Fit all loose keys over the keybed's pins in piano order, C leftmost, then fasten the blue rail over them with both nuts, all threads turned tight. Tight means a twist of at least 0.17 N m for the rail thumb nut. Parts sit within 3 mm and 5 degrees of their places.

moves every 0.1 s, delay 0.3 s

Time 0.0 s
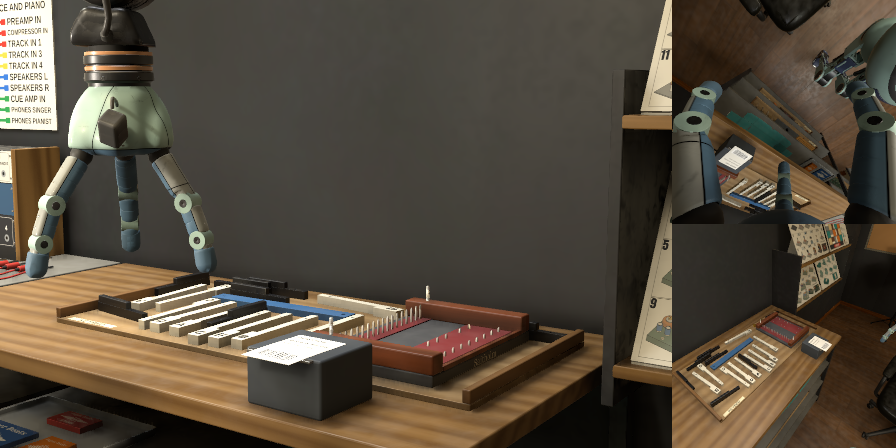C508 R454537464500600500407500537142t500418647i571541647m429541647e370452470

hold
B500499503
B499496513
B498493525
B497489538
B497485549
B496482558
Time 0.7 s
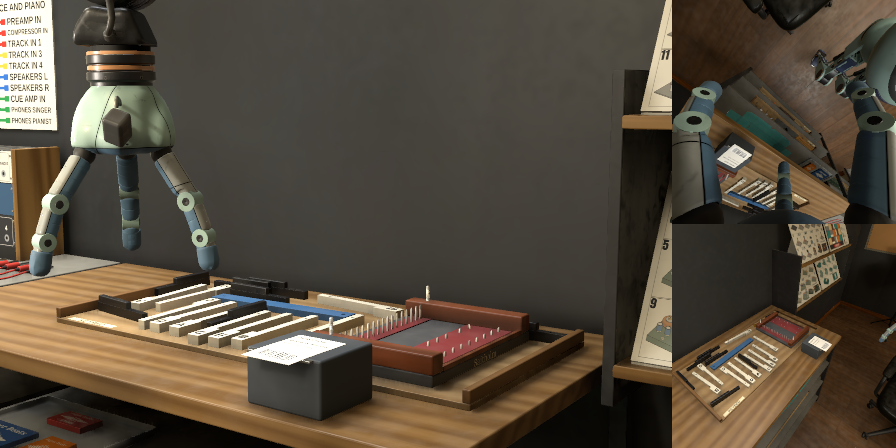C508 R455537467500600500406500533142t500418647i571541647m429541647e371452470

B496480566
B495479572
B495478575
B496478575
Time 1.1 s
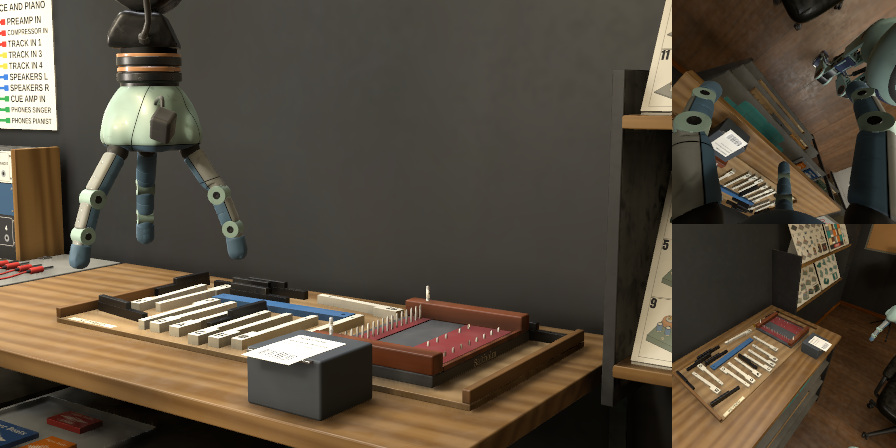C508 R459537480500600500401500517142t500418647i571541647m429541647e376452470

B496478575
B496478573
B496480568
B496483559
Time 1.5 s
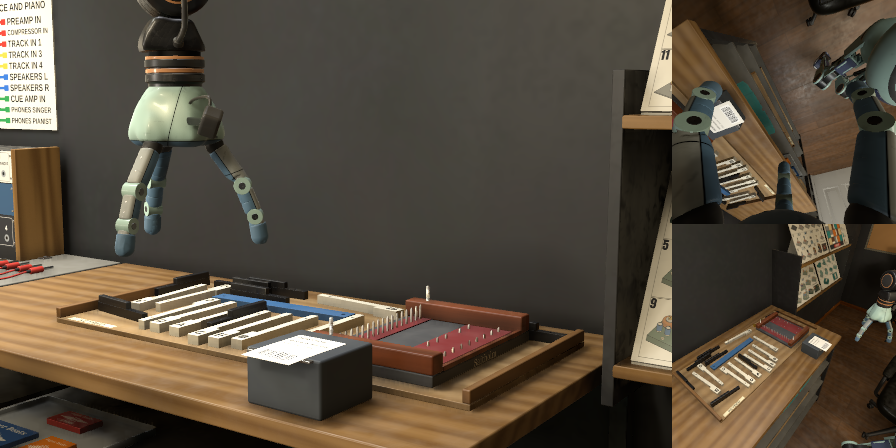C508 R461537497500600500400500497142t500418647i571541647m429541647e381452470

B496485550
B497488540
B498492528
B499496516
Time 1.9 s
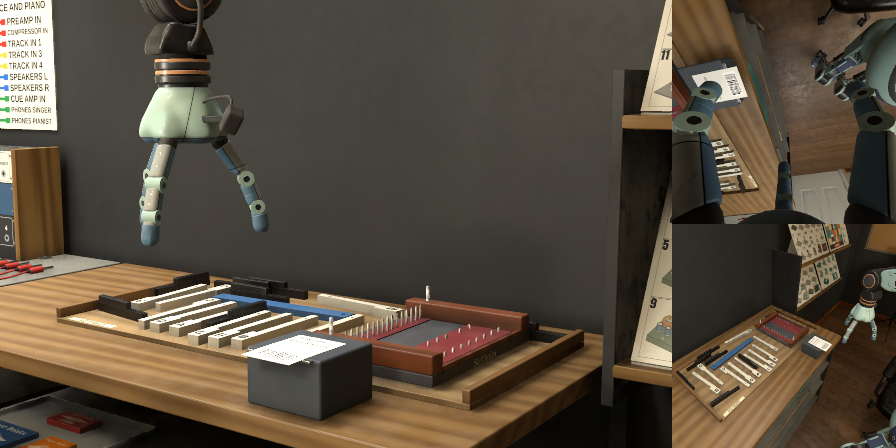C508 R460537516500600500403500476142t500418647i571541647m429541647e388452472

hold
B500500501
B500499502
B500498504
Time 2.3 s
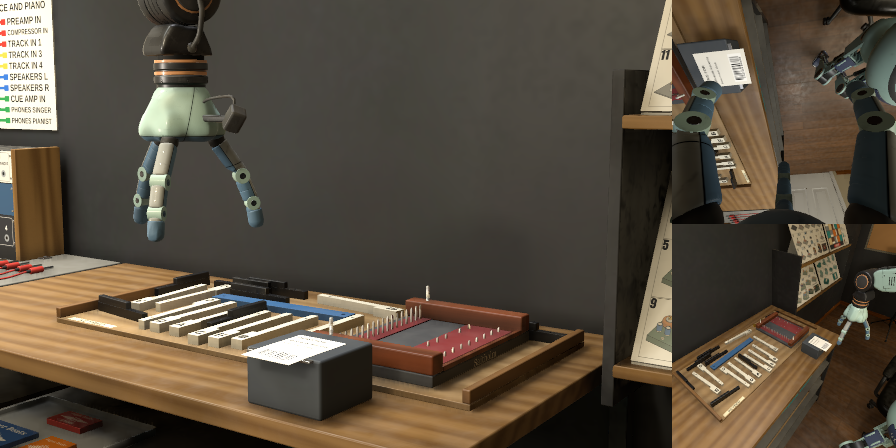C508 R458537520500600500405500470142t500418647i571541647m429541647e389452473

B499498506
B499498508
B499497509
B499497510
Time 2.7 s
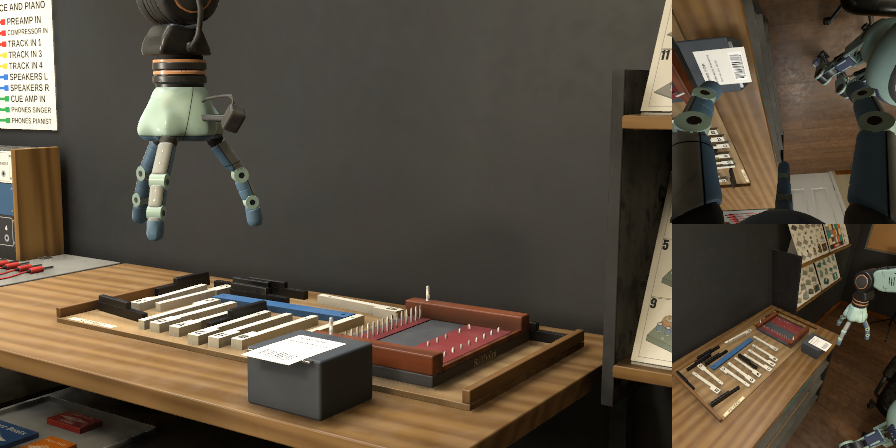C508 R458537521500600500405500470142t500418647i571541647m429541647e389452473

B499497511
B499496512
B499496513
B499496515
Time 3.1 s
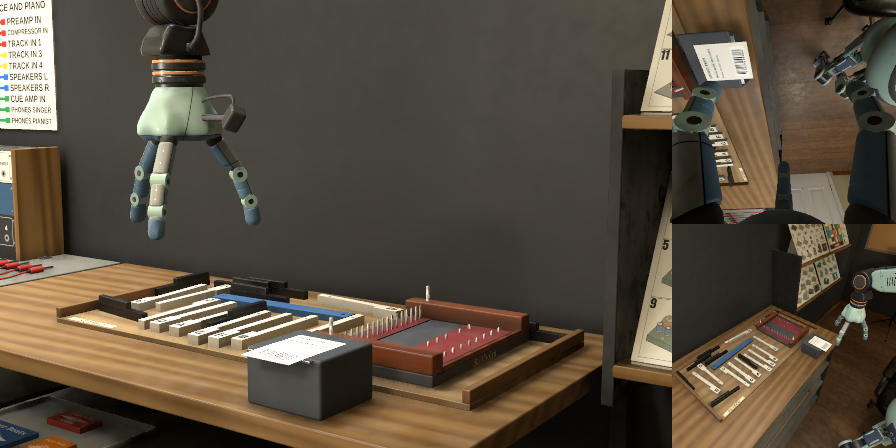C508 R458537524500600500406500466142t500418647i571541647m429541647e390452474

B499496516
B499495516
B499495516
B499495517
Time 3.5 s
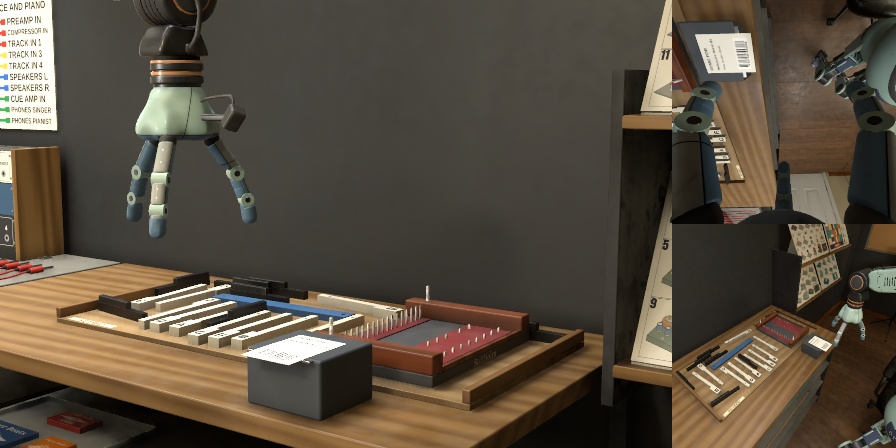C508 R457537527500600500407500463142t500418647i571541647m429541647e391452474

B498495517
B498495517
B499495518
B499495518
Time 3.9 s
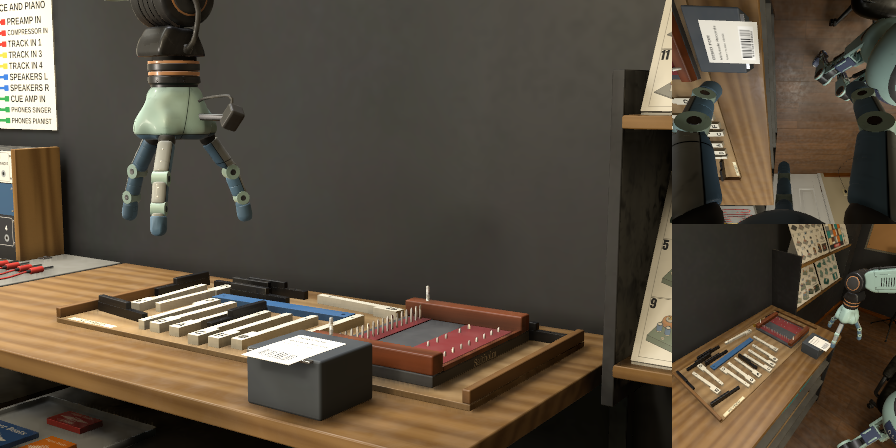C508 R455537531500600500409500458142t500418647i571541647m429541647e392452475

B499495517
B499495517
B499495517
B498495516
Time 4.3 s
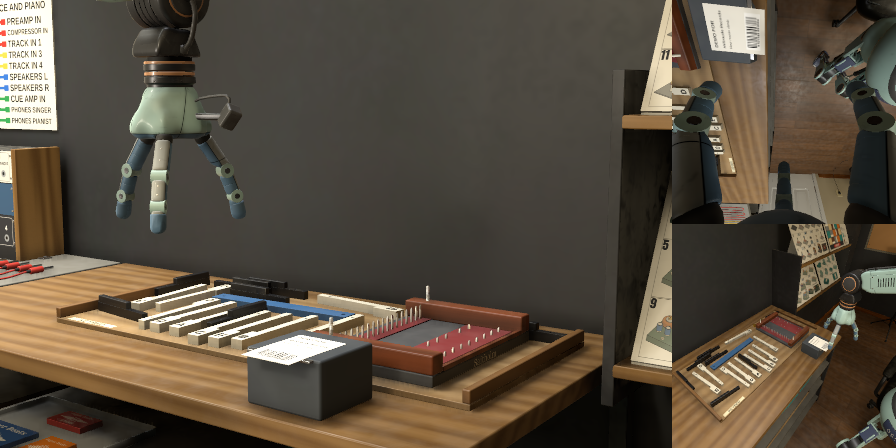C508 R453537536500600500412500453142t500418647i571541647m429541647e394452476

B498495515
B499496514
B499496514
B499496512
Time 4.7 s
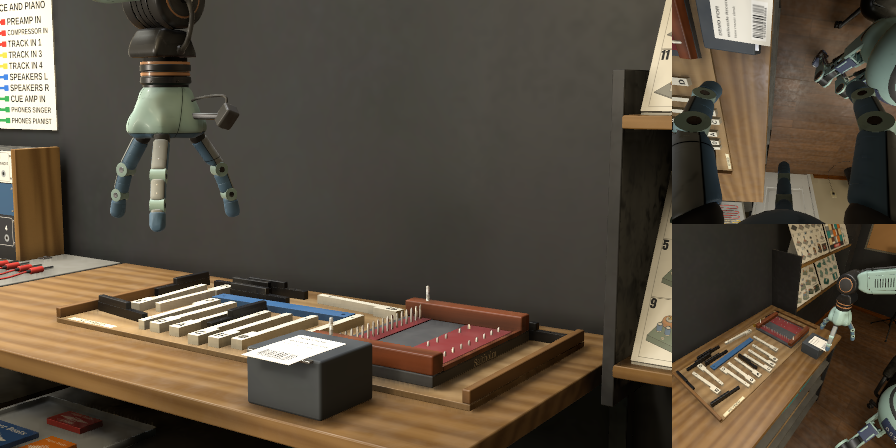C508 R451537539500600500414500449142t500418647i571541647m429541647e395452477

B499497511
B499497510
B500498509
B500498507
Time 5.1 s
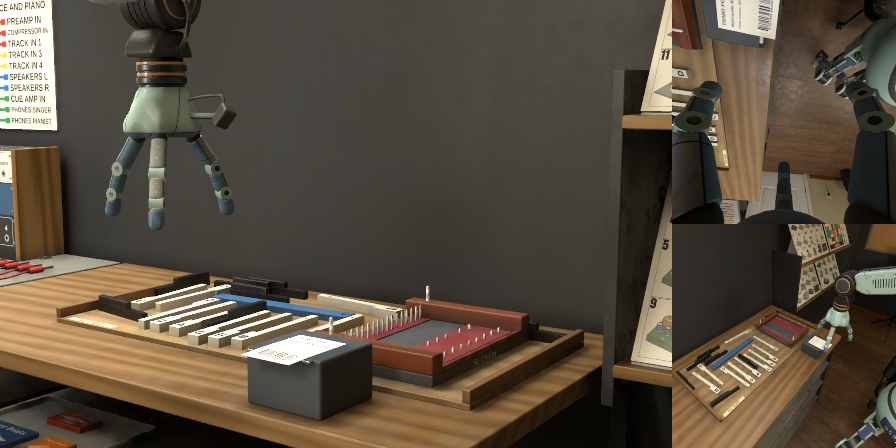C508 R450537542500600500416500445142t500418647i571541647m429541647e396452478

B500498506
B499499504
B499499503
hold
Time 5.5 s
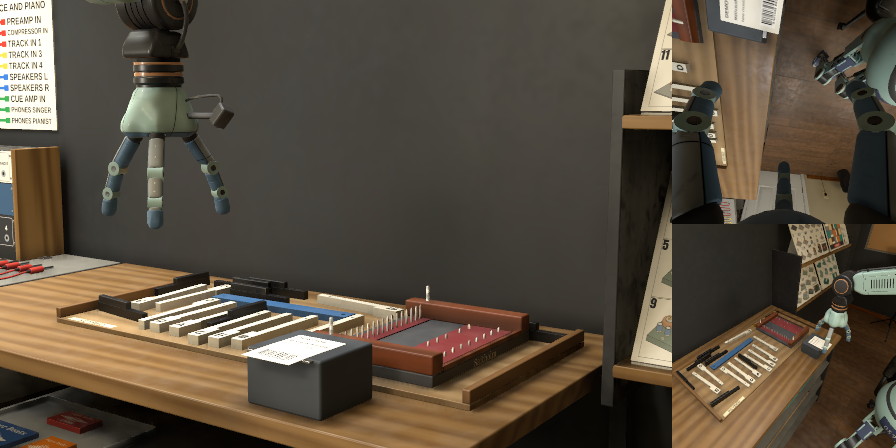C508 R448537544500600500418500443142t500418647i571541647m429541647e396452478

hold
hold
hold
hold
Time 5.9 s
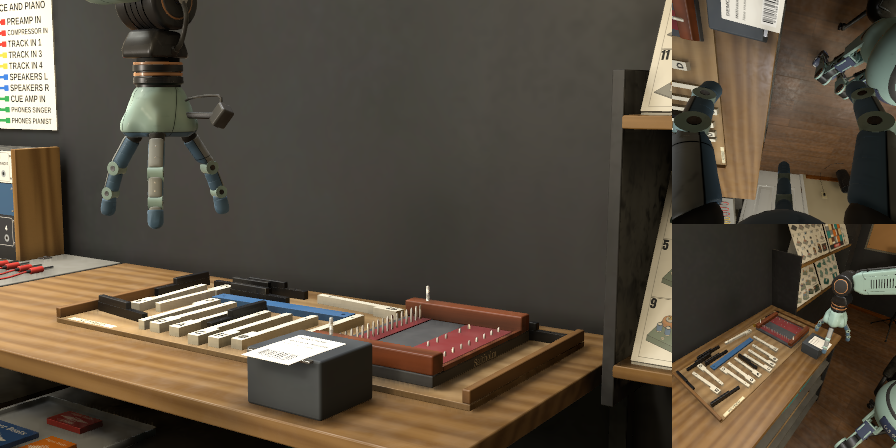C508 R449537544500600500418500443142t500418647i571541647m429541647e396452478

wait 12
R500500500500510500500
R500500500500521500500
R500500500500534500500
R500500500500545500500
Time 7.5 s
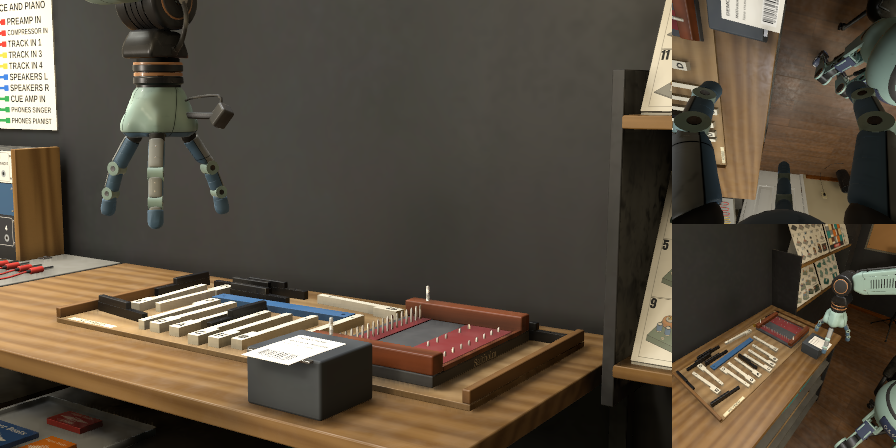C508 R448537544500600500415500448142t500418647i571541647m429541647e396452478

R500500500500551500500
R500500500500552500500
R500500500500554500500
R500500500501554500500
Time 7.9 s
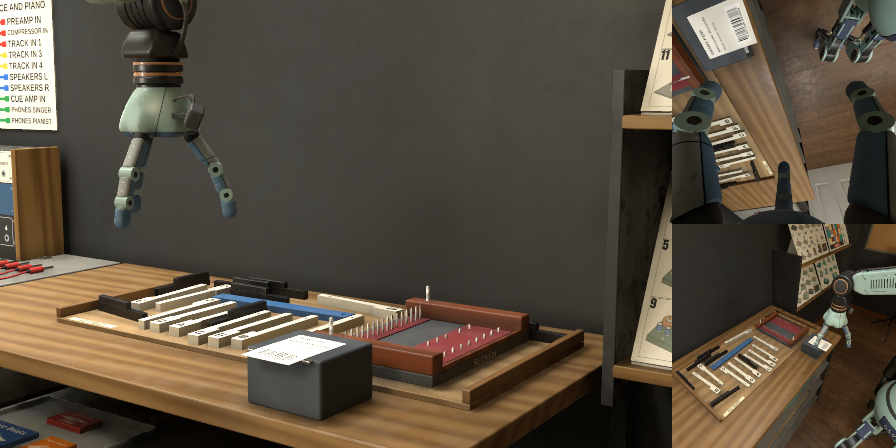C508 R448537544500600500400500498142t500418647i571541647m429541647e396452478

R500500500501553500500
R500500500500553500500
R500500500500553500500
R500500500500553500500
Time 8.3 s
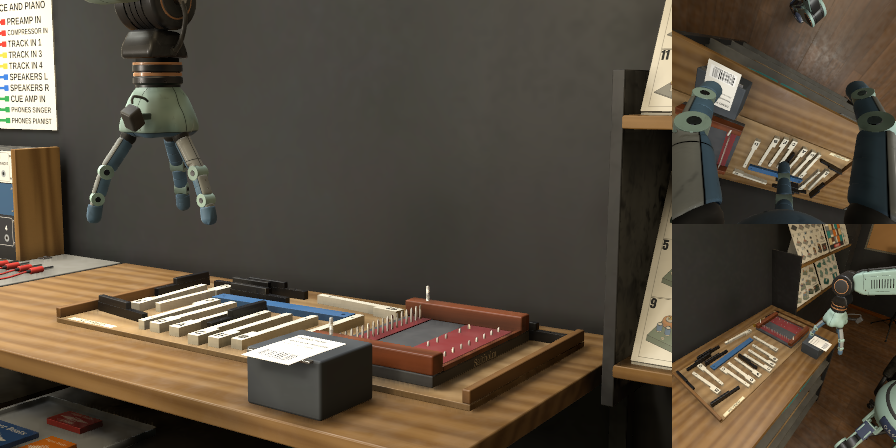C508 R448537544501600501429500571142t500418647i571541647m429541647e396452478

R500500500500553501500
R500500500500554501500
R500500500501553500500
R500500500501552500500
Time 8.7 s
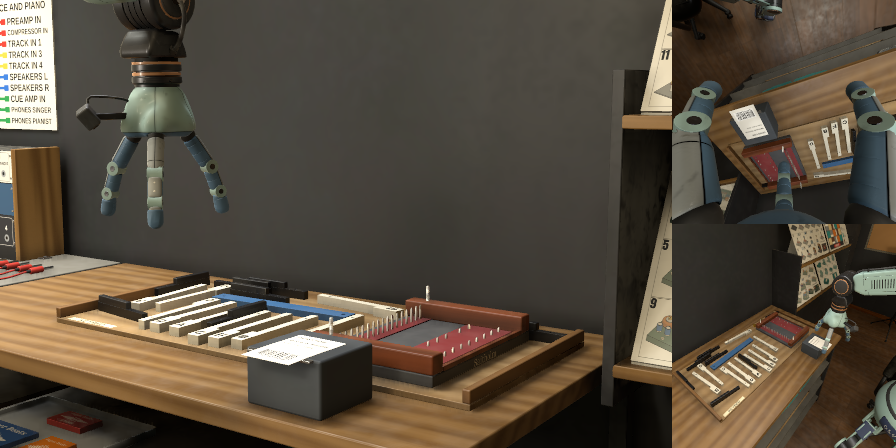C508 R448537544501600500512500599142t500418647i571541647m429541647e396452478

R500500500500553500500
R500500500500554500500
R500500500501554500500
R500500500501553500500
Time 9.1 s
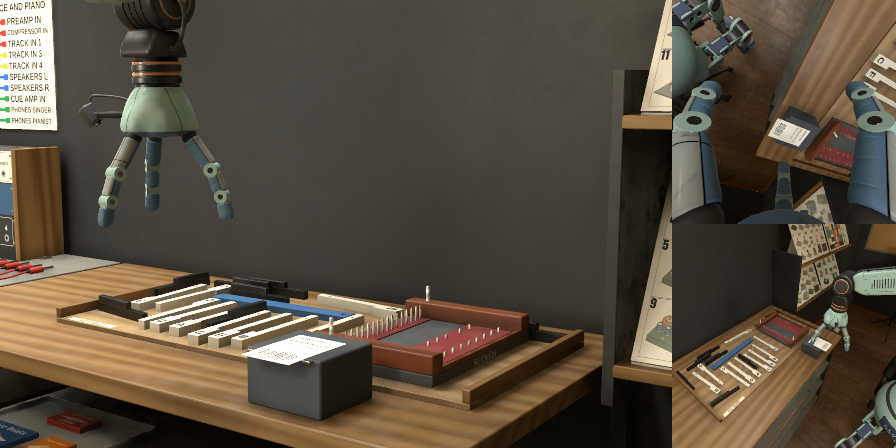C508 R448537544501600500580499560142t500418647i571541647m429541647e396452478

R500500500500551501500
R500500500500546501500
R500500500500536500500
R500500500500524500500
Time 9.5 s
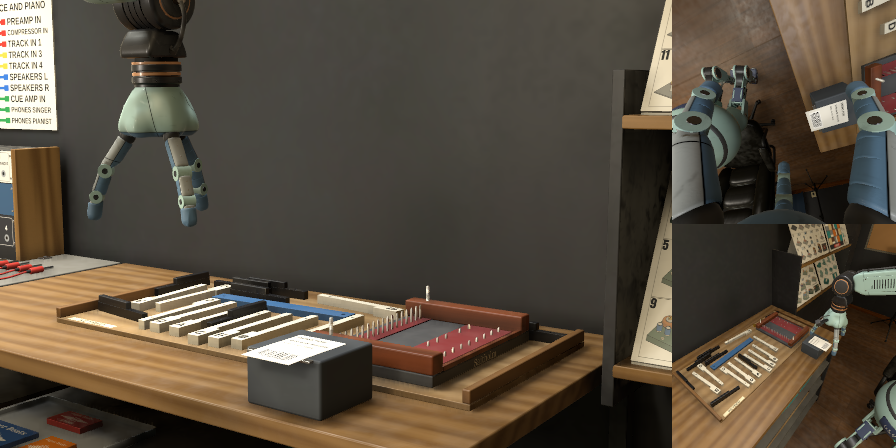C508 R448537544501600501600499494142t500418647i571541647m429541647e396452478

R500500500500511500500
hold
hold
hold
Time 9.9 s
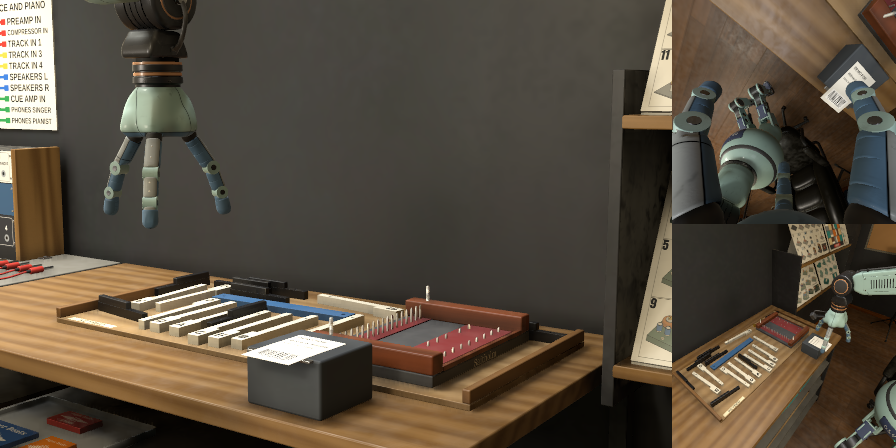C508 R448537544501600500586500449142t500418647i571541647m429541647e396452478

hold
B501498500
B503493500
B507486500
B510478500
B513472500
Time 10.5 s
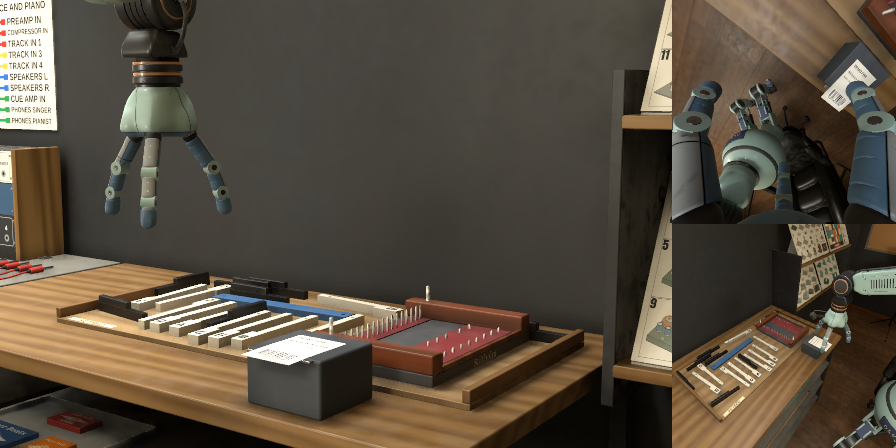C508 R448537544501600500586500449142t500418647i571541647m429541647e396452478

B515469500
B515468500
B515468500
B514471501
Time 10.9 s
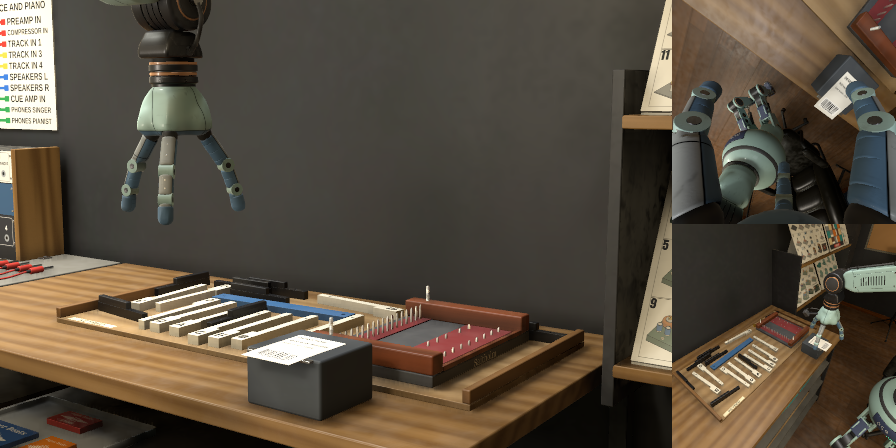C508 R454537554501600500586500449142t500418647i571541647m429541647e403452490

B511476501
B508482500
B505489500
hold
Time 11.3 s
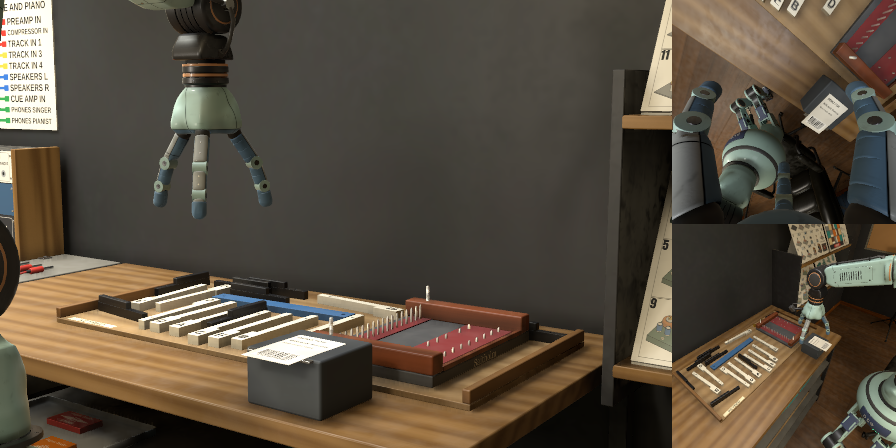C508 R461537566501600500586500449142t500418647i571541647m429541647e409452500

B500500506
B499499515
B498497525
B497496534
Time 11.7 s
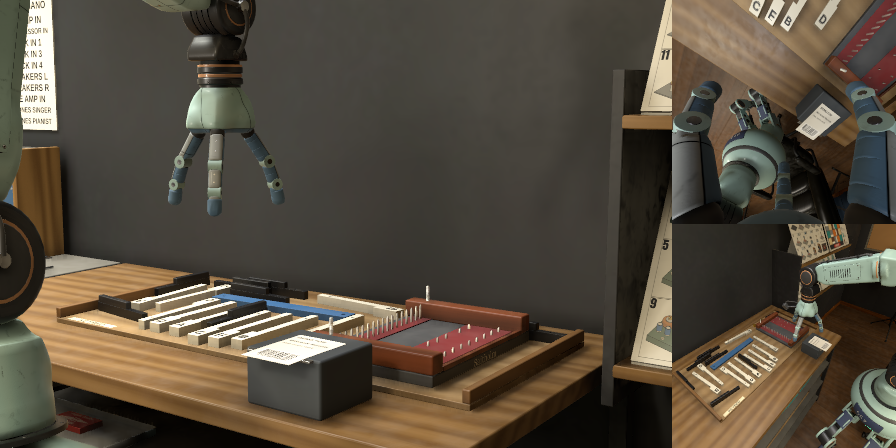C508 R464537571501600500586500449142t500418647i571541647m429541647e412452505

B497495543
B497494551
B497493558
B496493564
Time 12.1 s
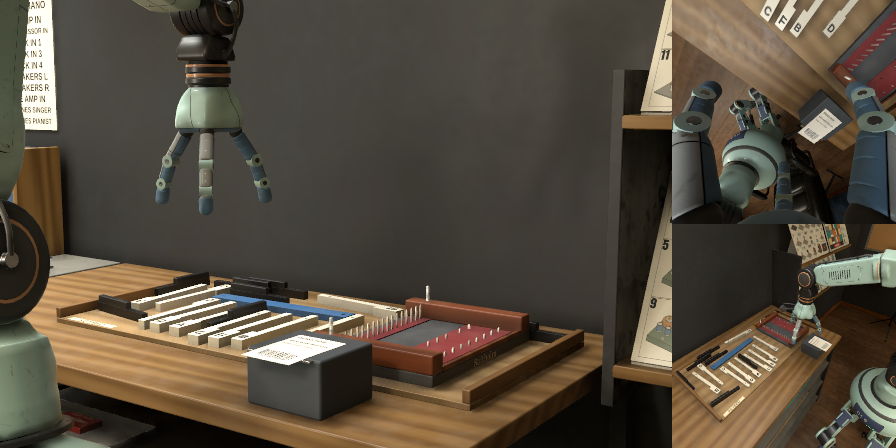C508 R459537575501600500589499455142t500418647i571541647m429541647e411452505

B496492570
B496492574
B495491578
B495491580
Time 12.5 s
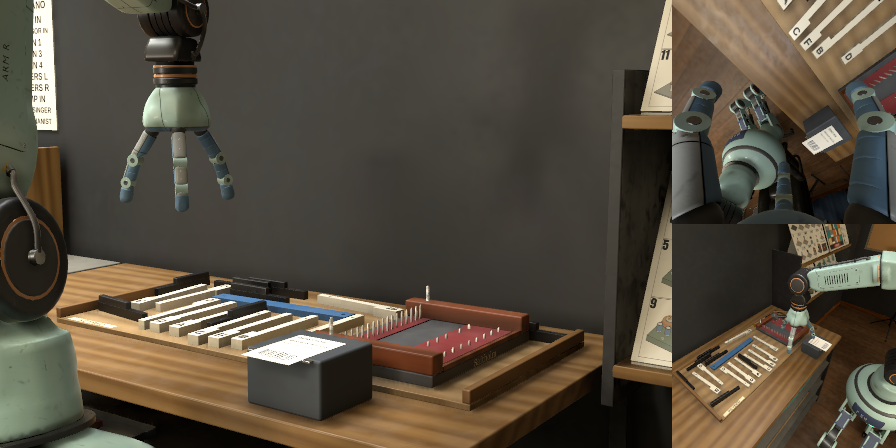C508 R444537584501600500596499474142t500418647i571541647m429541647e411452507

B495491580
B495491580
B495491580
B495491579
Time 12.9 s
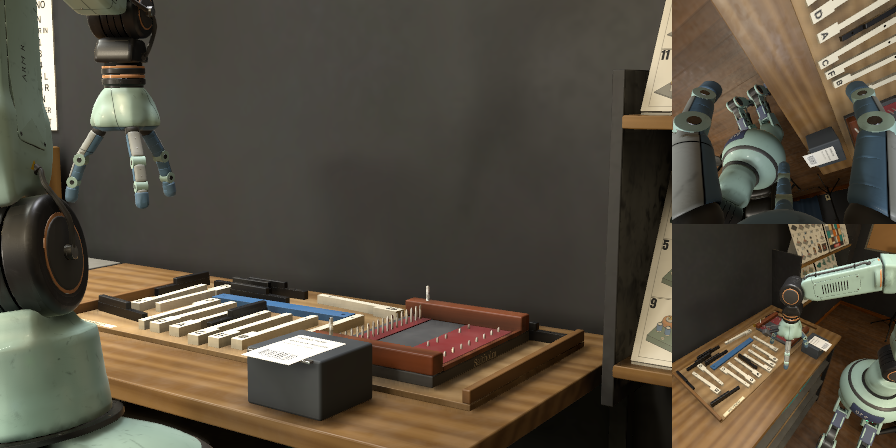C508 R426537590501600500600499494142t500418647i571541647m429541647e410452508

B496492574
B496492570
B496493564
B496494557
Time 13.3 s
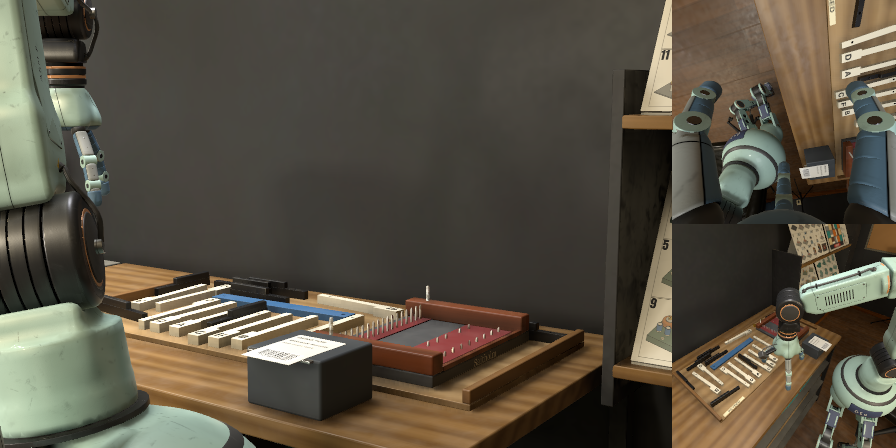C508 R402537593501600501598499521142t500418647i571541647m429541647e408452509

B497495550
B497495543
B498496534
B499497525
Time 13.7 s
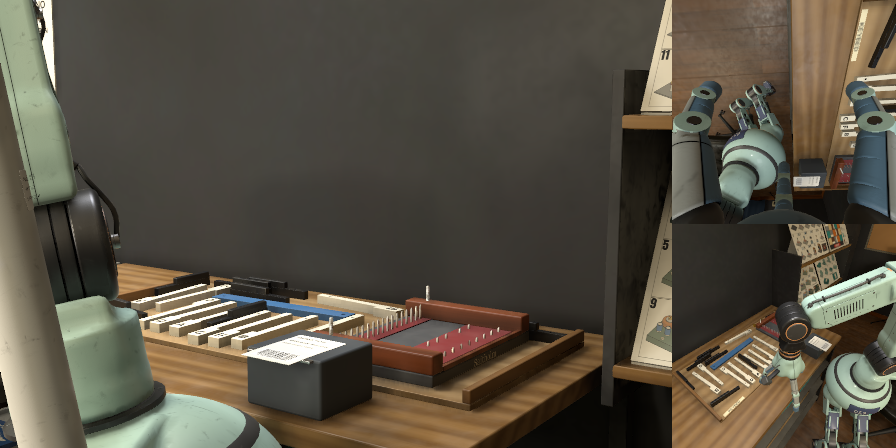C508 R387537591500600501593499537142t500418647i571541647m429541647e407452509

B499498515
B499500506
hold
hold
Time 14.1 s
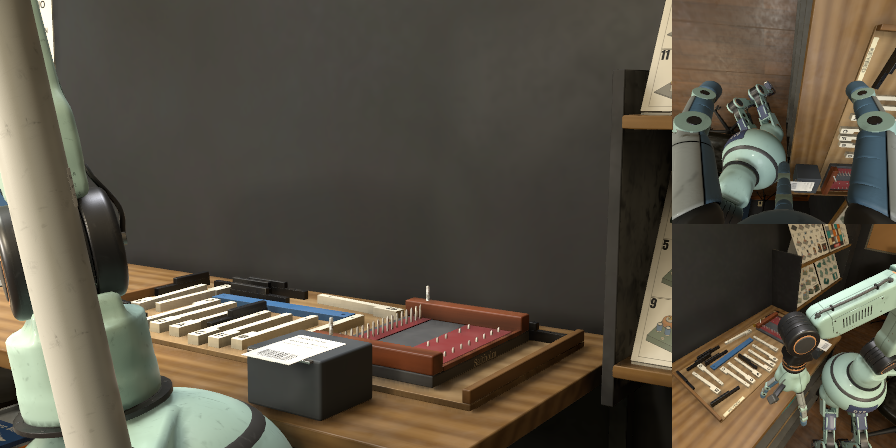C508 R377537588500600501588499547142t500418647i571541647m429541647e407452510

hold
hold
hold
hold
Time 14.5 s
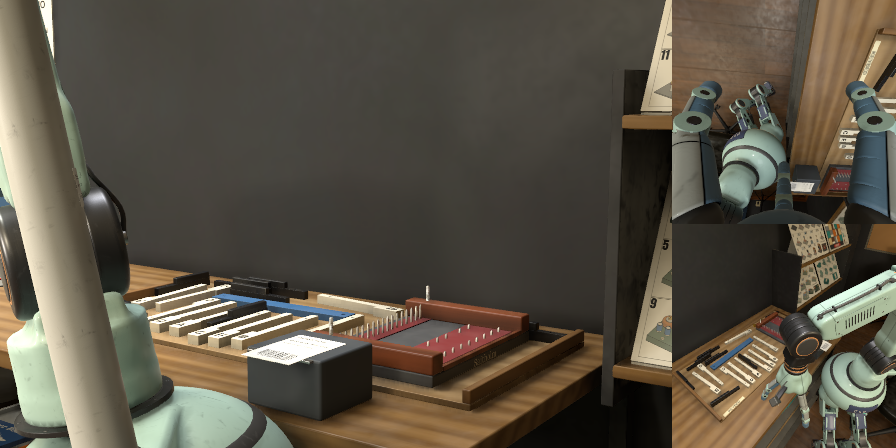C508 R376537588500600501588499548142t500418647i571541647m429541647e407452509

R509498502500495500500
R520497506500489500500
R533495510500482500500
R544493512500476500500
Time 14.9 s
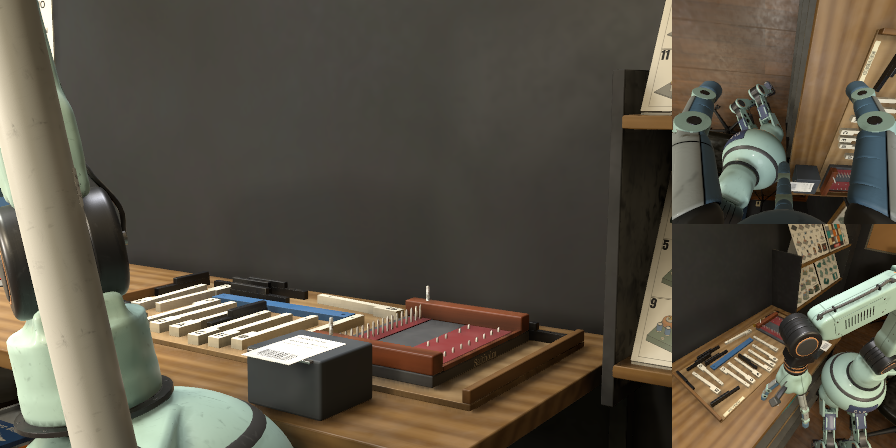C508 R378536588500600501586499550142t500418647i571541647m429541647e407452509

R551491514500472499500
R553491515500470499500
R554491516500470499500
R554491516500470499500
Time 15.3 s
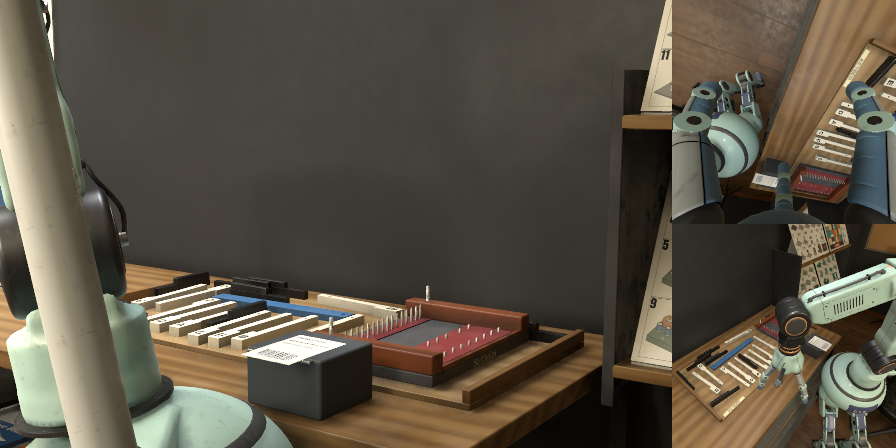C508 R395534593500600501565500576142t500418647i571541647m429541647e410452510

R554491515500470499500
R554491516500470499500
R554491516500470499500
R554492515501471499500
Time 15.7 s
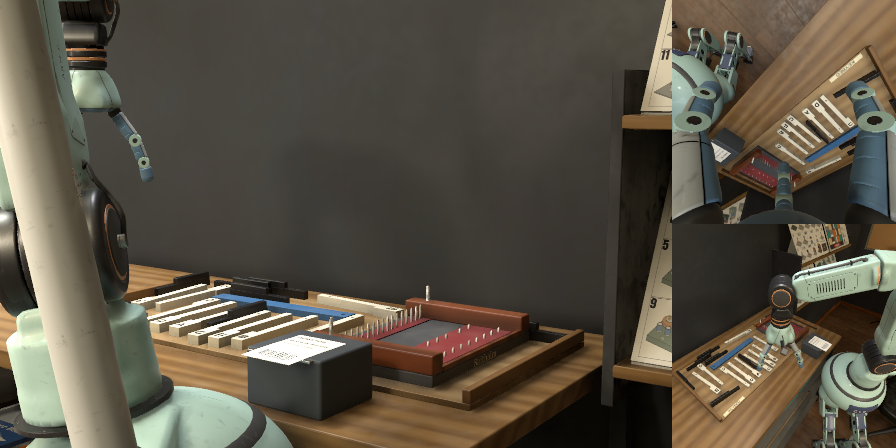C508 R416530599500600501530500595142t500418647i571541647m429541647e413452513

R551492514501472499500
R545492513500475499500
R534495510500481498500
R521497507500488499500
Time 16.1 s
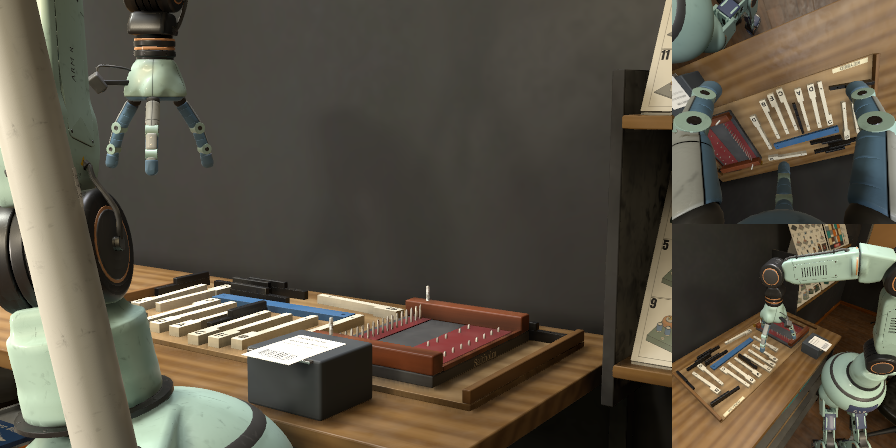C508 R442526606499600501481499598142t500418647i571541647m429541647e421453522

R510498503500494499500
hold
hold
hold
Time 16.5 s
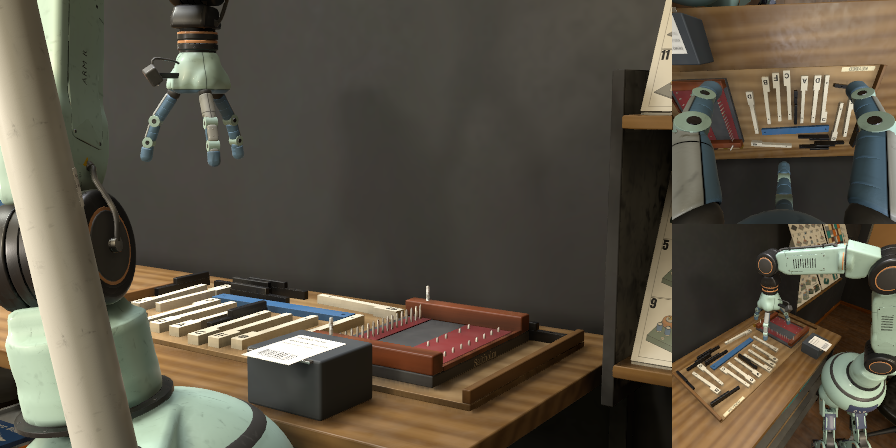C508 R452524609500600501461499592142t500418647i571541647m429541647e425454527

hold
Rt500502500i495497501m505497501
Rt500519506i480489506m520489506
Rt500532508i478488506m522488506
Rt500532506i480488504m520488504
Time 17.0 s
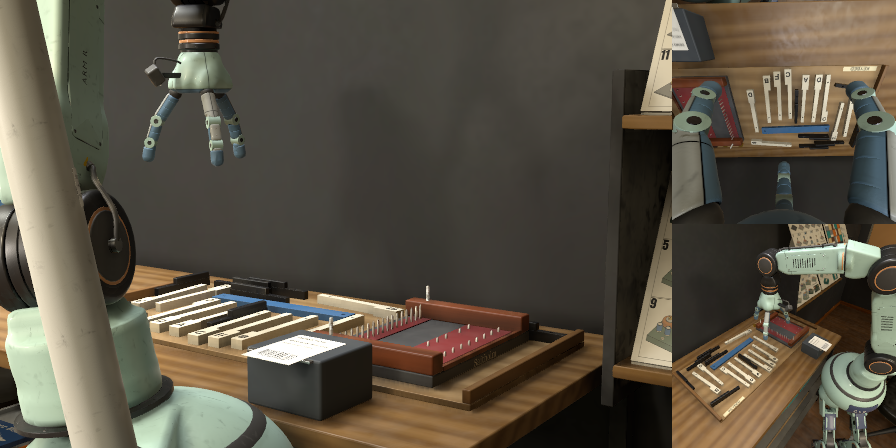C508 R452524609501600501461500592142t500418647i570540647m430540647e425454527

Rt500537501i487492501m513492501
Rt500539493i491495499m509495499
Rt500538489i493496499m507496499
Rt500536483i493496498m507496498
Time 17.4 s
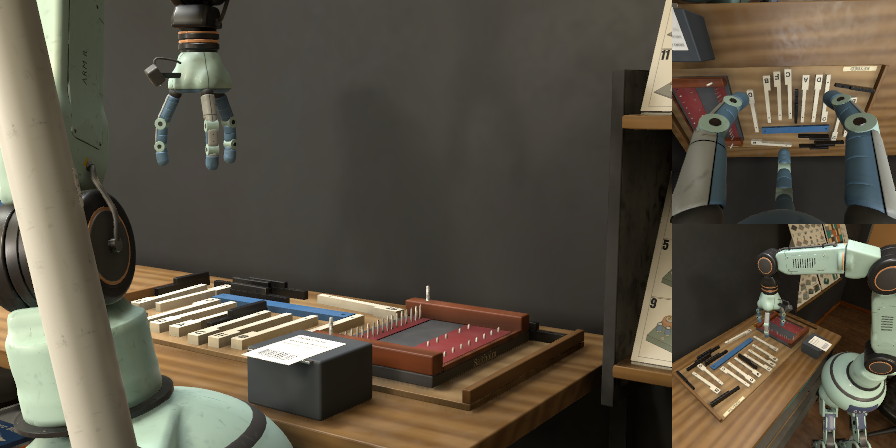C508 R452524609501600501461500592087t500455654i547527652m453527652e425454527

Rt500532478i493496498m507496498
Rt500529474i494496497m506496497
Rt500523475i494496497m506496497
Rt500517479i495497497m505497497
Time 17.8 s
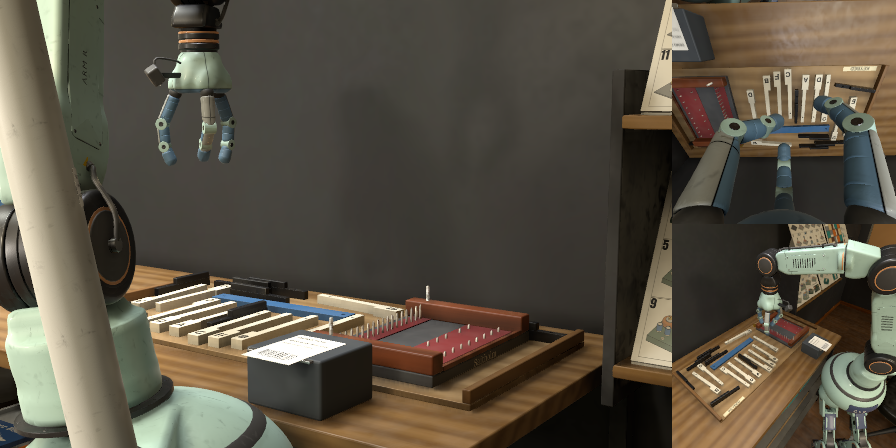C508 R452524609501600501461500592047t500497641i539523651m461523651e425454527

R501501499500501500500t500509483
R507505495500504500500t500504489i498499499m502499499
R516511490500507500500t500501494
R526519484500512500500t500500495
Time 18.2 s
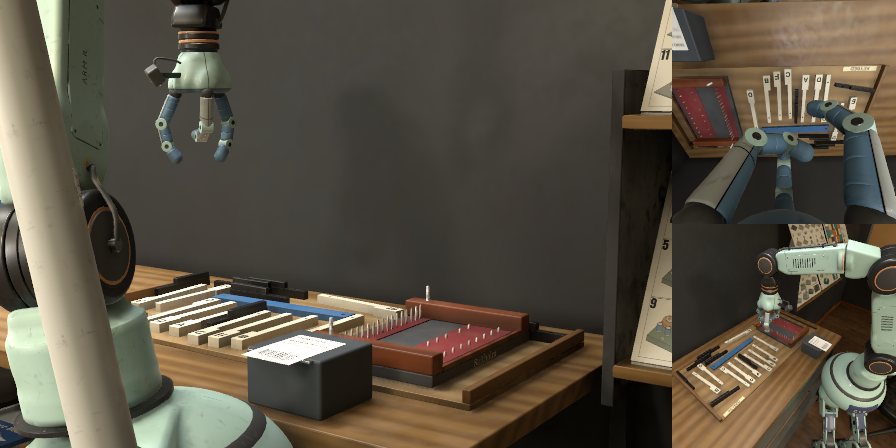C508 R452524609501600501462500592051t500526611i532518647m468518647e425454527

R534524479500516500500t500499496
R539527476500517500500
R540528474500518500500
R540528474500519500500
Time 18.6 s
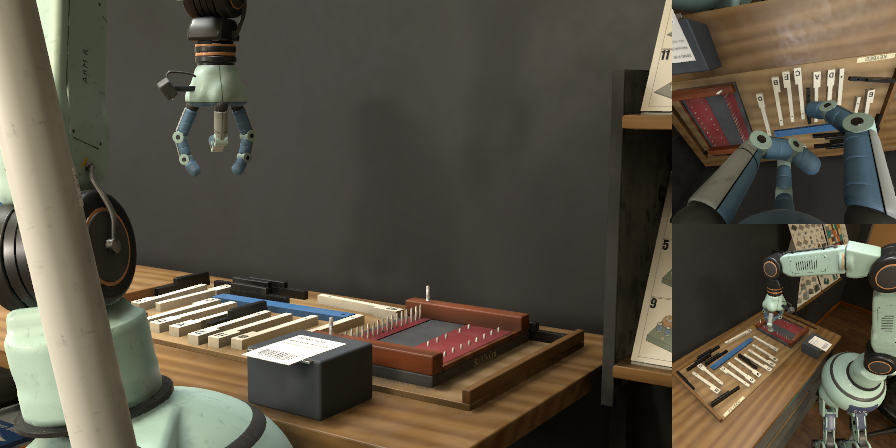C508 R463532603500600501478499598051t500528601i531518647m469518647e427453525

R541528474499519499500
R540528475499519499500
R540529475500519499500t500501501
R541529475500519499500
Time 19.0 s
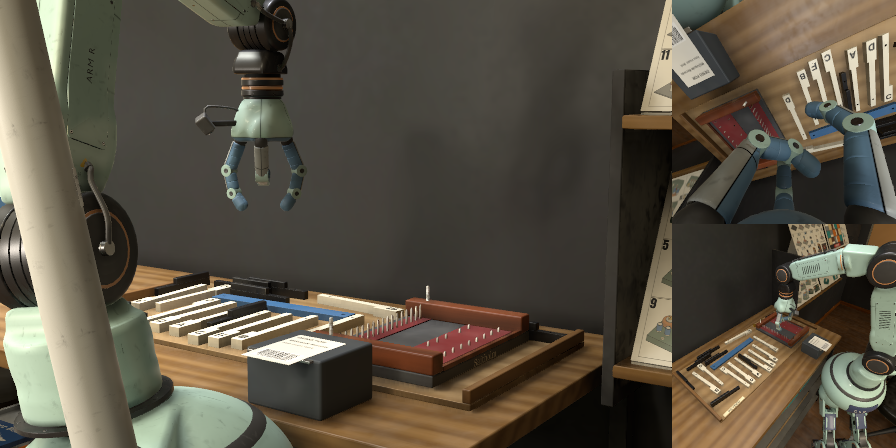C508 R478542593500600501503499600050t500527600i531518647m469518647e431453524

R541528474499519500500t500501502
R540528474499519500500
R539528476500518499500
R535526478500516499500t500500501
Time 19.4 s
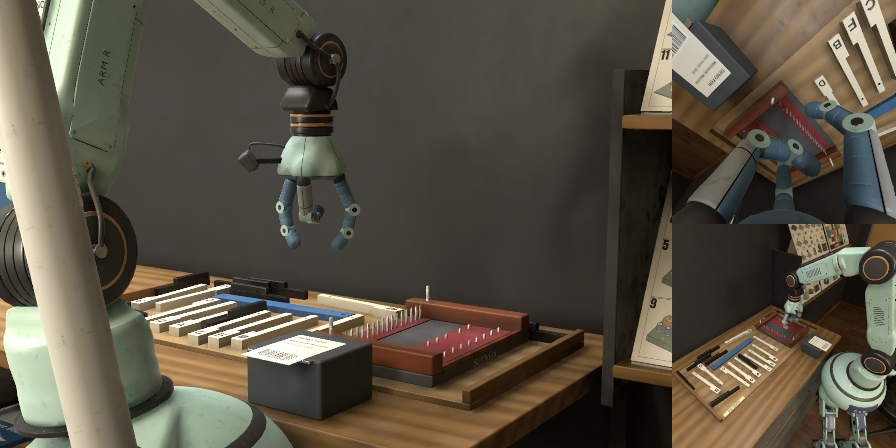C508 R498557580499600500534500594051t500528601i531518647m469518647e443455526

R530524481499514499500
R519522488499509499500
R509519494500504499500
R502511498
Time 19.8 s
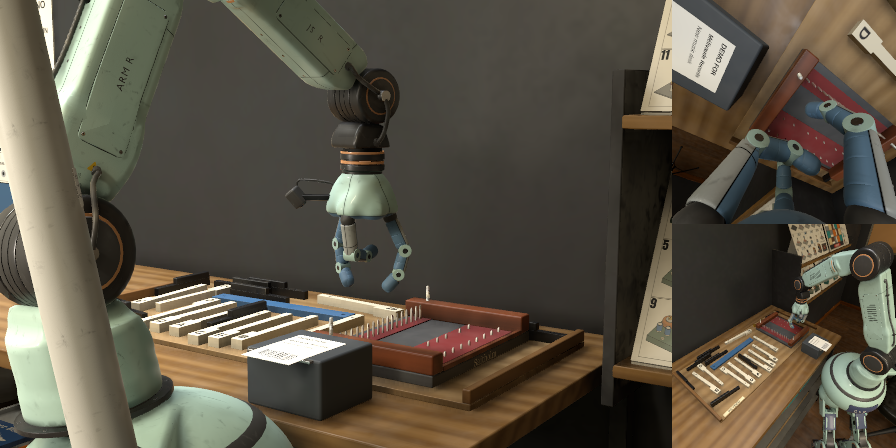C508 R513568570499600500556501583051t500528602i531518647m469518647e455458528

hold
hold
hold
hold
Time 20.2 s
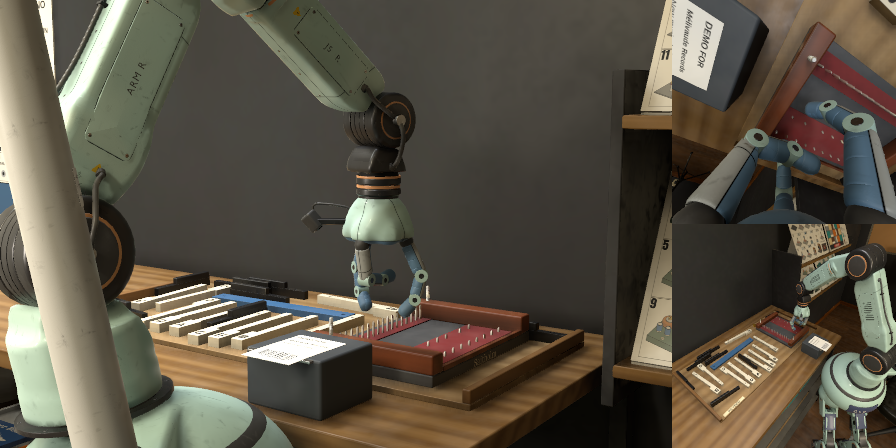C508 R516573569500600500559500580051t500528603i531518647m469518647e458460530

R499510500
R498519501501500500500
R497523501
R498522500
R499518500
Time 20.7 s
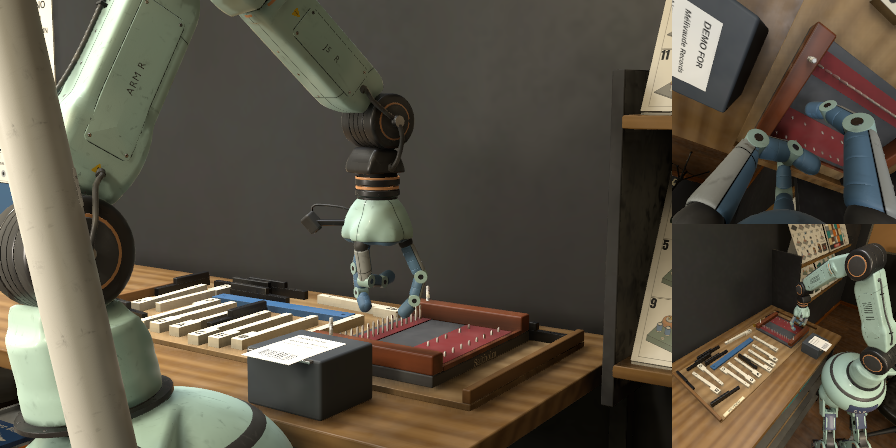C508 R515576569500600500559500581051t500528602i531518647m469518647e460461531

R499514500
R500508500
hold
hold
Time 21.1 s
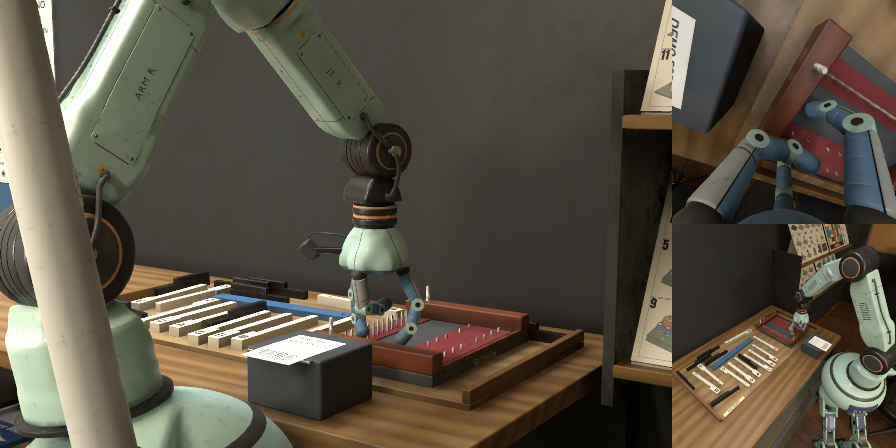C508 R515584569500600500559500581051t500528603i531518647m469518647e462463533

hold
R497500496
R495500493
R493500491
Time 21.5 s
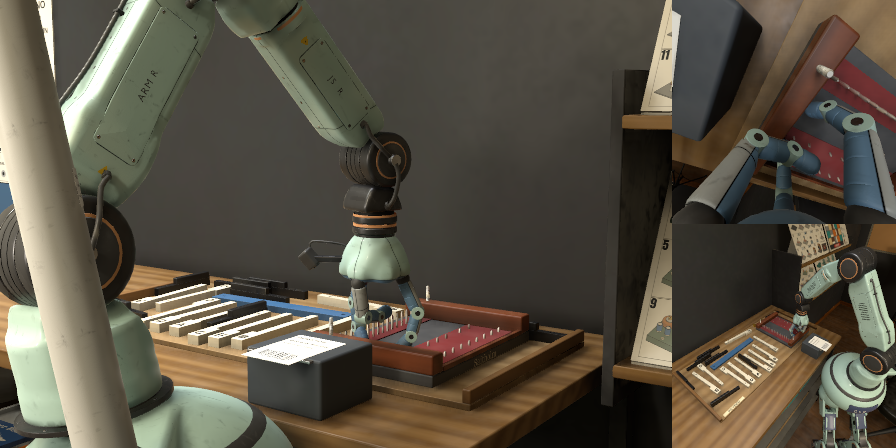C508 R515586569500600500559500581051t500528603i531518647m469518647e463463534

R491500488500500500500i500496499m500495499
R490500487i499489498m500489498
R490500487i499480497m501480497
R492500489i494478496m505478496
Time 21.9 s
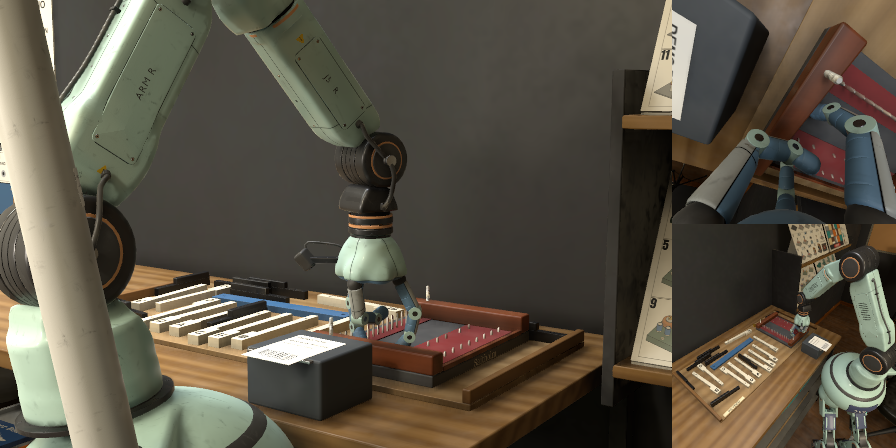C508 R513586567501600501559498581058t500528602i531526647m469527647e461462532

R495500493i492477495m507477495
hold
hold
R500495501
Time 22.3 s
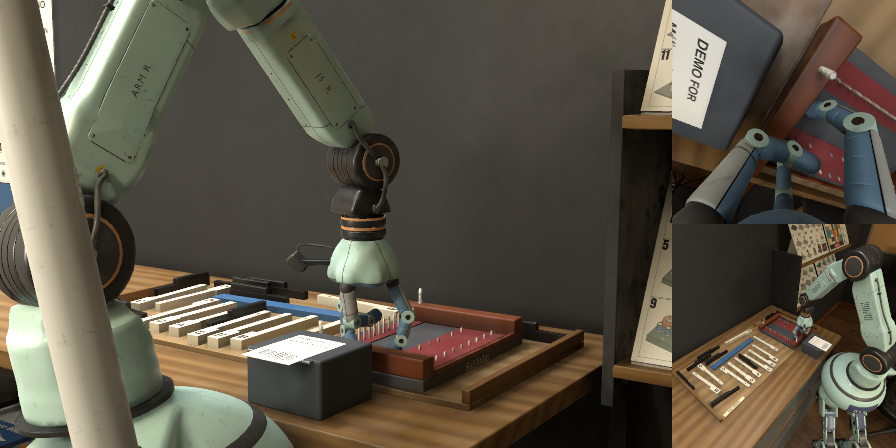C508 R511586564501600501559499581048t500528603i531514646m469514646e460461531

R501490503
R501481502
R500474500
R500474500i508519504m493519504
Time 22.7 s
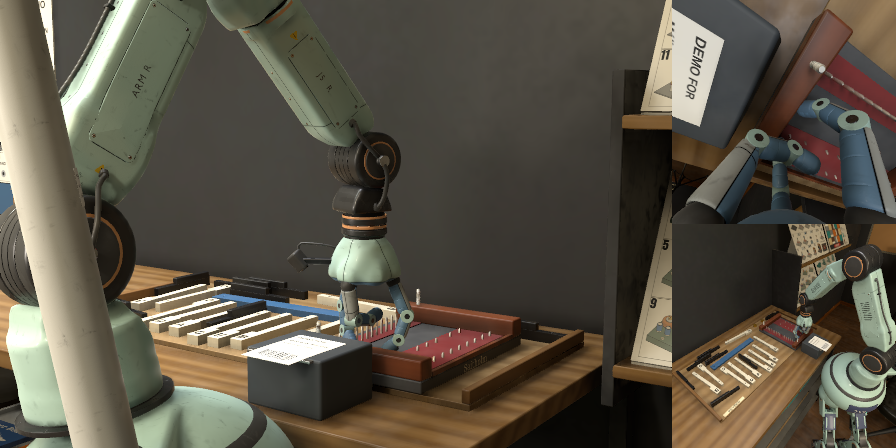C508 R511585565500600501559499580040t500528602i526507644m473507644e460461531

R500480500i508518505m494518505
R500489501i506514504m494514504
Rm498503501
hold
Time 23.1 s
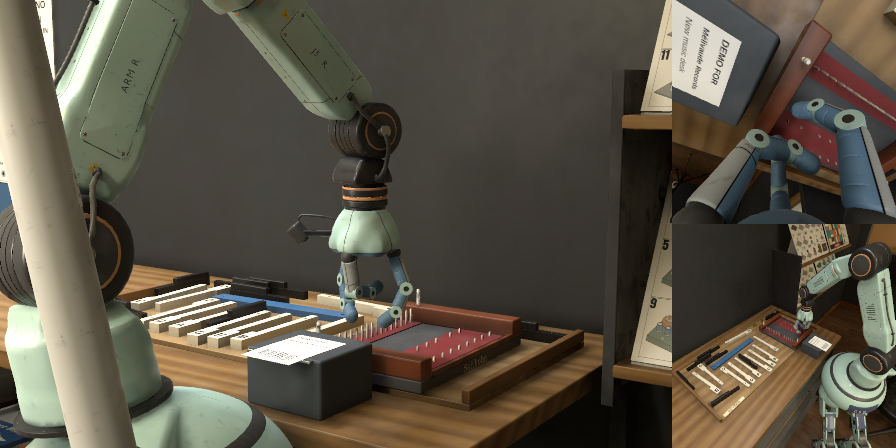C508 R511575565500600501559499581046t500528603i529515646m471515646e455457527

R500500500
hold
hold
hold
hold
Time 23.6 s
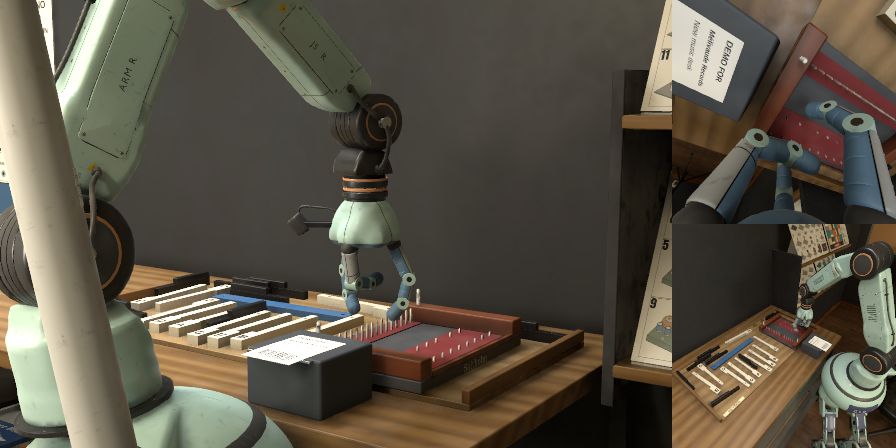C508 R511574565500600501559499581051t500528603i531518647m469518647e455457527

Rt500498505i497498500m503498500
Rt500488523i492495500m508495500
Rt500479531
Rt500479526
Rt500478517
Rt500477512
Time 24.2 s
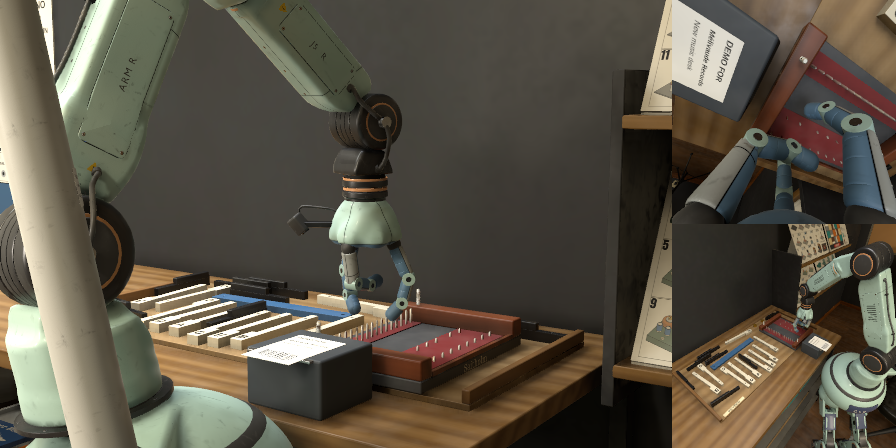C508 R511574565500600501559499580041t500523616i527516647m473516647e455457527

Rt500479509
Rt500486502
Rt500487501
Rt500492499
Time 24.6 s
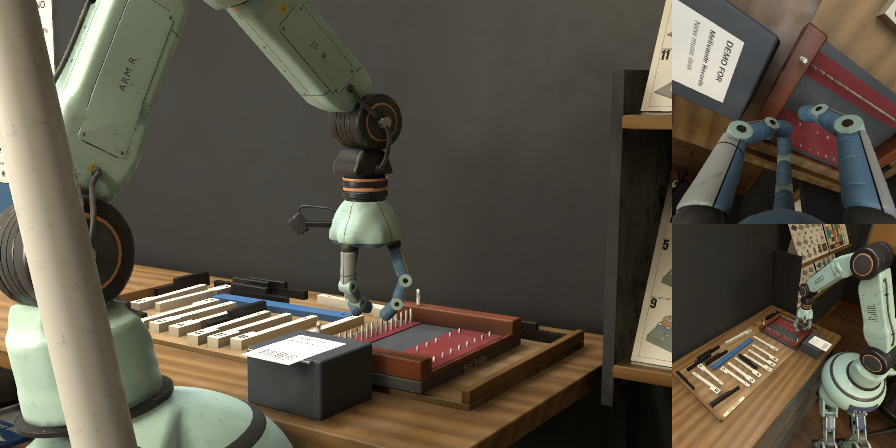C508 R511574565500600501559499580021t500499639i523513647m477514647e455457527

Rt500489504
hold
R500499501500501500500t500498504i497498500m504498500
R497497507500505500500t500500501i499499500m501499500
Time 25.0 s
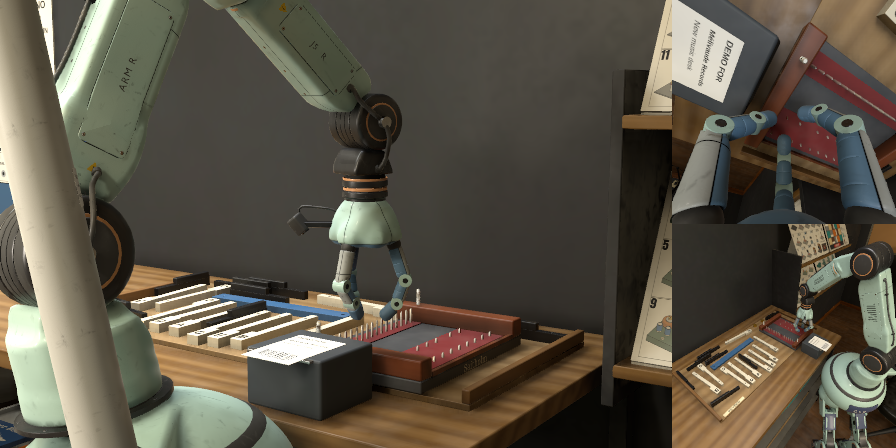C508 R511574565500600501559499580033t500480643i523513647m477514647e455457527

R493495515500511500500t500504498i493496497m507496497
R486496528500521500500t500501500i499499500m501499500
R481498540500531500500t500507498i492495497m508495497
R477500549500537500500t500511496i487492494m513492494
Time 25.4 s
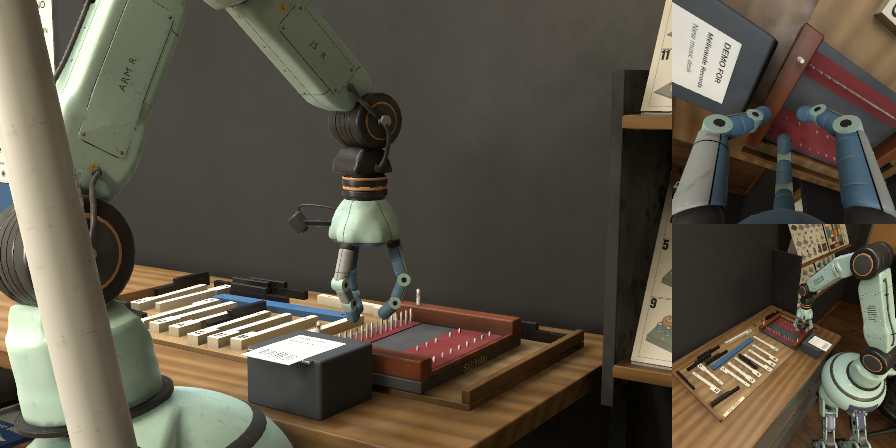C508 R511573567500600501564499577033t500476647i521512647m479512647e454457528

R475501554501541500500t500516493i481489489m519489489
R474501556501543501500t500496502i505503503m495503503
R474500555501543501500
R474500555500543500500
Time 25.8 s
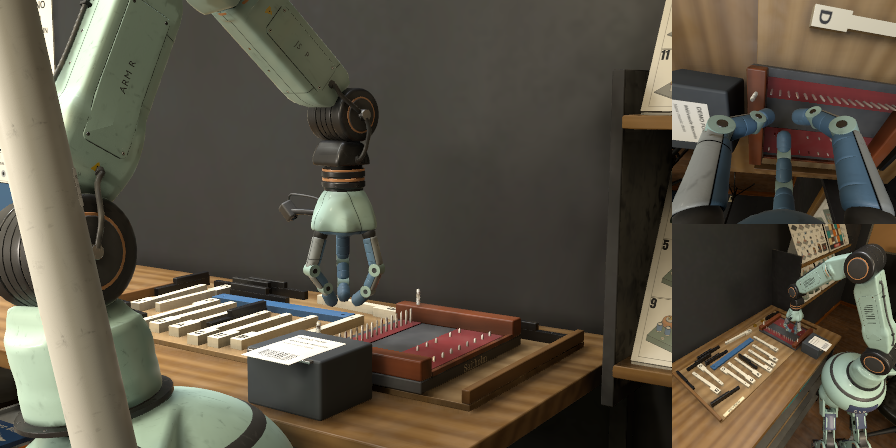C508 R503572582501600500589499546018t500482645i514508644m486508644e451459534

R474502554500542500500i506504502m494504502
R477509548501537500500
R482517540501531500500t500499500
R490522524501519501500
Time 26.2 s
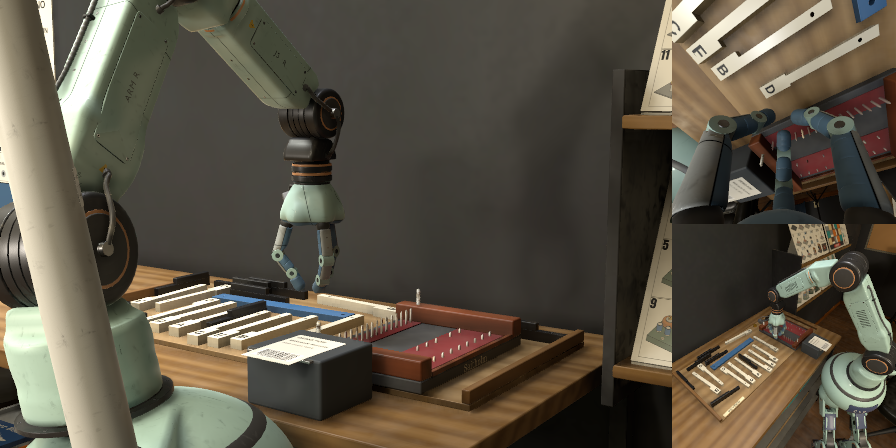C508 R492572607501600499599499483024t500479646i517510646m483510646e447466547

R496523510501508501500
R499514502
R500505500
hold
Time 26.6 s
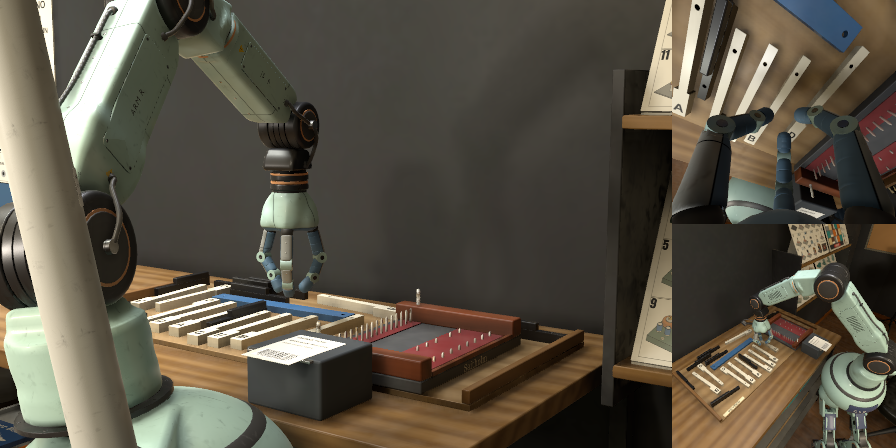C508 R484580624500600499581499441029t500478646i519511646m481511646e447475559

hold
hold
R501511500501500499500
R502522499501501499500
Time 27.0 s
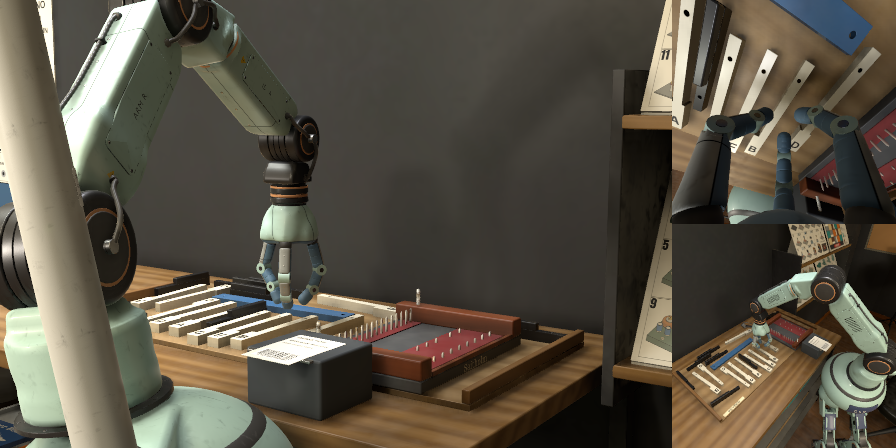C508 R484582624500600500581500441029t500477646i519511646m481511646e447476559

R501525500
R501521500
R500512500
hold
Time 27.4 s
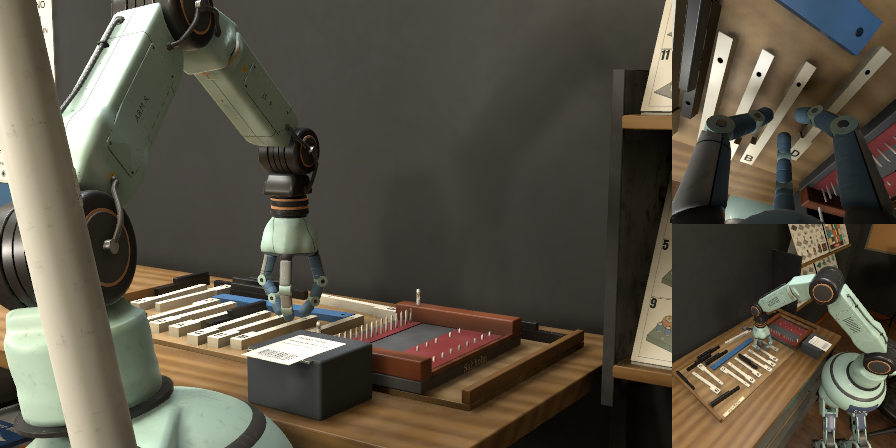C508 R484589624500600500580500440029t500477646i519511646m481511646e448478562

hold
hold
Rt500507501i495497501m505497501
hold
Rt500508500i495497500m505497500
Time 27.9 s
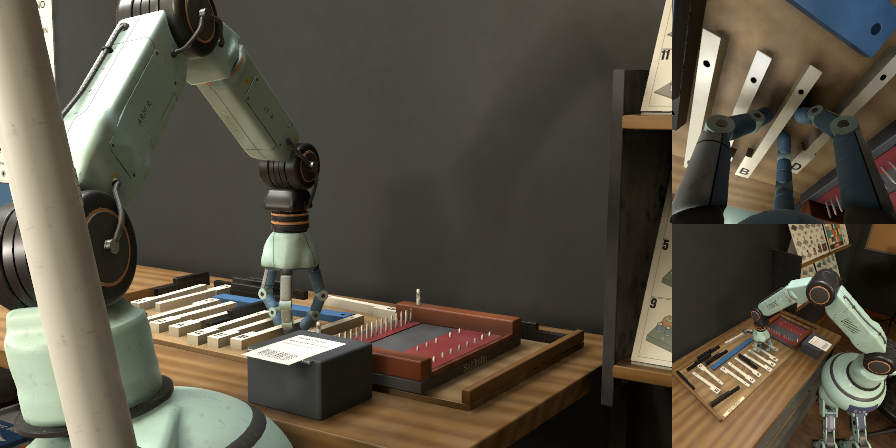C508 R484592624501600501580500440029t500477646i519511646m481511646e448480563

Rt500506499i496498499m504498499
Rt500509498i495496498m505496498
Rt500511496i493494497m507494497
Rt500513495i492492496m508492496
Rt500514493i492491495m508491495
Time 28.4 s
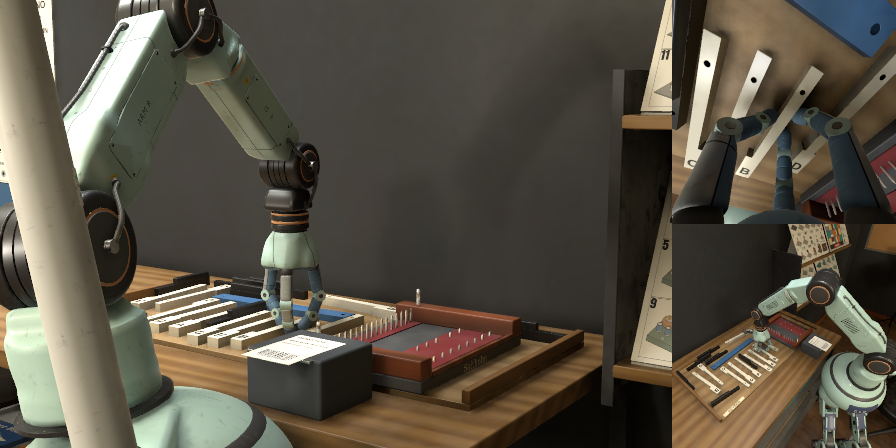C508 R484592624501600501580500440019t500484648i515510648m485510648e448480563

Rt500514492i492490495m508490495
Ri493489495m507489495
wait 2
R500487500
R501473500
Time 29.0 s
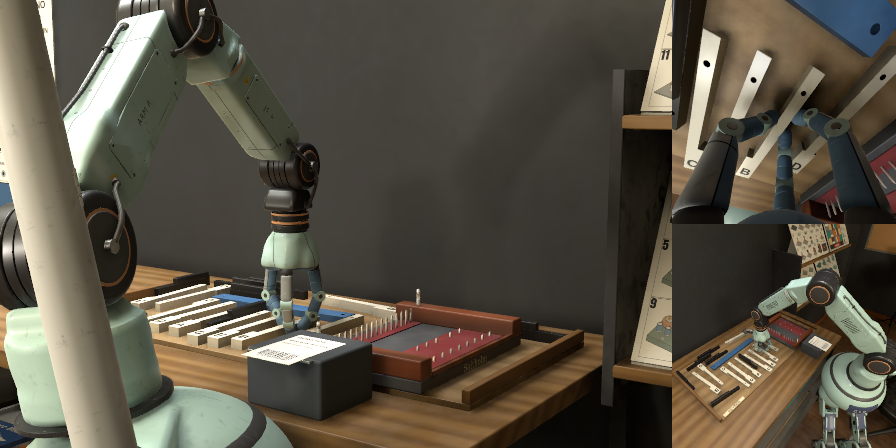C508 R484592624501600501580500440017t500485647i514509647m486509647e448480563

R503459499500497500500
R507453497500493500500
R520462490499481500500
R533477484499468501500
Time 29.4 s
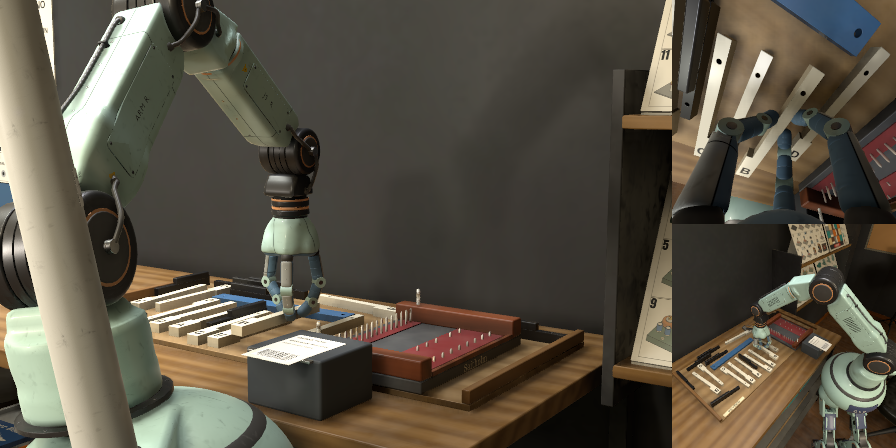C508 R485582624501600501581500442017t500485647i514509647m486509647e447475559

R541490481499461501500
R543497479499458500500
R543500478500458500500
R543500479500458500500
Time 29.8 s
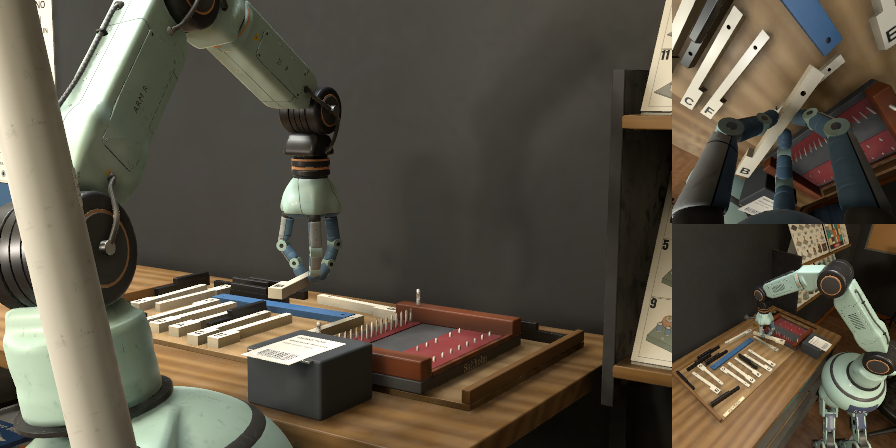C508 R497570618500600500598500480017t500485647i514509647m486509647e452472553

R544500479500457499500
R542501479500458499500
R539506481500461500500
R534513483500466500500
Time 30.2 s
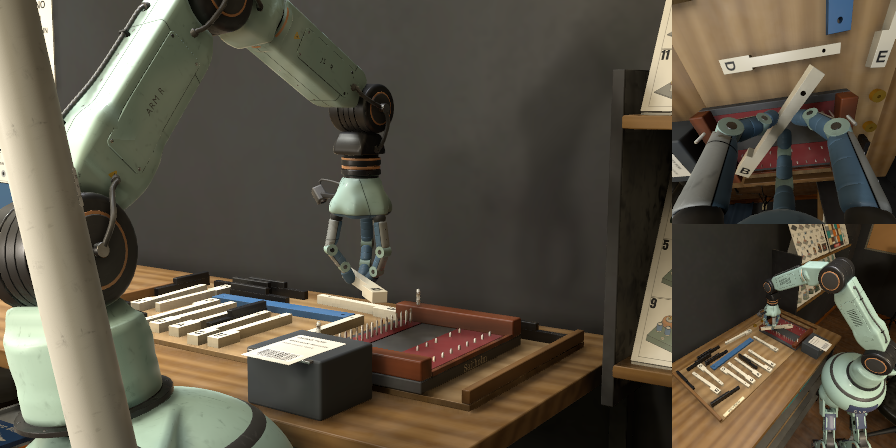C508 R514570609500600500594500535017t500485647i514509647m486509647e460473551

R521518490500478499500
R509520496499490499500
R502512499
hold
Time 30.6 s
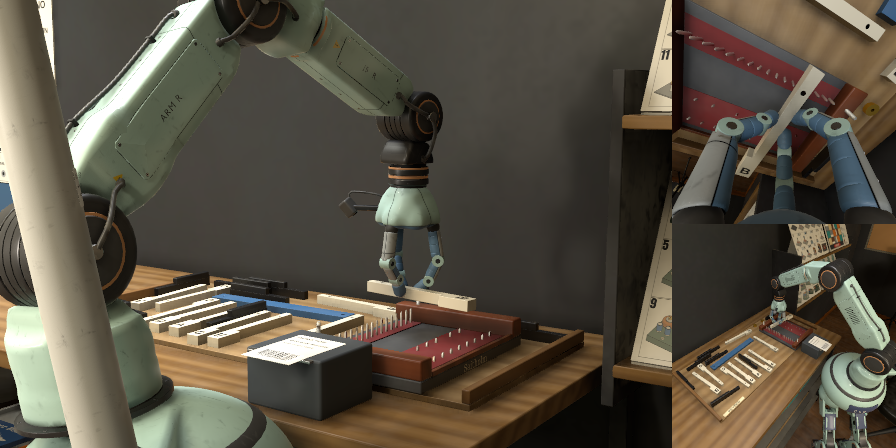C508 R530574602499600501563500578017t500485647i514509647m486509647e470476548

R499500499
hold
R500500500
hold
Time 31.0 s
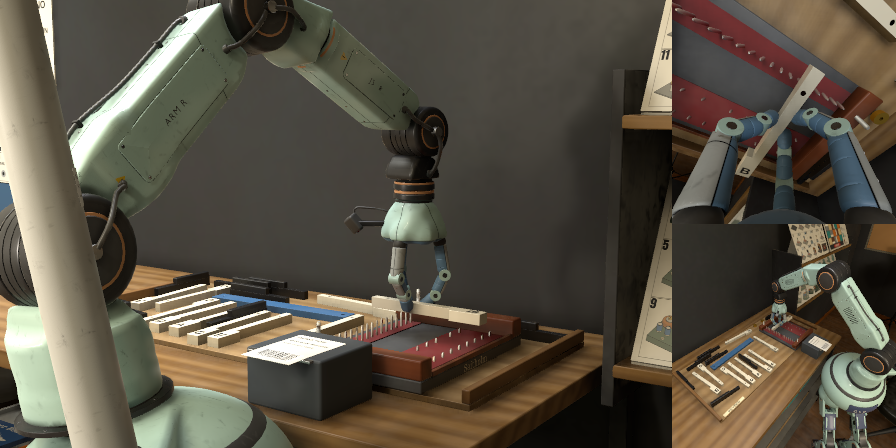C508 R531578601500600500559500581017t500485647i514509647m486509647e472478549

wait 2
R500502501501500500500
R500504502502499499500
R499506501
R499505501
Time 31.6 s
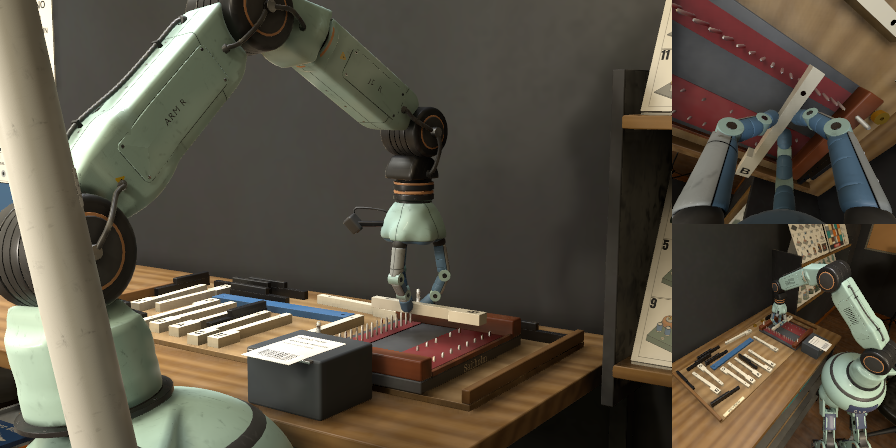C508 R531579601500600500559500580017t500485647i514509647m486509647e472478549

R500506501
R500506500
R500506500501500500500
R500505500
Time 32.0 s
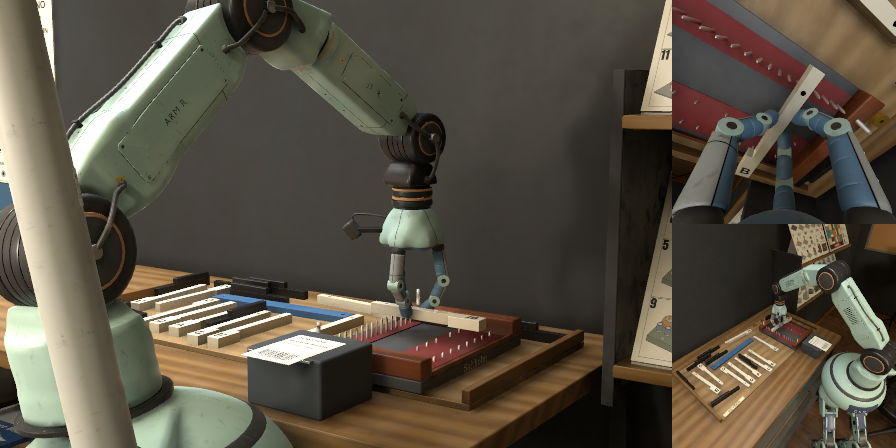C508 R531581602501600501559498581017t500485647i514509647m486509647e472479550

R500505500
R500506500
R500506500
R500506500
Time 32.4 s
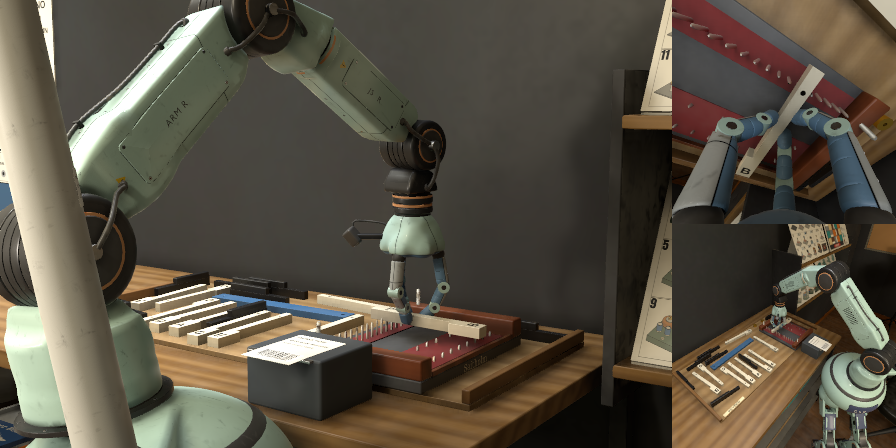C508 R531583602501600502559498581017t500485647i514509647m486509647e473479550

R500505500
R500504500
R500503500
hold
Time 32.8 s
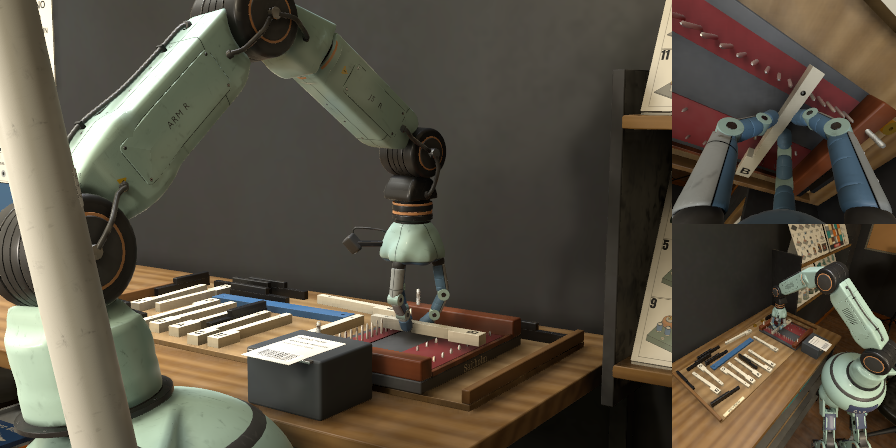C508 R531586602501600502559498581017t500485647i514509647m486509647e474480551

hold
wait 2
Rt500494498i503502500m497502500
Ri504503500m496502500
Rt500494498i506503500m494503500
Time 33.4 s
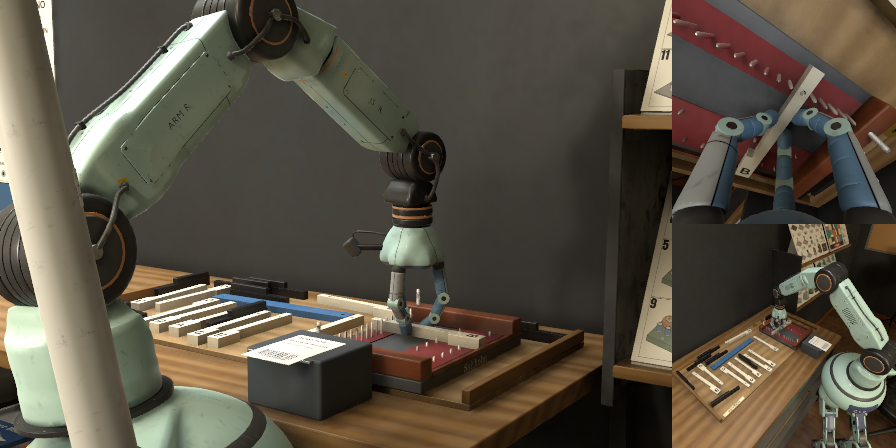C508 R531587602501600502559498581017t500485647i514509647m486509647e474481551

Rt500493499i504502500m496502500
Rt500494501i501500500m499500500
Rt500497502i499499500
hold
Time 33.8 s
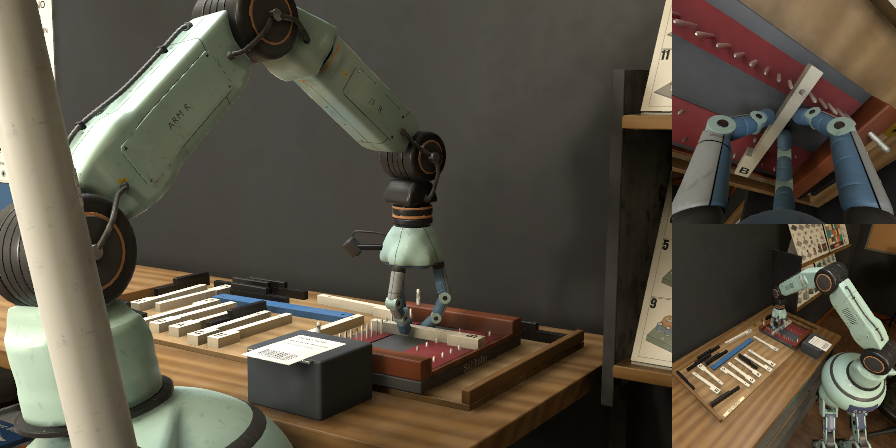C508 R531587602501600502559498581025t500479645i517511647m483511647e474481551

hold
Rt500501500
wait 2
R500487500t500503500i501500500m499500500
R497474502500499500500
R487466507500494500500t500502500
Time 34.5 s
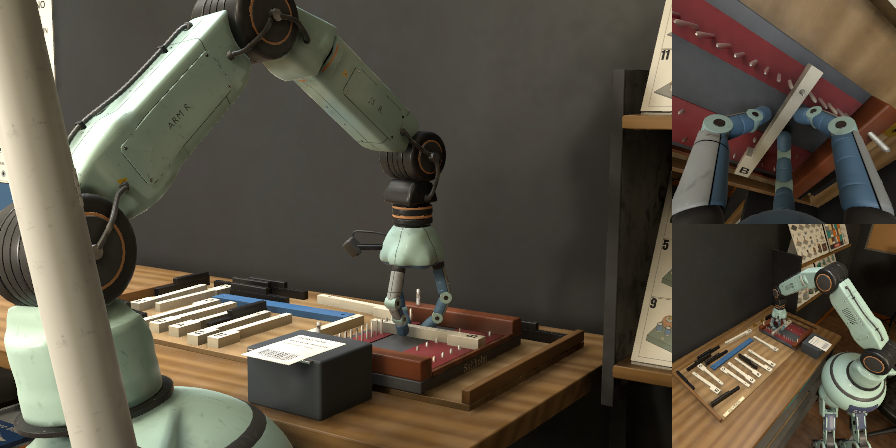C508 R531587602501600502559498581029t500475647i518511647m482511647e474481551

R475466513499488500500
R462478520499482500500
R452492525500477500500m500500499
R448499527500475500500
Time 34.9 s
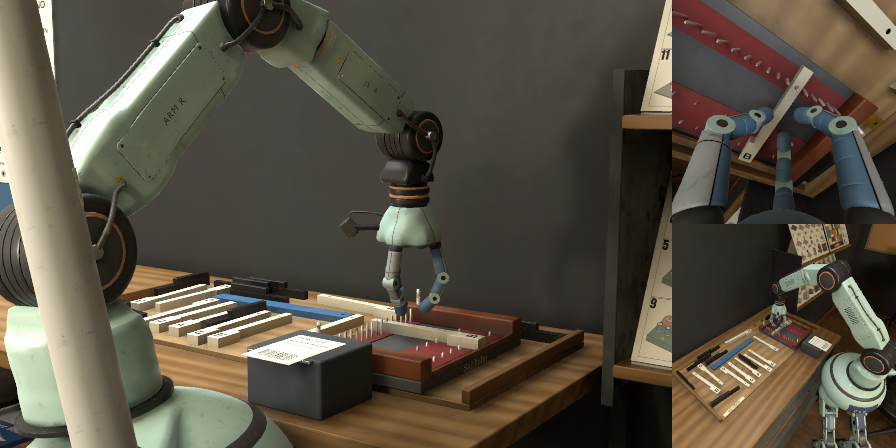C508 R528578603501600503556497583028t500478647i519511647m481511647e470477549

R447500527499474500500
R447500527499475500500
R447500527500475500500
R447500527500474500500
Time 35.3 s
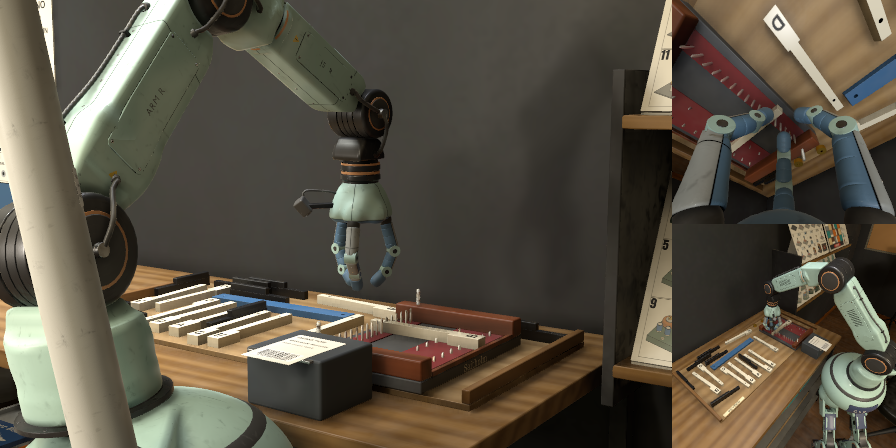C508 R506572614501600502522498598028t500478647i519511647m481511646e455472553

R446501527499474501500
R447501527499475501500
R448500528500475501500
R448500527500475501500
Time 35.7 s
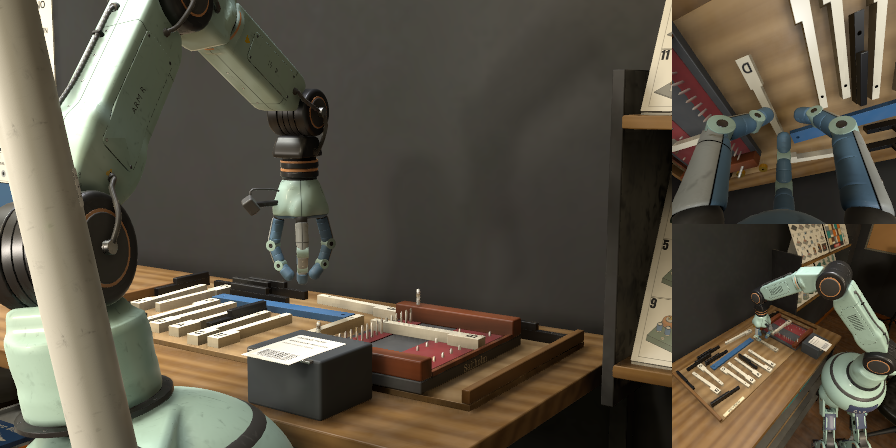C508 R483572626502600501483499599028t500478647i519511647m481511646e443473557

R447500527500475500500
R446500528500475500500
R448502527500475501500
R455510523500478501500
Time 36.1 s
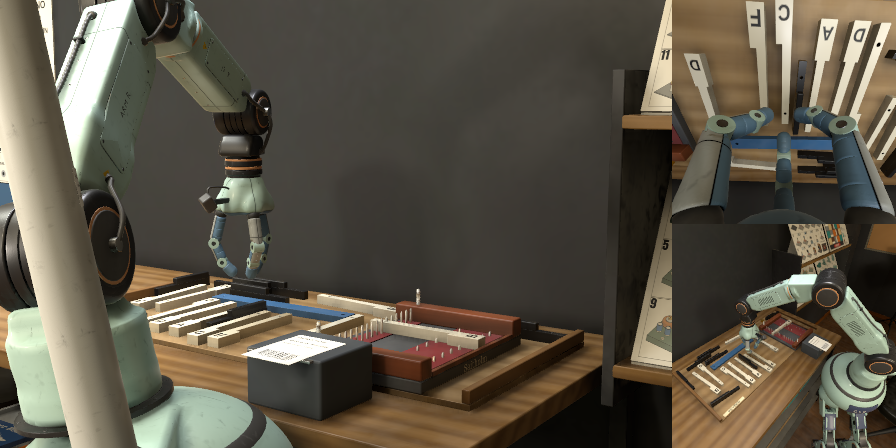C508 R460572638501600500447500585028t500478647i519511647m481511646e433477563

R463518519500482501500
R477522512500489501500
R491521505
R498514501501499500500
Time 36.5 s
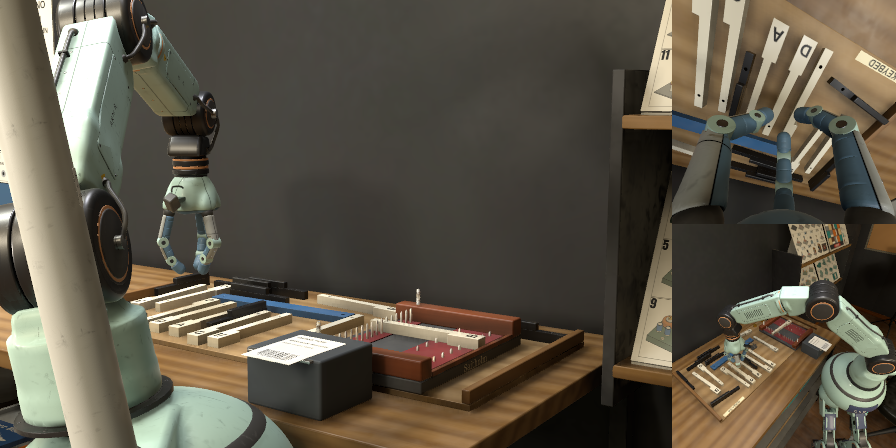C508 R439575649501600500421501562028t500478647i519511647m481511646e425485569

hold
hold
hold
hold
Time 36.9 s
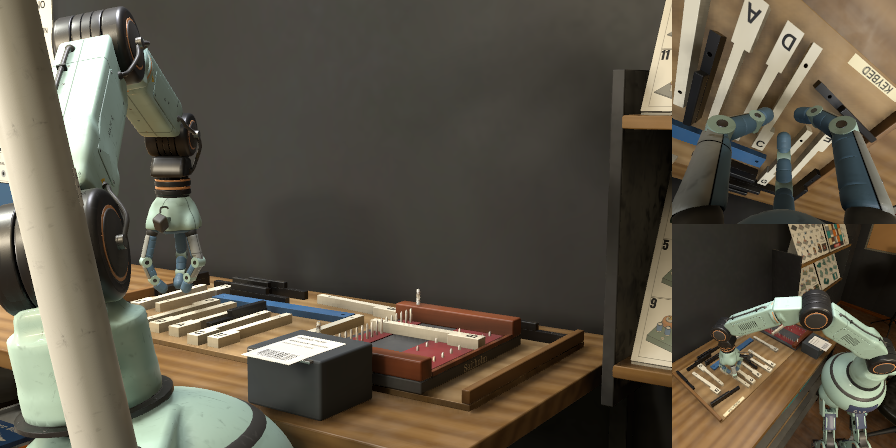C508 R434582651500600500417500556028t500478647i519511647m481511646e424488571

R502511501499500501500
R502521502
R502523502
R501519501
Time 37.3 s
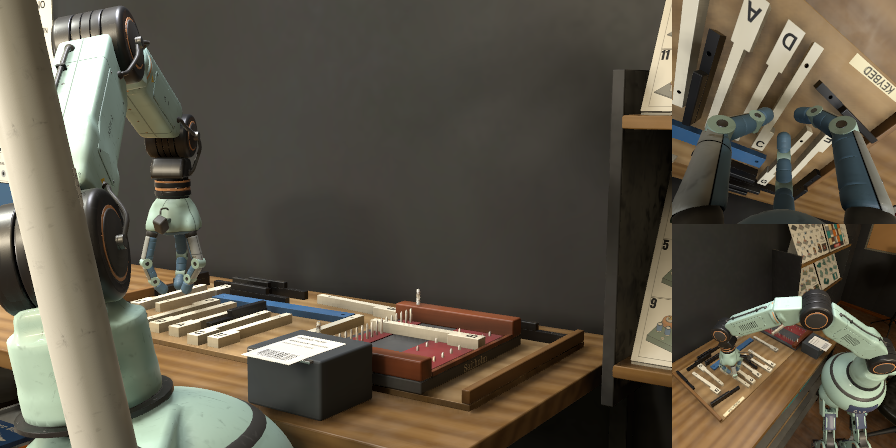C508 R435584651500600500417500556028t500478647i519511647m481511646e424489572

R500512499
hold
hold
hold
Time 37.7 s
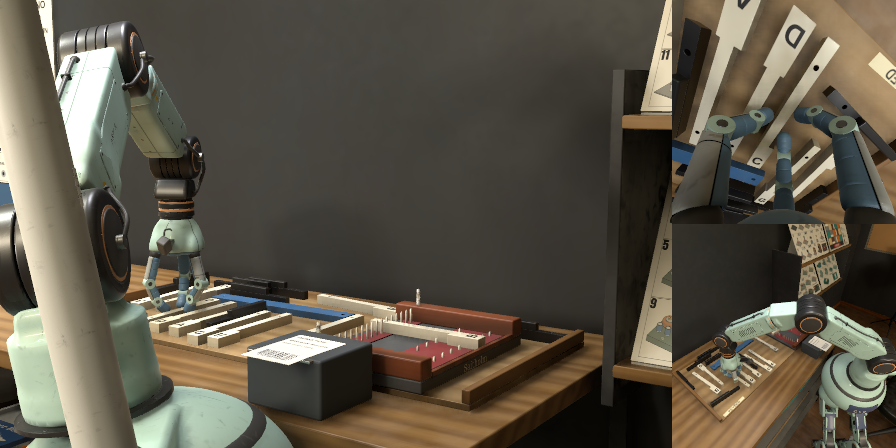C508 R435592652500600499417500556028t500478647i519511647m481511646e424493575

Rt500508500i494497499m505497500
hold
Rt500508500
Rt500507499i497498500m505498500
Rt500509498i496496499m505497500
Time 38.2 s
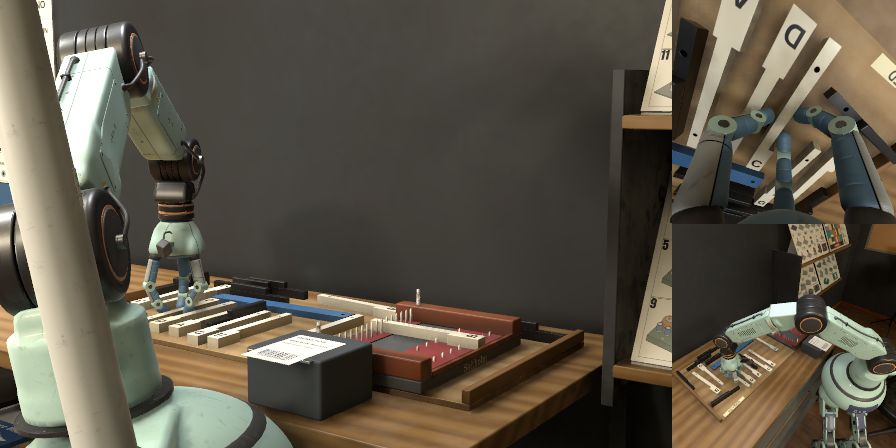C508 R435592652500600499417500556021t500482647i516509647m483509647e424493574

Rt500512497i495494499m505496500
R500501501500500501500t500513495i495492498m506494498
Rt500514493i494490496m506491496
R500501500t500512493i494489495m505490496
hold
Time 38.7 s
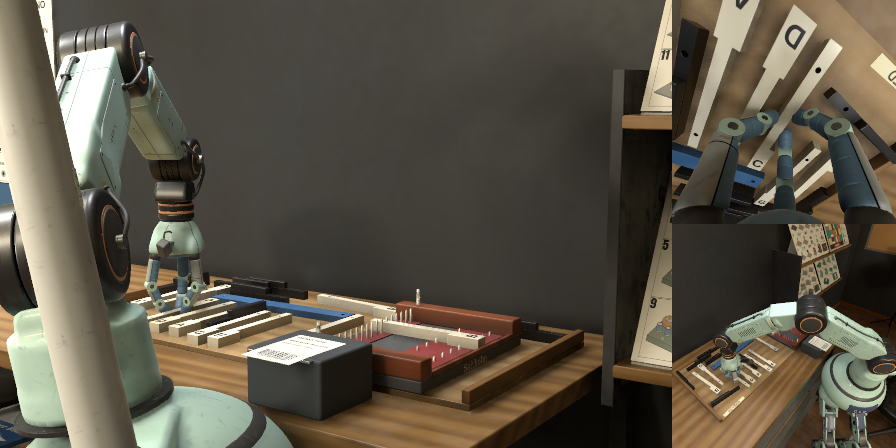C508 R435592652500600500417500556017t500485648i514510648m486510648e425493574

hold
hold
R500488500
R500474500
R502459498500502500500
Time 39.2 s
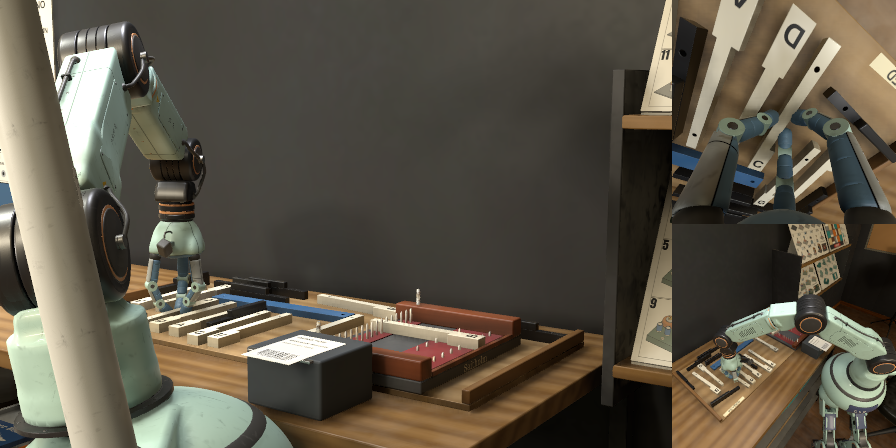C508 R435592652499600500417499556016t500485648i514509648m486509648e425493574

R507452493500505499500
R518462481500511499500
R529478468500517499500
R537489461499521499500
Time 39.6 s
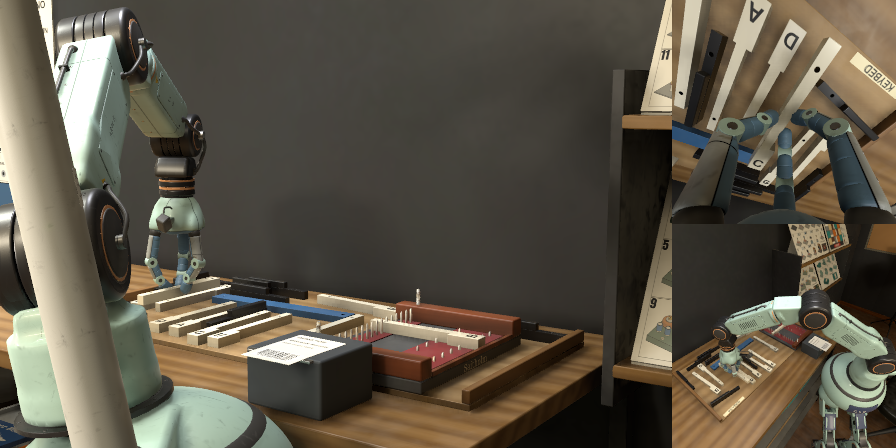C508 R436576651499600500419500559016t500485648i514509648m486509648e425485569

R540496458499523499500
R540500457499524498500
R540500456499524498500
R541500456499524499500
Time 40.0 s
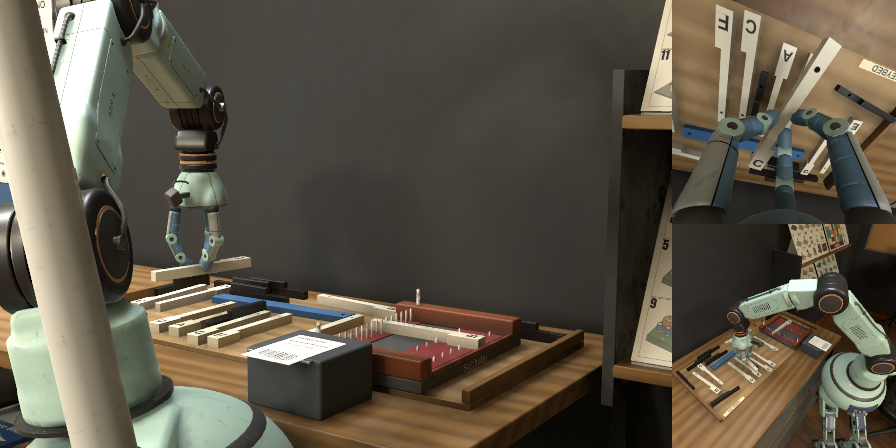C508 R451570635500600500440500580016t500485648i514509648m486509648e430473558

R541500456499524499500
R541500456499525499500
R540499457499524498500
R541499456499524498500
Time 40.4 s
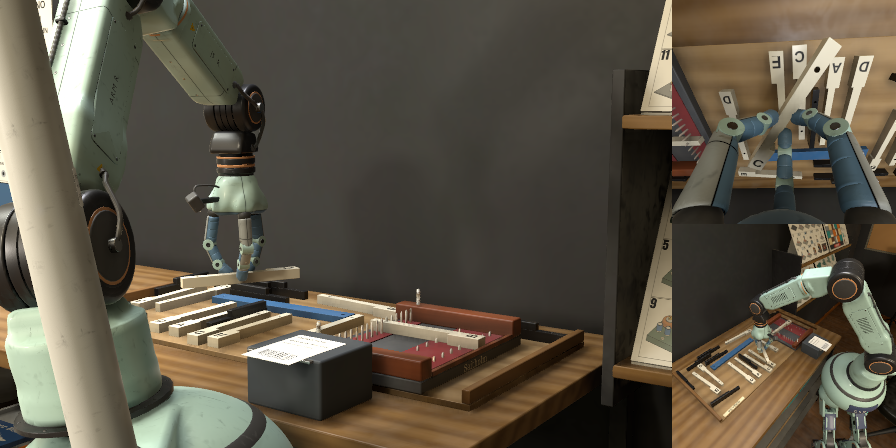C508 R469570615501600499473501596016t500485648i514509648m486509648e435465548

R541500456500524498500
R540500457500524498500
R540500457499524499500
R541499457499524499500
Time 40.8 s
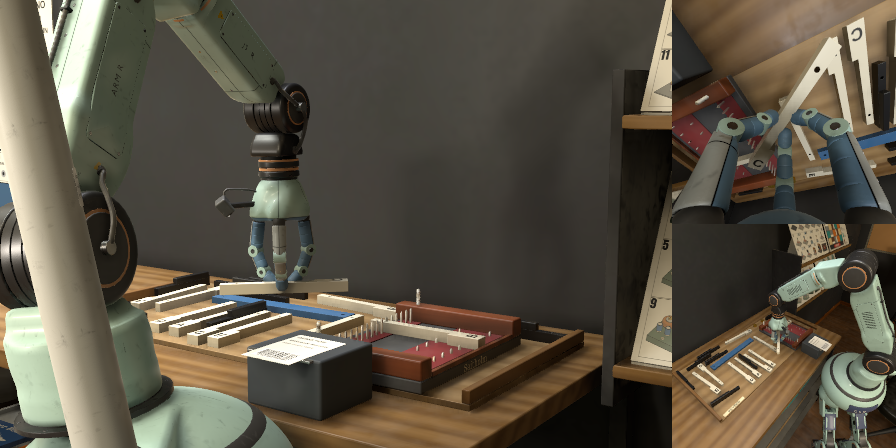C508 R487570596503600499509501600016t500485648i514509648m486509648e442460539

R540500458500523498500
R536505461500521498500
R530511467499518498500
R519517481499511498500
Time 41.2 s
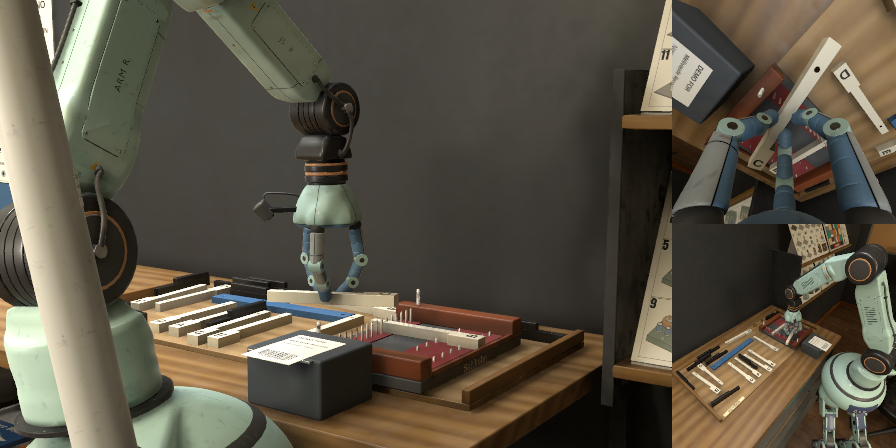C508 R502570580503600498540501592016t500485648i514509648m486509648e447458533

R508520492500505499500
R503513498
R501505500
hold
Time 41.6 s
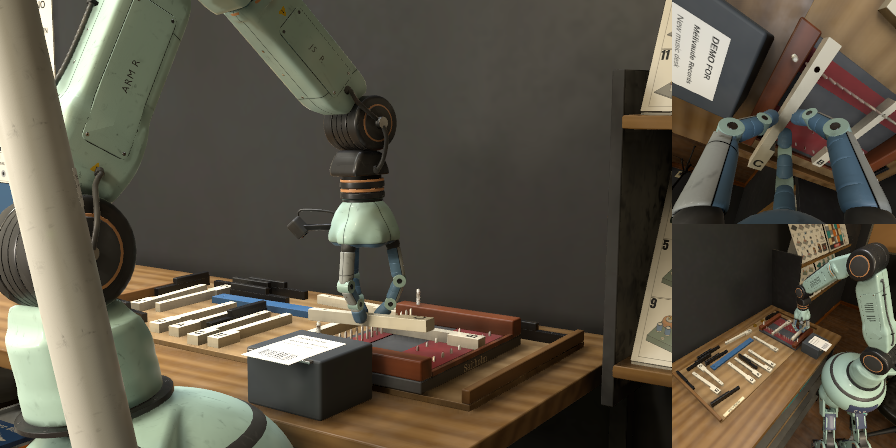C508 R513577568504600497559500580016t500485648i514509648m486509648e456459530

hold
hold
hold
R501502501
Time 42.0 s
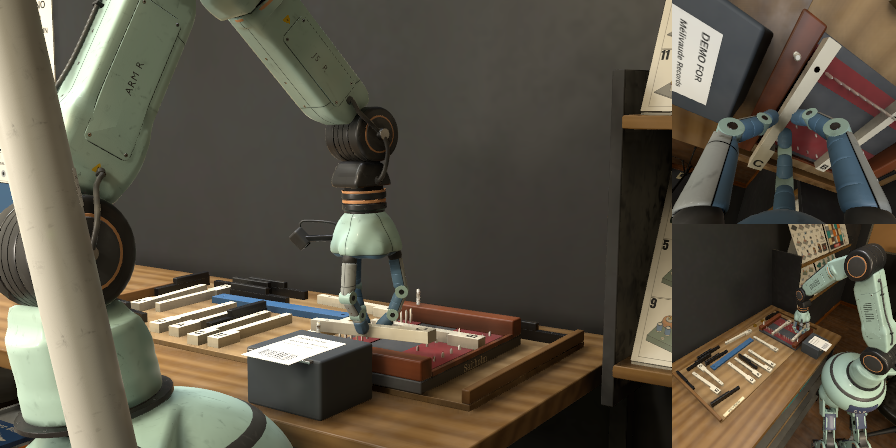C508 R513578568504600497560500580016t500485648i514509648m486509648e457459531

R501504501501500500500
R501505501
R500504501
R500504500
R500505500
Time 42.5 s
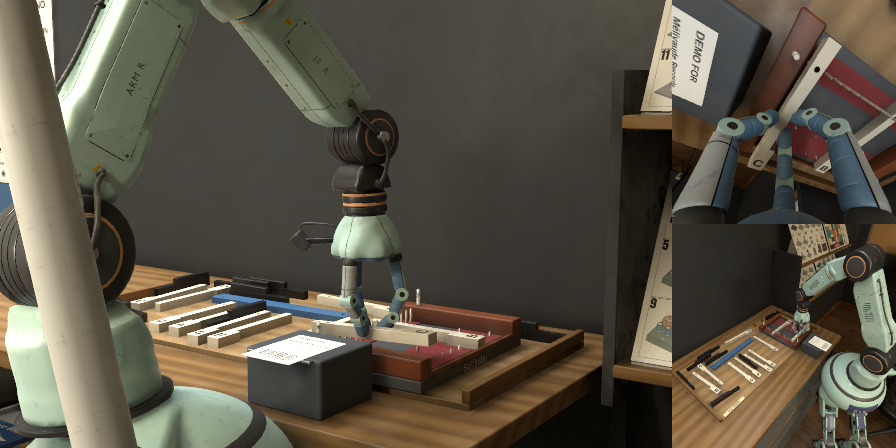C508 R513580568504600498560499580016t500485648i514509648m486509648e457460531

R500505500
R500503500
R500501500
hold
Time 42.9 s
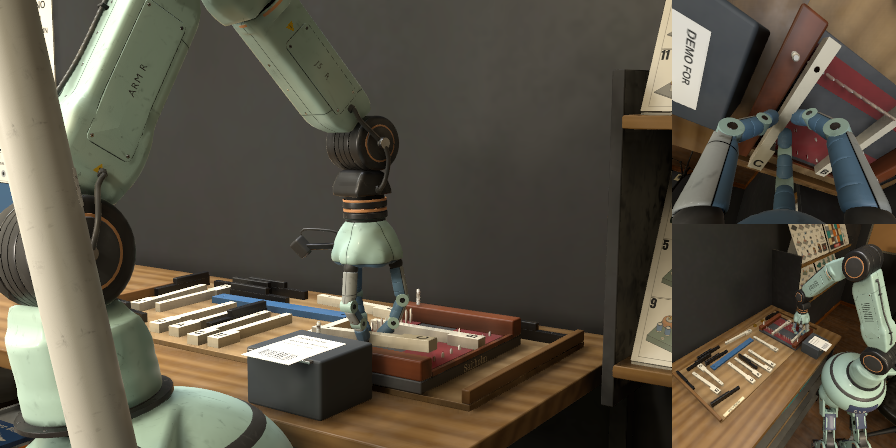C508 R513582568504600498560499580016t500485648i514509648m486509648e458461532

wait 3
Rt500494499i505503500m495503500
Ri505503499m495503499
Rt500494498
Rt500493499i506503500m494503500
Rt500497500i503502500m497501500
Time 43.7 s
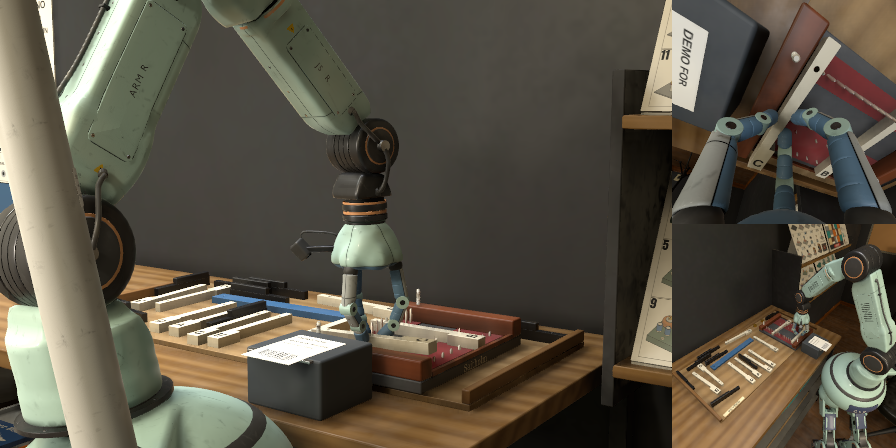C508 R513582568504600498560499580022t500481647i516510647m484511648e458461532

Rt500500501i502501500
Rt500503501
hold
hold
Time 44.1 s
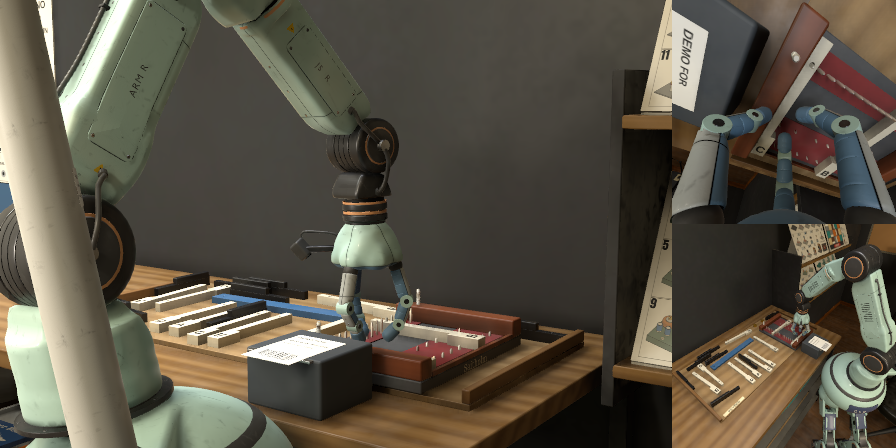C508 R513582568504600498560499580032t500476646i521513647m480513647e458461532

Rm499500500
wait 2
R499488502500502501500t500498500i499499500m501499500
R499476507500506501500m501499499
R496476523501518500500
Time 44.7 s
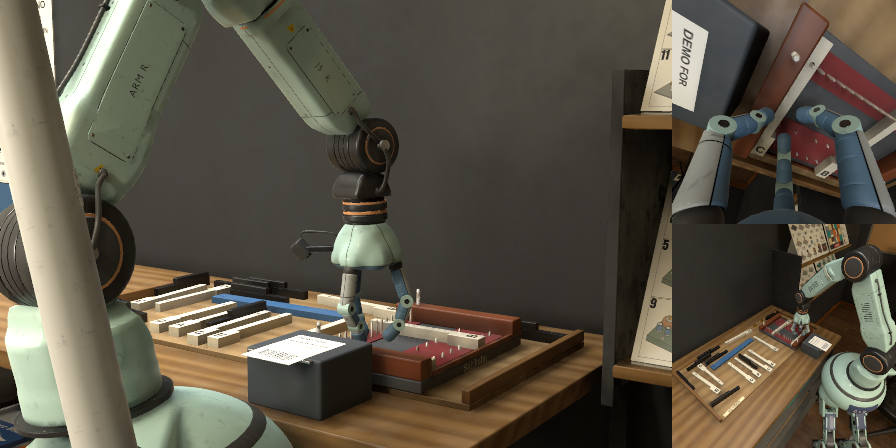C508 R513582568504600498560499580031t500479647i521513647m479513647e458461532

R493483539501530500500
R492492550501538500500
R492498554502542500500
R491501555502544500500
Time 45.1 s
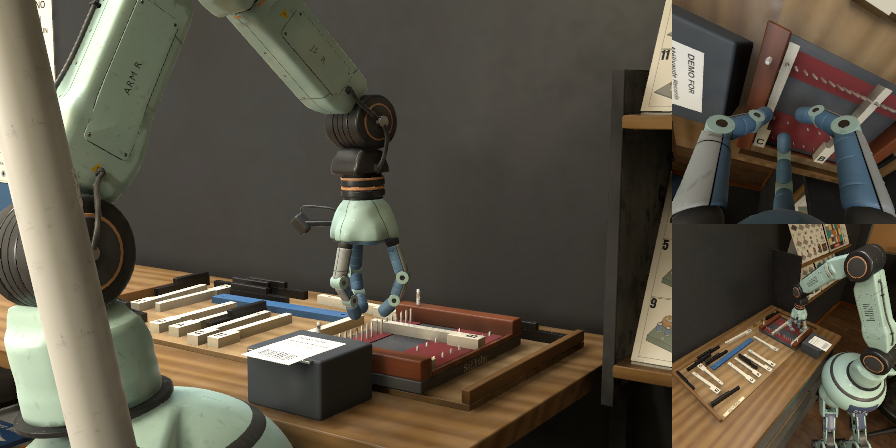C508 R511573578503600498578499562030t500477647i520512647m480512646e455460534

R490501554502544500500
R490501555502543501500
R491502554503543501500
R492509549502540501500
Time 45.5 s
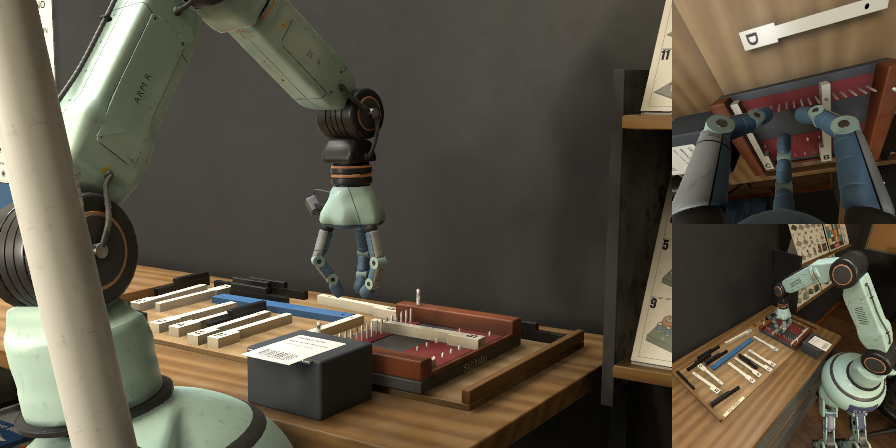C508 R508572601502600498600498502030t500477647i520512647m480512646e456468546

R493517541502533501500
R496523526501520500500
R499523510501509500500
R500514502
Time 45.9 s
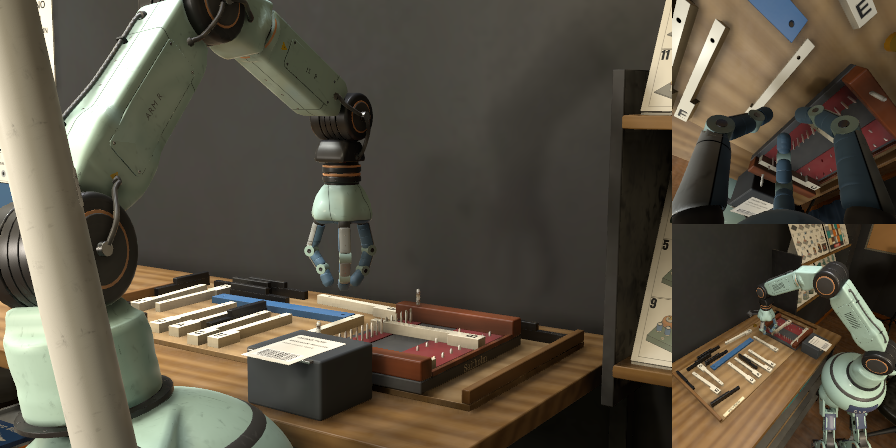C508 R504575620500600499587499452030t500477647i520512647m480512646e457476556

hold
R500501499
hold
R500500500
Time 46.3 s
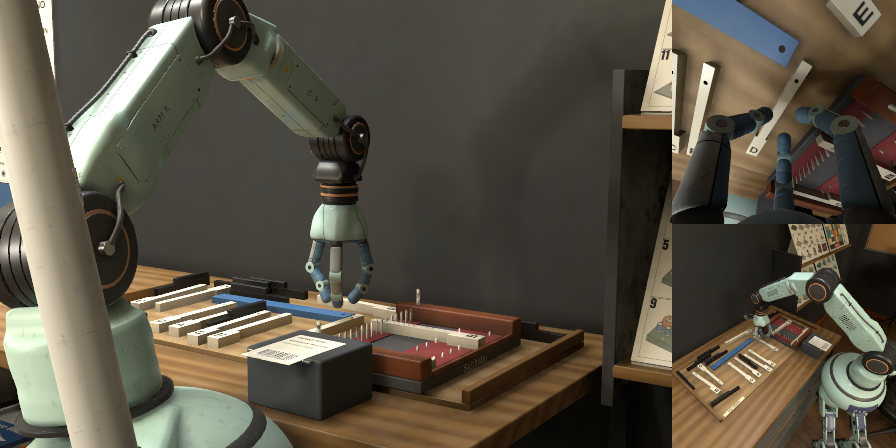C508 R504582625500600500580500440030t500477647i520512647m480512646e459482561

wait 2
R500511500
R500521501499500499500
R500524501
R500520500
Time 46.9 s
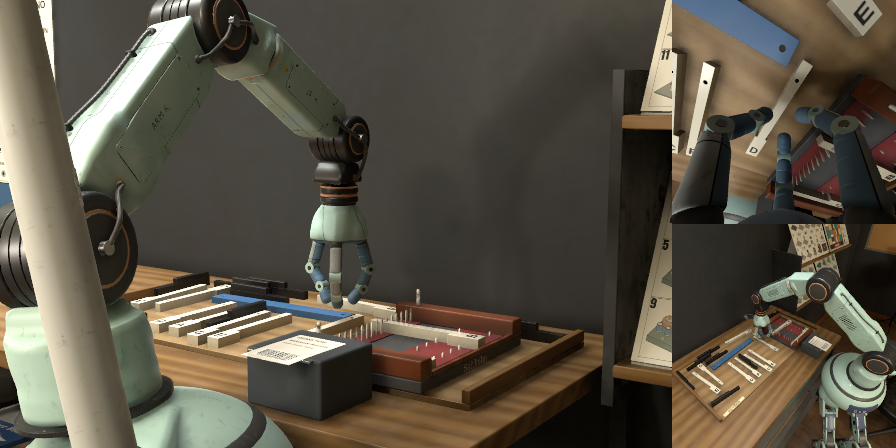C508 R504582625500600500580500440030t500477647i520512647m480512646e459483562

R500512499
hold
hold
hold
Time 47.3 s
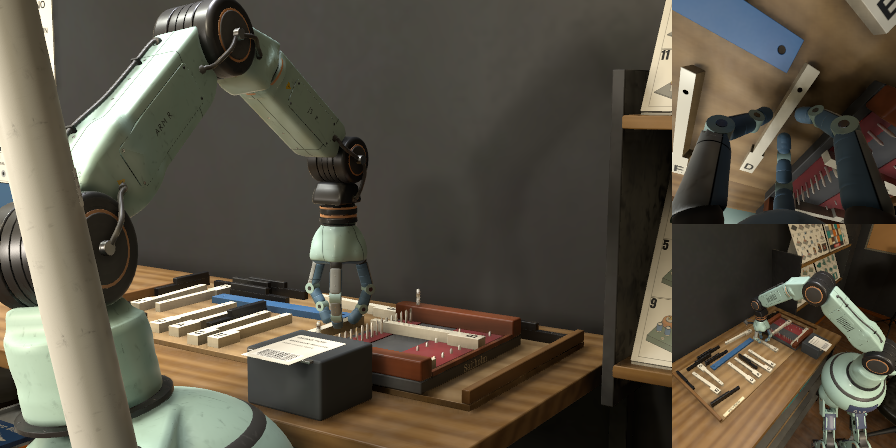C508 R504591625501600499580499440030t500477647i520512647m480512646e460486564

Rt500508500i495497501m505497501
hold
Ri494497500
Rt500504499i495497499m505497499
Rt500506498i493495497m507495498
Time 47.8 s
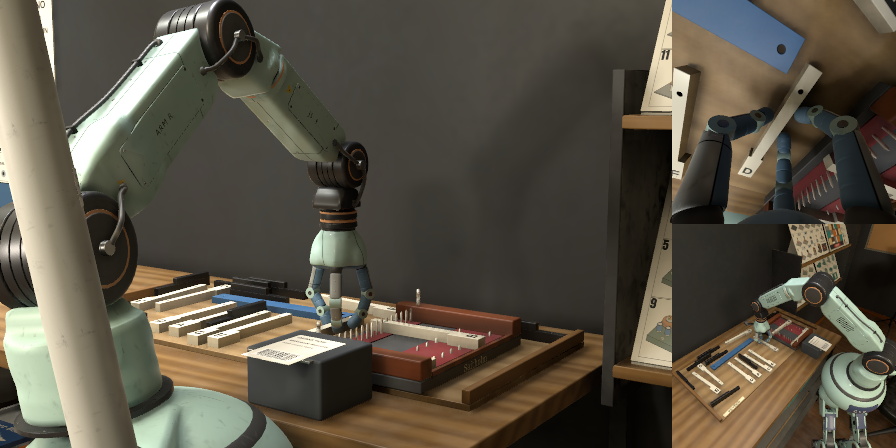C508 R504592625501600499580499440026t500480647i518511647m481511647e460486564

Rt500508497i491493496m508494497
Rt500510496i491492495m508494497
Rt500511495i492491495m508493496
Rt500513494i494491495m507492495
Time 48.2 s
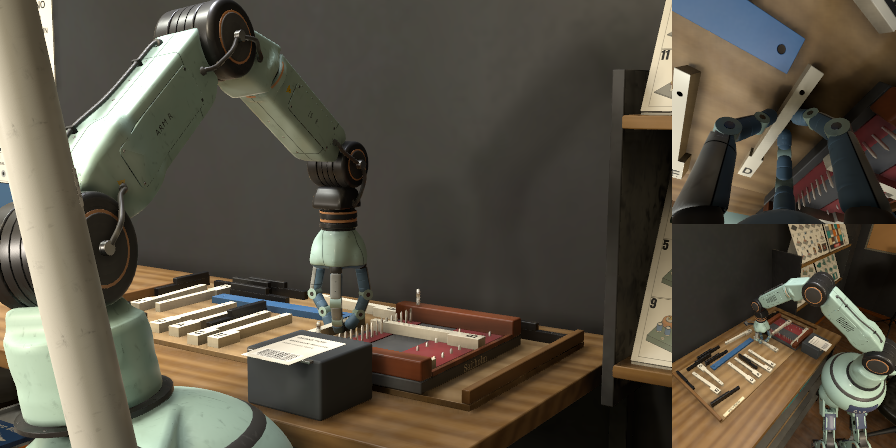C508 R504592625501600499580499440018t500483648i514509647m486509647e460486564

Rt500514493i496490496m505492496
hold
hold
R500487500
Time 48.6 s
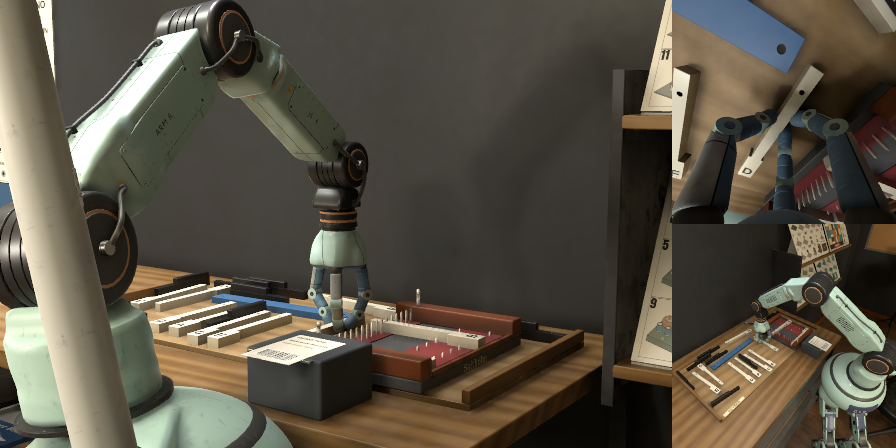C508 R504592625501600499580499440015t500483647i512508647m488509647e460486564

R500473500500499500500
R501459498500497500500
R502453492500493501500
R504461479501481501500
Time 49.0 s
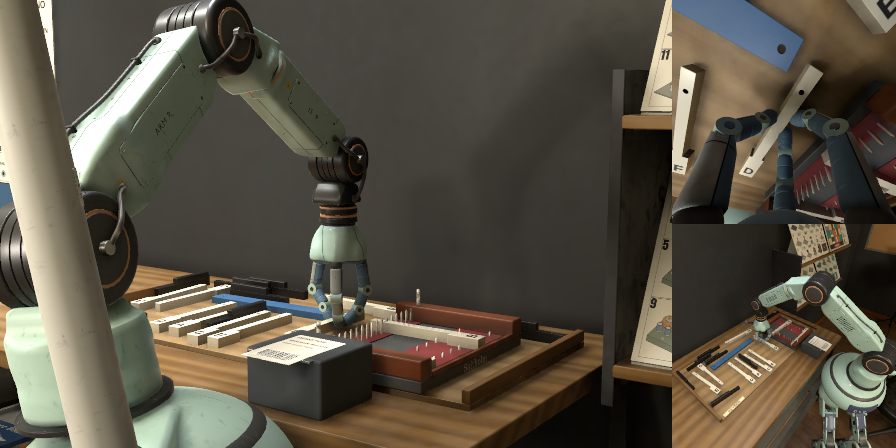C508 R504586625501600499581499441015t500483647i513508647m488509647e459484563

R507477465502468502500
R509490458502461502500
R509497456502459501500
R508500455501457501500
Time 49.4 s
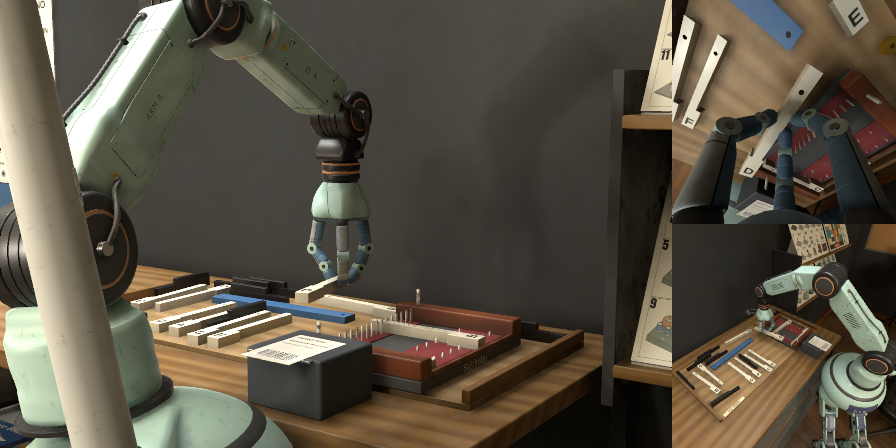C508 R505571616499600501594501466015t500483647i513508647m488509647e457473553

R508499455501457501500
R509499455502458501500
R509501456502459500500
R508509459502462500500
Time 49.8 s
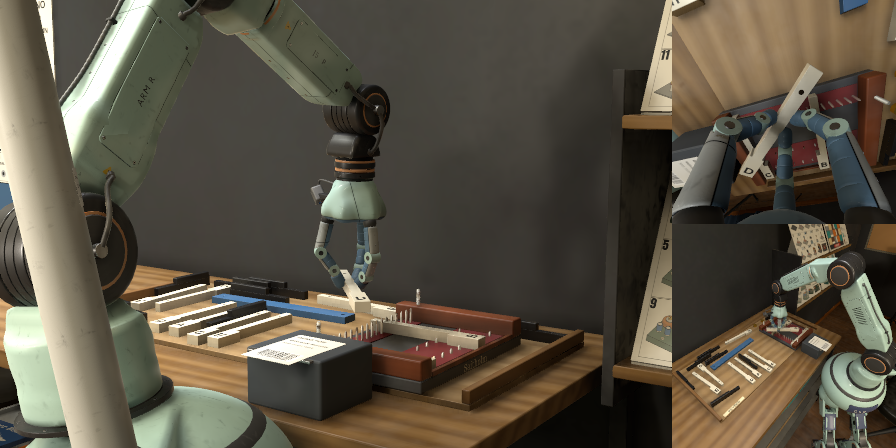C508 R509570597497600503596502528015t500483647i513508647m488509647e457465542

R507517466502467500500
R504522479501479500500
R501522491500491500500
R500514498
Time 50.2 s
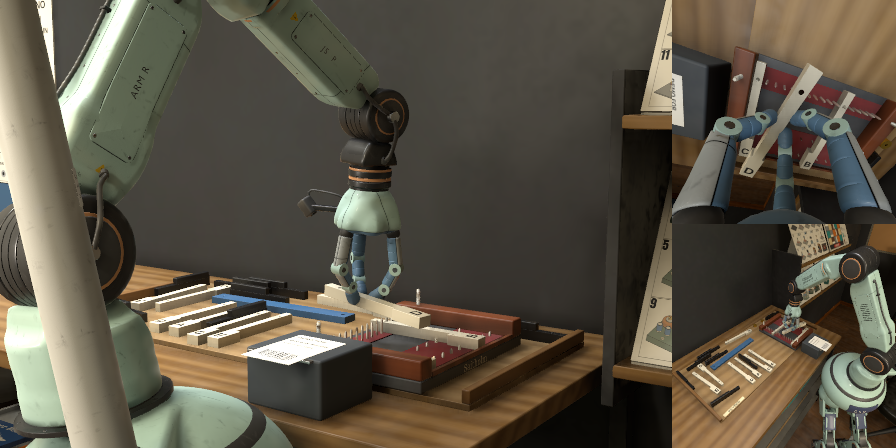C508 R512573581494600505570500571015t500483647i513508647m488509647e458462535

hold
hold
hold
hold
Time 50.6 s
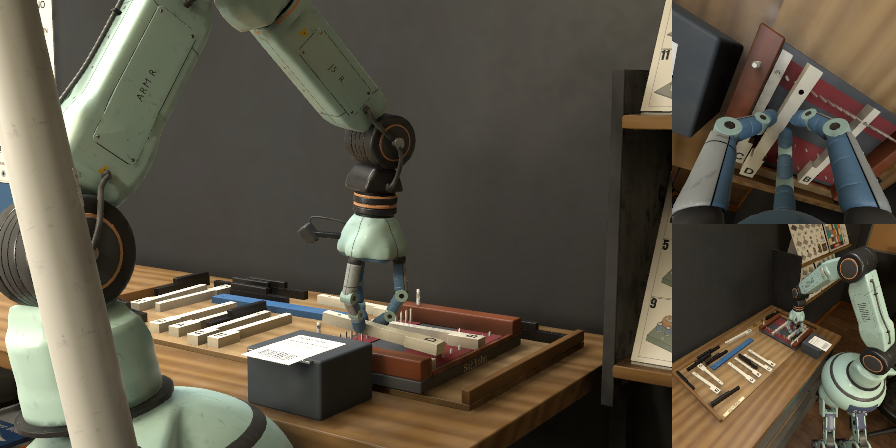C508 R513580577494600505560500580015t500483647i513508647m488509647e462463534

hold
R500502500499500499500
R500504500497500499500
R500505500
R501506500
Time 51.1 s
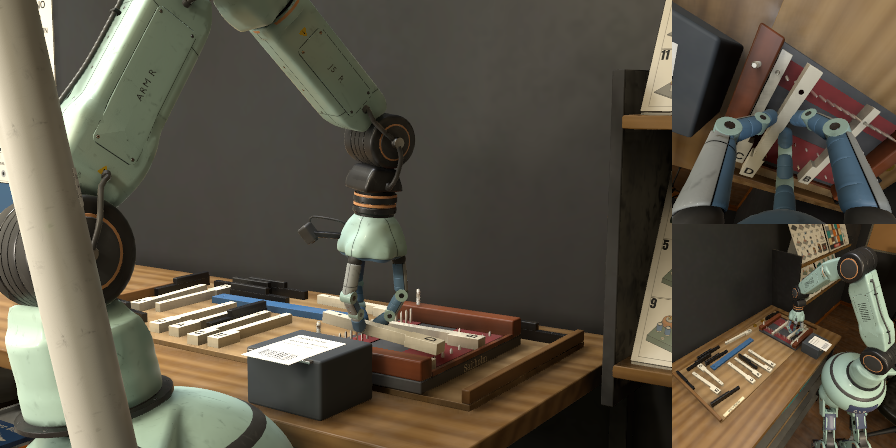C508 R513580577494600505560500580015t500483647i513508647m488509647e462463535

R500506500
R500506500
R500505500
R500505500
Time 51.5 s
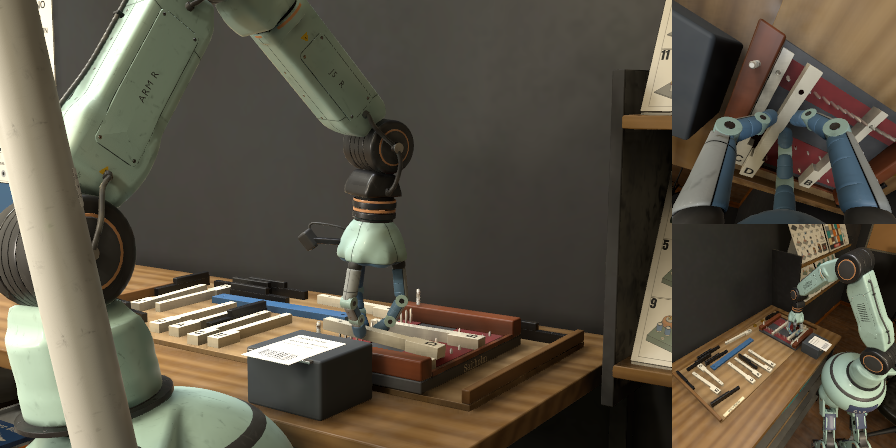C508 R513583577495600502560502580015t500483647i513508647m488509647e463464536

hold
hold
hold
hold
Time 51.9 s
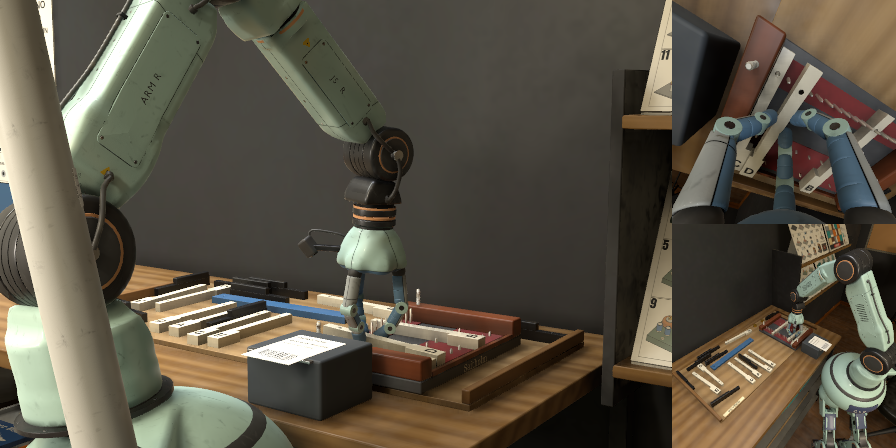C508 R513585577495600502560502580015t500483647i513508647m488509647e463465537

hold
Rt500494498i505503499m495503499
hold
Rt500494498
Rt500492500i506503500m494503500
Rt500497501i505503501m494502501
Rt500500502i504502501m496501501
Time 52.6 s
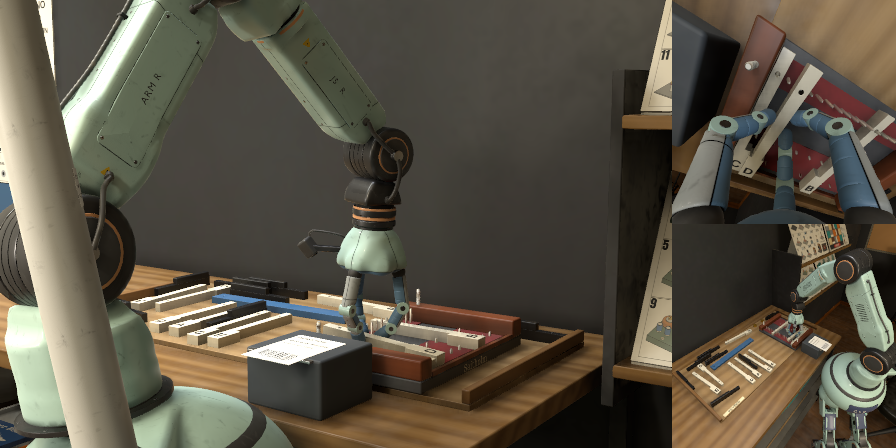C508 R513585577495600502560502580023t500479645i516510646m485511646e463465537

Rt500503501i502500501
hold
Rt500503500
Rt500501500
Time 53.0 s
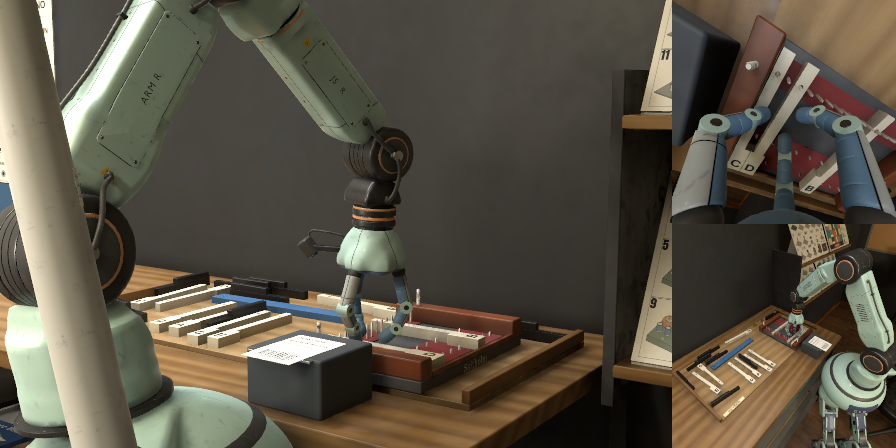C508 R513585577495600502560502580033t500475647i521513646m479513646e463465537

hold
hold
R501488500500501500500t500502499i497498499m503498499
R503475502500504500500t500508497i490494496m510494496
R510469507500515499500t500503499i496498498m504497498
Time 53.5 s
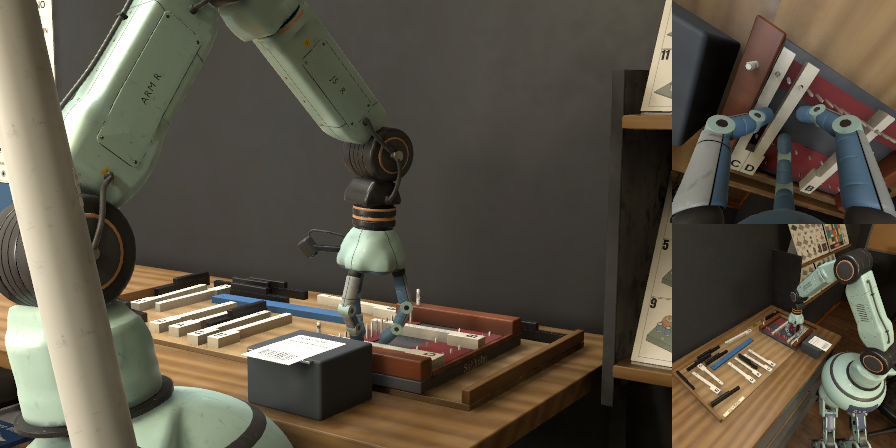C508 R513585577495600502560502580032t500477647i521512647m479513647e463465537

R518473511500528499500t500508497i490494495m510494495
R525484515500536500500t500496502i503502502m496502502
R528495517501540500500
R528501518501542499500
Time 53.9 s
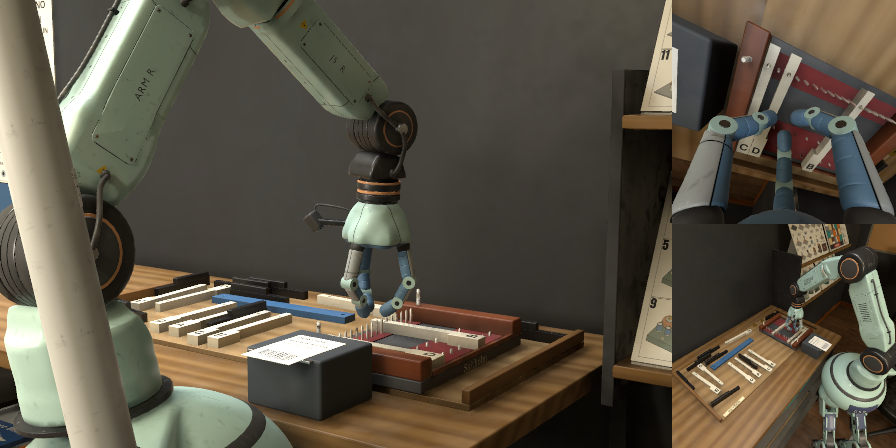C508 R517573580496600503577501564018t500483645i515508644m486509644e461463534

R527501518501542499500
R527500517502542500500
R528500517503542500500
R529500517503542500500
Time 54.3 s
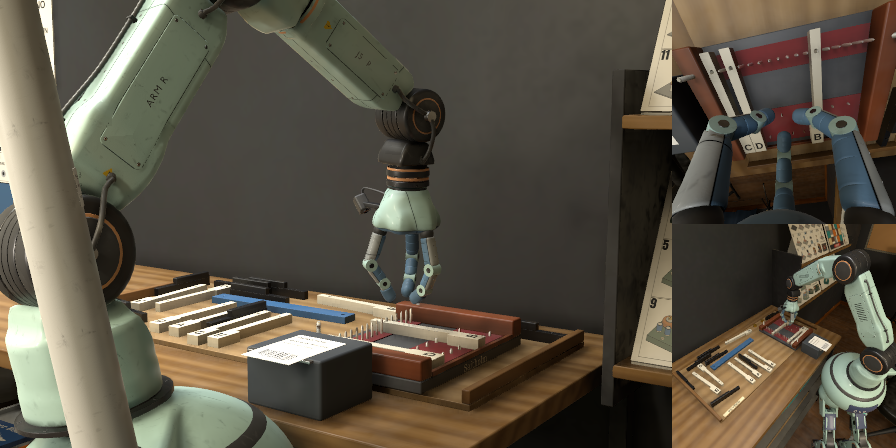C508 R528572586499600505599500516026t500479647i518510646m482511646e467467537

R528501518503543501500
R528501518503543501500
R528500518504542501500
R528500517504542501500
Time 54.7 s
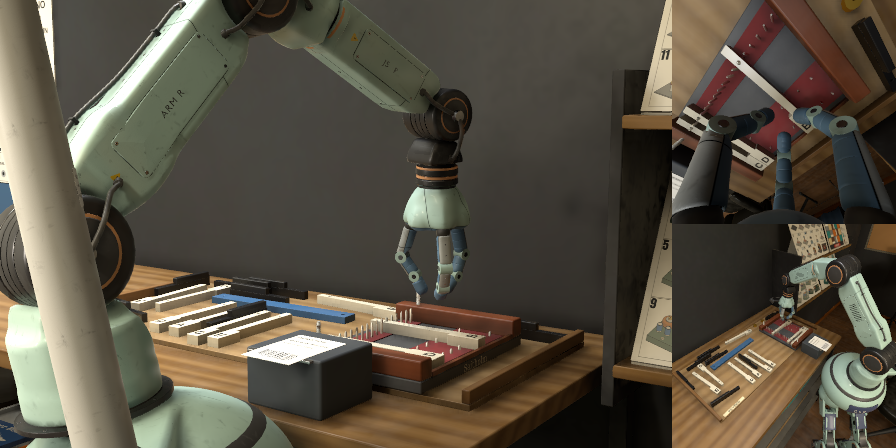C508 R540572594502600508589502454026t500479647i518510646m482511646e474473541

R527500517504542502500
R527501518505542502500
R528501518505541502500
R528500517506541502500
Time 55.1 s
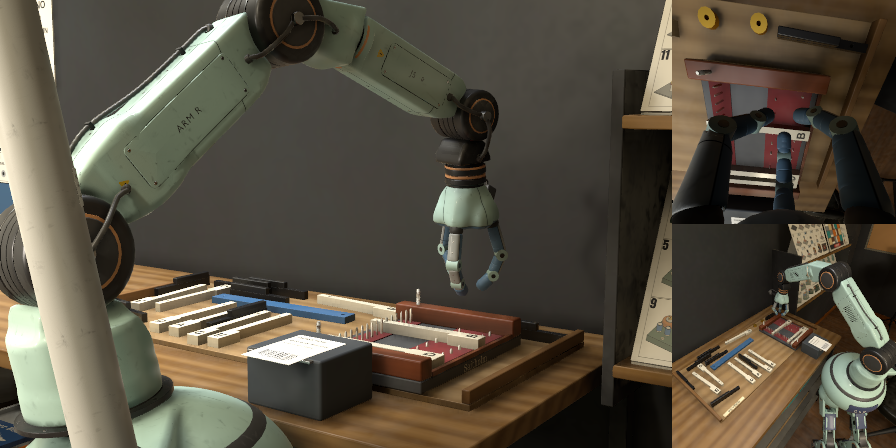C508 R554572603506599511536508407026t500479647i518510646m482511646e484485546

R528501517506541503500
R526505516506540503500
R524511514506536503500
R516517510504523502500
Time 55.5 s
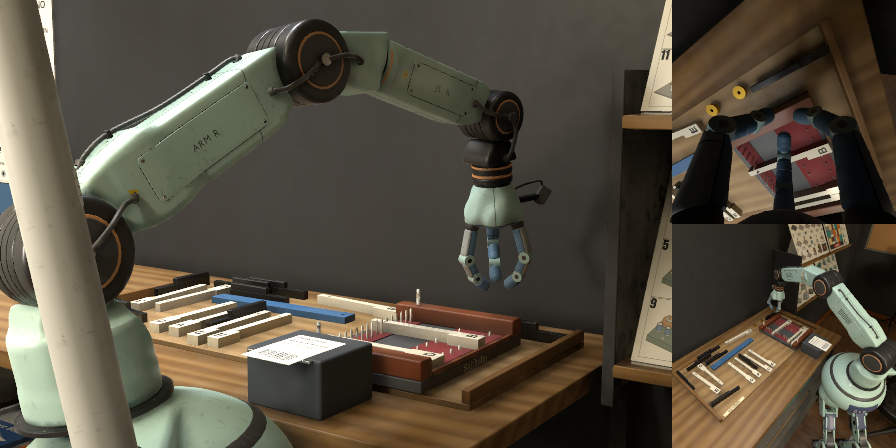C508 R566572610509599514475516404026t500479647i518510646m482511646e492498550

R507520505502510500500
R501513502
R500504500
R500500500500500500500
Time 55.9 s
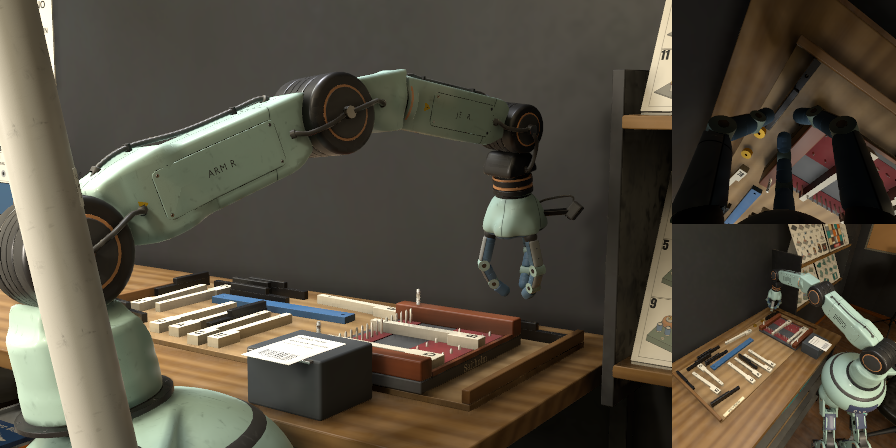C508 R573577615511598516443519420026t500479647i518510646m482511646e497509552

hold
hold
hold
R500511499500503500500
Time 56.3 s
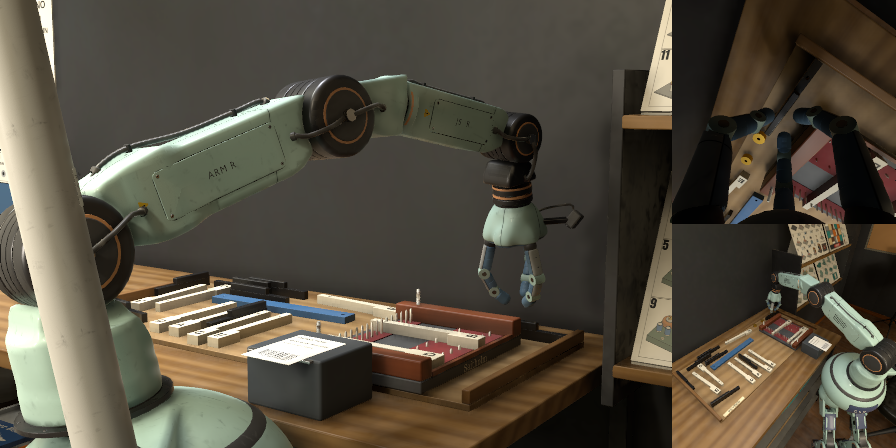C508 R573579615512598516442520421026t500479647i518510646m482511646e497510553

R500523499500505500500
R500526500
R500521501
R500512500
R500504500
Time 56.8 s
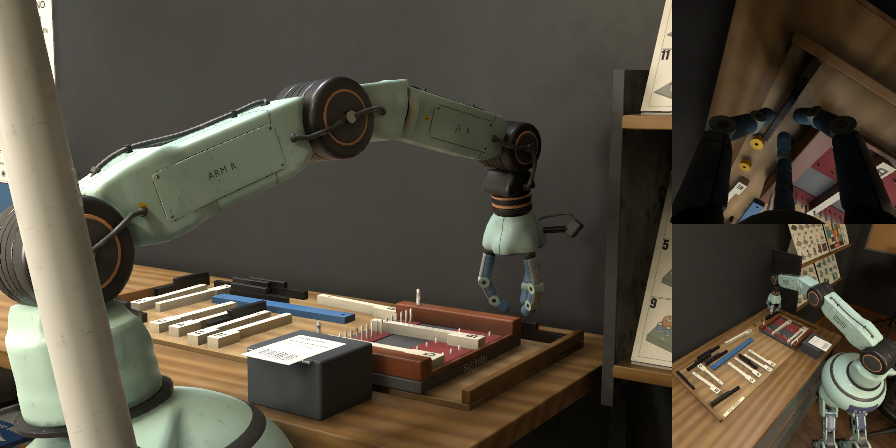C508 R573586615512598515439520424026t500479647i518510646m482511646e497512553

hold
hold
Rt500508500i495497501m505497501
hold
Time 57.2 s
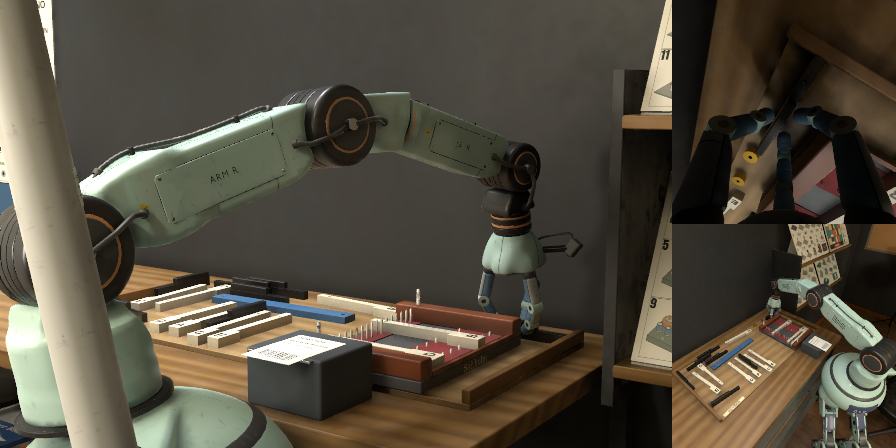C508 R573590615512598515439520424026t500479647i518510646m482511646e497513554

hold
Rt500504499i494497499m505497499
Rt500505499i493495498m507495499
Rt500507498i492494497m506495498
Rt500509497i492493496m507494498
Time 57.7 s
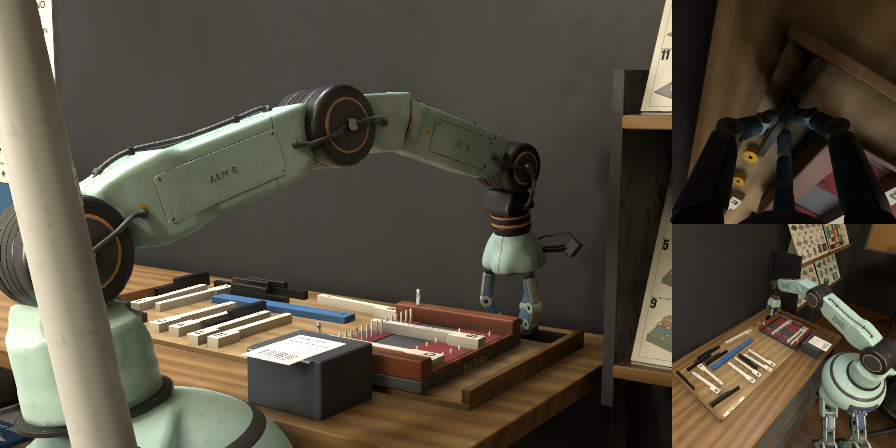C508 R573590615512598515439520424018t500484647i515509648m485509648e497513554

Rt500511495i493493495m507493496
Rt500512494i495492496m506492496
hold
hold
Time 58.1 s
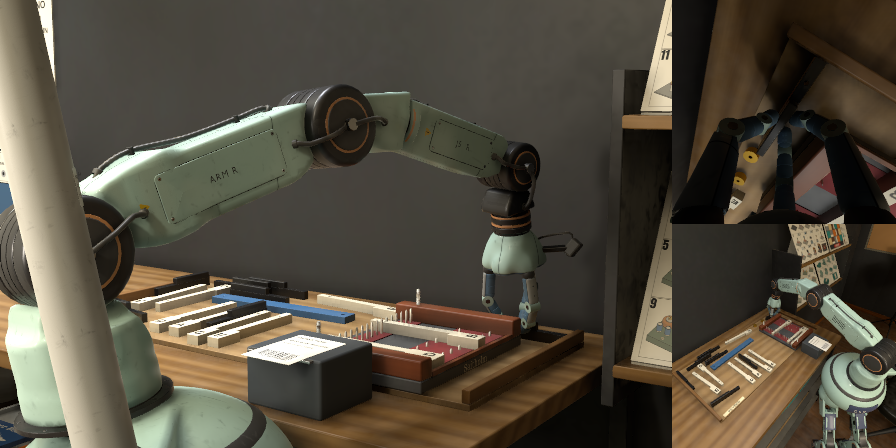C508 R573590615512598515439520424013t500485648i511508647m488508648e497513554

R500488500
R500473500
R498458499500498499500
R495452497499493499500
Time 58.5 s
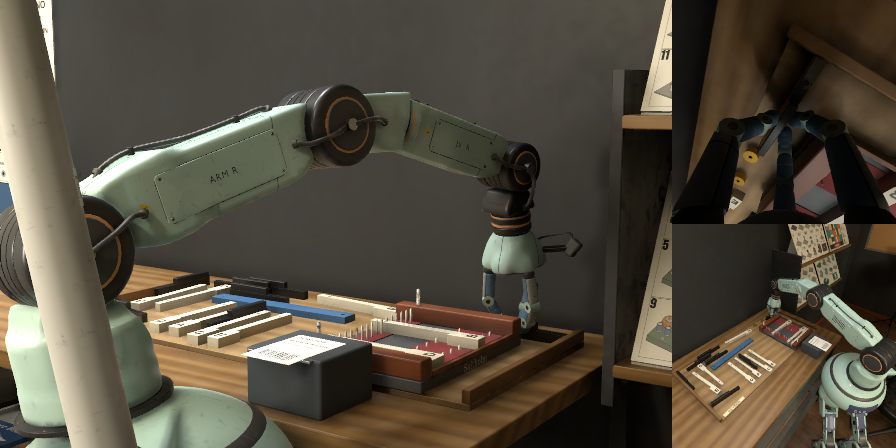C508 R573590615512598515439520424012t500486647i510508647m489508648e497512553

R487461491496481498500
R479477485493468497500
R473489482492461497500
R472496481492459497500
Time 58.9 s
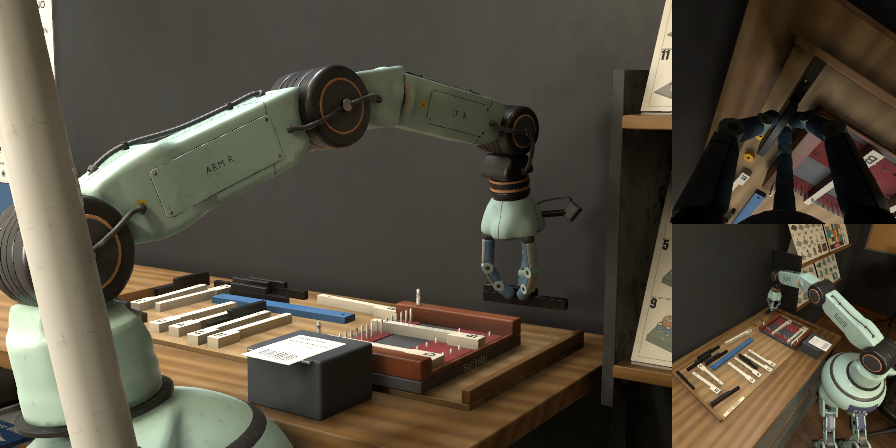C508 R572574614513598516443520421012t500486647i510508647m489508648e495506552

R472499480492459497500
R472500481493458498500
R471500481493458499500
R472500481493458499500
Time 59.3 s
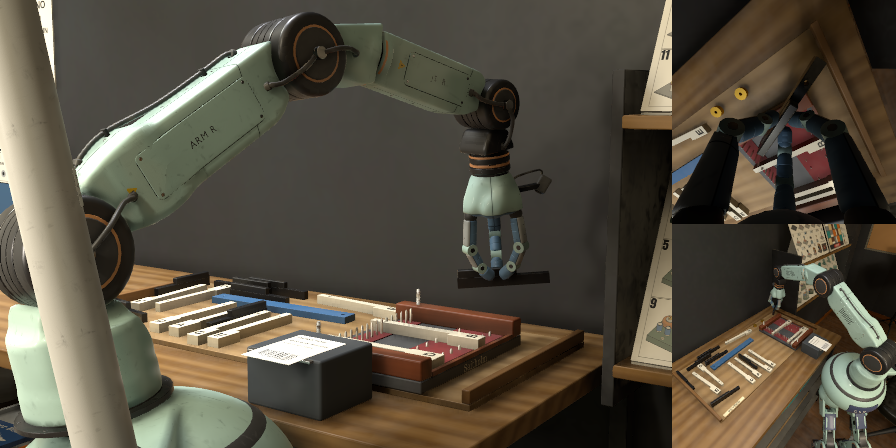C508 R562568607511599511493512401012t500486647i510508647m489508648e487490548

R473499481493458499500
R472499481493459500500
R472500481494459501500
R473500481494458501500
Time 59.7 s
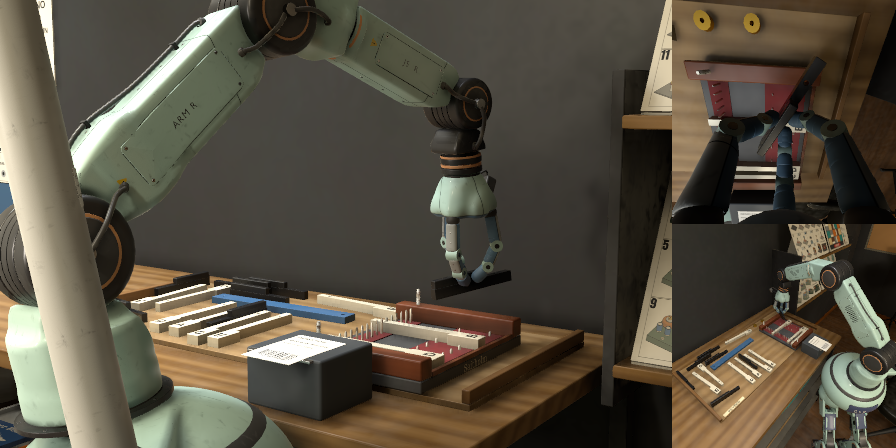C508 R549568598508599507553502415012t500486647i510508647m489508648e478478544

R473500481494458501500
R473499482494459502500
R472499482495458503500
R472500481495458503500
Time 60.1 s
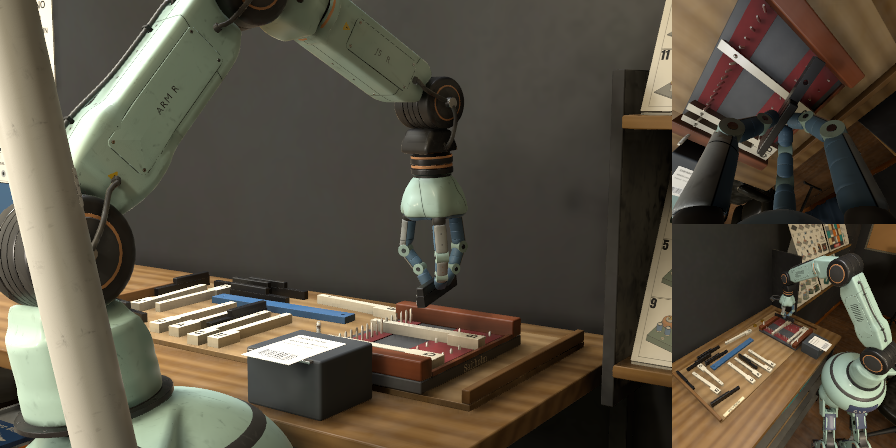C508 R536568589506600502595495471009t500485647i509508646m491508647e468469539

R472500481495458503500
R473500482496459504500
R474506482496461505500
R477512484496466504500
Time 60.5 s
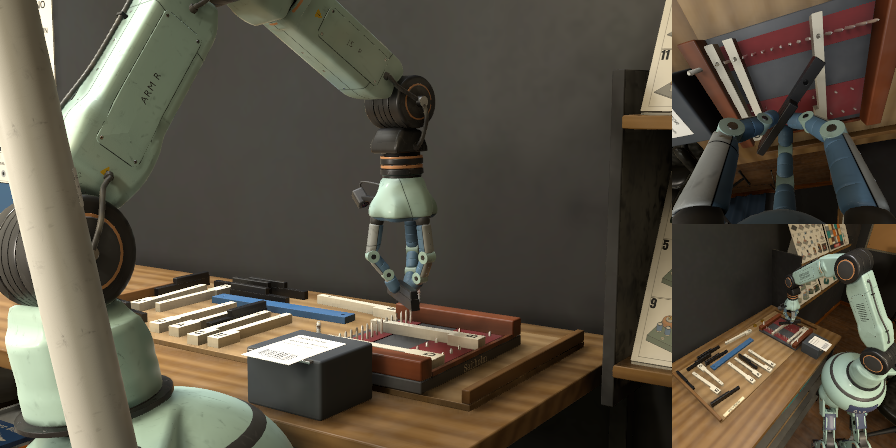C508 R523568580503600497594498533009t500485647i509507646m491508647e460463535

R485518490498477503500
R494520496499490501500
R499513499
R500505500
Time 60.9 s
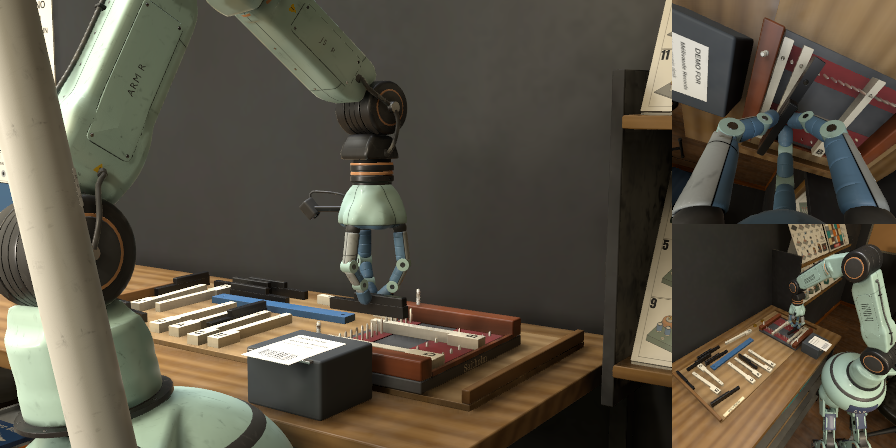C508 R513572573501600493564505577009t500485647i509507646m491508647e456460533

R500500500
hold
hold
hold
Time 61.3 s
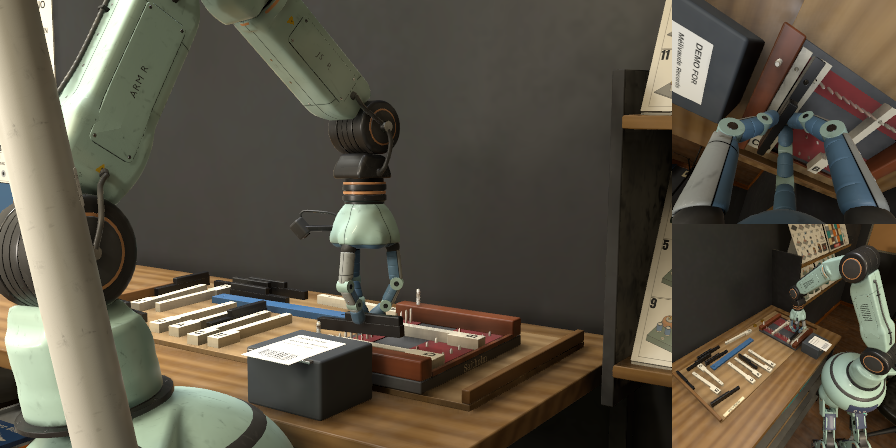C508 R512576572501600492560506580009t500485647i509507646m491508647e457461534

R500501501
R500503502
R500505502500499500500
R500505501
R500505500
R500506500
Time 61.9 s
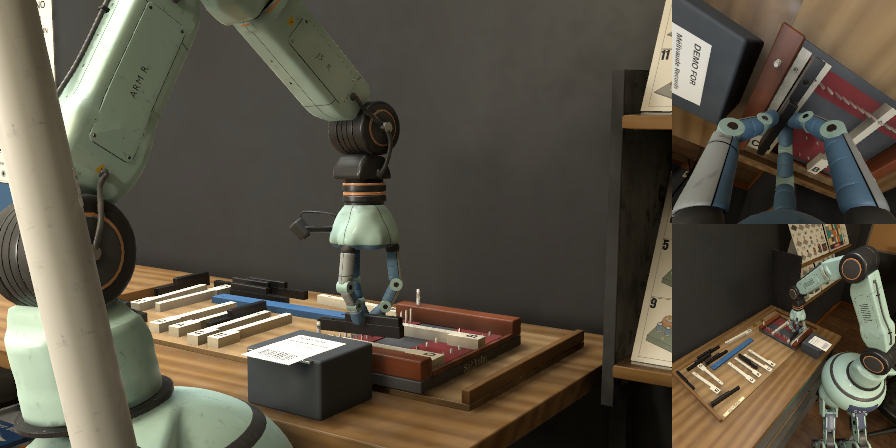C508 R512577573501600492560506580009t500485647i509507646m491508647e458462535

R500506500
R500506500501500500500
R500506500501500501500
R500505499501500502500
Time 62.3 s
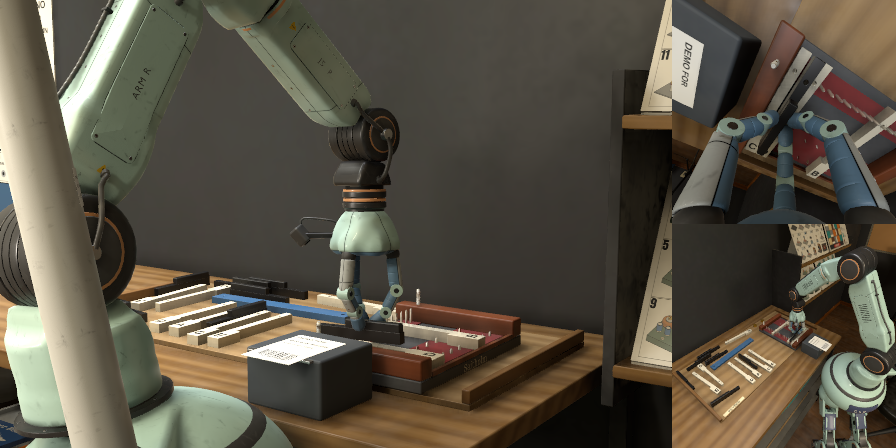C508 R512579573501600492559506580009t500485647i509507646m491508647e458463536

R501505499
R501506499502500502500
R500505500
R500503500
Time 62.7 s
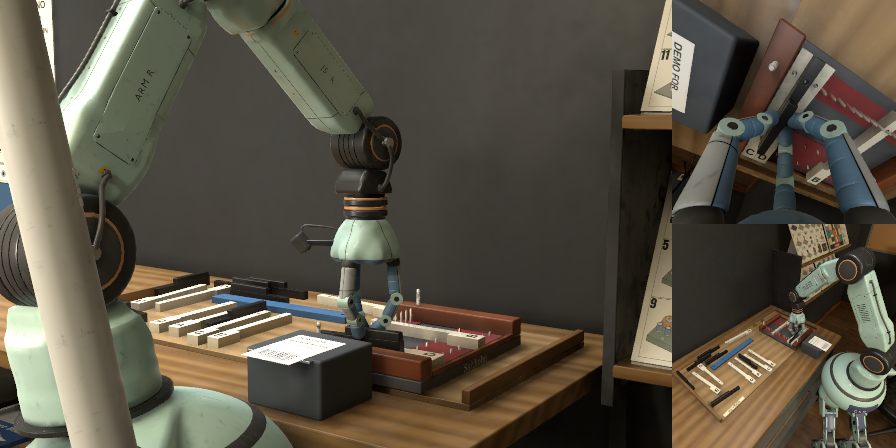C508 R512582573499600494559506580009t500485647i509507646m491508647e460464537

hold
hold
hold
hold
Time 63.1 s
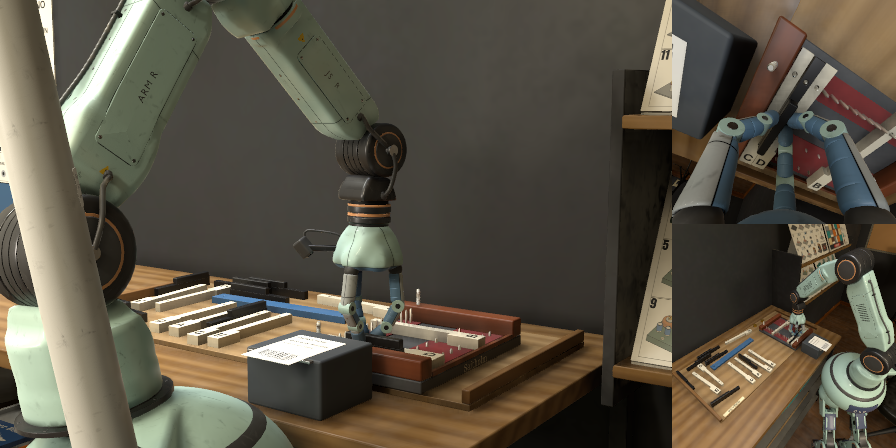C508 R512584573497600495559505580009t500485647i509507646m491508647e461464537

Rt500492500i505503500m495503500
Rt500494499
Rt500494499i505503500
Rt500495499i505503499m495503499
Ri505503500m495503500
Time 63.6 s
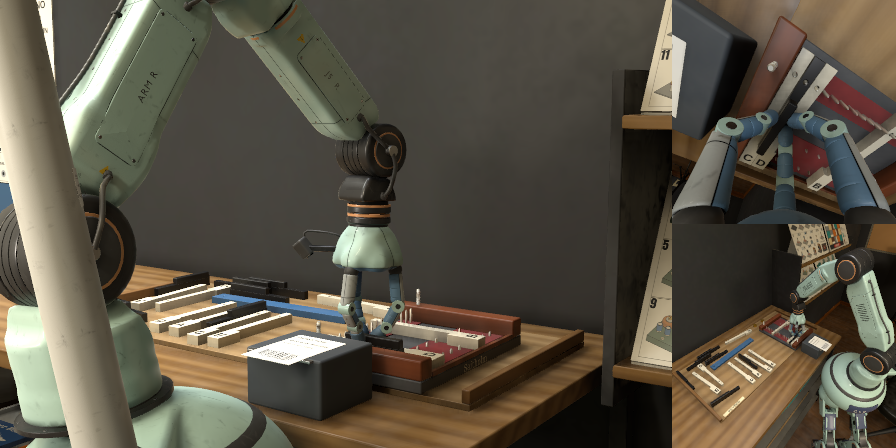C508 R512584573498600495559505580016t500481647i511509646m489509646e461464537

Rt500497501i505503500m495503500
Rt500500503
Rt500504503
Rt500505502
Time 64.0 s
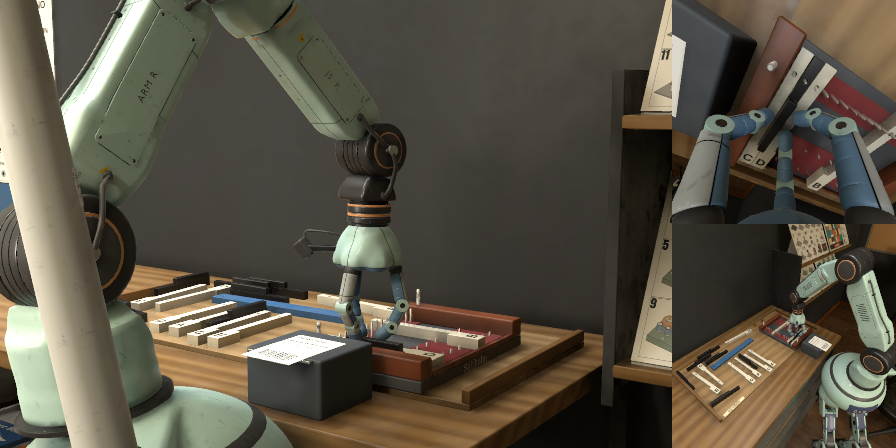C508 R512584573498600495559505581026t500478645i517512646m483512646e461464537

Rt500505501
Rt500501500
Rt500498499i500499500m500499500
R500498500t500493498i501498501m499498500
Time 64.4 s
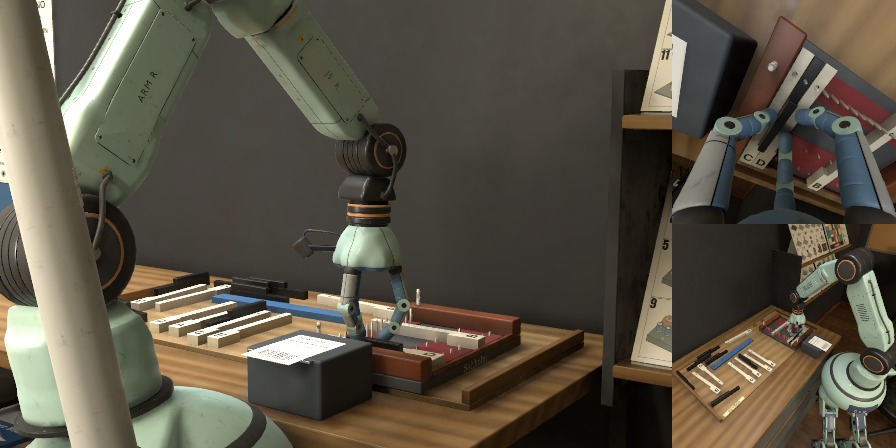C508 R512584573497600495559505580026t500483648i519513646m481513646e461464537

R500488501500501500500
R498478504500504500500t500496499
R489473515500512500500
R481475527500522499500
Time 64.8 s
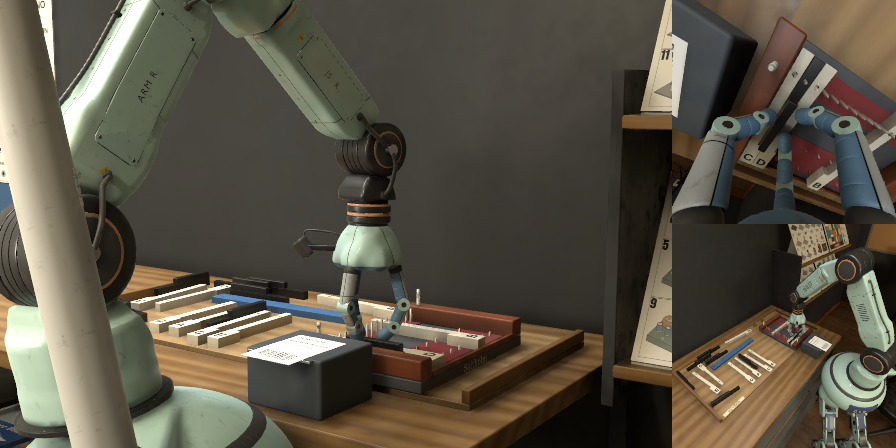C508 R512582573498600495560505580029t500479647i519512646m480512646e461463536

R474485538500531498500
R469495544500536498500
R467500547500538498500
R468501547501538498500
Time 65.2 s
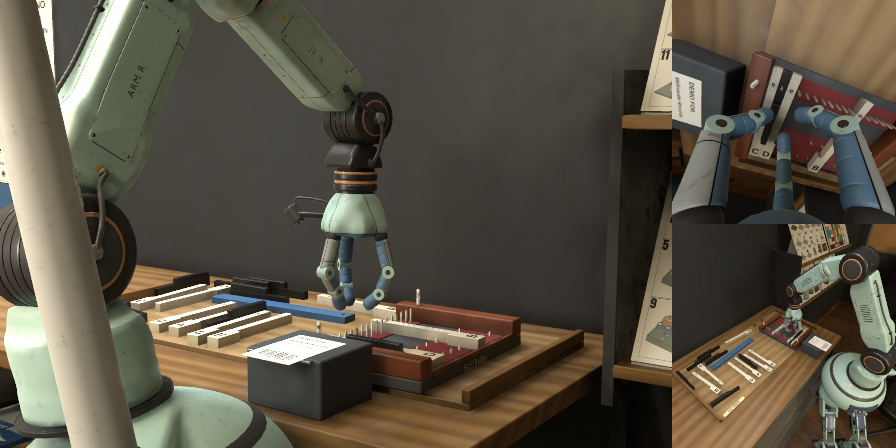C508 R505572584498600496581504559029t500477646i520511647m480511646e453461537

R468501547502538499500
R467501546502539499500
R467501547501539499500
R469502545501537499500
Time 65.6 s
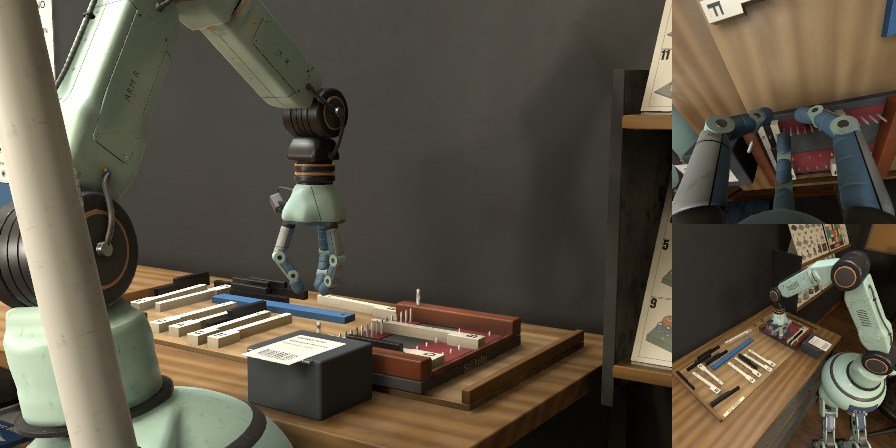C508 R491572604499600497600501505029t500477646i520511647m480511646e447465546

R473510539502532499500
R478519530502526500500
R488523518502516500500
R496521507501506500500
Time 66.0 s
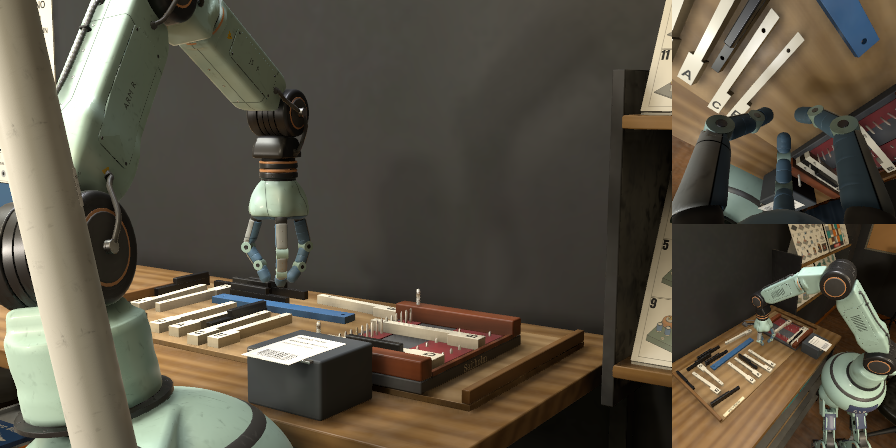C508 R477574623500600498588499453029t500477646i520511647m480511646e442472556

R499512501
R500504500
hold
hold
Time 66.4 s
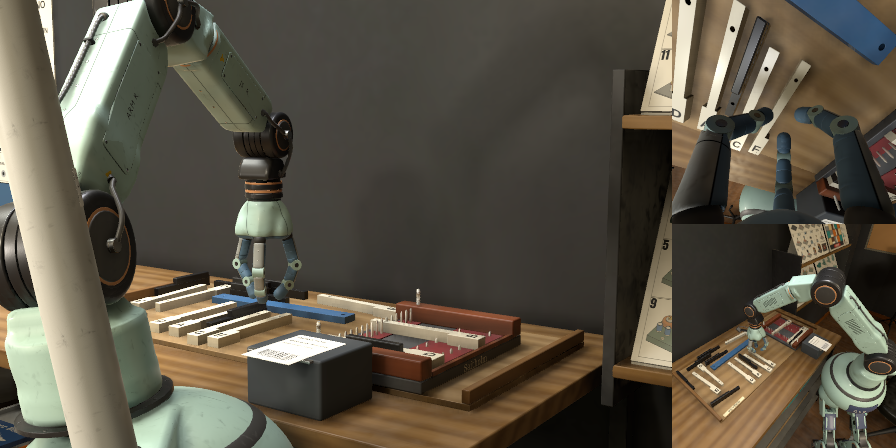C508 R474582628500600499580500440029t500477646i520511647m480511646e441476561

hold
R500511499501500500500
R500522499
R500525500
R500521500
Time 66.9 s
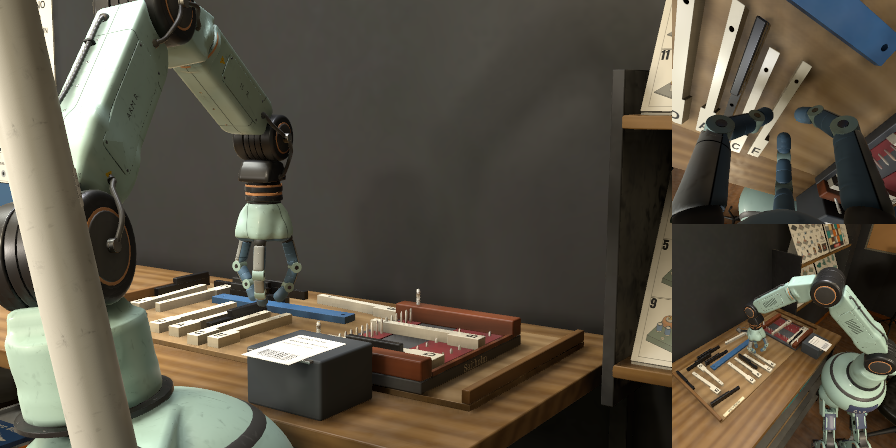C508 R474583628500600500580500441029t500477646i520511647m480511646e442477561

R500512500
R500504500
hold
hold
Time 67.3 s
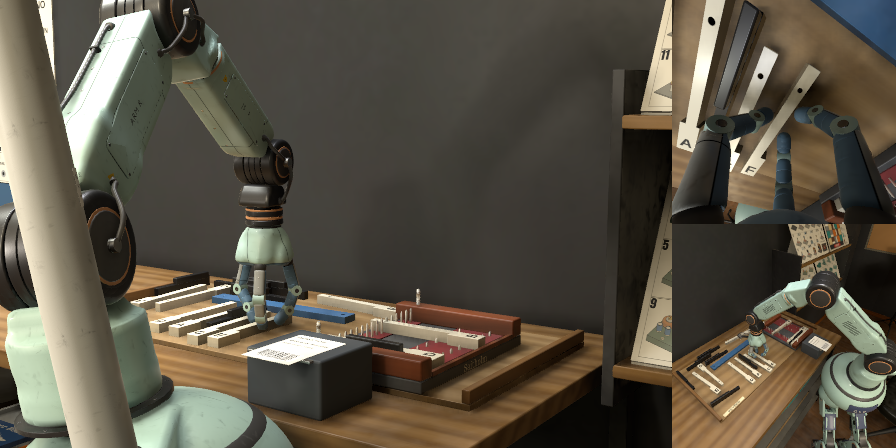C508 R474592628500600500580500441029t500477646i520511647m480511646e442480564

Rt500507501i495497500m505497501
hold
Rt500508500i494497500m505497500
Rt500506499m504498499
Rt500509498i494496499m506497498
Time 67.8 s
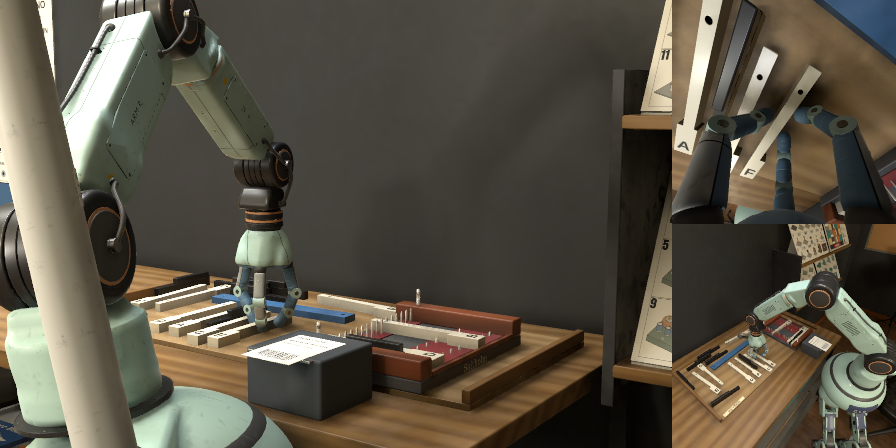C508 R474592628500600501580500441022t500482647i517510647m483510647e442480564

Rt500511496i493495498m508495497
Rt500513495i493493497m508494497
Rt500514494i493491496m507492497
Rt500514492i494489495m506490496
Rt500514491i496488495m506488495
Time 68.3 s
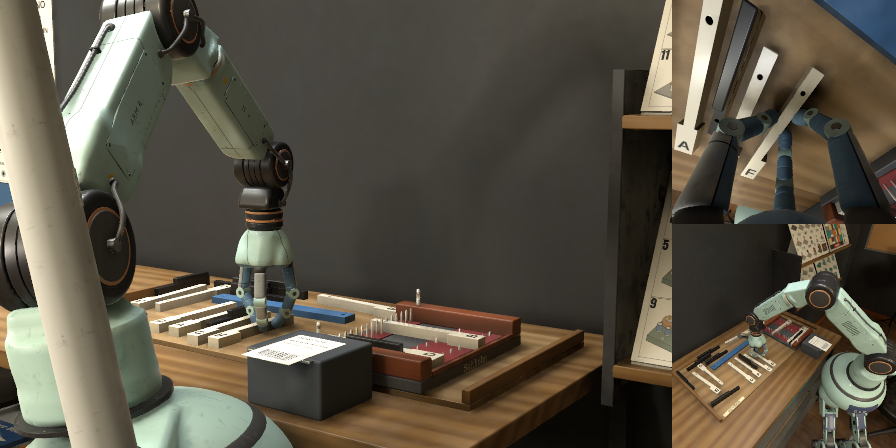C508 R474592628500600501580500441017t500485648i514510648m486510647e442480564

hold
hold
R500487500
R500472499
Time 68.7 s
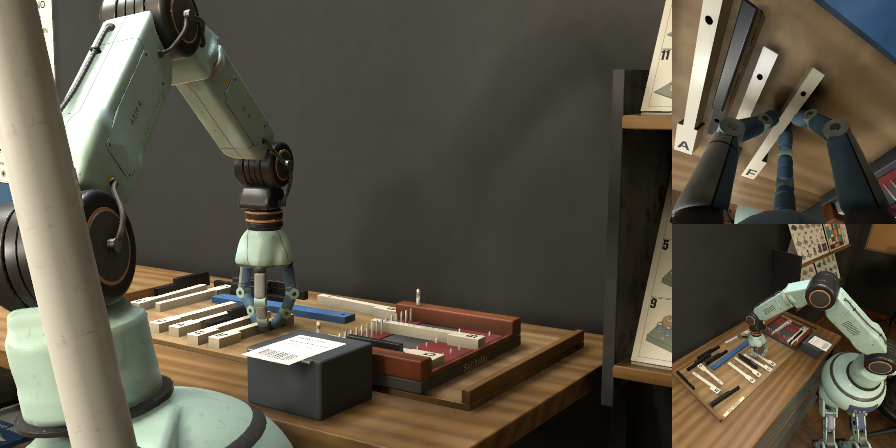C508 R474592628500600501580500441016t500485647i514510648m487510647e442480564

R502458498500498500500
R507453494500493500500
R520462482500481500500
R532478470499468500500
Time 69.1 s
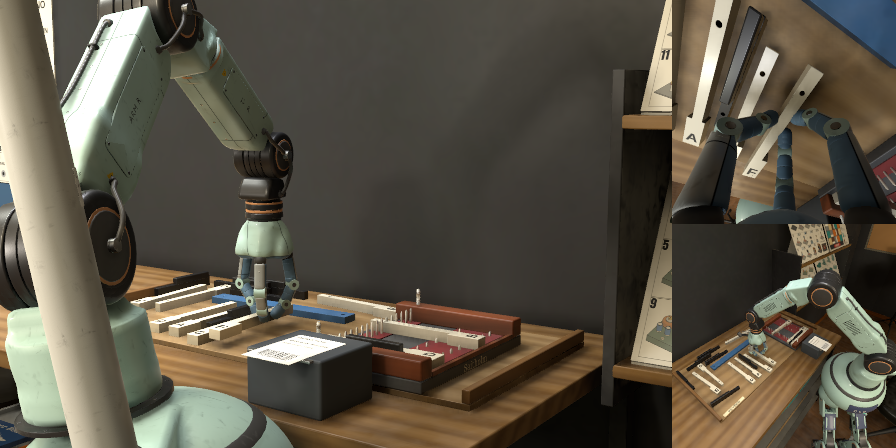C508 R474584628500600501581500441016t500485647i514509647m487509647e441475560

R540490463499461500500
R542497461499459500500
R543500459499457500500
R543500459499456500500
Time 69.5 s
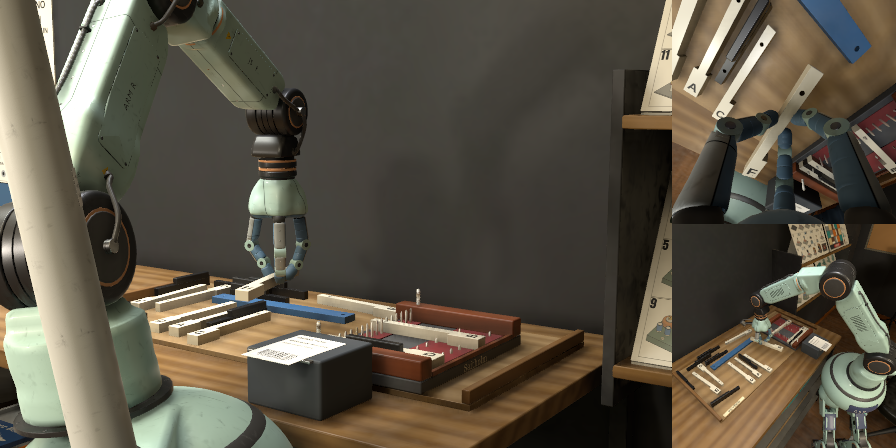C508 R482571620500600501594500465016t500485647i514508647m487509647e444469553

R543500459500456500500
R542501460500457499500
R538507464499462499500
R531514470499468500500
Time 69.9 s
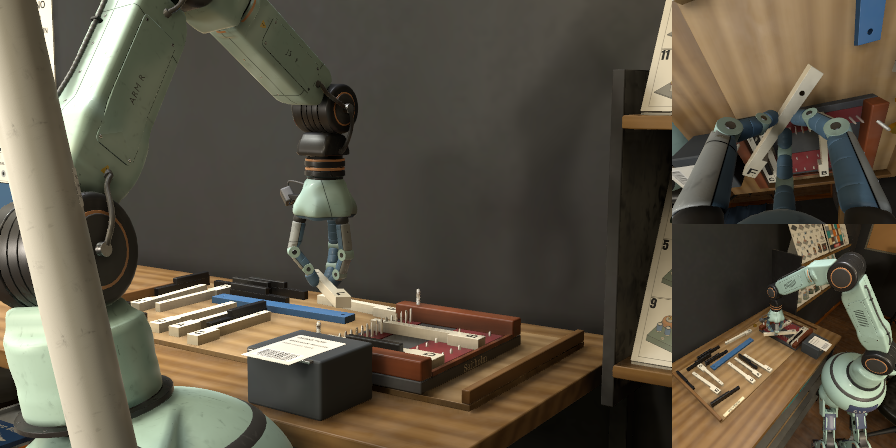C508 R500570603500600500596500527016t500485647i514508647m487509647e452466545

R519520482499480500500
R508521492500491499500
R501513498
R500504500
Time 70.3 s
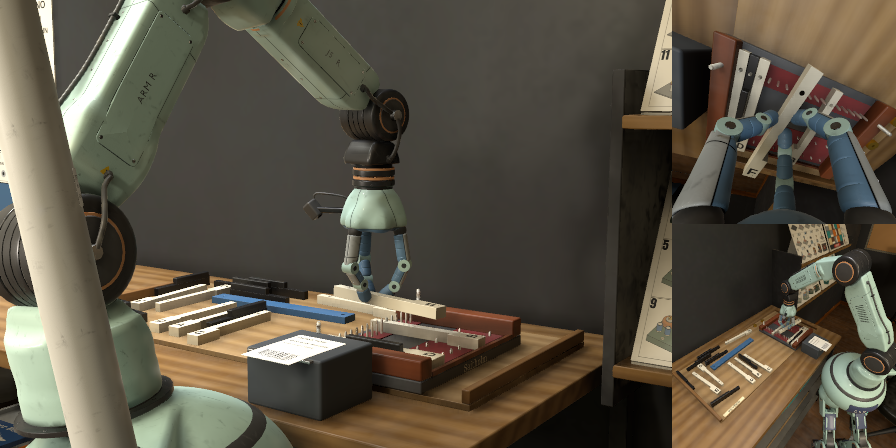C508 R517573587499600500566500575016t500485647i514508647m487509647e461465539

hold
hold
hold
R499501500
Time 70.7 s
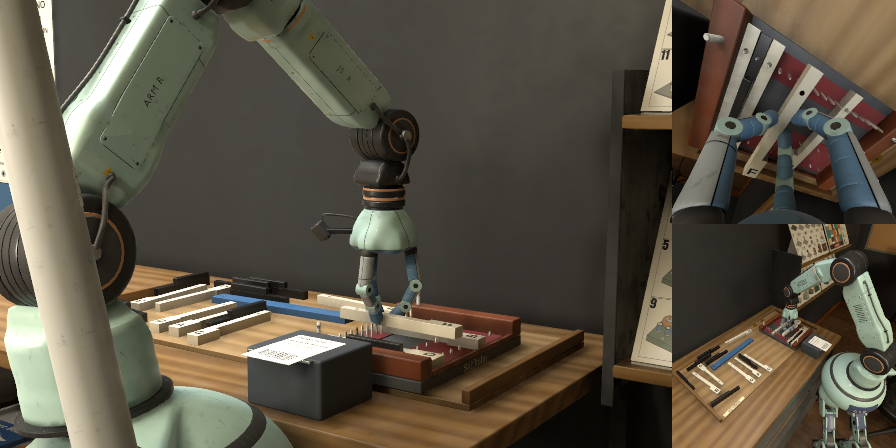C508 R519579585500600500560500580016t500485647i514508647m487509647e464467540

R499503501500500499500
R500505502
R500506501500500499500
R500506500
R500505500
R500505500
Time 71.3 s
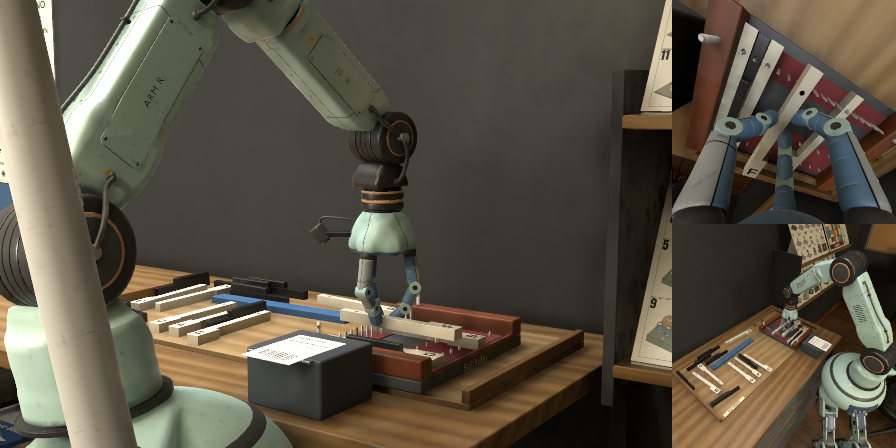C508 R519581586501600500560499580016t500485647i514508647m487509647e464467541

R500505500
R500505500
R500505500
R500506500
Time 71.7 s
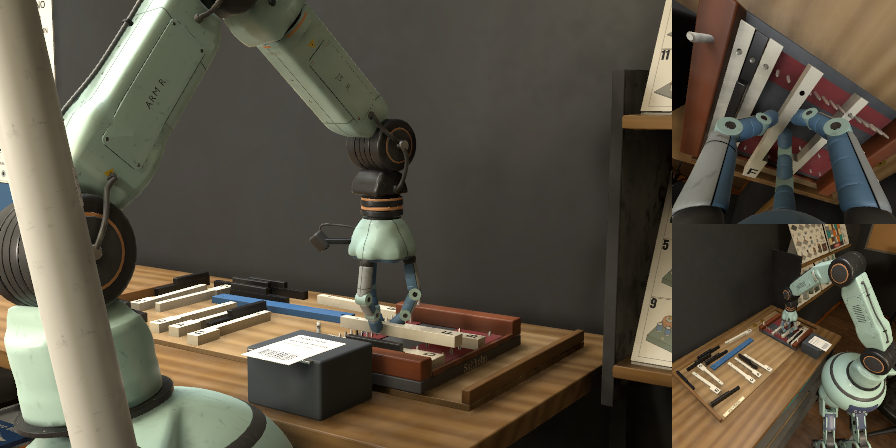C508 R519583586501600500560499580016t500485647i514508647m487509647e464468542

R500506500
R500504500
hold
hold
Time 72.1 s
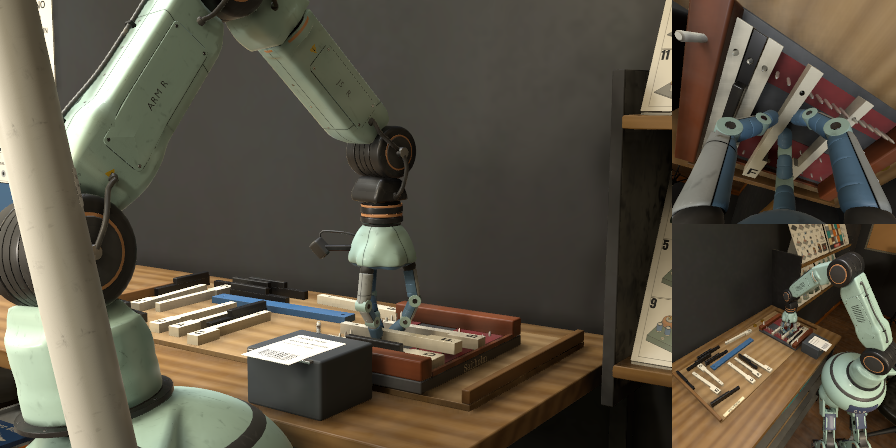C508 R519585586502600500560499580016t500485647i514508647m487509647e465469543

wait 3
Rt500493499i505503499m495503499
Rt500494498
Rt500494498
Rt500495499i506504500m494504500
Rt500499502i504502501m496502501
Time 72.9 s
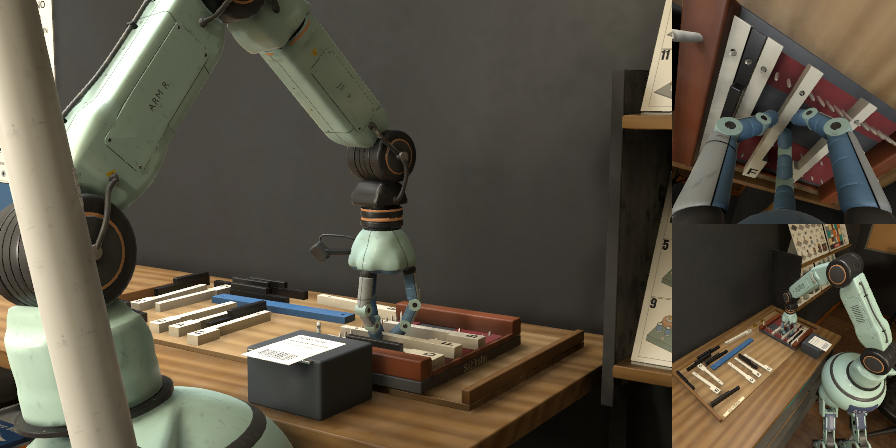C508 R519586586502600500560499580017t500484646i514509647m487509647e465469543

Rt500501502m497501501
hold
Rm499499500
hold
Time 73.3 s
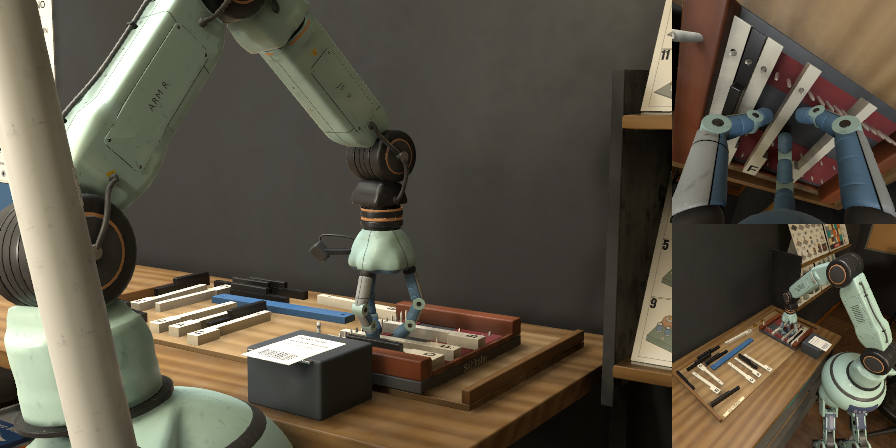C508 R519586586502600500560499580032t500477646i521513646m480513646e465469543

hold
R500491500
R500480500
R500468500
R500462500
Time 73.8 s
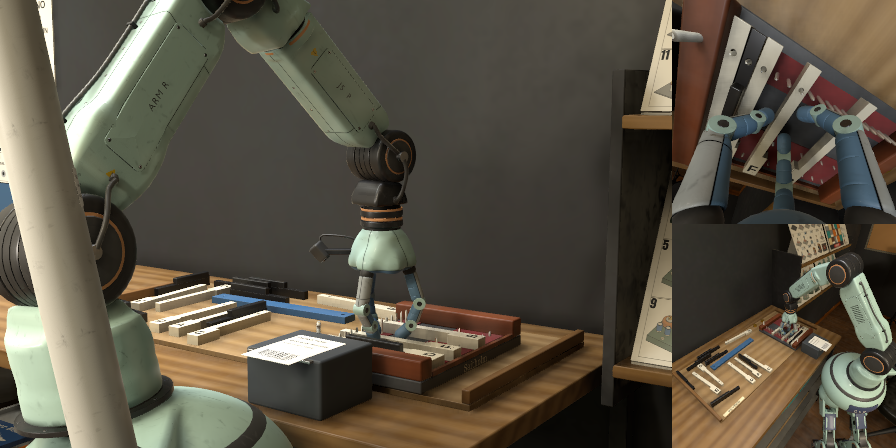C508 R519586586502600500560499580031t500479647i522513647m479512647e465469543

R500468500
R500479500
R500490501
hold
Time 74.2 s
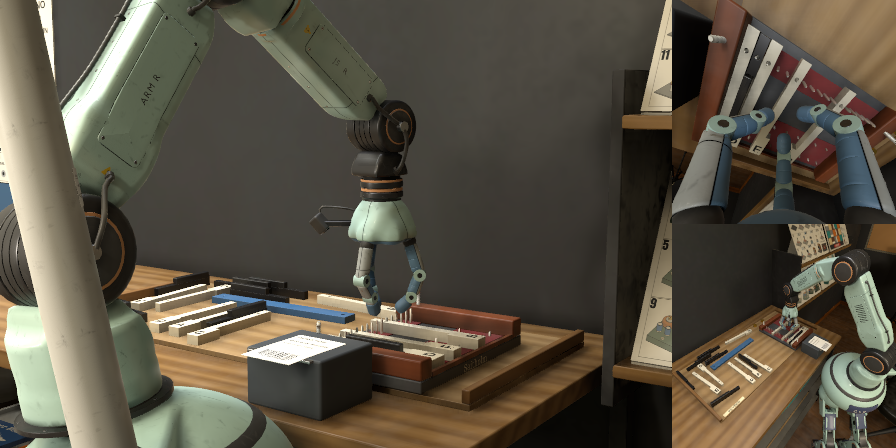C508 R519574586502600501560498580031t500479647i522513647m479512647e461465538

R500500500
hold
B501500500
B505496500
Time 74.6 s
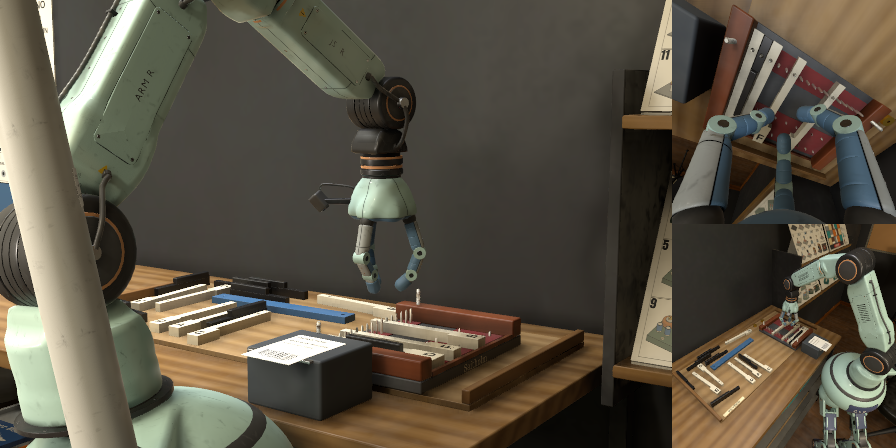C508 R519568586502600500560499580031t500479647i522513647m479512647e460463537

B513488500
B523480500
B530474500
B535470500
B536469500
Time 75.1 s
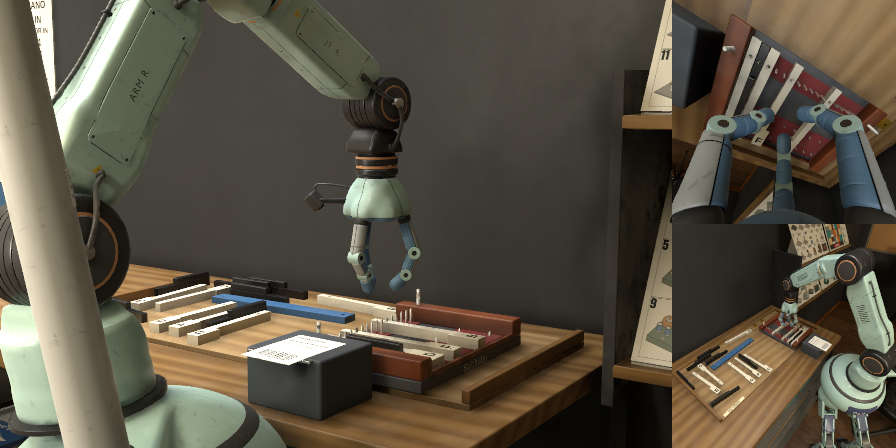C508 R514568589501600501560499580031t500479647i522513647m479512647e454463541

B534471500
B529475500
B522481500
B512489500
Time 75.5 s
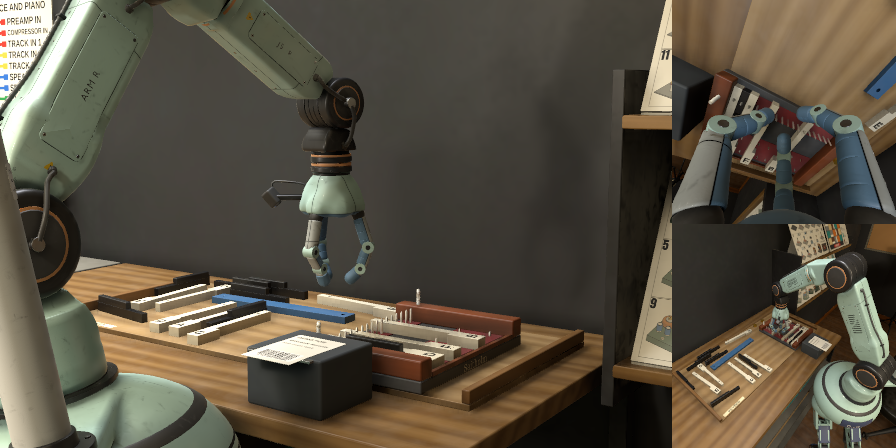C508 R499568600502600500560499580031t500479647i522513647m479512647e442463550

hold
hold
hold
hold
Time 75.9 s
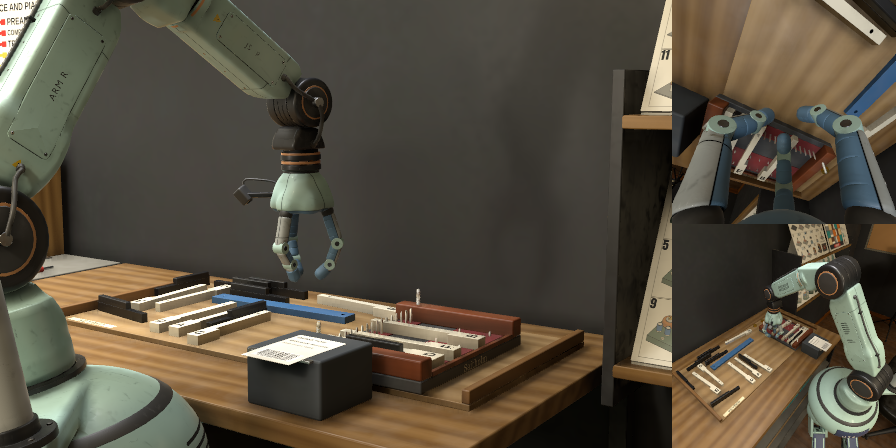C508 R490568607502600500560499580031t500479647i522513647m479512647e431463558

hold
hold
hold
R503501511501500499500t500498500i498499500m501499500
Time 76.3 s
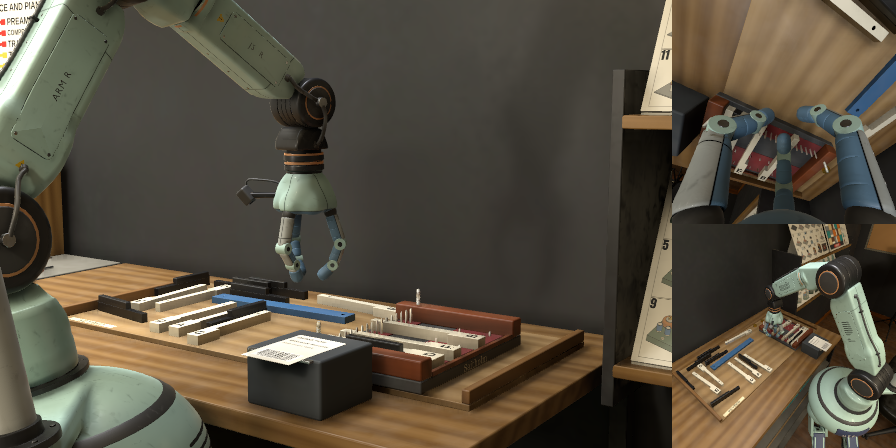C508 R491568606502600500560499580031t500479647i522513647m479512647e432463558

R507502523502501499500
R512503537502502498500
R516503547503502498500m501500500
R517503552504502497500
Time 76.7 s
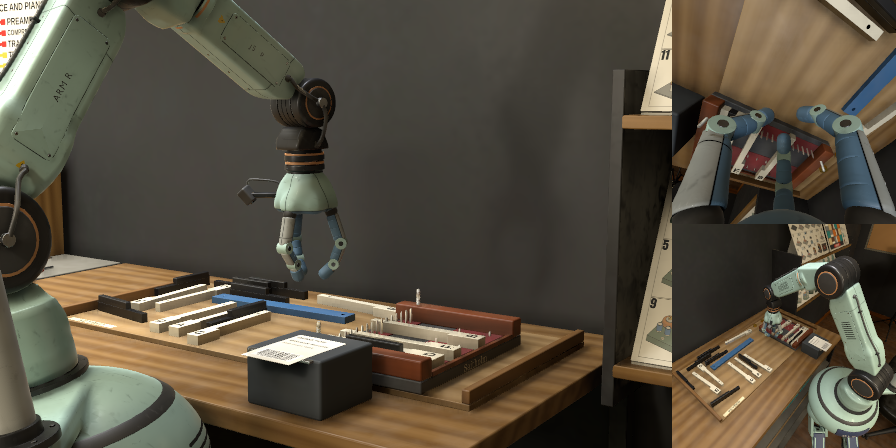C508 R492568610502600501560497580031t500478647i521512647m479512647e432464558

R518504553504502497500
R518504553504502497500
R518504554505502497500
R517504553505502497500
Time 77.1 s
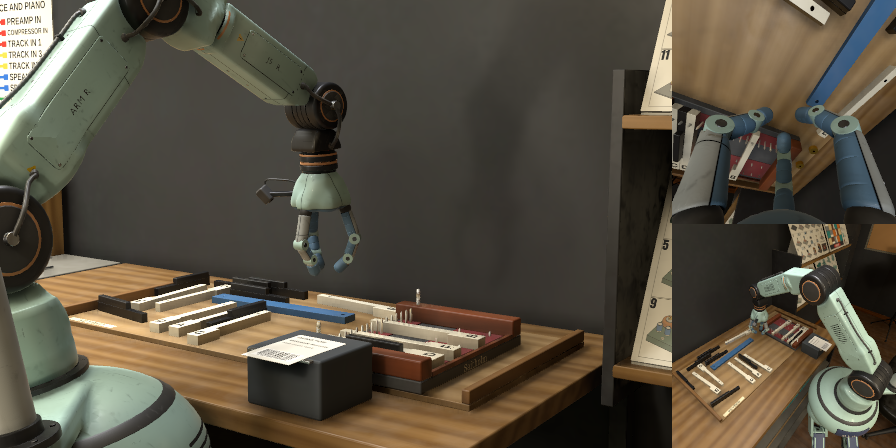C508 R498569630506600505563493578030t500477647i520512647m480512647e437473568

R517506552505503497500
R515513545505502497500
R512521537504501498500
R507524523503501498500
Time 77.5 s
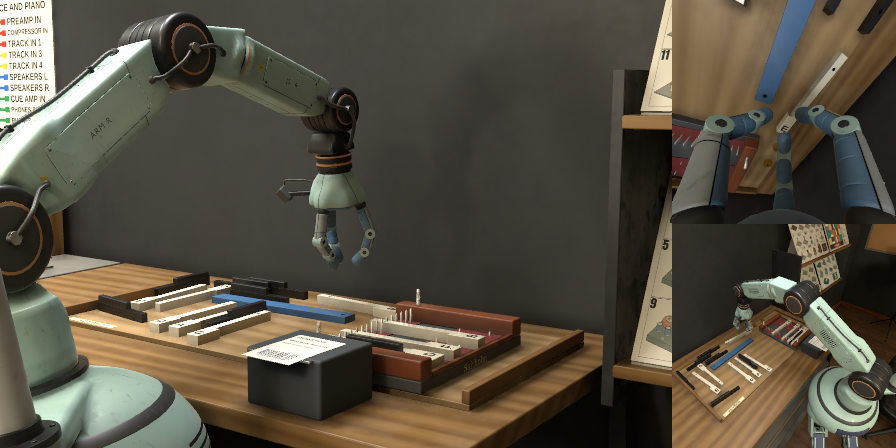C508 R507571656510599510565486574030t500477647i520512647m480512647e446494584

R503522510
R501512503
hold
hold
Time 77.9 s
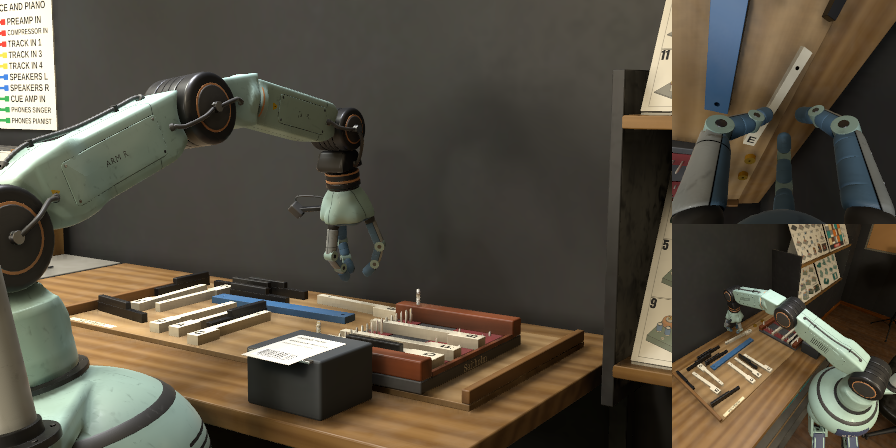C508 R510581667512598514566482573030t500477647i520512647m480512647e450509590

hold
hold
R500511499
R501522499500501500500
R501524500
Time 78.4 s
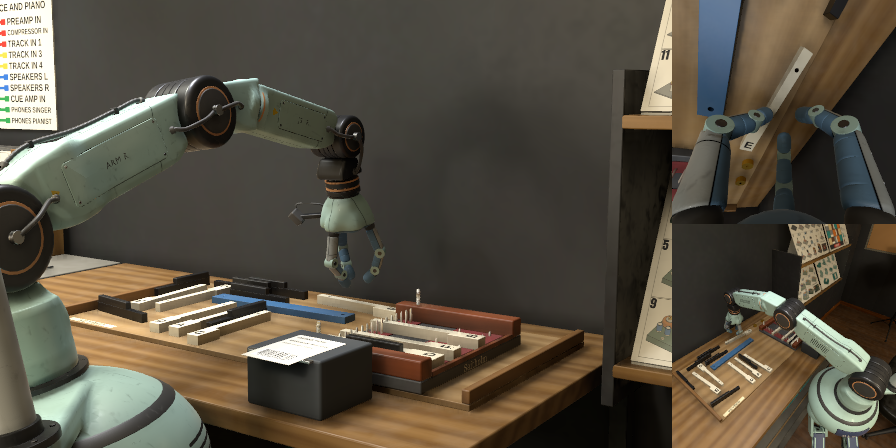C508 R511582667513598514566481573030t500477647i520512647m480512647e450510590

R500521500
R499513499
R500504500
hold
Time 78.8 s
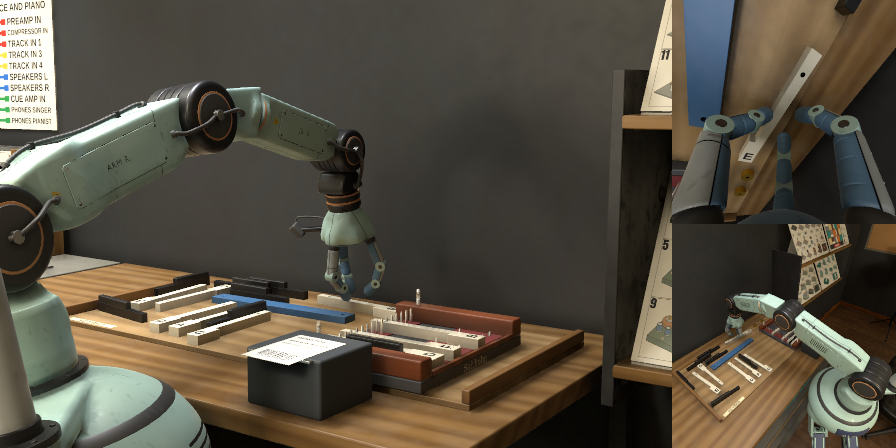C508 R511589667513598514566481572030t500477647i520512647m480512647e450512590

hold
Rt500507501i495497500m505497501
hold
Rt500508500i494497500m505497500
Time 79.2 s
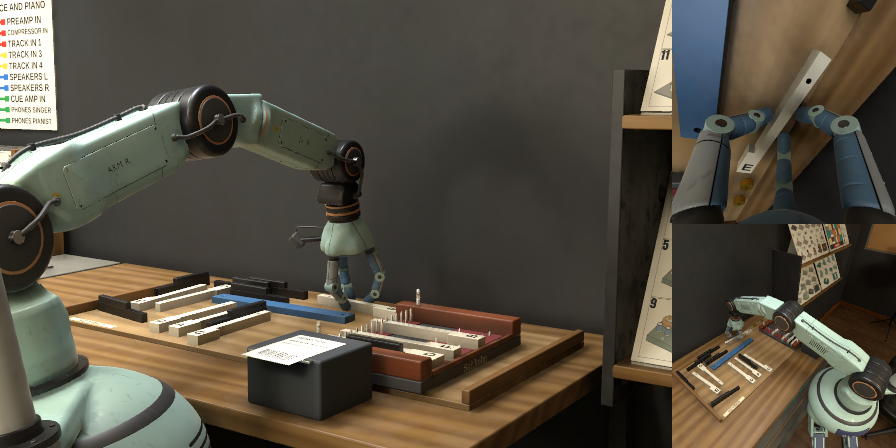C508 R511592667513598514566481572030t500477646i520512647m480512647e450513591

Rt500507499i496497499m504498499
Rt500510498i494495499m506496498
Rt500512496i494494498m508494497
Rt500514494i494493498m508493496
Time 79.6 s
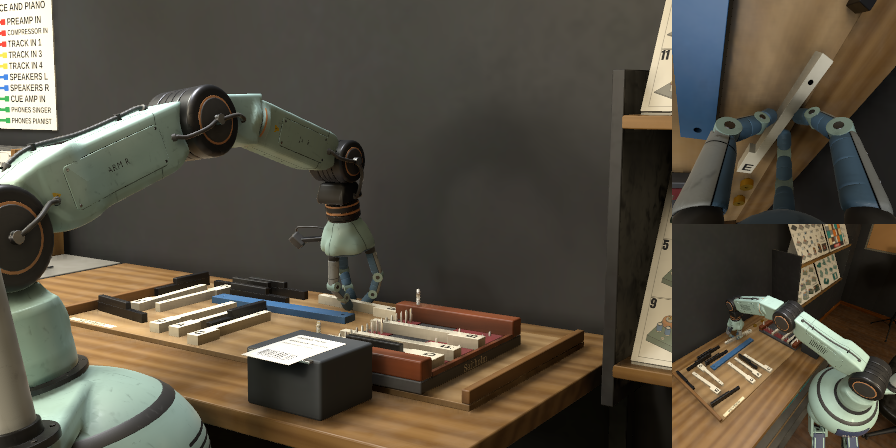C508 R511592667513598514566481572020t500483648i516510647m484510648e450513591

Rt500514492i493491496m508491495
Ri493489495m507489495
Rt500513492i494488495m506488495
hold
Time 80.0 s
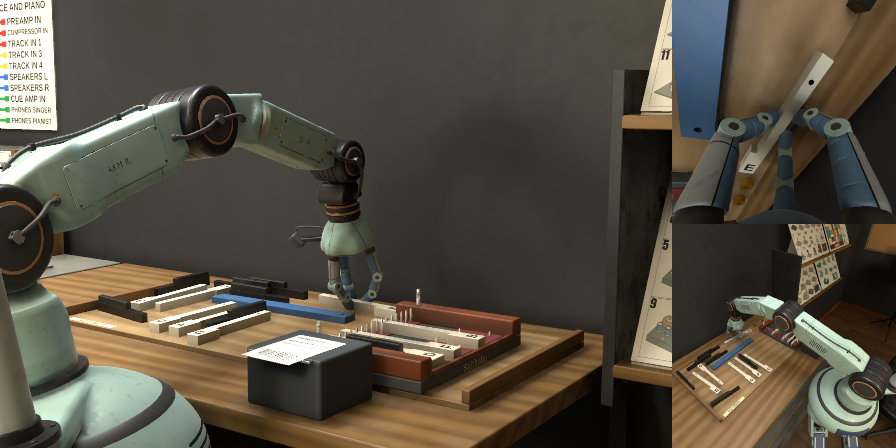C508 R511592667513598514567481572017t500486648i515510648m486511648e450513591

hold
R500487500
R500473499
R502459496499500500500
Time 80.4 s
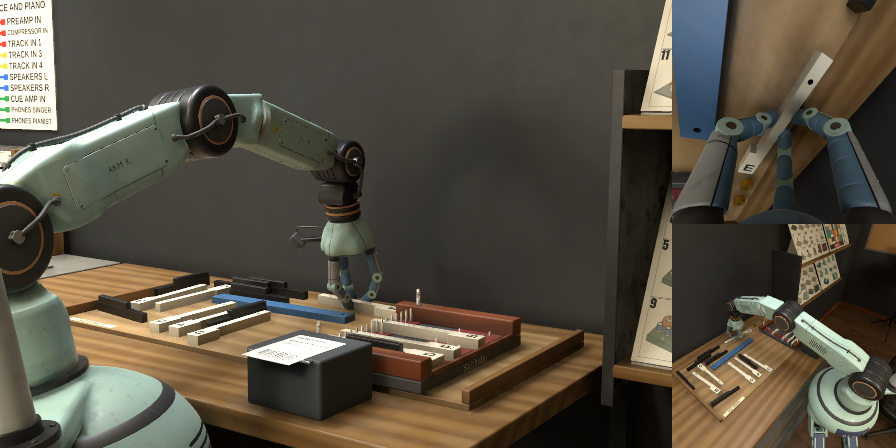C508 R511592667513598514566481572017t500484647i515509647m486509647e450513591

R505454491
R514463478498499501500
R523477464497498501500
R528490455496498501500
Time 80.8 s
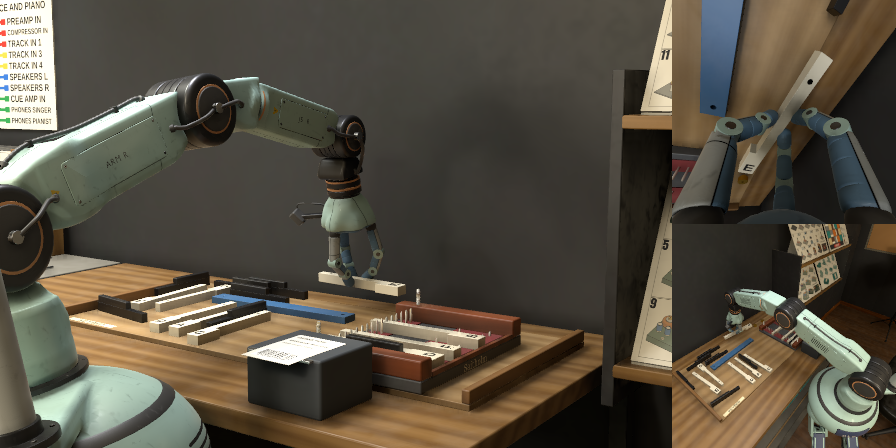C508 R511579665513598514566481572017t500484647i515508647m486509647e450509589

R530496451496497500500
R531500449496497500500
R531500449495498501500
R531500450495498501500
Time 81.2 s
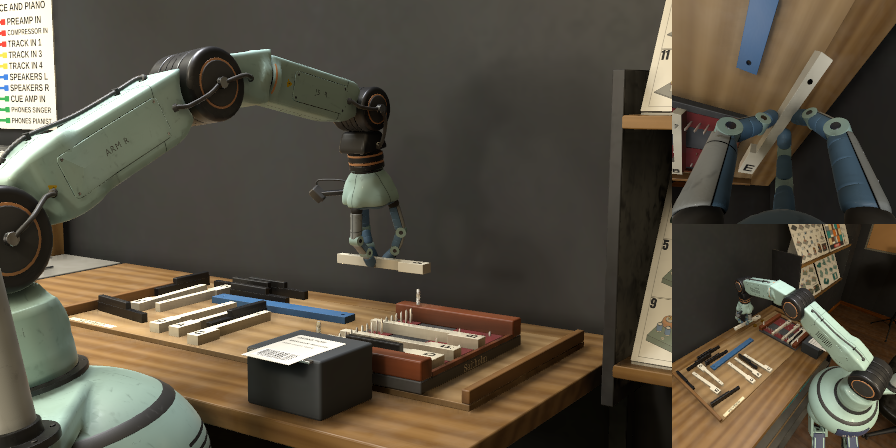C508 R523570646511599509564485576017t500484647i515508647m486509647e455498580

R530501451496497501500
R527505455496497500500
R522511463496498500500
R514517478
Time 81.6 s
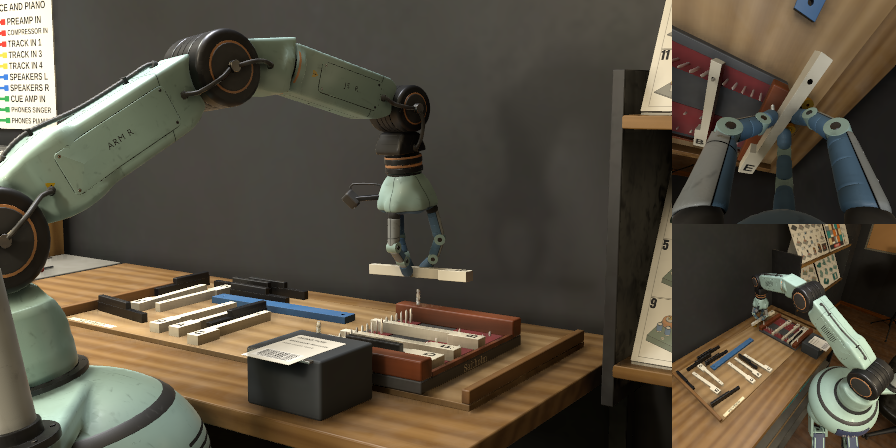C508 R536570624510599504561491579017t500484647i515508647m486509647e462494570

R507519490
R502513497
hold
hold
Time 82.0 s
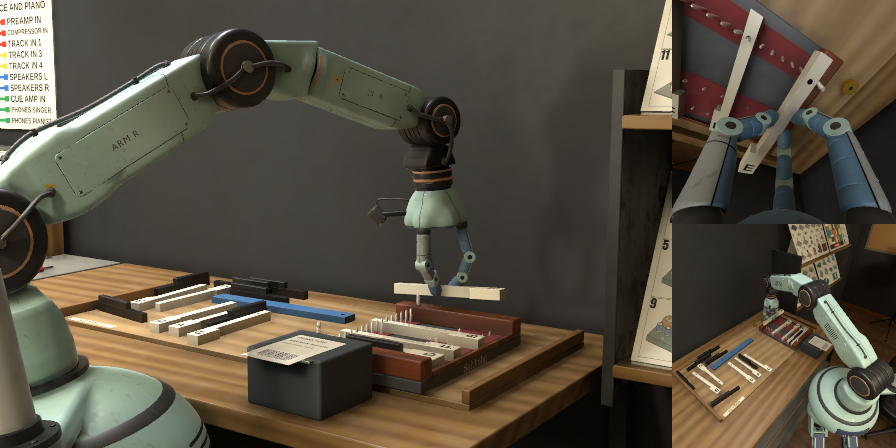C508 R543576613509600501560494580017t500484647i515508647m486509647e466495566

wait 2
R500501501501500499500
R500502501503499498500
R499503501504499498500
R499503501504500498500
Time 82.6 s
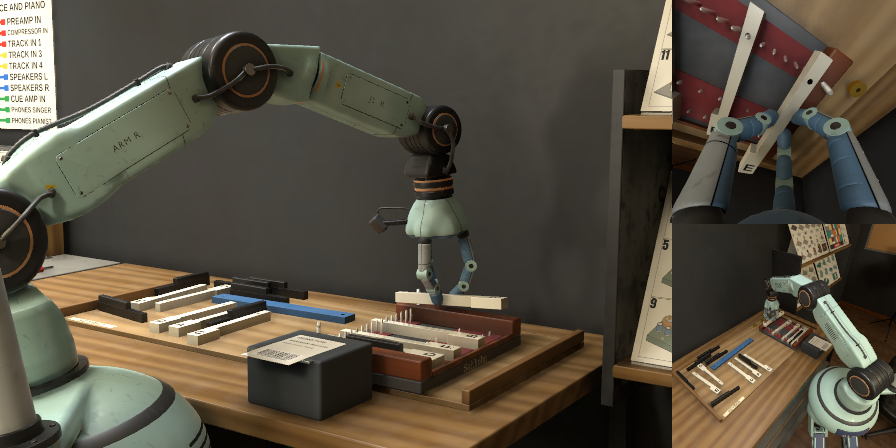C508 R543578613510600501560493580017t500484647i515508647m486509647e466496566

R500504500
R500504500
R500505500
R500505500
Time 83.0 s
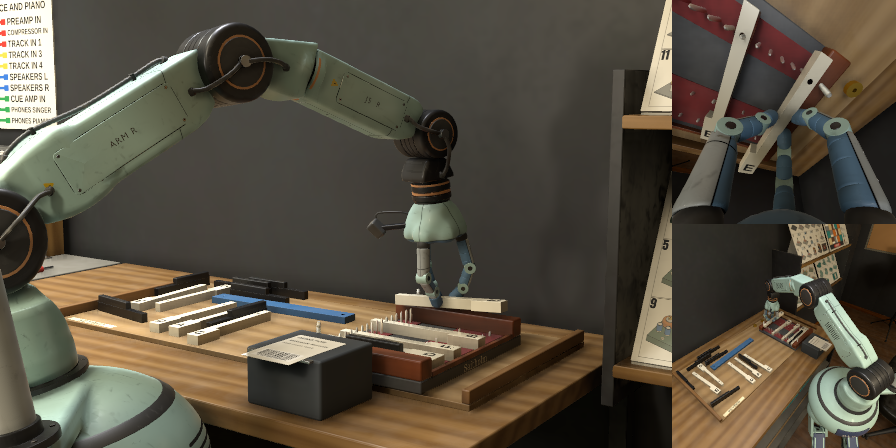C508 R543579614512599506559488580017t500484647i515508647m486509647e465493565

R500503500
hold
hold
hold
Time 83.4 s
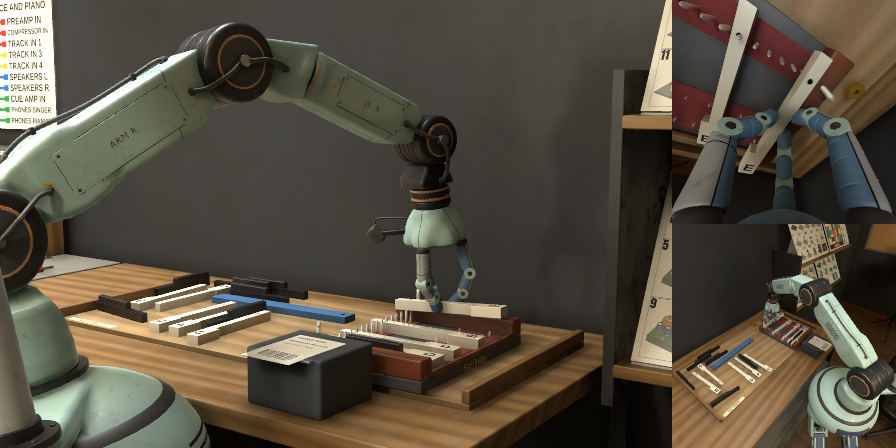C508 R543582614513599506559487580017t500484647i515508647m486509647e465494566

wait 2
Rt500493499i505503499m495503499
Rt500494498
Rt500494498
Rt500495500i506503501m494504501
Rt500499501i503502501m496502501
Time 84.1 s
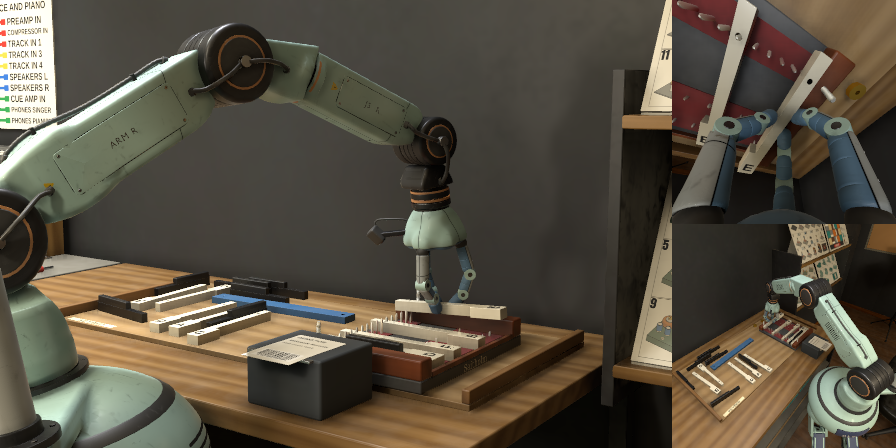C508 R543582614513599506559487580020t500481647i515509647m485509646e465494566

Rt500501501
Rt500503501m499500500
hold
hold
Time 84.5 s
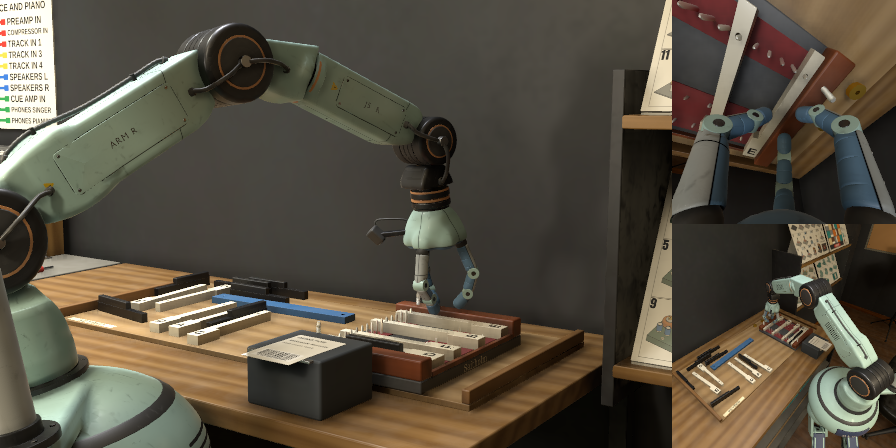C508 R543582614513599506559487580032t500477646i521512647m479513647e465494566

Ri500500499
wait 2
R497488501500501500500t500498500i499499500m501499500
R492476503501503501500
R478475509501510502500t500498500
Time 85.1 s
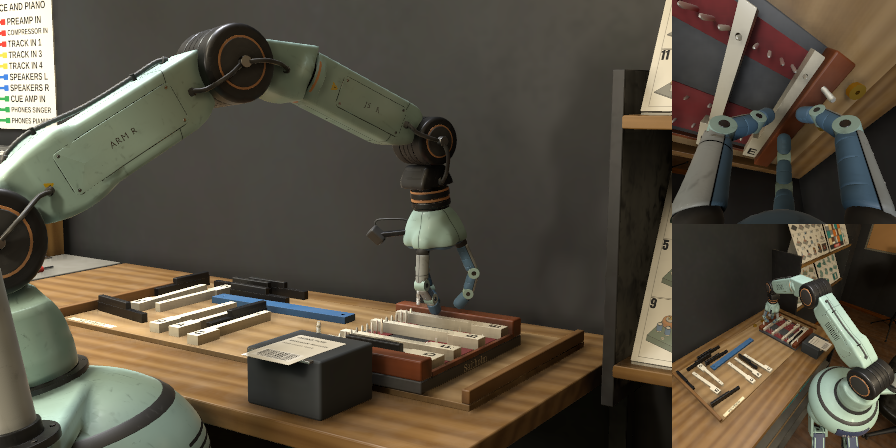C508 R543582614513599506559487580031t500479647i521512646m478513647e465494566

R462483515501518503500
R451491520501523503500m501500500
R445496521501526503500
R444499521501527504500
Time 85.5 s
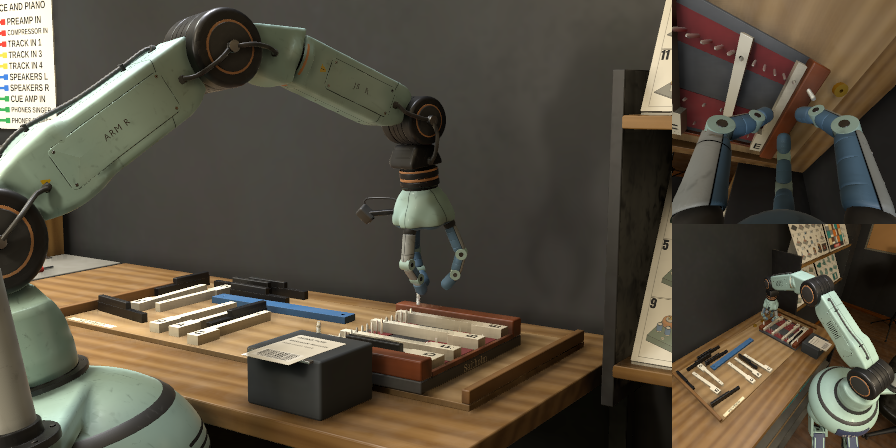C508 R534573617511599506570488570031t500477647i520511647m479512647e458486566

R443500522502527504500
R443500522501527504500
R444500522501527504500
R444500522501527504500
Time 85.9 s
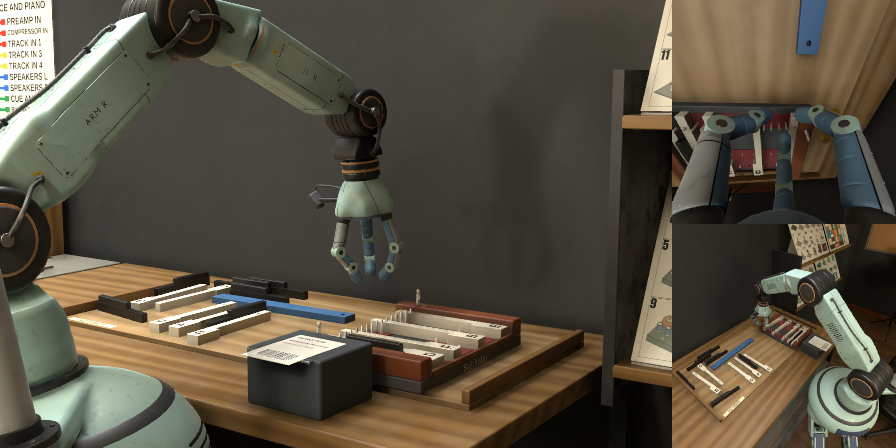C508 R513572625509599504591490541030t500477647i520511646m480512647e448480569

R444500522500527504500
R443499523500527504500
R444500522500526503500
R444500521500526503500
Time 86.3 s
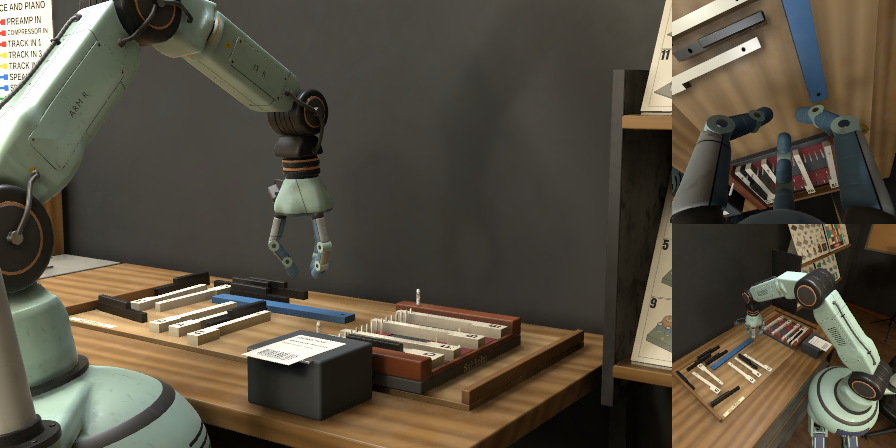C508 R488572635506600503600494502030t500477647i520511646m480512647e434475573

R445502521500526503500
R451509519500524503500
R460516516499520502500
R475522510499512502500
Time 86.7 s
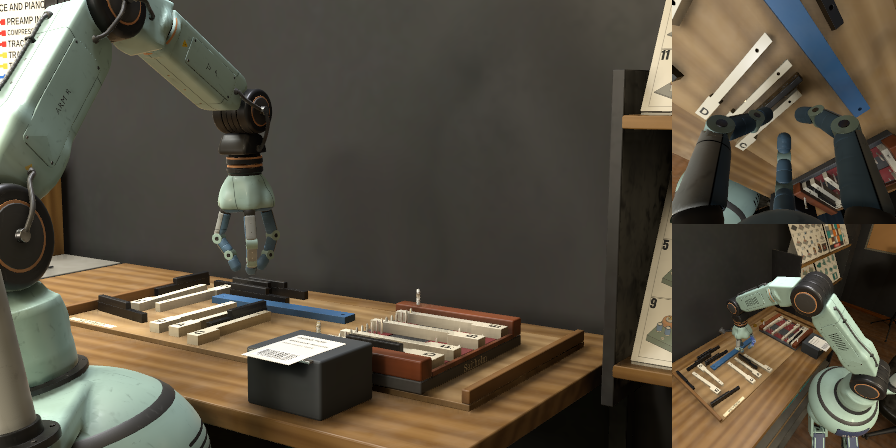C508 R463572645502600501593498463030t500477647i520511646m480512647e422473576

R490522504500505501500
R498514500
hold
hold
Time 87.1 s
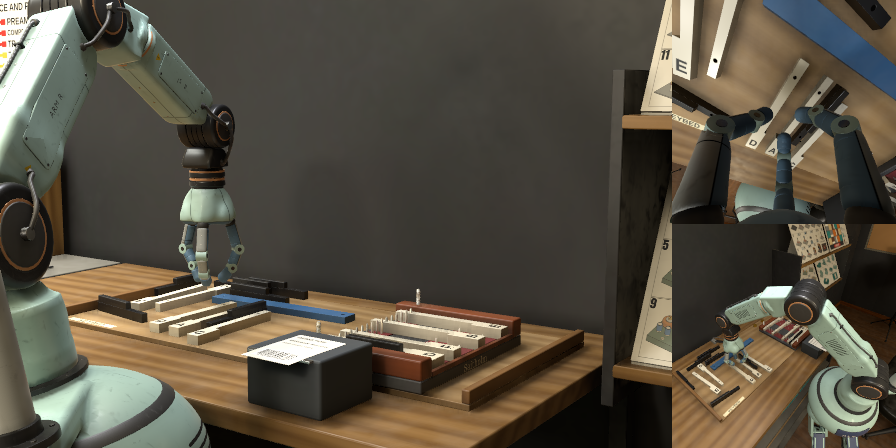C508 R448581650500600499581499441030t500477647i520511646m480512647e415477582

hold
hold
R500511501501501500500
R500522501
R500525500
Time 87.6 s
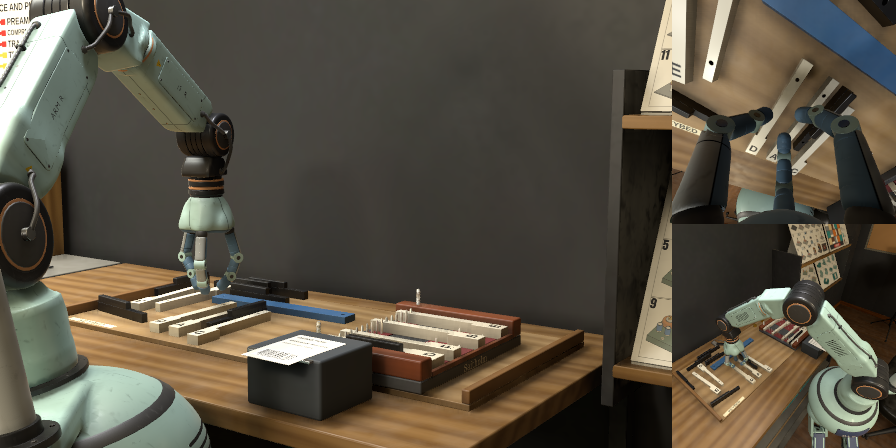C508 R448582650500600500581500441030t500477647i520511646m480512647e415477582

R500522500501500500500
R500513500
hold
hold
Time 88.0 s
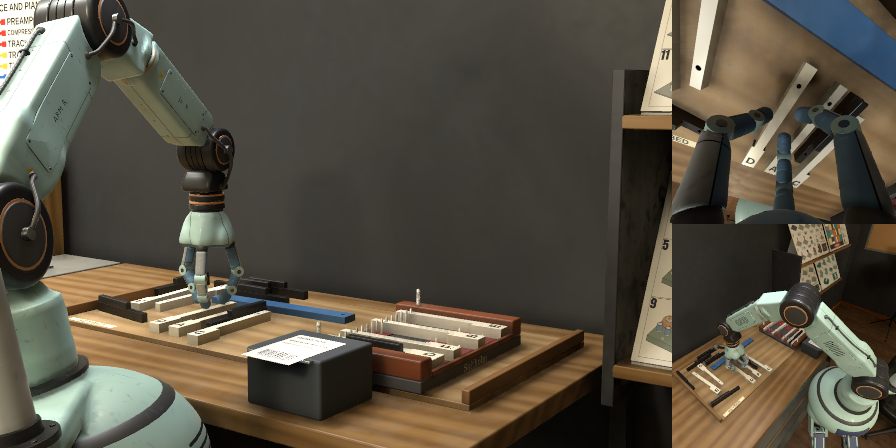C508 R448590651500600500580500440030t500477647i520511646m480512647e416481585

hold
Rt500508500i495497501m505497501
hold
Ri494497500m505497500
Rt500504499i494497499m505497499
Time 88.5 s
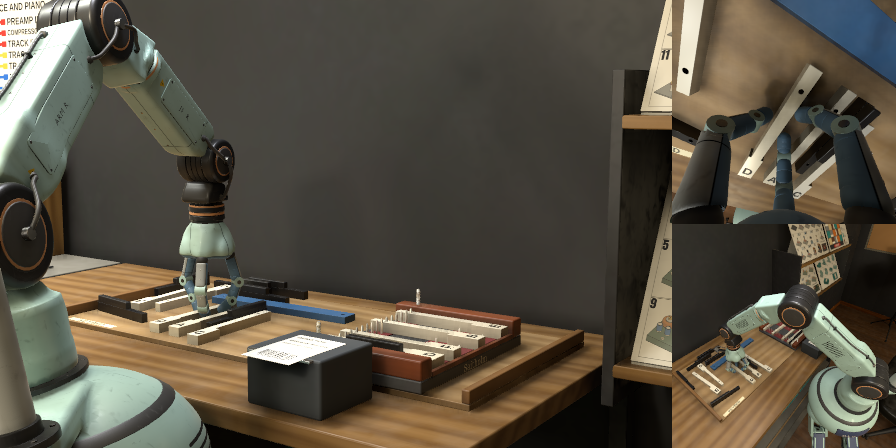C508 R448592651500600501580501440030t500477647i520511647m480512647e416481586

Rt500506498i492495497m507495497
Rt500508497i492494496m508493496
Rt500510496i492492496m508492496
Rt500511495i493491495m508492495
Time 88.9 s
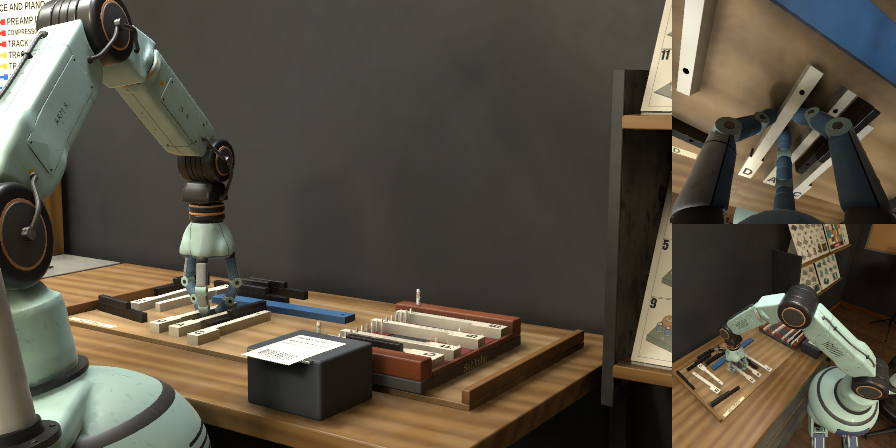C508 R448592651500600501580501440020t500482648i515510648m484510648e416481586

Rt500513494i494491495m507491495
hold
hold
R500488500
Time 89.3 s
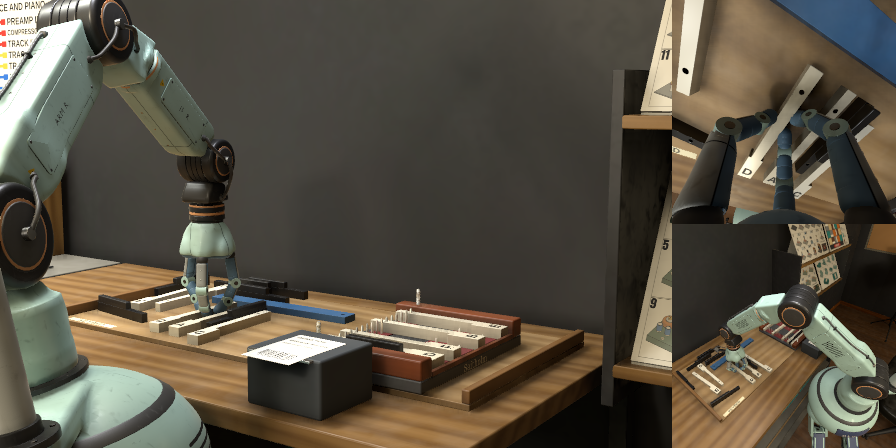C508 R448592651500600501580501440016t500483647i512509647m487509647e416481586

R500474500
R502460499500499500500
R507454497500496500500
R522462490499489500500
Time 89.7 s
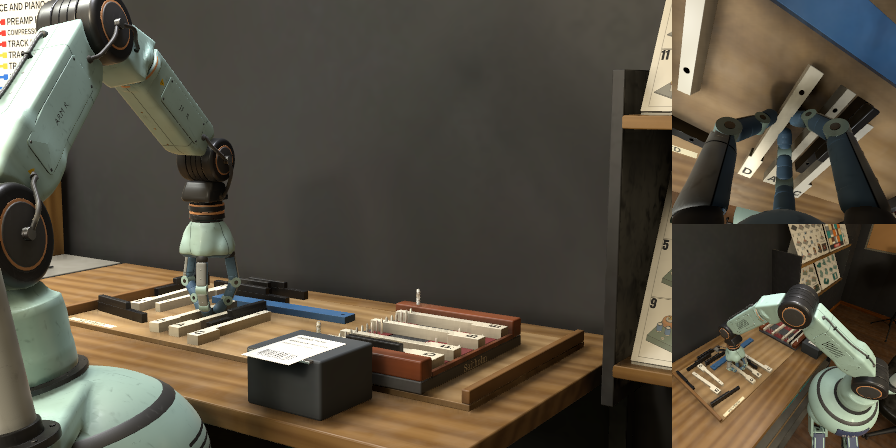C508 R448589651500600501580501440015t500483647i512508646m487508646e415479584

R537475483498482500500
R548488479499476500500
R552497476500474501500
R553500475500473500500
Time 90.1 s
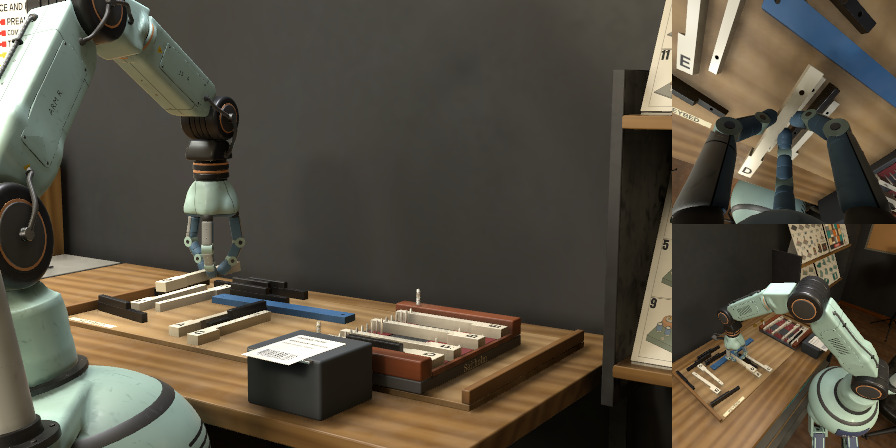C508 R455572648500600501587500450015t500483647i512508646m487508646e418473577

R552500476500473500500
R553500476500473500500
R553500476500473500500
R553500476500473499500
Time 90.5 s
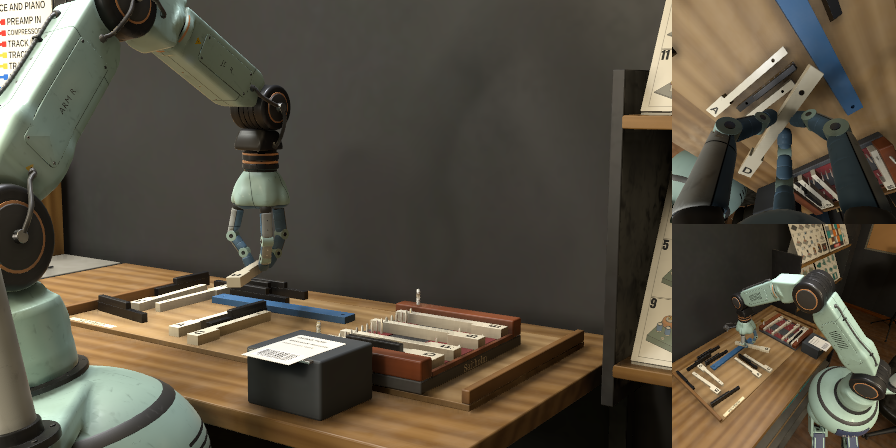C508 R477570637499600501599501487015t500483647i512508646m487508646e430474573

R553500476500473499500
R552501476501473500500
R553501476501473500500
R553500476500473499500
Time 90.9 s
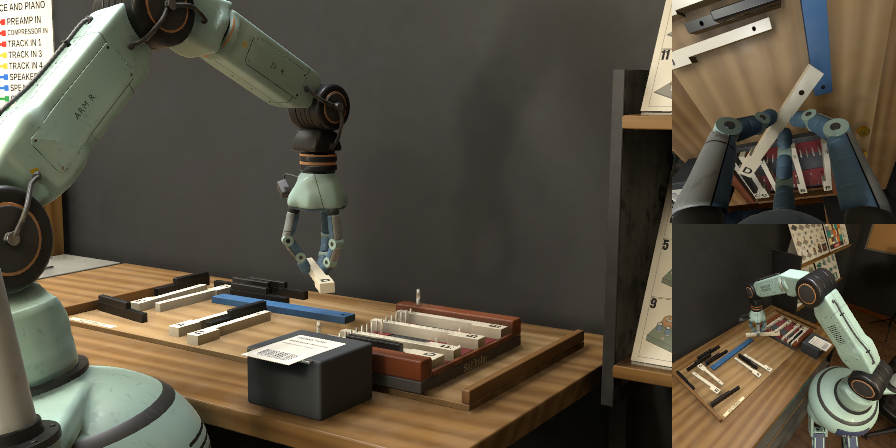C508 R500570627499600501596501527015t500483647i512508646m487508646e444478570

R551501476500474499500
R545508479501477499500
R537516483501481499500
R523521490500488499500
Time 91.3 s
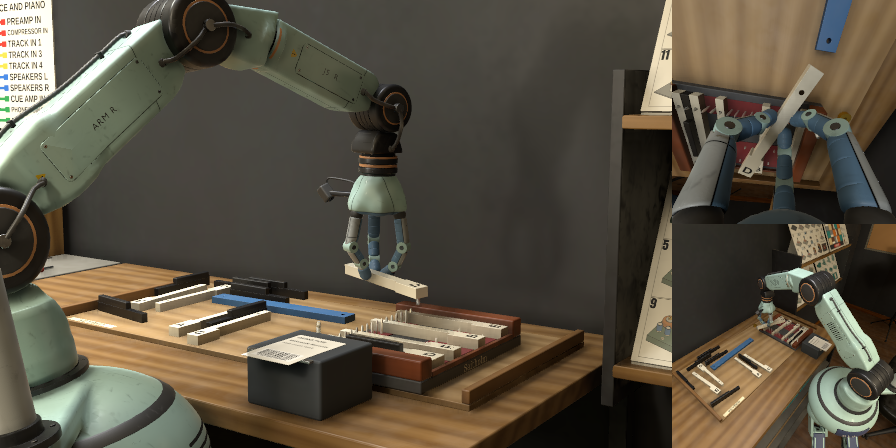C508 R520570617498600501580501559015t500483647i512508646m487508646e455484567

R509520496500495500500
R502512499
hold
R499500500500500499500
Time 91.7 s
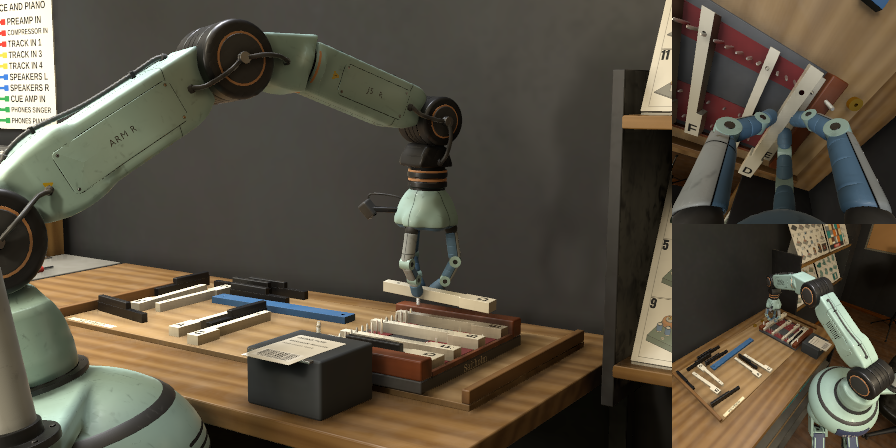C508 R537577610498600501560500580015t500483647i512508646m487508646e467494565

hold
hold
hold
R501501500
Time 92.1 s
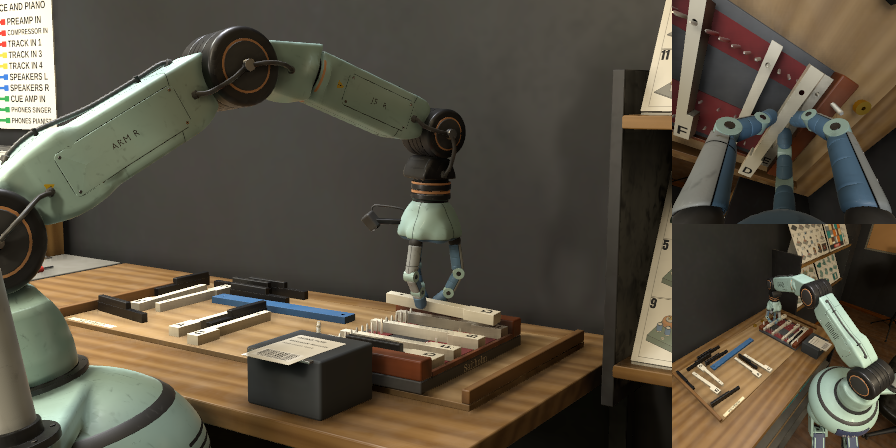C508 R537579610498600502560500580015t500483647i512508646m487508646e466494565

R501503501498499503500
R501504501497499506500
R501505501498499505500
R500506500499499504500
R500505500
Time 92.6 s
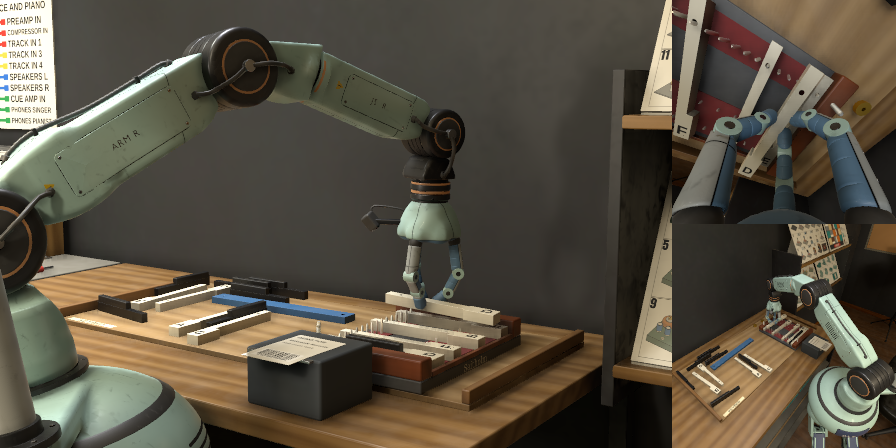C508 R537580610495600500559503581015t500483647i512508646m487508646e469498566

R500505500
R500506500
R500506500
hold
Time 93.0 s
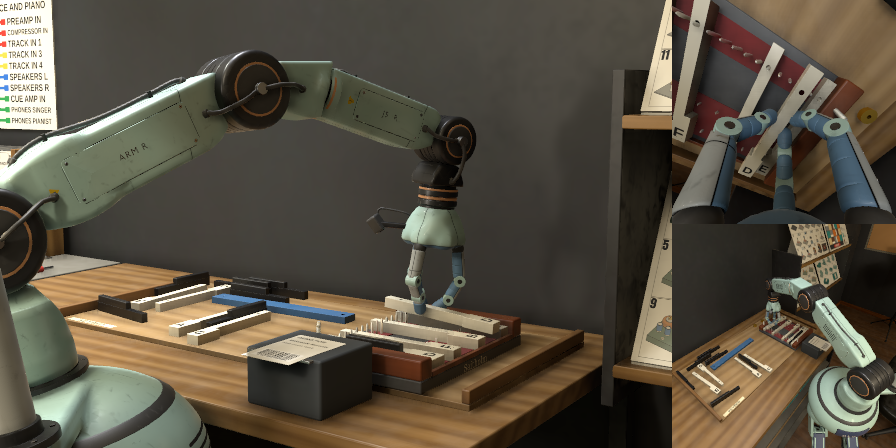C508 R537582610491600498558507581015t500483647i512508646m487508646e471502566

Rt500503498i503499501m499499500
Rt500504498i504498502m498498500
Rt500506497i505497502
Rt500509497i505496502m499496500
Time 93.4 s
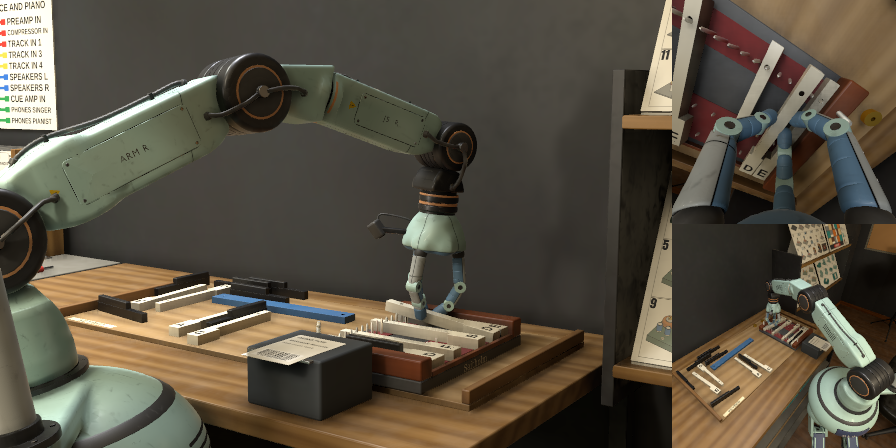C508 R537584610491600498558507581015t500483647i512508646m487508646e471503566

Rt500510496i504494501m500494500
Rt500512495i503492500m500493499
hold
Rt500492500i506503500m495503500
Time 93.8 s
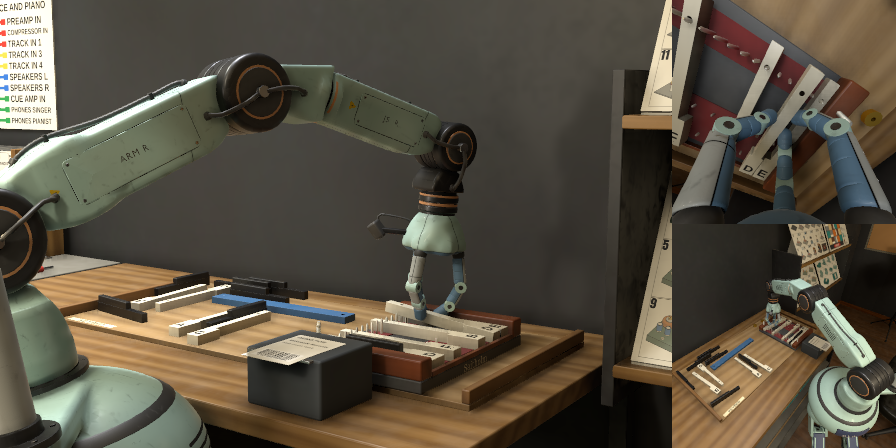C508 R537584610491600498558507581018t500483647i514509648m486509647e471503566

Rt500494498i504503499m495503499
hold
Rt500494499i505503500m495503500
Rt500497501i503501500m497501500
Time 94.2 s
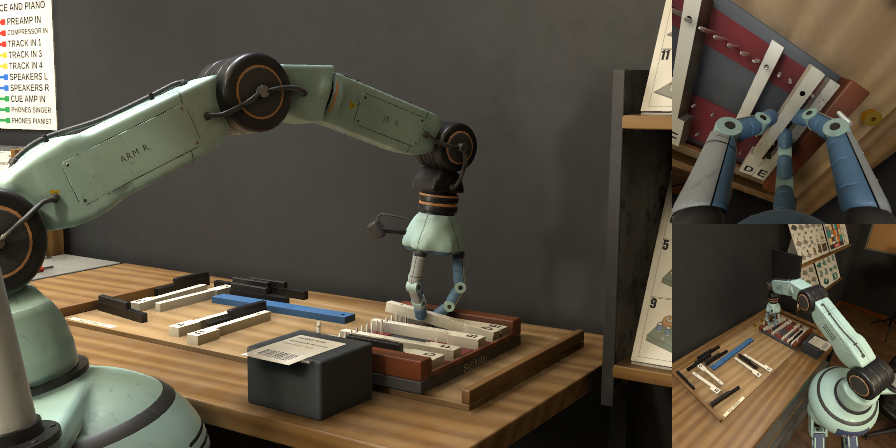C508 R537584610491600498558507581019t500483647i514509648m486510647e471503566

Rt500499501
Rt500502501
hold
Ri501500499
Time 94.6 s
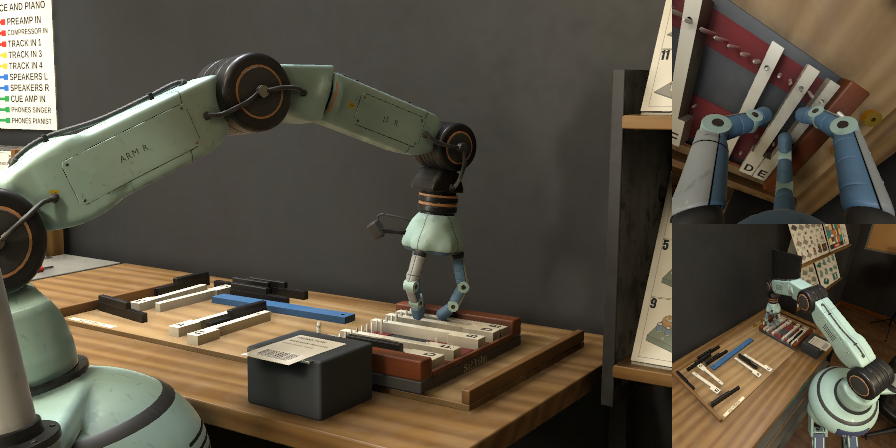C508 R537584610491600498558507581033t500475646i521513647m479513647e471503566

hold
Rm499500500
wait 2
R499488501500499500500t500502499i498499499m502498499
R496476502500497500500t500507497i492495496m509494496
R483471507501490500500t500502499i497498499m503498499
R469474514502483500500t500507498i491495497m510495496
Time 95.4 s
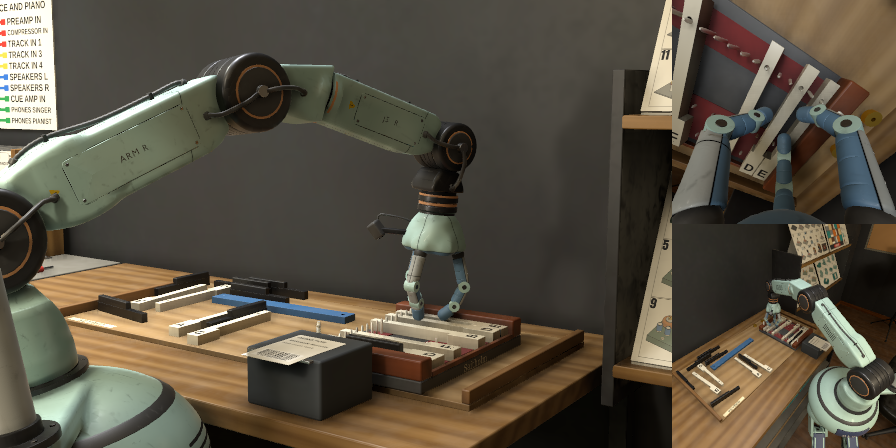C508 R537584610491600498558507581033t500477647i521513646m479513647e470502566

R457483519502476499500t500511495i486492493m514492492
R450494521502471499500t500499501i500500501m500500501
R447499522502469499500t500494503i506503504m493504504
R447500523503469499500
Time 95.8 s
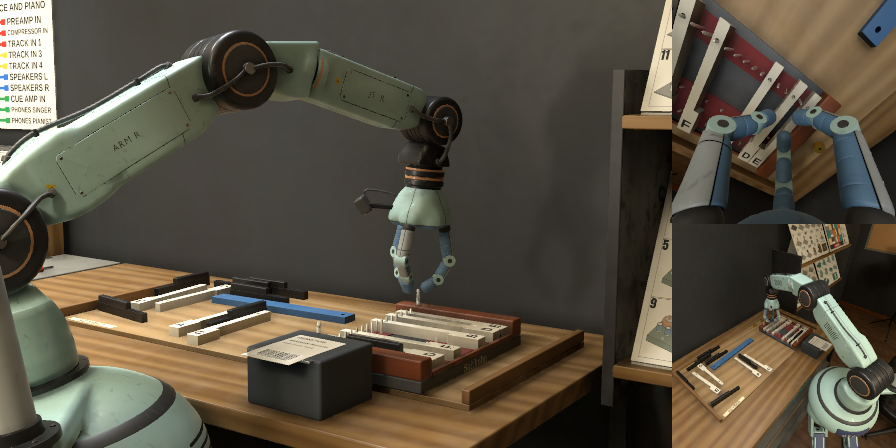C508 R527572614492600499542505591018t500483644i515509644m486508644e461490567

R446500523502468499500
R446500523502468499500
R447500523502469499500
R447499523501469499500
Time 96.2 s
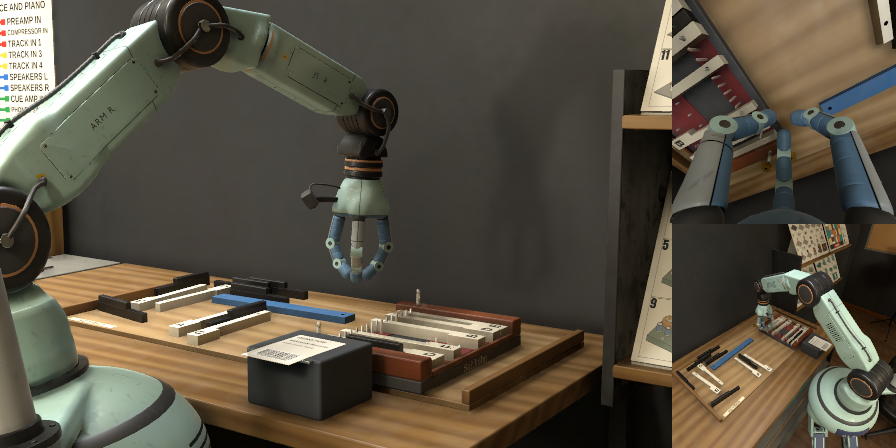C508 R507572623495600499502501600022t500480646i516509646m484509646e449481570

R448499523501469499500
R448501523501470499500
R453504520501472499500
R462508516501477499500
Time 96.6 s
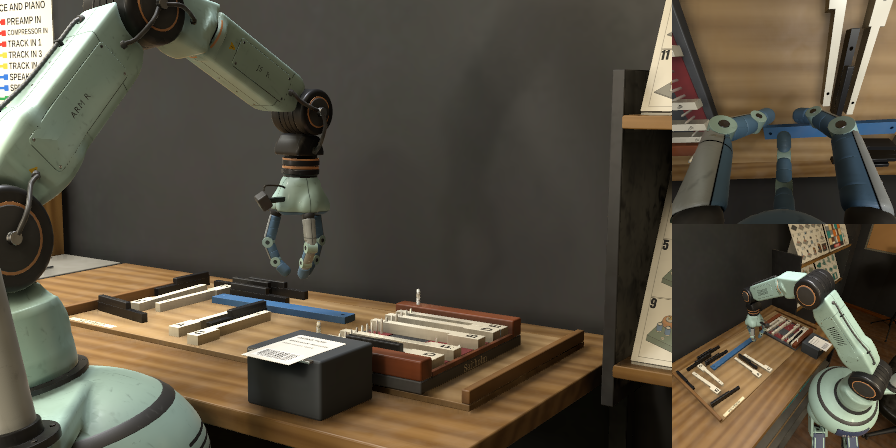C508 R484572633497600499456500590025t500479647i518510647m482510646e434475573

R476515510500486500500
R490518505500494500500
R497512501
R500504500
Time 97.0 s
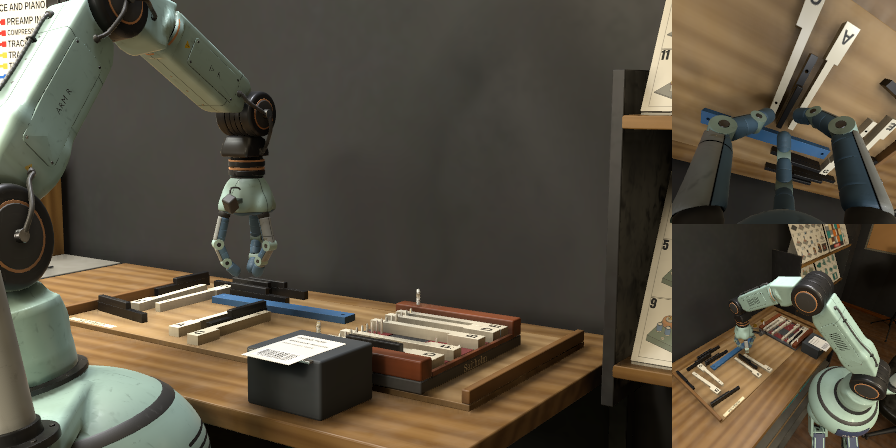C508 R464574642500600500423500564025t500479647i518510647m482510646e422473576

hold
hold
hold
R501511499501500501500
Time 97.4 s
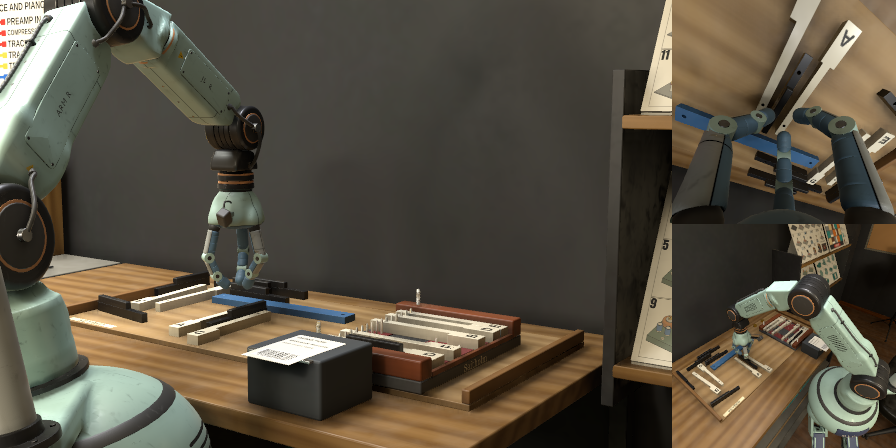C508 R461579643500600500420500560025t500479647i518510647m482510646e421475578

R501522499
R501525500
R501522500
R500513500
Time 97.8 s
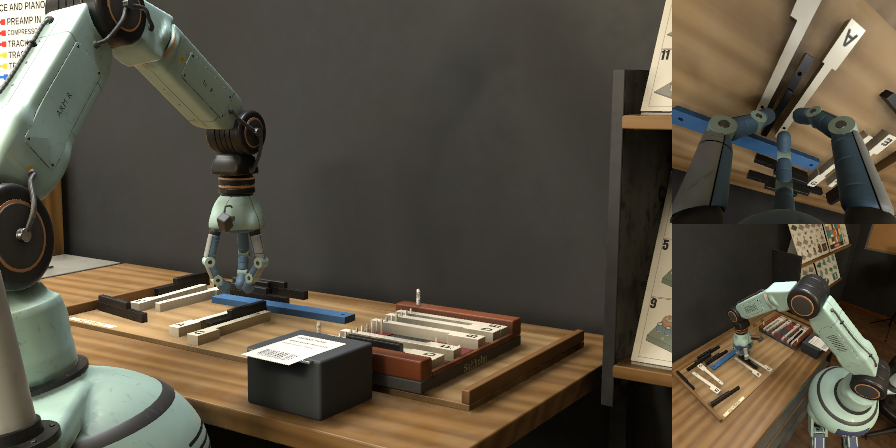C508 R462582643499600501420499560025t500479647i518510647m482510646e422475579

hold
hold
hold
Rt500507500i495497500m505497500
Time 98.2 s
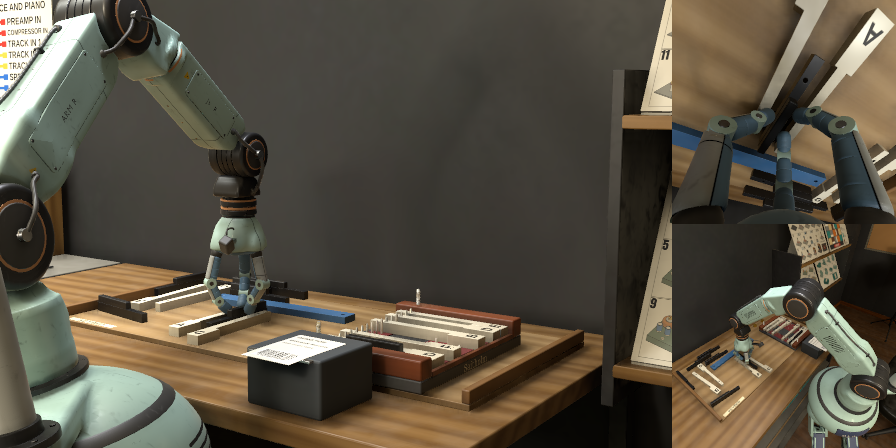C508 R462589643499600501420499560025t500479647i518510647m482510646e423479582

hold
Ri495497500
Rt500504500i496498500m505497500
Rt500506499i494496499
Rt500508497i494496498m504497500
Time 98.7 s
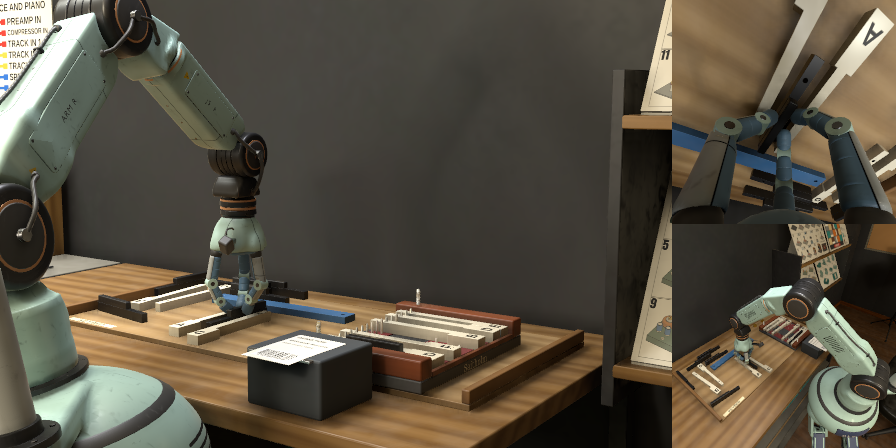C508 R462589643499600501420499560018t500484647i515509647m485509647e423479582

Rt500510496i493494497m505495499
Rt500511495i493493496m506494498
Rt500511494i493492495m506492496
Rt500512493i495491496m505492496
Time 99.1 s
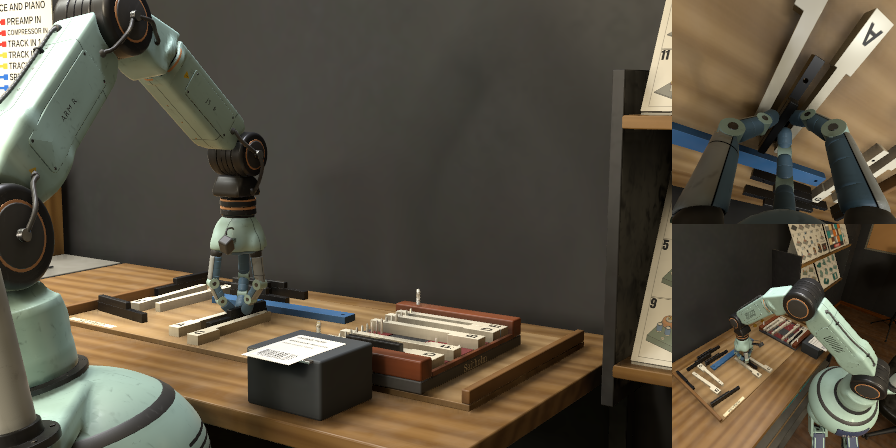C508 R462589643499600501420499560014t500485648i512508648m487509648e423479582

hold
hold
R500488500
R501474500500501500500
R503460499500502500500
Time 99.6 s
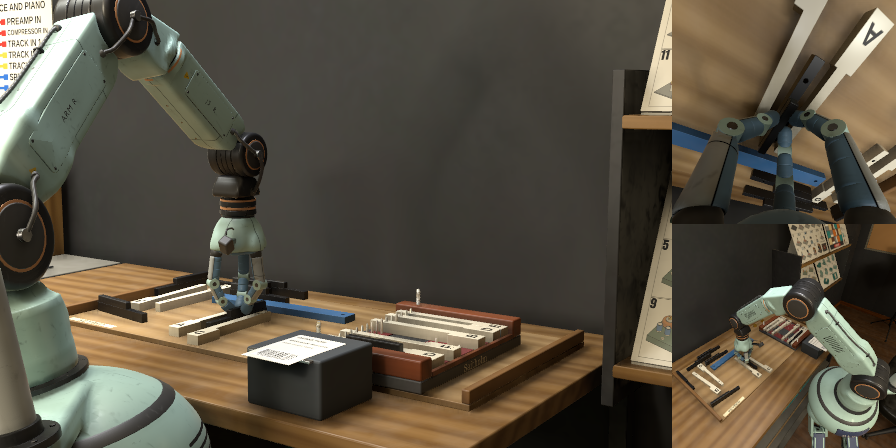C508 R462589643499600501420499560012t500486647i512508647m488508648e423479582

R507454497500504500500
R521461491499512500500
R537475486499521499500
R548489482499526499500
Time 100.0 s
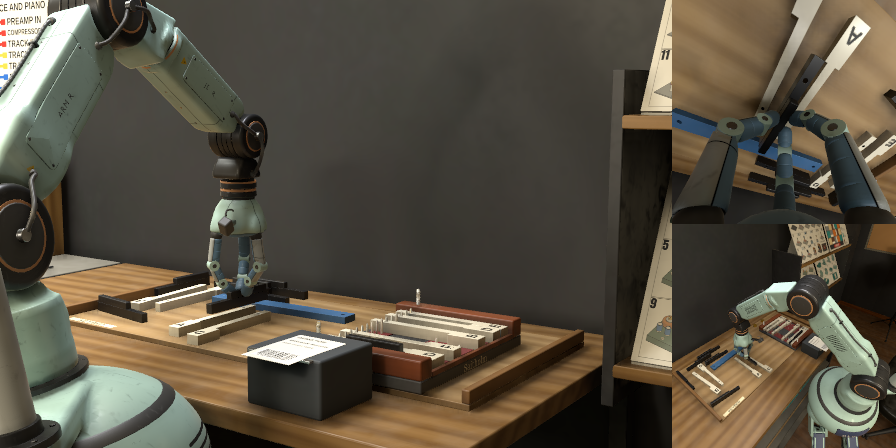C508 R463576643499600501421499562012t500486647i512508647m488508648e422473576

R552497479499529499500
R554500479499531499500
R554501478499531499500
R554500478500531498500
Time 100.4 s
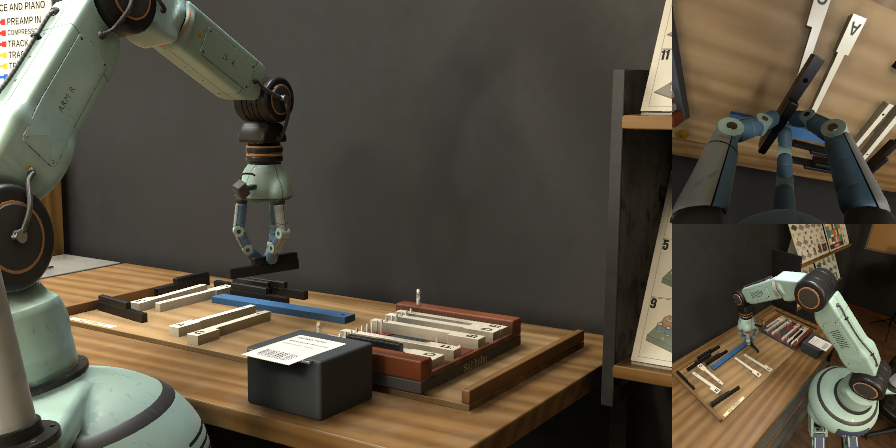C508 R476567637500600500440500580012t500486647i512508647m488508648e427472573

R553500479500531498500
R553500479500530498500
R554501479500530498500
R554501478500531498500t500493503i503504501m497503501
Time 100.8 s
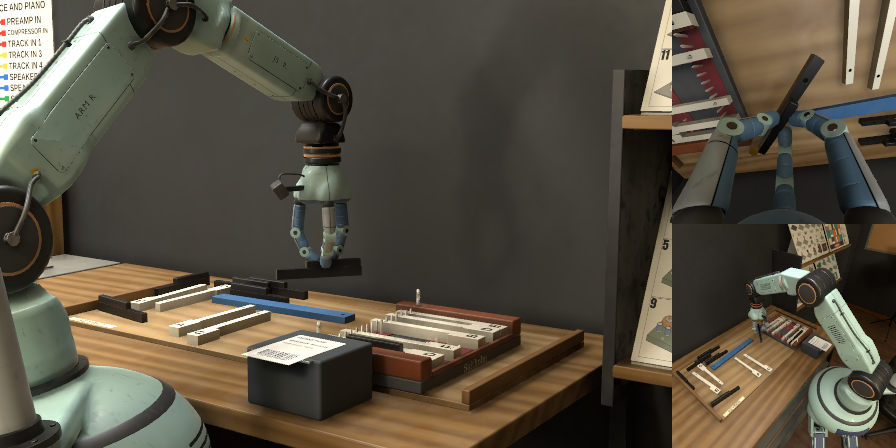C508 R500567627501600499484501599011t500486647i510508647m490508647e441476571

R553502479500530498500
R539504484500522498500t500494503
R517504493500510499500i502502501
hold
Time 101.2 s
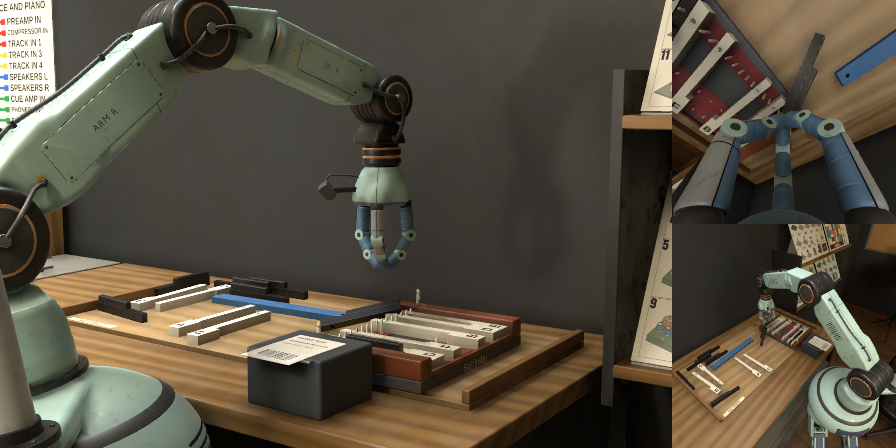C508 R526567617502600498535501594004t500491644i509504645m490504646e459488567

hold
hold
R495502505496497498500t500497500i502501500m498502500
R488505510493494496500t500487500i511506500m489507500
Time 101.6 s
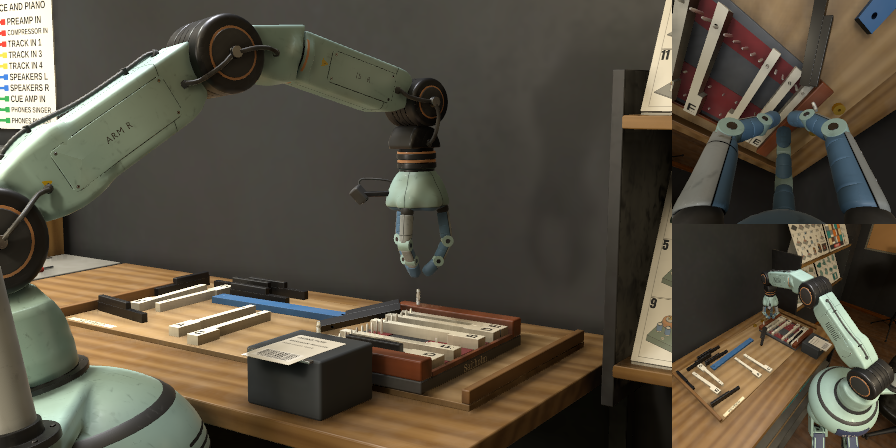C508 R534568614503600497549501587011t500486646i512507646m488506647e462490567

R483507515490492495500
R481508517487490495500i509505500
R480509518486490495500
R480509518486490495500
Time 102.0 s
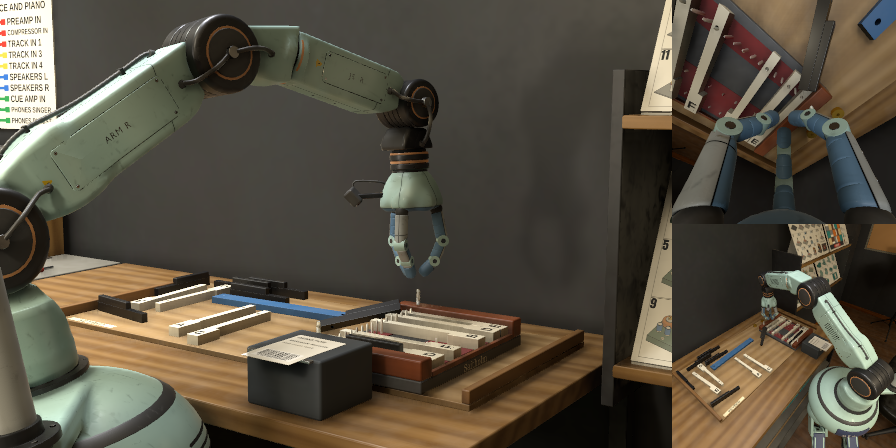C508 R531569616506600493545504589017t500483646i514508646m486508647e460490569

R479509518486490496500
R479509518486490496500
R480510517485490497500
R481509517485491497500
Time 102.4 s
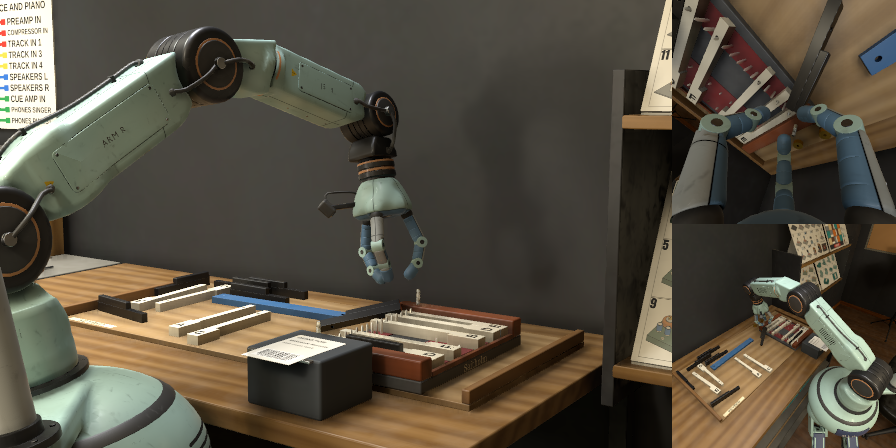C508 R522573624517595473530521593036t500474646i523513646m478513647e451497582

R484508514488493498500
R488506510491495499500
R493503505495497499500
hold
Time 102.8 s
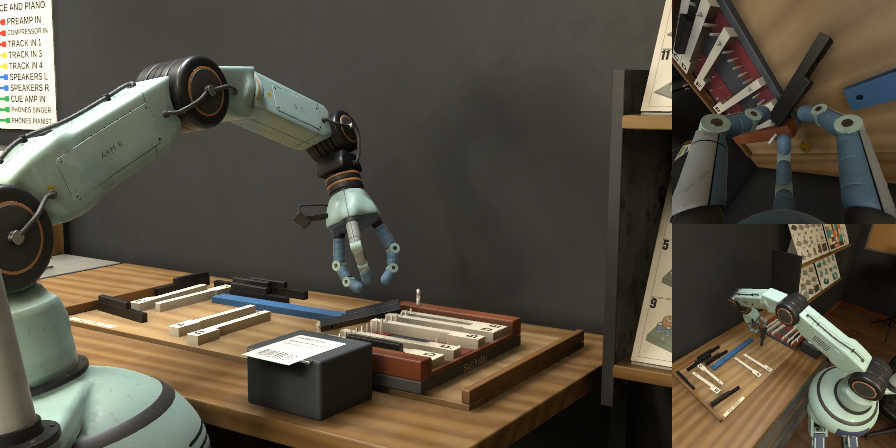C508 R515576630525587458520538590037t500474646i523513647m477513647e447505589

R500500500
hold
hold
hold
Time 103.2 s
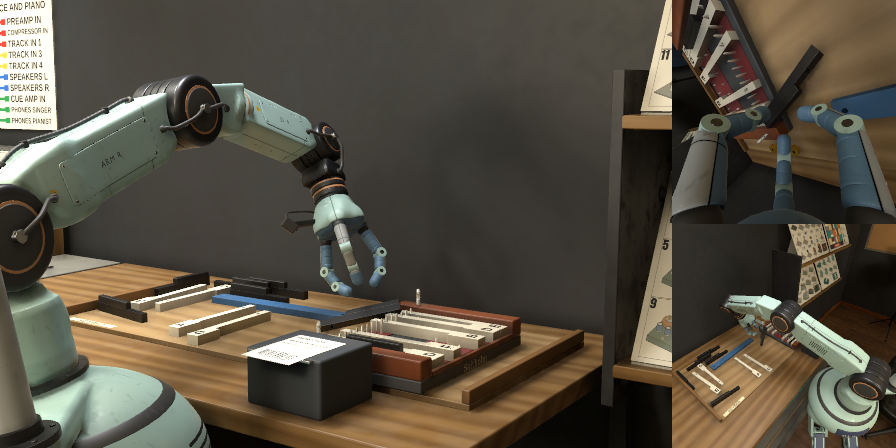C508 R511578633529583452516545588037t500474646i523513647m477513647e445510593

hold
R500508500498501501500
R500517499496501502500
R501521498495501502500
R501518496495501502500
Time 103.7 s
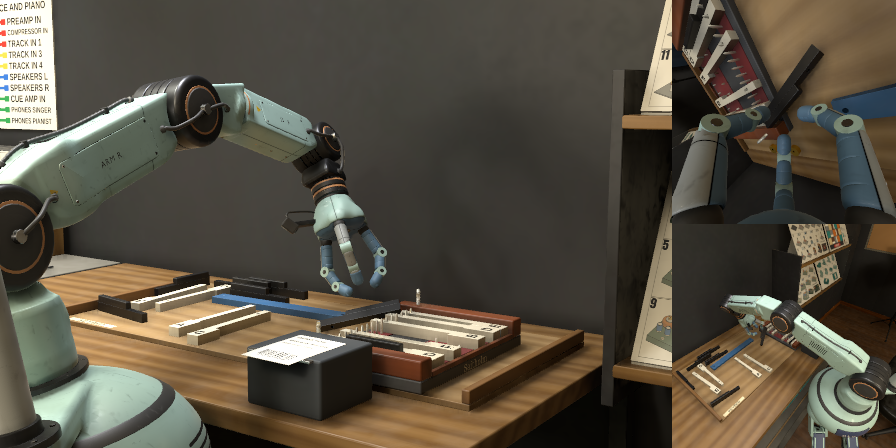C508 R512579633528582451516546587037t500474646i523513647m477513647e446512593

R500514494494502502500
R500511492493502501500
R500509492493501501500
R500507493494501501500
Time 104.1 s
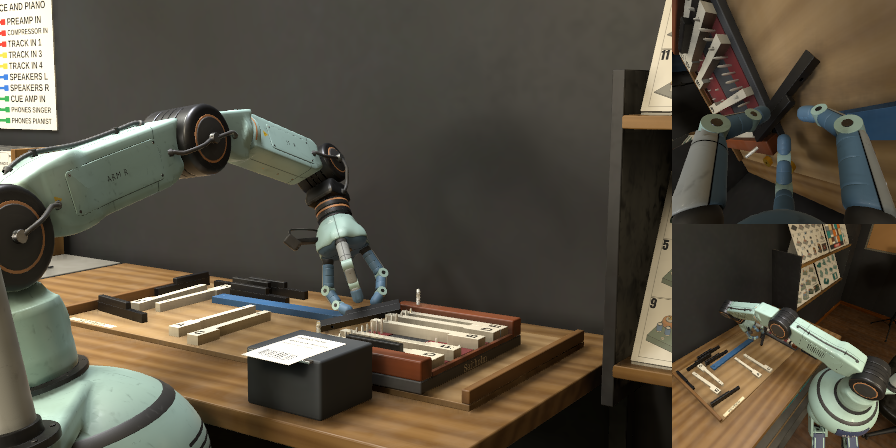C508 R512586631524579444516554583037t500474646i523513647m477513647e448522595

R500505495
hold
hold
hold
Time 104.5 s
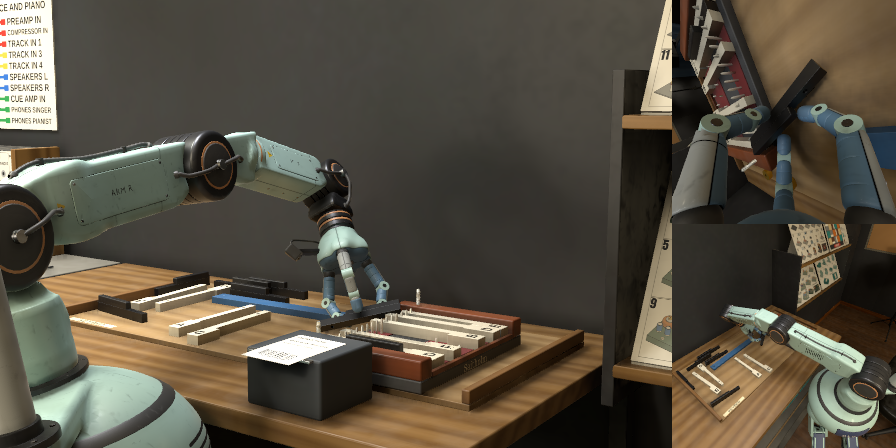C508 R512590628523575437517560578037t500474646i523513647m477513647e449529596

Rt500507501i495497501m505497501
Rt500506502
Rt500506501
Rt500508499i494497500m506497500
Rt500510498i494497499m506496499
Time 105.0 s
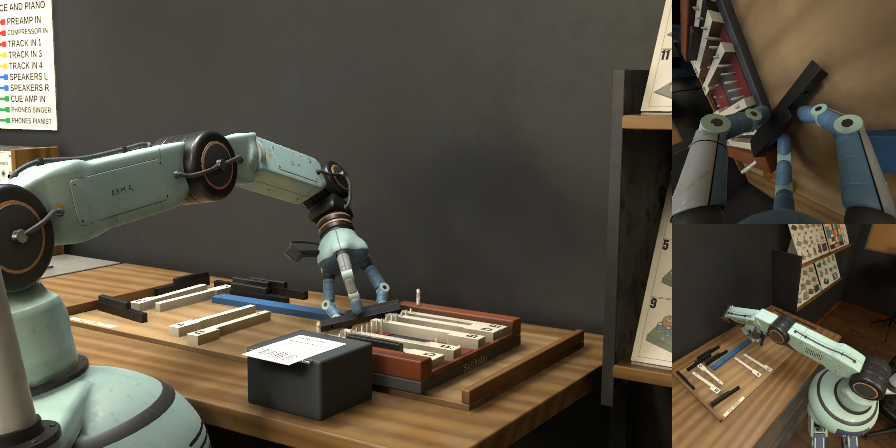C508 R512589628523575437517560578032t500476647i521512647m479512647e449529596

Rt500510498i494497499m506496499
Rt500510498i494495498
Rt500512497i494494498m507495498
Rt500514495i495492498m508494497
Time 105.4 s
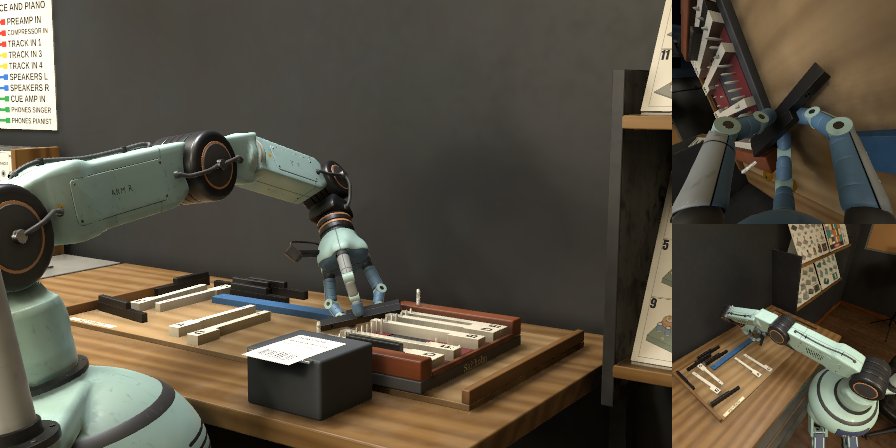C508 R512589628523575437517560578020t500482648i516510648m485509648e449529596

Rt500516493i495491497m508493496
Rt500516491i494489496m508492495
Ri494487495m506492496
R500501501
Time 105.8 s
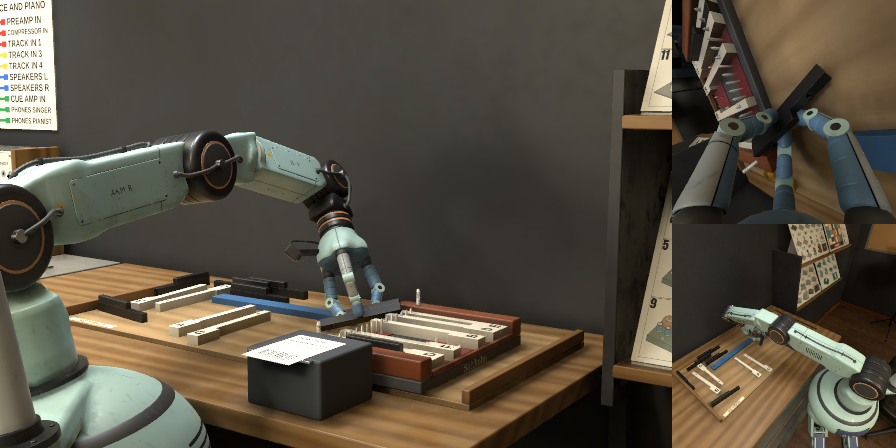C508 R511589627523574437517560578016t500484649i514510648m487508648e449529596

R500498501
R500495501
R500490499t500504498i497497498m500499499
R499487497t500506497i496496497m499498498
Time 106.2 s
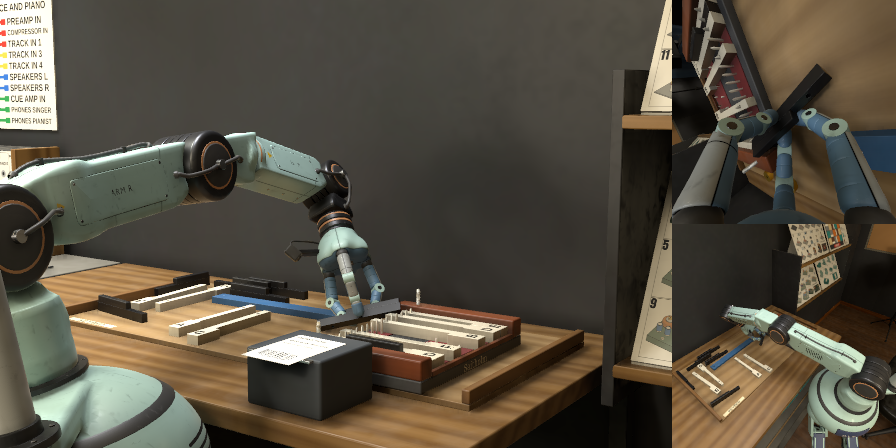C508 R511589628523574437517560578015t500484648i513509648m488507647e449529596

R497485496t500508495i495496496m498497498
R497486496t500511494i495495496m498495498
R498491498t500513493i495493496m499493499
Rt500515493i495491497m500492500
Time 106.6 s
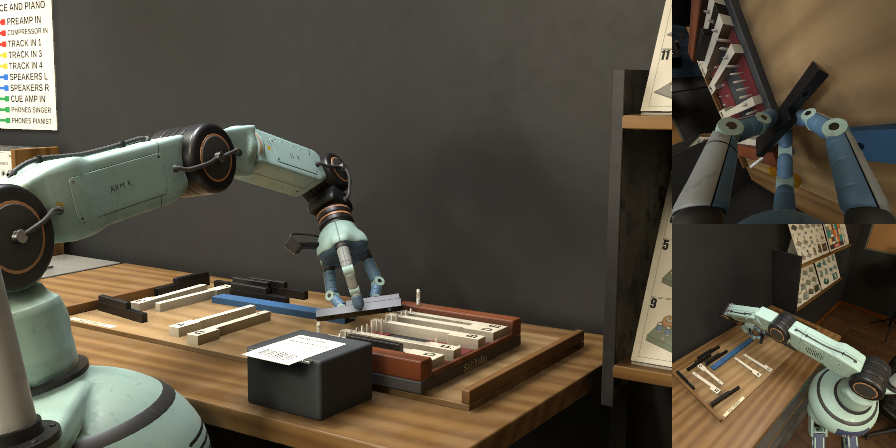C508 R511585627523575437517560578015t500484648i513508647m488509646e448523595

hold
hold
Rt500502500i501497501m502499500
Rt500504500i502496501m503498499
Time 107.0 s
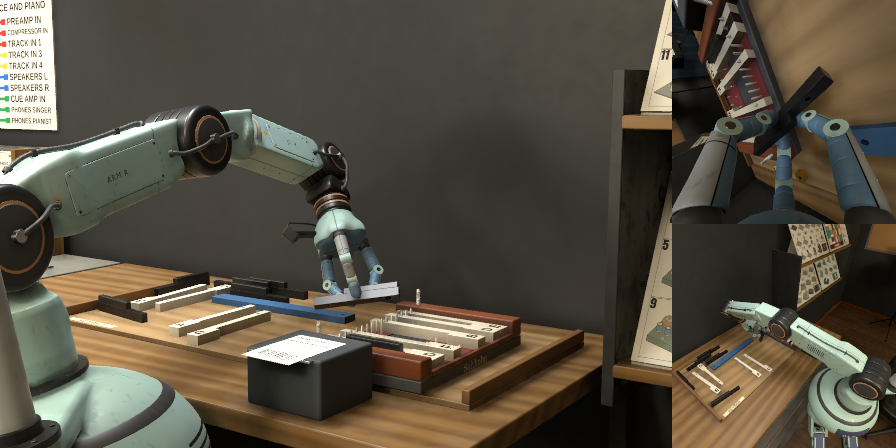C508 R510581626523575437517560578014t500485647i511509646m487508646e448520595

Rt500506499i502494500m504497498
Rt500510497i501492499m504496498
Rt500512494i499492497m504494497
Rt500514492i498493497m502493497
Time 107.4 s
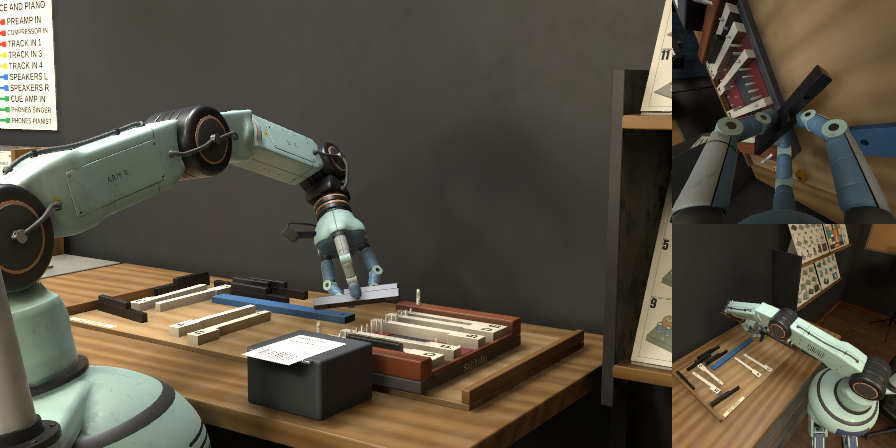C508 R510581626523575437517560578015t500483648i512508648m488508647e448520595

Ri496495497m501491497
Rt500514491i495496496m500490497
Rt500515491i493496496m500490498
Rt500516491i493495496m500490498
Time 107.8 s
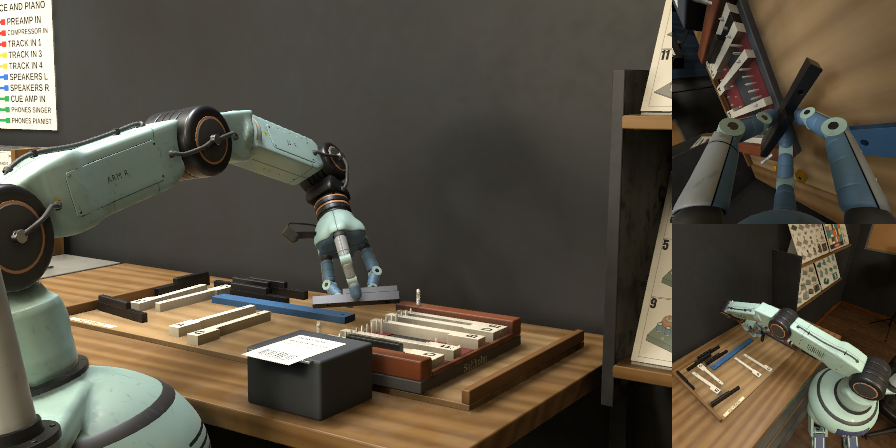C508 R510581626523575437517560578014t500484648i514506647m490509646e448520595

Ri493493496
Rt500514494i496490498m502490498
hold
hold
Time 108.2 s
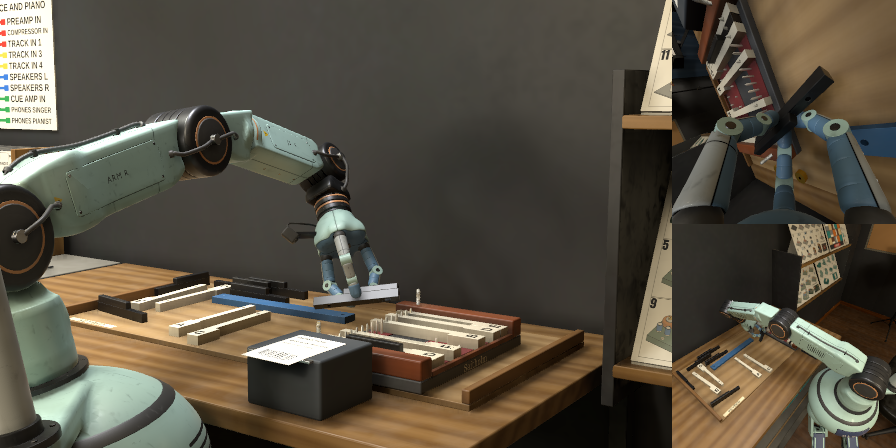C508 R510581626523575437517560578013t500485646i511509646m488508647e448520595

hold
hold
R501488500
R503475499502501499500
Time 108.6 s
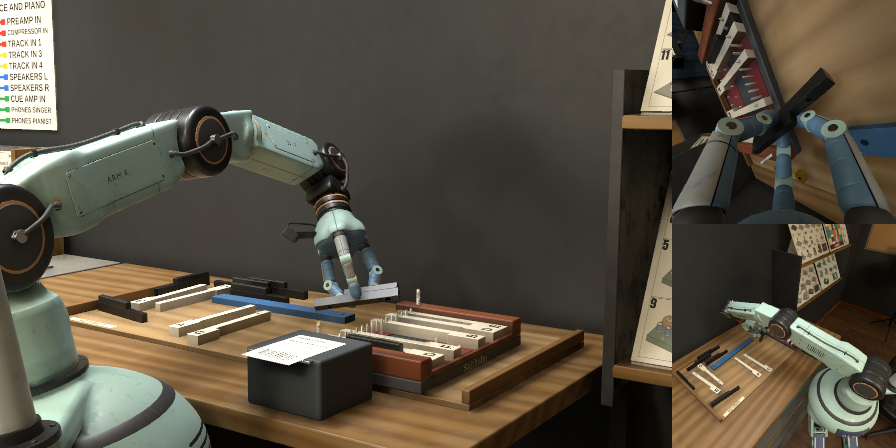C508 R510581626523575437517560578013t500485647i511509647m487507647e448520595

R510470495509504496500
R518472490515506493500
R524482486520508492500
R526493486522509493500
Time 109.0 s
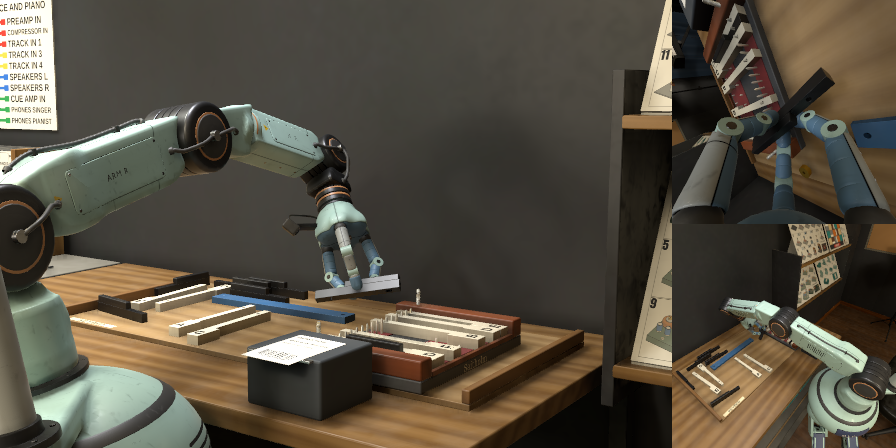C508 R511576626523575438518559579013t500485647i511509647m487507647e448517594

R527498485523510493500
R527499485523510493500
R527499485524510494500
R527500485524511496500
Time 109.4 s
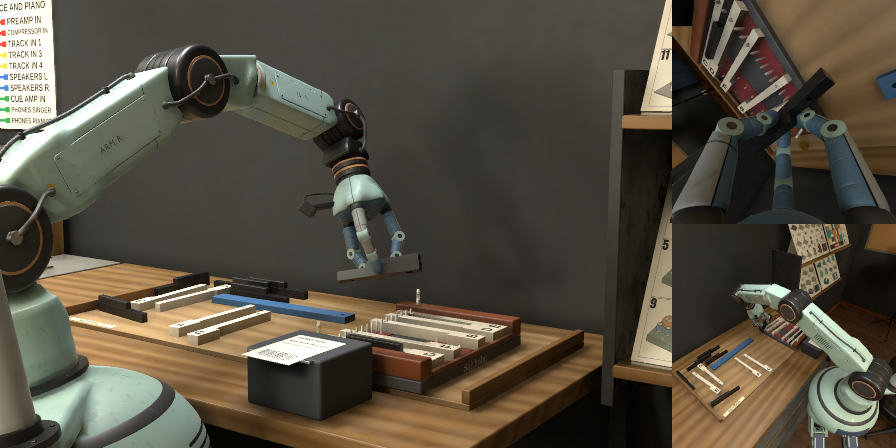C508 R522569621526588461534530589013t500485647i511509647m487507647e449493581

R525506486522510497500
R523513488519509497500
R514519492512506498500
R506520496506502499500
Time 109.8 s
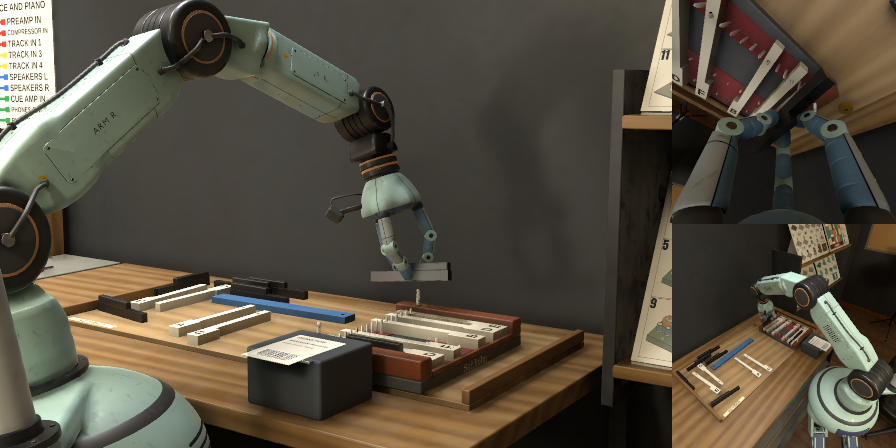C508 R534570615529595489550495586013t500485647i511509647m487507647e452483569

R501513500502500500500
hold
hold
hold
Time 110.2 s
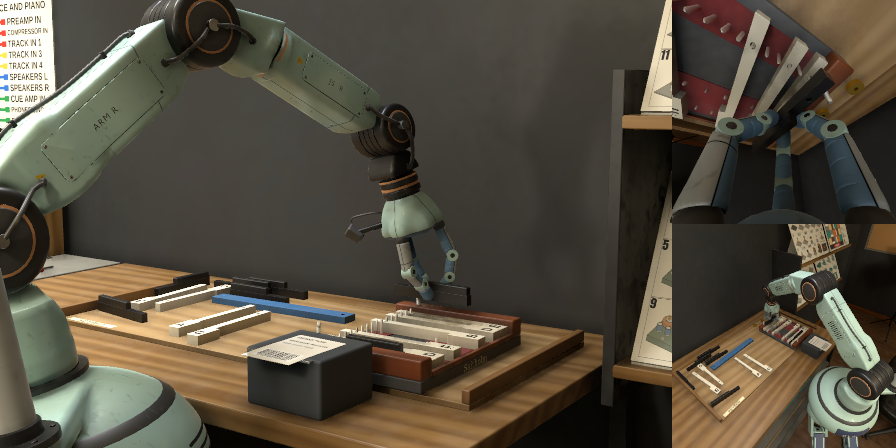C508 R539577612531595501556481581013t500485647i511509647m487507647e455483566

hold
R499501500499499498500
R498502500496498496500
R496503500495497495500
R497504500495498495500
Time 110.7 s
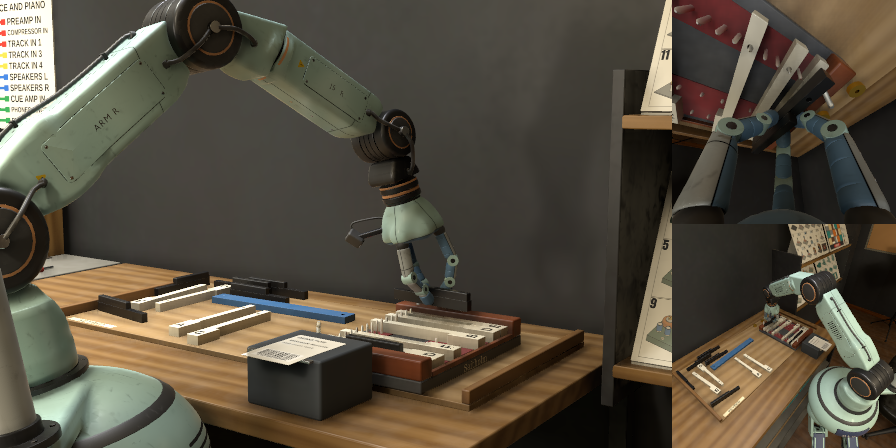C508 R539578612531595501556481581013t500485647i511509647m487507647e455483566

R498505500496499496500
R499505500
R500505500
R500506500
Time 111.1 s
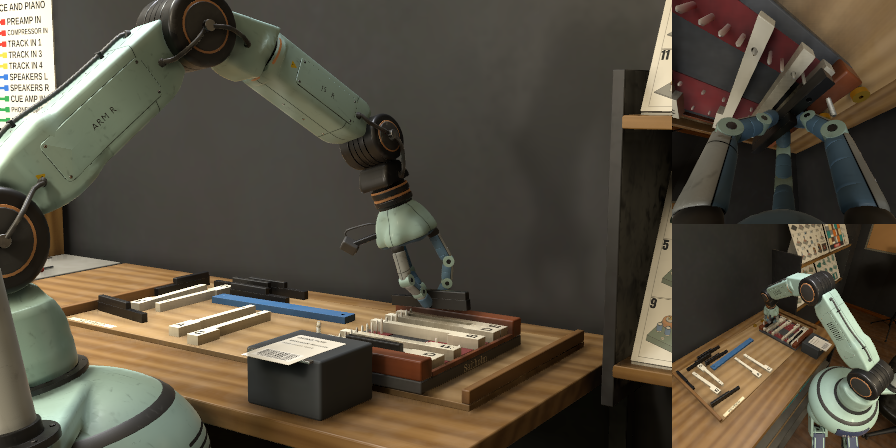C508 R538579612537593497552482584013t500485647i511509647m487507647e453482568

R500506500501500501500
R501505499502500503500
R501503499504500505500
R502503499505500506500
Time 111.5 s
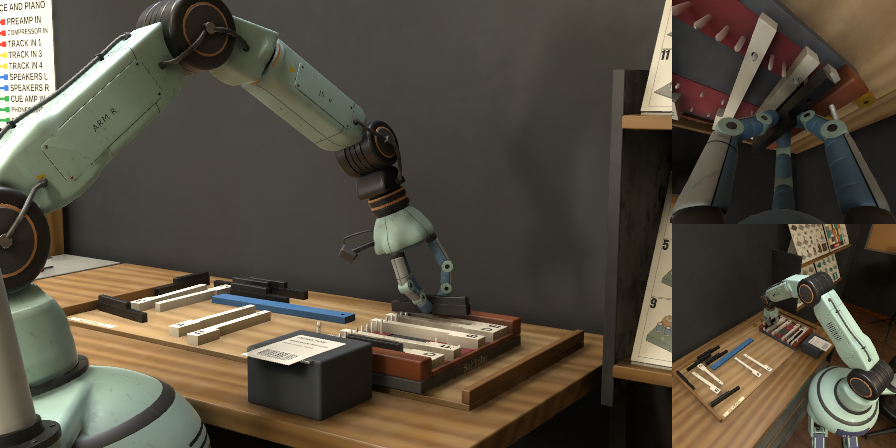C508 R538582612538592495551483584013t500485647i511509647m487507647e453484569

R502502499504500504500
hold
R500501500500500501500
hold
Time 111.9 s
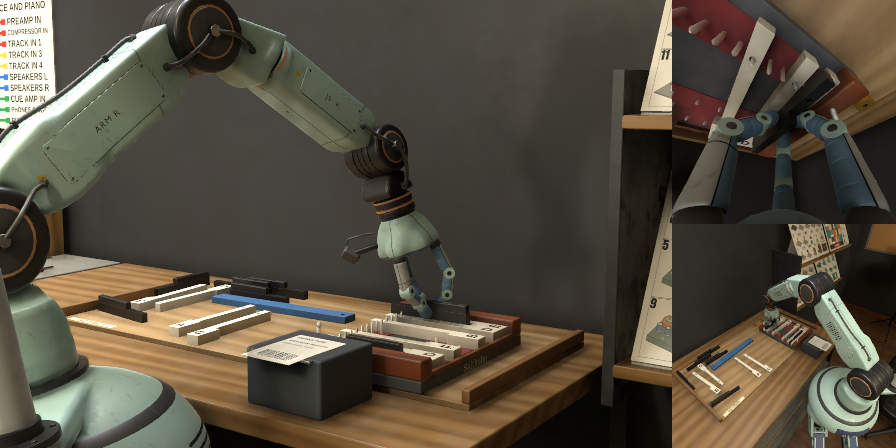C508 R538583612532595501553482583013t500485647i510509647m487507647e456484567

hold
hold
Rt500493499i505503499m495503499
Rt500494498
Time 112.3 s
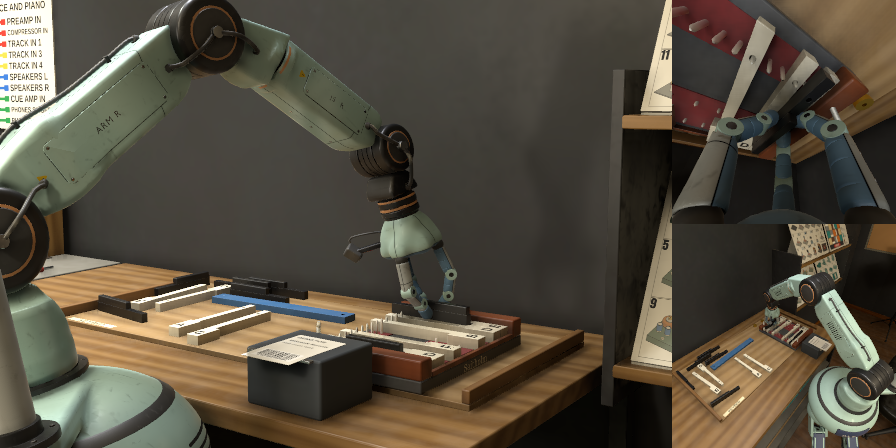C508 R538583612531595501553482583013t500485647i510509647m487507647e456484567

hold
Rt500493499i506503500m494504500
Rt500497501i504502501m496502501
Rt500500502i502501501m498501501
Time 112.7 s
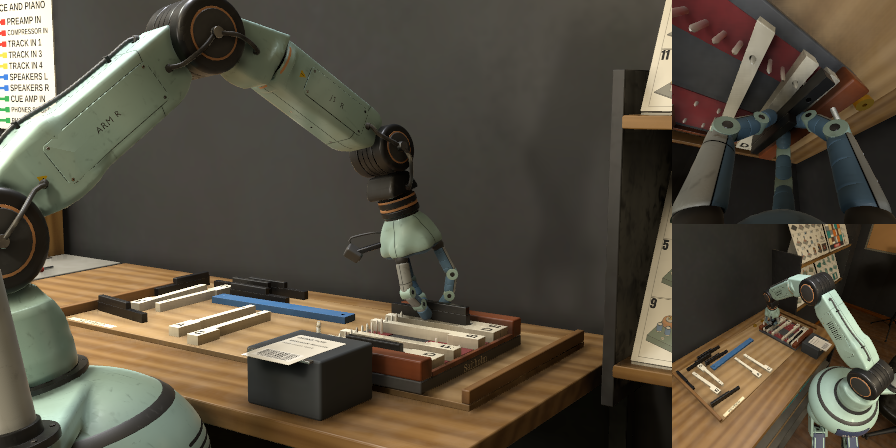C508 R538583612531595501553482583021t500480646i513511646m484508646e456485567

Rt500505502m500500501
Rt500504501
Ri500499500
Rt500504499
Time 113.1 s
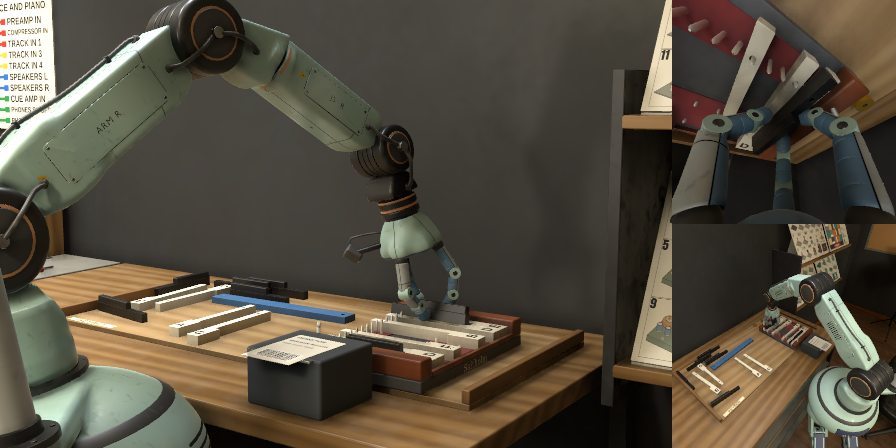C508 R538583612531595501553482583030t500477647i518513647m480511647e456485567

Rt500505498
Rt500506497
Rt500506497
Rt500507496
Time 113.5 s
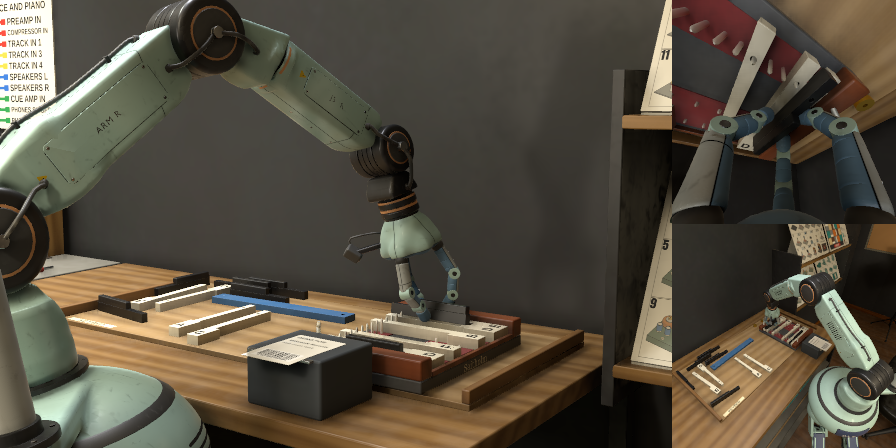C508 R538583612530595501553482583028t500478648i518513647m480511647e456485567

hold
R500498501
R501491501
R501485501t500507498
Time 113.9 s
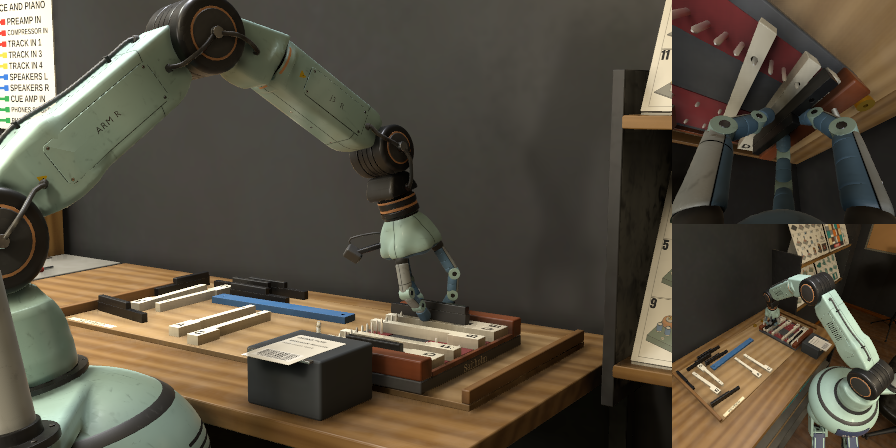C508 R538583612530595501553482583027t500479647i518513647m480511647e456485567

R500489500t500499502
Rt500496503
Rt500495502i501500500
R500500500i501499500
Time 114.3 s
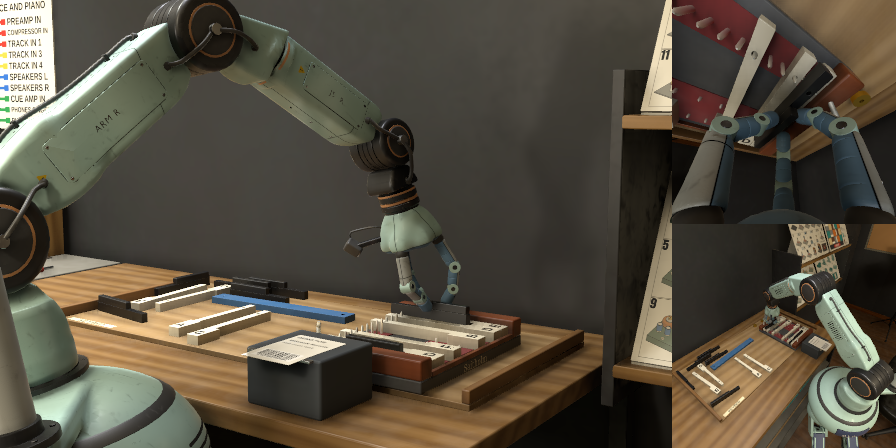C508 R538579612531595501553482583023t500486644i518512647m480511647e455483566

Rm500501499
Ri501499499
hold
hold
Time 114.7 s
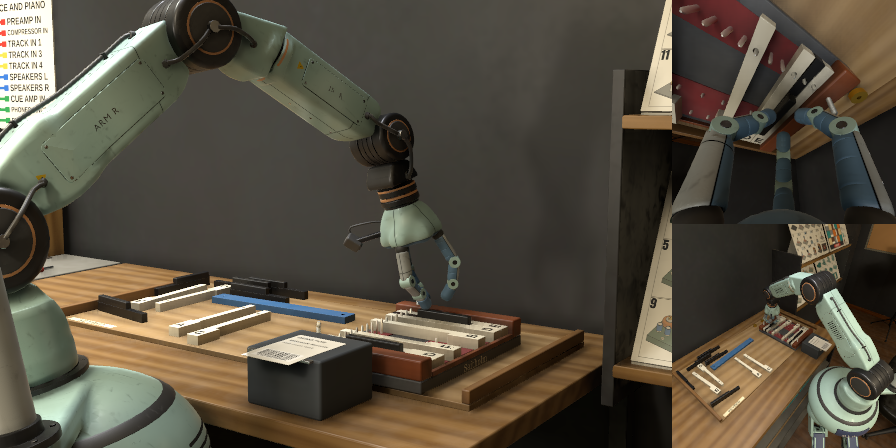C508 R538579612531595501553482583027t500481647i519511647m480511647e455483566

R497488501501502500500t500497500
R491478503502505501500
R475481507504515504500
R459490512506525506500
R449496515507531507500
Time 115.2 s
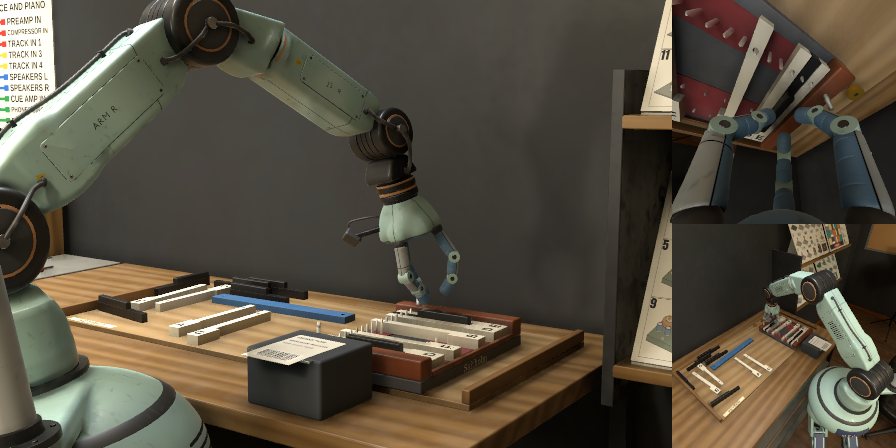C508 R537574612530595502556481581028t500478647i519511646m480511647e453480565

R444498516508534507500
R442499517508536508500
R441500516506537508500
R441500516505537508500
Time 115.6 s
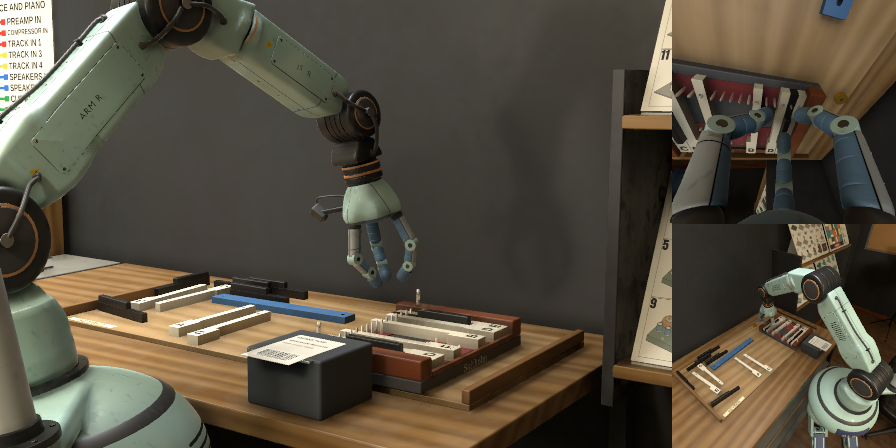C508 R516572618522598501586480547029t500478647i519511646m480512647e442474567

R441500517505536508500
R442500517504536508500
R443502516502536508500
R448508515501532508500
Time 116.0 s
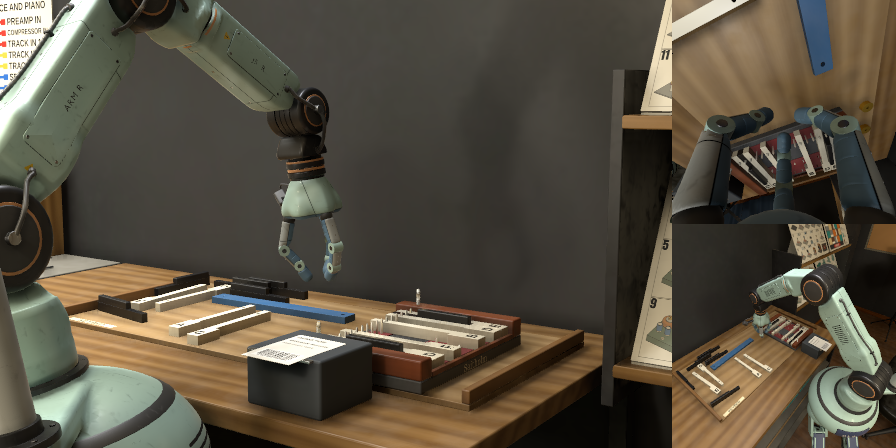C508 R490571626511599500599489493029t500478647i519511646m480512647e430470568

R458517512501526506500
R475522507501517504500
R489523503500507502500
R498515501500502501500
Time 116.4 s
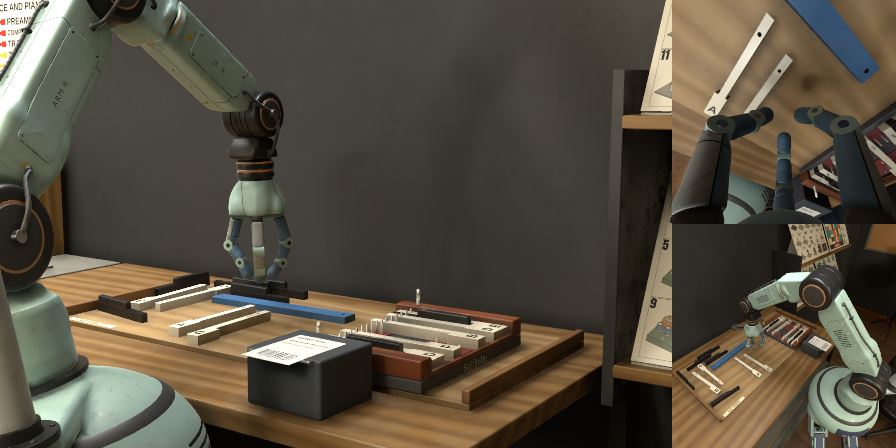C508 R467575632502600500585498448029t500478647i519511646m480512647e422469571

hold
hold
hold
R500500500
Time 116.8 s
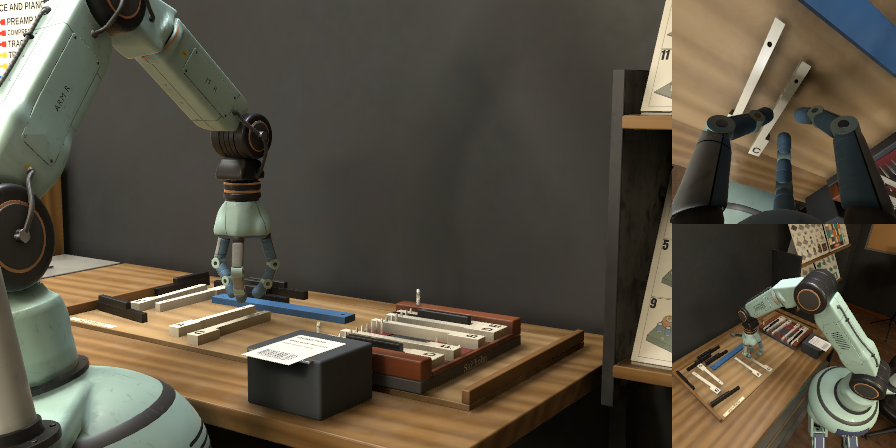C508 R465581633500600500582500442029t500478647i519511646m480512647e422471574

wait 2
R499511499
R499523499500499499500
R500526499
R500522500
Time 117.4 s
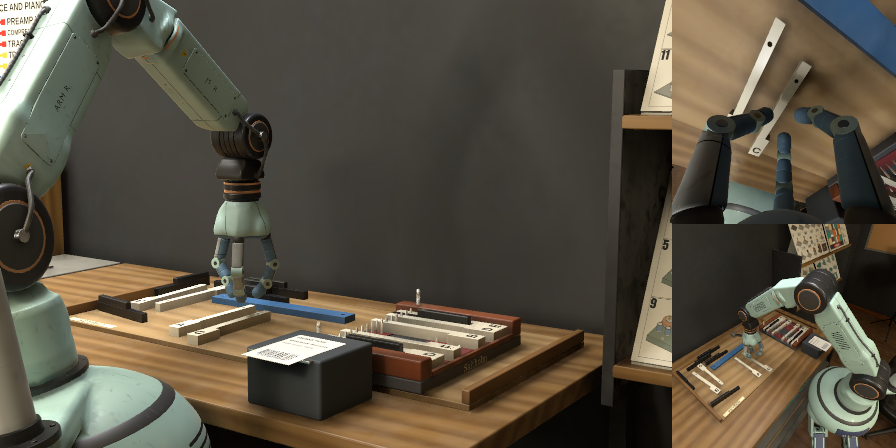C508 R464583633500600500582500442029t500478647i519511646m480512647e423472574

R500513500
R500504500
hold
hold
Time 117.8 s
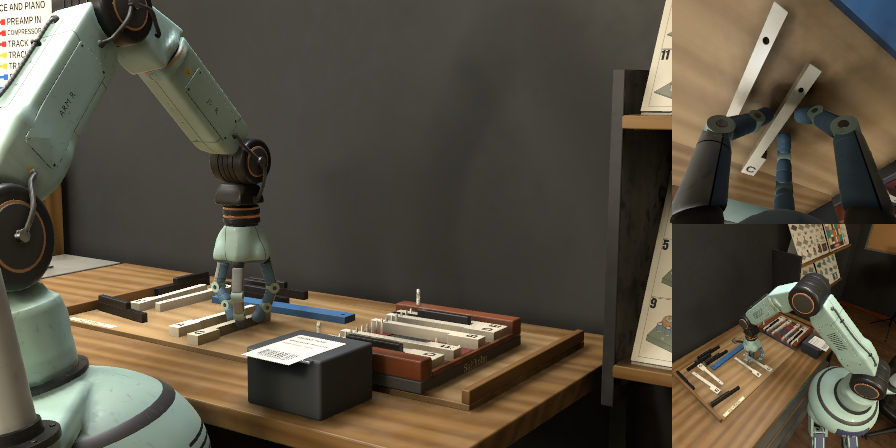C508 R464592632501600500582499443029t500478647i519511646m480512647e424475578

Rt500508501i495497501m505497501
hold
Rt500508500i495497500m505497500
Rt500506498i495497499m504497499
Rt500508497i493495498m506496498
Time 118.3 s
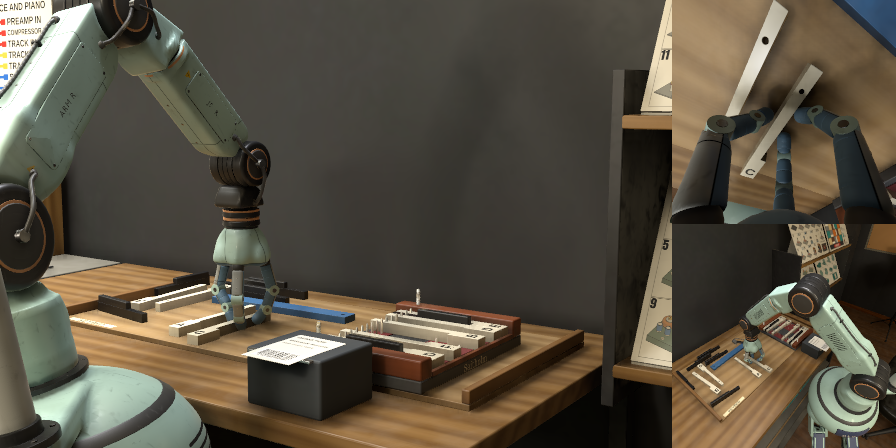C508 R464592632501600500582499443025t500481647i518510647m482511647e424475578

Rt500510495i492494497m508494496
Rt500512494i492492496m509493496
Rt500514493i493491495m509492495
Rt500515492i495490495m507490495
hold
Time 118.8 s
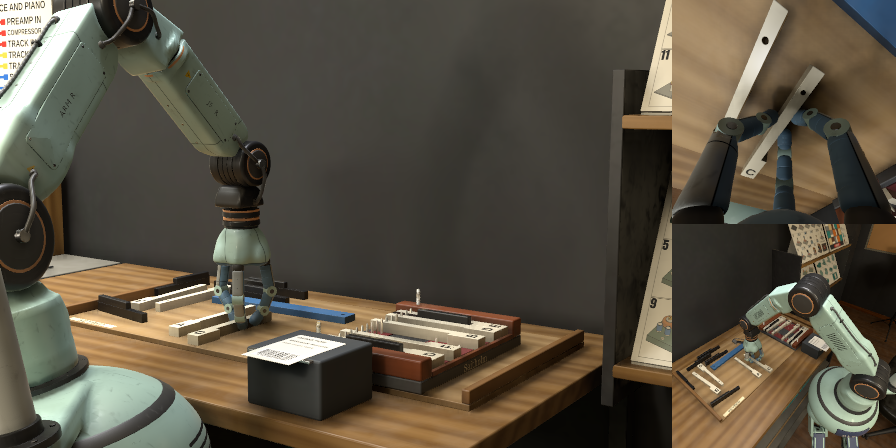C508 R464592632501600500582499443017t500485647i513510648m486510647e424475578

hold
R500487500
R500473500
R503459499500499500500
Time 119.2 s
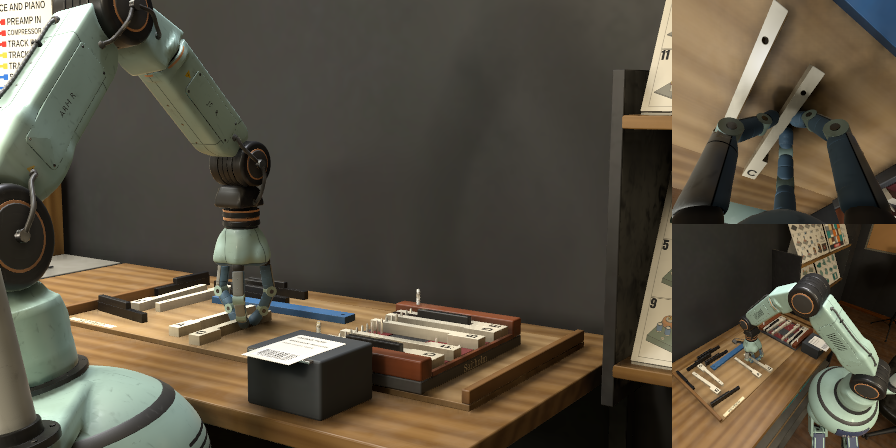C508 R464592632501600500582499443014t500485647i512509647m489510646e424475578

R508453497500495500500
R523462491500485501500
R538476484500475502500
R549489480501469502500
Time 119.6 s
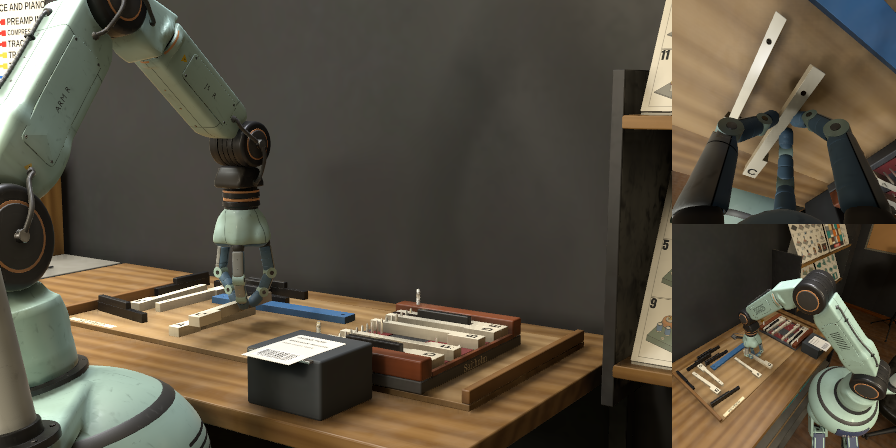C508 R465579632501600500583499444014t500485647i512509646m489510646e422469571

R554497478502466502500
R555501477502464501500
R555501477502464500500
R555500477502464500500
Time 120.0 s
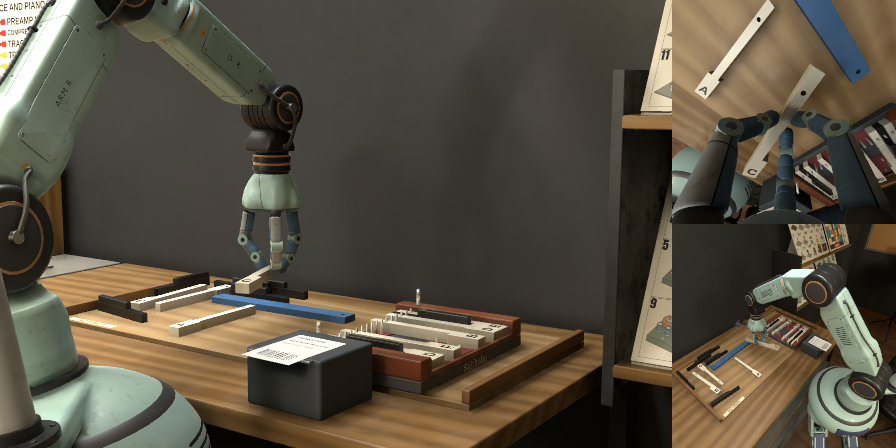C508 R482570625498600502598502480014t500485647i512509646m489510646e432469567

R555500476502464500500
R555501476502464500500
R554502478503465500500
R548509480503469500500
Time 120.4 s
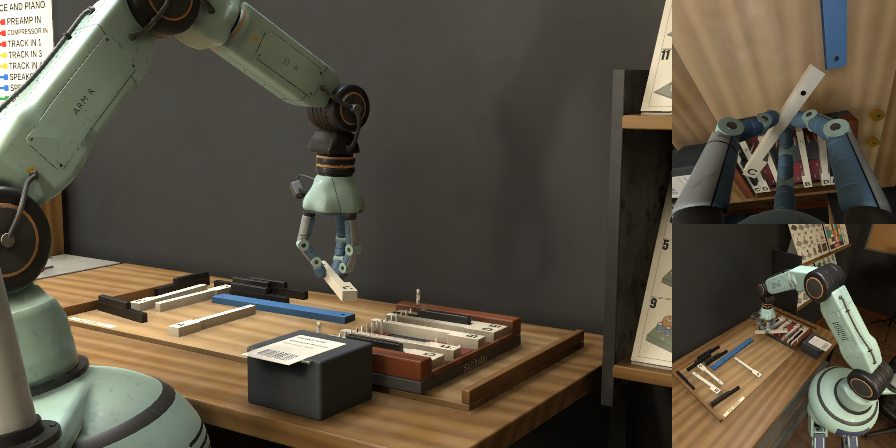C508 R503570616496600503596503527014t500485647i512509646m489510646e444473564

R538518484502475499500
R522522490501484499500
R509521496501493499500
R502513500
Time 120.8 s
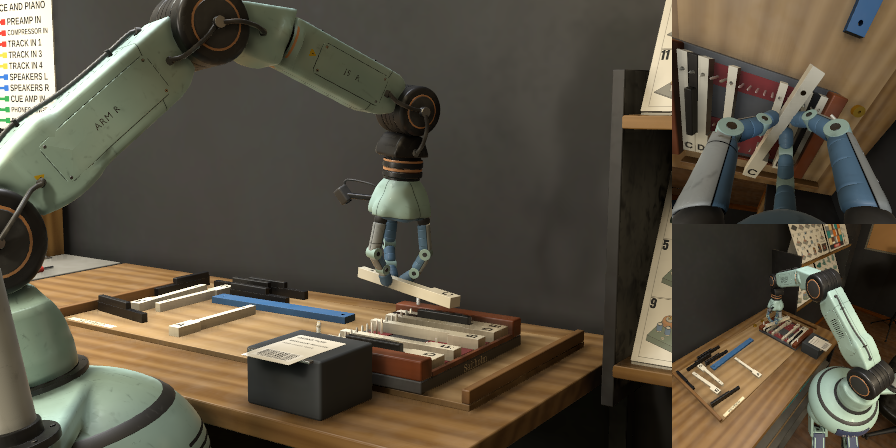C508 R528572605493600505567502574014t500485647i512509646m489510646e463486560

R500505500
hold
hold
hold
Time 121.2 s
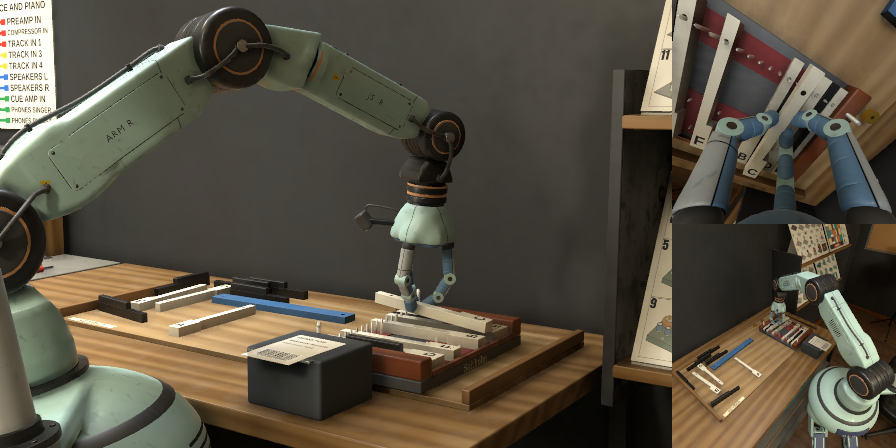C508 R532580604493600505559500580014t500485647i512509646m489510646e465489560

R500501500499500499500
R500503500
R500505501499501499500
R501506500
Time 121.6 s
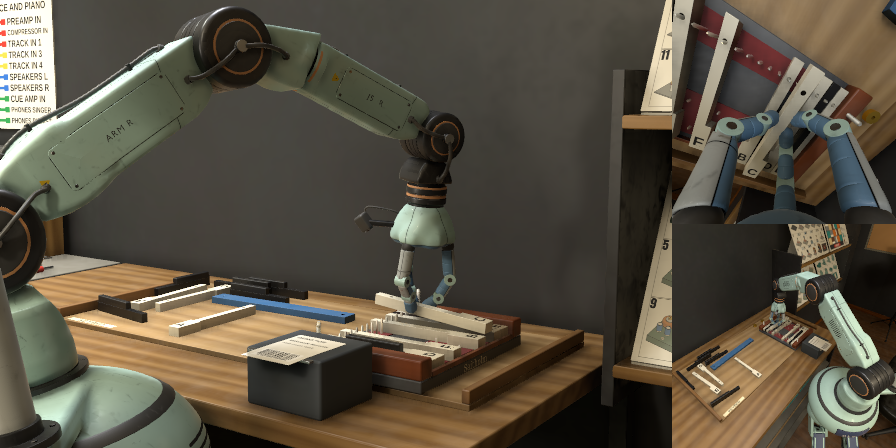C508 R532580604494600505559500580014t500485647i512509646m489510646e465489561

R500506500
R500505500
R500505500
R500505500
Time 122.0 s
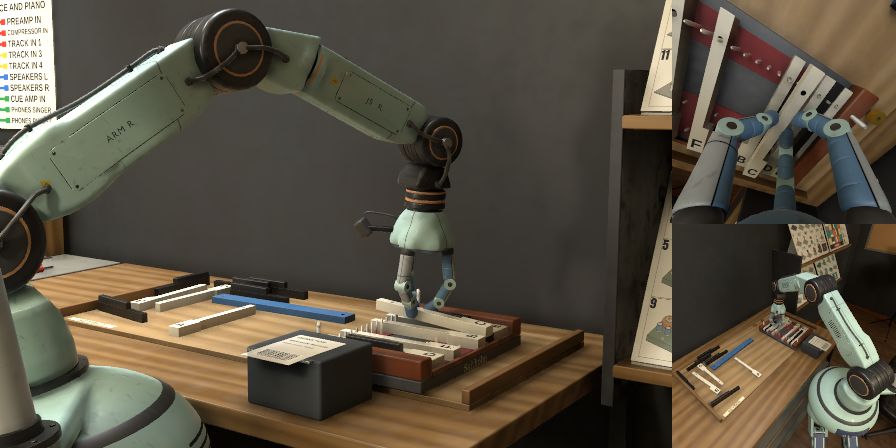C508 R533582604494600504560500580014t500485647i512509646m489510646e465490561

R500504500
hold
Rt500501500i502498500m497497500
Ri503496501m495496501
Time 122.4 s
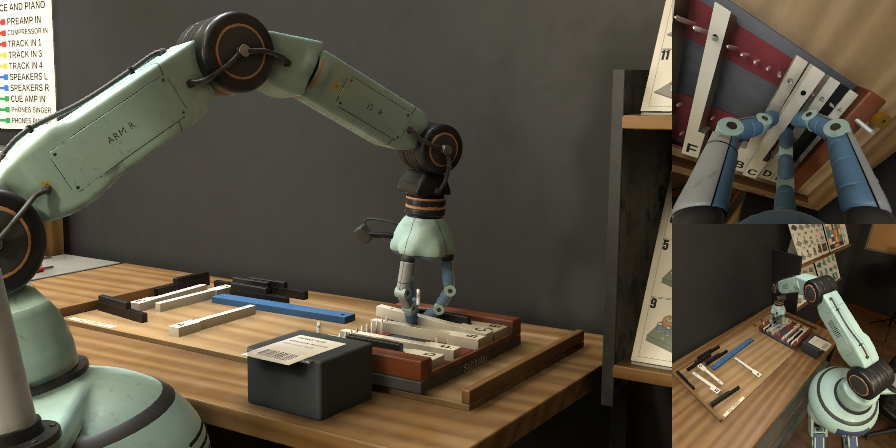C508 R533584604495600504560500580014t500485647i512509646m489510646e466490561

Ri504495501m493494501
Ri504492500m494493500
Ri503492499m495493500
Ri503492499m497492499
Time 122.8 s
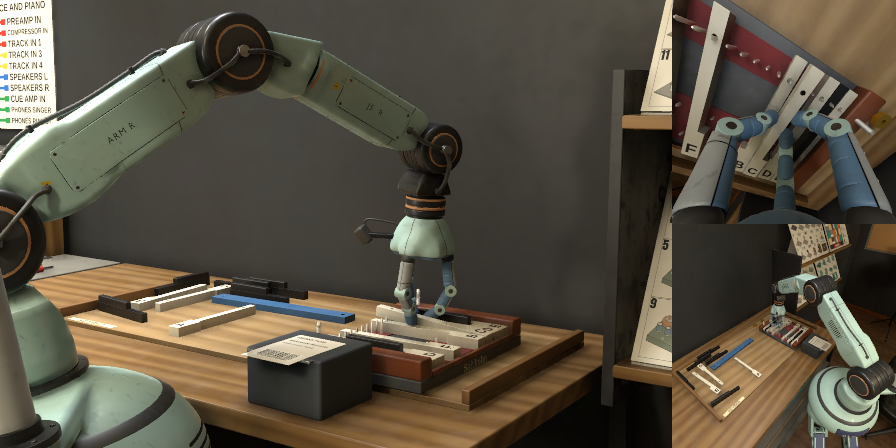C508 R533584604495600504560500580017t500484648i513509647m487510647e466490561

hold
Rt500493499i504503499m496503499
Rt500494498
Rt500494498i504504499m496504499
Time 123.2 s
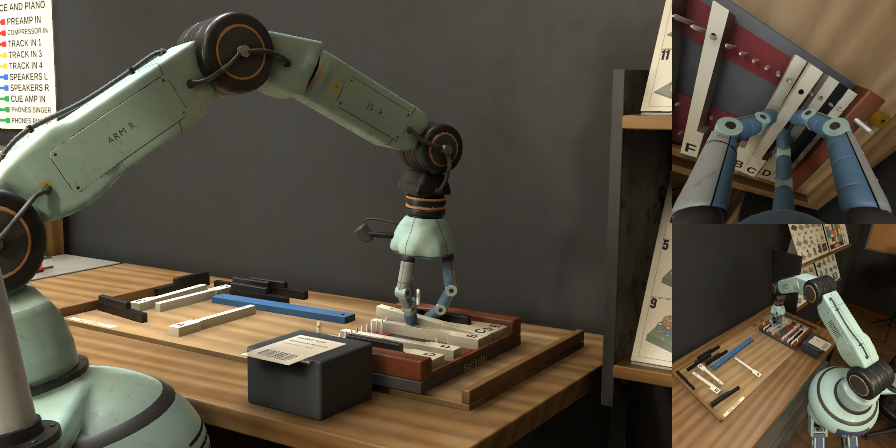C508 R533584604495600504560500580017t500482648i514507647m485508647e466490562

Rt500493499i505504500m495504500
Rt500497501i505503501m495503501
Rt500501501i503501501m497501501
Rt500504501
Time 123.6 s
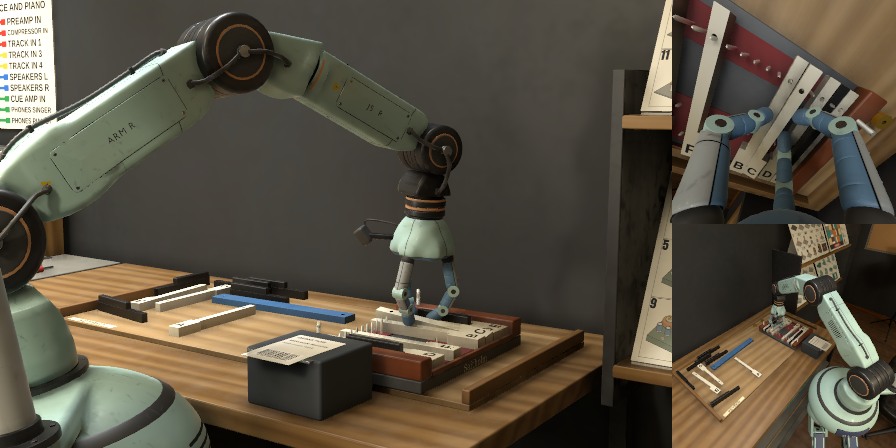C508 R533584604495600504560500580027t500476646i517511646m482511646e466490561

Rt500504500
Rt500503500i501500500
hold
hold
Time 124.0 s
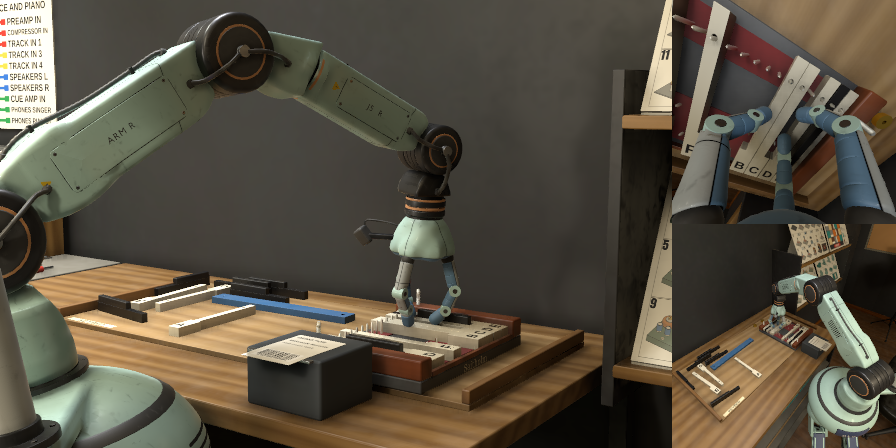C508 R533584604495600504560500580032t500477647i521512647m479513647e466490561

R499488501500499500500t500503499i497498499m503498499
R496476502500497500500t500507497i491495496m508495496
R483470507500488499500t500512495i485491493m514491493
R468473513500479499500t500498501i500500501m501499501
R456483519501471499500i504502503
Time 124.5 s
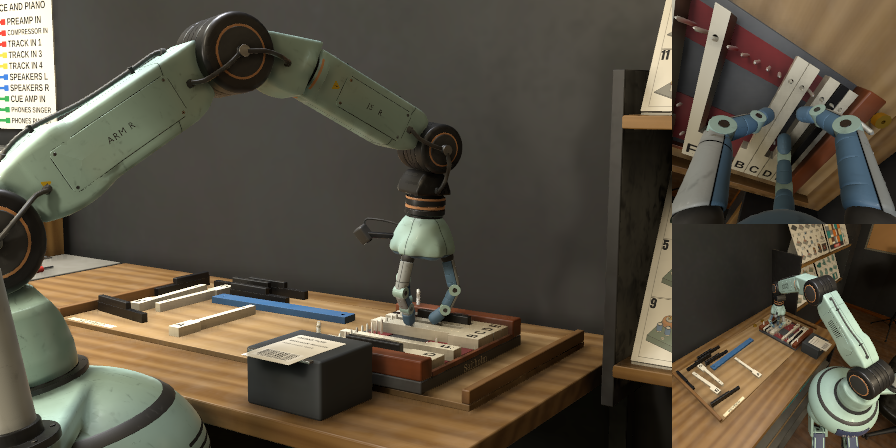C508 R532581604495600504559500581029t500480647i520512646m480512646e464488561

R449495522502465499500t500492503
R446500523501463499500
R446500523501463499500
R445499523501462499500
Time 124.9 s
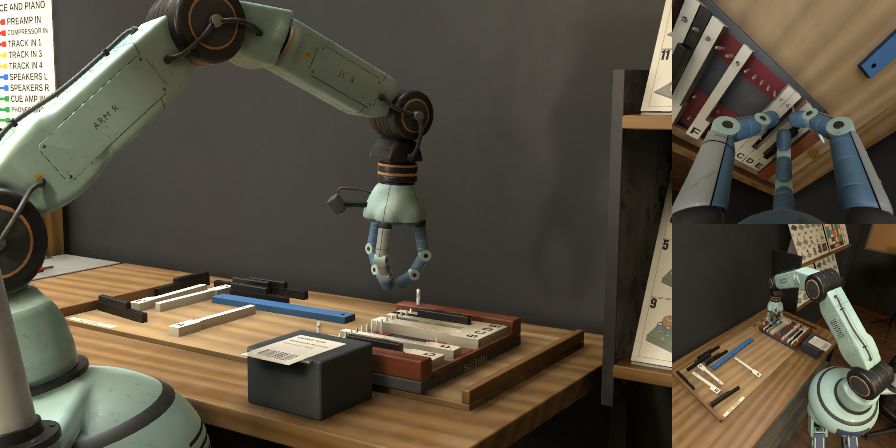C508 R517572610496600503528498596022t500481646i516509646m484509646e451478563

R445499522501463499500
R446500523501463499500
R446500523501463499500
R446500523501463499500
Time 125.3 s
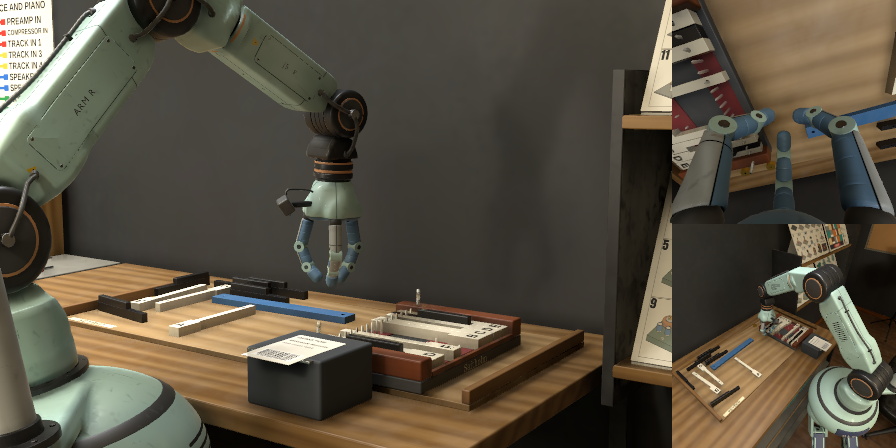C508 R493572620497600502471497596025t500479647i518510646m482510647e436471567

R446500523501463499500
R446500523500462500500
R445500523500462500500
R445500523500463500500
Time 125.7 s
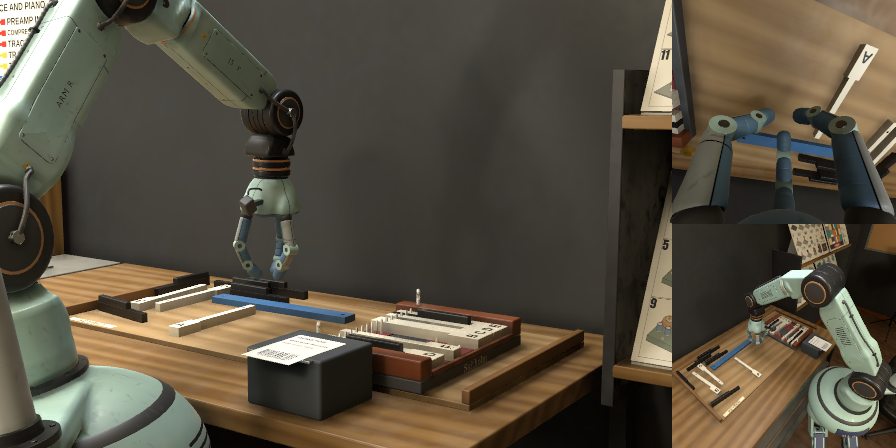C508 R470572630498600502425497566025t500479647i518510646m482510647e422468570

R446500522500463499500
R447500522501463500500
R446500523501463500500
R445500523500463500500
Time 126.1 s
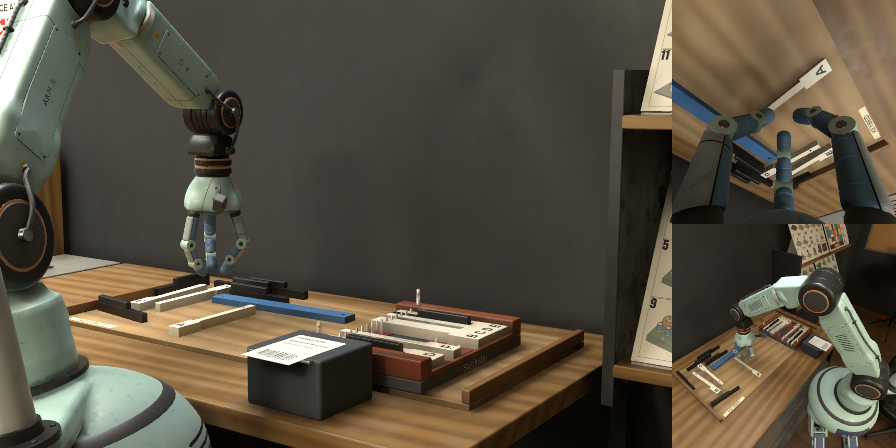C508 R449572639498600501402498521025t500479647i518510646m482510647e413468572

R447501522500464500500
R452504520500467500500
R461508517500473500500
R476515510500483500500
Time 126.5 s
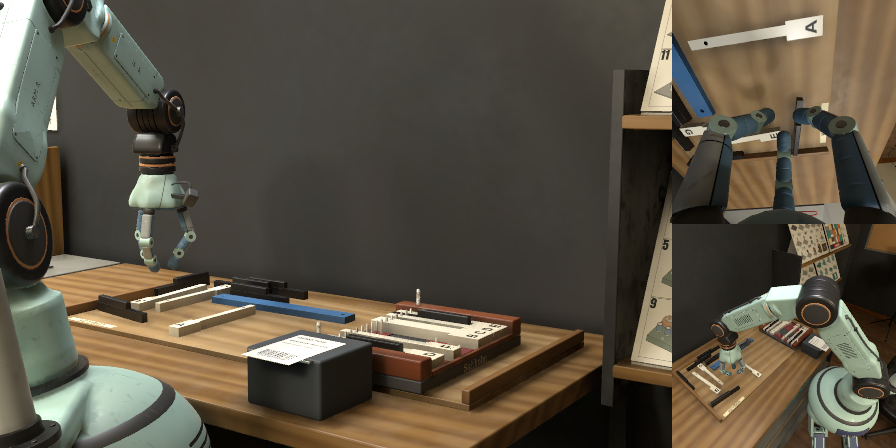C508 R422572650500600500409500459025t500479647i518510646m482510647e399471577

R490518505500492501500
R498512501
hold
hold
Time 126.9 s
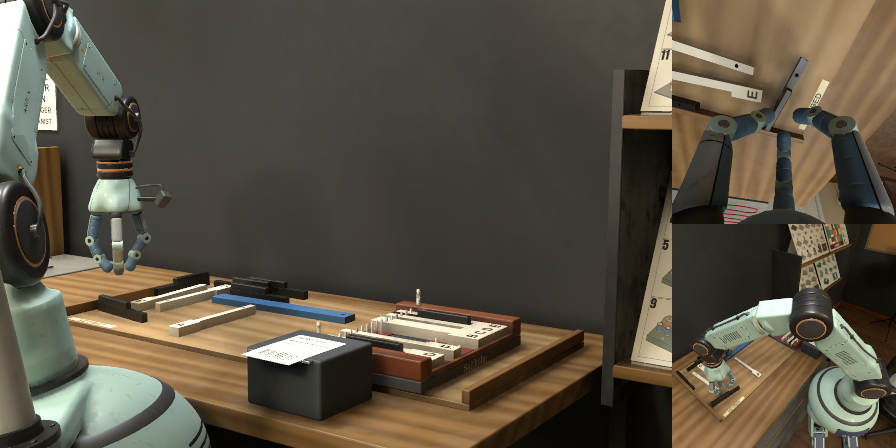C508 R408576656501600499427500431025t500479647i518510646m482510647e394474580

R500500500
hold
hold
hold
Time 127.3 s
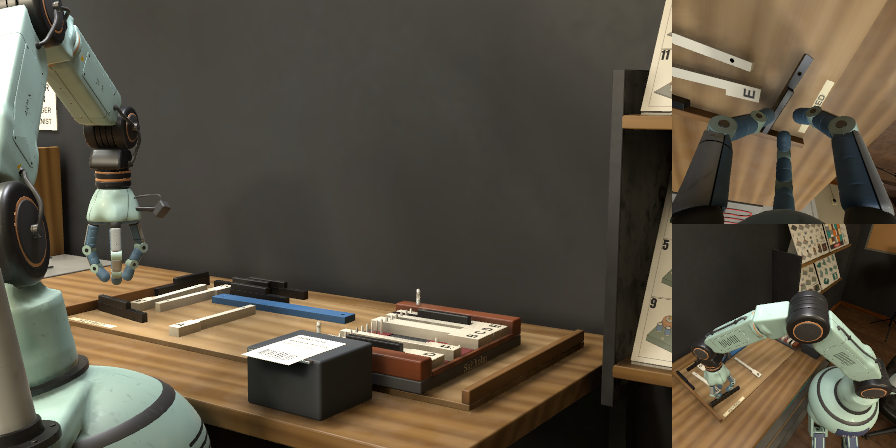C508 R408579656500600499429499430025t500479647i518510646m482510647e394476581

R499511501501501499500
R499522501
R499525500501500500500
R500521500
R500511500
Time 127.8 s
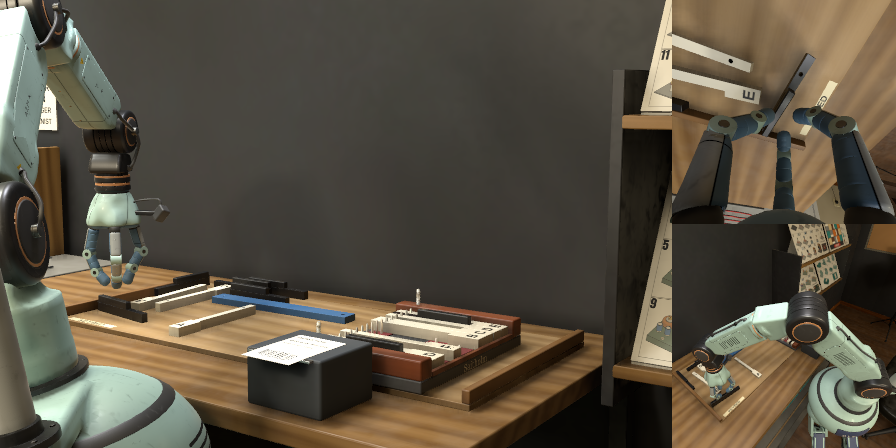C508 R408583657501600500428501431025t500479647i518510646m482510647e394477583

hold
hold
R500500500t500507500i495497500m505497500
hold
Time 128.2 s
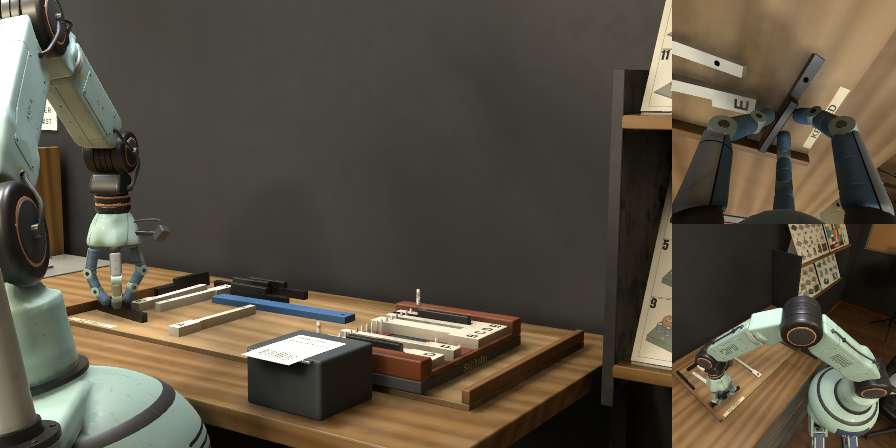C508 R407589657500600501428501430025t500479647i518510646m482510647e394479585

Ri495497500m505497500
Rt500505500i496498500m505497500
Rt500507499i494497500m506496499
Rt500509497i495496499m507496498
Rt500510496i494495498m508494497
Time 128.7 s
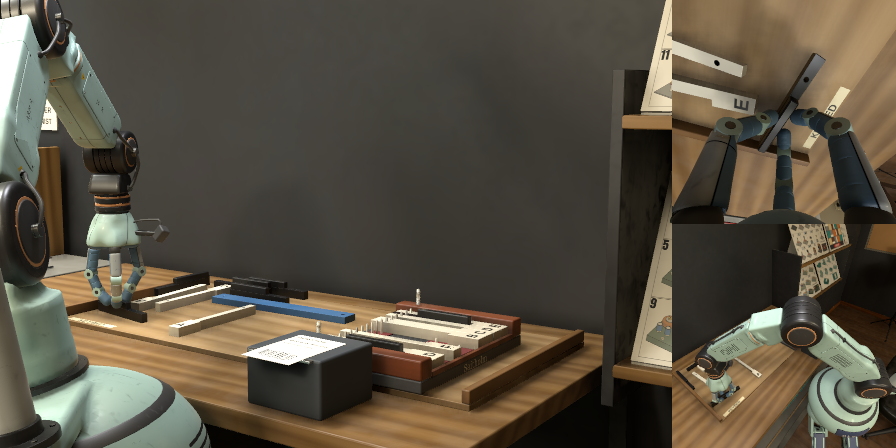C508 R408589657500600501428501430017t500484647i514508647m486508647e394479585

Rt500510494i494493496m507493495
Rt500510493i495492496m505492496
hold
hold
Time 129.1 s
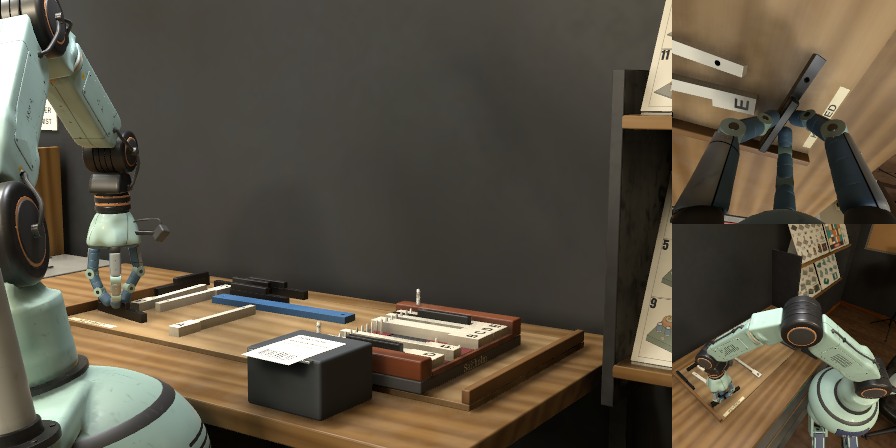C508 R408589657500600501428501430013t500486648i512509648m489509648e394479585

hold
R500488500
R501473500
R503459499500502500500
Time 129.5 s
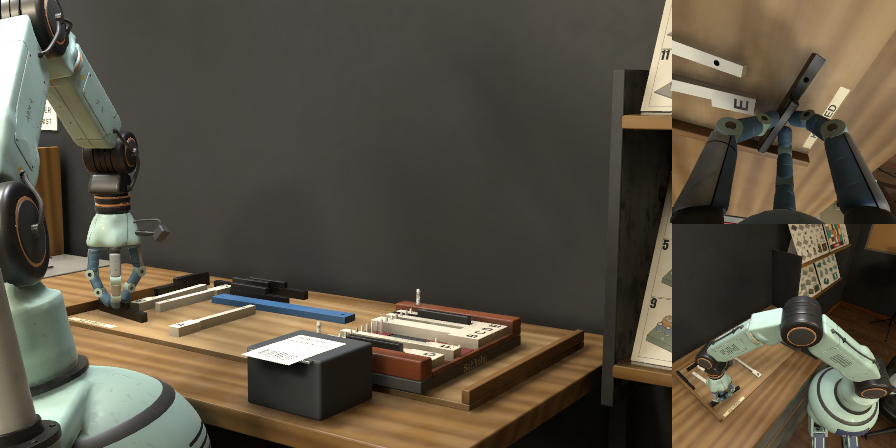C508 R407589657500600501428501430012t500485646i511508647m489508647e394479585

R507453497500506500500
R522462492499515500500
R539477485498525500500
R550489481499532500500
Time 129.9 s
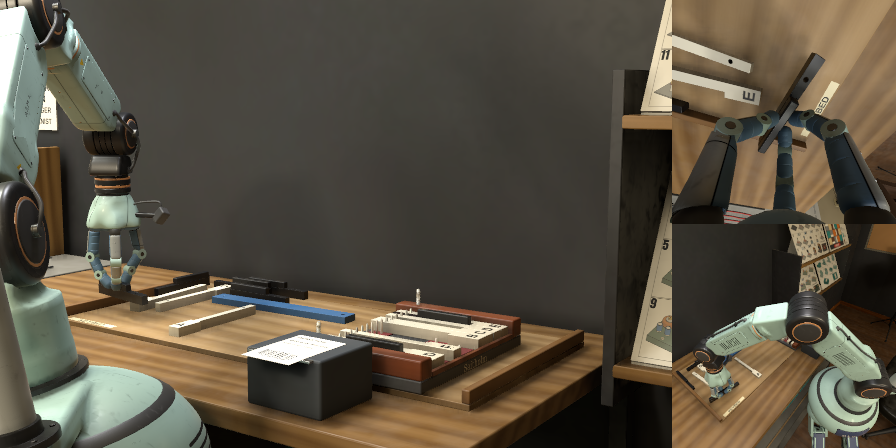C508 R408576656500600501427501432012t500485646i511508647m489508647e395473579

R553496479499535499500
R555500478499537499500
R555500479500537499500
R555500478500537499500
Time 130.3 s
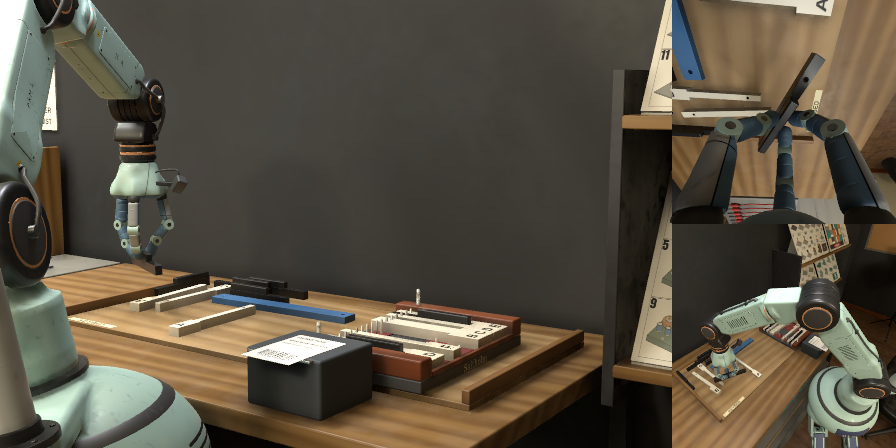C508 R426567650500600500406500466012t500485646i511508647m489508647e403468574

R555500478499536499500
R555500478499536499500
R555500479500536498500
R555500479500537498500
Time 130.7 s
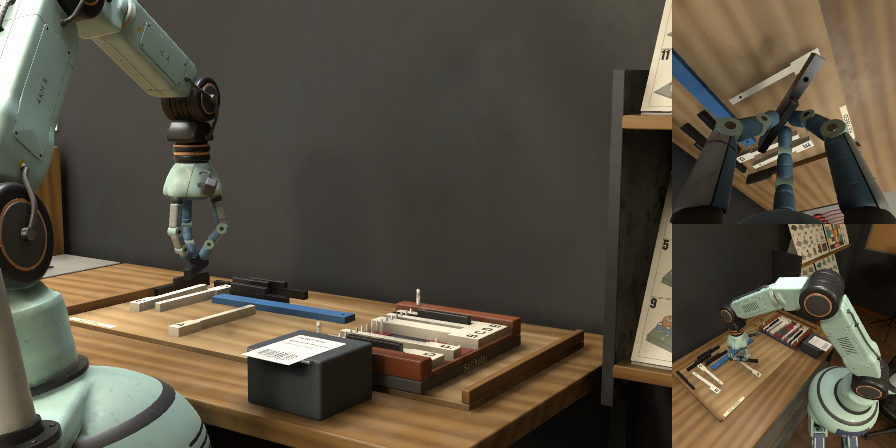C508 R447567641500600500401501514012t500485646i511508647m489508647e411467571

R555500478500537498500
R555501478500536498500
R555500479500536498500
R554500479500537499500
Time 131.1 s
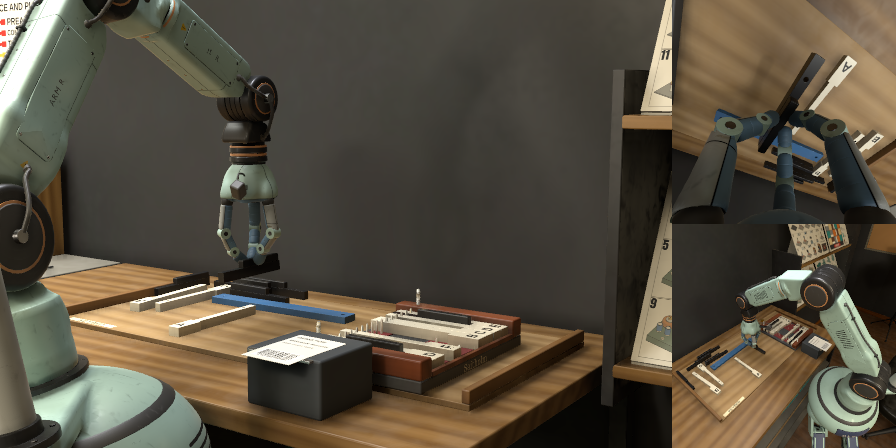C508 R471567632501600499423502564012t500485646i511508647m489508647e423468569

R554500478500537499500
R555500478500536498500
R555500478500536497500
R555500479501537498500
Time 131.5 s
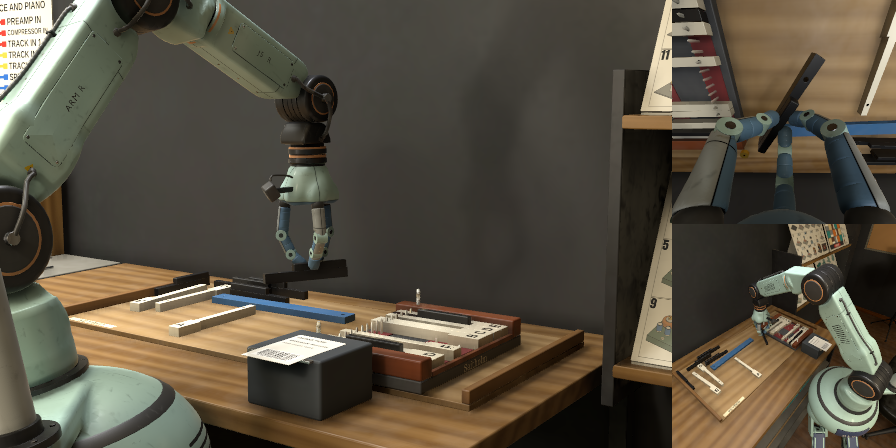C508 R495567622502600498469502595012t500485646i511508647m489508647e436472567

R554501479501536498500
R549507480500532498500
R539513484500526498500
R524518491501516498500
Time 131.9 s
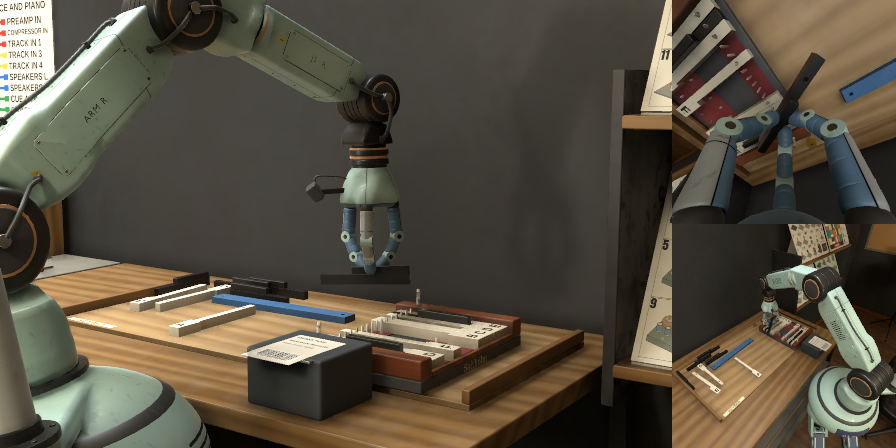C508 R519567613502600498524502597012t500485646i511508647m489508647e451478565

R509520497501506499500
R502513500500502499500
R500504500
hold
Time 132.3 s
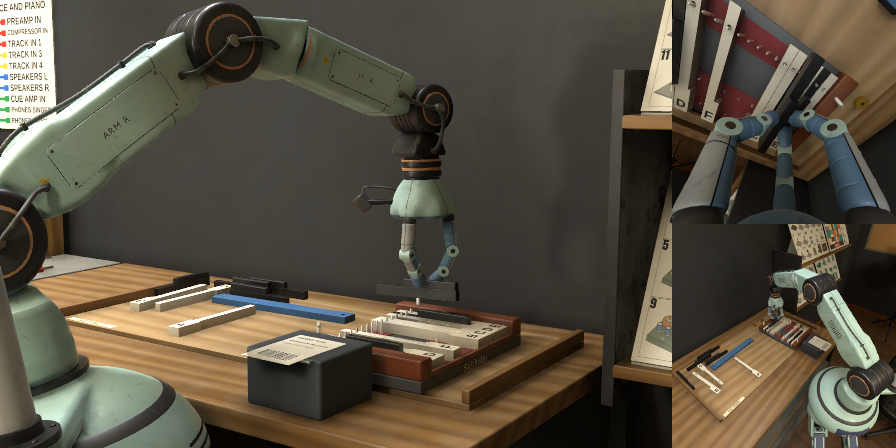C508 R536572606503600497559501581012t500485646i511508647m489508647e462488563

hold
hold
R500501500501499499500
R500503500503499497500
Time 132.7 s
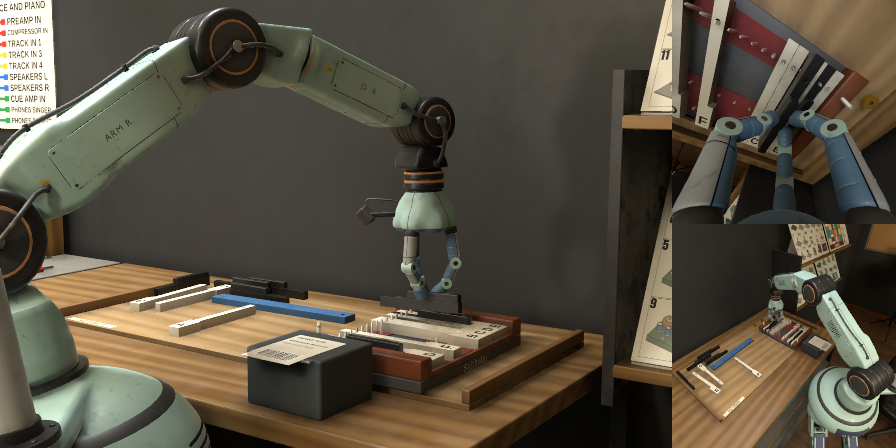C508 R536575606504600497560500580012t500485646i511508647m489508647e463489563

R500504499504500496500
R500504499504500496500
R500505500
R500505500
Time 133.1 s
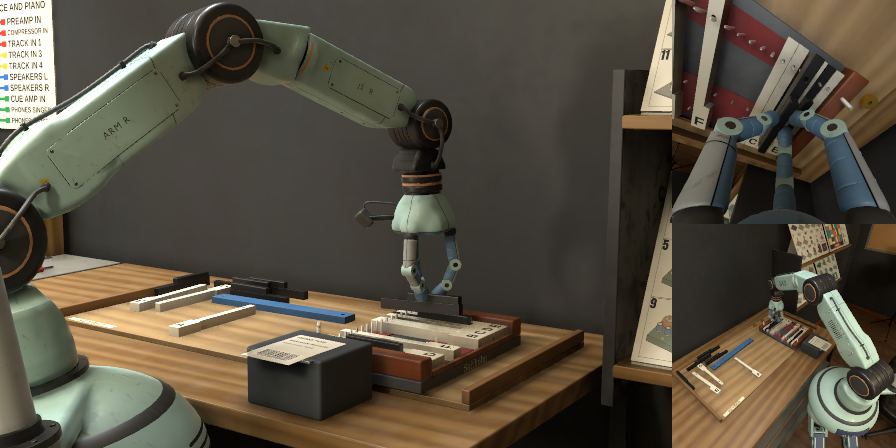C508 R536576606507600500559496580012t500485646i511508647m489508647e462487563

R500506500
R500506500
R500505500
R500505500501500501500
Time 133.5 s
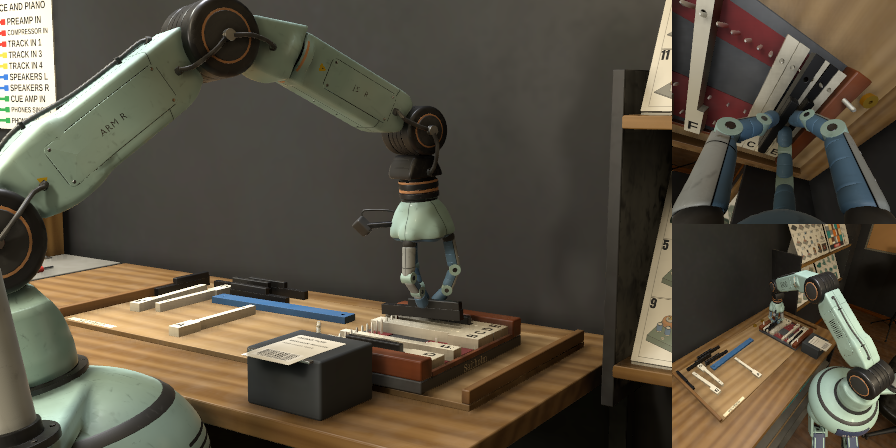C508 R536578606509600503559492580012t500485646i511508647m489508647e461485562

R501506500
R501506499501500502500
R500505499502500502500
R500505499
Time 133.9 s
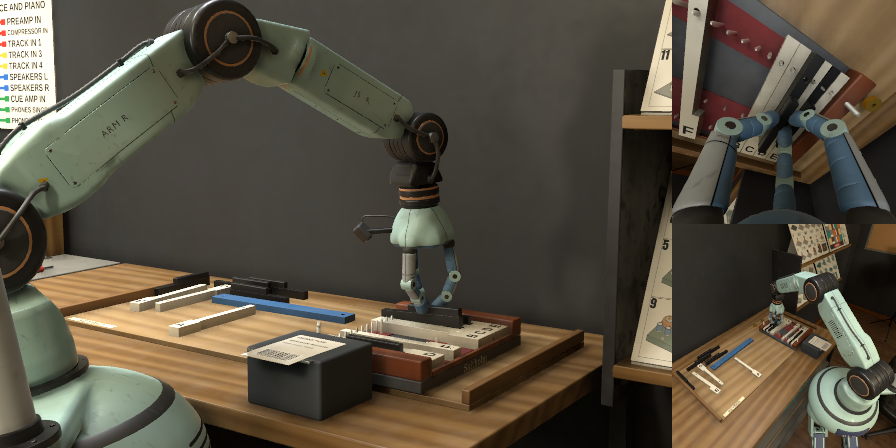C508 R537581606508600503559492580012t500485646i511508647m489508647e462487562

R501504500501500501500
R501502500
hold
hold
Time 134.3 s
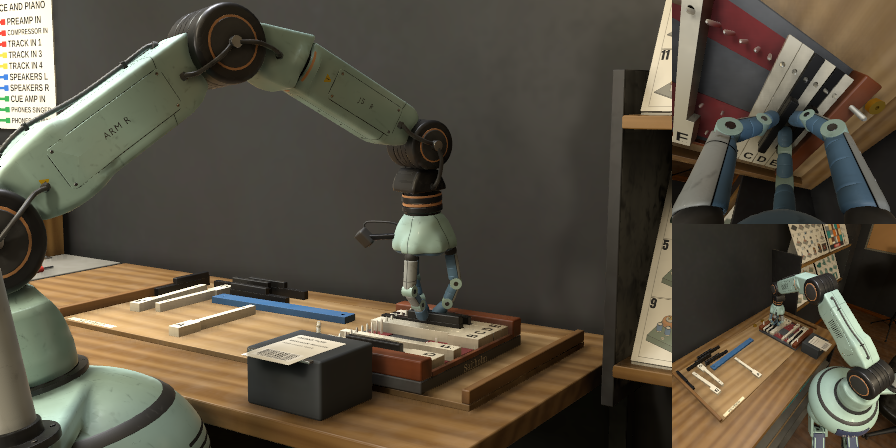C508 R537583605506600505559492580012t500485646i511508647m489508647e463487562

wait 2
Rt500493500i505503500m495503500
Rt500493499
Rt500494498
Rt500497500i505503500m495503500
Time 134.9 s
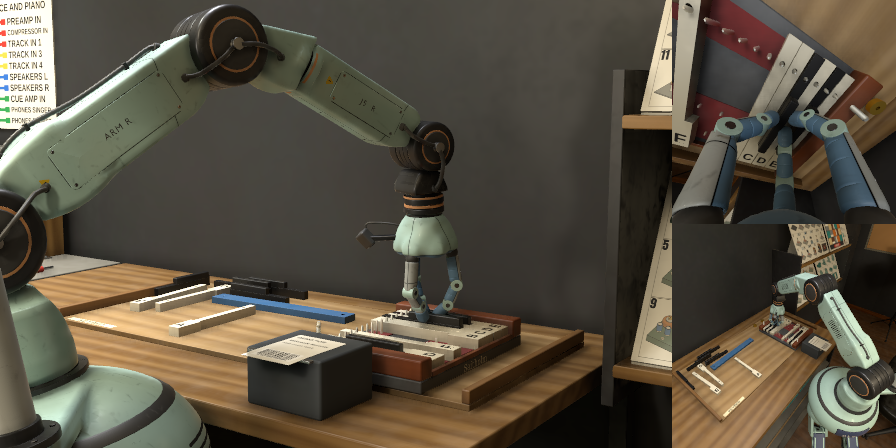C508 R537583605506600506560492580013t500484646i512508647m489508647e464488562

Rt500501501i504502500m495502500
hold
Rt500502501m498500500
Ri501500500
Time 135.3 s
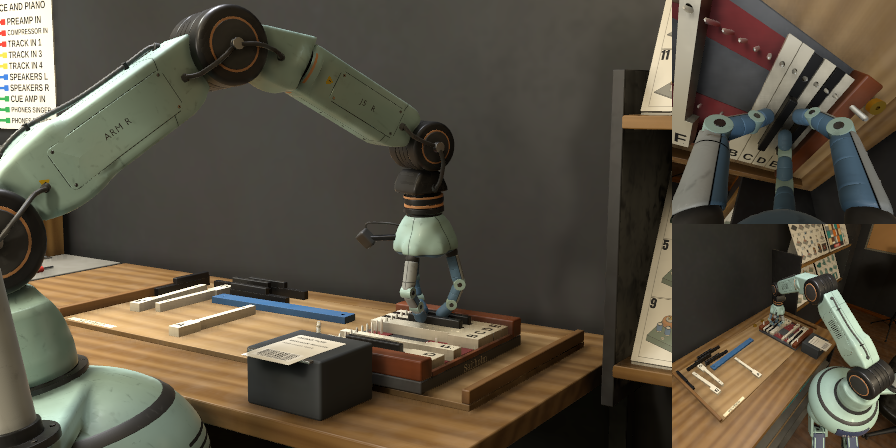C508 R537583605506600506560492580025t500478645i517511647m484511647e464488562

hold
Rt500501500
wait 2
R498487501500499500500t500497500
R494475504500497500500
R482472513499492500500
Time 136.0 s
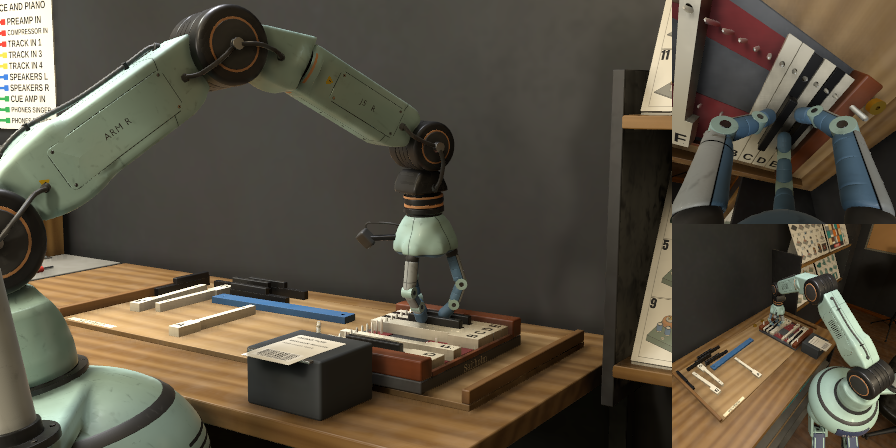C508 R537583605506600506560492580027t500481646i519511647m481512647e464488562

R468477523498487500500
R458487530498482500500
R453495533498479500500
R451499534498479500500
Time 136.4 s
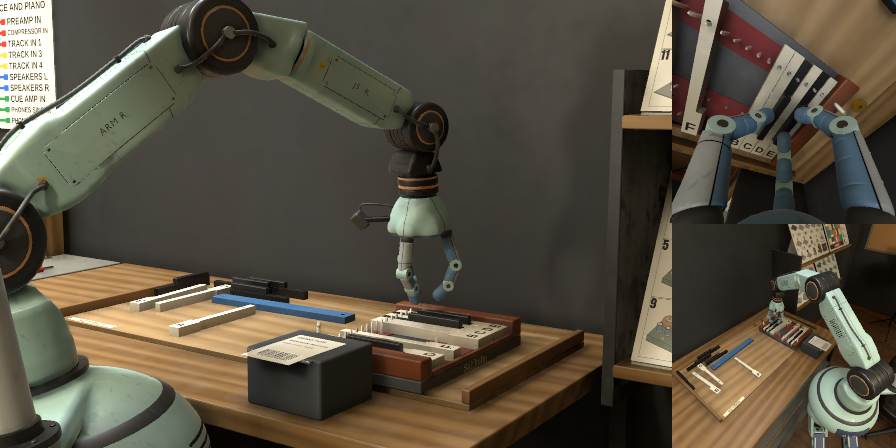C508 R531574609506600505552493585029t500478646i519511647m481512647e457482563

R451500534499479500500
R451501534499479501500
R450500535498478501500
R450500535498478501500
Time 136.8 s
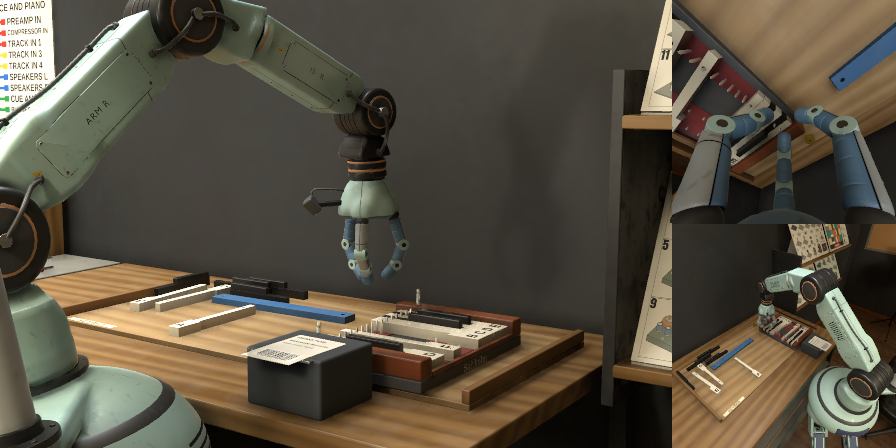C508 R513571622505600504528495596029t500478646i519511647m481512647e448478568

R451500534499478501500
R451500534499479501500
R451500534499479501500
R451500535499478501500
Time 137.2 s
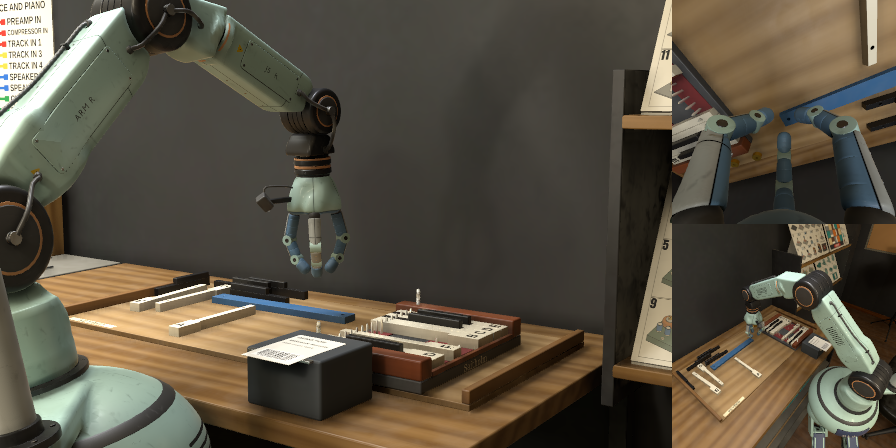C508 R489572639503600503492498600029t500478646i519511647m481512647e433478576

R451500535499478501500
R451500534499479501500
R450501534500479501500
R450501535500478501500
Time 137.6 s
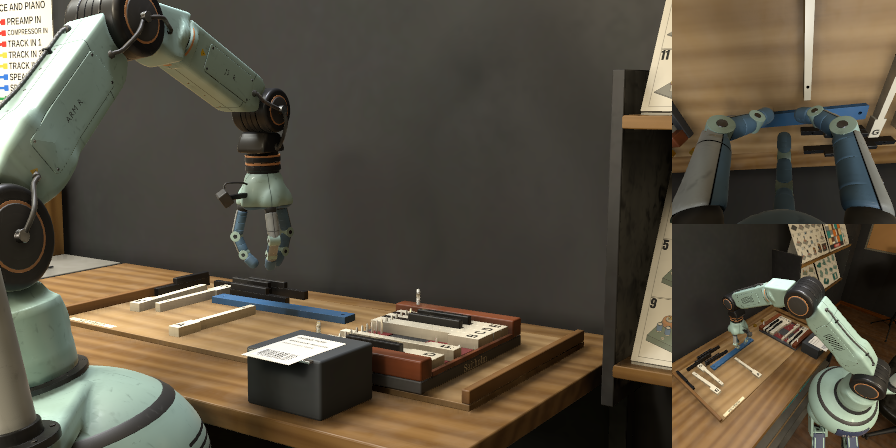C508 R470572652502600502464499593029t500478646i519511647m481512647e426480582

R452502534499479501500
R457509530499481501500
R465518525500485501500
R479522515501491501500
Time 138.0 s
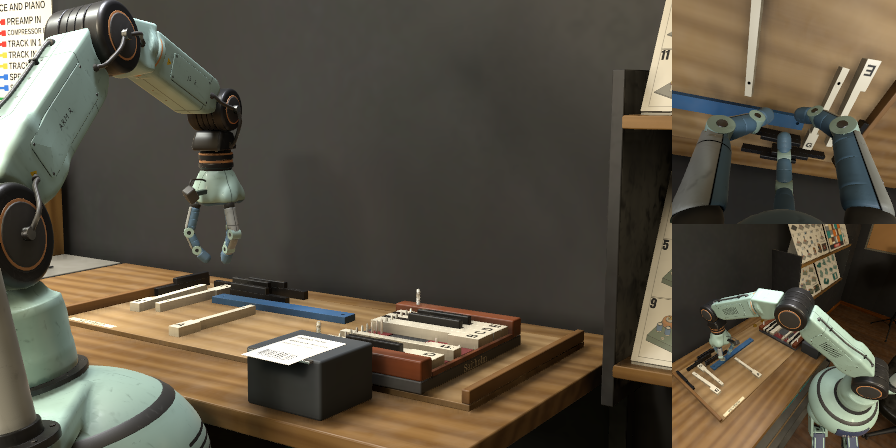C508 R449572667501600501436500577029t500478646i519511647m481511647e417485589

R491522506501496501500
R498513501
R500504500500500500500
hold
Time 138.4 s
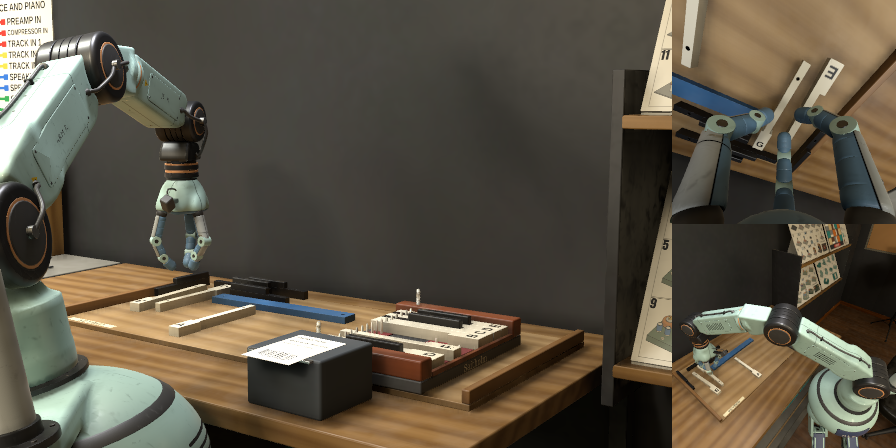C508 R433579678500600500420500560029t500478646i519511647m481512647e411496597

R500500500
hold
hold
R501511500501500500500
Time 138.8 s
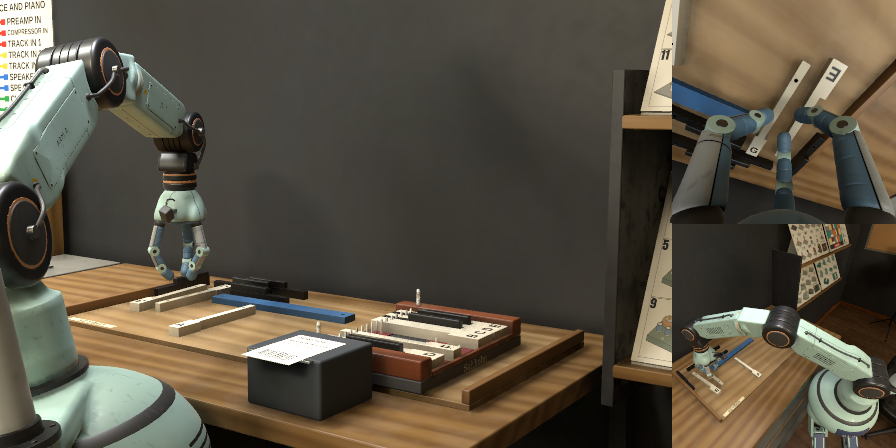C508 R433581678500600500419500559029t500478646i519511647m481511647e411496597

R501523500501500501500
R501526500
R501522500
R500512500
hold
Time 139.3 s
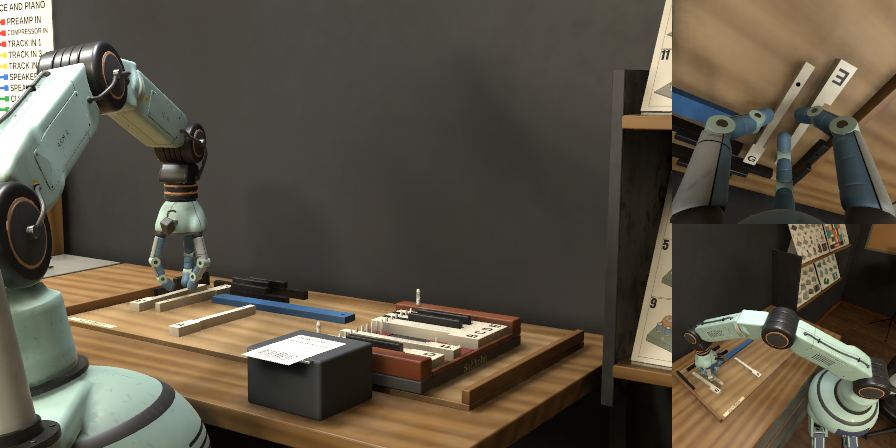C508 R433589678499600500420499559029t500478646i519511647m481511647e411499599

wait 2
R500501500t500507501i494496500m506496500
hold
Rt500507500
Rt500505499
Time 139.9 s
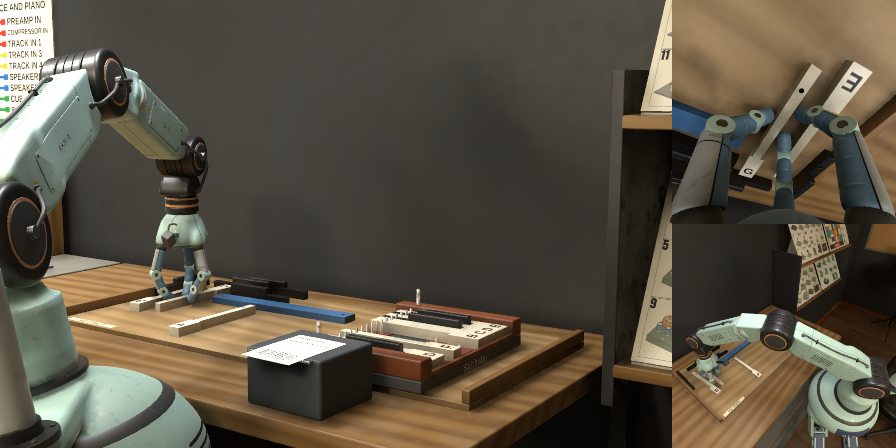C508 R433592678499600501420499559029t500478646i519511647m481511647e411500599

Rt500507498i496498498m503498499
Rt500510497i495497497m504497498
Rt500511496i495496497m506496497
Rt500511495i495494496m506494496
Rt500511494i495491496m506493496
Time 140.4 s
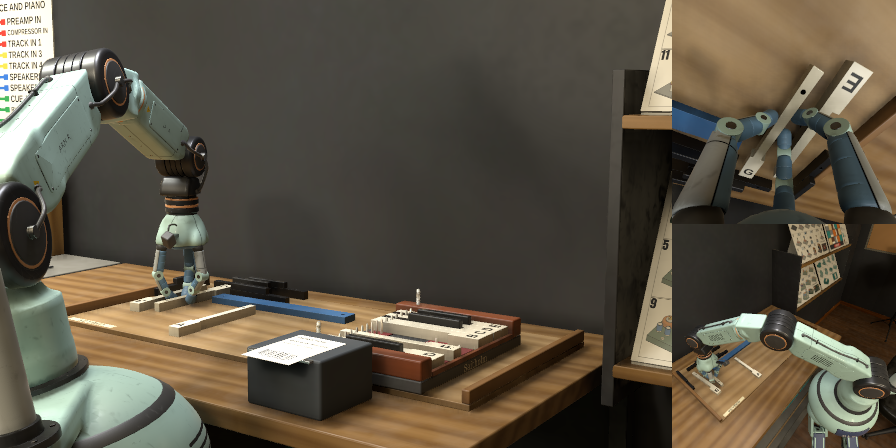C508 R433592678499600501420499559017t500485648i514509647m485509648e411500599

Rt500510493i495489495m506491495
hold
hold
R500487500
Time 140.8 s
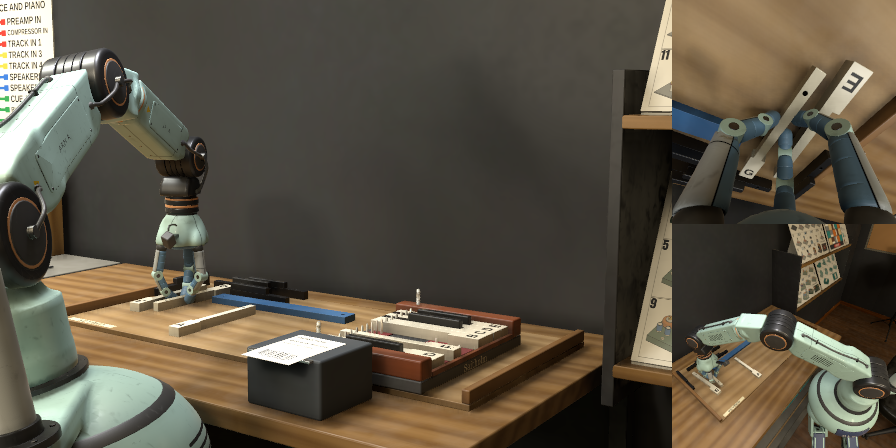C508 R433592678499600501420499559015t500487647i513510647m486510647e411500599

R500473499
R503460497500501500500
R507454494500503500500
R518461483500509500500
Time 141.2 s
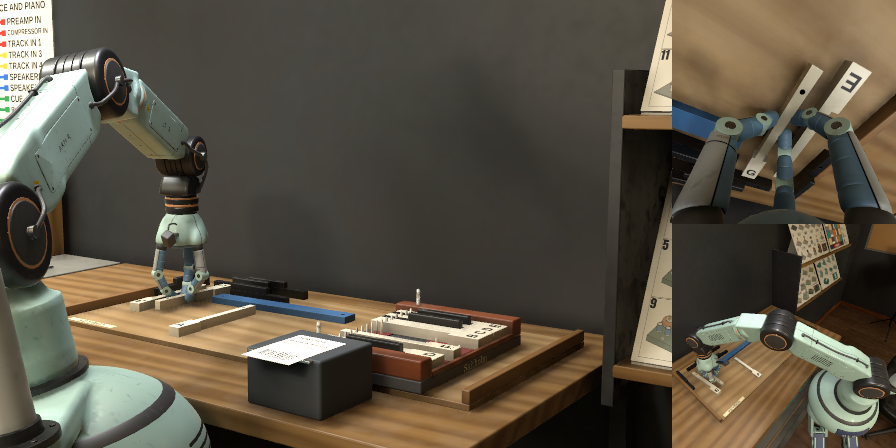C508 R433589678499600501420499559015t500485646i514508646m487509646e411498598

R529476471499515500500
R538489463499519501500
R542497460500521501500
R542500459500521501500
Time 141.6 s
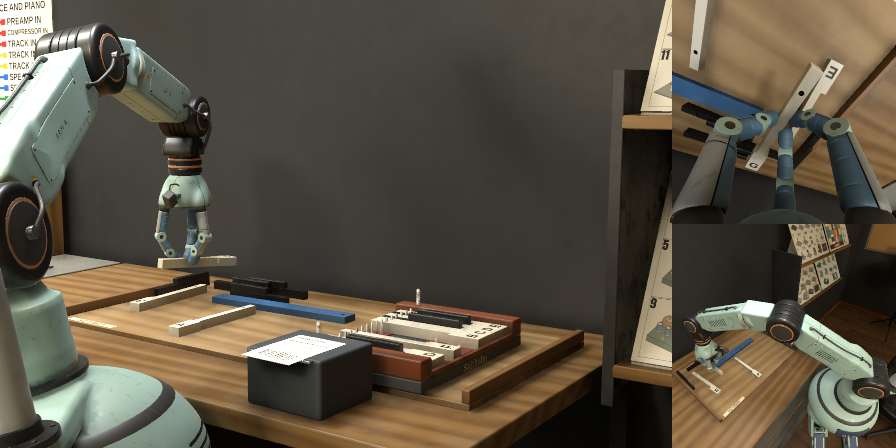C508 R439572672499600501426499567012t500485646i511507645m490508645e414487591

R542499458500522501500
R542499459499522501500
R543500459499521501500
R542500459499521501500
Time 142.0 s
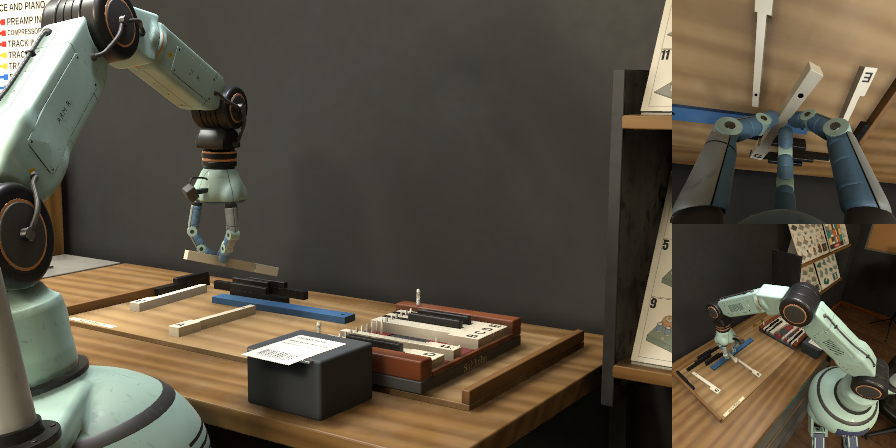C508 R456570655498600502450497586011t500485646i511507645m491508644e421477581

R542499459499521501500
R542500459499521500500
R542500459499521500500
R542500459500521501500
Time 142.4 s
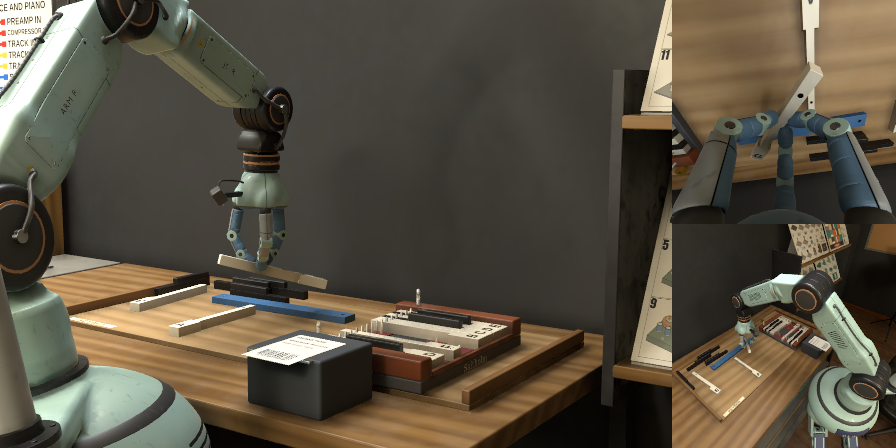C508 R473570639496600502477497597011t500485646i511507645m491508644e427473574

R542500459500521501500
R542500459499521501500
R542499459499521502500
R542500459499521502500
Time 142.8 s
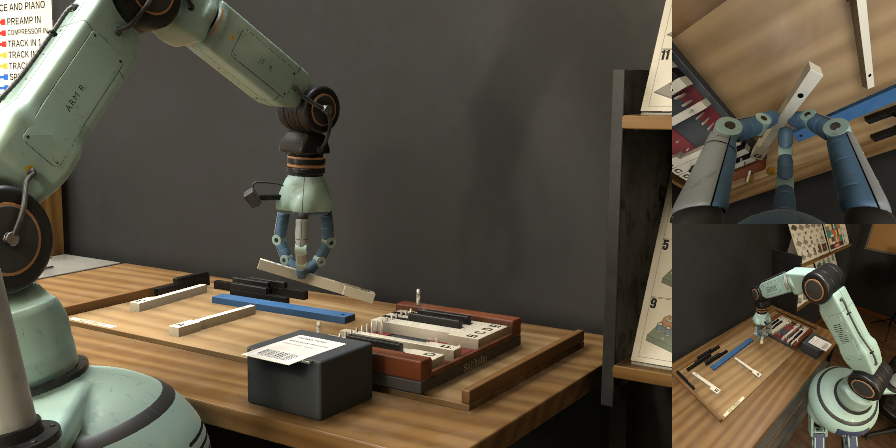C508 R491570621496600504509497600011t500485646i511507645m491508644e437470566

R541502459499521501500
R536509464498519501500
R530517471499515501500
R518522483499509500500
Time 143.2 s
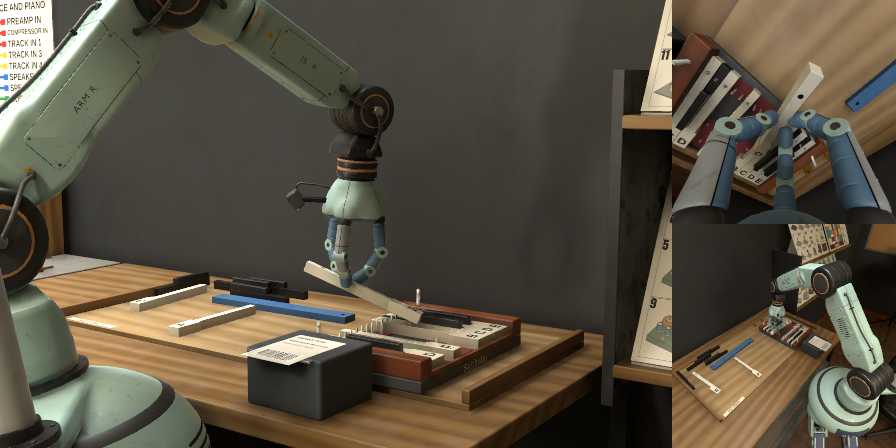C508 R512570601494600505543498590011t500485646i511507645m491508644e450472555

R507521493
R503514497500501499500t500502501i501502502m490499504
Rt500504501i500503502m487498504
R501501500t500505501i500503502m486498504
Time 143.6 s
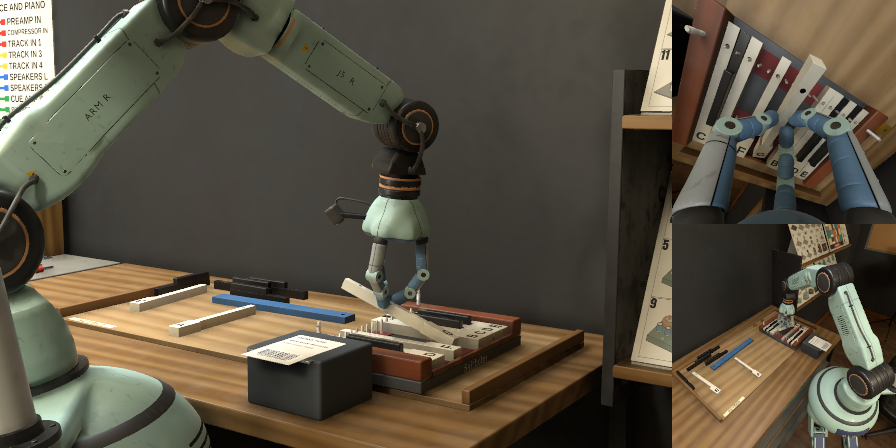C508 R522578591493600505560501580011t500485646i513507646m493508644e458476553

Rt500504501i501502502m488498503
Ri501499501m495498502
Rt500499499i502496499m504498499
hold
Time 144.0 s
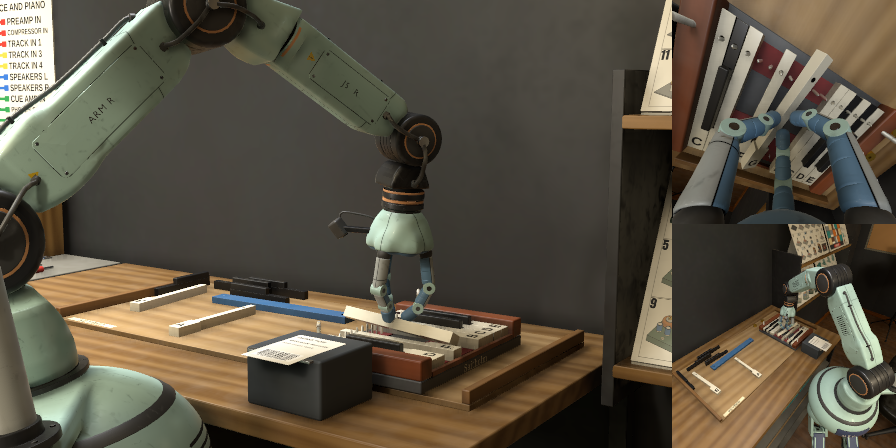C508 R523580590493600505560500580017t500488647i513510648m480508648e458477553

hold
R499493500
R500485500t500499499i497499498
R500481500i496499498
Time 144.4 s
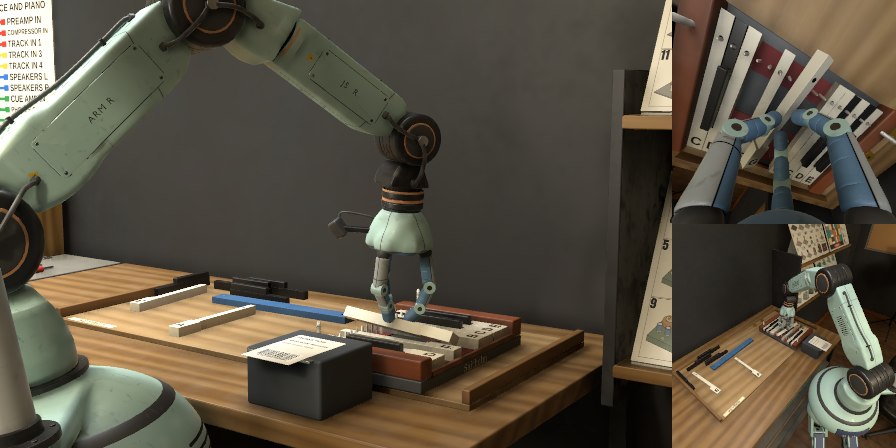C508 R523580590494600505560500580018t500487647i515508648m481507649e458477553

R500481500i495499498
R499482501m501499500
R497485502i500500501
R492492505501500498500i502500501
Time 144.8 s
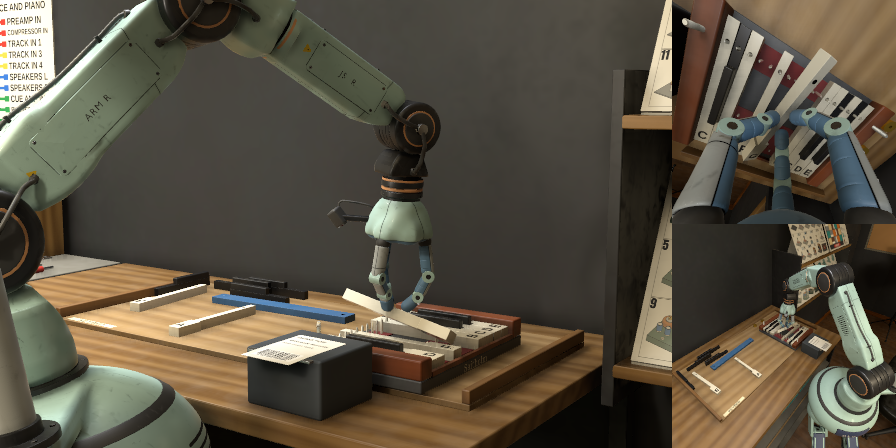C508 R522574590494600505560500580016t500486646i513508646m483506648e456474552

R492498505
R496499502501500499500
hold
hold
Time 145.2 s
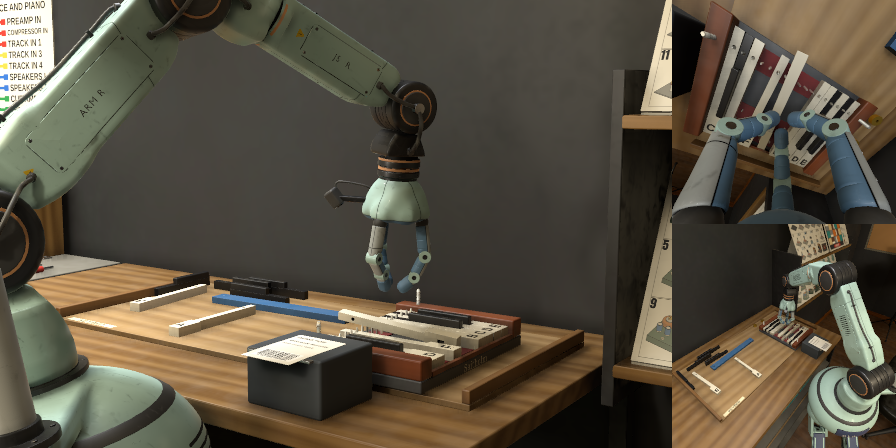C508 R520569591495600506560498580014t500486646i512507646m483506648e452471551

R497504501502498500500t500491500i508504500m497506498
R494508502503496499500t500489500i509505500m495507498
R493509503504495499500m495506499
R494508503504494499500
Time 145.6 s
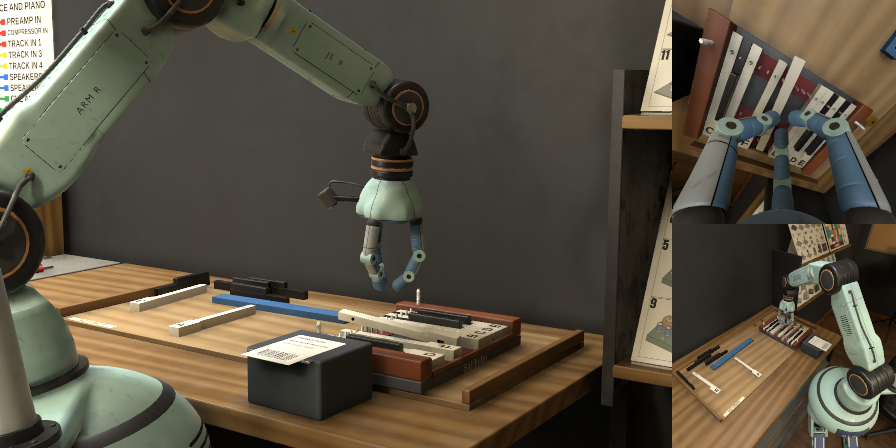C508 R520569592496600507560497580015t500486646i513507646m483506648e452471551

R494508502504495499500
R494508502504496500500
R497505501502497500500
hold
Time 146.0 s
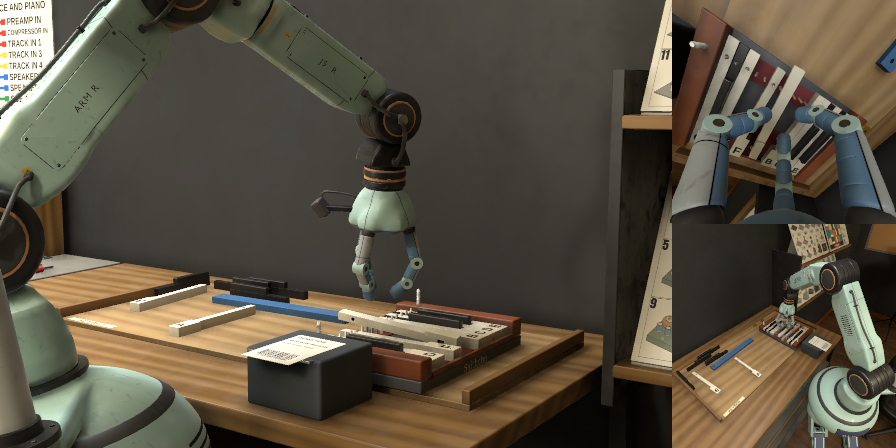C508 R517573593496599512553492584033t500475646i521512646m479512646e451470551

hold
hold
hold
hold
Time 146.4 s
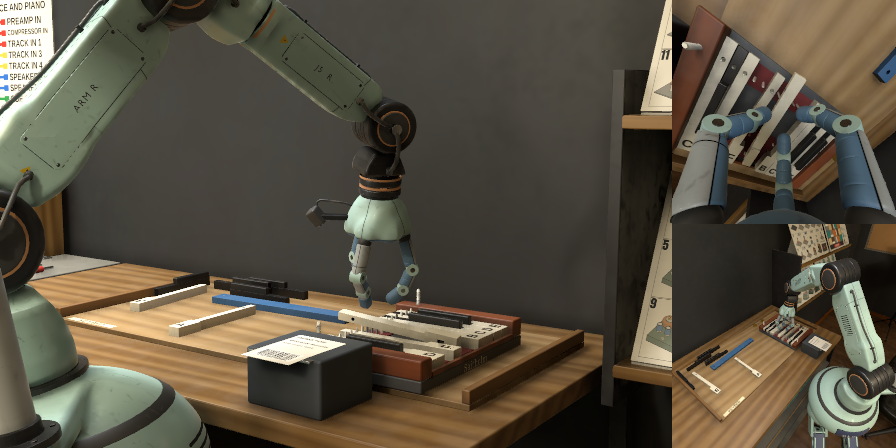C508 R516574593496599514550489586034t500475646i521512646m478512647e451470551

hold
R500509502
R501518503500500501500
R501520503
R500517502
R499510501
hold
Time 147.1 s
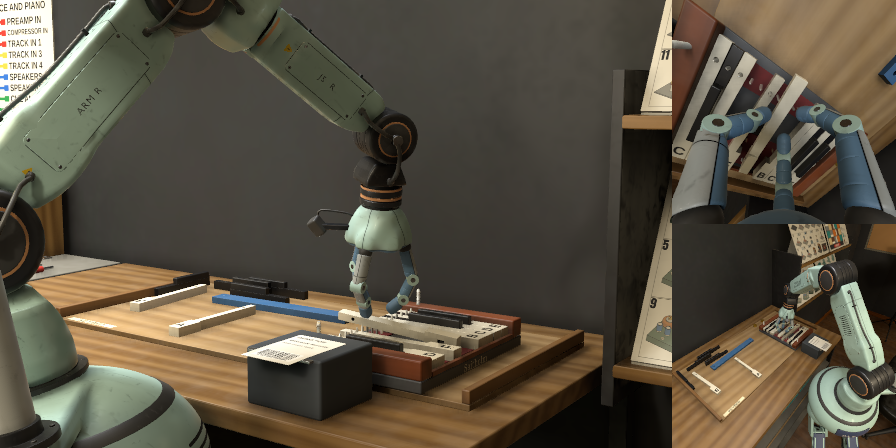C508 R516580594495599514550490586034t500475646i521512646m478512647e453473552

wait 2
Rt500507501i495497500m505497500
hold
Rt500507500i495497500m506497500
Rt500506500i496498500
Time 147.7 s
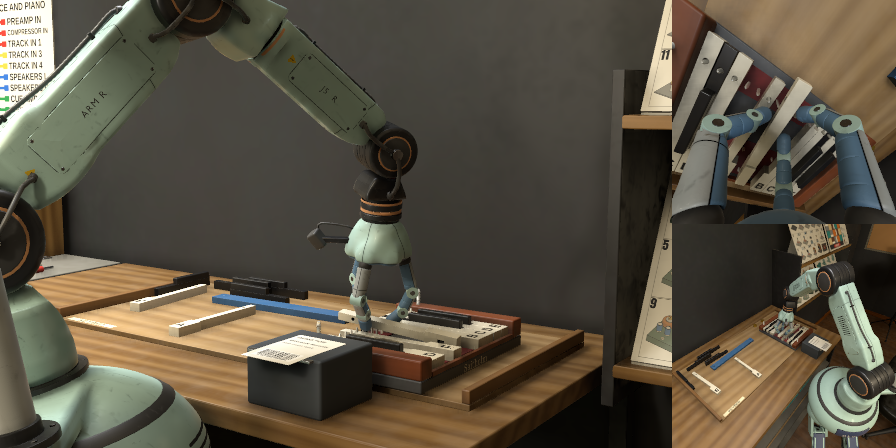C508 R516583595495599514550490586033t500475646i521512646m478512647e454473553

Rt500509499i494497500m505497500
Rt500510499m506496499
Rt500512496i494495498m507494498
Rt500513494i493493496m507492496
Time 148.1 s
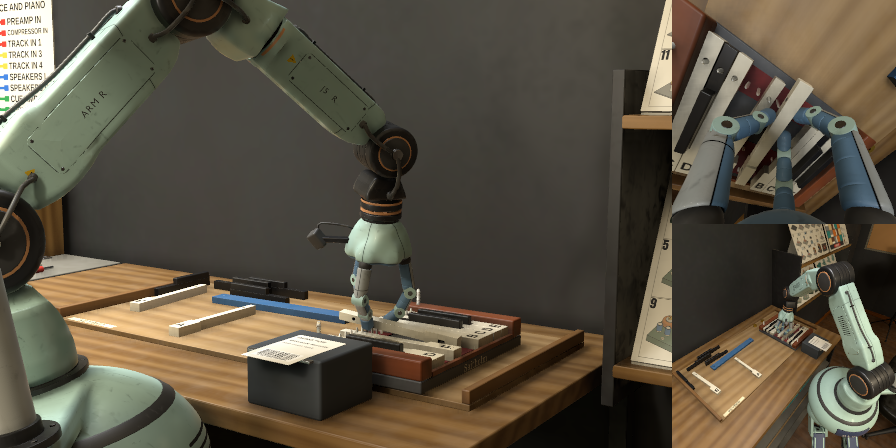C508 R516583595495599514550490586024t500481647i518510647m483510647e454473553

Rt500512493i493491496m507491496
Rt500510494i495489496m505490496
hold
hold
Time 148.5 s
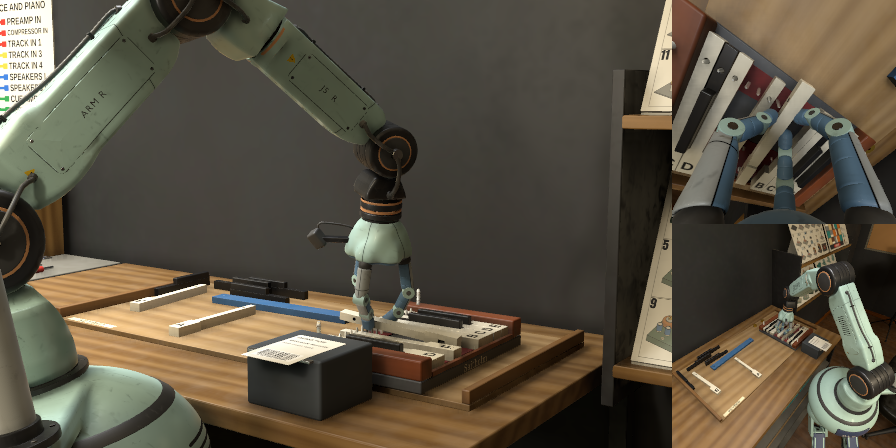C508 R516583595495599514550490586020t500484648i515512648m484511648e454473553

R500489500
R500477501
R501471503498503498500
R502471505496507496500
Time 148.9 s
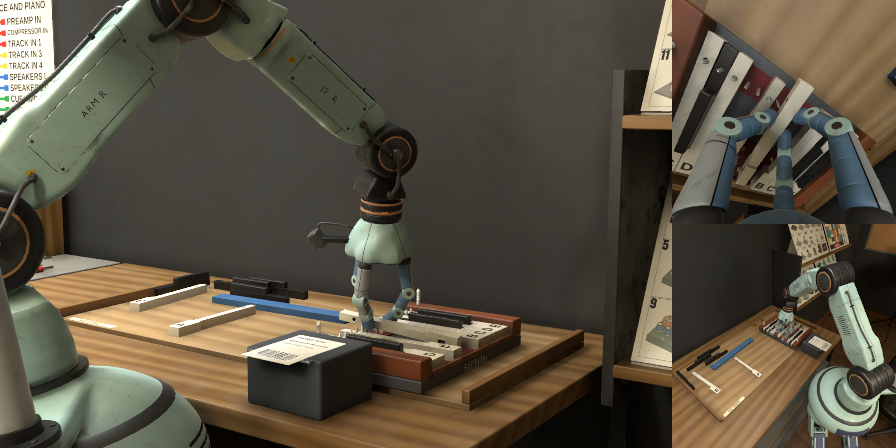C508 R516583595495599514550490586020t500482648i516510648m484510648e454473553

R503481510495511494500
R504492513494514492500
R504498514493515490500
R504499514494516489500
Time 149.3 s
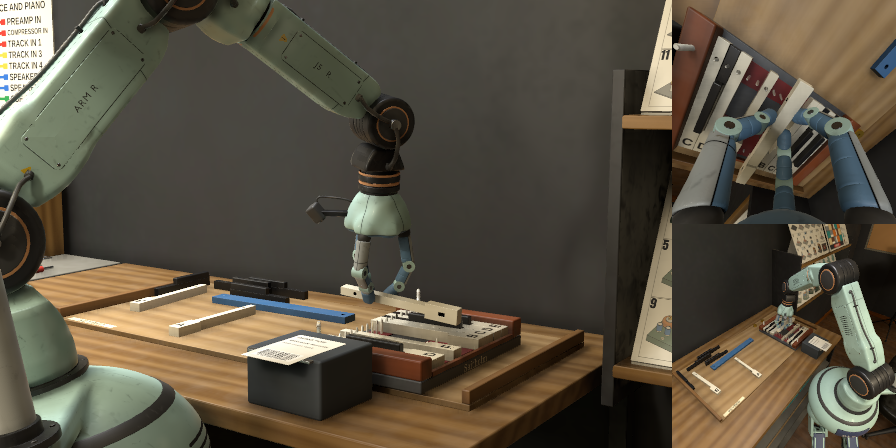C508 R517571596500599511556491582020t500482648i516509648m484509648e448469553

R504500514495516488500
R505500514495516488500
R504500514496516488500
R504500514496515488500
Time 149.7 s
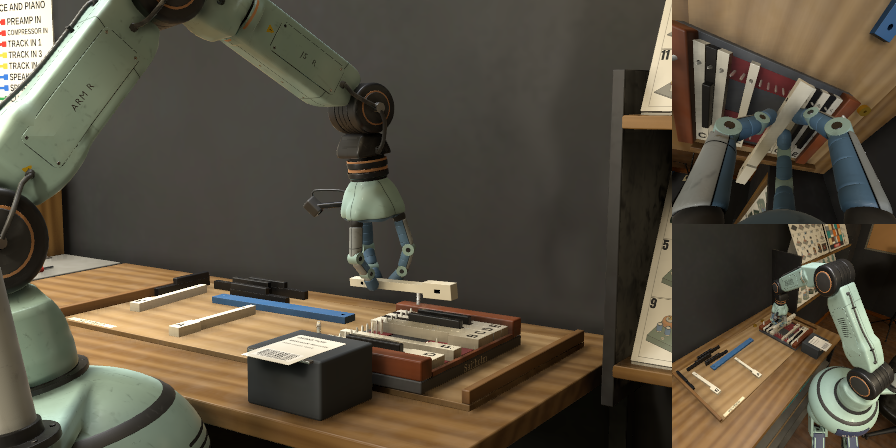C508 R519570602516599500572488568020t500482648i516509648m484509648e444470559

R504500514497515487500
R504500514498515486500
R504501513498515486500
R505500513499514486500
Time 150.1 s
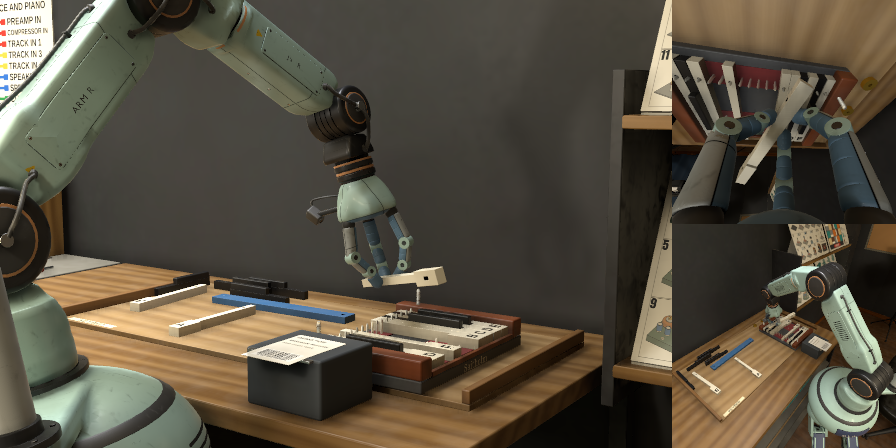C508 R521569608532594488583478551020t500482648i516509648m484509648e441473566

R505501514499514485500
R504500514500513485500
R504501514500513484500
R505501513501512484500
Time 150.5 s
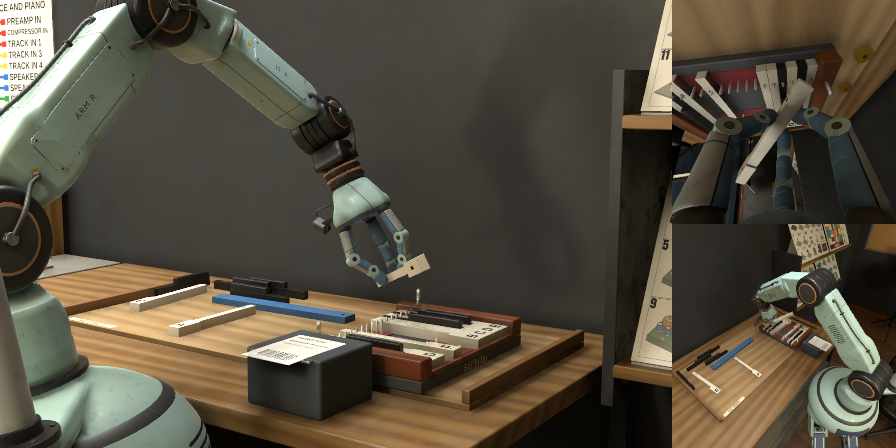C508 R524569613547585478586461533020t500482648i516509648m484509648e439478574

R505501514502512484500
R504501514502512483500
R504501514502511482500
R505501514502510482500
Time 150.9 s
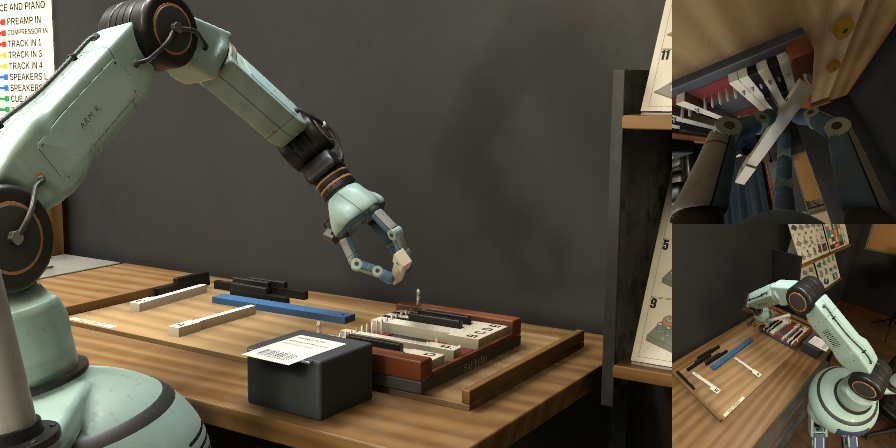C508 R526569619560573468580442516020t500482648i516509648m484509648e438486581

R505501513503509483500
R505501513503508482500
R505501513504508482500
R505501514504507482500
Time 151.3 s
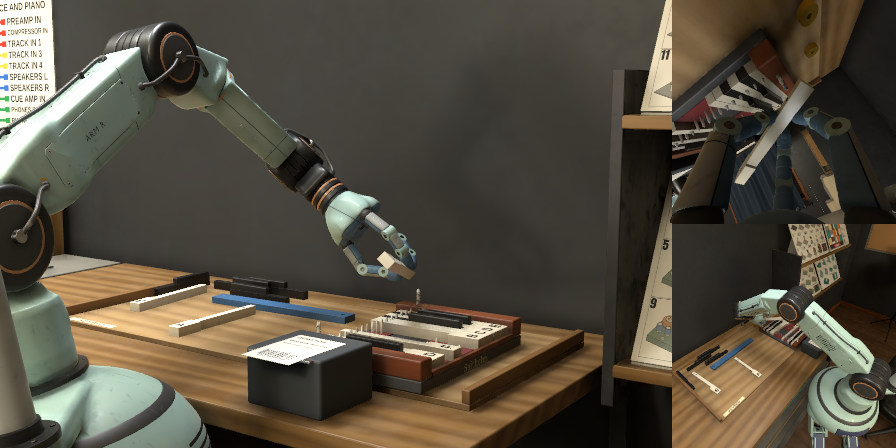C508 R529569625571557459563423502020t500482648i516509648m484509648e438496589

R505501513504507481500
R505503513504506481500
R505508512504504482500
R504514511504503484500
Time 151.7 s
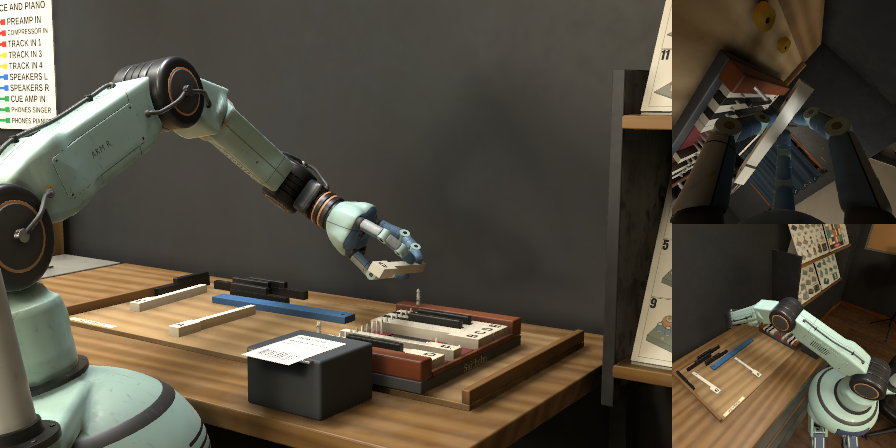C508 R531569630579540453540409490020t500482648i516509648m484509648e439509595

R503518508502502489500
R501519503501501495500
R500512500
hold
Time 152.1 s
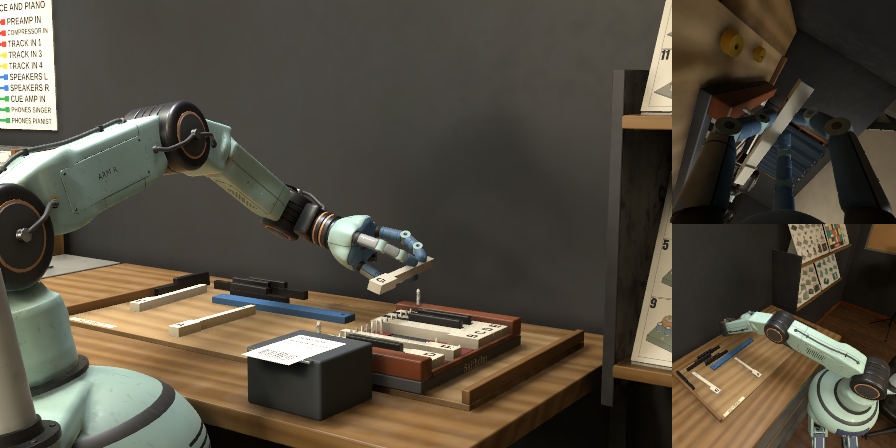C508 R533573636583523449516403482020t500482648i516509648m484509648e440525600

hold
hold
hold
hold
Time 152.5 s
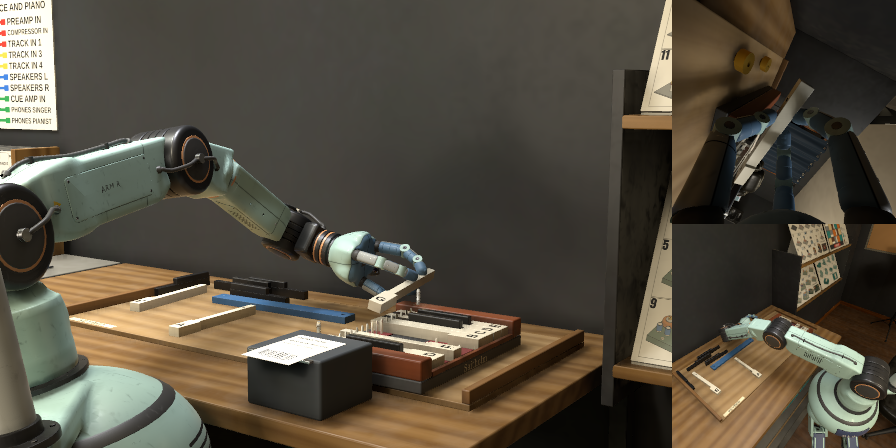C508 R533577636583521449514403481020t500482648i516509648m484509648e440527600

hold
R500501500
R501503500
R500505500499500499500
R500506501
R500505501
R500504500
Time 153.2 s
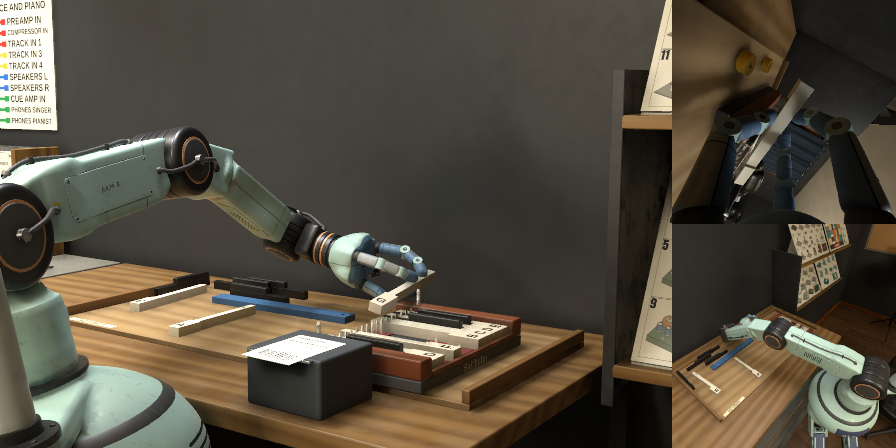C508 R534578636583521449513403482020t500482648i516509648m484509648e441529600

R500503500
R500503500
R500503500
R500503500
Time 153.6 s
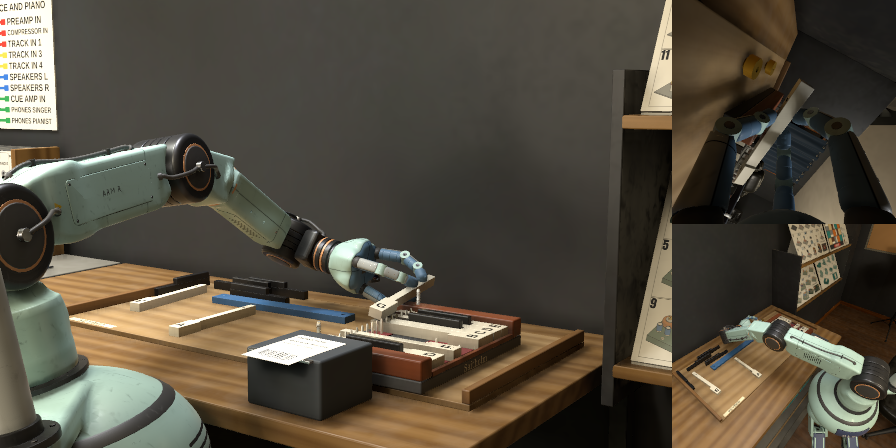C508 R534580636584520449513402482020t500482648i516509648m484509648e441530601

R500503500
R500503500
hold
R500501500
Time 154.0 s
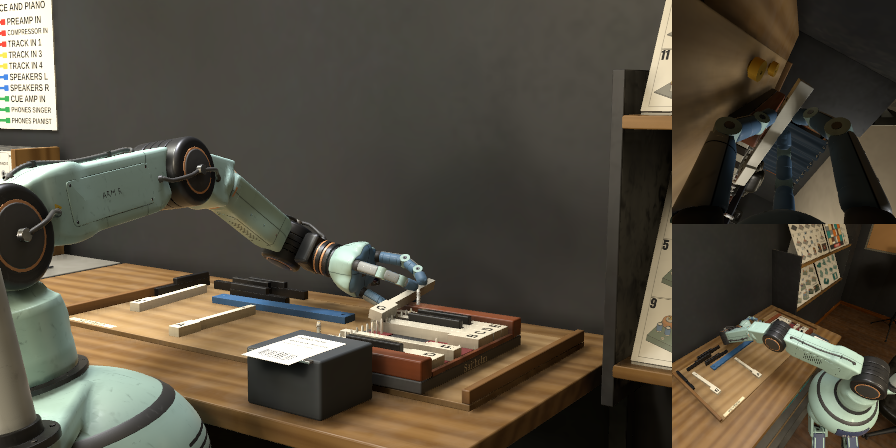C508 R534581636584520449513402482020t500482648i516509648m485509647e441532601

hold
hold
Rt500494498i505503499m495503499
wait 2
Rt500493499i506504500m494503500
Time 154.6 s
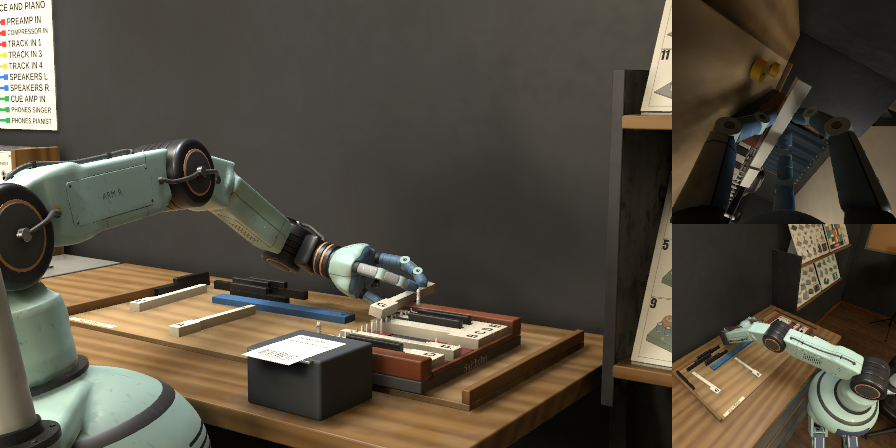C508 R534582636584520449513402482020t500482648i516508648m485510647e441532601

Rt500490501i505503501m494503501
Rt500493501m495502500
hold
Ri500501500m499500500
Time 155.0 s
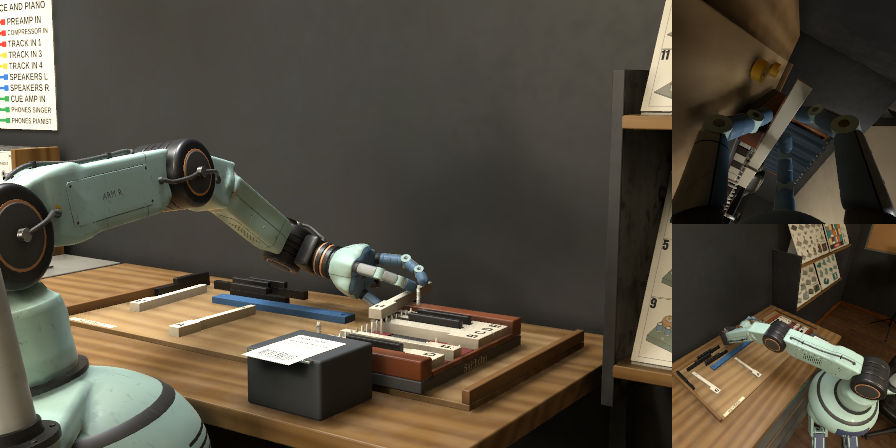C508 R534582636584520449513402482032t500476646i521511647m480513646e441532601

hold
hold
hold
hold
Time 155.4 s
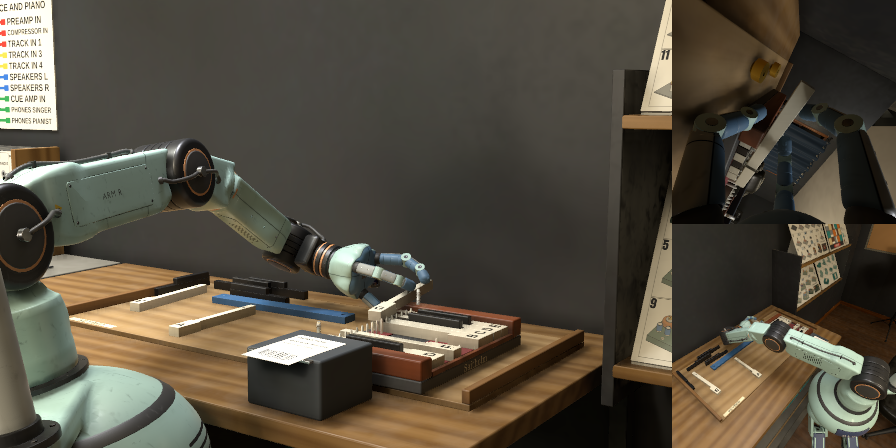C508 R534582636584520449513402482043t500469647i525514647m476515646e441532601

hold
Rt500501500
Rm500499500
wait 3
Ri500500499
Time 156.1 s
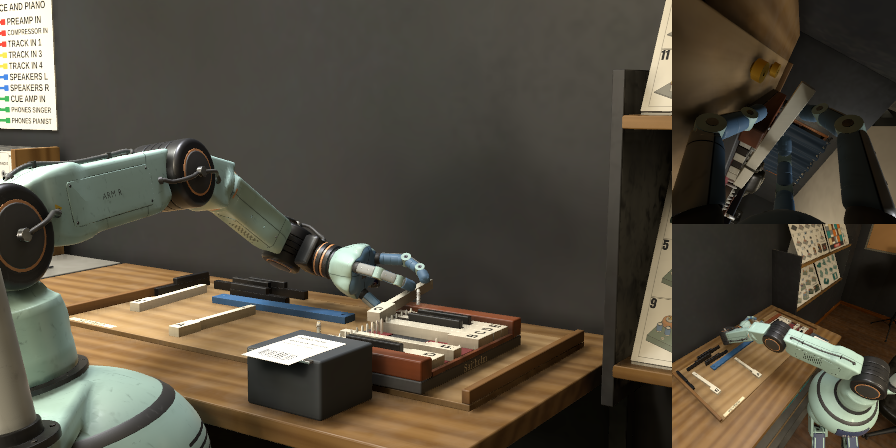C508 R534582636584520449513402482042t500470646i524514647m476514647e441532601

hold
hold
hold
hold
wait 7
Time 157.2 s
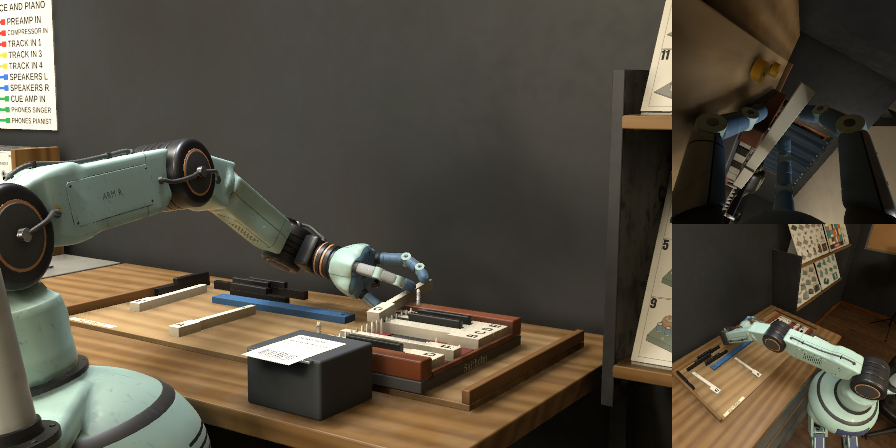C508 R534582636584520449513402482042t500470646i524514646m476514647e441532601

hold
hold
hold
hold
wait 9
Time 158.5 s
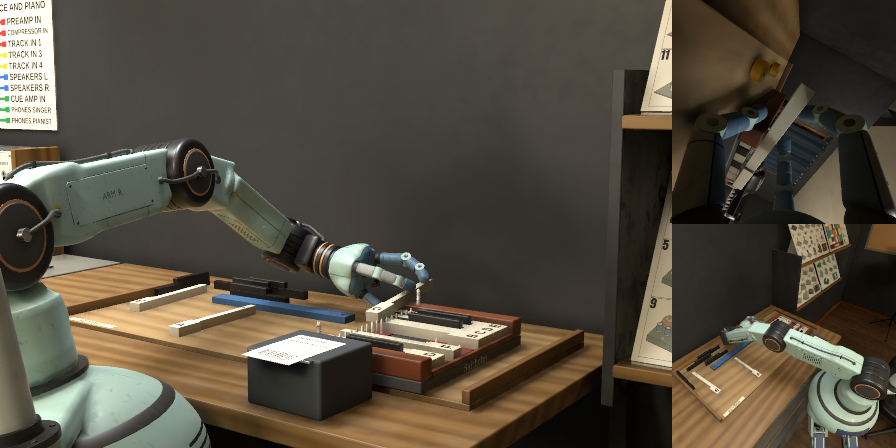C508 R534582636584520449513402482042t500470646i524514646m476514647e441532601

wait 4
R494499503
R488498507
R483497510
R482496511501500502500
R488488508504500506500
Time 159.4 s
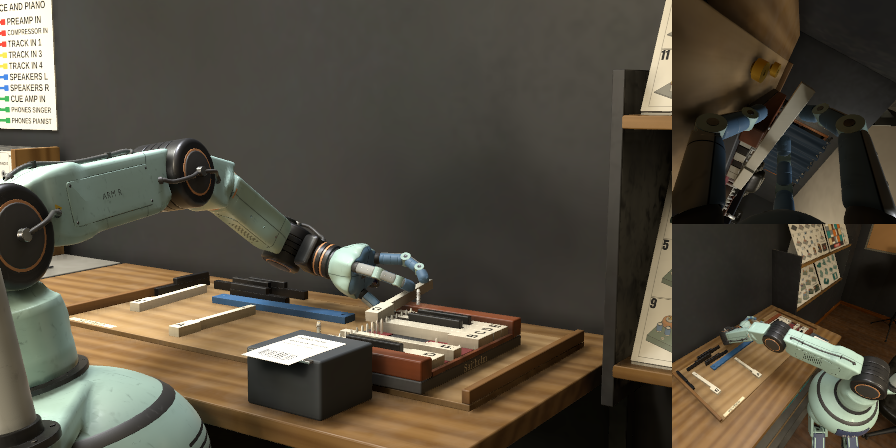C508 R533582636584520449513402482042t500470646i524514646m476514647e440532601

R495479503506500510500
R500474500508500513500
R501473499509500514500
R502480497509500515500
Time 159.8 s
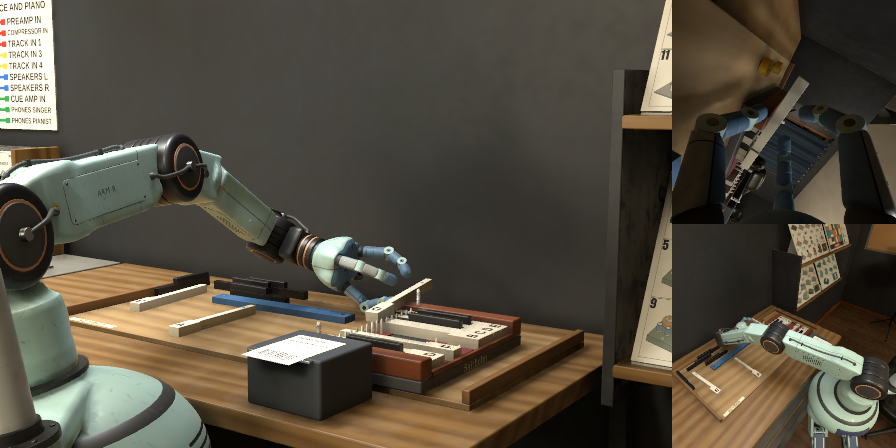C508 R526579641583525450517403480042t500470646i524514646m476514647e437529602

R502488495509500515500
R503494493510500515500
R504497492510499515500
R504498491510499515500
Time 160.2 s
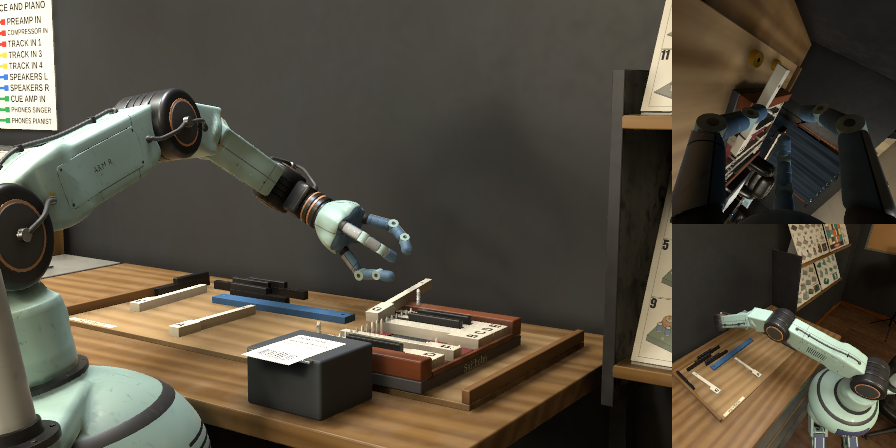C508 R526569640575549455538413467042t500470646i524514646m476514647e438510596

R504499491510499516500
R504499492510498515500
R504499492510498515500
R503499491510499515500
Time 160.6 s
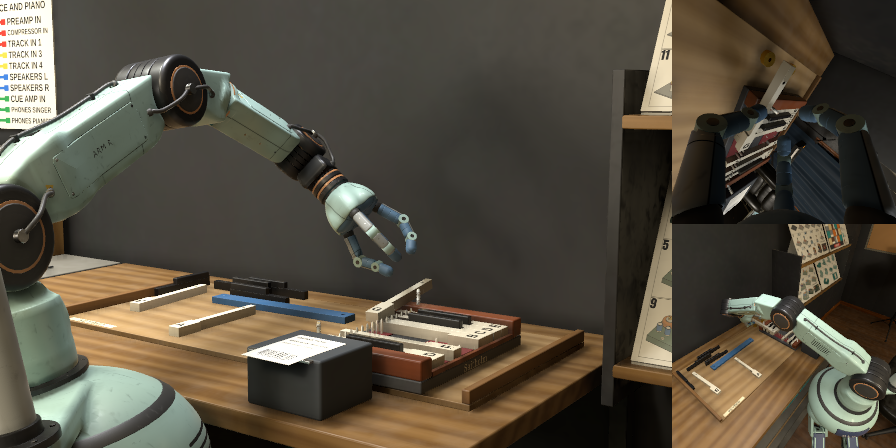C508 R527568637564568464554427457042t500470646i524514646m476514647e440501591

R504499491511499515500
R504499491511498515500
R504499491510498515500
R504500492510498515500
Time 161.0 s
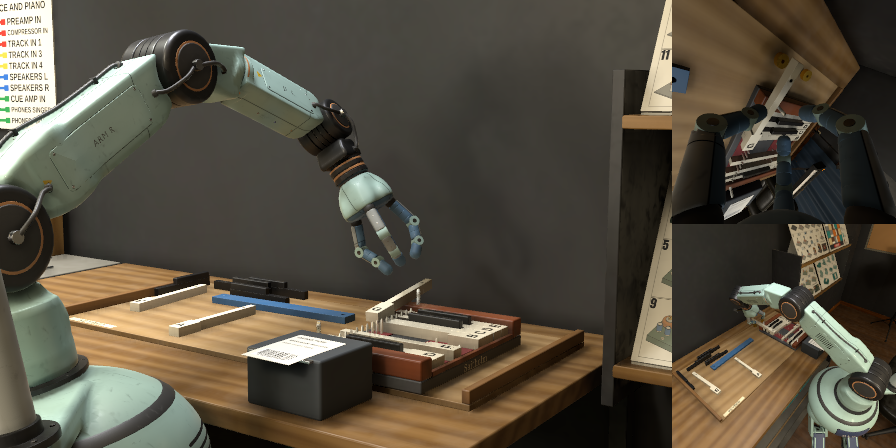C508 R528568633545587478570451449042t500470646i524514646m476514647e446492582

R505500492511498515500
R505500491511499514500
R504500491510499514500
R503503493508498511500
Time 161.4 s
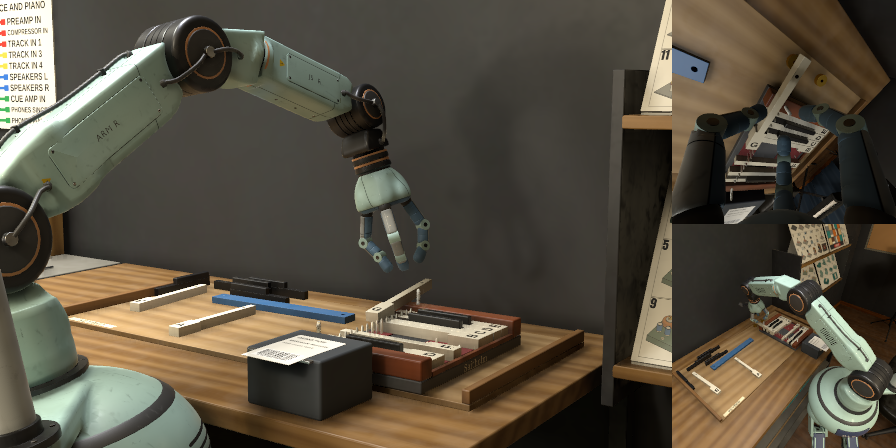C508 R529569630525597494580476445042t500470646i524514646m476514647e453490575

R502505496505499507500
R501504498502500504500
R500501499501500501500
R500500500
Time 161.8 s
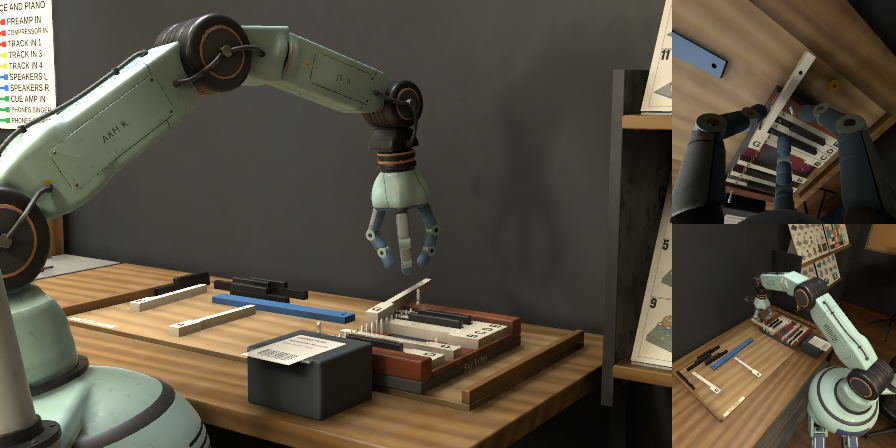C508 R530569627508599507584497445042t500470646i524514646m476514647e459491570

hold
hold
R500508500t500505500i496498500m505497500
R501515501499501501500
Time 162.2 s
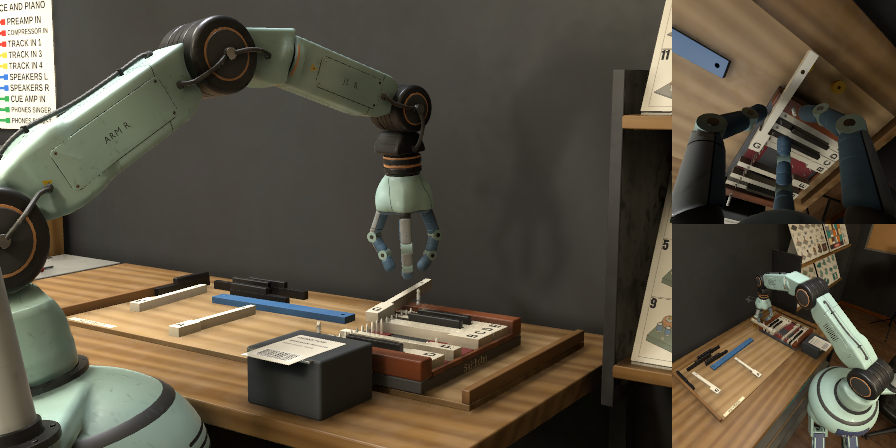C508 R530570627506599509584500445042t500470646i524514646m476514647e459491570

R501518501t500505500i496498500
R501518501t500505500i497498500
R501517501t500502499i497498499m504498498
R501515501t500508497i490494496m511494495
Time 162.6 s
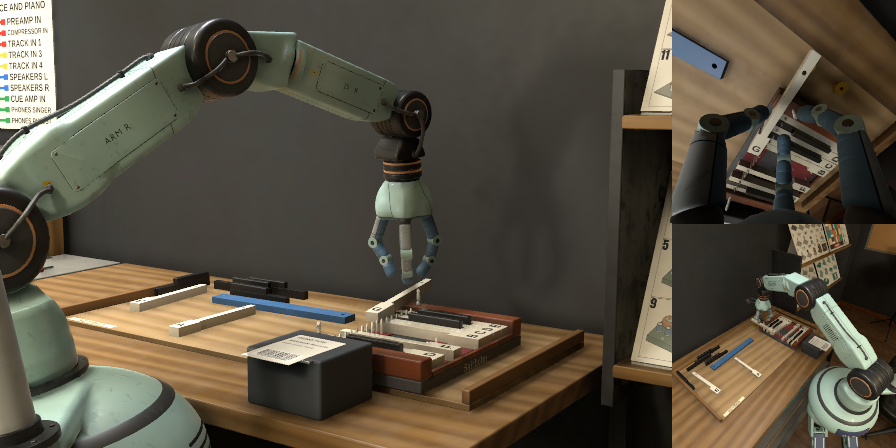C508 R531574628505600508583500445034t500474646i521513646m479512647e460494571

R500509501t500503499i497498499m504498499
Rt500508497i491495496m508495496
R500500500t500506498i493496497m506496497
Ri494497498m506496498
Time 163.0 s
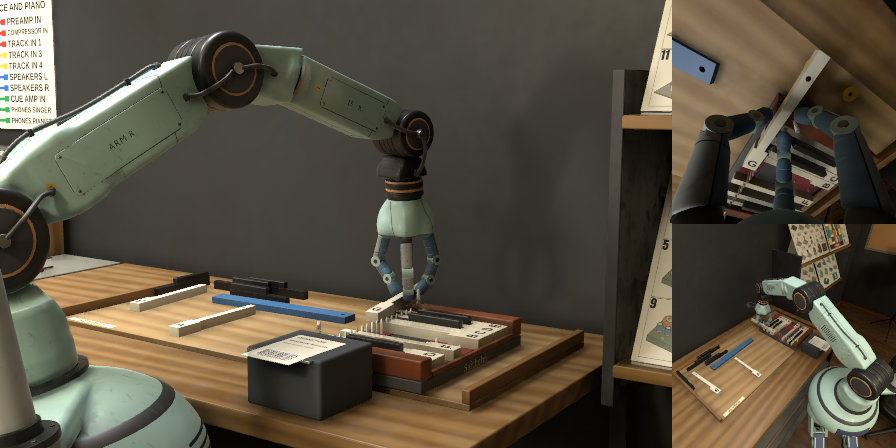C508 R531580628505600507583500445025t500478645i517510645m484510645e461496572

Rt500505502i503502500m495503500
Ri506502501m495502500
Ri506501499m495501499
Rt500504500i507499500m494500499
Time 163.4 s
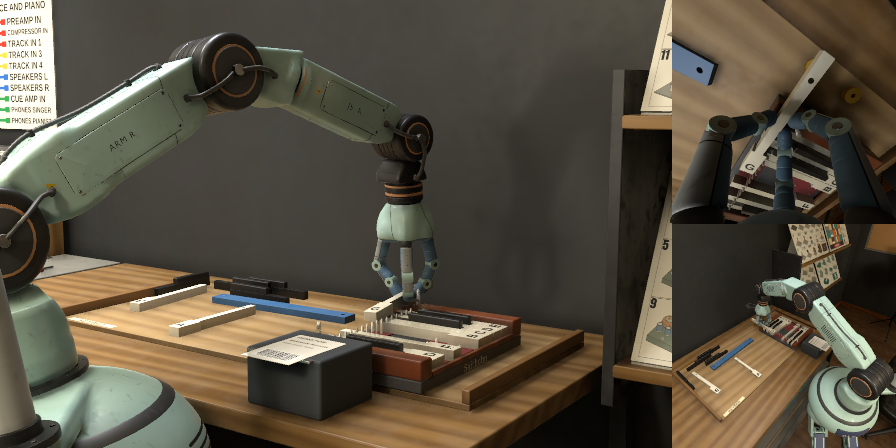C508 R531581628505600508583500445012t500482644i510507643m490507643e461496572

Ri506497500m493500500
Rt500504500i504496500
hold
hold
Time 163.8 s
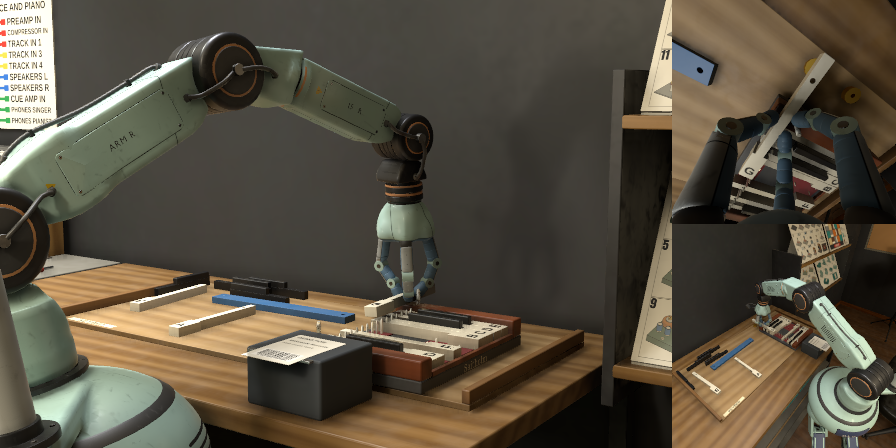C508 R531581628505600508583500445019t500485647i516510643m484510642e461496572

hold
hold
R500499500
hold
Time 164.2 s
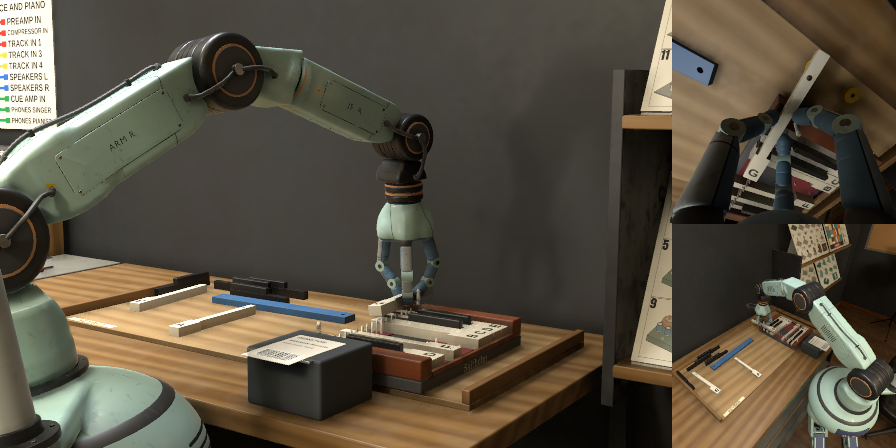C508 R531581628505600508583500445022t500485648i518509643m481511643e461496572

hold
hold
R500499500t500506497i494500501m505498501
Rt500508495i493501501
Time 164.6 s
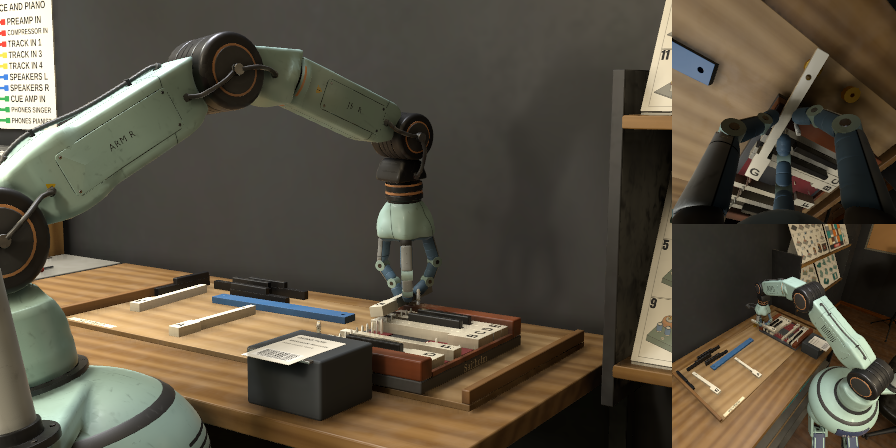C508 R531581628505600508583500445023t500485648i518509643m480511643e461496572

Rt500510494i493502501
Rt500511493i494500500
Ri496496501
Ri499491501
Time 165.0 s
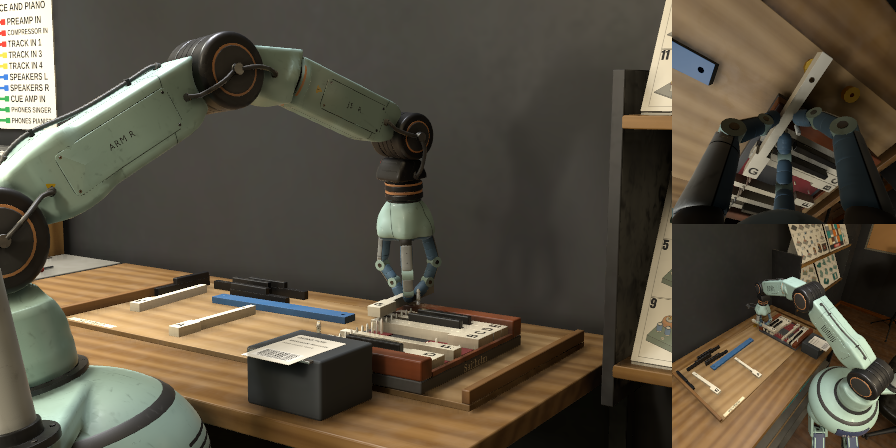C508 R531581628505600508583500445020t500488646i515513645m482512645e461496572

hold
hold
R500501500
Rt500498503
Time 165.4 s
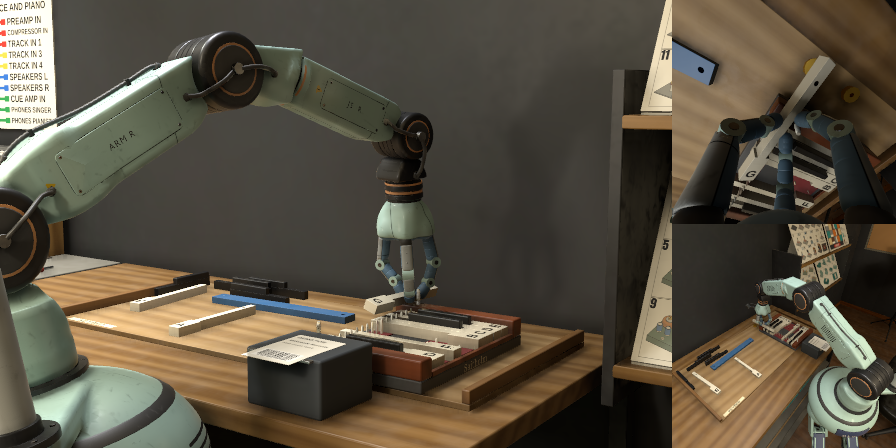C508 R531580628505600508583500445019t500489645i515513648m482513645e461496572

Rt500500502
Rt500502502
hold
Rt500507498i497496499
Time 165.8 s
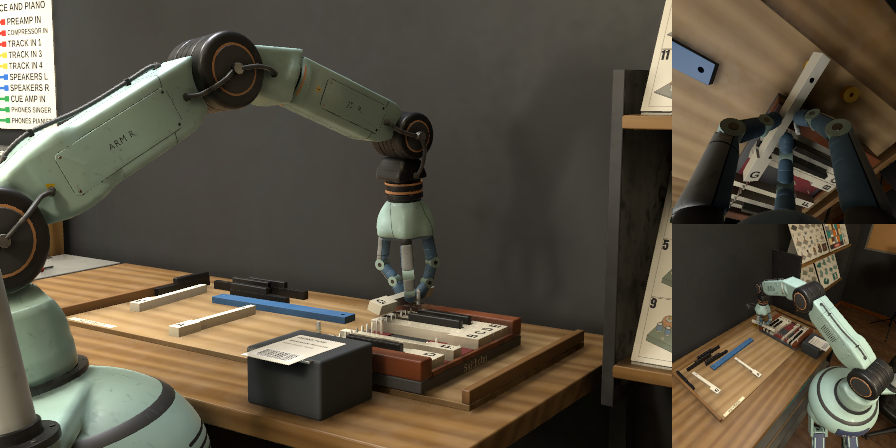C508 R531580628505600508583500445019t500486648i515509648m483512645e461496572

Rt500509495i497495498m501497499
R501499500
hold
R500499500
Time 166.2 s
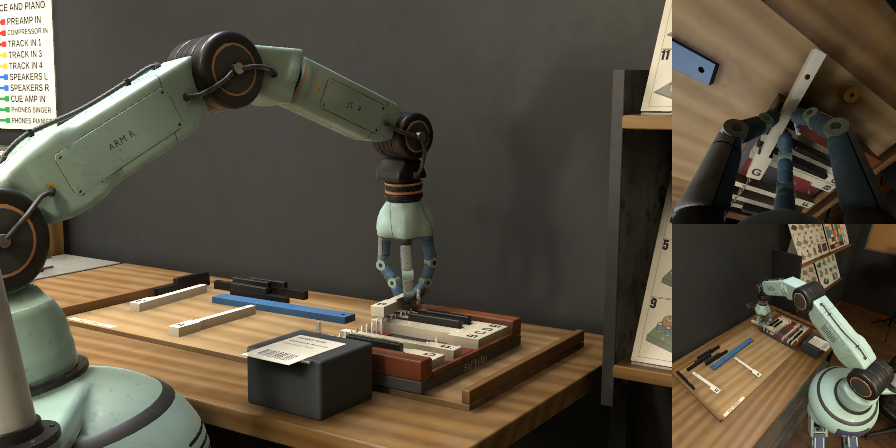C508 R531580628505600508583500445018t500486649i515509648m484512645e461496572

hold
hold
Rt500503498i493495498m503494501
Rt500504497
Rt500506495i494495498
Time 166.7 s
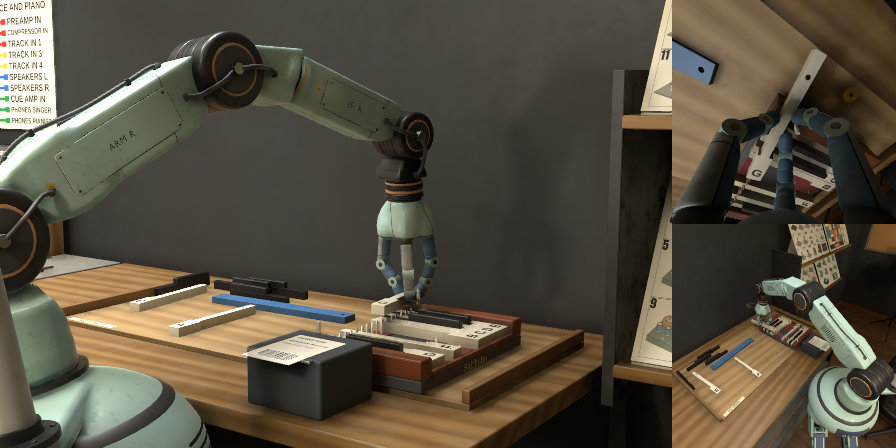C508 R531580628505600508583500445018t500487648i515509648m484512645e461496572

Rt500509494
Rt500512493i497495499
Rt500514494m502496499
hold
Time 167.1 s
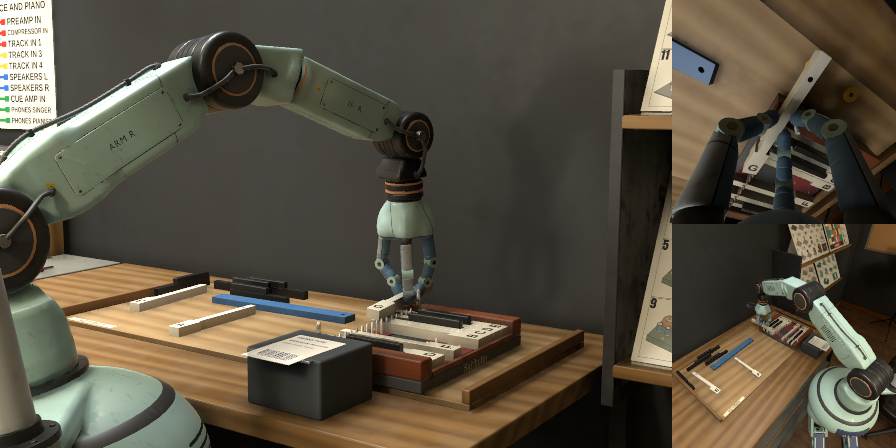C508 R531580628505600508583500445017t500485647i512509648m484510647e461496572

hold
hold
hold
R500488498500498500500
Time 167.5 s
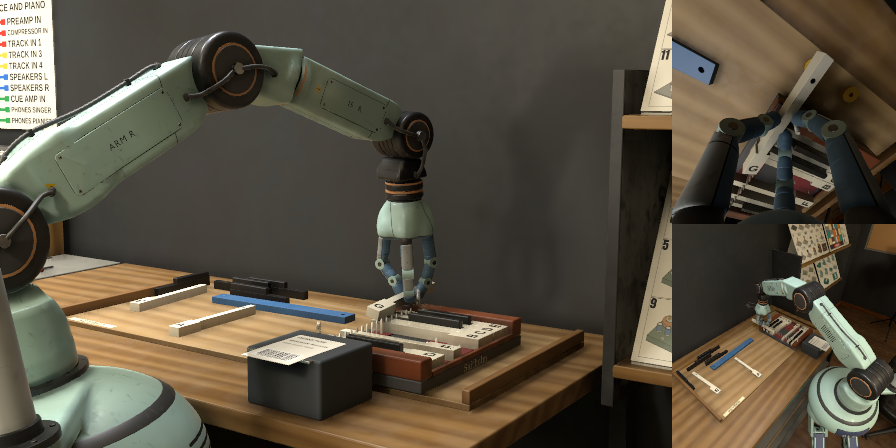C508 R531580628505600508583500445017t500488646i513511649m484511648e461496572

R499477494500494500500
R497476483499482500500
R495482473498470500500
R495490466498463500500
R495496463498460500500
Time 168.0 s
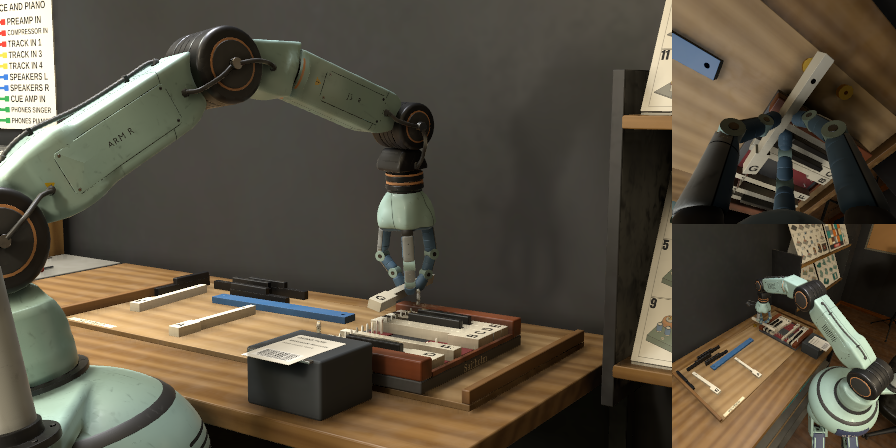C508 R531574626505600508587500451017t500488646i513511649m484511648e460491569

R494499462499458501500
R494500462499458501500
R494500462499458501500
R494501463499459501500
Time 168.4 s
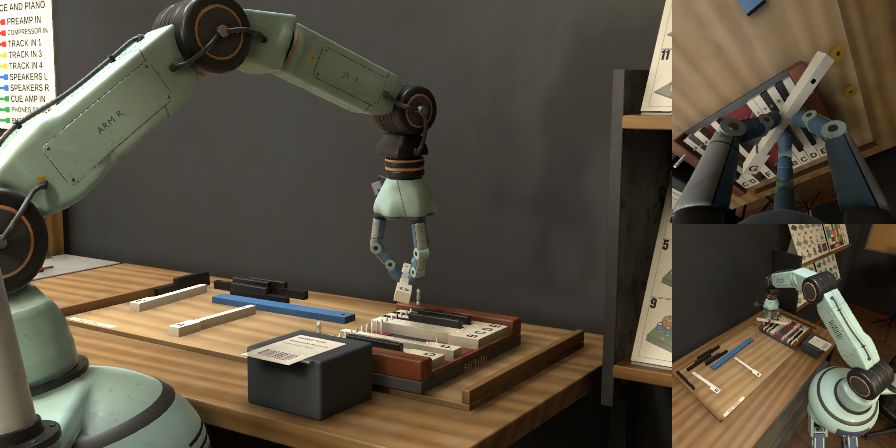C508 R528570611501600507600498505017t500488646i513511649m484511648e458481561

R495509466500462501500
R496518471500468502500
R497523482500480501500
R499522492500491500500
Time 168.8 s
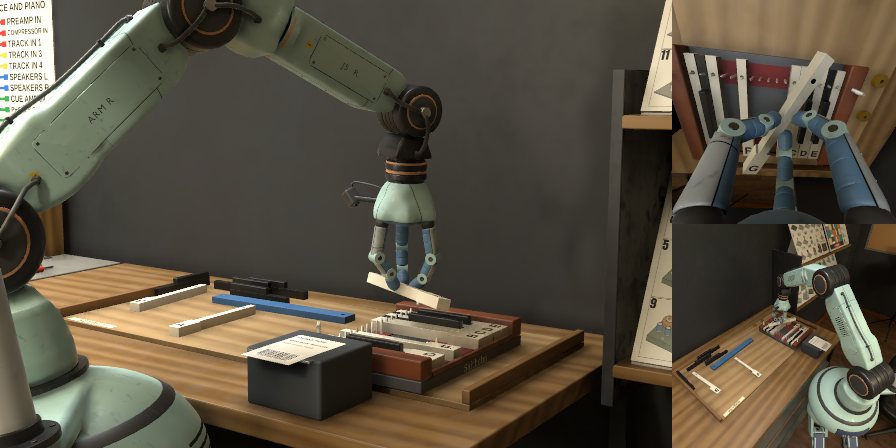C508 R525571595496600506578499562017t500488646i513511649m484511648e457476553

R499513498
R500504500
hold
hold
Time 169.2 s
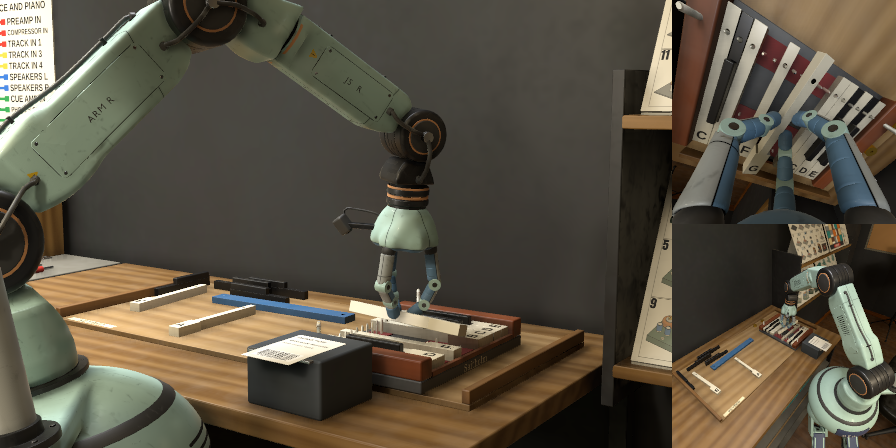C508 R524580588494600505560500580017t500488646i513511649m484511648e459477552

hold
R500500500501500499500
R500500500504500497500
R500501499508500495500
R501500498510499493500
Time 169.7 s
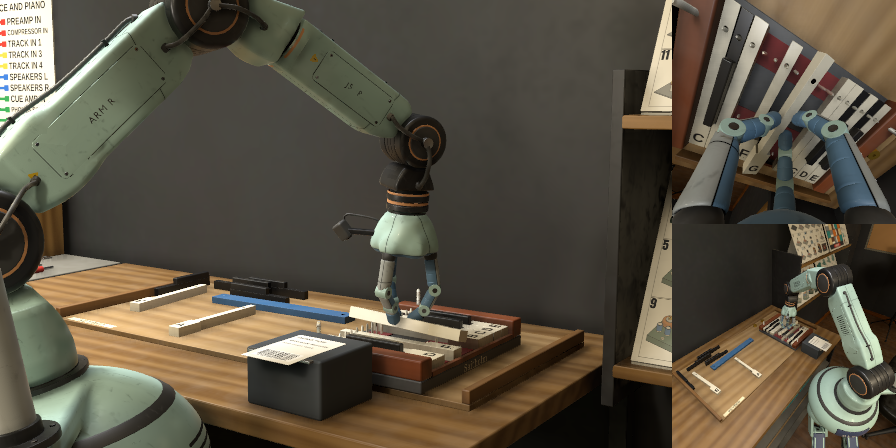C508 R524580588494600505560499580017t500488646i513511649m484511648e459477552

R501501498509499493500
R500502499505500495500
R500503499502500498500
R501504500
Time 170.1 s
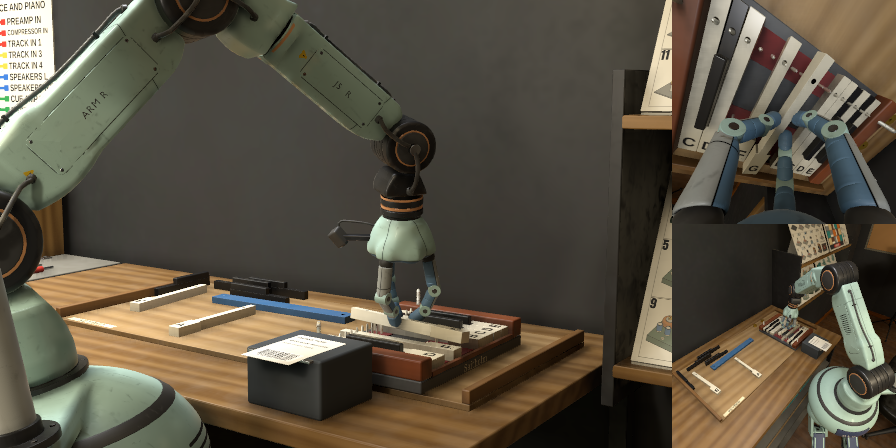C508 R525581588502599517559485580017t500488646i513511649m484511648e457473549

R501504500501500500500
R500504500
R499503500
hold
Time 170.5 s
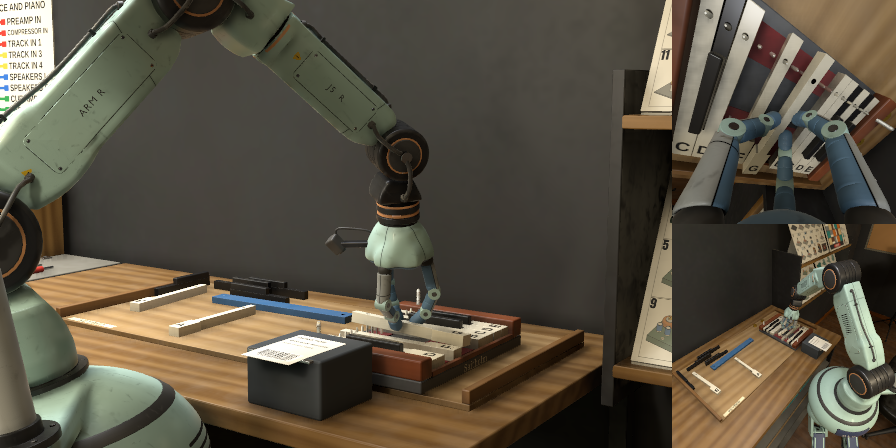C508 R525583588505598520558481579017t500488646i513511649m484511648e456472548

R500501500
hold
hold
hold
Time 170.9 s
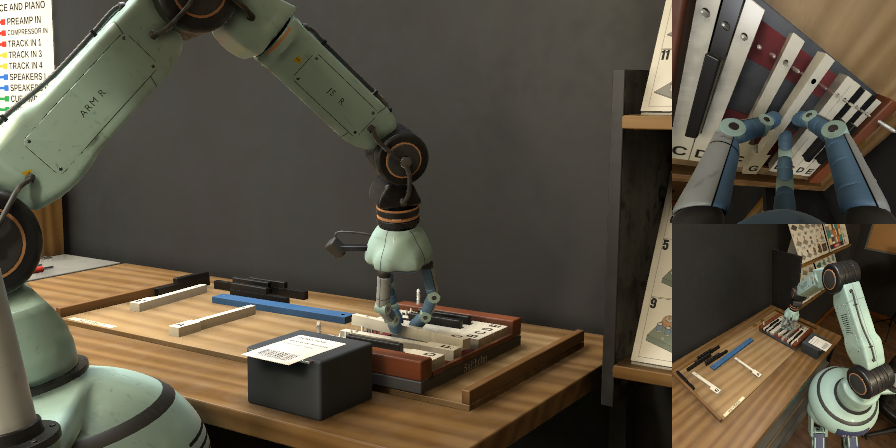C508 R525584588505598521558480579017t500488646i513511649m484511648e457473548

Rt500494498i506503500m497502500
Ri505503499m496503500
Rm494503500
Rt500493501i504502500m497501500
Rt500496502i502499500m500499500
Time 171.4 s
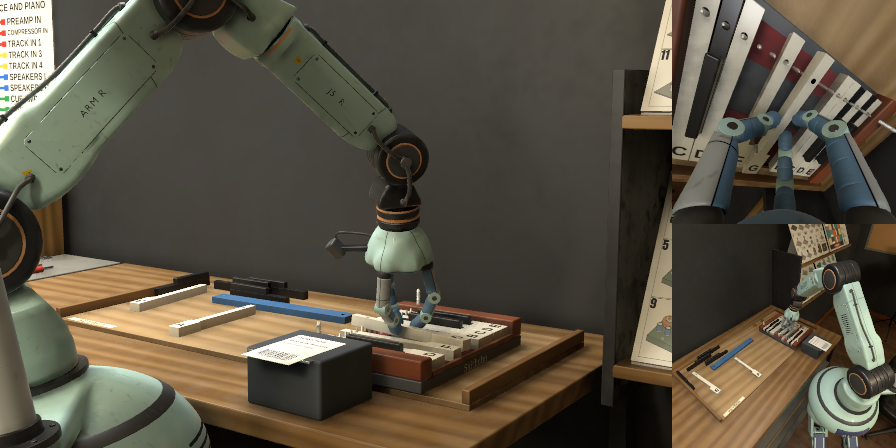C508 R525584588505598521558480579022t500484645i515513649m482512648e457473548

Ri502498499m501498499
hold
hold
Ri501499499
hold
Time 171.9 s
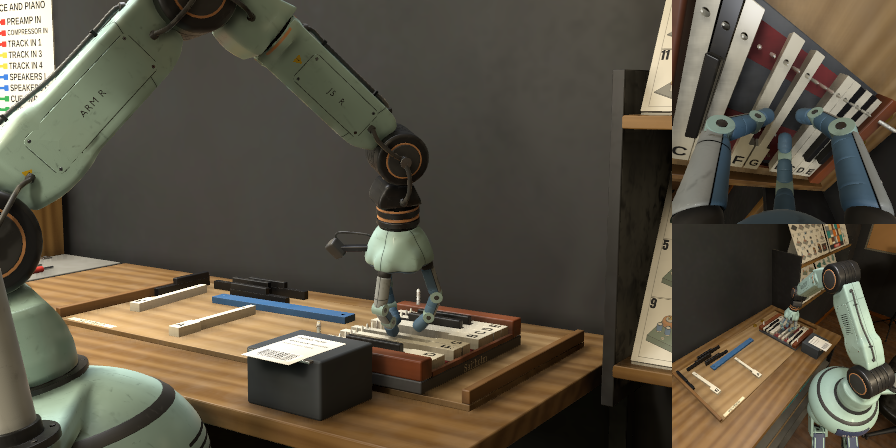C508 R525584588505598521558480579029t500479646i519512647m480512647e457473548

hold
R499489501i500499500m501499500
R496478503499502501500
R487473511499509502500i499500500
R477474520499516503500
R467483528498521505500
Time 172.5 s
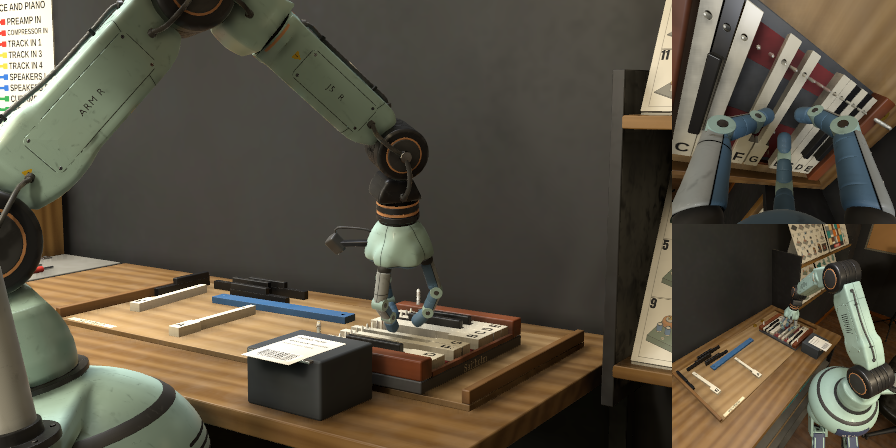C508 R524579588504598520559481578028t500479646i519511647m481511647e454471547

R460494533498526506500
R458500536497528505500
R457501536497528505500
R457500535498528505500
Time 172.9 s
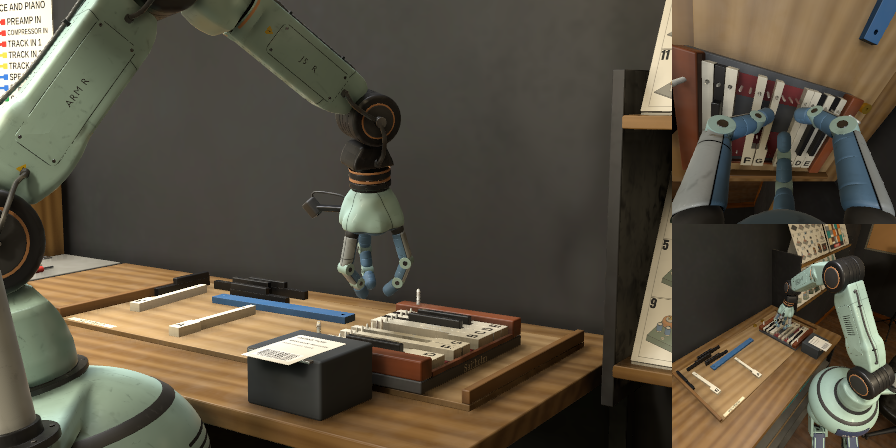C508 R511572599504599516581487557027t500479646i519511647m481511647e444466552

R458500535498528505500
R458500535497529505500
R458500536497529504500
R458500536497529503500
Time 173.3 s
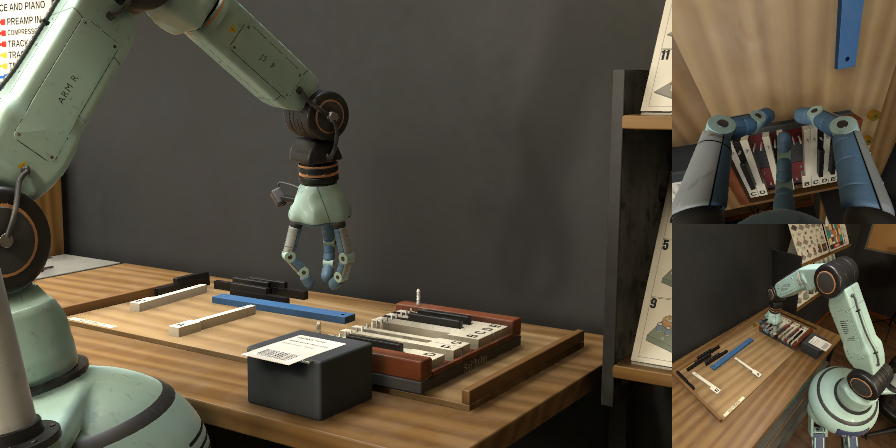C508 R495572613503599511597494524027t500479646i519511647m481511647e436465558

R458501535497528503500
R458501535497528503500
R459502534498528502500
R465510529498524502500
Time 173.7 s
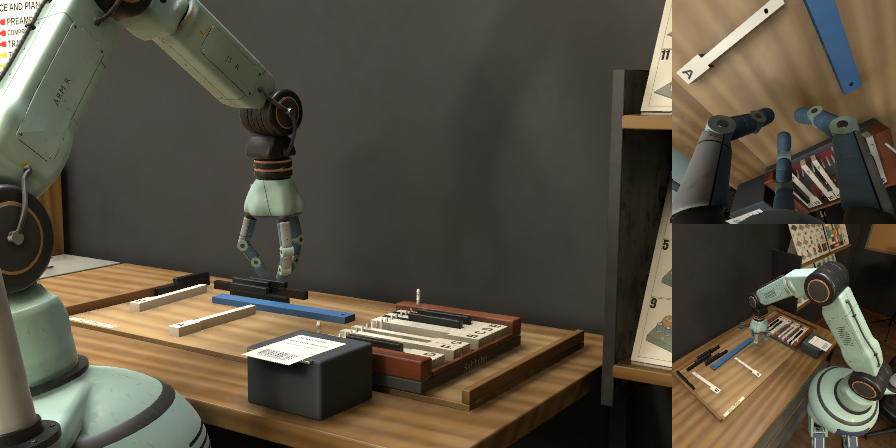C508 R474572630502600504597499476027t500479646i519511647m481511647e425468568

R473519523498518501500
R484523514499511501500
R493521505500505501500
R499512500
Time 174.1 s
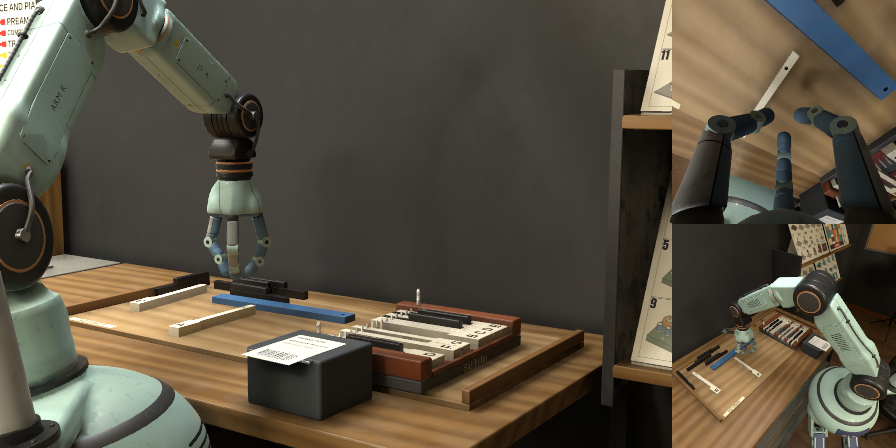C508 R459576643501600500583499444027t500479646i519511647m481511647e419473577

hold
hold
hold
hold
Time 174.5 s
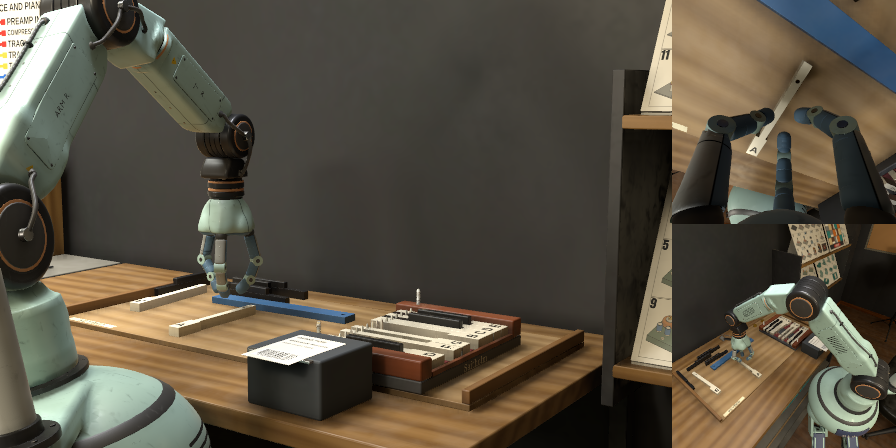C508 R457582644500600500580500440027t500479646i519511647m481511647e419476580

R501511499
R501522499501500499500
R500525499
R500521499
R500512500
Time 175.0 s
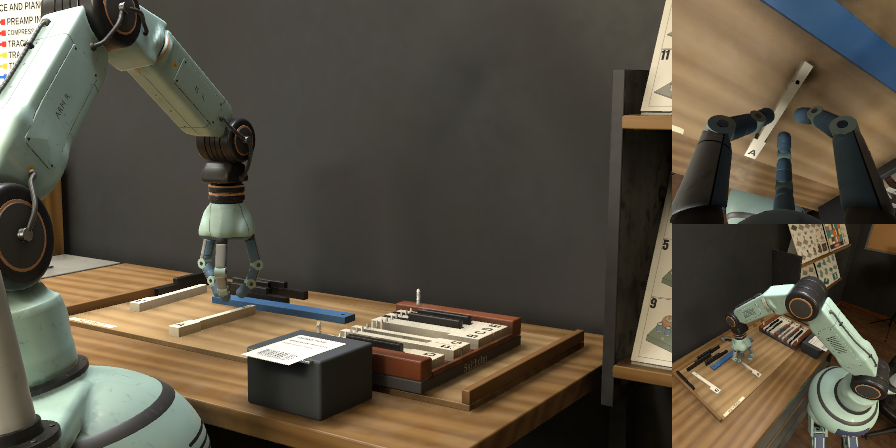C508 R457585644500600500580500440027t500479646i519511647m481511647e420476580

hold
hold
R500500500
Rt500507501i495497500m505497500
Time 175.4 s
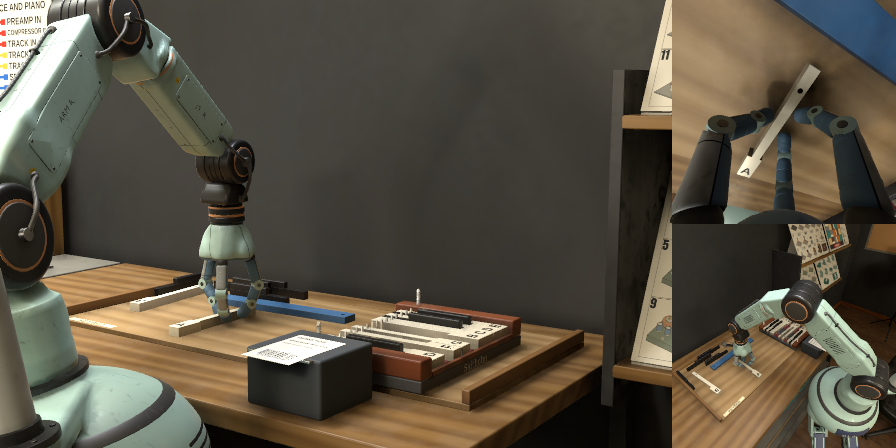C508 R457592644501600501580500440027t500479646i519511647m481511647e420479583

hold
Rt500507500i495497500m505497500
Rt500504499i497498500
Rt500506498i496496499m504497499
Rt500508497i494495498m505496498
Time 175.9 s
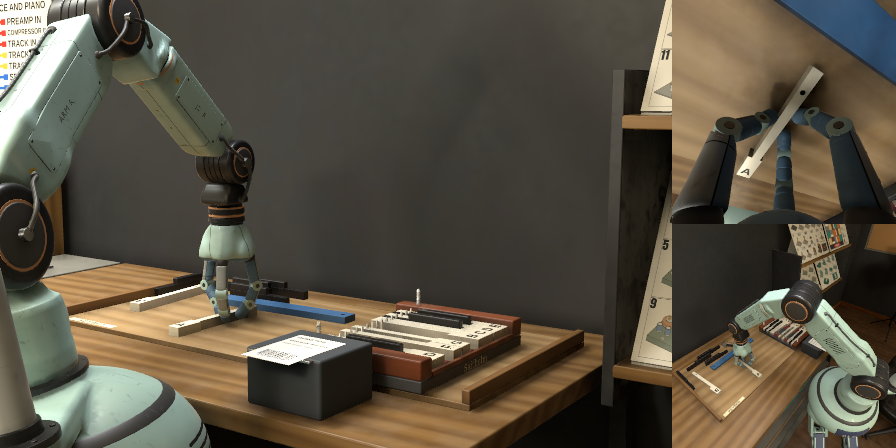C508 R457592644501600501580500440018t500484648i515509647m485509647e420479583

Rt500510496i494493497m506495498
Rt500511495i493492496m506494497
Rt500512494i493492495m506493496
Rt500513494i494491496m506492496
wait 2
R500488500
R500474500500499500500
R502460498500498500500
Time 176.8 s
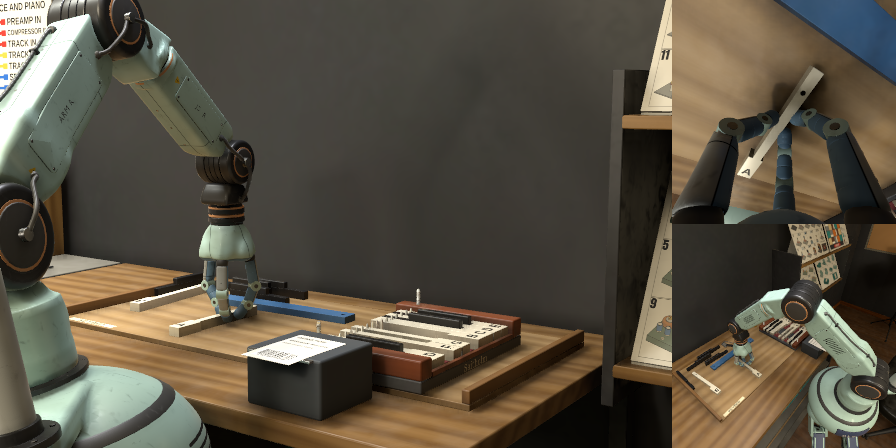C508 R457592644501600501580500440015t500486647i513509647m487508647e420479583

R506454495500496500500
R519461487500488501500
R533475478500479502500
R543488471500473502500
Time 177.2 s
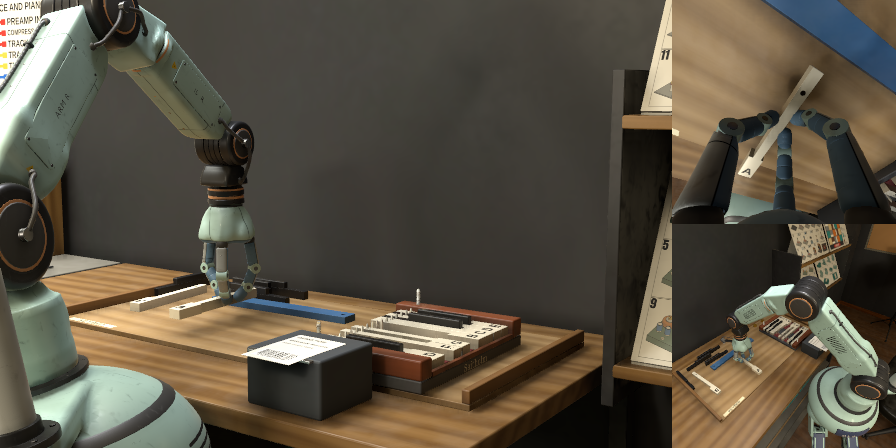C508 R458582644501600501581500441015t500486647i513509647m487509647e419475579

R547497468500470501500
R548500467501469501500
R548500467502469501500
R548500466502469500500
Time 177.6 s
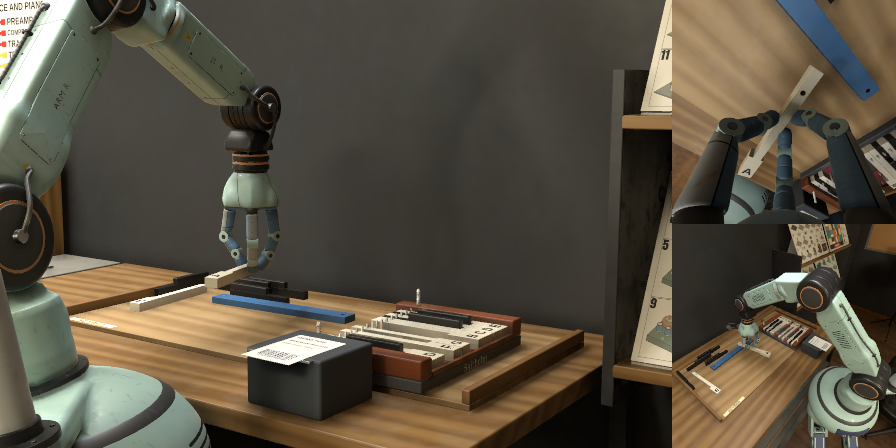C508 R470570635499600502594502466015t500486647i513509647m487509647e424470571

R548501466501468500500
R548500467501468500500
R548500467502469500500
R547500467503469499500
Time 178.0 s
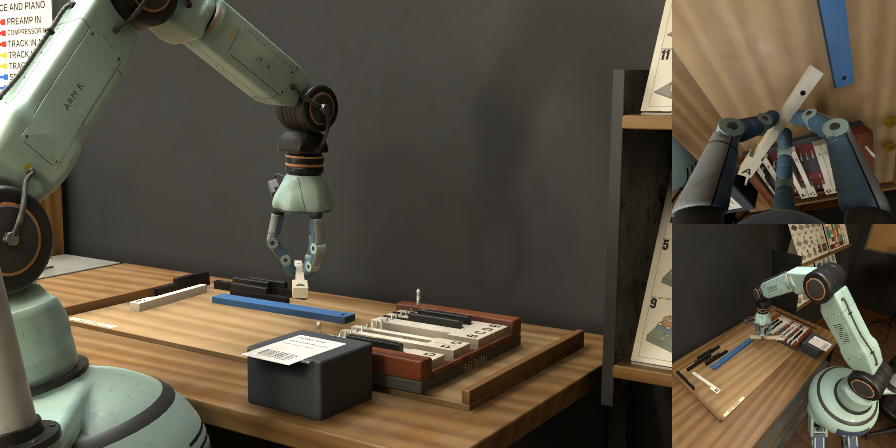C508 R491570620496600503599503512015t500486647i513509647m487509647e436470565

R546502468503470499500
R542509471502473499500
R533518477501478499500
R520522486501487499500
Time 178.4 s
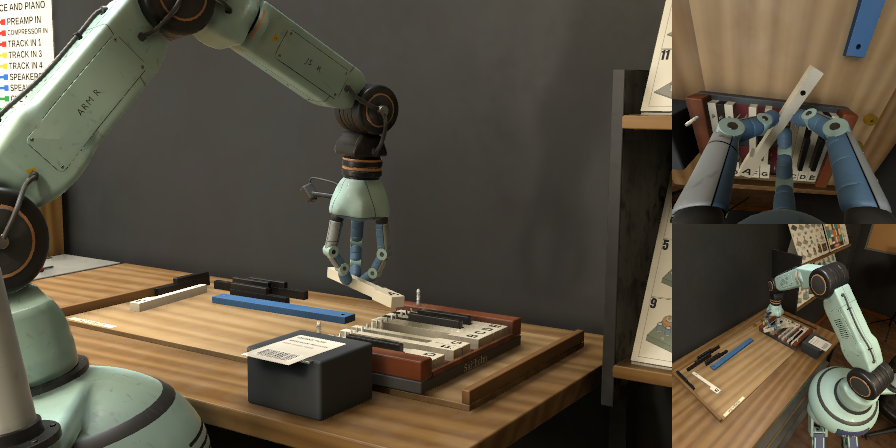C508 R514570604494600505579502561015t500486647i513509647m487509647e452475557

R508521495500495500500
R501513499
hold
R499500500500500499500
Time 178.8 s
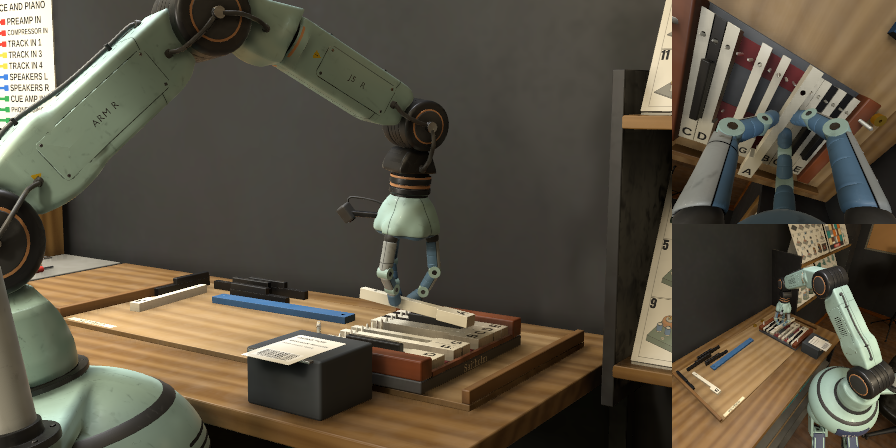C508 R527578595493600505560500580015t500486647i513509647m487509647e461481556

hold
hold
hold
R500501500
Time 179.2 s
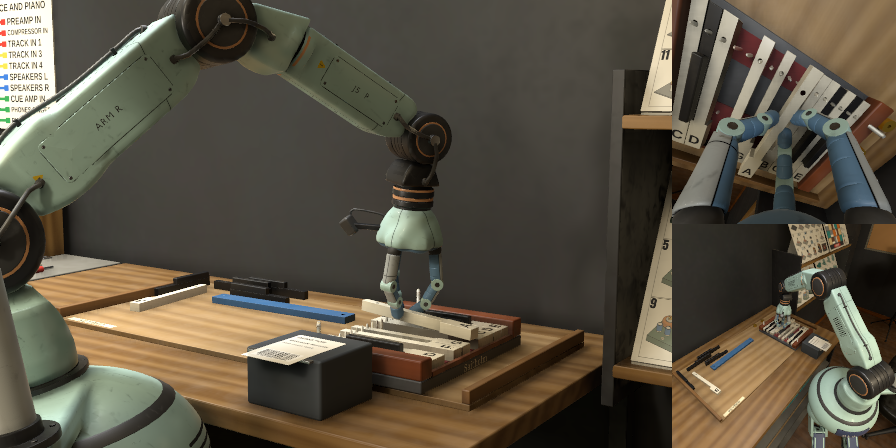C508 R527580595493600505560500580015t500486647i513509647m487509647e461481556

R500503501500499499500
R499505501
R499505500
R500505500
R500506500
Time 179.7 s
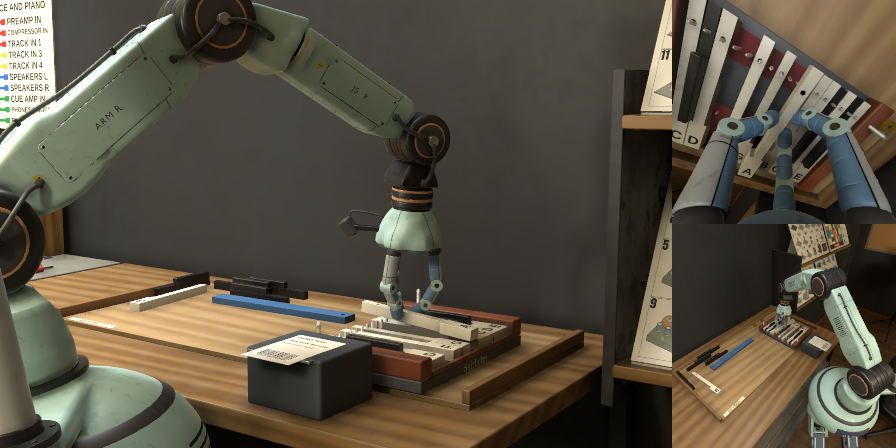C508 R526581596494600505559500581015t500486647i513509647m487509647e461481556

R500506500
R500505500
R500504500t500501499i500498498m499499499
Rt500502499m498498500
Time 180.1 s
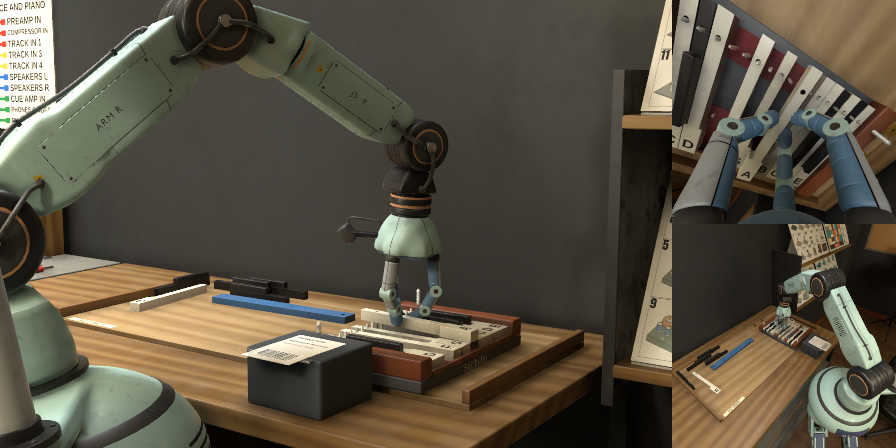C508 R526583596494600505559500581015t500486647i514509647m487509647e461482557

Rt500503498i500497498m497497499
Rt500506498i499495498m497495500
Rt500507497i498494498
Rt500509496i498493498m498494500
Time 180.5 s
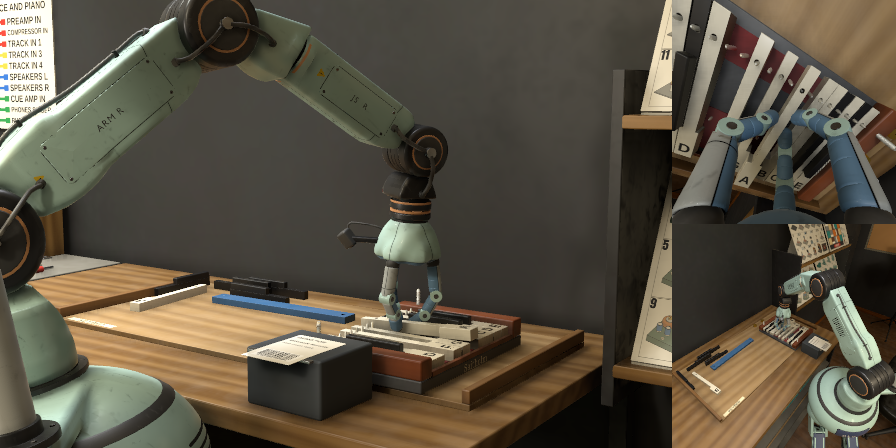C508 R526584596494600505559500581016t500484647i514509647m487509646e462482557

hold
hold
Rt500503499i499499501m501499500
Rt500505499i499498501
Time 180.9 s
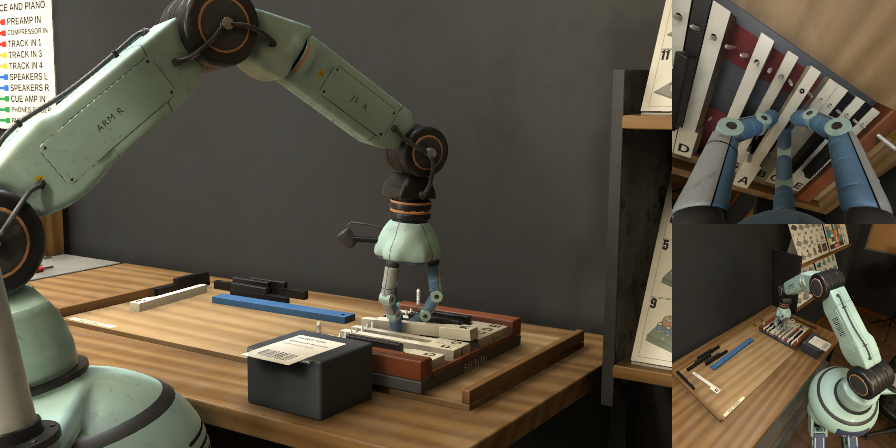C508 R526584596494600505559500581016t500485647i514508646m486508646e462482557

Rt500506498i499497501m502498500
Rt500508497i498495499m502497500
Rt500509496i498494498m502495500
Rt500510495i499493497m501494499
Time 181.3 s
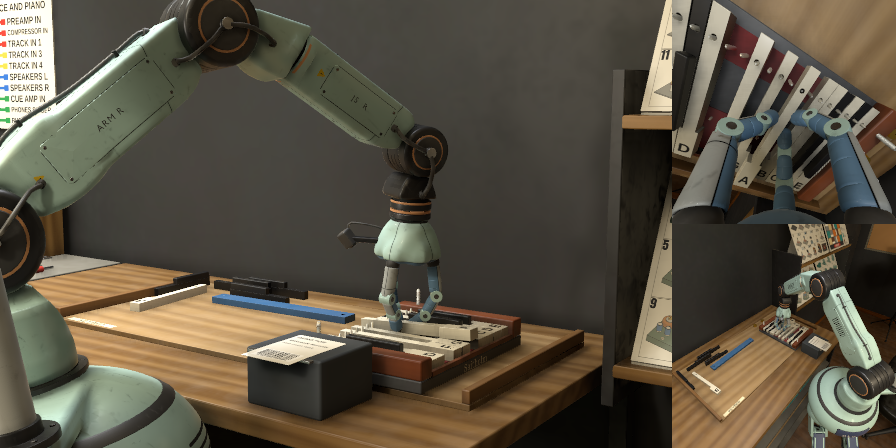C508 R526584596494600505559500581016t500485648i514509648m487509647e462482557

hold
hold
Rt500501499i499498499m499498498
Rt500502499i499496498m498498498
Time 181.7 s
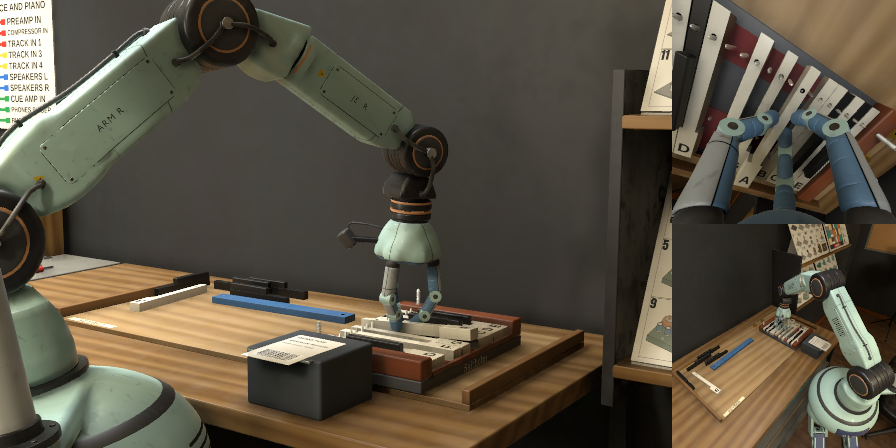C508 R526584596494600505559500581015t500486647i514509648m487509648e462482557

Ri499495498m497497499
Rt500505498i498494498m497496499
Rt500507497i498493498m498495500
R500498500501500501500t500509496i498493498m499495500
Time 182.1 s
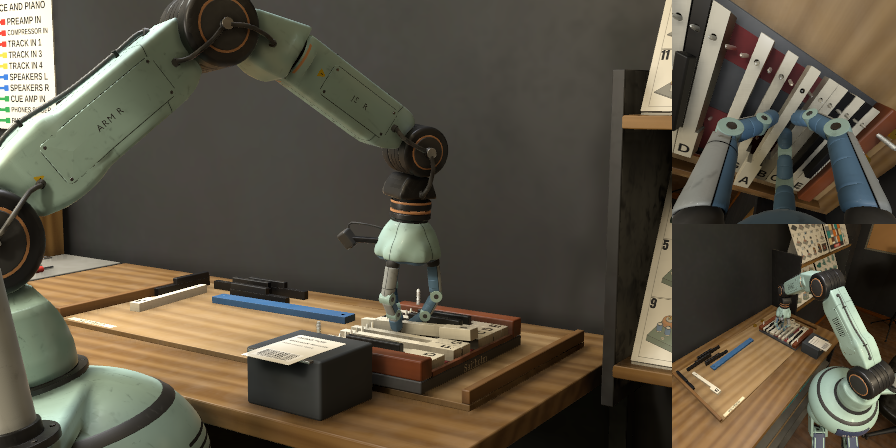C508 R526584596494600505559500581016t500484647i514509647m486509646e462482557

R501497500502499502500
R502497499504499506500
R502498499505499509500
R502500499505500507500
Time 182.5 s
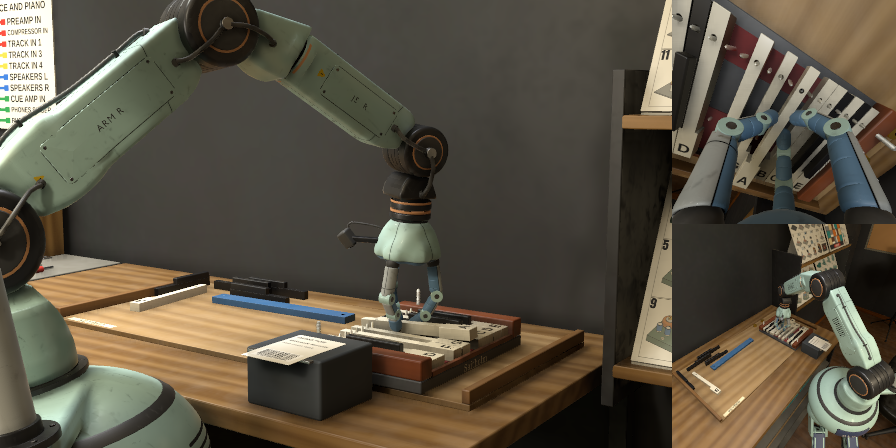C508 R526584596493600506559499581016t500484647i513508646m486508646e462482556

R501502500503500504500
hold
R500501500501500501500
Rt500503499i500499500m501500500
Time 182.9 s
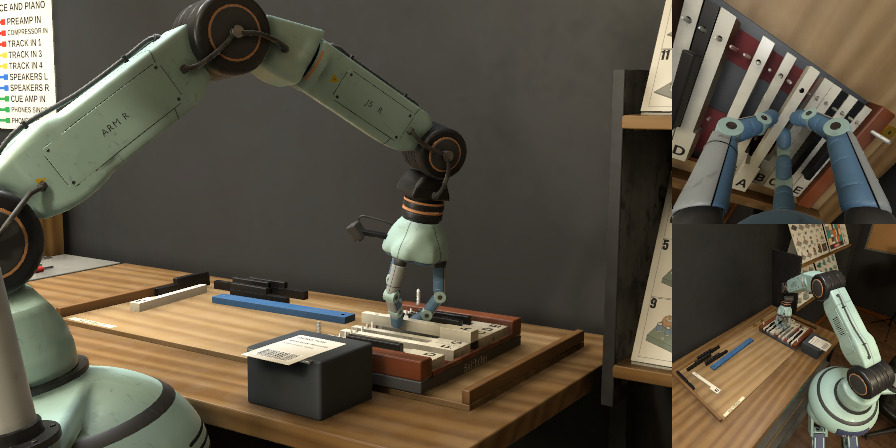C508 R527583596484598511558500581016t500484647i513508647m486508646e466485555

Rt500505499
Rt500506498m502500501
Rt500509497i499496499
Rt500509496i499494498m502497500
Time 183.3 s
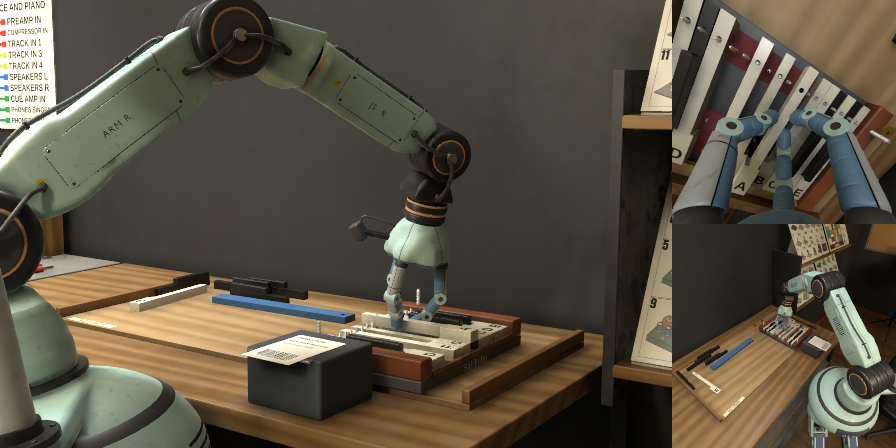C508 R527584596483598513558500582016t500484647i514509647m486508647e467486554

Rt500510494i498492497m502494498
Rt500507495m502493497
Rt500505495i498490496m500492497
Rt500504497i498489497m499492498
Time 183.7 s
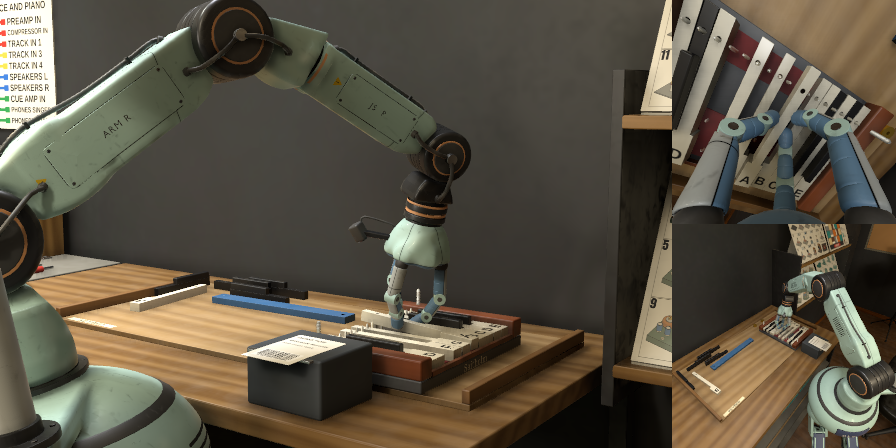C508 R527584596483598513558500581016t500486647i514510647m487510648e467486554

Rt500504498m498493497
Rt500505499m499494498
Rt500507499i498493499m500496498
hold
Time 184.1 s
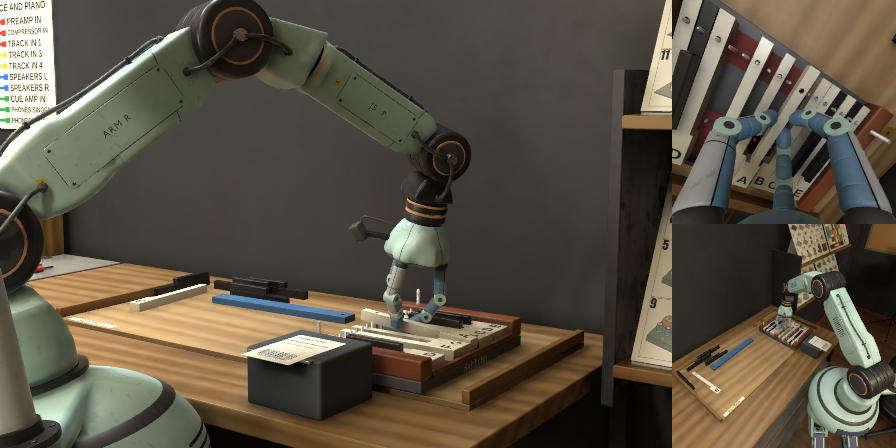C508 R527584596483598513558500581015t500483646i513507646m486507647e467486554

hold
hold
hold
R500499500500500501500
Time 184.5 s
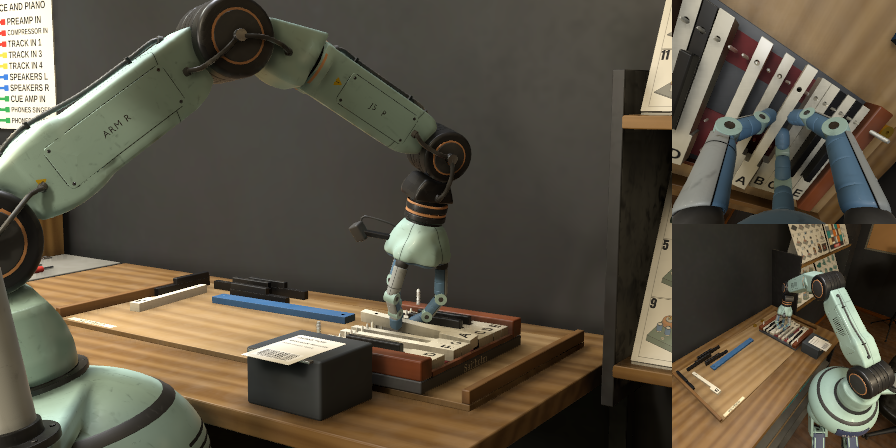C508 R527584596483598513558500581016t500482648i513506647m486506646e467486554

R500498499501499502500
R500498499502499503500
R500500499503499504500
R501501500503500503500
R500501500502500502500
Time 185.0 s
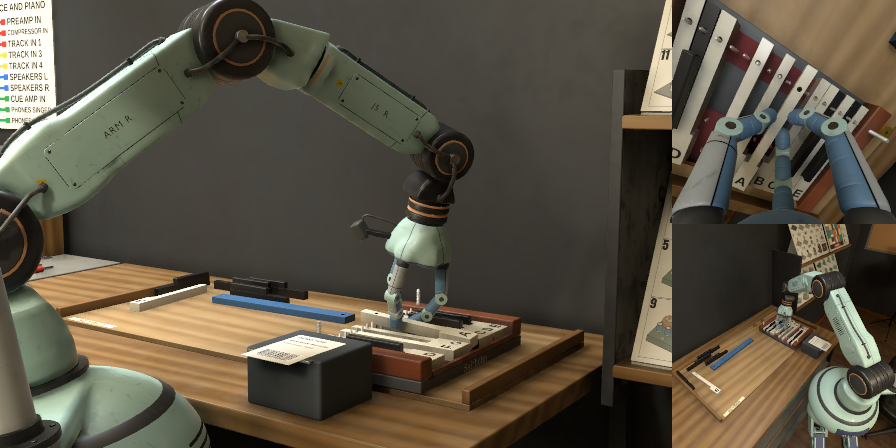C508 R527583596480597514557500582016t500482648i513506647m486506646e468487554

hold
hold
hold
hold
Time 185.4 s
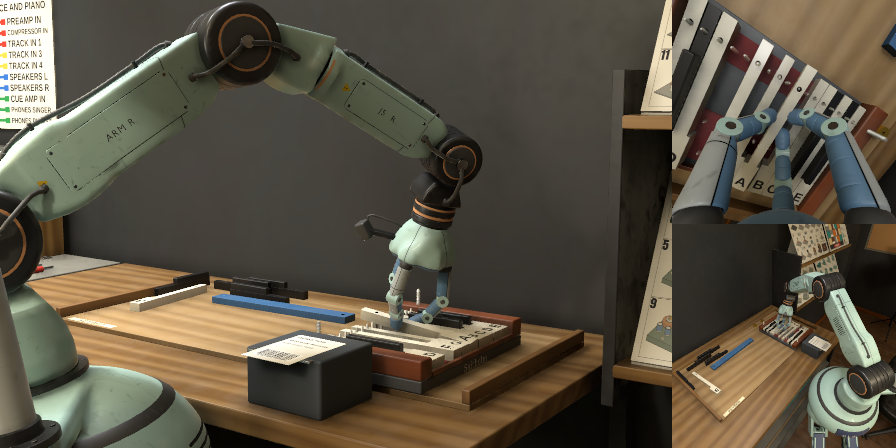C508 R527583596477596517557499582016t500482648i513506647m486506645e469488553

Rt500493499i505503499m495503499
Rt500494498
Rt500494498
Rt500496500i506504500m494503500
Rt500500501i504503501m497502501
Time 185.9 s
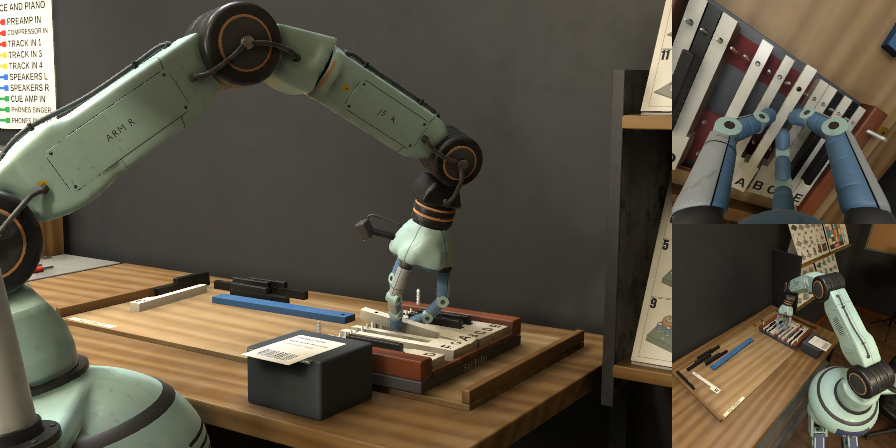C508 R527583596477596517557499582022t500478647i515507646m483507644e469488553

Rt500502501i502502501m499502502
Rt500504500i500501501
Rt500503499
hold
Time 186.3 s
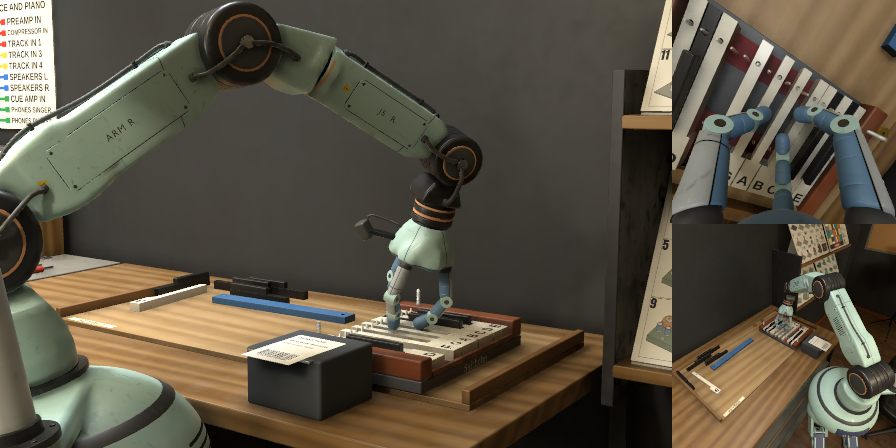C508 R527583596477596517557499582031t500476648i520510646m479510645e469488553

Ri500501500
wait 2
R499487501500499500500i498499500m502500500
R497475504500496499500
R489472516503485496500
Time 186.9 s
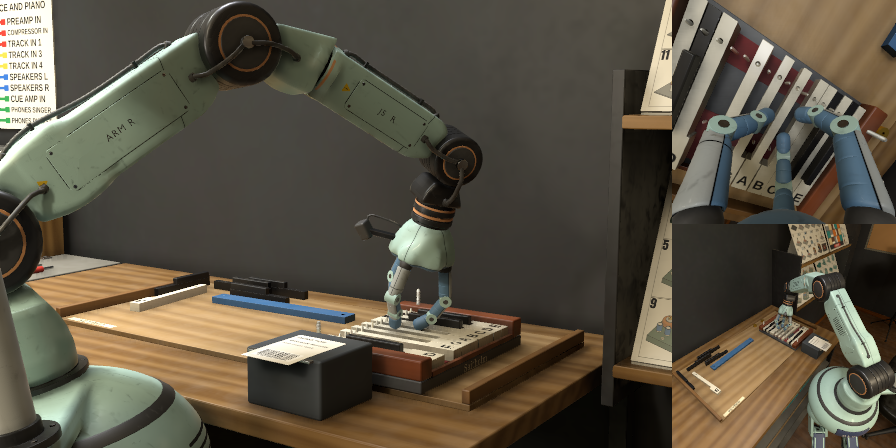C508 R527583596477596517557499582029t500479647i520511647m480511646e469488553

R480477528505474493500
R473486537507466491500
R470495541507462490500
R469499542506460490500
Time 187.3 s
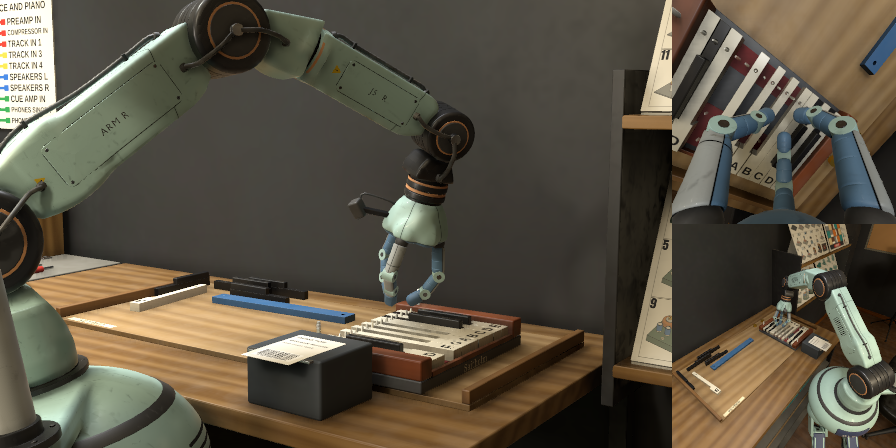C508 R522573602479596516538493592026t500479647i518510647m481511646e463483555

R469500542506460491500
R469500543505459491500
R470500543505459491500
R469500543504459491500
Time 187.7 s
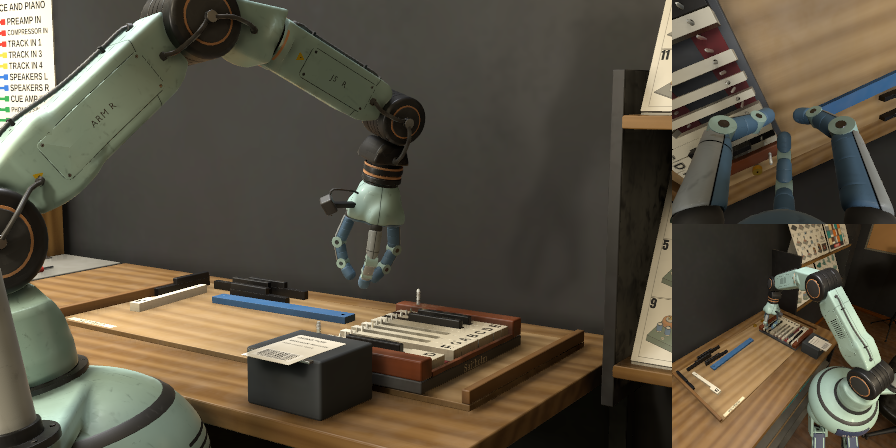C508 R509572620484598514478483596026t500479647i518510647m482511646e453480564

R469500542504459491500
R469500543503459491500
R469500542502459491500
R470500542502459492500
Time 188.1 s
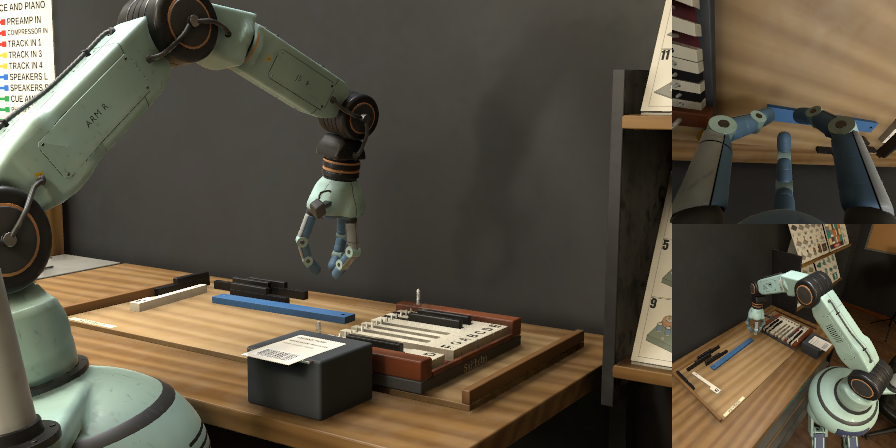C508 R496572639490599512424485564026t500479647i518510647m482511646e444481574

R469500543502459493500
R469500543501459492500
R470500542500459492500
R470501542499459493500
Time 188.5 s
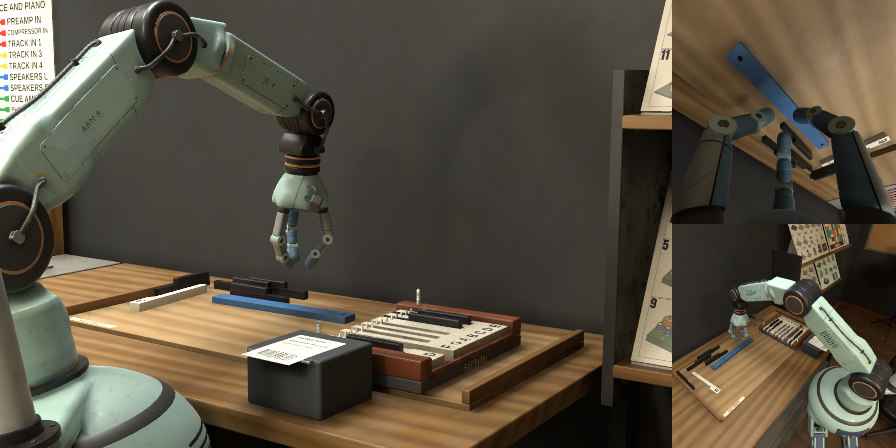C508 R483572657496599509400495506026t500479647i518510647m482511646e436487584

R470502541499460494500
R472505539499463494500
R476509533499468495500
R484515522499479497500
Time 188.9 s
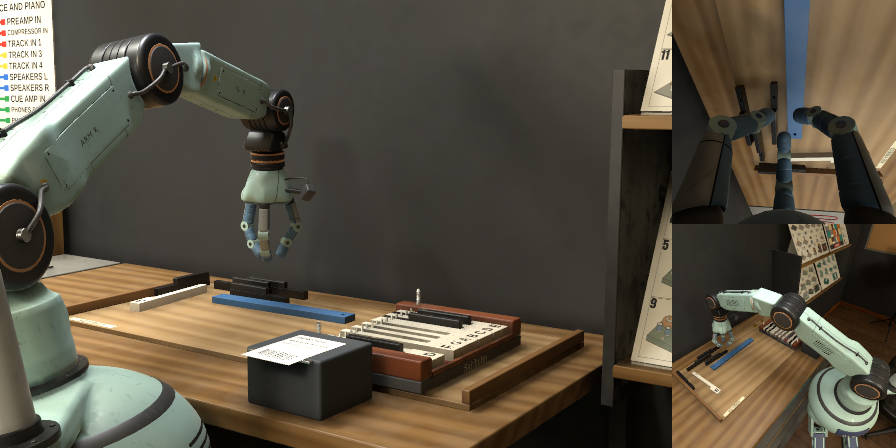C508 R470572676502600507415505447026t500479647i518510647m482511646e430499594

R493519510500491499500
R499513503
R500504500
R500500499500500500500
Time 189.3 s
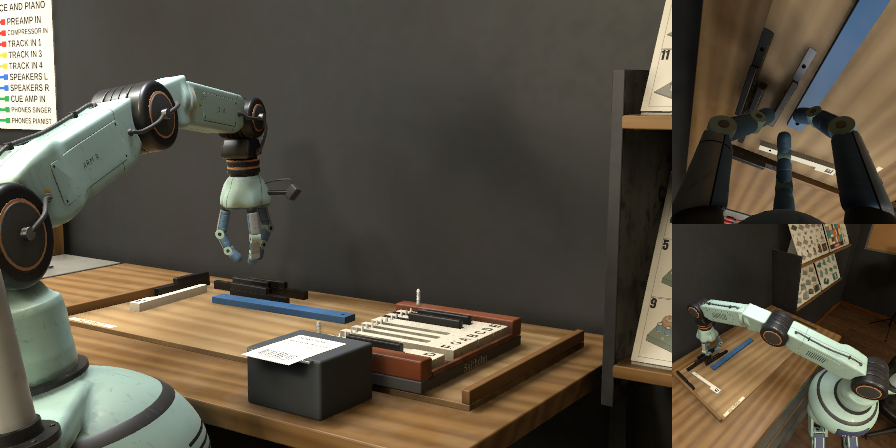C508 R463576686505600506437507423026t500479647i518510647m482511646e428512601

hold
hold
R500512500
R499523499
R499525500
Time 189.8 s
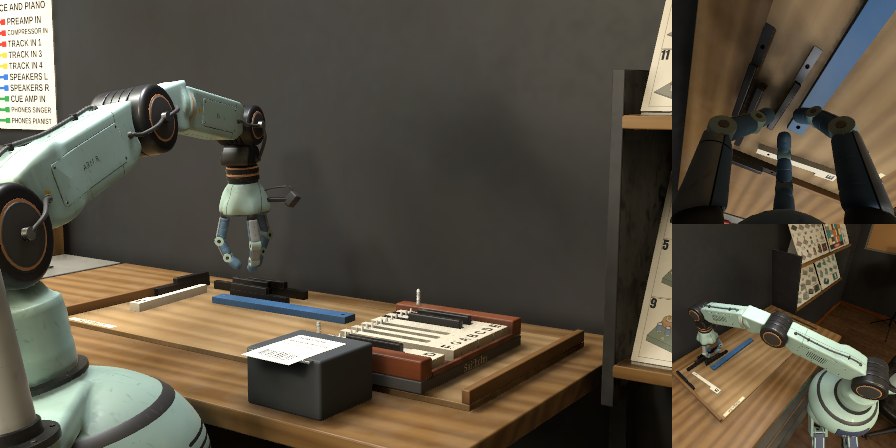C508 R462579686505600506438508422026t500479647i518510647m482511646e428513601

R500521500501499499500
R500513500
R500504500500500500500
R500500500
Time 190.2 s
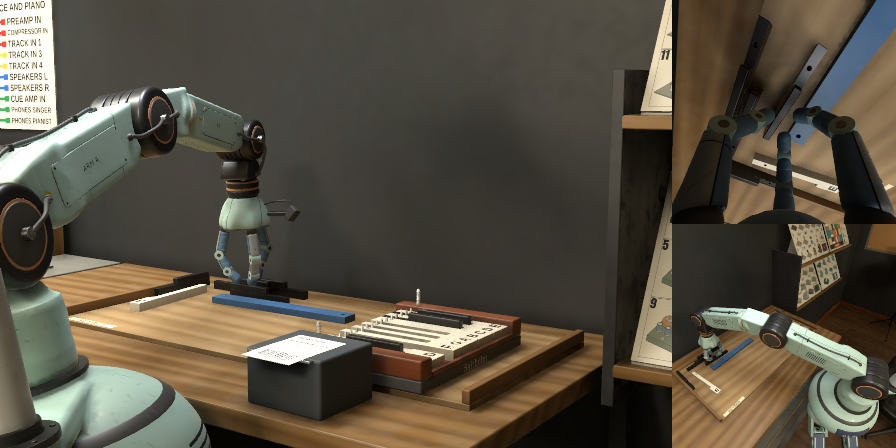C508 R462587686505600506438508422026t500479647i518510647m482511646e427514602

hold
Rt500508500i495497500m505497501
hold
Rt500506500i494497500
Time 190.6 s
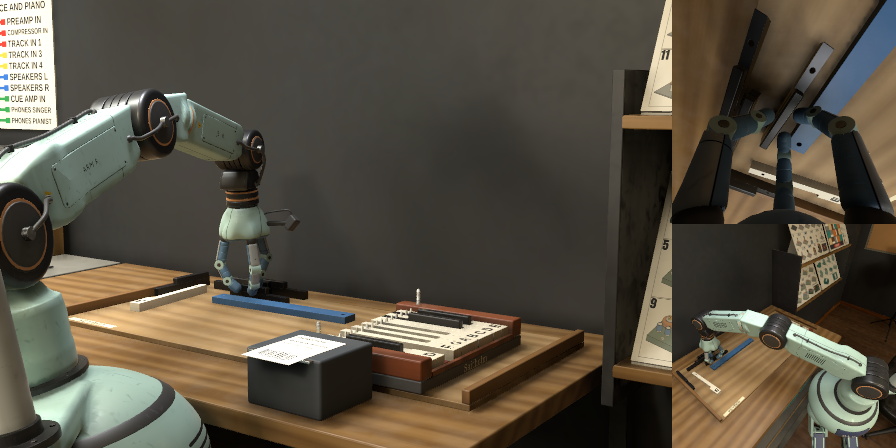C508 R462589686505600506438508422026t500479647i518510647m482511646e427514602

Rt500504499i495497499m505497499
Rt500505499i493495499m507495498
Rt500507498i493494497m507494497
Rt500509497i493493497m508493497
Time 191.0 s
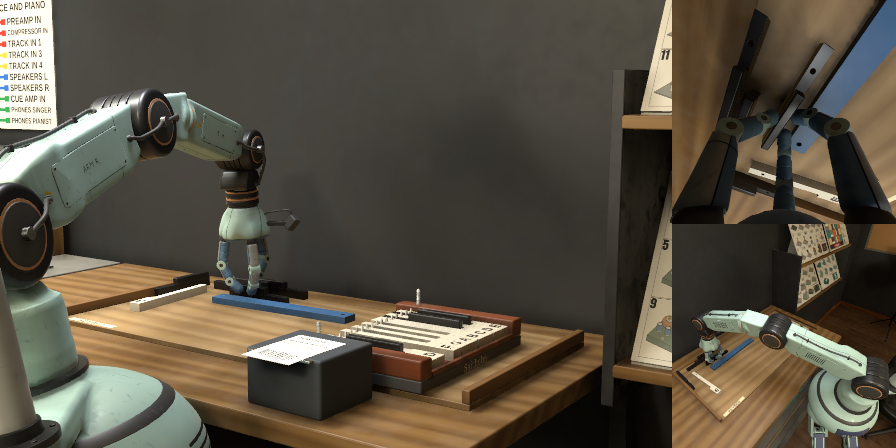C508 R462589686505600506438508422017t500484647i514509648m485509648e427514602

Rt500510496i494493496m507492496
Rt500512494i496494496m507492495
hold
hold
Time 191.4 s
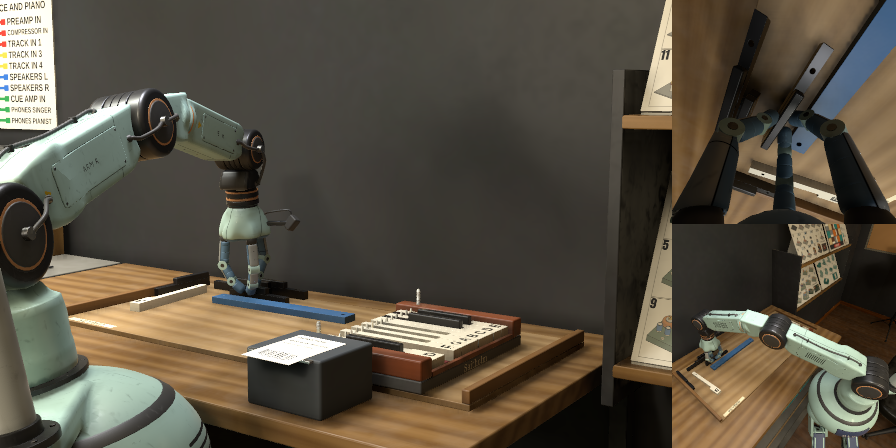C508 R462589686505600506438508422012t500485648i511507648m489508647e427514602

hold
hold
R500487500
R500473500
R502459498500502500500
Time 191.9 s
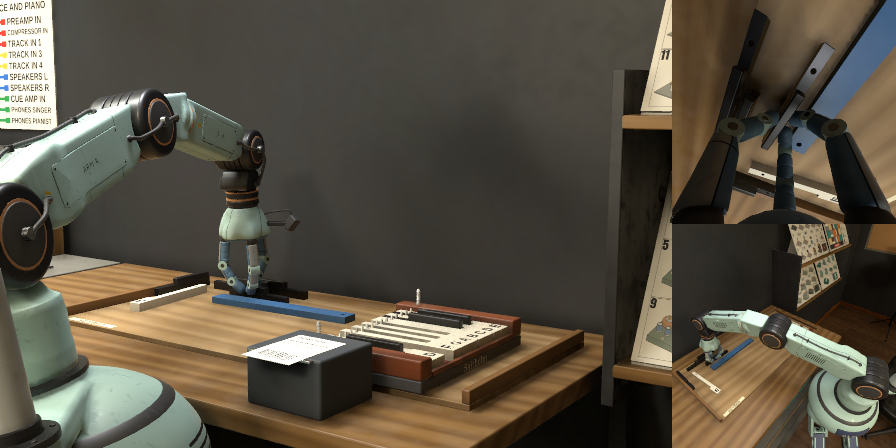C508 R462589686505600506438508422012t500486647i512508647m489508647e427514602

R505453493500506500500
R513462480500518501500
R522476468500531502500
R528488460500538503500
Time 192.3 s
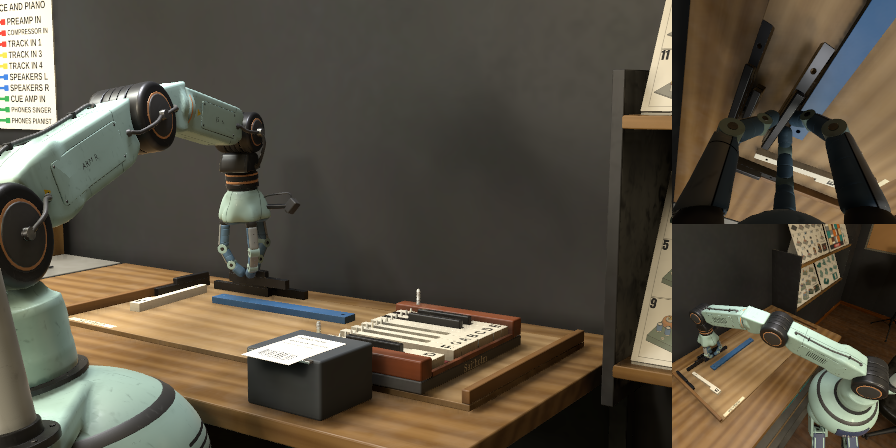C508 R463576685505600506436508423012t500486647i512508647m489508647e428509600

R531496457500541503500
R531500455500542502500
R531500455499541502500
R531499456499542502500
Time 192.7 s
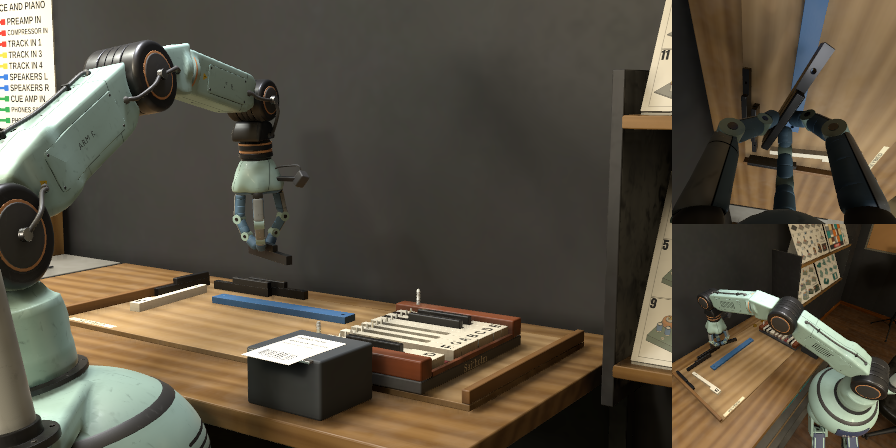C508 R473567671504600505408506461012t500486647i512508647m489508647e430492590

R531499456500542501500
R531500456500542501500
R531500455499542501500
R531500456499541501500
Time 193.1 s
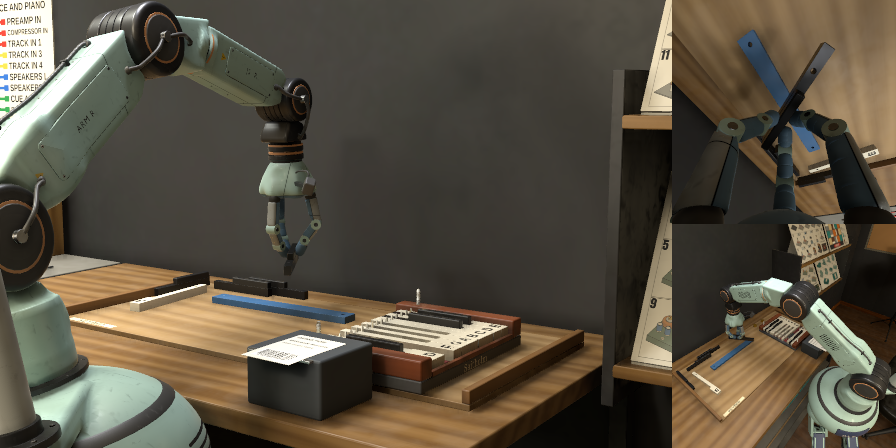C508 R485567653504600503401503515012t500486647i512508647m489508647e434484583

R531499456499542500500
R530499457499542500500
R530500457499542500500
R531500456499541500500
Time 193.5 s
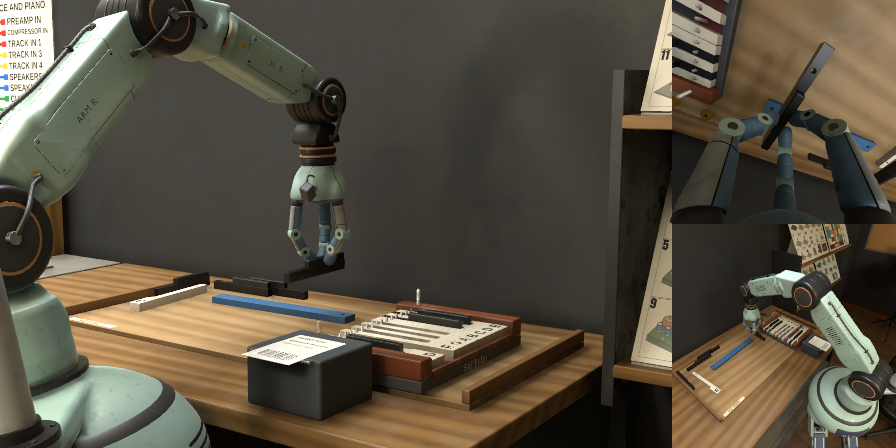C508 R500567632503600501435501576012t500486647i512508647m489508647e441477571

R531500456499542499500
R531500456499542499500
R530501457499541499500
R527506460499537499500
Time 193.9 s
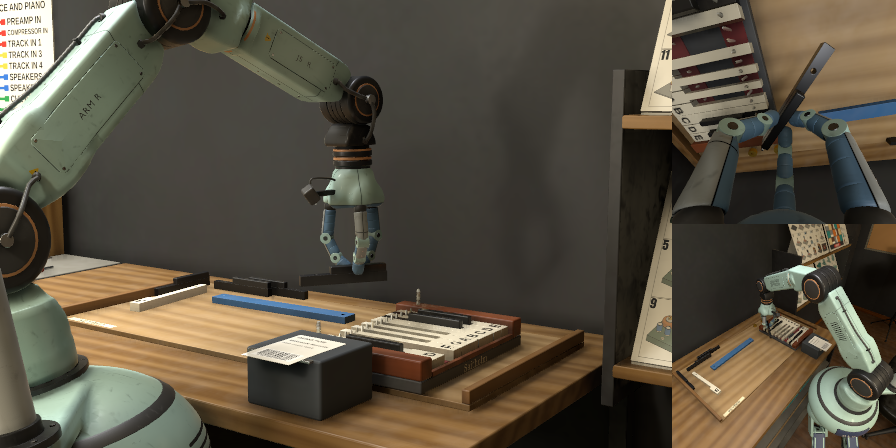C508 R511567615503600499485502599012t500486647i512508647m489508647e446475565

R523512467499532499500
R514517480499520499500
R506520491499508499500
R501513498
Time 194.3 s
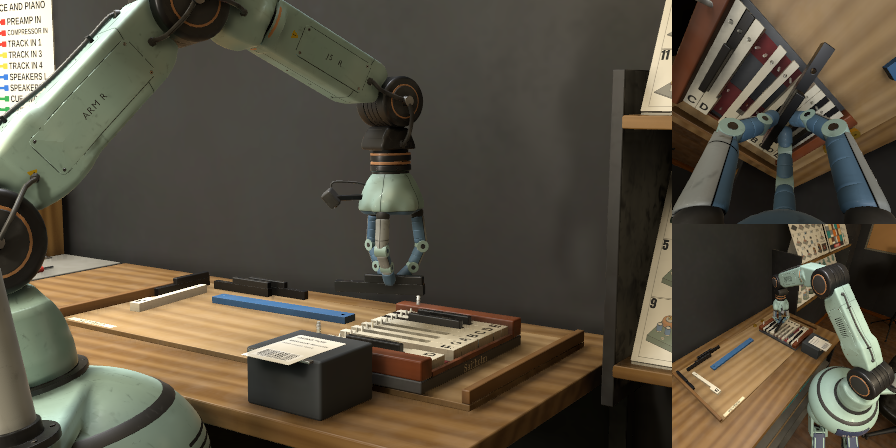C508 R525569594502600496549502587012t500486647i512508647m489508647e455476556

R500504500500501500500
hold
hold
hold
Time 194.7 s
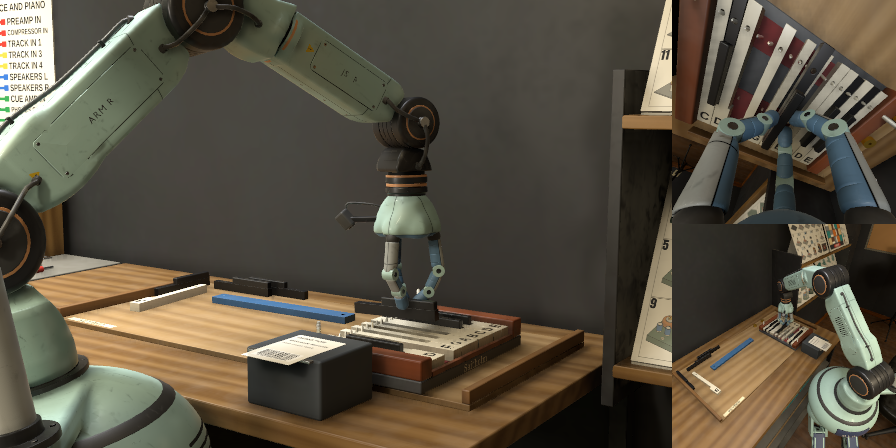C508 R528575590502600495560503580012t500486647i512508647m489508647e457477556

R501501500500499500500
R502503500501499501500
R502504499501499501500
R501505499
R500505500
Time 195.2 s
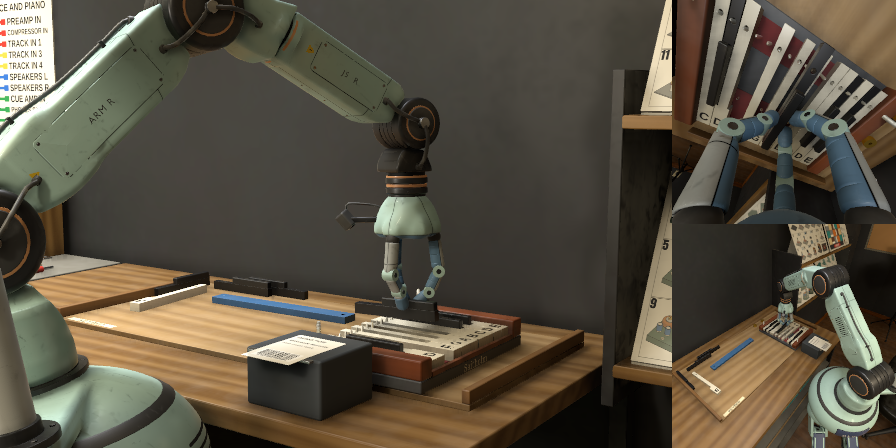C508 R528576590502600495560503580012t500486647i512508647m489508647e458478556

R500505500
R500505500
R500505500500500501500
R500505500
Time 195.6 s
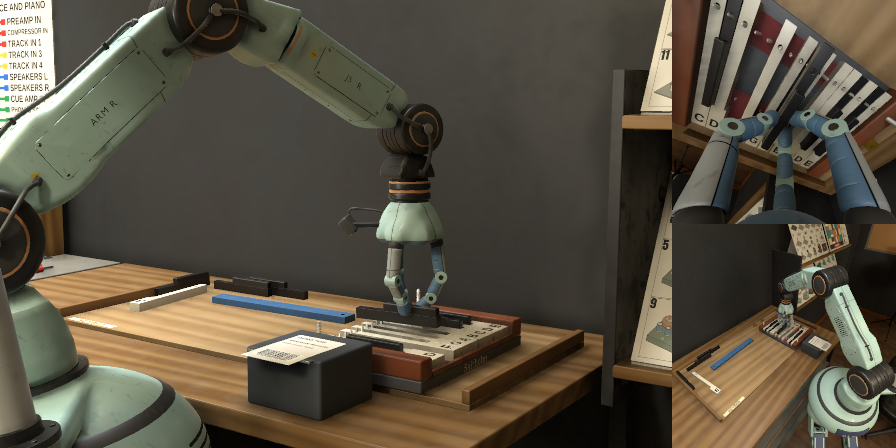C508 R529578590501600496559503580012t500486647i512508647m489508647e459479556

R501505500501500501500
R500505499
R500505499501500501500
R500505500501500502500
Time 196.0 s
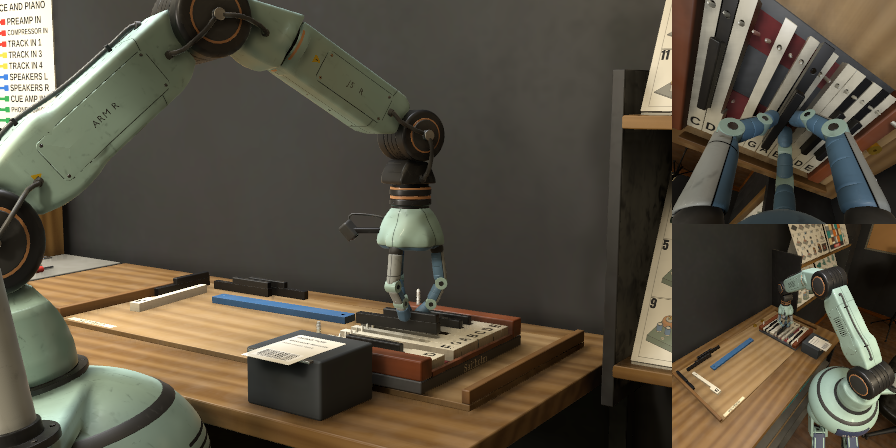C508 R529580590500600496559503580012t500486647i512508647m489508647e460480556

R501505500
R501505500501500501500
R500505500501500501500
R500503500501500501500
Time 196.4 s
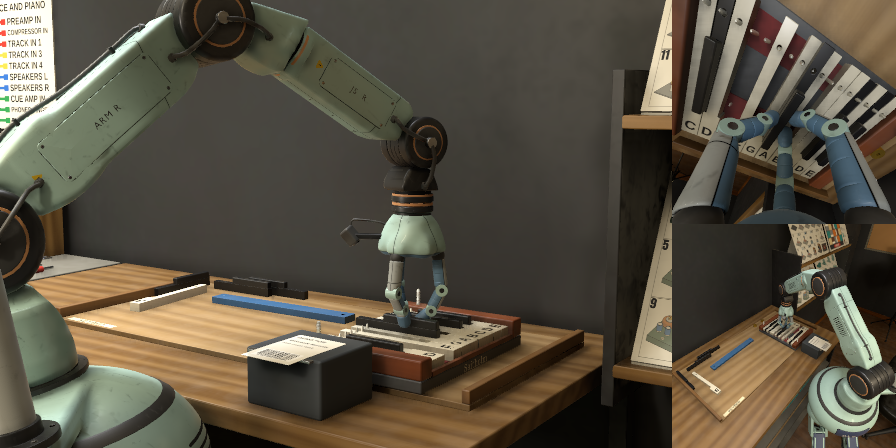C508 R529582590498600498559503580012t500486647i512508647m489508647e461481556

R500501500
hold
hold
hold
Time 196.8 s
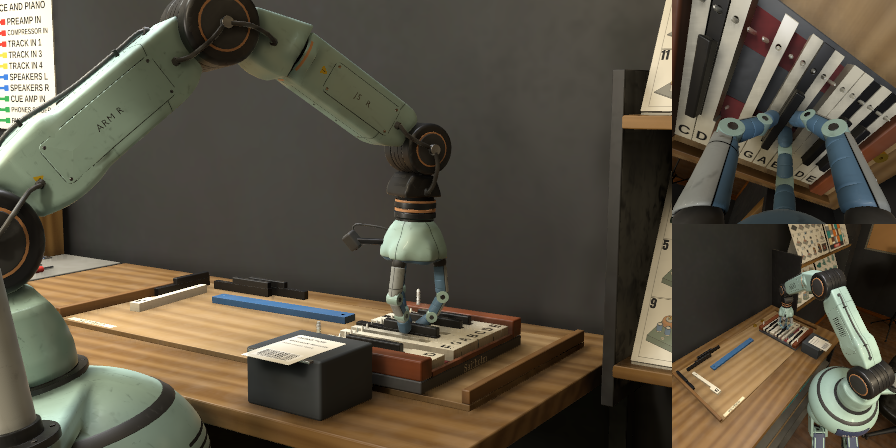C508 R529584590497600499559503580012t500486647i512508647m489508647e462482556

hold
Rt500493499i505503499m495503499
Rt500494498
Rt500494498
Rt500495500i506504501m494503500
Rt500499501i504502501m495502501
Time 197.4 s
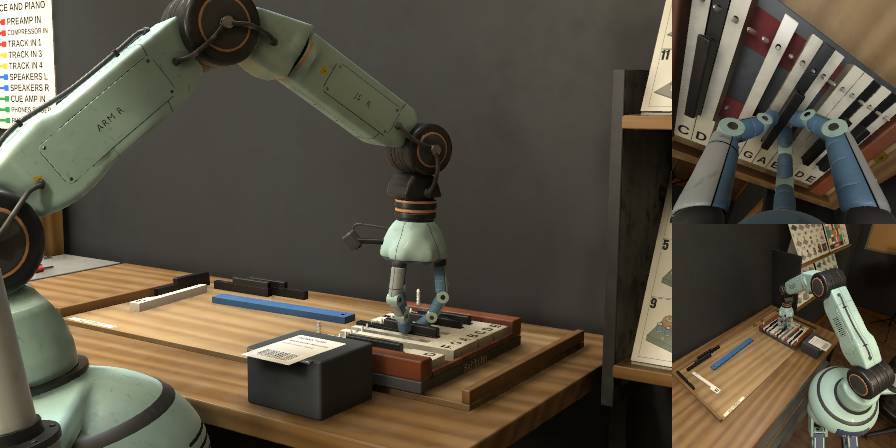C508 R529584590497600499559503581015t500483647i513508646m488508646e462482556

Rt500501501i503501501
Rt500503501m498500501
hold
hold
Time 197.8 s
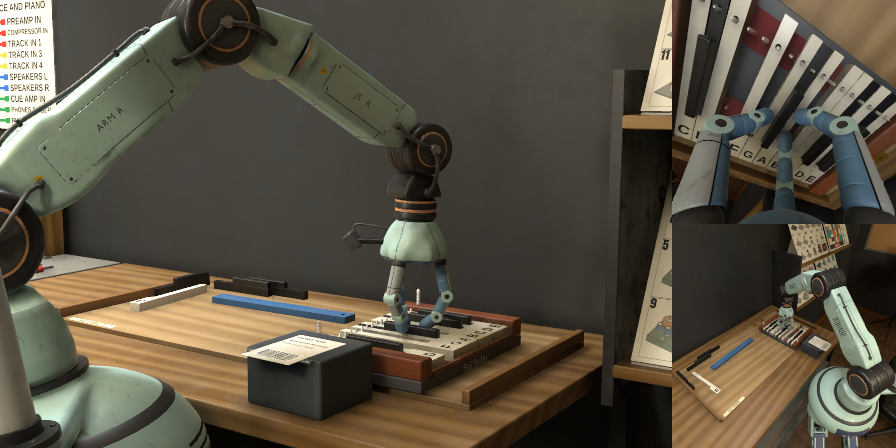C508 R529584590497600499559503581027t500478646i518512646m483511646e462482556

hold
hold
R499488501t500497500
R496476504500502500500
R485471515500506500500
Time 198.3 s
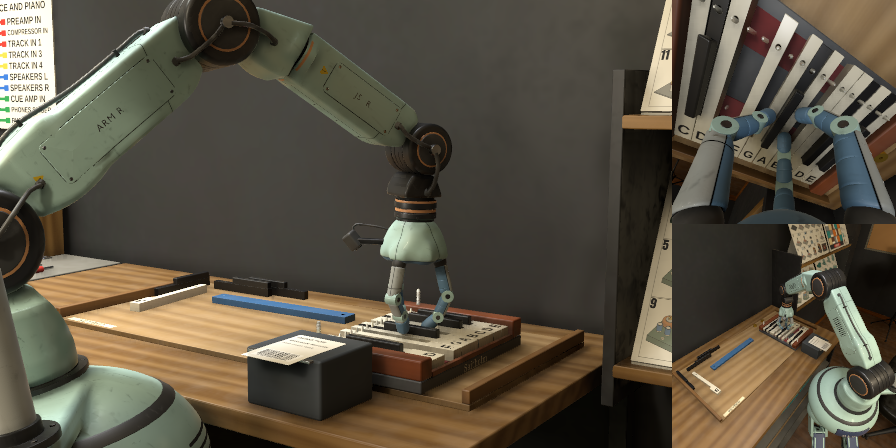C508 R529584590497600499559503581027t500481647i519512647m481512647e462482556

R474474527500511500500
R465485536499515500500
R460495540499518500500
R458500542500518500500
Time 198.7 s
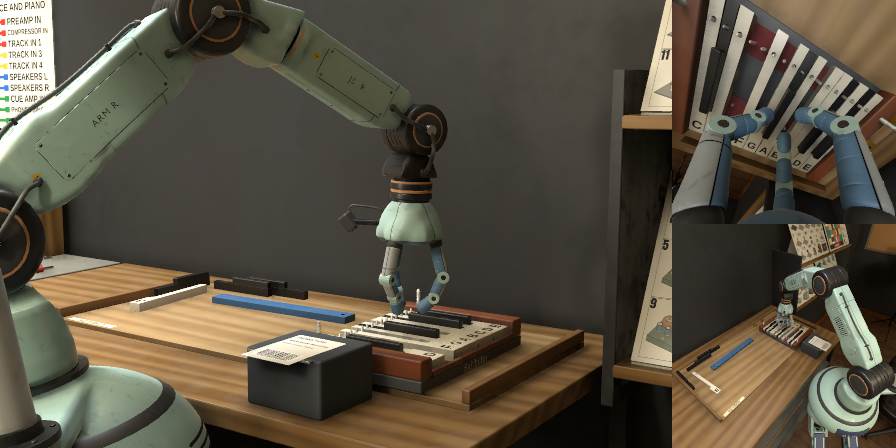C508 R524574595497600499564502577029t500478647i519512647m480512647e455477557

R458500543500518500500
R457500544500519499500
R457500543500519499500
R458500543500518500500
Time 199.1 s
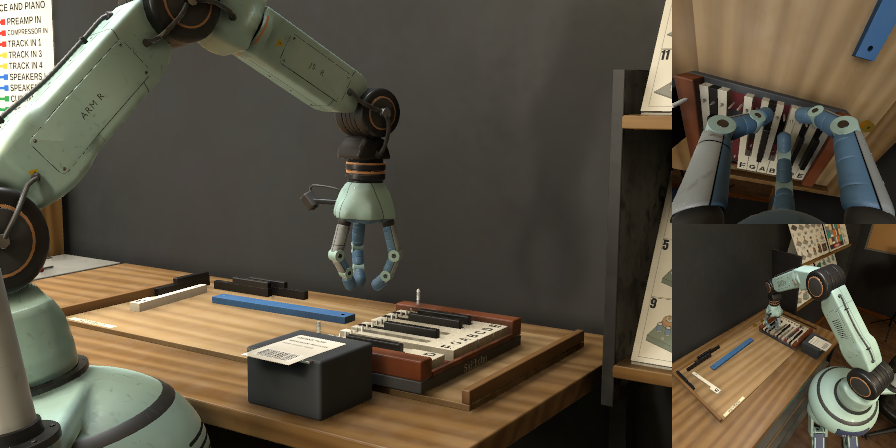C508 R510572610497600499580503560029t500478647i519512647m481512647e447475563

R459500542500518500500
R458501543500518500500
R457500543501518500500
R457500543501519500500
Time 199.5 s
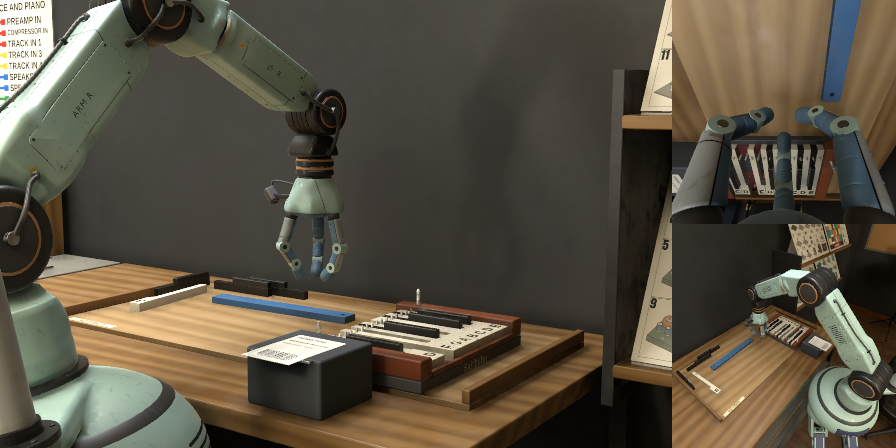C508 R489572631499600499595502532029t500478647i519512647m481512647e435476574

R458500542500518500500
R458500542500518500500
R459501542501518500500
R458501543501519500500
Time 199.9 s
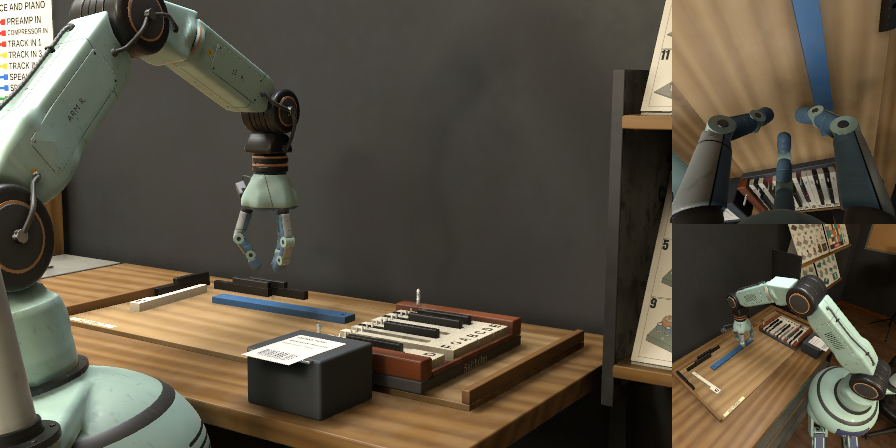C508 R470572650499600499600501505029t500478647i519512647m481512647e426481583

R458500543500519500500
R458500542500518500500
R459502541501517499500
R463510537501516499500
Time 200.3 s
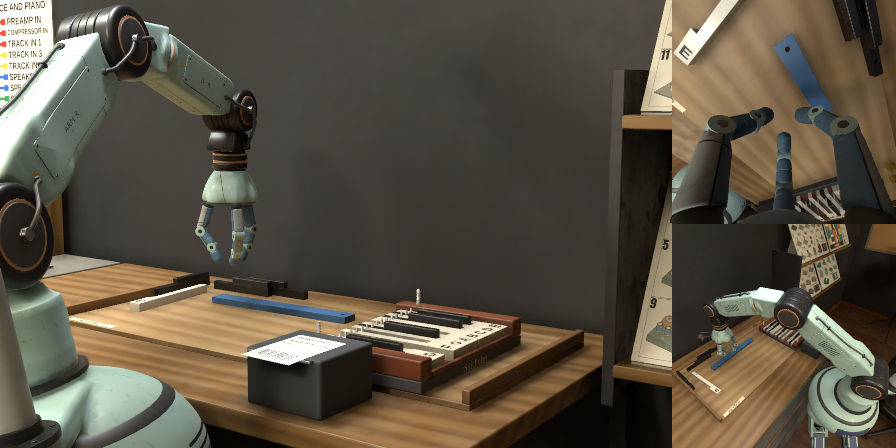C508 R454572666499600499598501481029t500478647i519512647m481512647e420488590

R470518531501514500500
R482523520501508501500
R492522508501503501500
R498514502
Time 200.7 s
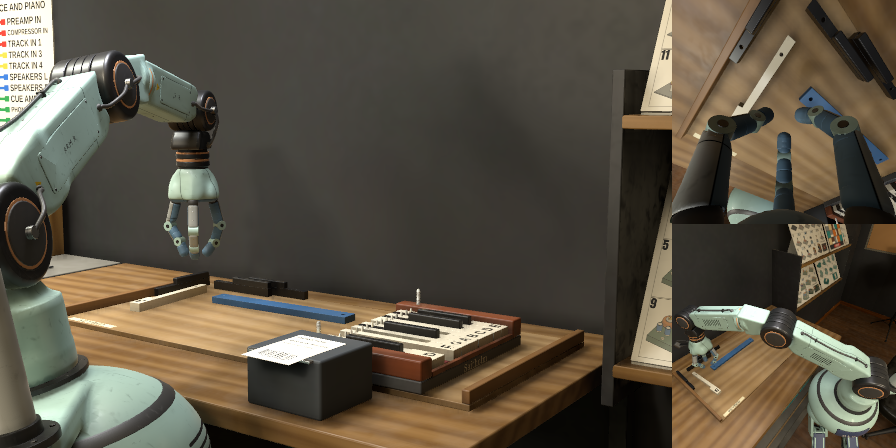C508 R435574685501600499589499454029t500478647i519512647m481512647e414509603

R500505500500500500500
hold
hold
hold
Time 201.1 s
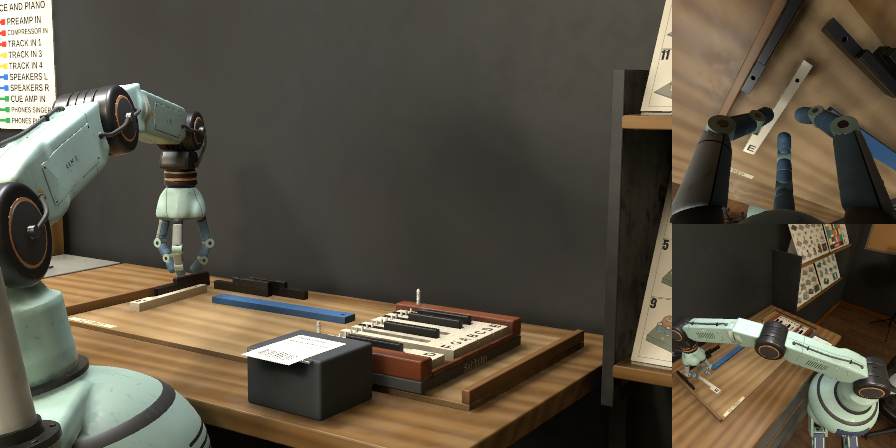C508 R432582689500600500586500449029t500478647i519512647m481512647e413513604

R500510500501501500500
R500521500
R500524500
R500521500
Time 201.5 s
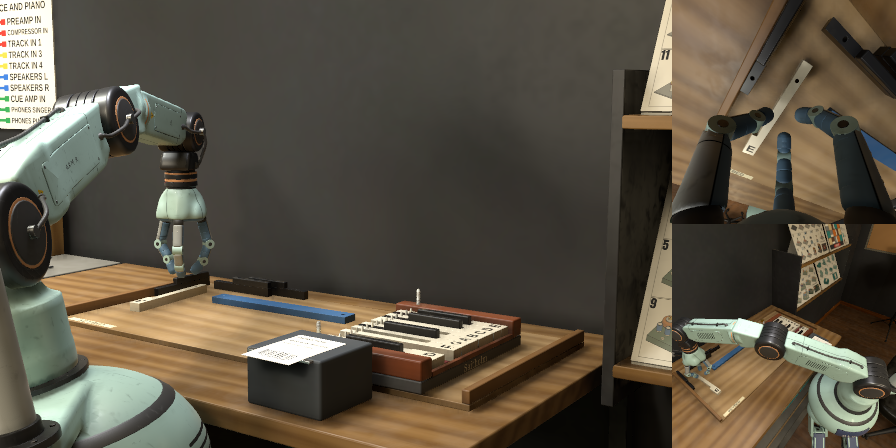C508 R432583689500600500586500449029t500478647i519512647m481512647e413513604

R500513500501500500500
hold
hold
hold
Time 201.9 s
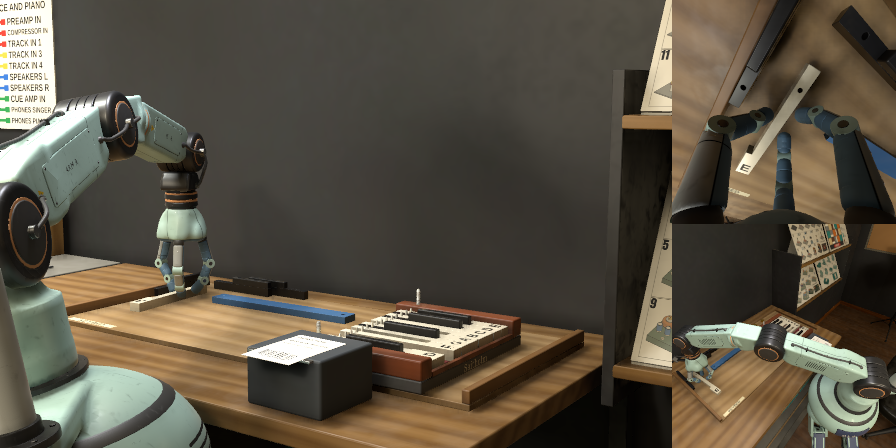C508 R432592689500600500586500448029t500478647i519512647m481512647e413515605

Rt500508500i495496500m505497500
hold
Rt500508500i494496500m506497500
Rt500506499i495497499m504497500
Rt500509498i493495498m506496499
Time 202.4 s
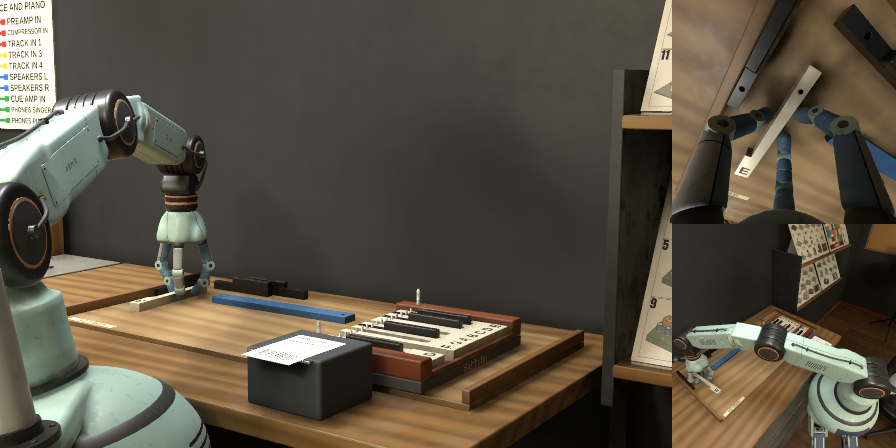C508 R432592689500600501586501448024t500481647i518510647m482511647e413515605

Rt500511496i492494497m507494498
Rt500513494i492493496m508492496
Rt500513492i492491495m507491495
Ri494490495m505491496
hold
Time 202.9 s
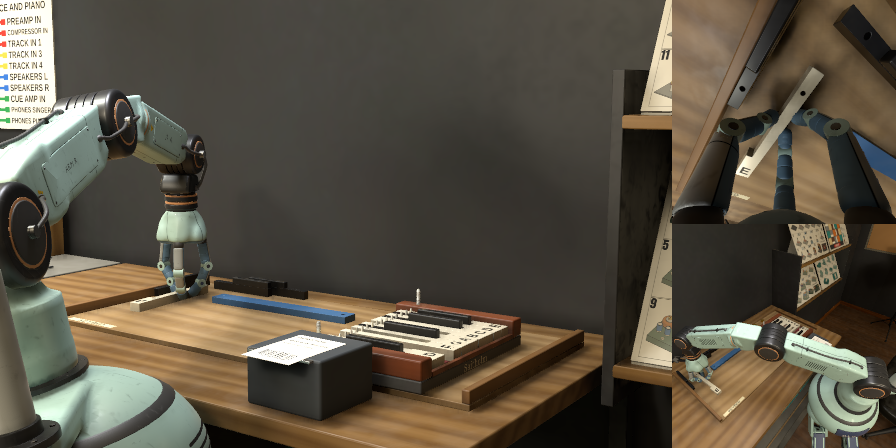C508 R432592689500600501586501448017t500485648i514510648m486510648e413515605

hold
hold
R500488500
R500474500
R502460497
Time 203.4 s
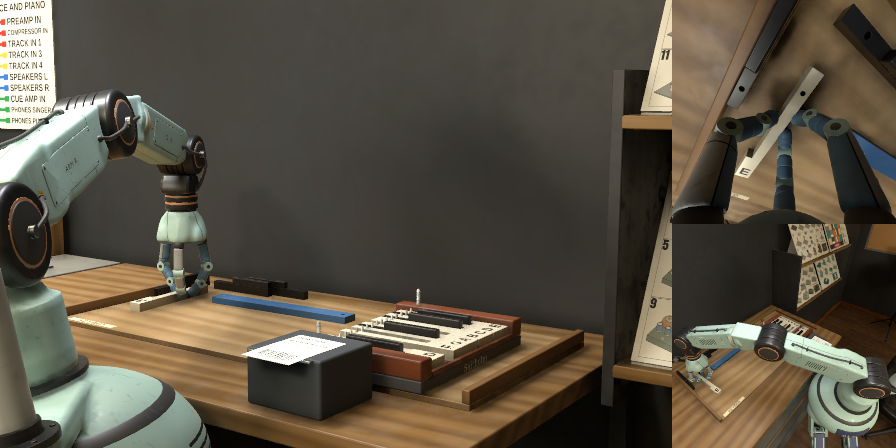C508 R432592689500600501586501448016t500485647i513509647m486509648e413515605

R506453493500497500500
R515461481499492500500
R525475468499488500500
R533488459500484501500
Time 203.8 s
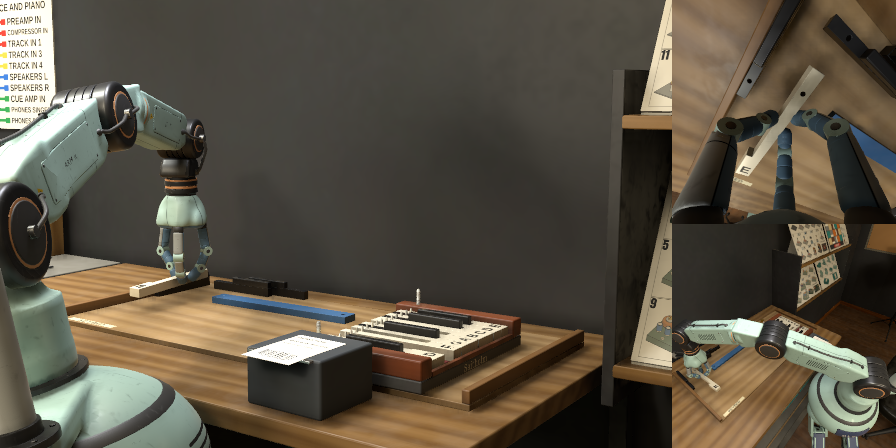C508 R432579688500600502586501449016t500485647i513509647m486509648e413508602

R536496455500482501500
R537499454500482501500
R537499455500482501500
R536499454500482500500
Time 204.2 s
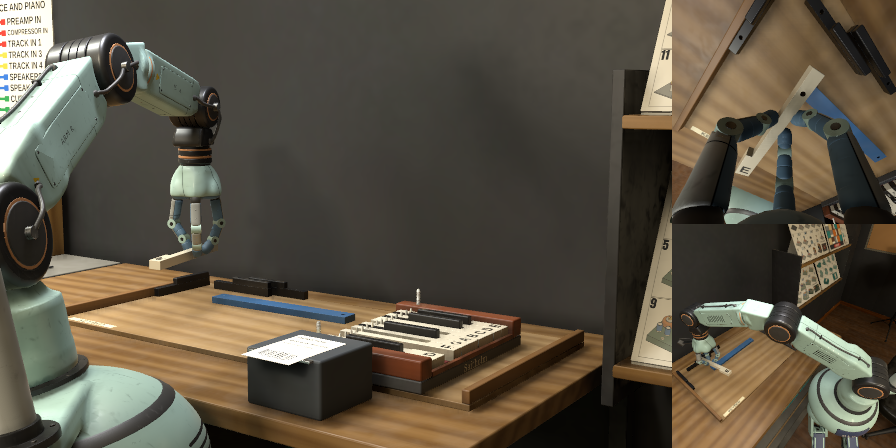C508 R442570676499600502593501464016t500485647i513509647m486509648e415493594

R536500454501482500500
R536500454501482500500
R537500454500482500500
R537500454500482500500
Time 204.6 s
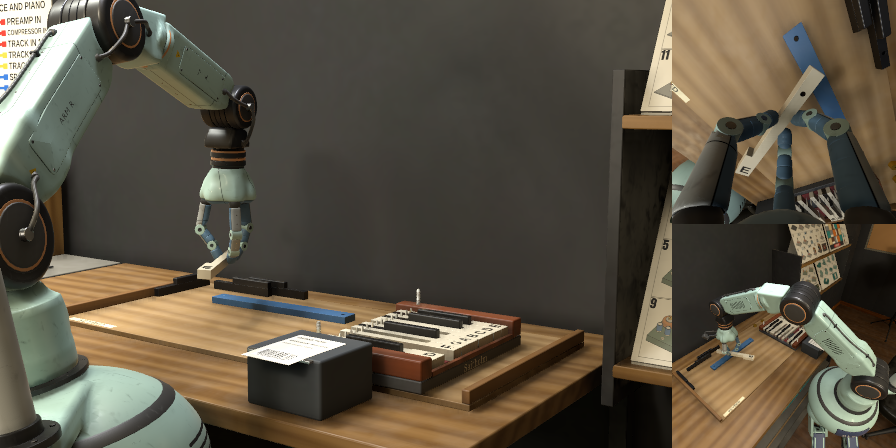C508 R458570656498600502599503490016t500485647i513509647m486509648e421479583

R537500455501481500500
R536499455501481500500
R537500454500482500500
R536500454500482500500
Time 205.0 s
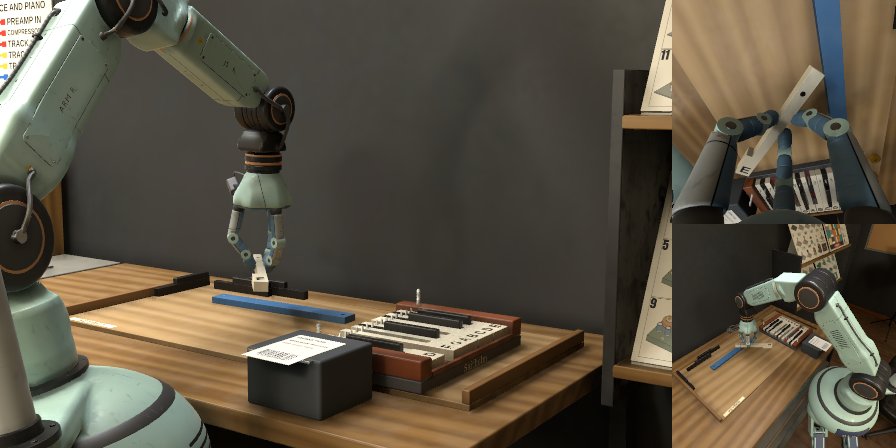C508 R475570634496600504598503521016t500485647i513509647m486509648e429470570

R537500454501482500500
R537500454501482500500
R536500455501482500500
R536500455501482499500
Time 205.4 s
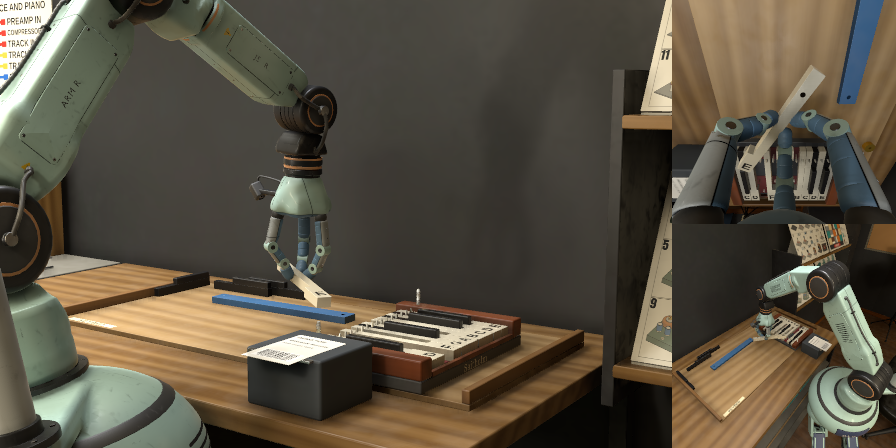C508 R491570614495600504588503547014t500485647i512509646m487509647e437467560

R536501455501482499500
R532509460501484500500
R526518468500487500500
R515523481500492499500
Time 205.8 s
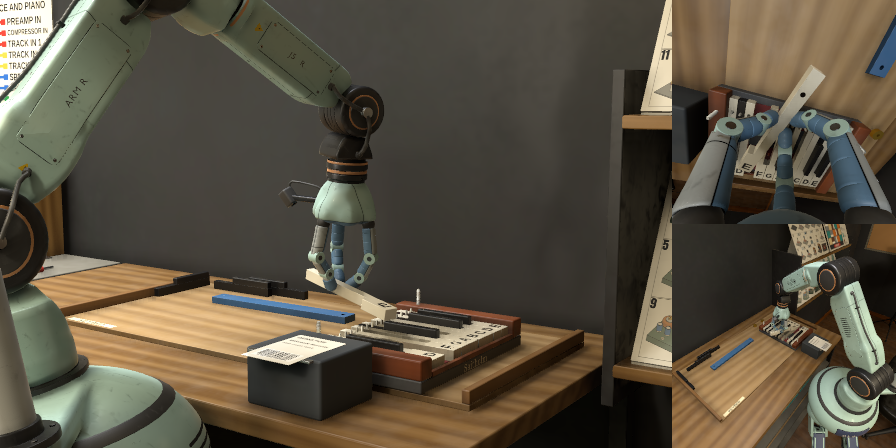C508 R505570596494600505575501567014t500485647i512509646m487509647e444467553

R506521493500497499500
R501512498
hold
hold
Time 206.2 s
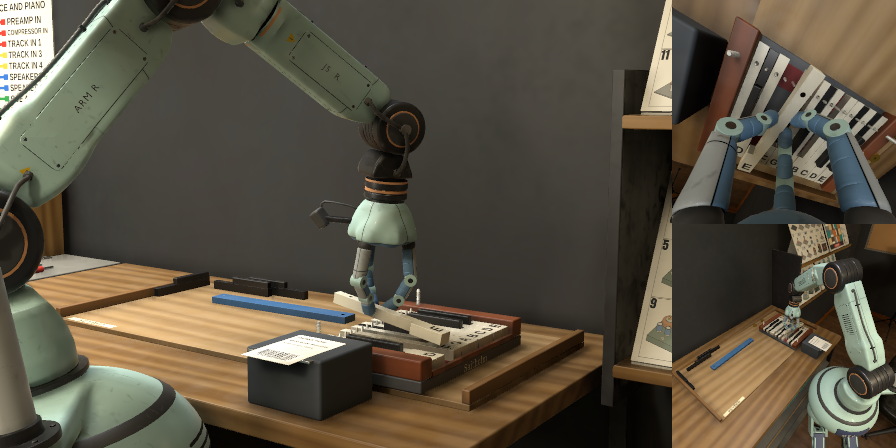C508 R516578582493600506560500580014t500485647i512509646m487509647e454471548

hold
hold
R500502501
R500503501499499499500
R500504501498498498500
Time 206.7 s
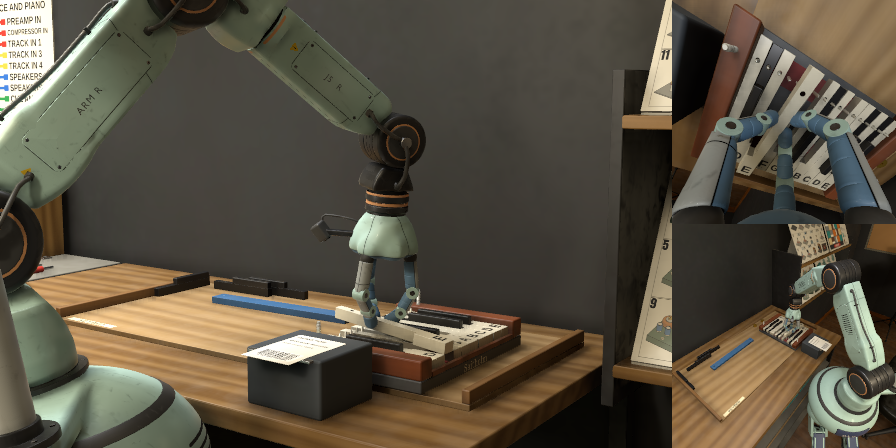C508 R516580582493600505560500580014t500485647i512509646m488509647e454471549

R500505501
R500505500
R500505500
R500505500
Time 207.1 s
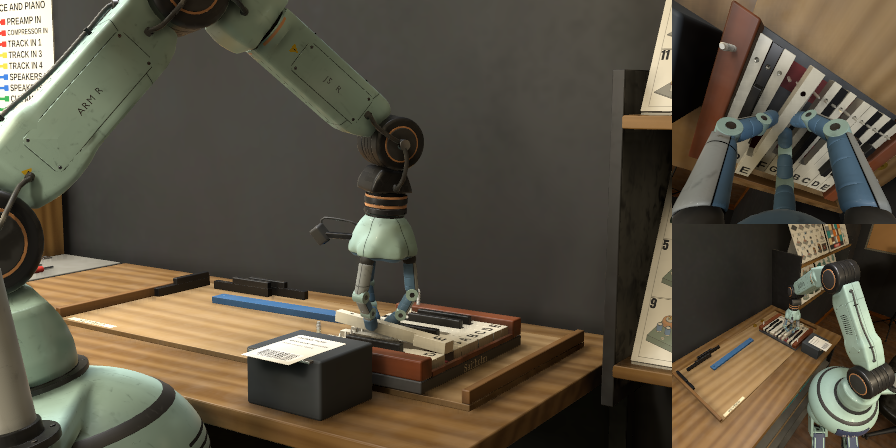C508 R517581582495600504559500581014t500485647i512509646m488509647e454471549

R500504500
R500503500
hold
hold
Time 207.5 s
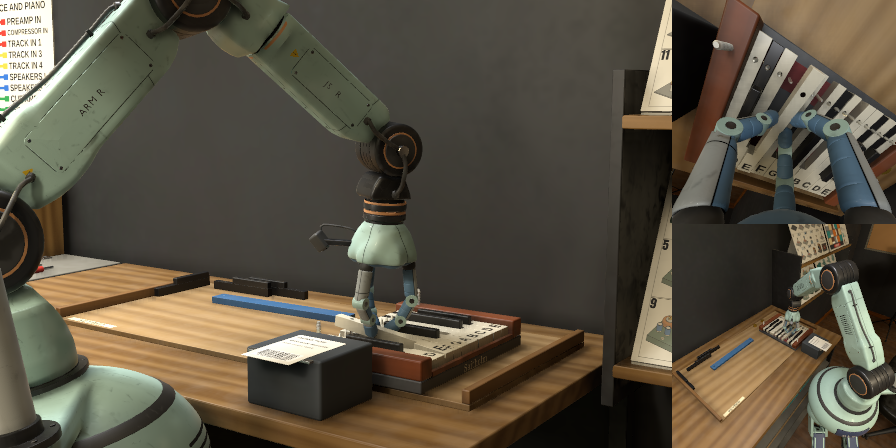C508 R517583582495600503559500581014t500485647i512509646m488509647e455472550

Rt500503500i503498501
Rt500505499i505497501m503492497
Rt500507499i506495501m503493497
Rt500511496i506494500m502495498
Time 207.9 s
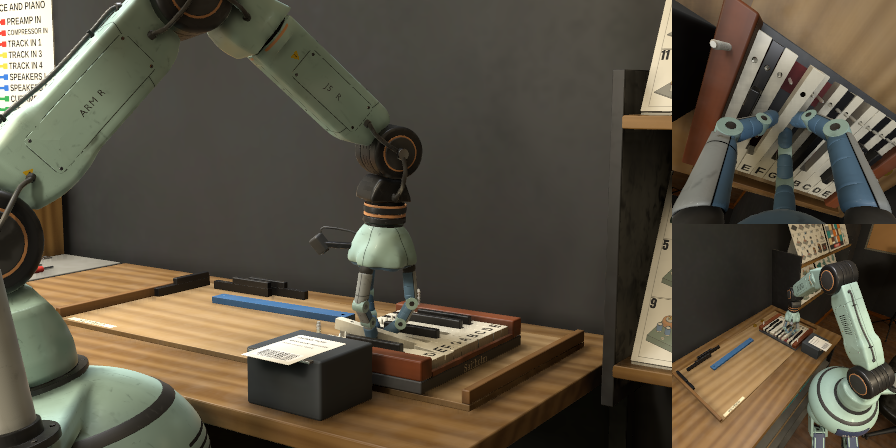C508 R517584582495600503559500581015t500484647i512509646m488509647e455472550

Rt500514494
Rt500517492i504494500
Rt500498497i508498499m495502499
Rt500495498
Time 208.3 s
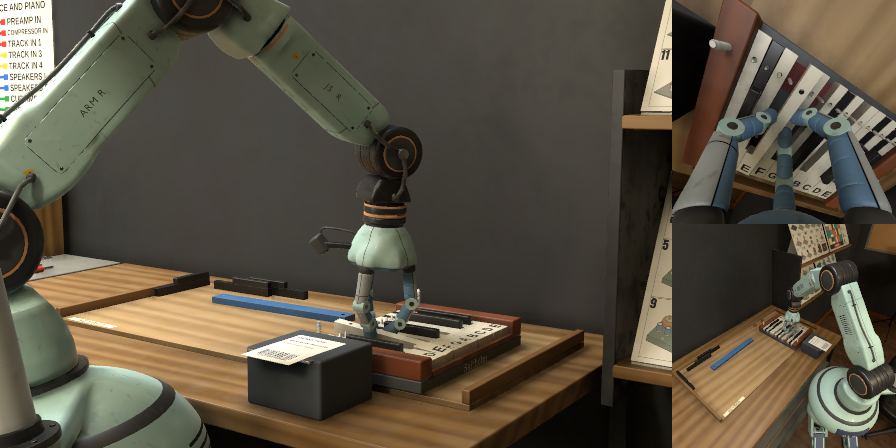C508 R516584582495600503559500581016t500484648i515508647m488508647e455473550

Rt500495498i508497499m494501499
Rt500493500i508499500m494502500
Rt500492501i507504501m495503501
Rt500496502i506507502
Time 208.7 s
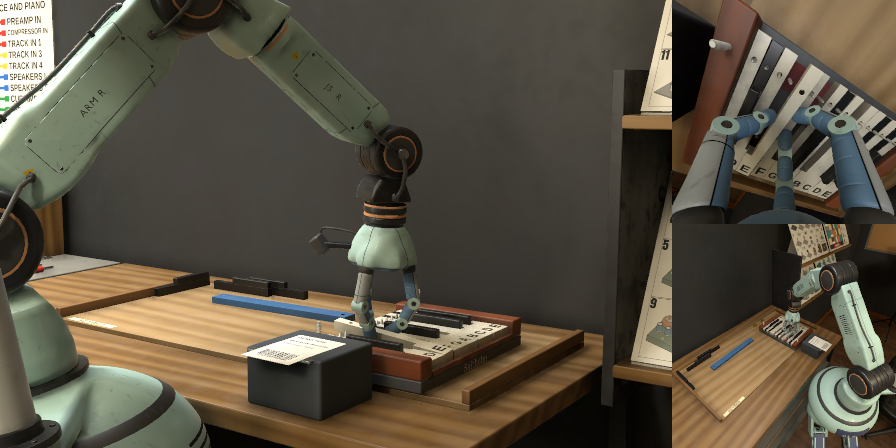C508 R517584582495600503559500581024t500480646i520508646m484510646e455473550

Rt500500502i502510502m499502501
Ri497504501
Rt500504501i495499500
Rt500505500i496496499
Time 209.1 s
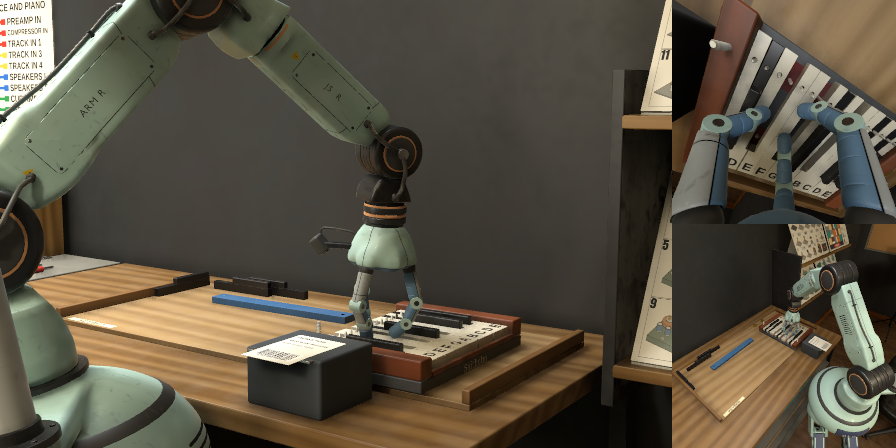C508 R516584582495600503559500581037t500474648i526514648m480512646e455472550

Rt500505499
Rt500504499
Rt500501499i499499500
Rt500498500m500499500
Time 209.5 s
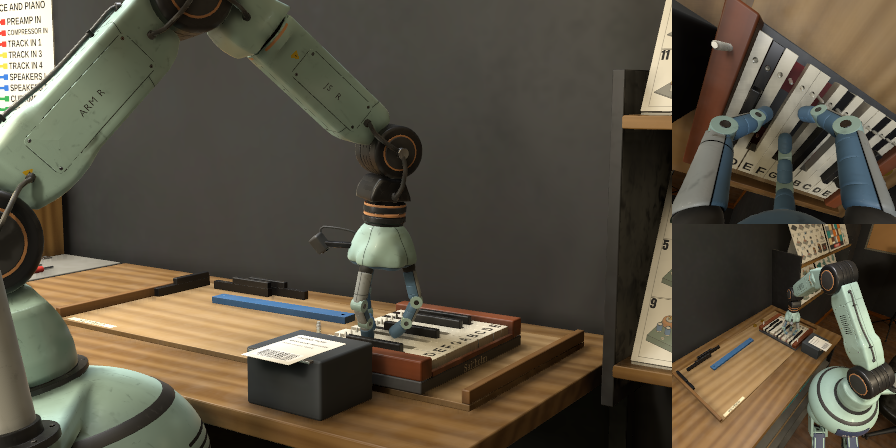C508 R516584582495600503559500581031t500478648i522513647m480513647e455472550

R500499500t500498499i498498500m501498500
R499490501500499500500t500498499
R498478504500497499500
R492472516502489498500
R485473529503479498500
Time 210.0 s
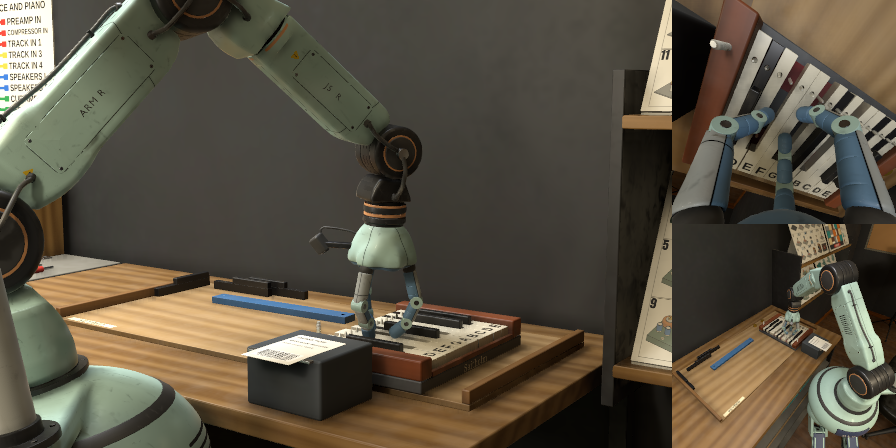C508 R516584582495600503559500581030t500478648i521512647m480512647e455472550

R478483541503469497500
R475494549504463495500
R473500552504462494500
R473501552503461494500
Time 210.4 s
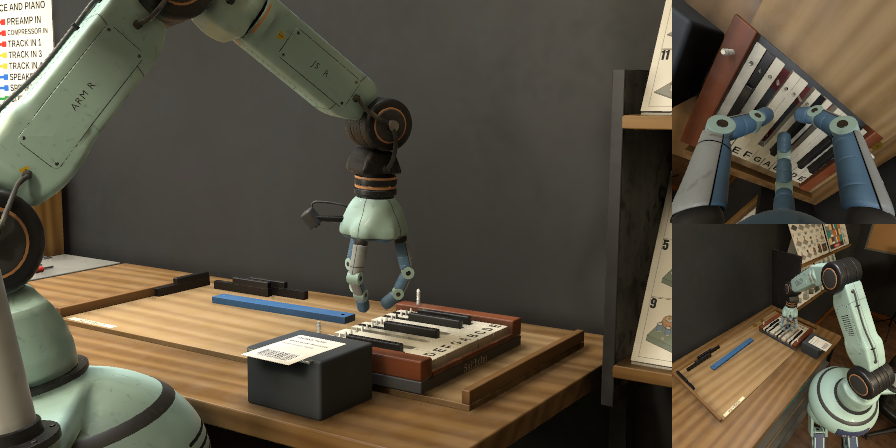C508 R512572591497600505538496592029t500478647i519511647m481511647e446468553

R473500553503461494500
R473500552503462493500
R472500552502461492500
R473500552502461492500
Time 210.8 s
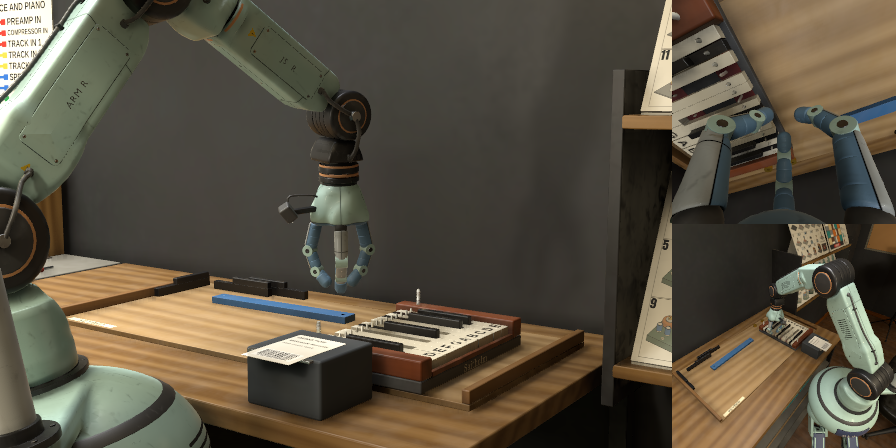C508 R502572611501600509488491599029t500478647i519511647m481511647e440468560

R473500552501462492500
R473500552501462492500
R473501551500462491500
R473500551500462490500
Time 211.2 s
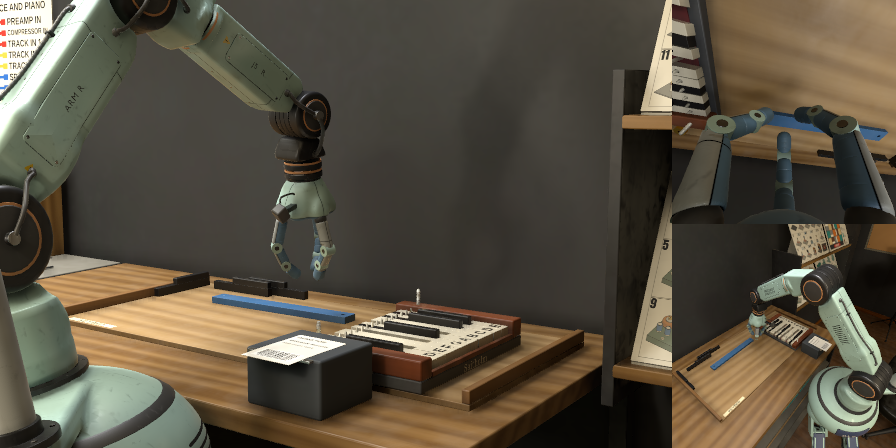C508 R489572637507599514428495570029t500478647i519511647m481511647e431473572

R473500552500461490500
R473500552499462490500
R473501552499462489500
R473501553499462488500
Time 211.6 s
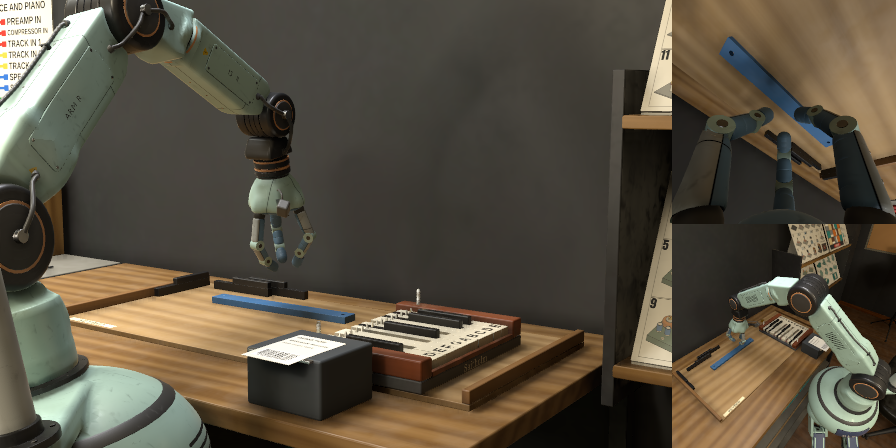C508 R477572660511598518402508519029t500478647i519511647m481511647e426480582

R473500552498462488500
R474501551498463488500
R476506547498467489500
R480513539498473490500
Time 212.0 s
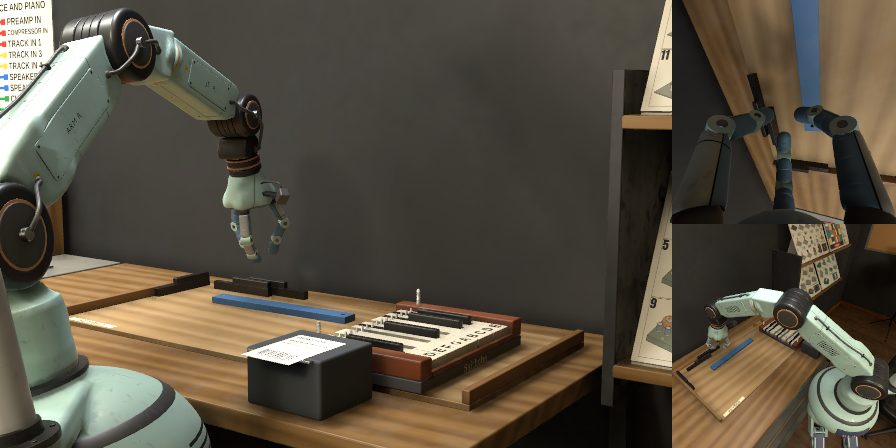C508 R465572683516596522410524463029t500478647i519511647m481511647e421493593

R489518524499483494500
R496520511500492497500
R499513503
hold
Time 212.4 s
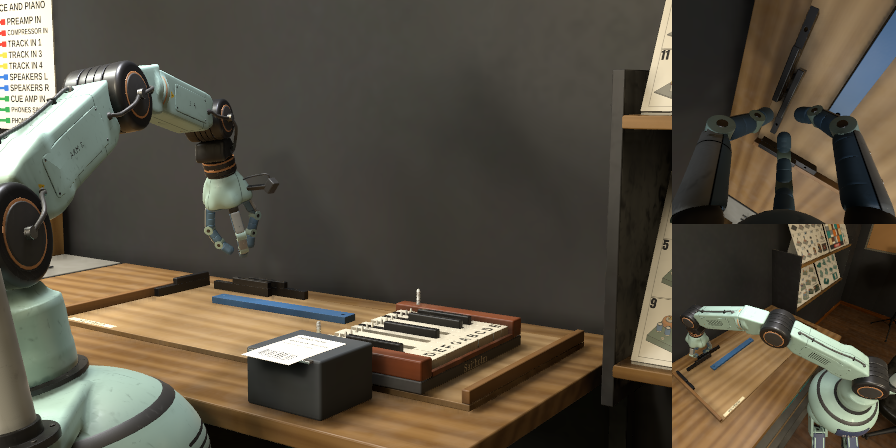C508 R456574700519595526438532428029t500478647i519511647m481511647e419507601

R500500500
hold
hold
hold
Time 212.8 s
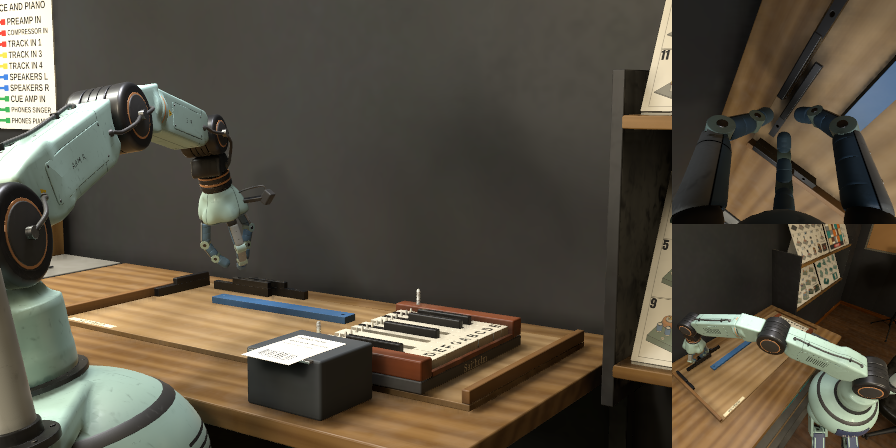C508 R455580703520594527444534424029t500478647i519511647m481511647e419512603

R501512500
R501523500
R501526501499501501500
R501521501
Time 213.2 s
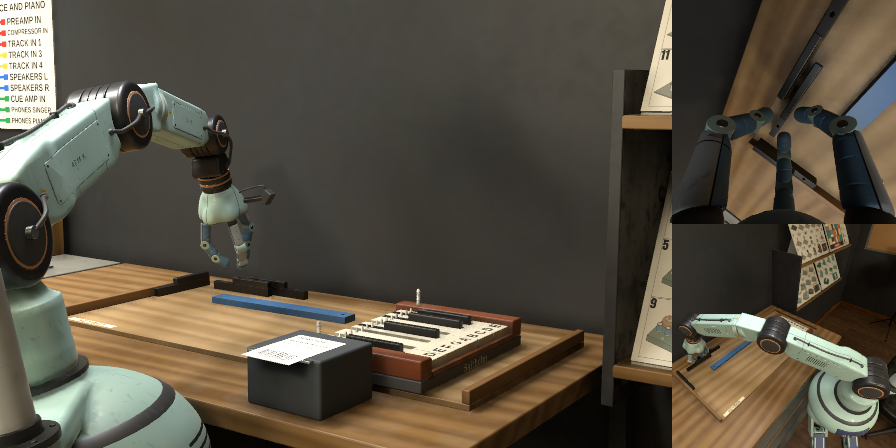C508 R455580703520594527444534424029t500478647i519511647m481511647e419512603

R500513500500500500500
hold
hold
hold
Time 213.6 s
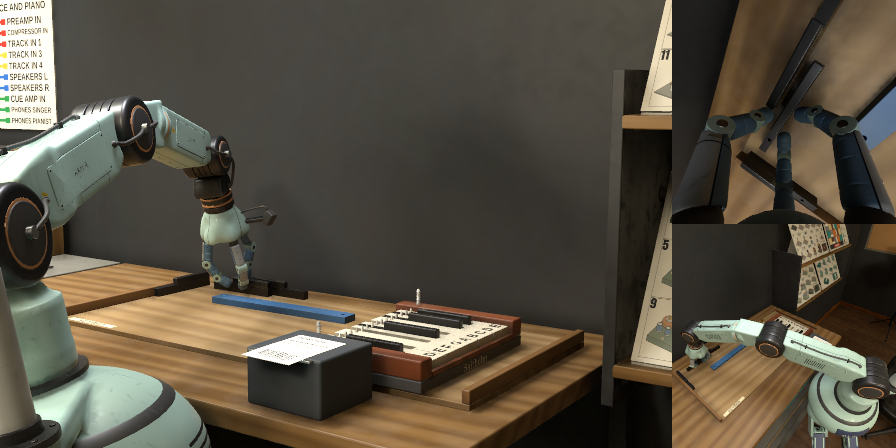C508 R456591703519595526443533424029t500478647i519511647m481511647e419517605

Rt500508500i495497500m505497501
hold
Rt500508500i494497500m505497500
Rt500505499i494497499m506496498
Rt500508498i494496499m507495498
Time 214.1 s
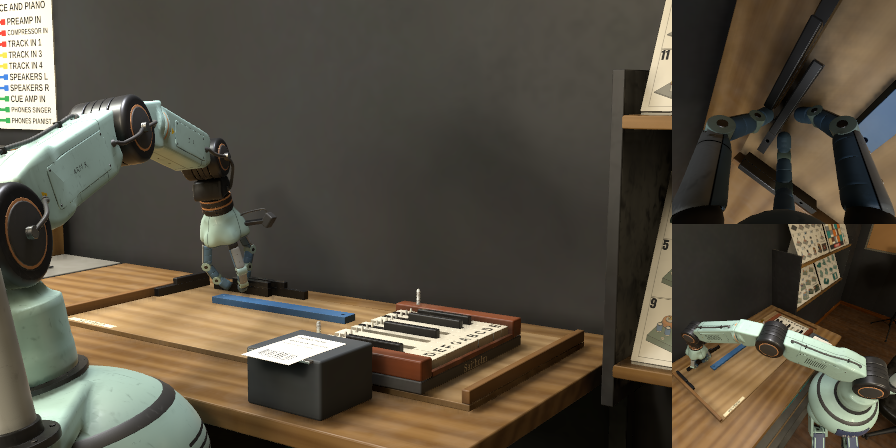C508 R455591703520594526443533424024t500481647i518510647m483510647e419516604

Rt500510497i493495498m507494497
Rt500511496i493494497m506493497
Rt500512495i493492496m507491496
Rt500512494i493490495m507490495
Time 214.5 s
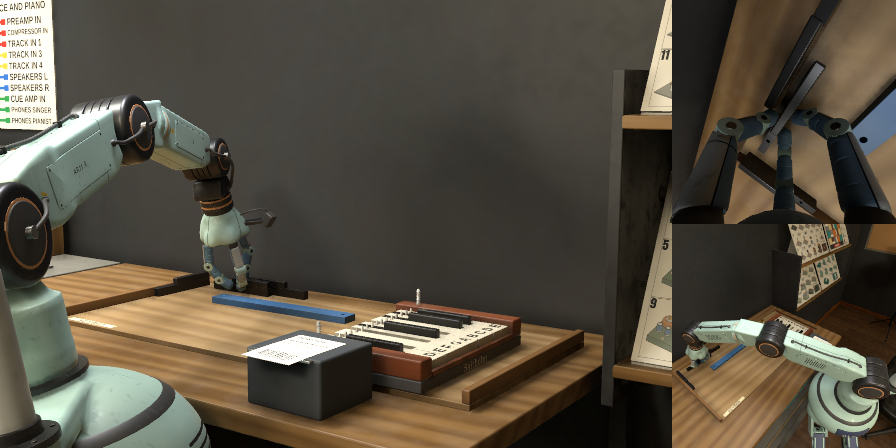C508 R455591703520594526443533424016t500485648i514509648m487509648e419516604

Rt500512493i494489495m507488495
hold
hold
R501488500
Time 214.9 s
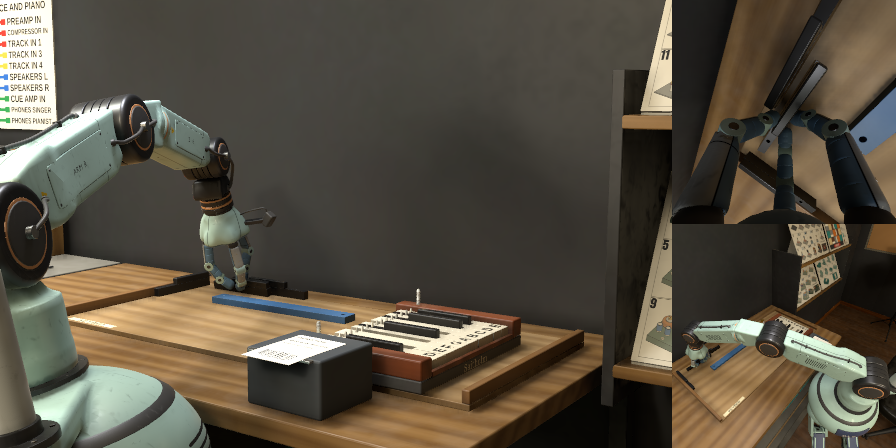C508 R455590703520594526443533424013t500486647i512509648m488509647e419516604

R501474500
R501459499501502500500
R501453496501506502500
R505460487503518505500
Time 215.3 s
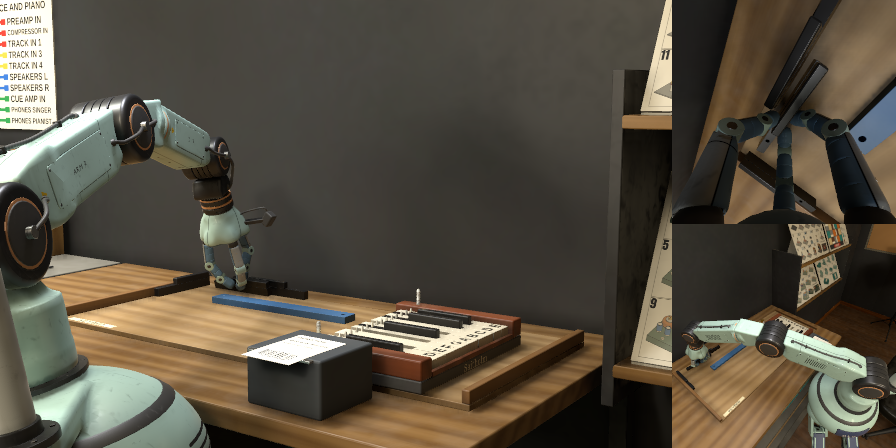C508 R456587703520594526443533424013t500486647i512508648m488508647e419514604

R511475478505530509500
R513488473506537511500
R513496472506539511500
R513499472505540511500
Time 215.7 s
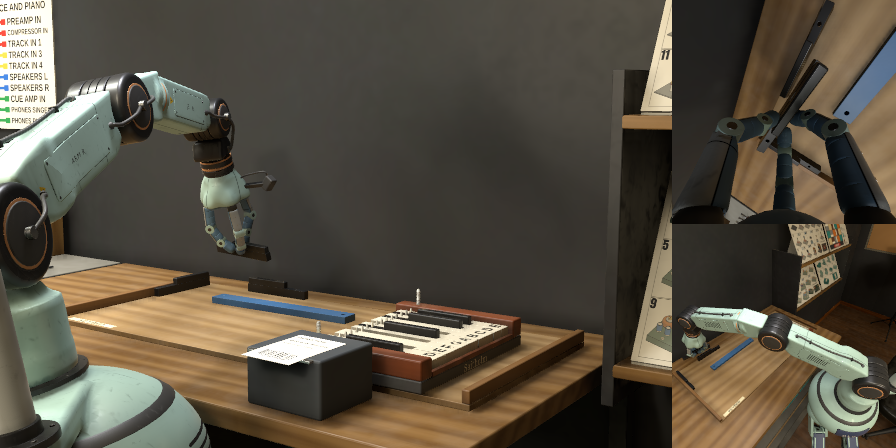C508 R457571700520594526433533434013t500486647i512508648m488508647e419506601

R513500472505540511500
R513500472505540510500
R514500471505540510500
R513499471505539510500
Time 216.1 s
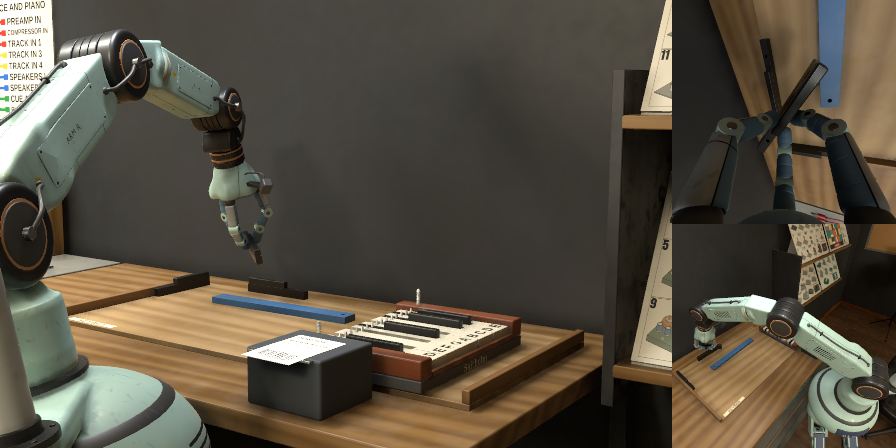C508 R463568687518595524403521492013t500486647i512508648m488508647e420490592

R513499472505540510500
R513500472505540510500
R514500472505540509500
R513500472504540509500
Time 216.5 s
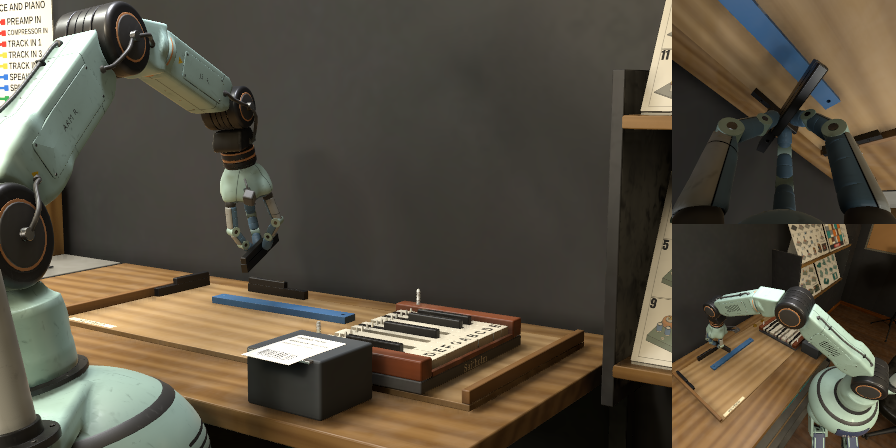C508 R469568674517596522414504550013t500486647i512508648m488508647e421482585

R513499473504540509500
R513500472504540509500
R513500472504540508500
R513500471504541508500
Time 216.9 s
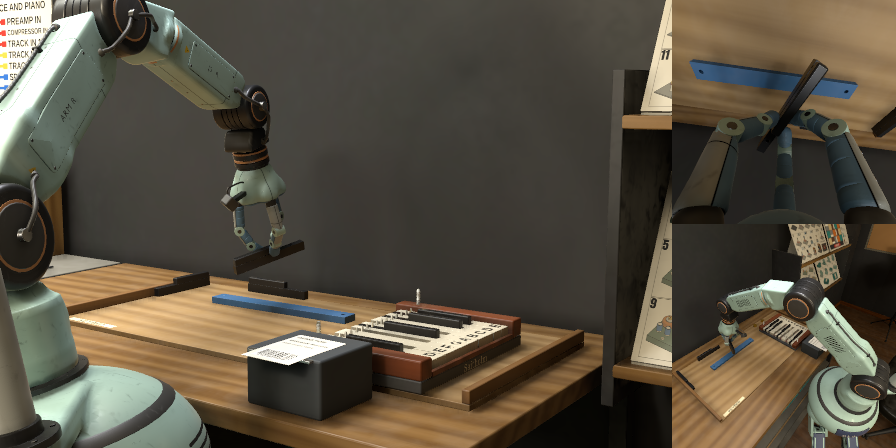C508 R475568662516597519459489590013t500486647i512508648m488508647e423477579

R513499472504541508500
R514500472504540507500
R514500472504540507500
R513500472504541507500
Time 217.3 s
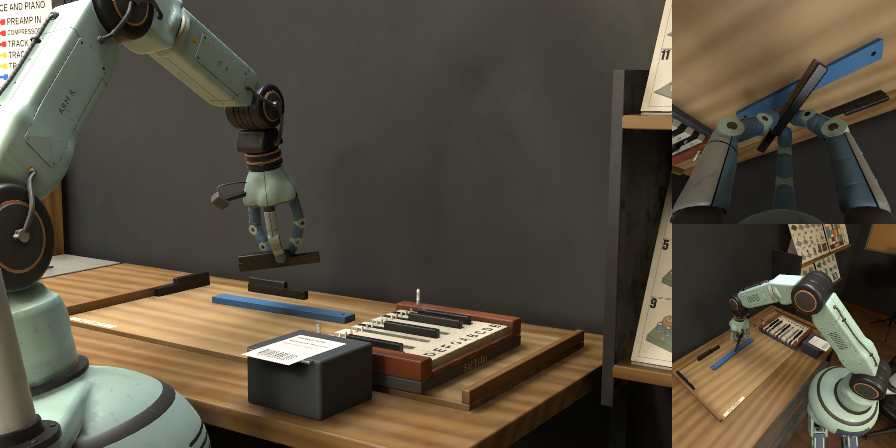C508 R480568649515598517520481596013t500486647i512508648m488508647e425472574

R513500472503541507500
R513500472503541507500
R513500472503540506500
R513499471503541506500
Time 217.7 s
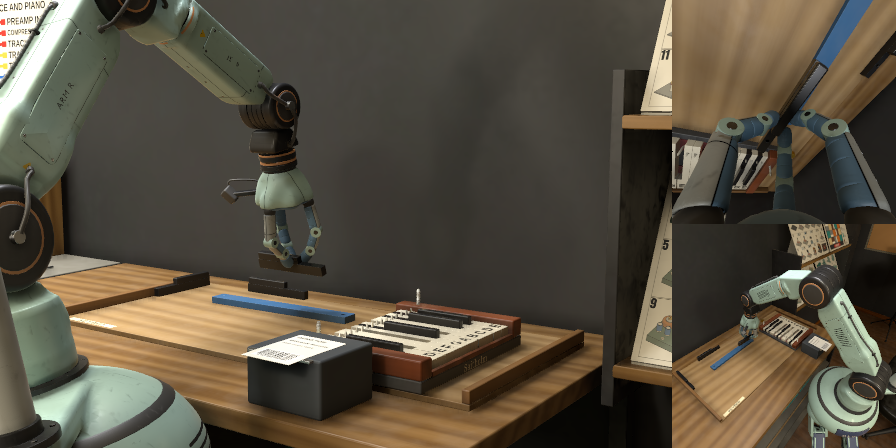C508 R486568637514598514573480565013t500486647i512508648m488508647e428468568

R513499472503541506500
R513500472503541505500
R513500472503541505500
R513500472502541505500
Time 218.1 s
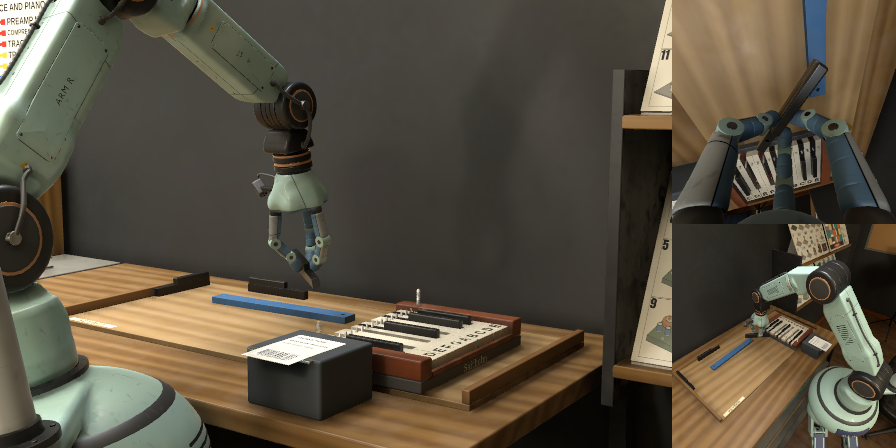C508 R492568624512599512599487509013t500486647i512508648m488508647e430466563

R513500471502541505500
R514500472502541504500
R514500472502542504500
R513500472502541503500
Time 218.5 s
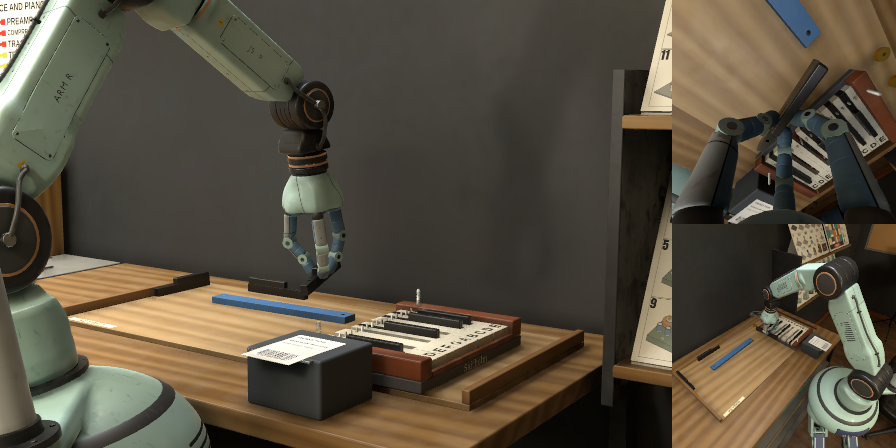C508 R497568614511599510590495456013t500486647i512508648m488508647e432464559

R513500472502541503500
R513499472502541503500
R513500472501541503500
R513500472501541503500
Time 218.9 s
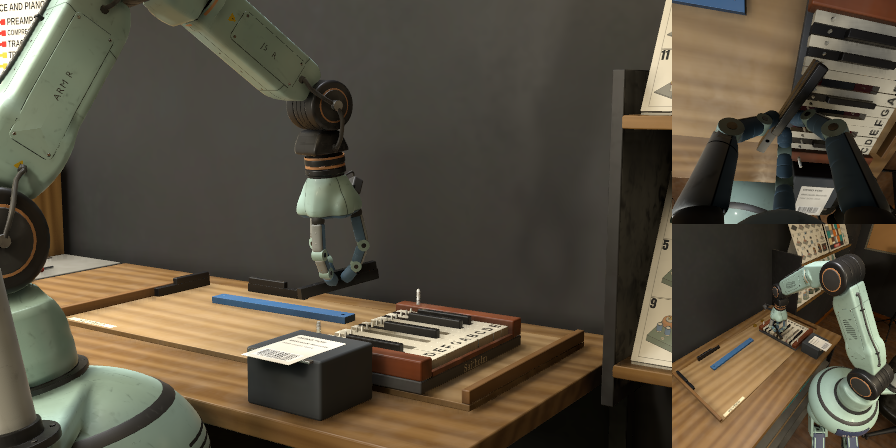C508 R503568600510599507540502409013t500486647i512508648m488508647e436463552

R513501472501541502500
R512506474501539502500
R511513478501534502500
R507519486500522501500
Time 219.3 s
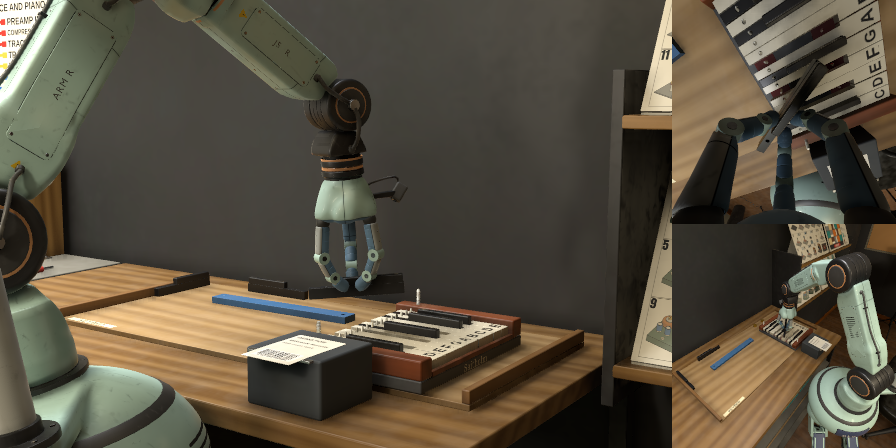C508 R508568589508600504487506401013t500486647i512508648m488508647e438462549

R503520494500509500500
R500512498
R500504499
hold
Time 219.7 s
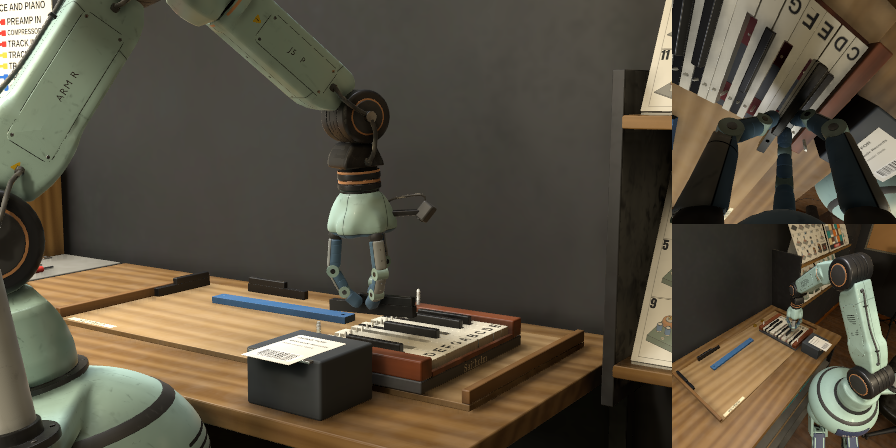C508 R513574579507600502442506419013t500486647i512508648m488508647e443463546

hold
hold
R499501501499500499500
R498503501499499498500
R497504501498499497500
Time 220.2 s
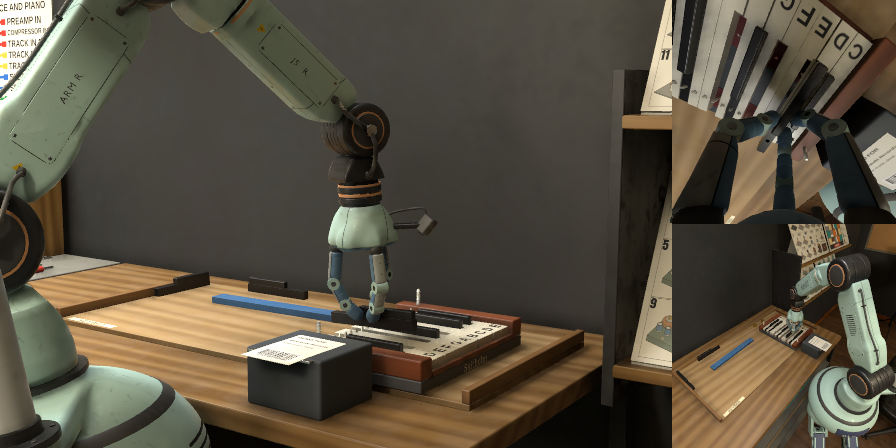C508 R513577579507600502441506420013t500486647i512508648m488508647e444464547

R498505500498499497500
R499506501
R500506500
R500505500
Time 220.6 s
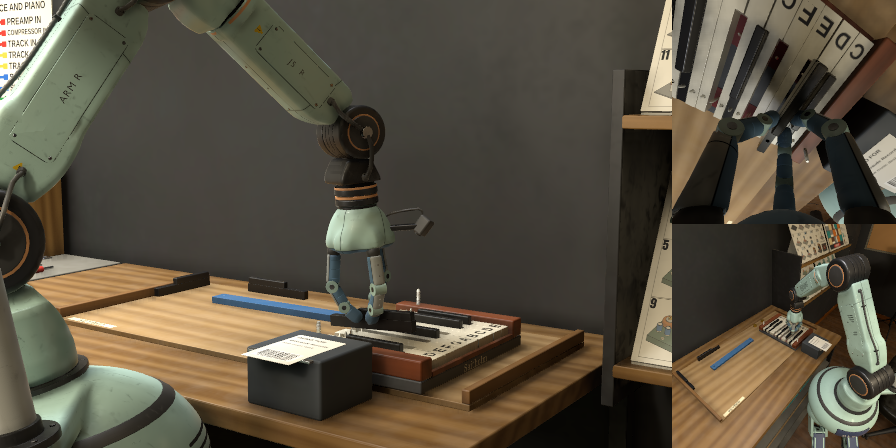C508 R512578579510599500442506419013t500486647i512508648m488508647e443464548

R500505500
R500505500501500501500
R501505499503500503500
R501505499503500504500
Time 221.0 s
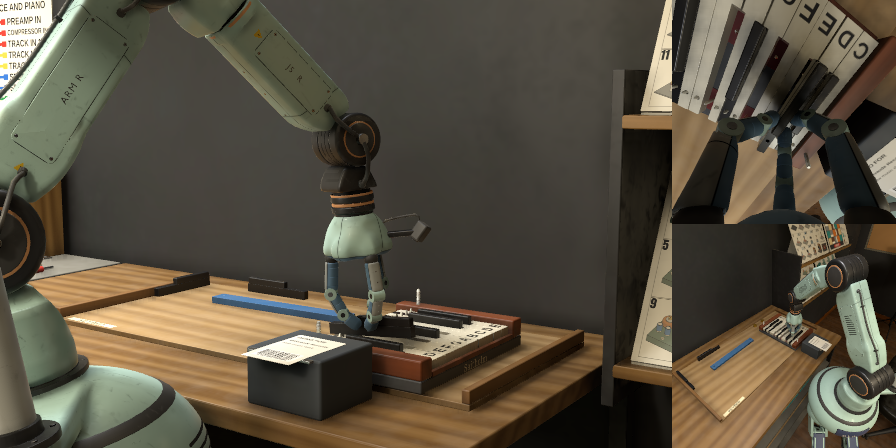C508 R512580579511599500442506419013t500486647i512508648m488508647e444465548

R501505499503500504500
R501503500503500503500
R501501500
hold
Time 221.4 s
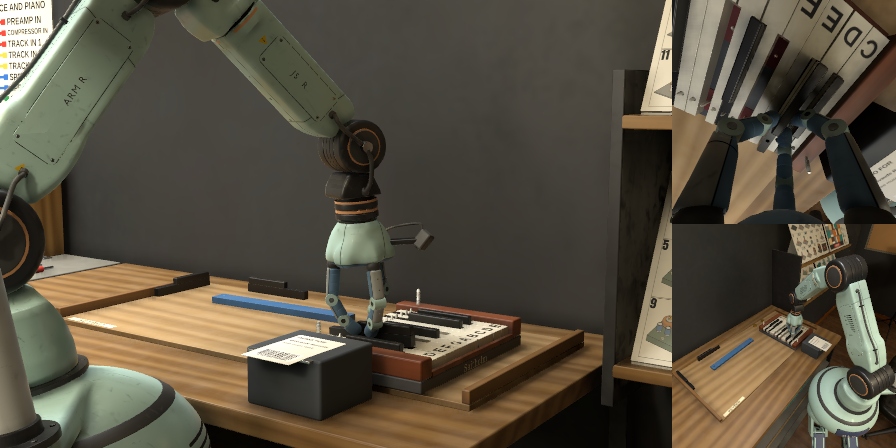C508 R512583579507600503442507419013t500486647i512508647m488508647e446466548

hold
hold
hold
Rt500493499i505503499m495503499
Rt500494498
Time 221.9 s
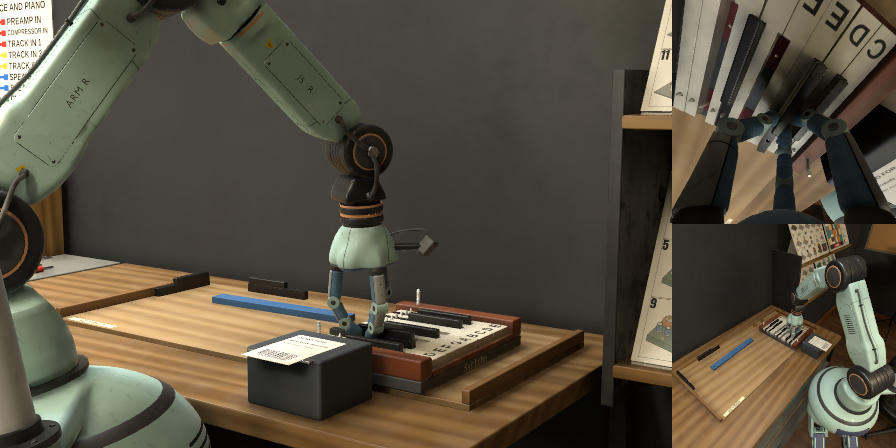C508 R512583579505600505442507419013t500486647i512508648m488508647e448467548

Rt500494498
Rt500495500i506503501m494503500
Rt500499502i503501501m496502501
Rt500501502
Rt500503501
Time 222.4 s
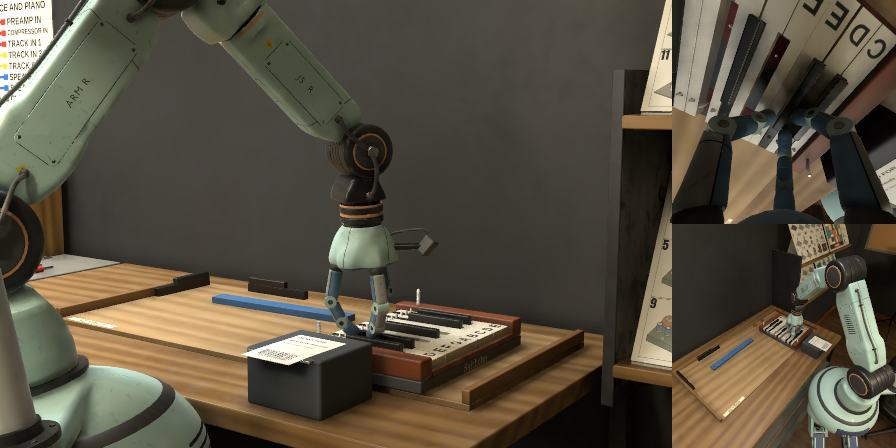C508 R512583579505600505442507419024t500480645i517511646m484510646e448467548

hold
Rm500499500
hold
hold
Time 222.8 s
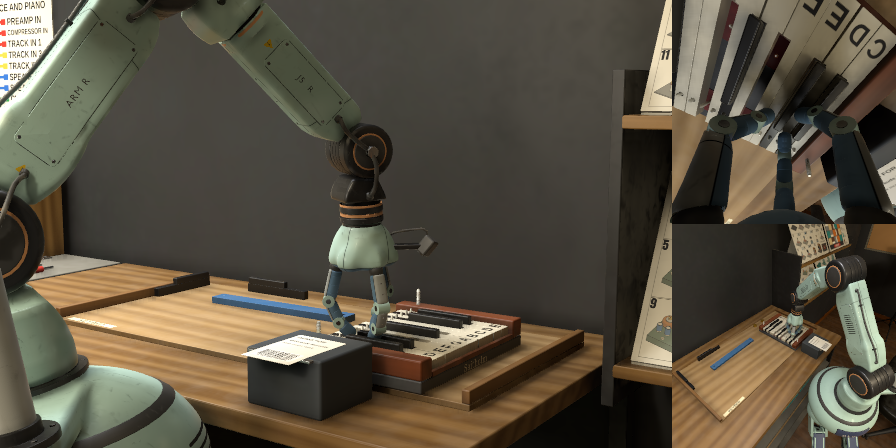C508 R512583579505600505442507419027t500480647i519511647m481512647e448467547

R499489501500499500500t500497500i500500499
R498478504500496500500
R494473516500487499500
R490476530500477498500
R487486543500469496500
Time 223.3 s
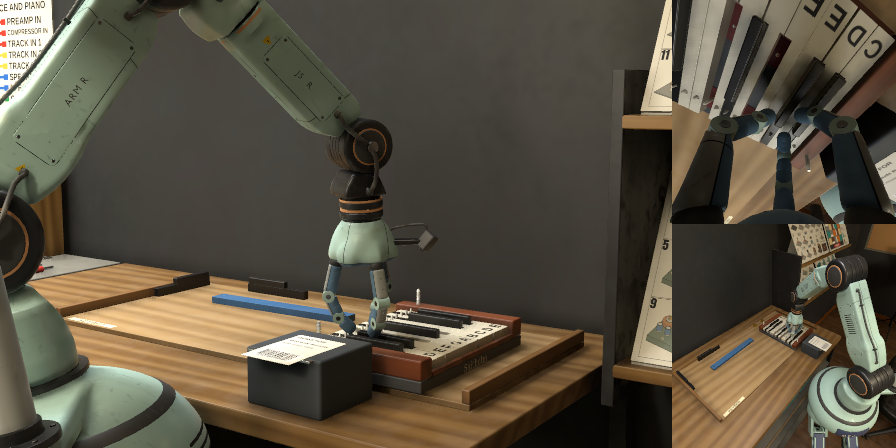C508 R512579580505600506444507418028t500479646i519511647m481511647e446465547

R485496549501464495500
R484500551501462495500
R483500551500461494500
R483501552500460494500
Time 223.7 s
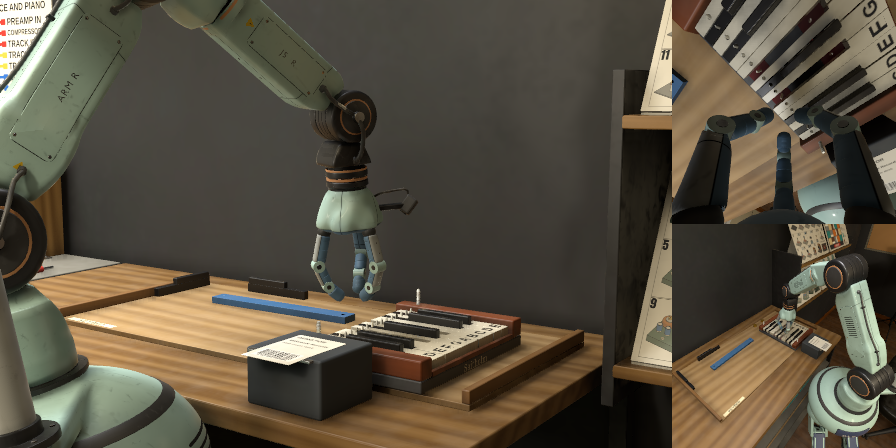C508 R507572597507599508485509402029t500478647i519511646m481511647e440464552

R484501551500461494500
R484500551499462493500
R484500551499462493500
R483500552499461493500
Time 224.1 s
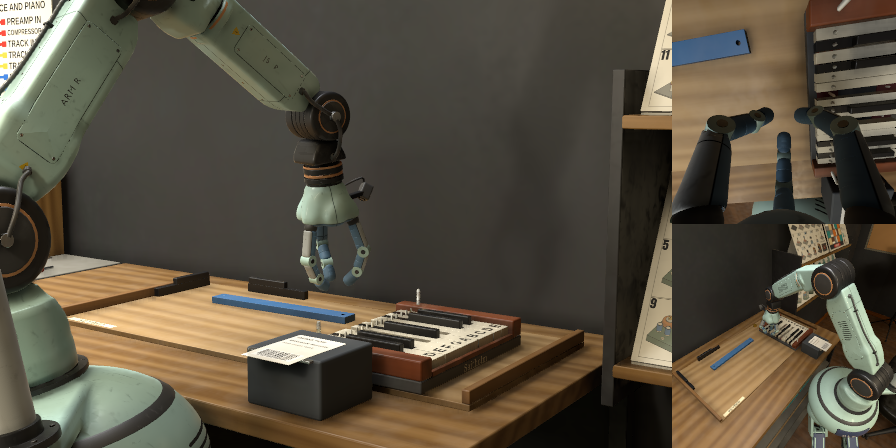C508 R499572619510599512544507410029t500478647i519511646m481511647e436468562

R484501551499462492500
R484501551499462492500
R484500551498462492500
R483500552498461491500
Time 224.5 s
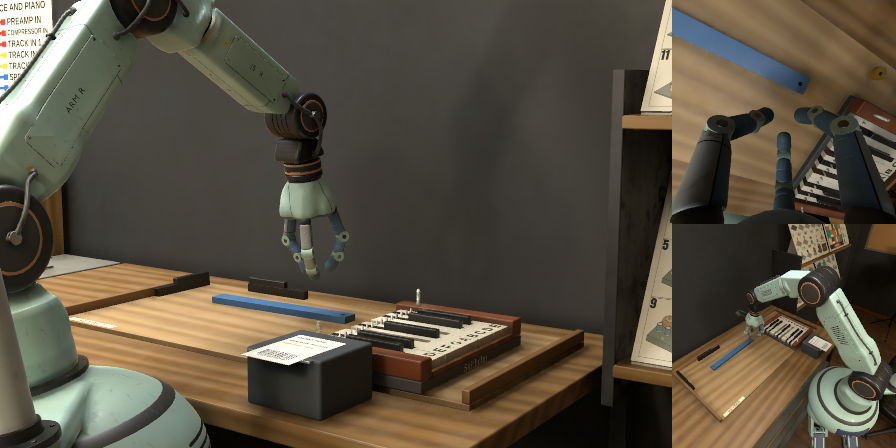C508 R493572639513598516582498443029t500478647i519511646m481511647e433472570

R484501551498462490500
R484501551498462490500
R483500551497462490500
R484500551497462489500
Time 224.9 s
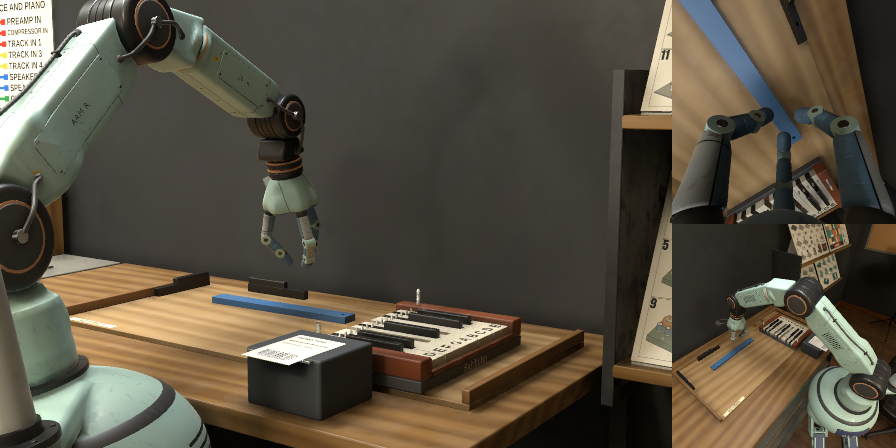C508 R486572662515597520599485497029t500478647i519511646m481511647e431481581

R484502551497463489500
R486507545497468490500
R489512536498474491500
R493516522499484495500
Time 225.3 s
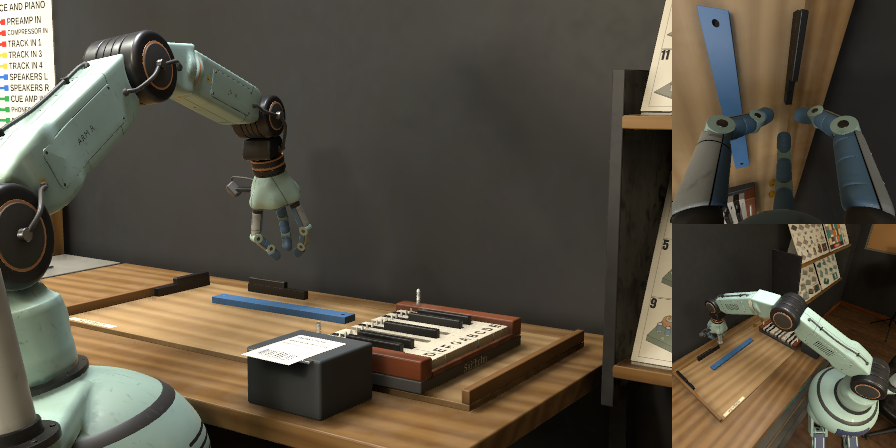C508 R478572687518595524576471558029t500478647i519511646m481511647e429499595

R497518509500493498500
R500511502
hold
R500500500
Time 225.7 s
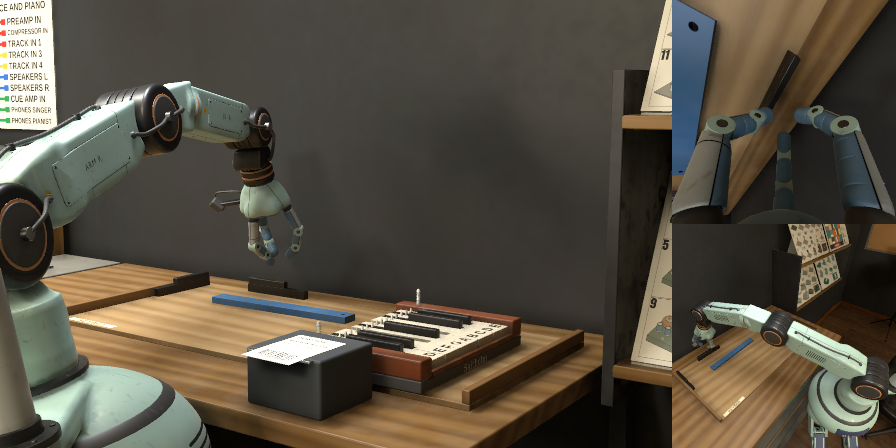C508 R475579698520594526556467576029t500478647i519511646m481511647e430514601

hold
hold
hold
R500510500
R500521500
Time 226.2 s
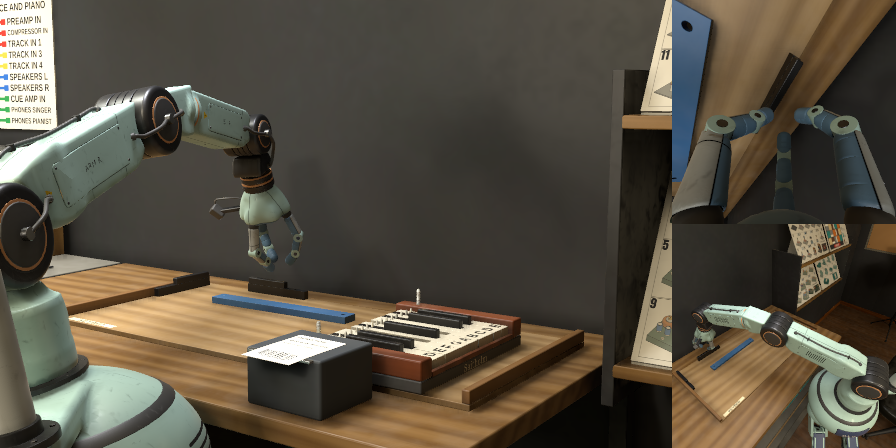C508 R475580698520594527556467576029t500478647i519511646m481511647e429513601

R500524500
R500520500
R500512500
hold
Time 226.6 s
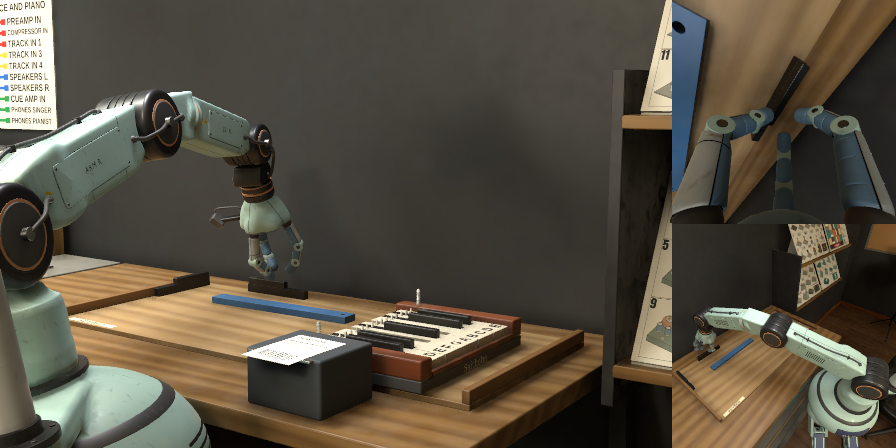C508 R475585698520594527556467576029t500478647i519511646m481511647e429514601

hold
hold
Rt500507500i495497500m505497500
hold
Rt500508500i495497501m506497500
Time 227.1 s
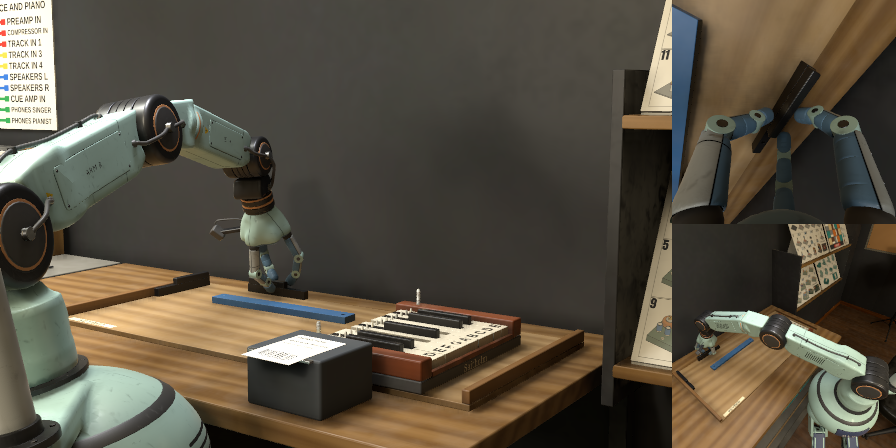C508 R475589698520594527556467576029t500478647i519511646m481511647e429516602

Rt500505500i495497500m505497499
Rt500508499i496497500m506496498
Rt500509498i495496500m507495498
Rt500511497i495494499m506494498
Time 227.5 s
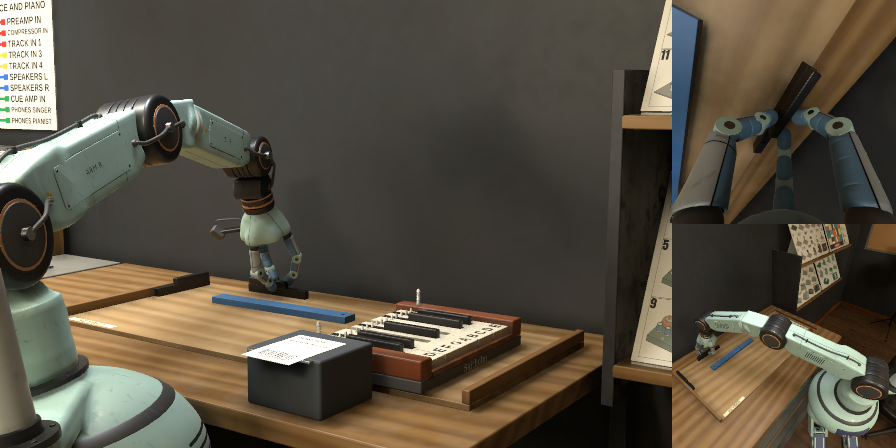C508 R475589698520594527556467576018t500484647i515509647m485509648e429516602

Rt500511495i494492497m506493497
Rt500511493i494490495m507490495
Rt500508494i496490496m506489495
hold
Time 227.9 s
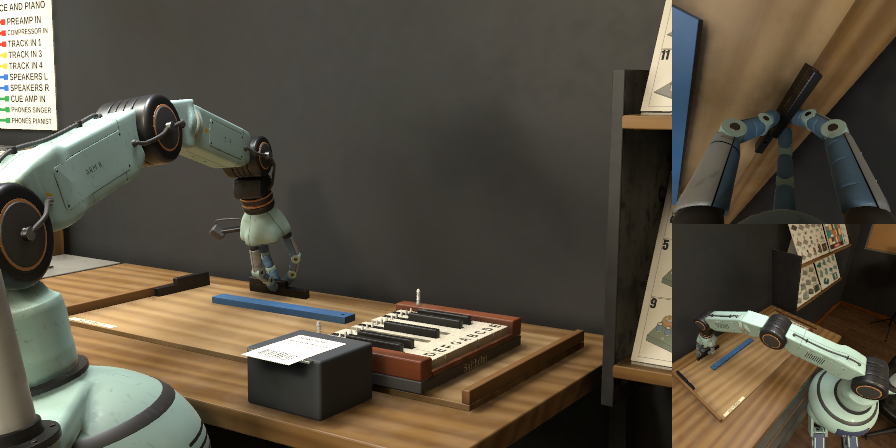C508 R475589698520594527556467576014t500486648i513509649m487509648e429516602

hold
R500489500
R500476500
R501461498500502500500
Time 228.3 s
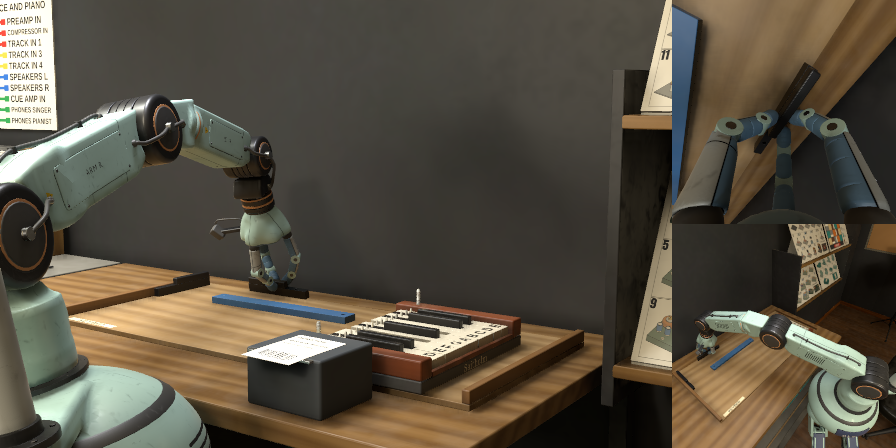C508 R475589698520594527556467576014t500484647i513507648m488507647e429516602

R503456493500505501500
R509462480501516505500
R514476466502527509500
R518488458503533511500
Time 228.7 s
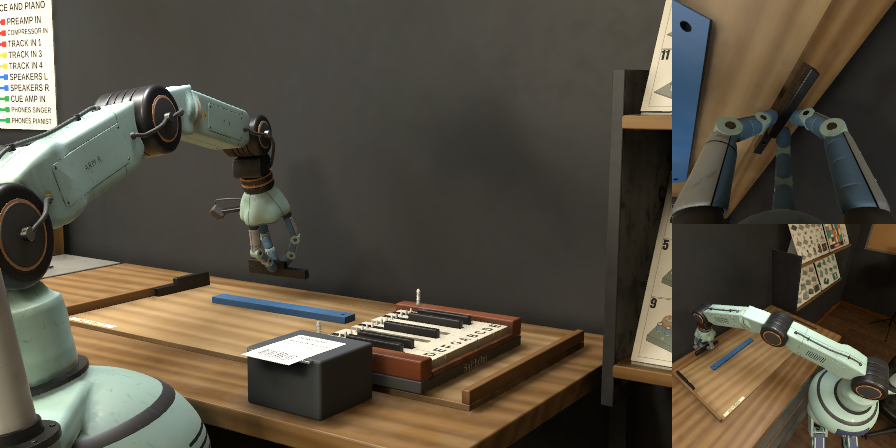C508 R475575696520594527559467574014t500483647i513506648m488506647e429510600

R519496454502536511500
R520499452501538511500
R519499452501538510500
R519500453501538510500
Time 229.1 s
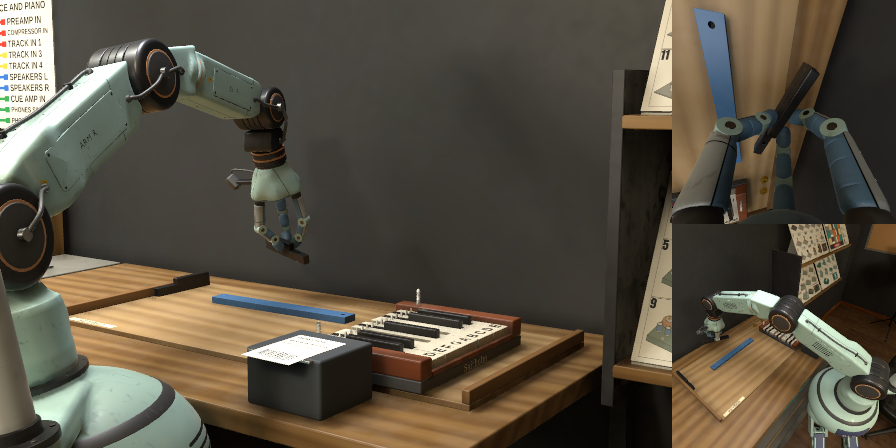C508 R482568679517596522589476537014t500483647i513506648m488506647e431493591

R519500453501538509500
R520500453500538508500
R520499453499538508500
R520500453499538507500
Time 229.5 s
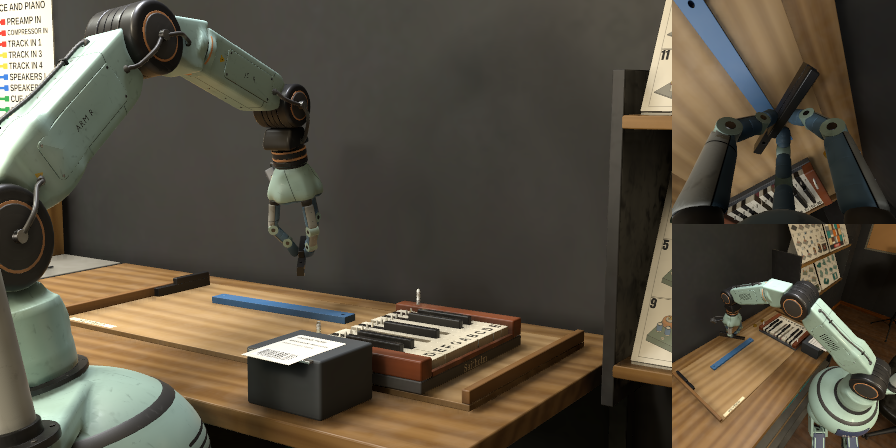C508 R491568658513598516598490481014t500483647i513506648m488506647e434483581

R519500453499538506500
R519500453499538506500
R520499453498539505500
R520500454497539504500
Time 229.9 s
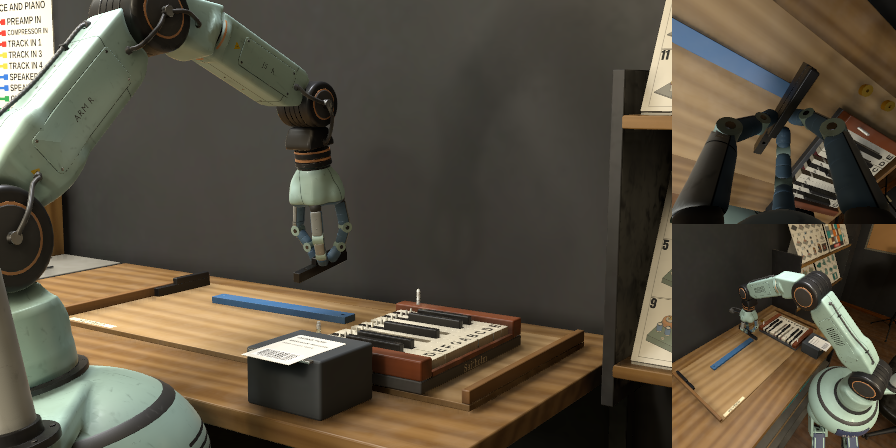C508 R498568640510599510577499436014t500483647i513506648m488506647e437478575

R519500454497539504500
R519500452497539503500
R520500453497538502500
R520499453497538502500
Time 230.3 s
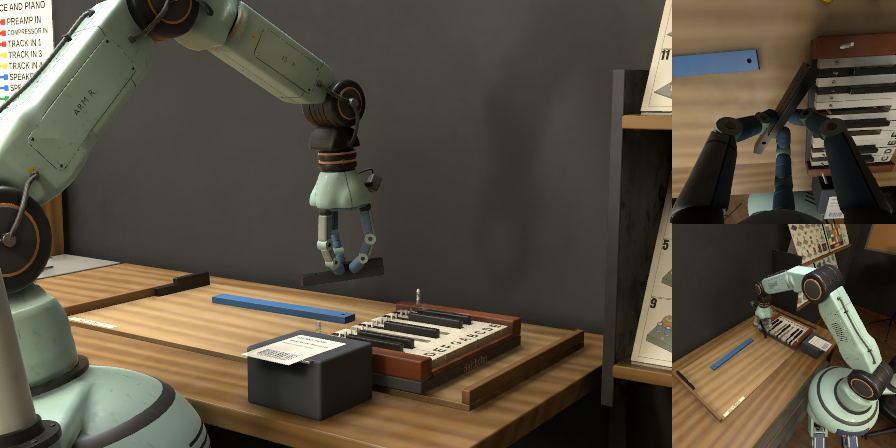C508 R507568617505600502521501402014t500483647i513506648m488506647e442473564

R519501455496537501500
R517507459496534500500
R514514467497528500500
R508518480498517500500
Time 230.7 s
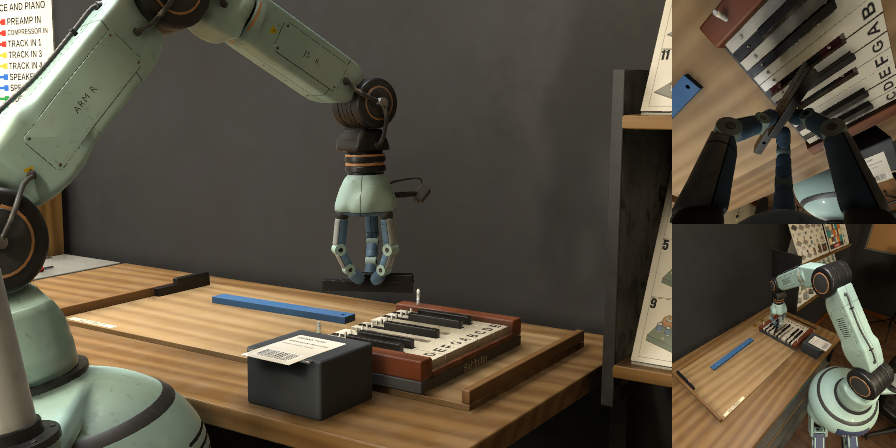C508 R515568599502600497472498404014t500483647i513506648m488506647e446471558

R503519492499507500500
R500512498
hold
R500500500
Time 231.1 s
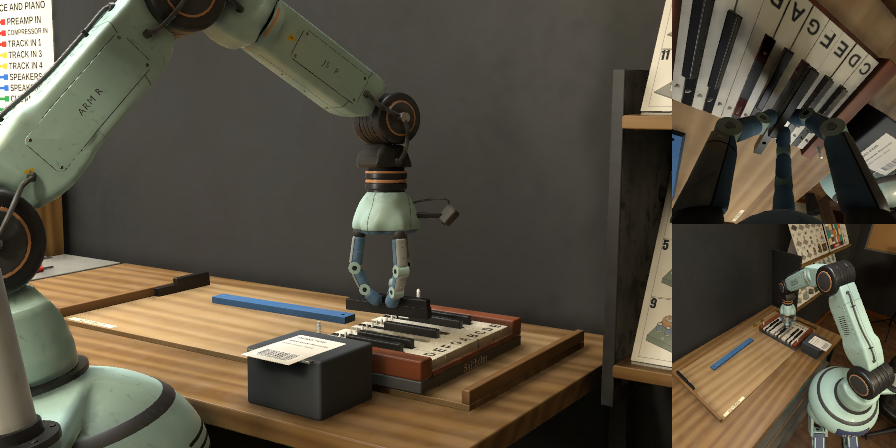C508 R520575586500600493441494420014t500483647i513506648m488506647e452472554

hold
hold
R500500501499500500500
R499501501497500499500
R499502501495500499500
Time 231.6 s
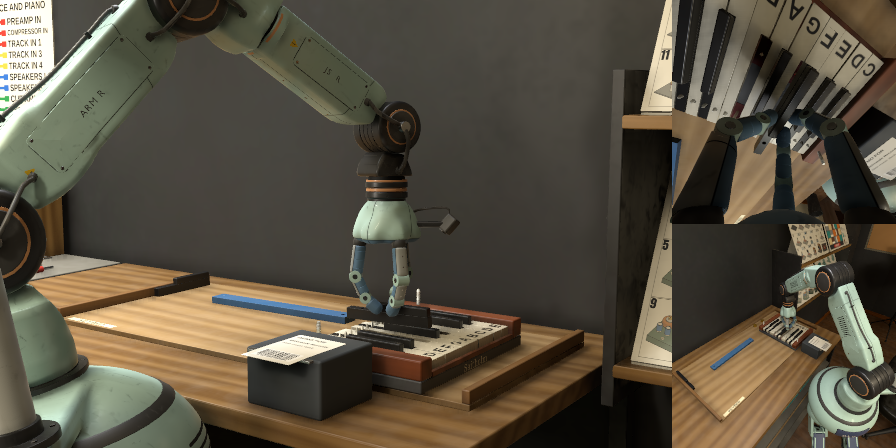C508 R520577586500600493440494420014t500483647i513506648m488506647e453473554

R499503501495499499500
R500504500
R500504500
R500504500
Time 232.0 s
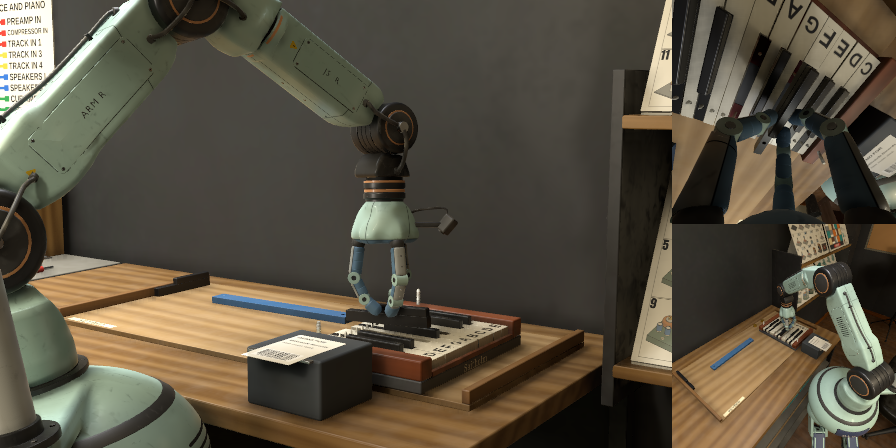C508 R519577586501599487440490420014t500483647i513506648m488506647e453474556

R500505500
R500505500500500501500
R501504500502500503500
R502504499504500505500
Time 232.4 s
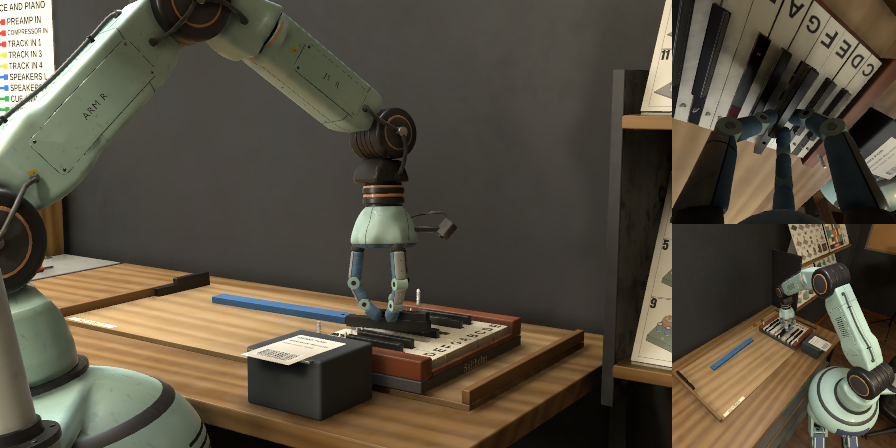C508 R519579586501599487441490420014t500483647i513506648m488506647e453475557

R502504498504500505500
R502503498504500505500
hold
hold
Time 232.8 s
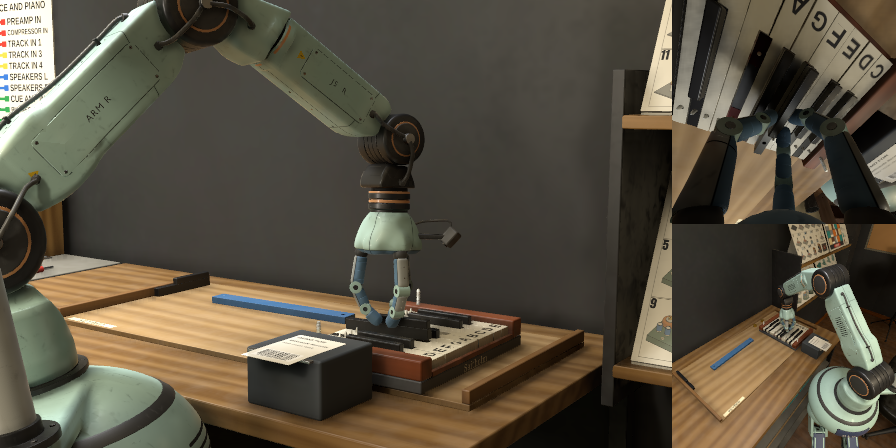C508 R520581586496599491441490420013t500484647i513506648m488506647e456477556

hold
R500502500
hold
hold
R499501500499500500500
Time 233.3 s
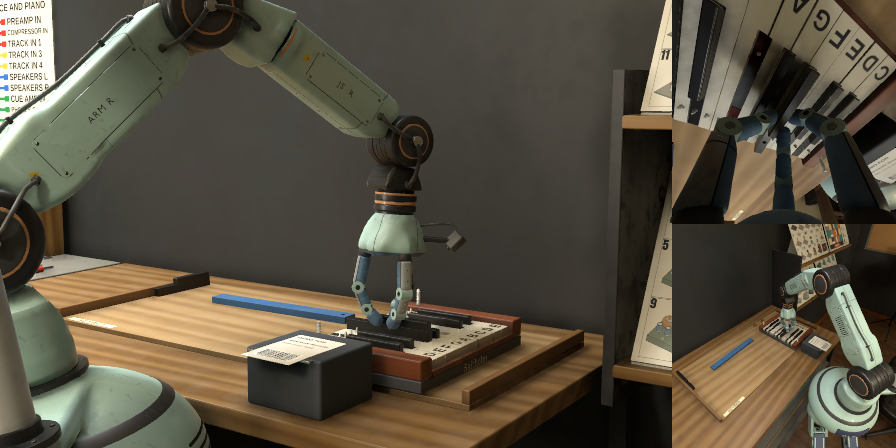C508 R520581586493600493442490419013t500484647i513506647m488506647e457477555

R499500501498500498500
R498499502497500497500
R498498502496500496500
R499499501498500498500
R500502500501500502500
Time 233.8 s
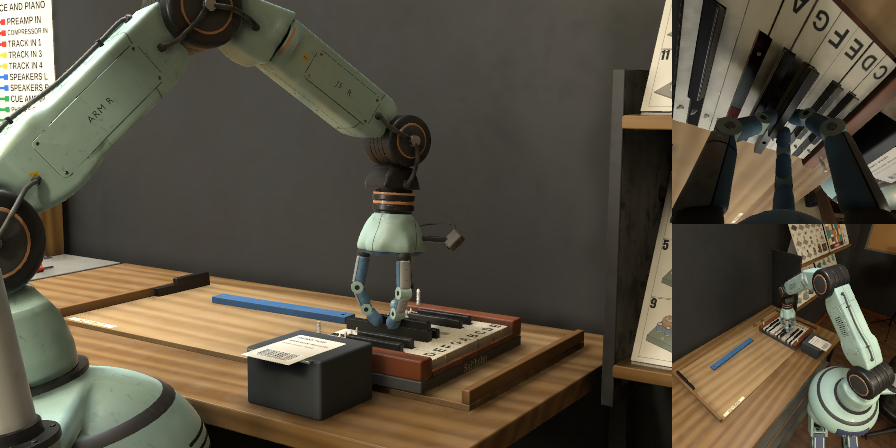C508 R520581586496599490441490420013t500483647i513506647m488506647e456477556

R501503499503500505500
R502503499504500506500
R501503499504500504500
R501503499502500502500
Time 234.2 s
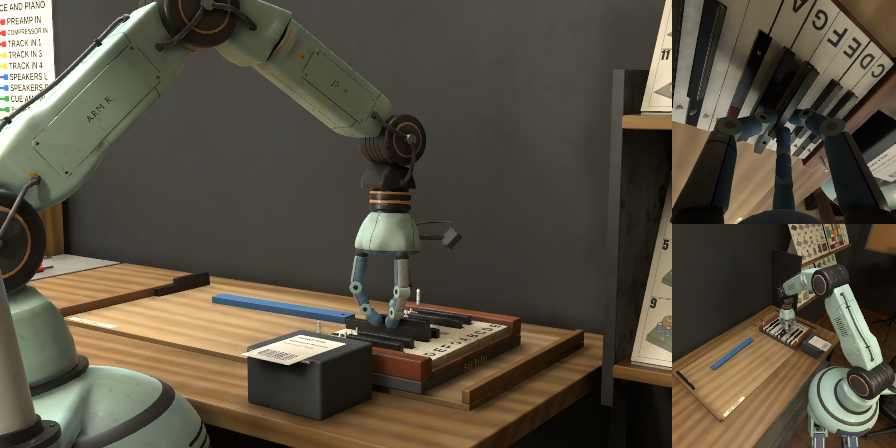C508 R520581586494599491441489420013t500483647i513506647m488506647e457477556

hold
hold
hold
hold
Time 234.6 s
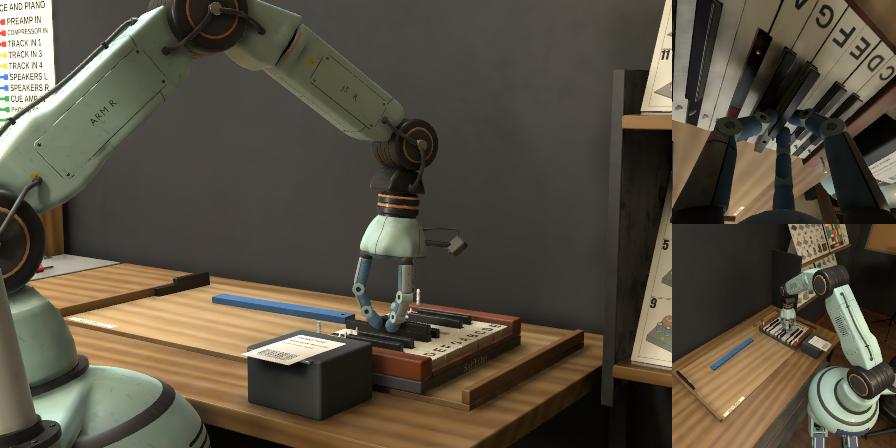C508 R520582586490599494442489419013t500483647i512506647m488506647e458478555

Rt500493500i505503500m495503500
Rt500493499
Rt500494498
Rt500494499i505503500m495503499
Rt500496501m495503500
Rt500499502i502501500
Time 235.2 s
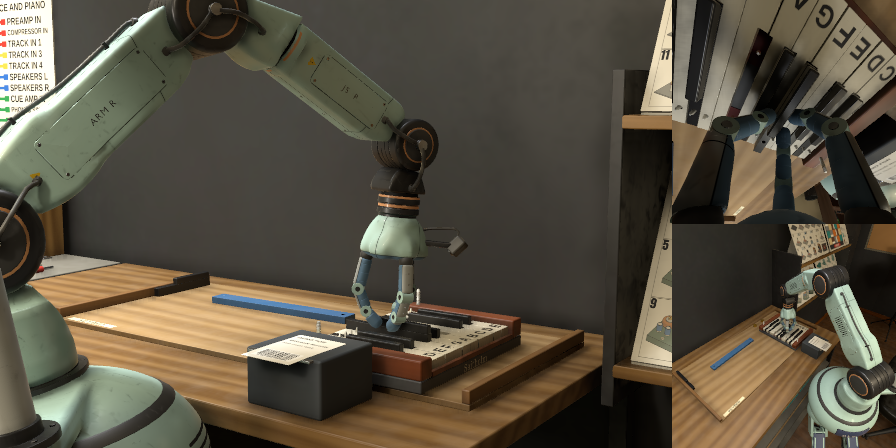C508 R520582586490599494442489419021t500479646i516508647m485508647e459478555

Rt500504503m498501501
Rt500505502
Rt500505502
hold
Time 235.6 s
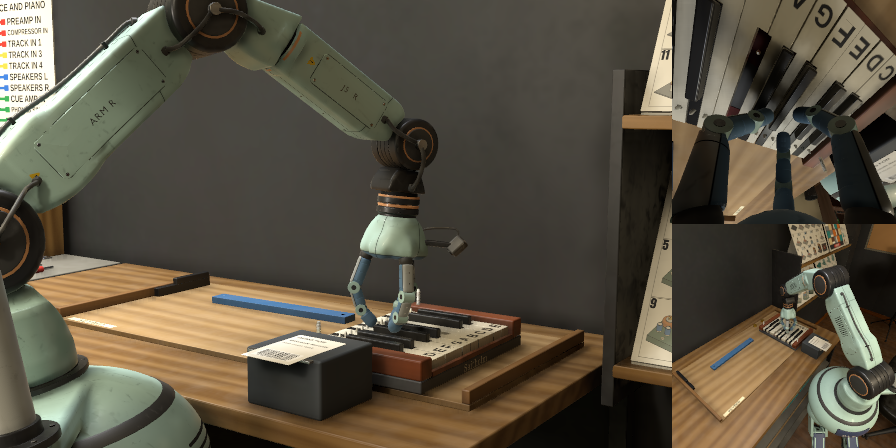C508 R520582586490599494442489419028t500478645i519510647m480510646e458478555

Rt500499500
Rt500497499i500501500
R499498500t500495499m501500500
R498488502t500496499
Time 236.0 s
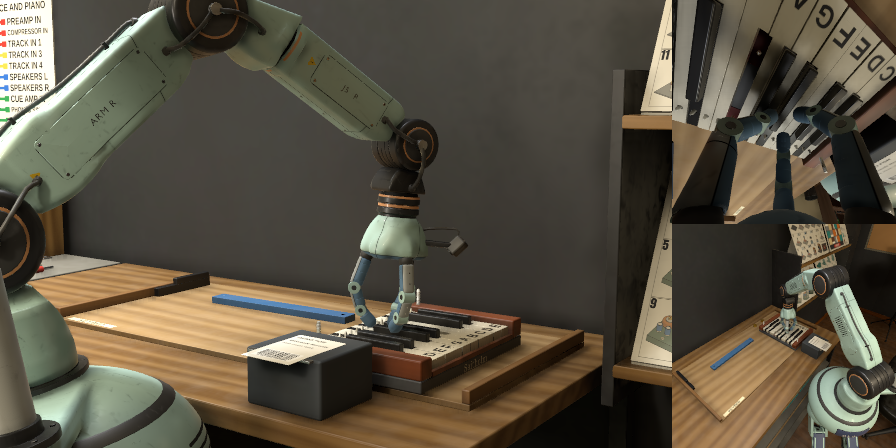C508 R520582586490599494442489419024t500484648i519510647m480511647e459478555

R496478506501498500500i500501499
R487476518502493501500
R477480531504488501500
R469490541505485501500
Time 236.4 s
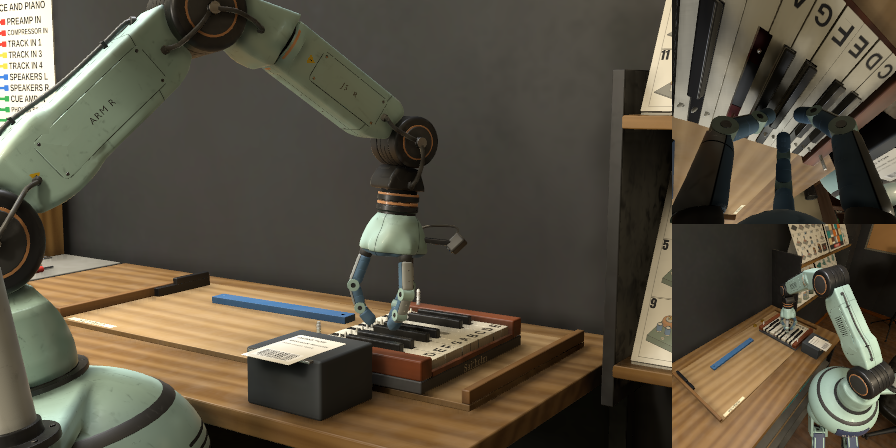C508 R519579587491599494442490419027t500479647i519510647m481511647e456476555

R465497546506483501500
R465500547507483501500
R465500547507482501500
R465500547507482500500
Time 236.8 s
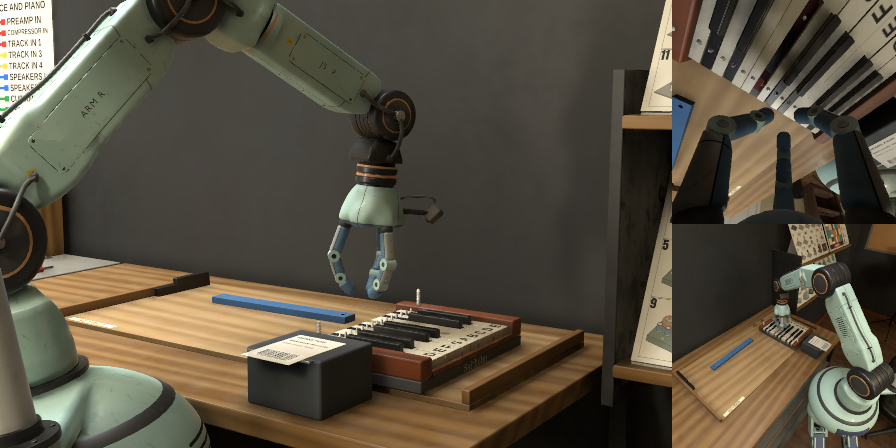C508 R509572601490600498459494409028t500478647i519511646m481511647e448473560

R465500548507483500500
R465500548507483500500
R465500548507482499500
R465500547507482499500
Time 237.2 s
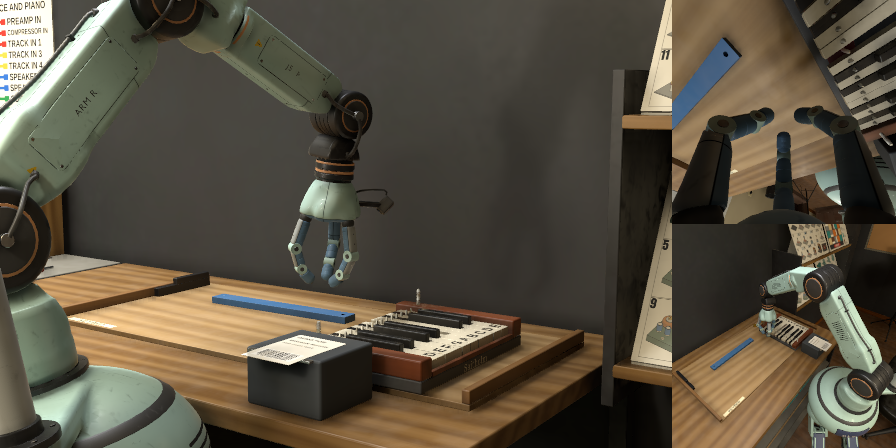C508 R495572620490599504481502402028t500478647i519511646m481511647e442473566

R464500547508483499500
R465501547508483498500
R465501547507483498500
R465501548507483498500
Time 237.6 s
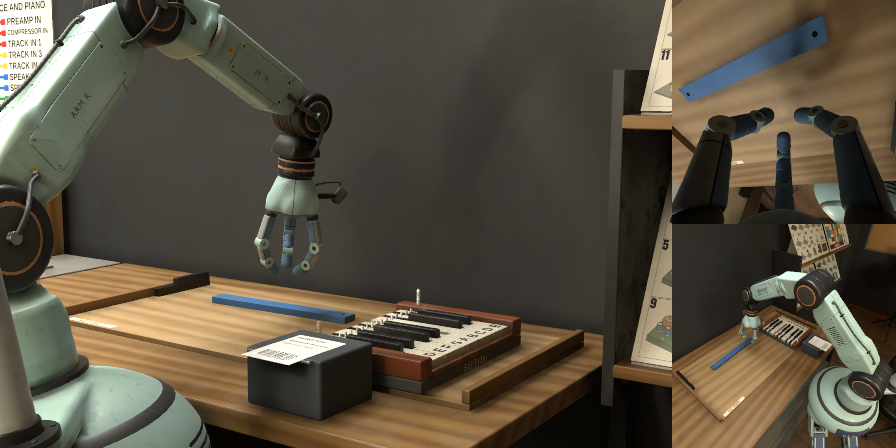C508 R480572641489599511508511401028t500478647i519511646m481511647e434476574

R465500548507483497500
R465500547507483497500
R465500547508483497500
R466500547508483497500
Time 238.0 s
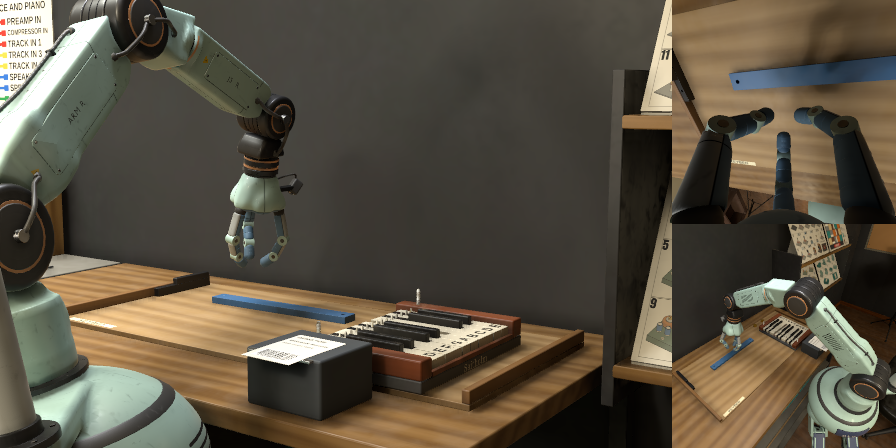C508 R464572662489598518533520408028t500478647i519511646m481511647e428481582

R466501547507483496500
R465501547507483496500
R465501547508483496500
R470506542507485496500
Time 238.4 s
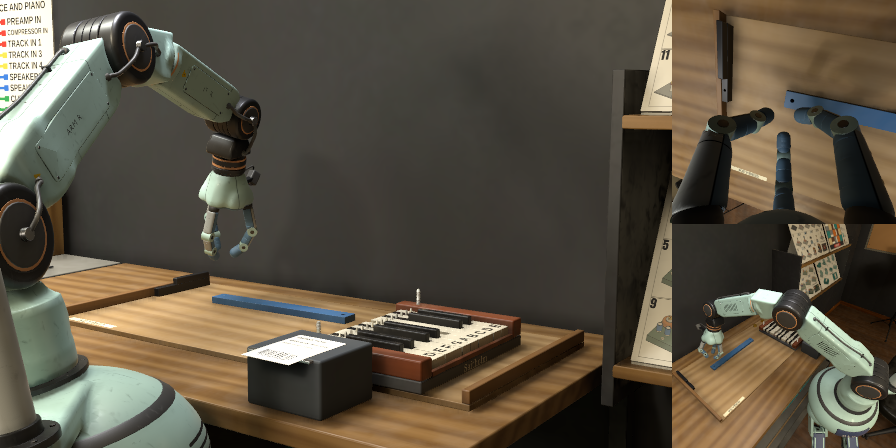C508 R447572685488596525560527425028t500478647i519511646m481511647e421493593

R475512535506488497500
R485517523504493498500
R494519510503497499500
R499513503
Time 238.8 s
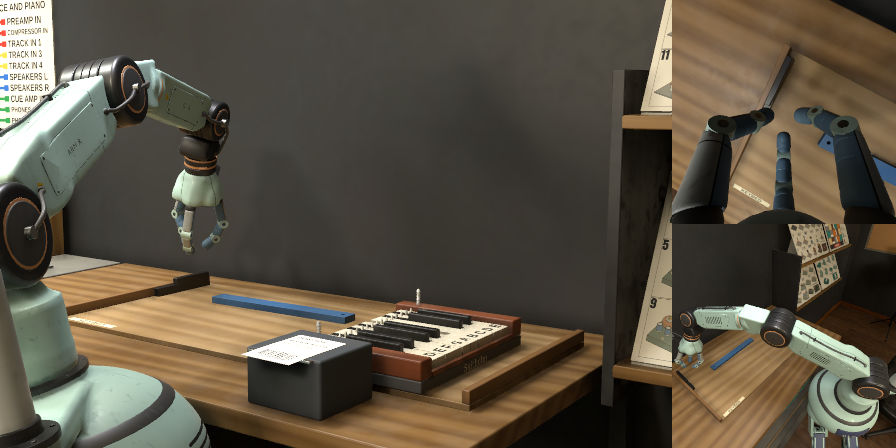C508 R434573702488595530576528442028t500478647i519511646m481511647e418505601

hold
R500501500500500500500
hold
hold
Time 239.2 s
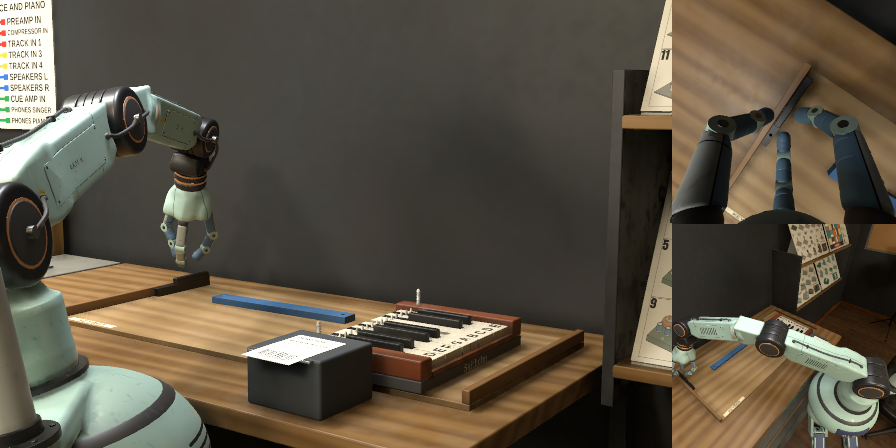C508 R430579708487594533581529448028t500478647i519511646m481511647e417514604

R500508500
R500516500
R500520500500501500500
R500520500
R500515500
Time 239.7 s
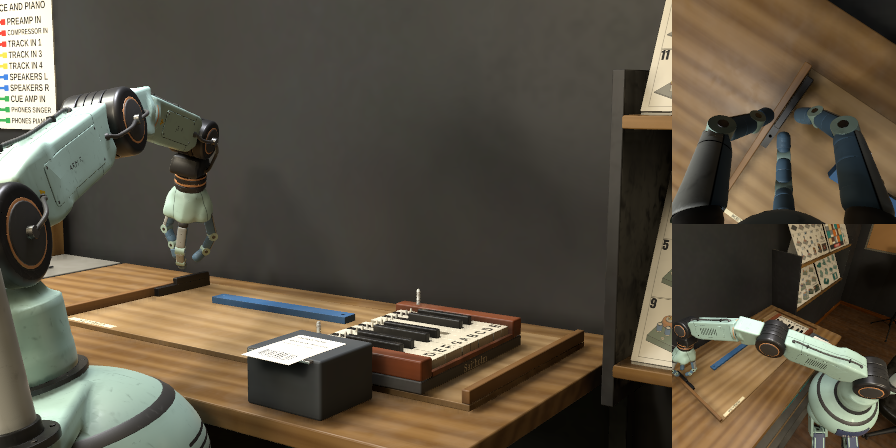C508 R430581708487594533581529448028t500478647i519511646m481511647e417514604

R500510500
R501505500
hold
hold
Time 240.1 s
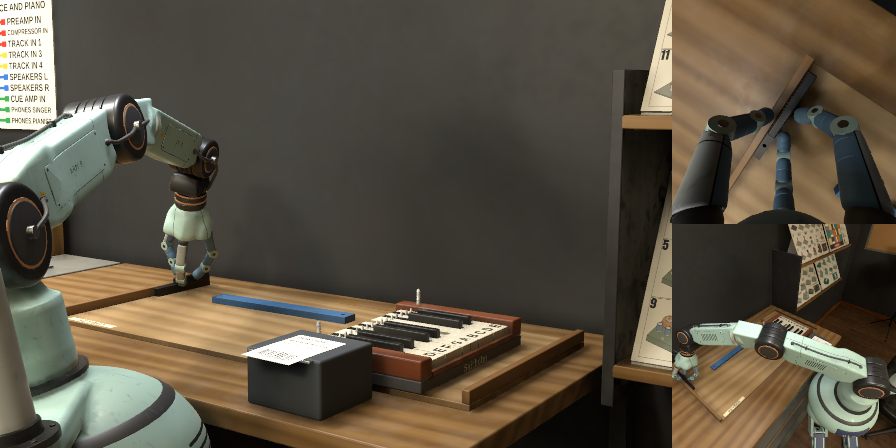C508 R430589709488594533580529448028t500478647i519511646m481511647e416517605

hold
Rt500508500i495497501m505497501
hold
Rm506497500
Rt500505499i494497499m508496498
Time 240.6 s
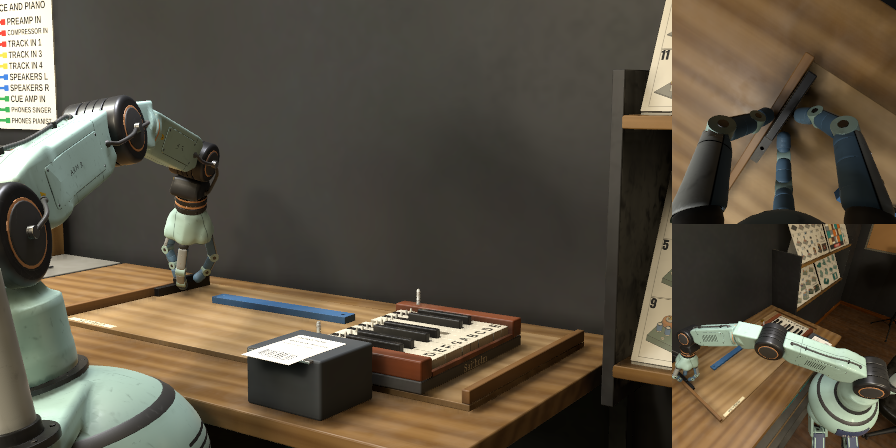C508 R430590709488594533580529448026t500480647i518511646m481510647e416517605

Rt500507498i493495498m509495496
Rt500510497m509494496
Rt500512496i494493498m509492495
Rt500513495i494492497m506491496
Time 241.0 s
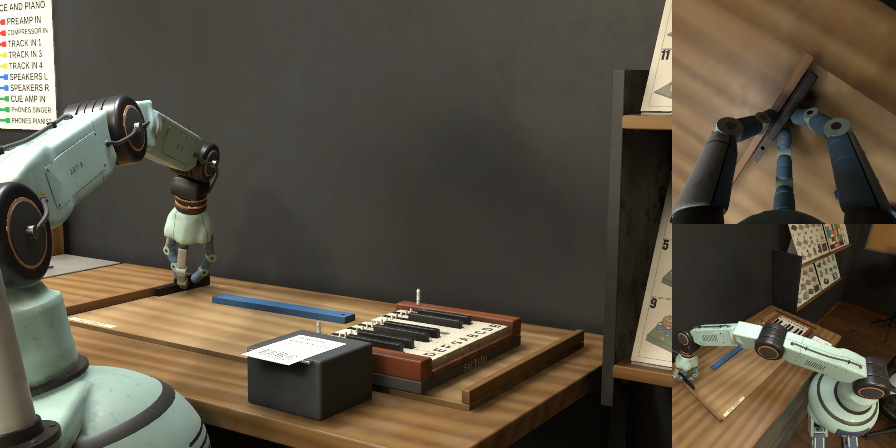C508 R430590709488594533580529448017t500484648i514509647m487509648e416517605

Rt500514493i494490495m504490495
hold
R499502500
hold
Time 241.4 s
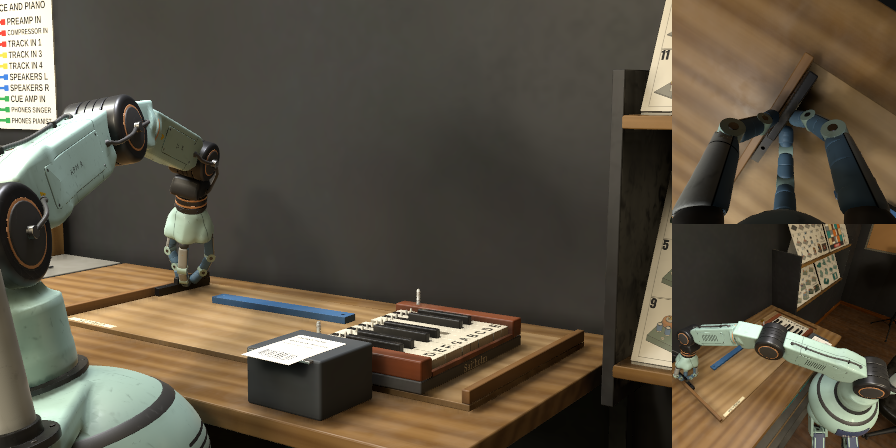C508 R430590708488594533580529448012t500485648i512509648m491508646e416517605

Rt500501499i500497499m497498501
R500501500t500502498i500495498m494496502
R500497499t500503497i501493497m492495502
R501491499t500506496i500492497m492494502
R502485499t500508496i500492497m493494501
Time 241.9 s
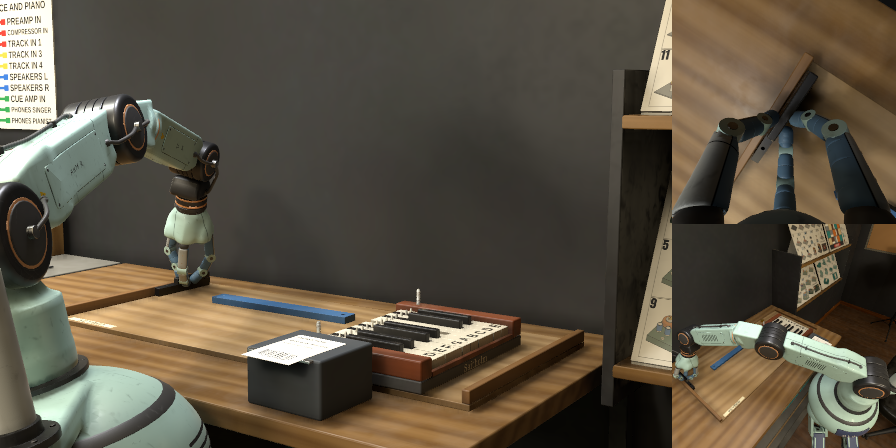C508 R430590708488594533580529448013t500484647i512509647m490508646e416516605

R503483498t500511496i499492498m496494500
R502489499
hold
R500499500
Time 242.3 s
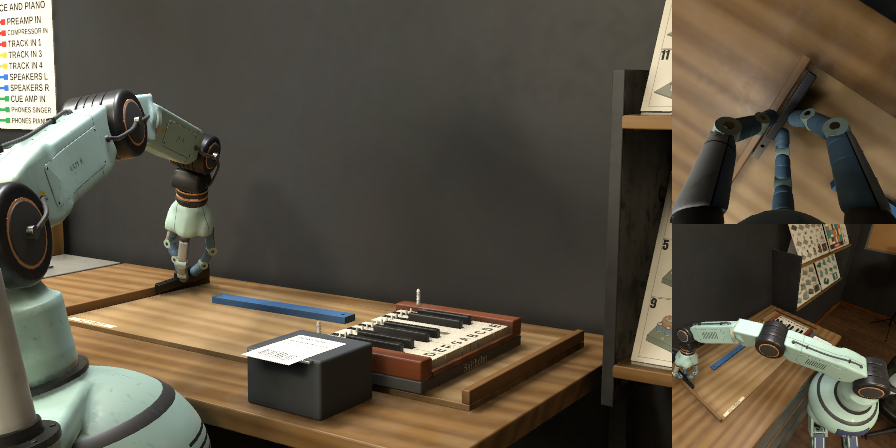C508 R431585708488594533580529448016t500483647i512506646m484506648e416515604

hold
hold
hold
R500500494498500499500
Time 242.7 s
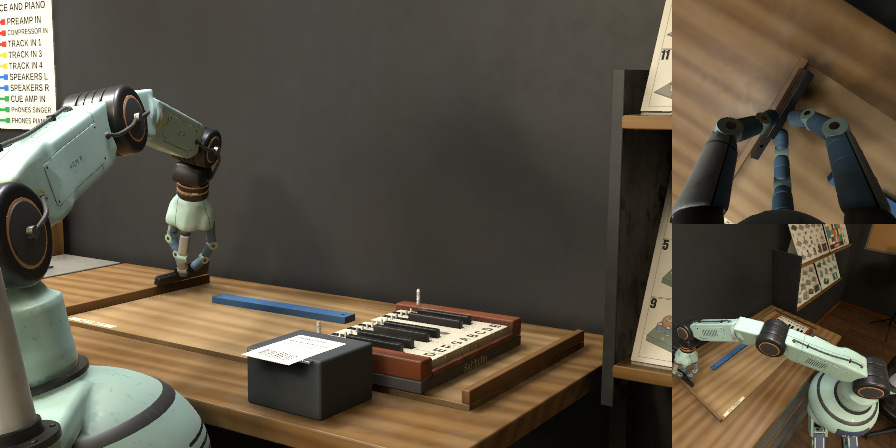C508 R431583707488594533580529448017t500484647i512506646m482506649e417513604

R500500485496500497500
R499501473493501494500
R499503462490501492500
R500504458489501491500
R501506459489502491500
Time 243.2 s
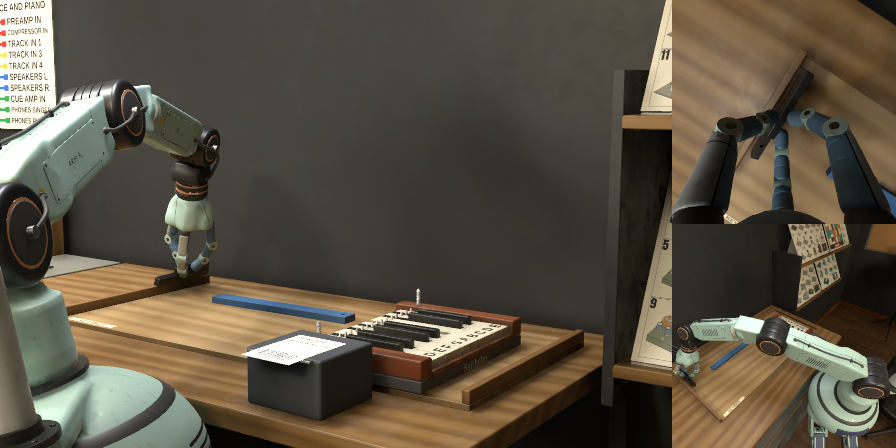C508 R432584703491595529581524446017t500484647i512506646m482506649e414506602

R500507469491501493500
R500507481494501495500
R500508491
R500508497
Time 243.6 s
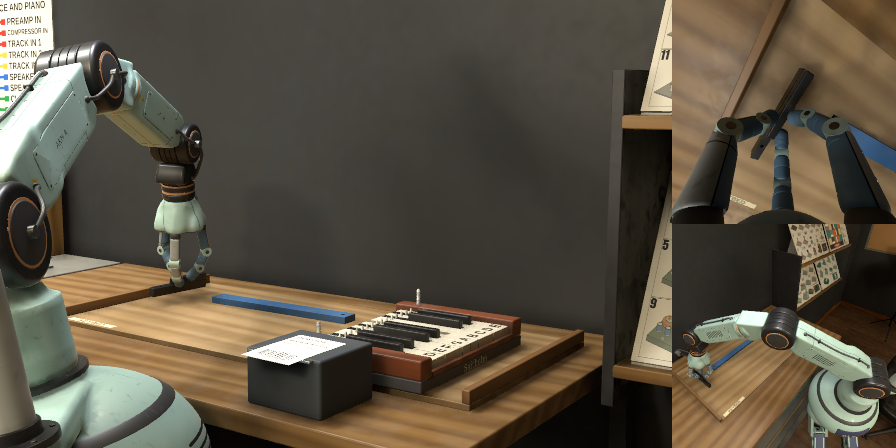C508 R432586686503599515582506442017t500484647i512506646m482506649e408495597

R500505499499500500500
Rt500503499i499501501m508500497
Rt500505499m512502496
Rt500507498i497501501m515501495
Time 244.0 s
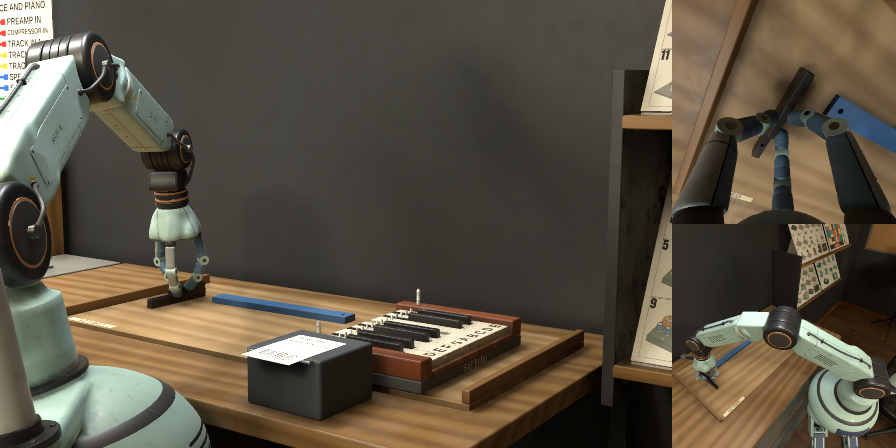C508 R432589682506599512581502442016t500484647i512506646m482506649e407495597

Rt500509497i497499501m514500494
Rt500509496i498496500m509497495
Rt500499498i504501500m496504499
Rt500495498i506500500m494501500
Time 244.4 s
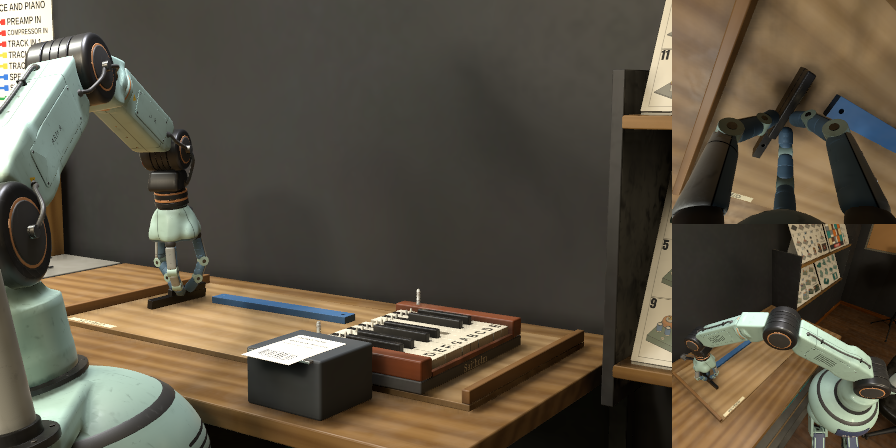C508 R432589682506599512581502442012t500486647i511510647m493510646e407495597

Rt500495498i506500500m493499500
Rt500493499i506499499m493500500
Rt500495501i504501499m491502502
Rt500498502m491502503
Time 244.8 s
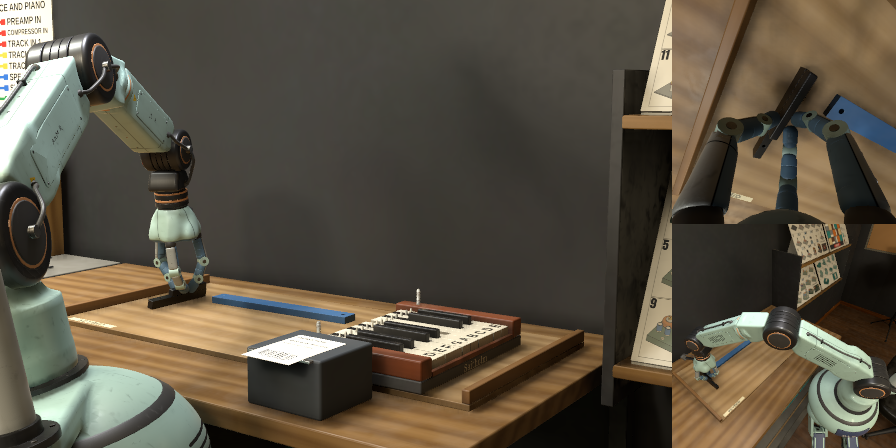C508 R432589682506599511581501442016t500484645i514511648m492512644e407495597

Rt500501502
Rm496499501
hold
Rm499499500
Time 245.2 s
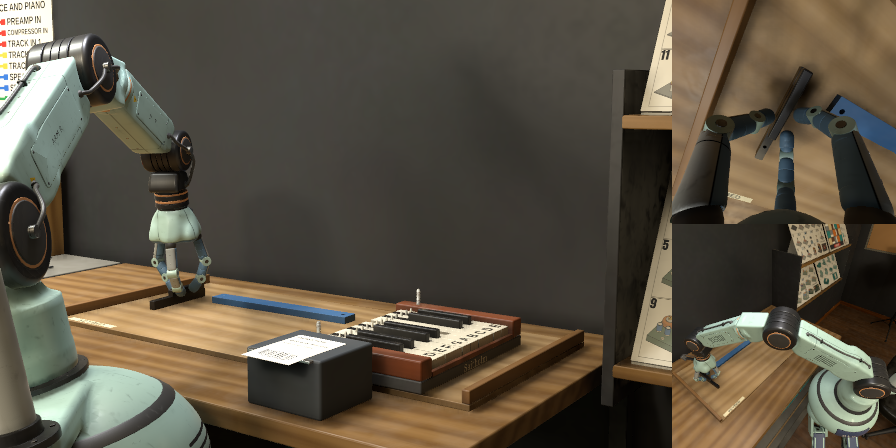C508 R432589682506599511581501442027t500479646i519511647m483513646e407495597

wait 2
R500500501497498502500
R500500501493497504500
R501501501492497504500
R501501501493497503500
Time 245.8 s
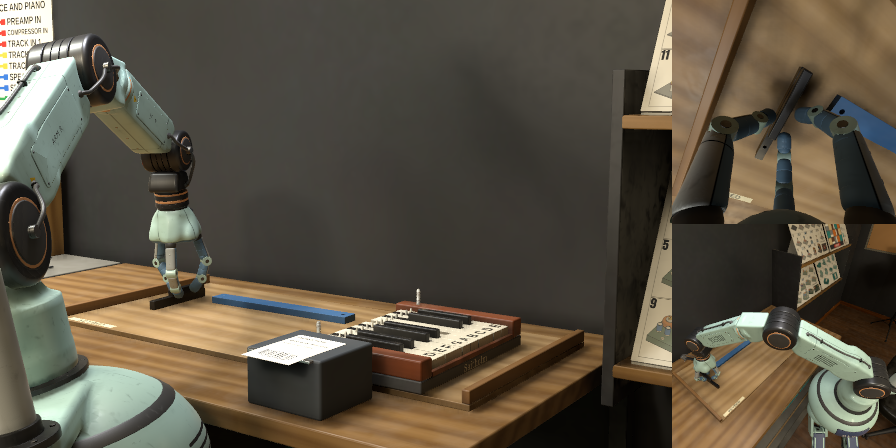C508 R432589682506599511581501442027t500481647i519512647m481512646e407495597

R500500501496498502500
hold
hold
Rt500506500i495497500m504497501
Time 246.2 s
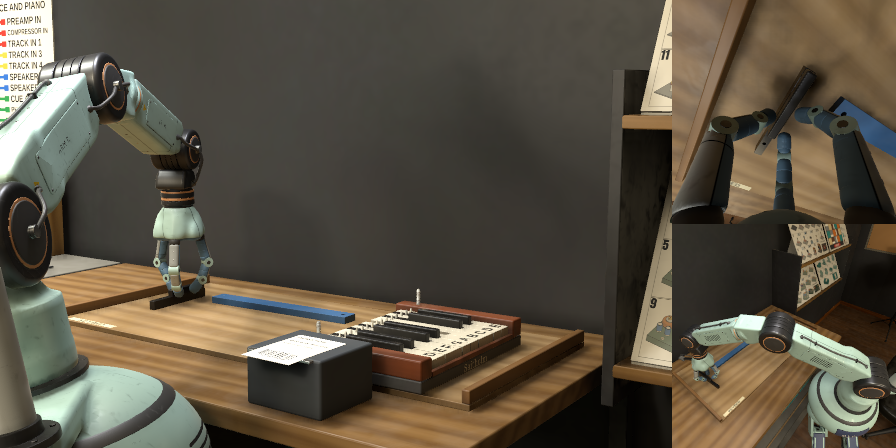C508 R432589682501600501584500445027t500481647i519512647m481512646e411503600

hold
Ri495497500m505497501
Ri494496499m506497499
Rt500504499i494495499m506496499
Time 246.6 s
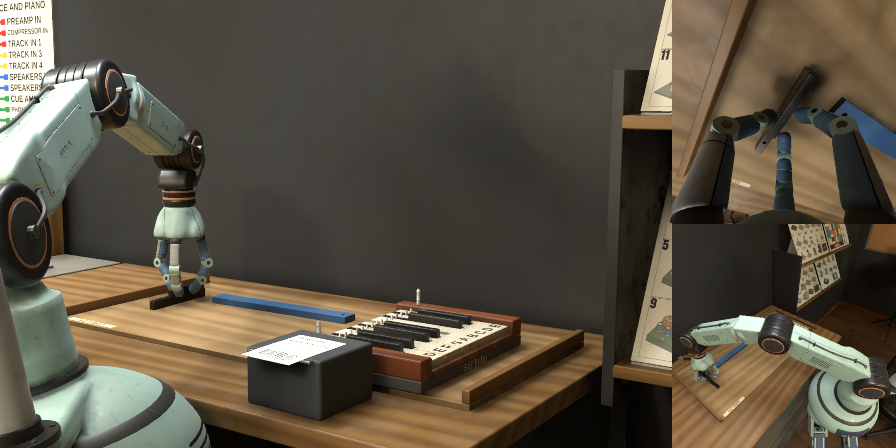C508 R432589682500600500584500446023t500483647i518511647m482511647e411504601

Rt500505499i494495499m506495499
Rt500507498i494494498m506494499
Rt500508496i493493496m507493497
Rt500510494i493492495m507492495
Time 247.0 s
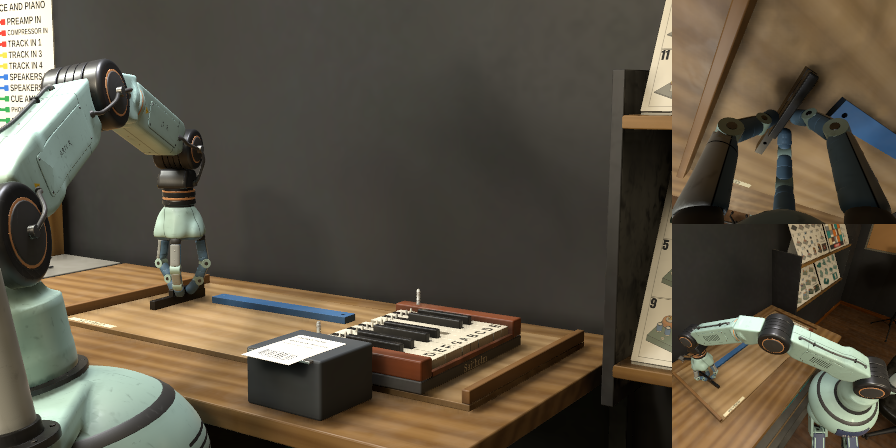C508 R432589682500600500584500446015t500485648i513508648m487508648e411504601

Rt500511493i494493496m504493496
hold
hold
R500487500
R500473499
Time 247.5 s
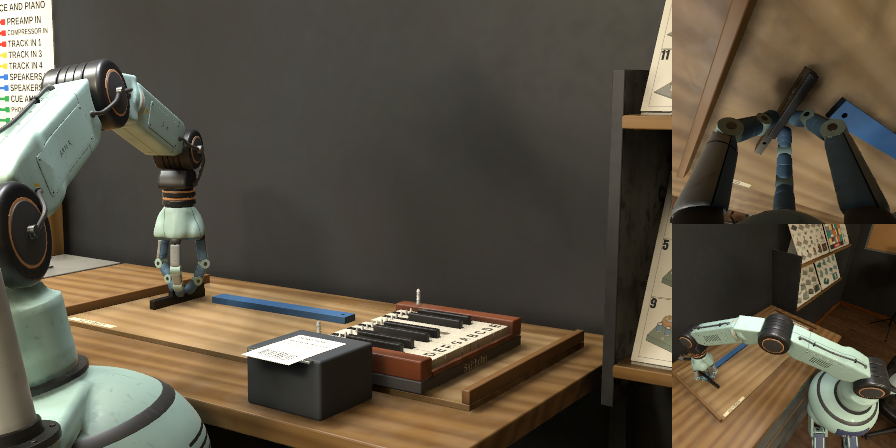C508 R432589682500600500584500446013t500485646i512508647m488508647e411504601

R503459497500502500500
R507452494500504500500
R520462483500510500500
R533478471499516500500
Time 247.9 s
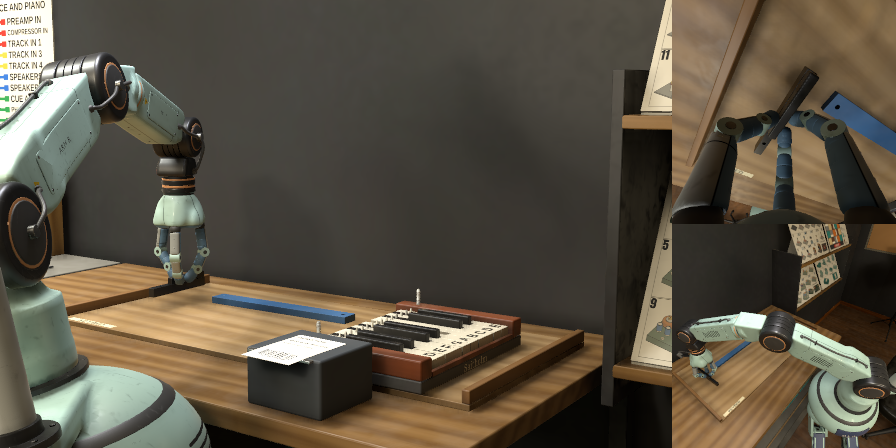C508 R432579681500600500584500445013t500485646i511508647m488508647e411500599

R541489464499520500500
R544496462499521499500
R545500461499522499500
R545500461499522499500
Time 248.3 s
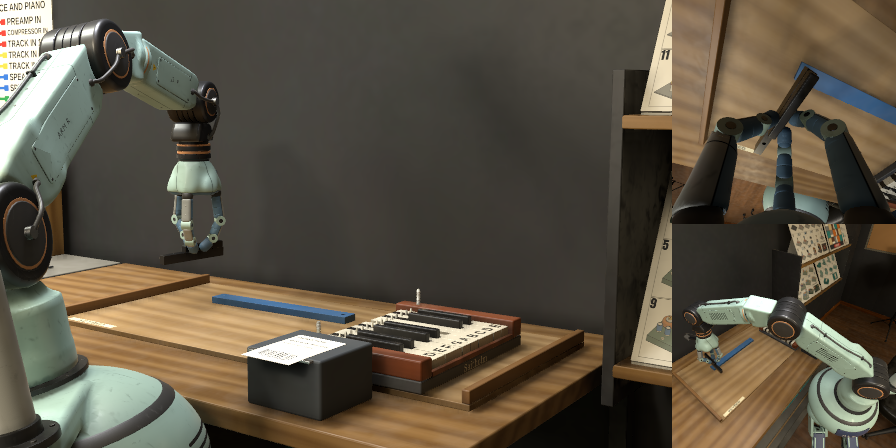C508 R444567671500600500570500429013t500485646i511508647m488508647e415487591

R545500460500522499500
R545500460500522499500
R545499461499521499500
R545499461499522499500
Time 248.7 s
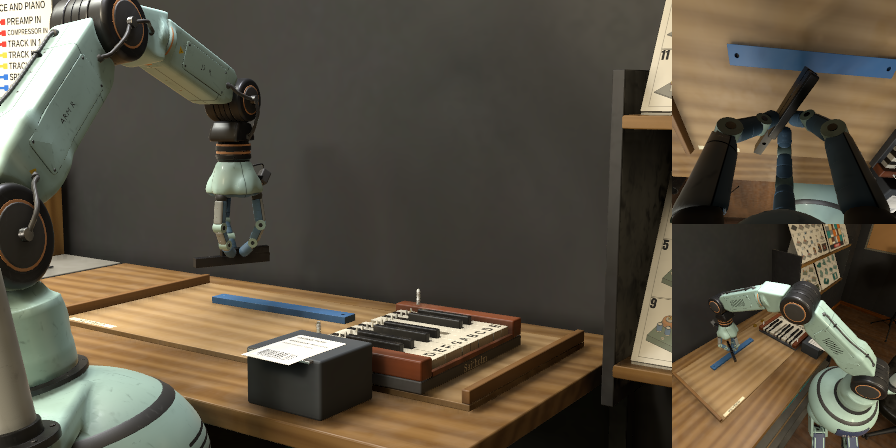C508 R464568653501600500542500409013t500485646i511508647m488508647e423479582

R544500461499522499500
R545500460499522498500
R546500460499522498500
R545500461500522499500
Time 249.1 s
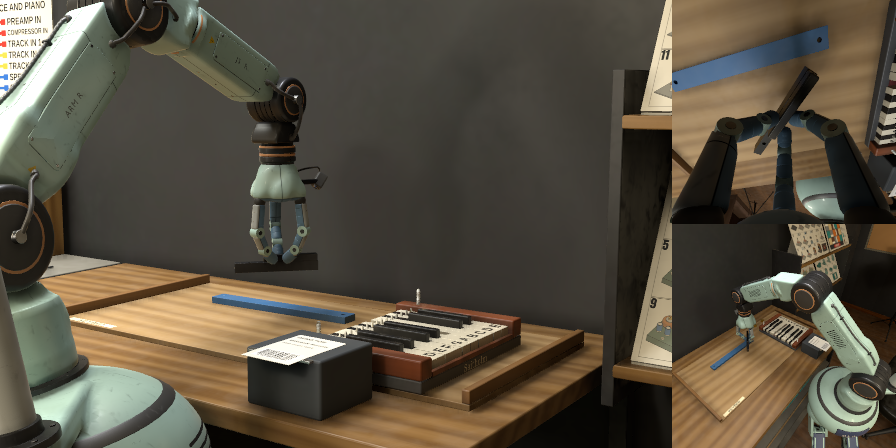C508 R484567636501600499511499401012t500485646i511508647m488508647e432474574

R544500461500521499500
R545500460500521498500
R545500460500522498500
R544501462500522499500
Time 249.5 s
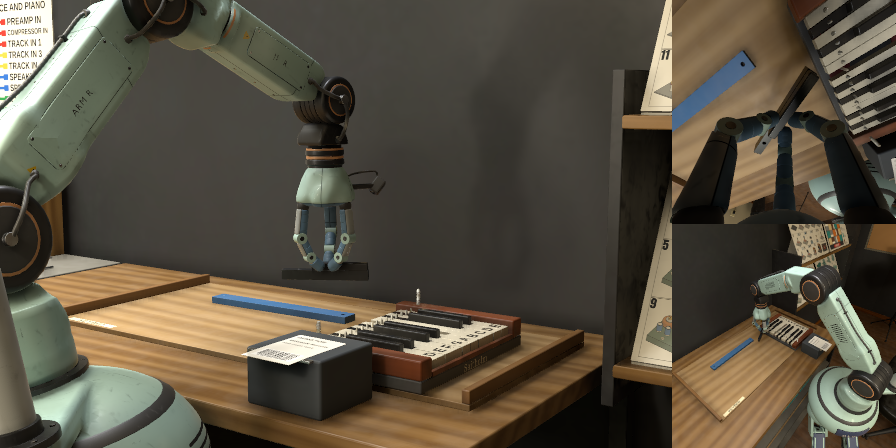C508 R501567621502600499481499402011t500485646i509508647m489508647e439473568

R540506466499519499500
R533512471499516499500
R520518482500510499500
R509520492500504499500
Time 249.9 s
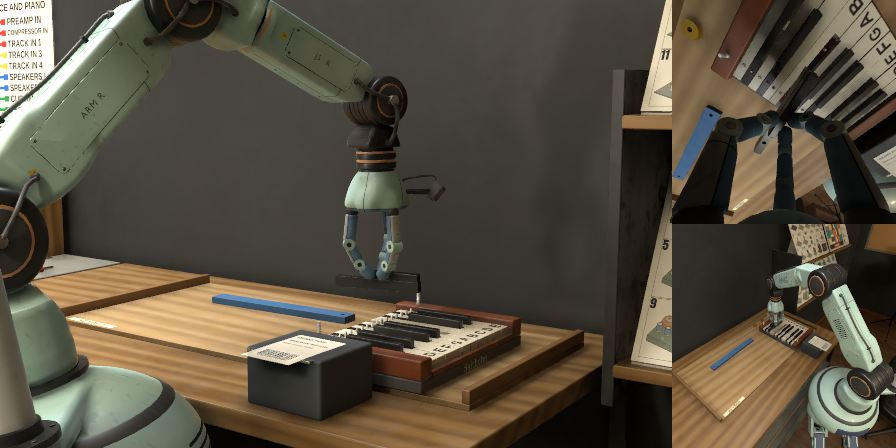C508 R520568604503600498451500413010t500485646i509508647m489508647e449475561

R502513498
R500504500
R500500500500500499500
R500500500
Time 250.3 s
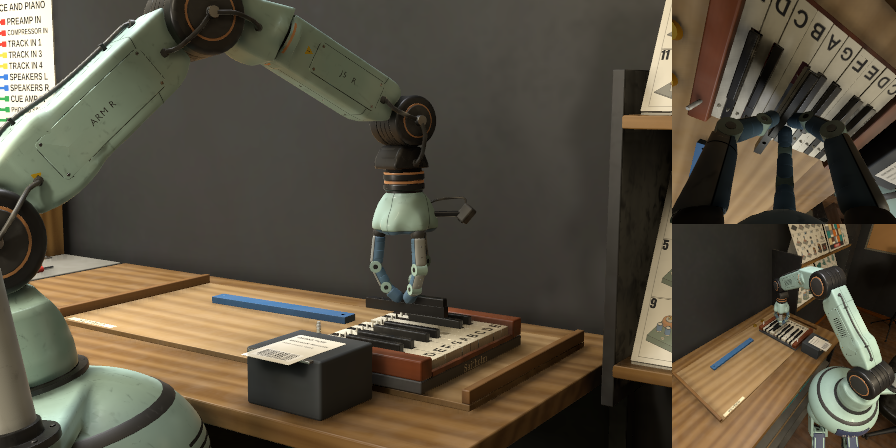C508 R528576597503600497440500420010t500485646i509508647m489508647e457479558

hold
hold
R500501500499499501500
R500502500496499501500
R500504500496499501500
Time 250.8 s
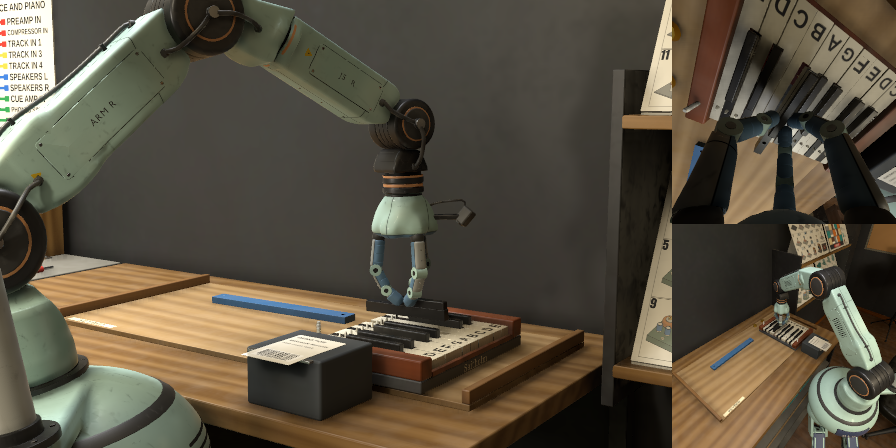C508 R528576597504600497440500420010t500485646i509508647m489508647e457479558

R500505500
R500505500499500500500
R500506500
R500506500
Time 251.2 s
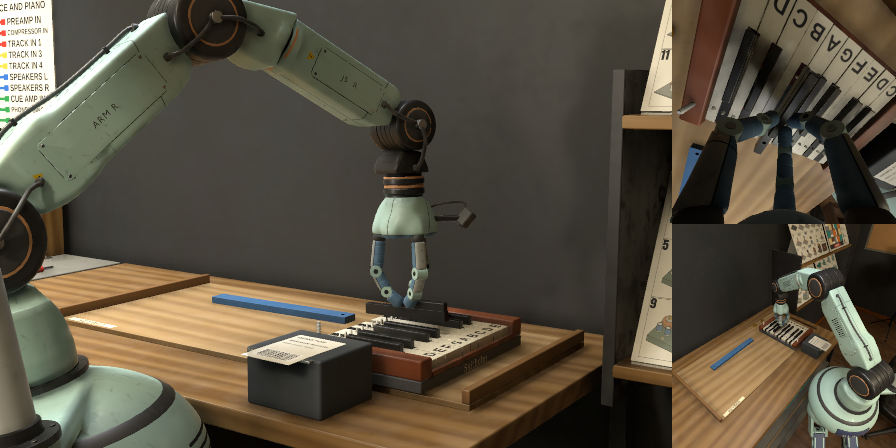C508 R528577597503600493441496419010t500485646i509508647m489508647e458481560

R500505500500500501500
R500505500501500502500
R500506500503500503500t500502501i505498500m497498500
R500506499503500504500i507497500m495498501
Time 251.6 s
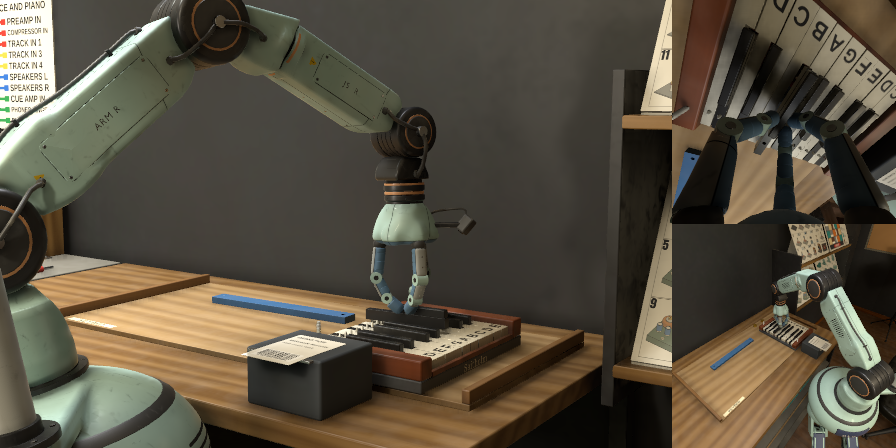C508 R528579597503600493441496419010t500486646i509508647m490508647e458482560

R499498500499500499500t500504501i508496499m493497501
R500495501t500507499i507495499m492496501
Rt500510497i503495499m494495501
Rt500512494i499495500m497495500
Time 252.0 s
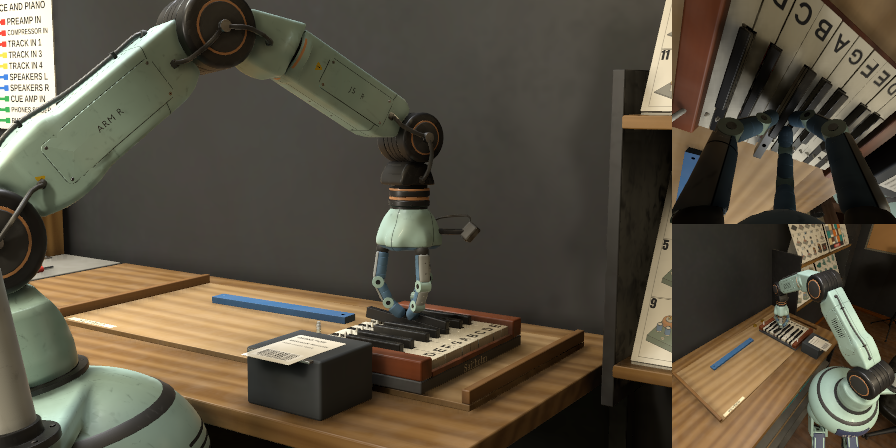C508 R528581596499600495441495419013t500484648i512508647m489508646e461483560

R500501500
hold
Rt500502496i494498499m507499498
Ri492498499m510498497
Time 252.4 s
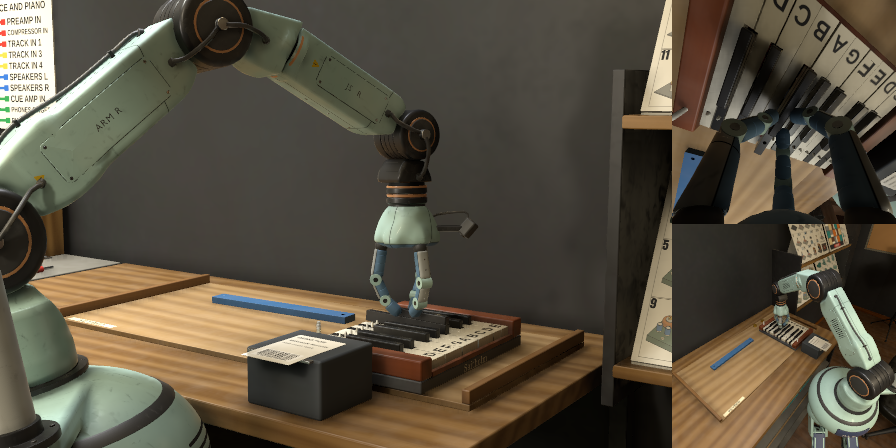C508 R528580597501600494441496419017t500485649i515508647m485507648e459482560

Ri492499498m510498496
Rt500505496i492497497m509496496
Rt500507497i495495497m505494497
Rt500509498i498494497m500493498
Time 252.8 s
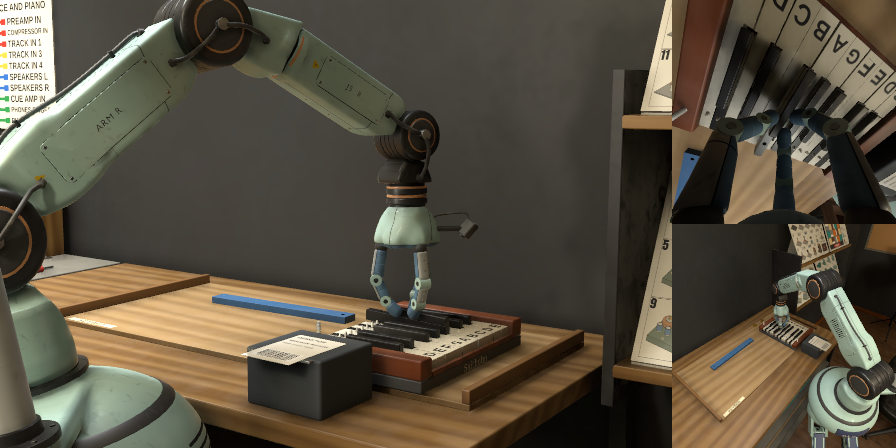C508 R528580597501600494441496419015t500484647i513508647m488509647e459482560

hold
Rt500503501i503502500m496503499
Rt500504501i504503501m496504500
Rt500506499i505504501m497505499
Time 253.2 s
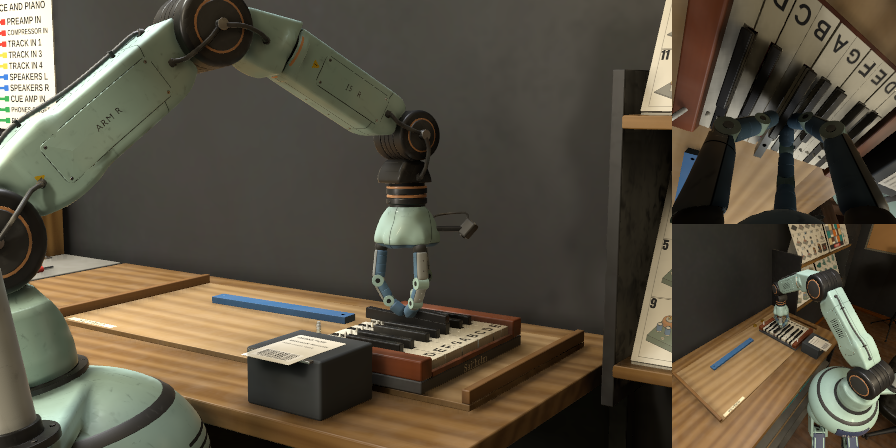C508 R528580597501600494441496419009t500485646i508508646m493508645e459482560

Rt500507498i504502501m496504500
Rt500506497i502499501m497502501
Rt500504496i500495500m498498501
hold
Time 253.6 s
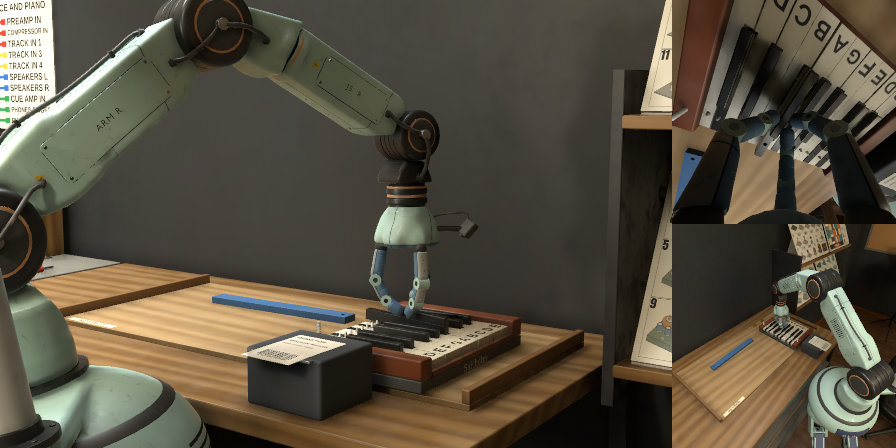C508 R528580597501600494441496419014t500486648i511511647m489511645e459482560

hold
hold
hold
R500499500499500499500
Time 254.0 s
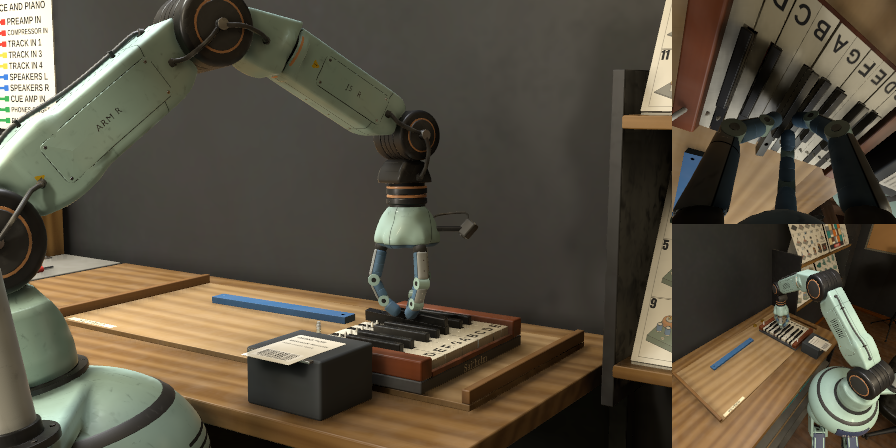C508 R528580597501600494441496419015t500488646i512512647m487512645e459482560

R499498501498500497500
R498497501498501495500
R498497501497501494500
R498498500497501494500
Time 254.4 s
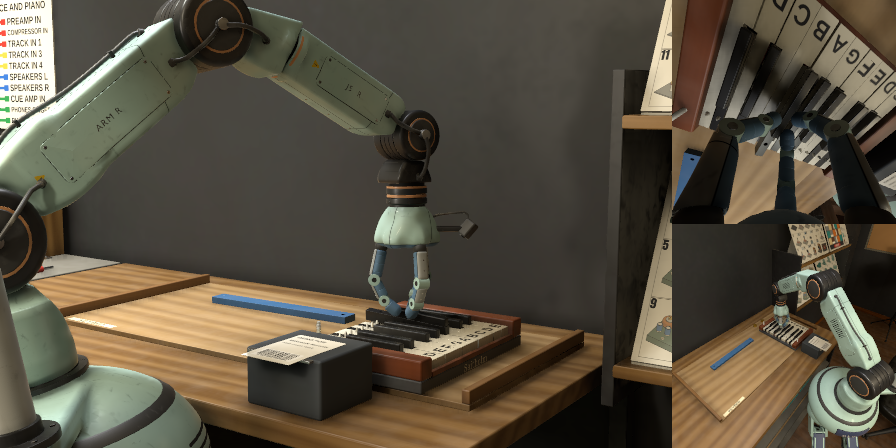C508 R528580597502600493441495419015t500488646i512511647m487512645e458482561

R499501500
R500504500501500500500
R501506500503500503500
R502505499504500505500
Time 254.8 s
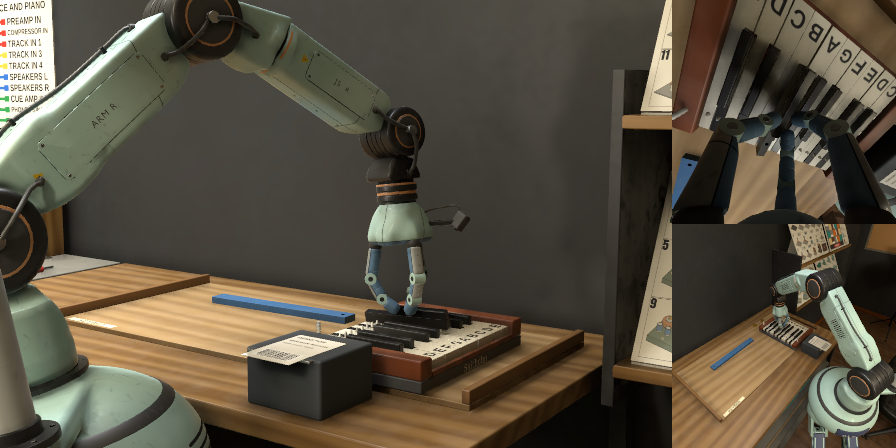C508 R528579597509599489440497420015t500488645i512511647m487513646e456480562

R502504498504500506500
R502505498503500505500t500497502i496497498m504496499
R500500500499500499500t500496503i494495498m504494500
Rt500495504i493493497m503493500
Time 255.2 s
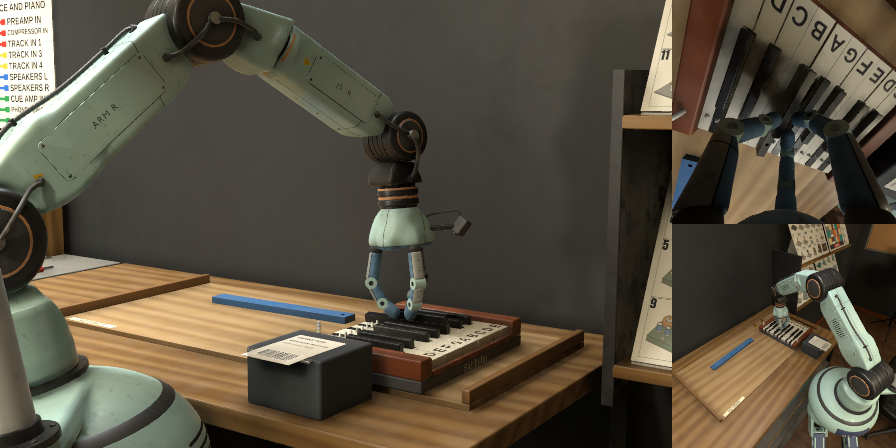C508 R528581597505600493440498420015t500488645i512511647m487513646e458481560

Rt500497503i494493497m503493500
Rt500502500m502497499
Rt500507497i500498499m502500498
hold
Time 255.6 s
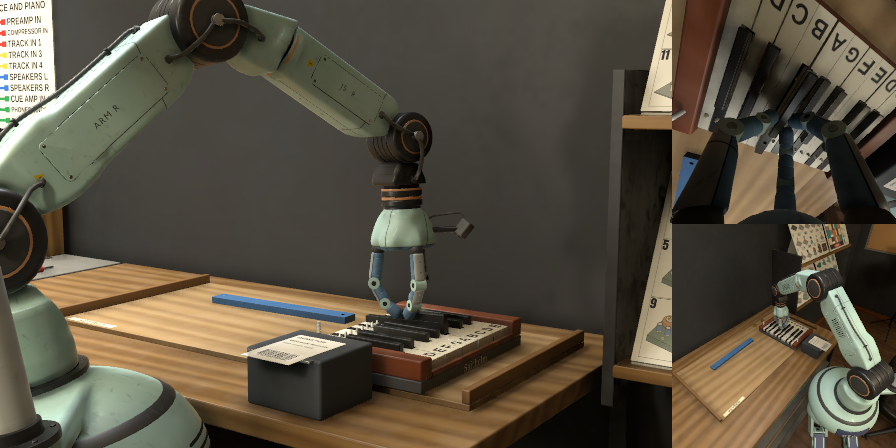C508 R528581597505600493440497420011t500482649i507507646m490508646e458481561

Rt500505497i504504502m499504500
Rt500506496i507505503m498505500
Rt500506495i509506503m497506500
Rt500506495i510504503m496504500
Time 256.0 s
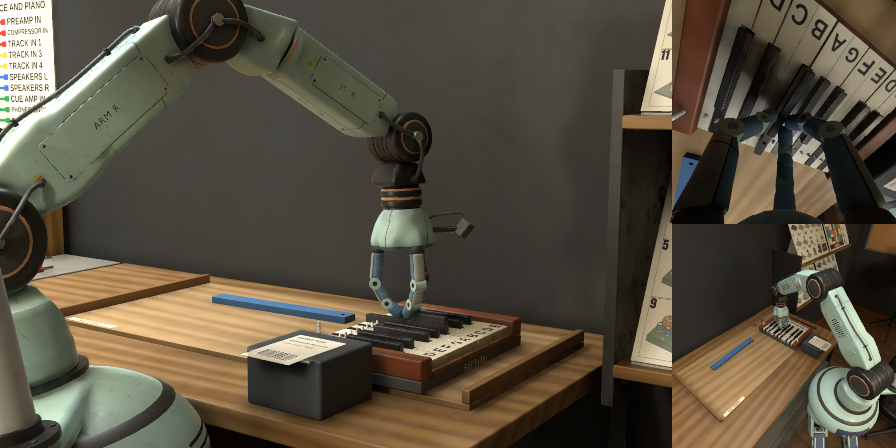C508 R528581596505600493440497420009t500483649i506507645m491508645e458481561

Rt500506496i507500502m496500501
Rt500504499i502495501m498496501
Rt500501502i495491498m500491501
R500499500
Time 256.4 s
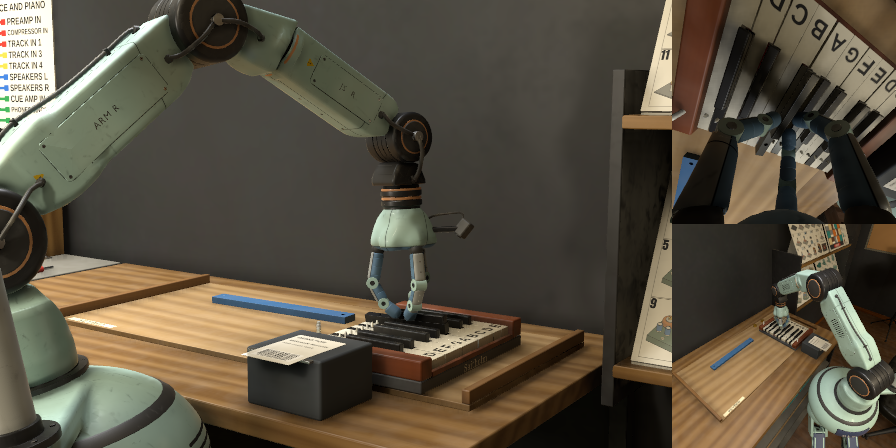C508 R528581597505600493440497420017t500489644i515514648m488514645e458481561

R500493500t500497502m504496499
R500486500m507498497
R500483500m508499496
R500482500t500504498m507500496
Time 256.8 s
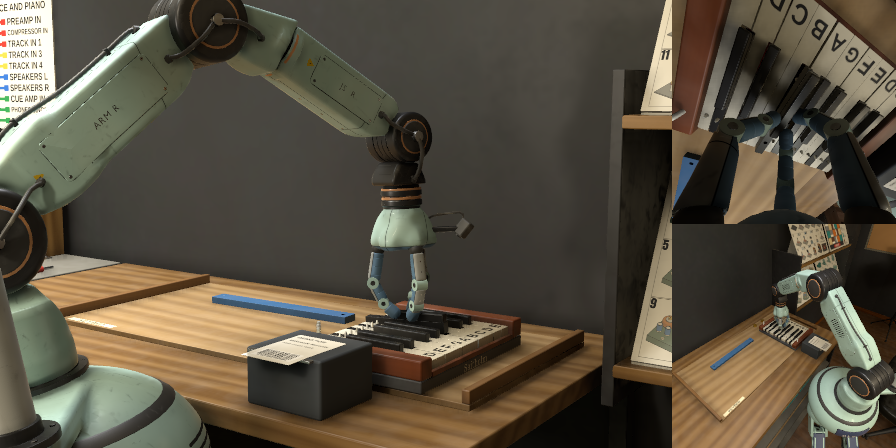C508 R528580597505600493440497420016t500486647i515509649m487509647e457481560

R500483501t500506497m504501497
R498485502t500509495m499501499
R493490505499499501500
R488496509498498502500
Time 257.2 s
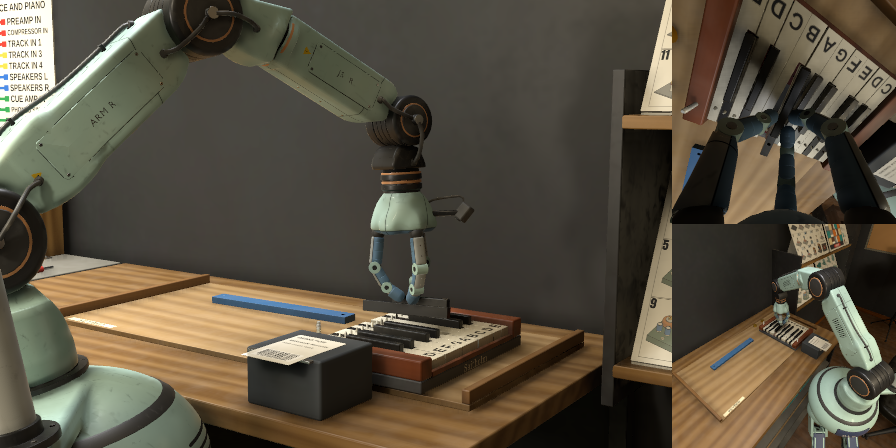C508 R528574597505600493440498420012t500484648i513507648m494509644e456479559

R483500515498497503500t500500501m494497503
R478501518497497504500t500499502m493494503
R477501519497497504500
R477501519497497504500t500502501m494494502
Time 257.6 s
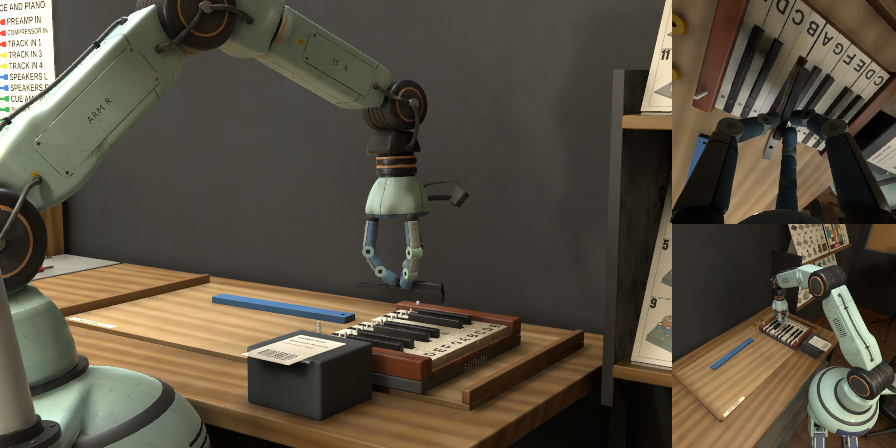C508 R524569600503600492442495419012t500487646i512508648m494512643e453478561

R476501519498497504500t500506499m497497502
R476501520498497504500t500509496m500500501
R476501520497497504500
R477501520497497504500
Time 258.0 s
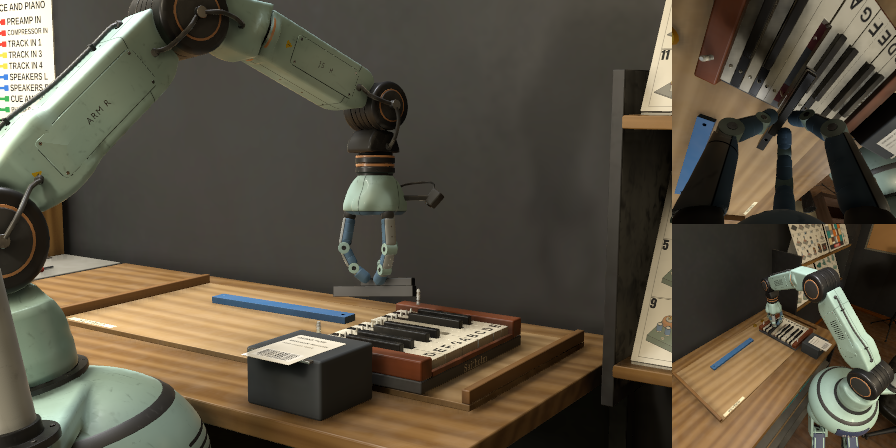C508 R514570608498599487446488417014t500483649i511507647m487507646e450479567

R477501520498497504500t500502498m504502498
R477501518498497504500t500502497m503503498
R479501516498497504500t500502496m503503498
R483502514498497503500t500504496m502501498
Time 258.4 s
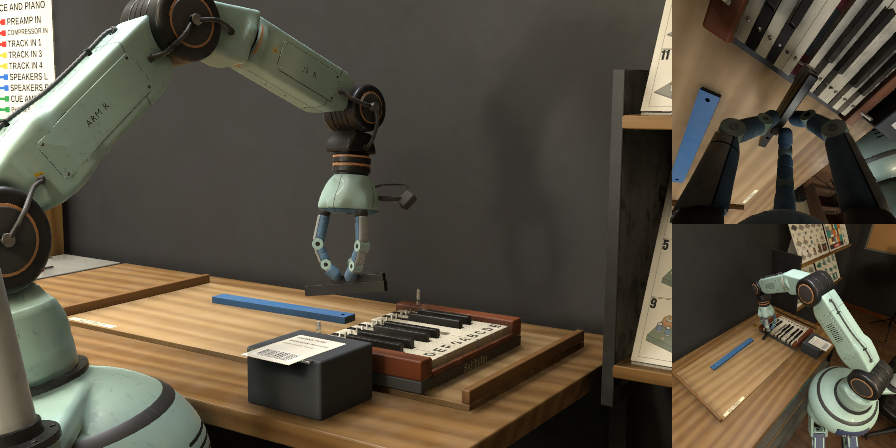C508 R503570616493598483451482415014t500486648i512509648m488510647e446481572

R489505510t500505497m501498498
R494509505499500501500t500505499m499497500
R497512501500500501500
R499514500
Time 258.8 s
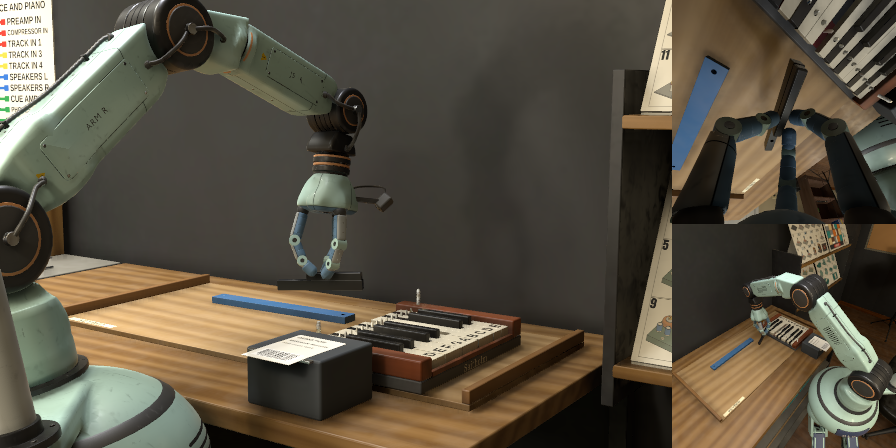C508 R496571622490597480455478414014t500486645i513507648m491513645e444484576

R500513500
R500513500
R500513500
R500513500
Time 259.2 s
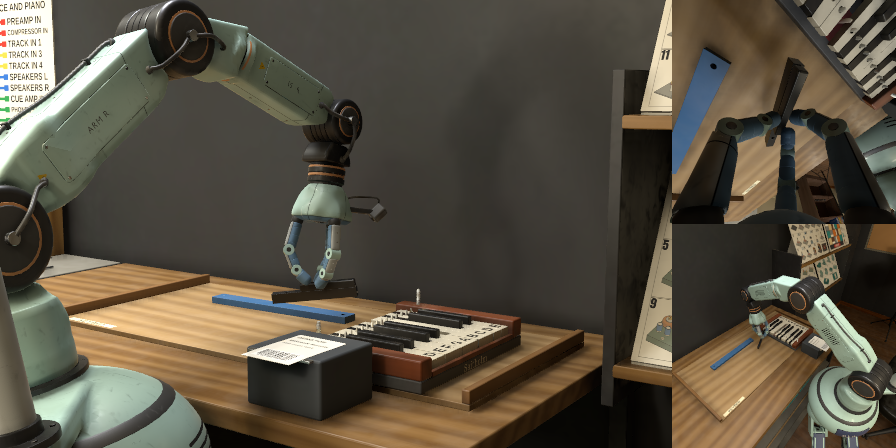C508 R494575624489597479456477413013t500487646i513508648m491511645e444485578

R500513500
R500513500
R500513500
R500512500
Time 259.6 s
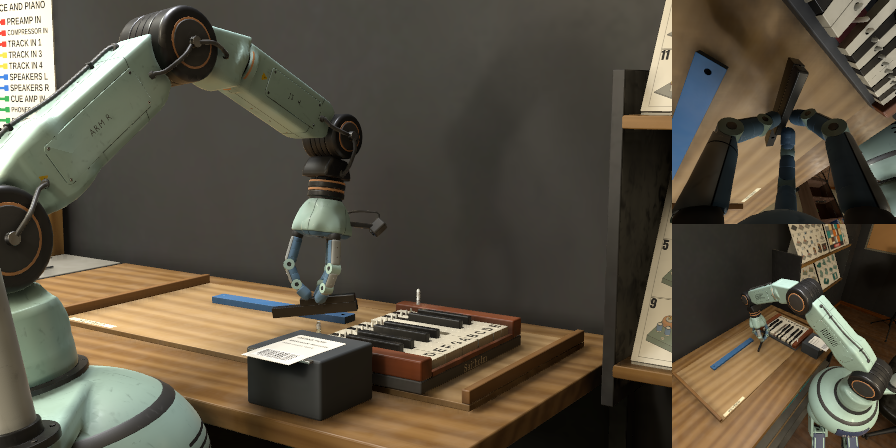C508 R494581624489597479456477413013t500487646i513508648m491511645e445487579

R500510501
R500508500t500499501
R500504500t500499502m498497501
Rt500498503m497495502
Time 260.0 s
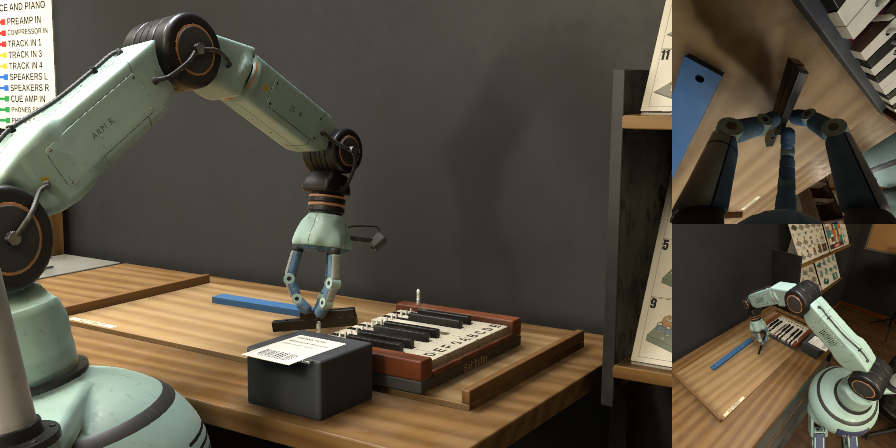C508 R494587624489597479456477413013t500487646i513508648m491511645e446490580

Rt500498503m496494502
Rt500499502m495494502
Rt500501500m494494502
Rt500503497m493495501
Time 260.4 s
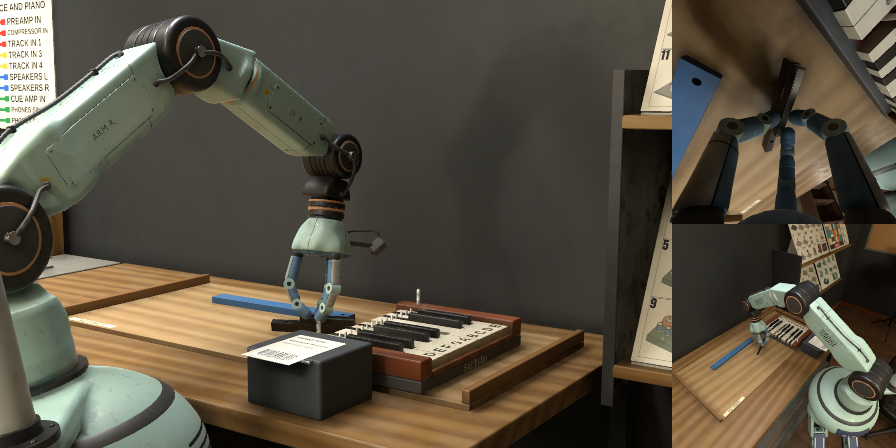C508 R494588624489597480456477413013t500486648i513508648m491510645e446490580

Rt500493500i505503500m495503500
Rt500494498
Rt500494499i505503500m495503500
Rt500494500i506503500m495502499
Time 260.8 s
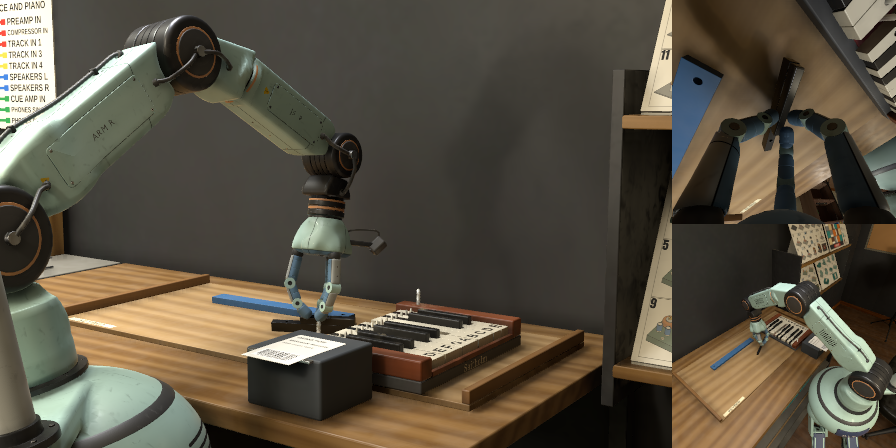C508 R494588624489597480456477413012t500484649i512506647m491509645e446490580

Rt500497501i503502500m493500499
Ri502501500m492500500
Rt500501501m489501502
Rt500502500m495501503
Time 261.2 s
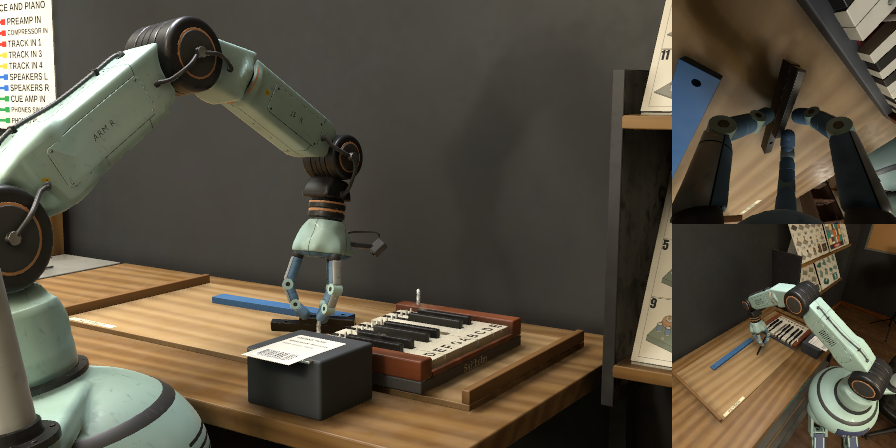C508 R494589624489597480456477413024t500478647i517509647m488512644e446490580

Rt500502500m500501502
Rm504501501
Rm504500500
hold
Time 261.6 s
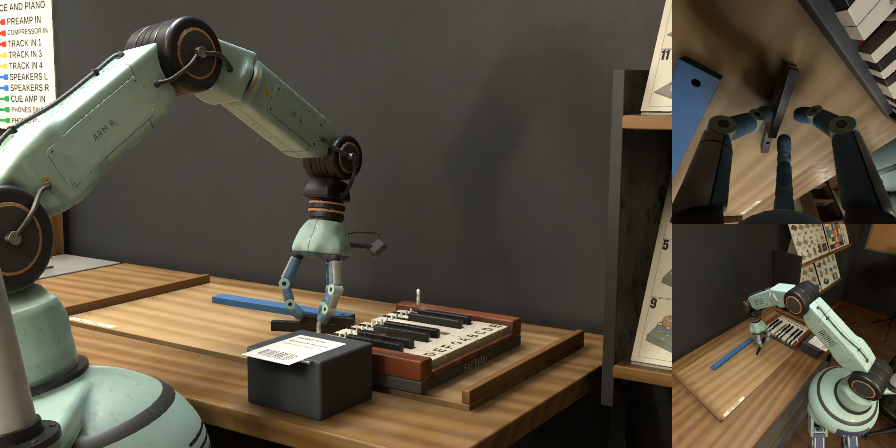C508 R494589624489597480456477413031t500477648i519510647m478513645e446490580

hold
R500489500
R500478500
R500475500t500501499m500499500
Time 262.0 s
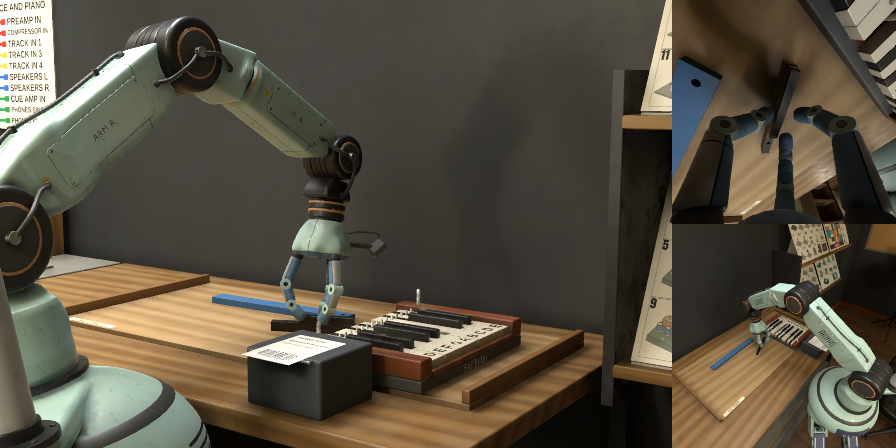C508 R494589624489597480456477413029t500478648i519510647m482513646e446490580

R500479500t500502499i500501500m499499501
R500487500t500502499i501501500
Rm499499501
Rt500502499
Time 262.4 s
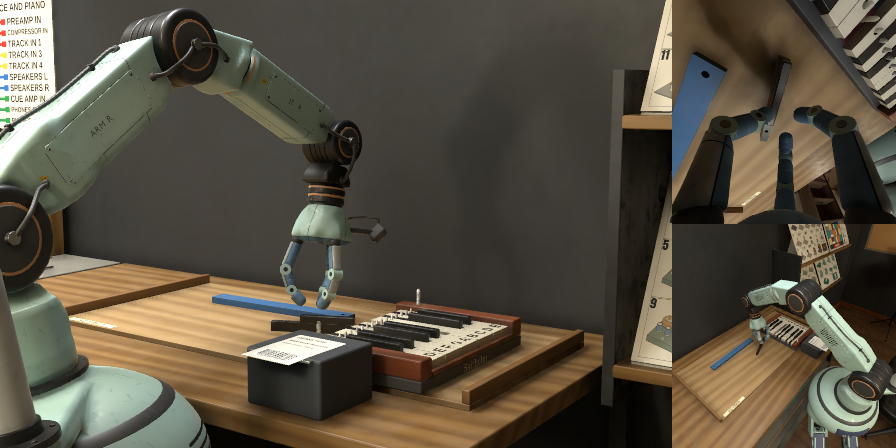C508 R494580624489597480456477413028t500478648i519510647m482513646e445487578

hold
hold
R500500500501491502500t500498500i498499500m501499500
R500500501503481503500t500498500
R500500501505471504500
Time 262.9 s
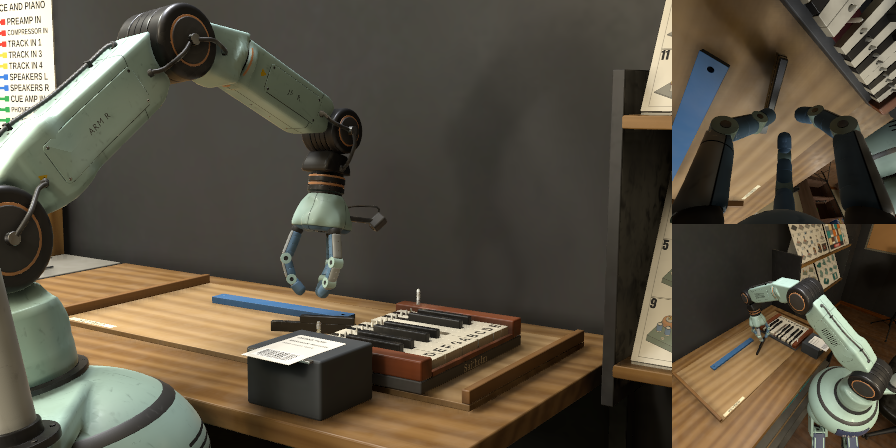C508 R494578624489597480456477413027t500481647i520511647m481512647e445486578

R500500501506464506500
R500500501506461506500
R500500501506460506500
R500500501506460505500
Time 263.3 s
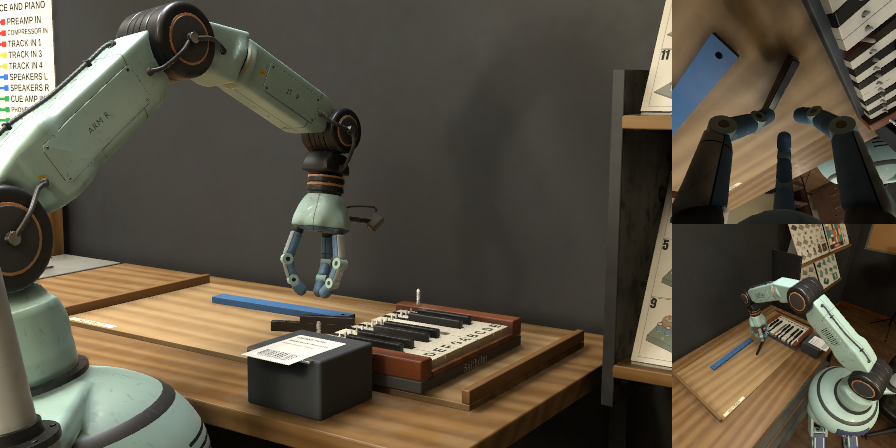C508 R494578624491598481488480403027t500479647i518511647m481511647e444485578

R500500501506460505500
R500500502506459505500
R501500501505459504500
R501500501505460504500
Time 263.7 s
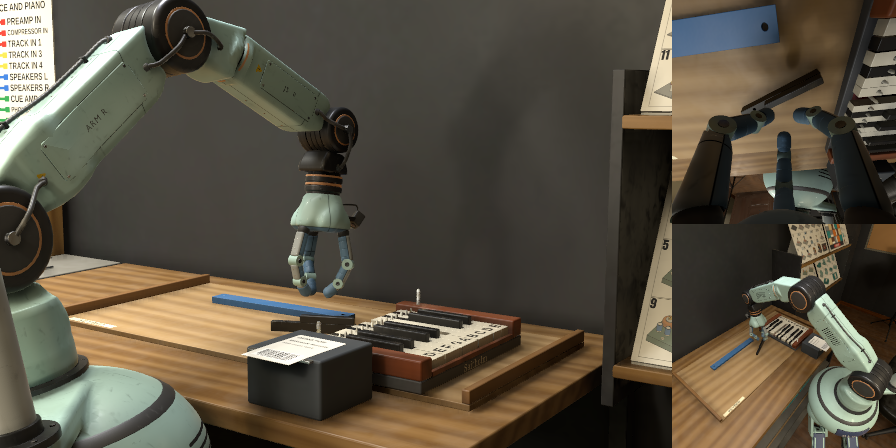C508 R494578625492598484539488409026t500479647i518510647m481511647e443484577

R500500501505460504500
R500500501505459503500
R500500501505459502500
R500499501504459502500
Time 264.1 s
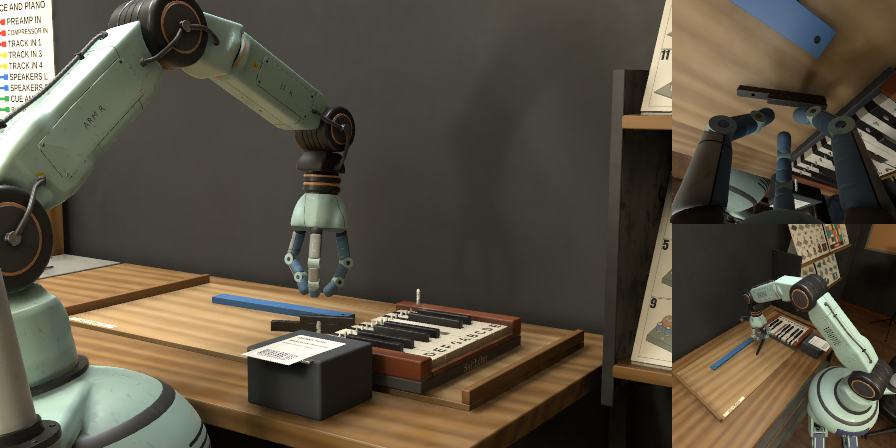C508 R494578626494599489589500454026t500479647i518510647m481511647e442482575

R500500501503460502500
R500500502504459502500
R500500501504459502500
R500500501503459501500
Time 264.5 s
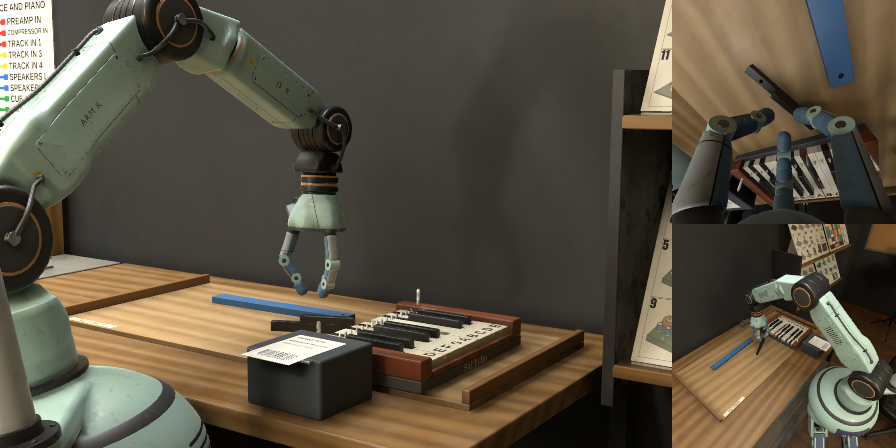C508 R494578626497600492600504507026t500479647i518510647m481511647e441480575

R501500501503460500500
R500500501503460500500
R500500501503462500500
R500500501502469500500
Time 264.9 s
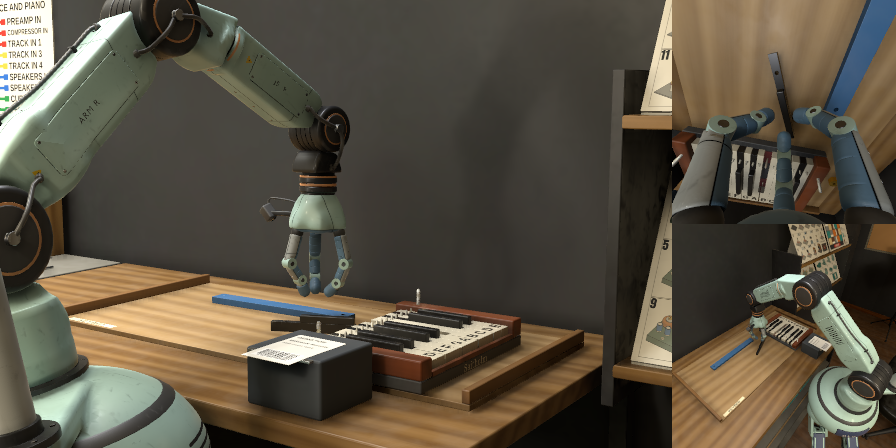C508 R494578627498600496577504564026t500479647i518510647m481511647e440479574

R501500501501479499500
R500500500500489499500
hold
hold
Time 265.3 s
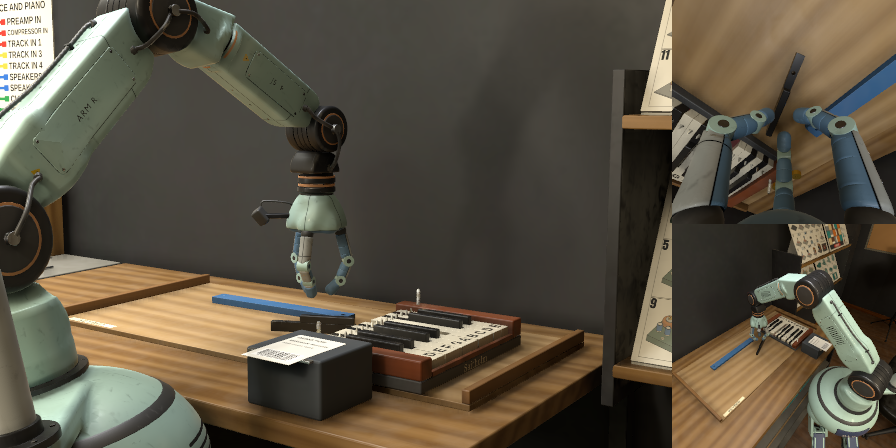C508 R494578627500600499529501596026t500479647i518510647m481511647e439477573

hold
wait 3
R500512500501500501500
R500523499
R501526499501500501500
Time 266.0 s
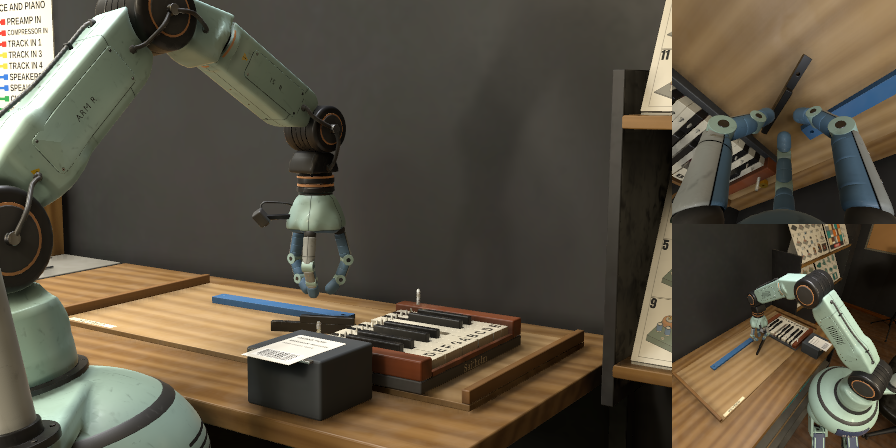C508 R494578627501600499523500597026t500479647i518510647m481511647e439477573

R500521500
R500512499
hold
R500500500
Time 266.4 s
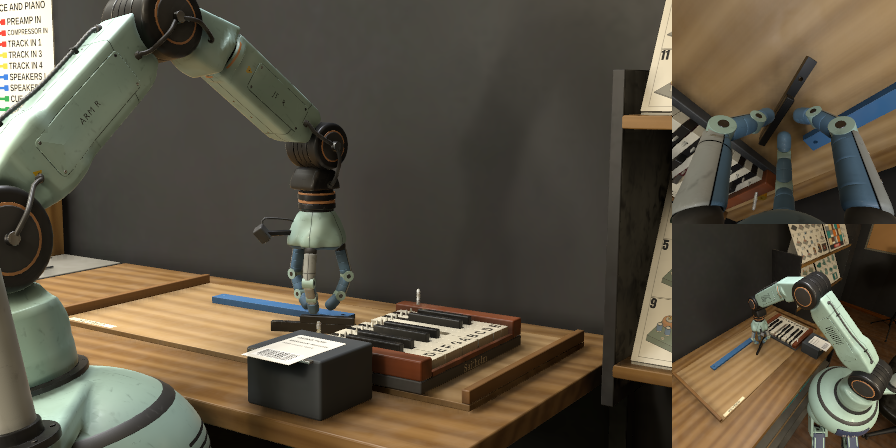C508 R495587627499600501523500597026t500479647i518510647m481511647e442481575

hold
Rt500508500i494497500m505497501
hold
Rm505497500
Rt500504500i496497499m505497499
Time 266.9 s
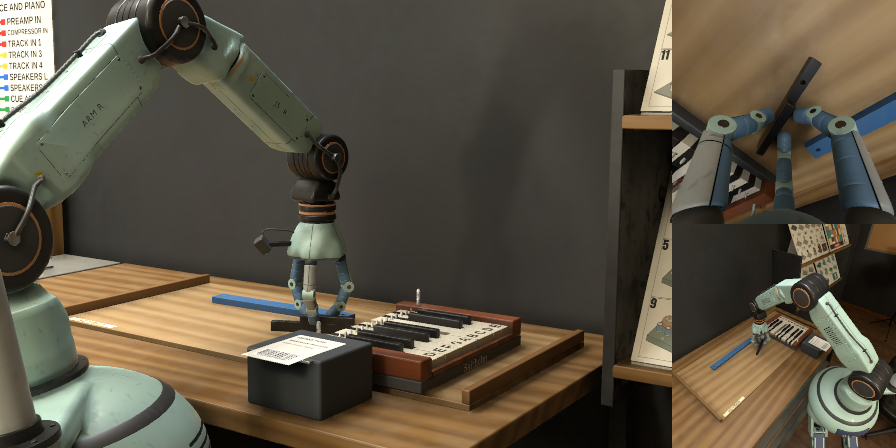C508 R494589627499600501523499597026t500479647i518510647m481511647e442481575

Rt500505499i495495498m508495497
Rt500507498i493494497m508493496
Rt500508497i493492496m509492495
Rt500509495i493492495m507492495
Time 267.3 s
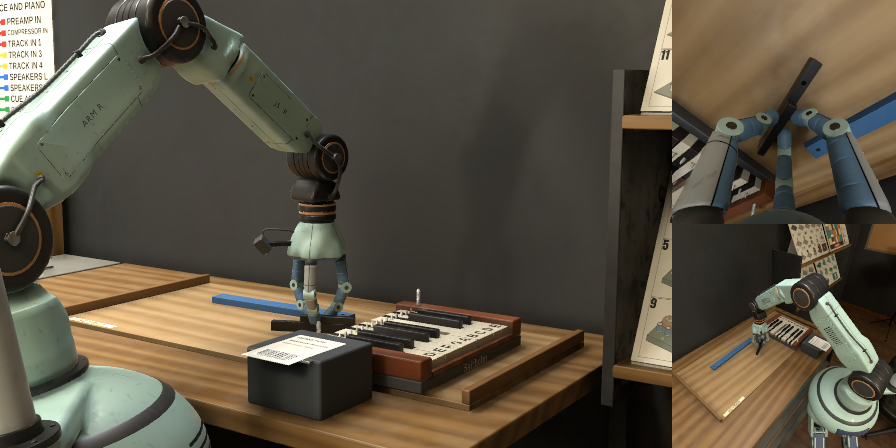C508 R494589627499600501523499597017t500485647i514509648m485509648e442481575

Rt500511493i494492495m506491495
Ri495492496m504491496
hold
hold
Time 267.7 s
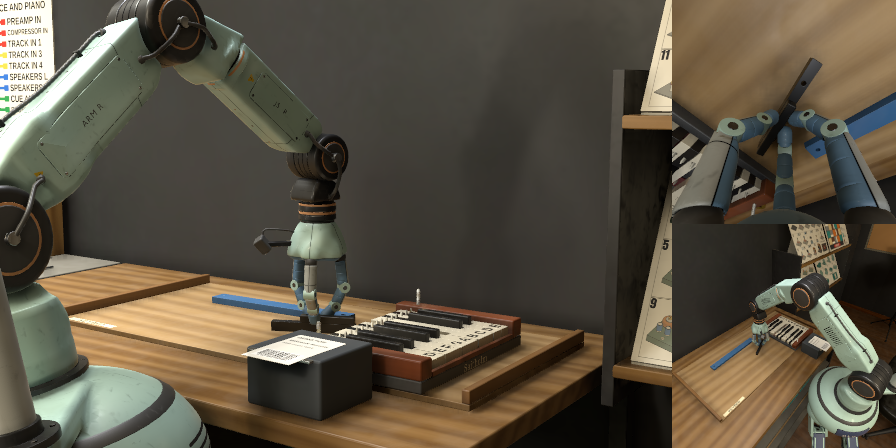C508 R494589627499600501523499597011t500485648i511507647m490507646e442481575

R500489500
R500475500
R502461498500501500500
R506455495499502500500
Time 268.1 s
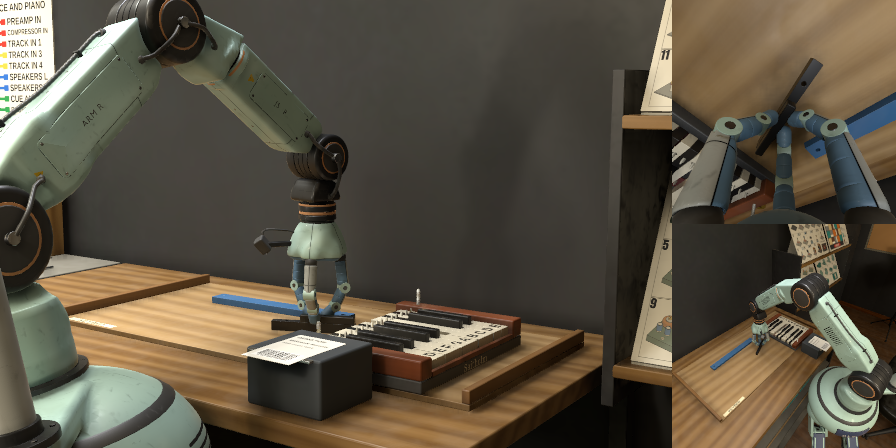C508 R494589627499600501523500597011t500484647i511507646m489506646e442480575

R517462486499506499500
R529475477499510499500
R539487469499513498500
R542496465498514498500
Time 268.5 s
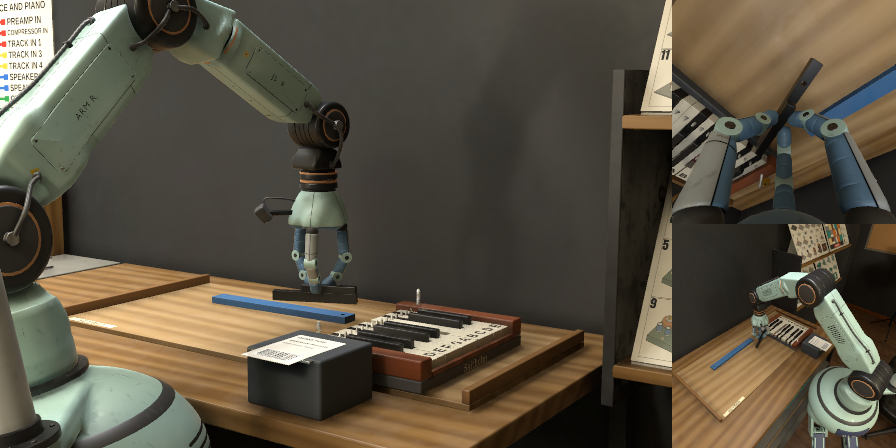C508 R496572625500600500525500597011t500484647i511507646m489506646e440474569

R543499464498514498500
R542501465499514498500
R538507469500513498500
R530514475499510498500
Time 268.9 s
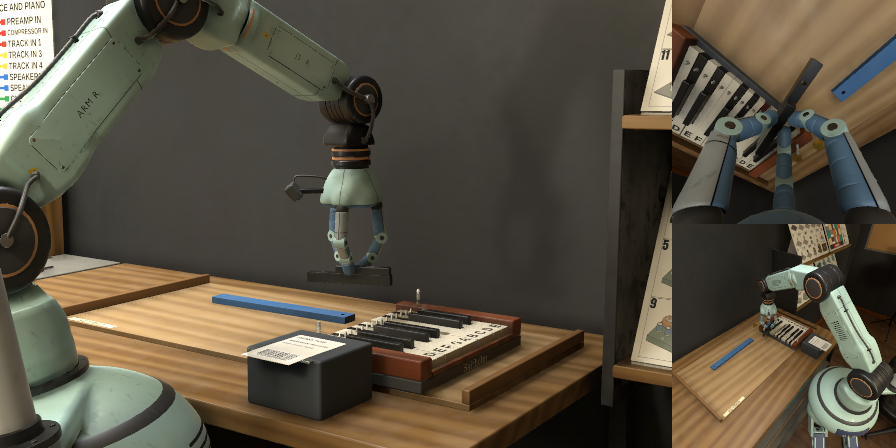C508 R511567613502600499541500591011t500484647i511507646m489506646e446474564

R519519485499506499500
R508519493500503499500
R502512498500501499500
hold
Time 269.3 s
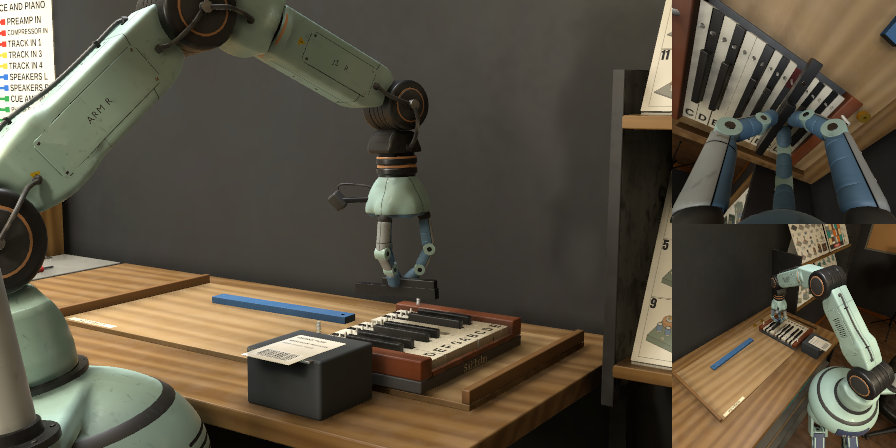C508 R527570600504600497558500582011t500484647i511507646m489506646e455478559

hold
hold
hold
R500501500
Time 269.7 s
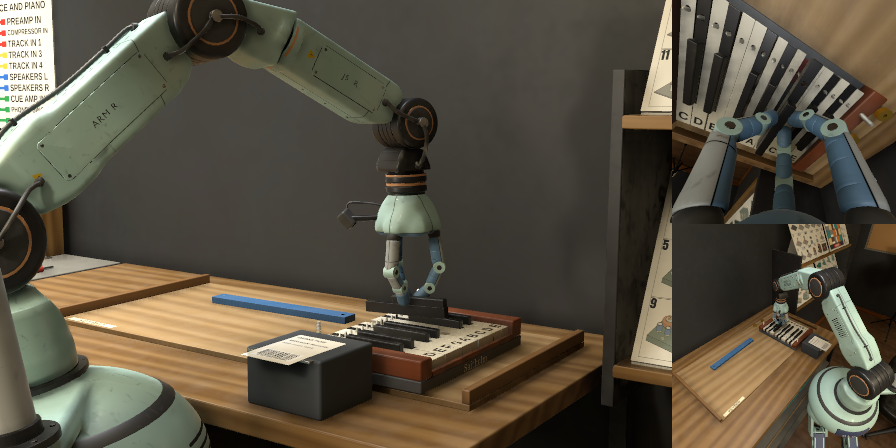C508 R529575598504600497560500580011t500484647i511507646m489506646e458480559

R501503501498499501500
R501505501
R501506501498499501500
R500506501
R500506501
R500506500
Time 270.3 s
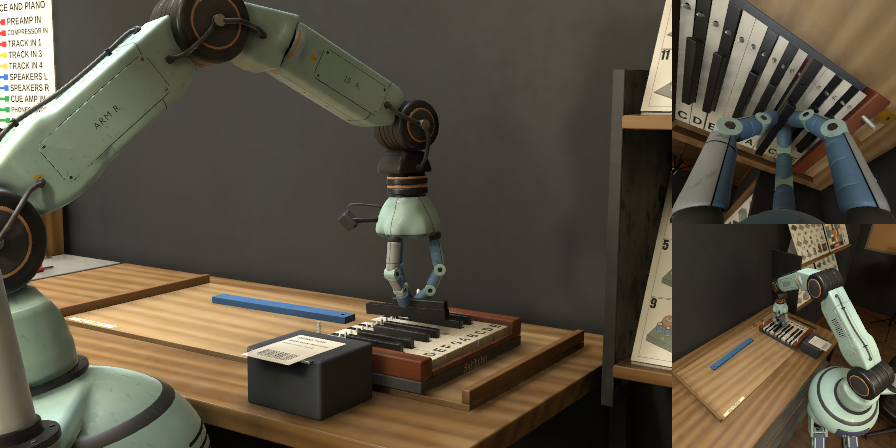C508 R530577598503600495559502581011t500484647i511507646m489506646e459482560

R500505500
R500505499501500502500
R501505499503500504500
R502505499504500505500
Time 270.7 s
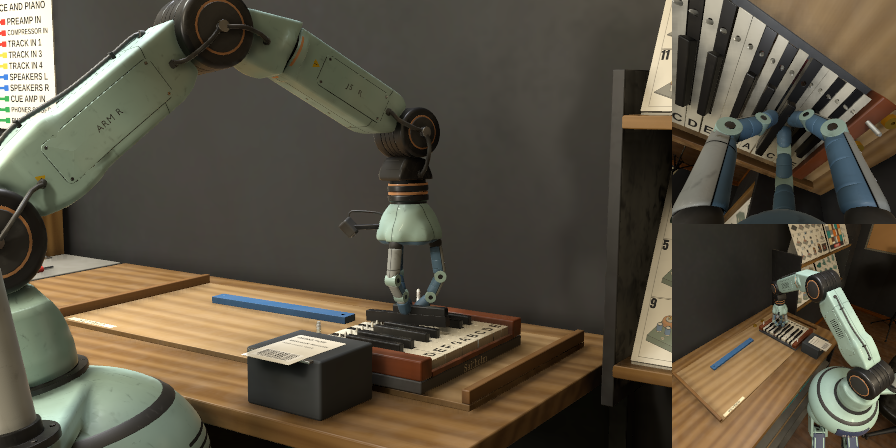C508 R530580598503600494559503581011t500484647i511507646m489506646e460483561

R502505499504500506500
R502503499503500504500
R501501499502500502500
hold
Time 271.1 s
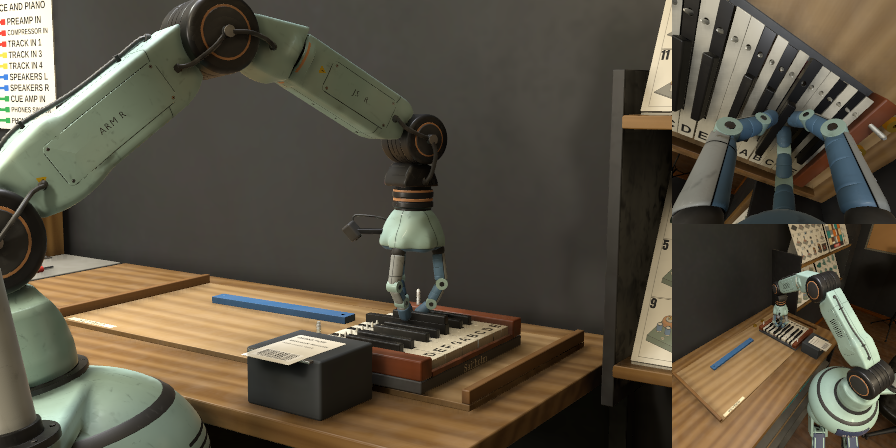C508 R530582598498600498558503581011t500484647i511507646m489506646e462485560

hold
hold
hold
Rt500493500i505503500m495503500
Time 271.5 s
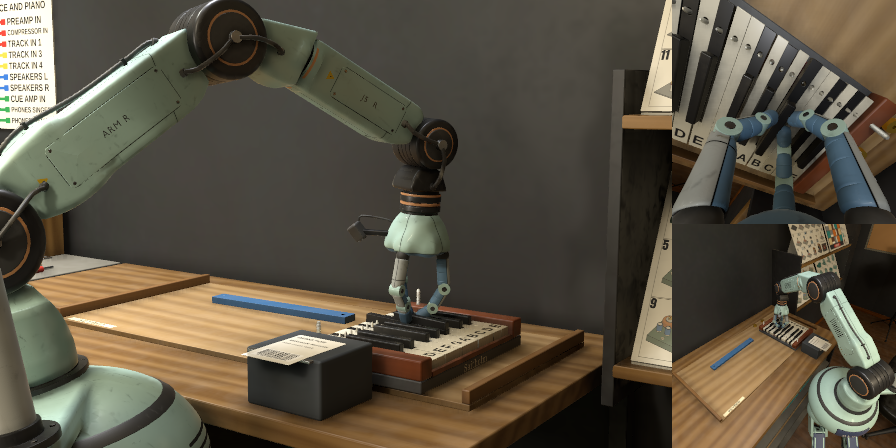C508 R530582598494600501558503581011t500484647i511506646m489506646e464486559

Rt500493499
Rt500494498
Rt500497499i505503499m495503499
Rt500501500i505503500m494503500
Rt500503502m496502501
Rt500503501
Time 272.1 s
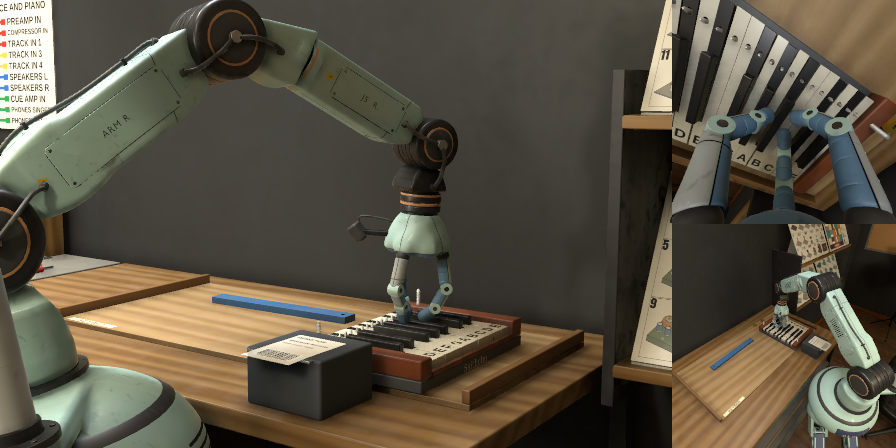C508 R530582598494600501558503581021t500478646i515509646m485509646e464486559

hold
Rt500501500
hold
hold
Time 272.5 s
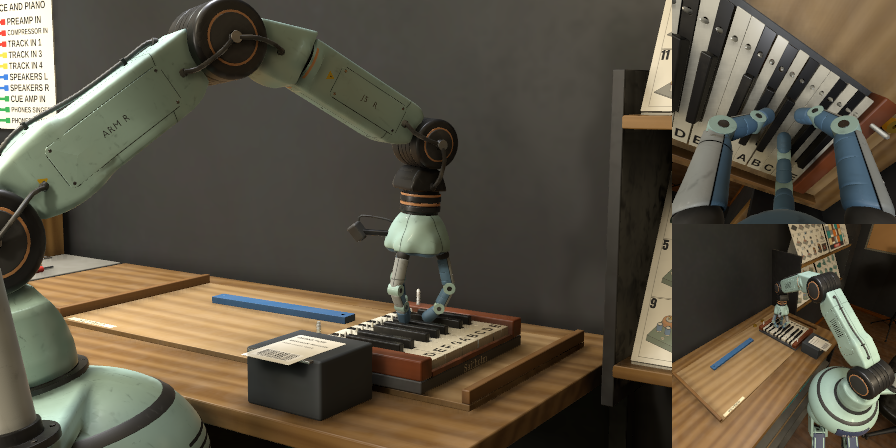C508 R530582598494600501558503581027t500480647i519511646m481511646e464486559

R498488502t500486500i510505501m491506500
R495477506t500484500i511506501m489506500
R484474518
R474480531499500499500
R466488540
R463496544500500499500
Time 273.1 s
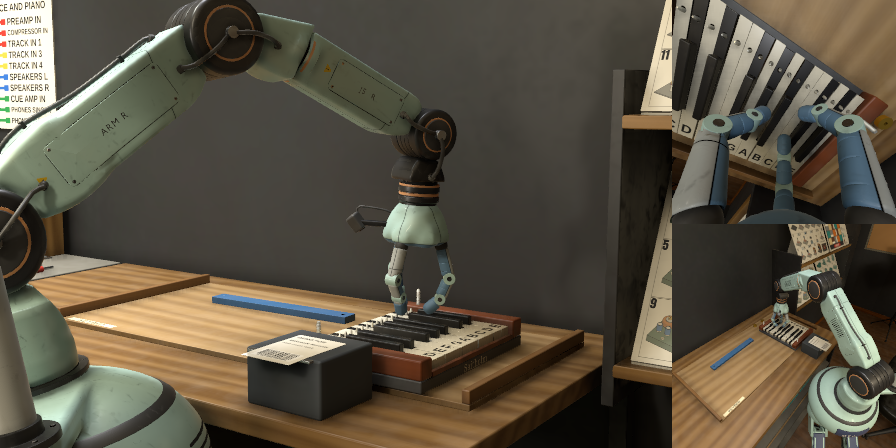C508 R528576600494600501558503581047t500468647i527516647m473516647e460483560

R462500545
R462501545500500499500
R461501546
R461500546501499499500
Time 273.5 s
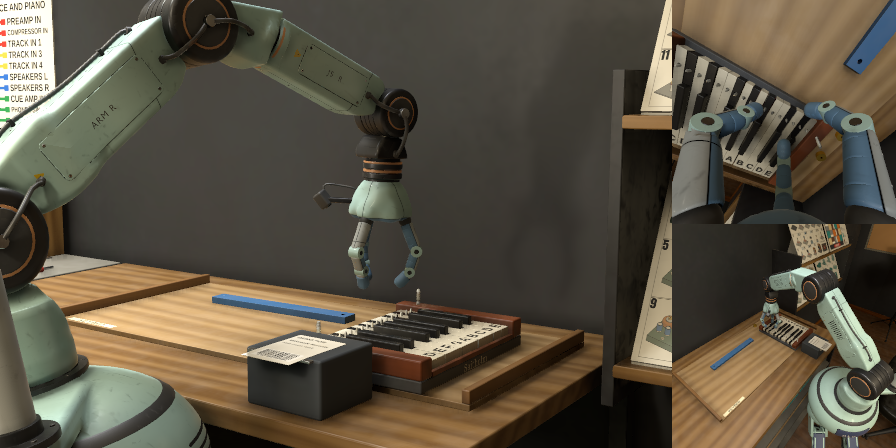C508 R516572615496600500558503581054t500465647i530517647m470517647e453481566

R461500546
R461500546
R462501545500500499500
R461501545
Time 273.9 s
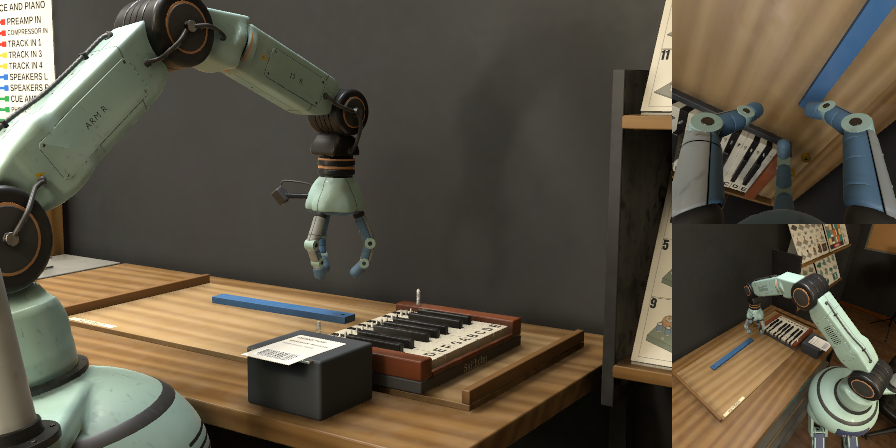C508 R499572635498600500558502581054t500465647i530517647m470517647e443483576

R462500545
R463502544500500499500
R467511540
R472520533
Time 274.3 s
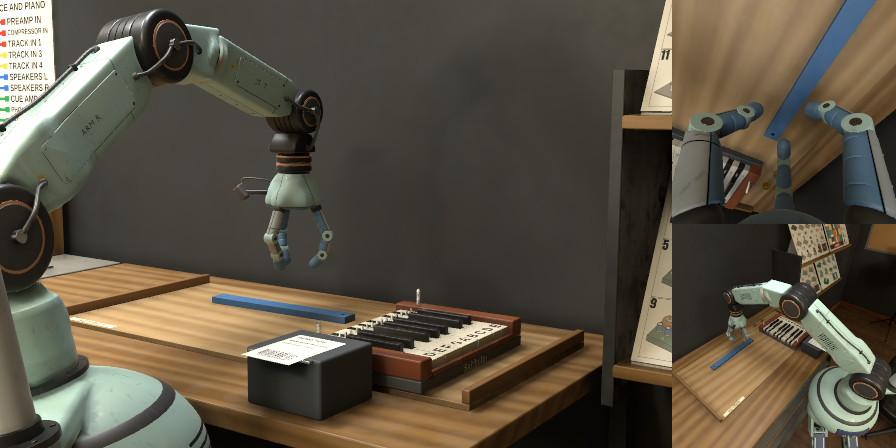C508 R480572657499600499558501582054t500465647i530517647m470517647e434491588

R483524520501499500500
R493523508
R498514502
hold
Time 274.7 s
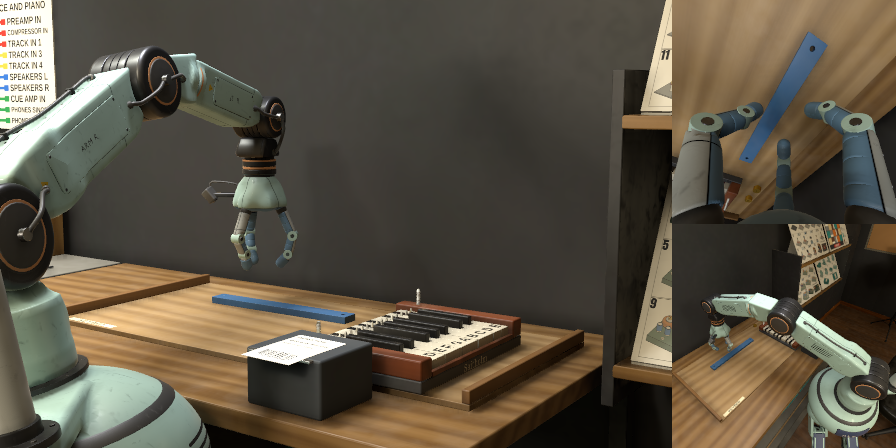C508 R467578673500600499558501582054t500465647i530517647m470517647e429503597

hold
hold
hold
R501511499
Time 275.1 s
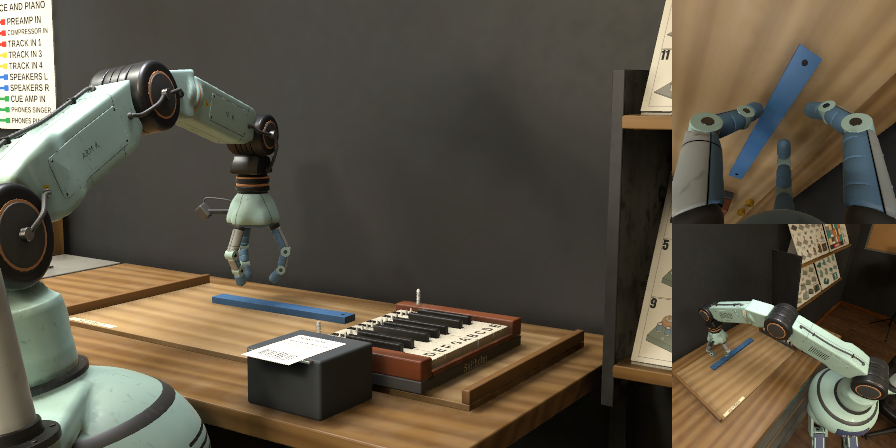C508 R466583674500600500557500582054t500465647i530517647m470517647e429504597

R501522499501500501500
R501525500
R501520500
R500512500
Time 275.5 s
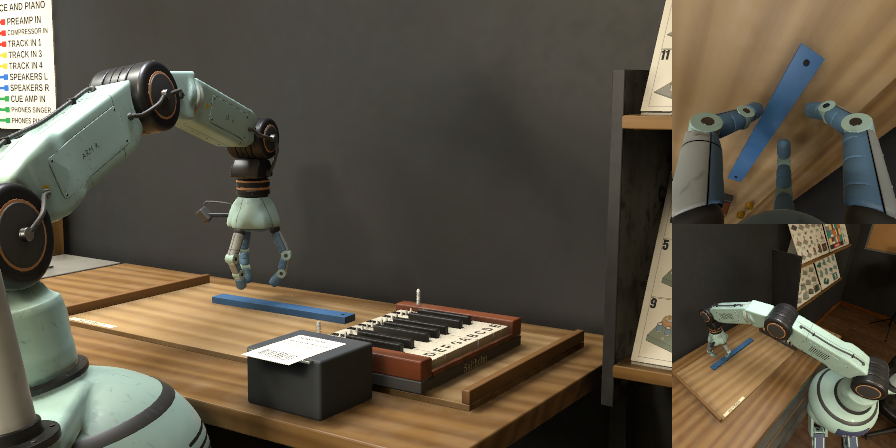C508 R466587674500600500557500582054t500465647i530517647m470517647e430505598

R500504500
hold
hold
Rt500509500i494497500m506497500
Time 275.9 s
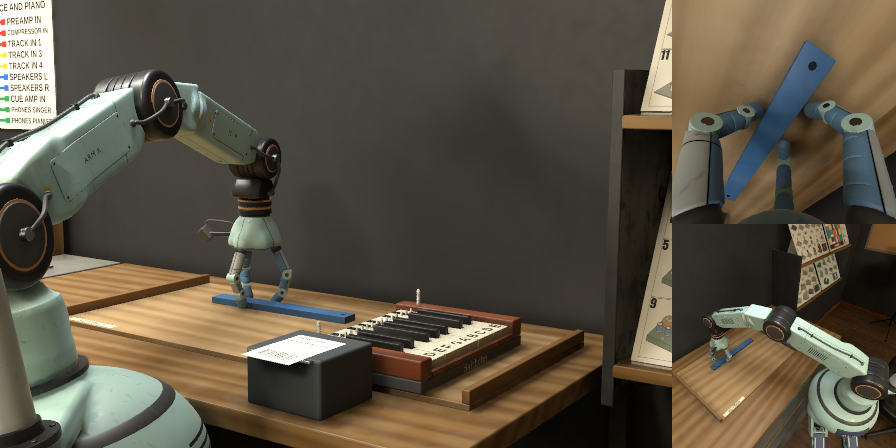C508 R466593674499600501557500582054t500465647i530517647m470517647e430507598

hold
hold
Rt500507499i497498499m504498499
Rt500509499i496496499m505496499
Rt500511498i495495498m505494498
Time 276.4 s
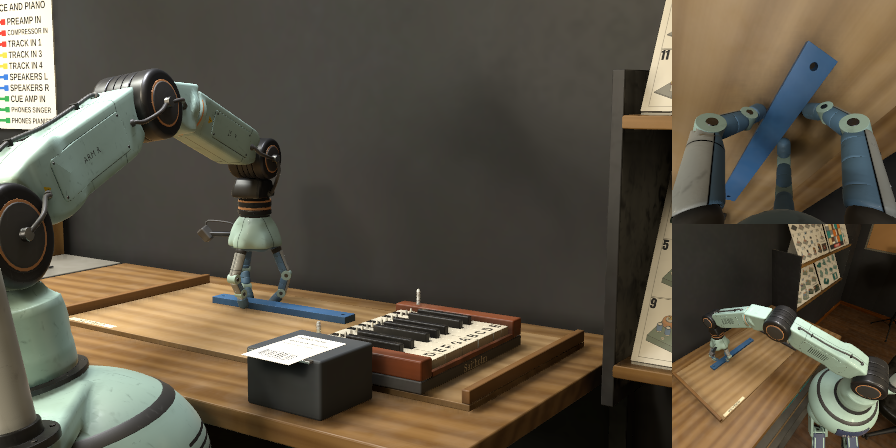C508 R466593674499600501557500582046t500470647i527516647m473516647e430507598

Rt500512497i495493497m506492498
Rt500512495i494491496m506491497
Rt500512494i494489496m506489497
hold
hold
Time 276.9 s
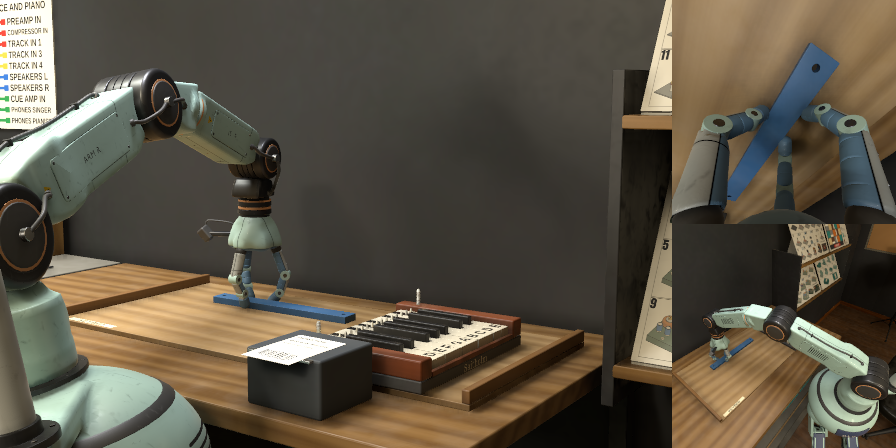C508 R466593674499600501557500582041t500473648i525516647m476516647e430507598

hold
R500487500
R500472500
R500457500500501500500
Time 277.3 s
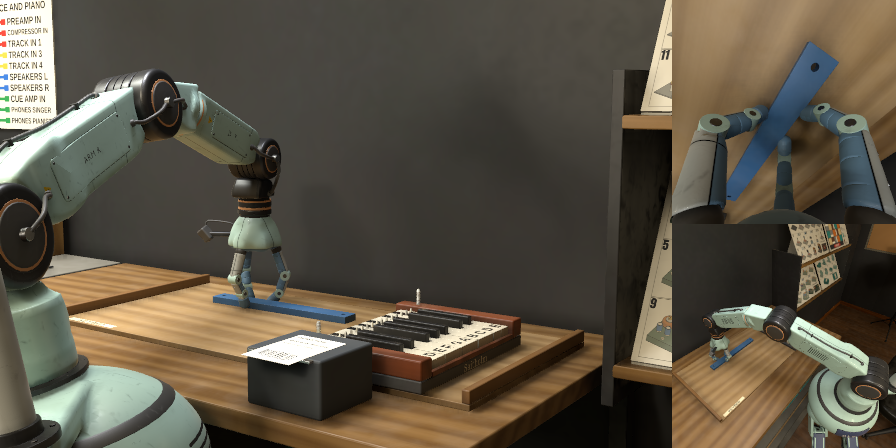C508 R466593674499600501557500582041t500472647i525515646m476515647e430507598

R503450497499503500500
R513455486499510500500
R525467474499518500500
R535483464499525500500
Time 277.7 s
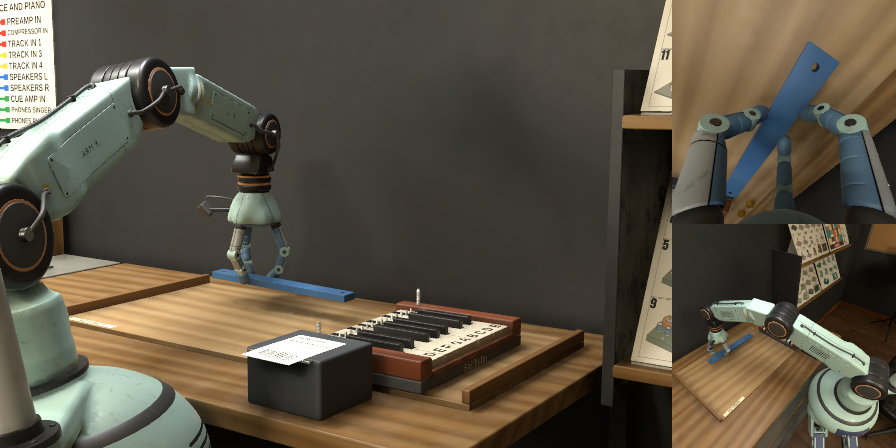C508 R467576674499600501559500581041t500472647i524514646m476514647e430502596

R540494459498530500500
R541499457498532500500
R542500456498532500500
R542500456498532500500
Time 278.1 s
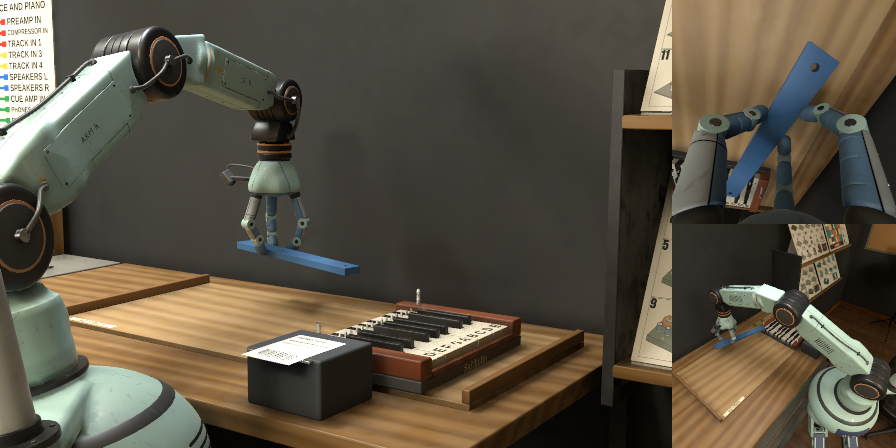C508 R480567659499600500583501555041t500472647i524514646m476514647e435491587

R542500456498532500500
R542500457498532500500
R541499457498531499500
R542500456498531499500
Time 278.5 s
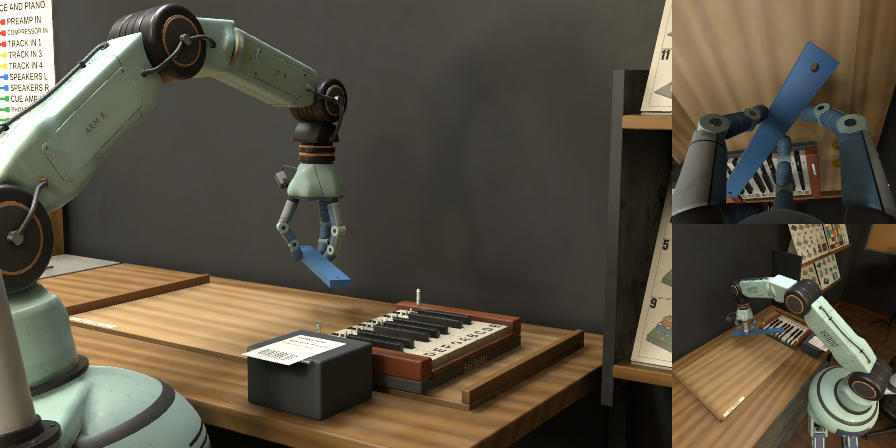C508 R496568643498600498599502516041t500472647i524514646m476514647e441486581

R541500458498530499500
R537501461498528500500
R531503467498524500500
R521510478498516499500
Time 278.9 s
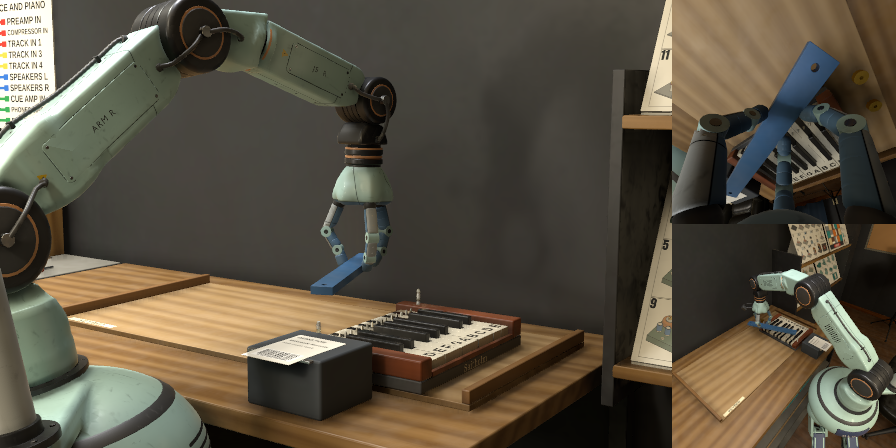C508 R517568621497600497593502463041t500472647i524514646m476514647e453485570

R510516490499508499500
R503511497
hold
R500500500
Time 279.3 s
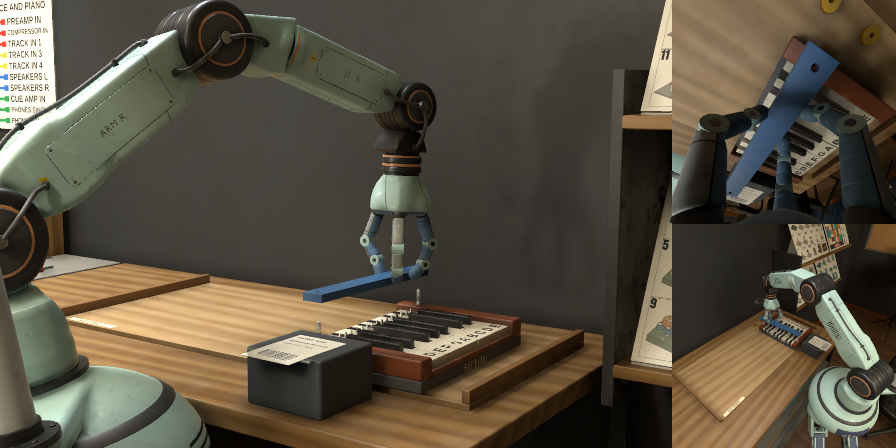C508 R526571611497600496581501441041t500472647i524514646m476514647e459486566

hold
R500500500499500500500
hold
hold
R500501500
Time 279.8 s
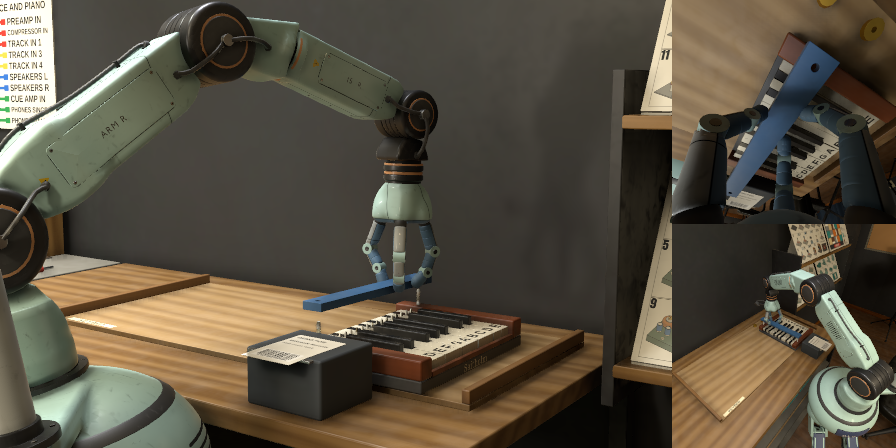C508 R526573611497600496580500440041t500472647i524514646m476514647e459487566

R500503500501500501500
R500505500
R500506500
R500505500
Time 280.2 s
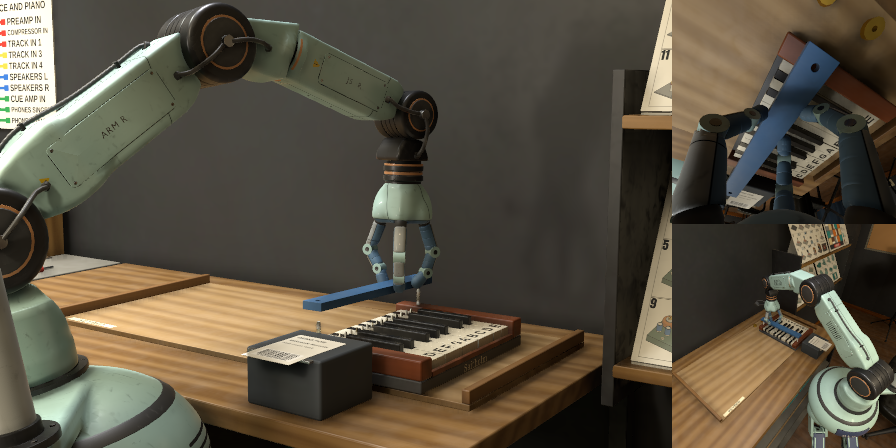C508 R526573611497600496580501440041t500472647i524514646m476514647e460487566

R500504500
R500503500
R500502500500500501500
hold
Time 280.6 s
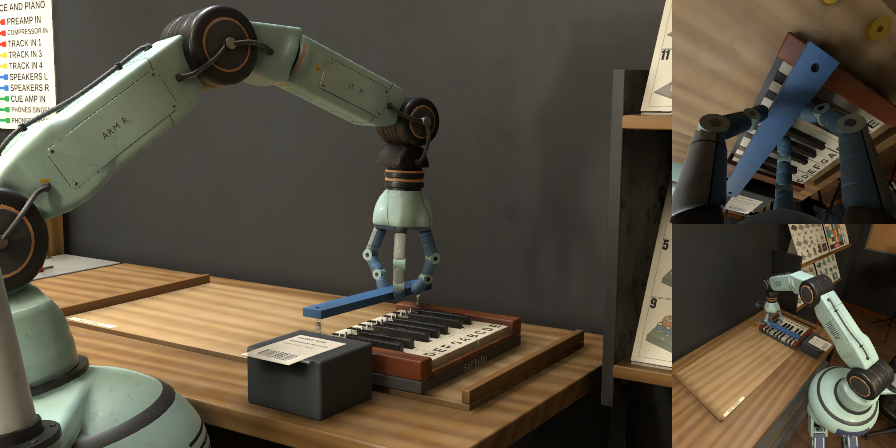C508 R526576611496600497580501440041t500472647i524514646m476514647e460488566

hold
hold
hold
R500501500501500499500
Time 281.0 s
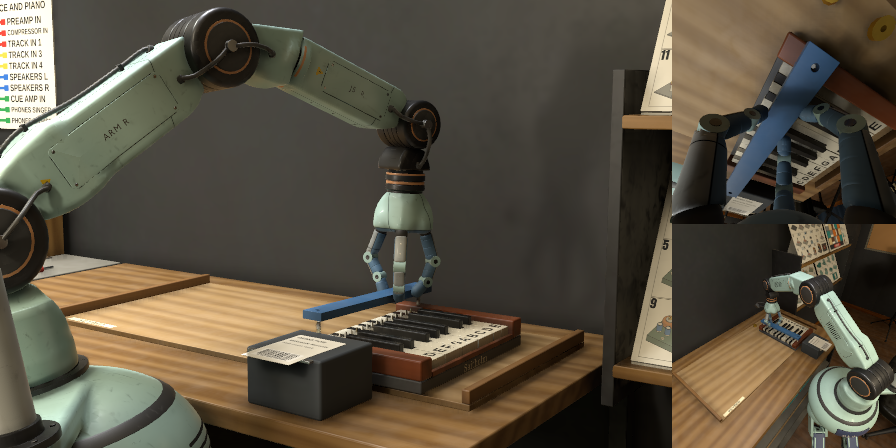C508 R526576611495600497580502440041t500472647i524514646m476514647e461489566

R500503500502500498500
R500504499
R500505499
R500506500
R500506500
R500505500501500500500
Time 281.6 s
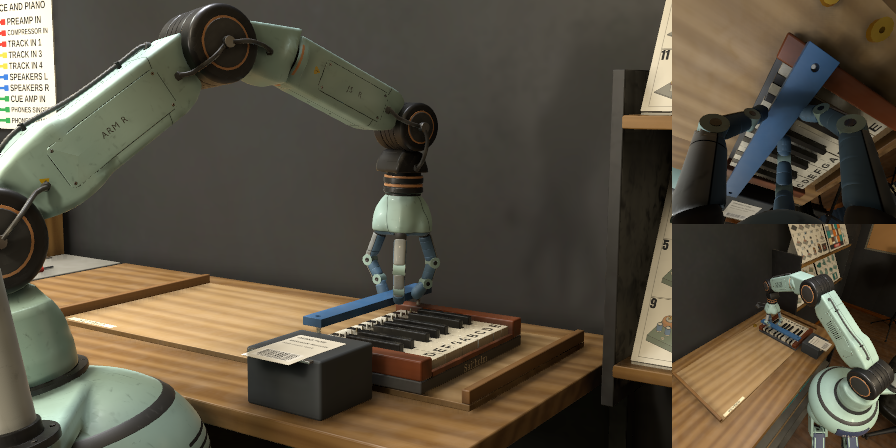C508 R526578611497600499580501440041t500472647i524514646m476514647e460488566

R500505500
R500504500
hold
hold
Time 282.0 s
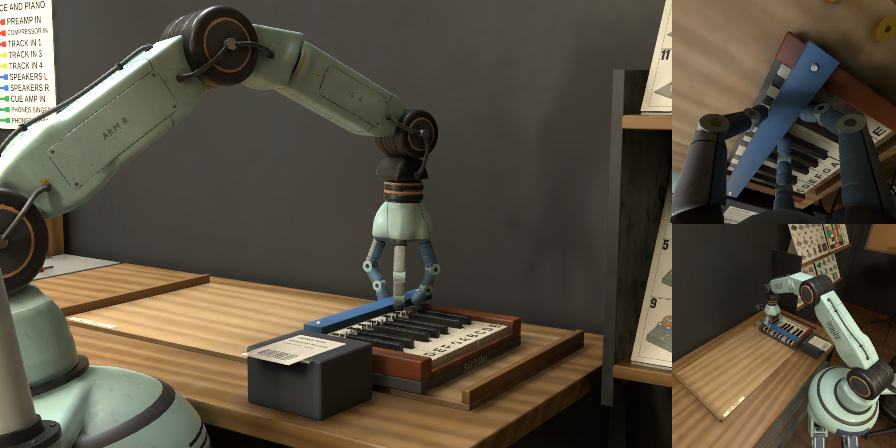C508 R526580611497600499580502440041t500471647i524514646m476514647e460488566

hold
Rt500491500i509505500m491505500
Rt500487499i508505499m492505499
Rt500487499
Rt500494500i507505500m493505500
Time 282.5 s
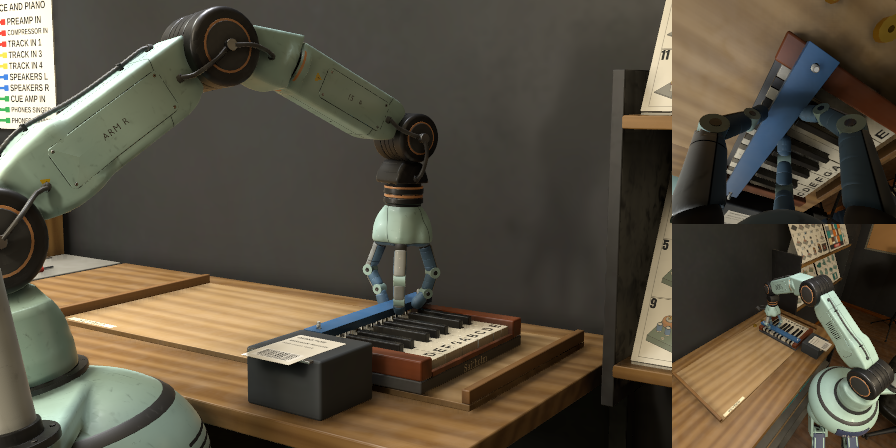C508 R526581611497600500580502440041t500471647i524514646m476514647e461488566

Rt500503500i503501501m497501500
Rt500507500i501500501m499500500
Rt500506500i499499501m501499500
hold
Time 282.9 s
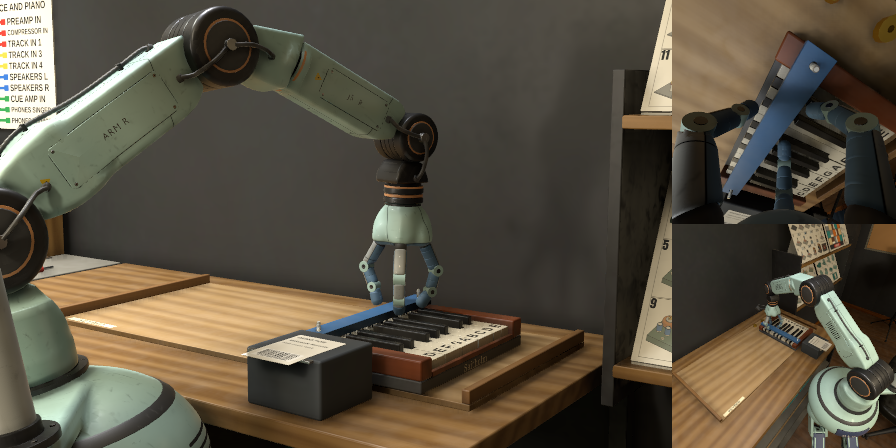C508 R526581611497600499580502440061t500459646i532519645m468519646e461488566

hold
hold
hold
R500489501500498499500t500504500i491495500m509495500
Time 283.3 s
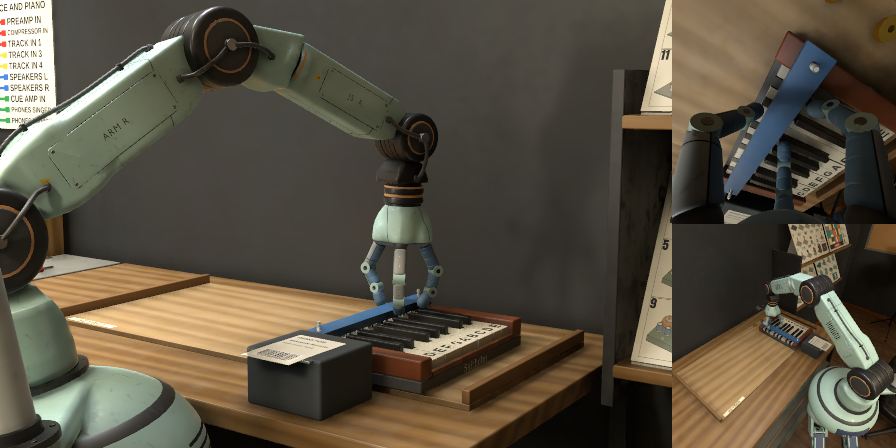C508 R526581611497600499580502440058t500466646i533519647m467519646e461488566

R501479502500494499500
R503478507502483499500t500504500i496498500m504497500
R506484511503471498500t500504500i496498500m504498500
R508491515503464497500t500504499i495497498m505497498
R508497516503462497500t500502500i498498500m502499500
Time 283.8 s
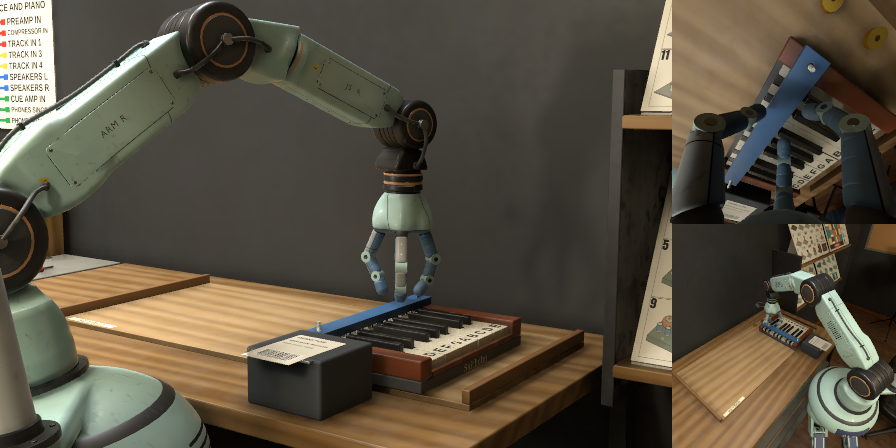C508 R527574612499600500587501451044t500469646i526515647m474515646e459487565

R508500515503462497500t500506498i492495497m508495497
R508500515503461496500t500499501i501501501m499501501
R508501516502461494500t500505499i493496498m506496498
R508501516502461494500t500497502i503502502m496502502
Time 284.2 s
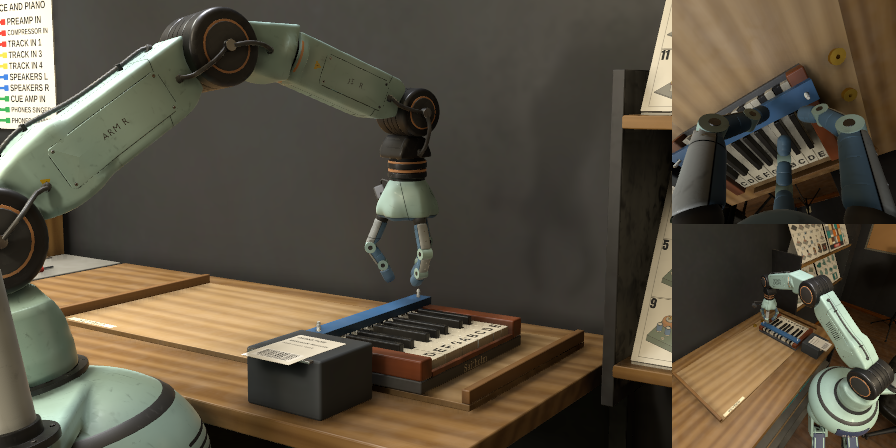C508 R530572618501600504600499497038t500473646i523513646m477514646e460488567

R507500516501461494500t500498501
R508500516501461493500t500497501
R508500516501461492500
R508500515500461492500
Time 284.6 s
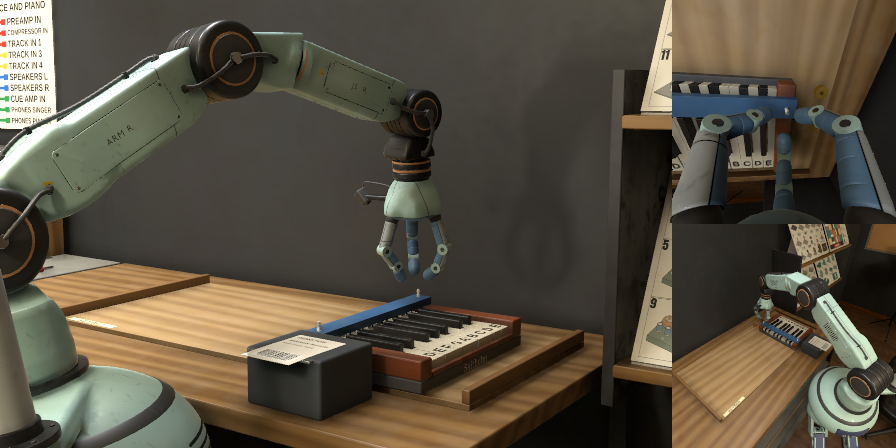C508 R534572625505599509584491553032t500475646i520512646m479512646e462492569

R508500515500462492500
R508500516500462492500
R508501516499462491500
R508502516498462490500
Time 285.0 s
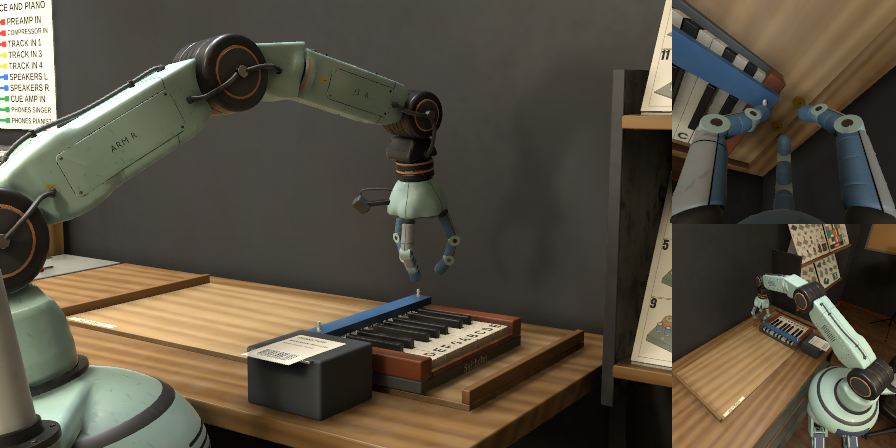C508 R538572633510598515532483593038t500473647i523513647m476514647e463498572

R507511514498465491500
R506520512499471492500
R504523507500482495500
R502521503500493497500
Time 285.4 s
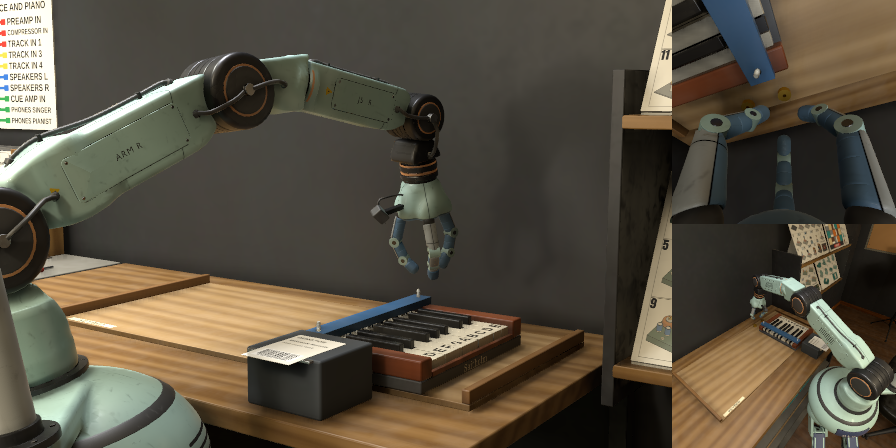C508 R541574640514597519476485596039t500473647i523513647m476514647e465504574

R501512501500498499500
hold
hold
hold
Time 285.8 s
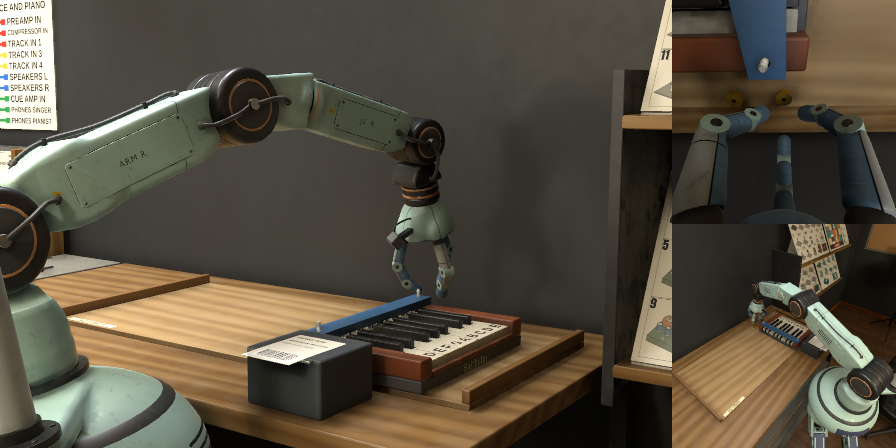C508 R542582642515597520459487590039t500473647i523513647m476514647e466507575

hold
R502511502
R505522505500501500500
R506526506
R504522505
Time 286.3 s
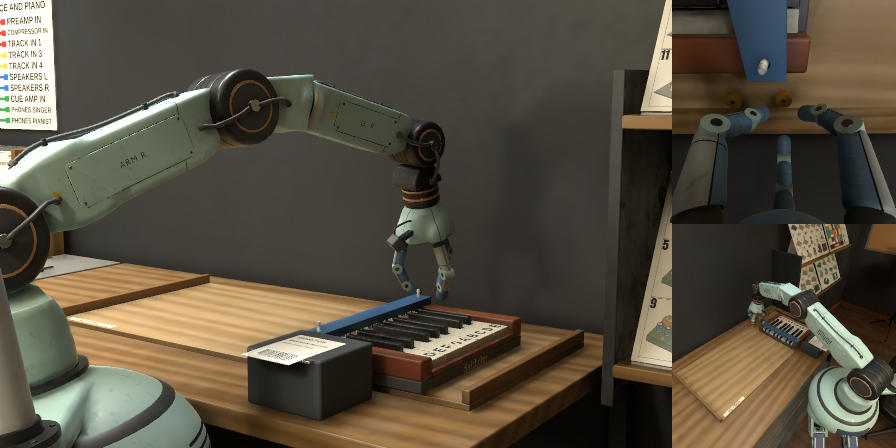C508 R543583642515597521459487590039t500473647i523513647m476514647e466509576

R502512503
R500504501
hold
Ri501500500
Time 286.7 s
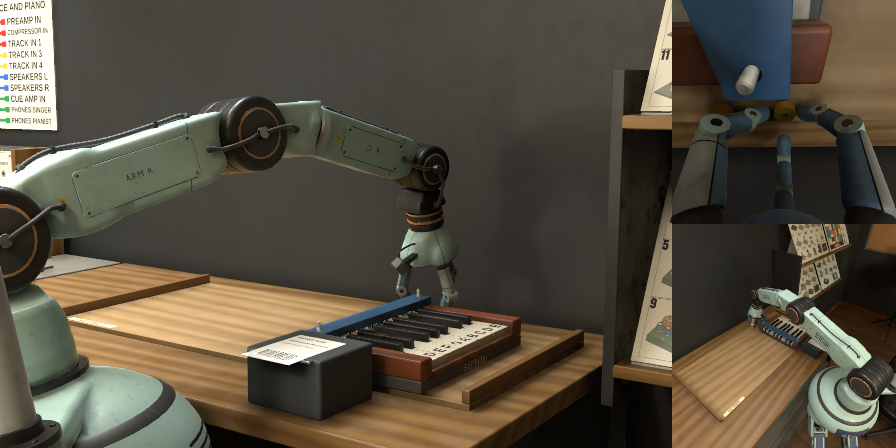C508 R545592644515597520460487591038t500473647i523513647m476514647e469517577

Rt500508501i495497501
Rt500506502
hold
Ri495497501
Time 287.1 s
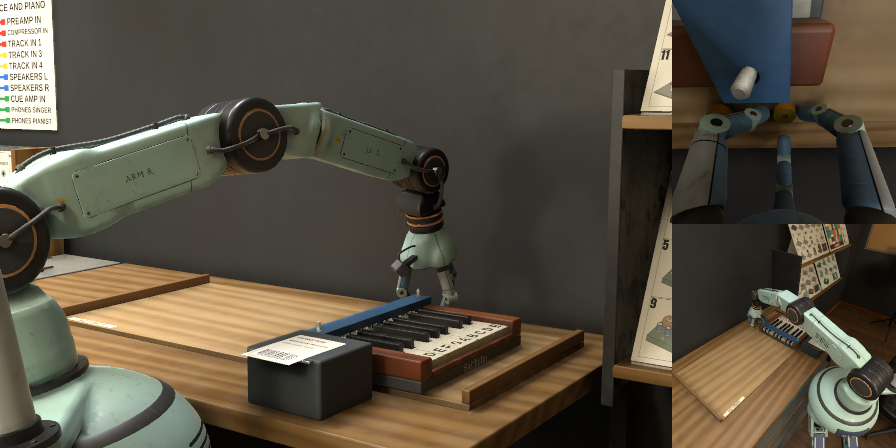C508 R545592644515597520460487591038t500473647i523513647m476514647e468517577

Ri494496499
Ri492495497
Ri490493496
Rt500501500i492493496
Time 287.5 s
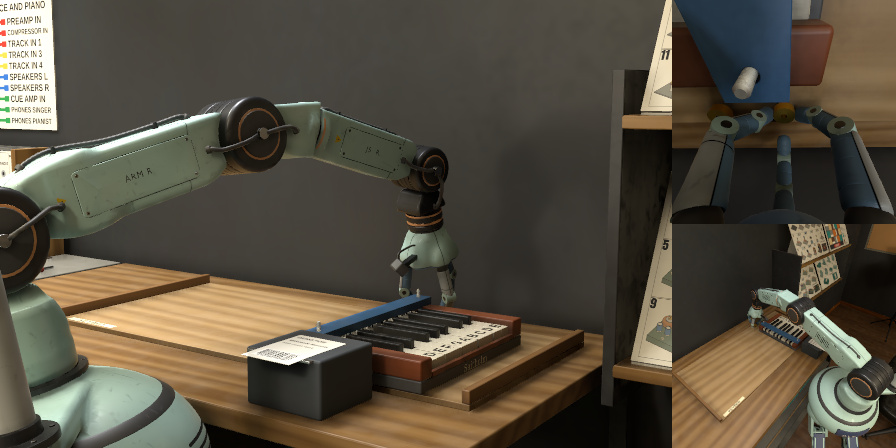C508 R544592644516597520460487591031t500478649i518511649m476514647e468517577

Ri494493496
Ri498493497
Ri502493498
Ri504492498
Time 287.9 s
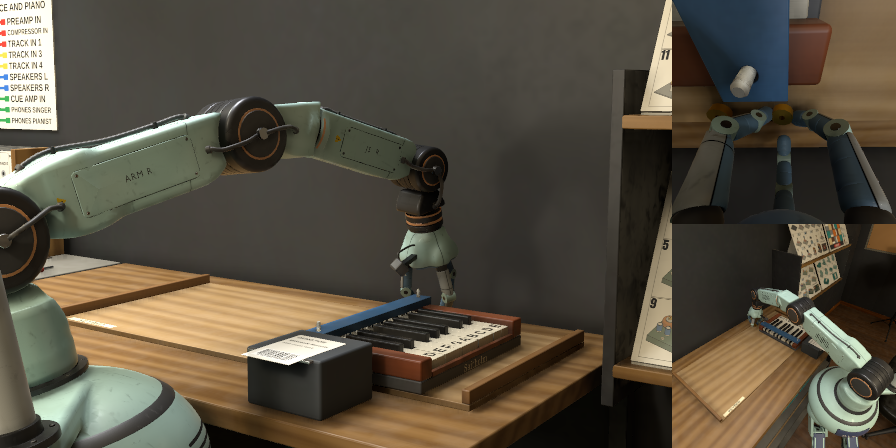C508 R544592644516597520460487591028t500477649i513510647m476514647e468517577

Ri504493498
R501502500
R501494500i496496497
R501483500i490498497
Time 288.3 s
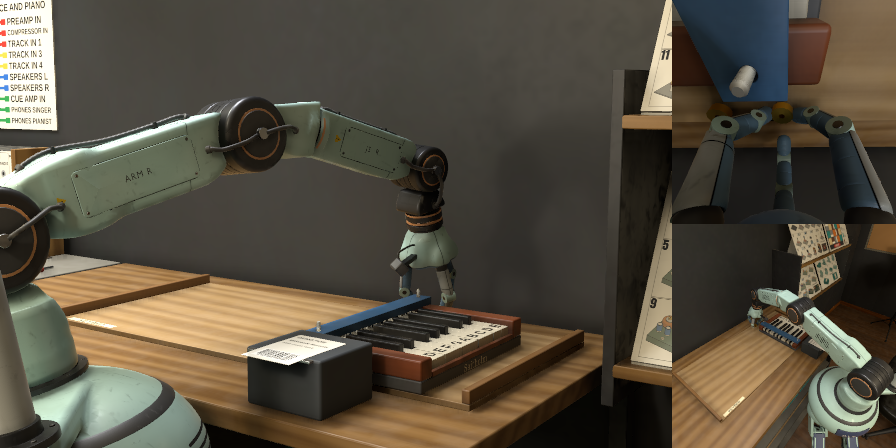C508 R544592644516597520460487591031t500477649i519507647m476514647e468517577

R500473500i488503498
R499469500i489504499
R496476500i491503499
R490486501i495500500
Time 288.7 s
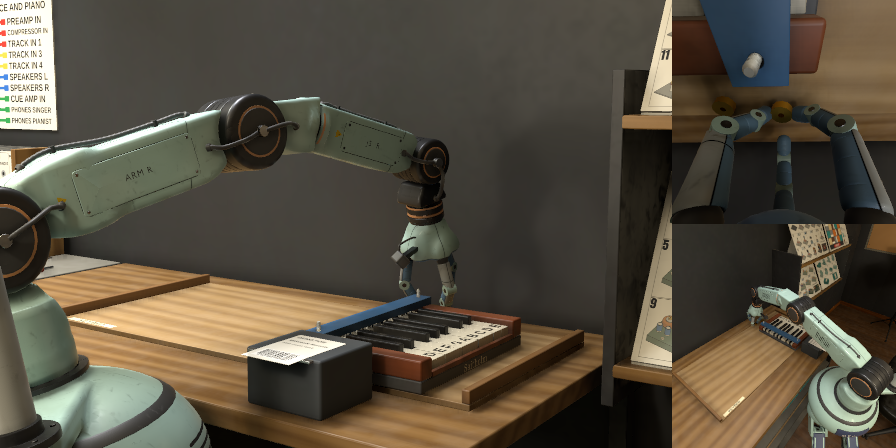C508 R545586644515597520460487591030t500477649i515509646m476514647e468514577

R477492502t500503500i501495501
R464497503i506494501
R456498503
R454499503
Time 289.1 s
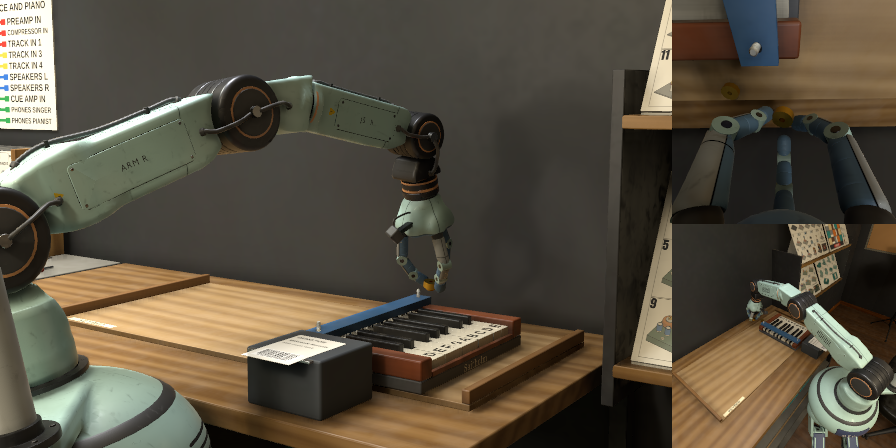C508 R540578644515597521460487591028t500477649i509513647m476514647e464505576

R463502502
R476506502
R490514501
R497521501
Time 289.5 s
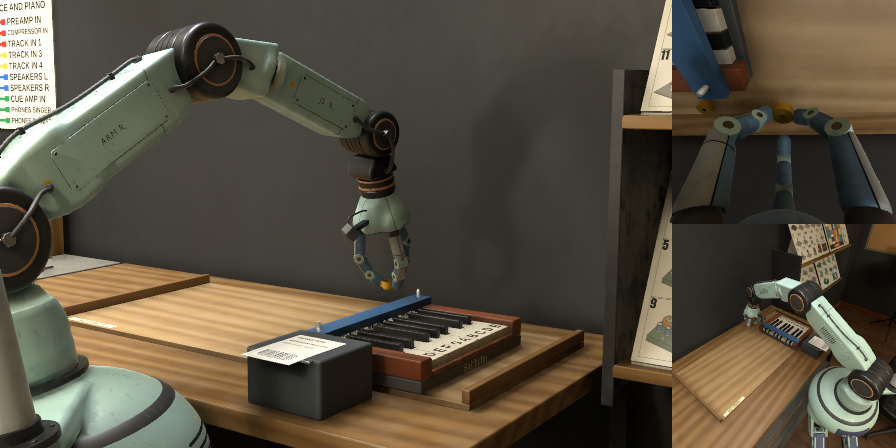C508 R523578646516597521460487591030t500478650i516510648m476514647e454493576

R500524500
R500523500500499500500
R500519499
R500512499
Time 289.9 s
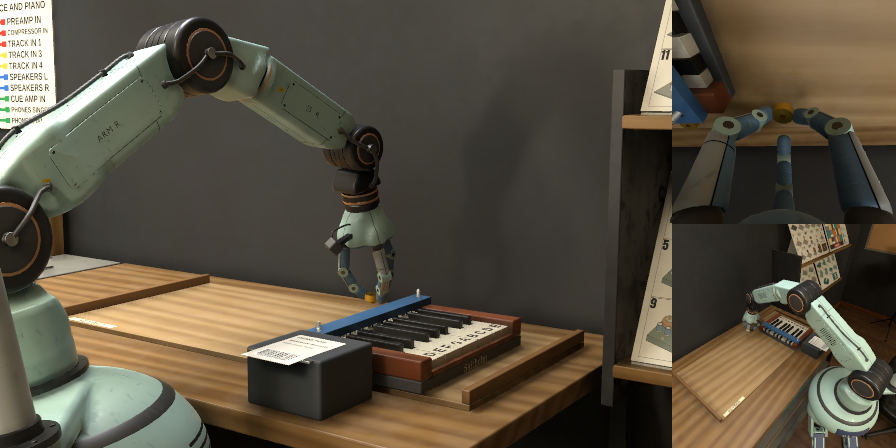C508 R519586646515597521460487591030t500478650i516510648m476514647e451492578

R500506500
R500502500i499498498
hold
Ri499497497
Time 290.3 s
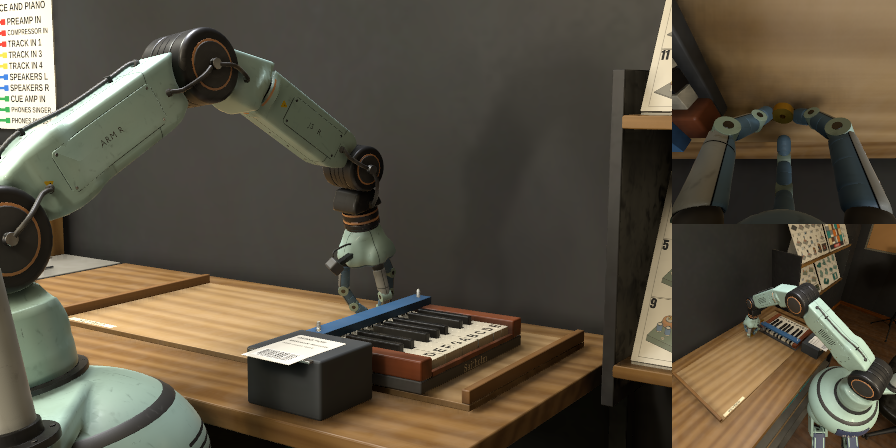C508 R519592646515597521459487590030t500478650i516510648m476514647e452494579

Ri497495497
Ri496494497
Rt500497500i499497498
Rt500494498i505501499
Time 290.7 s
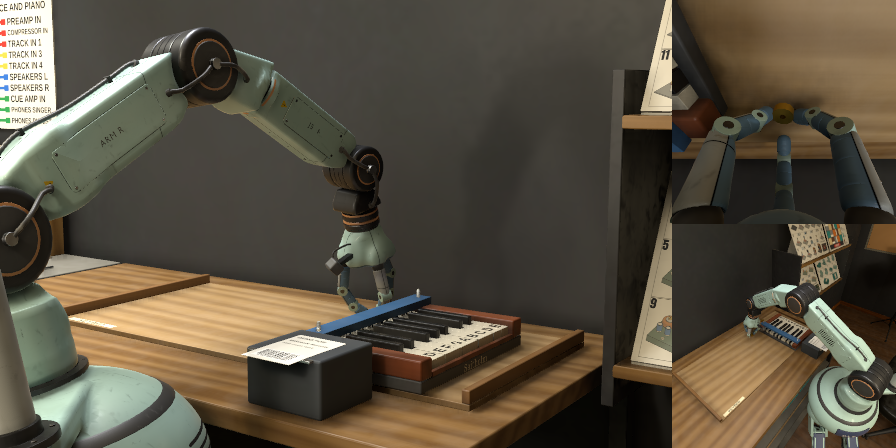C508 R519592646515597520459487590030t500478650i516510646m476514647e452494579

hold
Rt500494498i505502499
Rt500491500i506505501
Rt500487501
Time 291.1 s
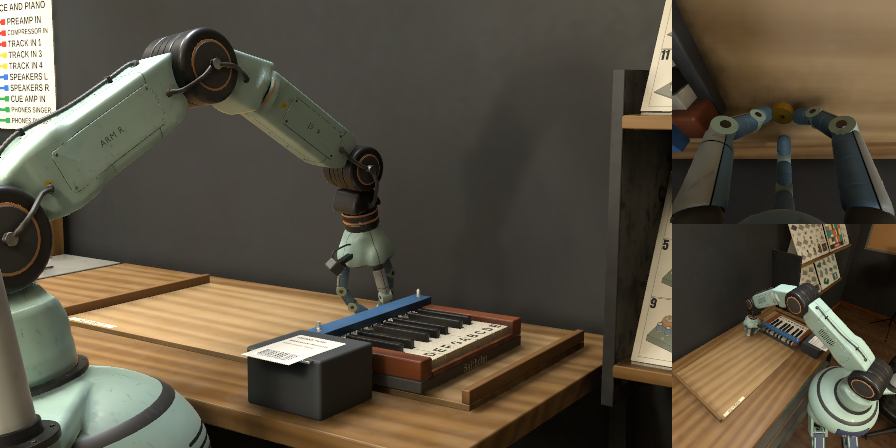C508 R519592646515597521459487590033t500475648i519510645m476514647e452494579

Rt500485503i503503501
Rt500491503
Rt500499503
Rt500505503
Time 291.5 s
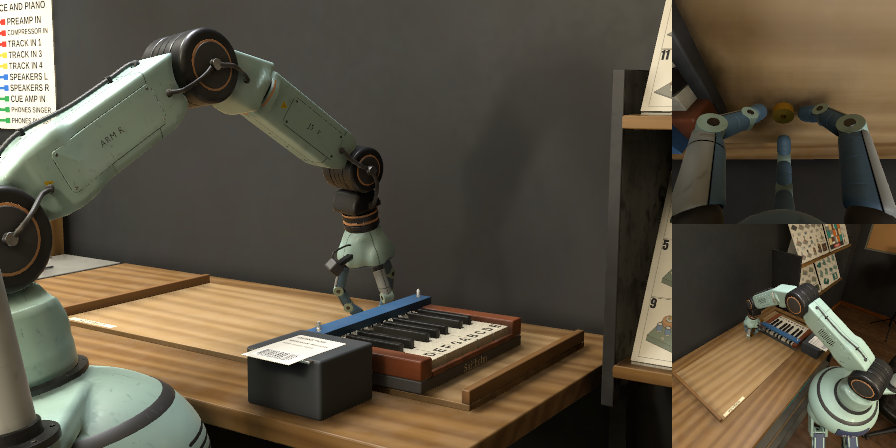C508 R519592646515597521459487590044t500466648i524514646m476514647e452494579

hold
Rt500507501
Rt500508499
Rt500508495i497498501m503498500
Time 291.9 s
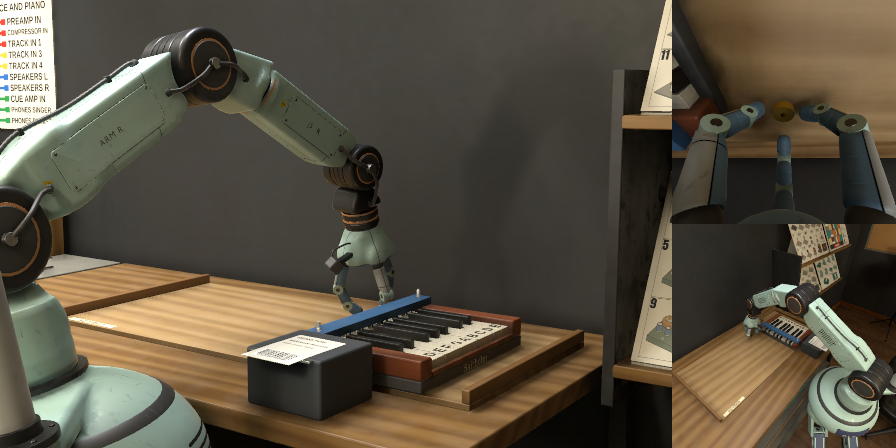C508 R519591646516597520459488590043t500467650i524514646m476514647e452494579

R500495502t500508494
R500480502t500505495
R500464500499495500500t500501499i498499500
R500454499497488499500t500499501
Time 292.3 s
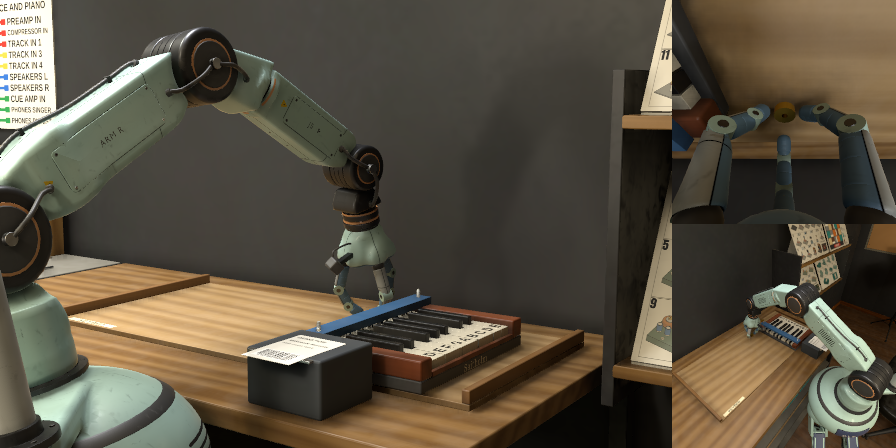C508 R519592646515597520459488590037t500475649i524514646m477513647e452494579

R500463500493477498500t500498501
R499481500490467498500
R499496500489462499500
R500499500490460499500
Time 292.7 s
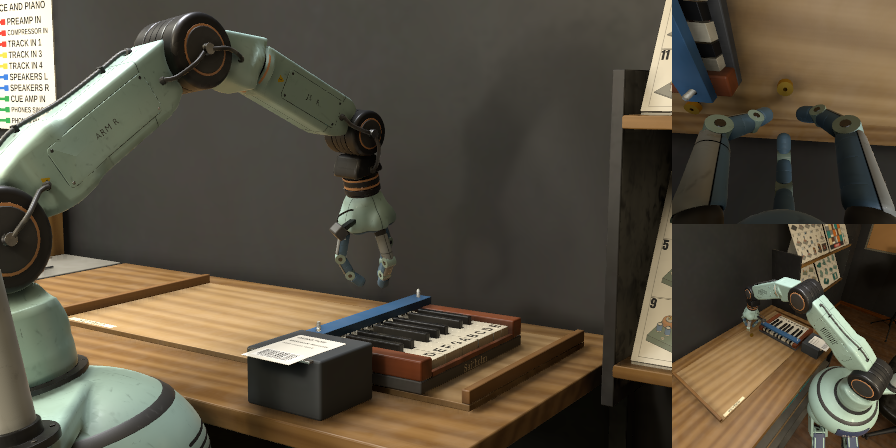C508 R518574646514597518443493582032t500476646i521512647m479512647e450489577

R500500499491459500500
R500501499491460502500
R500508499492462503500
R500518500493464503500
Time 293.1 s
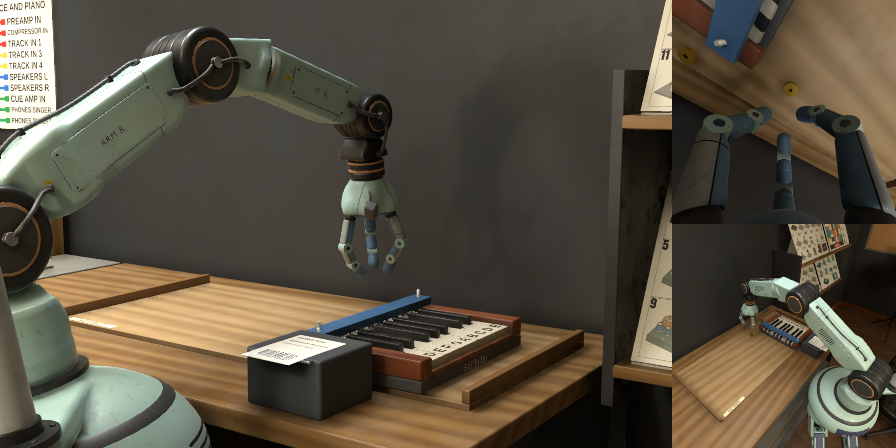C508 R518573645507599509407503536033t500475646i521512647m479512647e453496579

R500523500496474502500
R500524500498487501500
R500517499
hold
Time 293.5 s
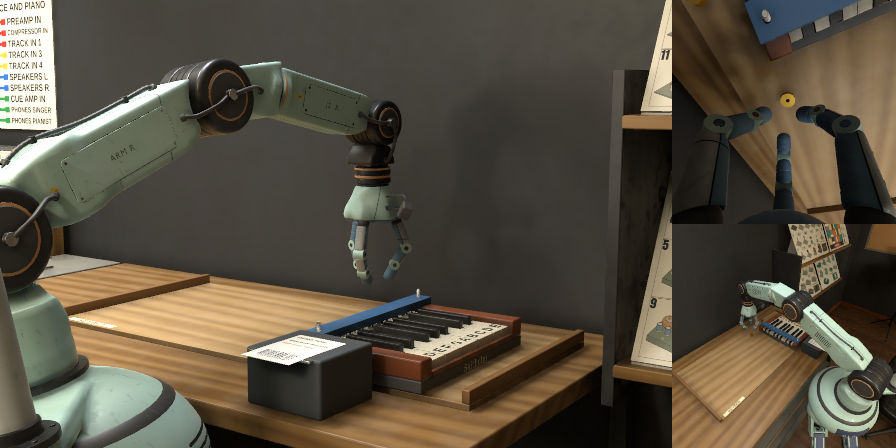C508 R518579645501600500401501486033t500475646i521512647m479512647e457506583

hold
hold
hold
R498510499500500501500
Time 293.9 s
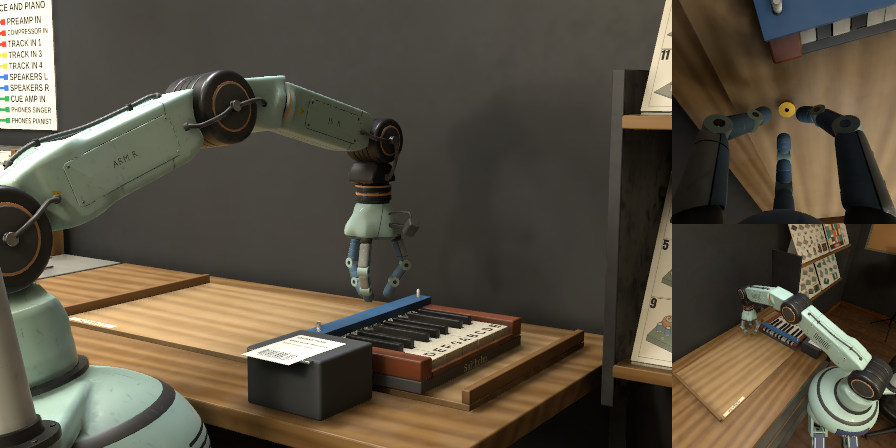C508 R518584645500600500402500482033t500475646i521512647m479512647e458508583

R497519499
R498522499500499501500
R500518500
R500511500
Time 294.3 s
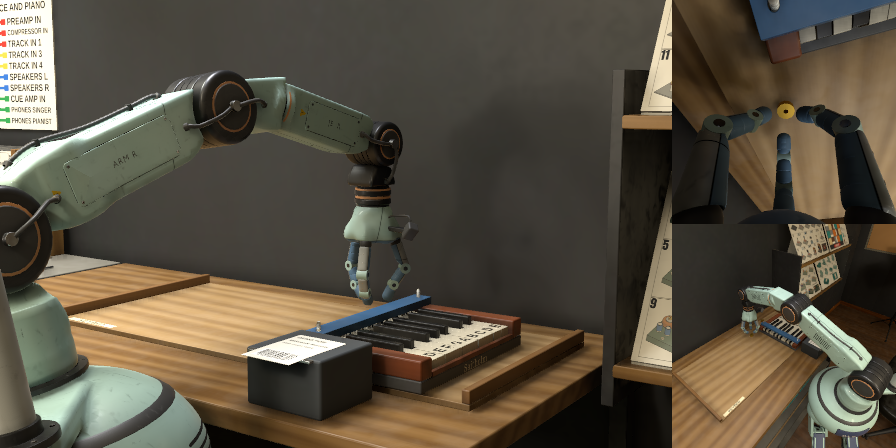C508 R517588644500600500402500482033t500475646i521512647m479512647e458509584

hold
hold
hold
Rt500505500i495497500m505498500
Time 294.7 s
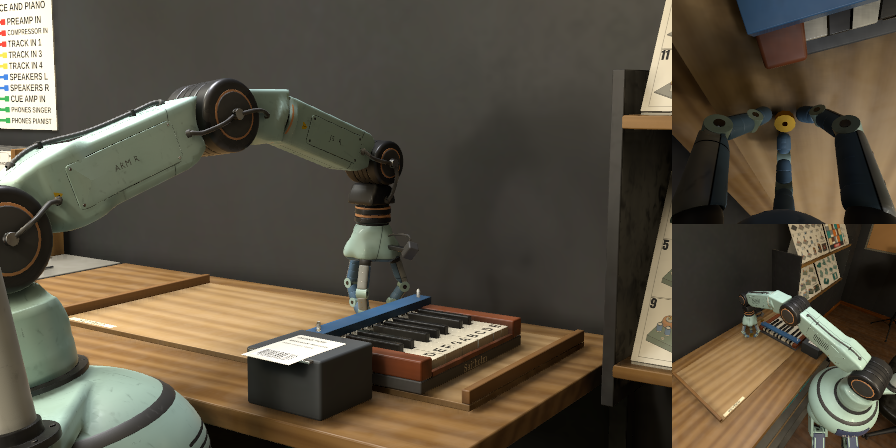C508 R517593644499600500402499482033t500475646i521512647m479512647e458511584

hold
Rm505497500
Rt500501500i499499500m501499500
Rt500504499i494497498m505497498
Rt500507497i490494495m509495495
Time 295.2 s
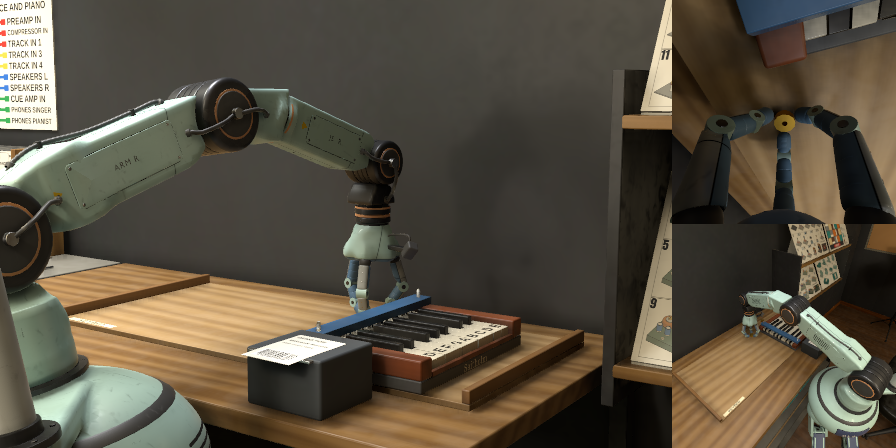C508 R517593644499600500402499482026t500479646i518511647m482511647e458510584

Rt500505498i493496497m506496497
Rt500505498i493496497m506496497
Rt500506497i492495496m507496496
Rt500507497m508496496
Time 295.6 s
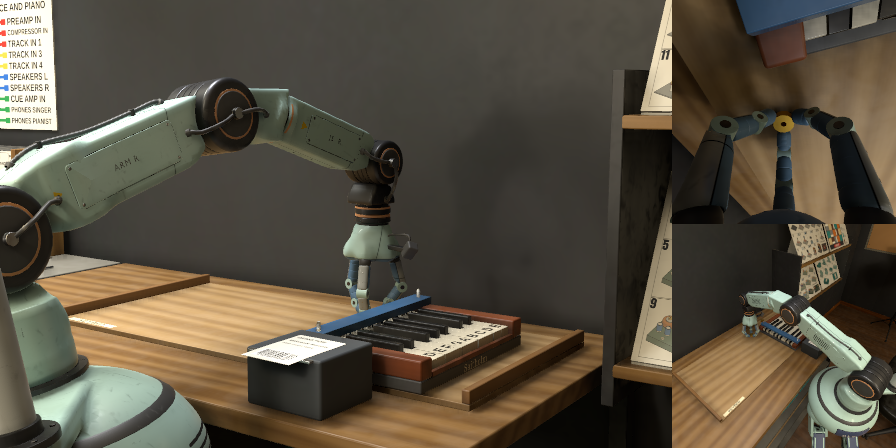C508 R517593644499600500402499482020t500481646i515509646m485509646e458510584

hold
R500498500
R500488500m507495497
R500474499
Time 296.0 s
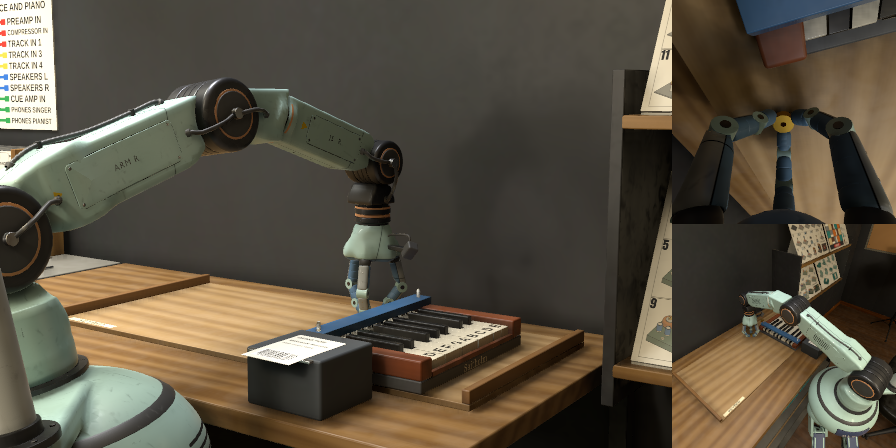C508 R517593644499600500402499482019t500482646i515509646m486509645e458510584

R499459497
R498451493
R494458479t500507497i491494495m508495496
R489472463t500508497m509495495
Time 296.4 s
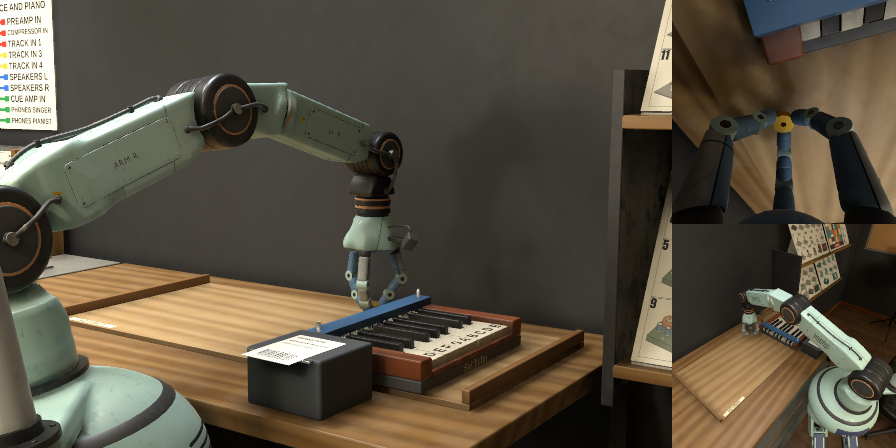C508 R517585644499600500402499482019t500482646i515509646m485508646e457506583

R485486451i490493495m510494495
R484495445t500509496i489492494m511494494
R483499443500499500500t500510495m511493494
R483499443
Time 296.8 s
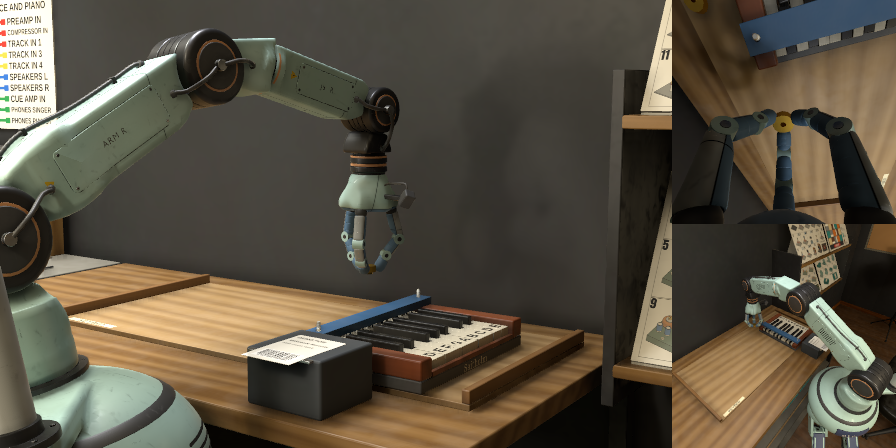C508 R514570632499600500402499482019t500482646i515509646m486508646e451486573

R483499443
R483500443t500510496
R483500443499499500500
R484500444
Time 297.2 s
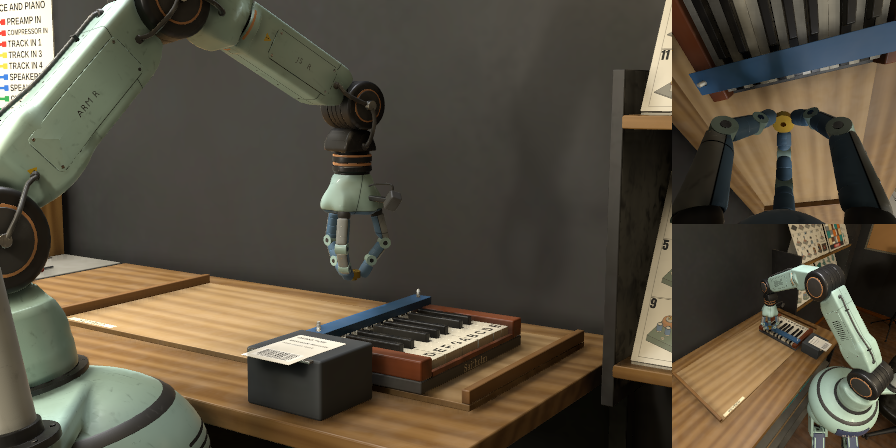C508 R506569608500600501402500481019t500482646i515509646m486508646e442469558

R485501450
R488503458
R492509472
R496515485499500500500
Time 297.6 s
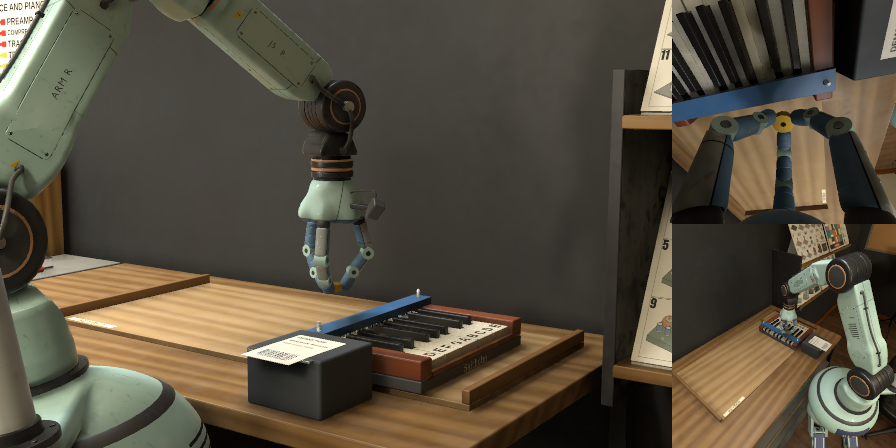C508 R499569583500600501402500480019t500482646i515508646m486508646e434459545

R499511494
R499504498
hold
hold
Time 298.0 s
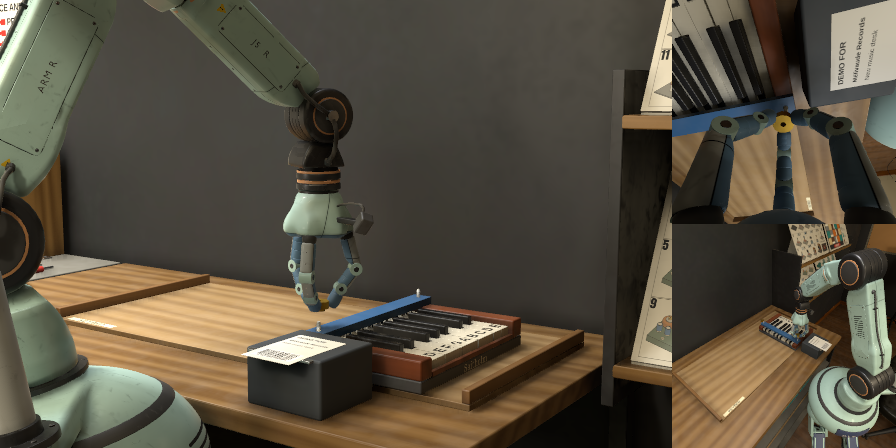C508 R496574572500600501402500480019t500482646i515508646m486508646e434458542

hold
R500501501499500500500
R499503501
R499505501499500500500
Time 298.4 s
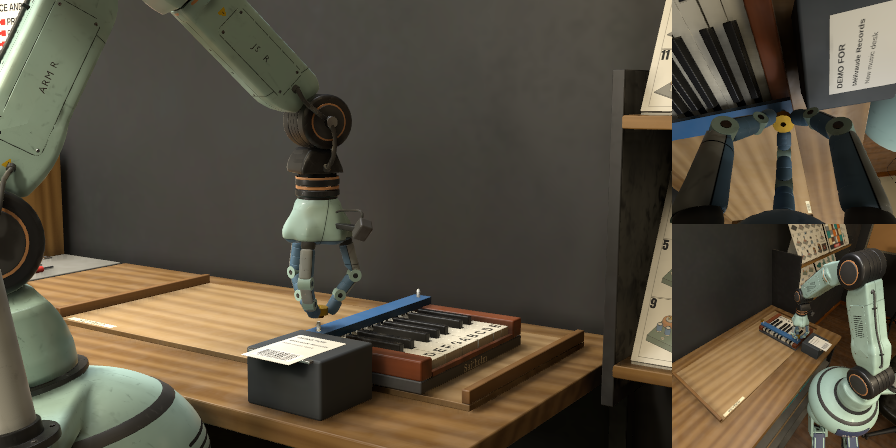C508 R495574572500600501402500480019t500482646i515508646m486508646e434458542

R499505500
R500505500
R500505500
R500505500
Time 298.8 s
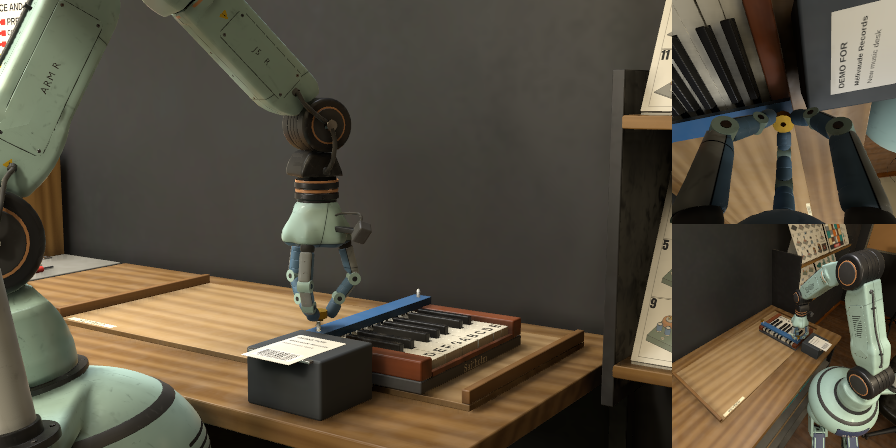C508 R495576572500600499402500480019t500482646i515508646m486508646e435458543

R500504500
R500503500
Ri489492494m510492495
hold
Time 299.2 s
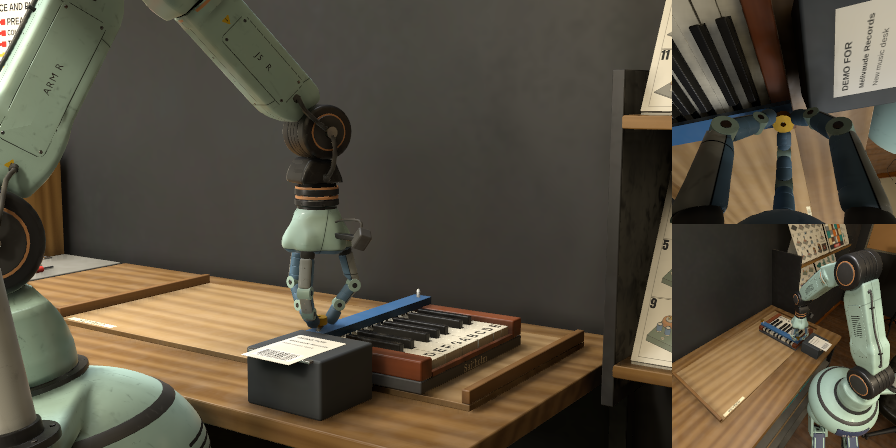C508 R495578572500600499402500480019t500482646i515508646m486508646e436459544

hold
R500501500500523500500
R500501500500546499500
R500501499500555499500
R500501499500556500500
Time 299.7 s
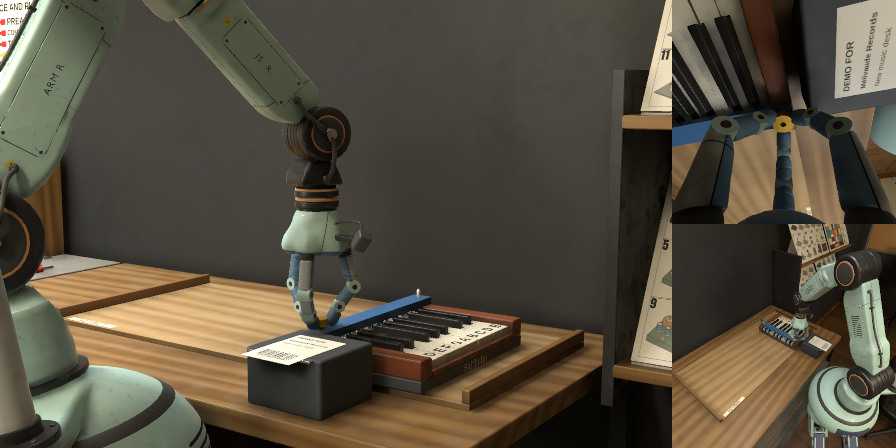C508 R495578572500600499401500484019t500482646i515508646m486508646e436459544

R500501499500556500500
R500501499500555500500
R499501499500555500500
R499501499500556500500
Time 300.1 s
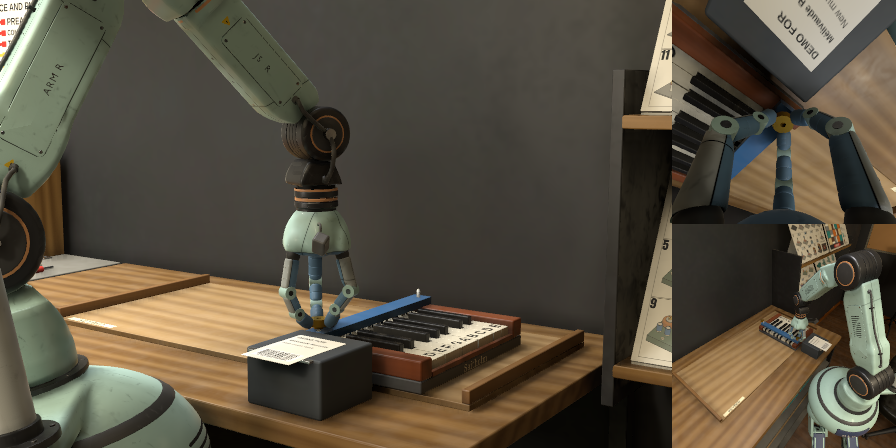C508 R495578573500600499421501561018t500482646i515508646m485508646e436459544

R499501499500555500500
R499501499500555500500
R499501499500555500500
R499501499500556500500
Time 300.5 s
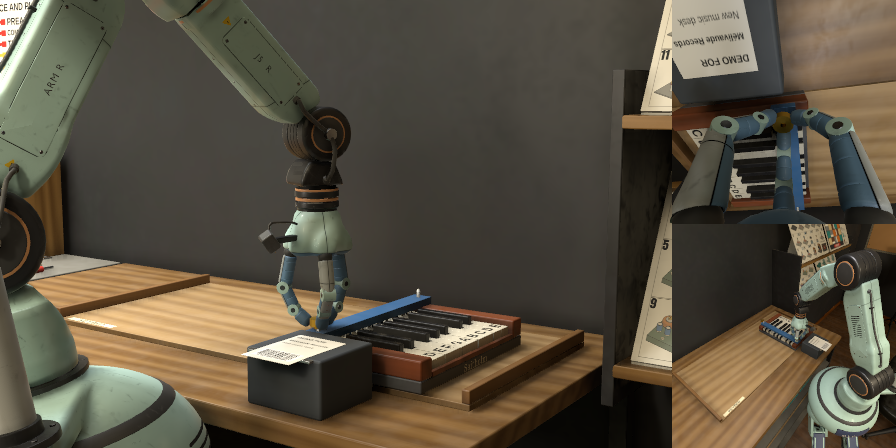C508 R495578573501600499492501600018t500482646i514509646m485508646e436459544

R498501499500556500500
R498501499500555500500
R498501499500555500500
R498501500500555500500
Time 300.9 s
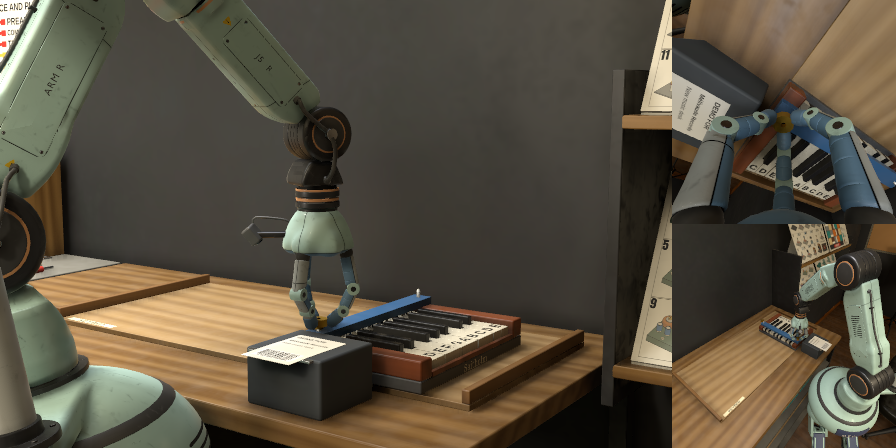C508 R496578572501600499561500580018t500482646i514509646m485508646e436459544

R498501500500555500500
R498501500500556500500
R498501500501556500500
R499501500501555500500
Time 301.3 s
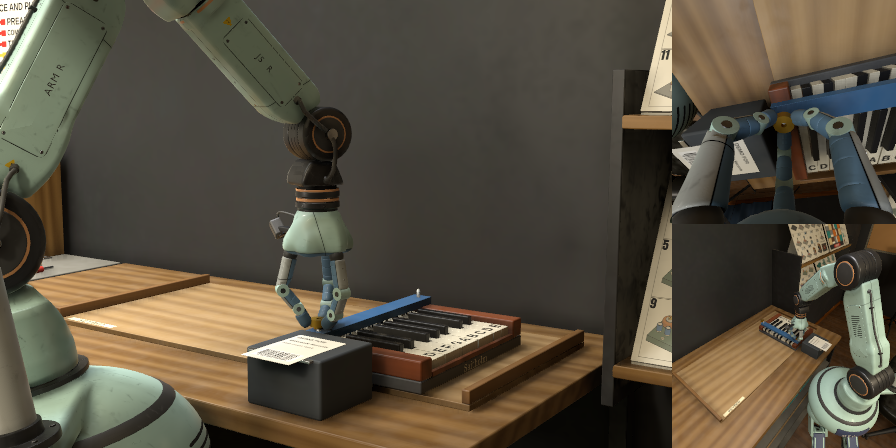C508 R496578572500600499600500499018t500483646i515509646m485509646e436459544

R499501500500555500500t500509495i490490494m510490493
R499501501500555500500
R499501501500555500500
R499501501500556500500
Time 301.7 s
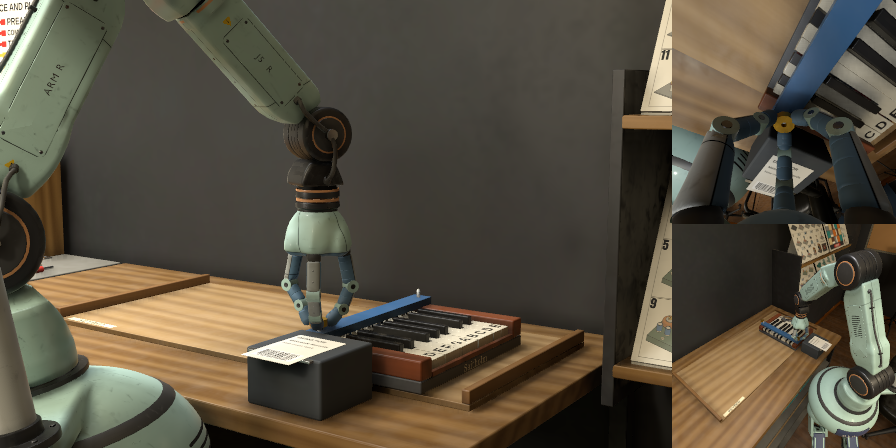C508 R495578572500600500573500432018t500483646i515509646m486509646e436459544

R499501501500555500500
R500501501500555499500i488492494m509491495
R500501501500555500500
R500501501500552500500
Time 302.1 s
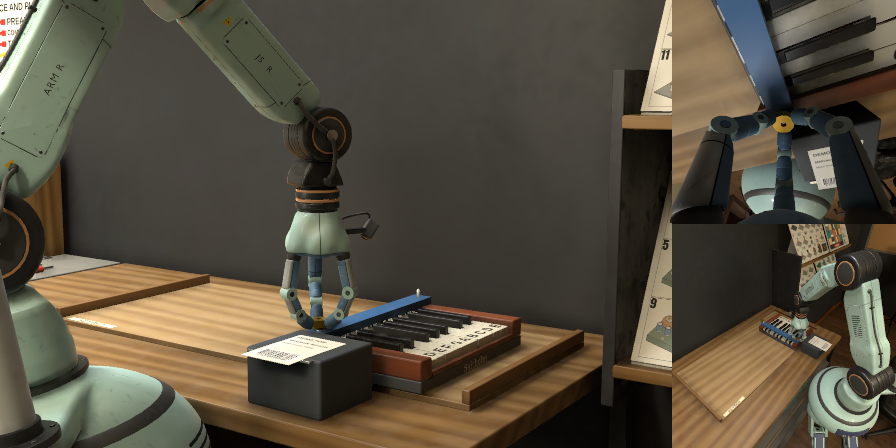C508 R495578572500600500499500400018t500482645i516508646m486509645e436459544

R500501500500533500500
hold
hold
R500501501500500500500
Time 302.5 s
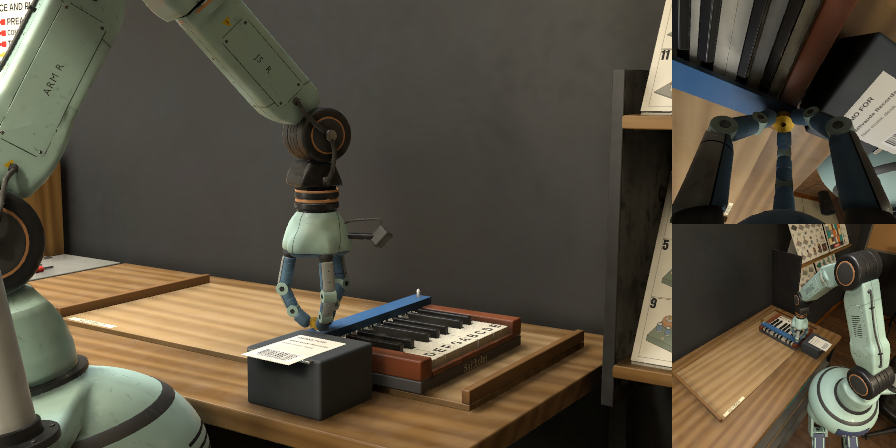C508 R495578572500600500427500432018t500482645i515508646m486508646e436459544

hold
hold
R500501500500495500500t500508497i492495496m507493496
R501500500500487500500t500503499i497498499m502498499
R501500501500469500500t500499500i501500500m499501500
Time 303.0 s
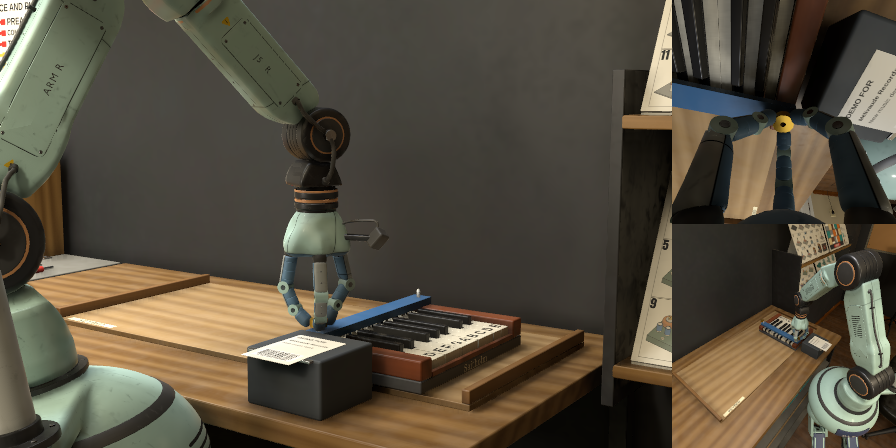C508 R495578572500600500420500440018t500482646i515508646m486508646e436459544

R500500501500451500500t500497500i503501500m498502500
R500500501500442500500t500497500i503500500
R500500500500441500500
R500500500500440500500t500501500m499501500
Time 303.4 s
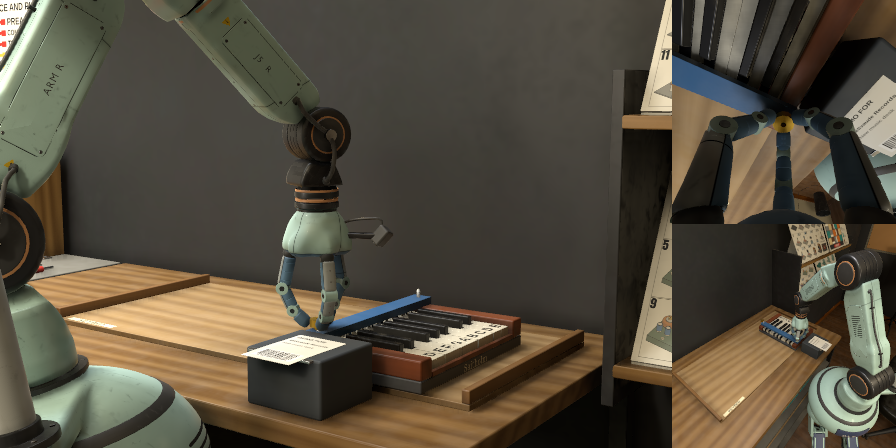C508 R495578572500600500454500411022t500480646i516510646m484509646e436459544

R500500500500441500500t500501500
R500500500500440500500
R500500500500441500500
R500500500500441500500t500499500i501501500m498501500
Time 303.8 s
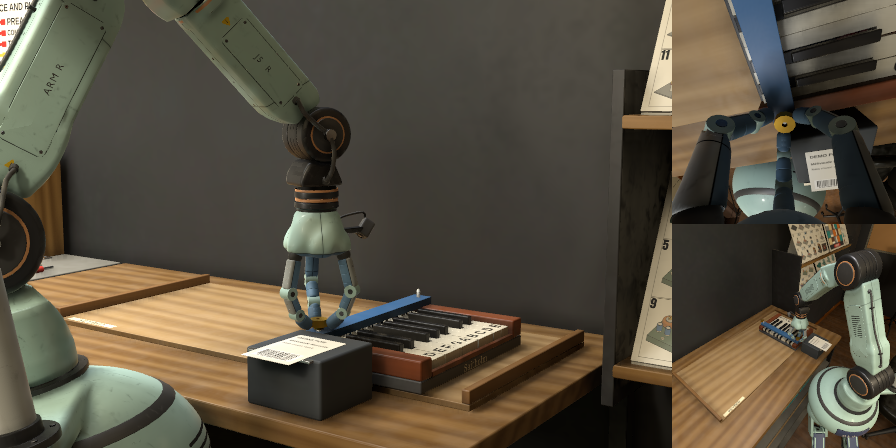C508 R495578572500600500540500408025t500479646i518510647m483510646e436459544

R500500500500440500500m498501500
R500500500500440500500m498501500
R500500500500441500500t500499500i501501500
R500500500499441500500t500499501
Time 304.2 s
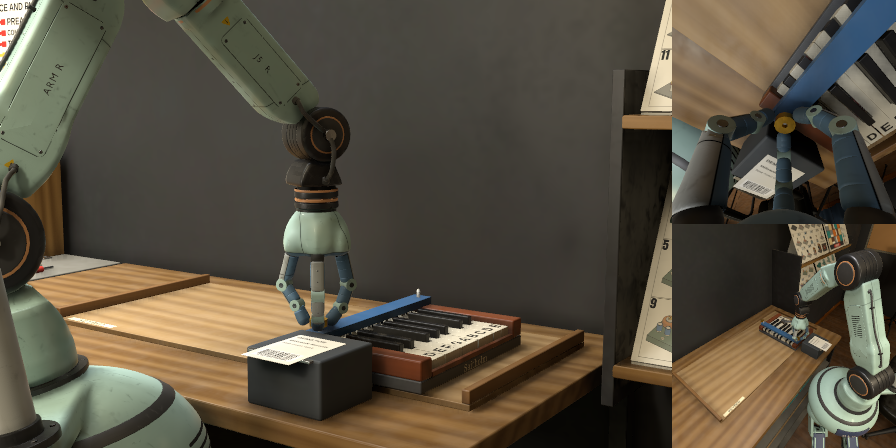C508 R495578572501600500593500463026t500479646i519510647m482510646e436459544

R500500500499440500500t500499501i501501500
R500500500500440500500m499501500
R500500500500441501500t500499500
R500500500500442500500
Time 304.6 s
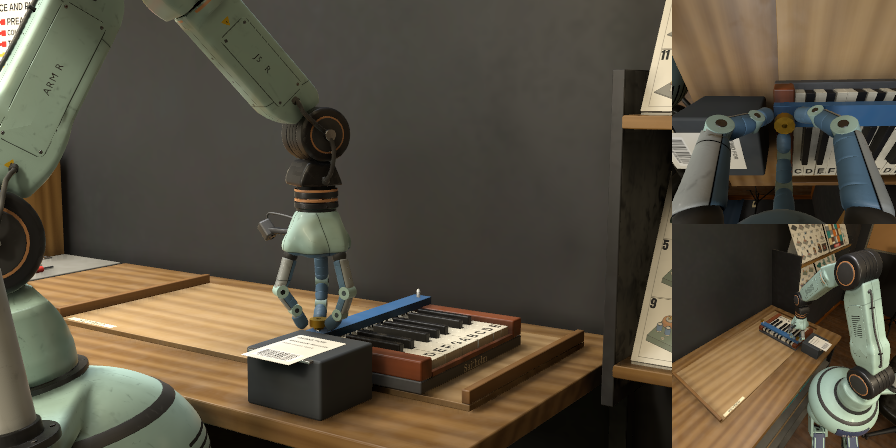C508 R495578572501600500581500559029t500477647i520511647m481511646e436459544

R500500500500440500500
R500500500499440500500
R500500500499441500500
R500500500500440500500
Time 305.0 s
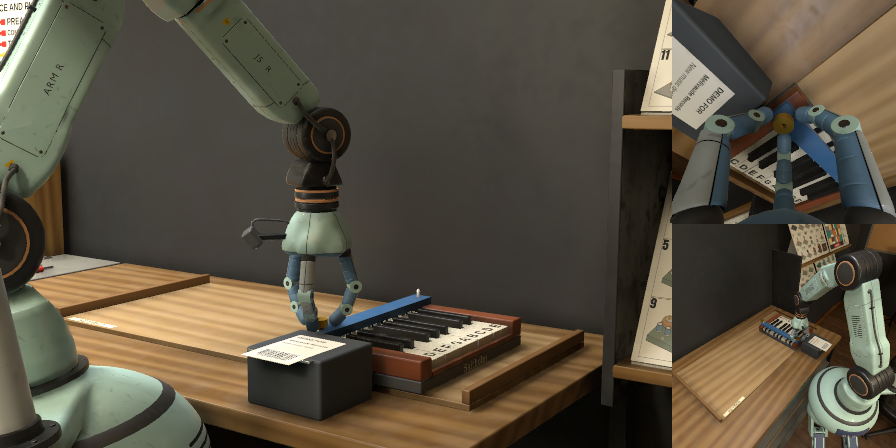C508 R495578572500600500516500599031t500477647i520512647m480512646e436459543

R500500500500441500500
R500500500500441500500
R500500500500441500500
R500500500500441500500
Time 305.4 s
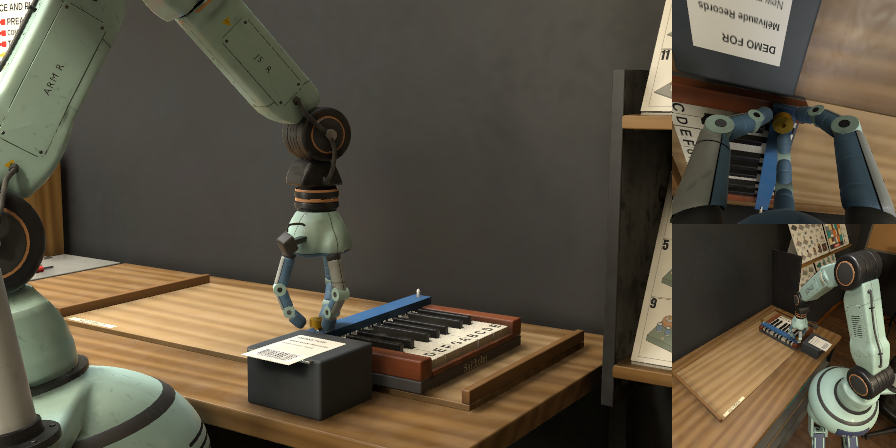C508 R495578572500600500433500574031t500476647i520512647m480512646e436459544

R500500500500445500500
R500500500500466500500
hold
R500500500500498500500
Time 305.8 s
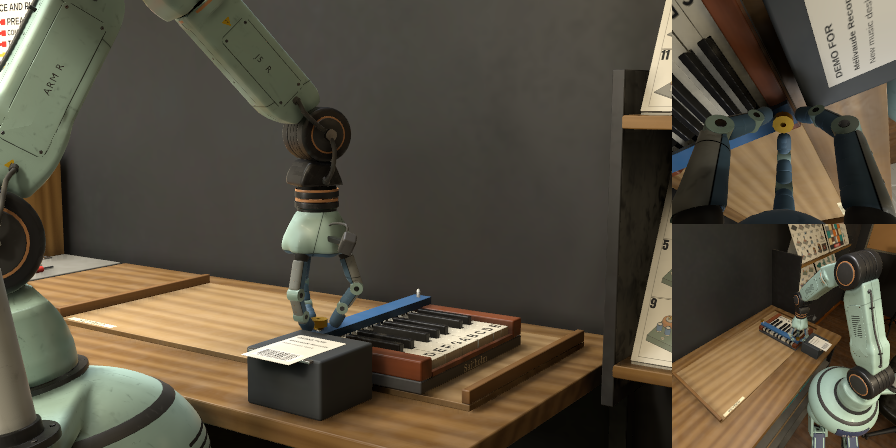C508 R495578572500600500401500486031t500476647i520512647m480512646e436459544

hold
hold
R500500500500501500500t500505500i496498500m503498500
R500500500500503500500
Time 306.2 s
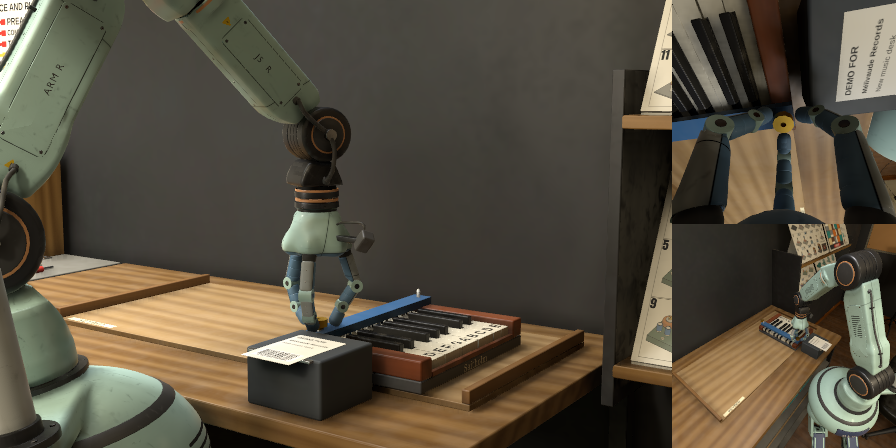C508 R495578572500600500403500475031t500476647i520512647m480512646e436459544

R500500500500508500500t500505500i496498500
R500500500500515500500t500503500i497498500m503498500
R500500500500532500500t500502499i498499499m501499500
R500500500500549500500t500506497i493496496m506497497
R500500500500557500500t500510495i488494493m510494494
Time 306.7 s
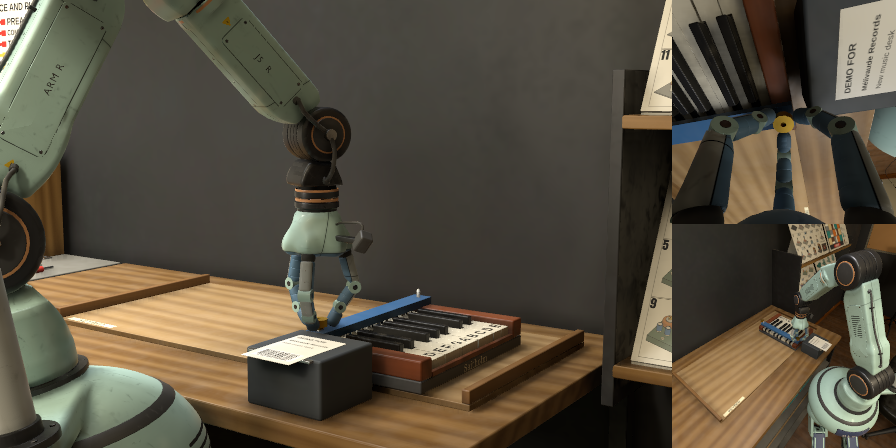C508 R495578572500600500402500480024t500480647i517510647m482510646e436459544

R499500500500559500500t500511495i487493493m512493494
R499499500500559500500m510494495
R499499500500559500500i489494494
R499499500500559500500
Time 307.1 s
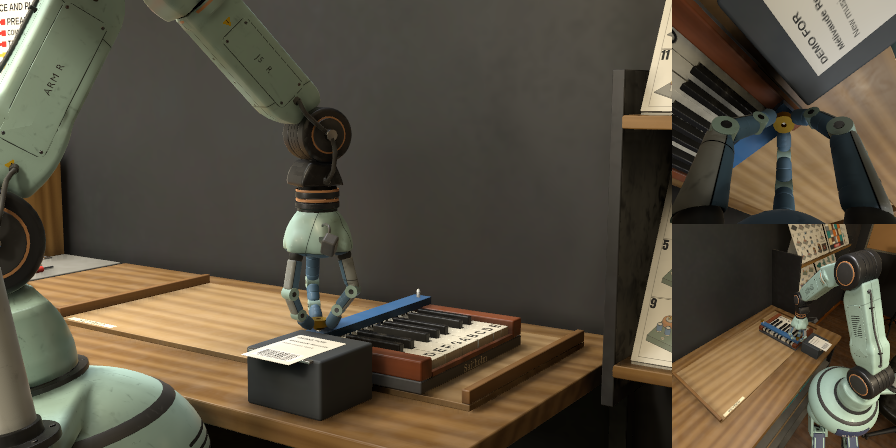C508 R495578572500600500415500553019t500482646i515509646m485509645e436459544

R499499500500559500500
R499499500500559500500
R499499500500559500500
R499499500500560500500
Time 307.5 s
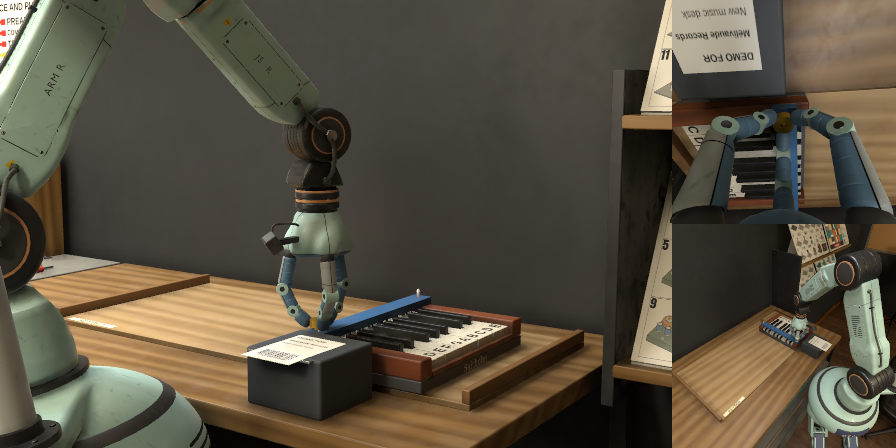C508 R495578572501600500488500599019t500482646i515509645m484508645e436459544

R499499500500559500500i490492495m511495495
R499499500500558500500
R499499500501559500500
R500499501501559500500
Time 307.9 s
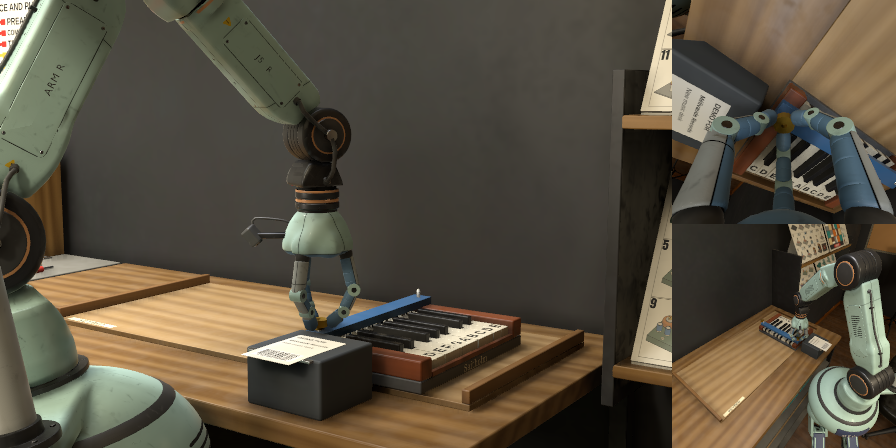C508 R495578572500600499570500572019t500483646i514509645m484508645e436459544

R500499501500559500500
R500499501500560500500
R500499501500559500500
R500499500500559500500
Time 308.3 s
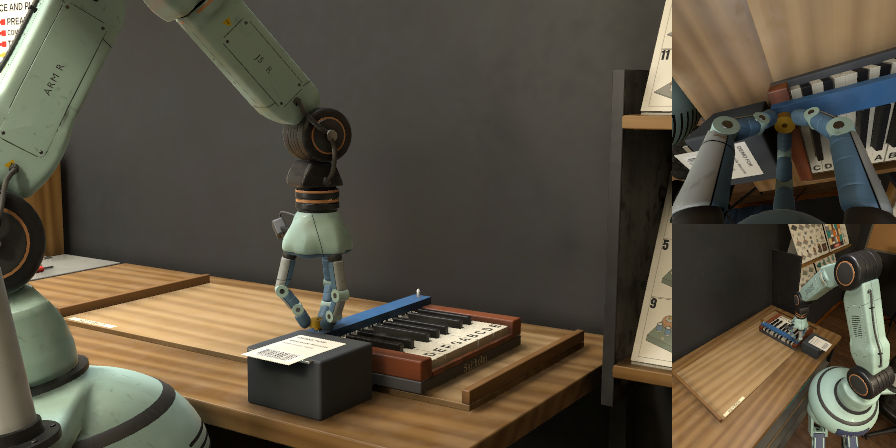C508 R495578572500600500600500503019t500483646i515509646m485509645e436459544

R500500500500559499500
R500500500500559499500i488492493
R500499500500559500500
R500499500500559500500
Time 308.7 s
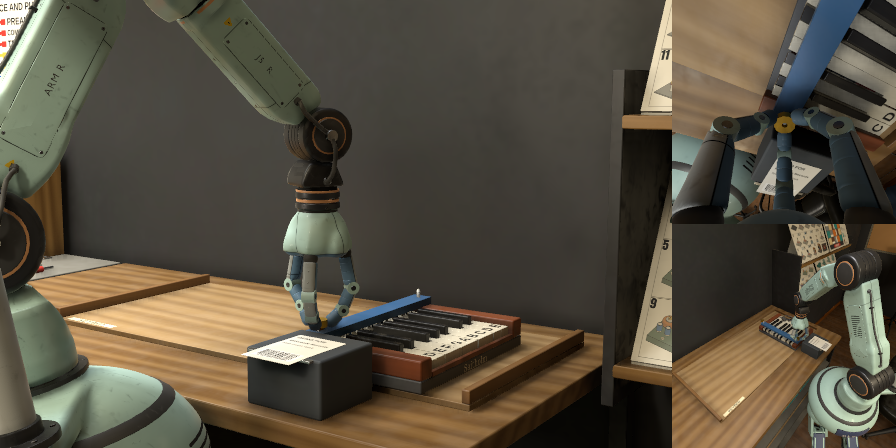C508 R495578572500600500556500417019t500483646i516509646m485509645e436459544

R500500500500559500500
R500500500500559500500
R500499500500555500500
R500499500500535500500
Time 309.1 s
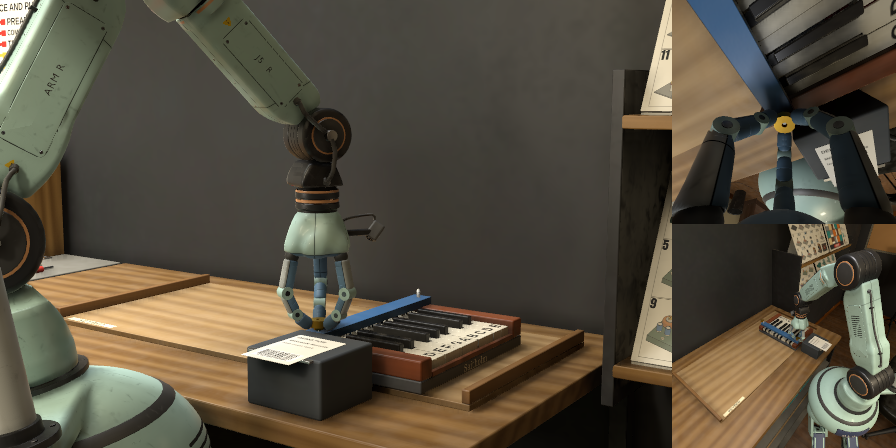C508 R495578572500600500471500404019t500483646i516508646m486509645e436459544

R500500500500512500500
hold
hold
R499499499500496500500t500505498i494497497m505497498
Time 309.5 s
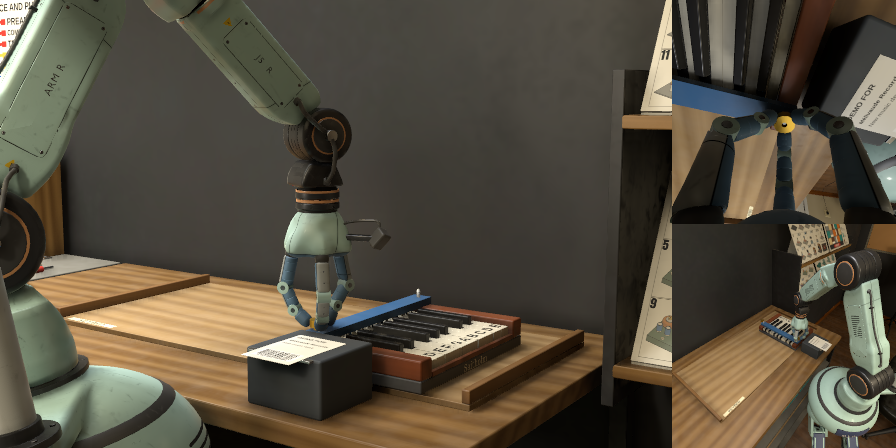C508 R495578573500600500420500440019t500483646i516508646m485509645e436459544

R499499499500488500500t500499500i499500500m501500500
R499499499500469500500t500498500i502501500m498501500
R500499500500451500500t500497500i503501500m497503500
R500499500500442500500i503501500
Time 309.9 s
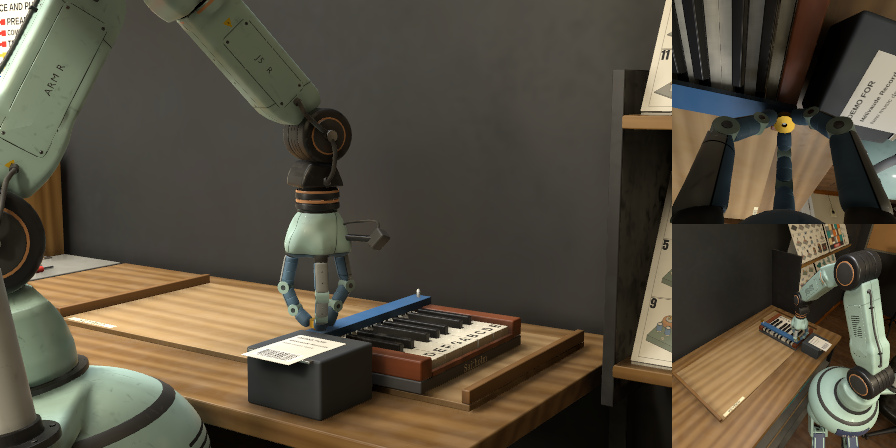C508 R495578572500600500422500437020t500482646i516509646m485508645e436459544

R500499500500440500500m499501500
R500499500500441500500t500499500
R500500500500441500500t500499500i501501500m499500500
R500500500500440500500t500498500m498501501
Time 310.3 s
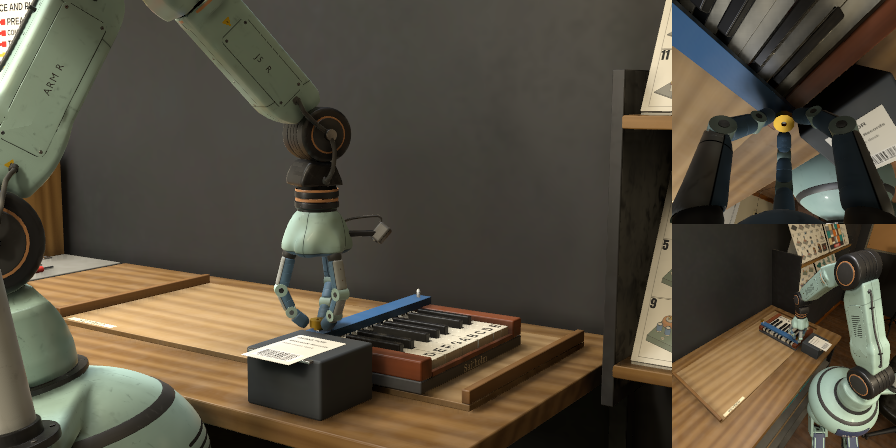C508 R495578572500600500473500404025t500479646i518510646m483510645e436459544

R500500499500441500500i501501500
R500500500500440500500
R500500500500440500500
R500500500500441501500m499500500
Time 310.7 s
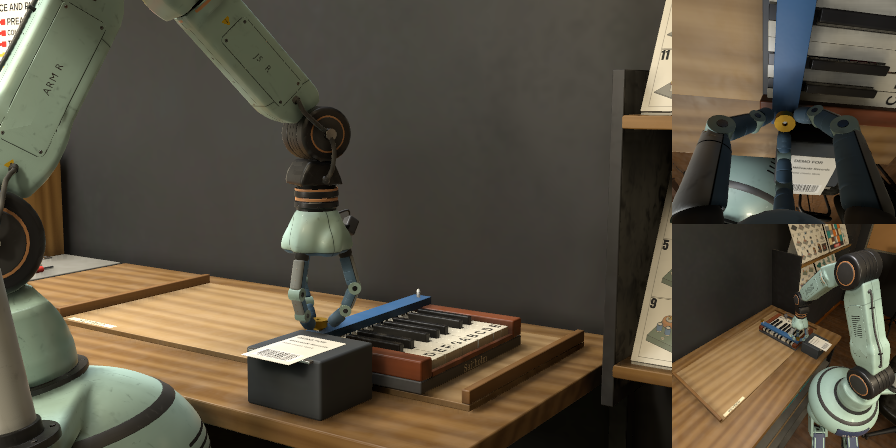C508 R495578572500600500567500426029t500477646i520511646m481511646e436459543

R500500500500441501500
R500500500500441500500
R500500500500441500500
R500500500500441500500
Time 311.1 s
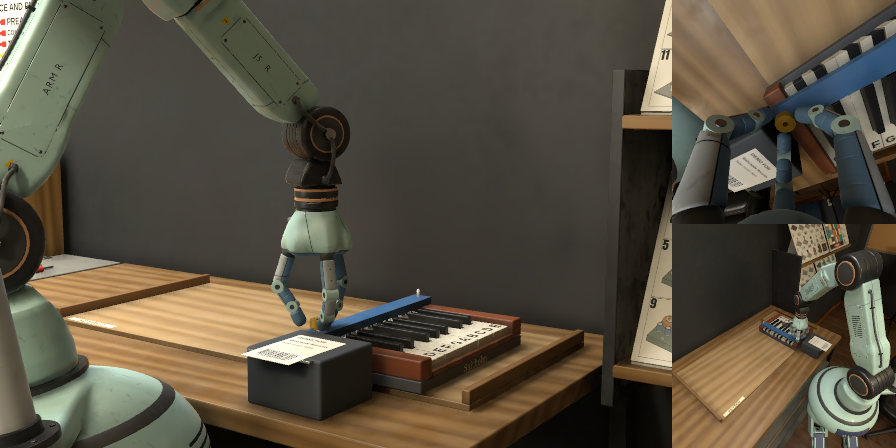C508 R495578572500600500600500506030t500477646i520511646m480511646e436459543

R500500500500440500500
R500500500500440500500
R500500500500441500500
R500500500500440500500
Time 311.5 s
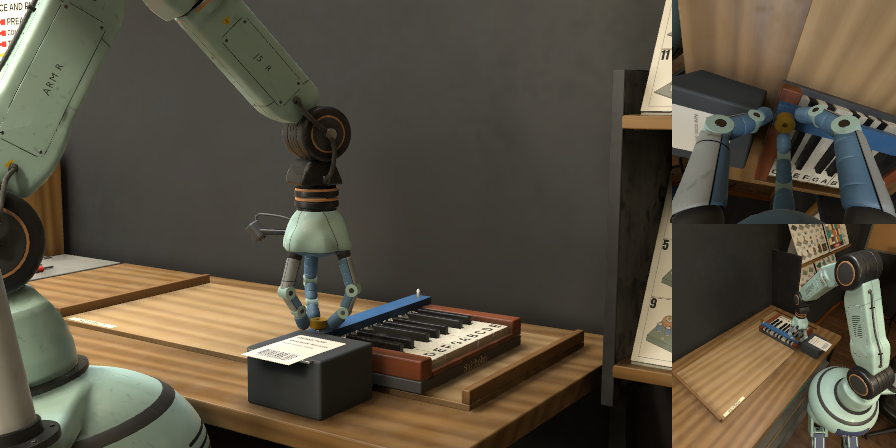C508 R495578572500600500567500574030t500477646i520511646m480511646e436459543

R500500500500441500500
R500500500500441500500
R500500500500441500500
R500500500500440500500
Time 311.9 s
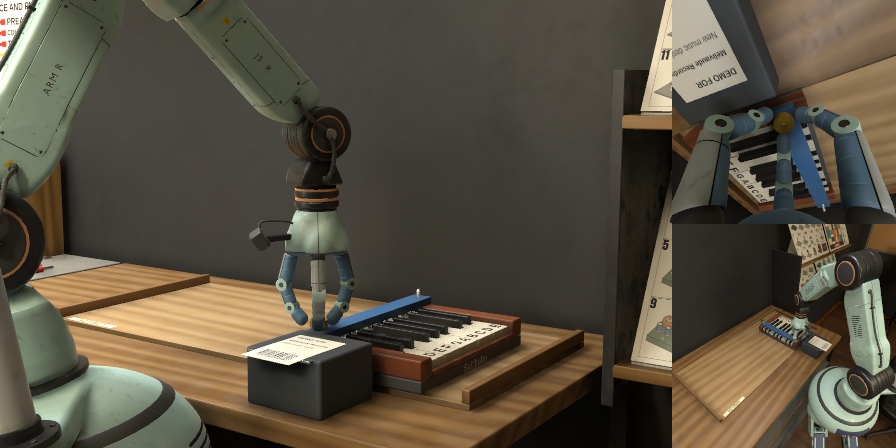C508 R495578572500600500483500599030t500477646i520511646m480511646e436459543

R500500500500441500500
R500500500500441500500
R500500500500444500500
R500500500500465500500
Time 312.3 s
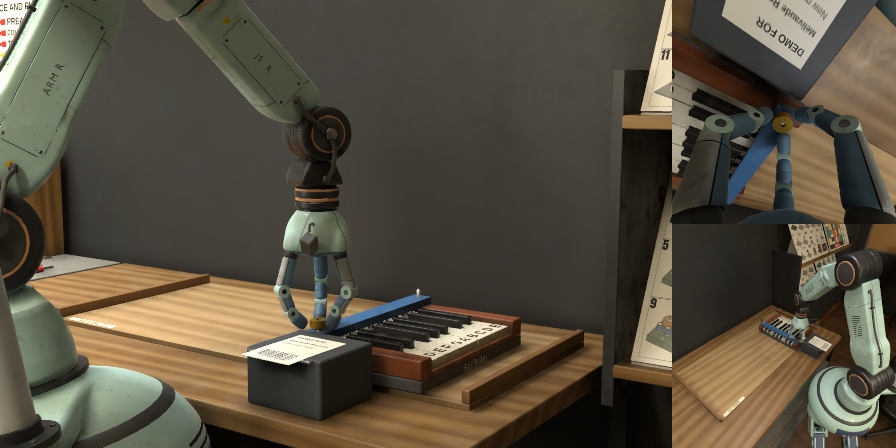C508 R495578572500600500408500539030t500477646i520511646m480511646e436459543

hold
hold
R500500500500500500500
hold
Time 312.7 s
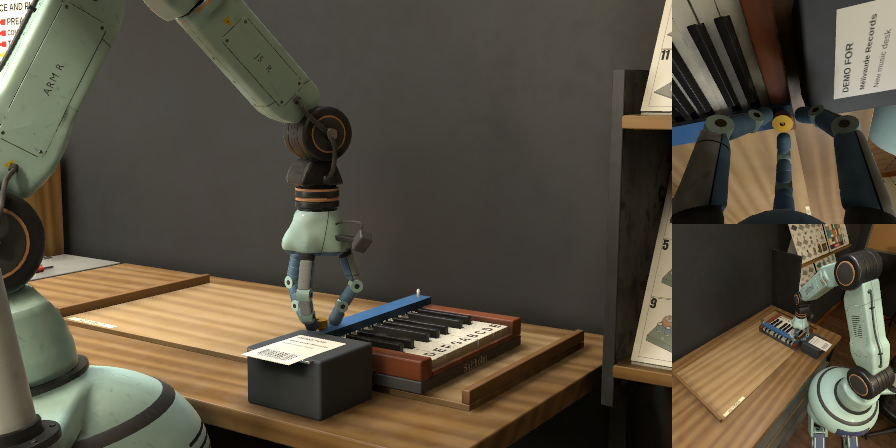C508 R495578572500600500403500477030t500477646i520511646m480511646e436459543

Rt500505500i496498500m504498500
R500500500500501500500
R500500500500503500500m504498500
R500501501500507500500t500501500i499500500m501500500
R500501501500514500500t500504498i496498498m504498498
R500501500500532500500t500508496i491495495m509495495
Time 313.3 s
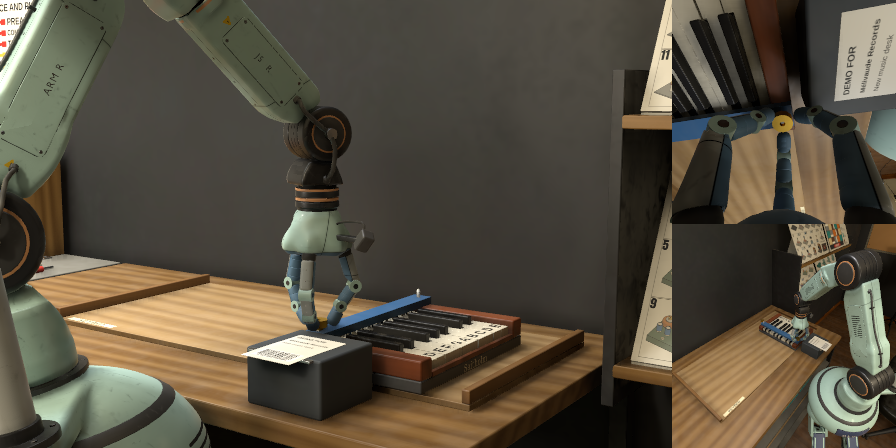C508 R495578572500600500403500476025t500480647i518510646m482510646e436459543

R500501500500550500500t500510495i488493493m512493493
R500500500500558500500i489494494
R500500500499559500500t500510496i489494495m511493495
R499500500499559500500
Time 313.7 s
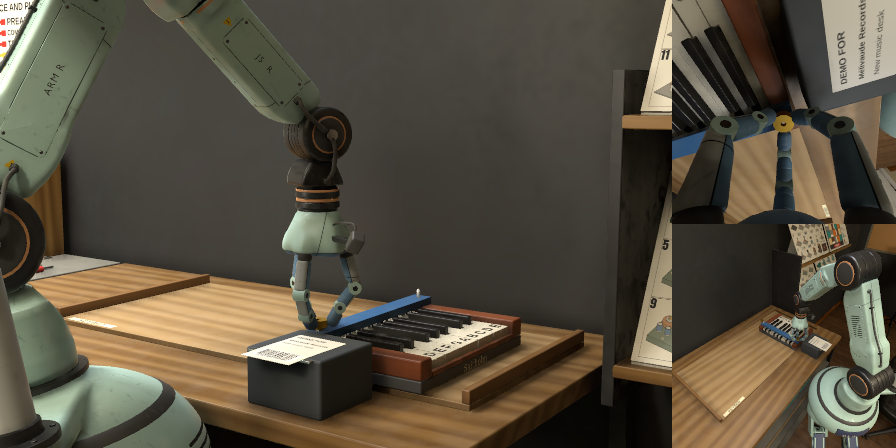C508 R495578572500600500401500512020t500482646i515509645m485509645e436459544

R499500500500558500500
R499500499500558500500
R499500499500559500500
R499500500500560500500
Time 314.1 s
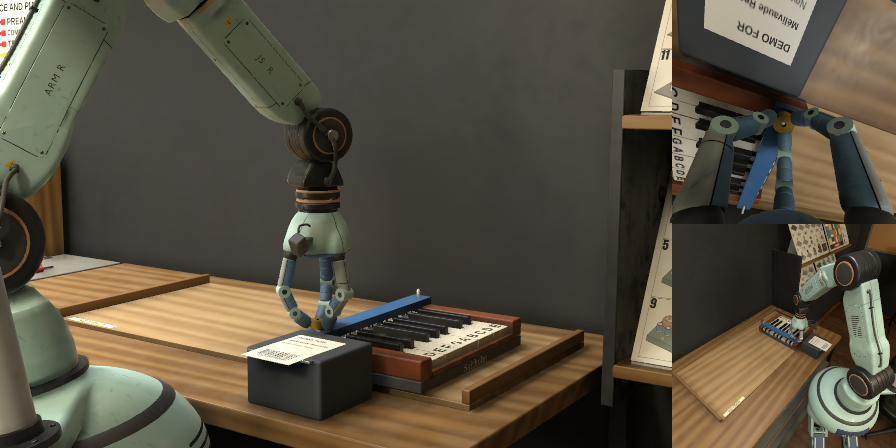C508 R495578573500600500447500585019t500482646i514509645m485509645e436459544

R499500500500560500500i491492495m511492494
R499500500500559500500
R499500500500559500500
R499500500500559500500
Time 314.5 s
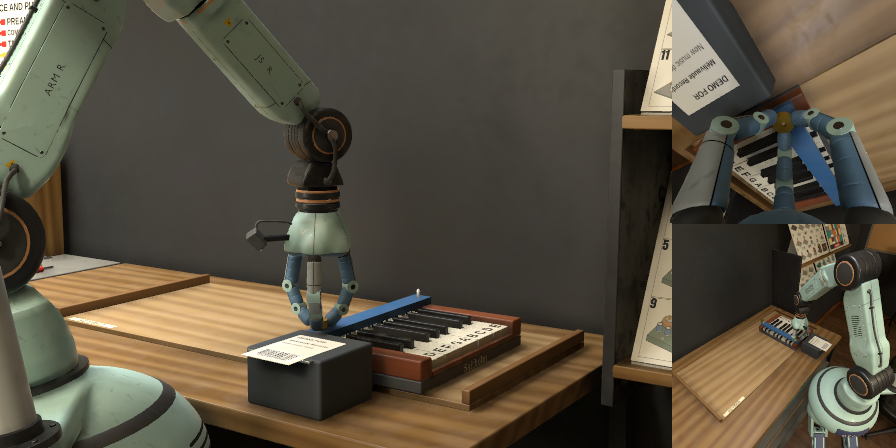C508 R495578572500600500532500595019t500482646i514509645m485509646e436459544

R499500500500559500500
R499500500500559500500
R499500500500559500500
R499500500500558500500
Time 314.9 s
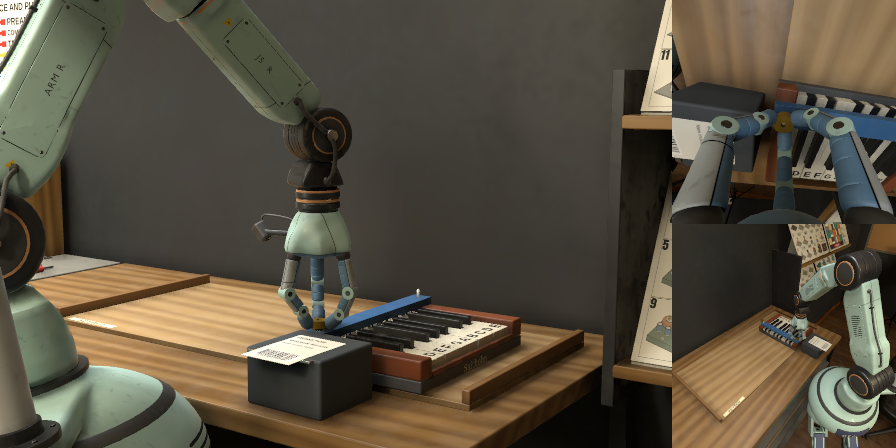C508 R496578572500600500589500545019t500482646i514509645m485509646e436459544

R499500501500558500500
R499500501500559500500
R499500501500559500500
R499501501500559500500
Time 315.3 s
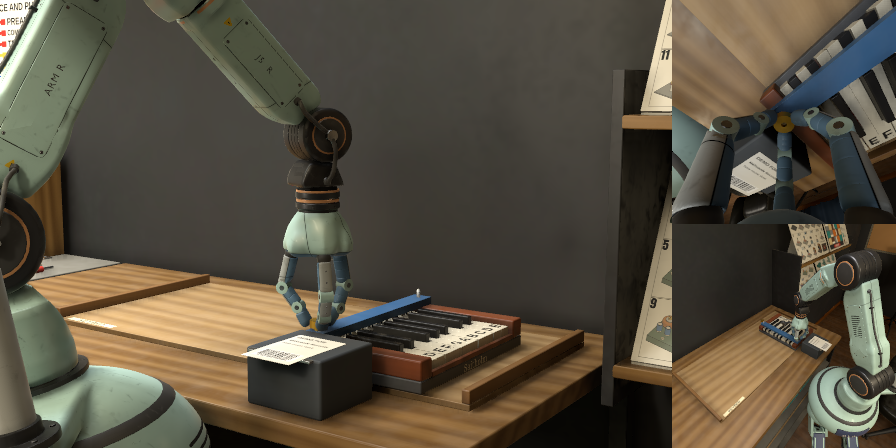C508 R495578572500600500591500459019t500483646i515509646m485510646e436459544

R500501501500559500500
R500500501500559499500i489492494m510490494
R500500501500559499500
R500500500500559500500
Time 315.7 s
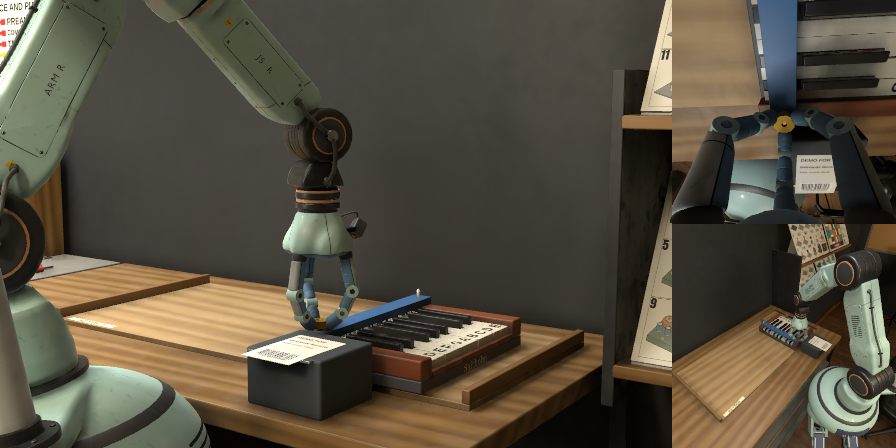C508 R495578572500600500526500403019t500483646i515509646m486510646e436459544

R500500500500555500500
R500501501500534500500
R500500500500512500500
R500500500500502500500
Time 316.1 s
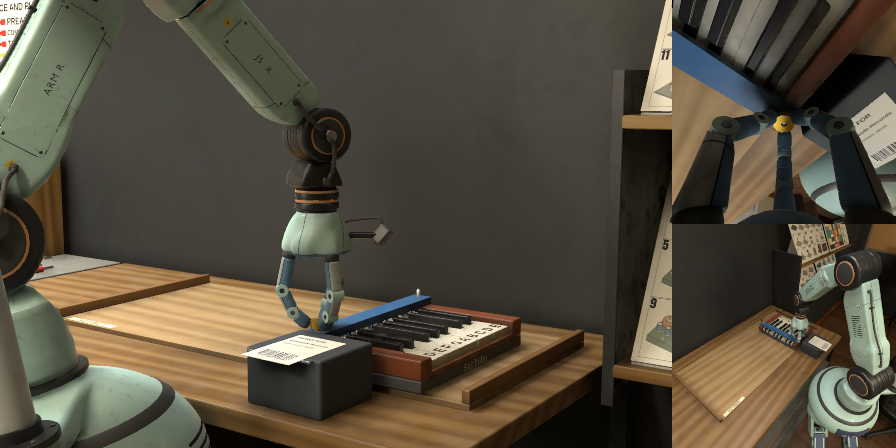C508 R495578572500600500441500419019t500482646i515509646m486509646e436459544

hold
hold
R500500500500495500500t500507497i491495496m508494496
R500500500500488500500t500502499i497498499m503498499
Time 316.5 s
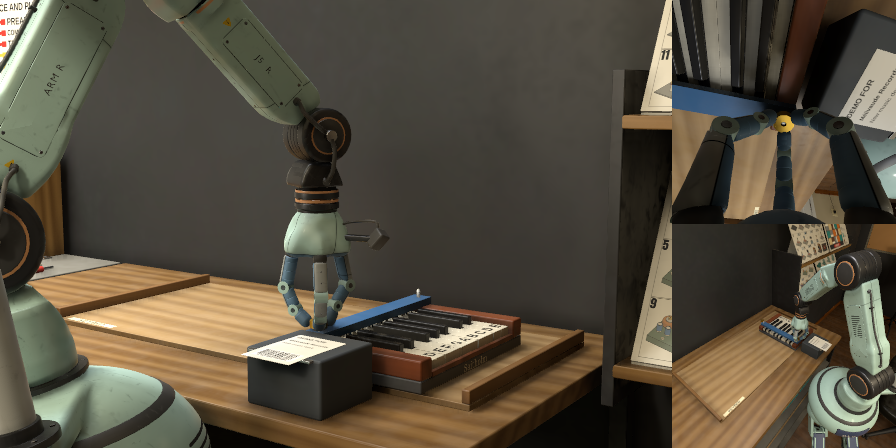C508 R495578572500600500419500441019t500482646i515508646m486509646e436459544

R500500500500469500500t500499500i501500500m499501500
R500500500500450500500t500497500i503501500m497502500
R500500501500443500500t500497500i504501500
R501500501500441500500
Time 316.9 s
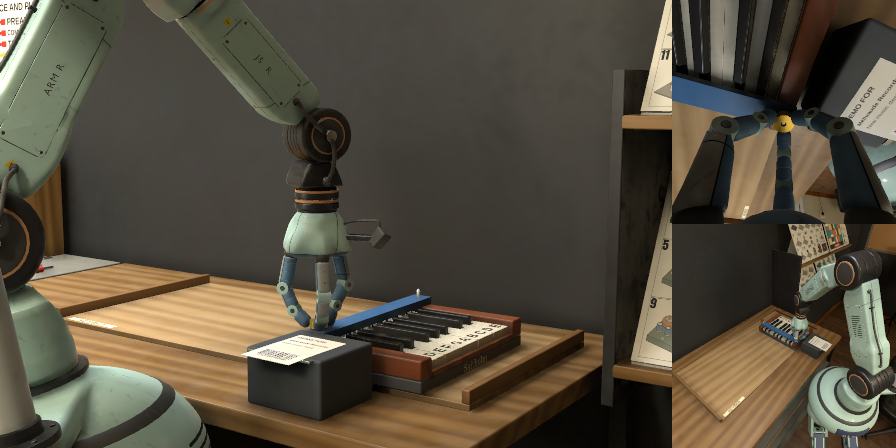C508 R495578572500600500429500430020t500481646i515509646m485509646e436459544

R500500500500441500500
R500500499500441501500t500499500m498501500
R500500500500440501500i501501500
R500500500500440500500t500499500
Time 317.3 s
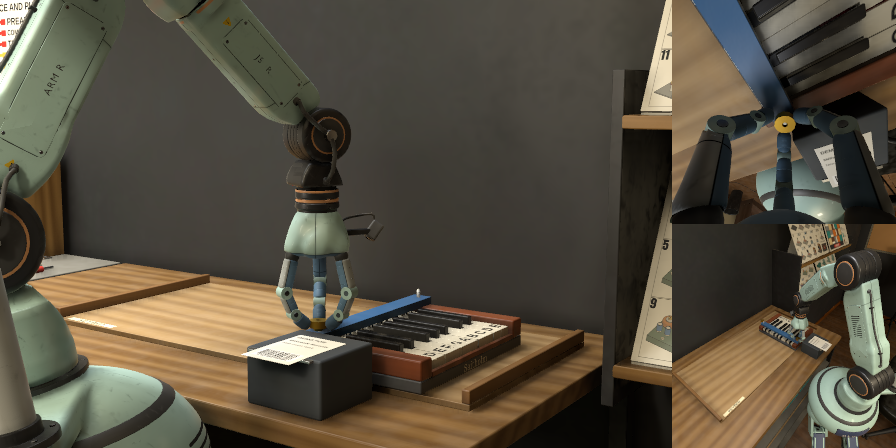C508 R495578573500600500506500400026t500478646i519510646m482510646e436459544

R500500500500441500500
R500500500500441500500m499501501
R500500500500440500500
R500500500500441501500t500499500
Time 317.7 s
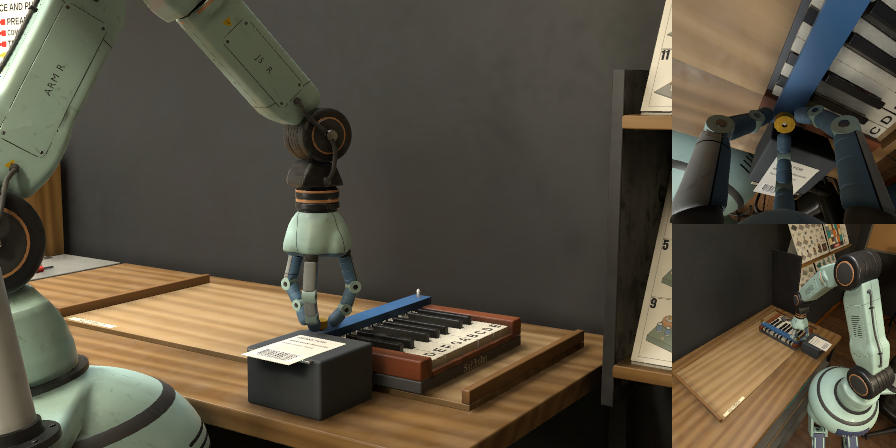C508 R495578572500600500588500452029t500477646i520511646m481511646e436459544

R500500500500441501500
R501500500500441500500
R500500500500441500500
R500500500500441500500
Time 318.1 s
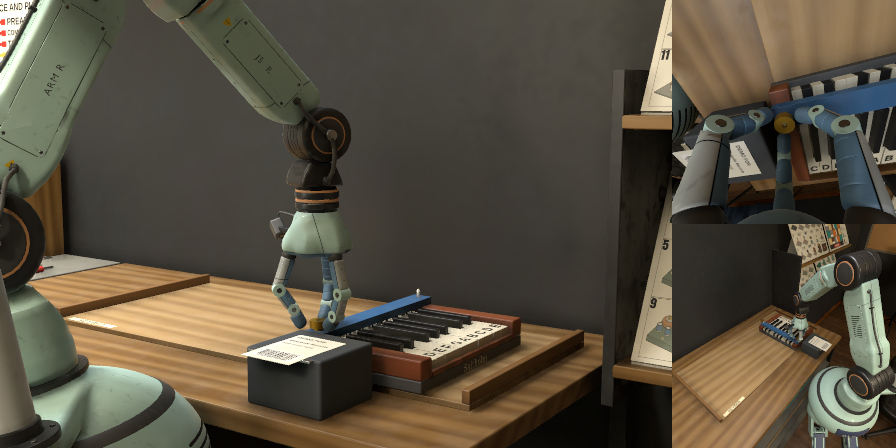C508 R495578572500600500592500539031t500477646i520511646m480512647e436459544

R500500500500440500500
R500500500500440500500
R500500500500440501500
R500500500500441501500
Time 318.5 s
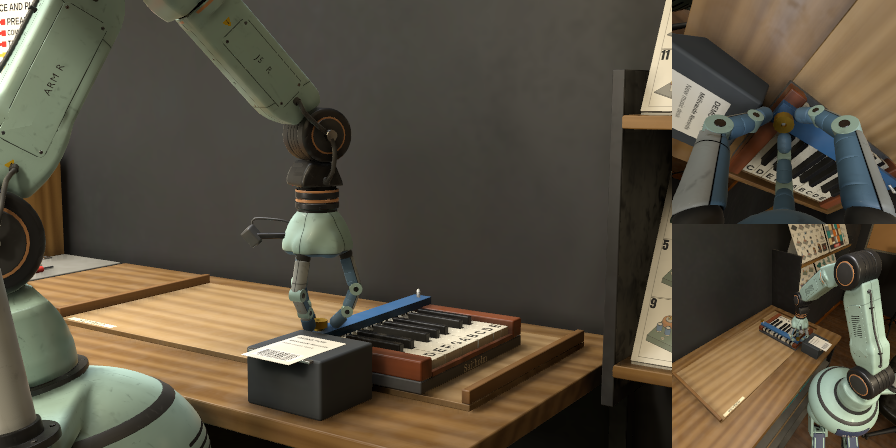C508 R495578572500600500528500596031t500476646i520511646m480512647e436459544

R500500500500441500500
R500500500500440500500
R500500500500441500500
R500500500500441500500
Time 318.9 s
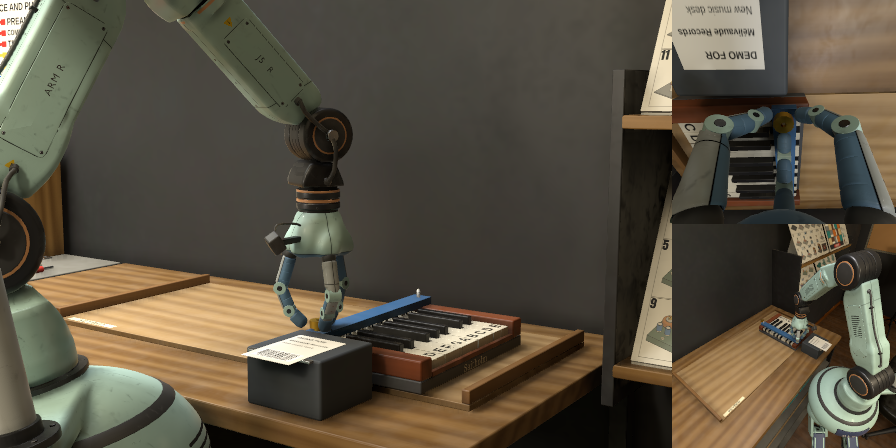C508 R495578572500600500442500582031t500476646i520511646m480512647e436459544

R500500500500440500500
R500500500500444500500
R500500500500466500500
R500500500500488500500
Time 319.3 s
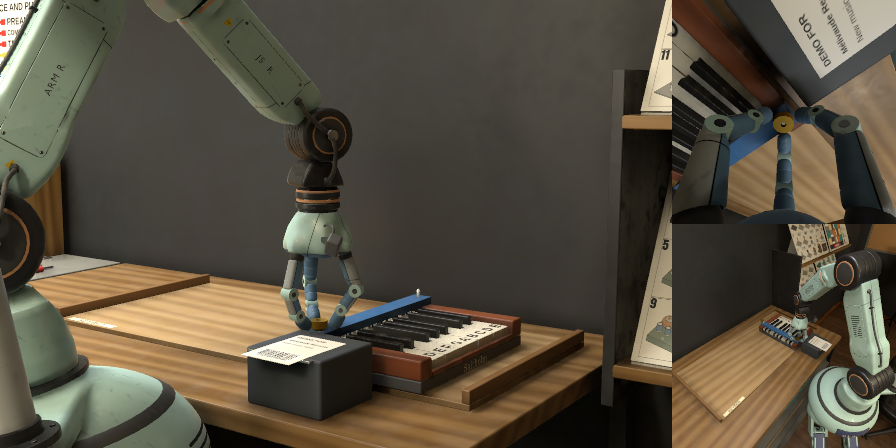C508 R495578572500600500401500517031t500476646i520511646m480512647e436459544

hold
hold
Rt500504501i497498501m504497500
R500501500500503500500
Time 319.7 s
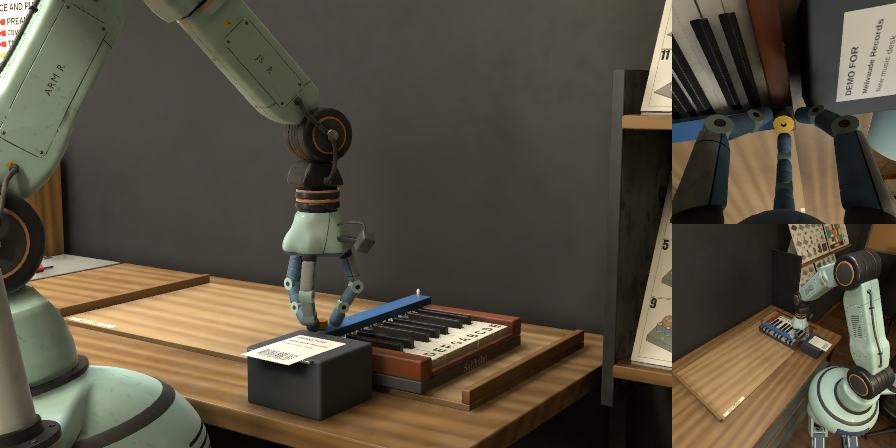C508 R495578572500600499403500475031t500476646i520511646m480512647e436459544

R500501500500507500500t500505500i496498500m505497500
R500500500500514500500t500503499m503498499
R499500500500532500500t500506498i493496497m507496497
R500500500500550500500t500509497i489494495m510494495
R500500500500557500500t500507497i492496496m508494496
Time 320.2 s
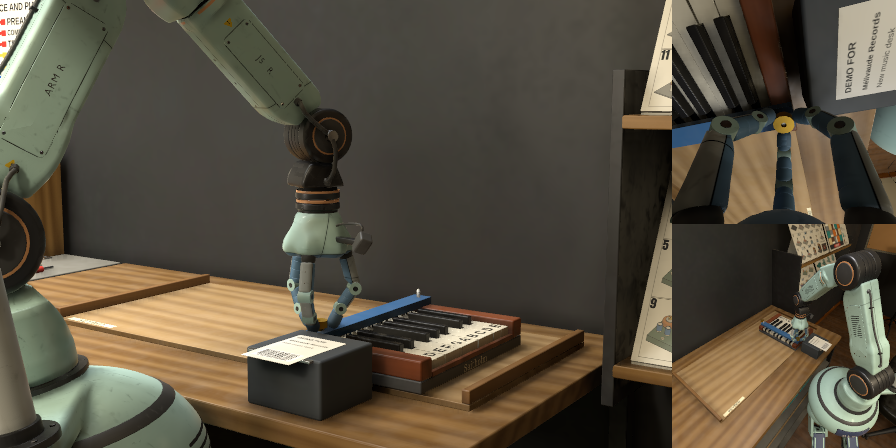C508 R495579572500600499402500483023t500481647i517510647m484510647e436459544

R500500500500559500500t500508497i492495496m509494496
R499500500499560500500t500508496i491494495m509493495
R499500500499559500500t500509496i490494495m510492494
R500500499500559499500t500510495i489494494m512492493
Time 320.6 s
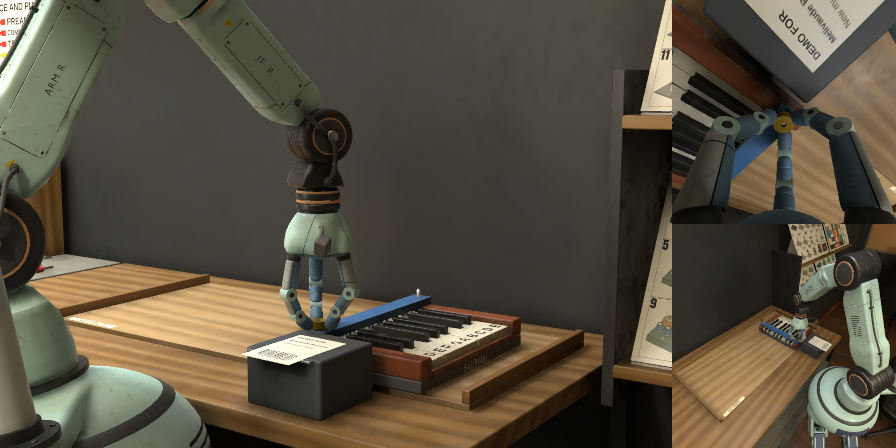C508 R495579573500600500415500553019t500482647i515509646m485509646e436459544

R499500499500559499500i489493494
R499500499500559500500t500511495m512491493
R499500500500558500500
R499500500500560500500
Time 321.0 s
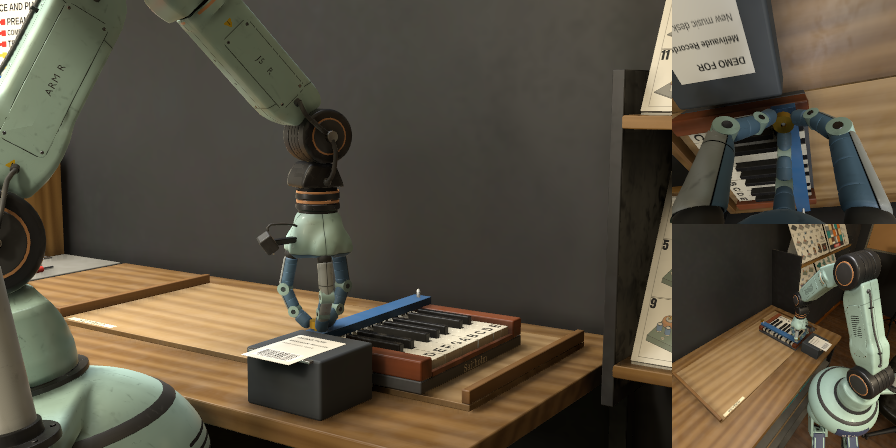C508 R495579572501600500499500600019t500482646i514509646m485509646e436459544

R499500500500560500500
R499500500500559500500
R499500500500559500500
R499500500500559500500
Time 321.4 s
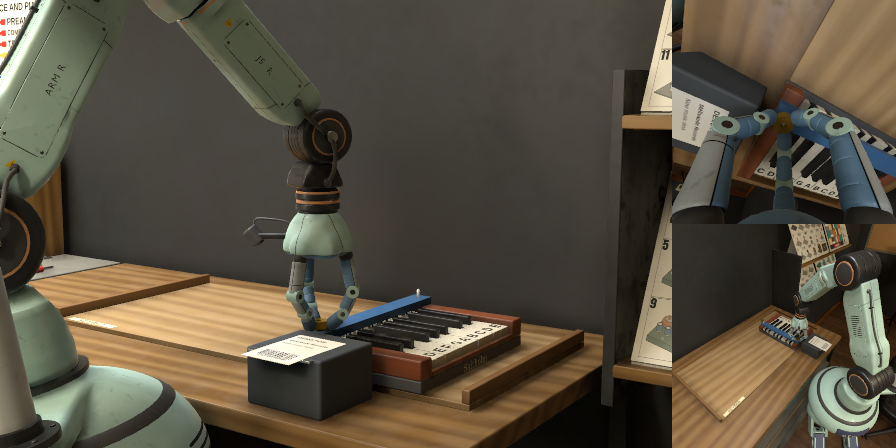C508 R496579572500600499577500564019t500482646i514509646m485509646e436459544

R499500500500559500500
R499500500500559500500
R499500500500559500500
R499500500500559499500
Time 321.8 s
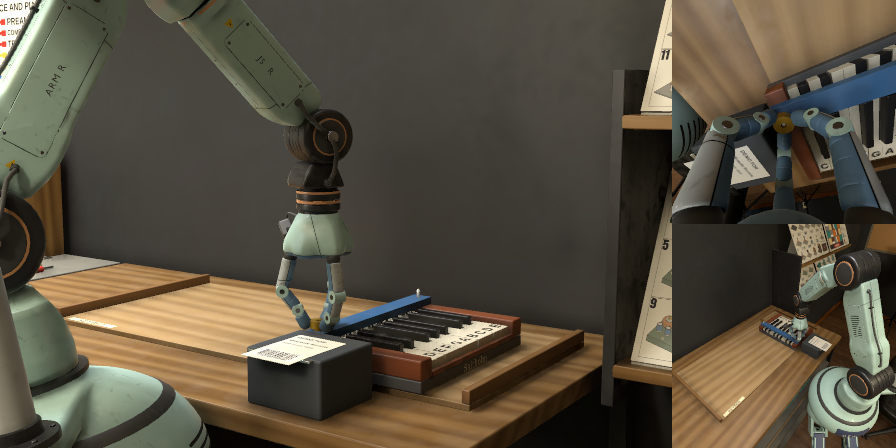C508 R496579572500600499600500492019t500483646i514509646m485509646e437459544

R499500501500559499500
R499500501500558500500
R499500501500559500500
R500500500500559500500
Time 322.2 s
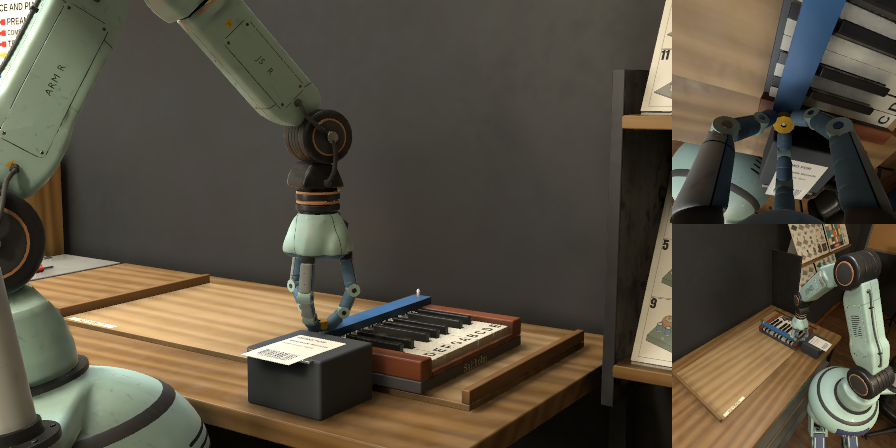C508 R495579572500600500556500417019t500483646i515509646m485509646e437459544

R500500500500559500500
R500500500500558500500
R500500500500554500500
R500500500500535500500
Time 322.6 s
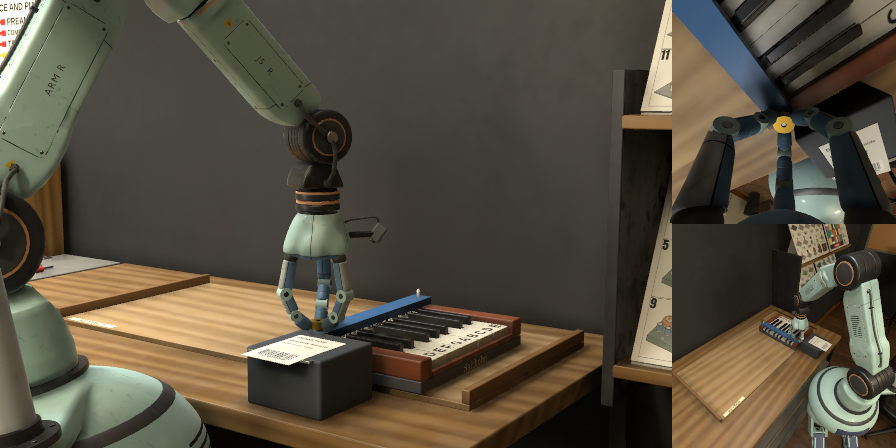C508 R495579572500600500461500408019t500483646i515509646m486509646e437459544

hold
Rt500508496i491493495m510491494
Rt500507497i493494496m507493496
Rt500505498i495495497m506494497
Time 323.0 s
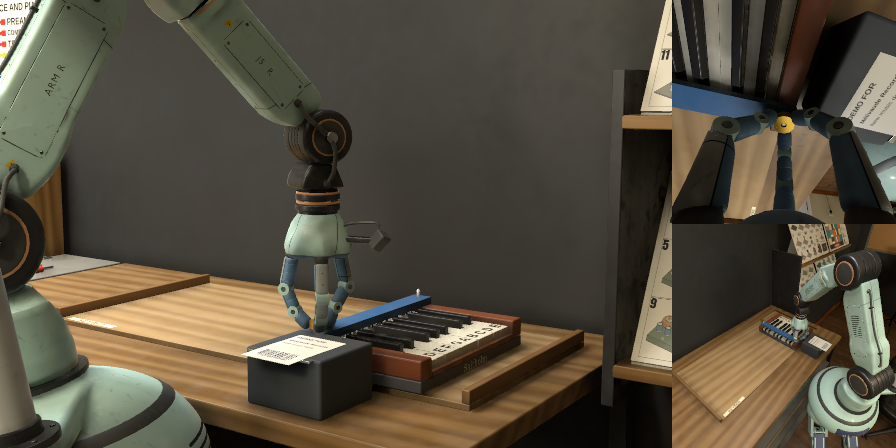C508 R495579572500600500420500440019t500483646i515509646m485509646e437459544

Rt500502499i498499499m502498499
Rt500499500i501501500m499501500
Rt500497500i503502500m498502500
Rt500497500i503502500m497502500
hold
Rm498501500
Rt500499500i501501500m498501500
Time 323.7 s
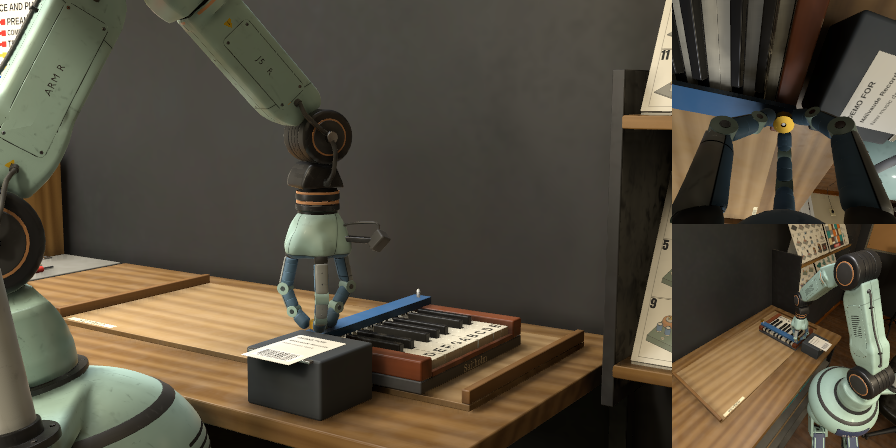C508 R495579572500600500420500440025t500479647i517510646m483511646e437459544

Rt500499500i501501500
Ri501501500
Rt500499500m499500500
hold
Ri501500500
R500500500500497500500
R500499500500477500500
R499499500500456500500
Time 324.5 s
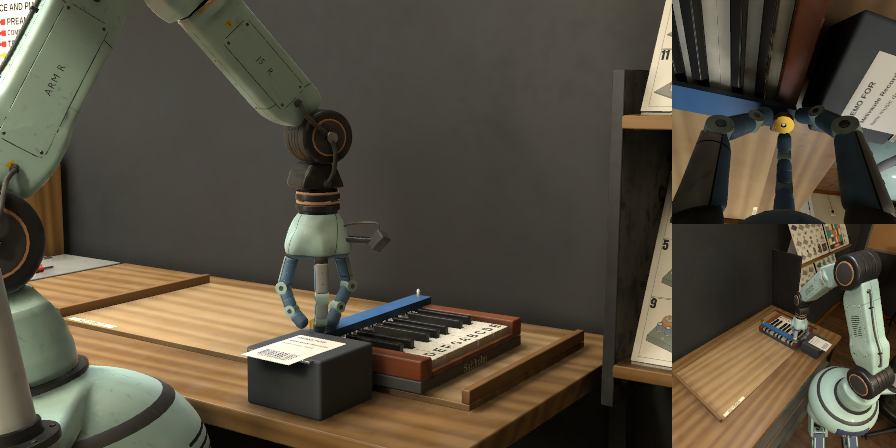C508 R495579572500600500420500440030t500477647i520512646m480512646e437459544

R499499500500446500500
R500499500500444500500
R500499500500443500500
R500499500500443500500
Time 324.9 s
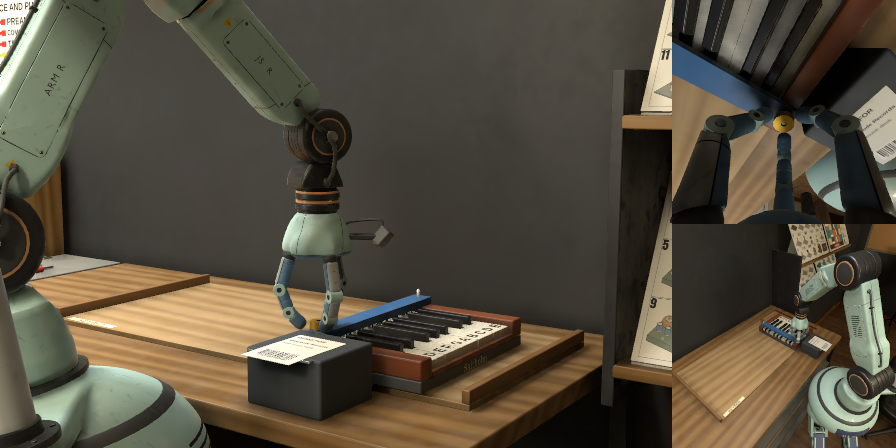C508 R495579572500600500463500407031t500477647i520512646m480512646e436459544

R500500500501444500500
R500500500501445500500
R500500500500445500500
R500500500500444500500
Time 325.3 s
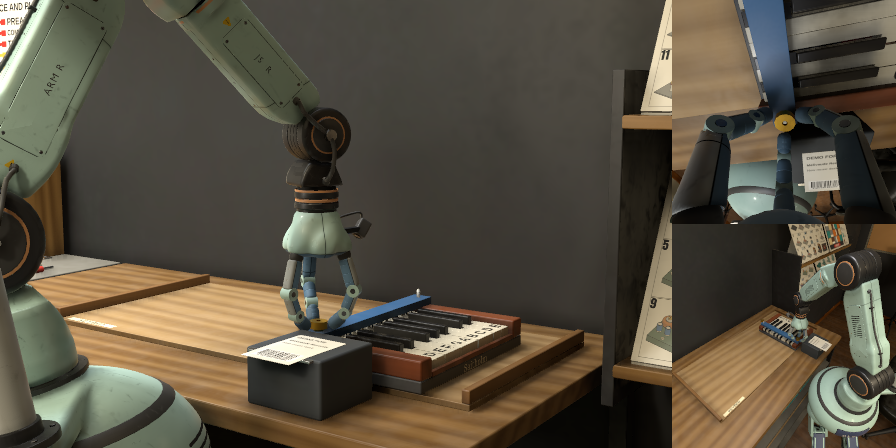C508 R495578572500600500545500411031t500477647i520512646m480512646e436459544

R500500500500443500500
R500500500500444500500
R500500500500445500500
R500500500500444501500
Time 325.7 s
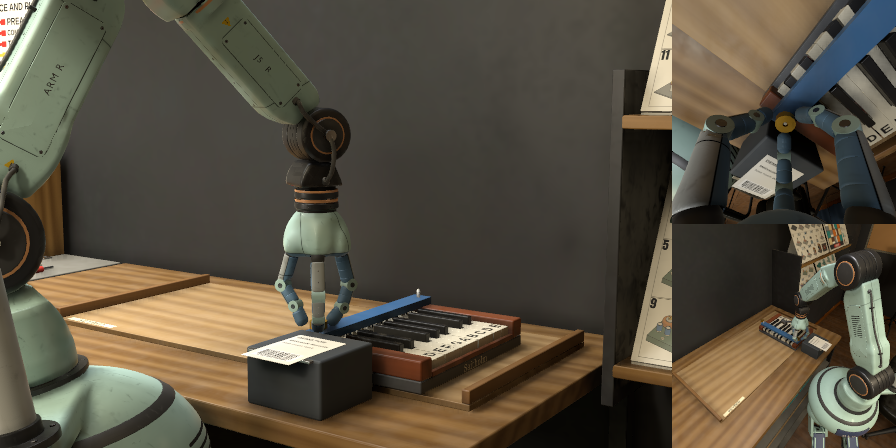C508 R495578572500600500597500474031t500477647i520512646m480512646e436459544

R500500500500444500500
R500500500500444500500
R500500500500444500500
R500500500500444500500
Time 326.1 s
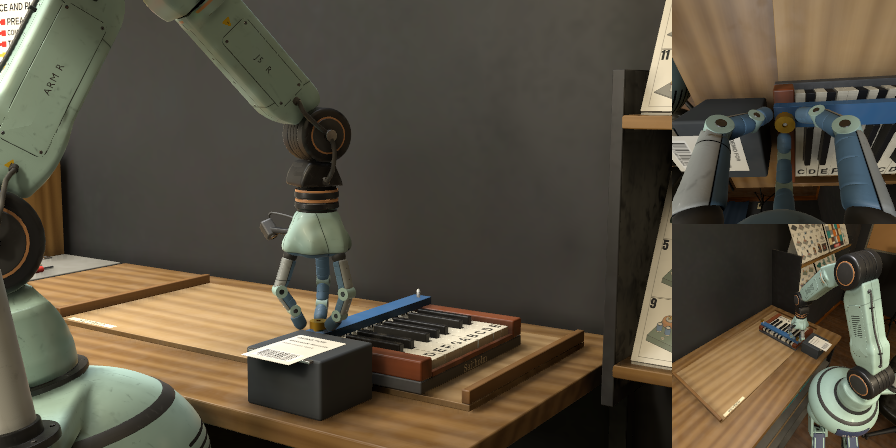C508 R495578572500600500589500545031t500477647i520512646m480512646e436459544

R500500500500444500500
R500500500500444500500
R500500500500445500500
R500500500500445500500
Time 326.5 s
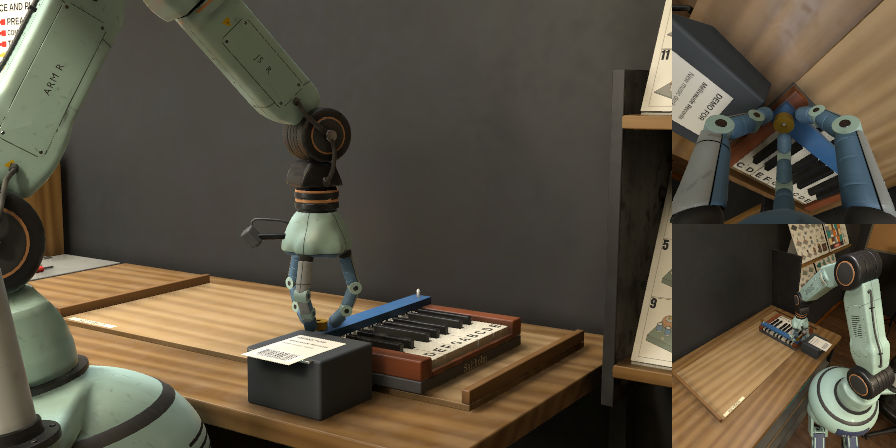C508 R495578572500600500515500599031t500477647i520512646m480512646e436459544

R500500500500445500500
R500500500500444500500
R500500500500443500500
R500500501500444500500
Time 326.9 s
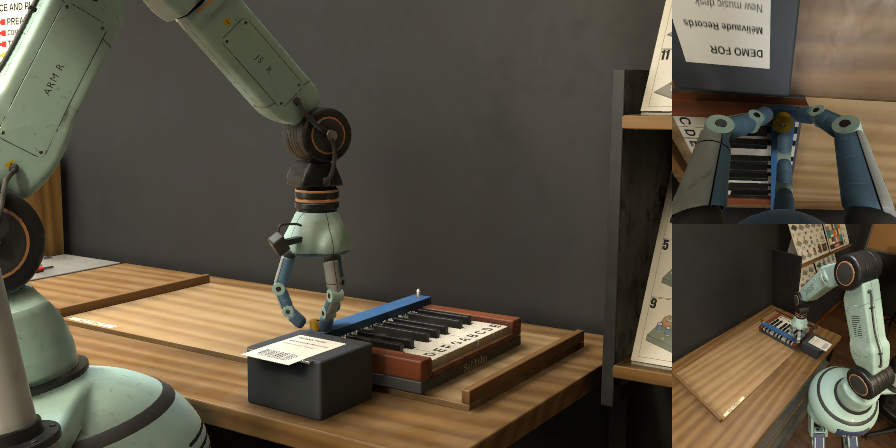C508 R495578572500600500445500584031t500477647i520512646m480512646e436459544

R500500501500445500500
R500500500500448500500
R500500499500468500500
R500500500500489500500
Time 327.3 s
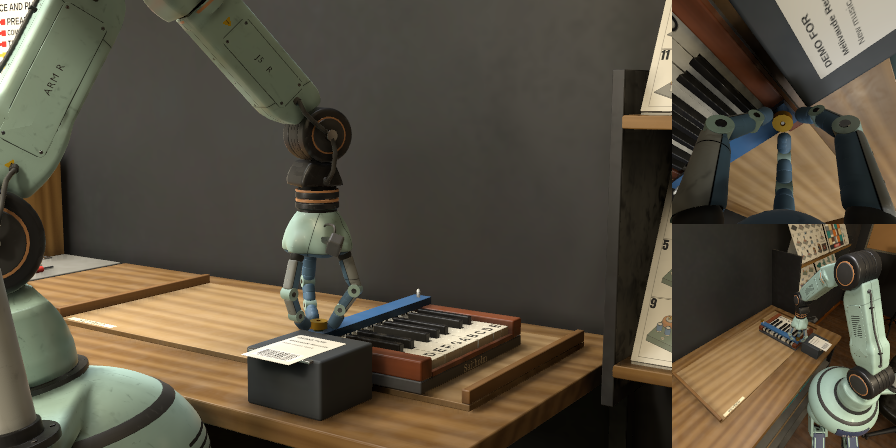C508 R495578573500600500400500504031t500477647i520512646m480512646e436459544

R500500500
hold
Rt500505500i497498500m504497500
R500500500500501500500
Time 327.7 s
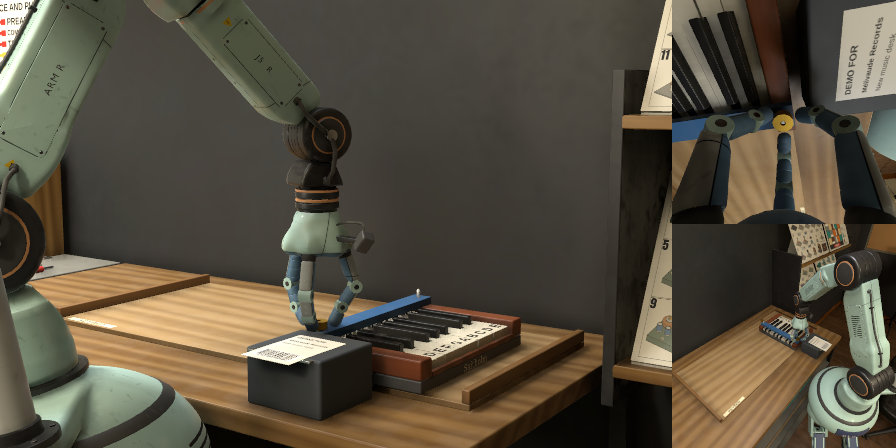C508 R495578572500600500403500475031t500477647i520512646m480512646e436459544

R500501500500503500500t500505500i497498500
R500501500500507500500t500499500i496498500m503498500
R500501499500514500500t500503499i498499499m503498499
R500501499500532500500t500509496i491495496m510495495
R500501500500550499500t500510496i491495495m510494494
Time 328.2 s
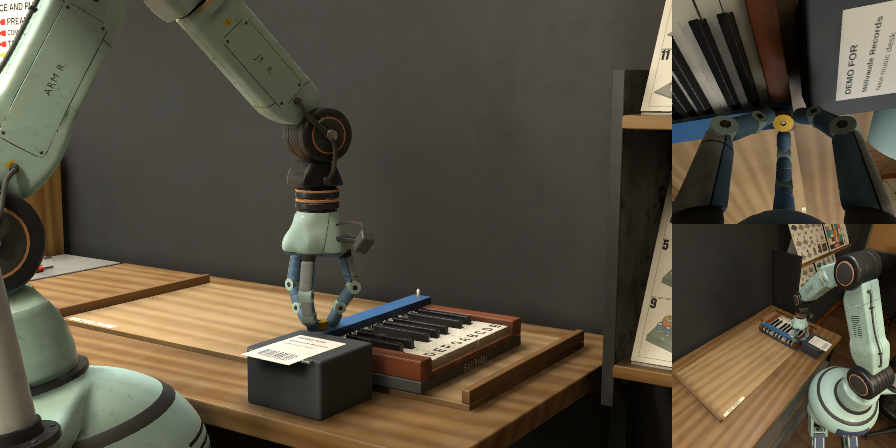C508 R495578572500600500402500478023t500480647i518510646m484509647e436459544

R500501500500557500500t500510496i491495495m511493494
R500500500500558500500t500510495i489494494m511491493
R500500499499559500500t500513494i487493493m514489491
R500500499500558500500t500514493i485491491m516487489
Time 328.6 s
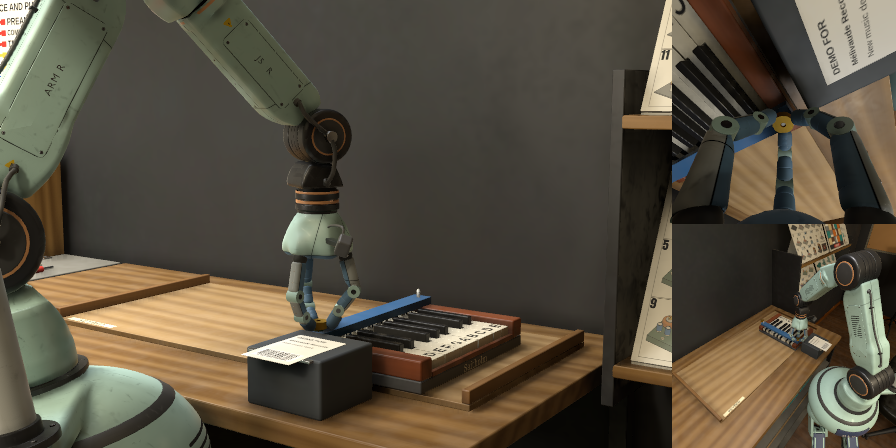C508 R495579572500600500406500533019t500482646i515509645m486510646e436459544

R500500499500558500500t500516492i483490490m518486488
R500500499500557500500t500517491i481488488m520485486
R500500499500548500500
R500499499500538500500
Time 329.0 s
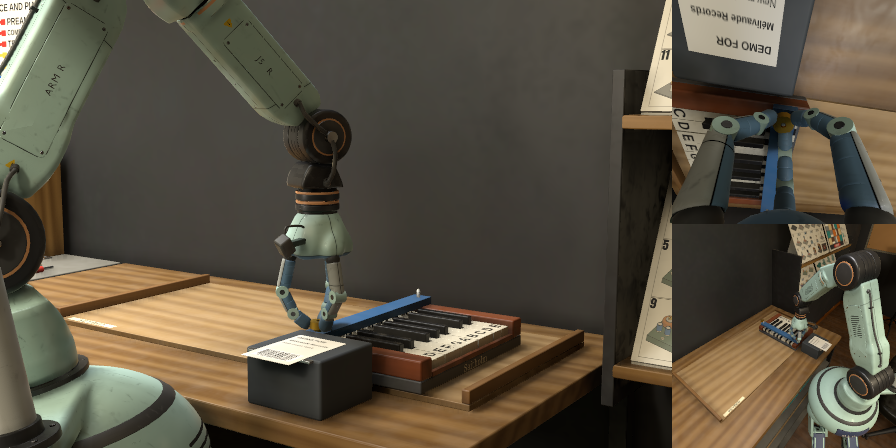C508 R495579572500600500465500594018t500483646i514509645m486510645e436459544

R499499499500533500500m519484486
R499500499500531500500
R499500499500531500500
R499499499500531500500
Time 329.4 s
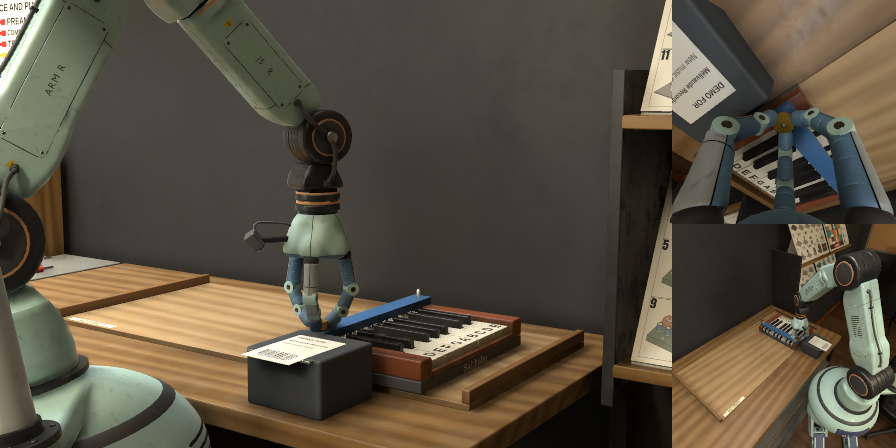C508 R495579572500600500532500595017t500483646i514509645m487510645e436459544

R499499499500531500500
R499500499500531500500
R499499499500531500500
R499499499500531500500
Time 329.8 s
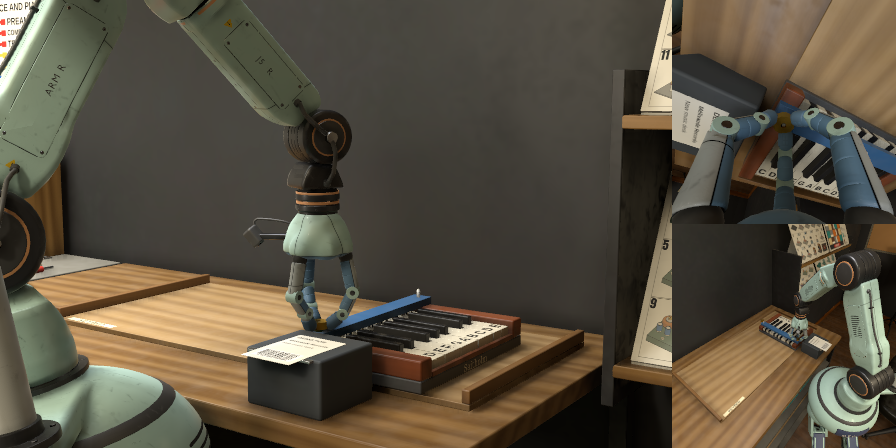C508 R496579572500600500571500570017t500483646i514509645m487510645e436459544

R499500499500531500500
R499499500500531500500
R499499500500531500500i481489488m518483486
R499499499500531500500
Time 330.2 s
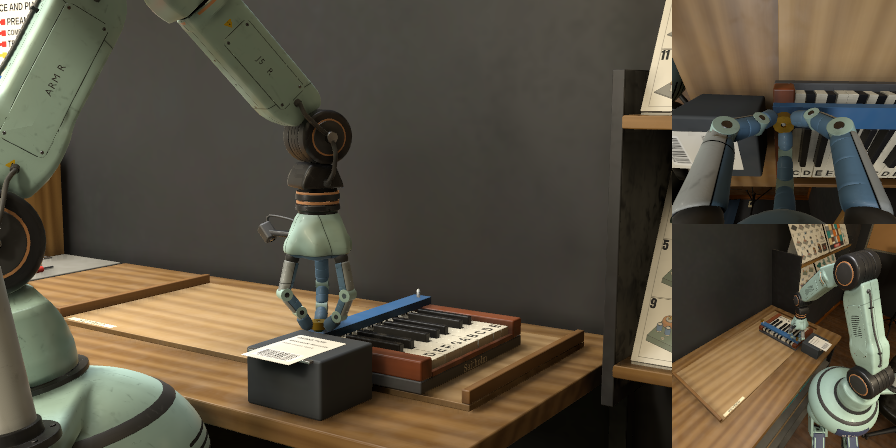C508 R496579572500600500595500531017t500483646i514509645m487510645e436459544

R499499499500531500500
R499499500500531500500
R499499500500531500500
R499499500500531500500
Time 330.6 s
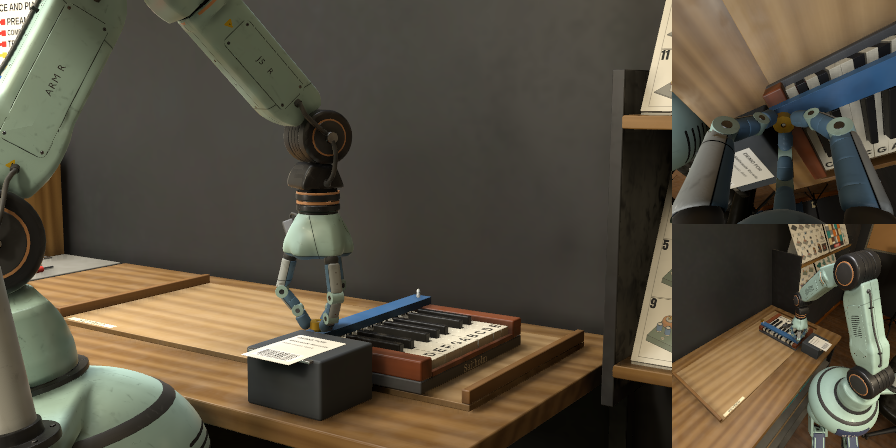C508 R496579572500600500599500490017t500483646i514509645m487510645e437459544

R499499500500532500500
R499499500500530500500
R499499500500523500500t500517491m517481486
R499499500500515500500
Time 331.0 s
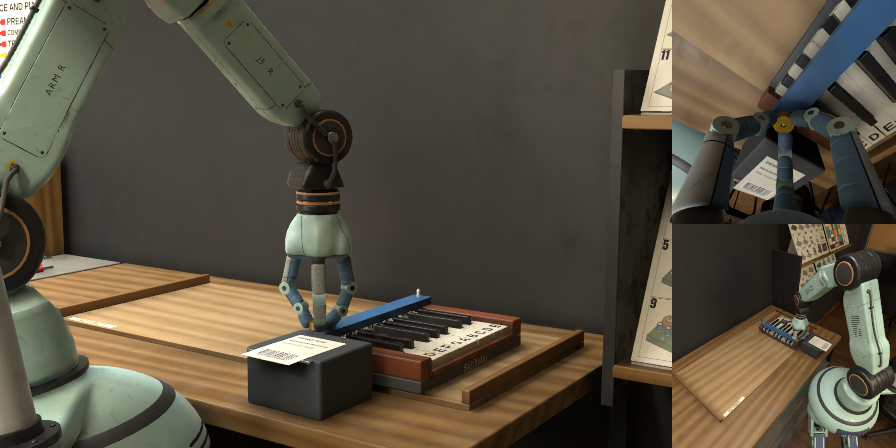C508 R496579572500600500581500441017t500483646i514509645m487510645e437459544

R500500500500497500500i479491488
R500500500500491500500
hold
hold
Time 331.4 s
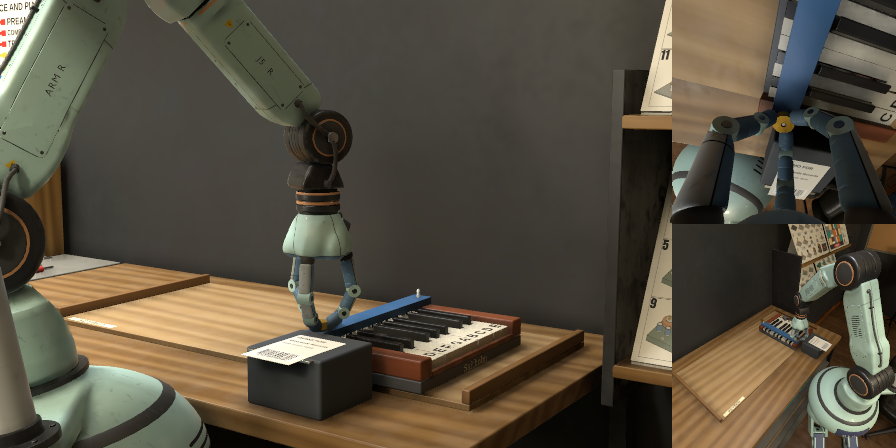C508 R495579572500600500561500421017t500483646i515507645m488510645e437459544

hold
R499500500500507500500
R499500500500513500500i480491488m516481486
R500500500500516500500
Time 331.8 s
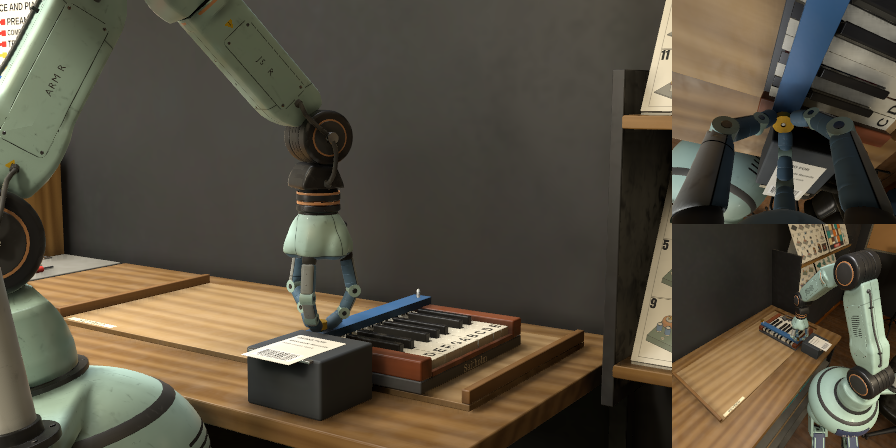C508 R496579572500600500567500426017t500483646i514508645m487509645e437459544

R500500500500516500500
R500500501500516500500
R500500501500515500500i479493489m515479487
R500500500500512500500
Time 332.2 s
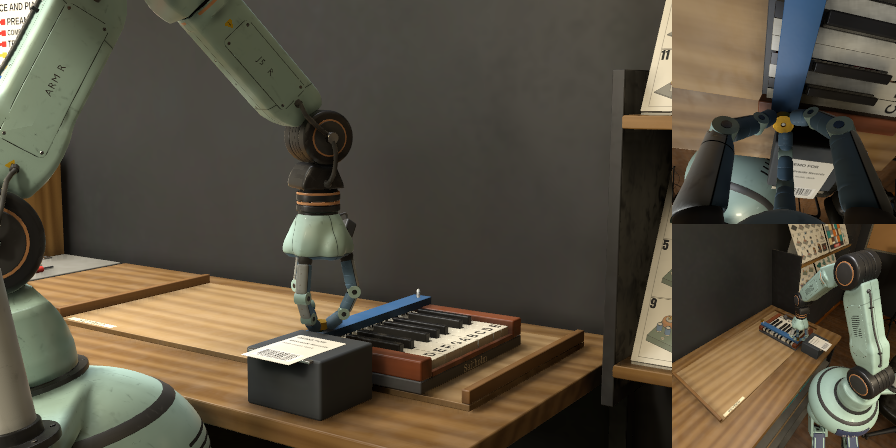C508 R495579572500600500552500415017t500482646i515508645m488510645e437459544

R500500500500499500500
hold
Rt500518490i479494488m514478486
hold
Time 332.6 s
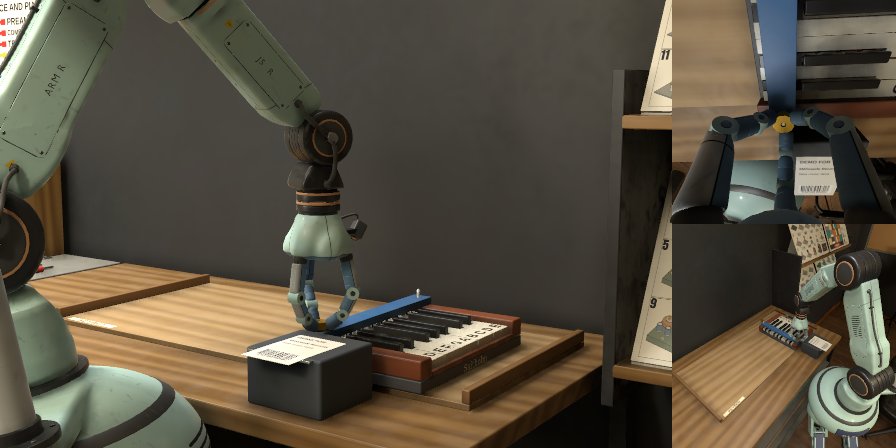C508 R495579572500600500537500407017t500482646i515507645m488510645e437459544

hold
Rt500516492i483494491m513481488
Rt500507497i492498497m506493496
Rt500499500i501500500m499500500
Rt500497500i502501500m498501500
Rt500496500i502502500m497501500
hold
Rt500499500i501501500m498500500
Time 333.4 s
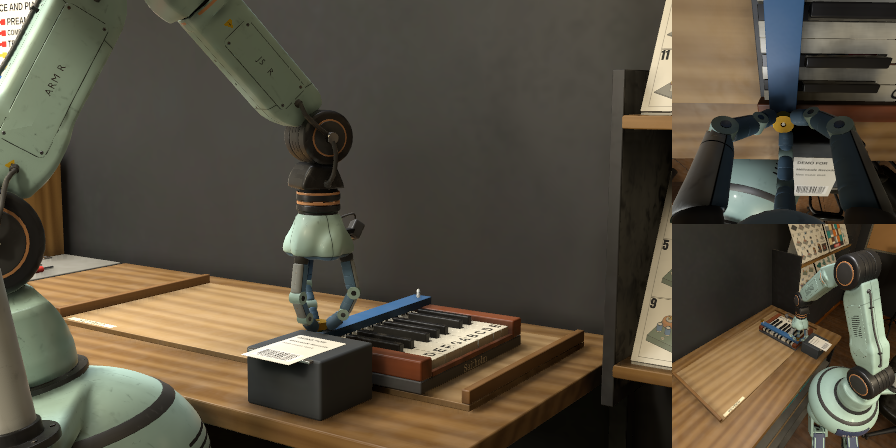C508 R495579572500600500541500409020t500481646i516508645m487511646e437459544

hold
Rt500499500i501501500m497500500
Ri502502501m496500501
hold
Rt500499501i502502501
Rm498501501
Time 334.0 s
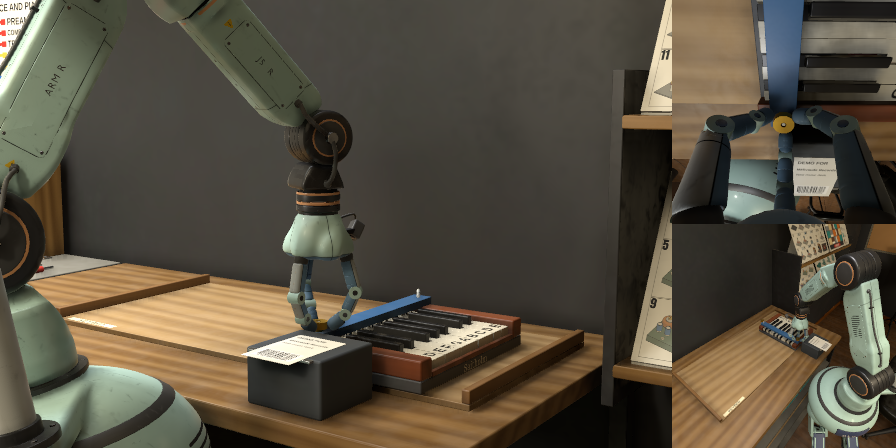C508 R495579572500600500541500409026t500478646i518510645m484512645e437459544

R500499500t500496501i504502501m494503501
R501491502500498500500t500496500m493503501
R504481504500494500500m493503501
R512482511502482499500i502501500m497501500
R522489519503470498500m500500499
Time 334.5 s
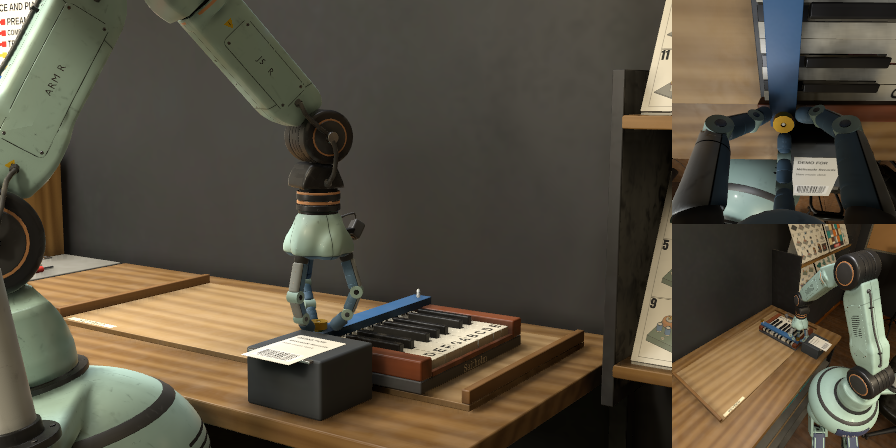C508 R495578572500600500541500409033t500475647i521512646m479512646e437459544

R527496525503463497500m501499500
R528500527503460496500
R528500526503458495500m501500500
R529500526503458494500
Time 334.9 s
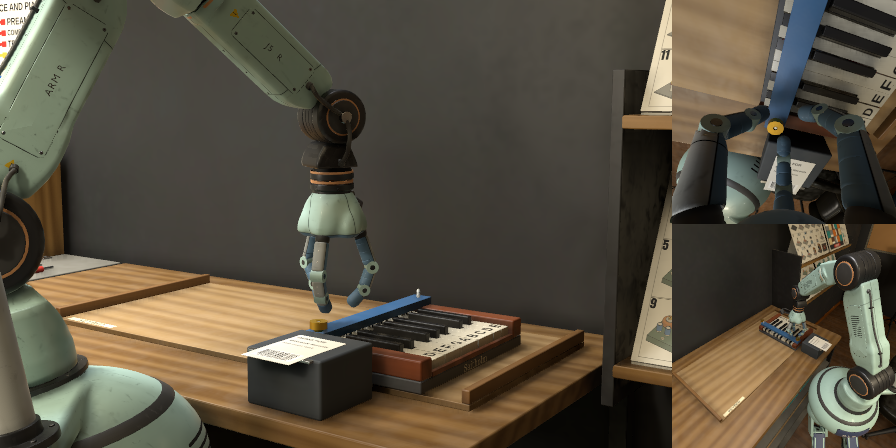C508 R504572580502600504574501433040t500473647i524514647m475514646e439461545

R529500526502459494500
R529501527502459493500
R528501527501459492500
R528500526501459492500
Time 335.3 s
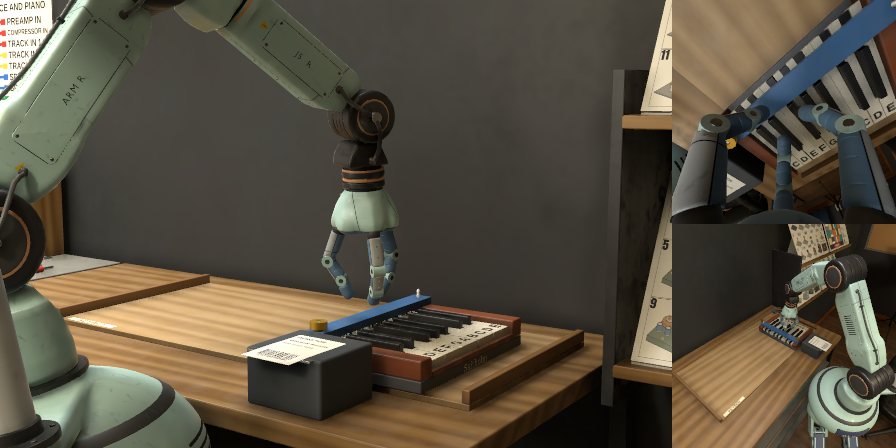C508 R516572591505599509599496489039t500473647i524514647m476514647e447467550

R528500526500458491500
R528501526500459491500
R528500527500459490500
R529500527499459489500
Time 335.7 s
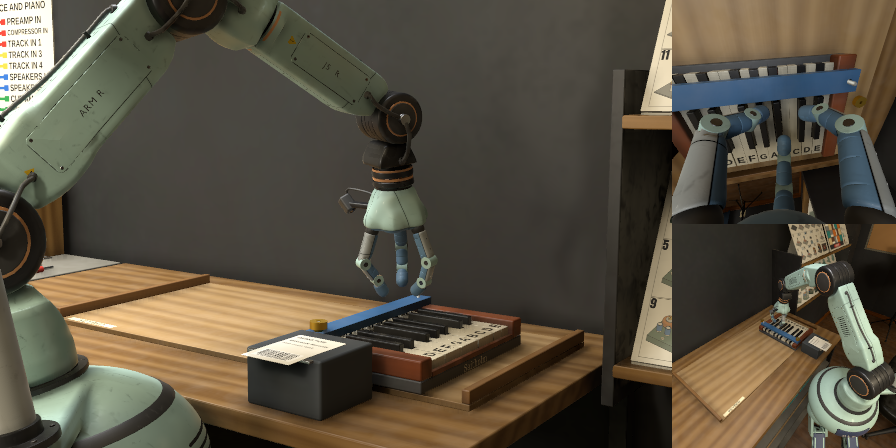C508 R527572602509599513590487541039t500472647i524514647m476514647e452473554

R529500527498459489500
R529501526498460489500
R528501526498460488500
R528501526498460488500
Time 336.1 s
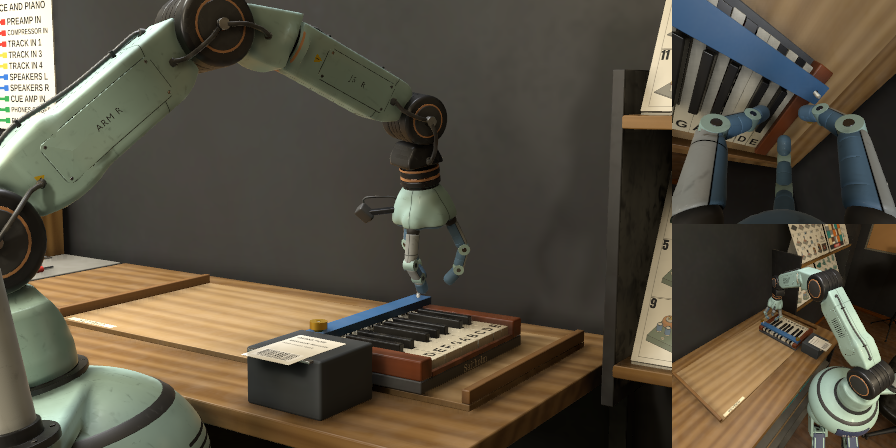C508 R540572614513597518547478586039t500472647i524514647m476514647e460482560

R526508525498463488500
R524518522498468489500
R516523514498478492500
R507523506500490496500
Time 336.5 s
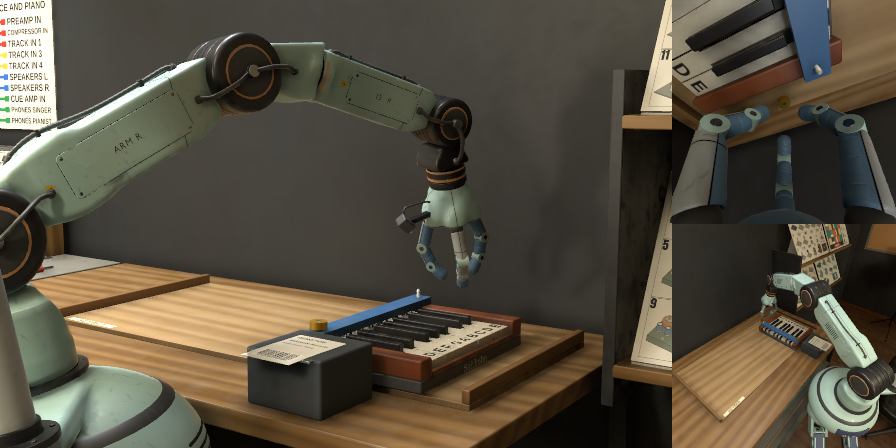C508 R554573626517596524480480596039t500472647i524514647m476514647e470501566

R501515502
R500506500500500499500
R500501500
hold
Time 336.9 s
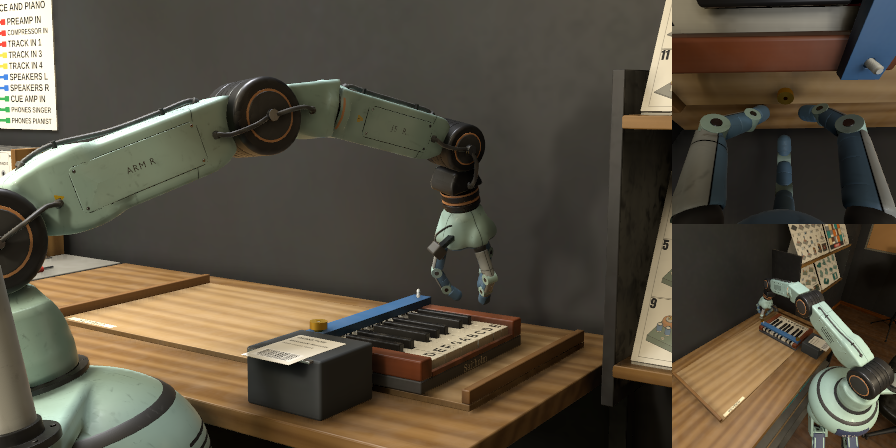C508 R558582630518595526459483590039t500472647i524514647m476514647e474510568

hold
R501510504
R503521507
R504524508
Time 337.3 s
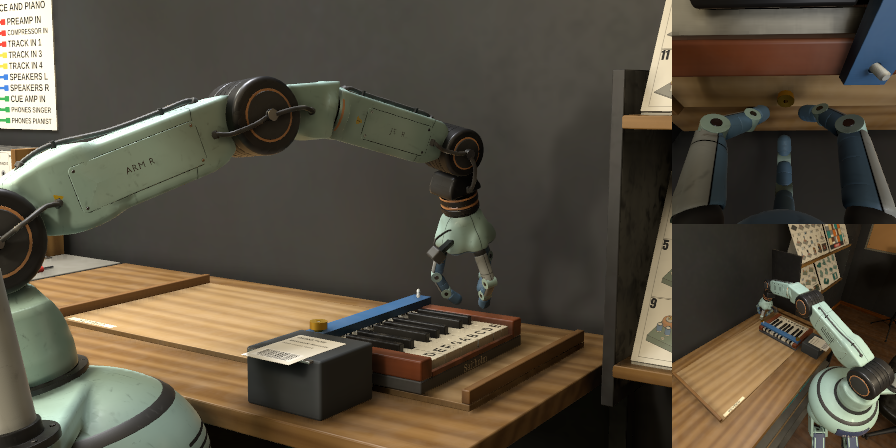C508 R558582630519595526459484590039t500472647i524514647m476514647e473510568

R504519506
R503511503
hold
R500500500
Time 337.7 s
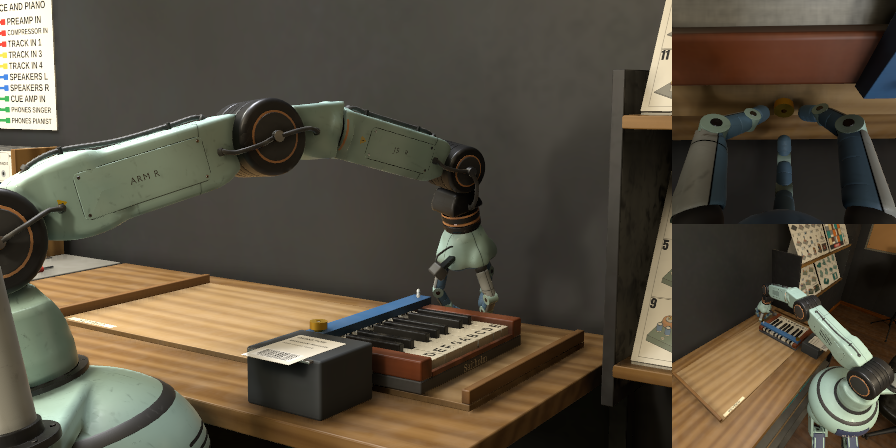C508 R559591633519595526459484590039t500472647i524514647m476514647e475519570

hold
Rt500499500i495497501
Rt500506502
Ri495497500
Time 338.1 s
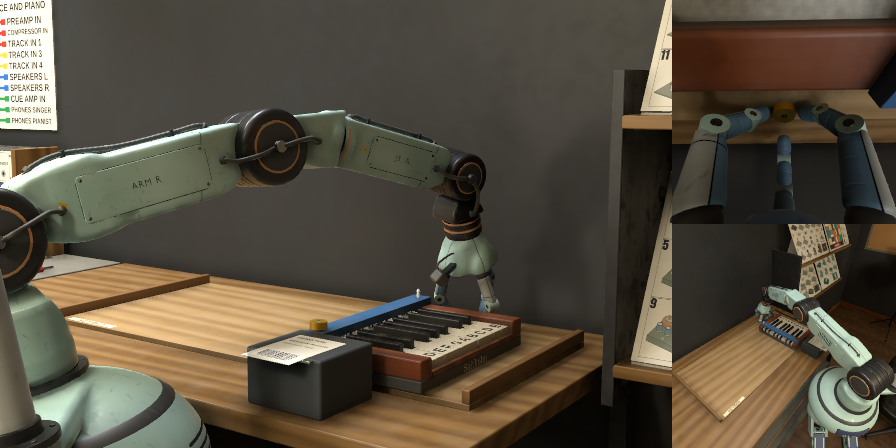C508 R560592633519595526459484590039t500473647i524514647m476514647e476520570

Ri494497499
Rt500507501i495497499
Rt500510498i494497499
Rt500514496i493495498
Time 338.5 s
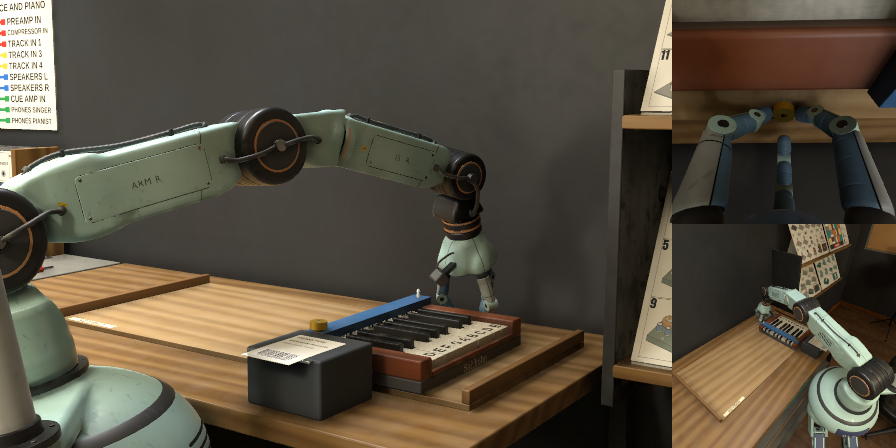C508 R560592633519595526459484590033t500477648i520511647m476514647e476520570

Rt500515493i493494498
Rt500511494i493491497
Rt500506495i494487495
Rt500502496i494486496
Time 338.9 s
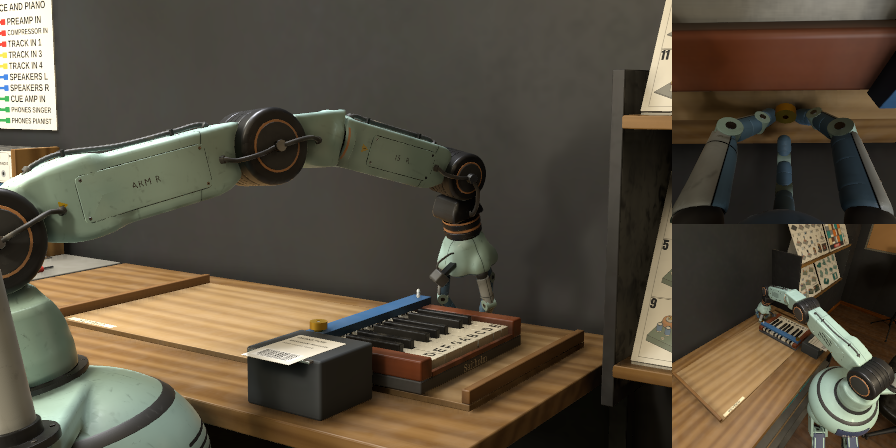C508 R559592633519595526459484590028t500484648i517514648m476514647e476520570

Rt500500496
Rt500501497i494487495
R500499500t500503498i494487495
R500490500
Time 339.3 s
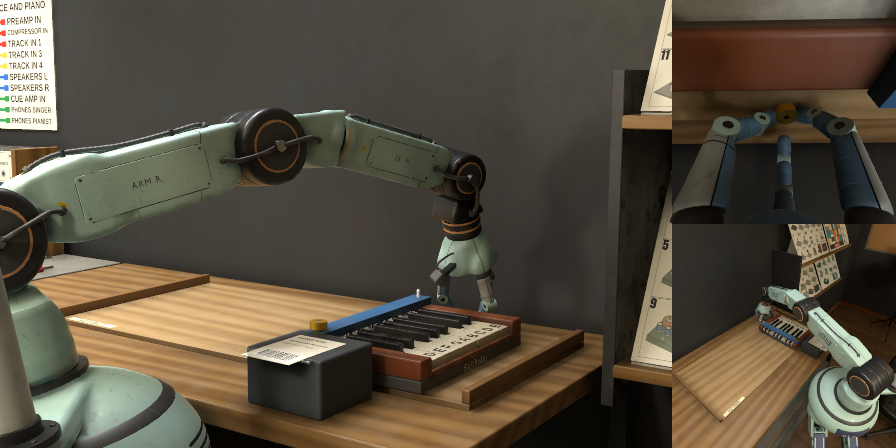C508 R559592633519595526459484590028t500483646i518512648m476514647e476520570

R500479500
R501471500
R500469500
R498472500
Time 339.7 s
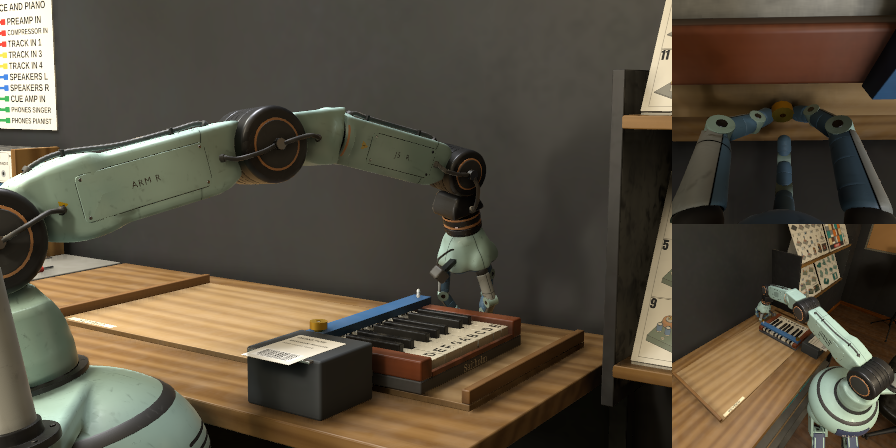C508 R559589633519595526459484590030t500479646i519507648m476514647e476519570

R493478501
R482488502
R470496504
R457499506
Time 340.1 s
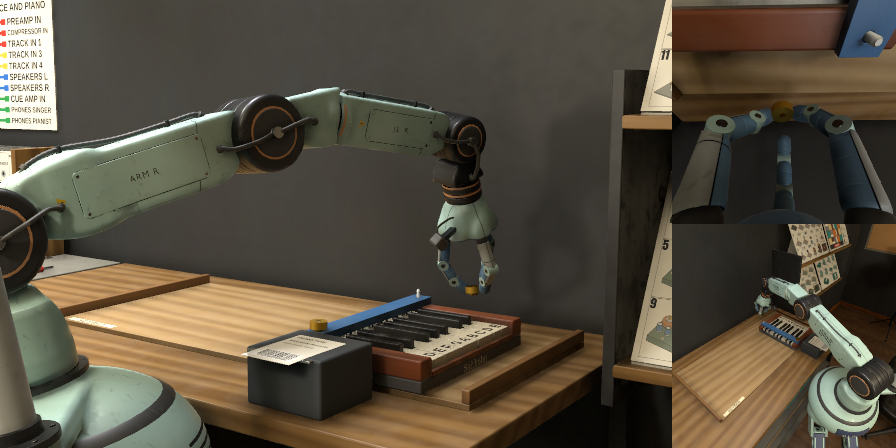C508 R558576633519595526459484590030t500478646i519507648m476514647e474514569

R448499507
R445499507
R446500506
R454500505
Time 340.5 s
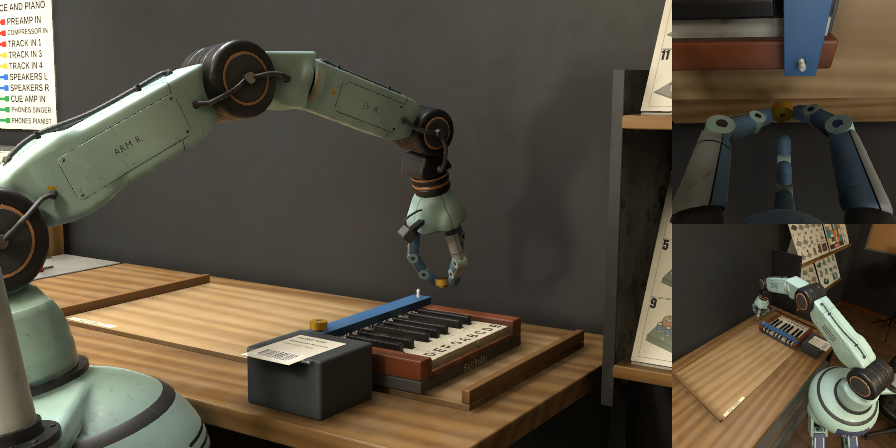C508 R541575636520594526459483590030t500478646i519507648m476514647e461493570

R464501505
R479508503
R491516501
R497523500
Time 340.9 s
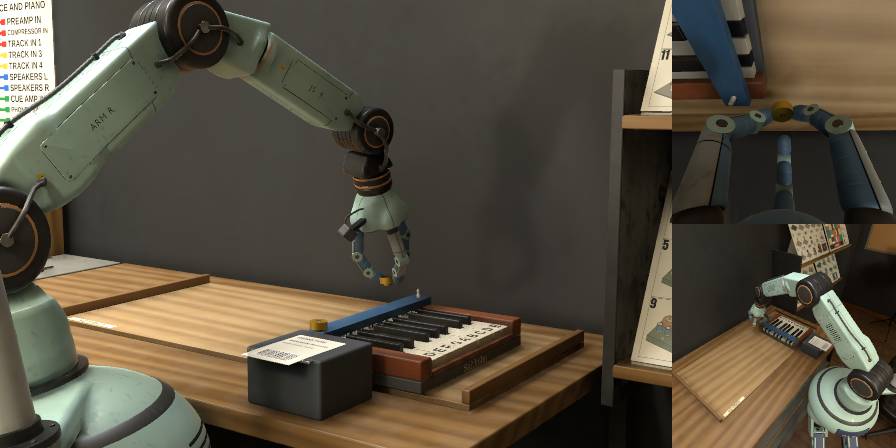C508 R521575638520594526459484590030t500478646i519507648m476514647e448481570

R499525500
R500525500
R500524500
R500518500
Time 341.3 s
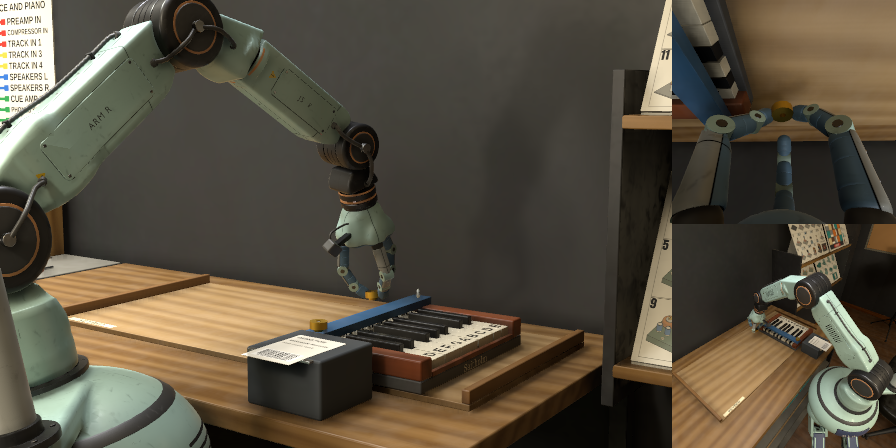C508 R519584639519595526459484590030t500478646i519507648m476514647e449484573

R500511500
R500505500
hold
hold
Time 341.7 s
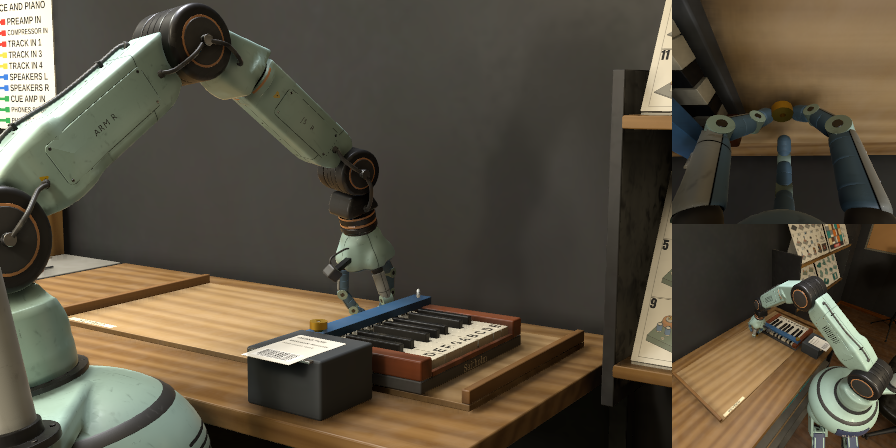C508 R519591639519595526459484590030t500478646i519507648m476514647e450487574

Rt500493500i505503499m499500500
Rt500492499
Rt500492499
Rt500497500i507504501
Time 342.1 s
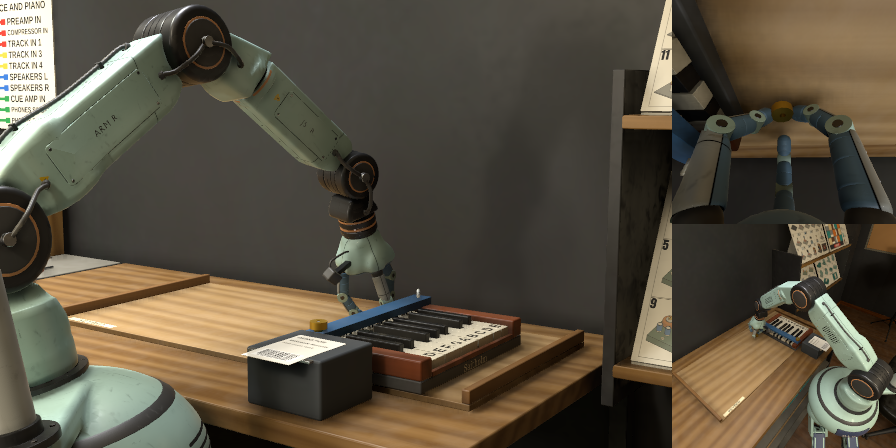C508 R519592639519595526459484590030t500478646i519507648m476514647e450487575

Rt500502501i503503501
Rt500504501i504504501
Ri504504502
Ri504505502
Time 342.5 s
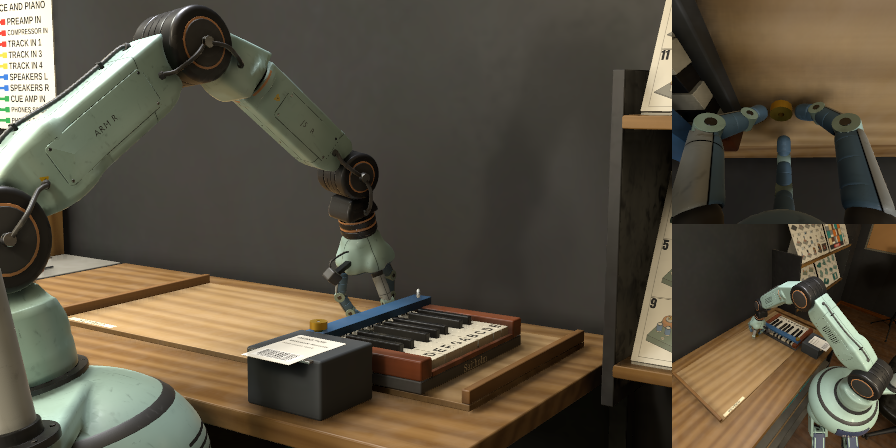C508 R519592639519595526459484590040t500470645i524510647m476514647e451487575

hold
Ri503503502
Ri503502502
Ri503500502
R500500501t500501501i496500499m503498500
R500491500t500504499i491497496m506497498
R500478500t500510496i483493492m514492494
R500464500499497500500t500501500i499500499m501500500
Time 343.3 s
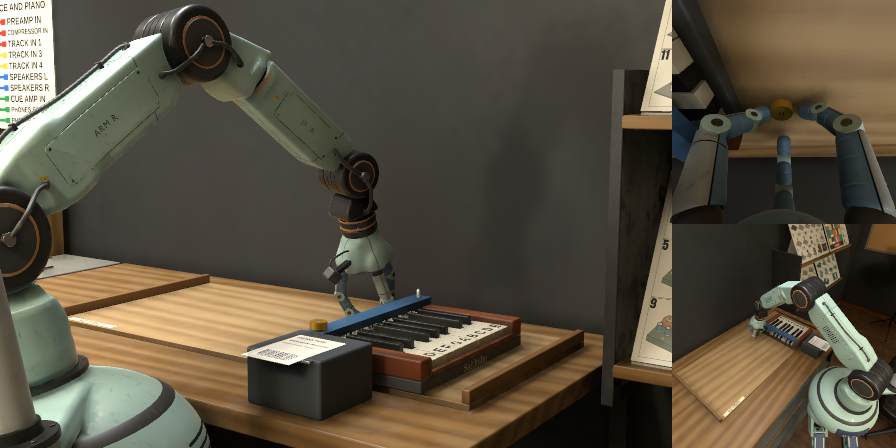C508 R519592639519595526459484590039t500474646i525512648m476514647e450487575

R500457500497493499500
R500465500493483498500
R499478500490473498500i504502502
R499491500488467499500t500499500
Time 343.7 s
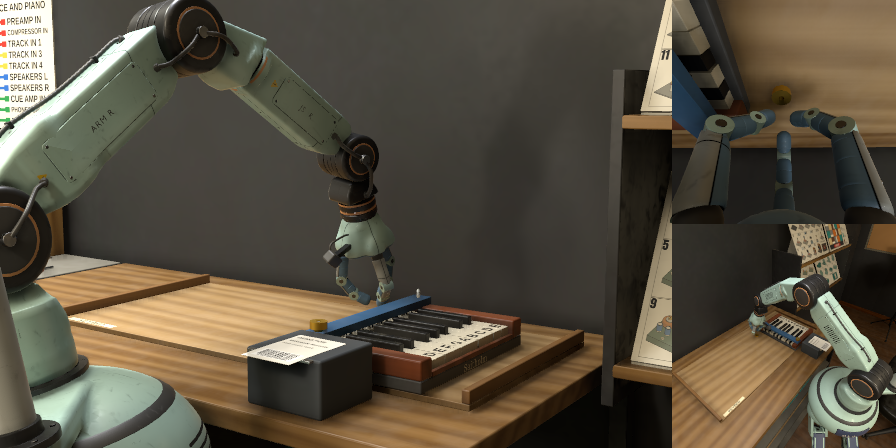C508 R519583639519595526457484589019t500481644i513508643m485509643e449483572

R499497500488466499500
R499500500489466500500
R499500500490466501500
R499500500491465501500
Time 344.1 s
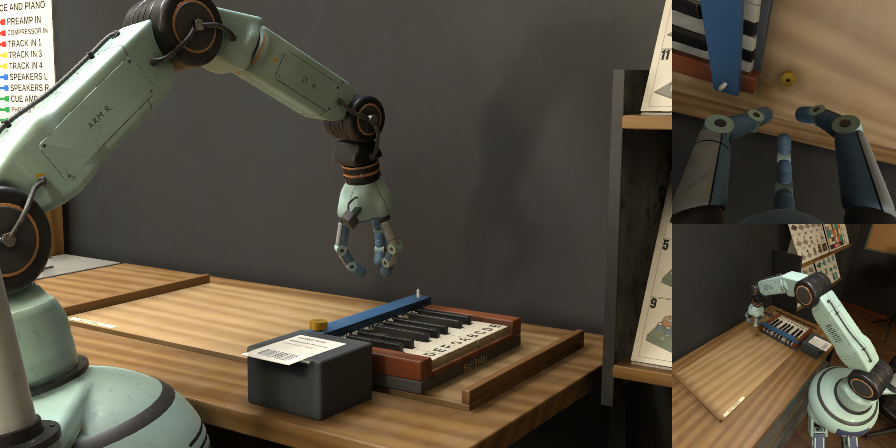C508 R518572638512598517424498565033t500476646i521512647m479512646e449484573

R499503500492466502500
R499513500492469503500
R500522500494474503500
R500524500497484502500
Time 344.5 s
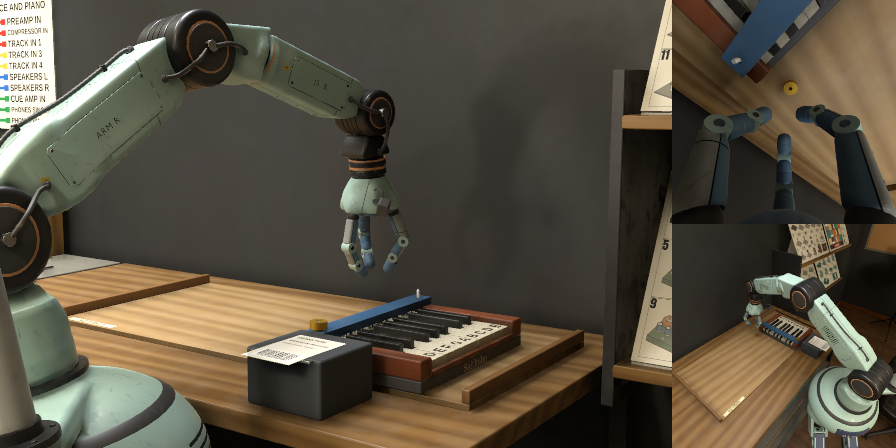C508 R517572638505600507402504518033t500476646i521512647m479512646e453491576

R500520500499494501500
R499512500
R500504500500500500500
R500500500
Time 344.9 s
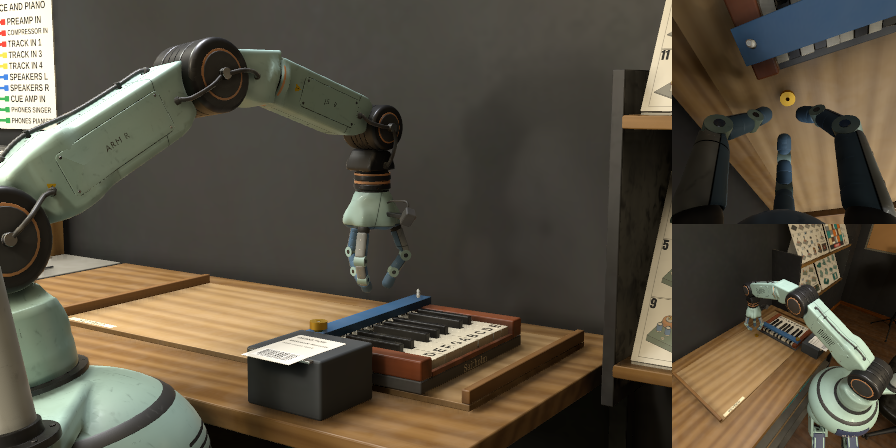C508 R517580638500600500401500486033t500476646i521512647m479512646e456499579

hold
hold
R500511496499500500500
R500521493
R501524495
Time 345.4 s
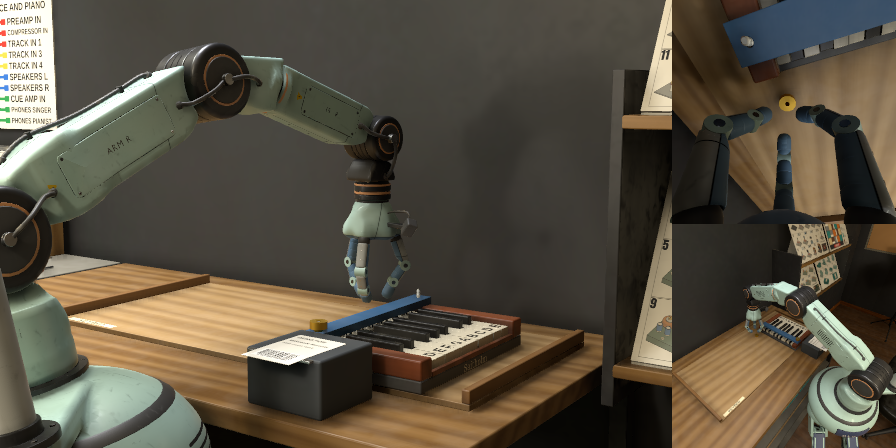C508 R517582638500600500401500486033t500476646i521512647m479512646e456499580

R501521498500500499500
R500513500
hold
hold
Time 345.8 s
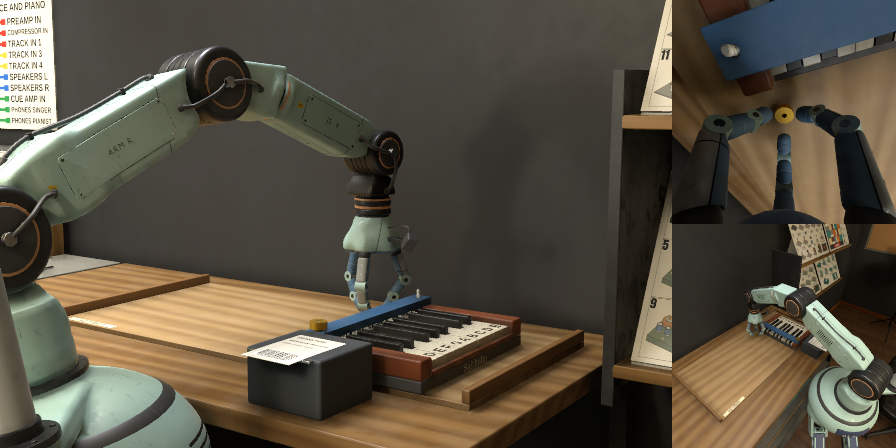C508 R517591636500600499401500486033t500476646i521512647m479512646e457501580

hold
Rt500504500i495497500m503498500
hold
Rt500504500m504498500
Rt500504500i496498499m504498500
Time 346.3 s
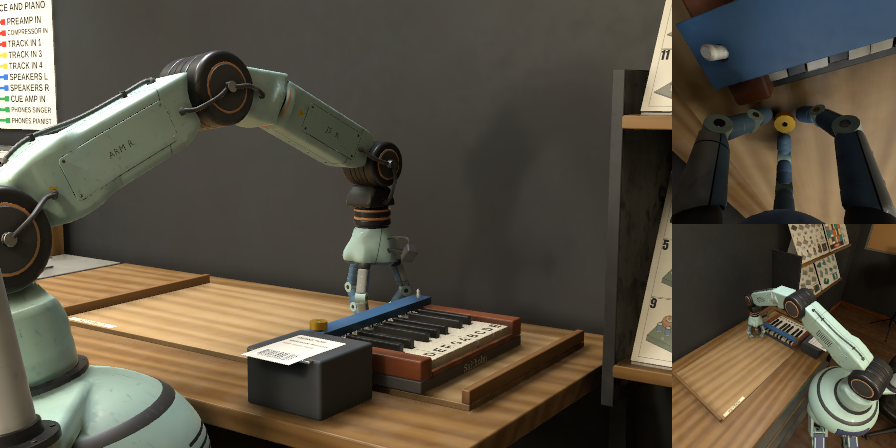C508 R517593636501600499401501485033t500476646i521512647m479512646e457502580

Rm504498500
Rt500502499i496498498m502498499
Rt500504498i492495496m506496497
Rt500506497i490494495m508495496
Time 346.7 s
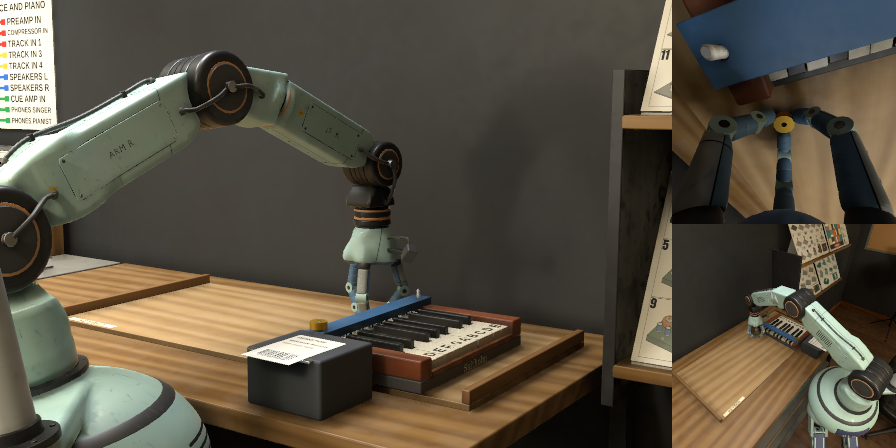C508 R517593636501600499401501485024t500480646i517510647m482510646e457502580

Rt500507497m508496496
Rt500508497i491494496m509496496
hold
hold
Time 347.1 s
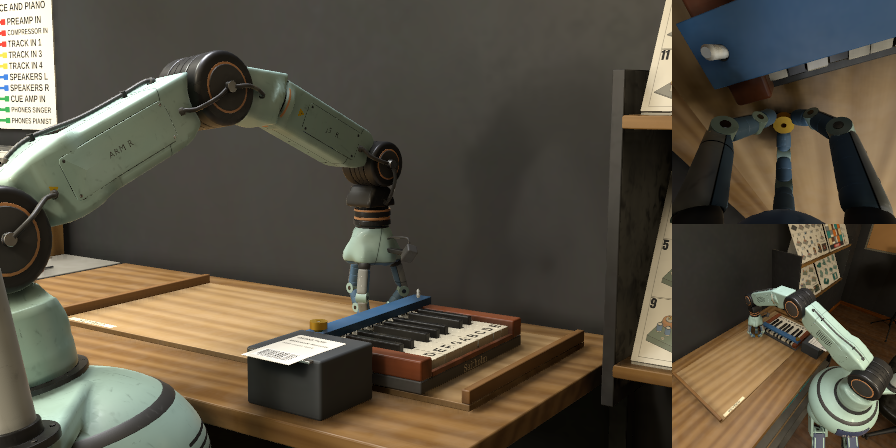C508 R517593636501600499401501485020t500481646i515509646m484509646e457502580

R500489500i489493495
R500475500m509495495
R501460499i489493494
R505452497500498500500t500508496m510494495
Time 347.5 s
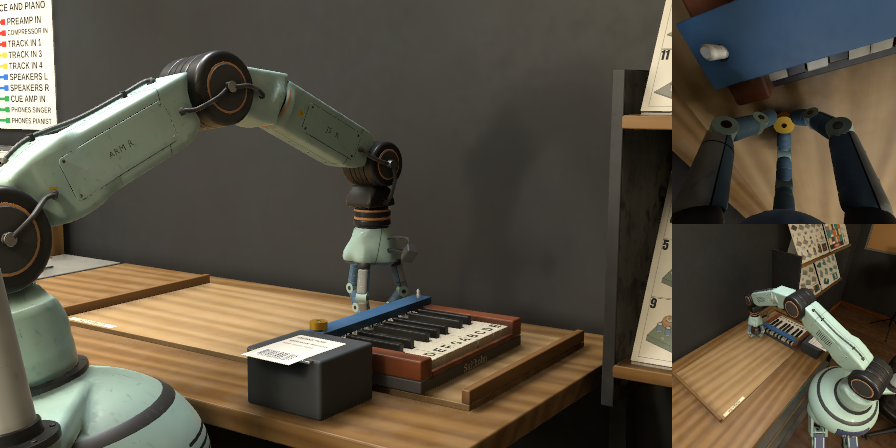C508 R517592636501600499401500485019t500482646i515509646m484509646e457501580

R517459490500492500500m510495495
R530469484500487501500t500509496i488493494
R535486481500485501500i487492493m511494495
R534499481500485500500
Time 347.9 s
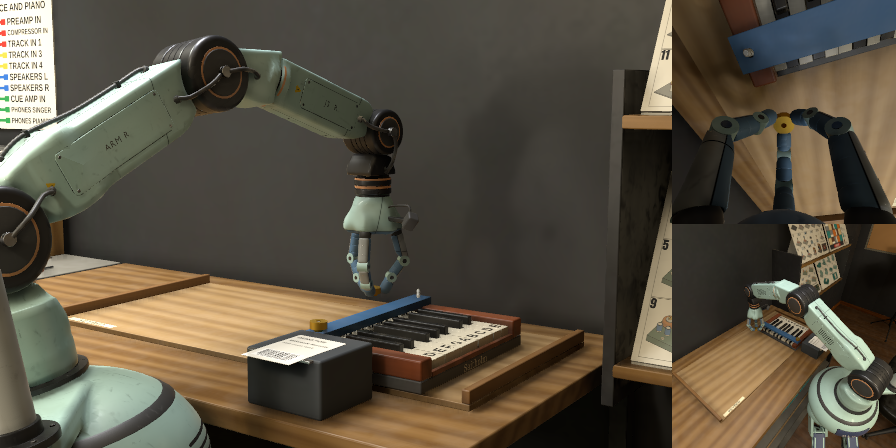C508 R519575635501600500402501483019t500482646i515508646m484509645e457496577

R524510487500490500500
R512515494500495500500
R504511498500498500500
hold
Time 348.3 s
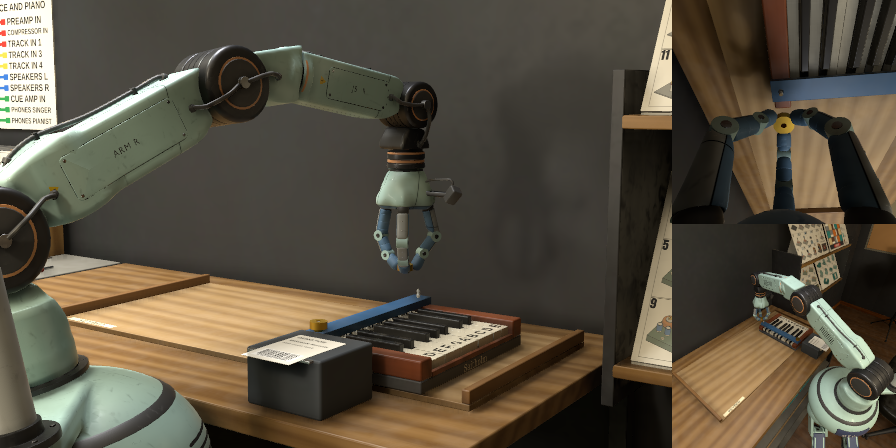C508 R532569628500600500407500464019t500482646i515508646m484509646e464501574

hold
R500500500
hold
hold
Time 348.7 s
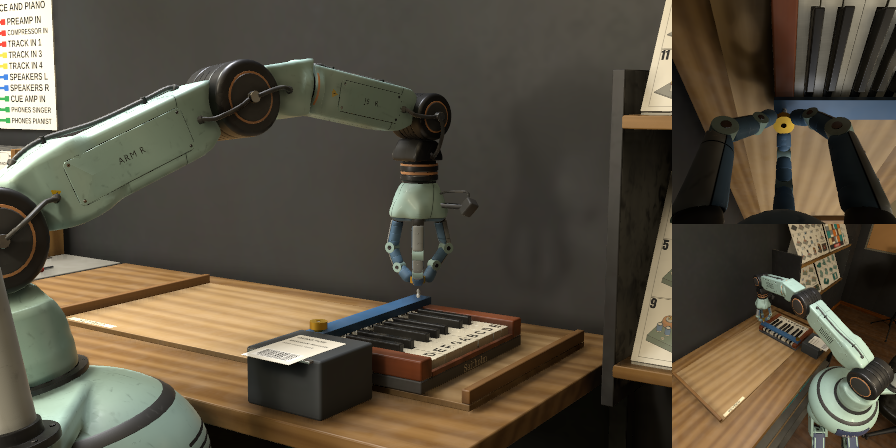C508 R535574626500600500409500460019t500482646i515508646m485509646e466505573

R500500500
R501502500
R501505500499500500500
R500506499
R500505500
R500504500
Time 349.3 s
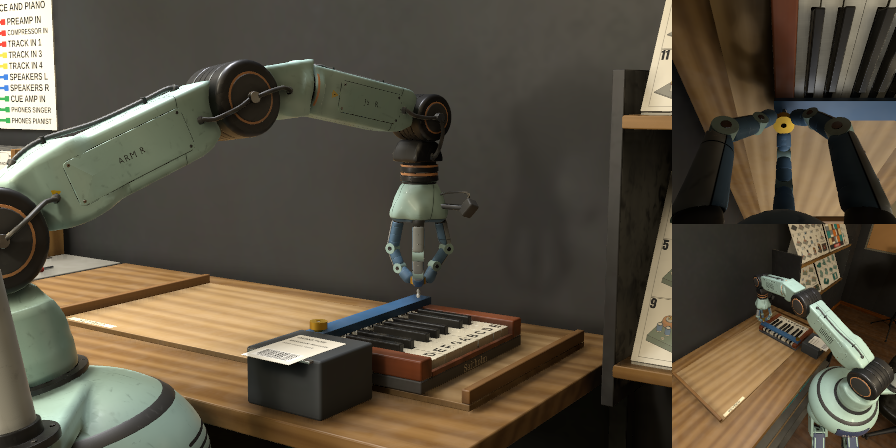C508 R535575626500600499408500460019t500482646i515508646m485509646e467505573

R500505500
R500505500
R500504500
R500503500
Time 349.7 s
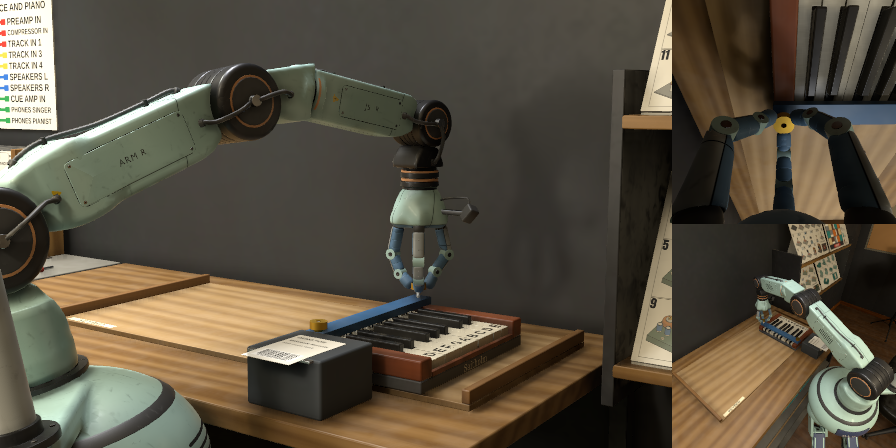C508 R535577626500600499408500460019t500482646i515508646m485509646e467506573

hold
R500500500
hold
hold
hold
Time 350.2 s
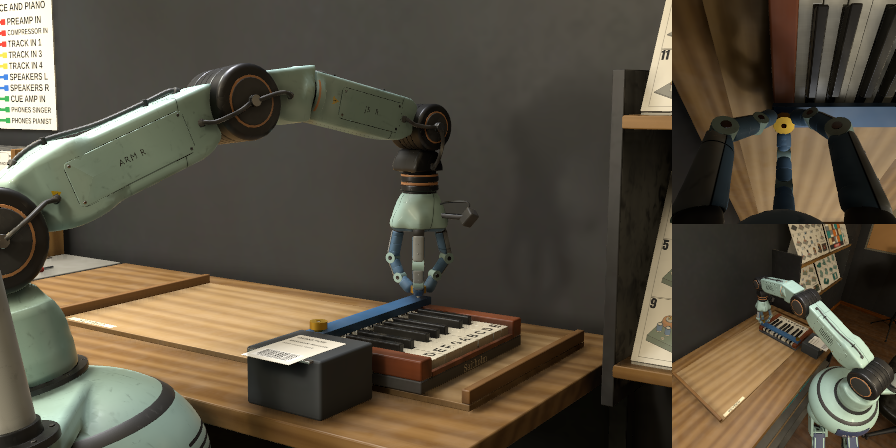C508 R535578626500600499408500460019t500482646i515508646m484509646e467506573

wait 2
R500501501500523500500
R500501501500546500500
R500500501500554500500
R500500501500556499500
R500501501500556499500
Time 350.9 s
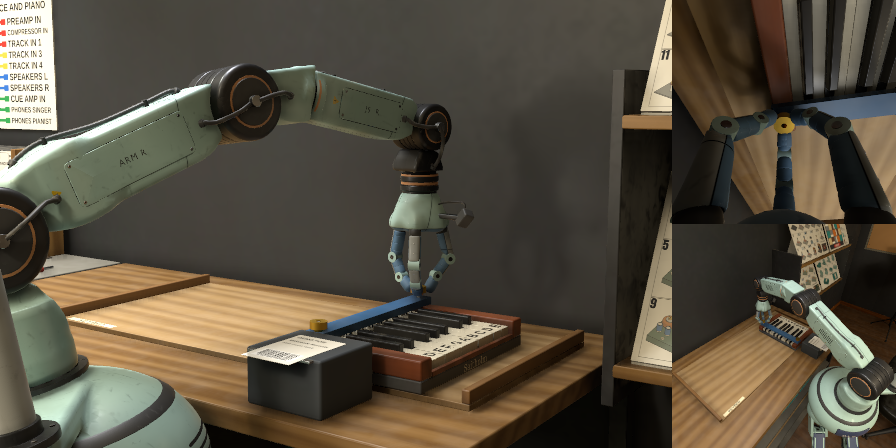C508 R535578626500600499402500482019t500482646i515507646m485509646e467506574

R500501501500555499500
R500501501500555500500t500510496i485495493m509493495
R500501501500556500500
R500501501500555500500
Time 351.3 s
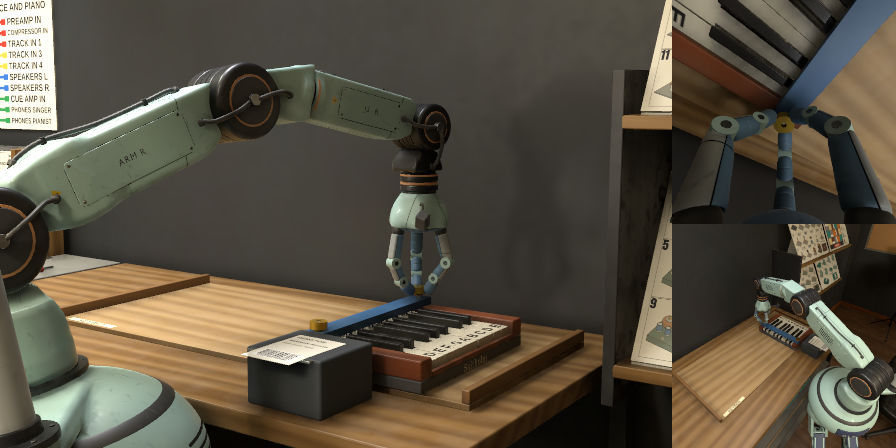C508 R535578626500600499427501568019t500482646i516506646m486510646e467506574

R500501501500556499500
R500501501500555499500
R500501501500555500500
R500501501500555500500
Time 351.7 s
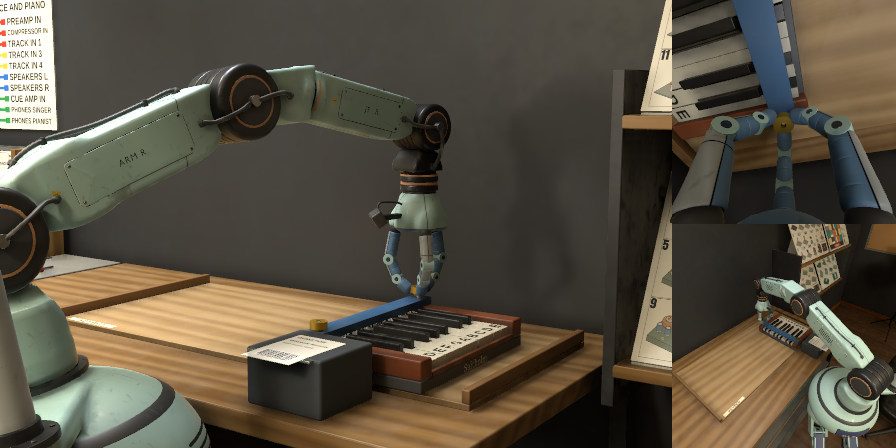C508 R535578626500600499502501600019t500482646i515507646m485509646e467506574

R500501500500556499500
R500501500501555499500
R500501500501556500500i486495493m510492494
R500501500500556500500
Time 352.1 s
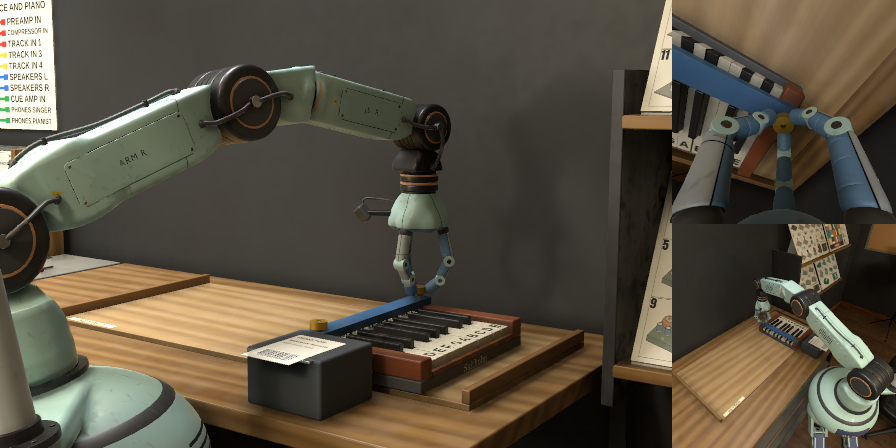C508 R535578626500600499568501573019t500482646i515507646m485509646e467506574

R500501500500556500500
R500501500500556500500
R500501500500556500500
R500501500500555500500
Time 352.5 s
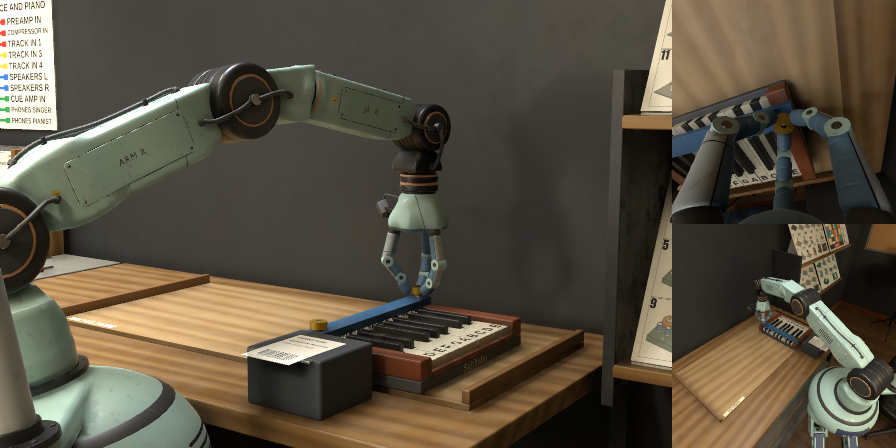C508 R535578626500600499600500498019t500483646i514508646m484509646e467506574

R500501500500555499500
R500501500500555500500
R499501500500555500500
R499501500500555500500
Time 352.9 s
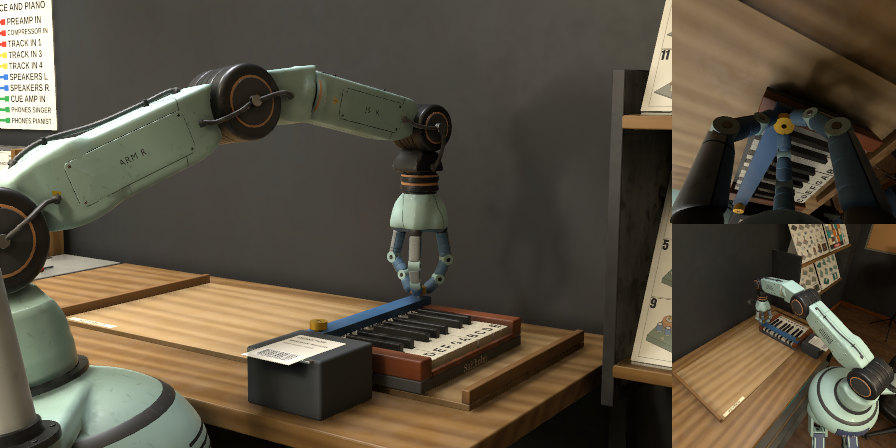C508 R535578626500600500557500418019t500483646i514508646m484509646e467506573

R499501500500555500500
R499501501500556500500
R499501501500552500500
R499501501500532500500
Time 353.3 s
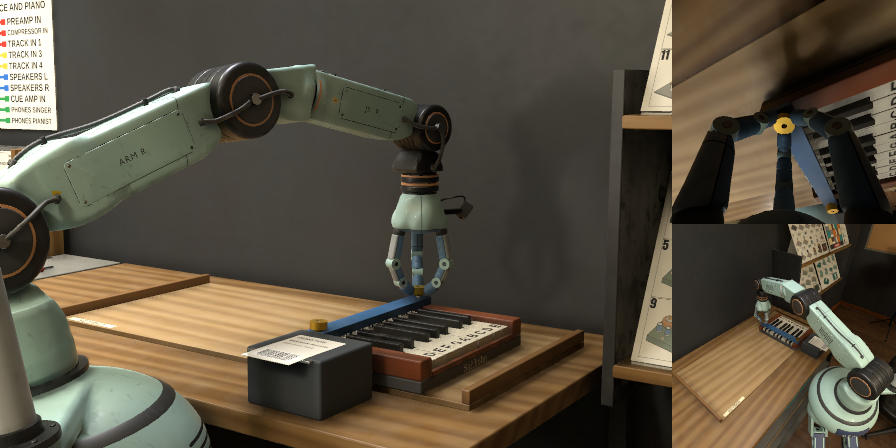C508 R535578626500600500478500402019t500483646i514508646m485509646e467505573

R499501501500511500500
hold
hold
R500500500500500500500
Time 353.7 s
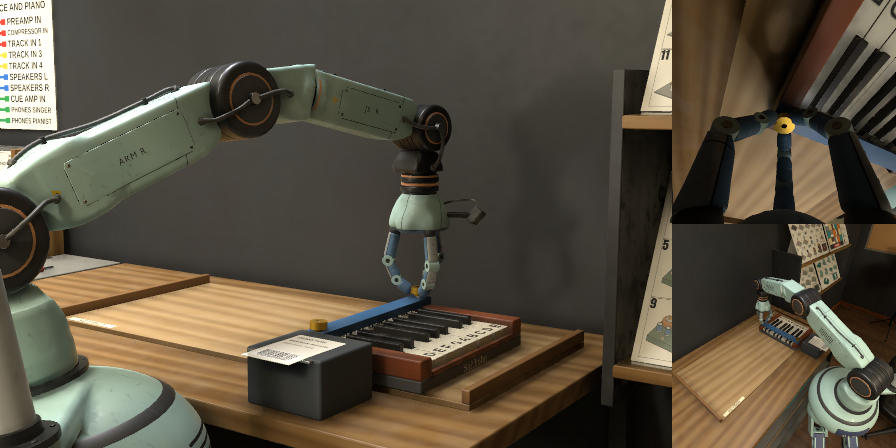C508 R535578626500600500434500425019t500483646i515508646m485509646e467505573

hold
hold
hold
R500500500i485495493
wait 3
Rt500508496i487495493m510492495
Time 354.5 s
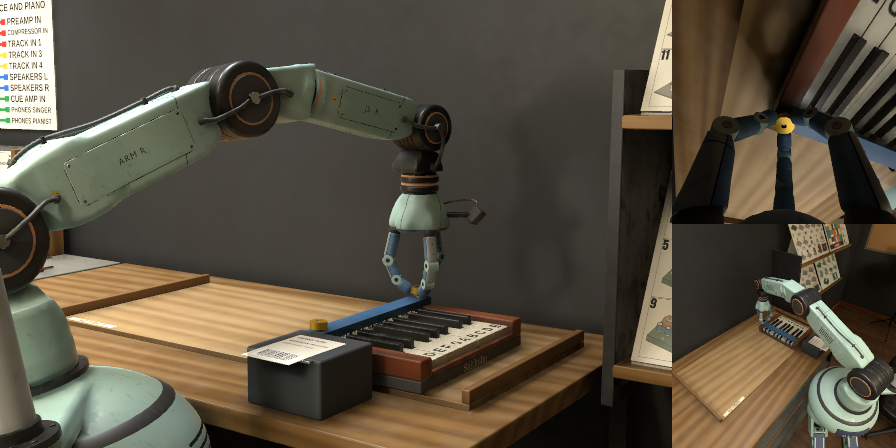C508 R535578626500600500434500425019t500483646i514508646m484509646e467505573

R499500501500495500500t500504498i493498497m505496498
R498501502500487500500t500499500i501500500m500501500
R498501502500469500500t500498500i502501500m498501500
R499500502500451500500t500496500i503501500m497503500
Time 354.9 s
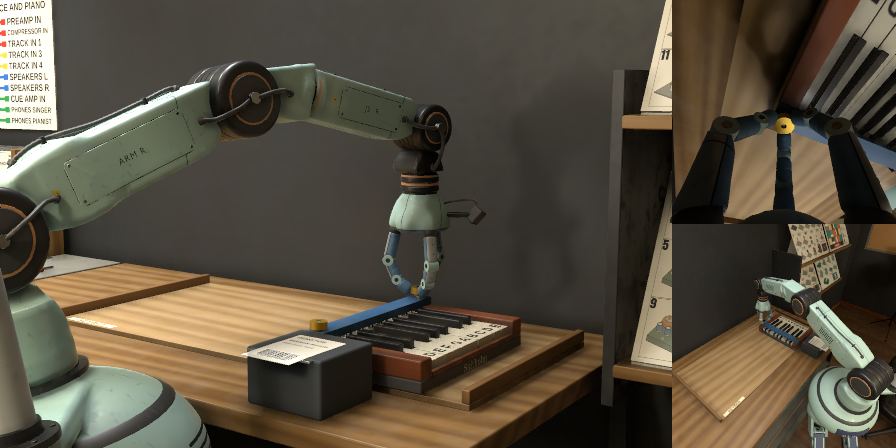C508 R535578626500600500434500425019t500483646i514509646m484509646e467505573

R500500501500442500500m497502500
R500500501500441500500m499501500
R500500500500441500500
R500500500500441500500
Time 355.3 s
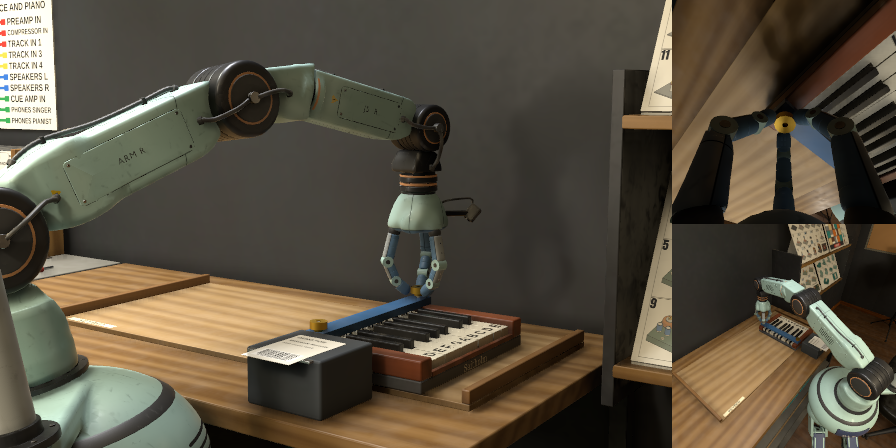C508 R535578626500600500473500404024t500480646i517512647m482510646e466505573

R500500500500441500500
R500500500500441500500i502501500
R500500500500441500500t500499500m499500500
R500500500500440500500
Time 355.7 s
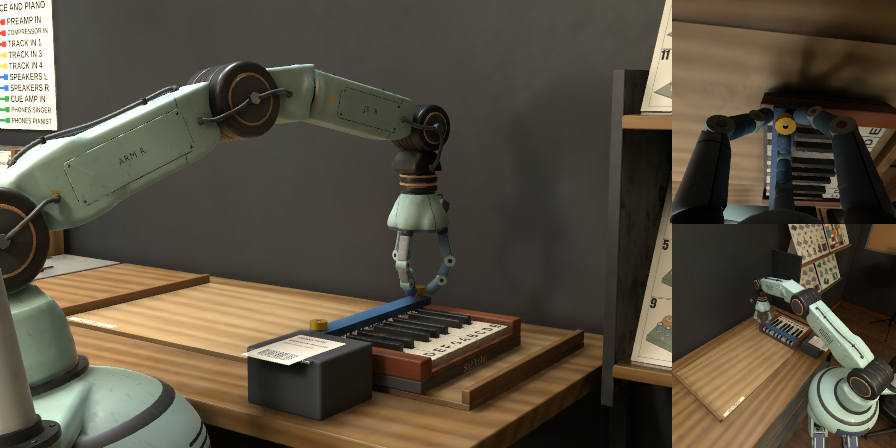C508 R535578626500600500558500418027t500478646i518511647m481511646e466505573

R500500500500441500500m500501500
R500500500500440500500
R500500500500440500500m500501501
R500500500500440500500
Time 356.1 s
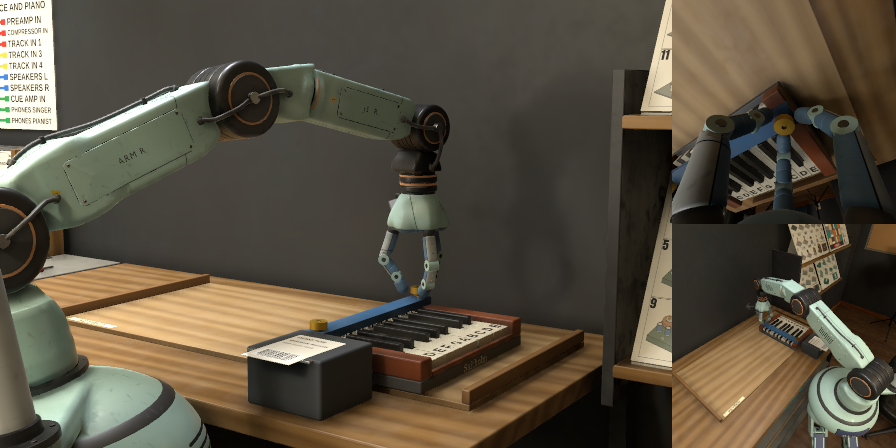C508 R535578626500600500600500494029t500477646i520512647m481511646e466505573

R500500500500441500500m499500500
R500500500500441500500
R500500500499441500500
R500500500499441500500
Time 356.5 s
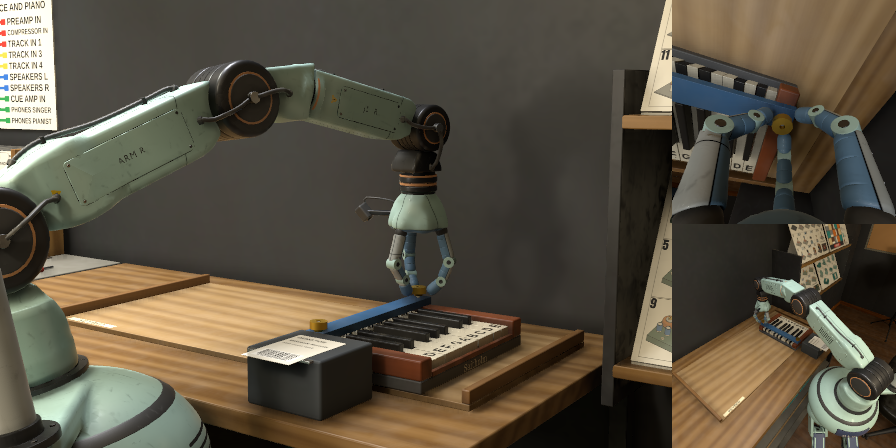C508 R535578626500600501558499581030t500477646i520512647m480512647e466505573

R500500500500441500500
R500500500500441500500
R500500500500441500500
R500500500500440500500
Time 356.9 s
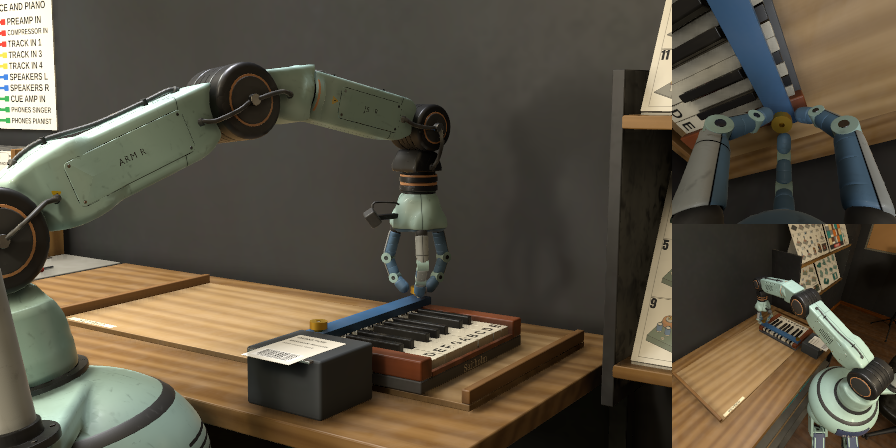C508 R535578626500600500473500596030t500477646i520512647m480512646e467505573

R500500500500440500500
R500500500500441500500
R500500500500441500500
R500500500500445500500
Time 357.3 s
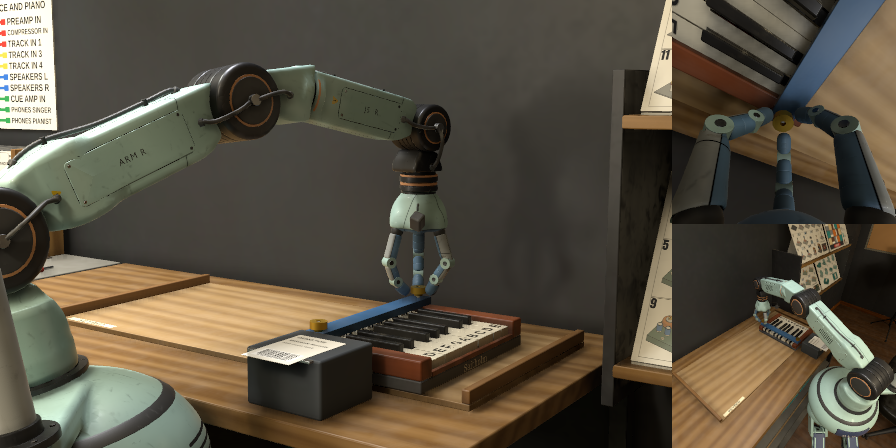C508 R535578626500600500408500540030t500477646i520512647m480512646e467506574

R500500500500466500500
R500500500500487500500
hold
hold
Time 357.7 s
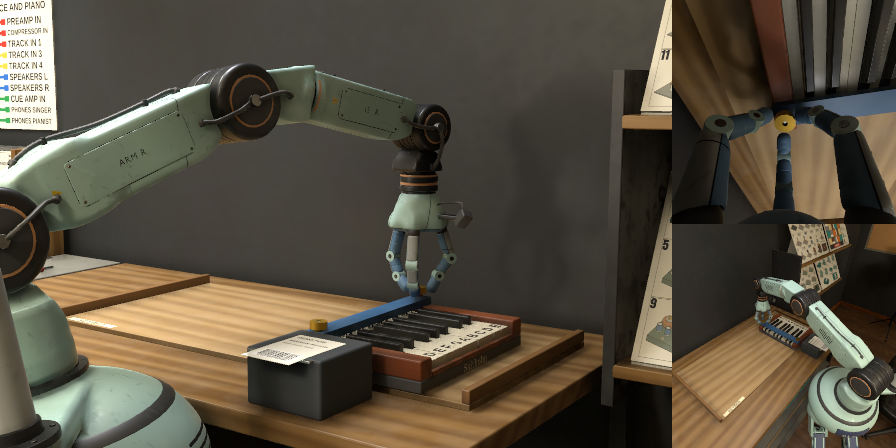C508 R535578626500600500408500460030t500477646i520512647m480512646e467506574

R500500500500502500500t500504500i496497500m503498500
R500500499500504500500
R500500499500507500500i496497500m503498501
R500500499500514500500t500503501i499500500m504498501
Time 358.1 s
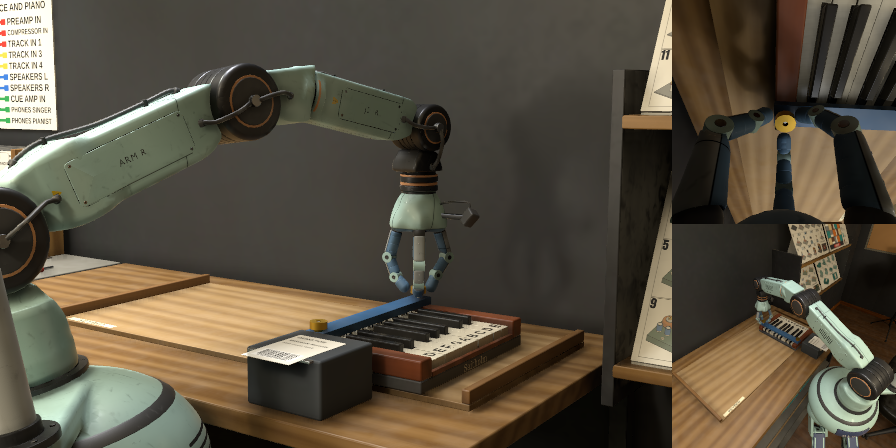C508 R535578626500600500411500455030t500477646i520512647m480512646e467506574

R500501500500532500500t500501500i496498498m502499499
R500501500500549500500t500504498i492496496m506497496
R500500499500557500500
R500500499500559500500t500505497m505497497
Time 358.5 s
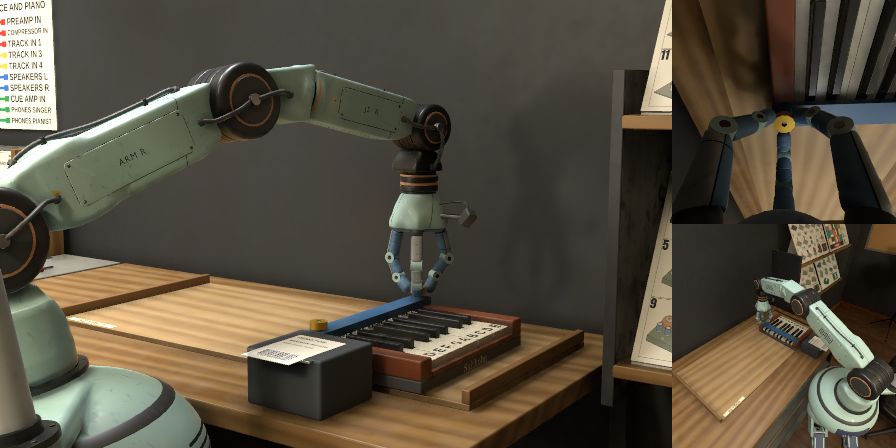C508 R535578626500600500404500472023t500481647i517510647m483510647e467505573

R500500500500559500500t500506497i492496496m506497497
R500499500500559500500t500507497i491495496m508496497
R499499500500559500500t500508497i490494495m509495496
R499499500500558500500t500509496i488493494m510495495
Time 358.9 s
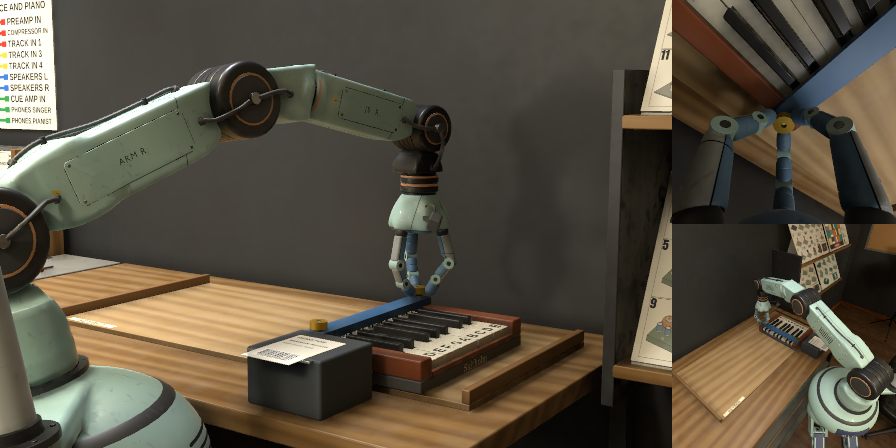C508 R535578626500600500416500554020t500481646i515509646m484508645e467505573

R499499500500559500500
R499499500500559500500i489493494
R499499500500559500500
R499499500500559500500
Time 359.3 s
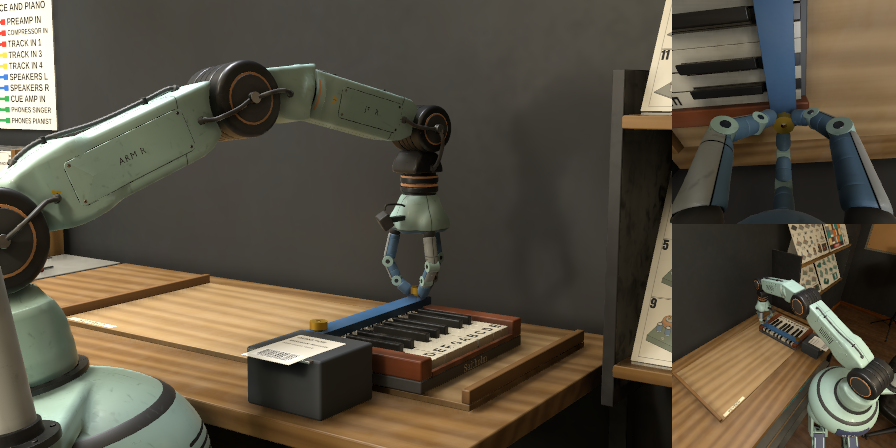C508 R535578626500600500488500599019t500482646i515509646m485508645e466505573

R499499500500559500500
R499499501500559500500
R499499501500559500500
R500499501500560500500
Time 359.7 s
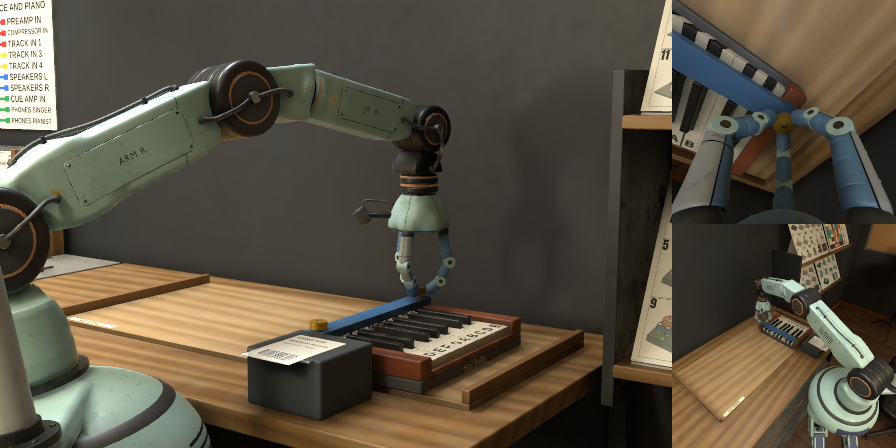C508 R535578626500600500562500579019t500482645i515509646m485508645e466505573

R500500501500560500500
R499499500501559500500
R499499500501559500500
R500500501500559500500
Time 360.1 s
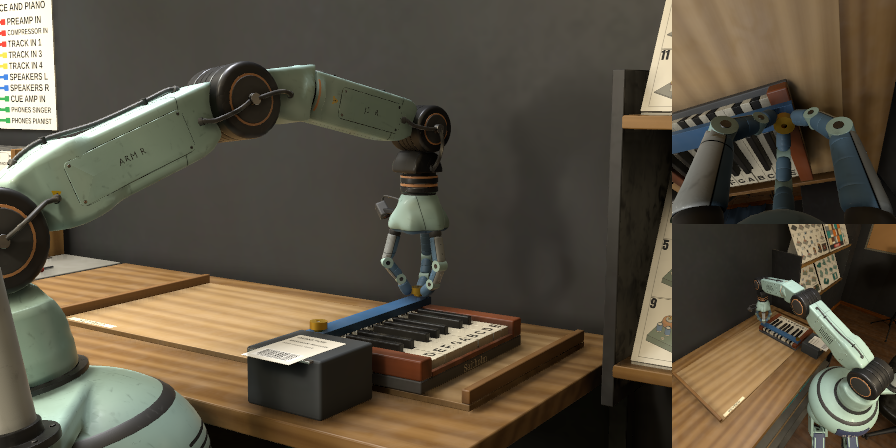C508 R535578626500600499600500490019t500482645i515509646m485508645e467506573

R500499501500559500500
R500499501500558500500
R500500500500559500500
R500500500500559500500
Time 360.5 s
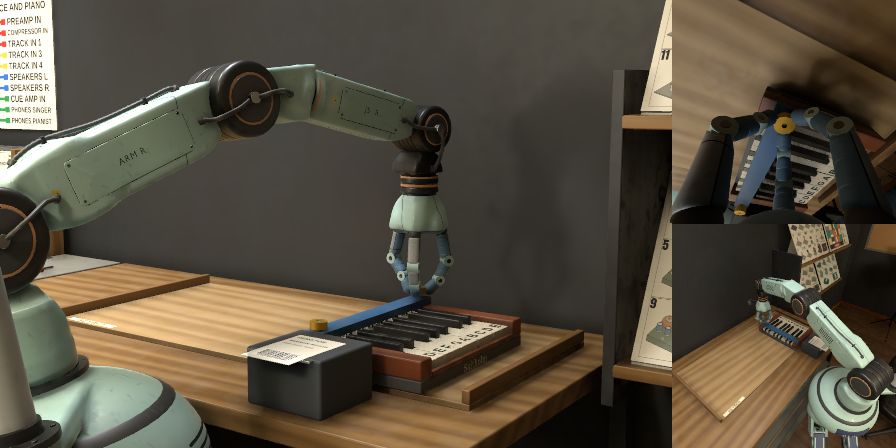C508 R535578626500600500555500417019t500483645i515509646m485509645e467505573

R500499500500559500500
R500499500499555500500
R500500500499535500500
hold
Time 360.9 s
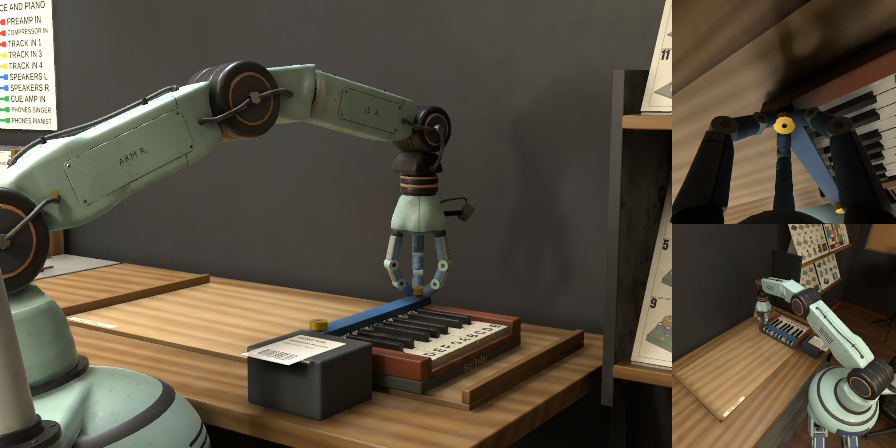C508 R535578626500600500481500402019t500483645i515509646m485508645e467505573

R500499500500502500500t500506497i491493495m508496496
Rt500505498i493495496m506497497
hold
hold
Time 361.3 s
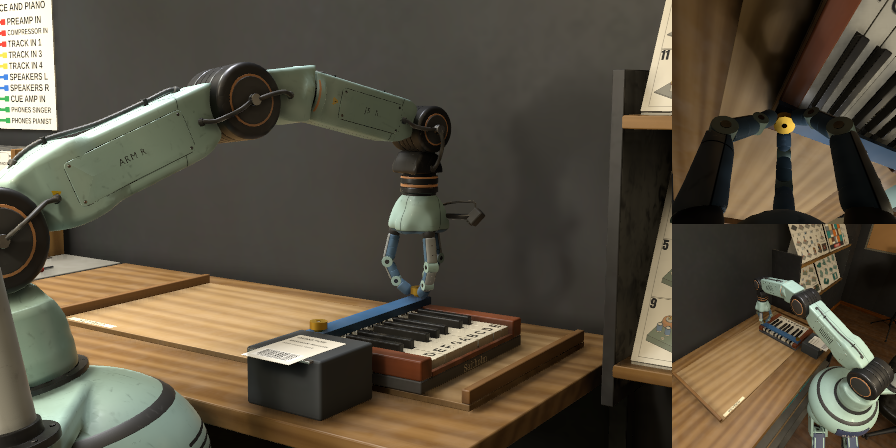C508 R535578626500600500434500425019t500482645i515509646m485508645e467506573

hold
R500499500500495500500t500503499i496497498m503498499
R500499500500488500500t500500499i500500501m501500500
R500499500500470500500t500498500i502501500m498501500
R500499500501451500500t500497500i503501500m498502500
R500499500501442500500
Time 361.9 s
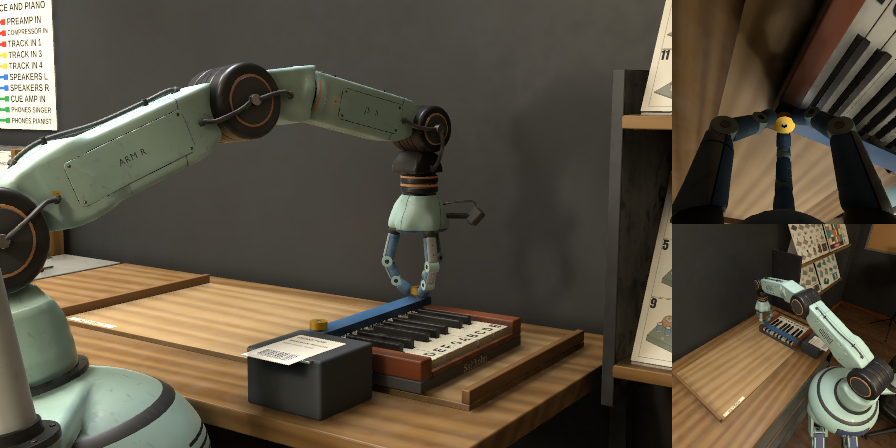C508 R535578626500600500440500420021t500482646i516509646m484508646e467506573

R501499500500440500500
R501500500500440500500
R500501500500441500500t500499500i501501500m499501500
R500500500500440500500m499501500
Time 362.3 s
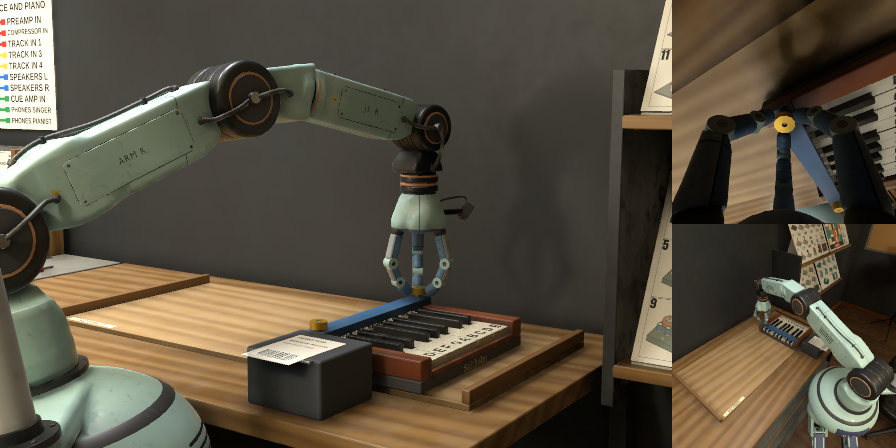C508 R535578626500600500517500401026t500479646i519510646m482510646e467505573

R500500500500440500500
R500500500500440501500t500499501m498501501
R500500500500441501500t500499501
R500500500500441500500
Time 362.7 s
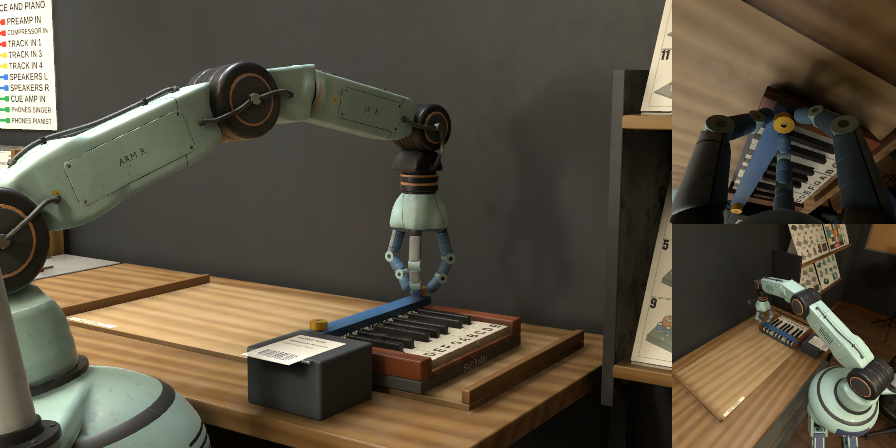C508 R535578626500600500587500451028t500478646i519511646m481511646e467505573

R500500500500441500500i501500500
R499500500500441500500
R500501500500440500500
R500500500500440500500
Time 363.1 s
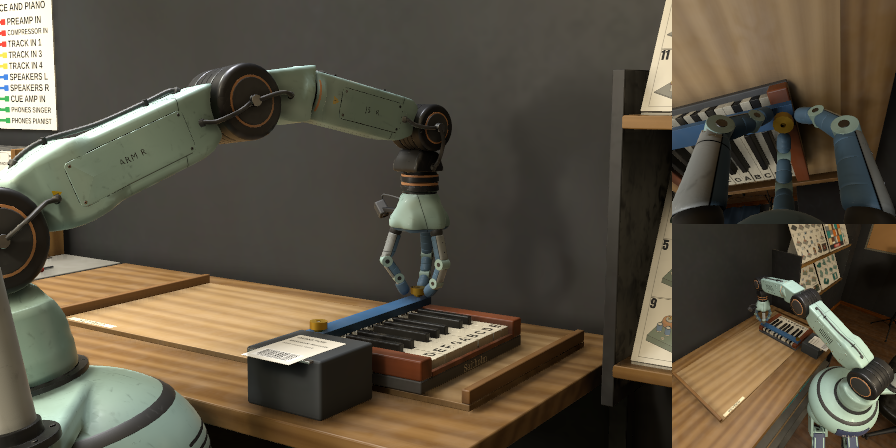C508 R535578626500600500596500527030t500477647i520511646m480511646e467506573

R500500500500440500500
R500500500500441500500
R500500500500441500500
R500500500500440501500
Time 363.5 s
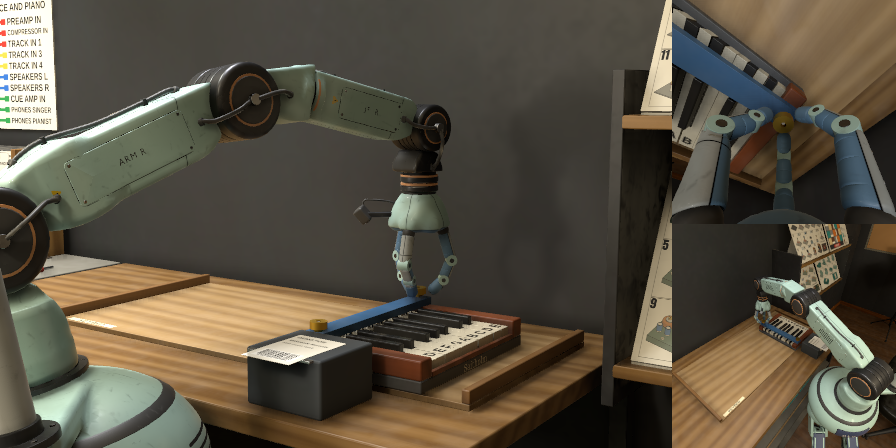C508 R535578626500600500539500592030t500477647i520511646m480511647e467505573

R500500500500440500500
R500500500500441500500
R499499500500440500500
R500500500500441500500
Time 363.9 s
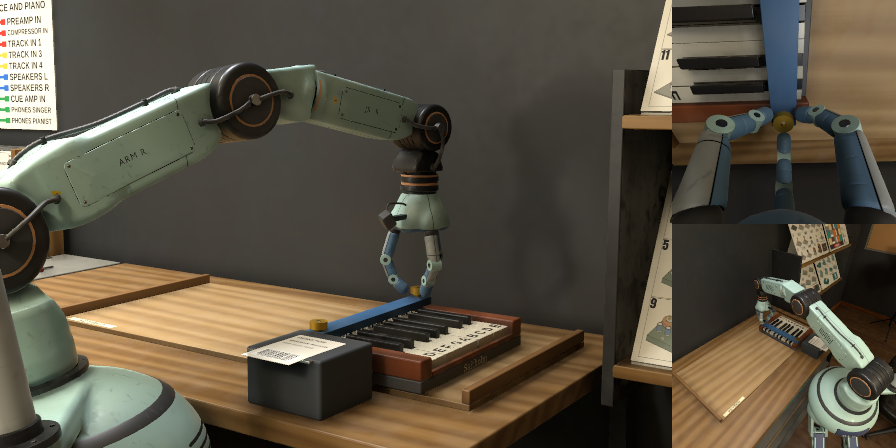C508 R535578626500600500453500588030t500477647i520511646m480511647e467506573

R500500500500441500500
R500500500500441500500
R500500500500445500500
R500500500500465500500
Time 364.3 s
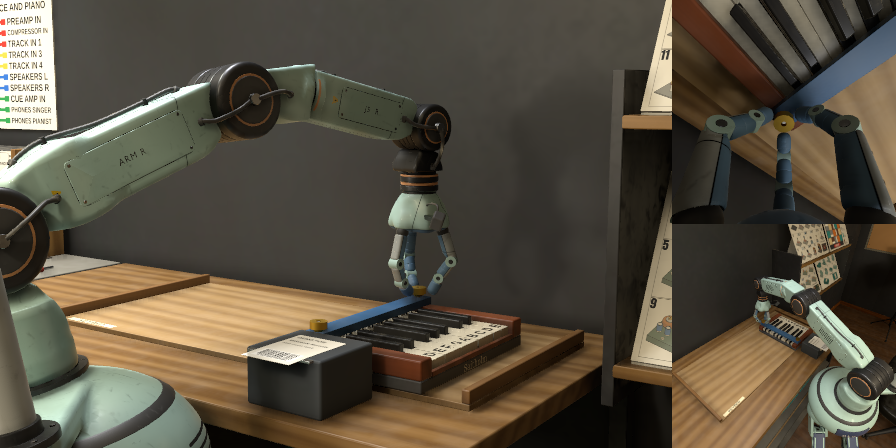C508 R535578626500600500402500518030t500477647i520511646m480511647e467505573

hold
R500500500500498500500
hold
hold
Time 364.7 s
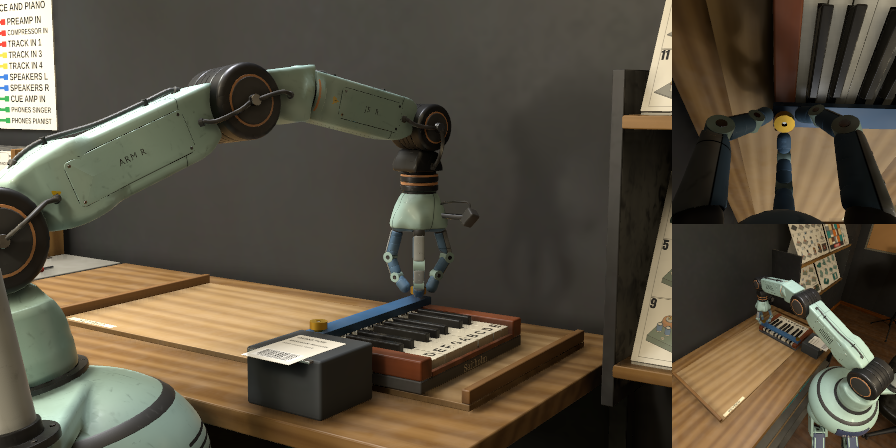C508 R535578626500600500410500455030t500477647i520511646m480511647e467506573

R500501500500502500500t500505500i496498500m504498500
R500501500500503500500
R500501500500507500500t500505500m504498500
R500500500500514500500t500501500i499500500m501499500
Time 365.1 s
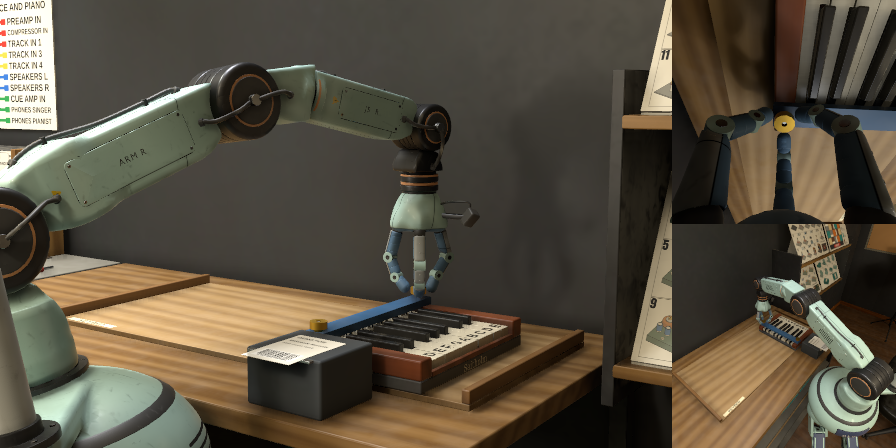C508 R535578626500600500410500456029t500478647i520511646m480511647e467506573

R500501500500532500500t500504498i495497498m505497498
R500501500500549500500t500507496i491495495m509495495
R500501499500557500500t500508496i490495495m510494495
R500500499500559500500t500509496i489495495
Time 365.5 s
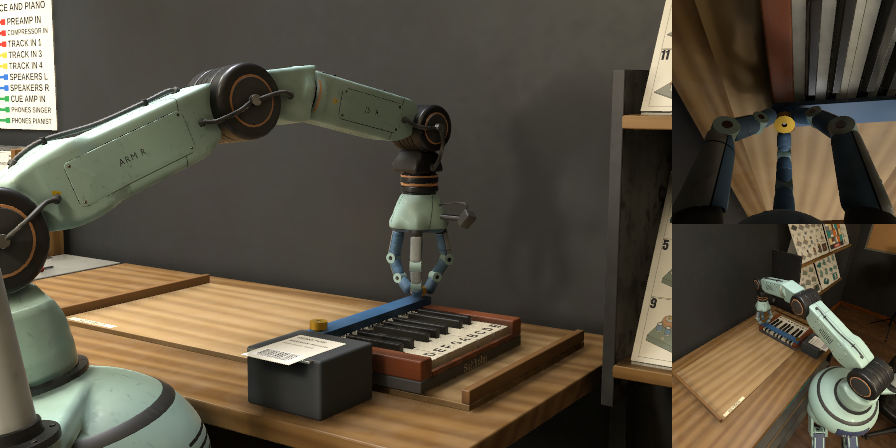C508 R535578626500600500402500481022t500482647i517510646m484509647e467506573

R500500500500560500500t500509496i489494495m510494495
R499500500500559500500t500510496m511494495
R499499500500559500500i489494494m511494494
R499500500500559500500
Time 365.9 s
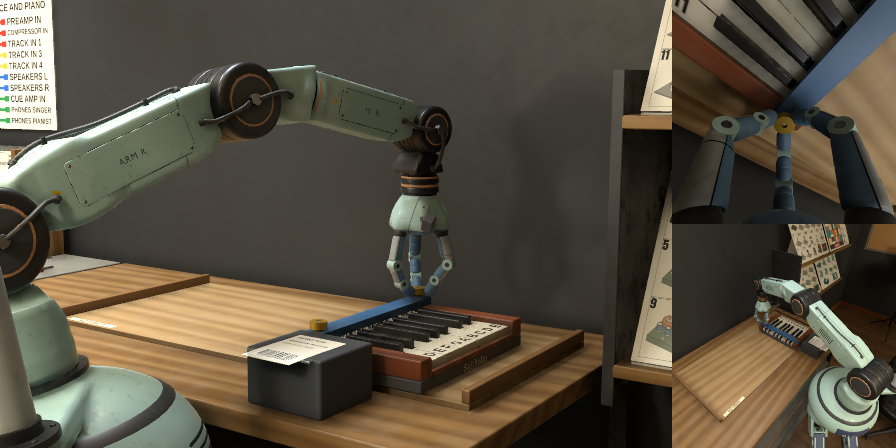C508 R535579626500600500422500563019t500483646i516509645m485508645e467506573

R499500500500560500500
R499500500500559500500
R499500501500558500500
R499500501500559500500
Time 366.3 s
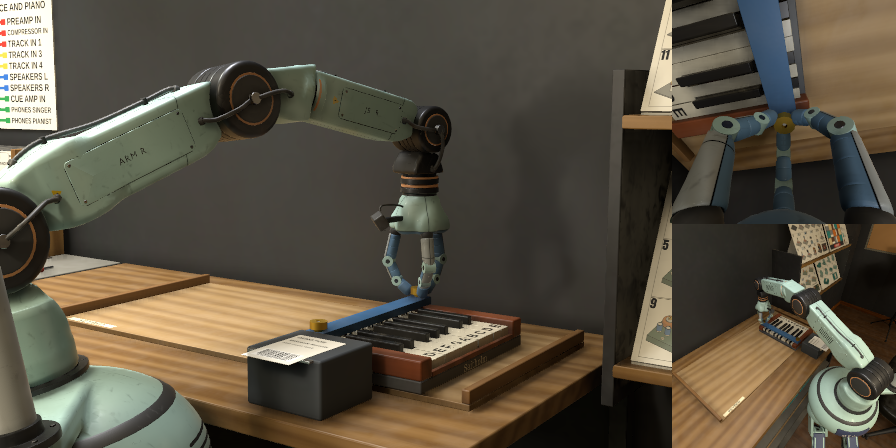C508 R535579626500600500500500600019t500483646i515509645m485508645e467505573

R500500501500559500500
R500500501500559500500
R500500501501560500500
R500500501501560500500
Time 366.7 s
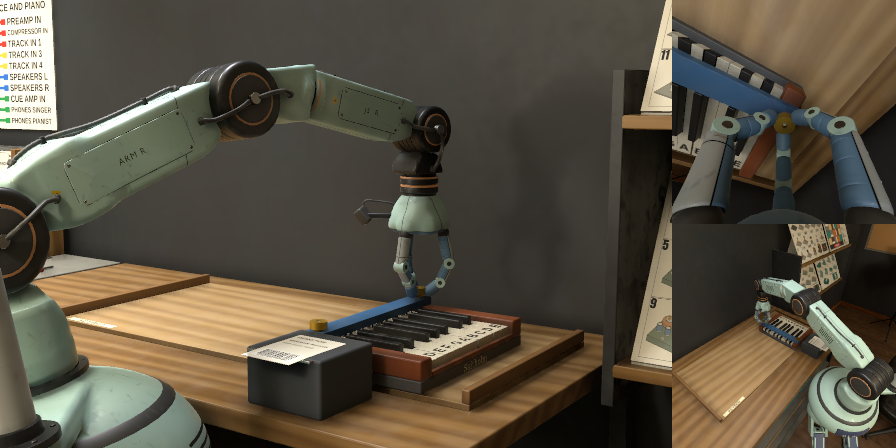C508 R535579626500600500577500563019t500483646i516509645m485508645e467505573

R500500501500559500500i490493495m512495495
R500500501500558500500
R500500501500559500500
R501500501500559500500
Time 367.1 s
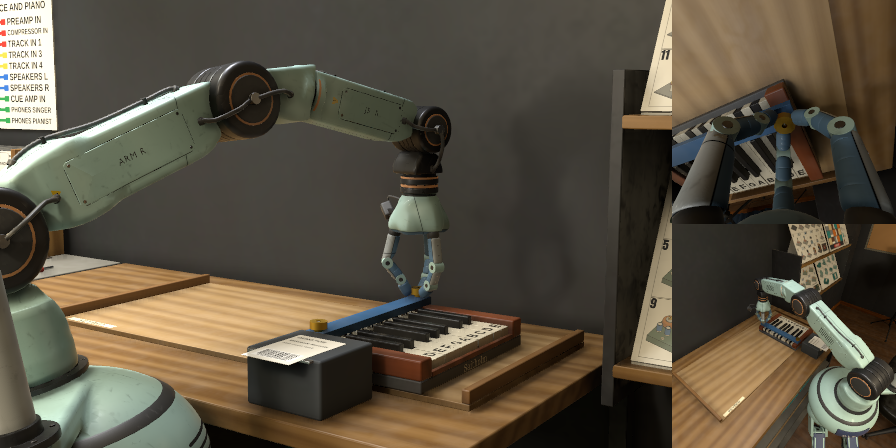C508 R535579626500600500599500490019t500483646i516509645m485508645e467505573

R501500501500559499500
R501500501500559499500
R501500500500559500500
R501500500500559500500
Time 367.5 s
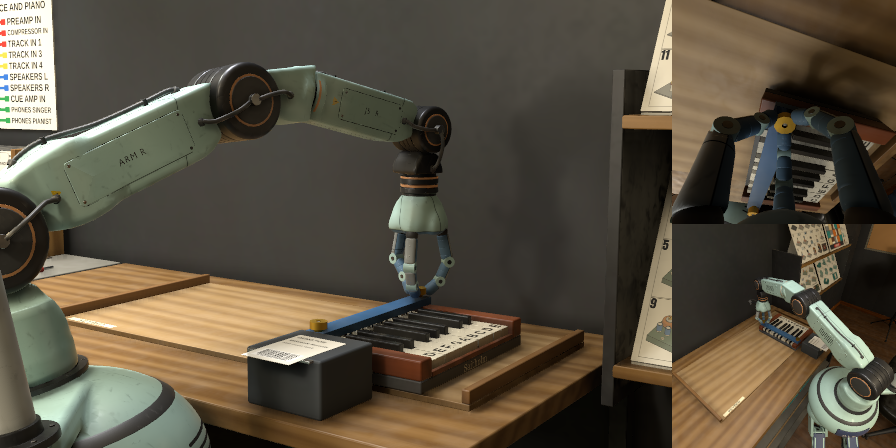C508 R535579626500600500546500411019t500483646i516509646m486509646e467505573

R501500500500559500500
R501500500500555500500
R501500499500535500500
hold
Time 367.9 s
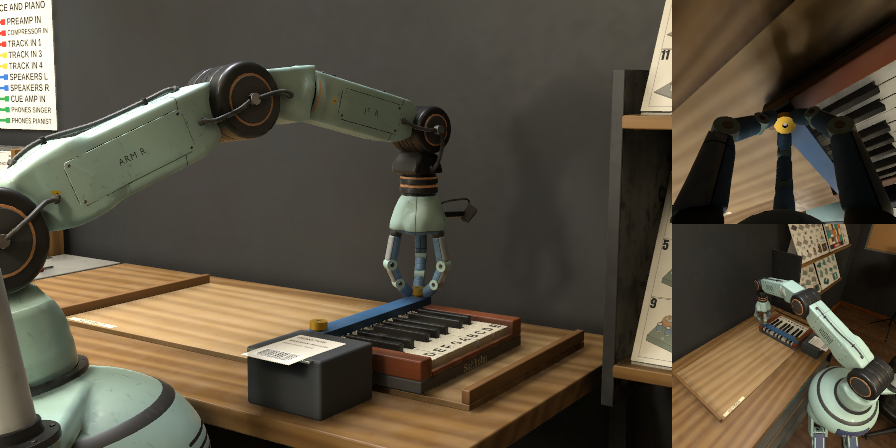C508 R535579626500600500470500405019t500483646i516509646m486509646e467505573

R500500499500502500500
hold
Ri488493494m510493494
Rt500507497i491495496m508495496
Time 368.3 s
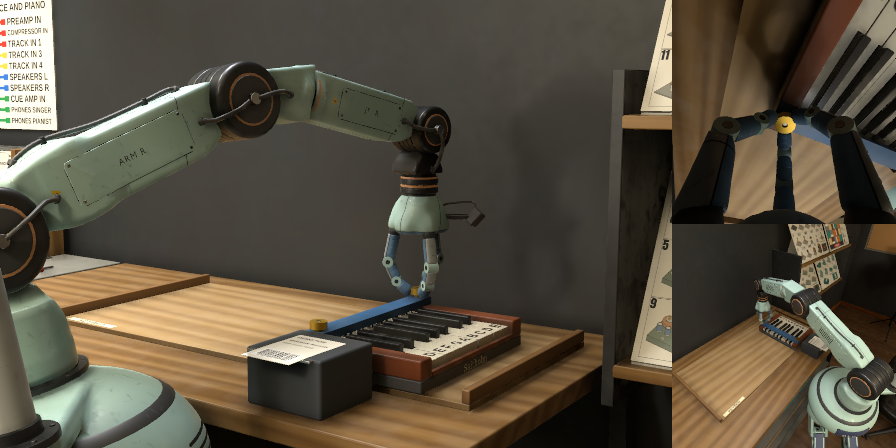C508 R535579626500600501433500425019t500483646i516508646m486509646e467505573

R501500499500495500500t500502499i497498499m503498499
R501500499500487500500t500499500i501500500m499501500
R501500499500469500500t500497500i503501500m498502500
R501499500500450500500t500496500i504501500m498503500
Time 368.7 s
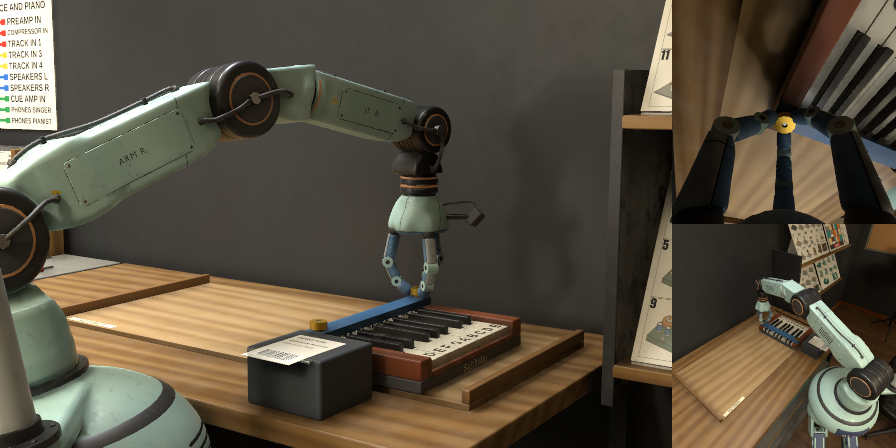C508 R535579626500600501435500424019t500483646i516509646m485508646e467505573

R500499500500442500500
R500500500500441499500i501500500
R500500500500441500500t500499500m499501500
R500500500500441500500t500499500i500501500m498501500
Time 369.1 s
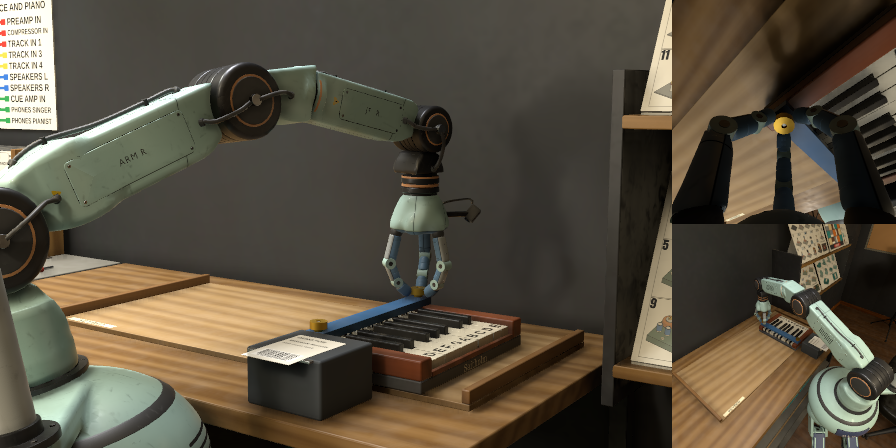C508 R535578626500600500494500400027t500479646i520510646m482511646e467506573

R500500500501440500500
R500499500501440500500t500499500
R500500500500441500500m499500500
R500501500500441500500
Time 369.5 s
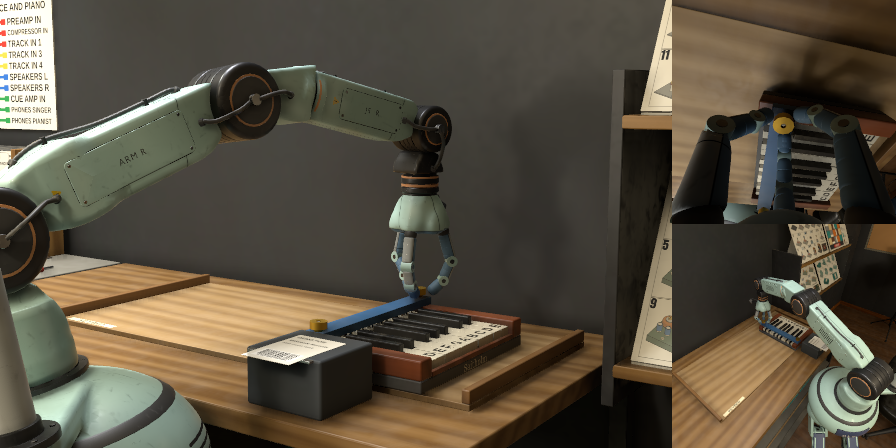C508 R535578626500600501574500433029t500478646i520511646m481512646e467505573

R500500500500440500500
R500499500500441500500
R500500500500440500500
R500501500500440500500
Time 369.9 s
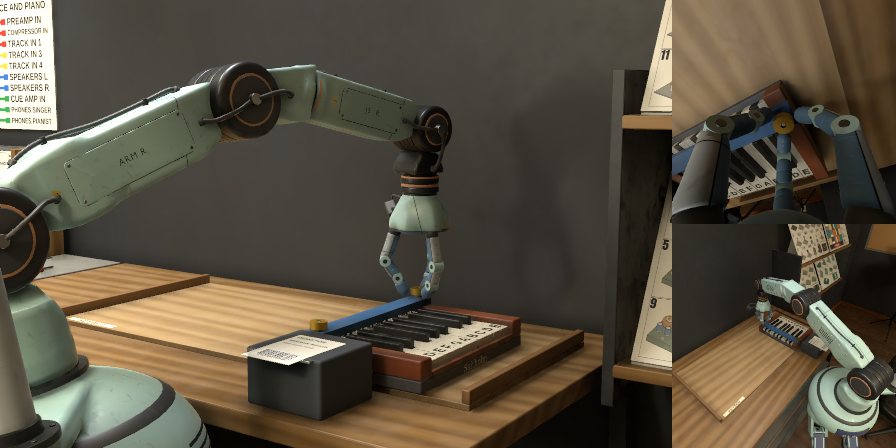C508 R535578626500600501600500504030t500477646i520511646m480512646e467505573

R500500500500441500500
R500500500500440500500
R500500500500440500500
R500500500500441500500
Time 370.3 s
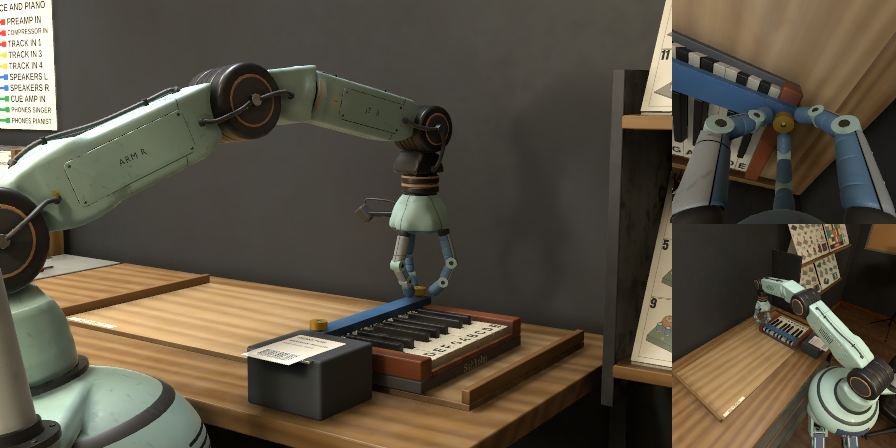C508 R535578626500600500559500580030t500477646i520511646m480512646e467506573

R499500500500440500500
R499500500500440500500
R500500500500440499500
R500500500500440500500
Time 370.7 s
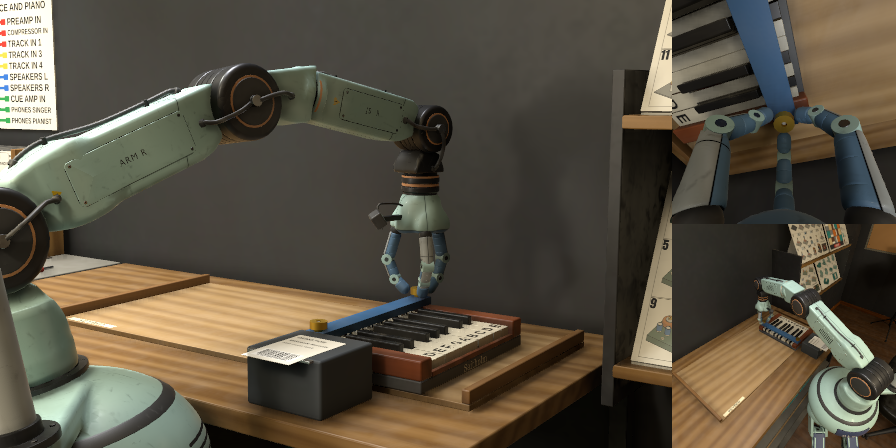C508 R535578626500600500463500593030t500477646i520511646m480512646e467506573

R500500500500441500500
R500500500500440500500
R500500500500440500500
R500500500500445500500
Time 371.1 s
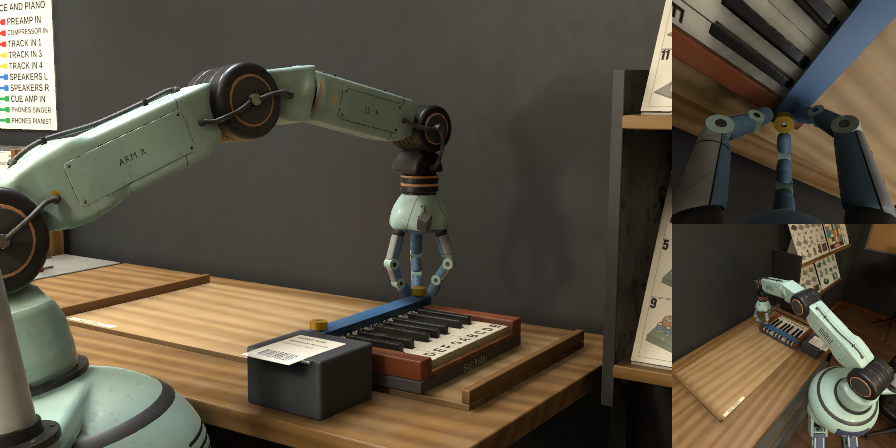C508 R535578626500600500408500540030t500477646i520511646m480512646e467506573

R500500500500466500500
R500500500500487500500
hold
hold
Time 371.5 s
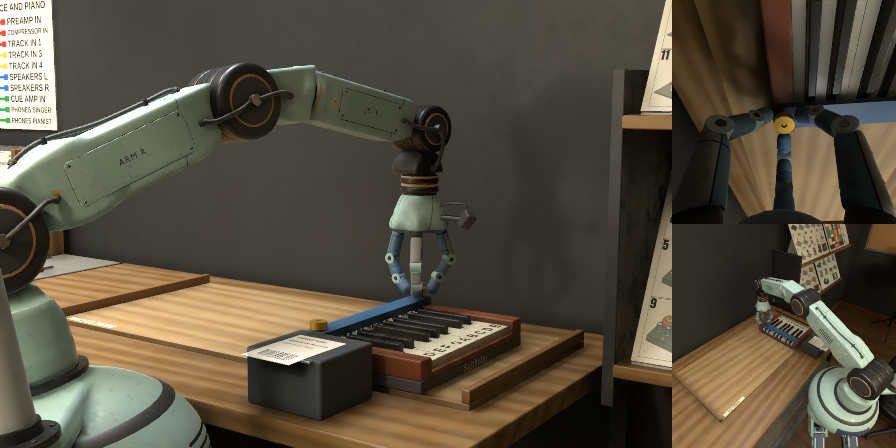C508 R535578626500600500409500458030t500477646i520511646m480512646e467506573

R500500500500502500500t500504500i497499500m504497500
R500500500500503500500
R500500500500507500500t500504500
R500500500500515500500t500503500i497498500m503498500
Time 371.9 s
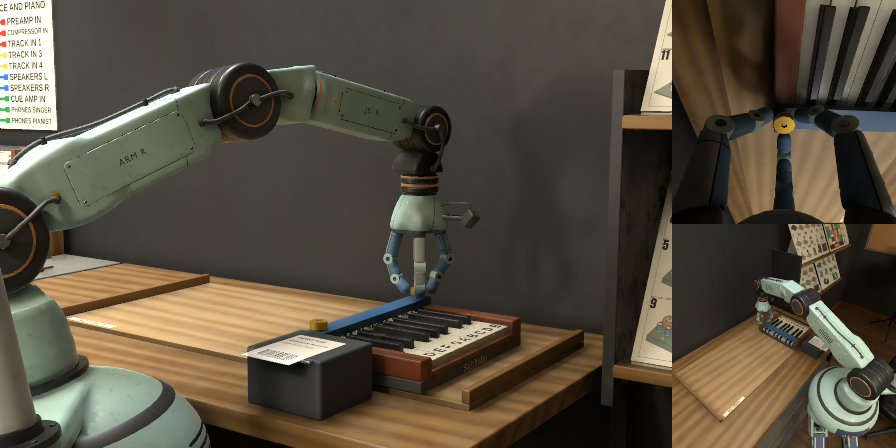C508 R535578626500600500410500456029t500478646i520511646m481511647e467506573

R500500500500532500500t500502499i498499499m504498498
R500500500500549500500t500505498i494496497m508495496
R500501500500557500500i493497497
R500500500500559500500t500506497i492496496m508495496
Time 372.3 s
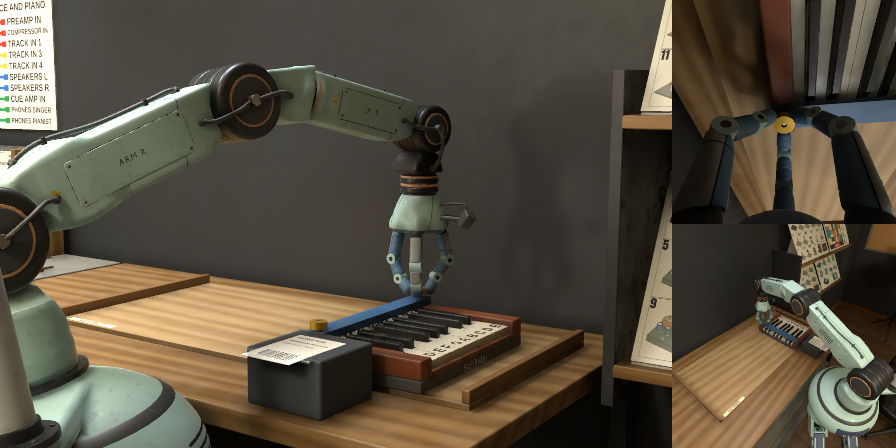C508 R535578626500600500404500473022t500481646i517510646m483510647e467506573

R500500500500559500500t500507497i491496496m508495496
R500500500500559500500t500508496i490495495m510494495
R499500500500559500500t500509496i489495494m511493494
R499500500500559500500
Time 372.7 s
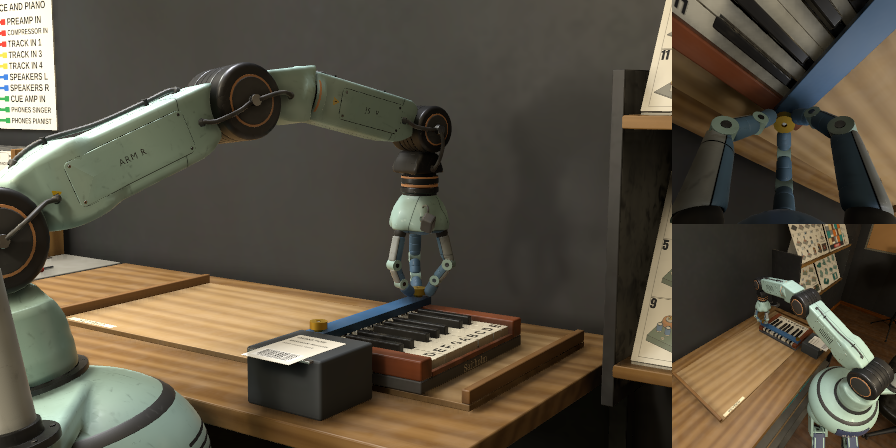C508 R535579626500600500422500563019t500482646i516509645m485509646e467506573

R499500500500559500500i489495495
R500500500500559500500m511494494
R500500500500560500500
R499500501500559500500
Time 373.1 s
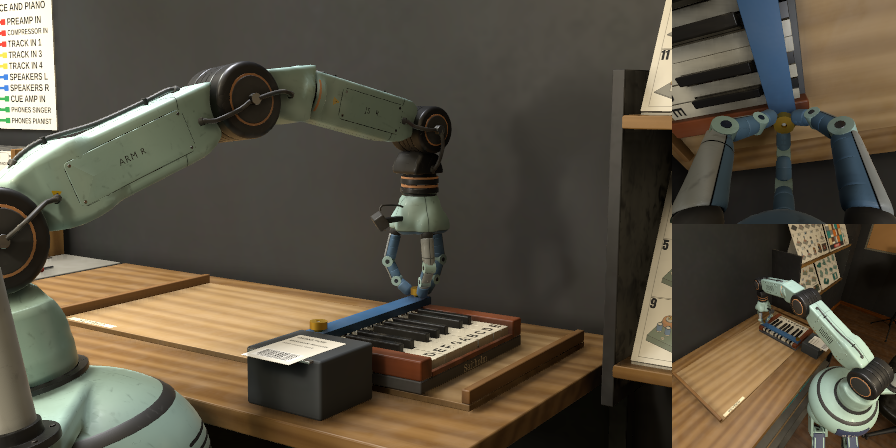C508 R535579626500600500489500599019t500482646i515509645m485508646e467505573

R499500501500559500500
R500500501500559500500
R500500501500559500500
R500500501500559500500
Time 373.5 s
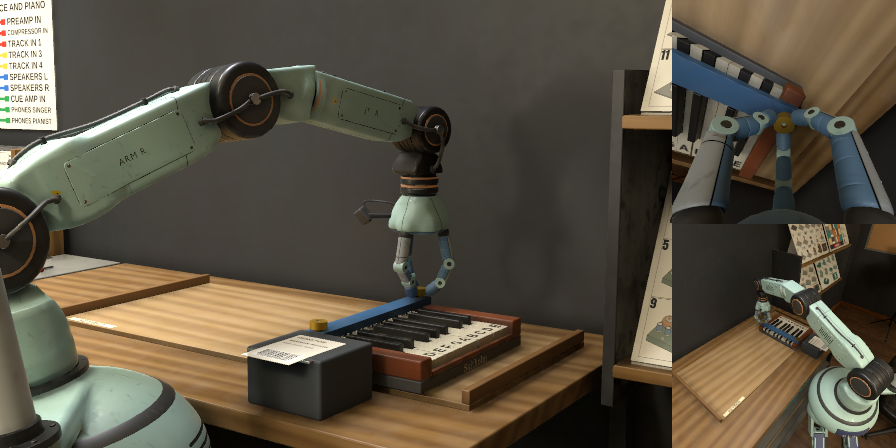C508 R535579626500600500570500571019t500482646i515509645m485508646e467505573

R500500501500559500500
R500500501500558500500i491494495
R500500501500559499500
R500500501500559499500
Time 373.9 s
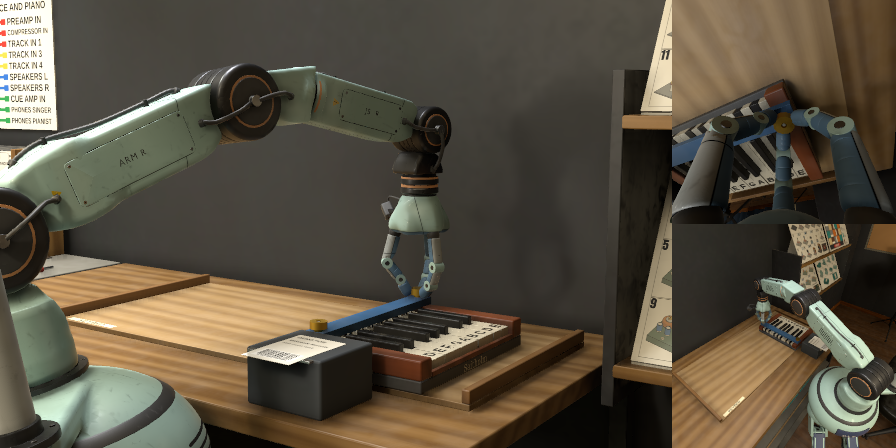C508 R535579626500600499598500479019t500482646i515509645m485508646e467506573

R500500501501559500500
R501500501501559500500
R501500500500559500500
R501500500500559500500
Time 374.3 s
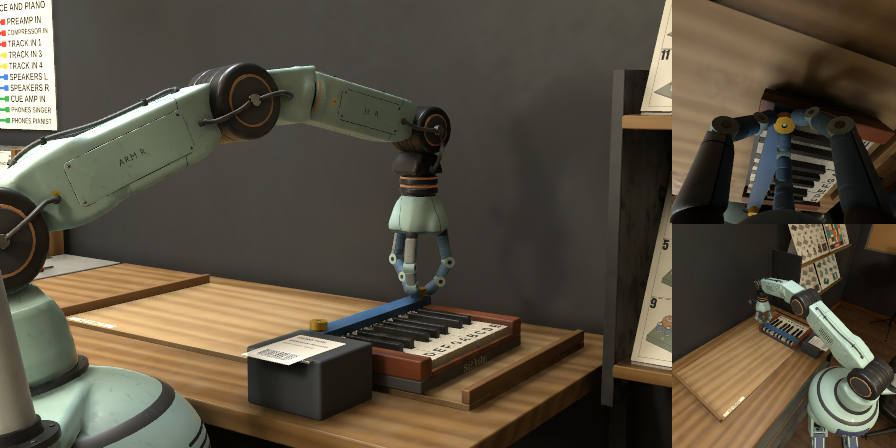C508 R535579626500600500555500417019t500483646i516509645m485508646e467506574

R501500500500560500500
R501500500499556500500
R500500500499534500500
R500500500500512499500
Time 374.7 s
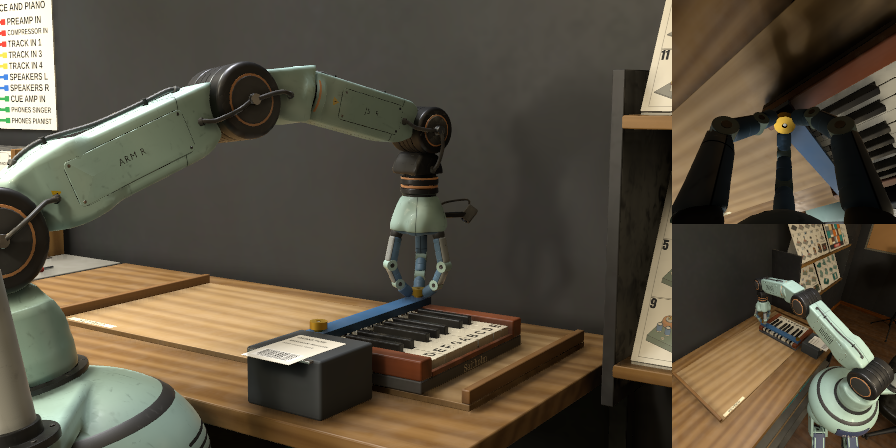C508 R535579626500600501470500405019t500483646i516509645m485509646e467505573

Rt500507497i492495496m509495496
R500500500500500500500t500505498i494496497m506496497
hold
hold
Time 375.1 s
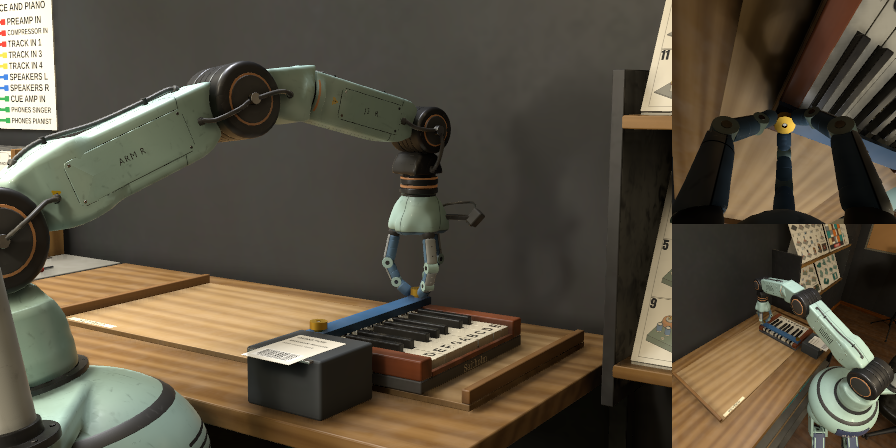C508 R535579626501600500434501425019t500483646i516509645m485508646e466505573

Rt500504498i495497498m505497498
Rt500501499i498499499m502499499
Rt500499500i501501500m499501500
Rt500497500i503502500m497502500
R501500500
hold
Rt500498500m498501500
Ri500500501
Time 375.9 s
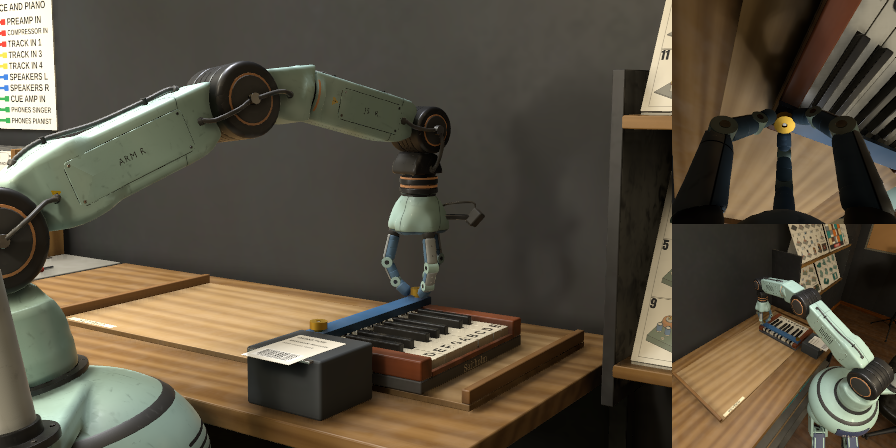C508 R535579626500600500434500425024t500480646i518510645m483510646e467505573

Rt500498501i501501501m498501501
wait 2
R500500500500477500500
R500499500500453500500
R499499500500444500500
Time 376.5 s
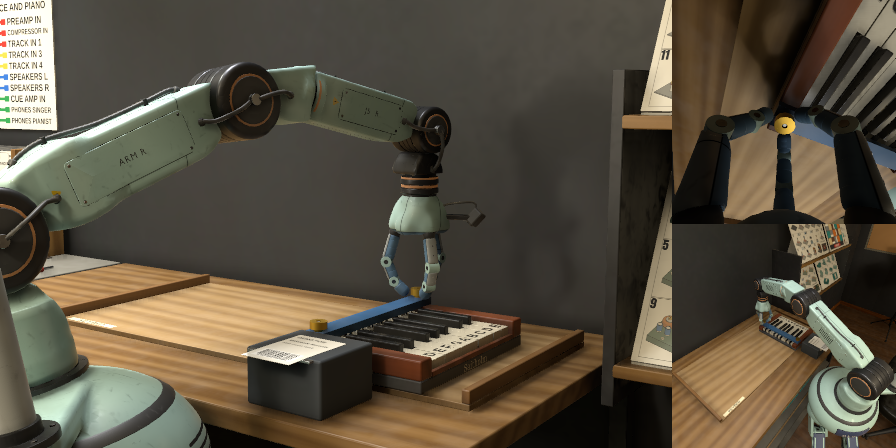C508 R535579626500600500434500425030t500477647i520511646m480512647e467505573

R499499500500445500500
R500499500500444500500
R500500500500444500500
R500500500500444500500
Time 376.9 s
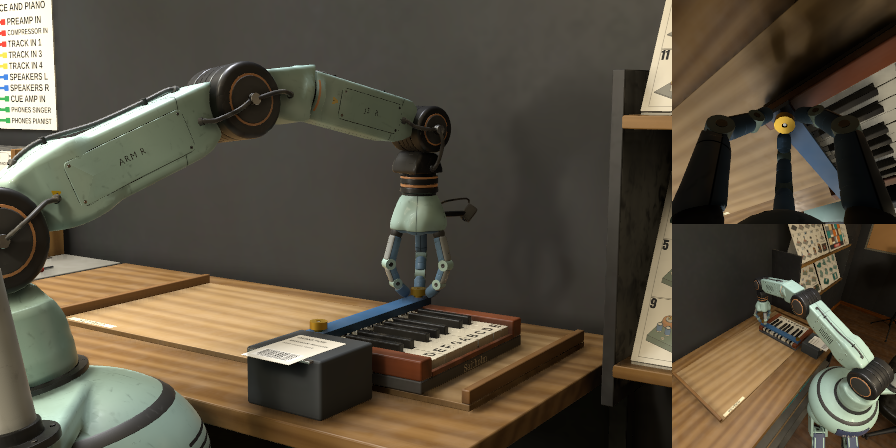C508 R535578626500600500504500400030t500477647i520511646m480512647e466505573

R500500500500444500500
R500500500500444500500
R500500500500444500500
R500500500500444500500
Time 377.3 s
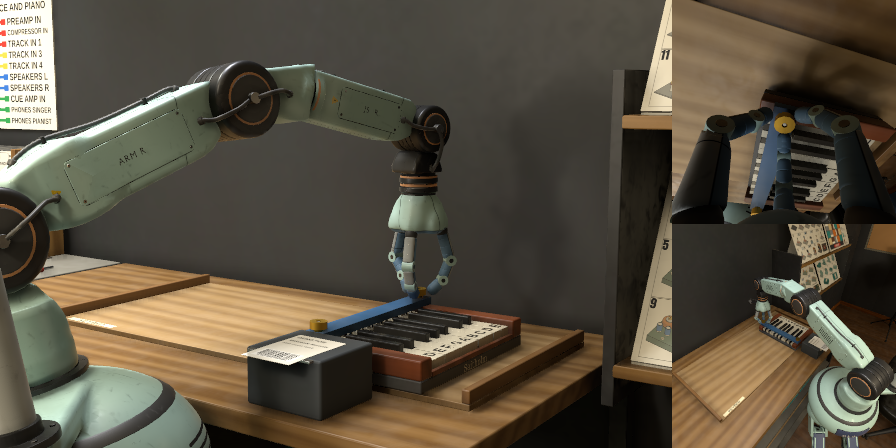C508 R535578626500600500570500428030t500477647i520511646m480512647e466505573

R500500500500444500500
R500500500500444500500
R500500500500444500500
R500500500500445500500
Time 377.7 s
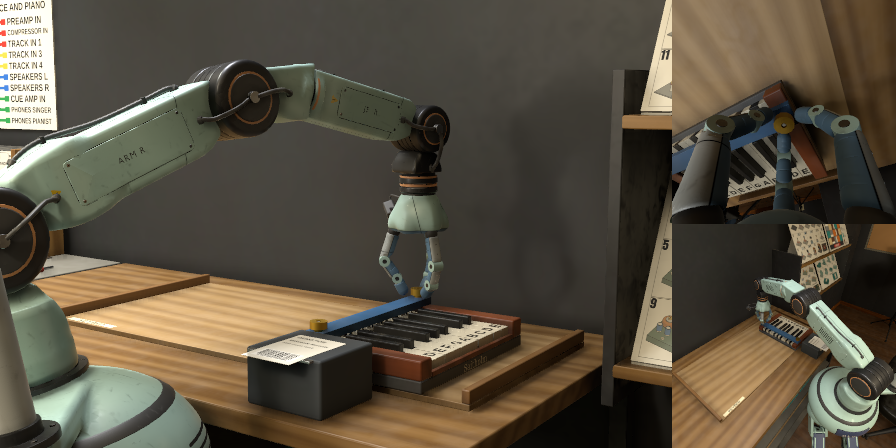C508 R535578626501600500599499515030t500477647i520511646m480512647e466505573

R500500500499444500500
R500500500499444500500
R500500500500444500500
R500500500500444500500
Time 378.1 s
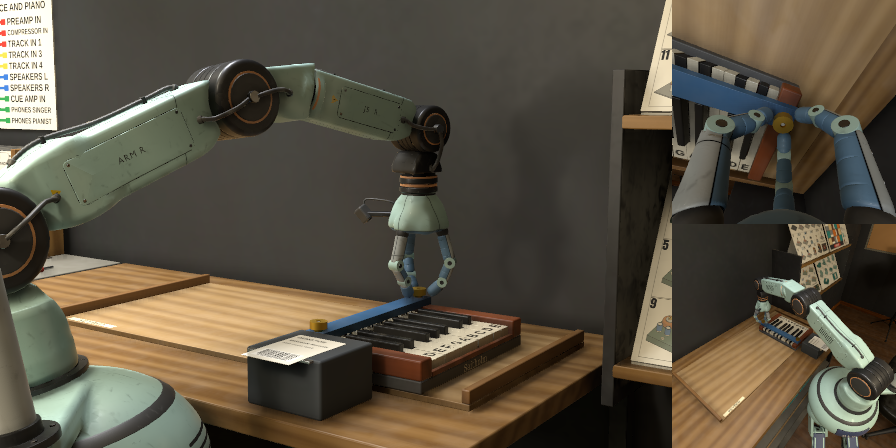C508 R535578626501600500554499584030t500477647i520511646m480512647e466505573

R500500500500445500500
R500500500500444500500
R500500500500444500500
R500500500500445500500
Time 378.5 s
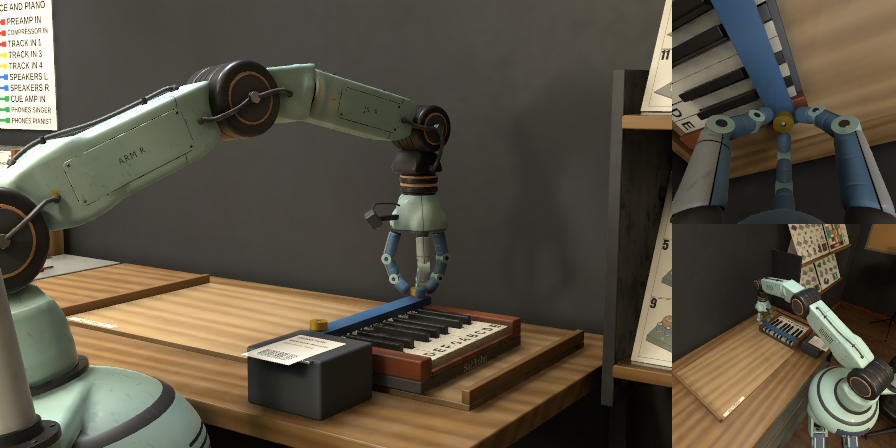C508 R535578626500600500474500596030t500477647i520511646m480512647e466505573

R500500500500444500500
R500500500500444500500
R500500500500444500500
R500500500500444500500
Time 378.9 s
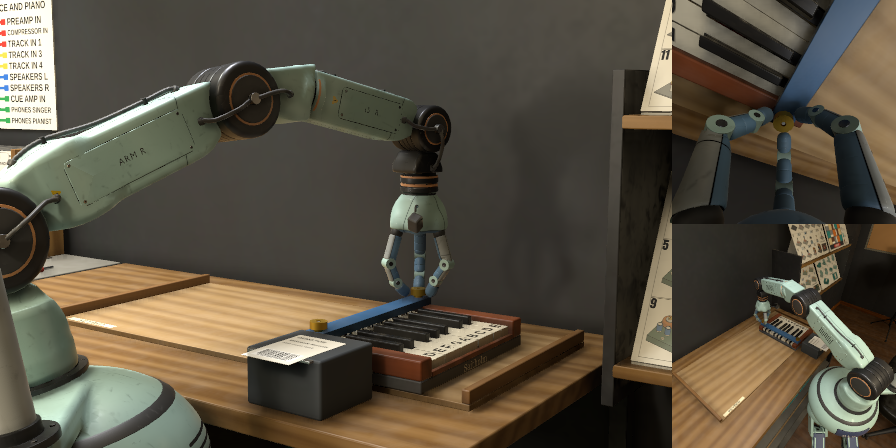C508 R535578626500600500416500554030t500477647i520511646m480512647e467505573

R500500500500447500500
R500500500500467500500
R500500500500488499500
hold
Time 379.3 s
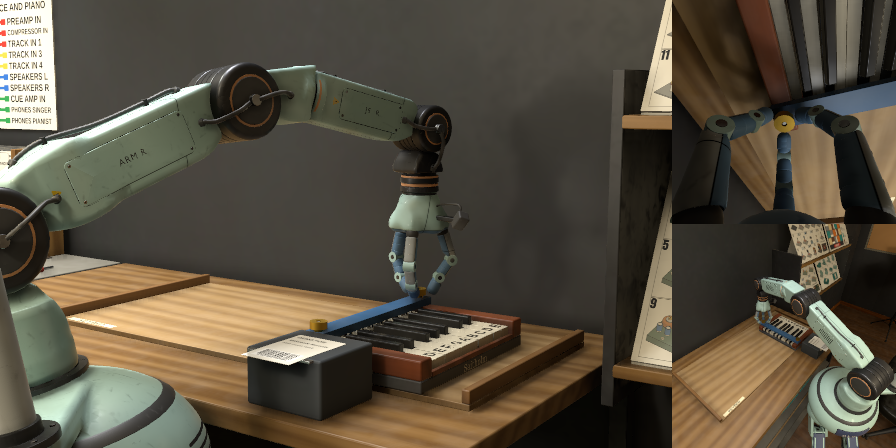C508 R535578626500600500406500465030t500477647i520511646m480512647e467506573

hold
R500500500500502500500t500505500i496498500m505497500
R500501500500503500500
R500501500500507500500t500505500
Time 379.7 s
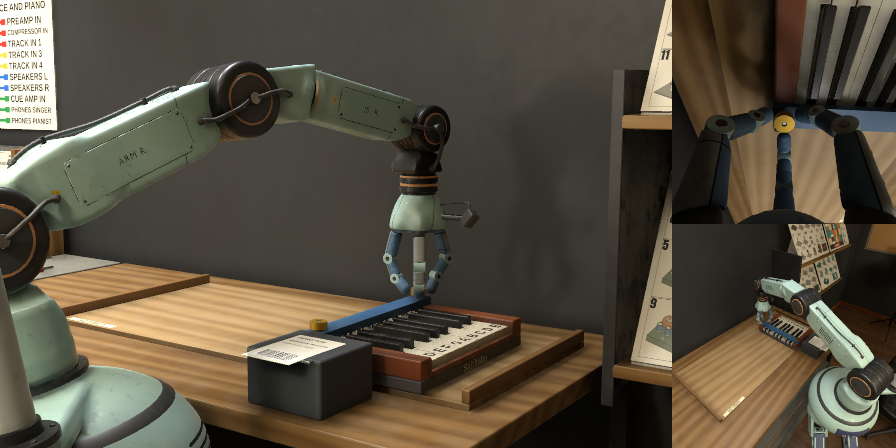C508 R535578626500600500411500455030t500477647i520511646m480512647e466505573

R500501500500514500500t500502499i498499499m503498498
R500501500500531500500t500507497i491495496m509495495
R500501500500548500500t500511495i486492493m514491492
R500500500500556500500t500512494i486492492m514490492
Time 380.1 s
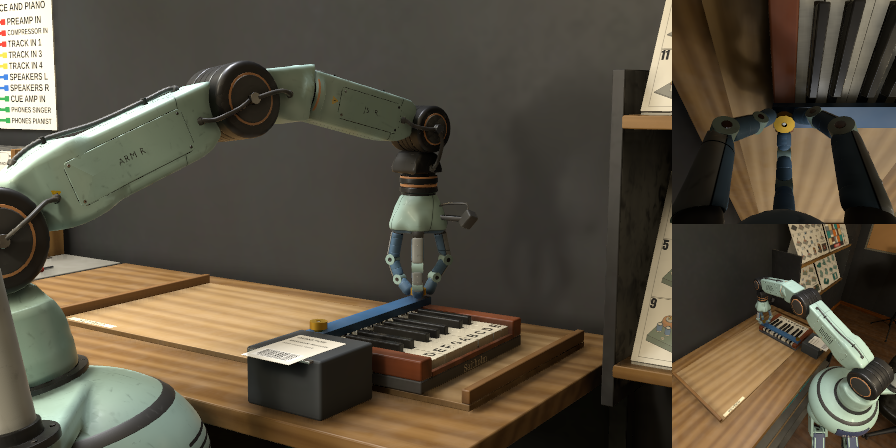C508 R535578626500600500407500463022t500481647i517510647m484509647e466505573

R500500500500557500500t500514493i484491491m515489491
R500500499500557500500t500515493i483490490m516488490
R500500499500557500500t500515492i483490490m517487489
R500500500500557500500
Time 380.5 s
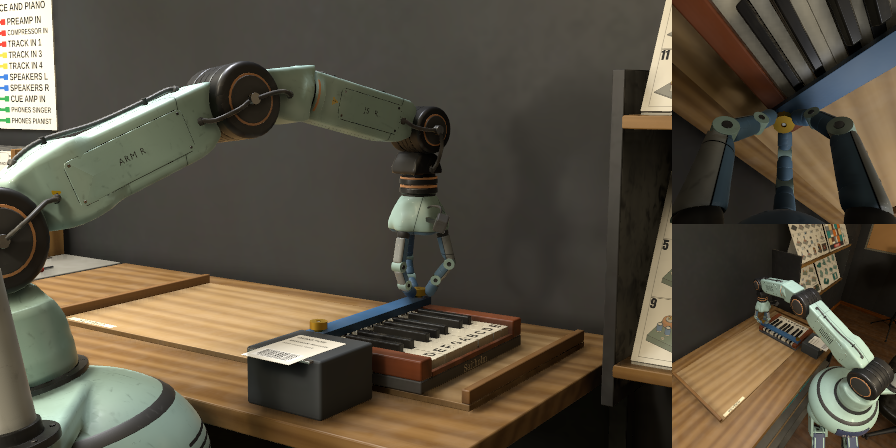C508 R535579626500600500405500532018t500482646i515509645m486509646e466505573

R500500500500555500500
R500500500500546500500
R500499500500537500500t500516492i483489489
R499499500501533500500i482489489m518486488
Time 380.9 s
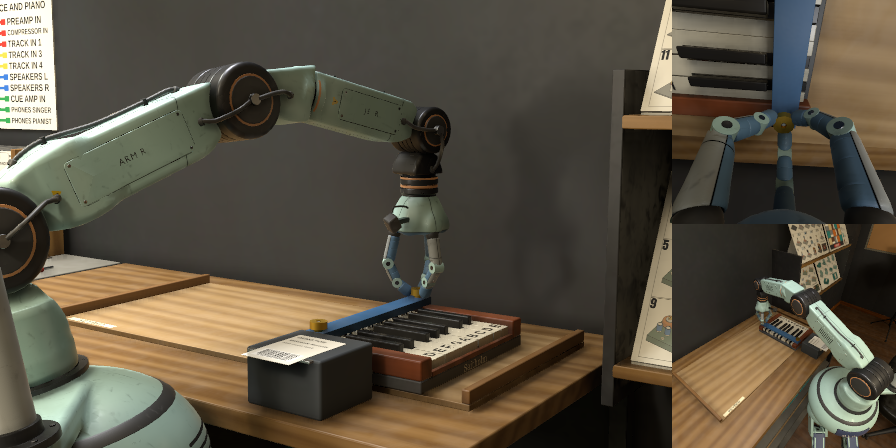C508 R535579626500600500462500593018t500483646i515509645m486509646e467505573

R499500500501532500500
R500500500500531500500i483489489
R500499500500531500500
R499499500500532500500
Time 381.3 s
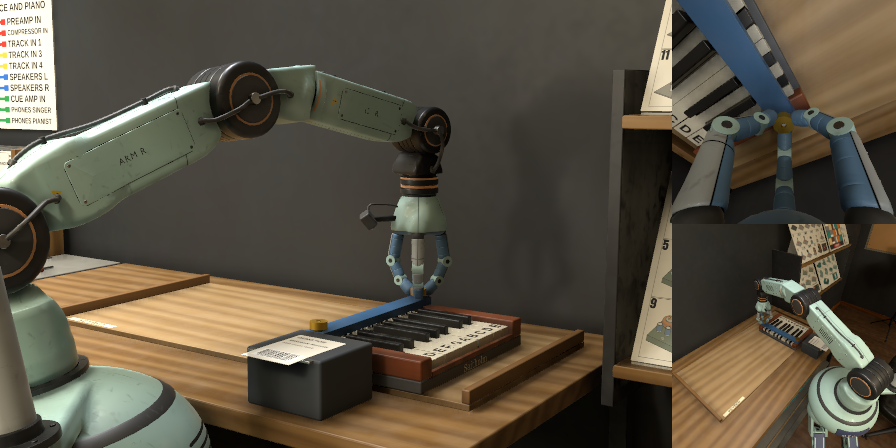C508 R535579626501600500524499597018t500483646i514509645m486509646e466505573

R499499500500532500500
R499500500500531500500
R499499500500531500500
R499499500500532500500
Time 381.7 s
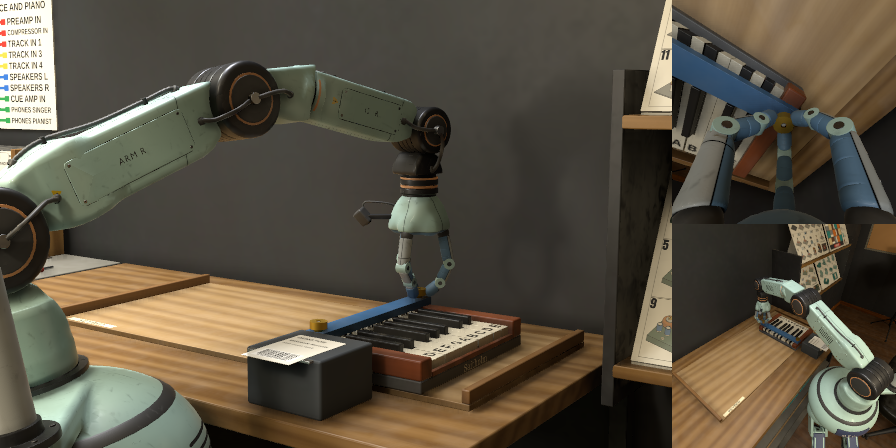C508 R535579626501600500561500579018t500483646i514509645m486509646e466505573

R499500500501531500500
R499499500501531500500
R499499501500531500500
R499499501500532501500i483488489m517485488
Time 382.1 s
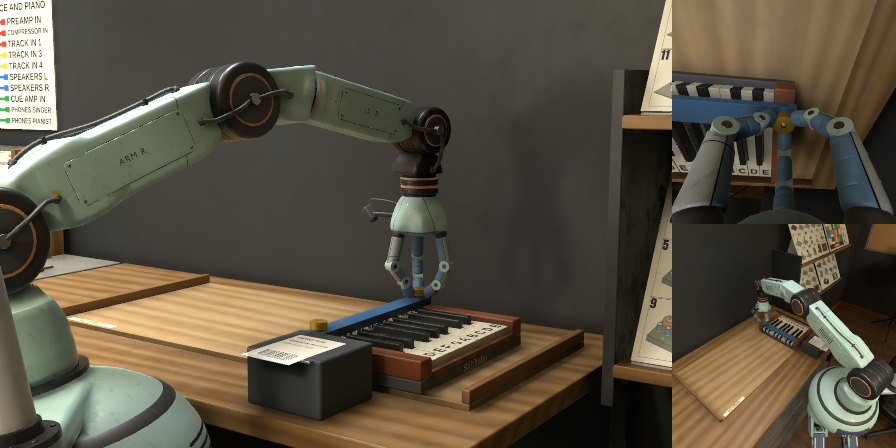C508 R535579626501600500591500542018t500483646i514509645m486509646e467505573

R499499501500532500500
R500499501500532500500
R499499501500531500500
R499499501500532500500
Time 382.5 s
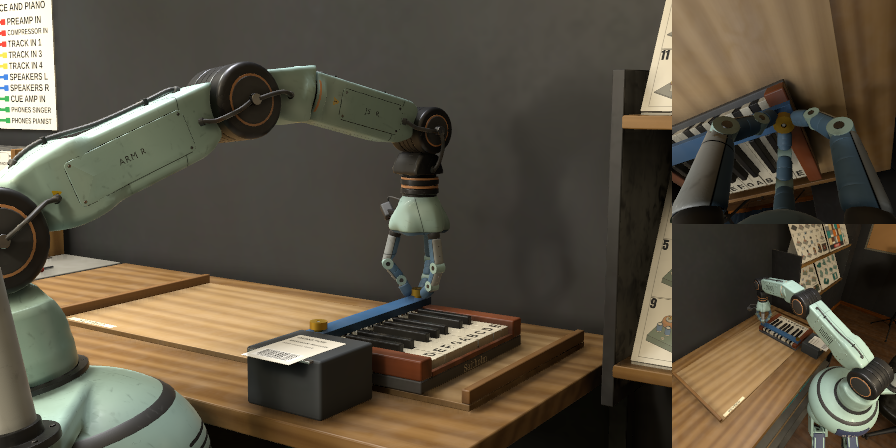C508 R535579626500600500599500490018t500483646i515508645m486509646e467505573

R500499501500530500500
R500500500500497500500m515483488
hold
hold
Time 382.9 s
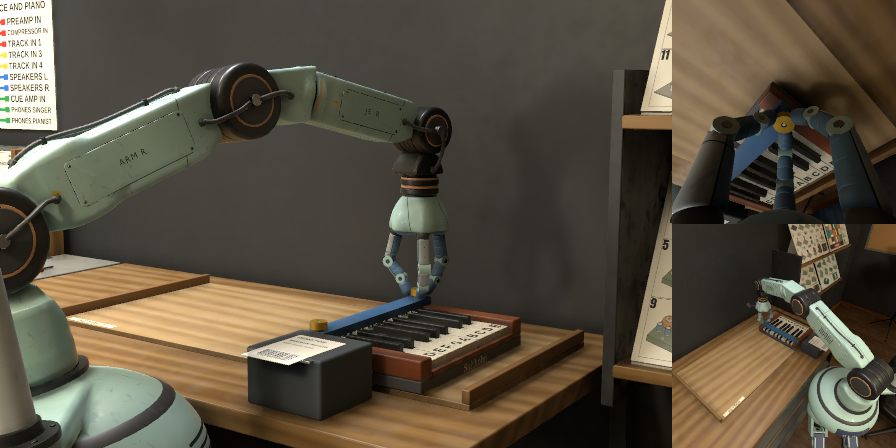C508 R535579625500600500584500446018t500483646i516507645m487510646e467506573

hold
hold
R499500501500507500500
R499500501500513500500
R500500501500515500500i481490489m515483488
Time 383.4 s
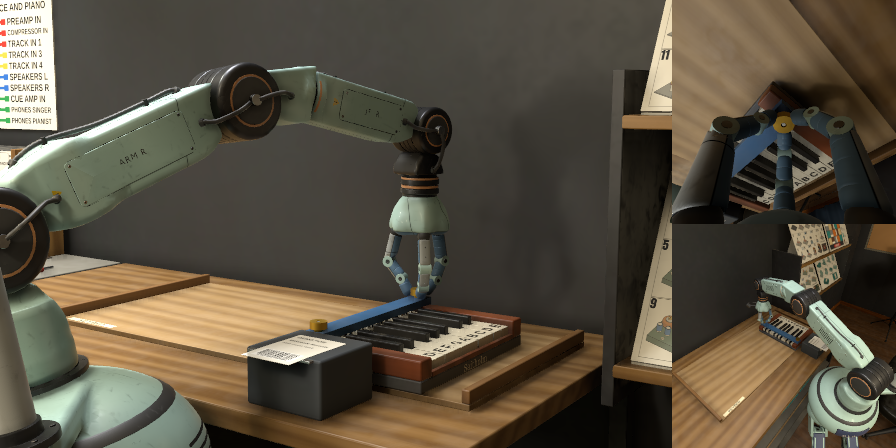C508 R535579625500600500591500458018t500483646i515508645m487509645e467506573

R500500501500516500500
R500500501500516499500i480492489
R500500501500515499500m515486490
R501500501500512500500
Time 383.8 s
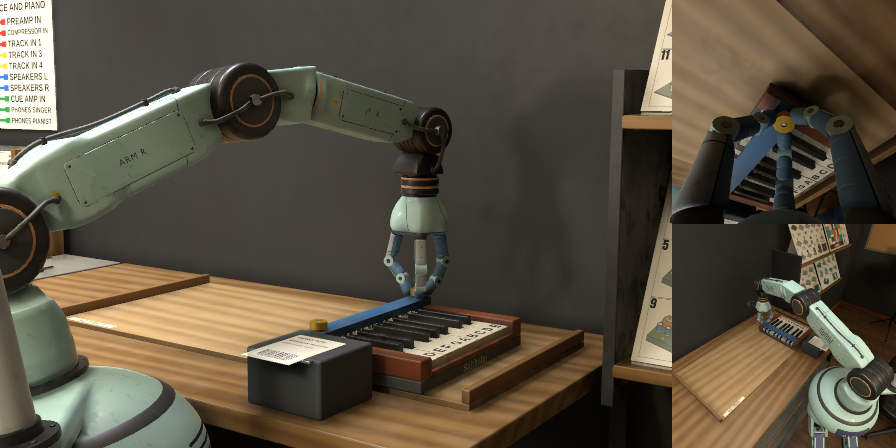C508 R535579625499600500582500443018t500483646i516507645m487508645e467506573

R501500501500508500500
R501500501500506500500i478494489m514488490
R501500501500506500500
R500500500500500500500
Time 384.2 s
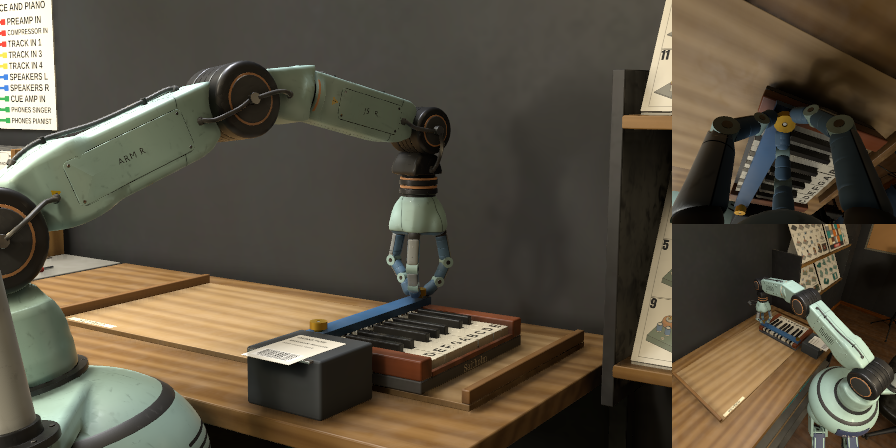C508 R535579625500600499570500429017t500483646i517506645m486506645e467505573

hold
R501500500500499500500t500515492i478495489m513488491
hold
hold
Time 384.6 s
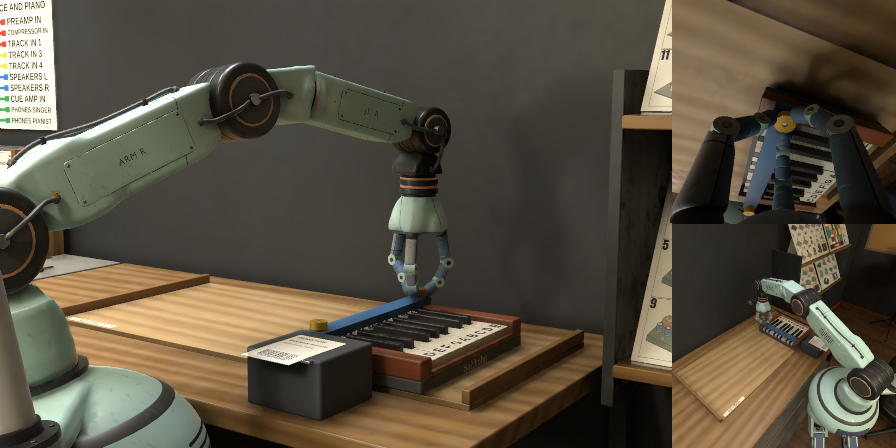C508 R535579625500600499568500427017t500483646i518507646m487506645e467505573

Rt500513494i482493491m511490493
Rt500505498i492498497m505496498
Rt500499500i501500500m499500500
Rt500497500i502502500m498501500
Rt500496500i503503500m496502500
R500501500t500493500i505505500m492505500
Rt500493500i503504500m492505500
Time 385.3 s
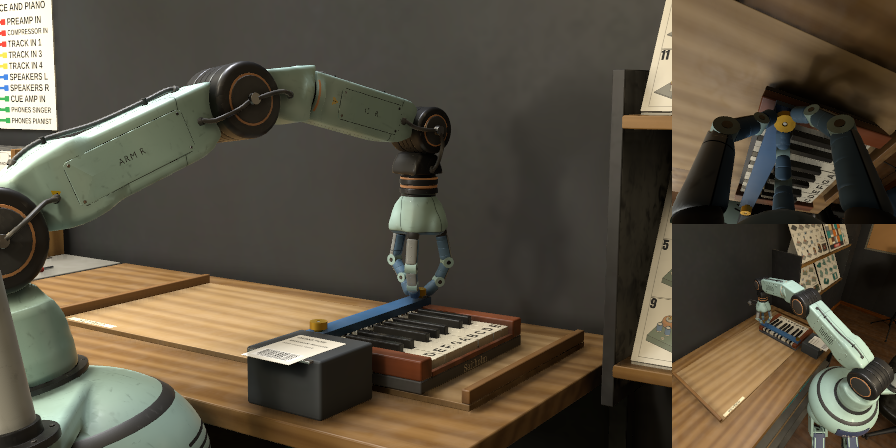C508 R535579625500600499569500427020t500482646i519507646m486507646e467505573

Rt500496500m495504500
Ri500502501m498502501
hold
hold
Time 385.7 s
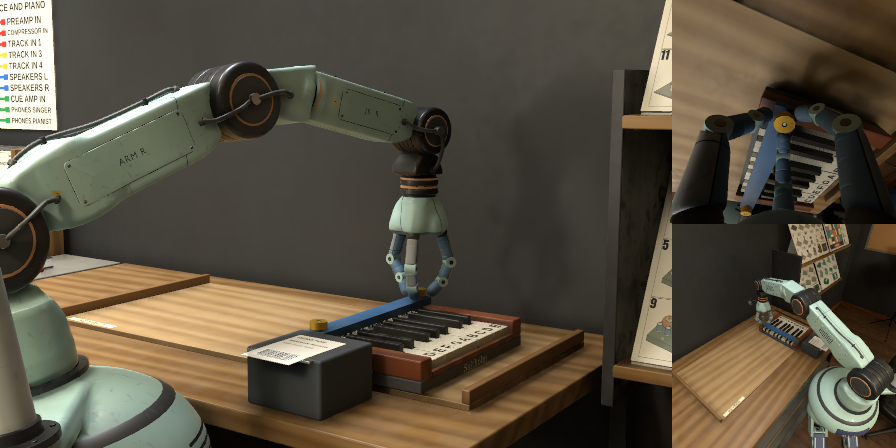C508 R535579625500600499568500427034t500474646i523511646m478511646e467505573

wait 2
R500488500t500488501i510506500m490506500
R500475499
R497462493500499500500t500490500
R493455483
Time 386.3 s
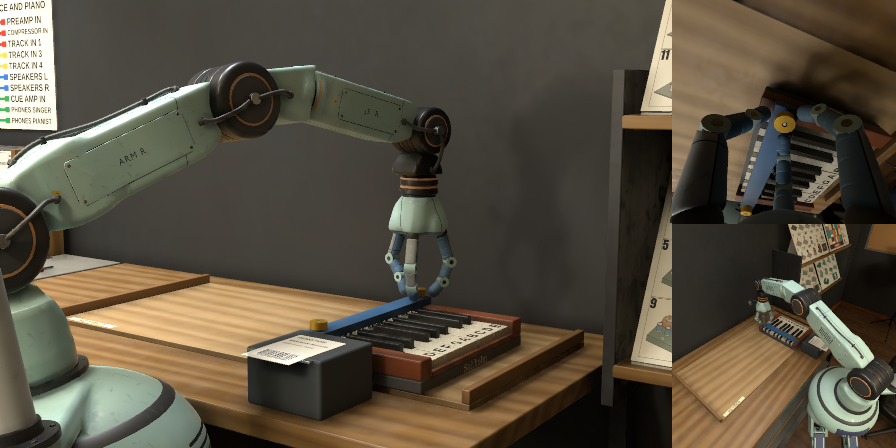C508 R535579625500600499568500427036t500474646i523513647m477513647e467505573

R488459469499498500500
R484469458499496501500m499501500
R481476453499496501500
R481480451499496501500
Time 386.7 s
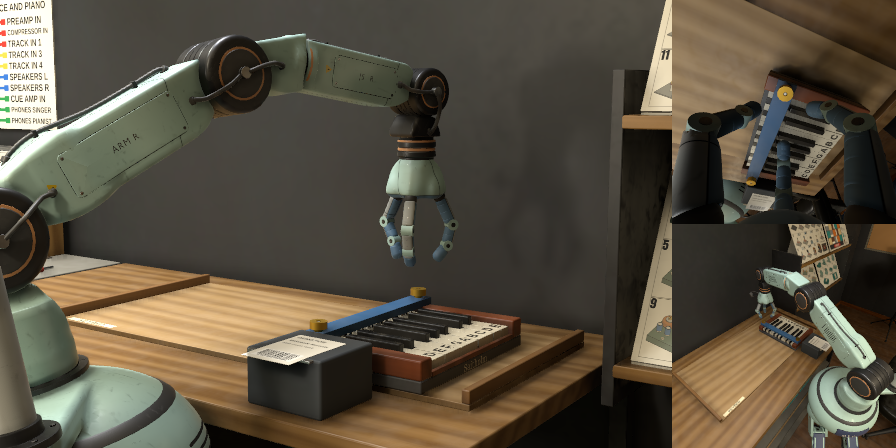C508 R533562620500600500569500428059t500462647i532518647m468518647e464497570

R480481450500495501500
R480481449500495501500
R480481449499496500500
R480481449499496500500
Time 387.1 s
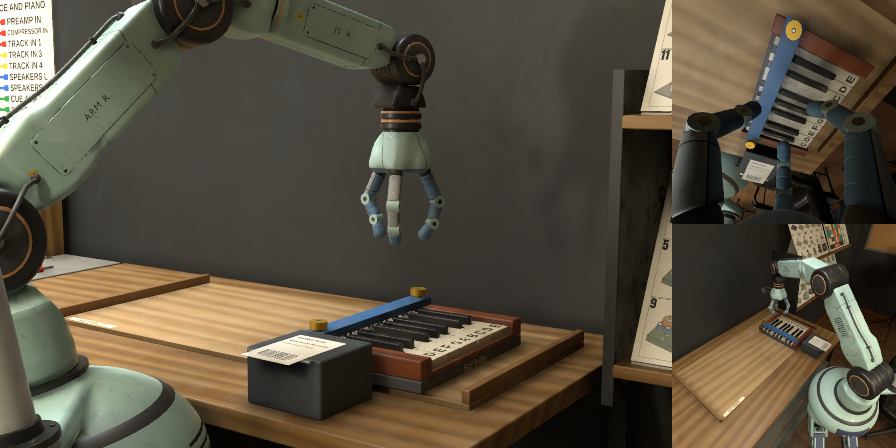C508 R524552600499600499574500432060t500462646i533519647m467519647e454476558

R481482450500496501500
R482483453500496501500
R486487464499497500500
R491491477499498500500
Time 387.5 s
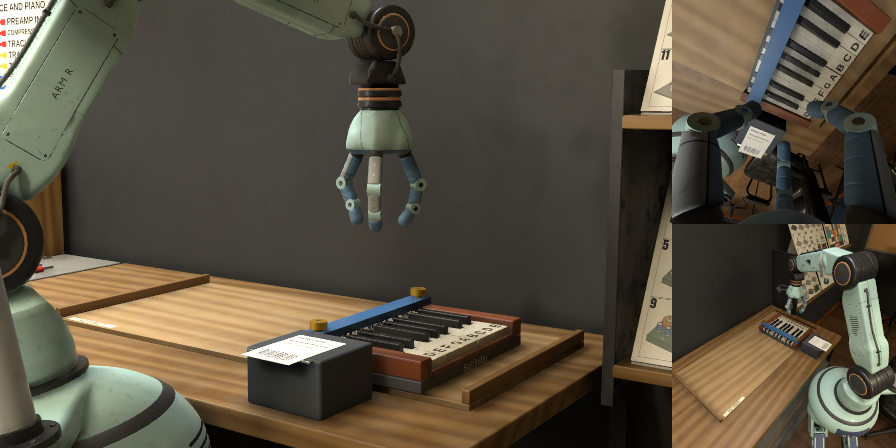C508 R515543575500600500578500438060t500462646i533519647m467519647e438459540

R496496489
hold
hold
R500500500
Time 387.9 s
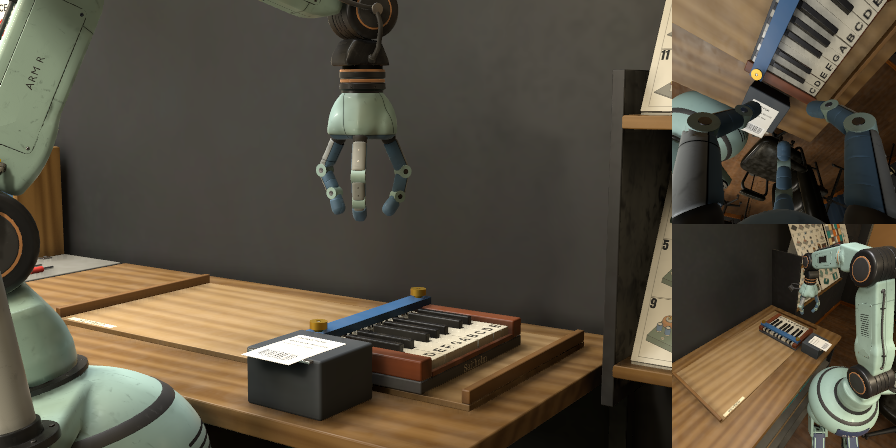C508 R510539564500600500580500441060t500462646i533519647m467519647e432455533

hold
hold
hold
hold
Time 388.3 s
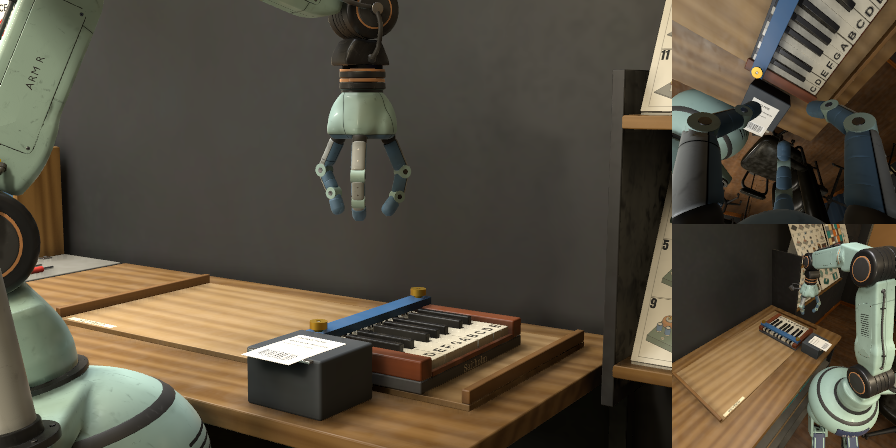C508 R510539563500600499580500441060t500462646i533519647m467519647e432455534

hold
hold
hold
hold
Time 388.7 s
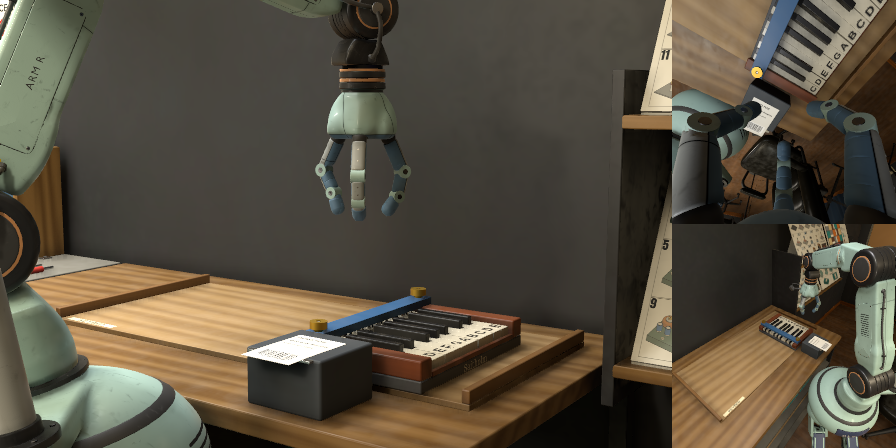C508 R510539564500600499580500441060t500462646i533519647m467519647e432455534

hold
hold
hold
hold
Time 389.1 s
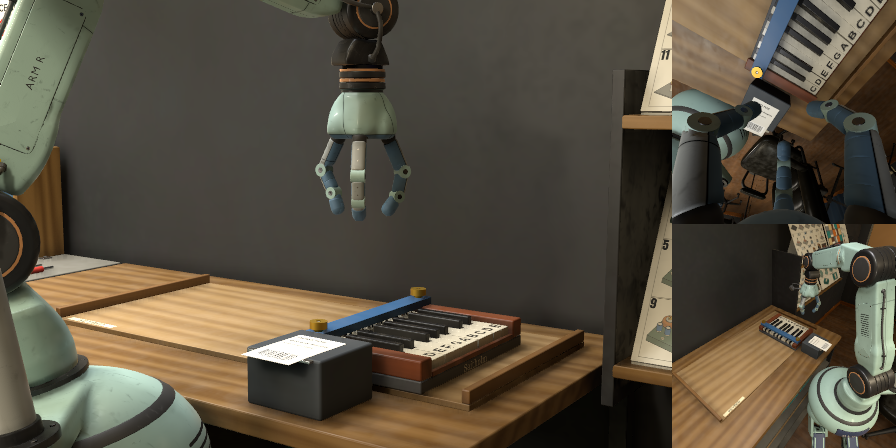C508 R510539564500600499580500441060t500462646i533519647m467519647e432455534

done
